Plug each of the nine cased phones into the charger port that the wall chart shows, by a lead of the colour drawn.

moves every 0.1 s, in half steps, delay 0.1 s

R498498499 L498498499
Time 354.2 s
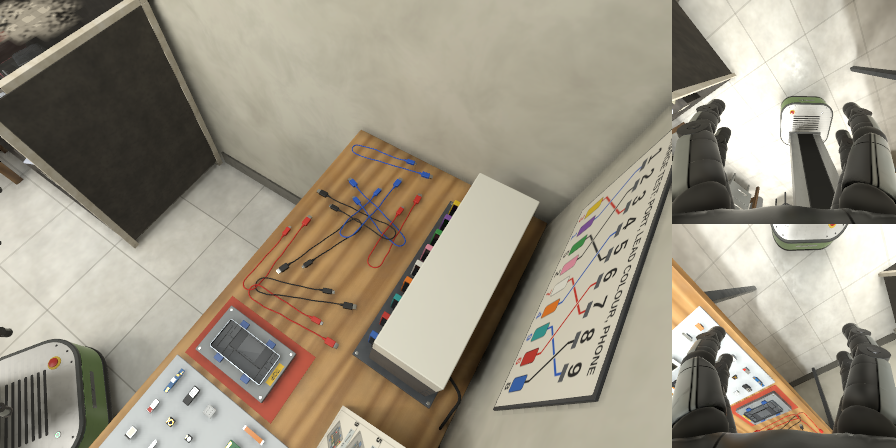C561 R337676269500600500462500593126t518426647i518574647m482574647r482426647e272638235 L299674352500600500538500407126t518574647i518426647m482426647r482574647e233639323

B501501499
B504503497
R498500499 L498500499 B507507494
B511510491
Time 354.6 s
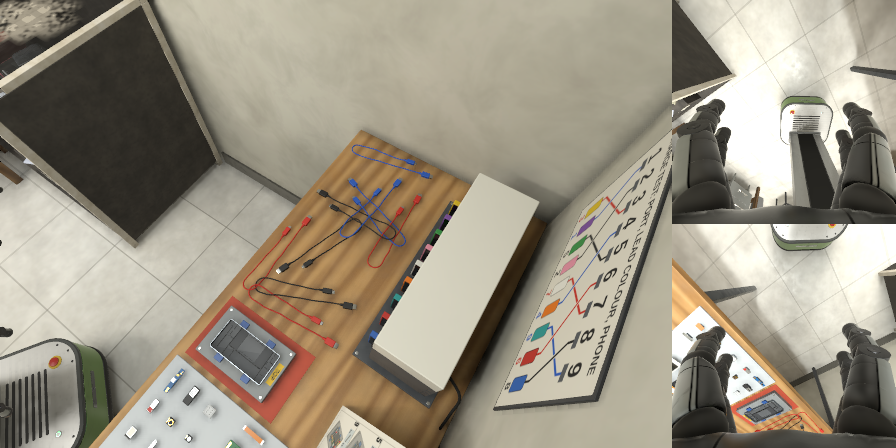C561 R338676269500600500463500593126t518426647i518574647m482574647r482426647e273638236 L300674352500600500537500407126t518574647i518426647m482426647r482574647e233639323

B515514488
B519517486
B522520483
B526523479
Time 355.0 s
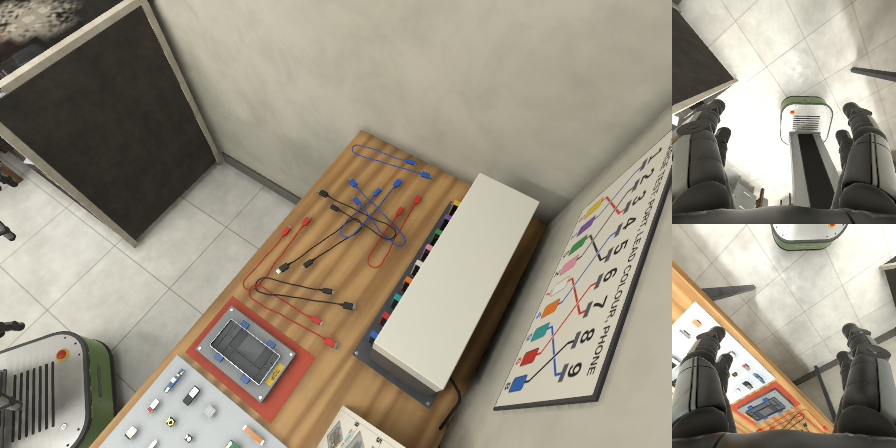C561 R342676273500600500466500594126t518426647i518574647m482574647r482426647e276638241 L307674357500600500534500406126t518574647i518426647m482426647r482574647e239639330

B529526476
B533529474
B536532472
B539535470
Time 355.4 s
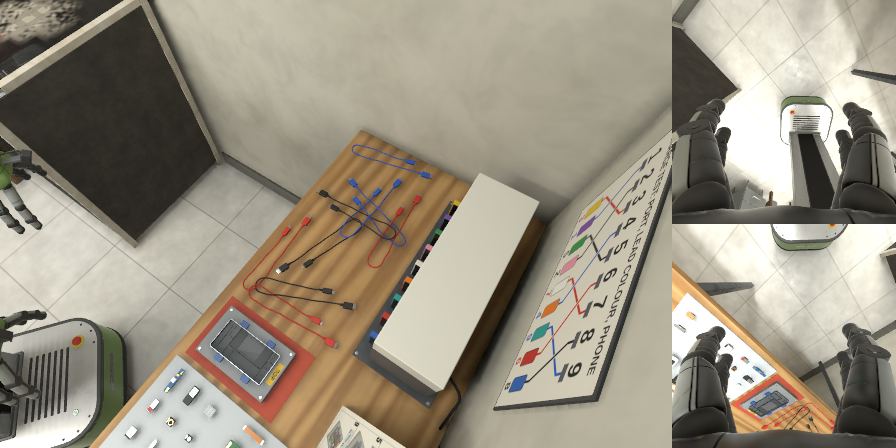C561 R350676278500600500473500596126t518426647i518574647m482574647r482426647e281638250 L322674364500600500527500404126t518574647i518426647m482426647r482574647e251639342

B541537468
B544539465
B547541463
B549542461
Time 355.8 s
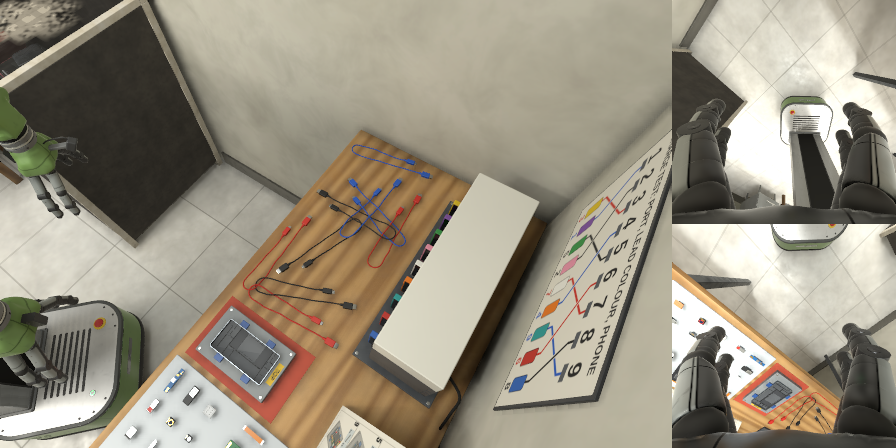C561 R363676285500600500483500598126t518426647i518574647m482574647r482426647e291638264 L342674374500600500517500402126t518574647i518426647m482426647r482574647e269639357

B551544460
B553546459
B555548458
B556548456
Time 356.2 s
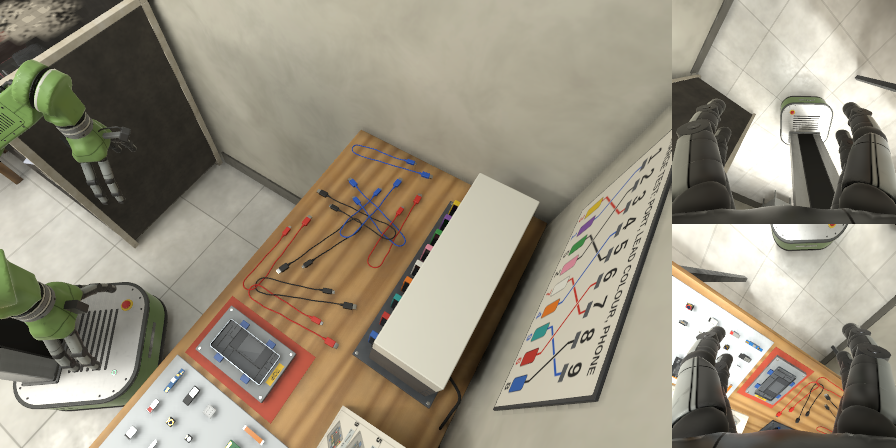C561 R379676292500600500494500600126t518426647i518574647m482574647r482426647e305638279 L369674382500600500506500400126t518574647i518426647m482426647r482574647e294639374

B557549455
B558550455
B559550455
B559550454
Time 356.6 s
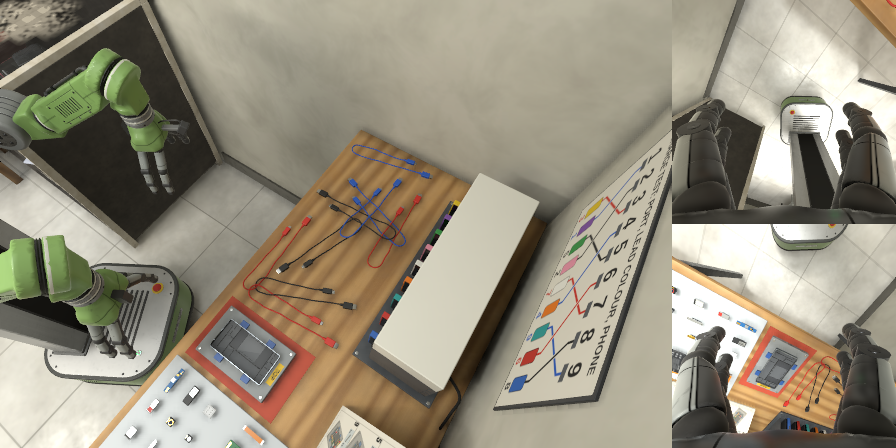C561 R397676297500600500508500600126t518426647i518574647m482574647r482426647e322638293 L399674388500600500493500400126t518574647i518426647m482426647r482574647e323639389

B559550454
B558551455
B558550455
B557549455
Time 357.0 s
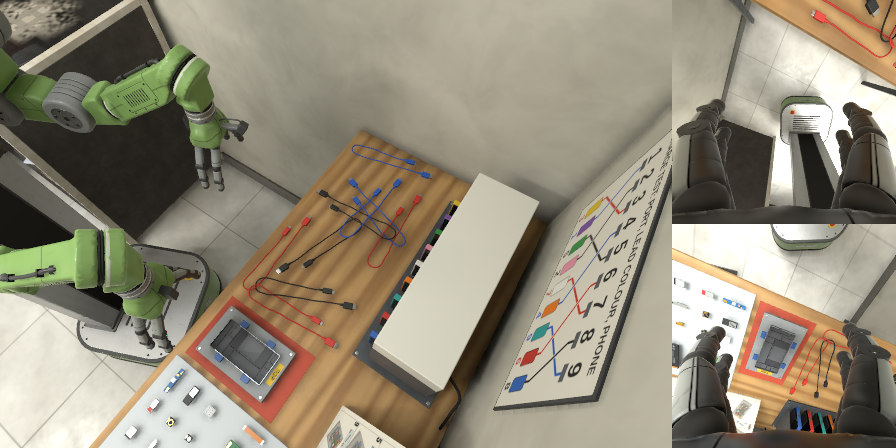C561 R416676300500600500521500598126t518426647i518574647m482574647r482426647e341638306 L431674389500600500479500402126t518574647i518426647m482426647r482574647e356639401

B557548456
B555548457
B553546459
B551545460
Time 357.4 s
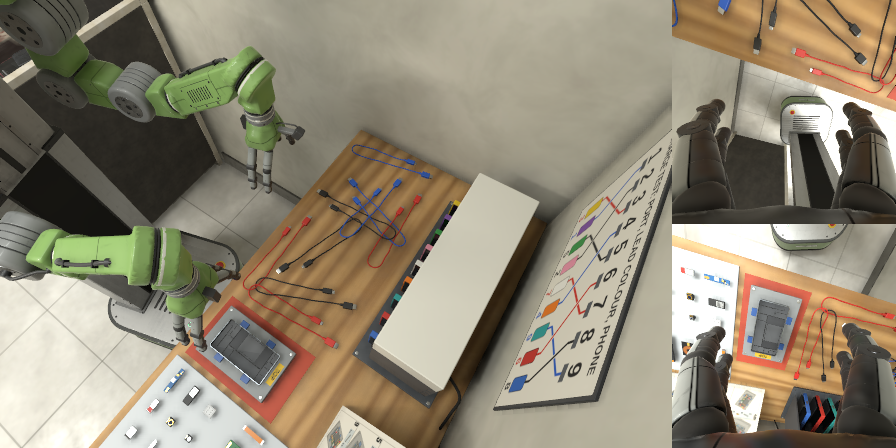C561 R435676299500600500533500594126t518426647i518574647m482574647r482426647e361638316 L461674386500600500467500406126t518574647i518426647m482426647r482574647e388639408

B550543461
B547541463
B545539465
B542537467
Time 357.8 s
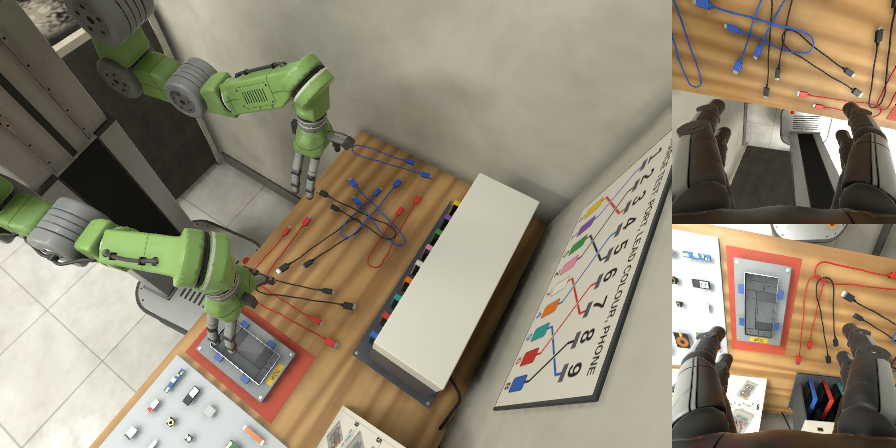C561 R451676298500600500544500590126t518426647i518574647m482574647r482426647e380638322 L486674381500600500457500410126t518574647i518426647m482426647r482574647e417639411

B540535469
B536532472
B533529474
B530526476
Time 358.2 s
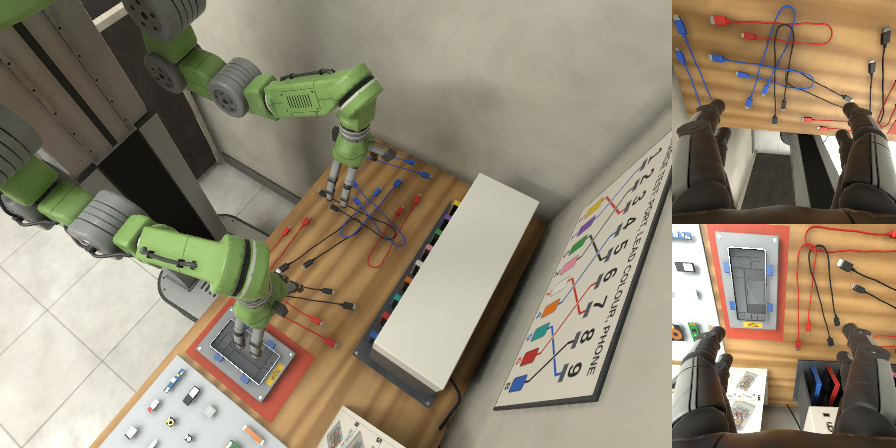C561 R464676295500600500551500586126t518426647i518574647m482574647r482426647e396638326 L506674375500600500449500414126t518574647i518426647m482426647r482574647e441639410

B526524479
B523521482
B519518485
B516514487
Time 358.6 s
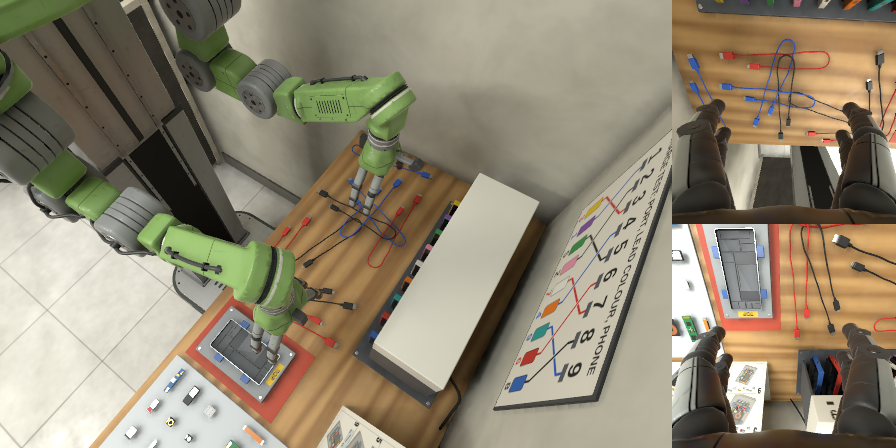C561 R472676292500600500556500583126t518426647i518574647m482574647r482426647e406638327 L519674370500600500444500417126t518574647i518426647m482426647r482574647e457639409

B512511490
B508507493
B504504497
hold
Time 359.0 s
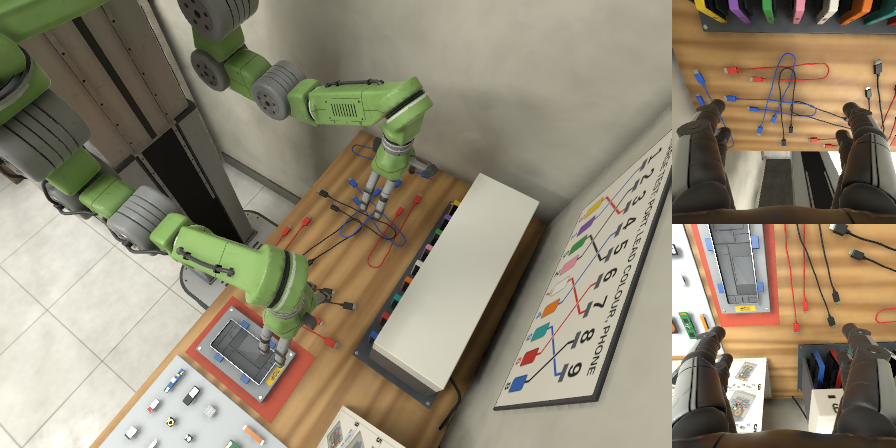C561 R475676291500600500559500581126t518426647i518574647m482574647r482426647e411638328 L525674367500600500442500419126t518574647i518426647m482426647r482574647e464639408

hold
hold
hold
hold
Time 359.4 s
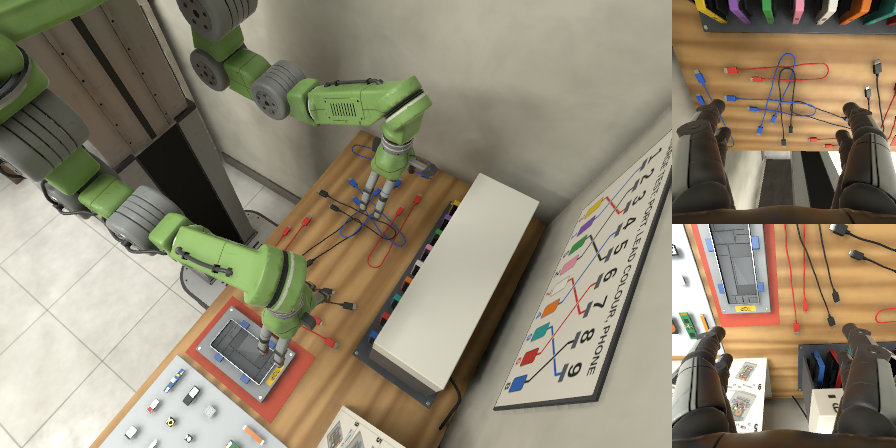C561 R475676291500600500559500581126t518426647i518574647m482574647r482426647e412638328 L524674367500600500442500419126t518574647i518426647m482426647r482574647e465639408

L500498500
R497488501e503490499 L497488501e501490498
R497470501e503472499 L497472501e500474500
R497458501e503460499 L497458503e503460499
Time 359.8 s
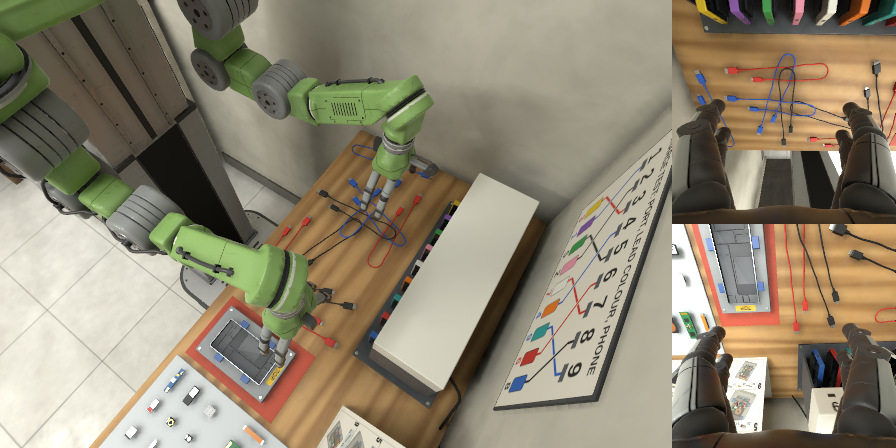C561 R475674291500600500558500581126t518426647i518574647m482574647r482426647e412637328 L525673367500600500442500419126t518574647i518426647m482426647r482574647e465638408

R497456501e503458499 L497456501e503458499
R497466501e503466499 L497466501e503468499
R497482501 L497482501
hold
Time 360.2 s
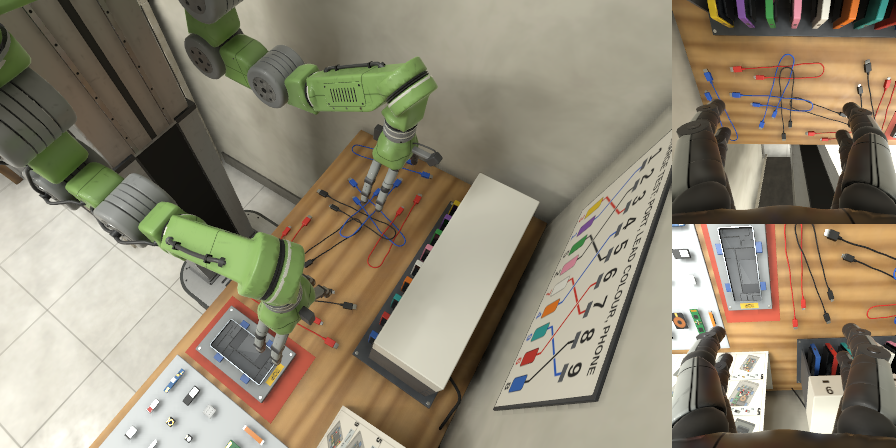C561 R475667291500600500559500581126t518426647i518574647m482574647r482426647e412629328 L524665367500600500442500419126t518574647i518426647m482426647r482574647e465630408

hold
hold
hold
hold
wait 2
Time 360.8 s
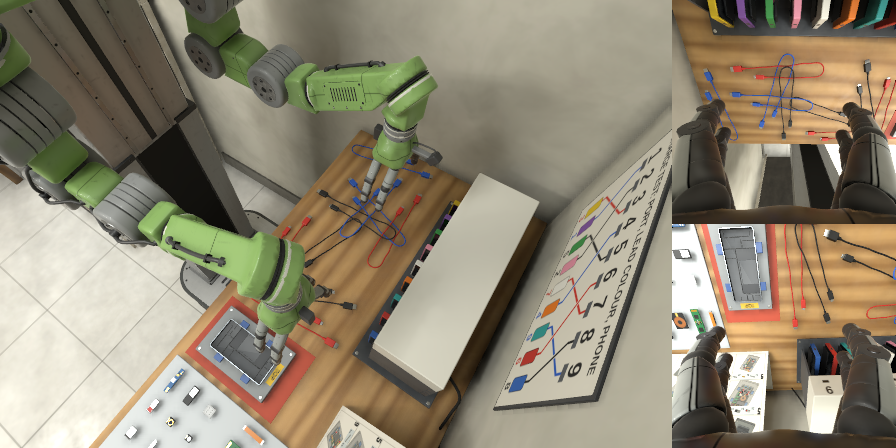C561 R475667291500600500559500581126t518426647i518574647m482574647r482426647e412629328 L524665367500600500442500419126t518574647i518426647m482426647r482574647e465630408

L500498500
hold
hold
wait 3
R501500496494490500500t500502500i500498500m500498500r500502500 Lt500498500i500502500m500502500r500498500
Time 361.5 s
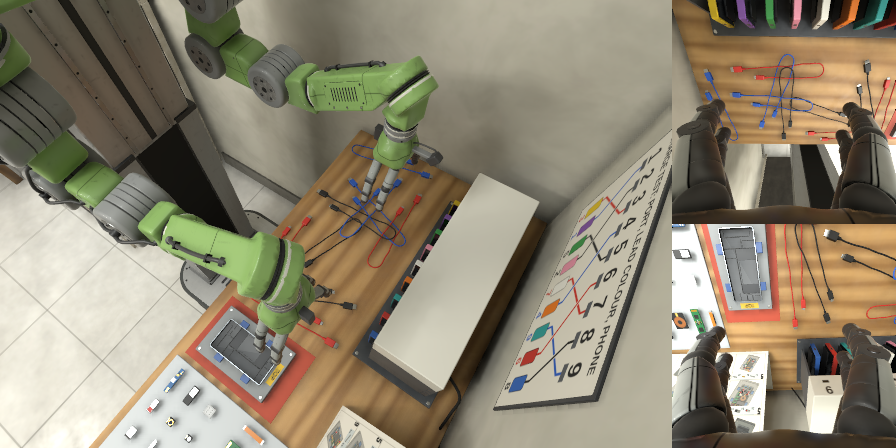C561 R475667291500600500559500581126t518426647i518574647m482574647r482426647e412629328 L525665367500600500442500419126t518574647i518426647m482426647r482574647e465630408

R505502491485480501500t500508500i500492500m500492500r500508500e507516504 Lt500492500i500508500m500508500r500492500e503498499
R512502483470464502500t500512500i500488500m500488500r500512500 Lt500488500i500512500m500512500r500488500
R519498475458450505500t500511500i500489500m500489500r500511500 L499498502501500498500t500489500i500511500m500511500r500489500
R525494470451442507500t500508499i500489499m500489499r500511499 L504500499505502491500t500492500i500511500m500511500r500489500
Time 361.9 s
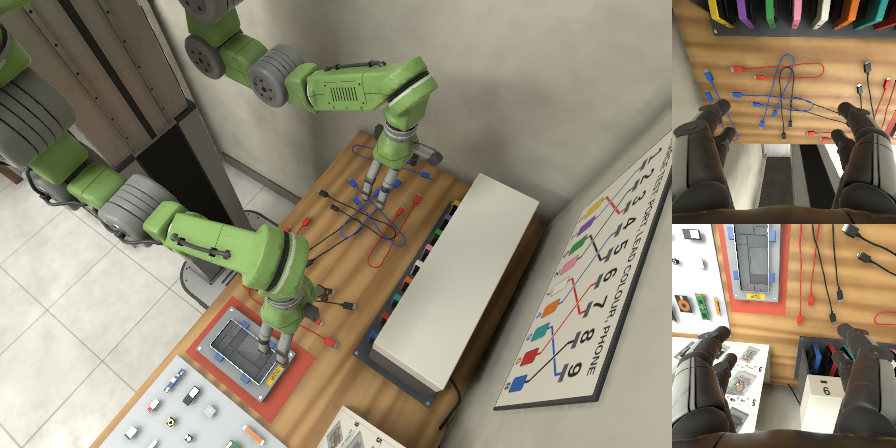C561 R477667288500599489546510588115t518434647i518566647m482566647r482434647e412631329 L525665367500600500442500419116t518566647i518434647m482434647r482566647e465630408

R530492468446438509500t500506500i500489500m500489500r500511500 L513500492508504482500t500494500i500511500m500511500r500489500
R532490469443436512500t500505500i500489500m500489500r500511500 L529496478512508464500t500495500i500511500m500511500r500489500
R534490469442436514500t500506500i500488500m500488500r500512500 L542492464516510448500t500495500i500511500m500511500r500489500
R534492469442440516500t500507500i500489500m500489500r500511500 L550484447511510436500t500493500i500511496m500511496r500489496
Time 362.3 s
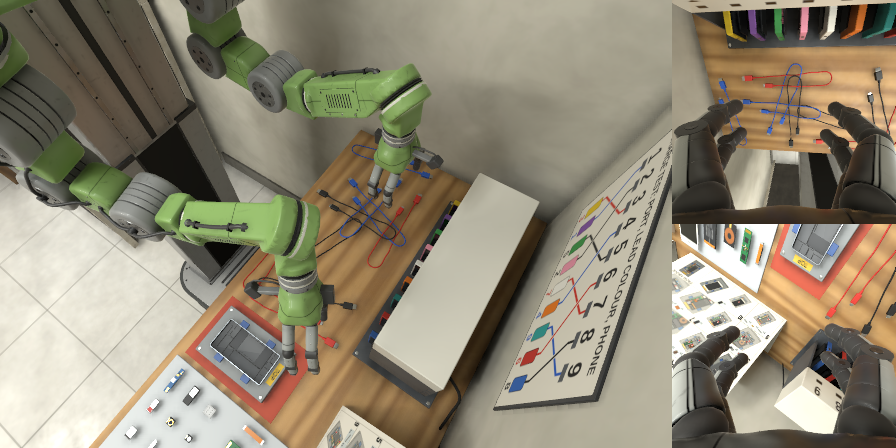C561 R483666281505589454503545589092t518444647i518552647m482552647r482448647e412637334 L529665365514599506440513421093t518556647i518448647m482448647r482552647e464633405

R531494470441442518500t500508500i500488500m500488500r500512500e485522514 L552478435506512428500t500492499i500511491m500511491r500489491e475554479
R530494474440442522500t500509500i500488500m500488500r500512500 L549476430498512425500t500491500i500512486m500512486r500488486
R528494480437442523500t500509500i500488500m500488500r500512500 L543478430492512425500t500491496i500512488m500512488r500488488
R529496484437444525500t500509500i500488500m500488500r500512500 L535478436489516427500t500491492i500511492m500511492r500489492
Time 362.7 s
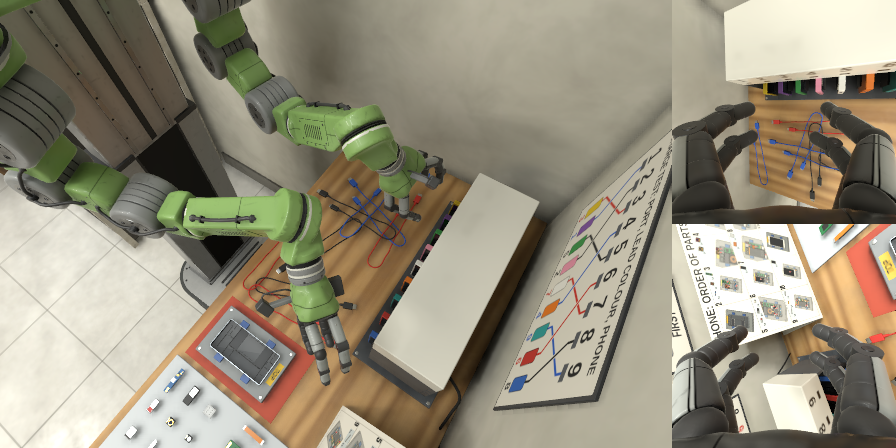C561 R491663273520566427462573556068t518453647i518538647m482538647r482462647e406643338 L541661353558581509449545427068t518547646i518463638m482463638r482537638e460644401

R529498489437446525500t500510500i500488500m500488500r500512500 L529480445487520428500t500491489i500510497m500510497r500490497
R527500496436448527500t500512500i500495500m500494500r500506500 L523478451486526430500t500489488i500506499m500506499r500494499
R525500502436448527500t500512500i500494500m500494500r500506500 L513476456487532434500t500490492i500505500m500505500r500495500
R526498511436448527500t500512500 L502476458486540440500t500492496i500505500m500505500r500496500
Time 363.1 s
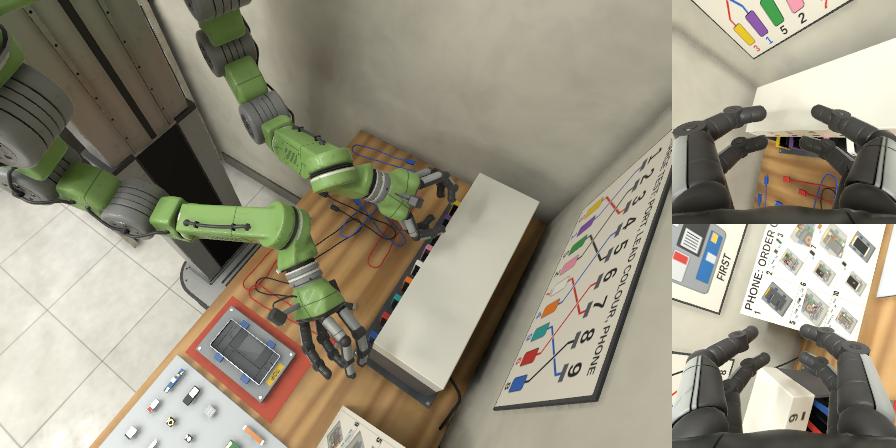C561 R498662270541536416435576501043t518466647i518525647m482525647r482475647e397650341 L549655340590543494466561428042t518534635i518475631m482475631r482524631e453656404

R526496517436448527500t500503499i500492498m500492498r500508498 L492476461489544446500t500494499
R523492525437450523500t500511496i500480493m500481493r500520493 L481478464492548455500t500495500i500502500m500502500r500498500
R521492526442456520500t500501500i500499500m500499500r500501500 L473482468495548465500
R515494524457466515500t500508499i500493498m500493498r500507498 L474488476498538474500t500496498i500504498m500504498r500496498
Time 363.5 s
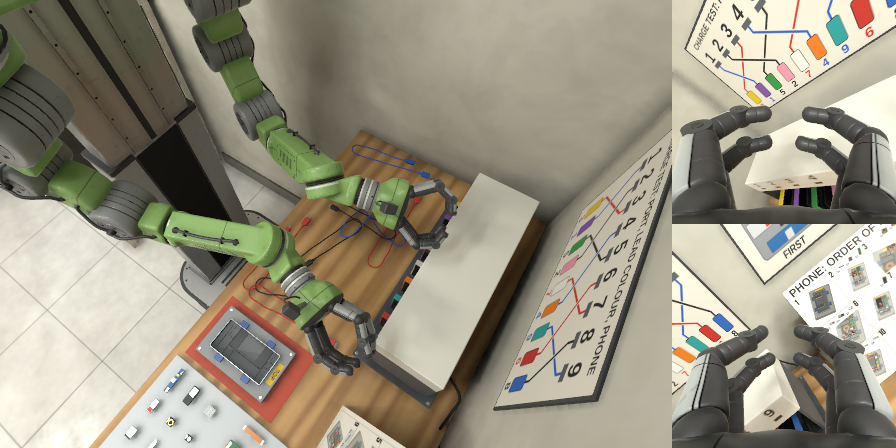C561 R504660274566510426432550446022t518477645i518515645m482515645r482485645e389654343 L548649330593507464469567433029t518524631i518480631m482480631r482521631e447664415

R509494516471478509500t500499502i500510503m500510503r500490503 L481492487499526483500t500498500i500501500m500501500r500499500
R504496508484488503500t500499501 L489496494499514491500t500499499i500503499m500503499r500497499
L496498499499506497500t500499501i500498501m500498501r500501501
R499500502r500496501
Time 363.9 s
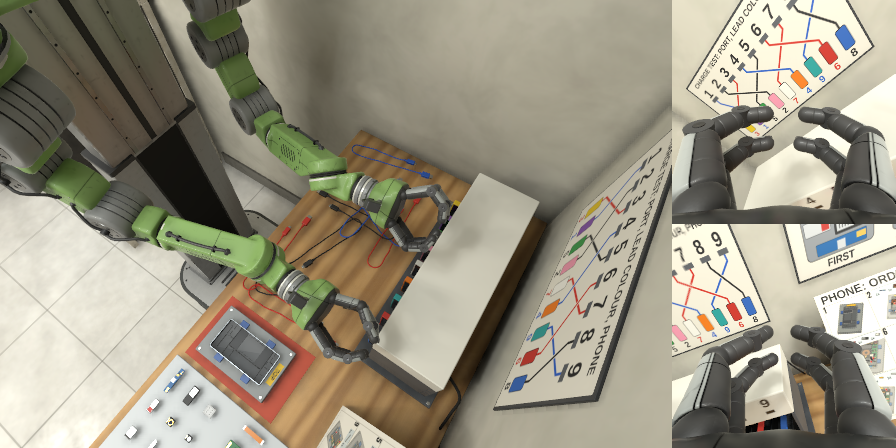C561 R507659278578500437440530426021t518480646i518517646m482517646r482483646e386656343 L544647326584495447465571439024t518521630i518482630m482482630r482519630e444665419

hold
hold
Lr500501500
R497496501 L497498503
R497496503
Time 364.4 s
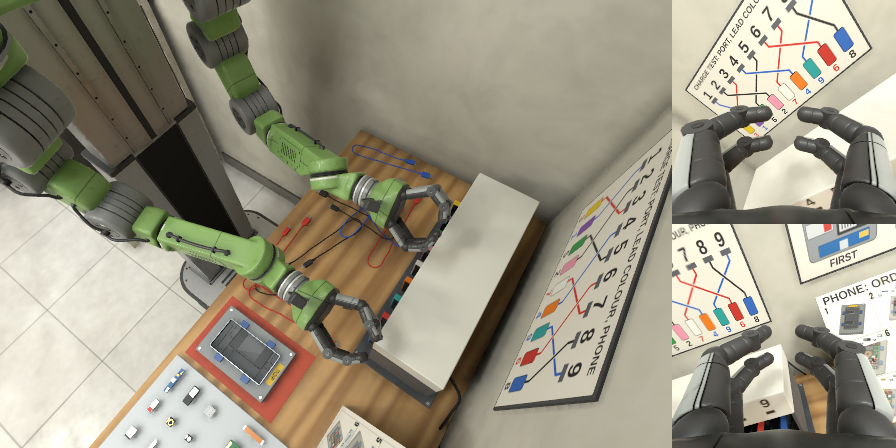C561 R507659278578499438441530425025t518479646i518520646m482521646r482479646e386657343 L544647326584495446465571439024t518520631i518480631m482480631r482520631e444665419

hold
R497498501
hold
hold
R502496507492494506500 L485506506499506497500
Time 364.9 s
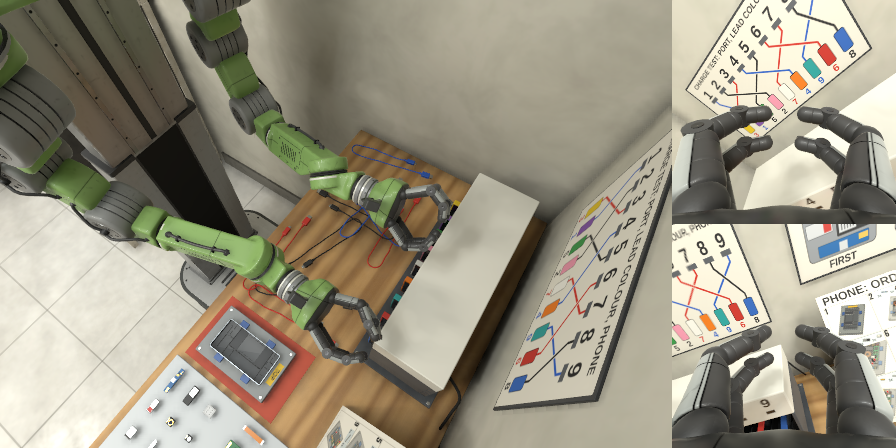C561 R507659278578499438441530425025t518479646i518520646m482521646r482479646e386656343 L544647326584495446465571439024t518520631i518480631m482480631r482520631e444665420

R506492515480486510500 L468518512495514496500
R507490523463478515500 L442540520493526496500
R508488532449470519500 L425554521495536496500
R505492534449470519500 L427558517498538499500
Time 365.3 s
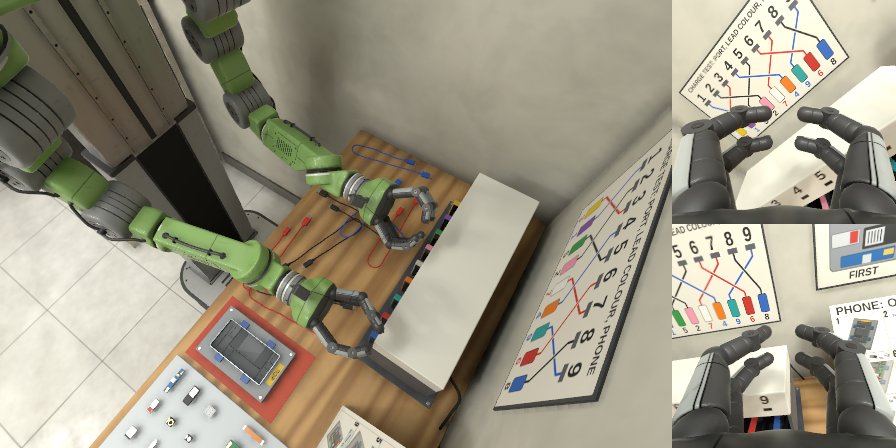C561 R509657281585495448448510415026t518479646i518521646m482521646r482479646e385656344 L535653328576492435458570442024t518520631i518480631m482480631r482520631e439666426

R502494530455472514500 L437552512501534503500
R501494528458474513500 L443550506505532504500e478432516
R500494532450470517500 L442560502514538509500
R495494539440462522500 L441576499526546515500e494442492
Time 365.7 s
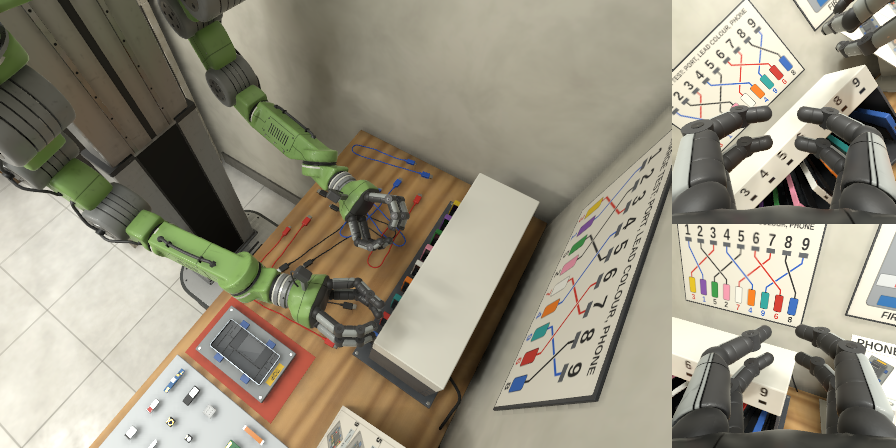C561 R510656289594491468467474409026t518479646i518521646m482521646r482479646e383660344 L522664330558495419444570456024t518520631i518480631m482480631r482520631e432655433

R491500544435458524500 L441584499540548520500
R489504545434458526500e505502498 L447582505551548524500e513462479
R485514544433458530500e506504496 L451572515559544524500e518474479
R483520538431458534500 L452564524568540523500e521490482
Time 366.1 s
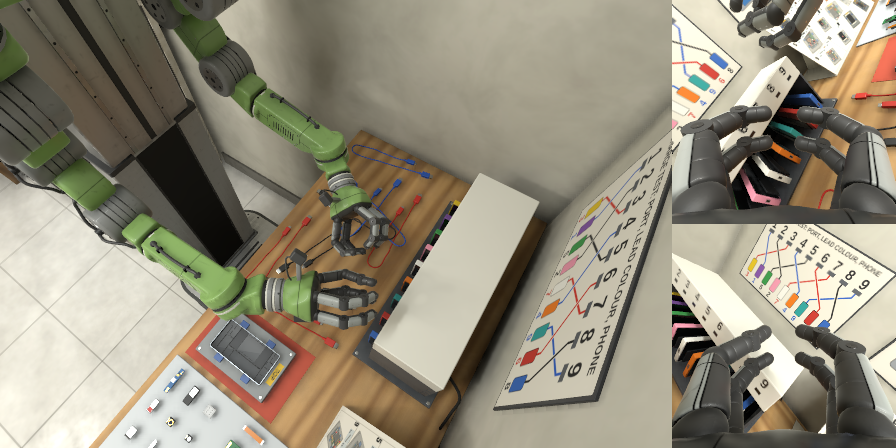C561 R508657299600502499500431427026t518479646i518521646m482521646r482479647e383660344 L509682330526527407426567498024t518520631i518480631m482480631r482520631e432644431

R480526533433458534500 L444556527571538520500e527498482
R478534528435458535500 L437552529574536519500e532508479
R473542523436456533500e524476481 L425552523575536515500e538518475
R470552519438452532500e524474479 L415556513576534513500e544520464
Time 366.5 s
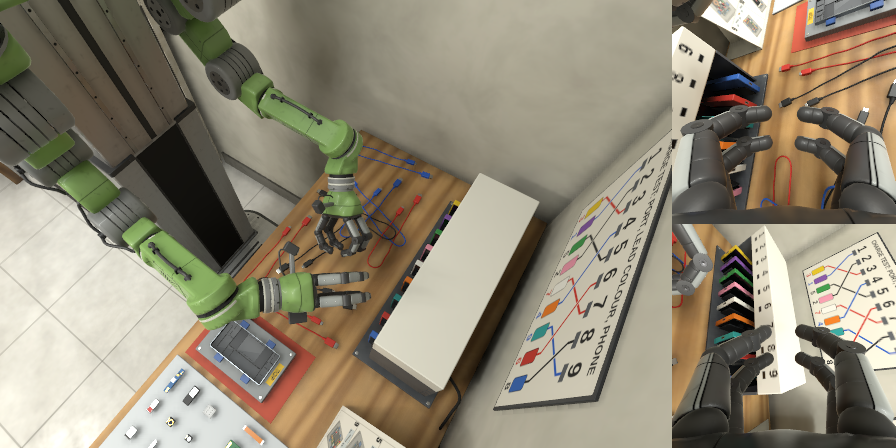C561 R504665306593531520535411472026t518479646i518521646m482521646r482479647e386660342 L496696336497571429424544547024t518520631i518480631m482480631r482520631e436643428

R465562516444444529500 L408556504571532507500e543512453
R459572514449438525500 L406556497569530502500e538504443
R454570510458434517500 L420542494556526498500e528496444
R451568509469432511500 L443526493537518496500e517494455
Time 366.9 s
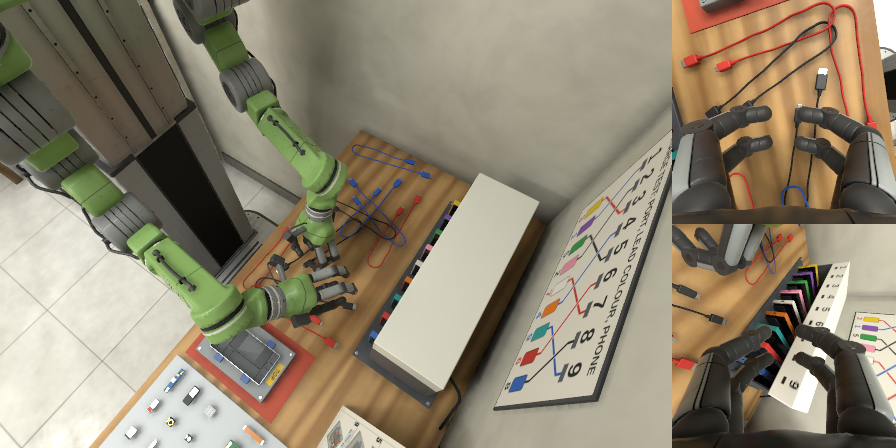C561 R496679309573558536552418526026t518479646i518521646m482521646r482479647e392657337 L476708338483595474436509576024t518520631i518480631m482480631r482520631e444646420

R457552509479442506500 L467512497520510496500
R470532509489458502500
R483516507496476501500
R492506504497490501500
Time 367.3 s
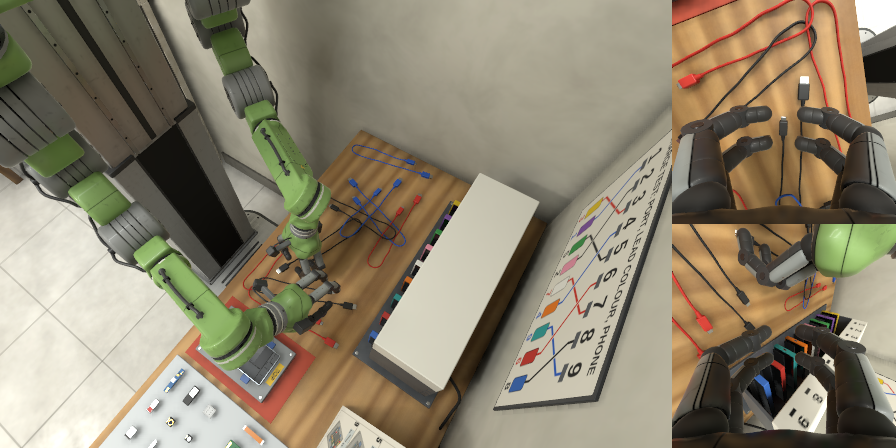C561 R487690311555566552539425554026t518479646i518521646m482521646r482479647e397656331 L471711337484598488441500581024t518520631i518480631m482480631r482520631e446645414

hold
hold
hold
hold
hold
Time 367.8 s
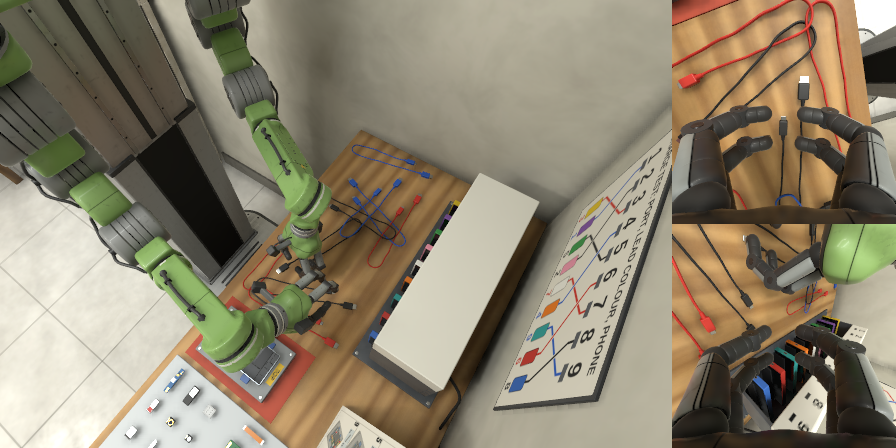C561 R487690311553566552538426555026t518479646i518521646m482521646r482479647e397656331 L471711337484598488441500581024t518520631i518480631m482480631r482520631e446645414

R501500503
hold
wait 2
L497508501
L496520499
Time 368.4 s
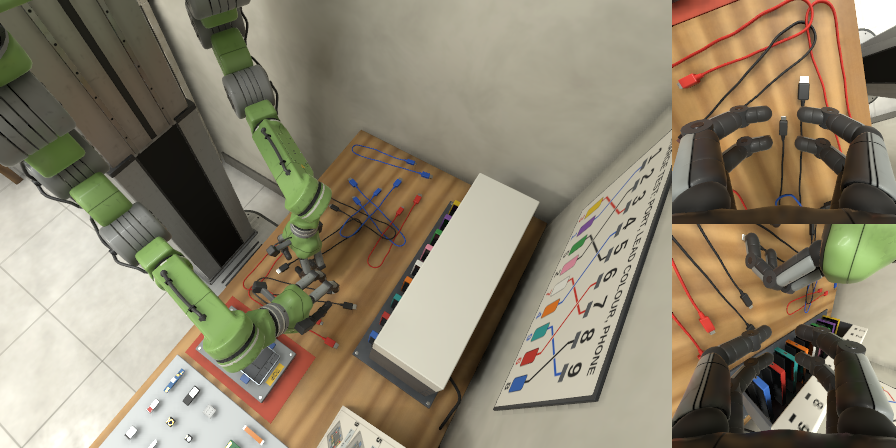C561 R487690311553566552538426555026t518479646i518521646m482521646r482479647e398656330 L471711337484598488441500581024t518520631i518480631m482480631r482520631e446645414

L496532499
L496542499
L496540499499502502500
L497534501
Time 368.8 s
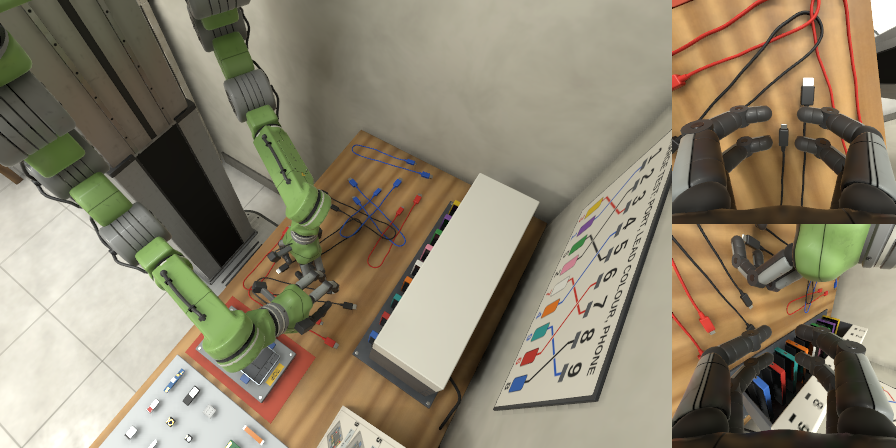C561 R487690311553566552538426555026t518479646i518521646m482521646r482479647e398656331 L470719337483598488441500581024t518520631i518480631m482480631r482520631e446648413

L499522502
L499512502
L497504501
hold
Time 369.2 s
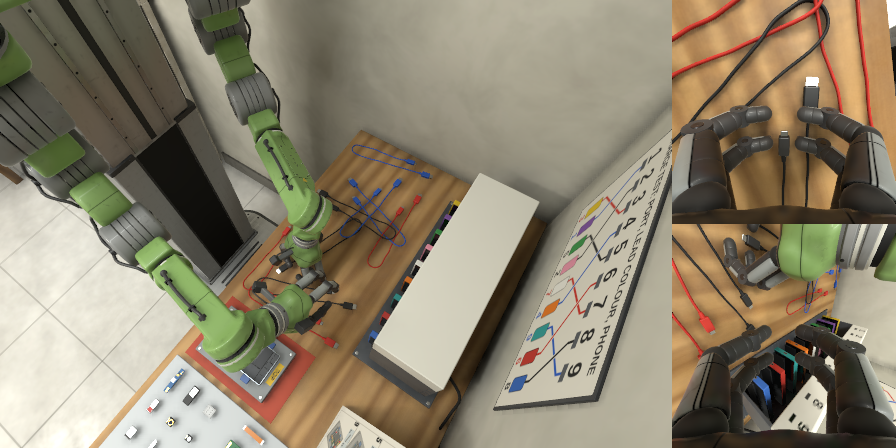C561 R487690311553566552538426555026t518479646i518521646m482521646r482479647e398656331 L470722337483598488442500582024t518520631i518480631m482481630r482520630e447649412

hold
Lt500497500i500503500m500502501r500498501
Lt500495500i500505500m500504501r500496501
Li500505500m500504501
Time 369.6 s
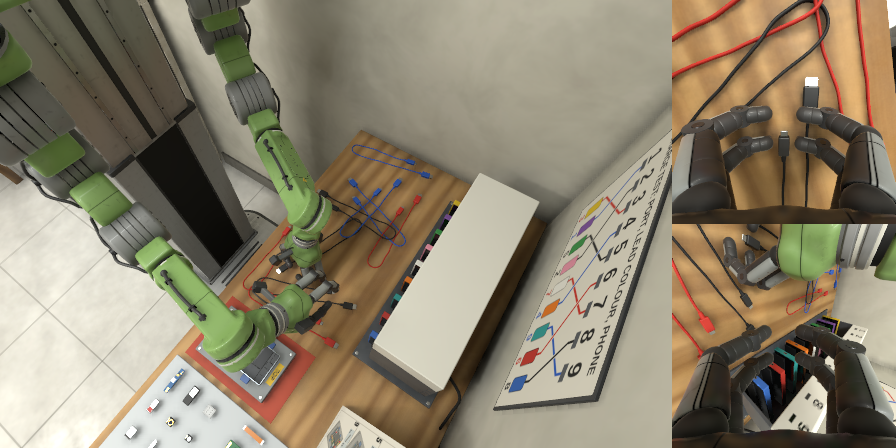C561 R487690311553566552538426555026t518479646i518521646m482521646r482479647e398656330 L470722337483598488442500582021t518518631i518481631m482481630r482520630e447649412

Lt500497500i500505500m500505500r500495500
Lt500497500i500505500m500505500r500495500
Lt500497500i500505500m500505500r500495500
Lt500497500i500505500m500504501r500496501
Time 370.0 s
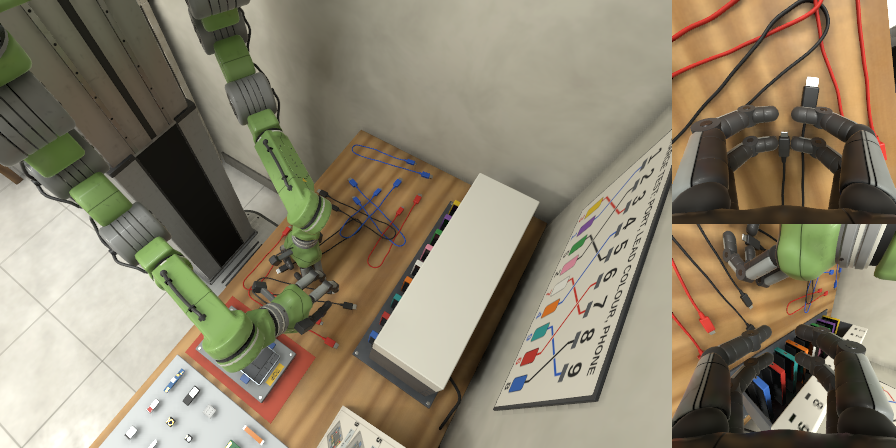C561 R487690311553566552538426555026t518479646i518521646m482521646r482479647e398656330 L470723337483598488442500582010t518514631i518487631m482487630r482515630e447649412

Lt500497500i500505500m500499501r500501501
Lt500496500i500505500
Lt500496500i500505500r500501500
Lt500496500i500505500
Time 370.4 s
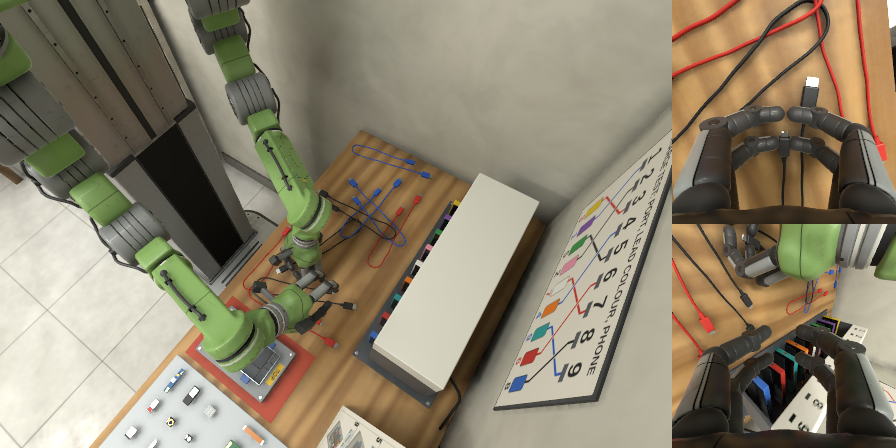C561 R487690311553566552538426555026t518479646i518521646m482521646r482479647e398656330 L470723337483598488442500582000t518509631i518493631m482488630r482514630e447649412

Lt500496500i500505500
Lt500496500i500505500
Lt500495499i500505499
Lt500494499i500505498
Lt500494498
Lt500498497m500501500r500500501
Lt500495495i500510493m500505498r500495498
Lt500491493i500516489m500510495r500489495
L499502502t500487490i500521485m500516491r500484491
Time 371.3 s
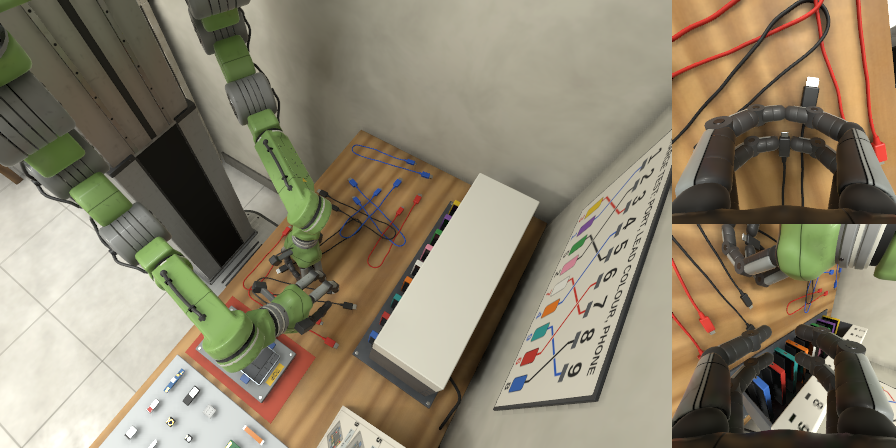C561 R487690311553566552538426555026t518479646i518521646m482521646r482479647e398656330 L470723337483598488442500582000t518507632i518495633m482488630r482514630e447649412

L504494501t500482486i500526478m500522485r500478486
L508486501i500527478r500477486
L515474499500498500500m500522485r500477485
L522462497498494499500
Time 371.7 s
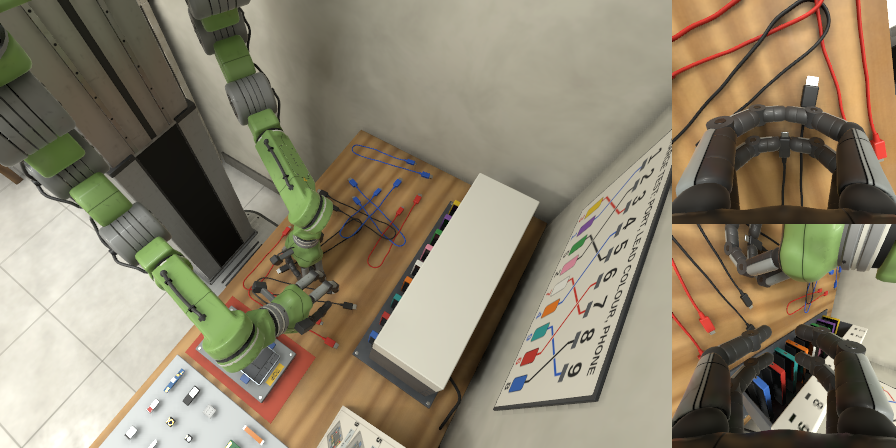C561 R487690311553566552538426555026t518479646i518521646m482521646r482479647e398656330 L471722337483598488442500581000t518505631i518496632m482489629r482513629e447649412

L530458498497480503500
L537462498496464507500
L543468498494446513500t500487490i500522483m500518489r500482489
L547474497494432519500t500491493i500516488m500513493r500487493
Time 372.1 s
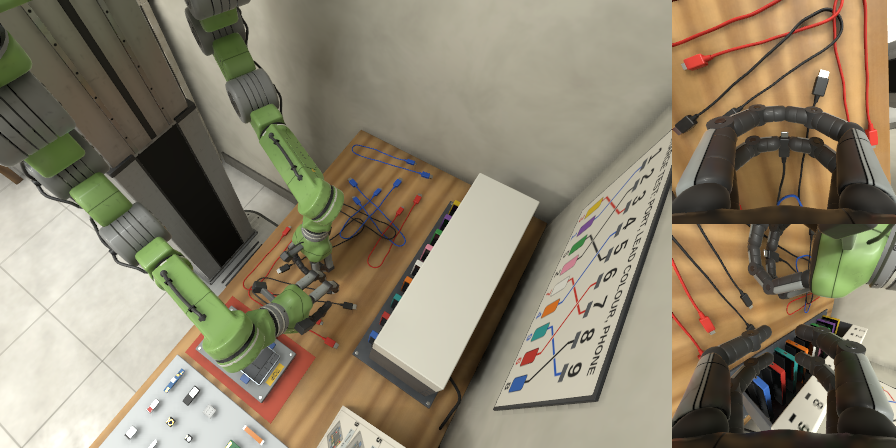C561 R487690311553566552538426555026t518479646i518521646m482521646r482479647e398656331 L477714336482597484431500572000t518505631i518496632m482489630r482513630e448646412

L550476496492424523500t500496496i500509494m500507497r500493497
L551476494492422525500t500499498i500504497m500502499r500498499
L552476497492424529500t500499498i500503497m500502499
L551476498492426531500r500498499
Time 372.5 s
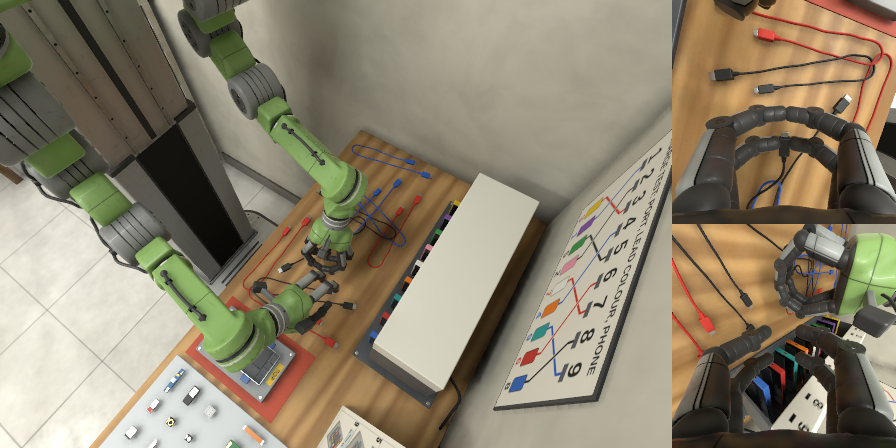C561 R487690311553566552538426555026t518479646i518521646m482521646r482479647e398656330 L488708334480593468405489528000t518507631i518496632m482489630r482513630e450644413

L550476496493428533500t500498498i500503497e515498501
Re501500498 L550478496493428538500e517510499
L550478496492430542500t500499499e520504498
R499498504 L550476496492432542500i500503498e522496499
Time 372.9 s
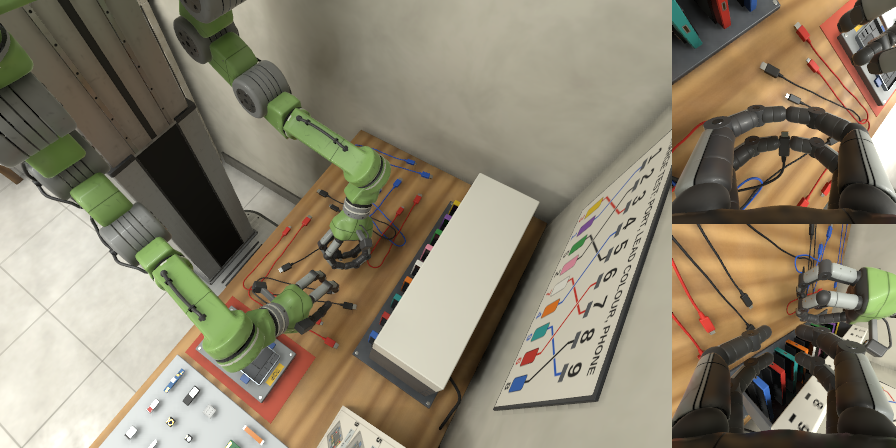C561 R487690311553566552538426555026t518479646i518521646m482521646r482479647e398656331 L499704333478585452409464477000t518508630i518495631m482488630r482514630e454644413

R503498516499502497500 L547478497493436544500
R508502532498506495500 L543480498494442542500
R514504558494510492500 L533482496495458532500
R519504580493514489500 L520488498497474520500
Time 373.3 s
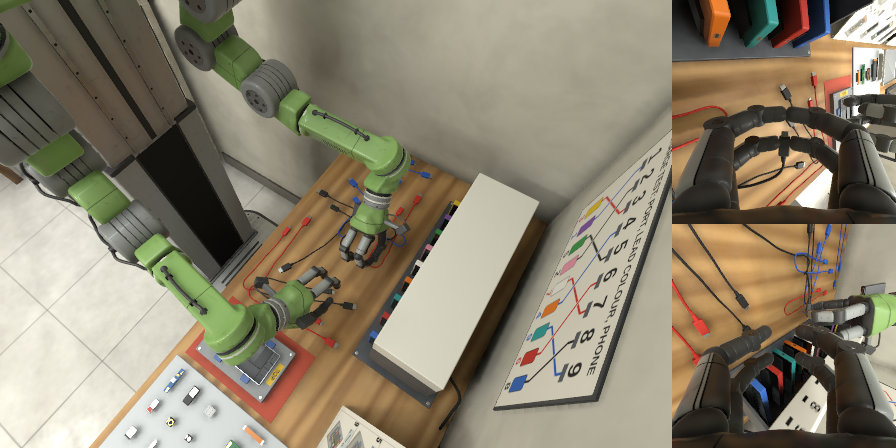C561 R488690314555566551538426555026t518479646i518521646m482521646r482479647e396656333 L509699331479575438444438444000t518508630i518495631m482488630r482514630e458642413

R523506593493516489500 L508492501499486510500
R523506588493514489500 L501498503
R517504567495512490500 Lt500499499
R510504544496508492500 Li500502498
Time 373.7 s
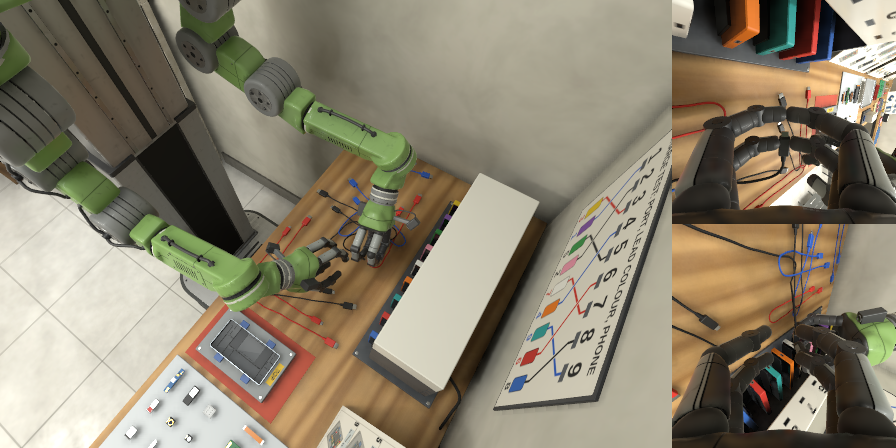C561 R494692331564565541539426555026t518479646i518521646m482521646r482479647e386660343 L512697331479573434458433439000t518508630i518495631m482488630r482514630e460641412

R505502523
hold
hold
hold
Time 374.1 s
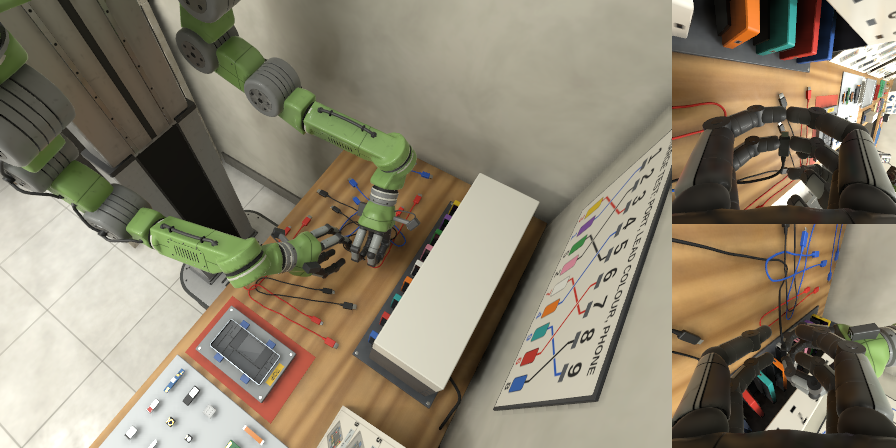C561 R495692337568563538539426555026t518479646i518521646m482521646r482479647e383660345 L512698331479573434458433439000t518508630i518495630m482488630r482514630e460641412

hold
hold
R503502503501502498500
R507508504499502497500
R511514510499502497500
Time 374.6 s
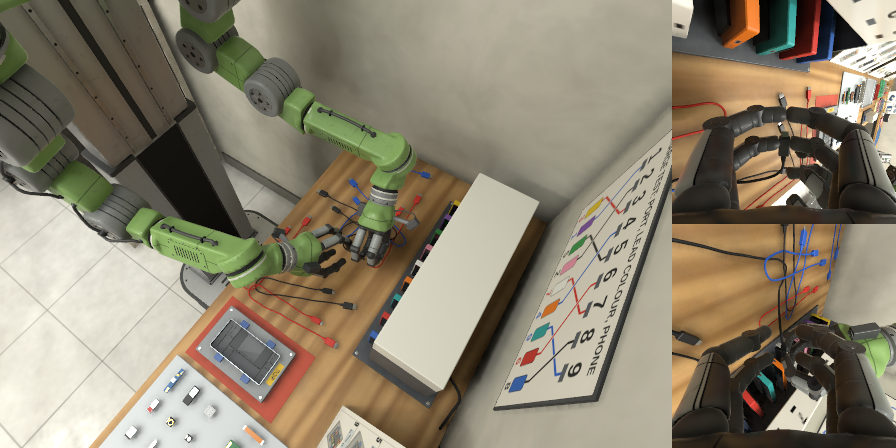C561 R496693337569563537538425554026t518479646i518521646m482521646r482479647e383660345 L512698331479573434458433439000t518508630i518495630m482488630r482514630e460641412

R515516511499502496500
R515518511499502496500
R513516511
R510508508
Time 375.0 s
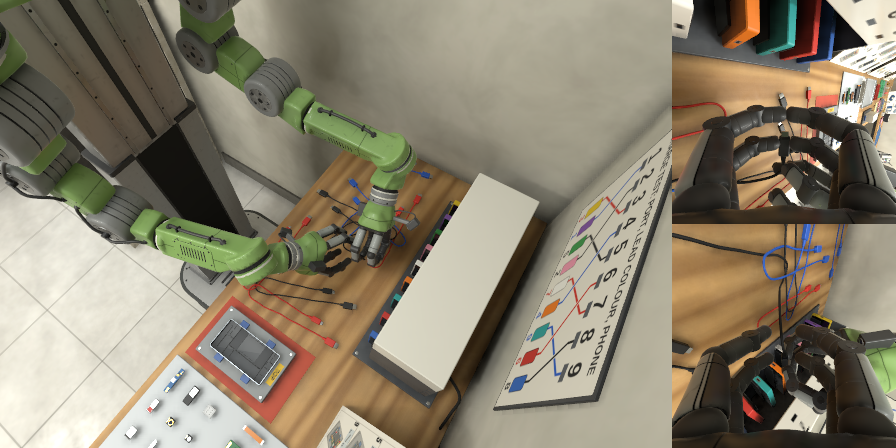C561 R499697339570561536537425555026t518479646i518521646m482521646r482479647e383662344 L512698331479573434458433439000t518508630i518495630m482488630r482514630e460641412

R505504504
hold
hold
hold
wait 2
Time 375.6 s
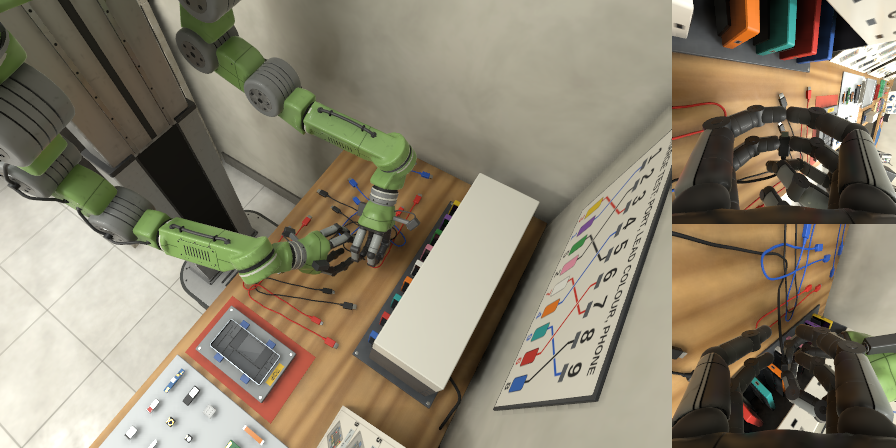C561 R501698340570561536537425555026t518479646i518521646m482521646r482479647e384662344 L512698331479573434458433439000t518508630i518495630m482488630r482514630e460641412

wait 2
Rm500489498r500512497
Rm500485495r500515495
Rm500485494r500515494
Rm500486493r500514493
Rm500486493r500514493
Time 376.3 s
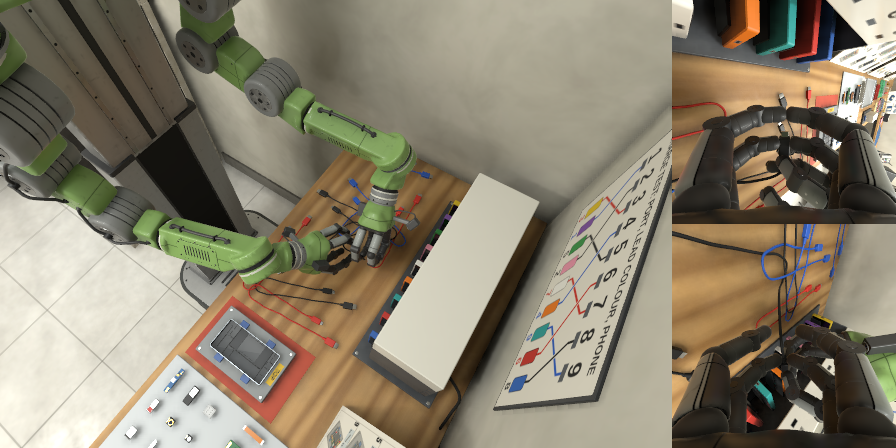C561 R501698340570561536537425555026t518479646i518521646m482510643r482490643e384662344 L512698331479573434458433439000t518508630i518495630m482488630r482514630e460641412

hold
Rr500514493
R496498499
hold
hold
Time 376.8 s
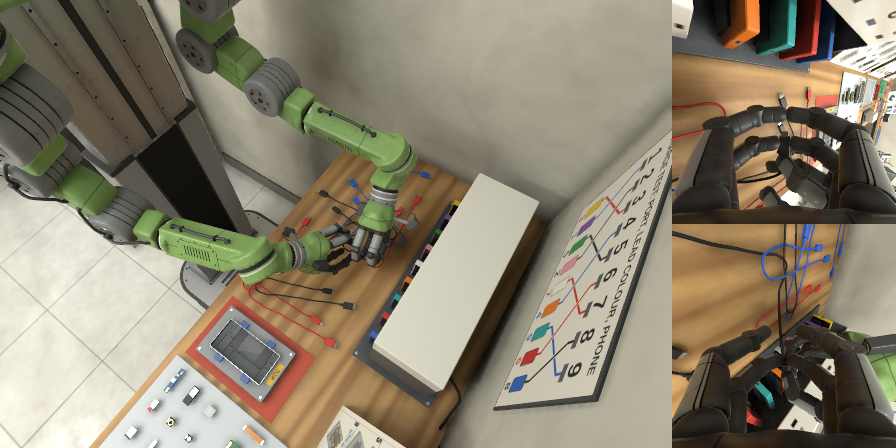C561 R500698340570561536537425555026t518479646i518521646m482510643r482491643e384662344 L512698331479573434458433439000t518508630i518495630m482488630r482514630e460641412

hold
Lt500500499i500501499m500502499r500498499
Lt500507501i500492501m500498500r500501500
Lt500514501i500483501m500493500r500504500
Lt500514501i500482501m500492501r500505501
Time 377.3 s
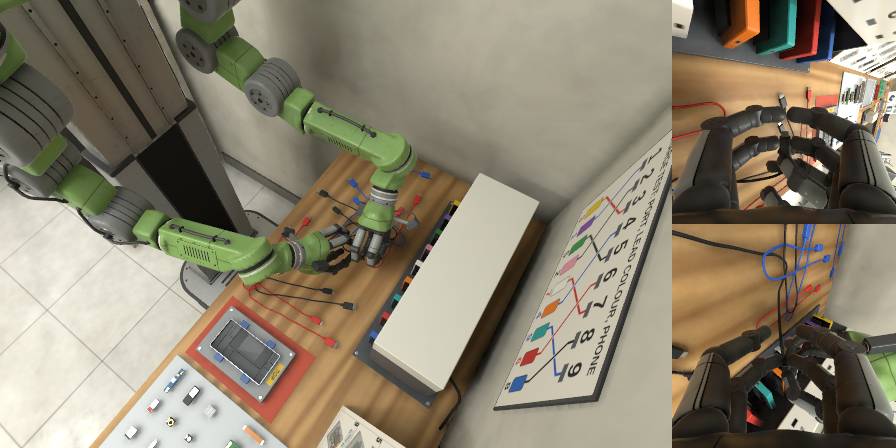C561 R500698340570561536537425555026t518479646i518521646m482510643r482491643e384662344 L512698331479573434458433439005t518512630i518492630m482487630r482515630e460641412

Lt500508500i500489500m500494500r500505500
Lt500502500m500497500r500503500
Lt500499500r500501500
Li500501500
L500496500t500499500
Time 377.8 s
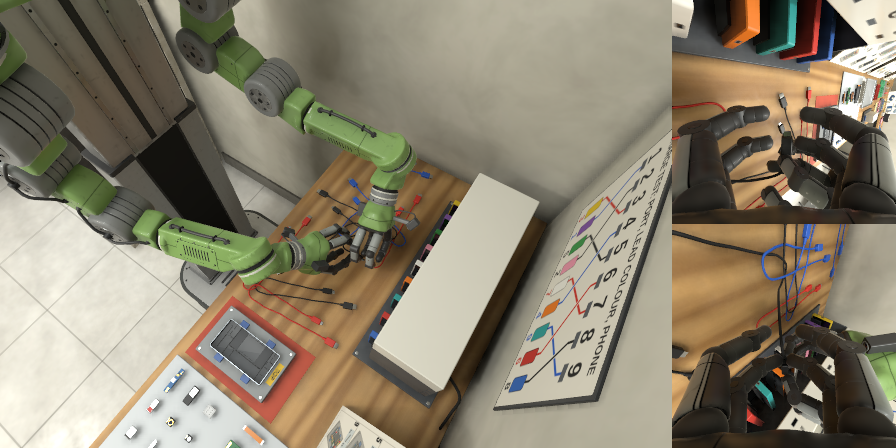C561 R500698340570561536537425555026t518479646i518521646m482510643r482491642e384662344 L512698331479573435458433439029t518522631i518478631m482480630r482520631e460641412

L506494500t500499500
L515486505i500501500
R499500502 L525474515t500499500
L530462531501500498500t500499500i500501500e513492505
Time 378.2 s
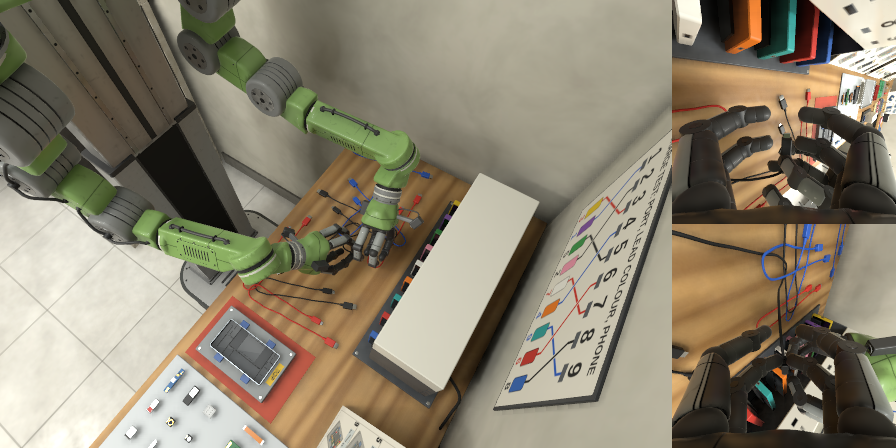C561 R500698340570561536537425555026t518479646i518521646m482510643r482491642e384662344 L514696331479573434458433439027t518521631i518479631m482480630r482520631e461641412

Re500500500 L530452548501502496500e509498510
Re500496500 L517448561506510489500e497502514
Re500494500 L491452569511520480500e481508519
L465464571514534471500
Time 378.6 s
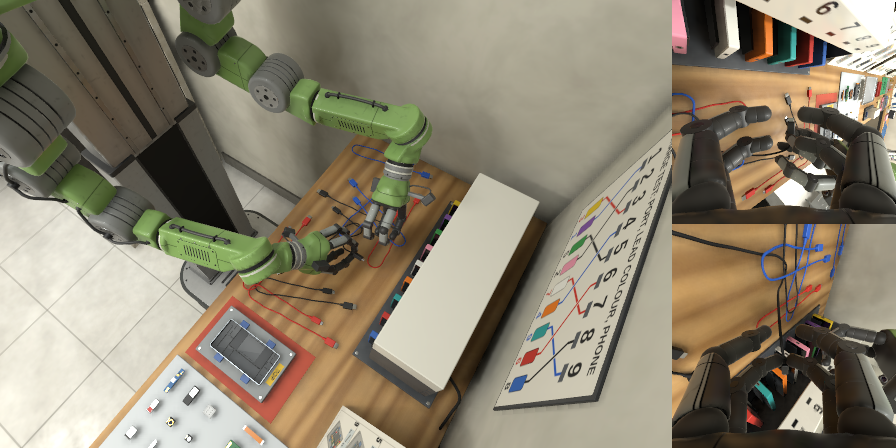C561 R501698340570561536537425555026t518479646i518521646m482510643r482491642e384662344 L519686342481575437451437439025t518520631i518480631m482480630r482520631e462640414

L445478568518548460500
L437488561517558455500
L440498553515566455500
L448504548512572458500
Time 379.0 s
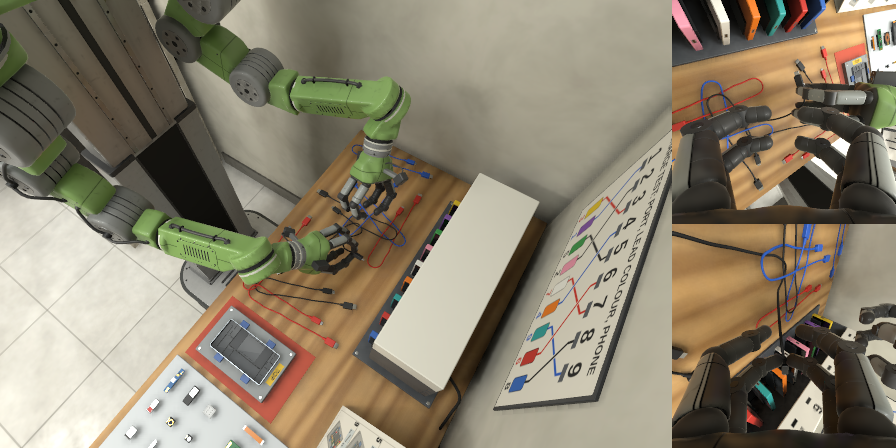C561 R500698340570561536537425555026t518479646i518521646m482510643r482491642e384661344 L509682356486586452419462456025t518520631i518480631m482480630r482520631e451641419

L499504502502502501500
hold
R500502500 L497500501
hold
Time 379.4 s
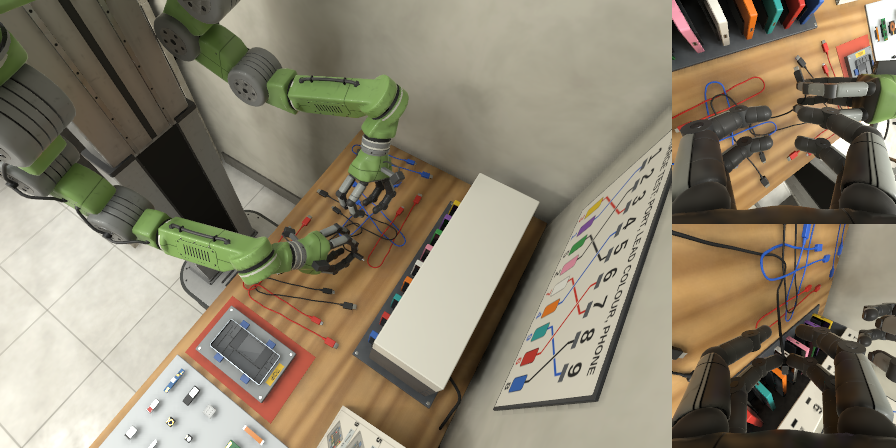C561 R501698340570561536537425554026t518479646i518521646m482510643r482491642e384661344 L510682356486587452419462456025t518520631i518480631m482480630r482520631e450641420

hold
Re500498500 L485504501504522489500e501514498
R497498501 L474508502508548475500
L467510510509564467500
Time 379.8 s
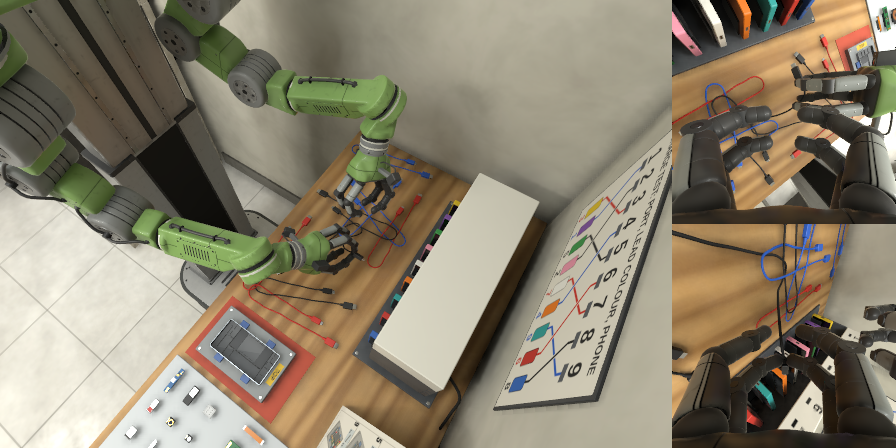C561 R500698340570561536537425555026t518479646i518521646m482510643r482491642e384661344 L508683356486588455412468464025t518520631i518480631m482480630r482520631e450642420

L464510524510570465500
L461516535510574465500
L459518539507578467500
L459522539508578471500
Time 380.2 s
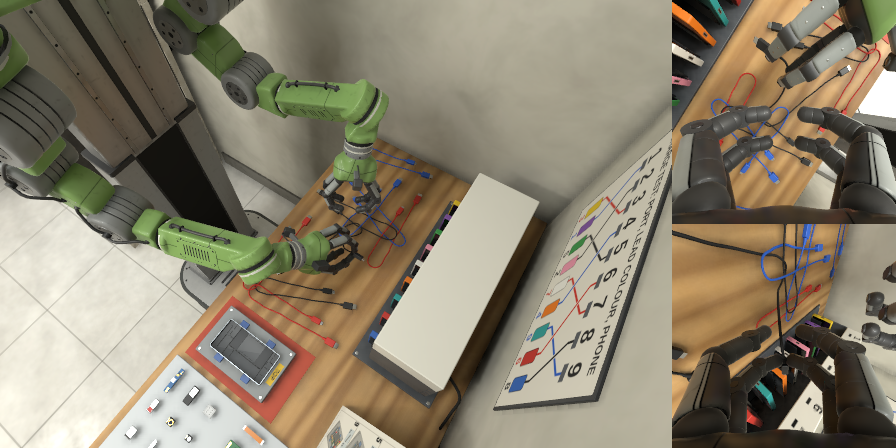C561 R500698340570561536537425555026t518479646i518521646m482510643r482491642e384661344 L501685362490594468401493512025t518520631i518480631m482480630r482520631e445645422

R500500500 L461524541509578473500
R508502503499494508500 L461528541508580475500
R516504508498486518500 L461530540508580477500
R533510515493478533500 L463532540509580480500
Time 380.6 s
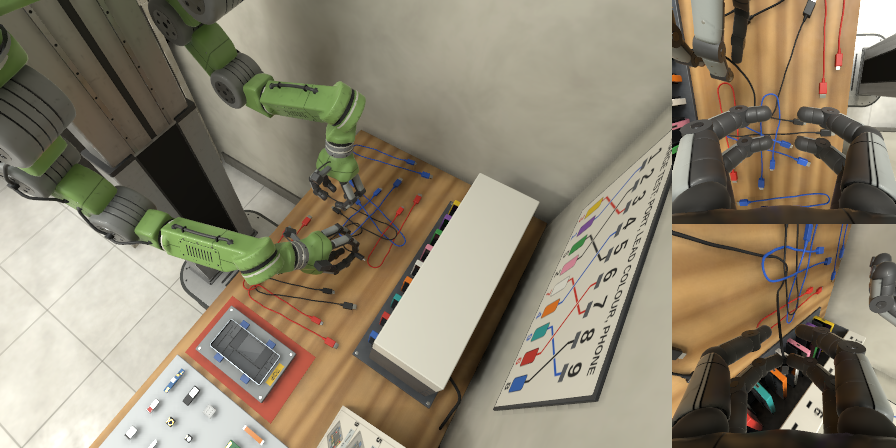C561 R501698340567564538538426556026t518479646i518521646m482510643r482491642e386661343 L493691371493597478424509565025t518520631i518480631m482480630r482520631e437649427

R547518522488472547500 L466532539508582482500
R562522530481474555500 L466532537509582486500
R572526535471482554500 L467532535509582486500
R574528542455494540500 L470534532508582488500
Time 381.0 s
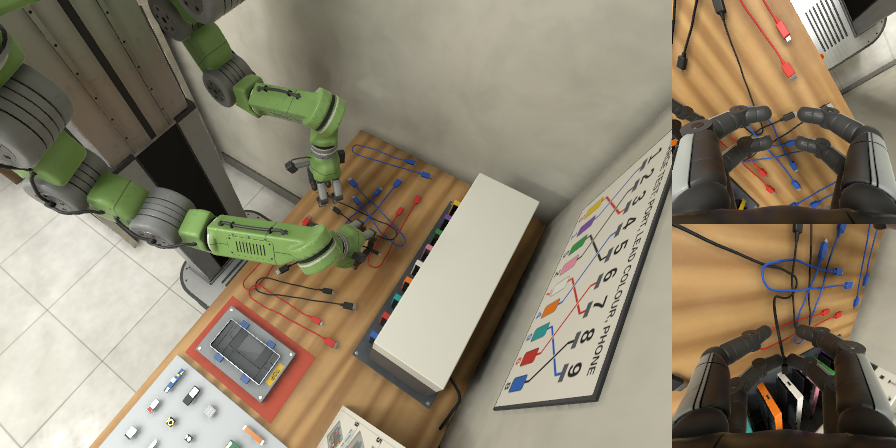C561 R511704345535585540549448570026t518479646i518521646m482510643r482491642e410654338 L486698379496599488475511596025t518520631i518480631m482480630r482520631e430653432

R569528545442504522500 L471534528510582491500
R560526542434510501500 L472534526510582491500
R554520535435510486500 L471532524511582493500
R543516521447508482500 L471532522510578495500
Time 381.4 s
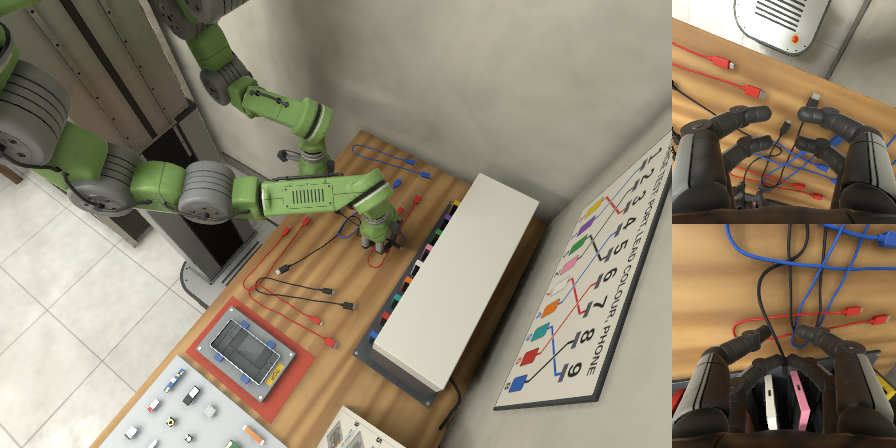C561 R526710353523597501556486582026t518479646i518521646m482510643r482491642e433645346 L480705385499600496535504594025t518520631i518480631m482480630r482520631e426657438

R537510508463504483500 L476528519508572494500
R526506498481502487500 L483522513506554496500
R517502493492500493500 L487514508505536498500
L492506504503518499500
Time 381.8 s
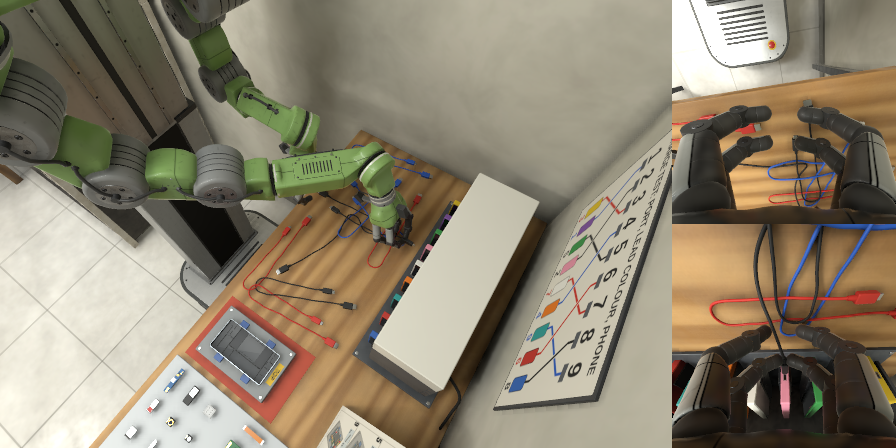C561 R533712354531593478557500582026t518479646i518521646m482510643r482491642e438644354 L476711389501600502573498568025t518520631i518480631m482480630r482520631e423660443

L496500501
Le504516495
Re500500500 Le503516497
hold
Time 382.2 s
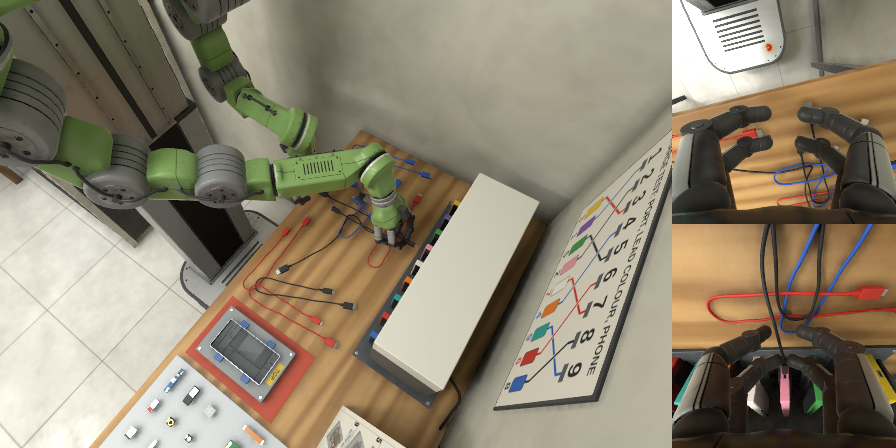C561 R534712353531592478557500582026t518479646i518521646m482510643r482491642e439644354 L476711389502600502576497565025t518520631i518480631m482480630r482520631e423661444

hold
hold
R501498496501500503500e511482499 Le500488500
R506498494502500505500
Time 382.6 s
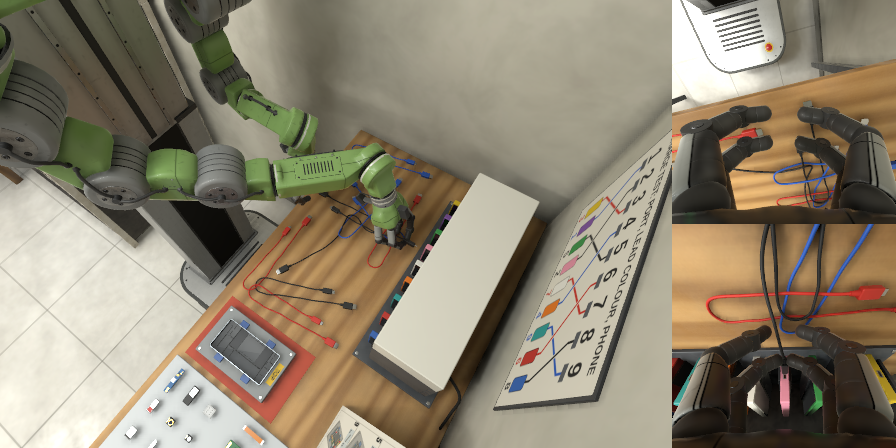C561 R534712353531592478557500582026t518479646i518521646m482510643r482491642e439644354 L476711389502600502576497565025t518520631i518480631m482480630r482520631e423662443

R510496491502500505500
R510500491502500507500
R509496492
R504496495
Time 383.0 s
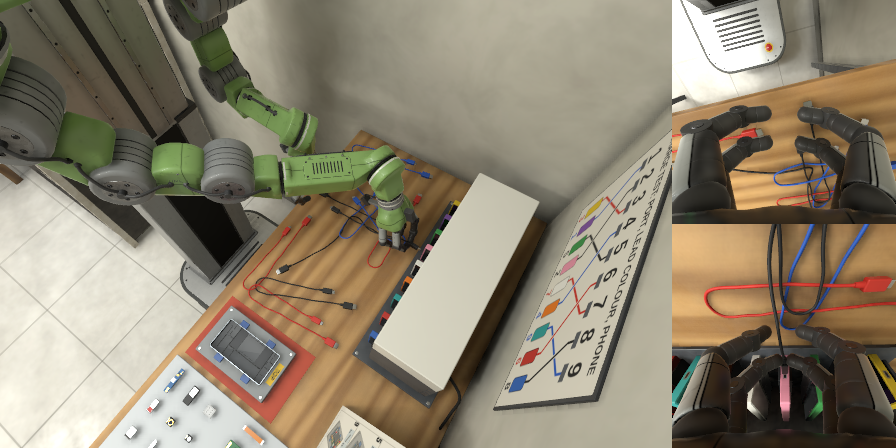C561 R536712352527594479557502582026t518479646i518521646m482510643r482491642e444639354 L476711389502600502576497565025t518520631i518480631m482480630r482520631e423661443

R499498496
hold
hold
hold
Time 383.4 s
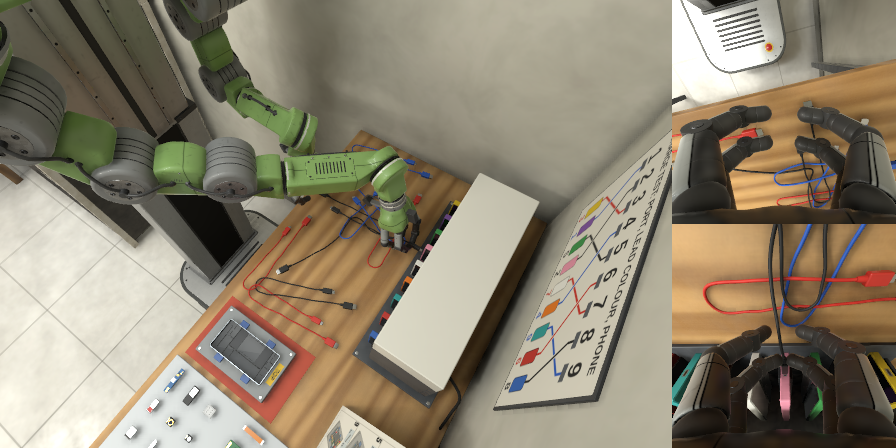C561 R537712351527594479557502582026t518479646i518521646m482510643r482491642e445638353 L476711389502600502576497565025t518520631i518480631m482480630r482520631e423661444

R501498498
R503498497
R503498497
R501498496
R504498495
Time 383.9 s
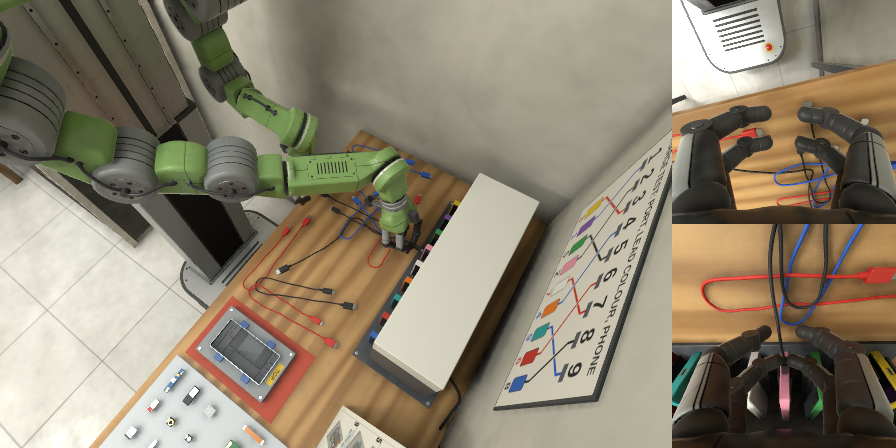C561 R538712351527594479557502582026t518479646i518521646m482510643r482491642e446637353 L476711389502600502576497565025t518520631i518480631m482480630r482520631e423661444

R506498494
R507498492
R507498492
R510496491
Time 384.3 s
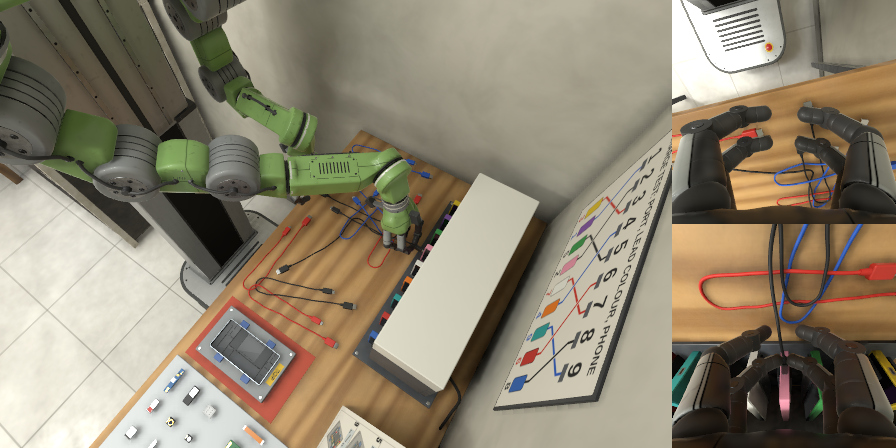C561 R538712350527594479557502582026t518479646i518521646m482510643r482491642e447636353 L476711389502600502576497565025t518520631i518480631m482480630r482520631e423661443

R512494489
hold
hold
hold
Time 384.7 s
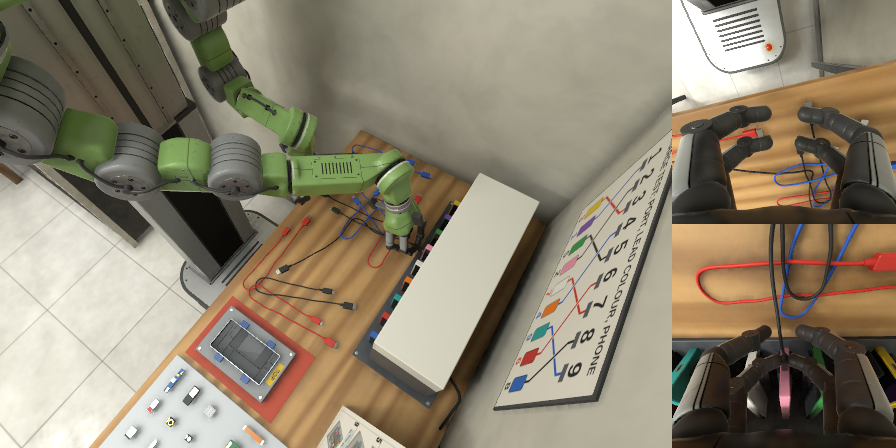C561 R540712349527594479557502582026t518479646i518521646m482510643r482491642e449635353 L476711389502600502576497565025t518520631i518480631m482480630r482520631e423661443

R501498498
hold
hold
hold
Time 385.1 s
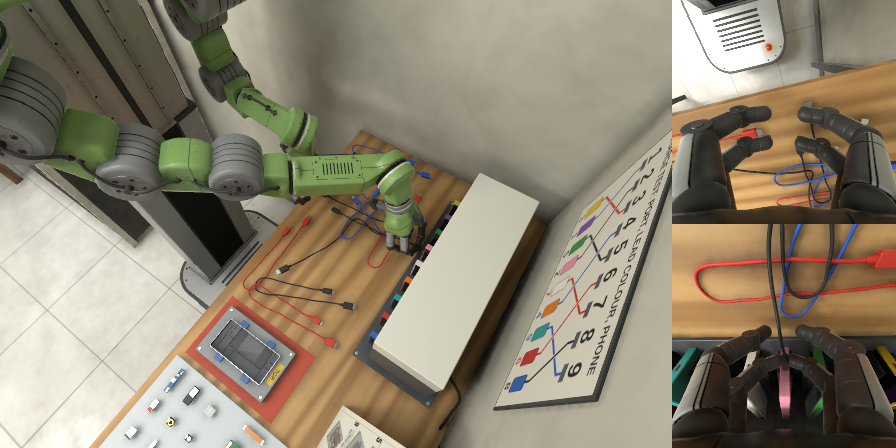C561 R540712349527594479557502582026t518479646i518521646m482510642r482492642e449635353 L476711389502600502576497565025t518520631i518480631m482480630r482520631e423661443

hold
hold
hold
hold
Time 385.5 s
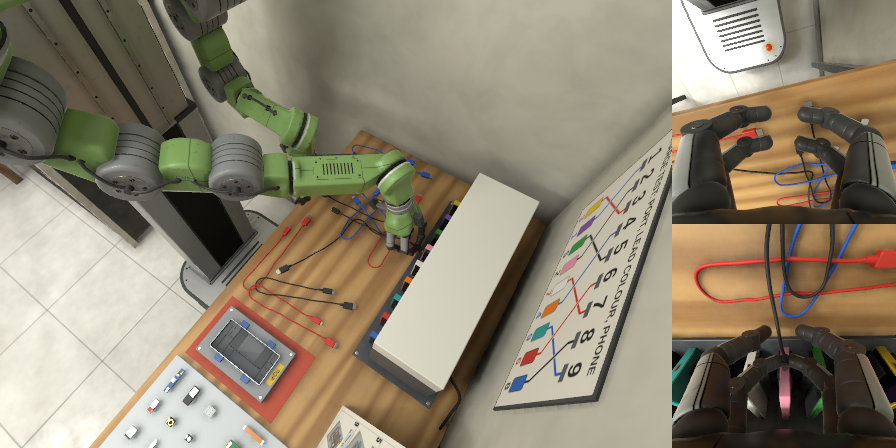C561 R540712349527594479557502582026t518479646i518521646m482509642r482492641e449635353 L476711389502600502576497565025t518520631i518480631m482480630r482520631e423661443

hold
R496498501
R493498502
R490498505
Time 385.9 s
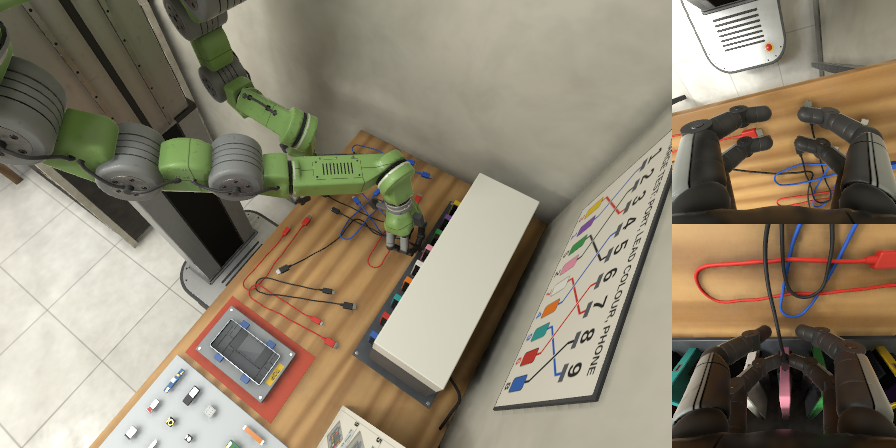C561 R540712349527594479557502582026t518479646i518521646m482510643r482491642e449635353 L476711389502600502576497565025t518520631i518480631m482480630r482520631e423661443

R487498508
R484498509
R484498509
R487498508
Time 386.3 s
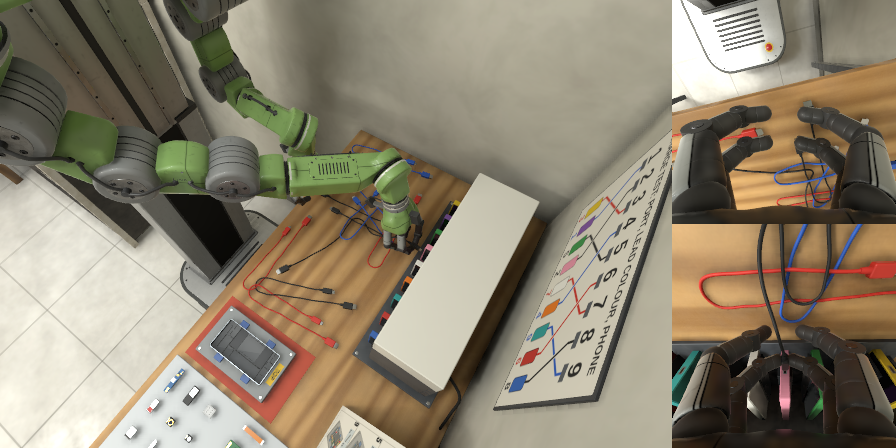C561 R538712350527594479557502582026t518479646i518521646m482510643r482491642e446637353 L476711389502600502576497565025t518520631i518480631m482480630r482520631e423661444

R490500505
R495498502
hold
hold
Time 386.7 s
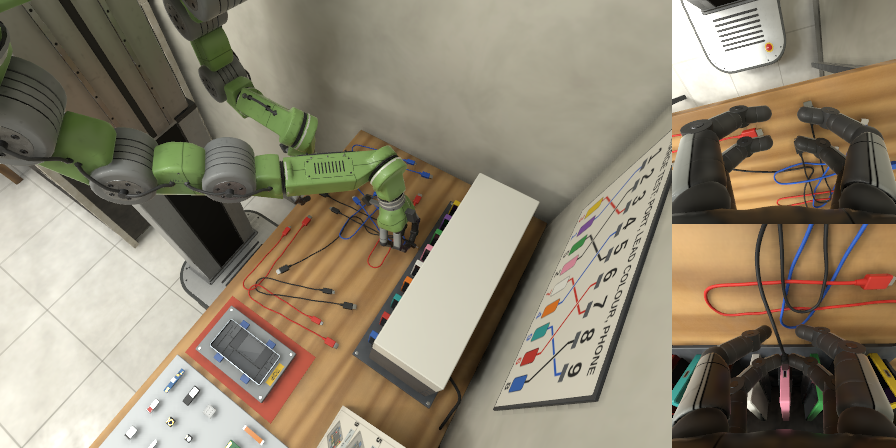C561 R536712352527594479557502582026t518479646i518521646m482510643r482491642e444638354 L476711389502600502576497565025t518520631i518480631m482480630r482520631e423661444

hold
R499500497496500492500
R502504494490500486500
R504506493487500483500
R507504492487500483500
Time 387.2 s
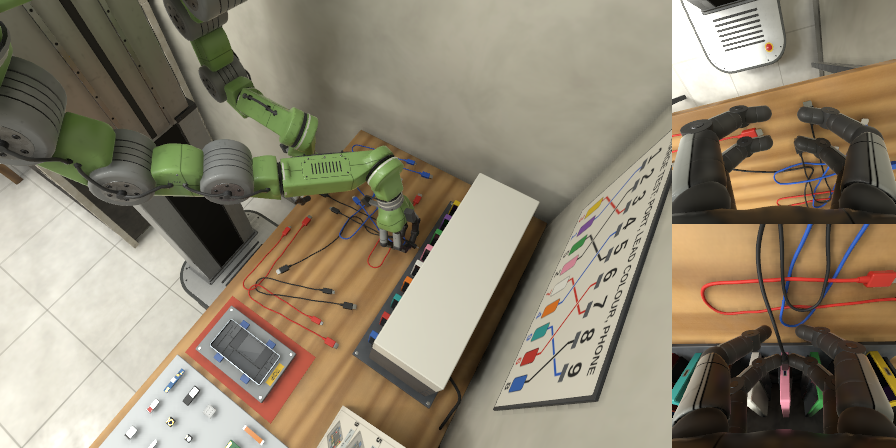C561 R537713351531592476557502582026t518479646i518521646m482510643r482491642e442640354 L476711389502600502576497565025t518520631i518480631m482480630r482520631e423661444

R504504493491500489500
R504502495498500495500
hold
hold
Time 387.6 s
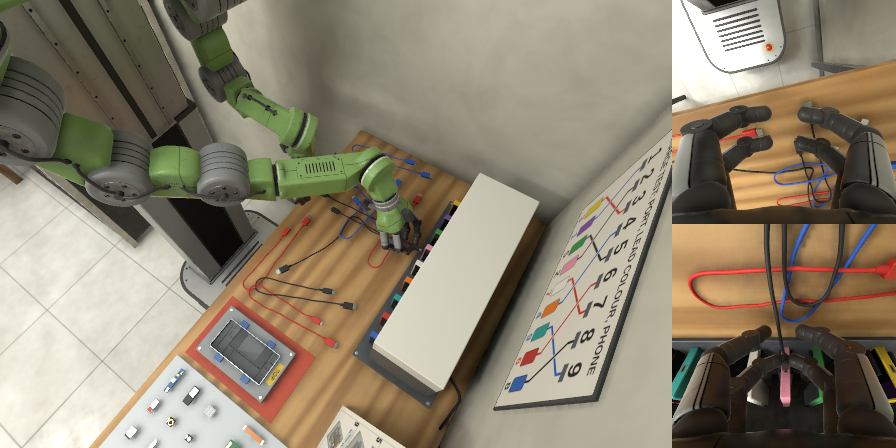C561 R539714350538588471557502582026t518479646i518521646m482510643r482491642e440643355 L476711389502600502576497565025t518520631i518480631m482480630r482520631e423661444

hold
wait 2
R500498500
hold
R501496498
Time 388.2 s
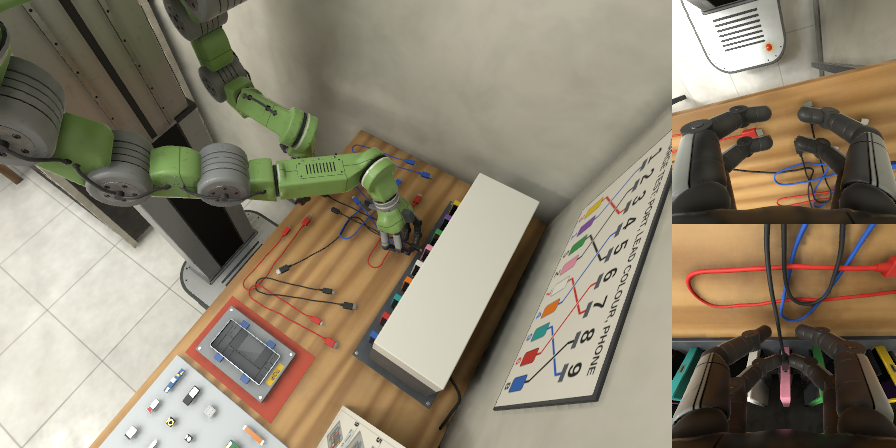C561 R539714349538588471557502582026t518479646i518521646m482510643r482491642e440643355 L476711389502600502576497565025t518520631i518480631m482480630r482520631e423661444

hold
R499498497
R499500497
R501498496
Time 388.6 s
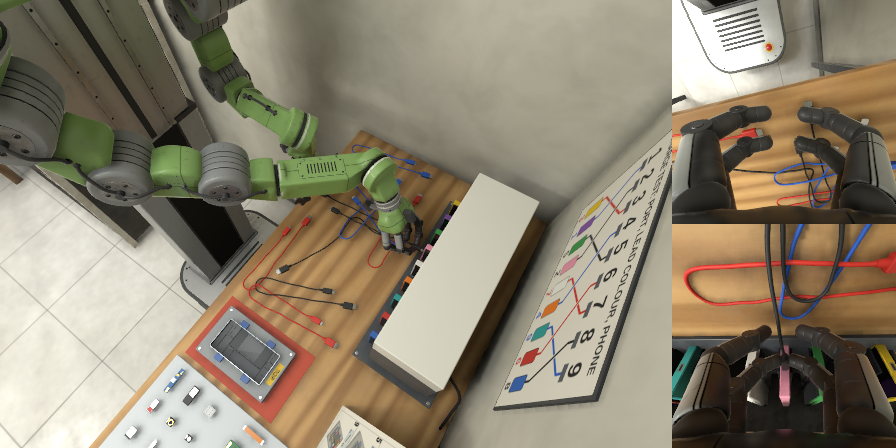C561 R539713349538588471557502582026t518479646i518521646m482510643r482491642e441642355 L476711389502600502576497565025t518520631i518480631m482480630r482520631e423661443

R503498497
R506498496
R506498494
R507496492
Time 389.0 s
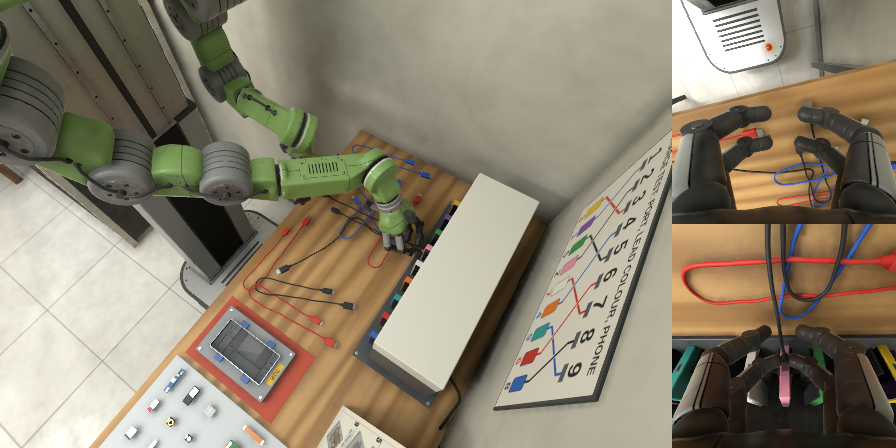C561 R540714349538588471557502582026t518479646i518521646m482510643r482491642e442642354 L476711389502600502576497565025t518520631i518480631m482480630r482520631e423661444

R507496492
R509494492
R510494491
hold
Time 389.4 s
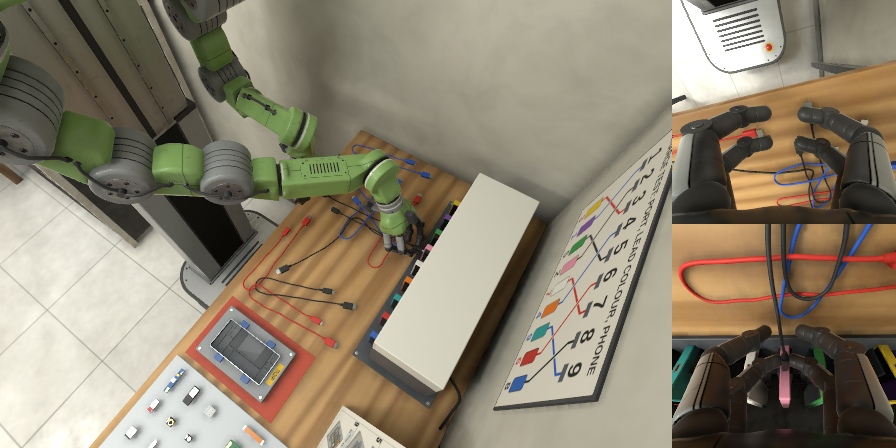C561 R540714348538588471557502582026t518479646i518521646m482510643r482491642e443641354 L476711389502600502576497565025t518520631i518480631m482480630r482520631e423661443

hold
hold
hold
R497494501
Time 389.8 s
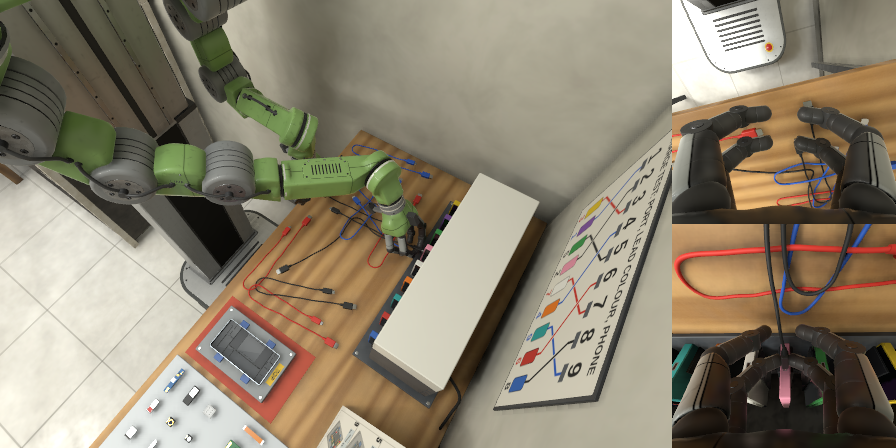C561 R541714348538588471557502582026t518479646i518521646m482510643r482491642e443641354 L476711389502600502576497565025t518520631i518480631m482480630r482520631e423661443

R495494502
R495496502505500504500
R496496501507500511500
R496496501508500513500
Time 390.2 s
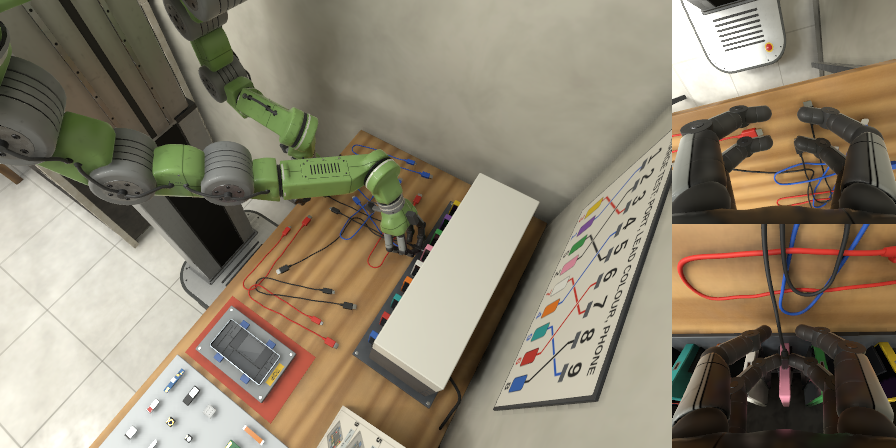C561 R541713348538588472557502582026t518479646i518521646m482511643r482491642e443641354 L476711389502600502576497565025t518520631i518480631m482480630r482520631e423661443

R496496501508500513500
R496496499506502508500
hold
R498498499502500501500
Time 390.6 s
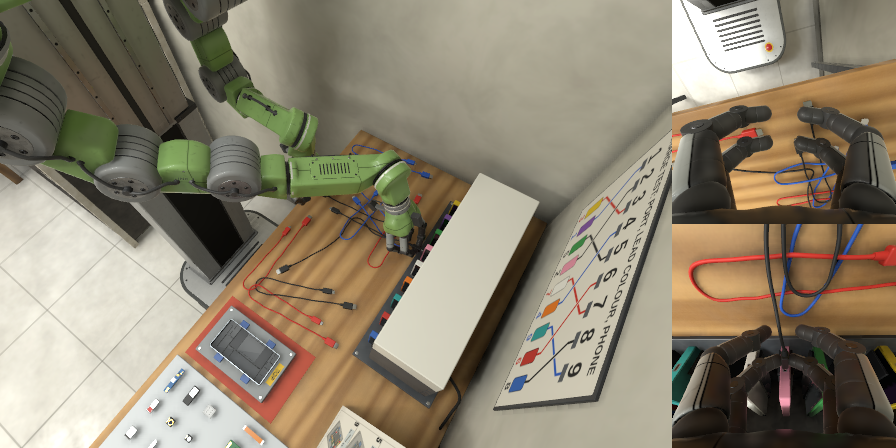C561 R540713348530592476558502582026t518479646i518521646m482511643r482491642e447636353 L476711389502600502576497565025t518520631i518480631m482480630r482520631e423661444

hold
hold
hold
hold
R499498497
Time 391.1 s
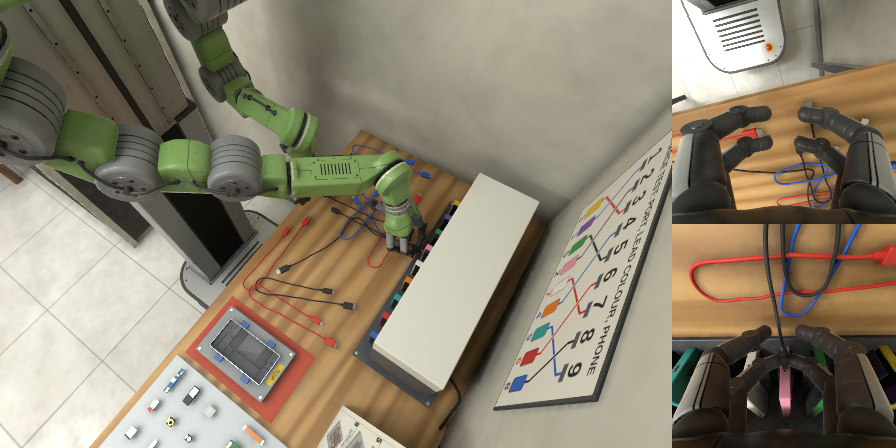C561 R541713348529593477558502582026t518479646i518521646m482511643r482491642e448636353 L476711389502600502576497565025t518520631i518480631m482480630r482520631e423661444

hold
R499498497
R499498497
R501498496
hold
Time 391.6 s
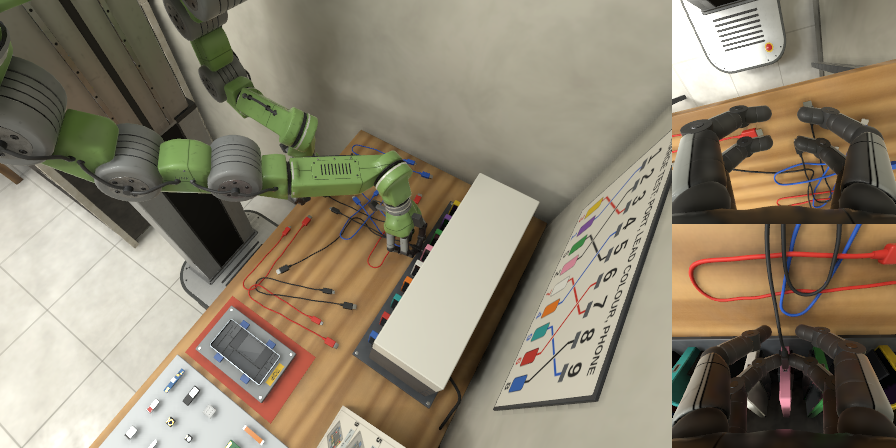C561 R541713348529593477558502582026t518479646i518521646m482511643r482491642e448636353 L476711389502600502576497565025t518520631i518480631m482480630r482520631e423661444

hold
hold
Rr500514493
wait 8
R501498496
R503496497
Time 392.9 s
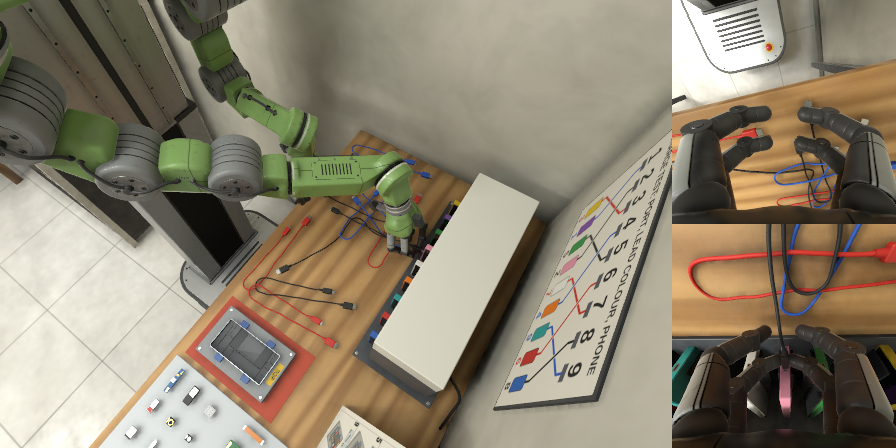C561 R541713348529593477558502582026t518479646i518521646m482511643r482491642e448636353 L476711389502600502576497565025t518520631i518480631m482480630r482520631e423661443

R504496495
R504496495
R504496493
R506496494
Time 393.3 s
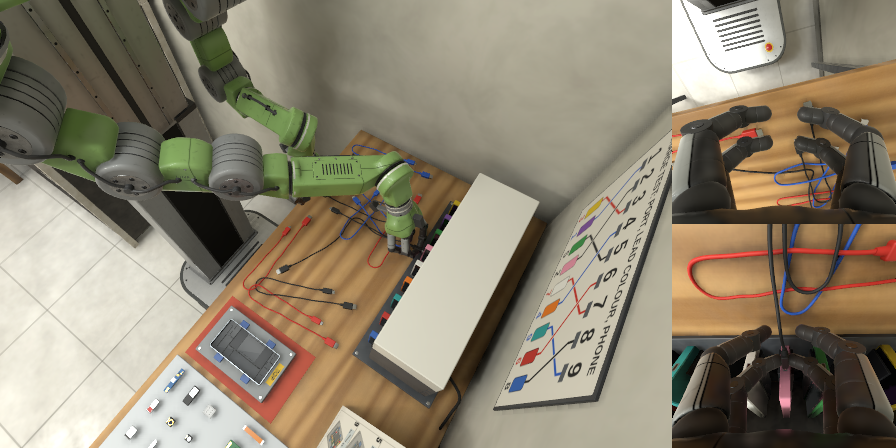C561 R541713348529593477557502582026t518479646i518521646m482511643r482491642e449635353 L476711389502600502576497565025t518520631i518480631m482480630r482520631e423661443

hold
hold
R501496496506500496500
R499496497510500491500
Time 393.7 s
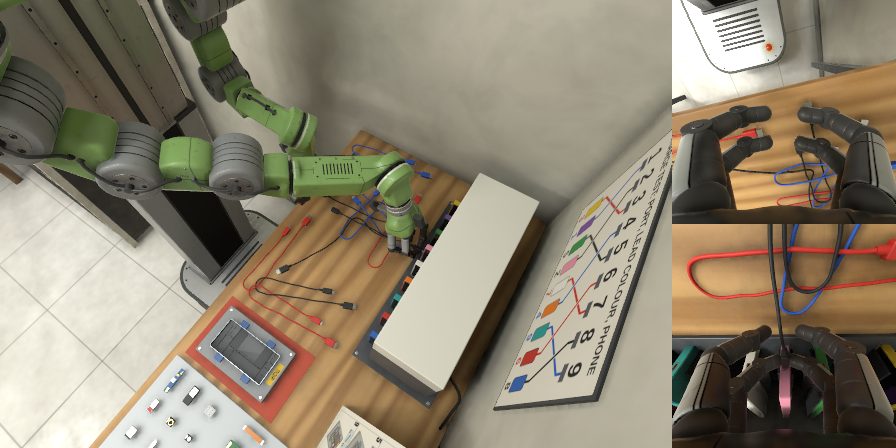C561 R541713348529593477557502582026t518479646i518521646m482511643r482491642e449635353 L476711389502600502576497565025t518520631i518480631m482480630r482520631e423661443

R496498499509500492500
R496498499
hold
hold
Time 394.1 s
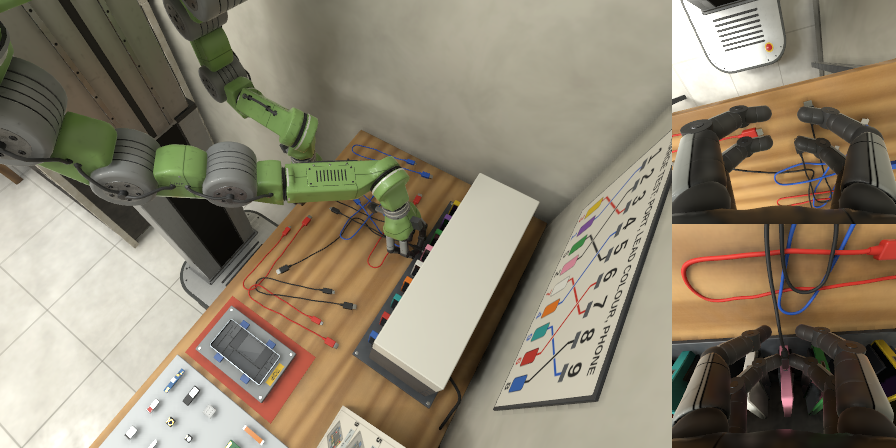C561 R541713348533593482557496582026t518479646i518521646m482511643r482491642e445638351 L476711389502600502576497565025t518520631i518480631m482480630r482520631e423661443

hold
R501498498
R504498495
R504496495
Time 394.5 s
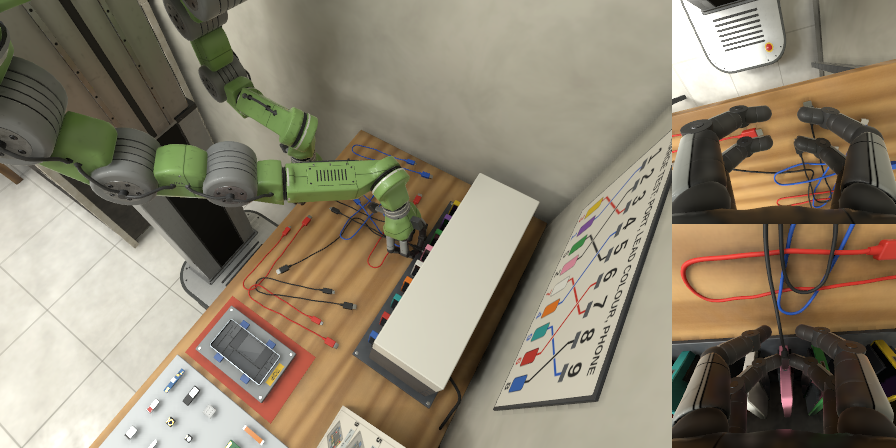C561 R541713348533593482557496582026t518479646i518521646m482511643r482491642e445638351 L476711389502600502576497565025t518520631i518480631m482480630r482520631e423661443

R504496493
R507496492
hold
R509496492
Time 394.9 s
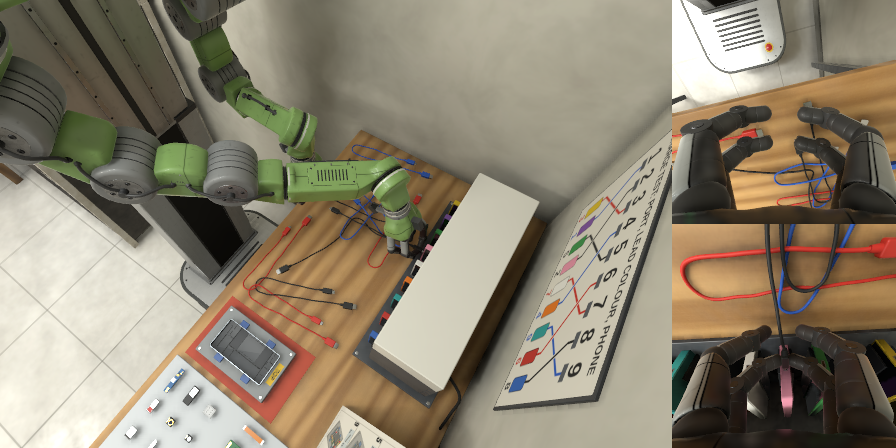C561 R541713348533593482557496582026t518479646i518521646m482511643r482491642e446637351 L476711389502600502576497565025t518520631i518480631m482480630r482520631e423661443

hold
hold
hold
R501496496t500505500i500496500m500507504r500491505
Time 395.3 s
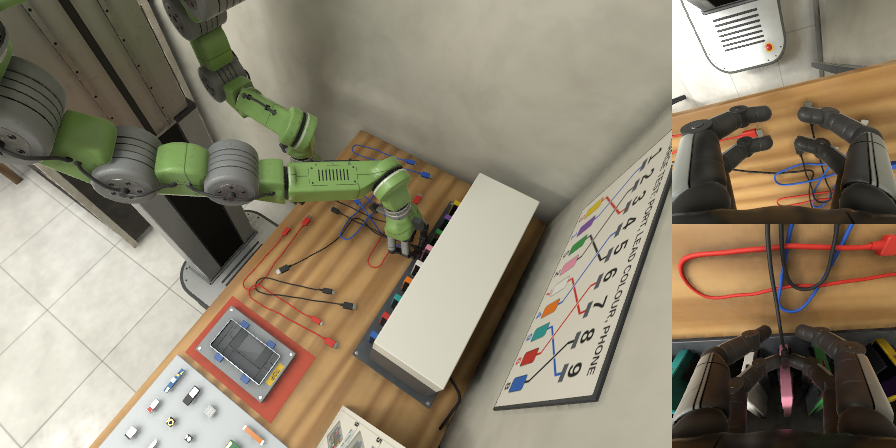C561 R542713347533593482557496582026t518479646i518521646m482511643r482491642e447637351 L476711389502600502576497565025t518520631i518480631m482480630r482520631e423661443

R496496499
R496498501t500502500i500499500m500506503r500493504
Rt500504499i500493498m500494499r500506499
Rt500509496i500486495m500485494r500515494
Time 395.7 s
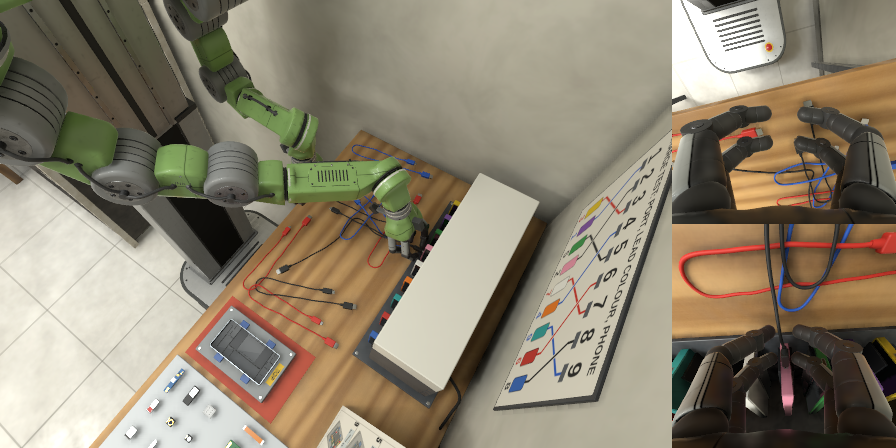C561 R542713347533593482557495582019t518483646i518518646m482517646r482484646e446638351 L476711389502600502576497565025t518520631i518480631m482480630r482520631e423661443

Rt500501500i500499500m500499500r500501500
R493498502499500502500i500504502m500505502r500494502
R490498503t500495502m500506502r500493502
R489496507499500504500t500498501r500496501 L498500499
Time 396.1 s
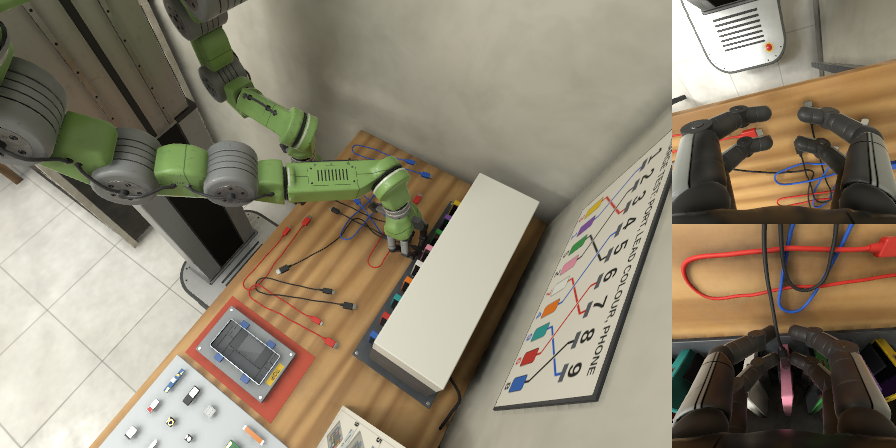C561 R541713348532593482557496582013t518485646i518514646m482514646r482486646e446638351 L476711389502600502576497565025t518520631i518480631m482480630r482520631e423661444

R487496508499500504500m500501500r500499500
R487494508499500504500
R485498507499500504500
R489496509499500504500
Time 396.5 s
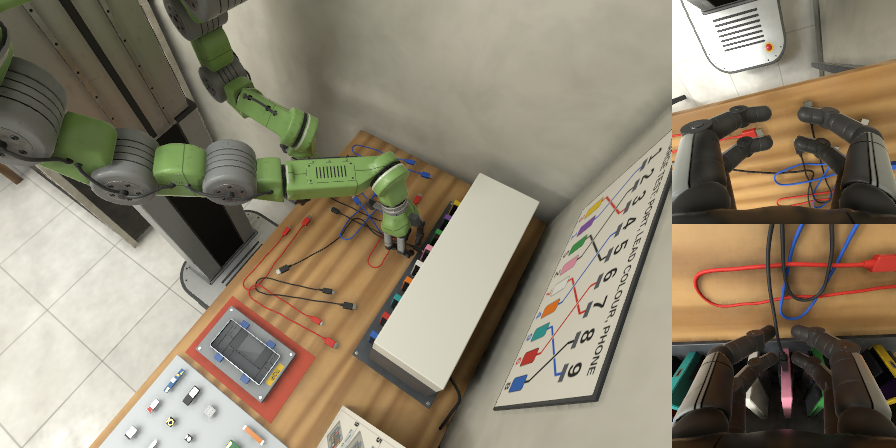C561 R539712349530594481557499582016t518484647i518516646m482516647r482484647e445638352 L476711389502600502576497565025t518520631i518480631m482480630r482520631e423661444

R489498507
hold
hold
hold
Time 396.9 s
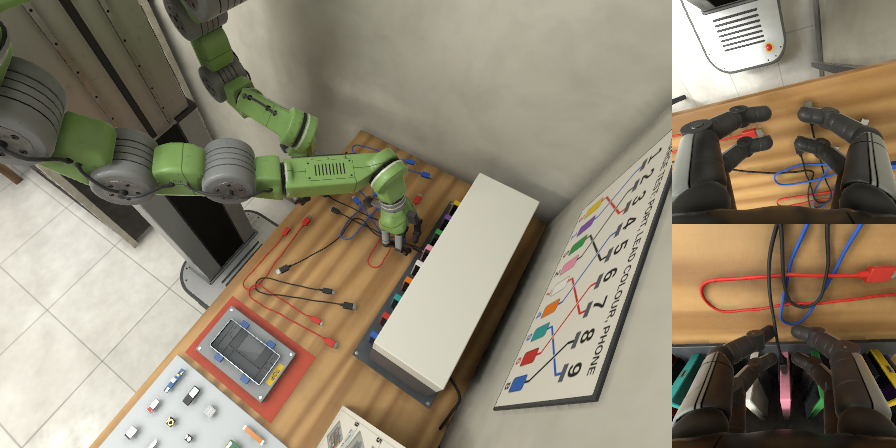C561 R538712350528594480557500582016t518484647i518516646m482516647r482484646e445638353 L476711389502600502576497565025t518520631i518480631m482480630r482520631e423661444

hold
hold
R496498499
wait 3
Rm500485494r500515494
hold
Rm500486494r500514494
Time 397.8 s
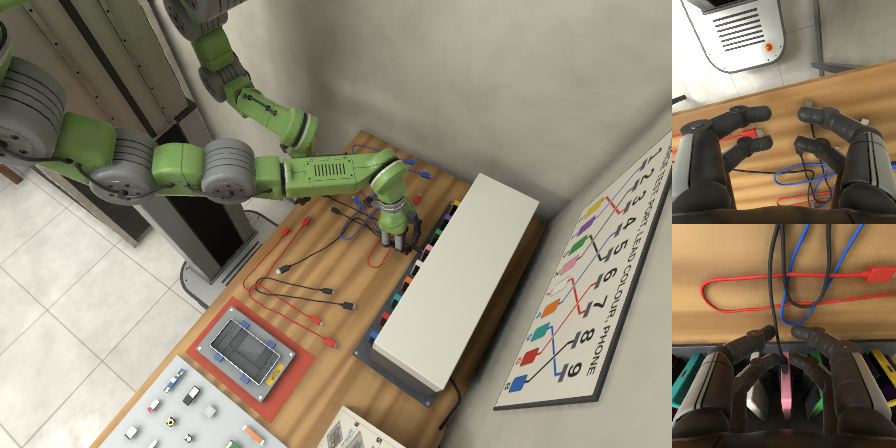C561 R537712350528594480557500582016t518484647i518516646m482510644r482490644e444638353 L476711389502600502576497565025t518520631i518480631m482480630r482520631e423661444

Rm500486493r500514493
hold
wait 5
R499498497
R501498496
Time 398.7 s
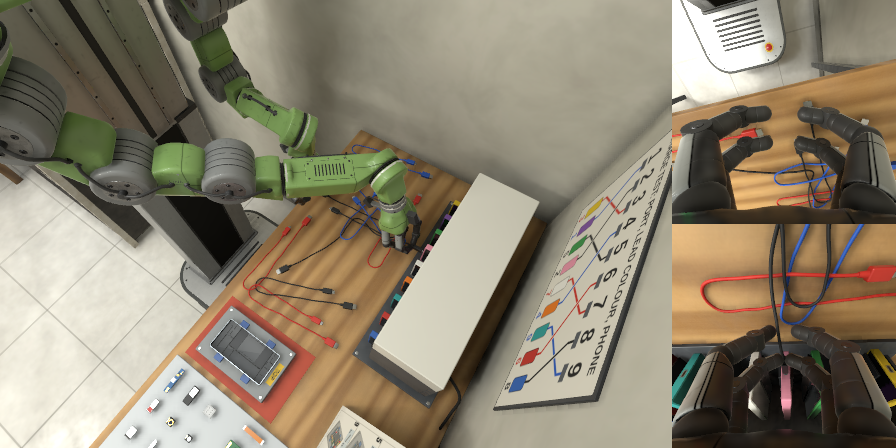C561 R537712350528594480557500582016t518484647i518516646m482508644r482492643e444638353 L476711389502600502576497565025t518520631i518480631m482480630r482520631e423661444

R504498495
R506496494
R509496492
R510496491
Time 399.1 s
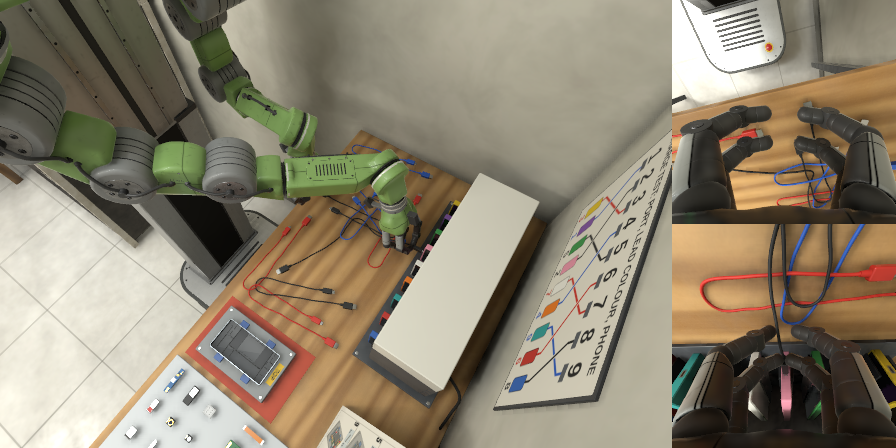C561 R538712350528594480557500582016t518484647i518516646m482508643r482492643e445637353 L476711389502600502576497565025t518520631i518480631m482480630r482520631e423661443

R512496489
R512494489
hold
hold
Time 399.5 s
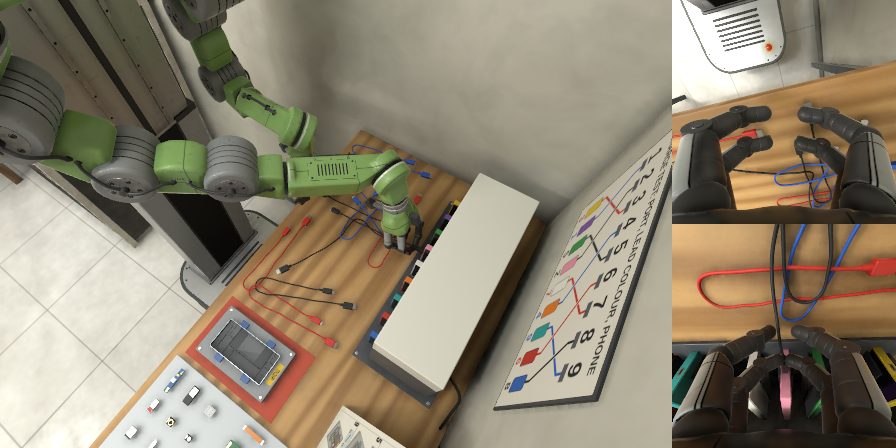C561 R539712350528594480557500582016t518484647i518516646m482508643r482492643e447636352 L476711389502600502576497565025t518520631i518480631m482480630r482520631e423661443

hold
R499496496t500497500i500503500m500511504r500489504
R496496499t500495500i500505500m500516504r500484504
Rm500518504r500482504
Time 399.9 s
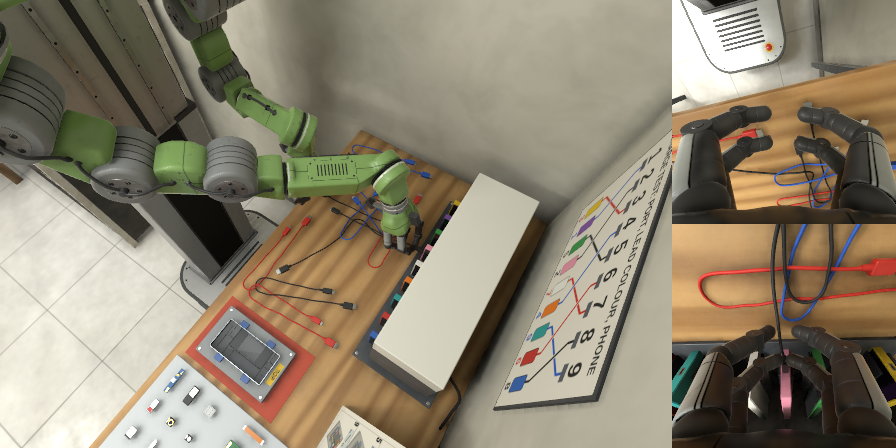C561 R539712349528594480557500582019t518483647i518517646m482512645r482489645e446637352 L476711389502600502576497565025t518520631i518480631m482480630r482520631e423661443

Rm500509501r500492501
R496498501m500501500r500499500
Rm500497499r500503499
R492494504
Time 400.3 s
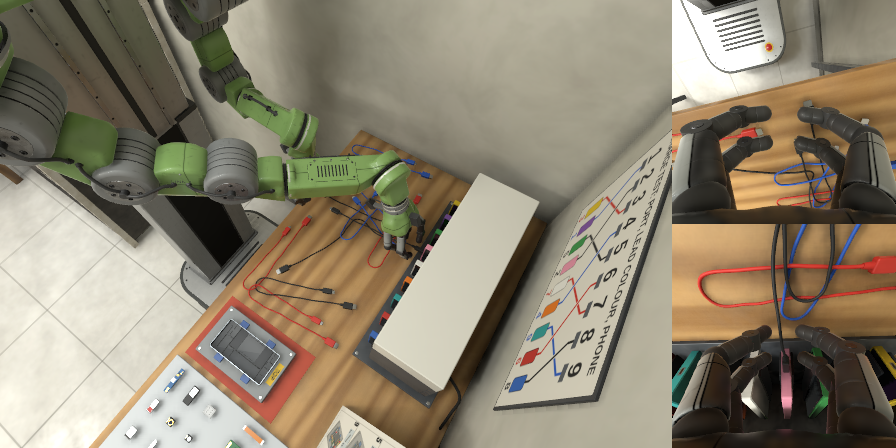C561 R539712349528594480558500582025t518479647i518521646m482524647r482477647e446637352 L476711389502600502576497565025t518520631i518480631m482480630r482520631e423661443

R492486504m500498500 L496498499502502501500
R487478506 L494500494502510501500
R479472506502500501500m500499500 L490500486503524499500
R464468494506500500500 L483500475507544498500
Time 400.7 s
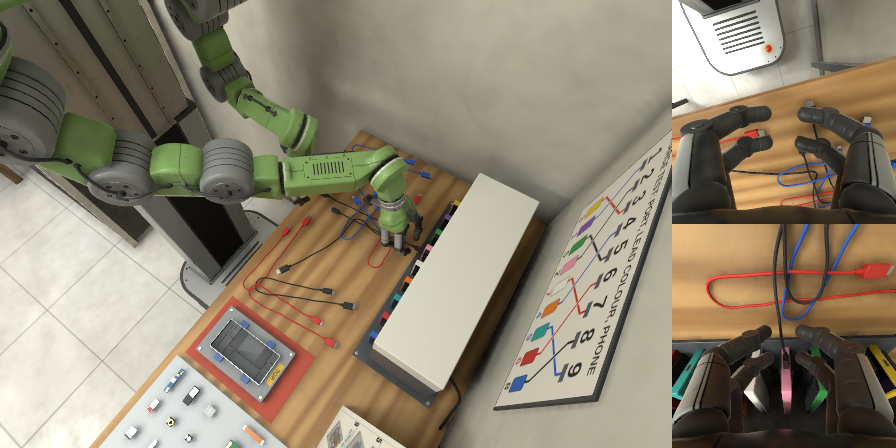C561 R537709350529594480557500582026t518479647i518521646m482522647r482479646e444637353 L475711388502600503579497561025t518520631i518480631m482480630r482520631e424661443

R449466476511500499500 L476500466509560499500
R431466455516498497500 L471502461511572499500
R417466440522498497500 L471502456513576500500
R408468430526498498500 L471502456514578503500
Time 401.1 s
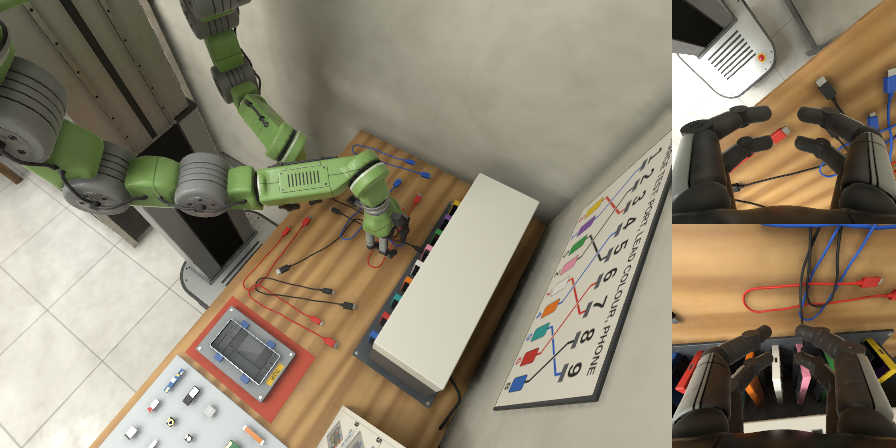C561 R525702345530595489557491582026t518479647i518521646m482521647r482479646e432642348 L471712381505599509598493519025t518520631i518480631m482480630r482520631e430662443

R406466428526498498500 L471502456516578503500
R406468428526496498500 L472502459515574505500
R408468429526496498500 L474502464513568505500
R411470432526498498500 L480500472509552505500
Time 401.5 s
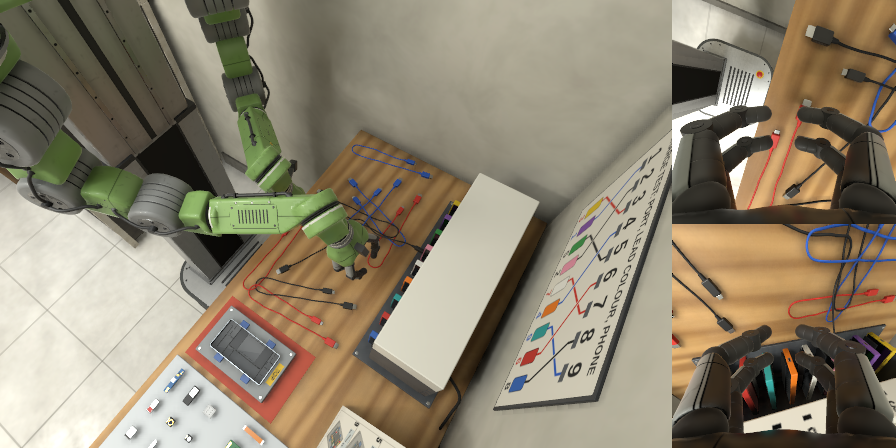C561 R506695331533594508554474580026t518479647i518521646m482521647r482479646e412646340 L465712372509598516593497464025t518520631i518480631m482480630r482520631e437663436

R419472439523498500500 L487500483505532504500
R438480453517498499500e468500487 L494500494504516501500
R460486469511498499500e484500492
R480494485506500502500e496498494 L500498500
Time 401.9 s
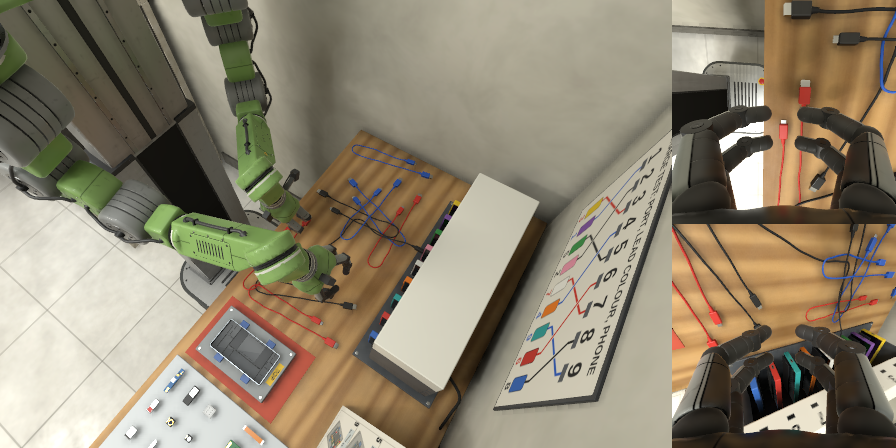C561 R491690320535591522553462576026t518479647i518521646m482521647r482479646e401646337 L463713369512598518583501444025t518520631i518480631m482480630r482520631e439664432

Re501498496
hold
L497500501
hold
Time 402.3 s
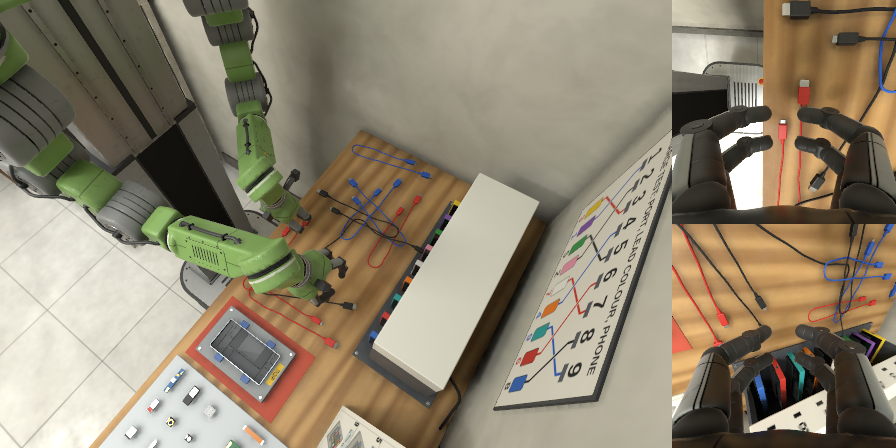C561 R490689318534591523553461575026t518479647i518521646m482521647r482479646e400646336 L463713369511598518583501445025t518520631i518480631m482480630r482520631e439664432

hold
hold
R499498504
hold
hold
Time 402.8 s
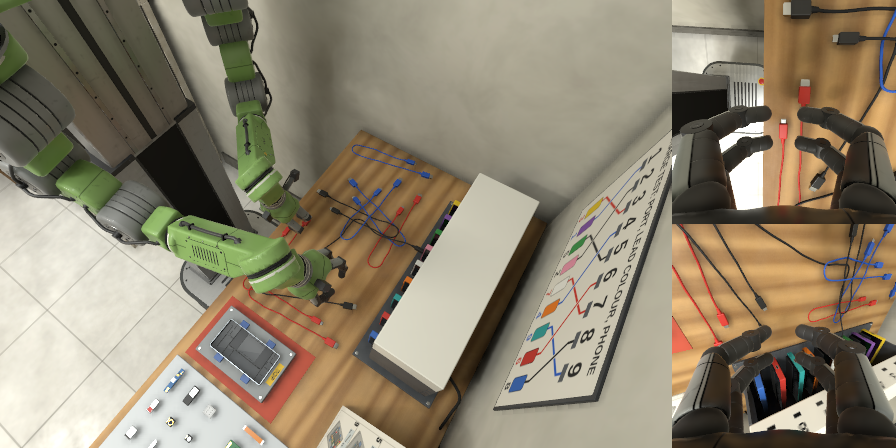C561 R490689318534591523553461575026t518479647i518521646m482521647r482479646e400646336 L463713369511598518583500445025t518520631i518480631m482480630r482520631e439664432

hold
L499506502
L499516502
L499528504498500499500
L499536504
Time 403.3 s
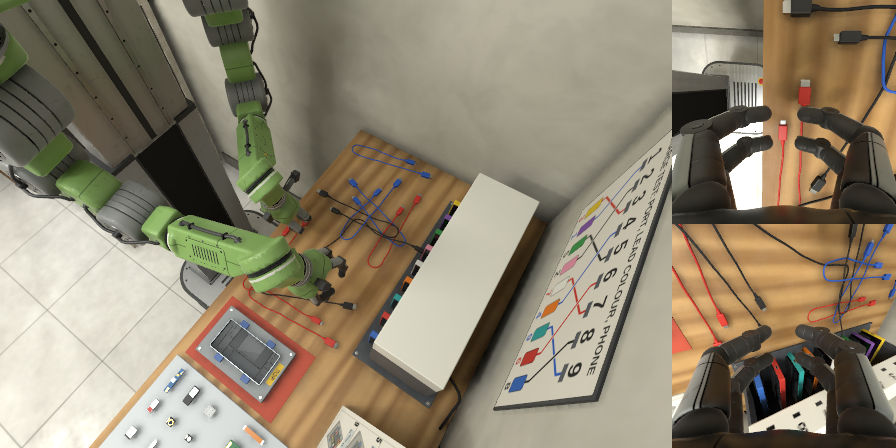C561 R490689319534591523553461575026t518479647i518521646m482521647r482479646e400646336 L463714369511598518583501445025t518520631i518480631m482480630r482520631e439664432

L499534502
L499528502
L499518502
L497510503
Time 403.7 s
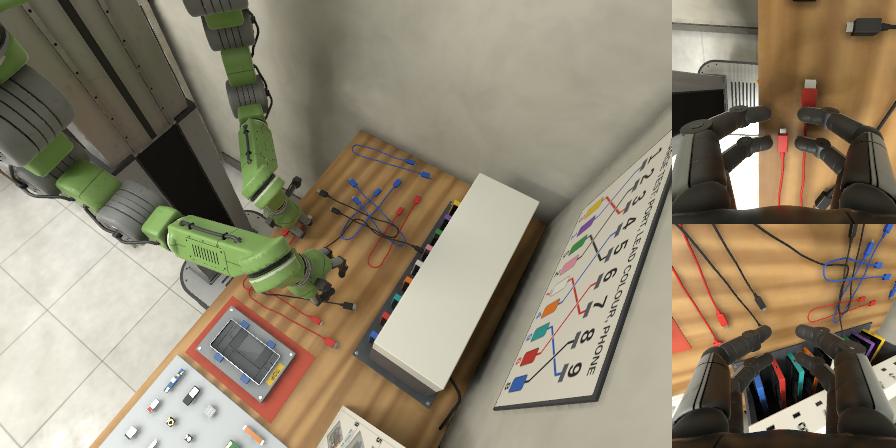C561 R490689319534591523553461575026t518479647i518521646m482521647r482479646e400646336 L463721369512598518583500445025t518520631i518480631m482480630r482520631e438667433

L497504503
hold
L497504501499500502500
hold
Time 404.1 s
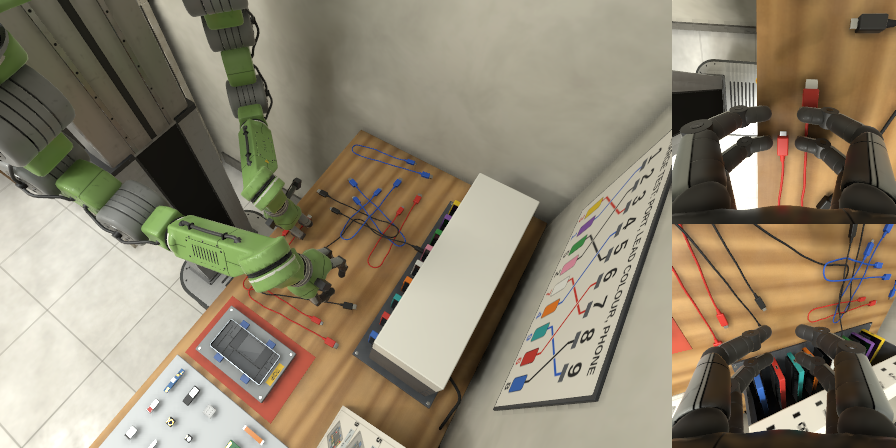C561 R490689319534591523553461575026t518479647i518521646m482521647r482479646e400646336 L463722369512598517583499445025t518520630i518480631m482480630r482520631e438667433

hold
Lt500498501i500503500m500502500r500497500
Lt500496501i500505500m500505500r500495500
Li500505500
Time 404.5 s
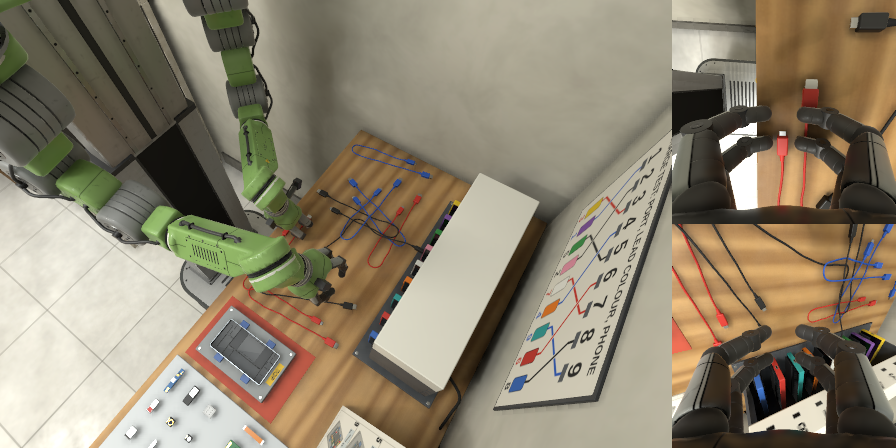C561 R490689319534591523553461575026t518479647i518521646m482521647r482479646e400646336 L464722369512598517583500445023t518519630i518480631m482481630r482520630e438667433

Lt500497501i500505500m500505500r500495500
Lt500498501i500505500m500505500r500495500
Lt500498500i500505499m500505500r500495500
Lt500497500i500505499m500505500r500495500
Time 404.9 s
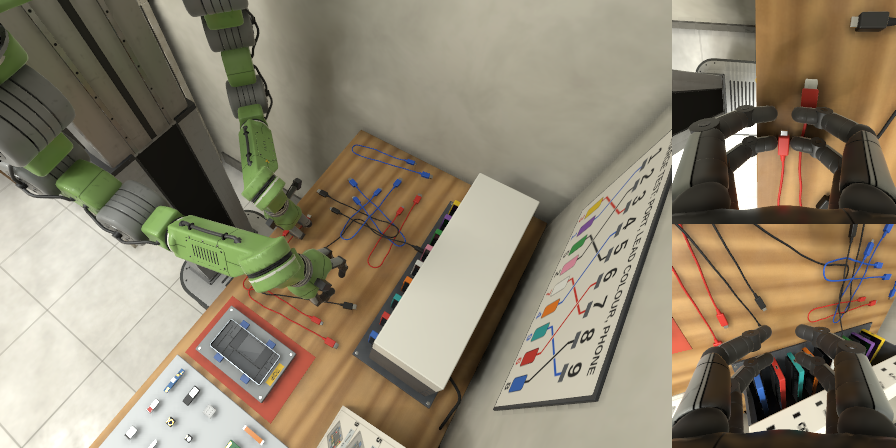C561 R490689319534591523553461575026t518479647i518521646m482521647r482479646e400646336 L463723369512598517583500445012t518514630i518486631m482487630r482515630e438667433

Lt500497500i500505500m500499500r500501500
Lt500496500i500505500m500499500r500501500
Lt500496500i500504500
Lt500496500i500505500
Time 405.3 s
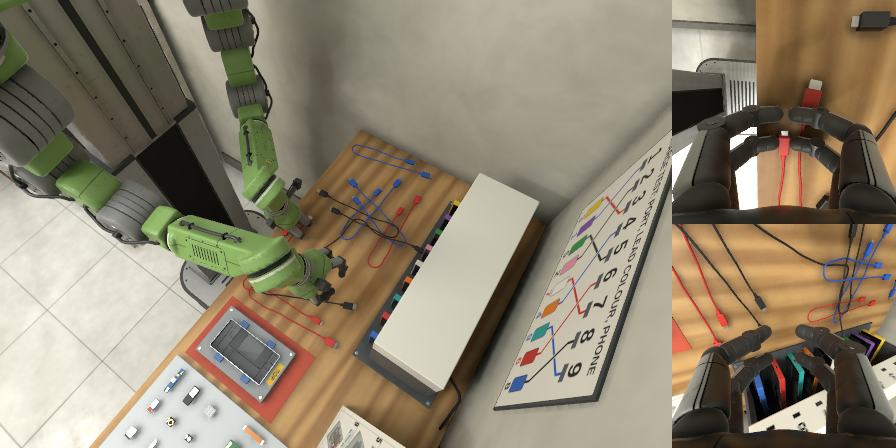C561 R490689319534591523553461575026t518479647i518521646m482521647r482479646e400646336 L463723369511598517583500445003t518511630i518492630m482487630r482514630e438667433

Lt500496500i500505500
Lt500496500i500505500
Lt500496500i500505500
Lt500495500i500505499
Lt500494499
Lt500494498
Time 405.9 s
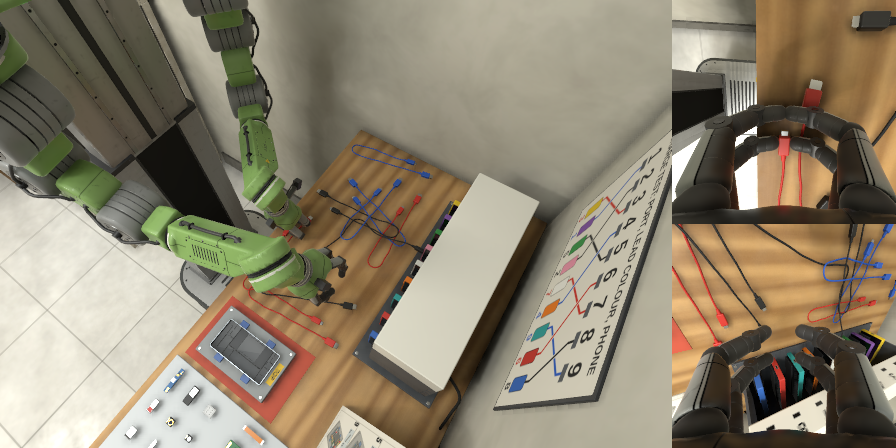C561 R490689319534591523553461575026t518479647i518521646m482521647r482479646e400646336 L463723369511598517583500445000t518506633i518495633m482487630r482514630e438667433

Lt500497496i500507495m500503499r500497499
Lt500493494i500513492m500508497r500492497
L499500502t500489491i500519486m500514492r500486493
L502494501t500484488i500525480m500521487r500479487
L508486496t500482486i500527477m500522484r500477485
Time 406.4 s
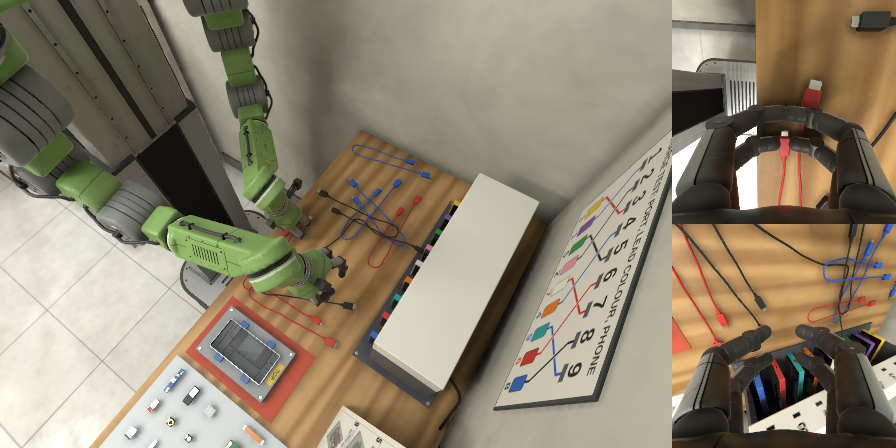C561 R490689319534591523553461575026t518479647i518521646m482521647r482479646e400646336 L464723369511598517583500445000t518506632i518496632m482489630r482513630e438667433

L515476488
L521466482498496499500
L524462481496486499500m500523484
L523464482492470497500
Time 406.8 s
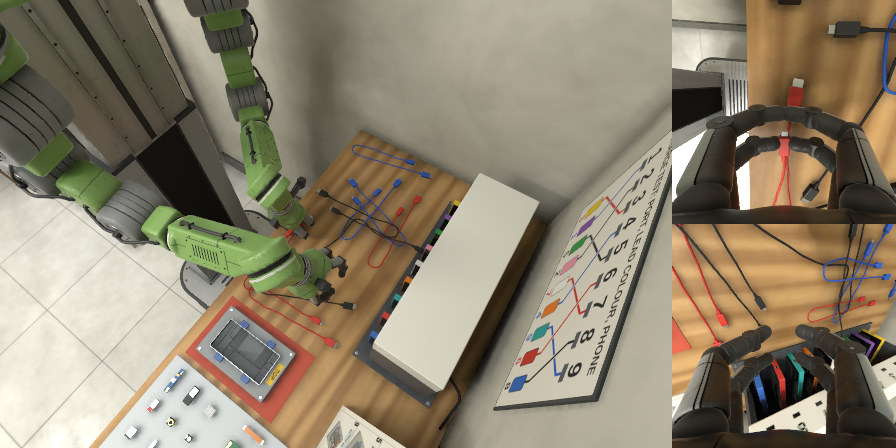C561 R490689319534591523553461575026t518479647i518521646m482521647r482479646e400646336 L467717366511598516585500447000t518505631i518496632m482489630r482513630e439666430

L520470486488450498500t500487490i500522483m500518489r500481489
L517474489482432498500t500491493i500516488m500513493r500487493
L514478490480422497500t500496496i500510493m500507497r500493497
L514480490479418499500t500499498i500504497m500502499r500498499
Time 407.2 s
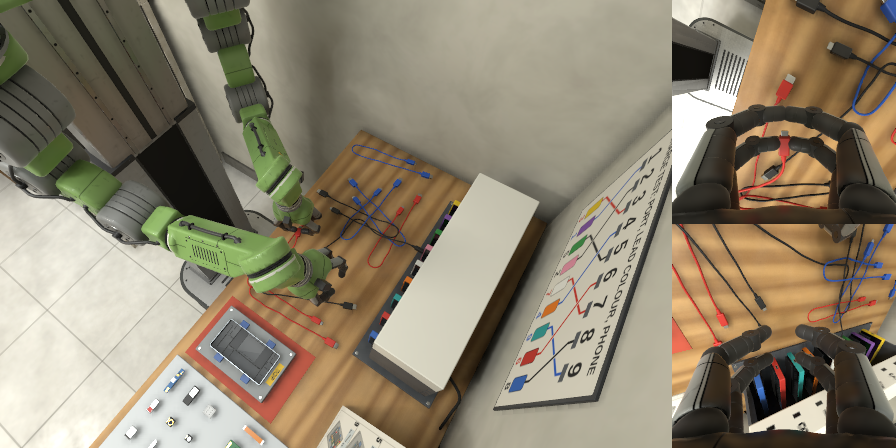C561 R490689319534591523553461575026t518479647i518521646m482521647r482479646e400646336 L471711363507599510599495484000t518506631i518496632m482489630r482513630e439664427

L517482489480418502500t500499498
L517482489480418504500t500499498i500503497
L517482489481416506500
L517480487482416509500
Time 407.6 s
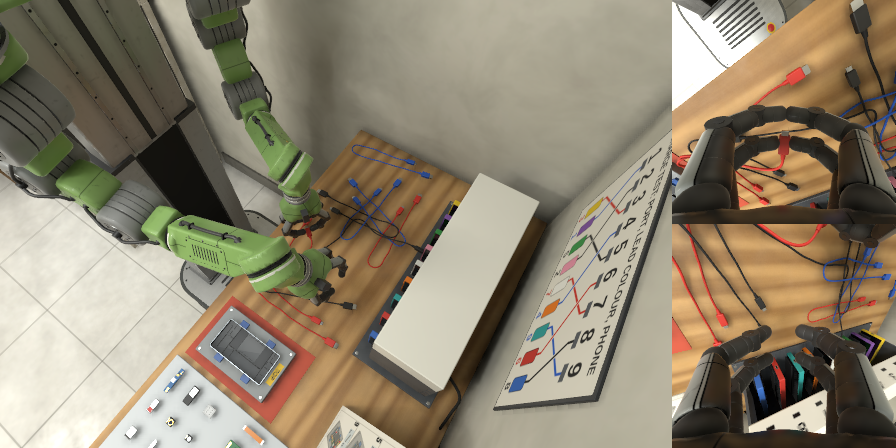C561 R490689319534591523553461575026t518479647i518521646m482521647r482479646e400646336 L475707360503600498590499544000t518508631i518496631m482488630r482514630e439662428

L517482487483418511500
L517484487485418512500i500503498
L520486486486418516500
L522484484485418518500t500499499
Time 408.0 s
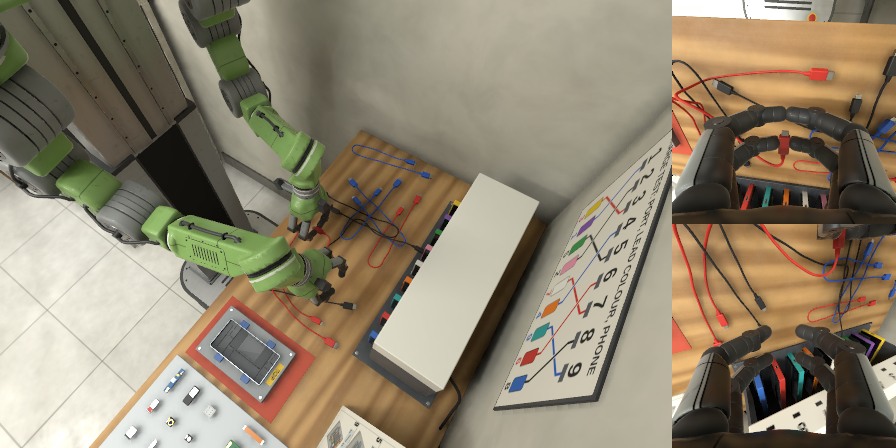C561 R490689319534591523553461575026t518479647i518521646m482521647r482479646e400646336 L479704357499599487548512587000t518508630i518495631m482488630r482514630e438659428

L522486484487418521500
L522486484488418523500
L522488484489420526500i500502498e508496490
L525488483489420526500e508498488
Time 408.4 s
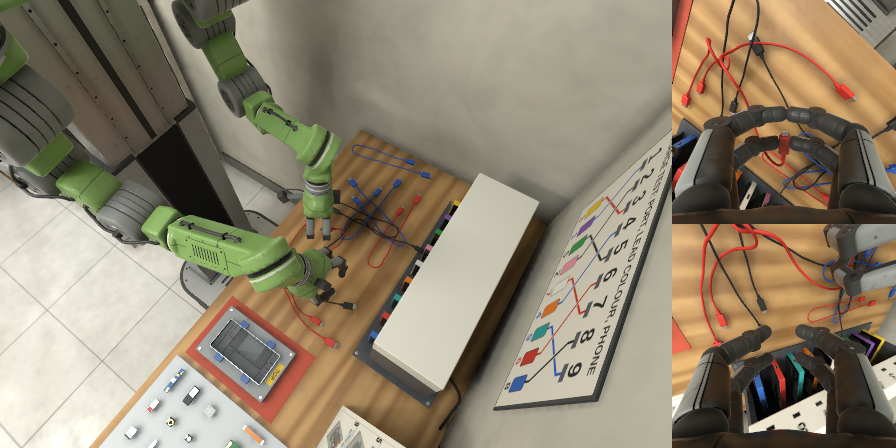C561 R490689319534591523553461575026t518479647i518521646m482521647r482479646e400646336 L484701353494597475488524596000t518508630i518496631m482488630r482514630e439657427

L528490480490420528500
L528490480491422533500
L528492480492424535500
L530492481492424535500
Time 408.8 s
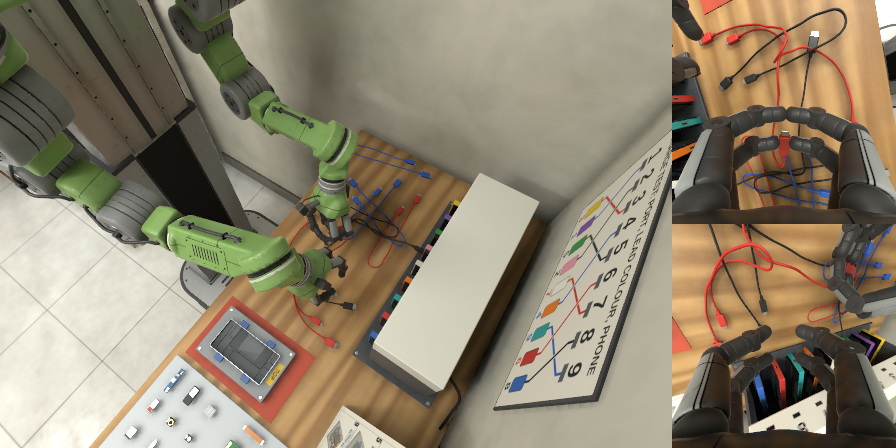C561 R490689319534591523553461575026t518479647i518521646m482521647r482479646e400646336 L490699348490593464433520571000t518508630i518495630m482488630r482514630e441656424

L531494479493424538500
L531494477495426540500
L531494477496426543500
L533496477497428546500
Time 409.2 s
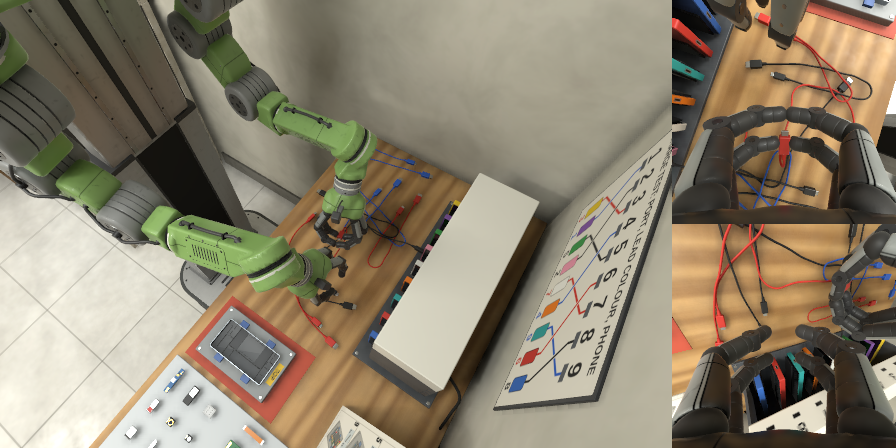C561 R490689319534591523553461575026t518479647i518521646m482521647r482479646e400646336 L496698343486588454403497524000t518508630i518495630m482488630r482514630e445653421

L534496476497430547500
L534496476498430548500
L536498476500432551500
L536498474499434552500e534494482
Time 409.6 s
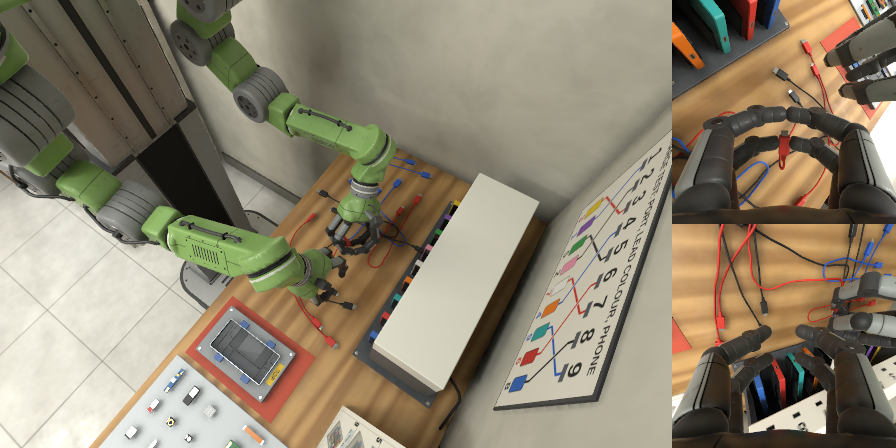C561 R490689319534591523553461575026t518479647i518521646m482521647r482479646e400646336 L504697338482581445411463475000t518508630i518495630m482488630r482514630e451651417

L534498476500438551500e533496484
R499500504501500498500 L531498479501444547500e527494488
R502504518508502490500 L522498484500458536500e520494492
R507508536516506478500e488508504 L514498490499472523500e510500495
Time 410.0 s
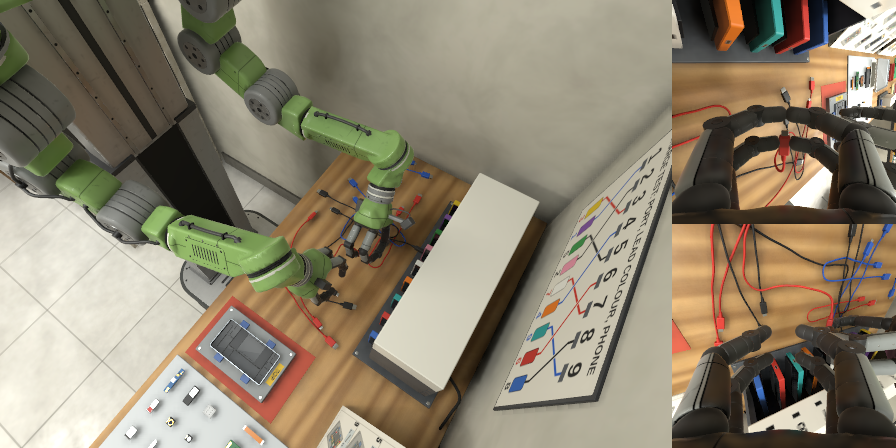C561 R490689319535591524553460575026t518479647i518521646m482521647r482479646e400646336 L511697332479574436448436443000t518508630i518495630m482488630r482514630e458649414

R512512559526510462500 L506498496499486510500
R515512575530514449500
R510514569528514455500
R509508549522510467500
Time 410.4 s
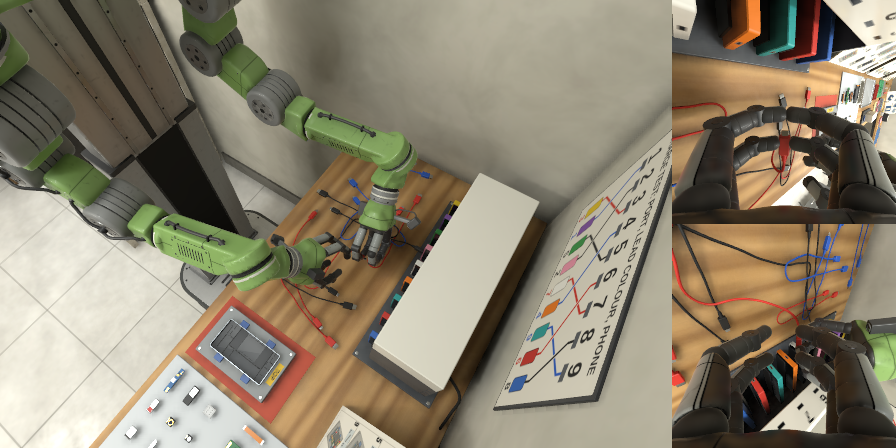C561 R494692332559572535544434561026t518479647i518521646m482521647r482479646e389651342 L512697331479572434458433439000t518508630i518495630m482488630r482514630e459649413

R506504525513506481500e475522511 Le500498500
hold
hold
hold
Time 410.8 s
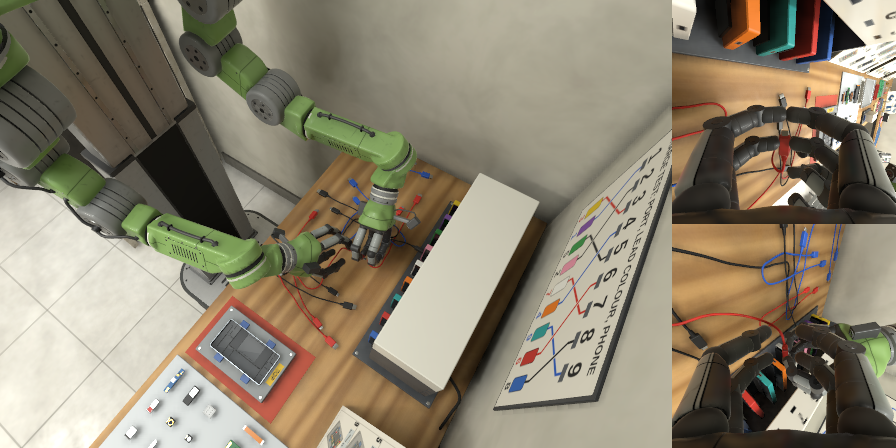C561 R496693337568563538538425555026t518479647i518521646m482521647r482479646e382656345 L512697331479572434458433439000t518508630i518495630m482488630r482514630e459649413

hold
hold
hold
hold
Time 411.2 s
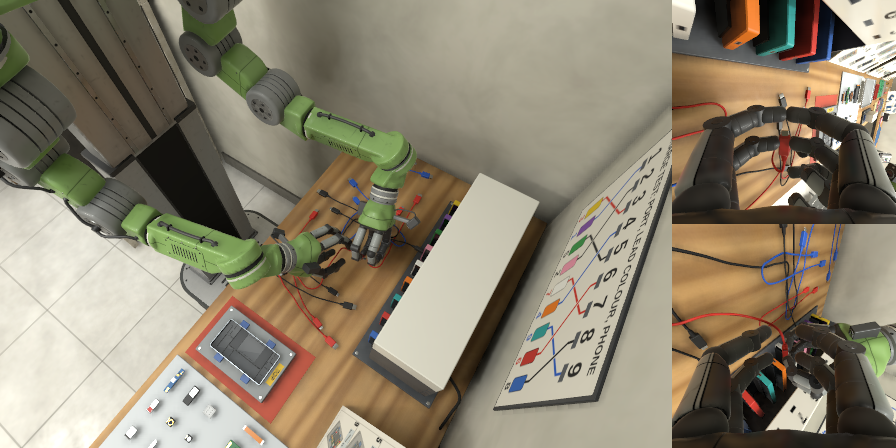C561 R495692337568562538538425555026t518479647i518521646m482521647r482479646e382656345 L512697331480572434457433440000t518508630i518495630m482488630r482514630e459649413

hold
hold
hold
hold
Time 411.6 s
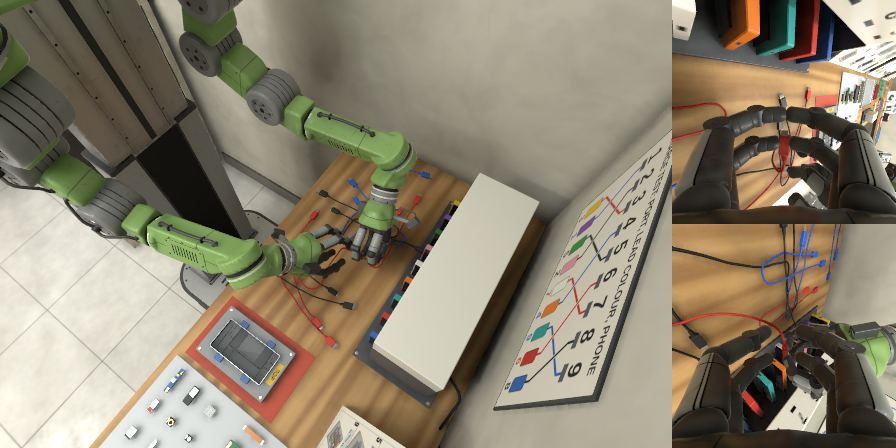C561 R495693337568563538538425555026t518479647i518521646m482521647r482479646e382656345 L512697331479572434457433440000t518508630i518495630m482488630r482514630e459649413

R501502504498500499500
R504506506499500497500
R509512510499500497500
R514516515498500495500
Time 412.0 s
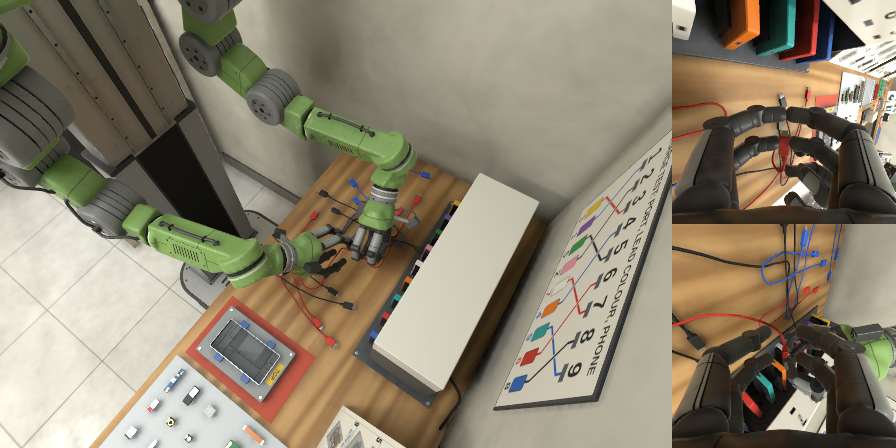C561 R496693337569562538537425555026t518479647i518521646m482521647r482479646e382656345 L512697331479572434457433440000t518508630i518495630m482488630r482514630e459649413

R514518515
R513514511499502497500
R508508507
R502504505
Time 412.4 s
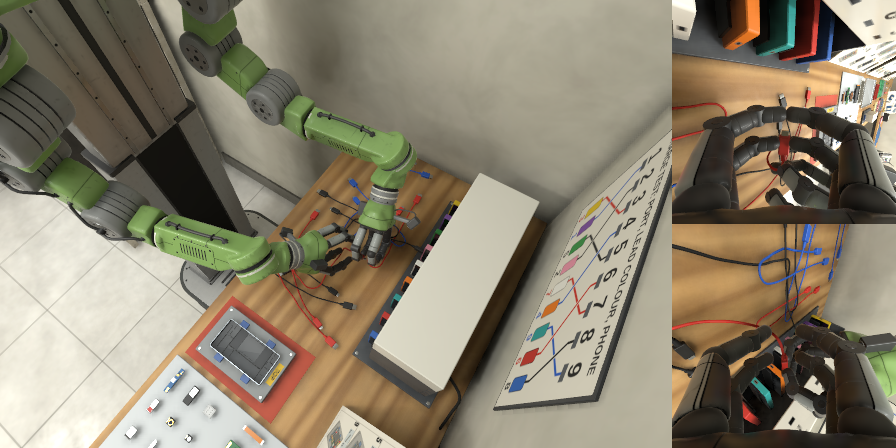C561 R500697340570561537536425556026t518479647i518521646m482521647r482479646e383657344 L512697331479572434457433440000t518508630i518495630m482488630r482514630e459649413

hold
hold
hold
R502500501
R504502501
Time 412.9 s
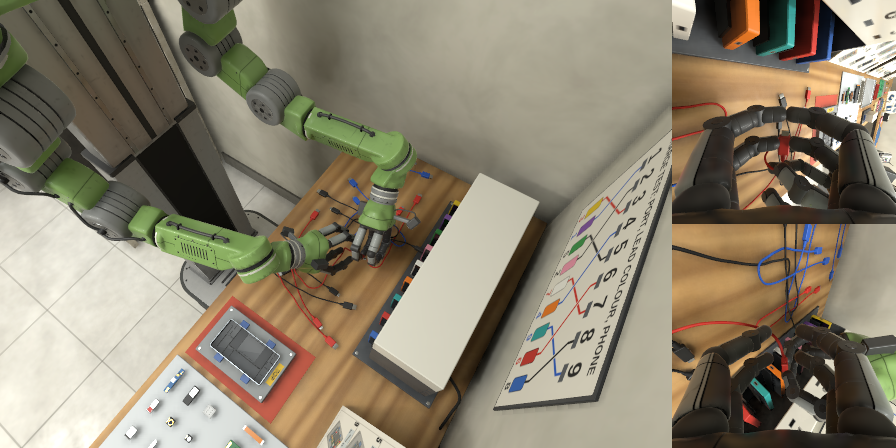C561 R500697340570561537536425556026t518479647i518521646m482521647r482479646e384657344 L512697331479572434457433440000t518508630i518495630m482488630r482514630e459649413

R502502501
hold
hold
Rm500492500r500508501
Rm500485495r500515495
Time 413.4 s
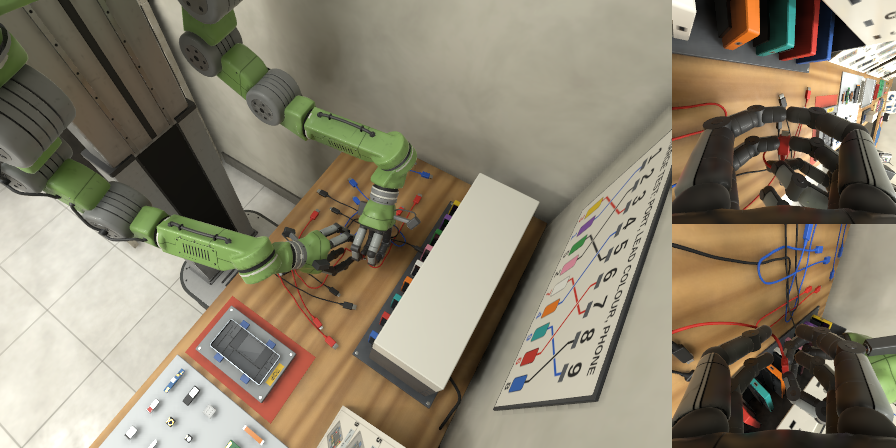C561 R501698340570561537536425556026t518479647i518521646m482521647r482479646e384658344 L512697331479572434457433440000t518508630i518495630m482488630r482514630e459649413

Rm500485495r500515495
Rm500486494r500514494
Rm500486493r500514493
hold
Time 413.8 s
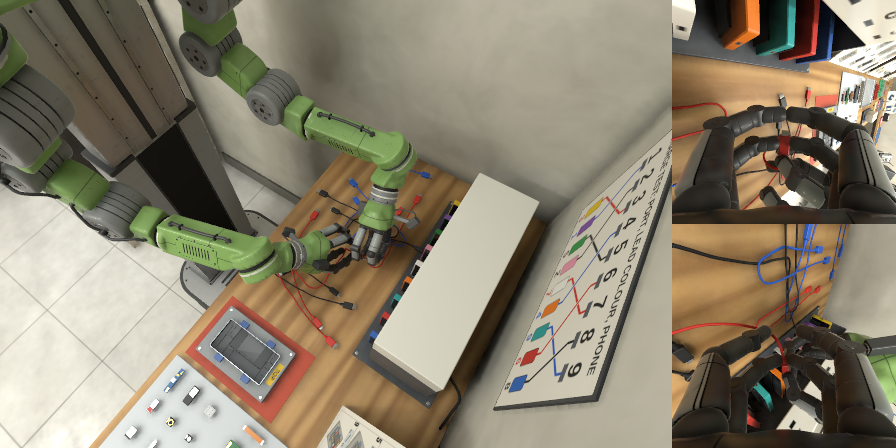C561 R501698340570561537536425556026t518479647i518521646m482509644r482491643e384658344 L512697331479572434457433440000t518508630i518495630m482488630r482514630e459649413

L497498501
hold
hold
Lt500501499i500500499m500502499r500498499
Lt500507500i500492500m500498500r500501500
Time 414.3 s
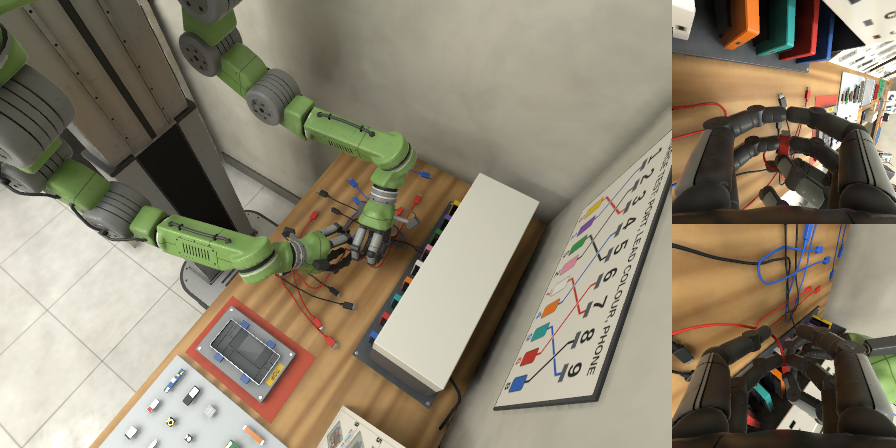C561 R501698340570561537536425556025t518479647i518521646m482509643r482492643e384658344 L512697331480572434457433440000t518508630i518495630m482488630r482514630e459649413

Lt500514502i500483501m500493500r500505500
Lt500514501i500482501m500492500r500506500
Lt500508500i500488500
Lt500502499i500496499m500497500
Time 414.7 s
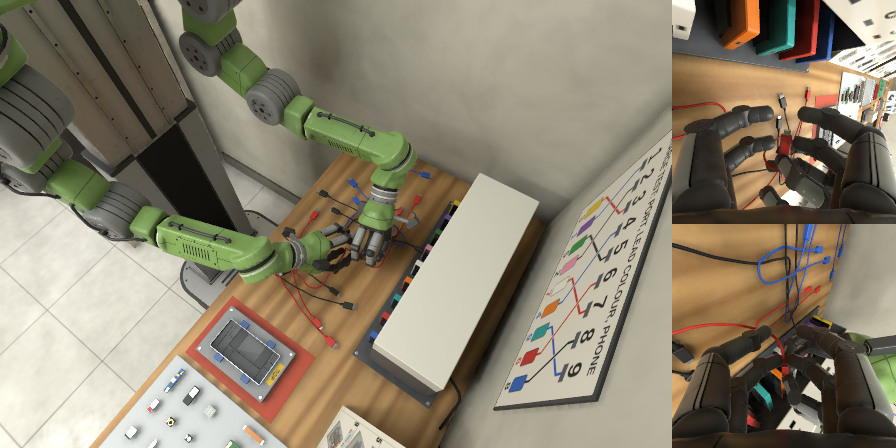C561 R501698340570561537536425556025t518479647i518521646m482509643r482492643e384658344 L512697331479572434457433440027t518522631i518480631m482482630r482519630e459649413

Lt500499500
Li500501500
L500496500t500499500
L506494500t500499500i500501500
L514486507t500499500i500501500
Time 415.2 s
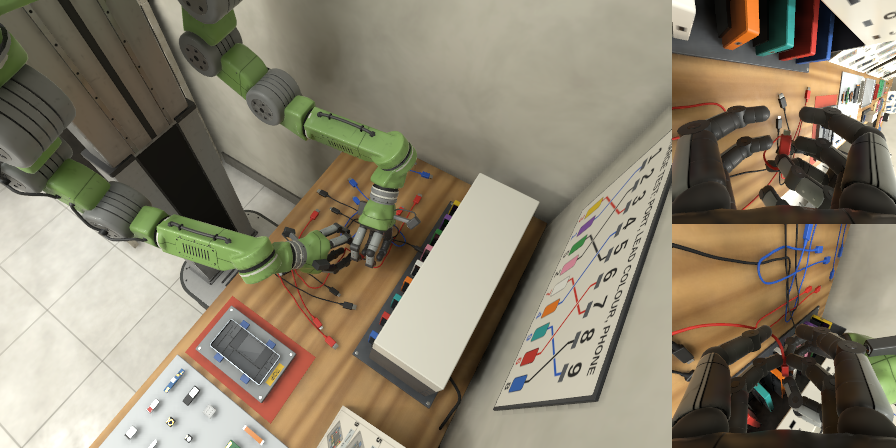C561 R501698340570561537536425556025t518479647i518521646m482509643r482492643e384658344 L512697331479572434457433440028t518522631i518478630m482480630r482520630e459649413

L524476517t500499500
L532462530501500498500t500499500i500501500
L535452546501504496500t500499500i500501500
L524450553502514488500
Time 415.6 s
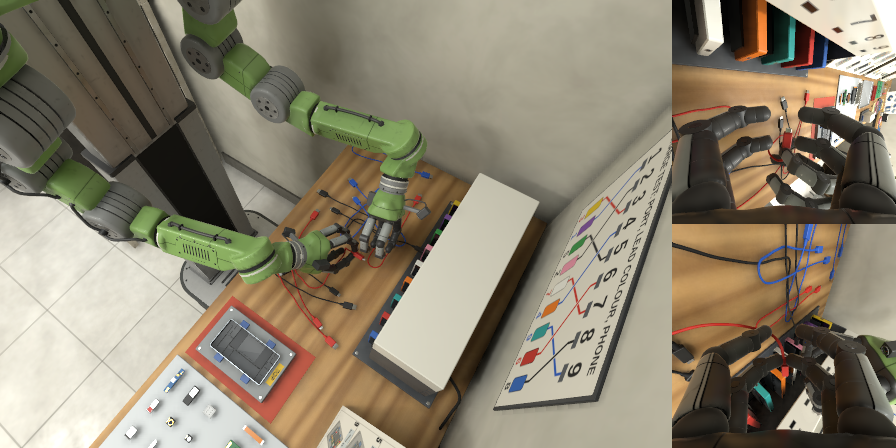C561 R501698340570561537536425556025t518479647i518521646m482509643r482492643e384658344 L518691336480572434457433440026t518521631i518479630m482480630r482520630e462647413

L505458553504526476500
L486468548505542461500
L467478542505556453500
L457486538507564448500
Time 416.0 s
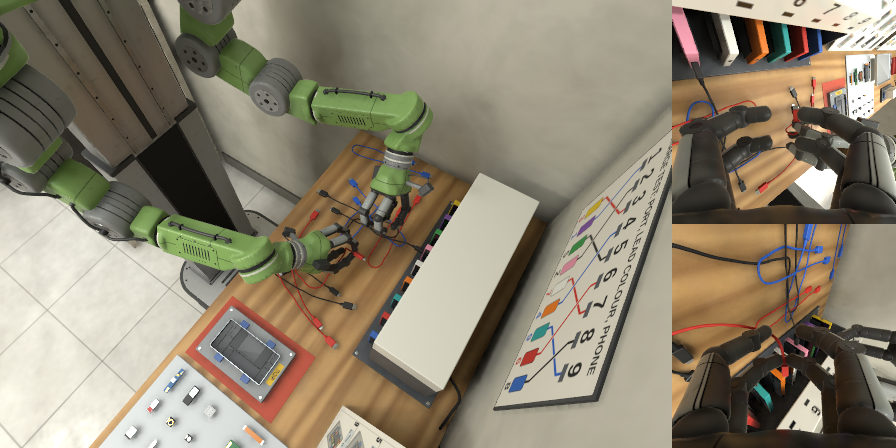C561 R501698340570561537536425556026t518479647i518521646m482509643r482492643e384658344 L519683346482578440432446451025t518520631i518480630m482480630r482520630e461644415

L454492537509568448500
L454498537510570451500
L454502537512572453500
R502500501499496504500 L454510537512574458500
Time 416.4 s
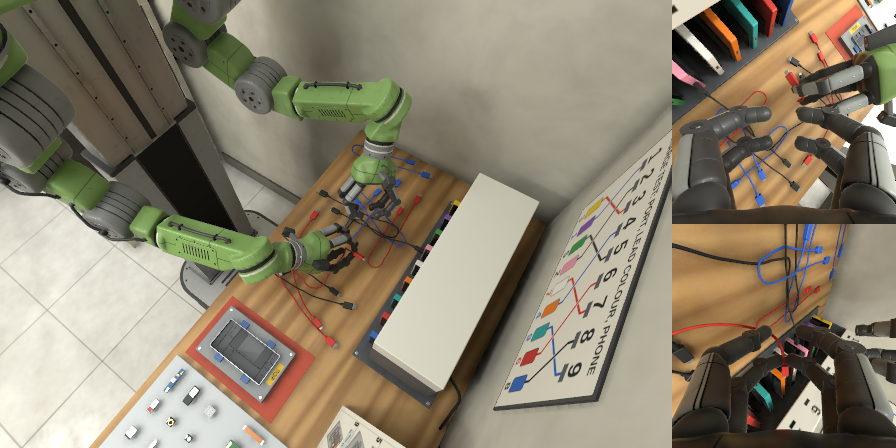C561 R501698340570561537536425556026t518479647i518521646m482509643r482492643e384658344 L510682354487587453403480490025t518520631i518480630m482480630r482520630e453645418

R508502501498492512500 L454520537514576460500
R520508505495484526500 L454528537515576463500
R532516507494474542500 L454534537515578467500
R542522508486472552500 L455540538517578470500
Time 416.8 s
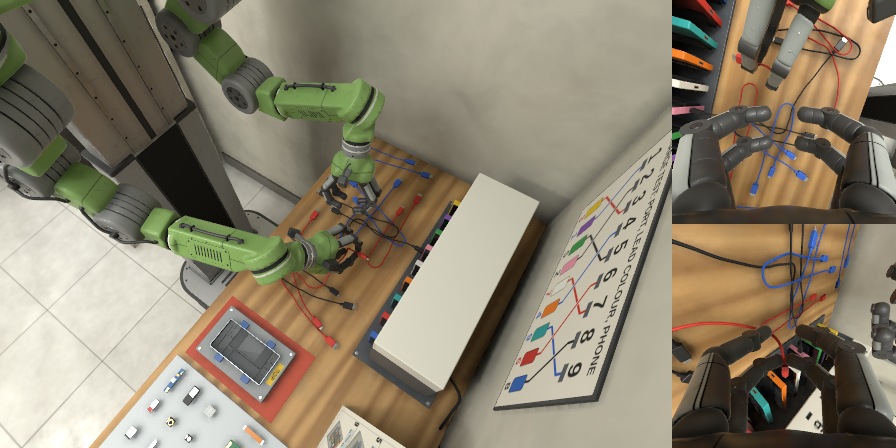C561 R503700341558570541540431560026t518479647i518521646m482509643r482492643e391656342 L501686363492594468409507542025t518520631i518480630m482480630r482520630e445649422

R552524509479476556500 L455548538517578474500
R554528514464488549500 L455554538519578477500
R556528517450500534500 L455560540520580479500
R550528519440508514500 L455560540521578482500
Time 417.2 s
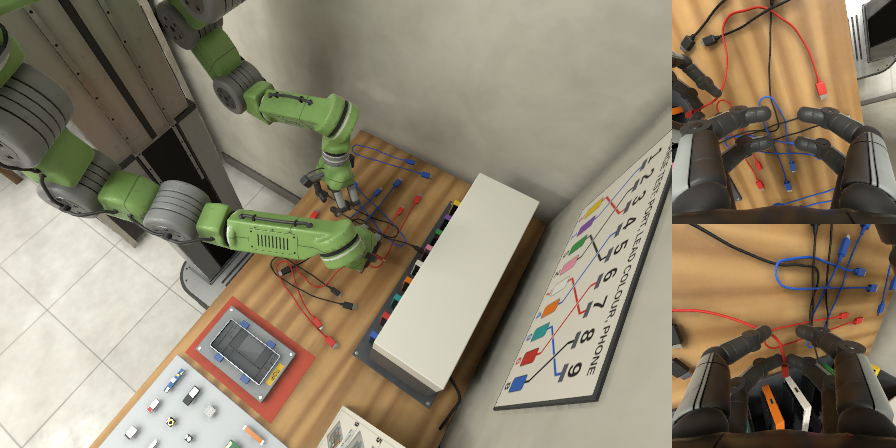C561 R513707343523592531552462576026t518479647i518521646m482509643r482492643e420647337 L492697371497599484449513585025t518520631i518480630m482480630r482520630e437654427

R545526517434510494500 L456560536520574486500
R536522512440508484500 L463552528516562491500
R533514503453506482500 L474536521513544494500
R529508495471504486500 L486520510508526496500
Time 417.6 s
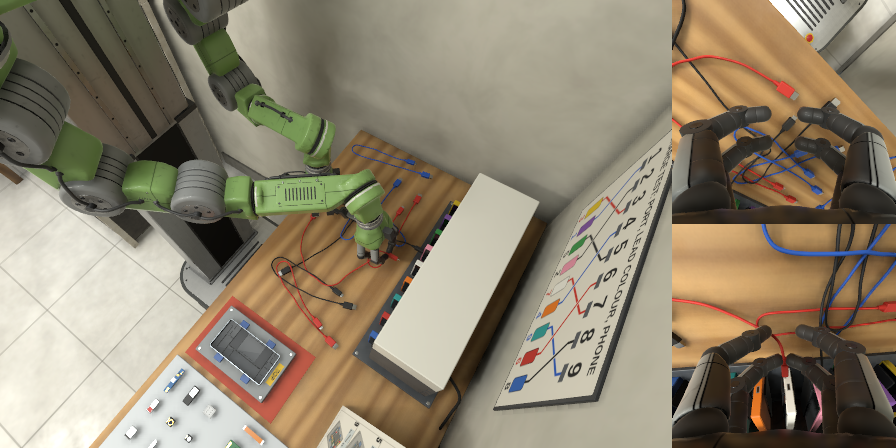C561 R523712345525596489556495582026t518479647i518521646m482509643r482492643e430645346 L484709378502600497497503600025t518520631i518480630m482480630r482520630e431659434

R522504493486502491500 L493510502
R511502493
hold
hold
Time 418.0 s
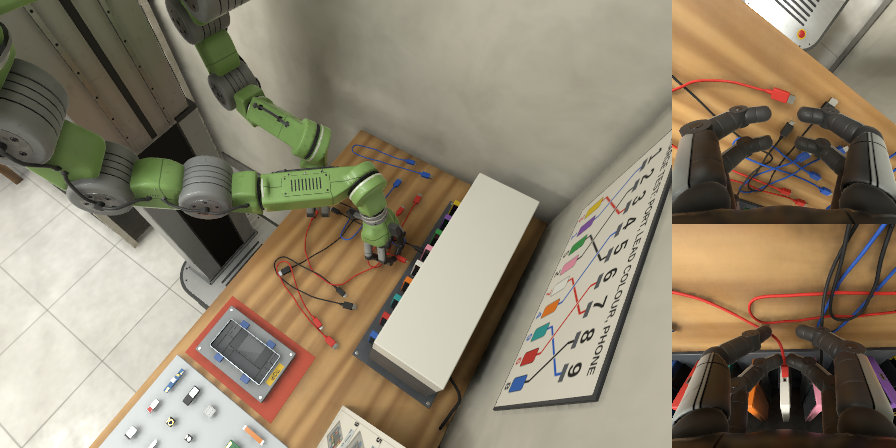C561 R527713343529594480557500582026t518479647i518521646m482509643r482492643e432645349 L484711379503600499504501600025t518520631i518480630m482480630r482520630e430660436

hold
hold
hold
hold
hold
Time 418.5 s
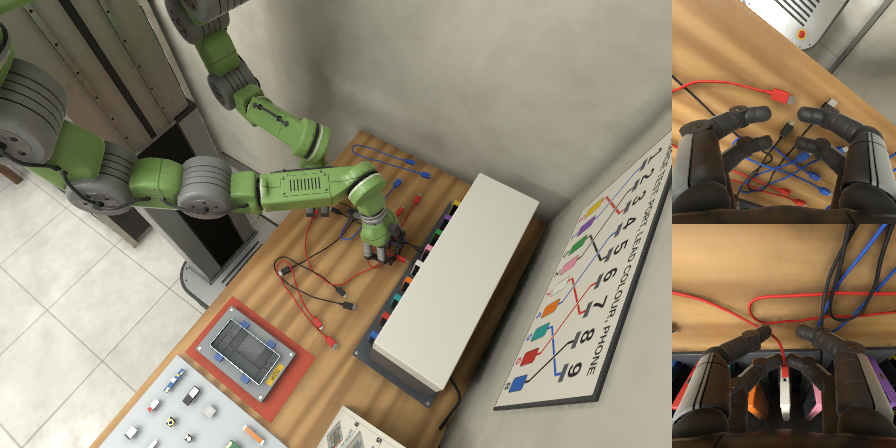C561 R527713343530593480557500582026t518479647i518521646m482509643r482492643e432645349 L483711379503600499504501600025t518520631i518480630m482480630r482520630e430660436

L496498499
hold
hold
R501496496506500508500
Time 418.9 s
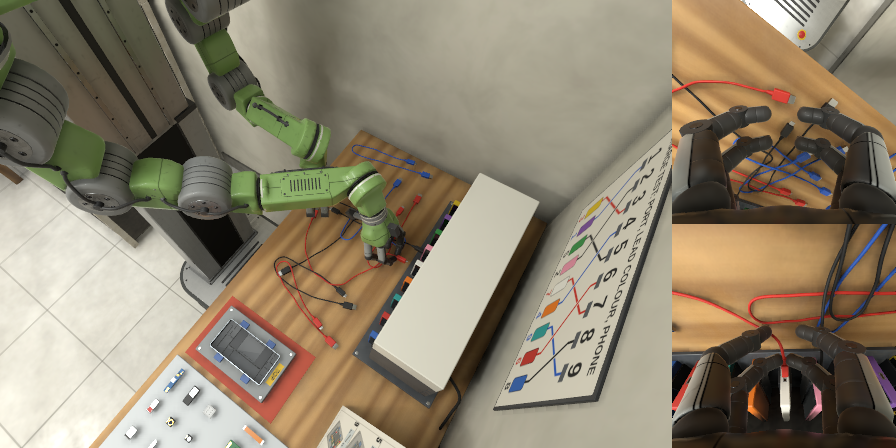C561 R527713343530593480557500582026t518479647i518521646m482509643r482492643e432645349 L483711379503600499504501600025t518520631i518480630m482480630r482520630e430660436

R504494493511500517500
R512492489513500519500
R510494489511500518500
R507492492507500511500
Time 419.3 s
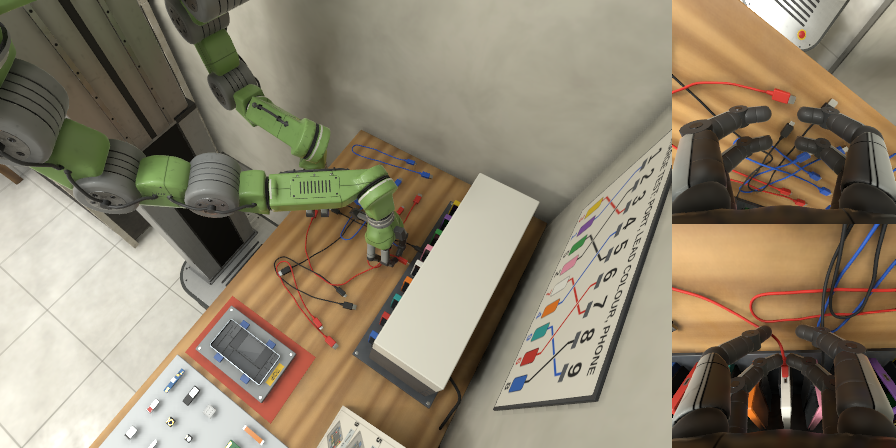C561 R528713342521597485557500582026t518479647i518521646m482509643r482492643e439641347 L483711379503600499504501600025t518520631i518480630m482480630r482520630e430660436

R503494497
hold
R498496499
hold
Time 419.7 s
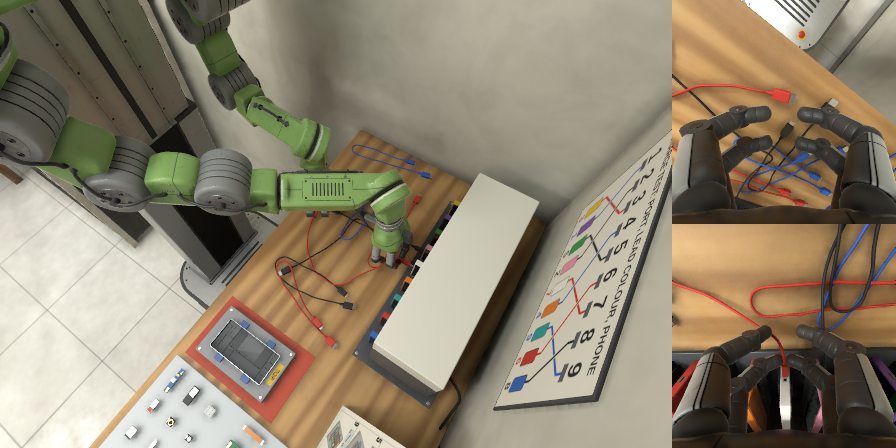C561 R529712341516598488557501582026t518479647i518521646m482509643r482492643e443637346 L483711379503600499504501600025t518520631i518480630m482480630r482520630e430660436

hold
hold
hold
R498500499
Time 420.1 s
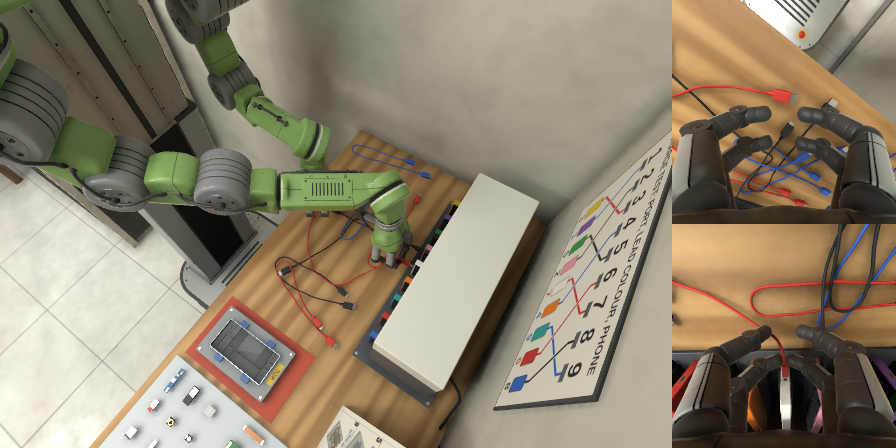C561 R529712341516598488557501582026t518479647i518521646m482509643r482492643e443637346 L483711379503600499504501600025t518520631i518480630m482480630r482520630e430660436

R499500497
hold
R501498498
R503498497
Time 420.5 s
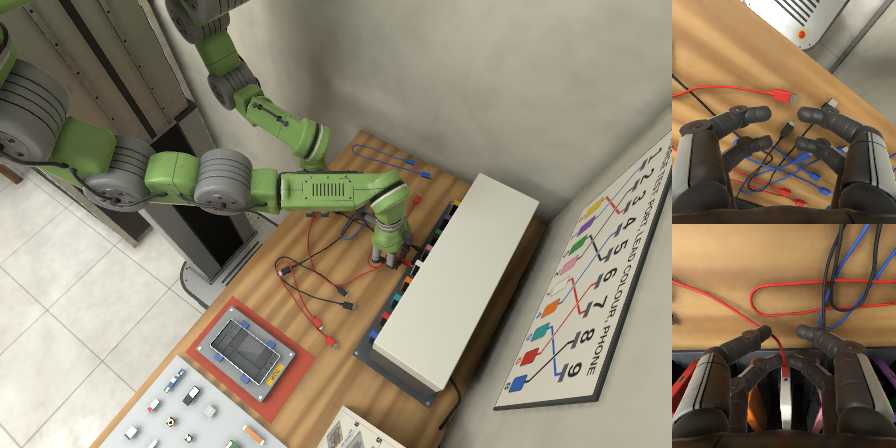C561 R530712341516598488557501582026t518479647i518521646m482509643r482492643e443637346 L483711379503600499504501600025t518520631i518480630m482480630r482520630e430660436

R504498495
R506498494
R507496492
R509496492
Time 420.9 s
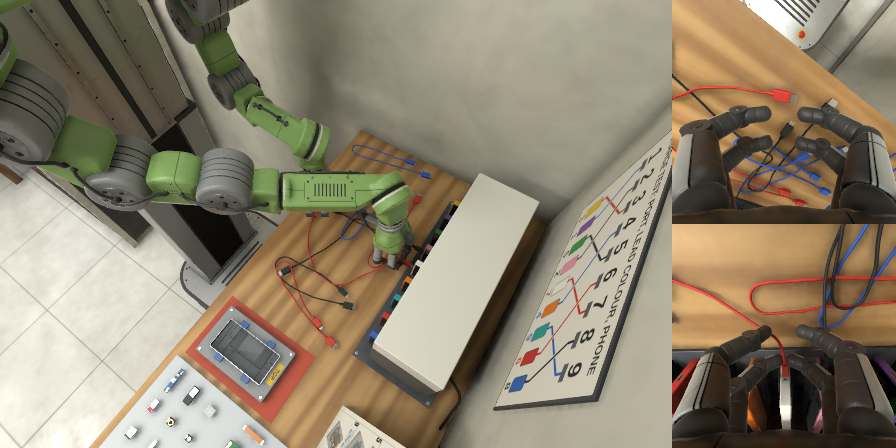C561 R530712340516598488557501582026t518479647i518521646m482509643r482492643e445636346 L483711379503600499504501600025t518520631i518480630m482480630r482520630e430660436

R511496491
R512496489 L501500498
R513496487
hold
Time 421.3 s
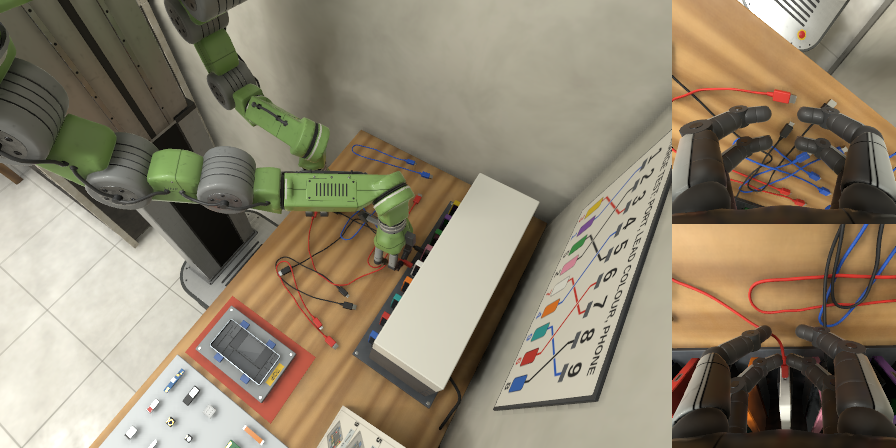C561 R531712340515598488557501582026t518479647i518521646m482509643r482491643e446635346 L483711379503600499504501600025t518520631i518480630m482480630r482520630e430660436

R512494489
hold
hold
R501496496m500513504r500487504
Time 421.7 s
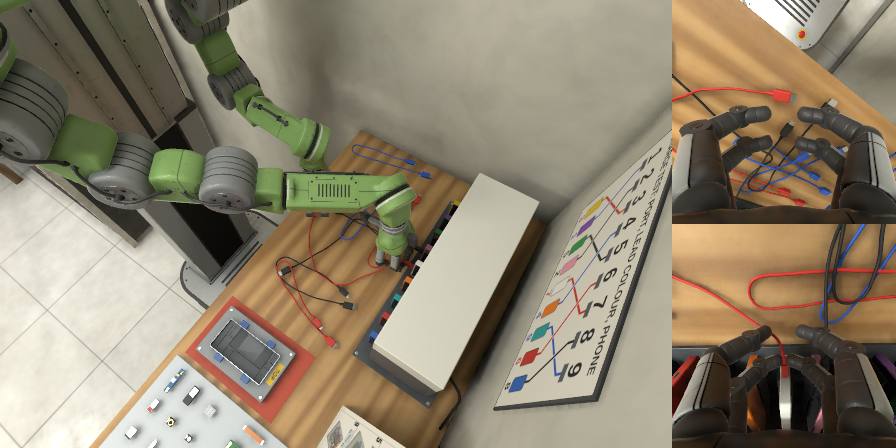C561 R532712339515598488557501582026t518479647i518521646m482509643r482491643e447635346 L483711379503600499504501600025t518520631i518480630m482480630r482520630e430660436

R498498499m500516505r500484505
R498498499m500517504r500482505
Rm500507501r500493501
Rm500499499r500501499
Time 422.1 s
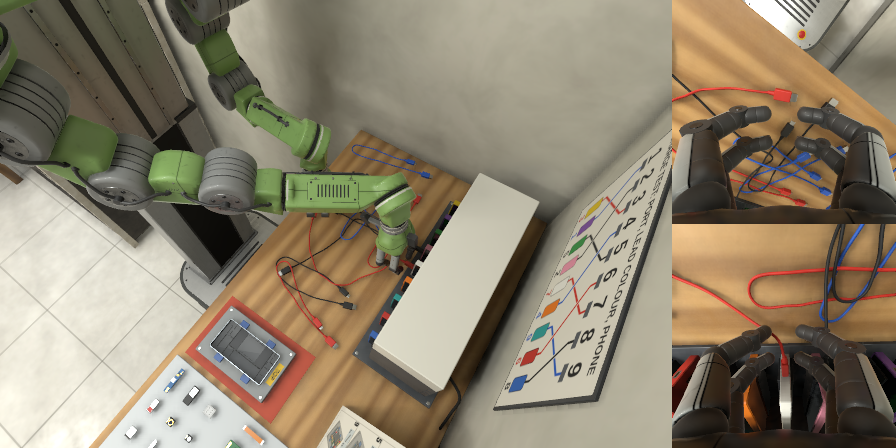C561 R532712339516598488557501582026t518479647i518521646m482522647r482478647e446635346 L484711379503600499504501600025t518520631i518480630m482480630r482520630e430660436

L496498501501498498500
R493492502 L496496494499490497500
R492486504m500499500 L494494485498476499500
R489476502502500501500 L494492473496456499500
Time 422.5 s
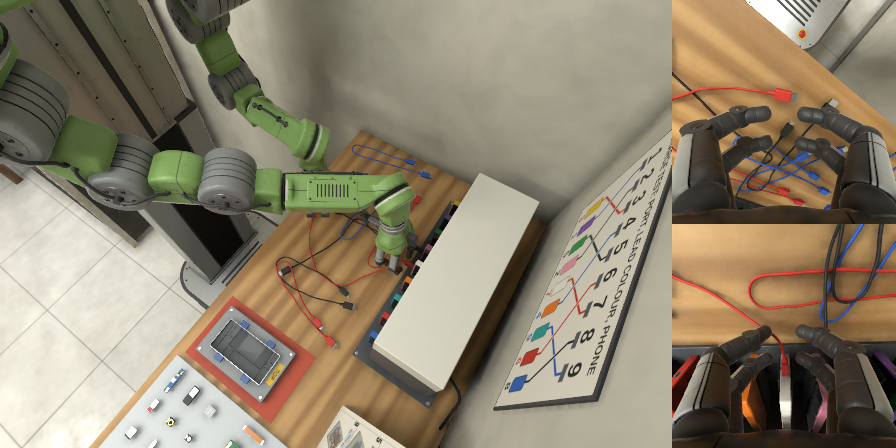C561 R531712339516598488557501582026t518479647i518521646m482522646r482478646e445635346 L483711378503600499501501600025t518520631i518480630m482480630r482520630e430660436

R481466500506500502500 L492490461497440497500
R465458484512498508500 L490488454495428496500
R451452464519498513500 L492486449492422497500
R437446443528498518500 L497488446492420497500
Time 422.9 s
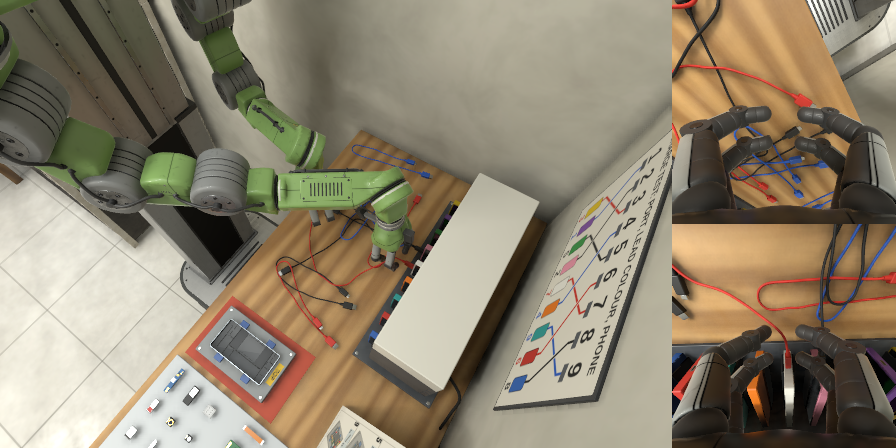C561 R528705339514599492557499582026t518479647i518521646m482521646r482478646e442635344 L482709371506600498462504592025t518520631i518480630m482480630r482520630e434658434

R426444426533498520500 L500490443491418497500
R420444418532496517500 L504494440491418497500
R416444417528496510500 L506496439490420499500
R416442418523498501500 L511496436488420498500e527500452
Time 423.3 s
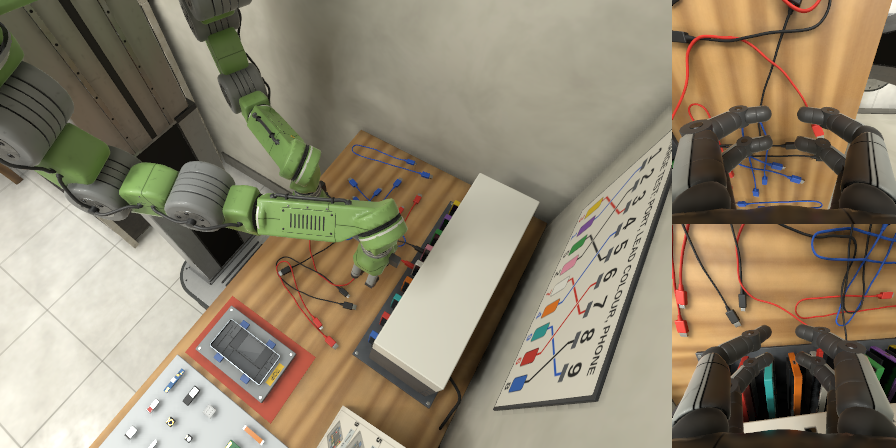C561 R513694326503599513556488582026t518479647i518521646m482521646r482478646e436631334 L483707359509600497417509555025t518520631i518480630m482480630r482520630e439656427

R413442420516500495500 L516498434488420498500
R413442422511502485500 L525502428488420498500
R414444424506504477500e418520487 L530504426485420499500e517492463
R417446427501506473500 L533506422485420499500
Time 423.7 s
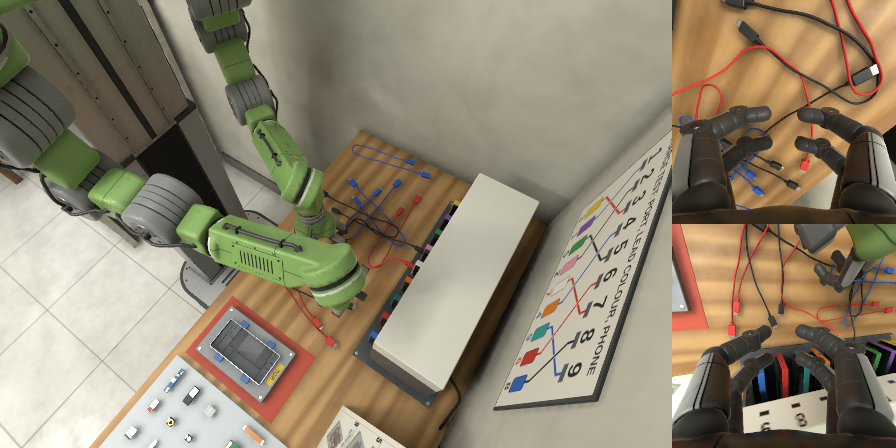C561 R496682309509596525555474579026t518479647i518521646m482521646r482478646e421628326 L487708345512599496401512499025t518520631i518480630m482480630r482520630e445655416

R423452434499508472500 L538508420485420499500
R443462449497508478500 L544508416485420499500
R462478468497506484500e476500502 L546512414484422499500e537490422
R482490485 L547512417484424499500
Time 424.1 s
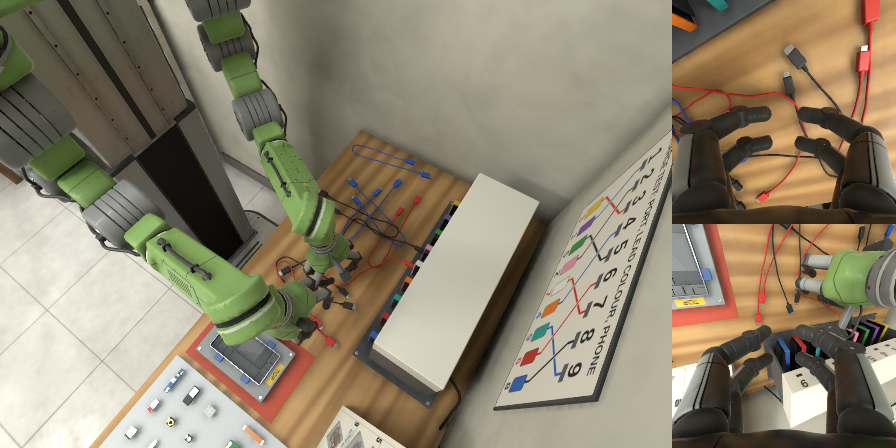C561 R481672295529593523553464577026t518479647i518521646m482521646r482478646e405632327 L495709327515599494418509443025t518520631i518480630m482480630r482520630e452652401

L545512424484432499500
L534510444485448499500
L522506465490466499500
L509502486494484498500
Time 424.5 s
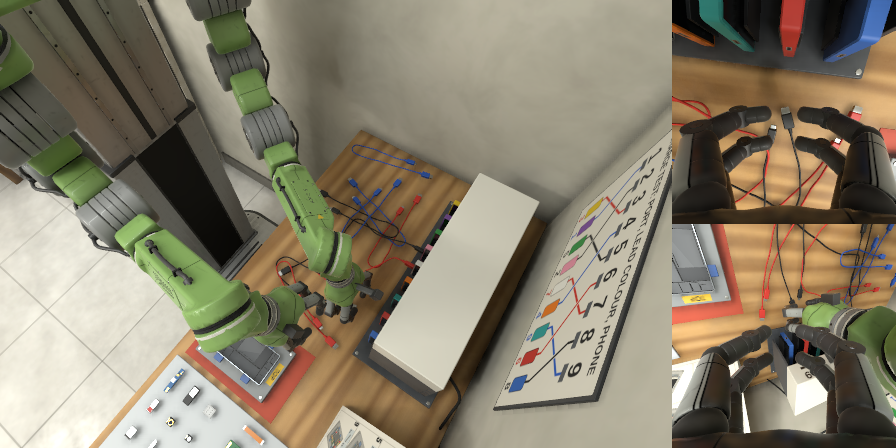C561 R480671293532592522553463576026t518479647i518521646m482521646r482478646e402633328 L504712311518598493454502411025t518520631i518480630m482480630r482520630e459648386

L503498499
L499498502498500499500
R499498502
Lt500501500i500499500m500499500r500501500
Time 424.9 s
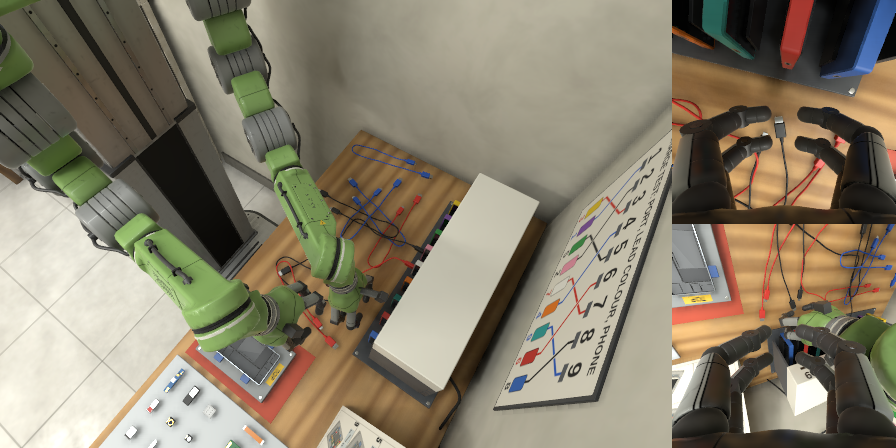C561 R479670293532592522553463576026t518479647i518521646m482521646r482478646e402633328 L505712309520598492461501408025t518520631i518480630m482480630r482520630e460647384

L501506503500498500500
L502516505500496500500
L504528508500494500500
L505536510497492501500
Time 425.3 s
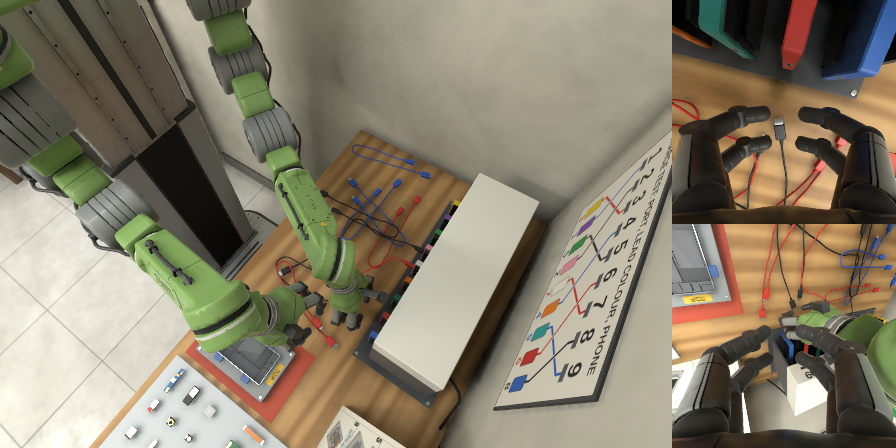C561 R479671293532592523553463576026t518479647i518521646m482521646r482478646e402633328 L506714309520598492462500407027t518521631i518479630m482479631r482521630e460647384

L504536508
L502530505500496500500
L501518503
L499508502
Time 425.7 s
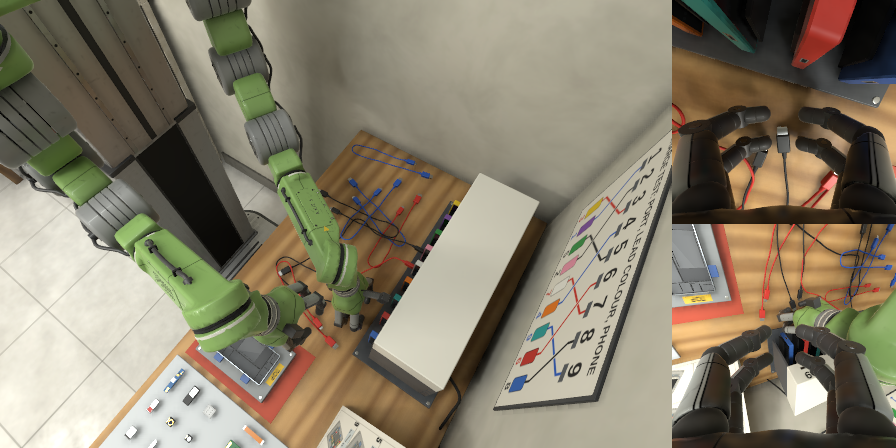C561 R479670293532592522553463576026t518479647i518521646m482521646r482478646e402633328 L507722310519598493466500406027t518521631i518479630m482479631r482521630e461649383

L499504502
hold
Lm500500501
Lr500500501
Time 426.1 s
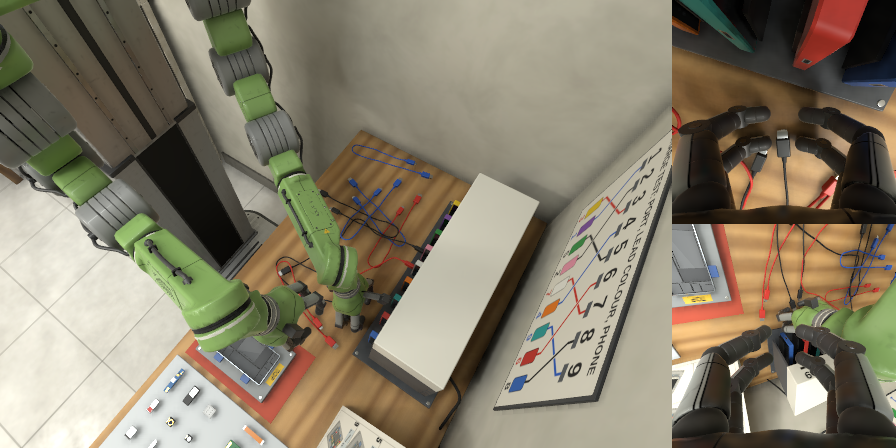C561 R479670293532592522553463576026t518479647i518521646m482521646r482478646e402633328 L507723310519598493466500406027t518521631i518479630m482479630r482521630e461649383

Lt500497500i500502500m500502501r500498501
Lt500495500i500505500m500504501r500496501
Lt500495500m500504501r500496501
Li500505500m500504500r500496500
Lt500497500i500505500m500504500r500495500
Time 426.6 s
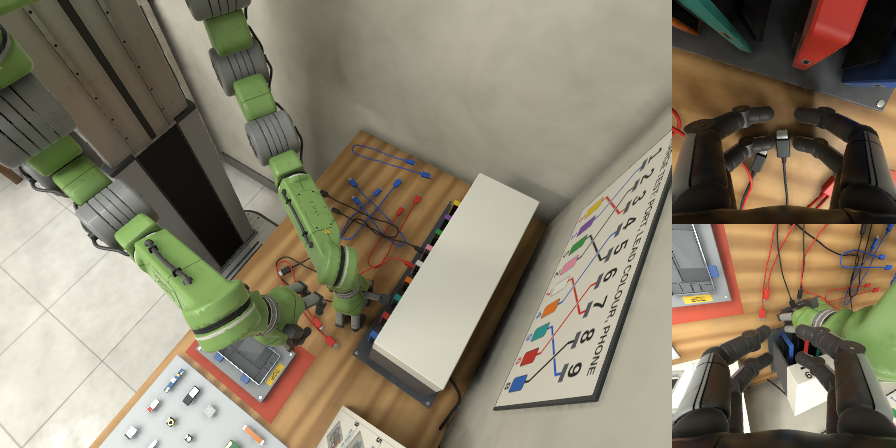C561 R479670293532592523553463576026t518479647i518521646m482521646r482478646e402633328 L507722310519598493466500406018t518516631i518483630m482483630r482517630e461649383

Li500505500m500504500
Lt500497500i500505500m500504501r500496501
Lt500497500i500505500m500499501r500501501
Lt500496500i500505500
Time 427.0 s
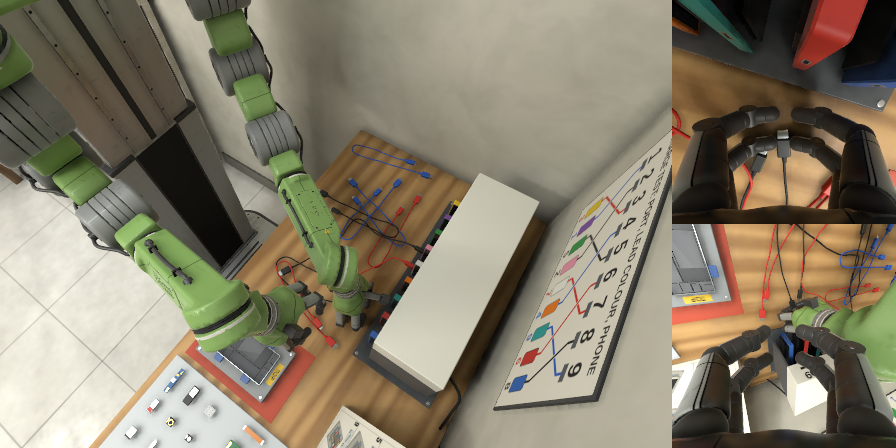C561 R479670293532592523553463576026t518479647i518521646m482521646r482478646e402633328 L507722310519598493466500406009t518513631i518489630m482485630r482514630e461649383

Lt500496500i500505500
Lt500496500i500505500
Lt500496500
Lt500496500
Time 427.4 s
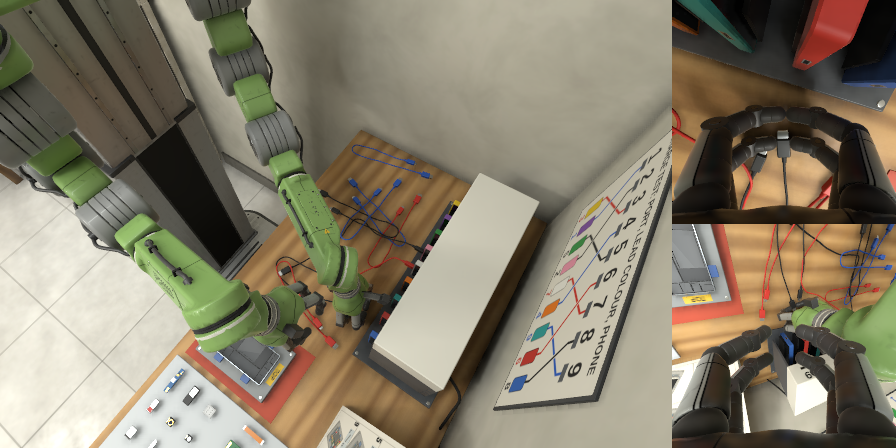C561 R479670293532592523553463576026t518479647i518521646m482521646r482478646e402633328 L507723310519598493466500406000t518509631i518494631m482485630r482515630e461649383

Lt500496500
Lt500500498i500503498m500502499r500498499
Lt500500498i500504497m500503499r500497499
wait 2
R501494490e510506491 L491492501500502500500i500503499
R505488474e519510477 L482482498500508500500e497500501
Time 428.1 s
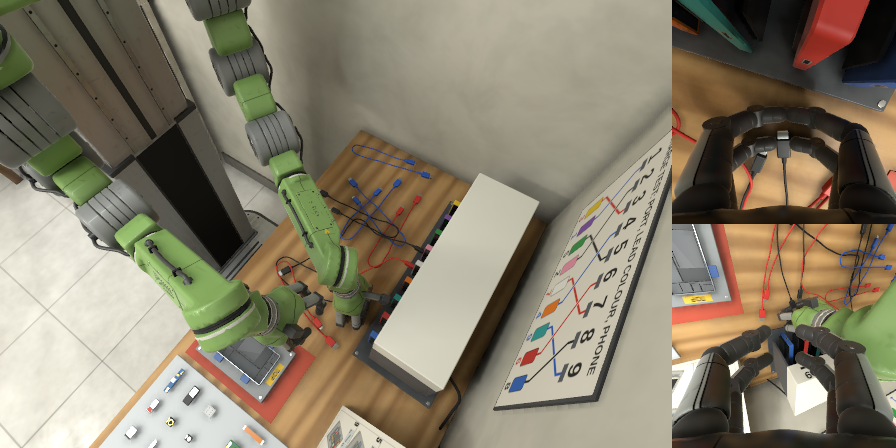C561 R479670293532592523553463576026t518479647i518521646m482521646r482478646e402633328 L507723310519598493466500406000t518508630i518495630m482485629r482514630e461649383

R507480454e527508463 L468472487498522499500e496496501
R509478444e532494456 L455466476498536499500e483494501
R507480449e526486460 L441468467500552500500e482498498
R505484466 L435472461500566500500
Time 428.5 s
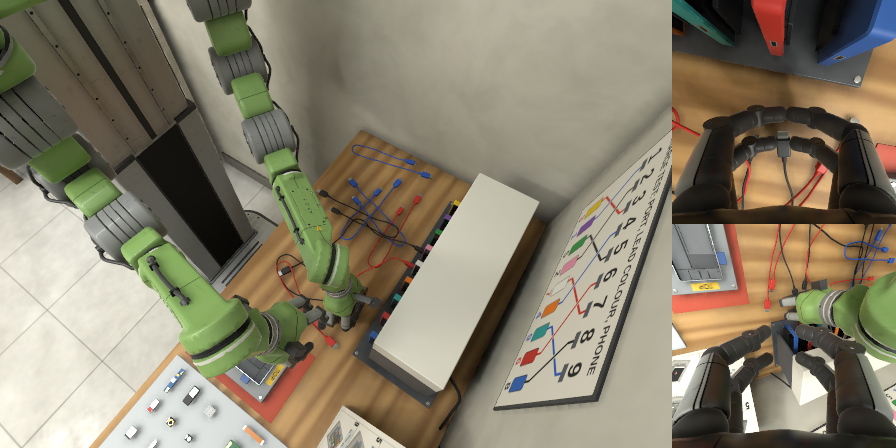C561 R481667284532592523553463576026t518479647i518521646m482521646r482478646e407633321 L501718307518598490453499412000t518508630i518495630m482485630r482514630e458649384

R501490484 L431480466500572500500
L429482472500574500500
L428486482500574500500
L428486488499574502500
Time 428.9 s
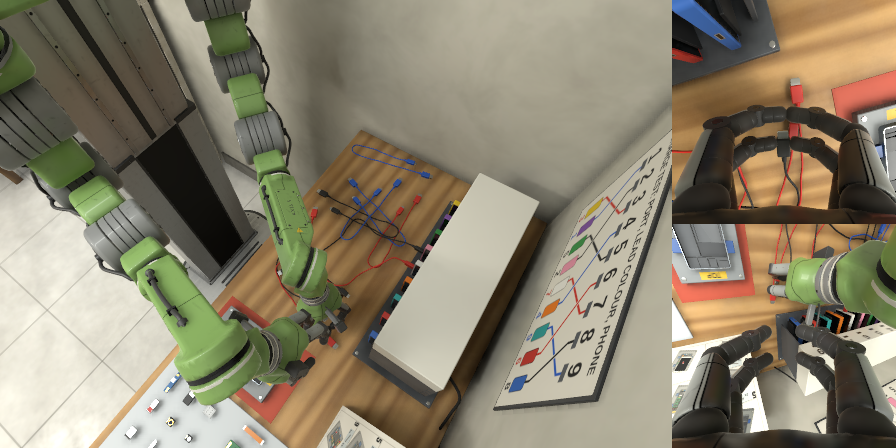C561 R482665279532592523553463576026t518479647i518521646m482521646r482478646e410631317 L487713299512598483416500446000t518508630i518495630m482485630r482514630e454649384

L428490494499574502500
L428492494499574502500
L430494501500574500500
L432494508500574500500
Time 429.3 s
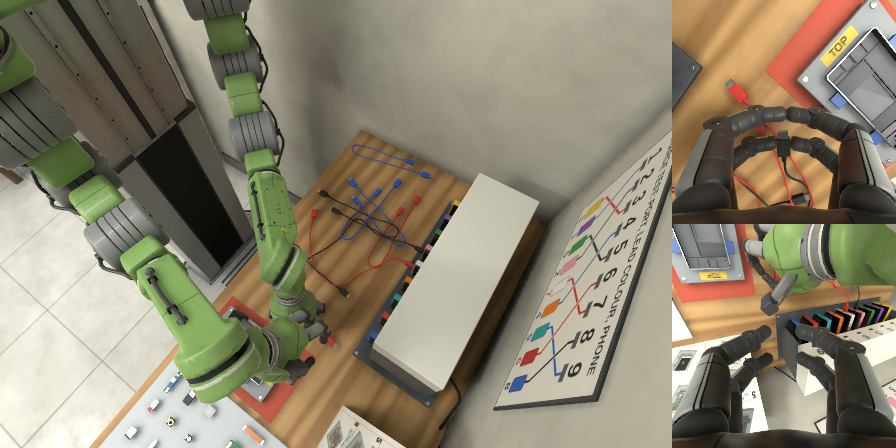C561 R482665279532592523553463576026t518479647i518521646m482521646r482478646e410631317 L471711297501598479400500497000t518508630i518495630m482485630r482514630e451650385

L434496520499574502500
L436496527499574502500
L438500532499572502500
L440500534500574500500
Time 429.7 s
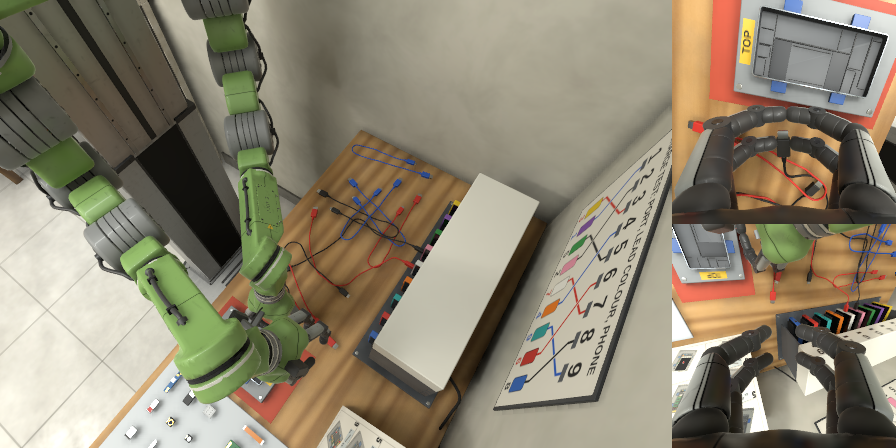C561 R482665279532592523553463576026t518479647i518521646m482521646r482478646e410631317 L457711300490598481413501549000t518508630i518495630m482485630r482514630e448651388

L444502540502574501500
L446504547502574501500
L452506555500572500500
L455512565500572500500
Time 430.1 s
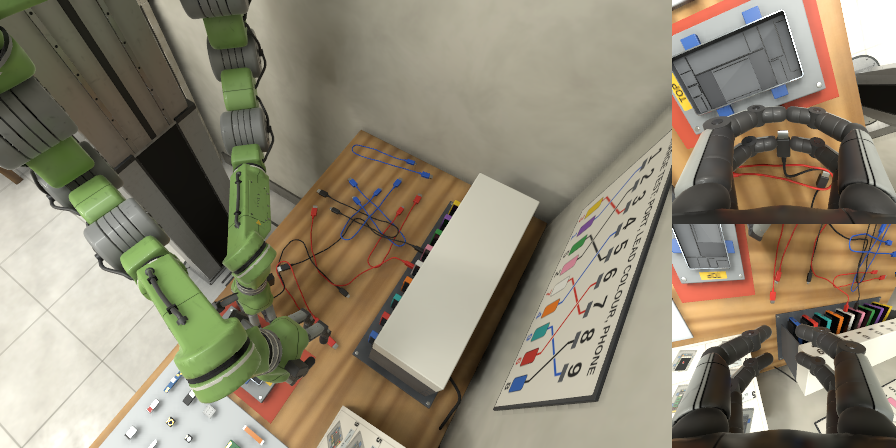C561 R482665279532592523553463576026t518479647i518521646m482521646r482478646e410631317 L444711308483598489450501587000t518508630i518495630m482485630r482514630e445653392

L462518569502570501500
L466524569502566501500t500499499
L474530565502554501500
L483534557502542501500i500502498
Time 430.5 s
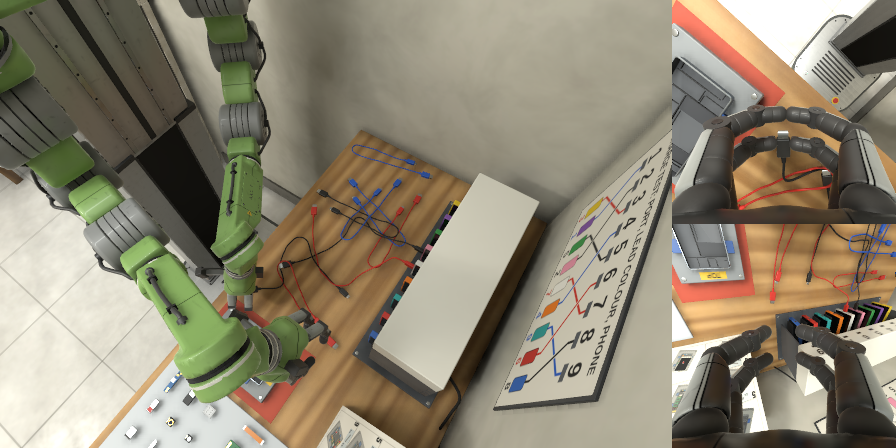C561 R482665279532592523553463576026t518479647i518521646m482521646r482478646e410631317 L436715322480598499499501600000t518508630i518495630m482485630r482514630e442656400

L491530539502526501500
L496524524502514501500
L498518512500506500500i500502499
L500512506
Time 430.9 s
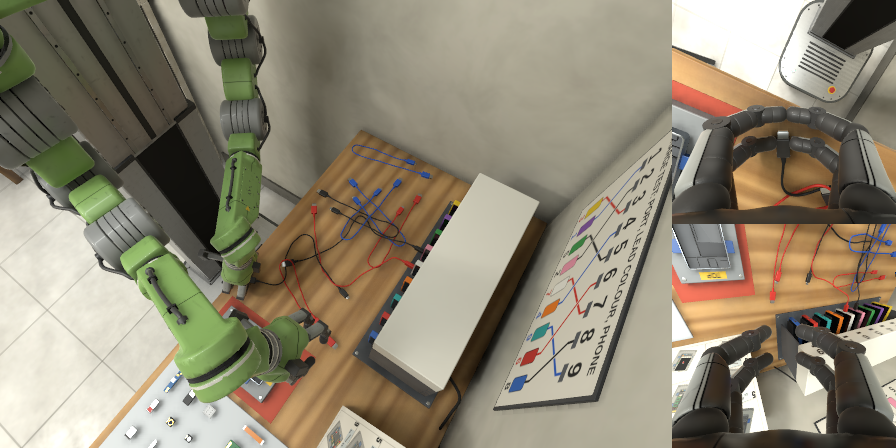C561 R482665279532592523553463576026t518479647i518521646m482521646r482478646e410631317 L433721330480598504521500598000t518508630i518495630m482485630r482514630e441658405

L501504503500500500500
hold
Li500503499
hold
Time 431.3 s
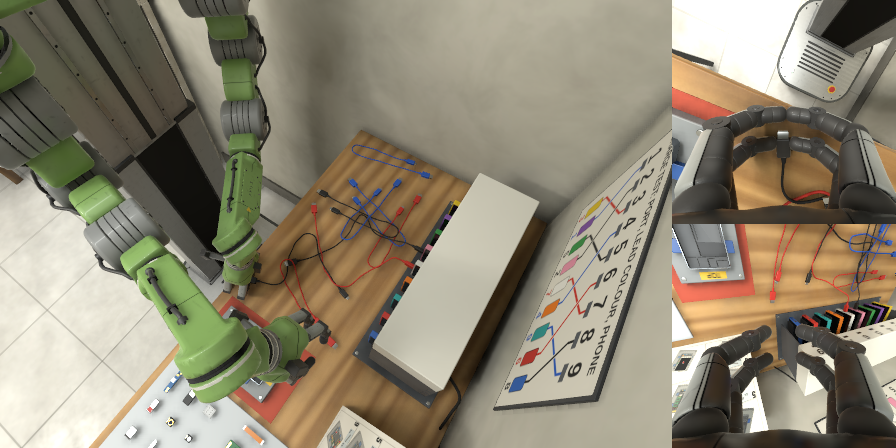C561 R482665279532592523553463576026t518479647i518521646m482521646r482478646e410631317 L433723331480598504522500598000t518508630i518495630m482485630r482514630e441659405

hold
hold
L499500504
R501498503 L501500504i500502498
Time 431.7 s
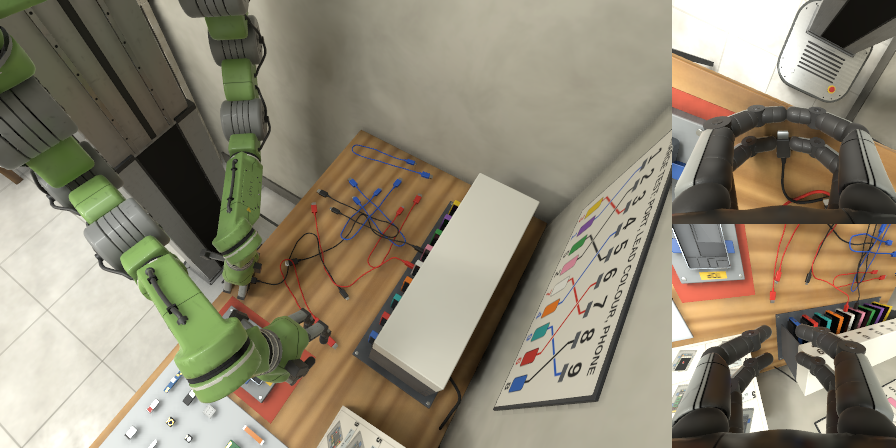C561 R482665279532592523553463576026t518479647i518521646m482521646r482478646e410631317 L433723331480598504522500598000t518508630i518496630m482485630r482514630e441659405

hold
Li500502499
R499500504
hold
Lt500500499i500500499m500502499r500499499
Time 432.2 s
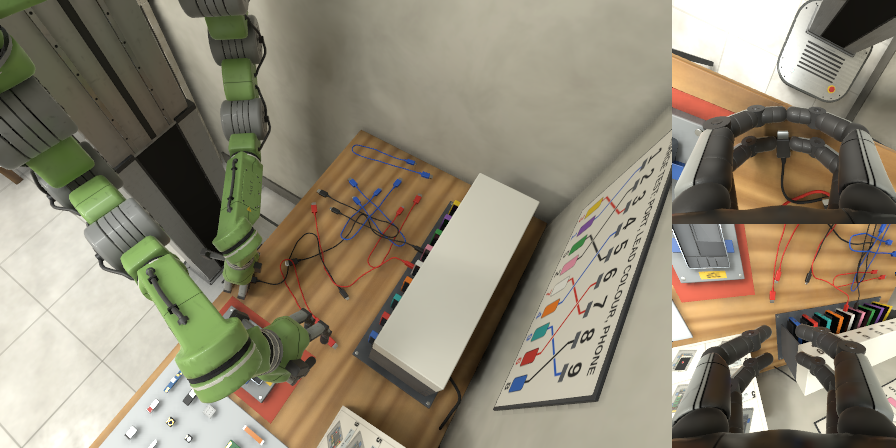C561 R482665279532592523553463576026t518479647i518521646m482521646r482478646e410631317 L433723331480598504522500598000t518508630i518495630m482485630r482514630e441659406

Lt500505500i500494500m500499500r500502500
Lt500509501i500487501m500496501r500505501
Lt500510501i500486501m500495501r500505501
Lm500495501r500505501
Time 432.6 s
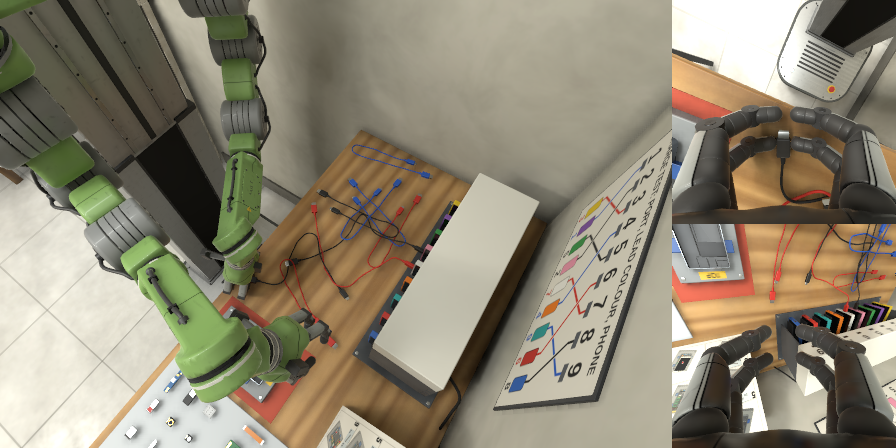C561 R482666279532592523553463576026t518479647i518521646m482521646r482478646e410631317 L433723331480598504522500598012t518515631i518487630m482484630r482516630e441659406

Lm500495501r500505501
hold
hold
hold
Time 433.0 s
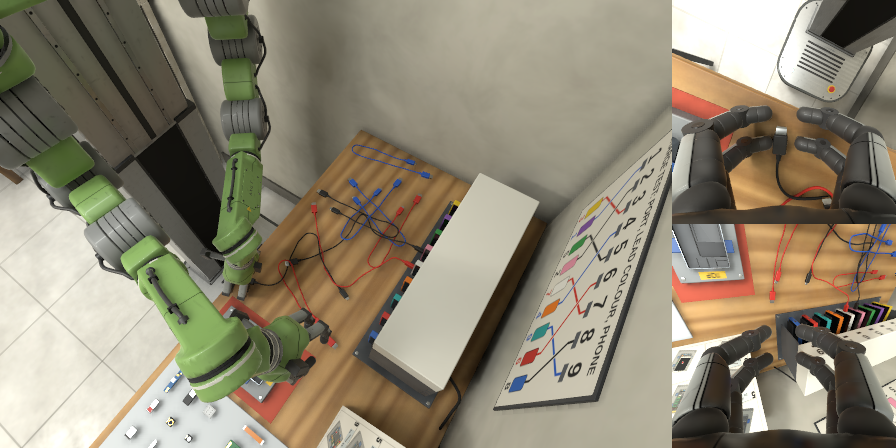C561 R482666279532592523553463576026t518479647i518521646m482521646r482478646e410631317 L433722331480598504522500598024t518520631i518480631m482480630r482520630e441659406

Lr500502501
L499496504
L499486504
L504474501500496500500m500500501r500500501
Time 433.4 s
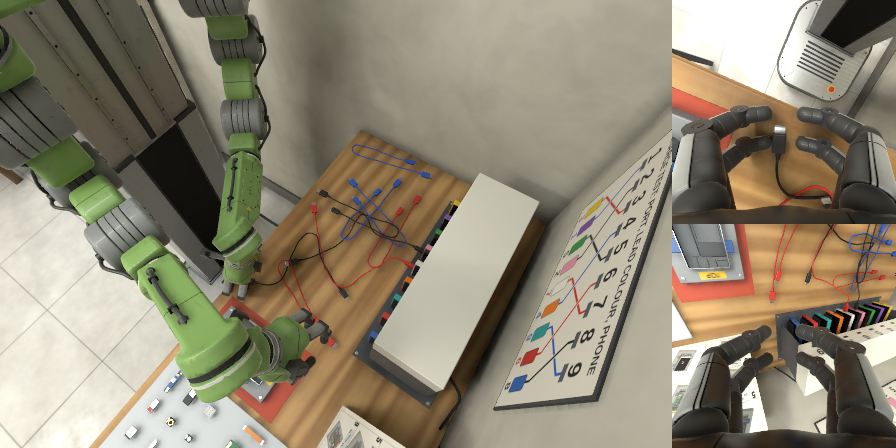C561 R482666279532592523553463576026t518479647i518521646m482521646r482478646e410631317 L433722332480598504522500598024t518520631i518480631m482479631r482522631e441659406

L511466499501488498500m500501500r500499500
L527468496504470495500r500498500
L547474491505446491500
L565480488506428489500
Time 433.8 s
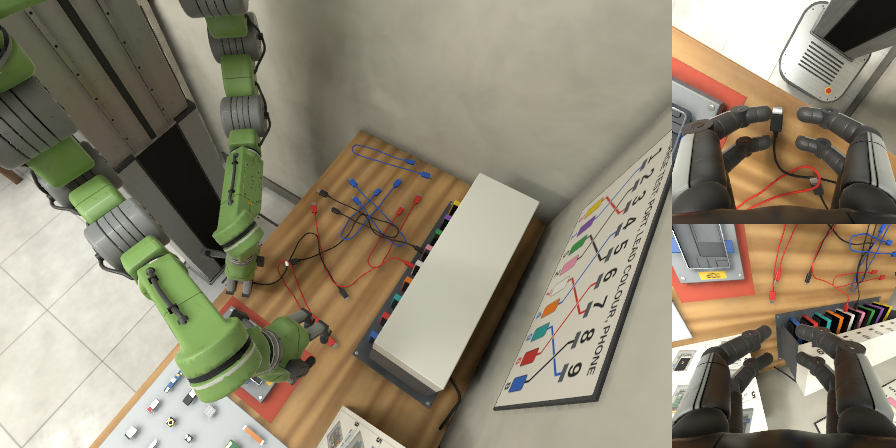C561 R482665279532592523553463576026t518479647i518521646m482521646r482478646e410631317 L438716331482598503506498600024t518520631i518480631m482479631r482521631e442657406

L572484487506420489500m500501500
L573484485506420489500
L572486487504420489500
L572488487501418490500
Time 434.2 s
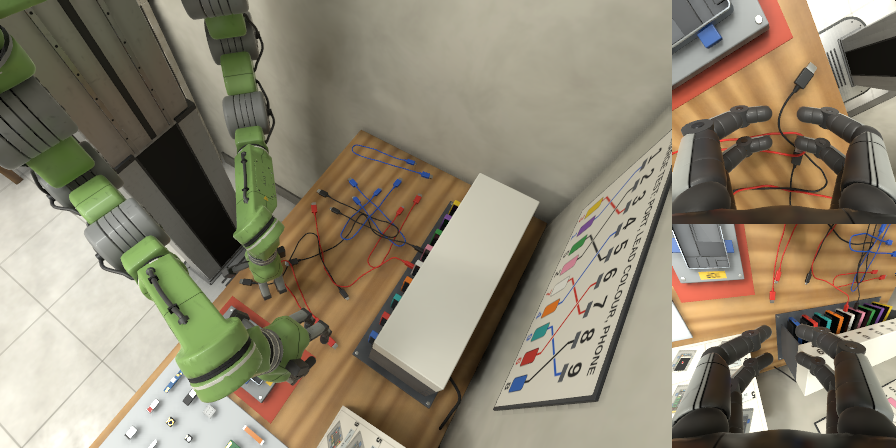C561 R482666279532592523553463576026t518479647i518521646m482521646r482478646e410631317 L453712327489599499451496587024t518520631i518480631m482480631r482520631e444653404

L572490487499418489500
L572492487499418491500
L572494487496418492500
R497504508496500501500 L572496487494418494500
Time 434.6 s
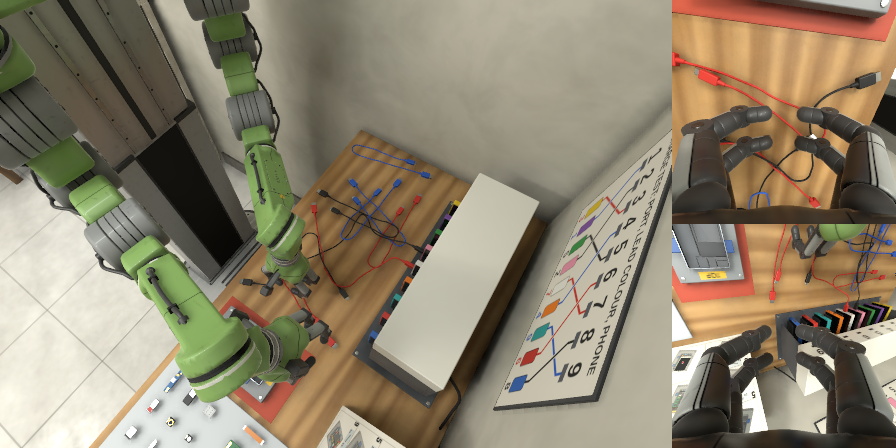C561 R482666279532592523553463576026t518479647i518521646m482521646r482478646e410631317 L469711324497600495410499543024t518520631i518480631m482480631r482520631e447651401

R495514520487502500500 L572498487492418493500
R492534537474504502500 L572500487492420493500
R486558554461504504500 L572502487489420494500
R484576560456504504500 L572504488487418495500
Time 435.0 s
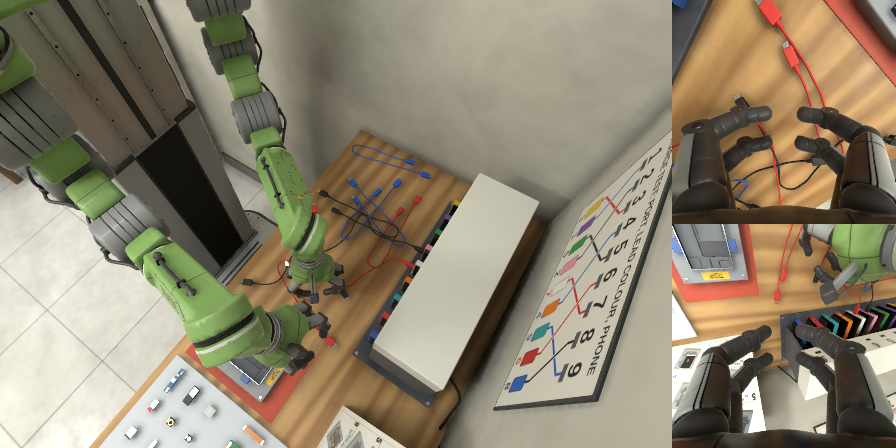C561 R481671284532594510554474580026t518479647i518521646m482521646r482479646e407636323 L485711320505599490401504485024t518520631i518480631m482480631r482520631e451649398

R486584554461504504500 L572506488486418497500
R488576540469504504500 L563504488486428497500
R491558527478502503500 L551504488488444498500
R495534515487500500500 L530504493492466497500
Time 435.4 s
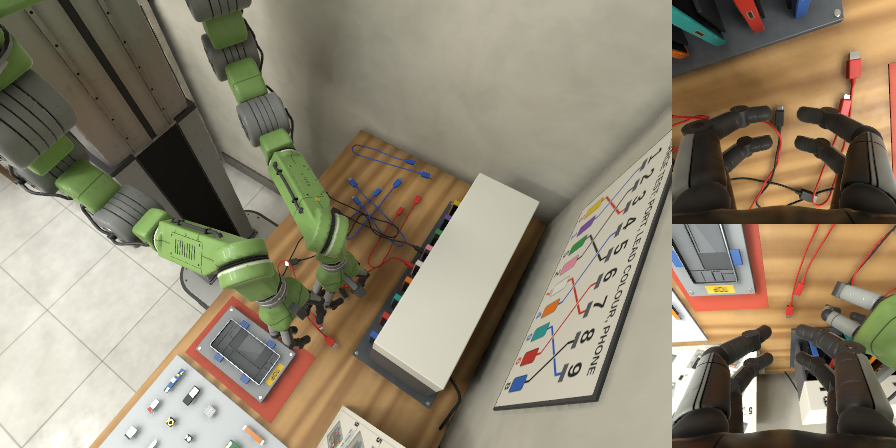C561 R478687293528595484557497582026t518479647i518521646m482521646r482479646e396650337 L499712318513598486424501435024t518520631i518480631m482480631r482520631e455648395

L511502498496484499500
hold
hold
hold
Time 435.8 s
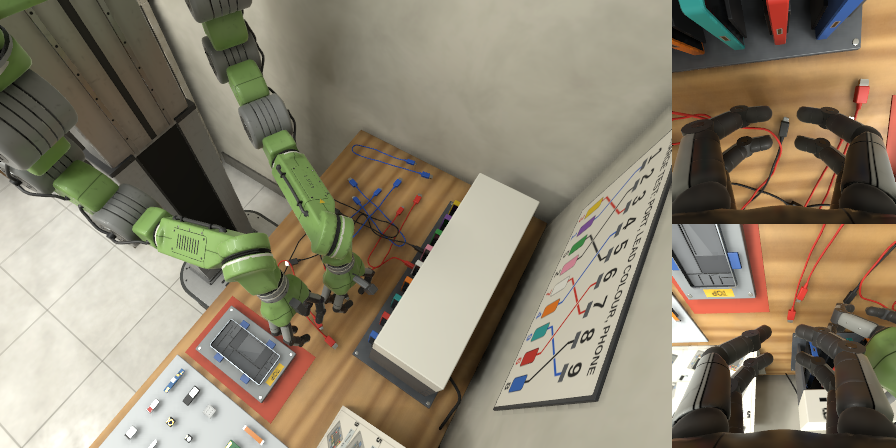C561 R478690294529594481557500582026t518479647i518521646m482521646r482479646e393653339 L502713317515598486432500427024t518520631i518480631m482480631r482520631e457648394

L499498502
hold
R500500500
hold
hold
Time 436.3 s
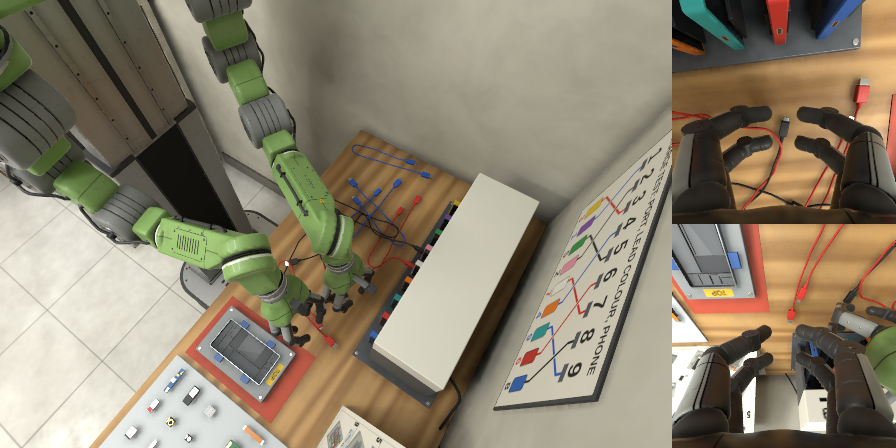C561 R478690294529594481557499582026t518479647i518521646m482521646r482479646e393653339 L502713317515598486431500427024t518520631i518480631m482480631r482520631e456648394

hold
Re500488500 L498506499500506500500e501492496
L499516497500512500500
L499528496500518500500
L499536496501520498500
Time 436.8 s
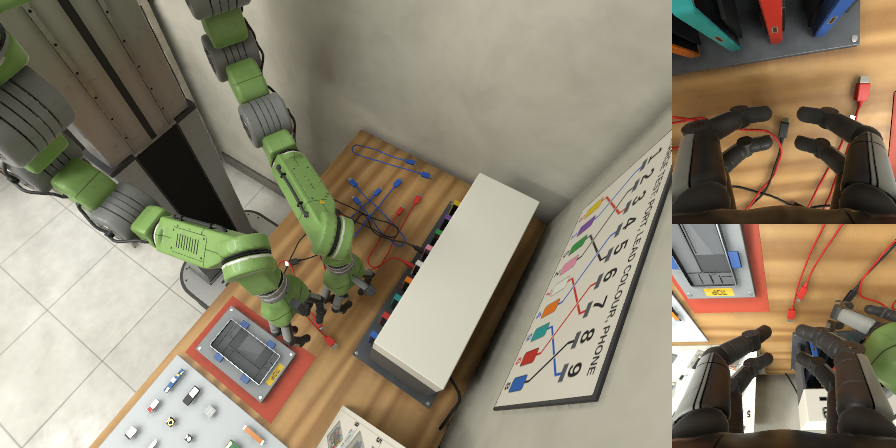C561 R478690294529594481557500582026t518479647i518521646m482521646r482479646e393651339 L502714316514598485428500430024t518520631i518480631m482480631r482520631e457647394

L500532494499518497500
L499528497498512499500
L498518499
L499510502
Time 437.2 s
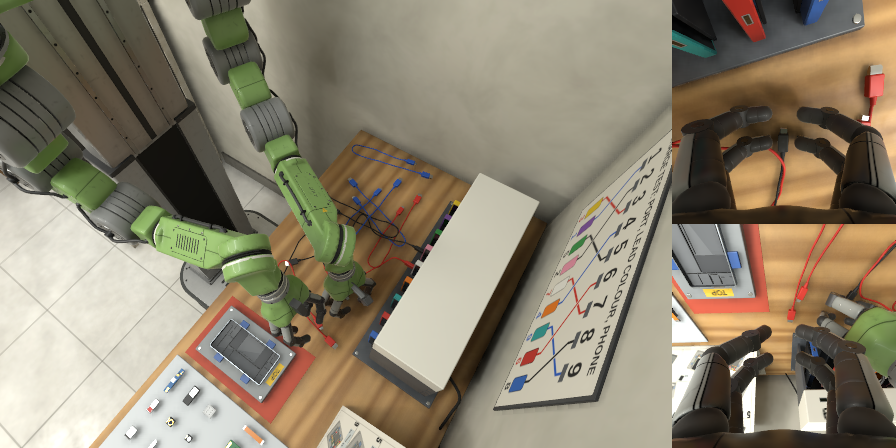C561 R478690294529594481557499582026t518479647i518521646m482521646r482479646e393651339 L502721315513598484420500439024t518520631i518480631m482480631r482520631e457649393

L499504502
hold
hold
Lt500498500i500503500m500503500r500497500
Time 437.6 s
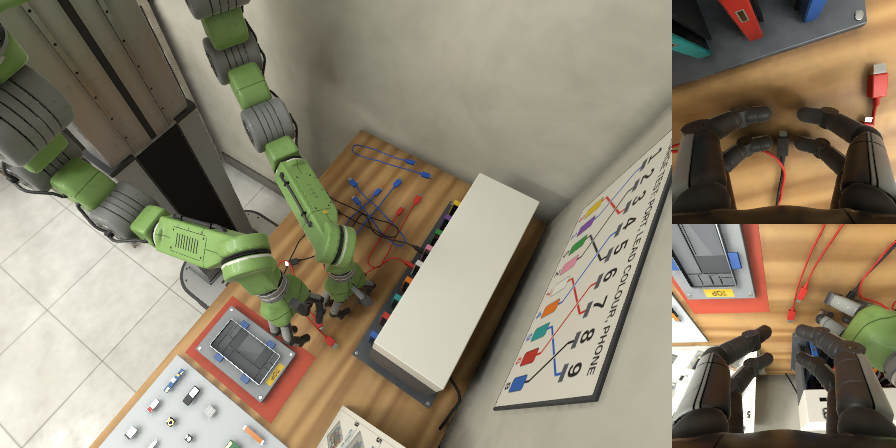C561 R478690294529594481557499582026t518479647i518521646m482521646r482479646e393651339 L502722315513598483420500440024t518520631i518480631m482480630r482520631e458650392

Lt500495500i500505500m500505500r500495500
Li500505500
Lt500496500i500505500m500505501r500495501
Lt500497500i500505500m500504501r500496501
Lt500497500i500505500m500504501r500496501
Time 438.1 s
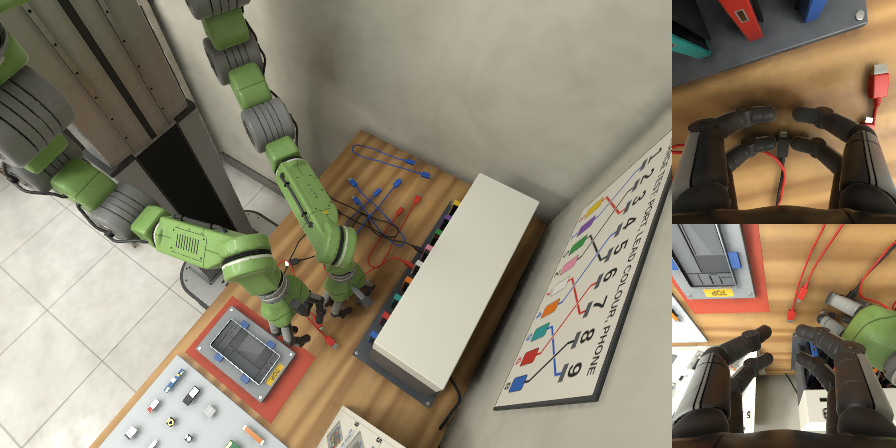C561 R478690294529594481557499582026t518479647i518521646m482521646r482479646e393651339 L502723315513598483420500440014t518515631i518485631m482485630r482515630e458650392

Lt500497500i500505500m500499500r500500501
Lt500496500i500505500m500499500r500501500
Lt500496500i500505500
Lt500496500i500505500
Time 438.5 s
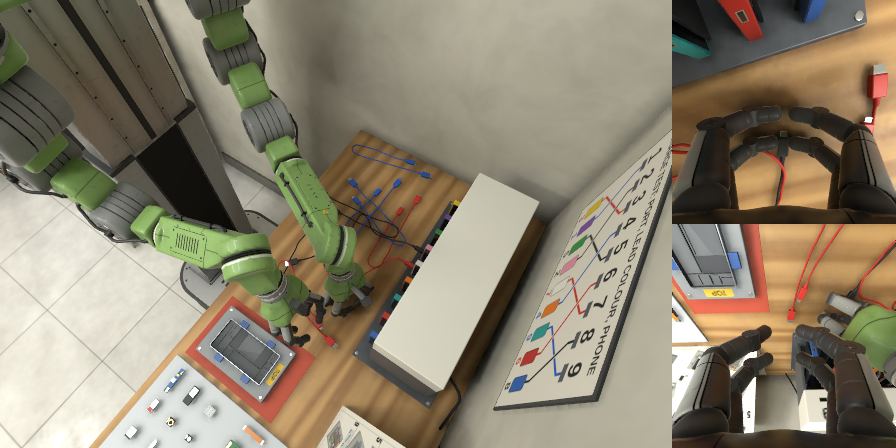C561 R478690294529594481557499582026t518479647i518521646m482521646r482479646e393651339 L502722315513598483420500440004t518511631i518491631m482486630r482513631e458650392

Lt500496500
Lt500496500
Lt500499498i500504497m500503499r500497499
hold
Lt500498498i500505497m500504499r500496499
Lt500498499
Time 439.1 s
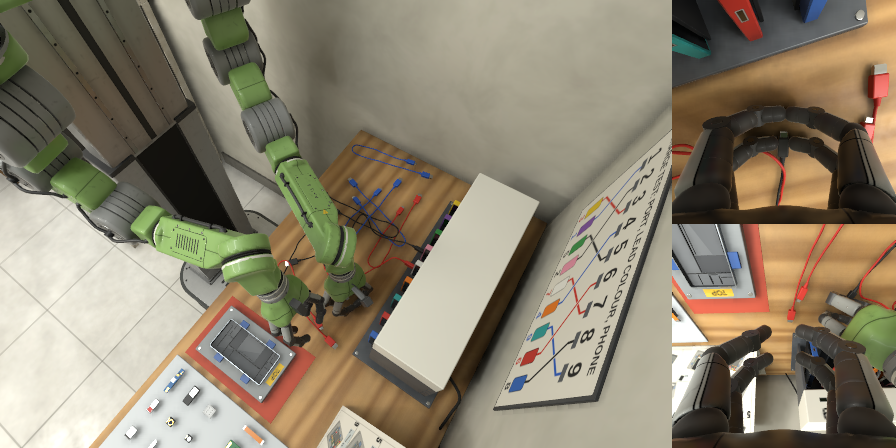C561 R478690294529594481557499582026t518479647i518521646m482521646r482479646e393651339 L502723315513598483420500440000t518508630i518495630m482487630r482513630e458650392

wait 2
L499494504
L499484504
L501466504497500501500
L502452507494498504500
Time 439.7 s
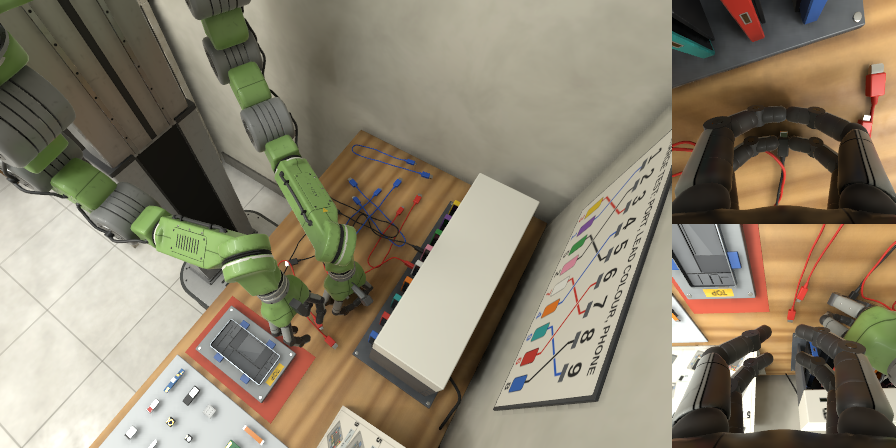C561 R478690294529594481557499582026t518479647i518521646m482521646r482479646e393651339 L502721315513598483420500440000t518508631i518495631m482487630r482513630e457649393

L506432513485492512500
R499498504502502501500 L509420518474484521500i500503498
R504498520511502493500 L513420523462478531500t500499499
R512500540522500484500 L514428528454474541500
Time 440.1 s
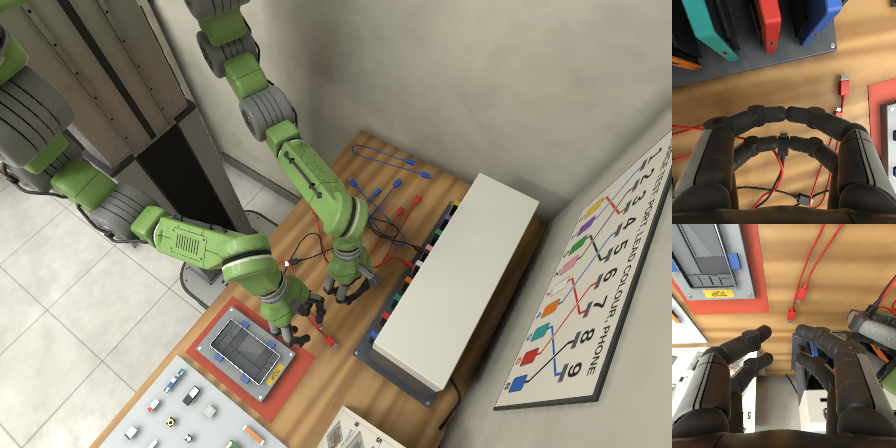C561 R478690294529594482558498582026t518479647i518521646m482521646r482479646e393651339 L503706317504595470426483435000t518508631i518495631m482487630r482513630e457647399

R522506571541500472500 L514450526452474547500
R530508599558500459500 L513472523454478548500
R534510611567500453500 L511490518466484537500
R533510608567500453500 L506500513478488526500
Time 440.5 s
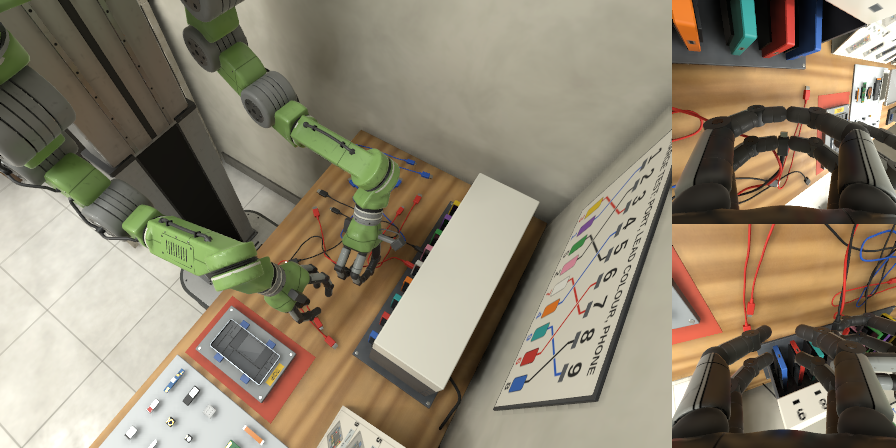C561 R484692312550586511553460575026t518479647i518521646m482521646r482479646e388652341 L506697322484578440450441437000t518508631i518495630m482487630r482513630e457647409

R526508585553500463500 L502502505489494513500
R515504556534500474500
R507502528518500485500
R501500511
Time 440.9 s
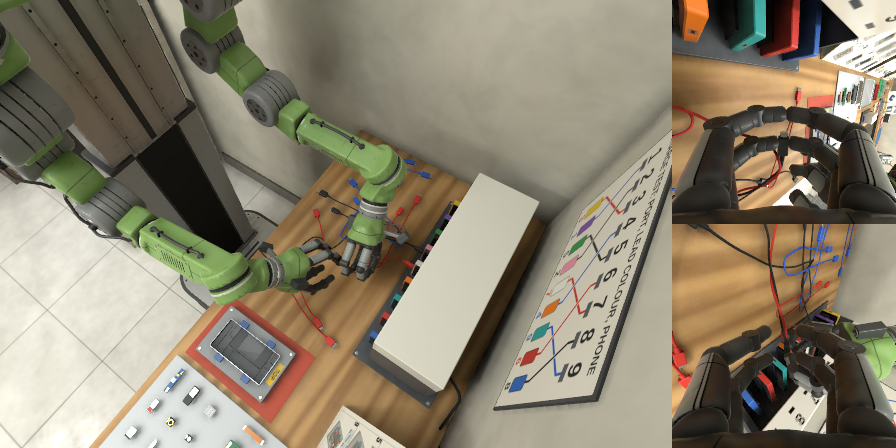C561 R489692328567565536540427556026t518479647i518521646m482521646r482479646e382656345 L506697322480573434457433439000t518508631i518495630m482487630r482513630e458648411

hold
hold
R501504503501498498500 Lt500499499
R504510506499498496500
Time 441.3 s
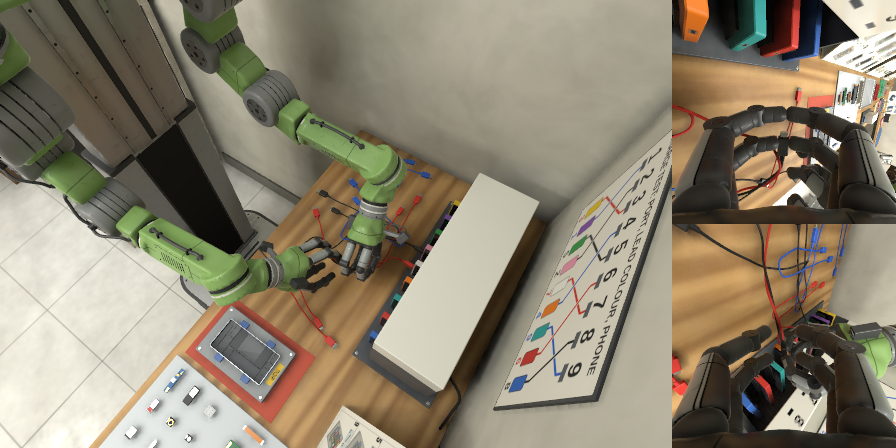C561 R490692328568563537539426555026t518479647i518521646m482521646r482479646e381656345 L506697322480573434457433439000t518508631i518495630m482487630r482513630e458648411

R509516510499498491500
R513520513498498489500
R513518513497498490500 Li500502499
R511514512498498493500
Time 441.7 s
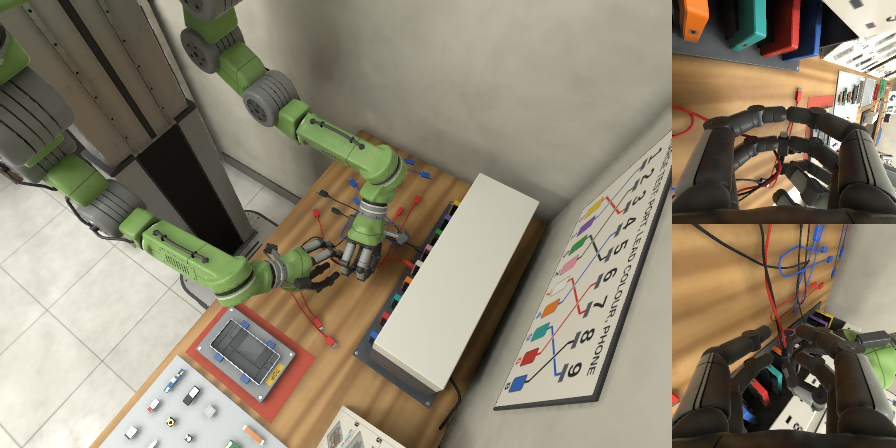C561 R492696330571559538533424556026t518479647i518521646m482521646r482479646e381658346 L506697322480573434457433439000t518508630i518496630m482487630r482513630e458648411

R508510509
R505506504499500497500
R501502503
hold
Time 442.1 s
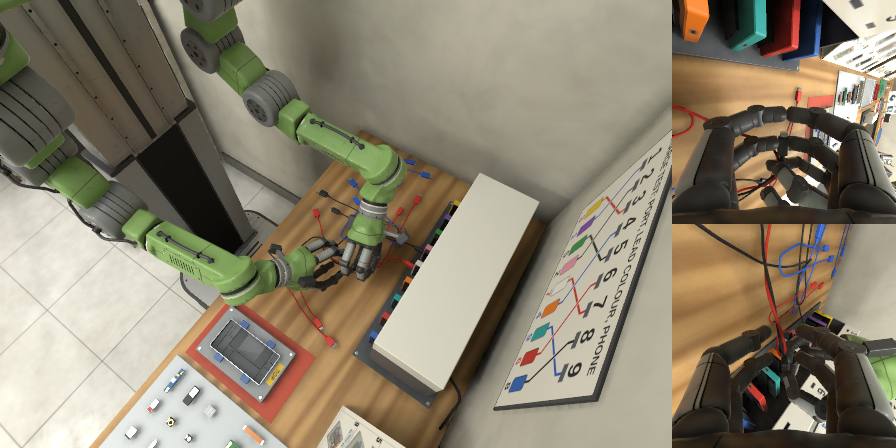C561 R494698332572558538531424557026t518479647i518521646m482521646r482479646e381659345 L506697322480573434457433439000t518508630i518495630m482487630r482513630e458648411

hold
hold
Rm500488498r500510499
Rm500485495r500515495
Rm500485494r500515494
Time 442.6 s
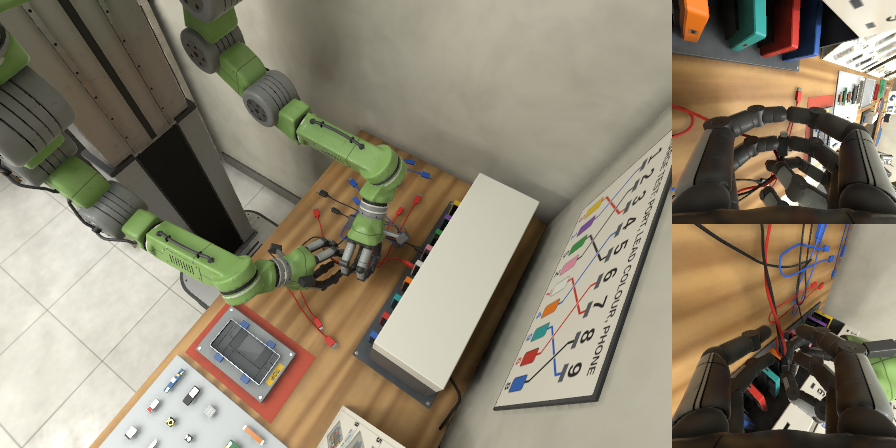C561 R494698332572558538531424557026t518479647i518521646m482516646r482483646e381659345 L506697322480573434457433439000t518508630i518495630m482487630r482513630e458648411

Rm500486493r500514493
Rm500486493r500514493
hold
Rm500487493r500513493
hold
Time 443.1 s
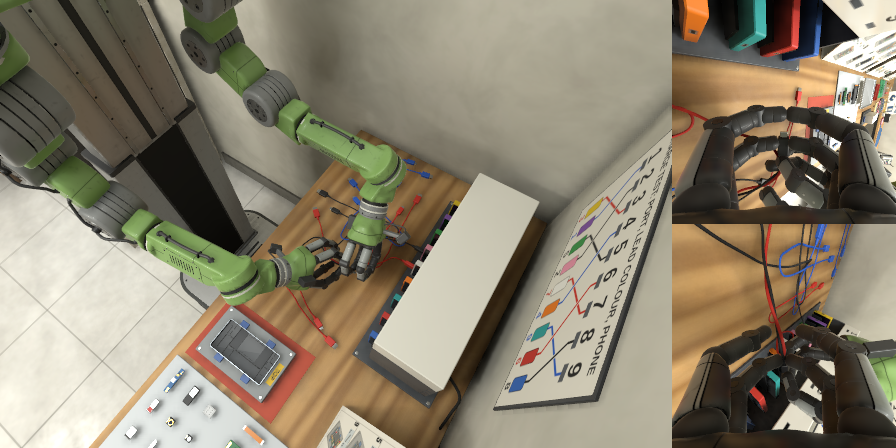C561 R494698332572558538531424557026t518479647i518521646m482508642r482491642e381659345 L506697322480573434457433439000t518508630i518495630m482487630r482513630e458648411

hold
Lt500500499i500500499m500502499r500497499
Lt500505500i500493500m500499500r500501500
Lt500511501i500486500m500494500r500506500
Lt500512501i500485501m500493500r500507500
Lt500507500r500506500
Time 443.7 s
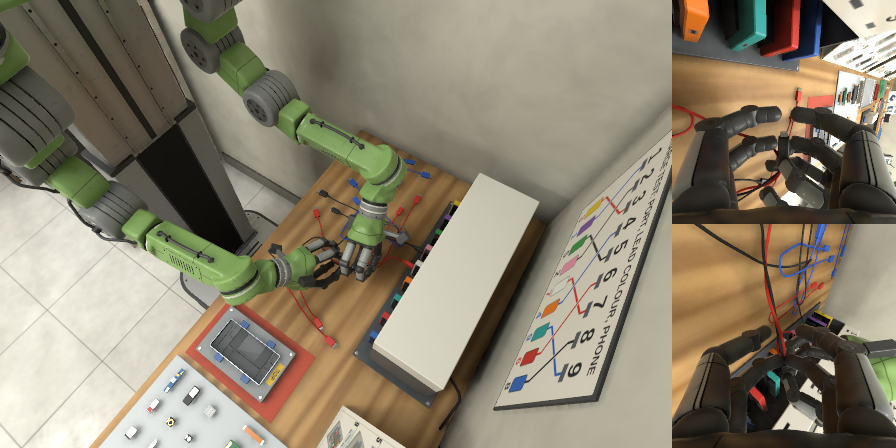C561 R494698332572558538531424557026t518479647i518521646m482508642r482491642e381659345 L506697322480573434457433439014t518516631i518487630m482484630r482516631e458648411

Li500495500r500503500
hold
hold
L502498501t500499500i500501500
L506494502
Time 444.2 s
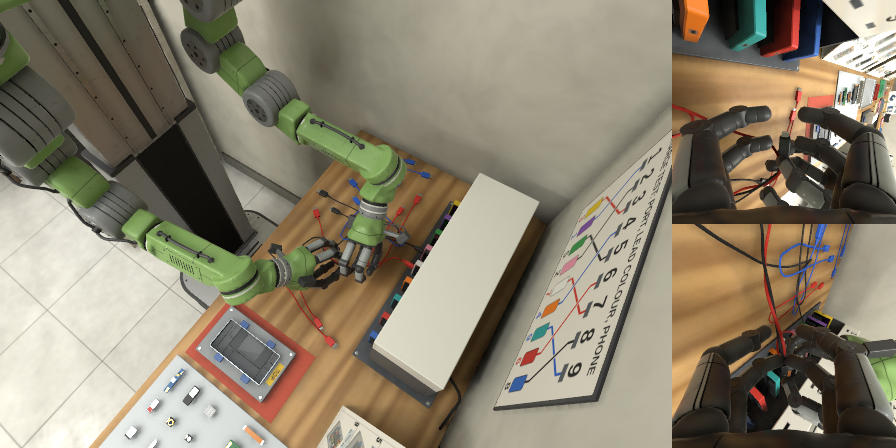C561 R494698332572558537531424557026t518479647i518521646m482508642r482491642e381659345 L506697322480573434457433439025t518521630i518479631m482480631r482520631e458648411

R499500497501496504500 L515486505
R501502492498492512500 L525474513501502498500
R503508480495484526500 L530464529503510492500
R505516468490476543500 L529460550505520480500
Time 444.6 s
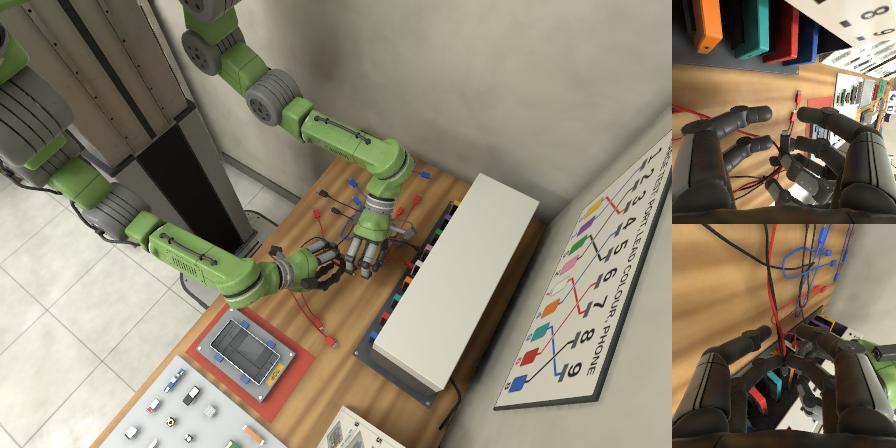C561 R494699331567562540533426559026t518479647i518521646m482508642r482491642e383659344 L510693324480573435456434440024t518520630i518480631m482480631r482520631e460647410

R507520454484474554500 L520466566510534465500e495494513
R506524445476480559500 L506480576514548452500e482504517
R504526440463492553500 L489496575518558447500
R502528439447502537500 L474508563522564448500
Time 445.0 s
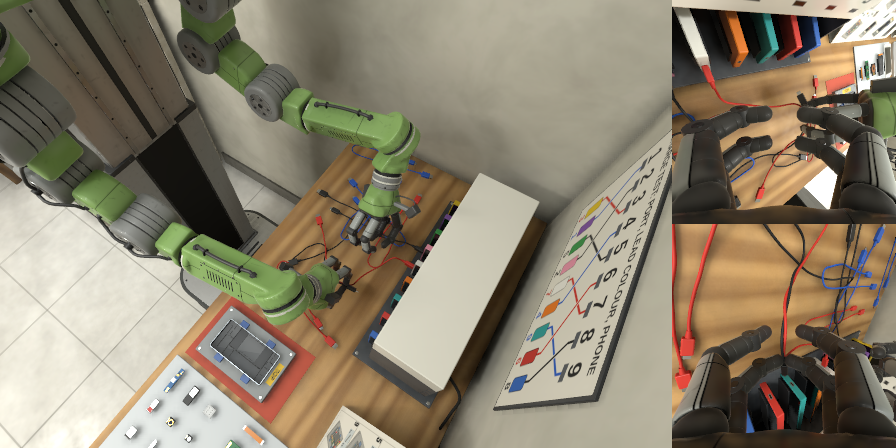C561 R495705320533587538547450573026t518479647i518521646m482508642r482491642e403653333 L514688339485583446425455452024t518520630i518480631m482480631r482520631e459646413

R498530444438510515500 L458520543523568451500
R497528453434514496500 L442534522524570453500
R501522460439512486500 L428548501527572457500
R508516465453508484500 L416558480530572462500
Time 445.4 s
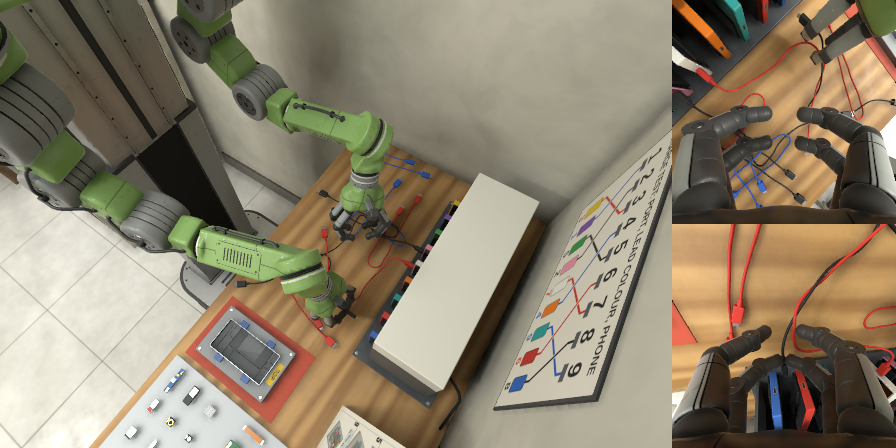C561 R495711308526597496556488582026t518479647i518521646m482508642r482491642e407653335 L505694346495594465401491491024t518520630i518480631m482480631r482520631e451648416

R513510473470504488500 L412564466529568470500
R514506484486502493500 L415568458527562476500
R510502491 L427556460521550482500
R503500497496500499500 L446538471515534488500
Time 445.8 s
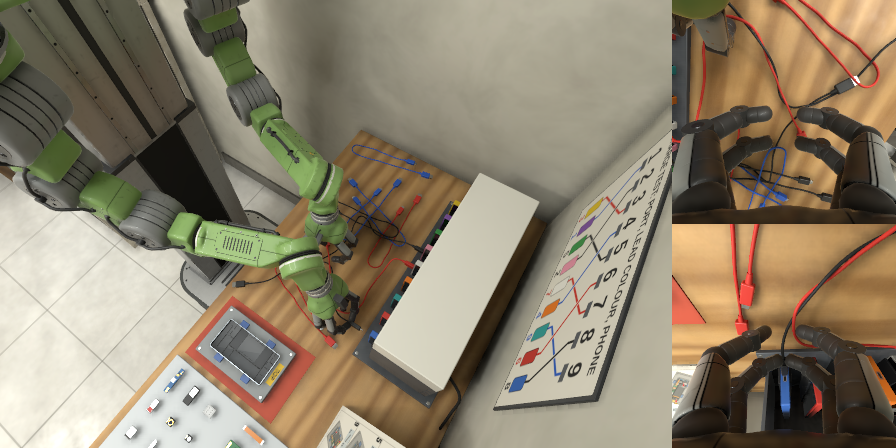C561 R498713302532592479557499582026t518479647i518521646m482508642r482491642e404657338 L488708340504599486408509538024t518520630i518480631m482480631r482520631e446653415

L467522485508520494500
L485508495
hold
hold
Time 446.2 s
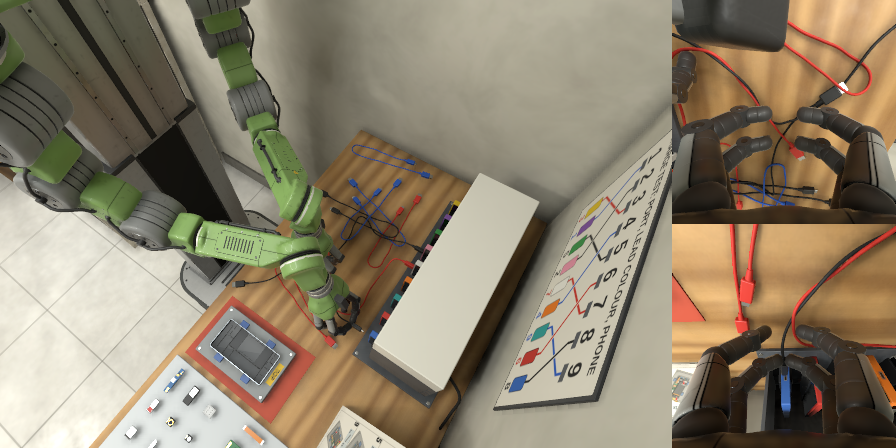C561 R498713302532592477557500582026t518479647i518521646m482508642r482491642e404657338 L482712337507599491414511550024t518520630i518480631m482480631r482520631e446654412

hold
hold
R497498501
L498498499
hold
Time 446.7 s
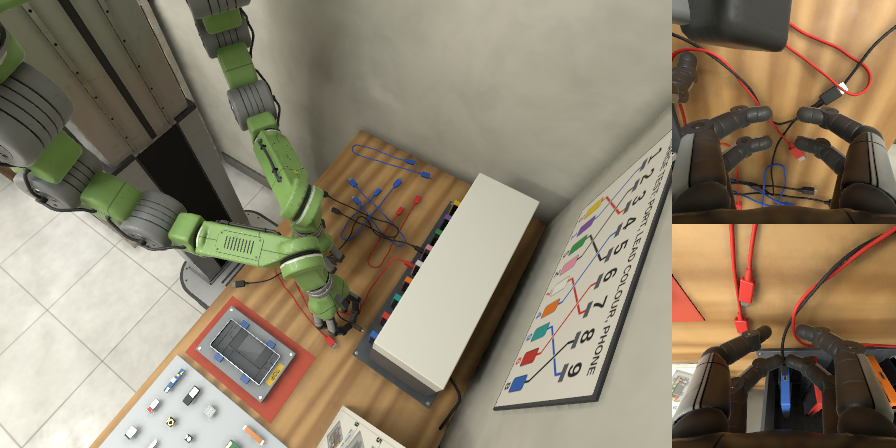C561 R498713302532592477557500582026t518479647i518521646m482508642r482491642e404657338 L483712337507599491414511550024t518520630i518480631m482480631r482520631e446654413

hold
hold
R503498499503500503500
R508496496506500508500
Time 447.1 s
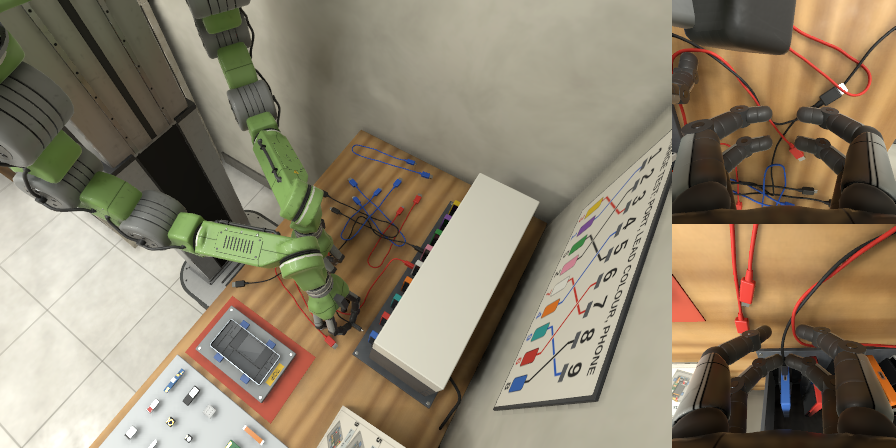C561 R498713302532592478557500582026t518479647i518521646m482508642r482491642e404657338 L482712336507599491414511550024t518520630i518480631m482480631r482520631e446654412

R513494494507500511500
R513496492507502511500
R509496492
R503496497
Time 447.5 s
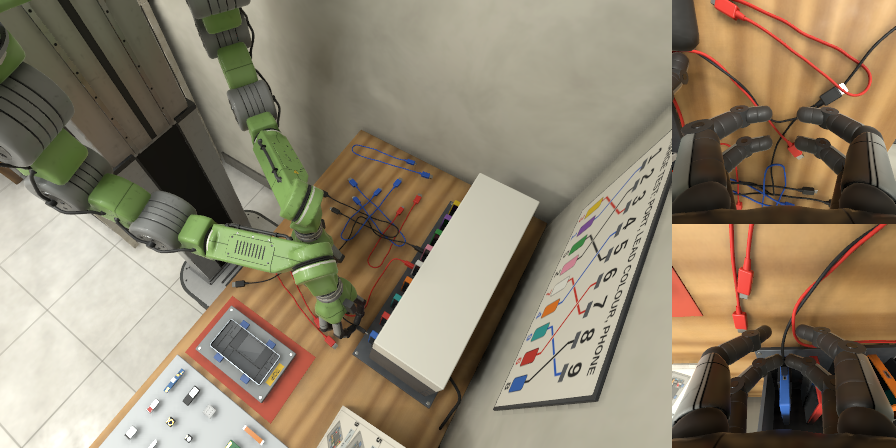C561 R501713300525595482558500581026t518479647i518521646m482508642r482491642e411654336 L483712336507599491414511550024t518520630i518480631m482480631r482520631e446654412

R500498500
hold
hold
hold
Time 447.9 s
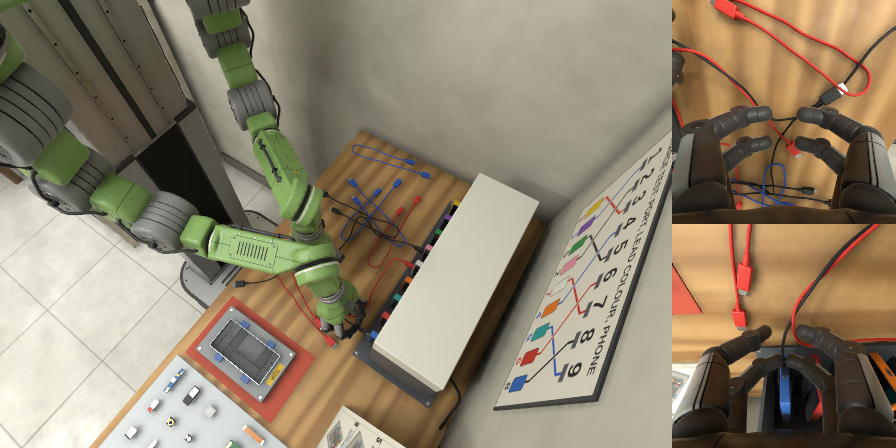C561 R501712300525595482558500581026t518479647i518521646m482508642r482491642e412654335 L482712337507599491414511550024t518520630i518480631m482480631r482520631e446654412

R501498498
R503498497
R503498497
R505500498
R508498496
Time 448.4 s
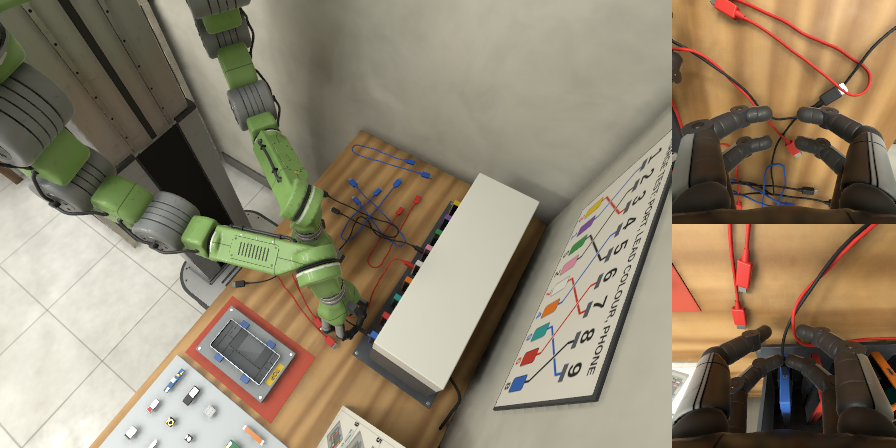C561 R502712300525595482558500582026t518479647i518521646m482508642r482491642e413653335 L482712336507599491414511550024t518520630i518480631m482480631r482520631e446654412

R508498494
R509496492
R511496493
R513496492
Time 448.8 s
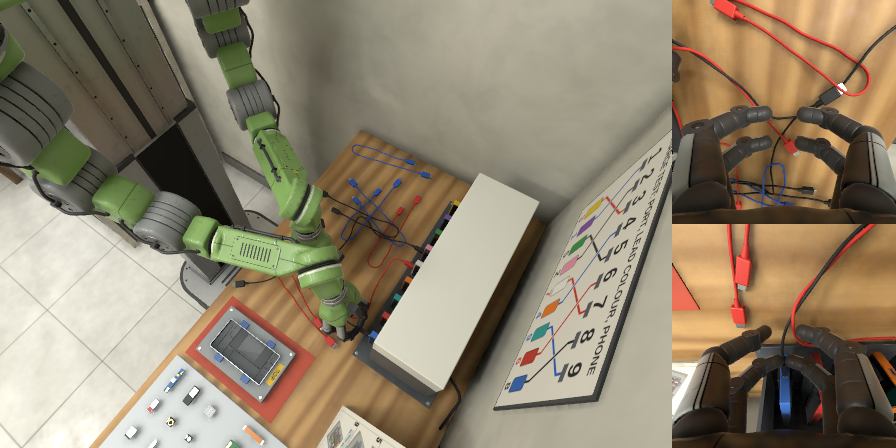C561 R502713299524595482558501582026t518479647i518521646m482508642r482491642e414653334 L482712337507599491414511550024t518520630i518480631m482480631r482520631e446654412

R514496490
R513494492501500498500
hold
hold
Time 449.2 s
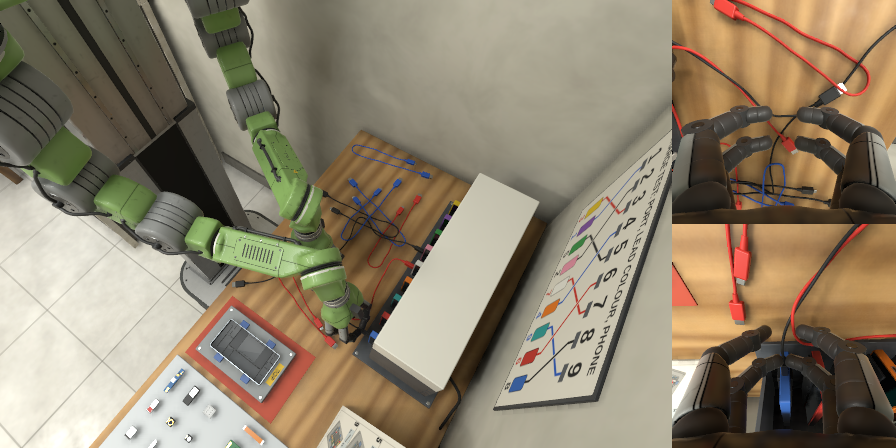C561 R503713298524595482558500582026t518479647i518521646m482508641r482491642e415653334 L482712337507599491414511550024t518520630i518480631m482480631r482520631e446654412

R503496497m500514505r500487505
R500496500m500517506r500484506
R499498502m500519506r500482506
Rm500507502r500493502
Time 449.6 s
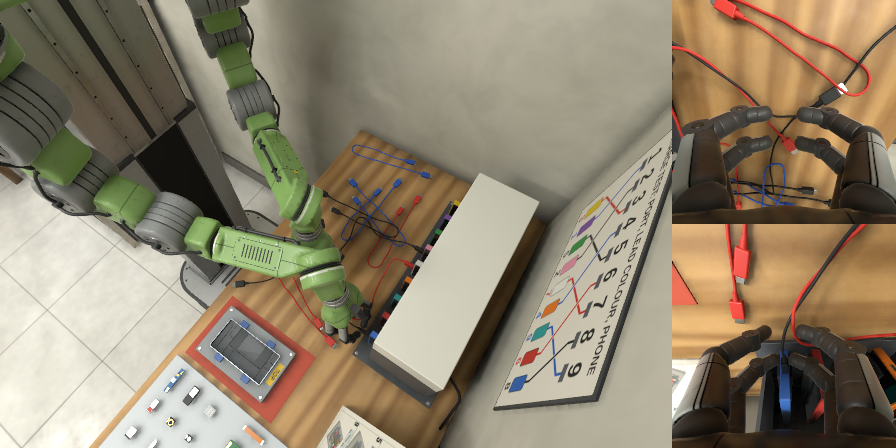C561 R503712298525595482558500582026t518479647i518521646m482517645r482483645e415653334 L482712337507599491414511550024t518520630i518480631m482480631r482520631e446654412

Rm500499500r500501500
Rm500496499r500504499
R495492502
R492488504
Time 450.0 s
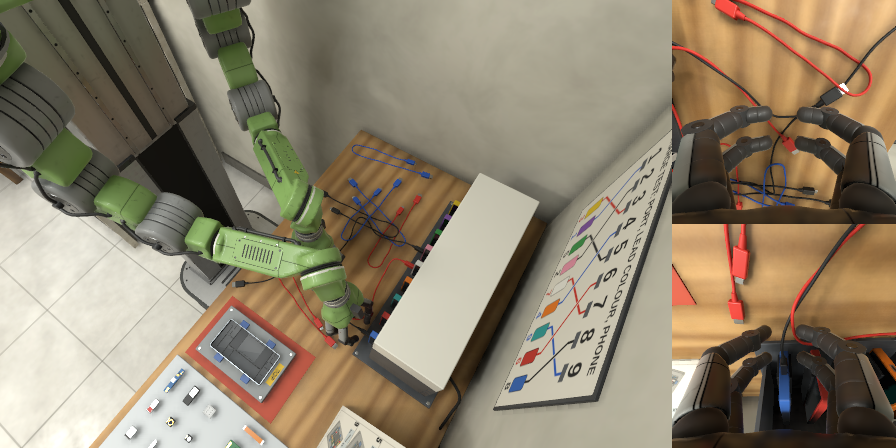C561 R503712299525595482558500582026t518479647i518521646m482523647r482477647e414653334 L483712336507599491414511550024t518520630i518480631m482480631r482520631e446654412

R487478506501500503500
R479472506502500505500 L498498499500498500500
R467462493510500514500 L491494495498490499500
R450460474519500525500 L481490487496476501500
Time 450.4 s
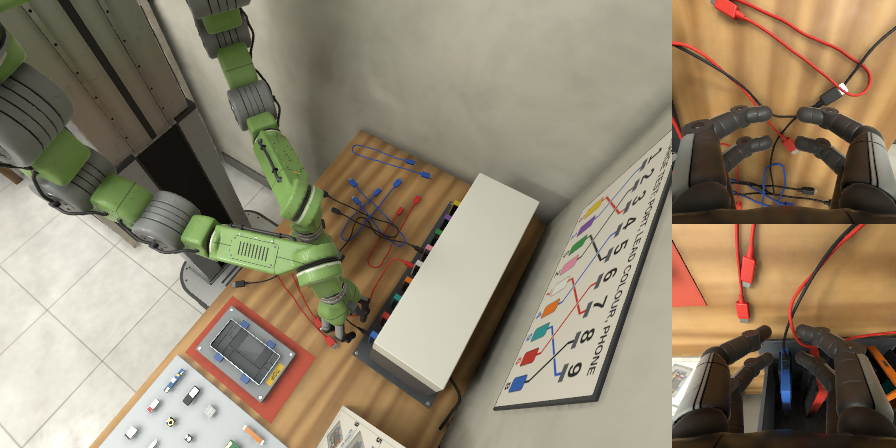C561 R501708299524596483558500582026t518479647i518521646m482522647r482479647e413652335 L482712336507599491414510550024t518520630i518480631m482480631r482520631e446654412

R436456451524500536500 L467484472493456502500
R423456434527500539500i500499500 L462482457492440504500
R415454427520498528500 L471484437490430505500
R411456427 L486490423487424506500e511490443
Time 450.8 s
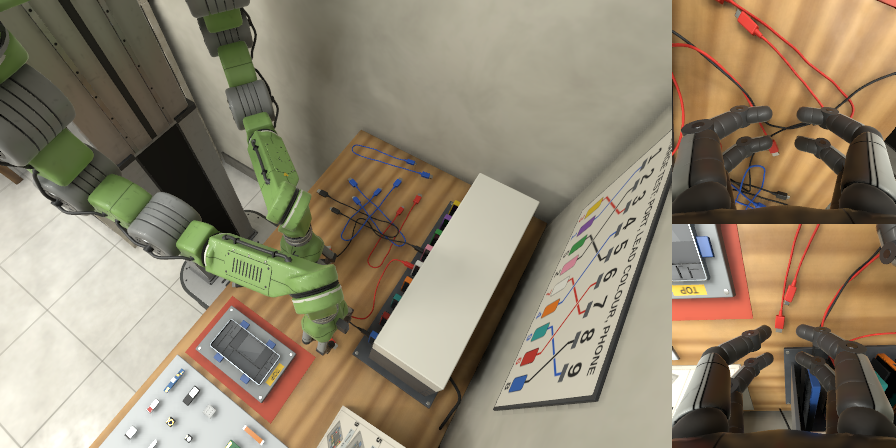C561 R488700291502600498558500582026t518479647i518521647m482522647r482479647e418643327 L477709331509599489403511522024t518520630i518480631m482480631r482520631e445652410

R409460433496500494500e481490487 L503500410487424506500e517492425
R415460439487500483500 L522508404487428506500
R435470457484500480500 L535514404487436506500
R457480473488500485500 L543516411487444506500
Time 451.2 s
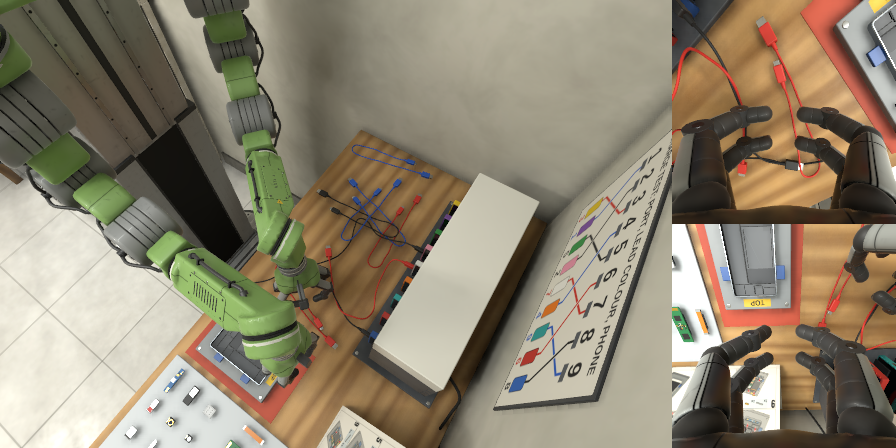C561 R470691277504600498557499582026t518479647i518521647m482522647r482479647e408642325 L477709312511598486405506468024t518520630i518480631m482480631r482520631e449650395

R479490487494500494500 L538514433490460503500
Re496518501 L527510457493474502500
L513504481494488500500
R499498504500500500500 L505500498
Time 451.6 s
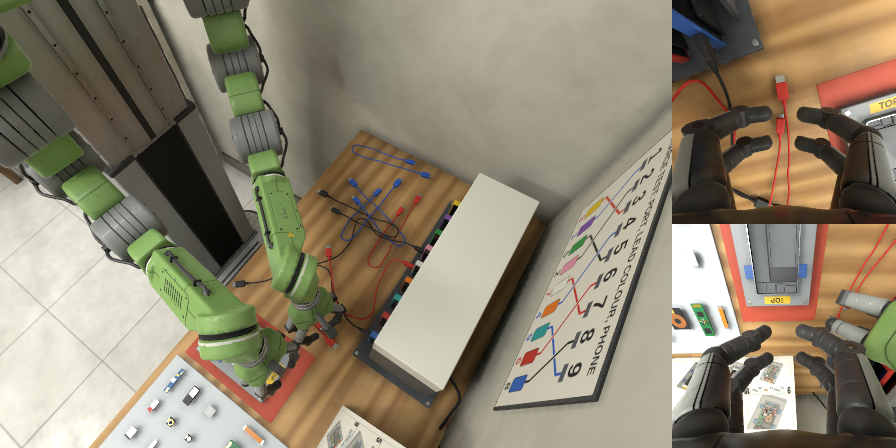C561 R465689272511599493557500582026t518479647i518521647m482522647r482479647e402645327 L485712297512598485420501441024t518520630i518480631m482480631r482520631e454645380

hold
R499498504
hold
hold
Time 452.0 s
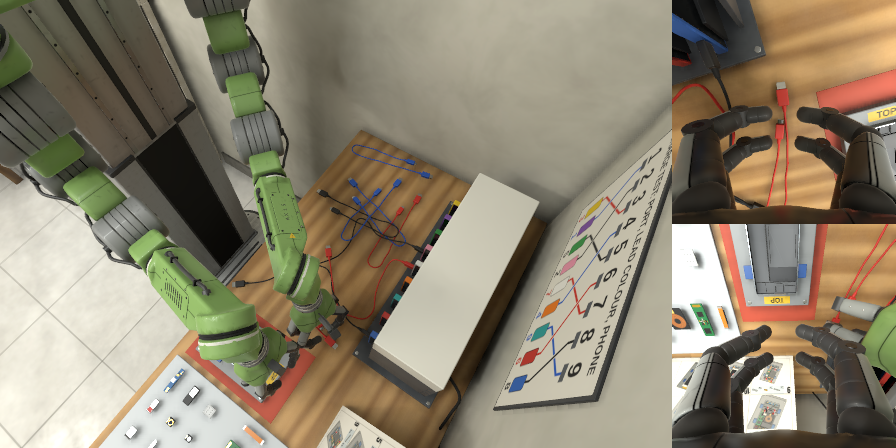C561 R465689273511599493557500582026t518479647i518521647m482522647r482479647e402645327 L485712296513598483420500439024t518520630i518480631m482480631r482520631e454645380

hold
R501500503 L501500503
L499500504
hold
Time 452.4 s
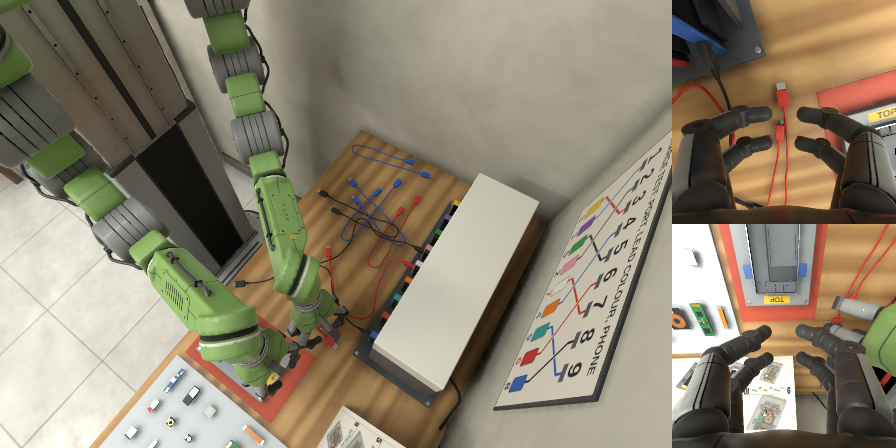C561 R465689272511599493557500582026t518479647i518521647m482522647r482479647e402645327 L485713296513598483420500439024t518520630i518480631m482480631r482520631e454645380

hold
hold
L501506503496502499500
L503514503493504496500
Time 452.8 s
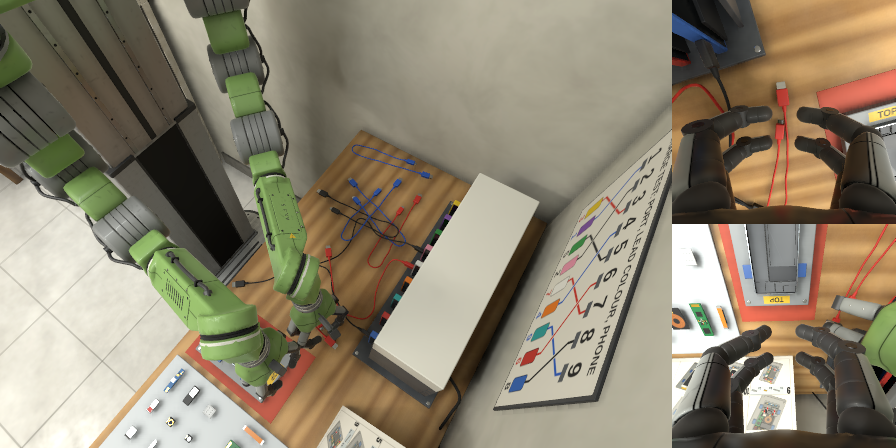C561 R465689273511599493557500582026t518479647i518521647m482522647r482479647e402645327 L485713296513598483420500440024t518520630i518480631m482480631r482520631e454645381

L504526506490506492500
L502532505488508492500
L502534507490508492500
L501526504
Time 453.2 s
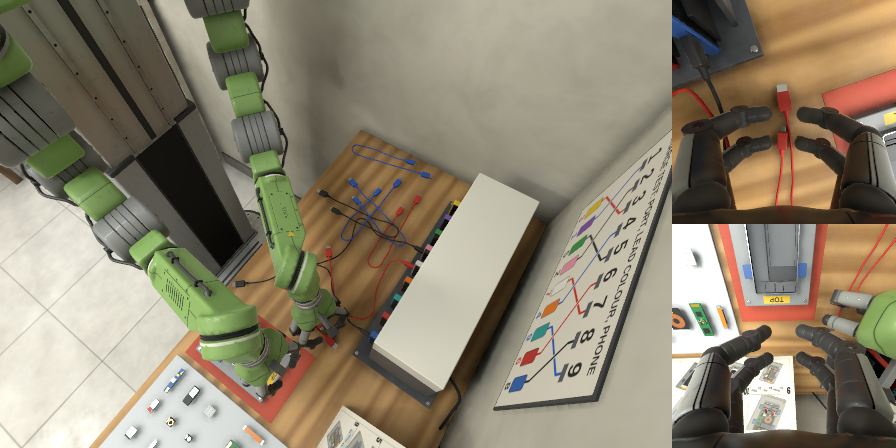C561 R465689273511599493557500582026t518479647i518521647m482522647r482479647e402645327 L486719297517596476417500444024t518520630i518480631m482480631r482520631e453650385

L501518503497502497500
L500510500
L499504502498500499500
hold
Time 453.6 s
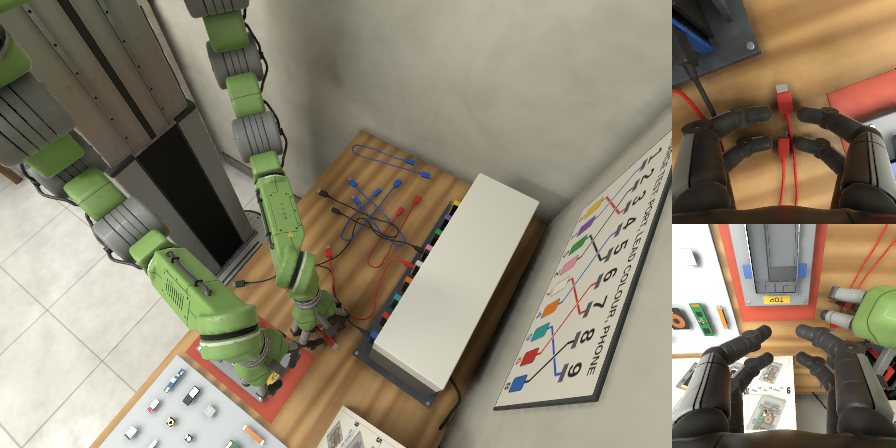C561 R465689273511599493557500582026t518479647i518521647m482522647r482479647e402645327 L486722296518595473417500445024t518520630i518480631m482480630r482519630e452652386

Lm500500501
Lr500501501
Lt500498500i500503500m500502501r500498501
Lt500495500i500505500m500504501r500496501
Li500505500m500504501
Lt500496500i500505500m500504500r500496500
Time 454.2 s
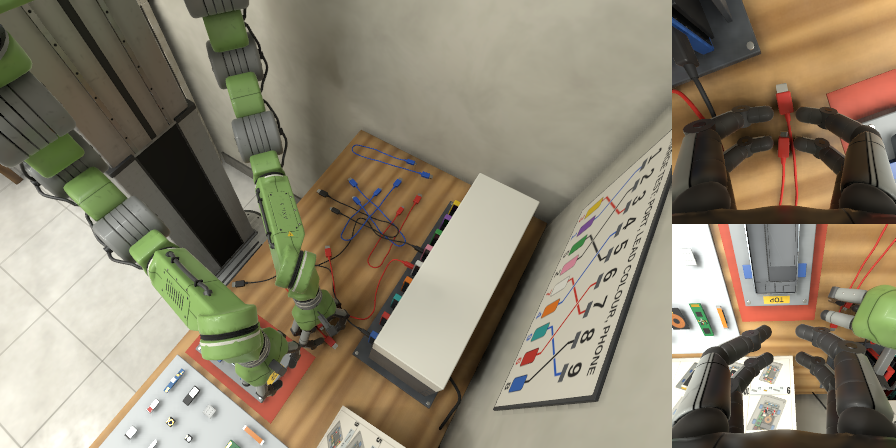C561 R465689273511599493557500582026t518479647i518521647m482522647r482479647e402645327 L486722296518595473417500445019t518518630i518483631m482482630r482518630e452652386

Lt500497500i500505500m500504500r500496500
Lt500497500i500505500m500504501r500496501
Lt500497500i500505500m500504501r500496501
Lt500497500i500505500m500499501r500496501
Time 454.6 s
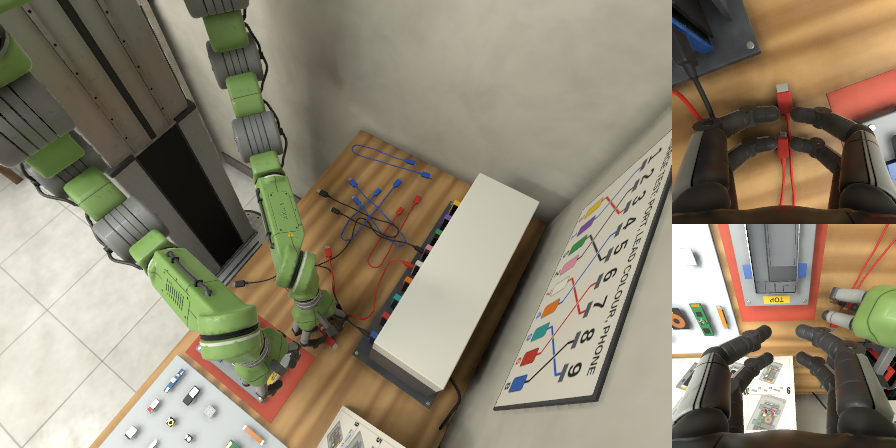C561 R465689273511599493557500582026t518479647i518521647m482522647r482479647e402645327 L486722296518595473417500445009t518513631i518489631m482486630r482514630e452652386

Lt500496500i500505500r500495500
Lt500496500i500505500r500500499
Lt500496500i500505500r500501500
Lt500496500i500505500r500501500
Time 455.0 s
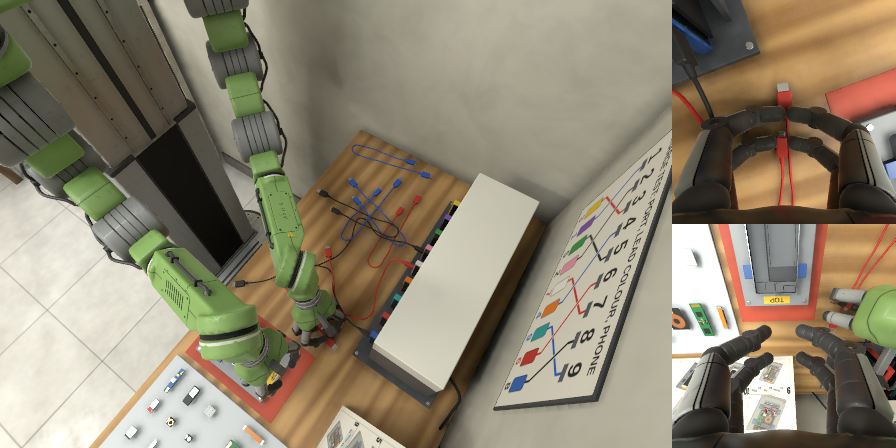C561 R465689273511599493557500582026t518479647i518521647m482522647r482479647e402645327 L486722296518595473417500445000t518509631i518494631m482485630r482512631e452652386

Lt500496500i500505500
Lt500495499i500505499
Lt500494499i500505498
Lt500494498
Lt500498497i500504497
Lt500494495i500511493m500506497r500494497
Lt500490492i500517489m500512494r500488494
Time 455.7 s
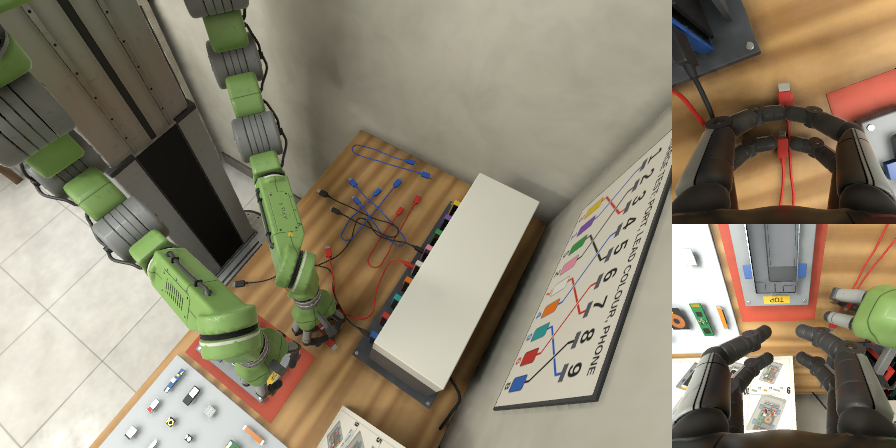C561 R465689273511599493557500582026t518479647i518521647m482522647r482479647e402645327 L486722296518595473417500445000t518506633i518495633m482485630r482513630e452652387

Lt500487491i500520485m500516491r500484491
Lt500486490i500521484m500516491r500483490
L501496504t500483486i500526478m500522486r500478485
L504488508t500482486
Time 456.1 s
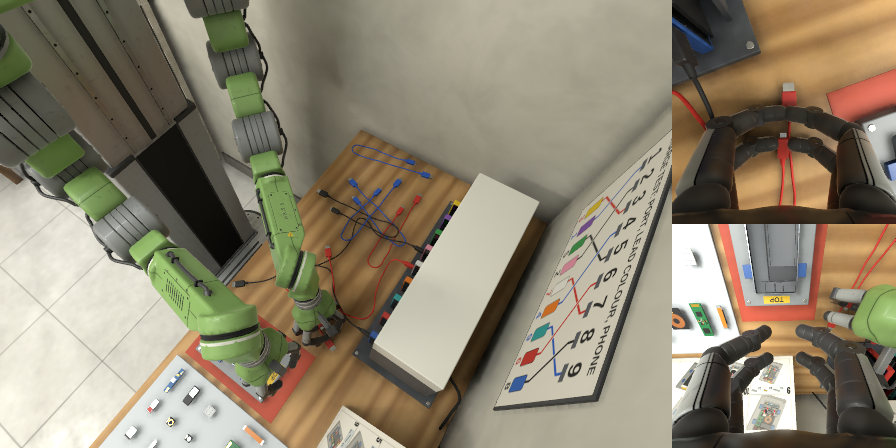C561 R465689273511599493557500582026t518479647i518521647m482522647r482479647e402645327 L486722296518595473417500445000t518506632i518496632m482487629r482512629e452652386

L507474511i500526478m500522485
L511462518497500501500t500483487m500522485r500477484
R503498516504500495500 L521454532494496504500
R512500534508502490500 L531450544490492511500
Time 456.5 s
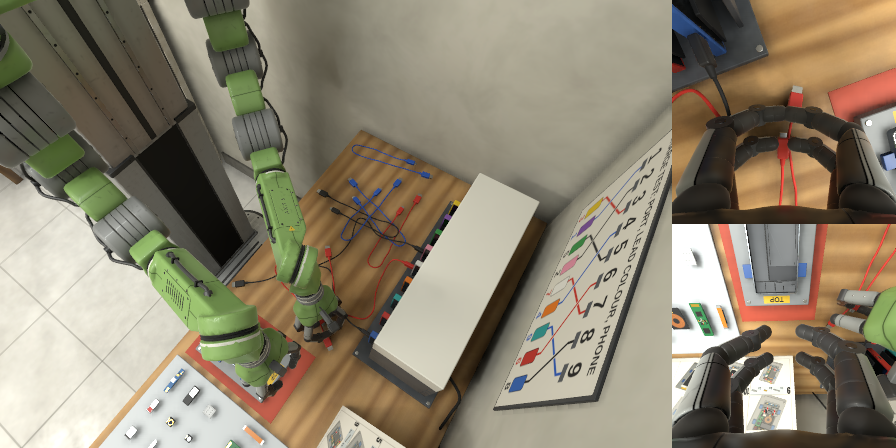C561 R465689272511599493557500582026t518479647i518521647m482522647r482479647e402645327 L488717298518594472417499445000t518505631i518496632m482487629r482512629e452651389

R524502561517504481500 L544446562483488519500
R535504588525504470500 L555446576476484526500
R542506607531504464500e465520535 L557448581471480535500
R545508615534506461500e460526537 L555452574468478544500
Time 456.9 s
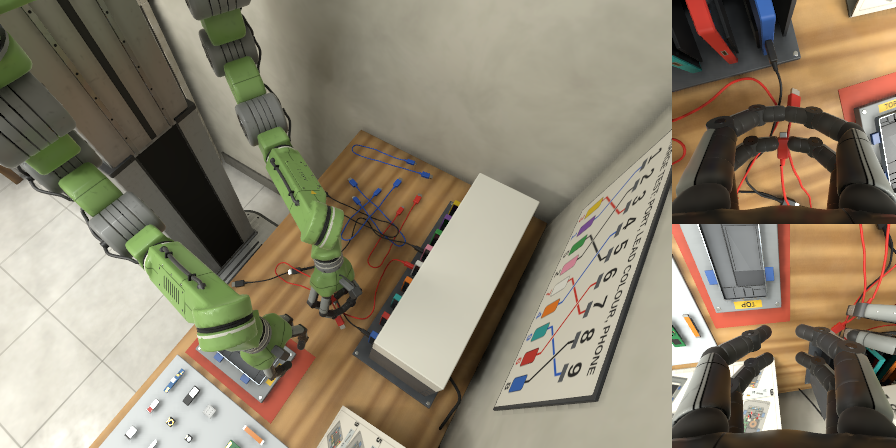C561 R470690284524597503558483580026t518479647i518521647m482522647r482479647e398646331 L496707310509592462423483439000t518505631i518496632m482487629r482512630e453652401

R549510618537506460500e457526540 L546460558468478550500
R549510618537504460500e455528540 L535472539468478550500e514494513
R546510613535504459500e474516521 L520484522475482542500e519504513
R542508607532504462500 L509494510483488530500
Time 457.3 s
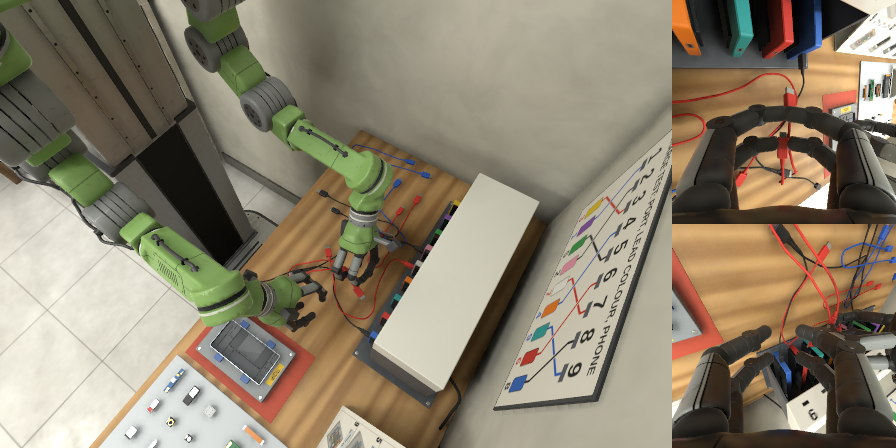C561 R481691309550583524551449569026t518479647i518521647m482522647r482479647e389652340 L505698322487580441445445437000t518505631i518496632m482487629r482512630e456651410

R532506585526506469500 L501496503492494516500
R520504558518504479500
R511502531511502487500
L500500500500500500500
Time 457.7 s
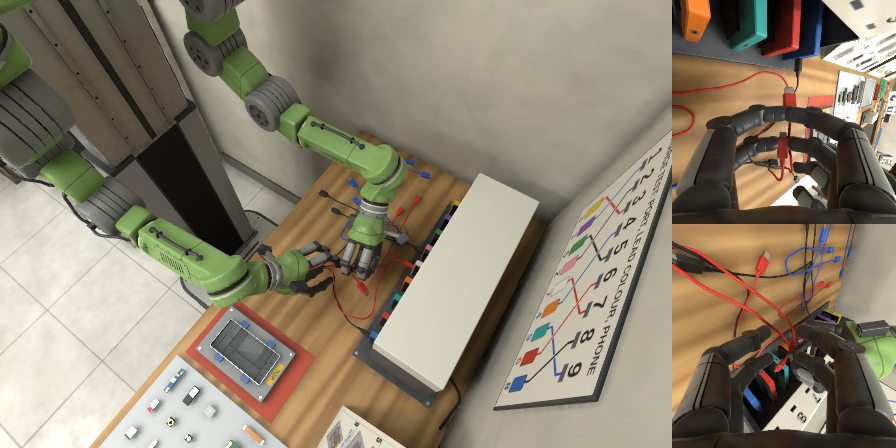C561 R489692327567565536540428557026t518479647i518521647m482522647r482479647e382655345 L506697323480573435458433439000t518505631i518496632m482487629r482512630e458652411

R499500502 L500500500
hold
hold
hold
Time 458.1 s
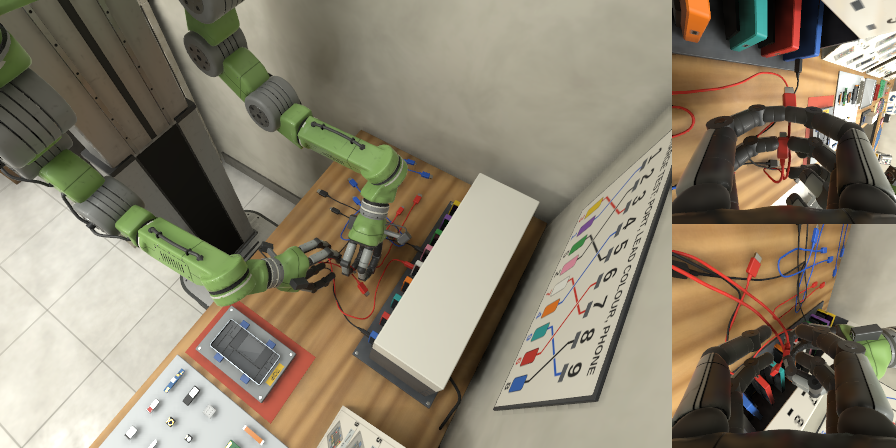C561 R490692328568563537538426555026t518479647i518521647m482522647r482479647e381655346 L507697322480573435458433439000t518505631i518496632m482487629r482512630e458652411

R497498501
R496498501 L496498501
L496498501
R497498501
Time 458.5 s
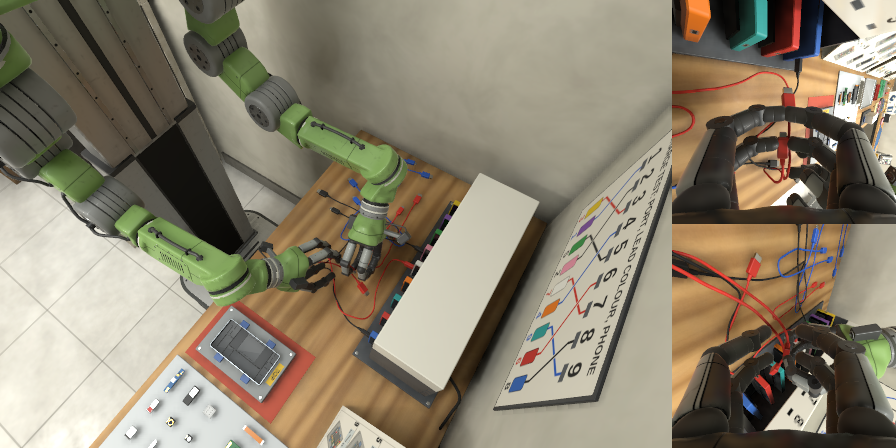C561 R489692328568563537538426555026t518479647i518521647m482522647r482479647e381655346 L506697322480573435458433439000t518505631i518496632m482487629r482512630e458652411

hold
hold
hold
hold
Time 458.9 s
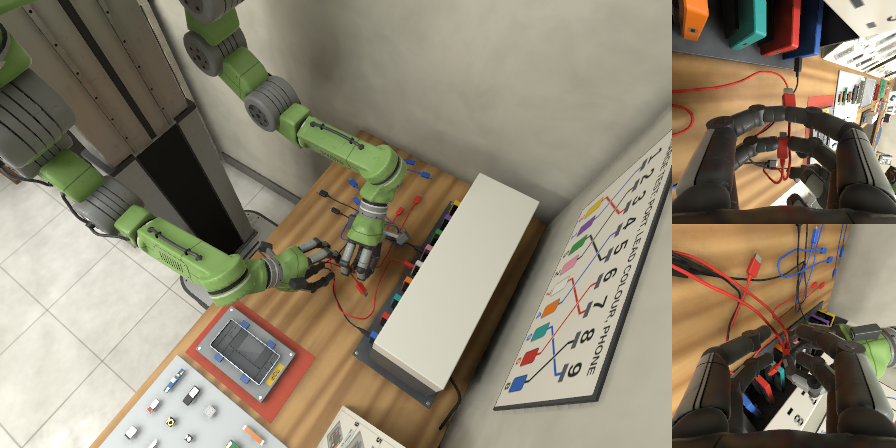C561 R489692328568563537538426555026t518479647i518521647m482522647r482479647e381655346 L506697322480573435458433439000t518505631i518496632m482487629r482512630e458652411

hold
hold
hold
hold
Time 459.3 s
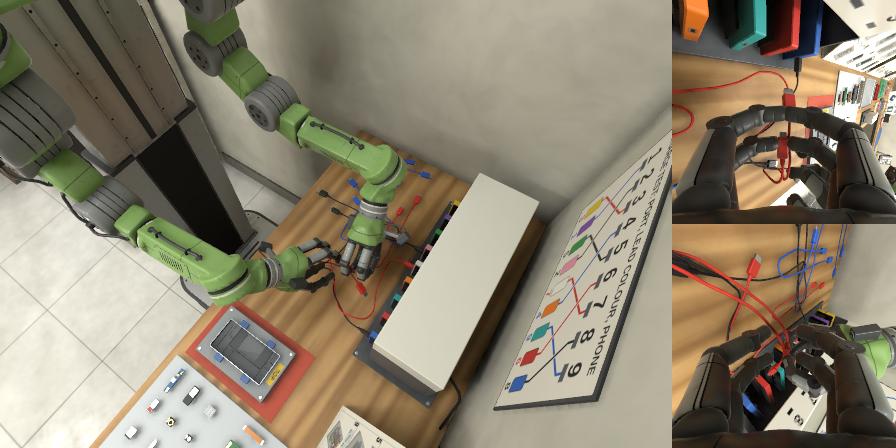C561 R489692328568563537538426555026t518479647i518521647m482522647r482479647e381655346 L506697322480573435458433439000t518505631i518496632m482487629r482512630e458652411

R493496485494500504500
R484490465487500508500
R474482434476500515500e516496491 Le500498500
R465478410466502520500 L496498501
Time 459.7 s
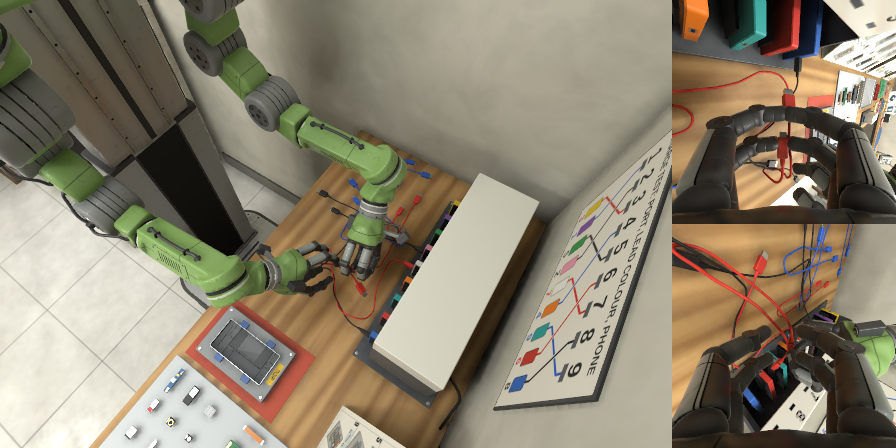C561 R488691325567566534540429558026t518479647i518521647m482522647r482479647e381654345 L506697322480573435458433439000t518505631i518496632m482487629r482512630e458652411

R461472392459502526500 L489500494504504493500
R457472384456502529500 L480504485512508483500
R455470379456500531500 L462510468524514468500
R455470379457500532500 L447512457534518457500
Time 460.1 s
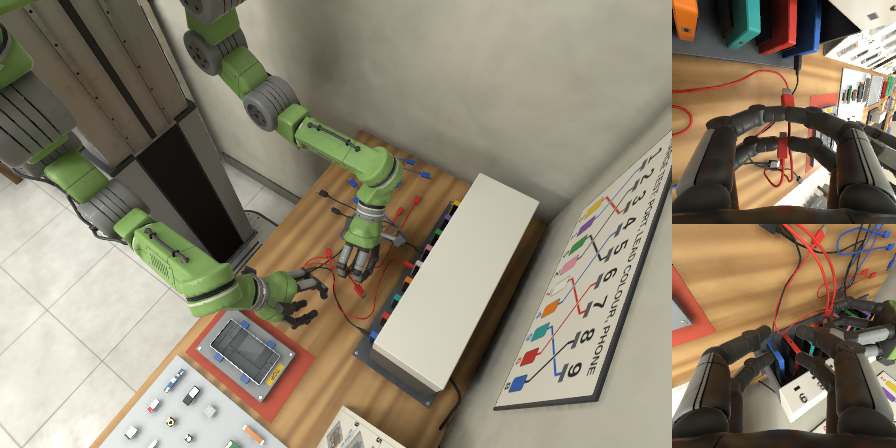C561 R480687303554583514551455573026t518479647i518521647m482522647r482479647e387652341 L504698321482577438452438437000t518505631i518496632m482487629r482512630e457651410

R457472384459500533500 L437514449539522448500
R460476393464500530500 L434516446540524444500
R470480422473500524500 L434522446534528450500
R479486449480500516500 L438526447524532462500
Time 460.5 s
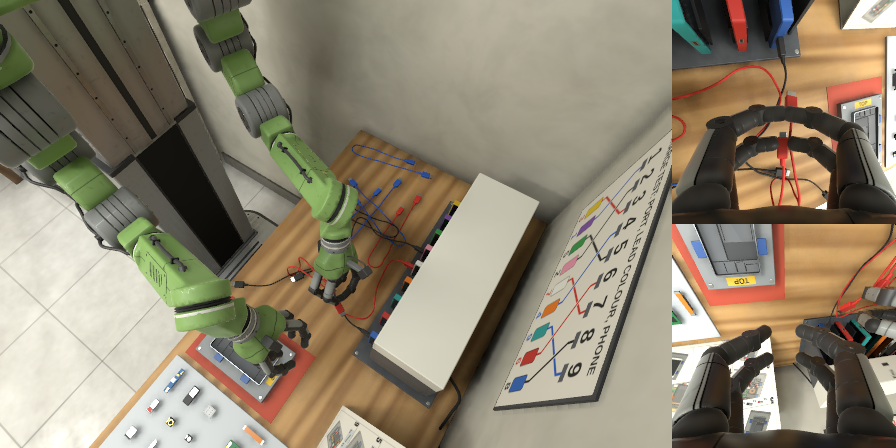C561 R471682278535593489556488582026t518479647i518521647m482522647r482479647e394648334 L493702311504593462427477435000t518505631i518496632m482487629r482512630e453650402

R489492475 L444534453512538477500
L450538460506540489500
L460540467501534498500
L470538475497524501500
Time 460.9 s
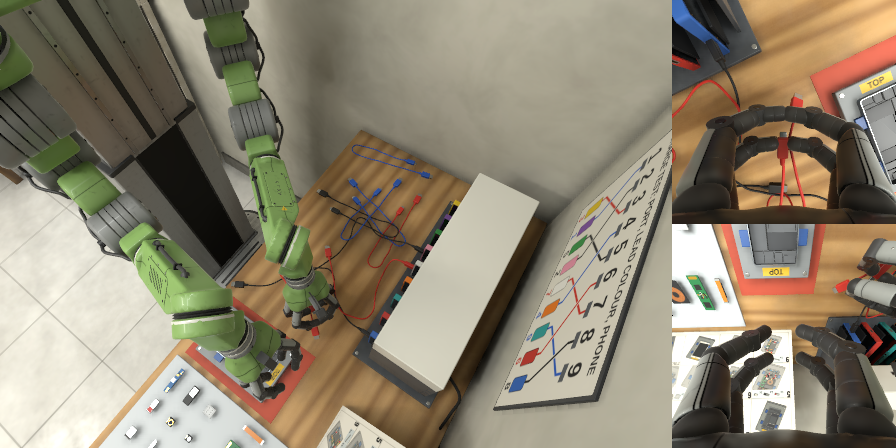C561 R468680270528594481557499582026t518479647i518521647m482522647r482479647e397648332 L481709301515595471411500455000t518505631i518496632m482487629r482512630e450650393

L483534488497512501500
L494530498
L502524505498490499500
L509518511500480500500
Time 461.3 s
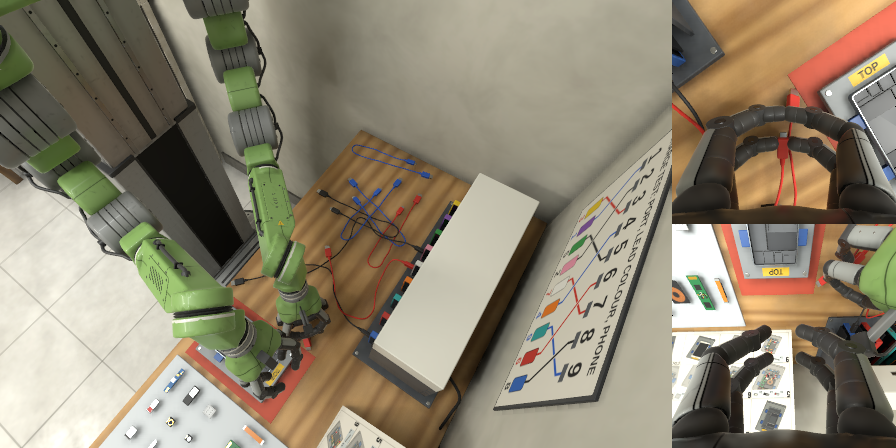C561 R468680271528594481557499582026t518479647i518521647m482522647r482479647e397648332 L477716297511595470406500466000t518505631i518496632m482487629r482512630e450652391

L513512517499472502500
L517508518500466500500
L517506518500464500500
L517506518500466500500
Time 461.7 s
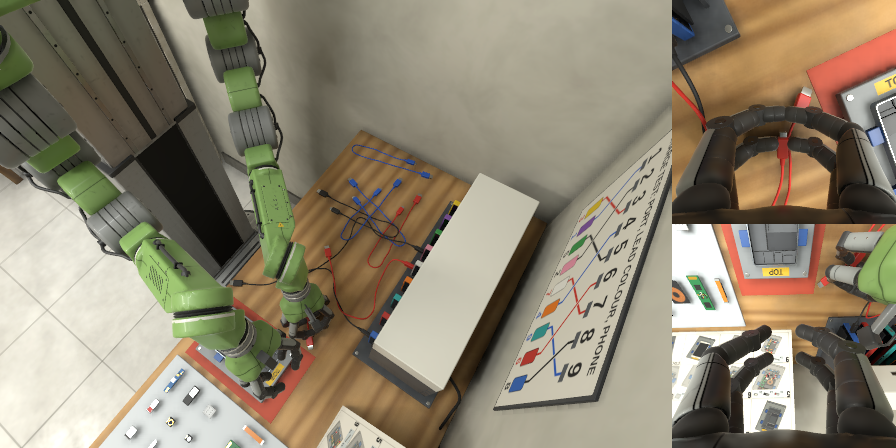C561 R468680271528594481557499582026t518479647i518521647m482522647r482479647e397648332 L480720300516595472414500449000t518505631i518496632m482487629r482512630e449652391

L515508518500472500500
L510508514500478500500
L507504511500486500500
L504502508500492500500
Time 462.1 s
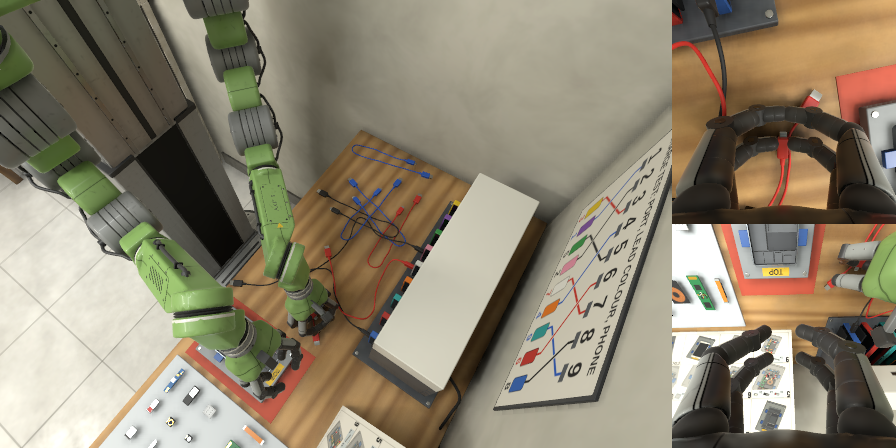C561 R468680271528594481557499582026t518479647i518521647m482522647r482479647e397648332 L483721303522595476427500432000t518505631i518496632m482487629r482512630e449652392

hold
hold
hold
hold
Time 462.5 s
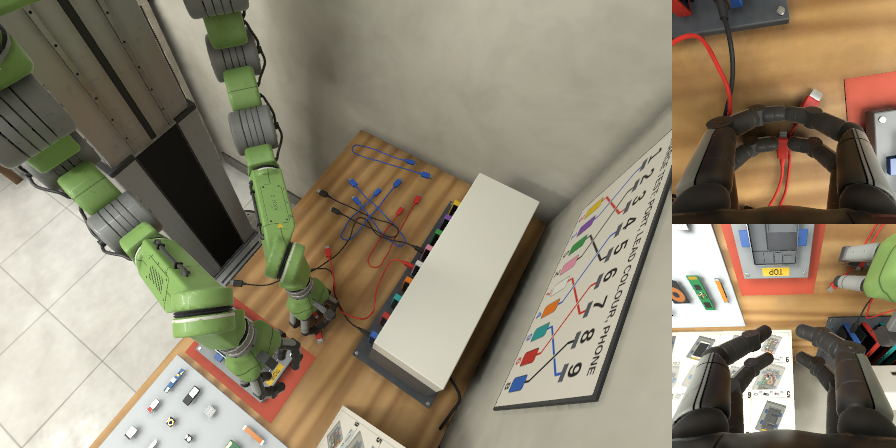C561 R468680271528594481557499582026t518479647i518521647m482522647r482479647e397648332 L484722304522595477429500429000t518505631i518496632m482487629r482512630e449652392

hold
L501498503
hold
hold
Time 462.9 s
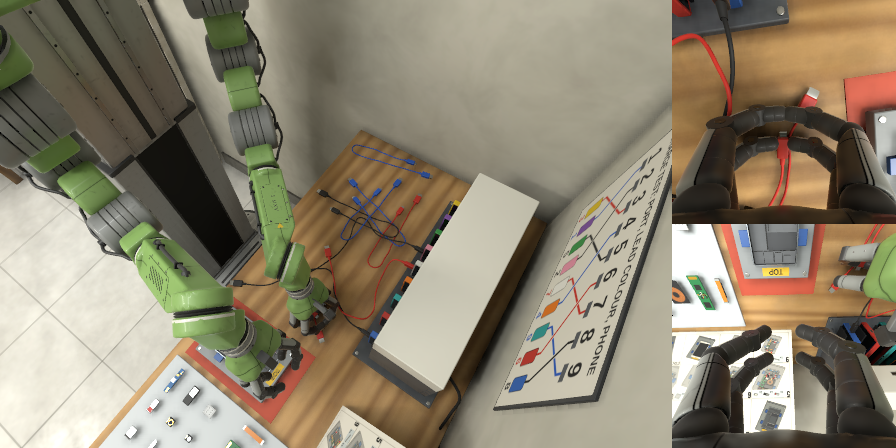C561 R468680271528594481557499582026t518479647i518521647m482522647r482479647e397648332 L484722304522595477429500429000t518505631i518496632m482487629r482512630e449652392

hold
hold
hold
Lt500485488i500524480m500521486r500479485
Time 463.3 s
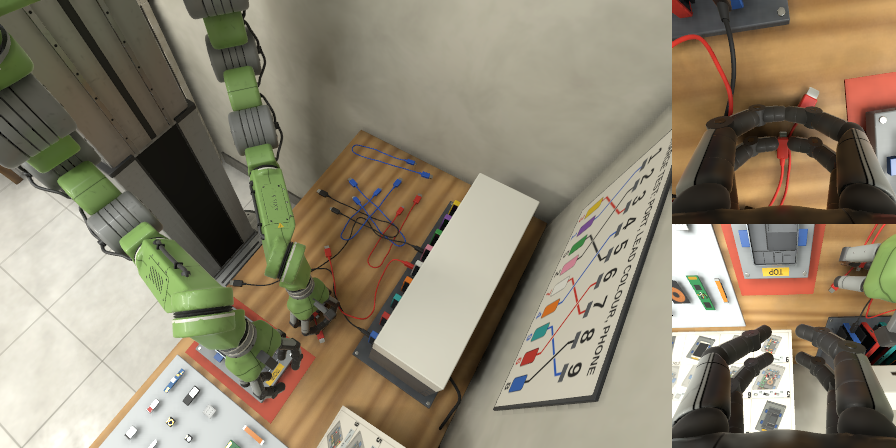C561 R468680271528594481557499582026t518479647i518521647m482522647r482479647e397648332 L484722304522595477429500429000t518505631i518496632m482487629r482512630e449652392

Lt500494493i500512489m500513493r500488492
Lt500507499i500494497m500500499r500501499
Lt500514500i500484499m500493501r500508501
Lm500492502r500508501
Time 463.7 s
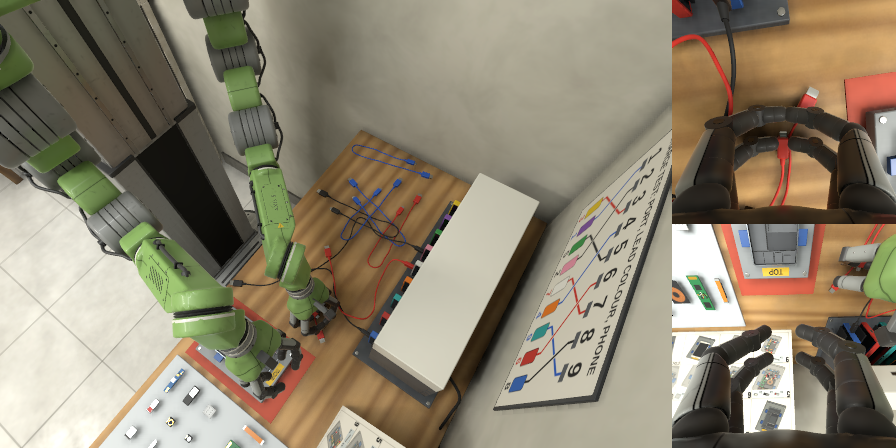C561 R468680271528594481557499582026t518479647i518521647m482522647r482479647e397648332 L484722304522595477429500429000t518507629i518495630m482487629r482513630e449652392

Lm500492502r500508501
Lm500497501r500503500
L499500502
hold
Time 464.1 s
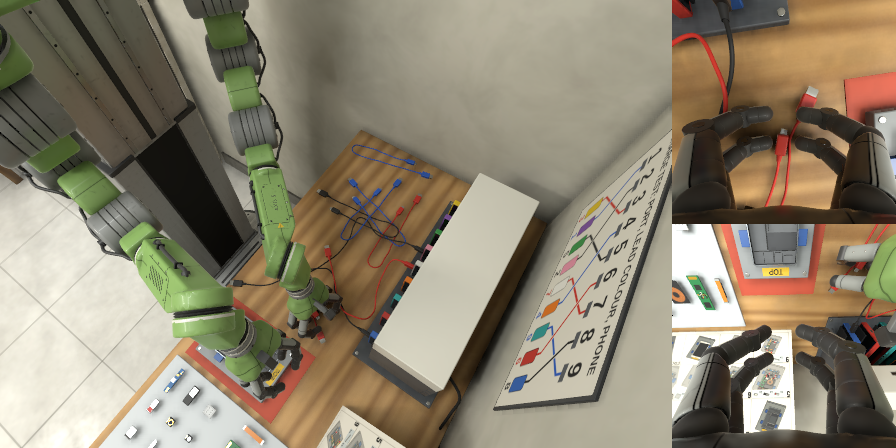C561 R468680271528594481557499582026t518479647i518521647m482522647r482479647e397648332 L484722304522595477429500429023t518520631i518481630m482480631r482521631e449652392

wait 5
L499496502
L499490502
L499478502
L499466502501500503500
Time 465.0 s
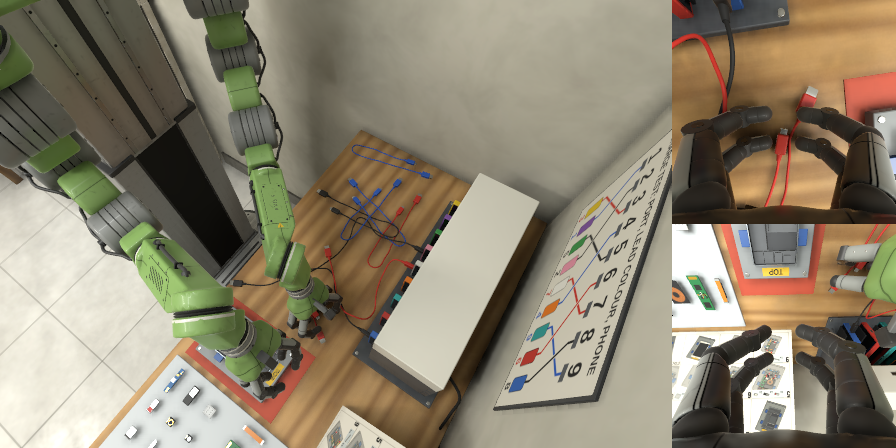C561 R468680271528594481557499582026t518479647i518521647m482522647r482479647e397648332 L484721304522595477429500429024t518520631i518480630m482480631r482521631e449652392

L500460500506500506500
L502462501513500511500
L502472501514500513500
hold
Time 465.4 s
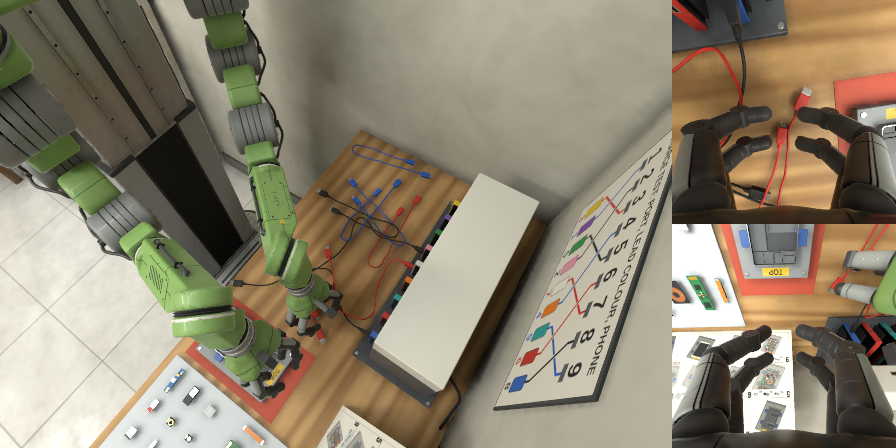C561 R468680271528594481557499582026t518479647i518521647m482522647r482479647e397648332 L484714304518597481429500429024t518520631i518480630m482480631r482521631e451649389

L499494502
hold
hold
hold
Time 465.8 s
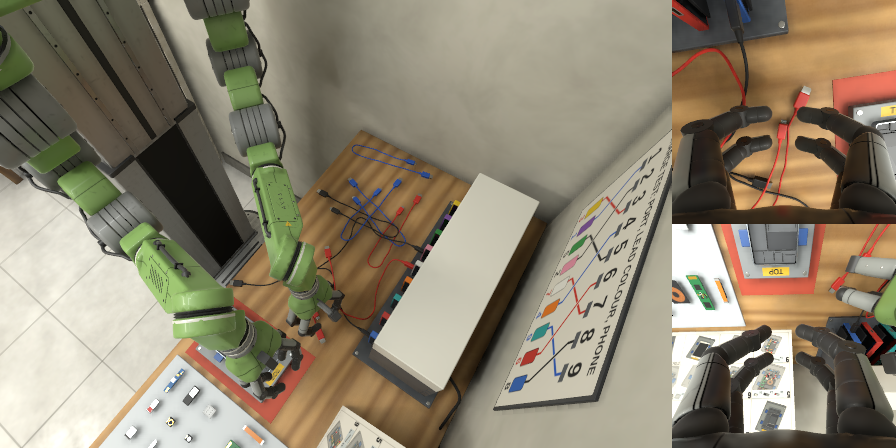C561 R468680270528594481557499582026t518479647i518521647m482522647r482479647e397648332 L484712304515598485429500429024t518520631i518480630m482480631r482521631e452647387

R504500493 L502502488500510500500
R510500482 L505506472500522500500
R519498469 L507510454500538500500
R522498459 L509514444500548500500
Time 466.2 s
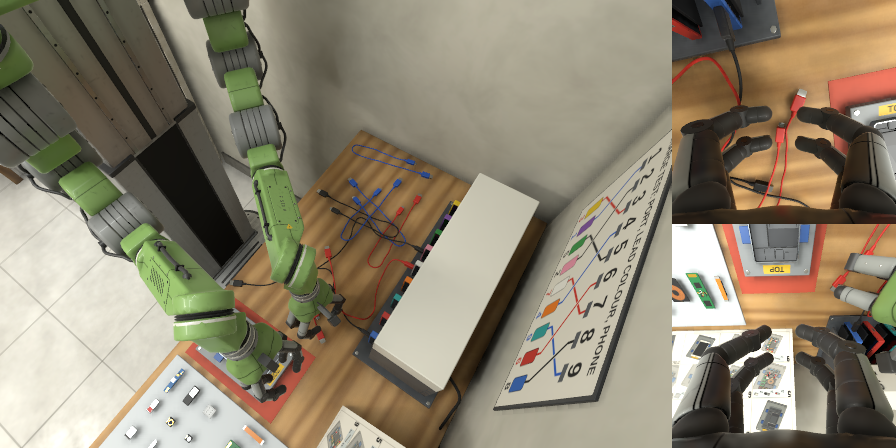C561 R469680269528594481557499582026t518479647i518521647m482522647r482479647e398647330 L484713301514598484424500435024t518520631i518480630m482480631r482521631e453646384

R520498465 L507510448500544500500
R512498477 L506506464498532499500
R505496491 L501500484498516499500
hold
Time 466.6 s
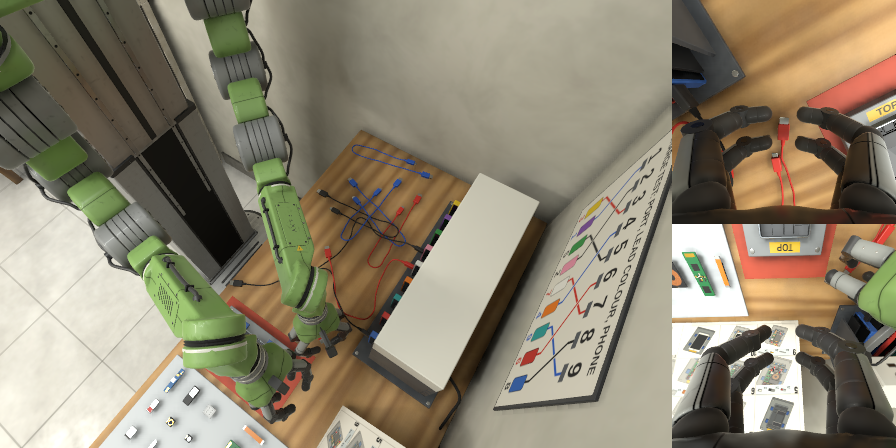C561 R473681261528594482557499582026t518479647i518521647m482522647r482479647e403646325 L486716290508598482408500460024t518520631i518480630m482480631r482521631e457643375

L499498504
hold
hold
hold
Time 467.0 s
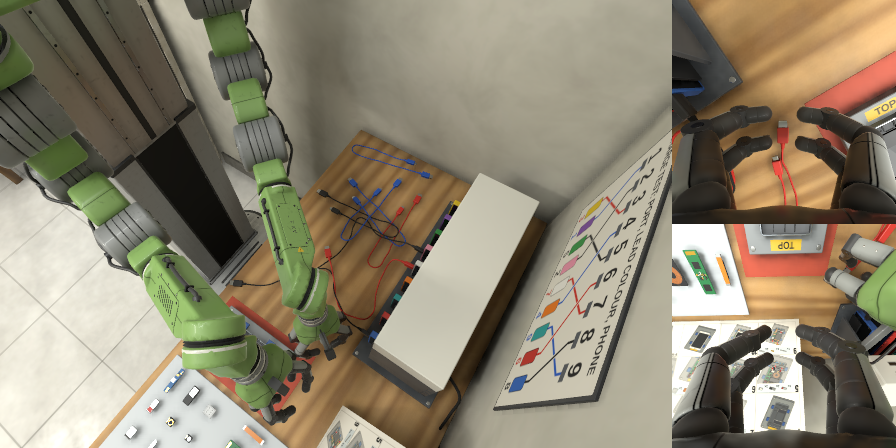C561 R473680261528594481557499582026t518479647i518521647m482522647r482479647e403646324 L486716290508598481408500462024t518520631i518480630m482480631r482521631e457643374

R502498501
R501498503 L499498502
hold
hold
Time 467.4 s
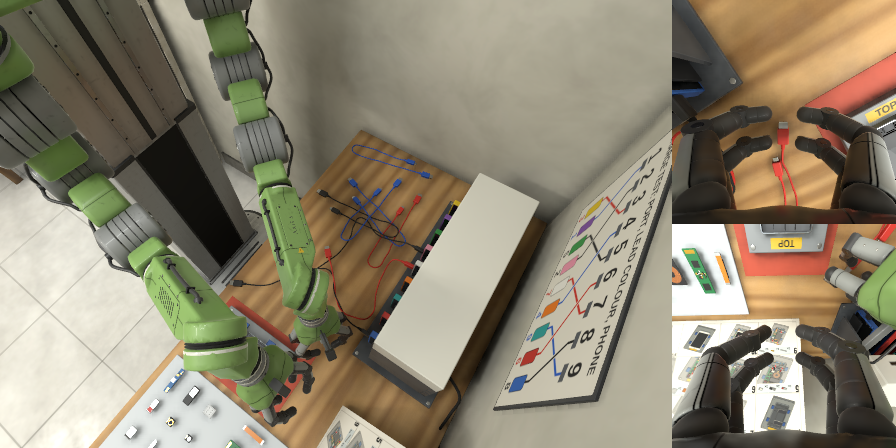C561 R473681261528594481557499582026t518479647i518521647m482522647r482479647e403646324 L486716289508598481408500462024t518520631i518480630m482480631r482521631e457643374

R499498502
hold
L501504503t500501500i500499500
L501512503
L501520504
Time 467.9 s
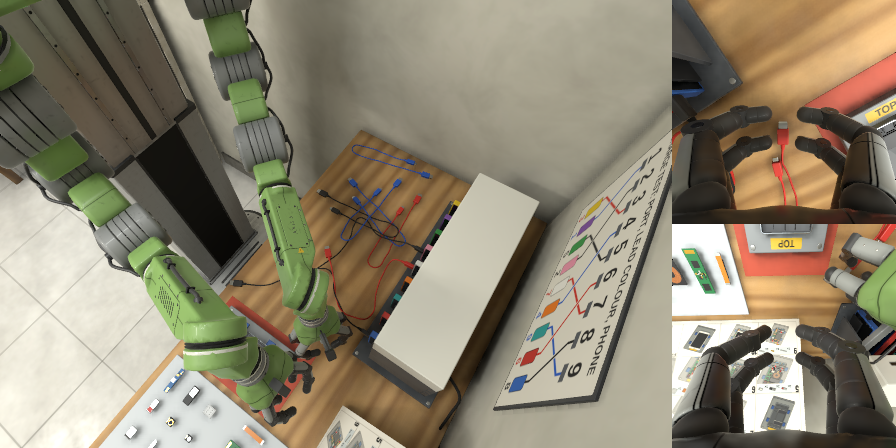C561 R473681261528594481557499582026t518479647i518521647m482522647r482479647e403646324 L486716289508598481408500462024t518520631i518480630m482480631r482521631e457643374

L501528504497498501500
L501528504
L499520504
L499508502
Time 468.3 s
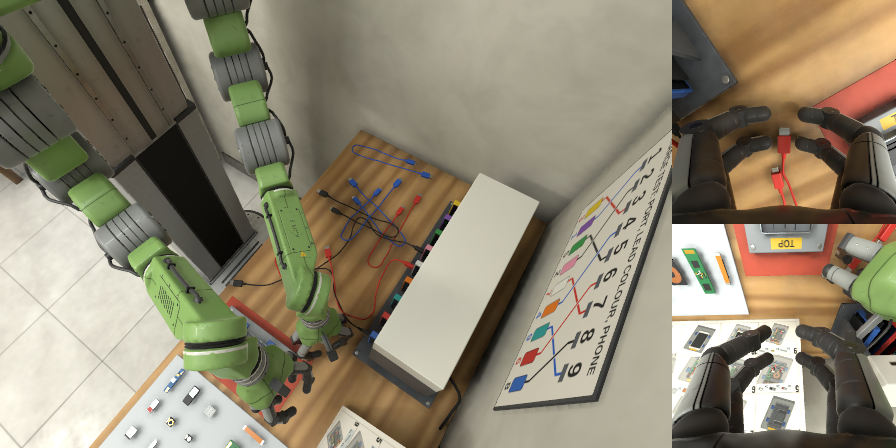C561 R473681261528594481557499582026t518479647i518521647m482522647r482479647e403646324 L486722290508598481408499461025t518521631i518479630m482480631r482521631e457644374

Lm500499500
Lr500501500
hold
L499502504r500501501
Lt500495500i500505500m500504501r500496501
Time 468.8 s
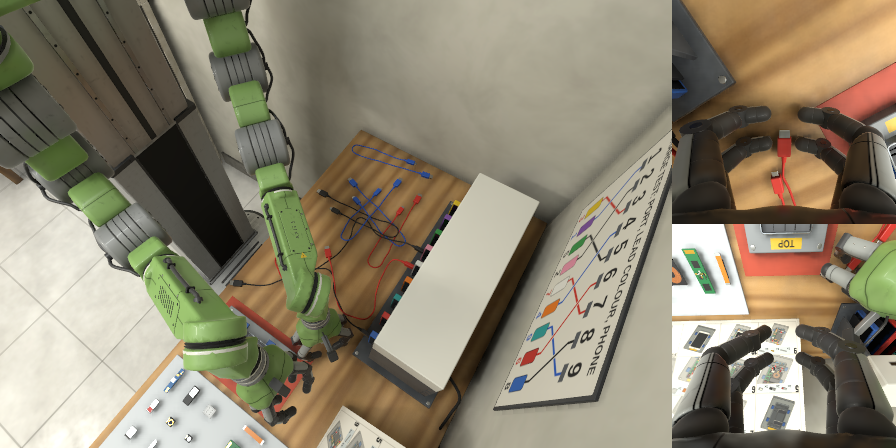C561 R473681261528594481557499582026t518479647i518521647m482522647r482479647e403646324 L487723289508598481408499461026t518521631i518479630m482480630r482520630e458644373

hold
Li500505500m500504501r500496501
Lt500497500i500505500m500504500r500495500
Li500505500m500504500r500495500
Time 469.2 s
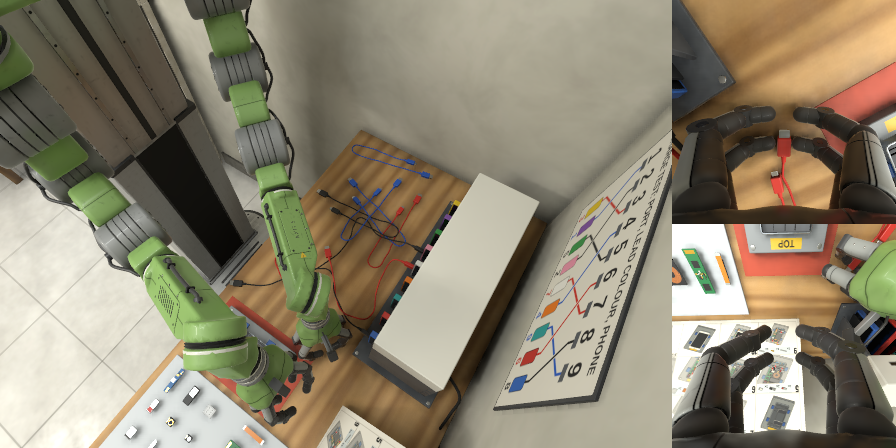C561 R473681261528594481557499582026t518479647i518521647m482522647r482479647e403646324 L486722289508598480408499461016t518516631i518484630m482484630r482517630e457644373

Lt500497500i500505500m500504500r500495500
Lt500497500i500505500m500499501r500501501
Lt500496500i500505500r500501500
Lt500496500i500505500
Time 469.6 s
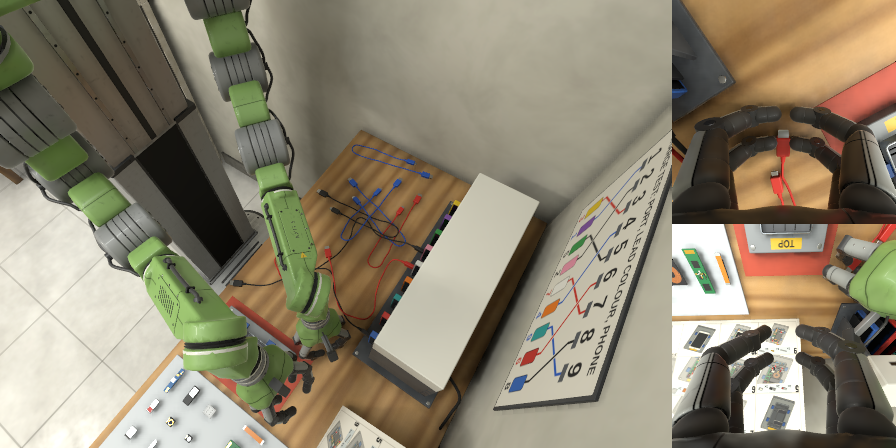C561 R473681261528594481557499582026t518479647i518521647m482522647r482479647e403646324 L486722289508598480408499461006t518512631i518490631m482485630r482514630e457644373

Lt500496500i500505500
Lt500496500
Lt500496500
Lt500496500
Lt500500499i500503498m500502500r500498500
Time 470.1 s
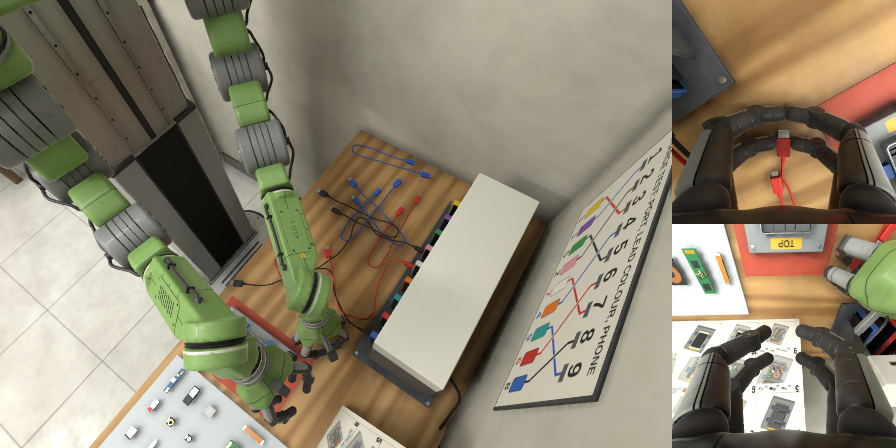C561 R473681261528594481557499582026t518479647i518521647m482522647r482479647e403646324 L486723289508598480408499461000t518507632i518494631m482485630r482515630e457644373

Lt500500498i500504497m500503499r500497499
Lt500499498i500506497m500504499r500496499
Li500505498
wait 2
L497496501500494500500
L498490499500486500500
L496486494500472500500
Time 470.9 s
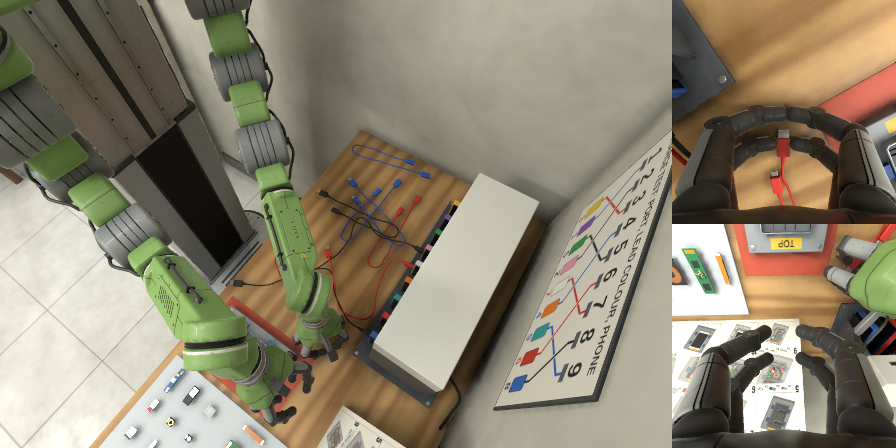C561 R473681261528594481557499582026t518479647i518521647m482522647r482479647e403646324 L486722289508598481409499459000t518508631i518496631m482486630r482514630e457644373

L492488491500458500500i500503498
L493496489500454500500
L494504492500460500500
L496508494500472500500t500499499
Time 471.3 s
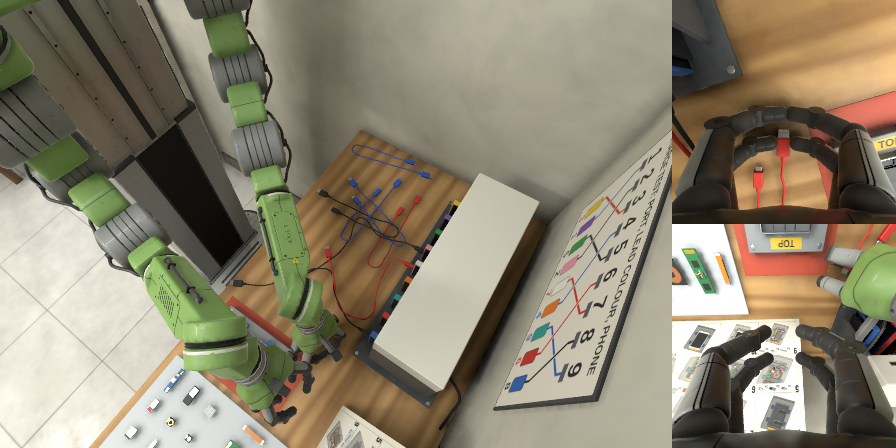C561 R473681261528594481557499582026t518479647i518521647m482522647r482479647e403646324 L485721287512598483422499437000t518508631i518496631m482486630r482514630e456642370

L496508499500484500500
hold
L499500504
Li500502498
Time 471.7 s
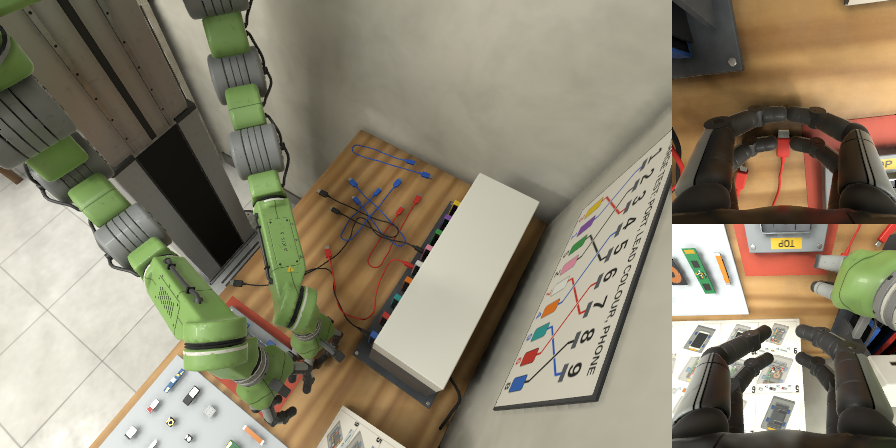C561 R473681261528594481557499582026t518479647i518521647m482522647r482479647e403646324 L485722286515598486432499427000t518509631i518496631m482486630r482514630e456640367

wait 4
L499500504
hold
hold
Lt500500499i500501499m500502499r500498499
Lt500505500i500494500m500499500r500501500
Lt500511500i500486500m500496500r500504500
Lt500511501i500484501m500495501r500506501
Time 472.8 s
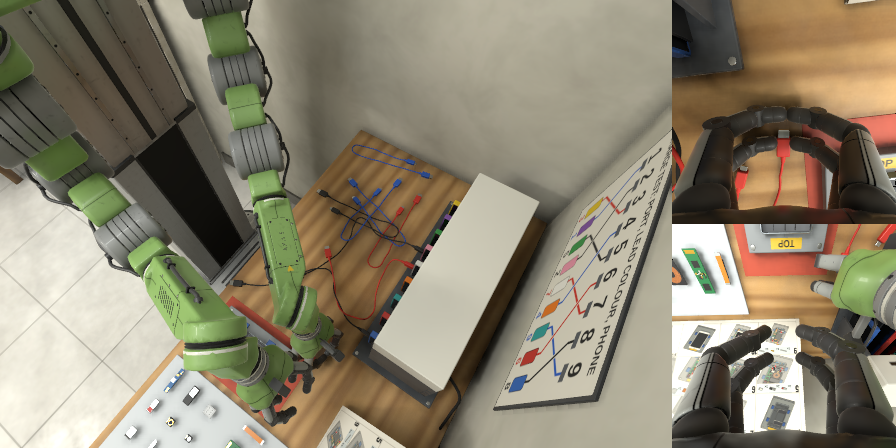C561 R473681261528594481557499582026t518479647i518521647m482522647r482479647e403646324 L485723286514598486432499427000t518510630i518494630m482485630r482514630e456640367

Lt500507500i500489501m500494501
Lm500495501r500505501
Lm500495501r500504501
Lr500504501
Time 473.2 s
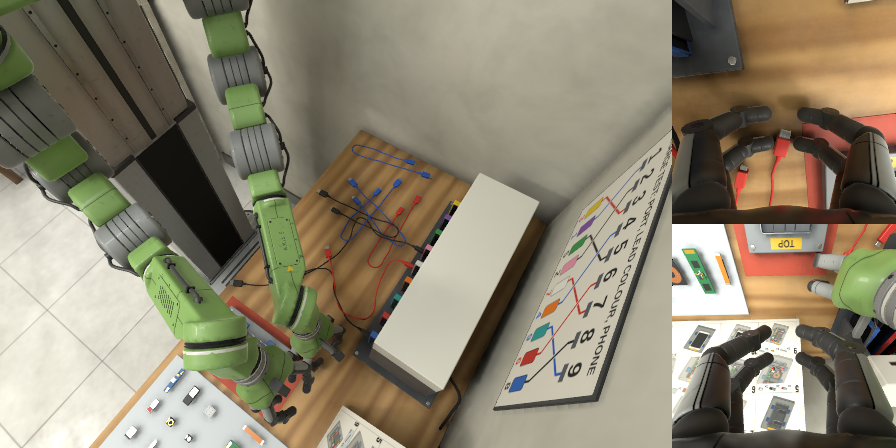C561 R473681261528594481557499582026t518479647i518521647m482522647r482479647e403646324 L485722286514598486432499427025t518520631i518480631m482481630r482519630e456640367

Lt500499500
hold
L499496504
L499488504i500501500m500499502
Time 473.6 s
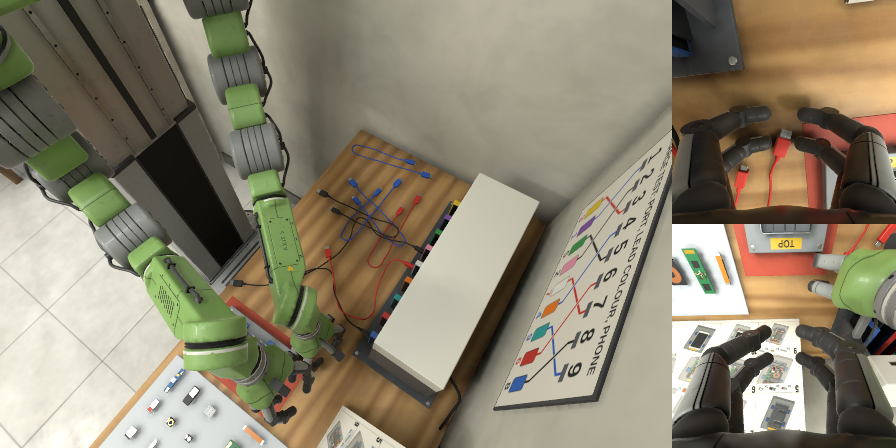C561 R473681261528594481557499582026t518479647i518521647m482522647r482479647e403646324 L485722286514598486432499427025t518520630i518479631m482479630r482520630e456640367

L500476506m500500501
Re503498499 L501464511498504499500m500502500r500500501e497508516
L500464532500510500500r500498500e495518540
L497468564500520500500e489534570
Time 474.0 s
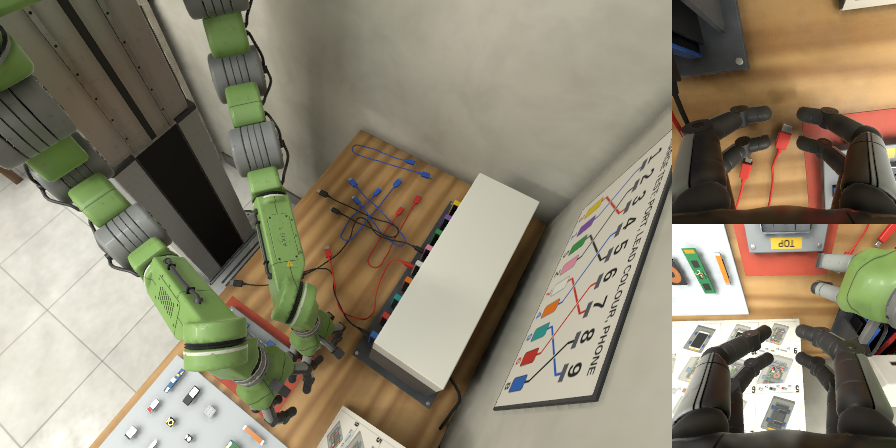C561 R473681261528594481557499582026t518479647i518521647m482522647r482479647e403646324 L485718287515598485431499428024t518520630i518480631m482478631r482522631e455641370

Re503506497 L496474579500524500500e487534582
Re503512497 L496484573500522500500e489524570
L496490549502516501500
L499494523
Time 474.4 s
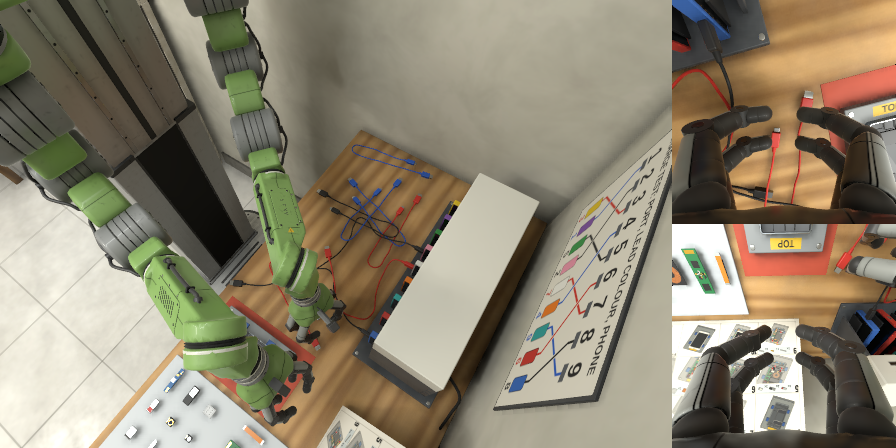C561 R473680261529594481557499582026t518479647i518521647m482522647r482479647e403646324 L484713301512598482421499439023t518520630i518480631m482479631r482520631e453648385

hold
hold
hold
L499506502501502498500
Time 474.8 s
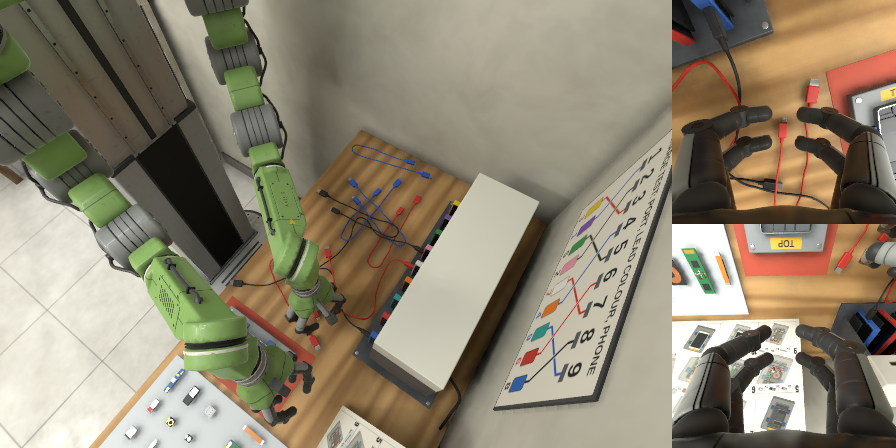C561 R473681261528594481557499582026t518479647i518521647m482522647r482479647e403646324 L484712303511598483419499441023t518520630i518480631m482479631r482520631e452648388

L501516503499506497500
L502530501500508500500
L501538498500508500500
L501536498500506500500
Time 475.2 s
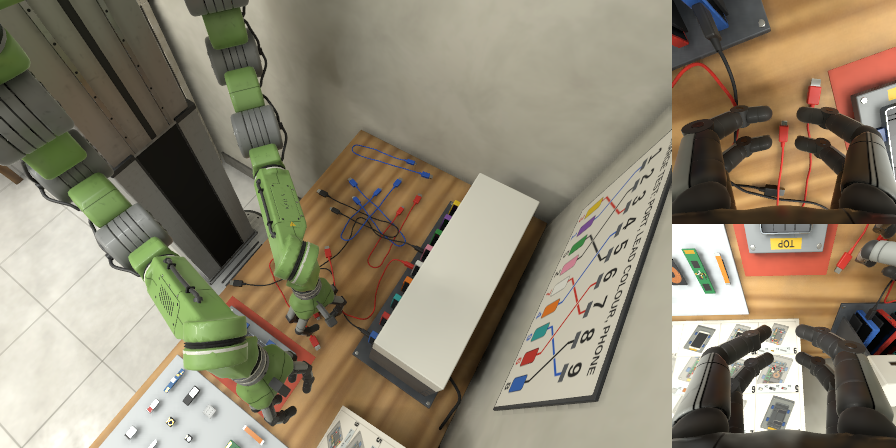C561 R473680261528594481557499582026t518479647i518521647m482522647r482479647e403646324 L484716303511598483417500444023t518520630i518480631m482479631r482520631e453649387

L500530500499504497500
L499518502
L499510502498502499500
hold
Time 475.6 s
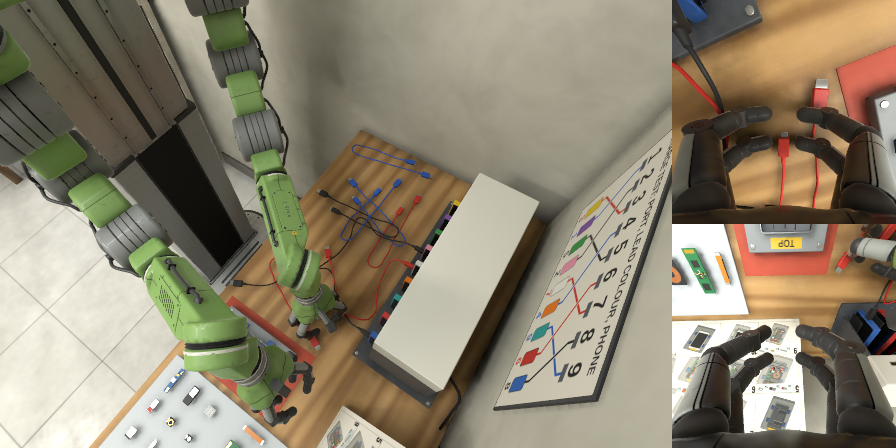C561 R473681261528594481557499582026t518479647i518521647m482522647r482479647e403646324 L484722302512598483415501447023t518520630i518480631m482480631r482520631e453650386

hold
hold
Lt500498500i500503499m500503500r500498500
Lt500496500i500505499m500505500r500495500
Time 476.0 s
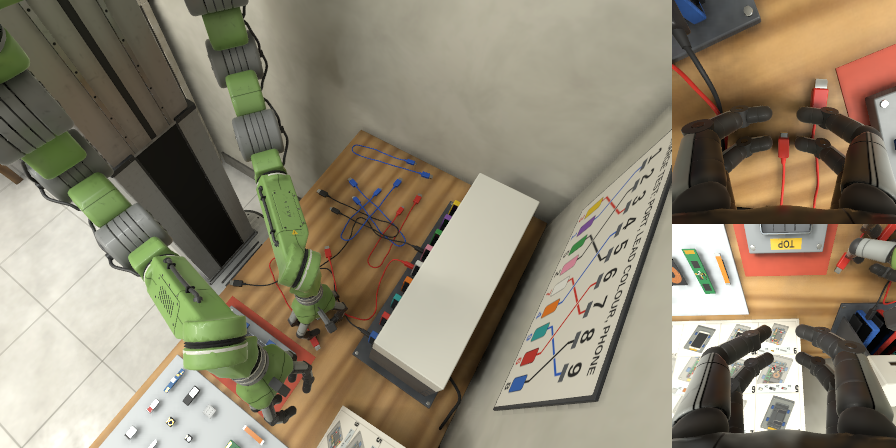C561 R473681261528594481557499582026t518479647i518521647m482522647r482479647e403646324 L484722302511598482415500447023t518520630i518480631m482480630r482520630e453650386

L499504504t500496500i500505500
Lt500496500i500505500m500504501r500496501
Lt500497500i500504500m500504501r500496501
Lt500497500i500505500m500504501r500496501
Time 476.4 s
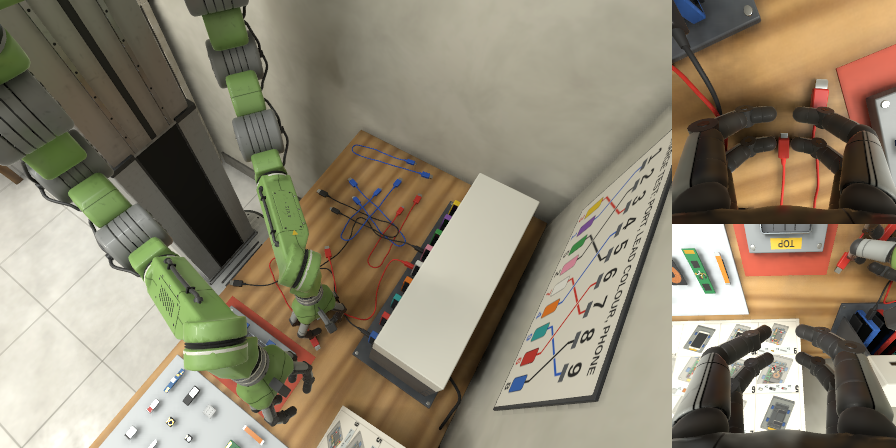C561 R473681261528594481557499582026t518479647i518521647m482522647r482479647e403646324 L484723302511598482415500447014t518515631i518485630m482485630r482515630e453650386

Lt500497500i500505500m500504501r500496501
Lt500496500i500505500m500499500r500501500
Lt500496500i500505500m500499500r500501500
Lt500496500i500505500
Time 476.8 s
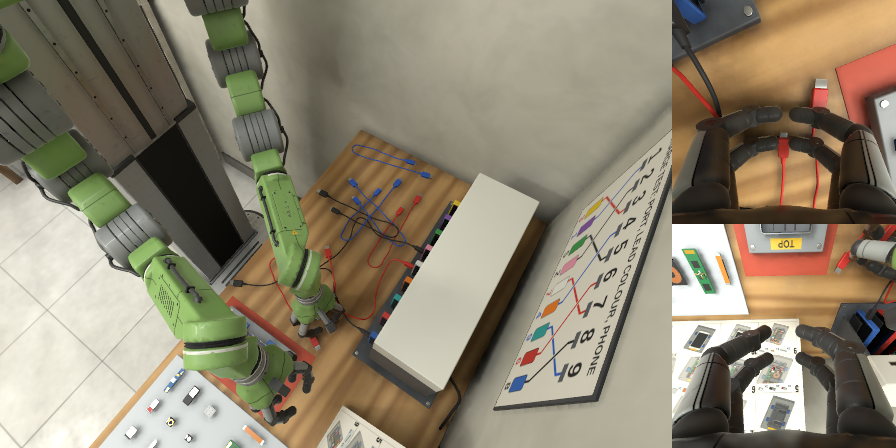C561 R473681261528594481557499582026t518479647i518521647m482522647r482479647e403646324 L484722302511598482415500447004t518511631i518491630m482487630r482513630e453650386

Lt500496500i500505500m500499501r500501501
Lt500496500i500505500
Lt500496500i500505500
Lt500495499i500505499
Lt500498498i500504497m500501500r500499500
Lt500498497i500505496m500502500r500498500
Lt500499497
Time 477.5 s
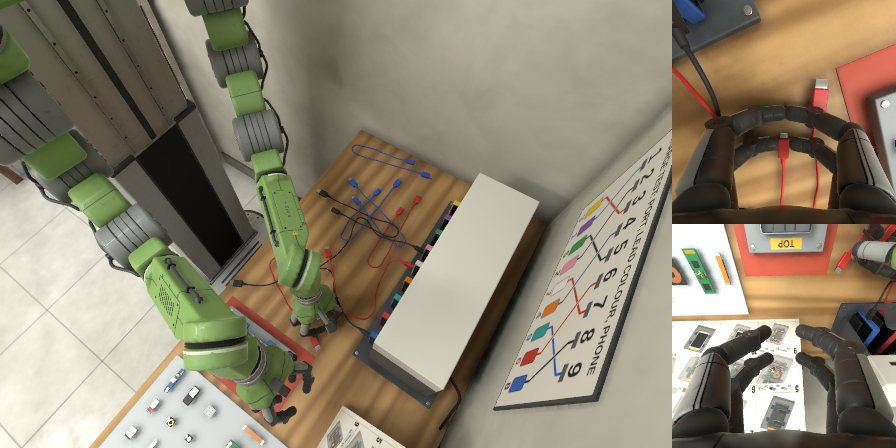C561 R473681261528594481557499582026t518479647i518521647m482522647r482479647e403646324 L484723302511598482415500447000t518507632i518495632m482487629r482513629e453650386

Li500504497
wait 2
L501496504i500503498
R501500504 L504486508
R502502518503500497500 L511470512497498501500
R506504538509500492500 L517458518494496504500t500499499m500502499r500498499
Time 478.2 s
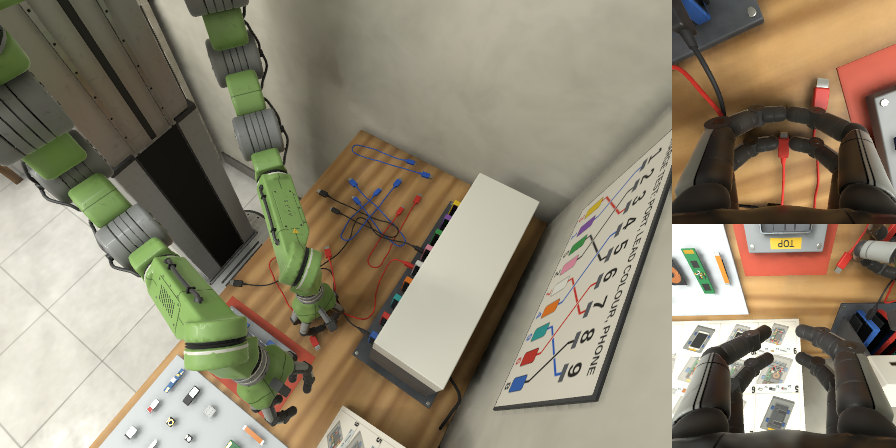C561 R474681261529594481557499582026t518479647i518521647m482522647r482479647e403646324 L485721303511598482415500447000t518508631i518496631m482487630r482513630e453650387

R513508568519500487500 L528450531485490512500i500502498
R520514591527500482500 L541446541474482521500
R525518608531500479500 L554444552463472534500
R526520617534500476500 L562444559455466544500
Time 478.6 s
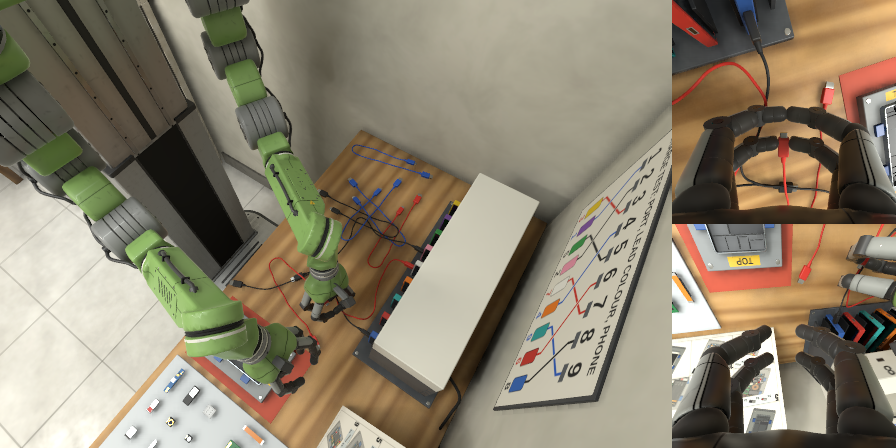C561 R477683276538592495556481581026t518479647i518521647m482522647r482479647e400648329 L491710309503595469421483440000t518508631i518496630m482487630r482513630e454650395

R527522619536500476500 L563446562453466550500
R527524619536500476500 L559452556458470549500
R526524617536500474500 L547464541468478538500
R524524616536500474500 L531476527478486526500
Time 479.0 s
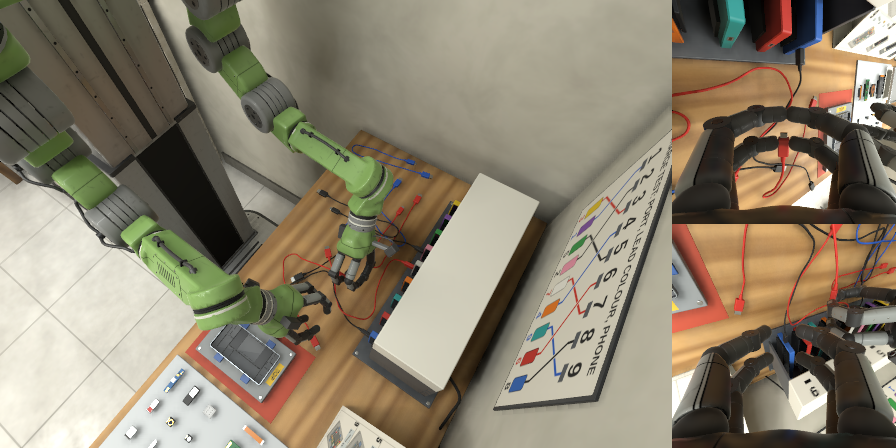C561 R483688301553583516551454573026t518479647i518521647m482522647r482479647e392651337 L504699320484579440449442437000t518508631i518495630m482487630r482513630e456651409

R523522611536500476500 L514488513
R520520602533500477500 L502494505496498505500
R516514577525500481500
R510510550515500486500
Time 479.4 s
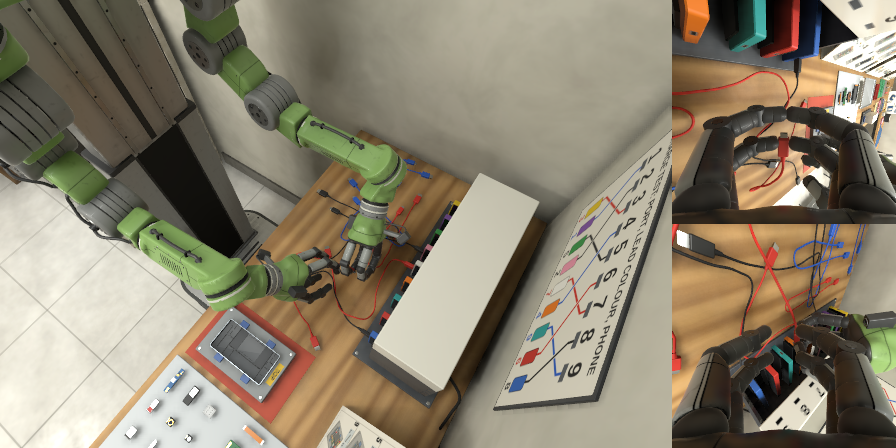C561 R488692324565568534542431559026t518479647i518521647m482522647r482479647e384654344 L506697323480572434457433439000t518508631i518495630m482487630r482513630e458651411

R506504525 L500500500
hold
hold
R497500501502500501500
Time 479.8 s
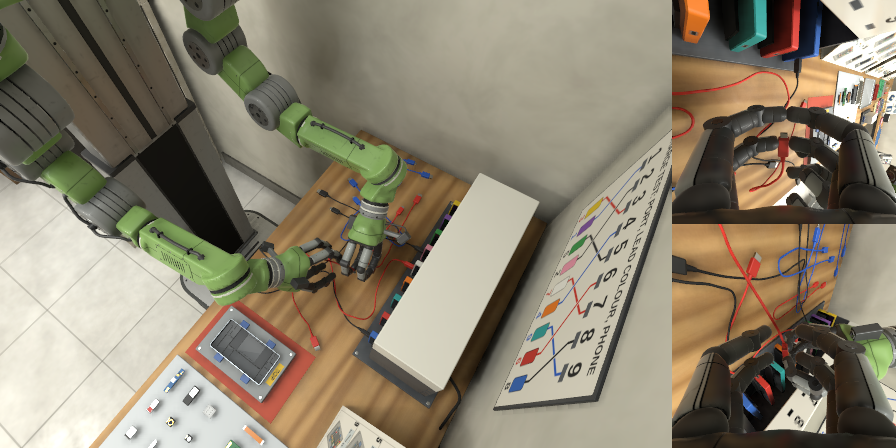C561 R490693328568564537539427556026t518479647i518521647m482522647r482479647e381656345 L507697322480572434457433439000t518508631i518495630m482487630r482513630e458651411

hold
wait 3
R497498501
L498498499
hold
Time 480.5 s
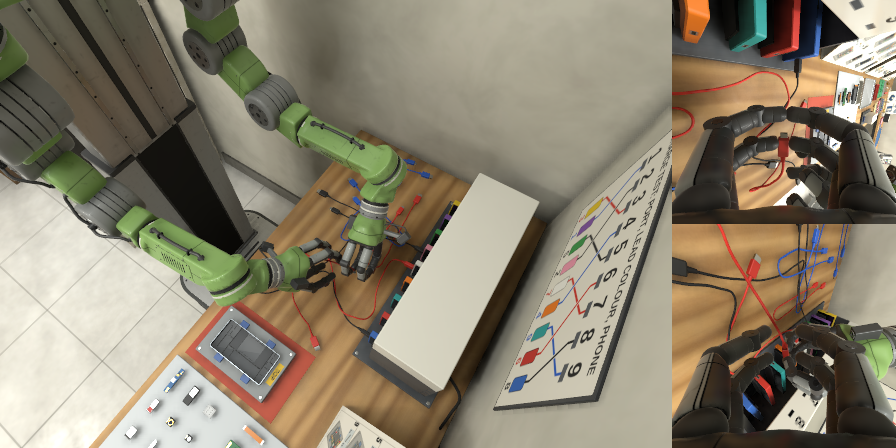C561 R490693328568564537539426555026t518479647i518521647m482522647r482479647e381656345 L506697322480572434457433439000t518508631i518495630m482487630r482513630e458651411

hold
L497500501
hold
R499500502501498498500
R502504505499498496500
R506510508498498493500
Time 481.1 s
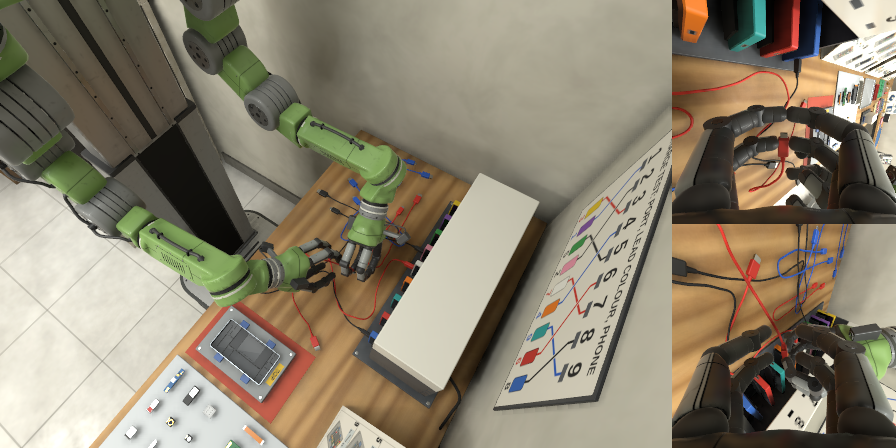C561 R490693329568563538538426555026t518479647i518521647m482522647r482479647e381656345 L506697322480572434457433439000t518508631i518495630m482487630r482513630e458651411

R511516510498498493500
R513518511500498494500
R513514511500498494500
R509510510499498496500
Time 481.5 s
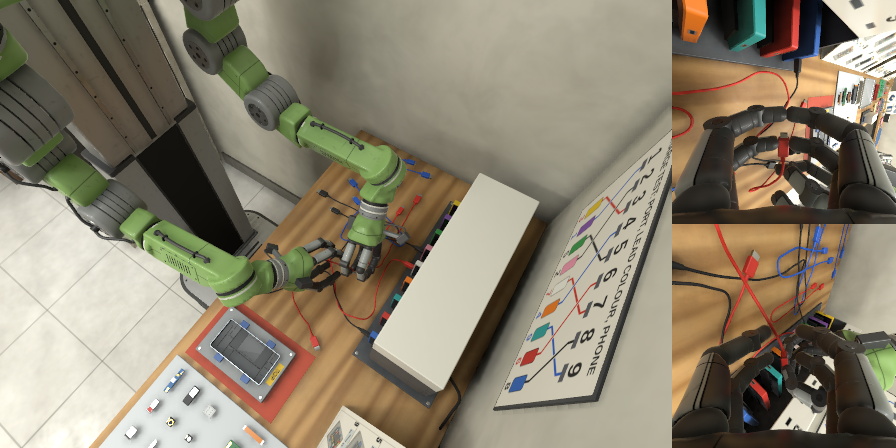C561 R493696331570560538534424556026t518479647i518521647m482522647r482479647e382657345 L506697322480572434457433439000t518508631i518495630m482487630r482513630e458651411

R506506506
hold
Lt500499499
hold
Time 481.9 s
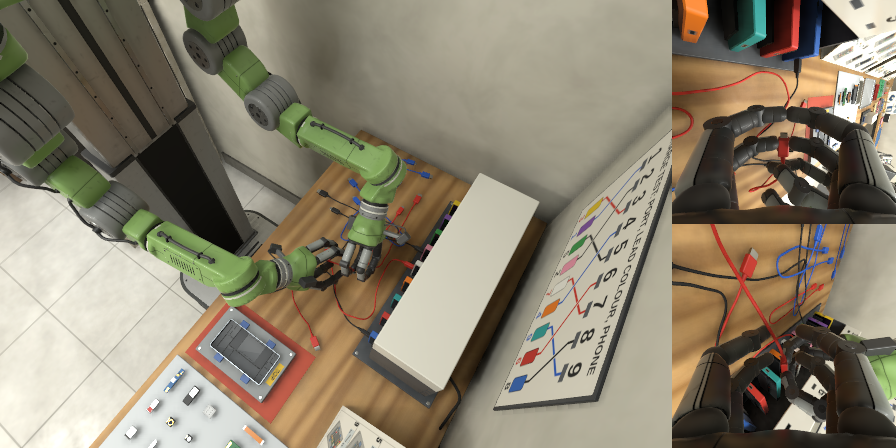C561 R494697332571559539533424557026t518479647i518521647m482522647r482479647e382658345 L506697322480572434457433439000t518509630i518495630m482487630r482513630e458651411

hold
Rm500489498r500511498
R499500502m500485495r500515495
Rm500485495r500515495
Rm500486494r500514494
Rm500486493r500514493
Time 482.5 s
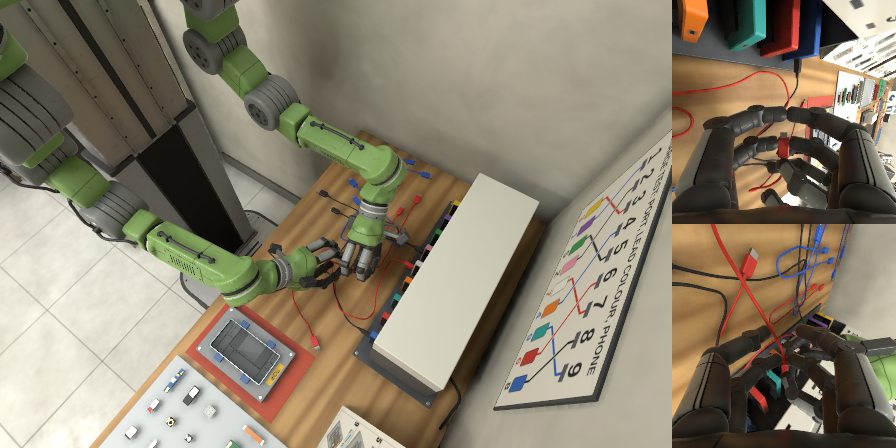C561 R494698332571559539533424557026t518479647i518521647m482510643r482490643e382658345 L506697322480572434457433439000t518509630i518496630m482487630r482513630e458651411

hold
hold
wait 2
Lt500500499i500501499m500501499r500499499
Lt500505500i500493500m500498500r500502500
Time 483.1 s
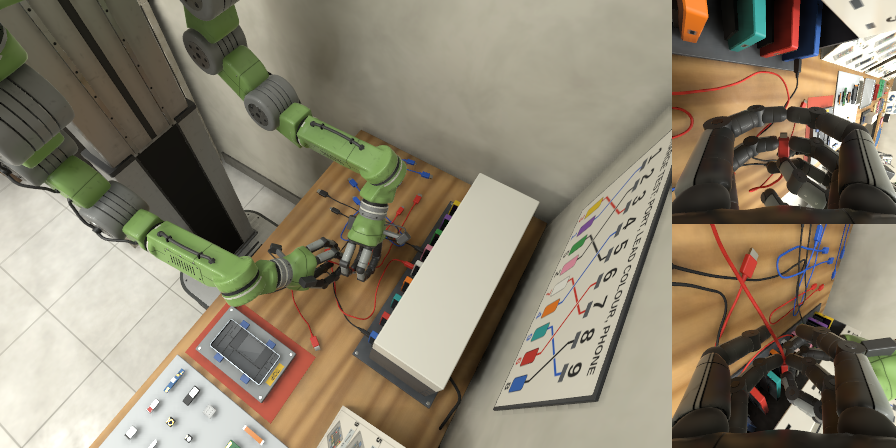C561 R494698332571559539533424557026t518479647i518521647m482509643r482491643e382658345 L506697322480572434457433439000t518509630i518496630m482487630r482513630e458651411

Lt500511501i500485501m500494501r500505501
Lt500512501i500484501m500493501r500506501
Lt500507500
Li500495500r500503500
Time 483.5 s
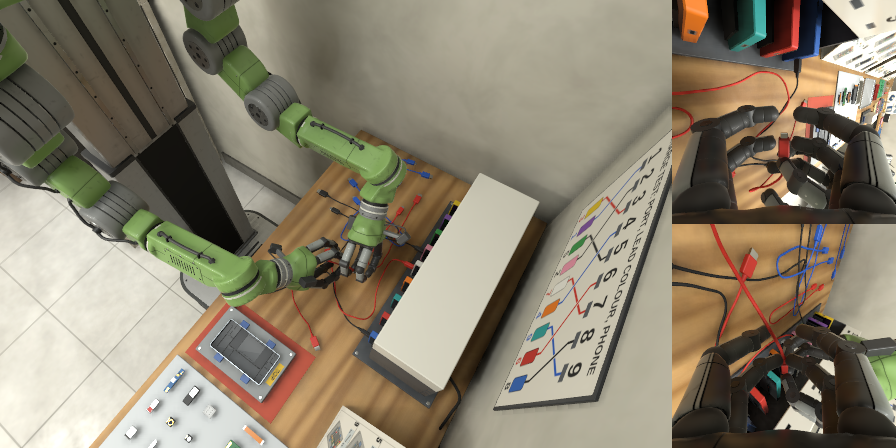C561 R494698332571559539533424557026t518479647i518521647m482509643r482491643e382658345 L506697322480572434457433439019t518518631i518484631m482482630r482517631e458651411

hold
hold
L501496503t500499500i500501500
L506494502
R501500498499496504500 L513486505
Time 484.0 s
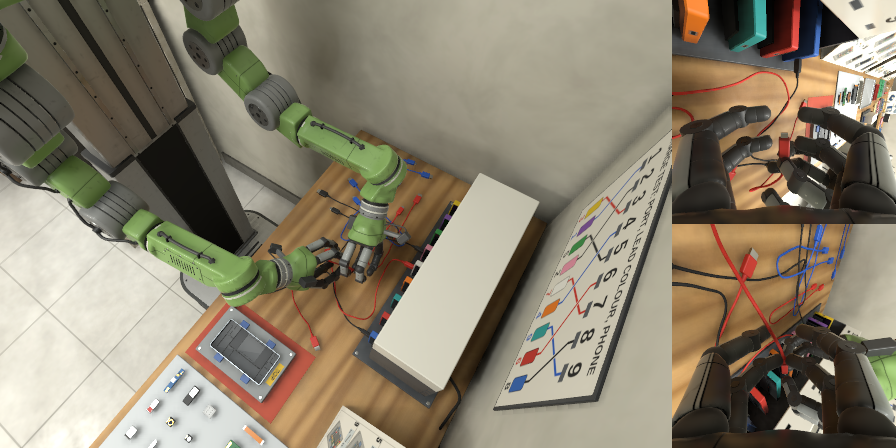C561 R494698332571559539533424557026t518479647i518521647m482509643r482491643e382658345 L507697322480572434457433439025t518520631i518479631m482480631r482520631e458651411

R502502494498492512500 L523476514
R508508488495484526500 L533464528501502498500
R515516480490476541500 L536456544501504496500
R520520471482474553500 L528460554501512490500
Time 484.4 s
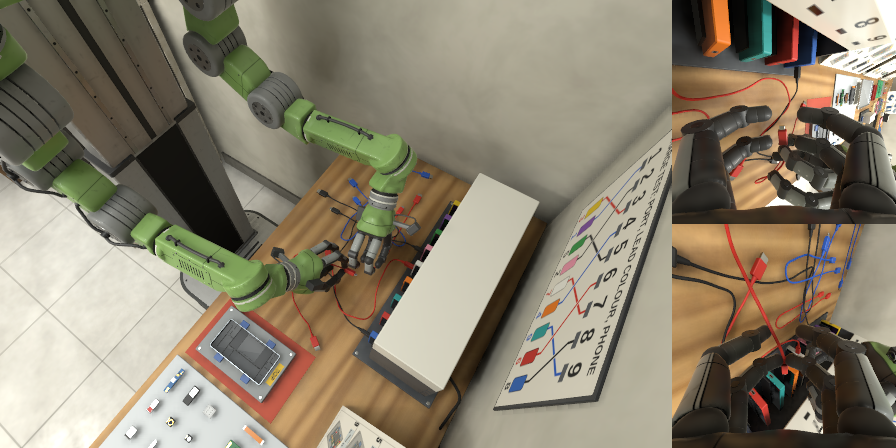C561 R495699330559569543537430561026t518479647i518521647m482509643r482491643e388657342 L512691326480573434456433440024t518520631i518480631m482480631r482520631e460649411

R522524465474480557500 L512476557501524479500
R520528465460492548500 L493496557503540465500
R518530466447504533500e542484495 L477516555503554454500e475520517
R515530469439512513500e517508525 L465526554502562450500e484516509
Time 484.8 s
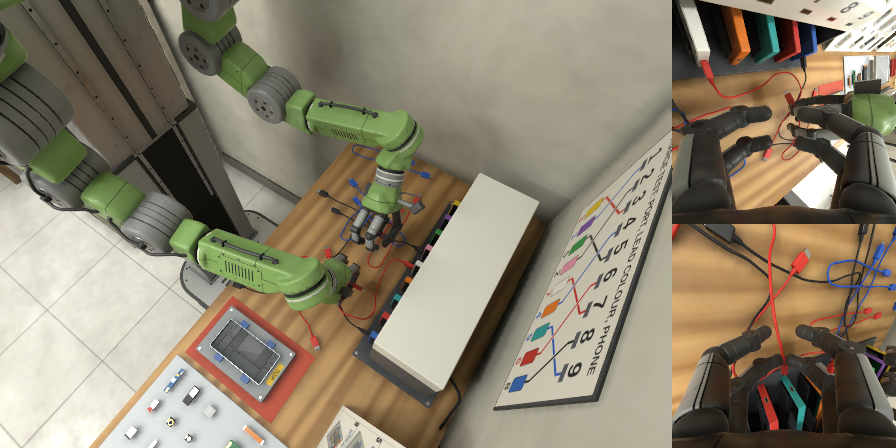C561 R499707322525592530550461578026t518479647i518521647m482509643r482491643e410650333 L514688338481577439433445450024t518520631i518480631m482480631r482520631e460648414

R513526473434514494500e500510519 L460528554504566451500e464524519
R514522477440512484500 L461526552504568451500
R515516480451506481500 L462530550505570453500
R517510482469504485500 L464530549507572456500
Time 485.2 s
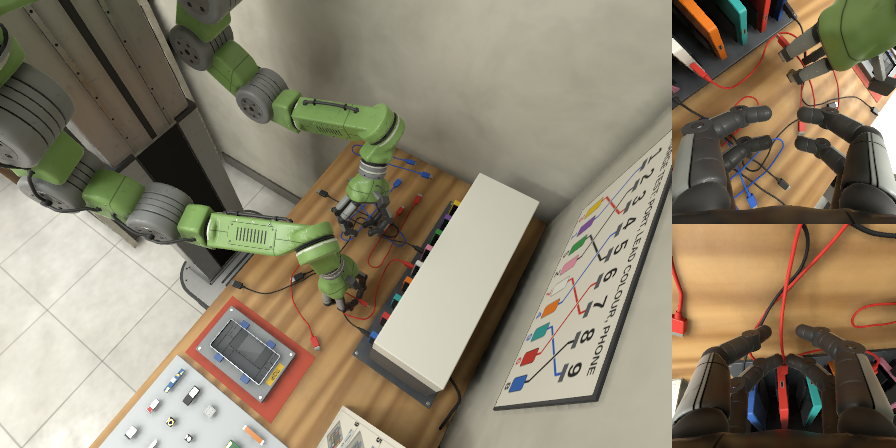C561 R502712315528595487557494582026t518479647i518521647m482508643r482491643e410651339 L507694350484585450403476490024t518520631i518480631m482480631r482520631e452653418

R515504486 L464528549508572458500
R511500493495500496500 L464524549509572461500
R503500497 L464522551508574465500
L464522551509576467500
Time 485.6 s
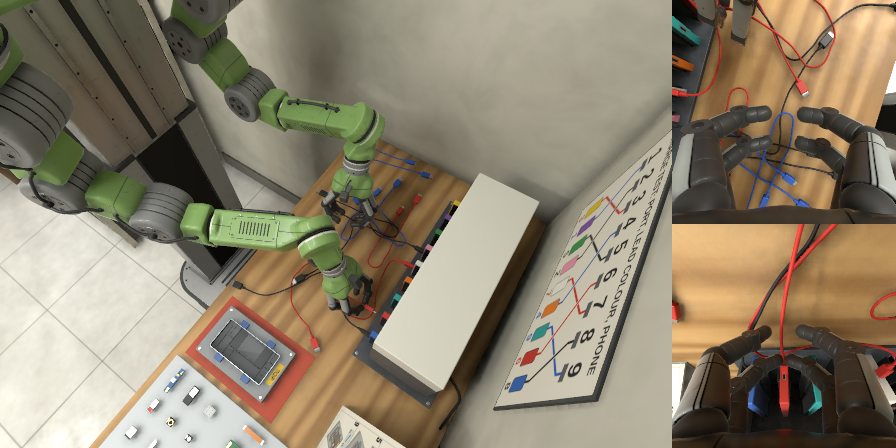C561 R506713312532592477557500582026t518479647i518521647m482508643r482491643e409653340 L500700360488592462409505541024t518520631i518480631m482480631r482520631e443656423

L464520551510576470500
L464518549510576472500
L464518549511578474500
L464518549513578475500
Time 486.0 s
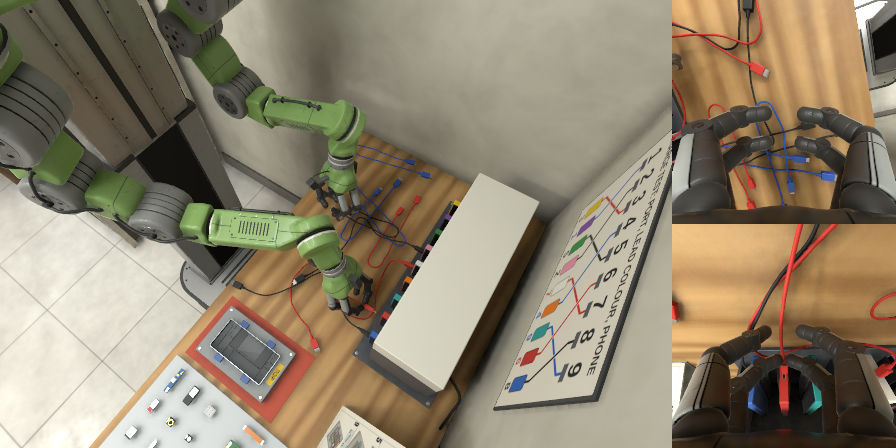C561 R506713312533592477557500582026t518479647i518521647m482508643r482491643e409654340 L493704371491596474447517583024t518520631i518480631m482480631r482520631e436658428

L464516549513580479500
L464514551515580482500
L464514551514580484500
L464512549515578488500
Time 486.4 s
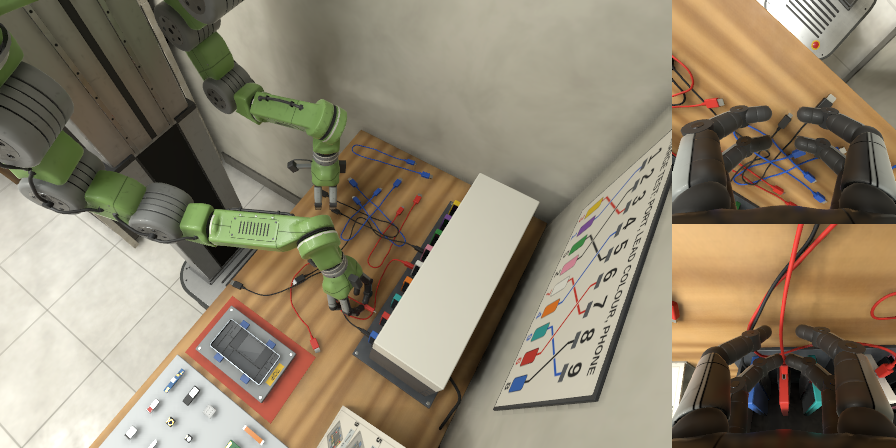C561 R506713312533592477557500582026t518479647i518521647m482508643r482491643e409654340 L486708382495599488504512599024t518520631i518480631m482480631r482520631e428660433

L467512546516574491500
L474510538513560492500
L480506527508542494500
L486502516505526498500
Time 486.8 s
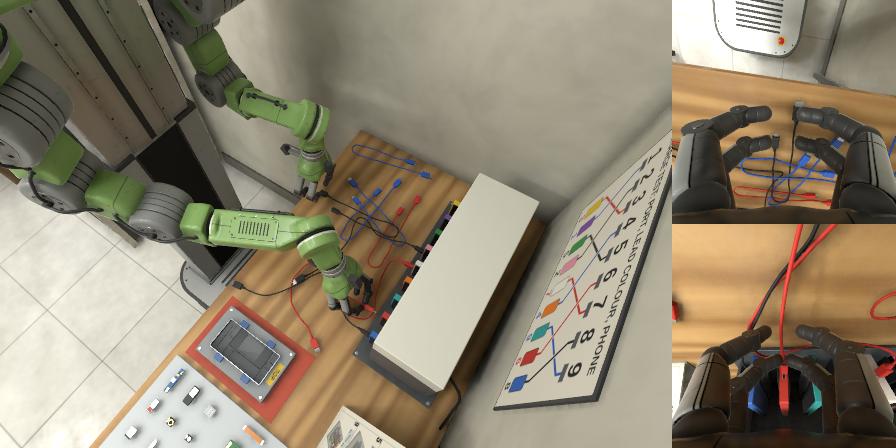C561 R506713312533592477557500582026t518479647i518521647m482508643r482491643e409654340 L480710392499600499550501586024t518520631i518480631m482480631r482520631e422660440

hold
hold
hold
hold
R501498496502500501500
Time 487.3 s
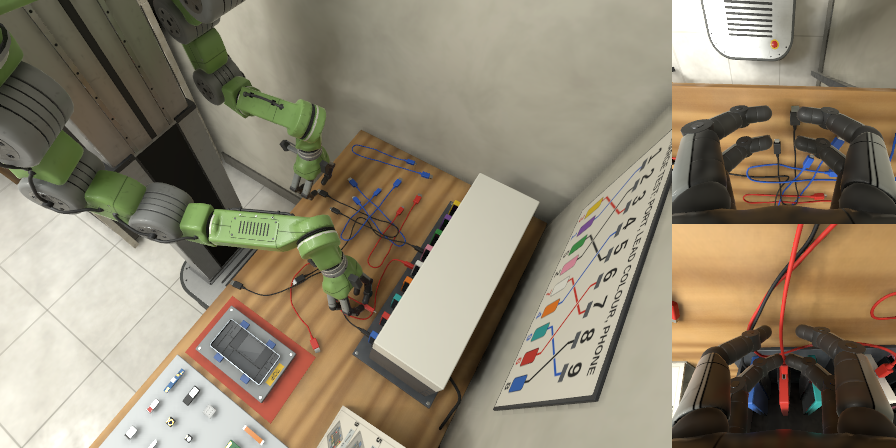C561 R506713312533592477557500582026t518479647i518521647m482508643r482491643e409654340 L479710393500600500557500582024t518520631i518480631m482480631r482520631e421660441

R504498493
R507498492501500503500
R507498492503500503500
R506498494
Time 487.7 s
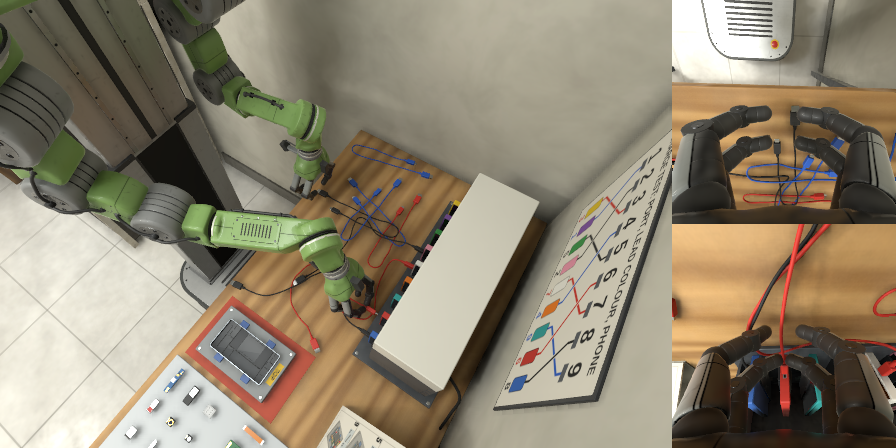C561 R507713311532592478557500582026t518479647i518521647m482508643r482491643e411653339 L479710393500600500557500582024t518520631i518480631m482480631r482520631e421660441

R503500497
hold
R498498499 L497500501
hold
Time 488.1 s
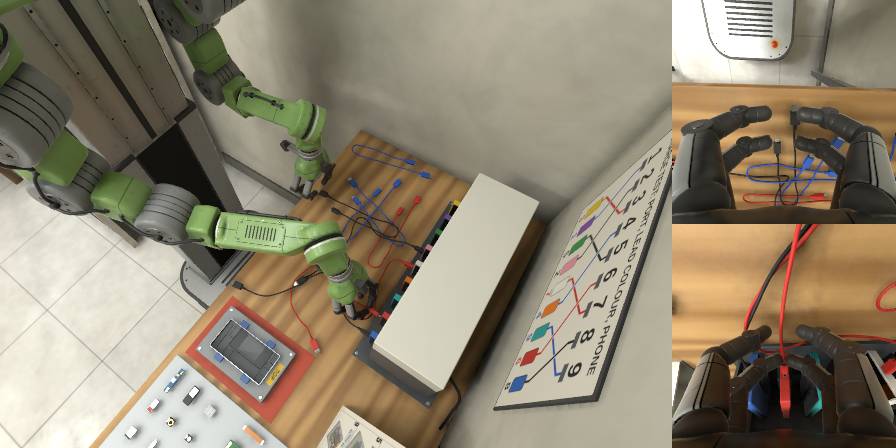C561 R508713310531593479557499582026t518479647i518521647m482508643r482491643e413652338 L479710393500600500557500582024t518520631i518480631m482480631r482520631e421660441

hold
R501498498
R503498497
R505498498
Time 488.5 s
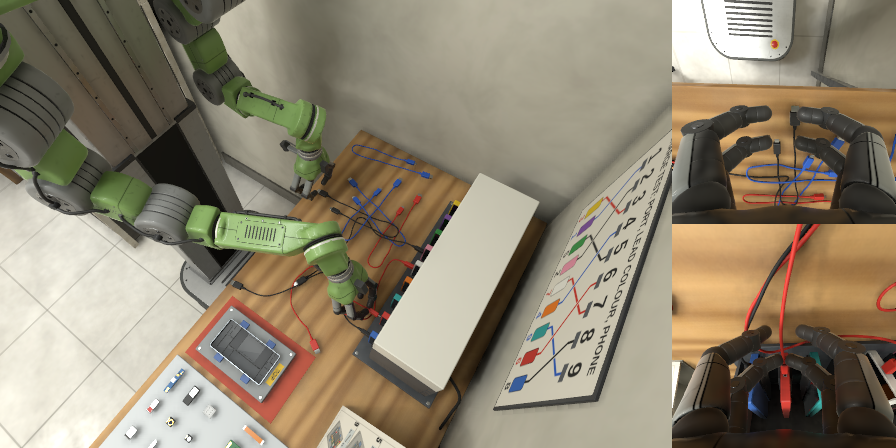C561 R508713310531593479557499582026t518479647i518521647m482508643r482491643e413652338 L479710393500600500557500582024t518520631i518480631m482480631r482520631e420660441

R505498498
R506498494
R509498492
R509496492
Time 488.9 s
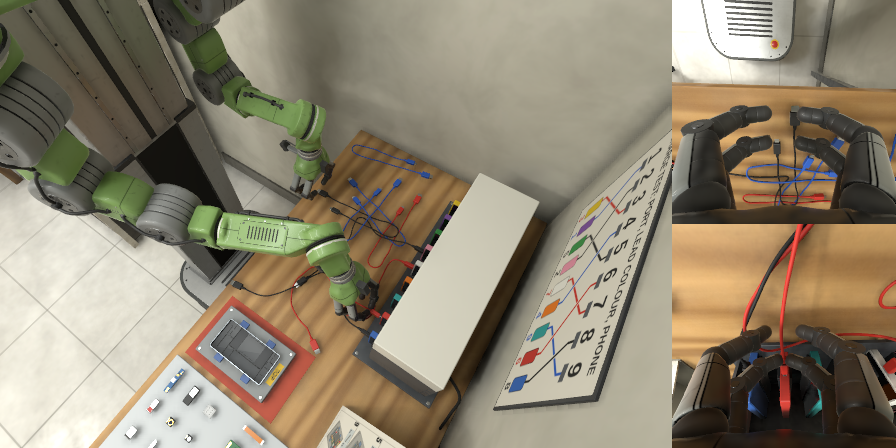C561 R509713309531593479557499582026t518479647i518521647m482508643r482491643e414652338 L479710393500600500557500582024t518520631i518480631m482480631r482520631e420660441

R511496493
R513498492
R514496490
R514494490
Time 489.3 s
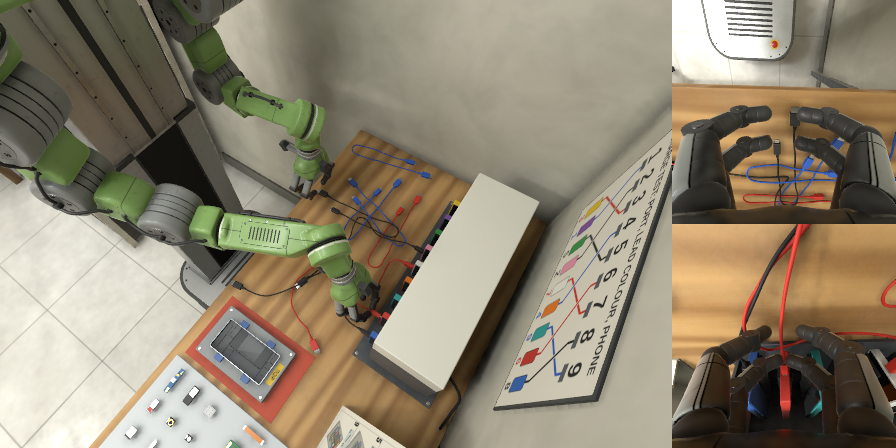C561 R510713309531593479557500582026t518479647i518521647m482508642r482491643e416652338 L479710393500600500557500582024t518520631i518480631m482480631r482520631e420660441

hold
hold
hold
hold
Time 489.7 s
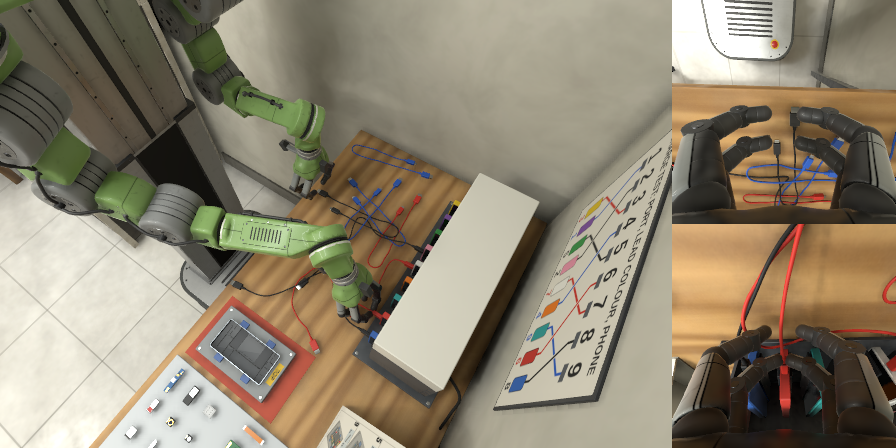C561 R510713309531593479557499582026t518479647i518521647m482508642r482492643e416651337 L479710393500600500557500582024t518520631i518480631m482480631r482520631e420660441

R503498497m500515505r500485505
R500498500m500518505r500482505
R500498500m500519505r500481505
R497500501m500506501r500494501
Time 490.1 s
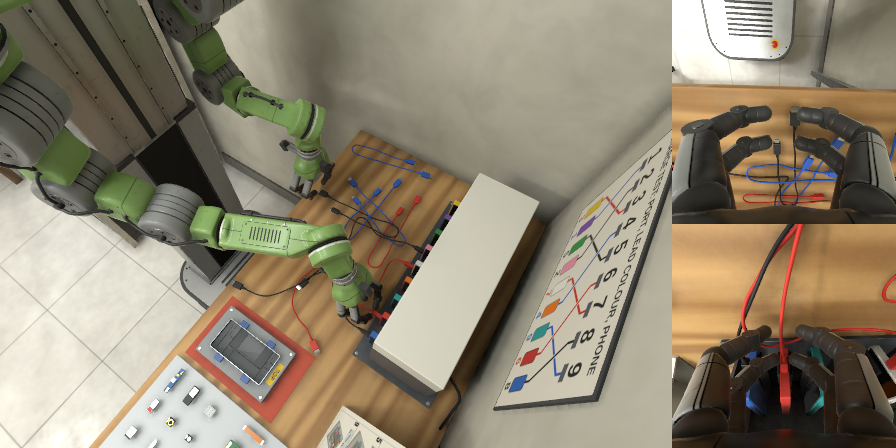C561 R511712308531593479557499582026t518479647i518521647m482518646r482482646e416652338 L479710393500600500557500582024t518520631i518480631m482480631r482520631e421660441

Rm500498500r500502500
R495498502r500505499
R492494504
R492490504
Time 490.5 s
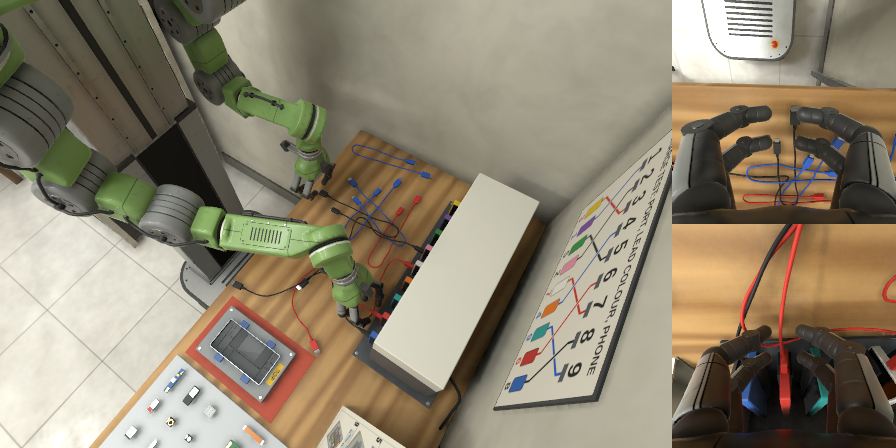C561 R510713309531593479557499582026t518479647i518521647m482523647r482477647e415652338 L479710393500600500557500582024t518520631i518480631m482480631r482520631e420660441

R489482507m500499500
R482474509
R467466510
R453464509
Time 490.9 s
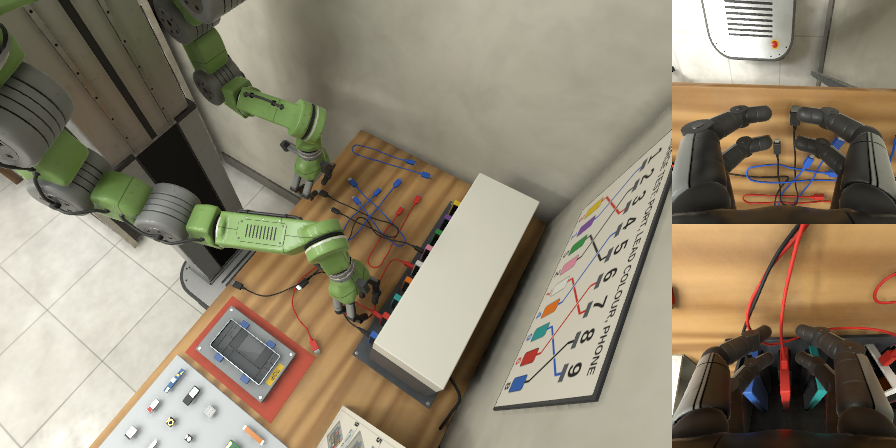C561 R508709310531593479557499582026t518479647i518521647m482521647r482479647e413651338 L479711393500600500557500582024t518520631i518480631m482480631r482520631e421660441

R439462507
R431462504
R441470501499500502500
R458480498
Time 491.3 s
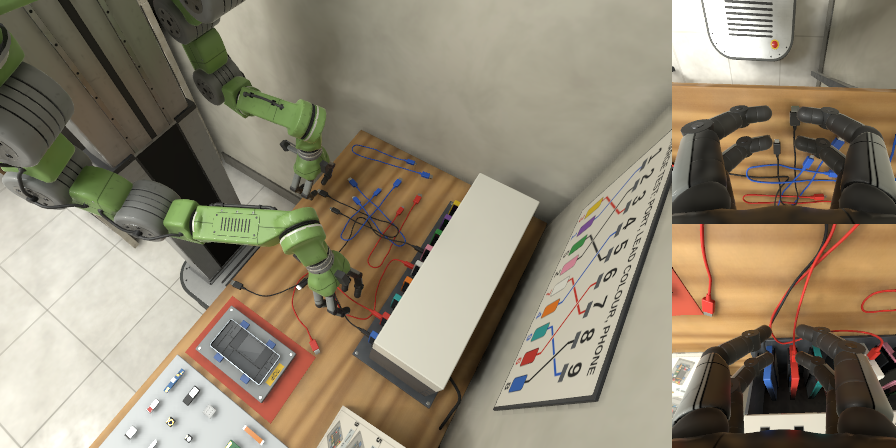C561 R497701311532593479557499582026t518479647i518521647m482521647r482479647e402651341 L479710393500600500557500582024t518520631i518480631m482480631r482520631e420660441

R479490499
hold
hold
hold
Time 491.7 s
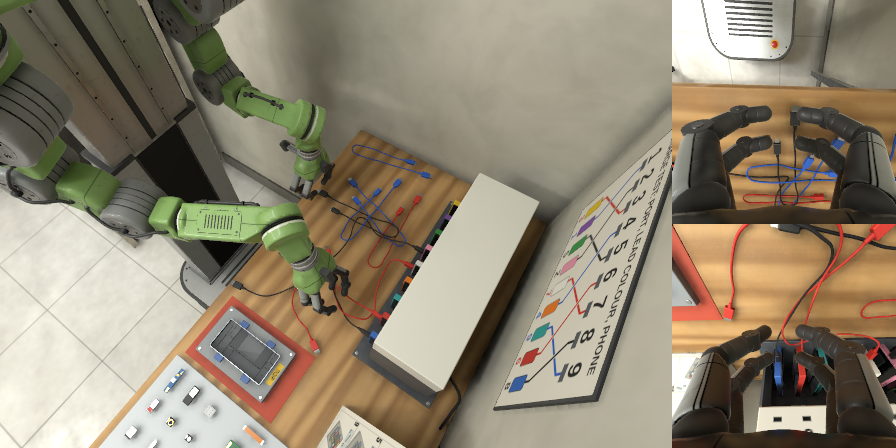C561 R491699311531593479557500582026t518479647i518521647m482521647r482479647e397651341 L479710393500600500557500582024t518520631i518480631m482480631r482520631e420660441

R497500501 B500501501
B500508505
B499522514
B498536523
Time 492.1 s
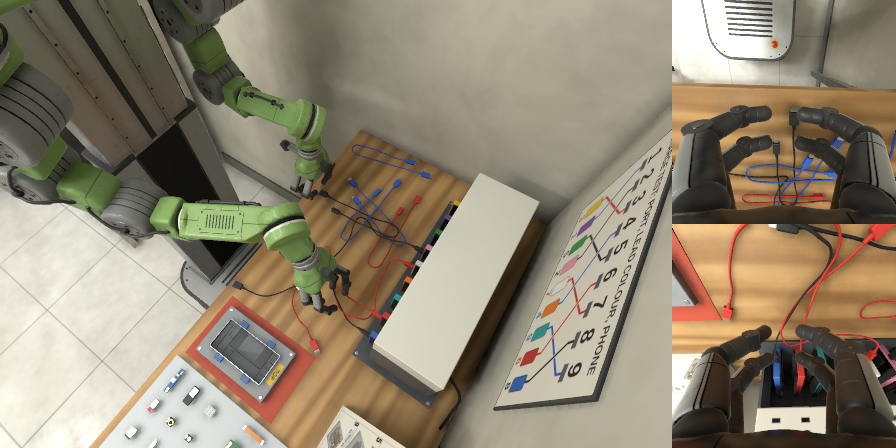C561 R492699312531593479557499582026t518479647i518521647m482521647r482479647e398651342 L479710394500600501556500583024t518520631i518480631m482480631r482520631e421660442

B498546529
B498548531
B498544529
B498533522
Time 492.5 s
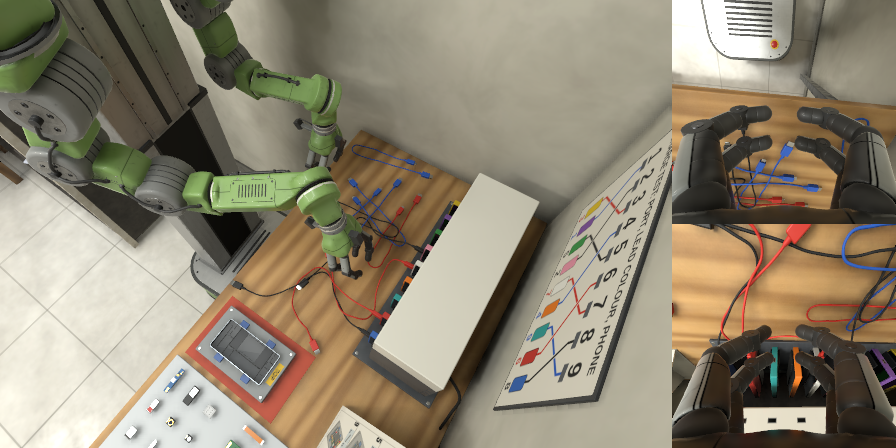C561 R508699336532593482550500587026t518479647i518521647m482521647r482479647e412651357 L489711416499600500550500587024t518520631i518480631m482480631r482520631e426660458

B499518512
hold
hold
hold
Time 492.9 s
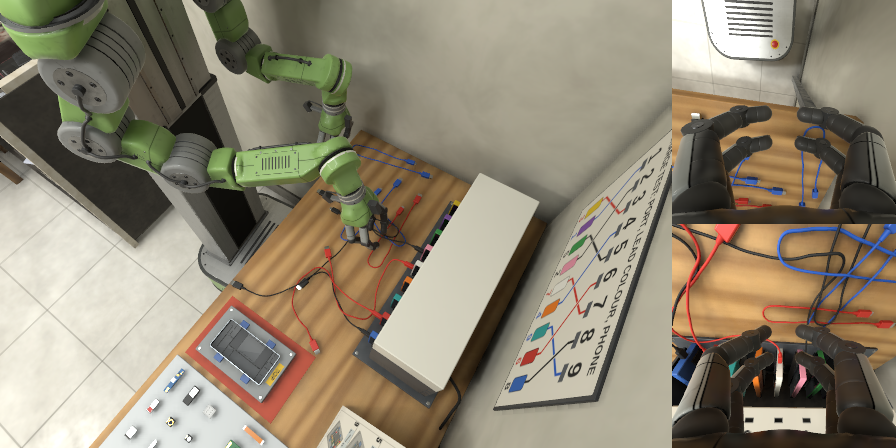C561 R516699349533593483546500589026t518479647i518521647m482521647r482479647e418651366 L493711428499600500546500589024t518520631i518480631m482480631r482520631e429660468

hold
hold
hold
hold
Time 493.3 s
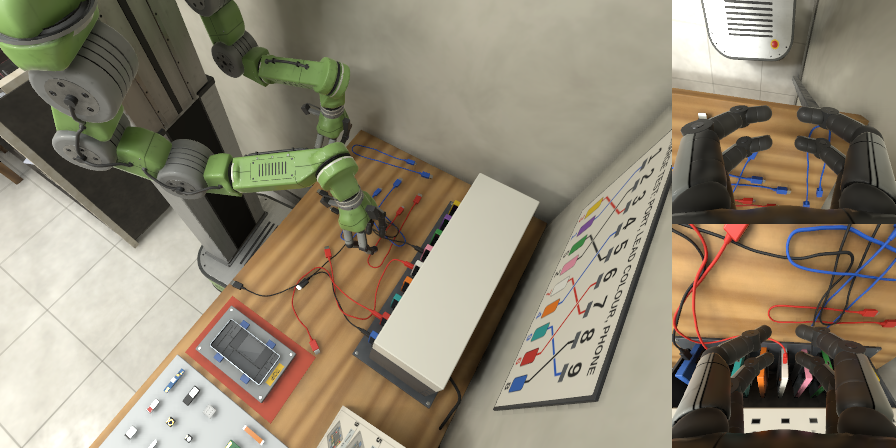C561 R515699347533593483546499589026t518479647i518521647m482521647r482479647e418651365 L493710426500600501546500589024t518520631i518480631m482480631r482520631e429660467

hold
hold
R491492497510504495500 L508500488503512499500
R484482497521506488500 L525500477503526499500
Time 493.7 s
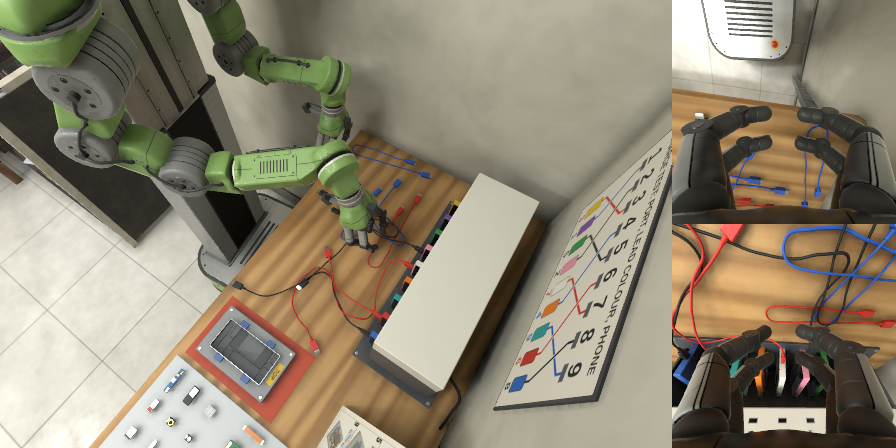C561 R515699348533593483546500589026t518479647i518521647m482521647r482479647e418651366 L493710427500600500546500589024t518520631i518480631m482480631r482520631e429660468

R475472494534512482500 L546500459505546498500
R467466491543514479500 L564502442508564496500
R471468492539512479500 L576502431510578497500
R479478493528508486500 L580502426511584499500
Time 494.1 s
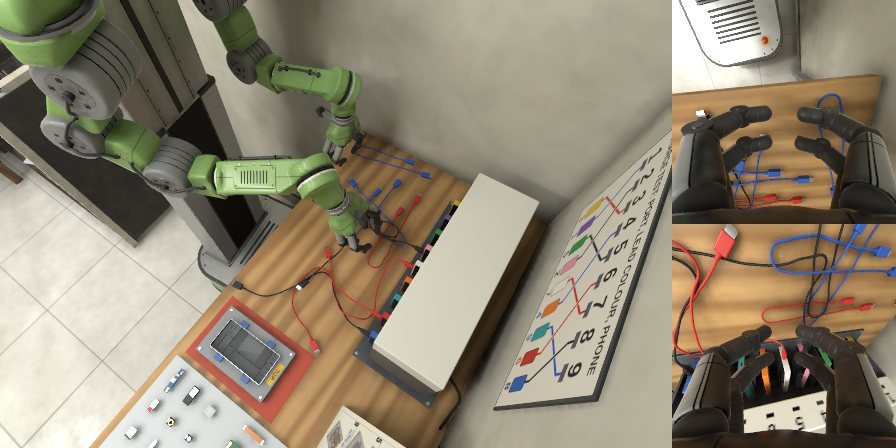C561 R511694347543590501552475582026t518479647i518521647m482521647r482479647e410650365 L502711419502600504571496570024t518520631i518480631m482480631r482520631e440664461

R491488497515504493500 L583502423511584499500
R496496499507502498500 L583502423511584499500
L583502425513586500500
L582500427514584503500
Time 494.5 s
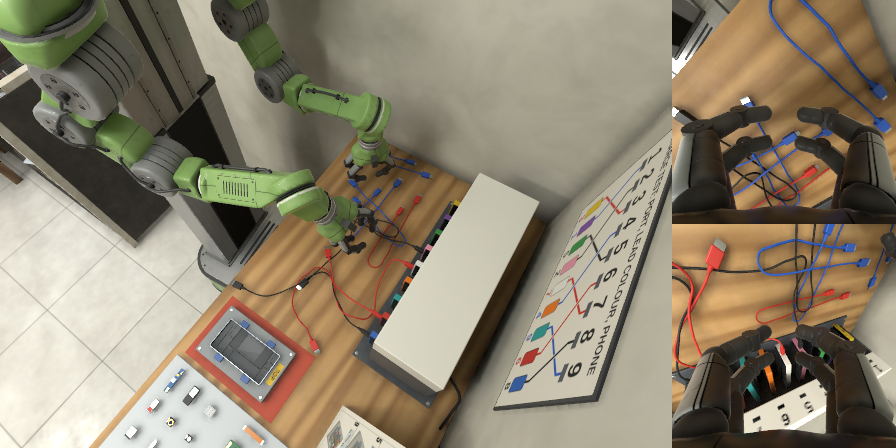C561 R508691346550586511552460575026t518479647i518521647m482521647r482479647e406650366 L520712403505599510598493516024t518520631i518480631m482480631r482520631e459666446

L577500429514580503500
L569500435512574502500
L553500450508556503500
L534500469506536502500
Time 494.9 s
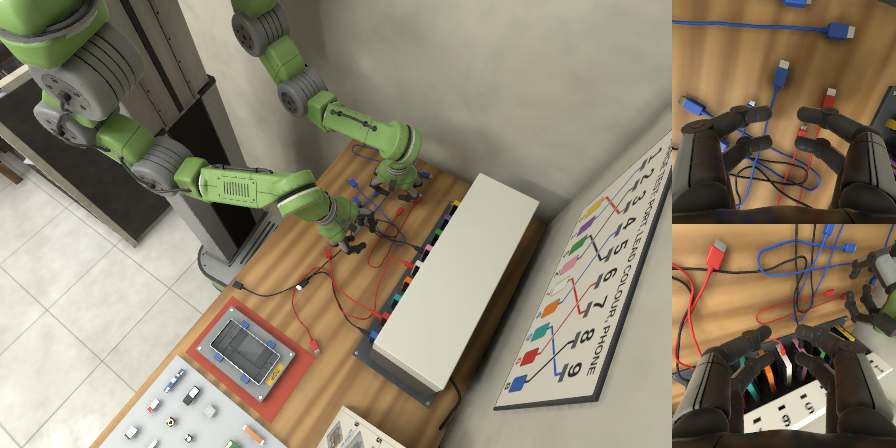C561 R508691346549586511553461575026t518479647i518521647m482521647r482479647e406650366 L536712388510598517591498458024t518520631i518480631m482480631r482520631e475663430

L515500486503518499500
hold
hold
hold
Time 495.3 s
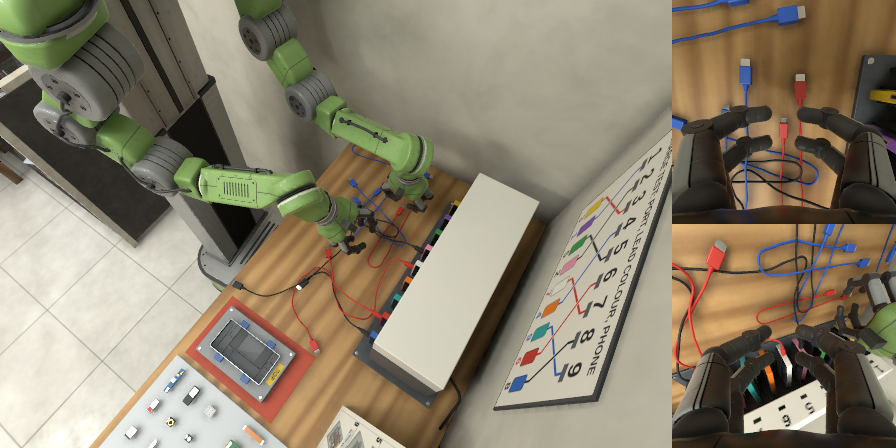C561 R508691346549586511553461575026t518479647i518521647m482521647r482479647e406650366 L541712383512598518582501443024t518520631i518480631m482480631r482520631e479661426

L499508502
L501518503
L501530504498502499500
L501536504498504499500
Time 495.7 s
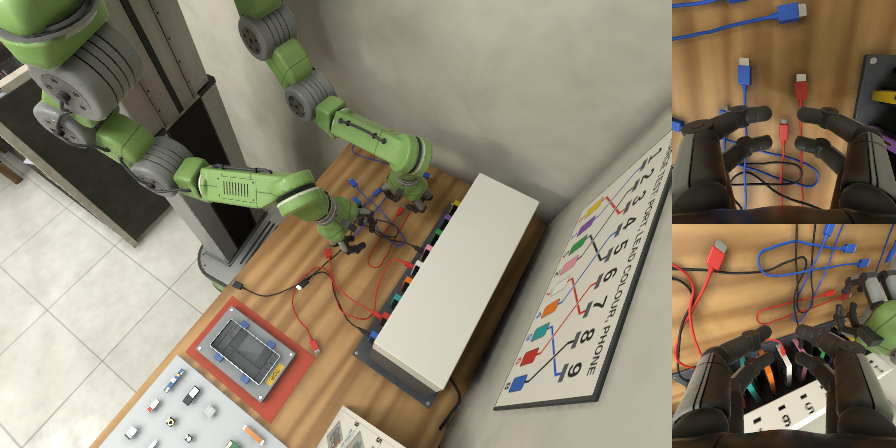C561 R508691346549586511553461575026t518479647i518521647m482521647r482479647e406650366 L541714384512598518582500443024t518520631i518480631m482480631r482520631e479661426

L501536504
L501528503498502499500
L499518502
L497510501
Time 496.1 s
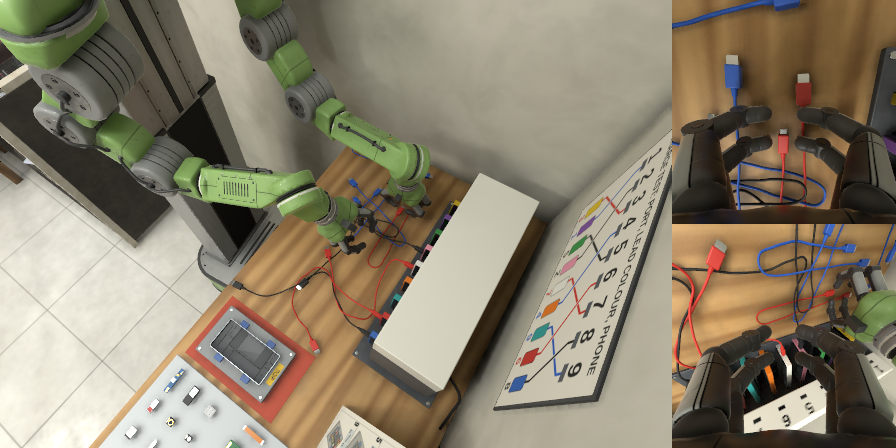C561 R508691346549586511553461575026t518479647i518521647m482521647r482479647e406650366 L542722384512598517581500442024t518520631i518480631m482480631r482520631e478663427

L497506501
hold
hold
Lt500498500i500503500m500503500r500498501
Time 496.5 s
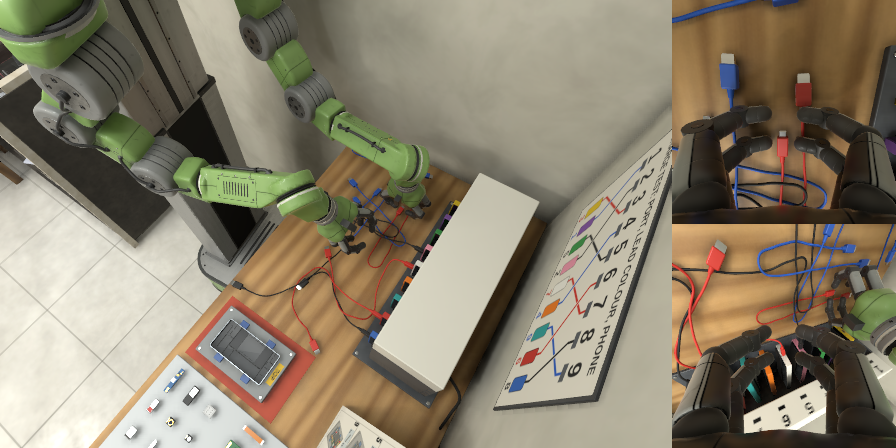C561 R508691346549586511553461575026t518479647i518521647m482521647r482479647e406650366 L542722384513598516581499442024t518520631i518480631m482480630r482519630e478663427

Lt500495500i500505500m500505500r500496501
Li500505500
Lt500496500i500505499m500504500r500496500
Lt500497500i500505499m500504500r500495500
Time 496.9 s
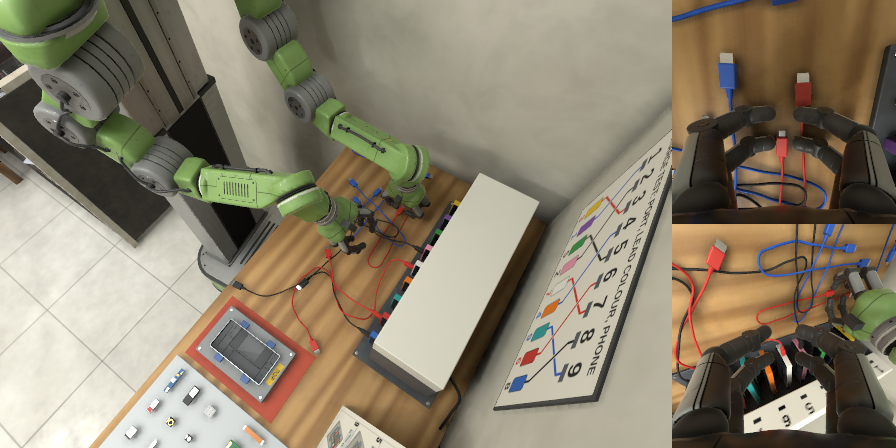C561 R508691346549586511553461575026t518479647i518521647m482521647r482479647e406650366 L542723384513598516581499442015t518515630i518485631m482484630r482517630e478663427

Lt500497500i500505500m500504501
Lt500497500i500505500m500504501r500496501
Lt500497500i500505500m500500501r500500501
Lt500496500i500505500m500499500
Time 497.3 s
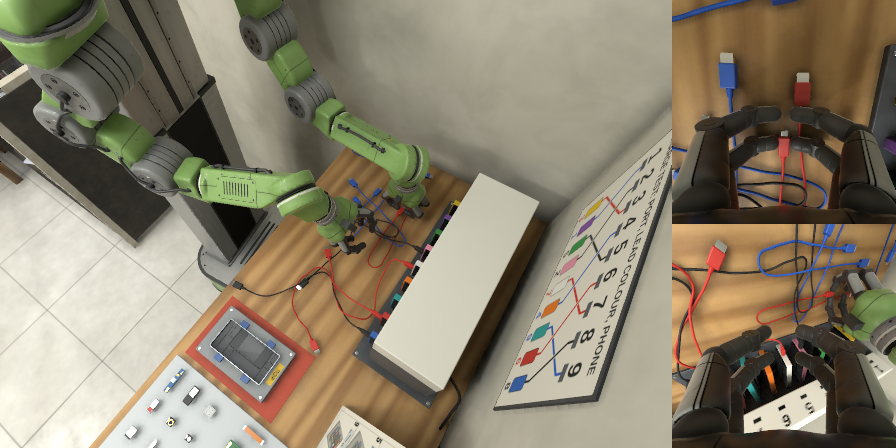C561 R508691346549586511553461575026t518479647i518521647m482521647r482479647e406650366 L542722384513598516581499442006t518512631i518490631m482487631r482514631e478663427

Lt500496500i500505500
Lt500496500i500505500
Lt500496500i500505500
Lt500496499i500506499
Lt500495499i500505499
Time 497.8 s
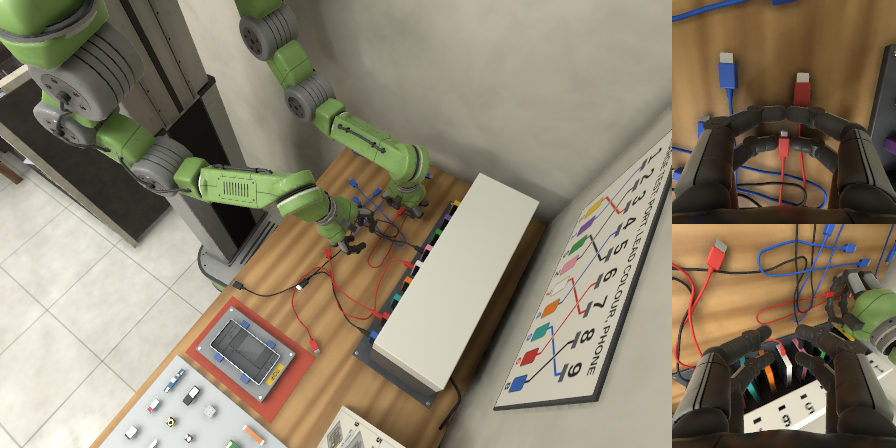C561 R508691346549586511553461575026t518479647i518521647m482521647r482479647e406650366 L542723384513598516581499442000t518507632i518495632m482487630r482514630e478663427

Lt500495499
Lt500494498
Lt500494498
Lt500497497i500507496m500503499r500497499
Lt500494494i500512492m500508496r500492496
L497502503t500489491i500519487m500514492r500485492
L496494501t500484487i500525480m500520487r500479487
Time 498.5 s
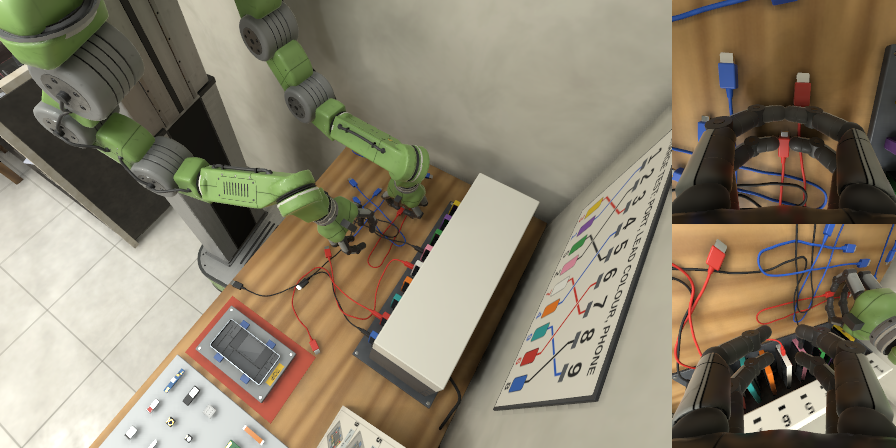C561 R508691346549586511553461575026t518479647i518521647m482521647r482479647e406650366 L542723384513598516581499442000t518506632i518495632m482488629r482513629e478663427

L494484498t500482486i500527478m500522485r500477485
L494470492500498500500
L494460487498492499500i500526478
L496460488494476500500
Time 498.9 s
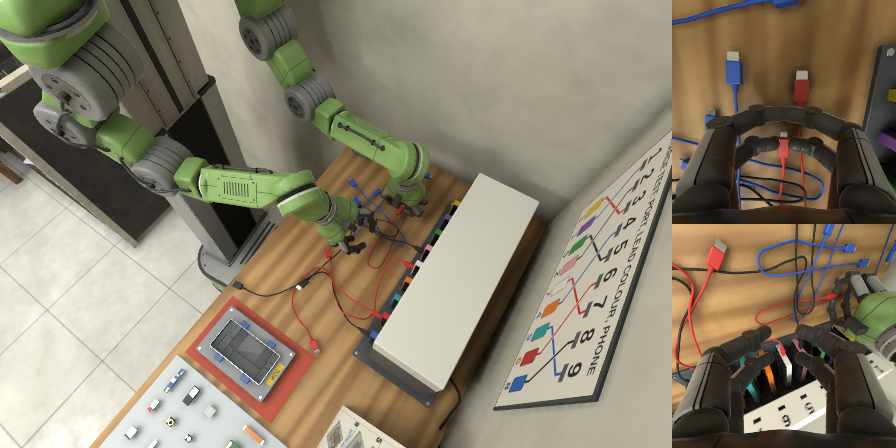C561 R508691346549586511553461575026t518479647i518521647m482521647r482479647e406650366 L541719383512598516582499443000t518505631i518496632m482488629r482512629e478662427

L498464493487458500500
L503470499484438499500t500485488i500524480m500521486r500479486
L503476503481426500500t500489491i500518486m500516491r500484491e507498511
L503480503479420499500t500494494i500512491m500510495r500490495e506500513
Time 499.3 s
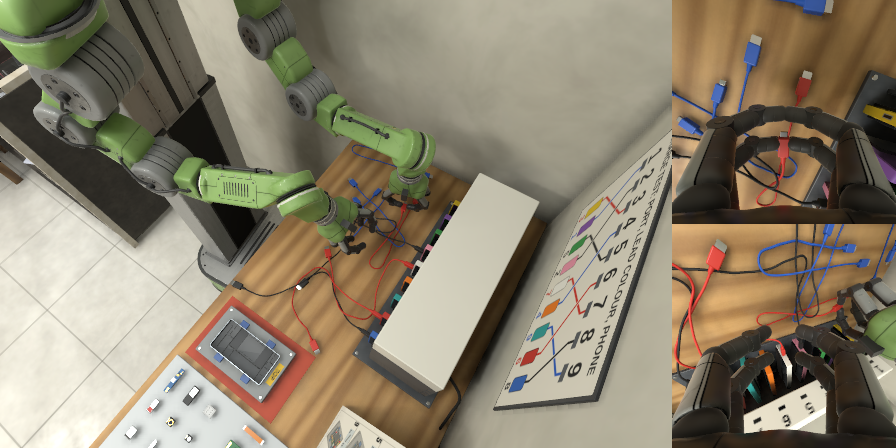C561 R508691346549586511553461575026t518479647i518521647m482521647r482479647e406650366 L541712381509599510597494475000t518505631i518496632m482488629r482512629e479660427

L503480503478418501500t500498498i500505496m500504499r500496499e504500512
L503480503480418504500t500500498i500503497m500502499r500498499
L502482501481418506500i500502497m500502499r500498499
L502482501482418511500
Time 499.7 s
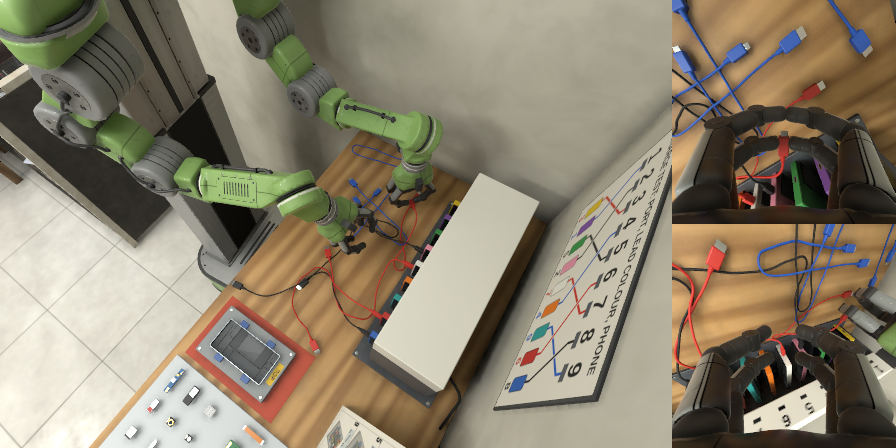C561 R508691346549586511553461575026t518479647i518521647m482521647r482479647e406650366 L542708381505600499594496534000t518508630i518495631m482488630r482513630e480660429

L500482500482418511500
L501484498483418513500
L499486497484418516500
L499484496485418518500
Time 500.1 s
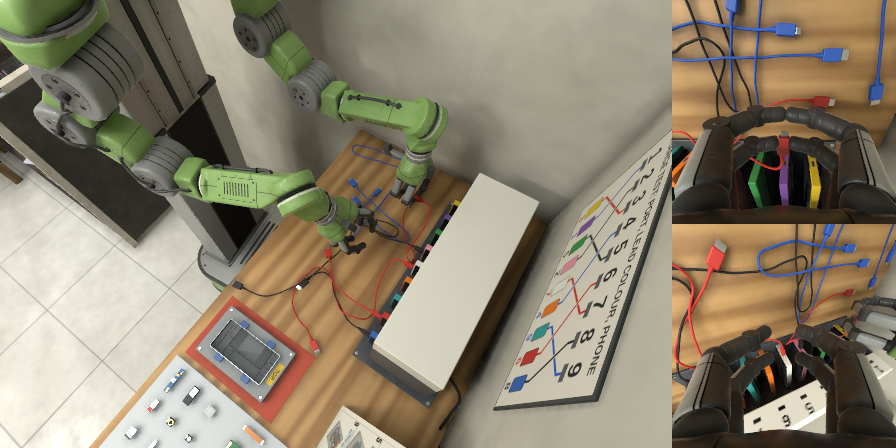C561 R508691346549586511553461575026t518479647i518521647m482521647r482479647e406650366 L542705380500599487558510581000t518508630i518495630m482487630r482513630e480659432

L496486494487418521500
L496486494488420523500
L496488492487420525500t500499500
L495488490488420528500
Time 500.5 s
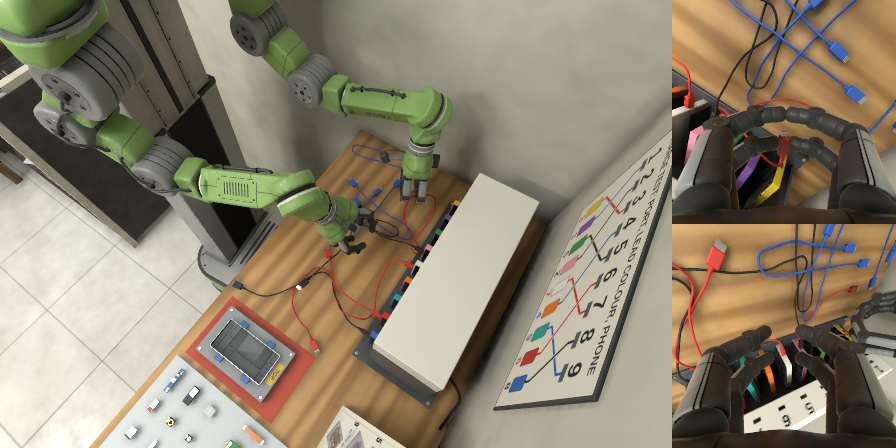C561 R508691346549586511553461575026t518479647i518521647m482521647r482479647e406650366 L542702379496597477501523597000t518508630i518495630m482487630r482513630e481656434

L493490489490422528500t500499499i500502499
L492490487492422531500e500496506
L490492486491422533500t500499499e500500506
L491492484490424535500
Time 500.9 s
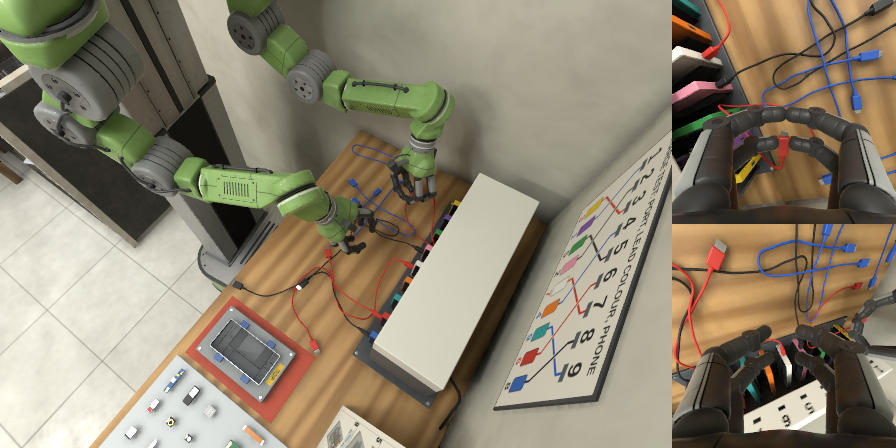C561 R508691346549586511553461575026t518479647i518521647m482521647r482479647e406650366 L540700376492594466443523579000t518508630i518495630m482487630r482513630e480655436

L491492484492424537500
L487494483495426540500
L487494481496428543500
L486496478495428545500
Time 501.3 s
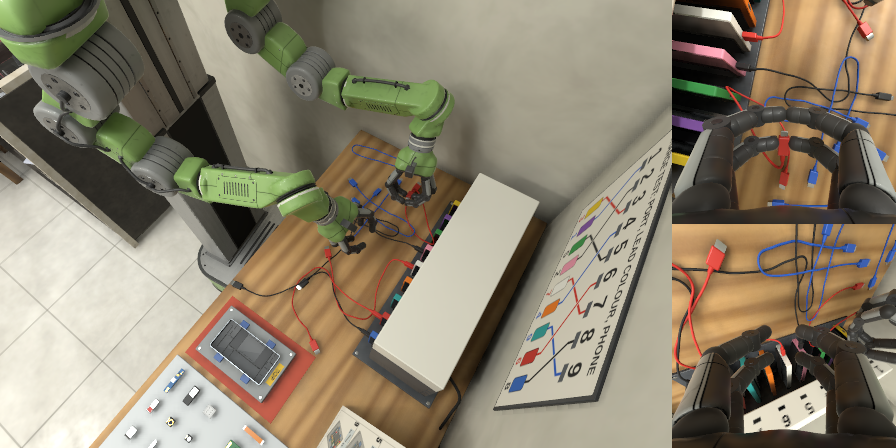C561 R508691346549586511553461575026t518479647i518521647m482521647r482479647e406650366 L538698371488589456407504535000t518508630i518495630m482487630r482513630e480653437

L486496478495428545500
L484496478497430547500
L485496476498432550500
L485498476499434552500
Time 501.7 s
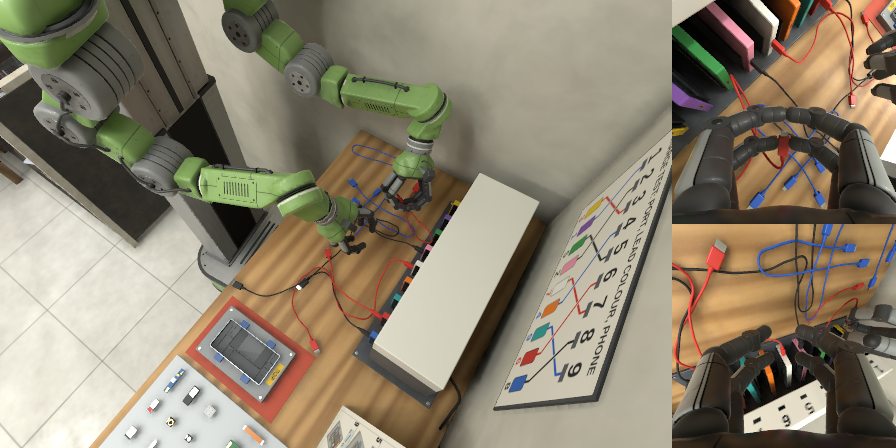C561 R508691346549586511553461575026t518479647i518521647m482521647r482479647e406650366 L535698366483583446405471485000t518508630i518495630m482487630r482513630e479652438

R499498504501500498500 L483498475499436552500
R503500516509500492500 L483498475500440551500e495500502
R509504535520500486500 L484498478501446547500e493502502
R516508558533500477500 L489498483500458536500e495502502
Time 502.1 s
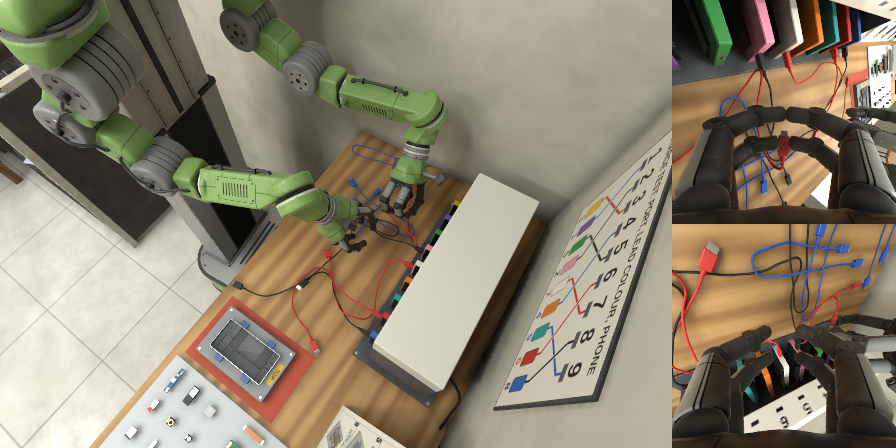C561 R509691349552584515551456573026t518479647i518521647m482521647r482479647e405650366 L532697361480576438438441448000t518508630i518495630m482487630r482513630e478650438

R522508573542498470500 L491498490498472525500
R520508566539498471500 L495500496498486512500
R514504547529500478500 L498498499
R507502523517500489500
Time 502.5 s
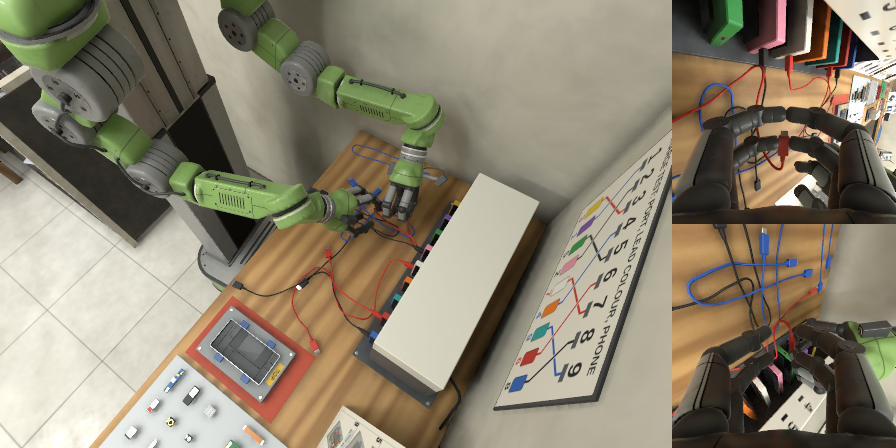C561 R514692362566567535541430559026t518479647i518521647m482521647r482479647e401654368 L531697358480572434458433439000t518508630i518495630m482487630r482513630e477651438

R501500509
hold
hold
hold
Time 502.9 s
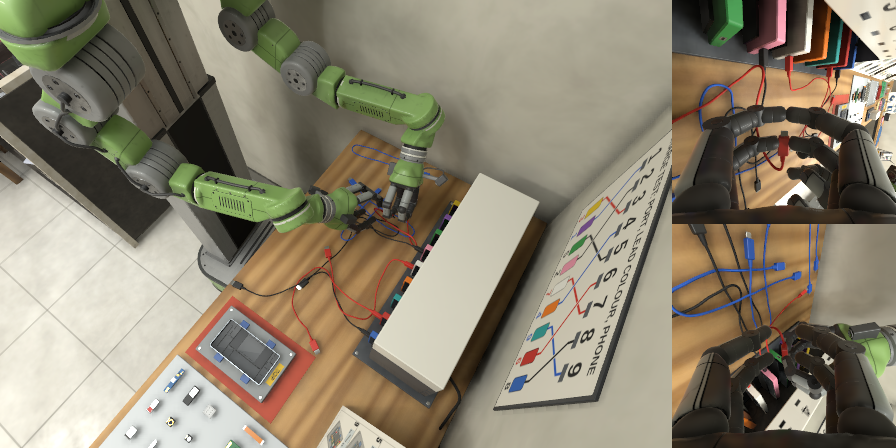C561 R514692364568563538538426555026t518479647i518521647m482521647r482479647e400655368 L531697358480572434458433439000t518508630i518495630m482487630r482513630e477651438

hold
hold
hold
hold
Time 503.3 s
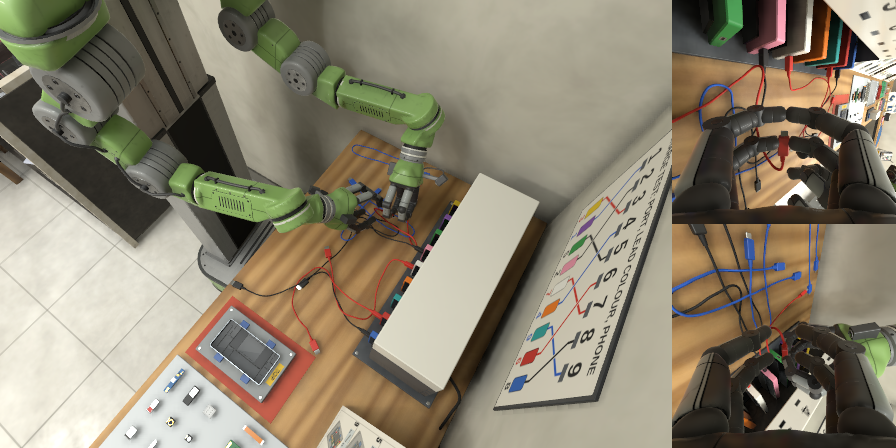C561 R514692364568563538538426555026t518479647i518521647m482521647r482479647e400655368 L531697358480572434458433439000t518508630i518495630m482487630r482513630e477651438

hold
hold
hold
hold
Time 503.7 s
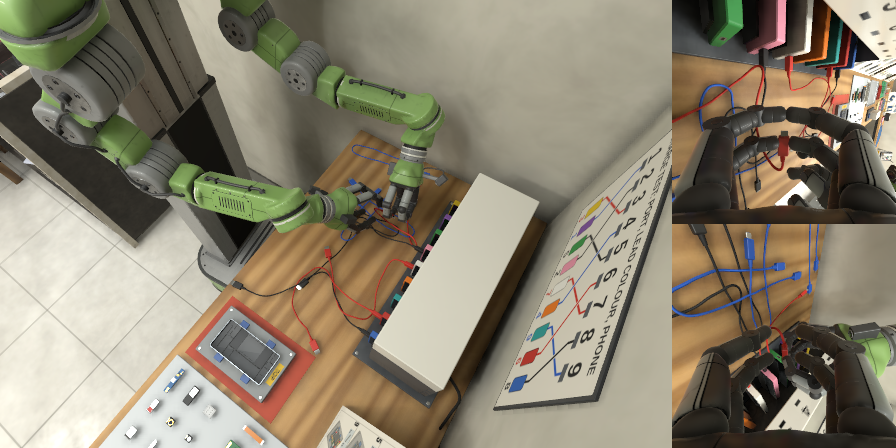C561 R514692364568563538538426555026t518479647i518521647m482521647r482479647e400655368 L531697358480572434458433439000t518508630i518495630m482487630r482513630e477651438

hold
hold
hold
hold
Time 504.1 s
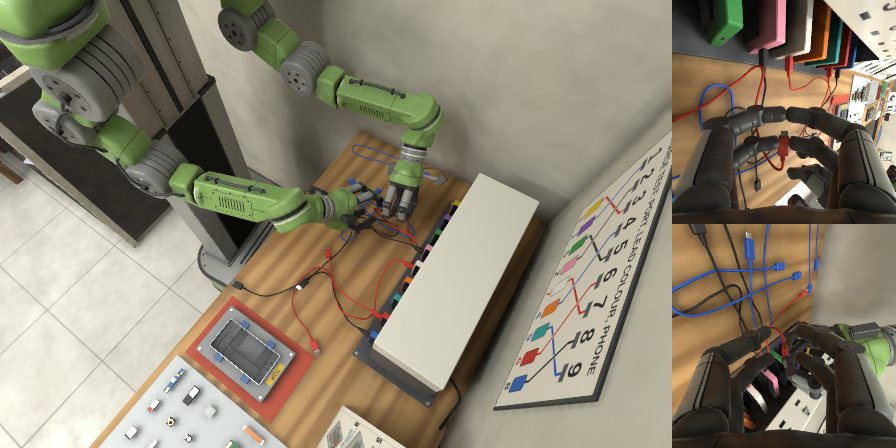C561 R514692364568563538538426555026t518479647i518521647m482521647r482479647e400655368 L531697358480572434458433439000t518508630i518495630m482487630r482513630e477651438

hold
hold
hold
hold
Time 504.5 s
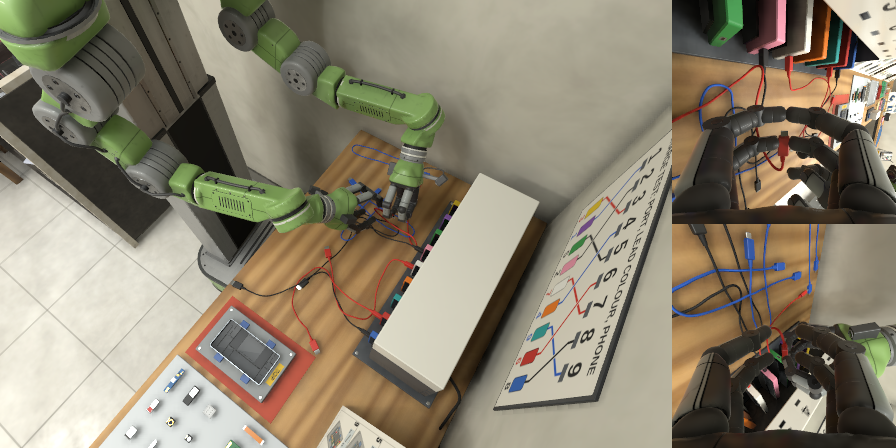C561 R514692364568563538538426555026t518479647i518521647m482521647r482479647e400655368 L531697358480572434458433439000t518508630i518495630m482487630r482513630e477651438

hold
hold
hold
hold
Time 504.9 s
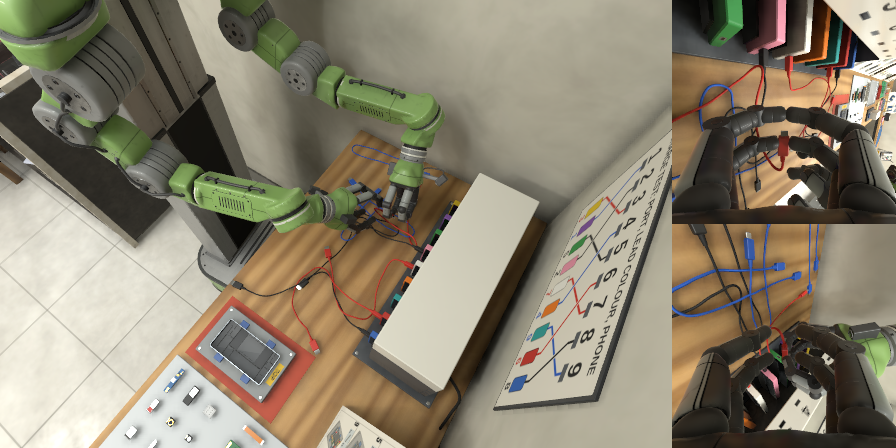C561 R514692364568563538538426555026t518479647i518521647m482521647r482479647e400655368 L531697358480572434458433439000t518508630i518495630m482487630r482513630e477651438

hold
hold
hold
hold
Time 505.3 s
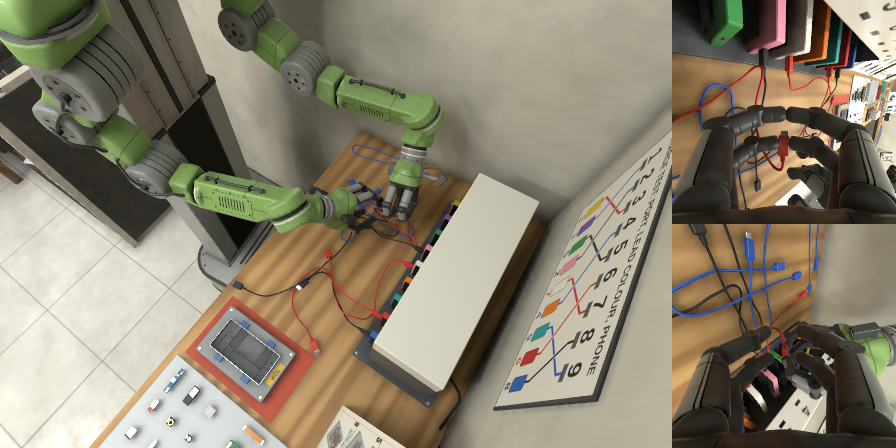C561 R514692364568563538538426555026t518479647i518521647m482521647r482479647e400655368 L531697358480572434458433439000t518508630i518495630m482487630r482513630e477651438

hold
hold
hold
hold
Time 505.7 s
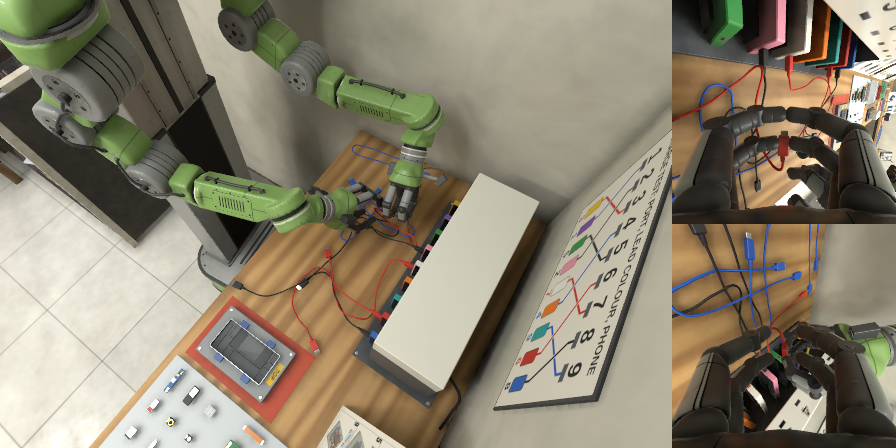C561 R514692364568563538538426555026t518479647i518521647m482521647r482479647e400655368 L531697358480572434458433439000t518508630i518495630m482487630r482513630e477651438

hold
Li500503499
hold
hold
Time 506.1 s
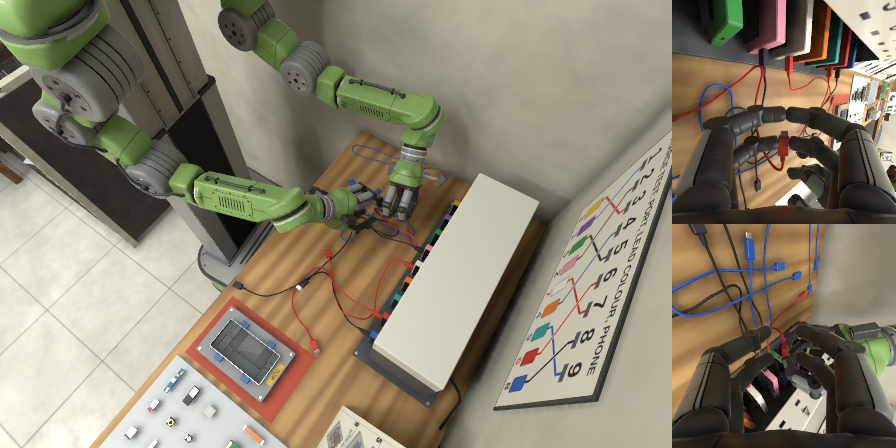C561 R514692364568563538538426555026t518479647i518521647m482521647r482479647e400655368 L531697358480572434458433439000t518508630i518495630m482487630r482513630e477651438

hold
hold
hold
Li500502498
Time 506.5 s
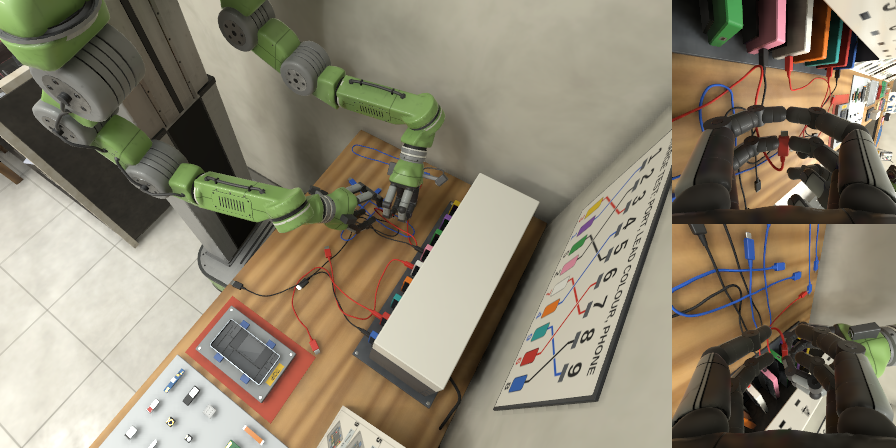C561 R514692364568563538538426555026t518479647i518521647m482521647r482479647e400655368 L531697358480572434458433439000t518508630i518495631m482487630r482513630e477651438

hold
hold
hold
hold
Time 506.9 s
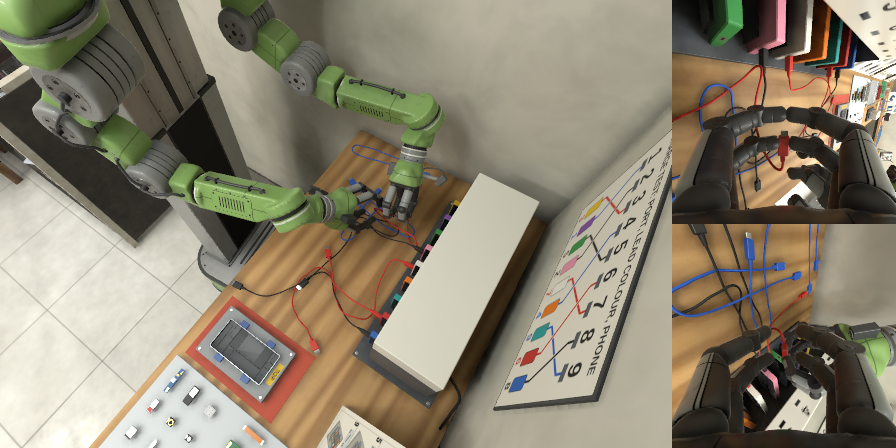C561 R514692364568563538538426555026t518479647i518521647m482521647r482479647e400655368 L531697358480572434458433439000t518508630i518495630m482487630r482513630e477651438

hold
hold
hold
hold
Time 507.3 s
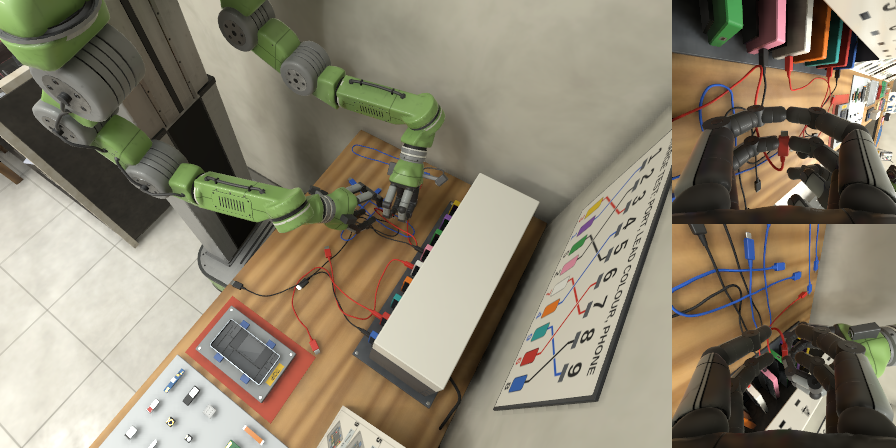C561 R514692364568563538538426555026t518479647i518521647m482521647r482479647e400655368 L531697358480572434458433439000t518508630i518495630m482487630r482513630e477651438

hold
hold
hold
R501502503501502498500e500492500 Le503488499
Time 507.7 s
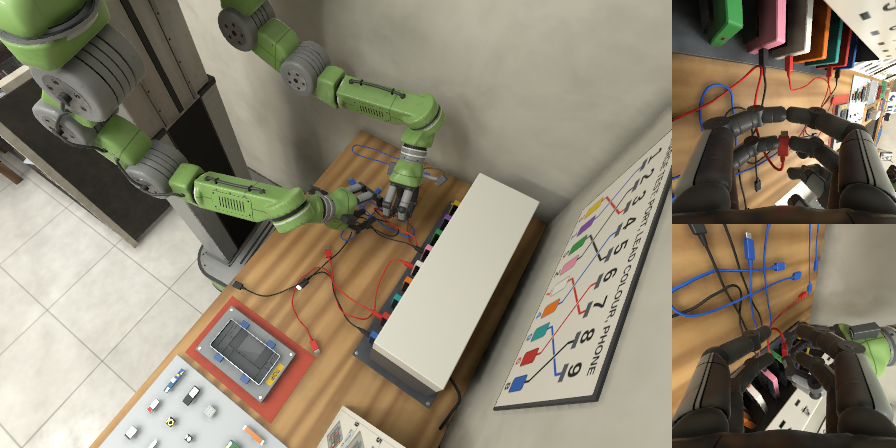C561 R514692364568563538538426555026t518479647i518521647m482521647r482479647e400655368 L531697358480572434458433439000t518508630i518495630m482487630r482513630e477651438

R506508506
R511514512499502496500
R514518515498502495500
R514516513499502496500
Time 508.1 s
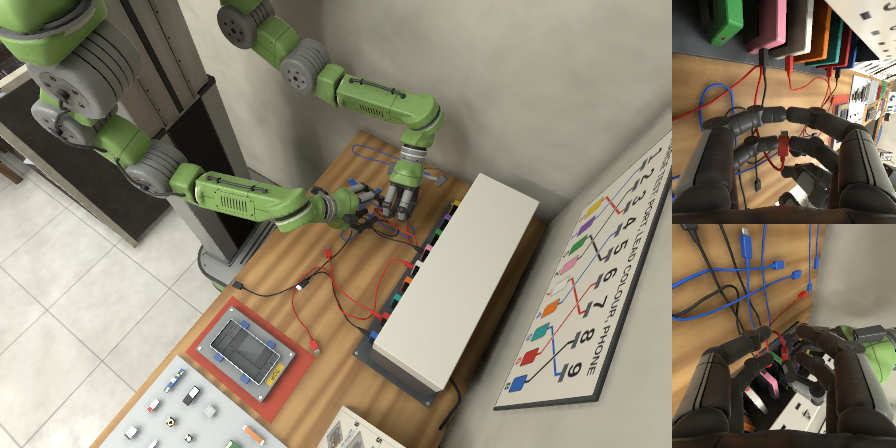C561 R516695366569562537537425555026t518479647i518521647m482521647r482479647e400655368 L531697358480572434458433439000t518508630i518495630m482487630r482513630e477649438

R513512511499502496500
R508510507
R502504505
R499500502
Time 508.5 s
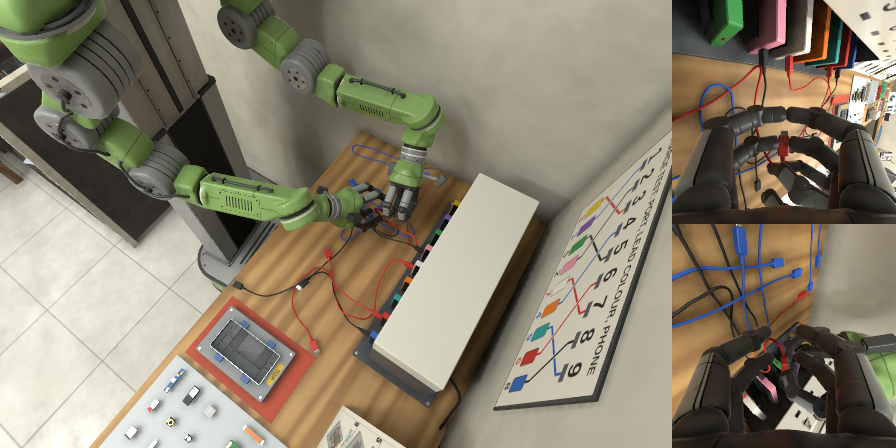C561 R519697368571561536536425555026t518479647i518521647m482521647r482479647e401656368 L531697358480572434458433439000t518508630i518495630m482487630r482513630e477649438

hold
hold
Rm500488498r500512497
Rm500485495r500515495
Rm500485494r500515494
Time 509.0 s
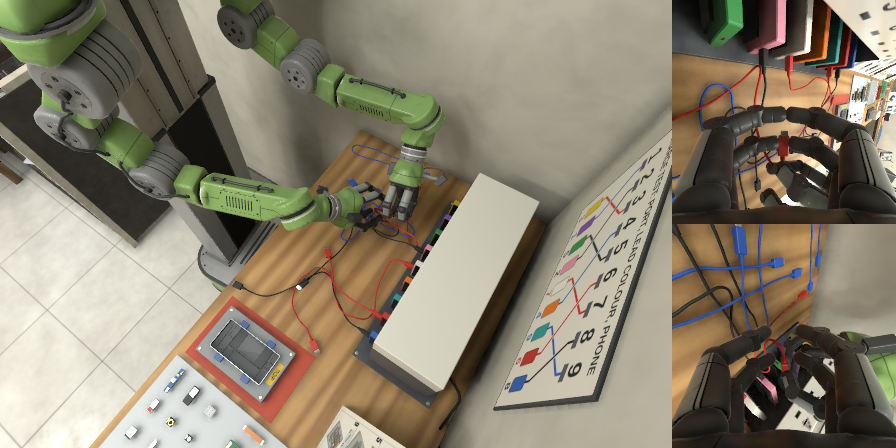C561 R519697368571560536536425555026t518479647i518521647m482516646r482485645e401656368 L531697358480572434458433439000t518508630i518495630m482487630r482513630e477649438

Rm500486493r500514493
Rm500486493r500514493
Rm500486493r500514493
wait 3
Lt500500499i500500499m500502499r500498499
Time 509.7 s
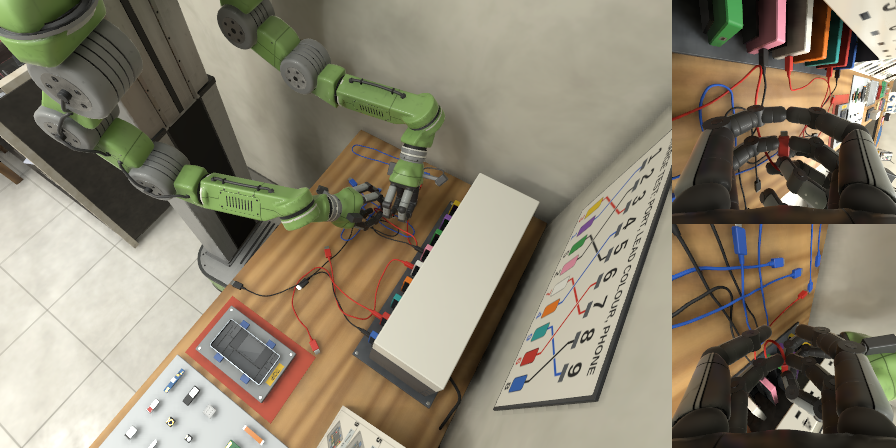C561 R519697368571560536536425555026t518479647i518521647m482509643r482492642e401656368 L531697358480572434458433439000t518508630i518495630m482487630r482513630e477649438

Lt500507501i500492501m500498500r500502500
Lt500514501i500484501m500494500r500505500
Lt500514501i500483501m500493500r500506500
Lt500508500i500489500
Lt500502500
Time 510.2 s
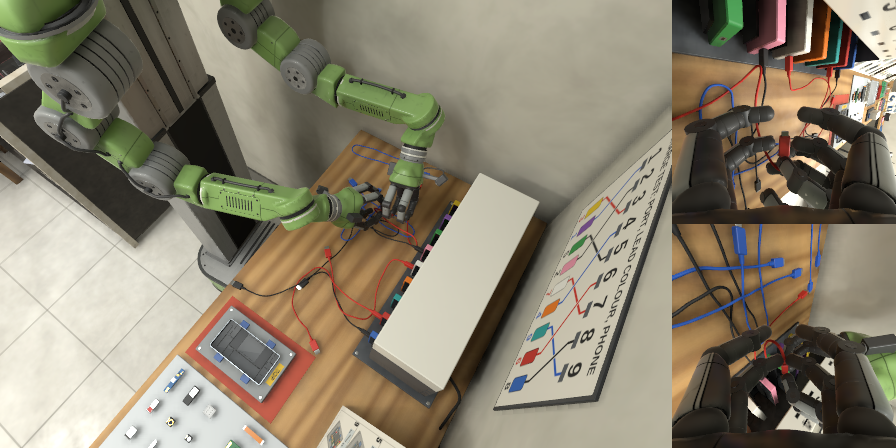C561 R519697368571560536536425555026t518479647i518521647m482509643r482492642e401656368 L531697358480572434458433439026t518522631i518480631m482482630r482518630e477649438

Lt500499500i500499500
Li500501500
L502496501t500499500
L506494502t500499500
L513486506
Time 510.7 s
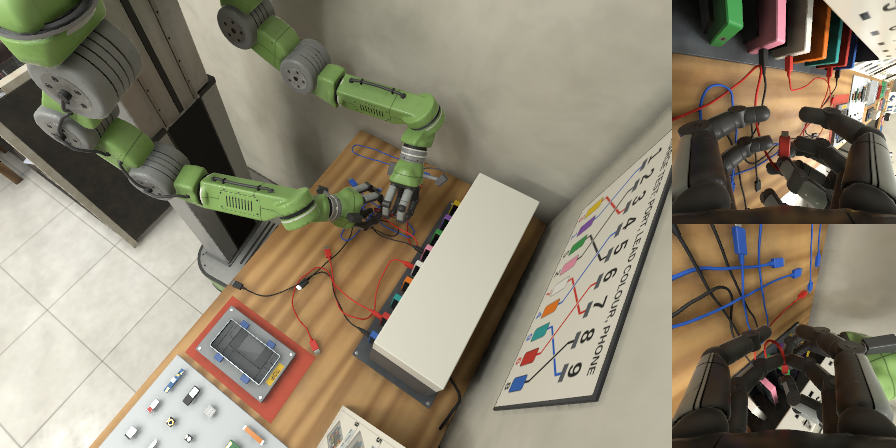C561 R519697368571560536536425555026t518479647i518521647m482509643r482492642e401656368 L531697358480572434458433439027t518522631i518478631m482480630r482520630e477649438

L523476514t500499500i500501500
L533464528501502498500t500499500
R499500502 L535456546501504496500i500501500
L526458553501512490500
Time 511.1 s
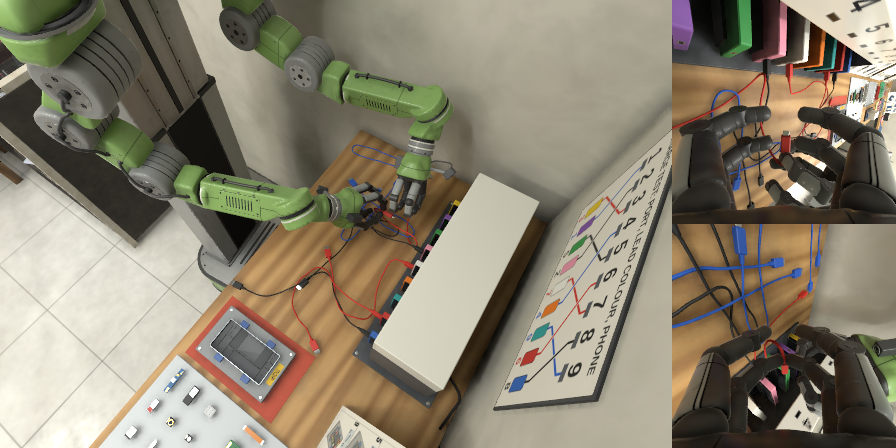C561 R519697368571560536536425555026t518479647i518521647m482509643r482492642e401656368 L536693361480572434457433440026t518521631i518479631m482480630r482520630e480647438

L509472554501524479500
L489490551501540466500
L474508546503554454500
L462518542505562449500
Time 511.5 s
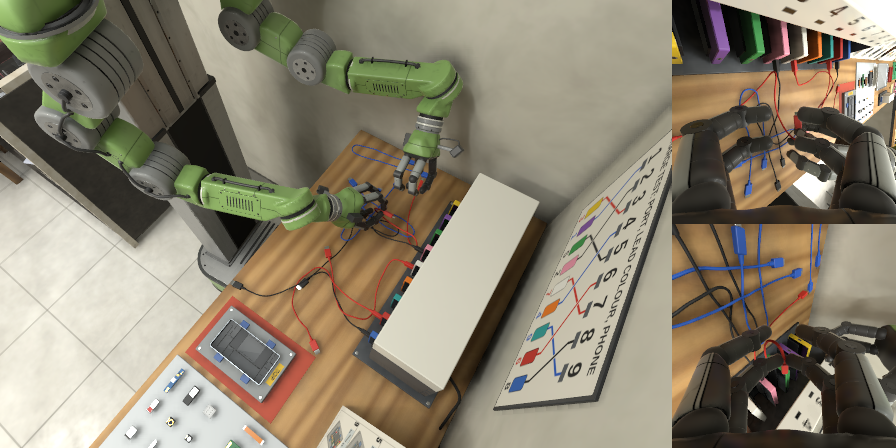C561 R519698368571560536536425555026t518479647i518521647m482509643r482492642e401656368 L539687373481576437438441448025t518520631i518480631m482480630r482520630e480645441

Re502498501 L459522541504566451500e462528512
L458520543505568453500
L460522543505570453500
L461520541507570456500
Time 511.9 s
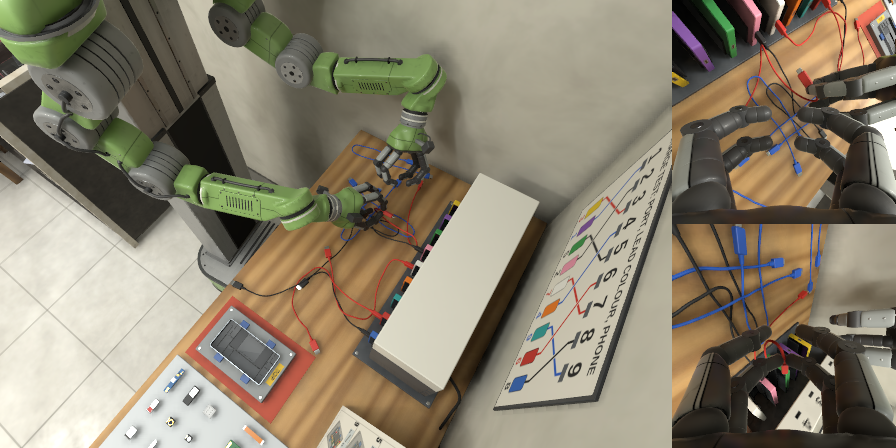C561 R519698368571560536536425555026t518479647i518521647m482509643r482492642e401656368 L531691382483584448406471484025t518520631i518480631m482480630r482520630e472650444

L459522541507572460500
R501500503501498504500 L459522541508574463500
R511502506498492512500 L461522541508574465500
R527508513495482526500 L461522541509576467500
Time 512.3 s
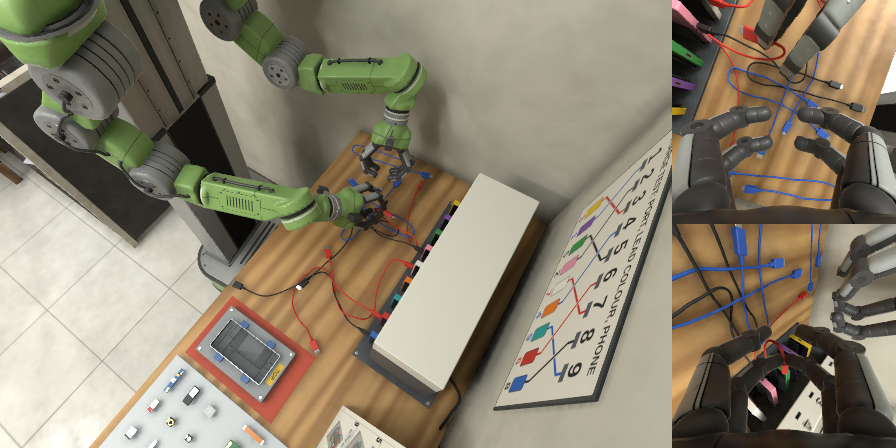C561 R519698368570561536537425555026t518479647i518521647m482509643r482492642e402656367 L523696391487591461406501534025t518520631i518480631m482480630r482520630e463654448

R545516522492474542500 L461522541510576470500
R559522531485474550500 L462522542510576472500
R570524537476480551500 L464522538510574476500
R574526542466488545500 L463522540512574479500
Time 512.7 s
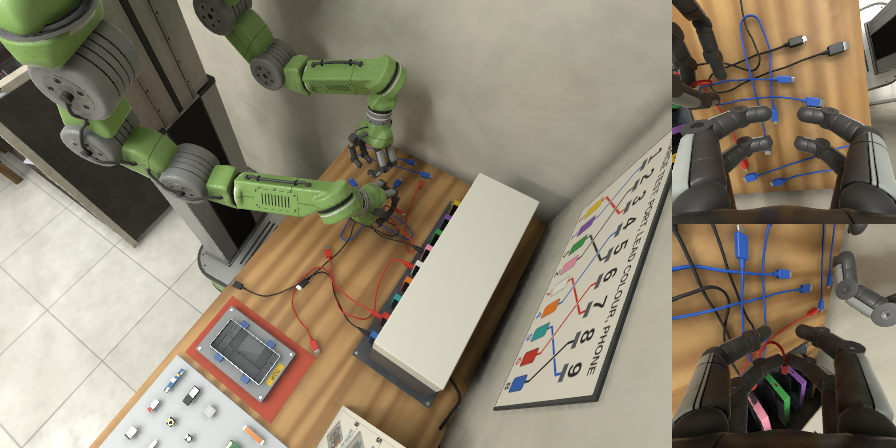C561 R527702372546579542545439565026t518479647i518521647m482509643r482492642e423652363 L516701400491596473440516578025t518520631i518480631m482480630r482520630e455658451

R577526547451498532500 L461520541511576480500
R574526550440506515500 L460520543512578483500
R564524547434512494500 L458522543513580486500
R555522536438510483500 L459522541515578488500
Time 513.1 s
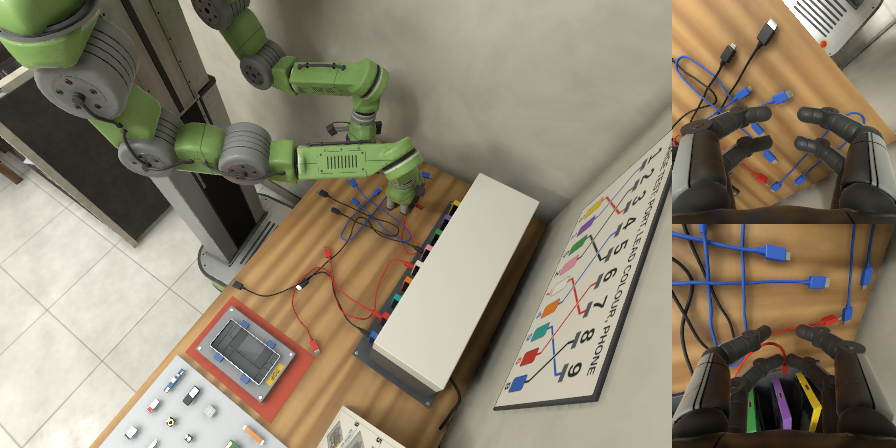C561 R543709381522596514554476580026t518479647i518521647m482509643r482492642e452641369 L508705409494599486493514599025t518520631i518480631m482480630r482520630e447661456

R545516522451506481500 L462520538514574490500
R537508508470504483500 L468516531513566492500
R524504498485502489500 L476512521510548495500
R513502492 L483508511507530498500
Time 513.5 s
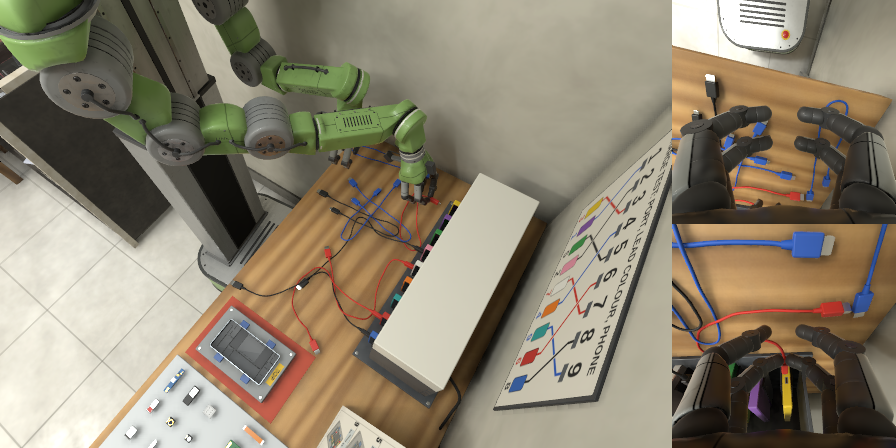C561 R554713385531593479558499582026t518479647i518521647m482509643r482492642e460639381 L501710418497600498546503589025t518520631i518480631m482480630r482520630e440663461

L492504506
hold
R498498499
Le501514498
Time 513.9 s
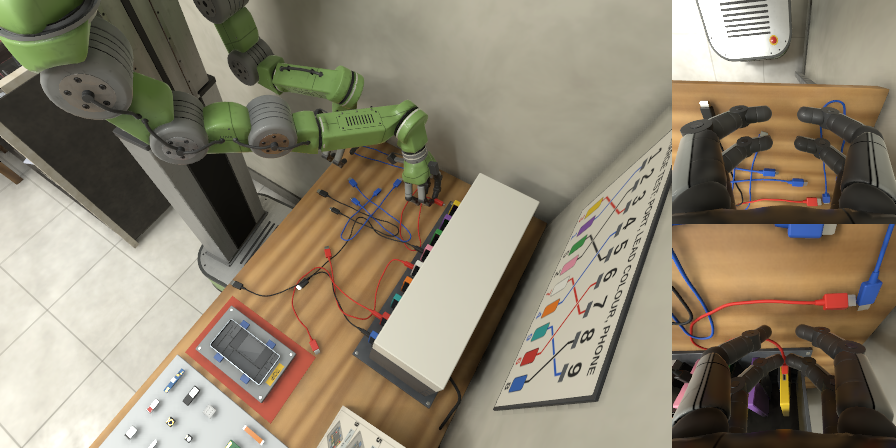C561 R556713384533592477558500582026t518479647i518521647m482509643r482492642e461639381 L499711419498600501557500582025t518520631i518480631m482480630r482520630e438663462

hold
hold
hold
hold
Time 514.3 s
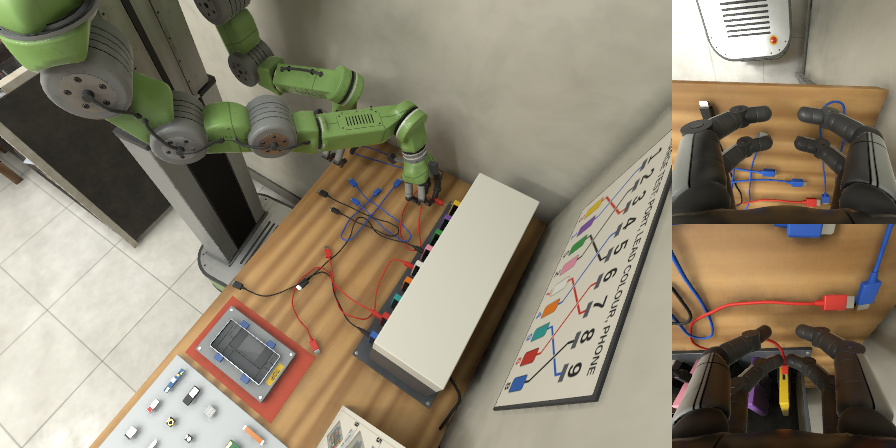C561 R556713384533591477558499582026t518479647i518521647m482509643r482492642e461639381 L499711420498600501557500582025t518520631i518480631m482480630r482520630e438664462

hold
L497498497
hold
hold
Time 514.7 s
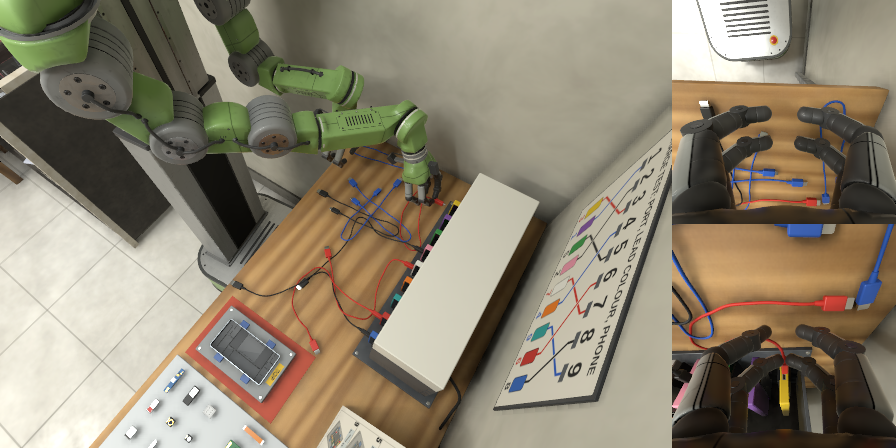C561 R556713384533591477558499582026t518479647i518521647m482509643r482492642e461639381 L499711419498600501557500582025t518520631i518480631m482480630r482520630e439664462

L498498499
hold
hold
hold
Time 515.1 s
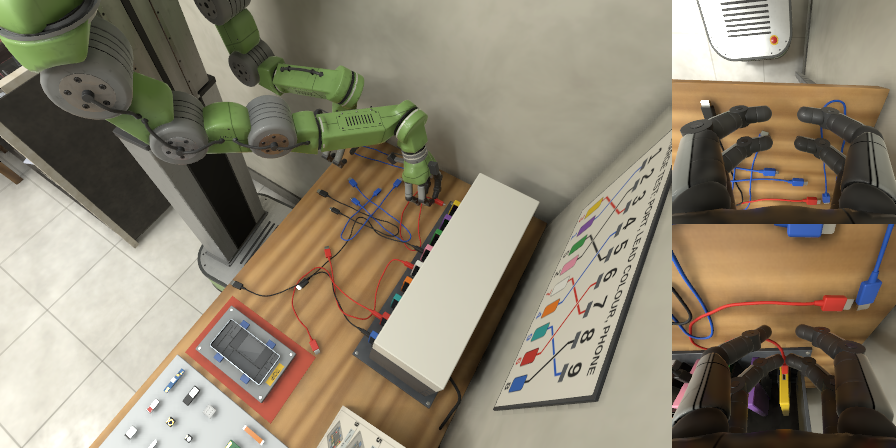C561 R556713384533591477558499582026t518479647i518521647m482509643r482492642e461639381 L499711419498600501557500582025t518520631i518480631m482480630r482520630e439664462

hold
hold
R500496494504498501500
R503494491505496504500
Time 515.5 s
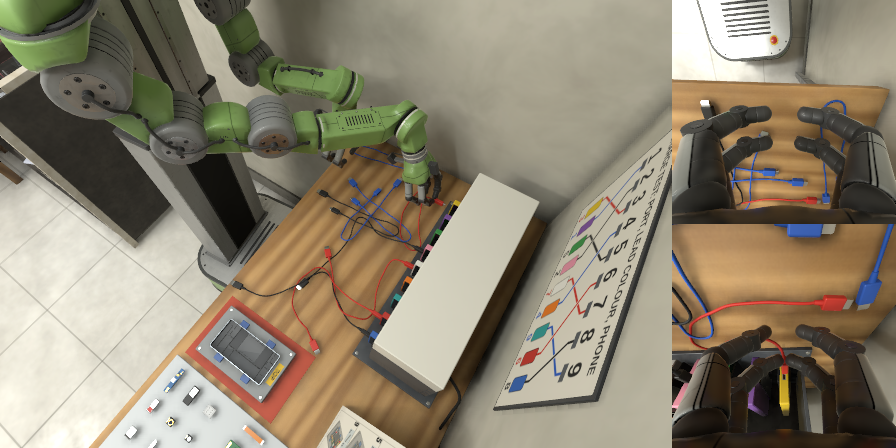C561 R556713384533591477558499582026t518479647i518521647m482509643r482492642e461639381 L499711419498600501557500582025t518520631i518480631m482480630r482520630e439664462

R506492487507496504500
R508494488509498503500
R507496492
R504496495502500501500
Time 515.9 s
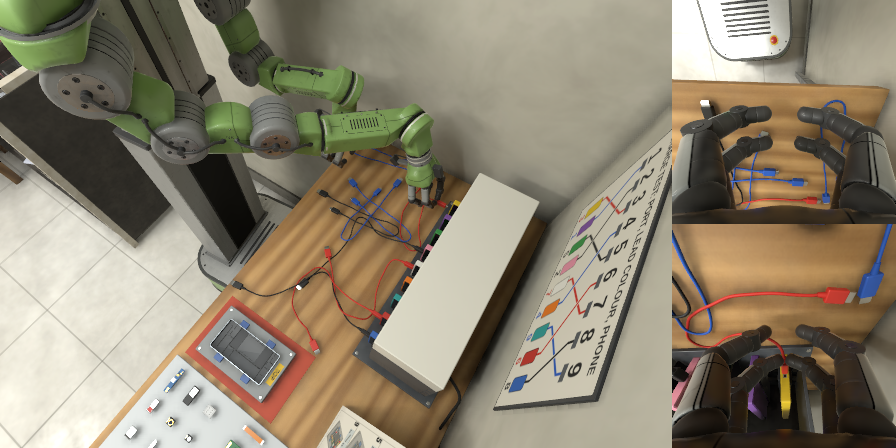C561 R557712382531593483556497583026t518479647i518521647m482509643r482492642e463637379 L499711419498600501557500582025t518520631i518480631m482480630r482520630e439664462

hold
hold
hold
R498500499
R501500498
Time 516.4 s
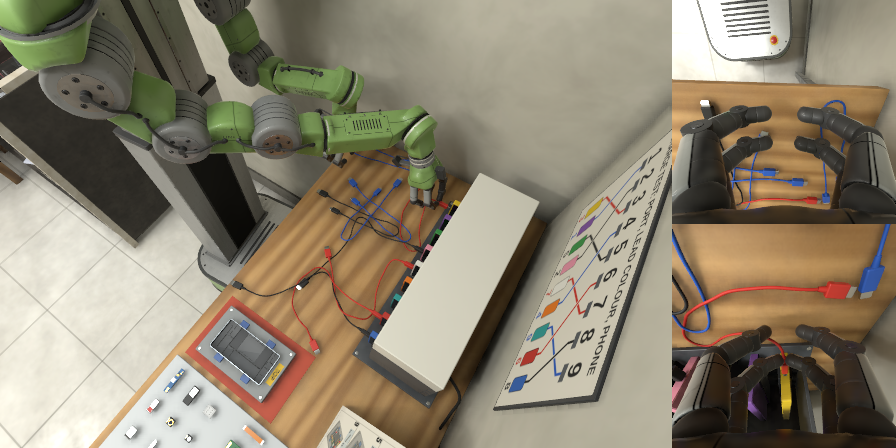C561 R558712382531594483556496583026t518479647i518521647m482509643r482492642e464636378 L499711419498600501557500582025t518520631i518480631m482480630r482520630e439664462

hold
R498498499
hold
hold
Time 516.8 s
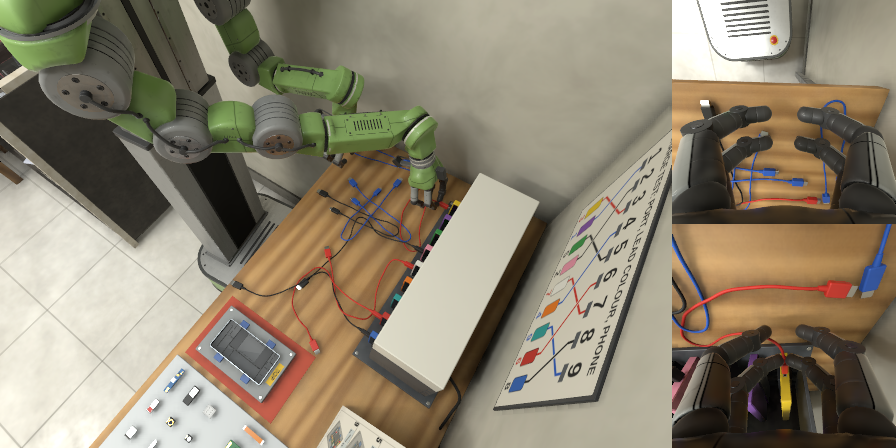C561 R558712382531594483556496583026t518479647i518521647m482509643r482492642e465636378 L499711419498600501557500582025t518520631i518480631m482480630r482520630e439664462

R501498498
hold
R503496497
R504498495
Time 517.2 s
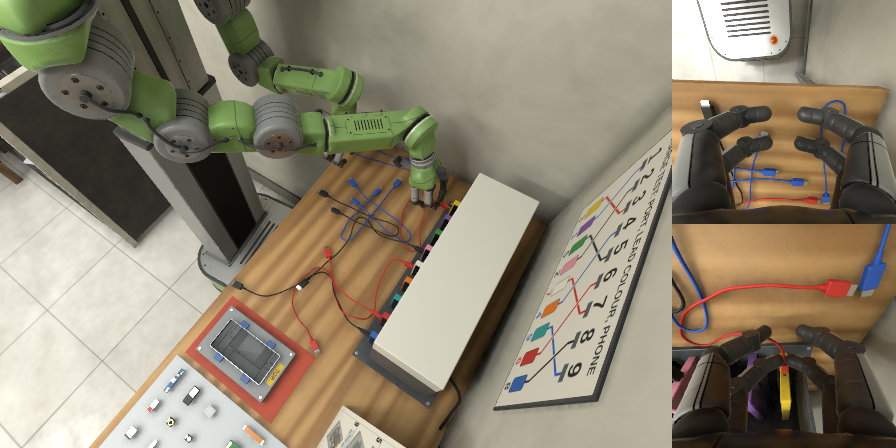C561 R559712382531594483556496583026t518479647i518521647m482509643r482492642e465636378 L499711419498600501557500582025t518520631i518480631m482480630r482520630e439664462

R506498494
R507498492
R510496491
R510498489
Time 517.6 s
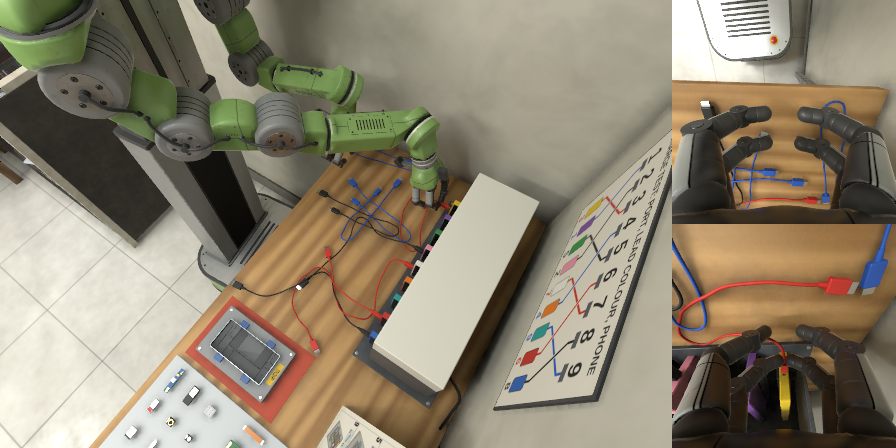C561 R559712381531594483556497583026t518479647i518521647m482509643r482492642e466635378 L499711419498600501557500582025t518520631i518480631m482480630r482520630e439664462

R513498487
R515496486
R515496486
hold
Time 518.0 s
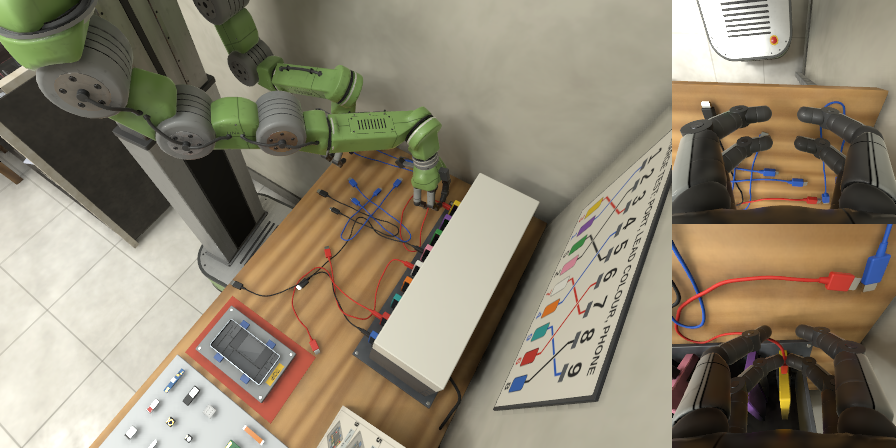C561 R561712380531594483556496583026t518479647i518521647m482509643r482492642e468634378 L499711420498600501557500582025t518520631i518480631m482480630r482520630e439664462

hold
hold
R502496494m500512504r500487505
R499496497m500516505r500483506
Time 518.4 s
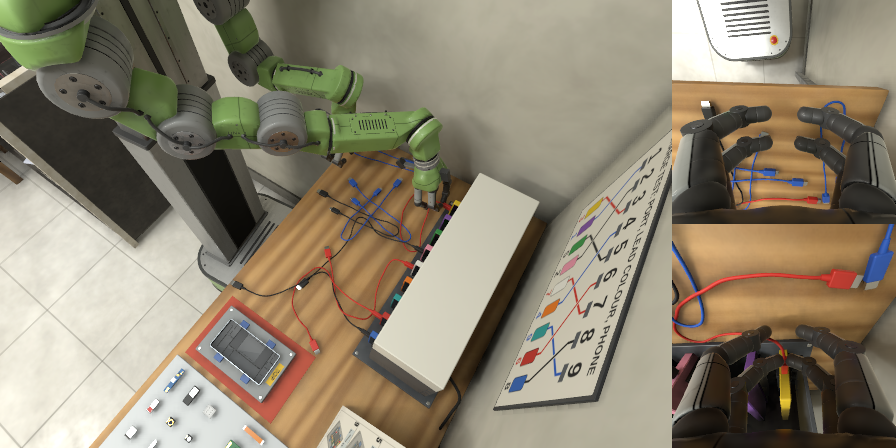C561 R561712380531594483556497583026t518479647i518521647m482509643r482492642e468634378 L499711419498600501557500582025t518520631i518480631m482480630r482520630e439664462

R499498497m500518505r500481506
Rm500507502r500492502
Rm500500499r500500499
R493496502m500496499r500504499
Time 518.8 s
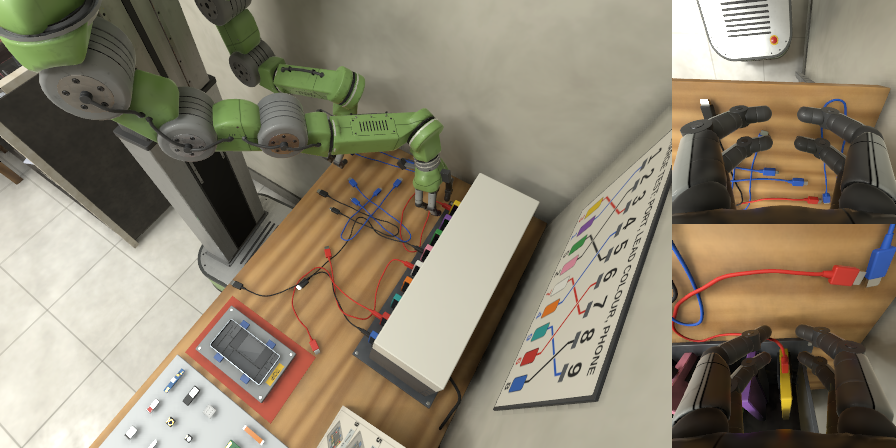C561 R561713380531594483556496583026t518479647i518521647m482525648r482475648e467635378 L499711419498600501557500582025t518520631i518480631m482480630r482520630e439664462

R492492504
R490486503
R484476503
R473470499502500501500 L497498497
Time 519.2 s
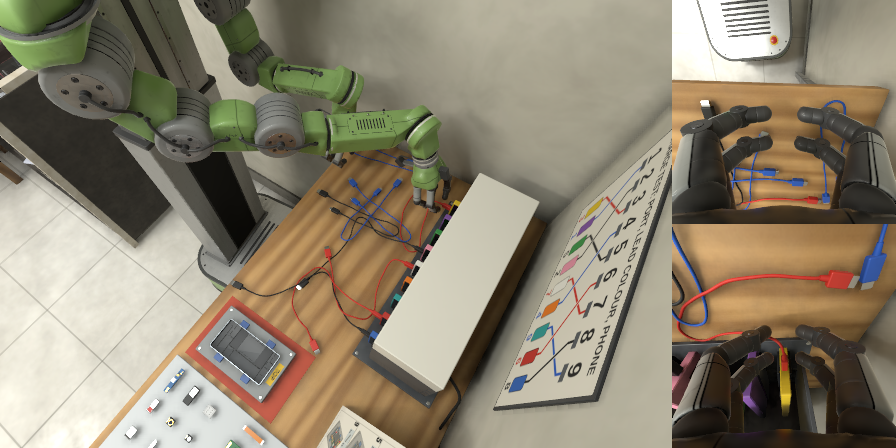C561 R559711381531594483556496583026t518479647i518521647m482521647r482479647e466635378 L499711419498600501557500582025t518520631i518480631m482480630r482520630e439664462

R456466485506500500500 L493494485
R438464464513498498500 L487490470503500503500
R419464439518498498500 L481484445506500506500
R408466422522498499500 L475482420506498508500
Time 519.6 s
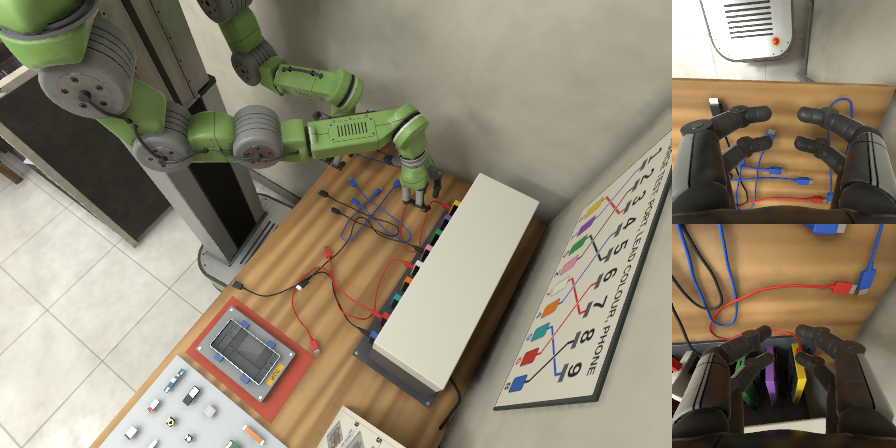C561 R550703377532594490555490583026t518479647i518521647m482521647r482479647e455639374 L498710415496600503557500582025t518520631i518480631m482480630r482520630e440664462

R403468414523498500500 L472490404507498511500
R401468413523498501500e448510474 L469500399508498513500e554470442
R401468413523498501500 L470512403506496513500
R403468414523498500500 L473520413505496510500
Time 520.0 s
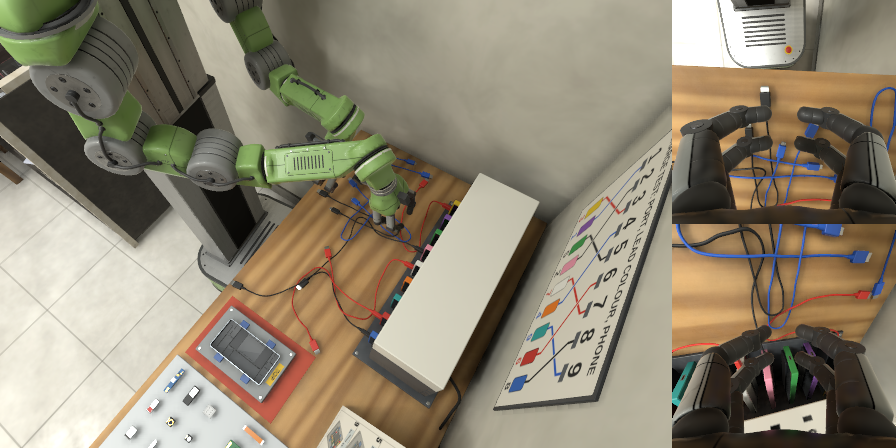C561 R530696359533594505554477581026t518479647i518521647m482521647r482479647e435644365 L491708395488599509555499583025t518520631i518480631m482480630r482520630e451659452

R405472419523498500500 L480522436504498508500
R415472427521498501500 L486514459502500505500
R434480446515498501500 L491508482
R457486464510500501500
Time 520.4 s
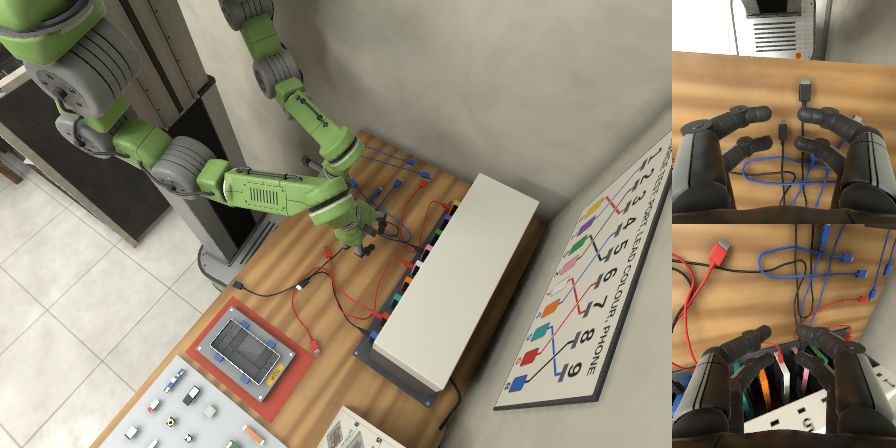C561 R511690344534592520552463577026t518479647i518521647m482521647r482479647e420644360 L488712383483598513555499584025t518520631i518480631m482480630r482520630e458657442

R479494482e498504495 L499500502
L501500503
hold
hold
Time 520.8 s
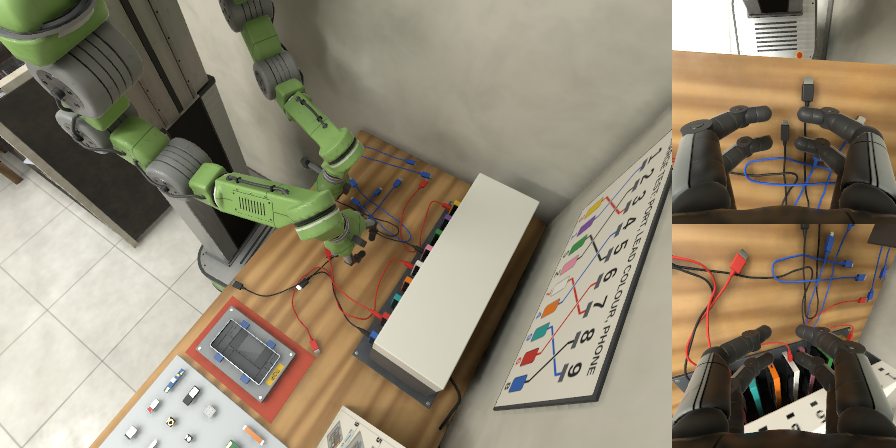C561 R508689340534591523553461576026t518479647i518521647m482521647r482479647e418644360 L487713383483598512555499584025t518520631i518480631m482480630r482520630e458658441

R497498501
hold
hold
L499500504
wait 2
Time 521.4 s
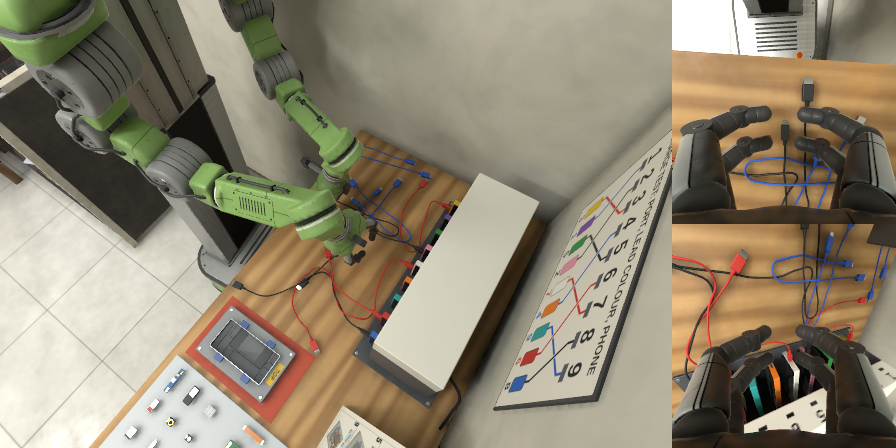C561 R508689340533591523553461576026t518479647i518521647m482521647r482479647e418644359 L487713383483598512555499584025t518520631i518480631m482480630r482520630e458658441

hold
L499508502
L501516503
L502528501499500502500
L502534501
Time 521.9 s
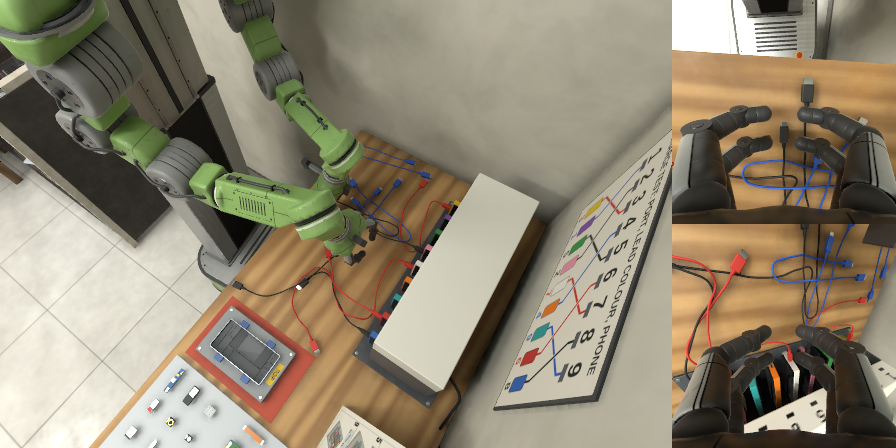C561 R508689340533591523553461576026t518479647i518521647m482521647r482479647e418644359 L488714383483598512555499584025t518520631i518480631m482480630r482520630e458658441

L501534503
L499528502
L499518502
L499510502498500499500
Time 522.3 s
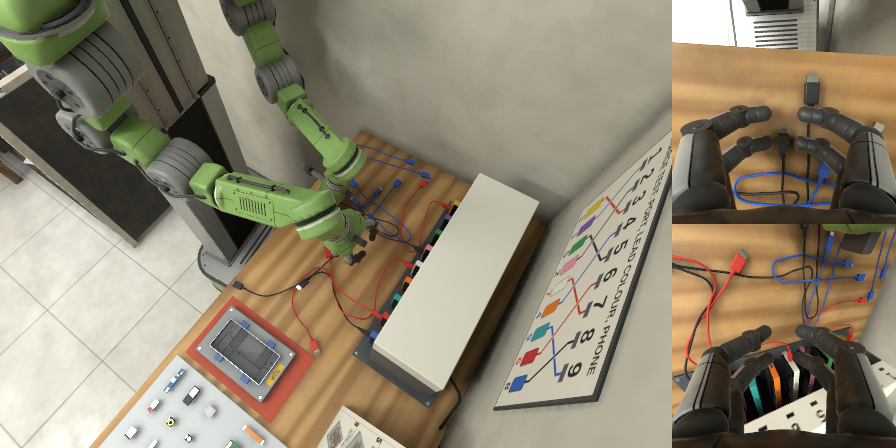C561 R508689340533591523553461576026t518479647i518521647m482521647r482479647e418644359 L488721383482598512555500584025t518520631i518480631m482480630r482520630e458661441

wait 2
Lr500501501
Lm500499501
Lt500497500i500503500m500502501r500498501
Lt500495500i500505500m500504501r500496501
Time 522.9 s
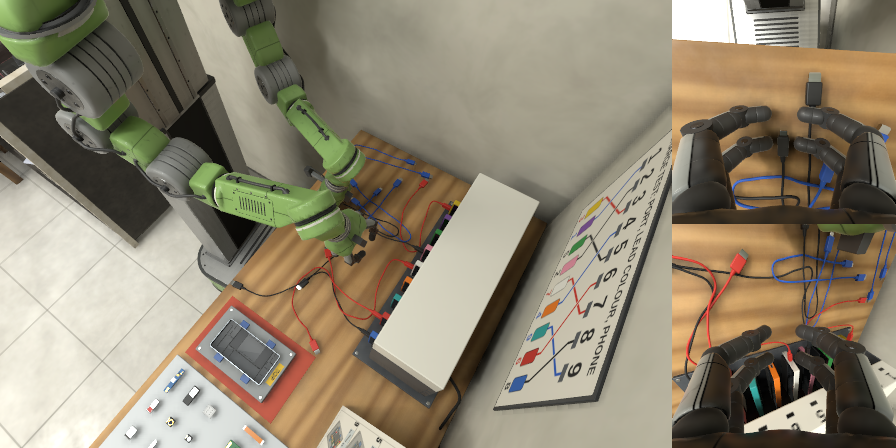C561 R508689340533591523553461576026t518479647i518521647m482521647r482479647e418644359 L488723383483598511555500584025t518520631i518480631m482480630r482519630e458662442

Li500505500
Lt500496500i500505500m500505500r500496500
Lt500497500i500505500m500505500r500496500
Lt500497500i500505500r500496501
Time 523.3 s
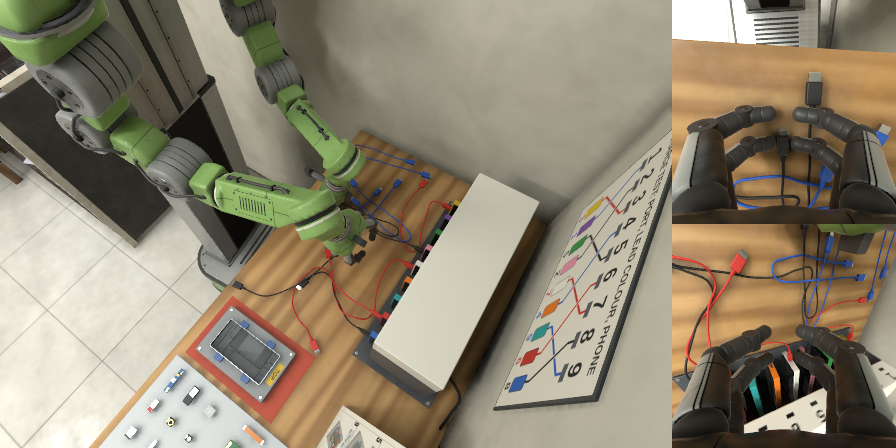C561 R508689340533591523553461576026t518479647i518521647m482521647r482479647e418644359 L488723383483598511555500584014t518515631i518485631m482484630r482515630e458662442

Lt500497500i500505500m500504501r500496501
Lt500497500i500505500m500499501r500501501
L497502501t500496500i500505500m500499500
Lt500496500i500505500
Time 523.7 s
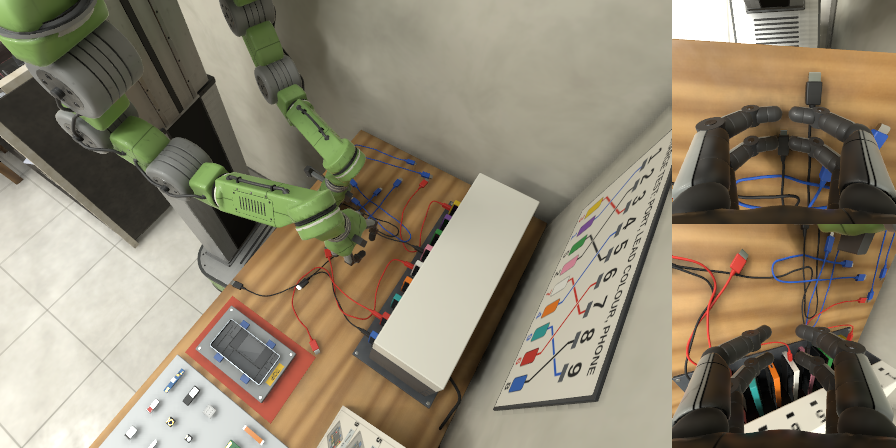C561 R508689340533591523553461576026t518479647i518521647m482521647r482479647e418644359 L488722383483598511555500584005t518511631i518491631m482487631r482513631e458662442

Lt500496500
Lt500496500
Lt500500499i500502499m500501500r500499500
Lt500500498i500504497m500503499r500497499
hold
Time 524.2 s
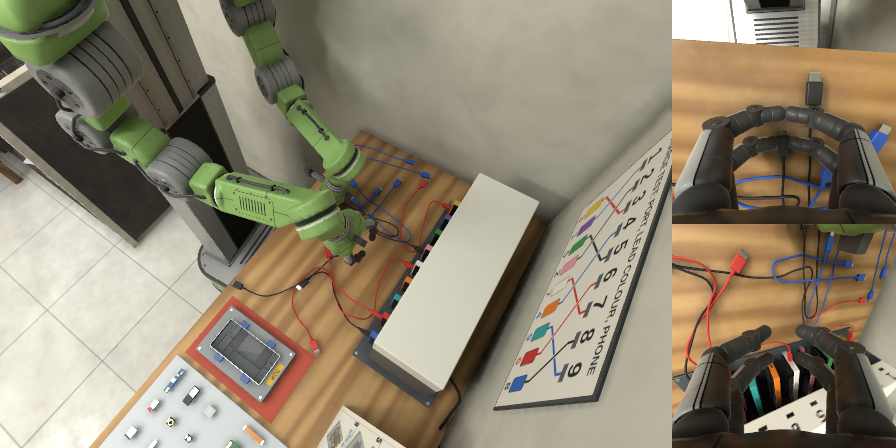C561 R508689340533591523553461576026t518479647i518521647m482521647r482479647e418644359 L488723383483598511555500584000t518508631i518494631m482486630r482514630e458662442

Lt500498499i500504498m500503499r500497499
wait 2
L502494501
L507486498
L515474493500498500500
L521464488500496500500
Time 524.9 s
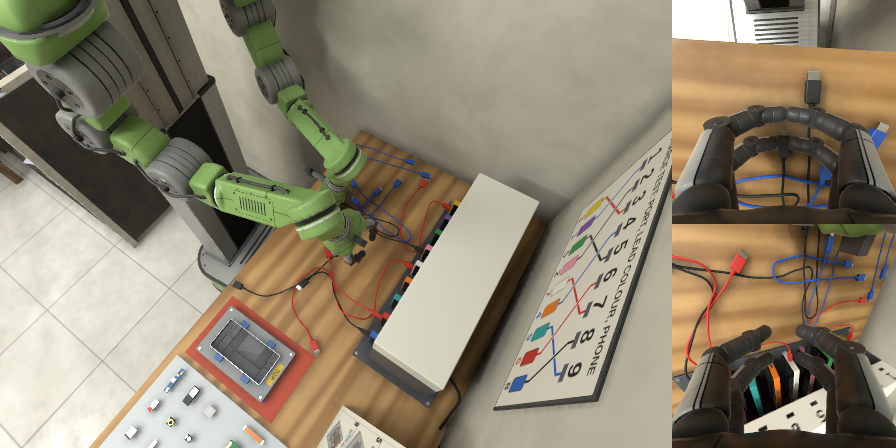C561 R508689340533591523553461576026t518479647i518521647m482521647r482479647e418644359 L489722383482598511555500584000t518508630i518495630m482487630r482513630e458661441

L524458485498484499500
L529458484498466499500
L530460485498446499500m500503499
L533462484496432501500
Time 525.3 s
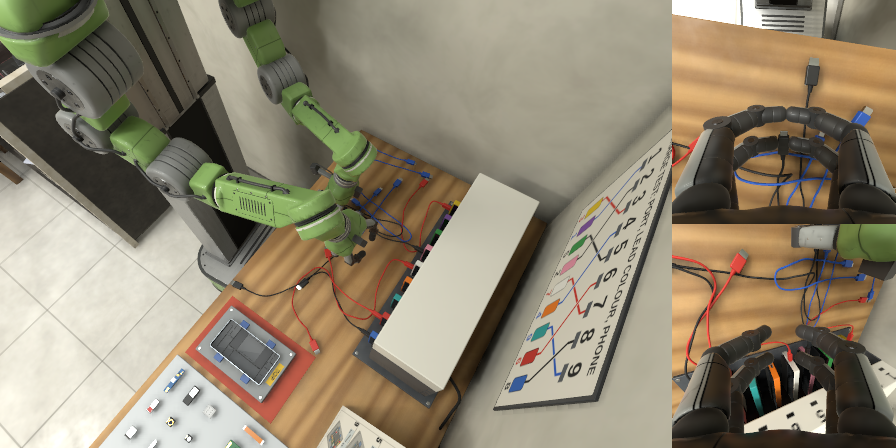C561 R508689340533591523553461576026t518479647i518521647m482521647r482479647e418644359 L494714380481598508543501590000t518508630i518495630m482487630r482513630e462657438

L532464486495422502500
L533466484494418504500i500503498
L533470484496418507500e512492502
L533472484497418509500t500499499
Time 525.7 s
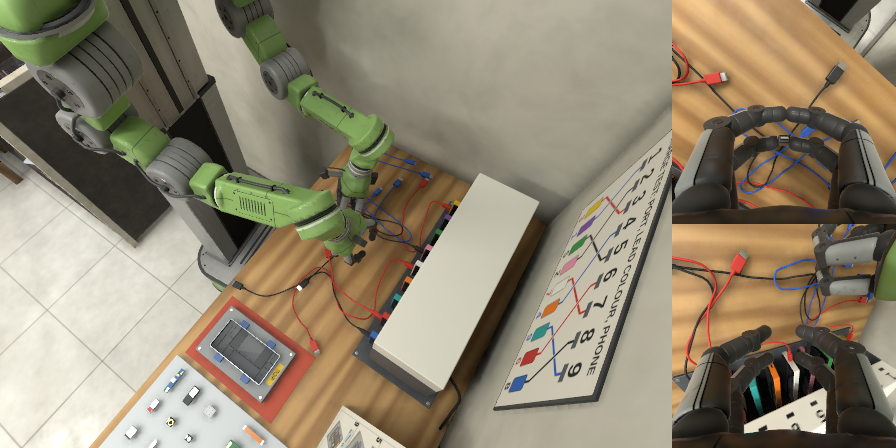C561 R508689340533591523553461576026t518479647i518521647m482521647r482479647e418644359 L501706376479598494491504599000t518508631i518495630m482487630r482513630e464653438

L533472484495420513500
L532476486497420516500
L530478485495420520500
L531480483497420522500
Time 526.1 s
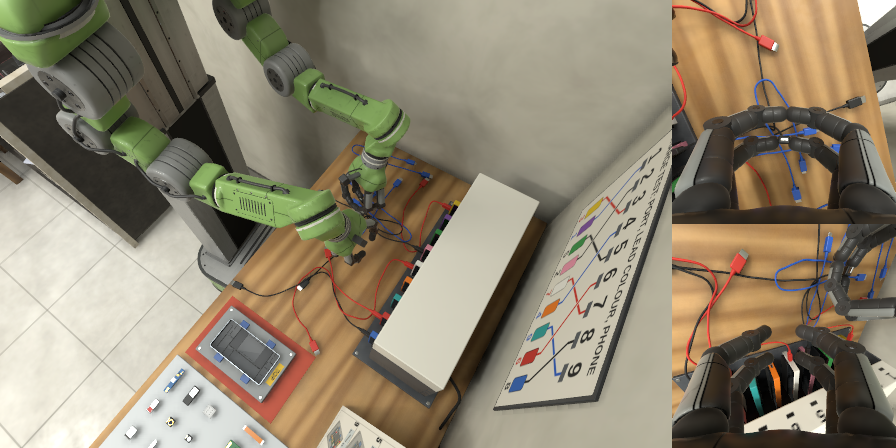C561 R508689340533591523553461576026t518479647i518521647m482521647r482479647e418644359 L509701372478595479436503577000t518508630i518496630m482487630r482513630e467651438

L533484484496422524500
L533488484497424527500
L533490484496424530500
L531492483497426535500i500502498e515498501
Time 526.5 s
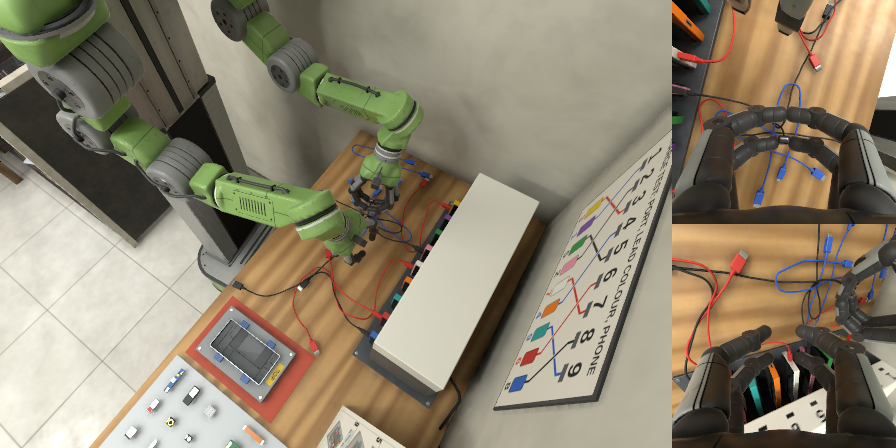C561 R508689340533591523553461576026t518479647i518521647m482521647r482479647e418644359 L516697367478591464405489530000t518508630i518496630m482487630r482513630e470648438

L532496486496428537500e515500501
L532498486495428539500i500502499e515498501
L531500483497430541500e515496501
R499500504 L531502483498432544500e517498499
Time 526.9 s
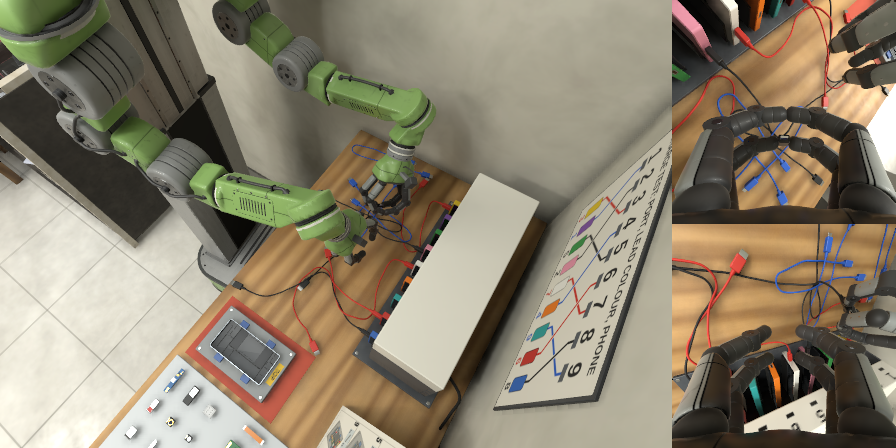C561 R508689340533591523553461576026t518479647i518521647m482521647r482479647e418644359 L523696363477583450410463479000t518508630i518495630m482487630r482513630e473647438

R500502513504502493500 L530504485498436544500
R506504527509504486500 L528504486497442541500
R510508552517506476500 L518502489496456530500
R513512572522510467500 L512500496497472520500
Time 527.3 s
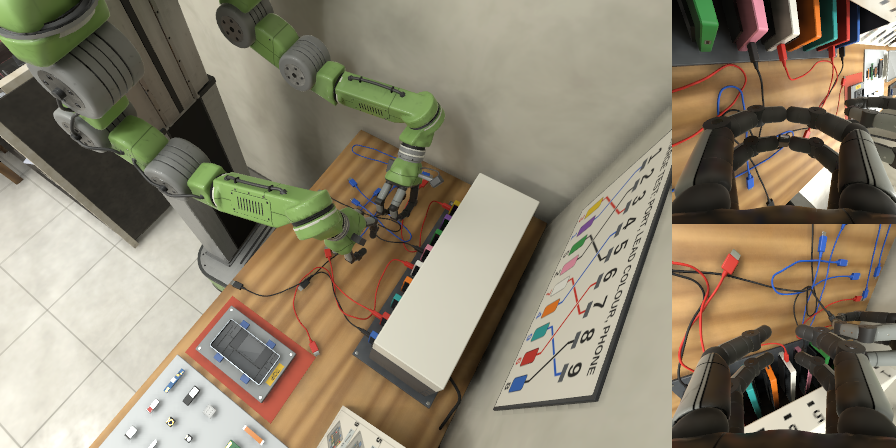C561 R508689343538589526552457574026t518479647i518521647m482521647r482479647e416645361 L529697359478575438444438445000t518508630i518495630m482487630r482513630e477646438

R517514582526512462500 L504500499499486510500
R515512579526512460500
R511510561521508469500
R508506539513506479500
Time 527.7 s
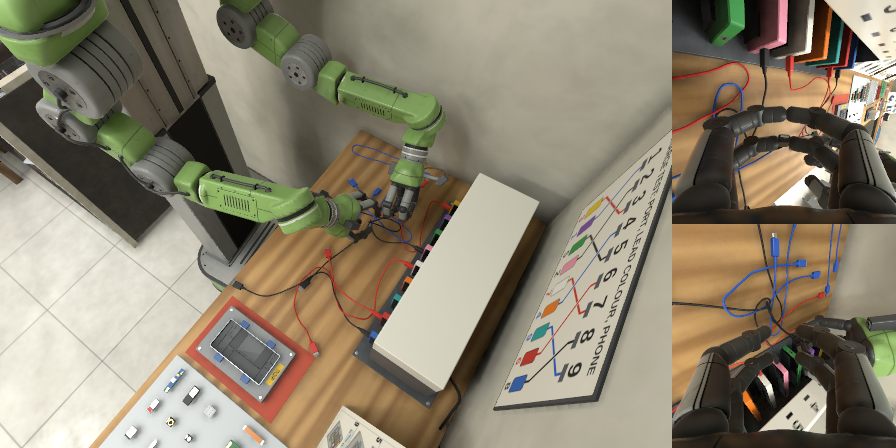C561 R513692359560572535543434561026t518479647i518521647m482521647r482479647e404651367 L531697359479572434458433439000t518508630i518495630m482487630r482513630e477646438

R504502518508504488500
R499502508
hold
hold
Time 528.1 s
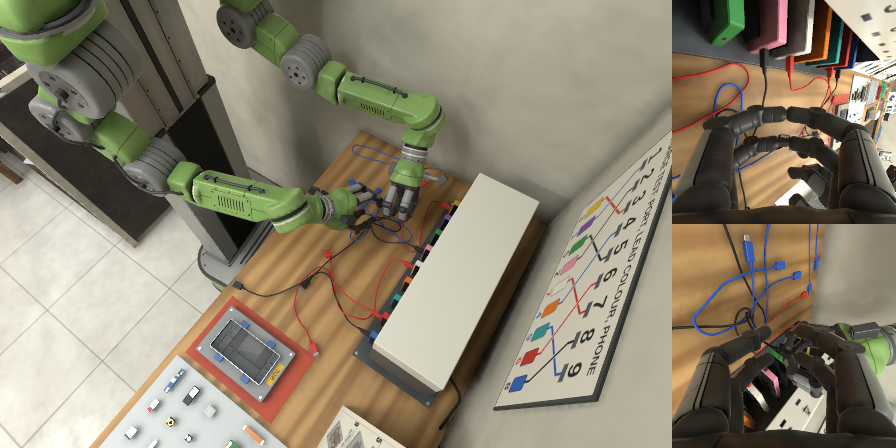C561 R514692364568563538538426555026t518479647i518521647m482521647r482479647e400653368 L531697358480572434458433439000t518508630i518495630m482487630r482513630e477646438

hold
hold
R499500502
hold
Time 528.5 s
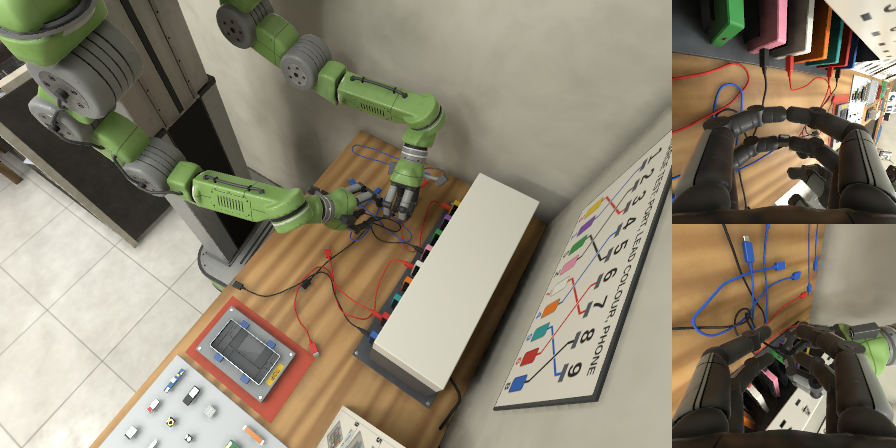C561 R514692364568563538538426555026t518479647i518521647m482521647r482479647e400653368 L531697358480572434458433439000t518508630i518495630m482487630r482513630e477646438

hold
R499498502
hold
hold
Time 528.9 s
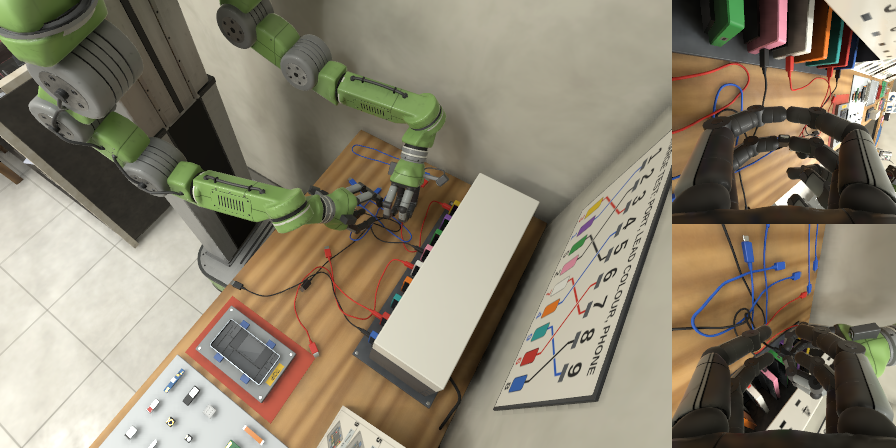C561 R514693364568563538538426555026t518479647i518521647m482521647r482479647e400653368 L531697358480572434458433439000t518508630i518495630m482487630r482513630e477646438

hold
hold
hold
hold
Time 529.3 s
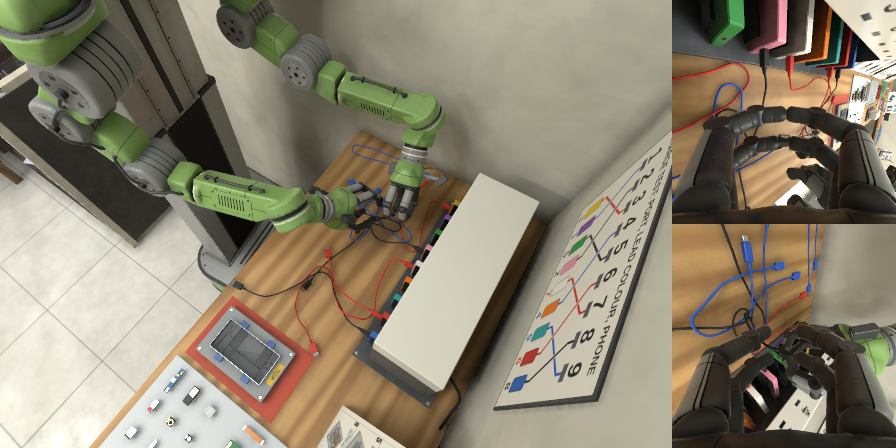C561 R514692364568563538538426555026t518479647i518521647m482521647r482479647e400653368 L531697358480572434458433439000t518508630i518495630m482487630r482513630e477646438

hold
hold
Lt500498499
hold
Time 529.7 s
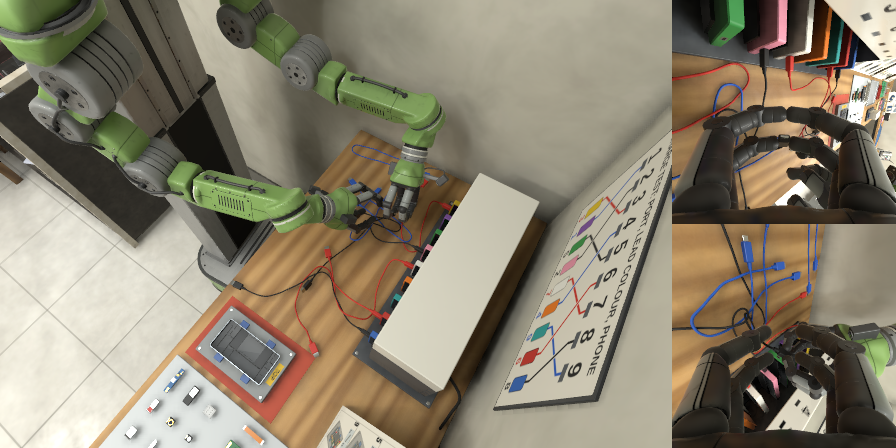C561 R514692364568563538538426555026t518479647i518521647m482521647r482479647e400653368 L531697358480572434458433439000t518508630i518495630m482487630r482513630e477646438

hold
hold
hold
hold
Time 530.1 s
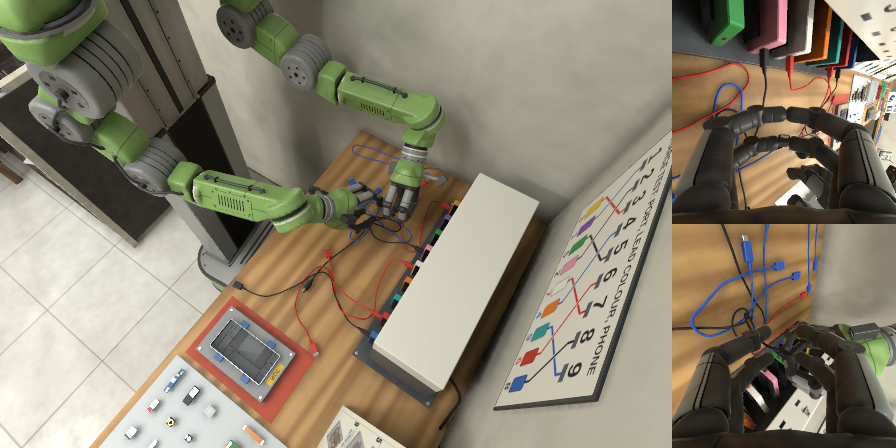C561 R514692364568563538538426555026t518479647i518521647m482521647r482479647e400653368 L531697358480572434458433439000t518508630i518495630m482487630r482513630e477646438

hold
hold
R498502499496494494500
R498506495491488489500
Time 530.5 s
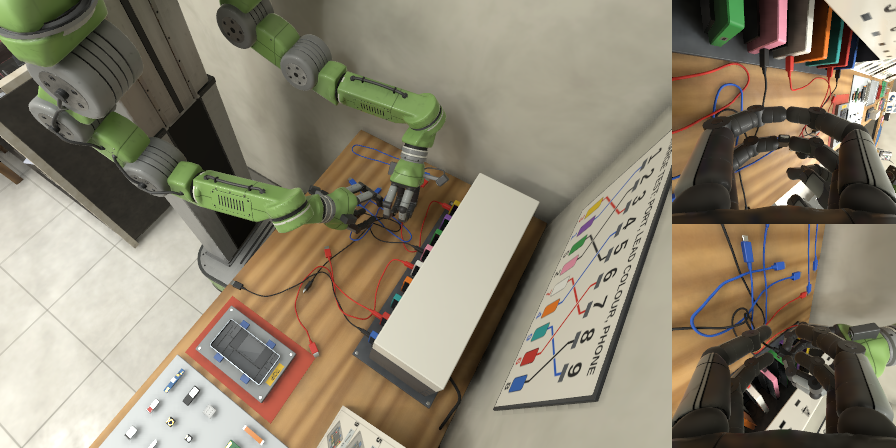C561 R514692364568563538538426555026t518479647i518521647m482521647r482479647e400653368 L531697358480572434458433439000t518508630i518495630m482487630r482513630e477646438

R499510491486478478500
R500512487481470470500
R499516485476464464500
R499516483474462464500 Lt500499499
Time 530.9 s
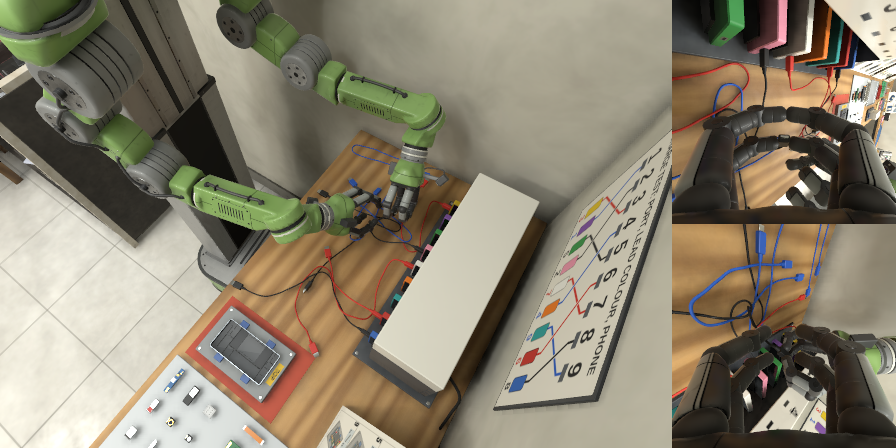C561 R515694363570557543519427566026t518479647i518521647m482521647r482479647e400656368 L531697359480572434458433439000t518508630i518495630m482487630r482513630e477646438

R499516483474462464500
R503516486476464464500
R508518494481472470500
R514518503486480478500
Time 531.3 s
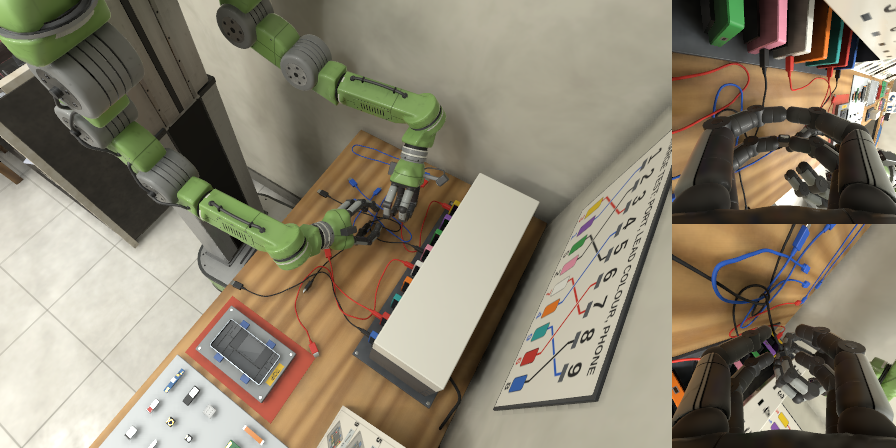C561 R515698360571547553481440578026t518479647i518521647m482521647r482479647e405660366 L531697358480572434458433439000t518508630i518495630m482487630r482513630e477646438

R518516510491488489500 L497498501
R518512515
R513508513
R506504508500500500500
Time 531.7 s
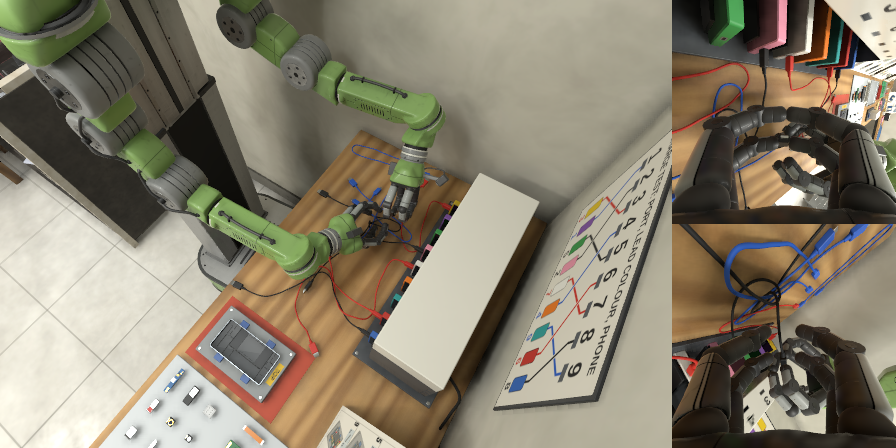C561 R519701361570543557467449579026t518479647i518521647m482521647r482479647e409662364 L531697358480572434458433439000t518508630i518495630m482487630r482513630e477646438

R501500504
hold
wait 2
R498500499
R498502499
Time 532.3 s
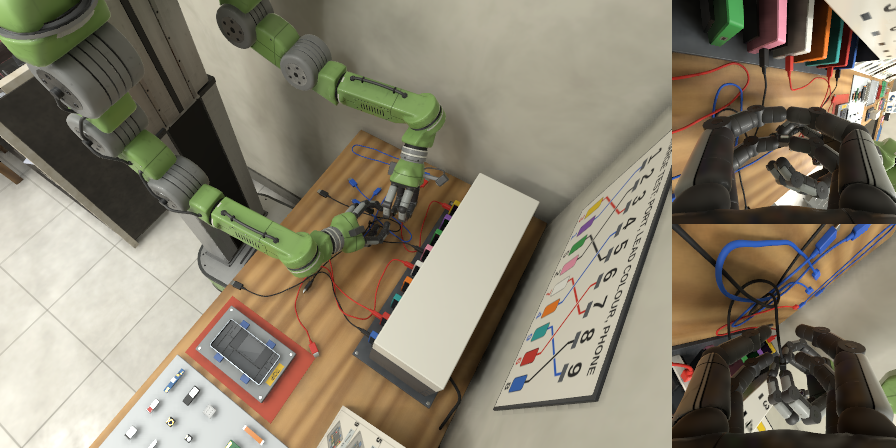C561 R520702362570543557467449579026t518479647i518521647m482521647r482479647e409662364 L531697358480572434458433439000t518508630i518495630m482487630r482513630e477646438

hold
hold
hold
Rm500488497r500513497
Rm500485495r500515495 Lt500498499
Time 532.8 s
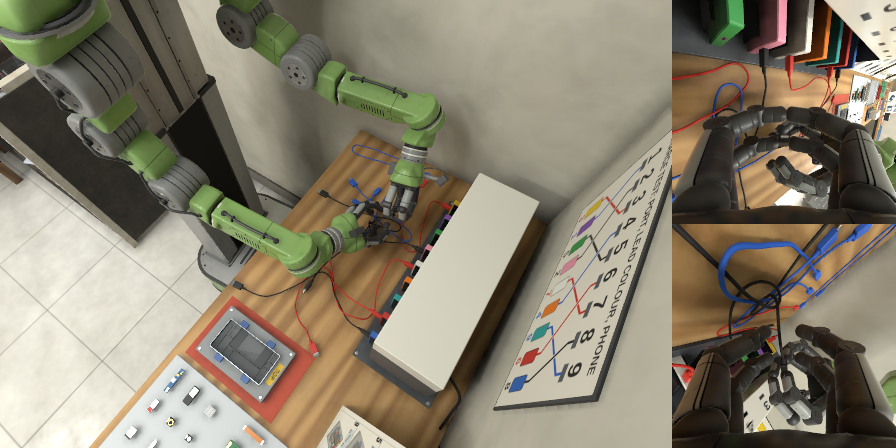C561 R520702362570543557467449579026t518479647i518521647m482521647r482479647e409662363 L531697358480572434458433439000t518508630i518495630m482487630r482513630e477646438

Rm500485494r500515494
Rm500486493r500514493
Rm500486493r500514493
Rm500486493r500514493
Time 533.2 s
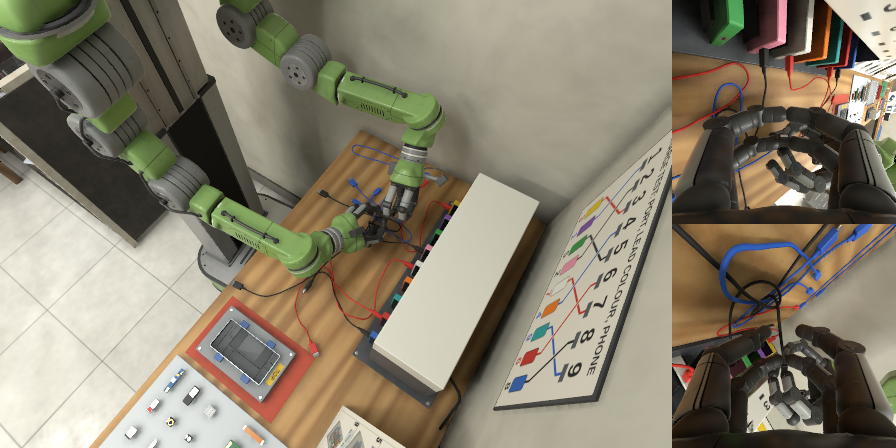C561 R520702362570543557467449579026t518479647i518521647m482509643r482491643e409662363 L531697358480572434458433439000t518508630i518495630m482487630r482513630e477646438

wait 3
Lt500500499i500501499m500502499
Lt500505500i500494500m500498500r500502500
Lt500510501i500487501m500494501r500506501
Lt500511501i500485500m500493500r500507500
Lt500507500i500490500r500505500
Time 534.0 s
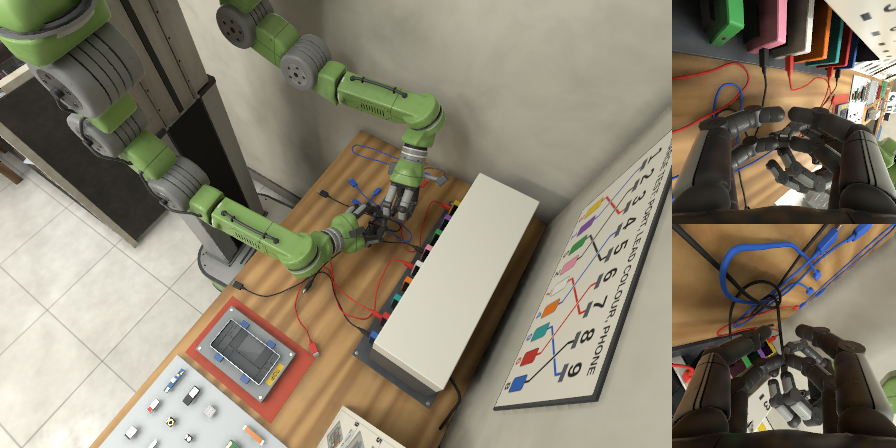C561 R520702362570543557467449579026t518479647i518521647m482508642r482492643e409662363 L531697358480572434458433439007t518513630i518490630m482485630r482515630e477646438

Lt500503500i500495500
Lm500499500
hold
L500498500
L506494502
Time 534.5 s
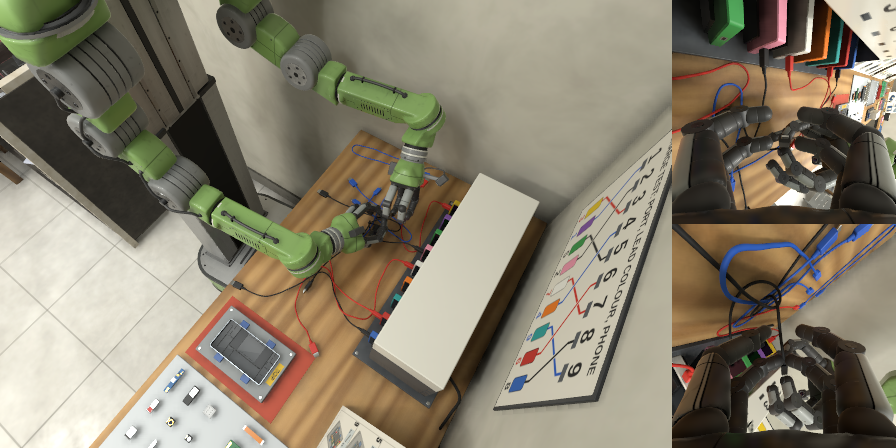C561 R520702362570543557467449579026t518479647i518521647m482508642r482492643e409662363 L531697358480572434458433439024t518520631i518480630m482480630r482520630e477646438

L515484505
L524472510501502498500
L525466519501510492500
L517468531500522481500
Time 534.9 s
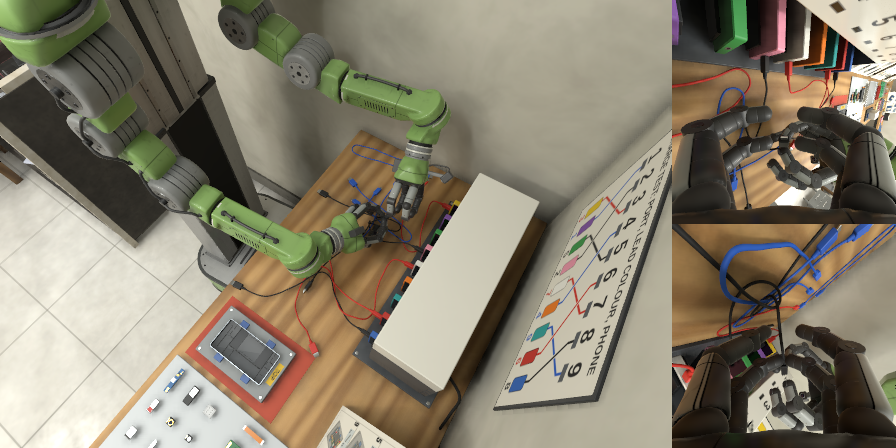C561 R520702362570543557467449579026t518479647i518521647m482508642r482492643e409662363 L534694359480573434457433439024t518520631i518480630m482480630r482520630e480645438

L502474537502536469500
L483486538503550459500
L471496536503562453500
L464502536502568450500
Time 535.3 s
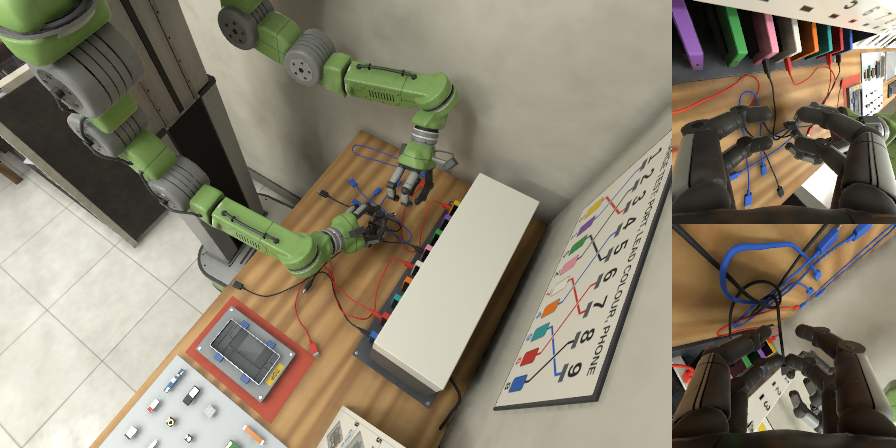C561 R520702362570543557467449579026t518479647i518521647m482508642r482492643e409662363 L536689367480578440431445452024t518520631i518480631m482480630r482520630e479644439

L464504538504572451500
L464506538505574453500
R500500500498500506500 L464510538506576458500
R504500501495500515500 L464512536505576461500
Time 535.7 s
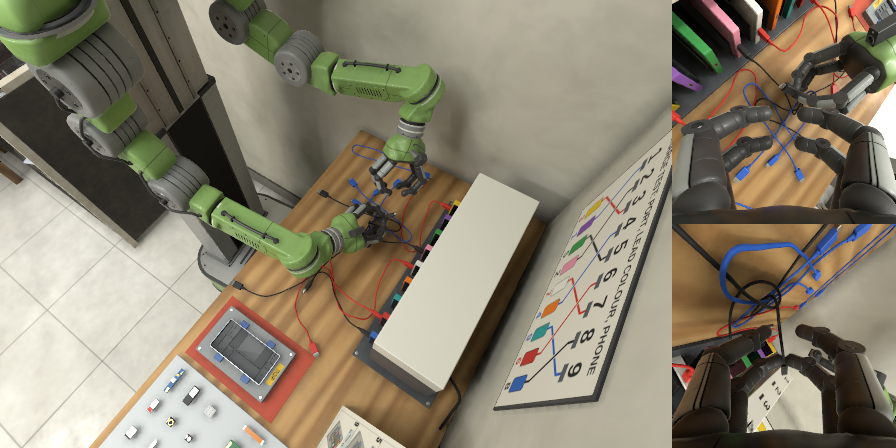C561 R520702362570543557467449579026t518479647i518521647m482508642r482492643e409662363 L529691375482586452403477495024t518520631i518480631m482480630r482520630e473646442

R511502506488498530500 L464514536506578464500e476518509
R518504508481498549500 L464516538508578465500e476522509
R525504506479500562500 L464518538507580468500e475524511
R530506506476504570500 L466520539507580473500e475520511
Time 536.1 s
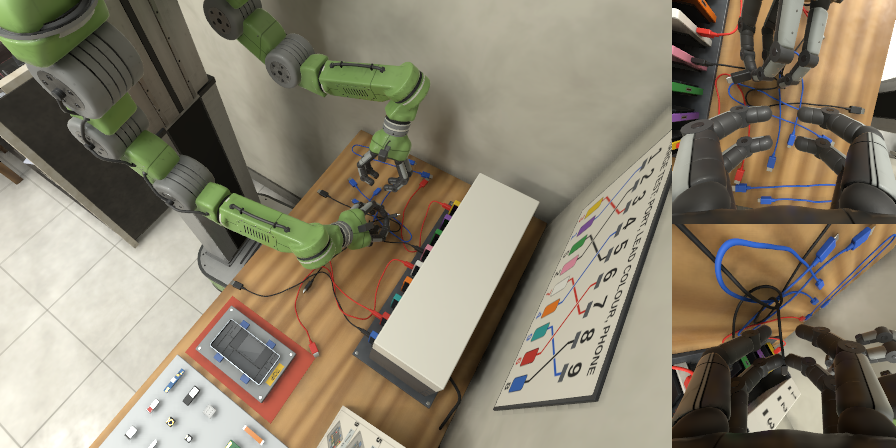C561 R522704363558561554477449583026t518479647i518521647m482508642r482492643e415659361 L521694383484593466412503548024t518520631i518480631m482480630r482520630e467650444

R532510507476514570500 L466524537508582475500
R537512510474526563500 L464526536510582478500
R536516512471538549500 L464528538509582480500
R535516514464548530500 L464530538510582484500
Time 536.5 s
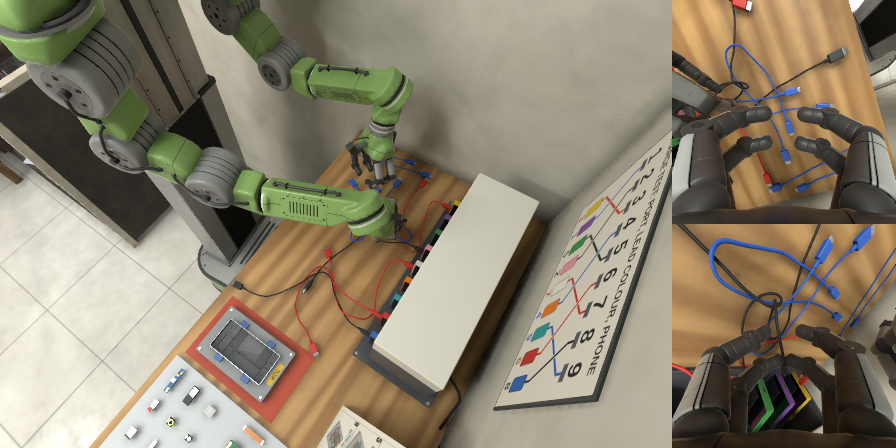C561 R528707364525589537509460591026t518479647i518521647m482508642r482492643e437649359 L515699391486597480456512589024t518520631i518480631m482480630r482520630e461654446

R532516513458552511500 L462532538511584487500
R530516512452550492500 L462532538510584489500
R528514510455542483500 L464532536511582493500
R527510503464530481500 L468532533512578496500
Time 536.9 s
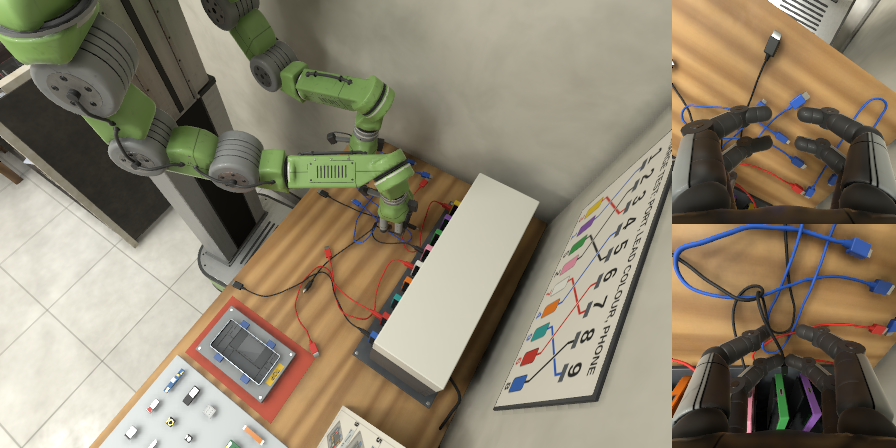C561 R535711365521598502545489589026t518479647i518521647m482508642r482492643e445646366 L507705400489599495516507598024t518520631i518480631m482480630r482520630e455658450

R525506496475518485500 L474528527510564497500
R518504491488508492500 L481520519507546498500
R509502492 L488510511504526499500e494512506
Le499508502
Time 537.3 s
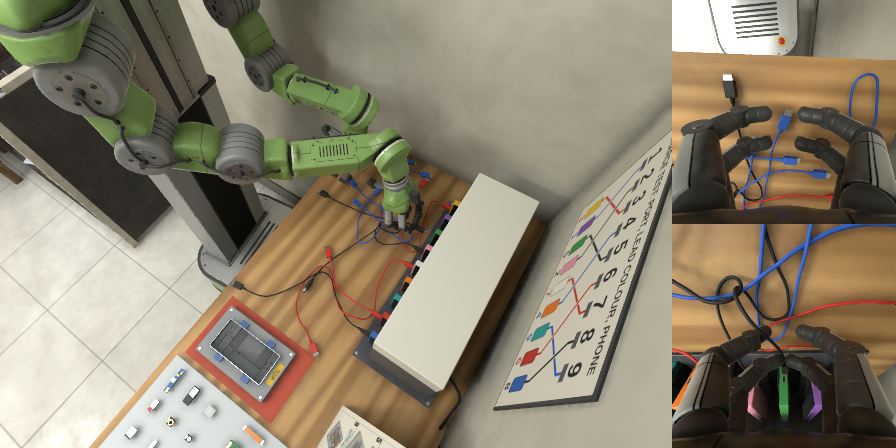C561 R541713364529594480557500582026t518479647i518521647m482508642r482492643e446647371 L502711406492600506559500581024t518520631i518480631m482480630r482520630e451661453

R498498499 L496500501500502500500
hold
hold
hold
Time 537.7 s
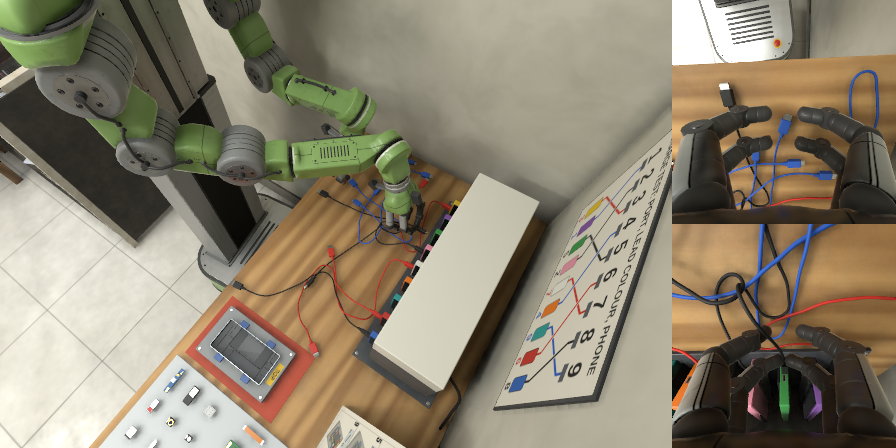C561 R541713364529594480557500582026t518479647i518521647m482508642r482492643e446648370 L501712406492599507563500578024t518520631i518480631m482480630r482520630e450663454

hold
hold
hold
R498498499
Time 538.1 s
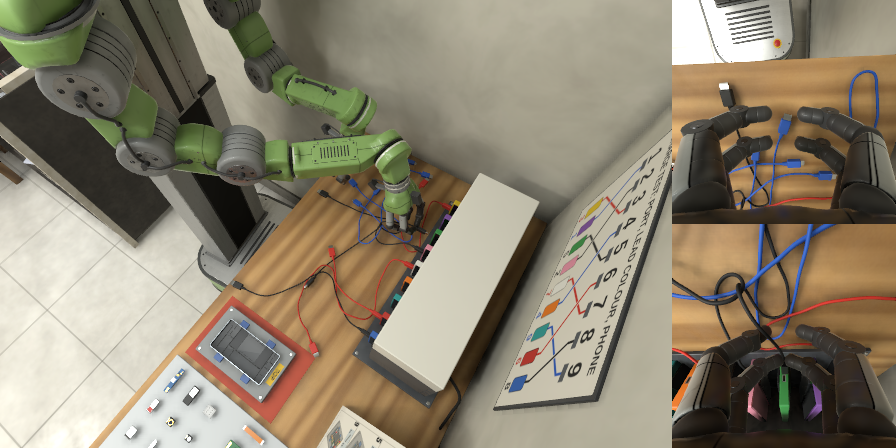C561 R541713364529594480557500582026t518479647i518521647m482508642r482492643e446648370 L501712406492599507563500578024t518520631i518480631m482480630r482520630e450662454

R501498498
R502496494
R504496493
R507496492
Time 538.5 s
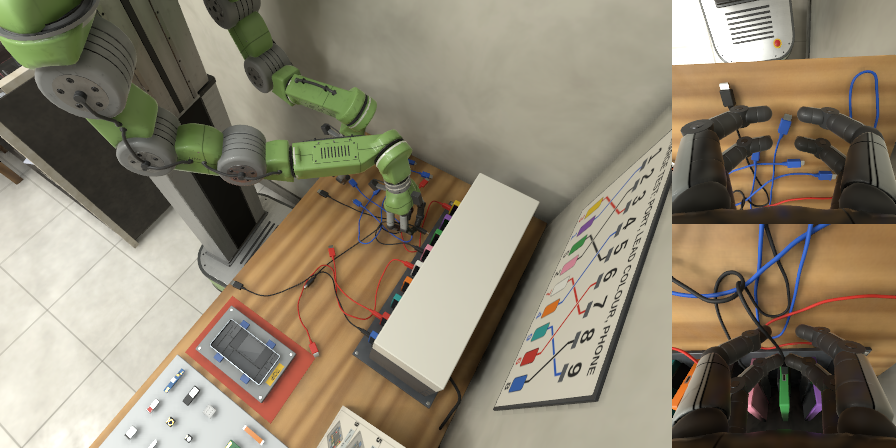C561 R542713363529594480557500582026t518479647i518521647m482508642r482492643e447648370 L501712406492599507563500578024t518520631i518480631m482480630r482520630e450662454

R507496492
R506496494
hold
hold
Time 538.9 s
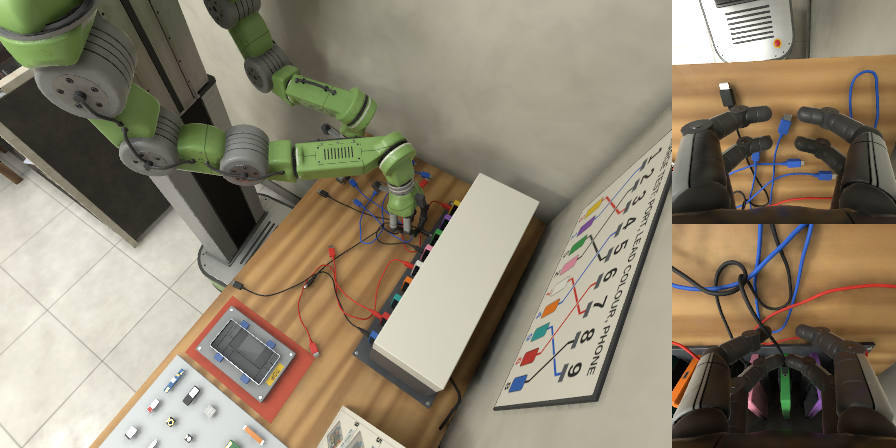C561 R544712362529594480557500582026t518479647i518521647m482508642r482492643e448647370 L501712406492599507563500578024t518520631i518480631m482480630r482520630e450662454

hold
R498500499
R501502498
hold
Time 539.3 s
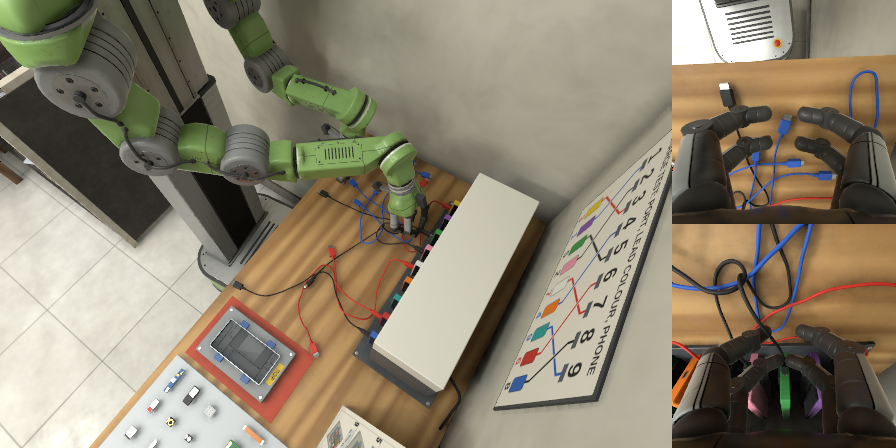C561 R544712362529594480557500582026t518479647i518521647m482508642r482492643e449647370 L501712406492599507563500578024t518520631i518480631m482480630r482520630e450662454

R501498498
R503496497
R506498496
R506498494
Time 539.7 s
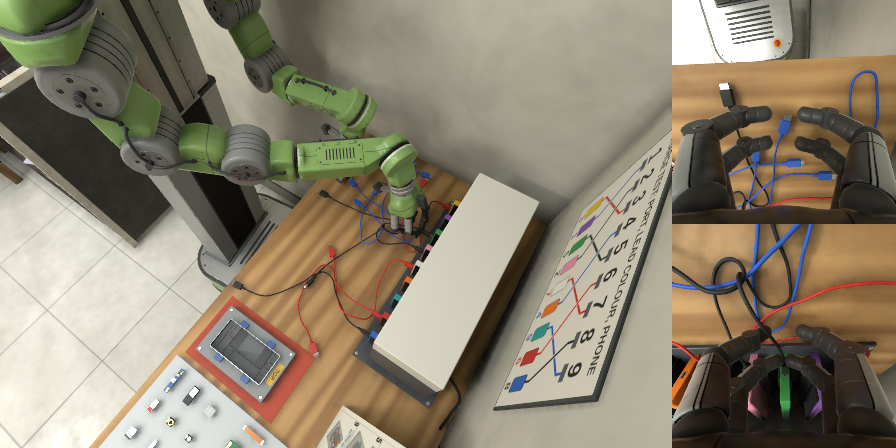C561 R544713361529594480557500582026t518479647i518521647m482508642r482492643e449647370 L501712406492599507563500578024t518520631i518480631m482480630r482520630e450662454

R509498492
R509498492
R510498491
R512496489
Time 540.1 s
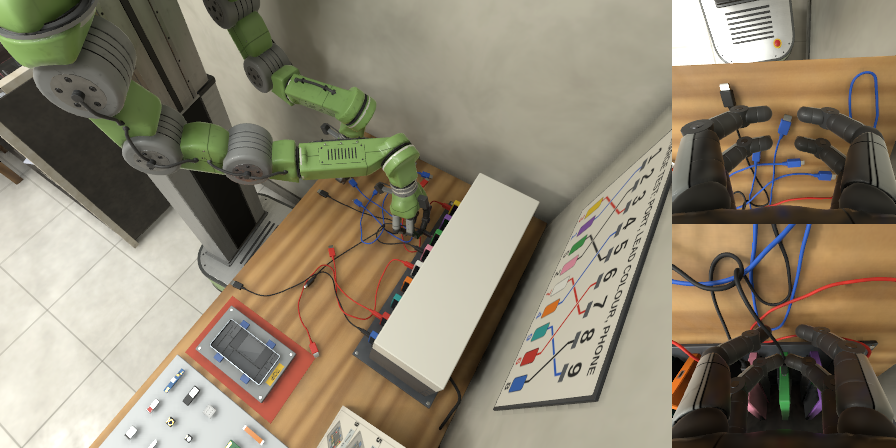C561 R545713361529594480557500582026t518479647i518521647m482508642r482492643e450646369 L501712407492599507563500578024t518520631i518480631m482480630r482520630e450662454

R515496488
R515496488
hold
hold
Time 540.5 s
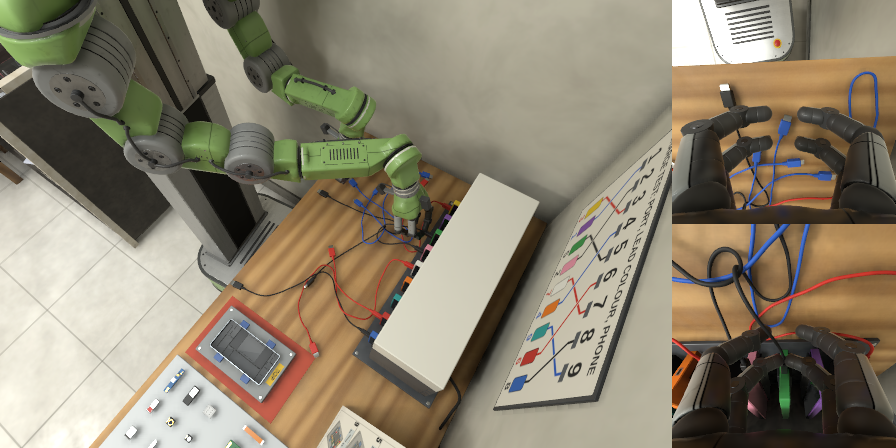C561 R546713360529594480557500582026t518479647i518521647m482508642r482492642e452646369 L501712407492599507563500578024t518520631i518480631m482480630r482520630e450663454

hold
hold
R503498497m500515505r500486505
R499498497m500518506r500483505
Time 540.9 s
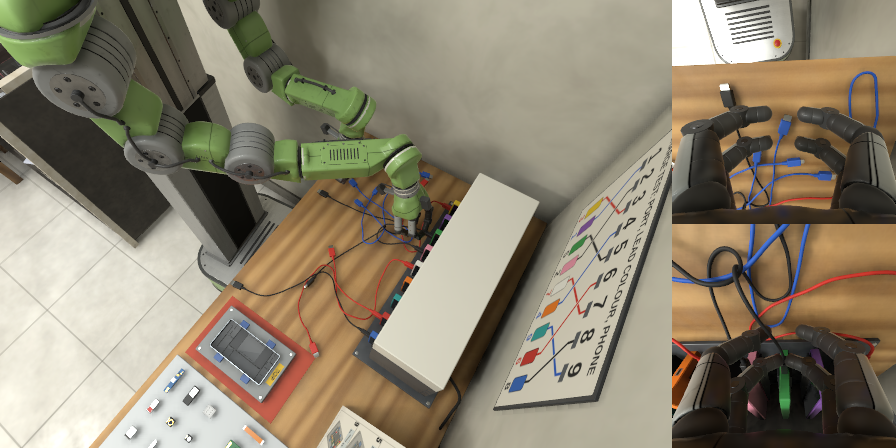C561 R546713360529594480557500582026t518479647i518521647m482508642r482492642e452646369 L501712407492599507563500578024t518520631i518480631m482480630r482520630e450663454

R498498499m500519505r500481505
R496500501m500507501r500493501
Rm500498500r500501500
Rm500496499r500504499
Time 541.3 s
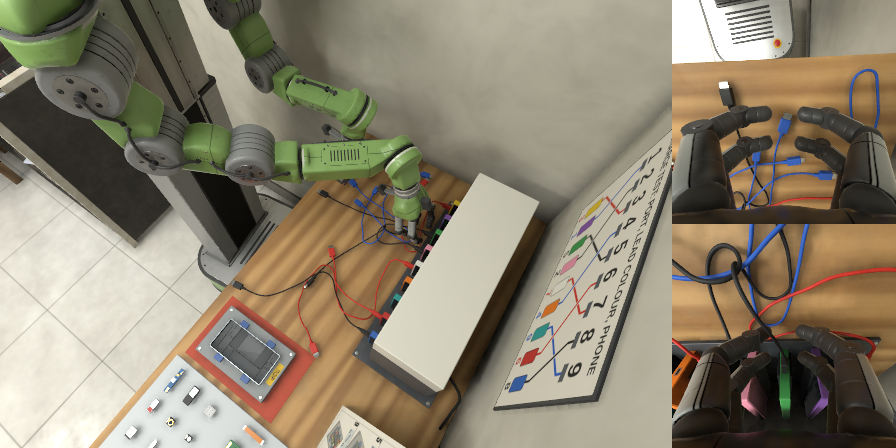C561 R546713360529594480557500582026t518479647i518521647m482526647r482475648e451646369 L502712406492599507563500578024t518520631i518480631m482480630r482520630e450663454

R494492504
R490486505
R484474505m500499500r500501500
R472464503503500499500 L499500497
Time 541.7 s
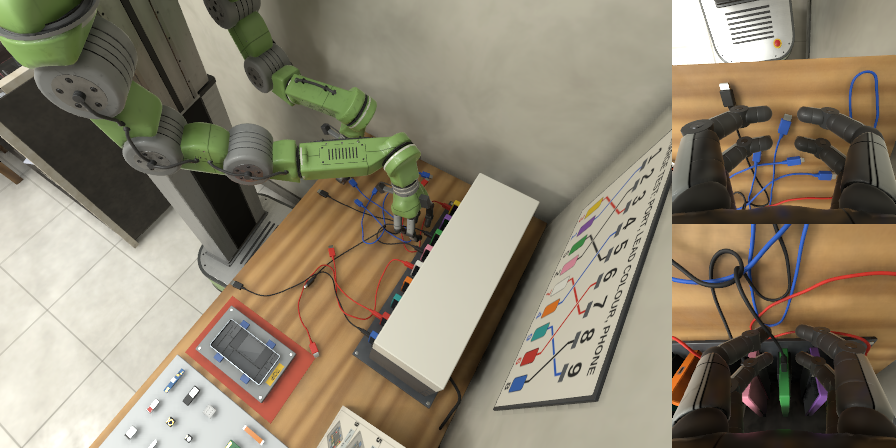C561 R545711360529593480557500582026t518479647i518521647m482522647r482478647e450646369 L501712406492599507563500578024t518520631i518480631m482480630r482520630e450662454

R453448495508500494500 L499500485504502501500
R432440481514500490500 L500500468505504504500
R411436463522500486500 L504500444506508506500
R396440452529500482500 L505502430508510509500
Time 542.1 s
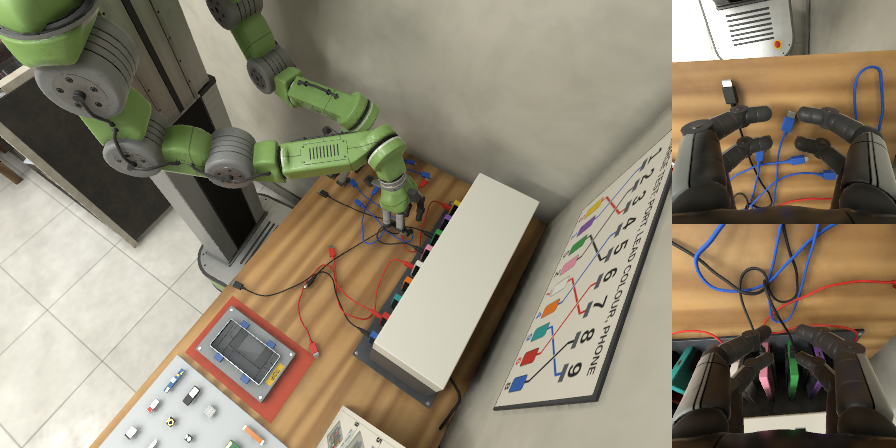C561 R537701360533593485557493582026t518479647i518521647m482521647r482479647e438647368 L502712403491599509564499577024t518520631i518480631m482480630r482520630e453662451

R391454448532500481500 L507502437508508509500
R397472450529500482500 L505500455504506508500e531478458
R418486461523500489500 L501500479
R445492477515500493500 L499498496500500500500
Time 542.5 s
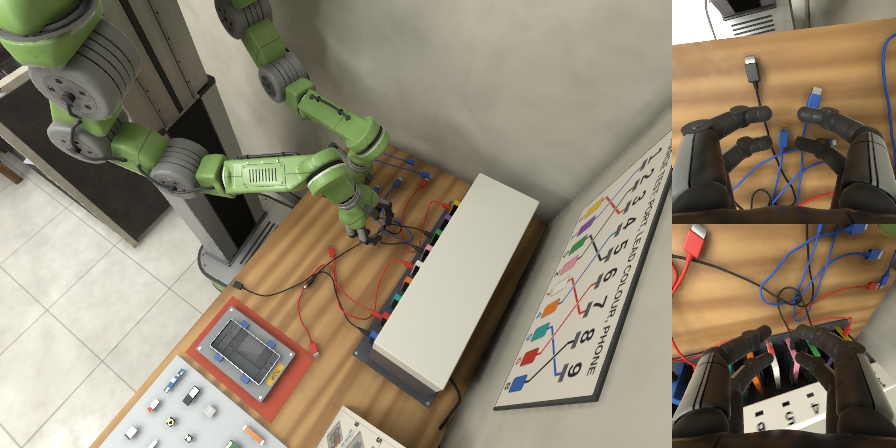C561 R515691350546589504554469578026t518479647i518521647m482521647r482479647e413649365 L503713391485598515568499573024t518520631i518480631m482480630r482520630e462658440

R472500490508500496500
hold
hold
hold
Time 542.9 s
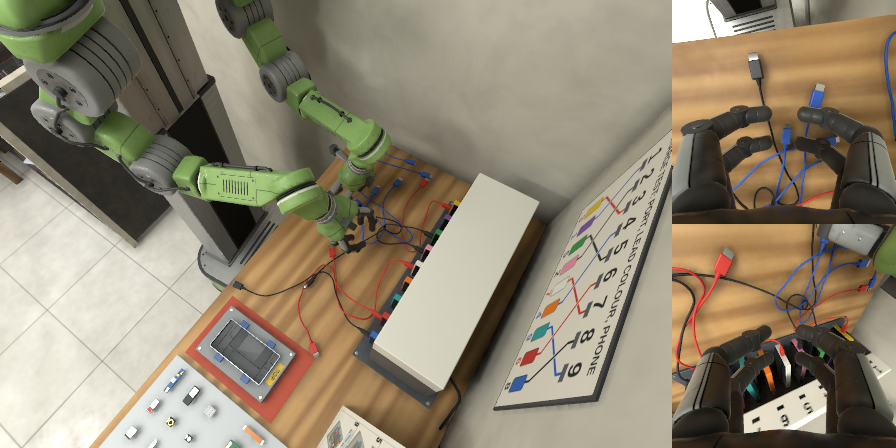C561 R508691347549586510553461576026t518479647i518521647m482521647r482479647e406649366 L503712390485598515568499573024t518520631i518480631m482480630r482520630e463657439

hold
hold
L499508502498502499500
L504518501498506499500
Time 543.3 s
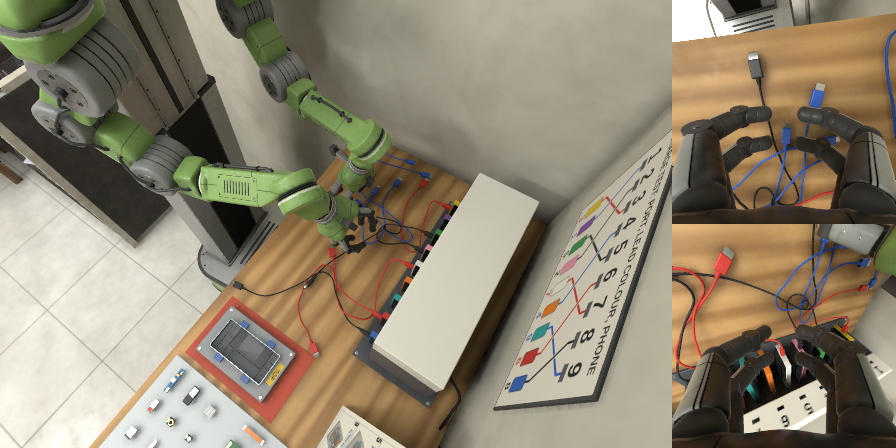C561 R508691347549587510553461575026t518479647i518521647m482521647r482479647e406649366 L503713390485598515568499573024t518520631i518480631m482480630r482520630e463657439

L508528503500508500500
L510534501500510500500
L506534502498508499500
L504528501
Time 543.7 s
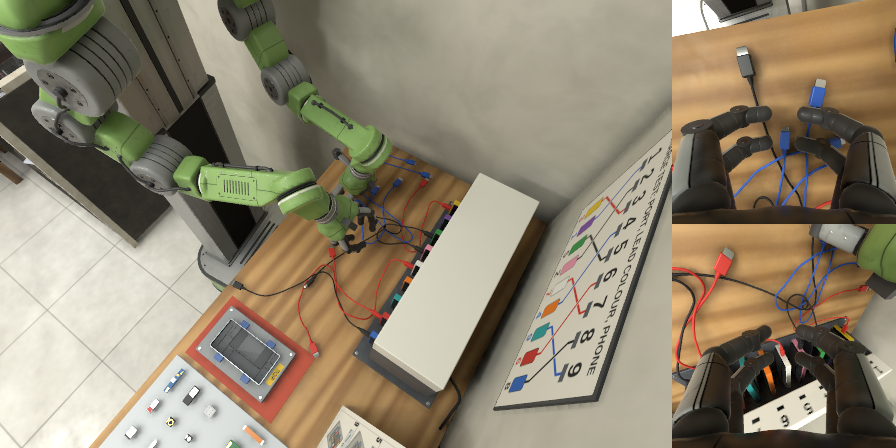C561 R508691347549587510553461576026t518479647i518521647m482521647r482479647e406649366 L505718390485598516572500569024t518520631i518480631m482480630r482520630e463660439

L499518502
L499510502
hold
L499504502
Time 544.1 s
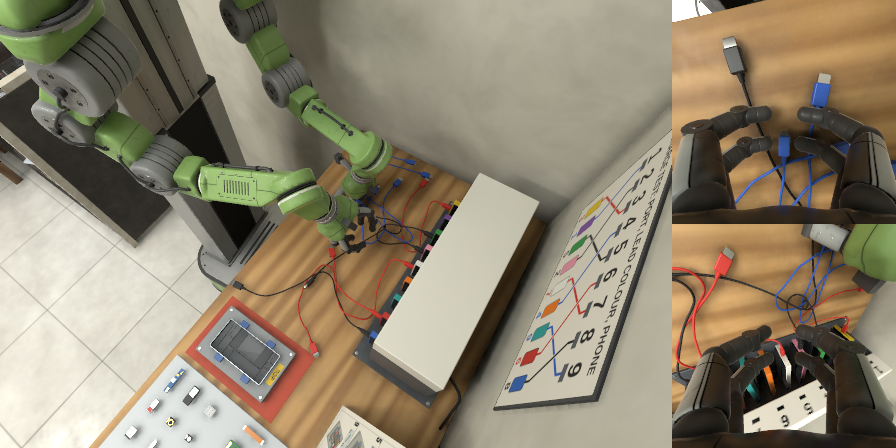C561 R508691347549587510553461576026t518479647i518521647m482521647r482479647e406649366 L505722390486598515574500568024t518520631i518480631m482480629r482520630e463662439

Lm500500502
hold
Lt500496500i500503500m500501502r500498500
Lt500495500i500505500m500504501r500496500
L499504502502500501500t500495500i500505500r500496500
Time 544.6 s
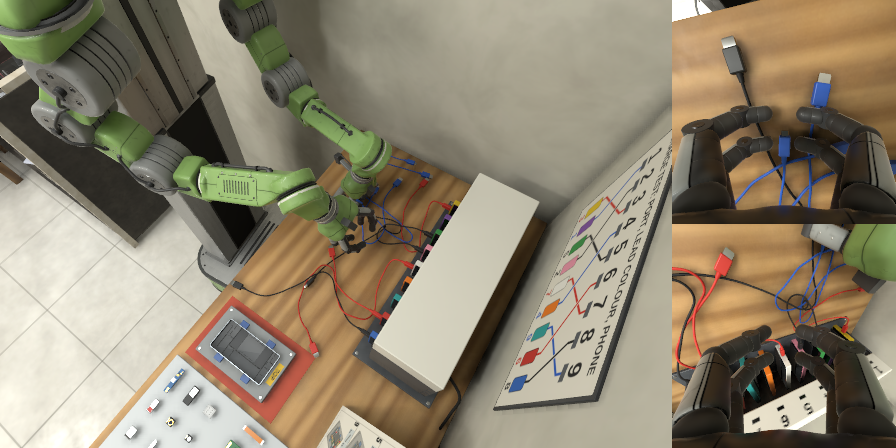C561 R508691347549587510553461576026t518479647i518521647m482521647r482479647e406649366 L505722390486598514574501568021t518518631i518481631m482481630r482519630e463662439

Lt500497500i500505500m500499501r500496501
L499504504t500497500i500505500r500496501
Lt500497500i500505500r500495500
Lt500497500i500505500m500499501r500495500
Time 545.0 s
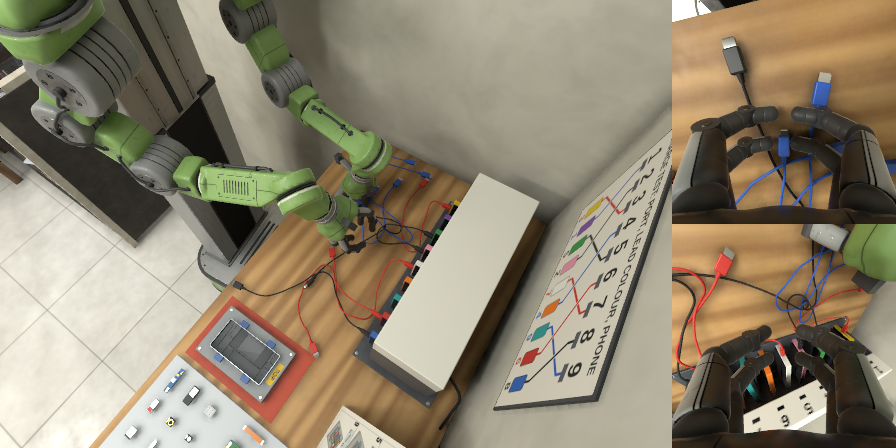C561 R508691347549587510553461575026t518479647i518521647m482521647r482479647e406649366 L505722390486598514574501567010t518514631i518488631m482481629r482514631e463662439

Lt500497500i500505500m500499501r500495500
Lt500497500i500505500r500495500
Lt500496500i500505500r500495500
Lt500496500i500505500r500495500
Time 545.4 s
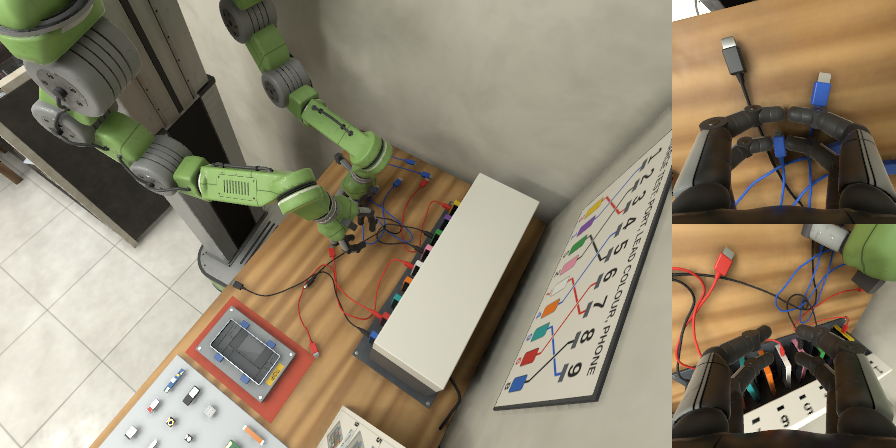C561 R508691347549587510553461576026t518479647i518521647m482521647r482479647e406649366 L505722390486598514574501567000t518510631i518493631m482481629r482509631e463662439

Lt500496500i500505500r500501500
Lt500496499i500505499m500499501
Lt500495499i500505499r500501500
Lt500494499
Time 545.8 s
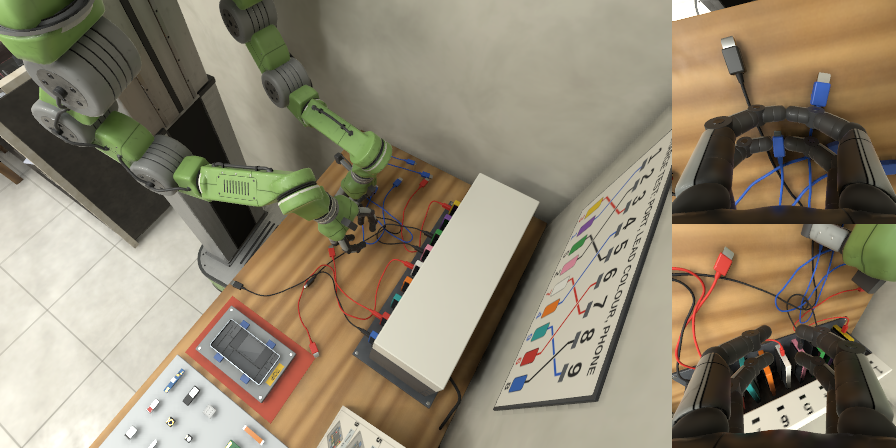C561 R508691347549587510553461576026t518479647i518521647m482521647r482479647e406649366 L505722390486598514574501567000t518507632i518495632m482480629r482508631e463662439

hold
Lt500496498i500504498
Lt500495495i500509494m500504500r500495497
Lt500492493i500515490m500509497r500489494
Lt500487490i500521485m500515494r500484490
L500496500t500483486i500526478m500522488r500479484
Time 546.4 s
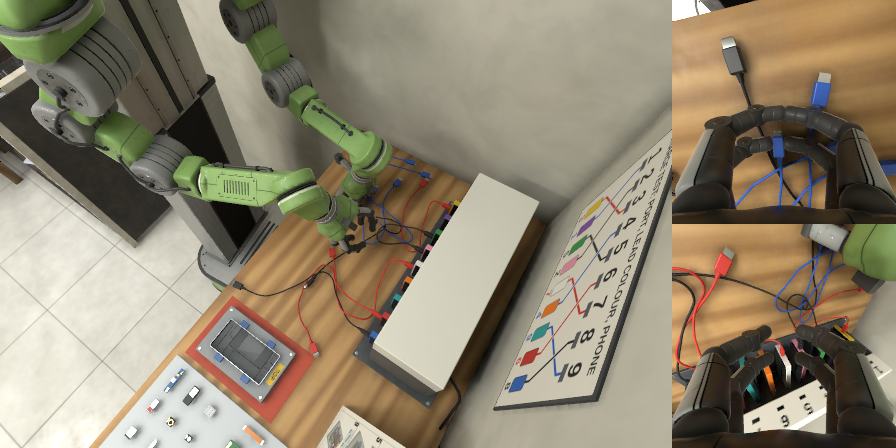C561 R508691347549587510553461575026t518479647i518521647m482521647r482479647e406649366 L505723390486598514574501567000t518506632i518495633m482481629r482506630e463662439

L503488497t500482486i500527478m500523488r500479484
L510474491500498500500m500523487r500479483
L513462486500494500500r500478483
L518460485499482497500i500527478
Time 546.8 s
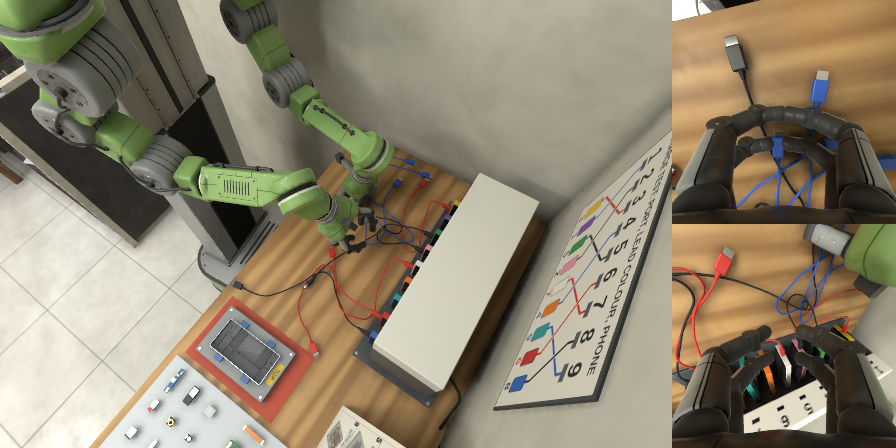C561 R508691347549587510553461575026t518479647i518521647m482521647r482479647e406649366 L506720389486598515574500568000t518505631i518496632m482482629r482506630e464661438

L521462488497466497500t500484486i500526478
L525466494494446498500t500488489i500521483m500518491r500483487
L528470497494430500500t500492493i500515489m500512495r500488492
L530472500494422500500t500496496i500509494m500506498r500494496
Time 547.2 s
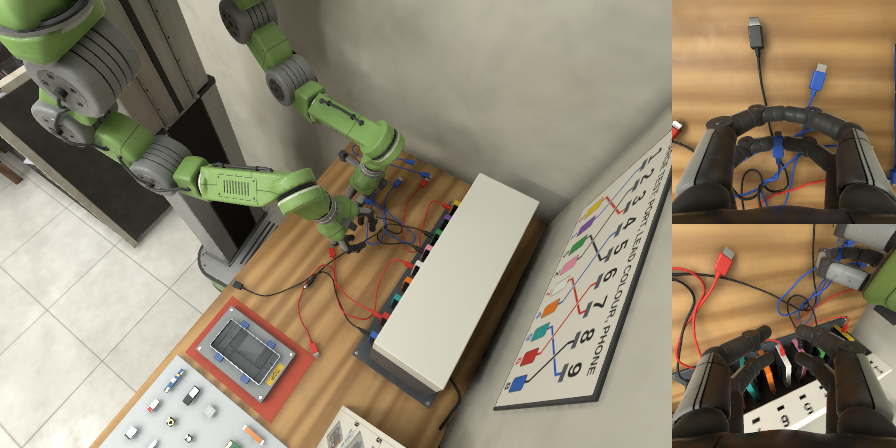C561 R508691347549587510553461575026t518479647i518521647m482521647r482479647e406649366 L511712386484598509555501583000t518505631i518496632m482482629r482506630e467657436

L530474498493420502500t500500498i500503497m500501500r500498499
L528476497494420504500i500502497r500498499
L527476494496420507500
L526478492495420509500t500499499e511494506
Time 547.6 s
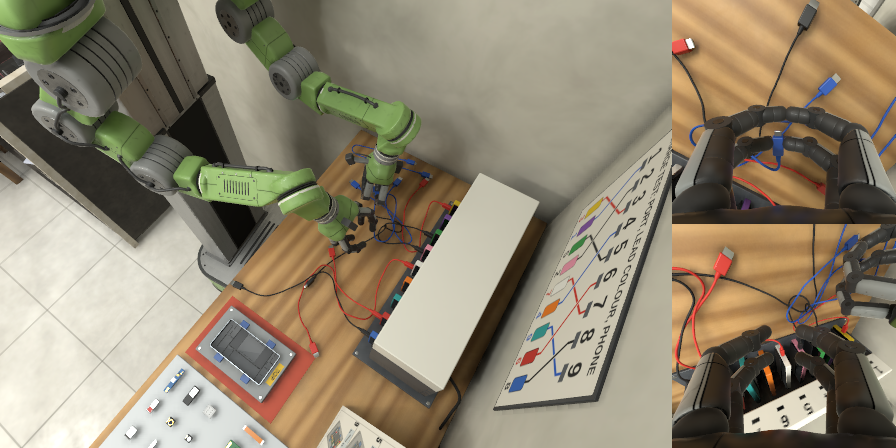C561 R508691347549587510553461576026t518479647i518521647m482521647r482479647e406649366 L517707385482598495501506600000t518508630i518496631m482481630r482506630e470653438

L525478489494420513500
L523480489495422515500
L520482486496422518500
L518486483495422521500
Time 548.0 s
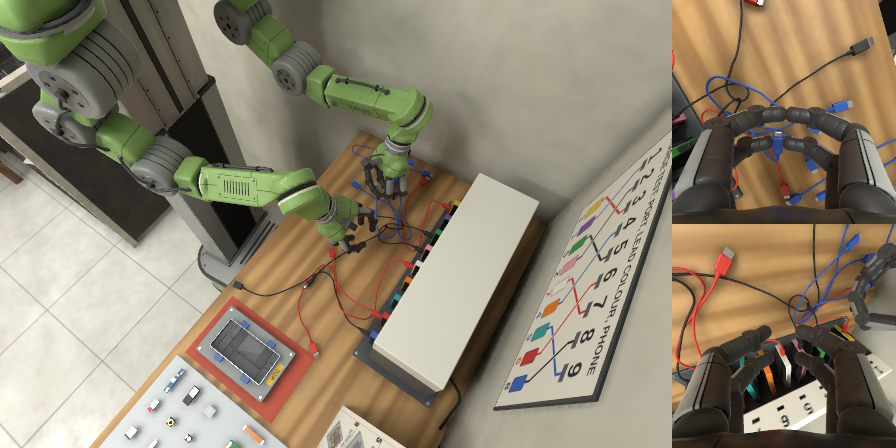C561 R508691347549587510553461576026t518479647i518521647m482521647r482479647e406650366 L523703382480596480445506583000t518508630i518495630m482481630r482506630e472651439

L515486480496424524500
L514486477495424526500
L513488475497424528500
L511492474495426532500
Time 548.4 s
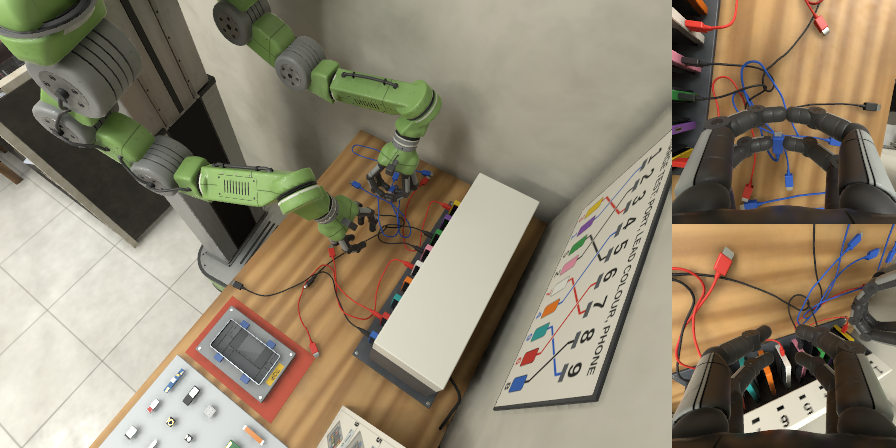C561 R508691347549587510553461576026t518479647i518521647m482521647r482479647e406650366 L527700378479592466409495541000t518508630i518495630m482481630r482506630e474648439

L510492470495428534500i500502498
L509494467495430539500
L506494464497430541500i500502499
L506494464497432541500e505500498
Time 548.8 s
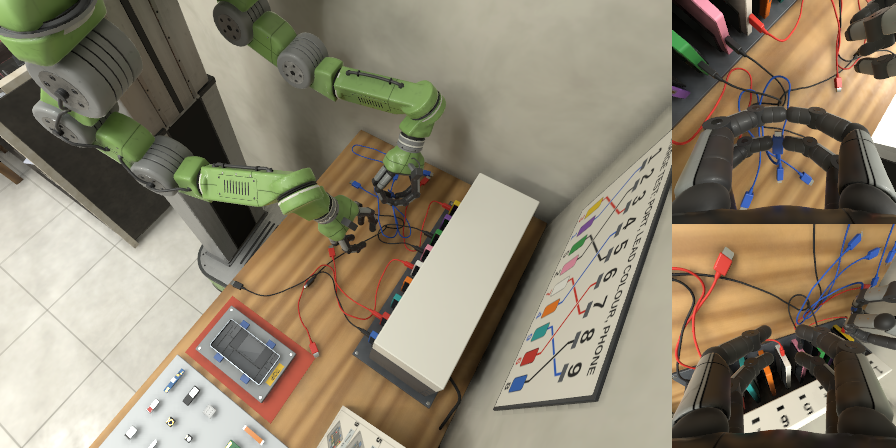C561 R508691347549587510553461576026t518479647i518521647m482521647r482479647e406650366 L529698371478585452405470490000t518508630i518495630m482481630r482506630e476646439

R499498504501500498500 L504496463498434544500e505502498
R503500516509500492500 L502498465497438546500
R510504533520500486500 L501496466497444541500
R515510556535500478500 L500498475496458530500
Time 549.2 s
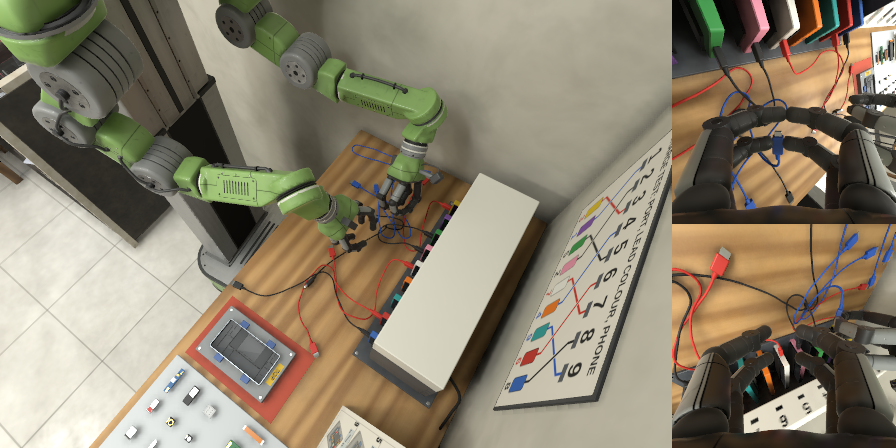C561 R509690348551585512552458575026t518479647i518521647m482521647r482479647e405650366 L531697363478577440434443451000t518508630i518495630m482481630r482506630e477645438

R520510570544500471500 L499498483497472520500
R519508563539500471500 L498498493499486510500
R512506544529500478500
R505502523515500486500 L499500502
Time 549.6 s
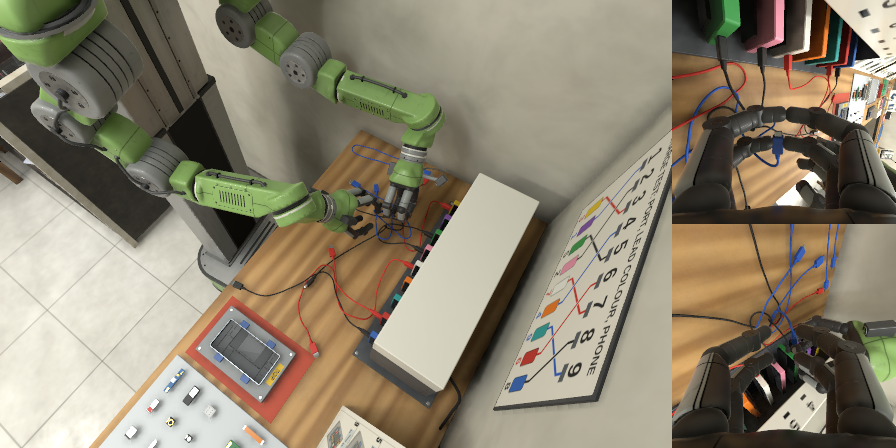C561 R513692361564569533542432560026t518479647i518521647m482521647r482479647e401653368 L531697358479573434457433439000t518508630i518495630m482481630r482506630e477645438

hold
R499498502
hold
R499500502
R501504503498498499500
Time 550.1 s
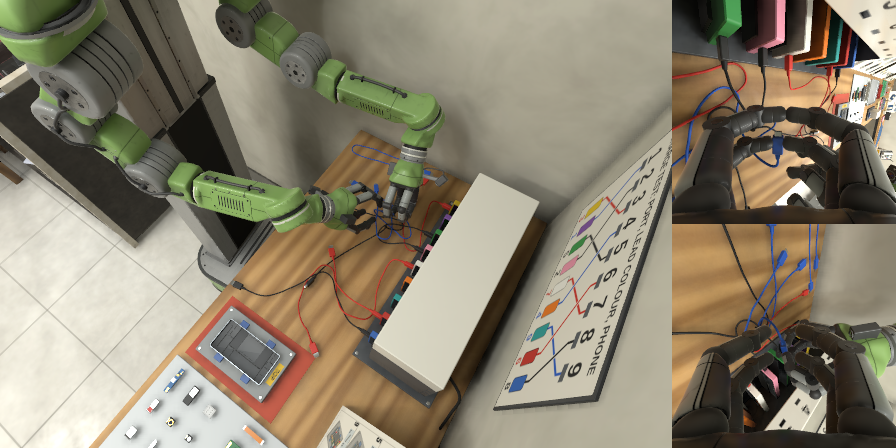C561 R515692364568563537538426555026t518479647i518521647m482521647r482479647e399655368 L531697358480573434457433439000t518508630i518495630m482481630r482506630e477645438

R504510506497496497500
R509518510494492492500
R514524515491490490500
R516524516491492490500
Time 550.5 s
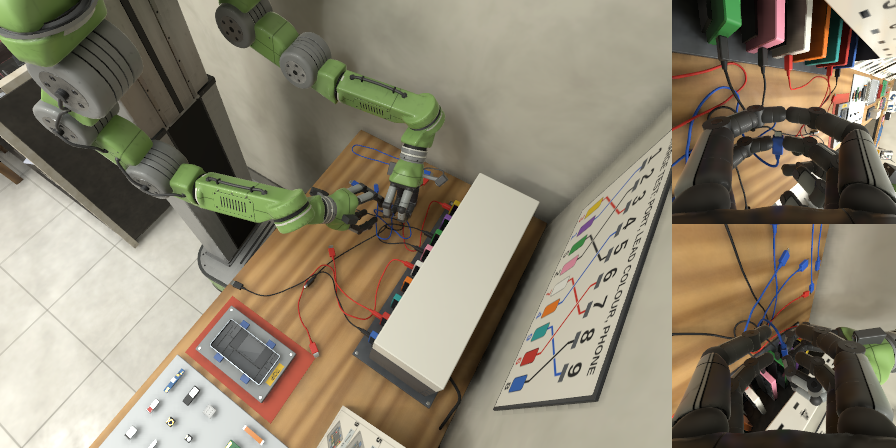C561 R516695365569562538535426558026t518479647i518521647m482521647r482479647e400656368 L531697358480573434457433439000t518508630i518495630m482481630r482506630e477645438

R513520513494494494500
R510512508498496495500
R504506506
hold
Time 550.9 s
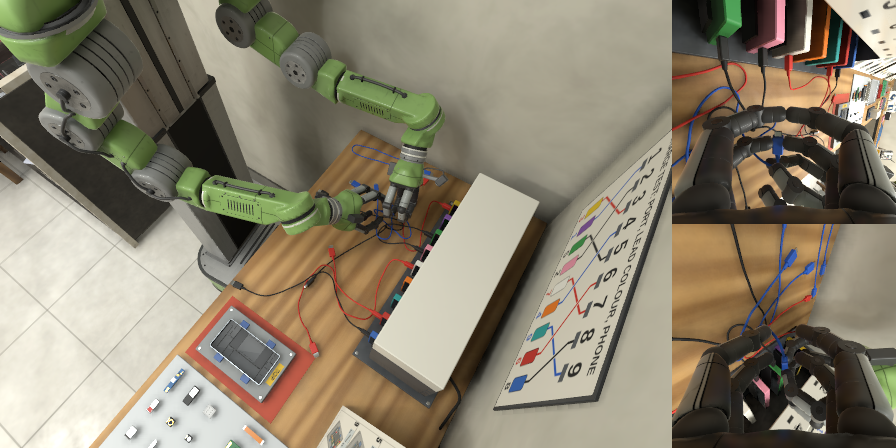C561 R519699368570560539528427563026t518479647i518521647m482521647r482479647e402658367 L531697358480573434457433439000t518508630i518495630m482481630r482506630e477645438

hold
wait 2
Rm500488497r500512497
Rm500485495r500515495
Rm500485494r500515494
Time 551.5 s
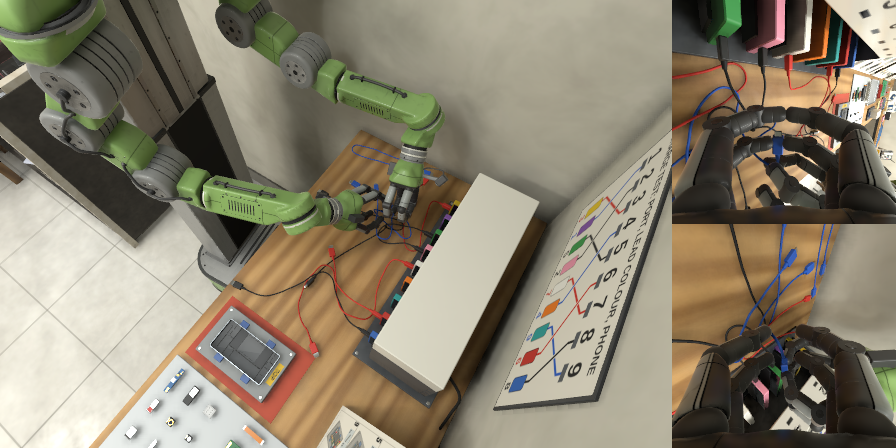C561 R519699368570560539527427563026t518479647i518521647m482519646r482481646e402658367 L531697358480573434457433439000t518508630i518495630m482481630r482506630e477645438

Rm500486493r500514493
Rm500486493r500514493
Rm500486493r500514493 Li500503499
hold
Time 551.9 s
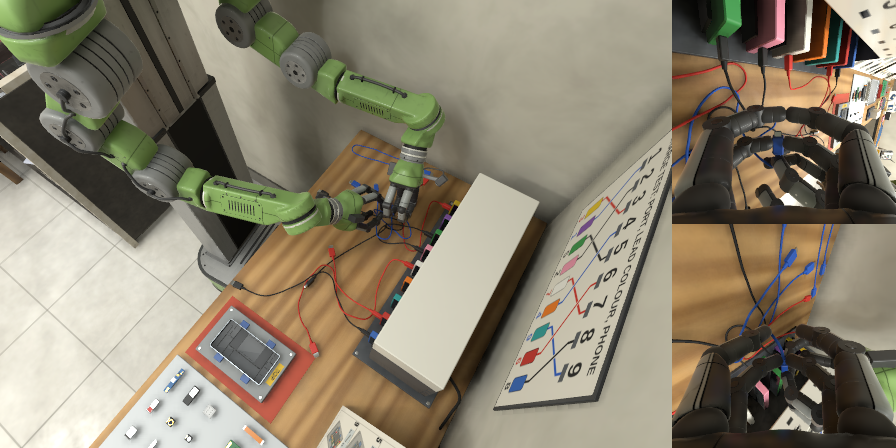C561 R519699368570560539527427563026t518479647i518521647m482508642r482491642e402658367 L531697358480573434457433439000t518508630i518495630m482481630r482506630e477645438

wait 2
Lt500500499i500501499r500499499
Lt500506500i500492500m500501500r500505500
Lt500514502i500484501m500500501r500511501
Lt500514501i500483501m500499501r500512501
Lt500508500r500509500
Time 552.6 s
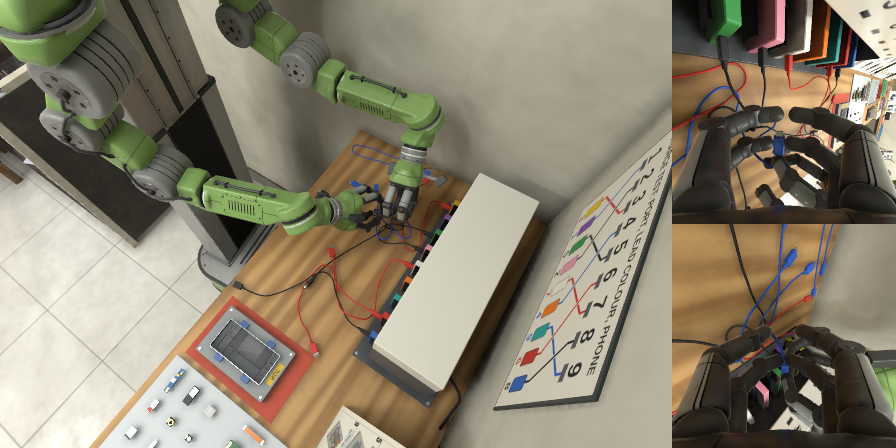C561 R519699368570560539527427563026t518479647i518521647m482508642r482491642e402658367 L531697358480573434457433439010t518515630i518489631m482481630r482511630e477645438

Li500495499
Lt500499500
Li500501500
L500496500i500501500
L506494500t500499500
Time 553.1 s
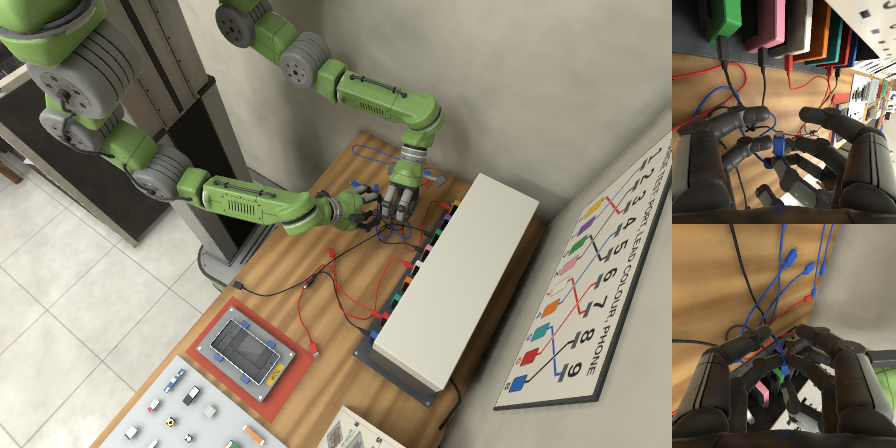C561 R519699368570560539527427563026t518479647i518521647m482508642r482491642e402658367 L531697358480573434457433439028t518522631i518478630m482480631r482520630e477645438

R499500496498498506500 L515486505i500501500
R501504485495494515500 L524474510501502498500
R500510468488490528500 L528466518501508492500t500499500i500501500
R498518449479488543500 L523466527499520483500
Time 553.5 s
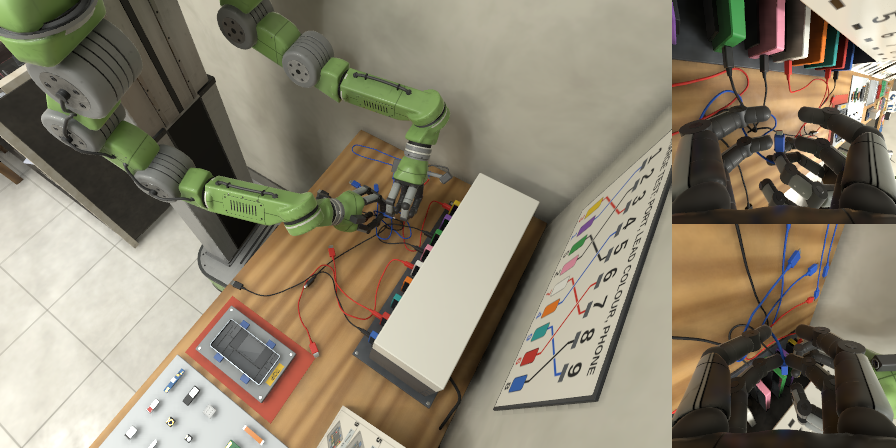C561 R519700367566564539530430565026t518479647i518521647m482508642r482491642e404657366 L534694359480573434457433439026t518521631i518479631m482480631r482520630e479643438

R497526429467492552500 L507476534501534471500
R495530416457500553500 L494488536502548456500
R493532415446510541500 L483498537502560450500
R492530419436516520500 L477504537503566448500
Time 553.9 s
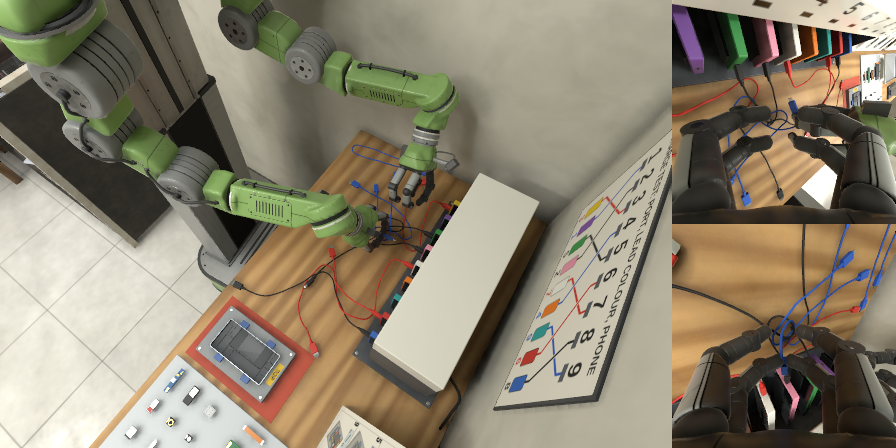C561 R518706352539588526545457578026t518479647i518521647m482508642r482491642e420652361 L537690366481577439431445452025t518520631i518480631m482480631r482520630e480642439

R496528431439516507500 L474506538504568451500
R504520446450512498500 L472508539505568453500
R509510461466508495500 L472508539507570456500
R512504477482504496500 L471512541507572456500
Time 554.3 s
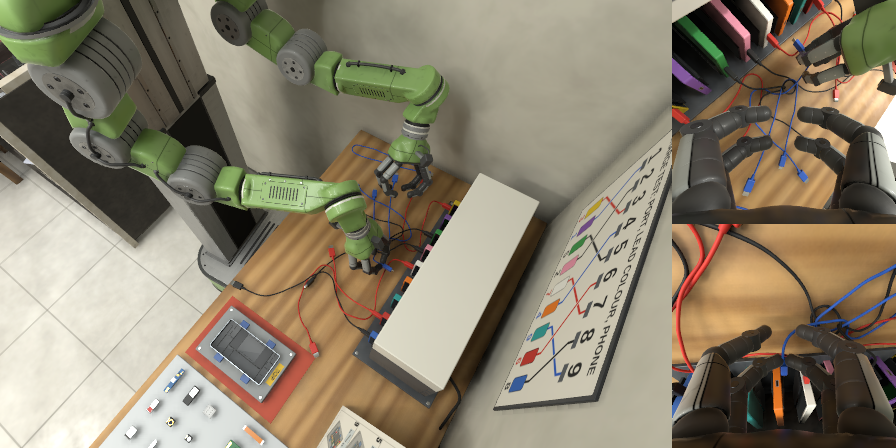C561 R518712336531594485556494583026t518479647i518521647m482508642r482491642e423654363 L532691374484585450403477493025t518520631i518480631m482480631r482520630e474645441

R508502488e506500500 L468514544507574460500e470524513
R503500497496500499500e504502499 L465516547508576463500e485514506
L464518551510576465500
L460520554509578467500
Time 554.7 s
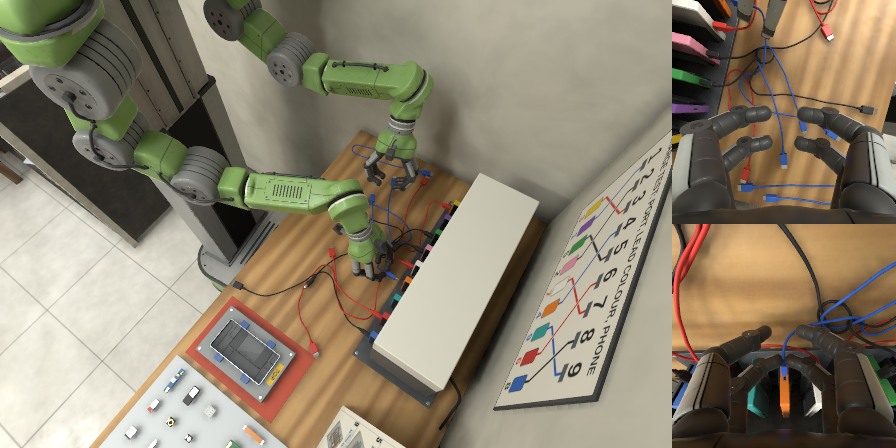C561 R520713333532592477557500582026t518479647i518521647m482508642r482491642e424654363 L526694383487592463410506544025t518520631i518480631m482480631r482520630e467649444

L457522557510578470500
L457522559512578472500
L456526561512580477500
L455528563513582479500
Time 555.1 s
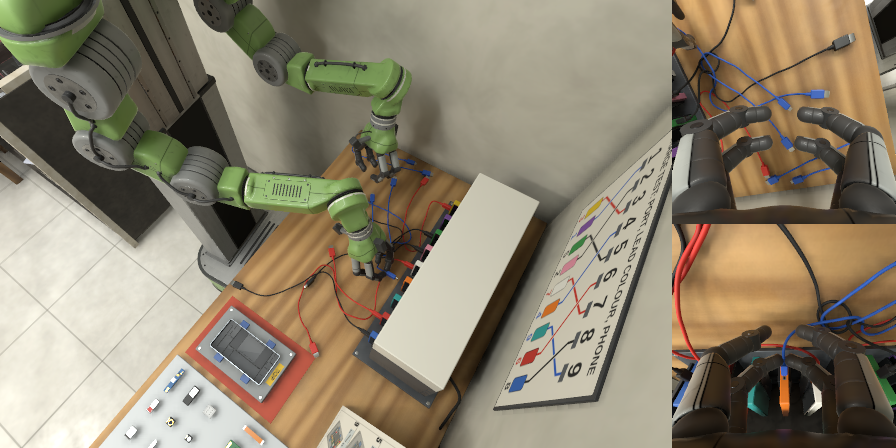C561 R520713333532592477557500582026t518479647i518521647m482508642r482491642e424655363 L518699396492597475451518585025t518520631i518480631m482480631r482520630e457653450

L453528564513582481500
L450530567514580484500
L450530567515578486500
L453530564517576489500
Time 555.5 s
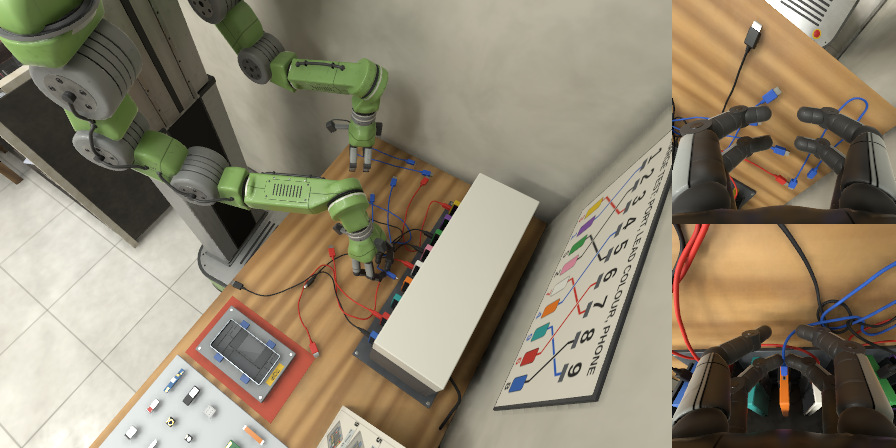C561 R520713333532592477557500582026t518479647i518521647m482508642r482491642e424655363 L508705410496599488510512599025t518520631i518480631m482480631r482520630e446657456

L460524554513564492500
L473518537510544495500
L482510521508526496500
hold
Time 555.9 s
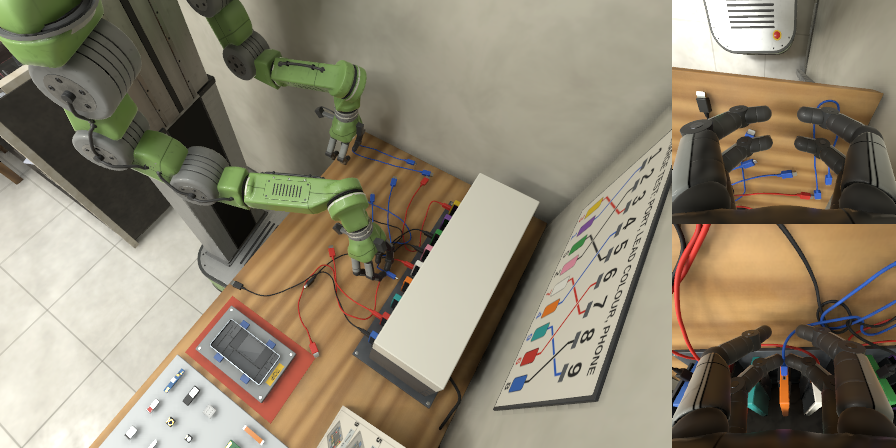C561 R520713333533592477557500582026t518479647i518521647m482508642r482491642e424655363 L501710421499600499553502585025t518520631i518480631m482480631r482520630e436659462

L497500503
hold
hold
R501498496507498504500
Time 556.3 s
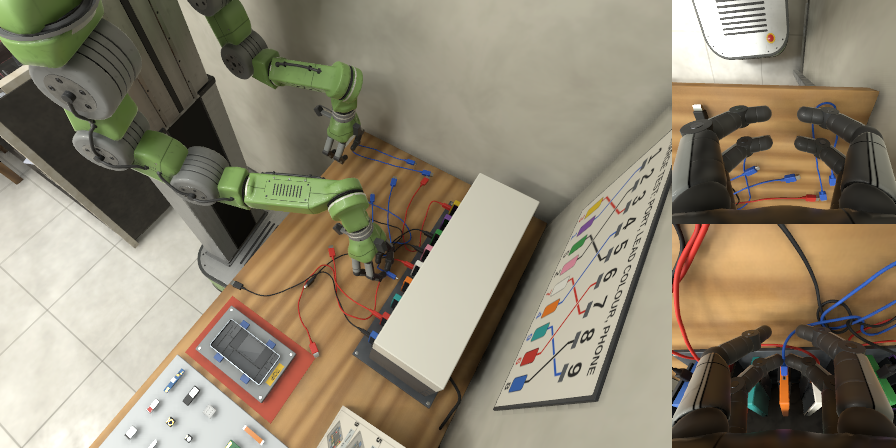C561 R520713333532592477557500582026t518479647i518521647m482508642r482491642e424655363 L500711423500600500557500582025t518520631i518480631m482480631r482520630e435659463

R504496493512498508500
R510494491514498509500
R510494491512498508500
R507496492507498504500
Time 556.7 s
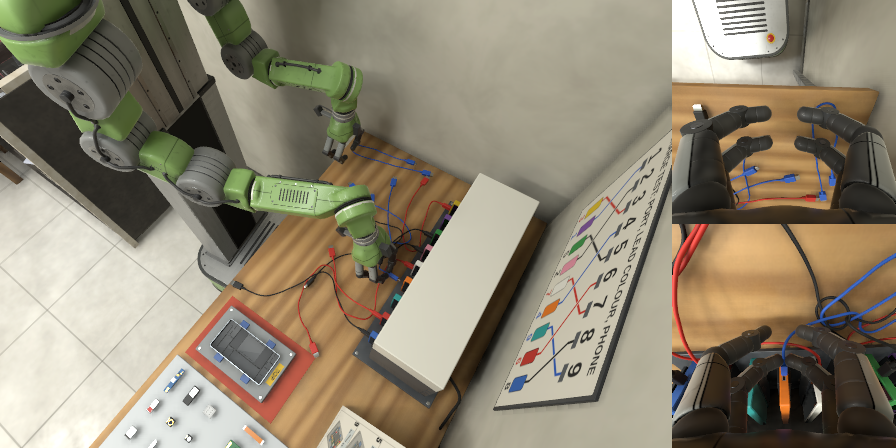C561 R521713332528595485556497583026t518479647i518521647m482508642r482491642e428653361 L500711423500600500557500582025t518520631i518480631m482480631r482520630e435659463

R504498495
hold
R498496499500500500500
R497498501
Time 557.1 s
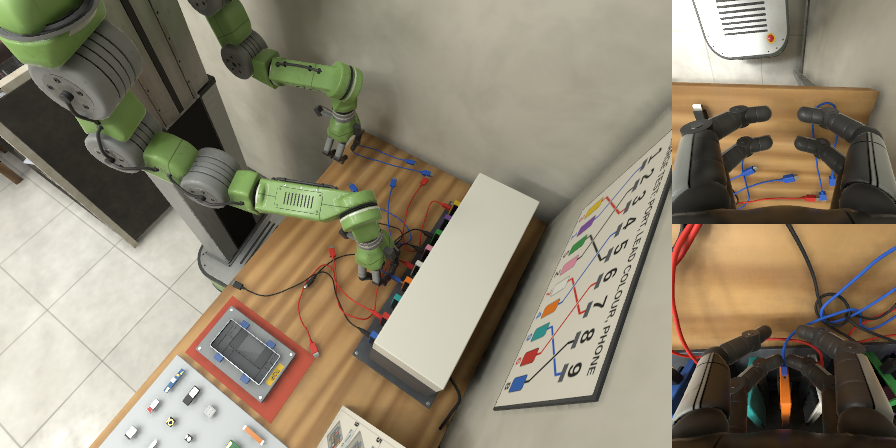C561 R522712331527595487556496583026t518479647i518521647m482508642r482491642e431652359 L500711423500600500557500582025t518520631i518480631m482480631r482520630e435659463

hold
hold
hold
hold
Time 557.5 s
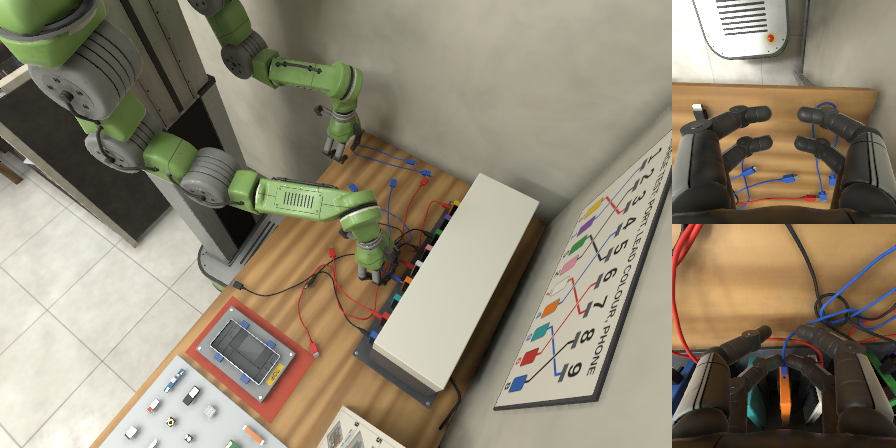C561 R522712331526596487556496583026t518479647i518521647m482508642r482491642e431652359 L500711423500600500557500582025t518520631i518480631m482480631r482520630e435659463

hold
hold
hold
hold
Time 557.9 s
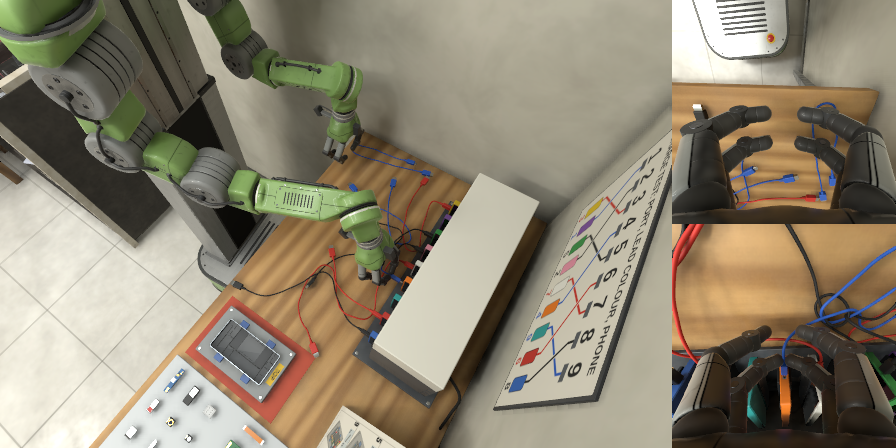C561 R522712331527595487556496583026t518479647i518521647m482508642r482491642e431652359 L500711423500600500557500582025t518520631i518480631m482480631r482520630e435659463

hold
hold
hold
hold
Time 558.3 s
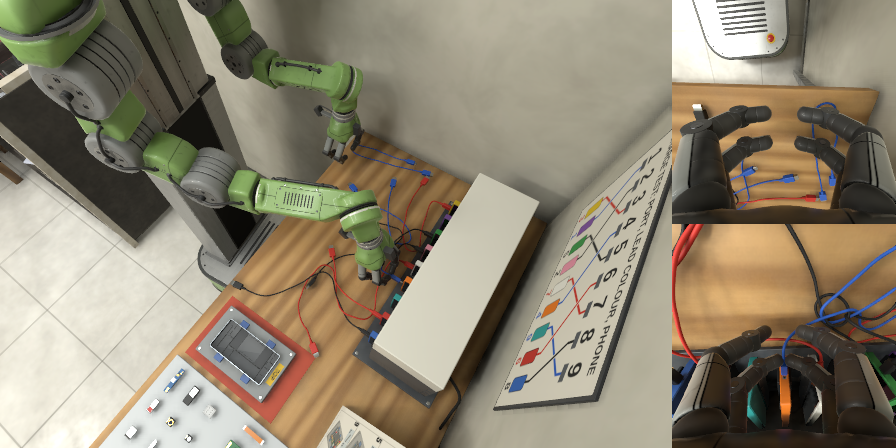C561 R522712331527596487556496583026t518479647i518521647m482508642r482491642e431652359 L500711423500600500557500582025t518520631i518480631m482480631r482520630e435659463

hold
hold
hold
R500498500
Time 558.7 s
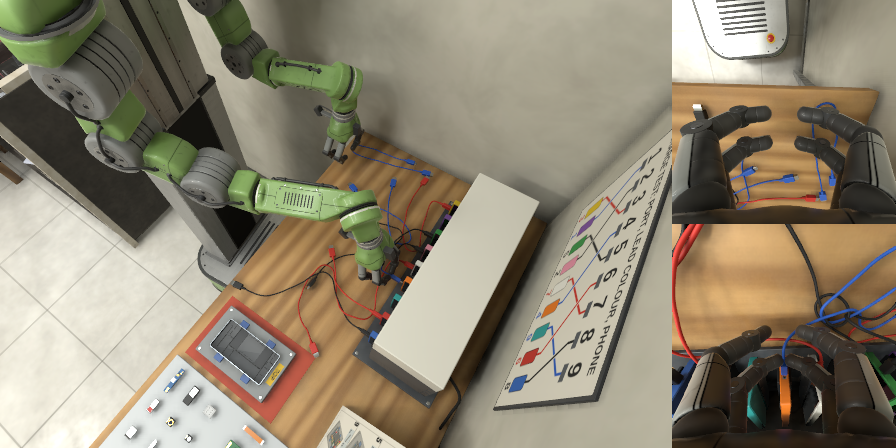C561 R522712331527596487556496583026t518479647i518521647m482508642r482491642e431652359 L500711423500600500557500582025t518520631i518480631m482480631r482520630e435659463

R501496498
R501498498
R503498499
R503498497
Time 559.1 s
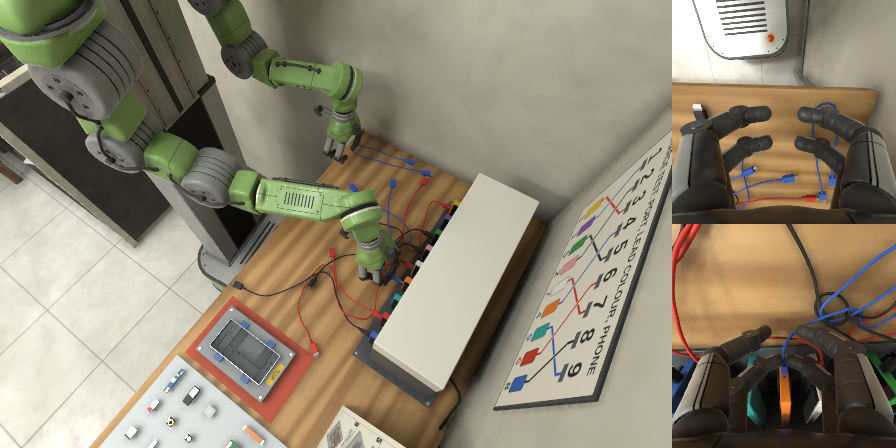C561 R523712331526596487556496583026t518479647i518521647m482508642r482491642e431651359 L500711423500600500557500582025t518520631i518480631m482480631r482520630e435659463

R506498496
R506500494
R508498494
R511498493
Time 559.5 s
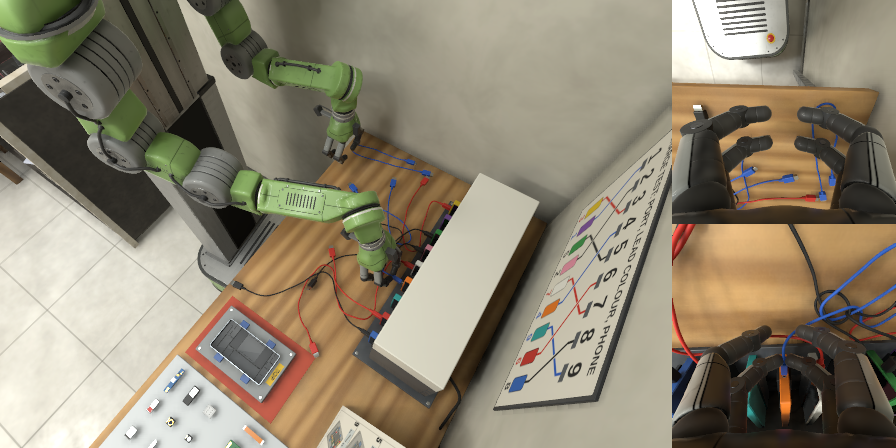C561 R523712330526596487556496583026t518479647i518521647m482508642r482492642e433651359 L500711423500600500557500582025t518520631i518480631m482480631r482520630e435659463

R511498491
R514496490
R517496489
R515498488
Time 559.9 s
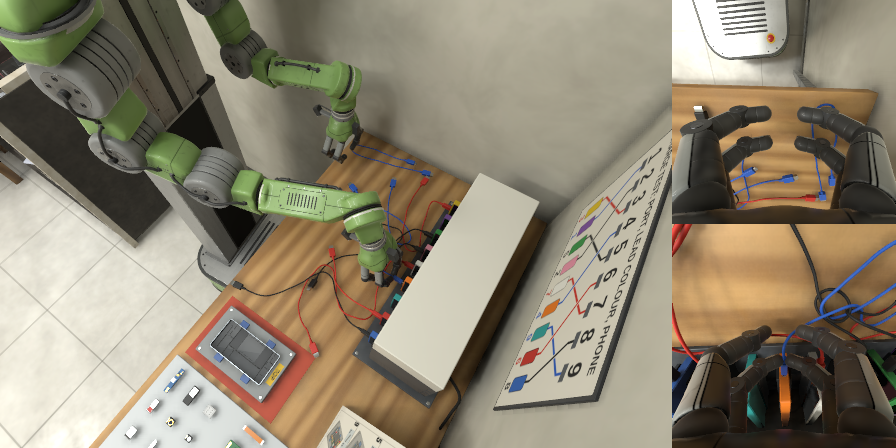C561 R524712330526596487556496583026t518479647i518521647m482508642r482492642e434651358 L499710423500600500557500582025t518520631i518480631m482480631r482520630e435659463

hold
hold
hold
hold
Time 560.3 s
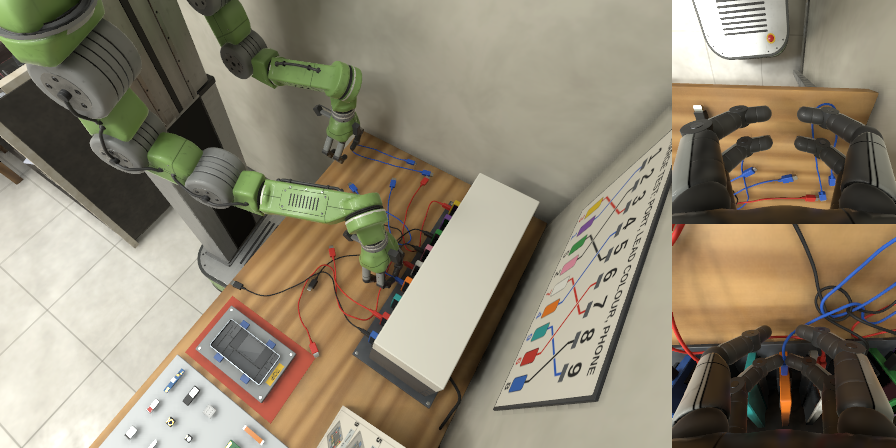C561 R525712329526596487556496583026t518479647i518521647m482508642r482492642e434651358 L499711423500600500557500582025t518520631i518480631m482480631r482520630e435659463

hold
hold
hold
hold
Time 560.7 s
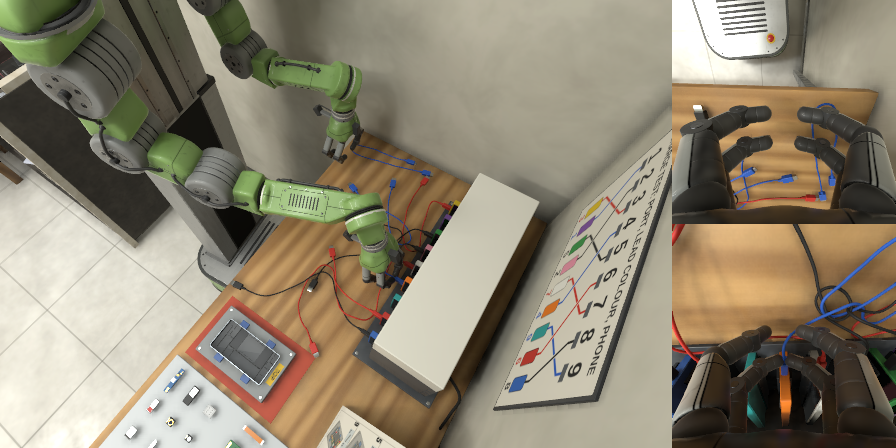C561 R525712329526596487556496583026t518479647i518521647m482508642r482492642e434651358 L499711423500600500557500582025t518520631i518480631m482480631r482520630e435659463

hold
hold
hold
hold
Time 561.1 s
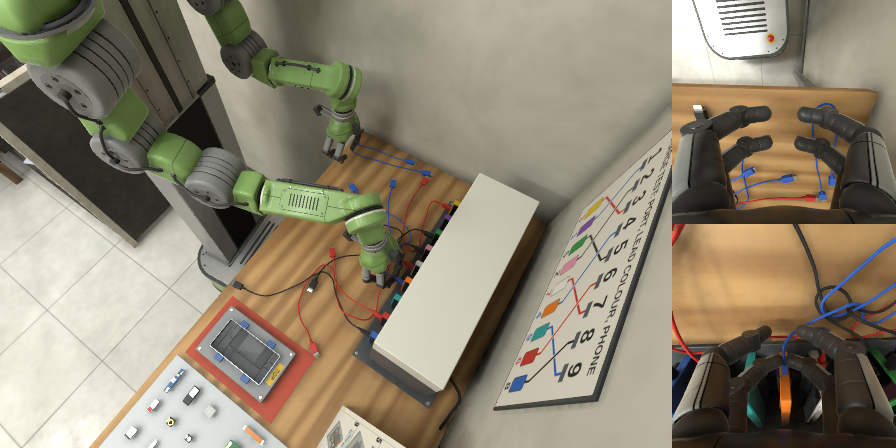C561 R525712329526596487556496583026t518479647i518521647m482508642r482492642e434651358 L499711423500600500557500582025t518520631i518480631m482480631r482520630e435659463

R505498498m500513505r500487505 L509502486502512501500
R500498500m500517506r500483506 L518502472504524501500
R500498500m500518505r500482505 L533502454508544503500
R497500501m500507501r500492501 L542504438512560502500
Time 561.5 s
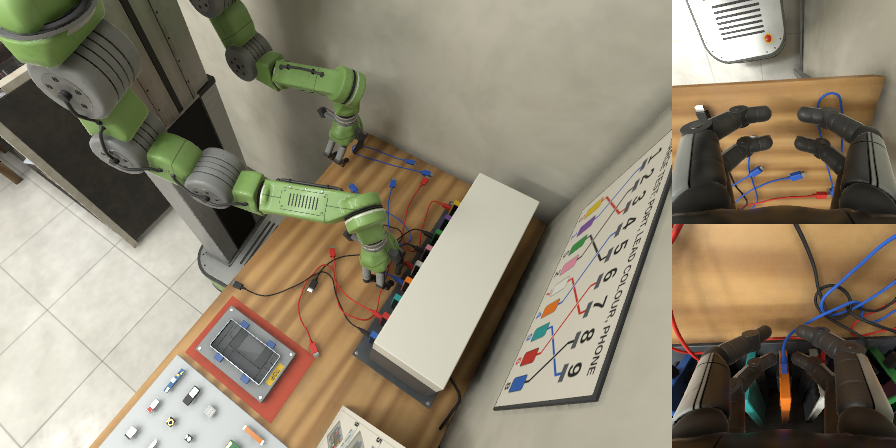C561 R525712329527595487556496583026t518479647i518521647m482520647r482480647e434651358 L502711419500600502566499575025t518520631i518480631m482480631r482520630e438660462

Rm500499499r500501499 L548504428516572503500
L549502424517576506500
R493494502 L549500424514574509500
R490486505 L545502431511568510500
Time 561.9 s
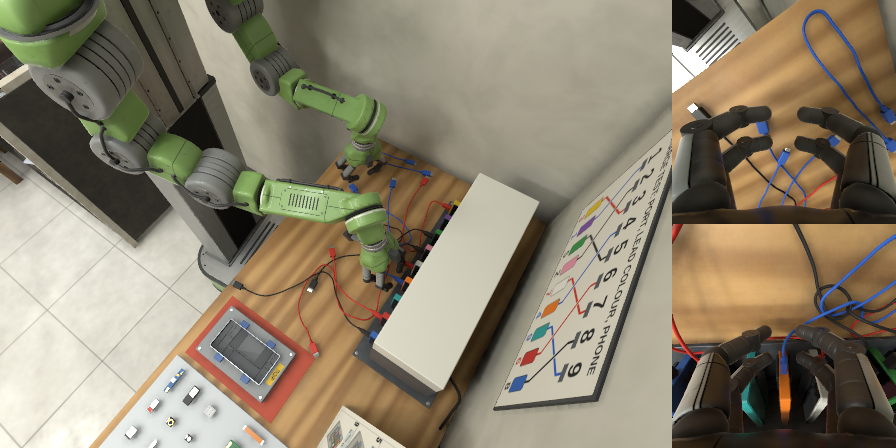C561 R525712329527595487556496583026t518479647i518521647m482522647r482478646e434651358 L513712404500599514595496531025t518520631i518480631m482480631r482520630e455661449

R486476510503500499500m500499500r500501500 L535502448508552507500
R480464516505500498500 L522500467505534504500
R464452530510502491500 L507498486502516501500
R453442545518502483500
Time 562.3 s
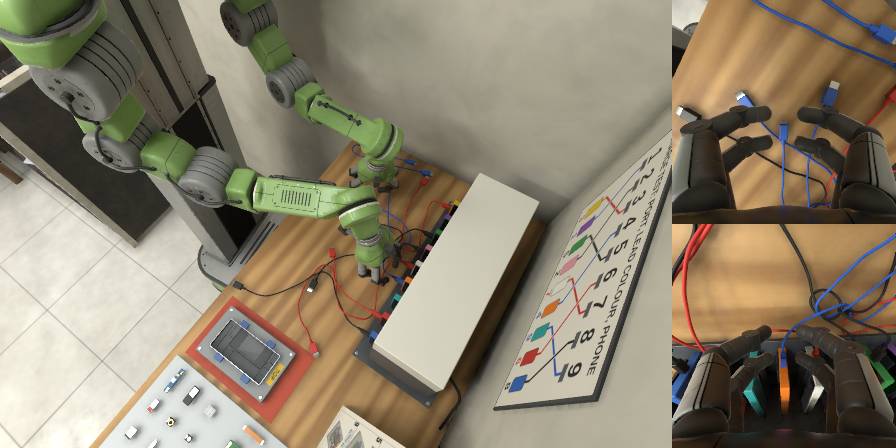C561 R522706332528595489556493583026t518479647i518521647m482521647r482479646e430650359 L520713394500598521600501498025t518520631i518480631m482480631r482520630e466660437

R443438557527502476500 Le503516497
R444438559532502473500
R456452548527502477500 L500500500
R472468533520502486500
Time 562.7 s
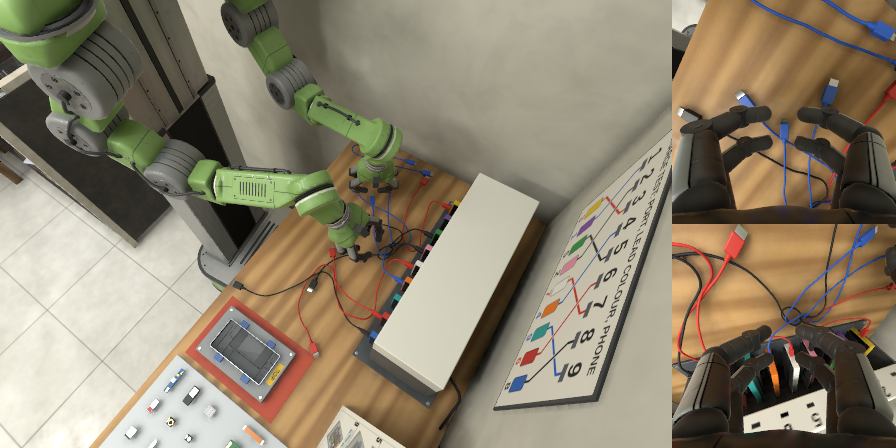C561 R511693343545589505554468578026t518479647i518521647m482521647r482479646e413650364 L519712394500598521600500497025t518520631i518480631m482480631r482520630e466661437

R485486518511500493500
R496494507
hold
hold
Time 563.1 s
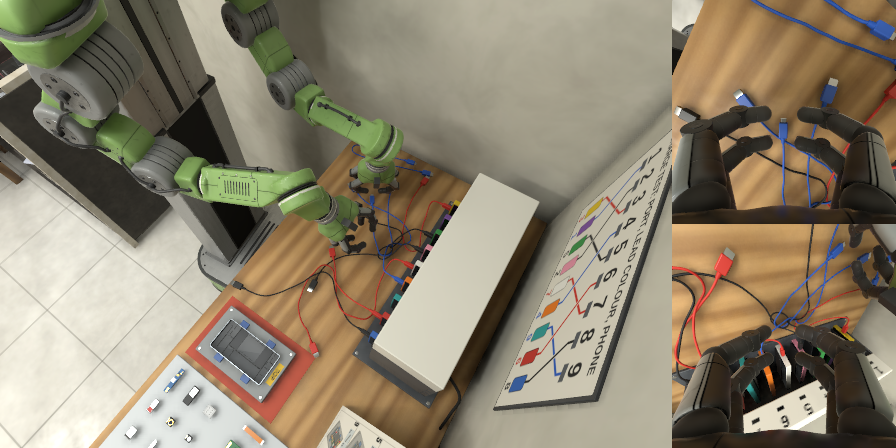C561 R508691347549587511553461576026t518479647i518521647m482521647r482479646e406650366 L520713394500598521600500497025t518520631i518480631m482480631r482520630e467661437

L497506503
L499516504
L499526504500502500500
L499534504
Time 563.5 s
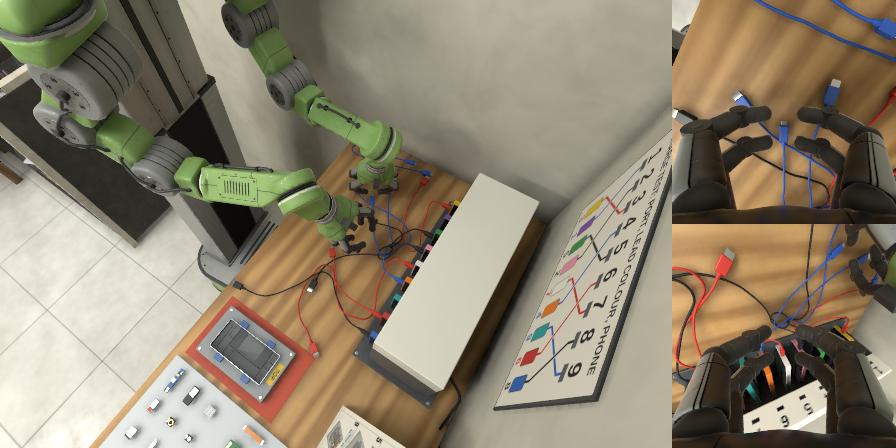C561 R508691347549587511553461576026t518479647i518521647m482521647r482479646e406650366 L519715394500598521600500497025t518520631i518480631m482480631r482520630e466662437

L499534504
L499528504
L499518502
L497510501
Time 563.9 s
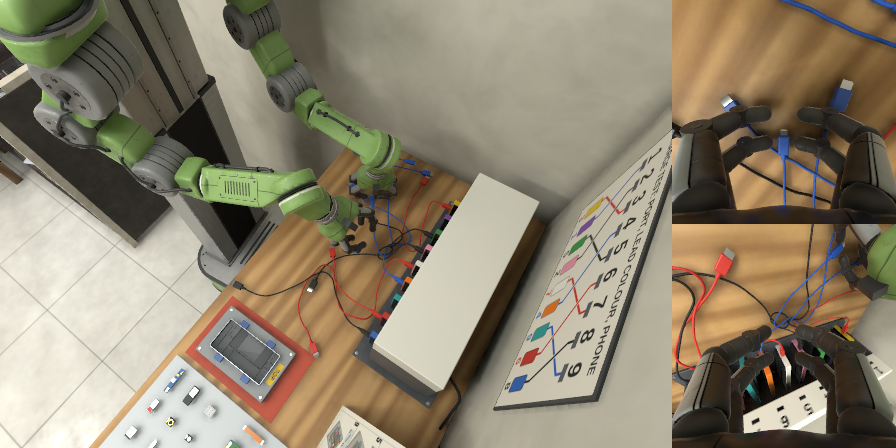C561 R508691347549587511553461576026t518479647i518521647m482521647r482479646e406650366 L519722395500598521600501496025t518520631i518480631m482480631r482520630e466664438

hold
hold
hold
Lt500495500i500505500m500505500r500496500
hold
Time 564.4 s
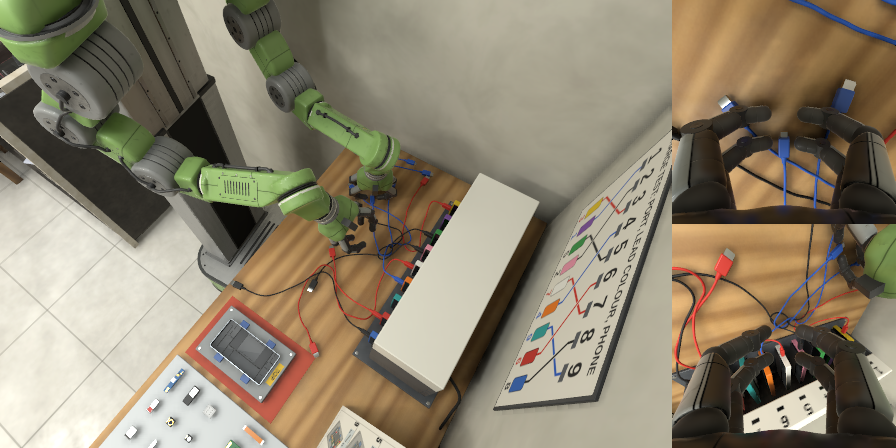C561 R508691347549587511553461576026t518479647i518521647m482521647r482479646e406650366 L519722395501598520600500496024t518520631i518480631m482480630r482520630e466664438

Li500505500r500496501
Lt500497500i500505500m500505501r500496501
Lt500497500i500505500r500496501
Lt500497500i500505500m500505500r500495500
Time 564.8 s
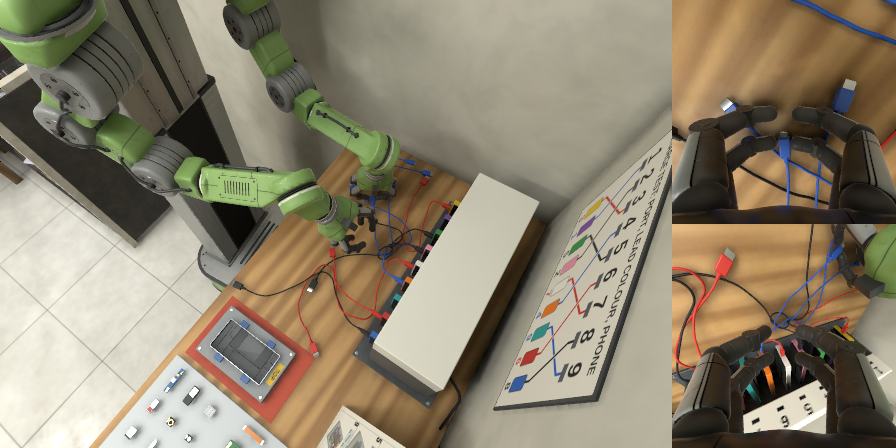C561 R508691347549587511553461576026t518479647i518521647m482521647r482479646e406650366 L519722395501598520600500496012t518514631i518486631m482485631r482515631e466664438

Lt500497500i500505500m500505500r500495500
Lt500496500i500505500m500501500r500501500
Lt500496500i500505500r500501500
Lt500496500i500505500
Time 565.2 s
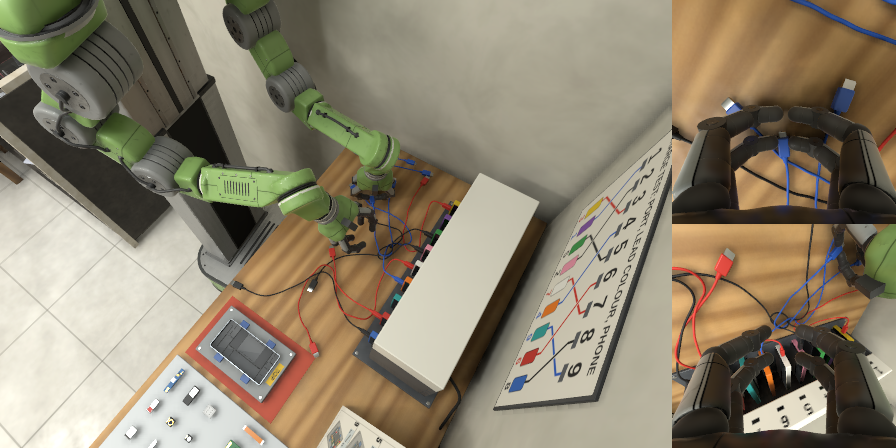C561 R508691347549587511553461576026t518479647i518521647m482521647r482479646e406650366 L519722395501598520600500496002t518510631i518492631m482487631r482513631e466664438

Lt500496500i500505500
Lt500496500i500505500
Lt500495499i500505499
Lt500495499
Lt500494498i500505498
Lt500494498
Lt500497497i500506496m500503499r500497499
L500498500t500492493i500514490m500511494r500489494
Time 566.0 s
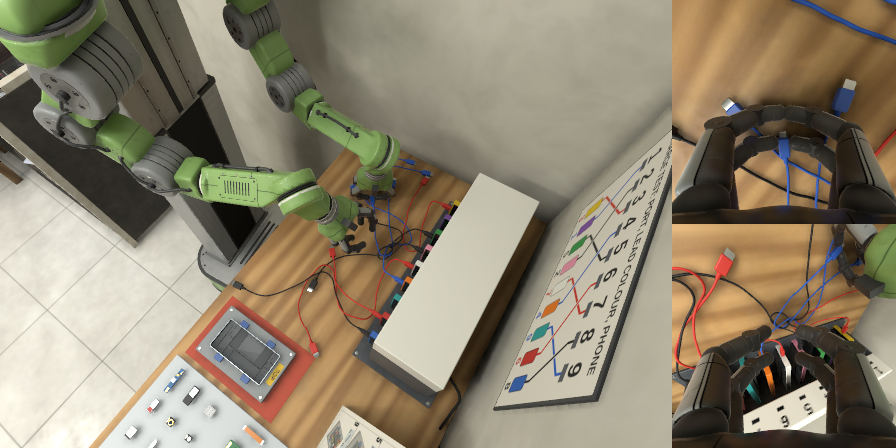C561 R508691347549587511553461576026t518479647i518521647m482521647r482479646e406650366 L519722395501598520600500496000t518506633i518494633m482487631r482514631e466664438

L501492496t500486488i500522482m500519488r500481488
L503478491t500482485i500527477m500524483r500476483
L504464482501498498500t500483486i500527478
L506460481499486497500r500477484
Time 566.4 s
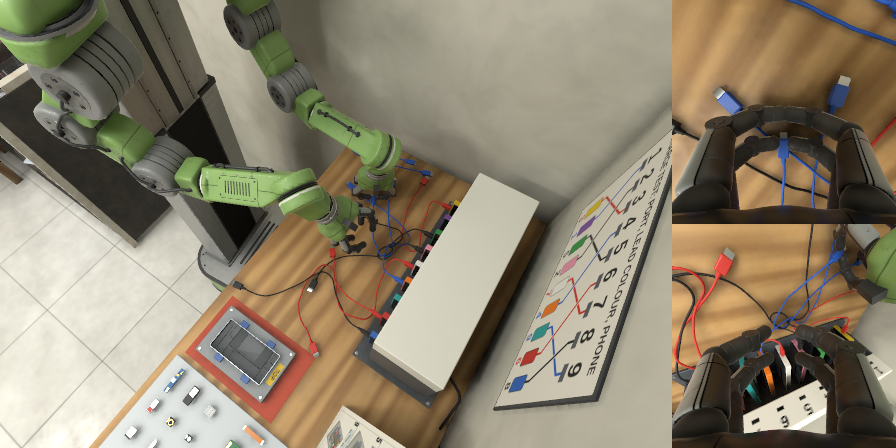C561 R508691347549587511553461576026t518479647i518521647m482521647r482479646e406650366 L520720393501598520600500497000t518505631i518495631m482488630r482512630e466664437

L510460484494468498500
Re500498500 L514466490489450496500t500485488i500524481m500522486r500479486e517490493
L516472495487432495500t500490492i500518487m500516491r500484491e515492501
Re502504501 L518476496484422497500t500494495i500512492m500511495r500490495e511488504
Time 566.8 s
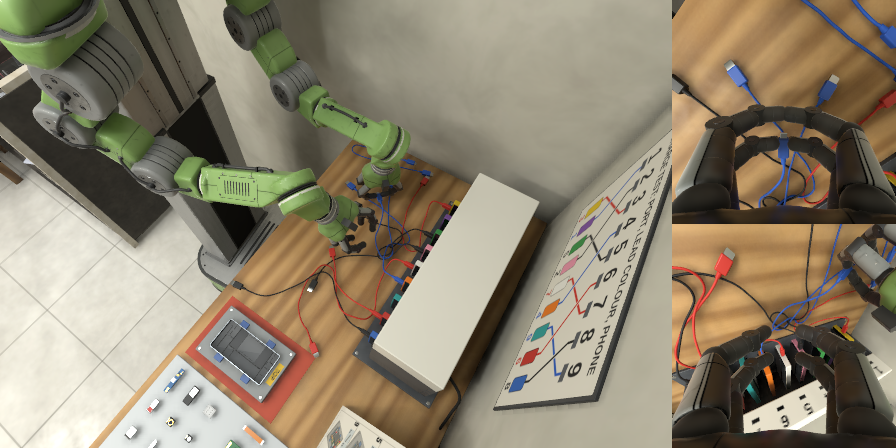C561 R508691347549587511553461576026t518479647i518521647m482521647r482479646e406650366 L522712390498599515597498524000t518505631i518495631m482488630r482512630e469661435

L518476496484418497500t500499497i500505496m500504498r500496498e510486508
L516480497485416499500t500500498i500503497m500503499r500497499e508490507
L516478495487416502500r500497499
L515480493487416506500t500499499i500502498
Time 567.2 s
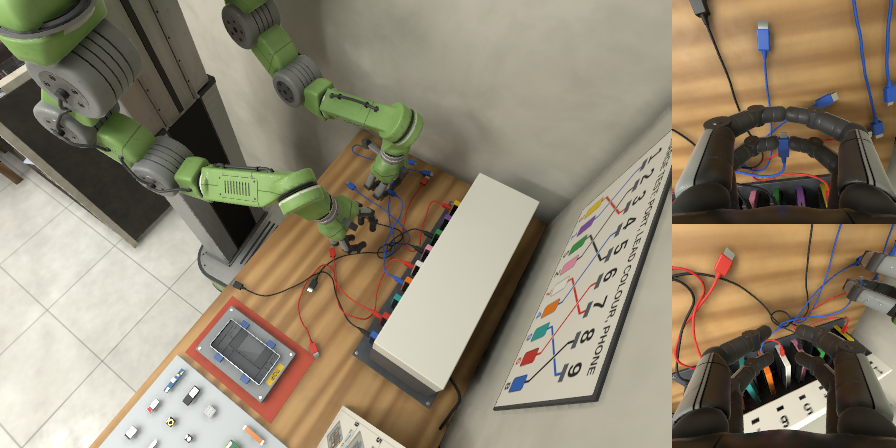C561 R508691347549587511553461576026t518479647i518521647m482521647r482479646e406650366 L526708389494600502567502575000t518507630i518495631m482488630r482513630e471658436

L513480492487416508500
L511480491488416511500
L512482489489418513500
L510484489490418516500
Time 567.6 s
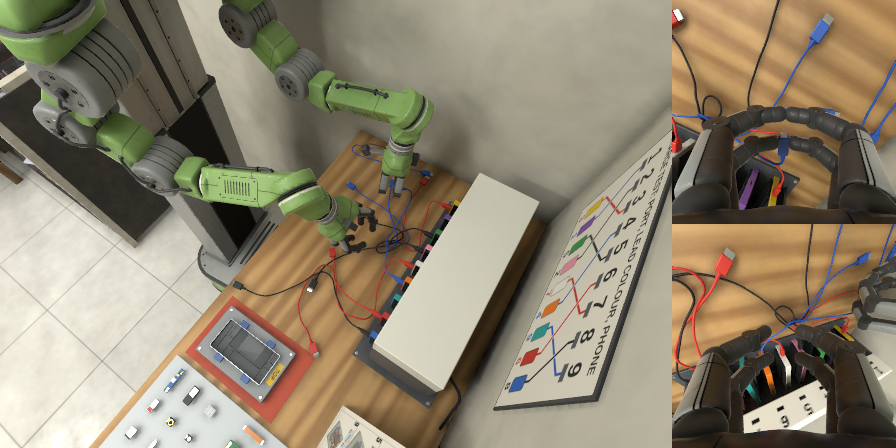C561 R508691347549587511553461576026t518479647i518521647m482521647r482479646e406650366 L529704386491599488511513599000t518508630i518495630m482487631r482513631e473655437

L509486486492418518500t500499499
L508486484490418522500
L506486481492420525500
L505488480493420527500
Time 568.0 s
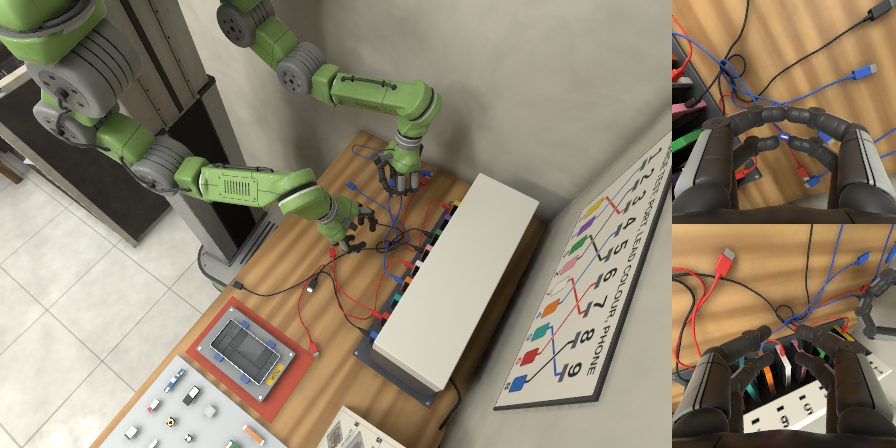C561 R508691347549587511553461576026t518479647i518521647m482521647r482479646e406650366 L531701382487596475452516586000t518508630i518495630m482488631r482513631e474652438

L503490478492420529500e505496504
L501492477493422532500
L500492475495424534500
L499492472496424537500
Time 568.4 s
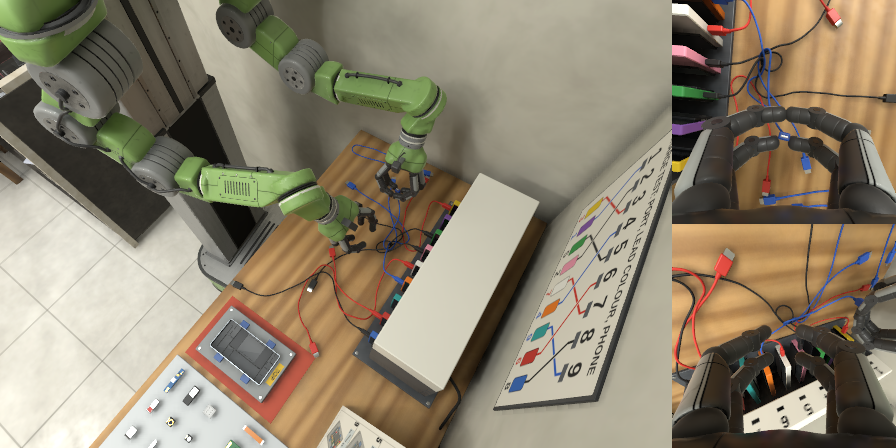C561 R508691347549587511553461576026t518479647i518521647m482521647r482479646e406650366 L532699377484591463411503545000t518508630i518495630m482488631r482513631e476650439

L498494470495424540500
L498494468494426542500
L498496468496428543500
L496496467497430546500
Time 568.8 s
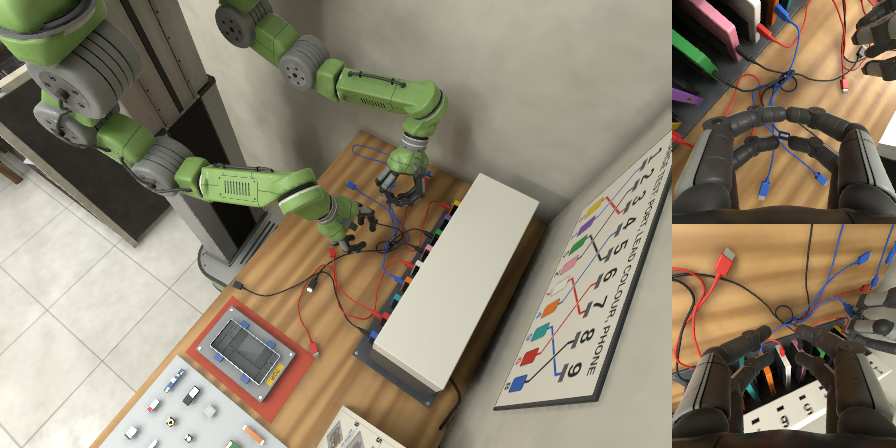C561 R508691347549587511553461576026t518479647i518521647m482521647r482479646e406650366 L532698370481585450404474492000t518508630i518495630m482488631r482512631e476647439

L495498466498432550500
R501500509506500496500 L495496466498436550500
R507502523514500490500 L495498466498440548500
R512506544527500482500 L494500473499450540500
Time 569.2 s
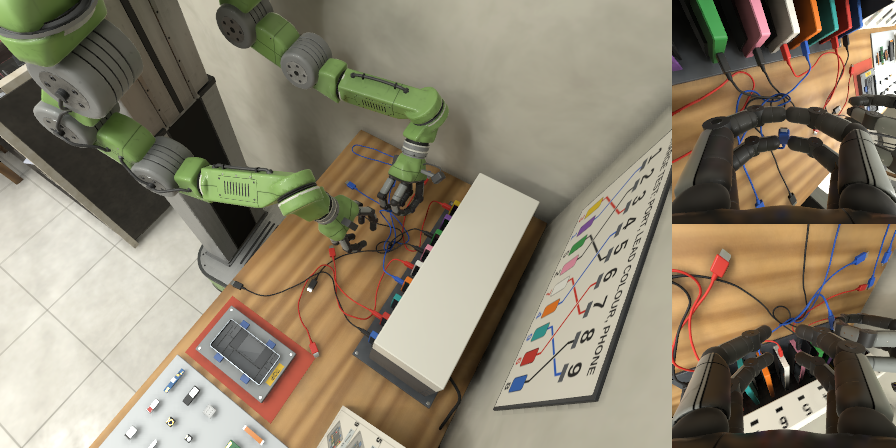C561 R509691348550585513552458574026t518479647i518521647m482521647r482479646e406650366 L532697362479577440433444451000t518508630i518495630m482488630r482512630e478645438

R520508566539500471500 L496498482499464529500
R518510570543500468500 L495498490499478516500
R515508556534500474500
R509504535523500482500
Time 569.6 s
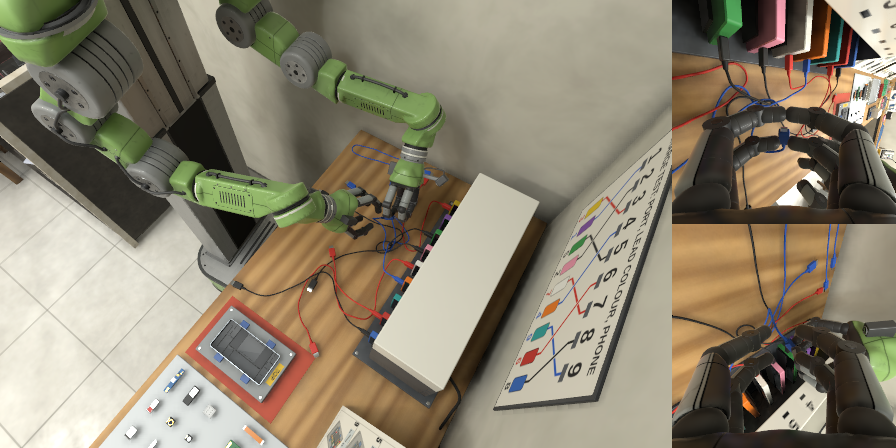C561 R513692361565569533542432560026t518479647i518521647m482521647r482479646e401653368 L531697358479573435458433439000t518508630i518495630m482488630r482512630e477645438

hold
hold
L500498500
hold
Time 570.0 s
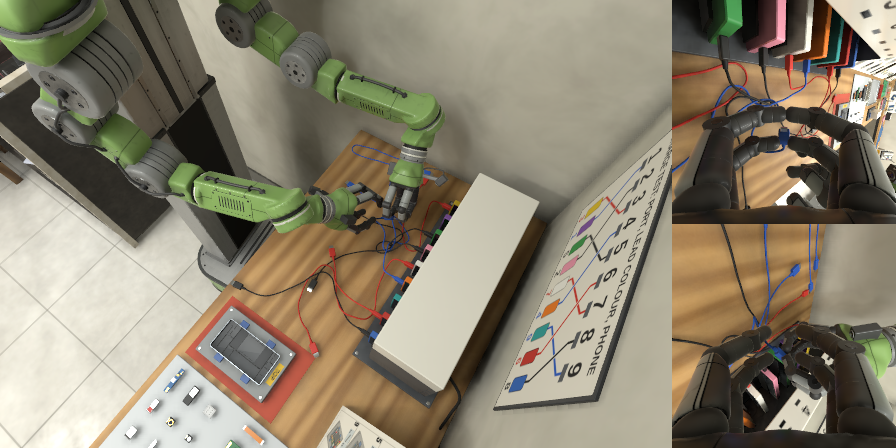C561 R515693364568563538538426555026t518479647i518521647m482521647r482479646e400655368 L531697358480573435457433439000t518508630i518495630m482488630r482512630e477645438

R498500499499498497500
R497502497496494492500
R496506492490484486500
R496512488484474480500
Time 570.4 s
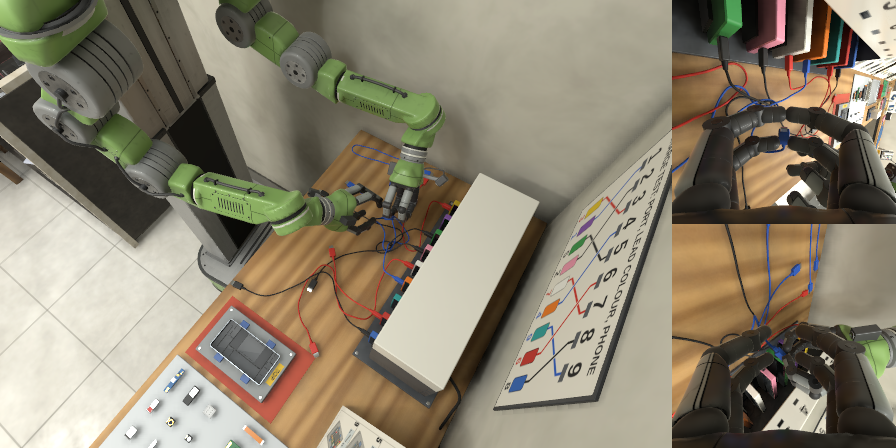C561 R514693364569561539534426558026t518479647i518521647m482521647r482479646e400655368 L531697358480573435457433439000t518508630i518495630m482488630r482512630e477645438

R496516486479468474500
R496520486478466471500
R501520490481470475500
R510520497487478481500
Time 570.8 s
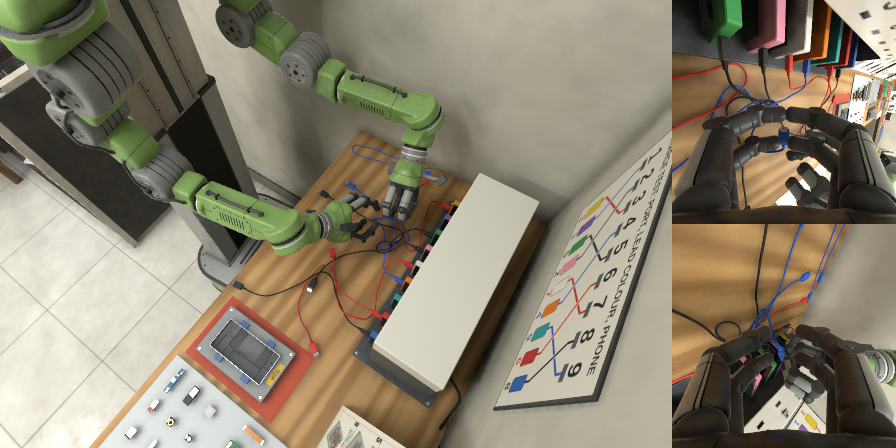C561 R514696361570554546505431573026t518479647i518521647m482521647r482479646e401658368 L531697358480573435457433439000t518508630i518495630m482488630r482512630e477645438

R515518505491488489500
R515516511
R513512513
R508506509500500500500
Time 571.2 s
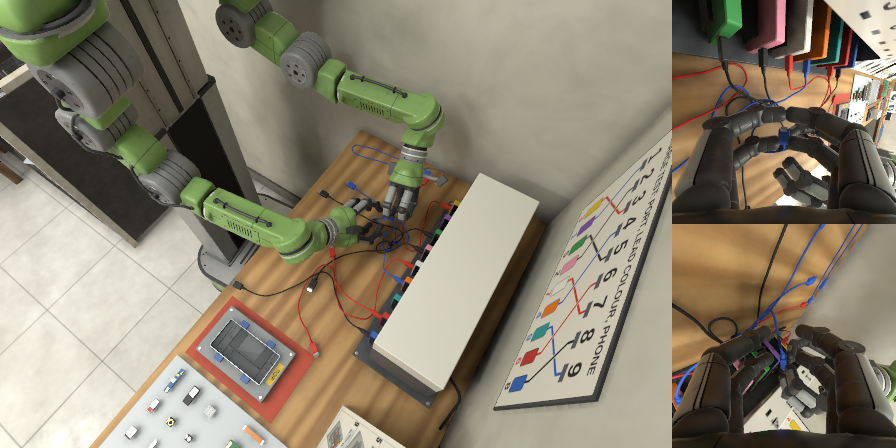C561 R517700362570552549494435576026t518479647i518521647m482521647r482479646e405660366 L531697358480573435457433439000t518508630i518495630m482488630r482512630e477645438

R504502506
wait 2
R498498499
hold
Rm500488498r500512498
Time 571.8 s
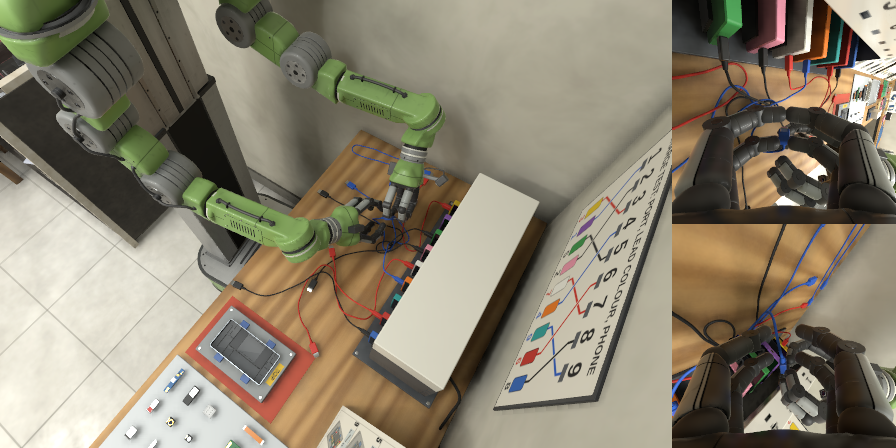C561 R518701363570552549494435576026t518479647i518521647m482521647r482479646e406661366 L531697358480573435457433439000t518508630i518495630m482488630r482512630e477645438

Rm500485495r500515495
Rm500485494r500515494
Rm500486493r500514493
Rm500486493r500514493
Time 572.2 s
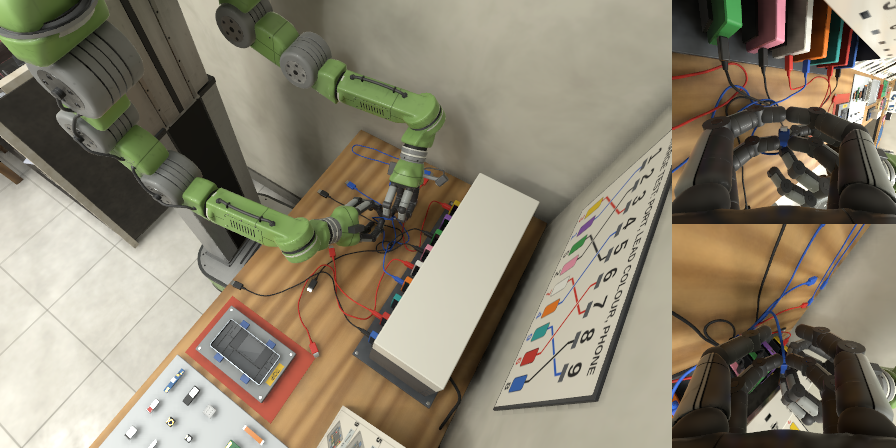C561 R518701363570552549494435576026t518479647i518521647m482509643r482491643e406661366 L531697358480573435457433439000t518508630i518495630m482488630r482512630e477645438

Rm500486493r500514493
Lt500499499
hold
Li500502499
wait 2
Lt500501500i500500499m500502499r500498499
Lt500507500i500492500m500498499r500502499
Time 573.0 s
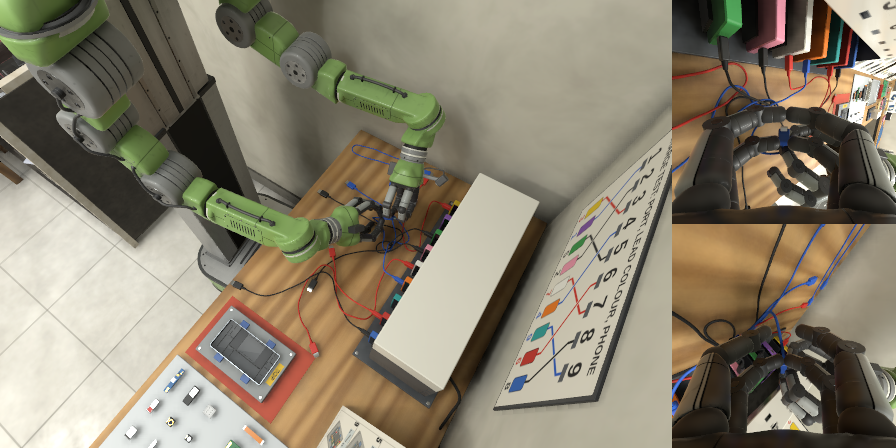C561 R518701363570552549495435576026t518479647i518521647m482507642r482492642e406661366 L531697358480573435457433439000t518508630i518495630m482488630r482512630e477645438

Lt500514502i500484501m500493500r500506500
Lt500514501i500483501m500492501r500508501
Lt500508500r500506501
Lt500502499i500495500
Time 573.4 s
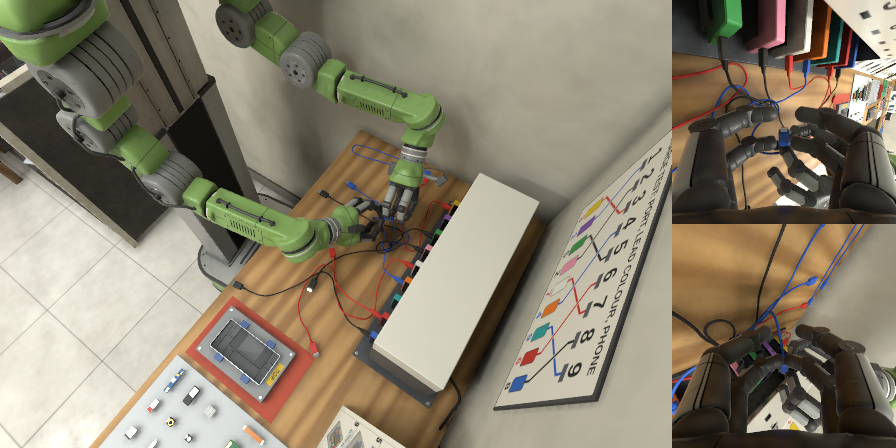C561 R518701363570552549494435576026t518479647i518521647m482507642r482492642e406661366 L531697358480573435457433439022t518521631i518482631m482483630r482517630e477645438

Lt500499500i500499500
Li500501500m500499500
L499496502t500499500
L506494502t500499500
R499500497499498504500 L515486505t500499500i500501500e512500496
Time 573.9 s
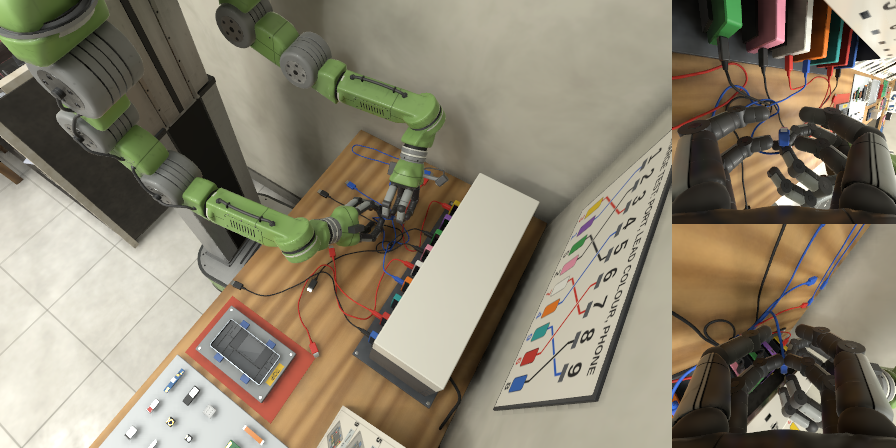C561 R518701363570552549494435576026t518479647i518521647m482507642r482492642e406661366 L531697358480573435457433439028t518522631i518478631m482480631r482520631e477645438

R497502490495496515500 L524476510t500499500i500501500
R496504475489492532500 L525470521501508492500
R495506460484490552500 L518472534500520481500t500499500i500501500
R492510444480494565500 L500488542500536468500
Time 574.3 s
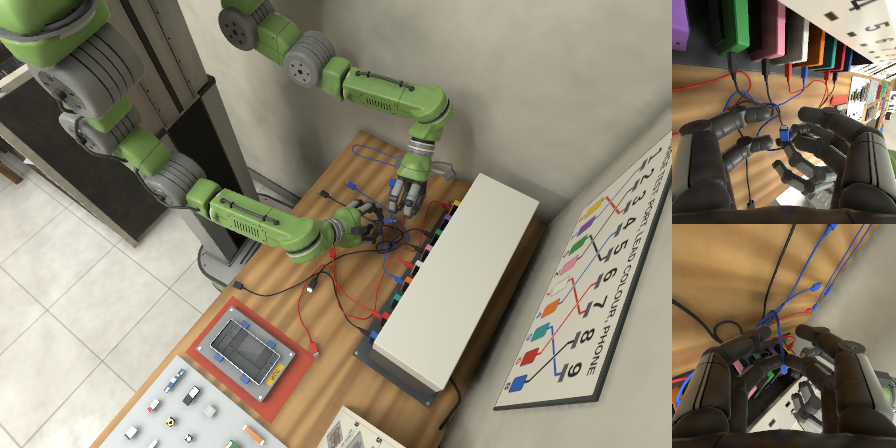C561 R518702360562561549499438578026t518479647i518521647m482507642r482492642e410660364 L536693361480573435455434440026t518521631i518479631m482480631r482520631e480644438

R490516431476502570500 L483508549502550458500
R485520421468514563500 L469518553504560451500
R480522415459528547500 L463524553505564449500
R477524418449538525500 L461526552504568451500
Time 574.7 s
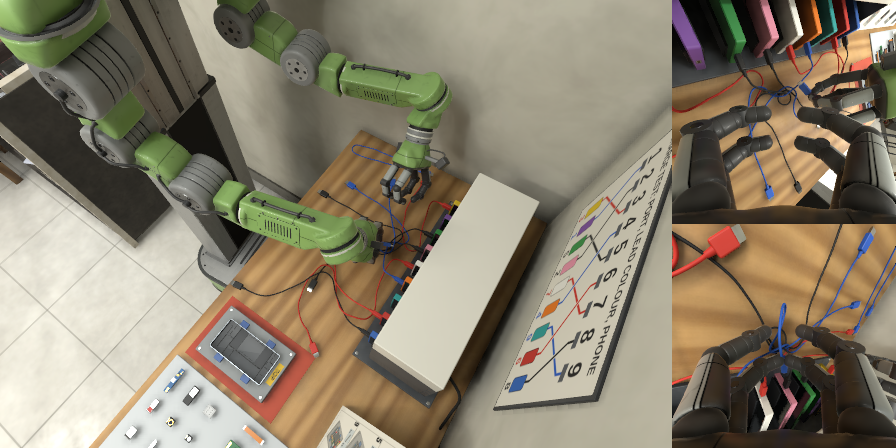C561 R515707346528589536526457586026t518479647i518521647m482507642r482492642e427652356 L534693371482580442421453460025t518520631i518480631m482480631r482520631e476645441

R477524425442540502500 L461526552503570453500
R484520435443534487500 L461524552505572455500
R495514447453526482500 L461522552506572458500
R507508462467516485500 L464522551507574460500
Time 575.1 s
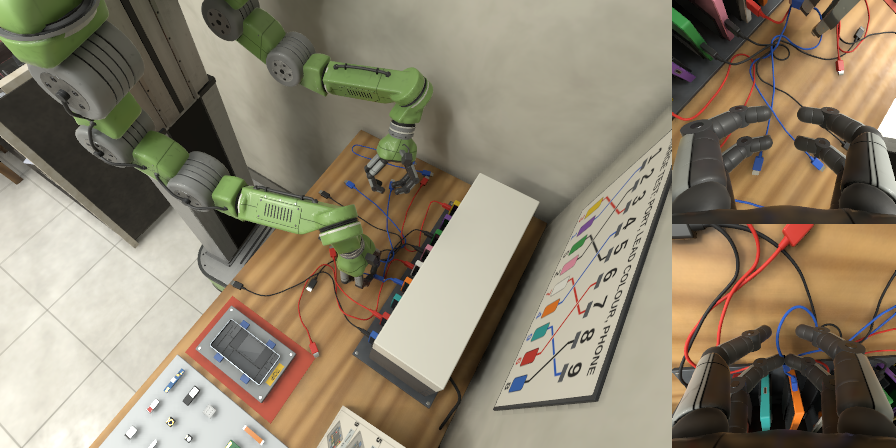C561 R511712329526597495551491586026t518479647i518521647m482508643r482493642e423654360 L526699382485587453401486505025t518520631i518480631m482480631r482520631e466650446

R510504476482508492500 L464522551508576463500
R509500486 L464520549510576465500
Rr500512494 L464518551509578467500
L463516553510578470500
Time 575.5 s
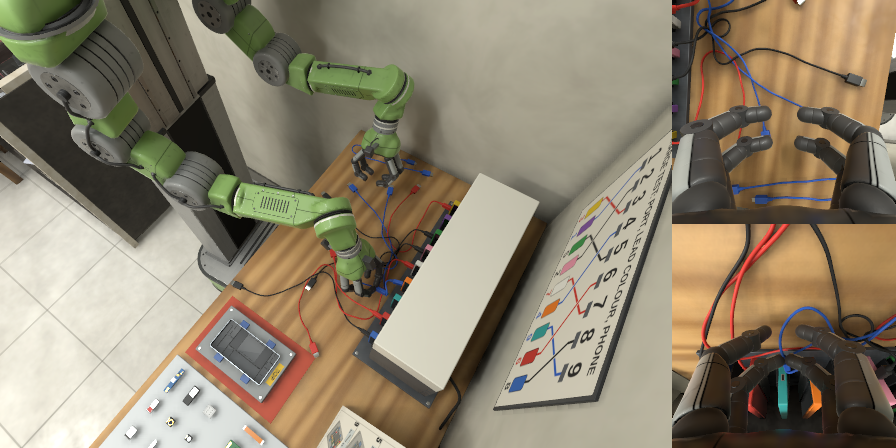C561 R513713323531593479557500582026t518479647i518521647m482508643r482493642e420657361 L519704393489593466418511556025t518520631i518480631m482480631r482520631e458653450

L461516552512578472500
L461514552513580475500
L464514551514582477500
L464512551515582482500
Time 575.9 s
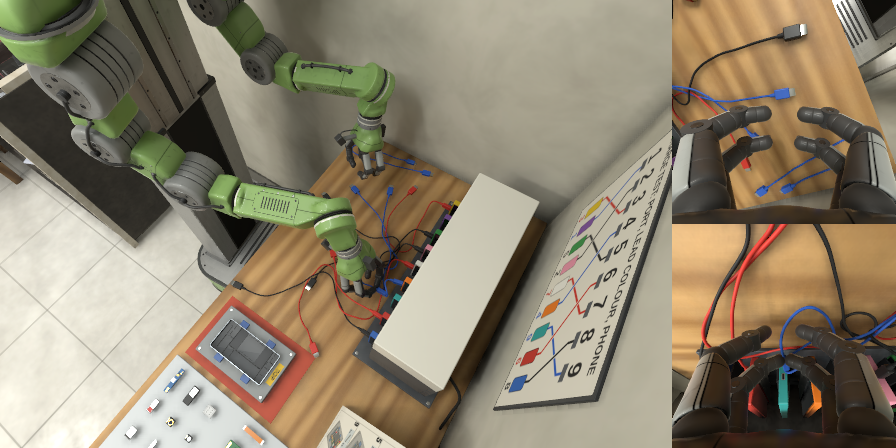C561 R513713323531593478557500582026t518479647i518521647m482508643r482493642e420657361 L511707405493597478465518592025t518520631i518480631m482480631r482520631e449656455

L464510551514580484500
L464510551513578486500
L465510547515576488500
L472506539513564492500
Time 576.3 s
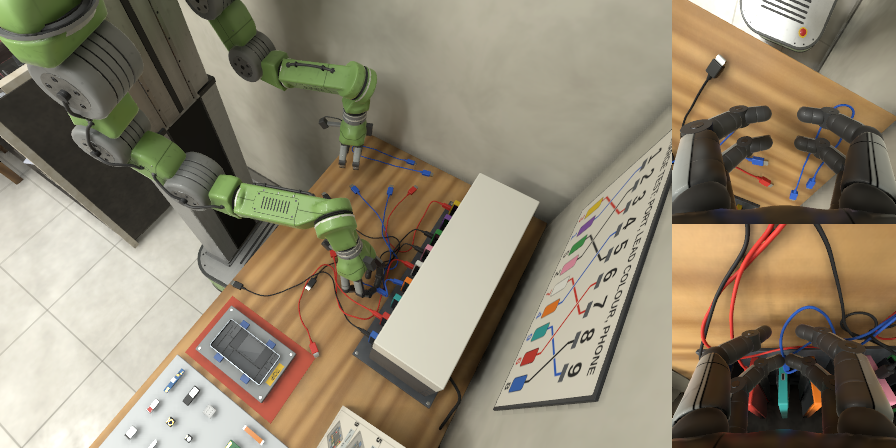C561 R513713323531593478557500582026t518479647i518521647m482508643r482493642e420657361 L504710416497600491524509597025t518520631i518480631m482480631r482520631e440658460

L480504529510544495500
L488504517507524498500
L494502506503510499500
hold
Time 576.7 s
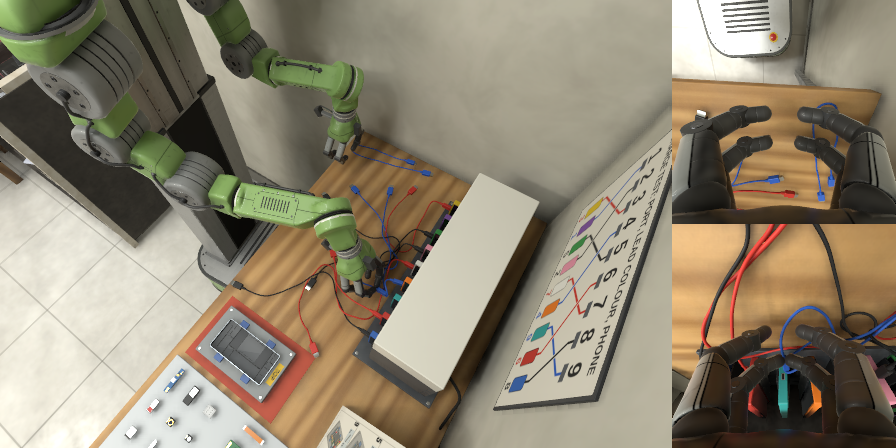C561 R513713323531593478557500582026t518479647i518521647m482508643r482493642e420657361 L500711422500600500556501583025t518520631i518480631m482480631r482520631e435658463

hold
R498500506
R497500509
R495498513
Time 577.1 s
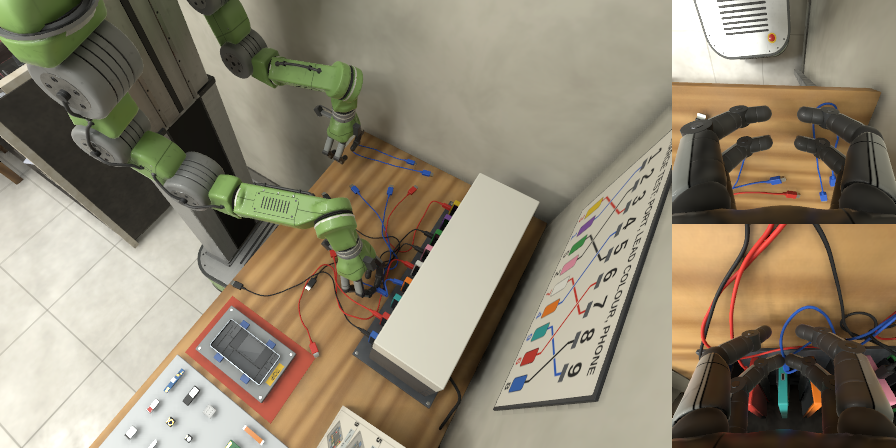C561 R513713323531593478557500582026t518479647i518521647m482508643r482493642e420657361 L500711422500600500557500582025t518520631i518480631m482480631r482520631e435658463

R494498517
R489498520 Le505514498
R483498518
R479496518
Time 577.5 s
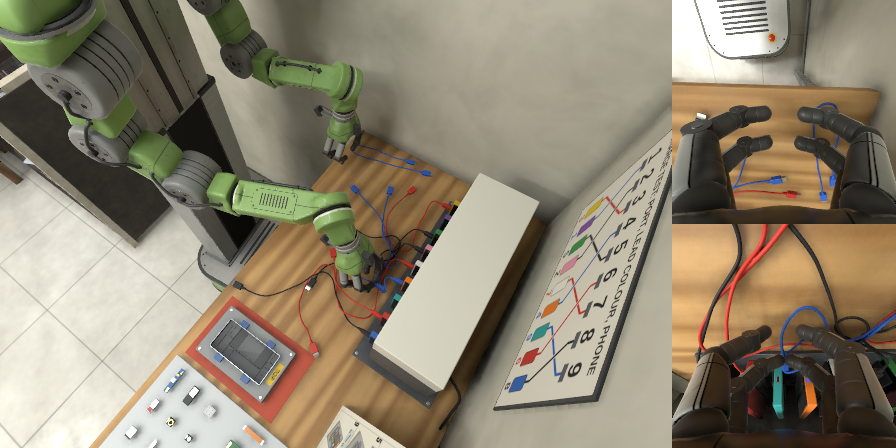C561 R512713326531592478557500582026t518479647i518521647m482508643r482493642e419657362 L500711422500600500557501582025t518520631i518480631m482480631r482520631e435659463

R479496518
R482496515
R486498510
R492500506
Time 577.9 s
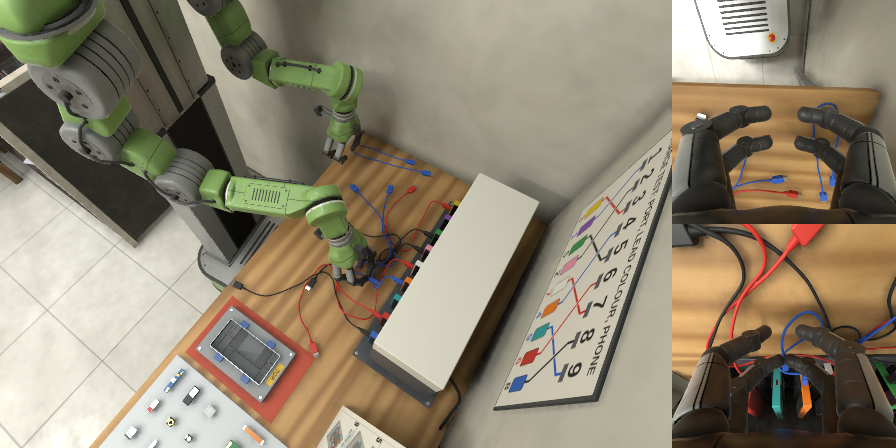C561 R508712330531592478557500582026t518479647i518521647m482508642r482493642e414657364 L500711422500600500557501582025t518520631i518480631m482480631r482520631e435659463

hold
hold
hold
R498494495
R495488490
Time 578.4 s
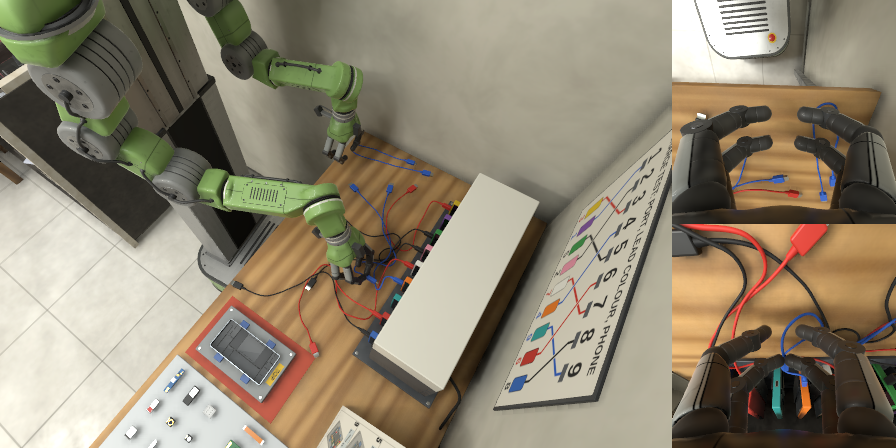C561 R507712331531593478557500582026t518479647i518521647m482508642r482493642e413657364 L500711422500600500557501582025t518520631i518480631m482480631r482520631e435659463

R497486484499500497500
R501486479498500495500
R510492476496500494500
R519500477494500494500
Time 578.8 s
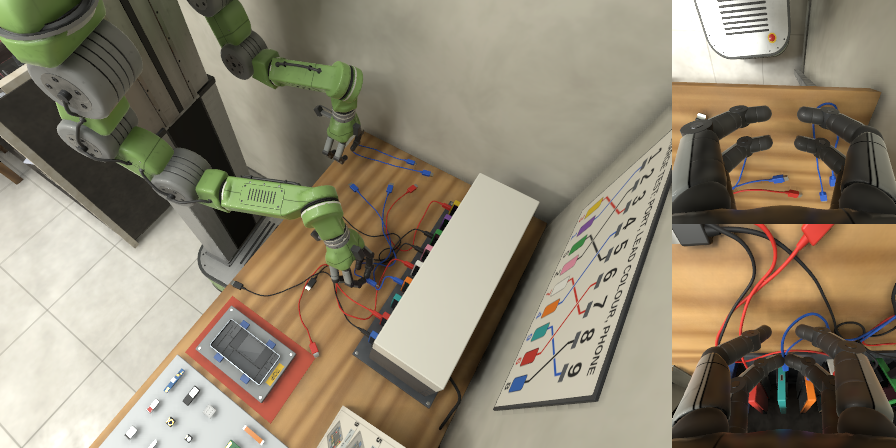C561 R507710327533592478557500582026t518479647i518521647m482508642r482493642e413657364 L500711422500600499557501582025t518520631i518480631m482480631r482520631e435659463

R519508481496502494500
R513512487
R509508492499500497500
R506508496
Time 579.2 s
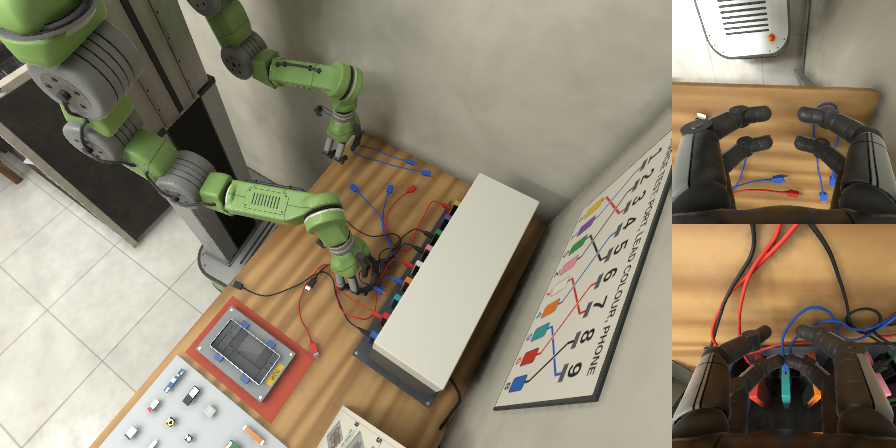C561 R511711323535590475557500582026t518479647i518521647m482508642r482493642e416658363 L500711422500600500557501582025t518520631i518480631m482480631r482520631e435659463

hold
hold
hold
R503498499504500499500
R506496496507502498500
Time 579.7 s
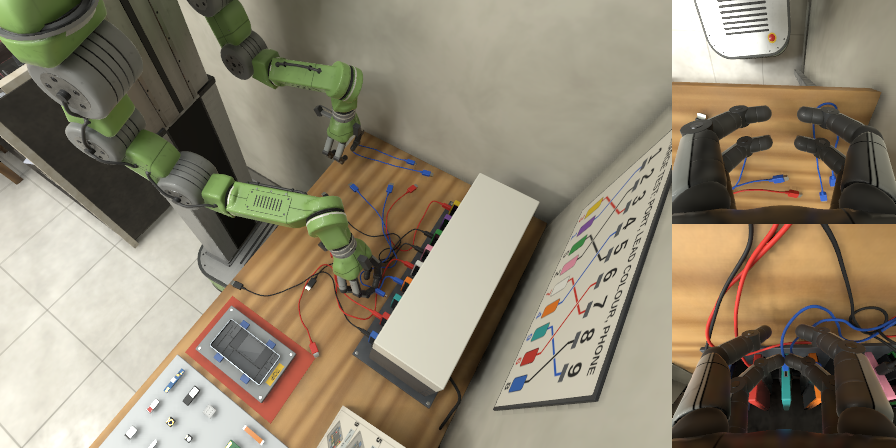C561 R512713322536590475557500582026t518479647i518521647m482508642r482493642e416658363 L500711422500600500557501582025t518520631i518480631m482480631r482520631e435659463

R509494492508502496500
R509496492508502496500
R508496494
hold
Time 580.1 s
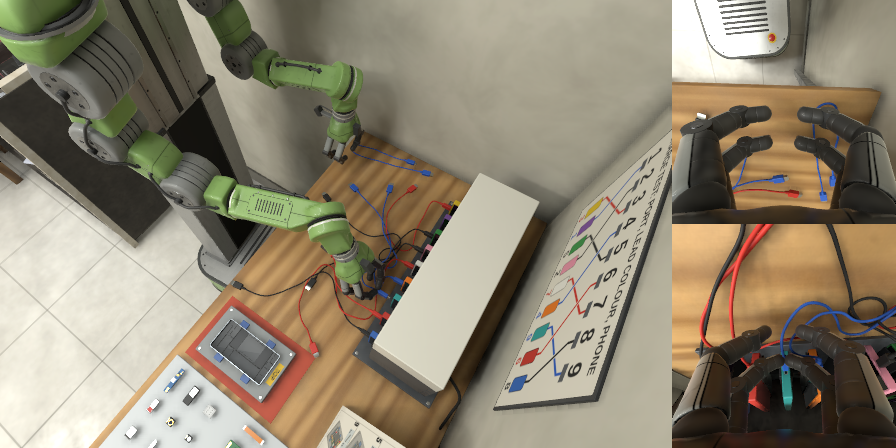C561 R514712321538590479558494581026t518479647i518521647m482508642r482493642e418658361 L500711422500600500557501582025t518520631i518480631m482480631r482520631e435659463

R500498500
hold
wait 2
R498500499
R501500498
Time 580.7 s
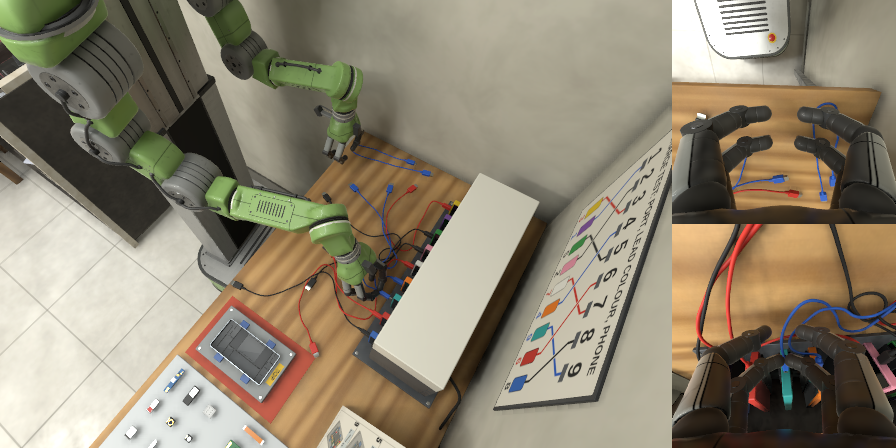C561 R515712321538590480558494581026t518479647i518521647m482508642r482493642e419657361 L500711422500600500557501582025t518520631i518480631m482480631r482520631e435659463

hold
R503498499
R503498497
R504498495
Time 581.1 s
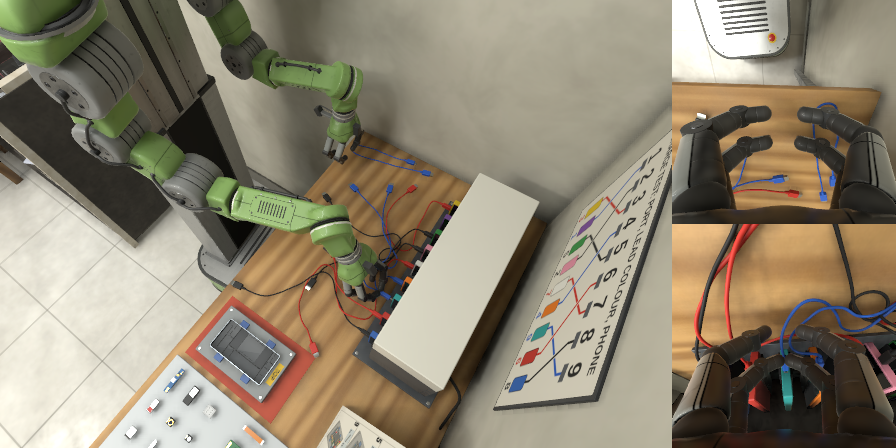C561 R515712320538590480558494581026t518479647i518521647m482508642r482493642e420657361 L500711422500600500557501582025t518520631i518480631m482480631r482520631e435659463

R506498496
R508500494
R509500492
R511498491 L500500500
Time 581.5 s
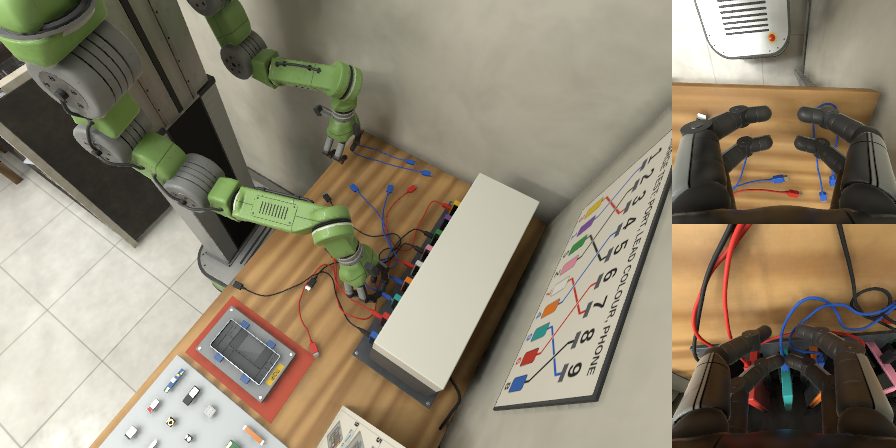C561 R516712320537591480558494581026t518479647i518521647m482508642r482493642e421657360 L499711423500600499557501582025t518520631i518480631m482480631r482520631e435659463

R514498490
R514498490
R514498490
hold
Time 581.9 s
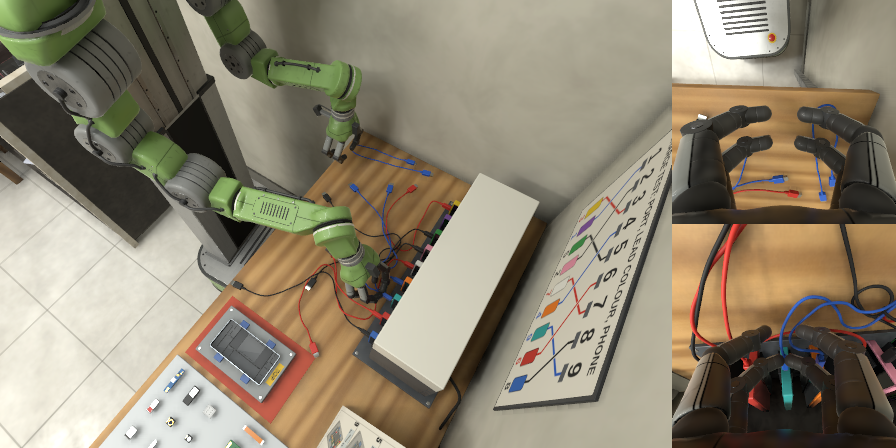C561 R517712319537591480558494581026t518479647i518521647m482508642r482493642e422657360 L499711423500600499557501582025t518520631i518480631m482480631r482520631e435659463

R511498491
hold
hold
R503500497t500502500i500498500m500514505r500486505
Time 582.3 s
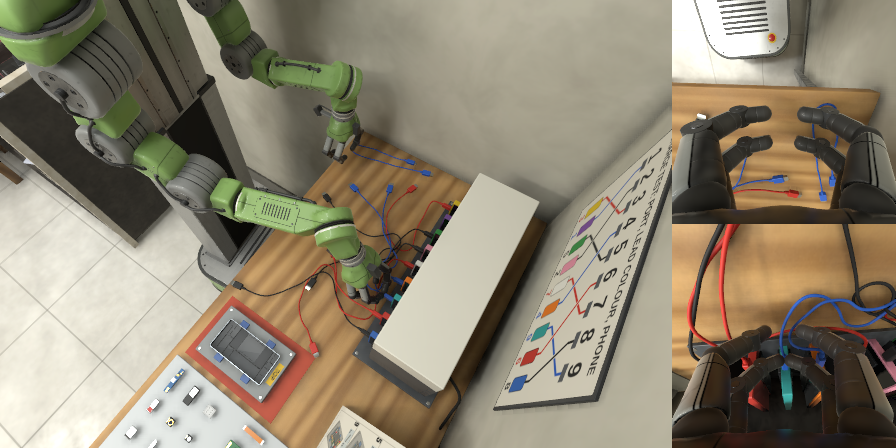C561 R517712319538590480558494581026t518479647i518521647m482508642r482493642e422657359 L499711423500600499557501582025t518520631i518480631m482480631r482520631e435659463

R498500499m500516506r500483506
Rm500518506r500481506
R497500501502500501500m500507502r500494502
Rm500499499r500502499
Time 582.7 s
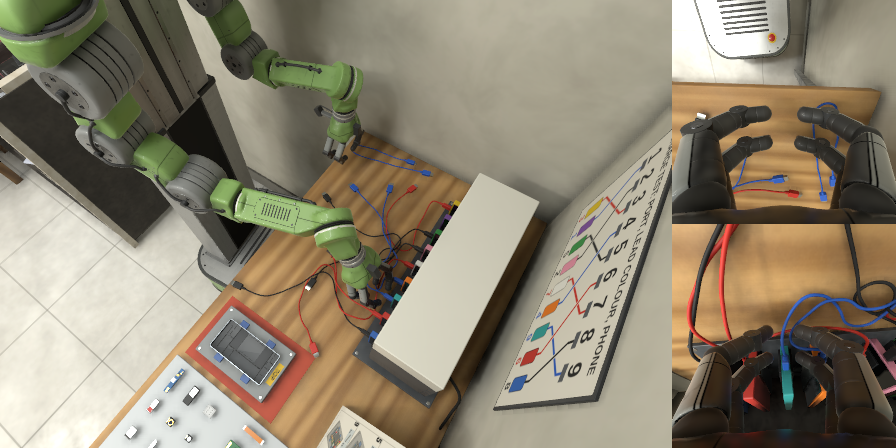C561 R517712319538590480558494581022t518481647i518519647m482523648r482477648e422657360 L500711422500600500557501582025t518520631i518480631m482480631r482520631e435659463

Rm500496499
R494494504m500496499r500503499
R491488508
R487478513
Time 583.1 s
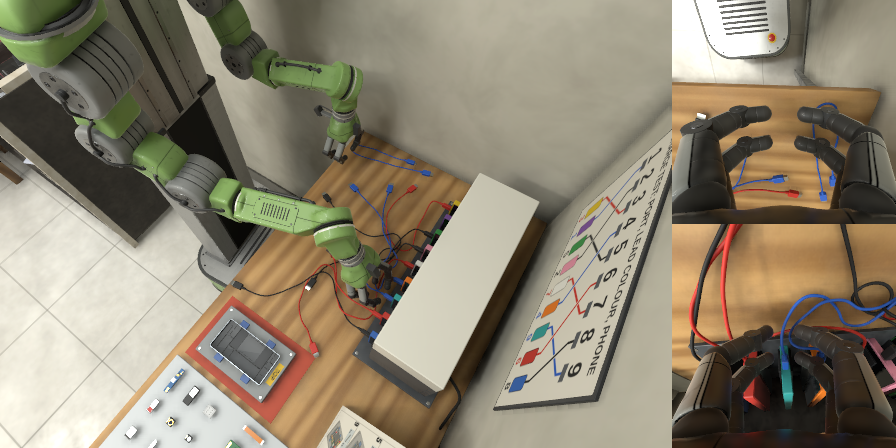C561 R517711319538590480558493581022t518481647i518519647m482520647r482480647e422657360 L500711423500600499557501582025t518520631i518480631m482480631r482520631e435659463

R487468521501496504500
R496462537502492511500
R507460549505488516500
R515468549504486518500
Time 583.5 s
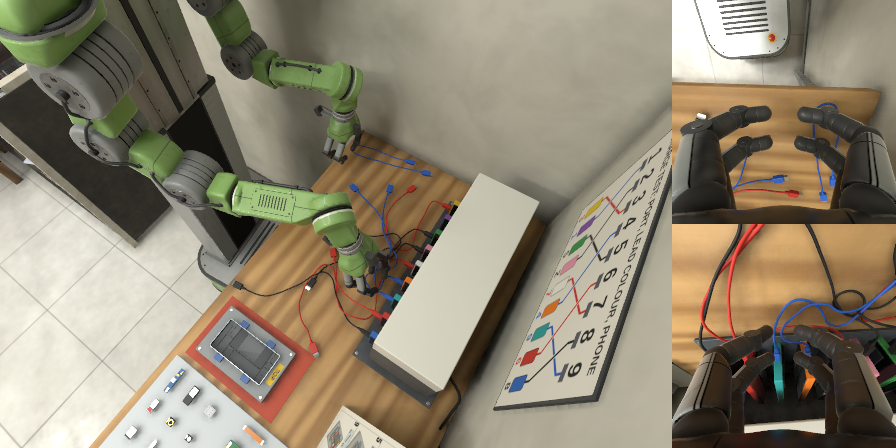C561 R515705325534592483555495583022t518481647i518519647m482519647r482480647e421655361 L500711422500600500557500582025t518520631i518480631m482480631r482520631e435659463

R516478539505488516500
R514492522
R509504505
R508514494
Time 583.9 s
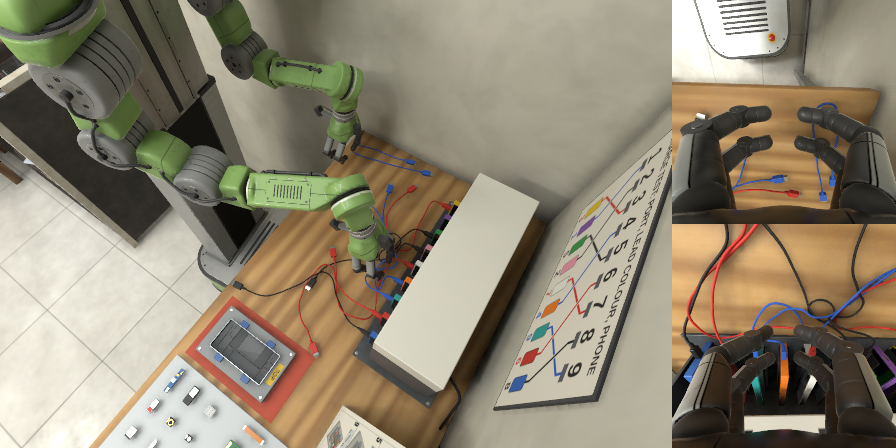C561 R518702332526596487550498586022t518481647i518519647m482519647r482480647e428651360 L500711423500600500557501582025t518520631i518480631m482480631r482520631e435659463

R510520491500498500500
R513522492
R513524492500500500500
R511518493
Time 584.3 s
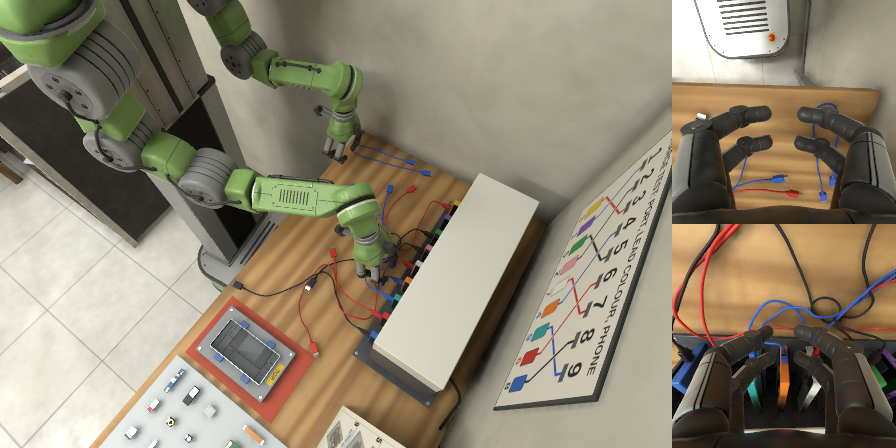C561 R521706330526596487550498587022t518481647i518519647m482519647r482480647e430652359 L500711422500600500557500582025t518520631i518480631m482480631r482520631e435659463

R506510496
hold
R497500501
hold
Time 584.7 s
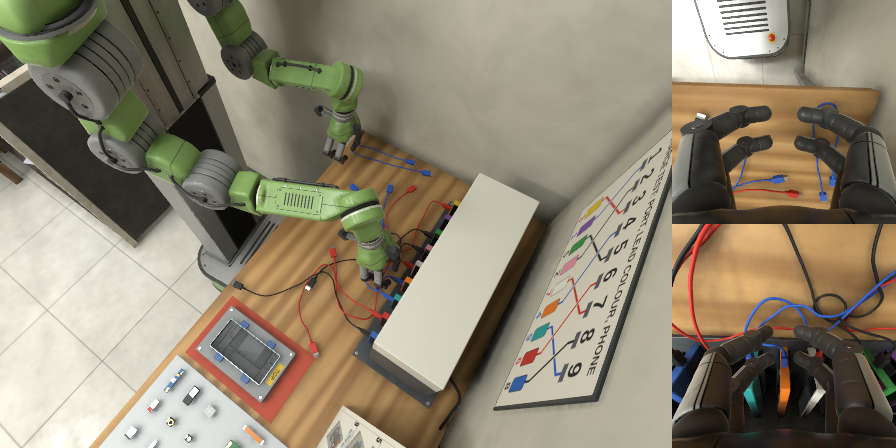C561 R522708329526596487550498587022t518481647i518519647m482519647r482480647e432652359 L500711422500600499557501582025t518520631i518480631m482480631r482520631e435659463

hold
R500502500498502499500t500503500i500497500m500497500r500503500
R500504500498504499500t500503499i500495499m500495499r500504499
R501506503497506497500t500510496i500485494m500485494r500515494
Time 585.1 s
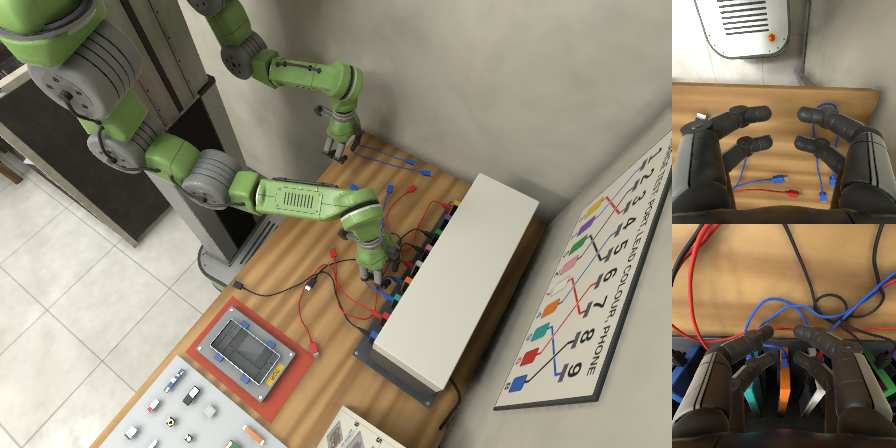C561 R522709329526596486551499586019t518483647i518518647m482518647r482482646e432652359 L500711423500600500557501582025t518520631i518480631m482480631r482520631e435659463

R502508501497506497500t500502499i500497499m500497499r500503499
R502510501497506497500t500506498i500491497m500491497r500509497
R502508501497508497500t500496502i500507503m500507503r500494503
R502508501497506497500t500496502
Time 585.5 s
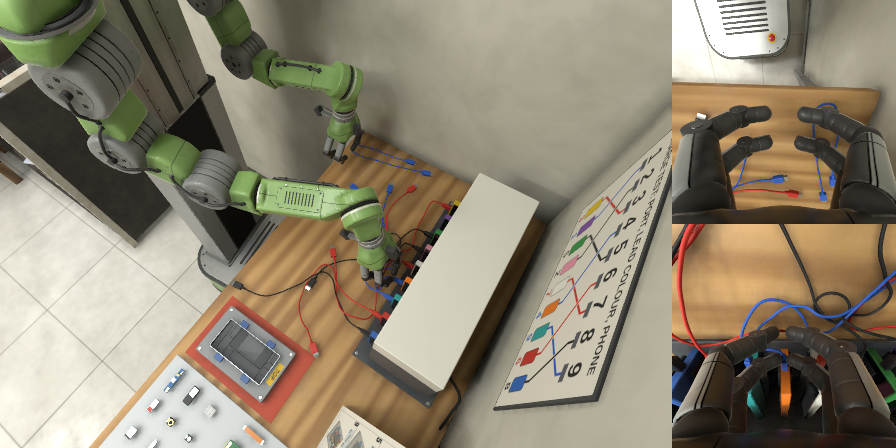C561 R523711329527595483554499584004t518489644i518508644m482509644r482491644e432653359 L500711423500600499557501582025t518520631i518480631m482480631r482520631e435659463

R502506501497504497500r500493503
Rr500497501
hold
R497498501500502500500
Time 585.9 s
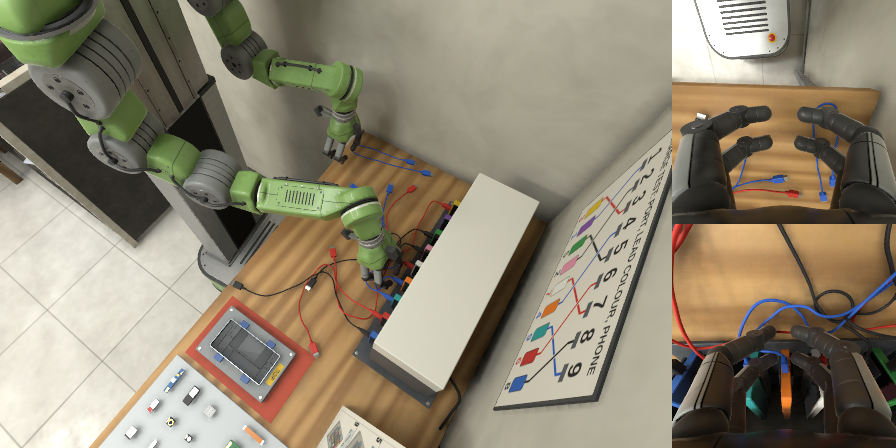C561 R524712329528594481557500582015t518484646i518515646m482516646r482484646e431654360 L500711423500600500557501582025t518520631i518480631m482480631r482520631e435659463

hold
R498500499500500500500
hold
hold
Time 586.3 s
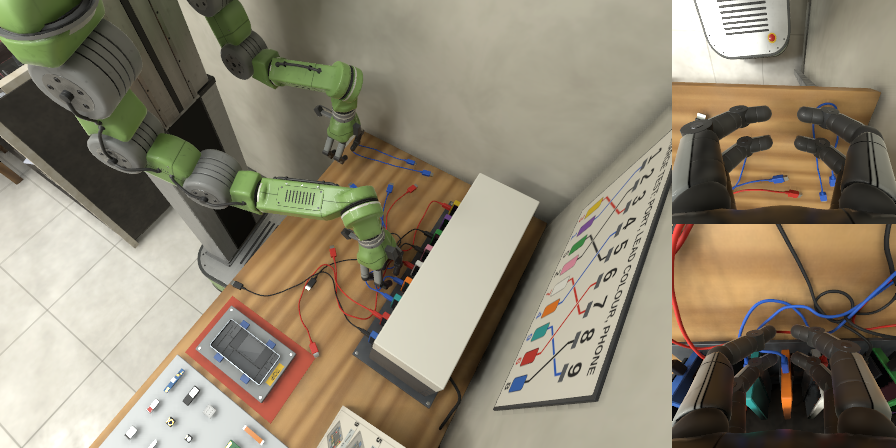C561 R524712329528594481557500582016t518484646i518516646m482516646r482484646e431654360 L500711423500600499557501582025t518520631i518480631m482480631r482520631e435659463

R499498502m500491499r500509499
Rm500485494r500515494
Rm500485494r500515494
Rm500486493r500514493
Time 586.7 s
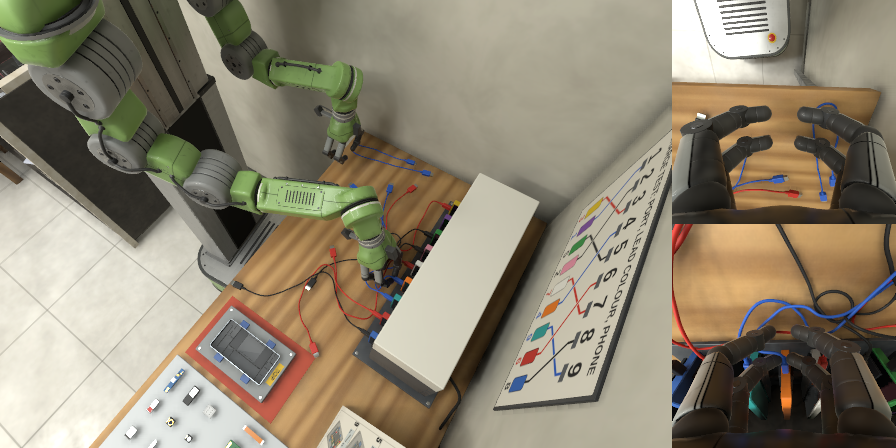C561 R524712329528594481557500582016t518484646i518516646m482509645r482491645e431654360 L500711423500600500557501582025t518520631i518480631m482480631r482520631e435659463

Rm500486493r500514493
hold
hold
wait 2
R499500502
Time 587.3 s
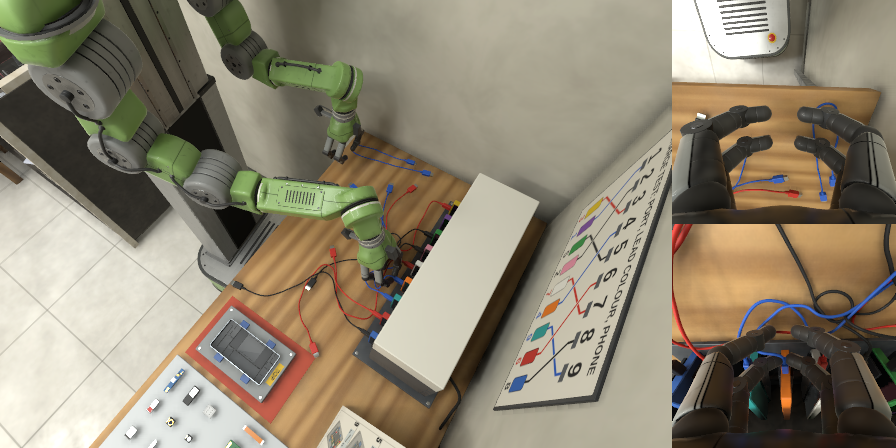C561 R524712329528594481557500582016t518484646i518516646m482509644r482491644e431654360 L500711423500600499557501582025t518520631i518480631m482480631r482520631e435659463

R501500504
R501500503
R503500499
R503500497
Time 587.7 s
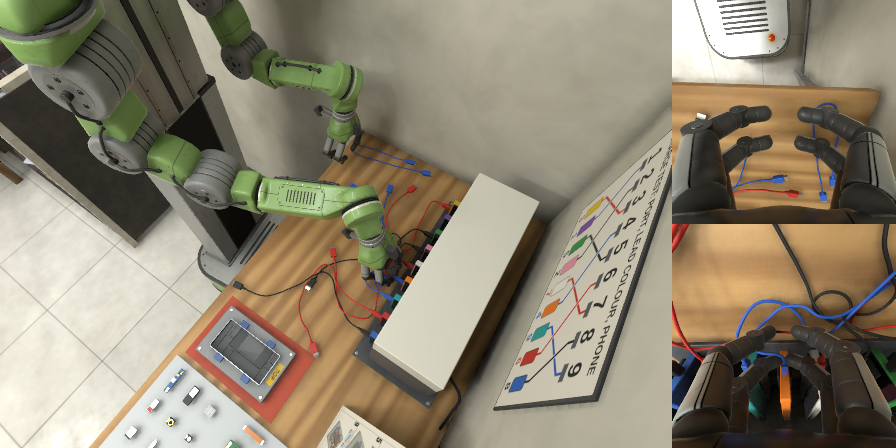C561 R524712330528594481557500582016t518484646i518516646m482509644r482491644e432654360 L500711423500600500557501582025t518520631i518480631m482480631r482520631e435659463

R506498496
R509498492
R511498491
hold
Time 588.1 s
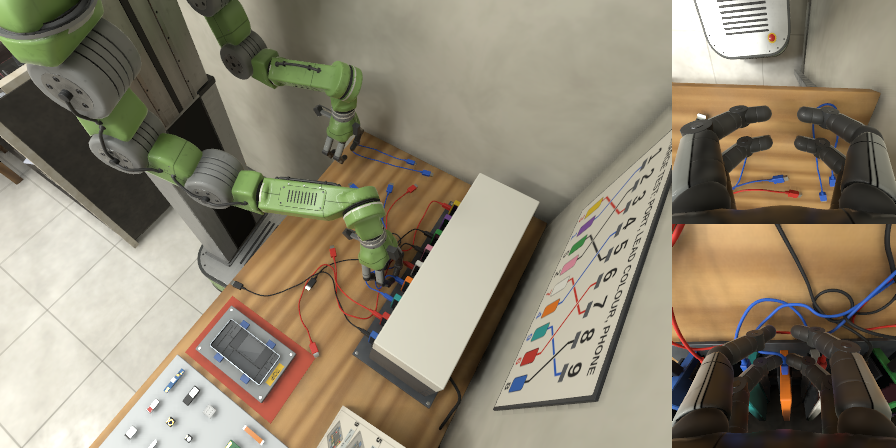C561 R525713329528594481557500582016t518484646i518516646m482509644r482491644e433654360 L499711423500600499557501582025t518520631i518480631m482480631r482520631e435659463

hold
hold
R503496497t500495500i500505500m500514503r500485503 L513500494503512499500
R500496500m500517503r500483503e500498500 L530500487504524499500e529516482
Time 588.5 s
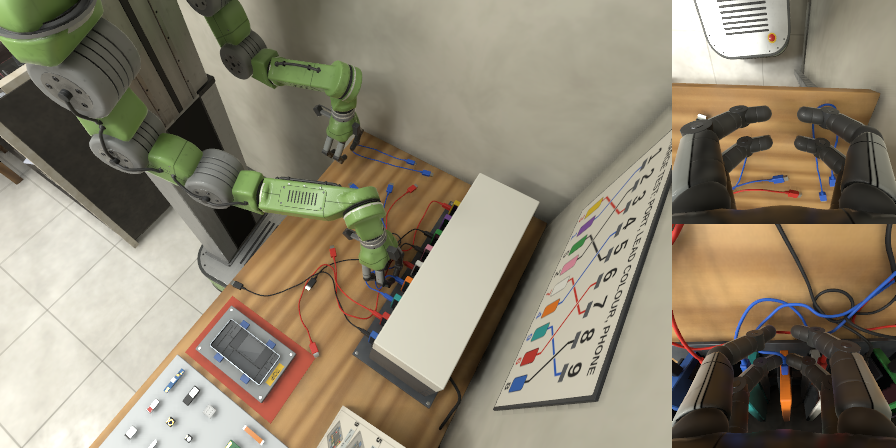C561 R525713329528594481557500582016t518484646i518516646m482509644r482491644e433654360 L499711423500600500557500582025t518520631i518480631m482480631r482520631e435659463

R500498500m500518503r500482503e497500501 L552502478507542498500e524512485
Ri500503501m500507501r500494501 L568504473507558498500
R497498501m500499500r500501500 L581502468509570499500
R495498502 L586500466511574498500
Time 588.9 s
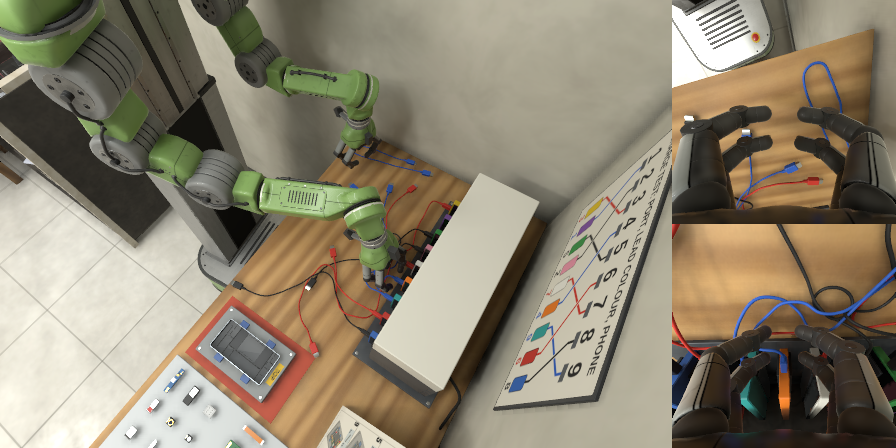C561 R525712329528594481557500582025t518479646i518520646m482525647r482475647e432654360 L512712418501600504582497558025t518520631i518480631m482480631r482520631e444661458

R492492504m500497500r500503500 L586500464511576498500
R492486506 L589500463513578498500
R486474510503500499500 L589500463513578500500
R480464516506500496500 L588502465515576501500
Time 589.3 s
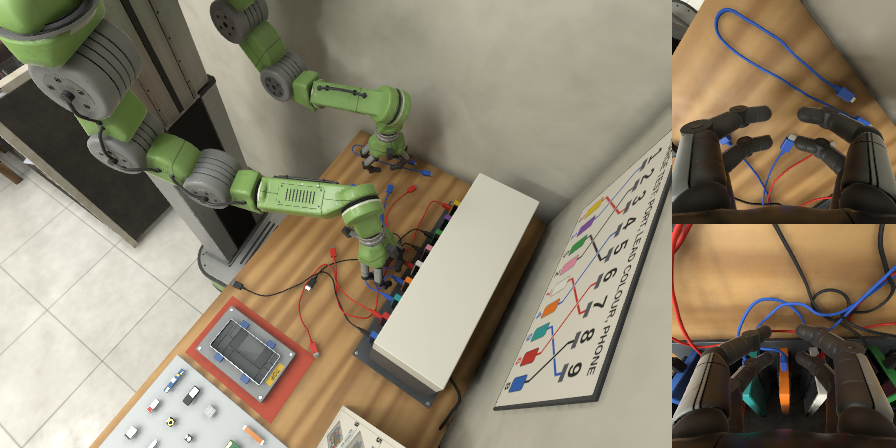C561 R524710330528594481557500582026t518479646i518521647m482522647r482479647e431654360 L531712410505599511600494505025t518520631i518480631m482480631r482520631e462663446

R476446528515500486500 L583502467514572503500
R471428541529500476500 L574500468512566502500
R467410552545500467500 L555498474508550501500
R467400560555500462500 L535498484506534500500
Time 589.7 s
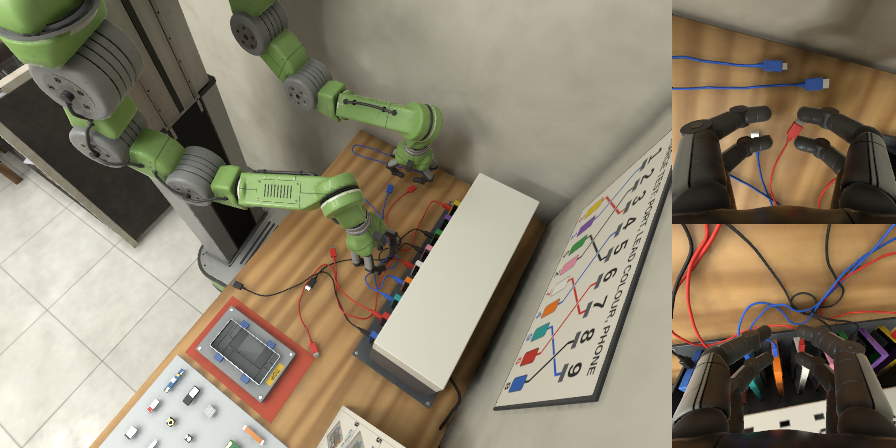C561 R519698337540591494556480581026t518479646i518521647m482521647r482479647e422653362 L548713404509598517590500456025t518520631i518480631m482480631r482520631e477661436

R468400563558500461500 L515500494
R472408558557498464500 L504500499501506498500
R479430543545496473500
R488452530530496481500
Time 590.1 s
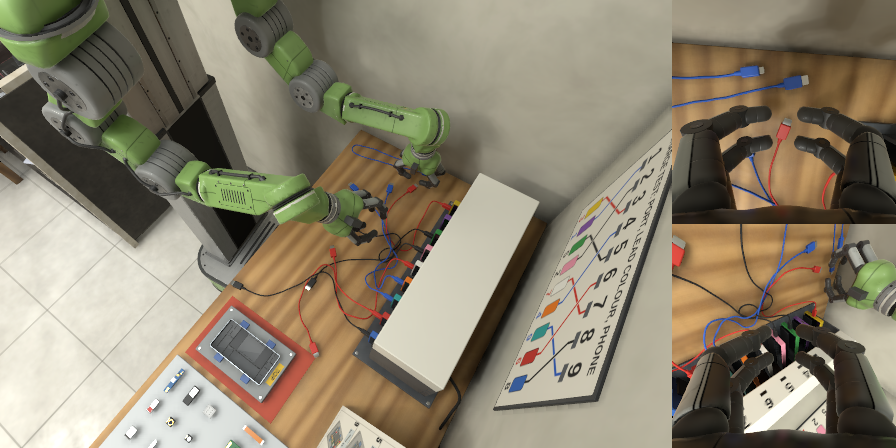C561 R514678350562573527545438564026t518479646i518521647m482521647r482479647e408651365 L552713402511598518584501446025t518520631i518480631m482480631r482520631e481660433

R495476515516498491500 L498500499
hold
hold
hold
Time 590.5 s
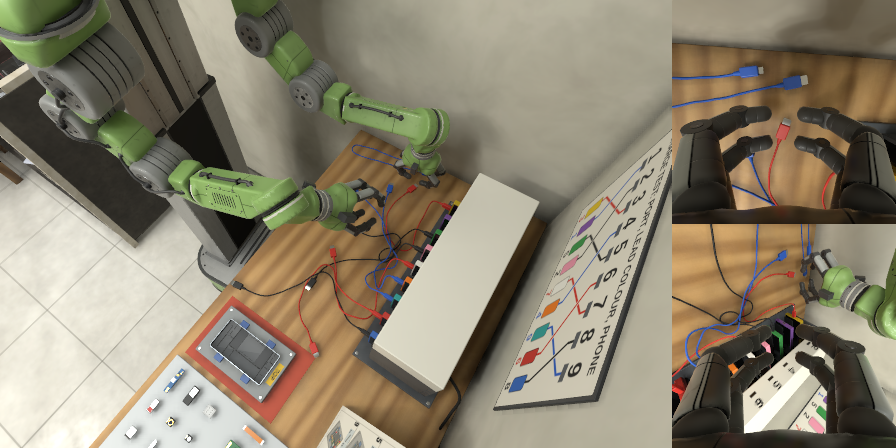C561 R513673353566567535541430558026t518479646i518521647m482521647r482479647e405651366 L552713402511598518584501446025t518520631i518480631m482480631r482520631e481660433

L497506501t500501500i500499500m500499500r500501500
L499516502498498499500
L499528502
L501534503
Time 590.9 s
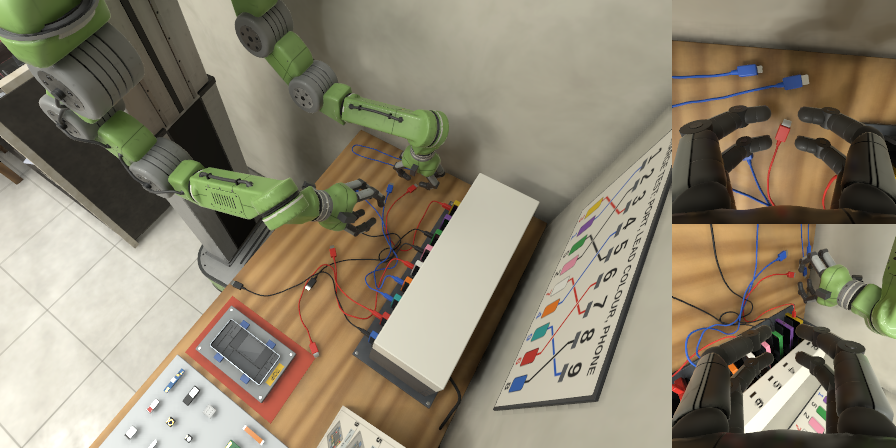C561 R513673353566567535541430558026t518479646i518521647m482521647r482479647e405651366 L552715402511598518585500447026t518521631i518479631m482479631r482520631e481660434

L499534502
L499526502
L497518501
L497510501501498498500
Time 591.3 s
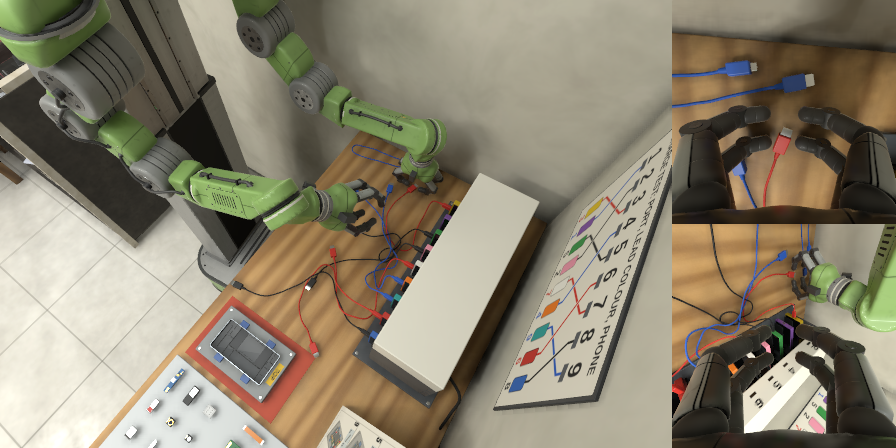C561 R513673353566567535541430558026t518479646i518521647m482521647r482479647e405651366 L552722402511598518585500447027t518521631i518479631m482479631r482521631e481661434

hold
Lr500501500
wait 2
Lt500495500i500505500m500505501r500496501
hold
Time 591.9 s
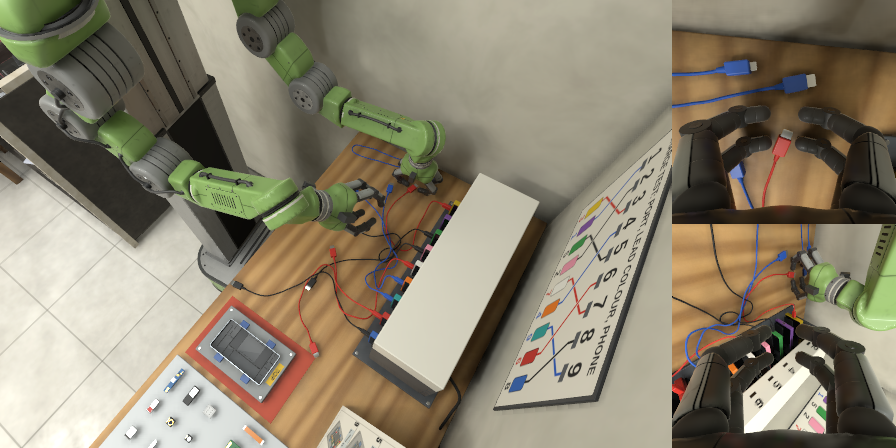C561 R513673353566567535541430558026t518479646i518521647m482521647r482479647e405651366 L552722402511598518585500448027t518521631i518479631m482479630r482521630e481662434

Li500505500r500495500
Lt500497500i500505500m500505500r500495500
Li500505500m500505500r500495500
Lt500497500i500505500m500500501r500500501
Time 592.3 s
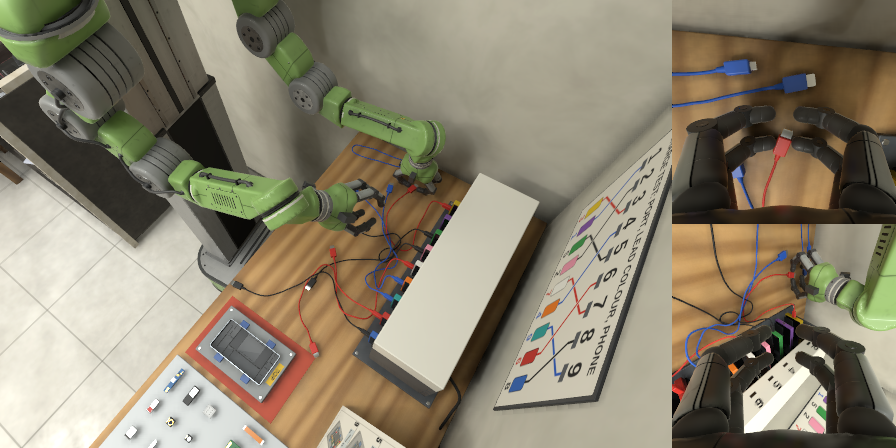C561 R513673353566567535541430558026t518479646i518521647m482521647r482479647e405651366 L552722402511598518585500448016t518516631i518484631m482484630r482516630e480662434

Lt500497500i500505500m500499500r500501500
Lt500496500i500505500
Lt500496500i500505500
Lt500496500i500505500
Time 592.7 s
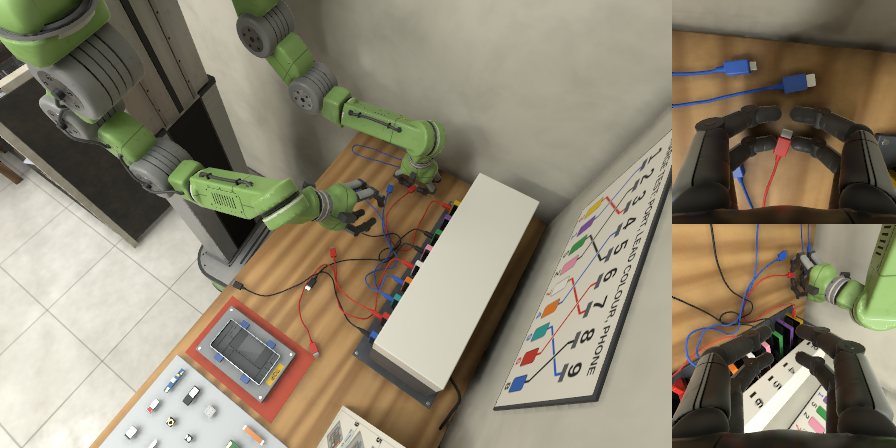C561 R513673353566567535541430558026t518479646i518521647m482521647r482479647e405651366 L552722402511598518585500448006t518512631i518490631m482485630r482516630e480662434

Lt500496500i500504500
Lt500496500
Lt500496500
Lt500500499i500502498m500501500r500499500
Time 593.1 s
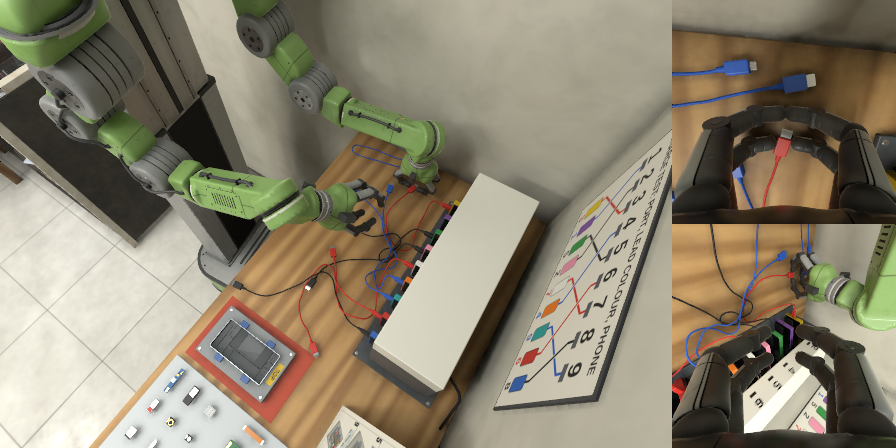C561 R513673353566567535541430558026t518479646i518521647m482521647r482479647e405651366 L552723402511598518585500448000t518508631i518494631m482485630r482516630e480662434

Lt500500498i500505497m500503499r500497499
hold
Lt500498499m500503499
Lt500498499r500497499
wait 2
L496496501
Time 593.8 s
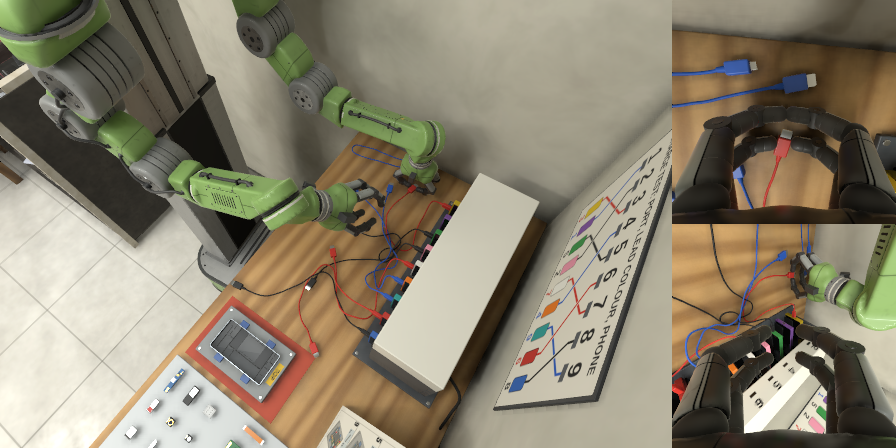C561 R513673353566567535541430558026t518479646i518521647m482521647r482479647e405651366 L552723402511598518585500448000t518508630i518496631m482485630r482515630e480662434

L492490499
L482480496498494499500
L470474494497486501500
L453474490497472501500
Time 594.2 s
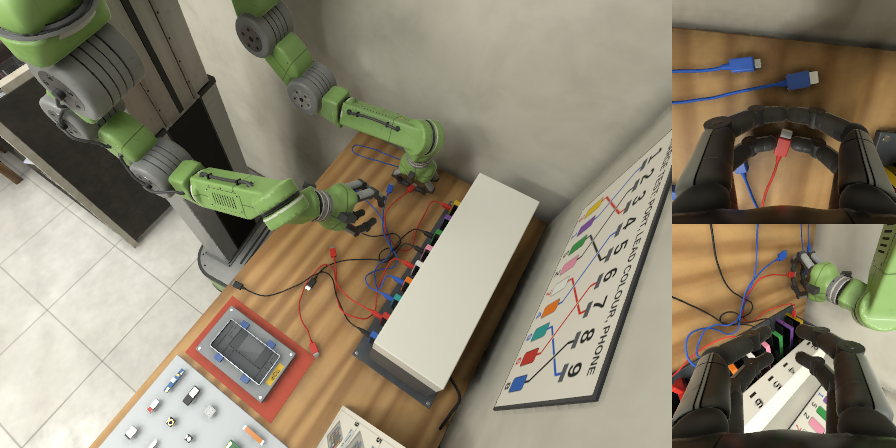C561 R513673353566567535541430558026t518479646i518521647m482521647r482479647e405651366 L550721402511598518586499449000t518508630i518496631m482485630r482515630e479662434

L437480485496456501500
L424486482496442501500t500499499i500503498
L417492482495436502500
L413496481497432503500
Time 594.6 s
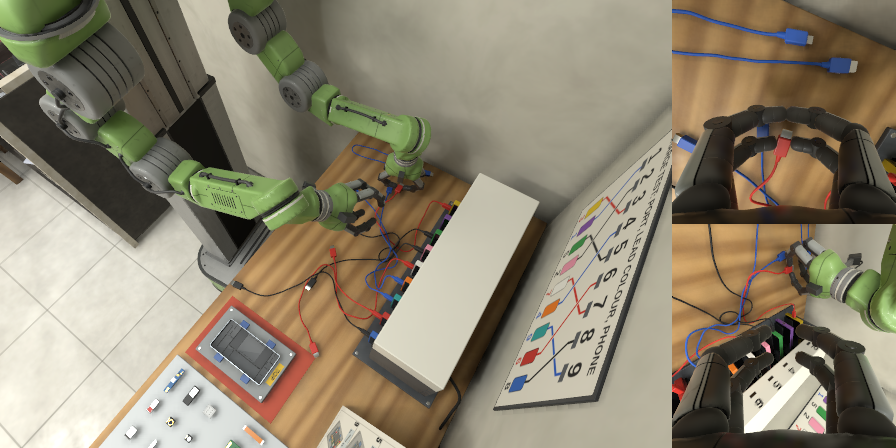C561 R513673353566567535541430558026t518479646i518521647m482521647r482479647e405651366 L538717399506598517597498476000t518508630i518496630m482485630r482515630e473662436

L413498481499432504500
L414500479501432504500
L414504479501430504500
L413506481502432505500
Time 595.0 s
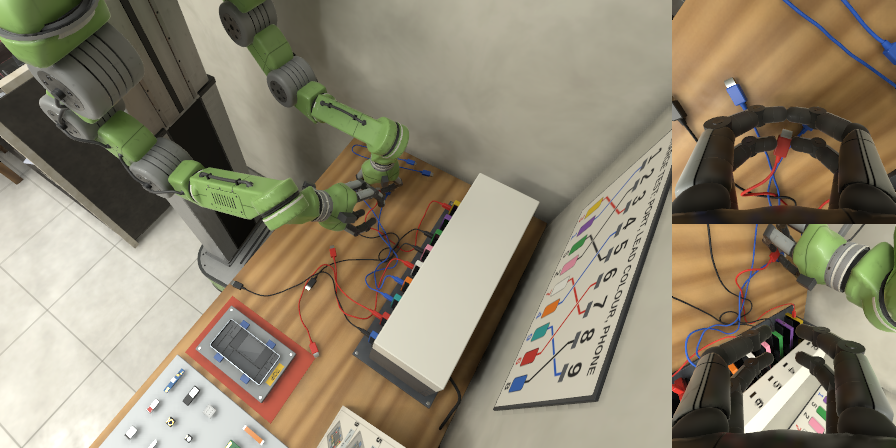C561 R513673353566567535540430558026t518479646i518521647m482521647r482479647e405651366 L520716395497599516597499524000t518509630i518496630m482485630r482515630e466660438

L417508482504434506500
L431512485504444506500
L447516488503458503500
L467520493501474503500
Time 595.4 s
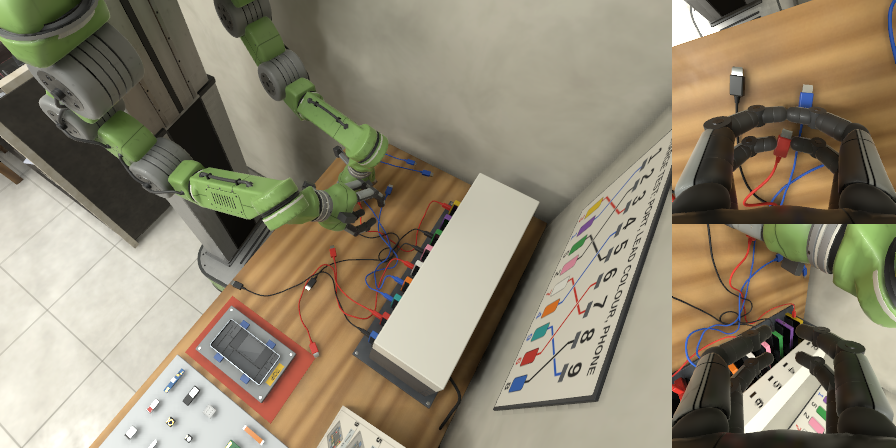C561 R513673353566567535540430558026t518479646i518521647m482521647r482479647e405651366 L503718391488598515576500565000t518509630i518496630m482485630r482515630e461657441

L484520497i500502498
L496516501499496502500
L497510501t500499499
hold
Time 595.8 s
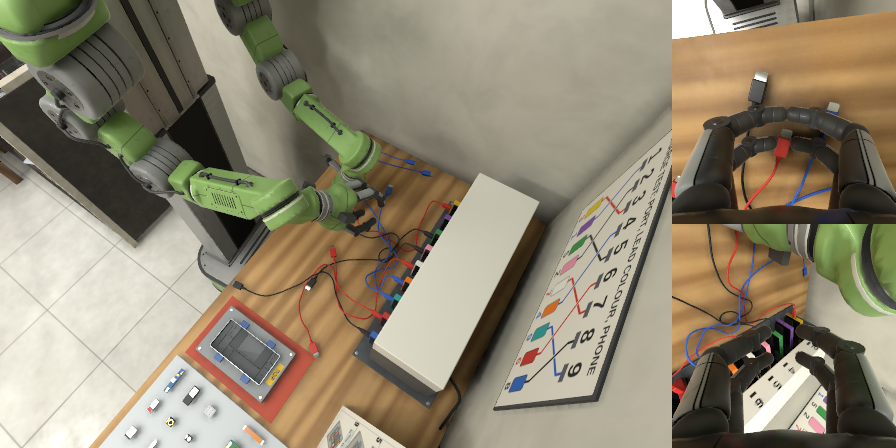C561 R513673353566567535541430558026t518479646i518521647m482521647r482479647e405651366 L499722390485598514568500573000t518509630i518496630m482485630r482515630e460658441

hold
hold
L500500500i500502499
hold
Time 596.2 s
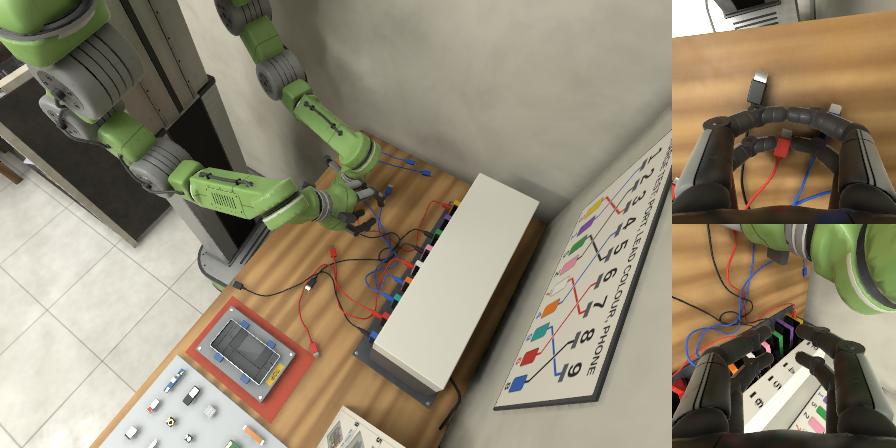C561 R513673353566567535541430558026t518479646i518521647m482521647r482479647e405651366 L499722390485598514568500574000t518509630i518496630m482485630r482515630e460658441

hold
Lt500501500i500500499m500502500r500498500
Lt500506500i500492500m500498500r500501500
Lt500511502i500485501m500496501r500504501
Lt500510501i500485501m500495501r500505501
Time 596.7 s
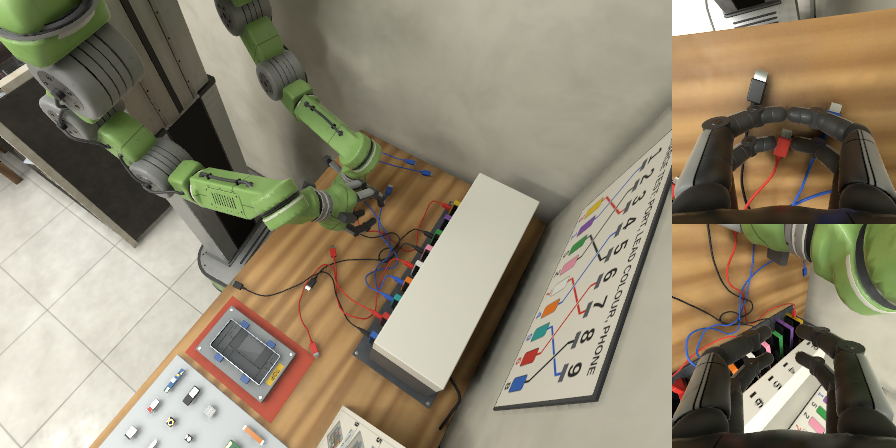C561 R513673353566567535541430558026t518479646i518521647m482521647r482479647e405651366 L499723389485598514568500574001t518511630i518494630m482485630r482515630e460658441

Lm500495501r500505501
Li500496500
Lm500497500r500503500
hold
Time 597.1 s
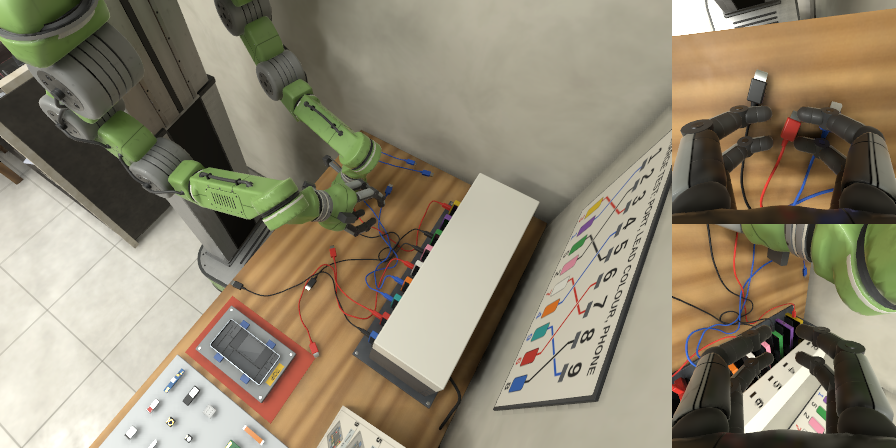C561 R513673353566567535541430558026t518479646i518521647m482521647r482479647e405651366 L499722389485598514568500574025t518520631i518480631m482480630r482519630e460658441

Lt500499500r500502501
Lm500498501r500502501
L499492502
L499484502m500499501
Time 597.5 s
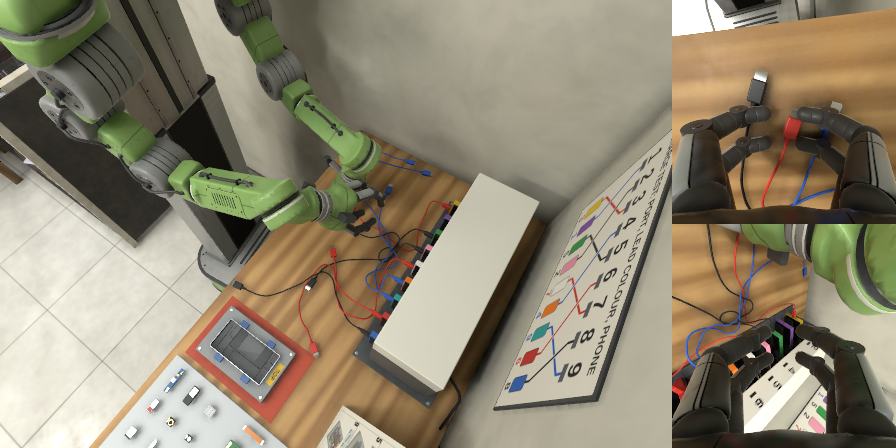C561 R513673353566567535541430558026t518479646i518521647m482521647r482479647e405651366 L499722390485598514568500574024t518520631i518480631m482479630r482521630e460658441

L505470504500508500500m500501500r500499500
L516460508498518499500
L540460518496540499500m500502500
L565464526497562497500r500499500
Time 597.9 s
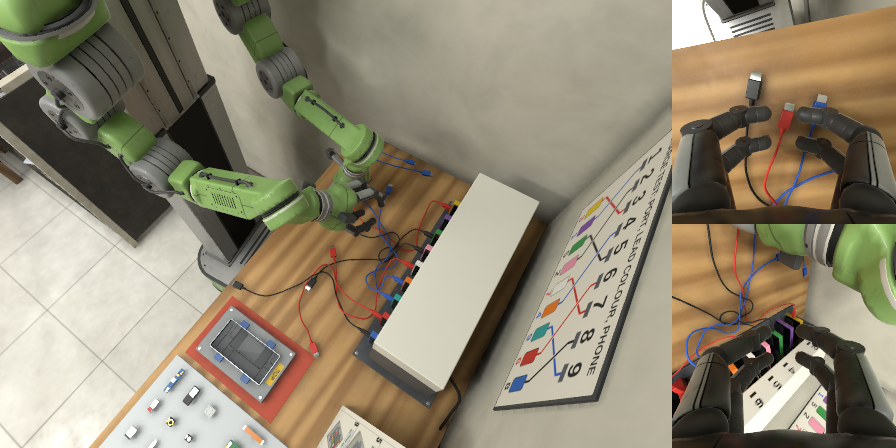C561 R513673353566567535540430558026t518479646i518521647m482521647r482479647e405651366 L501716391487598514574501567024t518520631i518480631m482479631r482521631e460656441

L582472532499578497500
L587480536499584497500
L587492536501586498500
L587500536503586497500
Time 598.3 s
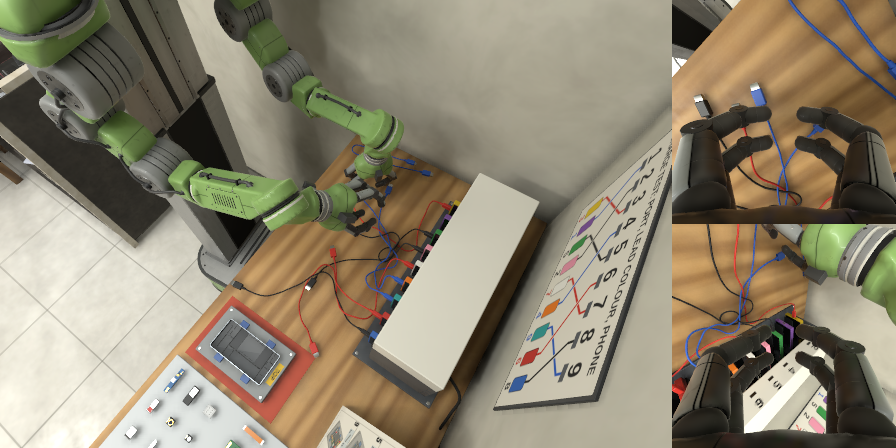C561 R513673353566567535541430558026t518479646i518521647m482521647r482479647e405651366 L519711397496599517599501517024t518520631i518480631m482480631r482520631e465657440

L574506531506574496500
L555506523505556498500
L533504515503534497500
hold
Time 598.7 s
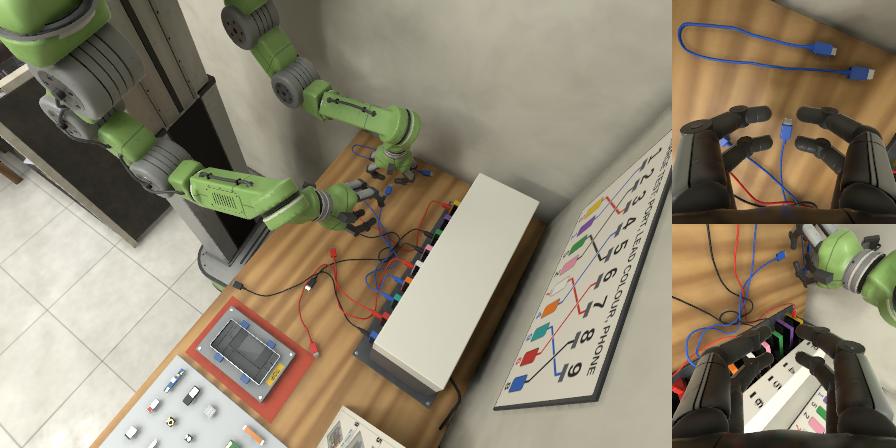C561 R513673353566567535541430558026t518479646i518521647m482521647r482479647e405651366 L533712403505598520595501469024t518520631i518480631m482480631r482520631e469661438

hold
hold
L498508499500502500500t500501500i500499500m500499500r500501500
L499518497500506500500
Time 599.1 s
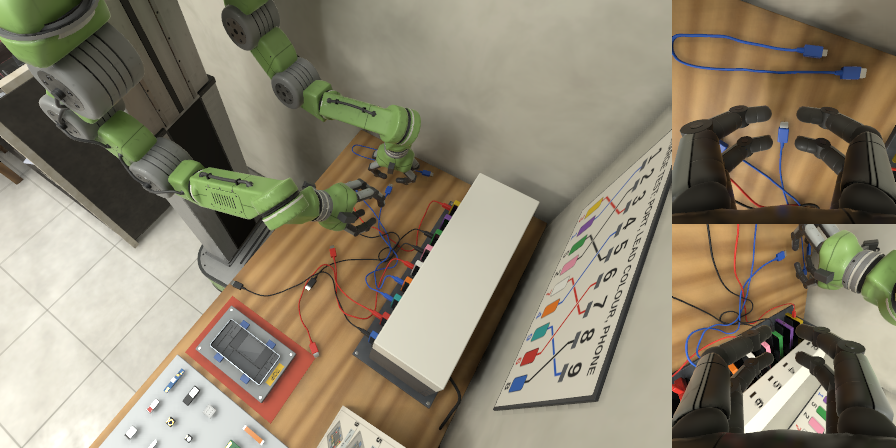C561 R513673353566567535541430558026t518479646i518521647m482521647r482479647e405651366 L534712404507598519594500466024t518520631i518480631m482480631r482520631e469662439

L498530495500508500500
L498536495501508498500
L497536497501508498500
L499528497
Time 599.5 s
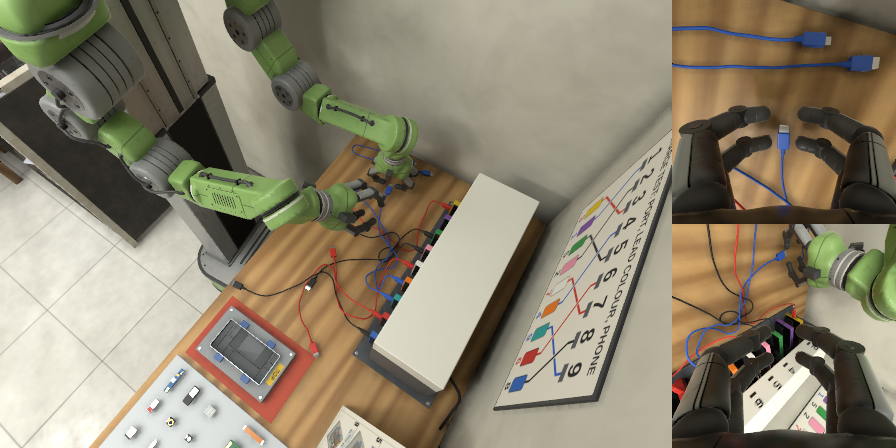C561 R513673353566567535541430558026t518479646i518521647m482521647r482479647e405651366 L534719403508598520592500461026t518521631i518479631m482479631r482521631e469664439

L498518499498502499500
L498510499
L497506501
L497504501
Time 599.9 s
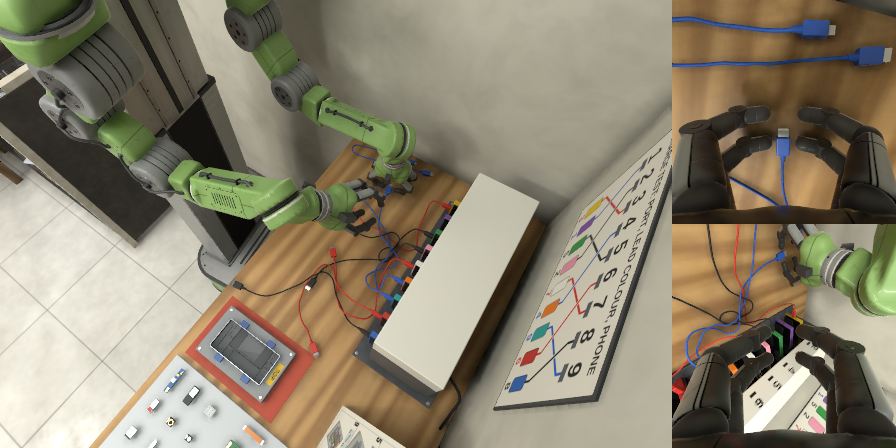C561 R513673353566567535540430558026t518479646i518521647m482521647r482479647e405651366 L534722402509598519591500460026t518521631i518479631m482479630r482521630e469665439

hold
Lm500499501
Lt500497500i500503500m500502501r500498501
Lt500495500i500505500m500504501r500496501
Li500505500r500496501
Lt500497500i500505500m500504501r500495501
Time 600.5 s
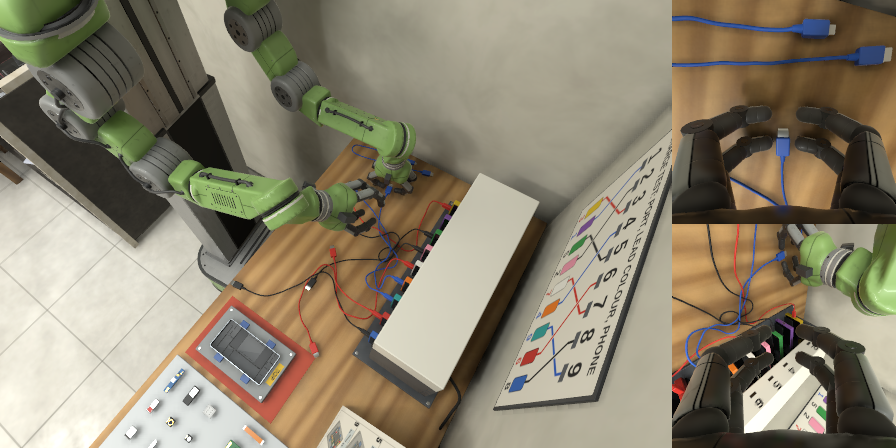C561 R513673353566567535541430558026t518479646i518521647m482521647r482479647e405651366 L534722402509598519591499460021t518518631i518481631m482481630r482520630e469665439

Lt500497500i500505500m500505501r500495501
Li500505500r500495501
Lt500497500i500505500m500502500r500498500
Lt500497500i500505500m500499500r500501500
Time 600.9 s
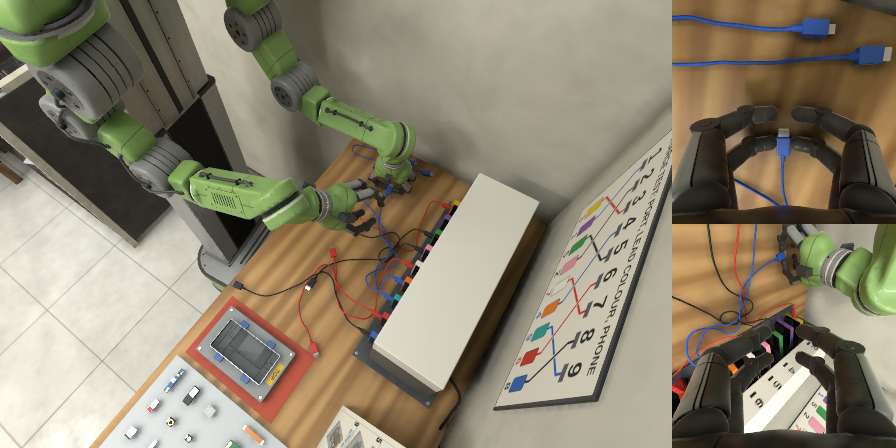C561 R513673353566567535541430558026t518479646i518521647m482521647r482479647e405651366 L534722402509598518591499460011t518514631i518487631m482485631r482515631e469665439

Lt500496500i500505500
Lt500496500i500505500
Lt500496500i500505500
Lt500496500
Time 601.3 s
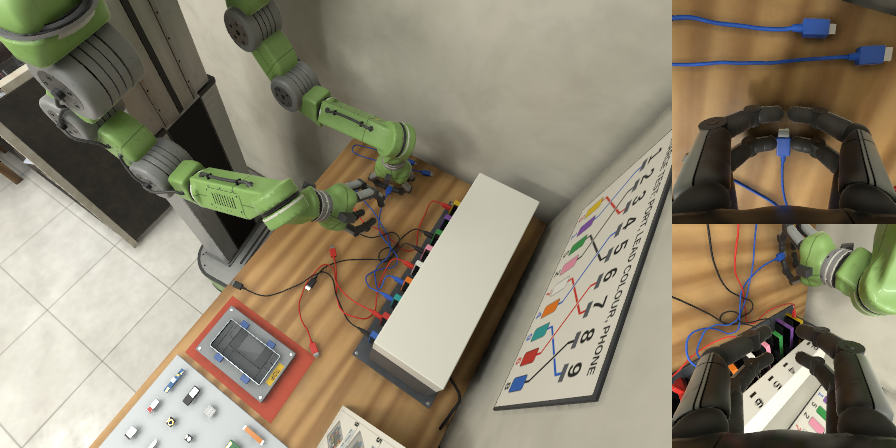C561 R513673353566567535541430558026t518479646i518521647m482521647r482479647e405651366 L534723402509598519591499460001t518510631i518493631m482485630r482515630e469665439

Lt500496500
Lt500500498i500503498m500501500r500499500
Lt500500498i500504497m500502499r500497499
Lt500499498i500505497m500503499r500496499
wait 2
L497496503
L495490502
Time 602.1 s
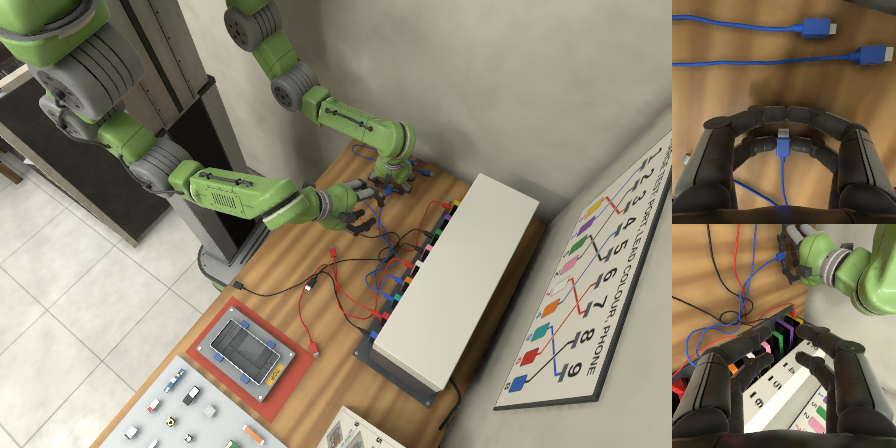C561 R513673353566567535541430558026t518479646i518521647m482521647r482479647e405651366 L534723402509598519591499460000t518508631i518496630m482485629r482514630e469665439

L490478505500494500500
L480472508500484500500
L468474514500468500500
L455480521499452502500
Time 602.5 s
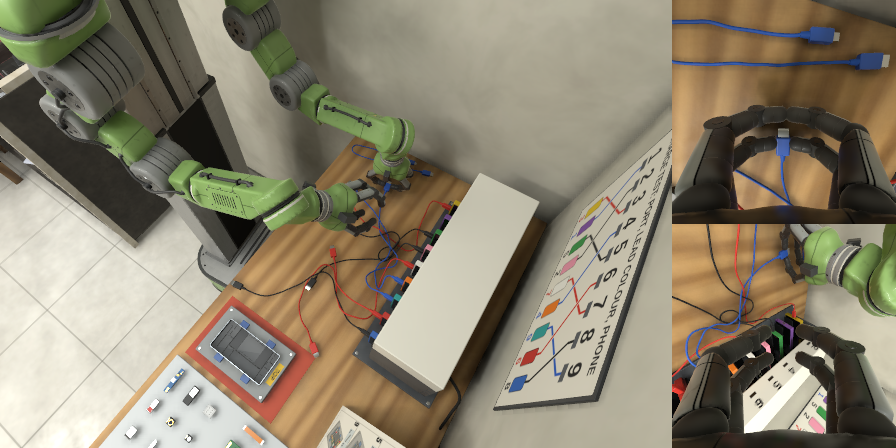C561 R513673353566567535541430558026t518479646i518521647m482521647r482479647e405651366 L532719403508598519593499464000t518508631i518496630m482485630r482514630e467664440

L447492524499442502500
L447502524500438500500i500503498e476498519
L455512521502446501500e480502516
L467518516501460503500
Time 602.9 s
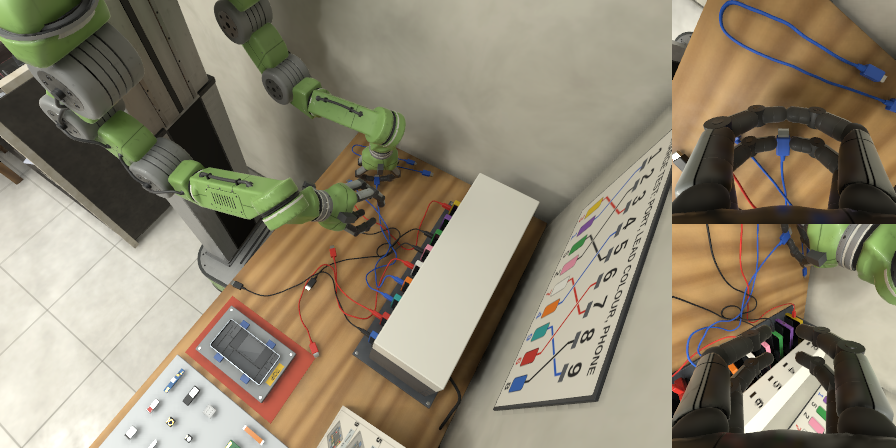C561 R513673353566567535540430558026t518479646i518521647m482521647r482479647e405651366 L522717407501598520600499503000t518508631i518496630m482485630r482514630e462663444

L479522512501476503500
L490522505
L497516501500498500500t500499499i500502498
L499510502
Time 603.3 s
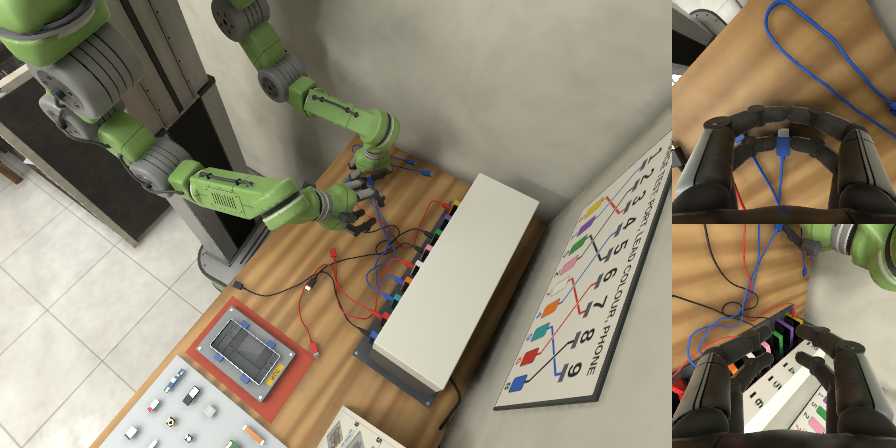C561 R513673353566567535541430558026t518479646i518521647m482521647r482479647e405651366 L517721410496598520597500522000t518508631i518496630m482485630r482514630e460664446

hold
hold
Li500502499r500498499
Lt500502500i500498500m500501500r500499500
Lt500508501i500490501m500497501r500503501
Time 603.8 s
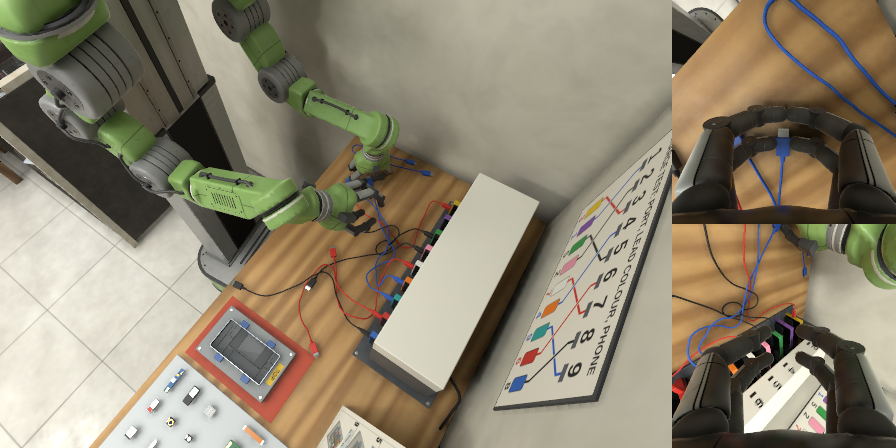C561 R513673353566567535541430558026t518479646i518521647m482521647r482479647e405651366 L517723410496598520597500522000t518509630i518495630m482485630r482514630e460664446

Lt500512502i500485501m500495501r500506501
Lt500510500i500486501m500495501r500506501
Lt500505499i500492500m500495501r500506501
Lm500496501r500505501
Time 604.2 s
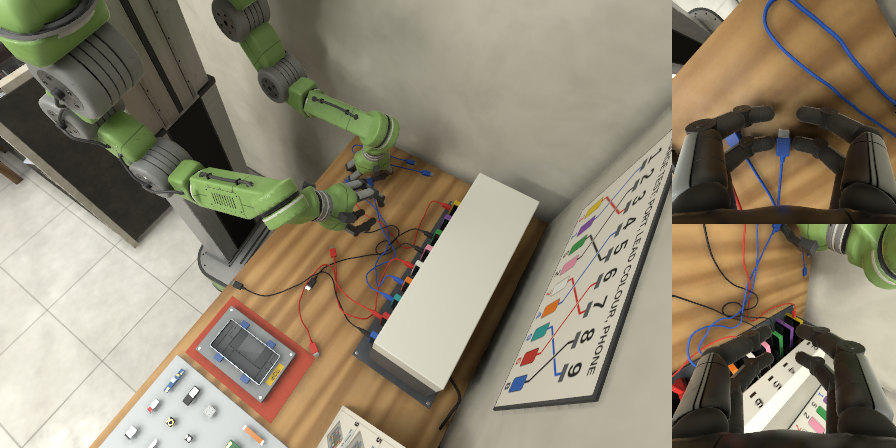C561 R513673353566567535541430558026t518479646i518521647m482521647r482479647e405651366 L517723410496598520597500522023t518520631i518481631m482482630r482518630e460664446

Lt500499500m500496501
hold
Lm500497501
L498500499
L497492501
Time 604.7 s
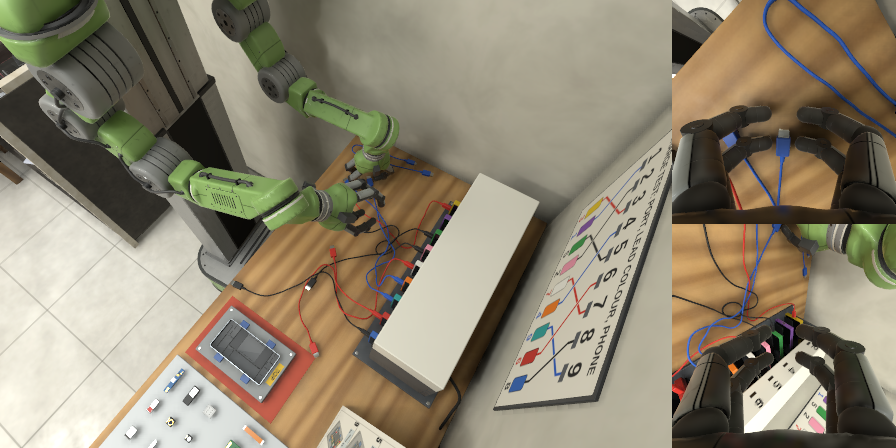C561 R513673353566567535541430558026t518479646i518521647m482521647r482479647e405651366 L517722410496598520597500522024t518520631i518480631m482480630r482521630e460664446

L499482502500498500500
L502470501501490498500m500501500r500499500
L506464502499480496500m500502500
L513468505499458491500r500498500
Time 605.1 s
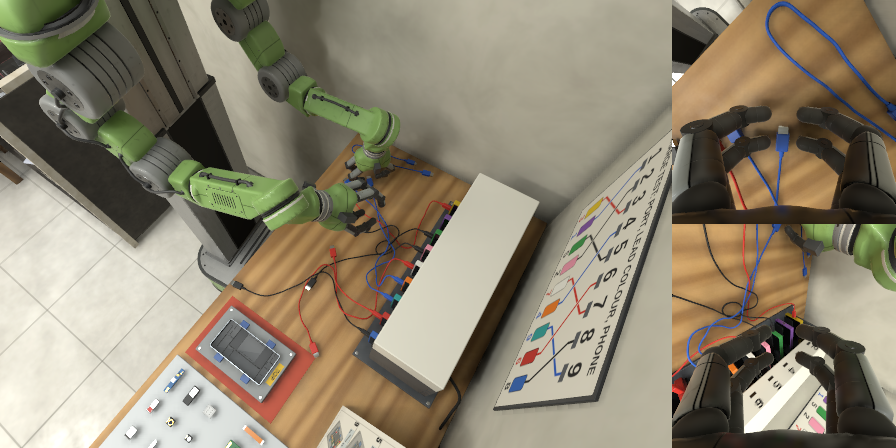C561 R513673353566567535541430558026t518479646i518521647m482521647r482479647e405651366 L517719410496598520597499525024t518520631i518480631m482478631r482522631e460663446

L523476508499436485500
L526484511499424483500
L528486510497422484500
L528486510497420484500
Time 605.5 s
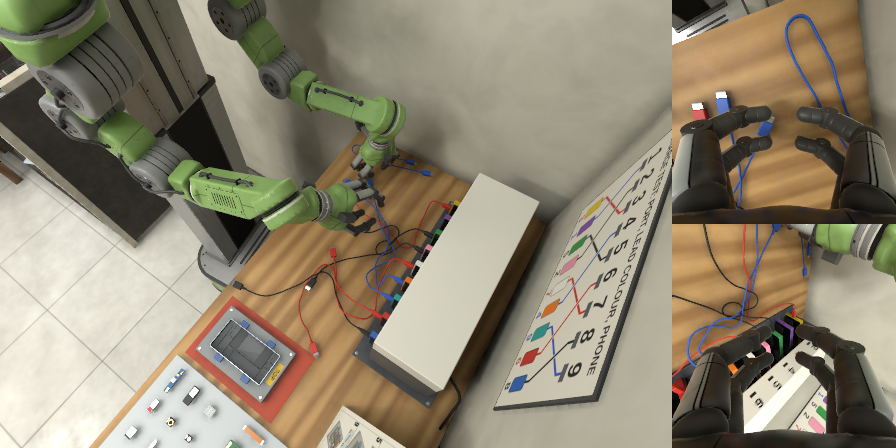C561 R513673353566567535541430558026t518479646i518521647m482521647r482479647e405651366 L521714411497598518578491562024t518520631i518480631m482480631r482520631e461660446

L527488509497420484500
L526492511497420484500
L528494512494420485500
L528496510494418485500e510498501
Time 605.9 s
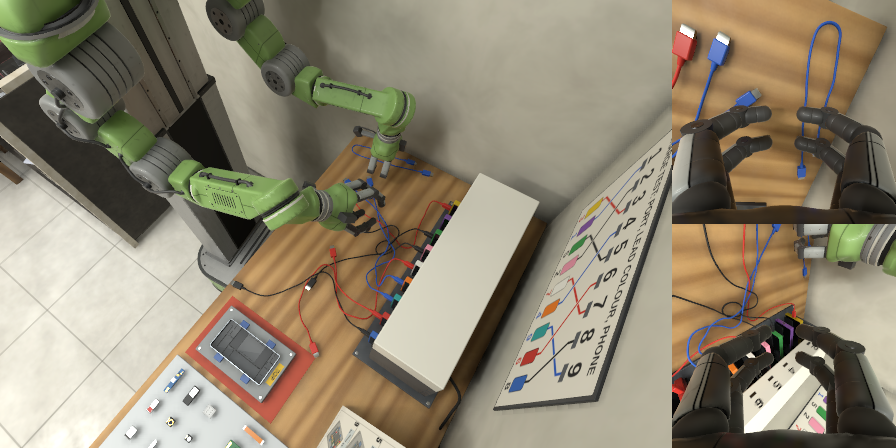C561 R513673353566567535541430558026t518479646i518521647m482521647r482479647e405651366 L528712413499599514530487595024t518520631i518480631m482480631r482520631e463657445

L527500509494420487500e511500499
L527502509494420487500e510500501
L528502510494420487500
L526506511493418489500
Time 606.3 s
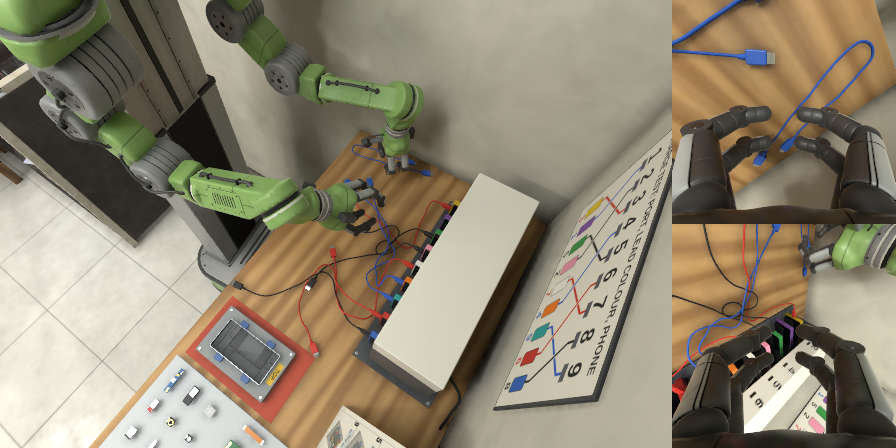C561 R513673353566567535541430558026t518479646i518521647m482521647r482479647e405651366 L534712415501600510471491595024t518520631i518480631m482480631r482520631e466657445

L525508508492422491500
L521506507494436492500
L517504506496454494500
L507502504497474497500
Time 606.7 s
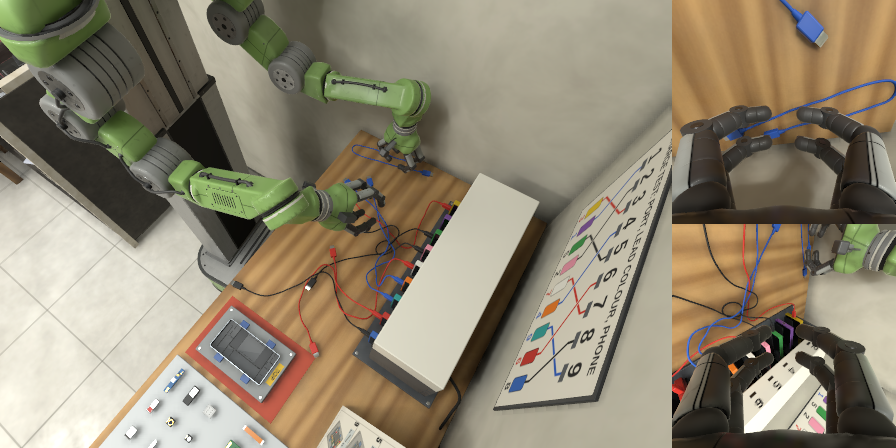C561 R513673353566567535541430558026t518479646i518521647m482521647r482479647e405651366 L540714416503600506425498566024t518520631i518480631m482480631r482520631e468656445

hold
L497498501501500498500
hold
hold
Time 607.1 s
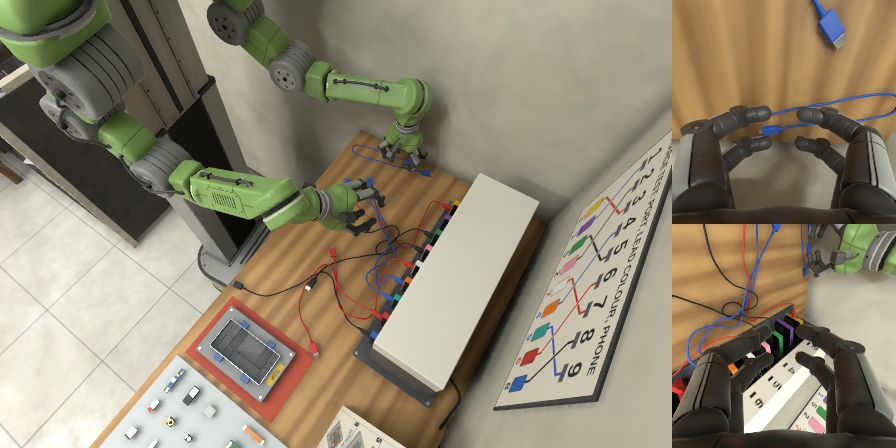C561 R513673353566567535541430558026t518479646i518521647m482521647r482479647e405651366 L541714417504600506418500557024t518520631i518480631m482480631r482520631e468655446

L505506510t500498500i500503500m500503500r500497500
L514516520t500496500i500505500m500505500r500495500
L522524529t500496500i500505500m500505500r500495500
L523530531t500496500i500504500m500504500r500496500
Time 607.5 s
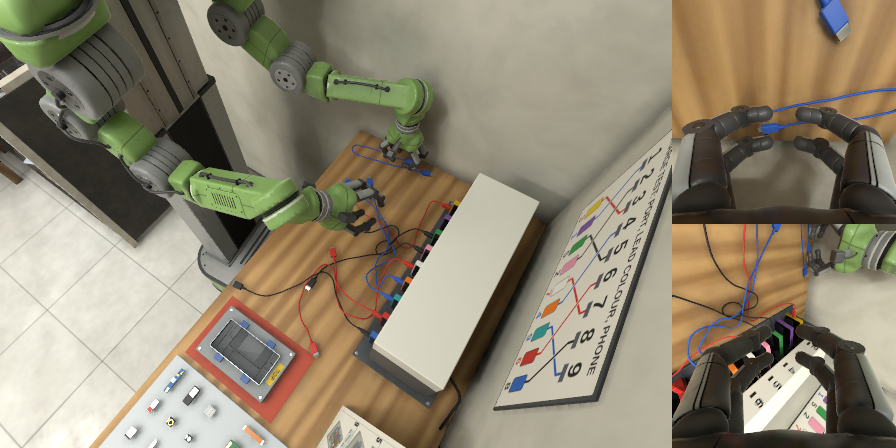C561 R513673353566567535541430558026t518479646i518521647m482521647r482479647e405651366 L542715419504600506418500557020t518518631i518482631m482482631r482518631e469656446

L514530522t500498498i500506497m500506497r500494497
L503526510t500500499i500501500m500501500r500499500
L496518499t500499499i500504499m500504499r500496499
L494510492t500495498i500508496m500509496r500492496
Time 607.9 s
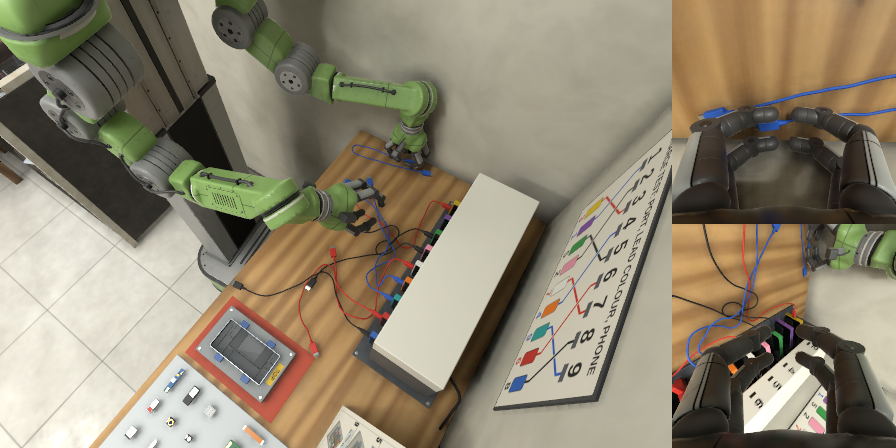C561 R513673353566567535541430558026t518479646i518521647m482521647r482479647e405651366 L546722423504600506418500557011t518514630i518487629m482487629r482512629e471658446

L489504482t500499501i500499501m500499501r500502501
L486500474i500496502r500504502
L484500471m500493503
L482500471i500496502
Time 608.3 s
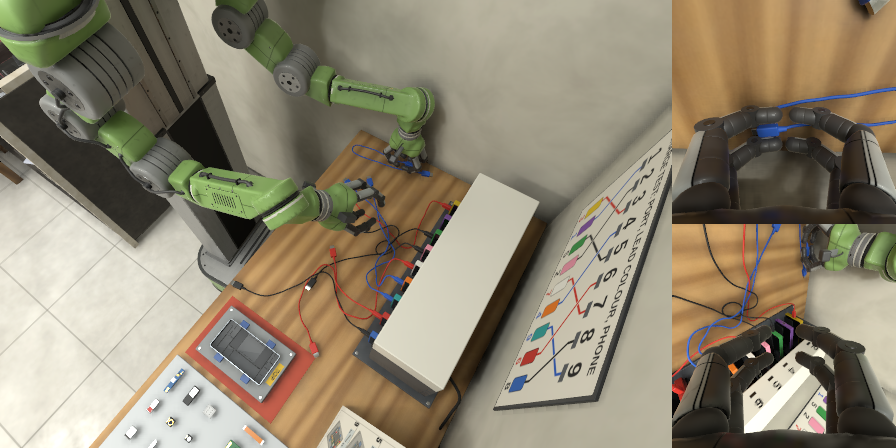C561 R513673353566567535541430558026t518479646i518521647m482521647r482479647e405651366 L544723420504600506418500557007t518513630i518489629m482489630r482512630e470658445

L483500469i500496502
L485500470m500499500
L488500475i500496503m500501500
L489500482m500501500
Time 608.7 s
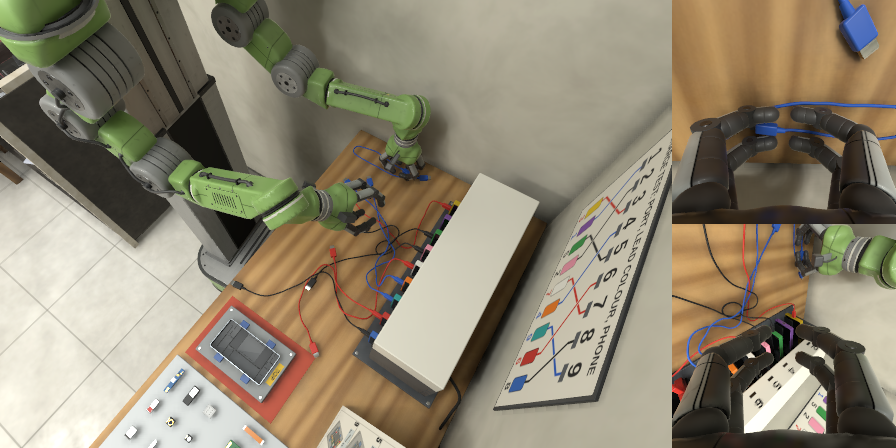C561 R513673353566567535541430558026t518479646i518521647m482521647r482479647e405651366 L541723414504600506418500557011t518514631i518487629m482485631r482514631e469658444

L493500489
hold
L498502499
Li500496503
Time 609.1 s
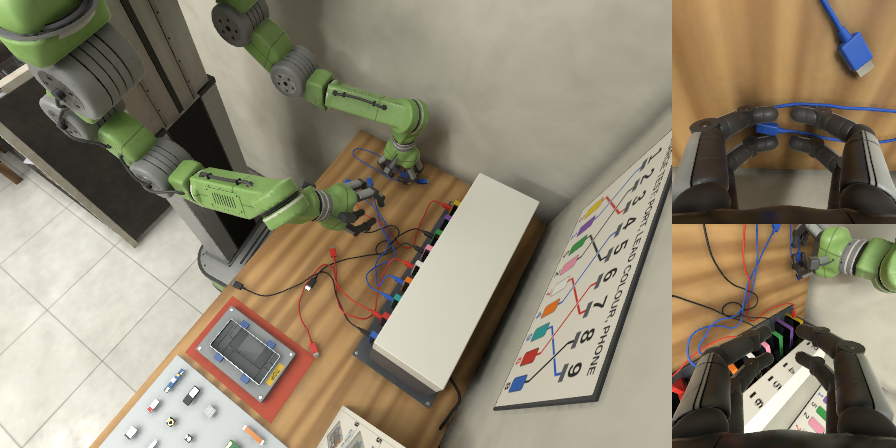C561 R513673353566567535541430558026t518479646i518521647m482521647r482479647e405651366 L540723411504600506418500557011t518514631i518486630m482486631r482514631e469657444

hold
hold
L498496499t500505500i500491503m500495500r500505500
L500488500500498500500t500506500i500488503m500494500r500506500
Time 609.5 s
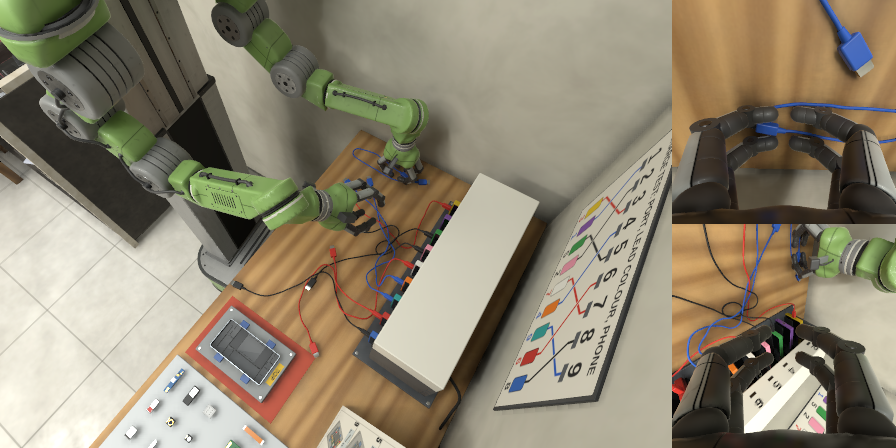C561 R513673353566567535541430558026t518479646i518521647m482521647r482479647e405651366 L540723411504600506418500557011t518514631i518486630m482486631r482514631e469657444

L503478499498488499500i500488502
L504470499497474497500i500496500r500503500
L509470499494452494500t500501500i500503498
L511476498490432492500
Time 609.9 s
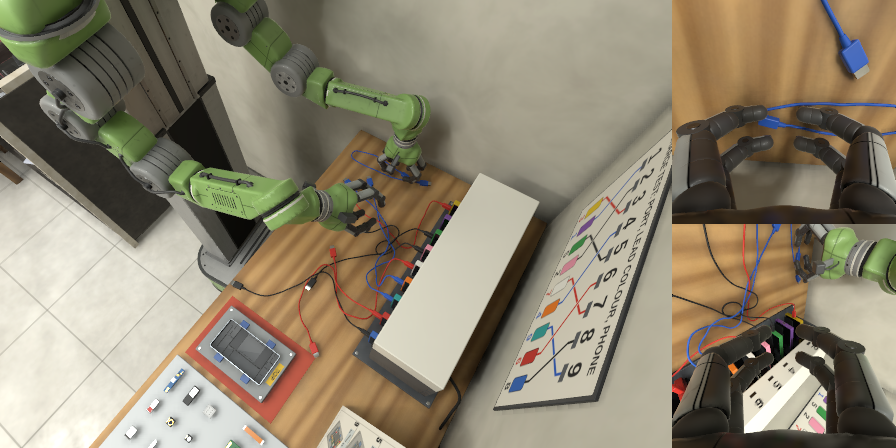C561 R513673353566567535541430558026t518479646i518521647m482521647r482479647e405651366 L541719411505600505413502550029t518519631i518475633m482481631r482519631e469656444

L515482494488420492500
L515484494486416491500e499498502
L516488495484414492500i500501500e499498504
L516490495483412494500e499498502
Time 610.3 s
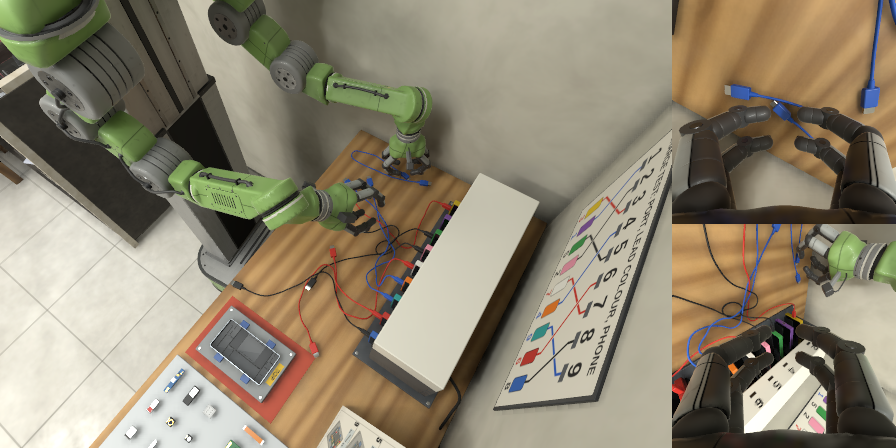C561 R513673353566567535541430558026t518479646i518521647m482521647r482479647e405651366 L544715409509600500401509497025t518520631i518479631m482480631r482520631e469654444

L516490495482412496500
R497500501 L515492494480414495500
L515492494480420495500
L512494496482426498500
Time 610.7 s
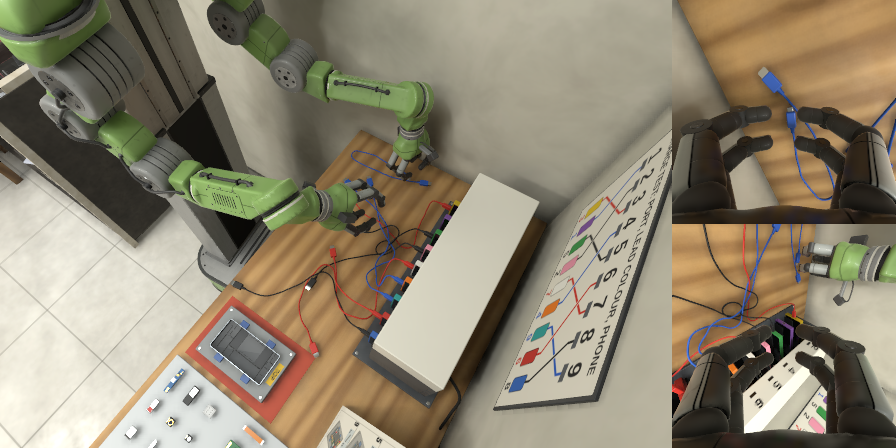C561 R513673353566567535541430558026t518479646i518521647m482521647r482479647e405651366 L548713408515599495423508437025t518520631i518480631m482480631r482520631e469654445

L507496498485444499500
L505498498490462499500
L503498499496482499500
hold
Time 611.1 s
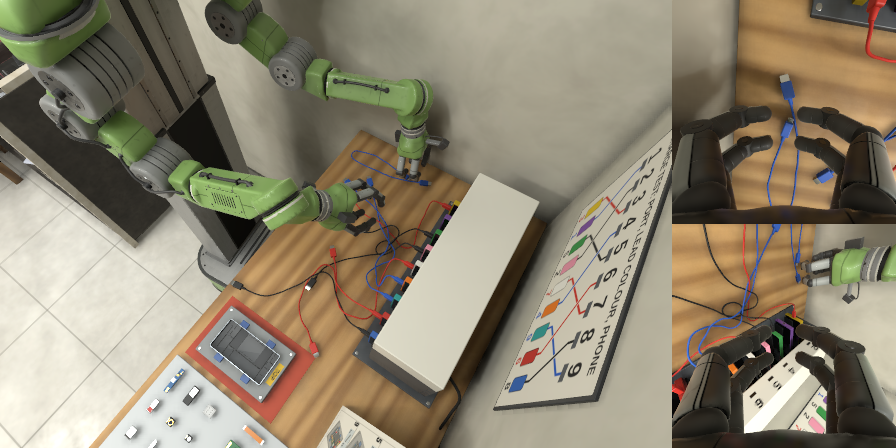C561 R513673353566567535541430558026t518479646i518521647m482521647r482479647e405651366 L550712407519598491456500410025t518520631i518480631m482480631r482520631e468653445

L498498499500500500500
hold
L497500501t500497500i500503500m500503500r500497500
L497502501499508497500t500498499i500504499m500504499r500496499
L496508501497514497500t500493497i500510495m500510495r500490495
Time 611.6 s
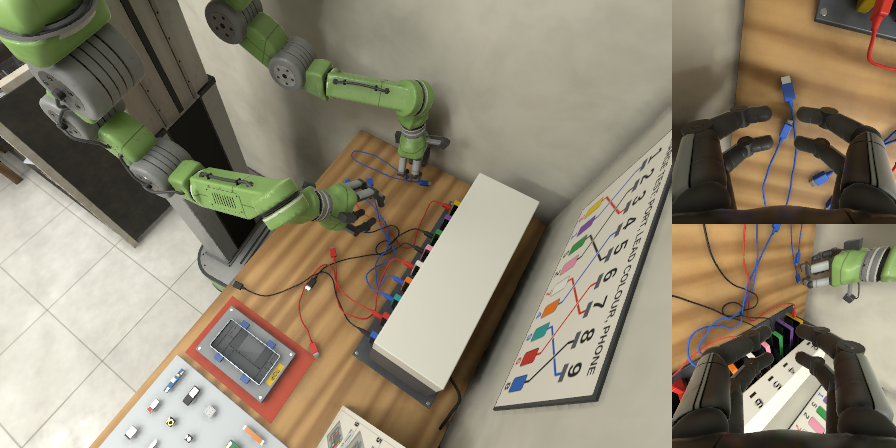C561 R513673353566567535541430558026t518479646i518521647m482521647r482479647e405651366 L550713407519598491458500409022t518519631i518481631m482482631r482519631e468653445

L494514498494526494500t500500499i500502499m500501499r500499499
L493520496492536491500t500496498i500506497m500506497r500494497
L491526497493538489500t500501502i500497503m500496503r500503503
L492528497493536489500
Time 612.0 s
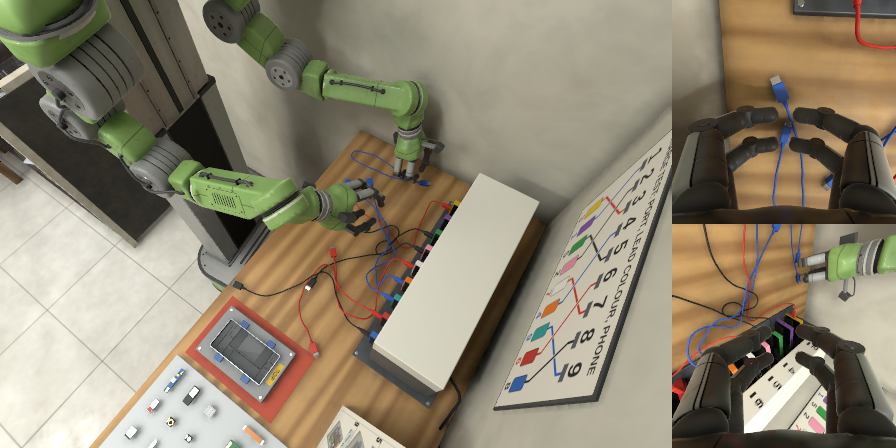C561 R513673353566567535541430558026t518479646i518521647m482521647r482479647e405651366 L549716406521596483440499420012t518515629i518487628m482488628r482513628e466655447

L494526498494528492500t500502502
L496522499496516494500
L498514499497508497500i500499500r500501500
L498510499
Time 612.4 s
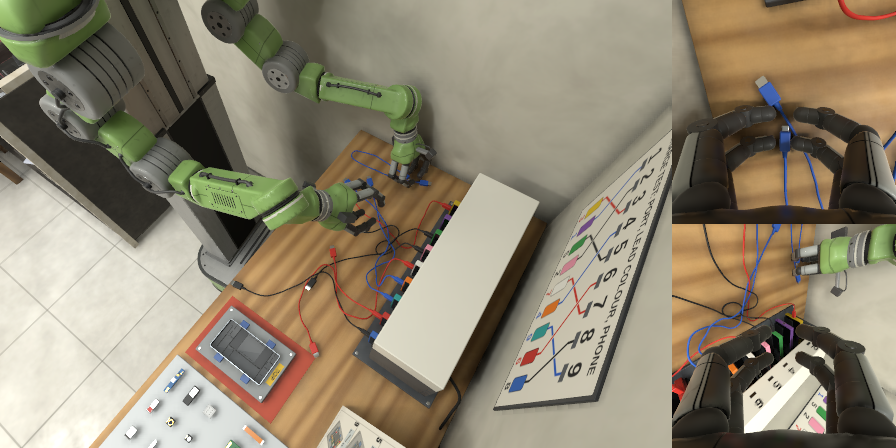C561 R513673353566567535541430558026t518479646i518521647m482521647r482479647e405651366 L549721405522594476427500432017t518516631i518484631m482483631r482516630e463658449

L497506501500500500500
hold
Lr500501502
hold
Lt500497500i500503500m500503500r500499502
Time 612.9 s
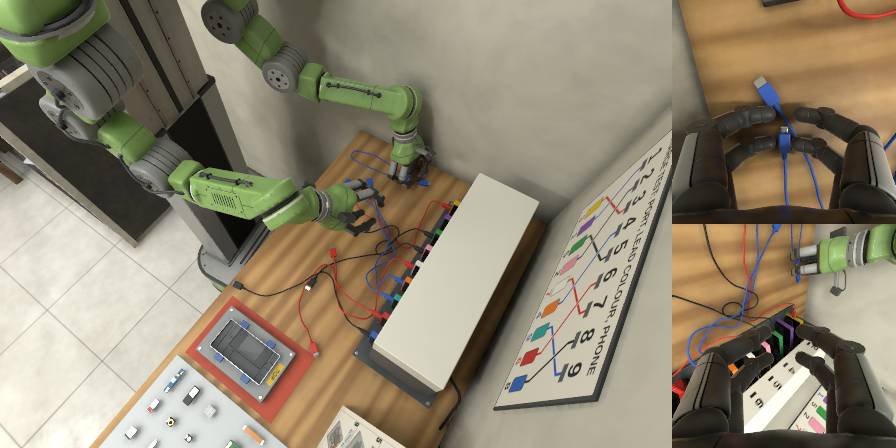C561 R513673353566567535541430558026t518479646i518521647m482521647r482479647e405651366 L549722405522594476426500432017t518517631i518483631m482483631r482516629e463658449

Lt500495500i500505500m500505500r500497502
Lt500495500i500505500m500505500r500496501
Lt500496500i500505500m500505500r500501501
Lt500497500i500505500m500502500
Lt500497500i500505500m500500499
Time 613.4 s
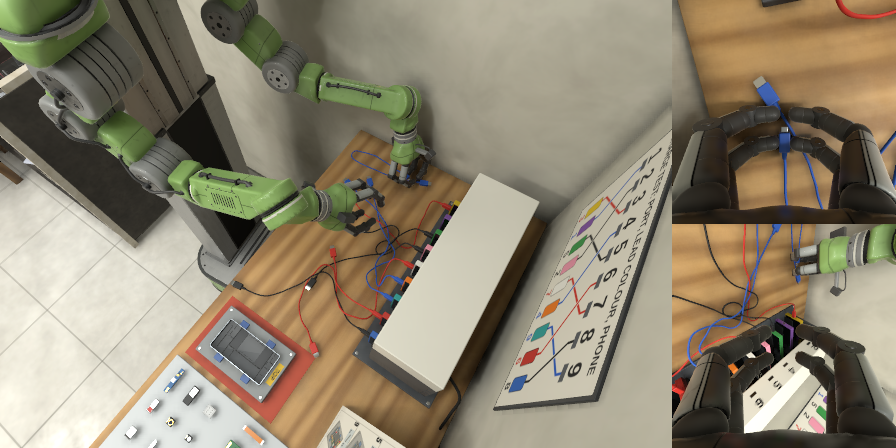C561 R513673353566567535540430558026t518479646i518521647m482521647r482479647e405651366 L548721405522594476426500432007t518511631i518489631m482488631r482515630e463658449

Lt500496500i500505500
Lt500496500i500505500m500499500r500501501
Lt500496500i500505500
Lt500496499i500506499
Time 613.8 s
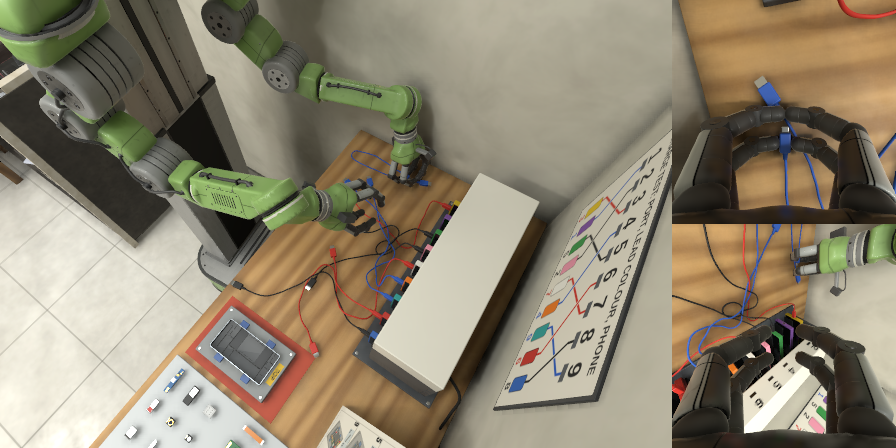C561 R513673353566567535541430558026t518479646i518521647m482521647r482479647e405651366 L549722405522594476426500432000t518507631i518494631m482488630r482516629e463658449

Lt500495499i500506499
Lt500495499
Lt500494499
Lt500497497i500506496m500503499r500499501
Lt500494494i500512492m500508496r500494498
R499502504 Lt500489491i500518487m500514492r500487495
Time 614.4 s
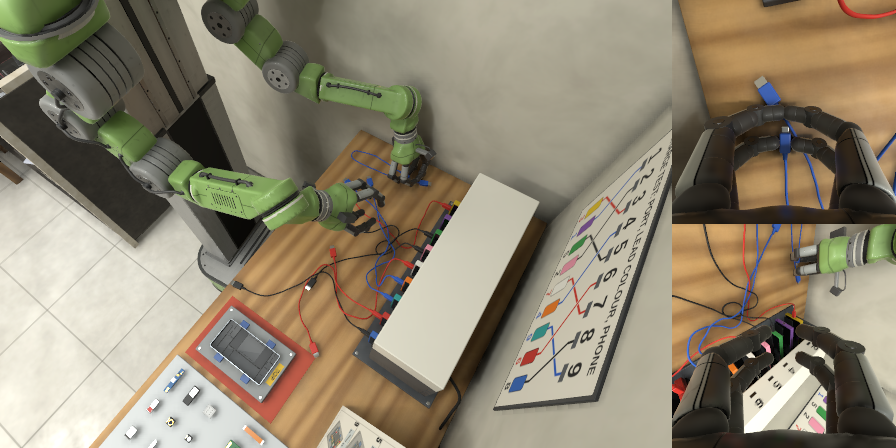C561 R513673353566567535541430558026t518479646i518521647m482521647r482479647e405651366 L549722405522594476426500432000t518506633i518494634m482488631r482516629e463658449

R500516513 L496498499t500484488i500525481m500520487r500480489
R502536524503500499500 L494488494t500482486i500527478m500522485r500477487
R504564537503500497500 L493474485i500527478m500522484
R505578548506500496500 L489458475497498503500r500478486
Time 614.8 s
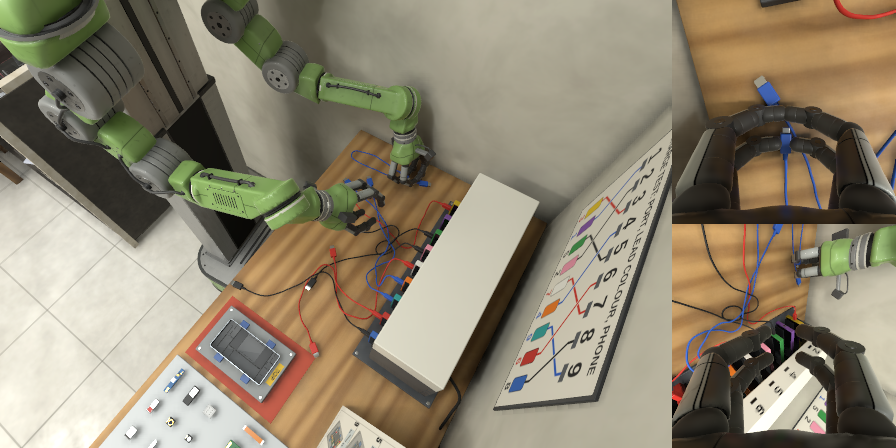C561 R513677355566566535540429558026t518479646i518521647m482521647r482479647e404652366 L548721404522594476426500432000t518505631i518496632m482490630r482514629e463658449

R502572543506500496500 L490440463487496513500
R500552530506500496500 L490430450477492524500
R499526515 L485430433467488535500t500487490i500522483m500518488r500483490
R500508506 L475436418460488543500t500491492i500516488m500513492r500488494
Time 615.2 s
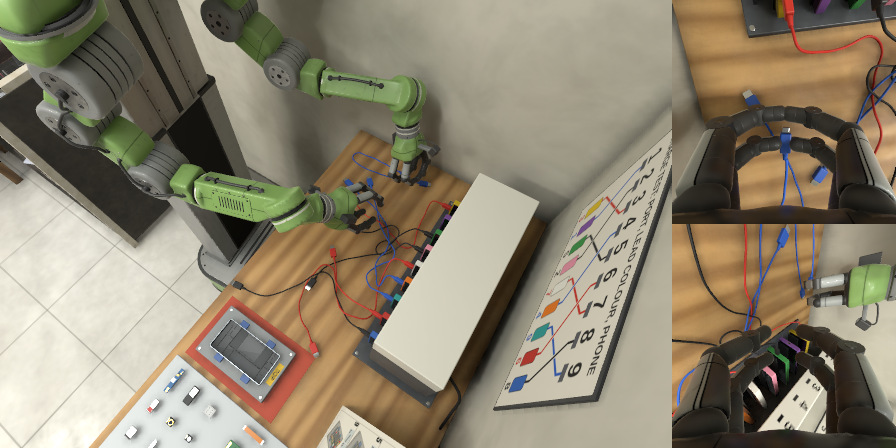C561 R514691364568563538538426555026t518479646i518521647m482521647r482479647e400656368 L546710397515594468429488430000t518505631i518496632m482490630r482514629e466654447

L466448402462488544500t500496496i500509493m500507496r500494498e541480480
R497500501 L456466394467490542500t500499498i500504497m500502499r500499500e533488477
L450482394473492537500t500499498i500503497e523494476
L451490403476494532500t500499498e517496476
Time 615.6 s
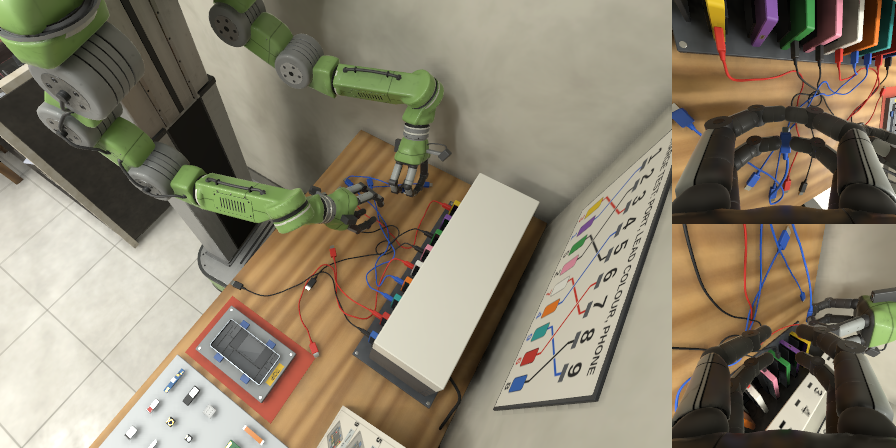C561 R515692364568563538538426555026t518479646i518521647m482521647r482479647e400657368 L539699376493584446444452432000t518507631i518495631m482490630r482515630e473650443

L460496425481496523500e513500481
L473498450488498517500i500503498e508500488
L487498477e504500493
Le501500498
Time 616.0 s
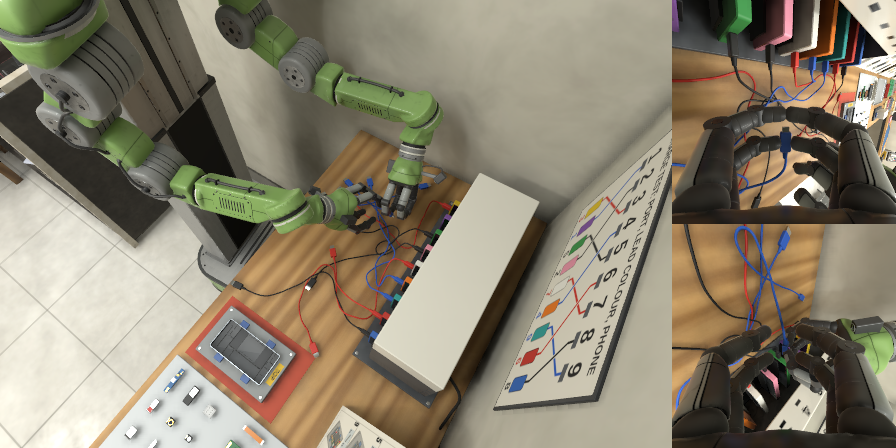C561 R515692364568563538538425555026t518479646i518521647m482521647r482479647e400657368 L530698360480574436457435438000t518508630i518495631m482490630r482515630e476649439

L497500501t500499499
hold
hold
hold
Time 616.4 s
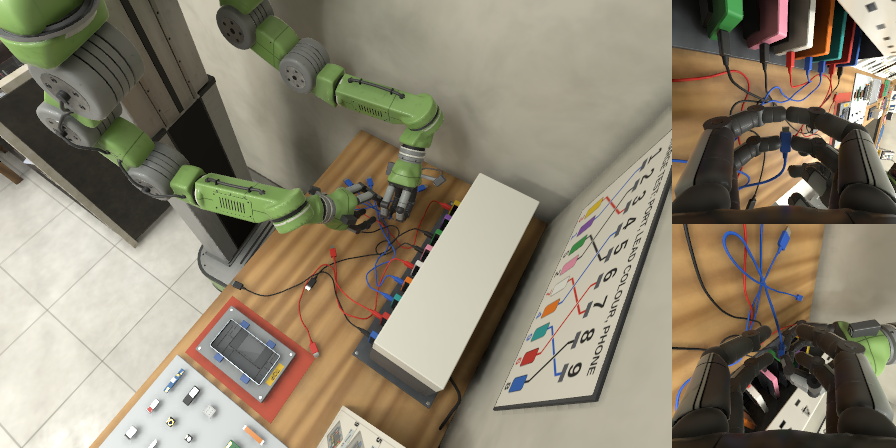C561 R515692364568563538538425555026t518479646i518521647m482521647r482479647e400657368 L530698359480573435457434439000t518508630i518495631m482490630r482515630e476649439

Li500502498
R501502504503502499500
R504508506508504496500
R508514509514504496500
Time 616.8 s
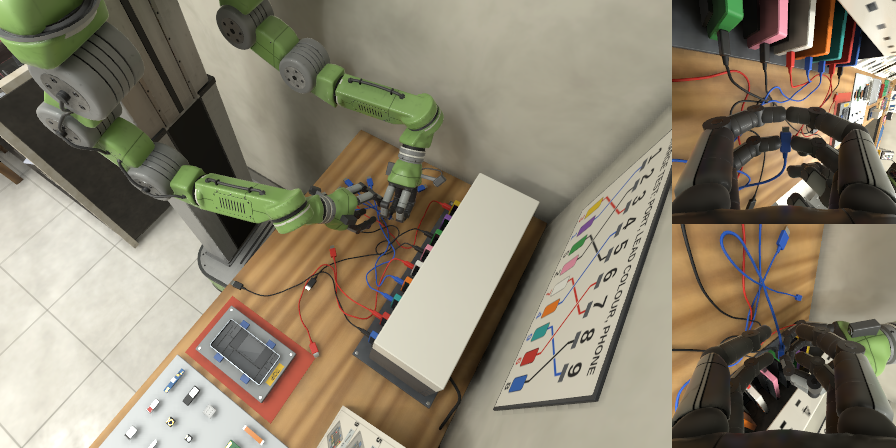C561 R515693365569562538538424553026t518479646i518521647m482521647r482479647e400657368 L530698359480573435457434439000t518508630i518495630m482490630r482515630e476649439

R511518510516504495500
R511518510515504494500
R509514510510504495500
R506508508
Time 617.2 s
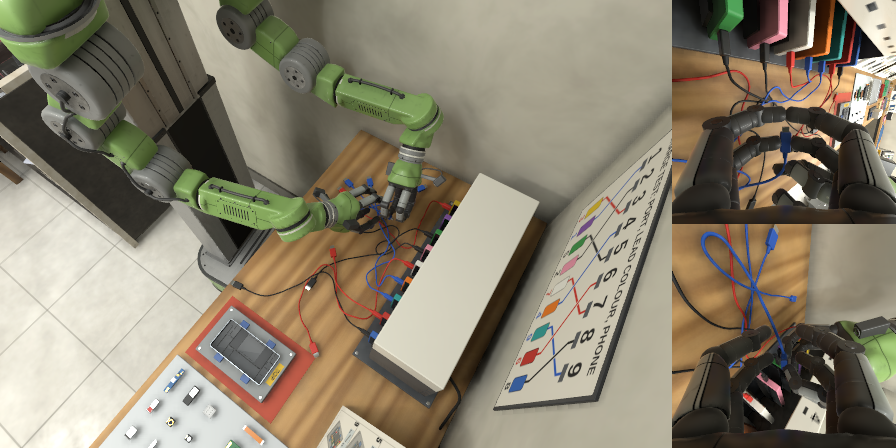C561 R518697367572555543537418544026t518479646i518521647m482521647r482479647e401659368 L530698359480573435457434439000t518508630i518495630m482490630r482515630e476649439

R504502506
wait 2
R497500501
hold
Rm500492500r500508500
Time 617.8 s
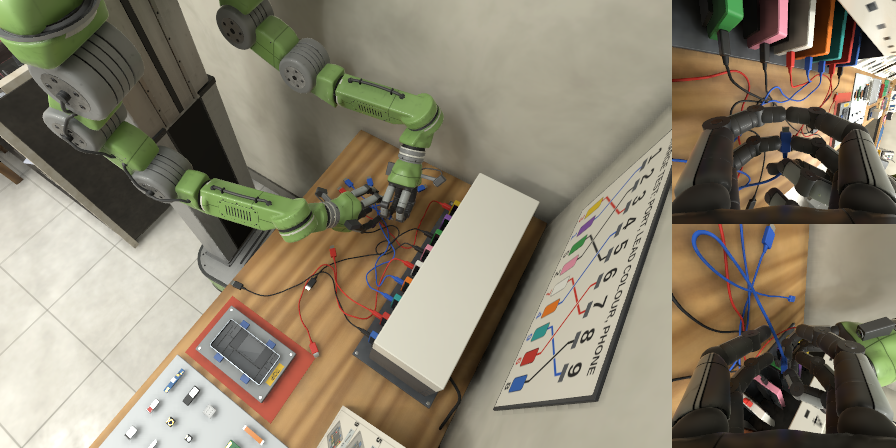C561 R519697367572554543537417543026t518479646i518521647m482521647r482479647e401659368 L530698359480573435457434439000t518508630i518495630m482490630r482515630e476649439

Rm500485495r500515495
Rm500485495r500515495
Rm500486494r500514494
Rm500486493r500514493
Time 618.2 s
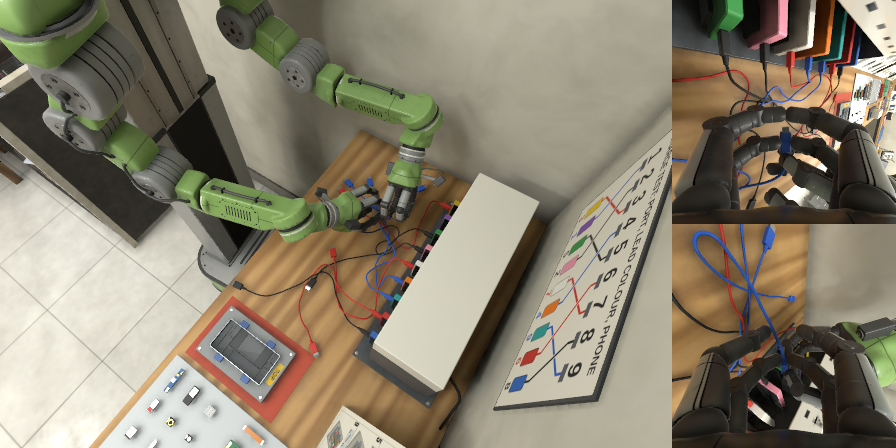C561 R519697368572554543537417543026t518479646i518521647m482509644r482491644e401659368 L530698359480573435457434439000t518508630i518495630m482490630r482515630e476649439

hold
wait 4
Lt500501499i500500499m500501499r500498499
Lt500507500i500492500m500497499r500501499
Lt500514502i500484501m500492500r500504500
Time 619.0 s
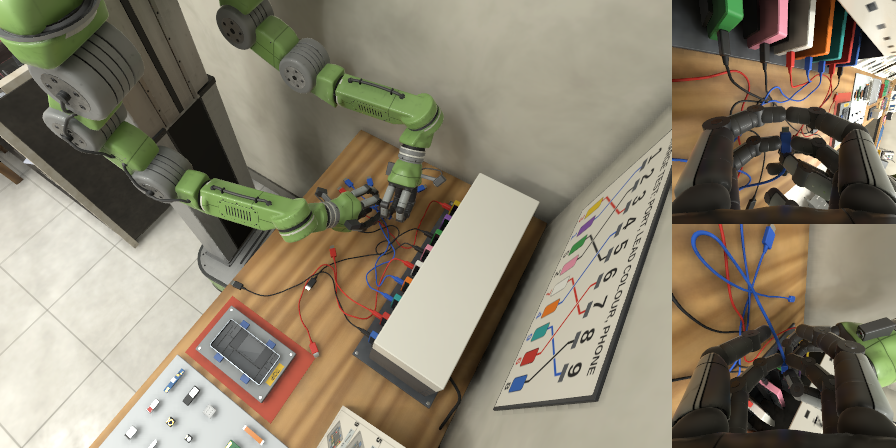C561 R519697368572554543537417543026t518479646i518521647m482509643r482492643e401659368 L530698359480573435457434439000t518508630i518495630m482490630r482515630e476649439

Lt500514501i500483501m500491501r500504501
Lt500508500m500493501
Li500495500
Lt500499500i500499500r500501500
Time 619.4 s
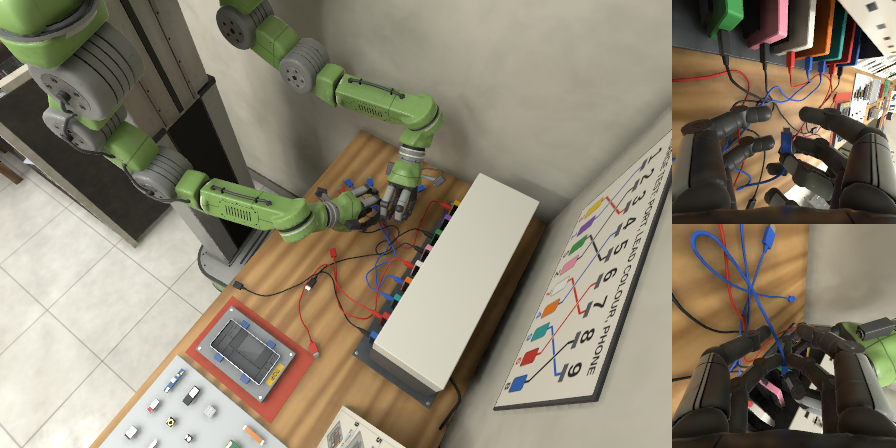C561 R519697367572554543537417543026t518479646i518521647m482509643r482492643e401659368 L530698359480573435457434439028t518523631i518479631m482481631r482519631e476649439

Li500501500
L500496500
L506494500t500499500i500502500
L515486505t500499500
L525474513501500498500
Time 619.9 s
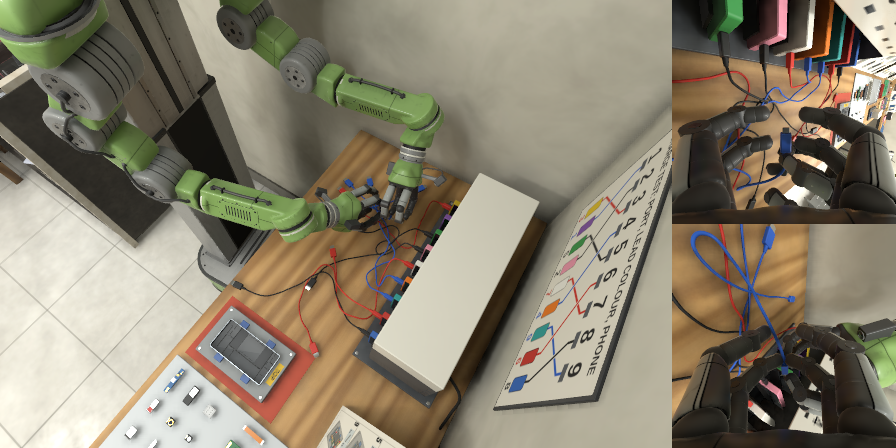C561 R519697368572554543537417543026t518479646i518521647m482509643r482492643e401659368 L531698359480573435457434439028t518522631i518478631m482480631r482520631e477649438

L533466532501508490500
L533468558505520479500t500499500i500501500
R501500503499496504500 L528478579510534465500
R509504503498490512500 L518494597515548455500
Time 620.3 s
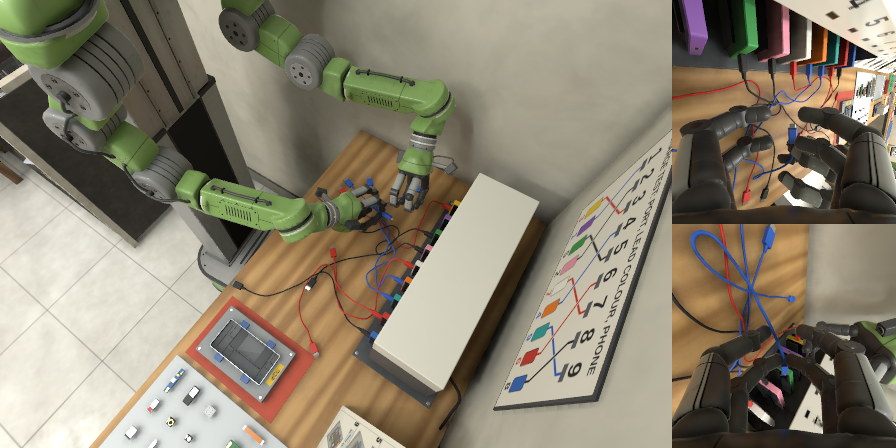C561 R519697367572554543537417543026t518479646i518521647m482509643r482492643e401659368 L537692365481576437449438441025t518521631i518479631m482480631r482520631e480646439

R523508506492480525500 L509510603520558448500
R539516511487470538500 L504520601522564448500
R552522516477468549500 L496526592523566451500
R561528519465472554500 L489534583526570454500
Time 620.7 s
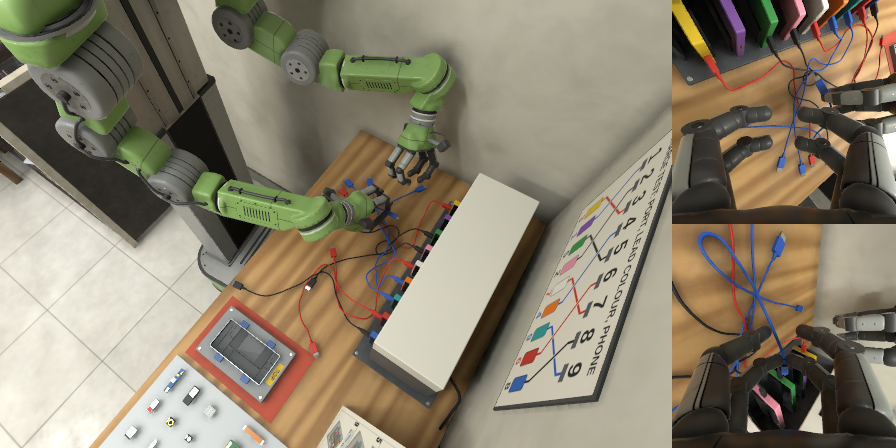C561 R523700369556567549543426552026t518479646i518521647m482509643r482492643e415657363 L540693386489588453413469463024t518520631i518480631m482480631r482520631e476647444

R562528521453484545500 L480540571529572457500
R559528524441498531500 L475546561532574462500
R554526527430506512500 L467548552532572469500
R549524525428510494500 L464548545532568473500
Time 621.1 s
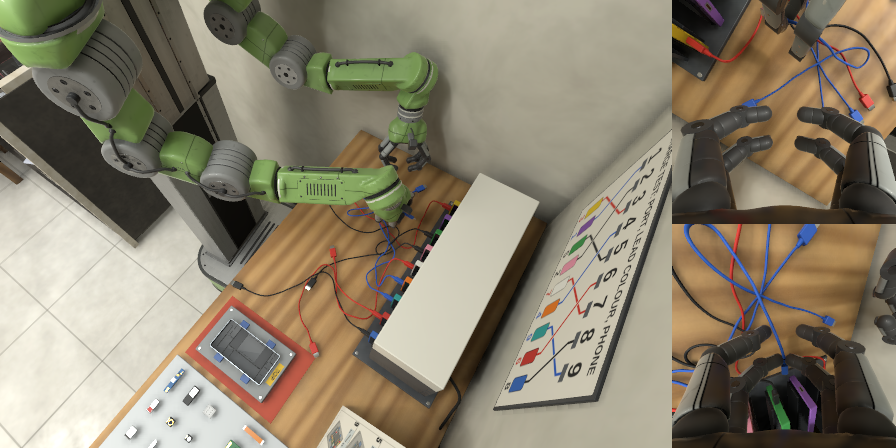C561 R535708373525593528554463575026t518479646i518521647m482508643r482492643e442648363 L538702402499597475400502510024t518520631i518480631m482480631r482520631e467653447

R542520519436508484500 L466542533528558480500
R537514508451504483500 L475532519520542486500
R530508500468502487500 L486518510511524491500
R522506493484500492500 Le498514499
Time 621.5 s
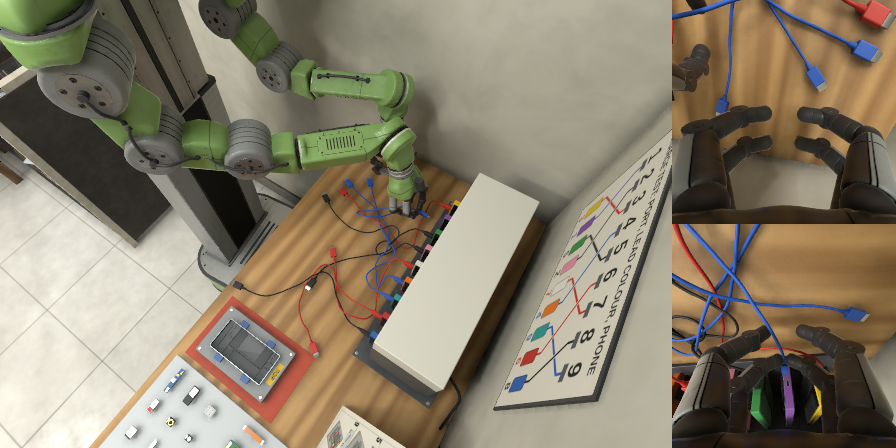C561 R545712375530594484557496582026t518479646i518521647m482508643r482492643e450647374 L532711410508599492414511550024t518520631i518480631m482480631r482520631e459659449

R511502491
hold
hold
hold
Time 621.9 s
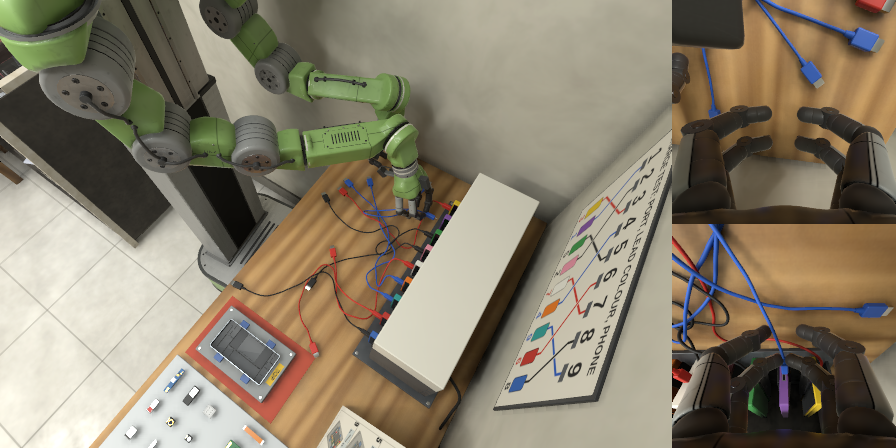C561 R549713374532592477557500582026t518479646i518521647m482508643r482492643e452647375 L531712411509599494417511554024t518520631i518480631m482480631r482520631e458660450

hold
L498500499
L499500497
hold
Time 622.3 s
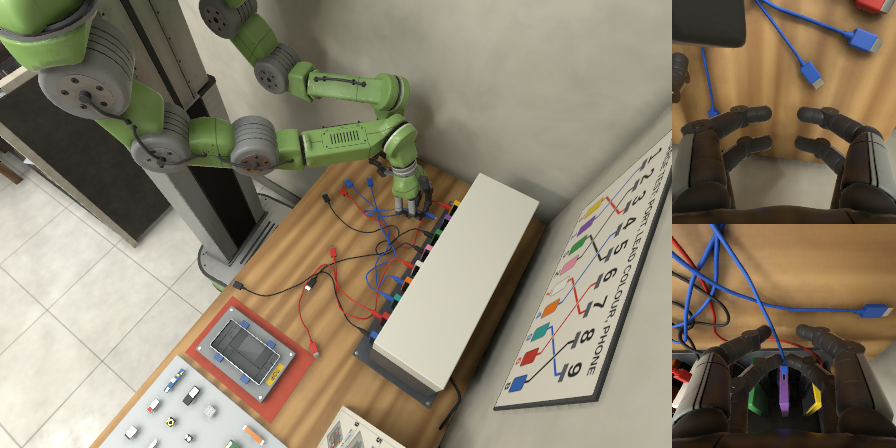C561 R548713374533592478557500582026t518479646i518521647m482508643r482492643e452647375 L531712411509599494416511554024t518520631i518480631m482480631r482520631e458660450

hold
R496498499 L496498499
hold
hold
R501498496
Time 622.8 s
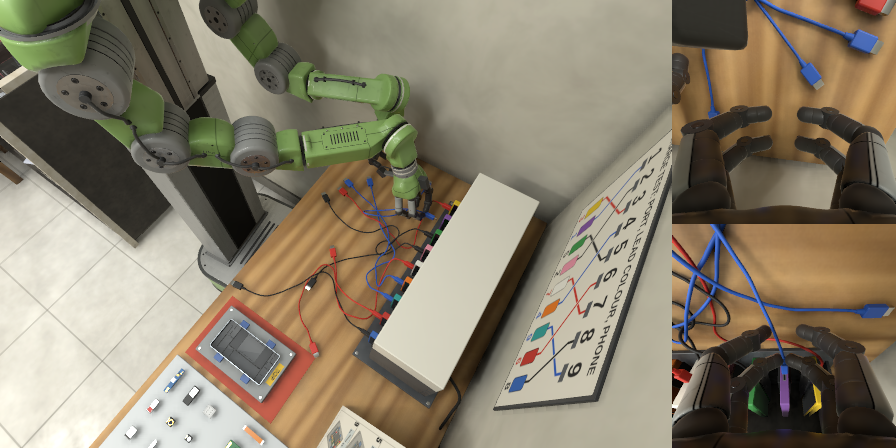C561 R548713374533592478557500582026t518479646i518521647m482508643r482492643e452647375 L531712410509599494416511554024t518520631i518480631m482480631r482520631e458660450

R504498493
R508496490502502501500
R508496490
R506496494
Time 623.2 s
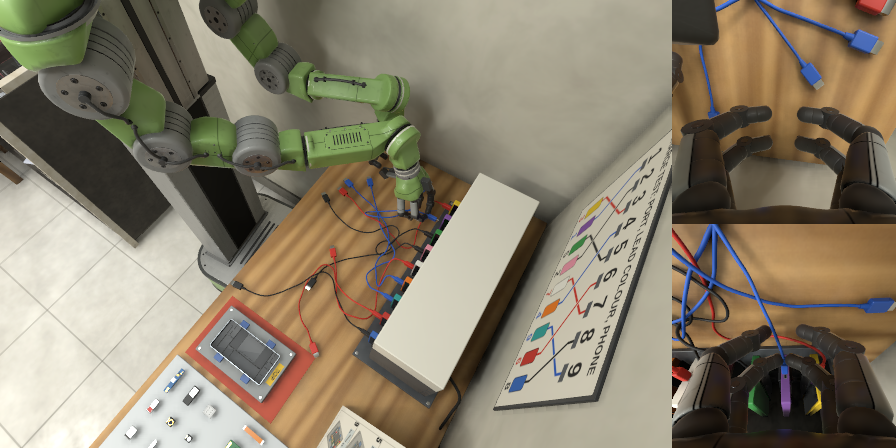C561 R550713372532592478558499582026t518479646i518521647m482508643r482492643e453646375 L531712410509599494416511554024t518520631i518480631m482480631r482520631e458660450

R504498495
hold
hold
hold
hold
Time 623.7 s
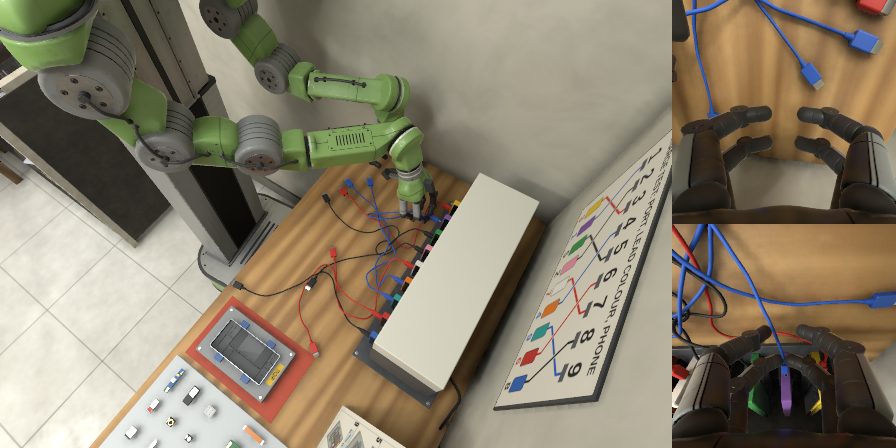C561 R551713372532592478558499582026t518479646i518521647m482508643r482492643e455645374 L531712410509599494416511554024t518520631i518480631m482480631r482520631e458660450

R500500500
hold
hold
hold
hold
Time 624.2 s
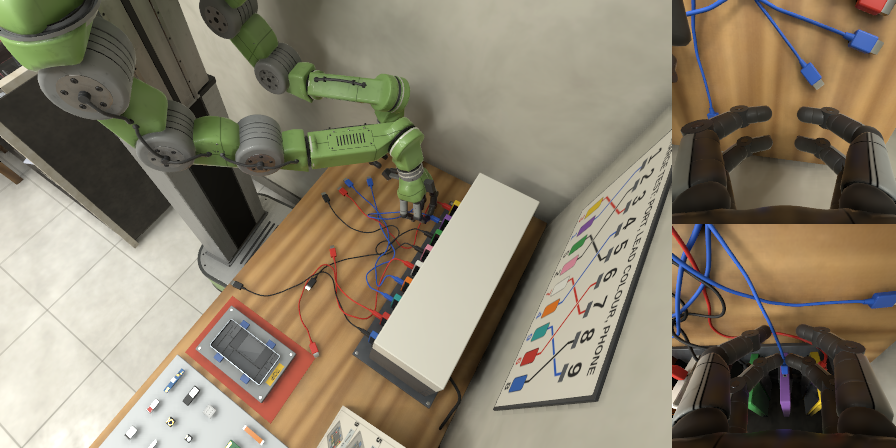C561 R551713372532592478558499582026t518479646i518521647m482508643r482492643e455645375 L531712410509599494416511554024t518520631i518480631m482480631r482520631e458660450

R498498499
R501498498
R503498497
R504496495
R506496494
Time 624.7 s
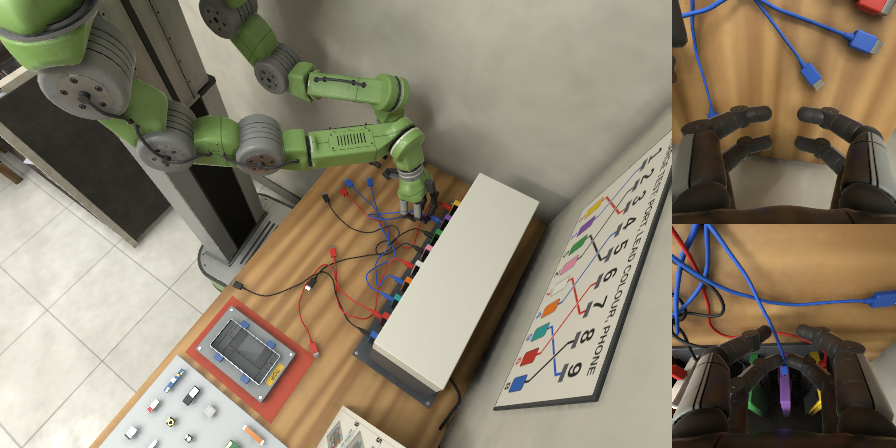C561 R552713371532592478558499582026t518479646i518521647m482508643r482492643e456645374 L531712410509599494416511554024t518520631i518480631m482480631r482520631e458660450

R507498492
R510498491
R510496491
R512494489
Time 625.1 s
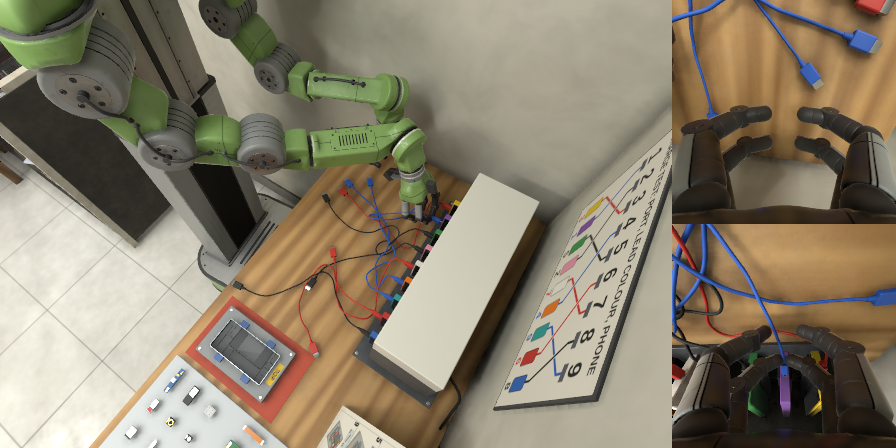C561 R552713371532592478558500582026t518479646i518521647m482508643r482492643e457644374 L531712411509599494416511554024t518520631i518480631m482480631r482520631e458660450

R513496487
hold
hold
hold
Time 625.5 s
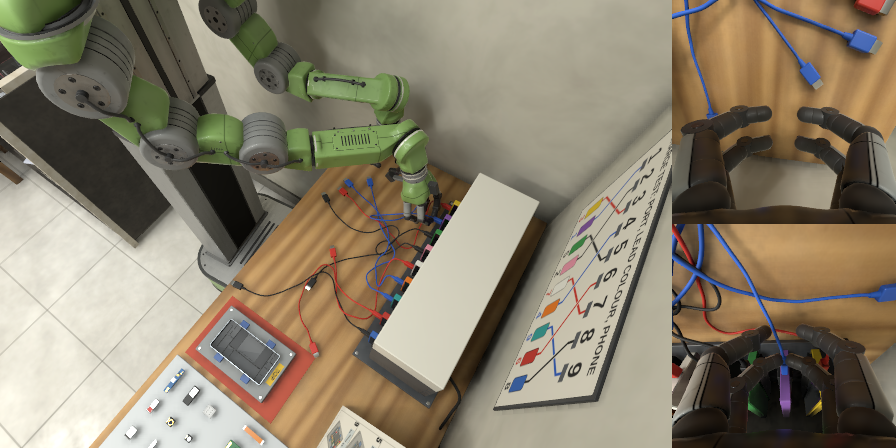C561 R553713370532592478558500582026t518479646i518521647m482508643r482492643e458644374 L531712411509599494416511554024t518520631i518480631m482480631r482520631e458660450

R503496497m500515504r500485504 L500498500504510499500
R498496499m500518505r500482505 L499496502506524500500
R498496499500500500500m500519505r500481505 L500492506509544499500
Rm500506501r500494501 L499488510512560496500
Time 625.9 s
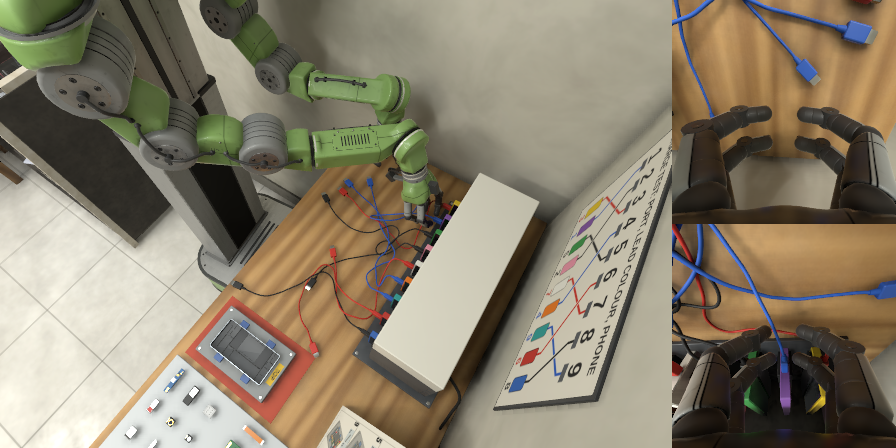C561 R553713370532592478558499582026t518479646i518521647m482521647r482479647e457644374 L531711411508600496423509564024t518520631i518480631m482480631r482520631e458660449

Rm500498499r500502499 L498484512516572497500
R493496502 L500486513518578498500
R492492504 L505486510518580498500
R490488505m500498500r500502500 L508490507517580499500
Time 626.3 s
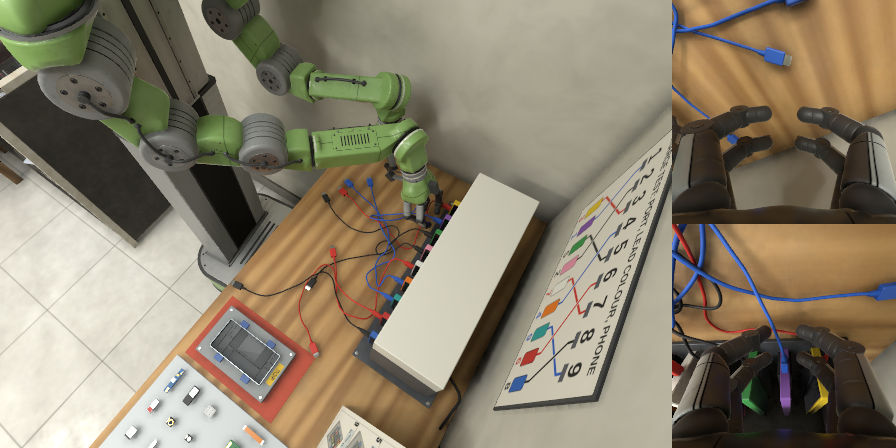C561 R553713370532592478558500582026t518479646i518521647m482523646r482478647e457644374 L532709414510599502467501594024t518520631i518480631m482480631r482520631e459660449

R485476507503500499500e496498501 L511492504518578502500e519512487
R476466509508500496500e470506494 L514492503520578505500e513508492
R465454505522498491500e479506495 L517494499520578505500e524508485
R453446501539498484500e421526467 L520494496520580505500e517504489
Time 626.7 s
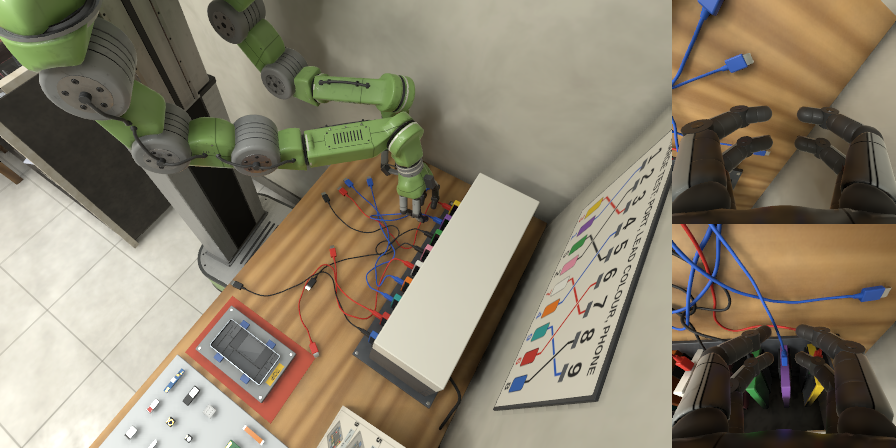C561 R550707372534592482557495582026t518479646i518521647m482521647r482479647e453645374 L535707415511599509524489596024t518520631i518480631m482480631r482520631e462662447

R440436496558496471500e447522476 L523498493519580506500e530506481
R430432493572494463500e376540456 L529500491520578509500e519502487
R429426493575496454500 L534502488520576509500
R429428493574498451500 L539504486521578512500
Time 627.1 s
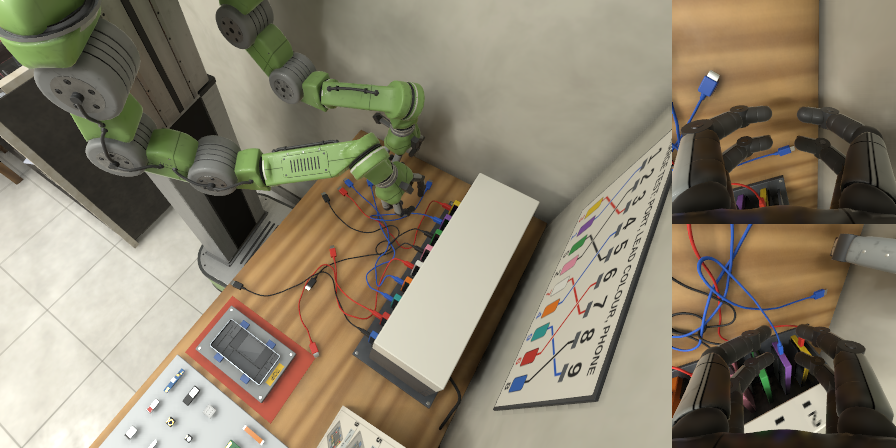C561 R538694373552582521549450572026t518479646i518521647m482521647r482479647e432650366 L541708414513598516573480565024t518520631i518480631m482480631r482520631e467662443

R436430495569500452500 L543504485521578513500
R442438497562504454500 L546508484521578513500
R456452498548506464500 L549510481520578515500
R471468499532506475500 L552510478520576515500
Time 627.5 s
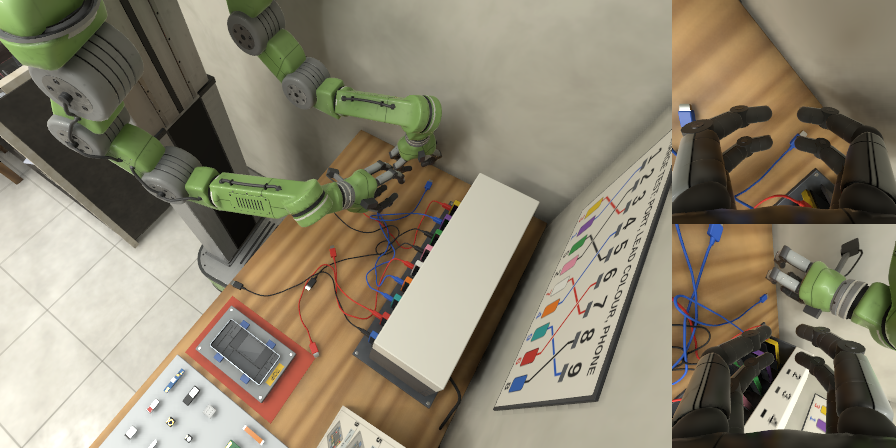C561 R526679373575544550527412538026t518479646i518521647m482521647r482479647e408657365 L551709411514596524598483512024t518520631i518480631m482480631r482520631e476661437

R485484499517504487500 L550510477518572515500
L545510479518566515500
L535508484513550511500
L522504491508532507500
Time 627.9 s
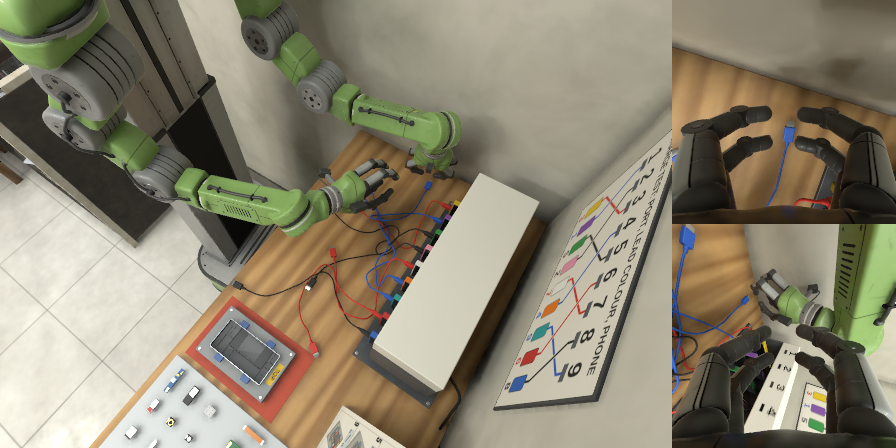C561 R523676373579533552520406528026t518479646i518521647m482521647r482479647e402659368 L561711406515594530592497462024t518520631i518480631m482480631r482520631e486658430

L510502497503516503500
hold
hold
hold
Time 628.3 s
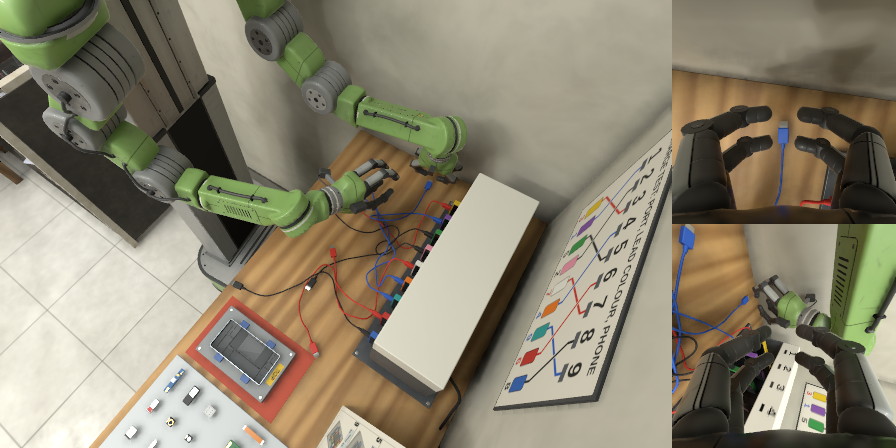C561 R523676373579533552520406528026t518479646i518521647m482521647r482479647e402659367 L563712405516594531588501452024t518520631i518480631m482480631r482520631e489657428

L498506499t500501500i500499500m500499500r500501500
L500516500
L499528502
L499536504499502497500
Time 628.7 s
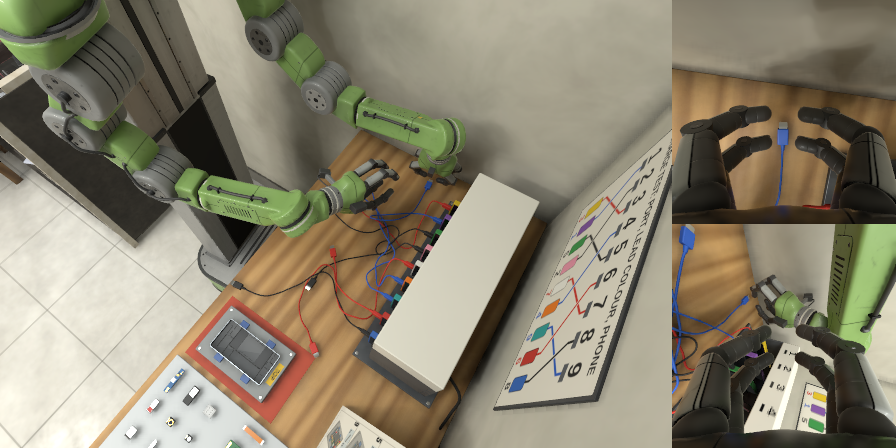C561 R523676373579533552520406528026t518479646i518521647m482521647r482479647e402659367 L564714405516594531588501453026t518521631i518479631m482479631r482521631e489657428

L499534504
L497528503
L497518501
L497510501
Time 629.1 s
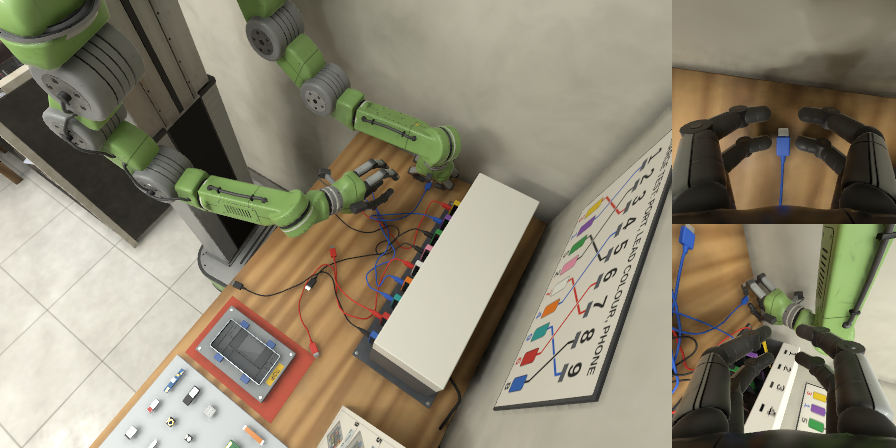C561 R523676373579533552520406528026t518479646i518521647m482521647r482479647e402659367 L563721406517594530588500452026t518521631i518479631m482479631r482521631e488658429

L500504500
hold
hold
Lt500497500i500503500m500502501r500498501
Lt500494500i500505500m500504501r500496501
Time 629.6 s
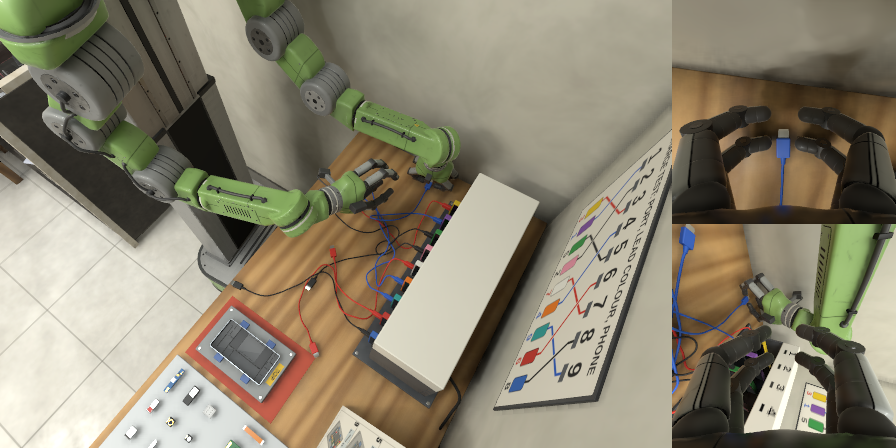C561 R523676373579533552520406528026t518479646i518521647m482521647r482479647e402659367 L564722406517594530588500452026t518521631i518479631m482479630r482520630e488659429

Lt500495500i500505500m500504501r500496501
Lt500496500i500505500m500504501r500495501
Li500505500m500504501r500495501
Lt500498500i500505500m500504501r500495501
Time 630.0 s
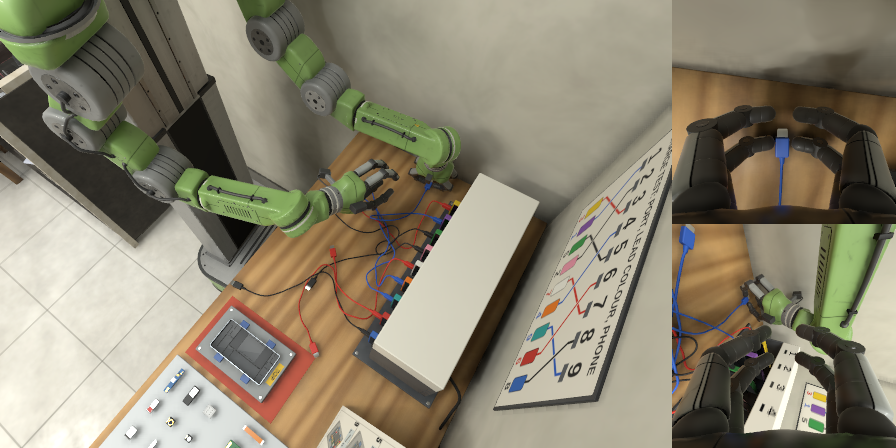C561 R523676373579533552520406528026t518479646i518521647m482521647r482479647e402659367 L564722406517594530588499452015t518515631i518484631m482483630r482516630e488659429

Lt500497500i500505500m500505500r500495500
Lt500496500i500505500m500499500r500501500
Lt500496500i500505500m500499500r500501500
Lt500496500i500505500
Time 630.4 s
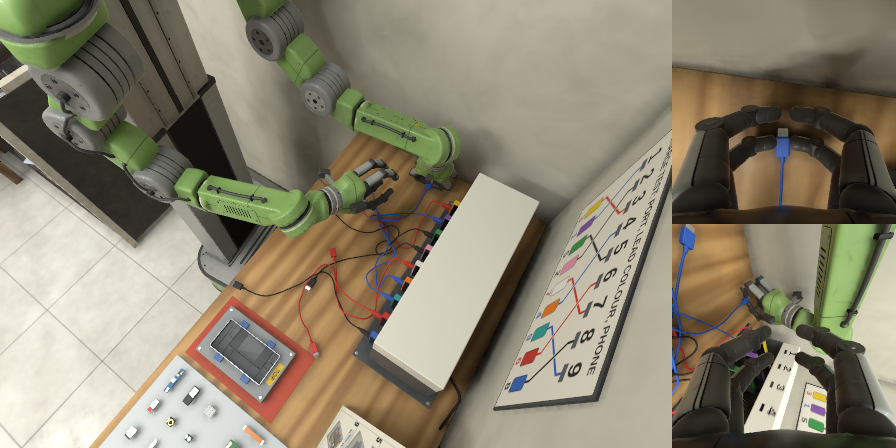C561 R523676373579533552520406528026t518479646i518521647m482521647r482479647e402659367 L564722406517594530588499452006t518512631i518490631m482485631r482514631e488659429

Lt500496500i500504500
Lt500496500
Lt500496500
Lt500500499i500503498m500501500r500499500
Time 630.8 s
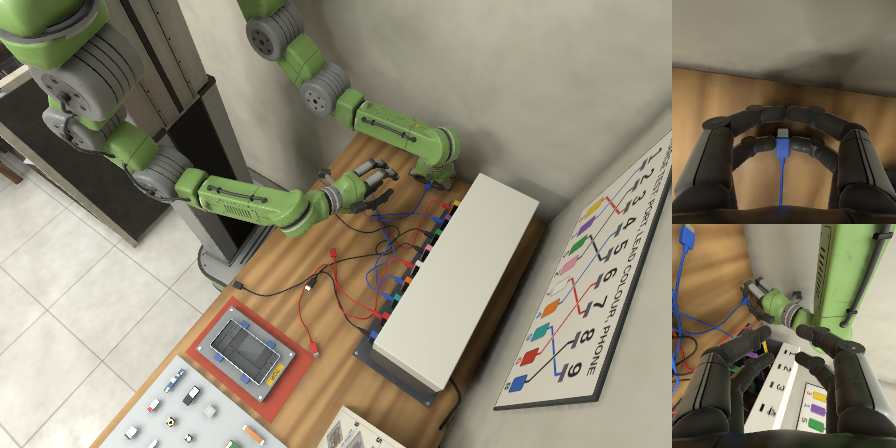C561 R523676373579533552520406528026t518479646i518521647m482521647r482479647e402659367 L564722406517594530588499452000t518508631i518494631m482485630r482514630e488659429

Lt500500498i500505497m500503499r500497499
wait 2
L493502496495500502500i500503498
L489502490487500506500
L483504482482500511500m500502500
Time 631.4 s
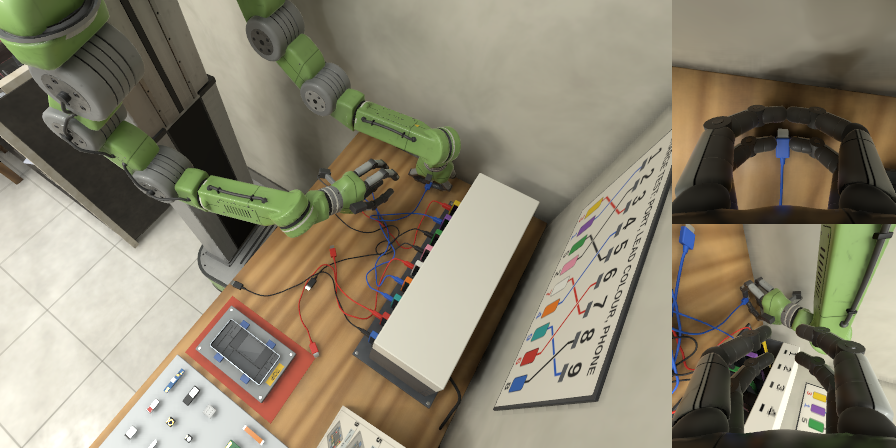C561 R523676373579533552520406528026t518479646i518521647m482521647r482479647e402659367 L563722405516594528588499452000t518508630i518496631m482485629r482514630e488659429

L479504476476500515500
L477504473471500516500
L479502474472500514500
L484502478477500511500
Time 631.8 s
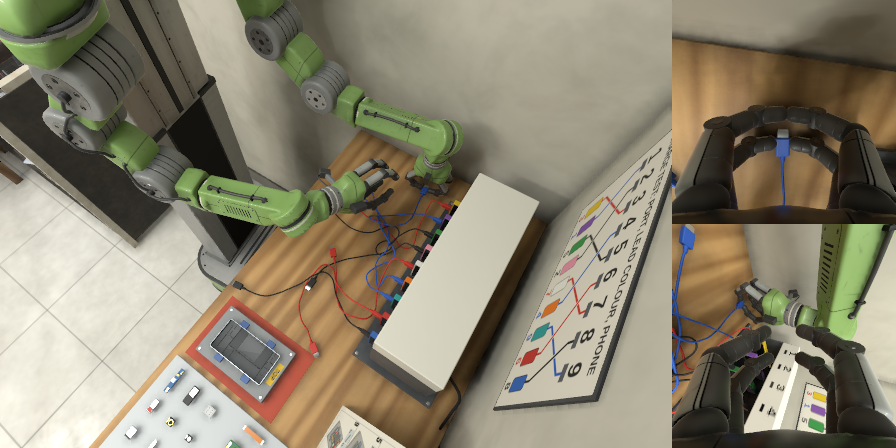C561 R523676373579533552520406528026t518479646i518521647m482521647r482479647e402659367 L559723400507599512588499452000t518508630i518496630m482485630r482514630e488659431

L487500483484500509500
L491492490492500506500
L493482496
L494468494497498501500
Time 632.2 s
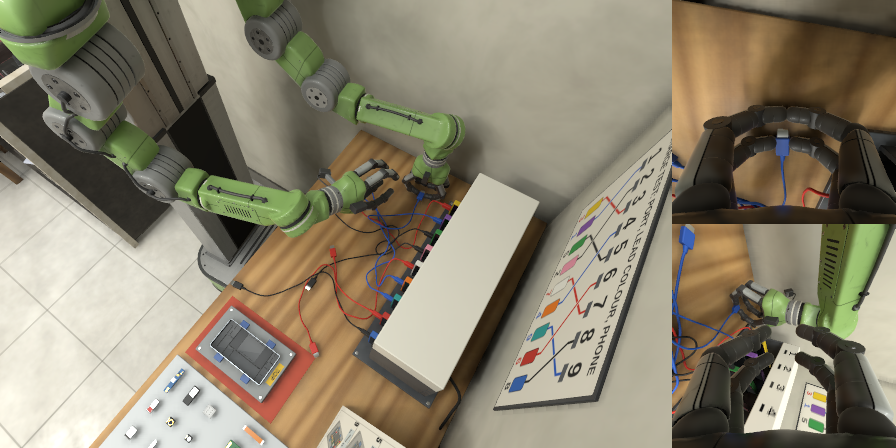C561 R523676373579533552520406528026t518479646i518521647m482521647r482479647e402659367 L557723396501600501588500452000t518508630i518496630m482485630r482514630e488659433

L492456491497494501500
L492454491497478501500
L491460490497462501500t500499499i500502498
L491466489497442503500
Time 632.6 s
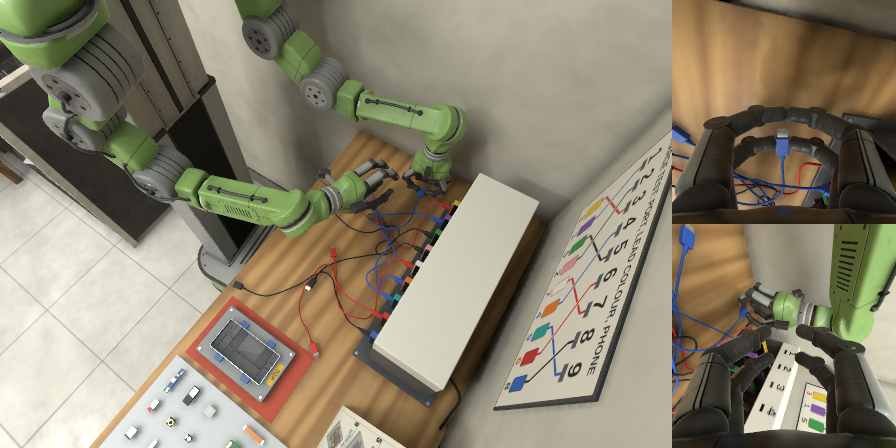C561 R523676373579533552520406528026t518479646i518521647m482521647r482479647e402659367 L555715394501600499591499458000t518508630i518496630m482485630r482514630e488657433

L491472490494426504500
L492476491494416504500i500502499
L492478491494414506500
L492476491491414508500
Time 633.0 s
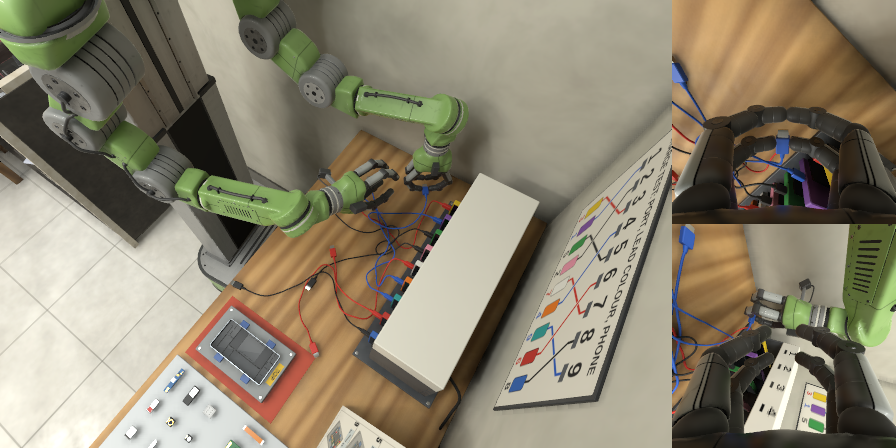C561 R523676373579533552520406528026t518479646i518521647m482521647r482479647e402659367 L554709392500600495600500507000t518509630i518496630m482485630r482514630e487655433

L490476492493414508500
L491476490493414508500
L491476490492414510500
L492476491492416512500
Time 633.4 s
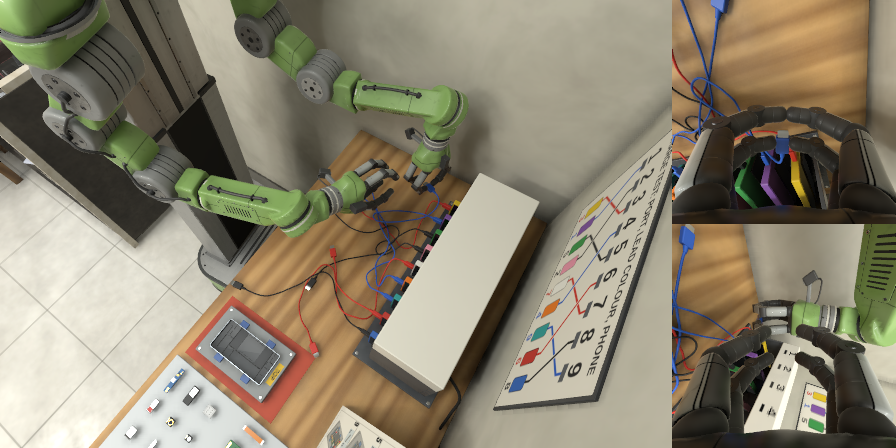C561 R523676373579533552520406528026t518479646i518521647m482521647r482479647e402659367 L552704390500599490576507564000t518509630i518495630m482485630r482514630e486652434

L492476491494416513500
L492478491493414514500t500498499i500503499
L491478490493414514500
L492476491494416517500
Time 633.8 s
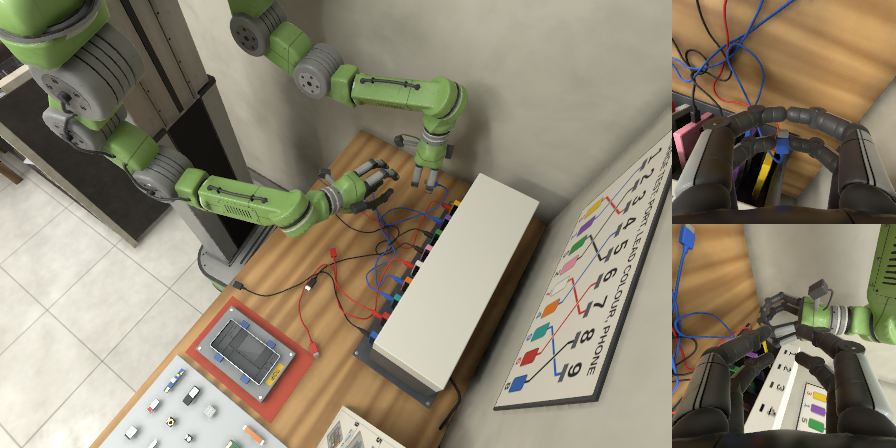C561 R523676373579533552520406528026t518479646i518521647m482521647r482479647e402659367 L551700387499599484524516596000t518509630i518495630m482485630r482514630e485649435

L490476492494416517500
L492476491494416519500t500499499i500502498
L491478490494416519500
L492476491493416521500
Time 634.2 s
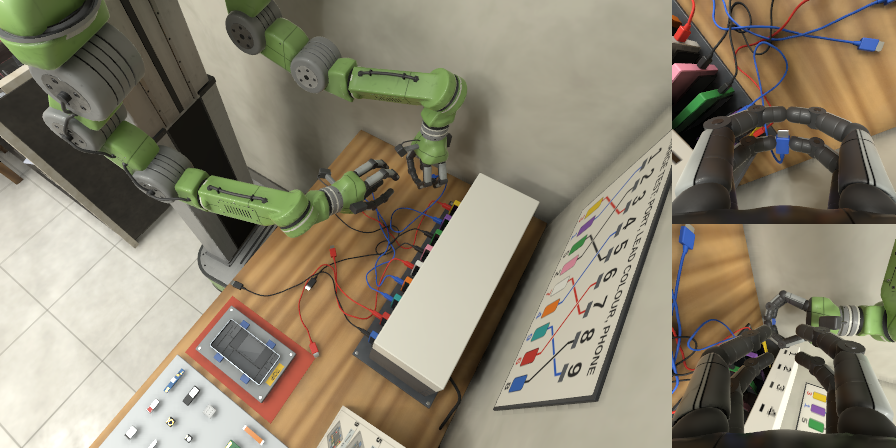C561 R523676373579533552520406528026t518479646i518521647m482521647r482479647e402659367 L549695385499598479462519590000t518508630i518496630m482485630r482514630e483645435

L490478492493418521500i500502499
L492476491494418523500
L491476490494418523500
L491476490494418525500
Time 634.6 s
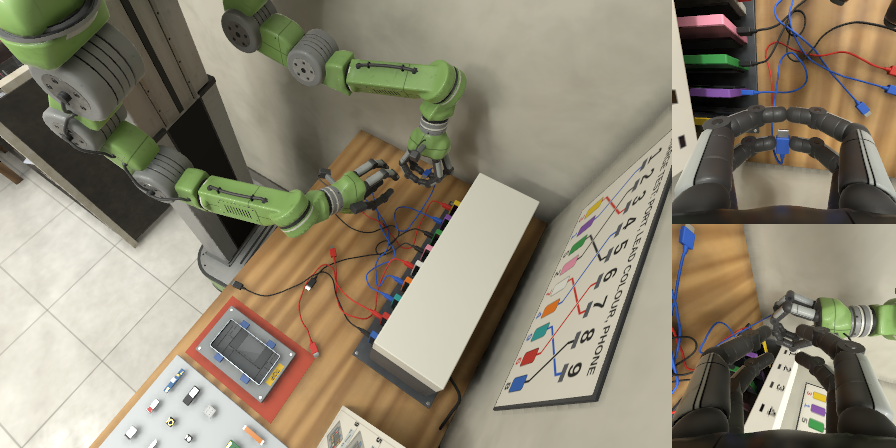C561 R523676373579533552520406528026t518479646i518521647m482521647r482479647e402659367 L548690383498596473415513551000t518509630i518496630m482484630r482513630e482641436

L490478492494418525500
L492476491495418528500
L492476491495418528500
L492476491494418530500
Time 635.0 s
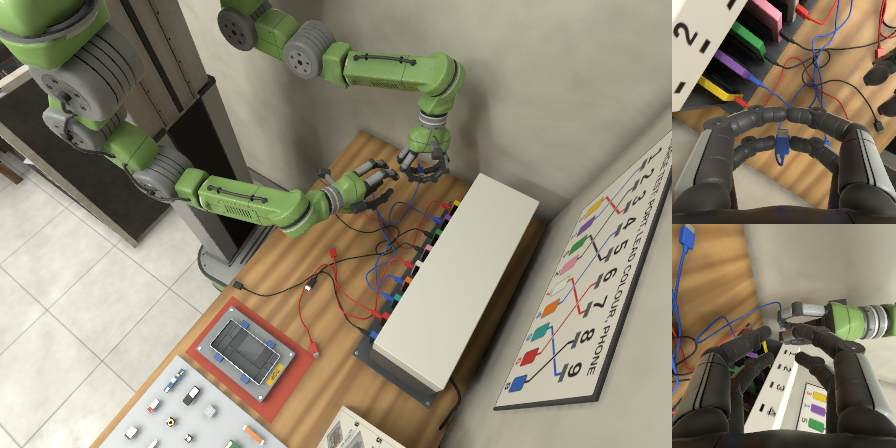C561 R523676373579533552520406528026t518479646i518521647m482521647r482479647e402659367 L546686381498595468400496493000t518509630i518496630m482484630r482513630e480637437

L490478492494420530500
L490476492494424530500t500498500i500503499
L492478493495432528500
R501500509 L494484494495448521500
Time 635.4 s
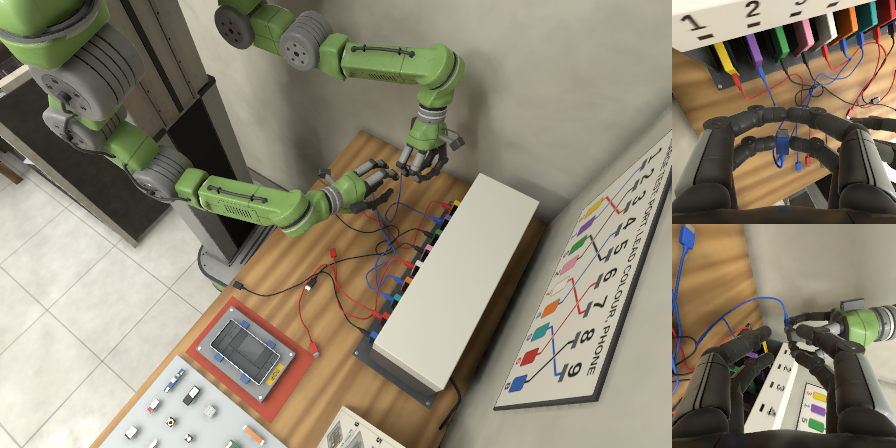C561 R523676373579533552520406528026t518479646i518521647m482521647r482479647e402659367 L545681379498593463423475441000t518509630i518496630m482484630r482513630e479632438

R506500521501500498500 L495490496497466514500t500499499i500502498
R510500533 L496496499500482506500
R514498541 L498498499
R512500538500498500500 L498498499500500500500
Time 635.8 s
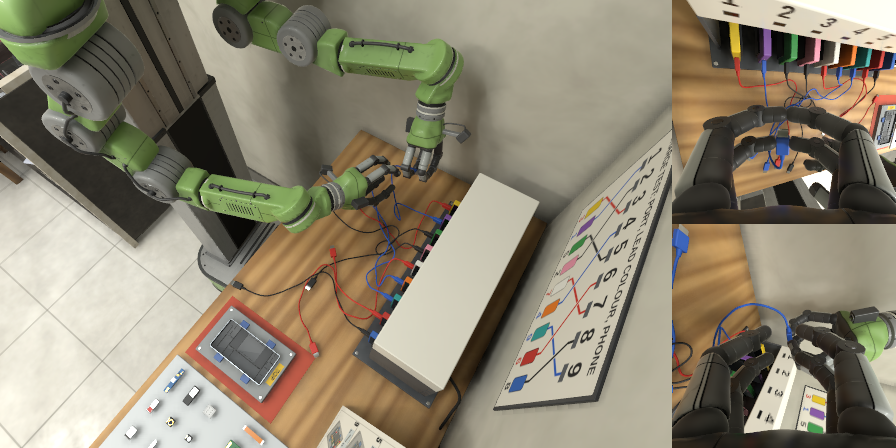C561 R525676376579532552519406528026t518479646i518521647m482521647r482479647e402659367 L544679378499592461446466423000t518508630i518495630m482484630r482513630e478630439

R507500528
R502498513
R499498504
hold
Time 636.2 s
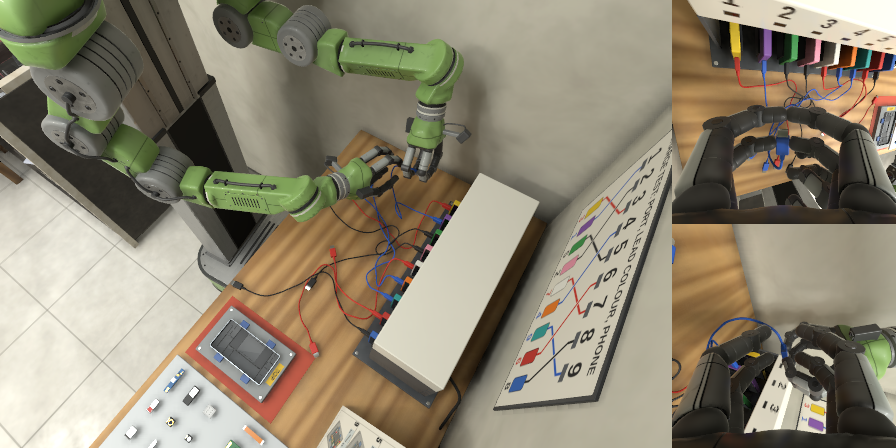C561 R527676382578532553519406528026t518479646i518521647m482521647r482479647e403659367 L544679377498592461446466423000t518508630i518495630m482484630r482513630e478629439

hold
R503502503497500497500
R506506506496498494500
R511510512492496493500
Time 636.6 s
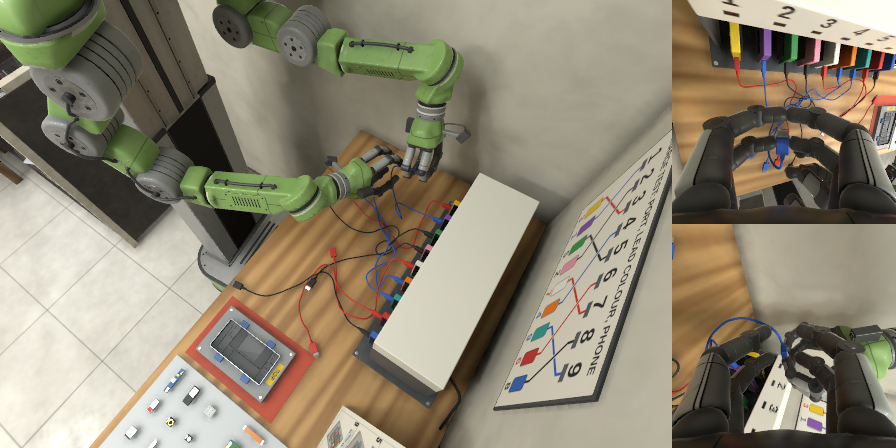C561 R528677383579532553518406529026t518479646i518521647m482521647r482479647e403659367 L544679377499592461446466423000t518508630i518495630m482484630r482513630e478629439

R516512516491496490500
R518512517492498491500 Lt500498499i500503499
R514508513494498494500
R508504509
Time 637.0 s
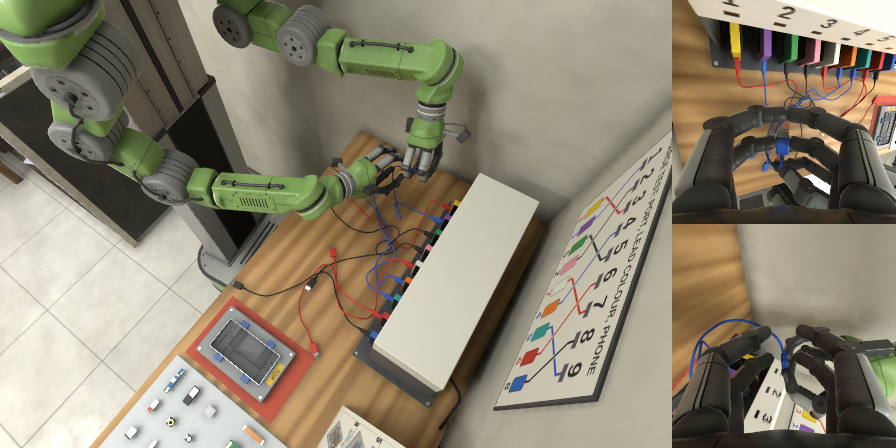C561 R531679386579530553512407535026t518479646i518521647m482521647r482479647e405661367 L544679377498592461446466423000t518508630i518495630m482484630r482513630e478629439

R502502505 L497498501t500499500i500502499
R501500503
Lt500499499
hold
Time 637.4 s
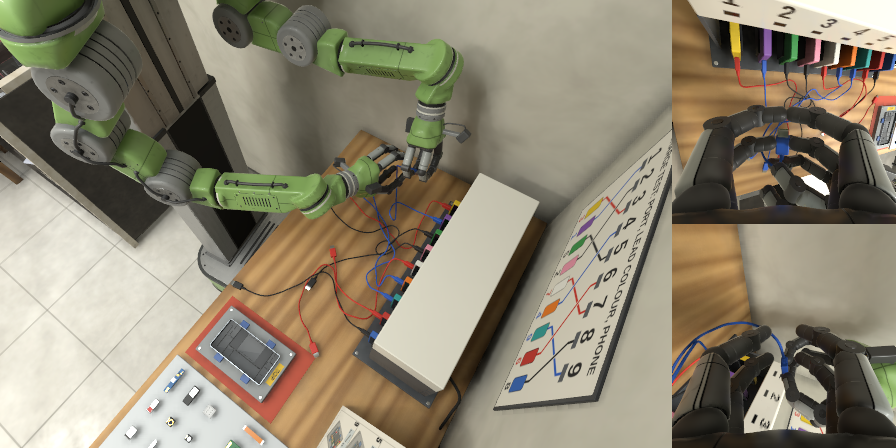C561 R532680387579530553511407536026t518479646i518521647m482521647r482479647e406661366 L544679377499592461446466423000t518509630i518496630m482484630r482513630e478629439

hold
Rm500492500r500509500
Rm500485495r500515495
Rm500485494r500515494
Rm500486494r500514494
Rm500486493r500514493 Lt500498500i500503499
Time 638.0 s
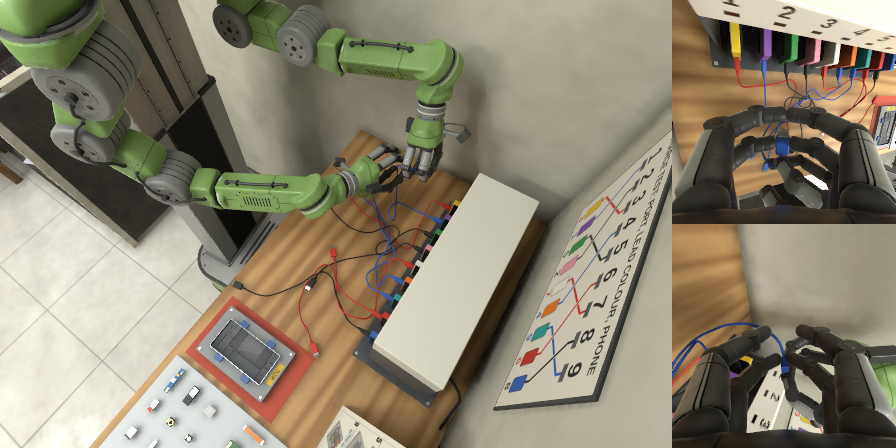C561 R532680387579530553511407536026t518479646i518521647m482510643r482491644e407661366 L544679377498592461446466423000t518509630i518496630m482484630r482513630e478629439

hold
hold
Lt500498499i500503498
Lt500499499i500502498
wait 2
Lt500500499i500501499m500502499r500498499
Lt500505500i500494500m500499500r500502500
Lt500510500i500487500m500497500r500505500
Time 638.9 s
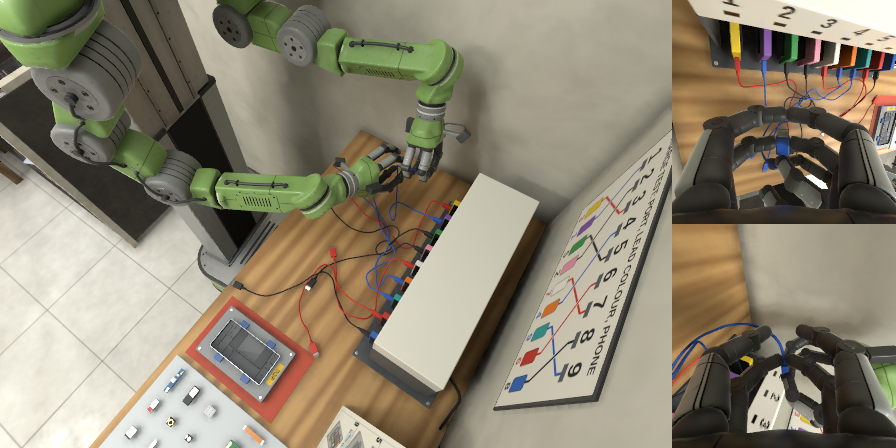C561 R532680387579530553511407536026t518479646i518521647m482509643r482492643e407661366 L544679377498592461446466423000t518509630i518495630m482484630r482513630e478629439

Lt500510501i500486501m500496501r500506501
Lm500496500
Lm500498500
Lt500501500i500498500r500501500
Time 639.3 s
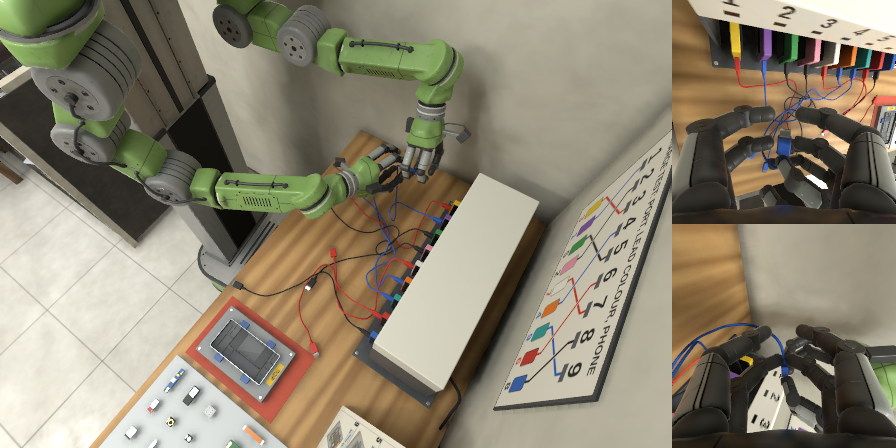C561 R532680387579530553511407536026t518479646i518521647m482509643r482492643e407661366 L544679377498592461446466423021t518519631i518482631m482481631r482519631e478629439

hold
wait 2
L500496500
Re502498501 L504492499e508508496
L512482502e515506494
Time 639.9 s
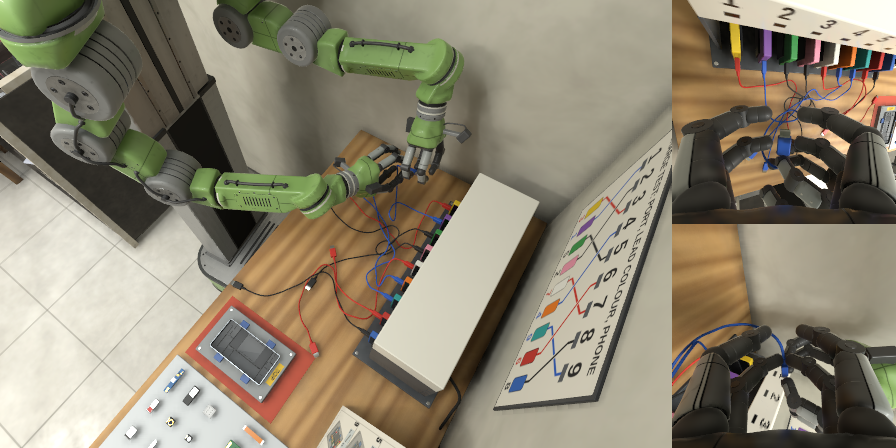C561 R532679387579530553511407536026t518479646i518521647m482509643r482492643e407661366 L545678377498592461446466423024t518520631i518480631m482480631r482520631e478629439

Re502498501 L519466506e521500494
R506502500504500499500e500496500 L519448517500502500500e522494497
R523508500512500496500e507496498 L518436529501506498500e523492501
R554516497524500491500 L500444538503518492500
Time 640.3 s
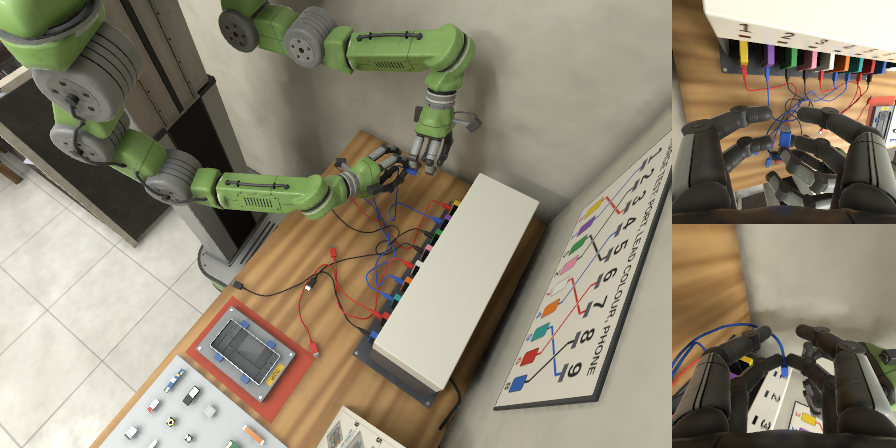C561 R534680386580528554511406534026t518479646i518521647m482509643r482492643e407660366 L549670380498592461445466423024t518520631i518480631m482480631r482520631e482630438

R586524496535498489500 L473466542505536487500
R600526492540498488500 L445494543506556481500
R596524486537498490500 L421518539508570475500
R573516485526500492500 L408534534509580473500
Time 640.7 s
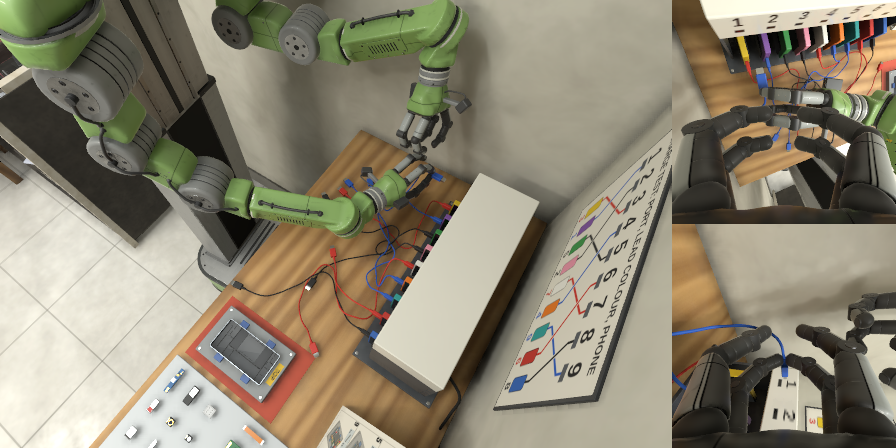C561 R552685386580508559503400509026t518479646i518521647m482509643r482492643e424663363 L542665388498593464422476442024t518520631i518480631m482480631r482520631e478630441

R542504487512502496500 L403540530511584474500
R515500493504502499500 L406544523510584478500
L410550516509584480500
R498498499500500500500 L415556507509586480500
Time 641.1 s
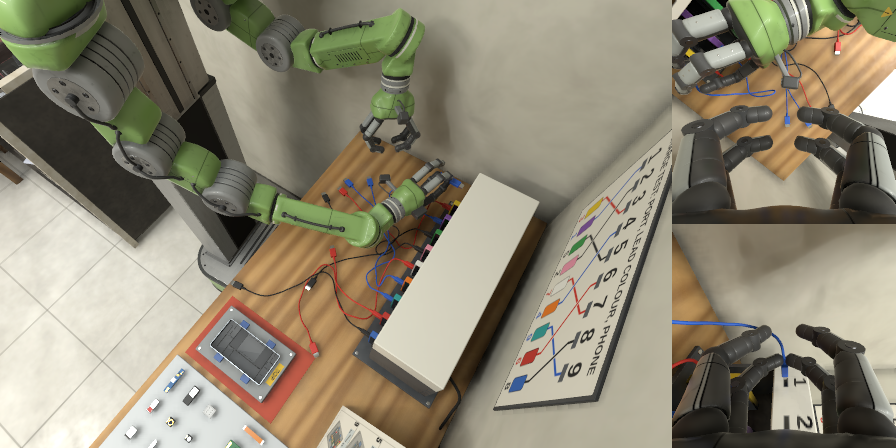C561 R560686383580500560500400500026t518479646i518521647m482509643r482492643e437662360 L523673394498596472400496496024t518520631i518480631m482480631r482520631e463640447

L421562496510586482500
L426566487510584484500
R500500500 L431570479509584486500
L434574471507586486500
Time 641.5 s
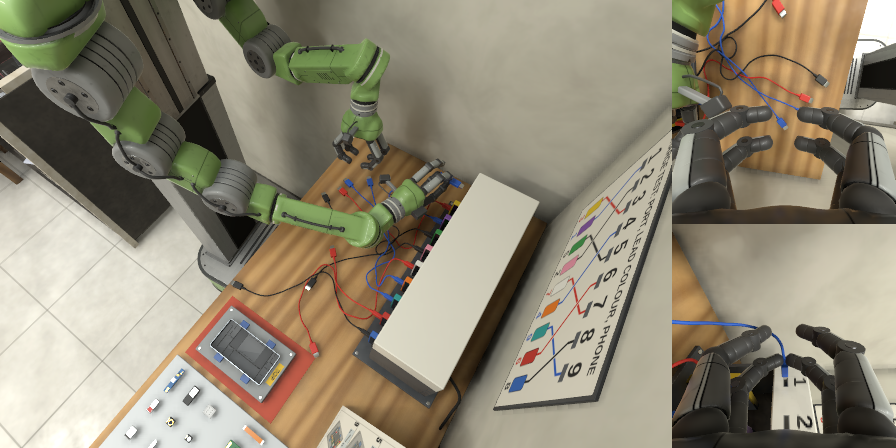C561 R560686383580500560500400500026t518479646i518521647m482509643r482492643e438662360 L507687393496598480417508554024t518520631i518480631m482480631r482520631e453648451

L436576464506584487500
L440576460508582490500
L447574459507578492500
L457564464504564495500
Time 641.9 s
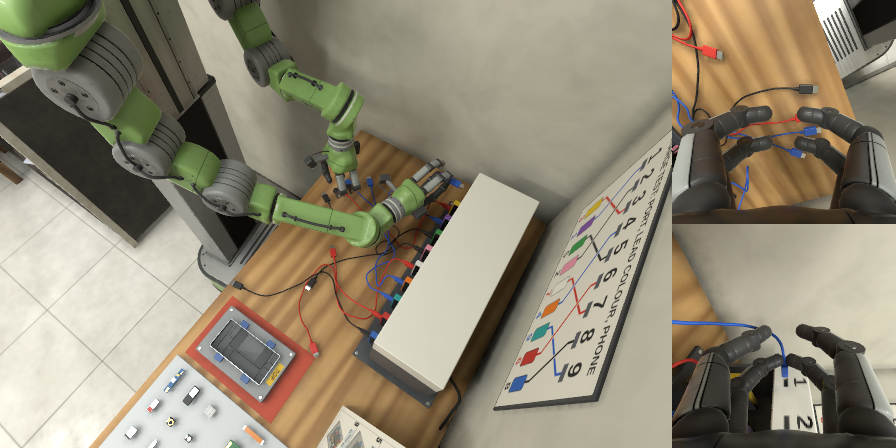C561 R560686383580500560500400500026t518479646i518521647m482509643r482492643e438662360 L495703386496599489464508593024t518520631i518480631m482480631r482520631e451657452

L469544473501546496500
L482524485501528498500
L491508495
hold
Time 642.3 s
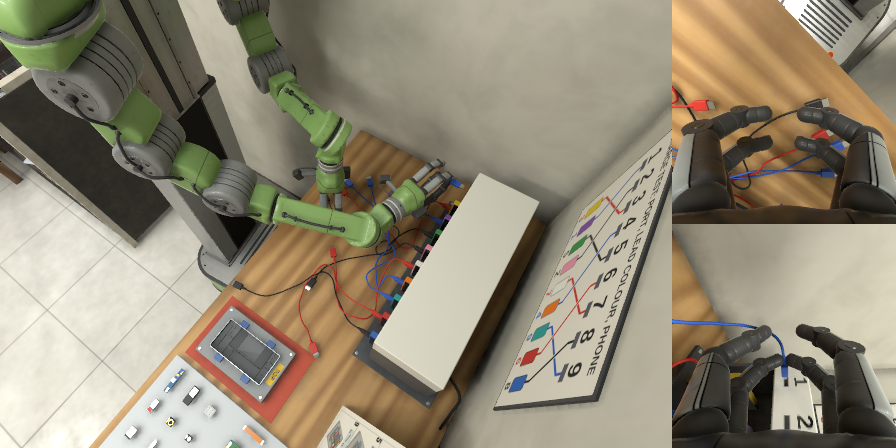C561 R560686383580500560500400500026t518479646i518521647m482509643r482492643e438662360 L489711381495600493494507600024t518520631i518480631m482480631r482520631e452661450

hold
hold
hold
R501498496500496500500e515482494 Le499490502
R503498491498492499500 L497500501
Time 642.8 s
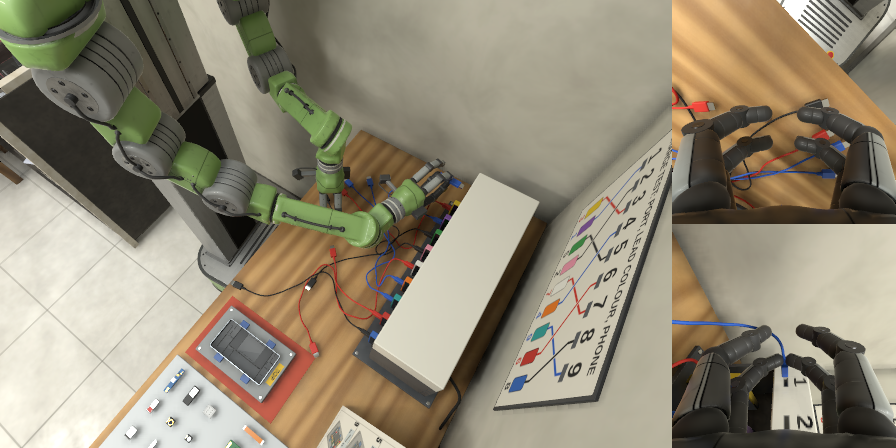C561 R560686383580500560500400500026t518479646i518521647m482509643r482492643e438662360 L489711381495600492493507600024t518520631i518480631m482480631r482520631e452661450

R505498487498492499500
R505502487497492501500
R506496489
R504498493
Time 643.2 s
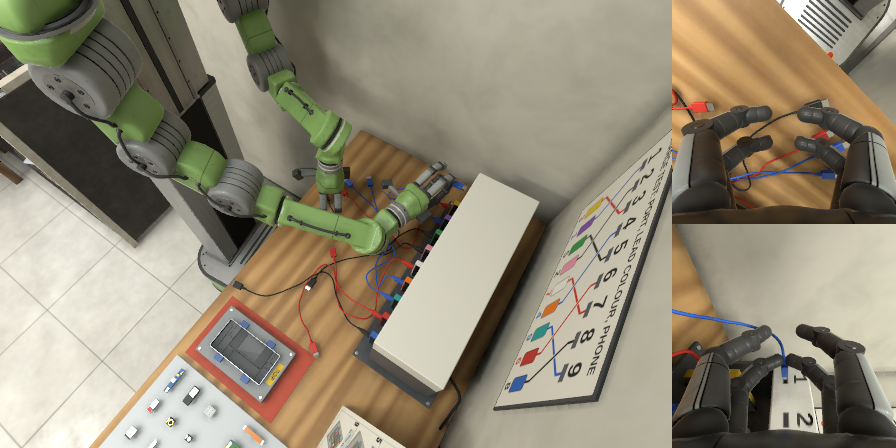C561 R561686381577501564500400501026t518479646i518521647m482509643r482492643e443658358 L489712381495600492493507600024t518520631i518480631m482480631r482520631e452660451

R501500498500498500500
hold
R499496502500500500500
R497498501
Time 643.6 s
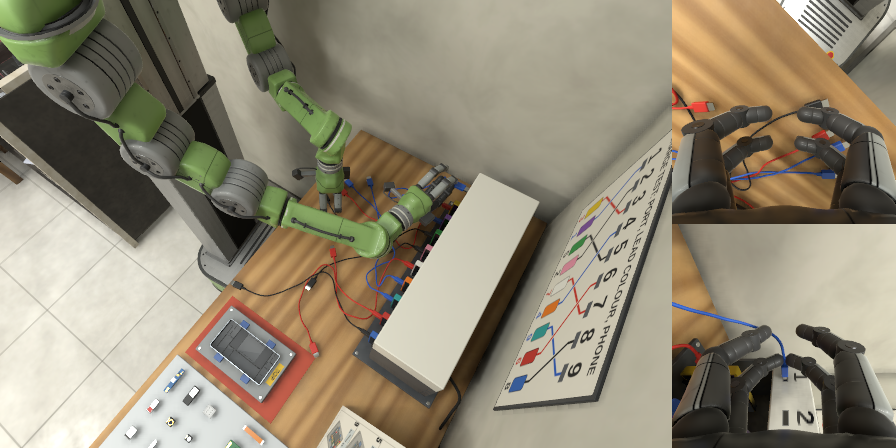C561 R562686380576501565500400501026t518479646i518521647m482509643r482492643e445657357 L489711381495600492493507600024t518520631i518480631m482480631r482520631e452660451

hold
hold
hold
R500498500
R503498497
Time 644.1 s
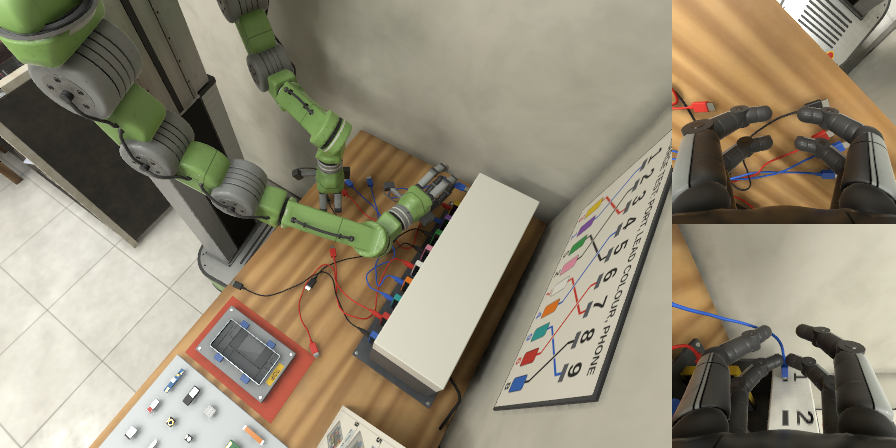C561 R562686380576501565500400501026t518479646i518521647m482509643r482492643e444658357 L489711381495600492493507600024t518520631i518480631m482480631r482520631e452660451

R506498496
R505500498
R506498496
R509498492
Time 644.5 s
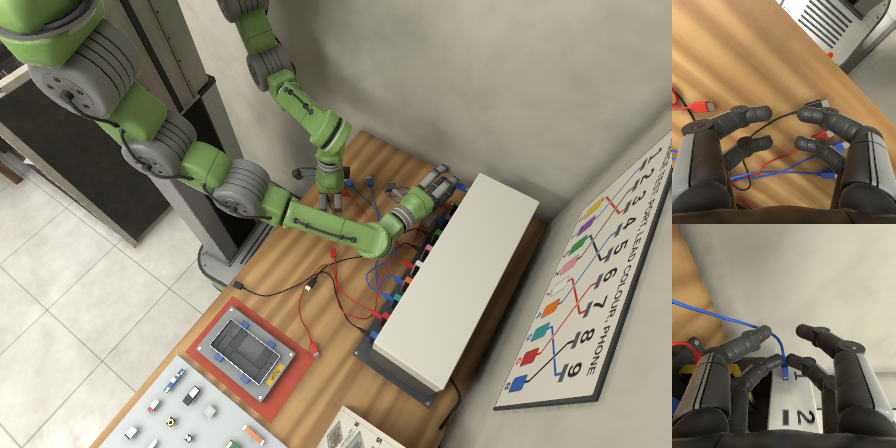C561 R563686379576501565500400501026t518479646i518521647m482509643r482492643e446657356 L489711381495600492493507600024t518520631i518480631m482480631r482520631e452660451

R511498491
R514496490
R515496488
R515496486
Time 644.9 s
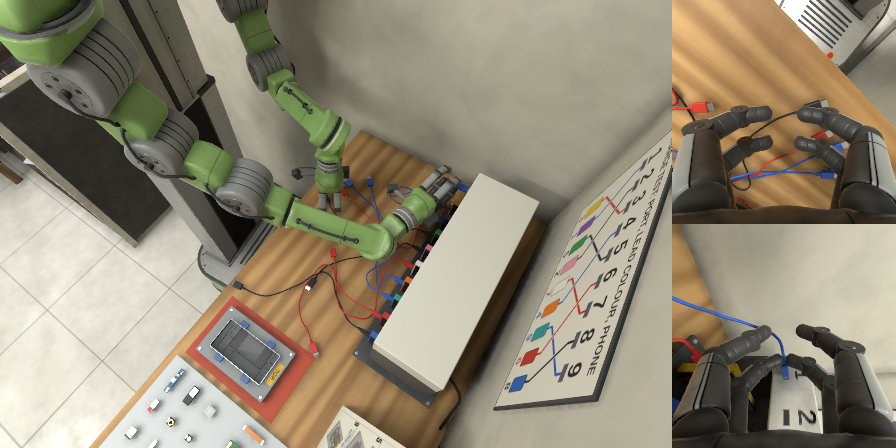C561 R564686379575501566500400502026t518479646i518521647m482509643r482492643e448656355 L489711381495600492493507599024t518520631i518480631m482480631r482520631e452660451

hold
hold
hold
Rt500501500i500499499m500492496r500508496 Lt500498500i500501500r500499500
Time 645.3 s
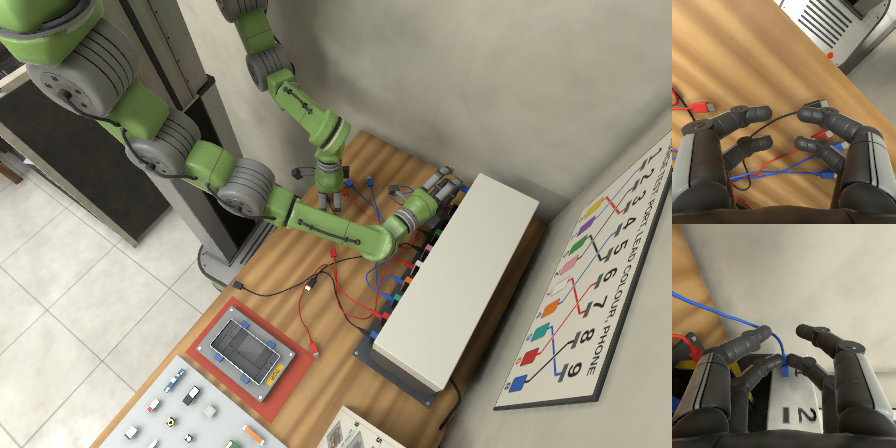C561 R565686378576501566500400502026t518479646i518521647m482509643r482492643e449655355 L489711381495600492493507599024t518520631i518480631m482480631r482520631e452660451

R503496497t500500501m500515504r500484504 Lm500501500
R498496499t500500501m500517505r500482505 Lt500495498i500507497m500507497r500493497
Rt500499500i500501500m500518505r500481505 Lt500498500i500502500m500502500r500498500
Rt500500499m500505501r500495501 Lt500498498i500504498m500504498r500496498
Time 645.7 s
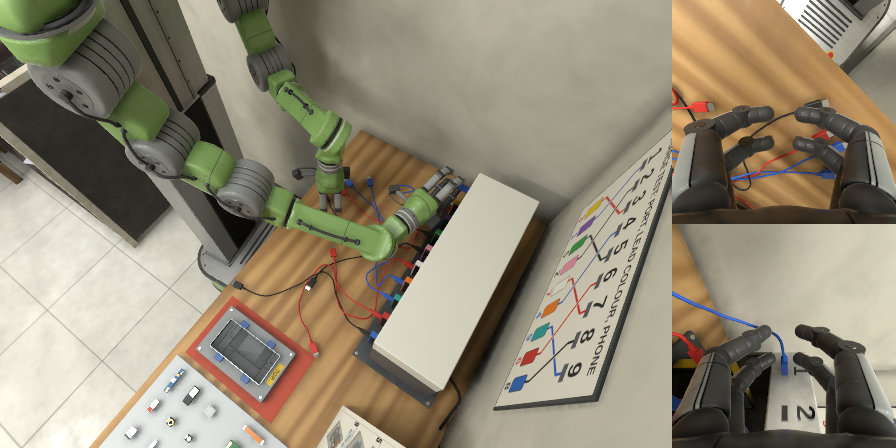C561 R565686378576501565500400501025t518479647i518520646m482521647r482478647e448656355 L489712380495600492493507600017t518517630i518484630m482484629r482516629e452660450

Rm500498499r500502499 Lt500494496i500510495m500510495r500490495
R492496504r500505499 Lt500501500i500501500m500501500r500499500
R491498501m500497499 Lt500497500i500505499m500505499r500495499
R487500495m500498500 Lt500503503i500494504m500495504r500506504
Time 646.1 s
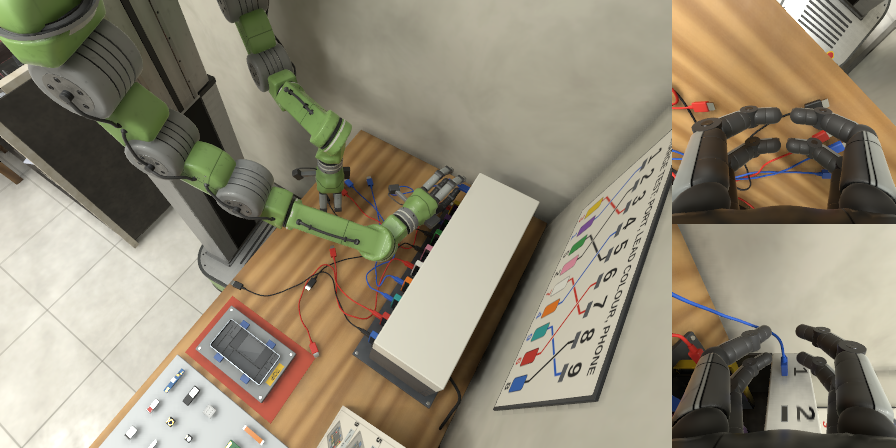C561 R564686378576501565500400501026t518479646i518521646m482523646r482478647e448656355 L489711381495600492493507600009t518514628i518489628m482489628r482511628e452660451

R477498488
R465496480 Li500495502r500505502
R452492467499498502500
R440486452497494503500 Lm500499500
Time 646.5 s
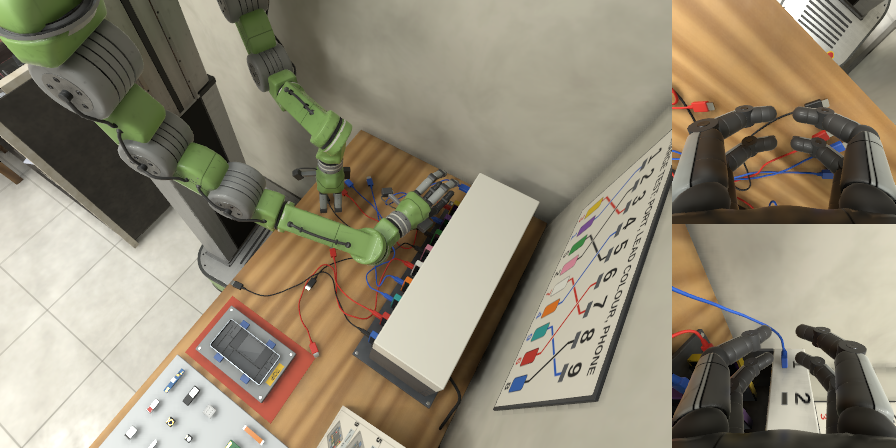C561 R559685375576502565501400502026t518479646i518521646m482521646r482479647e443658355 L489712381495600492493507600016t518516630i518484631m482485631r482516630e452660451

R432478434494492504500
R425474424494490506500 L499500497
R418472417494488506500 L503500486501500503500
R417472415491488508500 L508500471500498506500
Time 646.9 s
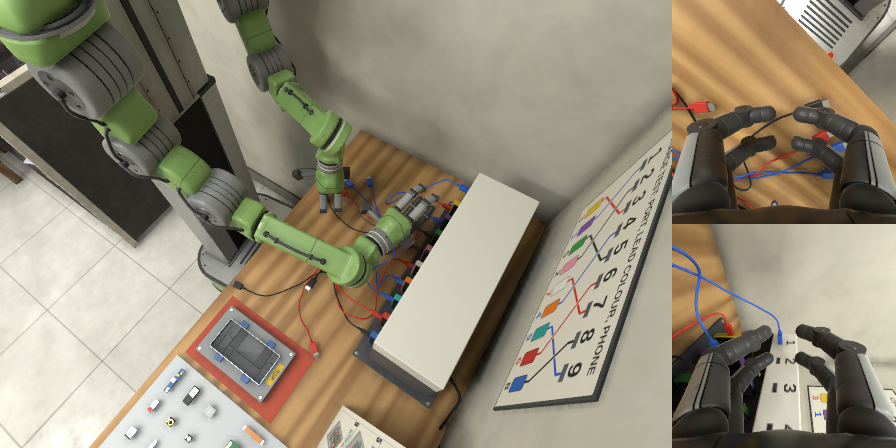C561 R544681361572508569505400506026t518479646i518521646m482521646r482479647e433660353 L489712380495600493493507600016t518516631i518484631m482484631r482516630e452660450

R417474415490488509500 L517500444501496511500
R416476418490486509500 L524500424504496514500
R413480420490482511500 L529500408502496518500
R413482422487480513500e500470458 L529500402502496520500
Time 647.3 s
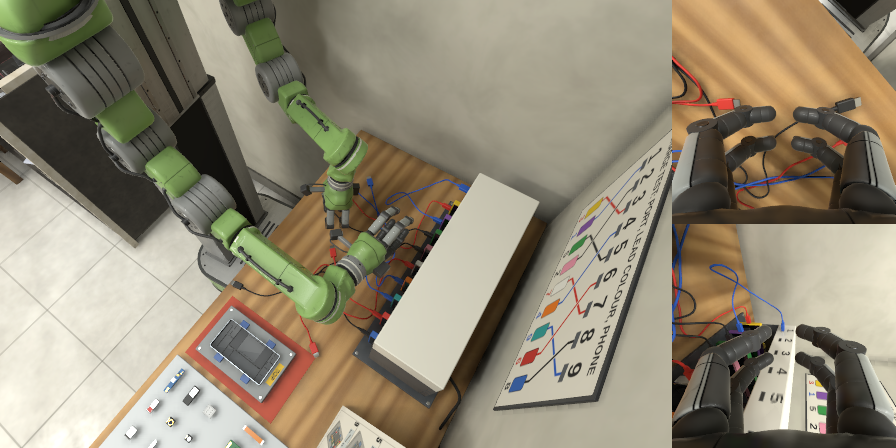C561 R526676343566517574511401513026t518479646i518521646m482521646r482479647e427658348 L493712367486599494490504599016t518516631i518484630m482484630r482516630e460658439

R413488428487478514500e503464454 L528500406502494518500e563470401
R417494440487478514500 L525498414501494515500
R436498459487482513500 L518498436501496511500
R458498475491486508500 L512496460499498508500
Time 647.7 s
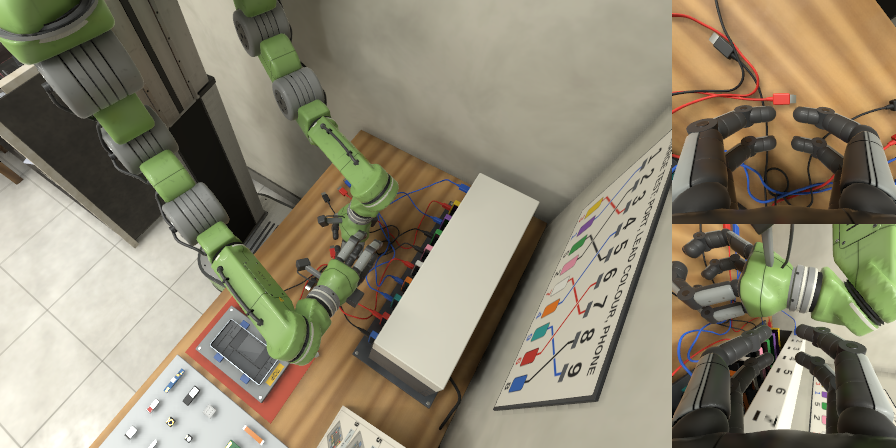C561 R509675329553530579518405524026t518479646i518521646m482521646r482479647e426652340 L498712348473596496487500599016t518516631i518484630m482484630r482516630e473651418

R478500490496490505500 L505498485
R492498499
L499498502
hold
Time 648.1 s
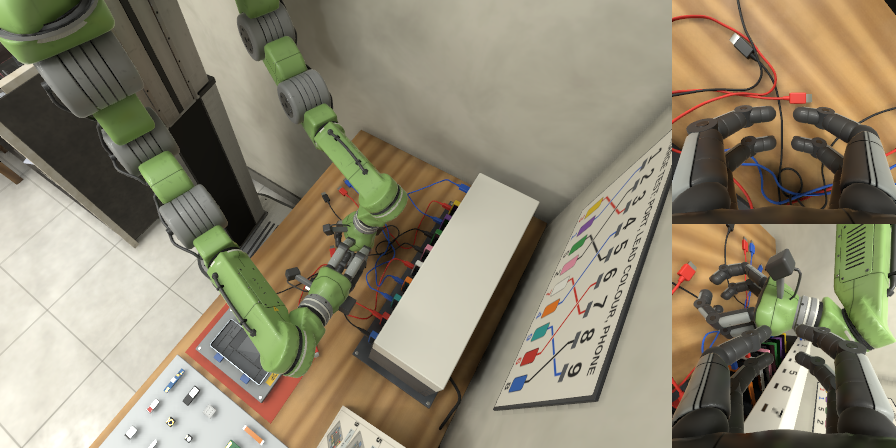C561 R505675326548534581519406528026t518479646i518521646m482521646r482479647e427650337 L499712344471596496486499599016t518516631i518484630m482484630r482516630e477648412

hold
hold
R499498504 L501498503
R500498506 L501500504
hold
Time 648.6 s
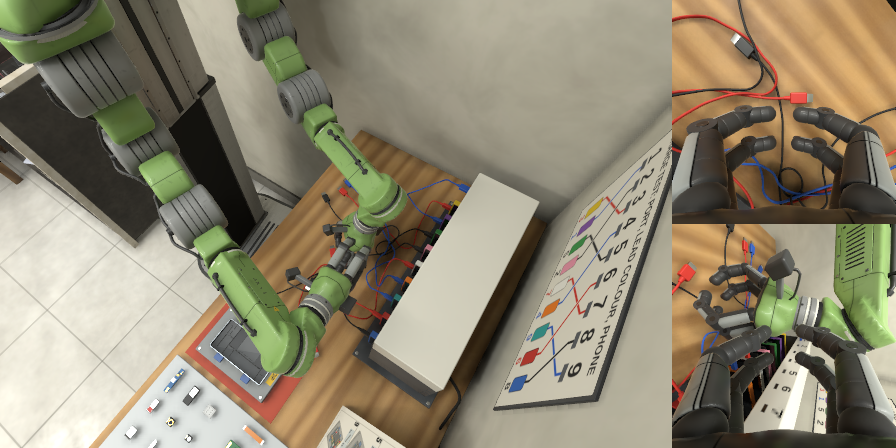C561 R505675326548534581519406528026t518479646i518521646m482521646r482479647e427650336 L500712344471596496486500599016t518516631i518484630m482484630r482516630e477648412

hold
hold
L499506502
L499514502t500499500i500501500m500501500r500499500
L498526499
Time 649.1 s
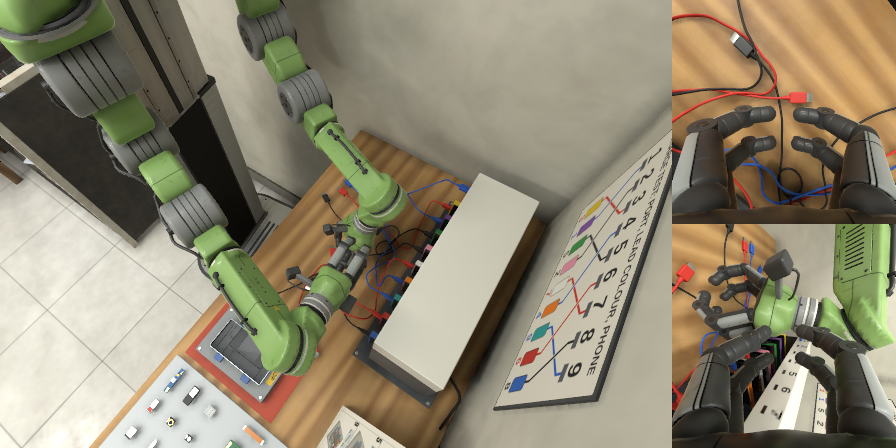C561 R505675327548534581519406528026t518479646i518521646m482521646r482479647e427650337 L500713344471596496486500599016t518516631i518484630m482484630r482516630e477648412

L498534499
L497534501
L499526502
L499518502
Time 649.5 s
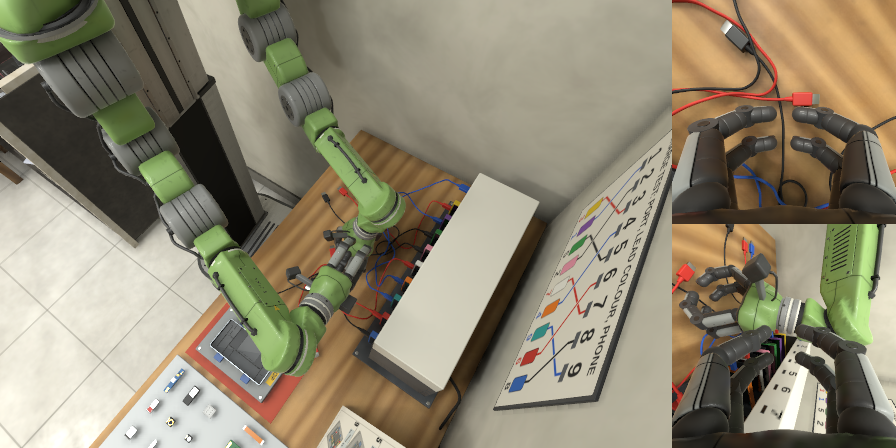C561 R505675327548534581519406528026t518479646i518521646m482521646r482479647e427650337 L499720344471596496486499599014t518515631i518485630m482485630r482515630e477649411

L499510502
hold
hold
Lm500499501
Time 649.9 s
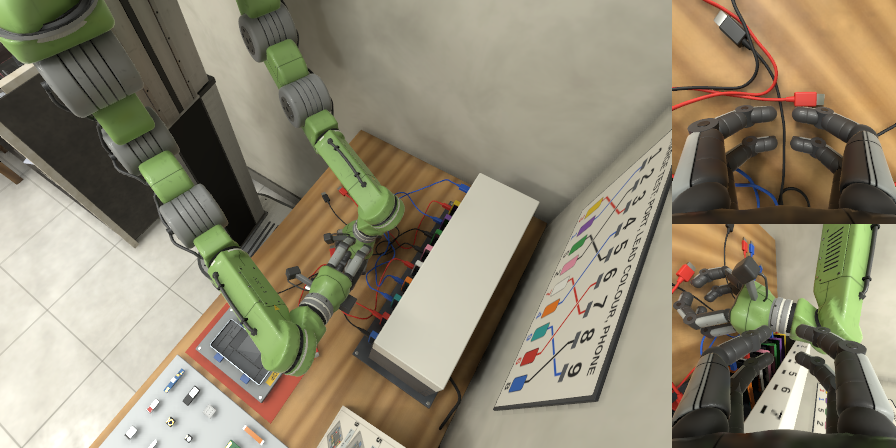C561 R505675327548534581519406528026t518479646i518521646m482521646r482479647e427650337 L500722343471596496486500599014t518515631i518485630m482486630r482515630e477650411

Lr500500501
Lt500498500i500503500m500502501r500498501
Lt500495500i500505500m500504500r500496500
Lm500505500r500495500
Lt500496500i500505500m500505500r500495500
Lt500497500i500505500m500504501r500496501
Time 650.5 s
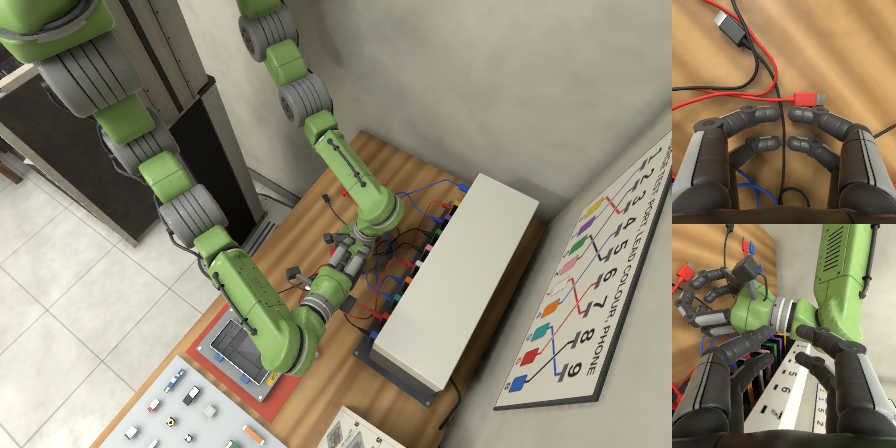C561 R505675327548534581519406528026t518479646i518521646m482521646r482479647e427650337 L500722343471596496486500599006t518511631i518489630m482490630r482511630e477650411

Lt500497500i500505500m500504501r500496501
Lt500496500i500505500m500504501r500496501
Lt500496500i500503500r500496500
Lt500496500i500505500m500505500r500495500
Lt500495499i500506499m500506499r500494499
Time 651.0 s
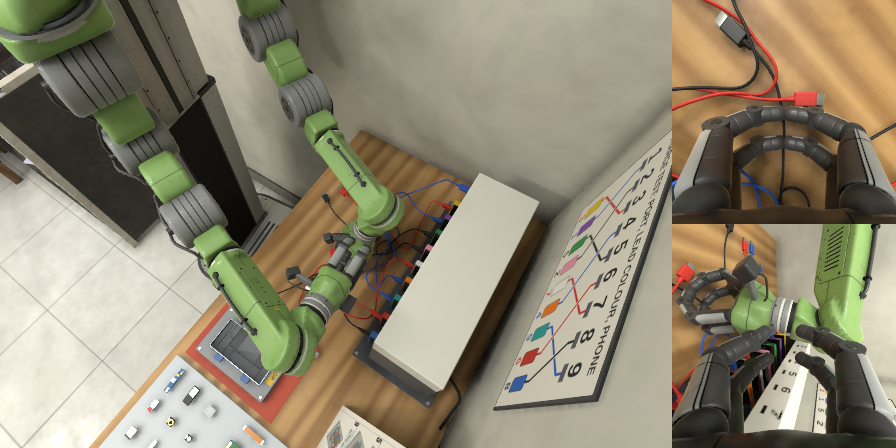C561 R505675327548534581519406528026t518479646i518521646m482521646r482479647e427650337 L500722343471596496486500599000t518507631i518494632m482494631r482507631e477650411

Lt500494499m500501499r500499499
Lt500498498i500504497m500503498r500497498
Lt500495496i500509495m500508496r500492496
Lt500492493i500514490m500513493r500487493
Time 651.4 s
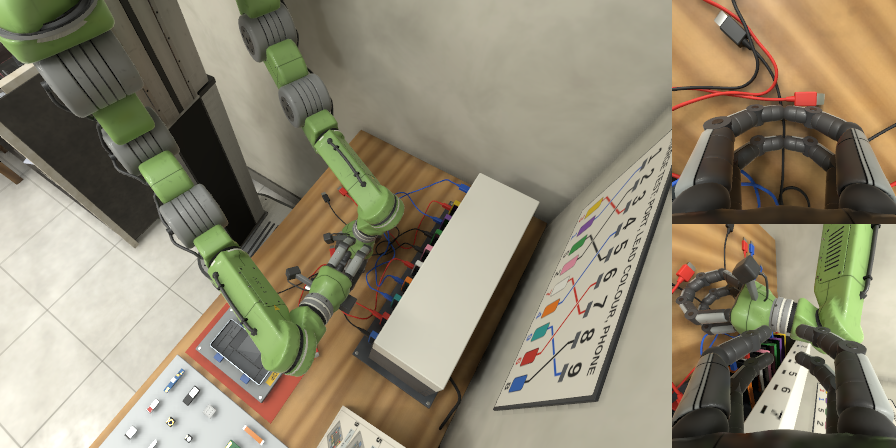C561 R505675327548534581519406528026t518479646i518521646m482521646r482479647e427650337 L500722343471596496486500599000t518506632i518495632m482494631r482507631e477650411

Lt500488491i500519486m500518488r500482488
Lt500488491i500519486m500519487
Lr500482488
L498504506500498500500t500484488i500524481m500524482r500476482
L500504506499496502500t500483487i500526479m500525480r500475480
L504502508r500475480
L508500509501496503500r500475480
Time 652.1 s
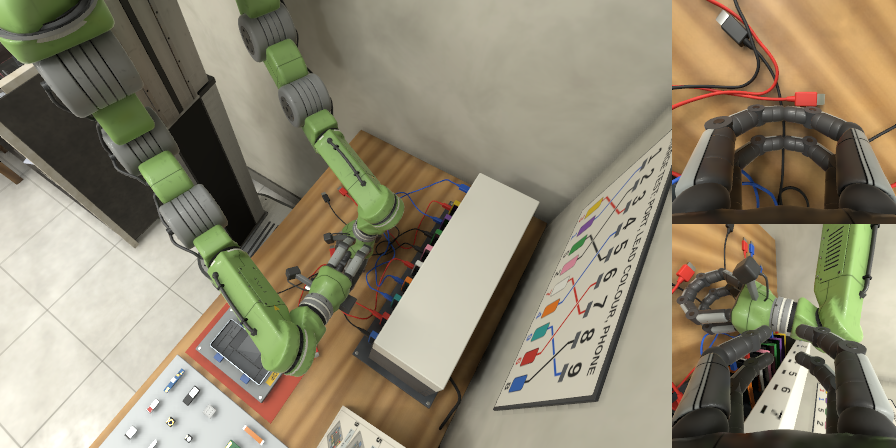C561 R505675327548534581519406528026t518479646i518521646m482521646r482479647e427650337 L500722343471596495485500599000t518504631i518495631m482494631r482506631e477650411

L512498508502494501500
L514494509500494500500
L513492506
L509494505500498500500
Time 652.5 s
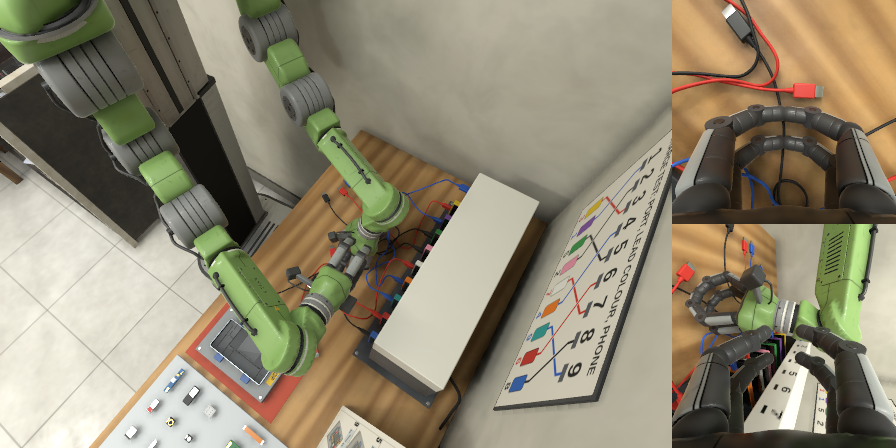C561 R505675327548534581519406528026t518479646i518521646m482521646r482479647e427650337 L502721345471596495481500598000t518504631i518495631m482494631r482506631e478650412

L505496504500498500500
hold
L499496502
hold
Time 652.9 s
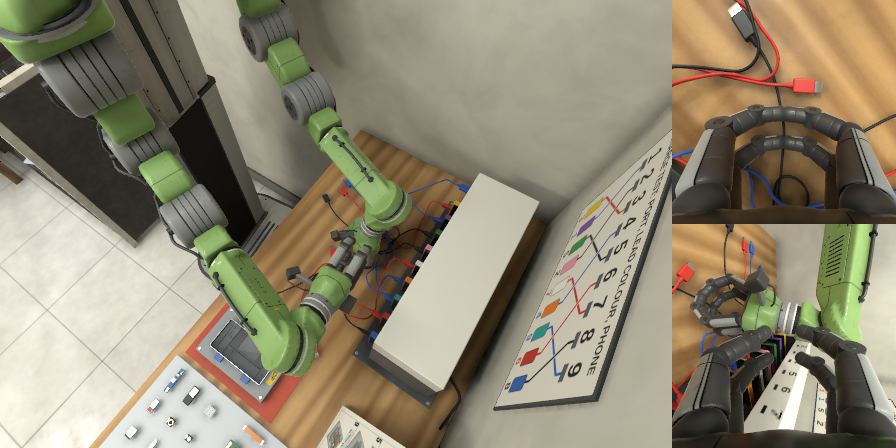C561 R505675327548534581519406528026t518479646i518521646m482521646r482479647e427650337 L503721345471595494480500598000t518504631i518495631m482494631r482506631e479650412

hold
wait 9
L504496506500496500500
L509492510500492500500
L516488516500486500500
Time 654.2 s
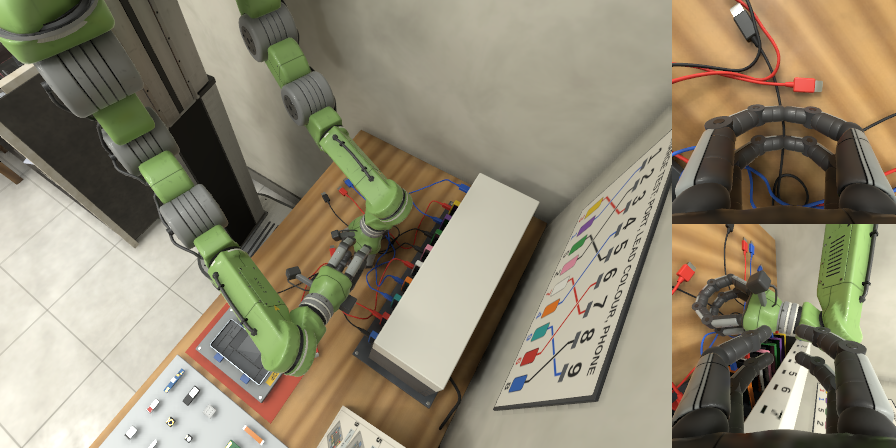C561 R505675327548534581519406528026t518479646i518521646m482521646r482479647e427650337 L504720345471595494479500598000t518504631i518495631m482494631r482506631e479650412

L518488521501482498500
L523486525499478497500
L524486527500478500500
L524484529500478500500m500526479
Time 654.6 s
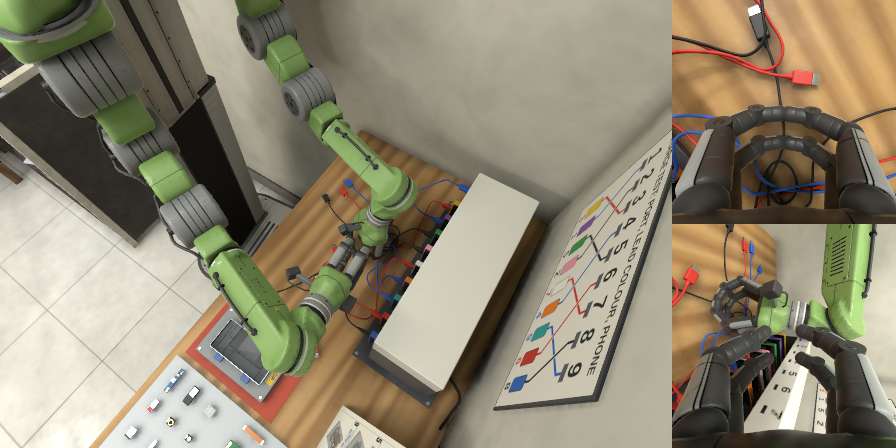C561 R505675327548534581519406528026t518479646i518521646m482521646r482479647e427650337 L508718349473596490465500594000t518504631i518495631m482494631r482506631e478650416

L523484531500476500500
L523486533500478500500
L524488534500480500500
L524490534500484500500
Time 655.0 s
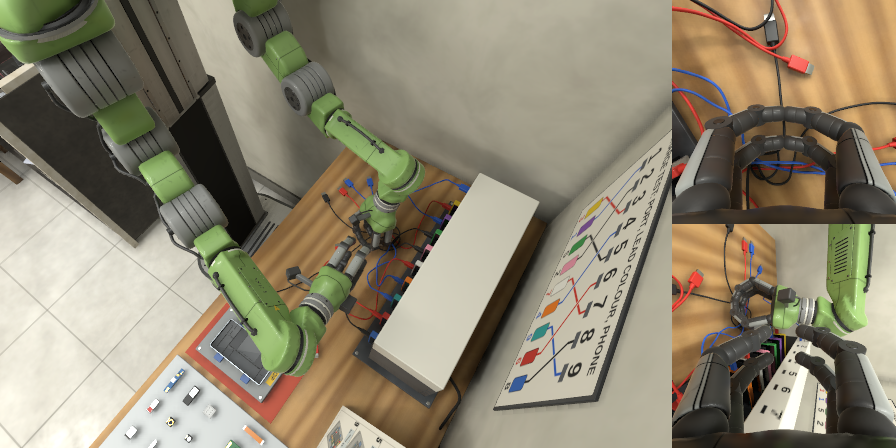C561 R505675327548534581519406528026t518479646i518521646m482521646r482479647e427650337 L514715355475596485451500587000t518504631i518495631m482495632r482506631e478651422

L522492535500486500500
L522492535500484500500
L520492534500486500500
L518492529500488500500
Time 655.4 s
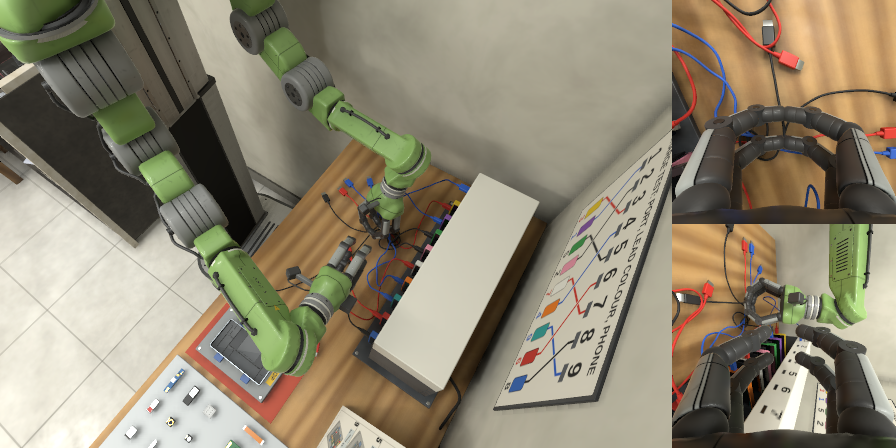C561 R505675327548534581519406528026t518479646i518521646m482521646r482479647e427650337 L519713362477596482441501580000t518504631i518495631m482495632r482506631e478652427

L512494521500492500500
L506496513
L500500506502498501500
hold
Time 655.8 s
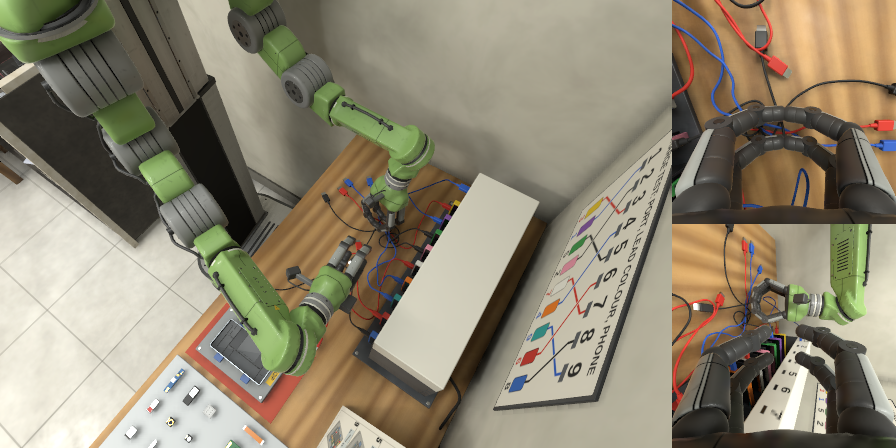C561 R505675327548534581519406528026t518479646i518521646m482521646r482479647e427650337 L521712366478596481437500578000t518504631i518495631m482495632r482506631e477652429

hold
L499498502
hold
hold
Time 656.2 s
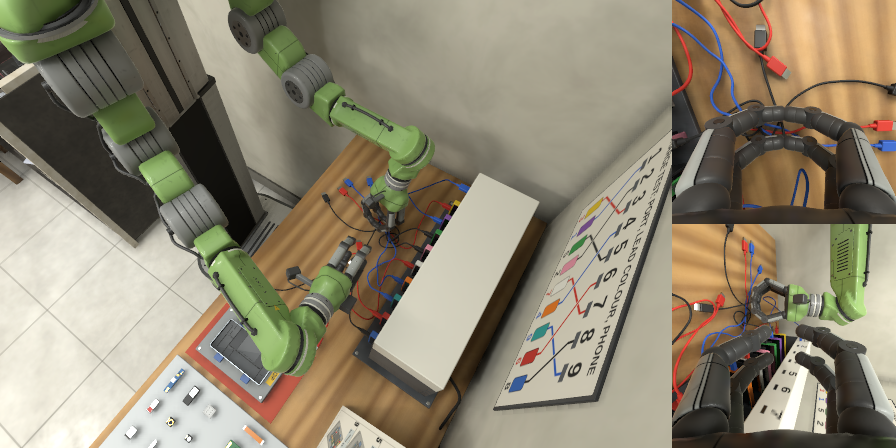C561 R505675327548534581519406528026t518479646i518521646m482521646r482479647e427650337 L521713366477596482437500577000t518504631i518495631m482495632r482506631e478652429

hold
hold
hold
hold
hold
hold
hold
hold
hold
hold
hold
hold
hold
hold
hold
hold
Lm500525479
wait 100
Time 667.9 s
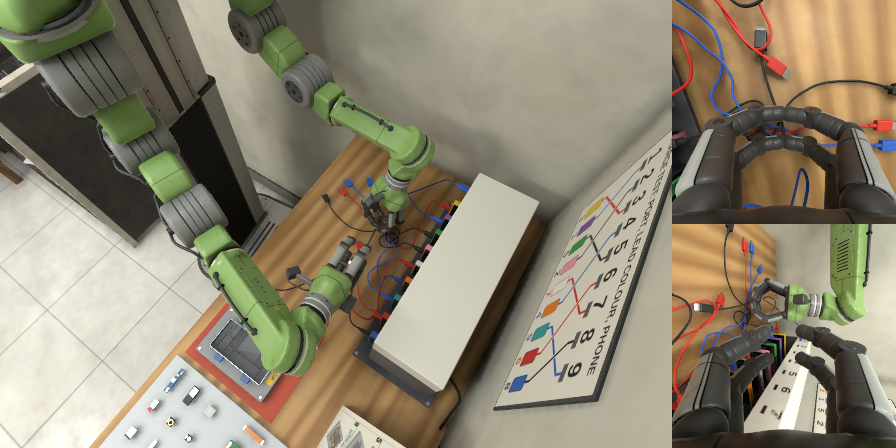C561 R505675327548534581519406528026t518479646i518521646m482521646r482479647e427650337 L521713366477596482437500577000t518504631i518495631m482495632r482506631e478652429

hold
hold
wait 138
R487494487 L497502501t500484487
R475490468 L498506499t500489490i500520484m500519484r500480484
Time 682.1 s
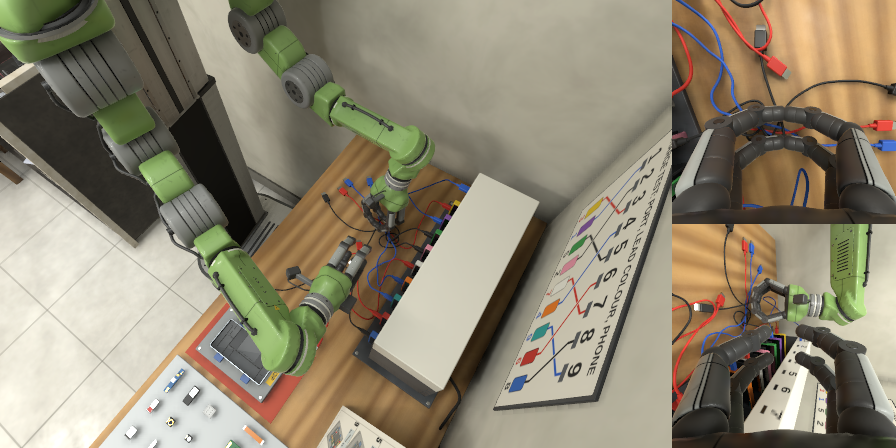C561 R505675327548534581519406528026t518479646i518521646m482521646r482479647e427650337 L521713366477596482437500577000t518504631i518495631m482495632r482506631e478652429

R461484447 L496510499t500502497i500503494m500503494r500496494
R451482433 L496514499t500513501i500488499m500488499r500511499
R456482438 L496512499t500514501i500484500m500485499r500514499
R468488457 L498508499i500486502m500485501r500515501
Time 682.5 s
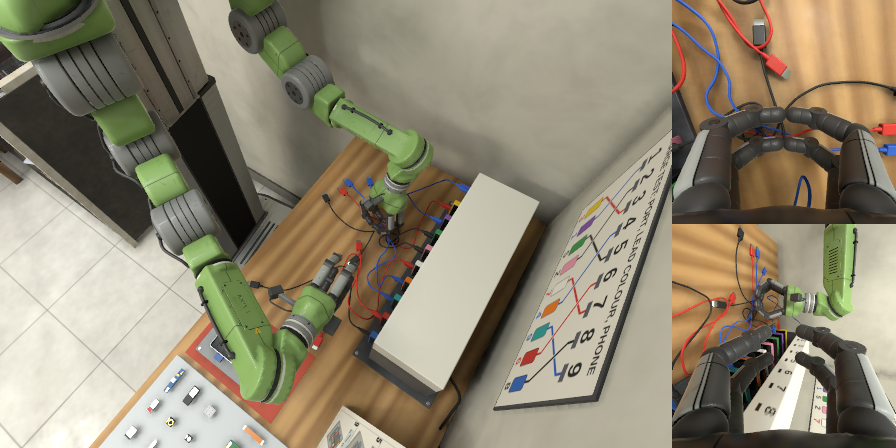C561 R496672315548533581519406527026t518479646i518521646m482521646r482479647e426645331 L521715365477596482437500577006t518512630i518491629m482490629r482510629e478653429

R483492482 Lm500492501r500507501
Re503476492 L499498502m500498500e503502499
R499498504 L499490502e500506500
R499498504498500499500 L499480502m500501500
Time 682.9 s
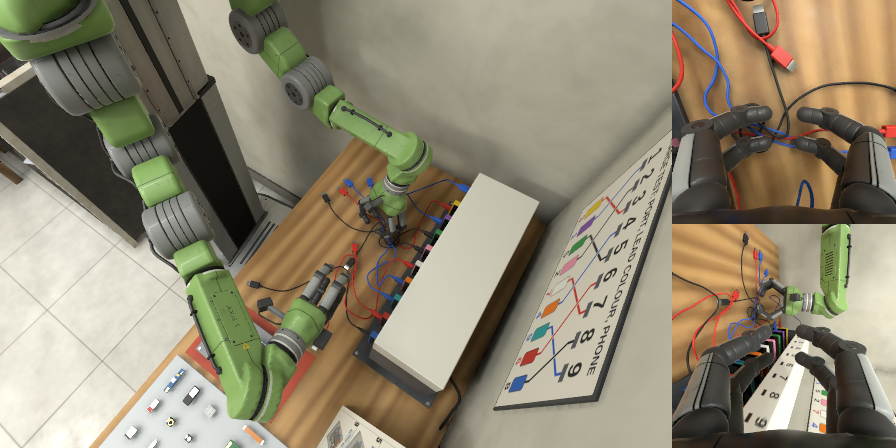C561 R494671310548533581519406527026t518479646i518521646m482521646r482479647e426639327 L520716365477596482437500577024t518520631i518480631m482479630r482521631e478653429

L497470503500502500500
L497462501499508497500
L492472497498528493500
L489484496499548489500
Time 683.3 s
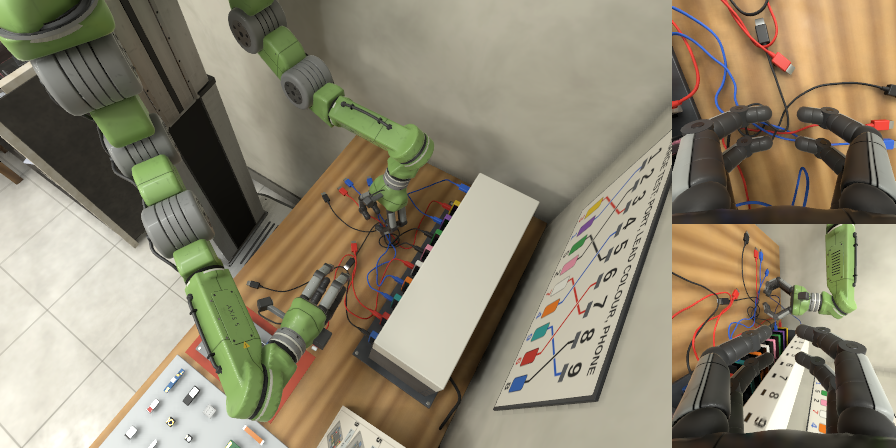C561 R493671310548534581519406528026t518479646i518521646m482521646r482479647e426639327 L520710364478596482440501580024t518520631i518480631m482480630r482521631e477653429

L485496495499564485500
L484502492499574483500
L484504492501580485500
L481504494500580487500
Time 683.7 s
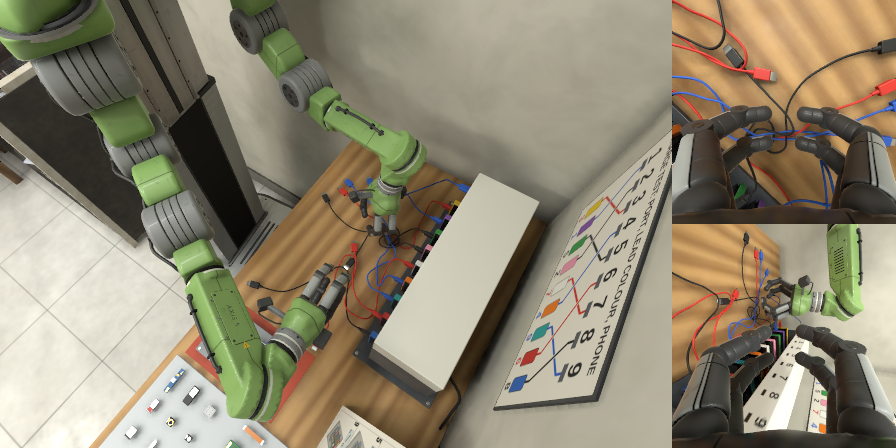C561 R494671310548534581519406528026t518479646i518521646m482521646r482479647e426639327 L517709363482598492485506599024t518520631i518480631m482480630r482521631e476652426

L481504494501580490500
L481504494503580491500
L484504492504580493500
L483504494504580495500
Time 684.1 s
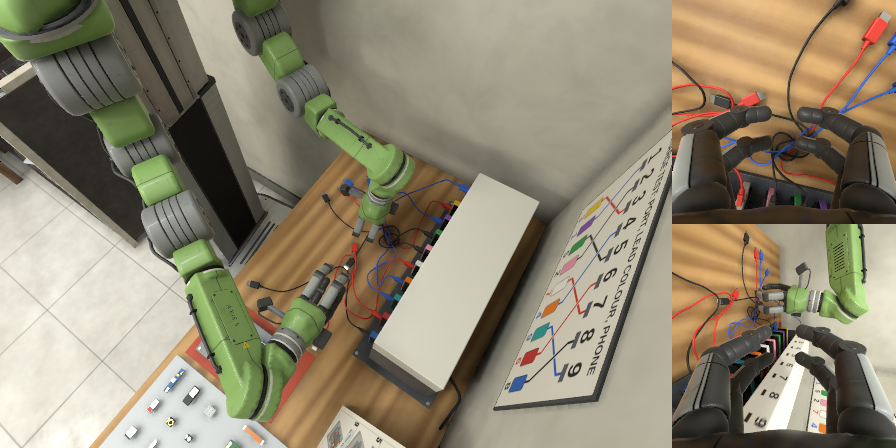C561 R493671310548534581519406528026t518479646i518521646m482521646r482479647e426639327 L514710361488599502543503590024t518520631i518480631m482480630r482521631e475653422

L483504494505580498500
L481506494508580501500
L482504492509580503500
L481504494509578503500
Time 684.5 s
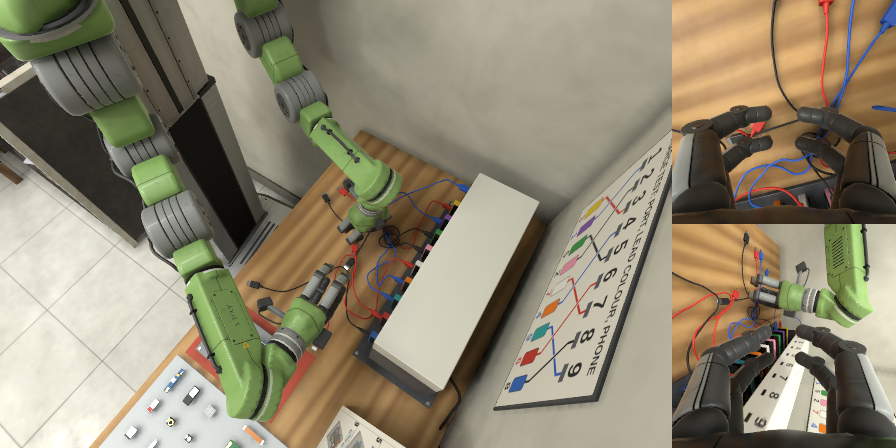C561 R493671311548534581519406528026t518479646i518521646m482521646r482479647e426639327 L510712360493599513586499551024t518520631i518480631m482480630r482521631e474653418

L485502495508564503500
L491502497506546502500
L494500500501524503500
L497498503500508500500
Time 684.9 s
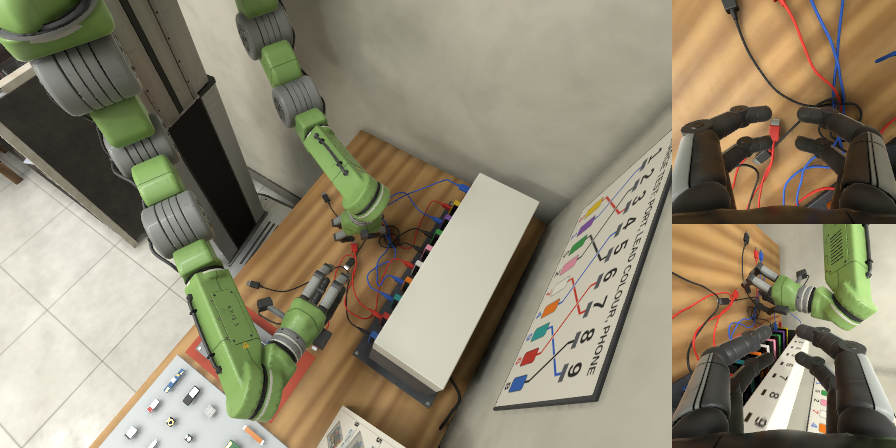C561 R493671310548534581519406528026t518479646i518521646m482521646r482479647e426639327 L508713358498598521599500512024t518520631i518480631m482480630r482521631e472653414

hold
L499498502500500500500
hold
L499500502t500501500i500499500m500499500
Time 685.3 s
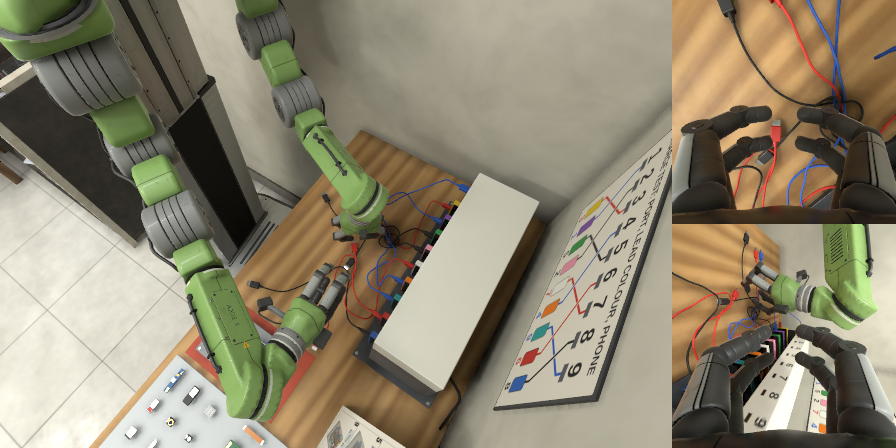C561 R493671311548534581519406528026t518479646i518521646m482521646r482479647e426639327 L508712358498598521599500510024t518520631i518480631m482480630r482521631e472653414

L497508503
L495516502500502500500
L491528501500504500500e496516499
L487536500500506500500
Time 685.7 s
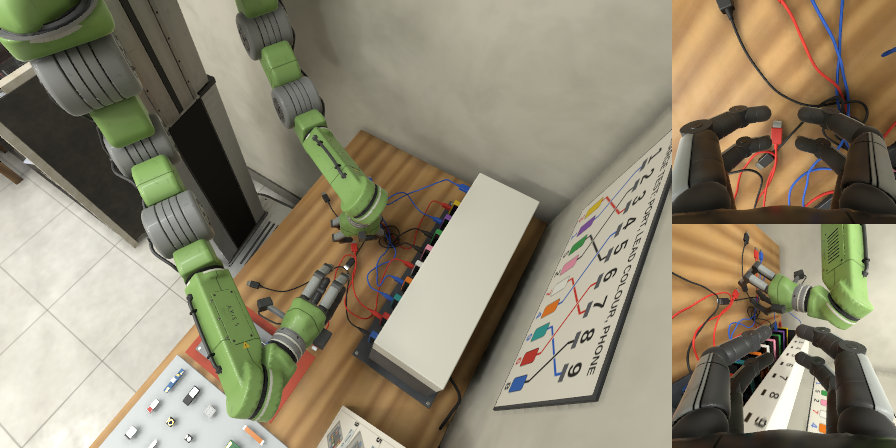C561 R493671310548534581519406528026t518479646i518521646m482521646r482479647e426639327 L507715358498598521600500509026t518521631i518479631m482479630r482521631e472654414

L489536501
L492528499499504502500
L495520502
L499510504
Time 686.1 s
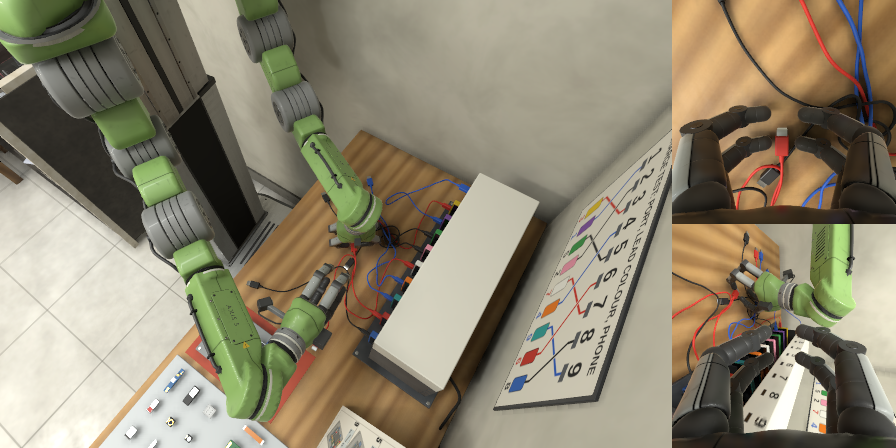C561 R493671310548534581519406528026t518479646i518521646m482521646r482479647e426639327 L505722358498598521600501506026t518521631i518479631m482479630r482520630e471657413

Lr500501501
L497506503500500500500
hold
L497504503
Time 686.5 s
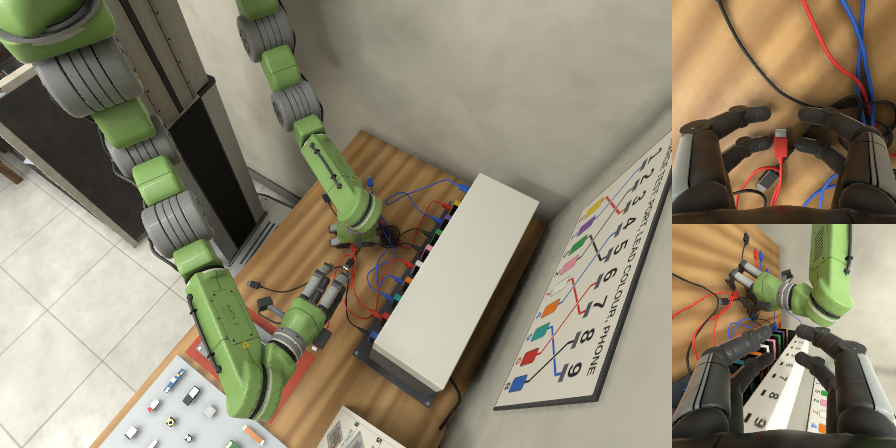C561 R493671311548534581519406528026t518479646i518521646m482521646r482479647e426639327 L506722358499598521600500506026t518521631i518479631m482479630r482520629e471657414

Lt500497500i500503500m500502500r500499502
Lt500495500i500505500m500505501r500497502
Lt500495500i500505500
Lt500496500i500505500m500505500r500502502
Lt500497500i500505500m500505500r500502501
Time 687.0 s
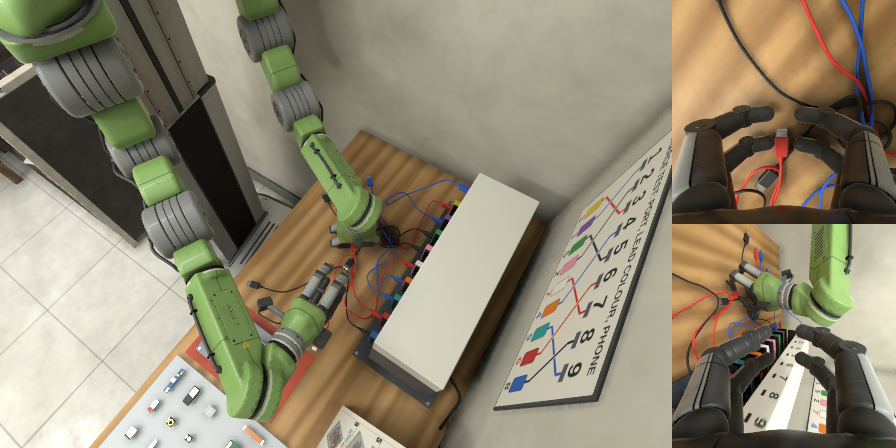C561 R493671311548534581519406528026t518479646i518521646m482521646r482479647e426639327 L506722358499598520600500506018t518516631i518483631m482483631r482519629e471657414

Lt500497500i500505500m500505500
Lt500497500i500505500m500505500
Lt500497500i500505500m500500499
Lt500497500i500505500m500499500r500501502
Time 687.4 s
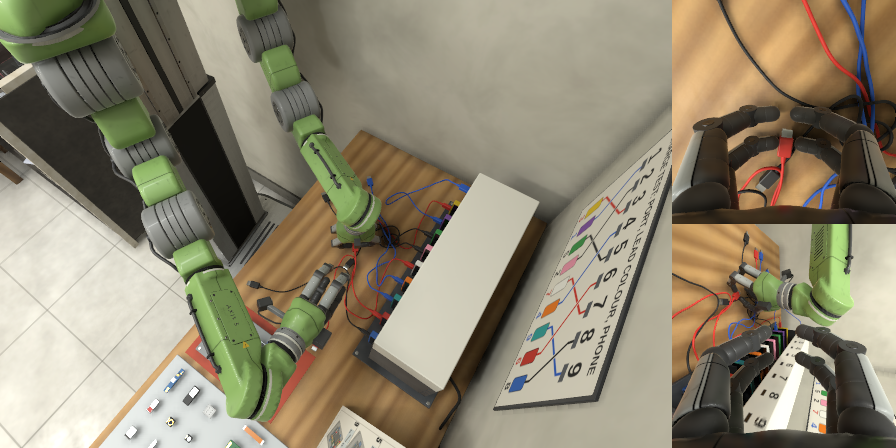C561 R493671311548534581519406528026t518479646i518521646m482521646r482479647e426639327 L505722358499598520600500506008t518513631i518489631m482488631r482520629e471657414

Lt500496500i500505500
Li500505500
Lt500496500i500506500
Lt500496500i500506500
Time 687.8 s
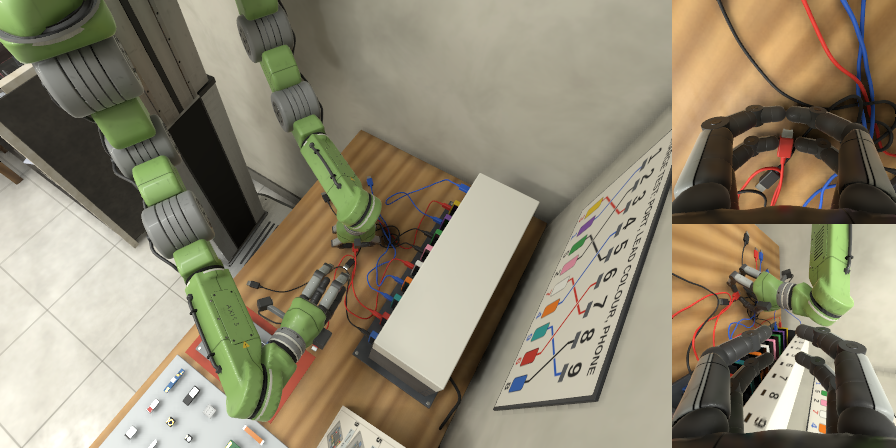C561 R493671311548534581519406528026t518479646i518521646m482521646r482479647e426639327 L506722358499598520600500506000t518509631i518495631m482487631r482520629e471657414

Lt500496499i500505499
Lt500495499
Lt500494498
hold
Lt500494498
Lt500497497i500506496m500502499r500500501
Lt500494494i500512492m500508496r500494498
Lt500490492i500518488m500513493r500488496
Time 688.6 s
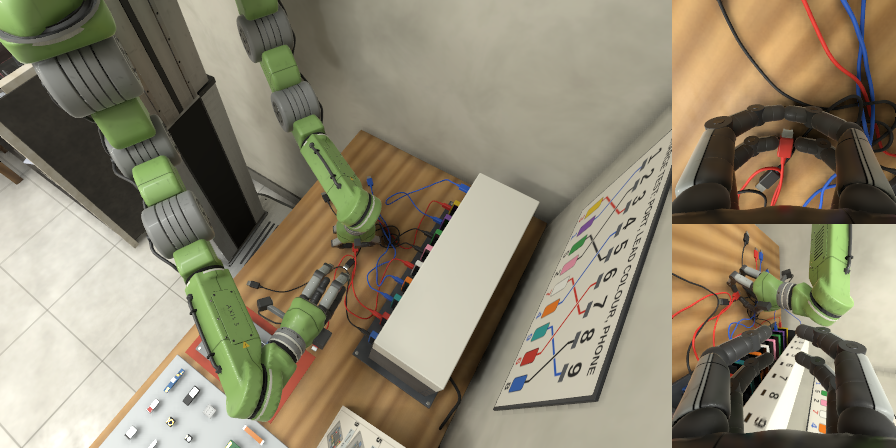C561 R493671311548534581519406528026t518479646i518521646m482521646r482479647e426639327 L505722358499598520600500506000t518506633i518495633m482488630r482520629e471657414

Lt500487491i500520485m500515491r500485494
Lt500488491
hold
L496500505t500485489i500523482m500517489r500482492
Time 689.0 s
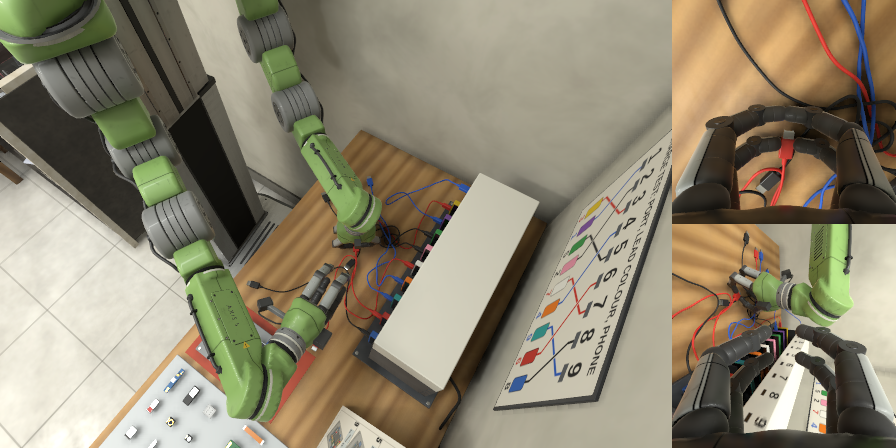C561 R494671310548534581519406528026t518479646i518521646m482521646r482479647e426639327 L506723358499598521600500506000t518506631i518496632m482490629r482518628e471657414

L497494503t500483487i500526478m500520485r500479489
L497484503i500527478m500521485r500479489
L496470501500498500500
L492458497
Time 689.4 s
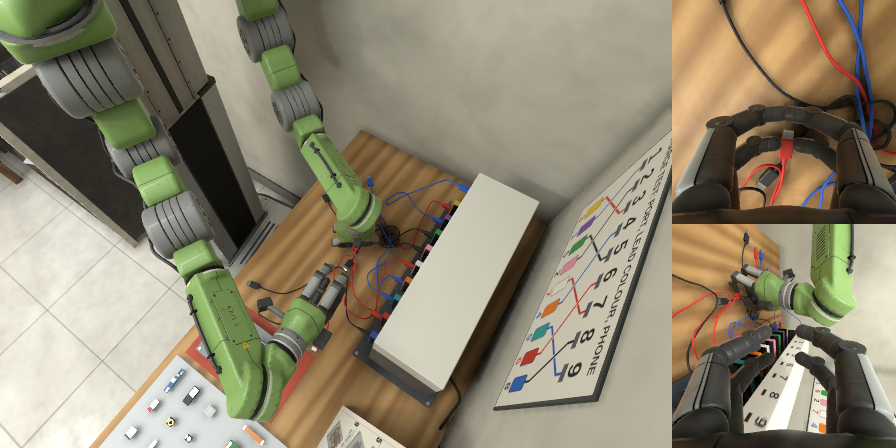C561 R493671310548534581519406528026t518479646i518521646m482521646r482479647e426639327 L505721358498598521600500506000t518505631i518496632m482490630r482518628e471657414

L486450493500494500500
L477454486502490501500
L467464474502484501500t500486489i500523482m500519487r500482491
L458472462500478500500t500490492i500517487m500513492r500488495
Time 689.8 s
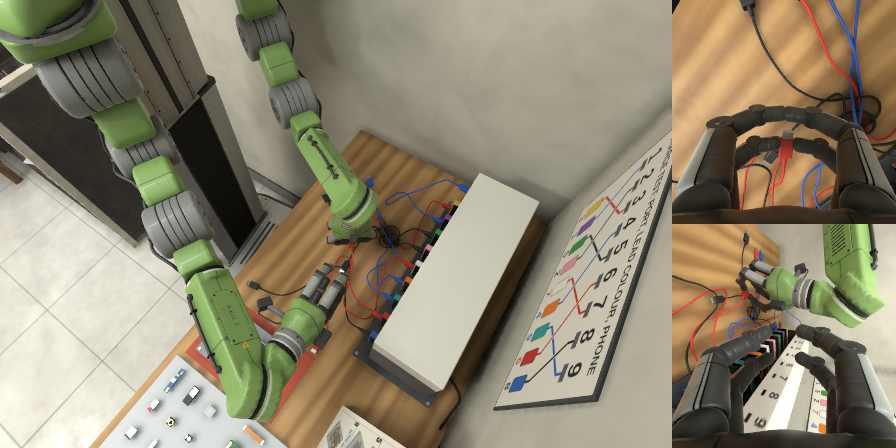C561 R493671311548534581519406528026t518479646i518521646m482521646r482479647e426639327 L501711355498598521599500512000t518505631i518496632m482490630r482517628e470654413

L453478459500474500500t500495495i500511492m500508495r500494498
L449484457499472502500t500499498i500504497m500501499r500500501
L448490459499470502500t500500498i500503497r500501501
L451498464500468500500i500503497
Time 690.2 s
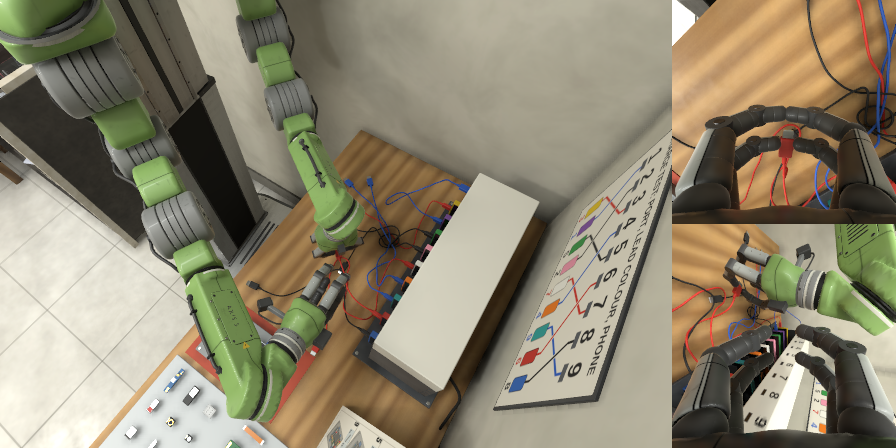C561 R493671310548534581519406528026t518479646i518521646m482521646r482479647e426639327 L491708346493598520595500530000t518507631i518496632m482489630r482518629e468648407

L451502464500466500500r500499500
L454504467500466500500i500503498
L462502474499472502500t500499499
L474502485497482501500
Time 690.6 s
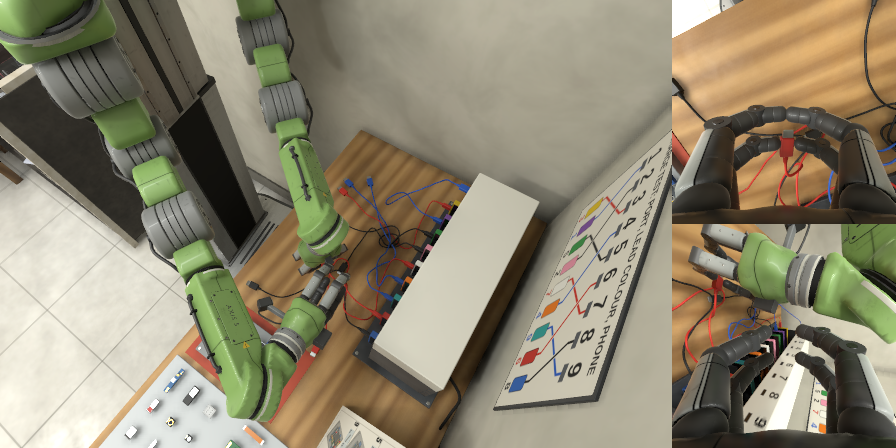C561 R493671310548534581519406528026t518479646i518521646m482521646r482479647e426639327 L481708338489598519585499552000t518508630i518496631m482490630r482520630e466644401

L487500494498490499500i500502498
hold
hold
hold
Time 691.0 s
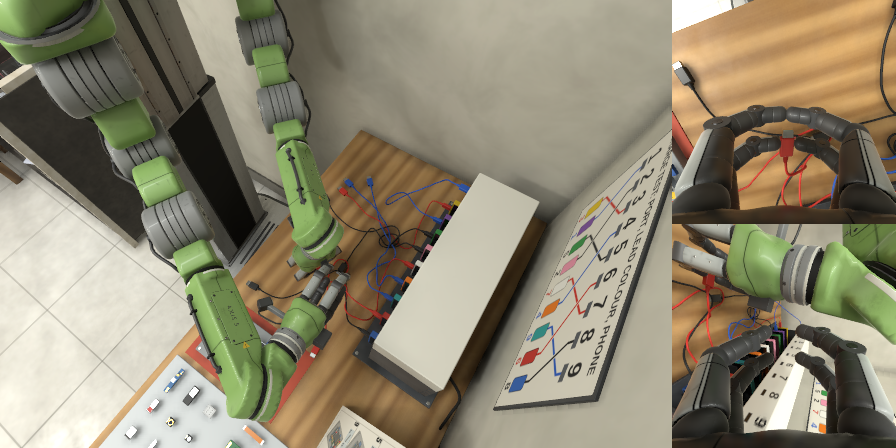C561 R493671311548534581519406528026t518479646i518521646m482521646r482479647e426639327 L479709336488598518582500558000t518508630i518495630m482490630r482519630e465644400

hold
R502498488e508482482 L497488501500498500500
R504498476e514470467 L494474498500494500500e501496496
R504498470e515474463 L494458494497490501500e502494494
R503500472e513490468 L492452493500486500500
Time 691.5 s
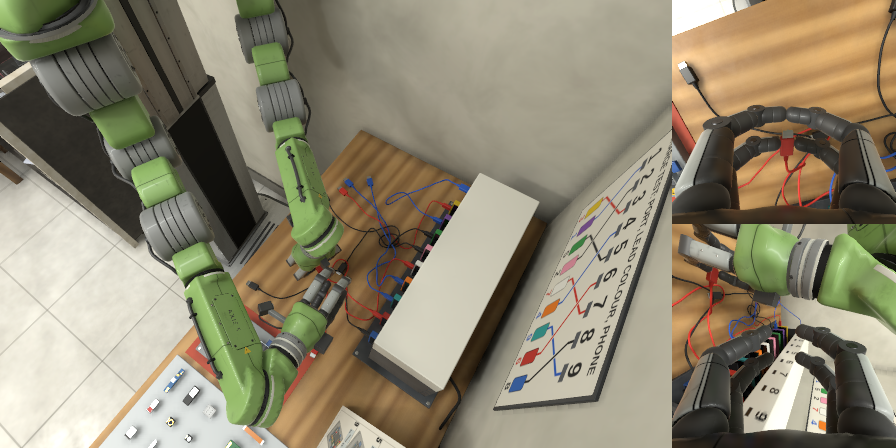C561 R494671308548534581519406528026t518479646i518521646m482521646r482479647e427636324 L479706336488598517580500559000t518508630i518495630m482490630r482519630e465643400

R502496482 L491444490500482500500
L486452487500478500500
L480466478500472500500
L475476468500464500500i500499499
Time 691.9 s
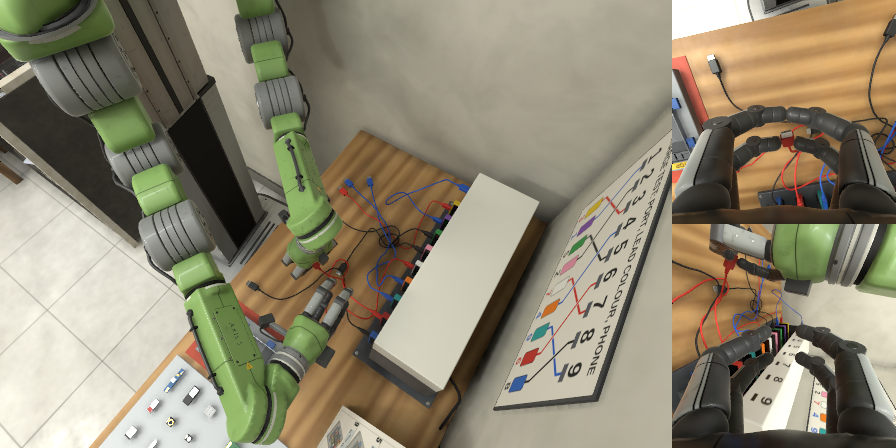C561 R495671303548534581519406528026t518479646i518521646m482521646r482479647e429634319 L477696333486598515572500569000t518508630i518495630m482490629r482519630e465638399

L472486463500460500500
L471492461499460502500t500501501i500497501m500503502r500496501
L475500462499462502500t500501501
L477506463500462500500m500504501r500496501
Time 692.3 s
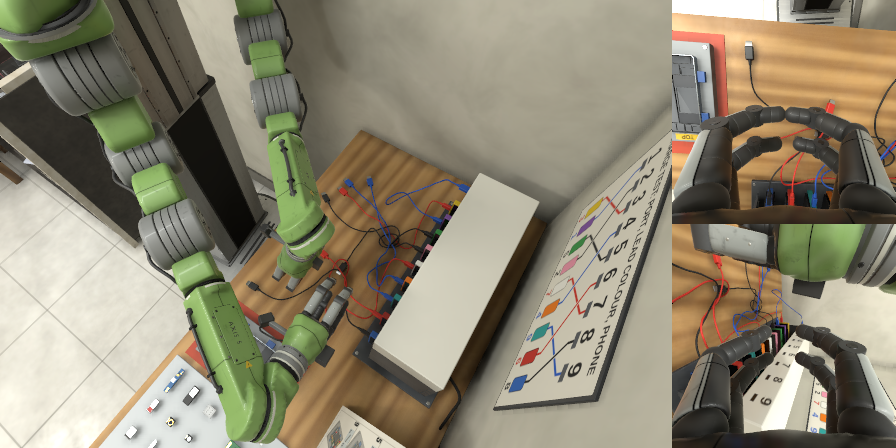C561 R495671303548534581519406528026t518479646i518521646m482521646r482479647e429634320 L471693325482598511551500586000t518508630i518493630m482491629r482517630e464633394

L479510463498464499500t500499500i500501500m500504500r500495500
L480510466498468499500t500498500r500495500
L482510471498474499500t500498500r500495500
L488508479498480499500t500503500i500499500r500495500
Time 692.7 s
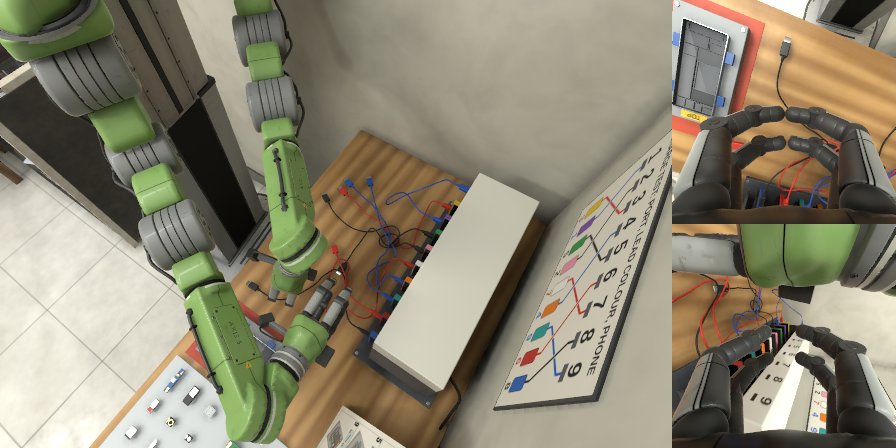C561 R495671303548534581519406528026t518479646i518521646m482521646r482479647e428634320 L467695317479598506527499596000t518508630i518493631m482496631r482512631e464630389

L492504491t500503500r500495500
Lt500502500r500494500
Lt500494496i500509494m500510494r500491494
Lt500487492i500518487m500518486r500483487
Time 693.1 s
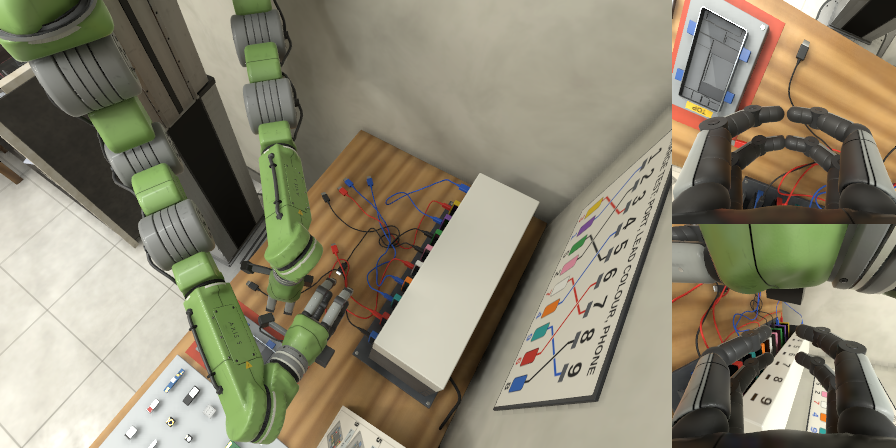C561 R495671303548534581519406528026t518479646i518521646m482521646r482479647e429634320 L465696313479598504518500598002t518510631i518492631m482495631r482508632e463629387

Lt500484489i500522482m500524479r500478480
Lt500490493i500515489m500519485r500483486
Lt500495497i500510494m500512492r500489493
Lt500499499i500504498m500506496r500496497
Lt500503501i500498501m500500499r500501499
Lr500501499
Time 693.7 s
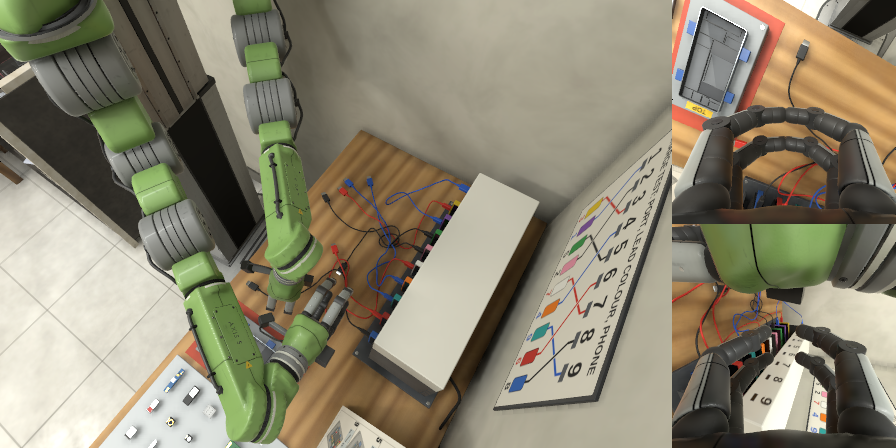C561 R495671303548534581519406528026t518479646i518521646m482521646r482479647e429634320 L465696313479598504518500598000t518507629i518496629m482497629r482508630e463630387

L499496504500498500500
Lt500498498i500504497m500504497r500496497e502506501
L499498504t500491494i500513491m500513491r500486491
Lt500486490i500520484m500520484r500479484
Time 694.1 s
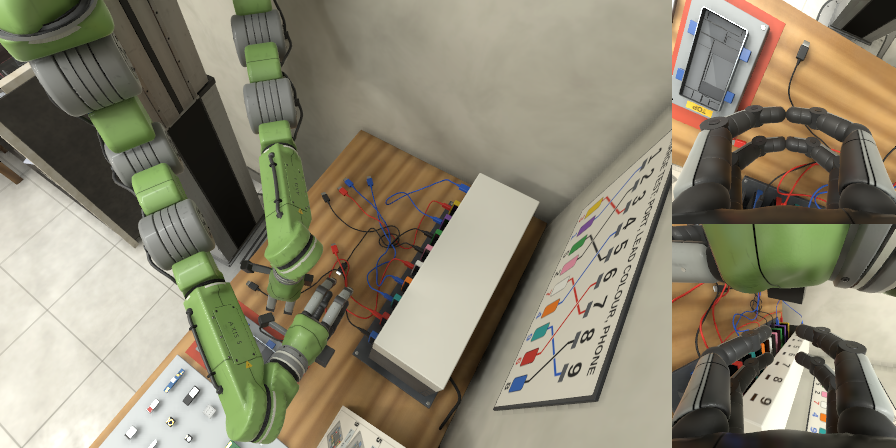C561 R495671303548534581519406528026t518479646i518521646m482521646r482479647e428635320 L465696313479598504517500598000t518509629i518494629m482496629r482509629e463630387

Rt500494500i500506500m500506500r500494500 L506500508497496501500t500489492i500516488m500516487r500483487
L517504518497486501500t500499498i500504496m500504495r500494495
R500504506496498505500 L537512534495472502500t500509502i500490502m500489501r500507501
R502512511491494514500 L557520551492456506500t500513503i500484503m500483503r500513503
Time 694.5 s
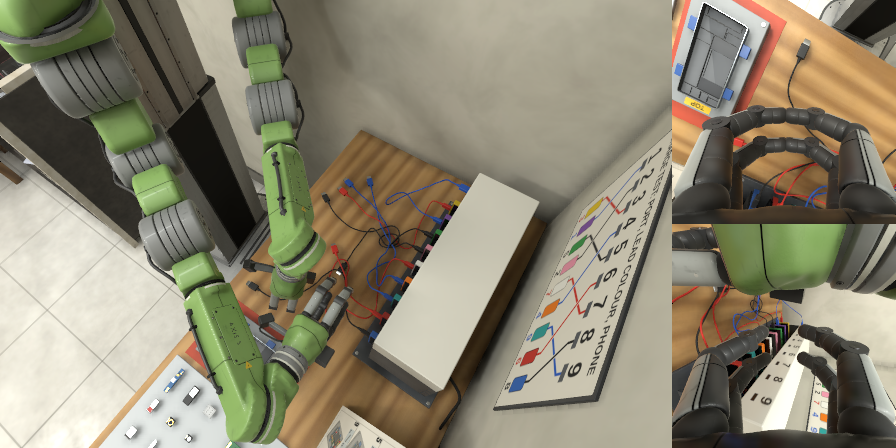C561 R495671303548534581519406528034t518475646i518525646m482525646r482475647e428635320 L466697314479598502513501599000t518507627i518496627m482497628r482508628e464633389

R506528519482492528500 L573528565492442510500
R508548526472492545500 L582530570492434512500t500505501i500492502m500492502r500507502
R510564533462502555500e520512541 L585532573493432514500t500500501i500498501r500501501
R509570535454516554500e505526565 L583534573492432518500t500499500i500501500m500500501r500499500e518544582
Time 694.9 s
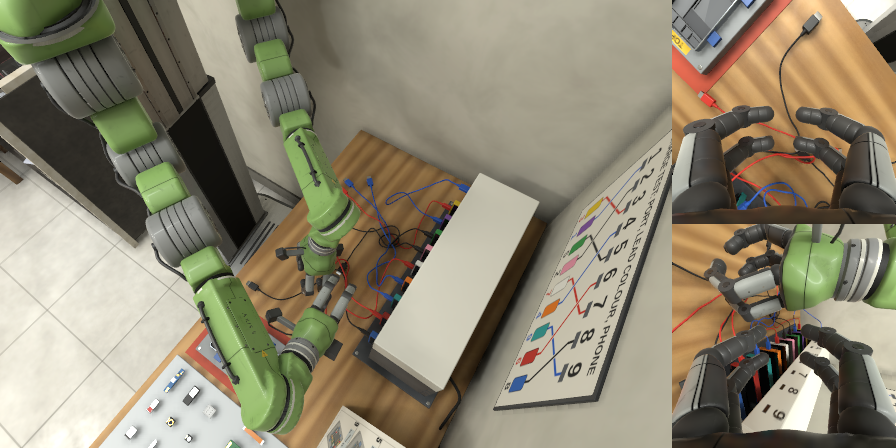C561 R496678306536552578535415540038t518473646i518527646m482527646r482473647e432635322 L481702326475596487474506596022t518519630i518481630m482481630r482519630e469643406

R507570534445530543500e498522544 L580532569491436520500t500498500m500501500e515542575
R503566535439542530500 L576532568493440521500r500498500e514536564
R502558532432550515500 L565522556496450518500i500501500m500502500
R499554534429550503500 L543518540497464514500
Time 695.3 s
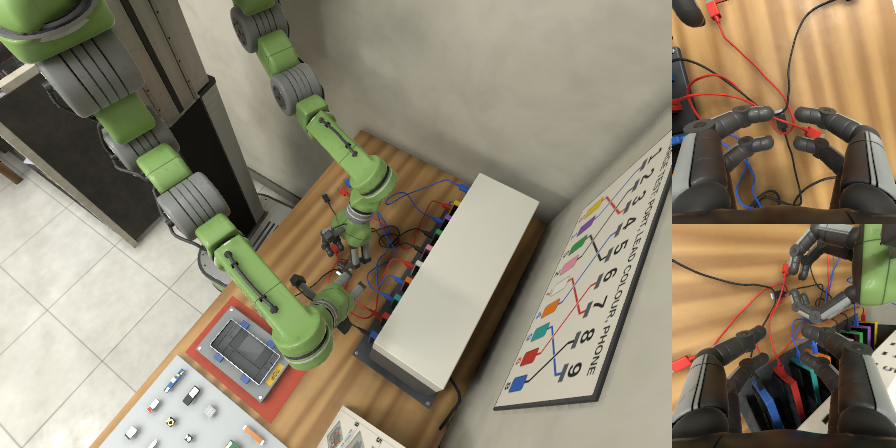C561 R498694312525585547567450554038t518473646i518527646m482527646r482473647e429641339 L498708339472591469432504573019t518517630i518482630m482482630r482518631e472652423

R501544528429544497500 L525506521497480508500i500501500
R502544524432540494500 L509506510t500499500
R502534518443532493500 L501502503500498500500i500501500m500501500r500499500
R502524513458522494500
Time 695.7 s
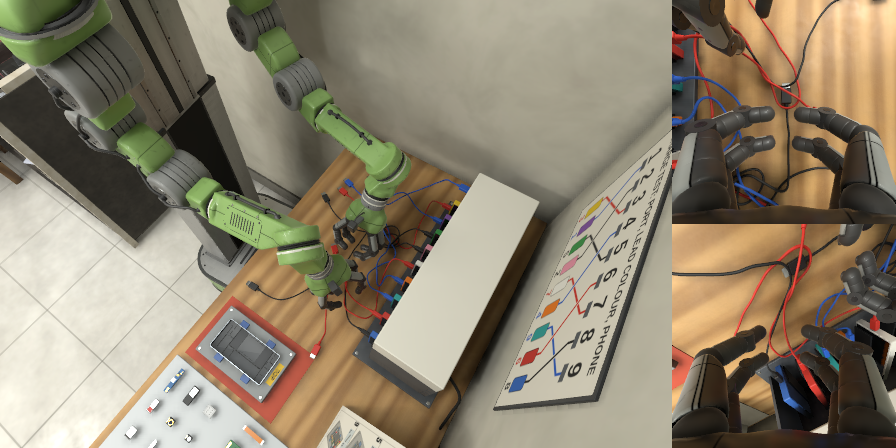C561 R498705316532594491585476547038t518473646i518527646m482527646r482473647e413654361 L504711345471588462420500560018t518517630i518483630m482483631r482517631e473653427

R499514508474512495500
L500498500
R497502503498502499500
hold
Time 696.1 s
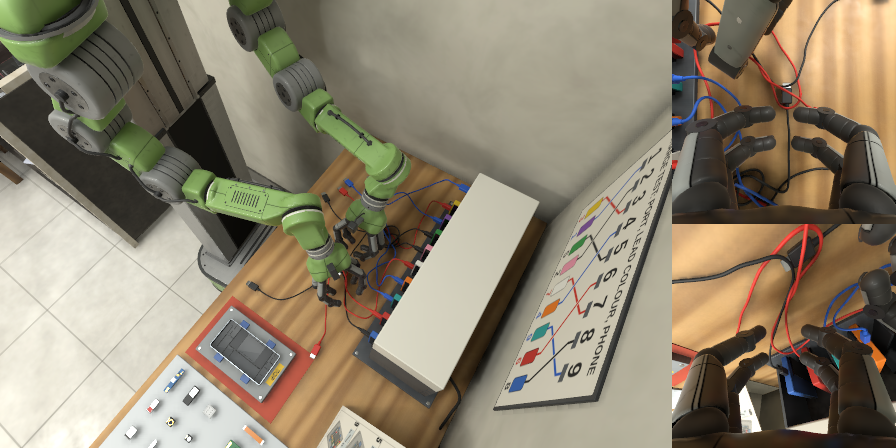C561 R499708317532589469589483542038t518473646i518527646m482527646r482473647e407657365 L505711345472588462420500560017t518516630i518484630m482484631r482516631e473653427

hold
R500504500507502504500
R503508499514504509500
R503514497522508516500
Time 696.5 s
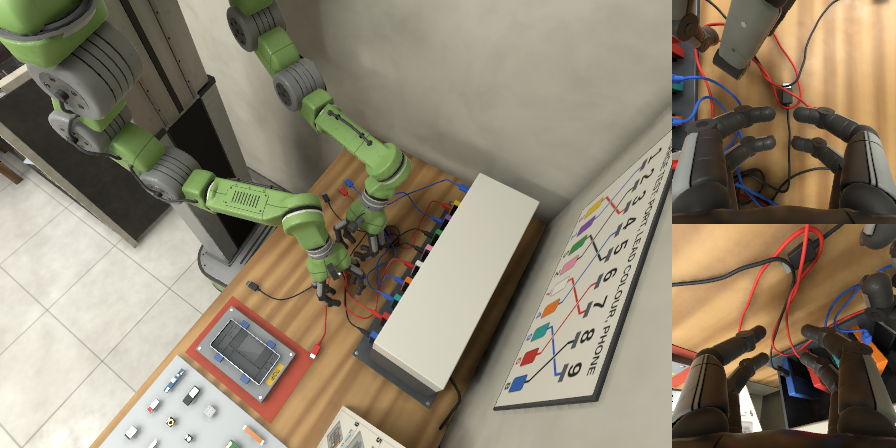C561 R498708317531590470590483541038t518473646i518527646m482527646r482473647e408657365 L505711345472588462420500560017t518516630i518484630m482484631r482516631e473653427

R503518497529510520500
R503520497527508520500
R503522499520506515500
R500524500512504508500
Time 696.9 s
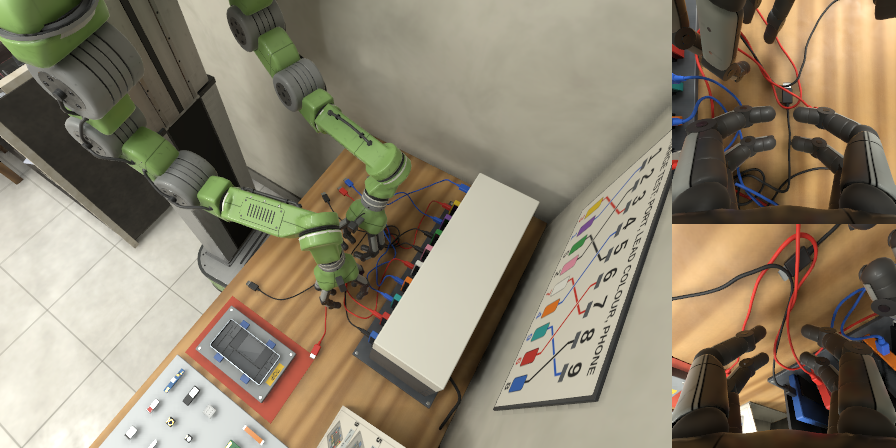C561 R499713317518597485594488533038t518473646i518527646m482527646r482473647e418654360 L505711345472588462420500560017t518516630i518484630m482484631r482516631e473653427

R497522501
R497516501
R499508502
R499504502
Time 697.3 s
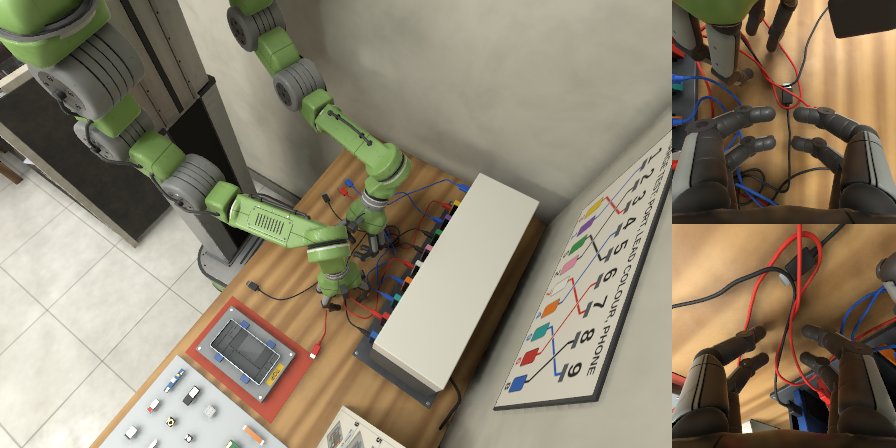C561 R499717317514599490595490531038t518473646i518527646m482527646r482473647e421654358 L505711345472588462420500560017t518516630i518484630m482484631r482516631e472653427

hold
hold
Rt500502500i500498500m500498500r500503500
Rt500504500i500496500m500495500r500505500
Ri500496500r500505500
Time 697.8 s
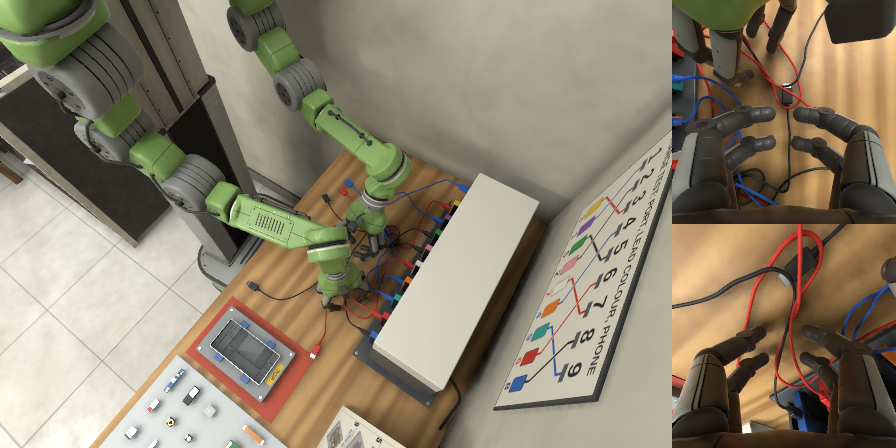C561 R499718317514599490595490531036t518474646i518526646m482526646r482474647e421654358 L505711345472588462420500560017t518516630i518484630m482484631r482516631e473653427

Rt500504500i500496500m500495500r500505500
Rt500504500i500496500m500495500r500505500
Rt500504500i500496500m500495500r500505500
Rt500504500i500496500m500495500r500505500
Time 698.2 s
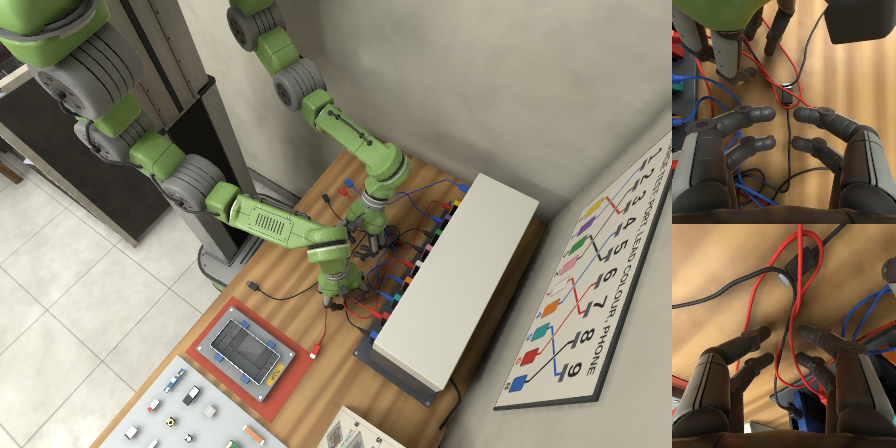C561 R499718317514599490595490531026t518479646i518521646m482520646r482480647e421654358 L505711345472588462420500560017t518516630i518484630m482484631r482516631e473653427

Rt500504500i500496500m500495500r500505500
Rt500504500i500496500m500495500r500505500
Rt500504500i500496500m500495500r500505500
Rt500504500i500496500m500495500r500505500
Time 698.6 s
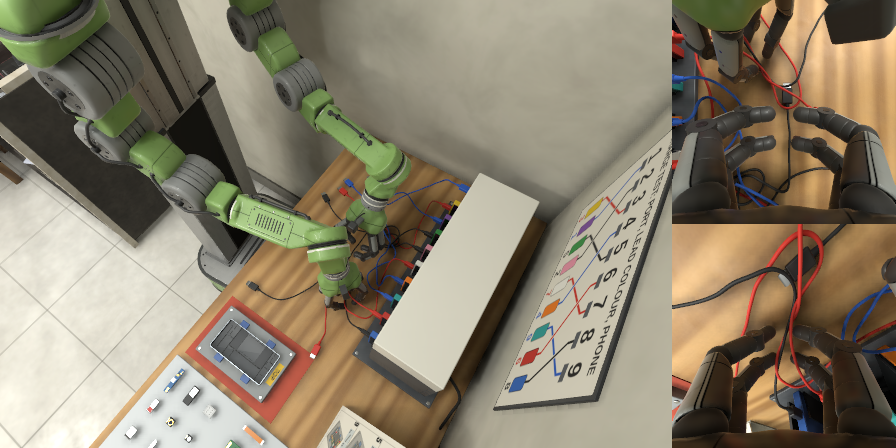C561 R499718317514599490595490531016t518484646i518517646m482514647r482486647e421654358 L505711345472588462420500560017t518516630i518484630m482484631r482516631e473653427

Rt500504500i500496500m500495500r500506500
Rt500504500i500496500m500495500r500506499
Rt500504500i500496500m500495500r500506499
Rt500504500i500495500m500495500r500505500
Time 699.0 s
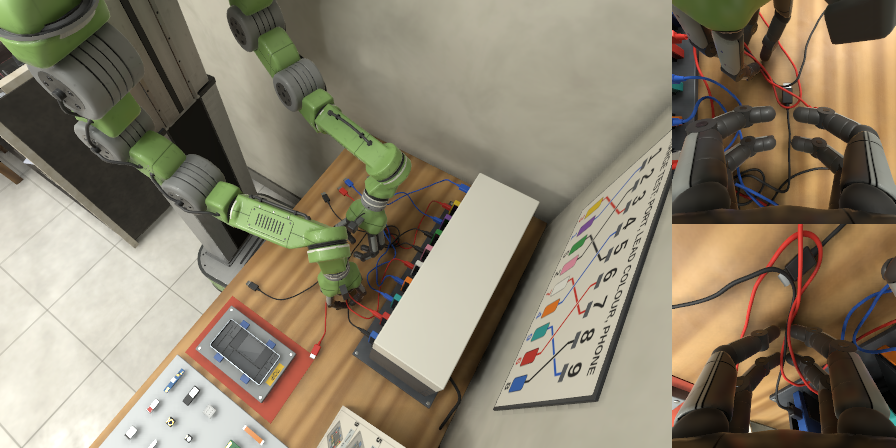C561 R499718317514599490595490531007t518490646i518512646m482509647r482492647e421654358 L505711345472588462420500560017t518516630i518484630m482484631r482516631e473653427

Rt500504500i500495500m500495500r500505500
Rt500504501i500495500m500494500r500505500
Rt500504500i500495500m500493499r500506499
Rt500506500i500494500
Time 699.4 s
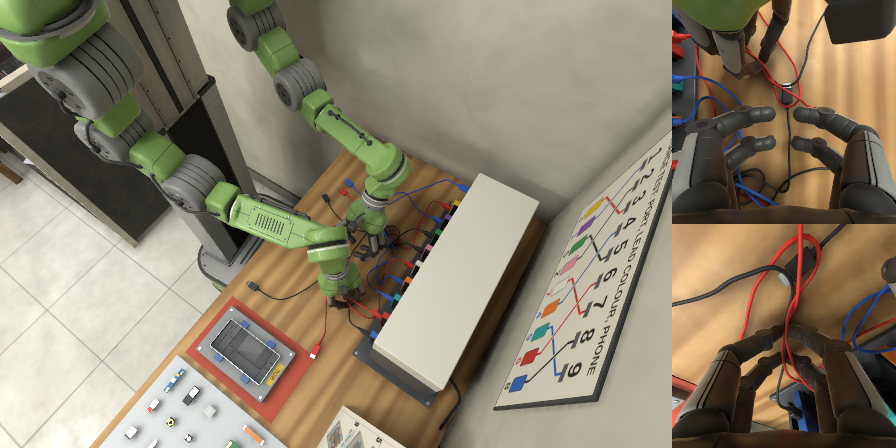C561 R499718317514599490595490531001t518493647i518510648m482507648r482494648e421654358 L505711345472588462420500560017t518516630i518484630m482484631r482516631e473653427

Rt500507499i500492499m500495498r500504498
Rt500504498i500494497m500493497r500506497
Rt500508496i500488495m500487495r500513495
R499496502
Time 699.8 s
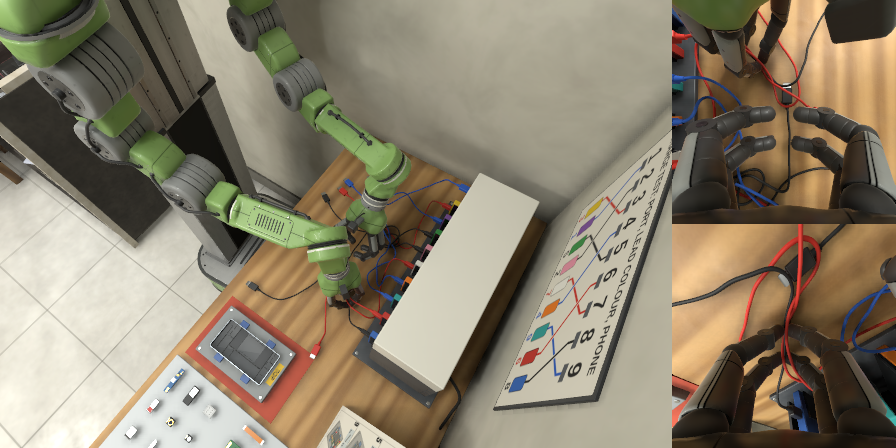C561 R499718317514599490595490531000t518493648i518509649m482506648r482494648e421654358 L505711345472588462420500560017t518516630i518484630m482484631r482516631e473653427

R499490502
R497480501i500488495
R497474501t500509496m500487494
R500470500i500487495
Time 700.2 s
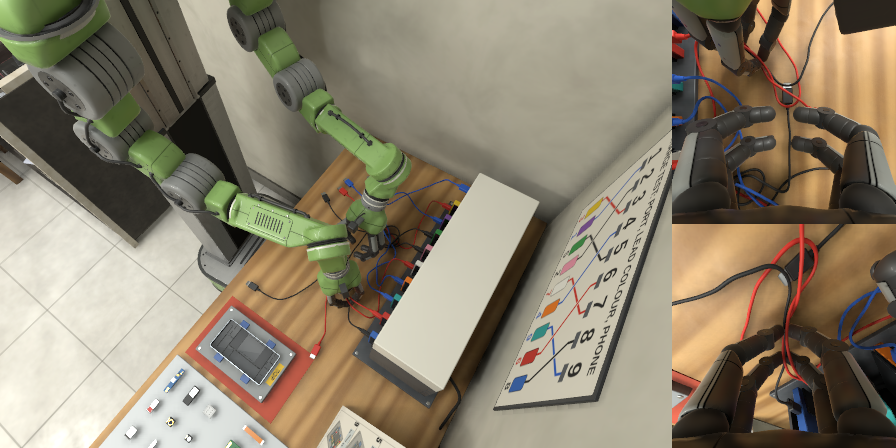C561 R499716317514599490595490531000t518494648i518509648m482506649r482495649e421654358 L505711345472588462420500560017t518516630i518484630m482484631r482516631e473653427

R499468502m500486494r500513494
R499468502
R499470502i500487494
R499478502t500510496i500486494m500486493r500514494
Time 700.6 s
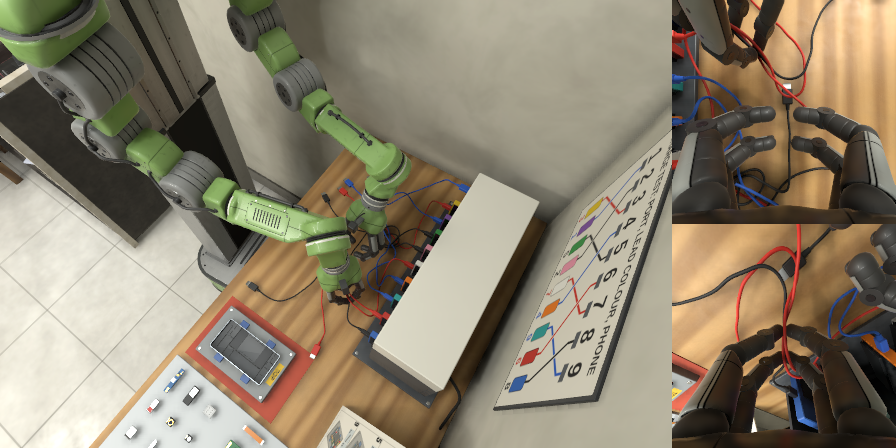C561 R499709317514599490595490531000t518494648i518509648m482506649r482495649e421652358 L505711345472588462420500560017t518516630i518484630m482484631r482516631e473653427

R499486502m500485493
R497492501
Rt500511495i500484493m500484492r500516492
Rt500512494i500483492m500482491r500517491
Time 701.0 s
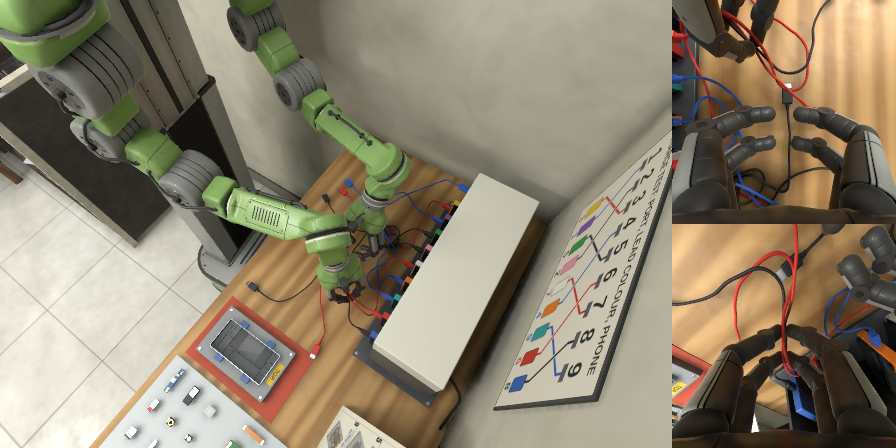C561 R499707317514599490595490531000t518494648i518509648m482506649r482495649e421651358 L505711345472588462420500560017t518516630i518484630m482484631r482516631e473653427

R500498500t500513494i500482492m500481491r500518491
Ri500481491m500480490r500519491
hold
hold
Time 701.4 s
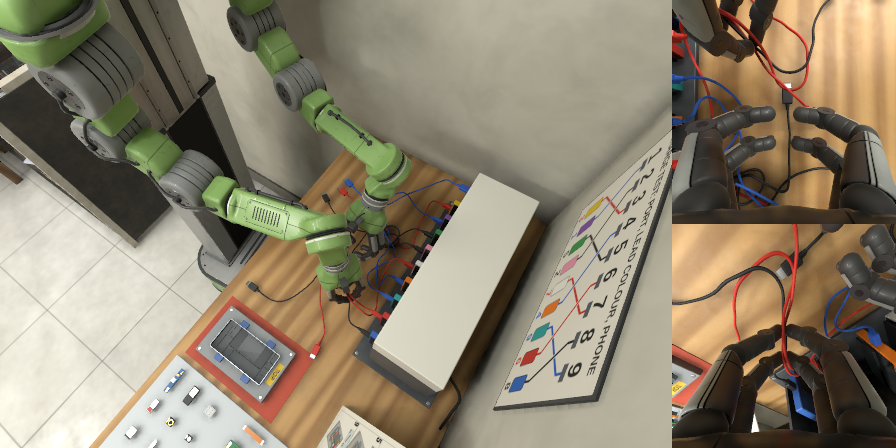C561 R499707317514599490595490531000t518494648i518509648m482506649r482495648e422651358 L505711345472588462420500560017t518516630i518484630m482484631r482516631e473653427

hold
hold
L498506506503500499500t500498500i500502500m500502500r500498500
L497516509506500496500t500498499i500504498m500505498r500495498
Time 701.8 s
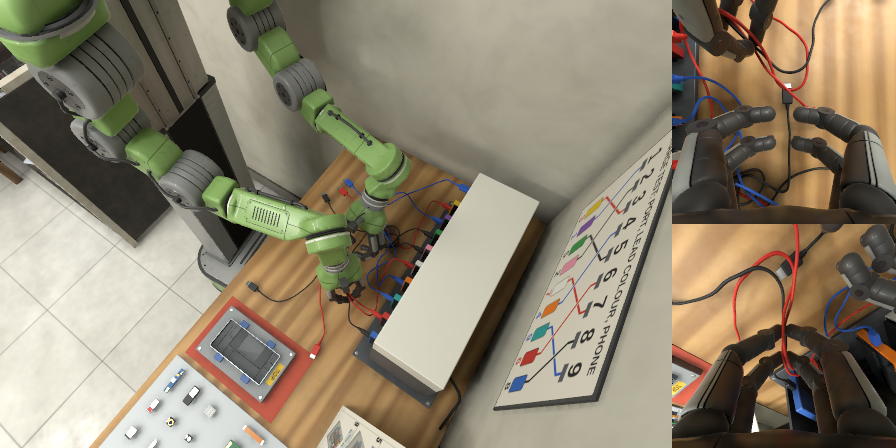C561 R499707317514599490595490531000t518494648i518509648m482506649r482495648e422651358 L505711345472588462420500560017t518516630i518484630m482484631r482516631e473653427

L497528514509500492500t500499500i500502500m500502500r500498500
L499536516510500491500t500498499i500504499m500504498r500496498
L499536515509500492500t500494497i500509496m500509496r500491496
L499530510506500496500t500500501i500499501m500499501r500501501
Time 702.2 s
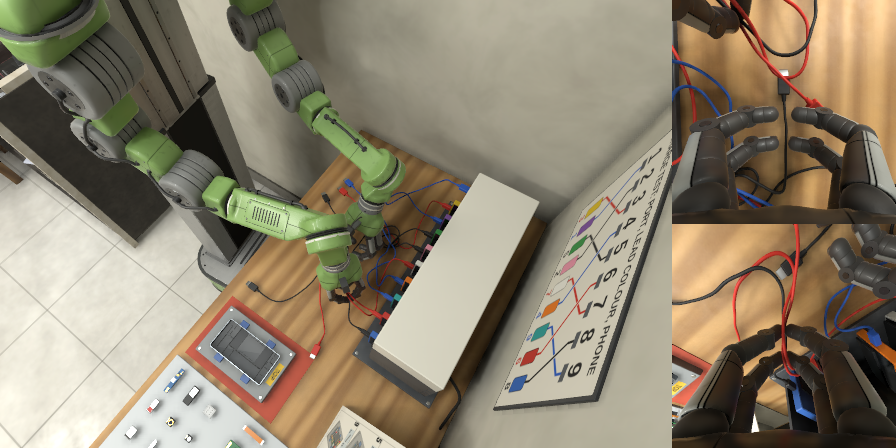C561 R499707317514599490595490531000t518494648i518509648m482506649r482495648e422651358 L505718348476592468420500560010t518514630i518488629m482488629r482512629e471655428

L499520504
L497512503501500498500t500503502
L497504501
Lm500498501r500502501
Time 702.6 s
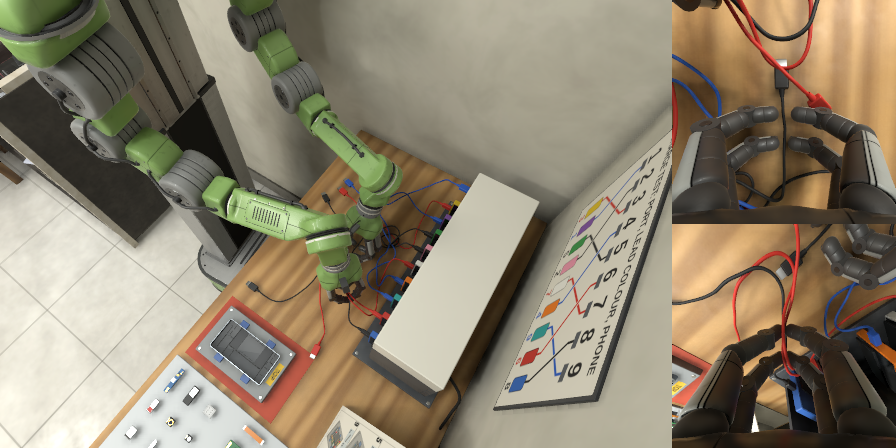C561 R499707317514599490595490531000t518494648i518509648m482506649r482495648e422651358 L505722348478593470420500560012t518514631i518486630m482488630r482512630e471656428

hold
Lm500497501r500503501
Lt500497500i500503500m500501501r500499501
Lt500495500i500505500m500504501r500496501
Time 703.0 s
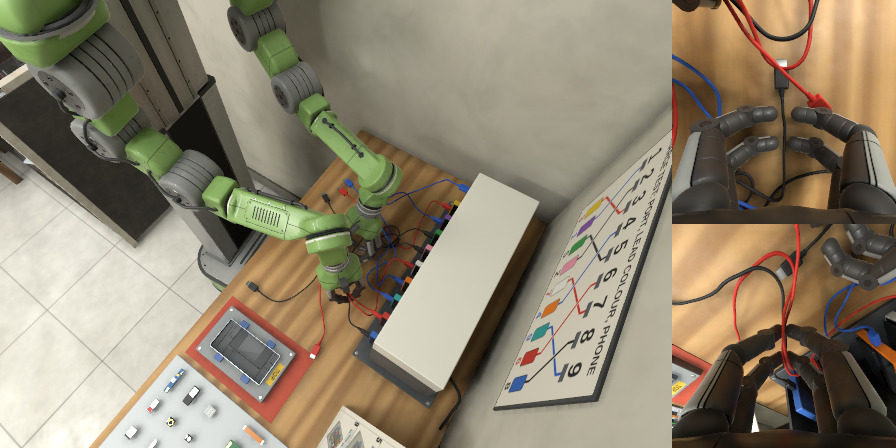C561 R499707317514599490595490531000t518494648i518509648m482506649r482495648e422651358 L505722348478593470420500560012t518514631i518486630m482487630r482513630e471656428

Lt500495500
L499502504t500496500i500505500m500504500r500496500
Lt500496500i500505500m500505500r500495500
Lt500496500i500505500
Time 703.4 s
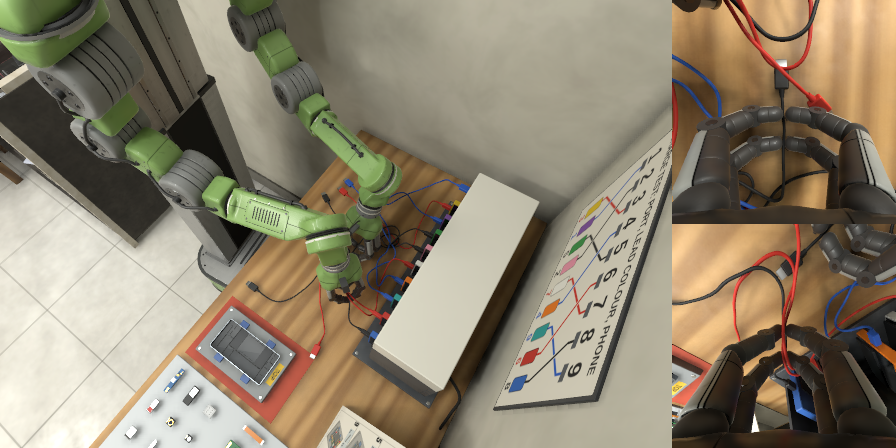C561 R499707317514599490595490531000t518494648i518509648m482506649r482495648e422651358 L505722348478593470420500560000t518508631i518492631m482491630r482509630e471656428

Lt500496500i500505500m500504500r500496500
Lt500496500i500506500m500505500r500495500
Lt500495499i500506499
Lt500494499m500501500r500499500
Lt500496497i500507495m500506497r500494497
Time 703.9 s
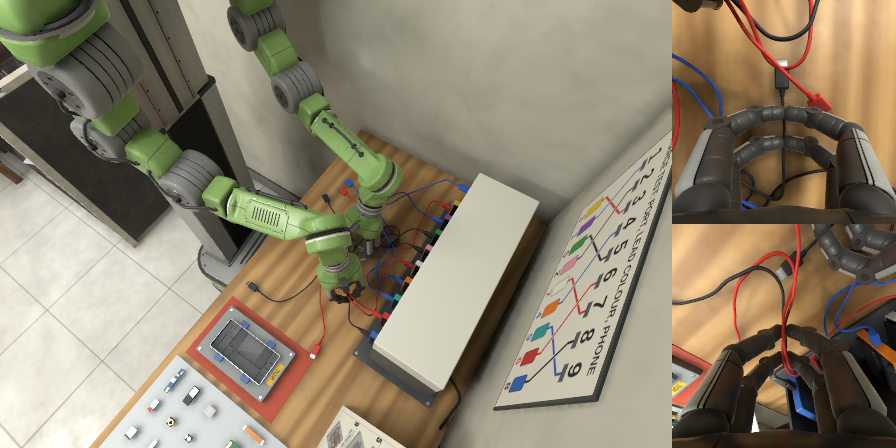C561 R499707317514599490595490531000t518494648i518509648m482506649r482495648e422651358 L505721348478593470420501560000t518505633i518494633m482493632r482507632e471655428

Lt500492494i500514491m500512493r500488493
Lt500488490i500520486m500518489r500482489
L499502504t500483486i500526479m500524482r500476482
L502500507t500483485i500527477m500525480r500475480
L507494515500498500500
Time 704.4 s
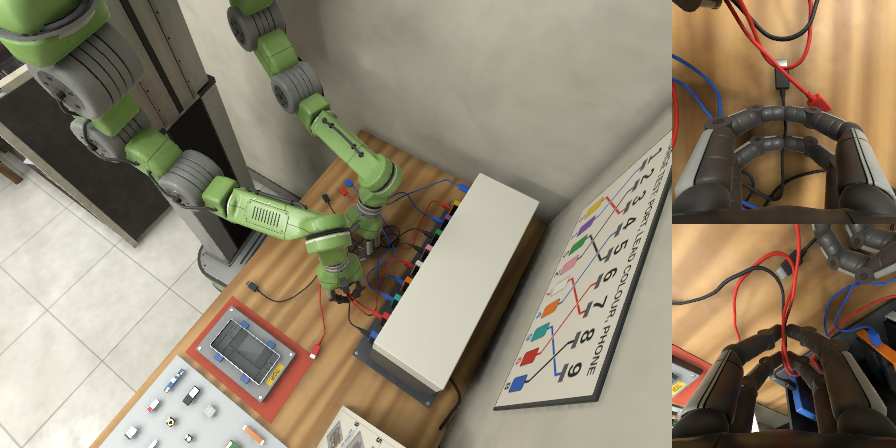C561 R499707317514599490595490531000t518494648i518509648m482506649r482495648e422651358 L505721348478593470420500560000t518505632i518494632m482494631r482507631e471656428

L511490523i500526479r500475481
L516488529500496500500t500483487i500526479m500524481
L519488536
L524490540500496500500
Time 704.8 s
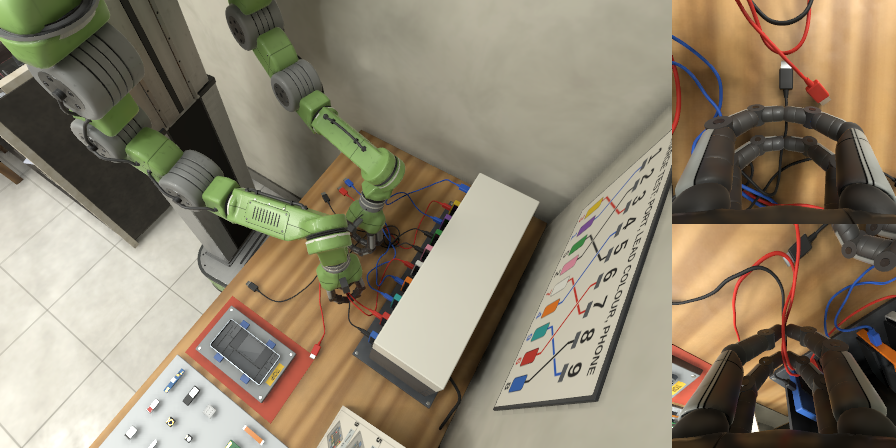C561 R499707317514599490595490531000t518494648i518509648m482506649r482495649e422651358 L507720352478593470419500559000t518504631i518495632m482494631r482506631e471656430

L526492543500496500500
L526492543500496500500
L524494542500496500500
L524494540
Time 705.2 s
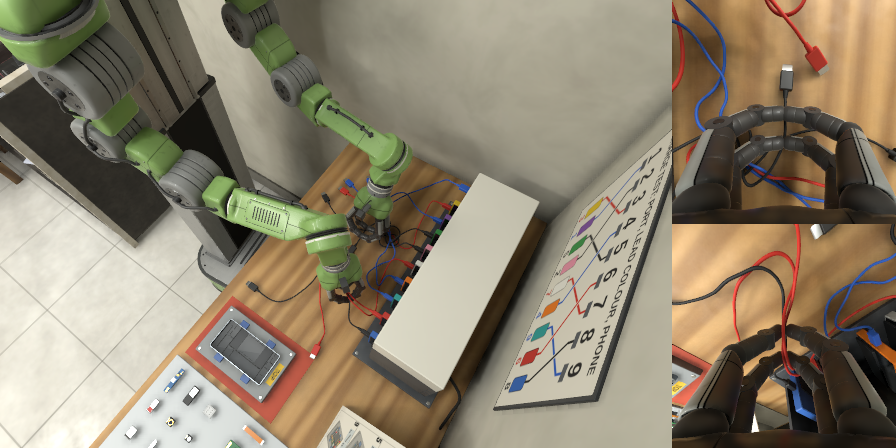C561 R499707317514599490595490531000t518494648i518509648m482506649r482495648e422651358 L512718361479593469417500556000t518504631i518495632m482494631r482506631e470656434

L523496537500498500500
L518496529500498500500
L510498520502498501500
hold
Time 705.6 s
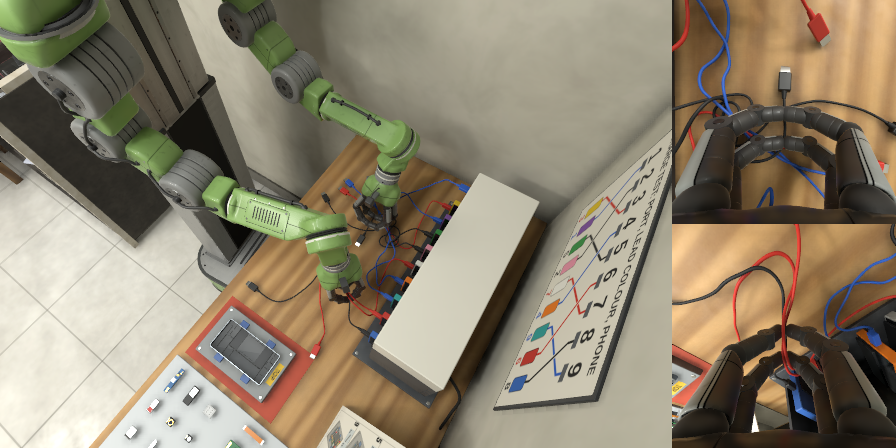C561 R499707317514599490595490531000t518494648i518509648m482506649r482495648e422651358 L517717368480593468416501555000t518504631i518495632m482494631r482506631e470656437

hold
hold
hold
hold
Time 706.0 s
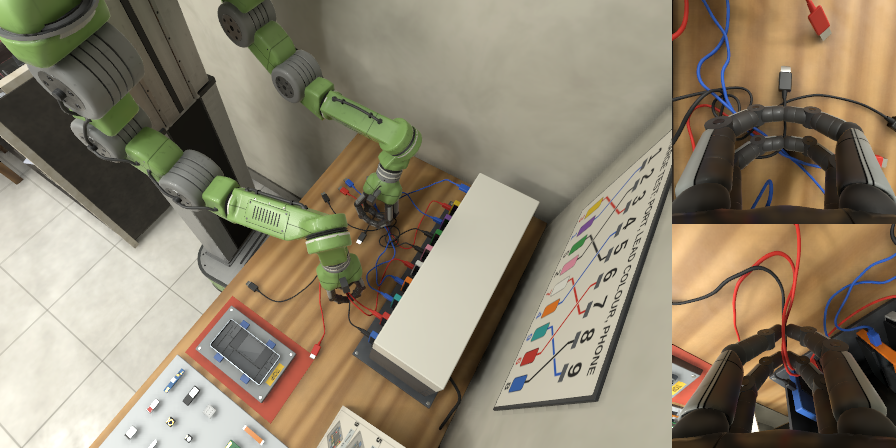C561 R499707317514599490595490531000t518494648i518509648m482506649r482495648e422651358 L518718369480593469416500554000t518504631i518495632m482494631r482506631e471656437

hold
hold
hold
hold
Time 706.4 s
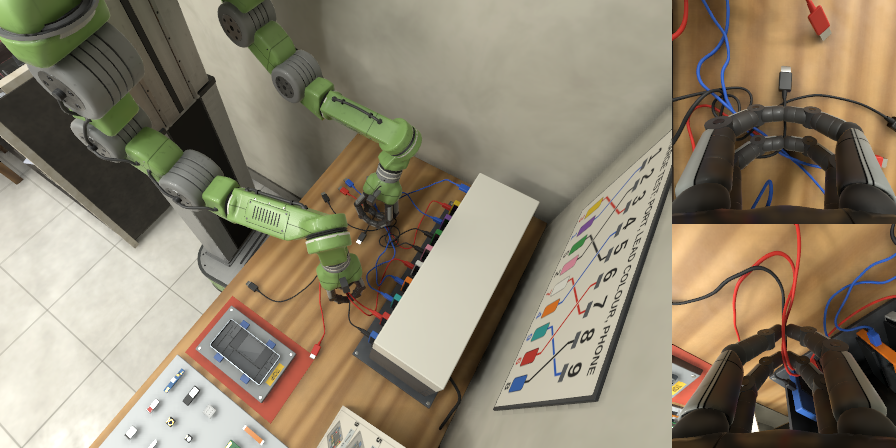C561 R499707317514599490595490531000t518494648i518509648m482506649r482495648e422651358 L518718369480593469416500554000t518504631i518495632m482494631r482506631e471656437

hold
hold
hold
R497504501 L498500499
R497510501 L498502499
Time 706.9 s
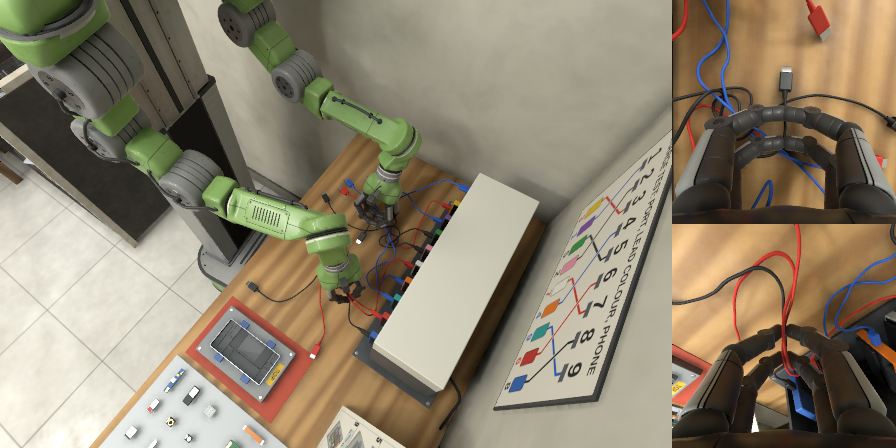C561 R499707317514599490595490531000t518494648i518509648m482506649r482495648e422651358 L518718369480593469416500554000t518504631i518495632m482494631r482506631e471656437

R499518502 L500504500
R500526500 L499506502
R500530500
R498528499 L497502501
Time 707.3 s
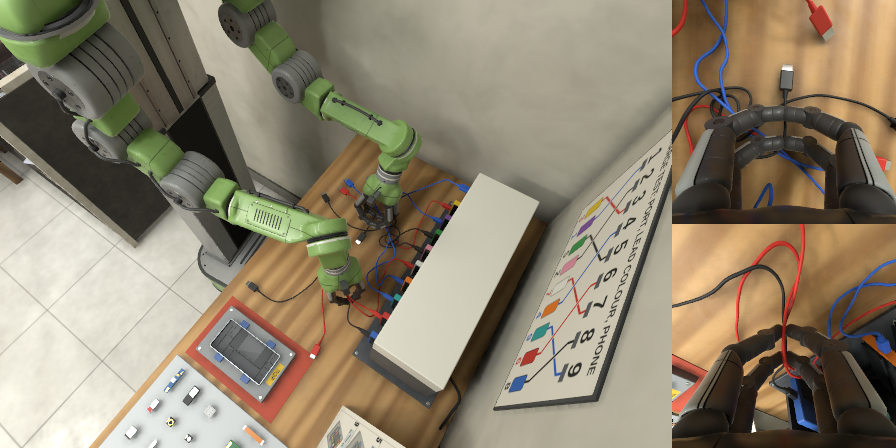C561 R499712317514599490595490531000t518494648i518509648m482506649r482495648e422652358 L518719369479593469416500555000t518504631i518495632m482494631r482506631e471656437

R497522501
R497514501
R497506501
hold
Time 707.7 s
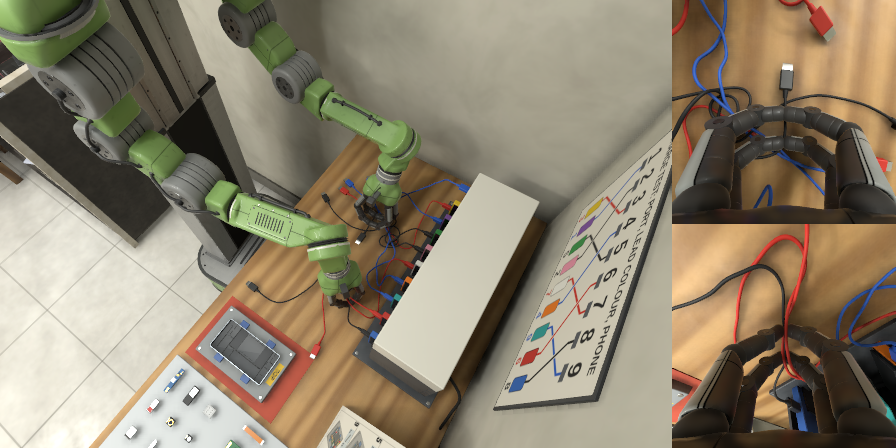C561 R499716317514599490595490531000t518494648i518509648m482506649r482495648e422654358 L518719369480593469416500554000t518504631i518495632m482494631r482506631e471656437

hold
hold
hold
Rt500511494i500484492m500483491r500516491 Lt500485488i500524481m500522482r500478482
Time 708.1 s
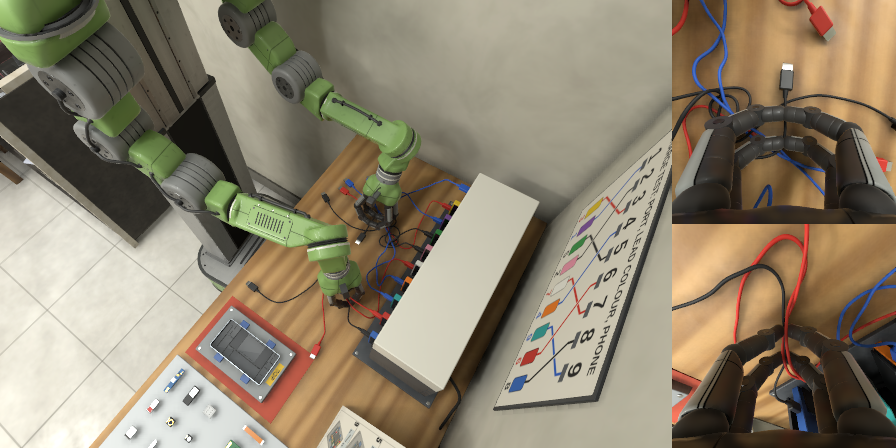C561 R499716317514599490595490531000t518494648i518509648m482506649r482495648e422654358 L518719369480593469416500554000t518504631i518495632m482494631r482506631e471656437

Rt500499498i500497496m500497496r500502496 Lt500496494i500511490m500510491r500490491
Rt500484499i500512498m500515498r500484498 Lt500509499i500493497m500494498r500506498
Rt500479499i500519499m500522498r500477499 Lt500515500i500485499m500486500r500513500
Rt500480500i500520500m500521500 Lm500485501r500515501
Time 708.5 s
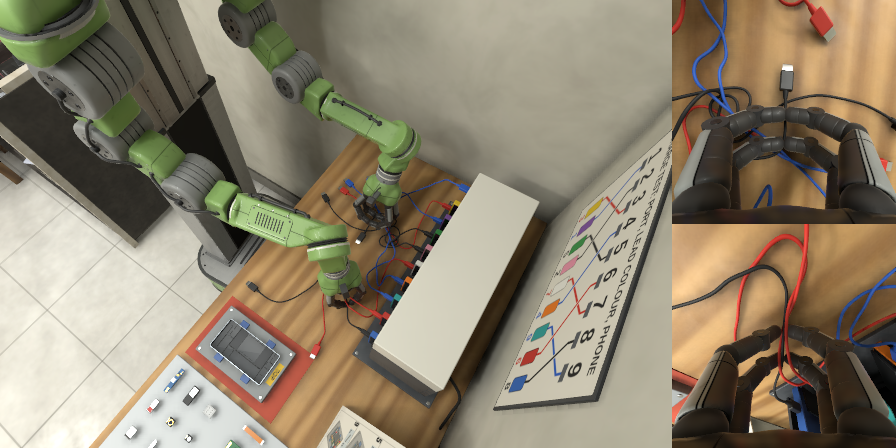C561 R499716317514599490595490531012t518485647i518513646m482511646r482489646e421654358 L518719369480593469416500554000t518509629i518493629m482492629r482509629e471656437

Rt500491499i500511500 Lr500511501
Rt500498500i500504500 Lm500496500r500504500
hold
Lm500501500r500499500
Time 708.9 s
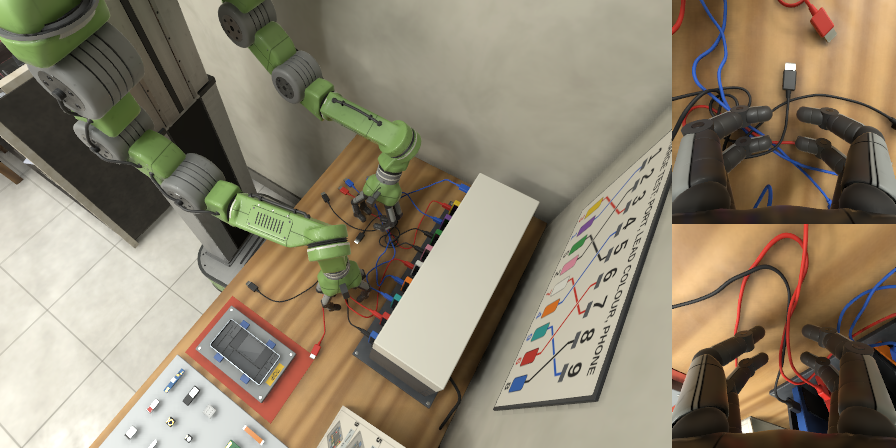C561 R499716317514599490595490531040t518472646i518528646m482528647r482472647e422654358 L518719369480593469416500554023t518520631i518480630m482479630r482521630e471656437

hold
hold
hold
hold
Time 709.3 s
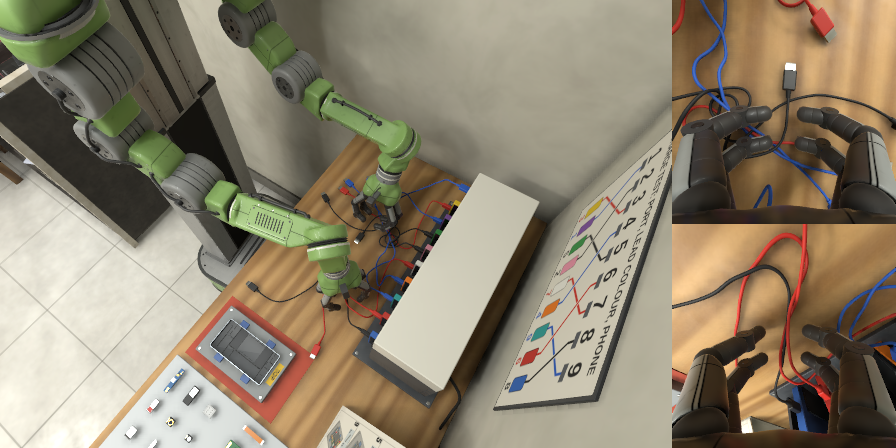C561 R499716317514599490595490531040t518472647i518528646m482528647r482472647e422654358 L518719369480593469416500554024t518520631i518480630m482480630r482520630e471656437

hold
L499496502
L499488502
R499494502 L498478499
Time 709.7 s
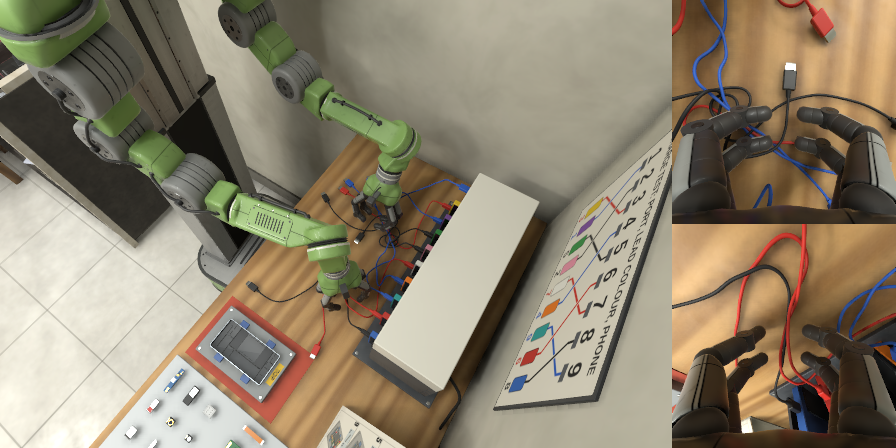C561 R499716317514599490595490531040t518472647i518528646m482528647r482472647e422654358 L518719369480593469416500554024t518520631i518480630m482480630r482520630e471656437

R499486502 L498466499
R497472501 L494466494501500498500
R497460501 L484470480503502497500
R499448502 L474478466508504496500
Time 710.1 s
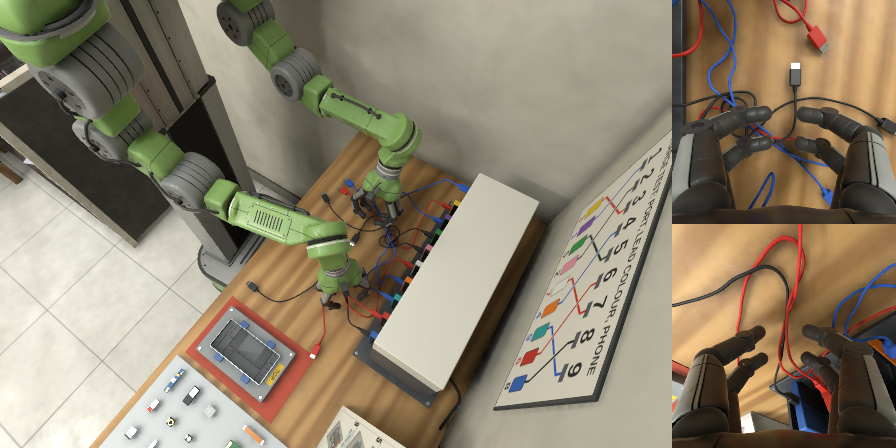C561 R499712317514599490595490531040t518472647i518528646m482528647r482472647e421653358 L517713368480593469416500554024t518520631i518480630m482480630r482520630e470654437

R499440502 L469484456508504494500
R500440500 L469490456509502492500
R498450499 L474490464506502494500
R497466501 L482492477505502498500
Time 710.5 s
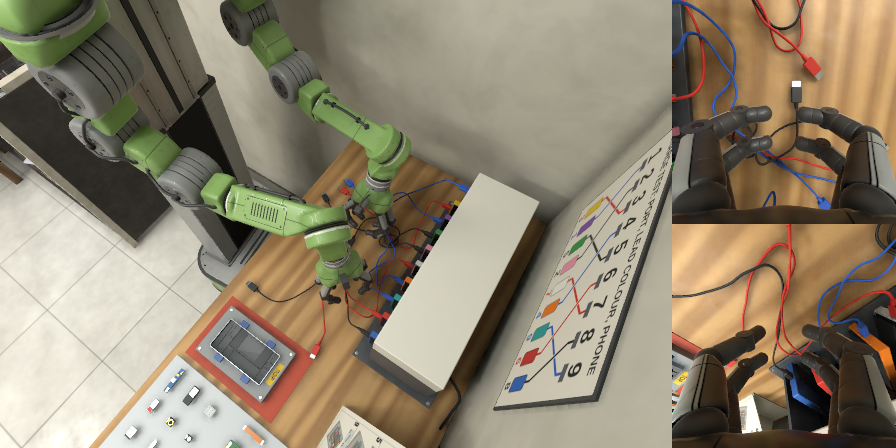C561 R500700317514598490595489531040t518472647i518528646m482528647r482472647e422649358 L511710359484596476417501556024t518520631i518480630m482480630r482520630e470652433

hold
hold
hold
hold
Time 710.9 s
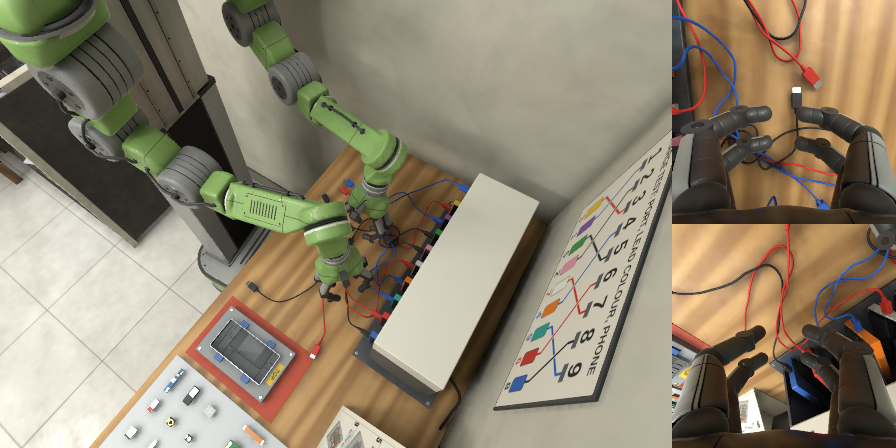C561 R499697317514599490595490531040t518472647i518528646m482528647r482472647e422647357 L510709357484596477418500557024t518520631i518480630m482480630r482520630e470651431

R497498501
R497492503499496497500t500504500i500496500m500496500r500504500 L496500499
R499478508500490494500t500505500i500495500m500495500r500505500 L486502493501500498500
R501456515502480488500t500505500m500495500r500505500 L474506485503498497500
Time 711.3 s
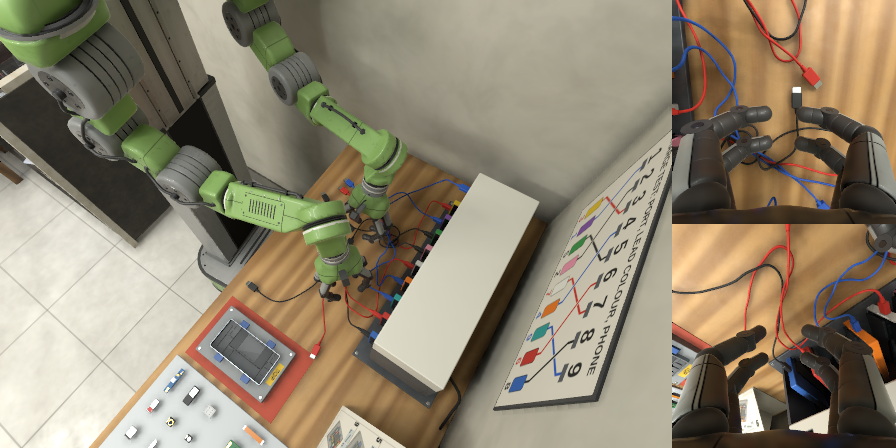C561 R499696317515598490594489533036t518474647i518526646m482526647r482473647e422648358 L510709357484596477418500557024t518520631i518480630m482480630r482520630e470651431

R504428527503464480500t500501500i500498500m500498500r500502500 L460510474506496496500
R504410537503450472500t500508498i500489497m500489497r500512497 L452512467506496494500
R504410544501442466500t500502500i500498500m500498500r500502500 L458510473506496496500
R505426542499444466500t500506499i500492498m500492498r500508498 L472506482503498497500
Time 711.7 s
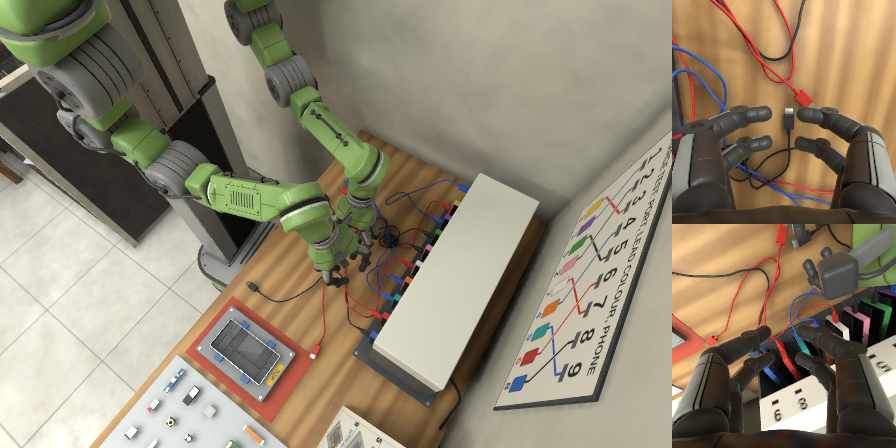C561 R501681323533594498578474557022t518481646i518519645m482519645r482481646e417646360 L502712351488597481416501555024t518520631i518480630m482480630r482520630e467652428

R505452534499456472500t500497501i500503501m500503501r500497501 L487502494
R505474523500470481500i500503501m500503501r500497501 L496500499500500500500
R502488511t500497501
hold
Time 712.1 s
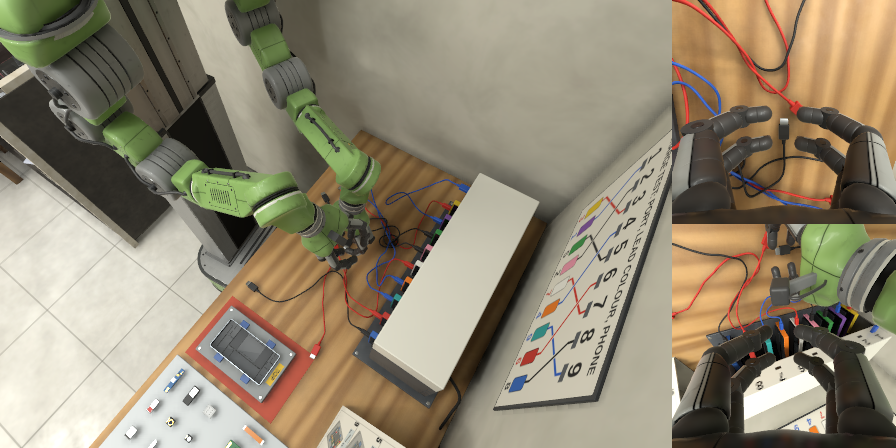C561 R502672330548587509553463576025t518479646i518520646m482520646r482480646e412646362 L499712350489598482416500554024t518520631i518480630m482480630r482520630e466652427

R499500502500500500500
hold
R497498503
hold
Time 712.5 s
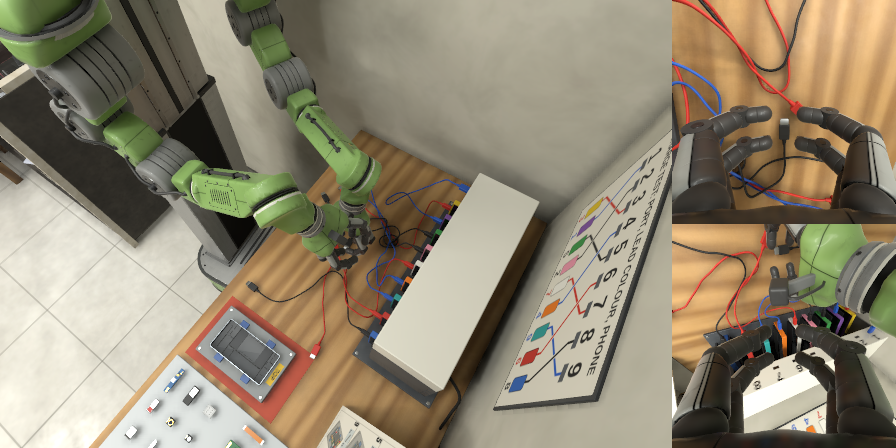C561 R502672330548587509553463576026t518479647i518521646m482521646r482479647e412647362 L499712350489598482416500554024t518520631i518480630m482480630r482520630e466652427

L499502502497500501500t500501500i500499500m500499500r500501500
L499508502492500504500
L499516504487498508500
Re500498500 L499524504478498514500e500526525
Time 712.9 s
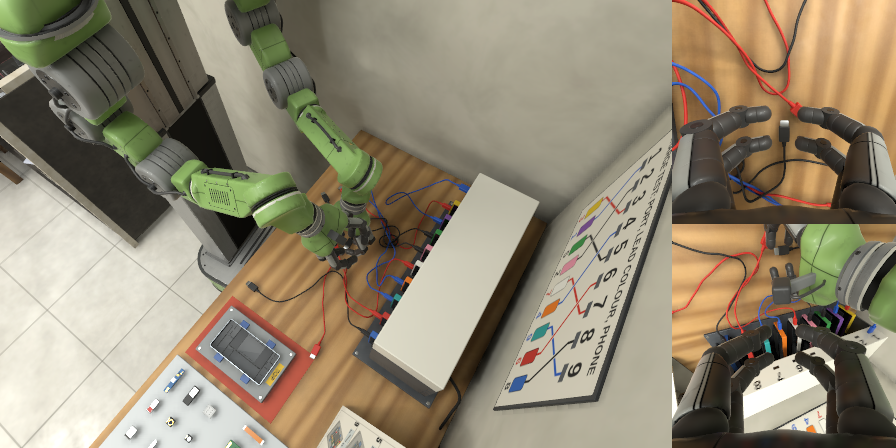C561 R502672330548587509553463576026t518479647i518521646m482521646r482479647e411647362 L499714349487597479416501554025t518521631i518479631m482479630r482521630e466652428

Re503508499 L499532504475498517500e501518517
L501532504478500514500
L501524503485500507500
L499518504492498504500
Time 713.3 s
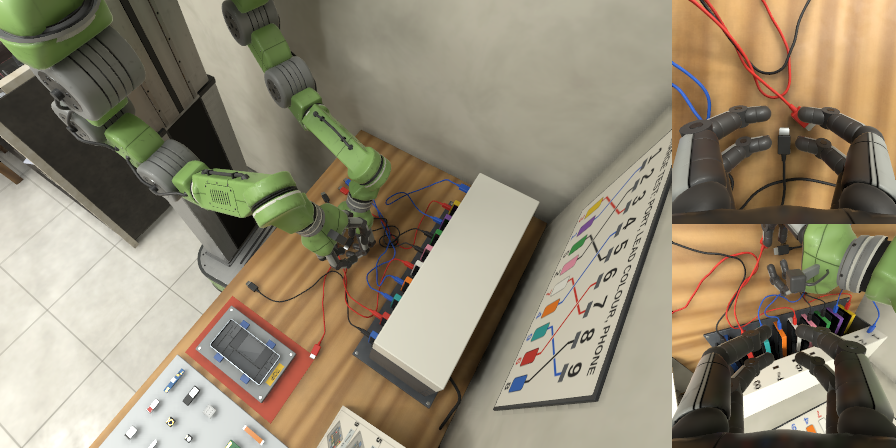C561 R502672330548587509553463576026t518479647i518521646m482521646r482479647e412647362 L499720349478591465416500554026t518521631i518479631m482479630r482521630e466656432

L497510503
L497504501500500500500
Lm500500501
Lr500500501
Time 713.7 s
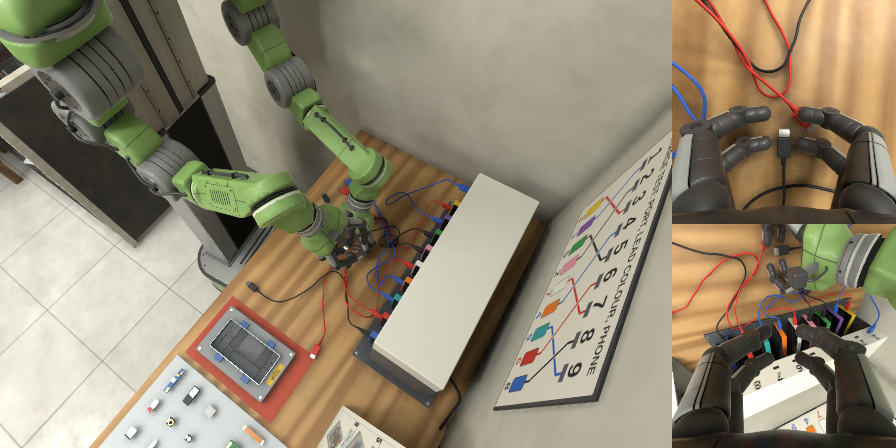C561 R502672330548587509553463576026t518479647i518521646m482521646r482479647e412647362 L499721349477590463415500553026t518521631i518479631m482479630r482521630e466657433

hold
Lt500496500i500504500m500503501r500497501
Lt500495500i500505500m500504501r500496501
Li500505500m500504501r500496501
Lt500497500i500505500m500505501r500496501
Lt500497500i500505500m500505500r500495500
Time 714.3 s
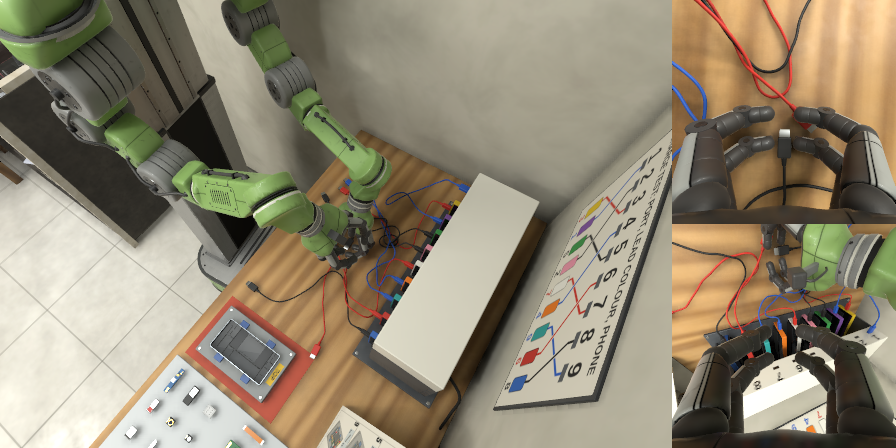C561 R502672330548587509553463576026t518479647i518521646m482521646r482479647e412647361 L499721349477590463415500553017t518516631i518483631m482483630r482518630e466657433

Li500505500m500505500r500495500
Lt500497500i500505500m500500501r500500501
Lt500496500i500505500m500499500r500501500
Lt500496500i500505500
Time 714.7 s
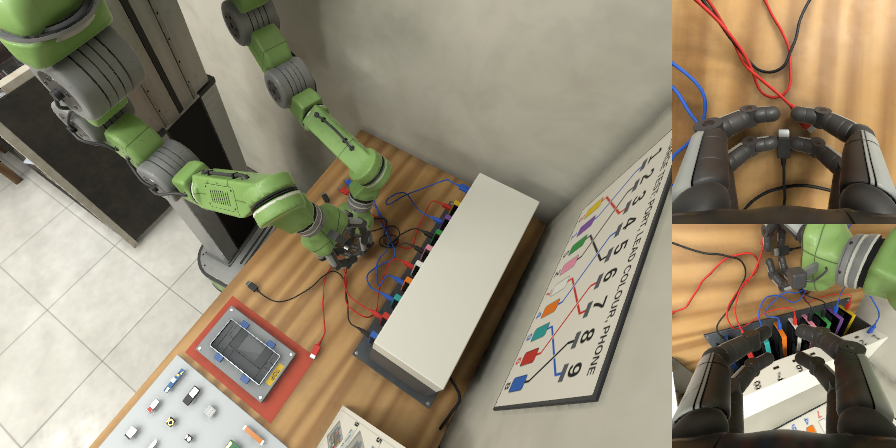C561 R502672330548587509553463576026t518479647i518521646m482521646r482479647e412647361 L499721349477590463415500553008t518513631i518489631m482486630r482515630e466657433

Lt500496500i500505500
Lt500496500i500504500
Lt500496500
Lt500496500r500501501
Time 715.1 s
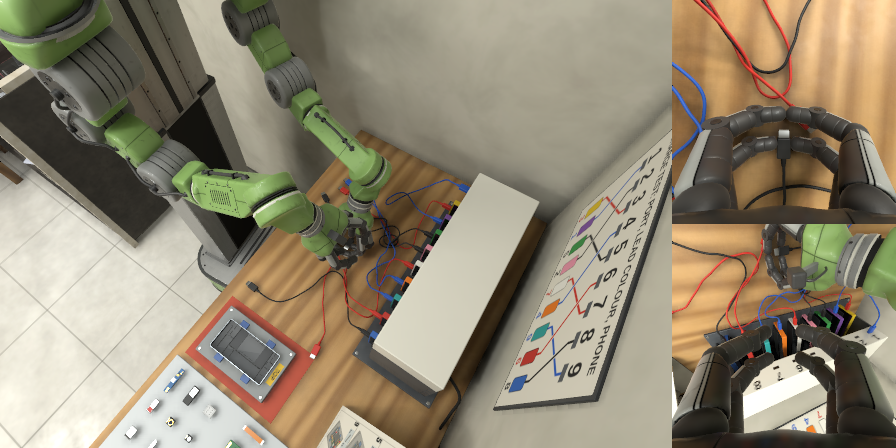C561 R502672330548587509553463576026t518479647i518521646m482521646r482479647e412647361 L499721349477590463415500553000t518508631i518494631m482485630r482515630e466657433

Lt500500498i500503498m500502500r500498500
Lt500500498i500504497
Lt500499498i500505497m500503499r500497499
hold
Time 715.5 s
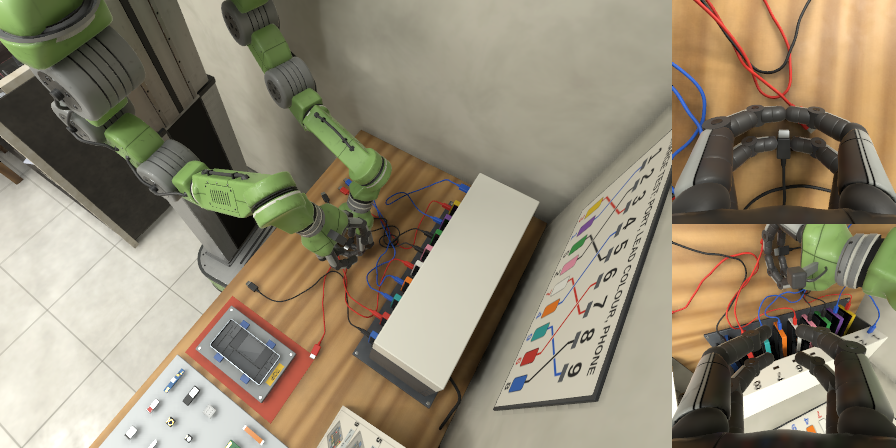C561 R502672330548587509553463576026t518479647i518521646m482521646r482479647e412647361 L499721349477590463415500553000t518508631i518495631m482485630r482515630e466657433

hold
L500502506508500496500r500497500
L502504511515500493500
L506504515522500486500
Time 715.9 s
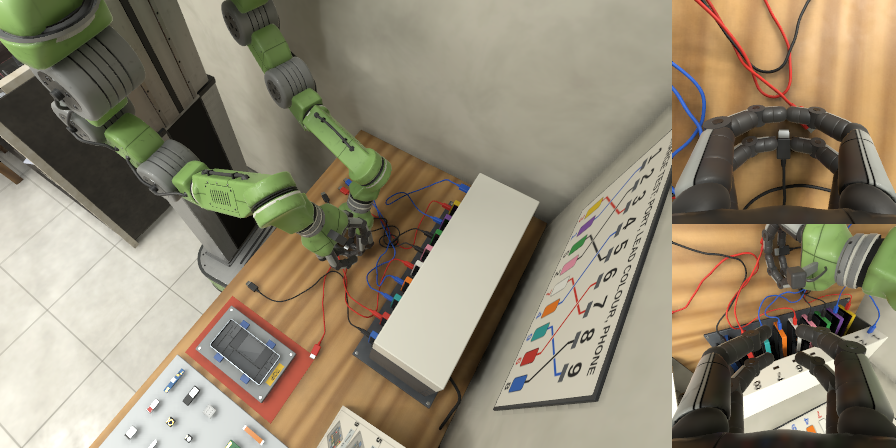C561 R502672330548587509553463576026t518479647i518521646m482521646r482479647e412647361 L499721350478591464415500553000t518508630i518496630m482486629r482515629e466656433

L507504515527500482500
L508502513527500484500
L507500511519500487500
L506494508511500493500
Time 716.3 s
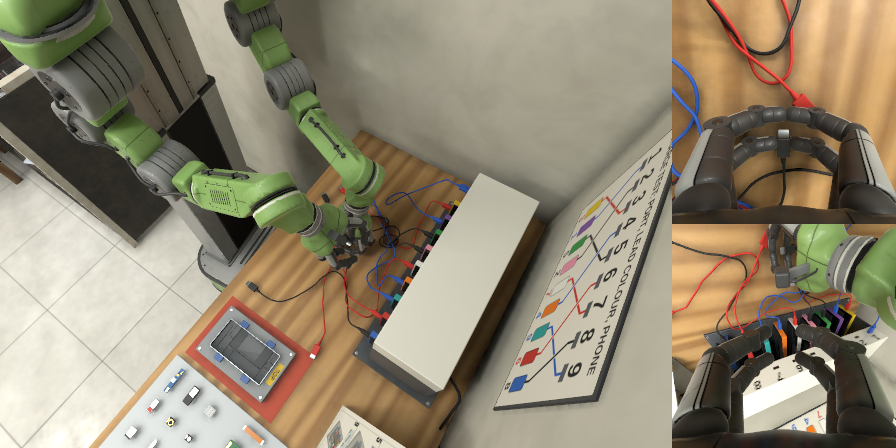C561 R502672330548587509553463576026t518479647i518521646m482521646r482479647e412647361 L501722353488597481415500553000t518508630i518496630m482486630r482514630e467654429

L508484507
L514472509
L519462513500498500500
L526452517497488501500
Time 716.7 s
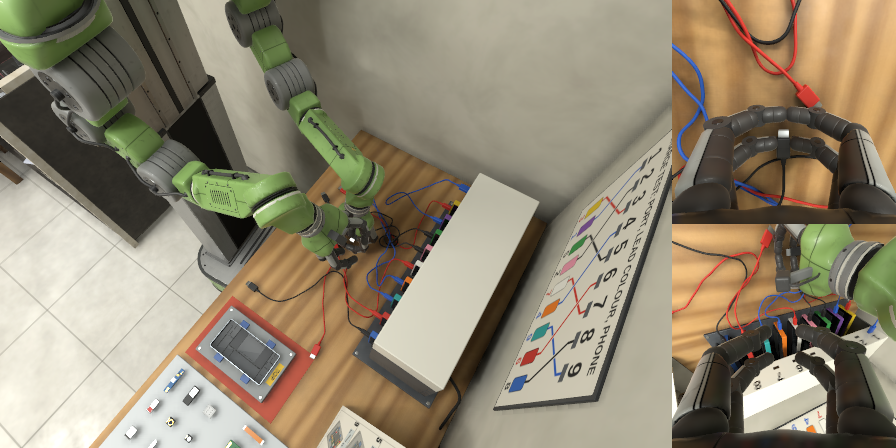C561 R502672330548587509553463576026t518479647i518521646m482521646r482479647e412647362 L503720354491599486415500553000t518508630i518496630m482486630r482514630e467653428

L535446522497476503500t500499499
L545440528498458506500i500503499
L554434533497440509500
L562432536494430513500
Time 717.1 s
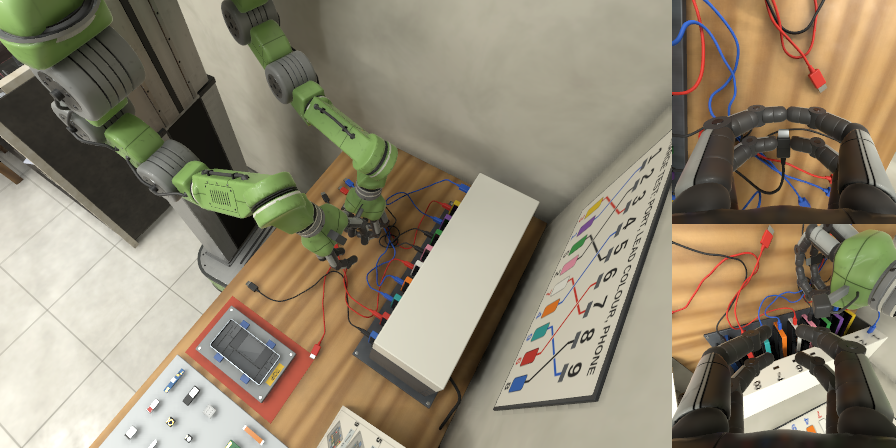C561 R502672330548587509553463576026t518479647i518521646m482521646r482479647e412647362 L511709358491598482407499537000t518508630i518496630m482486630r482514630e468649431

R501500504501500498500 L563434538493426514500i500502498
R505500516506500496500 L563436538495424515500m500503499
R512502534511500491500 L561440538494424517500
R526504560522500484500 L563442538494424519500
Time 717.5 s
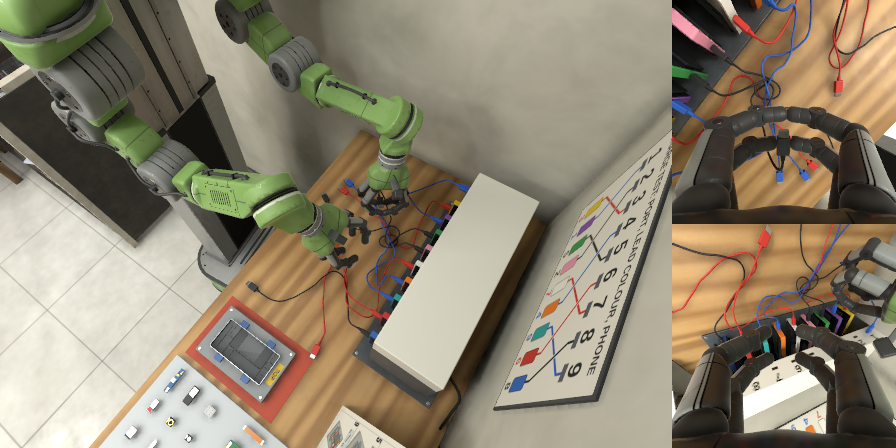C561 R503672331549586511552461576026t518479647i518521646m482521646r482479647e411648362 L524695366494596473402489485000t518509630i518496630m482486630r482514630e471644434

R537508582533500477500 L561446538493426521500
R544510600539500471500 L560450535491430520500
R546510607542500470500 L554458533491436520500
R547512611544500469500 L540468524495452515500
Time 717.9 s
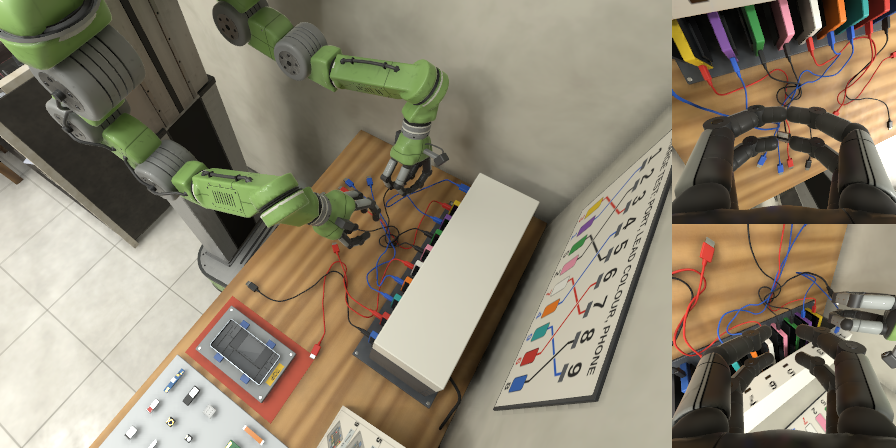C561 R511673347561574527545439565026t518479647i518521646m482521646r482479647e408651364 L537683373496593465426474439000t518509630i518496630m482486630r482514630e476637437

R547510609544498469500 L525478515497470509500
R545510604542500470500 L510490508498484506500
R540510594539500471500
R530508572529500478500
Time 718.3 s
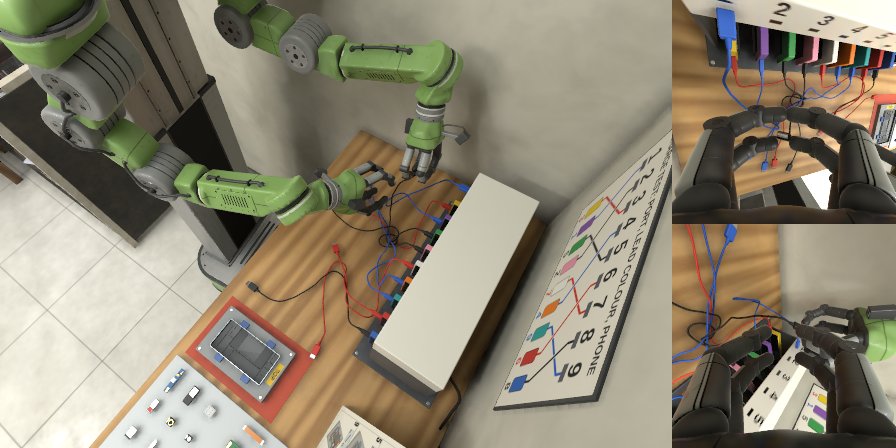C561 R521675370574549547530414542026t518479647i518521646m482521646r482479647e403657367 L544679377498592461446466423000t518509630i518496630m482486630r482514630e478634438

R520504547520500486500
R509502524511500491500
hold
hold
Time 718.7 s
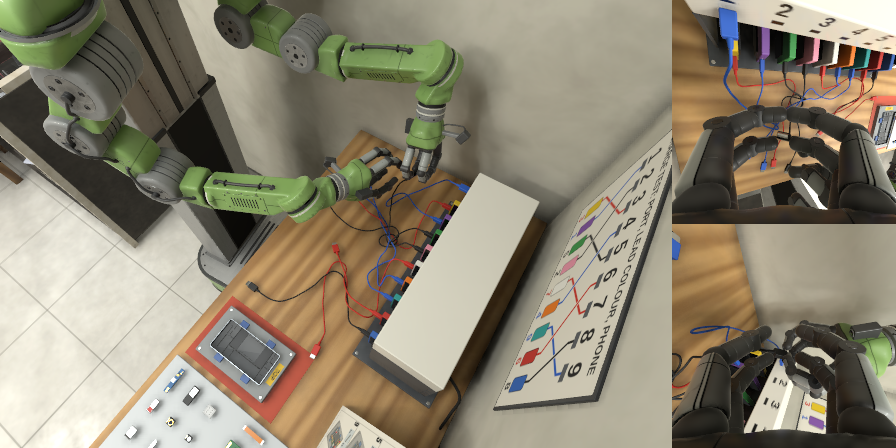C561 R527676381578533553520406528026t518479647i518521646m482521646r482479647e403660367 L544679377498592461447466423000t518509630i518496630m482486630r482514630e478634438

hold
hold
R498502499493498496500
R501504498487494489500
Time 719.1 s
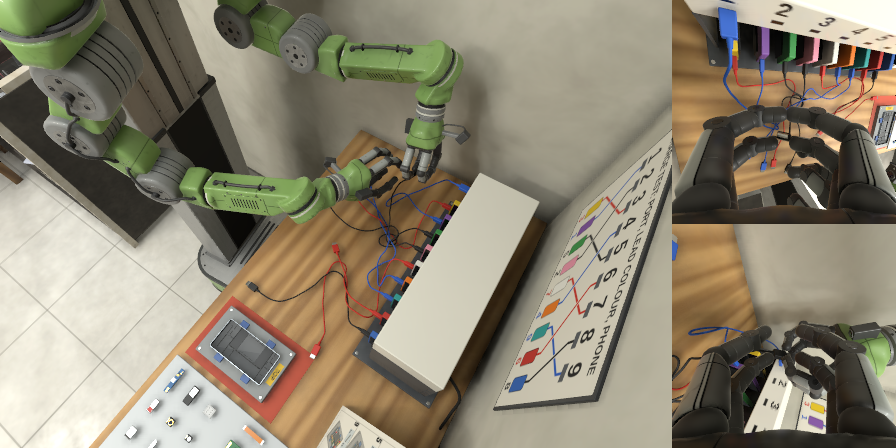C561 R526676381579532553519406528026t518479647i518521646m482521646r482479647e402660367 L544679377498592461447466423000t518509630i518496630m482486630r482514630e478634438

R502508494479490480500
R503512492472488471500
R503516491465484467500
R504516489461484466500
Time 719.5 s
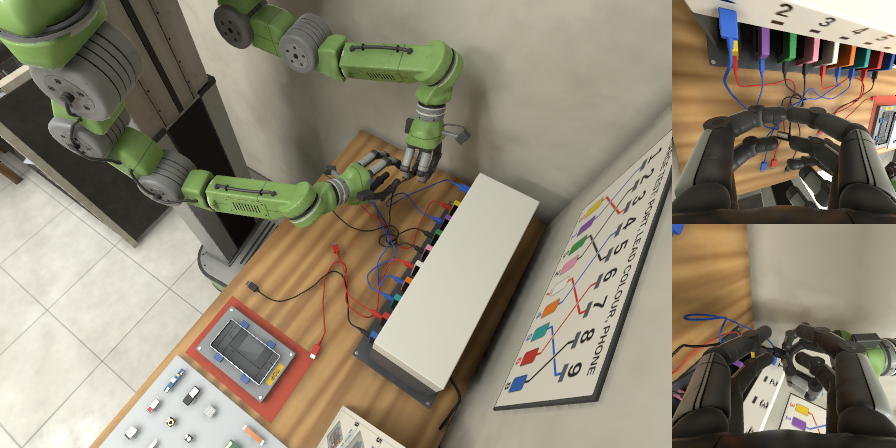C561 R527678380579529554505409542026t518479647i518521646m482521646r482479647e403662367 L544679377498592461447466423000t518509630i518496630m482486630r482514630e478634438

R503518486462484464500
R502518488460482463500
R504516489460482463500
R506516489462482464500
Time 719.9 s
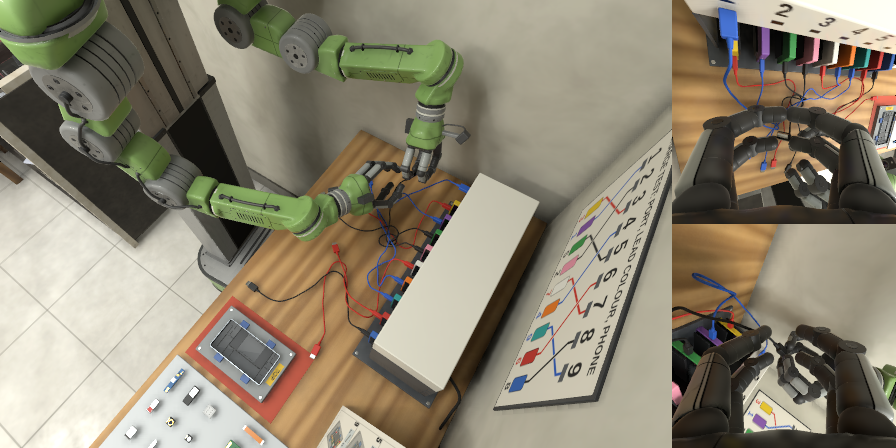C561 R528681378579524556476427564026t518479647i518521646m482521646r482479647e405665366 L544679377498592461447466423000t518509630i518496630m482486630r482514630e478634438

R506516489463484466500
R507516492464486469500
R513514500471488473500
R518512508481492483500
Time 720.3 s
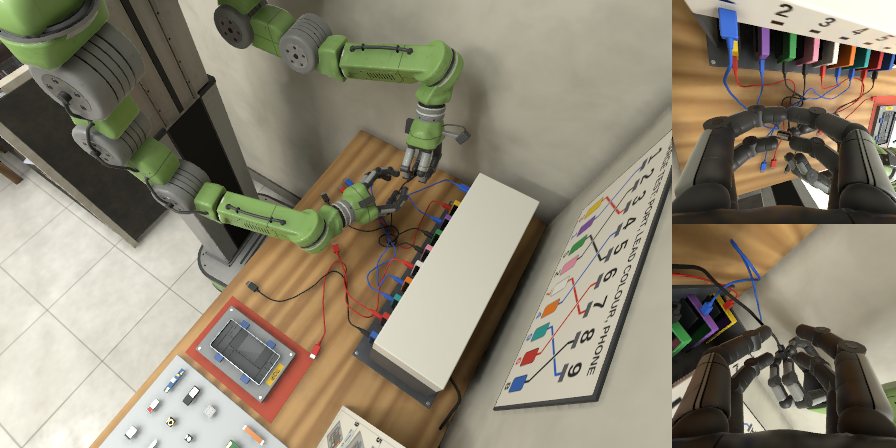C561 R530685375578520560453456576026t518479647i518521646m482521646r482479647e409668365 L544679377498592461447466423000t518509630i518496630m482486630r482514630e478634438

R520508515491496490500
R518506517
R513504513498500499500
R506500508
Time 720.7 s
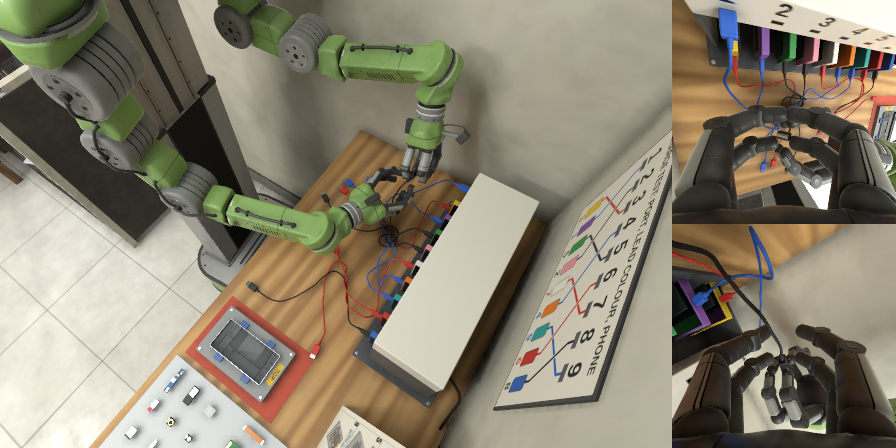C561 R534687378577518561446467577026t518479647i518521646m482521646r482479647e413668364 L544679377498592461447466423000t518509630i518496630m482486630r482514630e478634438

hold
hold
R498498499
hold
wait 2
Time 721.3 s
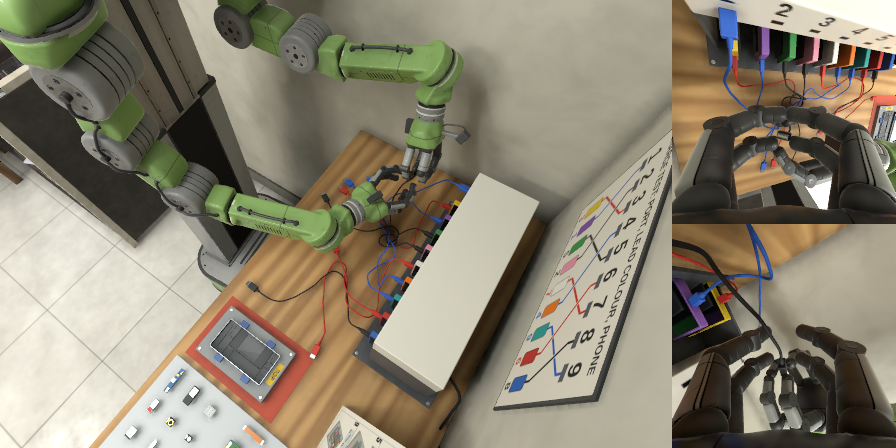C561 R535687379577519561446467578026t518479647i518521646m482521646r482479647e413668364 L544679377498592461447466423000t518509630i518496630m482486630r482514630e478634438

hold
R498498499
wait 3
Rm500488497r500512497 Lt500499499
Rm500485495r500515495
Rm500485494r500515494
Rm500486493r500514493
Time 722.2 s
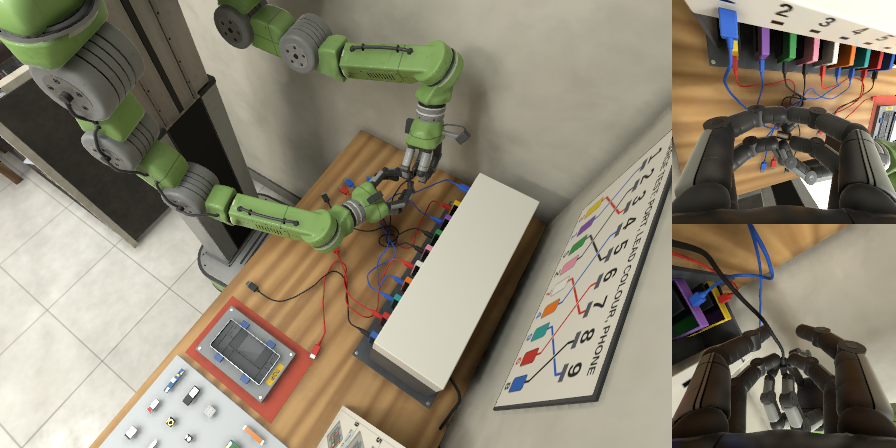C561 R535687379577519561446467578026t518479647i518521646m482510643r482490644e414668364 L544679377498592461447466423000t518509630i518496630m482486630r482514630e478634438

Rm500486493r500514493
Rm500486493r500514493
hold
hold
hold
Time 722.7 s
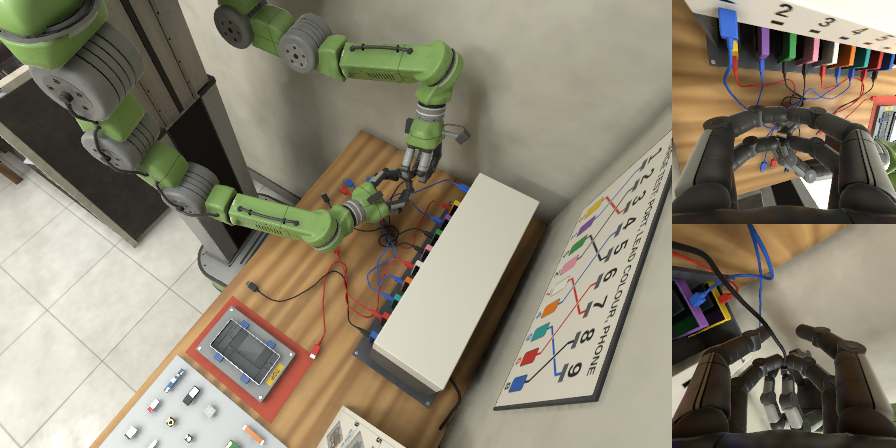C561 R535687379577519561446467578026t518479647i518521646m482508642r482491642e414668364 L544679377498592461447466423000t518509630i518496630m482486630r482514630e478634438

Lt500500499i500500499m500502499r500499499
Lt500505500i500493500m500498500r500502499
Lt500511502i500486501m500495501r500505500
Lt500511501i500485501m500494501r500506501
hold
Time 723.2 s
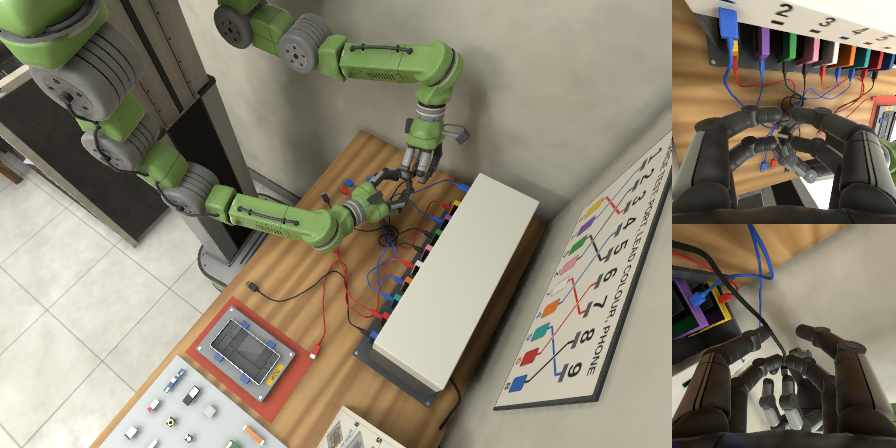C561 R535687379577519561446467578026t518479647i518521646m482508642r482491642e414668364 L544679377498592461447466423014t518516631i518487630m482484630r482517630e478634438

hold
hold
Lm500499500
L500496500t500499500i500501500
L504492499
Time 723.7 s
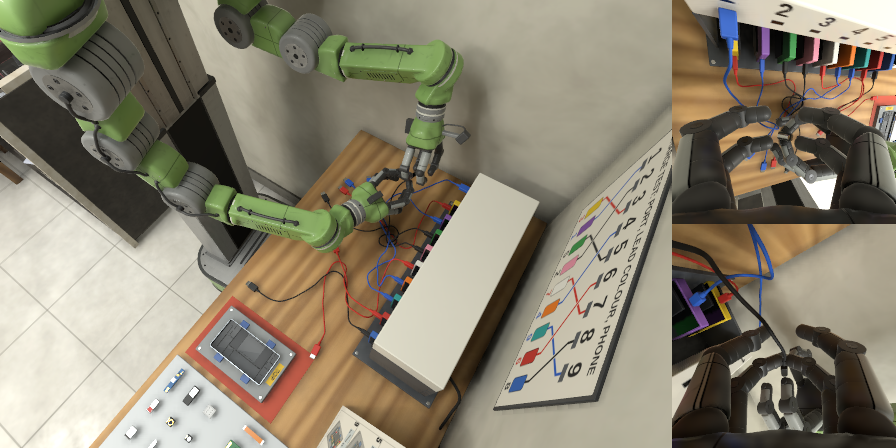C561 R535687379577519561446467578026t518479647i518521646m482508642r482491642e414668364 L544679377498592461447466423026t518521631i518479631m482480631r482520631e478634438

R500498500506500502500e503498499 L511482499e515502493
R504498499513502506500 L518468502501502498500e524500491
R511498498526506515500 L518460508502512494500e524498491
R518498496542508525500 L509464518503526491500e518494496
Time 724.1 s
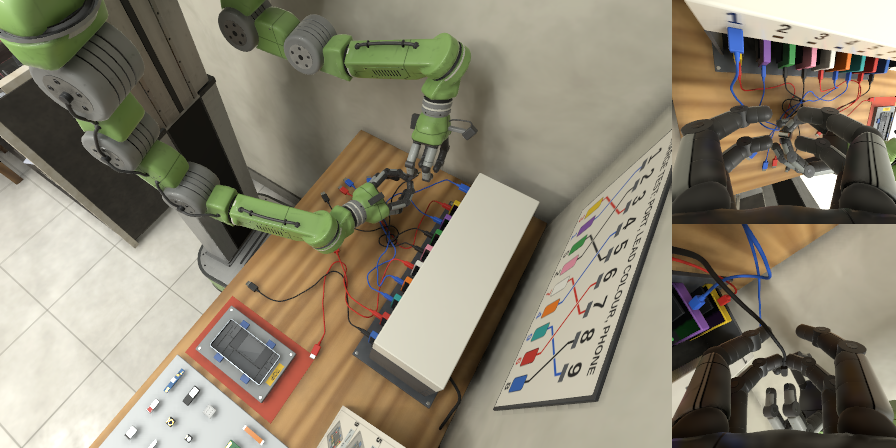C561 R536687378577518561448461576026t518479647i518521646m482508642r482491642e414668363 L547674377498592461445466423024t518520631i518480631m482480631r482520631e481634437

R522496493553510531500 L493482527505544485500e506500502
R526494492560510533500 L480500535509562480500e494508506
R525496494564510535500 L467516540510576478500e487518508
R527496494564508536500 L464522538510580478500e482522509
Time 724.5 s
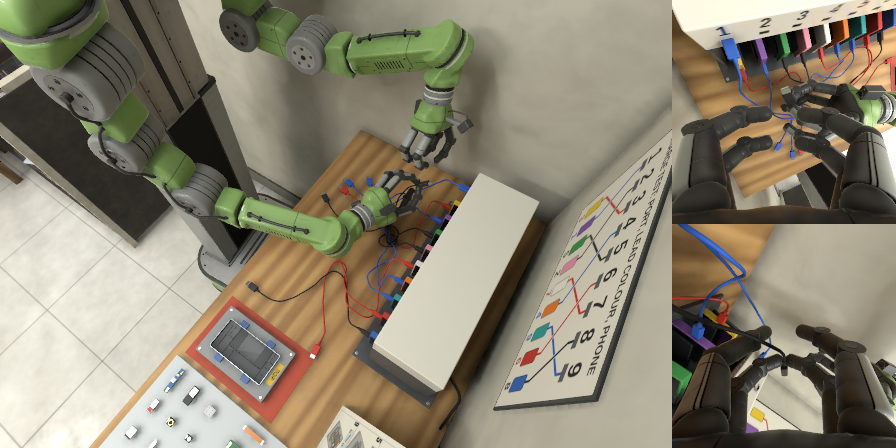C561 R541687377578510562466424555026t518479647i518521646m482508642r482491642e419667362 L545672383496594467418478447024t518520631i518480631m482480631r482520631e482634438

R528496493562508536500 L462528538510582478500
R529496491562506534500 L461530535511584480500
R527496490554504529500 L459530533510584484500
R527496488539502522500 L458532530509584486500
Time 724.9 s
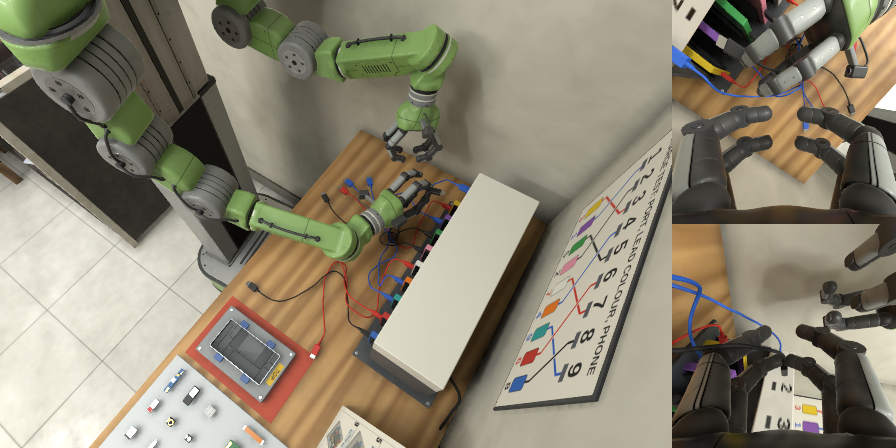C561 R548686375579502561491402515026t518479647i518521646m482508642r482491642e426666360 L537678391494597476400494503024t518520631i518480631m482480631r482520631e477639440

R523496487525502515500e531482489 L454536529508584488500
R517498489 L452536524508584490500
R508498494 L449536521507584492500e469514511
R503500499500500500500 L447540518506584494500e466510512
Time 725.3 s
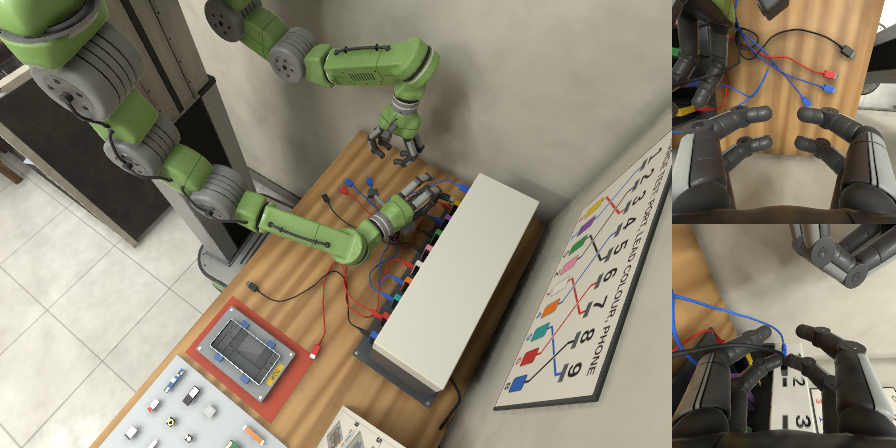C561 R553685373580500561500400500026t518479647i518521646m482508642r482491642e432663358 L528685397491599486420501560024t518520631i518480631m482480631r482520631e470644442

L446542515506584496500e468508512
L445544513504586499500e469514511
L444544508504586501500e471516511
R498498499 L441548505504586501500e473516512
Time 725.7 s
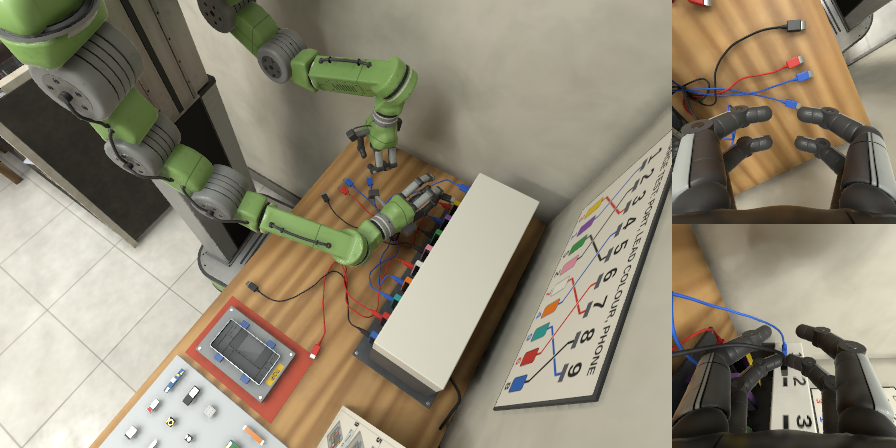C561 R553686373580500561500400500026t518479647i518521646m482508642r482491642e433663357 L517694400488599496470500595024t518520631i518480631m482480631r482520631e463647445

Re500500500 L439548505503584503500e473522512
Re503496499 L438548502502584507500e477528511
L439548500503582510500
L439546498503578510500
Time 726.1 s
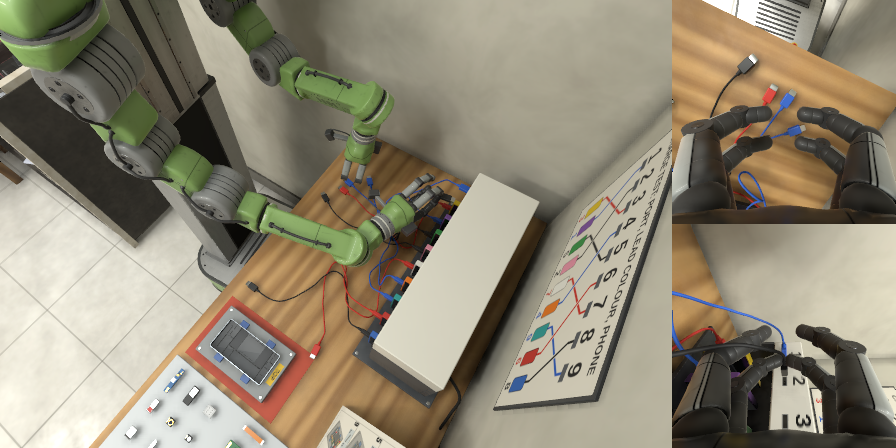C561 R553685372580500561500400500026t518479647i518521646m482508642r482491642e432663357 L504705401486599507531498595024t518520631i518480631m482480631r482520631e457652448

L449540500501564509500
L464528500500546506500
L478514501501526504500
L491506501499510502500
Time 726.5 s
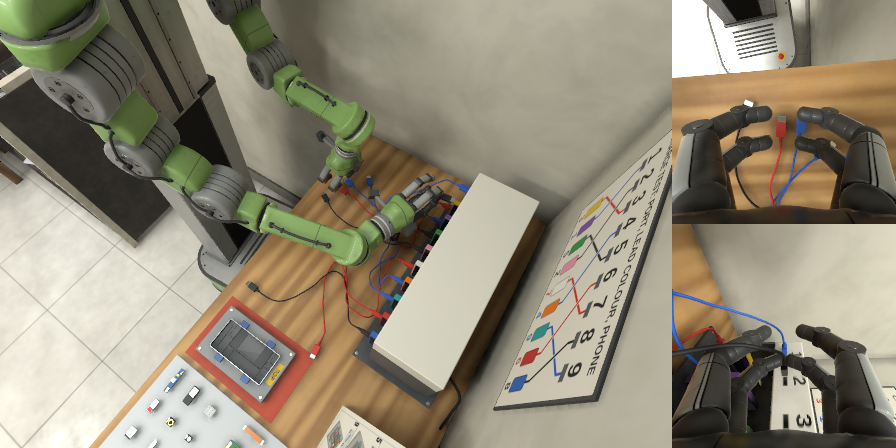C561 R553686372580500561500400500026t518479647i518521646m482508642r482491642e432663357 L495712401486598514567499574024t518520631i518480631m482480631r482520631e454656450

hold
hold
hold
R502498501500506500500
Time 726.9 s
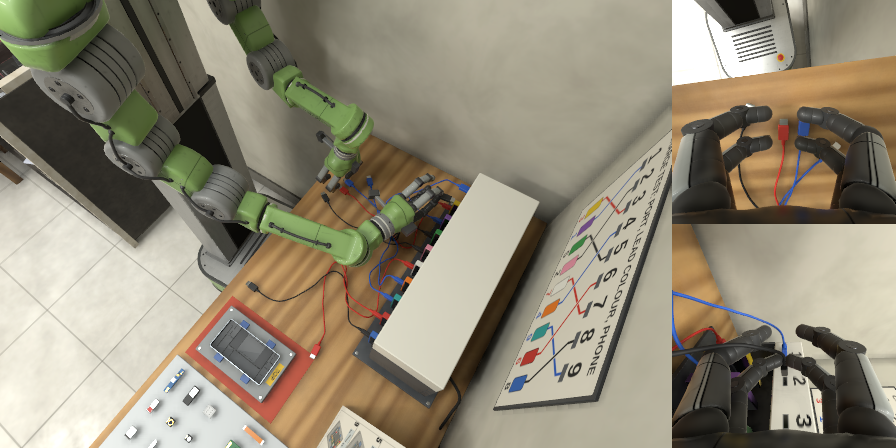C561 R553686372580500561500400500026t518479647i518521646m482508642r482491642e432663357 L495713401485598514569500572024t518520631i518480631m482480631r482520631e453657450

R505498498500512500500
R508498496502514501500
R510498495502514501500
R508498496500510500500
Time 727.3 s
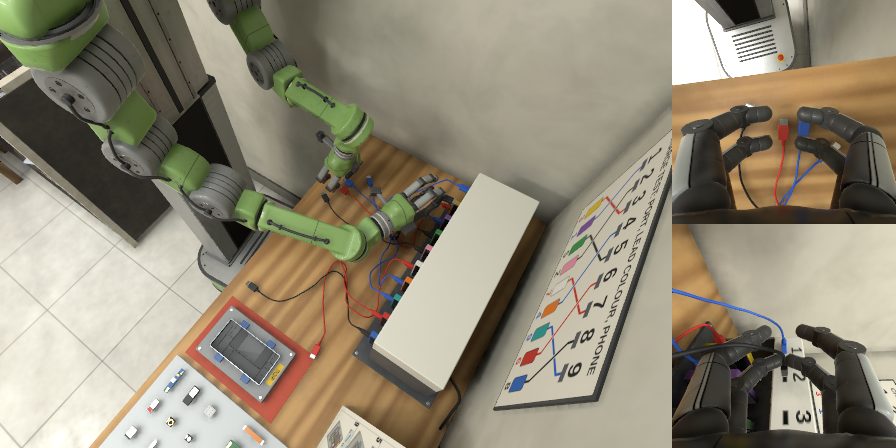C561 R554685371584500554501400499026t518479647i518521646m482508642r482491642e431664359 L495713401485598514569500573024t518520631i518480631m482480631r482520631e453657450

R505498498
hold
hold
R498500499
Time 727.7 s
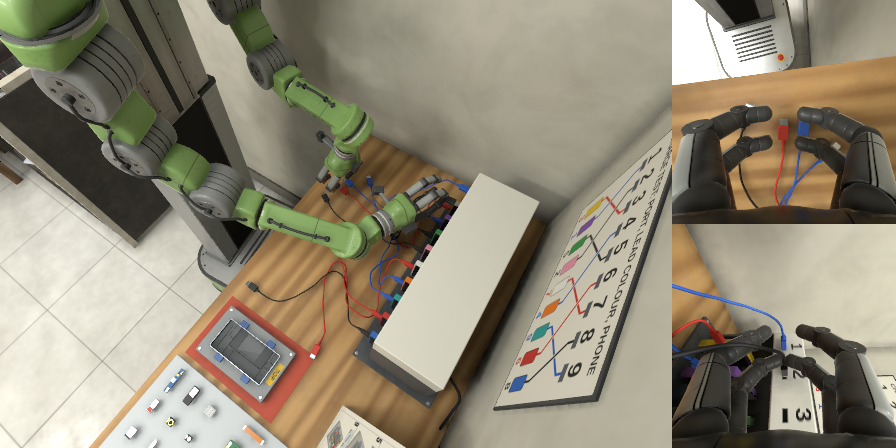C561 R556685371586500552500400499026t518479647i518521646m482508642r482491642e431664359 L495713401485598514569500573024t518520631i518480631m482480631r482520631e453657450

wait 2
R500498500
R503498497
R503498497
R503498497
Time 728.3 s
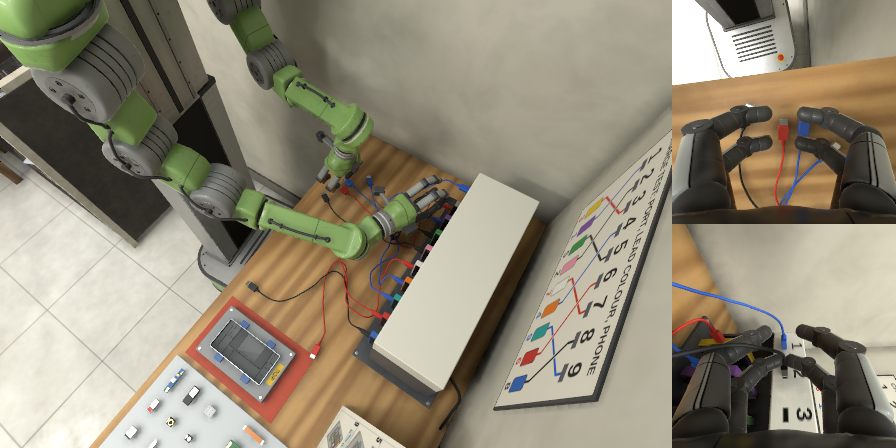C561 R556685370586500552500400499026t518479647i518521646m482508642r482491642e431664359 L495713401485598514569500573024t518520631i518480631m482480631r482520631e453657450

R506498496
R509498492
R511498491
R514498490
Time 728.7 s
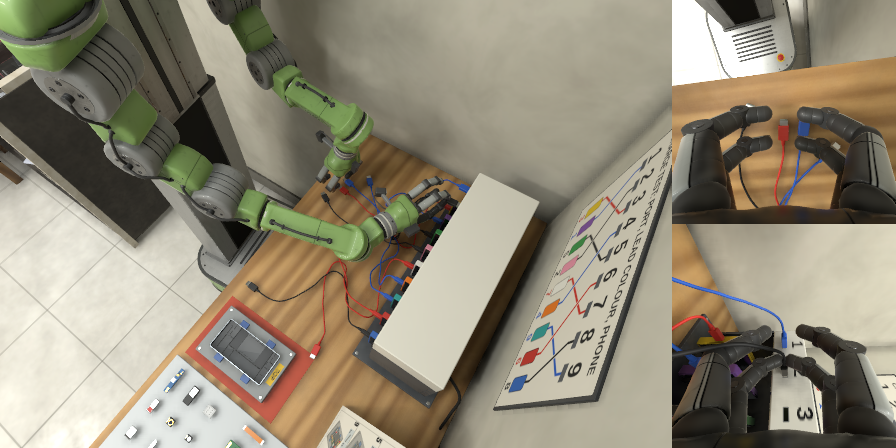C561 R557686370586500552500400500026t518479647i518521646m482508642r482491642e433663358 L495712401485598514569500573024t518520631i518480631m482480631r482520631e453657450

R515496488
R515496488
hold
R509498492
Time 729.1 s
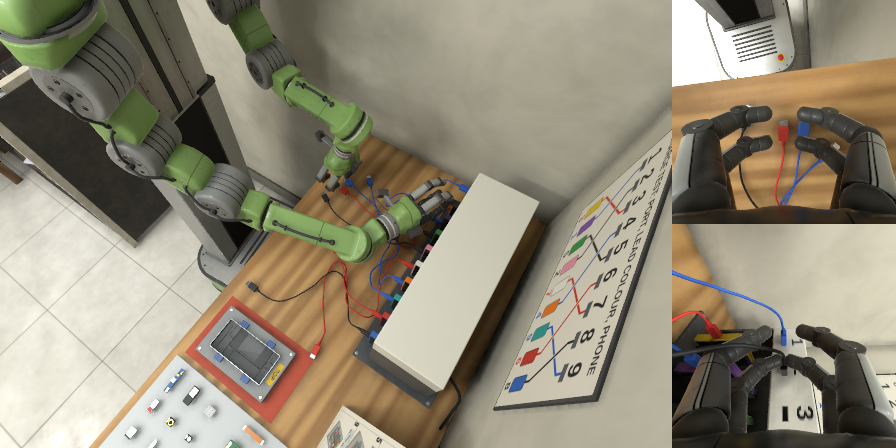C561 R558686369585500552500400500026t518479647i518521646m482508642r482491642e435663357 L495712401485598514569500573024t518520631i518480631m482480631r482520631e454657450

hold
hold
R503496497t500499500i500501500m500513505r500488504 L501500498t500501500i500499500m500499500r500501500
R498496499t500493500i500507500m500525506r500476505 L501502496
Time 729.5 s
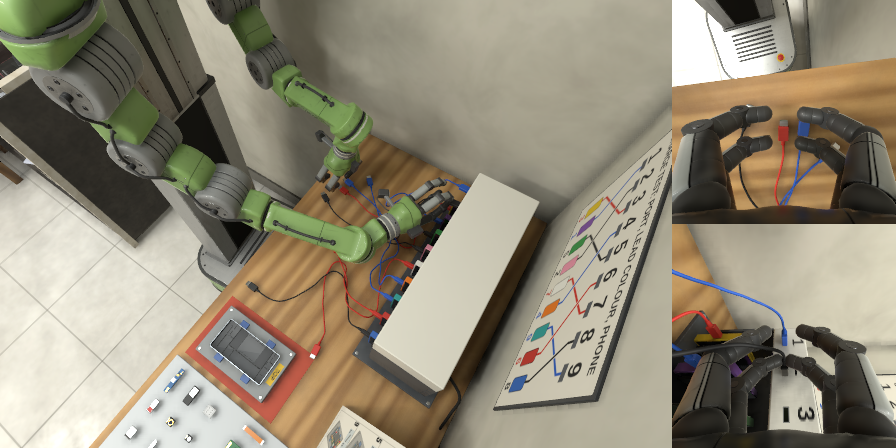C561 R559686369586500552500400500026t518479647i518521646m482508642r482491642e435663357 L494712401485598514569500573024t518520631i518480631m482480631r482520631e454657450

R498498499t500487500i500512500m500535505r500467504 L508508490
Rt500484500i500516500m500526501r500473501 L514518484i500499500
R495498502t500486499i500515500m500514499r500485499 L522526478500500500500
Rm500504499r500495499 L525532475
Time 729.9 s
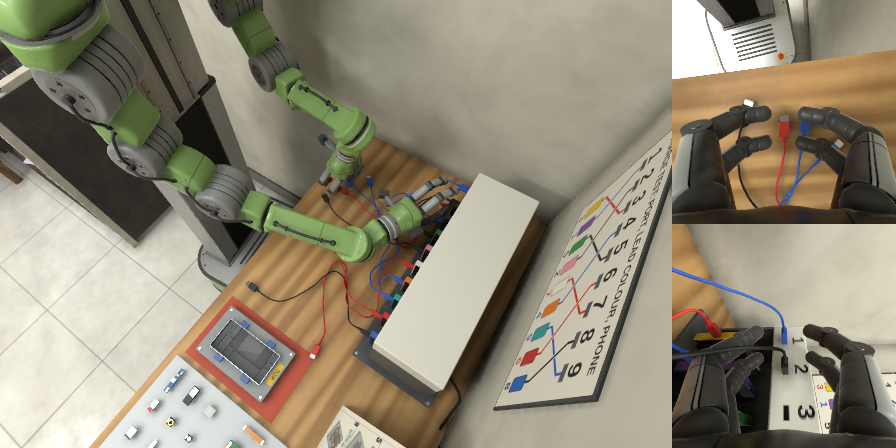C561 R559686368586500551501400499049t518467647i518532646m482538647r482462647e434663358 L497715399485598514569500573026t518521631i518479631m482479631r482521631e455658448

Rt500496500 L520530479500500500500
Rr500501500 L510524491
L500514500
L492508504
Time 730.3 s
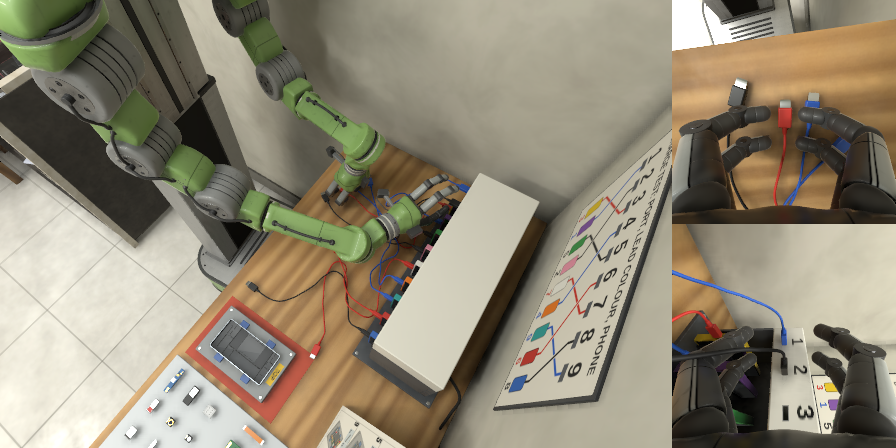C561 R558686369586500552501400499067t518458647i518541646m482542646r482457646e434663358 L501721395484598515569500572026t518521631i518479631m482479631r482521631e459660444

R494498498 L486502510
R489500494 L482500517
R483502488 L478498520
R476502483497500503500 L479500518
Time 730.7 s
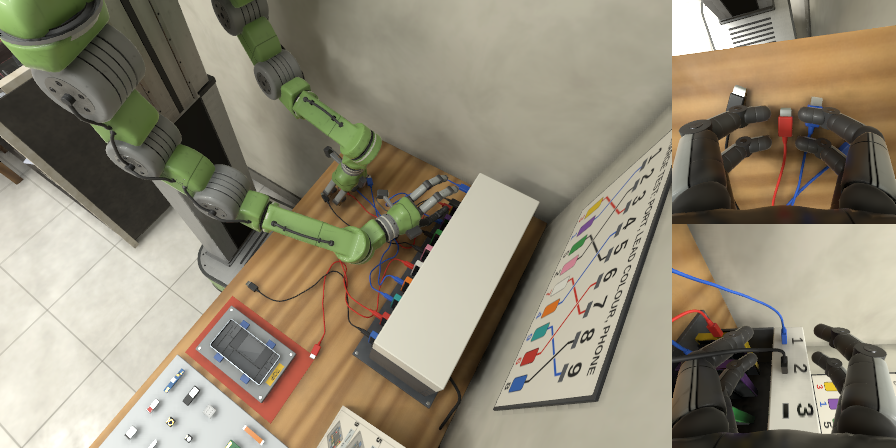C561 R558686368586500552500400499067t518458647i518541646m482542646r482458646e433663358 L499722397485598515569500572026t518521631i518479631m482479631r482521631e457661446

R472504478489500509500 L482502515
R469502473478500514500 L487504513
R469502466467500523500 L493504508
R468498464461498529500 L496506505
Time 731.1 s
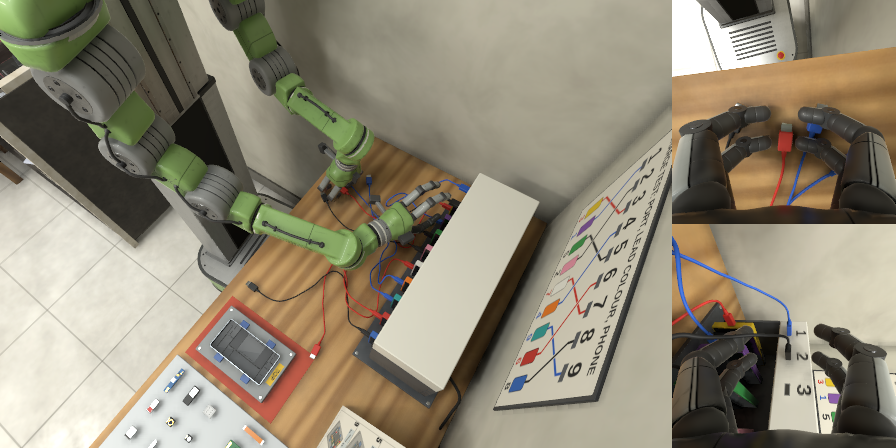C561 R552687363585509551506400508067t518458647i518542646m482542646r482458646e428663358 L495722400485598514569500572026t518521631i518479631m482479631r482521631e454661449

R457492466463490528500
R443484470475482525500
R420472475492470518500
R403462482508460513500
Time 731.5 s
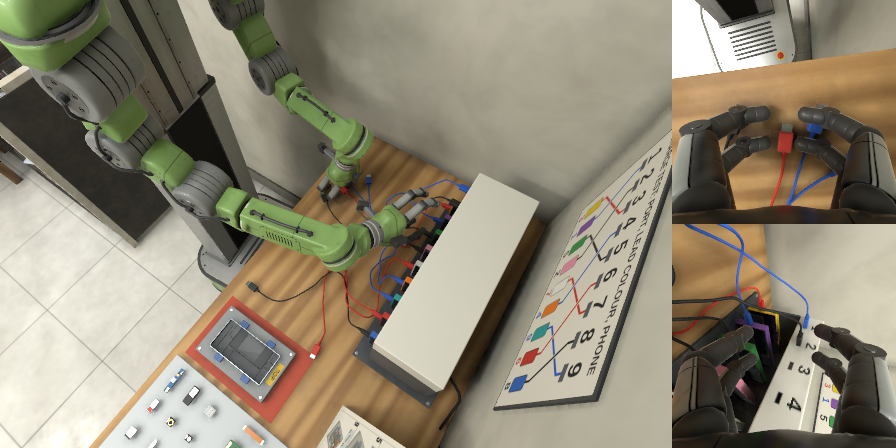C561 R543686356578537551523408532067t518458647i518542646m482542646r482458646e424659357 L495722400485598515569500572026t518521631i518479631m482479630r482520630e454661450

R396458488518454510500 Lr500502501
R404458490520456509500
R426466494515464505500
R450476498512474502500 L497504503r500502502
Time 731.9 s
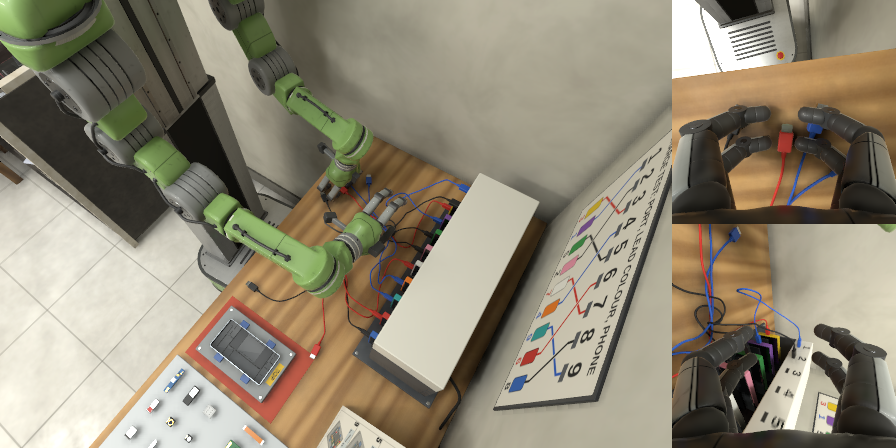C561 R522678353557537573522407530067t518458647i518542646m482542646r482458646e423655353 L495722400485598515569500572026t518521630i518479631m482479630r482520630e454661450

R474486502
Lm500499501
R499498504
hold
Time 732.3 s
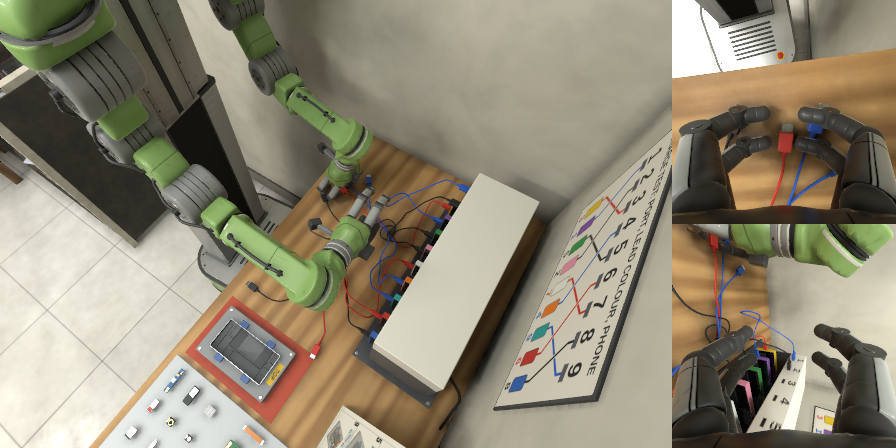C561 R515675353549534580520406528067t518458647i518542646m482542646r482458646e424653350 L495722400485598515569499572026t518521630i518479631m482479630r482521630e454661450

hold
Lr500502502
hold
R501498504
hold
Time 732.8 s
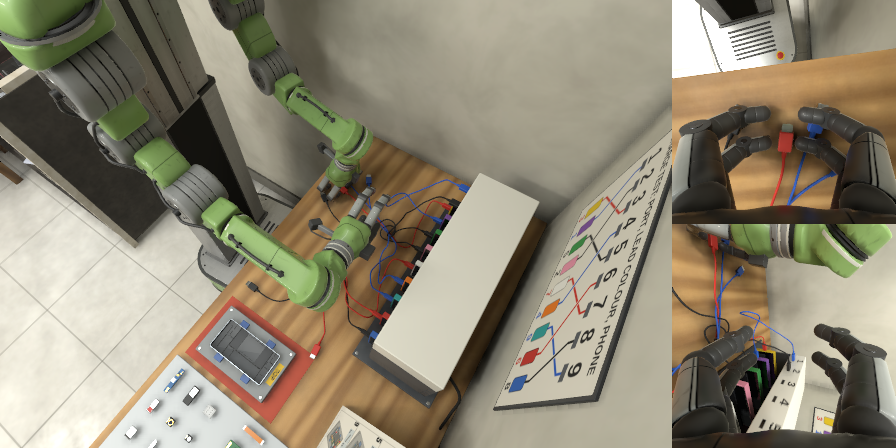C561 R515675353548534581519406528067t518458647i518542646m482542646r482458646e424653350 L495722400486598515569499572026t518521630i518479631m482479630r482521630e454661450

Lm500498501
hold
Lr500503502
Lt500495500i500505500m500504501r500496501
Lm500505500r500495500
Li500505500
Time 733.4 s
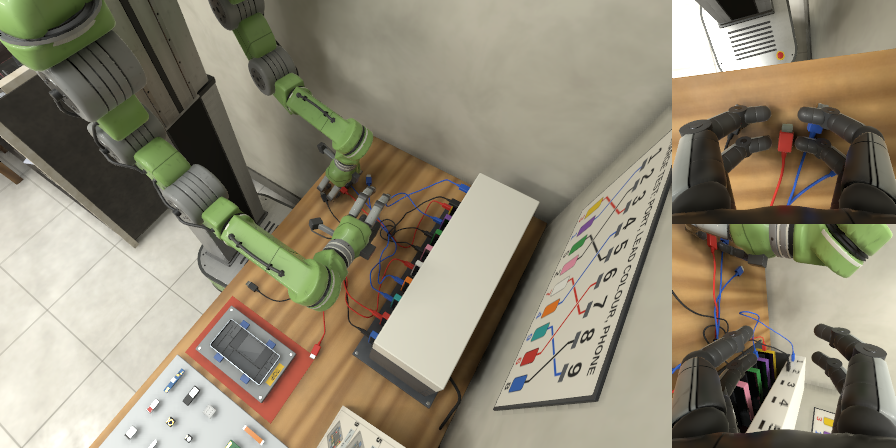C561 R515675353548534581519406528067t518458647i518542646m482542646r482458646e424653350 L495722400486598515569499572024t518520630i518480631m482479631r482520631e454661450

Lt500497500i500505500m500505500r500495500
Li500505500m500505500r500495500
Lt500497500i500505500
Lt500497500i500505500m500499501r500501501
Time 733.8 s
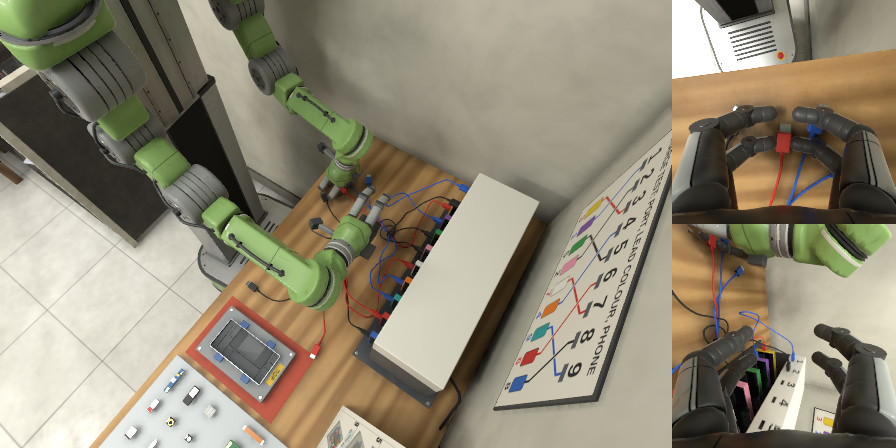C561 R515675353548534581519406528067t518458647i518542646m482542646r482458646e424653350 L495723400485598515569500572013t518515631i518486631m482485630r482515630e454661450

Lt500496500i500505500m500499500r500501500
Lt500496500i500505500
Lt500496500i500505500
Lt500496500i500505500
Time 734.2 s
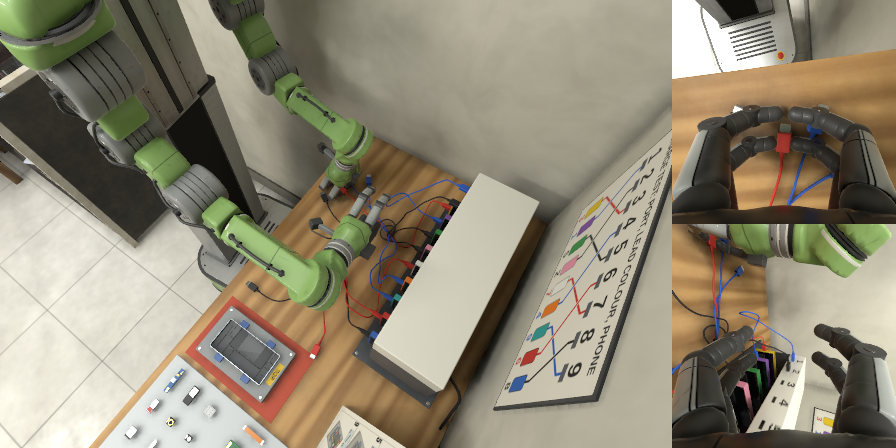C561 R515675353548534581519406528067t518458647i518542646m482542646r482458646e424653350 L495723400485598514569500572003t518511631i518492631m482485630r482515630e454661450

Lt500496500i500505500r500501501
Lt500496500i500506500
Lt500496499i500505499
Lt500495499
Lt500494499
Lt500494498
Lt500498498i500505497r500500501
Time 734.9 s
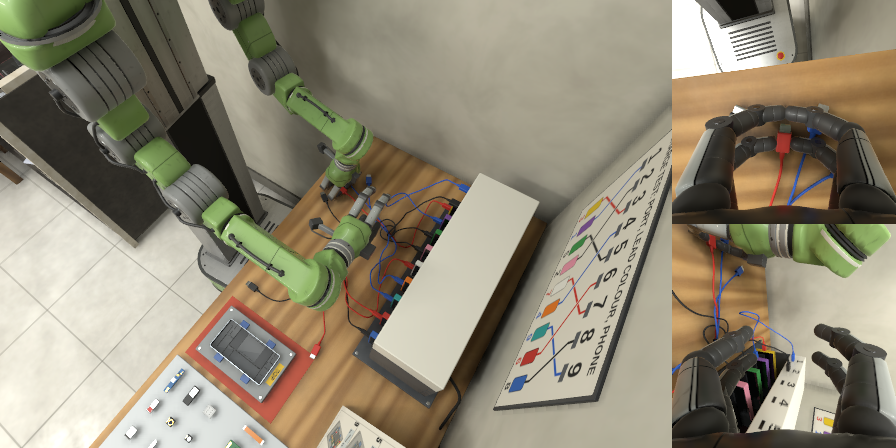C561 R515675353548534581519406528067t518458647i518542646m482542646r482458646e424653350 L495723400485598515569500572000t518506633i518494634m482485630r482515630e454661450

Lt500494495i500512493m500506498r500494498
Lt500490491i500518487m500512494r500488494
Lt500487490i500521484m500516491r500484491
Li500520485m500515492r500485492
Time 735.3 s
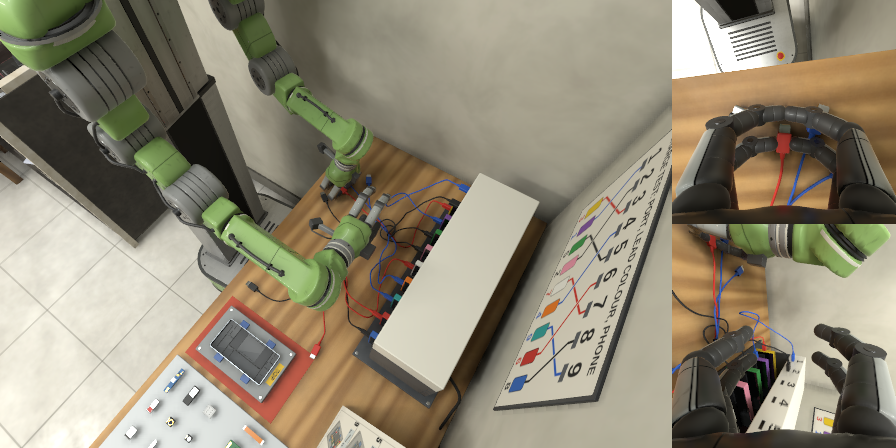C561 R515675353548534581519406528067t518458647i518542646m482542646r482458646e424653350 L495723400485598515569500572000t518506631i518496632m482486629r482514629e454661450

hold
hold
Rt500503500i500497500m500497500r500503500 L503494499t500486490i500522483m500517490r500482490
Rt500508500i500492500m500492500r500509500 L506486494t500483487i500526478m500521486r500478486
Rt500512500i500488500m500488500r500512500 L515474488i500527478m500522486
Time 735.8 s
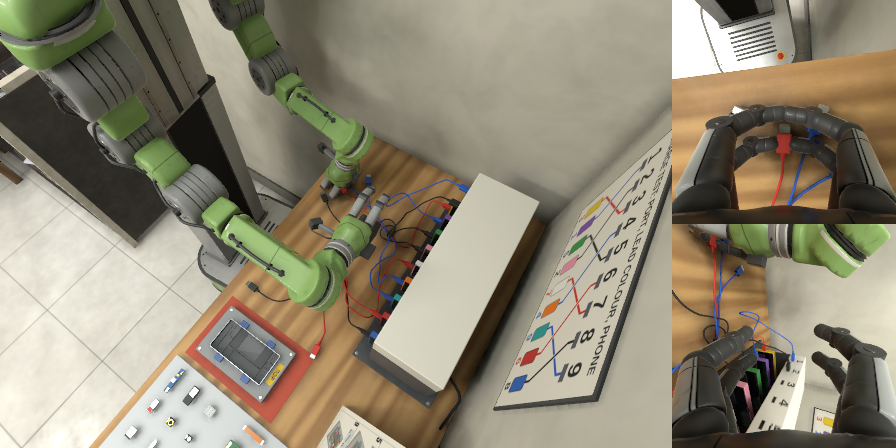C561 R515675353548534581519406528067t518459647i518541646m482542646r482458646e424653350 L495722400485598515569500572000t518505631i518496632m482487629r482514629e454661449

Rt500512500i500488500m500488500r500512500 L522464484500496500500
Rt500512500i500488500m500488500r500512500 L529456484499482497500i500527478
Rt500502500i500498500m500498500r500501500 L534454486499464496500i500526478
Rt500509497i500488497m500488497r500512497 L539454490500444494500t500488490i500521483m500517490r500482490e520480486
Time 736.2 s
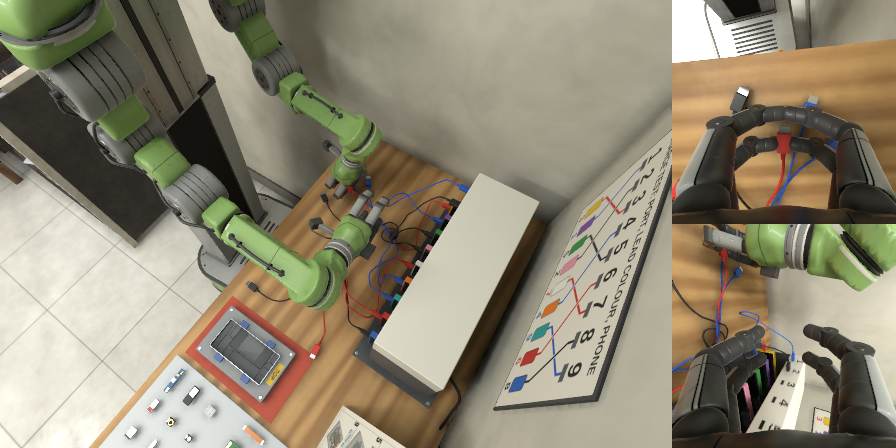C561 R515675353548534581519406528039t518473647i518528647m482528647r482472646e424653350 L500716397485598514565500576000t518505631i518496632m482487629r482513629e457658446

Rt500503500i500498500m500498500r500502500 L542454493499428491500t500492493i500515488m500512494r500488494e518482489
Rt500504501i500496501m500496501r500503501 L544454494499420491500t500497496i500509494m500506498r500494498
Rt500502500i500495500m500495500r500504500 L544456494499416491500t500500498i500503497m500501500r500499500
Rt500514495i500479493m500479493r500521493 L542458493498414493500
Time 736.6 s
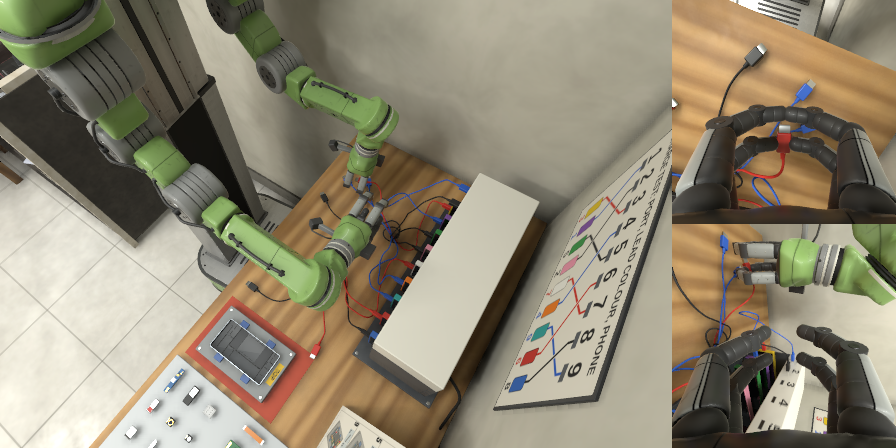C561 R515675353548534581519406528028t518479646i518522646m482523646r482477646e424652350 L509706395485599506522498598000t518506631i518496632m482487630r482514630e461653444

Rt500502499i500497499m500497499r500503499 L541458491497414497500t500499498i500502497r500498499
Rt500496502i500506502m500506502r500495502 L540460488496416499500t500499499
Rt500492503m500511504 L537462485496416501500t500499499
L536464483495414502500
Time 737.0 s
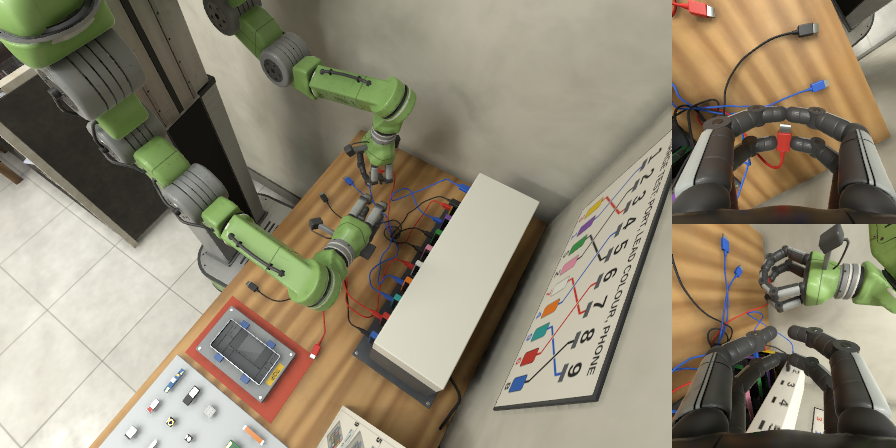C561 R515675353548534581519406528016t518483645i518515645m482515645r482484645e424653350 L518698392488599495461499592000t518508630i518495630m482486630r482515630e465647442

L533464477496414505500e520480490
L532466475496416507500e520486490
L529470472495416509500
L525472470492416510500e518488491
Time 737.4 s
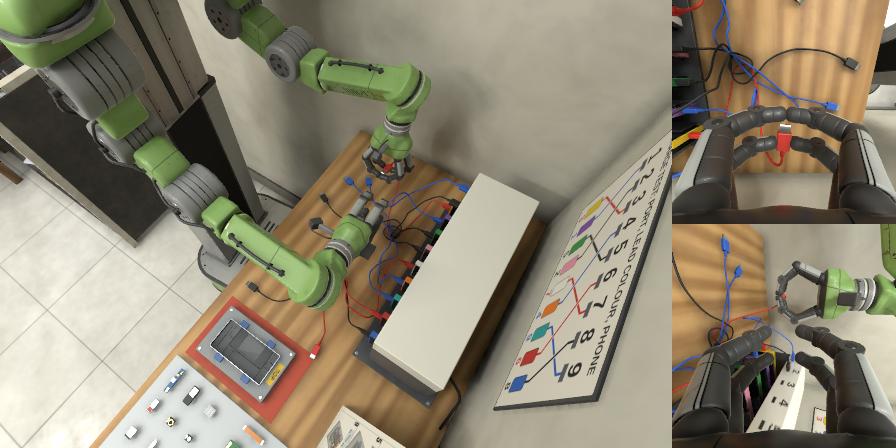C561 R515675353548534581519406528025t518479647i518521647m482521647r482479646e424652350 L525690387490598486414499552000t518508630i518495630m482486630r482515630e469642440

L524472468492416512500e516492491
L522474465492416516500e517492489
L522476461492416518500e519492487
L519478458491418520500e517496487
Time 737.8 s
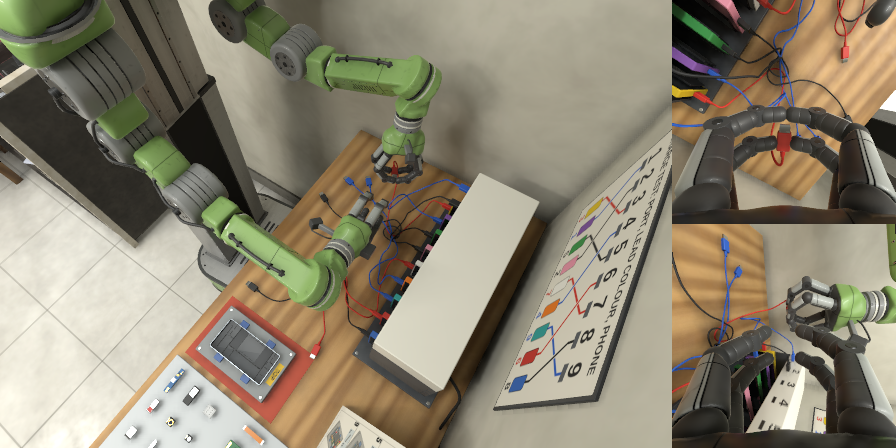C561 R515675353548534581519406528026t518479647i518521647m482521647r482479646e424652350 L531685380493597475401491493000t518508630i518495630m482486630r482515630e473640438

R499500504 L517480457491418520500
R500498519499510497500 L514482458490422522500
R504500539496522494500 L513482462491430520500
R507502566491536489500 L508486471492448516500i500502499
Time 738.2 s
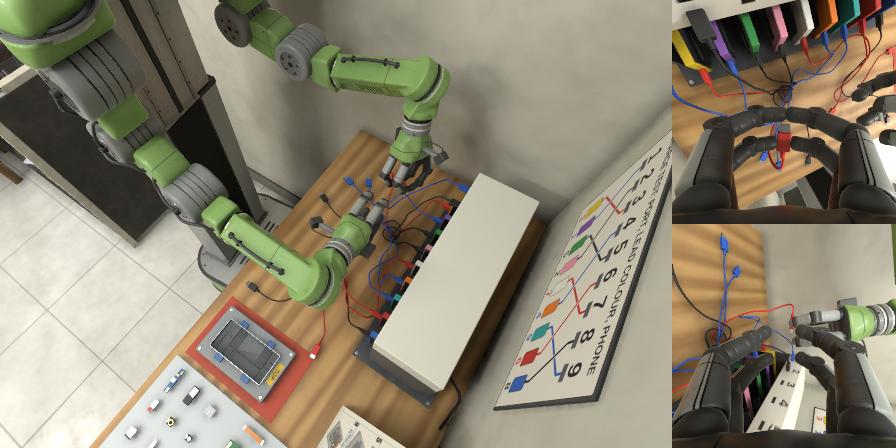C561 R516675354551534579520406528026t518479647i518521647m482521647r482479646e423653352 L535681370495594466424475440000t518508630i518495630m482486630r482515630e476637436

R508500581490546486500 L504488482494466511500
R507500572492544487500 L500494494496482505500
R506498551493532489500 Lt500499499
R502500524496518494500
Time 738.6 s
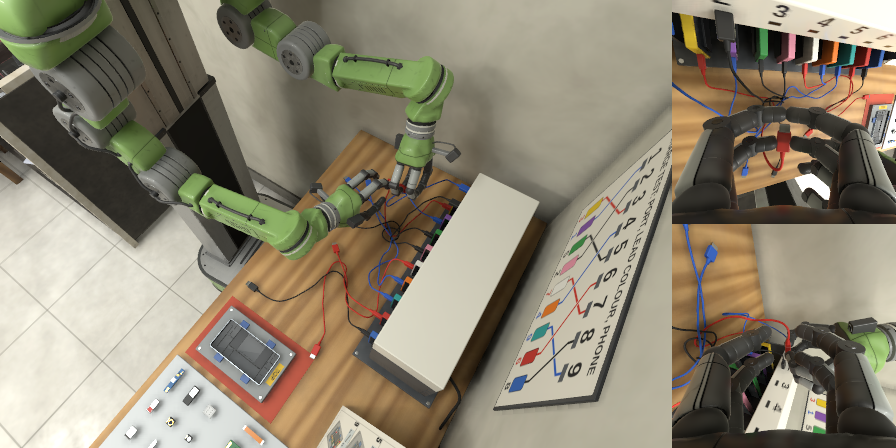C561 R518676368573533560520406528026t518479647i518521647m482521647r482479646e404658366 L537679366497592461446466423000t518508630i518495630m482486630r482514630e477635434

R500500506
R500500500
hold
hold
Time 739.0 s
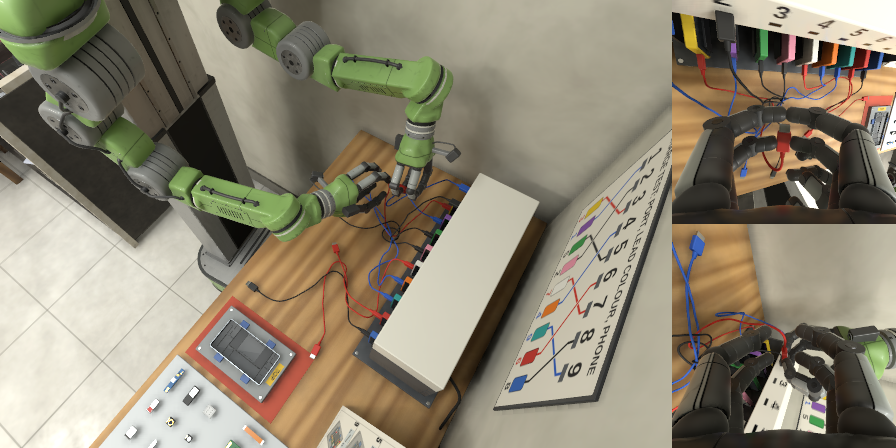C561 R519676371578533553520406528026t518479647i518521647m482521647r482479646e399658369 L537679365497592461446466423000t518508630i518495630m482486630r482514630e477636434

hold
R497498503 L497498503
hold
R497500501
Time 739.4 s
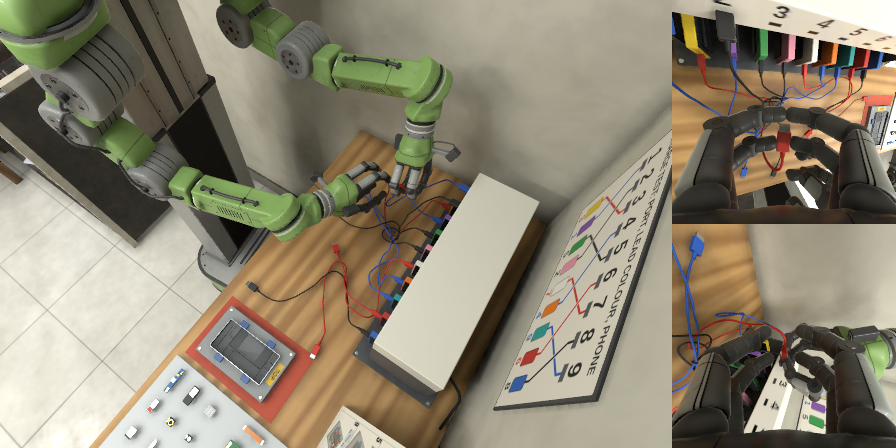C561 R519676371578533553520406528026t518479647i518521647m482521647r482479646e399658369 L537679366497592461446466423000t518508630i518495630m482486630r482514630e477636435

hold
hold
hold
R503500503
R509502505499502497500
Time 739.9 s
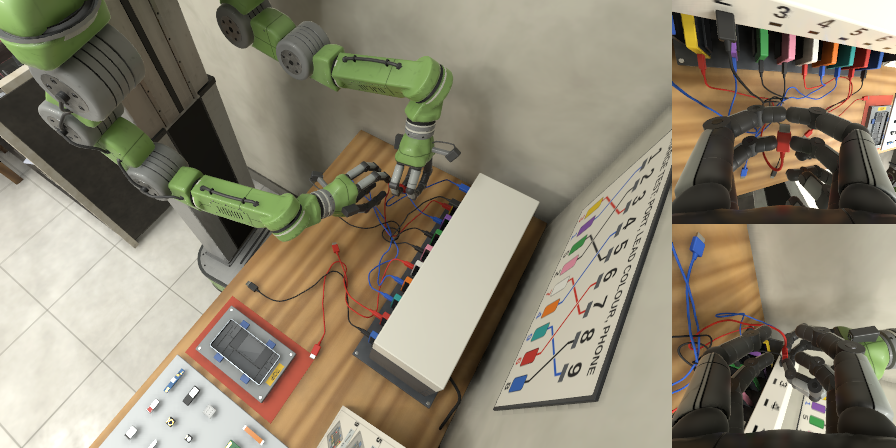C561 R519676371578533553520406528026t518479647i518521647m482521647r482479646e399658369 L537679366497592461446466423000t518508630i518495630m482486630r482514630e477636435

R518506510497506497500
R523508514497508497500
R523508514497506497500
R519506513497504497500
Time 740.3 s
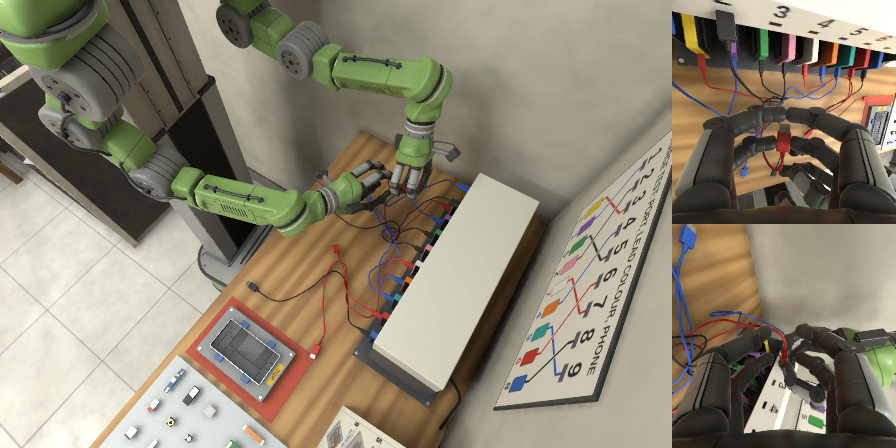C561 R523677373580532550519406529026t518479647i518521647m482521647r482479646e400659368 L537679366497592461446466423000t518508630i518495630m482486630r482514630e477636435

R514504509
R506502506
R501500503
hold
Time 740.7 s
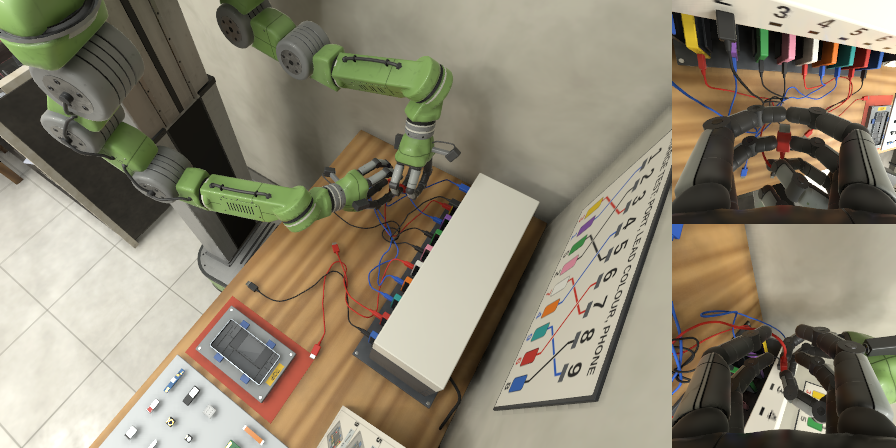C561 R526678375582532548519406530026t518479647i518521647m482521647r482479646e401659368 L537679366497592461446466423000t518508630i518495630m482486630r482514630e477636435

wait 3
R500500500
R501500498
hold
hold
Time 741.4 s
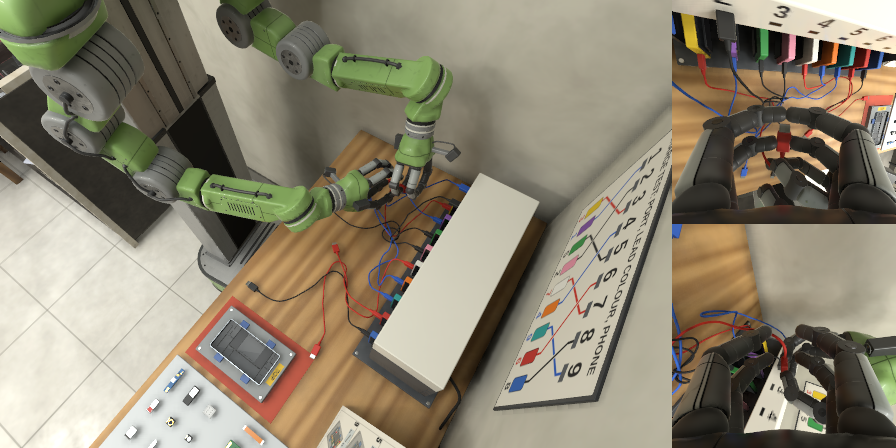C561 R526679375582532548519406530026t518479647i518521647m482521647r482479646e402659367 L537679366497592461446466423000t518508630i518495630m482486630r482514630e477636435

R497498501
hold
R497498503
R496500505
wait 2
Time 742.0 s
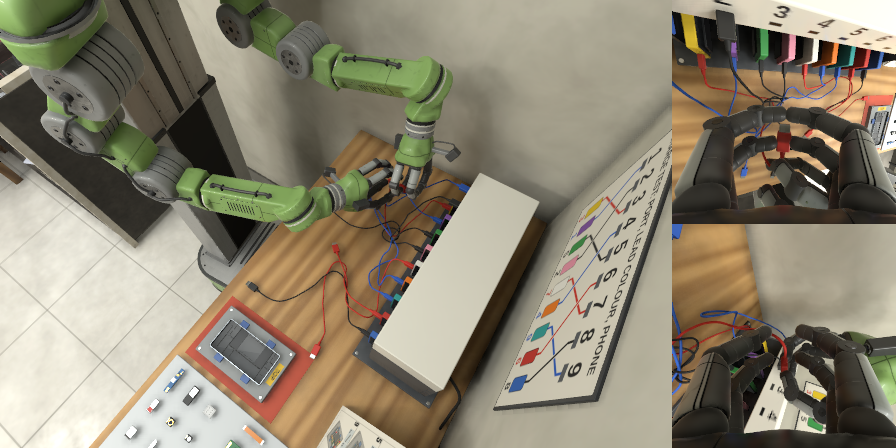C561 R526679375582532548519406530026t518479647i518521647m482521647r482479646e401659368 L537679366497592461446466423000t518508630i518495630m482486630r482514630e477636435

R497498501
hold
Rm500491500r500508500
Rm500485495r500515495
Rm500485495r500515495
Rm500486494r500514494
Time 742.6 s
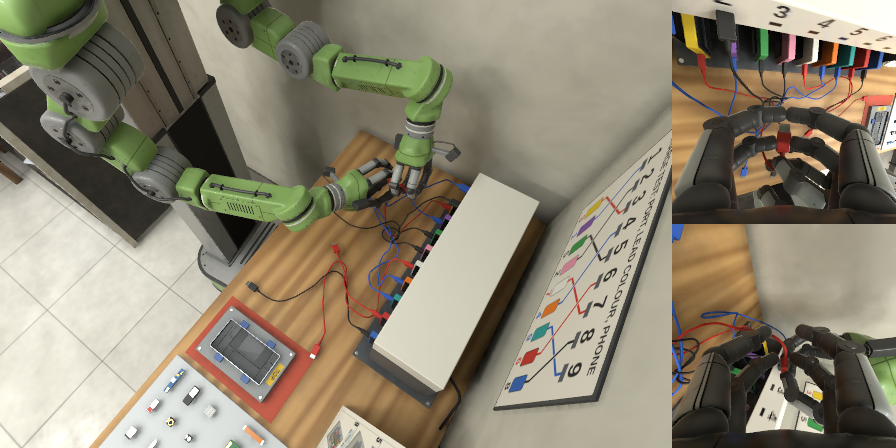C561 R526679375582532548519406530026t518479647i518521647m482511644r482489644e401659368 L537679366497592461446466423000t518508630i518495630m482486630r482514630e477636435

Rm500486493r500514493
hold
hold
hold
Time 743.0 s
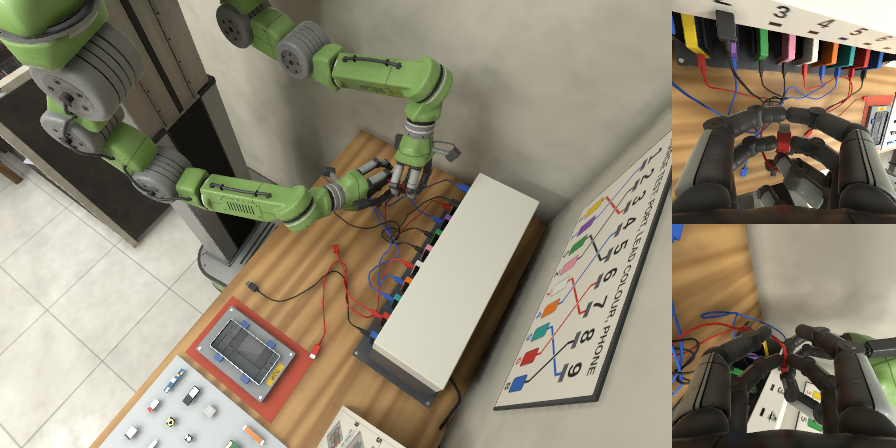C561 R526679375582532548519406530026t518479647i518521647m482508643r482491643e401659368 L537679366497592461446466423000t518508630i518495630m482486630r482514630e477636435

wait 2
Lt500500499i500501499m500502499r500498499
Lt500506501i500492500m500499500r500501500
Lt500514502i500484500m500496500r500504500
Lt500514501i500482500m500495500r500505500
Lt500508500i500488500m500495500
Li500495500m500497500
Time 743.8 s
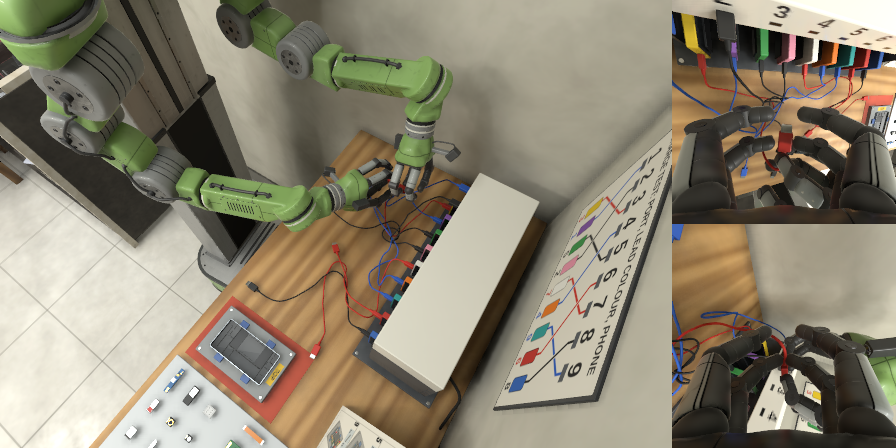C561 R526679375582532548519406530026t518479647i518521647m482508643r482491643e401659368 L537679366497592461446466423026t518522631i518480630m482482630r482518630e477636435

Lt500499500
Li500501500
L499496502
L504492501t500499500
L512482502i500501500
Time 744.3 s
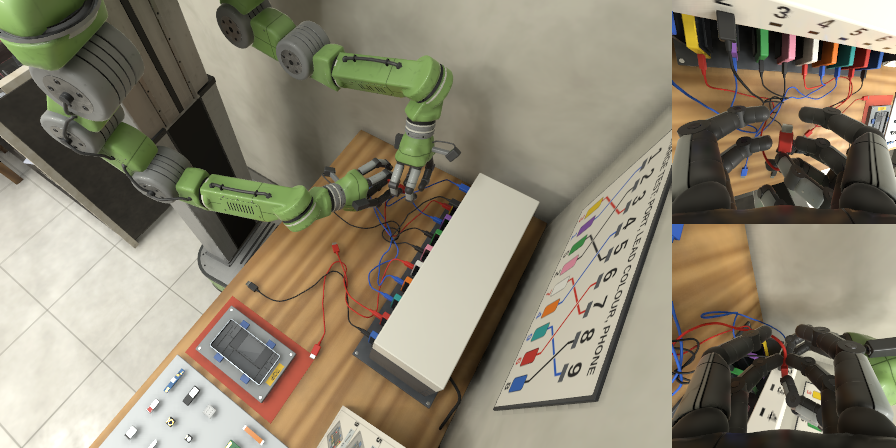C561 R526679375582532548519406530026t518479647i518521647m482508643r482491643e401659368 L537678366497592461446466423028t518522631i518478630m482480630r482520630e477636435

Re502498501 L519466506t500499500e520496492
R506502496503500499500 L522448516501502498500t500499500i500501500e522490497
R518508489510498495500e510500497 L523438527501506496500e522482499
R537518477521496488500e519498494 L514448534502518494500e518488502
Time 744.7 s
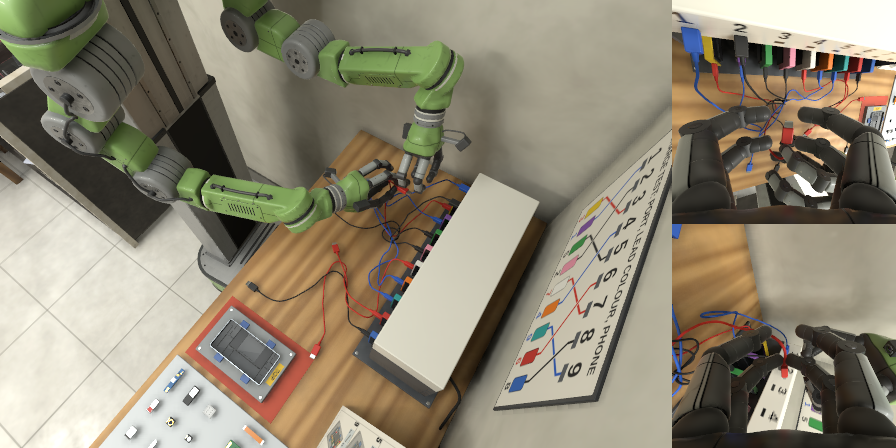C561 R527679374582530549518406528026t518479647i518521647m482508643r482491643e402659367 L541671368498592461445466423026t518521631i518479630m482480630r482520630e480634434

R558532465532494481500e532498488 L498476537506536489500e507502504
R570534456535492478500 L482508534508556482500
R571526454532492481500 L469532530510572478500
R553514463522496486500 L461548529510580476500
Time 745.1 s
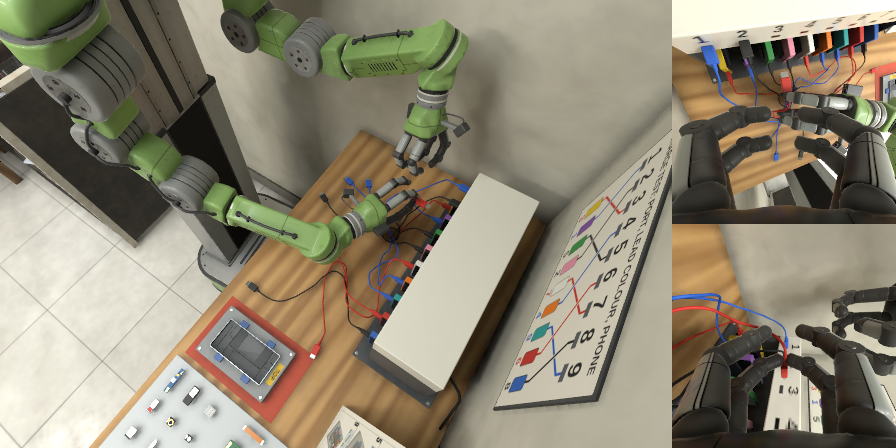C561 R540684367582508557504400507026t518479647i518521647m482508643r482491643e416661362 L540667376496594466422476443025t518520631i518479630m482480630r482520630e481634435

R528506480 L458552530510582478500
R511500493 L455550533509582480500
R501498498500502500500 L455548533508584482500
R497498501 L457548532510584484500
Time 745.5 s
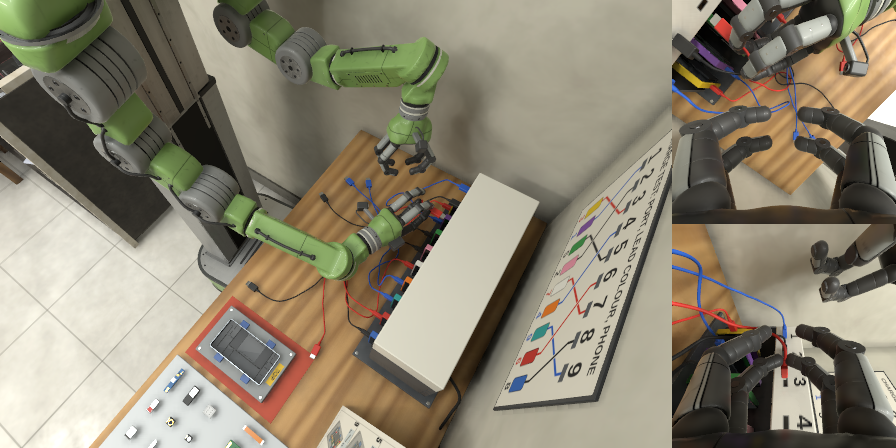C561 R546686363582500558500400500026t518479647i518521647m482508643r482491643e427661356 L532678382494597475400493497025t518520631i518479630m482480630r482520630e475641438

L461548529509584486500
L461548529508586488500
L461546529508586490500
L459542528507586492500
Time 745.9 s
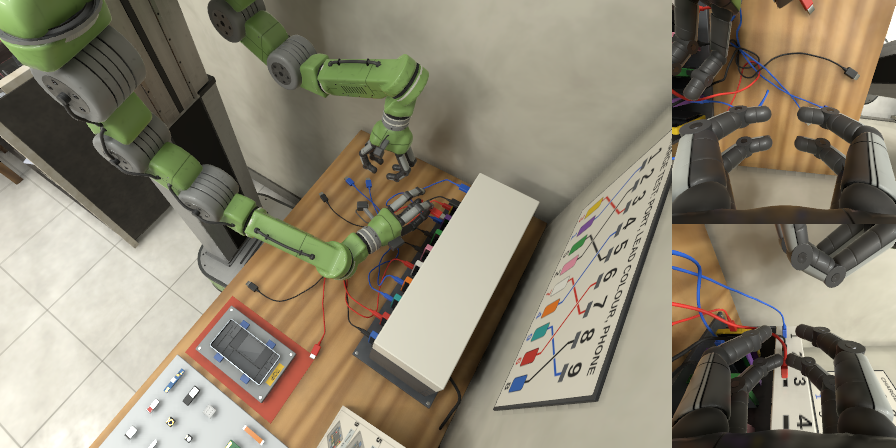C561 R546686363582500557500400500026t518479647i518521647m482508643r482491643e427662356 L524689389492599486417501556025t518520631i518479630m482480630r482520630e469648440

L458542530506586494500
L458540530505586498500e473510516
L458538530506586500500e473504516
L460538531506586500500e475506517
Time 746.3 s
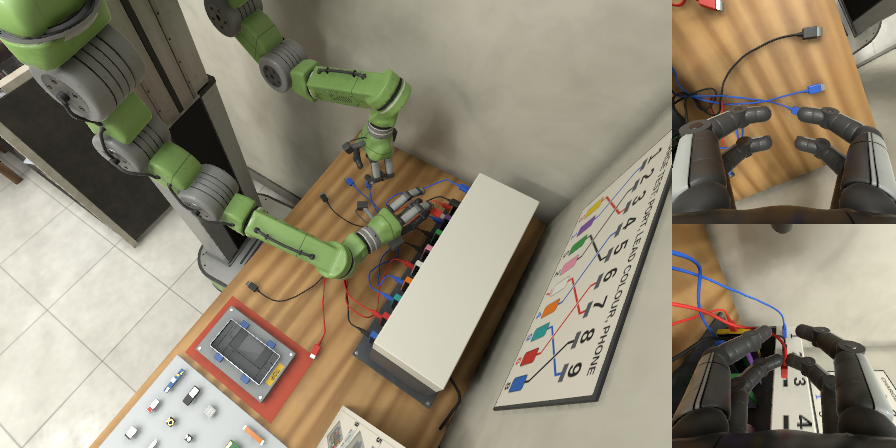C561 R546685363582500557500400500026t518479647i518521647m482508643r482491643e427661356 L515697395490599495466501594025t518520631i518479630m482480630r482520630e463653444

Re497528501 L460540531506586502500e473508516
Re497526501 L461536529504586506500
L458534530504586508500
L459532528503584510500e478510516
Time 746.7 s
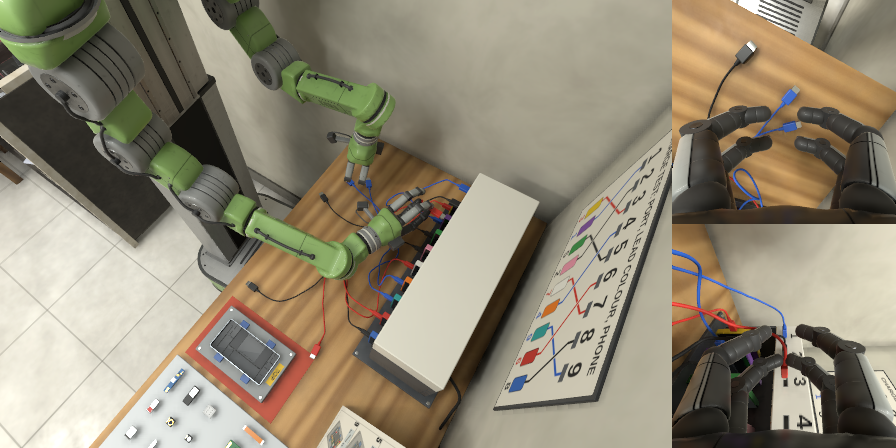C561 R546686363582500557500400500026t518479647i518521647m482508643r482491643e427662356 L507706401488599506528497596025t518520631i518479630m482480630r482520630e457655448

Re500516500 L461530527503578510500e480500516
Re500518500 L469526523503564510500
Re497518501 L479518518502546507500e494502504
Re497512501 L486510510501528504500e494506504
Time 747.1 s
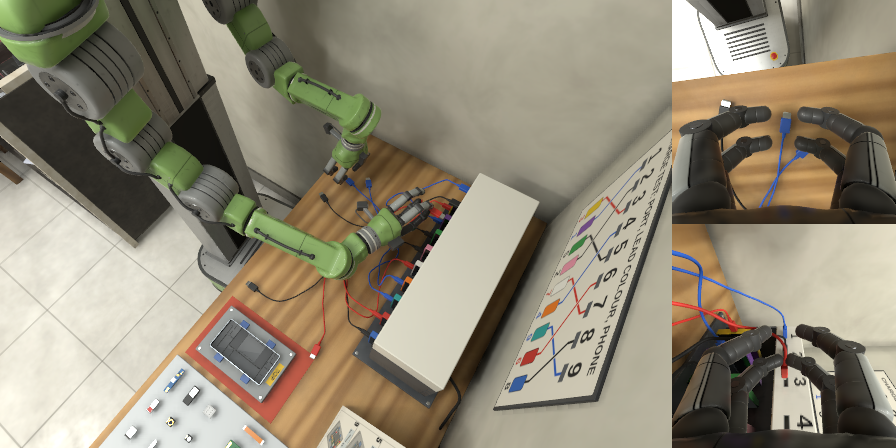C561 R546686363582500557500400500026t518479647i518521647m482508643r482491643e427662357 L500712407487598515572499569025t518520631i518479630m482480630r482520630e453656451

hold
hold
hold
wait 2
L500500500
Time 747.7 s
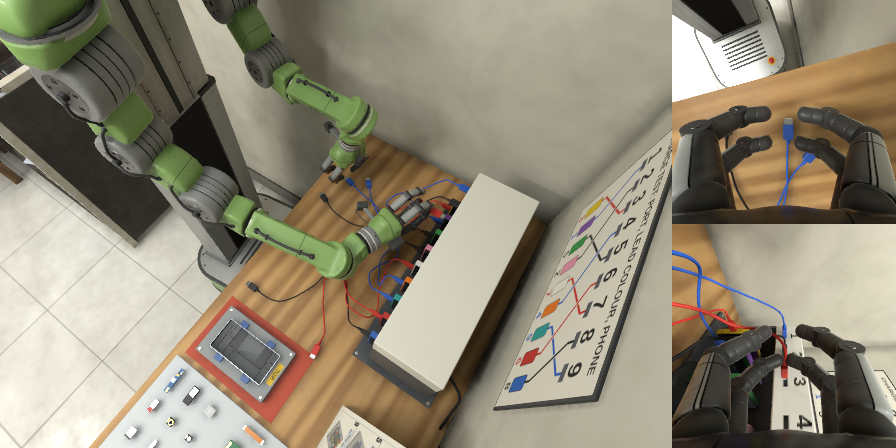C561 R546686363582500557500400500026t518479647i518521647m482508643r482491643e426663357 L499712408487598516577500563025t518520631i518479630m482480630r482520630e452657452

L501500498
hold
hold
hold
R501498496500496500500
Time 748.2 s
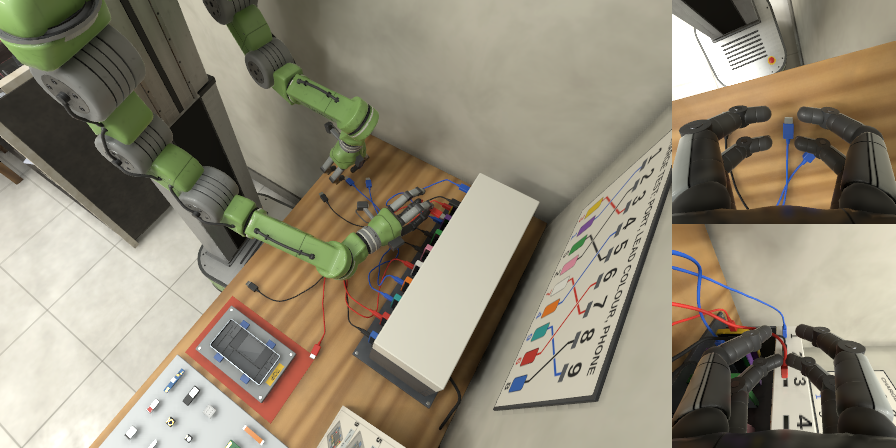C561 R546686363582500557500400500026t518479647i518521647m482508643r482491643e426663357 L499713407487598516577500563025t518520631i518479630m482480630r482520630e452657452

R503498491498492499500
R505498487498490499500
R506500487497492501500
R505498491499494502500
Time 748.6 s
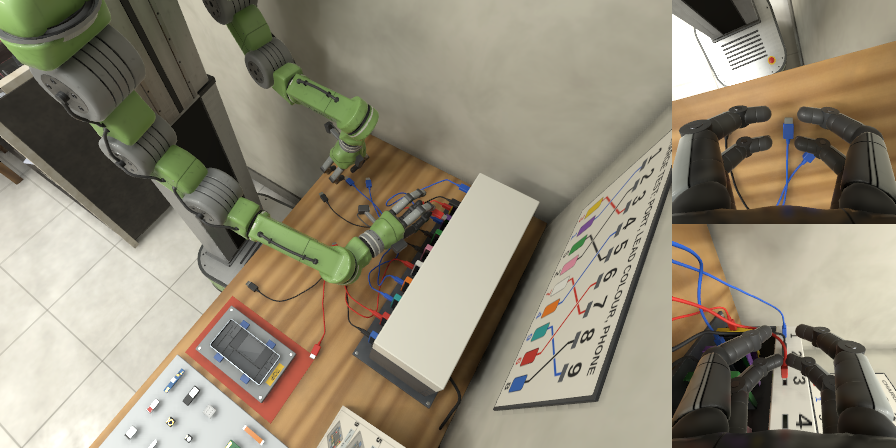C561 R546686361579500561500400501026t518479647i518521647m482508643r482491643e430662354 L499713407487598516577500563025t518520631i518479630m482480630r482520630e452657452

R504498495500498500500
hold
hold
hold
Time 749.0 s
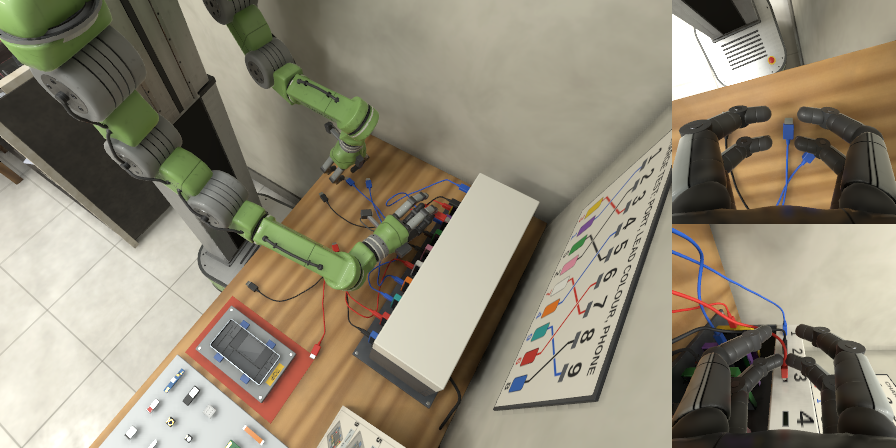C561 R548686360578501563500400501026t518479647i518521647m482508643r482491643e433661353 L499713407487598516577500563025t518520631i518479630m482480630r482520630e452657452

R501498498
R503498497
R505498498
R505498498
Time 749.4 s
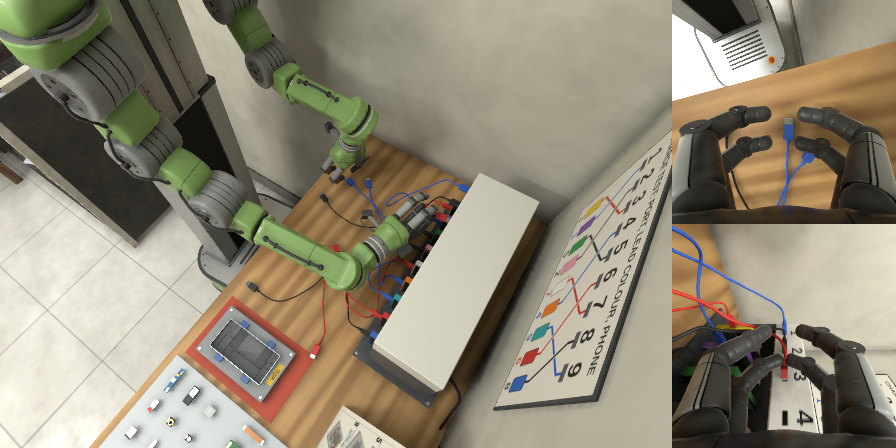C561 R548686360578501563500400501026t518479647i518521647m482508643r482491643e433661352 L499713407487598516577500563025t518520631i518479630m482480630r482520630e452657452

R506498496
R507498492
R511498491
R514496490
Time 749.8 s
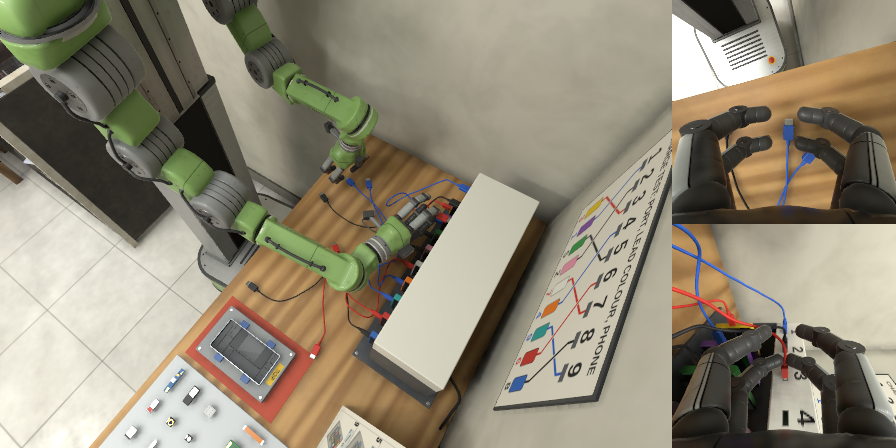C561 R549686359578501563500400501026t518479647i518521647m482508643r482492643e435661352 L499713408487598516577500563025t518520631i518479630m482480630r482520630e452657452

R515496488
R515496488
R513496487
hold
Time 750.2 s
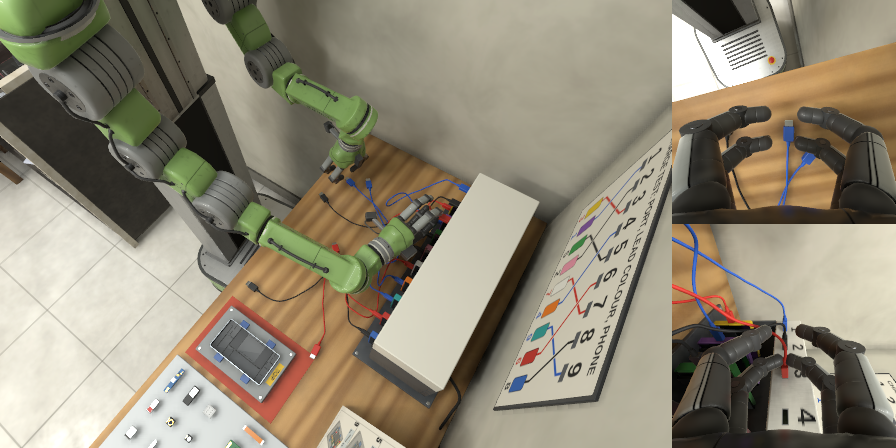C561 R550686358578501563500400501026t518479647i518521647m482508643r482492643e437660350 L499712408487598516577500563025t518520631i518479630m482480630r482520630e452657452

hold
hold
R503496497m500515504r500485505 Lt500501500m500499500r500501500
R498496499m500518504r500482505 L500502500
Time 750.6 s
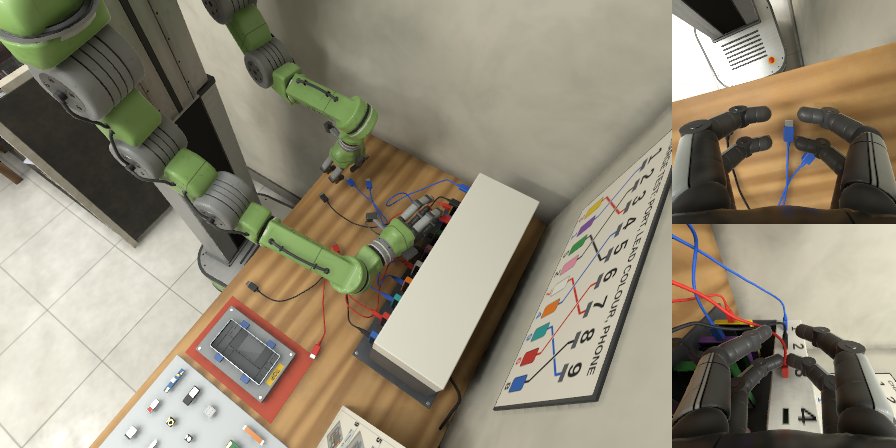C561 R551686358577501563500400502026t518479647i518521647m482509643r482492643e437660350 L499712408487598516577500563025t518520631i518479630m482480630r482520630e453657452

Rm500519504r500480505 L502508501
Rm500506501r500493501 L503516503
Rm500498500r500502499 L504526506
Rr500505499 L504536506500498500500
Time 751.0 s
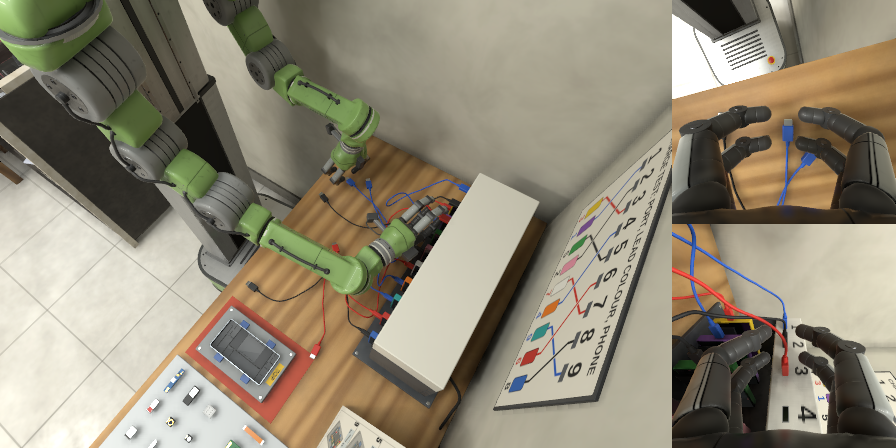C561 R551686357578501563500400501026t518479647i518521647m482526647r482474648e436660351 L500714407487598516577500563026t518521631i518479630m482479630r482521630e453658451

R492498499 L505536504
R485498495m500498500 L503528503
R474498489497498501500 L501518503
R460494486494496504500 L497510501
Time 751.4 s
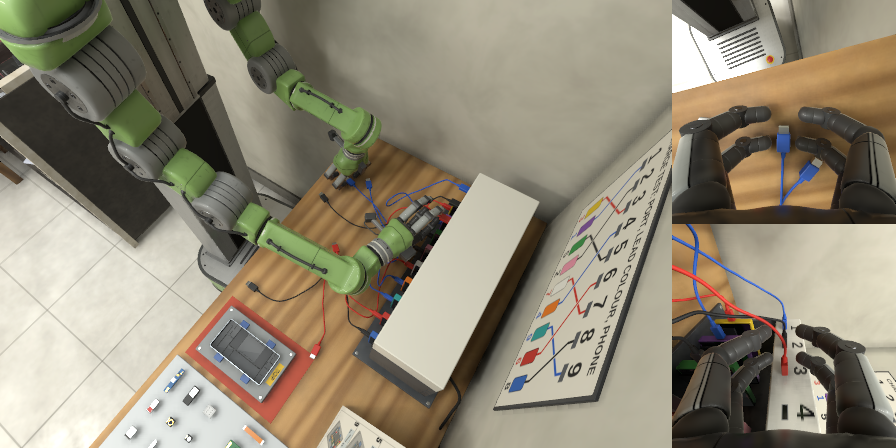C561 R549686357578501563500400501026t518479647i518521647m482522647r482478647e435661351 L501722408486598516577500564026t518521631i518479630m482479630r482521630e453661451

R443484483487488513500 L498504499
R427474479475478523500 Lm500500501
R412460474461474535500 Lr500501501
R400454472449476544500
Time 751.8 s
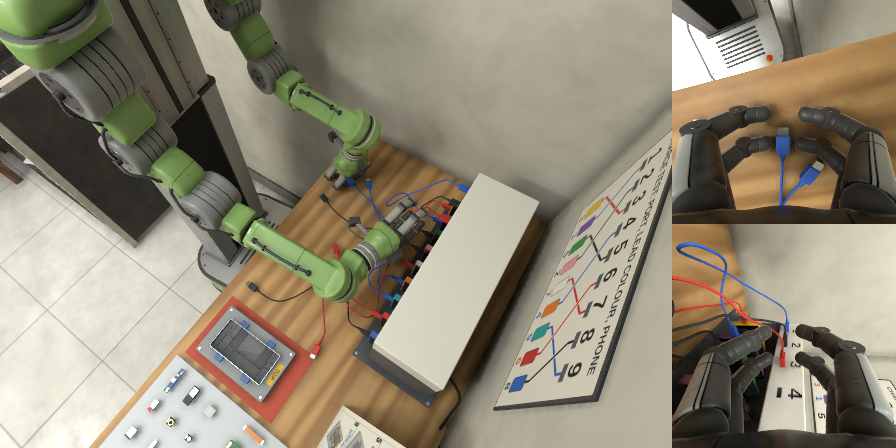C561 R538683354572514568509401512026t518479647i518521647m482521647r482479647e428660351 L501723408487598516577500564026t518521631i518479630m482479630r482521630e453662451

R397454473445486545500 Lr500501502
R402456477445496538500 Lm500499502
R425464483455502527500
R451476490469504517500 Lm500498502
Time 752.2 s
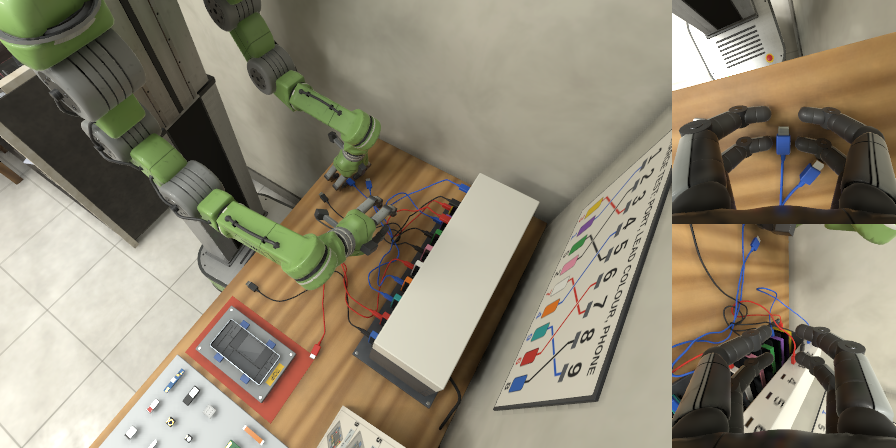C561 R517675348555558560534419548026t518479647i518521647m482521647r482479647e420654355 L501723408487598516577500564026t518521631i518479630m482480630r482521630e453662451

R476488496484502509500
R492496499 Lr500501502
hold
R500500500500498500500
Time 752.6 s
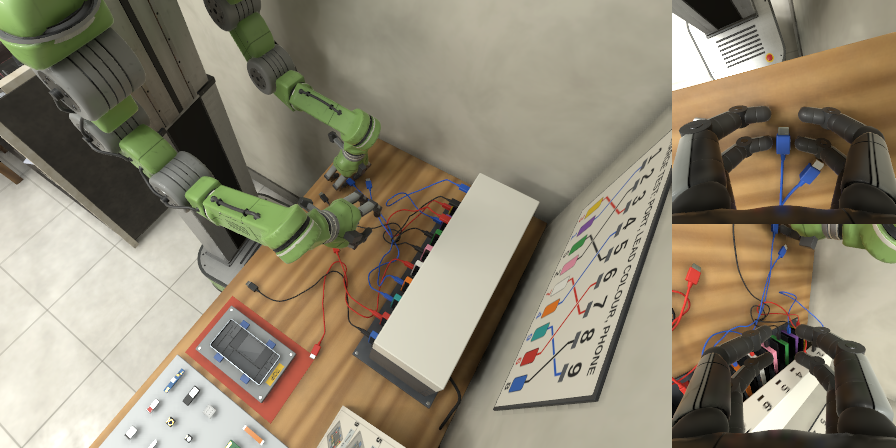C561 R510672346552570549541429558026t518479647i518521647m482521647r482479647e417652357 L501722408487598516577500564026t518521631i518479630m482480630r482521630e453662451

Lt500497500i500502500m500502501r500498501
Lt500495500i500504500m500505500r500495500
Lt500495500i500504500
Lt500496500i500504500m500505500r500495500
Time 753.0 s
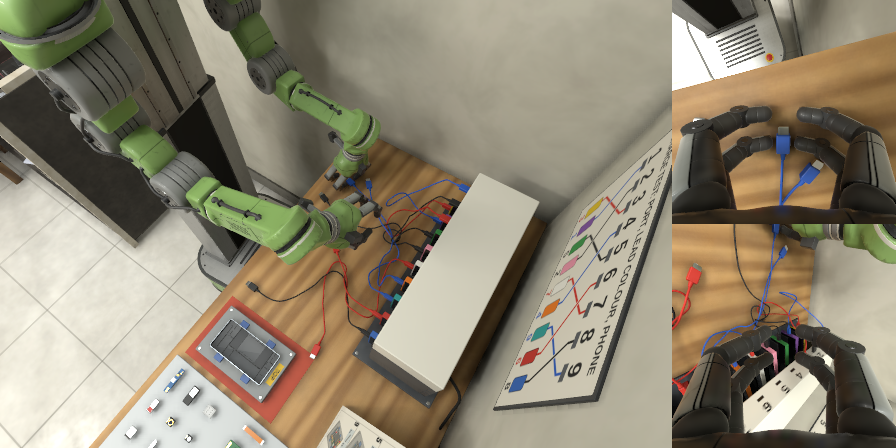C561 R510672346551570550540429558026t518479647i518521647m482521647r482479647e418651357 L501722408487598516577500564022t518519631i518481630m482481630r482519630e453662451

Lt500497500i500504500m500504500r500496500
Lt500497500i500504501m500504501r500496501
Lt500497500i500504501m500499501r500501501
Lt500497500i500505500
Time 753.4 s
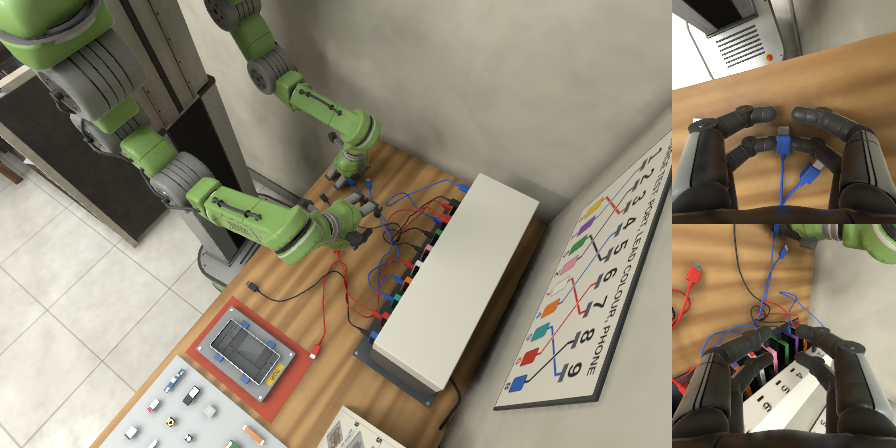C561 R510672346551570550540429558026t518479647i518521647m482521647r482479647e418651357 L501723408487598516577500564012t518514631i518486630m482485630r482515630e453662451

Lt500496500i500505500
Lt500496500i500505500
Lt500496500i500505500
Lt500496500i500505500
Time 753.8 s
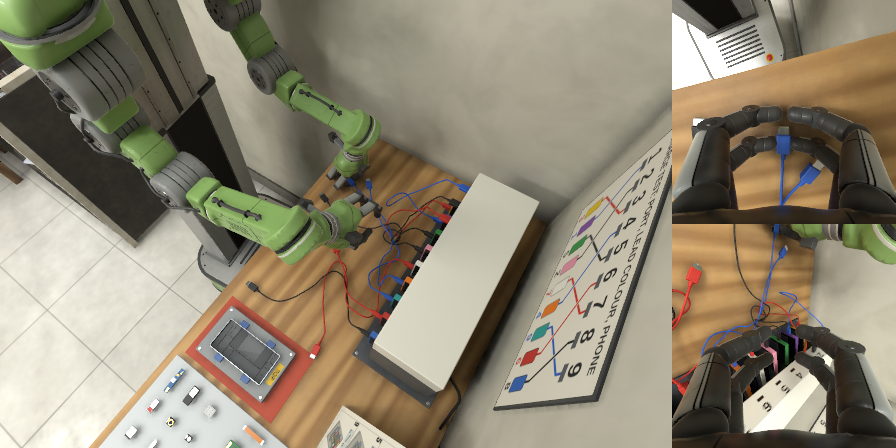C561 R510672346551570550540429558026t518479647i518521647m482521647r482479647e418651357 L501723408487598516577500564002t518510631i518491631m482485630r482515630e453662451

Lt500496500
Lt500501499i500501499m500500501r500500501
Lt500500498i500504497m500503499r500497499
hold
Lt500497498i500506496m500505498r500495498
L497502503t500499499i500502498m500502499r500498499
Li500502499m500502500r500498500
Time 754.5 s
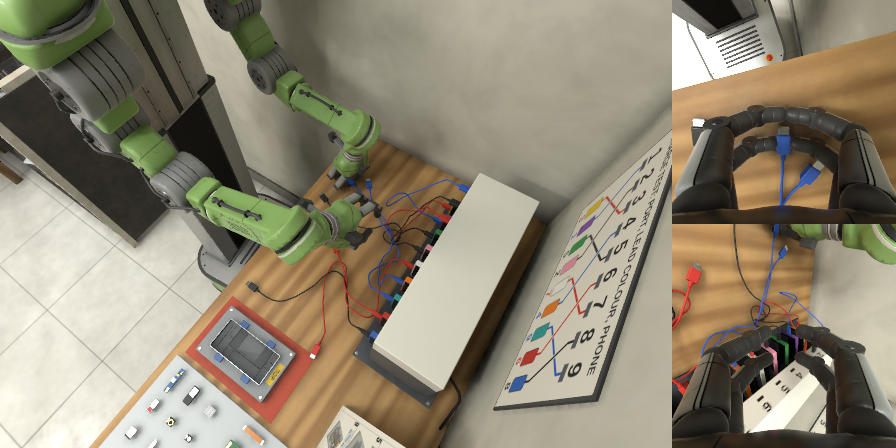C561 R510672346551570550540429558026t518479647i518521647m482521647r482479647e418651357 L501723408487598516577500564000t518508630i518495630m482486629r482514629e453662451

L497500501
L501496498m500502500
L503488492
L509476486
L515464480500496500500
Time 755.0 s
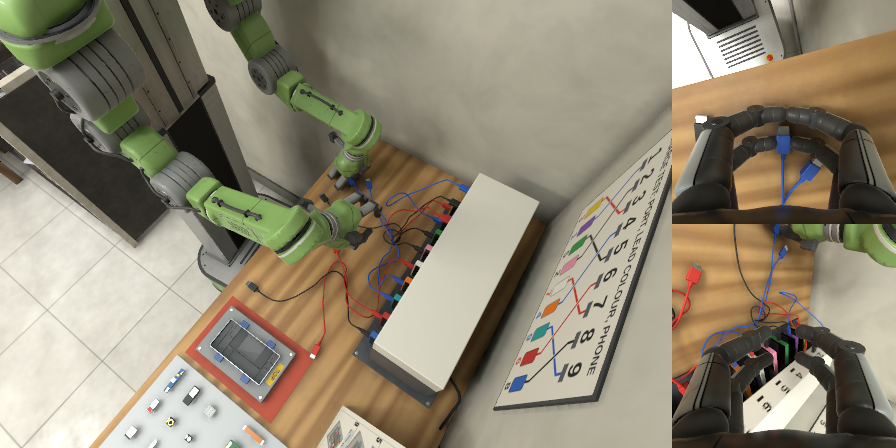C561 R510672346551570550540429558026t518479647i518521647m482521647r482479647e418651357 L501721407487598516577500564000t518508630i518495630m482485630r482515630e454661451

L520460477499486497500
L524456479499472496500
L527456482498452493500
L533456484497434490500
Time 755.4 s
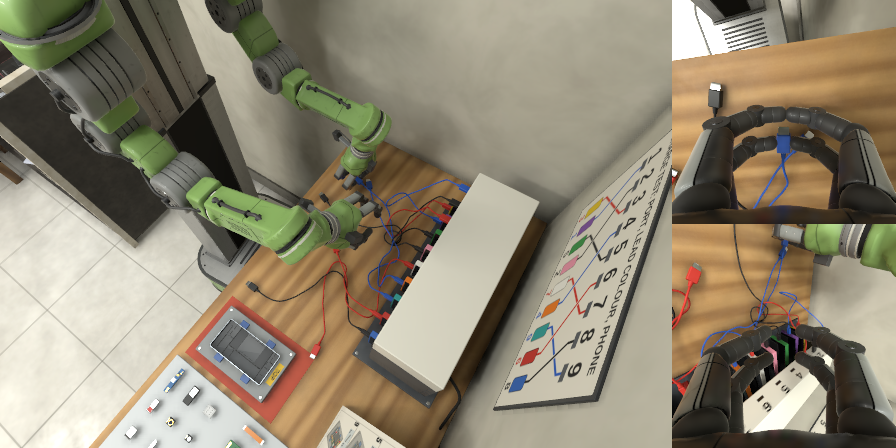C561 R510672346551570550540429558026t518479647i518521647m482521647r482479647e418651357 L506713402487598514567499574000t518508630i518495630m482485630r482515630e458657447

L534458486497424490500
L534460486498420493500
L533460484498420493500
L533460484496418494500e517478493
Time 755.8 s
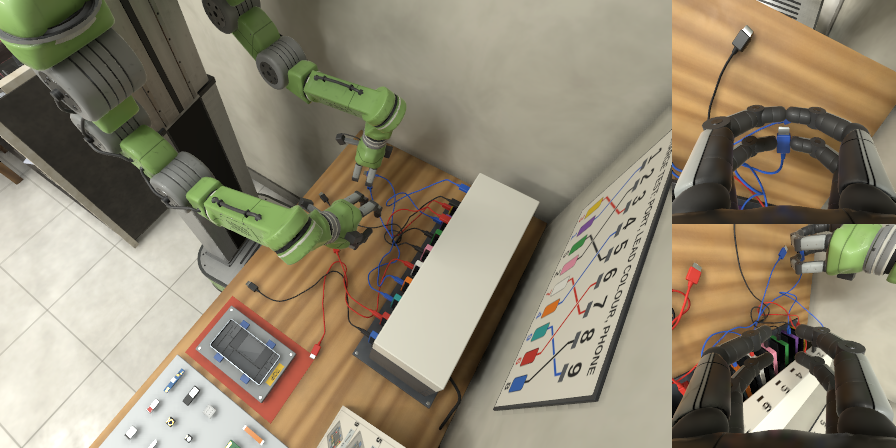C561 R510672346551570550540429558026t518479647i518521647m482521647r482479647e417651357 L514704399487599505517497599000t518508630i518495630m482485630r482515630e462651444

L530462481495418496500e515484493
Re503504499 L529464478494418498500
L527464476496418501500
L525466475495418502500
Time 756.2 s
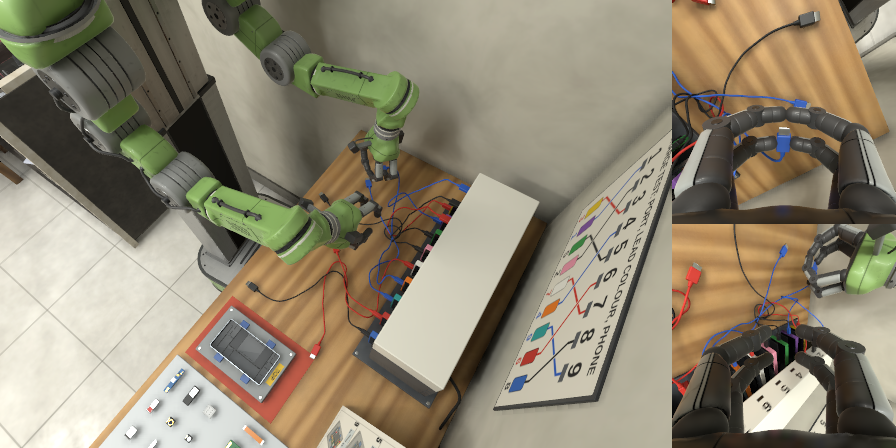C561 R510672346551570550540429558026t518479647i518521647m482521647r482479647e417651357 L520697394490599495459501591000t518508630i518495630m482485630r482515630e465647443

L524468472494420504500
L521470469494420506500e516484491
L520470467493418508500r500498499e517490489
L517474463492418510500e517494489
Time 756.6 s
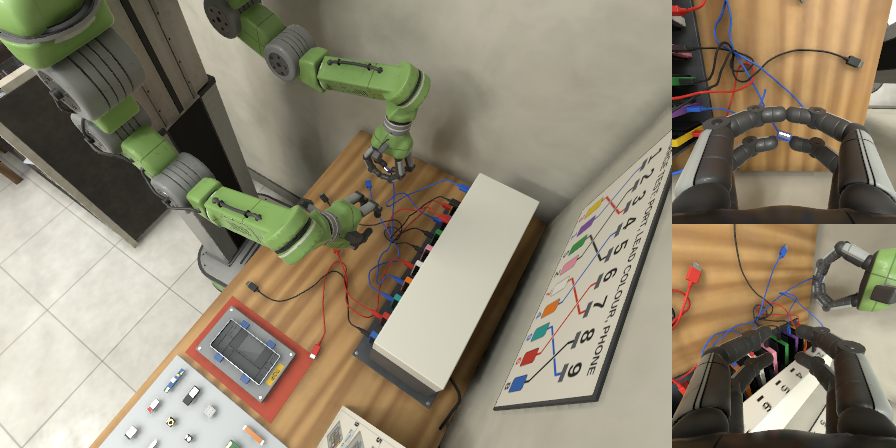C561 R510672346551570550540429558026t518479647i518521647m482521647r482479647e418652357 L526690387492599485415501552000t518508630i518495630m482486630r482514630e469642441

L516474459492420512500e517496487
L514476458491420514500e515494486
L513476456490420516500e515490488
L511478455492420518500e513490487
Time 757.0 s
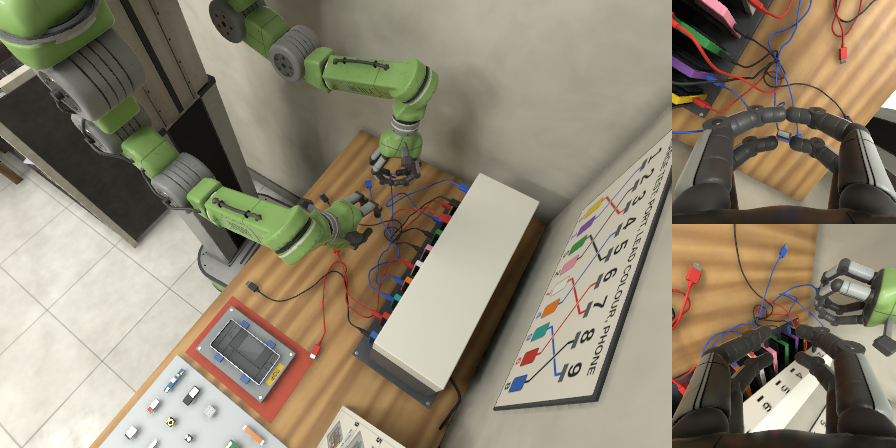C561 R510672346551570550540429558026t518479647i518521647m482521647r482479647e418652357 L530685378494597476400493496000t518508630i518495630m482486630r482514630e472640438

L510480453491422520500e513494486
R498500506501500498500 L508482452490422522500e513494486
R501502522508504490500 L508484452490426522500e511492487
R507508541517510481500e485512512 L507484456491434520500e508492488
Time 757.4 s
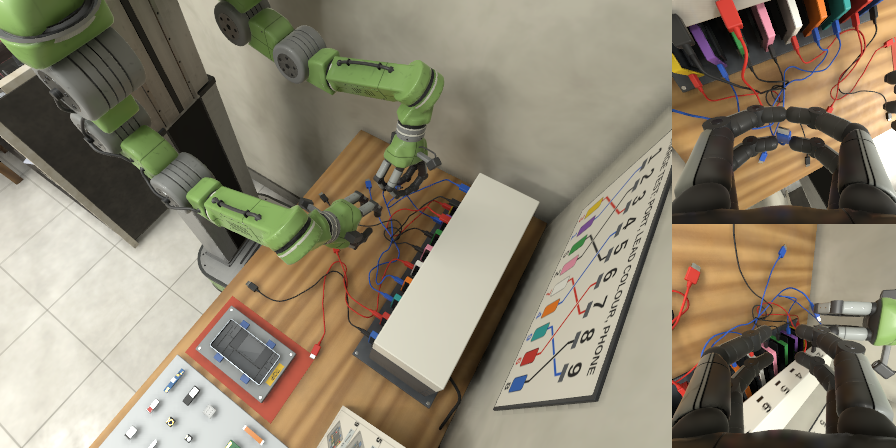C561 R510673347552569550540428557026t518479647i518521647m482521647r482479647e417652357 L532681367496594467421476444000t518508630i518495630m482486630r482514630e475638435

R513516568528516467500 L505486468492450516500
R517516586534522457500 L501490479494466511500
R511516578532522462500
R509510554524516472500m500501500 L496498499498496499500
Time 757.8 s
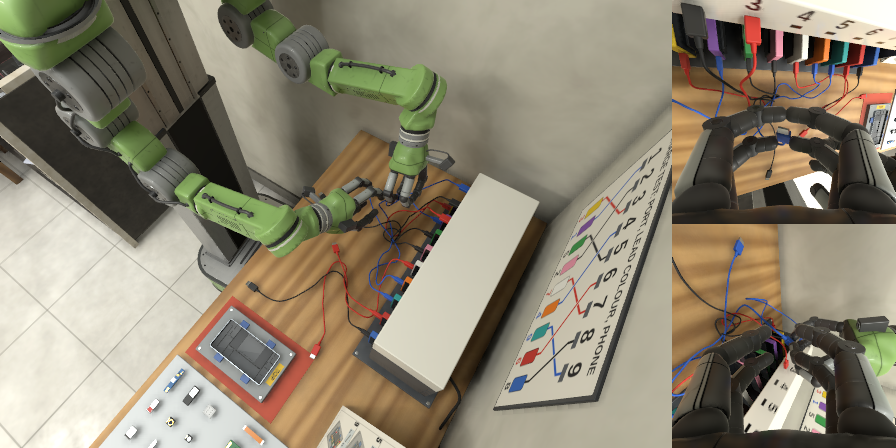C561 R514675361572544554527411537026t518479647i518521647m482520647r482479647e406658365 L533679361497592461446466423000t518508630i518495630m482486630r482514630e476637433

R506506527512508483500 L500498500
R501504509
hold
hold
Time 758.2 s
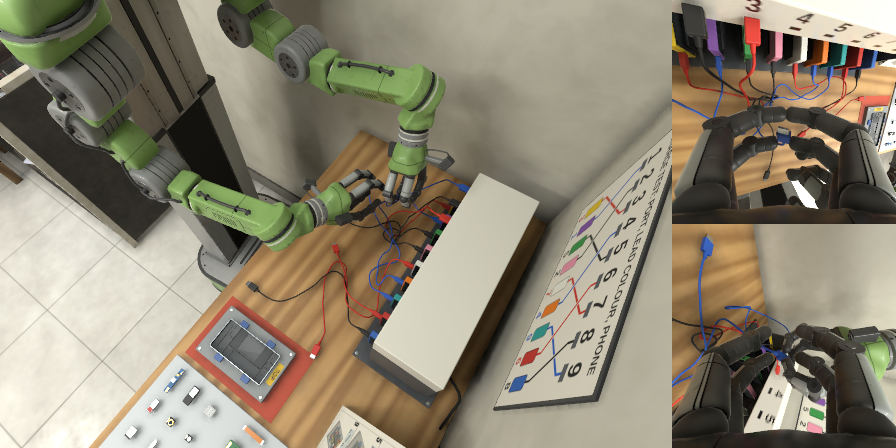C561 R515676366578533553520406529026t518479647i518521647m482521647r482479647e399661369 L533679361498592461446466423000t518508630i518495630m482486630r482514630e476637433

hold
R497500501495498496500 L497498503
R500502500486496491500
R502506494475492487500
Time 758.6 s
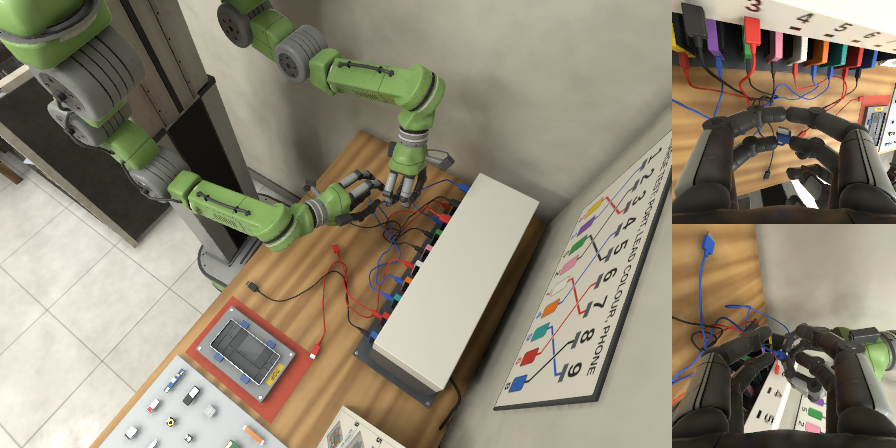C561 R515676366578532553518407531026t518479647i518521647m482521647r482479647e399661369 L533679361498592461446466423000t518508630i518495630m482486630r482514630e476637433

R501510492465486484500
R501510490458484479500
R501510492455484476500
R503512492455484476500
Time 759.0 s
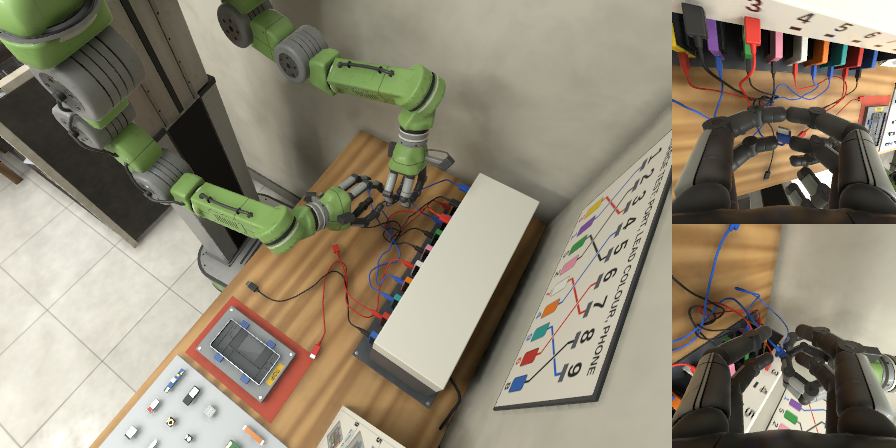C561 R516678364578536552501417555026t518479647i518521647m482521647r482479647e400662369 L533679361498592461446466423000t518508630i518495630m482486630r482514630e476637433

R504512495458486479500
R510512501467488485500
R516514508478492490500
R521512512489496494500
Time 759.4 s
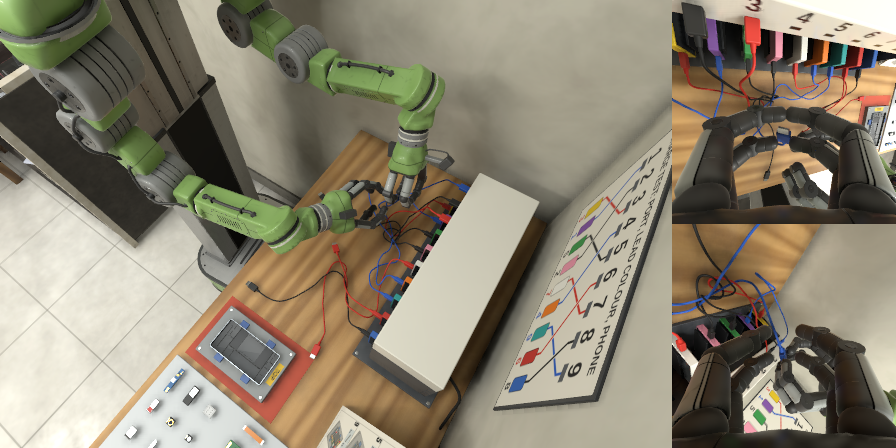C561 R518681363578539549485436575026t518479647i518521647m482521647r482479647e401664368 L533679361498592461446466423000t518508630i518495630m482486630r482514630e476637433

R519512513
R514506509
R506502506
hold
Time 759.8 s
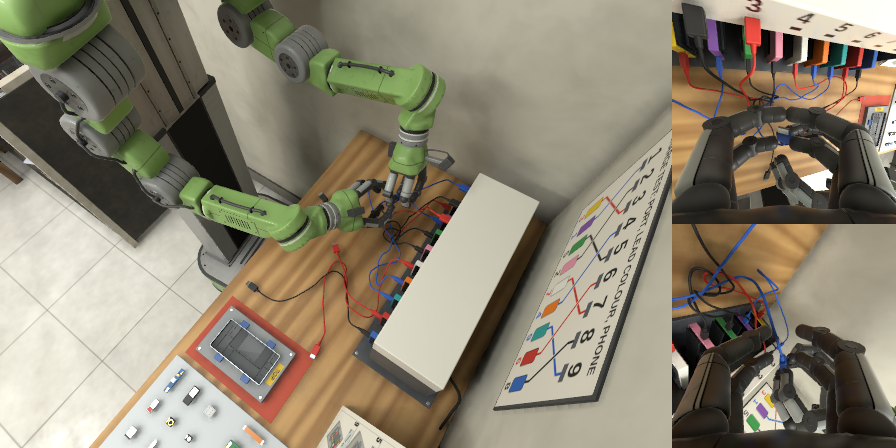C561 R522684365578539549483438576026t518479647i518521647m482521647r482479647e403665367 L533679361498592461446466423000t518508630i518495630m482486630r482514630e476637433

hold
hold
R498502499
R499504497
hold
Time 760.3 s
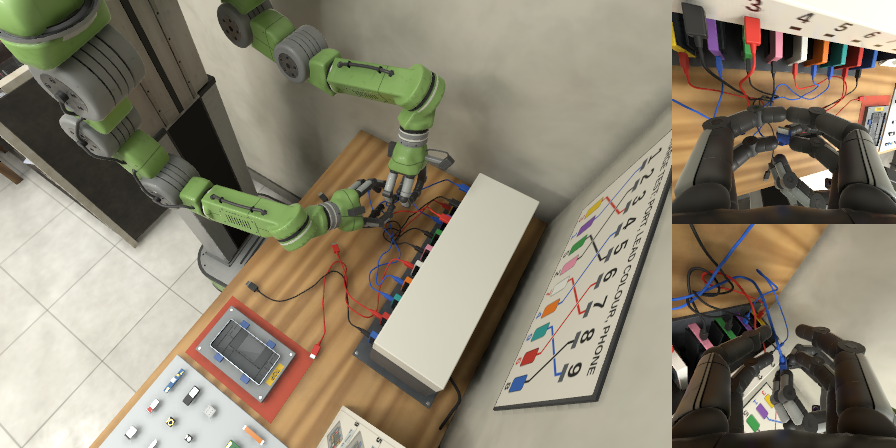C561 R522684365578539549483438576026t518479647i518521647m482521647r482479647e403665367 L533679361498592461446466423000t518508630i518495630m482486630r482514630e476637433

hold
hold
Rm500488497r500511498
Rm500485495r500515495
Rm500485495r500515495
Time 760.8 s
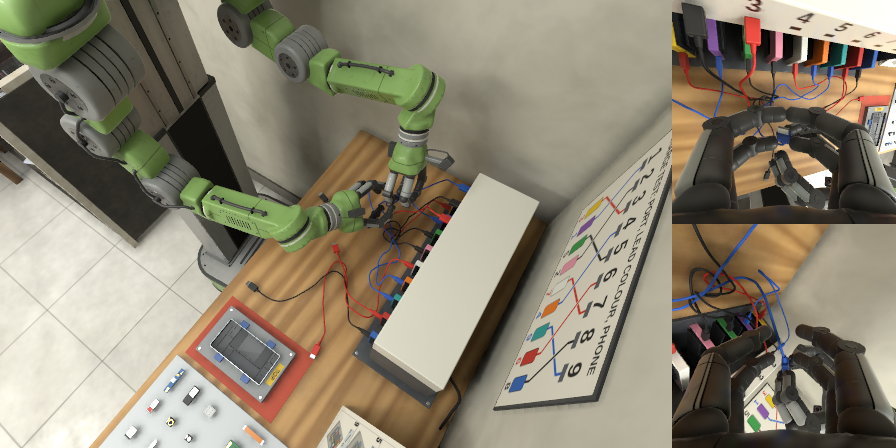C561 R522684365578539549483438576026t518479647i518521647m482515645r482484646e403665367 L533679361498592461446466423000t518508630i518495630m482486630r482514630e476637433

Rm500486494r500514494
Rm500486493r500514493
Rm500487493r500513493
Rm500487492r500513492
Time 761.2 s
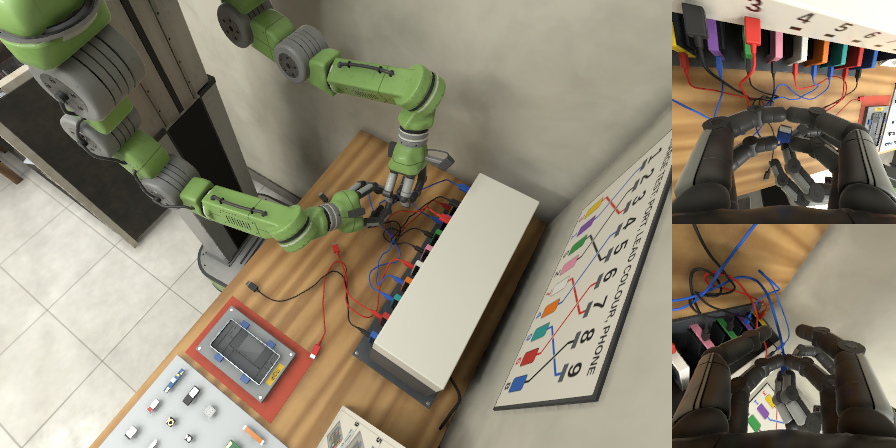C561 R522684365578539549483438576026t518479647i518521647m482506642r482494642e403665367 L533679361498592461446466423000t518508630i518495630m482486630r482514630e476637433

Rr500513493
hold
Lt500499501i500501500m500501501r500499501
Rm500487493 Lt500496500m500504501r500496501
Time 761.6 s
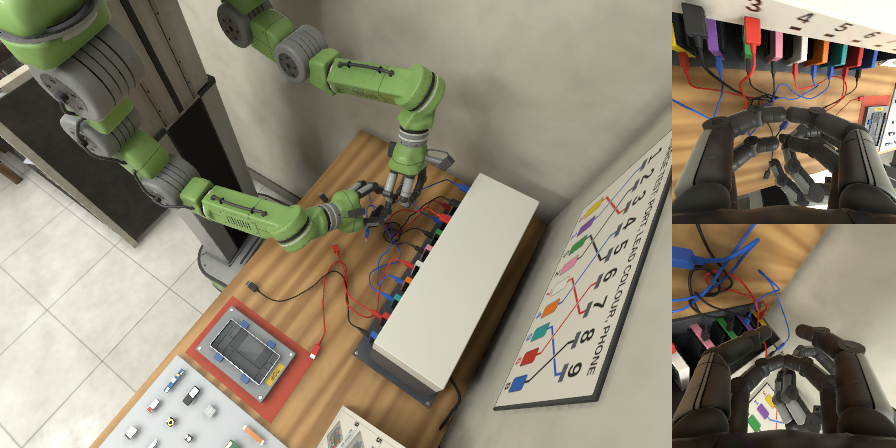C561 R522684365578539549483438576026t518479647i518521647m482505641r482494642e403665367 L533679361498592461446466423000t518508630i518495630m482487629r482513629e476637433

Lt500496500i500501500
Lm500505501r500495501
Lm500505500r500495500
Lt500500499i500502499m500502500r500497500
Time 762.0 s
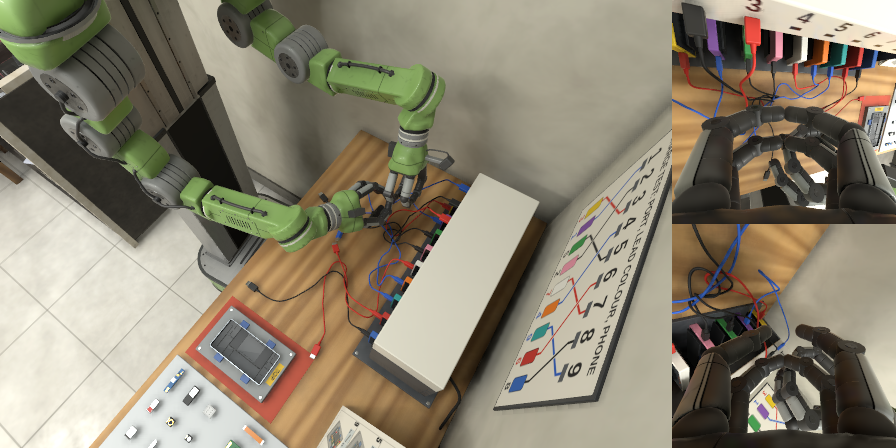C561 R522684365578539549483438576026t518479647i518521647m482505641r482494642e403665367 L533679361498592461446466423000t518506631i518494631m482492631r482508631e476637433

Lt500497498i500505497m500503498r500497498
Rt500504500i500496500m500512506r500489505
Rt500504499i500494499m500508504r500493504
Rt500501500i500499500m500512504r500489504 Li500505498
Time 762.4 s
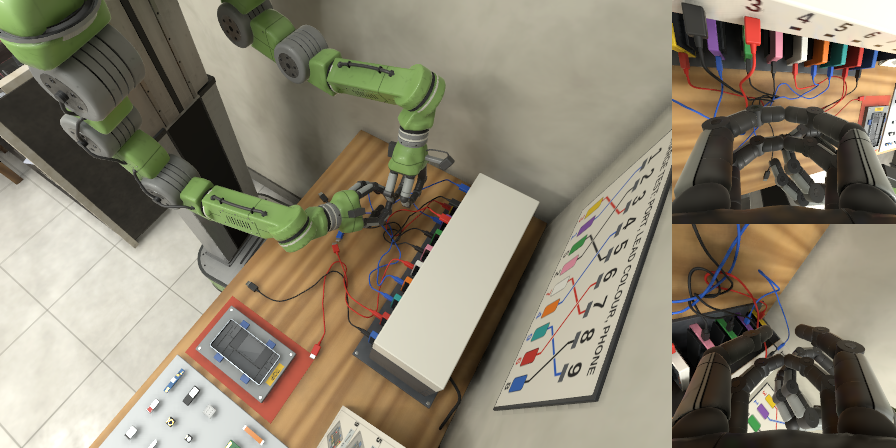C561 R522684365578539549483438576022t518481647i518519647m482509644r482491644e403665367 L533679361498592461446466423000t518506631i518494631m482493630r482506630e476637433

Rt500501500i500499500m500507502 Lt500498499
R499498502m500504501 Li500504498
R501498504r500499500
Lt500498498
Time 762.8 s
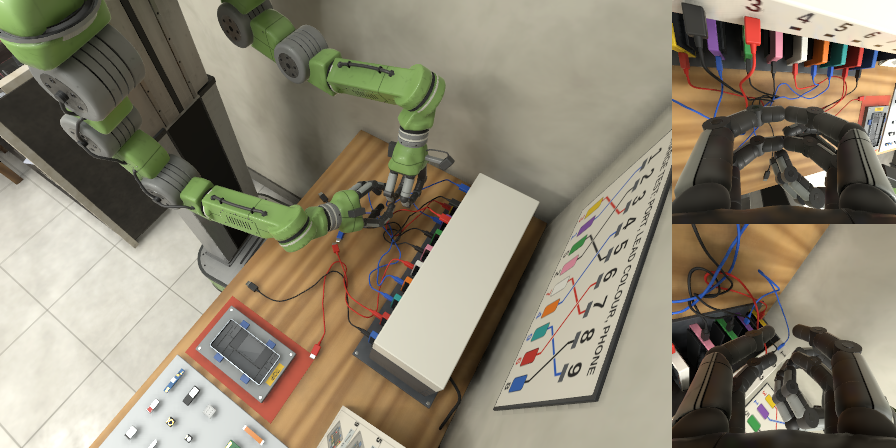C561 R522684365578539549483438576019t518483646i518517646m482517646r482483646e403665367 L533679361498592461446466423000t518506631i518494631m482493630r482506630e476637433

R499500502
hold
Lt500498499
Li500503498
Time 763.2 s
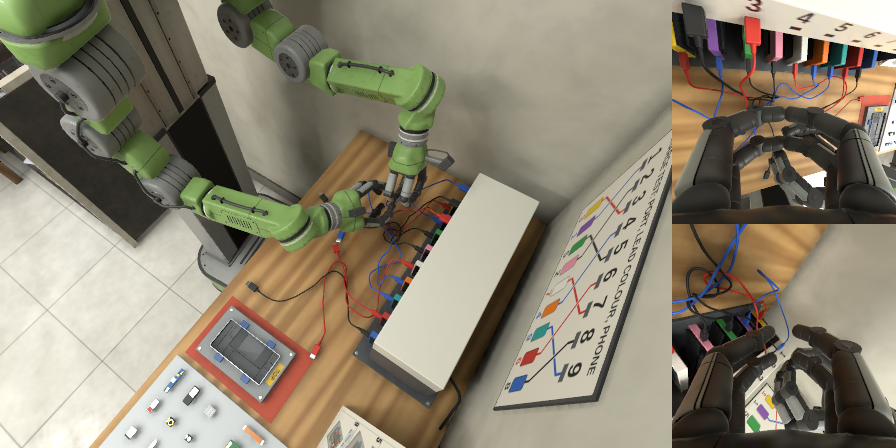C561 R522684365578539549483438576018t518483646i518517646m482517646r482483646e403665367 L533679361498592461446466423000t518507631i518494631m482493630r482506630e476637433

Lt500499499
hold
hold
hold
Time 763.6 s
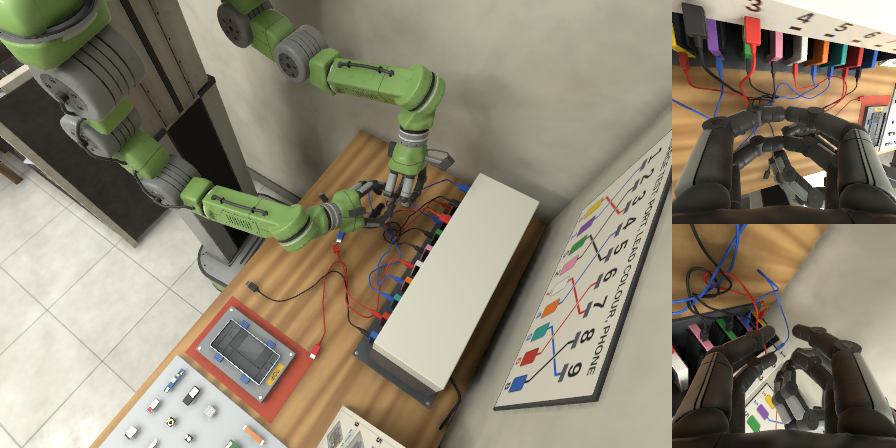C561 R522684365578539549483438576018t518483646i518517646m482517646r482483646e403665367 L533679361498592461446466423000t518507631i518494631m482493630r482506630e476637433

hold
Li500502498
hold
hold
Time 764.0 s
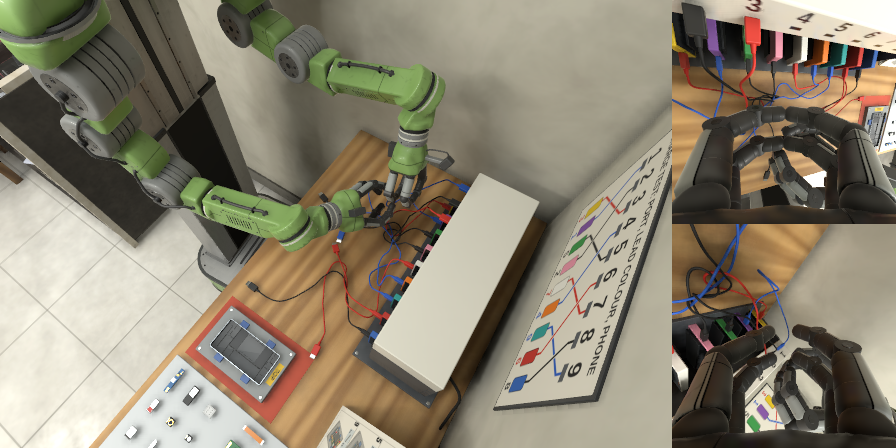C561 R522684365578539549483438576018t518483646i518517646m482517646r482483646e403665367 L533679361498592461446466423000t518507631i518494631m482493630r482506630e476637433

hold
Lt500499499
hold
hold
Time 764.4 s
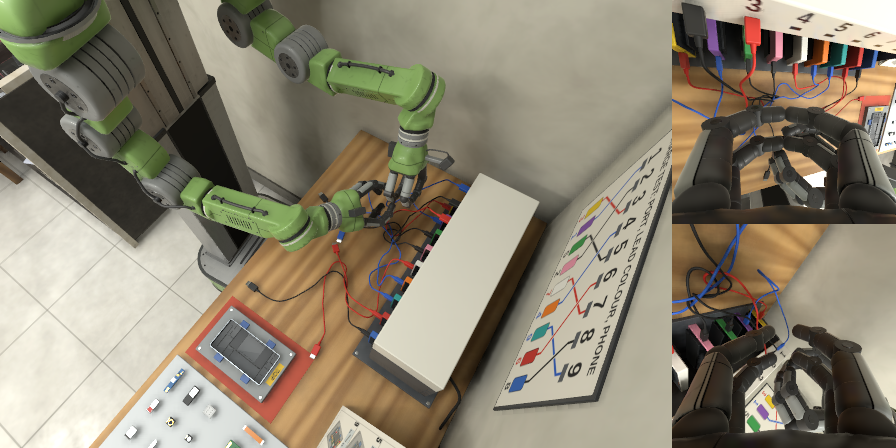C561 R522684365578539549483438576018t518483646i518517646m482517646r482483646e403665367 L533679361498592461446466423000t518507630i518494630m482493630r482506630e476637433

hold
hold
hold
hold
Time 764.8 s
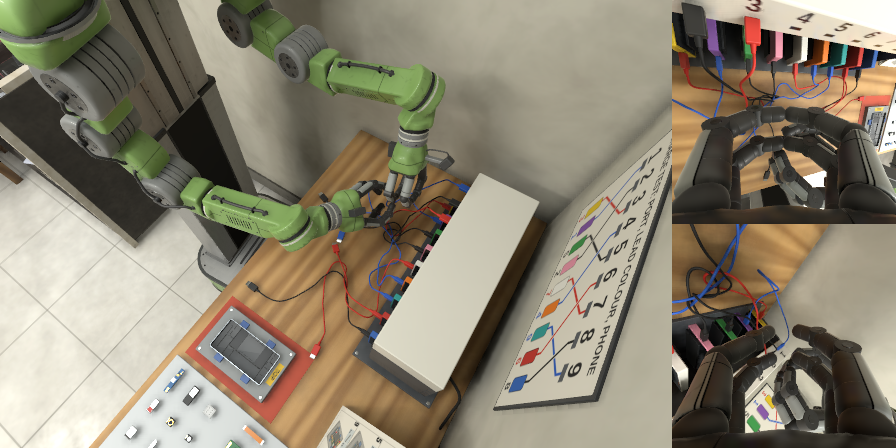C561 R522684365578539549483438576018t518483646i518517646m482517646r482483646e403665367 L533679361498592461446466423000t518507630i518494630m482493630r482506630e476637433

R492498487510498508500t500496500i500504500m500504500r500496500 Lt500500499i500501499m500501499r500499499
R482498466522496516500 Lt500505500i500495500m500496500r500504500
R470498439538492530500 Lt500512501i500487500m500490500r500511500
R459498416553488541500 L497500501t500513501i500485500m500488500r500512500
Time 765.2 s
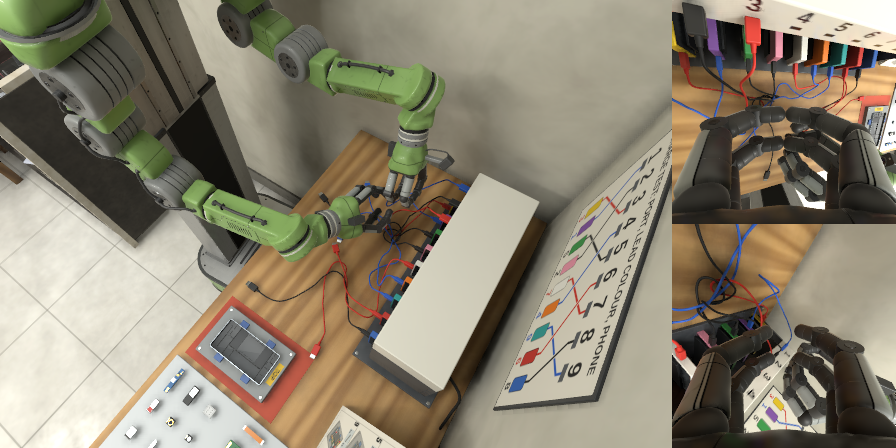C561 R520684361574539555487429569025t518480646i518520647m482520646r482480646e406664366 L533679361498592461446466423002t518510630i518492630m482492630r482508630e476637433

R454498404558484552500 L488508498499510497500i500489501
R454496406554484552500 L474520495498522493500
R464496426540488543500 L452538492496542486500
R474496453526490530500 L433552492496558482500t500499500
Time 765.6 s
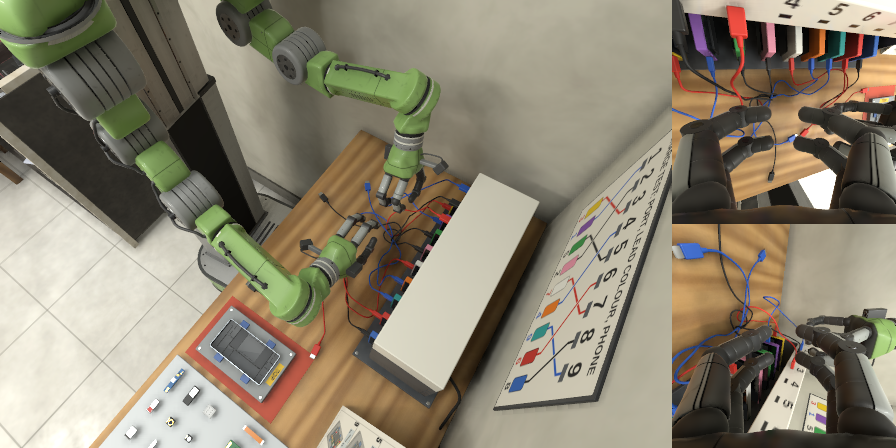C561 R510684342554535576511407535026t518479646i518521647m482521646r482479646e420659351 L530682360497592461437468430026t518522631i518479631m482481630r482519630e474638434

R486496480511494517500 L420560492493570477500
L417566491492576474500i500501500r500501501
R499498502 L417568489491576476500
L417568489489576475500
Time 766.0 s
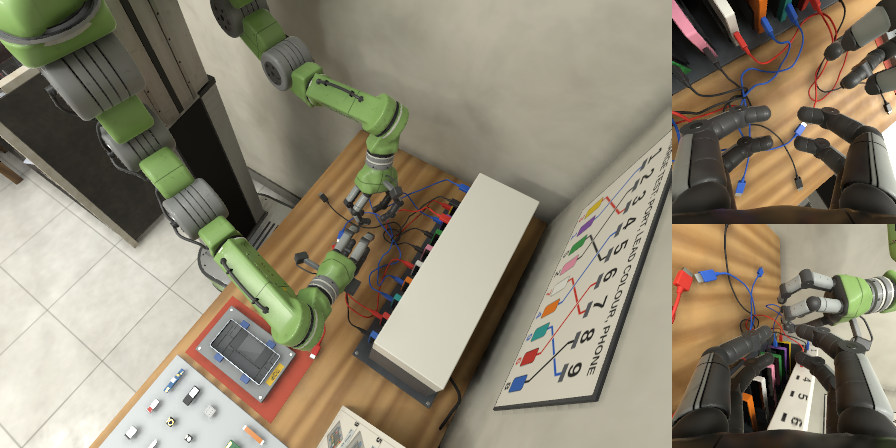C561 R508684338548534581519406528026t518479646i518521647m482521646r482479646e425655344 L513695357492591460406480472025t518520631i518479631m482481630r482520631e466646438

R500500500 L422566488489574477500
L428560488489566477500
L446544492491550482500
L463528498493532489500
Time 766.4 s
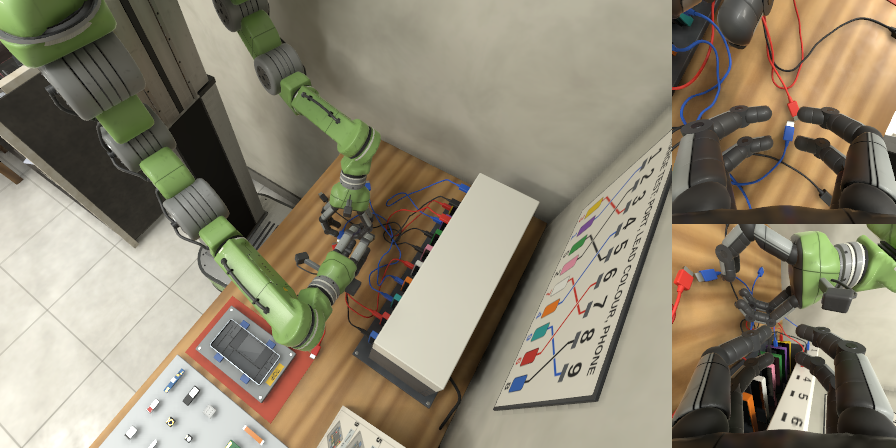C561 R508684338548535581520406529026t518479646i518521647m482521646r482479646e425655343 L497709354487590459403496523025t518520631i518480631m482481630r482520631e460653442

L483512501497516497500
L493504502498506499500
hold
hold
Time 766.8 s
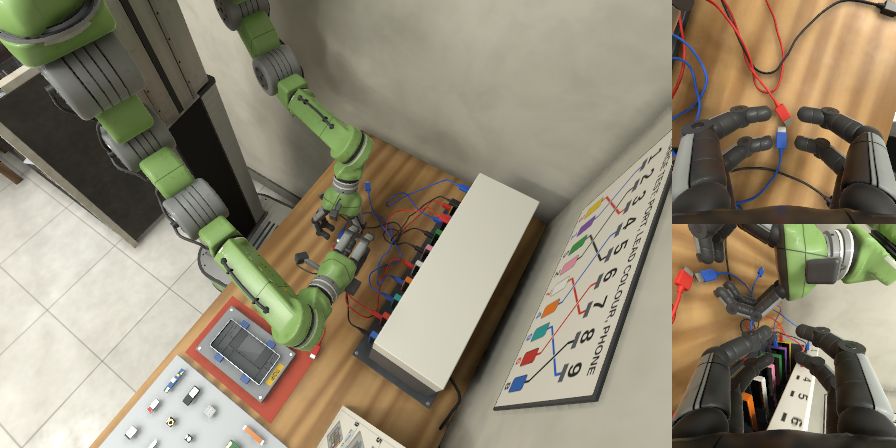C561 R508684338548535580520406529026t518479646i518521647m482521646r482479646e425655344 L494711354485590458406500533025t518520631i518480631m482481630r482520631e458655443

hold
hold
R499498504
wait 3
L501506503t500501500i500499500m500498501r500501500
L501516503497500501500
L501528503495502502500
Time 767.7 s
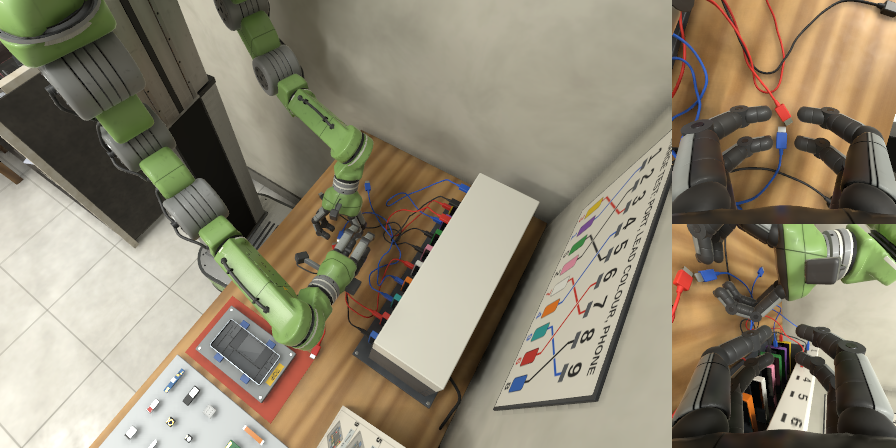C561 R508684338548535580520406529026t518479646i518521647m482521646r482479646e425655344 L494712354485590458406500533025t518521631i518480631m482480630r482520631e458655443

L502534501493502502500
L501534503
L501530503
L499520502498500499500
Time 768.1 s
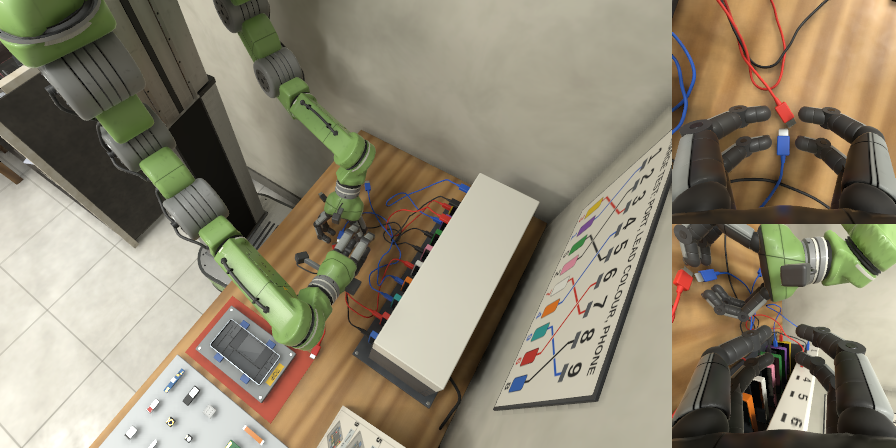C561 R508684338548535580520406529026t518479646i518521647m482521646r482479646e425655344 L495718354483588456406500534026t518521631i518479631m482479631r482521631e458658443

L499510502
hold
R499500502 L499504504
hold
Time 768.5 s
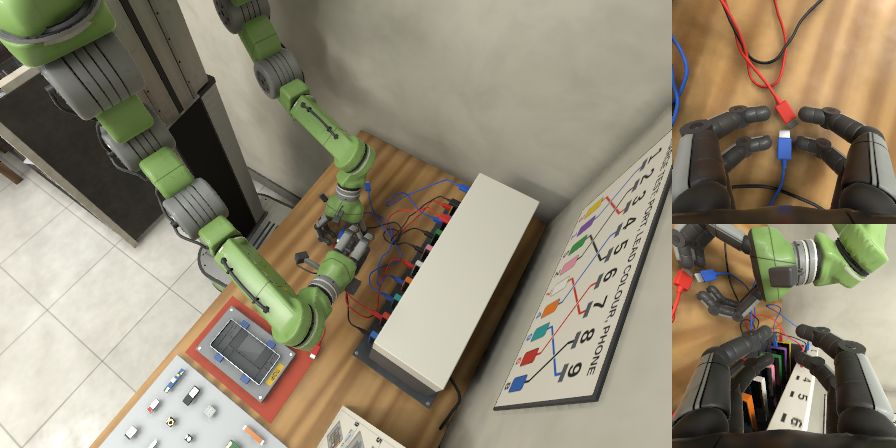C561 R508684338548535580519406529026t518479646i518521647m482521646r482479646e425655344 L495721354484588455406500534026t518521631i518479631m482479631r482521631e458658443

Lm500499500
Lt500496500i500503500m500503500r500497500
Lt500494500i500505500m500505500r500495500
Li500505500
Lt500497500i500505500m500505501r500495501
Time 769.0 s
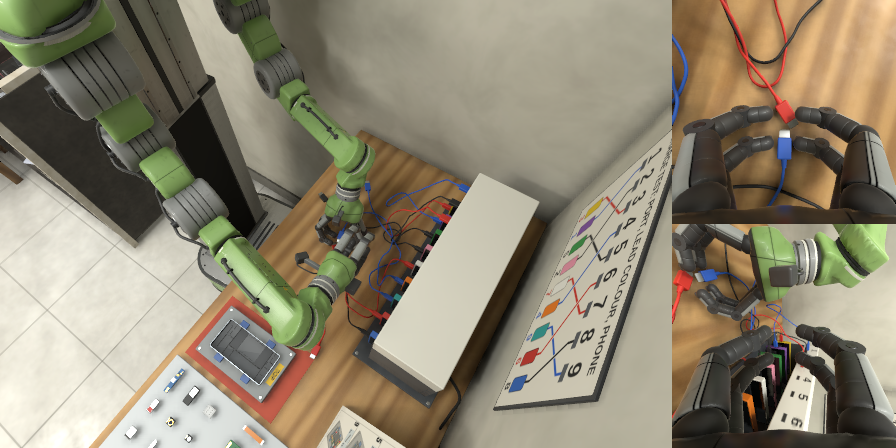C561 R508684338548535580519406529026t518479646i518521647m482521646r482479646e425655344 L495721354484588455406500534019t518517631i518482631m482482630r482518630e458658443

Lt500498500i500505500m500504501r500496501
Lt500497500i500505500m500504501r500496501
Lt500497500i500505500m500499500r500501500
Lt500496500i500505500m500499500r500501500
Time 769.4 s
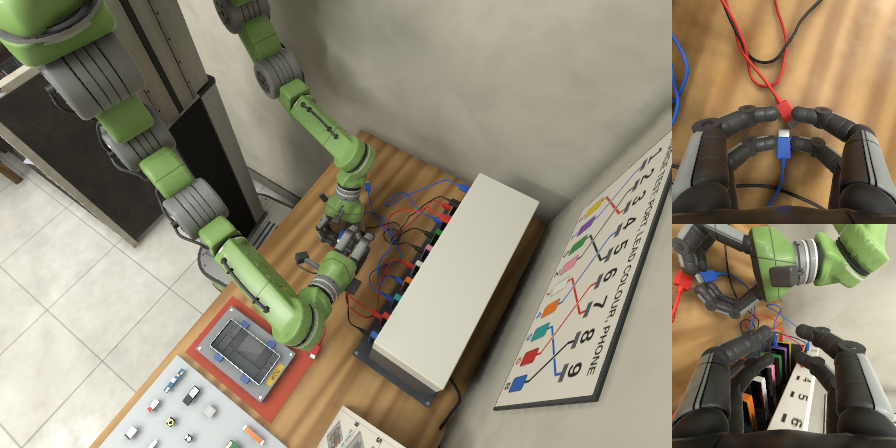C561 R508684338548535580519406529026t518479646i518521647m482521646r482479646e425655344 L495721354484588455406500534010t518514631i518488631m482486631r482515631e458658443

Lt500496500i500505500
Lt500496499i500506499
Lt500496500
Lt500496500i500503500
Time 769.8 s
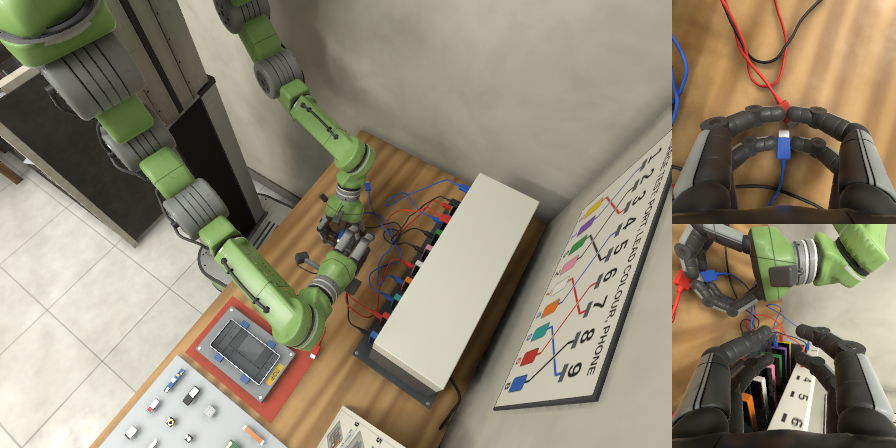C561 R508684338548535580520406529026t518479646i518521647m482521646r482479646e425655344 L495721354484588455406500534000t518509631i518494631m482485630r482515630e458658443

Lt500496500
Lt500500499i500502499m500501500r500499500
Lt500500498i500504497m500503499r500497499
hold
Lt500498499i500504498m500504499r500496499
Lt500498499
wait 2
L499502508508500496500
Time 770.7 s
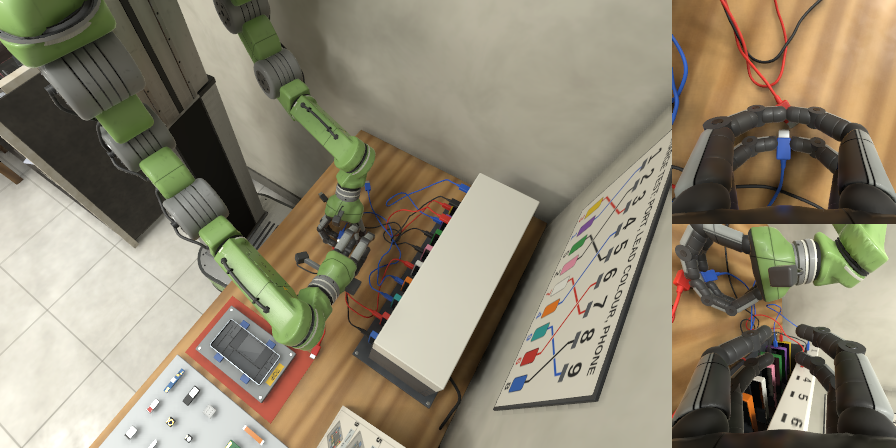C561 R508684338548535580519406529026t518479646i518521647m482521646r482479646e425655344 L495721354484588455406500534000t518508631i518495631m482486630r482514630e458658443

L502504513519500494500
L504504518530500491500
L507504523536500487500
L507502522534500488500r500497499
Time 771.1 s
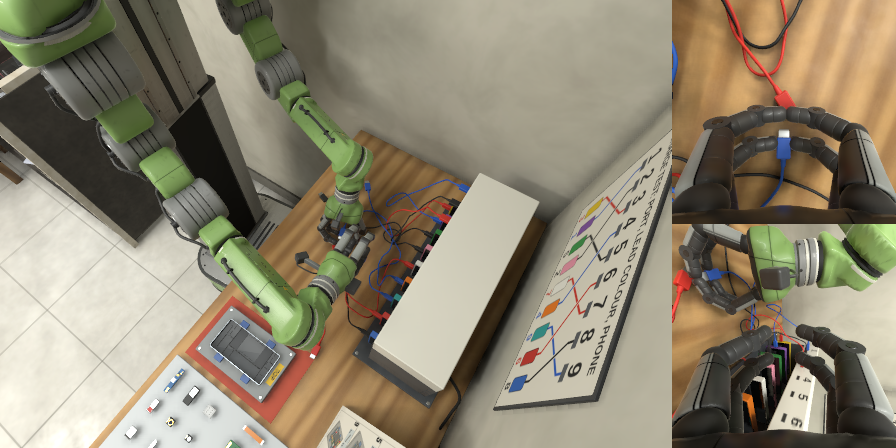C561 R508684338548535580520406529026t518479646i518521647m482521646r482479646e425655344 L496722357488594469406500534000t518508631i518495631m482486630r482514630e460657441

L505500516525500489500
L506492508513500494500
R499498504 L507484504
L511470504e506496494
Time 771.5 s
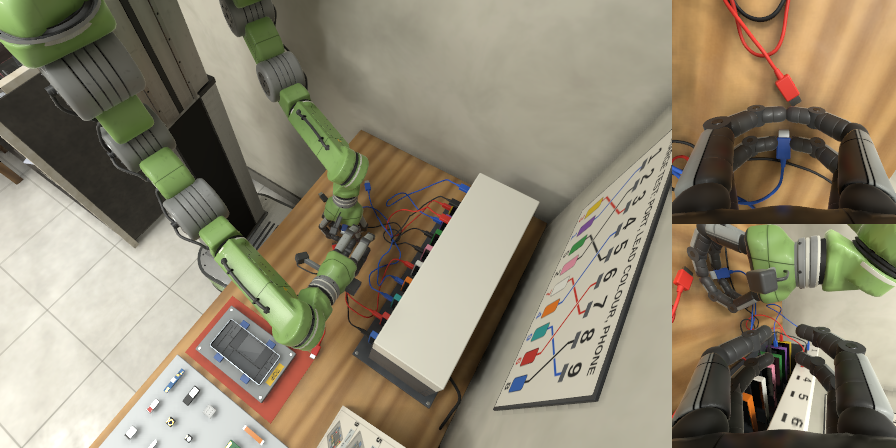C561 R508684338548535580520406529026t518479646i518521647m482521646r482479646e425655344 L498721360494598484406500534000t518508631i518495631m482486630r482514630e461655436

L516458503500498500500e508492494
L521446507499486504500e508488496
L524438510496470505500t500499499i500503498
L528434518495450509500
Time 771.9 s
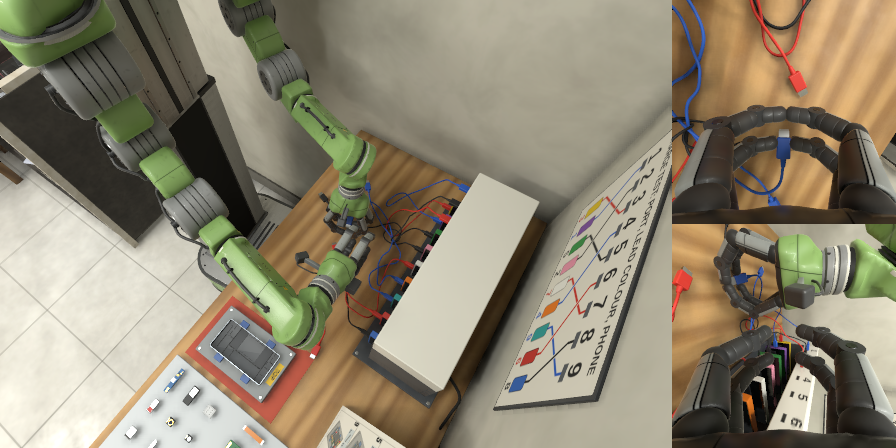C561 R508684338548535580519406529026t518479646i518521647m482521646r482479646e425655344 L502712361494598482404499527000t518508631i518495631m482486630r482514630e462653436

L533428520494434513500
L542430519490426516500
L551438513490424518500
L562448504491424520500
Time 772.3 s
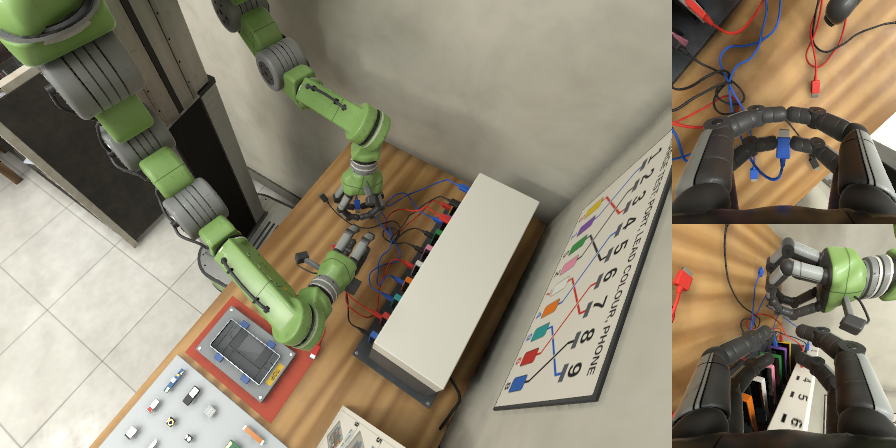C561 R508684338548535581519406529026t518479646i518521647m482521646r482479646e425655344 L510698364496596474402490480000t518508630i518495630m482486630r482514630e462648439

R501498504 L573456495490424522500
R503500516501506498500 L580466489490426522500
R507500534499514496500 L578472489490434522500
R512502563496524492500 L562480492492450516500i500502499
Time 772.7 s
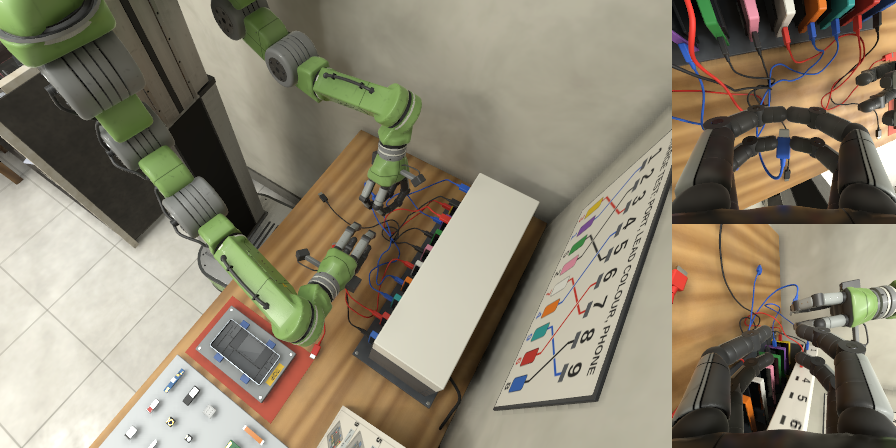C561 R509684340551534579520406528026t518479646i518521647m482521646r482479646e424656345 L525689362496594465430473434000t518508630i518495630m482486630r482514630e469642436

R516500588492532491500 L540488495495468509500
R518500601491538489500 L518494498497484503500
R518500597492538487500 L504496501
R513500574495530490500
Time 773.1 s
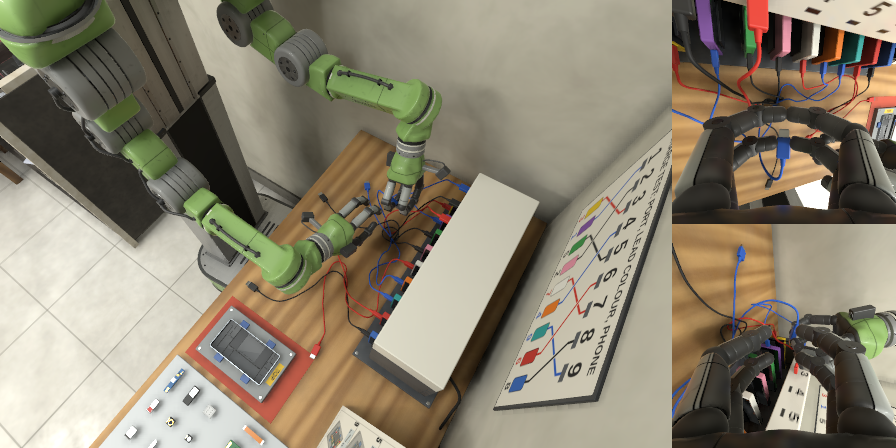C561 R513684358570534563520406528026t518479646i518521647m482521646r482479646e410661362 L533687361497592461447466423000t518508630i518495630m482486630r482514630e475639434

R509500547498520493500
R505500523499510496500
hold
hold
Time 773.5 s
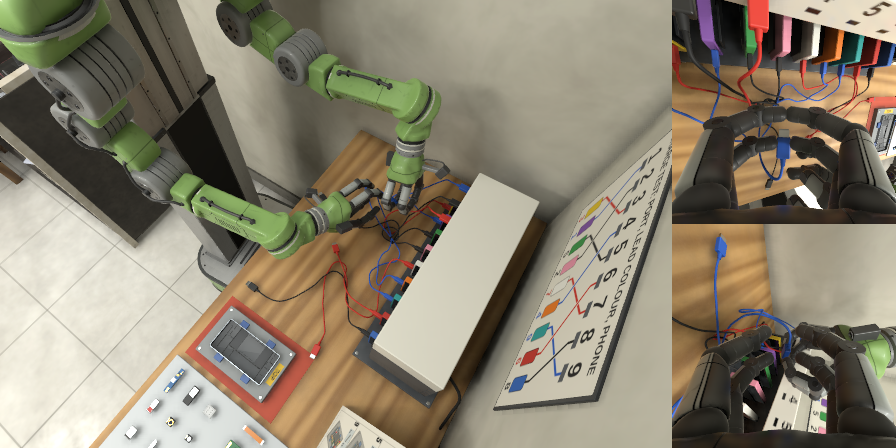C561 R516684366578532553520406528026t518479646i518521647m482521646r482479646e399662369 L533687361498592461446466423000t518508630i518495630m482486630r482514630e475639434

hold
hold
hold
Lt500499499
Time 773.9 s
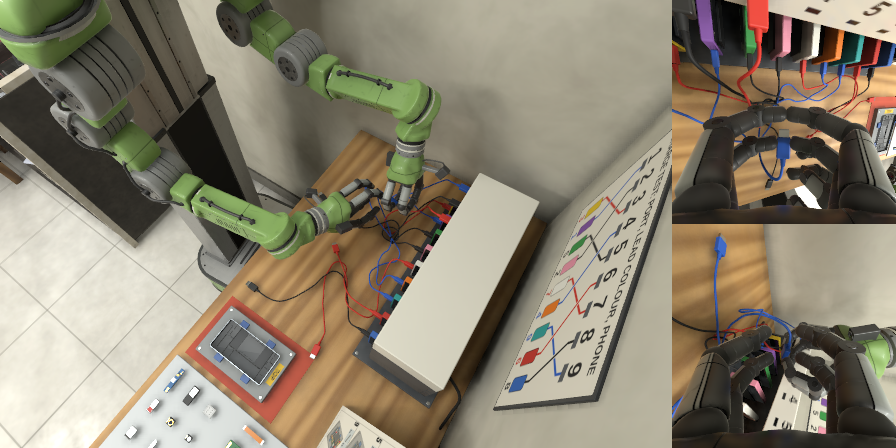C561 R515684366578532553520406528026t518479646i518521647m482521646r482479646e399662369 L533687361498592461446466423000t518508630i518495630m482486630r482514630e475640434

hold
R501500503498502499500t500504500i500496500m500497500r500503500
R502500507497508497500t500504499i500494499m500494499r500505499
R502502513494516494500t500501500i500499500m500500501r500499500
R504504520489522490500t500501500i500498500m500498500r500502500
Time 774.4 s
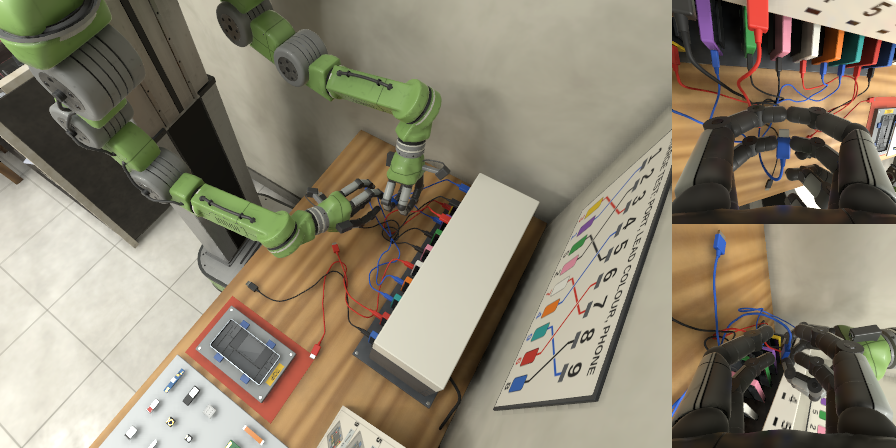C561 R516685366580532551519406528020t518482646i518518646m482519646r482481646e398662370 L533687361498592461446466423000t518509630i518495630m482486630r482514630e475640434

R507502523487524489500t500510497i500485495m500486495r500514495
R511502518491520490500t500501501i500499501m500498500r500502501
R514504513494512494500t500498501i500503501m500502501
R516506510
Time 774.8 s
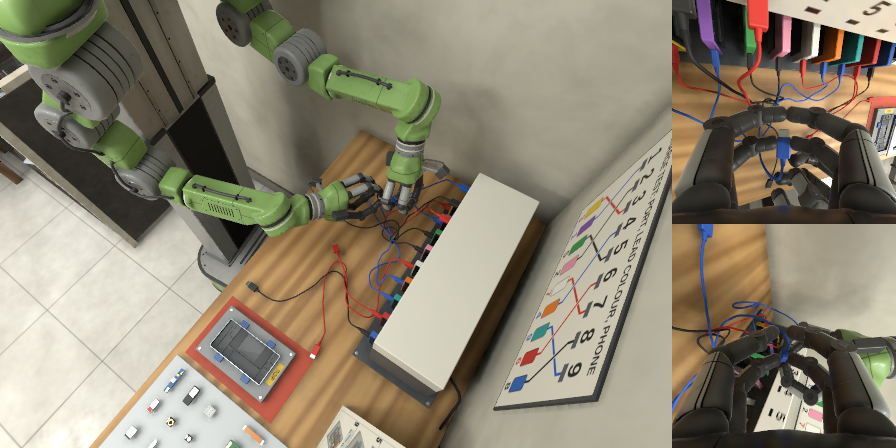C561 R518685370588530536518407533006t518488645i518510644m482511644r482489644e390662371 L533687361498592461446466423000t518509630i518495630m482486630r482514630e475640434

R513506506
R506510502r500499500
R498510499
R495510496
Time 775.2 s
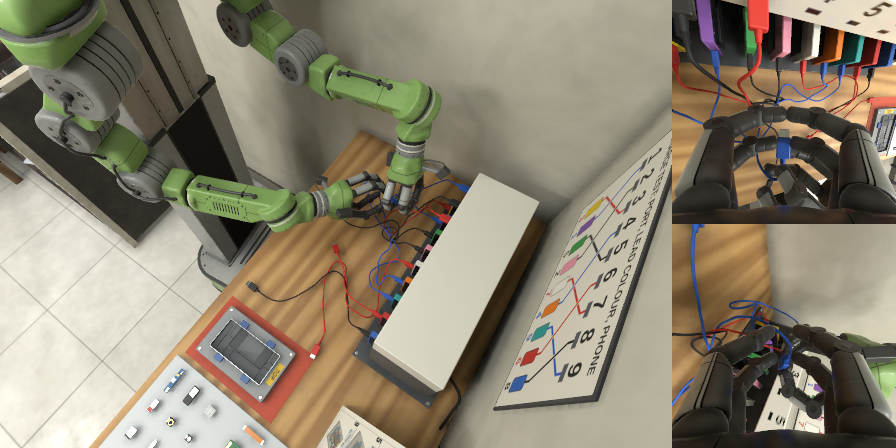C561 R521687371589529534518407534018t518483647i518517647m482517646r482484647e391663370 L533687361498592461446466423000t518509630i518495630m482486630r482514630e475640434

R495510496
R496504494502496501500
R494498492501492503500
R493490489502488505500
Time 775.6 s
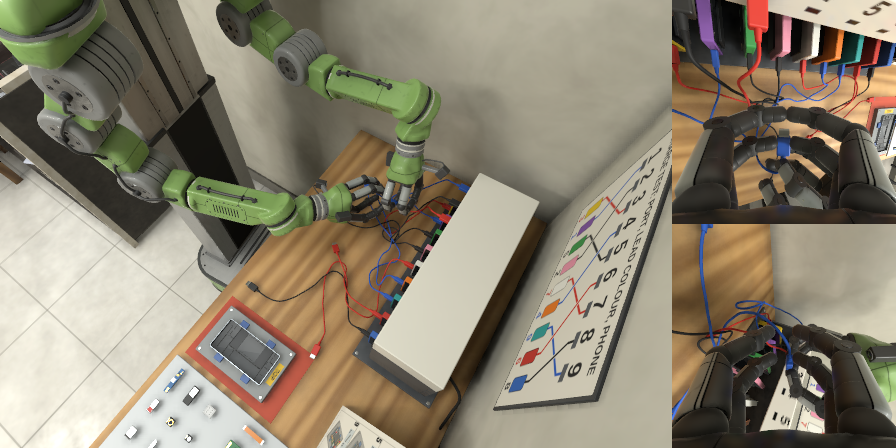C561 R520689370589529535517407533018t518483647i518517647m482518647r482483647e391663371 L533687361498592461446466423000t518509630i518495630m482486630r482514630e475640434

R491484490502484505500m500499500
R491484490502486505500
R492490493501490504500
hold
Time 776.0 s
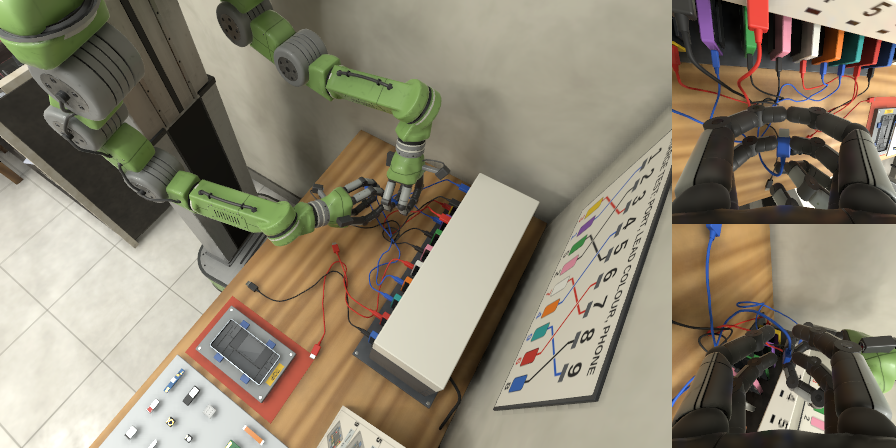C561 R519687368584531544517407533018t518483647i518517647m482517647r482483647e395663370 L533687361498592461446466423000t518509630i518495630m482486630r482514630e475640434

hold
R501496504505500504500
R502494507509500510500 Lt500498499
R505494510514502515500
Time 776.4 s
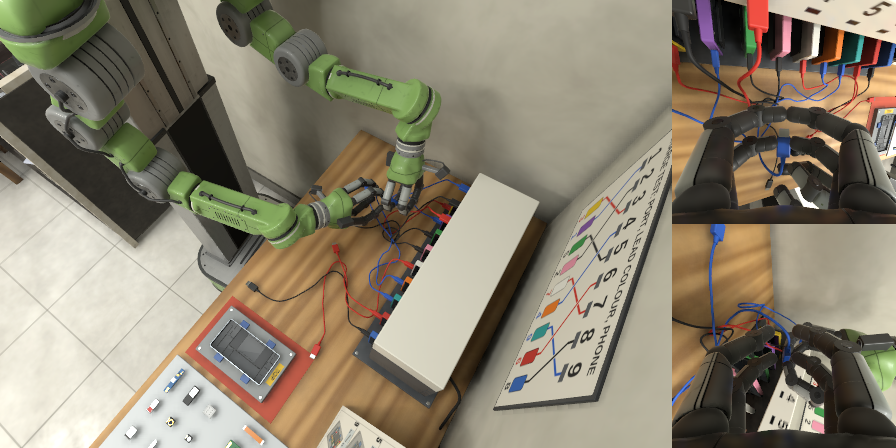C561 R518686368583533546518407533018t518483647i518517647m482517647r482483647e396663370 L533687361498592461446466423000t518509630i518495630m482486630r482514630e475640434

R508494513517502518500
R510494514516500516500
R509498511511500510500
R506500506
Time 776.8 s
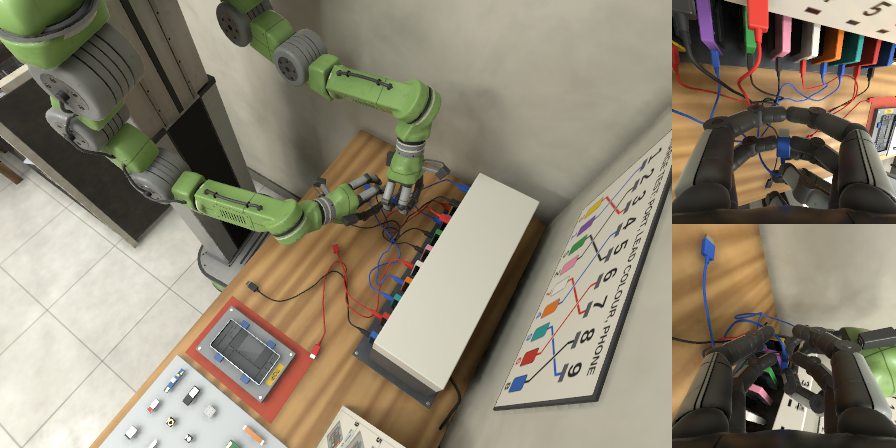C561 R520685370579537549529407522018t518483647i518517647m482517647r482483647e399662369 L533687361498592461446466423000t518508630i518495630m482486630r482514630e475640434

R502502505
hold
R499500502
hold
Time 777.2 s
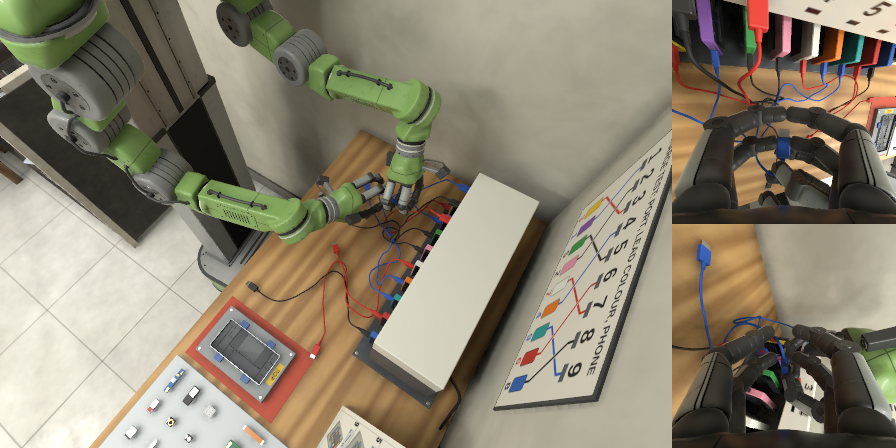C561 R521686371578537550531407520018t518483647i518517647m482517647r482483647e400662368 L533687361498592461446466423000t518508630i518495630m482486630r482514630e475640434

hold
Rm500492500r500508500 Lt500499499
Rm500485494r500515494
Rm500485494r500515494
Rm500486493r500514493
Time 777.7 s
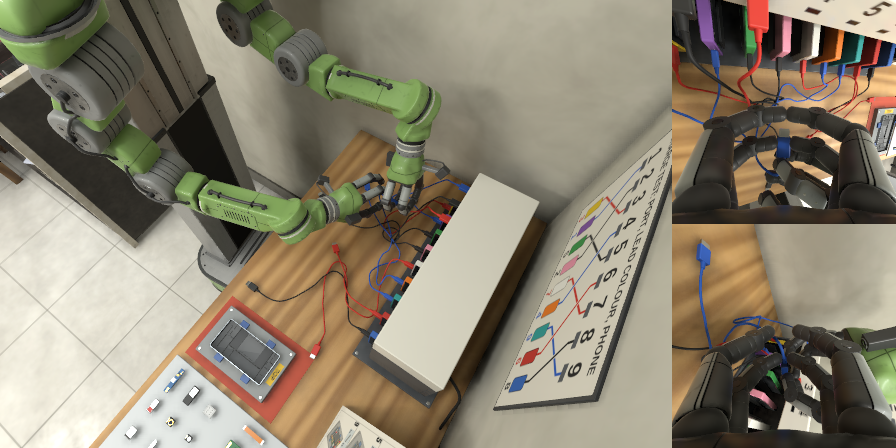C561 R521686371578537550531407520018t518483647i518517647m482509645r482491645e400662368 L533687361498592461446466423000t518509630i518495630m482486630r482515630e475640434

Rm500486493r500514493
hold
hold
hold
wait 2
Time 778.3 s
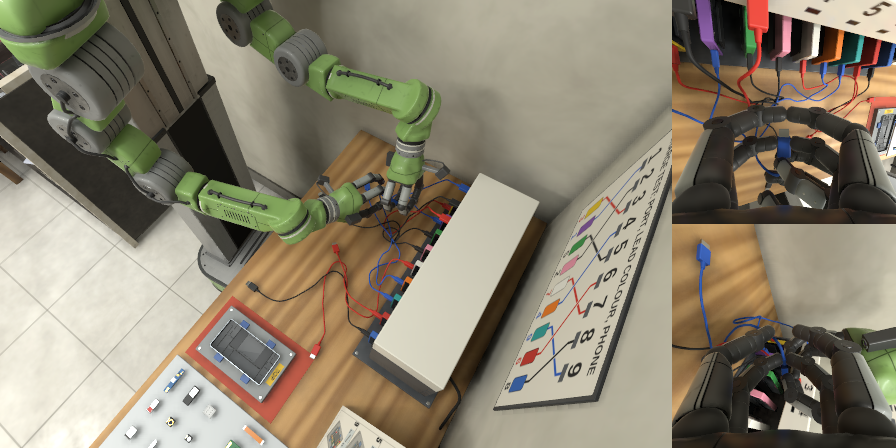C561 R521686371578537550531407520018t518483647i518517647m482508644r482492644e400662368 L533687361498592461446466423000t518509630i518495630m482486630r482515630e475640434

hold
R498498499
hold
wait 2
Rm500510503r500490503
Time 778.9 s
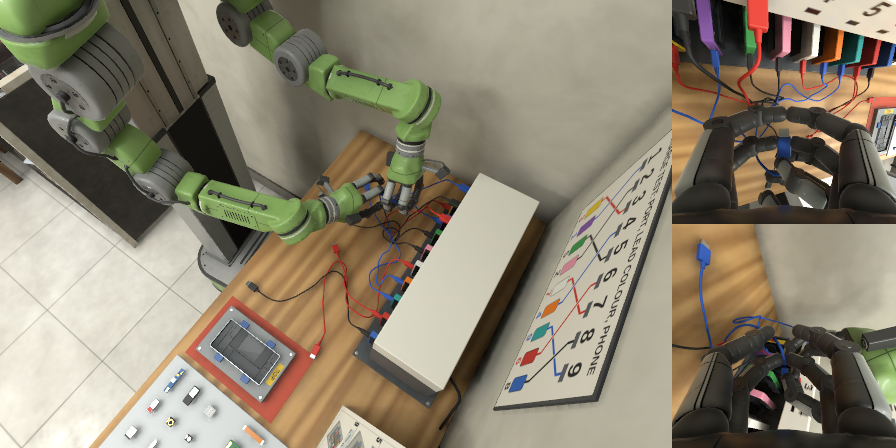C561 R521686371578537550531407520018t518483647i518517647m482508644r482492644e400662368 L533687361498592461446466423000t518509630i518495630m482486630r482515630e475640434

Rm500512503r500488503
Rm500513503r500487503
R496498501m500505501r500495501
R494498500m500499500r500501500
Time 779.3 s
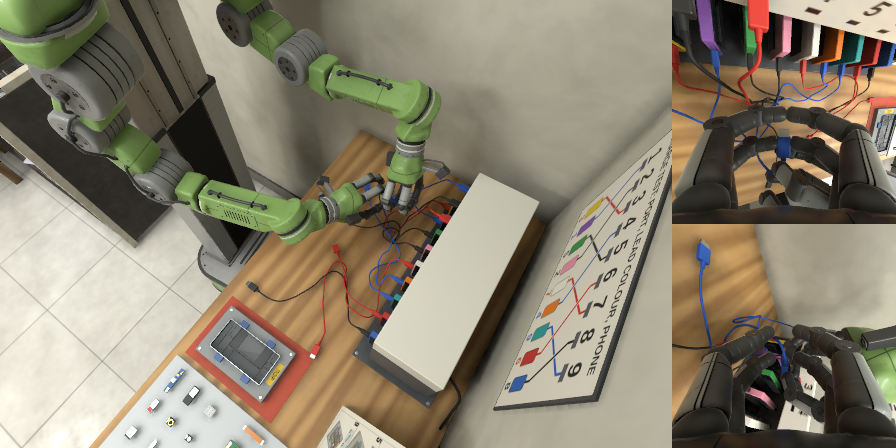C561 R521686371578537550531407520018t518483647i518517647m482520647r482480647e400662368 L533687361498592461446466423000t518509630i518495630m482486630r482515630e475640434

R492496497
hold
hold
hold
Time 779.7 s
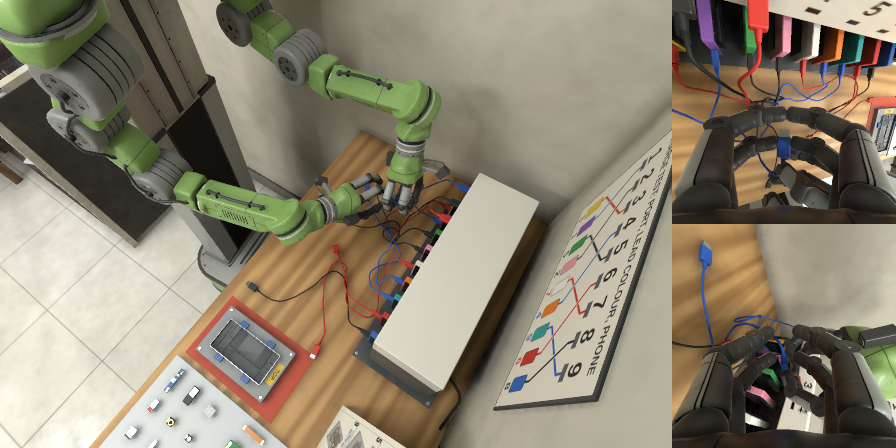C561 R520685370578537550531407520018t518483647i518517647m482518647r482482647e400662368 L533687361498592461446466423000t518509630i518495630m482486630r482515630e475640434

R501500504 Lt500498500
R500500506
R501500504
Lt500498499
hold
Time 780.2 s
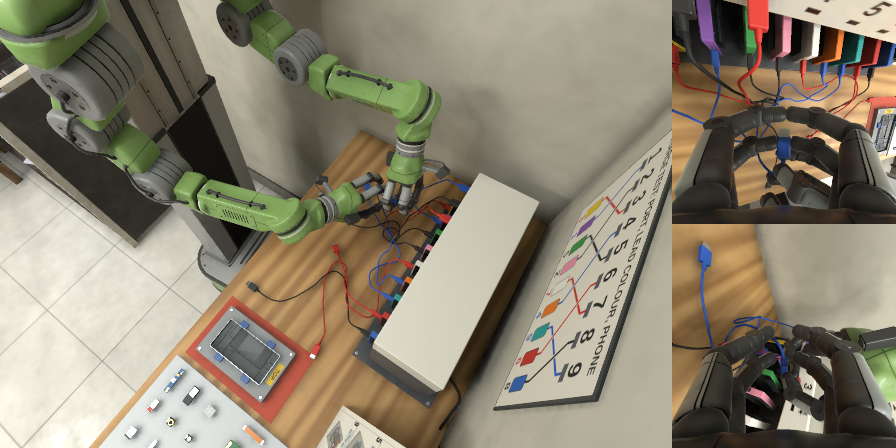C561 R521685371578537550531407520018t518483647i518517647m482517647r482482647e400662368 L533687361498592461446466423000t518508631i518495630m482486630r482515630e475640434

hold
Rm500485494r500515494
hold
Rm500486494r500514494
Rm500486493r500514493
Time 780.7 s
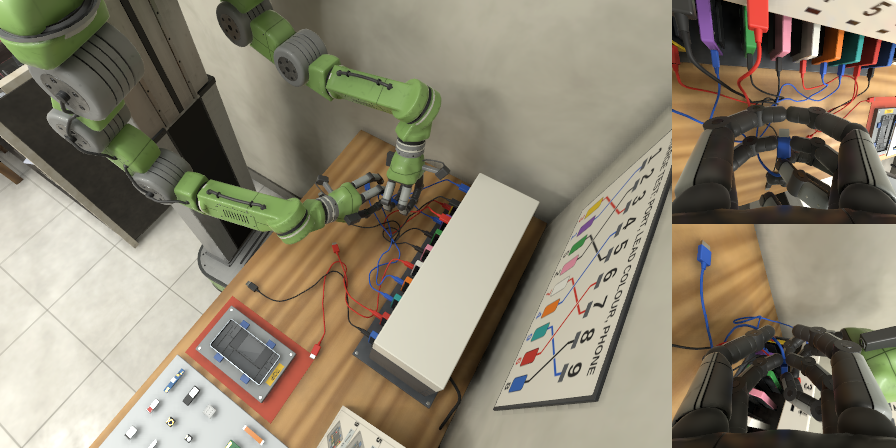C561 R521685371578537550531407520018t518483647i518517647m482509644r482491644e400662368 L533687361498592461446466423000t518508631i518495630m482486630r482515630e475640434

hold
Lt500499499
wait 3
Lt500500499i500501499m500502499r500497499
Lt500505500i500494500m500499500r500501500
Lt500510500i500486500m500495500r500504500
Lt500511500i500485500m500494500r500505500
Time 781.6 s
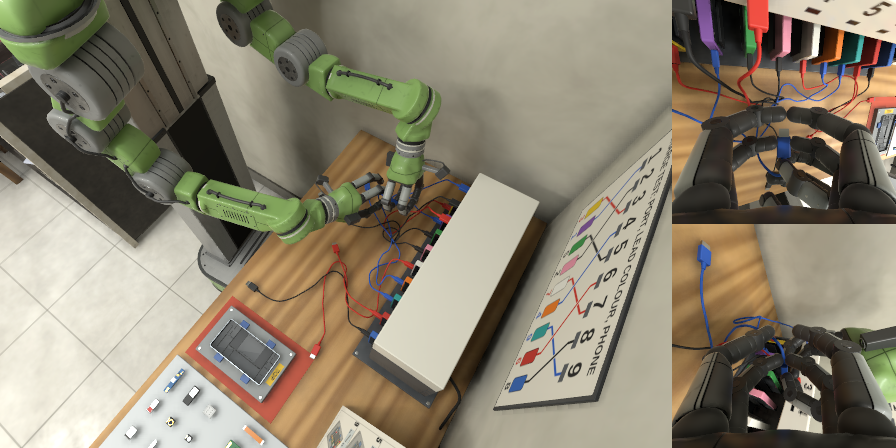C561 R521685371578537550531407520018t518483647i518517647m482508643r482492643e400662368 L533687361498592461446466423003t518511630i518493630m482485631r482515631e475640434

hold
Lt500503500
Li500499500
hold
L500496500
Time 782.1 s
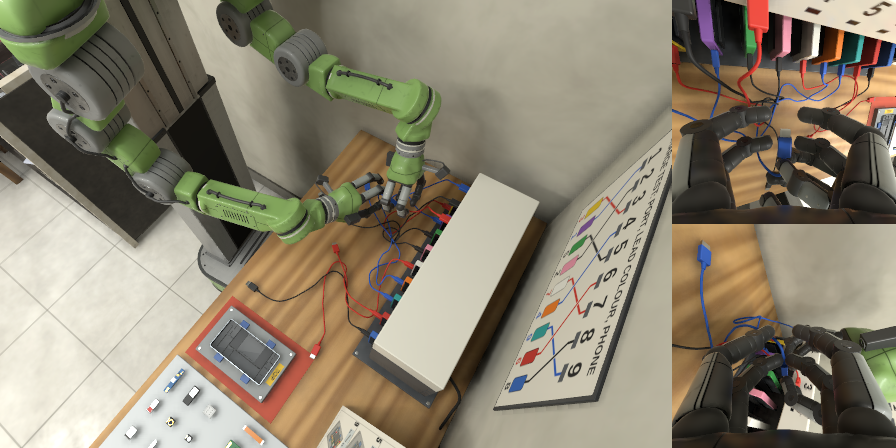C561 R521685371578537550531407520018t518483647i518517647m482508643r482492643e400662368 L533687361498592461446466423025t518521630i518480630m482480631r482520631e475640434

L504492499
L511482499
L518468504
L518458517501510496500
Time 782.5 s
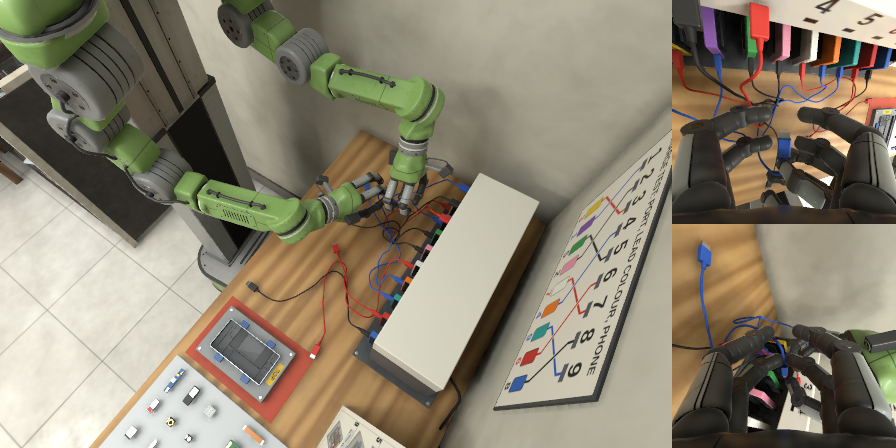C561 R521685371578537550531407520018t518483647i518517647m482508643r482492643e400662368 L535685361498592461446466423024t518521630i518480630m482480631r482520631e476639433

L510454539503524491500
Re500498500 L495460564505542485500e495506520
R497498503 L479474586506560481500e481518531
Re500498500 L466486598510572478500e473526535
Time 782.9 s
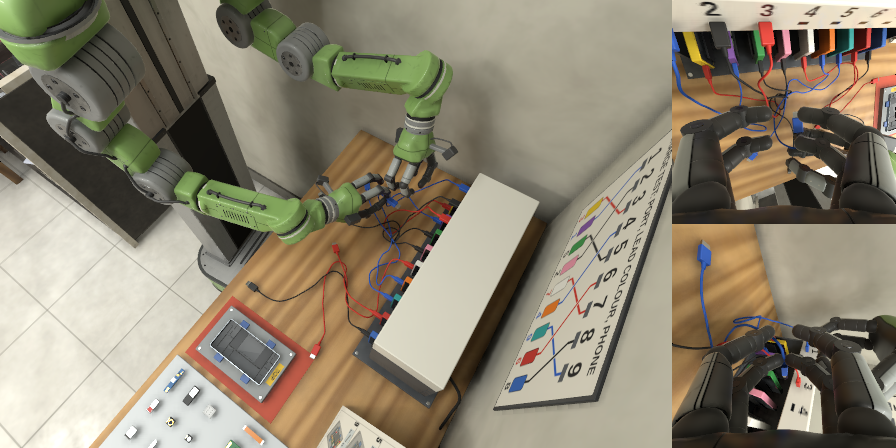C561 R521686371578537550531407520018t518483647i518517647m482508643r482492643e400661368 L536677370497593464428473436024t518521630i518480630m482480631r482520631e477637435

L461492601512578477500
L461498596512580479500
L461502590511582480500
R504502493503500497500 L460506581510582482500
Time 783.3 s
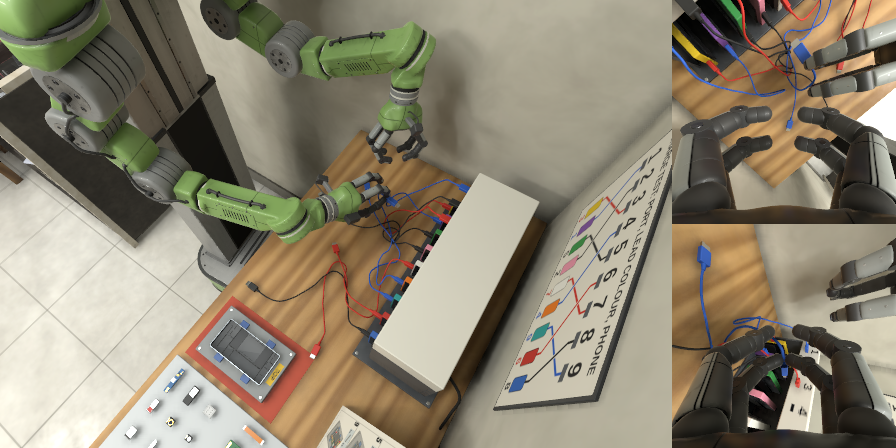C561 R521685371578537550531407520018t518483647i518517647m482508643r482492643e400661368 L528675391496596472402491483024t518520630i518480630m482480631r482520631e469641443

R515502482508498490500 L458510574511582485500
R532504462513496479500 L455514563511584487500
R552504440522494467500 L454518554510584489500
R562504430525494464500 L454522543509584492500
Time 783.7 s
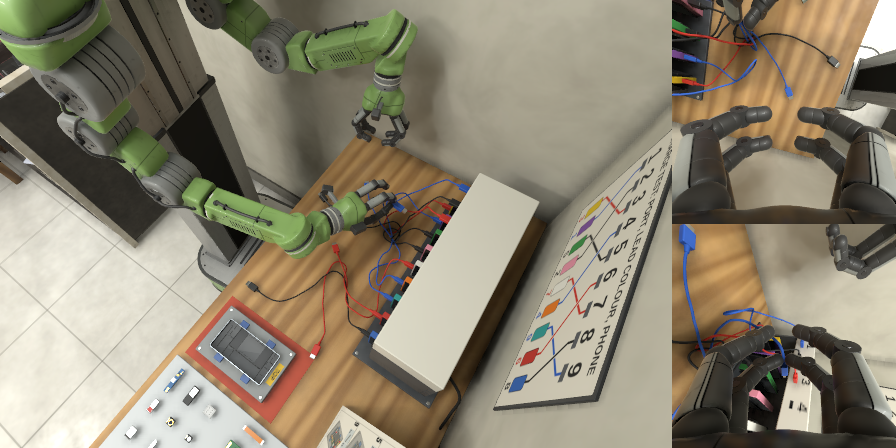C561 R526686366580525554521403513018t518483647i518517647m482508643r482492643e405663366 L520677406494598482409502541024t518520630i518480630m482480631r482520631e460643449

R561504434521496469500 L453528533509584492500
R547502450513500479500 L449534521508584494500
R527498471506502489500 L446538511510584497500
R510496489501500496500 L442540502507584498500
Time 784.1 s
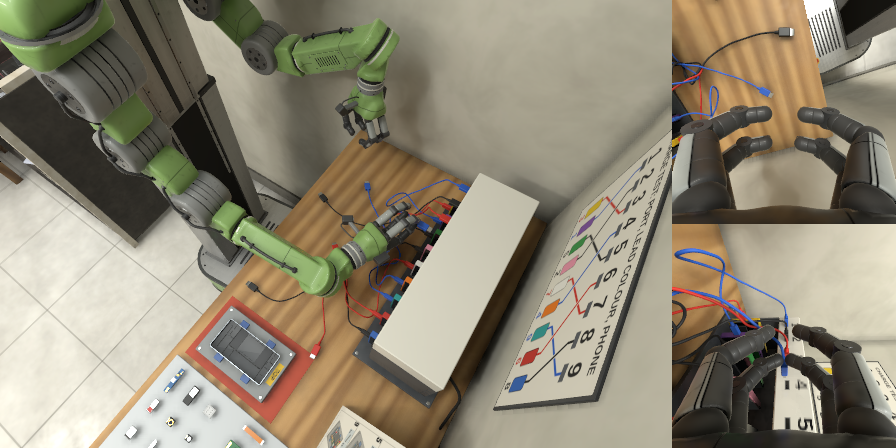C561 R538686353581501558501400500018t518483647i518517647m482508643r482492643e421666356 L510683412492599492449503586024t518520630i518480630m482480631r482520631e452646453

R503496499 L443546493506582500500e480508514
L444550483505582504500e485502514
L444554472504584506500e494504511
Re500500500 L443558464504584506500e501516504
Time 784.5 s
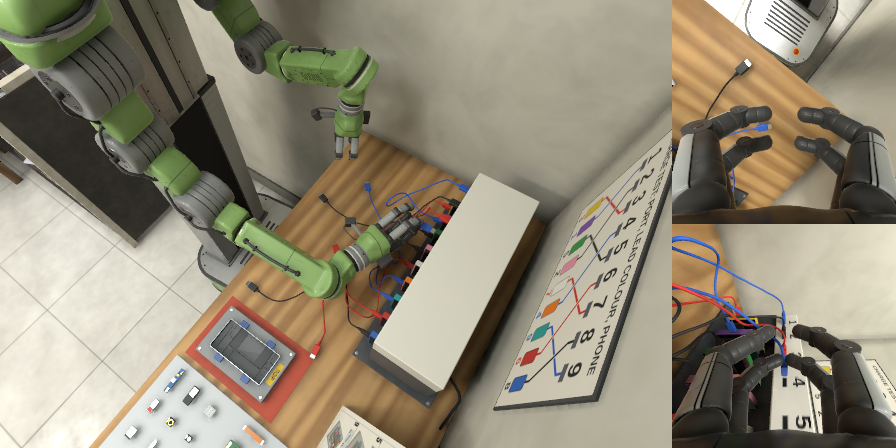C561 R538686353581500558500400500018t518483647i518517647m482508643r482492643e424665354 L498693410489599502507498600024t518520630i518480630m482480631r482520631e448649456

Re500496500 L443560457504582508500e507520498
L441558455503578510500e511516491
Re500498500 L444556453501574511500e513518486
L452546460501562509500
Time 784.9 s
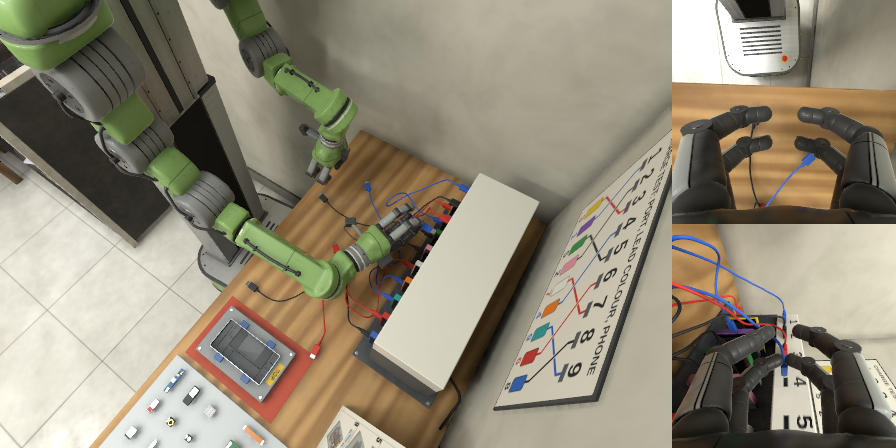C561 R539686353581500558500400500018t518483647i518517647m482508643r482492643e424664354 L486706401488598513562497579024t518520630i518480630m482480631r482520631e449652456

L467534472500544506500
L481518483499526504500
hold
L497500501
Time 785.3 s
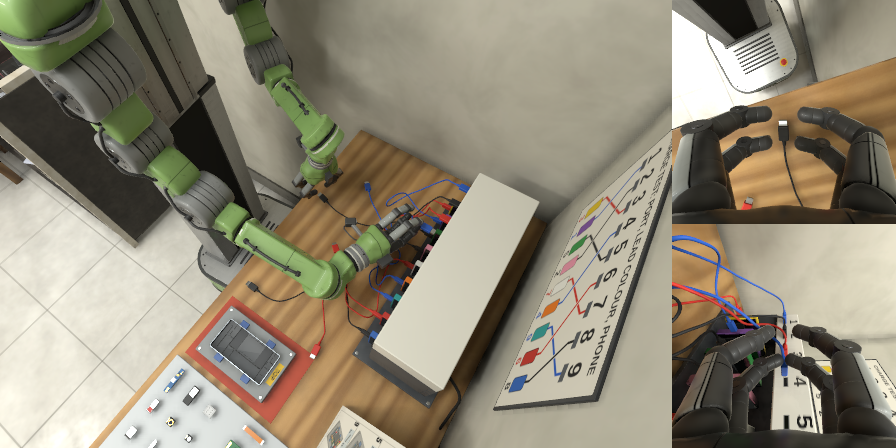C561 R538686353581500558500400500018t518483647i518517647m482508643r482492643e424664354 L480712395489598517582499558024t518520630i518480630m482480631r482520631e451655453

L499500502
hold
R499500497e506484496
R500498494498500499500e509482492
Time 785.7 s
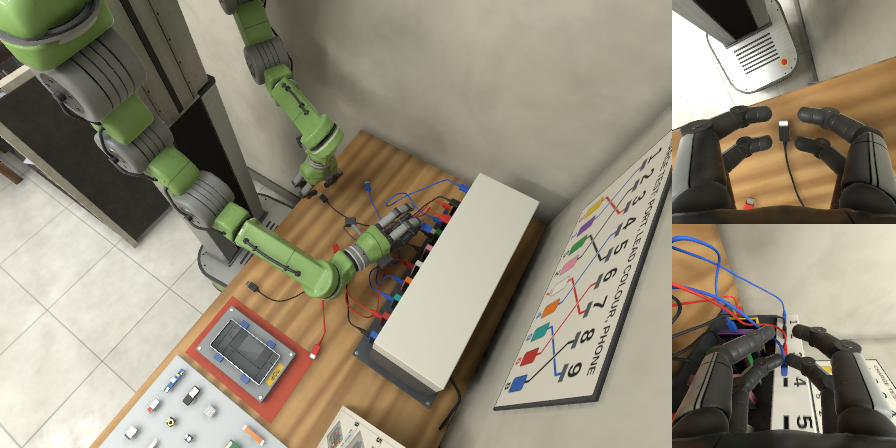C561 R538686353581500558500400500018t518483647i518517647m482508643r482492643e424664354 L480713395489598517582500558024t518520630i518480630m482480631r482520631e451656453

R503498491496498499500e511488491
R506500487496498501500e512498489
R506496487
R504496493
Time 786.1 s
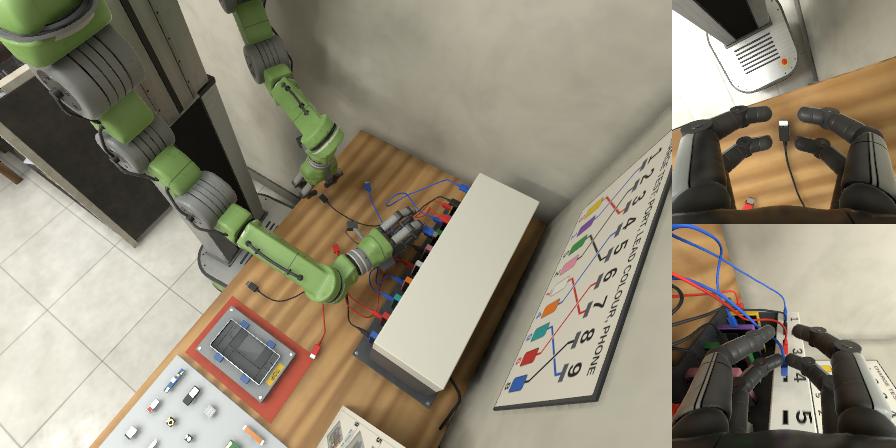C561 R540686350581502559500400502018t518483647i518517647m482508643r482492643e426662353 L481713395489598517581500558024t518520630i518480630m482480631r482520631e451655453

R503498499
hold
hold
hold
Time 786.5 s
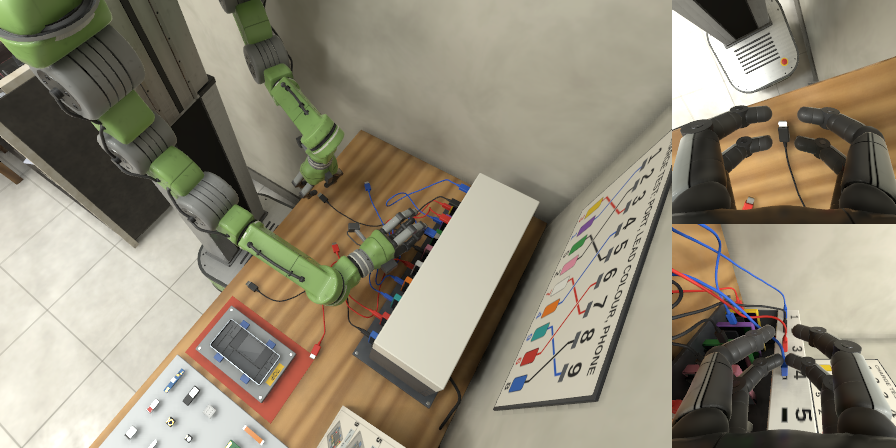C561 R540686350581502559500400502018t518483647i518517647m482508643r482492643e427661352 L481713395489598517581500558024t518520630i518480630m482480631r482520631e451655453

hold
hold
hold
hold
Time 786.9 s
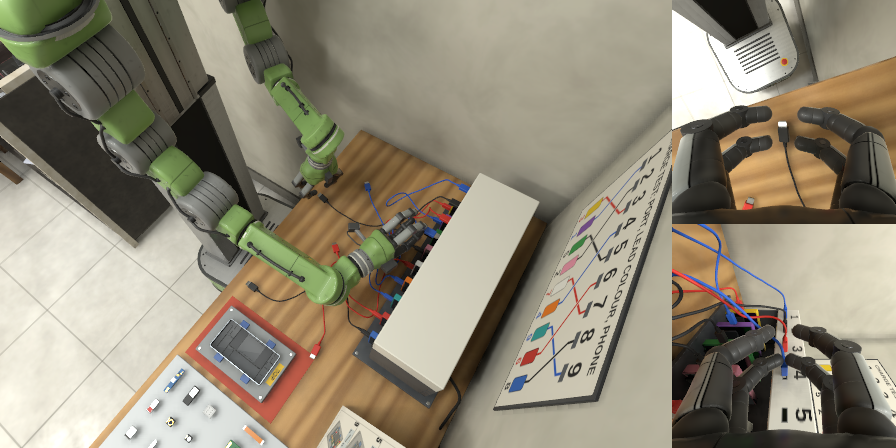C561 R540686350581502559501400502018t518483647i518517647m482508643r482492643e427661352 L481713395488598517581500558024t518520630i518480630m482480631r482520631e451655453

hold
hold
hold
hold
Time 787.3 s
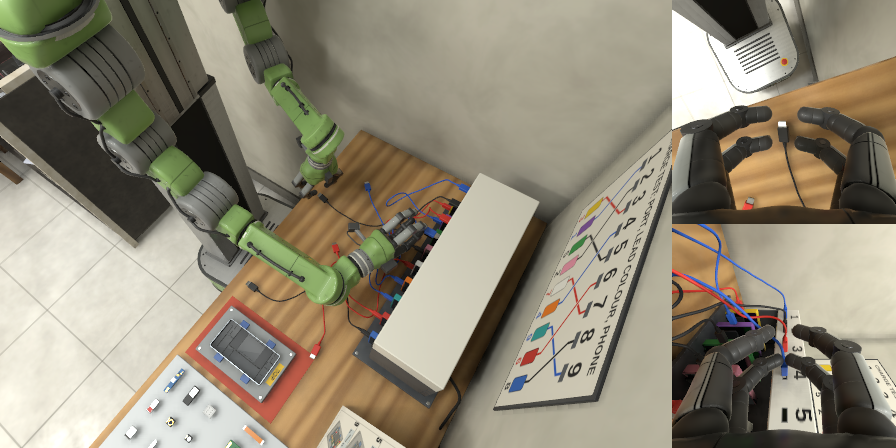C561 R540686350581502559501400502018t518483647i518517647m482508643r482492643e427661352 L481713395489598517581500558024t518520630i518480630m482480631r482520631e451655453

R500498500
hold
hold
R500500500
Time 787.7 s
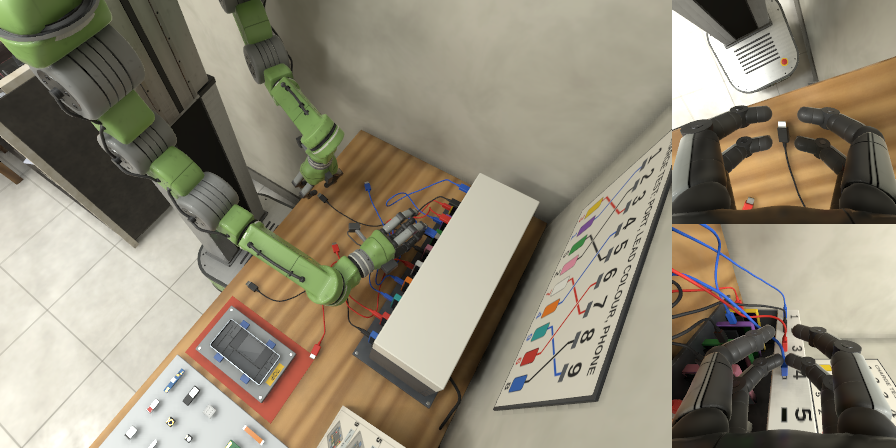C561 R540686349581502559501400502018t518483647i518517647m482508643r482492643e427661352 L481713395489598517581500558024t518520630i518480630m482480631r482520631e451655453

R503498499
R504498499
R505498498
R506498496
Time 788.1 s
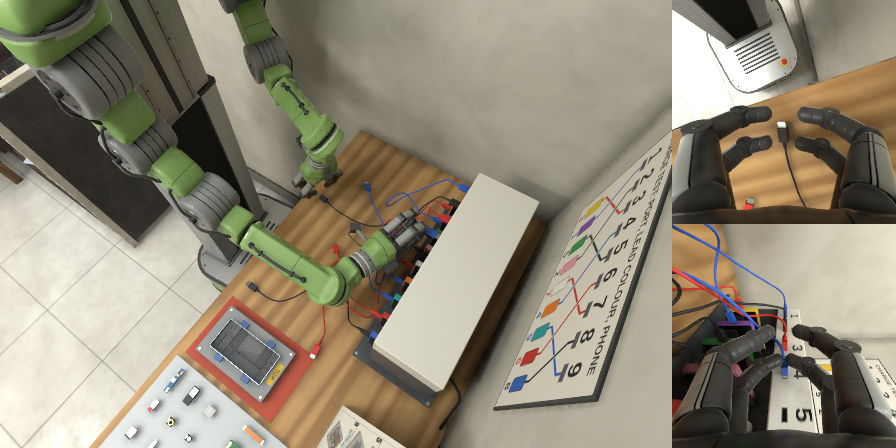C561 R541686349581502559501400502018t518483647i518517647m482508643r482492643e428661351 L481713395489598517581500558024t518520630i518480630m482480631r482520631e451655453

R508498494
R511498491
R514498490
R515496488
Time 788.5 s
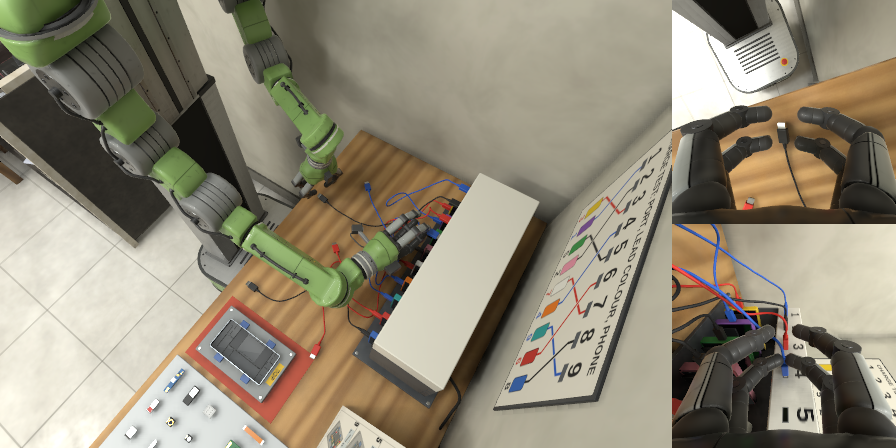C561 R542686348580502559501400503019t518483647i518517647m482508643r482492643e430661350 L480712396489598517581500558024t518520630i518480630m482480631r482520631e451655453

R515496488
hold
hold
R508496494
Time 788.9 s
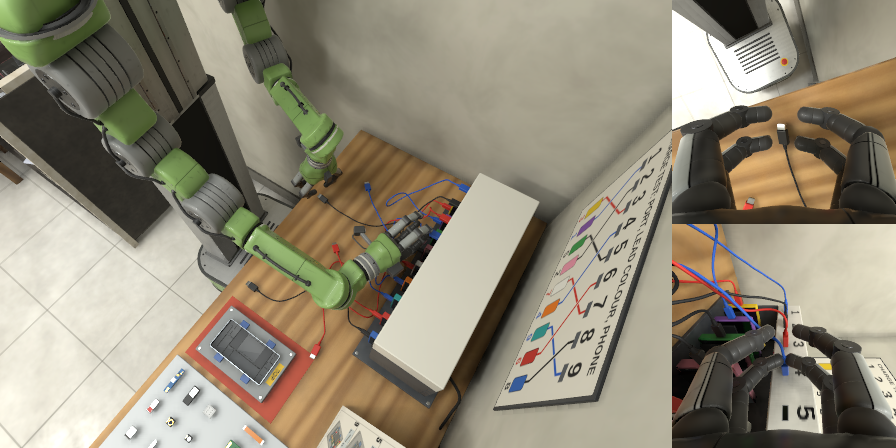C561 R543686348580502559500400503019t518483647i518517647m482508643r482492643e431660349 L480712396489598517581500558024t518520630i518480630m482480631r482520631e451655453

hold
hold
hold
hold
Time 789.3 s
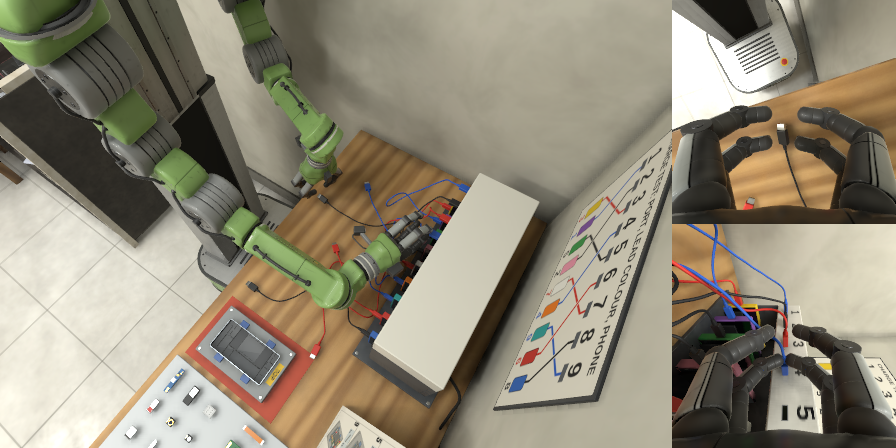C561 R543686348580502559501400503019t518483647i518517647m482508643r482492643e431660349 L480712396489598517581500558024t518520630i518480630m482480631r482520631e451655453

hold
hold
hold
hold
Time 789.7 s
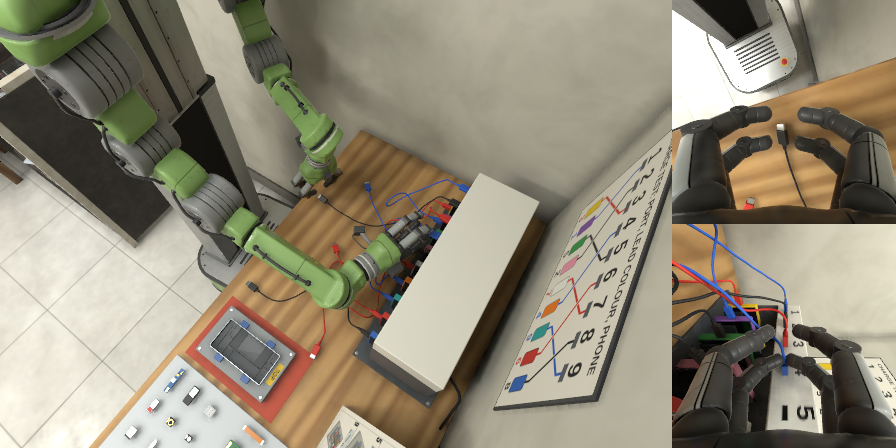C561 R543686348580502559501400503019t518483647i518517647m482508643r482492643e431660349 L480712396489598517581500558024t518520630i518480630m482480631r482520631e451655453

hold
hold
hold
hold
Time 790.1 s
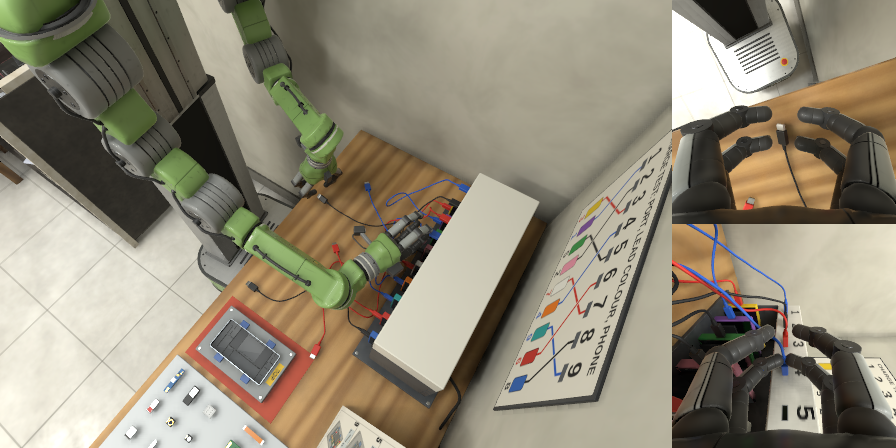C561 R543686348580502559501400503019t518483647i518517647m482508643r482492643e431660349 L480712396489598517581500558024t518520630i518480630m482480631r482520631e451655453

hold
hold
hold
hold
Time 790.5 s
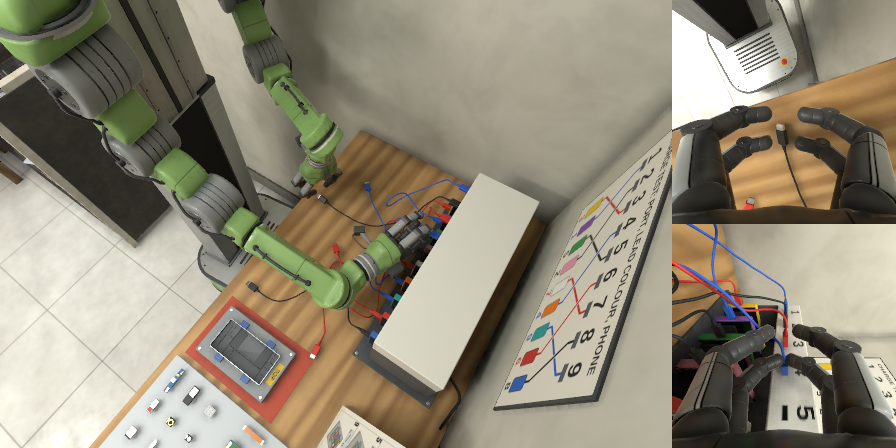C561 R543686348580502559501400503019t518483647i518517647m482508643r482492643e431660349 L480712396489598517581500558024t518520630i518480630m482480631r482520631e451655453

hold
hold
hold
hold
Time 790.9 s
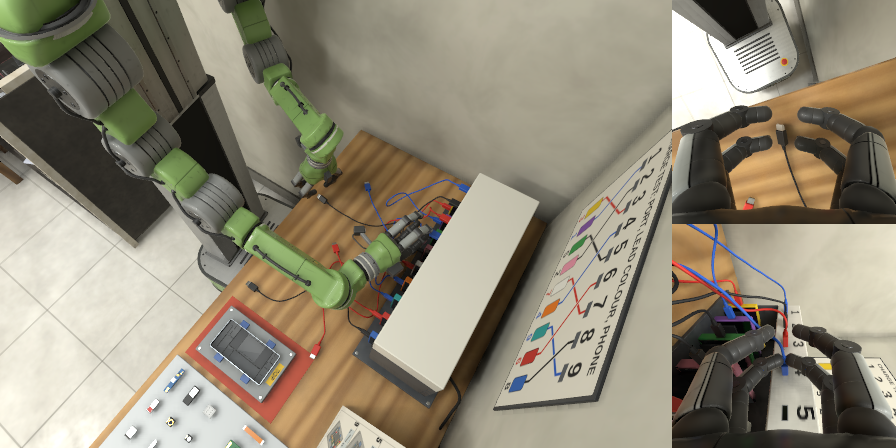C561 R543686348580502559501400503019t518483647i518517647m482508643r482492643e431660349 L480712396489598517581500558024t518520630i518480630m482480631r482520631e451655453

hold
hold
hold
hold
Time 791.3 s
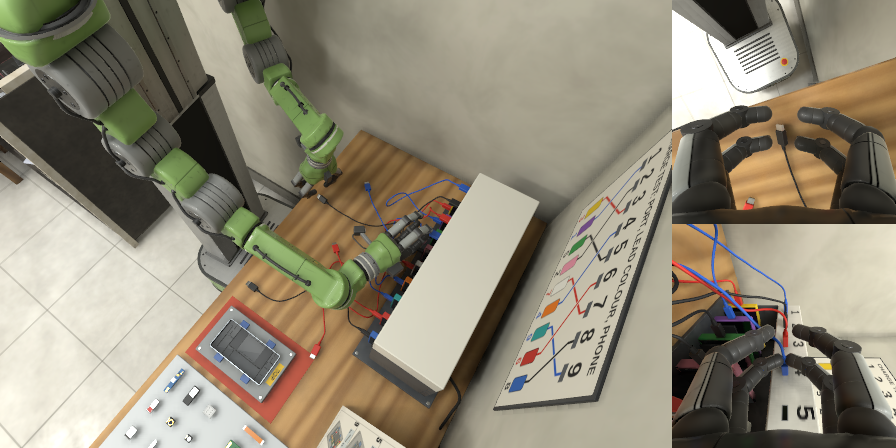C561 R543686348580502559501400503019t518483647i518517647m482508643r482492643e431660349 L480712396489598517581500558024t518520630i518480630m482480631r482520631e451655453

hold
hold
hold
hold
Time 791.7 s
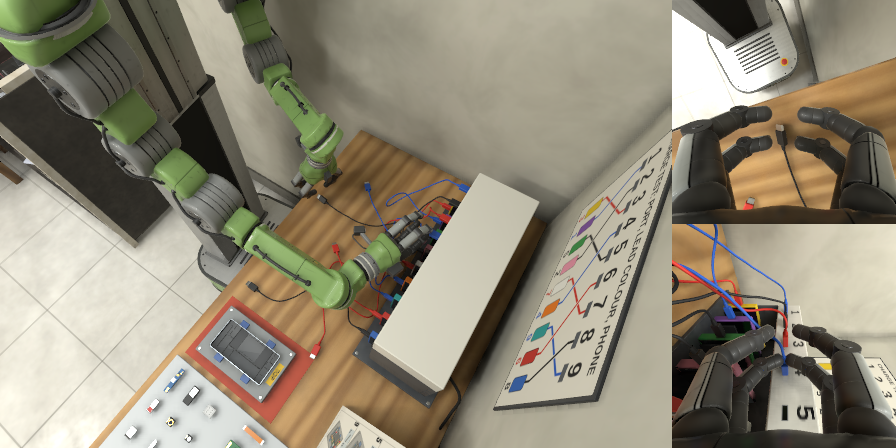C561 R543686348580502559501400503019t518483647i518517647m482508643r482492643e431660349 L480712396489598517581500558024t518520630i518480630m482480631r482520631e451655453

hold
hold
hold
hold
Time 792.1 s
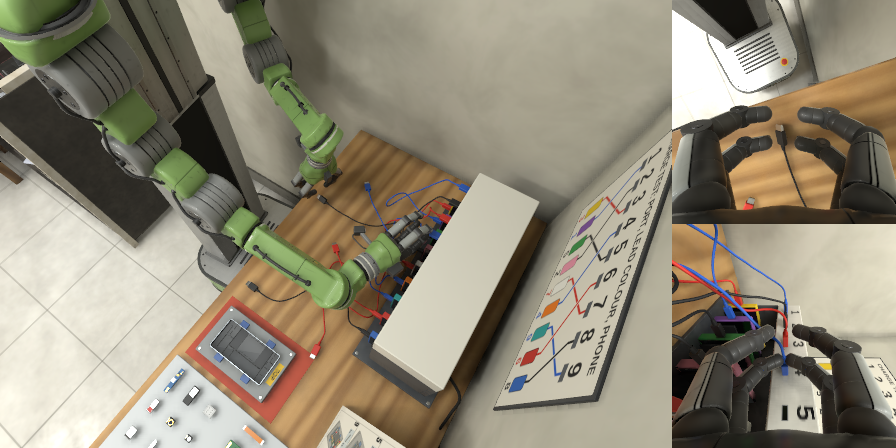C561 R543686348580502559501400503019t518483647i518517647m482508643r482492643e431660349 L480712396489598517581500558024t518520630i518480630m482480631r482520631e451655453

hold
hold
hold
hold
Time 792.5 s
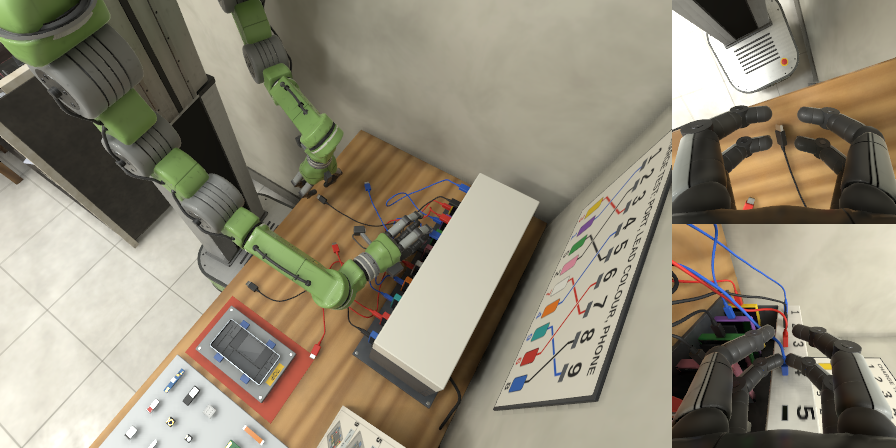C561 R543686348580502559501400503019t518483647i518517647m482508643r482492643e431660349 L480712396489598517581500558024t518520630i518480630m482480631r482520631e451655453

hold
hold
hold
hold
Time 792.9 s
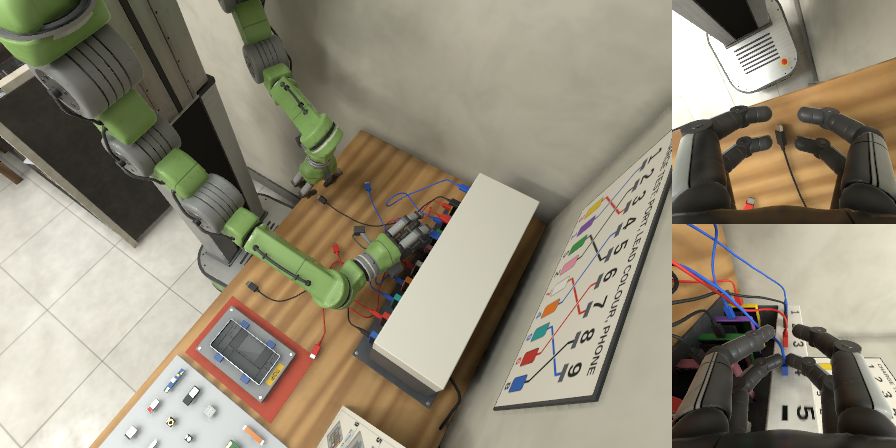C561 R543686348580502559501400503019t518483647i518517647m482508643r482492643e431660349 L480712396489598517581500558024t518520630i518480630m482480631r482520631e451655453

hold
hold
hold
hold
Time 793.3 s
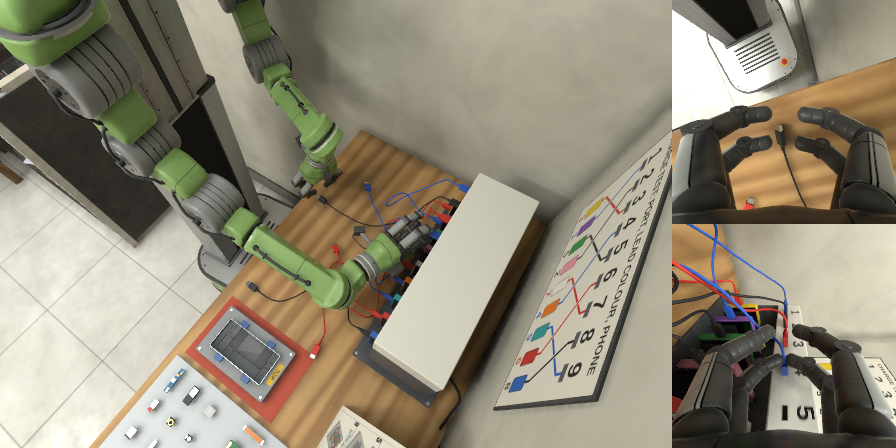C561 R543686348580502559501400503019t518483647i518517647m482508643r482492643e431660349 L480712396489598517581500558024t518520630i518480630m482480631r482520631e451655453

hold
hold
hold
hold
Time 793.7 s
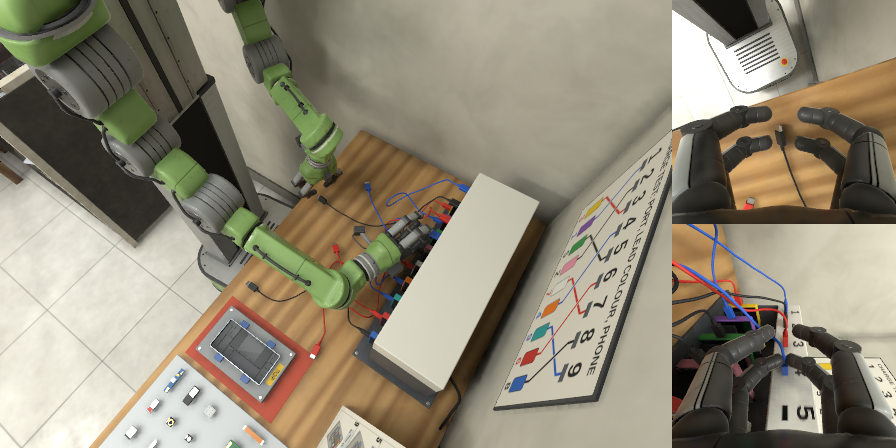C561 R543686348580502559501400503019t518483647i518517647m482508643r482492643e431660349 L480712396489598517581500558024t518520630i518480630m482480631r482520631e451655453

hold
hold
hold
hold
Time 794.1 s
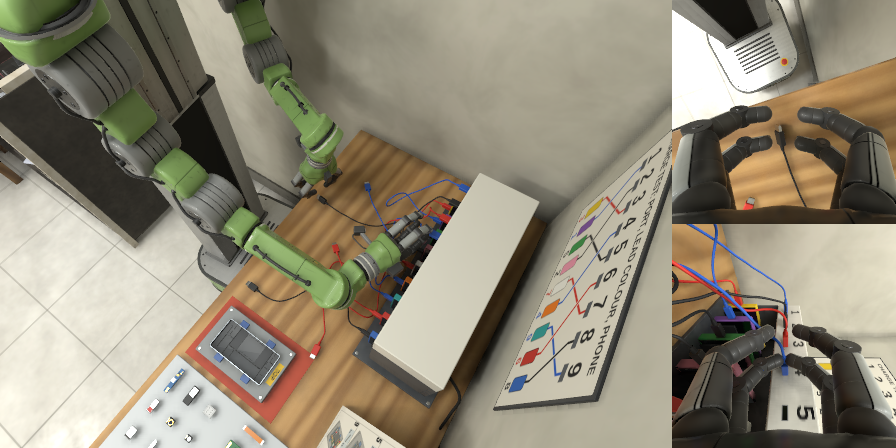C561 R543686348580502559501400503019t518483647i518517647m482508643r482492643e431660349 L480712396489598517581500558024t518520630i518480630m482480631r482520631e451655453

hold
hold
hold
hold
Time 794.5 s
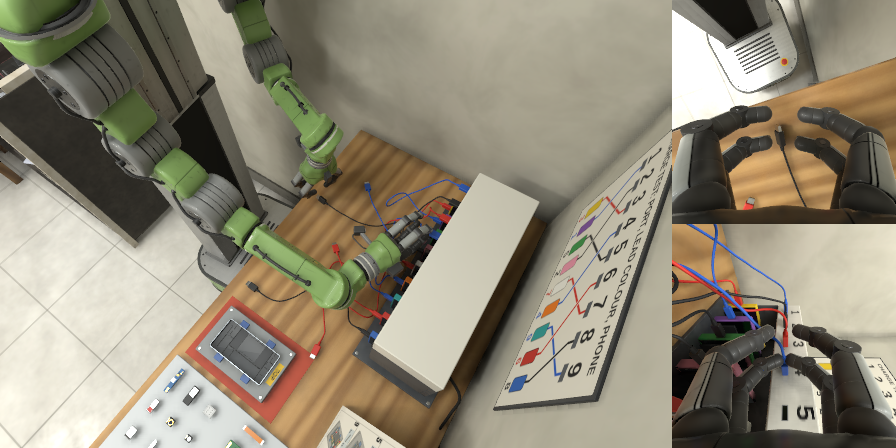C561 R543686348580502559501400503019t518483647i518517647m482508643r482492643e431660349 L480712396489598517581500558024t518520630i518480630m482480631r482520631e451655453

hold
R503496497t500498500i500502500m500512504r500488504 L502500494499490502500
R500496500t500496500i500504500m500516504r500484504 L502500488501480503500
R499498502m500518504r500482504 L501500484501474503500
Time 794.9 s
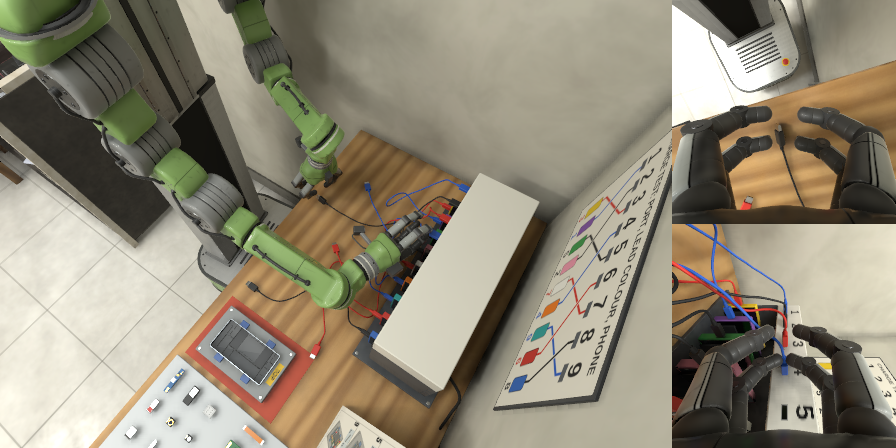C561 R543686347581502559500400503021t518481647i518518647m482512645r482488645e431660349 L480712395487598516579500562024t518520630i518480630m482480631r482520631e451655452

Rm500508501r500492501 L499500485500476500500
Rm500501500r500499500 L496498492500484500500
Rm500497499r500503499
R492498499
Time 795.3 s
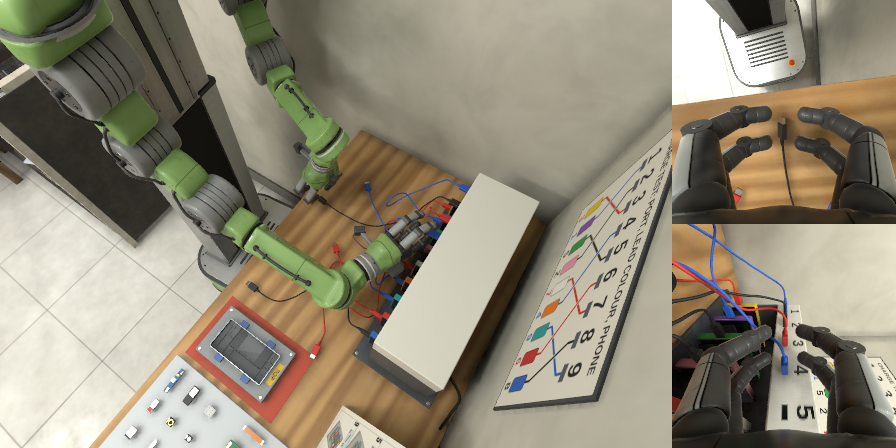C561 R543686347581502559501400502026t518479647i518521647m482524647r482476647e430661350 L480713392484598515569500572024t518520630i518480630m482480631r482520631e452654450

R484498497m500498500r500502500
R473498493497498501500
R459498490495494502500
R437496491490484509500
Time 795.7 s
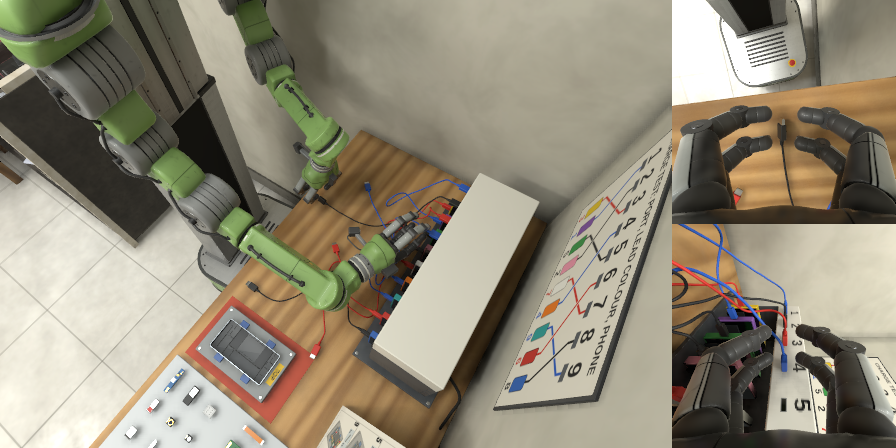C561 R539685346580503560501400504026t518479647i518521647m482521647r482479647e428661350 L480713392484598515569500572024t518520630i518480630m482480631r482520631e452654450

R418490498486472516500
R405488506479460525500
R403488511475454530500
R421492509479460525500
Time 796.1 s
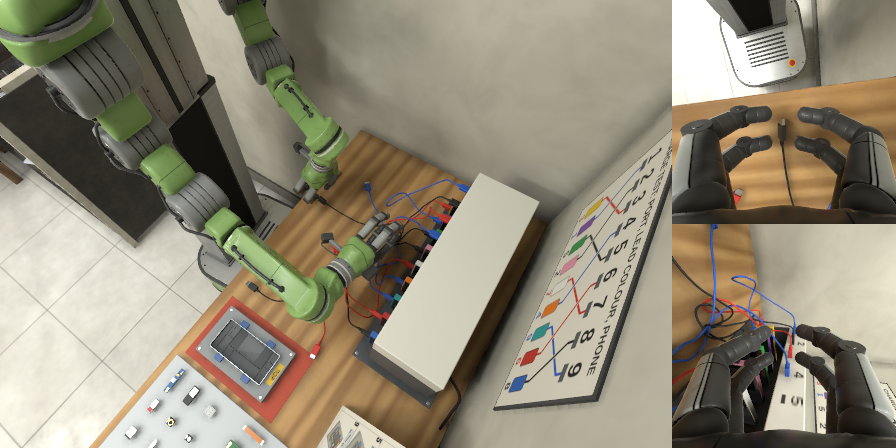C561 R521684347564521574513402517026t518479647i518521647m482521647r482479647e423660350 L480713392484598515569500572024t518520630i518480630m482480631r482520631e452654450

R447496505485472518500
R473498504492484510500
hold
hold
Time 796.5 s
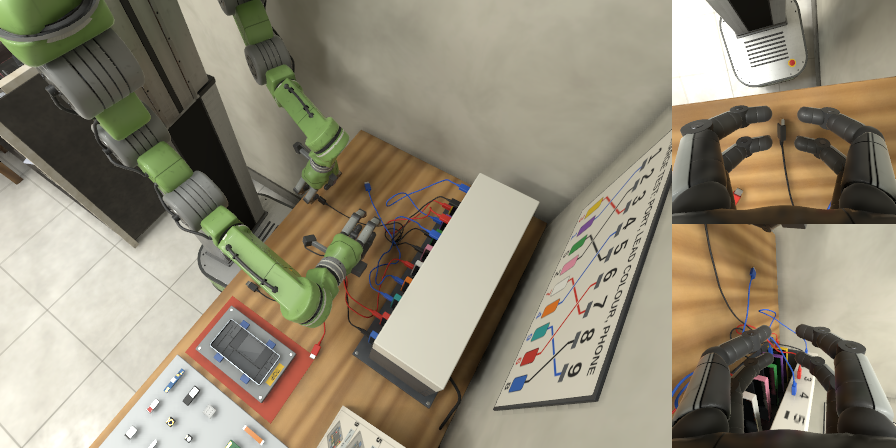C561 R511684348549534580520406528026t518479647i518521647m482521647r482479647e423656349 L480713392484598515569500572024t518520630i518480630m482480631r482520631e452654450

hold
hold
hold
hold
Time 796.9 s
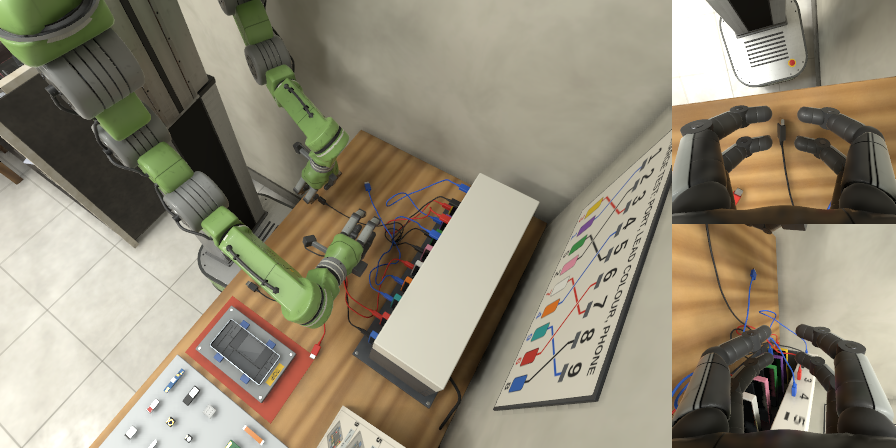C561 R511684348548534581520406528026t518479647i518521647m482521647r482479647e424656348 L480713392484598515569500572024t518520630i518480630m482480631r482520631e452654450

R499498502
hold
hold
L497508501i500499500m500499500r500501500
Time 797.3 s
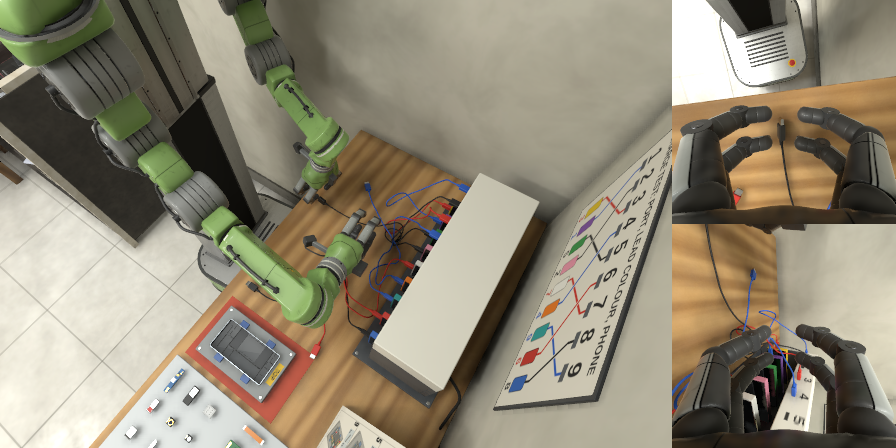C561 R512684348548534581520406528026t518479647i518521647m482521647r482479647e424656348 L480713392484598515569500572024t518520630i518480630m482480631r482520631e452654450

L495516502498498499500
R499498502 L493528502499498497500
L491536501499498497500
L493536502
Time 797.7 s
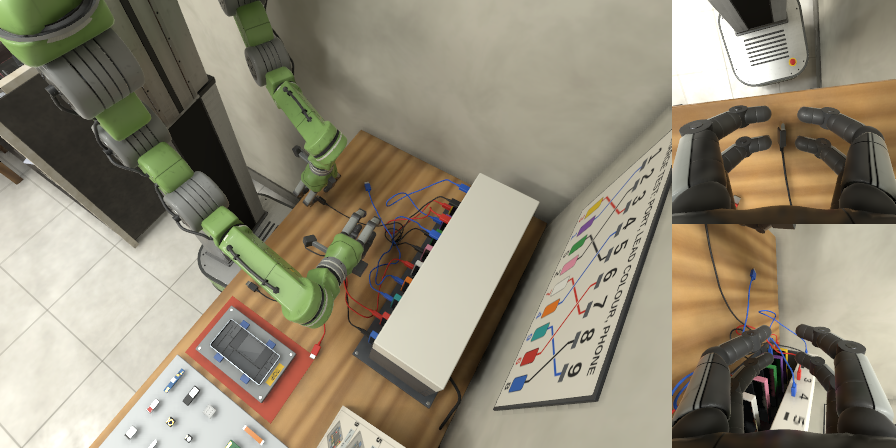C561 R512684348548534581520406528026t518479647i518521647m482521647r482479647e424656348 L479717392485598514569500573025t518521630i518479630m482479631r482521631e452655451

L495528502
L497520503
L497512503500498500500
hold
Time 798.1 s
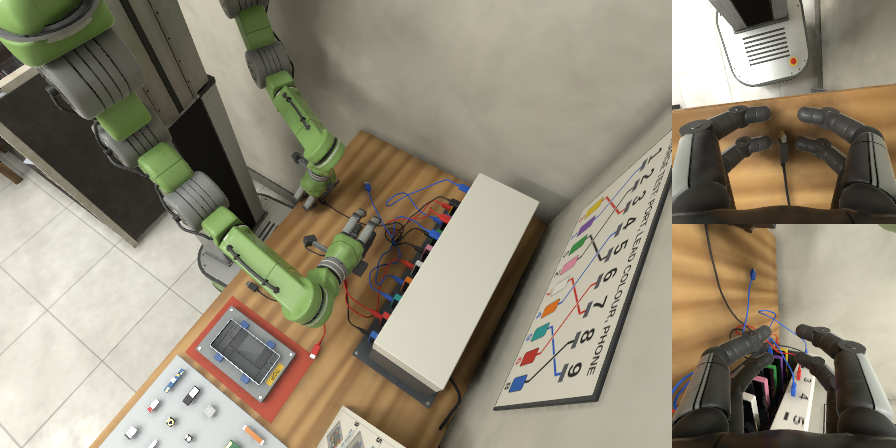C561 R512684348548534581520406528026t518479647i518521647m482521647r482479647e424656348 L479723392485598514568500573025t518521630i518479630m482479630r482521630e452658452

hold
Lt500495500i500505500m500504500r500496500
hold
hold
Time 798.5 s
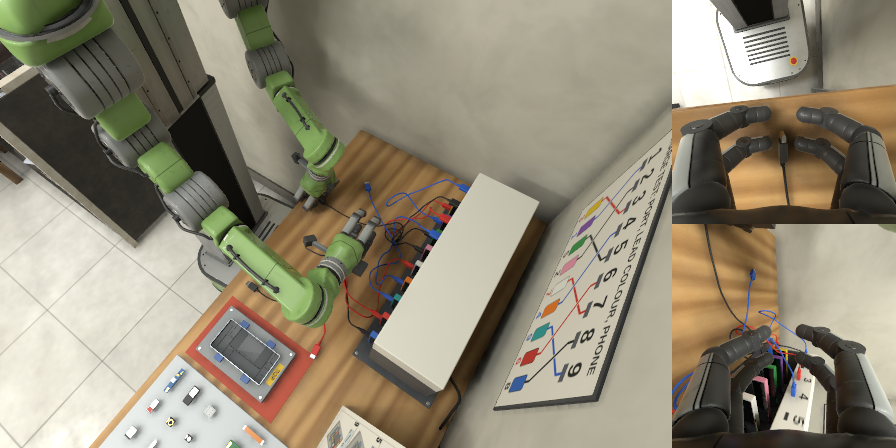C561 R512684348548534581519406528026t518479647i518521647m482521647r482479647e424656348 L479723392485598514568500574021t518518630i518481630m482481630r482519630e452658452

Lt500497500i500505500m500504501r500496501
Li500505500m500504501r500496501
Lt500497500i500505500m500504501r500496501
Lt500497500i500505500m500504501r500496501
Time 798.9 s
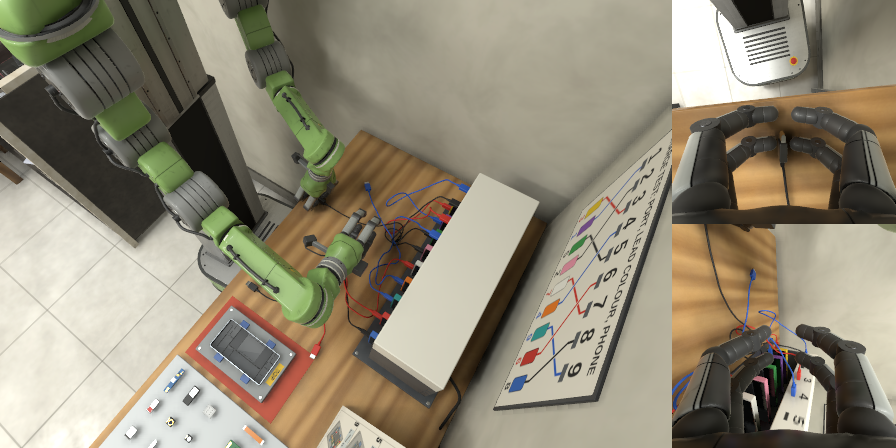C561 R512684348548534581519406528026t518479647i518521647m482521647r482479647e424656348 L479723392485598514568500574011t518514630i518487630m482485630r482514630e452658452

Lt500497500i500505500m500504500r500496500
Lt500497500i500505500m500504500r500496500
Lt500496500i500505500m500500501r500500501
Lt500496500
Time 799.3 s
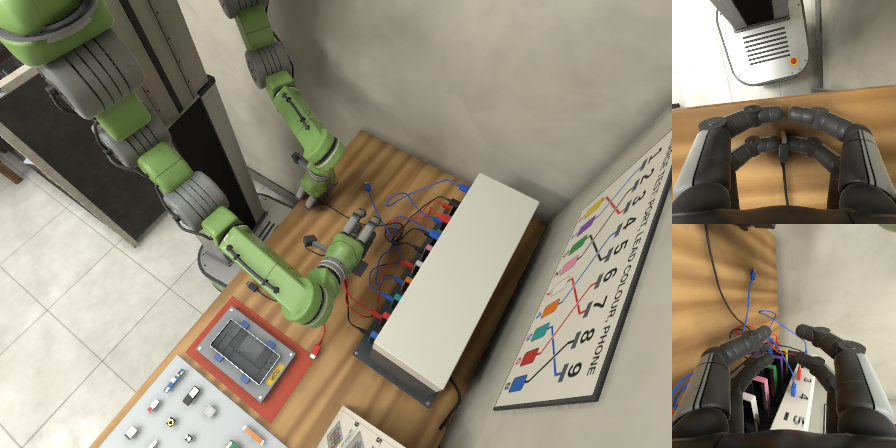C561 R512684348548534581519406528026t518479647i518521647m482521647r482479647e424656348 L479723392485598514568500574002t518510631i518493630m482488630r482511630e452658452

Lt500496500
Lt500496500
Lt500499499i500503498m500502499r500498499
Lt500500498i500504498m500503499r500497499
Lt500500498
hold
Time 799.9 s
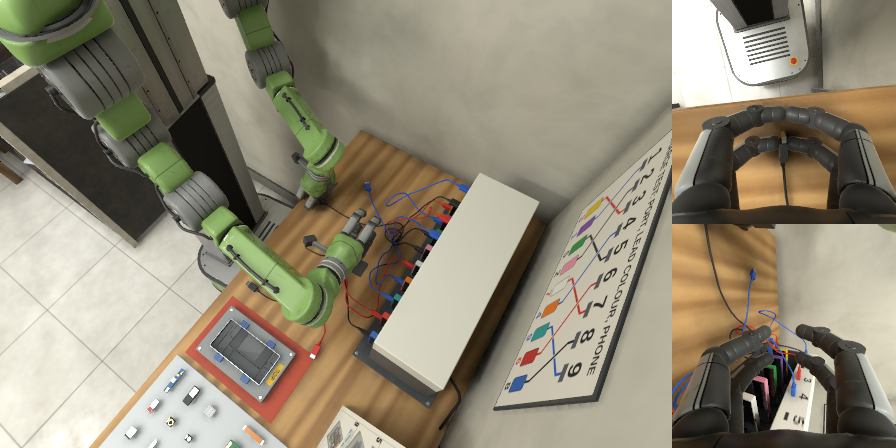C561 R512684348548534581519406528026t518479647i518521647m482521647r482479647e424656348 L479723392485598514568500574000t518508630i518495631m482489630r482511630e452658452

hold
L503496499
L508488494
L517476489
L522464484500498500500
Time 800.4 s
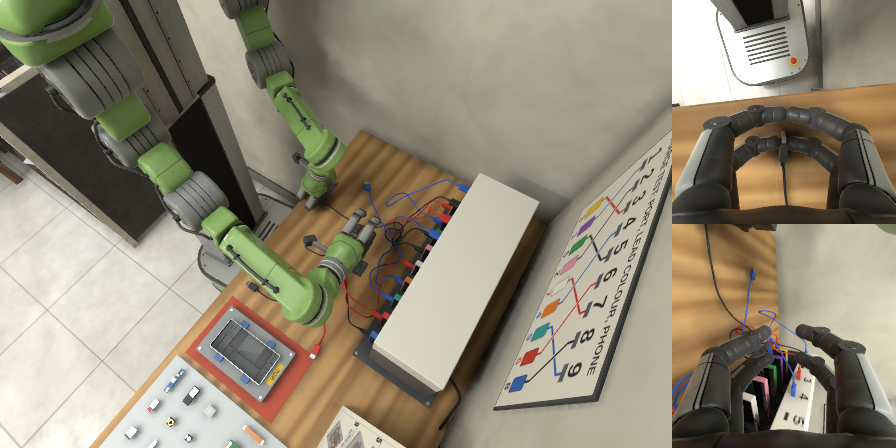C561 R512684348548534581520406528026t518479647i518521647m482521647r482479647e424656348 L480722392485598514568500574000t518508630i518495630m482489630r482511630e452658451

L529458482497488501500
L533456484496472501500
L540454488493452502500
L545454492490436503500
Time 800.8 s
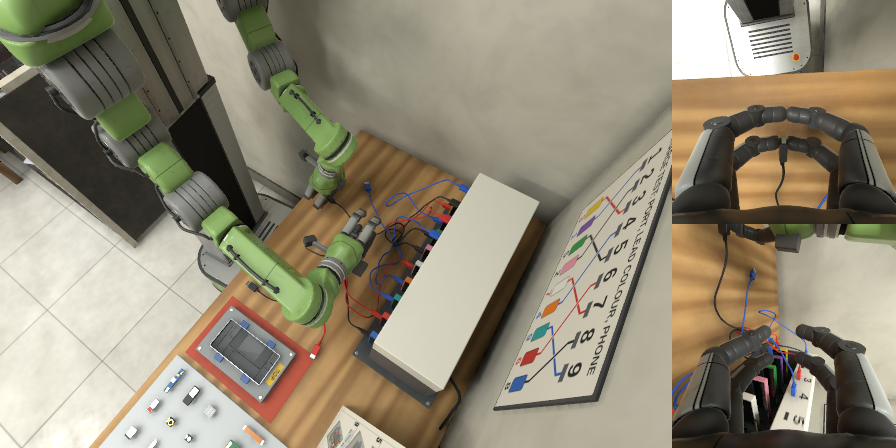C561 R512684348548534581520406528026t518479647i518521647m482521647r482479647e424656348 L485714388483598511560502580000t518508630i518495630m482489630r482511630e455654447

L546454495489426507500
L546454495490420509500
L547456493491418514500
R499498504 L546458490492420516500
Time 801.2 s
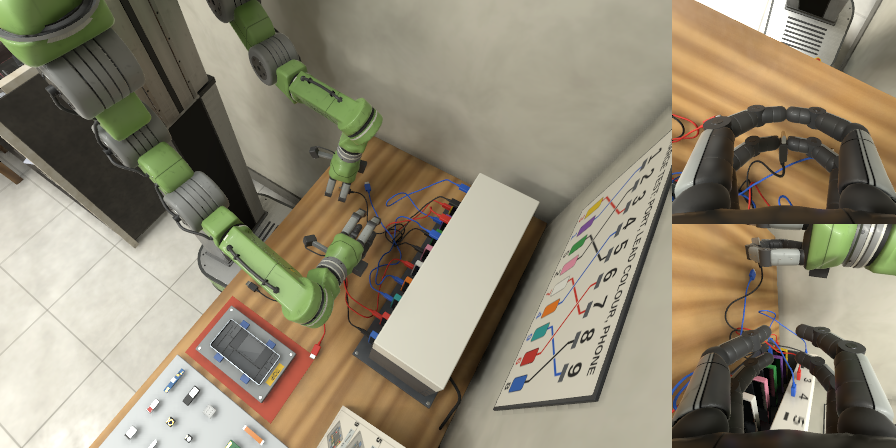C561 R512684348548534581519406528026t518479647i518521647m482521647r482479647e424656348 L495704386477597494513510599000t518508630i518495630m482489630r482511630e457649446

R505492516505502498500 L544458488493422521500e518482496
R514484534511506493500 L542458487494422523500e521484494
R521476551520512486500 L541460484495422528500e523484495
R522472560531520479500 L537462483495424532500e523488493
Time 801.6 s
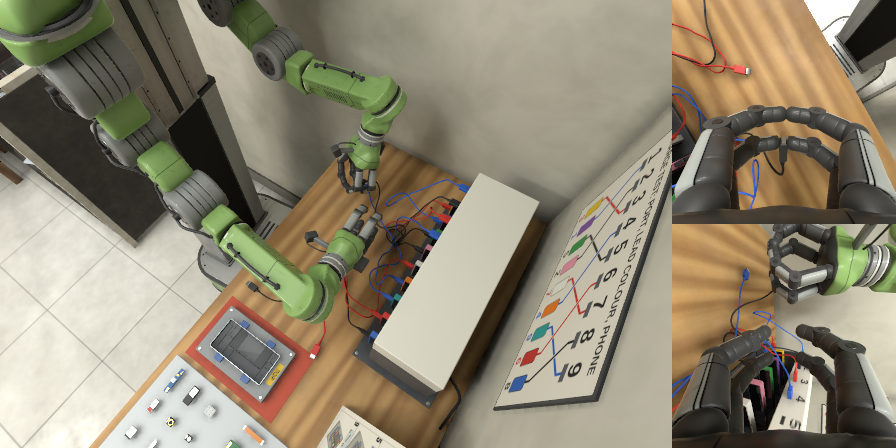C561 R513682351550530581518405524026t518479647i518521647m482521647r482479647e423657350 L505695382473593474454511588000t518508630i518495630m482489630r482511630e461645446

R506478551546528471500 L536464481496426537500e525490494
R488486530554534466500e465524528 L535466478497428539500e525498494
R473492510560538461500e442528546 L532468473498430542500e528498493
R469498498557538462500e462526529 L530470468497432546500e525494494
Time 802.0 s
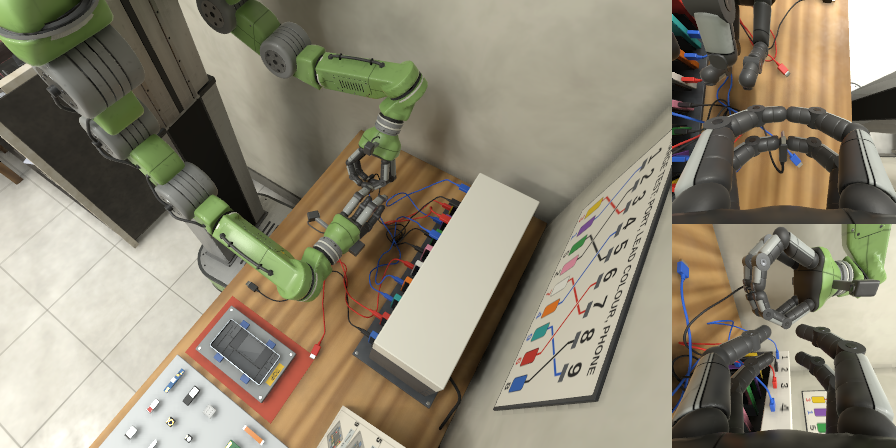C561 R516677361567496575501400494027t518479647i518521647m482521647r482479647e414661359 L513687378469584455414495551000t518508630i518495630m482489630r482511630e466643444

R472502495546530471500 L528472467498434550500
R481498494532520481500 L529470465499438552500
R488502498517512489500 L526478462500440555500
L524476460500442557500
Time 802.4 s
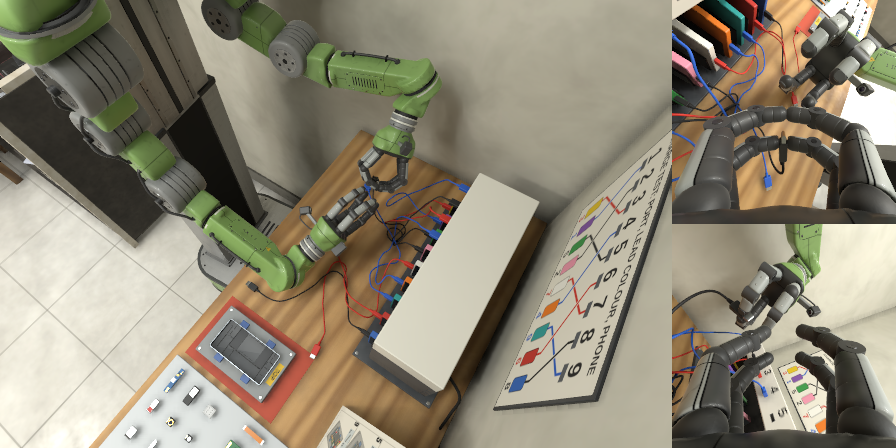C561 R511675359576461552477409465027t518479647i518521647m482521647r482479647e407664365 L519681370466571439408462507000t518508630i518495630m482489630r482511630e472640443

Re495512502 L522478459498444561500e510492497
L521478458500448563500e520492492
L519480458500454561500e520494490
L515480461500460557500e516494491
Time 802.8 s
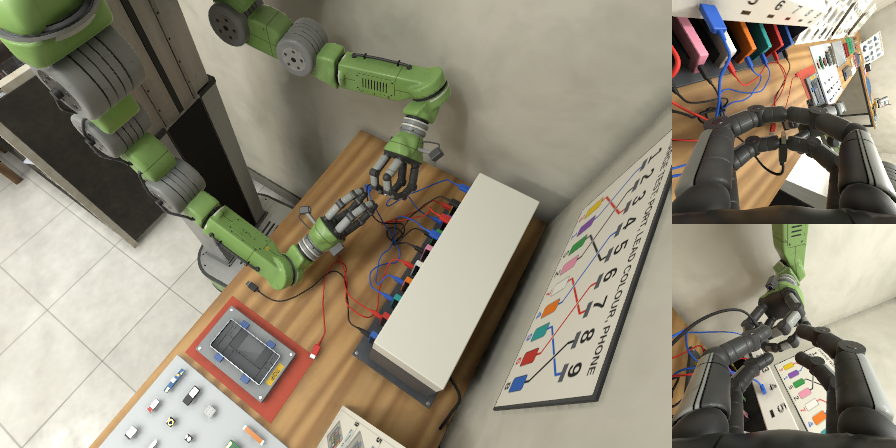C561 R511676359576458549474411464027t518479647i518521647m482521647r482479647e406666365 L524676361465556425437426474000t518508630i518495630m482489631r482510630e477638441

L510488472500468544500
L506492481499478529500
L503496492499490515500
hold
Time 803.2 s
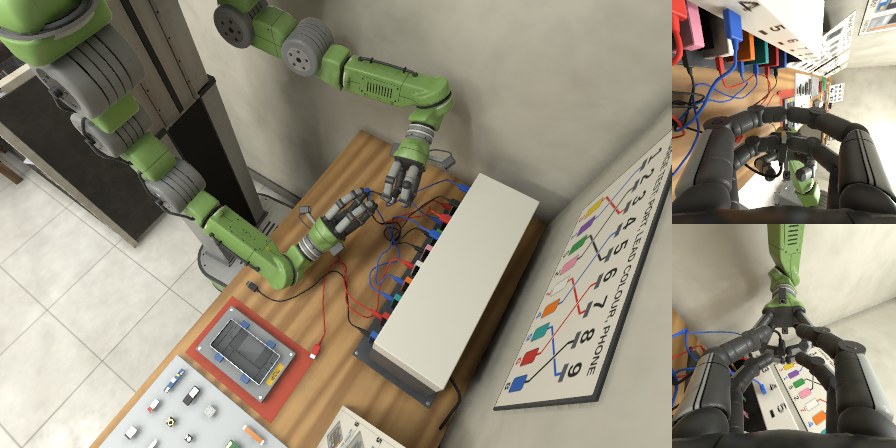C561 R511676359576458549474411463027t518479647i518521647m482521647r482479647e406666365 L527673354467544417472411464000t518508630i518495630m482488631r482510630e479637440

L497498501
hold
R499498502
R502496505503502499500
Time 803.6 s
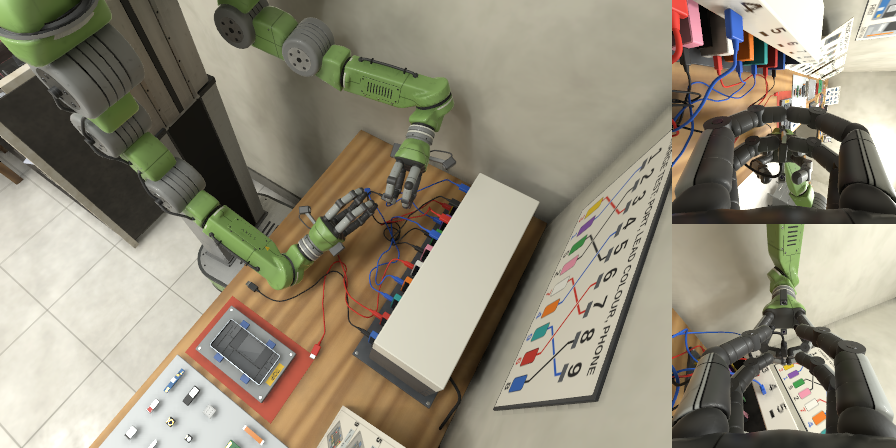C561 R511675359576458549474411464027t518479647i518521647m482521647r482479647e406666365 L528673353467544416474411463000t518508630i518495630m482488631r482510630e479637440

R507494511505506498500 Lt500499499i500502498
R511492518508512496500
R515490524510516495500
R516490522510514495500 Li500502499
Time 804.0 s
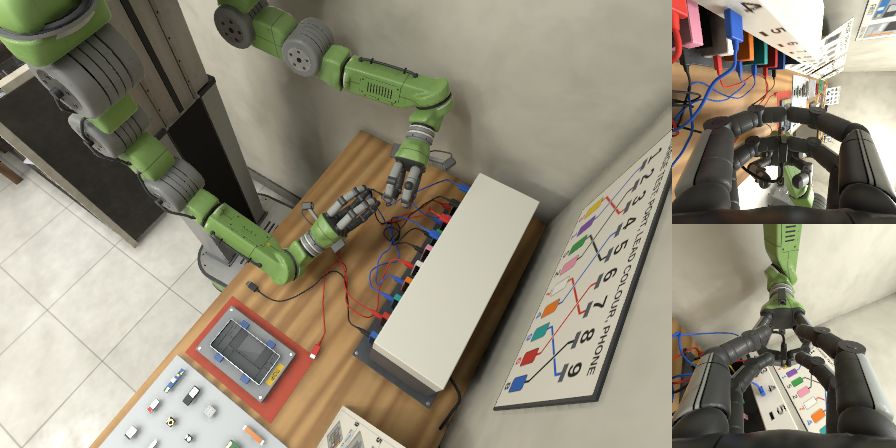C561 R513674361577455545471412462027t518479647i518521647m482521647r482479647e405666366 L528673353467544416474411463000t518509630i518495630m482489631r482510630e479637440

R515492518506510496500
R509492510503506499500
R504494506
R501496503
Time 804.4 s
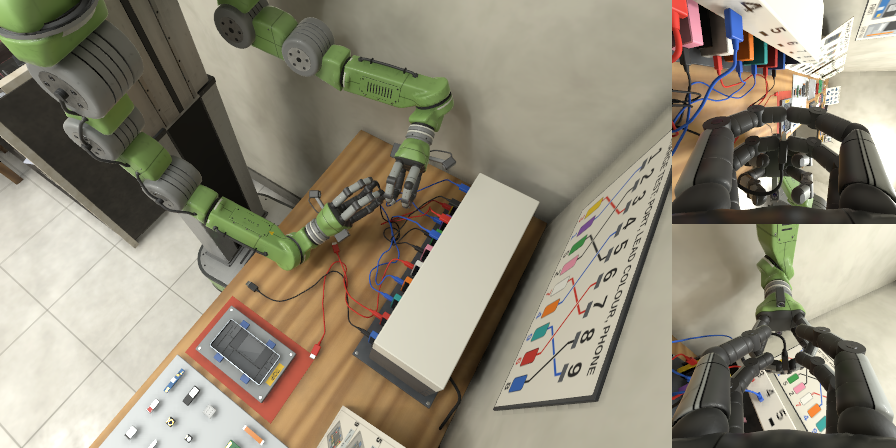C561 R516673364579451536466415460027t518479647i518521647m482521647r482479647e403666367 L528673353467544416474411463000t518508630i518495630m482489631r482510630e479637440

hold
hold
hold
R499496504
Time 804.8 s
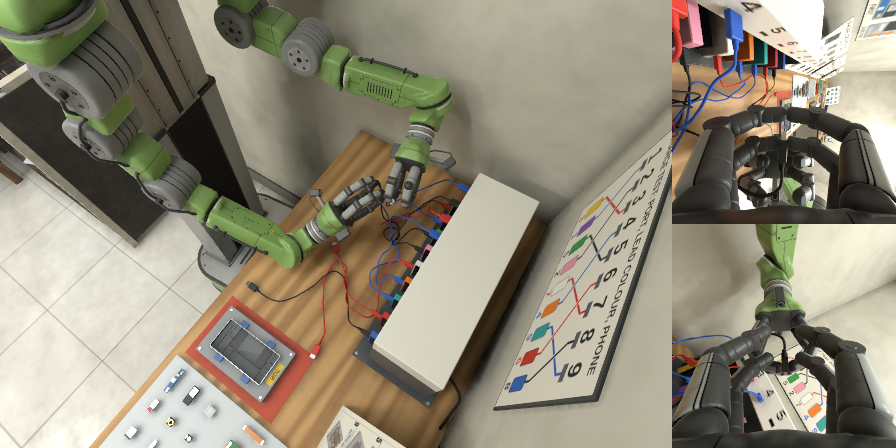C561 R516672364580451536466415460027t518479647i518521647m482521647r482479647e403666367 L528673353467544416474411463000t518508630i518495630m482489630r482511630e479637439

R500494506
hold
hold
hold
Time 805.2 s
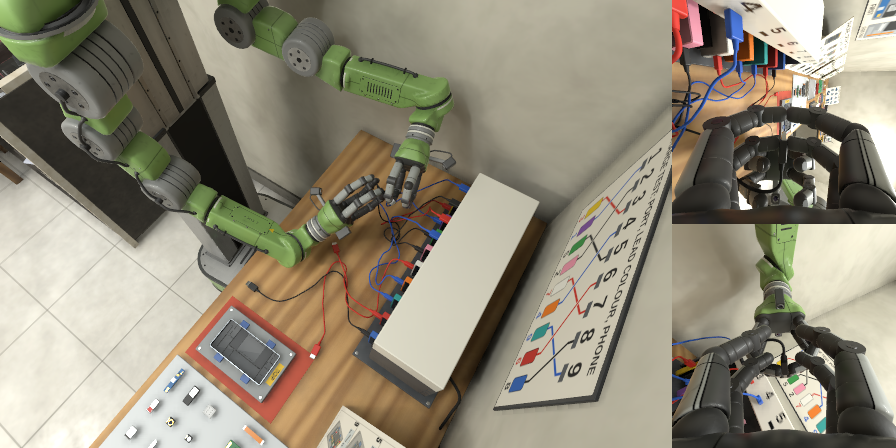C561 R517672365580451536466415460027t518479647i518521647m482521647r482479647e403666367 L528673353467544416474411463000t518508630i518495630m482489631r482510630e479637439

hold
hold
hold
hold
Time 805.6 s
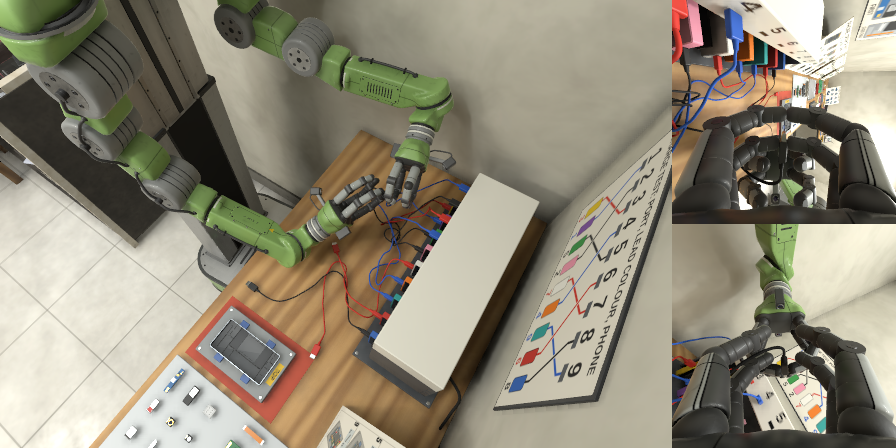C561 R516672365580451536466415460027t518479647i518521647m482521647r482479647e403666367 L528673353467544416474411463000t518508630i518495630m482489631r482510630e479637440

hold
hold
Rm500491500r500509500
Rm500485495r500515495
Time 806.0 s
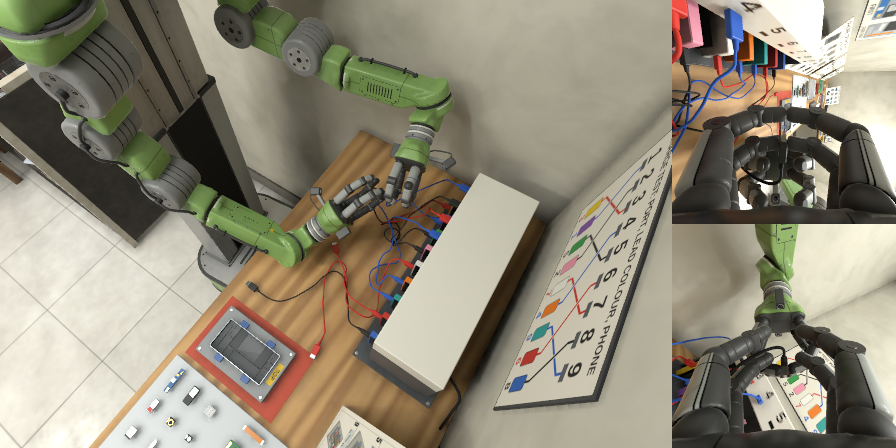C561 R516672365580451536466415460027t518479647i518521647m482521647r482479647e403666367 L528673353467544416474411463000t518508630i518495630m482489631r482510630e479637440

Rm500485495r500515495
Rm500486494r500514494
Rm500486493r500514493
hold
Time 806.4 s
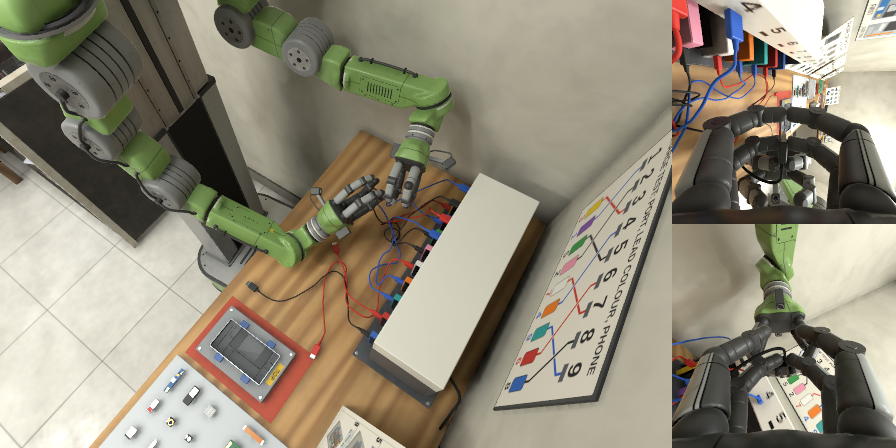C561 R516672365580451536466415460027t518479647i518521647m482509644r482491644e403666367 L528673353467544416474411463000t518508630i518495630m482489631r482510630e479637440

hold
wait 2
Li500501499m500502499r500499499
Lt500504500i500494500m500498499r500503499
Lt500510502i500487501m500493500r500508500
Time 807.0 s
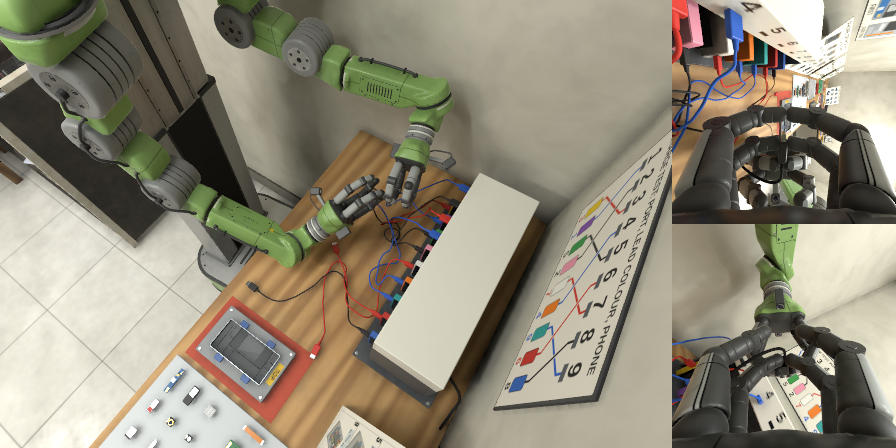C561 R516672365580451536466415460027t518479647i518521647m482508643r482492643e403666367 L528673353467544416474411463000t518509630i518495630m482488631r482511630e479637440

Lt500511501i500486501m500492500r500509501
hold
hold
hold
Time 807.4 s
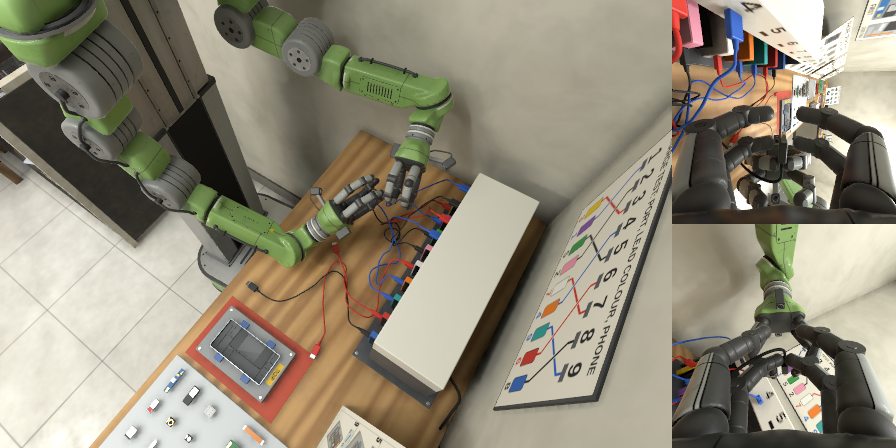C561 R516672365580451536466415460027t518479647i518521647m482508643r482492643e403666367 L528673353467544416474411463022t518520631i518481631m482481630r482519631e479637440

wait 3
L502498501
L506496502
L514492507
L528484516501500498500
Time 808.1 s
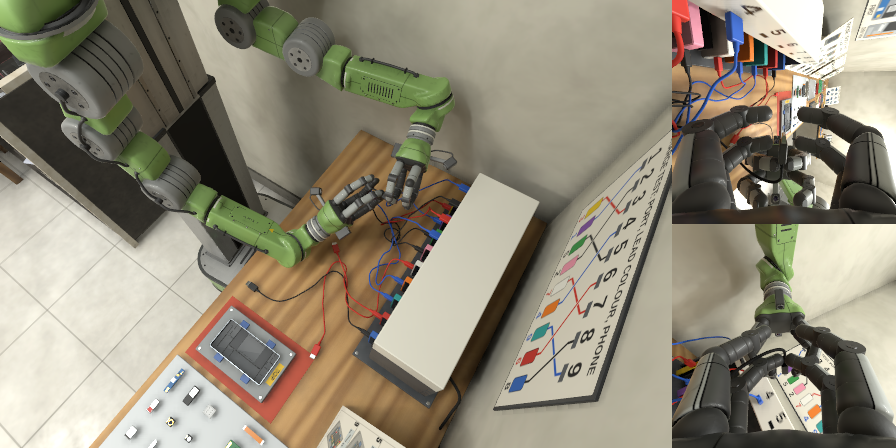C561 R516672365580451536466415460027t518479647i518521647m482508643r482492643e403666367 L528673353467544416474411463024t518520631i518480631m482480630r482520631e480637439

L531484532505502491500
L522492548511508480500
R499500497496494499500 L503506560516518465500
R501504492491486497500 L484522564521528450500
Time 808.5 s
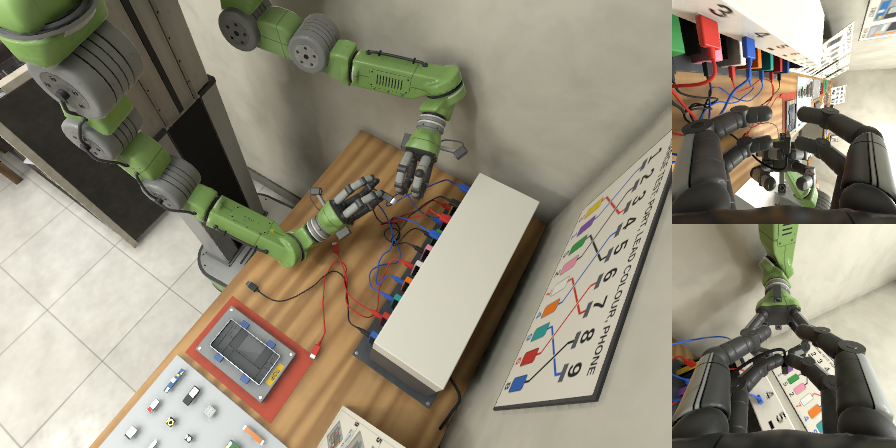C561 R517672365580451536466415460027t518479647i518521647m482508643r482492643e403666367 L534671360468549419468414461024t518520631i518480631m482480630r482520631e483635440

R508508482482472496500 L472532562522538442500
R517516468472454497500 L468536557519548439500
R527524452461448504500 L467536552514554439500
R536532438455454514500 L469534548511558443500
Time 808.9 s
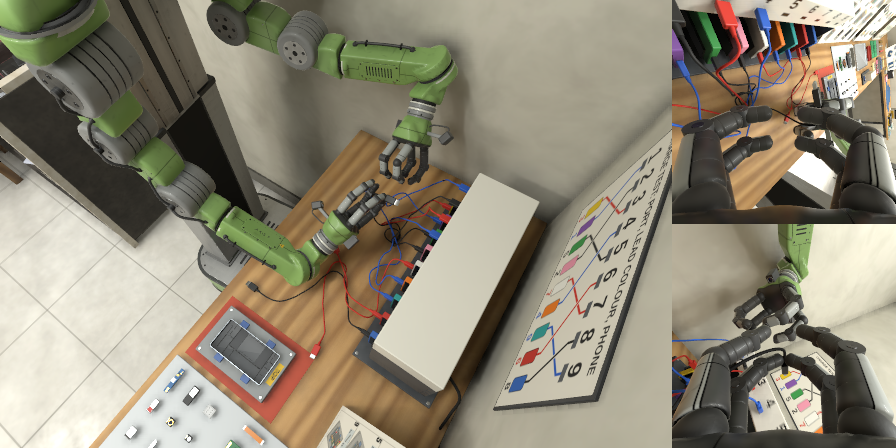C561 R518674362569455556471411464027t518479647i518521647m482508643r482492643e415666360 L530677373473571434428440464024t518520631i518480631m482480630r482520631e475636443

R535534434457478526500 L466534550510564446500
R532532437462510531500e524480468 L465532552509566448500e464536513
R526528448469530530500e471500509 L464532551508568452500e464538513
R524518462478538522500 L462532550509570456500e464530513
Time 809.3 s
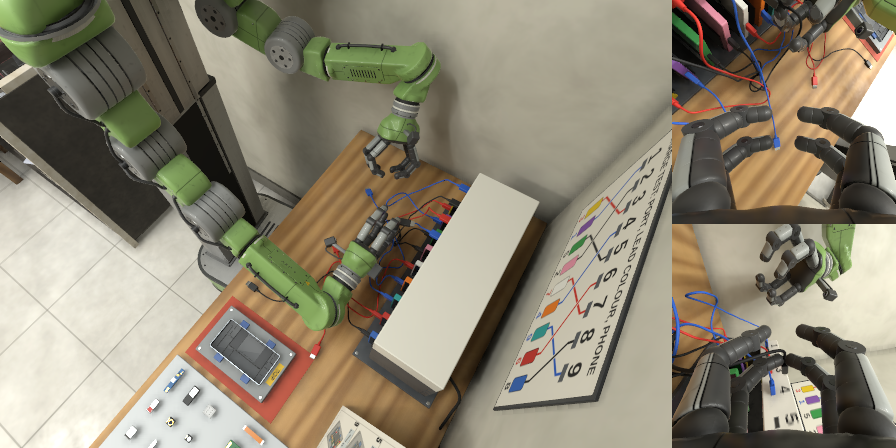C561 R526682349563484576490401487027t518479647i518521647m482508643r482492643e430660345 L524685384480584450403476499024t518520631i518480631m482480630r482520631e466641446

R520510473485532512500e474508521 L464534549510572459500e466526514
R519504481494518506500 L469532548509574461500
R514502490 L469534547510574465500
L470534545510576470500
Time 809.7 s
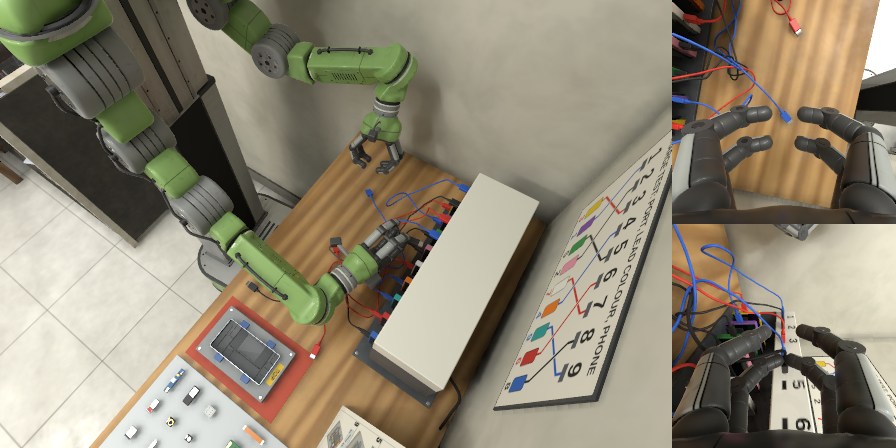C561 R530685342578499563499400500027t518479647i518521647m482508643r482492643e425661349 L517692395486592465413505548024t518520631i518480631m482480630r482520631e458647450

R500500500 L467532546510576472500
L465532547509576473500
L465532547510578476500
L467530546511580480500
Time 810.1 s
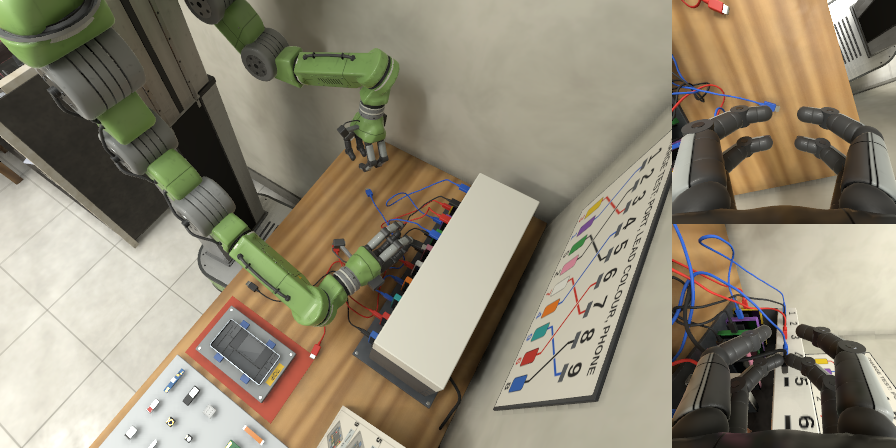C561 R531686341578500562500400499027t518479647i518521647m482508643r482492643e426661348 L511699404491597478453515587024t518520631i518480631m482480630r482520631e450652454

L468530544512580483500
L470532545513580486500
L471530543513578487500
L469528540512574489500
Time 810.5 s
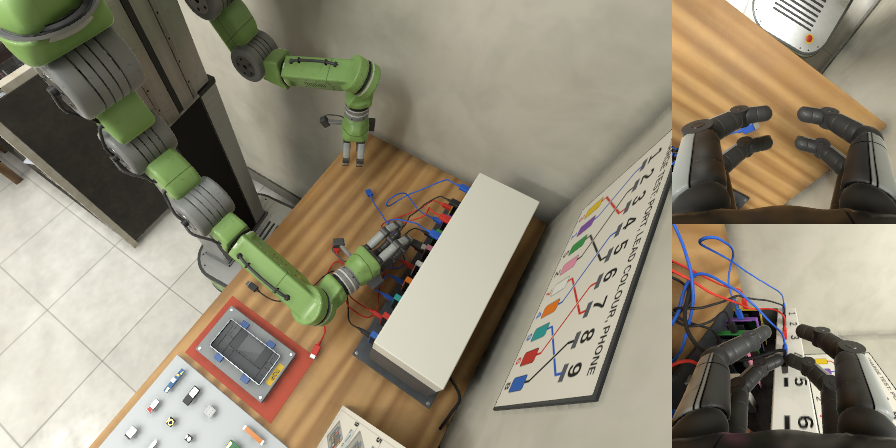C561 R531686342578500562500400499027t518479647i518521647m482508643r482492643e426661348 L505706414495599491511510599024t518520631i518480631m482480630r482520631e442657458

L474522533510560491500
L481516525507542492500
L489510513504526495500
L496504505
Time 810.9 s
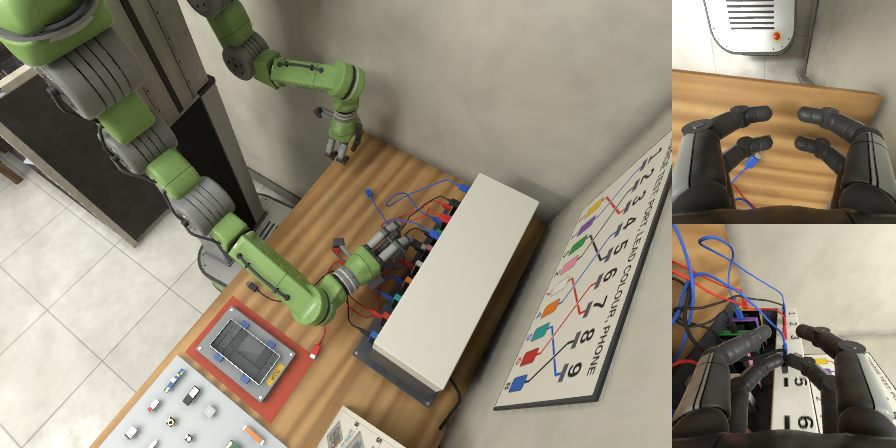C561 R531686342578500562500400500027t518479647i518521647m482508643r482492643e426661348 L500710422500600499553501585024t518520631i518480631m482480630r482520631e436659463

L499500502
hold
hold
R498498499501508498500 Le505508498
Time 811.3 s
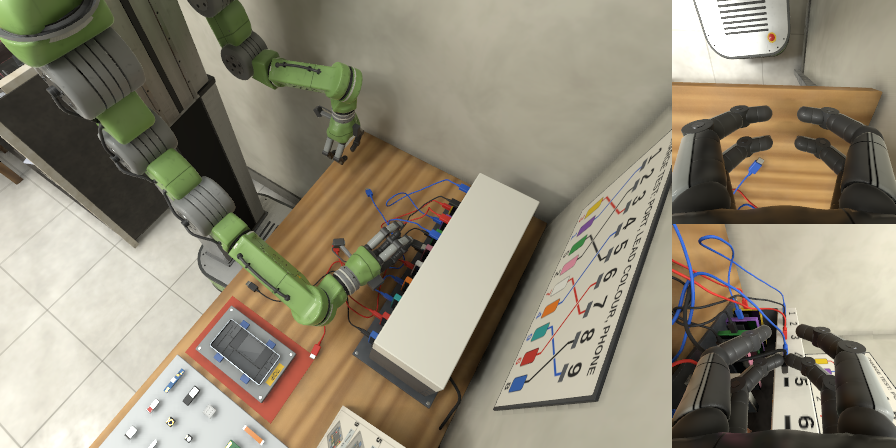C561 R531686341578500562500400499027t518479647i518521647m482508643r482492643e426661348 L500711422500600500557500582024t518520631i518480631m482480630r482520631e435660464

R501498496503516497500
R506498494503518497500
R507496492503518497500
R506496494503512497500
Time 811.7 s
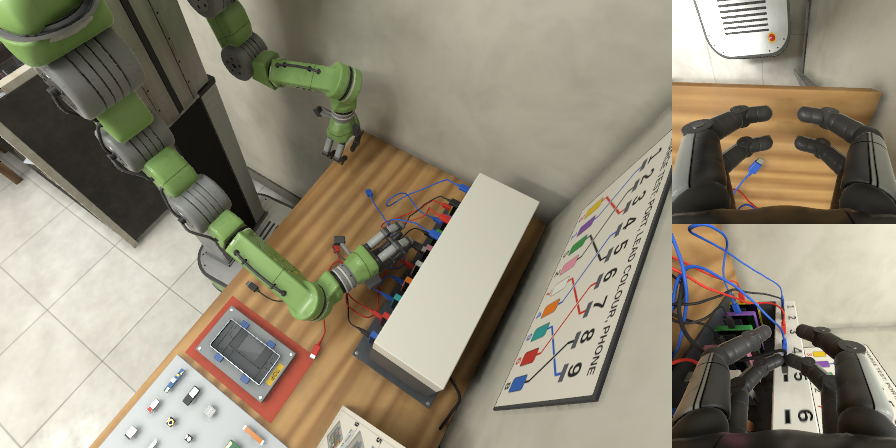C561 R532686340583498555498400498027t518479647i518521647m482508643r482492643e423662351 L499711422500600500557500582024t518520631i518480631m482480630r482520631e435660464

R503498497
R503498499
hold
hold
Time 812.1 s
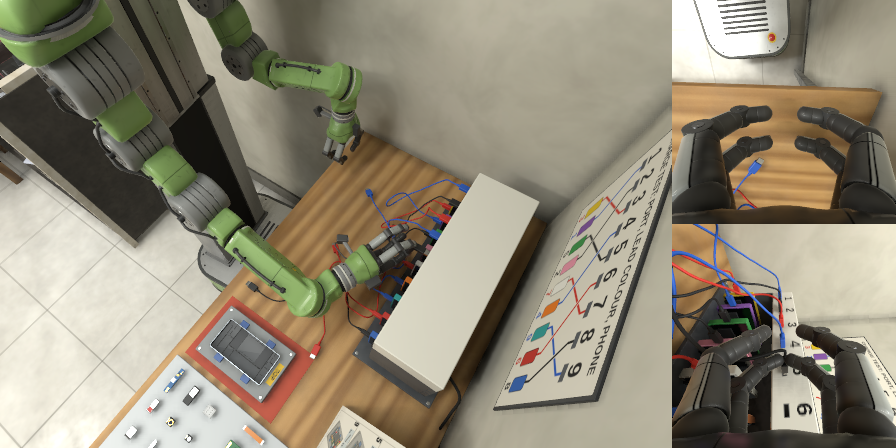C561 R534685339586496551497400497027t518479647i518521647m482508643r482492643e422663352 L499711422500600500557500582024t518520631i518480631m482480630r482520631e435660463

hold
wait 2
R500500500
hold
hold
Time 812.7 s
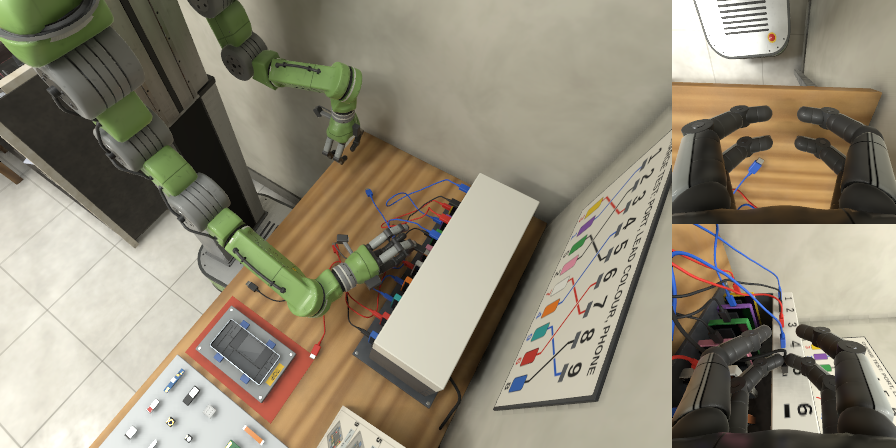C561 R534686339586496551497400497027t518479647i518521647m482508643r482492643e422663352 L499711422500600500557500582024t518520631i518480631m482480630r482520631e435660463

hold
R499498502
R502498501
R505498498
R506498496
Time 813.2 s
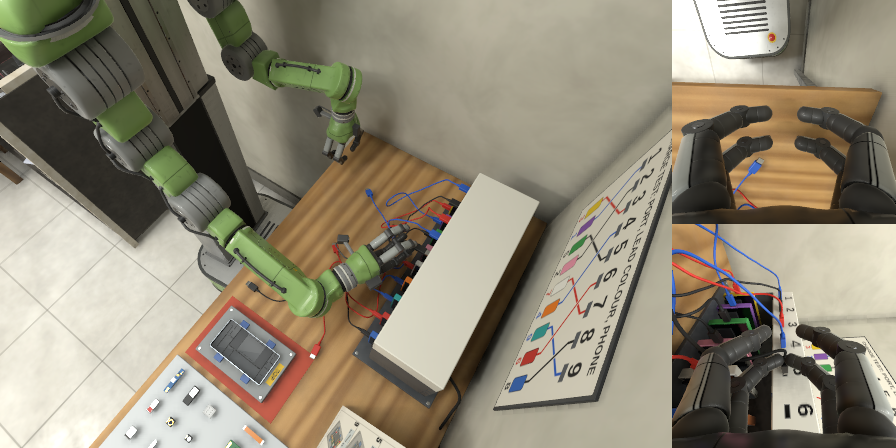C561 R534686339586496551497400497027t518479647i518521647m482508643r482492643e423663352 L499711422500600500557500582024t518520631i518480631m482480630r482520631e435660463

R506498496
R508498494
R511498491
R515498488
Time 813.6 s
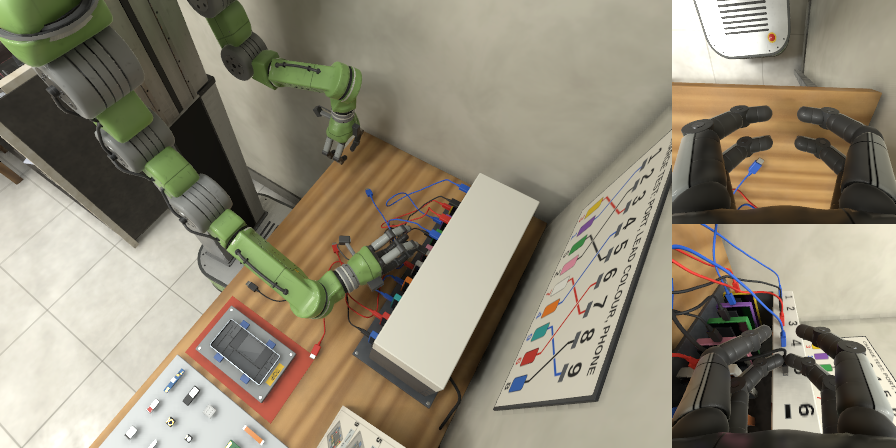C561 R535686339586496551497400497027t518479647i518521647m482508643r482492643e424662351 L499711422500600500557500582024t518520631i518480631m482480630r482520631e435660463

R515496488
R517496489
hold
hold
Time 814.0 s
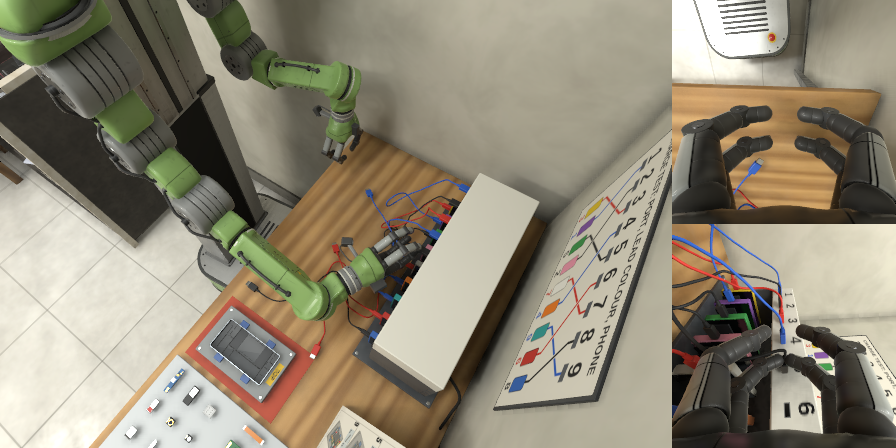C561 R536686338586496551497400497027t518479647i518521647m482508643r482492643e426662349 L499711422500600500557500582024t518520631i518480631m482480630r482520631e435660463

R509496492
hold
Rm500512504r500487504
R503498497m500516505r500483505
R497498501m500518505r500481505
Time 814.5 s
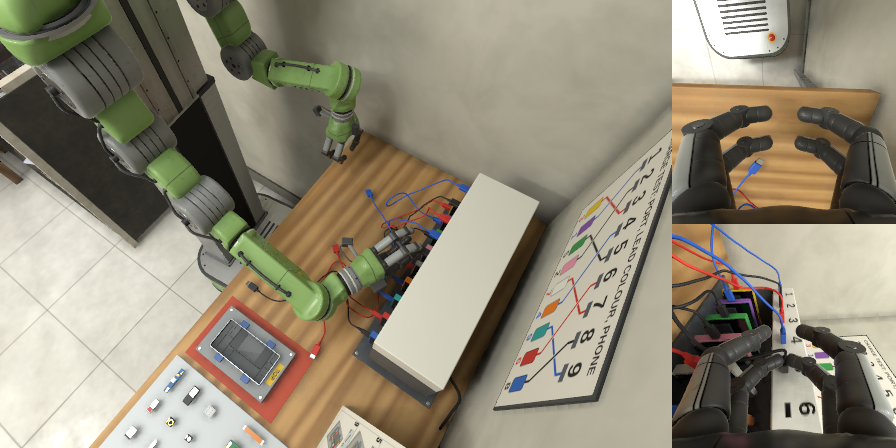C561 R536686337586496551497400497027t518479647i518521647m482509643r482491643e426662349 L499711423500600499557500582024t518520631i518480631m482480630r482520631e435660463

R494500506m500508502r500492502
Rm500500499r500500499
Rm500497499r500504499
R495498502m500497499
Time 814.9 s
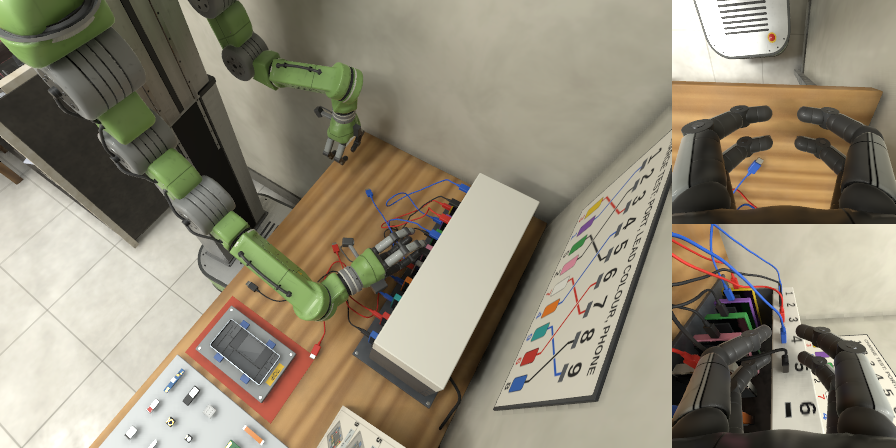C561 R537686337586496551497400497027t518479647i518521647m482524647r482476647e425662350 L500711422500600500557500582024t518520631i518480631m482480630r482520631e435660463

R492498499
R489500496
R479500493
R465498490500498500500
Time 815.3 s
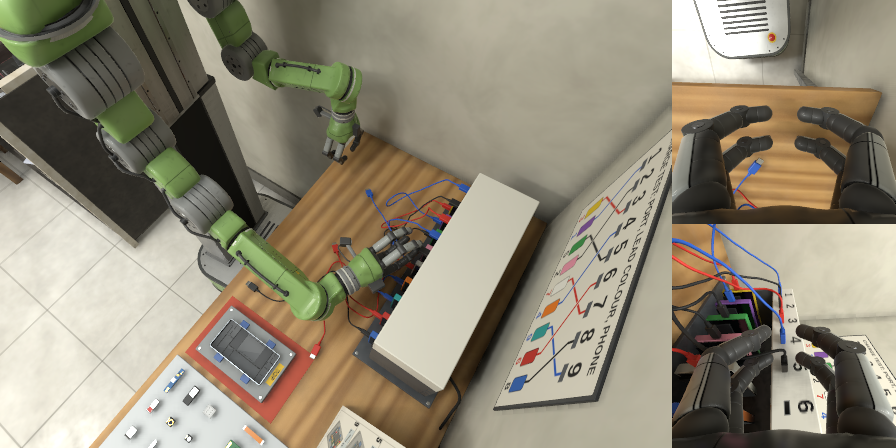C561 R535686337586496551497400497027t518479647i518521647m482521646r482479647e424662350 L499711422500600500557500582024t518520631i518480631m482480630r482520631e435660463

R449492487500490500500
R440482484500486500500
R430474482500490500500
R427470484501498498500
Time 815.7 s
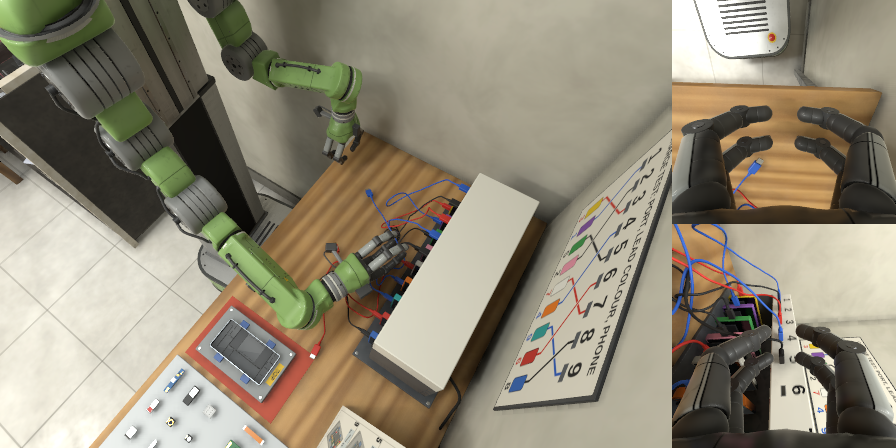C561 R526684334583496555498400497027t518479647i518521647m482521646r482479647e420663350 L499711422500600500557500582024t518520631i518480631m482480630r482520631e435660463

R439474488501506498500
R458480494501512498500
R480488497
R494494500
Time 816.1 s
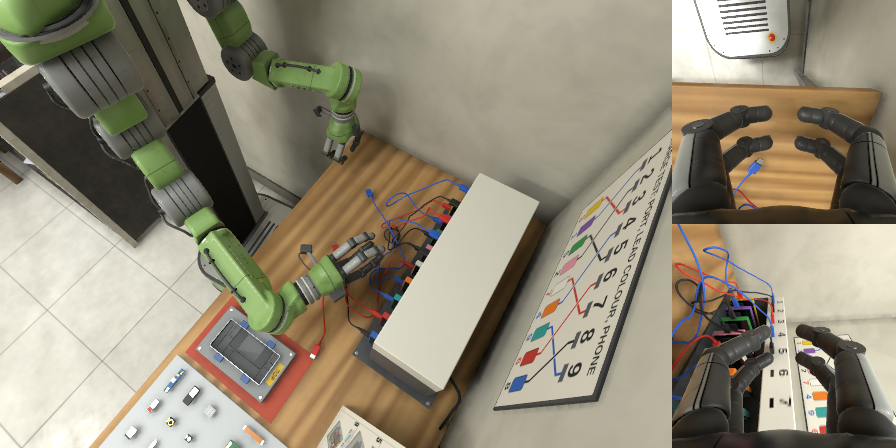C561 R513679331585496552497400497027t518479647i518521647m482521646r482479647e412663356 L499711422500600500557500582024t518520631i518480631m482480630r482520631e435660463

R500498500500500500500
hold
hold
hold
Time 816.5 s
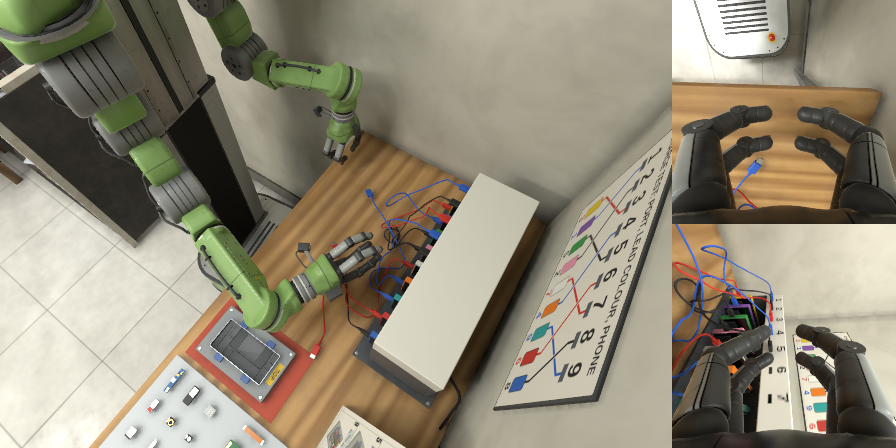C561 R513679331586496551497400497027t518479647i518521647m482521646r482479647e411663357 L500711422500600500557500582024t518520631i518480631m482480630r482520631e435660463

B499493497
B498480493
B497466488
B497455483
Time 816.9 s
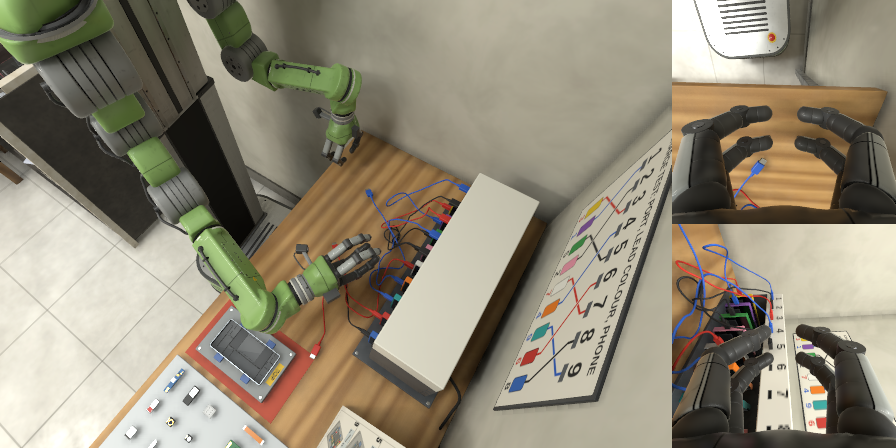C561 R511678329586497550498400497027t518479647i518521647m482521646r482479647e409663354 L498711420500600499557501582024t518520631i518480631m482480630r482520631e433660460

R489500488 B496447480
B495444479
B495446480
B496452482
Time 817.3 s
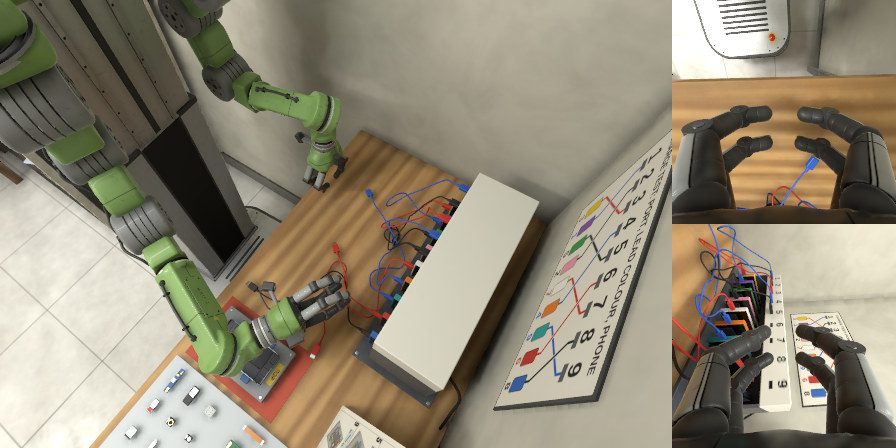C561 R493679304589496545497400496027t518479647i518521647m482521646r482479647e393663337 L485711396500600500562500579024t518520631i518480631m482480630r482520631e424660442

B497461485
B497474490
B499489495
hold
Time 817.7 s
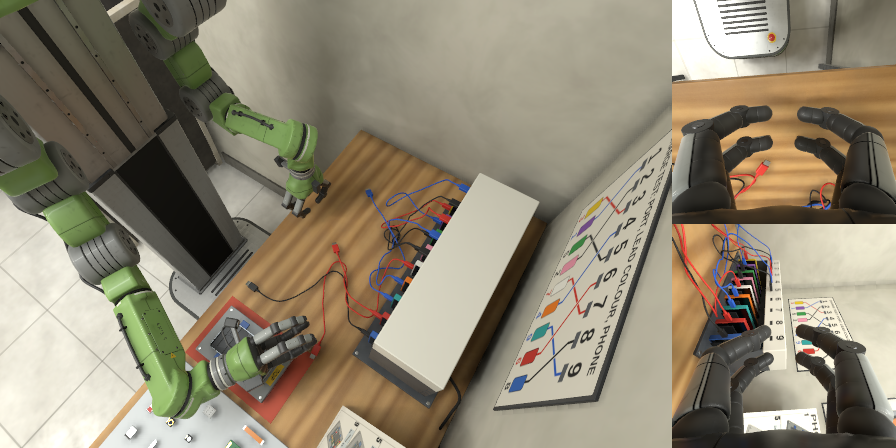C561 R478679286591496542497400497027t518479647i518521647m482521646r482479647e380663324 L474711378500600500565500576024t518520631i518480631m482480630r482520631e415660427

hold
hold
hold
hold
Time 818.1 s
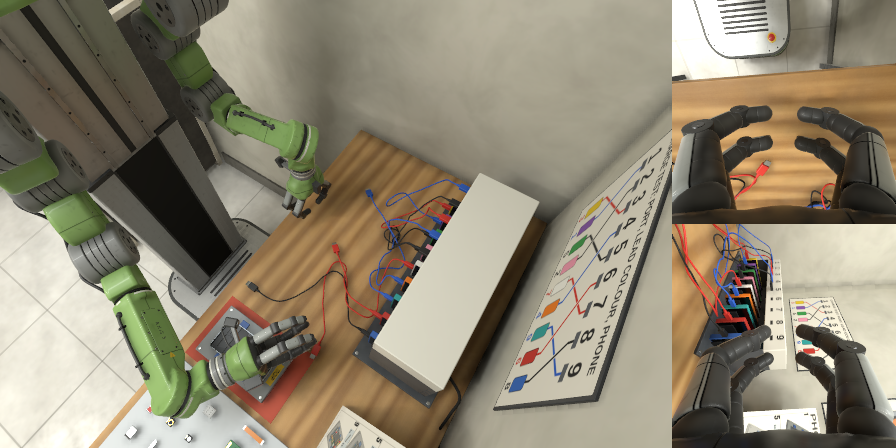C561 R479678287591496541497400497027t518479647i518521647m482521646r482479647e380663324 L475711379500600499565501576024t518520631i518480631m482480630r482520631e415660427

hold
hold
hold
hold
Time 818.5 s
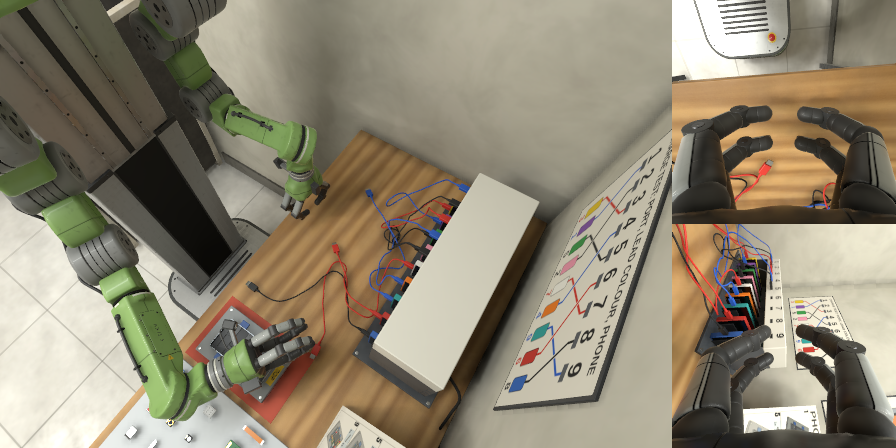C561 R478679286591496541497400497027t518479647i518521647m482521646r482479647e380663323 L475711378500600500565500576024t518520631i518480631m482480630r482520631e415660427

R491502490494494504500 L501500485497490501500
R479504476490486509500 L500500462497480503500
R463506454483476518500 L500500430494464504500
R451512439476468526500 L503500404492450506500
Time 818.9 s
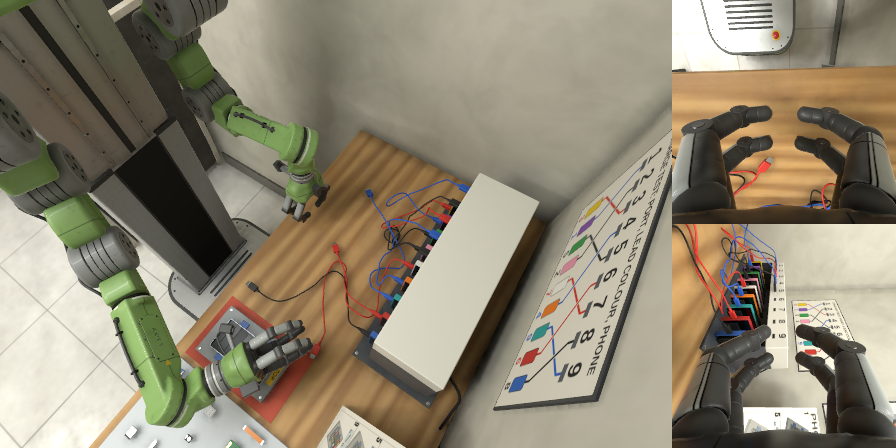C561 R476679284589500545500400500027t518479647i518521647m482521646r482479647e381662320 L475711375499600498560502580024t518520631i518480631m482480630r482520631e418660425

R445514431471462528500 L505500387491438508500
R447514433471462528500 L505498381490434511500
R457510447478468522500 L504498377490432511500
R471504467486478516500 L504498377491432514500
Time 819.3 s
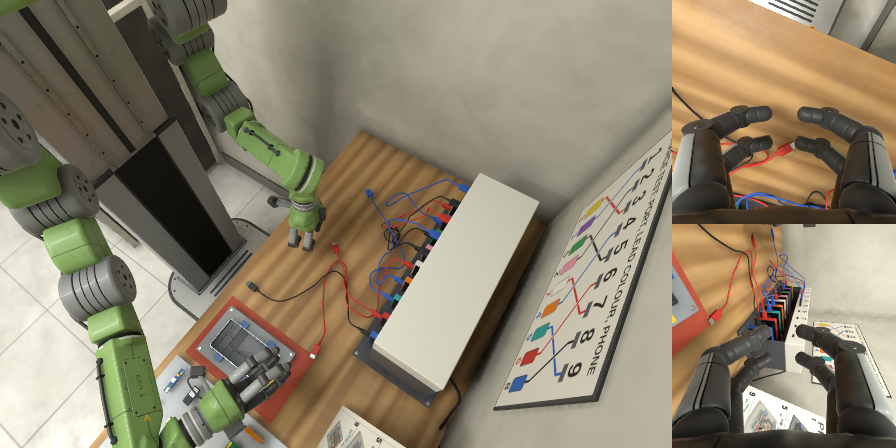C561 R465683272573525563515403520027t518479647i518521647m482521646r482479647e388655301 L476712352496600492522508597024t518520631i518480631m482480630r482520631e429659416

R484500486 L505498379491434514500
R494498498497496503500 L505498379490434516500
L505498379492432516500
L505498379492432518500
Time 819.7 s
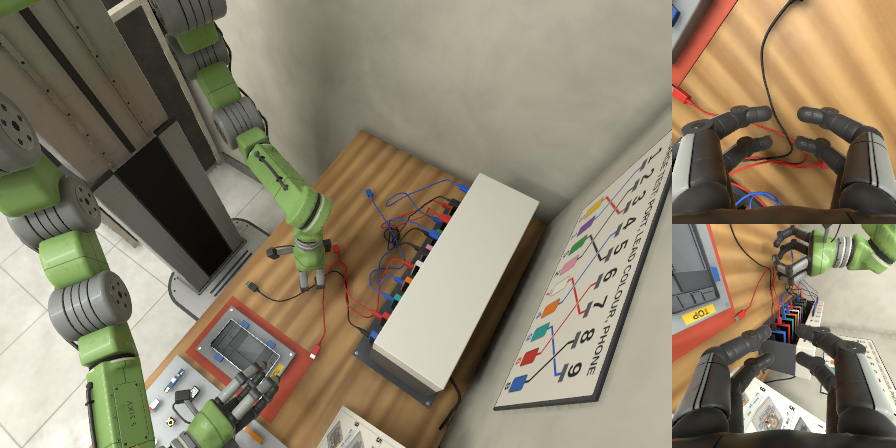C561 R461684267565533568520406527027t518479647i518521647m482521646r482479647e390651294 L477712326491598484473513596024t518520631i518480631m482480630r482520631e440657400

L506498377494434519500
Re501498498 L505500379493436521500e537480416
L506498384493438521500
L506498396495442520500
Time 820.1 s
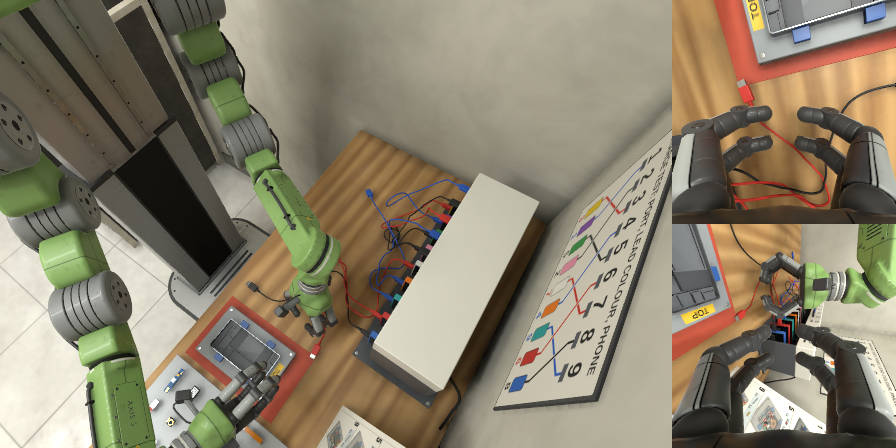C561 R461684267565534568520406528027t518479647i518521647m482521646r482479647e390651294 L478712299487596476431508572024t518520631i518480631m482480630r482520631e448652382

L504496421495456513500
L502498450497472509500
L501498479496486505500
hold
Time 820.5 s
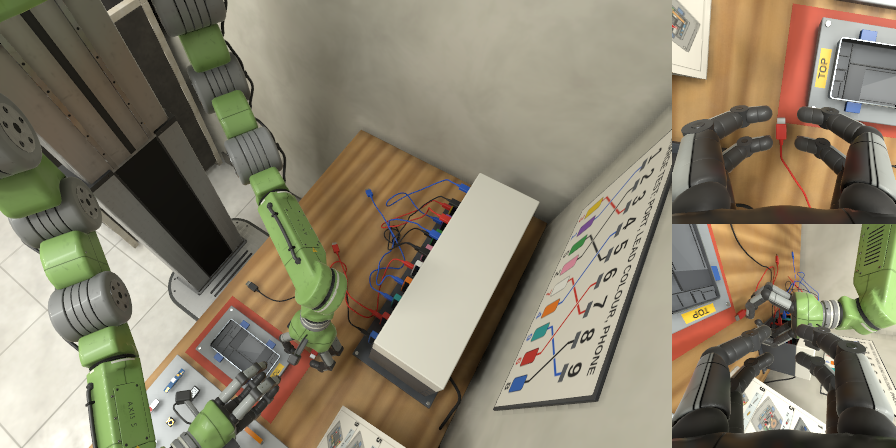C561 R461684267565534568520406528027t518479647i518521647m482521646r482479647e390651294 L479712282485594471411500546024t518520631i518480631m482480630r482520631e453646369

hold
L501498503
hold
hold
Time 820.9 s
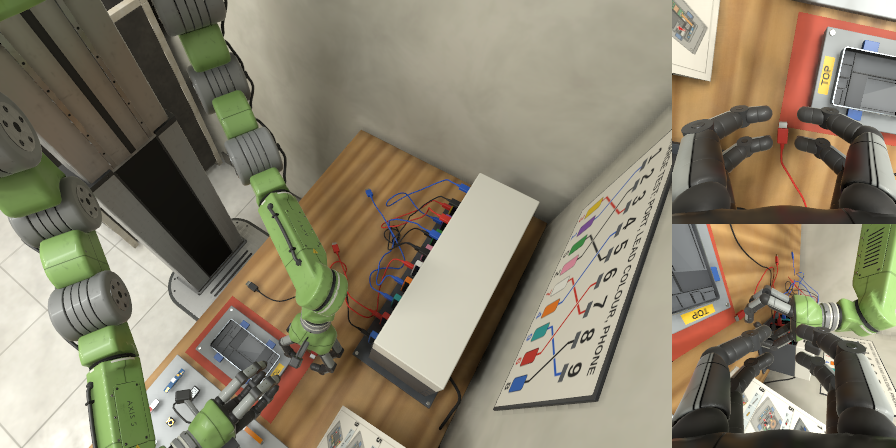C561 R461684267565534568520406528027t518479647i518521647m482521646r482479647e390651294 L479712281485594469410500544024t518520631i518480631m482480630r482520631e453646369

L499508502t500501500i500499500m500499500r500501500
L499516502
L499528504501502498500
L501536504501504498500
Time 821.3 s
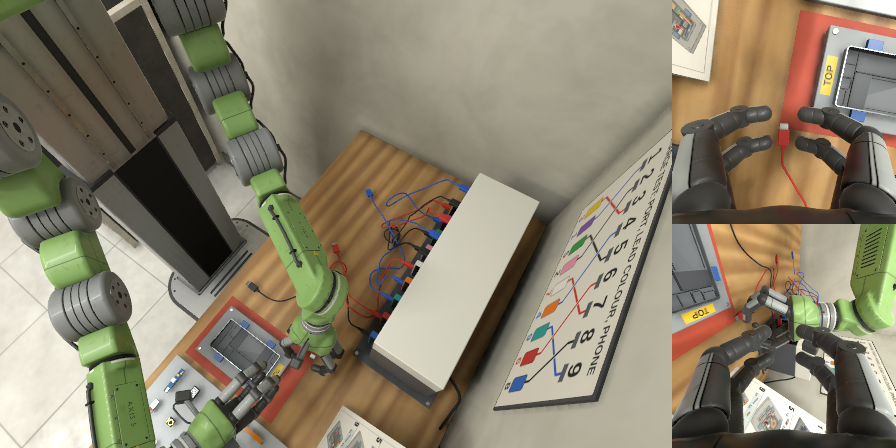C561 R461684267565534569520406528027t518479647i518521647m482521646r482479647e390651294 L479713280485594469410500544025t518521631i518480631m482480631r482521631e453646369

L501536504
L501528503
L499518504
L499508502
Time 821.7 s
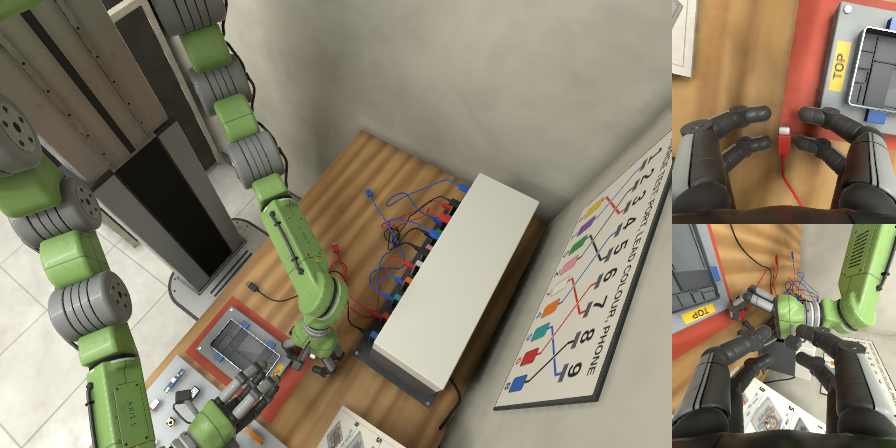C561 R461684267565534568520406528027t518479647i518521647m482521646r482479647e390651294 L479721281485594470411500546026t518521631i518479631m482479631r482521631e454647368

L499504504
hold
Lm500499501
hold
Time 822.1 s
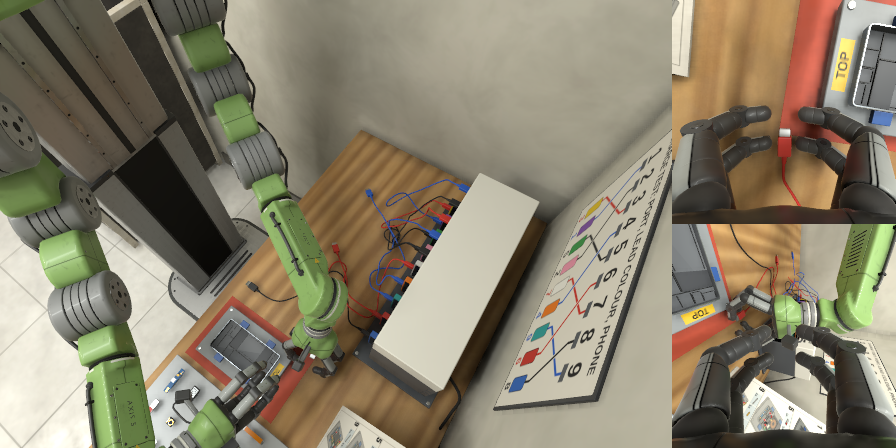C561 R461684267565534568520406528027t518479647i518521647m482521646r482479647e390651294 L479722281485594470411500545026t518521631i518479631m482479630r482521630e454648367

Lt500496500i500503500m500502501r500498501
Lt500494500i500505500m500504501r500496501
Li500505500r500496501
L499504504t500497499i500506499m500505500r500495500
Lt500498499i500506499m500505500r500495500
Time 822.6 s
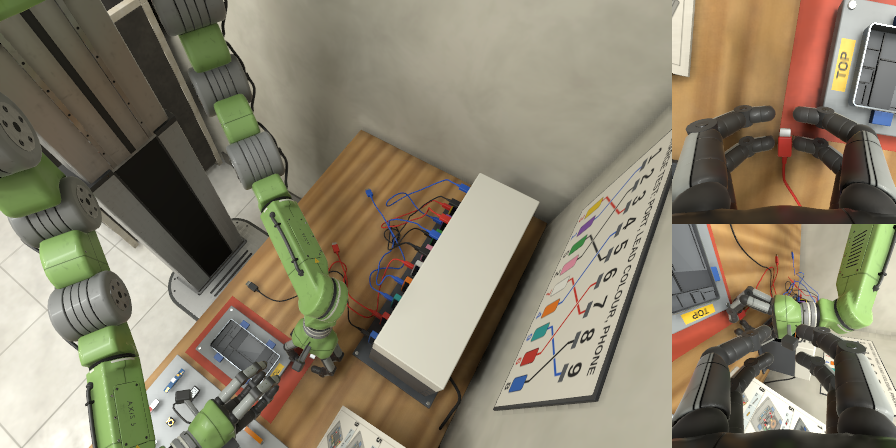C561 R461684267565534568520406528027t518479647i518521647m482521646r482479647e390651294 L479722281485594470411501545016t518516631i518484631m482483630r482517630e454648367

Lt500497500i500505500
Li500505500m500500501r500501500
Lt500497500i500505500
Lt500496500i500505500
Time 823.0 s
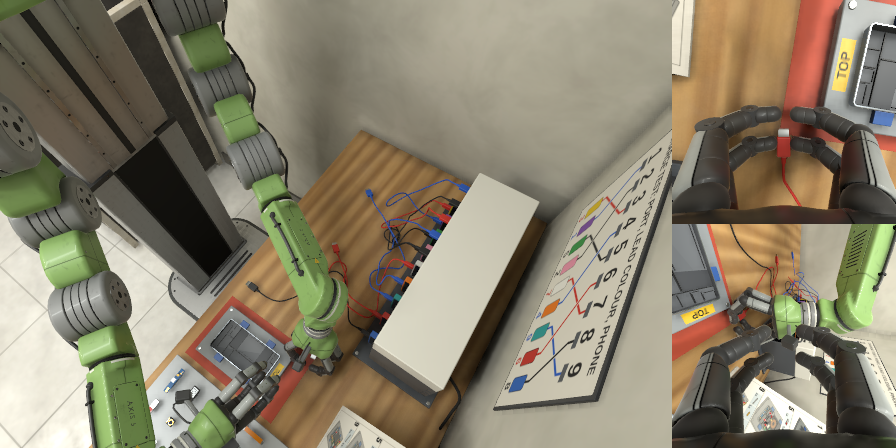C561 R461684267565534568520406528027t518479647i518521647m482521646r482479647e390651294 L479722281485594470411501545007t518513631i518490631m482485630r482515630e454648367

Lt500496500i500505500r500501501
Lt500496500m500499501
Lt500496500
Lt500496500
Lt500501499m500500501
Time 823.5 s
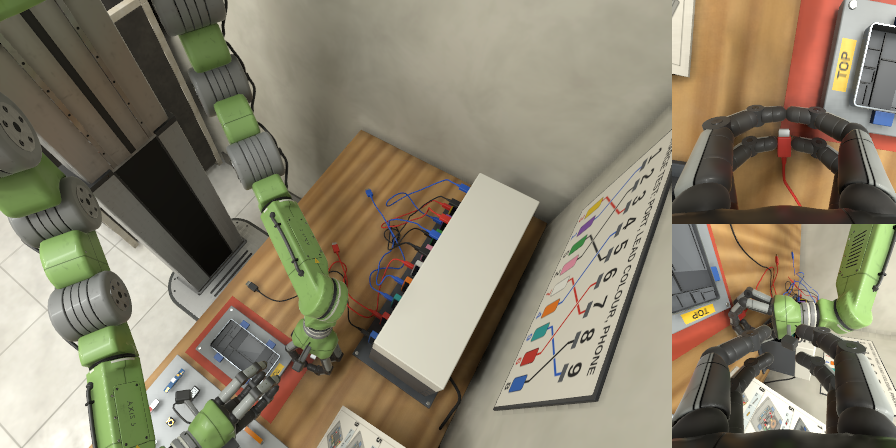C561 R461684267565534568520406528027t518479647i518521647m482521646r482479647e390651294 L479722281485594470411501545000t518508631i518494631m482485630r482516630e454648367

Lt500500498i500504497m500503499r500498499
hold
Lt500497498i500506496m500505498r500495498
Lt500498500i500503499m500502500r500498500
Li500503499m500502500r500498500
Lt500498499
hold
hold
hold
hold
Lt500499499i500503498
hold
hold
Lt500499499
hold
hold
Li500502499
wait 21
L501496509
L506488515
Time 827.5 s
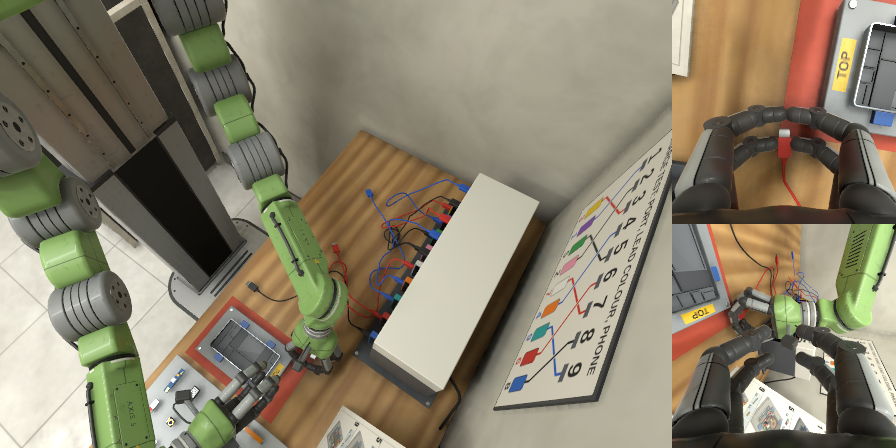C561 R461684267565534569520406528027t518479647i518521647m482521646r482479647e390651294 L479722281485594470411501545000t518509630i518496630m482486629r482515629e454648367

L512474521
R500498506 L518462529499498502500
R506498521 L526454543501484504500
R516498539 L533450558504468508500
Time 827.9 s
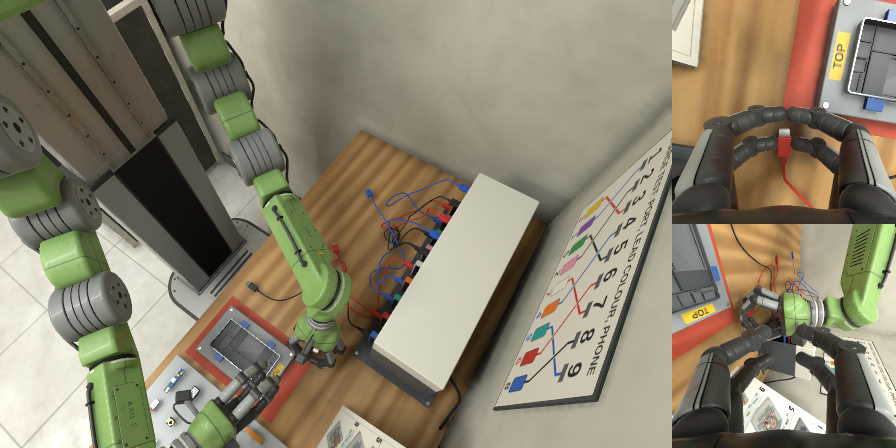C561 R461684267565534569520406528027t518479647i518521647m482521646r482479647e390651294 L481717284485594469411500545000t518509630i518496630m482486630r482515630e454648371

R531500570498502499500 L544448574504448514500
R545500598 L553446586504430518500
R554500615 L557446593506420521500
R558498621501502498500 L559444594505418523500e496492554
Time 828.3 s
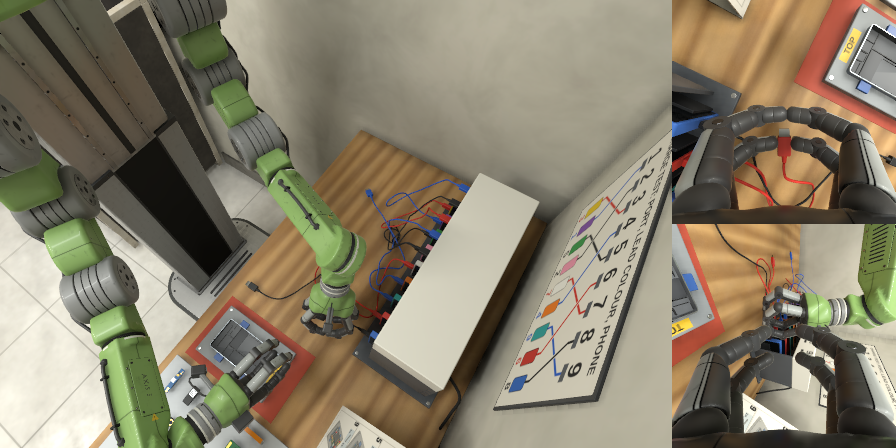C561 R467685280565534568520406529027t518479647i518521647m482521646r482479647e389655305 L490707298488593466401491511000t518509630i518496630m482486630r482515630e453648383

R557500623501504498500 L559446594504416525500e498494550
R557500623501504498500 L559446592504416525500
R558502621499506497500 L556450589502420524500
R558502621499510496500 L551454581501428522500
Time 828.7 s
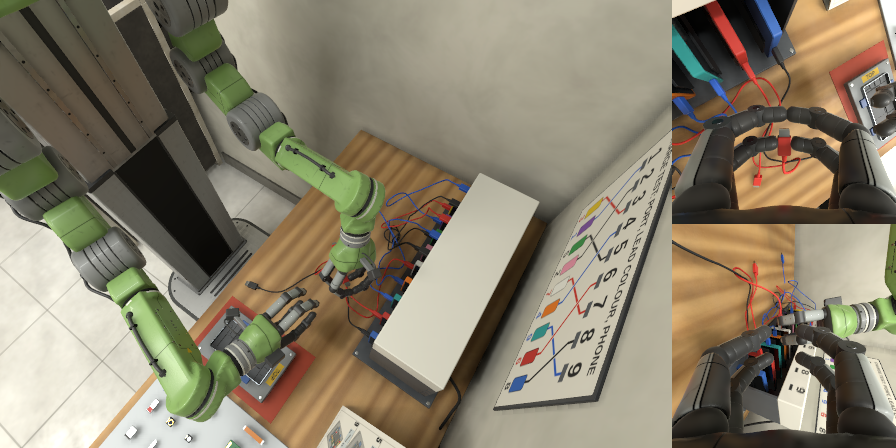C561 R480684305566534566520406528027t518479647i518521647m482521646r482479647e386659320 L503695318494593463415476454000t518509630i518496630m482486630r482515630e451647394

R553500617498516493500 L538464562501444517500
R547500609496520492500 L524476540500464513500
R534500581496520492500 L512488521500482506500
R521500551498516495500
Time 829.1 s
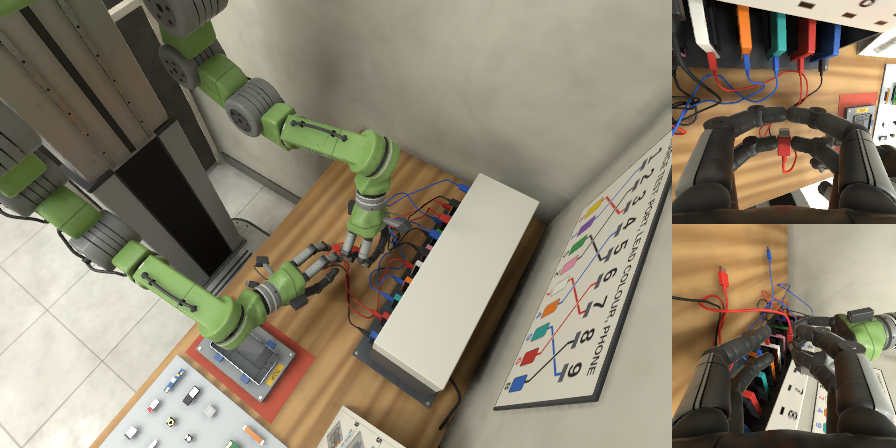C561 R492685330574534559520406529027t518479647i518521647m482521646r482479647e379662331 L511688331498592460444466424000t518509630i518496630m482486630r482515630e451643400

R509500524
R503500510499504497500
hold
hold
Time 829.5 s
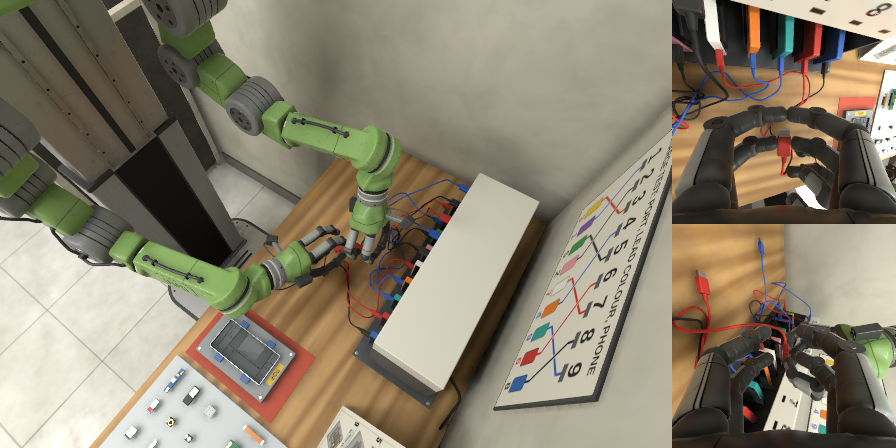C561 R495685336578533553520406529027t518479647i518521647m482521646r482479647e375663333 L512687332498592460446466423000t518509630i518496630m482486630r482515630e451643400

R497498501
hold
R501498504501500503500
R507500511504500506500
R516502516506502508500
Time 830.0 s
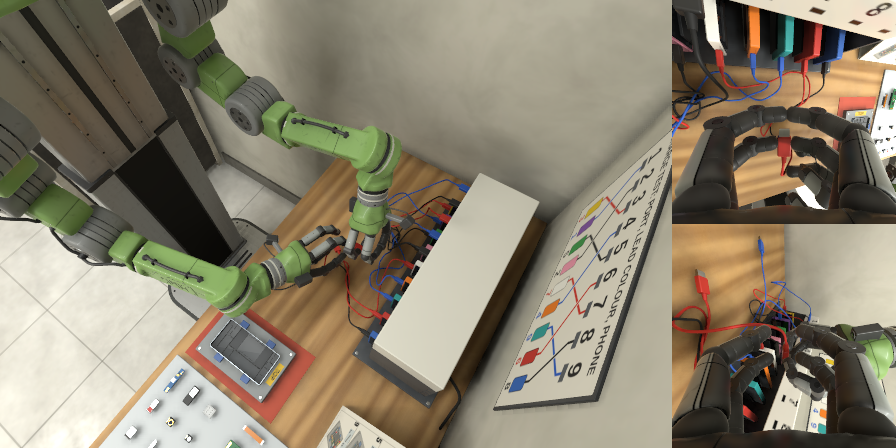C561 R495685337579533552520406528027t518479647i518521647m482521646r482479647e375663333 L512687332498592460446466423000t518509630i518496630m482486630r482515630e451643400

R519504519506502508500
R517502518504502506500
R510504514
R504502506
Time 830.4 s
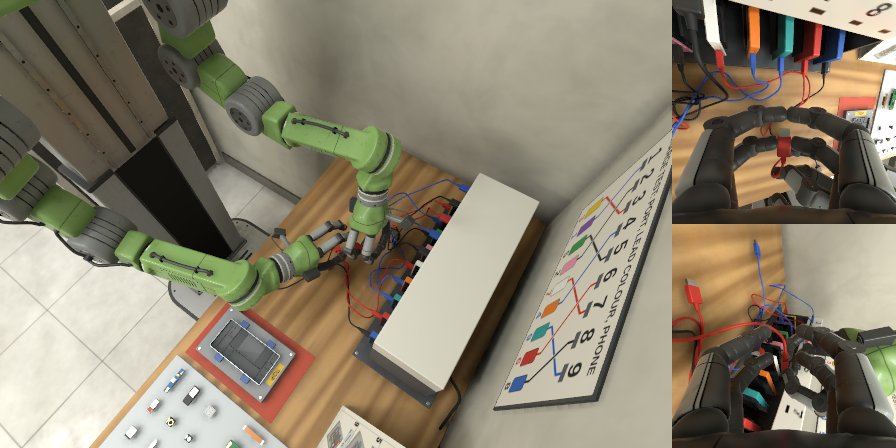C561 R499686340577535553526406524027t518479647i518521647m482521646r482479647e377662333 L512687331498592460446466423000t518509630i518496630m482486630r482515630e451643400

hold
hold
R497498501m500497500r500503500
Rm500486495r500514495
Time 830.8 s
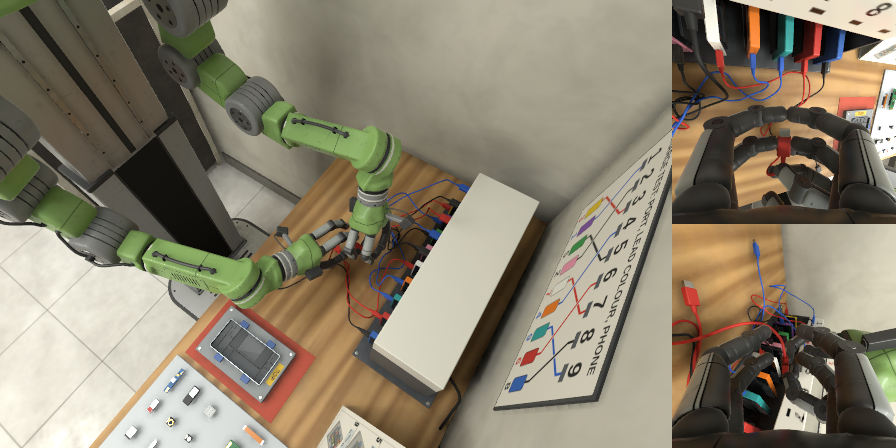C561 R500686341577535553526406524027t518479647i518521647m482521646r482479647e378662332 L512687332498592460446466423000t518509630i518496630m482486630r482515630e451643400

Rm500485495r500515495
Rm500486494r500514494
Rm500486493r500514493
Rm500486493r500514493
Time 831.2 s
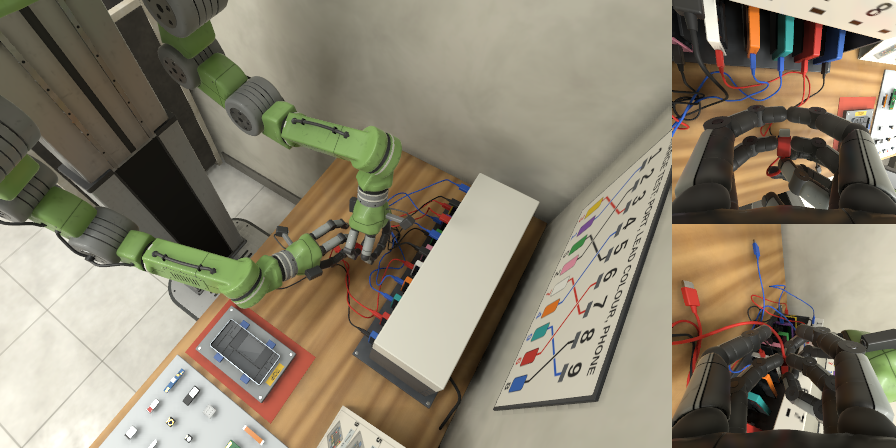C561 R499686341577535553526406524027t518479647i518521647m482509642r482492643e378662332 L512687332498592460446466423000t518509630i518496630m482486630r482515630e451643400

Rm500487493r500513493
Rm500487493r500513493
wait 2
Rt500502500i500499500m500509505r500491505
Rt500508497i500488496m500499501r500502501
Rt500506498i500491497m500500501r500500501
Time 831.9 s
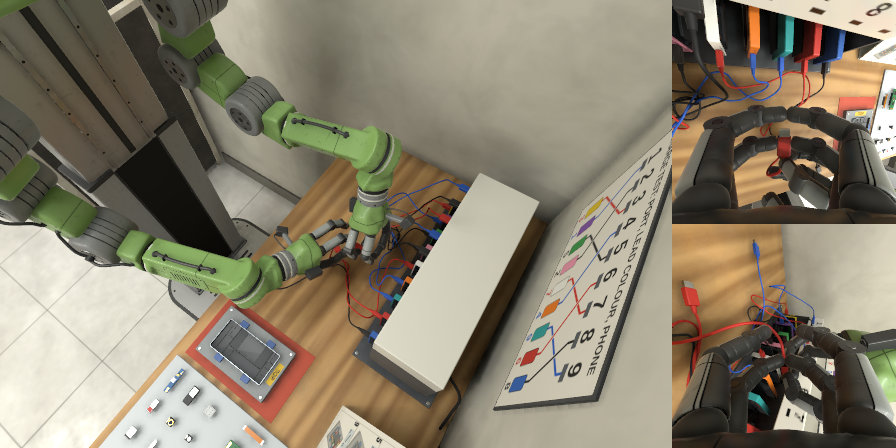C561 R499686341577535553526406524026t518479647i518521647m482509642r482492643e378662332 L512687332498592460446466423000t518509630i518496630m482486630r482515630e451643400

Rt500505499i500492498m500496499r500504499
Rt500504500i500495499m500495499r500505499
Rt500498502i500505503m500507503r500491503
Rm500509503r500489503
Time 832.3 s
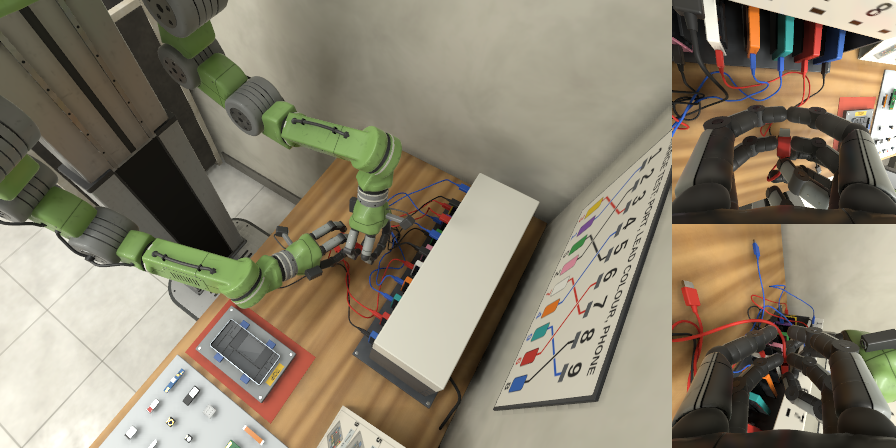C561 R499686341577535553526406524009t518486645i518511644m482510644r482492644e378662332 L512687332498592460446466423000t518509630i518496630m482486630r482515630e451643400

R501500503m500510502r500489502
Rm500504501r500496501
Rt500499500m500499500r500501500
Rm500498500r500502500
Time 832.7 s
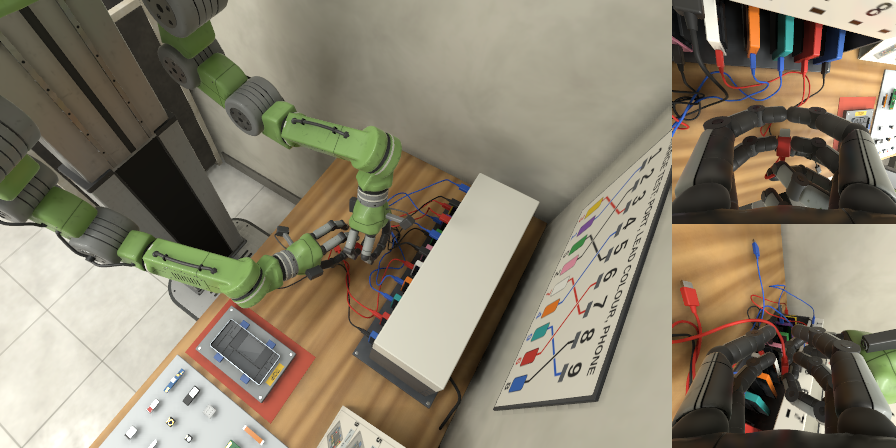C561 R500686341577535553526406524017t518484647i518517647m482519647r482481647e378662332 L512687332498592460446466423000t518509630i518496630m482486630r482515630e451643400

Rt500499500
hold
R499500502
R501498503
R501498503
hold
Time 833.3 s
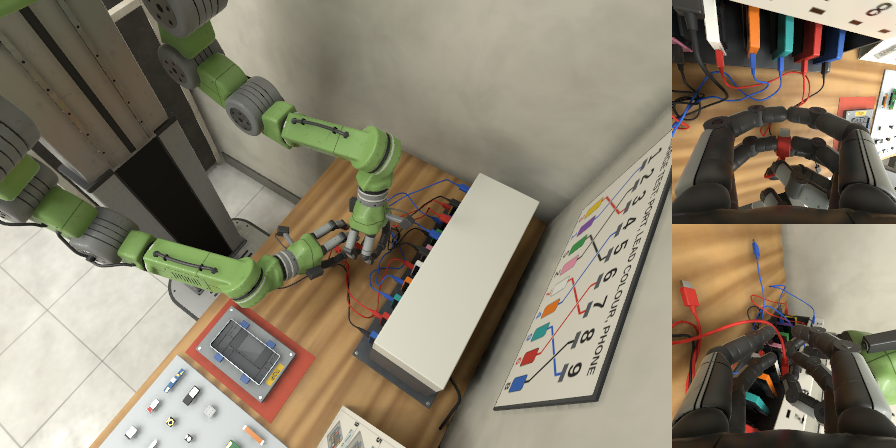C561 R500686341577535553526406524018t518483646i518517647m482517647r482483647e378662332 L512687332498592460446466423000t518509630i518496630m482486630r482515630e451643400

hold
hold
Rm500485494r500515494
hold
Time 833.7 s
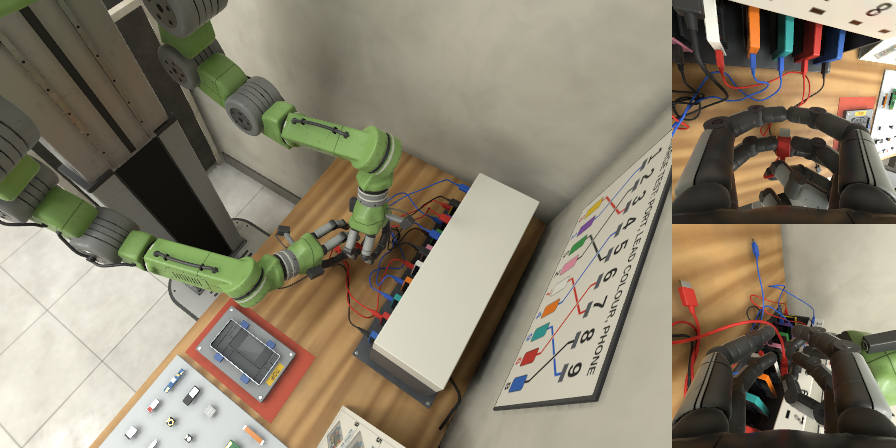C561 R500686341577535553526406524018t518483646i518517647m482517647r482483647e378662332 L512687332498592460446466423000t518509630i518496630m482486630r482515630e451643400

Rm500486494r500514494
Rm500486493r500514493
hold
hold
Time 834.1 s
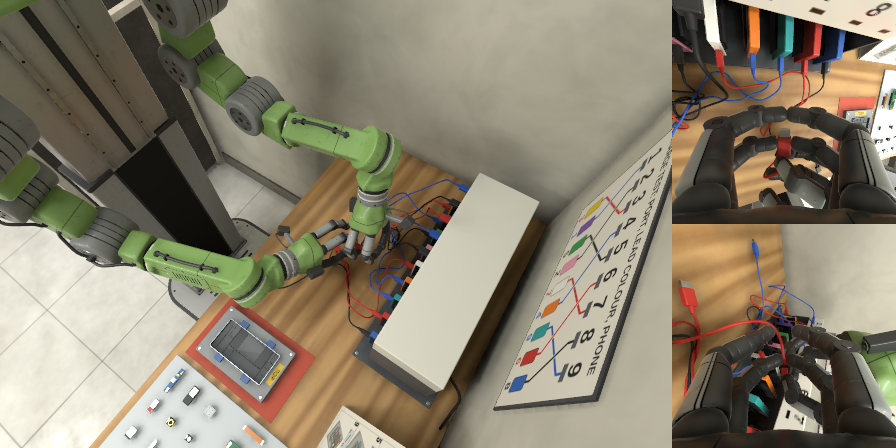C561 R500686341577535553526406524018t518483646i518517647m482509644r482491644e378662332 L512687332498592460446466423000t518509630i518496630m482486630r482515630e451643400

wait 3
Lt500500499i500501499m500501499
Lt500505500i500494500m500498500r500501500
Lt500510500i500486500m500495500r500504500
Lt500510501i500485501m500494501r500504501
Lr500504501
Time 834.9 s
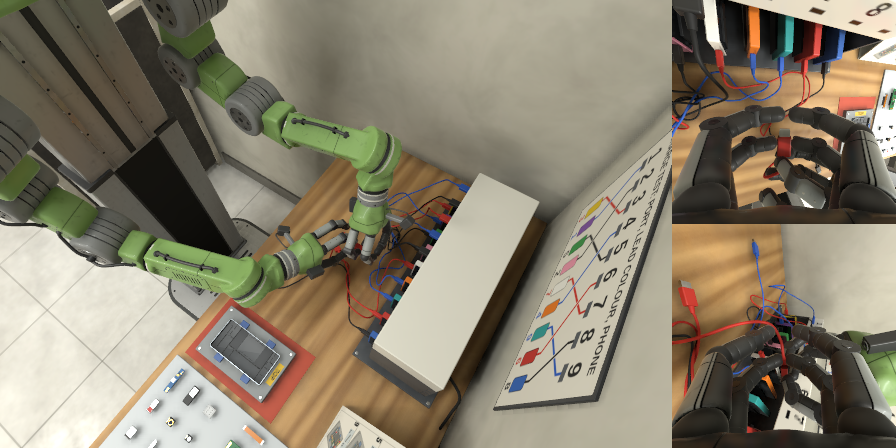C561 R500686341577535553526406524018t518483646i518517647m482508644r482491644e378662332 L512687332498592460446466423007t518514630i518491630m482484630r482517630e451643400

Lm500498500
Lr500501500
hold
L500496500
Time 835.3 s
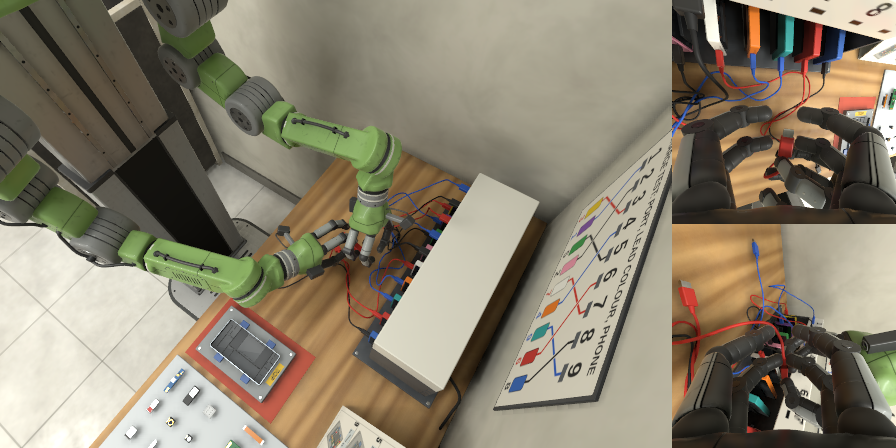C561 R500686341577535553526406524018t518483646i518517647m482508643r482491643e378662332 L512687332498592460446466423024t518520631i518480631m482480631r482520631e451643400

L504492499
L512482502
L520468505503502499500
L523460520505508498500
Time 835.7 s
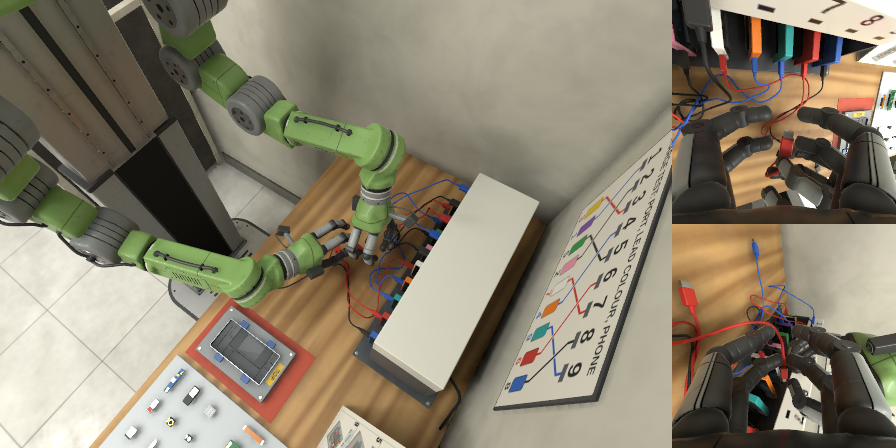C561 R500686341577535553526406524018t518483646i518517647m482508643r482491643e378662332 L514685332498592460446466423025t518520631i518480631m482480631r482520631e452642399

L523458544508518494500
L518470565514534490500
L510490582520552484500
R506500500503500497500 L502506581521568482500
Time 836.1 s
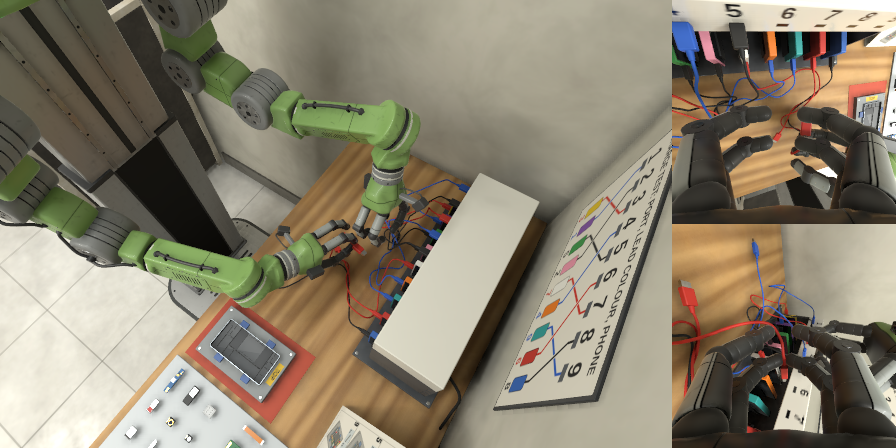C561 R500686341577535553526406524018t518483646i518517647m482508643r482491643e378662332 L519678342497595468431475432025t518520631i518480631m482480631r482520631e456637399

R522500493509498492500 L497514571519578481500
R548500483518496485500e522502493 L492518554516582484500e498522506
R575502473526492473500 L488522542515584486500
R588502465529490470500 L485524533513586487500
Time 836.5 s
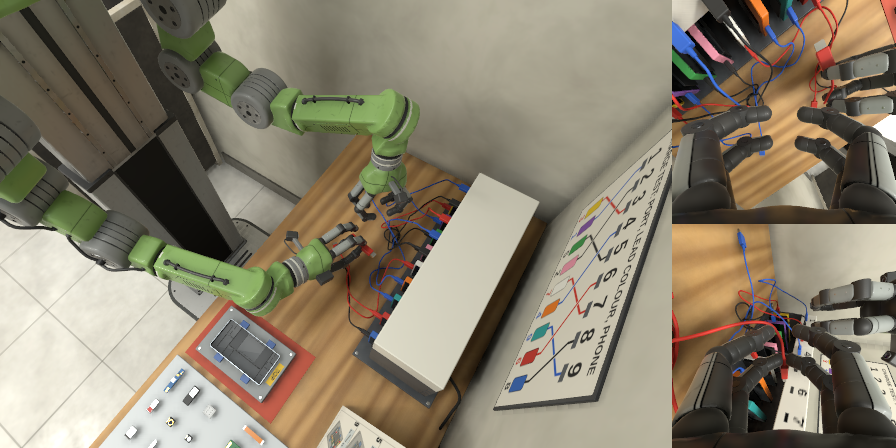C561 R507686339579524557518403516018t518483646i518517647m482508643r482491643e384663330 L518681356496598482403492478025t518520631i518480631m482480631r482520631e455640402

R585498461526492473500 L483524526512586489500
R563498471518496483500 L481526519509584492500
R536496481 L477526513508584494500
R513496492501502496500 L471526509508586496500e487508500
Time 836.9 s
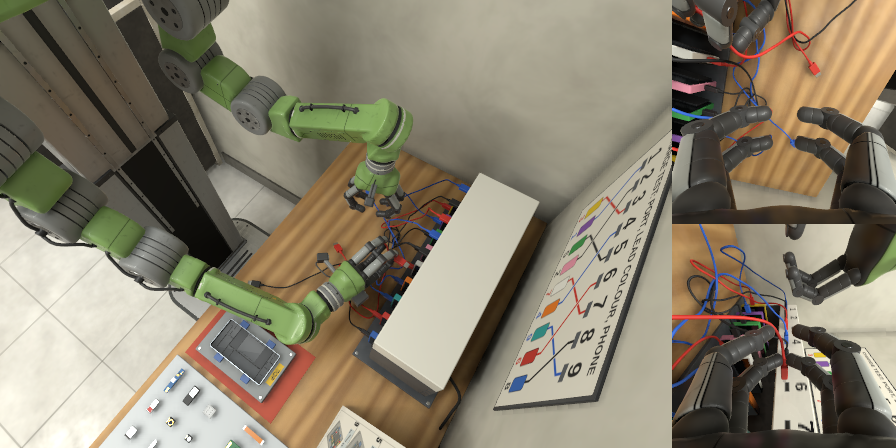C561 R524686333577501563501400500018t518483646i518517647m482508643r482491643e405662321 L515687361495600492408499538025t518520631i518480631m482480631r482520631e453644402

L470526507508586496500
R497500501500500500500 L472528503507586498500e488510498
L471530499506586500500
L472532497507586504500
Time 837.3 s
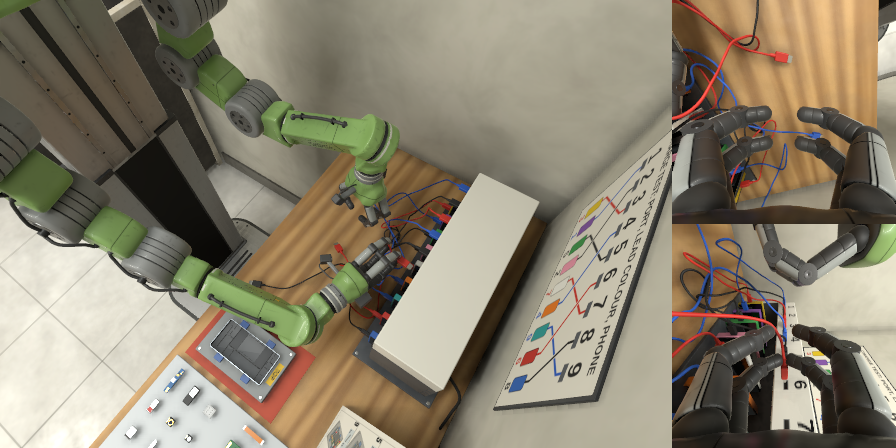C561 R524686332577500563500400500018t518483646i518517647m482508643r482491643e408661320 L509693363495600501448497585025t518520631i518480631m482480631r482520631e449647403

L472530495505586504500e491514497
L471530492504586506500
L468530493504584506500
L469530492504586508500
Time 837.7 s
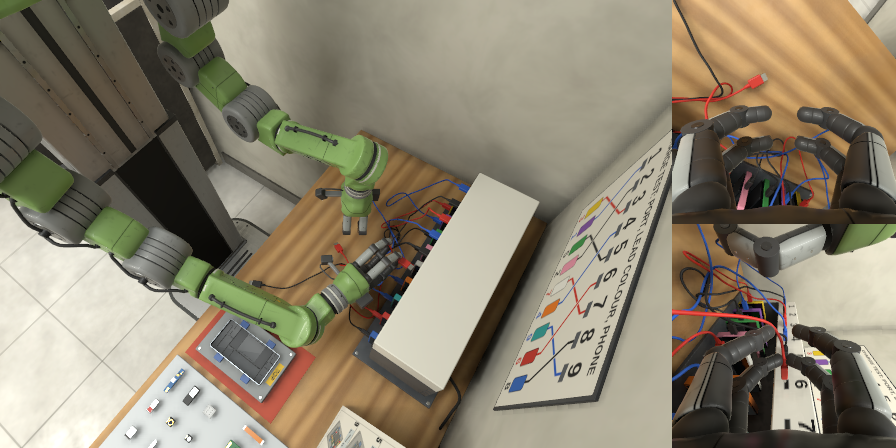C561 R525686332578500563500400500018t518483646i518517647m482508643r482491643e408661320 L503699361494600508508492599025t518520631i518480631m482480631r482520631e447651402

L469530492503586510500
L470530490504584512500
L470530488504584514500
L470530488502582513500e493508496
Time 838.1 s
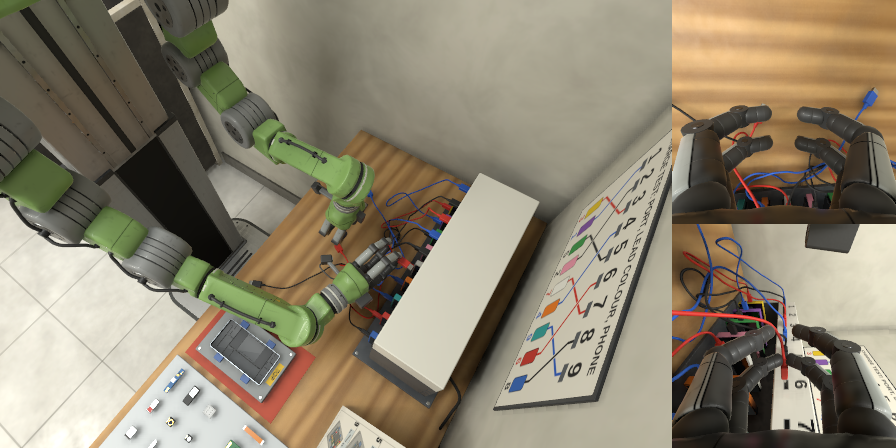C561 R525686332578500563500400500018t518483646i518517647m482508643r482491643e408661320 L497706359494599515565493575025t518520631i518480631m482480631r482520631e445655402

Re500502500 L470528488502578511500e491504497
L475522492503566510500e492508497
Re500506500 L480516495502546507500e497514497
L489508496499526504500
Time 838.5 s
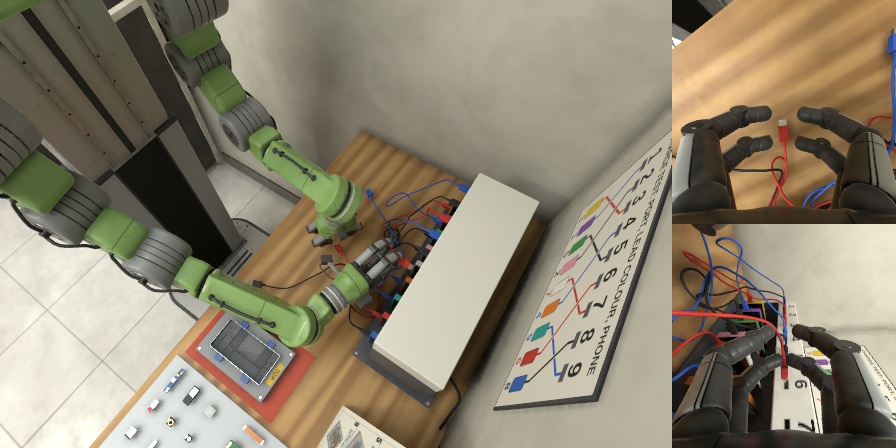C561 R525686332578500563500400500018t518483646i518517647m482508643r482491643e408661320 L492712357495598520595498532025t518520631i518480631m482480631r482520631e443657401

L494502498499510502500
hold
hold
L499500502500500500500
hold
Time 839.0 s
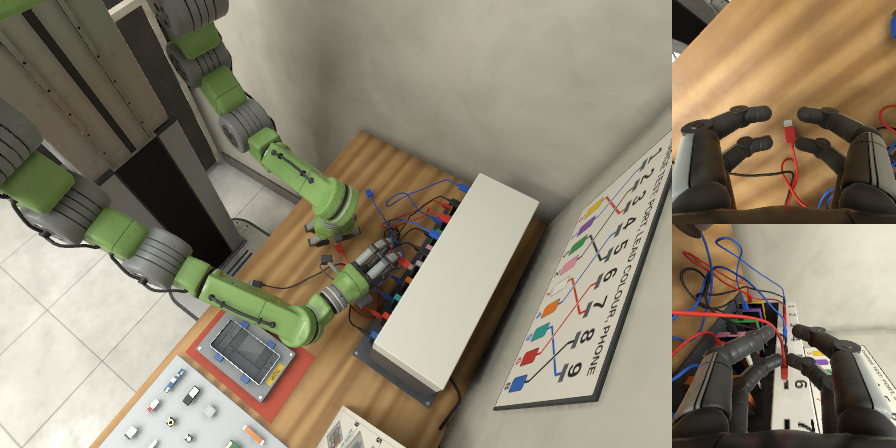C561 R525686332578500563500400500018t518483646i518517647m482508643r482491643e408661320 L491712357495598521597500525025t518520631i518480631m482480631r482520631e443658401

hold
R499498496498494499500
R503498491496488501500
R507496486496484501500
R505498485496484501500
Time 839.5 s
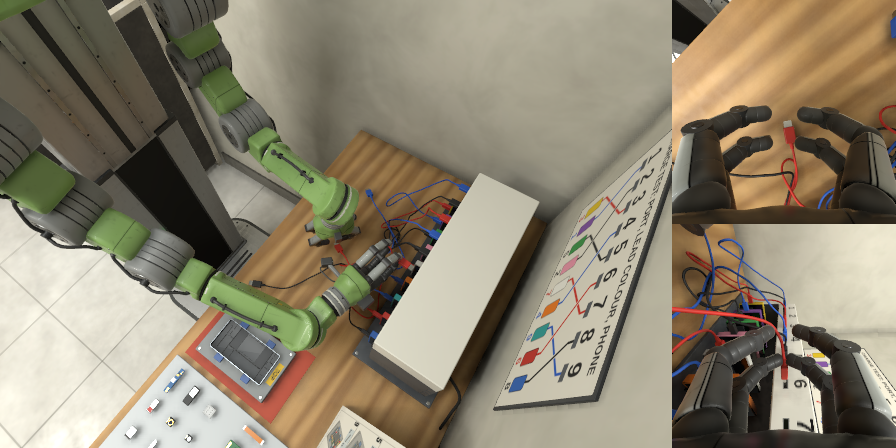C561 R525686331575501566500400501018t518483646i518517647m482508643r482491643e411660318 L491712357495598521597500525025t518520631i518480631m482480631r482520631e443659401

R505496487498490499500
R502498494
R500498500
hold
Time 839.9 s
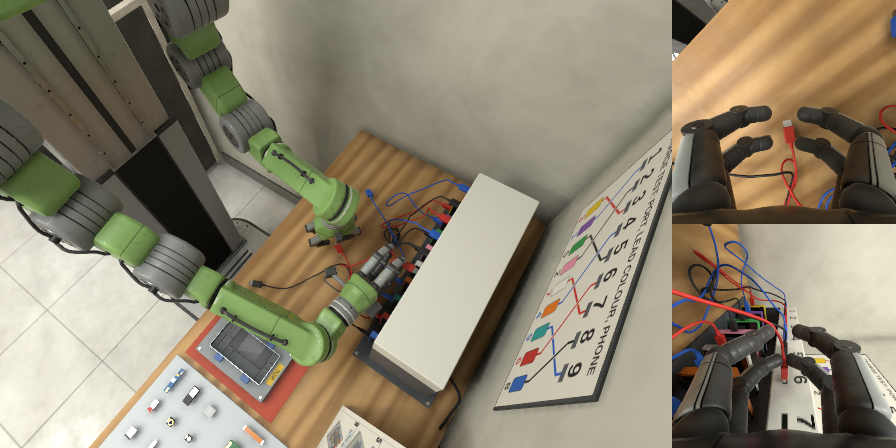C561 R526686328570502572500400502018t518483646i518517647m482508643r482491643e417656314 L492713357495598521597500525025t518520631i518480631m482480631r482520631e443659401

hold
hold
R500498500
R502498501
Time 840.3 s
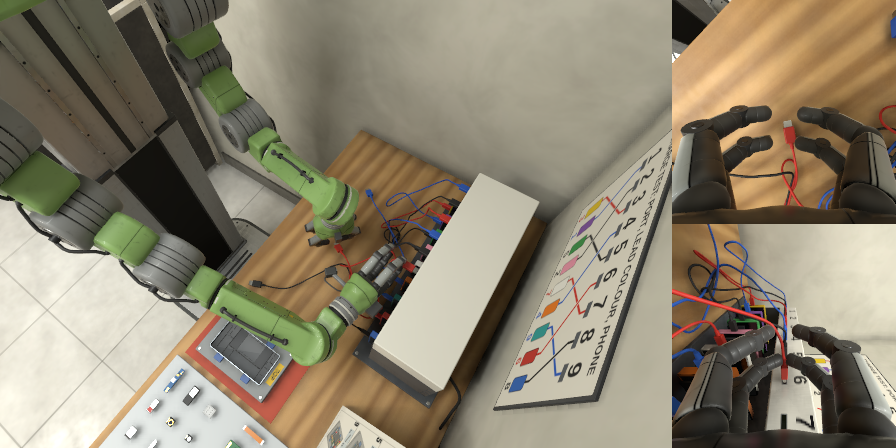C561 R526686329570502572500400503018t518483646i518517647m482508643r482491643e417656314 L491712357495598521597500525025t518520631i518480631m482480631r482520631e443659401

R502498501
R500498500
R501498496
R504498495
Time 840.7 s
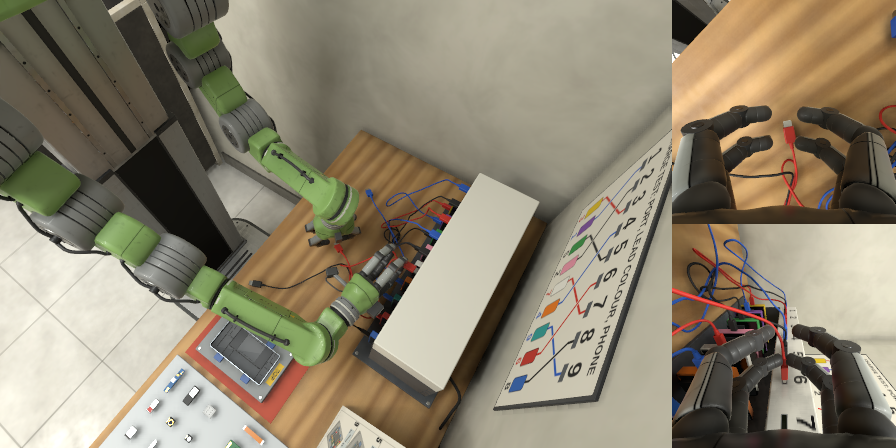C561 R527686328570502572500400503018t518483646i518517647m482508643r482491643e418656314 L491713357495598521597500525025t518520631i518480631m482480631r482520631e443659401

R506498494
R508498494
R511496491
R515496488
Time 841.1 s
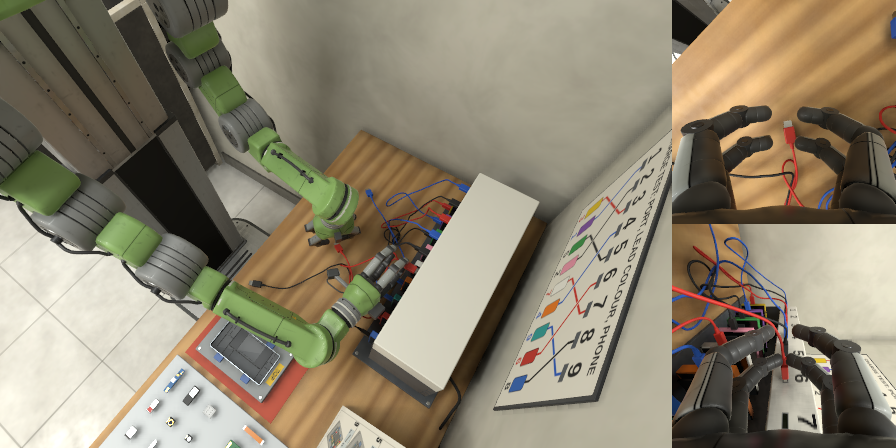C561 R527686328569502572500400503018t518483647i518517647m482508643r482491643e420654313 L491712357495598521597500525025t518520631i518480631m482480631r482520631e443659401

R515496488
R515494486
L501500498
hold
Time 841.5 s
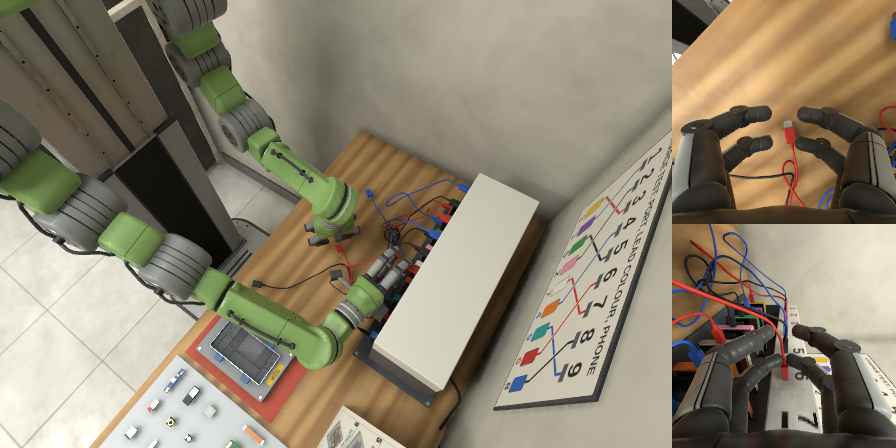C561 R529686327569502572500400503019t518482647i518517647m482509643r482492643e422653311 L491712357495598521597500525025t518520631i518480631m482480631r482520631e443659401

hold
hold
R503496497t500496500i500504500m500515504r500485504 Lt500501500i500499500m500499500r500501500
R498496499t500495500m500517504r500482504
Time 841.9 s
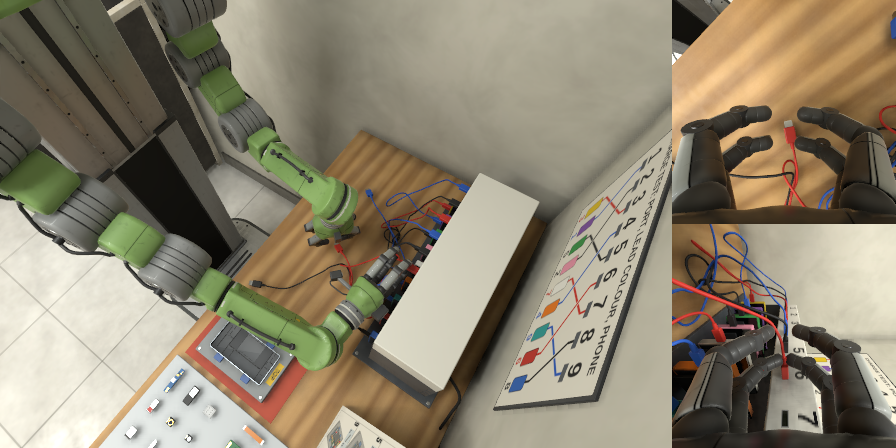C561 R529686327569502572500400503018t518483647i518517647m482509643r482492643e422652311 L491712357495598521597500525025t518520631i518480631m482480631r482520631e443659400

R497496501500500500500m500519504r500481504 L502508501500494500500m500499500
Rt500499500m500506501r500494501 L502516501500488500500
Rt500501500m500498500r500502500 L501528503498480499500
Rm500496499 L501536503498476499500
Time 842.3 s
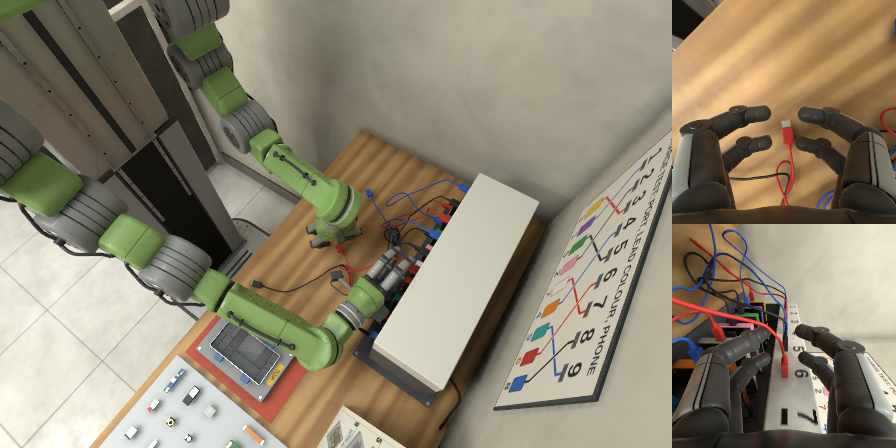C561 R529686327570502572500400503027t518478647i518521647m482526647r482474647e421654312 L492714356494598521596500529026t518521631i518479631m482479631r482521631e443659400

R492498499m500497499 L504534501500478500500
R486498493 L504528501500486500500
R475498485499498502500m500499500 L500520500
R460498480497494501500 L498512499498498499500
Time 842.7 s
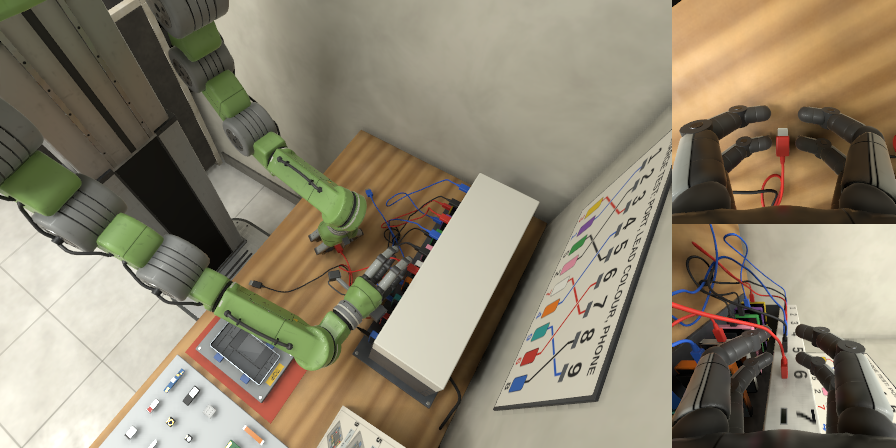C561 R528686326570502572500400503026t518479647i518521647m482522647r482478647e420654312 L493721357490598519590500543026t518521631i518479631m482479631r482521631e444661400

R441494476494484506500
R421494471490474511500
R404492465485468518500 Lm500499501
R390492463482468521500
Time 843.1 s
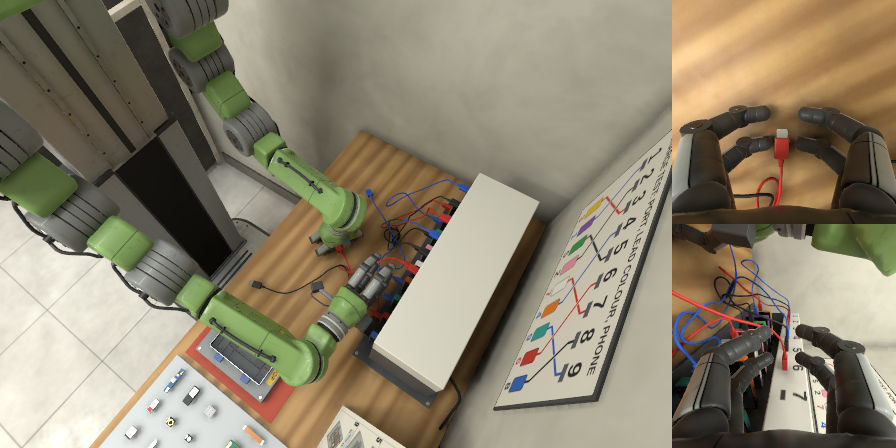C561 R516685321562509578504400508026t518479647i518521647m482521647r482478647e414656310 L493723357491598518590500544026t518521631i518479631m482480630r482520630e444661400

R390490464478478520500 Lr500501502
R396492469479490518500
R419494479483498513500 Lm500498502r500502502
R447496488487502506500
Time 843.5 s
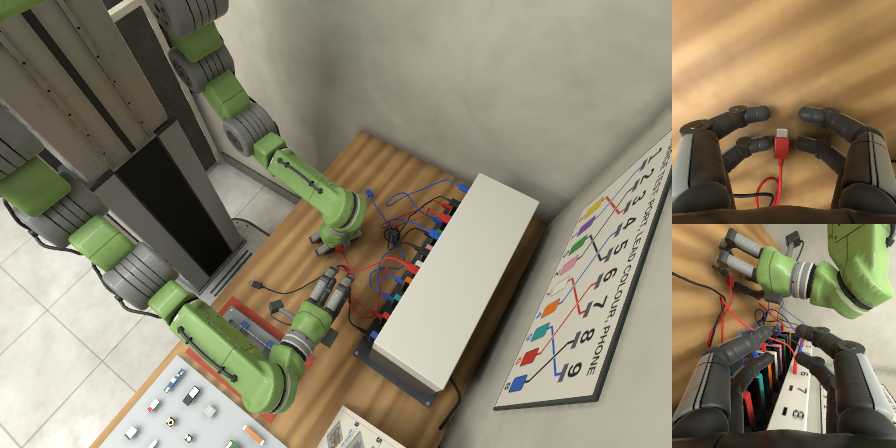C561 R494684314548528583517404523026t518479647i518521647m482521647r482478647e403656310 L493723357491598518590500544026t518521631i518479631m482480630r482520630e444661400

R474498495
R492498499 Lr500502502
hold
Lm500498502
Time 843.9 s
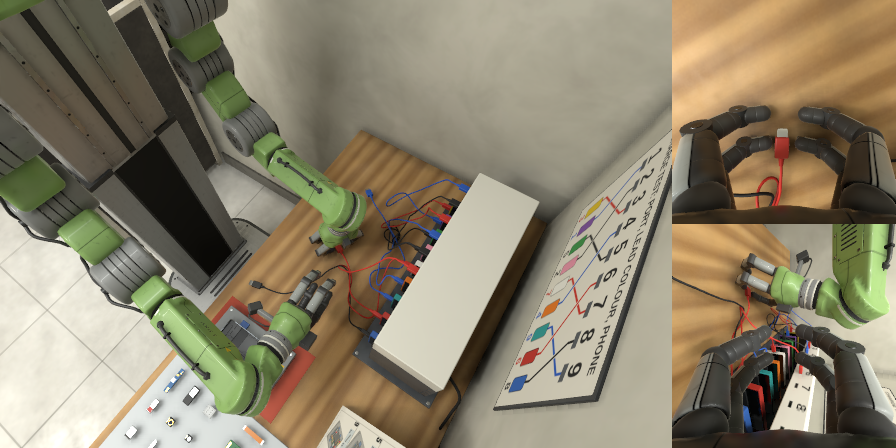C561 R486684312548534581520406528026t518479647i518521647m482521647r482478647e398657312 L493723357491598518590500544026t518521631i518479631m482480630r482521630e444661400

Lt500497500i500503499m500502501r500499501
Lt500495500i500506500m500504501r500496501
Lt500495500m500505501
Lt500496500i500505500m500505500r500495500
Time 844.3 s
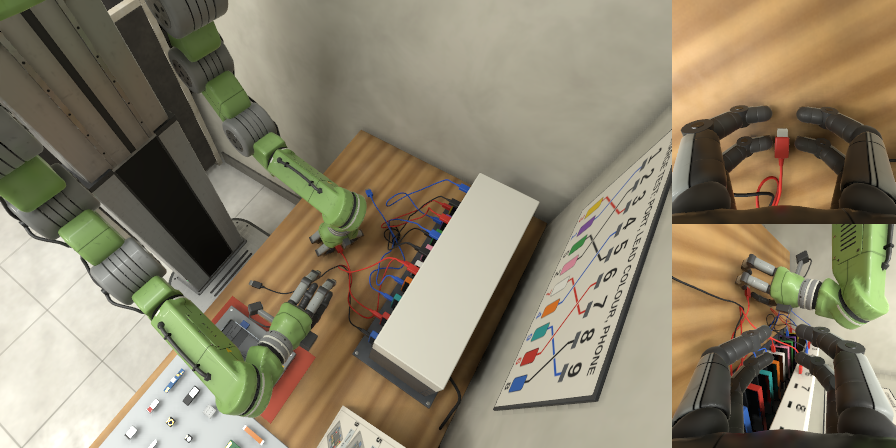C561 R486684312548534581520406528026t518479647i518521647m482521647r482478647e398657312 L493722356491598518590500544021t518519631i518481631m482481631r482520630e444661400

Lt500497500i500506500m500505500r500495500
Li500505500m500505501r500495501
Lt500497500i500505500m500500501r500501501
Lt500496499i500506499m500499500
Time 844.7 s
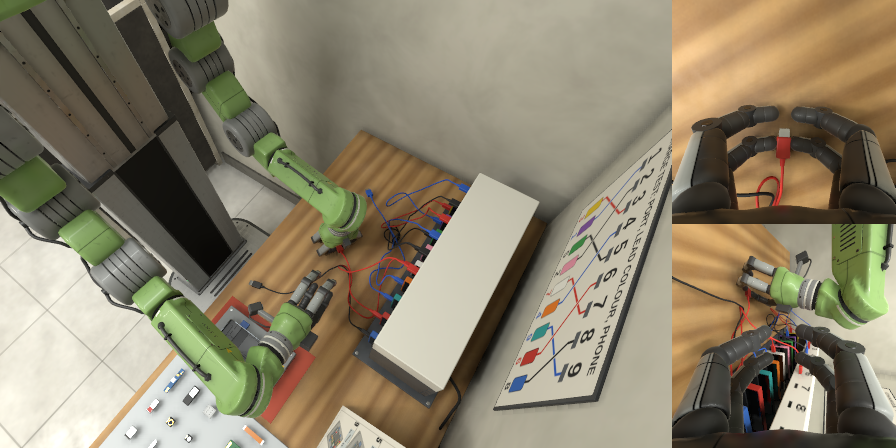C561 R486684312548534581520406528026t518479647i518521647m482521647r482478647e398657312 L493723356491598518590500544010t518514631i518488631m482486630r482515630e444661400

Lt500496500i500506500r500501500
Lt500496500i500505500
Lt500497500
Lt500496500
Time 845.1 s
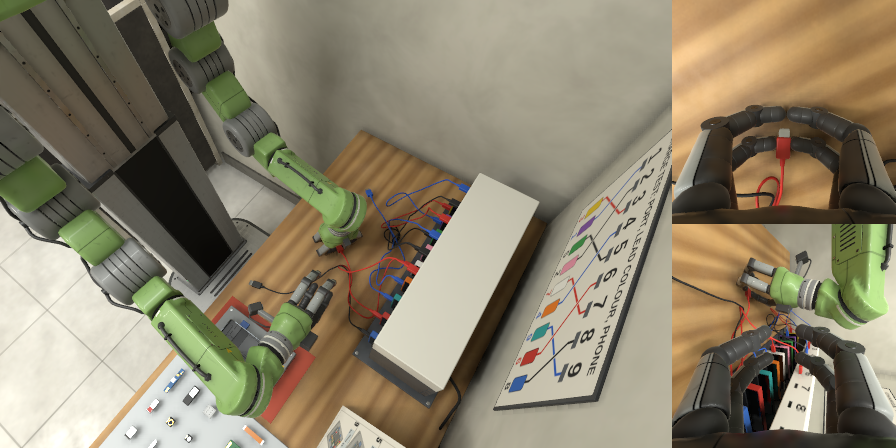C561 R487684312548534581520406528026t518479647i518521647m482521647r482478647e398657312 L493723356491598518590500544000t518510631i518494631m482485630r482515630e444661400

Lt500496500
Lt500496500
Lt500500498i500504497m500502499r500498499
Lt500500498i500505497
hold
Lm500502500r500498500
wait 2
L498494499
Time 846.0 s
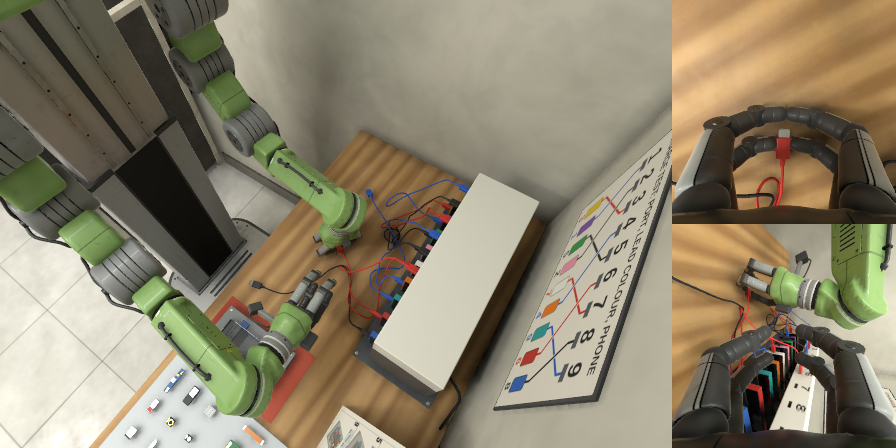C561 R486684312548534581520406528026t518479647i518521647m482521647r482478647e398657312 L493723356491598518590500544000t518508630i518495631m482485629r482515629e444661400

L501486496
L506472489500498500500
L509460486501492498500
L511454485499476496500
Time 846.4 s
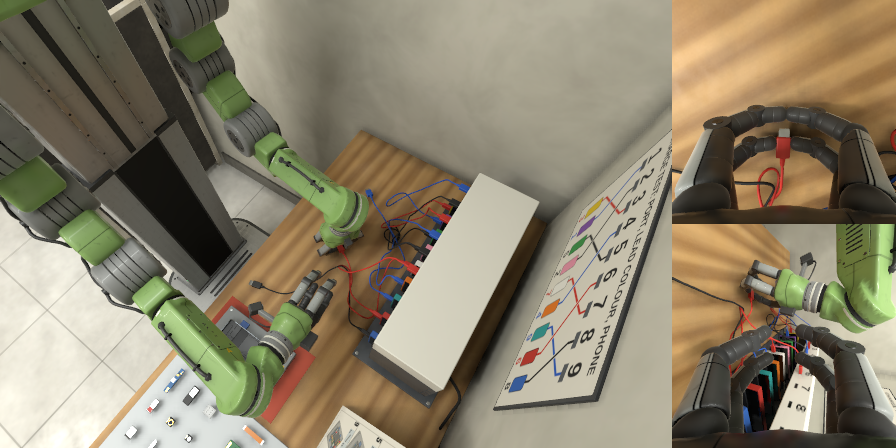C561 R487684312548534581520406528026t518479647i518521647m482521647r482478647e398657312 L494719355491598518589500545000t518508630i518495631m482485630r482515630e445660399

L517456489498458493500
L521460494494438492500
L522464499495424490500t500499499i500503498
L522466499495418490500
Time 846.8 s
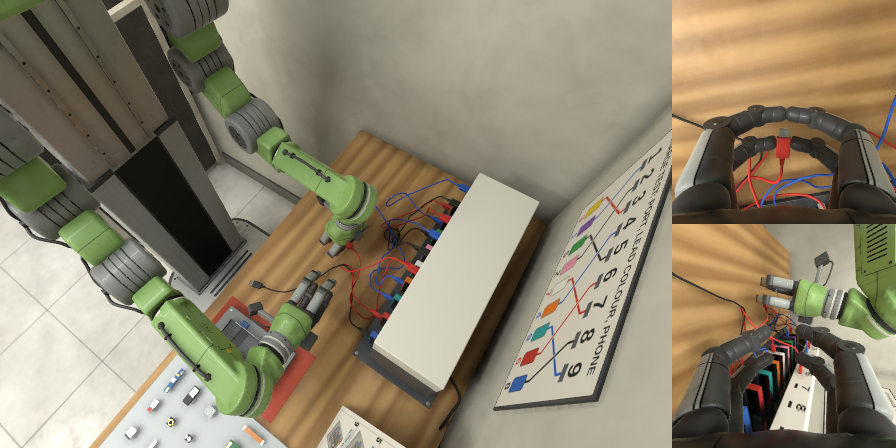C561 R487684312548534581520406528026t518479647i518521647m482521647r482478647e398657312 L498710352490599512568497573000t518508630i518495631m482485630r482515630e448655398

L522468497494416492500
L520468496494414494500e507484504
L518468496493414496500e507486504
L517470493494416498500t500499499e506486502
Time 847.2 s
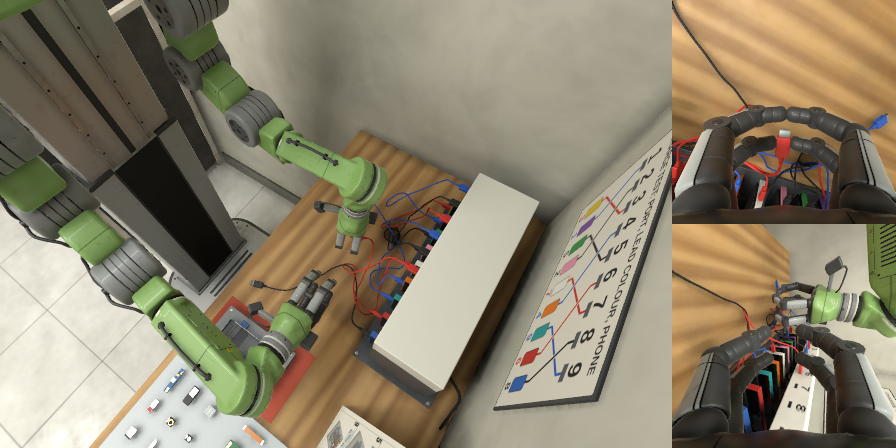C561 R487684312548534581519406528026t518479647i518521647m482521647r482478647e398657312 L502704351491600503513498599000t518508630i518496630m482485630r482515630e449651399

L517472489494416500500
L515474486493414502500
L513476486493414502500
L510476484492416506500
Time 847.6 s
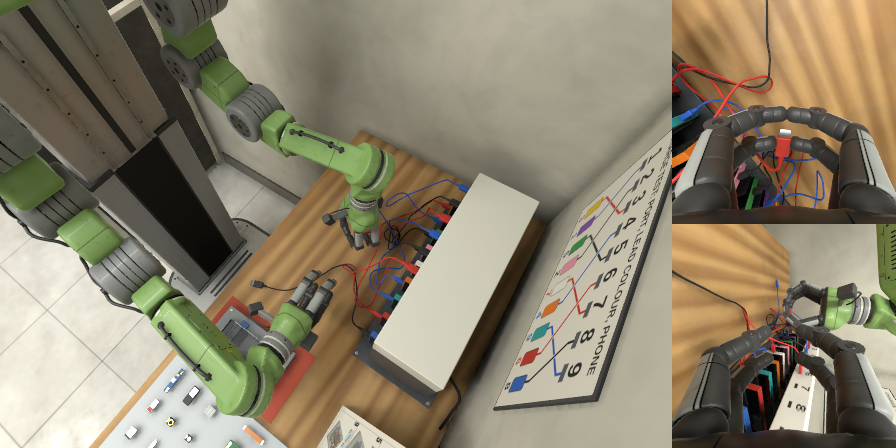C561 R487684312548534581519406528026t518479647i518521647m482521647r482478647e398656312 L506698348492599493453503588000t518509630i518496630m482485630r482515630e450647399

L508476482491416508500
L508480477492414510500
L506482475492416512500
L503482472491416514500
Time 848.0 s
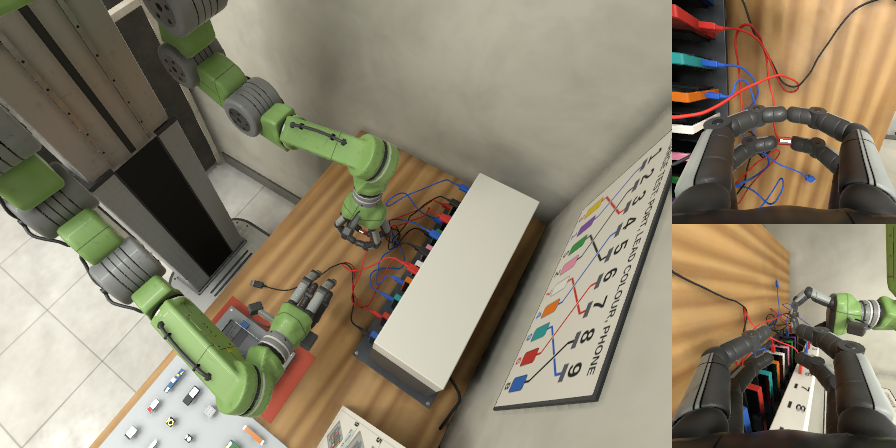C561 R487684312548534581519406528026t518479647i518521647m482521647r482478647e398656312 L508694343494598483410502544000t518509630i518496630m482485630r482515630e450643400

L501482471490416516500
L500484468492418518500
L499486466491418520500e503496497
L498488463490418522500e504508495
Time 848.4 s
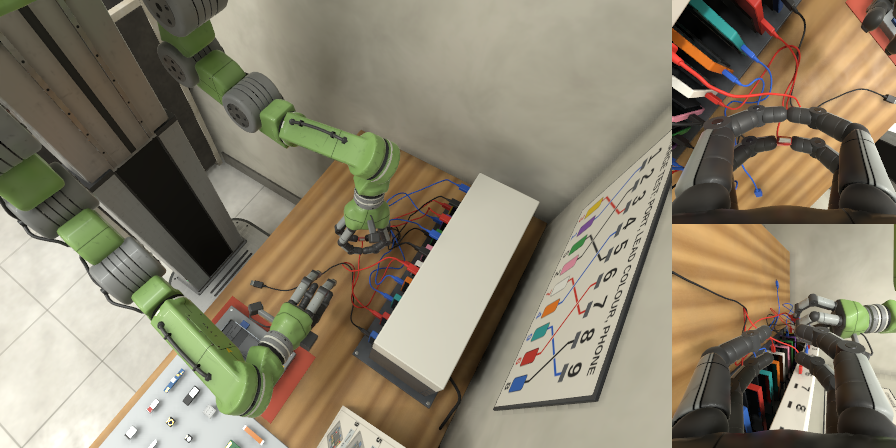C561 R487684312548534581520406528026t518479647i518521647m482521647r482478647e398656312 L509690337495596474402491485000t518509630i518496630m482485630r482515630e451639399

R499500504500502500500 L498488463488418523500e501506496
R502498518497510497500 L497488465490424524500e501496496
R504500537496522494500 L496490467490432524500e499492496
R507504566493538489500 L496492475492448518500e499496497
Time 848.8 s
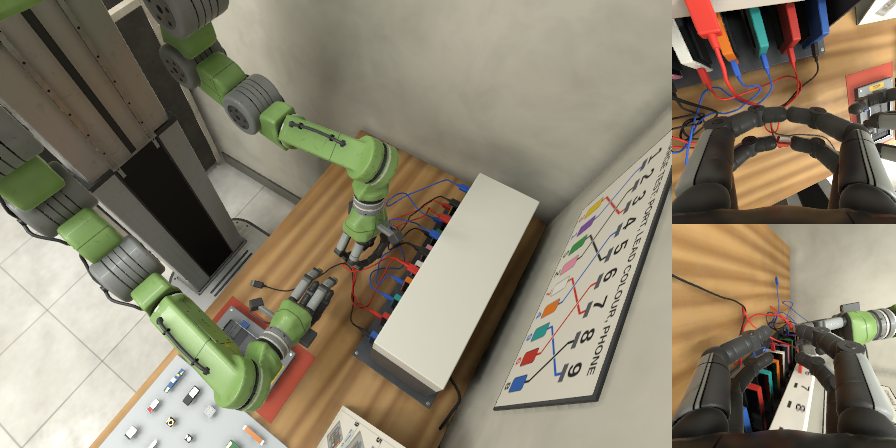C561 R487684314552535578520406528026t518479647i518521647m482521647r482478647e397658314 L509688328496593465428473436000t518509630i518496630m482485630r482515630e451640398

R511504584491548484500 L494494485494464511500
R508500575490544486500 L495496496496482505500
R506498551493532489500
R504500525496518492500 L500500500500500500500
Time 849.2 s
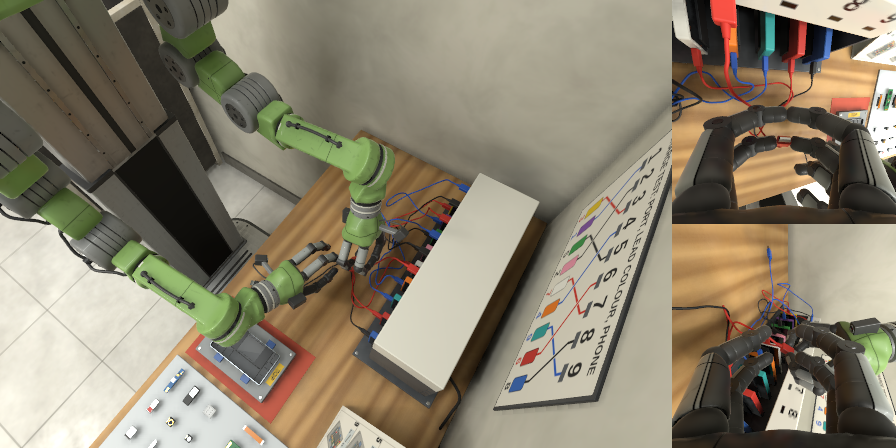C561 R490684328575534557521406529026t518479647i518521647m482521647r482478647e378664331 L508687325498592460447465423000t518509630i518496630m482485630r482515630e450639398

hold
hold
R497498501
hold
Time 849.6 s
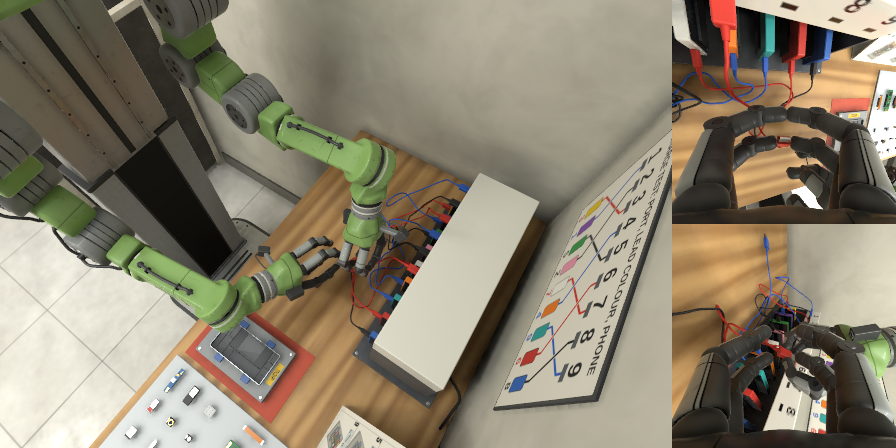C561 R491685330579533552520406528026t518479647i518521647m482521647r482478647e374665334 L509688325498592461447466423000t518509630i518496630m482485630r482515630e450639398

hold
R497498503
R497498503 L497498501
L497498501
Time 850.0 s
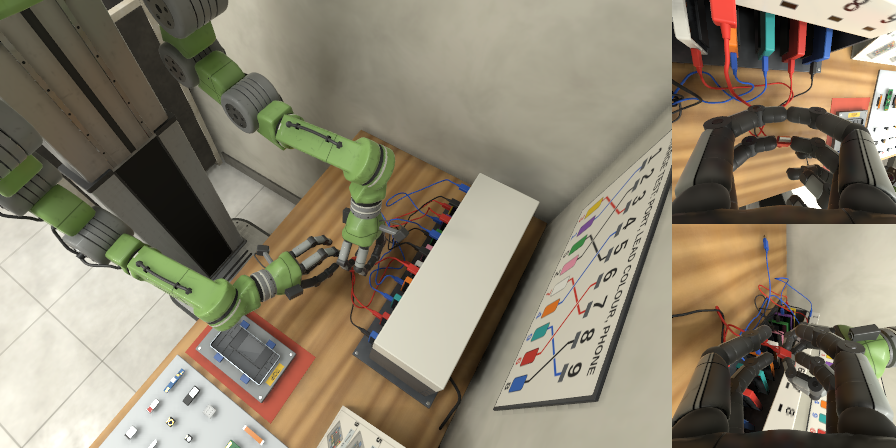C561 R490685330579532553520406528026t518479647i518521647m482521647r482478647e373665334 L508687325498592461446466423000t518509630i518496630m482485630r482515630e450639398

hold
hold
R500500500496498494500
R501504498492496487500
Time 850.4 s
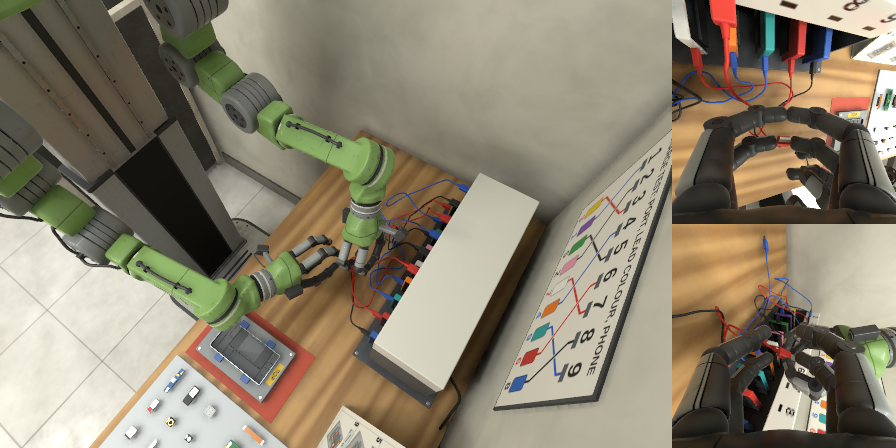C561 R490685330579532553519406529026t518479647i518521647m482521647r482478647e373665334 L508687325498592461446466423000t518509630i518496630m482485630r482515630e450639398

R502512494483492475500
R503516492476490464500
R505518491472488457500
R504520493471486456500
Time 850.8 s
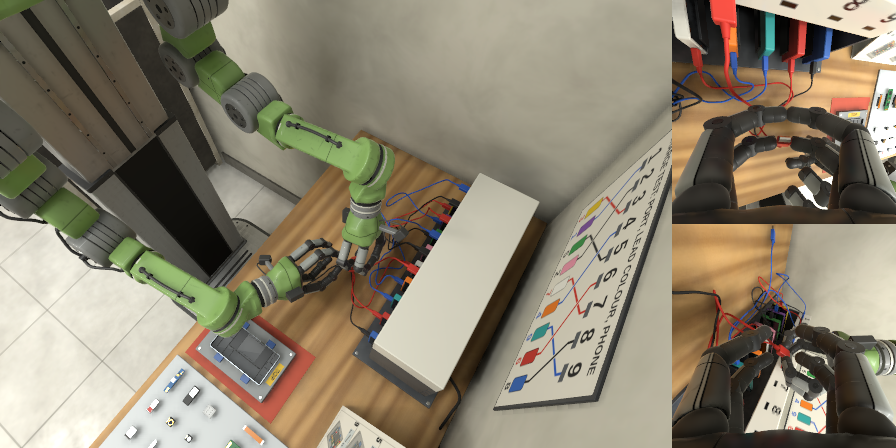C561 R491687329581523554498409542026t518479647i518521647m482521647r482478647e374667334 L508687325498592461446466423000t518509630i518496630m482485630r482515630e450639398

R505522491469486456500
R505522491469486454500
R507520492469486456500
R508518494472488459500
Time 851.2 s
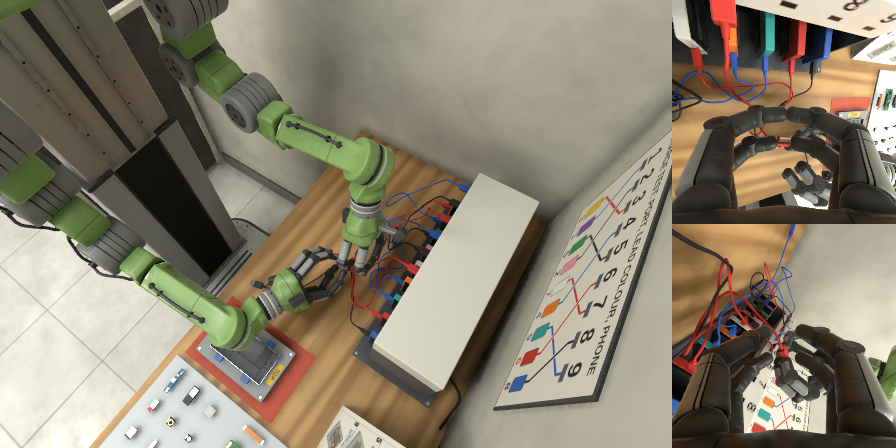C561 R493691327580509559465426558026t518479647i518521647m482521647r482478647e378670331 L508687325498592461446466423000t518509630i518496630m482485630r482515630e450639398

R514514503477490467500
R518510510484494478500
R520504515491496489500
R519502519
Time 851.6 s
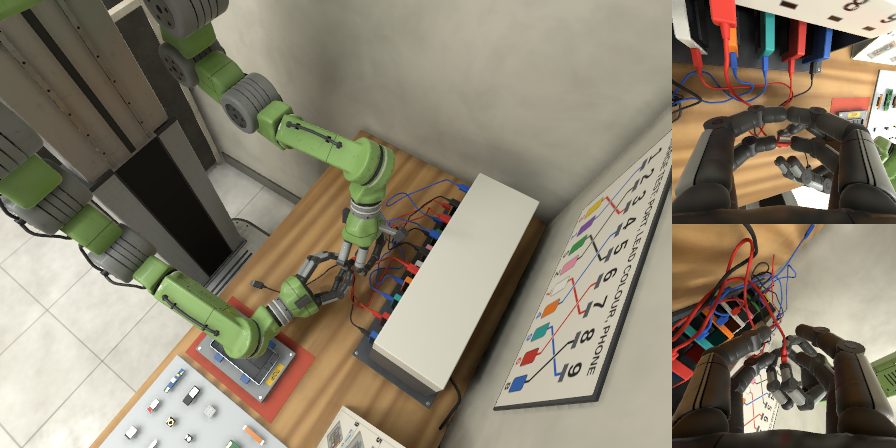C561 R496694328577501563448445565026t518479647i518521647m482521647r482478647e384671327 L508687325498592461446466423000t518509630i518496630m482485630r482515630e450639398

R514498515498500499500
R508498509
hold
hold
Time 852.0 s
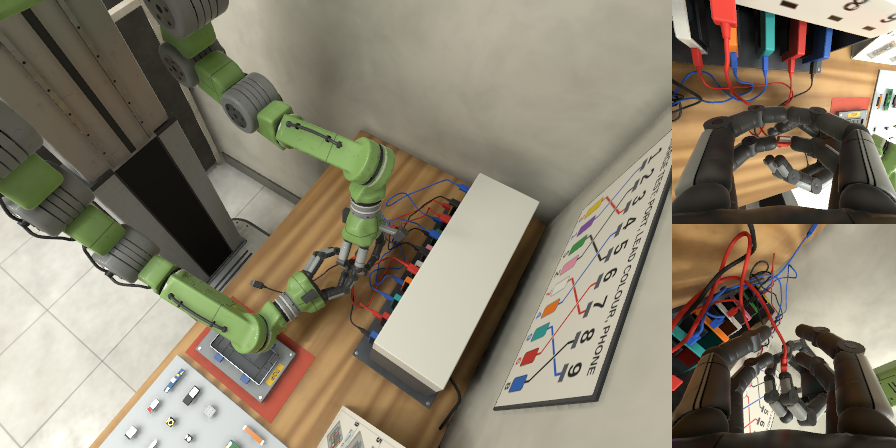C561 R499694331577501564447446565026t518479647i518521647m482521647r482478647e386671327 L508687325498592461446466423000t518509630i518496630m482485630r482515630e450639398

hold
hold
hold
R501500498
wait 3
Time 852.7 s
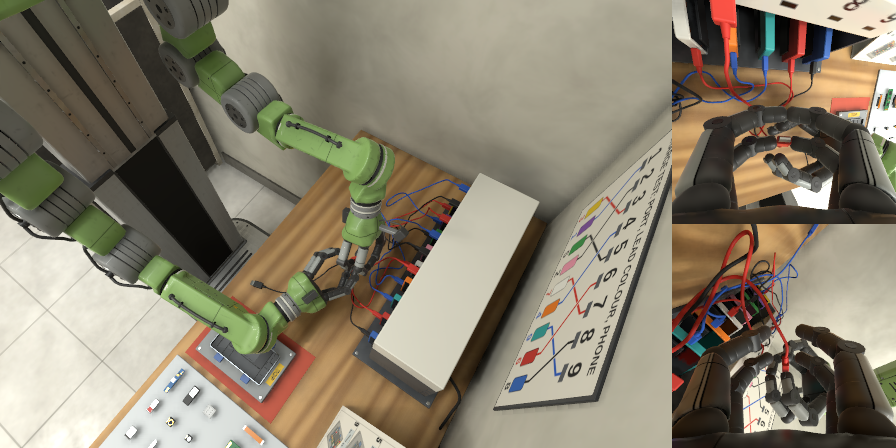C561 R500694330577501564447446565026t518479647i518521647m482521647r482478647e387670326 L508687325498592461446466423000t518509630i518496630m482485630r482515630e450639398

Rm500492500r500509500
Rm500485495r500515495
Rm500485495r500515495
Rm500486494r500515494
Rm500486493r500514493
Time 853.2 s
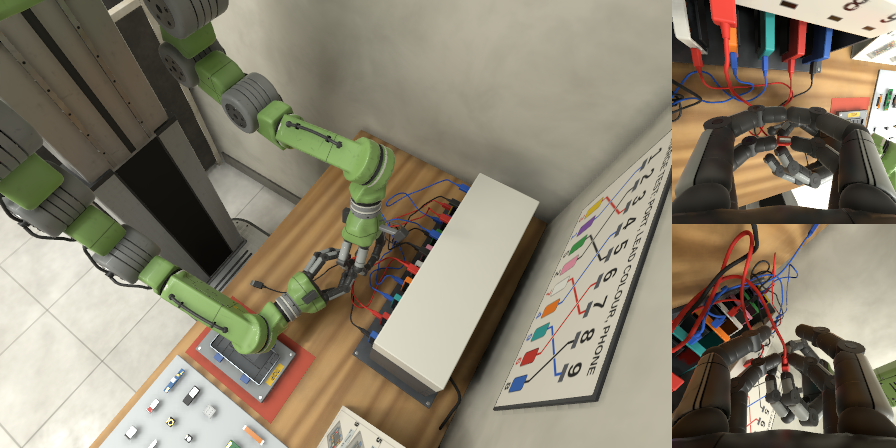C561 R499694330577501564447446565026t518479647i518521647m482510644r482490644e387670326 L508687325498592461446466423000t518509630i518496630m482485630r482515630e450639398

Rr500514493
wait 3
Lt500500499i500500499
Lt500505500i500493500m500499500r500501500
Lt500510502i500486501m500496500r500504501
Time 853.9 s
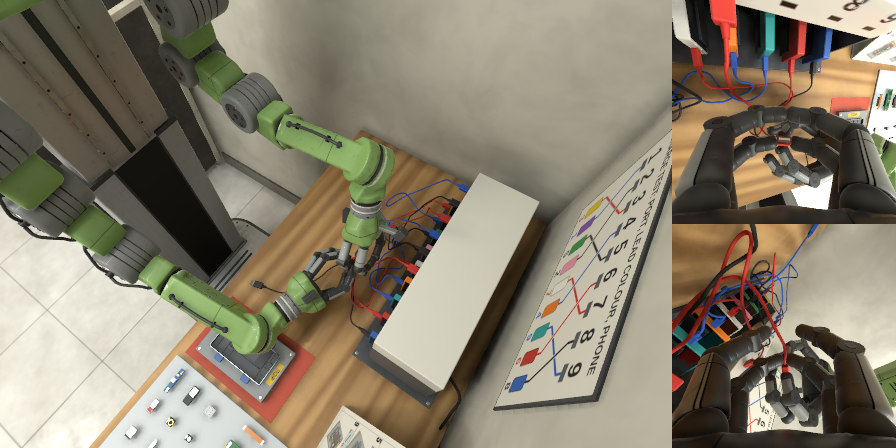C561 R500694330577501564447446565026t518479647i518521647m482509643r482492643e387670326 L508687325498592461446466423000t518509630i518496630m482485630r482515630e450639398

Lt500511501i500485501m500495500r500505501
Lt500507500
Lt500502499i500495500
Li500499500r500501500
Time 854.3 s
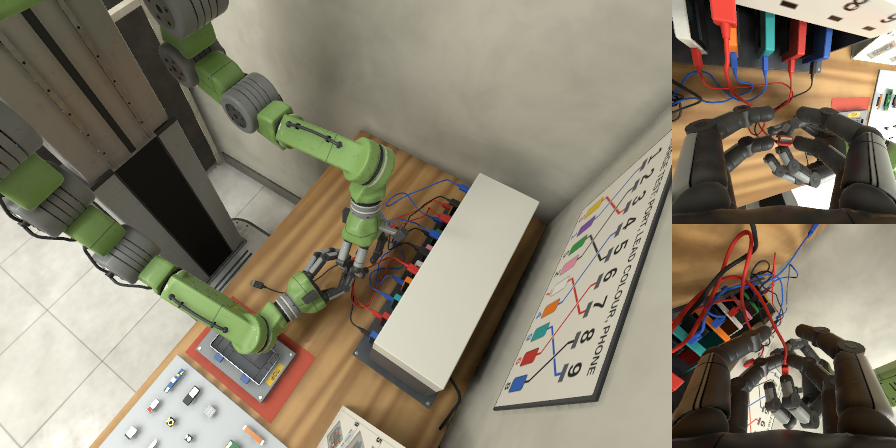C561 R499694330577501564447446565026t518479647i518521647m482509643r482492643e387670326 L508687325498592461446466423023t518520631i518481631m482481630r482519631e450639398

hold
L500496500
L504492499
Re503498499 L511482499e513504492
L518470502500502500500e518500489
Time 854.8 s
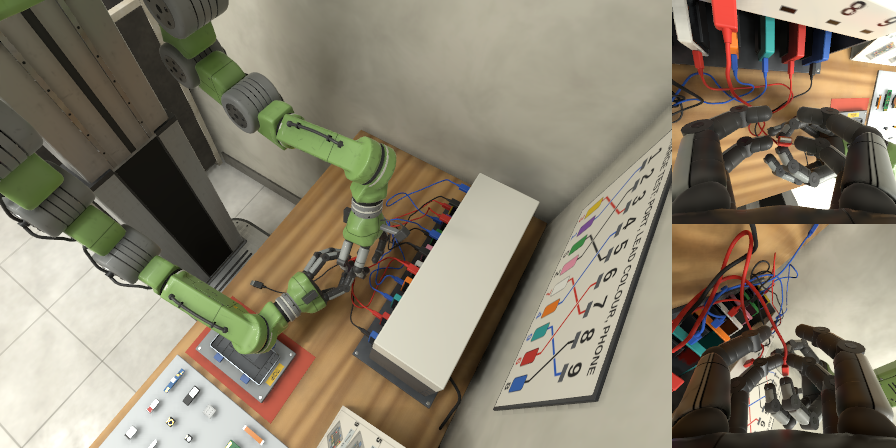C561 R499694330577501564447446565026t518479647i518521647m482509643r482492643e387670326 L509686325498592461446466423024t518520630i518480631m482480630r482520631e451639398

R501498498503500503500 L518460510501510496500e518490491
R505496498511500510500 L507458522503524492500e511488498
R515490494525500519500 L491466533505542487500e503500503
R522484491538502530500 L474482540508560482500e491512508
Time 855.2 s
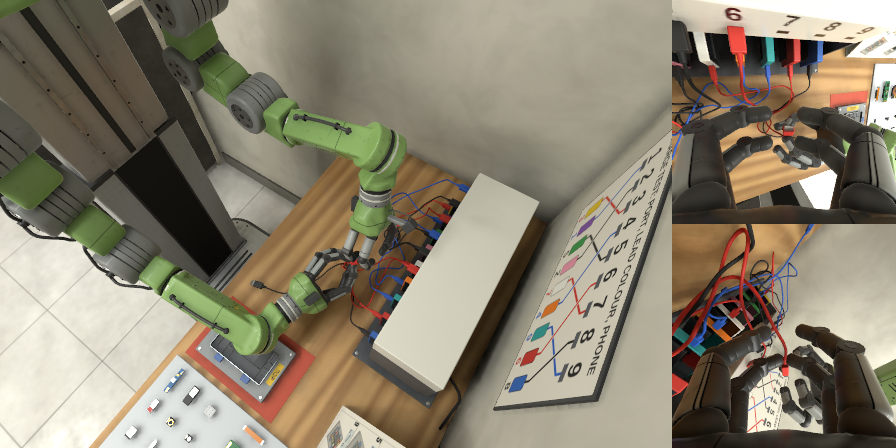C561 R501694329577501564450439562026t518479647i518521647m482509643r482492643e388670326 L512679328497592462436469430024t518520630i518480631m482480630r482520631e453638397

R530480487550502540500 L460500543509572480500
R533478484557502545500 L454508543509578480500
R536478483559502545500 L448512541508580482500
R536478483557502545500 L444516534508582482500
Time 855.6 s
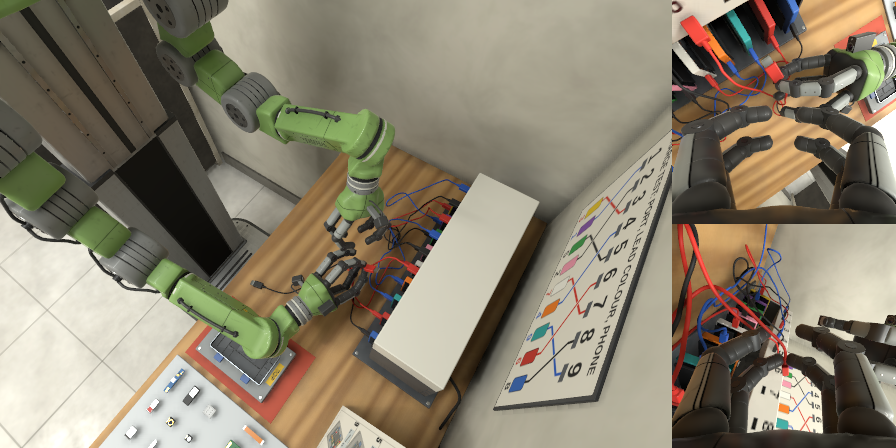C561 R507690326578500563473410534026t518479647i518521647m482509643r482492643e393668323 L504678337493595470406484470024t518520630i518480631m482480630r482520631e450640400

R535480484548502540500 L440522528508582484500
R533484484536502529500 L434526520506582487500
R527490484523500519500 L428530513506584489500
R517496487511500510500 L422534505505584491500
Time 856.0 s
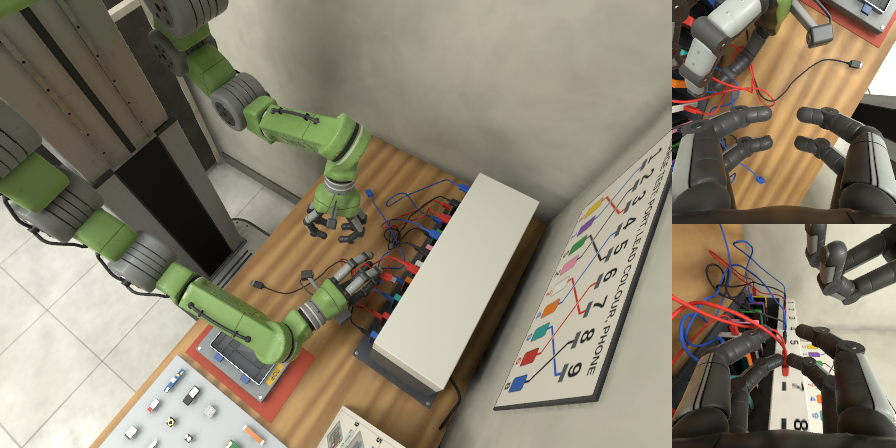C561 R515686323579500562497400503026t518479647i518521647m482509643r482492643e400664320 L491683342490597480404496528024t518520630i518480631m482480630r482520631e443643404

R509498492 L417538497504582493500
L413544489504582495500
Re502498501 L407548483503584499500e483532501
L403552475502582501500
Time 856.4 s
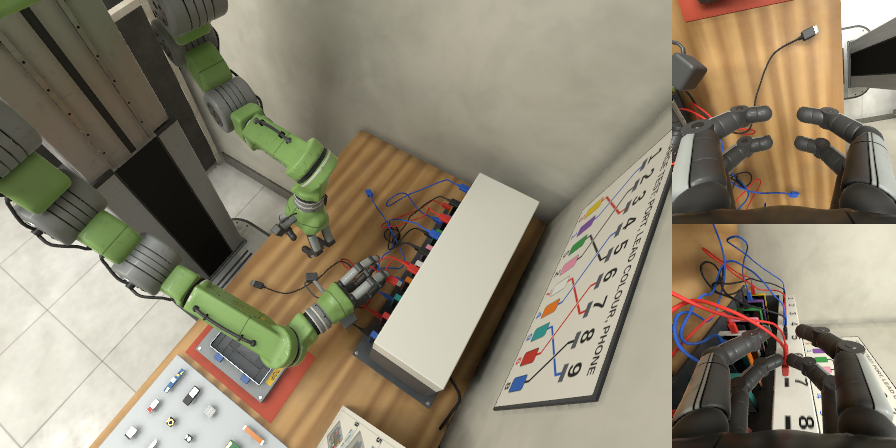C561 R517686321578500562500400500026t518479647i518521647m482509643r482492643e403663318 L474692341486599490437499577024t518520630i518480631m482480630r482520631e437648407

L401554468499582502500
L400556464499580504500
L400556464498576506500
L405554463498570506500
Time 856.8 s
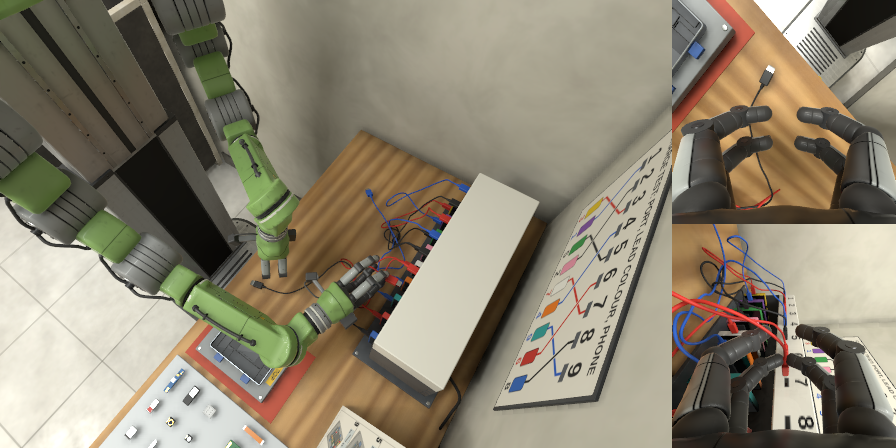C561 R517686321579500562500400500026t518479647i518521647m482509643r482492643e403663318 L453703335482598500491498600024t518520630i518480631m482480630r482520631e434654405

L422544467496558505500
L445532477496540505500
L467518486499522504500
L487506495499508502500
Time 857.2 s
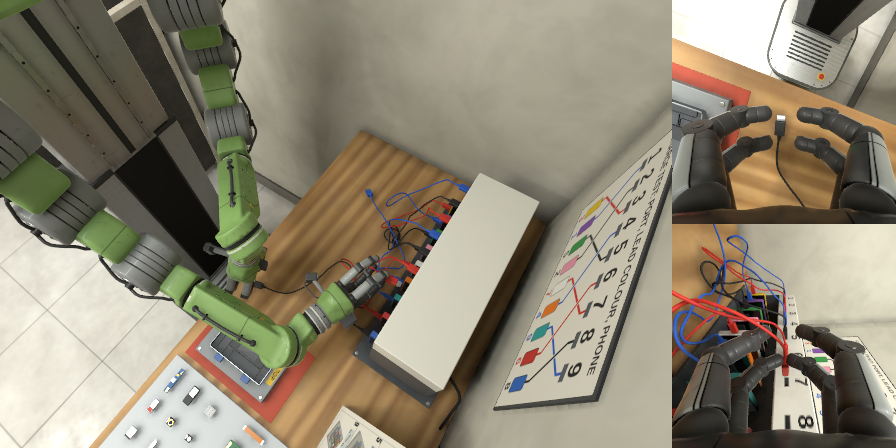C561 R517686321579500562500400500026t518479647i518521647m482509643r482492643e403663318 L439712329481598507529499596024t518520630i518480631m482480630r482520631e433658400

hold
hold
hold
hold
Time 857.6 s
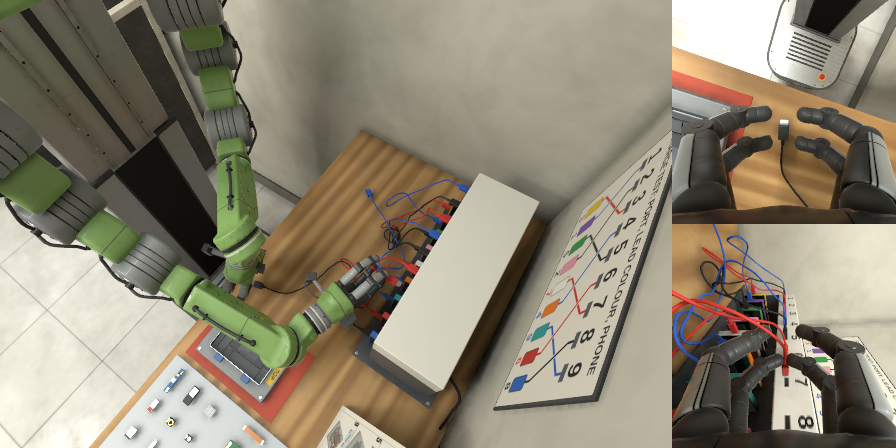C561 R517686321579500562500400500026t518479647i518521647m482509643r482492643e403663318 L438712328480598507530500595024t518520630i518480631m482480630r482520631e433658399

L500500500
hold
L500500500
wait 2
R501498496
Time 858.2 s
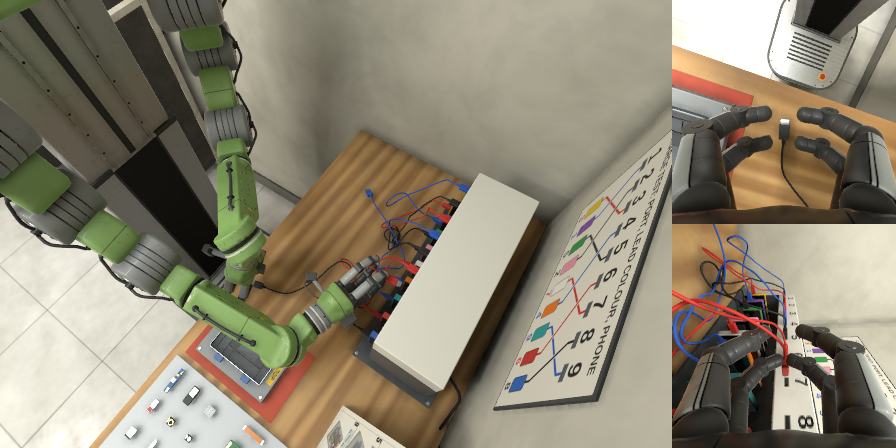C561 R517686321579500562500400500026t518479647i518521647m482509643r482492643e403663318 L438713328480598507530500595024t518520630i518480631m482480630r482520631e433658399

R504498493501500498500
R508498490503500499500
R508498490
R506496494
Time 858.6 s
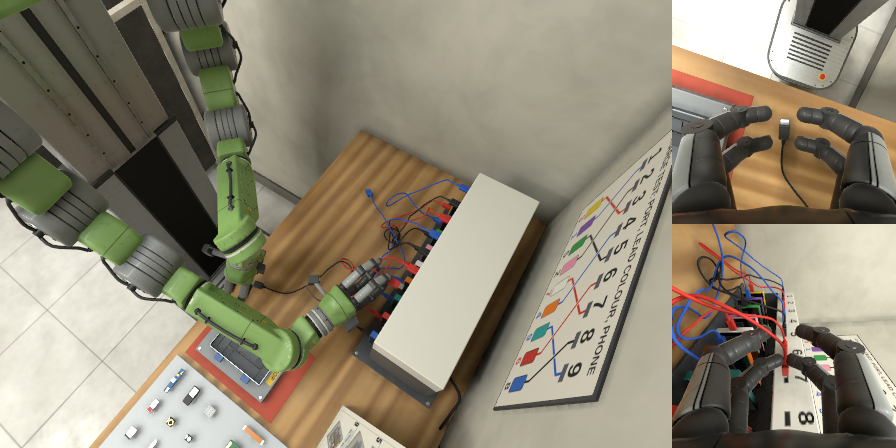C561 R518686319579499562499400499026t518479647i518521647m482509643r482492643e404662317 L438713328480598507530500595024t518520630i518480631m482480630r482520631e433658399

R505498498500502500500
hold
hold
hold
R500498500
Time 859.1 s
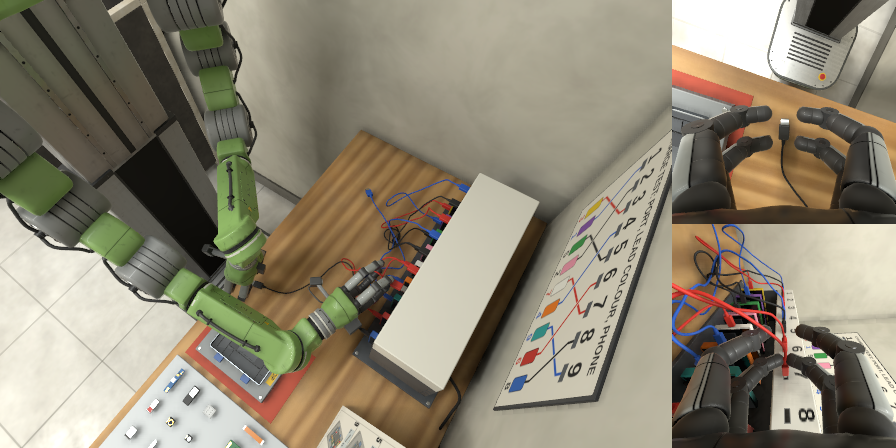C561 R519686319579499561500400499026t518479647i518521647m482509643r482492643e406662316 L438713328480598507530500595024t518520630i518480631m482480630r482520631e433658399

R503498497
R505498498
R505498498
R506498496
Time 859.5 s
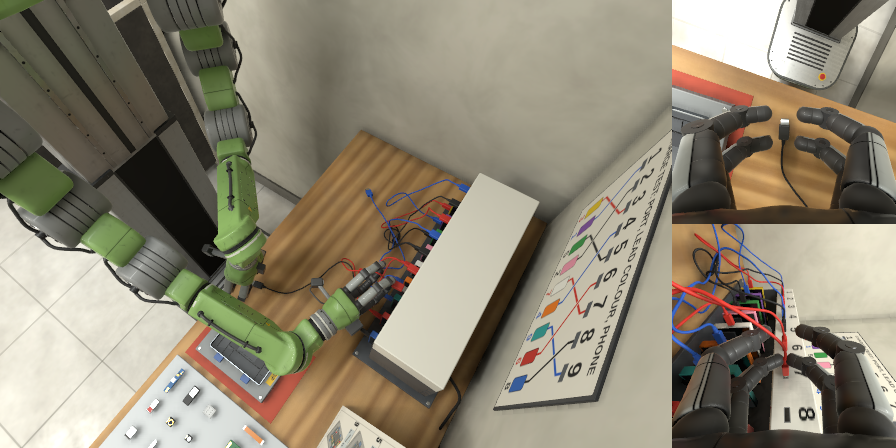C561 R520686318579499561500400499026t518479647i518521647m482509643r482492643e407661315 L438713328480598507530500595024t518520630i518480631m482480630r482520631e433658399

R508498494
R511498493
R514496490
R517496489
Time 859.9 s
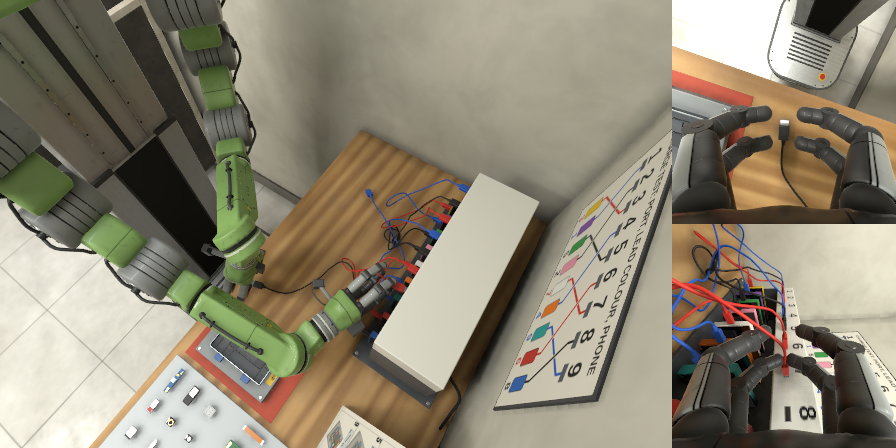C561 R521686317579499562500400499026t518479647i518521647m482509643r482492643e408661314 L438712328480598507530500595024t518520630i518480631m482480630r482520631e433658399

R516496491
R513498494
hold
hold
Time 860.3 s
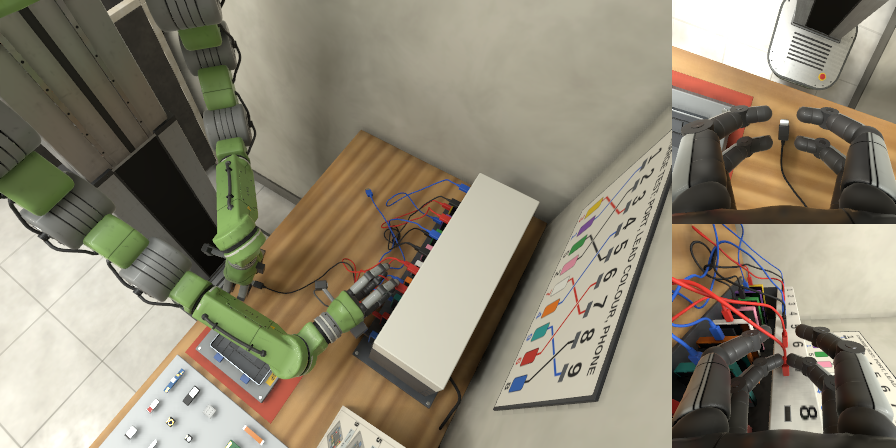C561 R522686317579499562500400499026t518479647i518521647m482509643r482492643e410660313 L438712328480598506530500595024t518520630i518480631m482480630r482520631e433658399

hold
R503496497m500512504r500488503 Lt500501500i500499500m500499500r500501500
R498496499m500515504r500483504 L503502499
Rm500517504r500482504 L502508501500502500500
R497500503m500507501r500491502 L499516502
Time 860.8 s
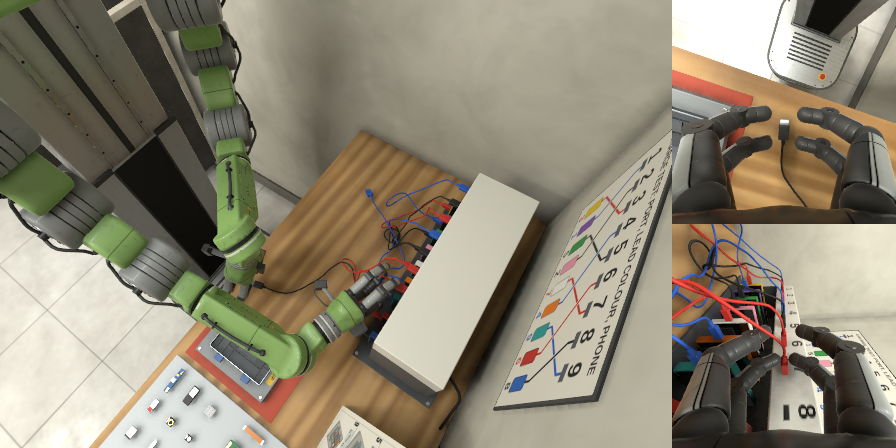C561 R522685316579499561499400499026t518479647i518521647m482516646r482484645e409660314 L438713328480598507530500595025t518520630i518480631m482480630r482520631e433658399

Rm500499500r500500501 L499528504500504500500
R494498504r500503500 L499536504498506499500
R491498501r500503499 L499536502
R485500495r500502499 L500528500
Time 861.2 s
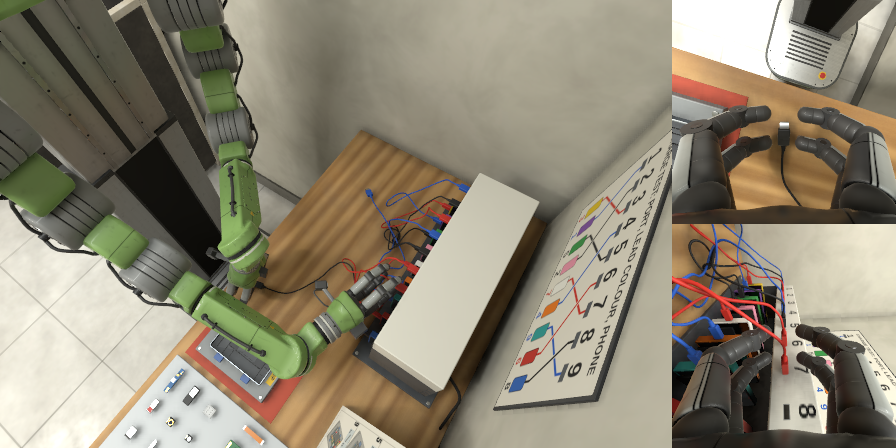C561 R522686316579499561500400499026t518479647i518521647m482522647r482477647e409660314 L438718328480598507533500594026t518521630i518479631m482479630r482521631e433660399

R472500488500496500500 L500518500500502500500
R458496481497492501500 L499510502
R438494472494478506500 L499506502
R419494464487466513500
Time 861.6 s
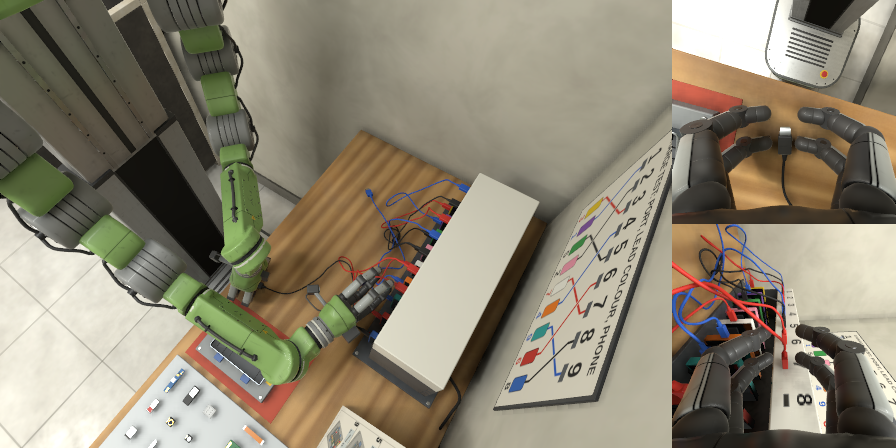C561 R516686314578500563500400499026t518479647i518521647m482521647r482479647e406661314 L439723328480598507534500594026t518521630i518479631m482480630r482520630e433662399

R402492452481458519500 Lm500499501r500501501
R392492446478456522500
R389490447476466521500
R395492454476480519500 Lr500501502
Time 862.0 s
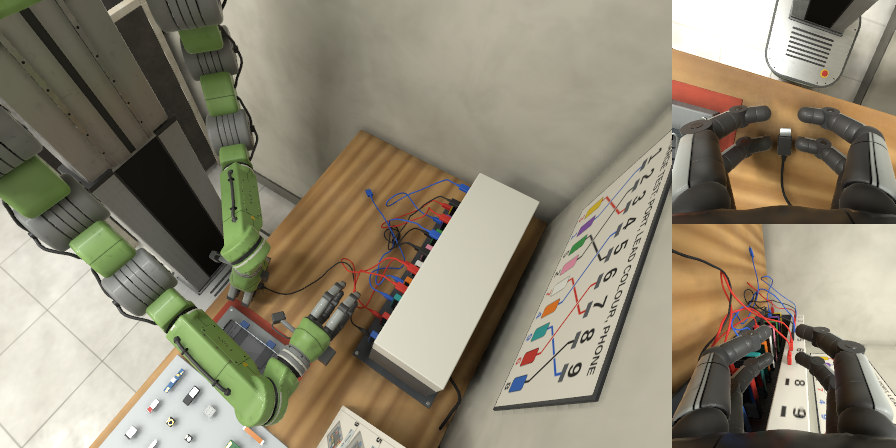C561 R496685305558516580511401512026t518479647i518521647m482521647r482479647e404658306 L439723328481598507534500594026t518521630i518479631m482480630r482521630e433662399

R418494468480490514500 Lm500498502
R448494480487496508500
R475496492
R492498497497498501500 Lm500498502
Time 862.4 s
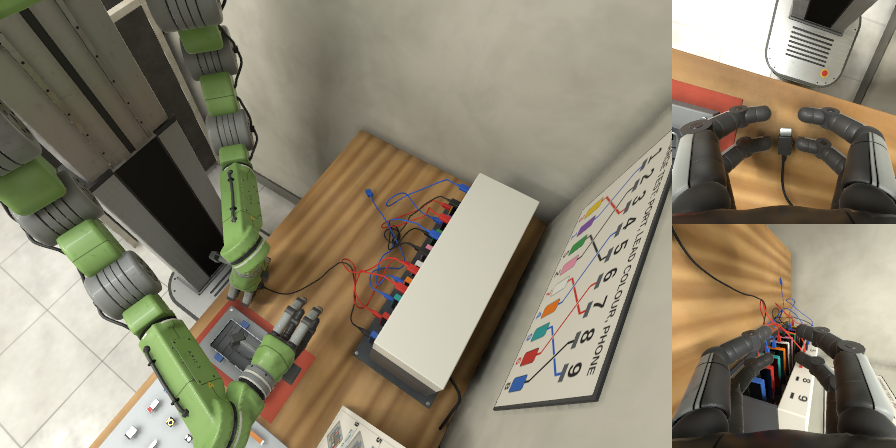C561 R479684298549533581519406527026t518479647i518521647m482521647r482479647e398656305 L439723328481598507534500594026t518521630i518479631m482480630r482521630e433662399

L499504504r500502502
Lm500497503
Lr500502503
hold
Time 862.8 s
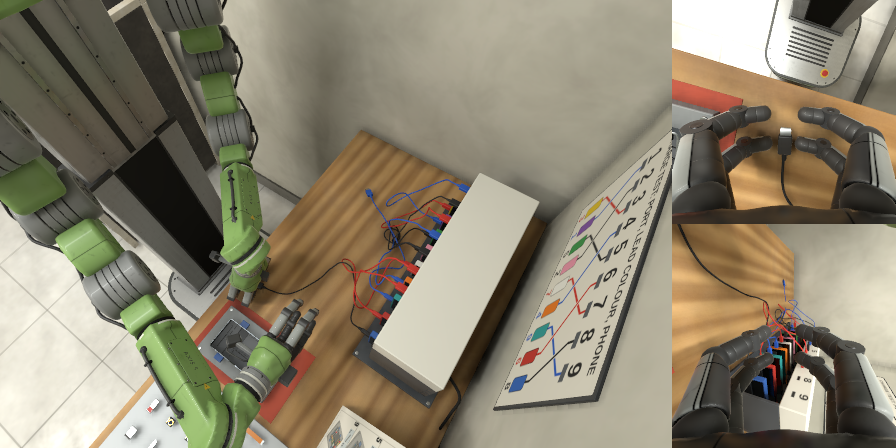C561 R478684297548534581519406528026t518479647i518521647m482521647r482479647e398656305 L439723328481598507534500594026t518521630i518479631m482480630r482521630e433662399

R501498504
Lm500496502
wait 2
Lt500495501i500505500m500504501r500495501
Lt500495500m500505500r500495500
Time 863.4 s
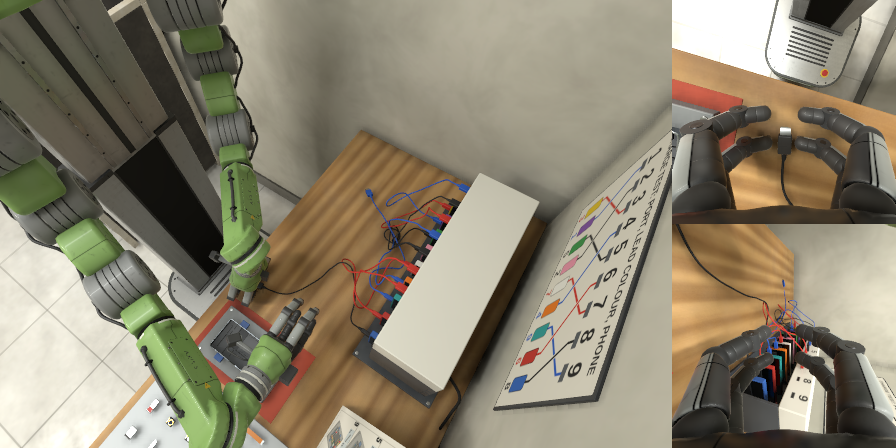C561 R478684297548534581519406528026t518479647i518521647m482521647r482479647e398656305 L439722328481598507534500594026t518521630i518479631m482480630r482520630e433662399

Li500505500r500495500
Lt500497500i500505500m500505500r500495500
Li500505499m500504500r500496500
Lt500497500i500505500m500501501r500499501
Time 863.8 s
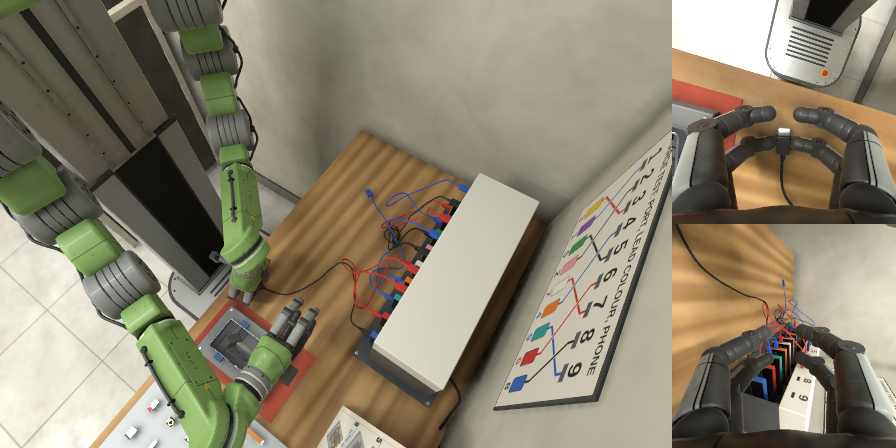C561 R478684297548534581519406528026t518479647i518521647m482521647r482479647e398656305 L439723328481598507534500594015t518516630i518485631m482484630r482515630e433662399

Lt500497500i500505500m500499501r500501501
Lt500496500i500505500
Lt500496500i500505500
Lt500496500i500505500
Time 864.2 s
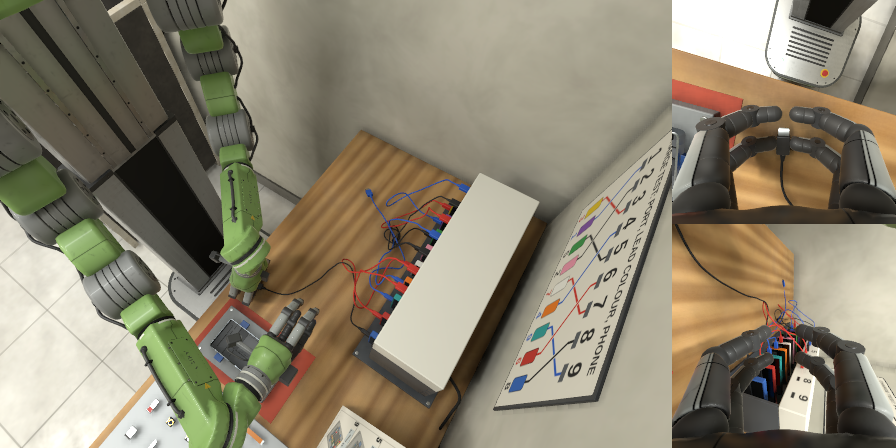C561 R478684297548534581519406528026t518479647i518521647m482521647r482479647e398656305 L439723328481598507534500594005t518512631i518491631m482485630r482514630e433662399

Lt500496500
Lt500496500
Lt500496500
Lt500500499i500504498m500502500r500498500
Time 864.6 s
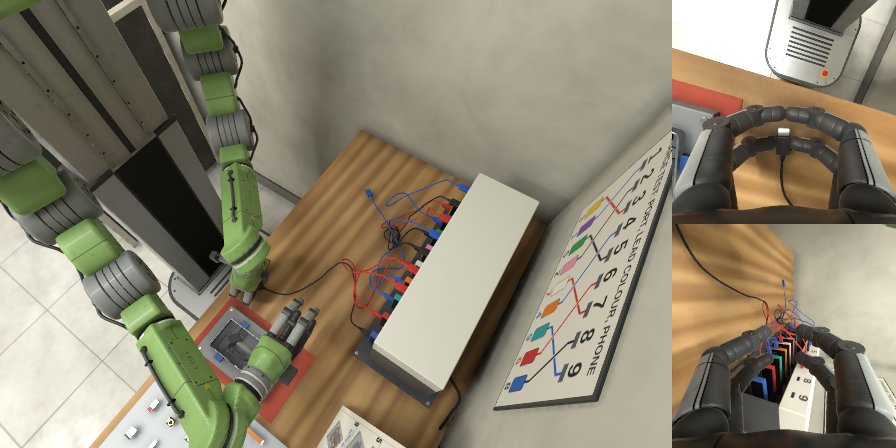C561 R478684297548534581519406528026t518479647i518521647m482521647r482479647e398656305 L439723328481598507534500594000t518507631i518494632m482485630r482514630e433662399

Lt500500498i500505497m500503499r500497499
hold
hold
Li500503498r500498500
Lm500502500
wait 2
L503496503
L510490501
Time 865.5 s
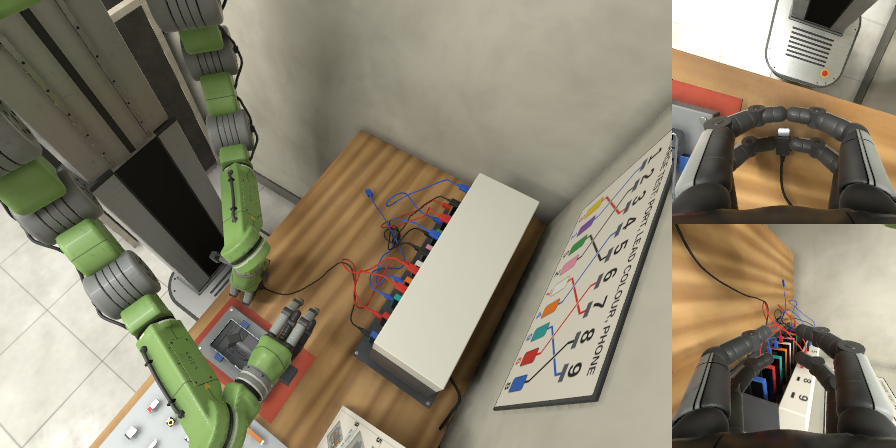C561 R478684297548534581519406528026t518479647i518521647m482521647r482479647e398656305 L439723328481598507534500594000t518508630i518496631m482485629r482514629e433662399

L520476498
L527466494500496500500
L533460496500486500500
L537458498501472498500e510490495
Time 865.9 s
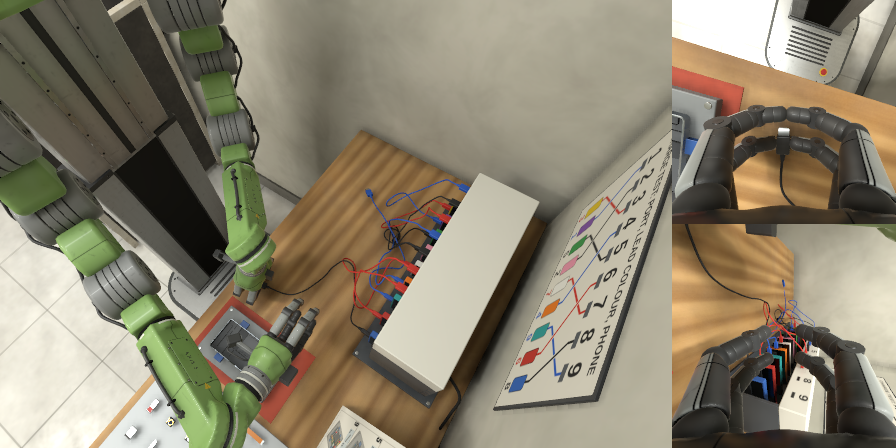C561 R478684297548534581519406528026t518479647i518521647m482521647r482479647e398656305 L442719327480598507533500594000t518508630i518496631m482485630r482514630e434660397

L536456500501452496500e508490503
L535456502502434494500t500499499i500502498e506490508
Re503498499 L537458502502422494500e502484511
L539462503501418496500
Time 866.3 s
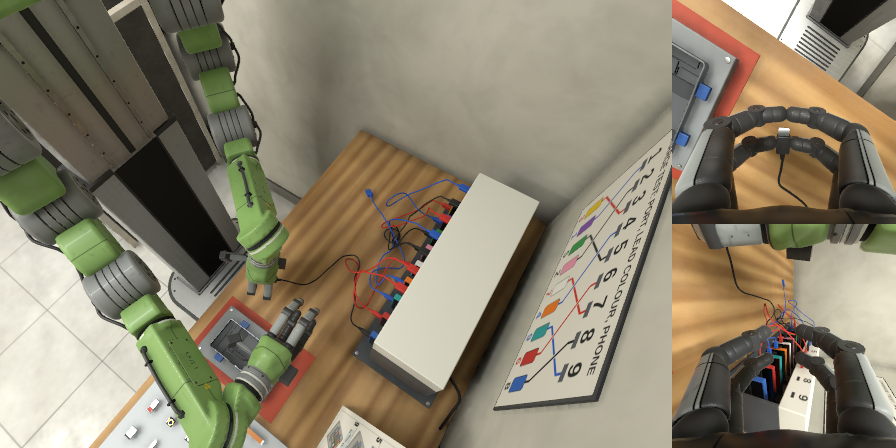C561 R478684297548534581519406528026t518479647i518521647m482521647r482479647e398656305 L450710326481598501501499600000t518508630i518496630m482485630r482514630e436658398

L540462501501418498500
L542464500500416500500
L545466498499416502500
L546468497499416504500
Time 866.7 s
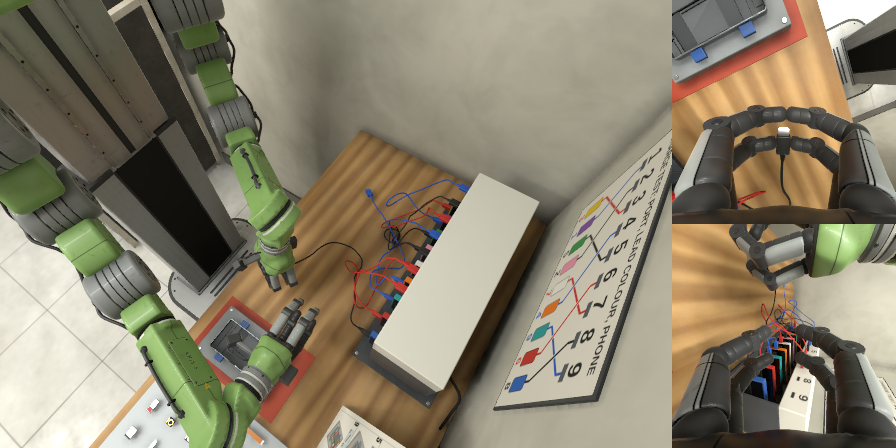C561 R478684297548534581519406528026t518479647i518521647m482521647r482479647e398656305 L459702326485598491444499583000t518509630i518495630m482485630r482514630e436654400

L549470493497418508500
L554472491497418509500
L557474488497418509500e516492491
L559476488496418511500e519496487
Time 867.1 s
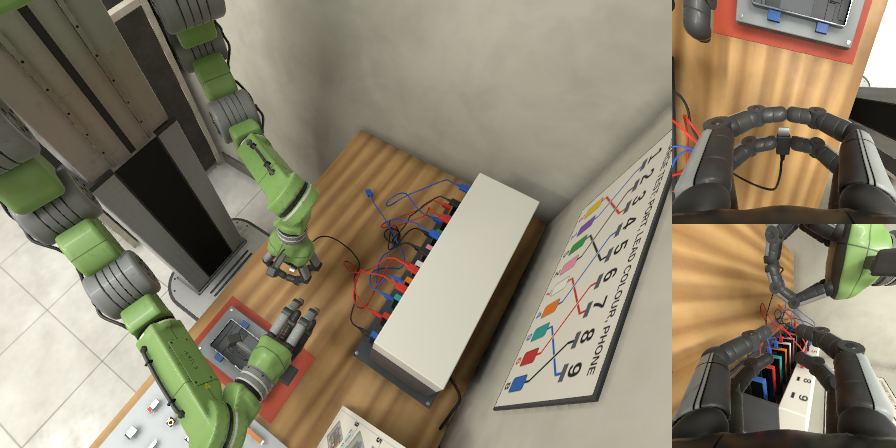C561 R478684297548534581519406528026t518479647i518521647m482521647r482479647e398656305 L470695324488598482407495536000t518509630i518495630m482485630r482514630e438650400

L561478487493418514500e519494487
L563480483492418516500
L565484482492418516500
R499498504 L568486481492420518500
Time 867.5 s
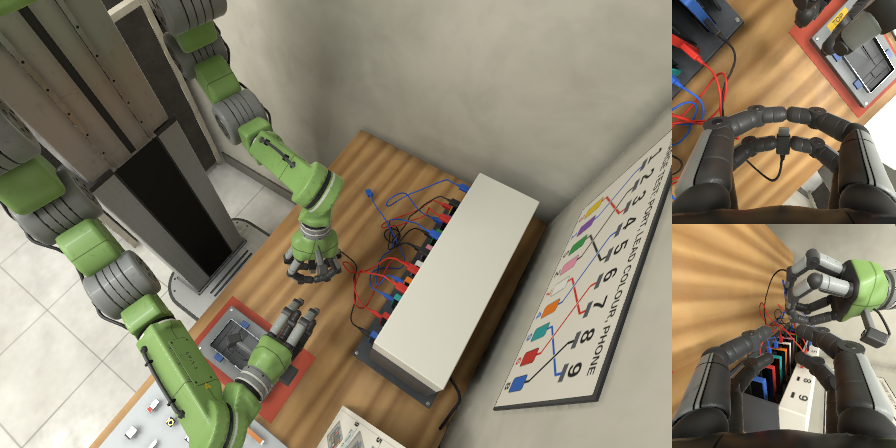C561 R478684297548534581519406528026t518479647i518521647m482521647r482479647e398656305 L483691320491596472404485477000t518509630i518495630m482485630r482514630e443648398

R501498515499506497500 L566486480491424520500
R505500529498514495500 L561488483492432518500
R507502553496524492500 L544490488493448514500
R512500572493532489500 L528494493495466509500
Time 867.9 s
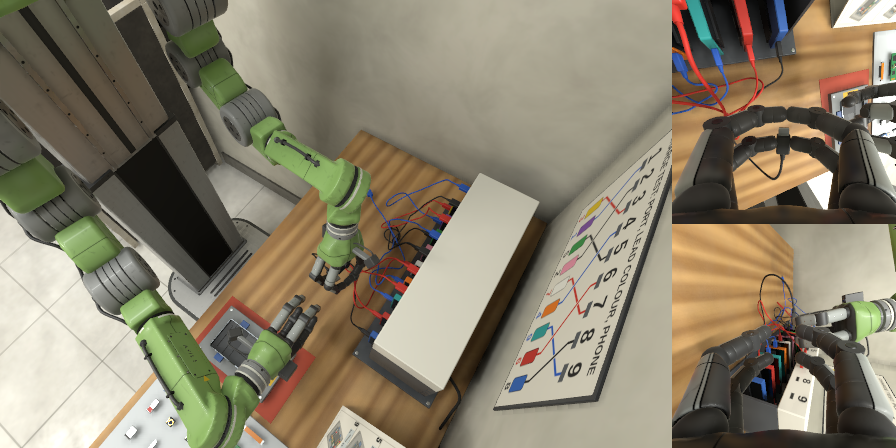C561 R479684300552534578519406528026t518479647i518521647m482521647r482479647e395658309 L497688316496593463433470432000t518509630i518495630m482485630r482514630e448645395

R514500583493538489500 L511496498497482503500
R513500579493538489500
R509500560495530490500 L499498502
R505500540496520492500
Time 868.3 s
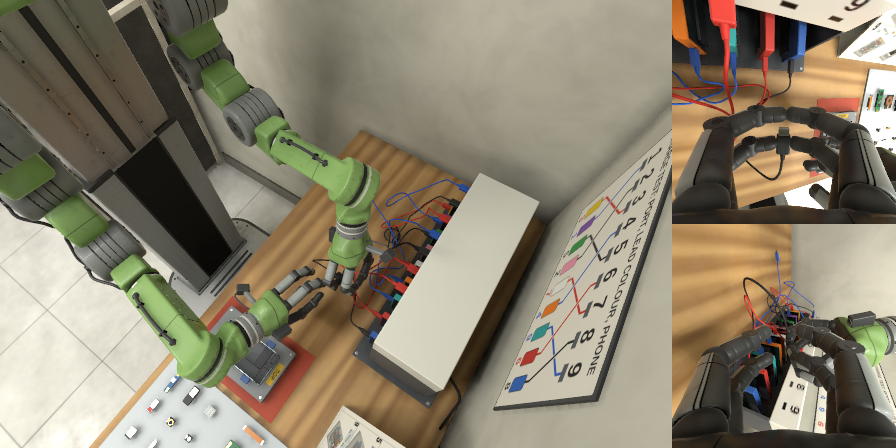C561 R482684315572534561520406528026t518479647i518521647m482521647r482479647e380665328 L501688315498592460447465423000t518509630i518495630m482485630r482514630e450645394

R502500518498510495500
hold
hold
hold
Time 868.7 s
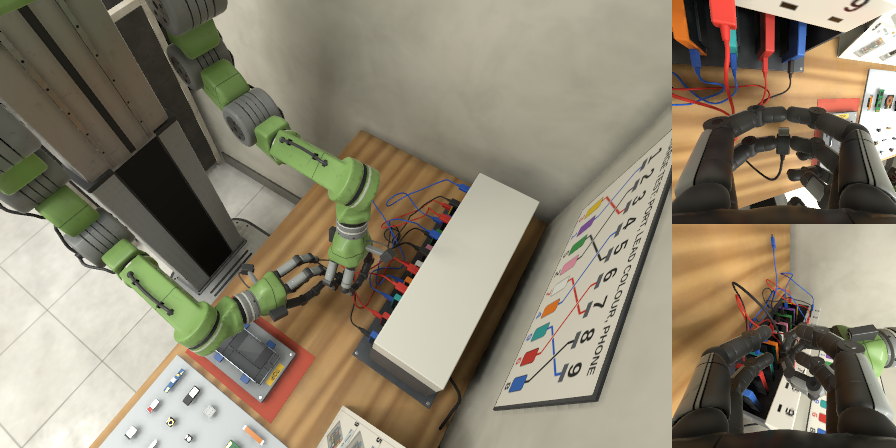C561 R484685320578532553519406529026t518479647i518521647m482521647r482479647e373666334 L501688315498592460446466423000t518509630i518495630m482485630r482514630e450645394

hold
hold
hold
R499500502 L497498501
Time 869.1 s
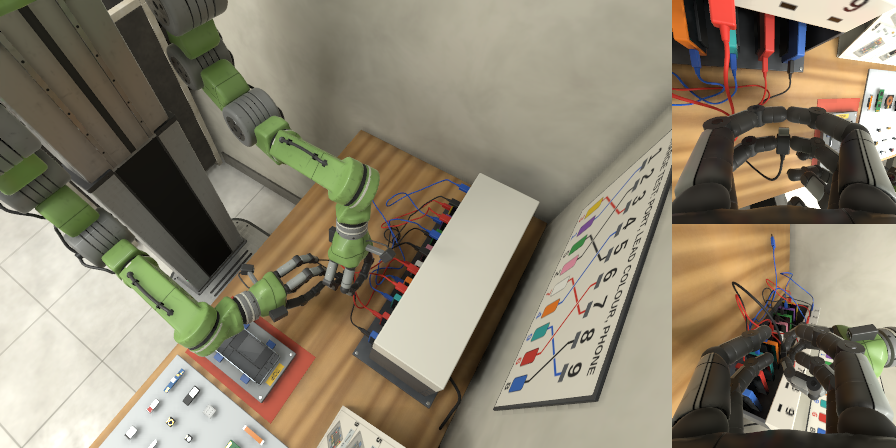C561 R483684320578532553519406528026t518479647i518521647m482521647r482479647e373666334 L501688315498592460446466423000t518509630i518495630m482485630r482514630e450645394

hold
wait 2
R502500505
R508504509499500497500
R515508511496502494500
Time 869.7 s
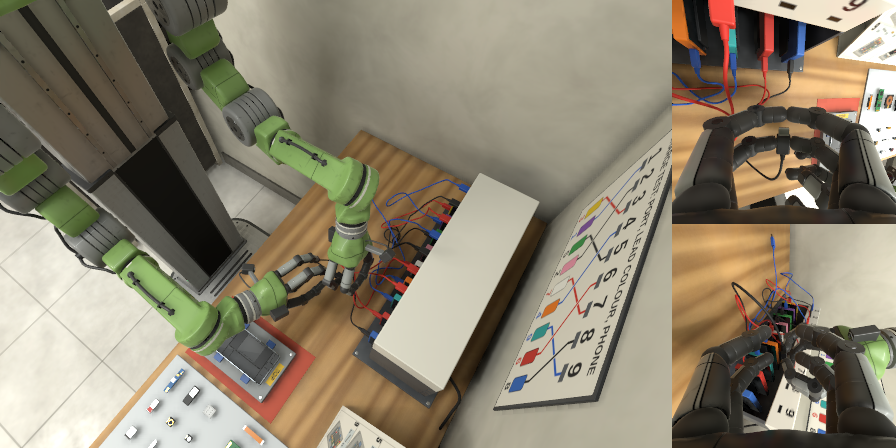C561 R484685320578532553519406528026t518479647i518521647m482521647r482479647e373666334 L501687315498592460446466423000t518509630i518495630m482485630r482514630e450645394

R520512515494502494500
R520510515493500496500
R516508514495500496500
R511506510
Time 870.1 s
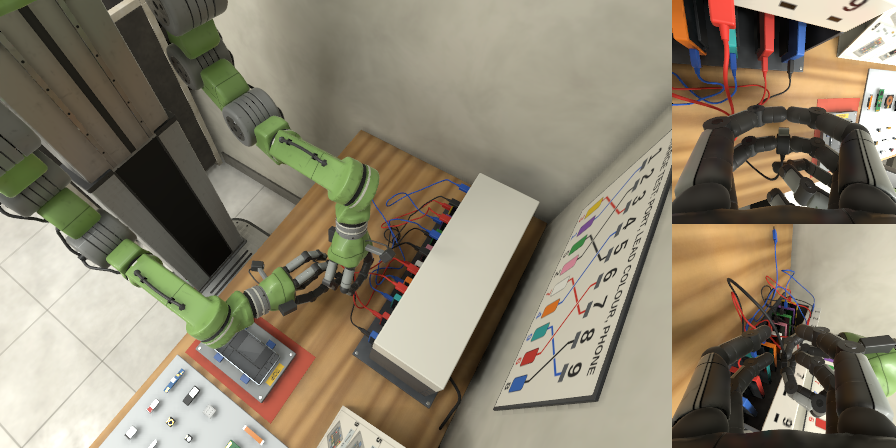C561 R488687323580531552516407532026t518479647i518521647m482521647r482479647e374667333 L501688315498592460446466423000t518509630i518495630m482485630r482514630e450645394

R506502506
Lt500498499i500503499
hold
hold
Lt500499499
hold
Li500502498
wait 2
Rm500488497r500511499 Li500502499
Rm500485495r500515495
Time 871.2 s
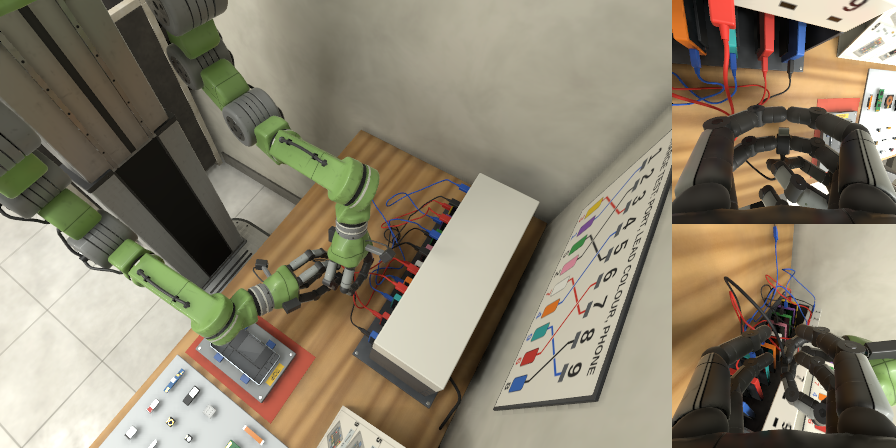C561 R490688324580531551515407533026t518479647i518521647m482521647r482479647e374667333 L501688315498592460446466423000t518509630i518496630m482485630r482514630e450645394

Rm500485495r500515495
Rm500486494r500514494
Rm500486493r500514493
hold
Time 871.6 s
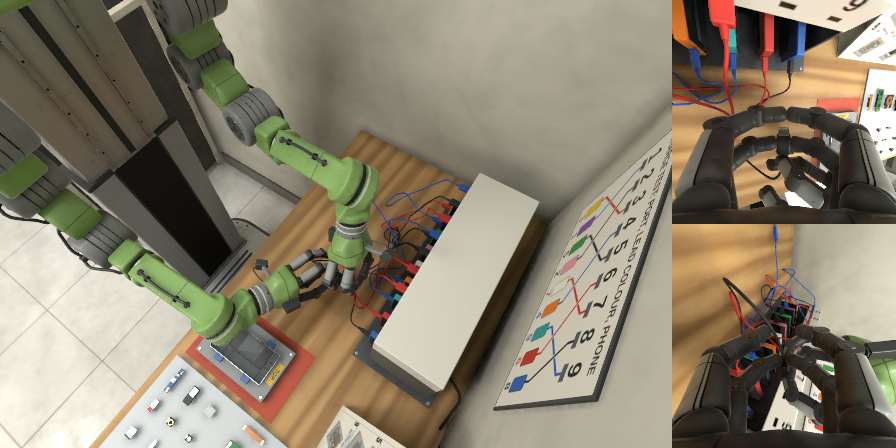C561 R490688324580531551515407533026t518479647i518521647m482509643r482491643e374667333 L501688315498592460446466423000t518509630i518495630m482485630r482514630e450645394

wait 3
Lt500500499i500501499r500498499
Lt500504501i500495501m500499500r500501500
Lt500510502i500487501m500496500r500504500
Lt500510501i500485500m500495500r500505500
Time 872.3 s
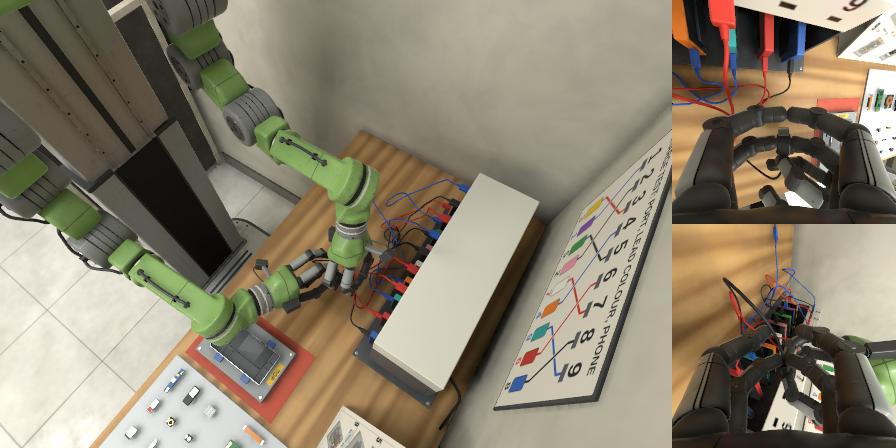C561 R490688324580531551515407533026t518479647i518521647m482508643r482491643e374667333 L501688315498592460446466423000t518510630i518495630m482485630r482515630e450645394

Li500489500r500505500
Lr500503500
hold
hold
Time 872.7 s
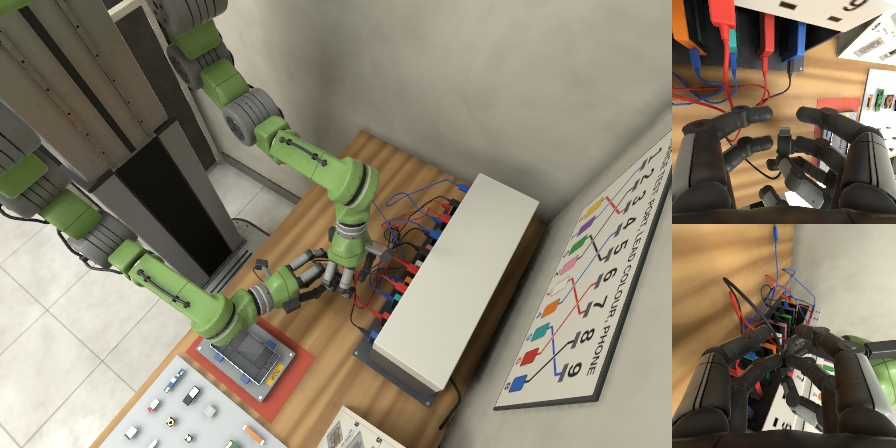C561 R490688324580531551515407533026t518479647i518521647m482508643r482491643e374667333 L501688315498592460446466423023t518520631i518480631m482480630r482520630e450645394

L500498500
L504494499
L512482502
L521466505502502501500
L528462518507510498500
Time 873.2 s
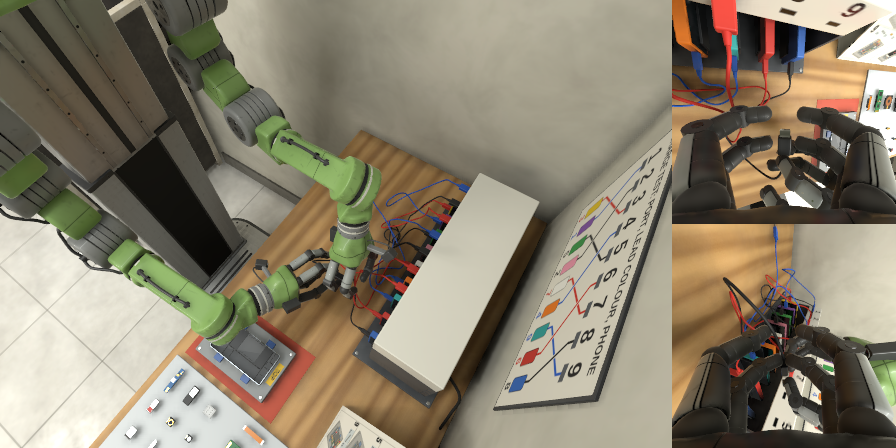C561 R490688324580531551515407533026t518479647i518521647m482508643r482491643e374667333 L503686315498592460446466423024t518520631i518480631m482480630r482520630e451644393

L533466539512520496500
R506498496505500498500 L536484561519536494500
R519498487513500494500 L535502577527554490500
R540498476522500491500e519500487 L529518582527568488500e525498494
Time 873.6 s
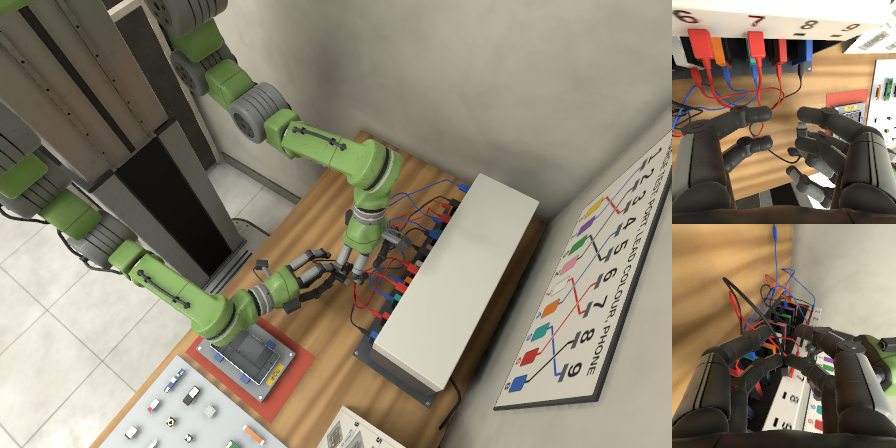C561 R490688323580530552514406531026t518479647i518521647m482508643r482491643e375667333 L509680322495595469434473429024t518520631i518480631m482480630r482520630e456639392

R564496462535498484500e527498482 L524524578525576489500e520508498
R572494455538496481500 L517526573522580493500
R571494454533494484500 L512524570518584496500
R552492465522496491500 L510524565515584499500
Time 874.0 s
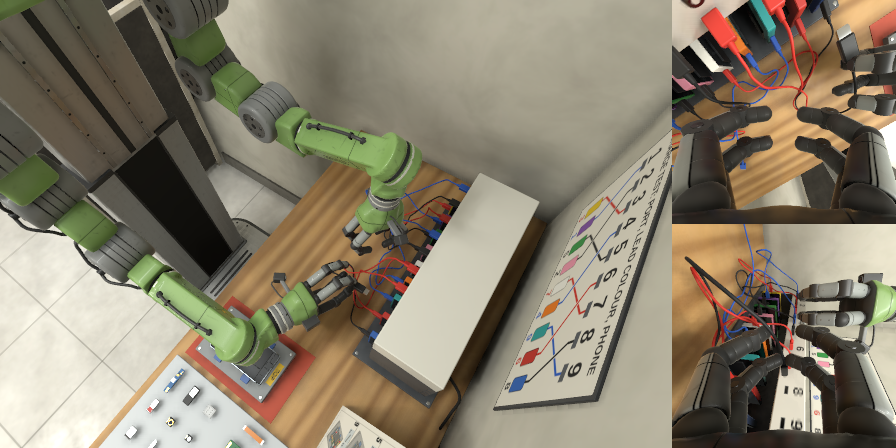C561 R502687317582509557505401510026t518479647i518521647m482508643r482491643e388667324 L515685339492599489405489470024t518520631i518480631m482480630r482520630e460639392

R530496481510500497500 L508524564513584500500e504502506
R511498493 L504524563511584504500e501496509
R500498500500502500500 L500522561508584507500e501496509
Re503498499 L498524561508586509500e499498508
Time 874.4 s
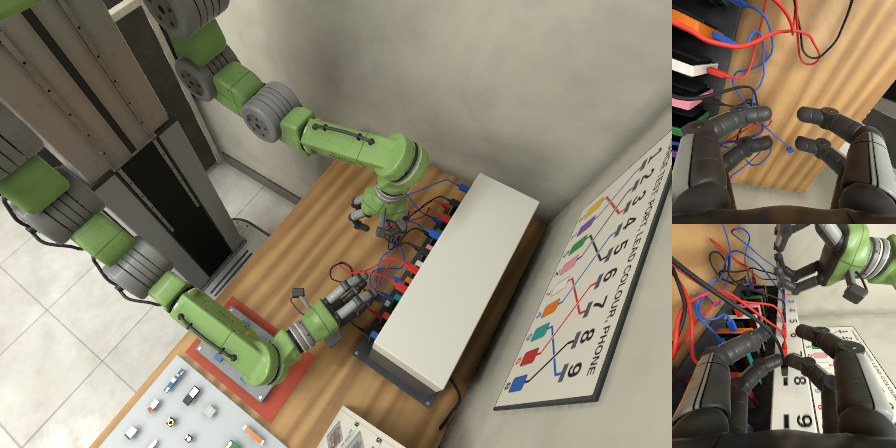C561 R510686311581500558500400500026t518479647i518521647m482508643r482491643e398664317 L517690353489599504405488529024t518520631i518480631m482480630r482520630e461640393

L499524559507586511500e497502509
L500526557506584515500e497504509
R500498500e503506499 L500524555505582516500e499502510
L498524556504582518500e497506509
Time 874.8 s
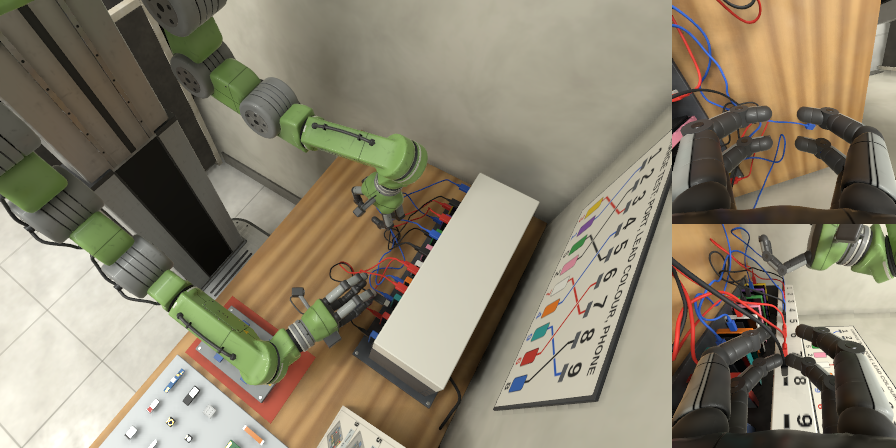C561 R510686311581500558500400500026t518479647i518521647m482508643r482491643e398664317 L517695365487598516440480578024t518520631i518480631m482480630r482520630e460640396

L494524555504582520500e495510509
L495522553503582522500e495510509
L495524553502582524500e494514511
L495524553502582526500e494516511
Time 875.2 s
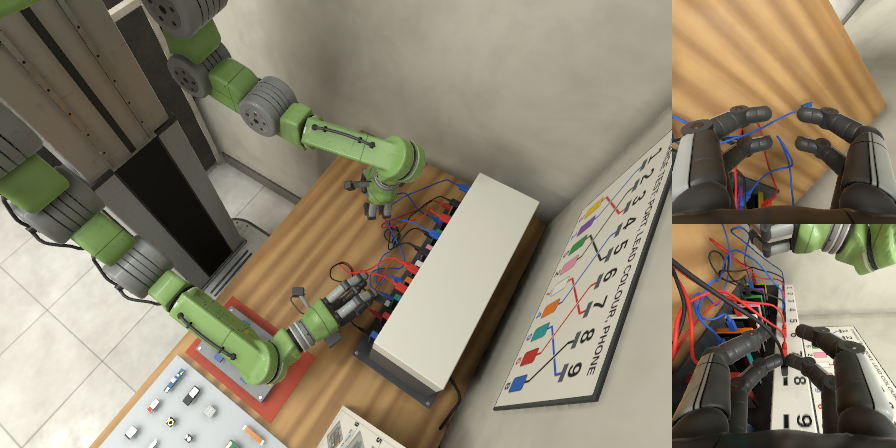C561 R510686311581500558500400500026t518479647i518521647m482508643r482491643e398665317 L517700377486595527498473596024t518520631i518480631m482480630r482520630e458642399

Re503500499 L495524551501580528500e494520511
Re503496499 L495522551500580532500e495522509
L495522551499580534500e495516509
Re503496499 L494522549500576532500e492522510
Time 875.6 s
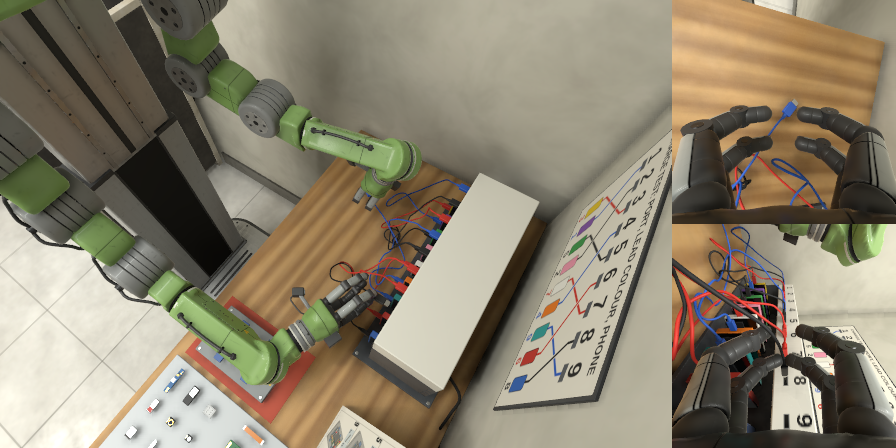C561 R510686311582500558500400500026t518479647i518521647m482508643r482491643e397665317 L516706388484592536557479580024t518520631i518480631m482480630r482520630e457646401

L493520546500572530500
L493516538500560525500
L495512528500544519500
L497506516501526511500
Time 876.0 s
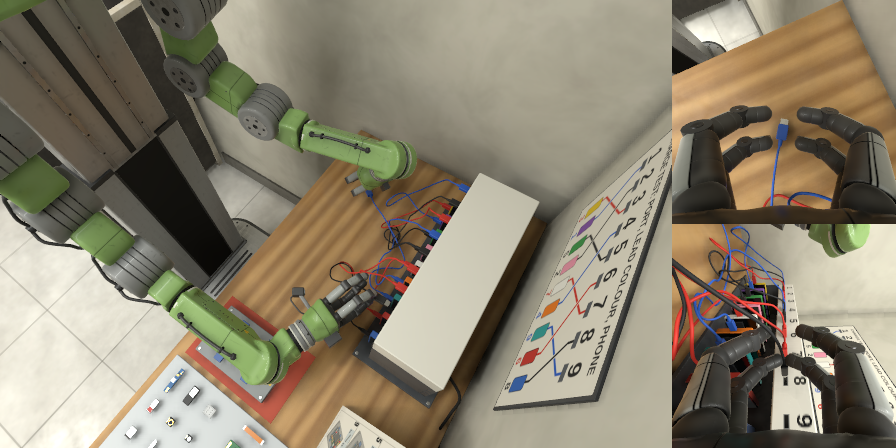C561 R510686311581500558500400500026t518479647i518521647m482508643r482491643e398665317 L515710398484589543591496541024t518520631i518480631m482480630r482520630e455651403

L497502508
hold
hold
hold
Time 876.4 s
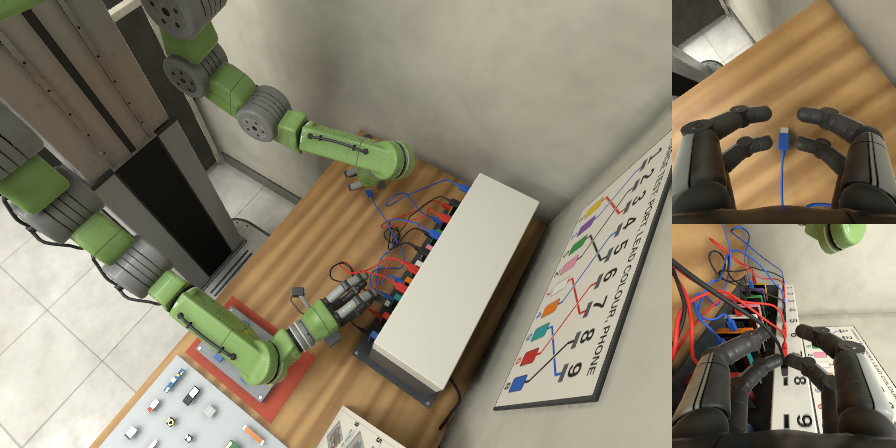C561 R510686311581500558500400500026t518479647i518521647m482508643r482491643e398665317 L515711400485588545595500530024t518520631i518480631m482480630r482520630e454653404

hold
hold
L499498497
hold
hold
L497500501
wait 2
R501498498
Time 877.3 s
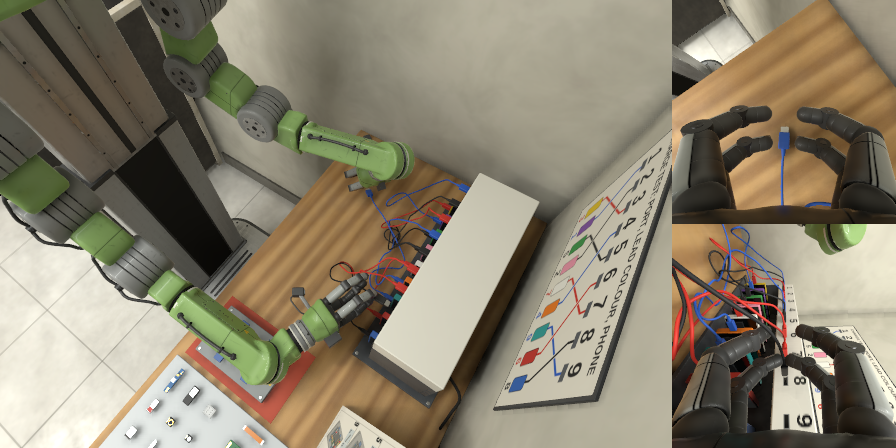C561 R510686311581500558500400500026t518479647i518521647m482508643r482491643e398665317 L515711400485588545595500531024t518520631i518480631m482480630r482520630e454653404

R503498492
R504498489
R506498489
R506498494
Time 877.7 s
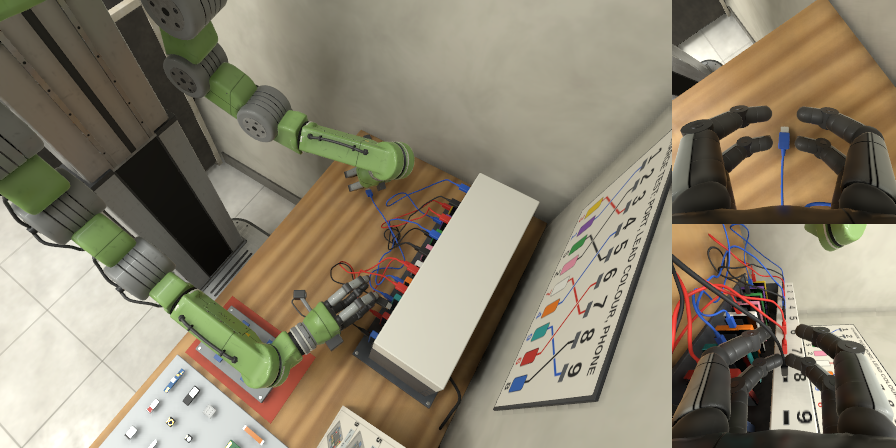C561 R511686309582500558500400500026t518479647i518521647m482508643r482491643e399665316 L515711400485588545595500531024t518520631i518480631m482480630r482520630e454653404

R503498497
R501498498
hold
hold
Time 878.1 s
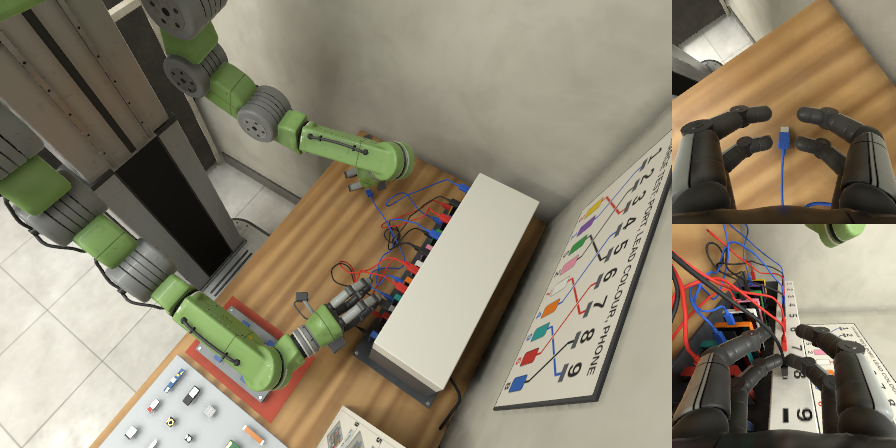C561 R512686309581500558500400500026t518479647i518521647m482508643r482491643e400664315 L515711400485588545595500531024t518520631i518480631m482480630r482520630e454653404

R500498500
R503498499
R505500498
R505500498
R506498496
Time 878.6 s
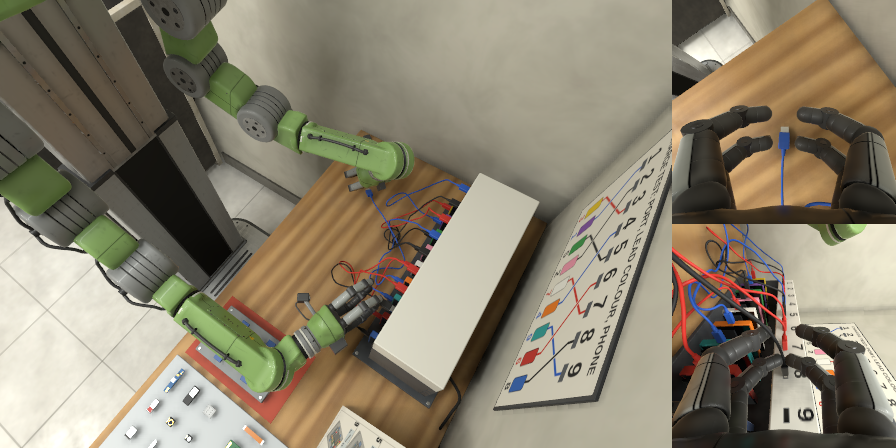C561 R513686308581500558500400500026t518479647i518521647m482508643r482491643e401664314 L515711400485588545595500531024t518520631i518480631m482480630r482520630e454653404

R506498494
R510498491
R514496490
R515496488
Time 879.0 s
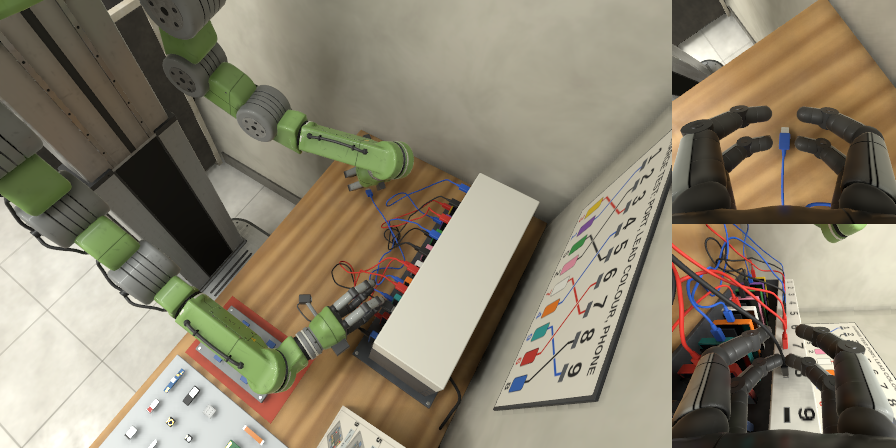C561 R514686308581500558500400500026t518479647i518521647m482508642r482491643e403663313 L515711400485588545595500531024t518520631i518480631m482480630r482520630e454653404

R515496488
R511498491
hold
hold
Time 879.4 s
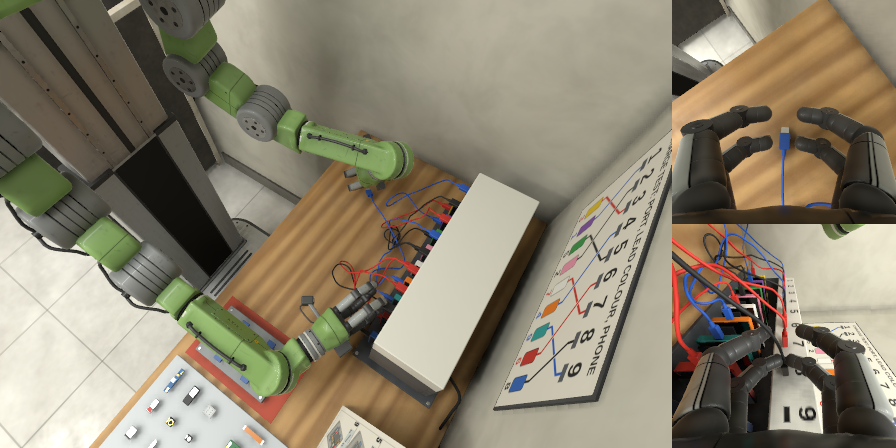C561 R515686307581500558500400500026t518479647i518521647m482508642r482491643e404662312 L515711400485588545595500531024t518520631i518480631m482480630r482520630e454653404

R503496497m500515505r500485504 Lt500501500i500499500m500499500r500501500
R498496499m500518505r500483505
Rm500520505r500481505 L501508498
Rm500506501r500494501 L500516500500502500500
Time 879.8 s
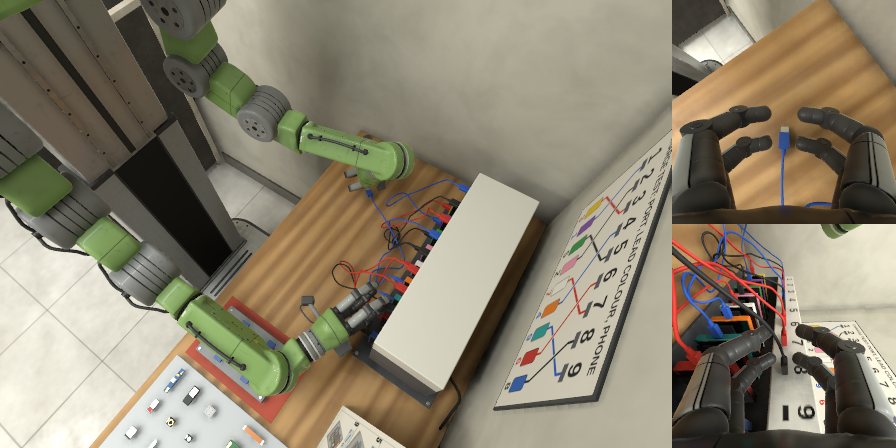C561 R515686306582500558500400500026t518479647i518521647m482521647r482479647e404662312 L515711400485588545595500531025t518521631i518479631m482479630r482521630e454653404

Rm500498500r500502500 L499526504499504497500
R492498504m500495499r500505499 L499534504499504497500
R489498501 L497536501
R485500495 L500530500500502500500
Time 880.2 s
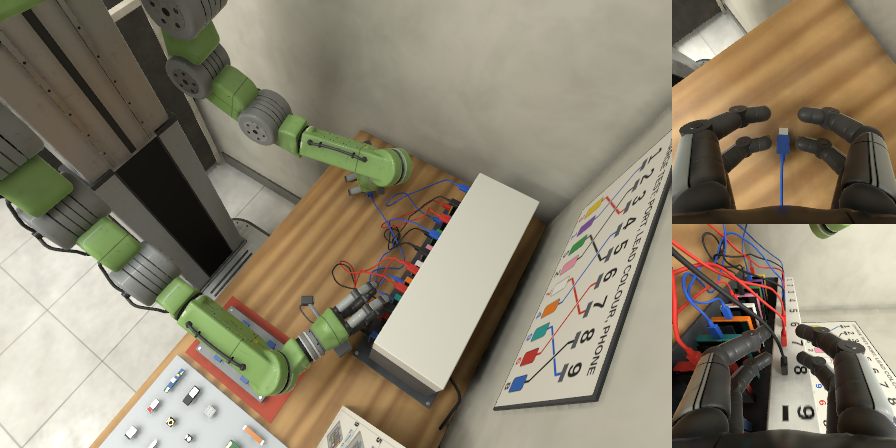C561 R515686307582500558500400500026t518479647i518521647m482522647r482478647e403663313 L516718400486588545596500529026t518521631i518479631m482479630r482521630e454655404

R476500490500498500500 L500520500
R465498486497496501500 L500510500499502497500
R445494481494486504500
R429494478490476509500 Lm500500501r500501501
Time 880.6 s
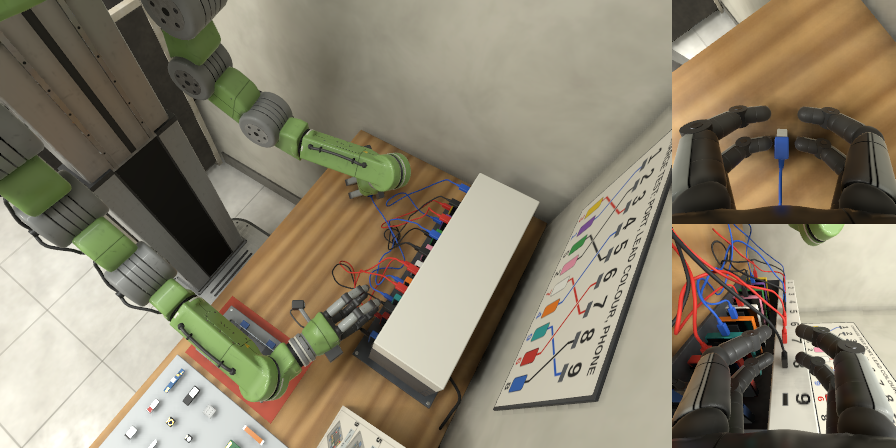C561 R509686305580502560501400501026t518479647i518521647m482521647r482479647e401663313 L516721400488588545596500527026t518521631i518479631m482479629r482521630e454657404

R413492470482470515500
R400494466476468519500 Lm500499502r500500502
R395494466474480521500
R402492471475492519500
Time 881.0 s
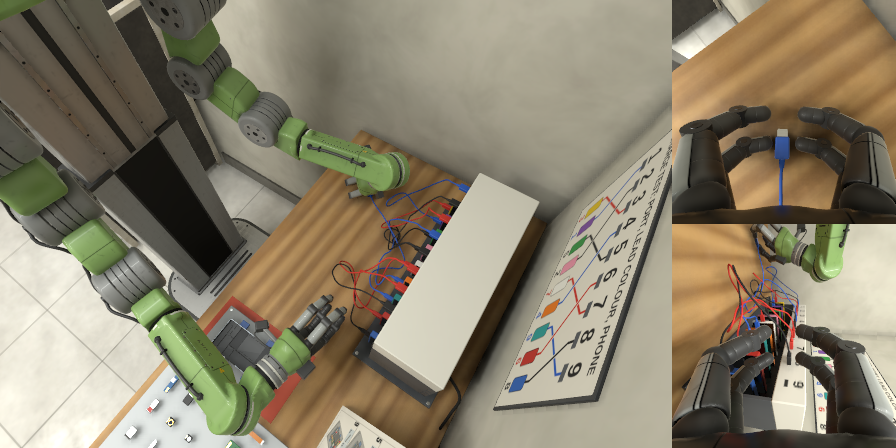C561 R490685298566519572511402515026t518479647i518521647m482521647r482479647e397662309 L516721400488589545596499527026t518521631i518479631m482480630r482521630e454657404

R424494481480500514500 Lm500499502
R449494487487502508500 Lm500498502
R476498496
R492498499
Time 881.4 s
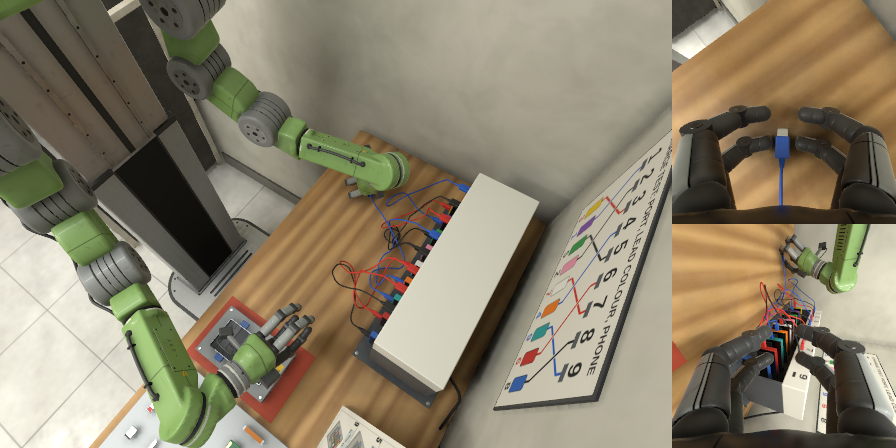C561 R475684294565534568520406528026t518479647i518521647m482521647r482479647e389662313 L516721400488589545596499527026t518521631i518479631m482480630r482521630e454657404

Lr500501502
R500498500498500499500
R499500502
Lm500497502r500502501
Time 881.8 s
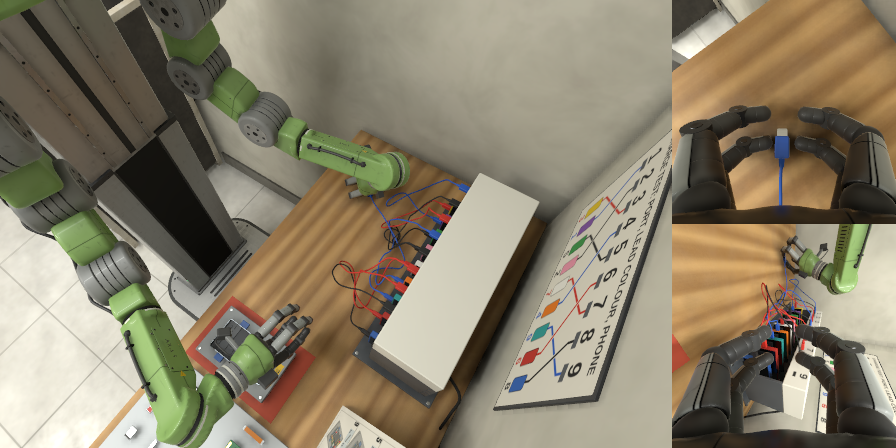C561 R475684294565534568519406528026t518479647i518521647m482521647r482479647e389662313 L516721400488589545596499527026t518521631i518479631m482480630r482520631e454657404

Lt500497500i500503500m500502501r500498501
Lt500495500i500505500m500505500r500495500
Lt500495500i500505500
Lt500496500i500505500m500505500r500495500
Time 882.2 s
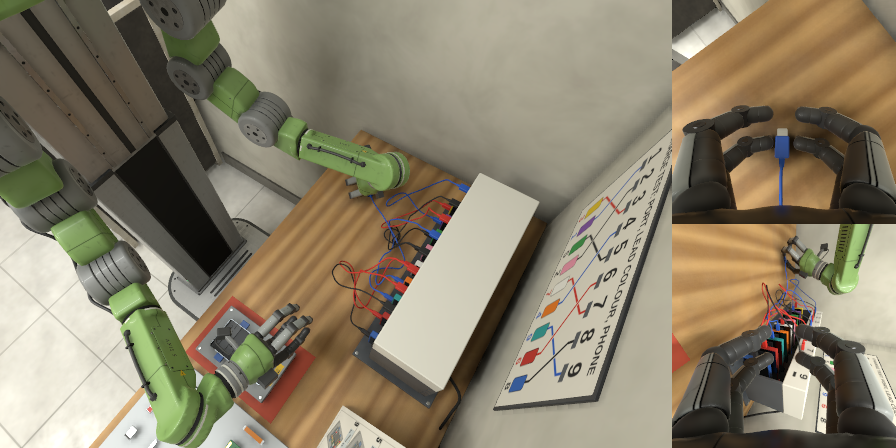C561 R475684294565534568519406528026t518479647i518521647m482521647r482479647e389662313 L516721400488589545596499527019t518517631i518482631m482482630r482518630e454657404

R499498502 Li500505500m500505500r500495500
Lt500497500i500505500
Lt500497500i500505500m500499501r500501501
Lt500496500i500505500
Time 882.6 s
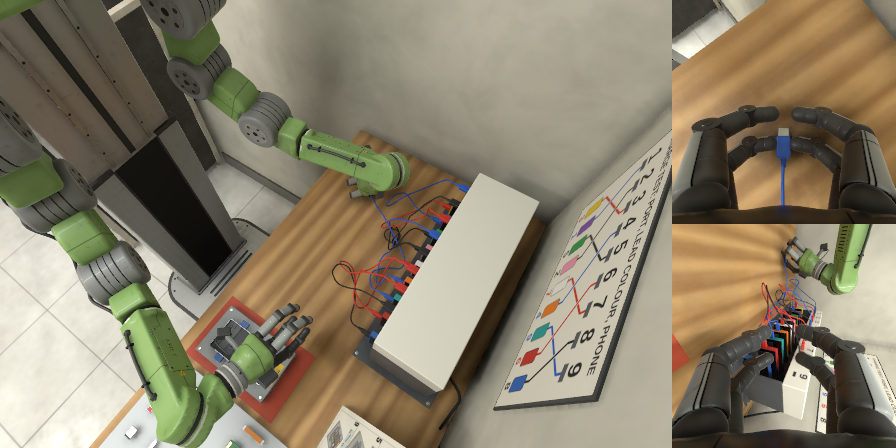C561 R475684294565534568519406528026t518479647i518521647m482521647r482479647e388662313 L516721400488589545596499527010t518513631i518488631m482485630r482515630e454657404

Lt500496500i500505500
Lt500496500i500505500
Lt500496500i500504500
Lt500496500i500503500r500501501
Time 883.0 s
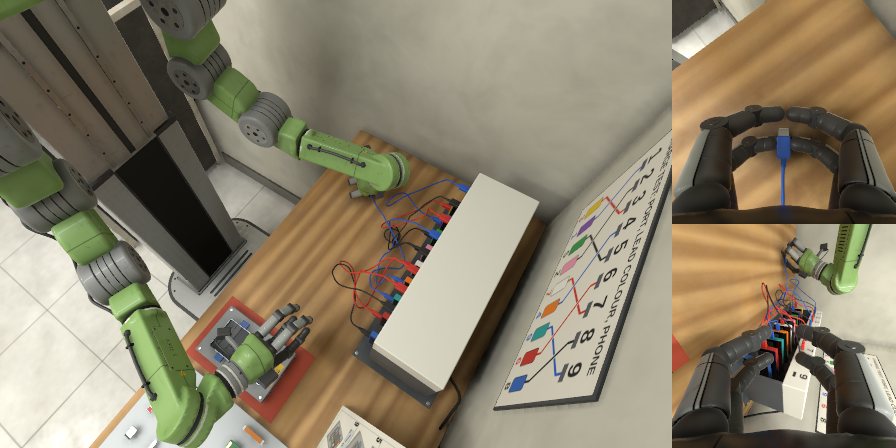C561 R475684294565534568519406528026t518479647i518521647m482521647r482479647e388662313 L516721400488589545596499527000t518509631i518494631m482485630r482515630e454657404

Lt500496500
Lt500499498i500504497m500502499r500498499
Lr500497499
Lt500500498i500504497
Lm500502500
Lr500498500
hold
L496502501
L494500500501496503500
L490498499501494503500
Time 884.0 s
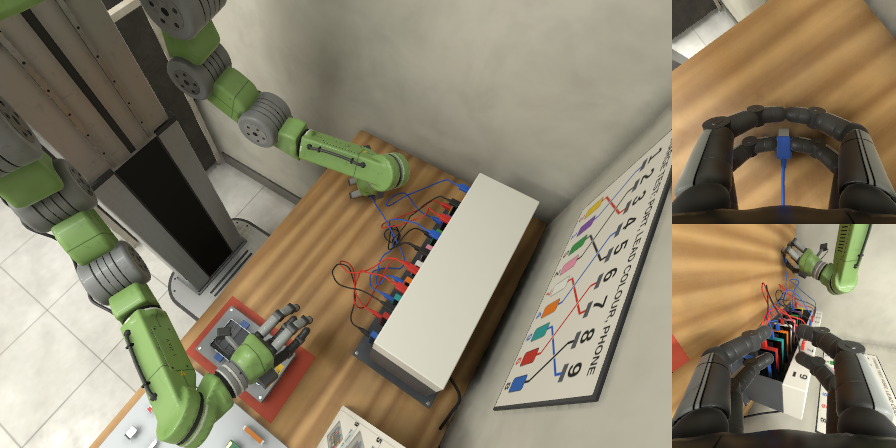C561 R475684294565534568519406528026t518479647i518521647m482521647r482479647e388662313 L516721400488589545596499527000t518508630i518495630m482486629r482515629e454657404

L482494496500490500500
L472488495500484500500
L463484492500476500500
L455484489502470501500
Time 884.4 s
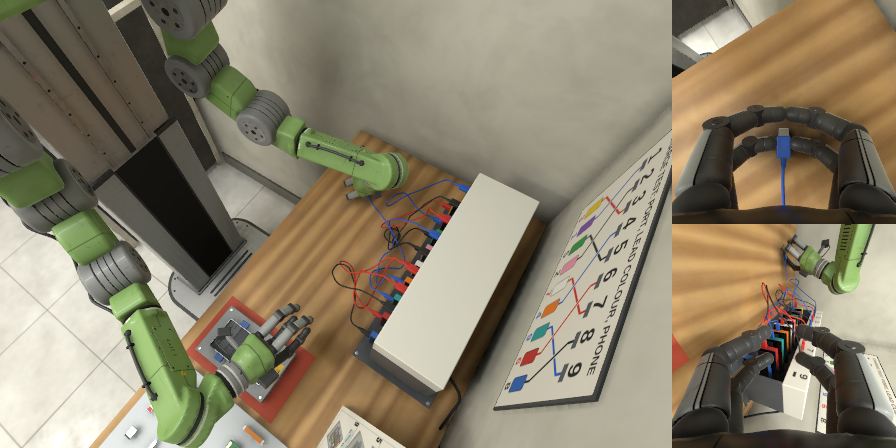C561 R475684294565534568519406528026t518479647i518521647m482521647r482479647e388662313 L511720399483588544593500536000t518508630i518495630m482485630r482515630e453656404

L448486484501466503500
L446486477499464502500
L448486472499464502500
L450486466501464503500
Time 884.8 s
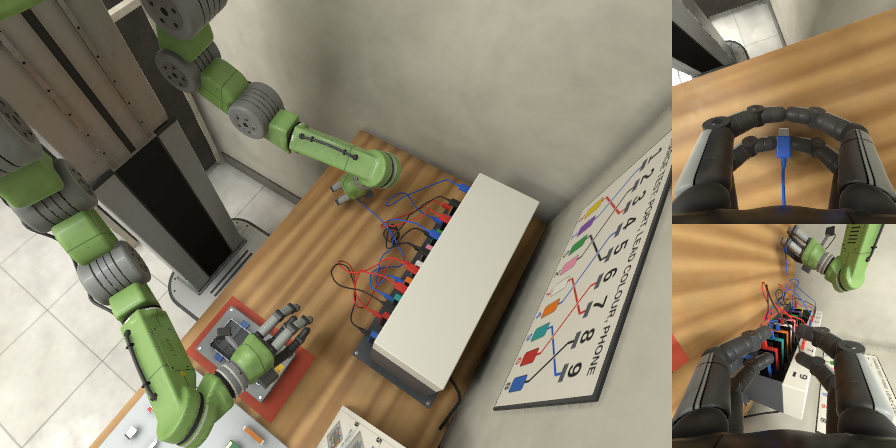C561 R475684294565534568519406528026t518479647i518521647m482521647r482479647e388662313 L501717394473588538582500558000t518508630i518495630m482485630r482515630e450651405

L452484460501466503500
L453484459499466502500
L453486459499466502500
L455486457499466502500
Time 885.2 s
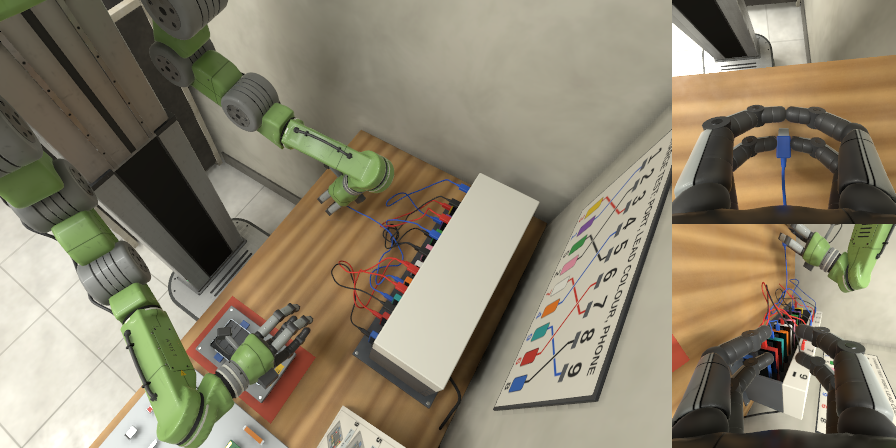C561 R475684294565534568519406528026t518479647i518521647m482521647r482479647e388662313 L491714386464588531565499576000t518508630i518495630m482485630r482515630e448644405

L456486455500466500500
Re501498498 L459486454498468499500e487492502
Re501496498 L462486451498468499500e487504502
L467486449498470499500e492504499
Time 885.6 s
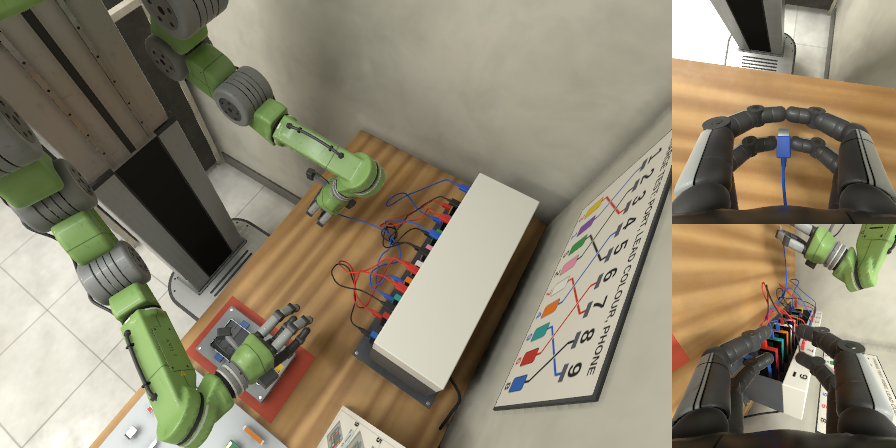C561 R475684294565534568519406528026t518479647i518521647m482521647r482479647e388662313 L482711376459588522546499589000t518508630i518495630m482486630r482515630e445640405

Re501496498 L470486445499470497500e492504497
Re501496498 L474486445499470497500e492506497
L474486445497472497500e492506497
L474486445497472497500
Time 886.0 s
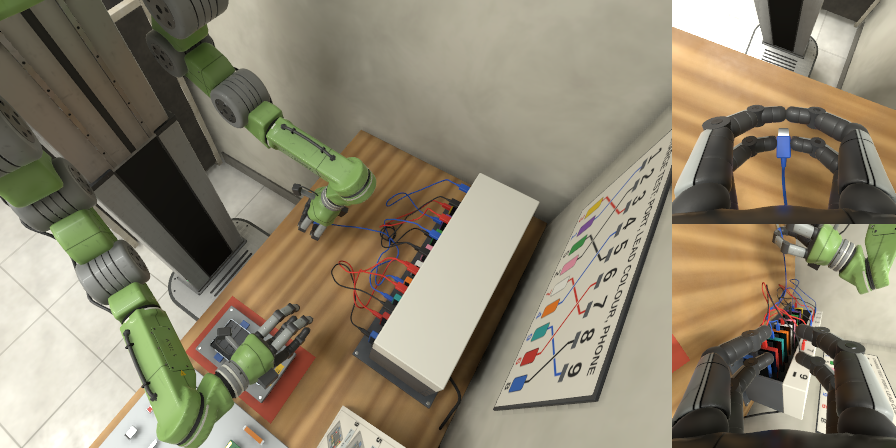C561 R475684294565534568520406528026t518479647i518521647m482521647r482479647e388661313 L476708364457589512525499597000t518508630i518495630m482486630r482515630e443641404

L473486449497472497500
L476488454499476496500
L483492464499482497500
L489494477498488499500
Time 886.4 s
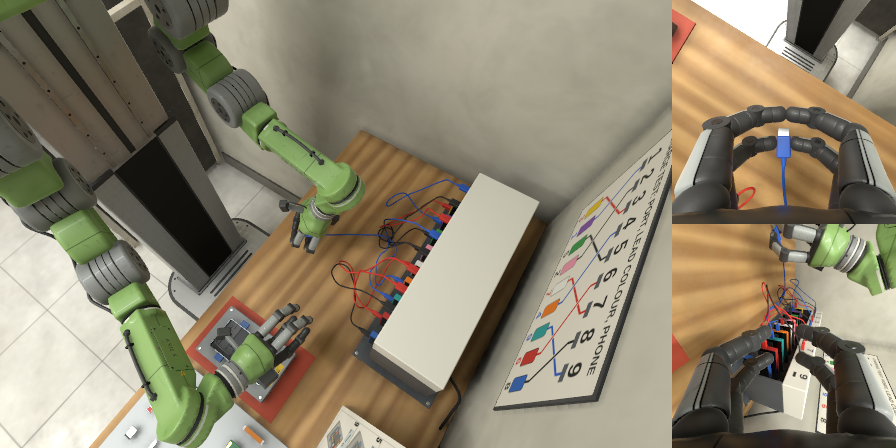C561 R475684294565534568519406528026t518479647i518521647m482521647r482479647e388661313 L471706353459591504507499600000t518508630i518495630m482485630r482515630e442641404

L495496490498494499500
hold
hold
hold
L497498501
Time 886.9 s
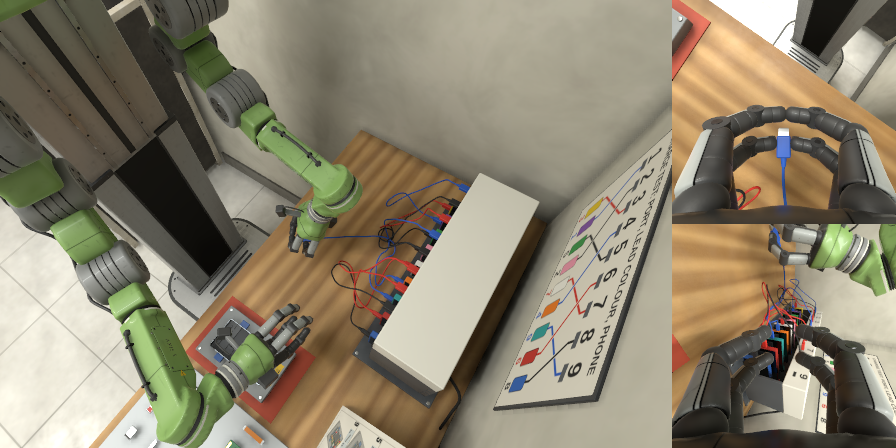C561 R475684294565534568519406528026t518479647i518521647m482521647r482479647e389661313 L470705350459591502503499600000t518508630i518495630m482486630r482515630e441640403

L499498502500498500500
L504496499503488499500
L513492498505476498500
L525484494510456495500
L535478491513438492500
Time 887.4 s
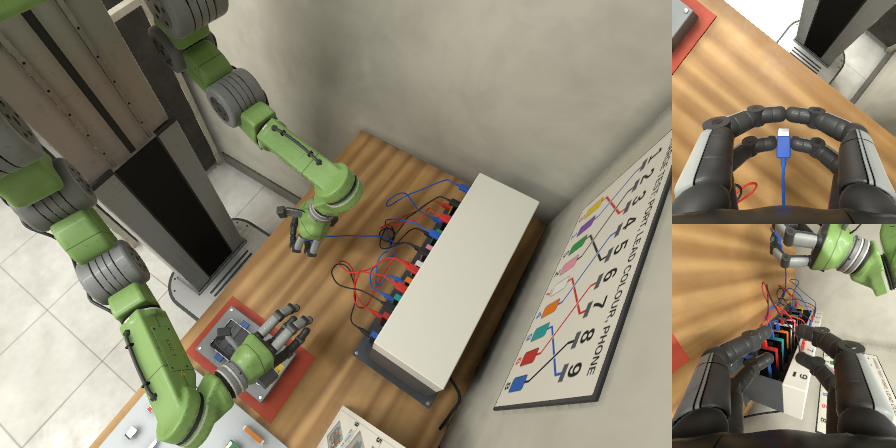C561 R475684294565534568519406528026t518479647i518521647m482521647r482479647e388661313 L471705350459591500495498600000t518508630i518495630m482485630r482515630e442640404

L540476488516426491500
L542476487515422493500
L545476486514418496500
L544476483511418498500t500499499
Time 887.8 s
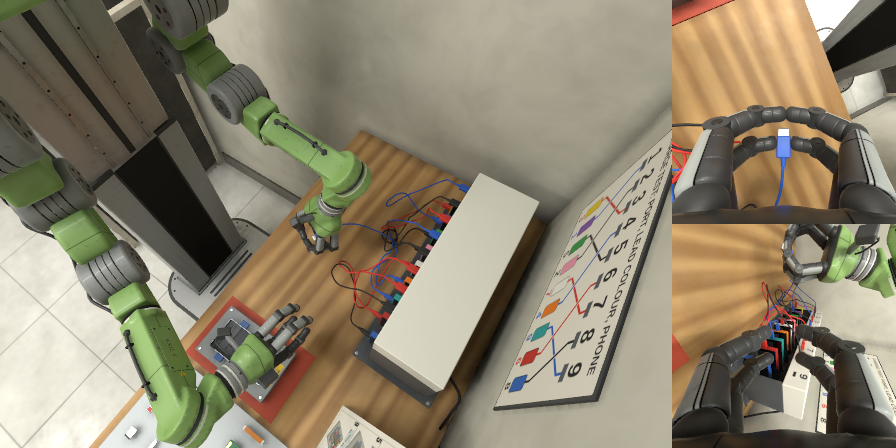C561 R475684294565534568519406528026t518479647i518521647m482521647r482479647e388661313 L480700347467594491447489584000t518508630i518495630m482485630r482515630e443638404

L542478483511418499500
L539480479508416501500
L539482478508416503500i500502499
R499498504 L537482477505416504500
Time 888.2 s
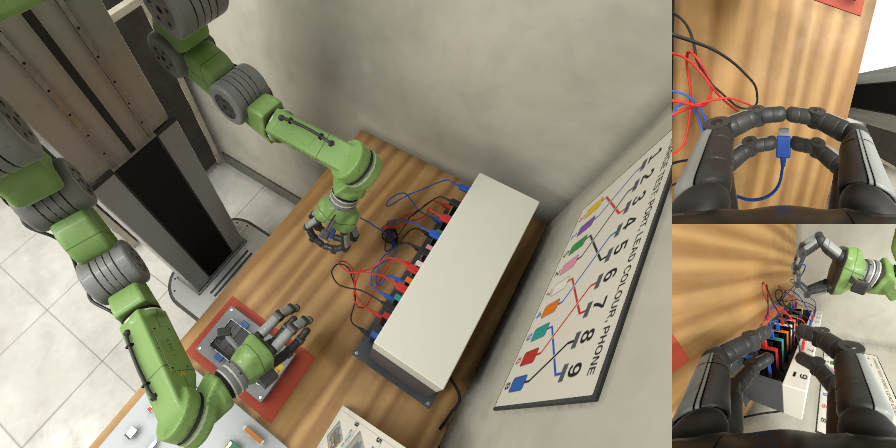C561 R475684294565534568519406528026t518479647i518521647m482521647r482479647e388661313 L489696343475595481409484537000t518508630i518495630m482485630r482515630e445637403

R503500516 L536484474504418508500
R510500533 L535486472501418509500
R519502561500502500500 L533486471499418510500i500503498
R528504586 L531488472496418511500
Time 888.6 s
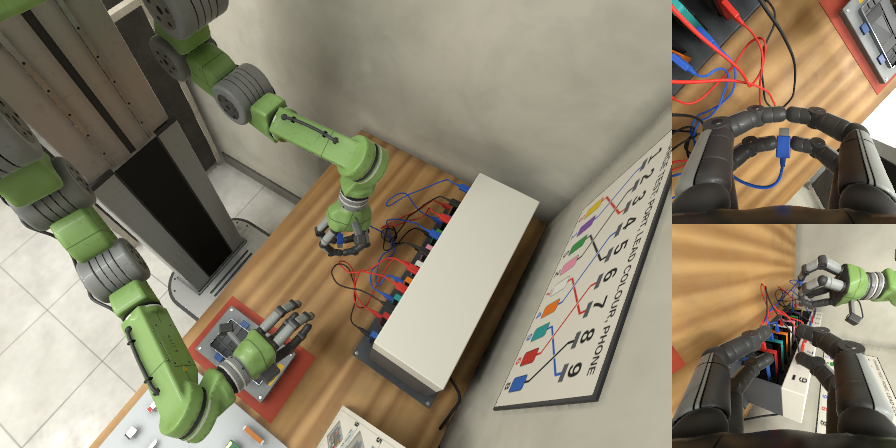C561 R476684297565534568519406528026t518479647i518521647m482521647r482479647e388662315 L498693336484595472405478478000t518508630i518495630m482485630r482515630e447636402

R533506602499504497500 L529490472495422513500i500503499
R533506606499508496500 L526492473494430513500
R532506604498514495500 L520492479495446509500i500502499
R528504596496520494500 L511494487496464505500
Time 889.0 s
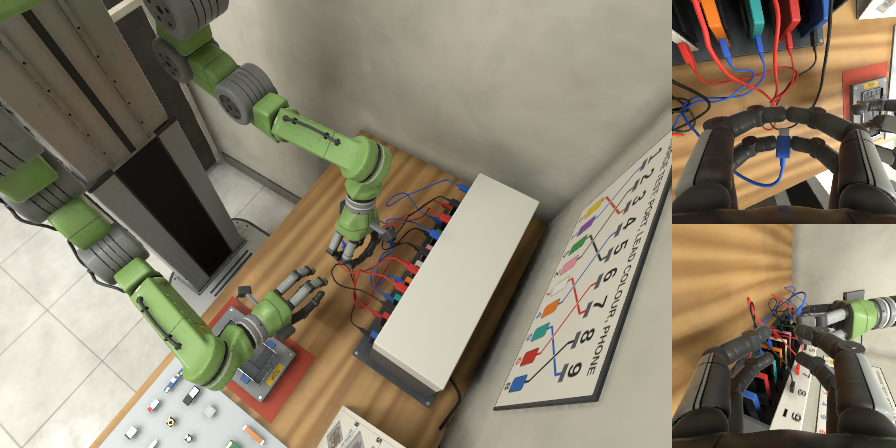C561 R483686317567534566519406528026t518479647i518521647m482521647r482479647e383665326 L505691330494593463433469432000t518508630i518495630m482485630r482515630e448635401

R521502575496522492500 L504496493497482503500
R511502548498520493500
R504502525499512496500
hold
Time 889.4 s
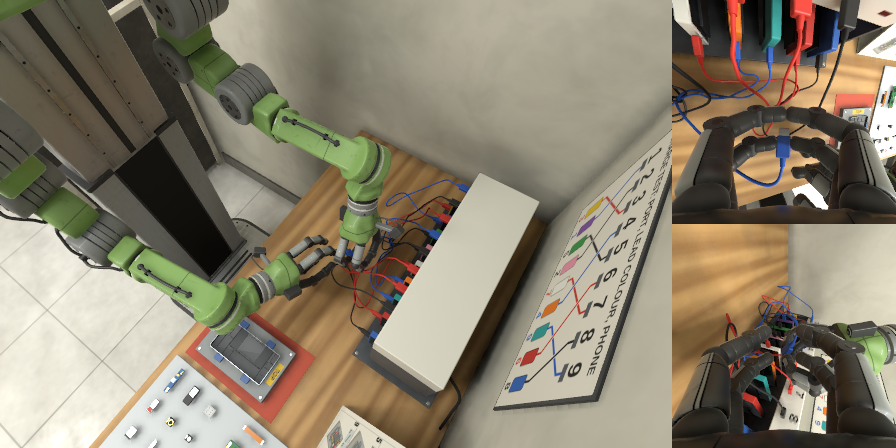C561 R489686332577533555520406528026t518479647i518521647m482521647r482479647e373667334 L507690328497592461447465423000t518508630i518495630m482485630r482515630e448635401

hold
hold
hold
R499498502498502499500i500499500e497488501
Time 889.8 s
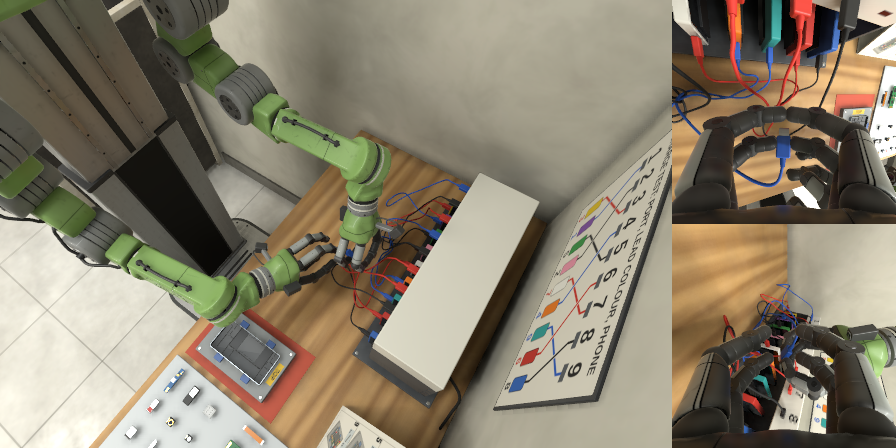C561 R489687333578532554520406528026t518479647i518521647m482521647r482479647e371667335 L507690328497592461447465423000t518508630i518495630m482485630r482515630e448635401

R502498505497506497500t500501500m500499500r500501500
R505498510493512496500t500508497i500489496m500489496r500511496
R509500516487520494500t500502500i500498500m500498500r500502500
R514498520484524490500t500504499i500494498m500494498r500506498
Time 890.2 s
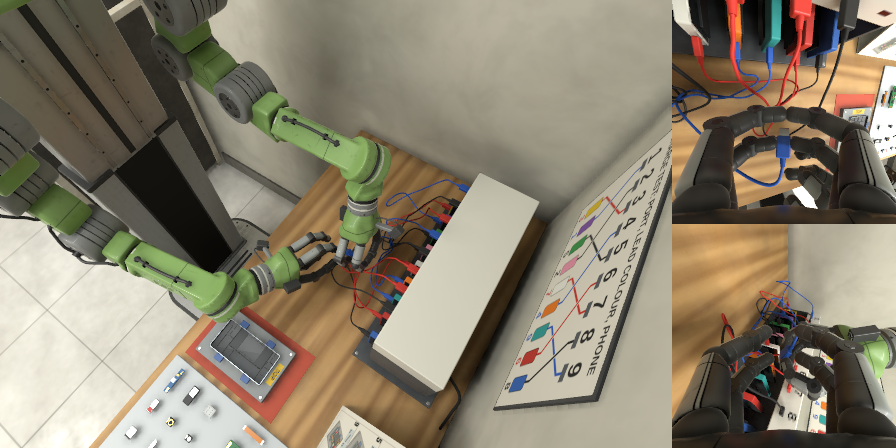C561 R490687334581532549519406529021t518481646i518518646m482519646r482481646e369665336 L507690328497592461447465423000t518508630i518495630m482485630r482515630e448634401

R515500518488520492500t500511496i500483493m500484494r500517493
R516502516491512495500t500501500i500498500m500499500r500501500
R516502510t500506498i500491497m500491497r500509497
R514506507499502497500t500493503i500511504m500509504r500490504
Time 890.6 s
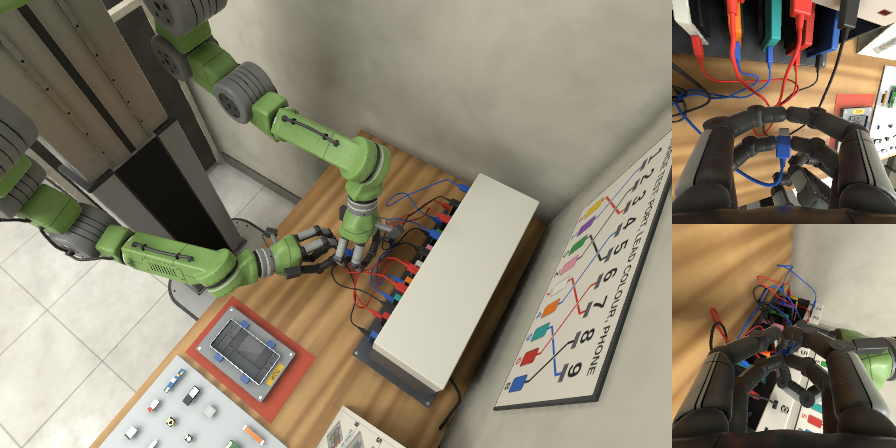C561 R494687337588532535519408535000t518490643i518506642m482508642r482493642e365665337 L507690328497592461447465423000t518508630i518495630m482485630r482515630e448634401

R508510503i500509503 Lt500499499
R500512500m500509504r500490504
R496510499m500506502r500496502
R494512498i500502501m500502501
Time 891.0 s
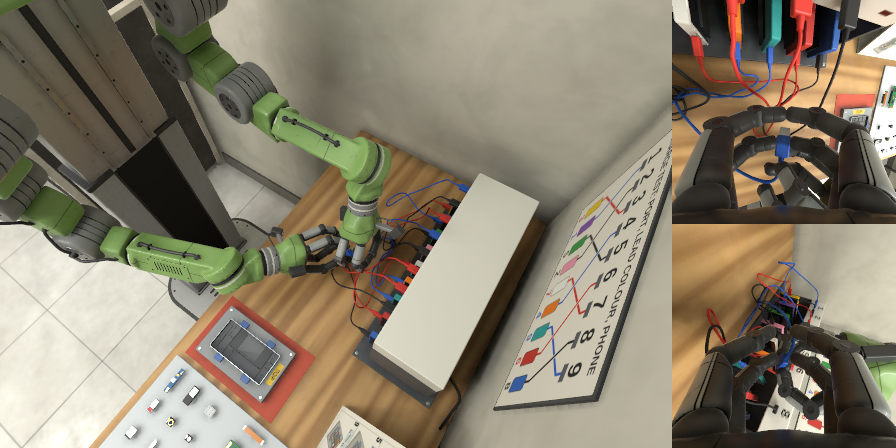C561 R496689337589531534518408535016t518483646i518515646m482516646r482484646e366666336 L507690328497592461447465423000t518508630i518495630m482485630r482514630e448634401

R495512496m500499500
R496510494
R494502494501496503500
R492496493502490505500
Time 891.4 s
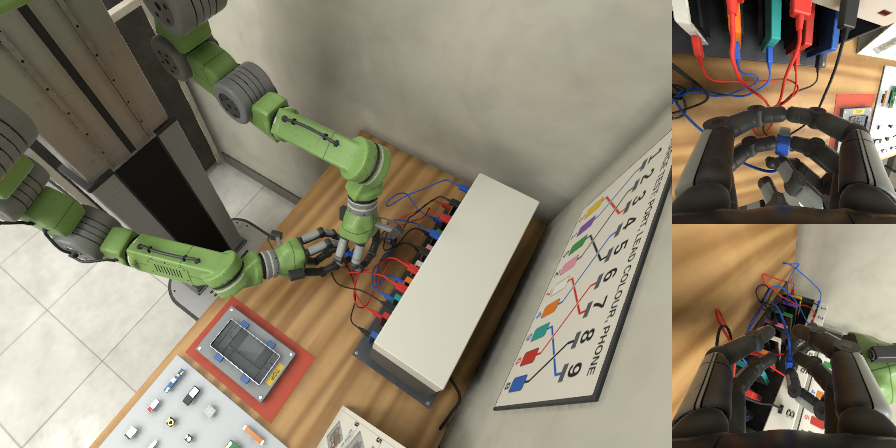C561 R495691336589531534518408536018t518483646i518517647m482518647r482483647e366666336 L507690328497592461447465423000t518508630i518495630m482485630r482514630e448634401

R492488491502486505500
R492482491502486505500 Lr500498499
R492482491502488505500
R494488494501490503500
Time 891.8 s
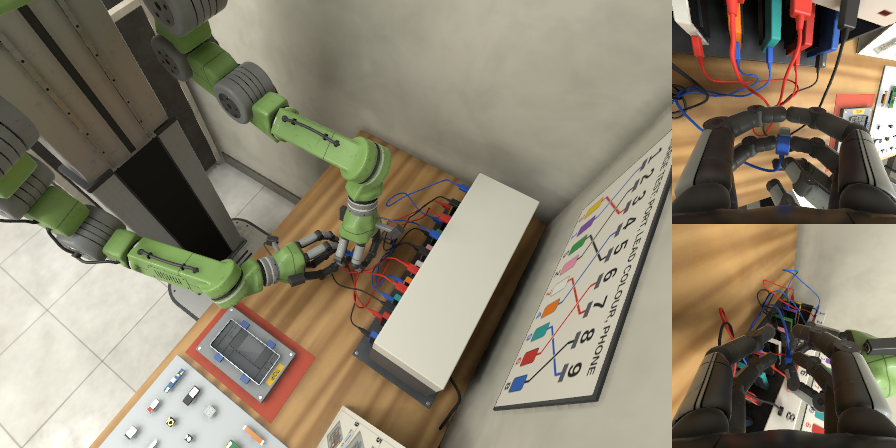C561 R494690335584533542519408535018t518483646i518517647m482517647r482483647e369666336 L507690328497592461447465423000t518508630i518495630m482485630r482514630e448634401

hold
hold
R497498501
hold
hold
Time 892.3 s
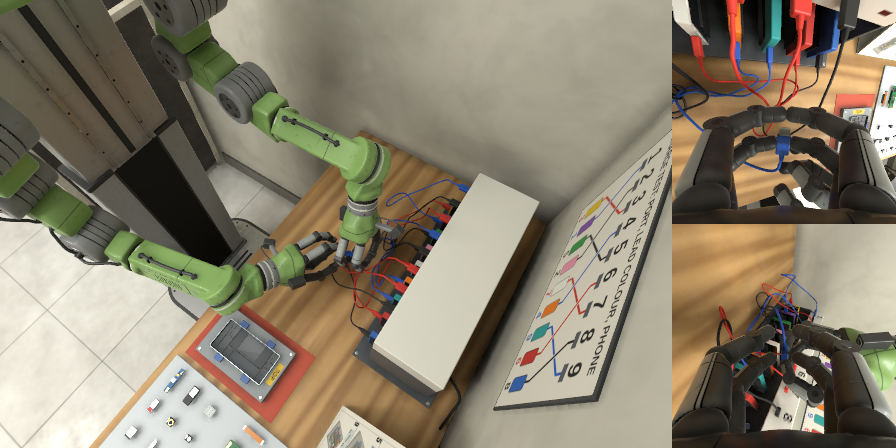C561 R493688334582534546518408535018t518483646i518517647m482517647r482483647e370666335 L507690328497592461447465423000t518508630i518495630m482485630r482514630e448634401

R500502506504500501500
R504504512506502500500
R507504517508504501500
R509504518508504501500
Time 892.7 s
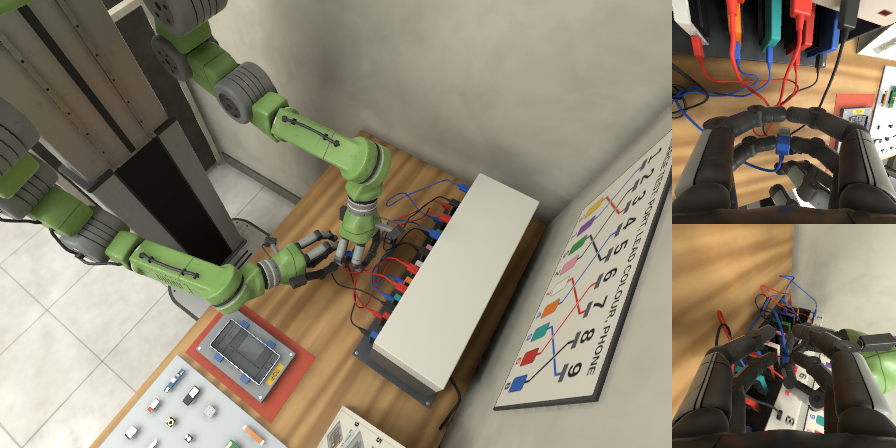C561 R494689335582533546519407532018t518483646i518517647m482517647r482483647e370666335 L507690328497592461447465423000t518508630i518495630m482485630r482514630e448634401

R508504513
R506502508503500499500
R503500503
hold
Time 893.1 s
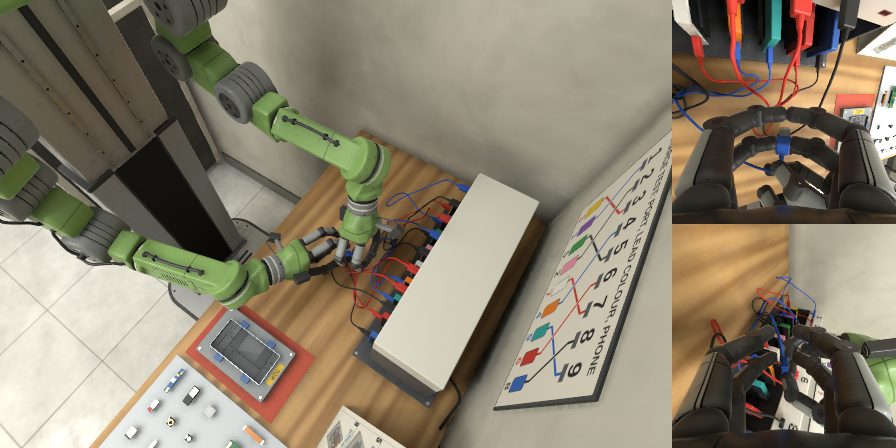C561 R495690338583531546519406529018t518483646i518517647m482517647r482483647e371666335 L507690328497592461447465423000t518508630i518495630m482485630r482514630e448634401

hold
hold
Rm500485494r500515494
hold
Rm500486494r500514494
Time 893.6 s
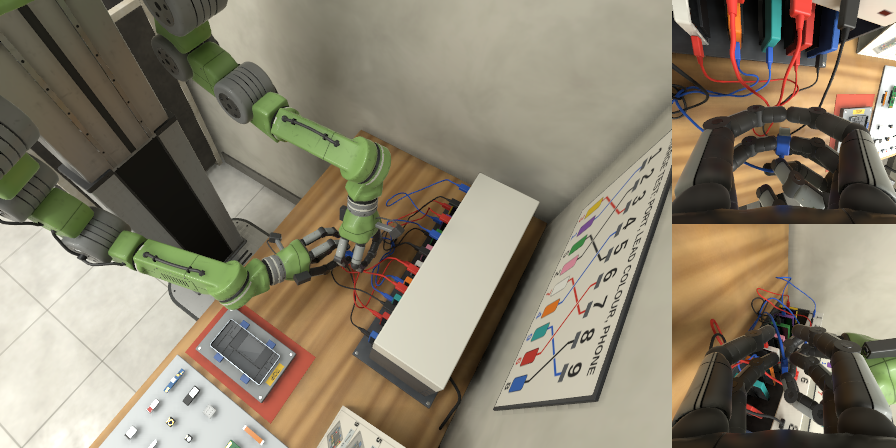C561 R496690338583531547519406529018t518483646i518517647m482510645r482490644e371666335 L507690328497592461447465423000t518508630i518495630m482485630r482514630e448634401

Rm500486493r500514493
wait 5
Li500501499m500502499
Lt500504500i500494500m500499500r500501500
Lt500510500i500487500m500496500r500504500
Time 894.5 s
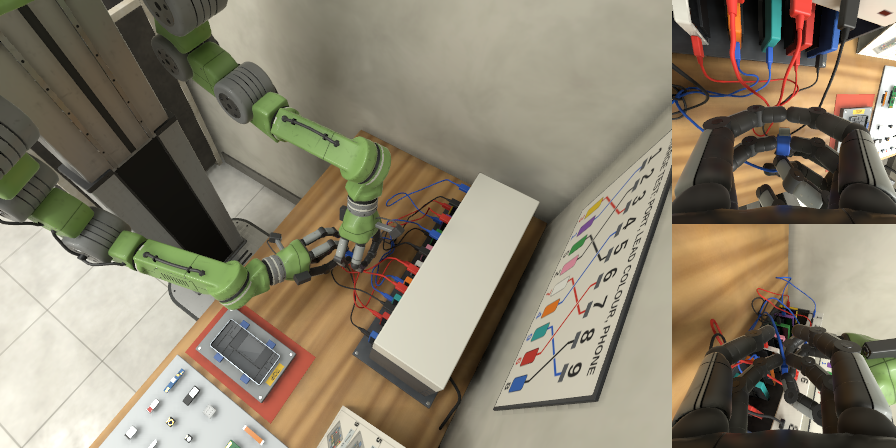C561 R496690338583531547519406529018t518483646i518517647m482508644r482491643e371666335 L507690328497592461447465423000t518508630i518495630m482485630r482514630e448634401

Lt500511501i500486500m500495500r500505500
Li500490501r500505501
Lr500503500
Lr500501500
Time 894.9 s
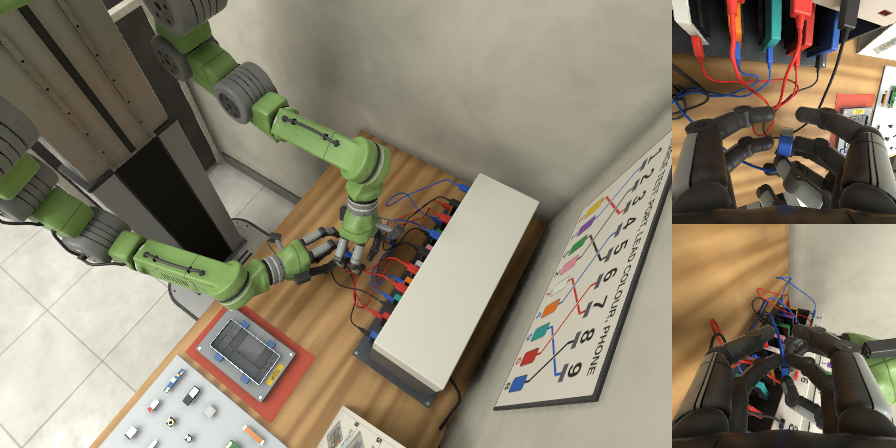C561 R496690338583531547519406529018t518483646i518517647m482508644r482491643e371666335 L507690328497592461447465423021t518519631i518482630m482481630r482519630e448634401

Li500499500
L500496500
L504492499
Re500498500 L510480501e511504493
L520464505503500499500e516502491
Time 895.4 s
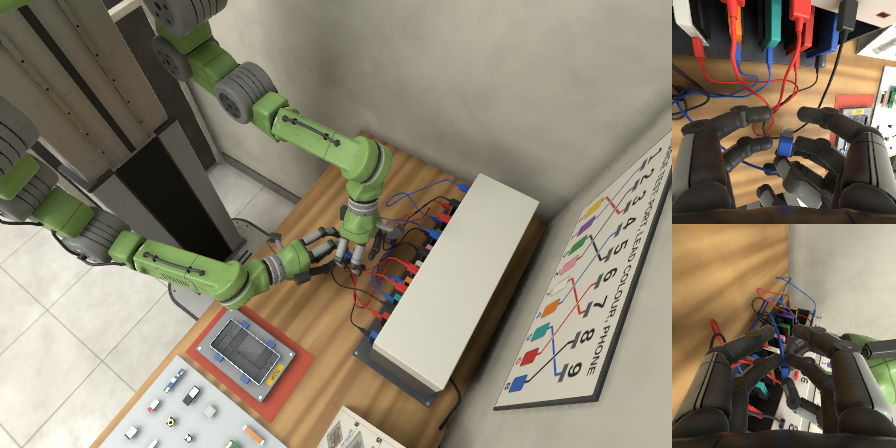C561 R495690338583531547519406529018t518483646i518517647m482508644r482491643e371666335 L507689328497592461447465423024t518520631i518480631m482480630r482520630e448634400

R497498497501500498500e500500500 L521444518505500498500e515500494
R495496490503498497500e502502501 L517428542508498496500
R488496479511498493500 L508428570511498491500
R483492469516496491500 L499438595517500487500
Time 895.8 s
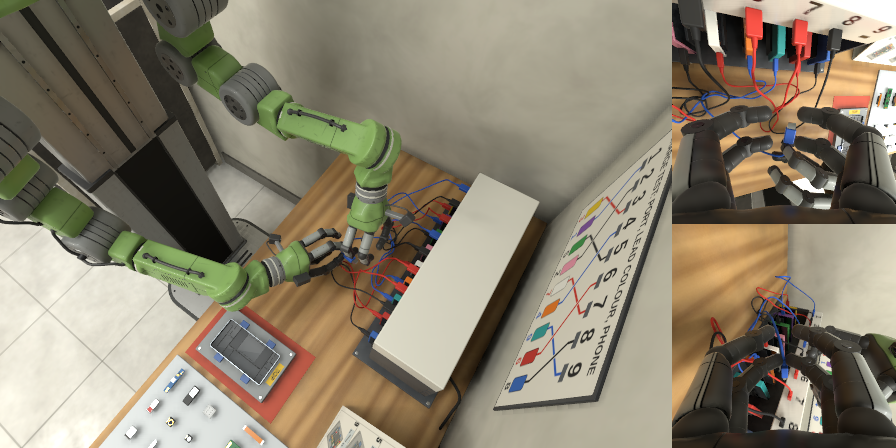C561 R495690337583530547518406528018t518483646i518517647m482508644r482491643e371666335 L512679332499593463447469422024t518520631i518480631m482480630r482520630e450633400

R480490459521496488500 L494468612522500486500
R480490453524494485500 L492502616524500485500
R479492451524494485500 L492536611524500485500
R480490453522494486500 L492558599521502488500
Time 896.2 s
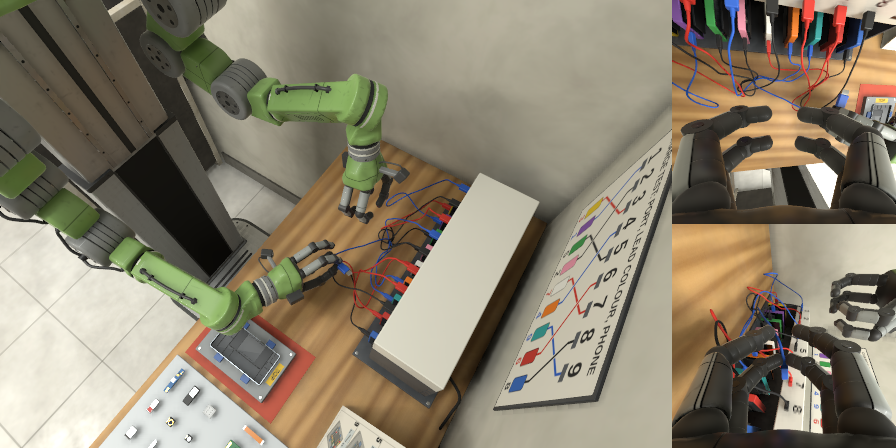C561 R491687329583516553509402515018t518483646i518517647m482508644r482491643e373668334 L511672354510596476444485418024t518520631i518480631m482480630r482520630e443637407

R484490461517494489500 L494562580518502491500
R488494473513496492500 L494548555513502494500
R493496485508498494500 L495528532508500494500
L497512514505500498500
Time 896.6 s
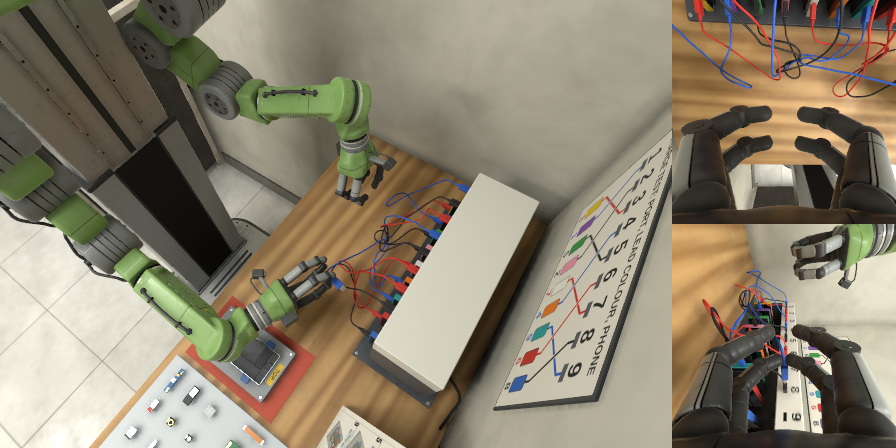C561 R488685321582502558501400502018t518483646i518517647m482508644r482491643e377669331 L511683371516598487443498418024t518520631i518480631m482480630r482520630e434643413

hold
L499494497498500499500
hold
hold
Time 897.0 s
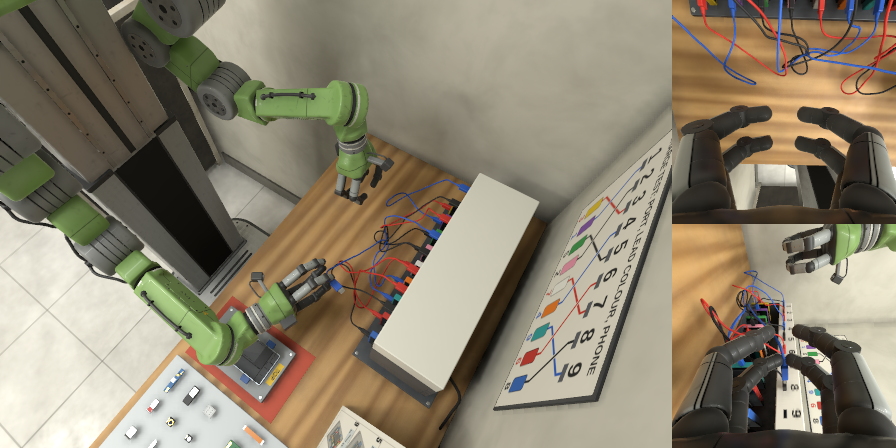C561 R488685320582500558500400500018t518483646i518517647m482508644r482491643e378669330 L511684372517598488443500418024t518520631i518480631m482480630r482520630e433644413

hold
hold
R501498496 L495500496
R506498489 L491500490e501508498
R513500479 L483498482
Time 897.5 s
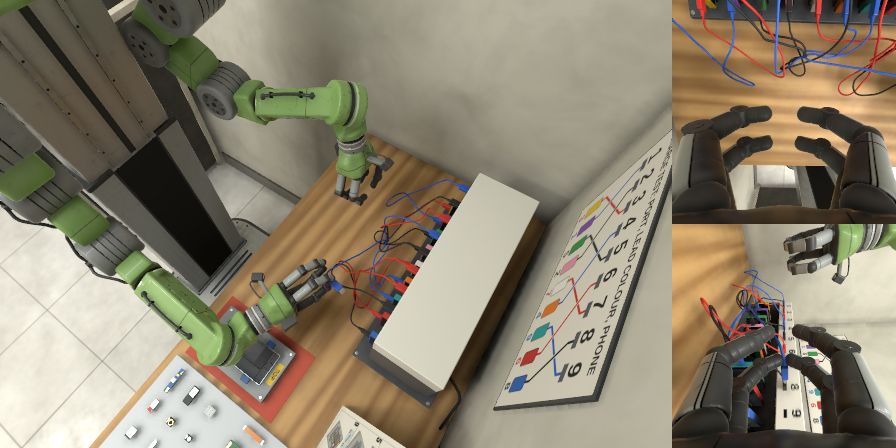C561 R488685319582500558500400500018t518483646i518517647m482508644r482491643e378669330 L510684371517598488443500418024t518520631i518480631m482480630r482520630e433644413

R520500473 L479498474
R524498468 L477498469
R525500464 L476500471
R526500462 L482498477
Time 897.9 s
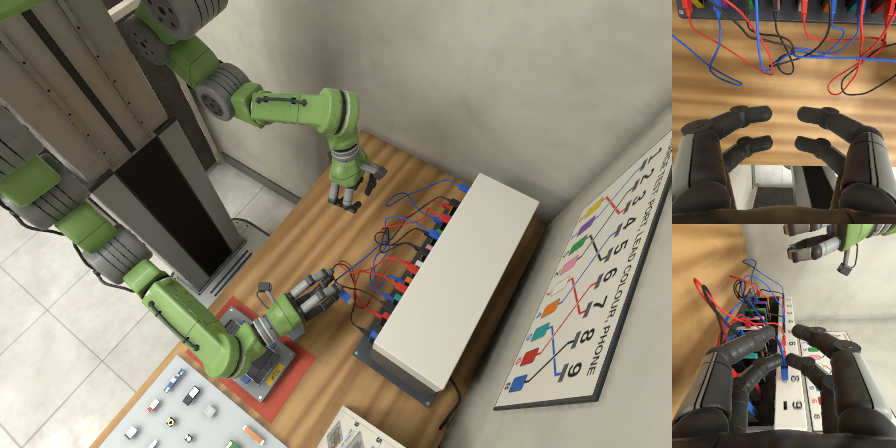C561 R493685313582500558500400500018t518483646i518517647m482508644r482491643e383669326 L506684366518598488443500418024t518520631i518480631m482480630r482520630e433645413

R525500464e534482467 L488500485e506520494
R526498467 L494500494
R525500470
R521500475
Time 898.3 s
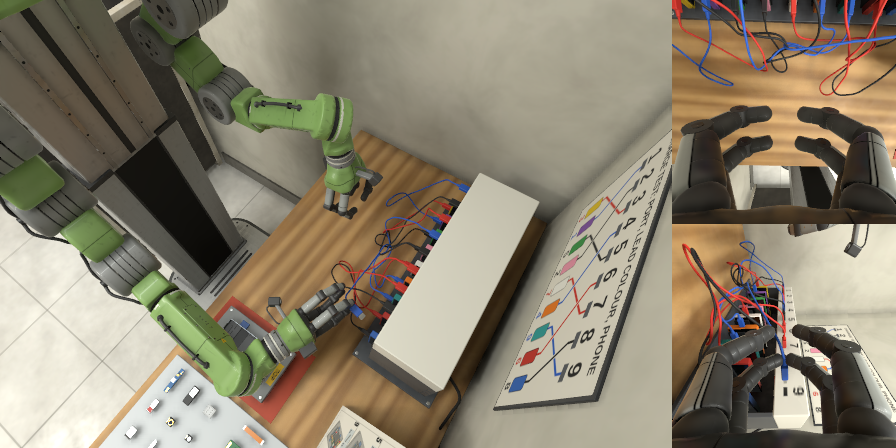C561 R499686305581500558499400500018t518483646i518517647m482508644r482491643e391666319 L504684363518598487443500418024t518520631i518480631m482480630r482520630e433647413

R519498481
R513498486
R509500492
hold
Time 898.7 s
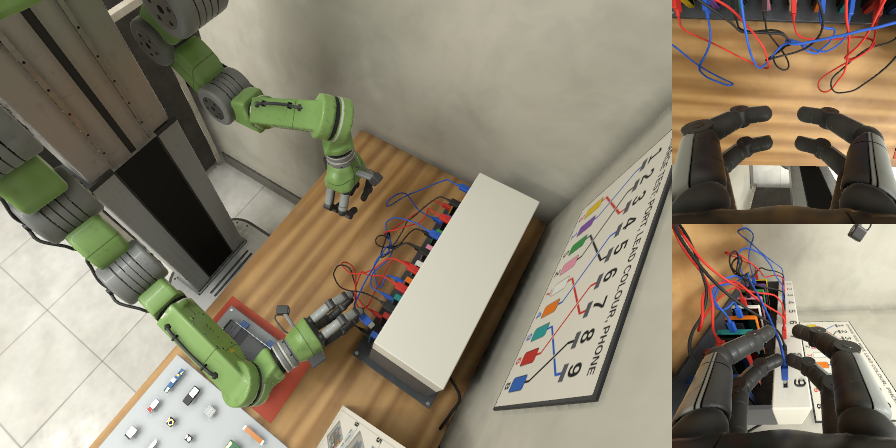C561 R503686302581500558500400500018t518483646i518517647m482508644r482491643e396665314 L504684363518598487443500418024t518520631i518480631m482480630r482520630e433647413

hold
hold
R499496497499492502500 L497498501
R498496493499486502500
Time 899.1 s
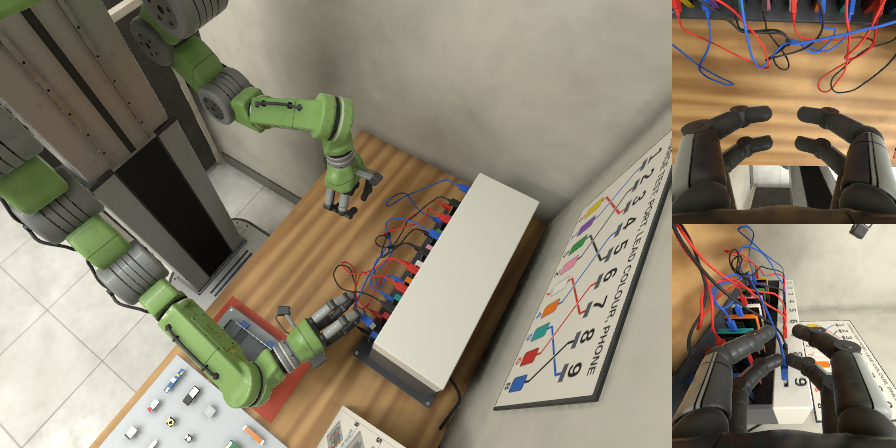C561 R503686302581500558500400500018t518483646i518517647m482508644r482491643e396664314 L504684363518598487443500418024t518520631i518480631m482480630r482520630e433647413

R500496487500478500500
R501498485502474501500
R503496486499476502500
R499498491499482502500
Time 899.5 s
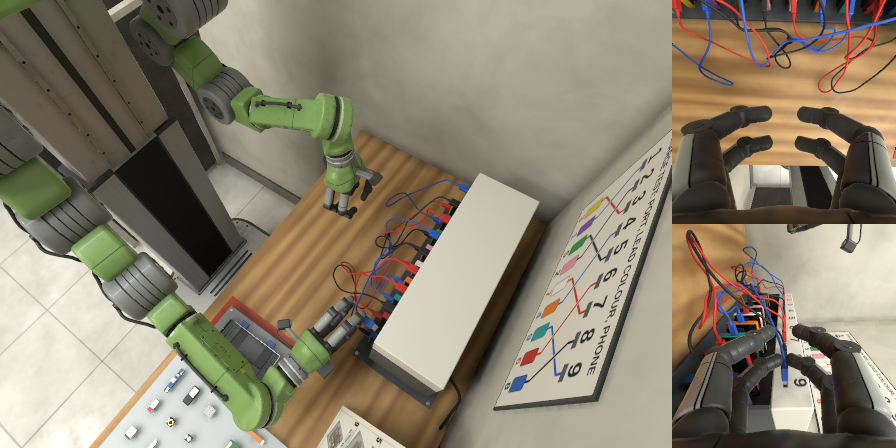C561 R503686299571500570501400500018t518483646i518517647m482508644r482491643e404660306 L504684363518598487443500418024t518520631i518480631m482480630r482520630e433647413

R497496497500488500500
hold
R497496501
hold
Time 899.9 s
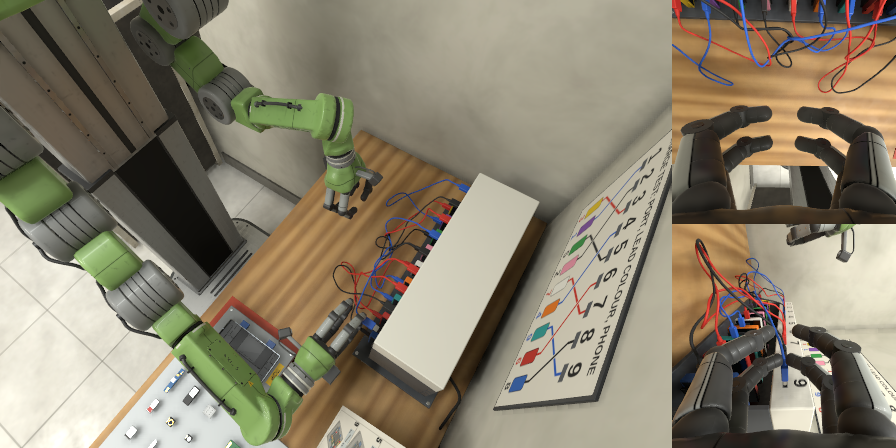C561 R503685298566500575501400500018t518483646i518517647m482508644r482491643e409656300 L504684363518598487443500418024t518520631i518480631m482480630r482520630e433647413

hold
R501500498499496502500
R501500496497490501500
R502498494498486499500
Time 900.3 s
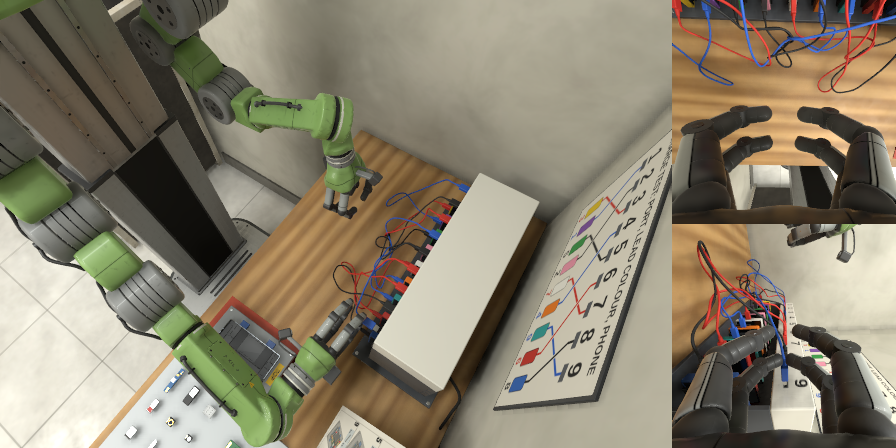C561 R503685298564501577501400500018t518483646i518517647m482508644r482491643e410655299 L504684363518598487443500418024t518520631i518480631m482480630r482520630e433647413

R500498494498488499500
R499498497498492499500
hold
hold
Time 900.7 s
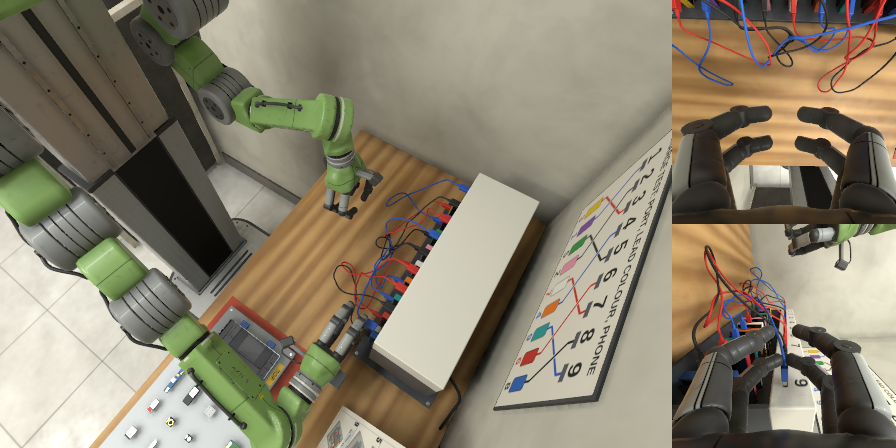C561 R504686297559501581501400501018t518483646i518517647m482508644r482491643e416649293 L504684363517598488443500418024t518520631i518480631m482480630r482520630e433647413

hold
R497496501 L497500501
L497506501
Re494516504 L500514500e503518497
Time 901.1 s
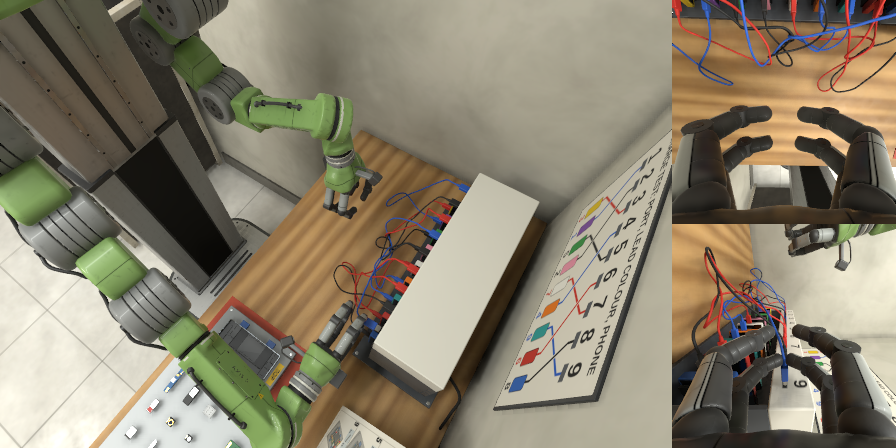C561 R503685297559501581501400501018t518483646i518517647m482508644r482491643e417649293 L504684363518598487443500418024t518520631i518480631m482480630r482520630e433647413

Re490532509 L500522500e505528498
Re488542511 L499528502e503534497
Re490540509 L497532501e503534499
Re494538506 L497532501e503534499
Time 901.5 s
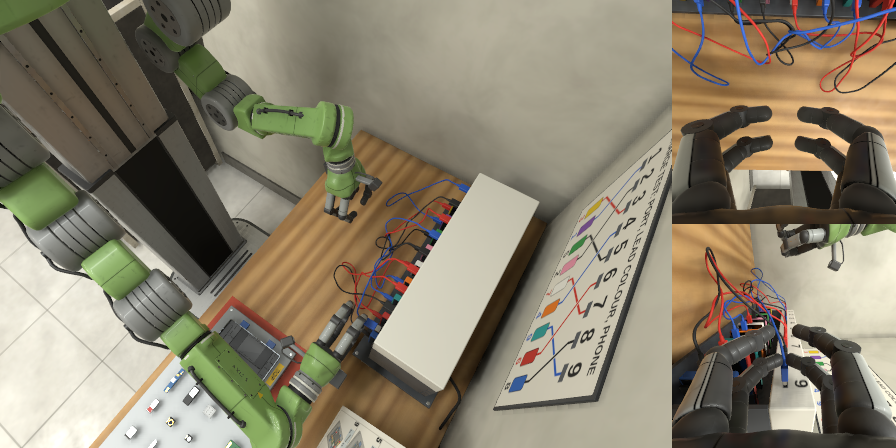C561 R503686297559502581501400501018t518483646i518517647m482508644r482491643e415654295 L504690363517598488443500418024t518520631i518480631m482480630r482520630e433652413

Re496532505 L497528501e503530497
Re497524501 L497520501e503524499
Re500512500 L497510501e503512499
hold
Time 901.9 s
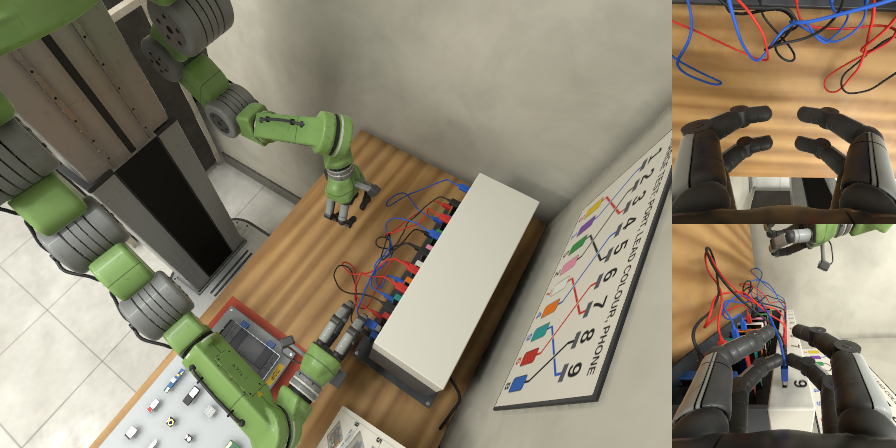C561 R503685297559502581501400501018t518483646i518517647m482508644r482491643e413662297 L504695363517598488443500418024t518520631i518480631m482480630r482520630e433658413

hold
R497500501
hold
R500500500 L500500500
R500500500
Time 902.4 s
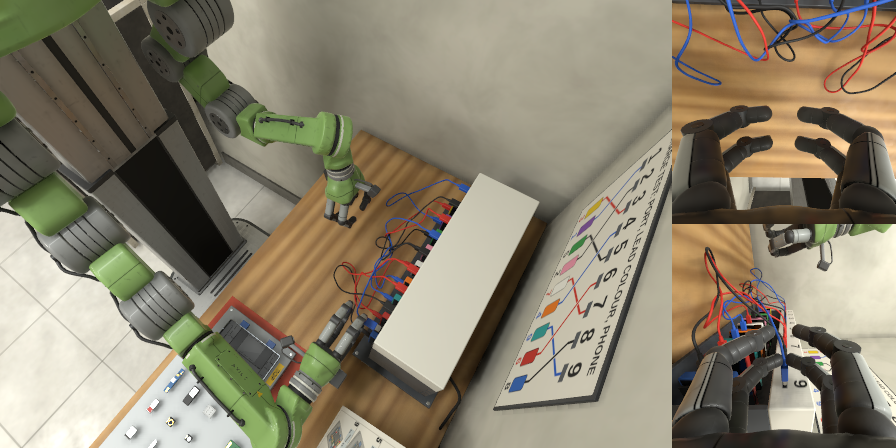C561 R503685297559501581501400501018t518483646i518517647m482508644r482491643e413662297 L504695363518598488443500418024t518520631i518480631m482480630r482520630e433659413

hold
hold
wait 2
R500498500
hold
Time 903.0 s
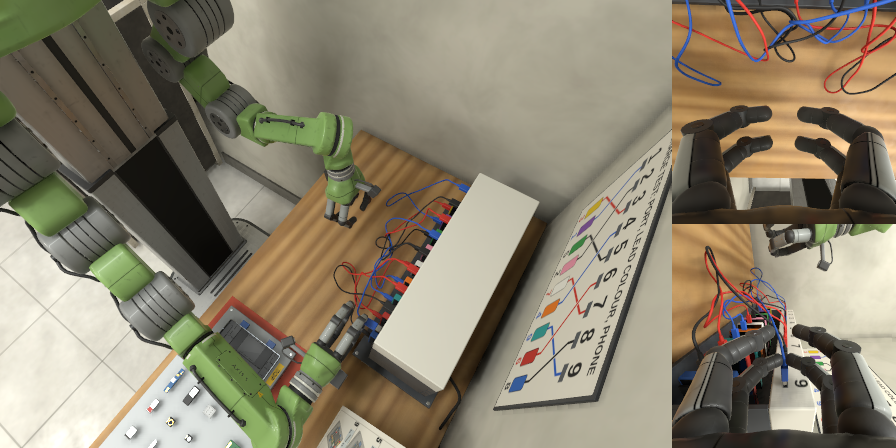C561 R504686297559501581501400501018t518483646i518517647m482508644r482491643e413662297 L504695363518598487443500418024t518520631i518480631m482480630r482520630e433659412

R503498499
R503498499
R503498497
R506498496
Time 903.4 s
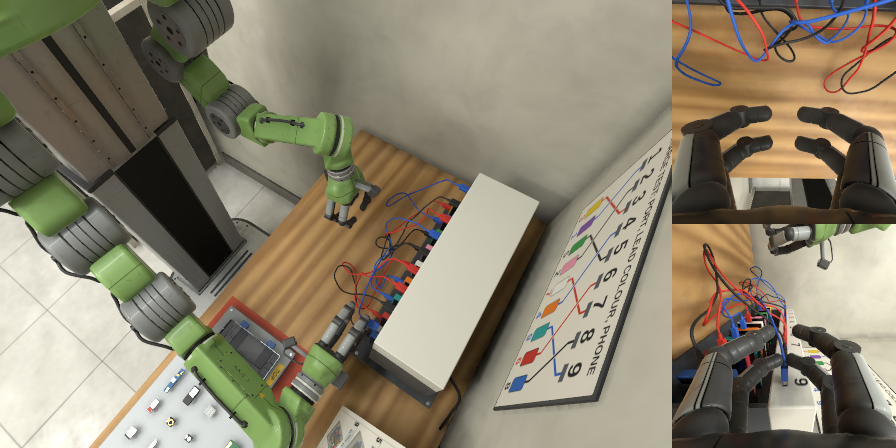C561 R504686297558501581501400501018t518483646i518517647m482508644r482491643e414661296 L504695363518598487443500418024t518520631i518480631m482480630r482520630e433659412

R508498494
R511496493
R511498491
R514496490 L500500500
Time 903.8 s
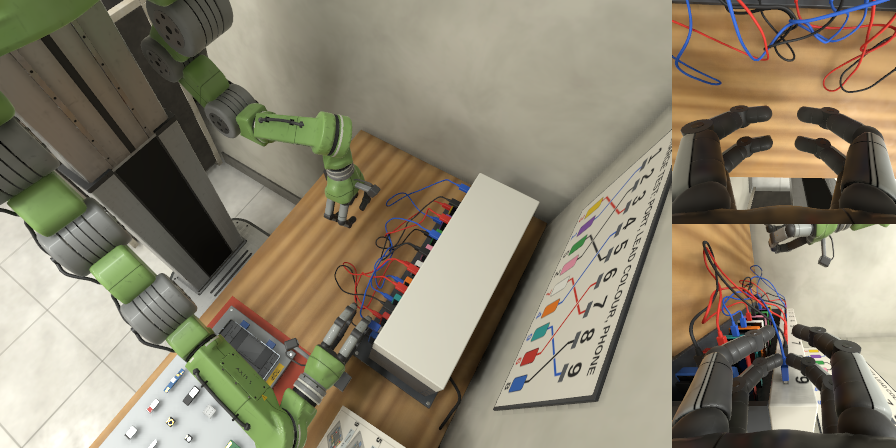C561 R506686296558501581501400501018t518483646i518517647m482508644r482491643e416659295 L504695363518598487443500418024t518520631i518480631m482480630r482520630e433659412

R512496489
hold
R506496494
hold
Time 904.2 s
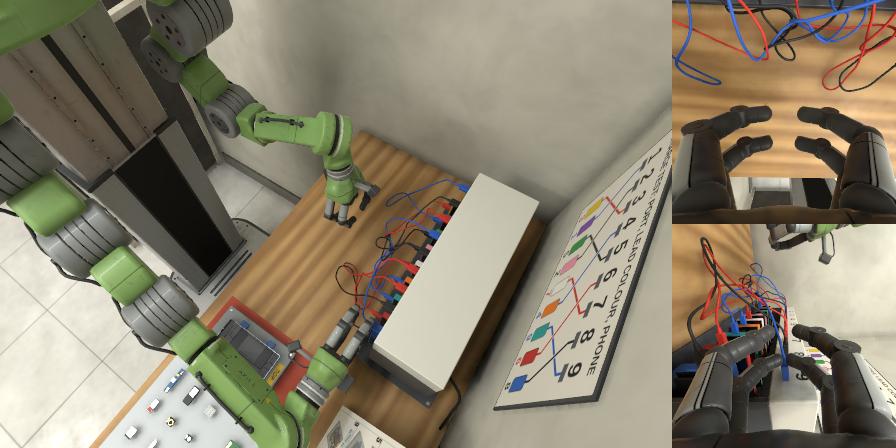C561 R507686295558502581501400501018t518483646i518517647m482509644r482491643e418657293 L504695363518598487443500418024t518520631i518480631m482480630r482520630e433659412

hold
R501496496t500498500i500502500m500511503r500488503
R497496501t500492500i500508500m500520503r500480503
R497496501t500490500i500511500m500526503r500474503
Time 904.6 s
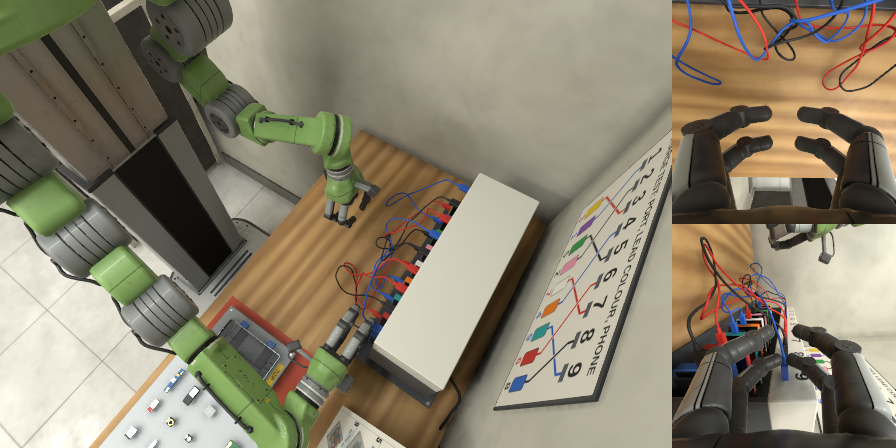C561 R507686295558501581501400501020t518482646i518518647m482512645r482487645e417657293 L504695363518598487443500418024t518520631i518480631m482480630r482520630e433659412

Rt500492500m500515501r500486501
Rm500504500r500496500
R495498502m500498500r500502500
R492498499r500503500
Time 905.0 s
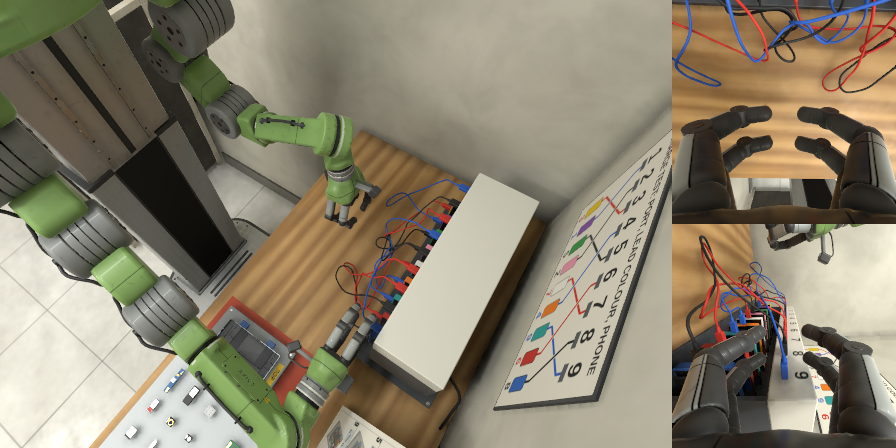C561 R507685295559501581501400501040t518472646i518528647m482530647r482470647e416658294 L504695363518598488443500418024t518520631i518480631m482480630r482520630e433659412

R487498494m500498500
R475496485
R460492482
R438482483
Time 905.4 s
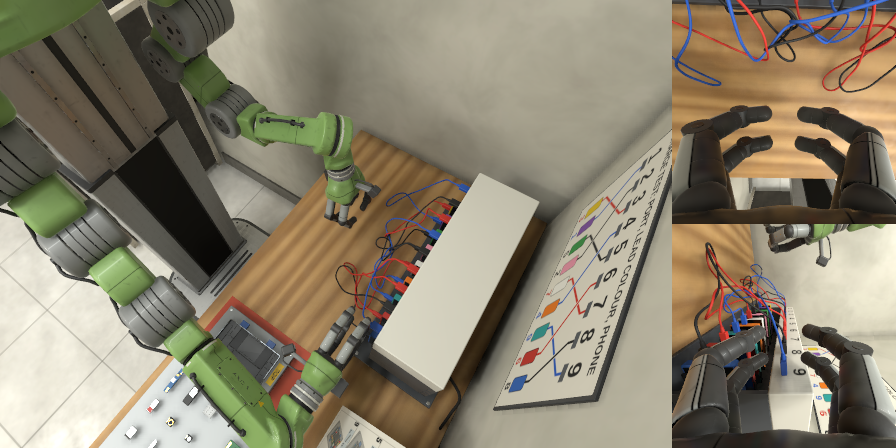C561 R503685293559502581501400501040t518472646i518528647m482528647r482472647e415659294 L504695363517598488443500418024t518520631i518480631m482480630r482520630e433659413

R420470487
R405458493
R404454497
R424464499
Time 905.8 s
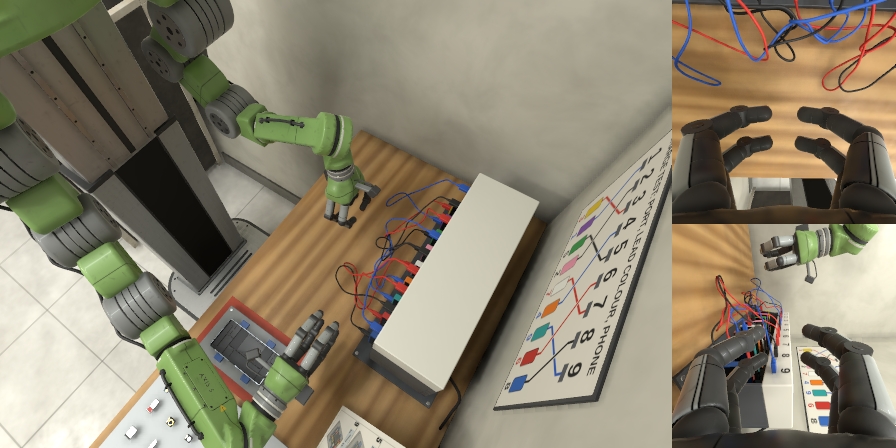C561 R486679290559502580501400502040t518472646i518528647m482528647r482472647e403666298 L504695363517598487443500418024t518520631i518480631m482480630r482520630e433659413

R451476500
R477488500
hold
hold
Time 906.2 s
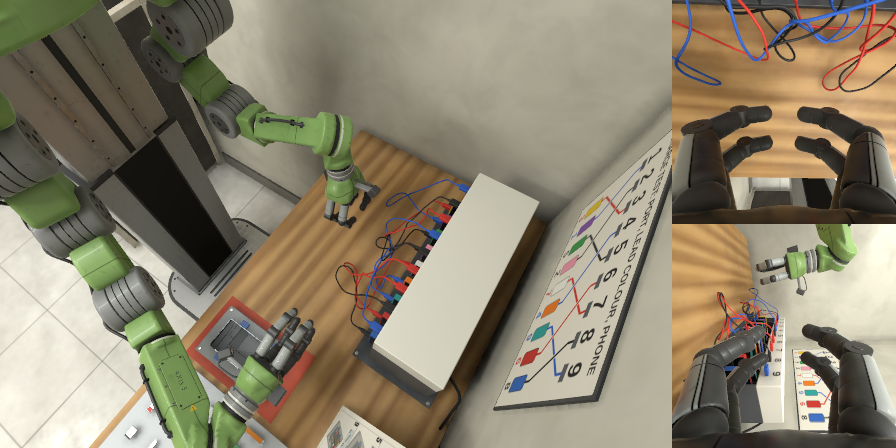C561 R477674290559502581501400501040t518472646i518528647m482528647r482472647e396668302 L504695363517598488443500418024t518520631i518480631m482480630r482520630e433659412

hold
hold
hold
hold
R499498504
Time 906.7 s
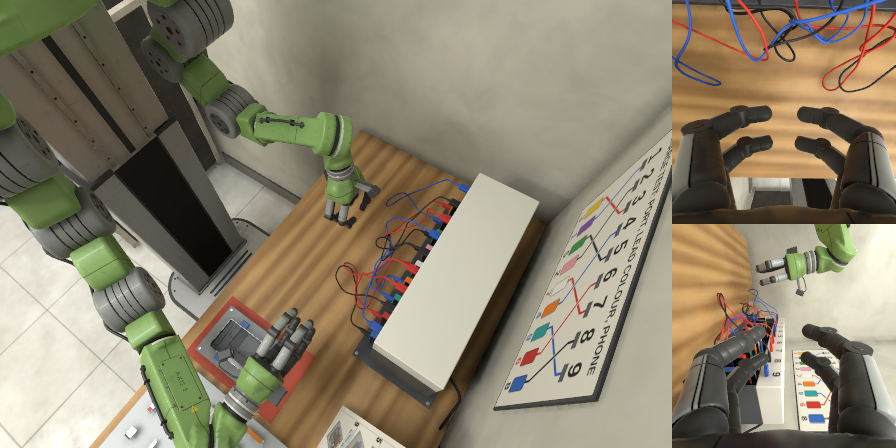C561 R477674290559501581501400501040t518472646i518528647m482528647r482472647e396668302 L504695363518598488443500418024t518520631i518480631m482480630r482520630e433659412

hold
hold
hold
hold
hold
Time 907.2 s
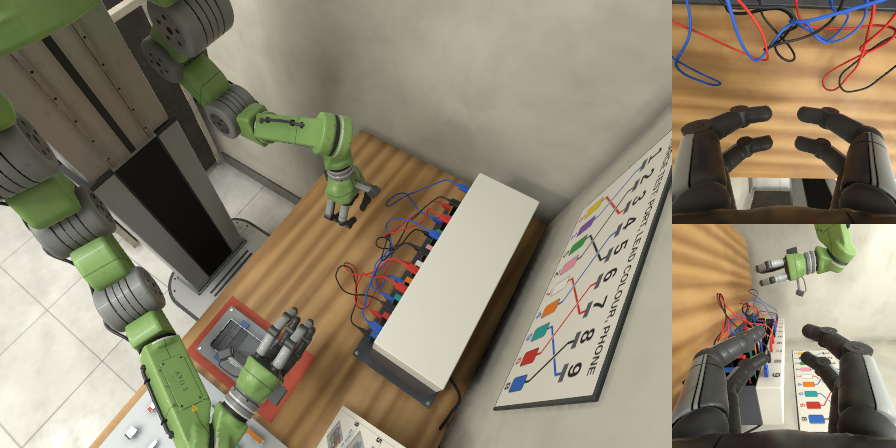C561 R477674290559501581501400501040t518472646i518528647m482528647r482472647e396668302 L504695363518598488443500418024t518520631i518480631m482480630r482520630e433659412

hold
hold
hold
hold
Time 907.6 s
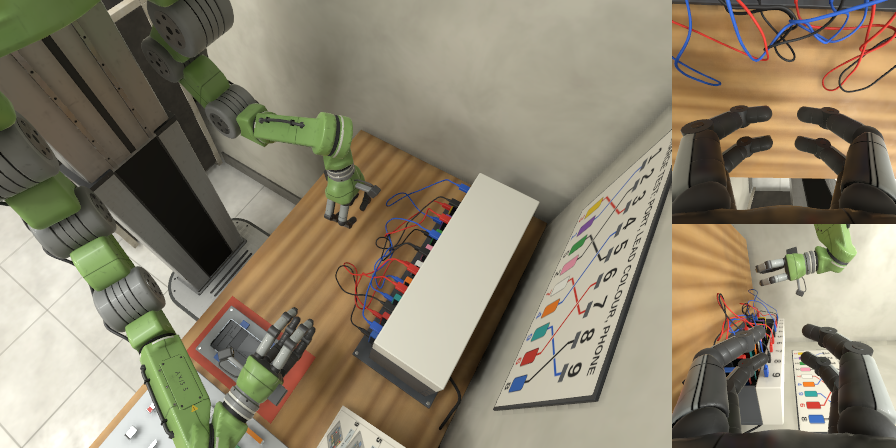C561 R477674290559501581501400501040t518472646i518528647m482528647r482472647e396668302 L504695363518598488443500418024t518520631i518480631m482480630r482520630e433659412

done
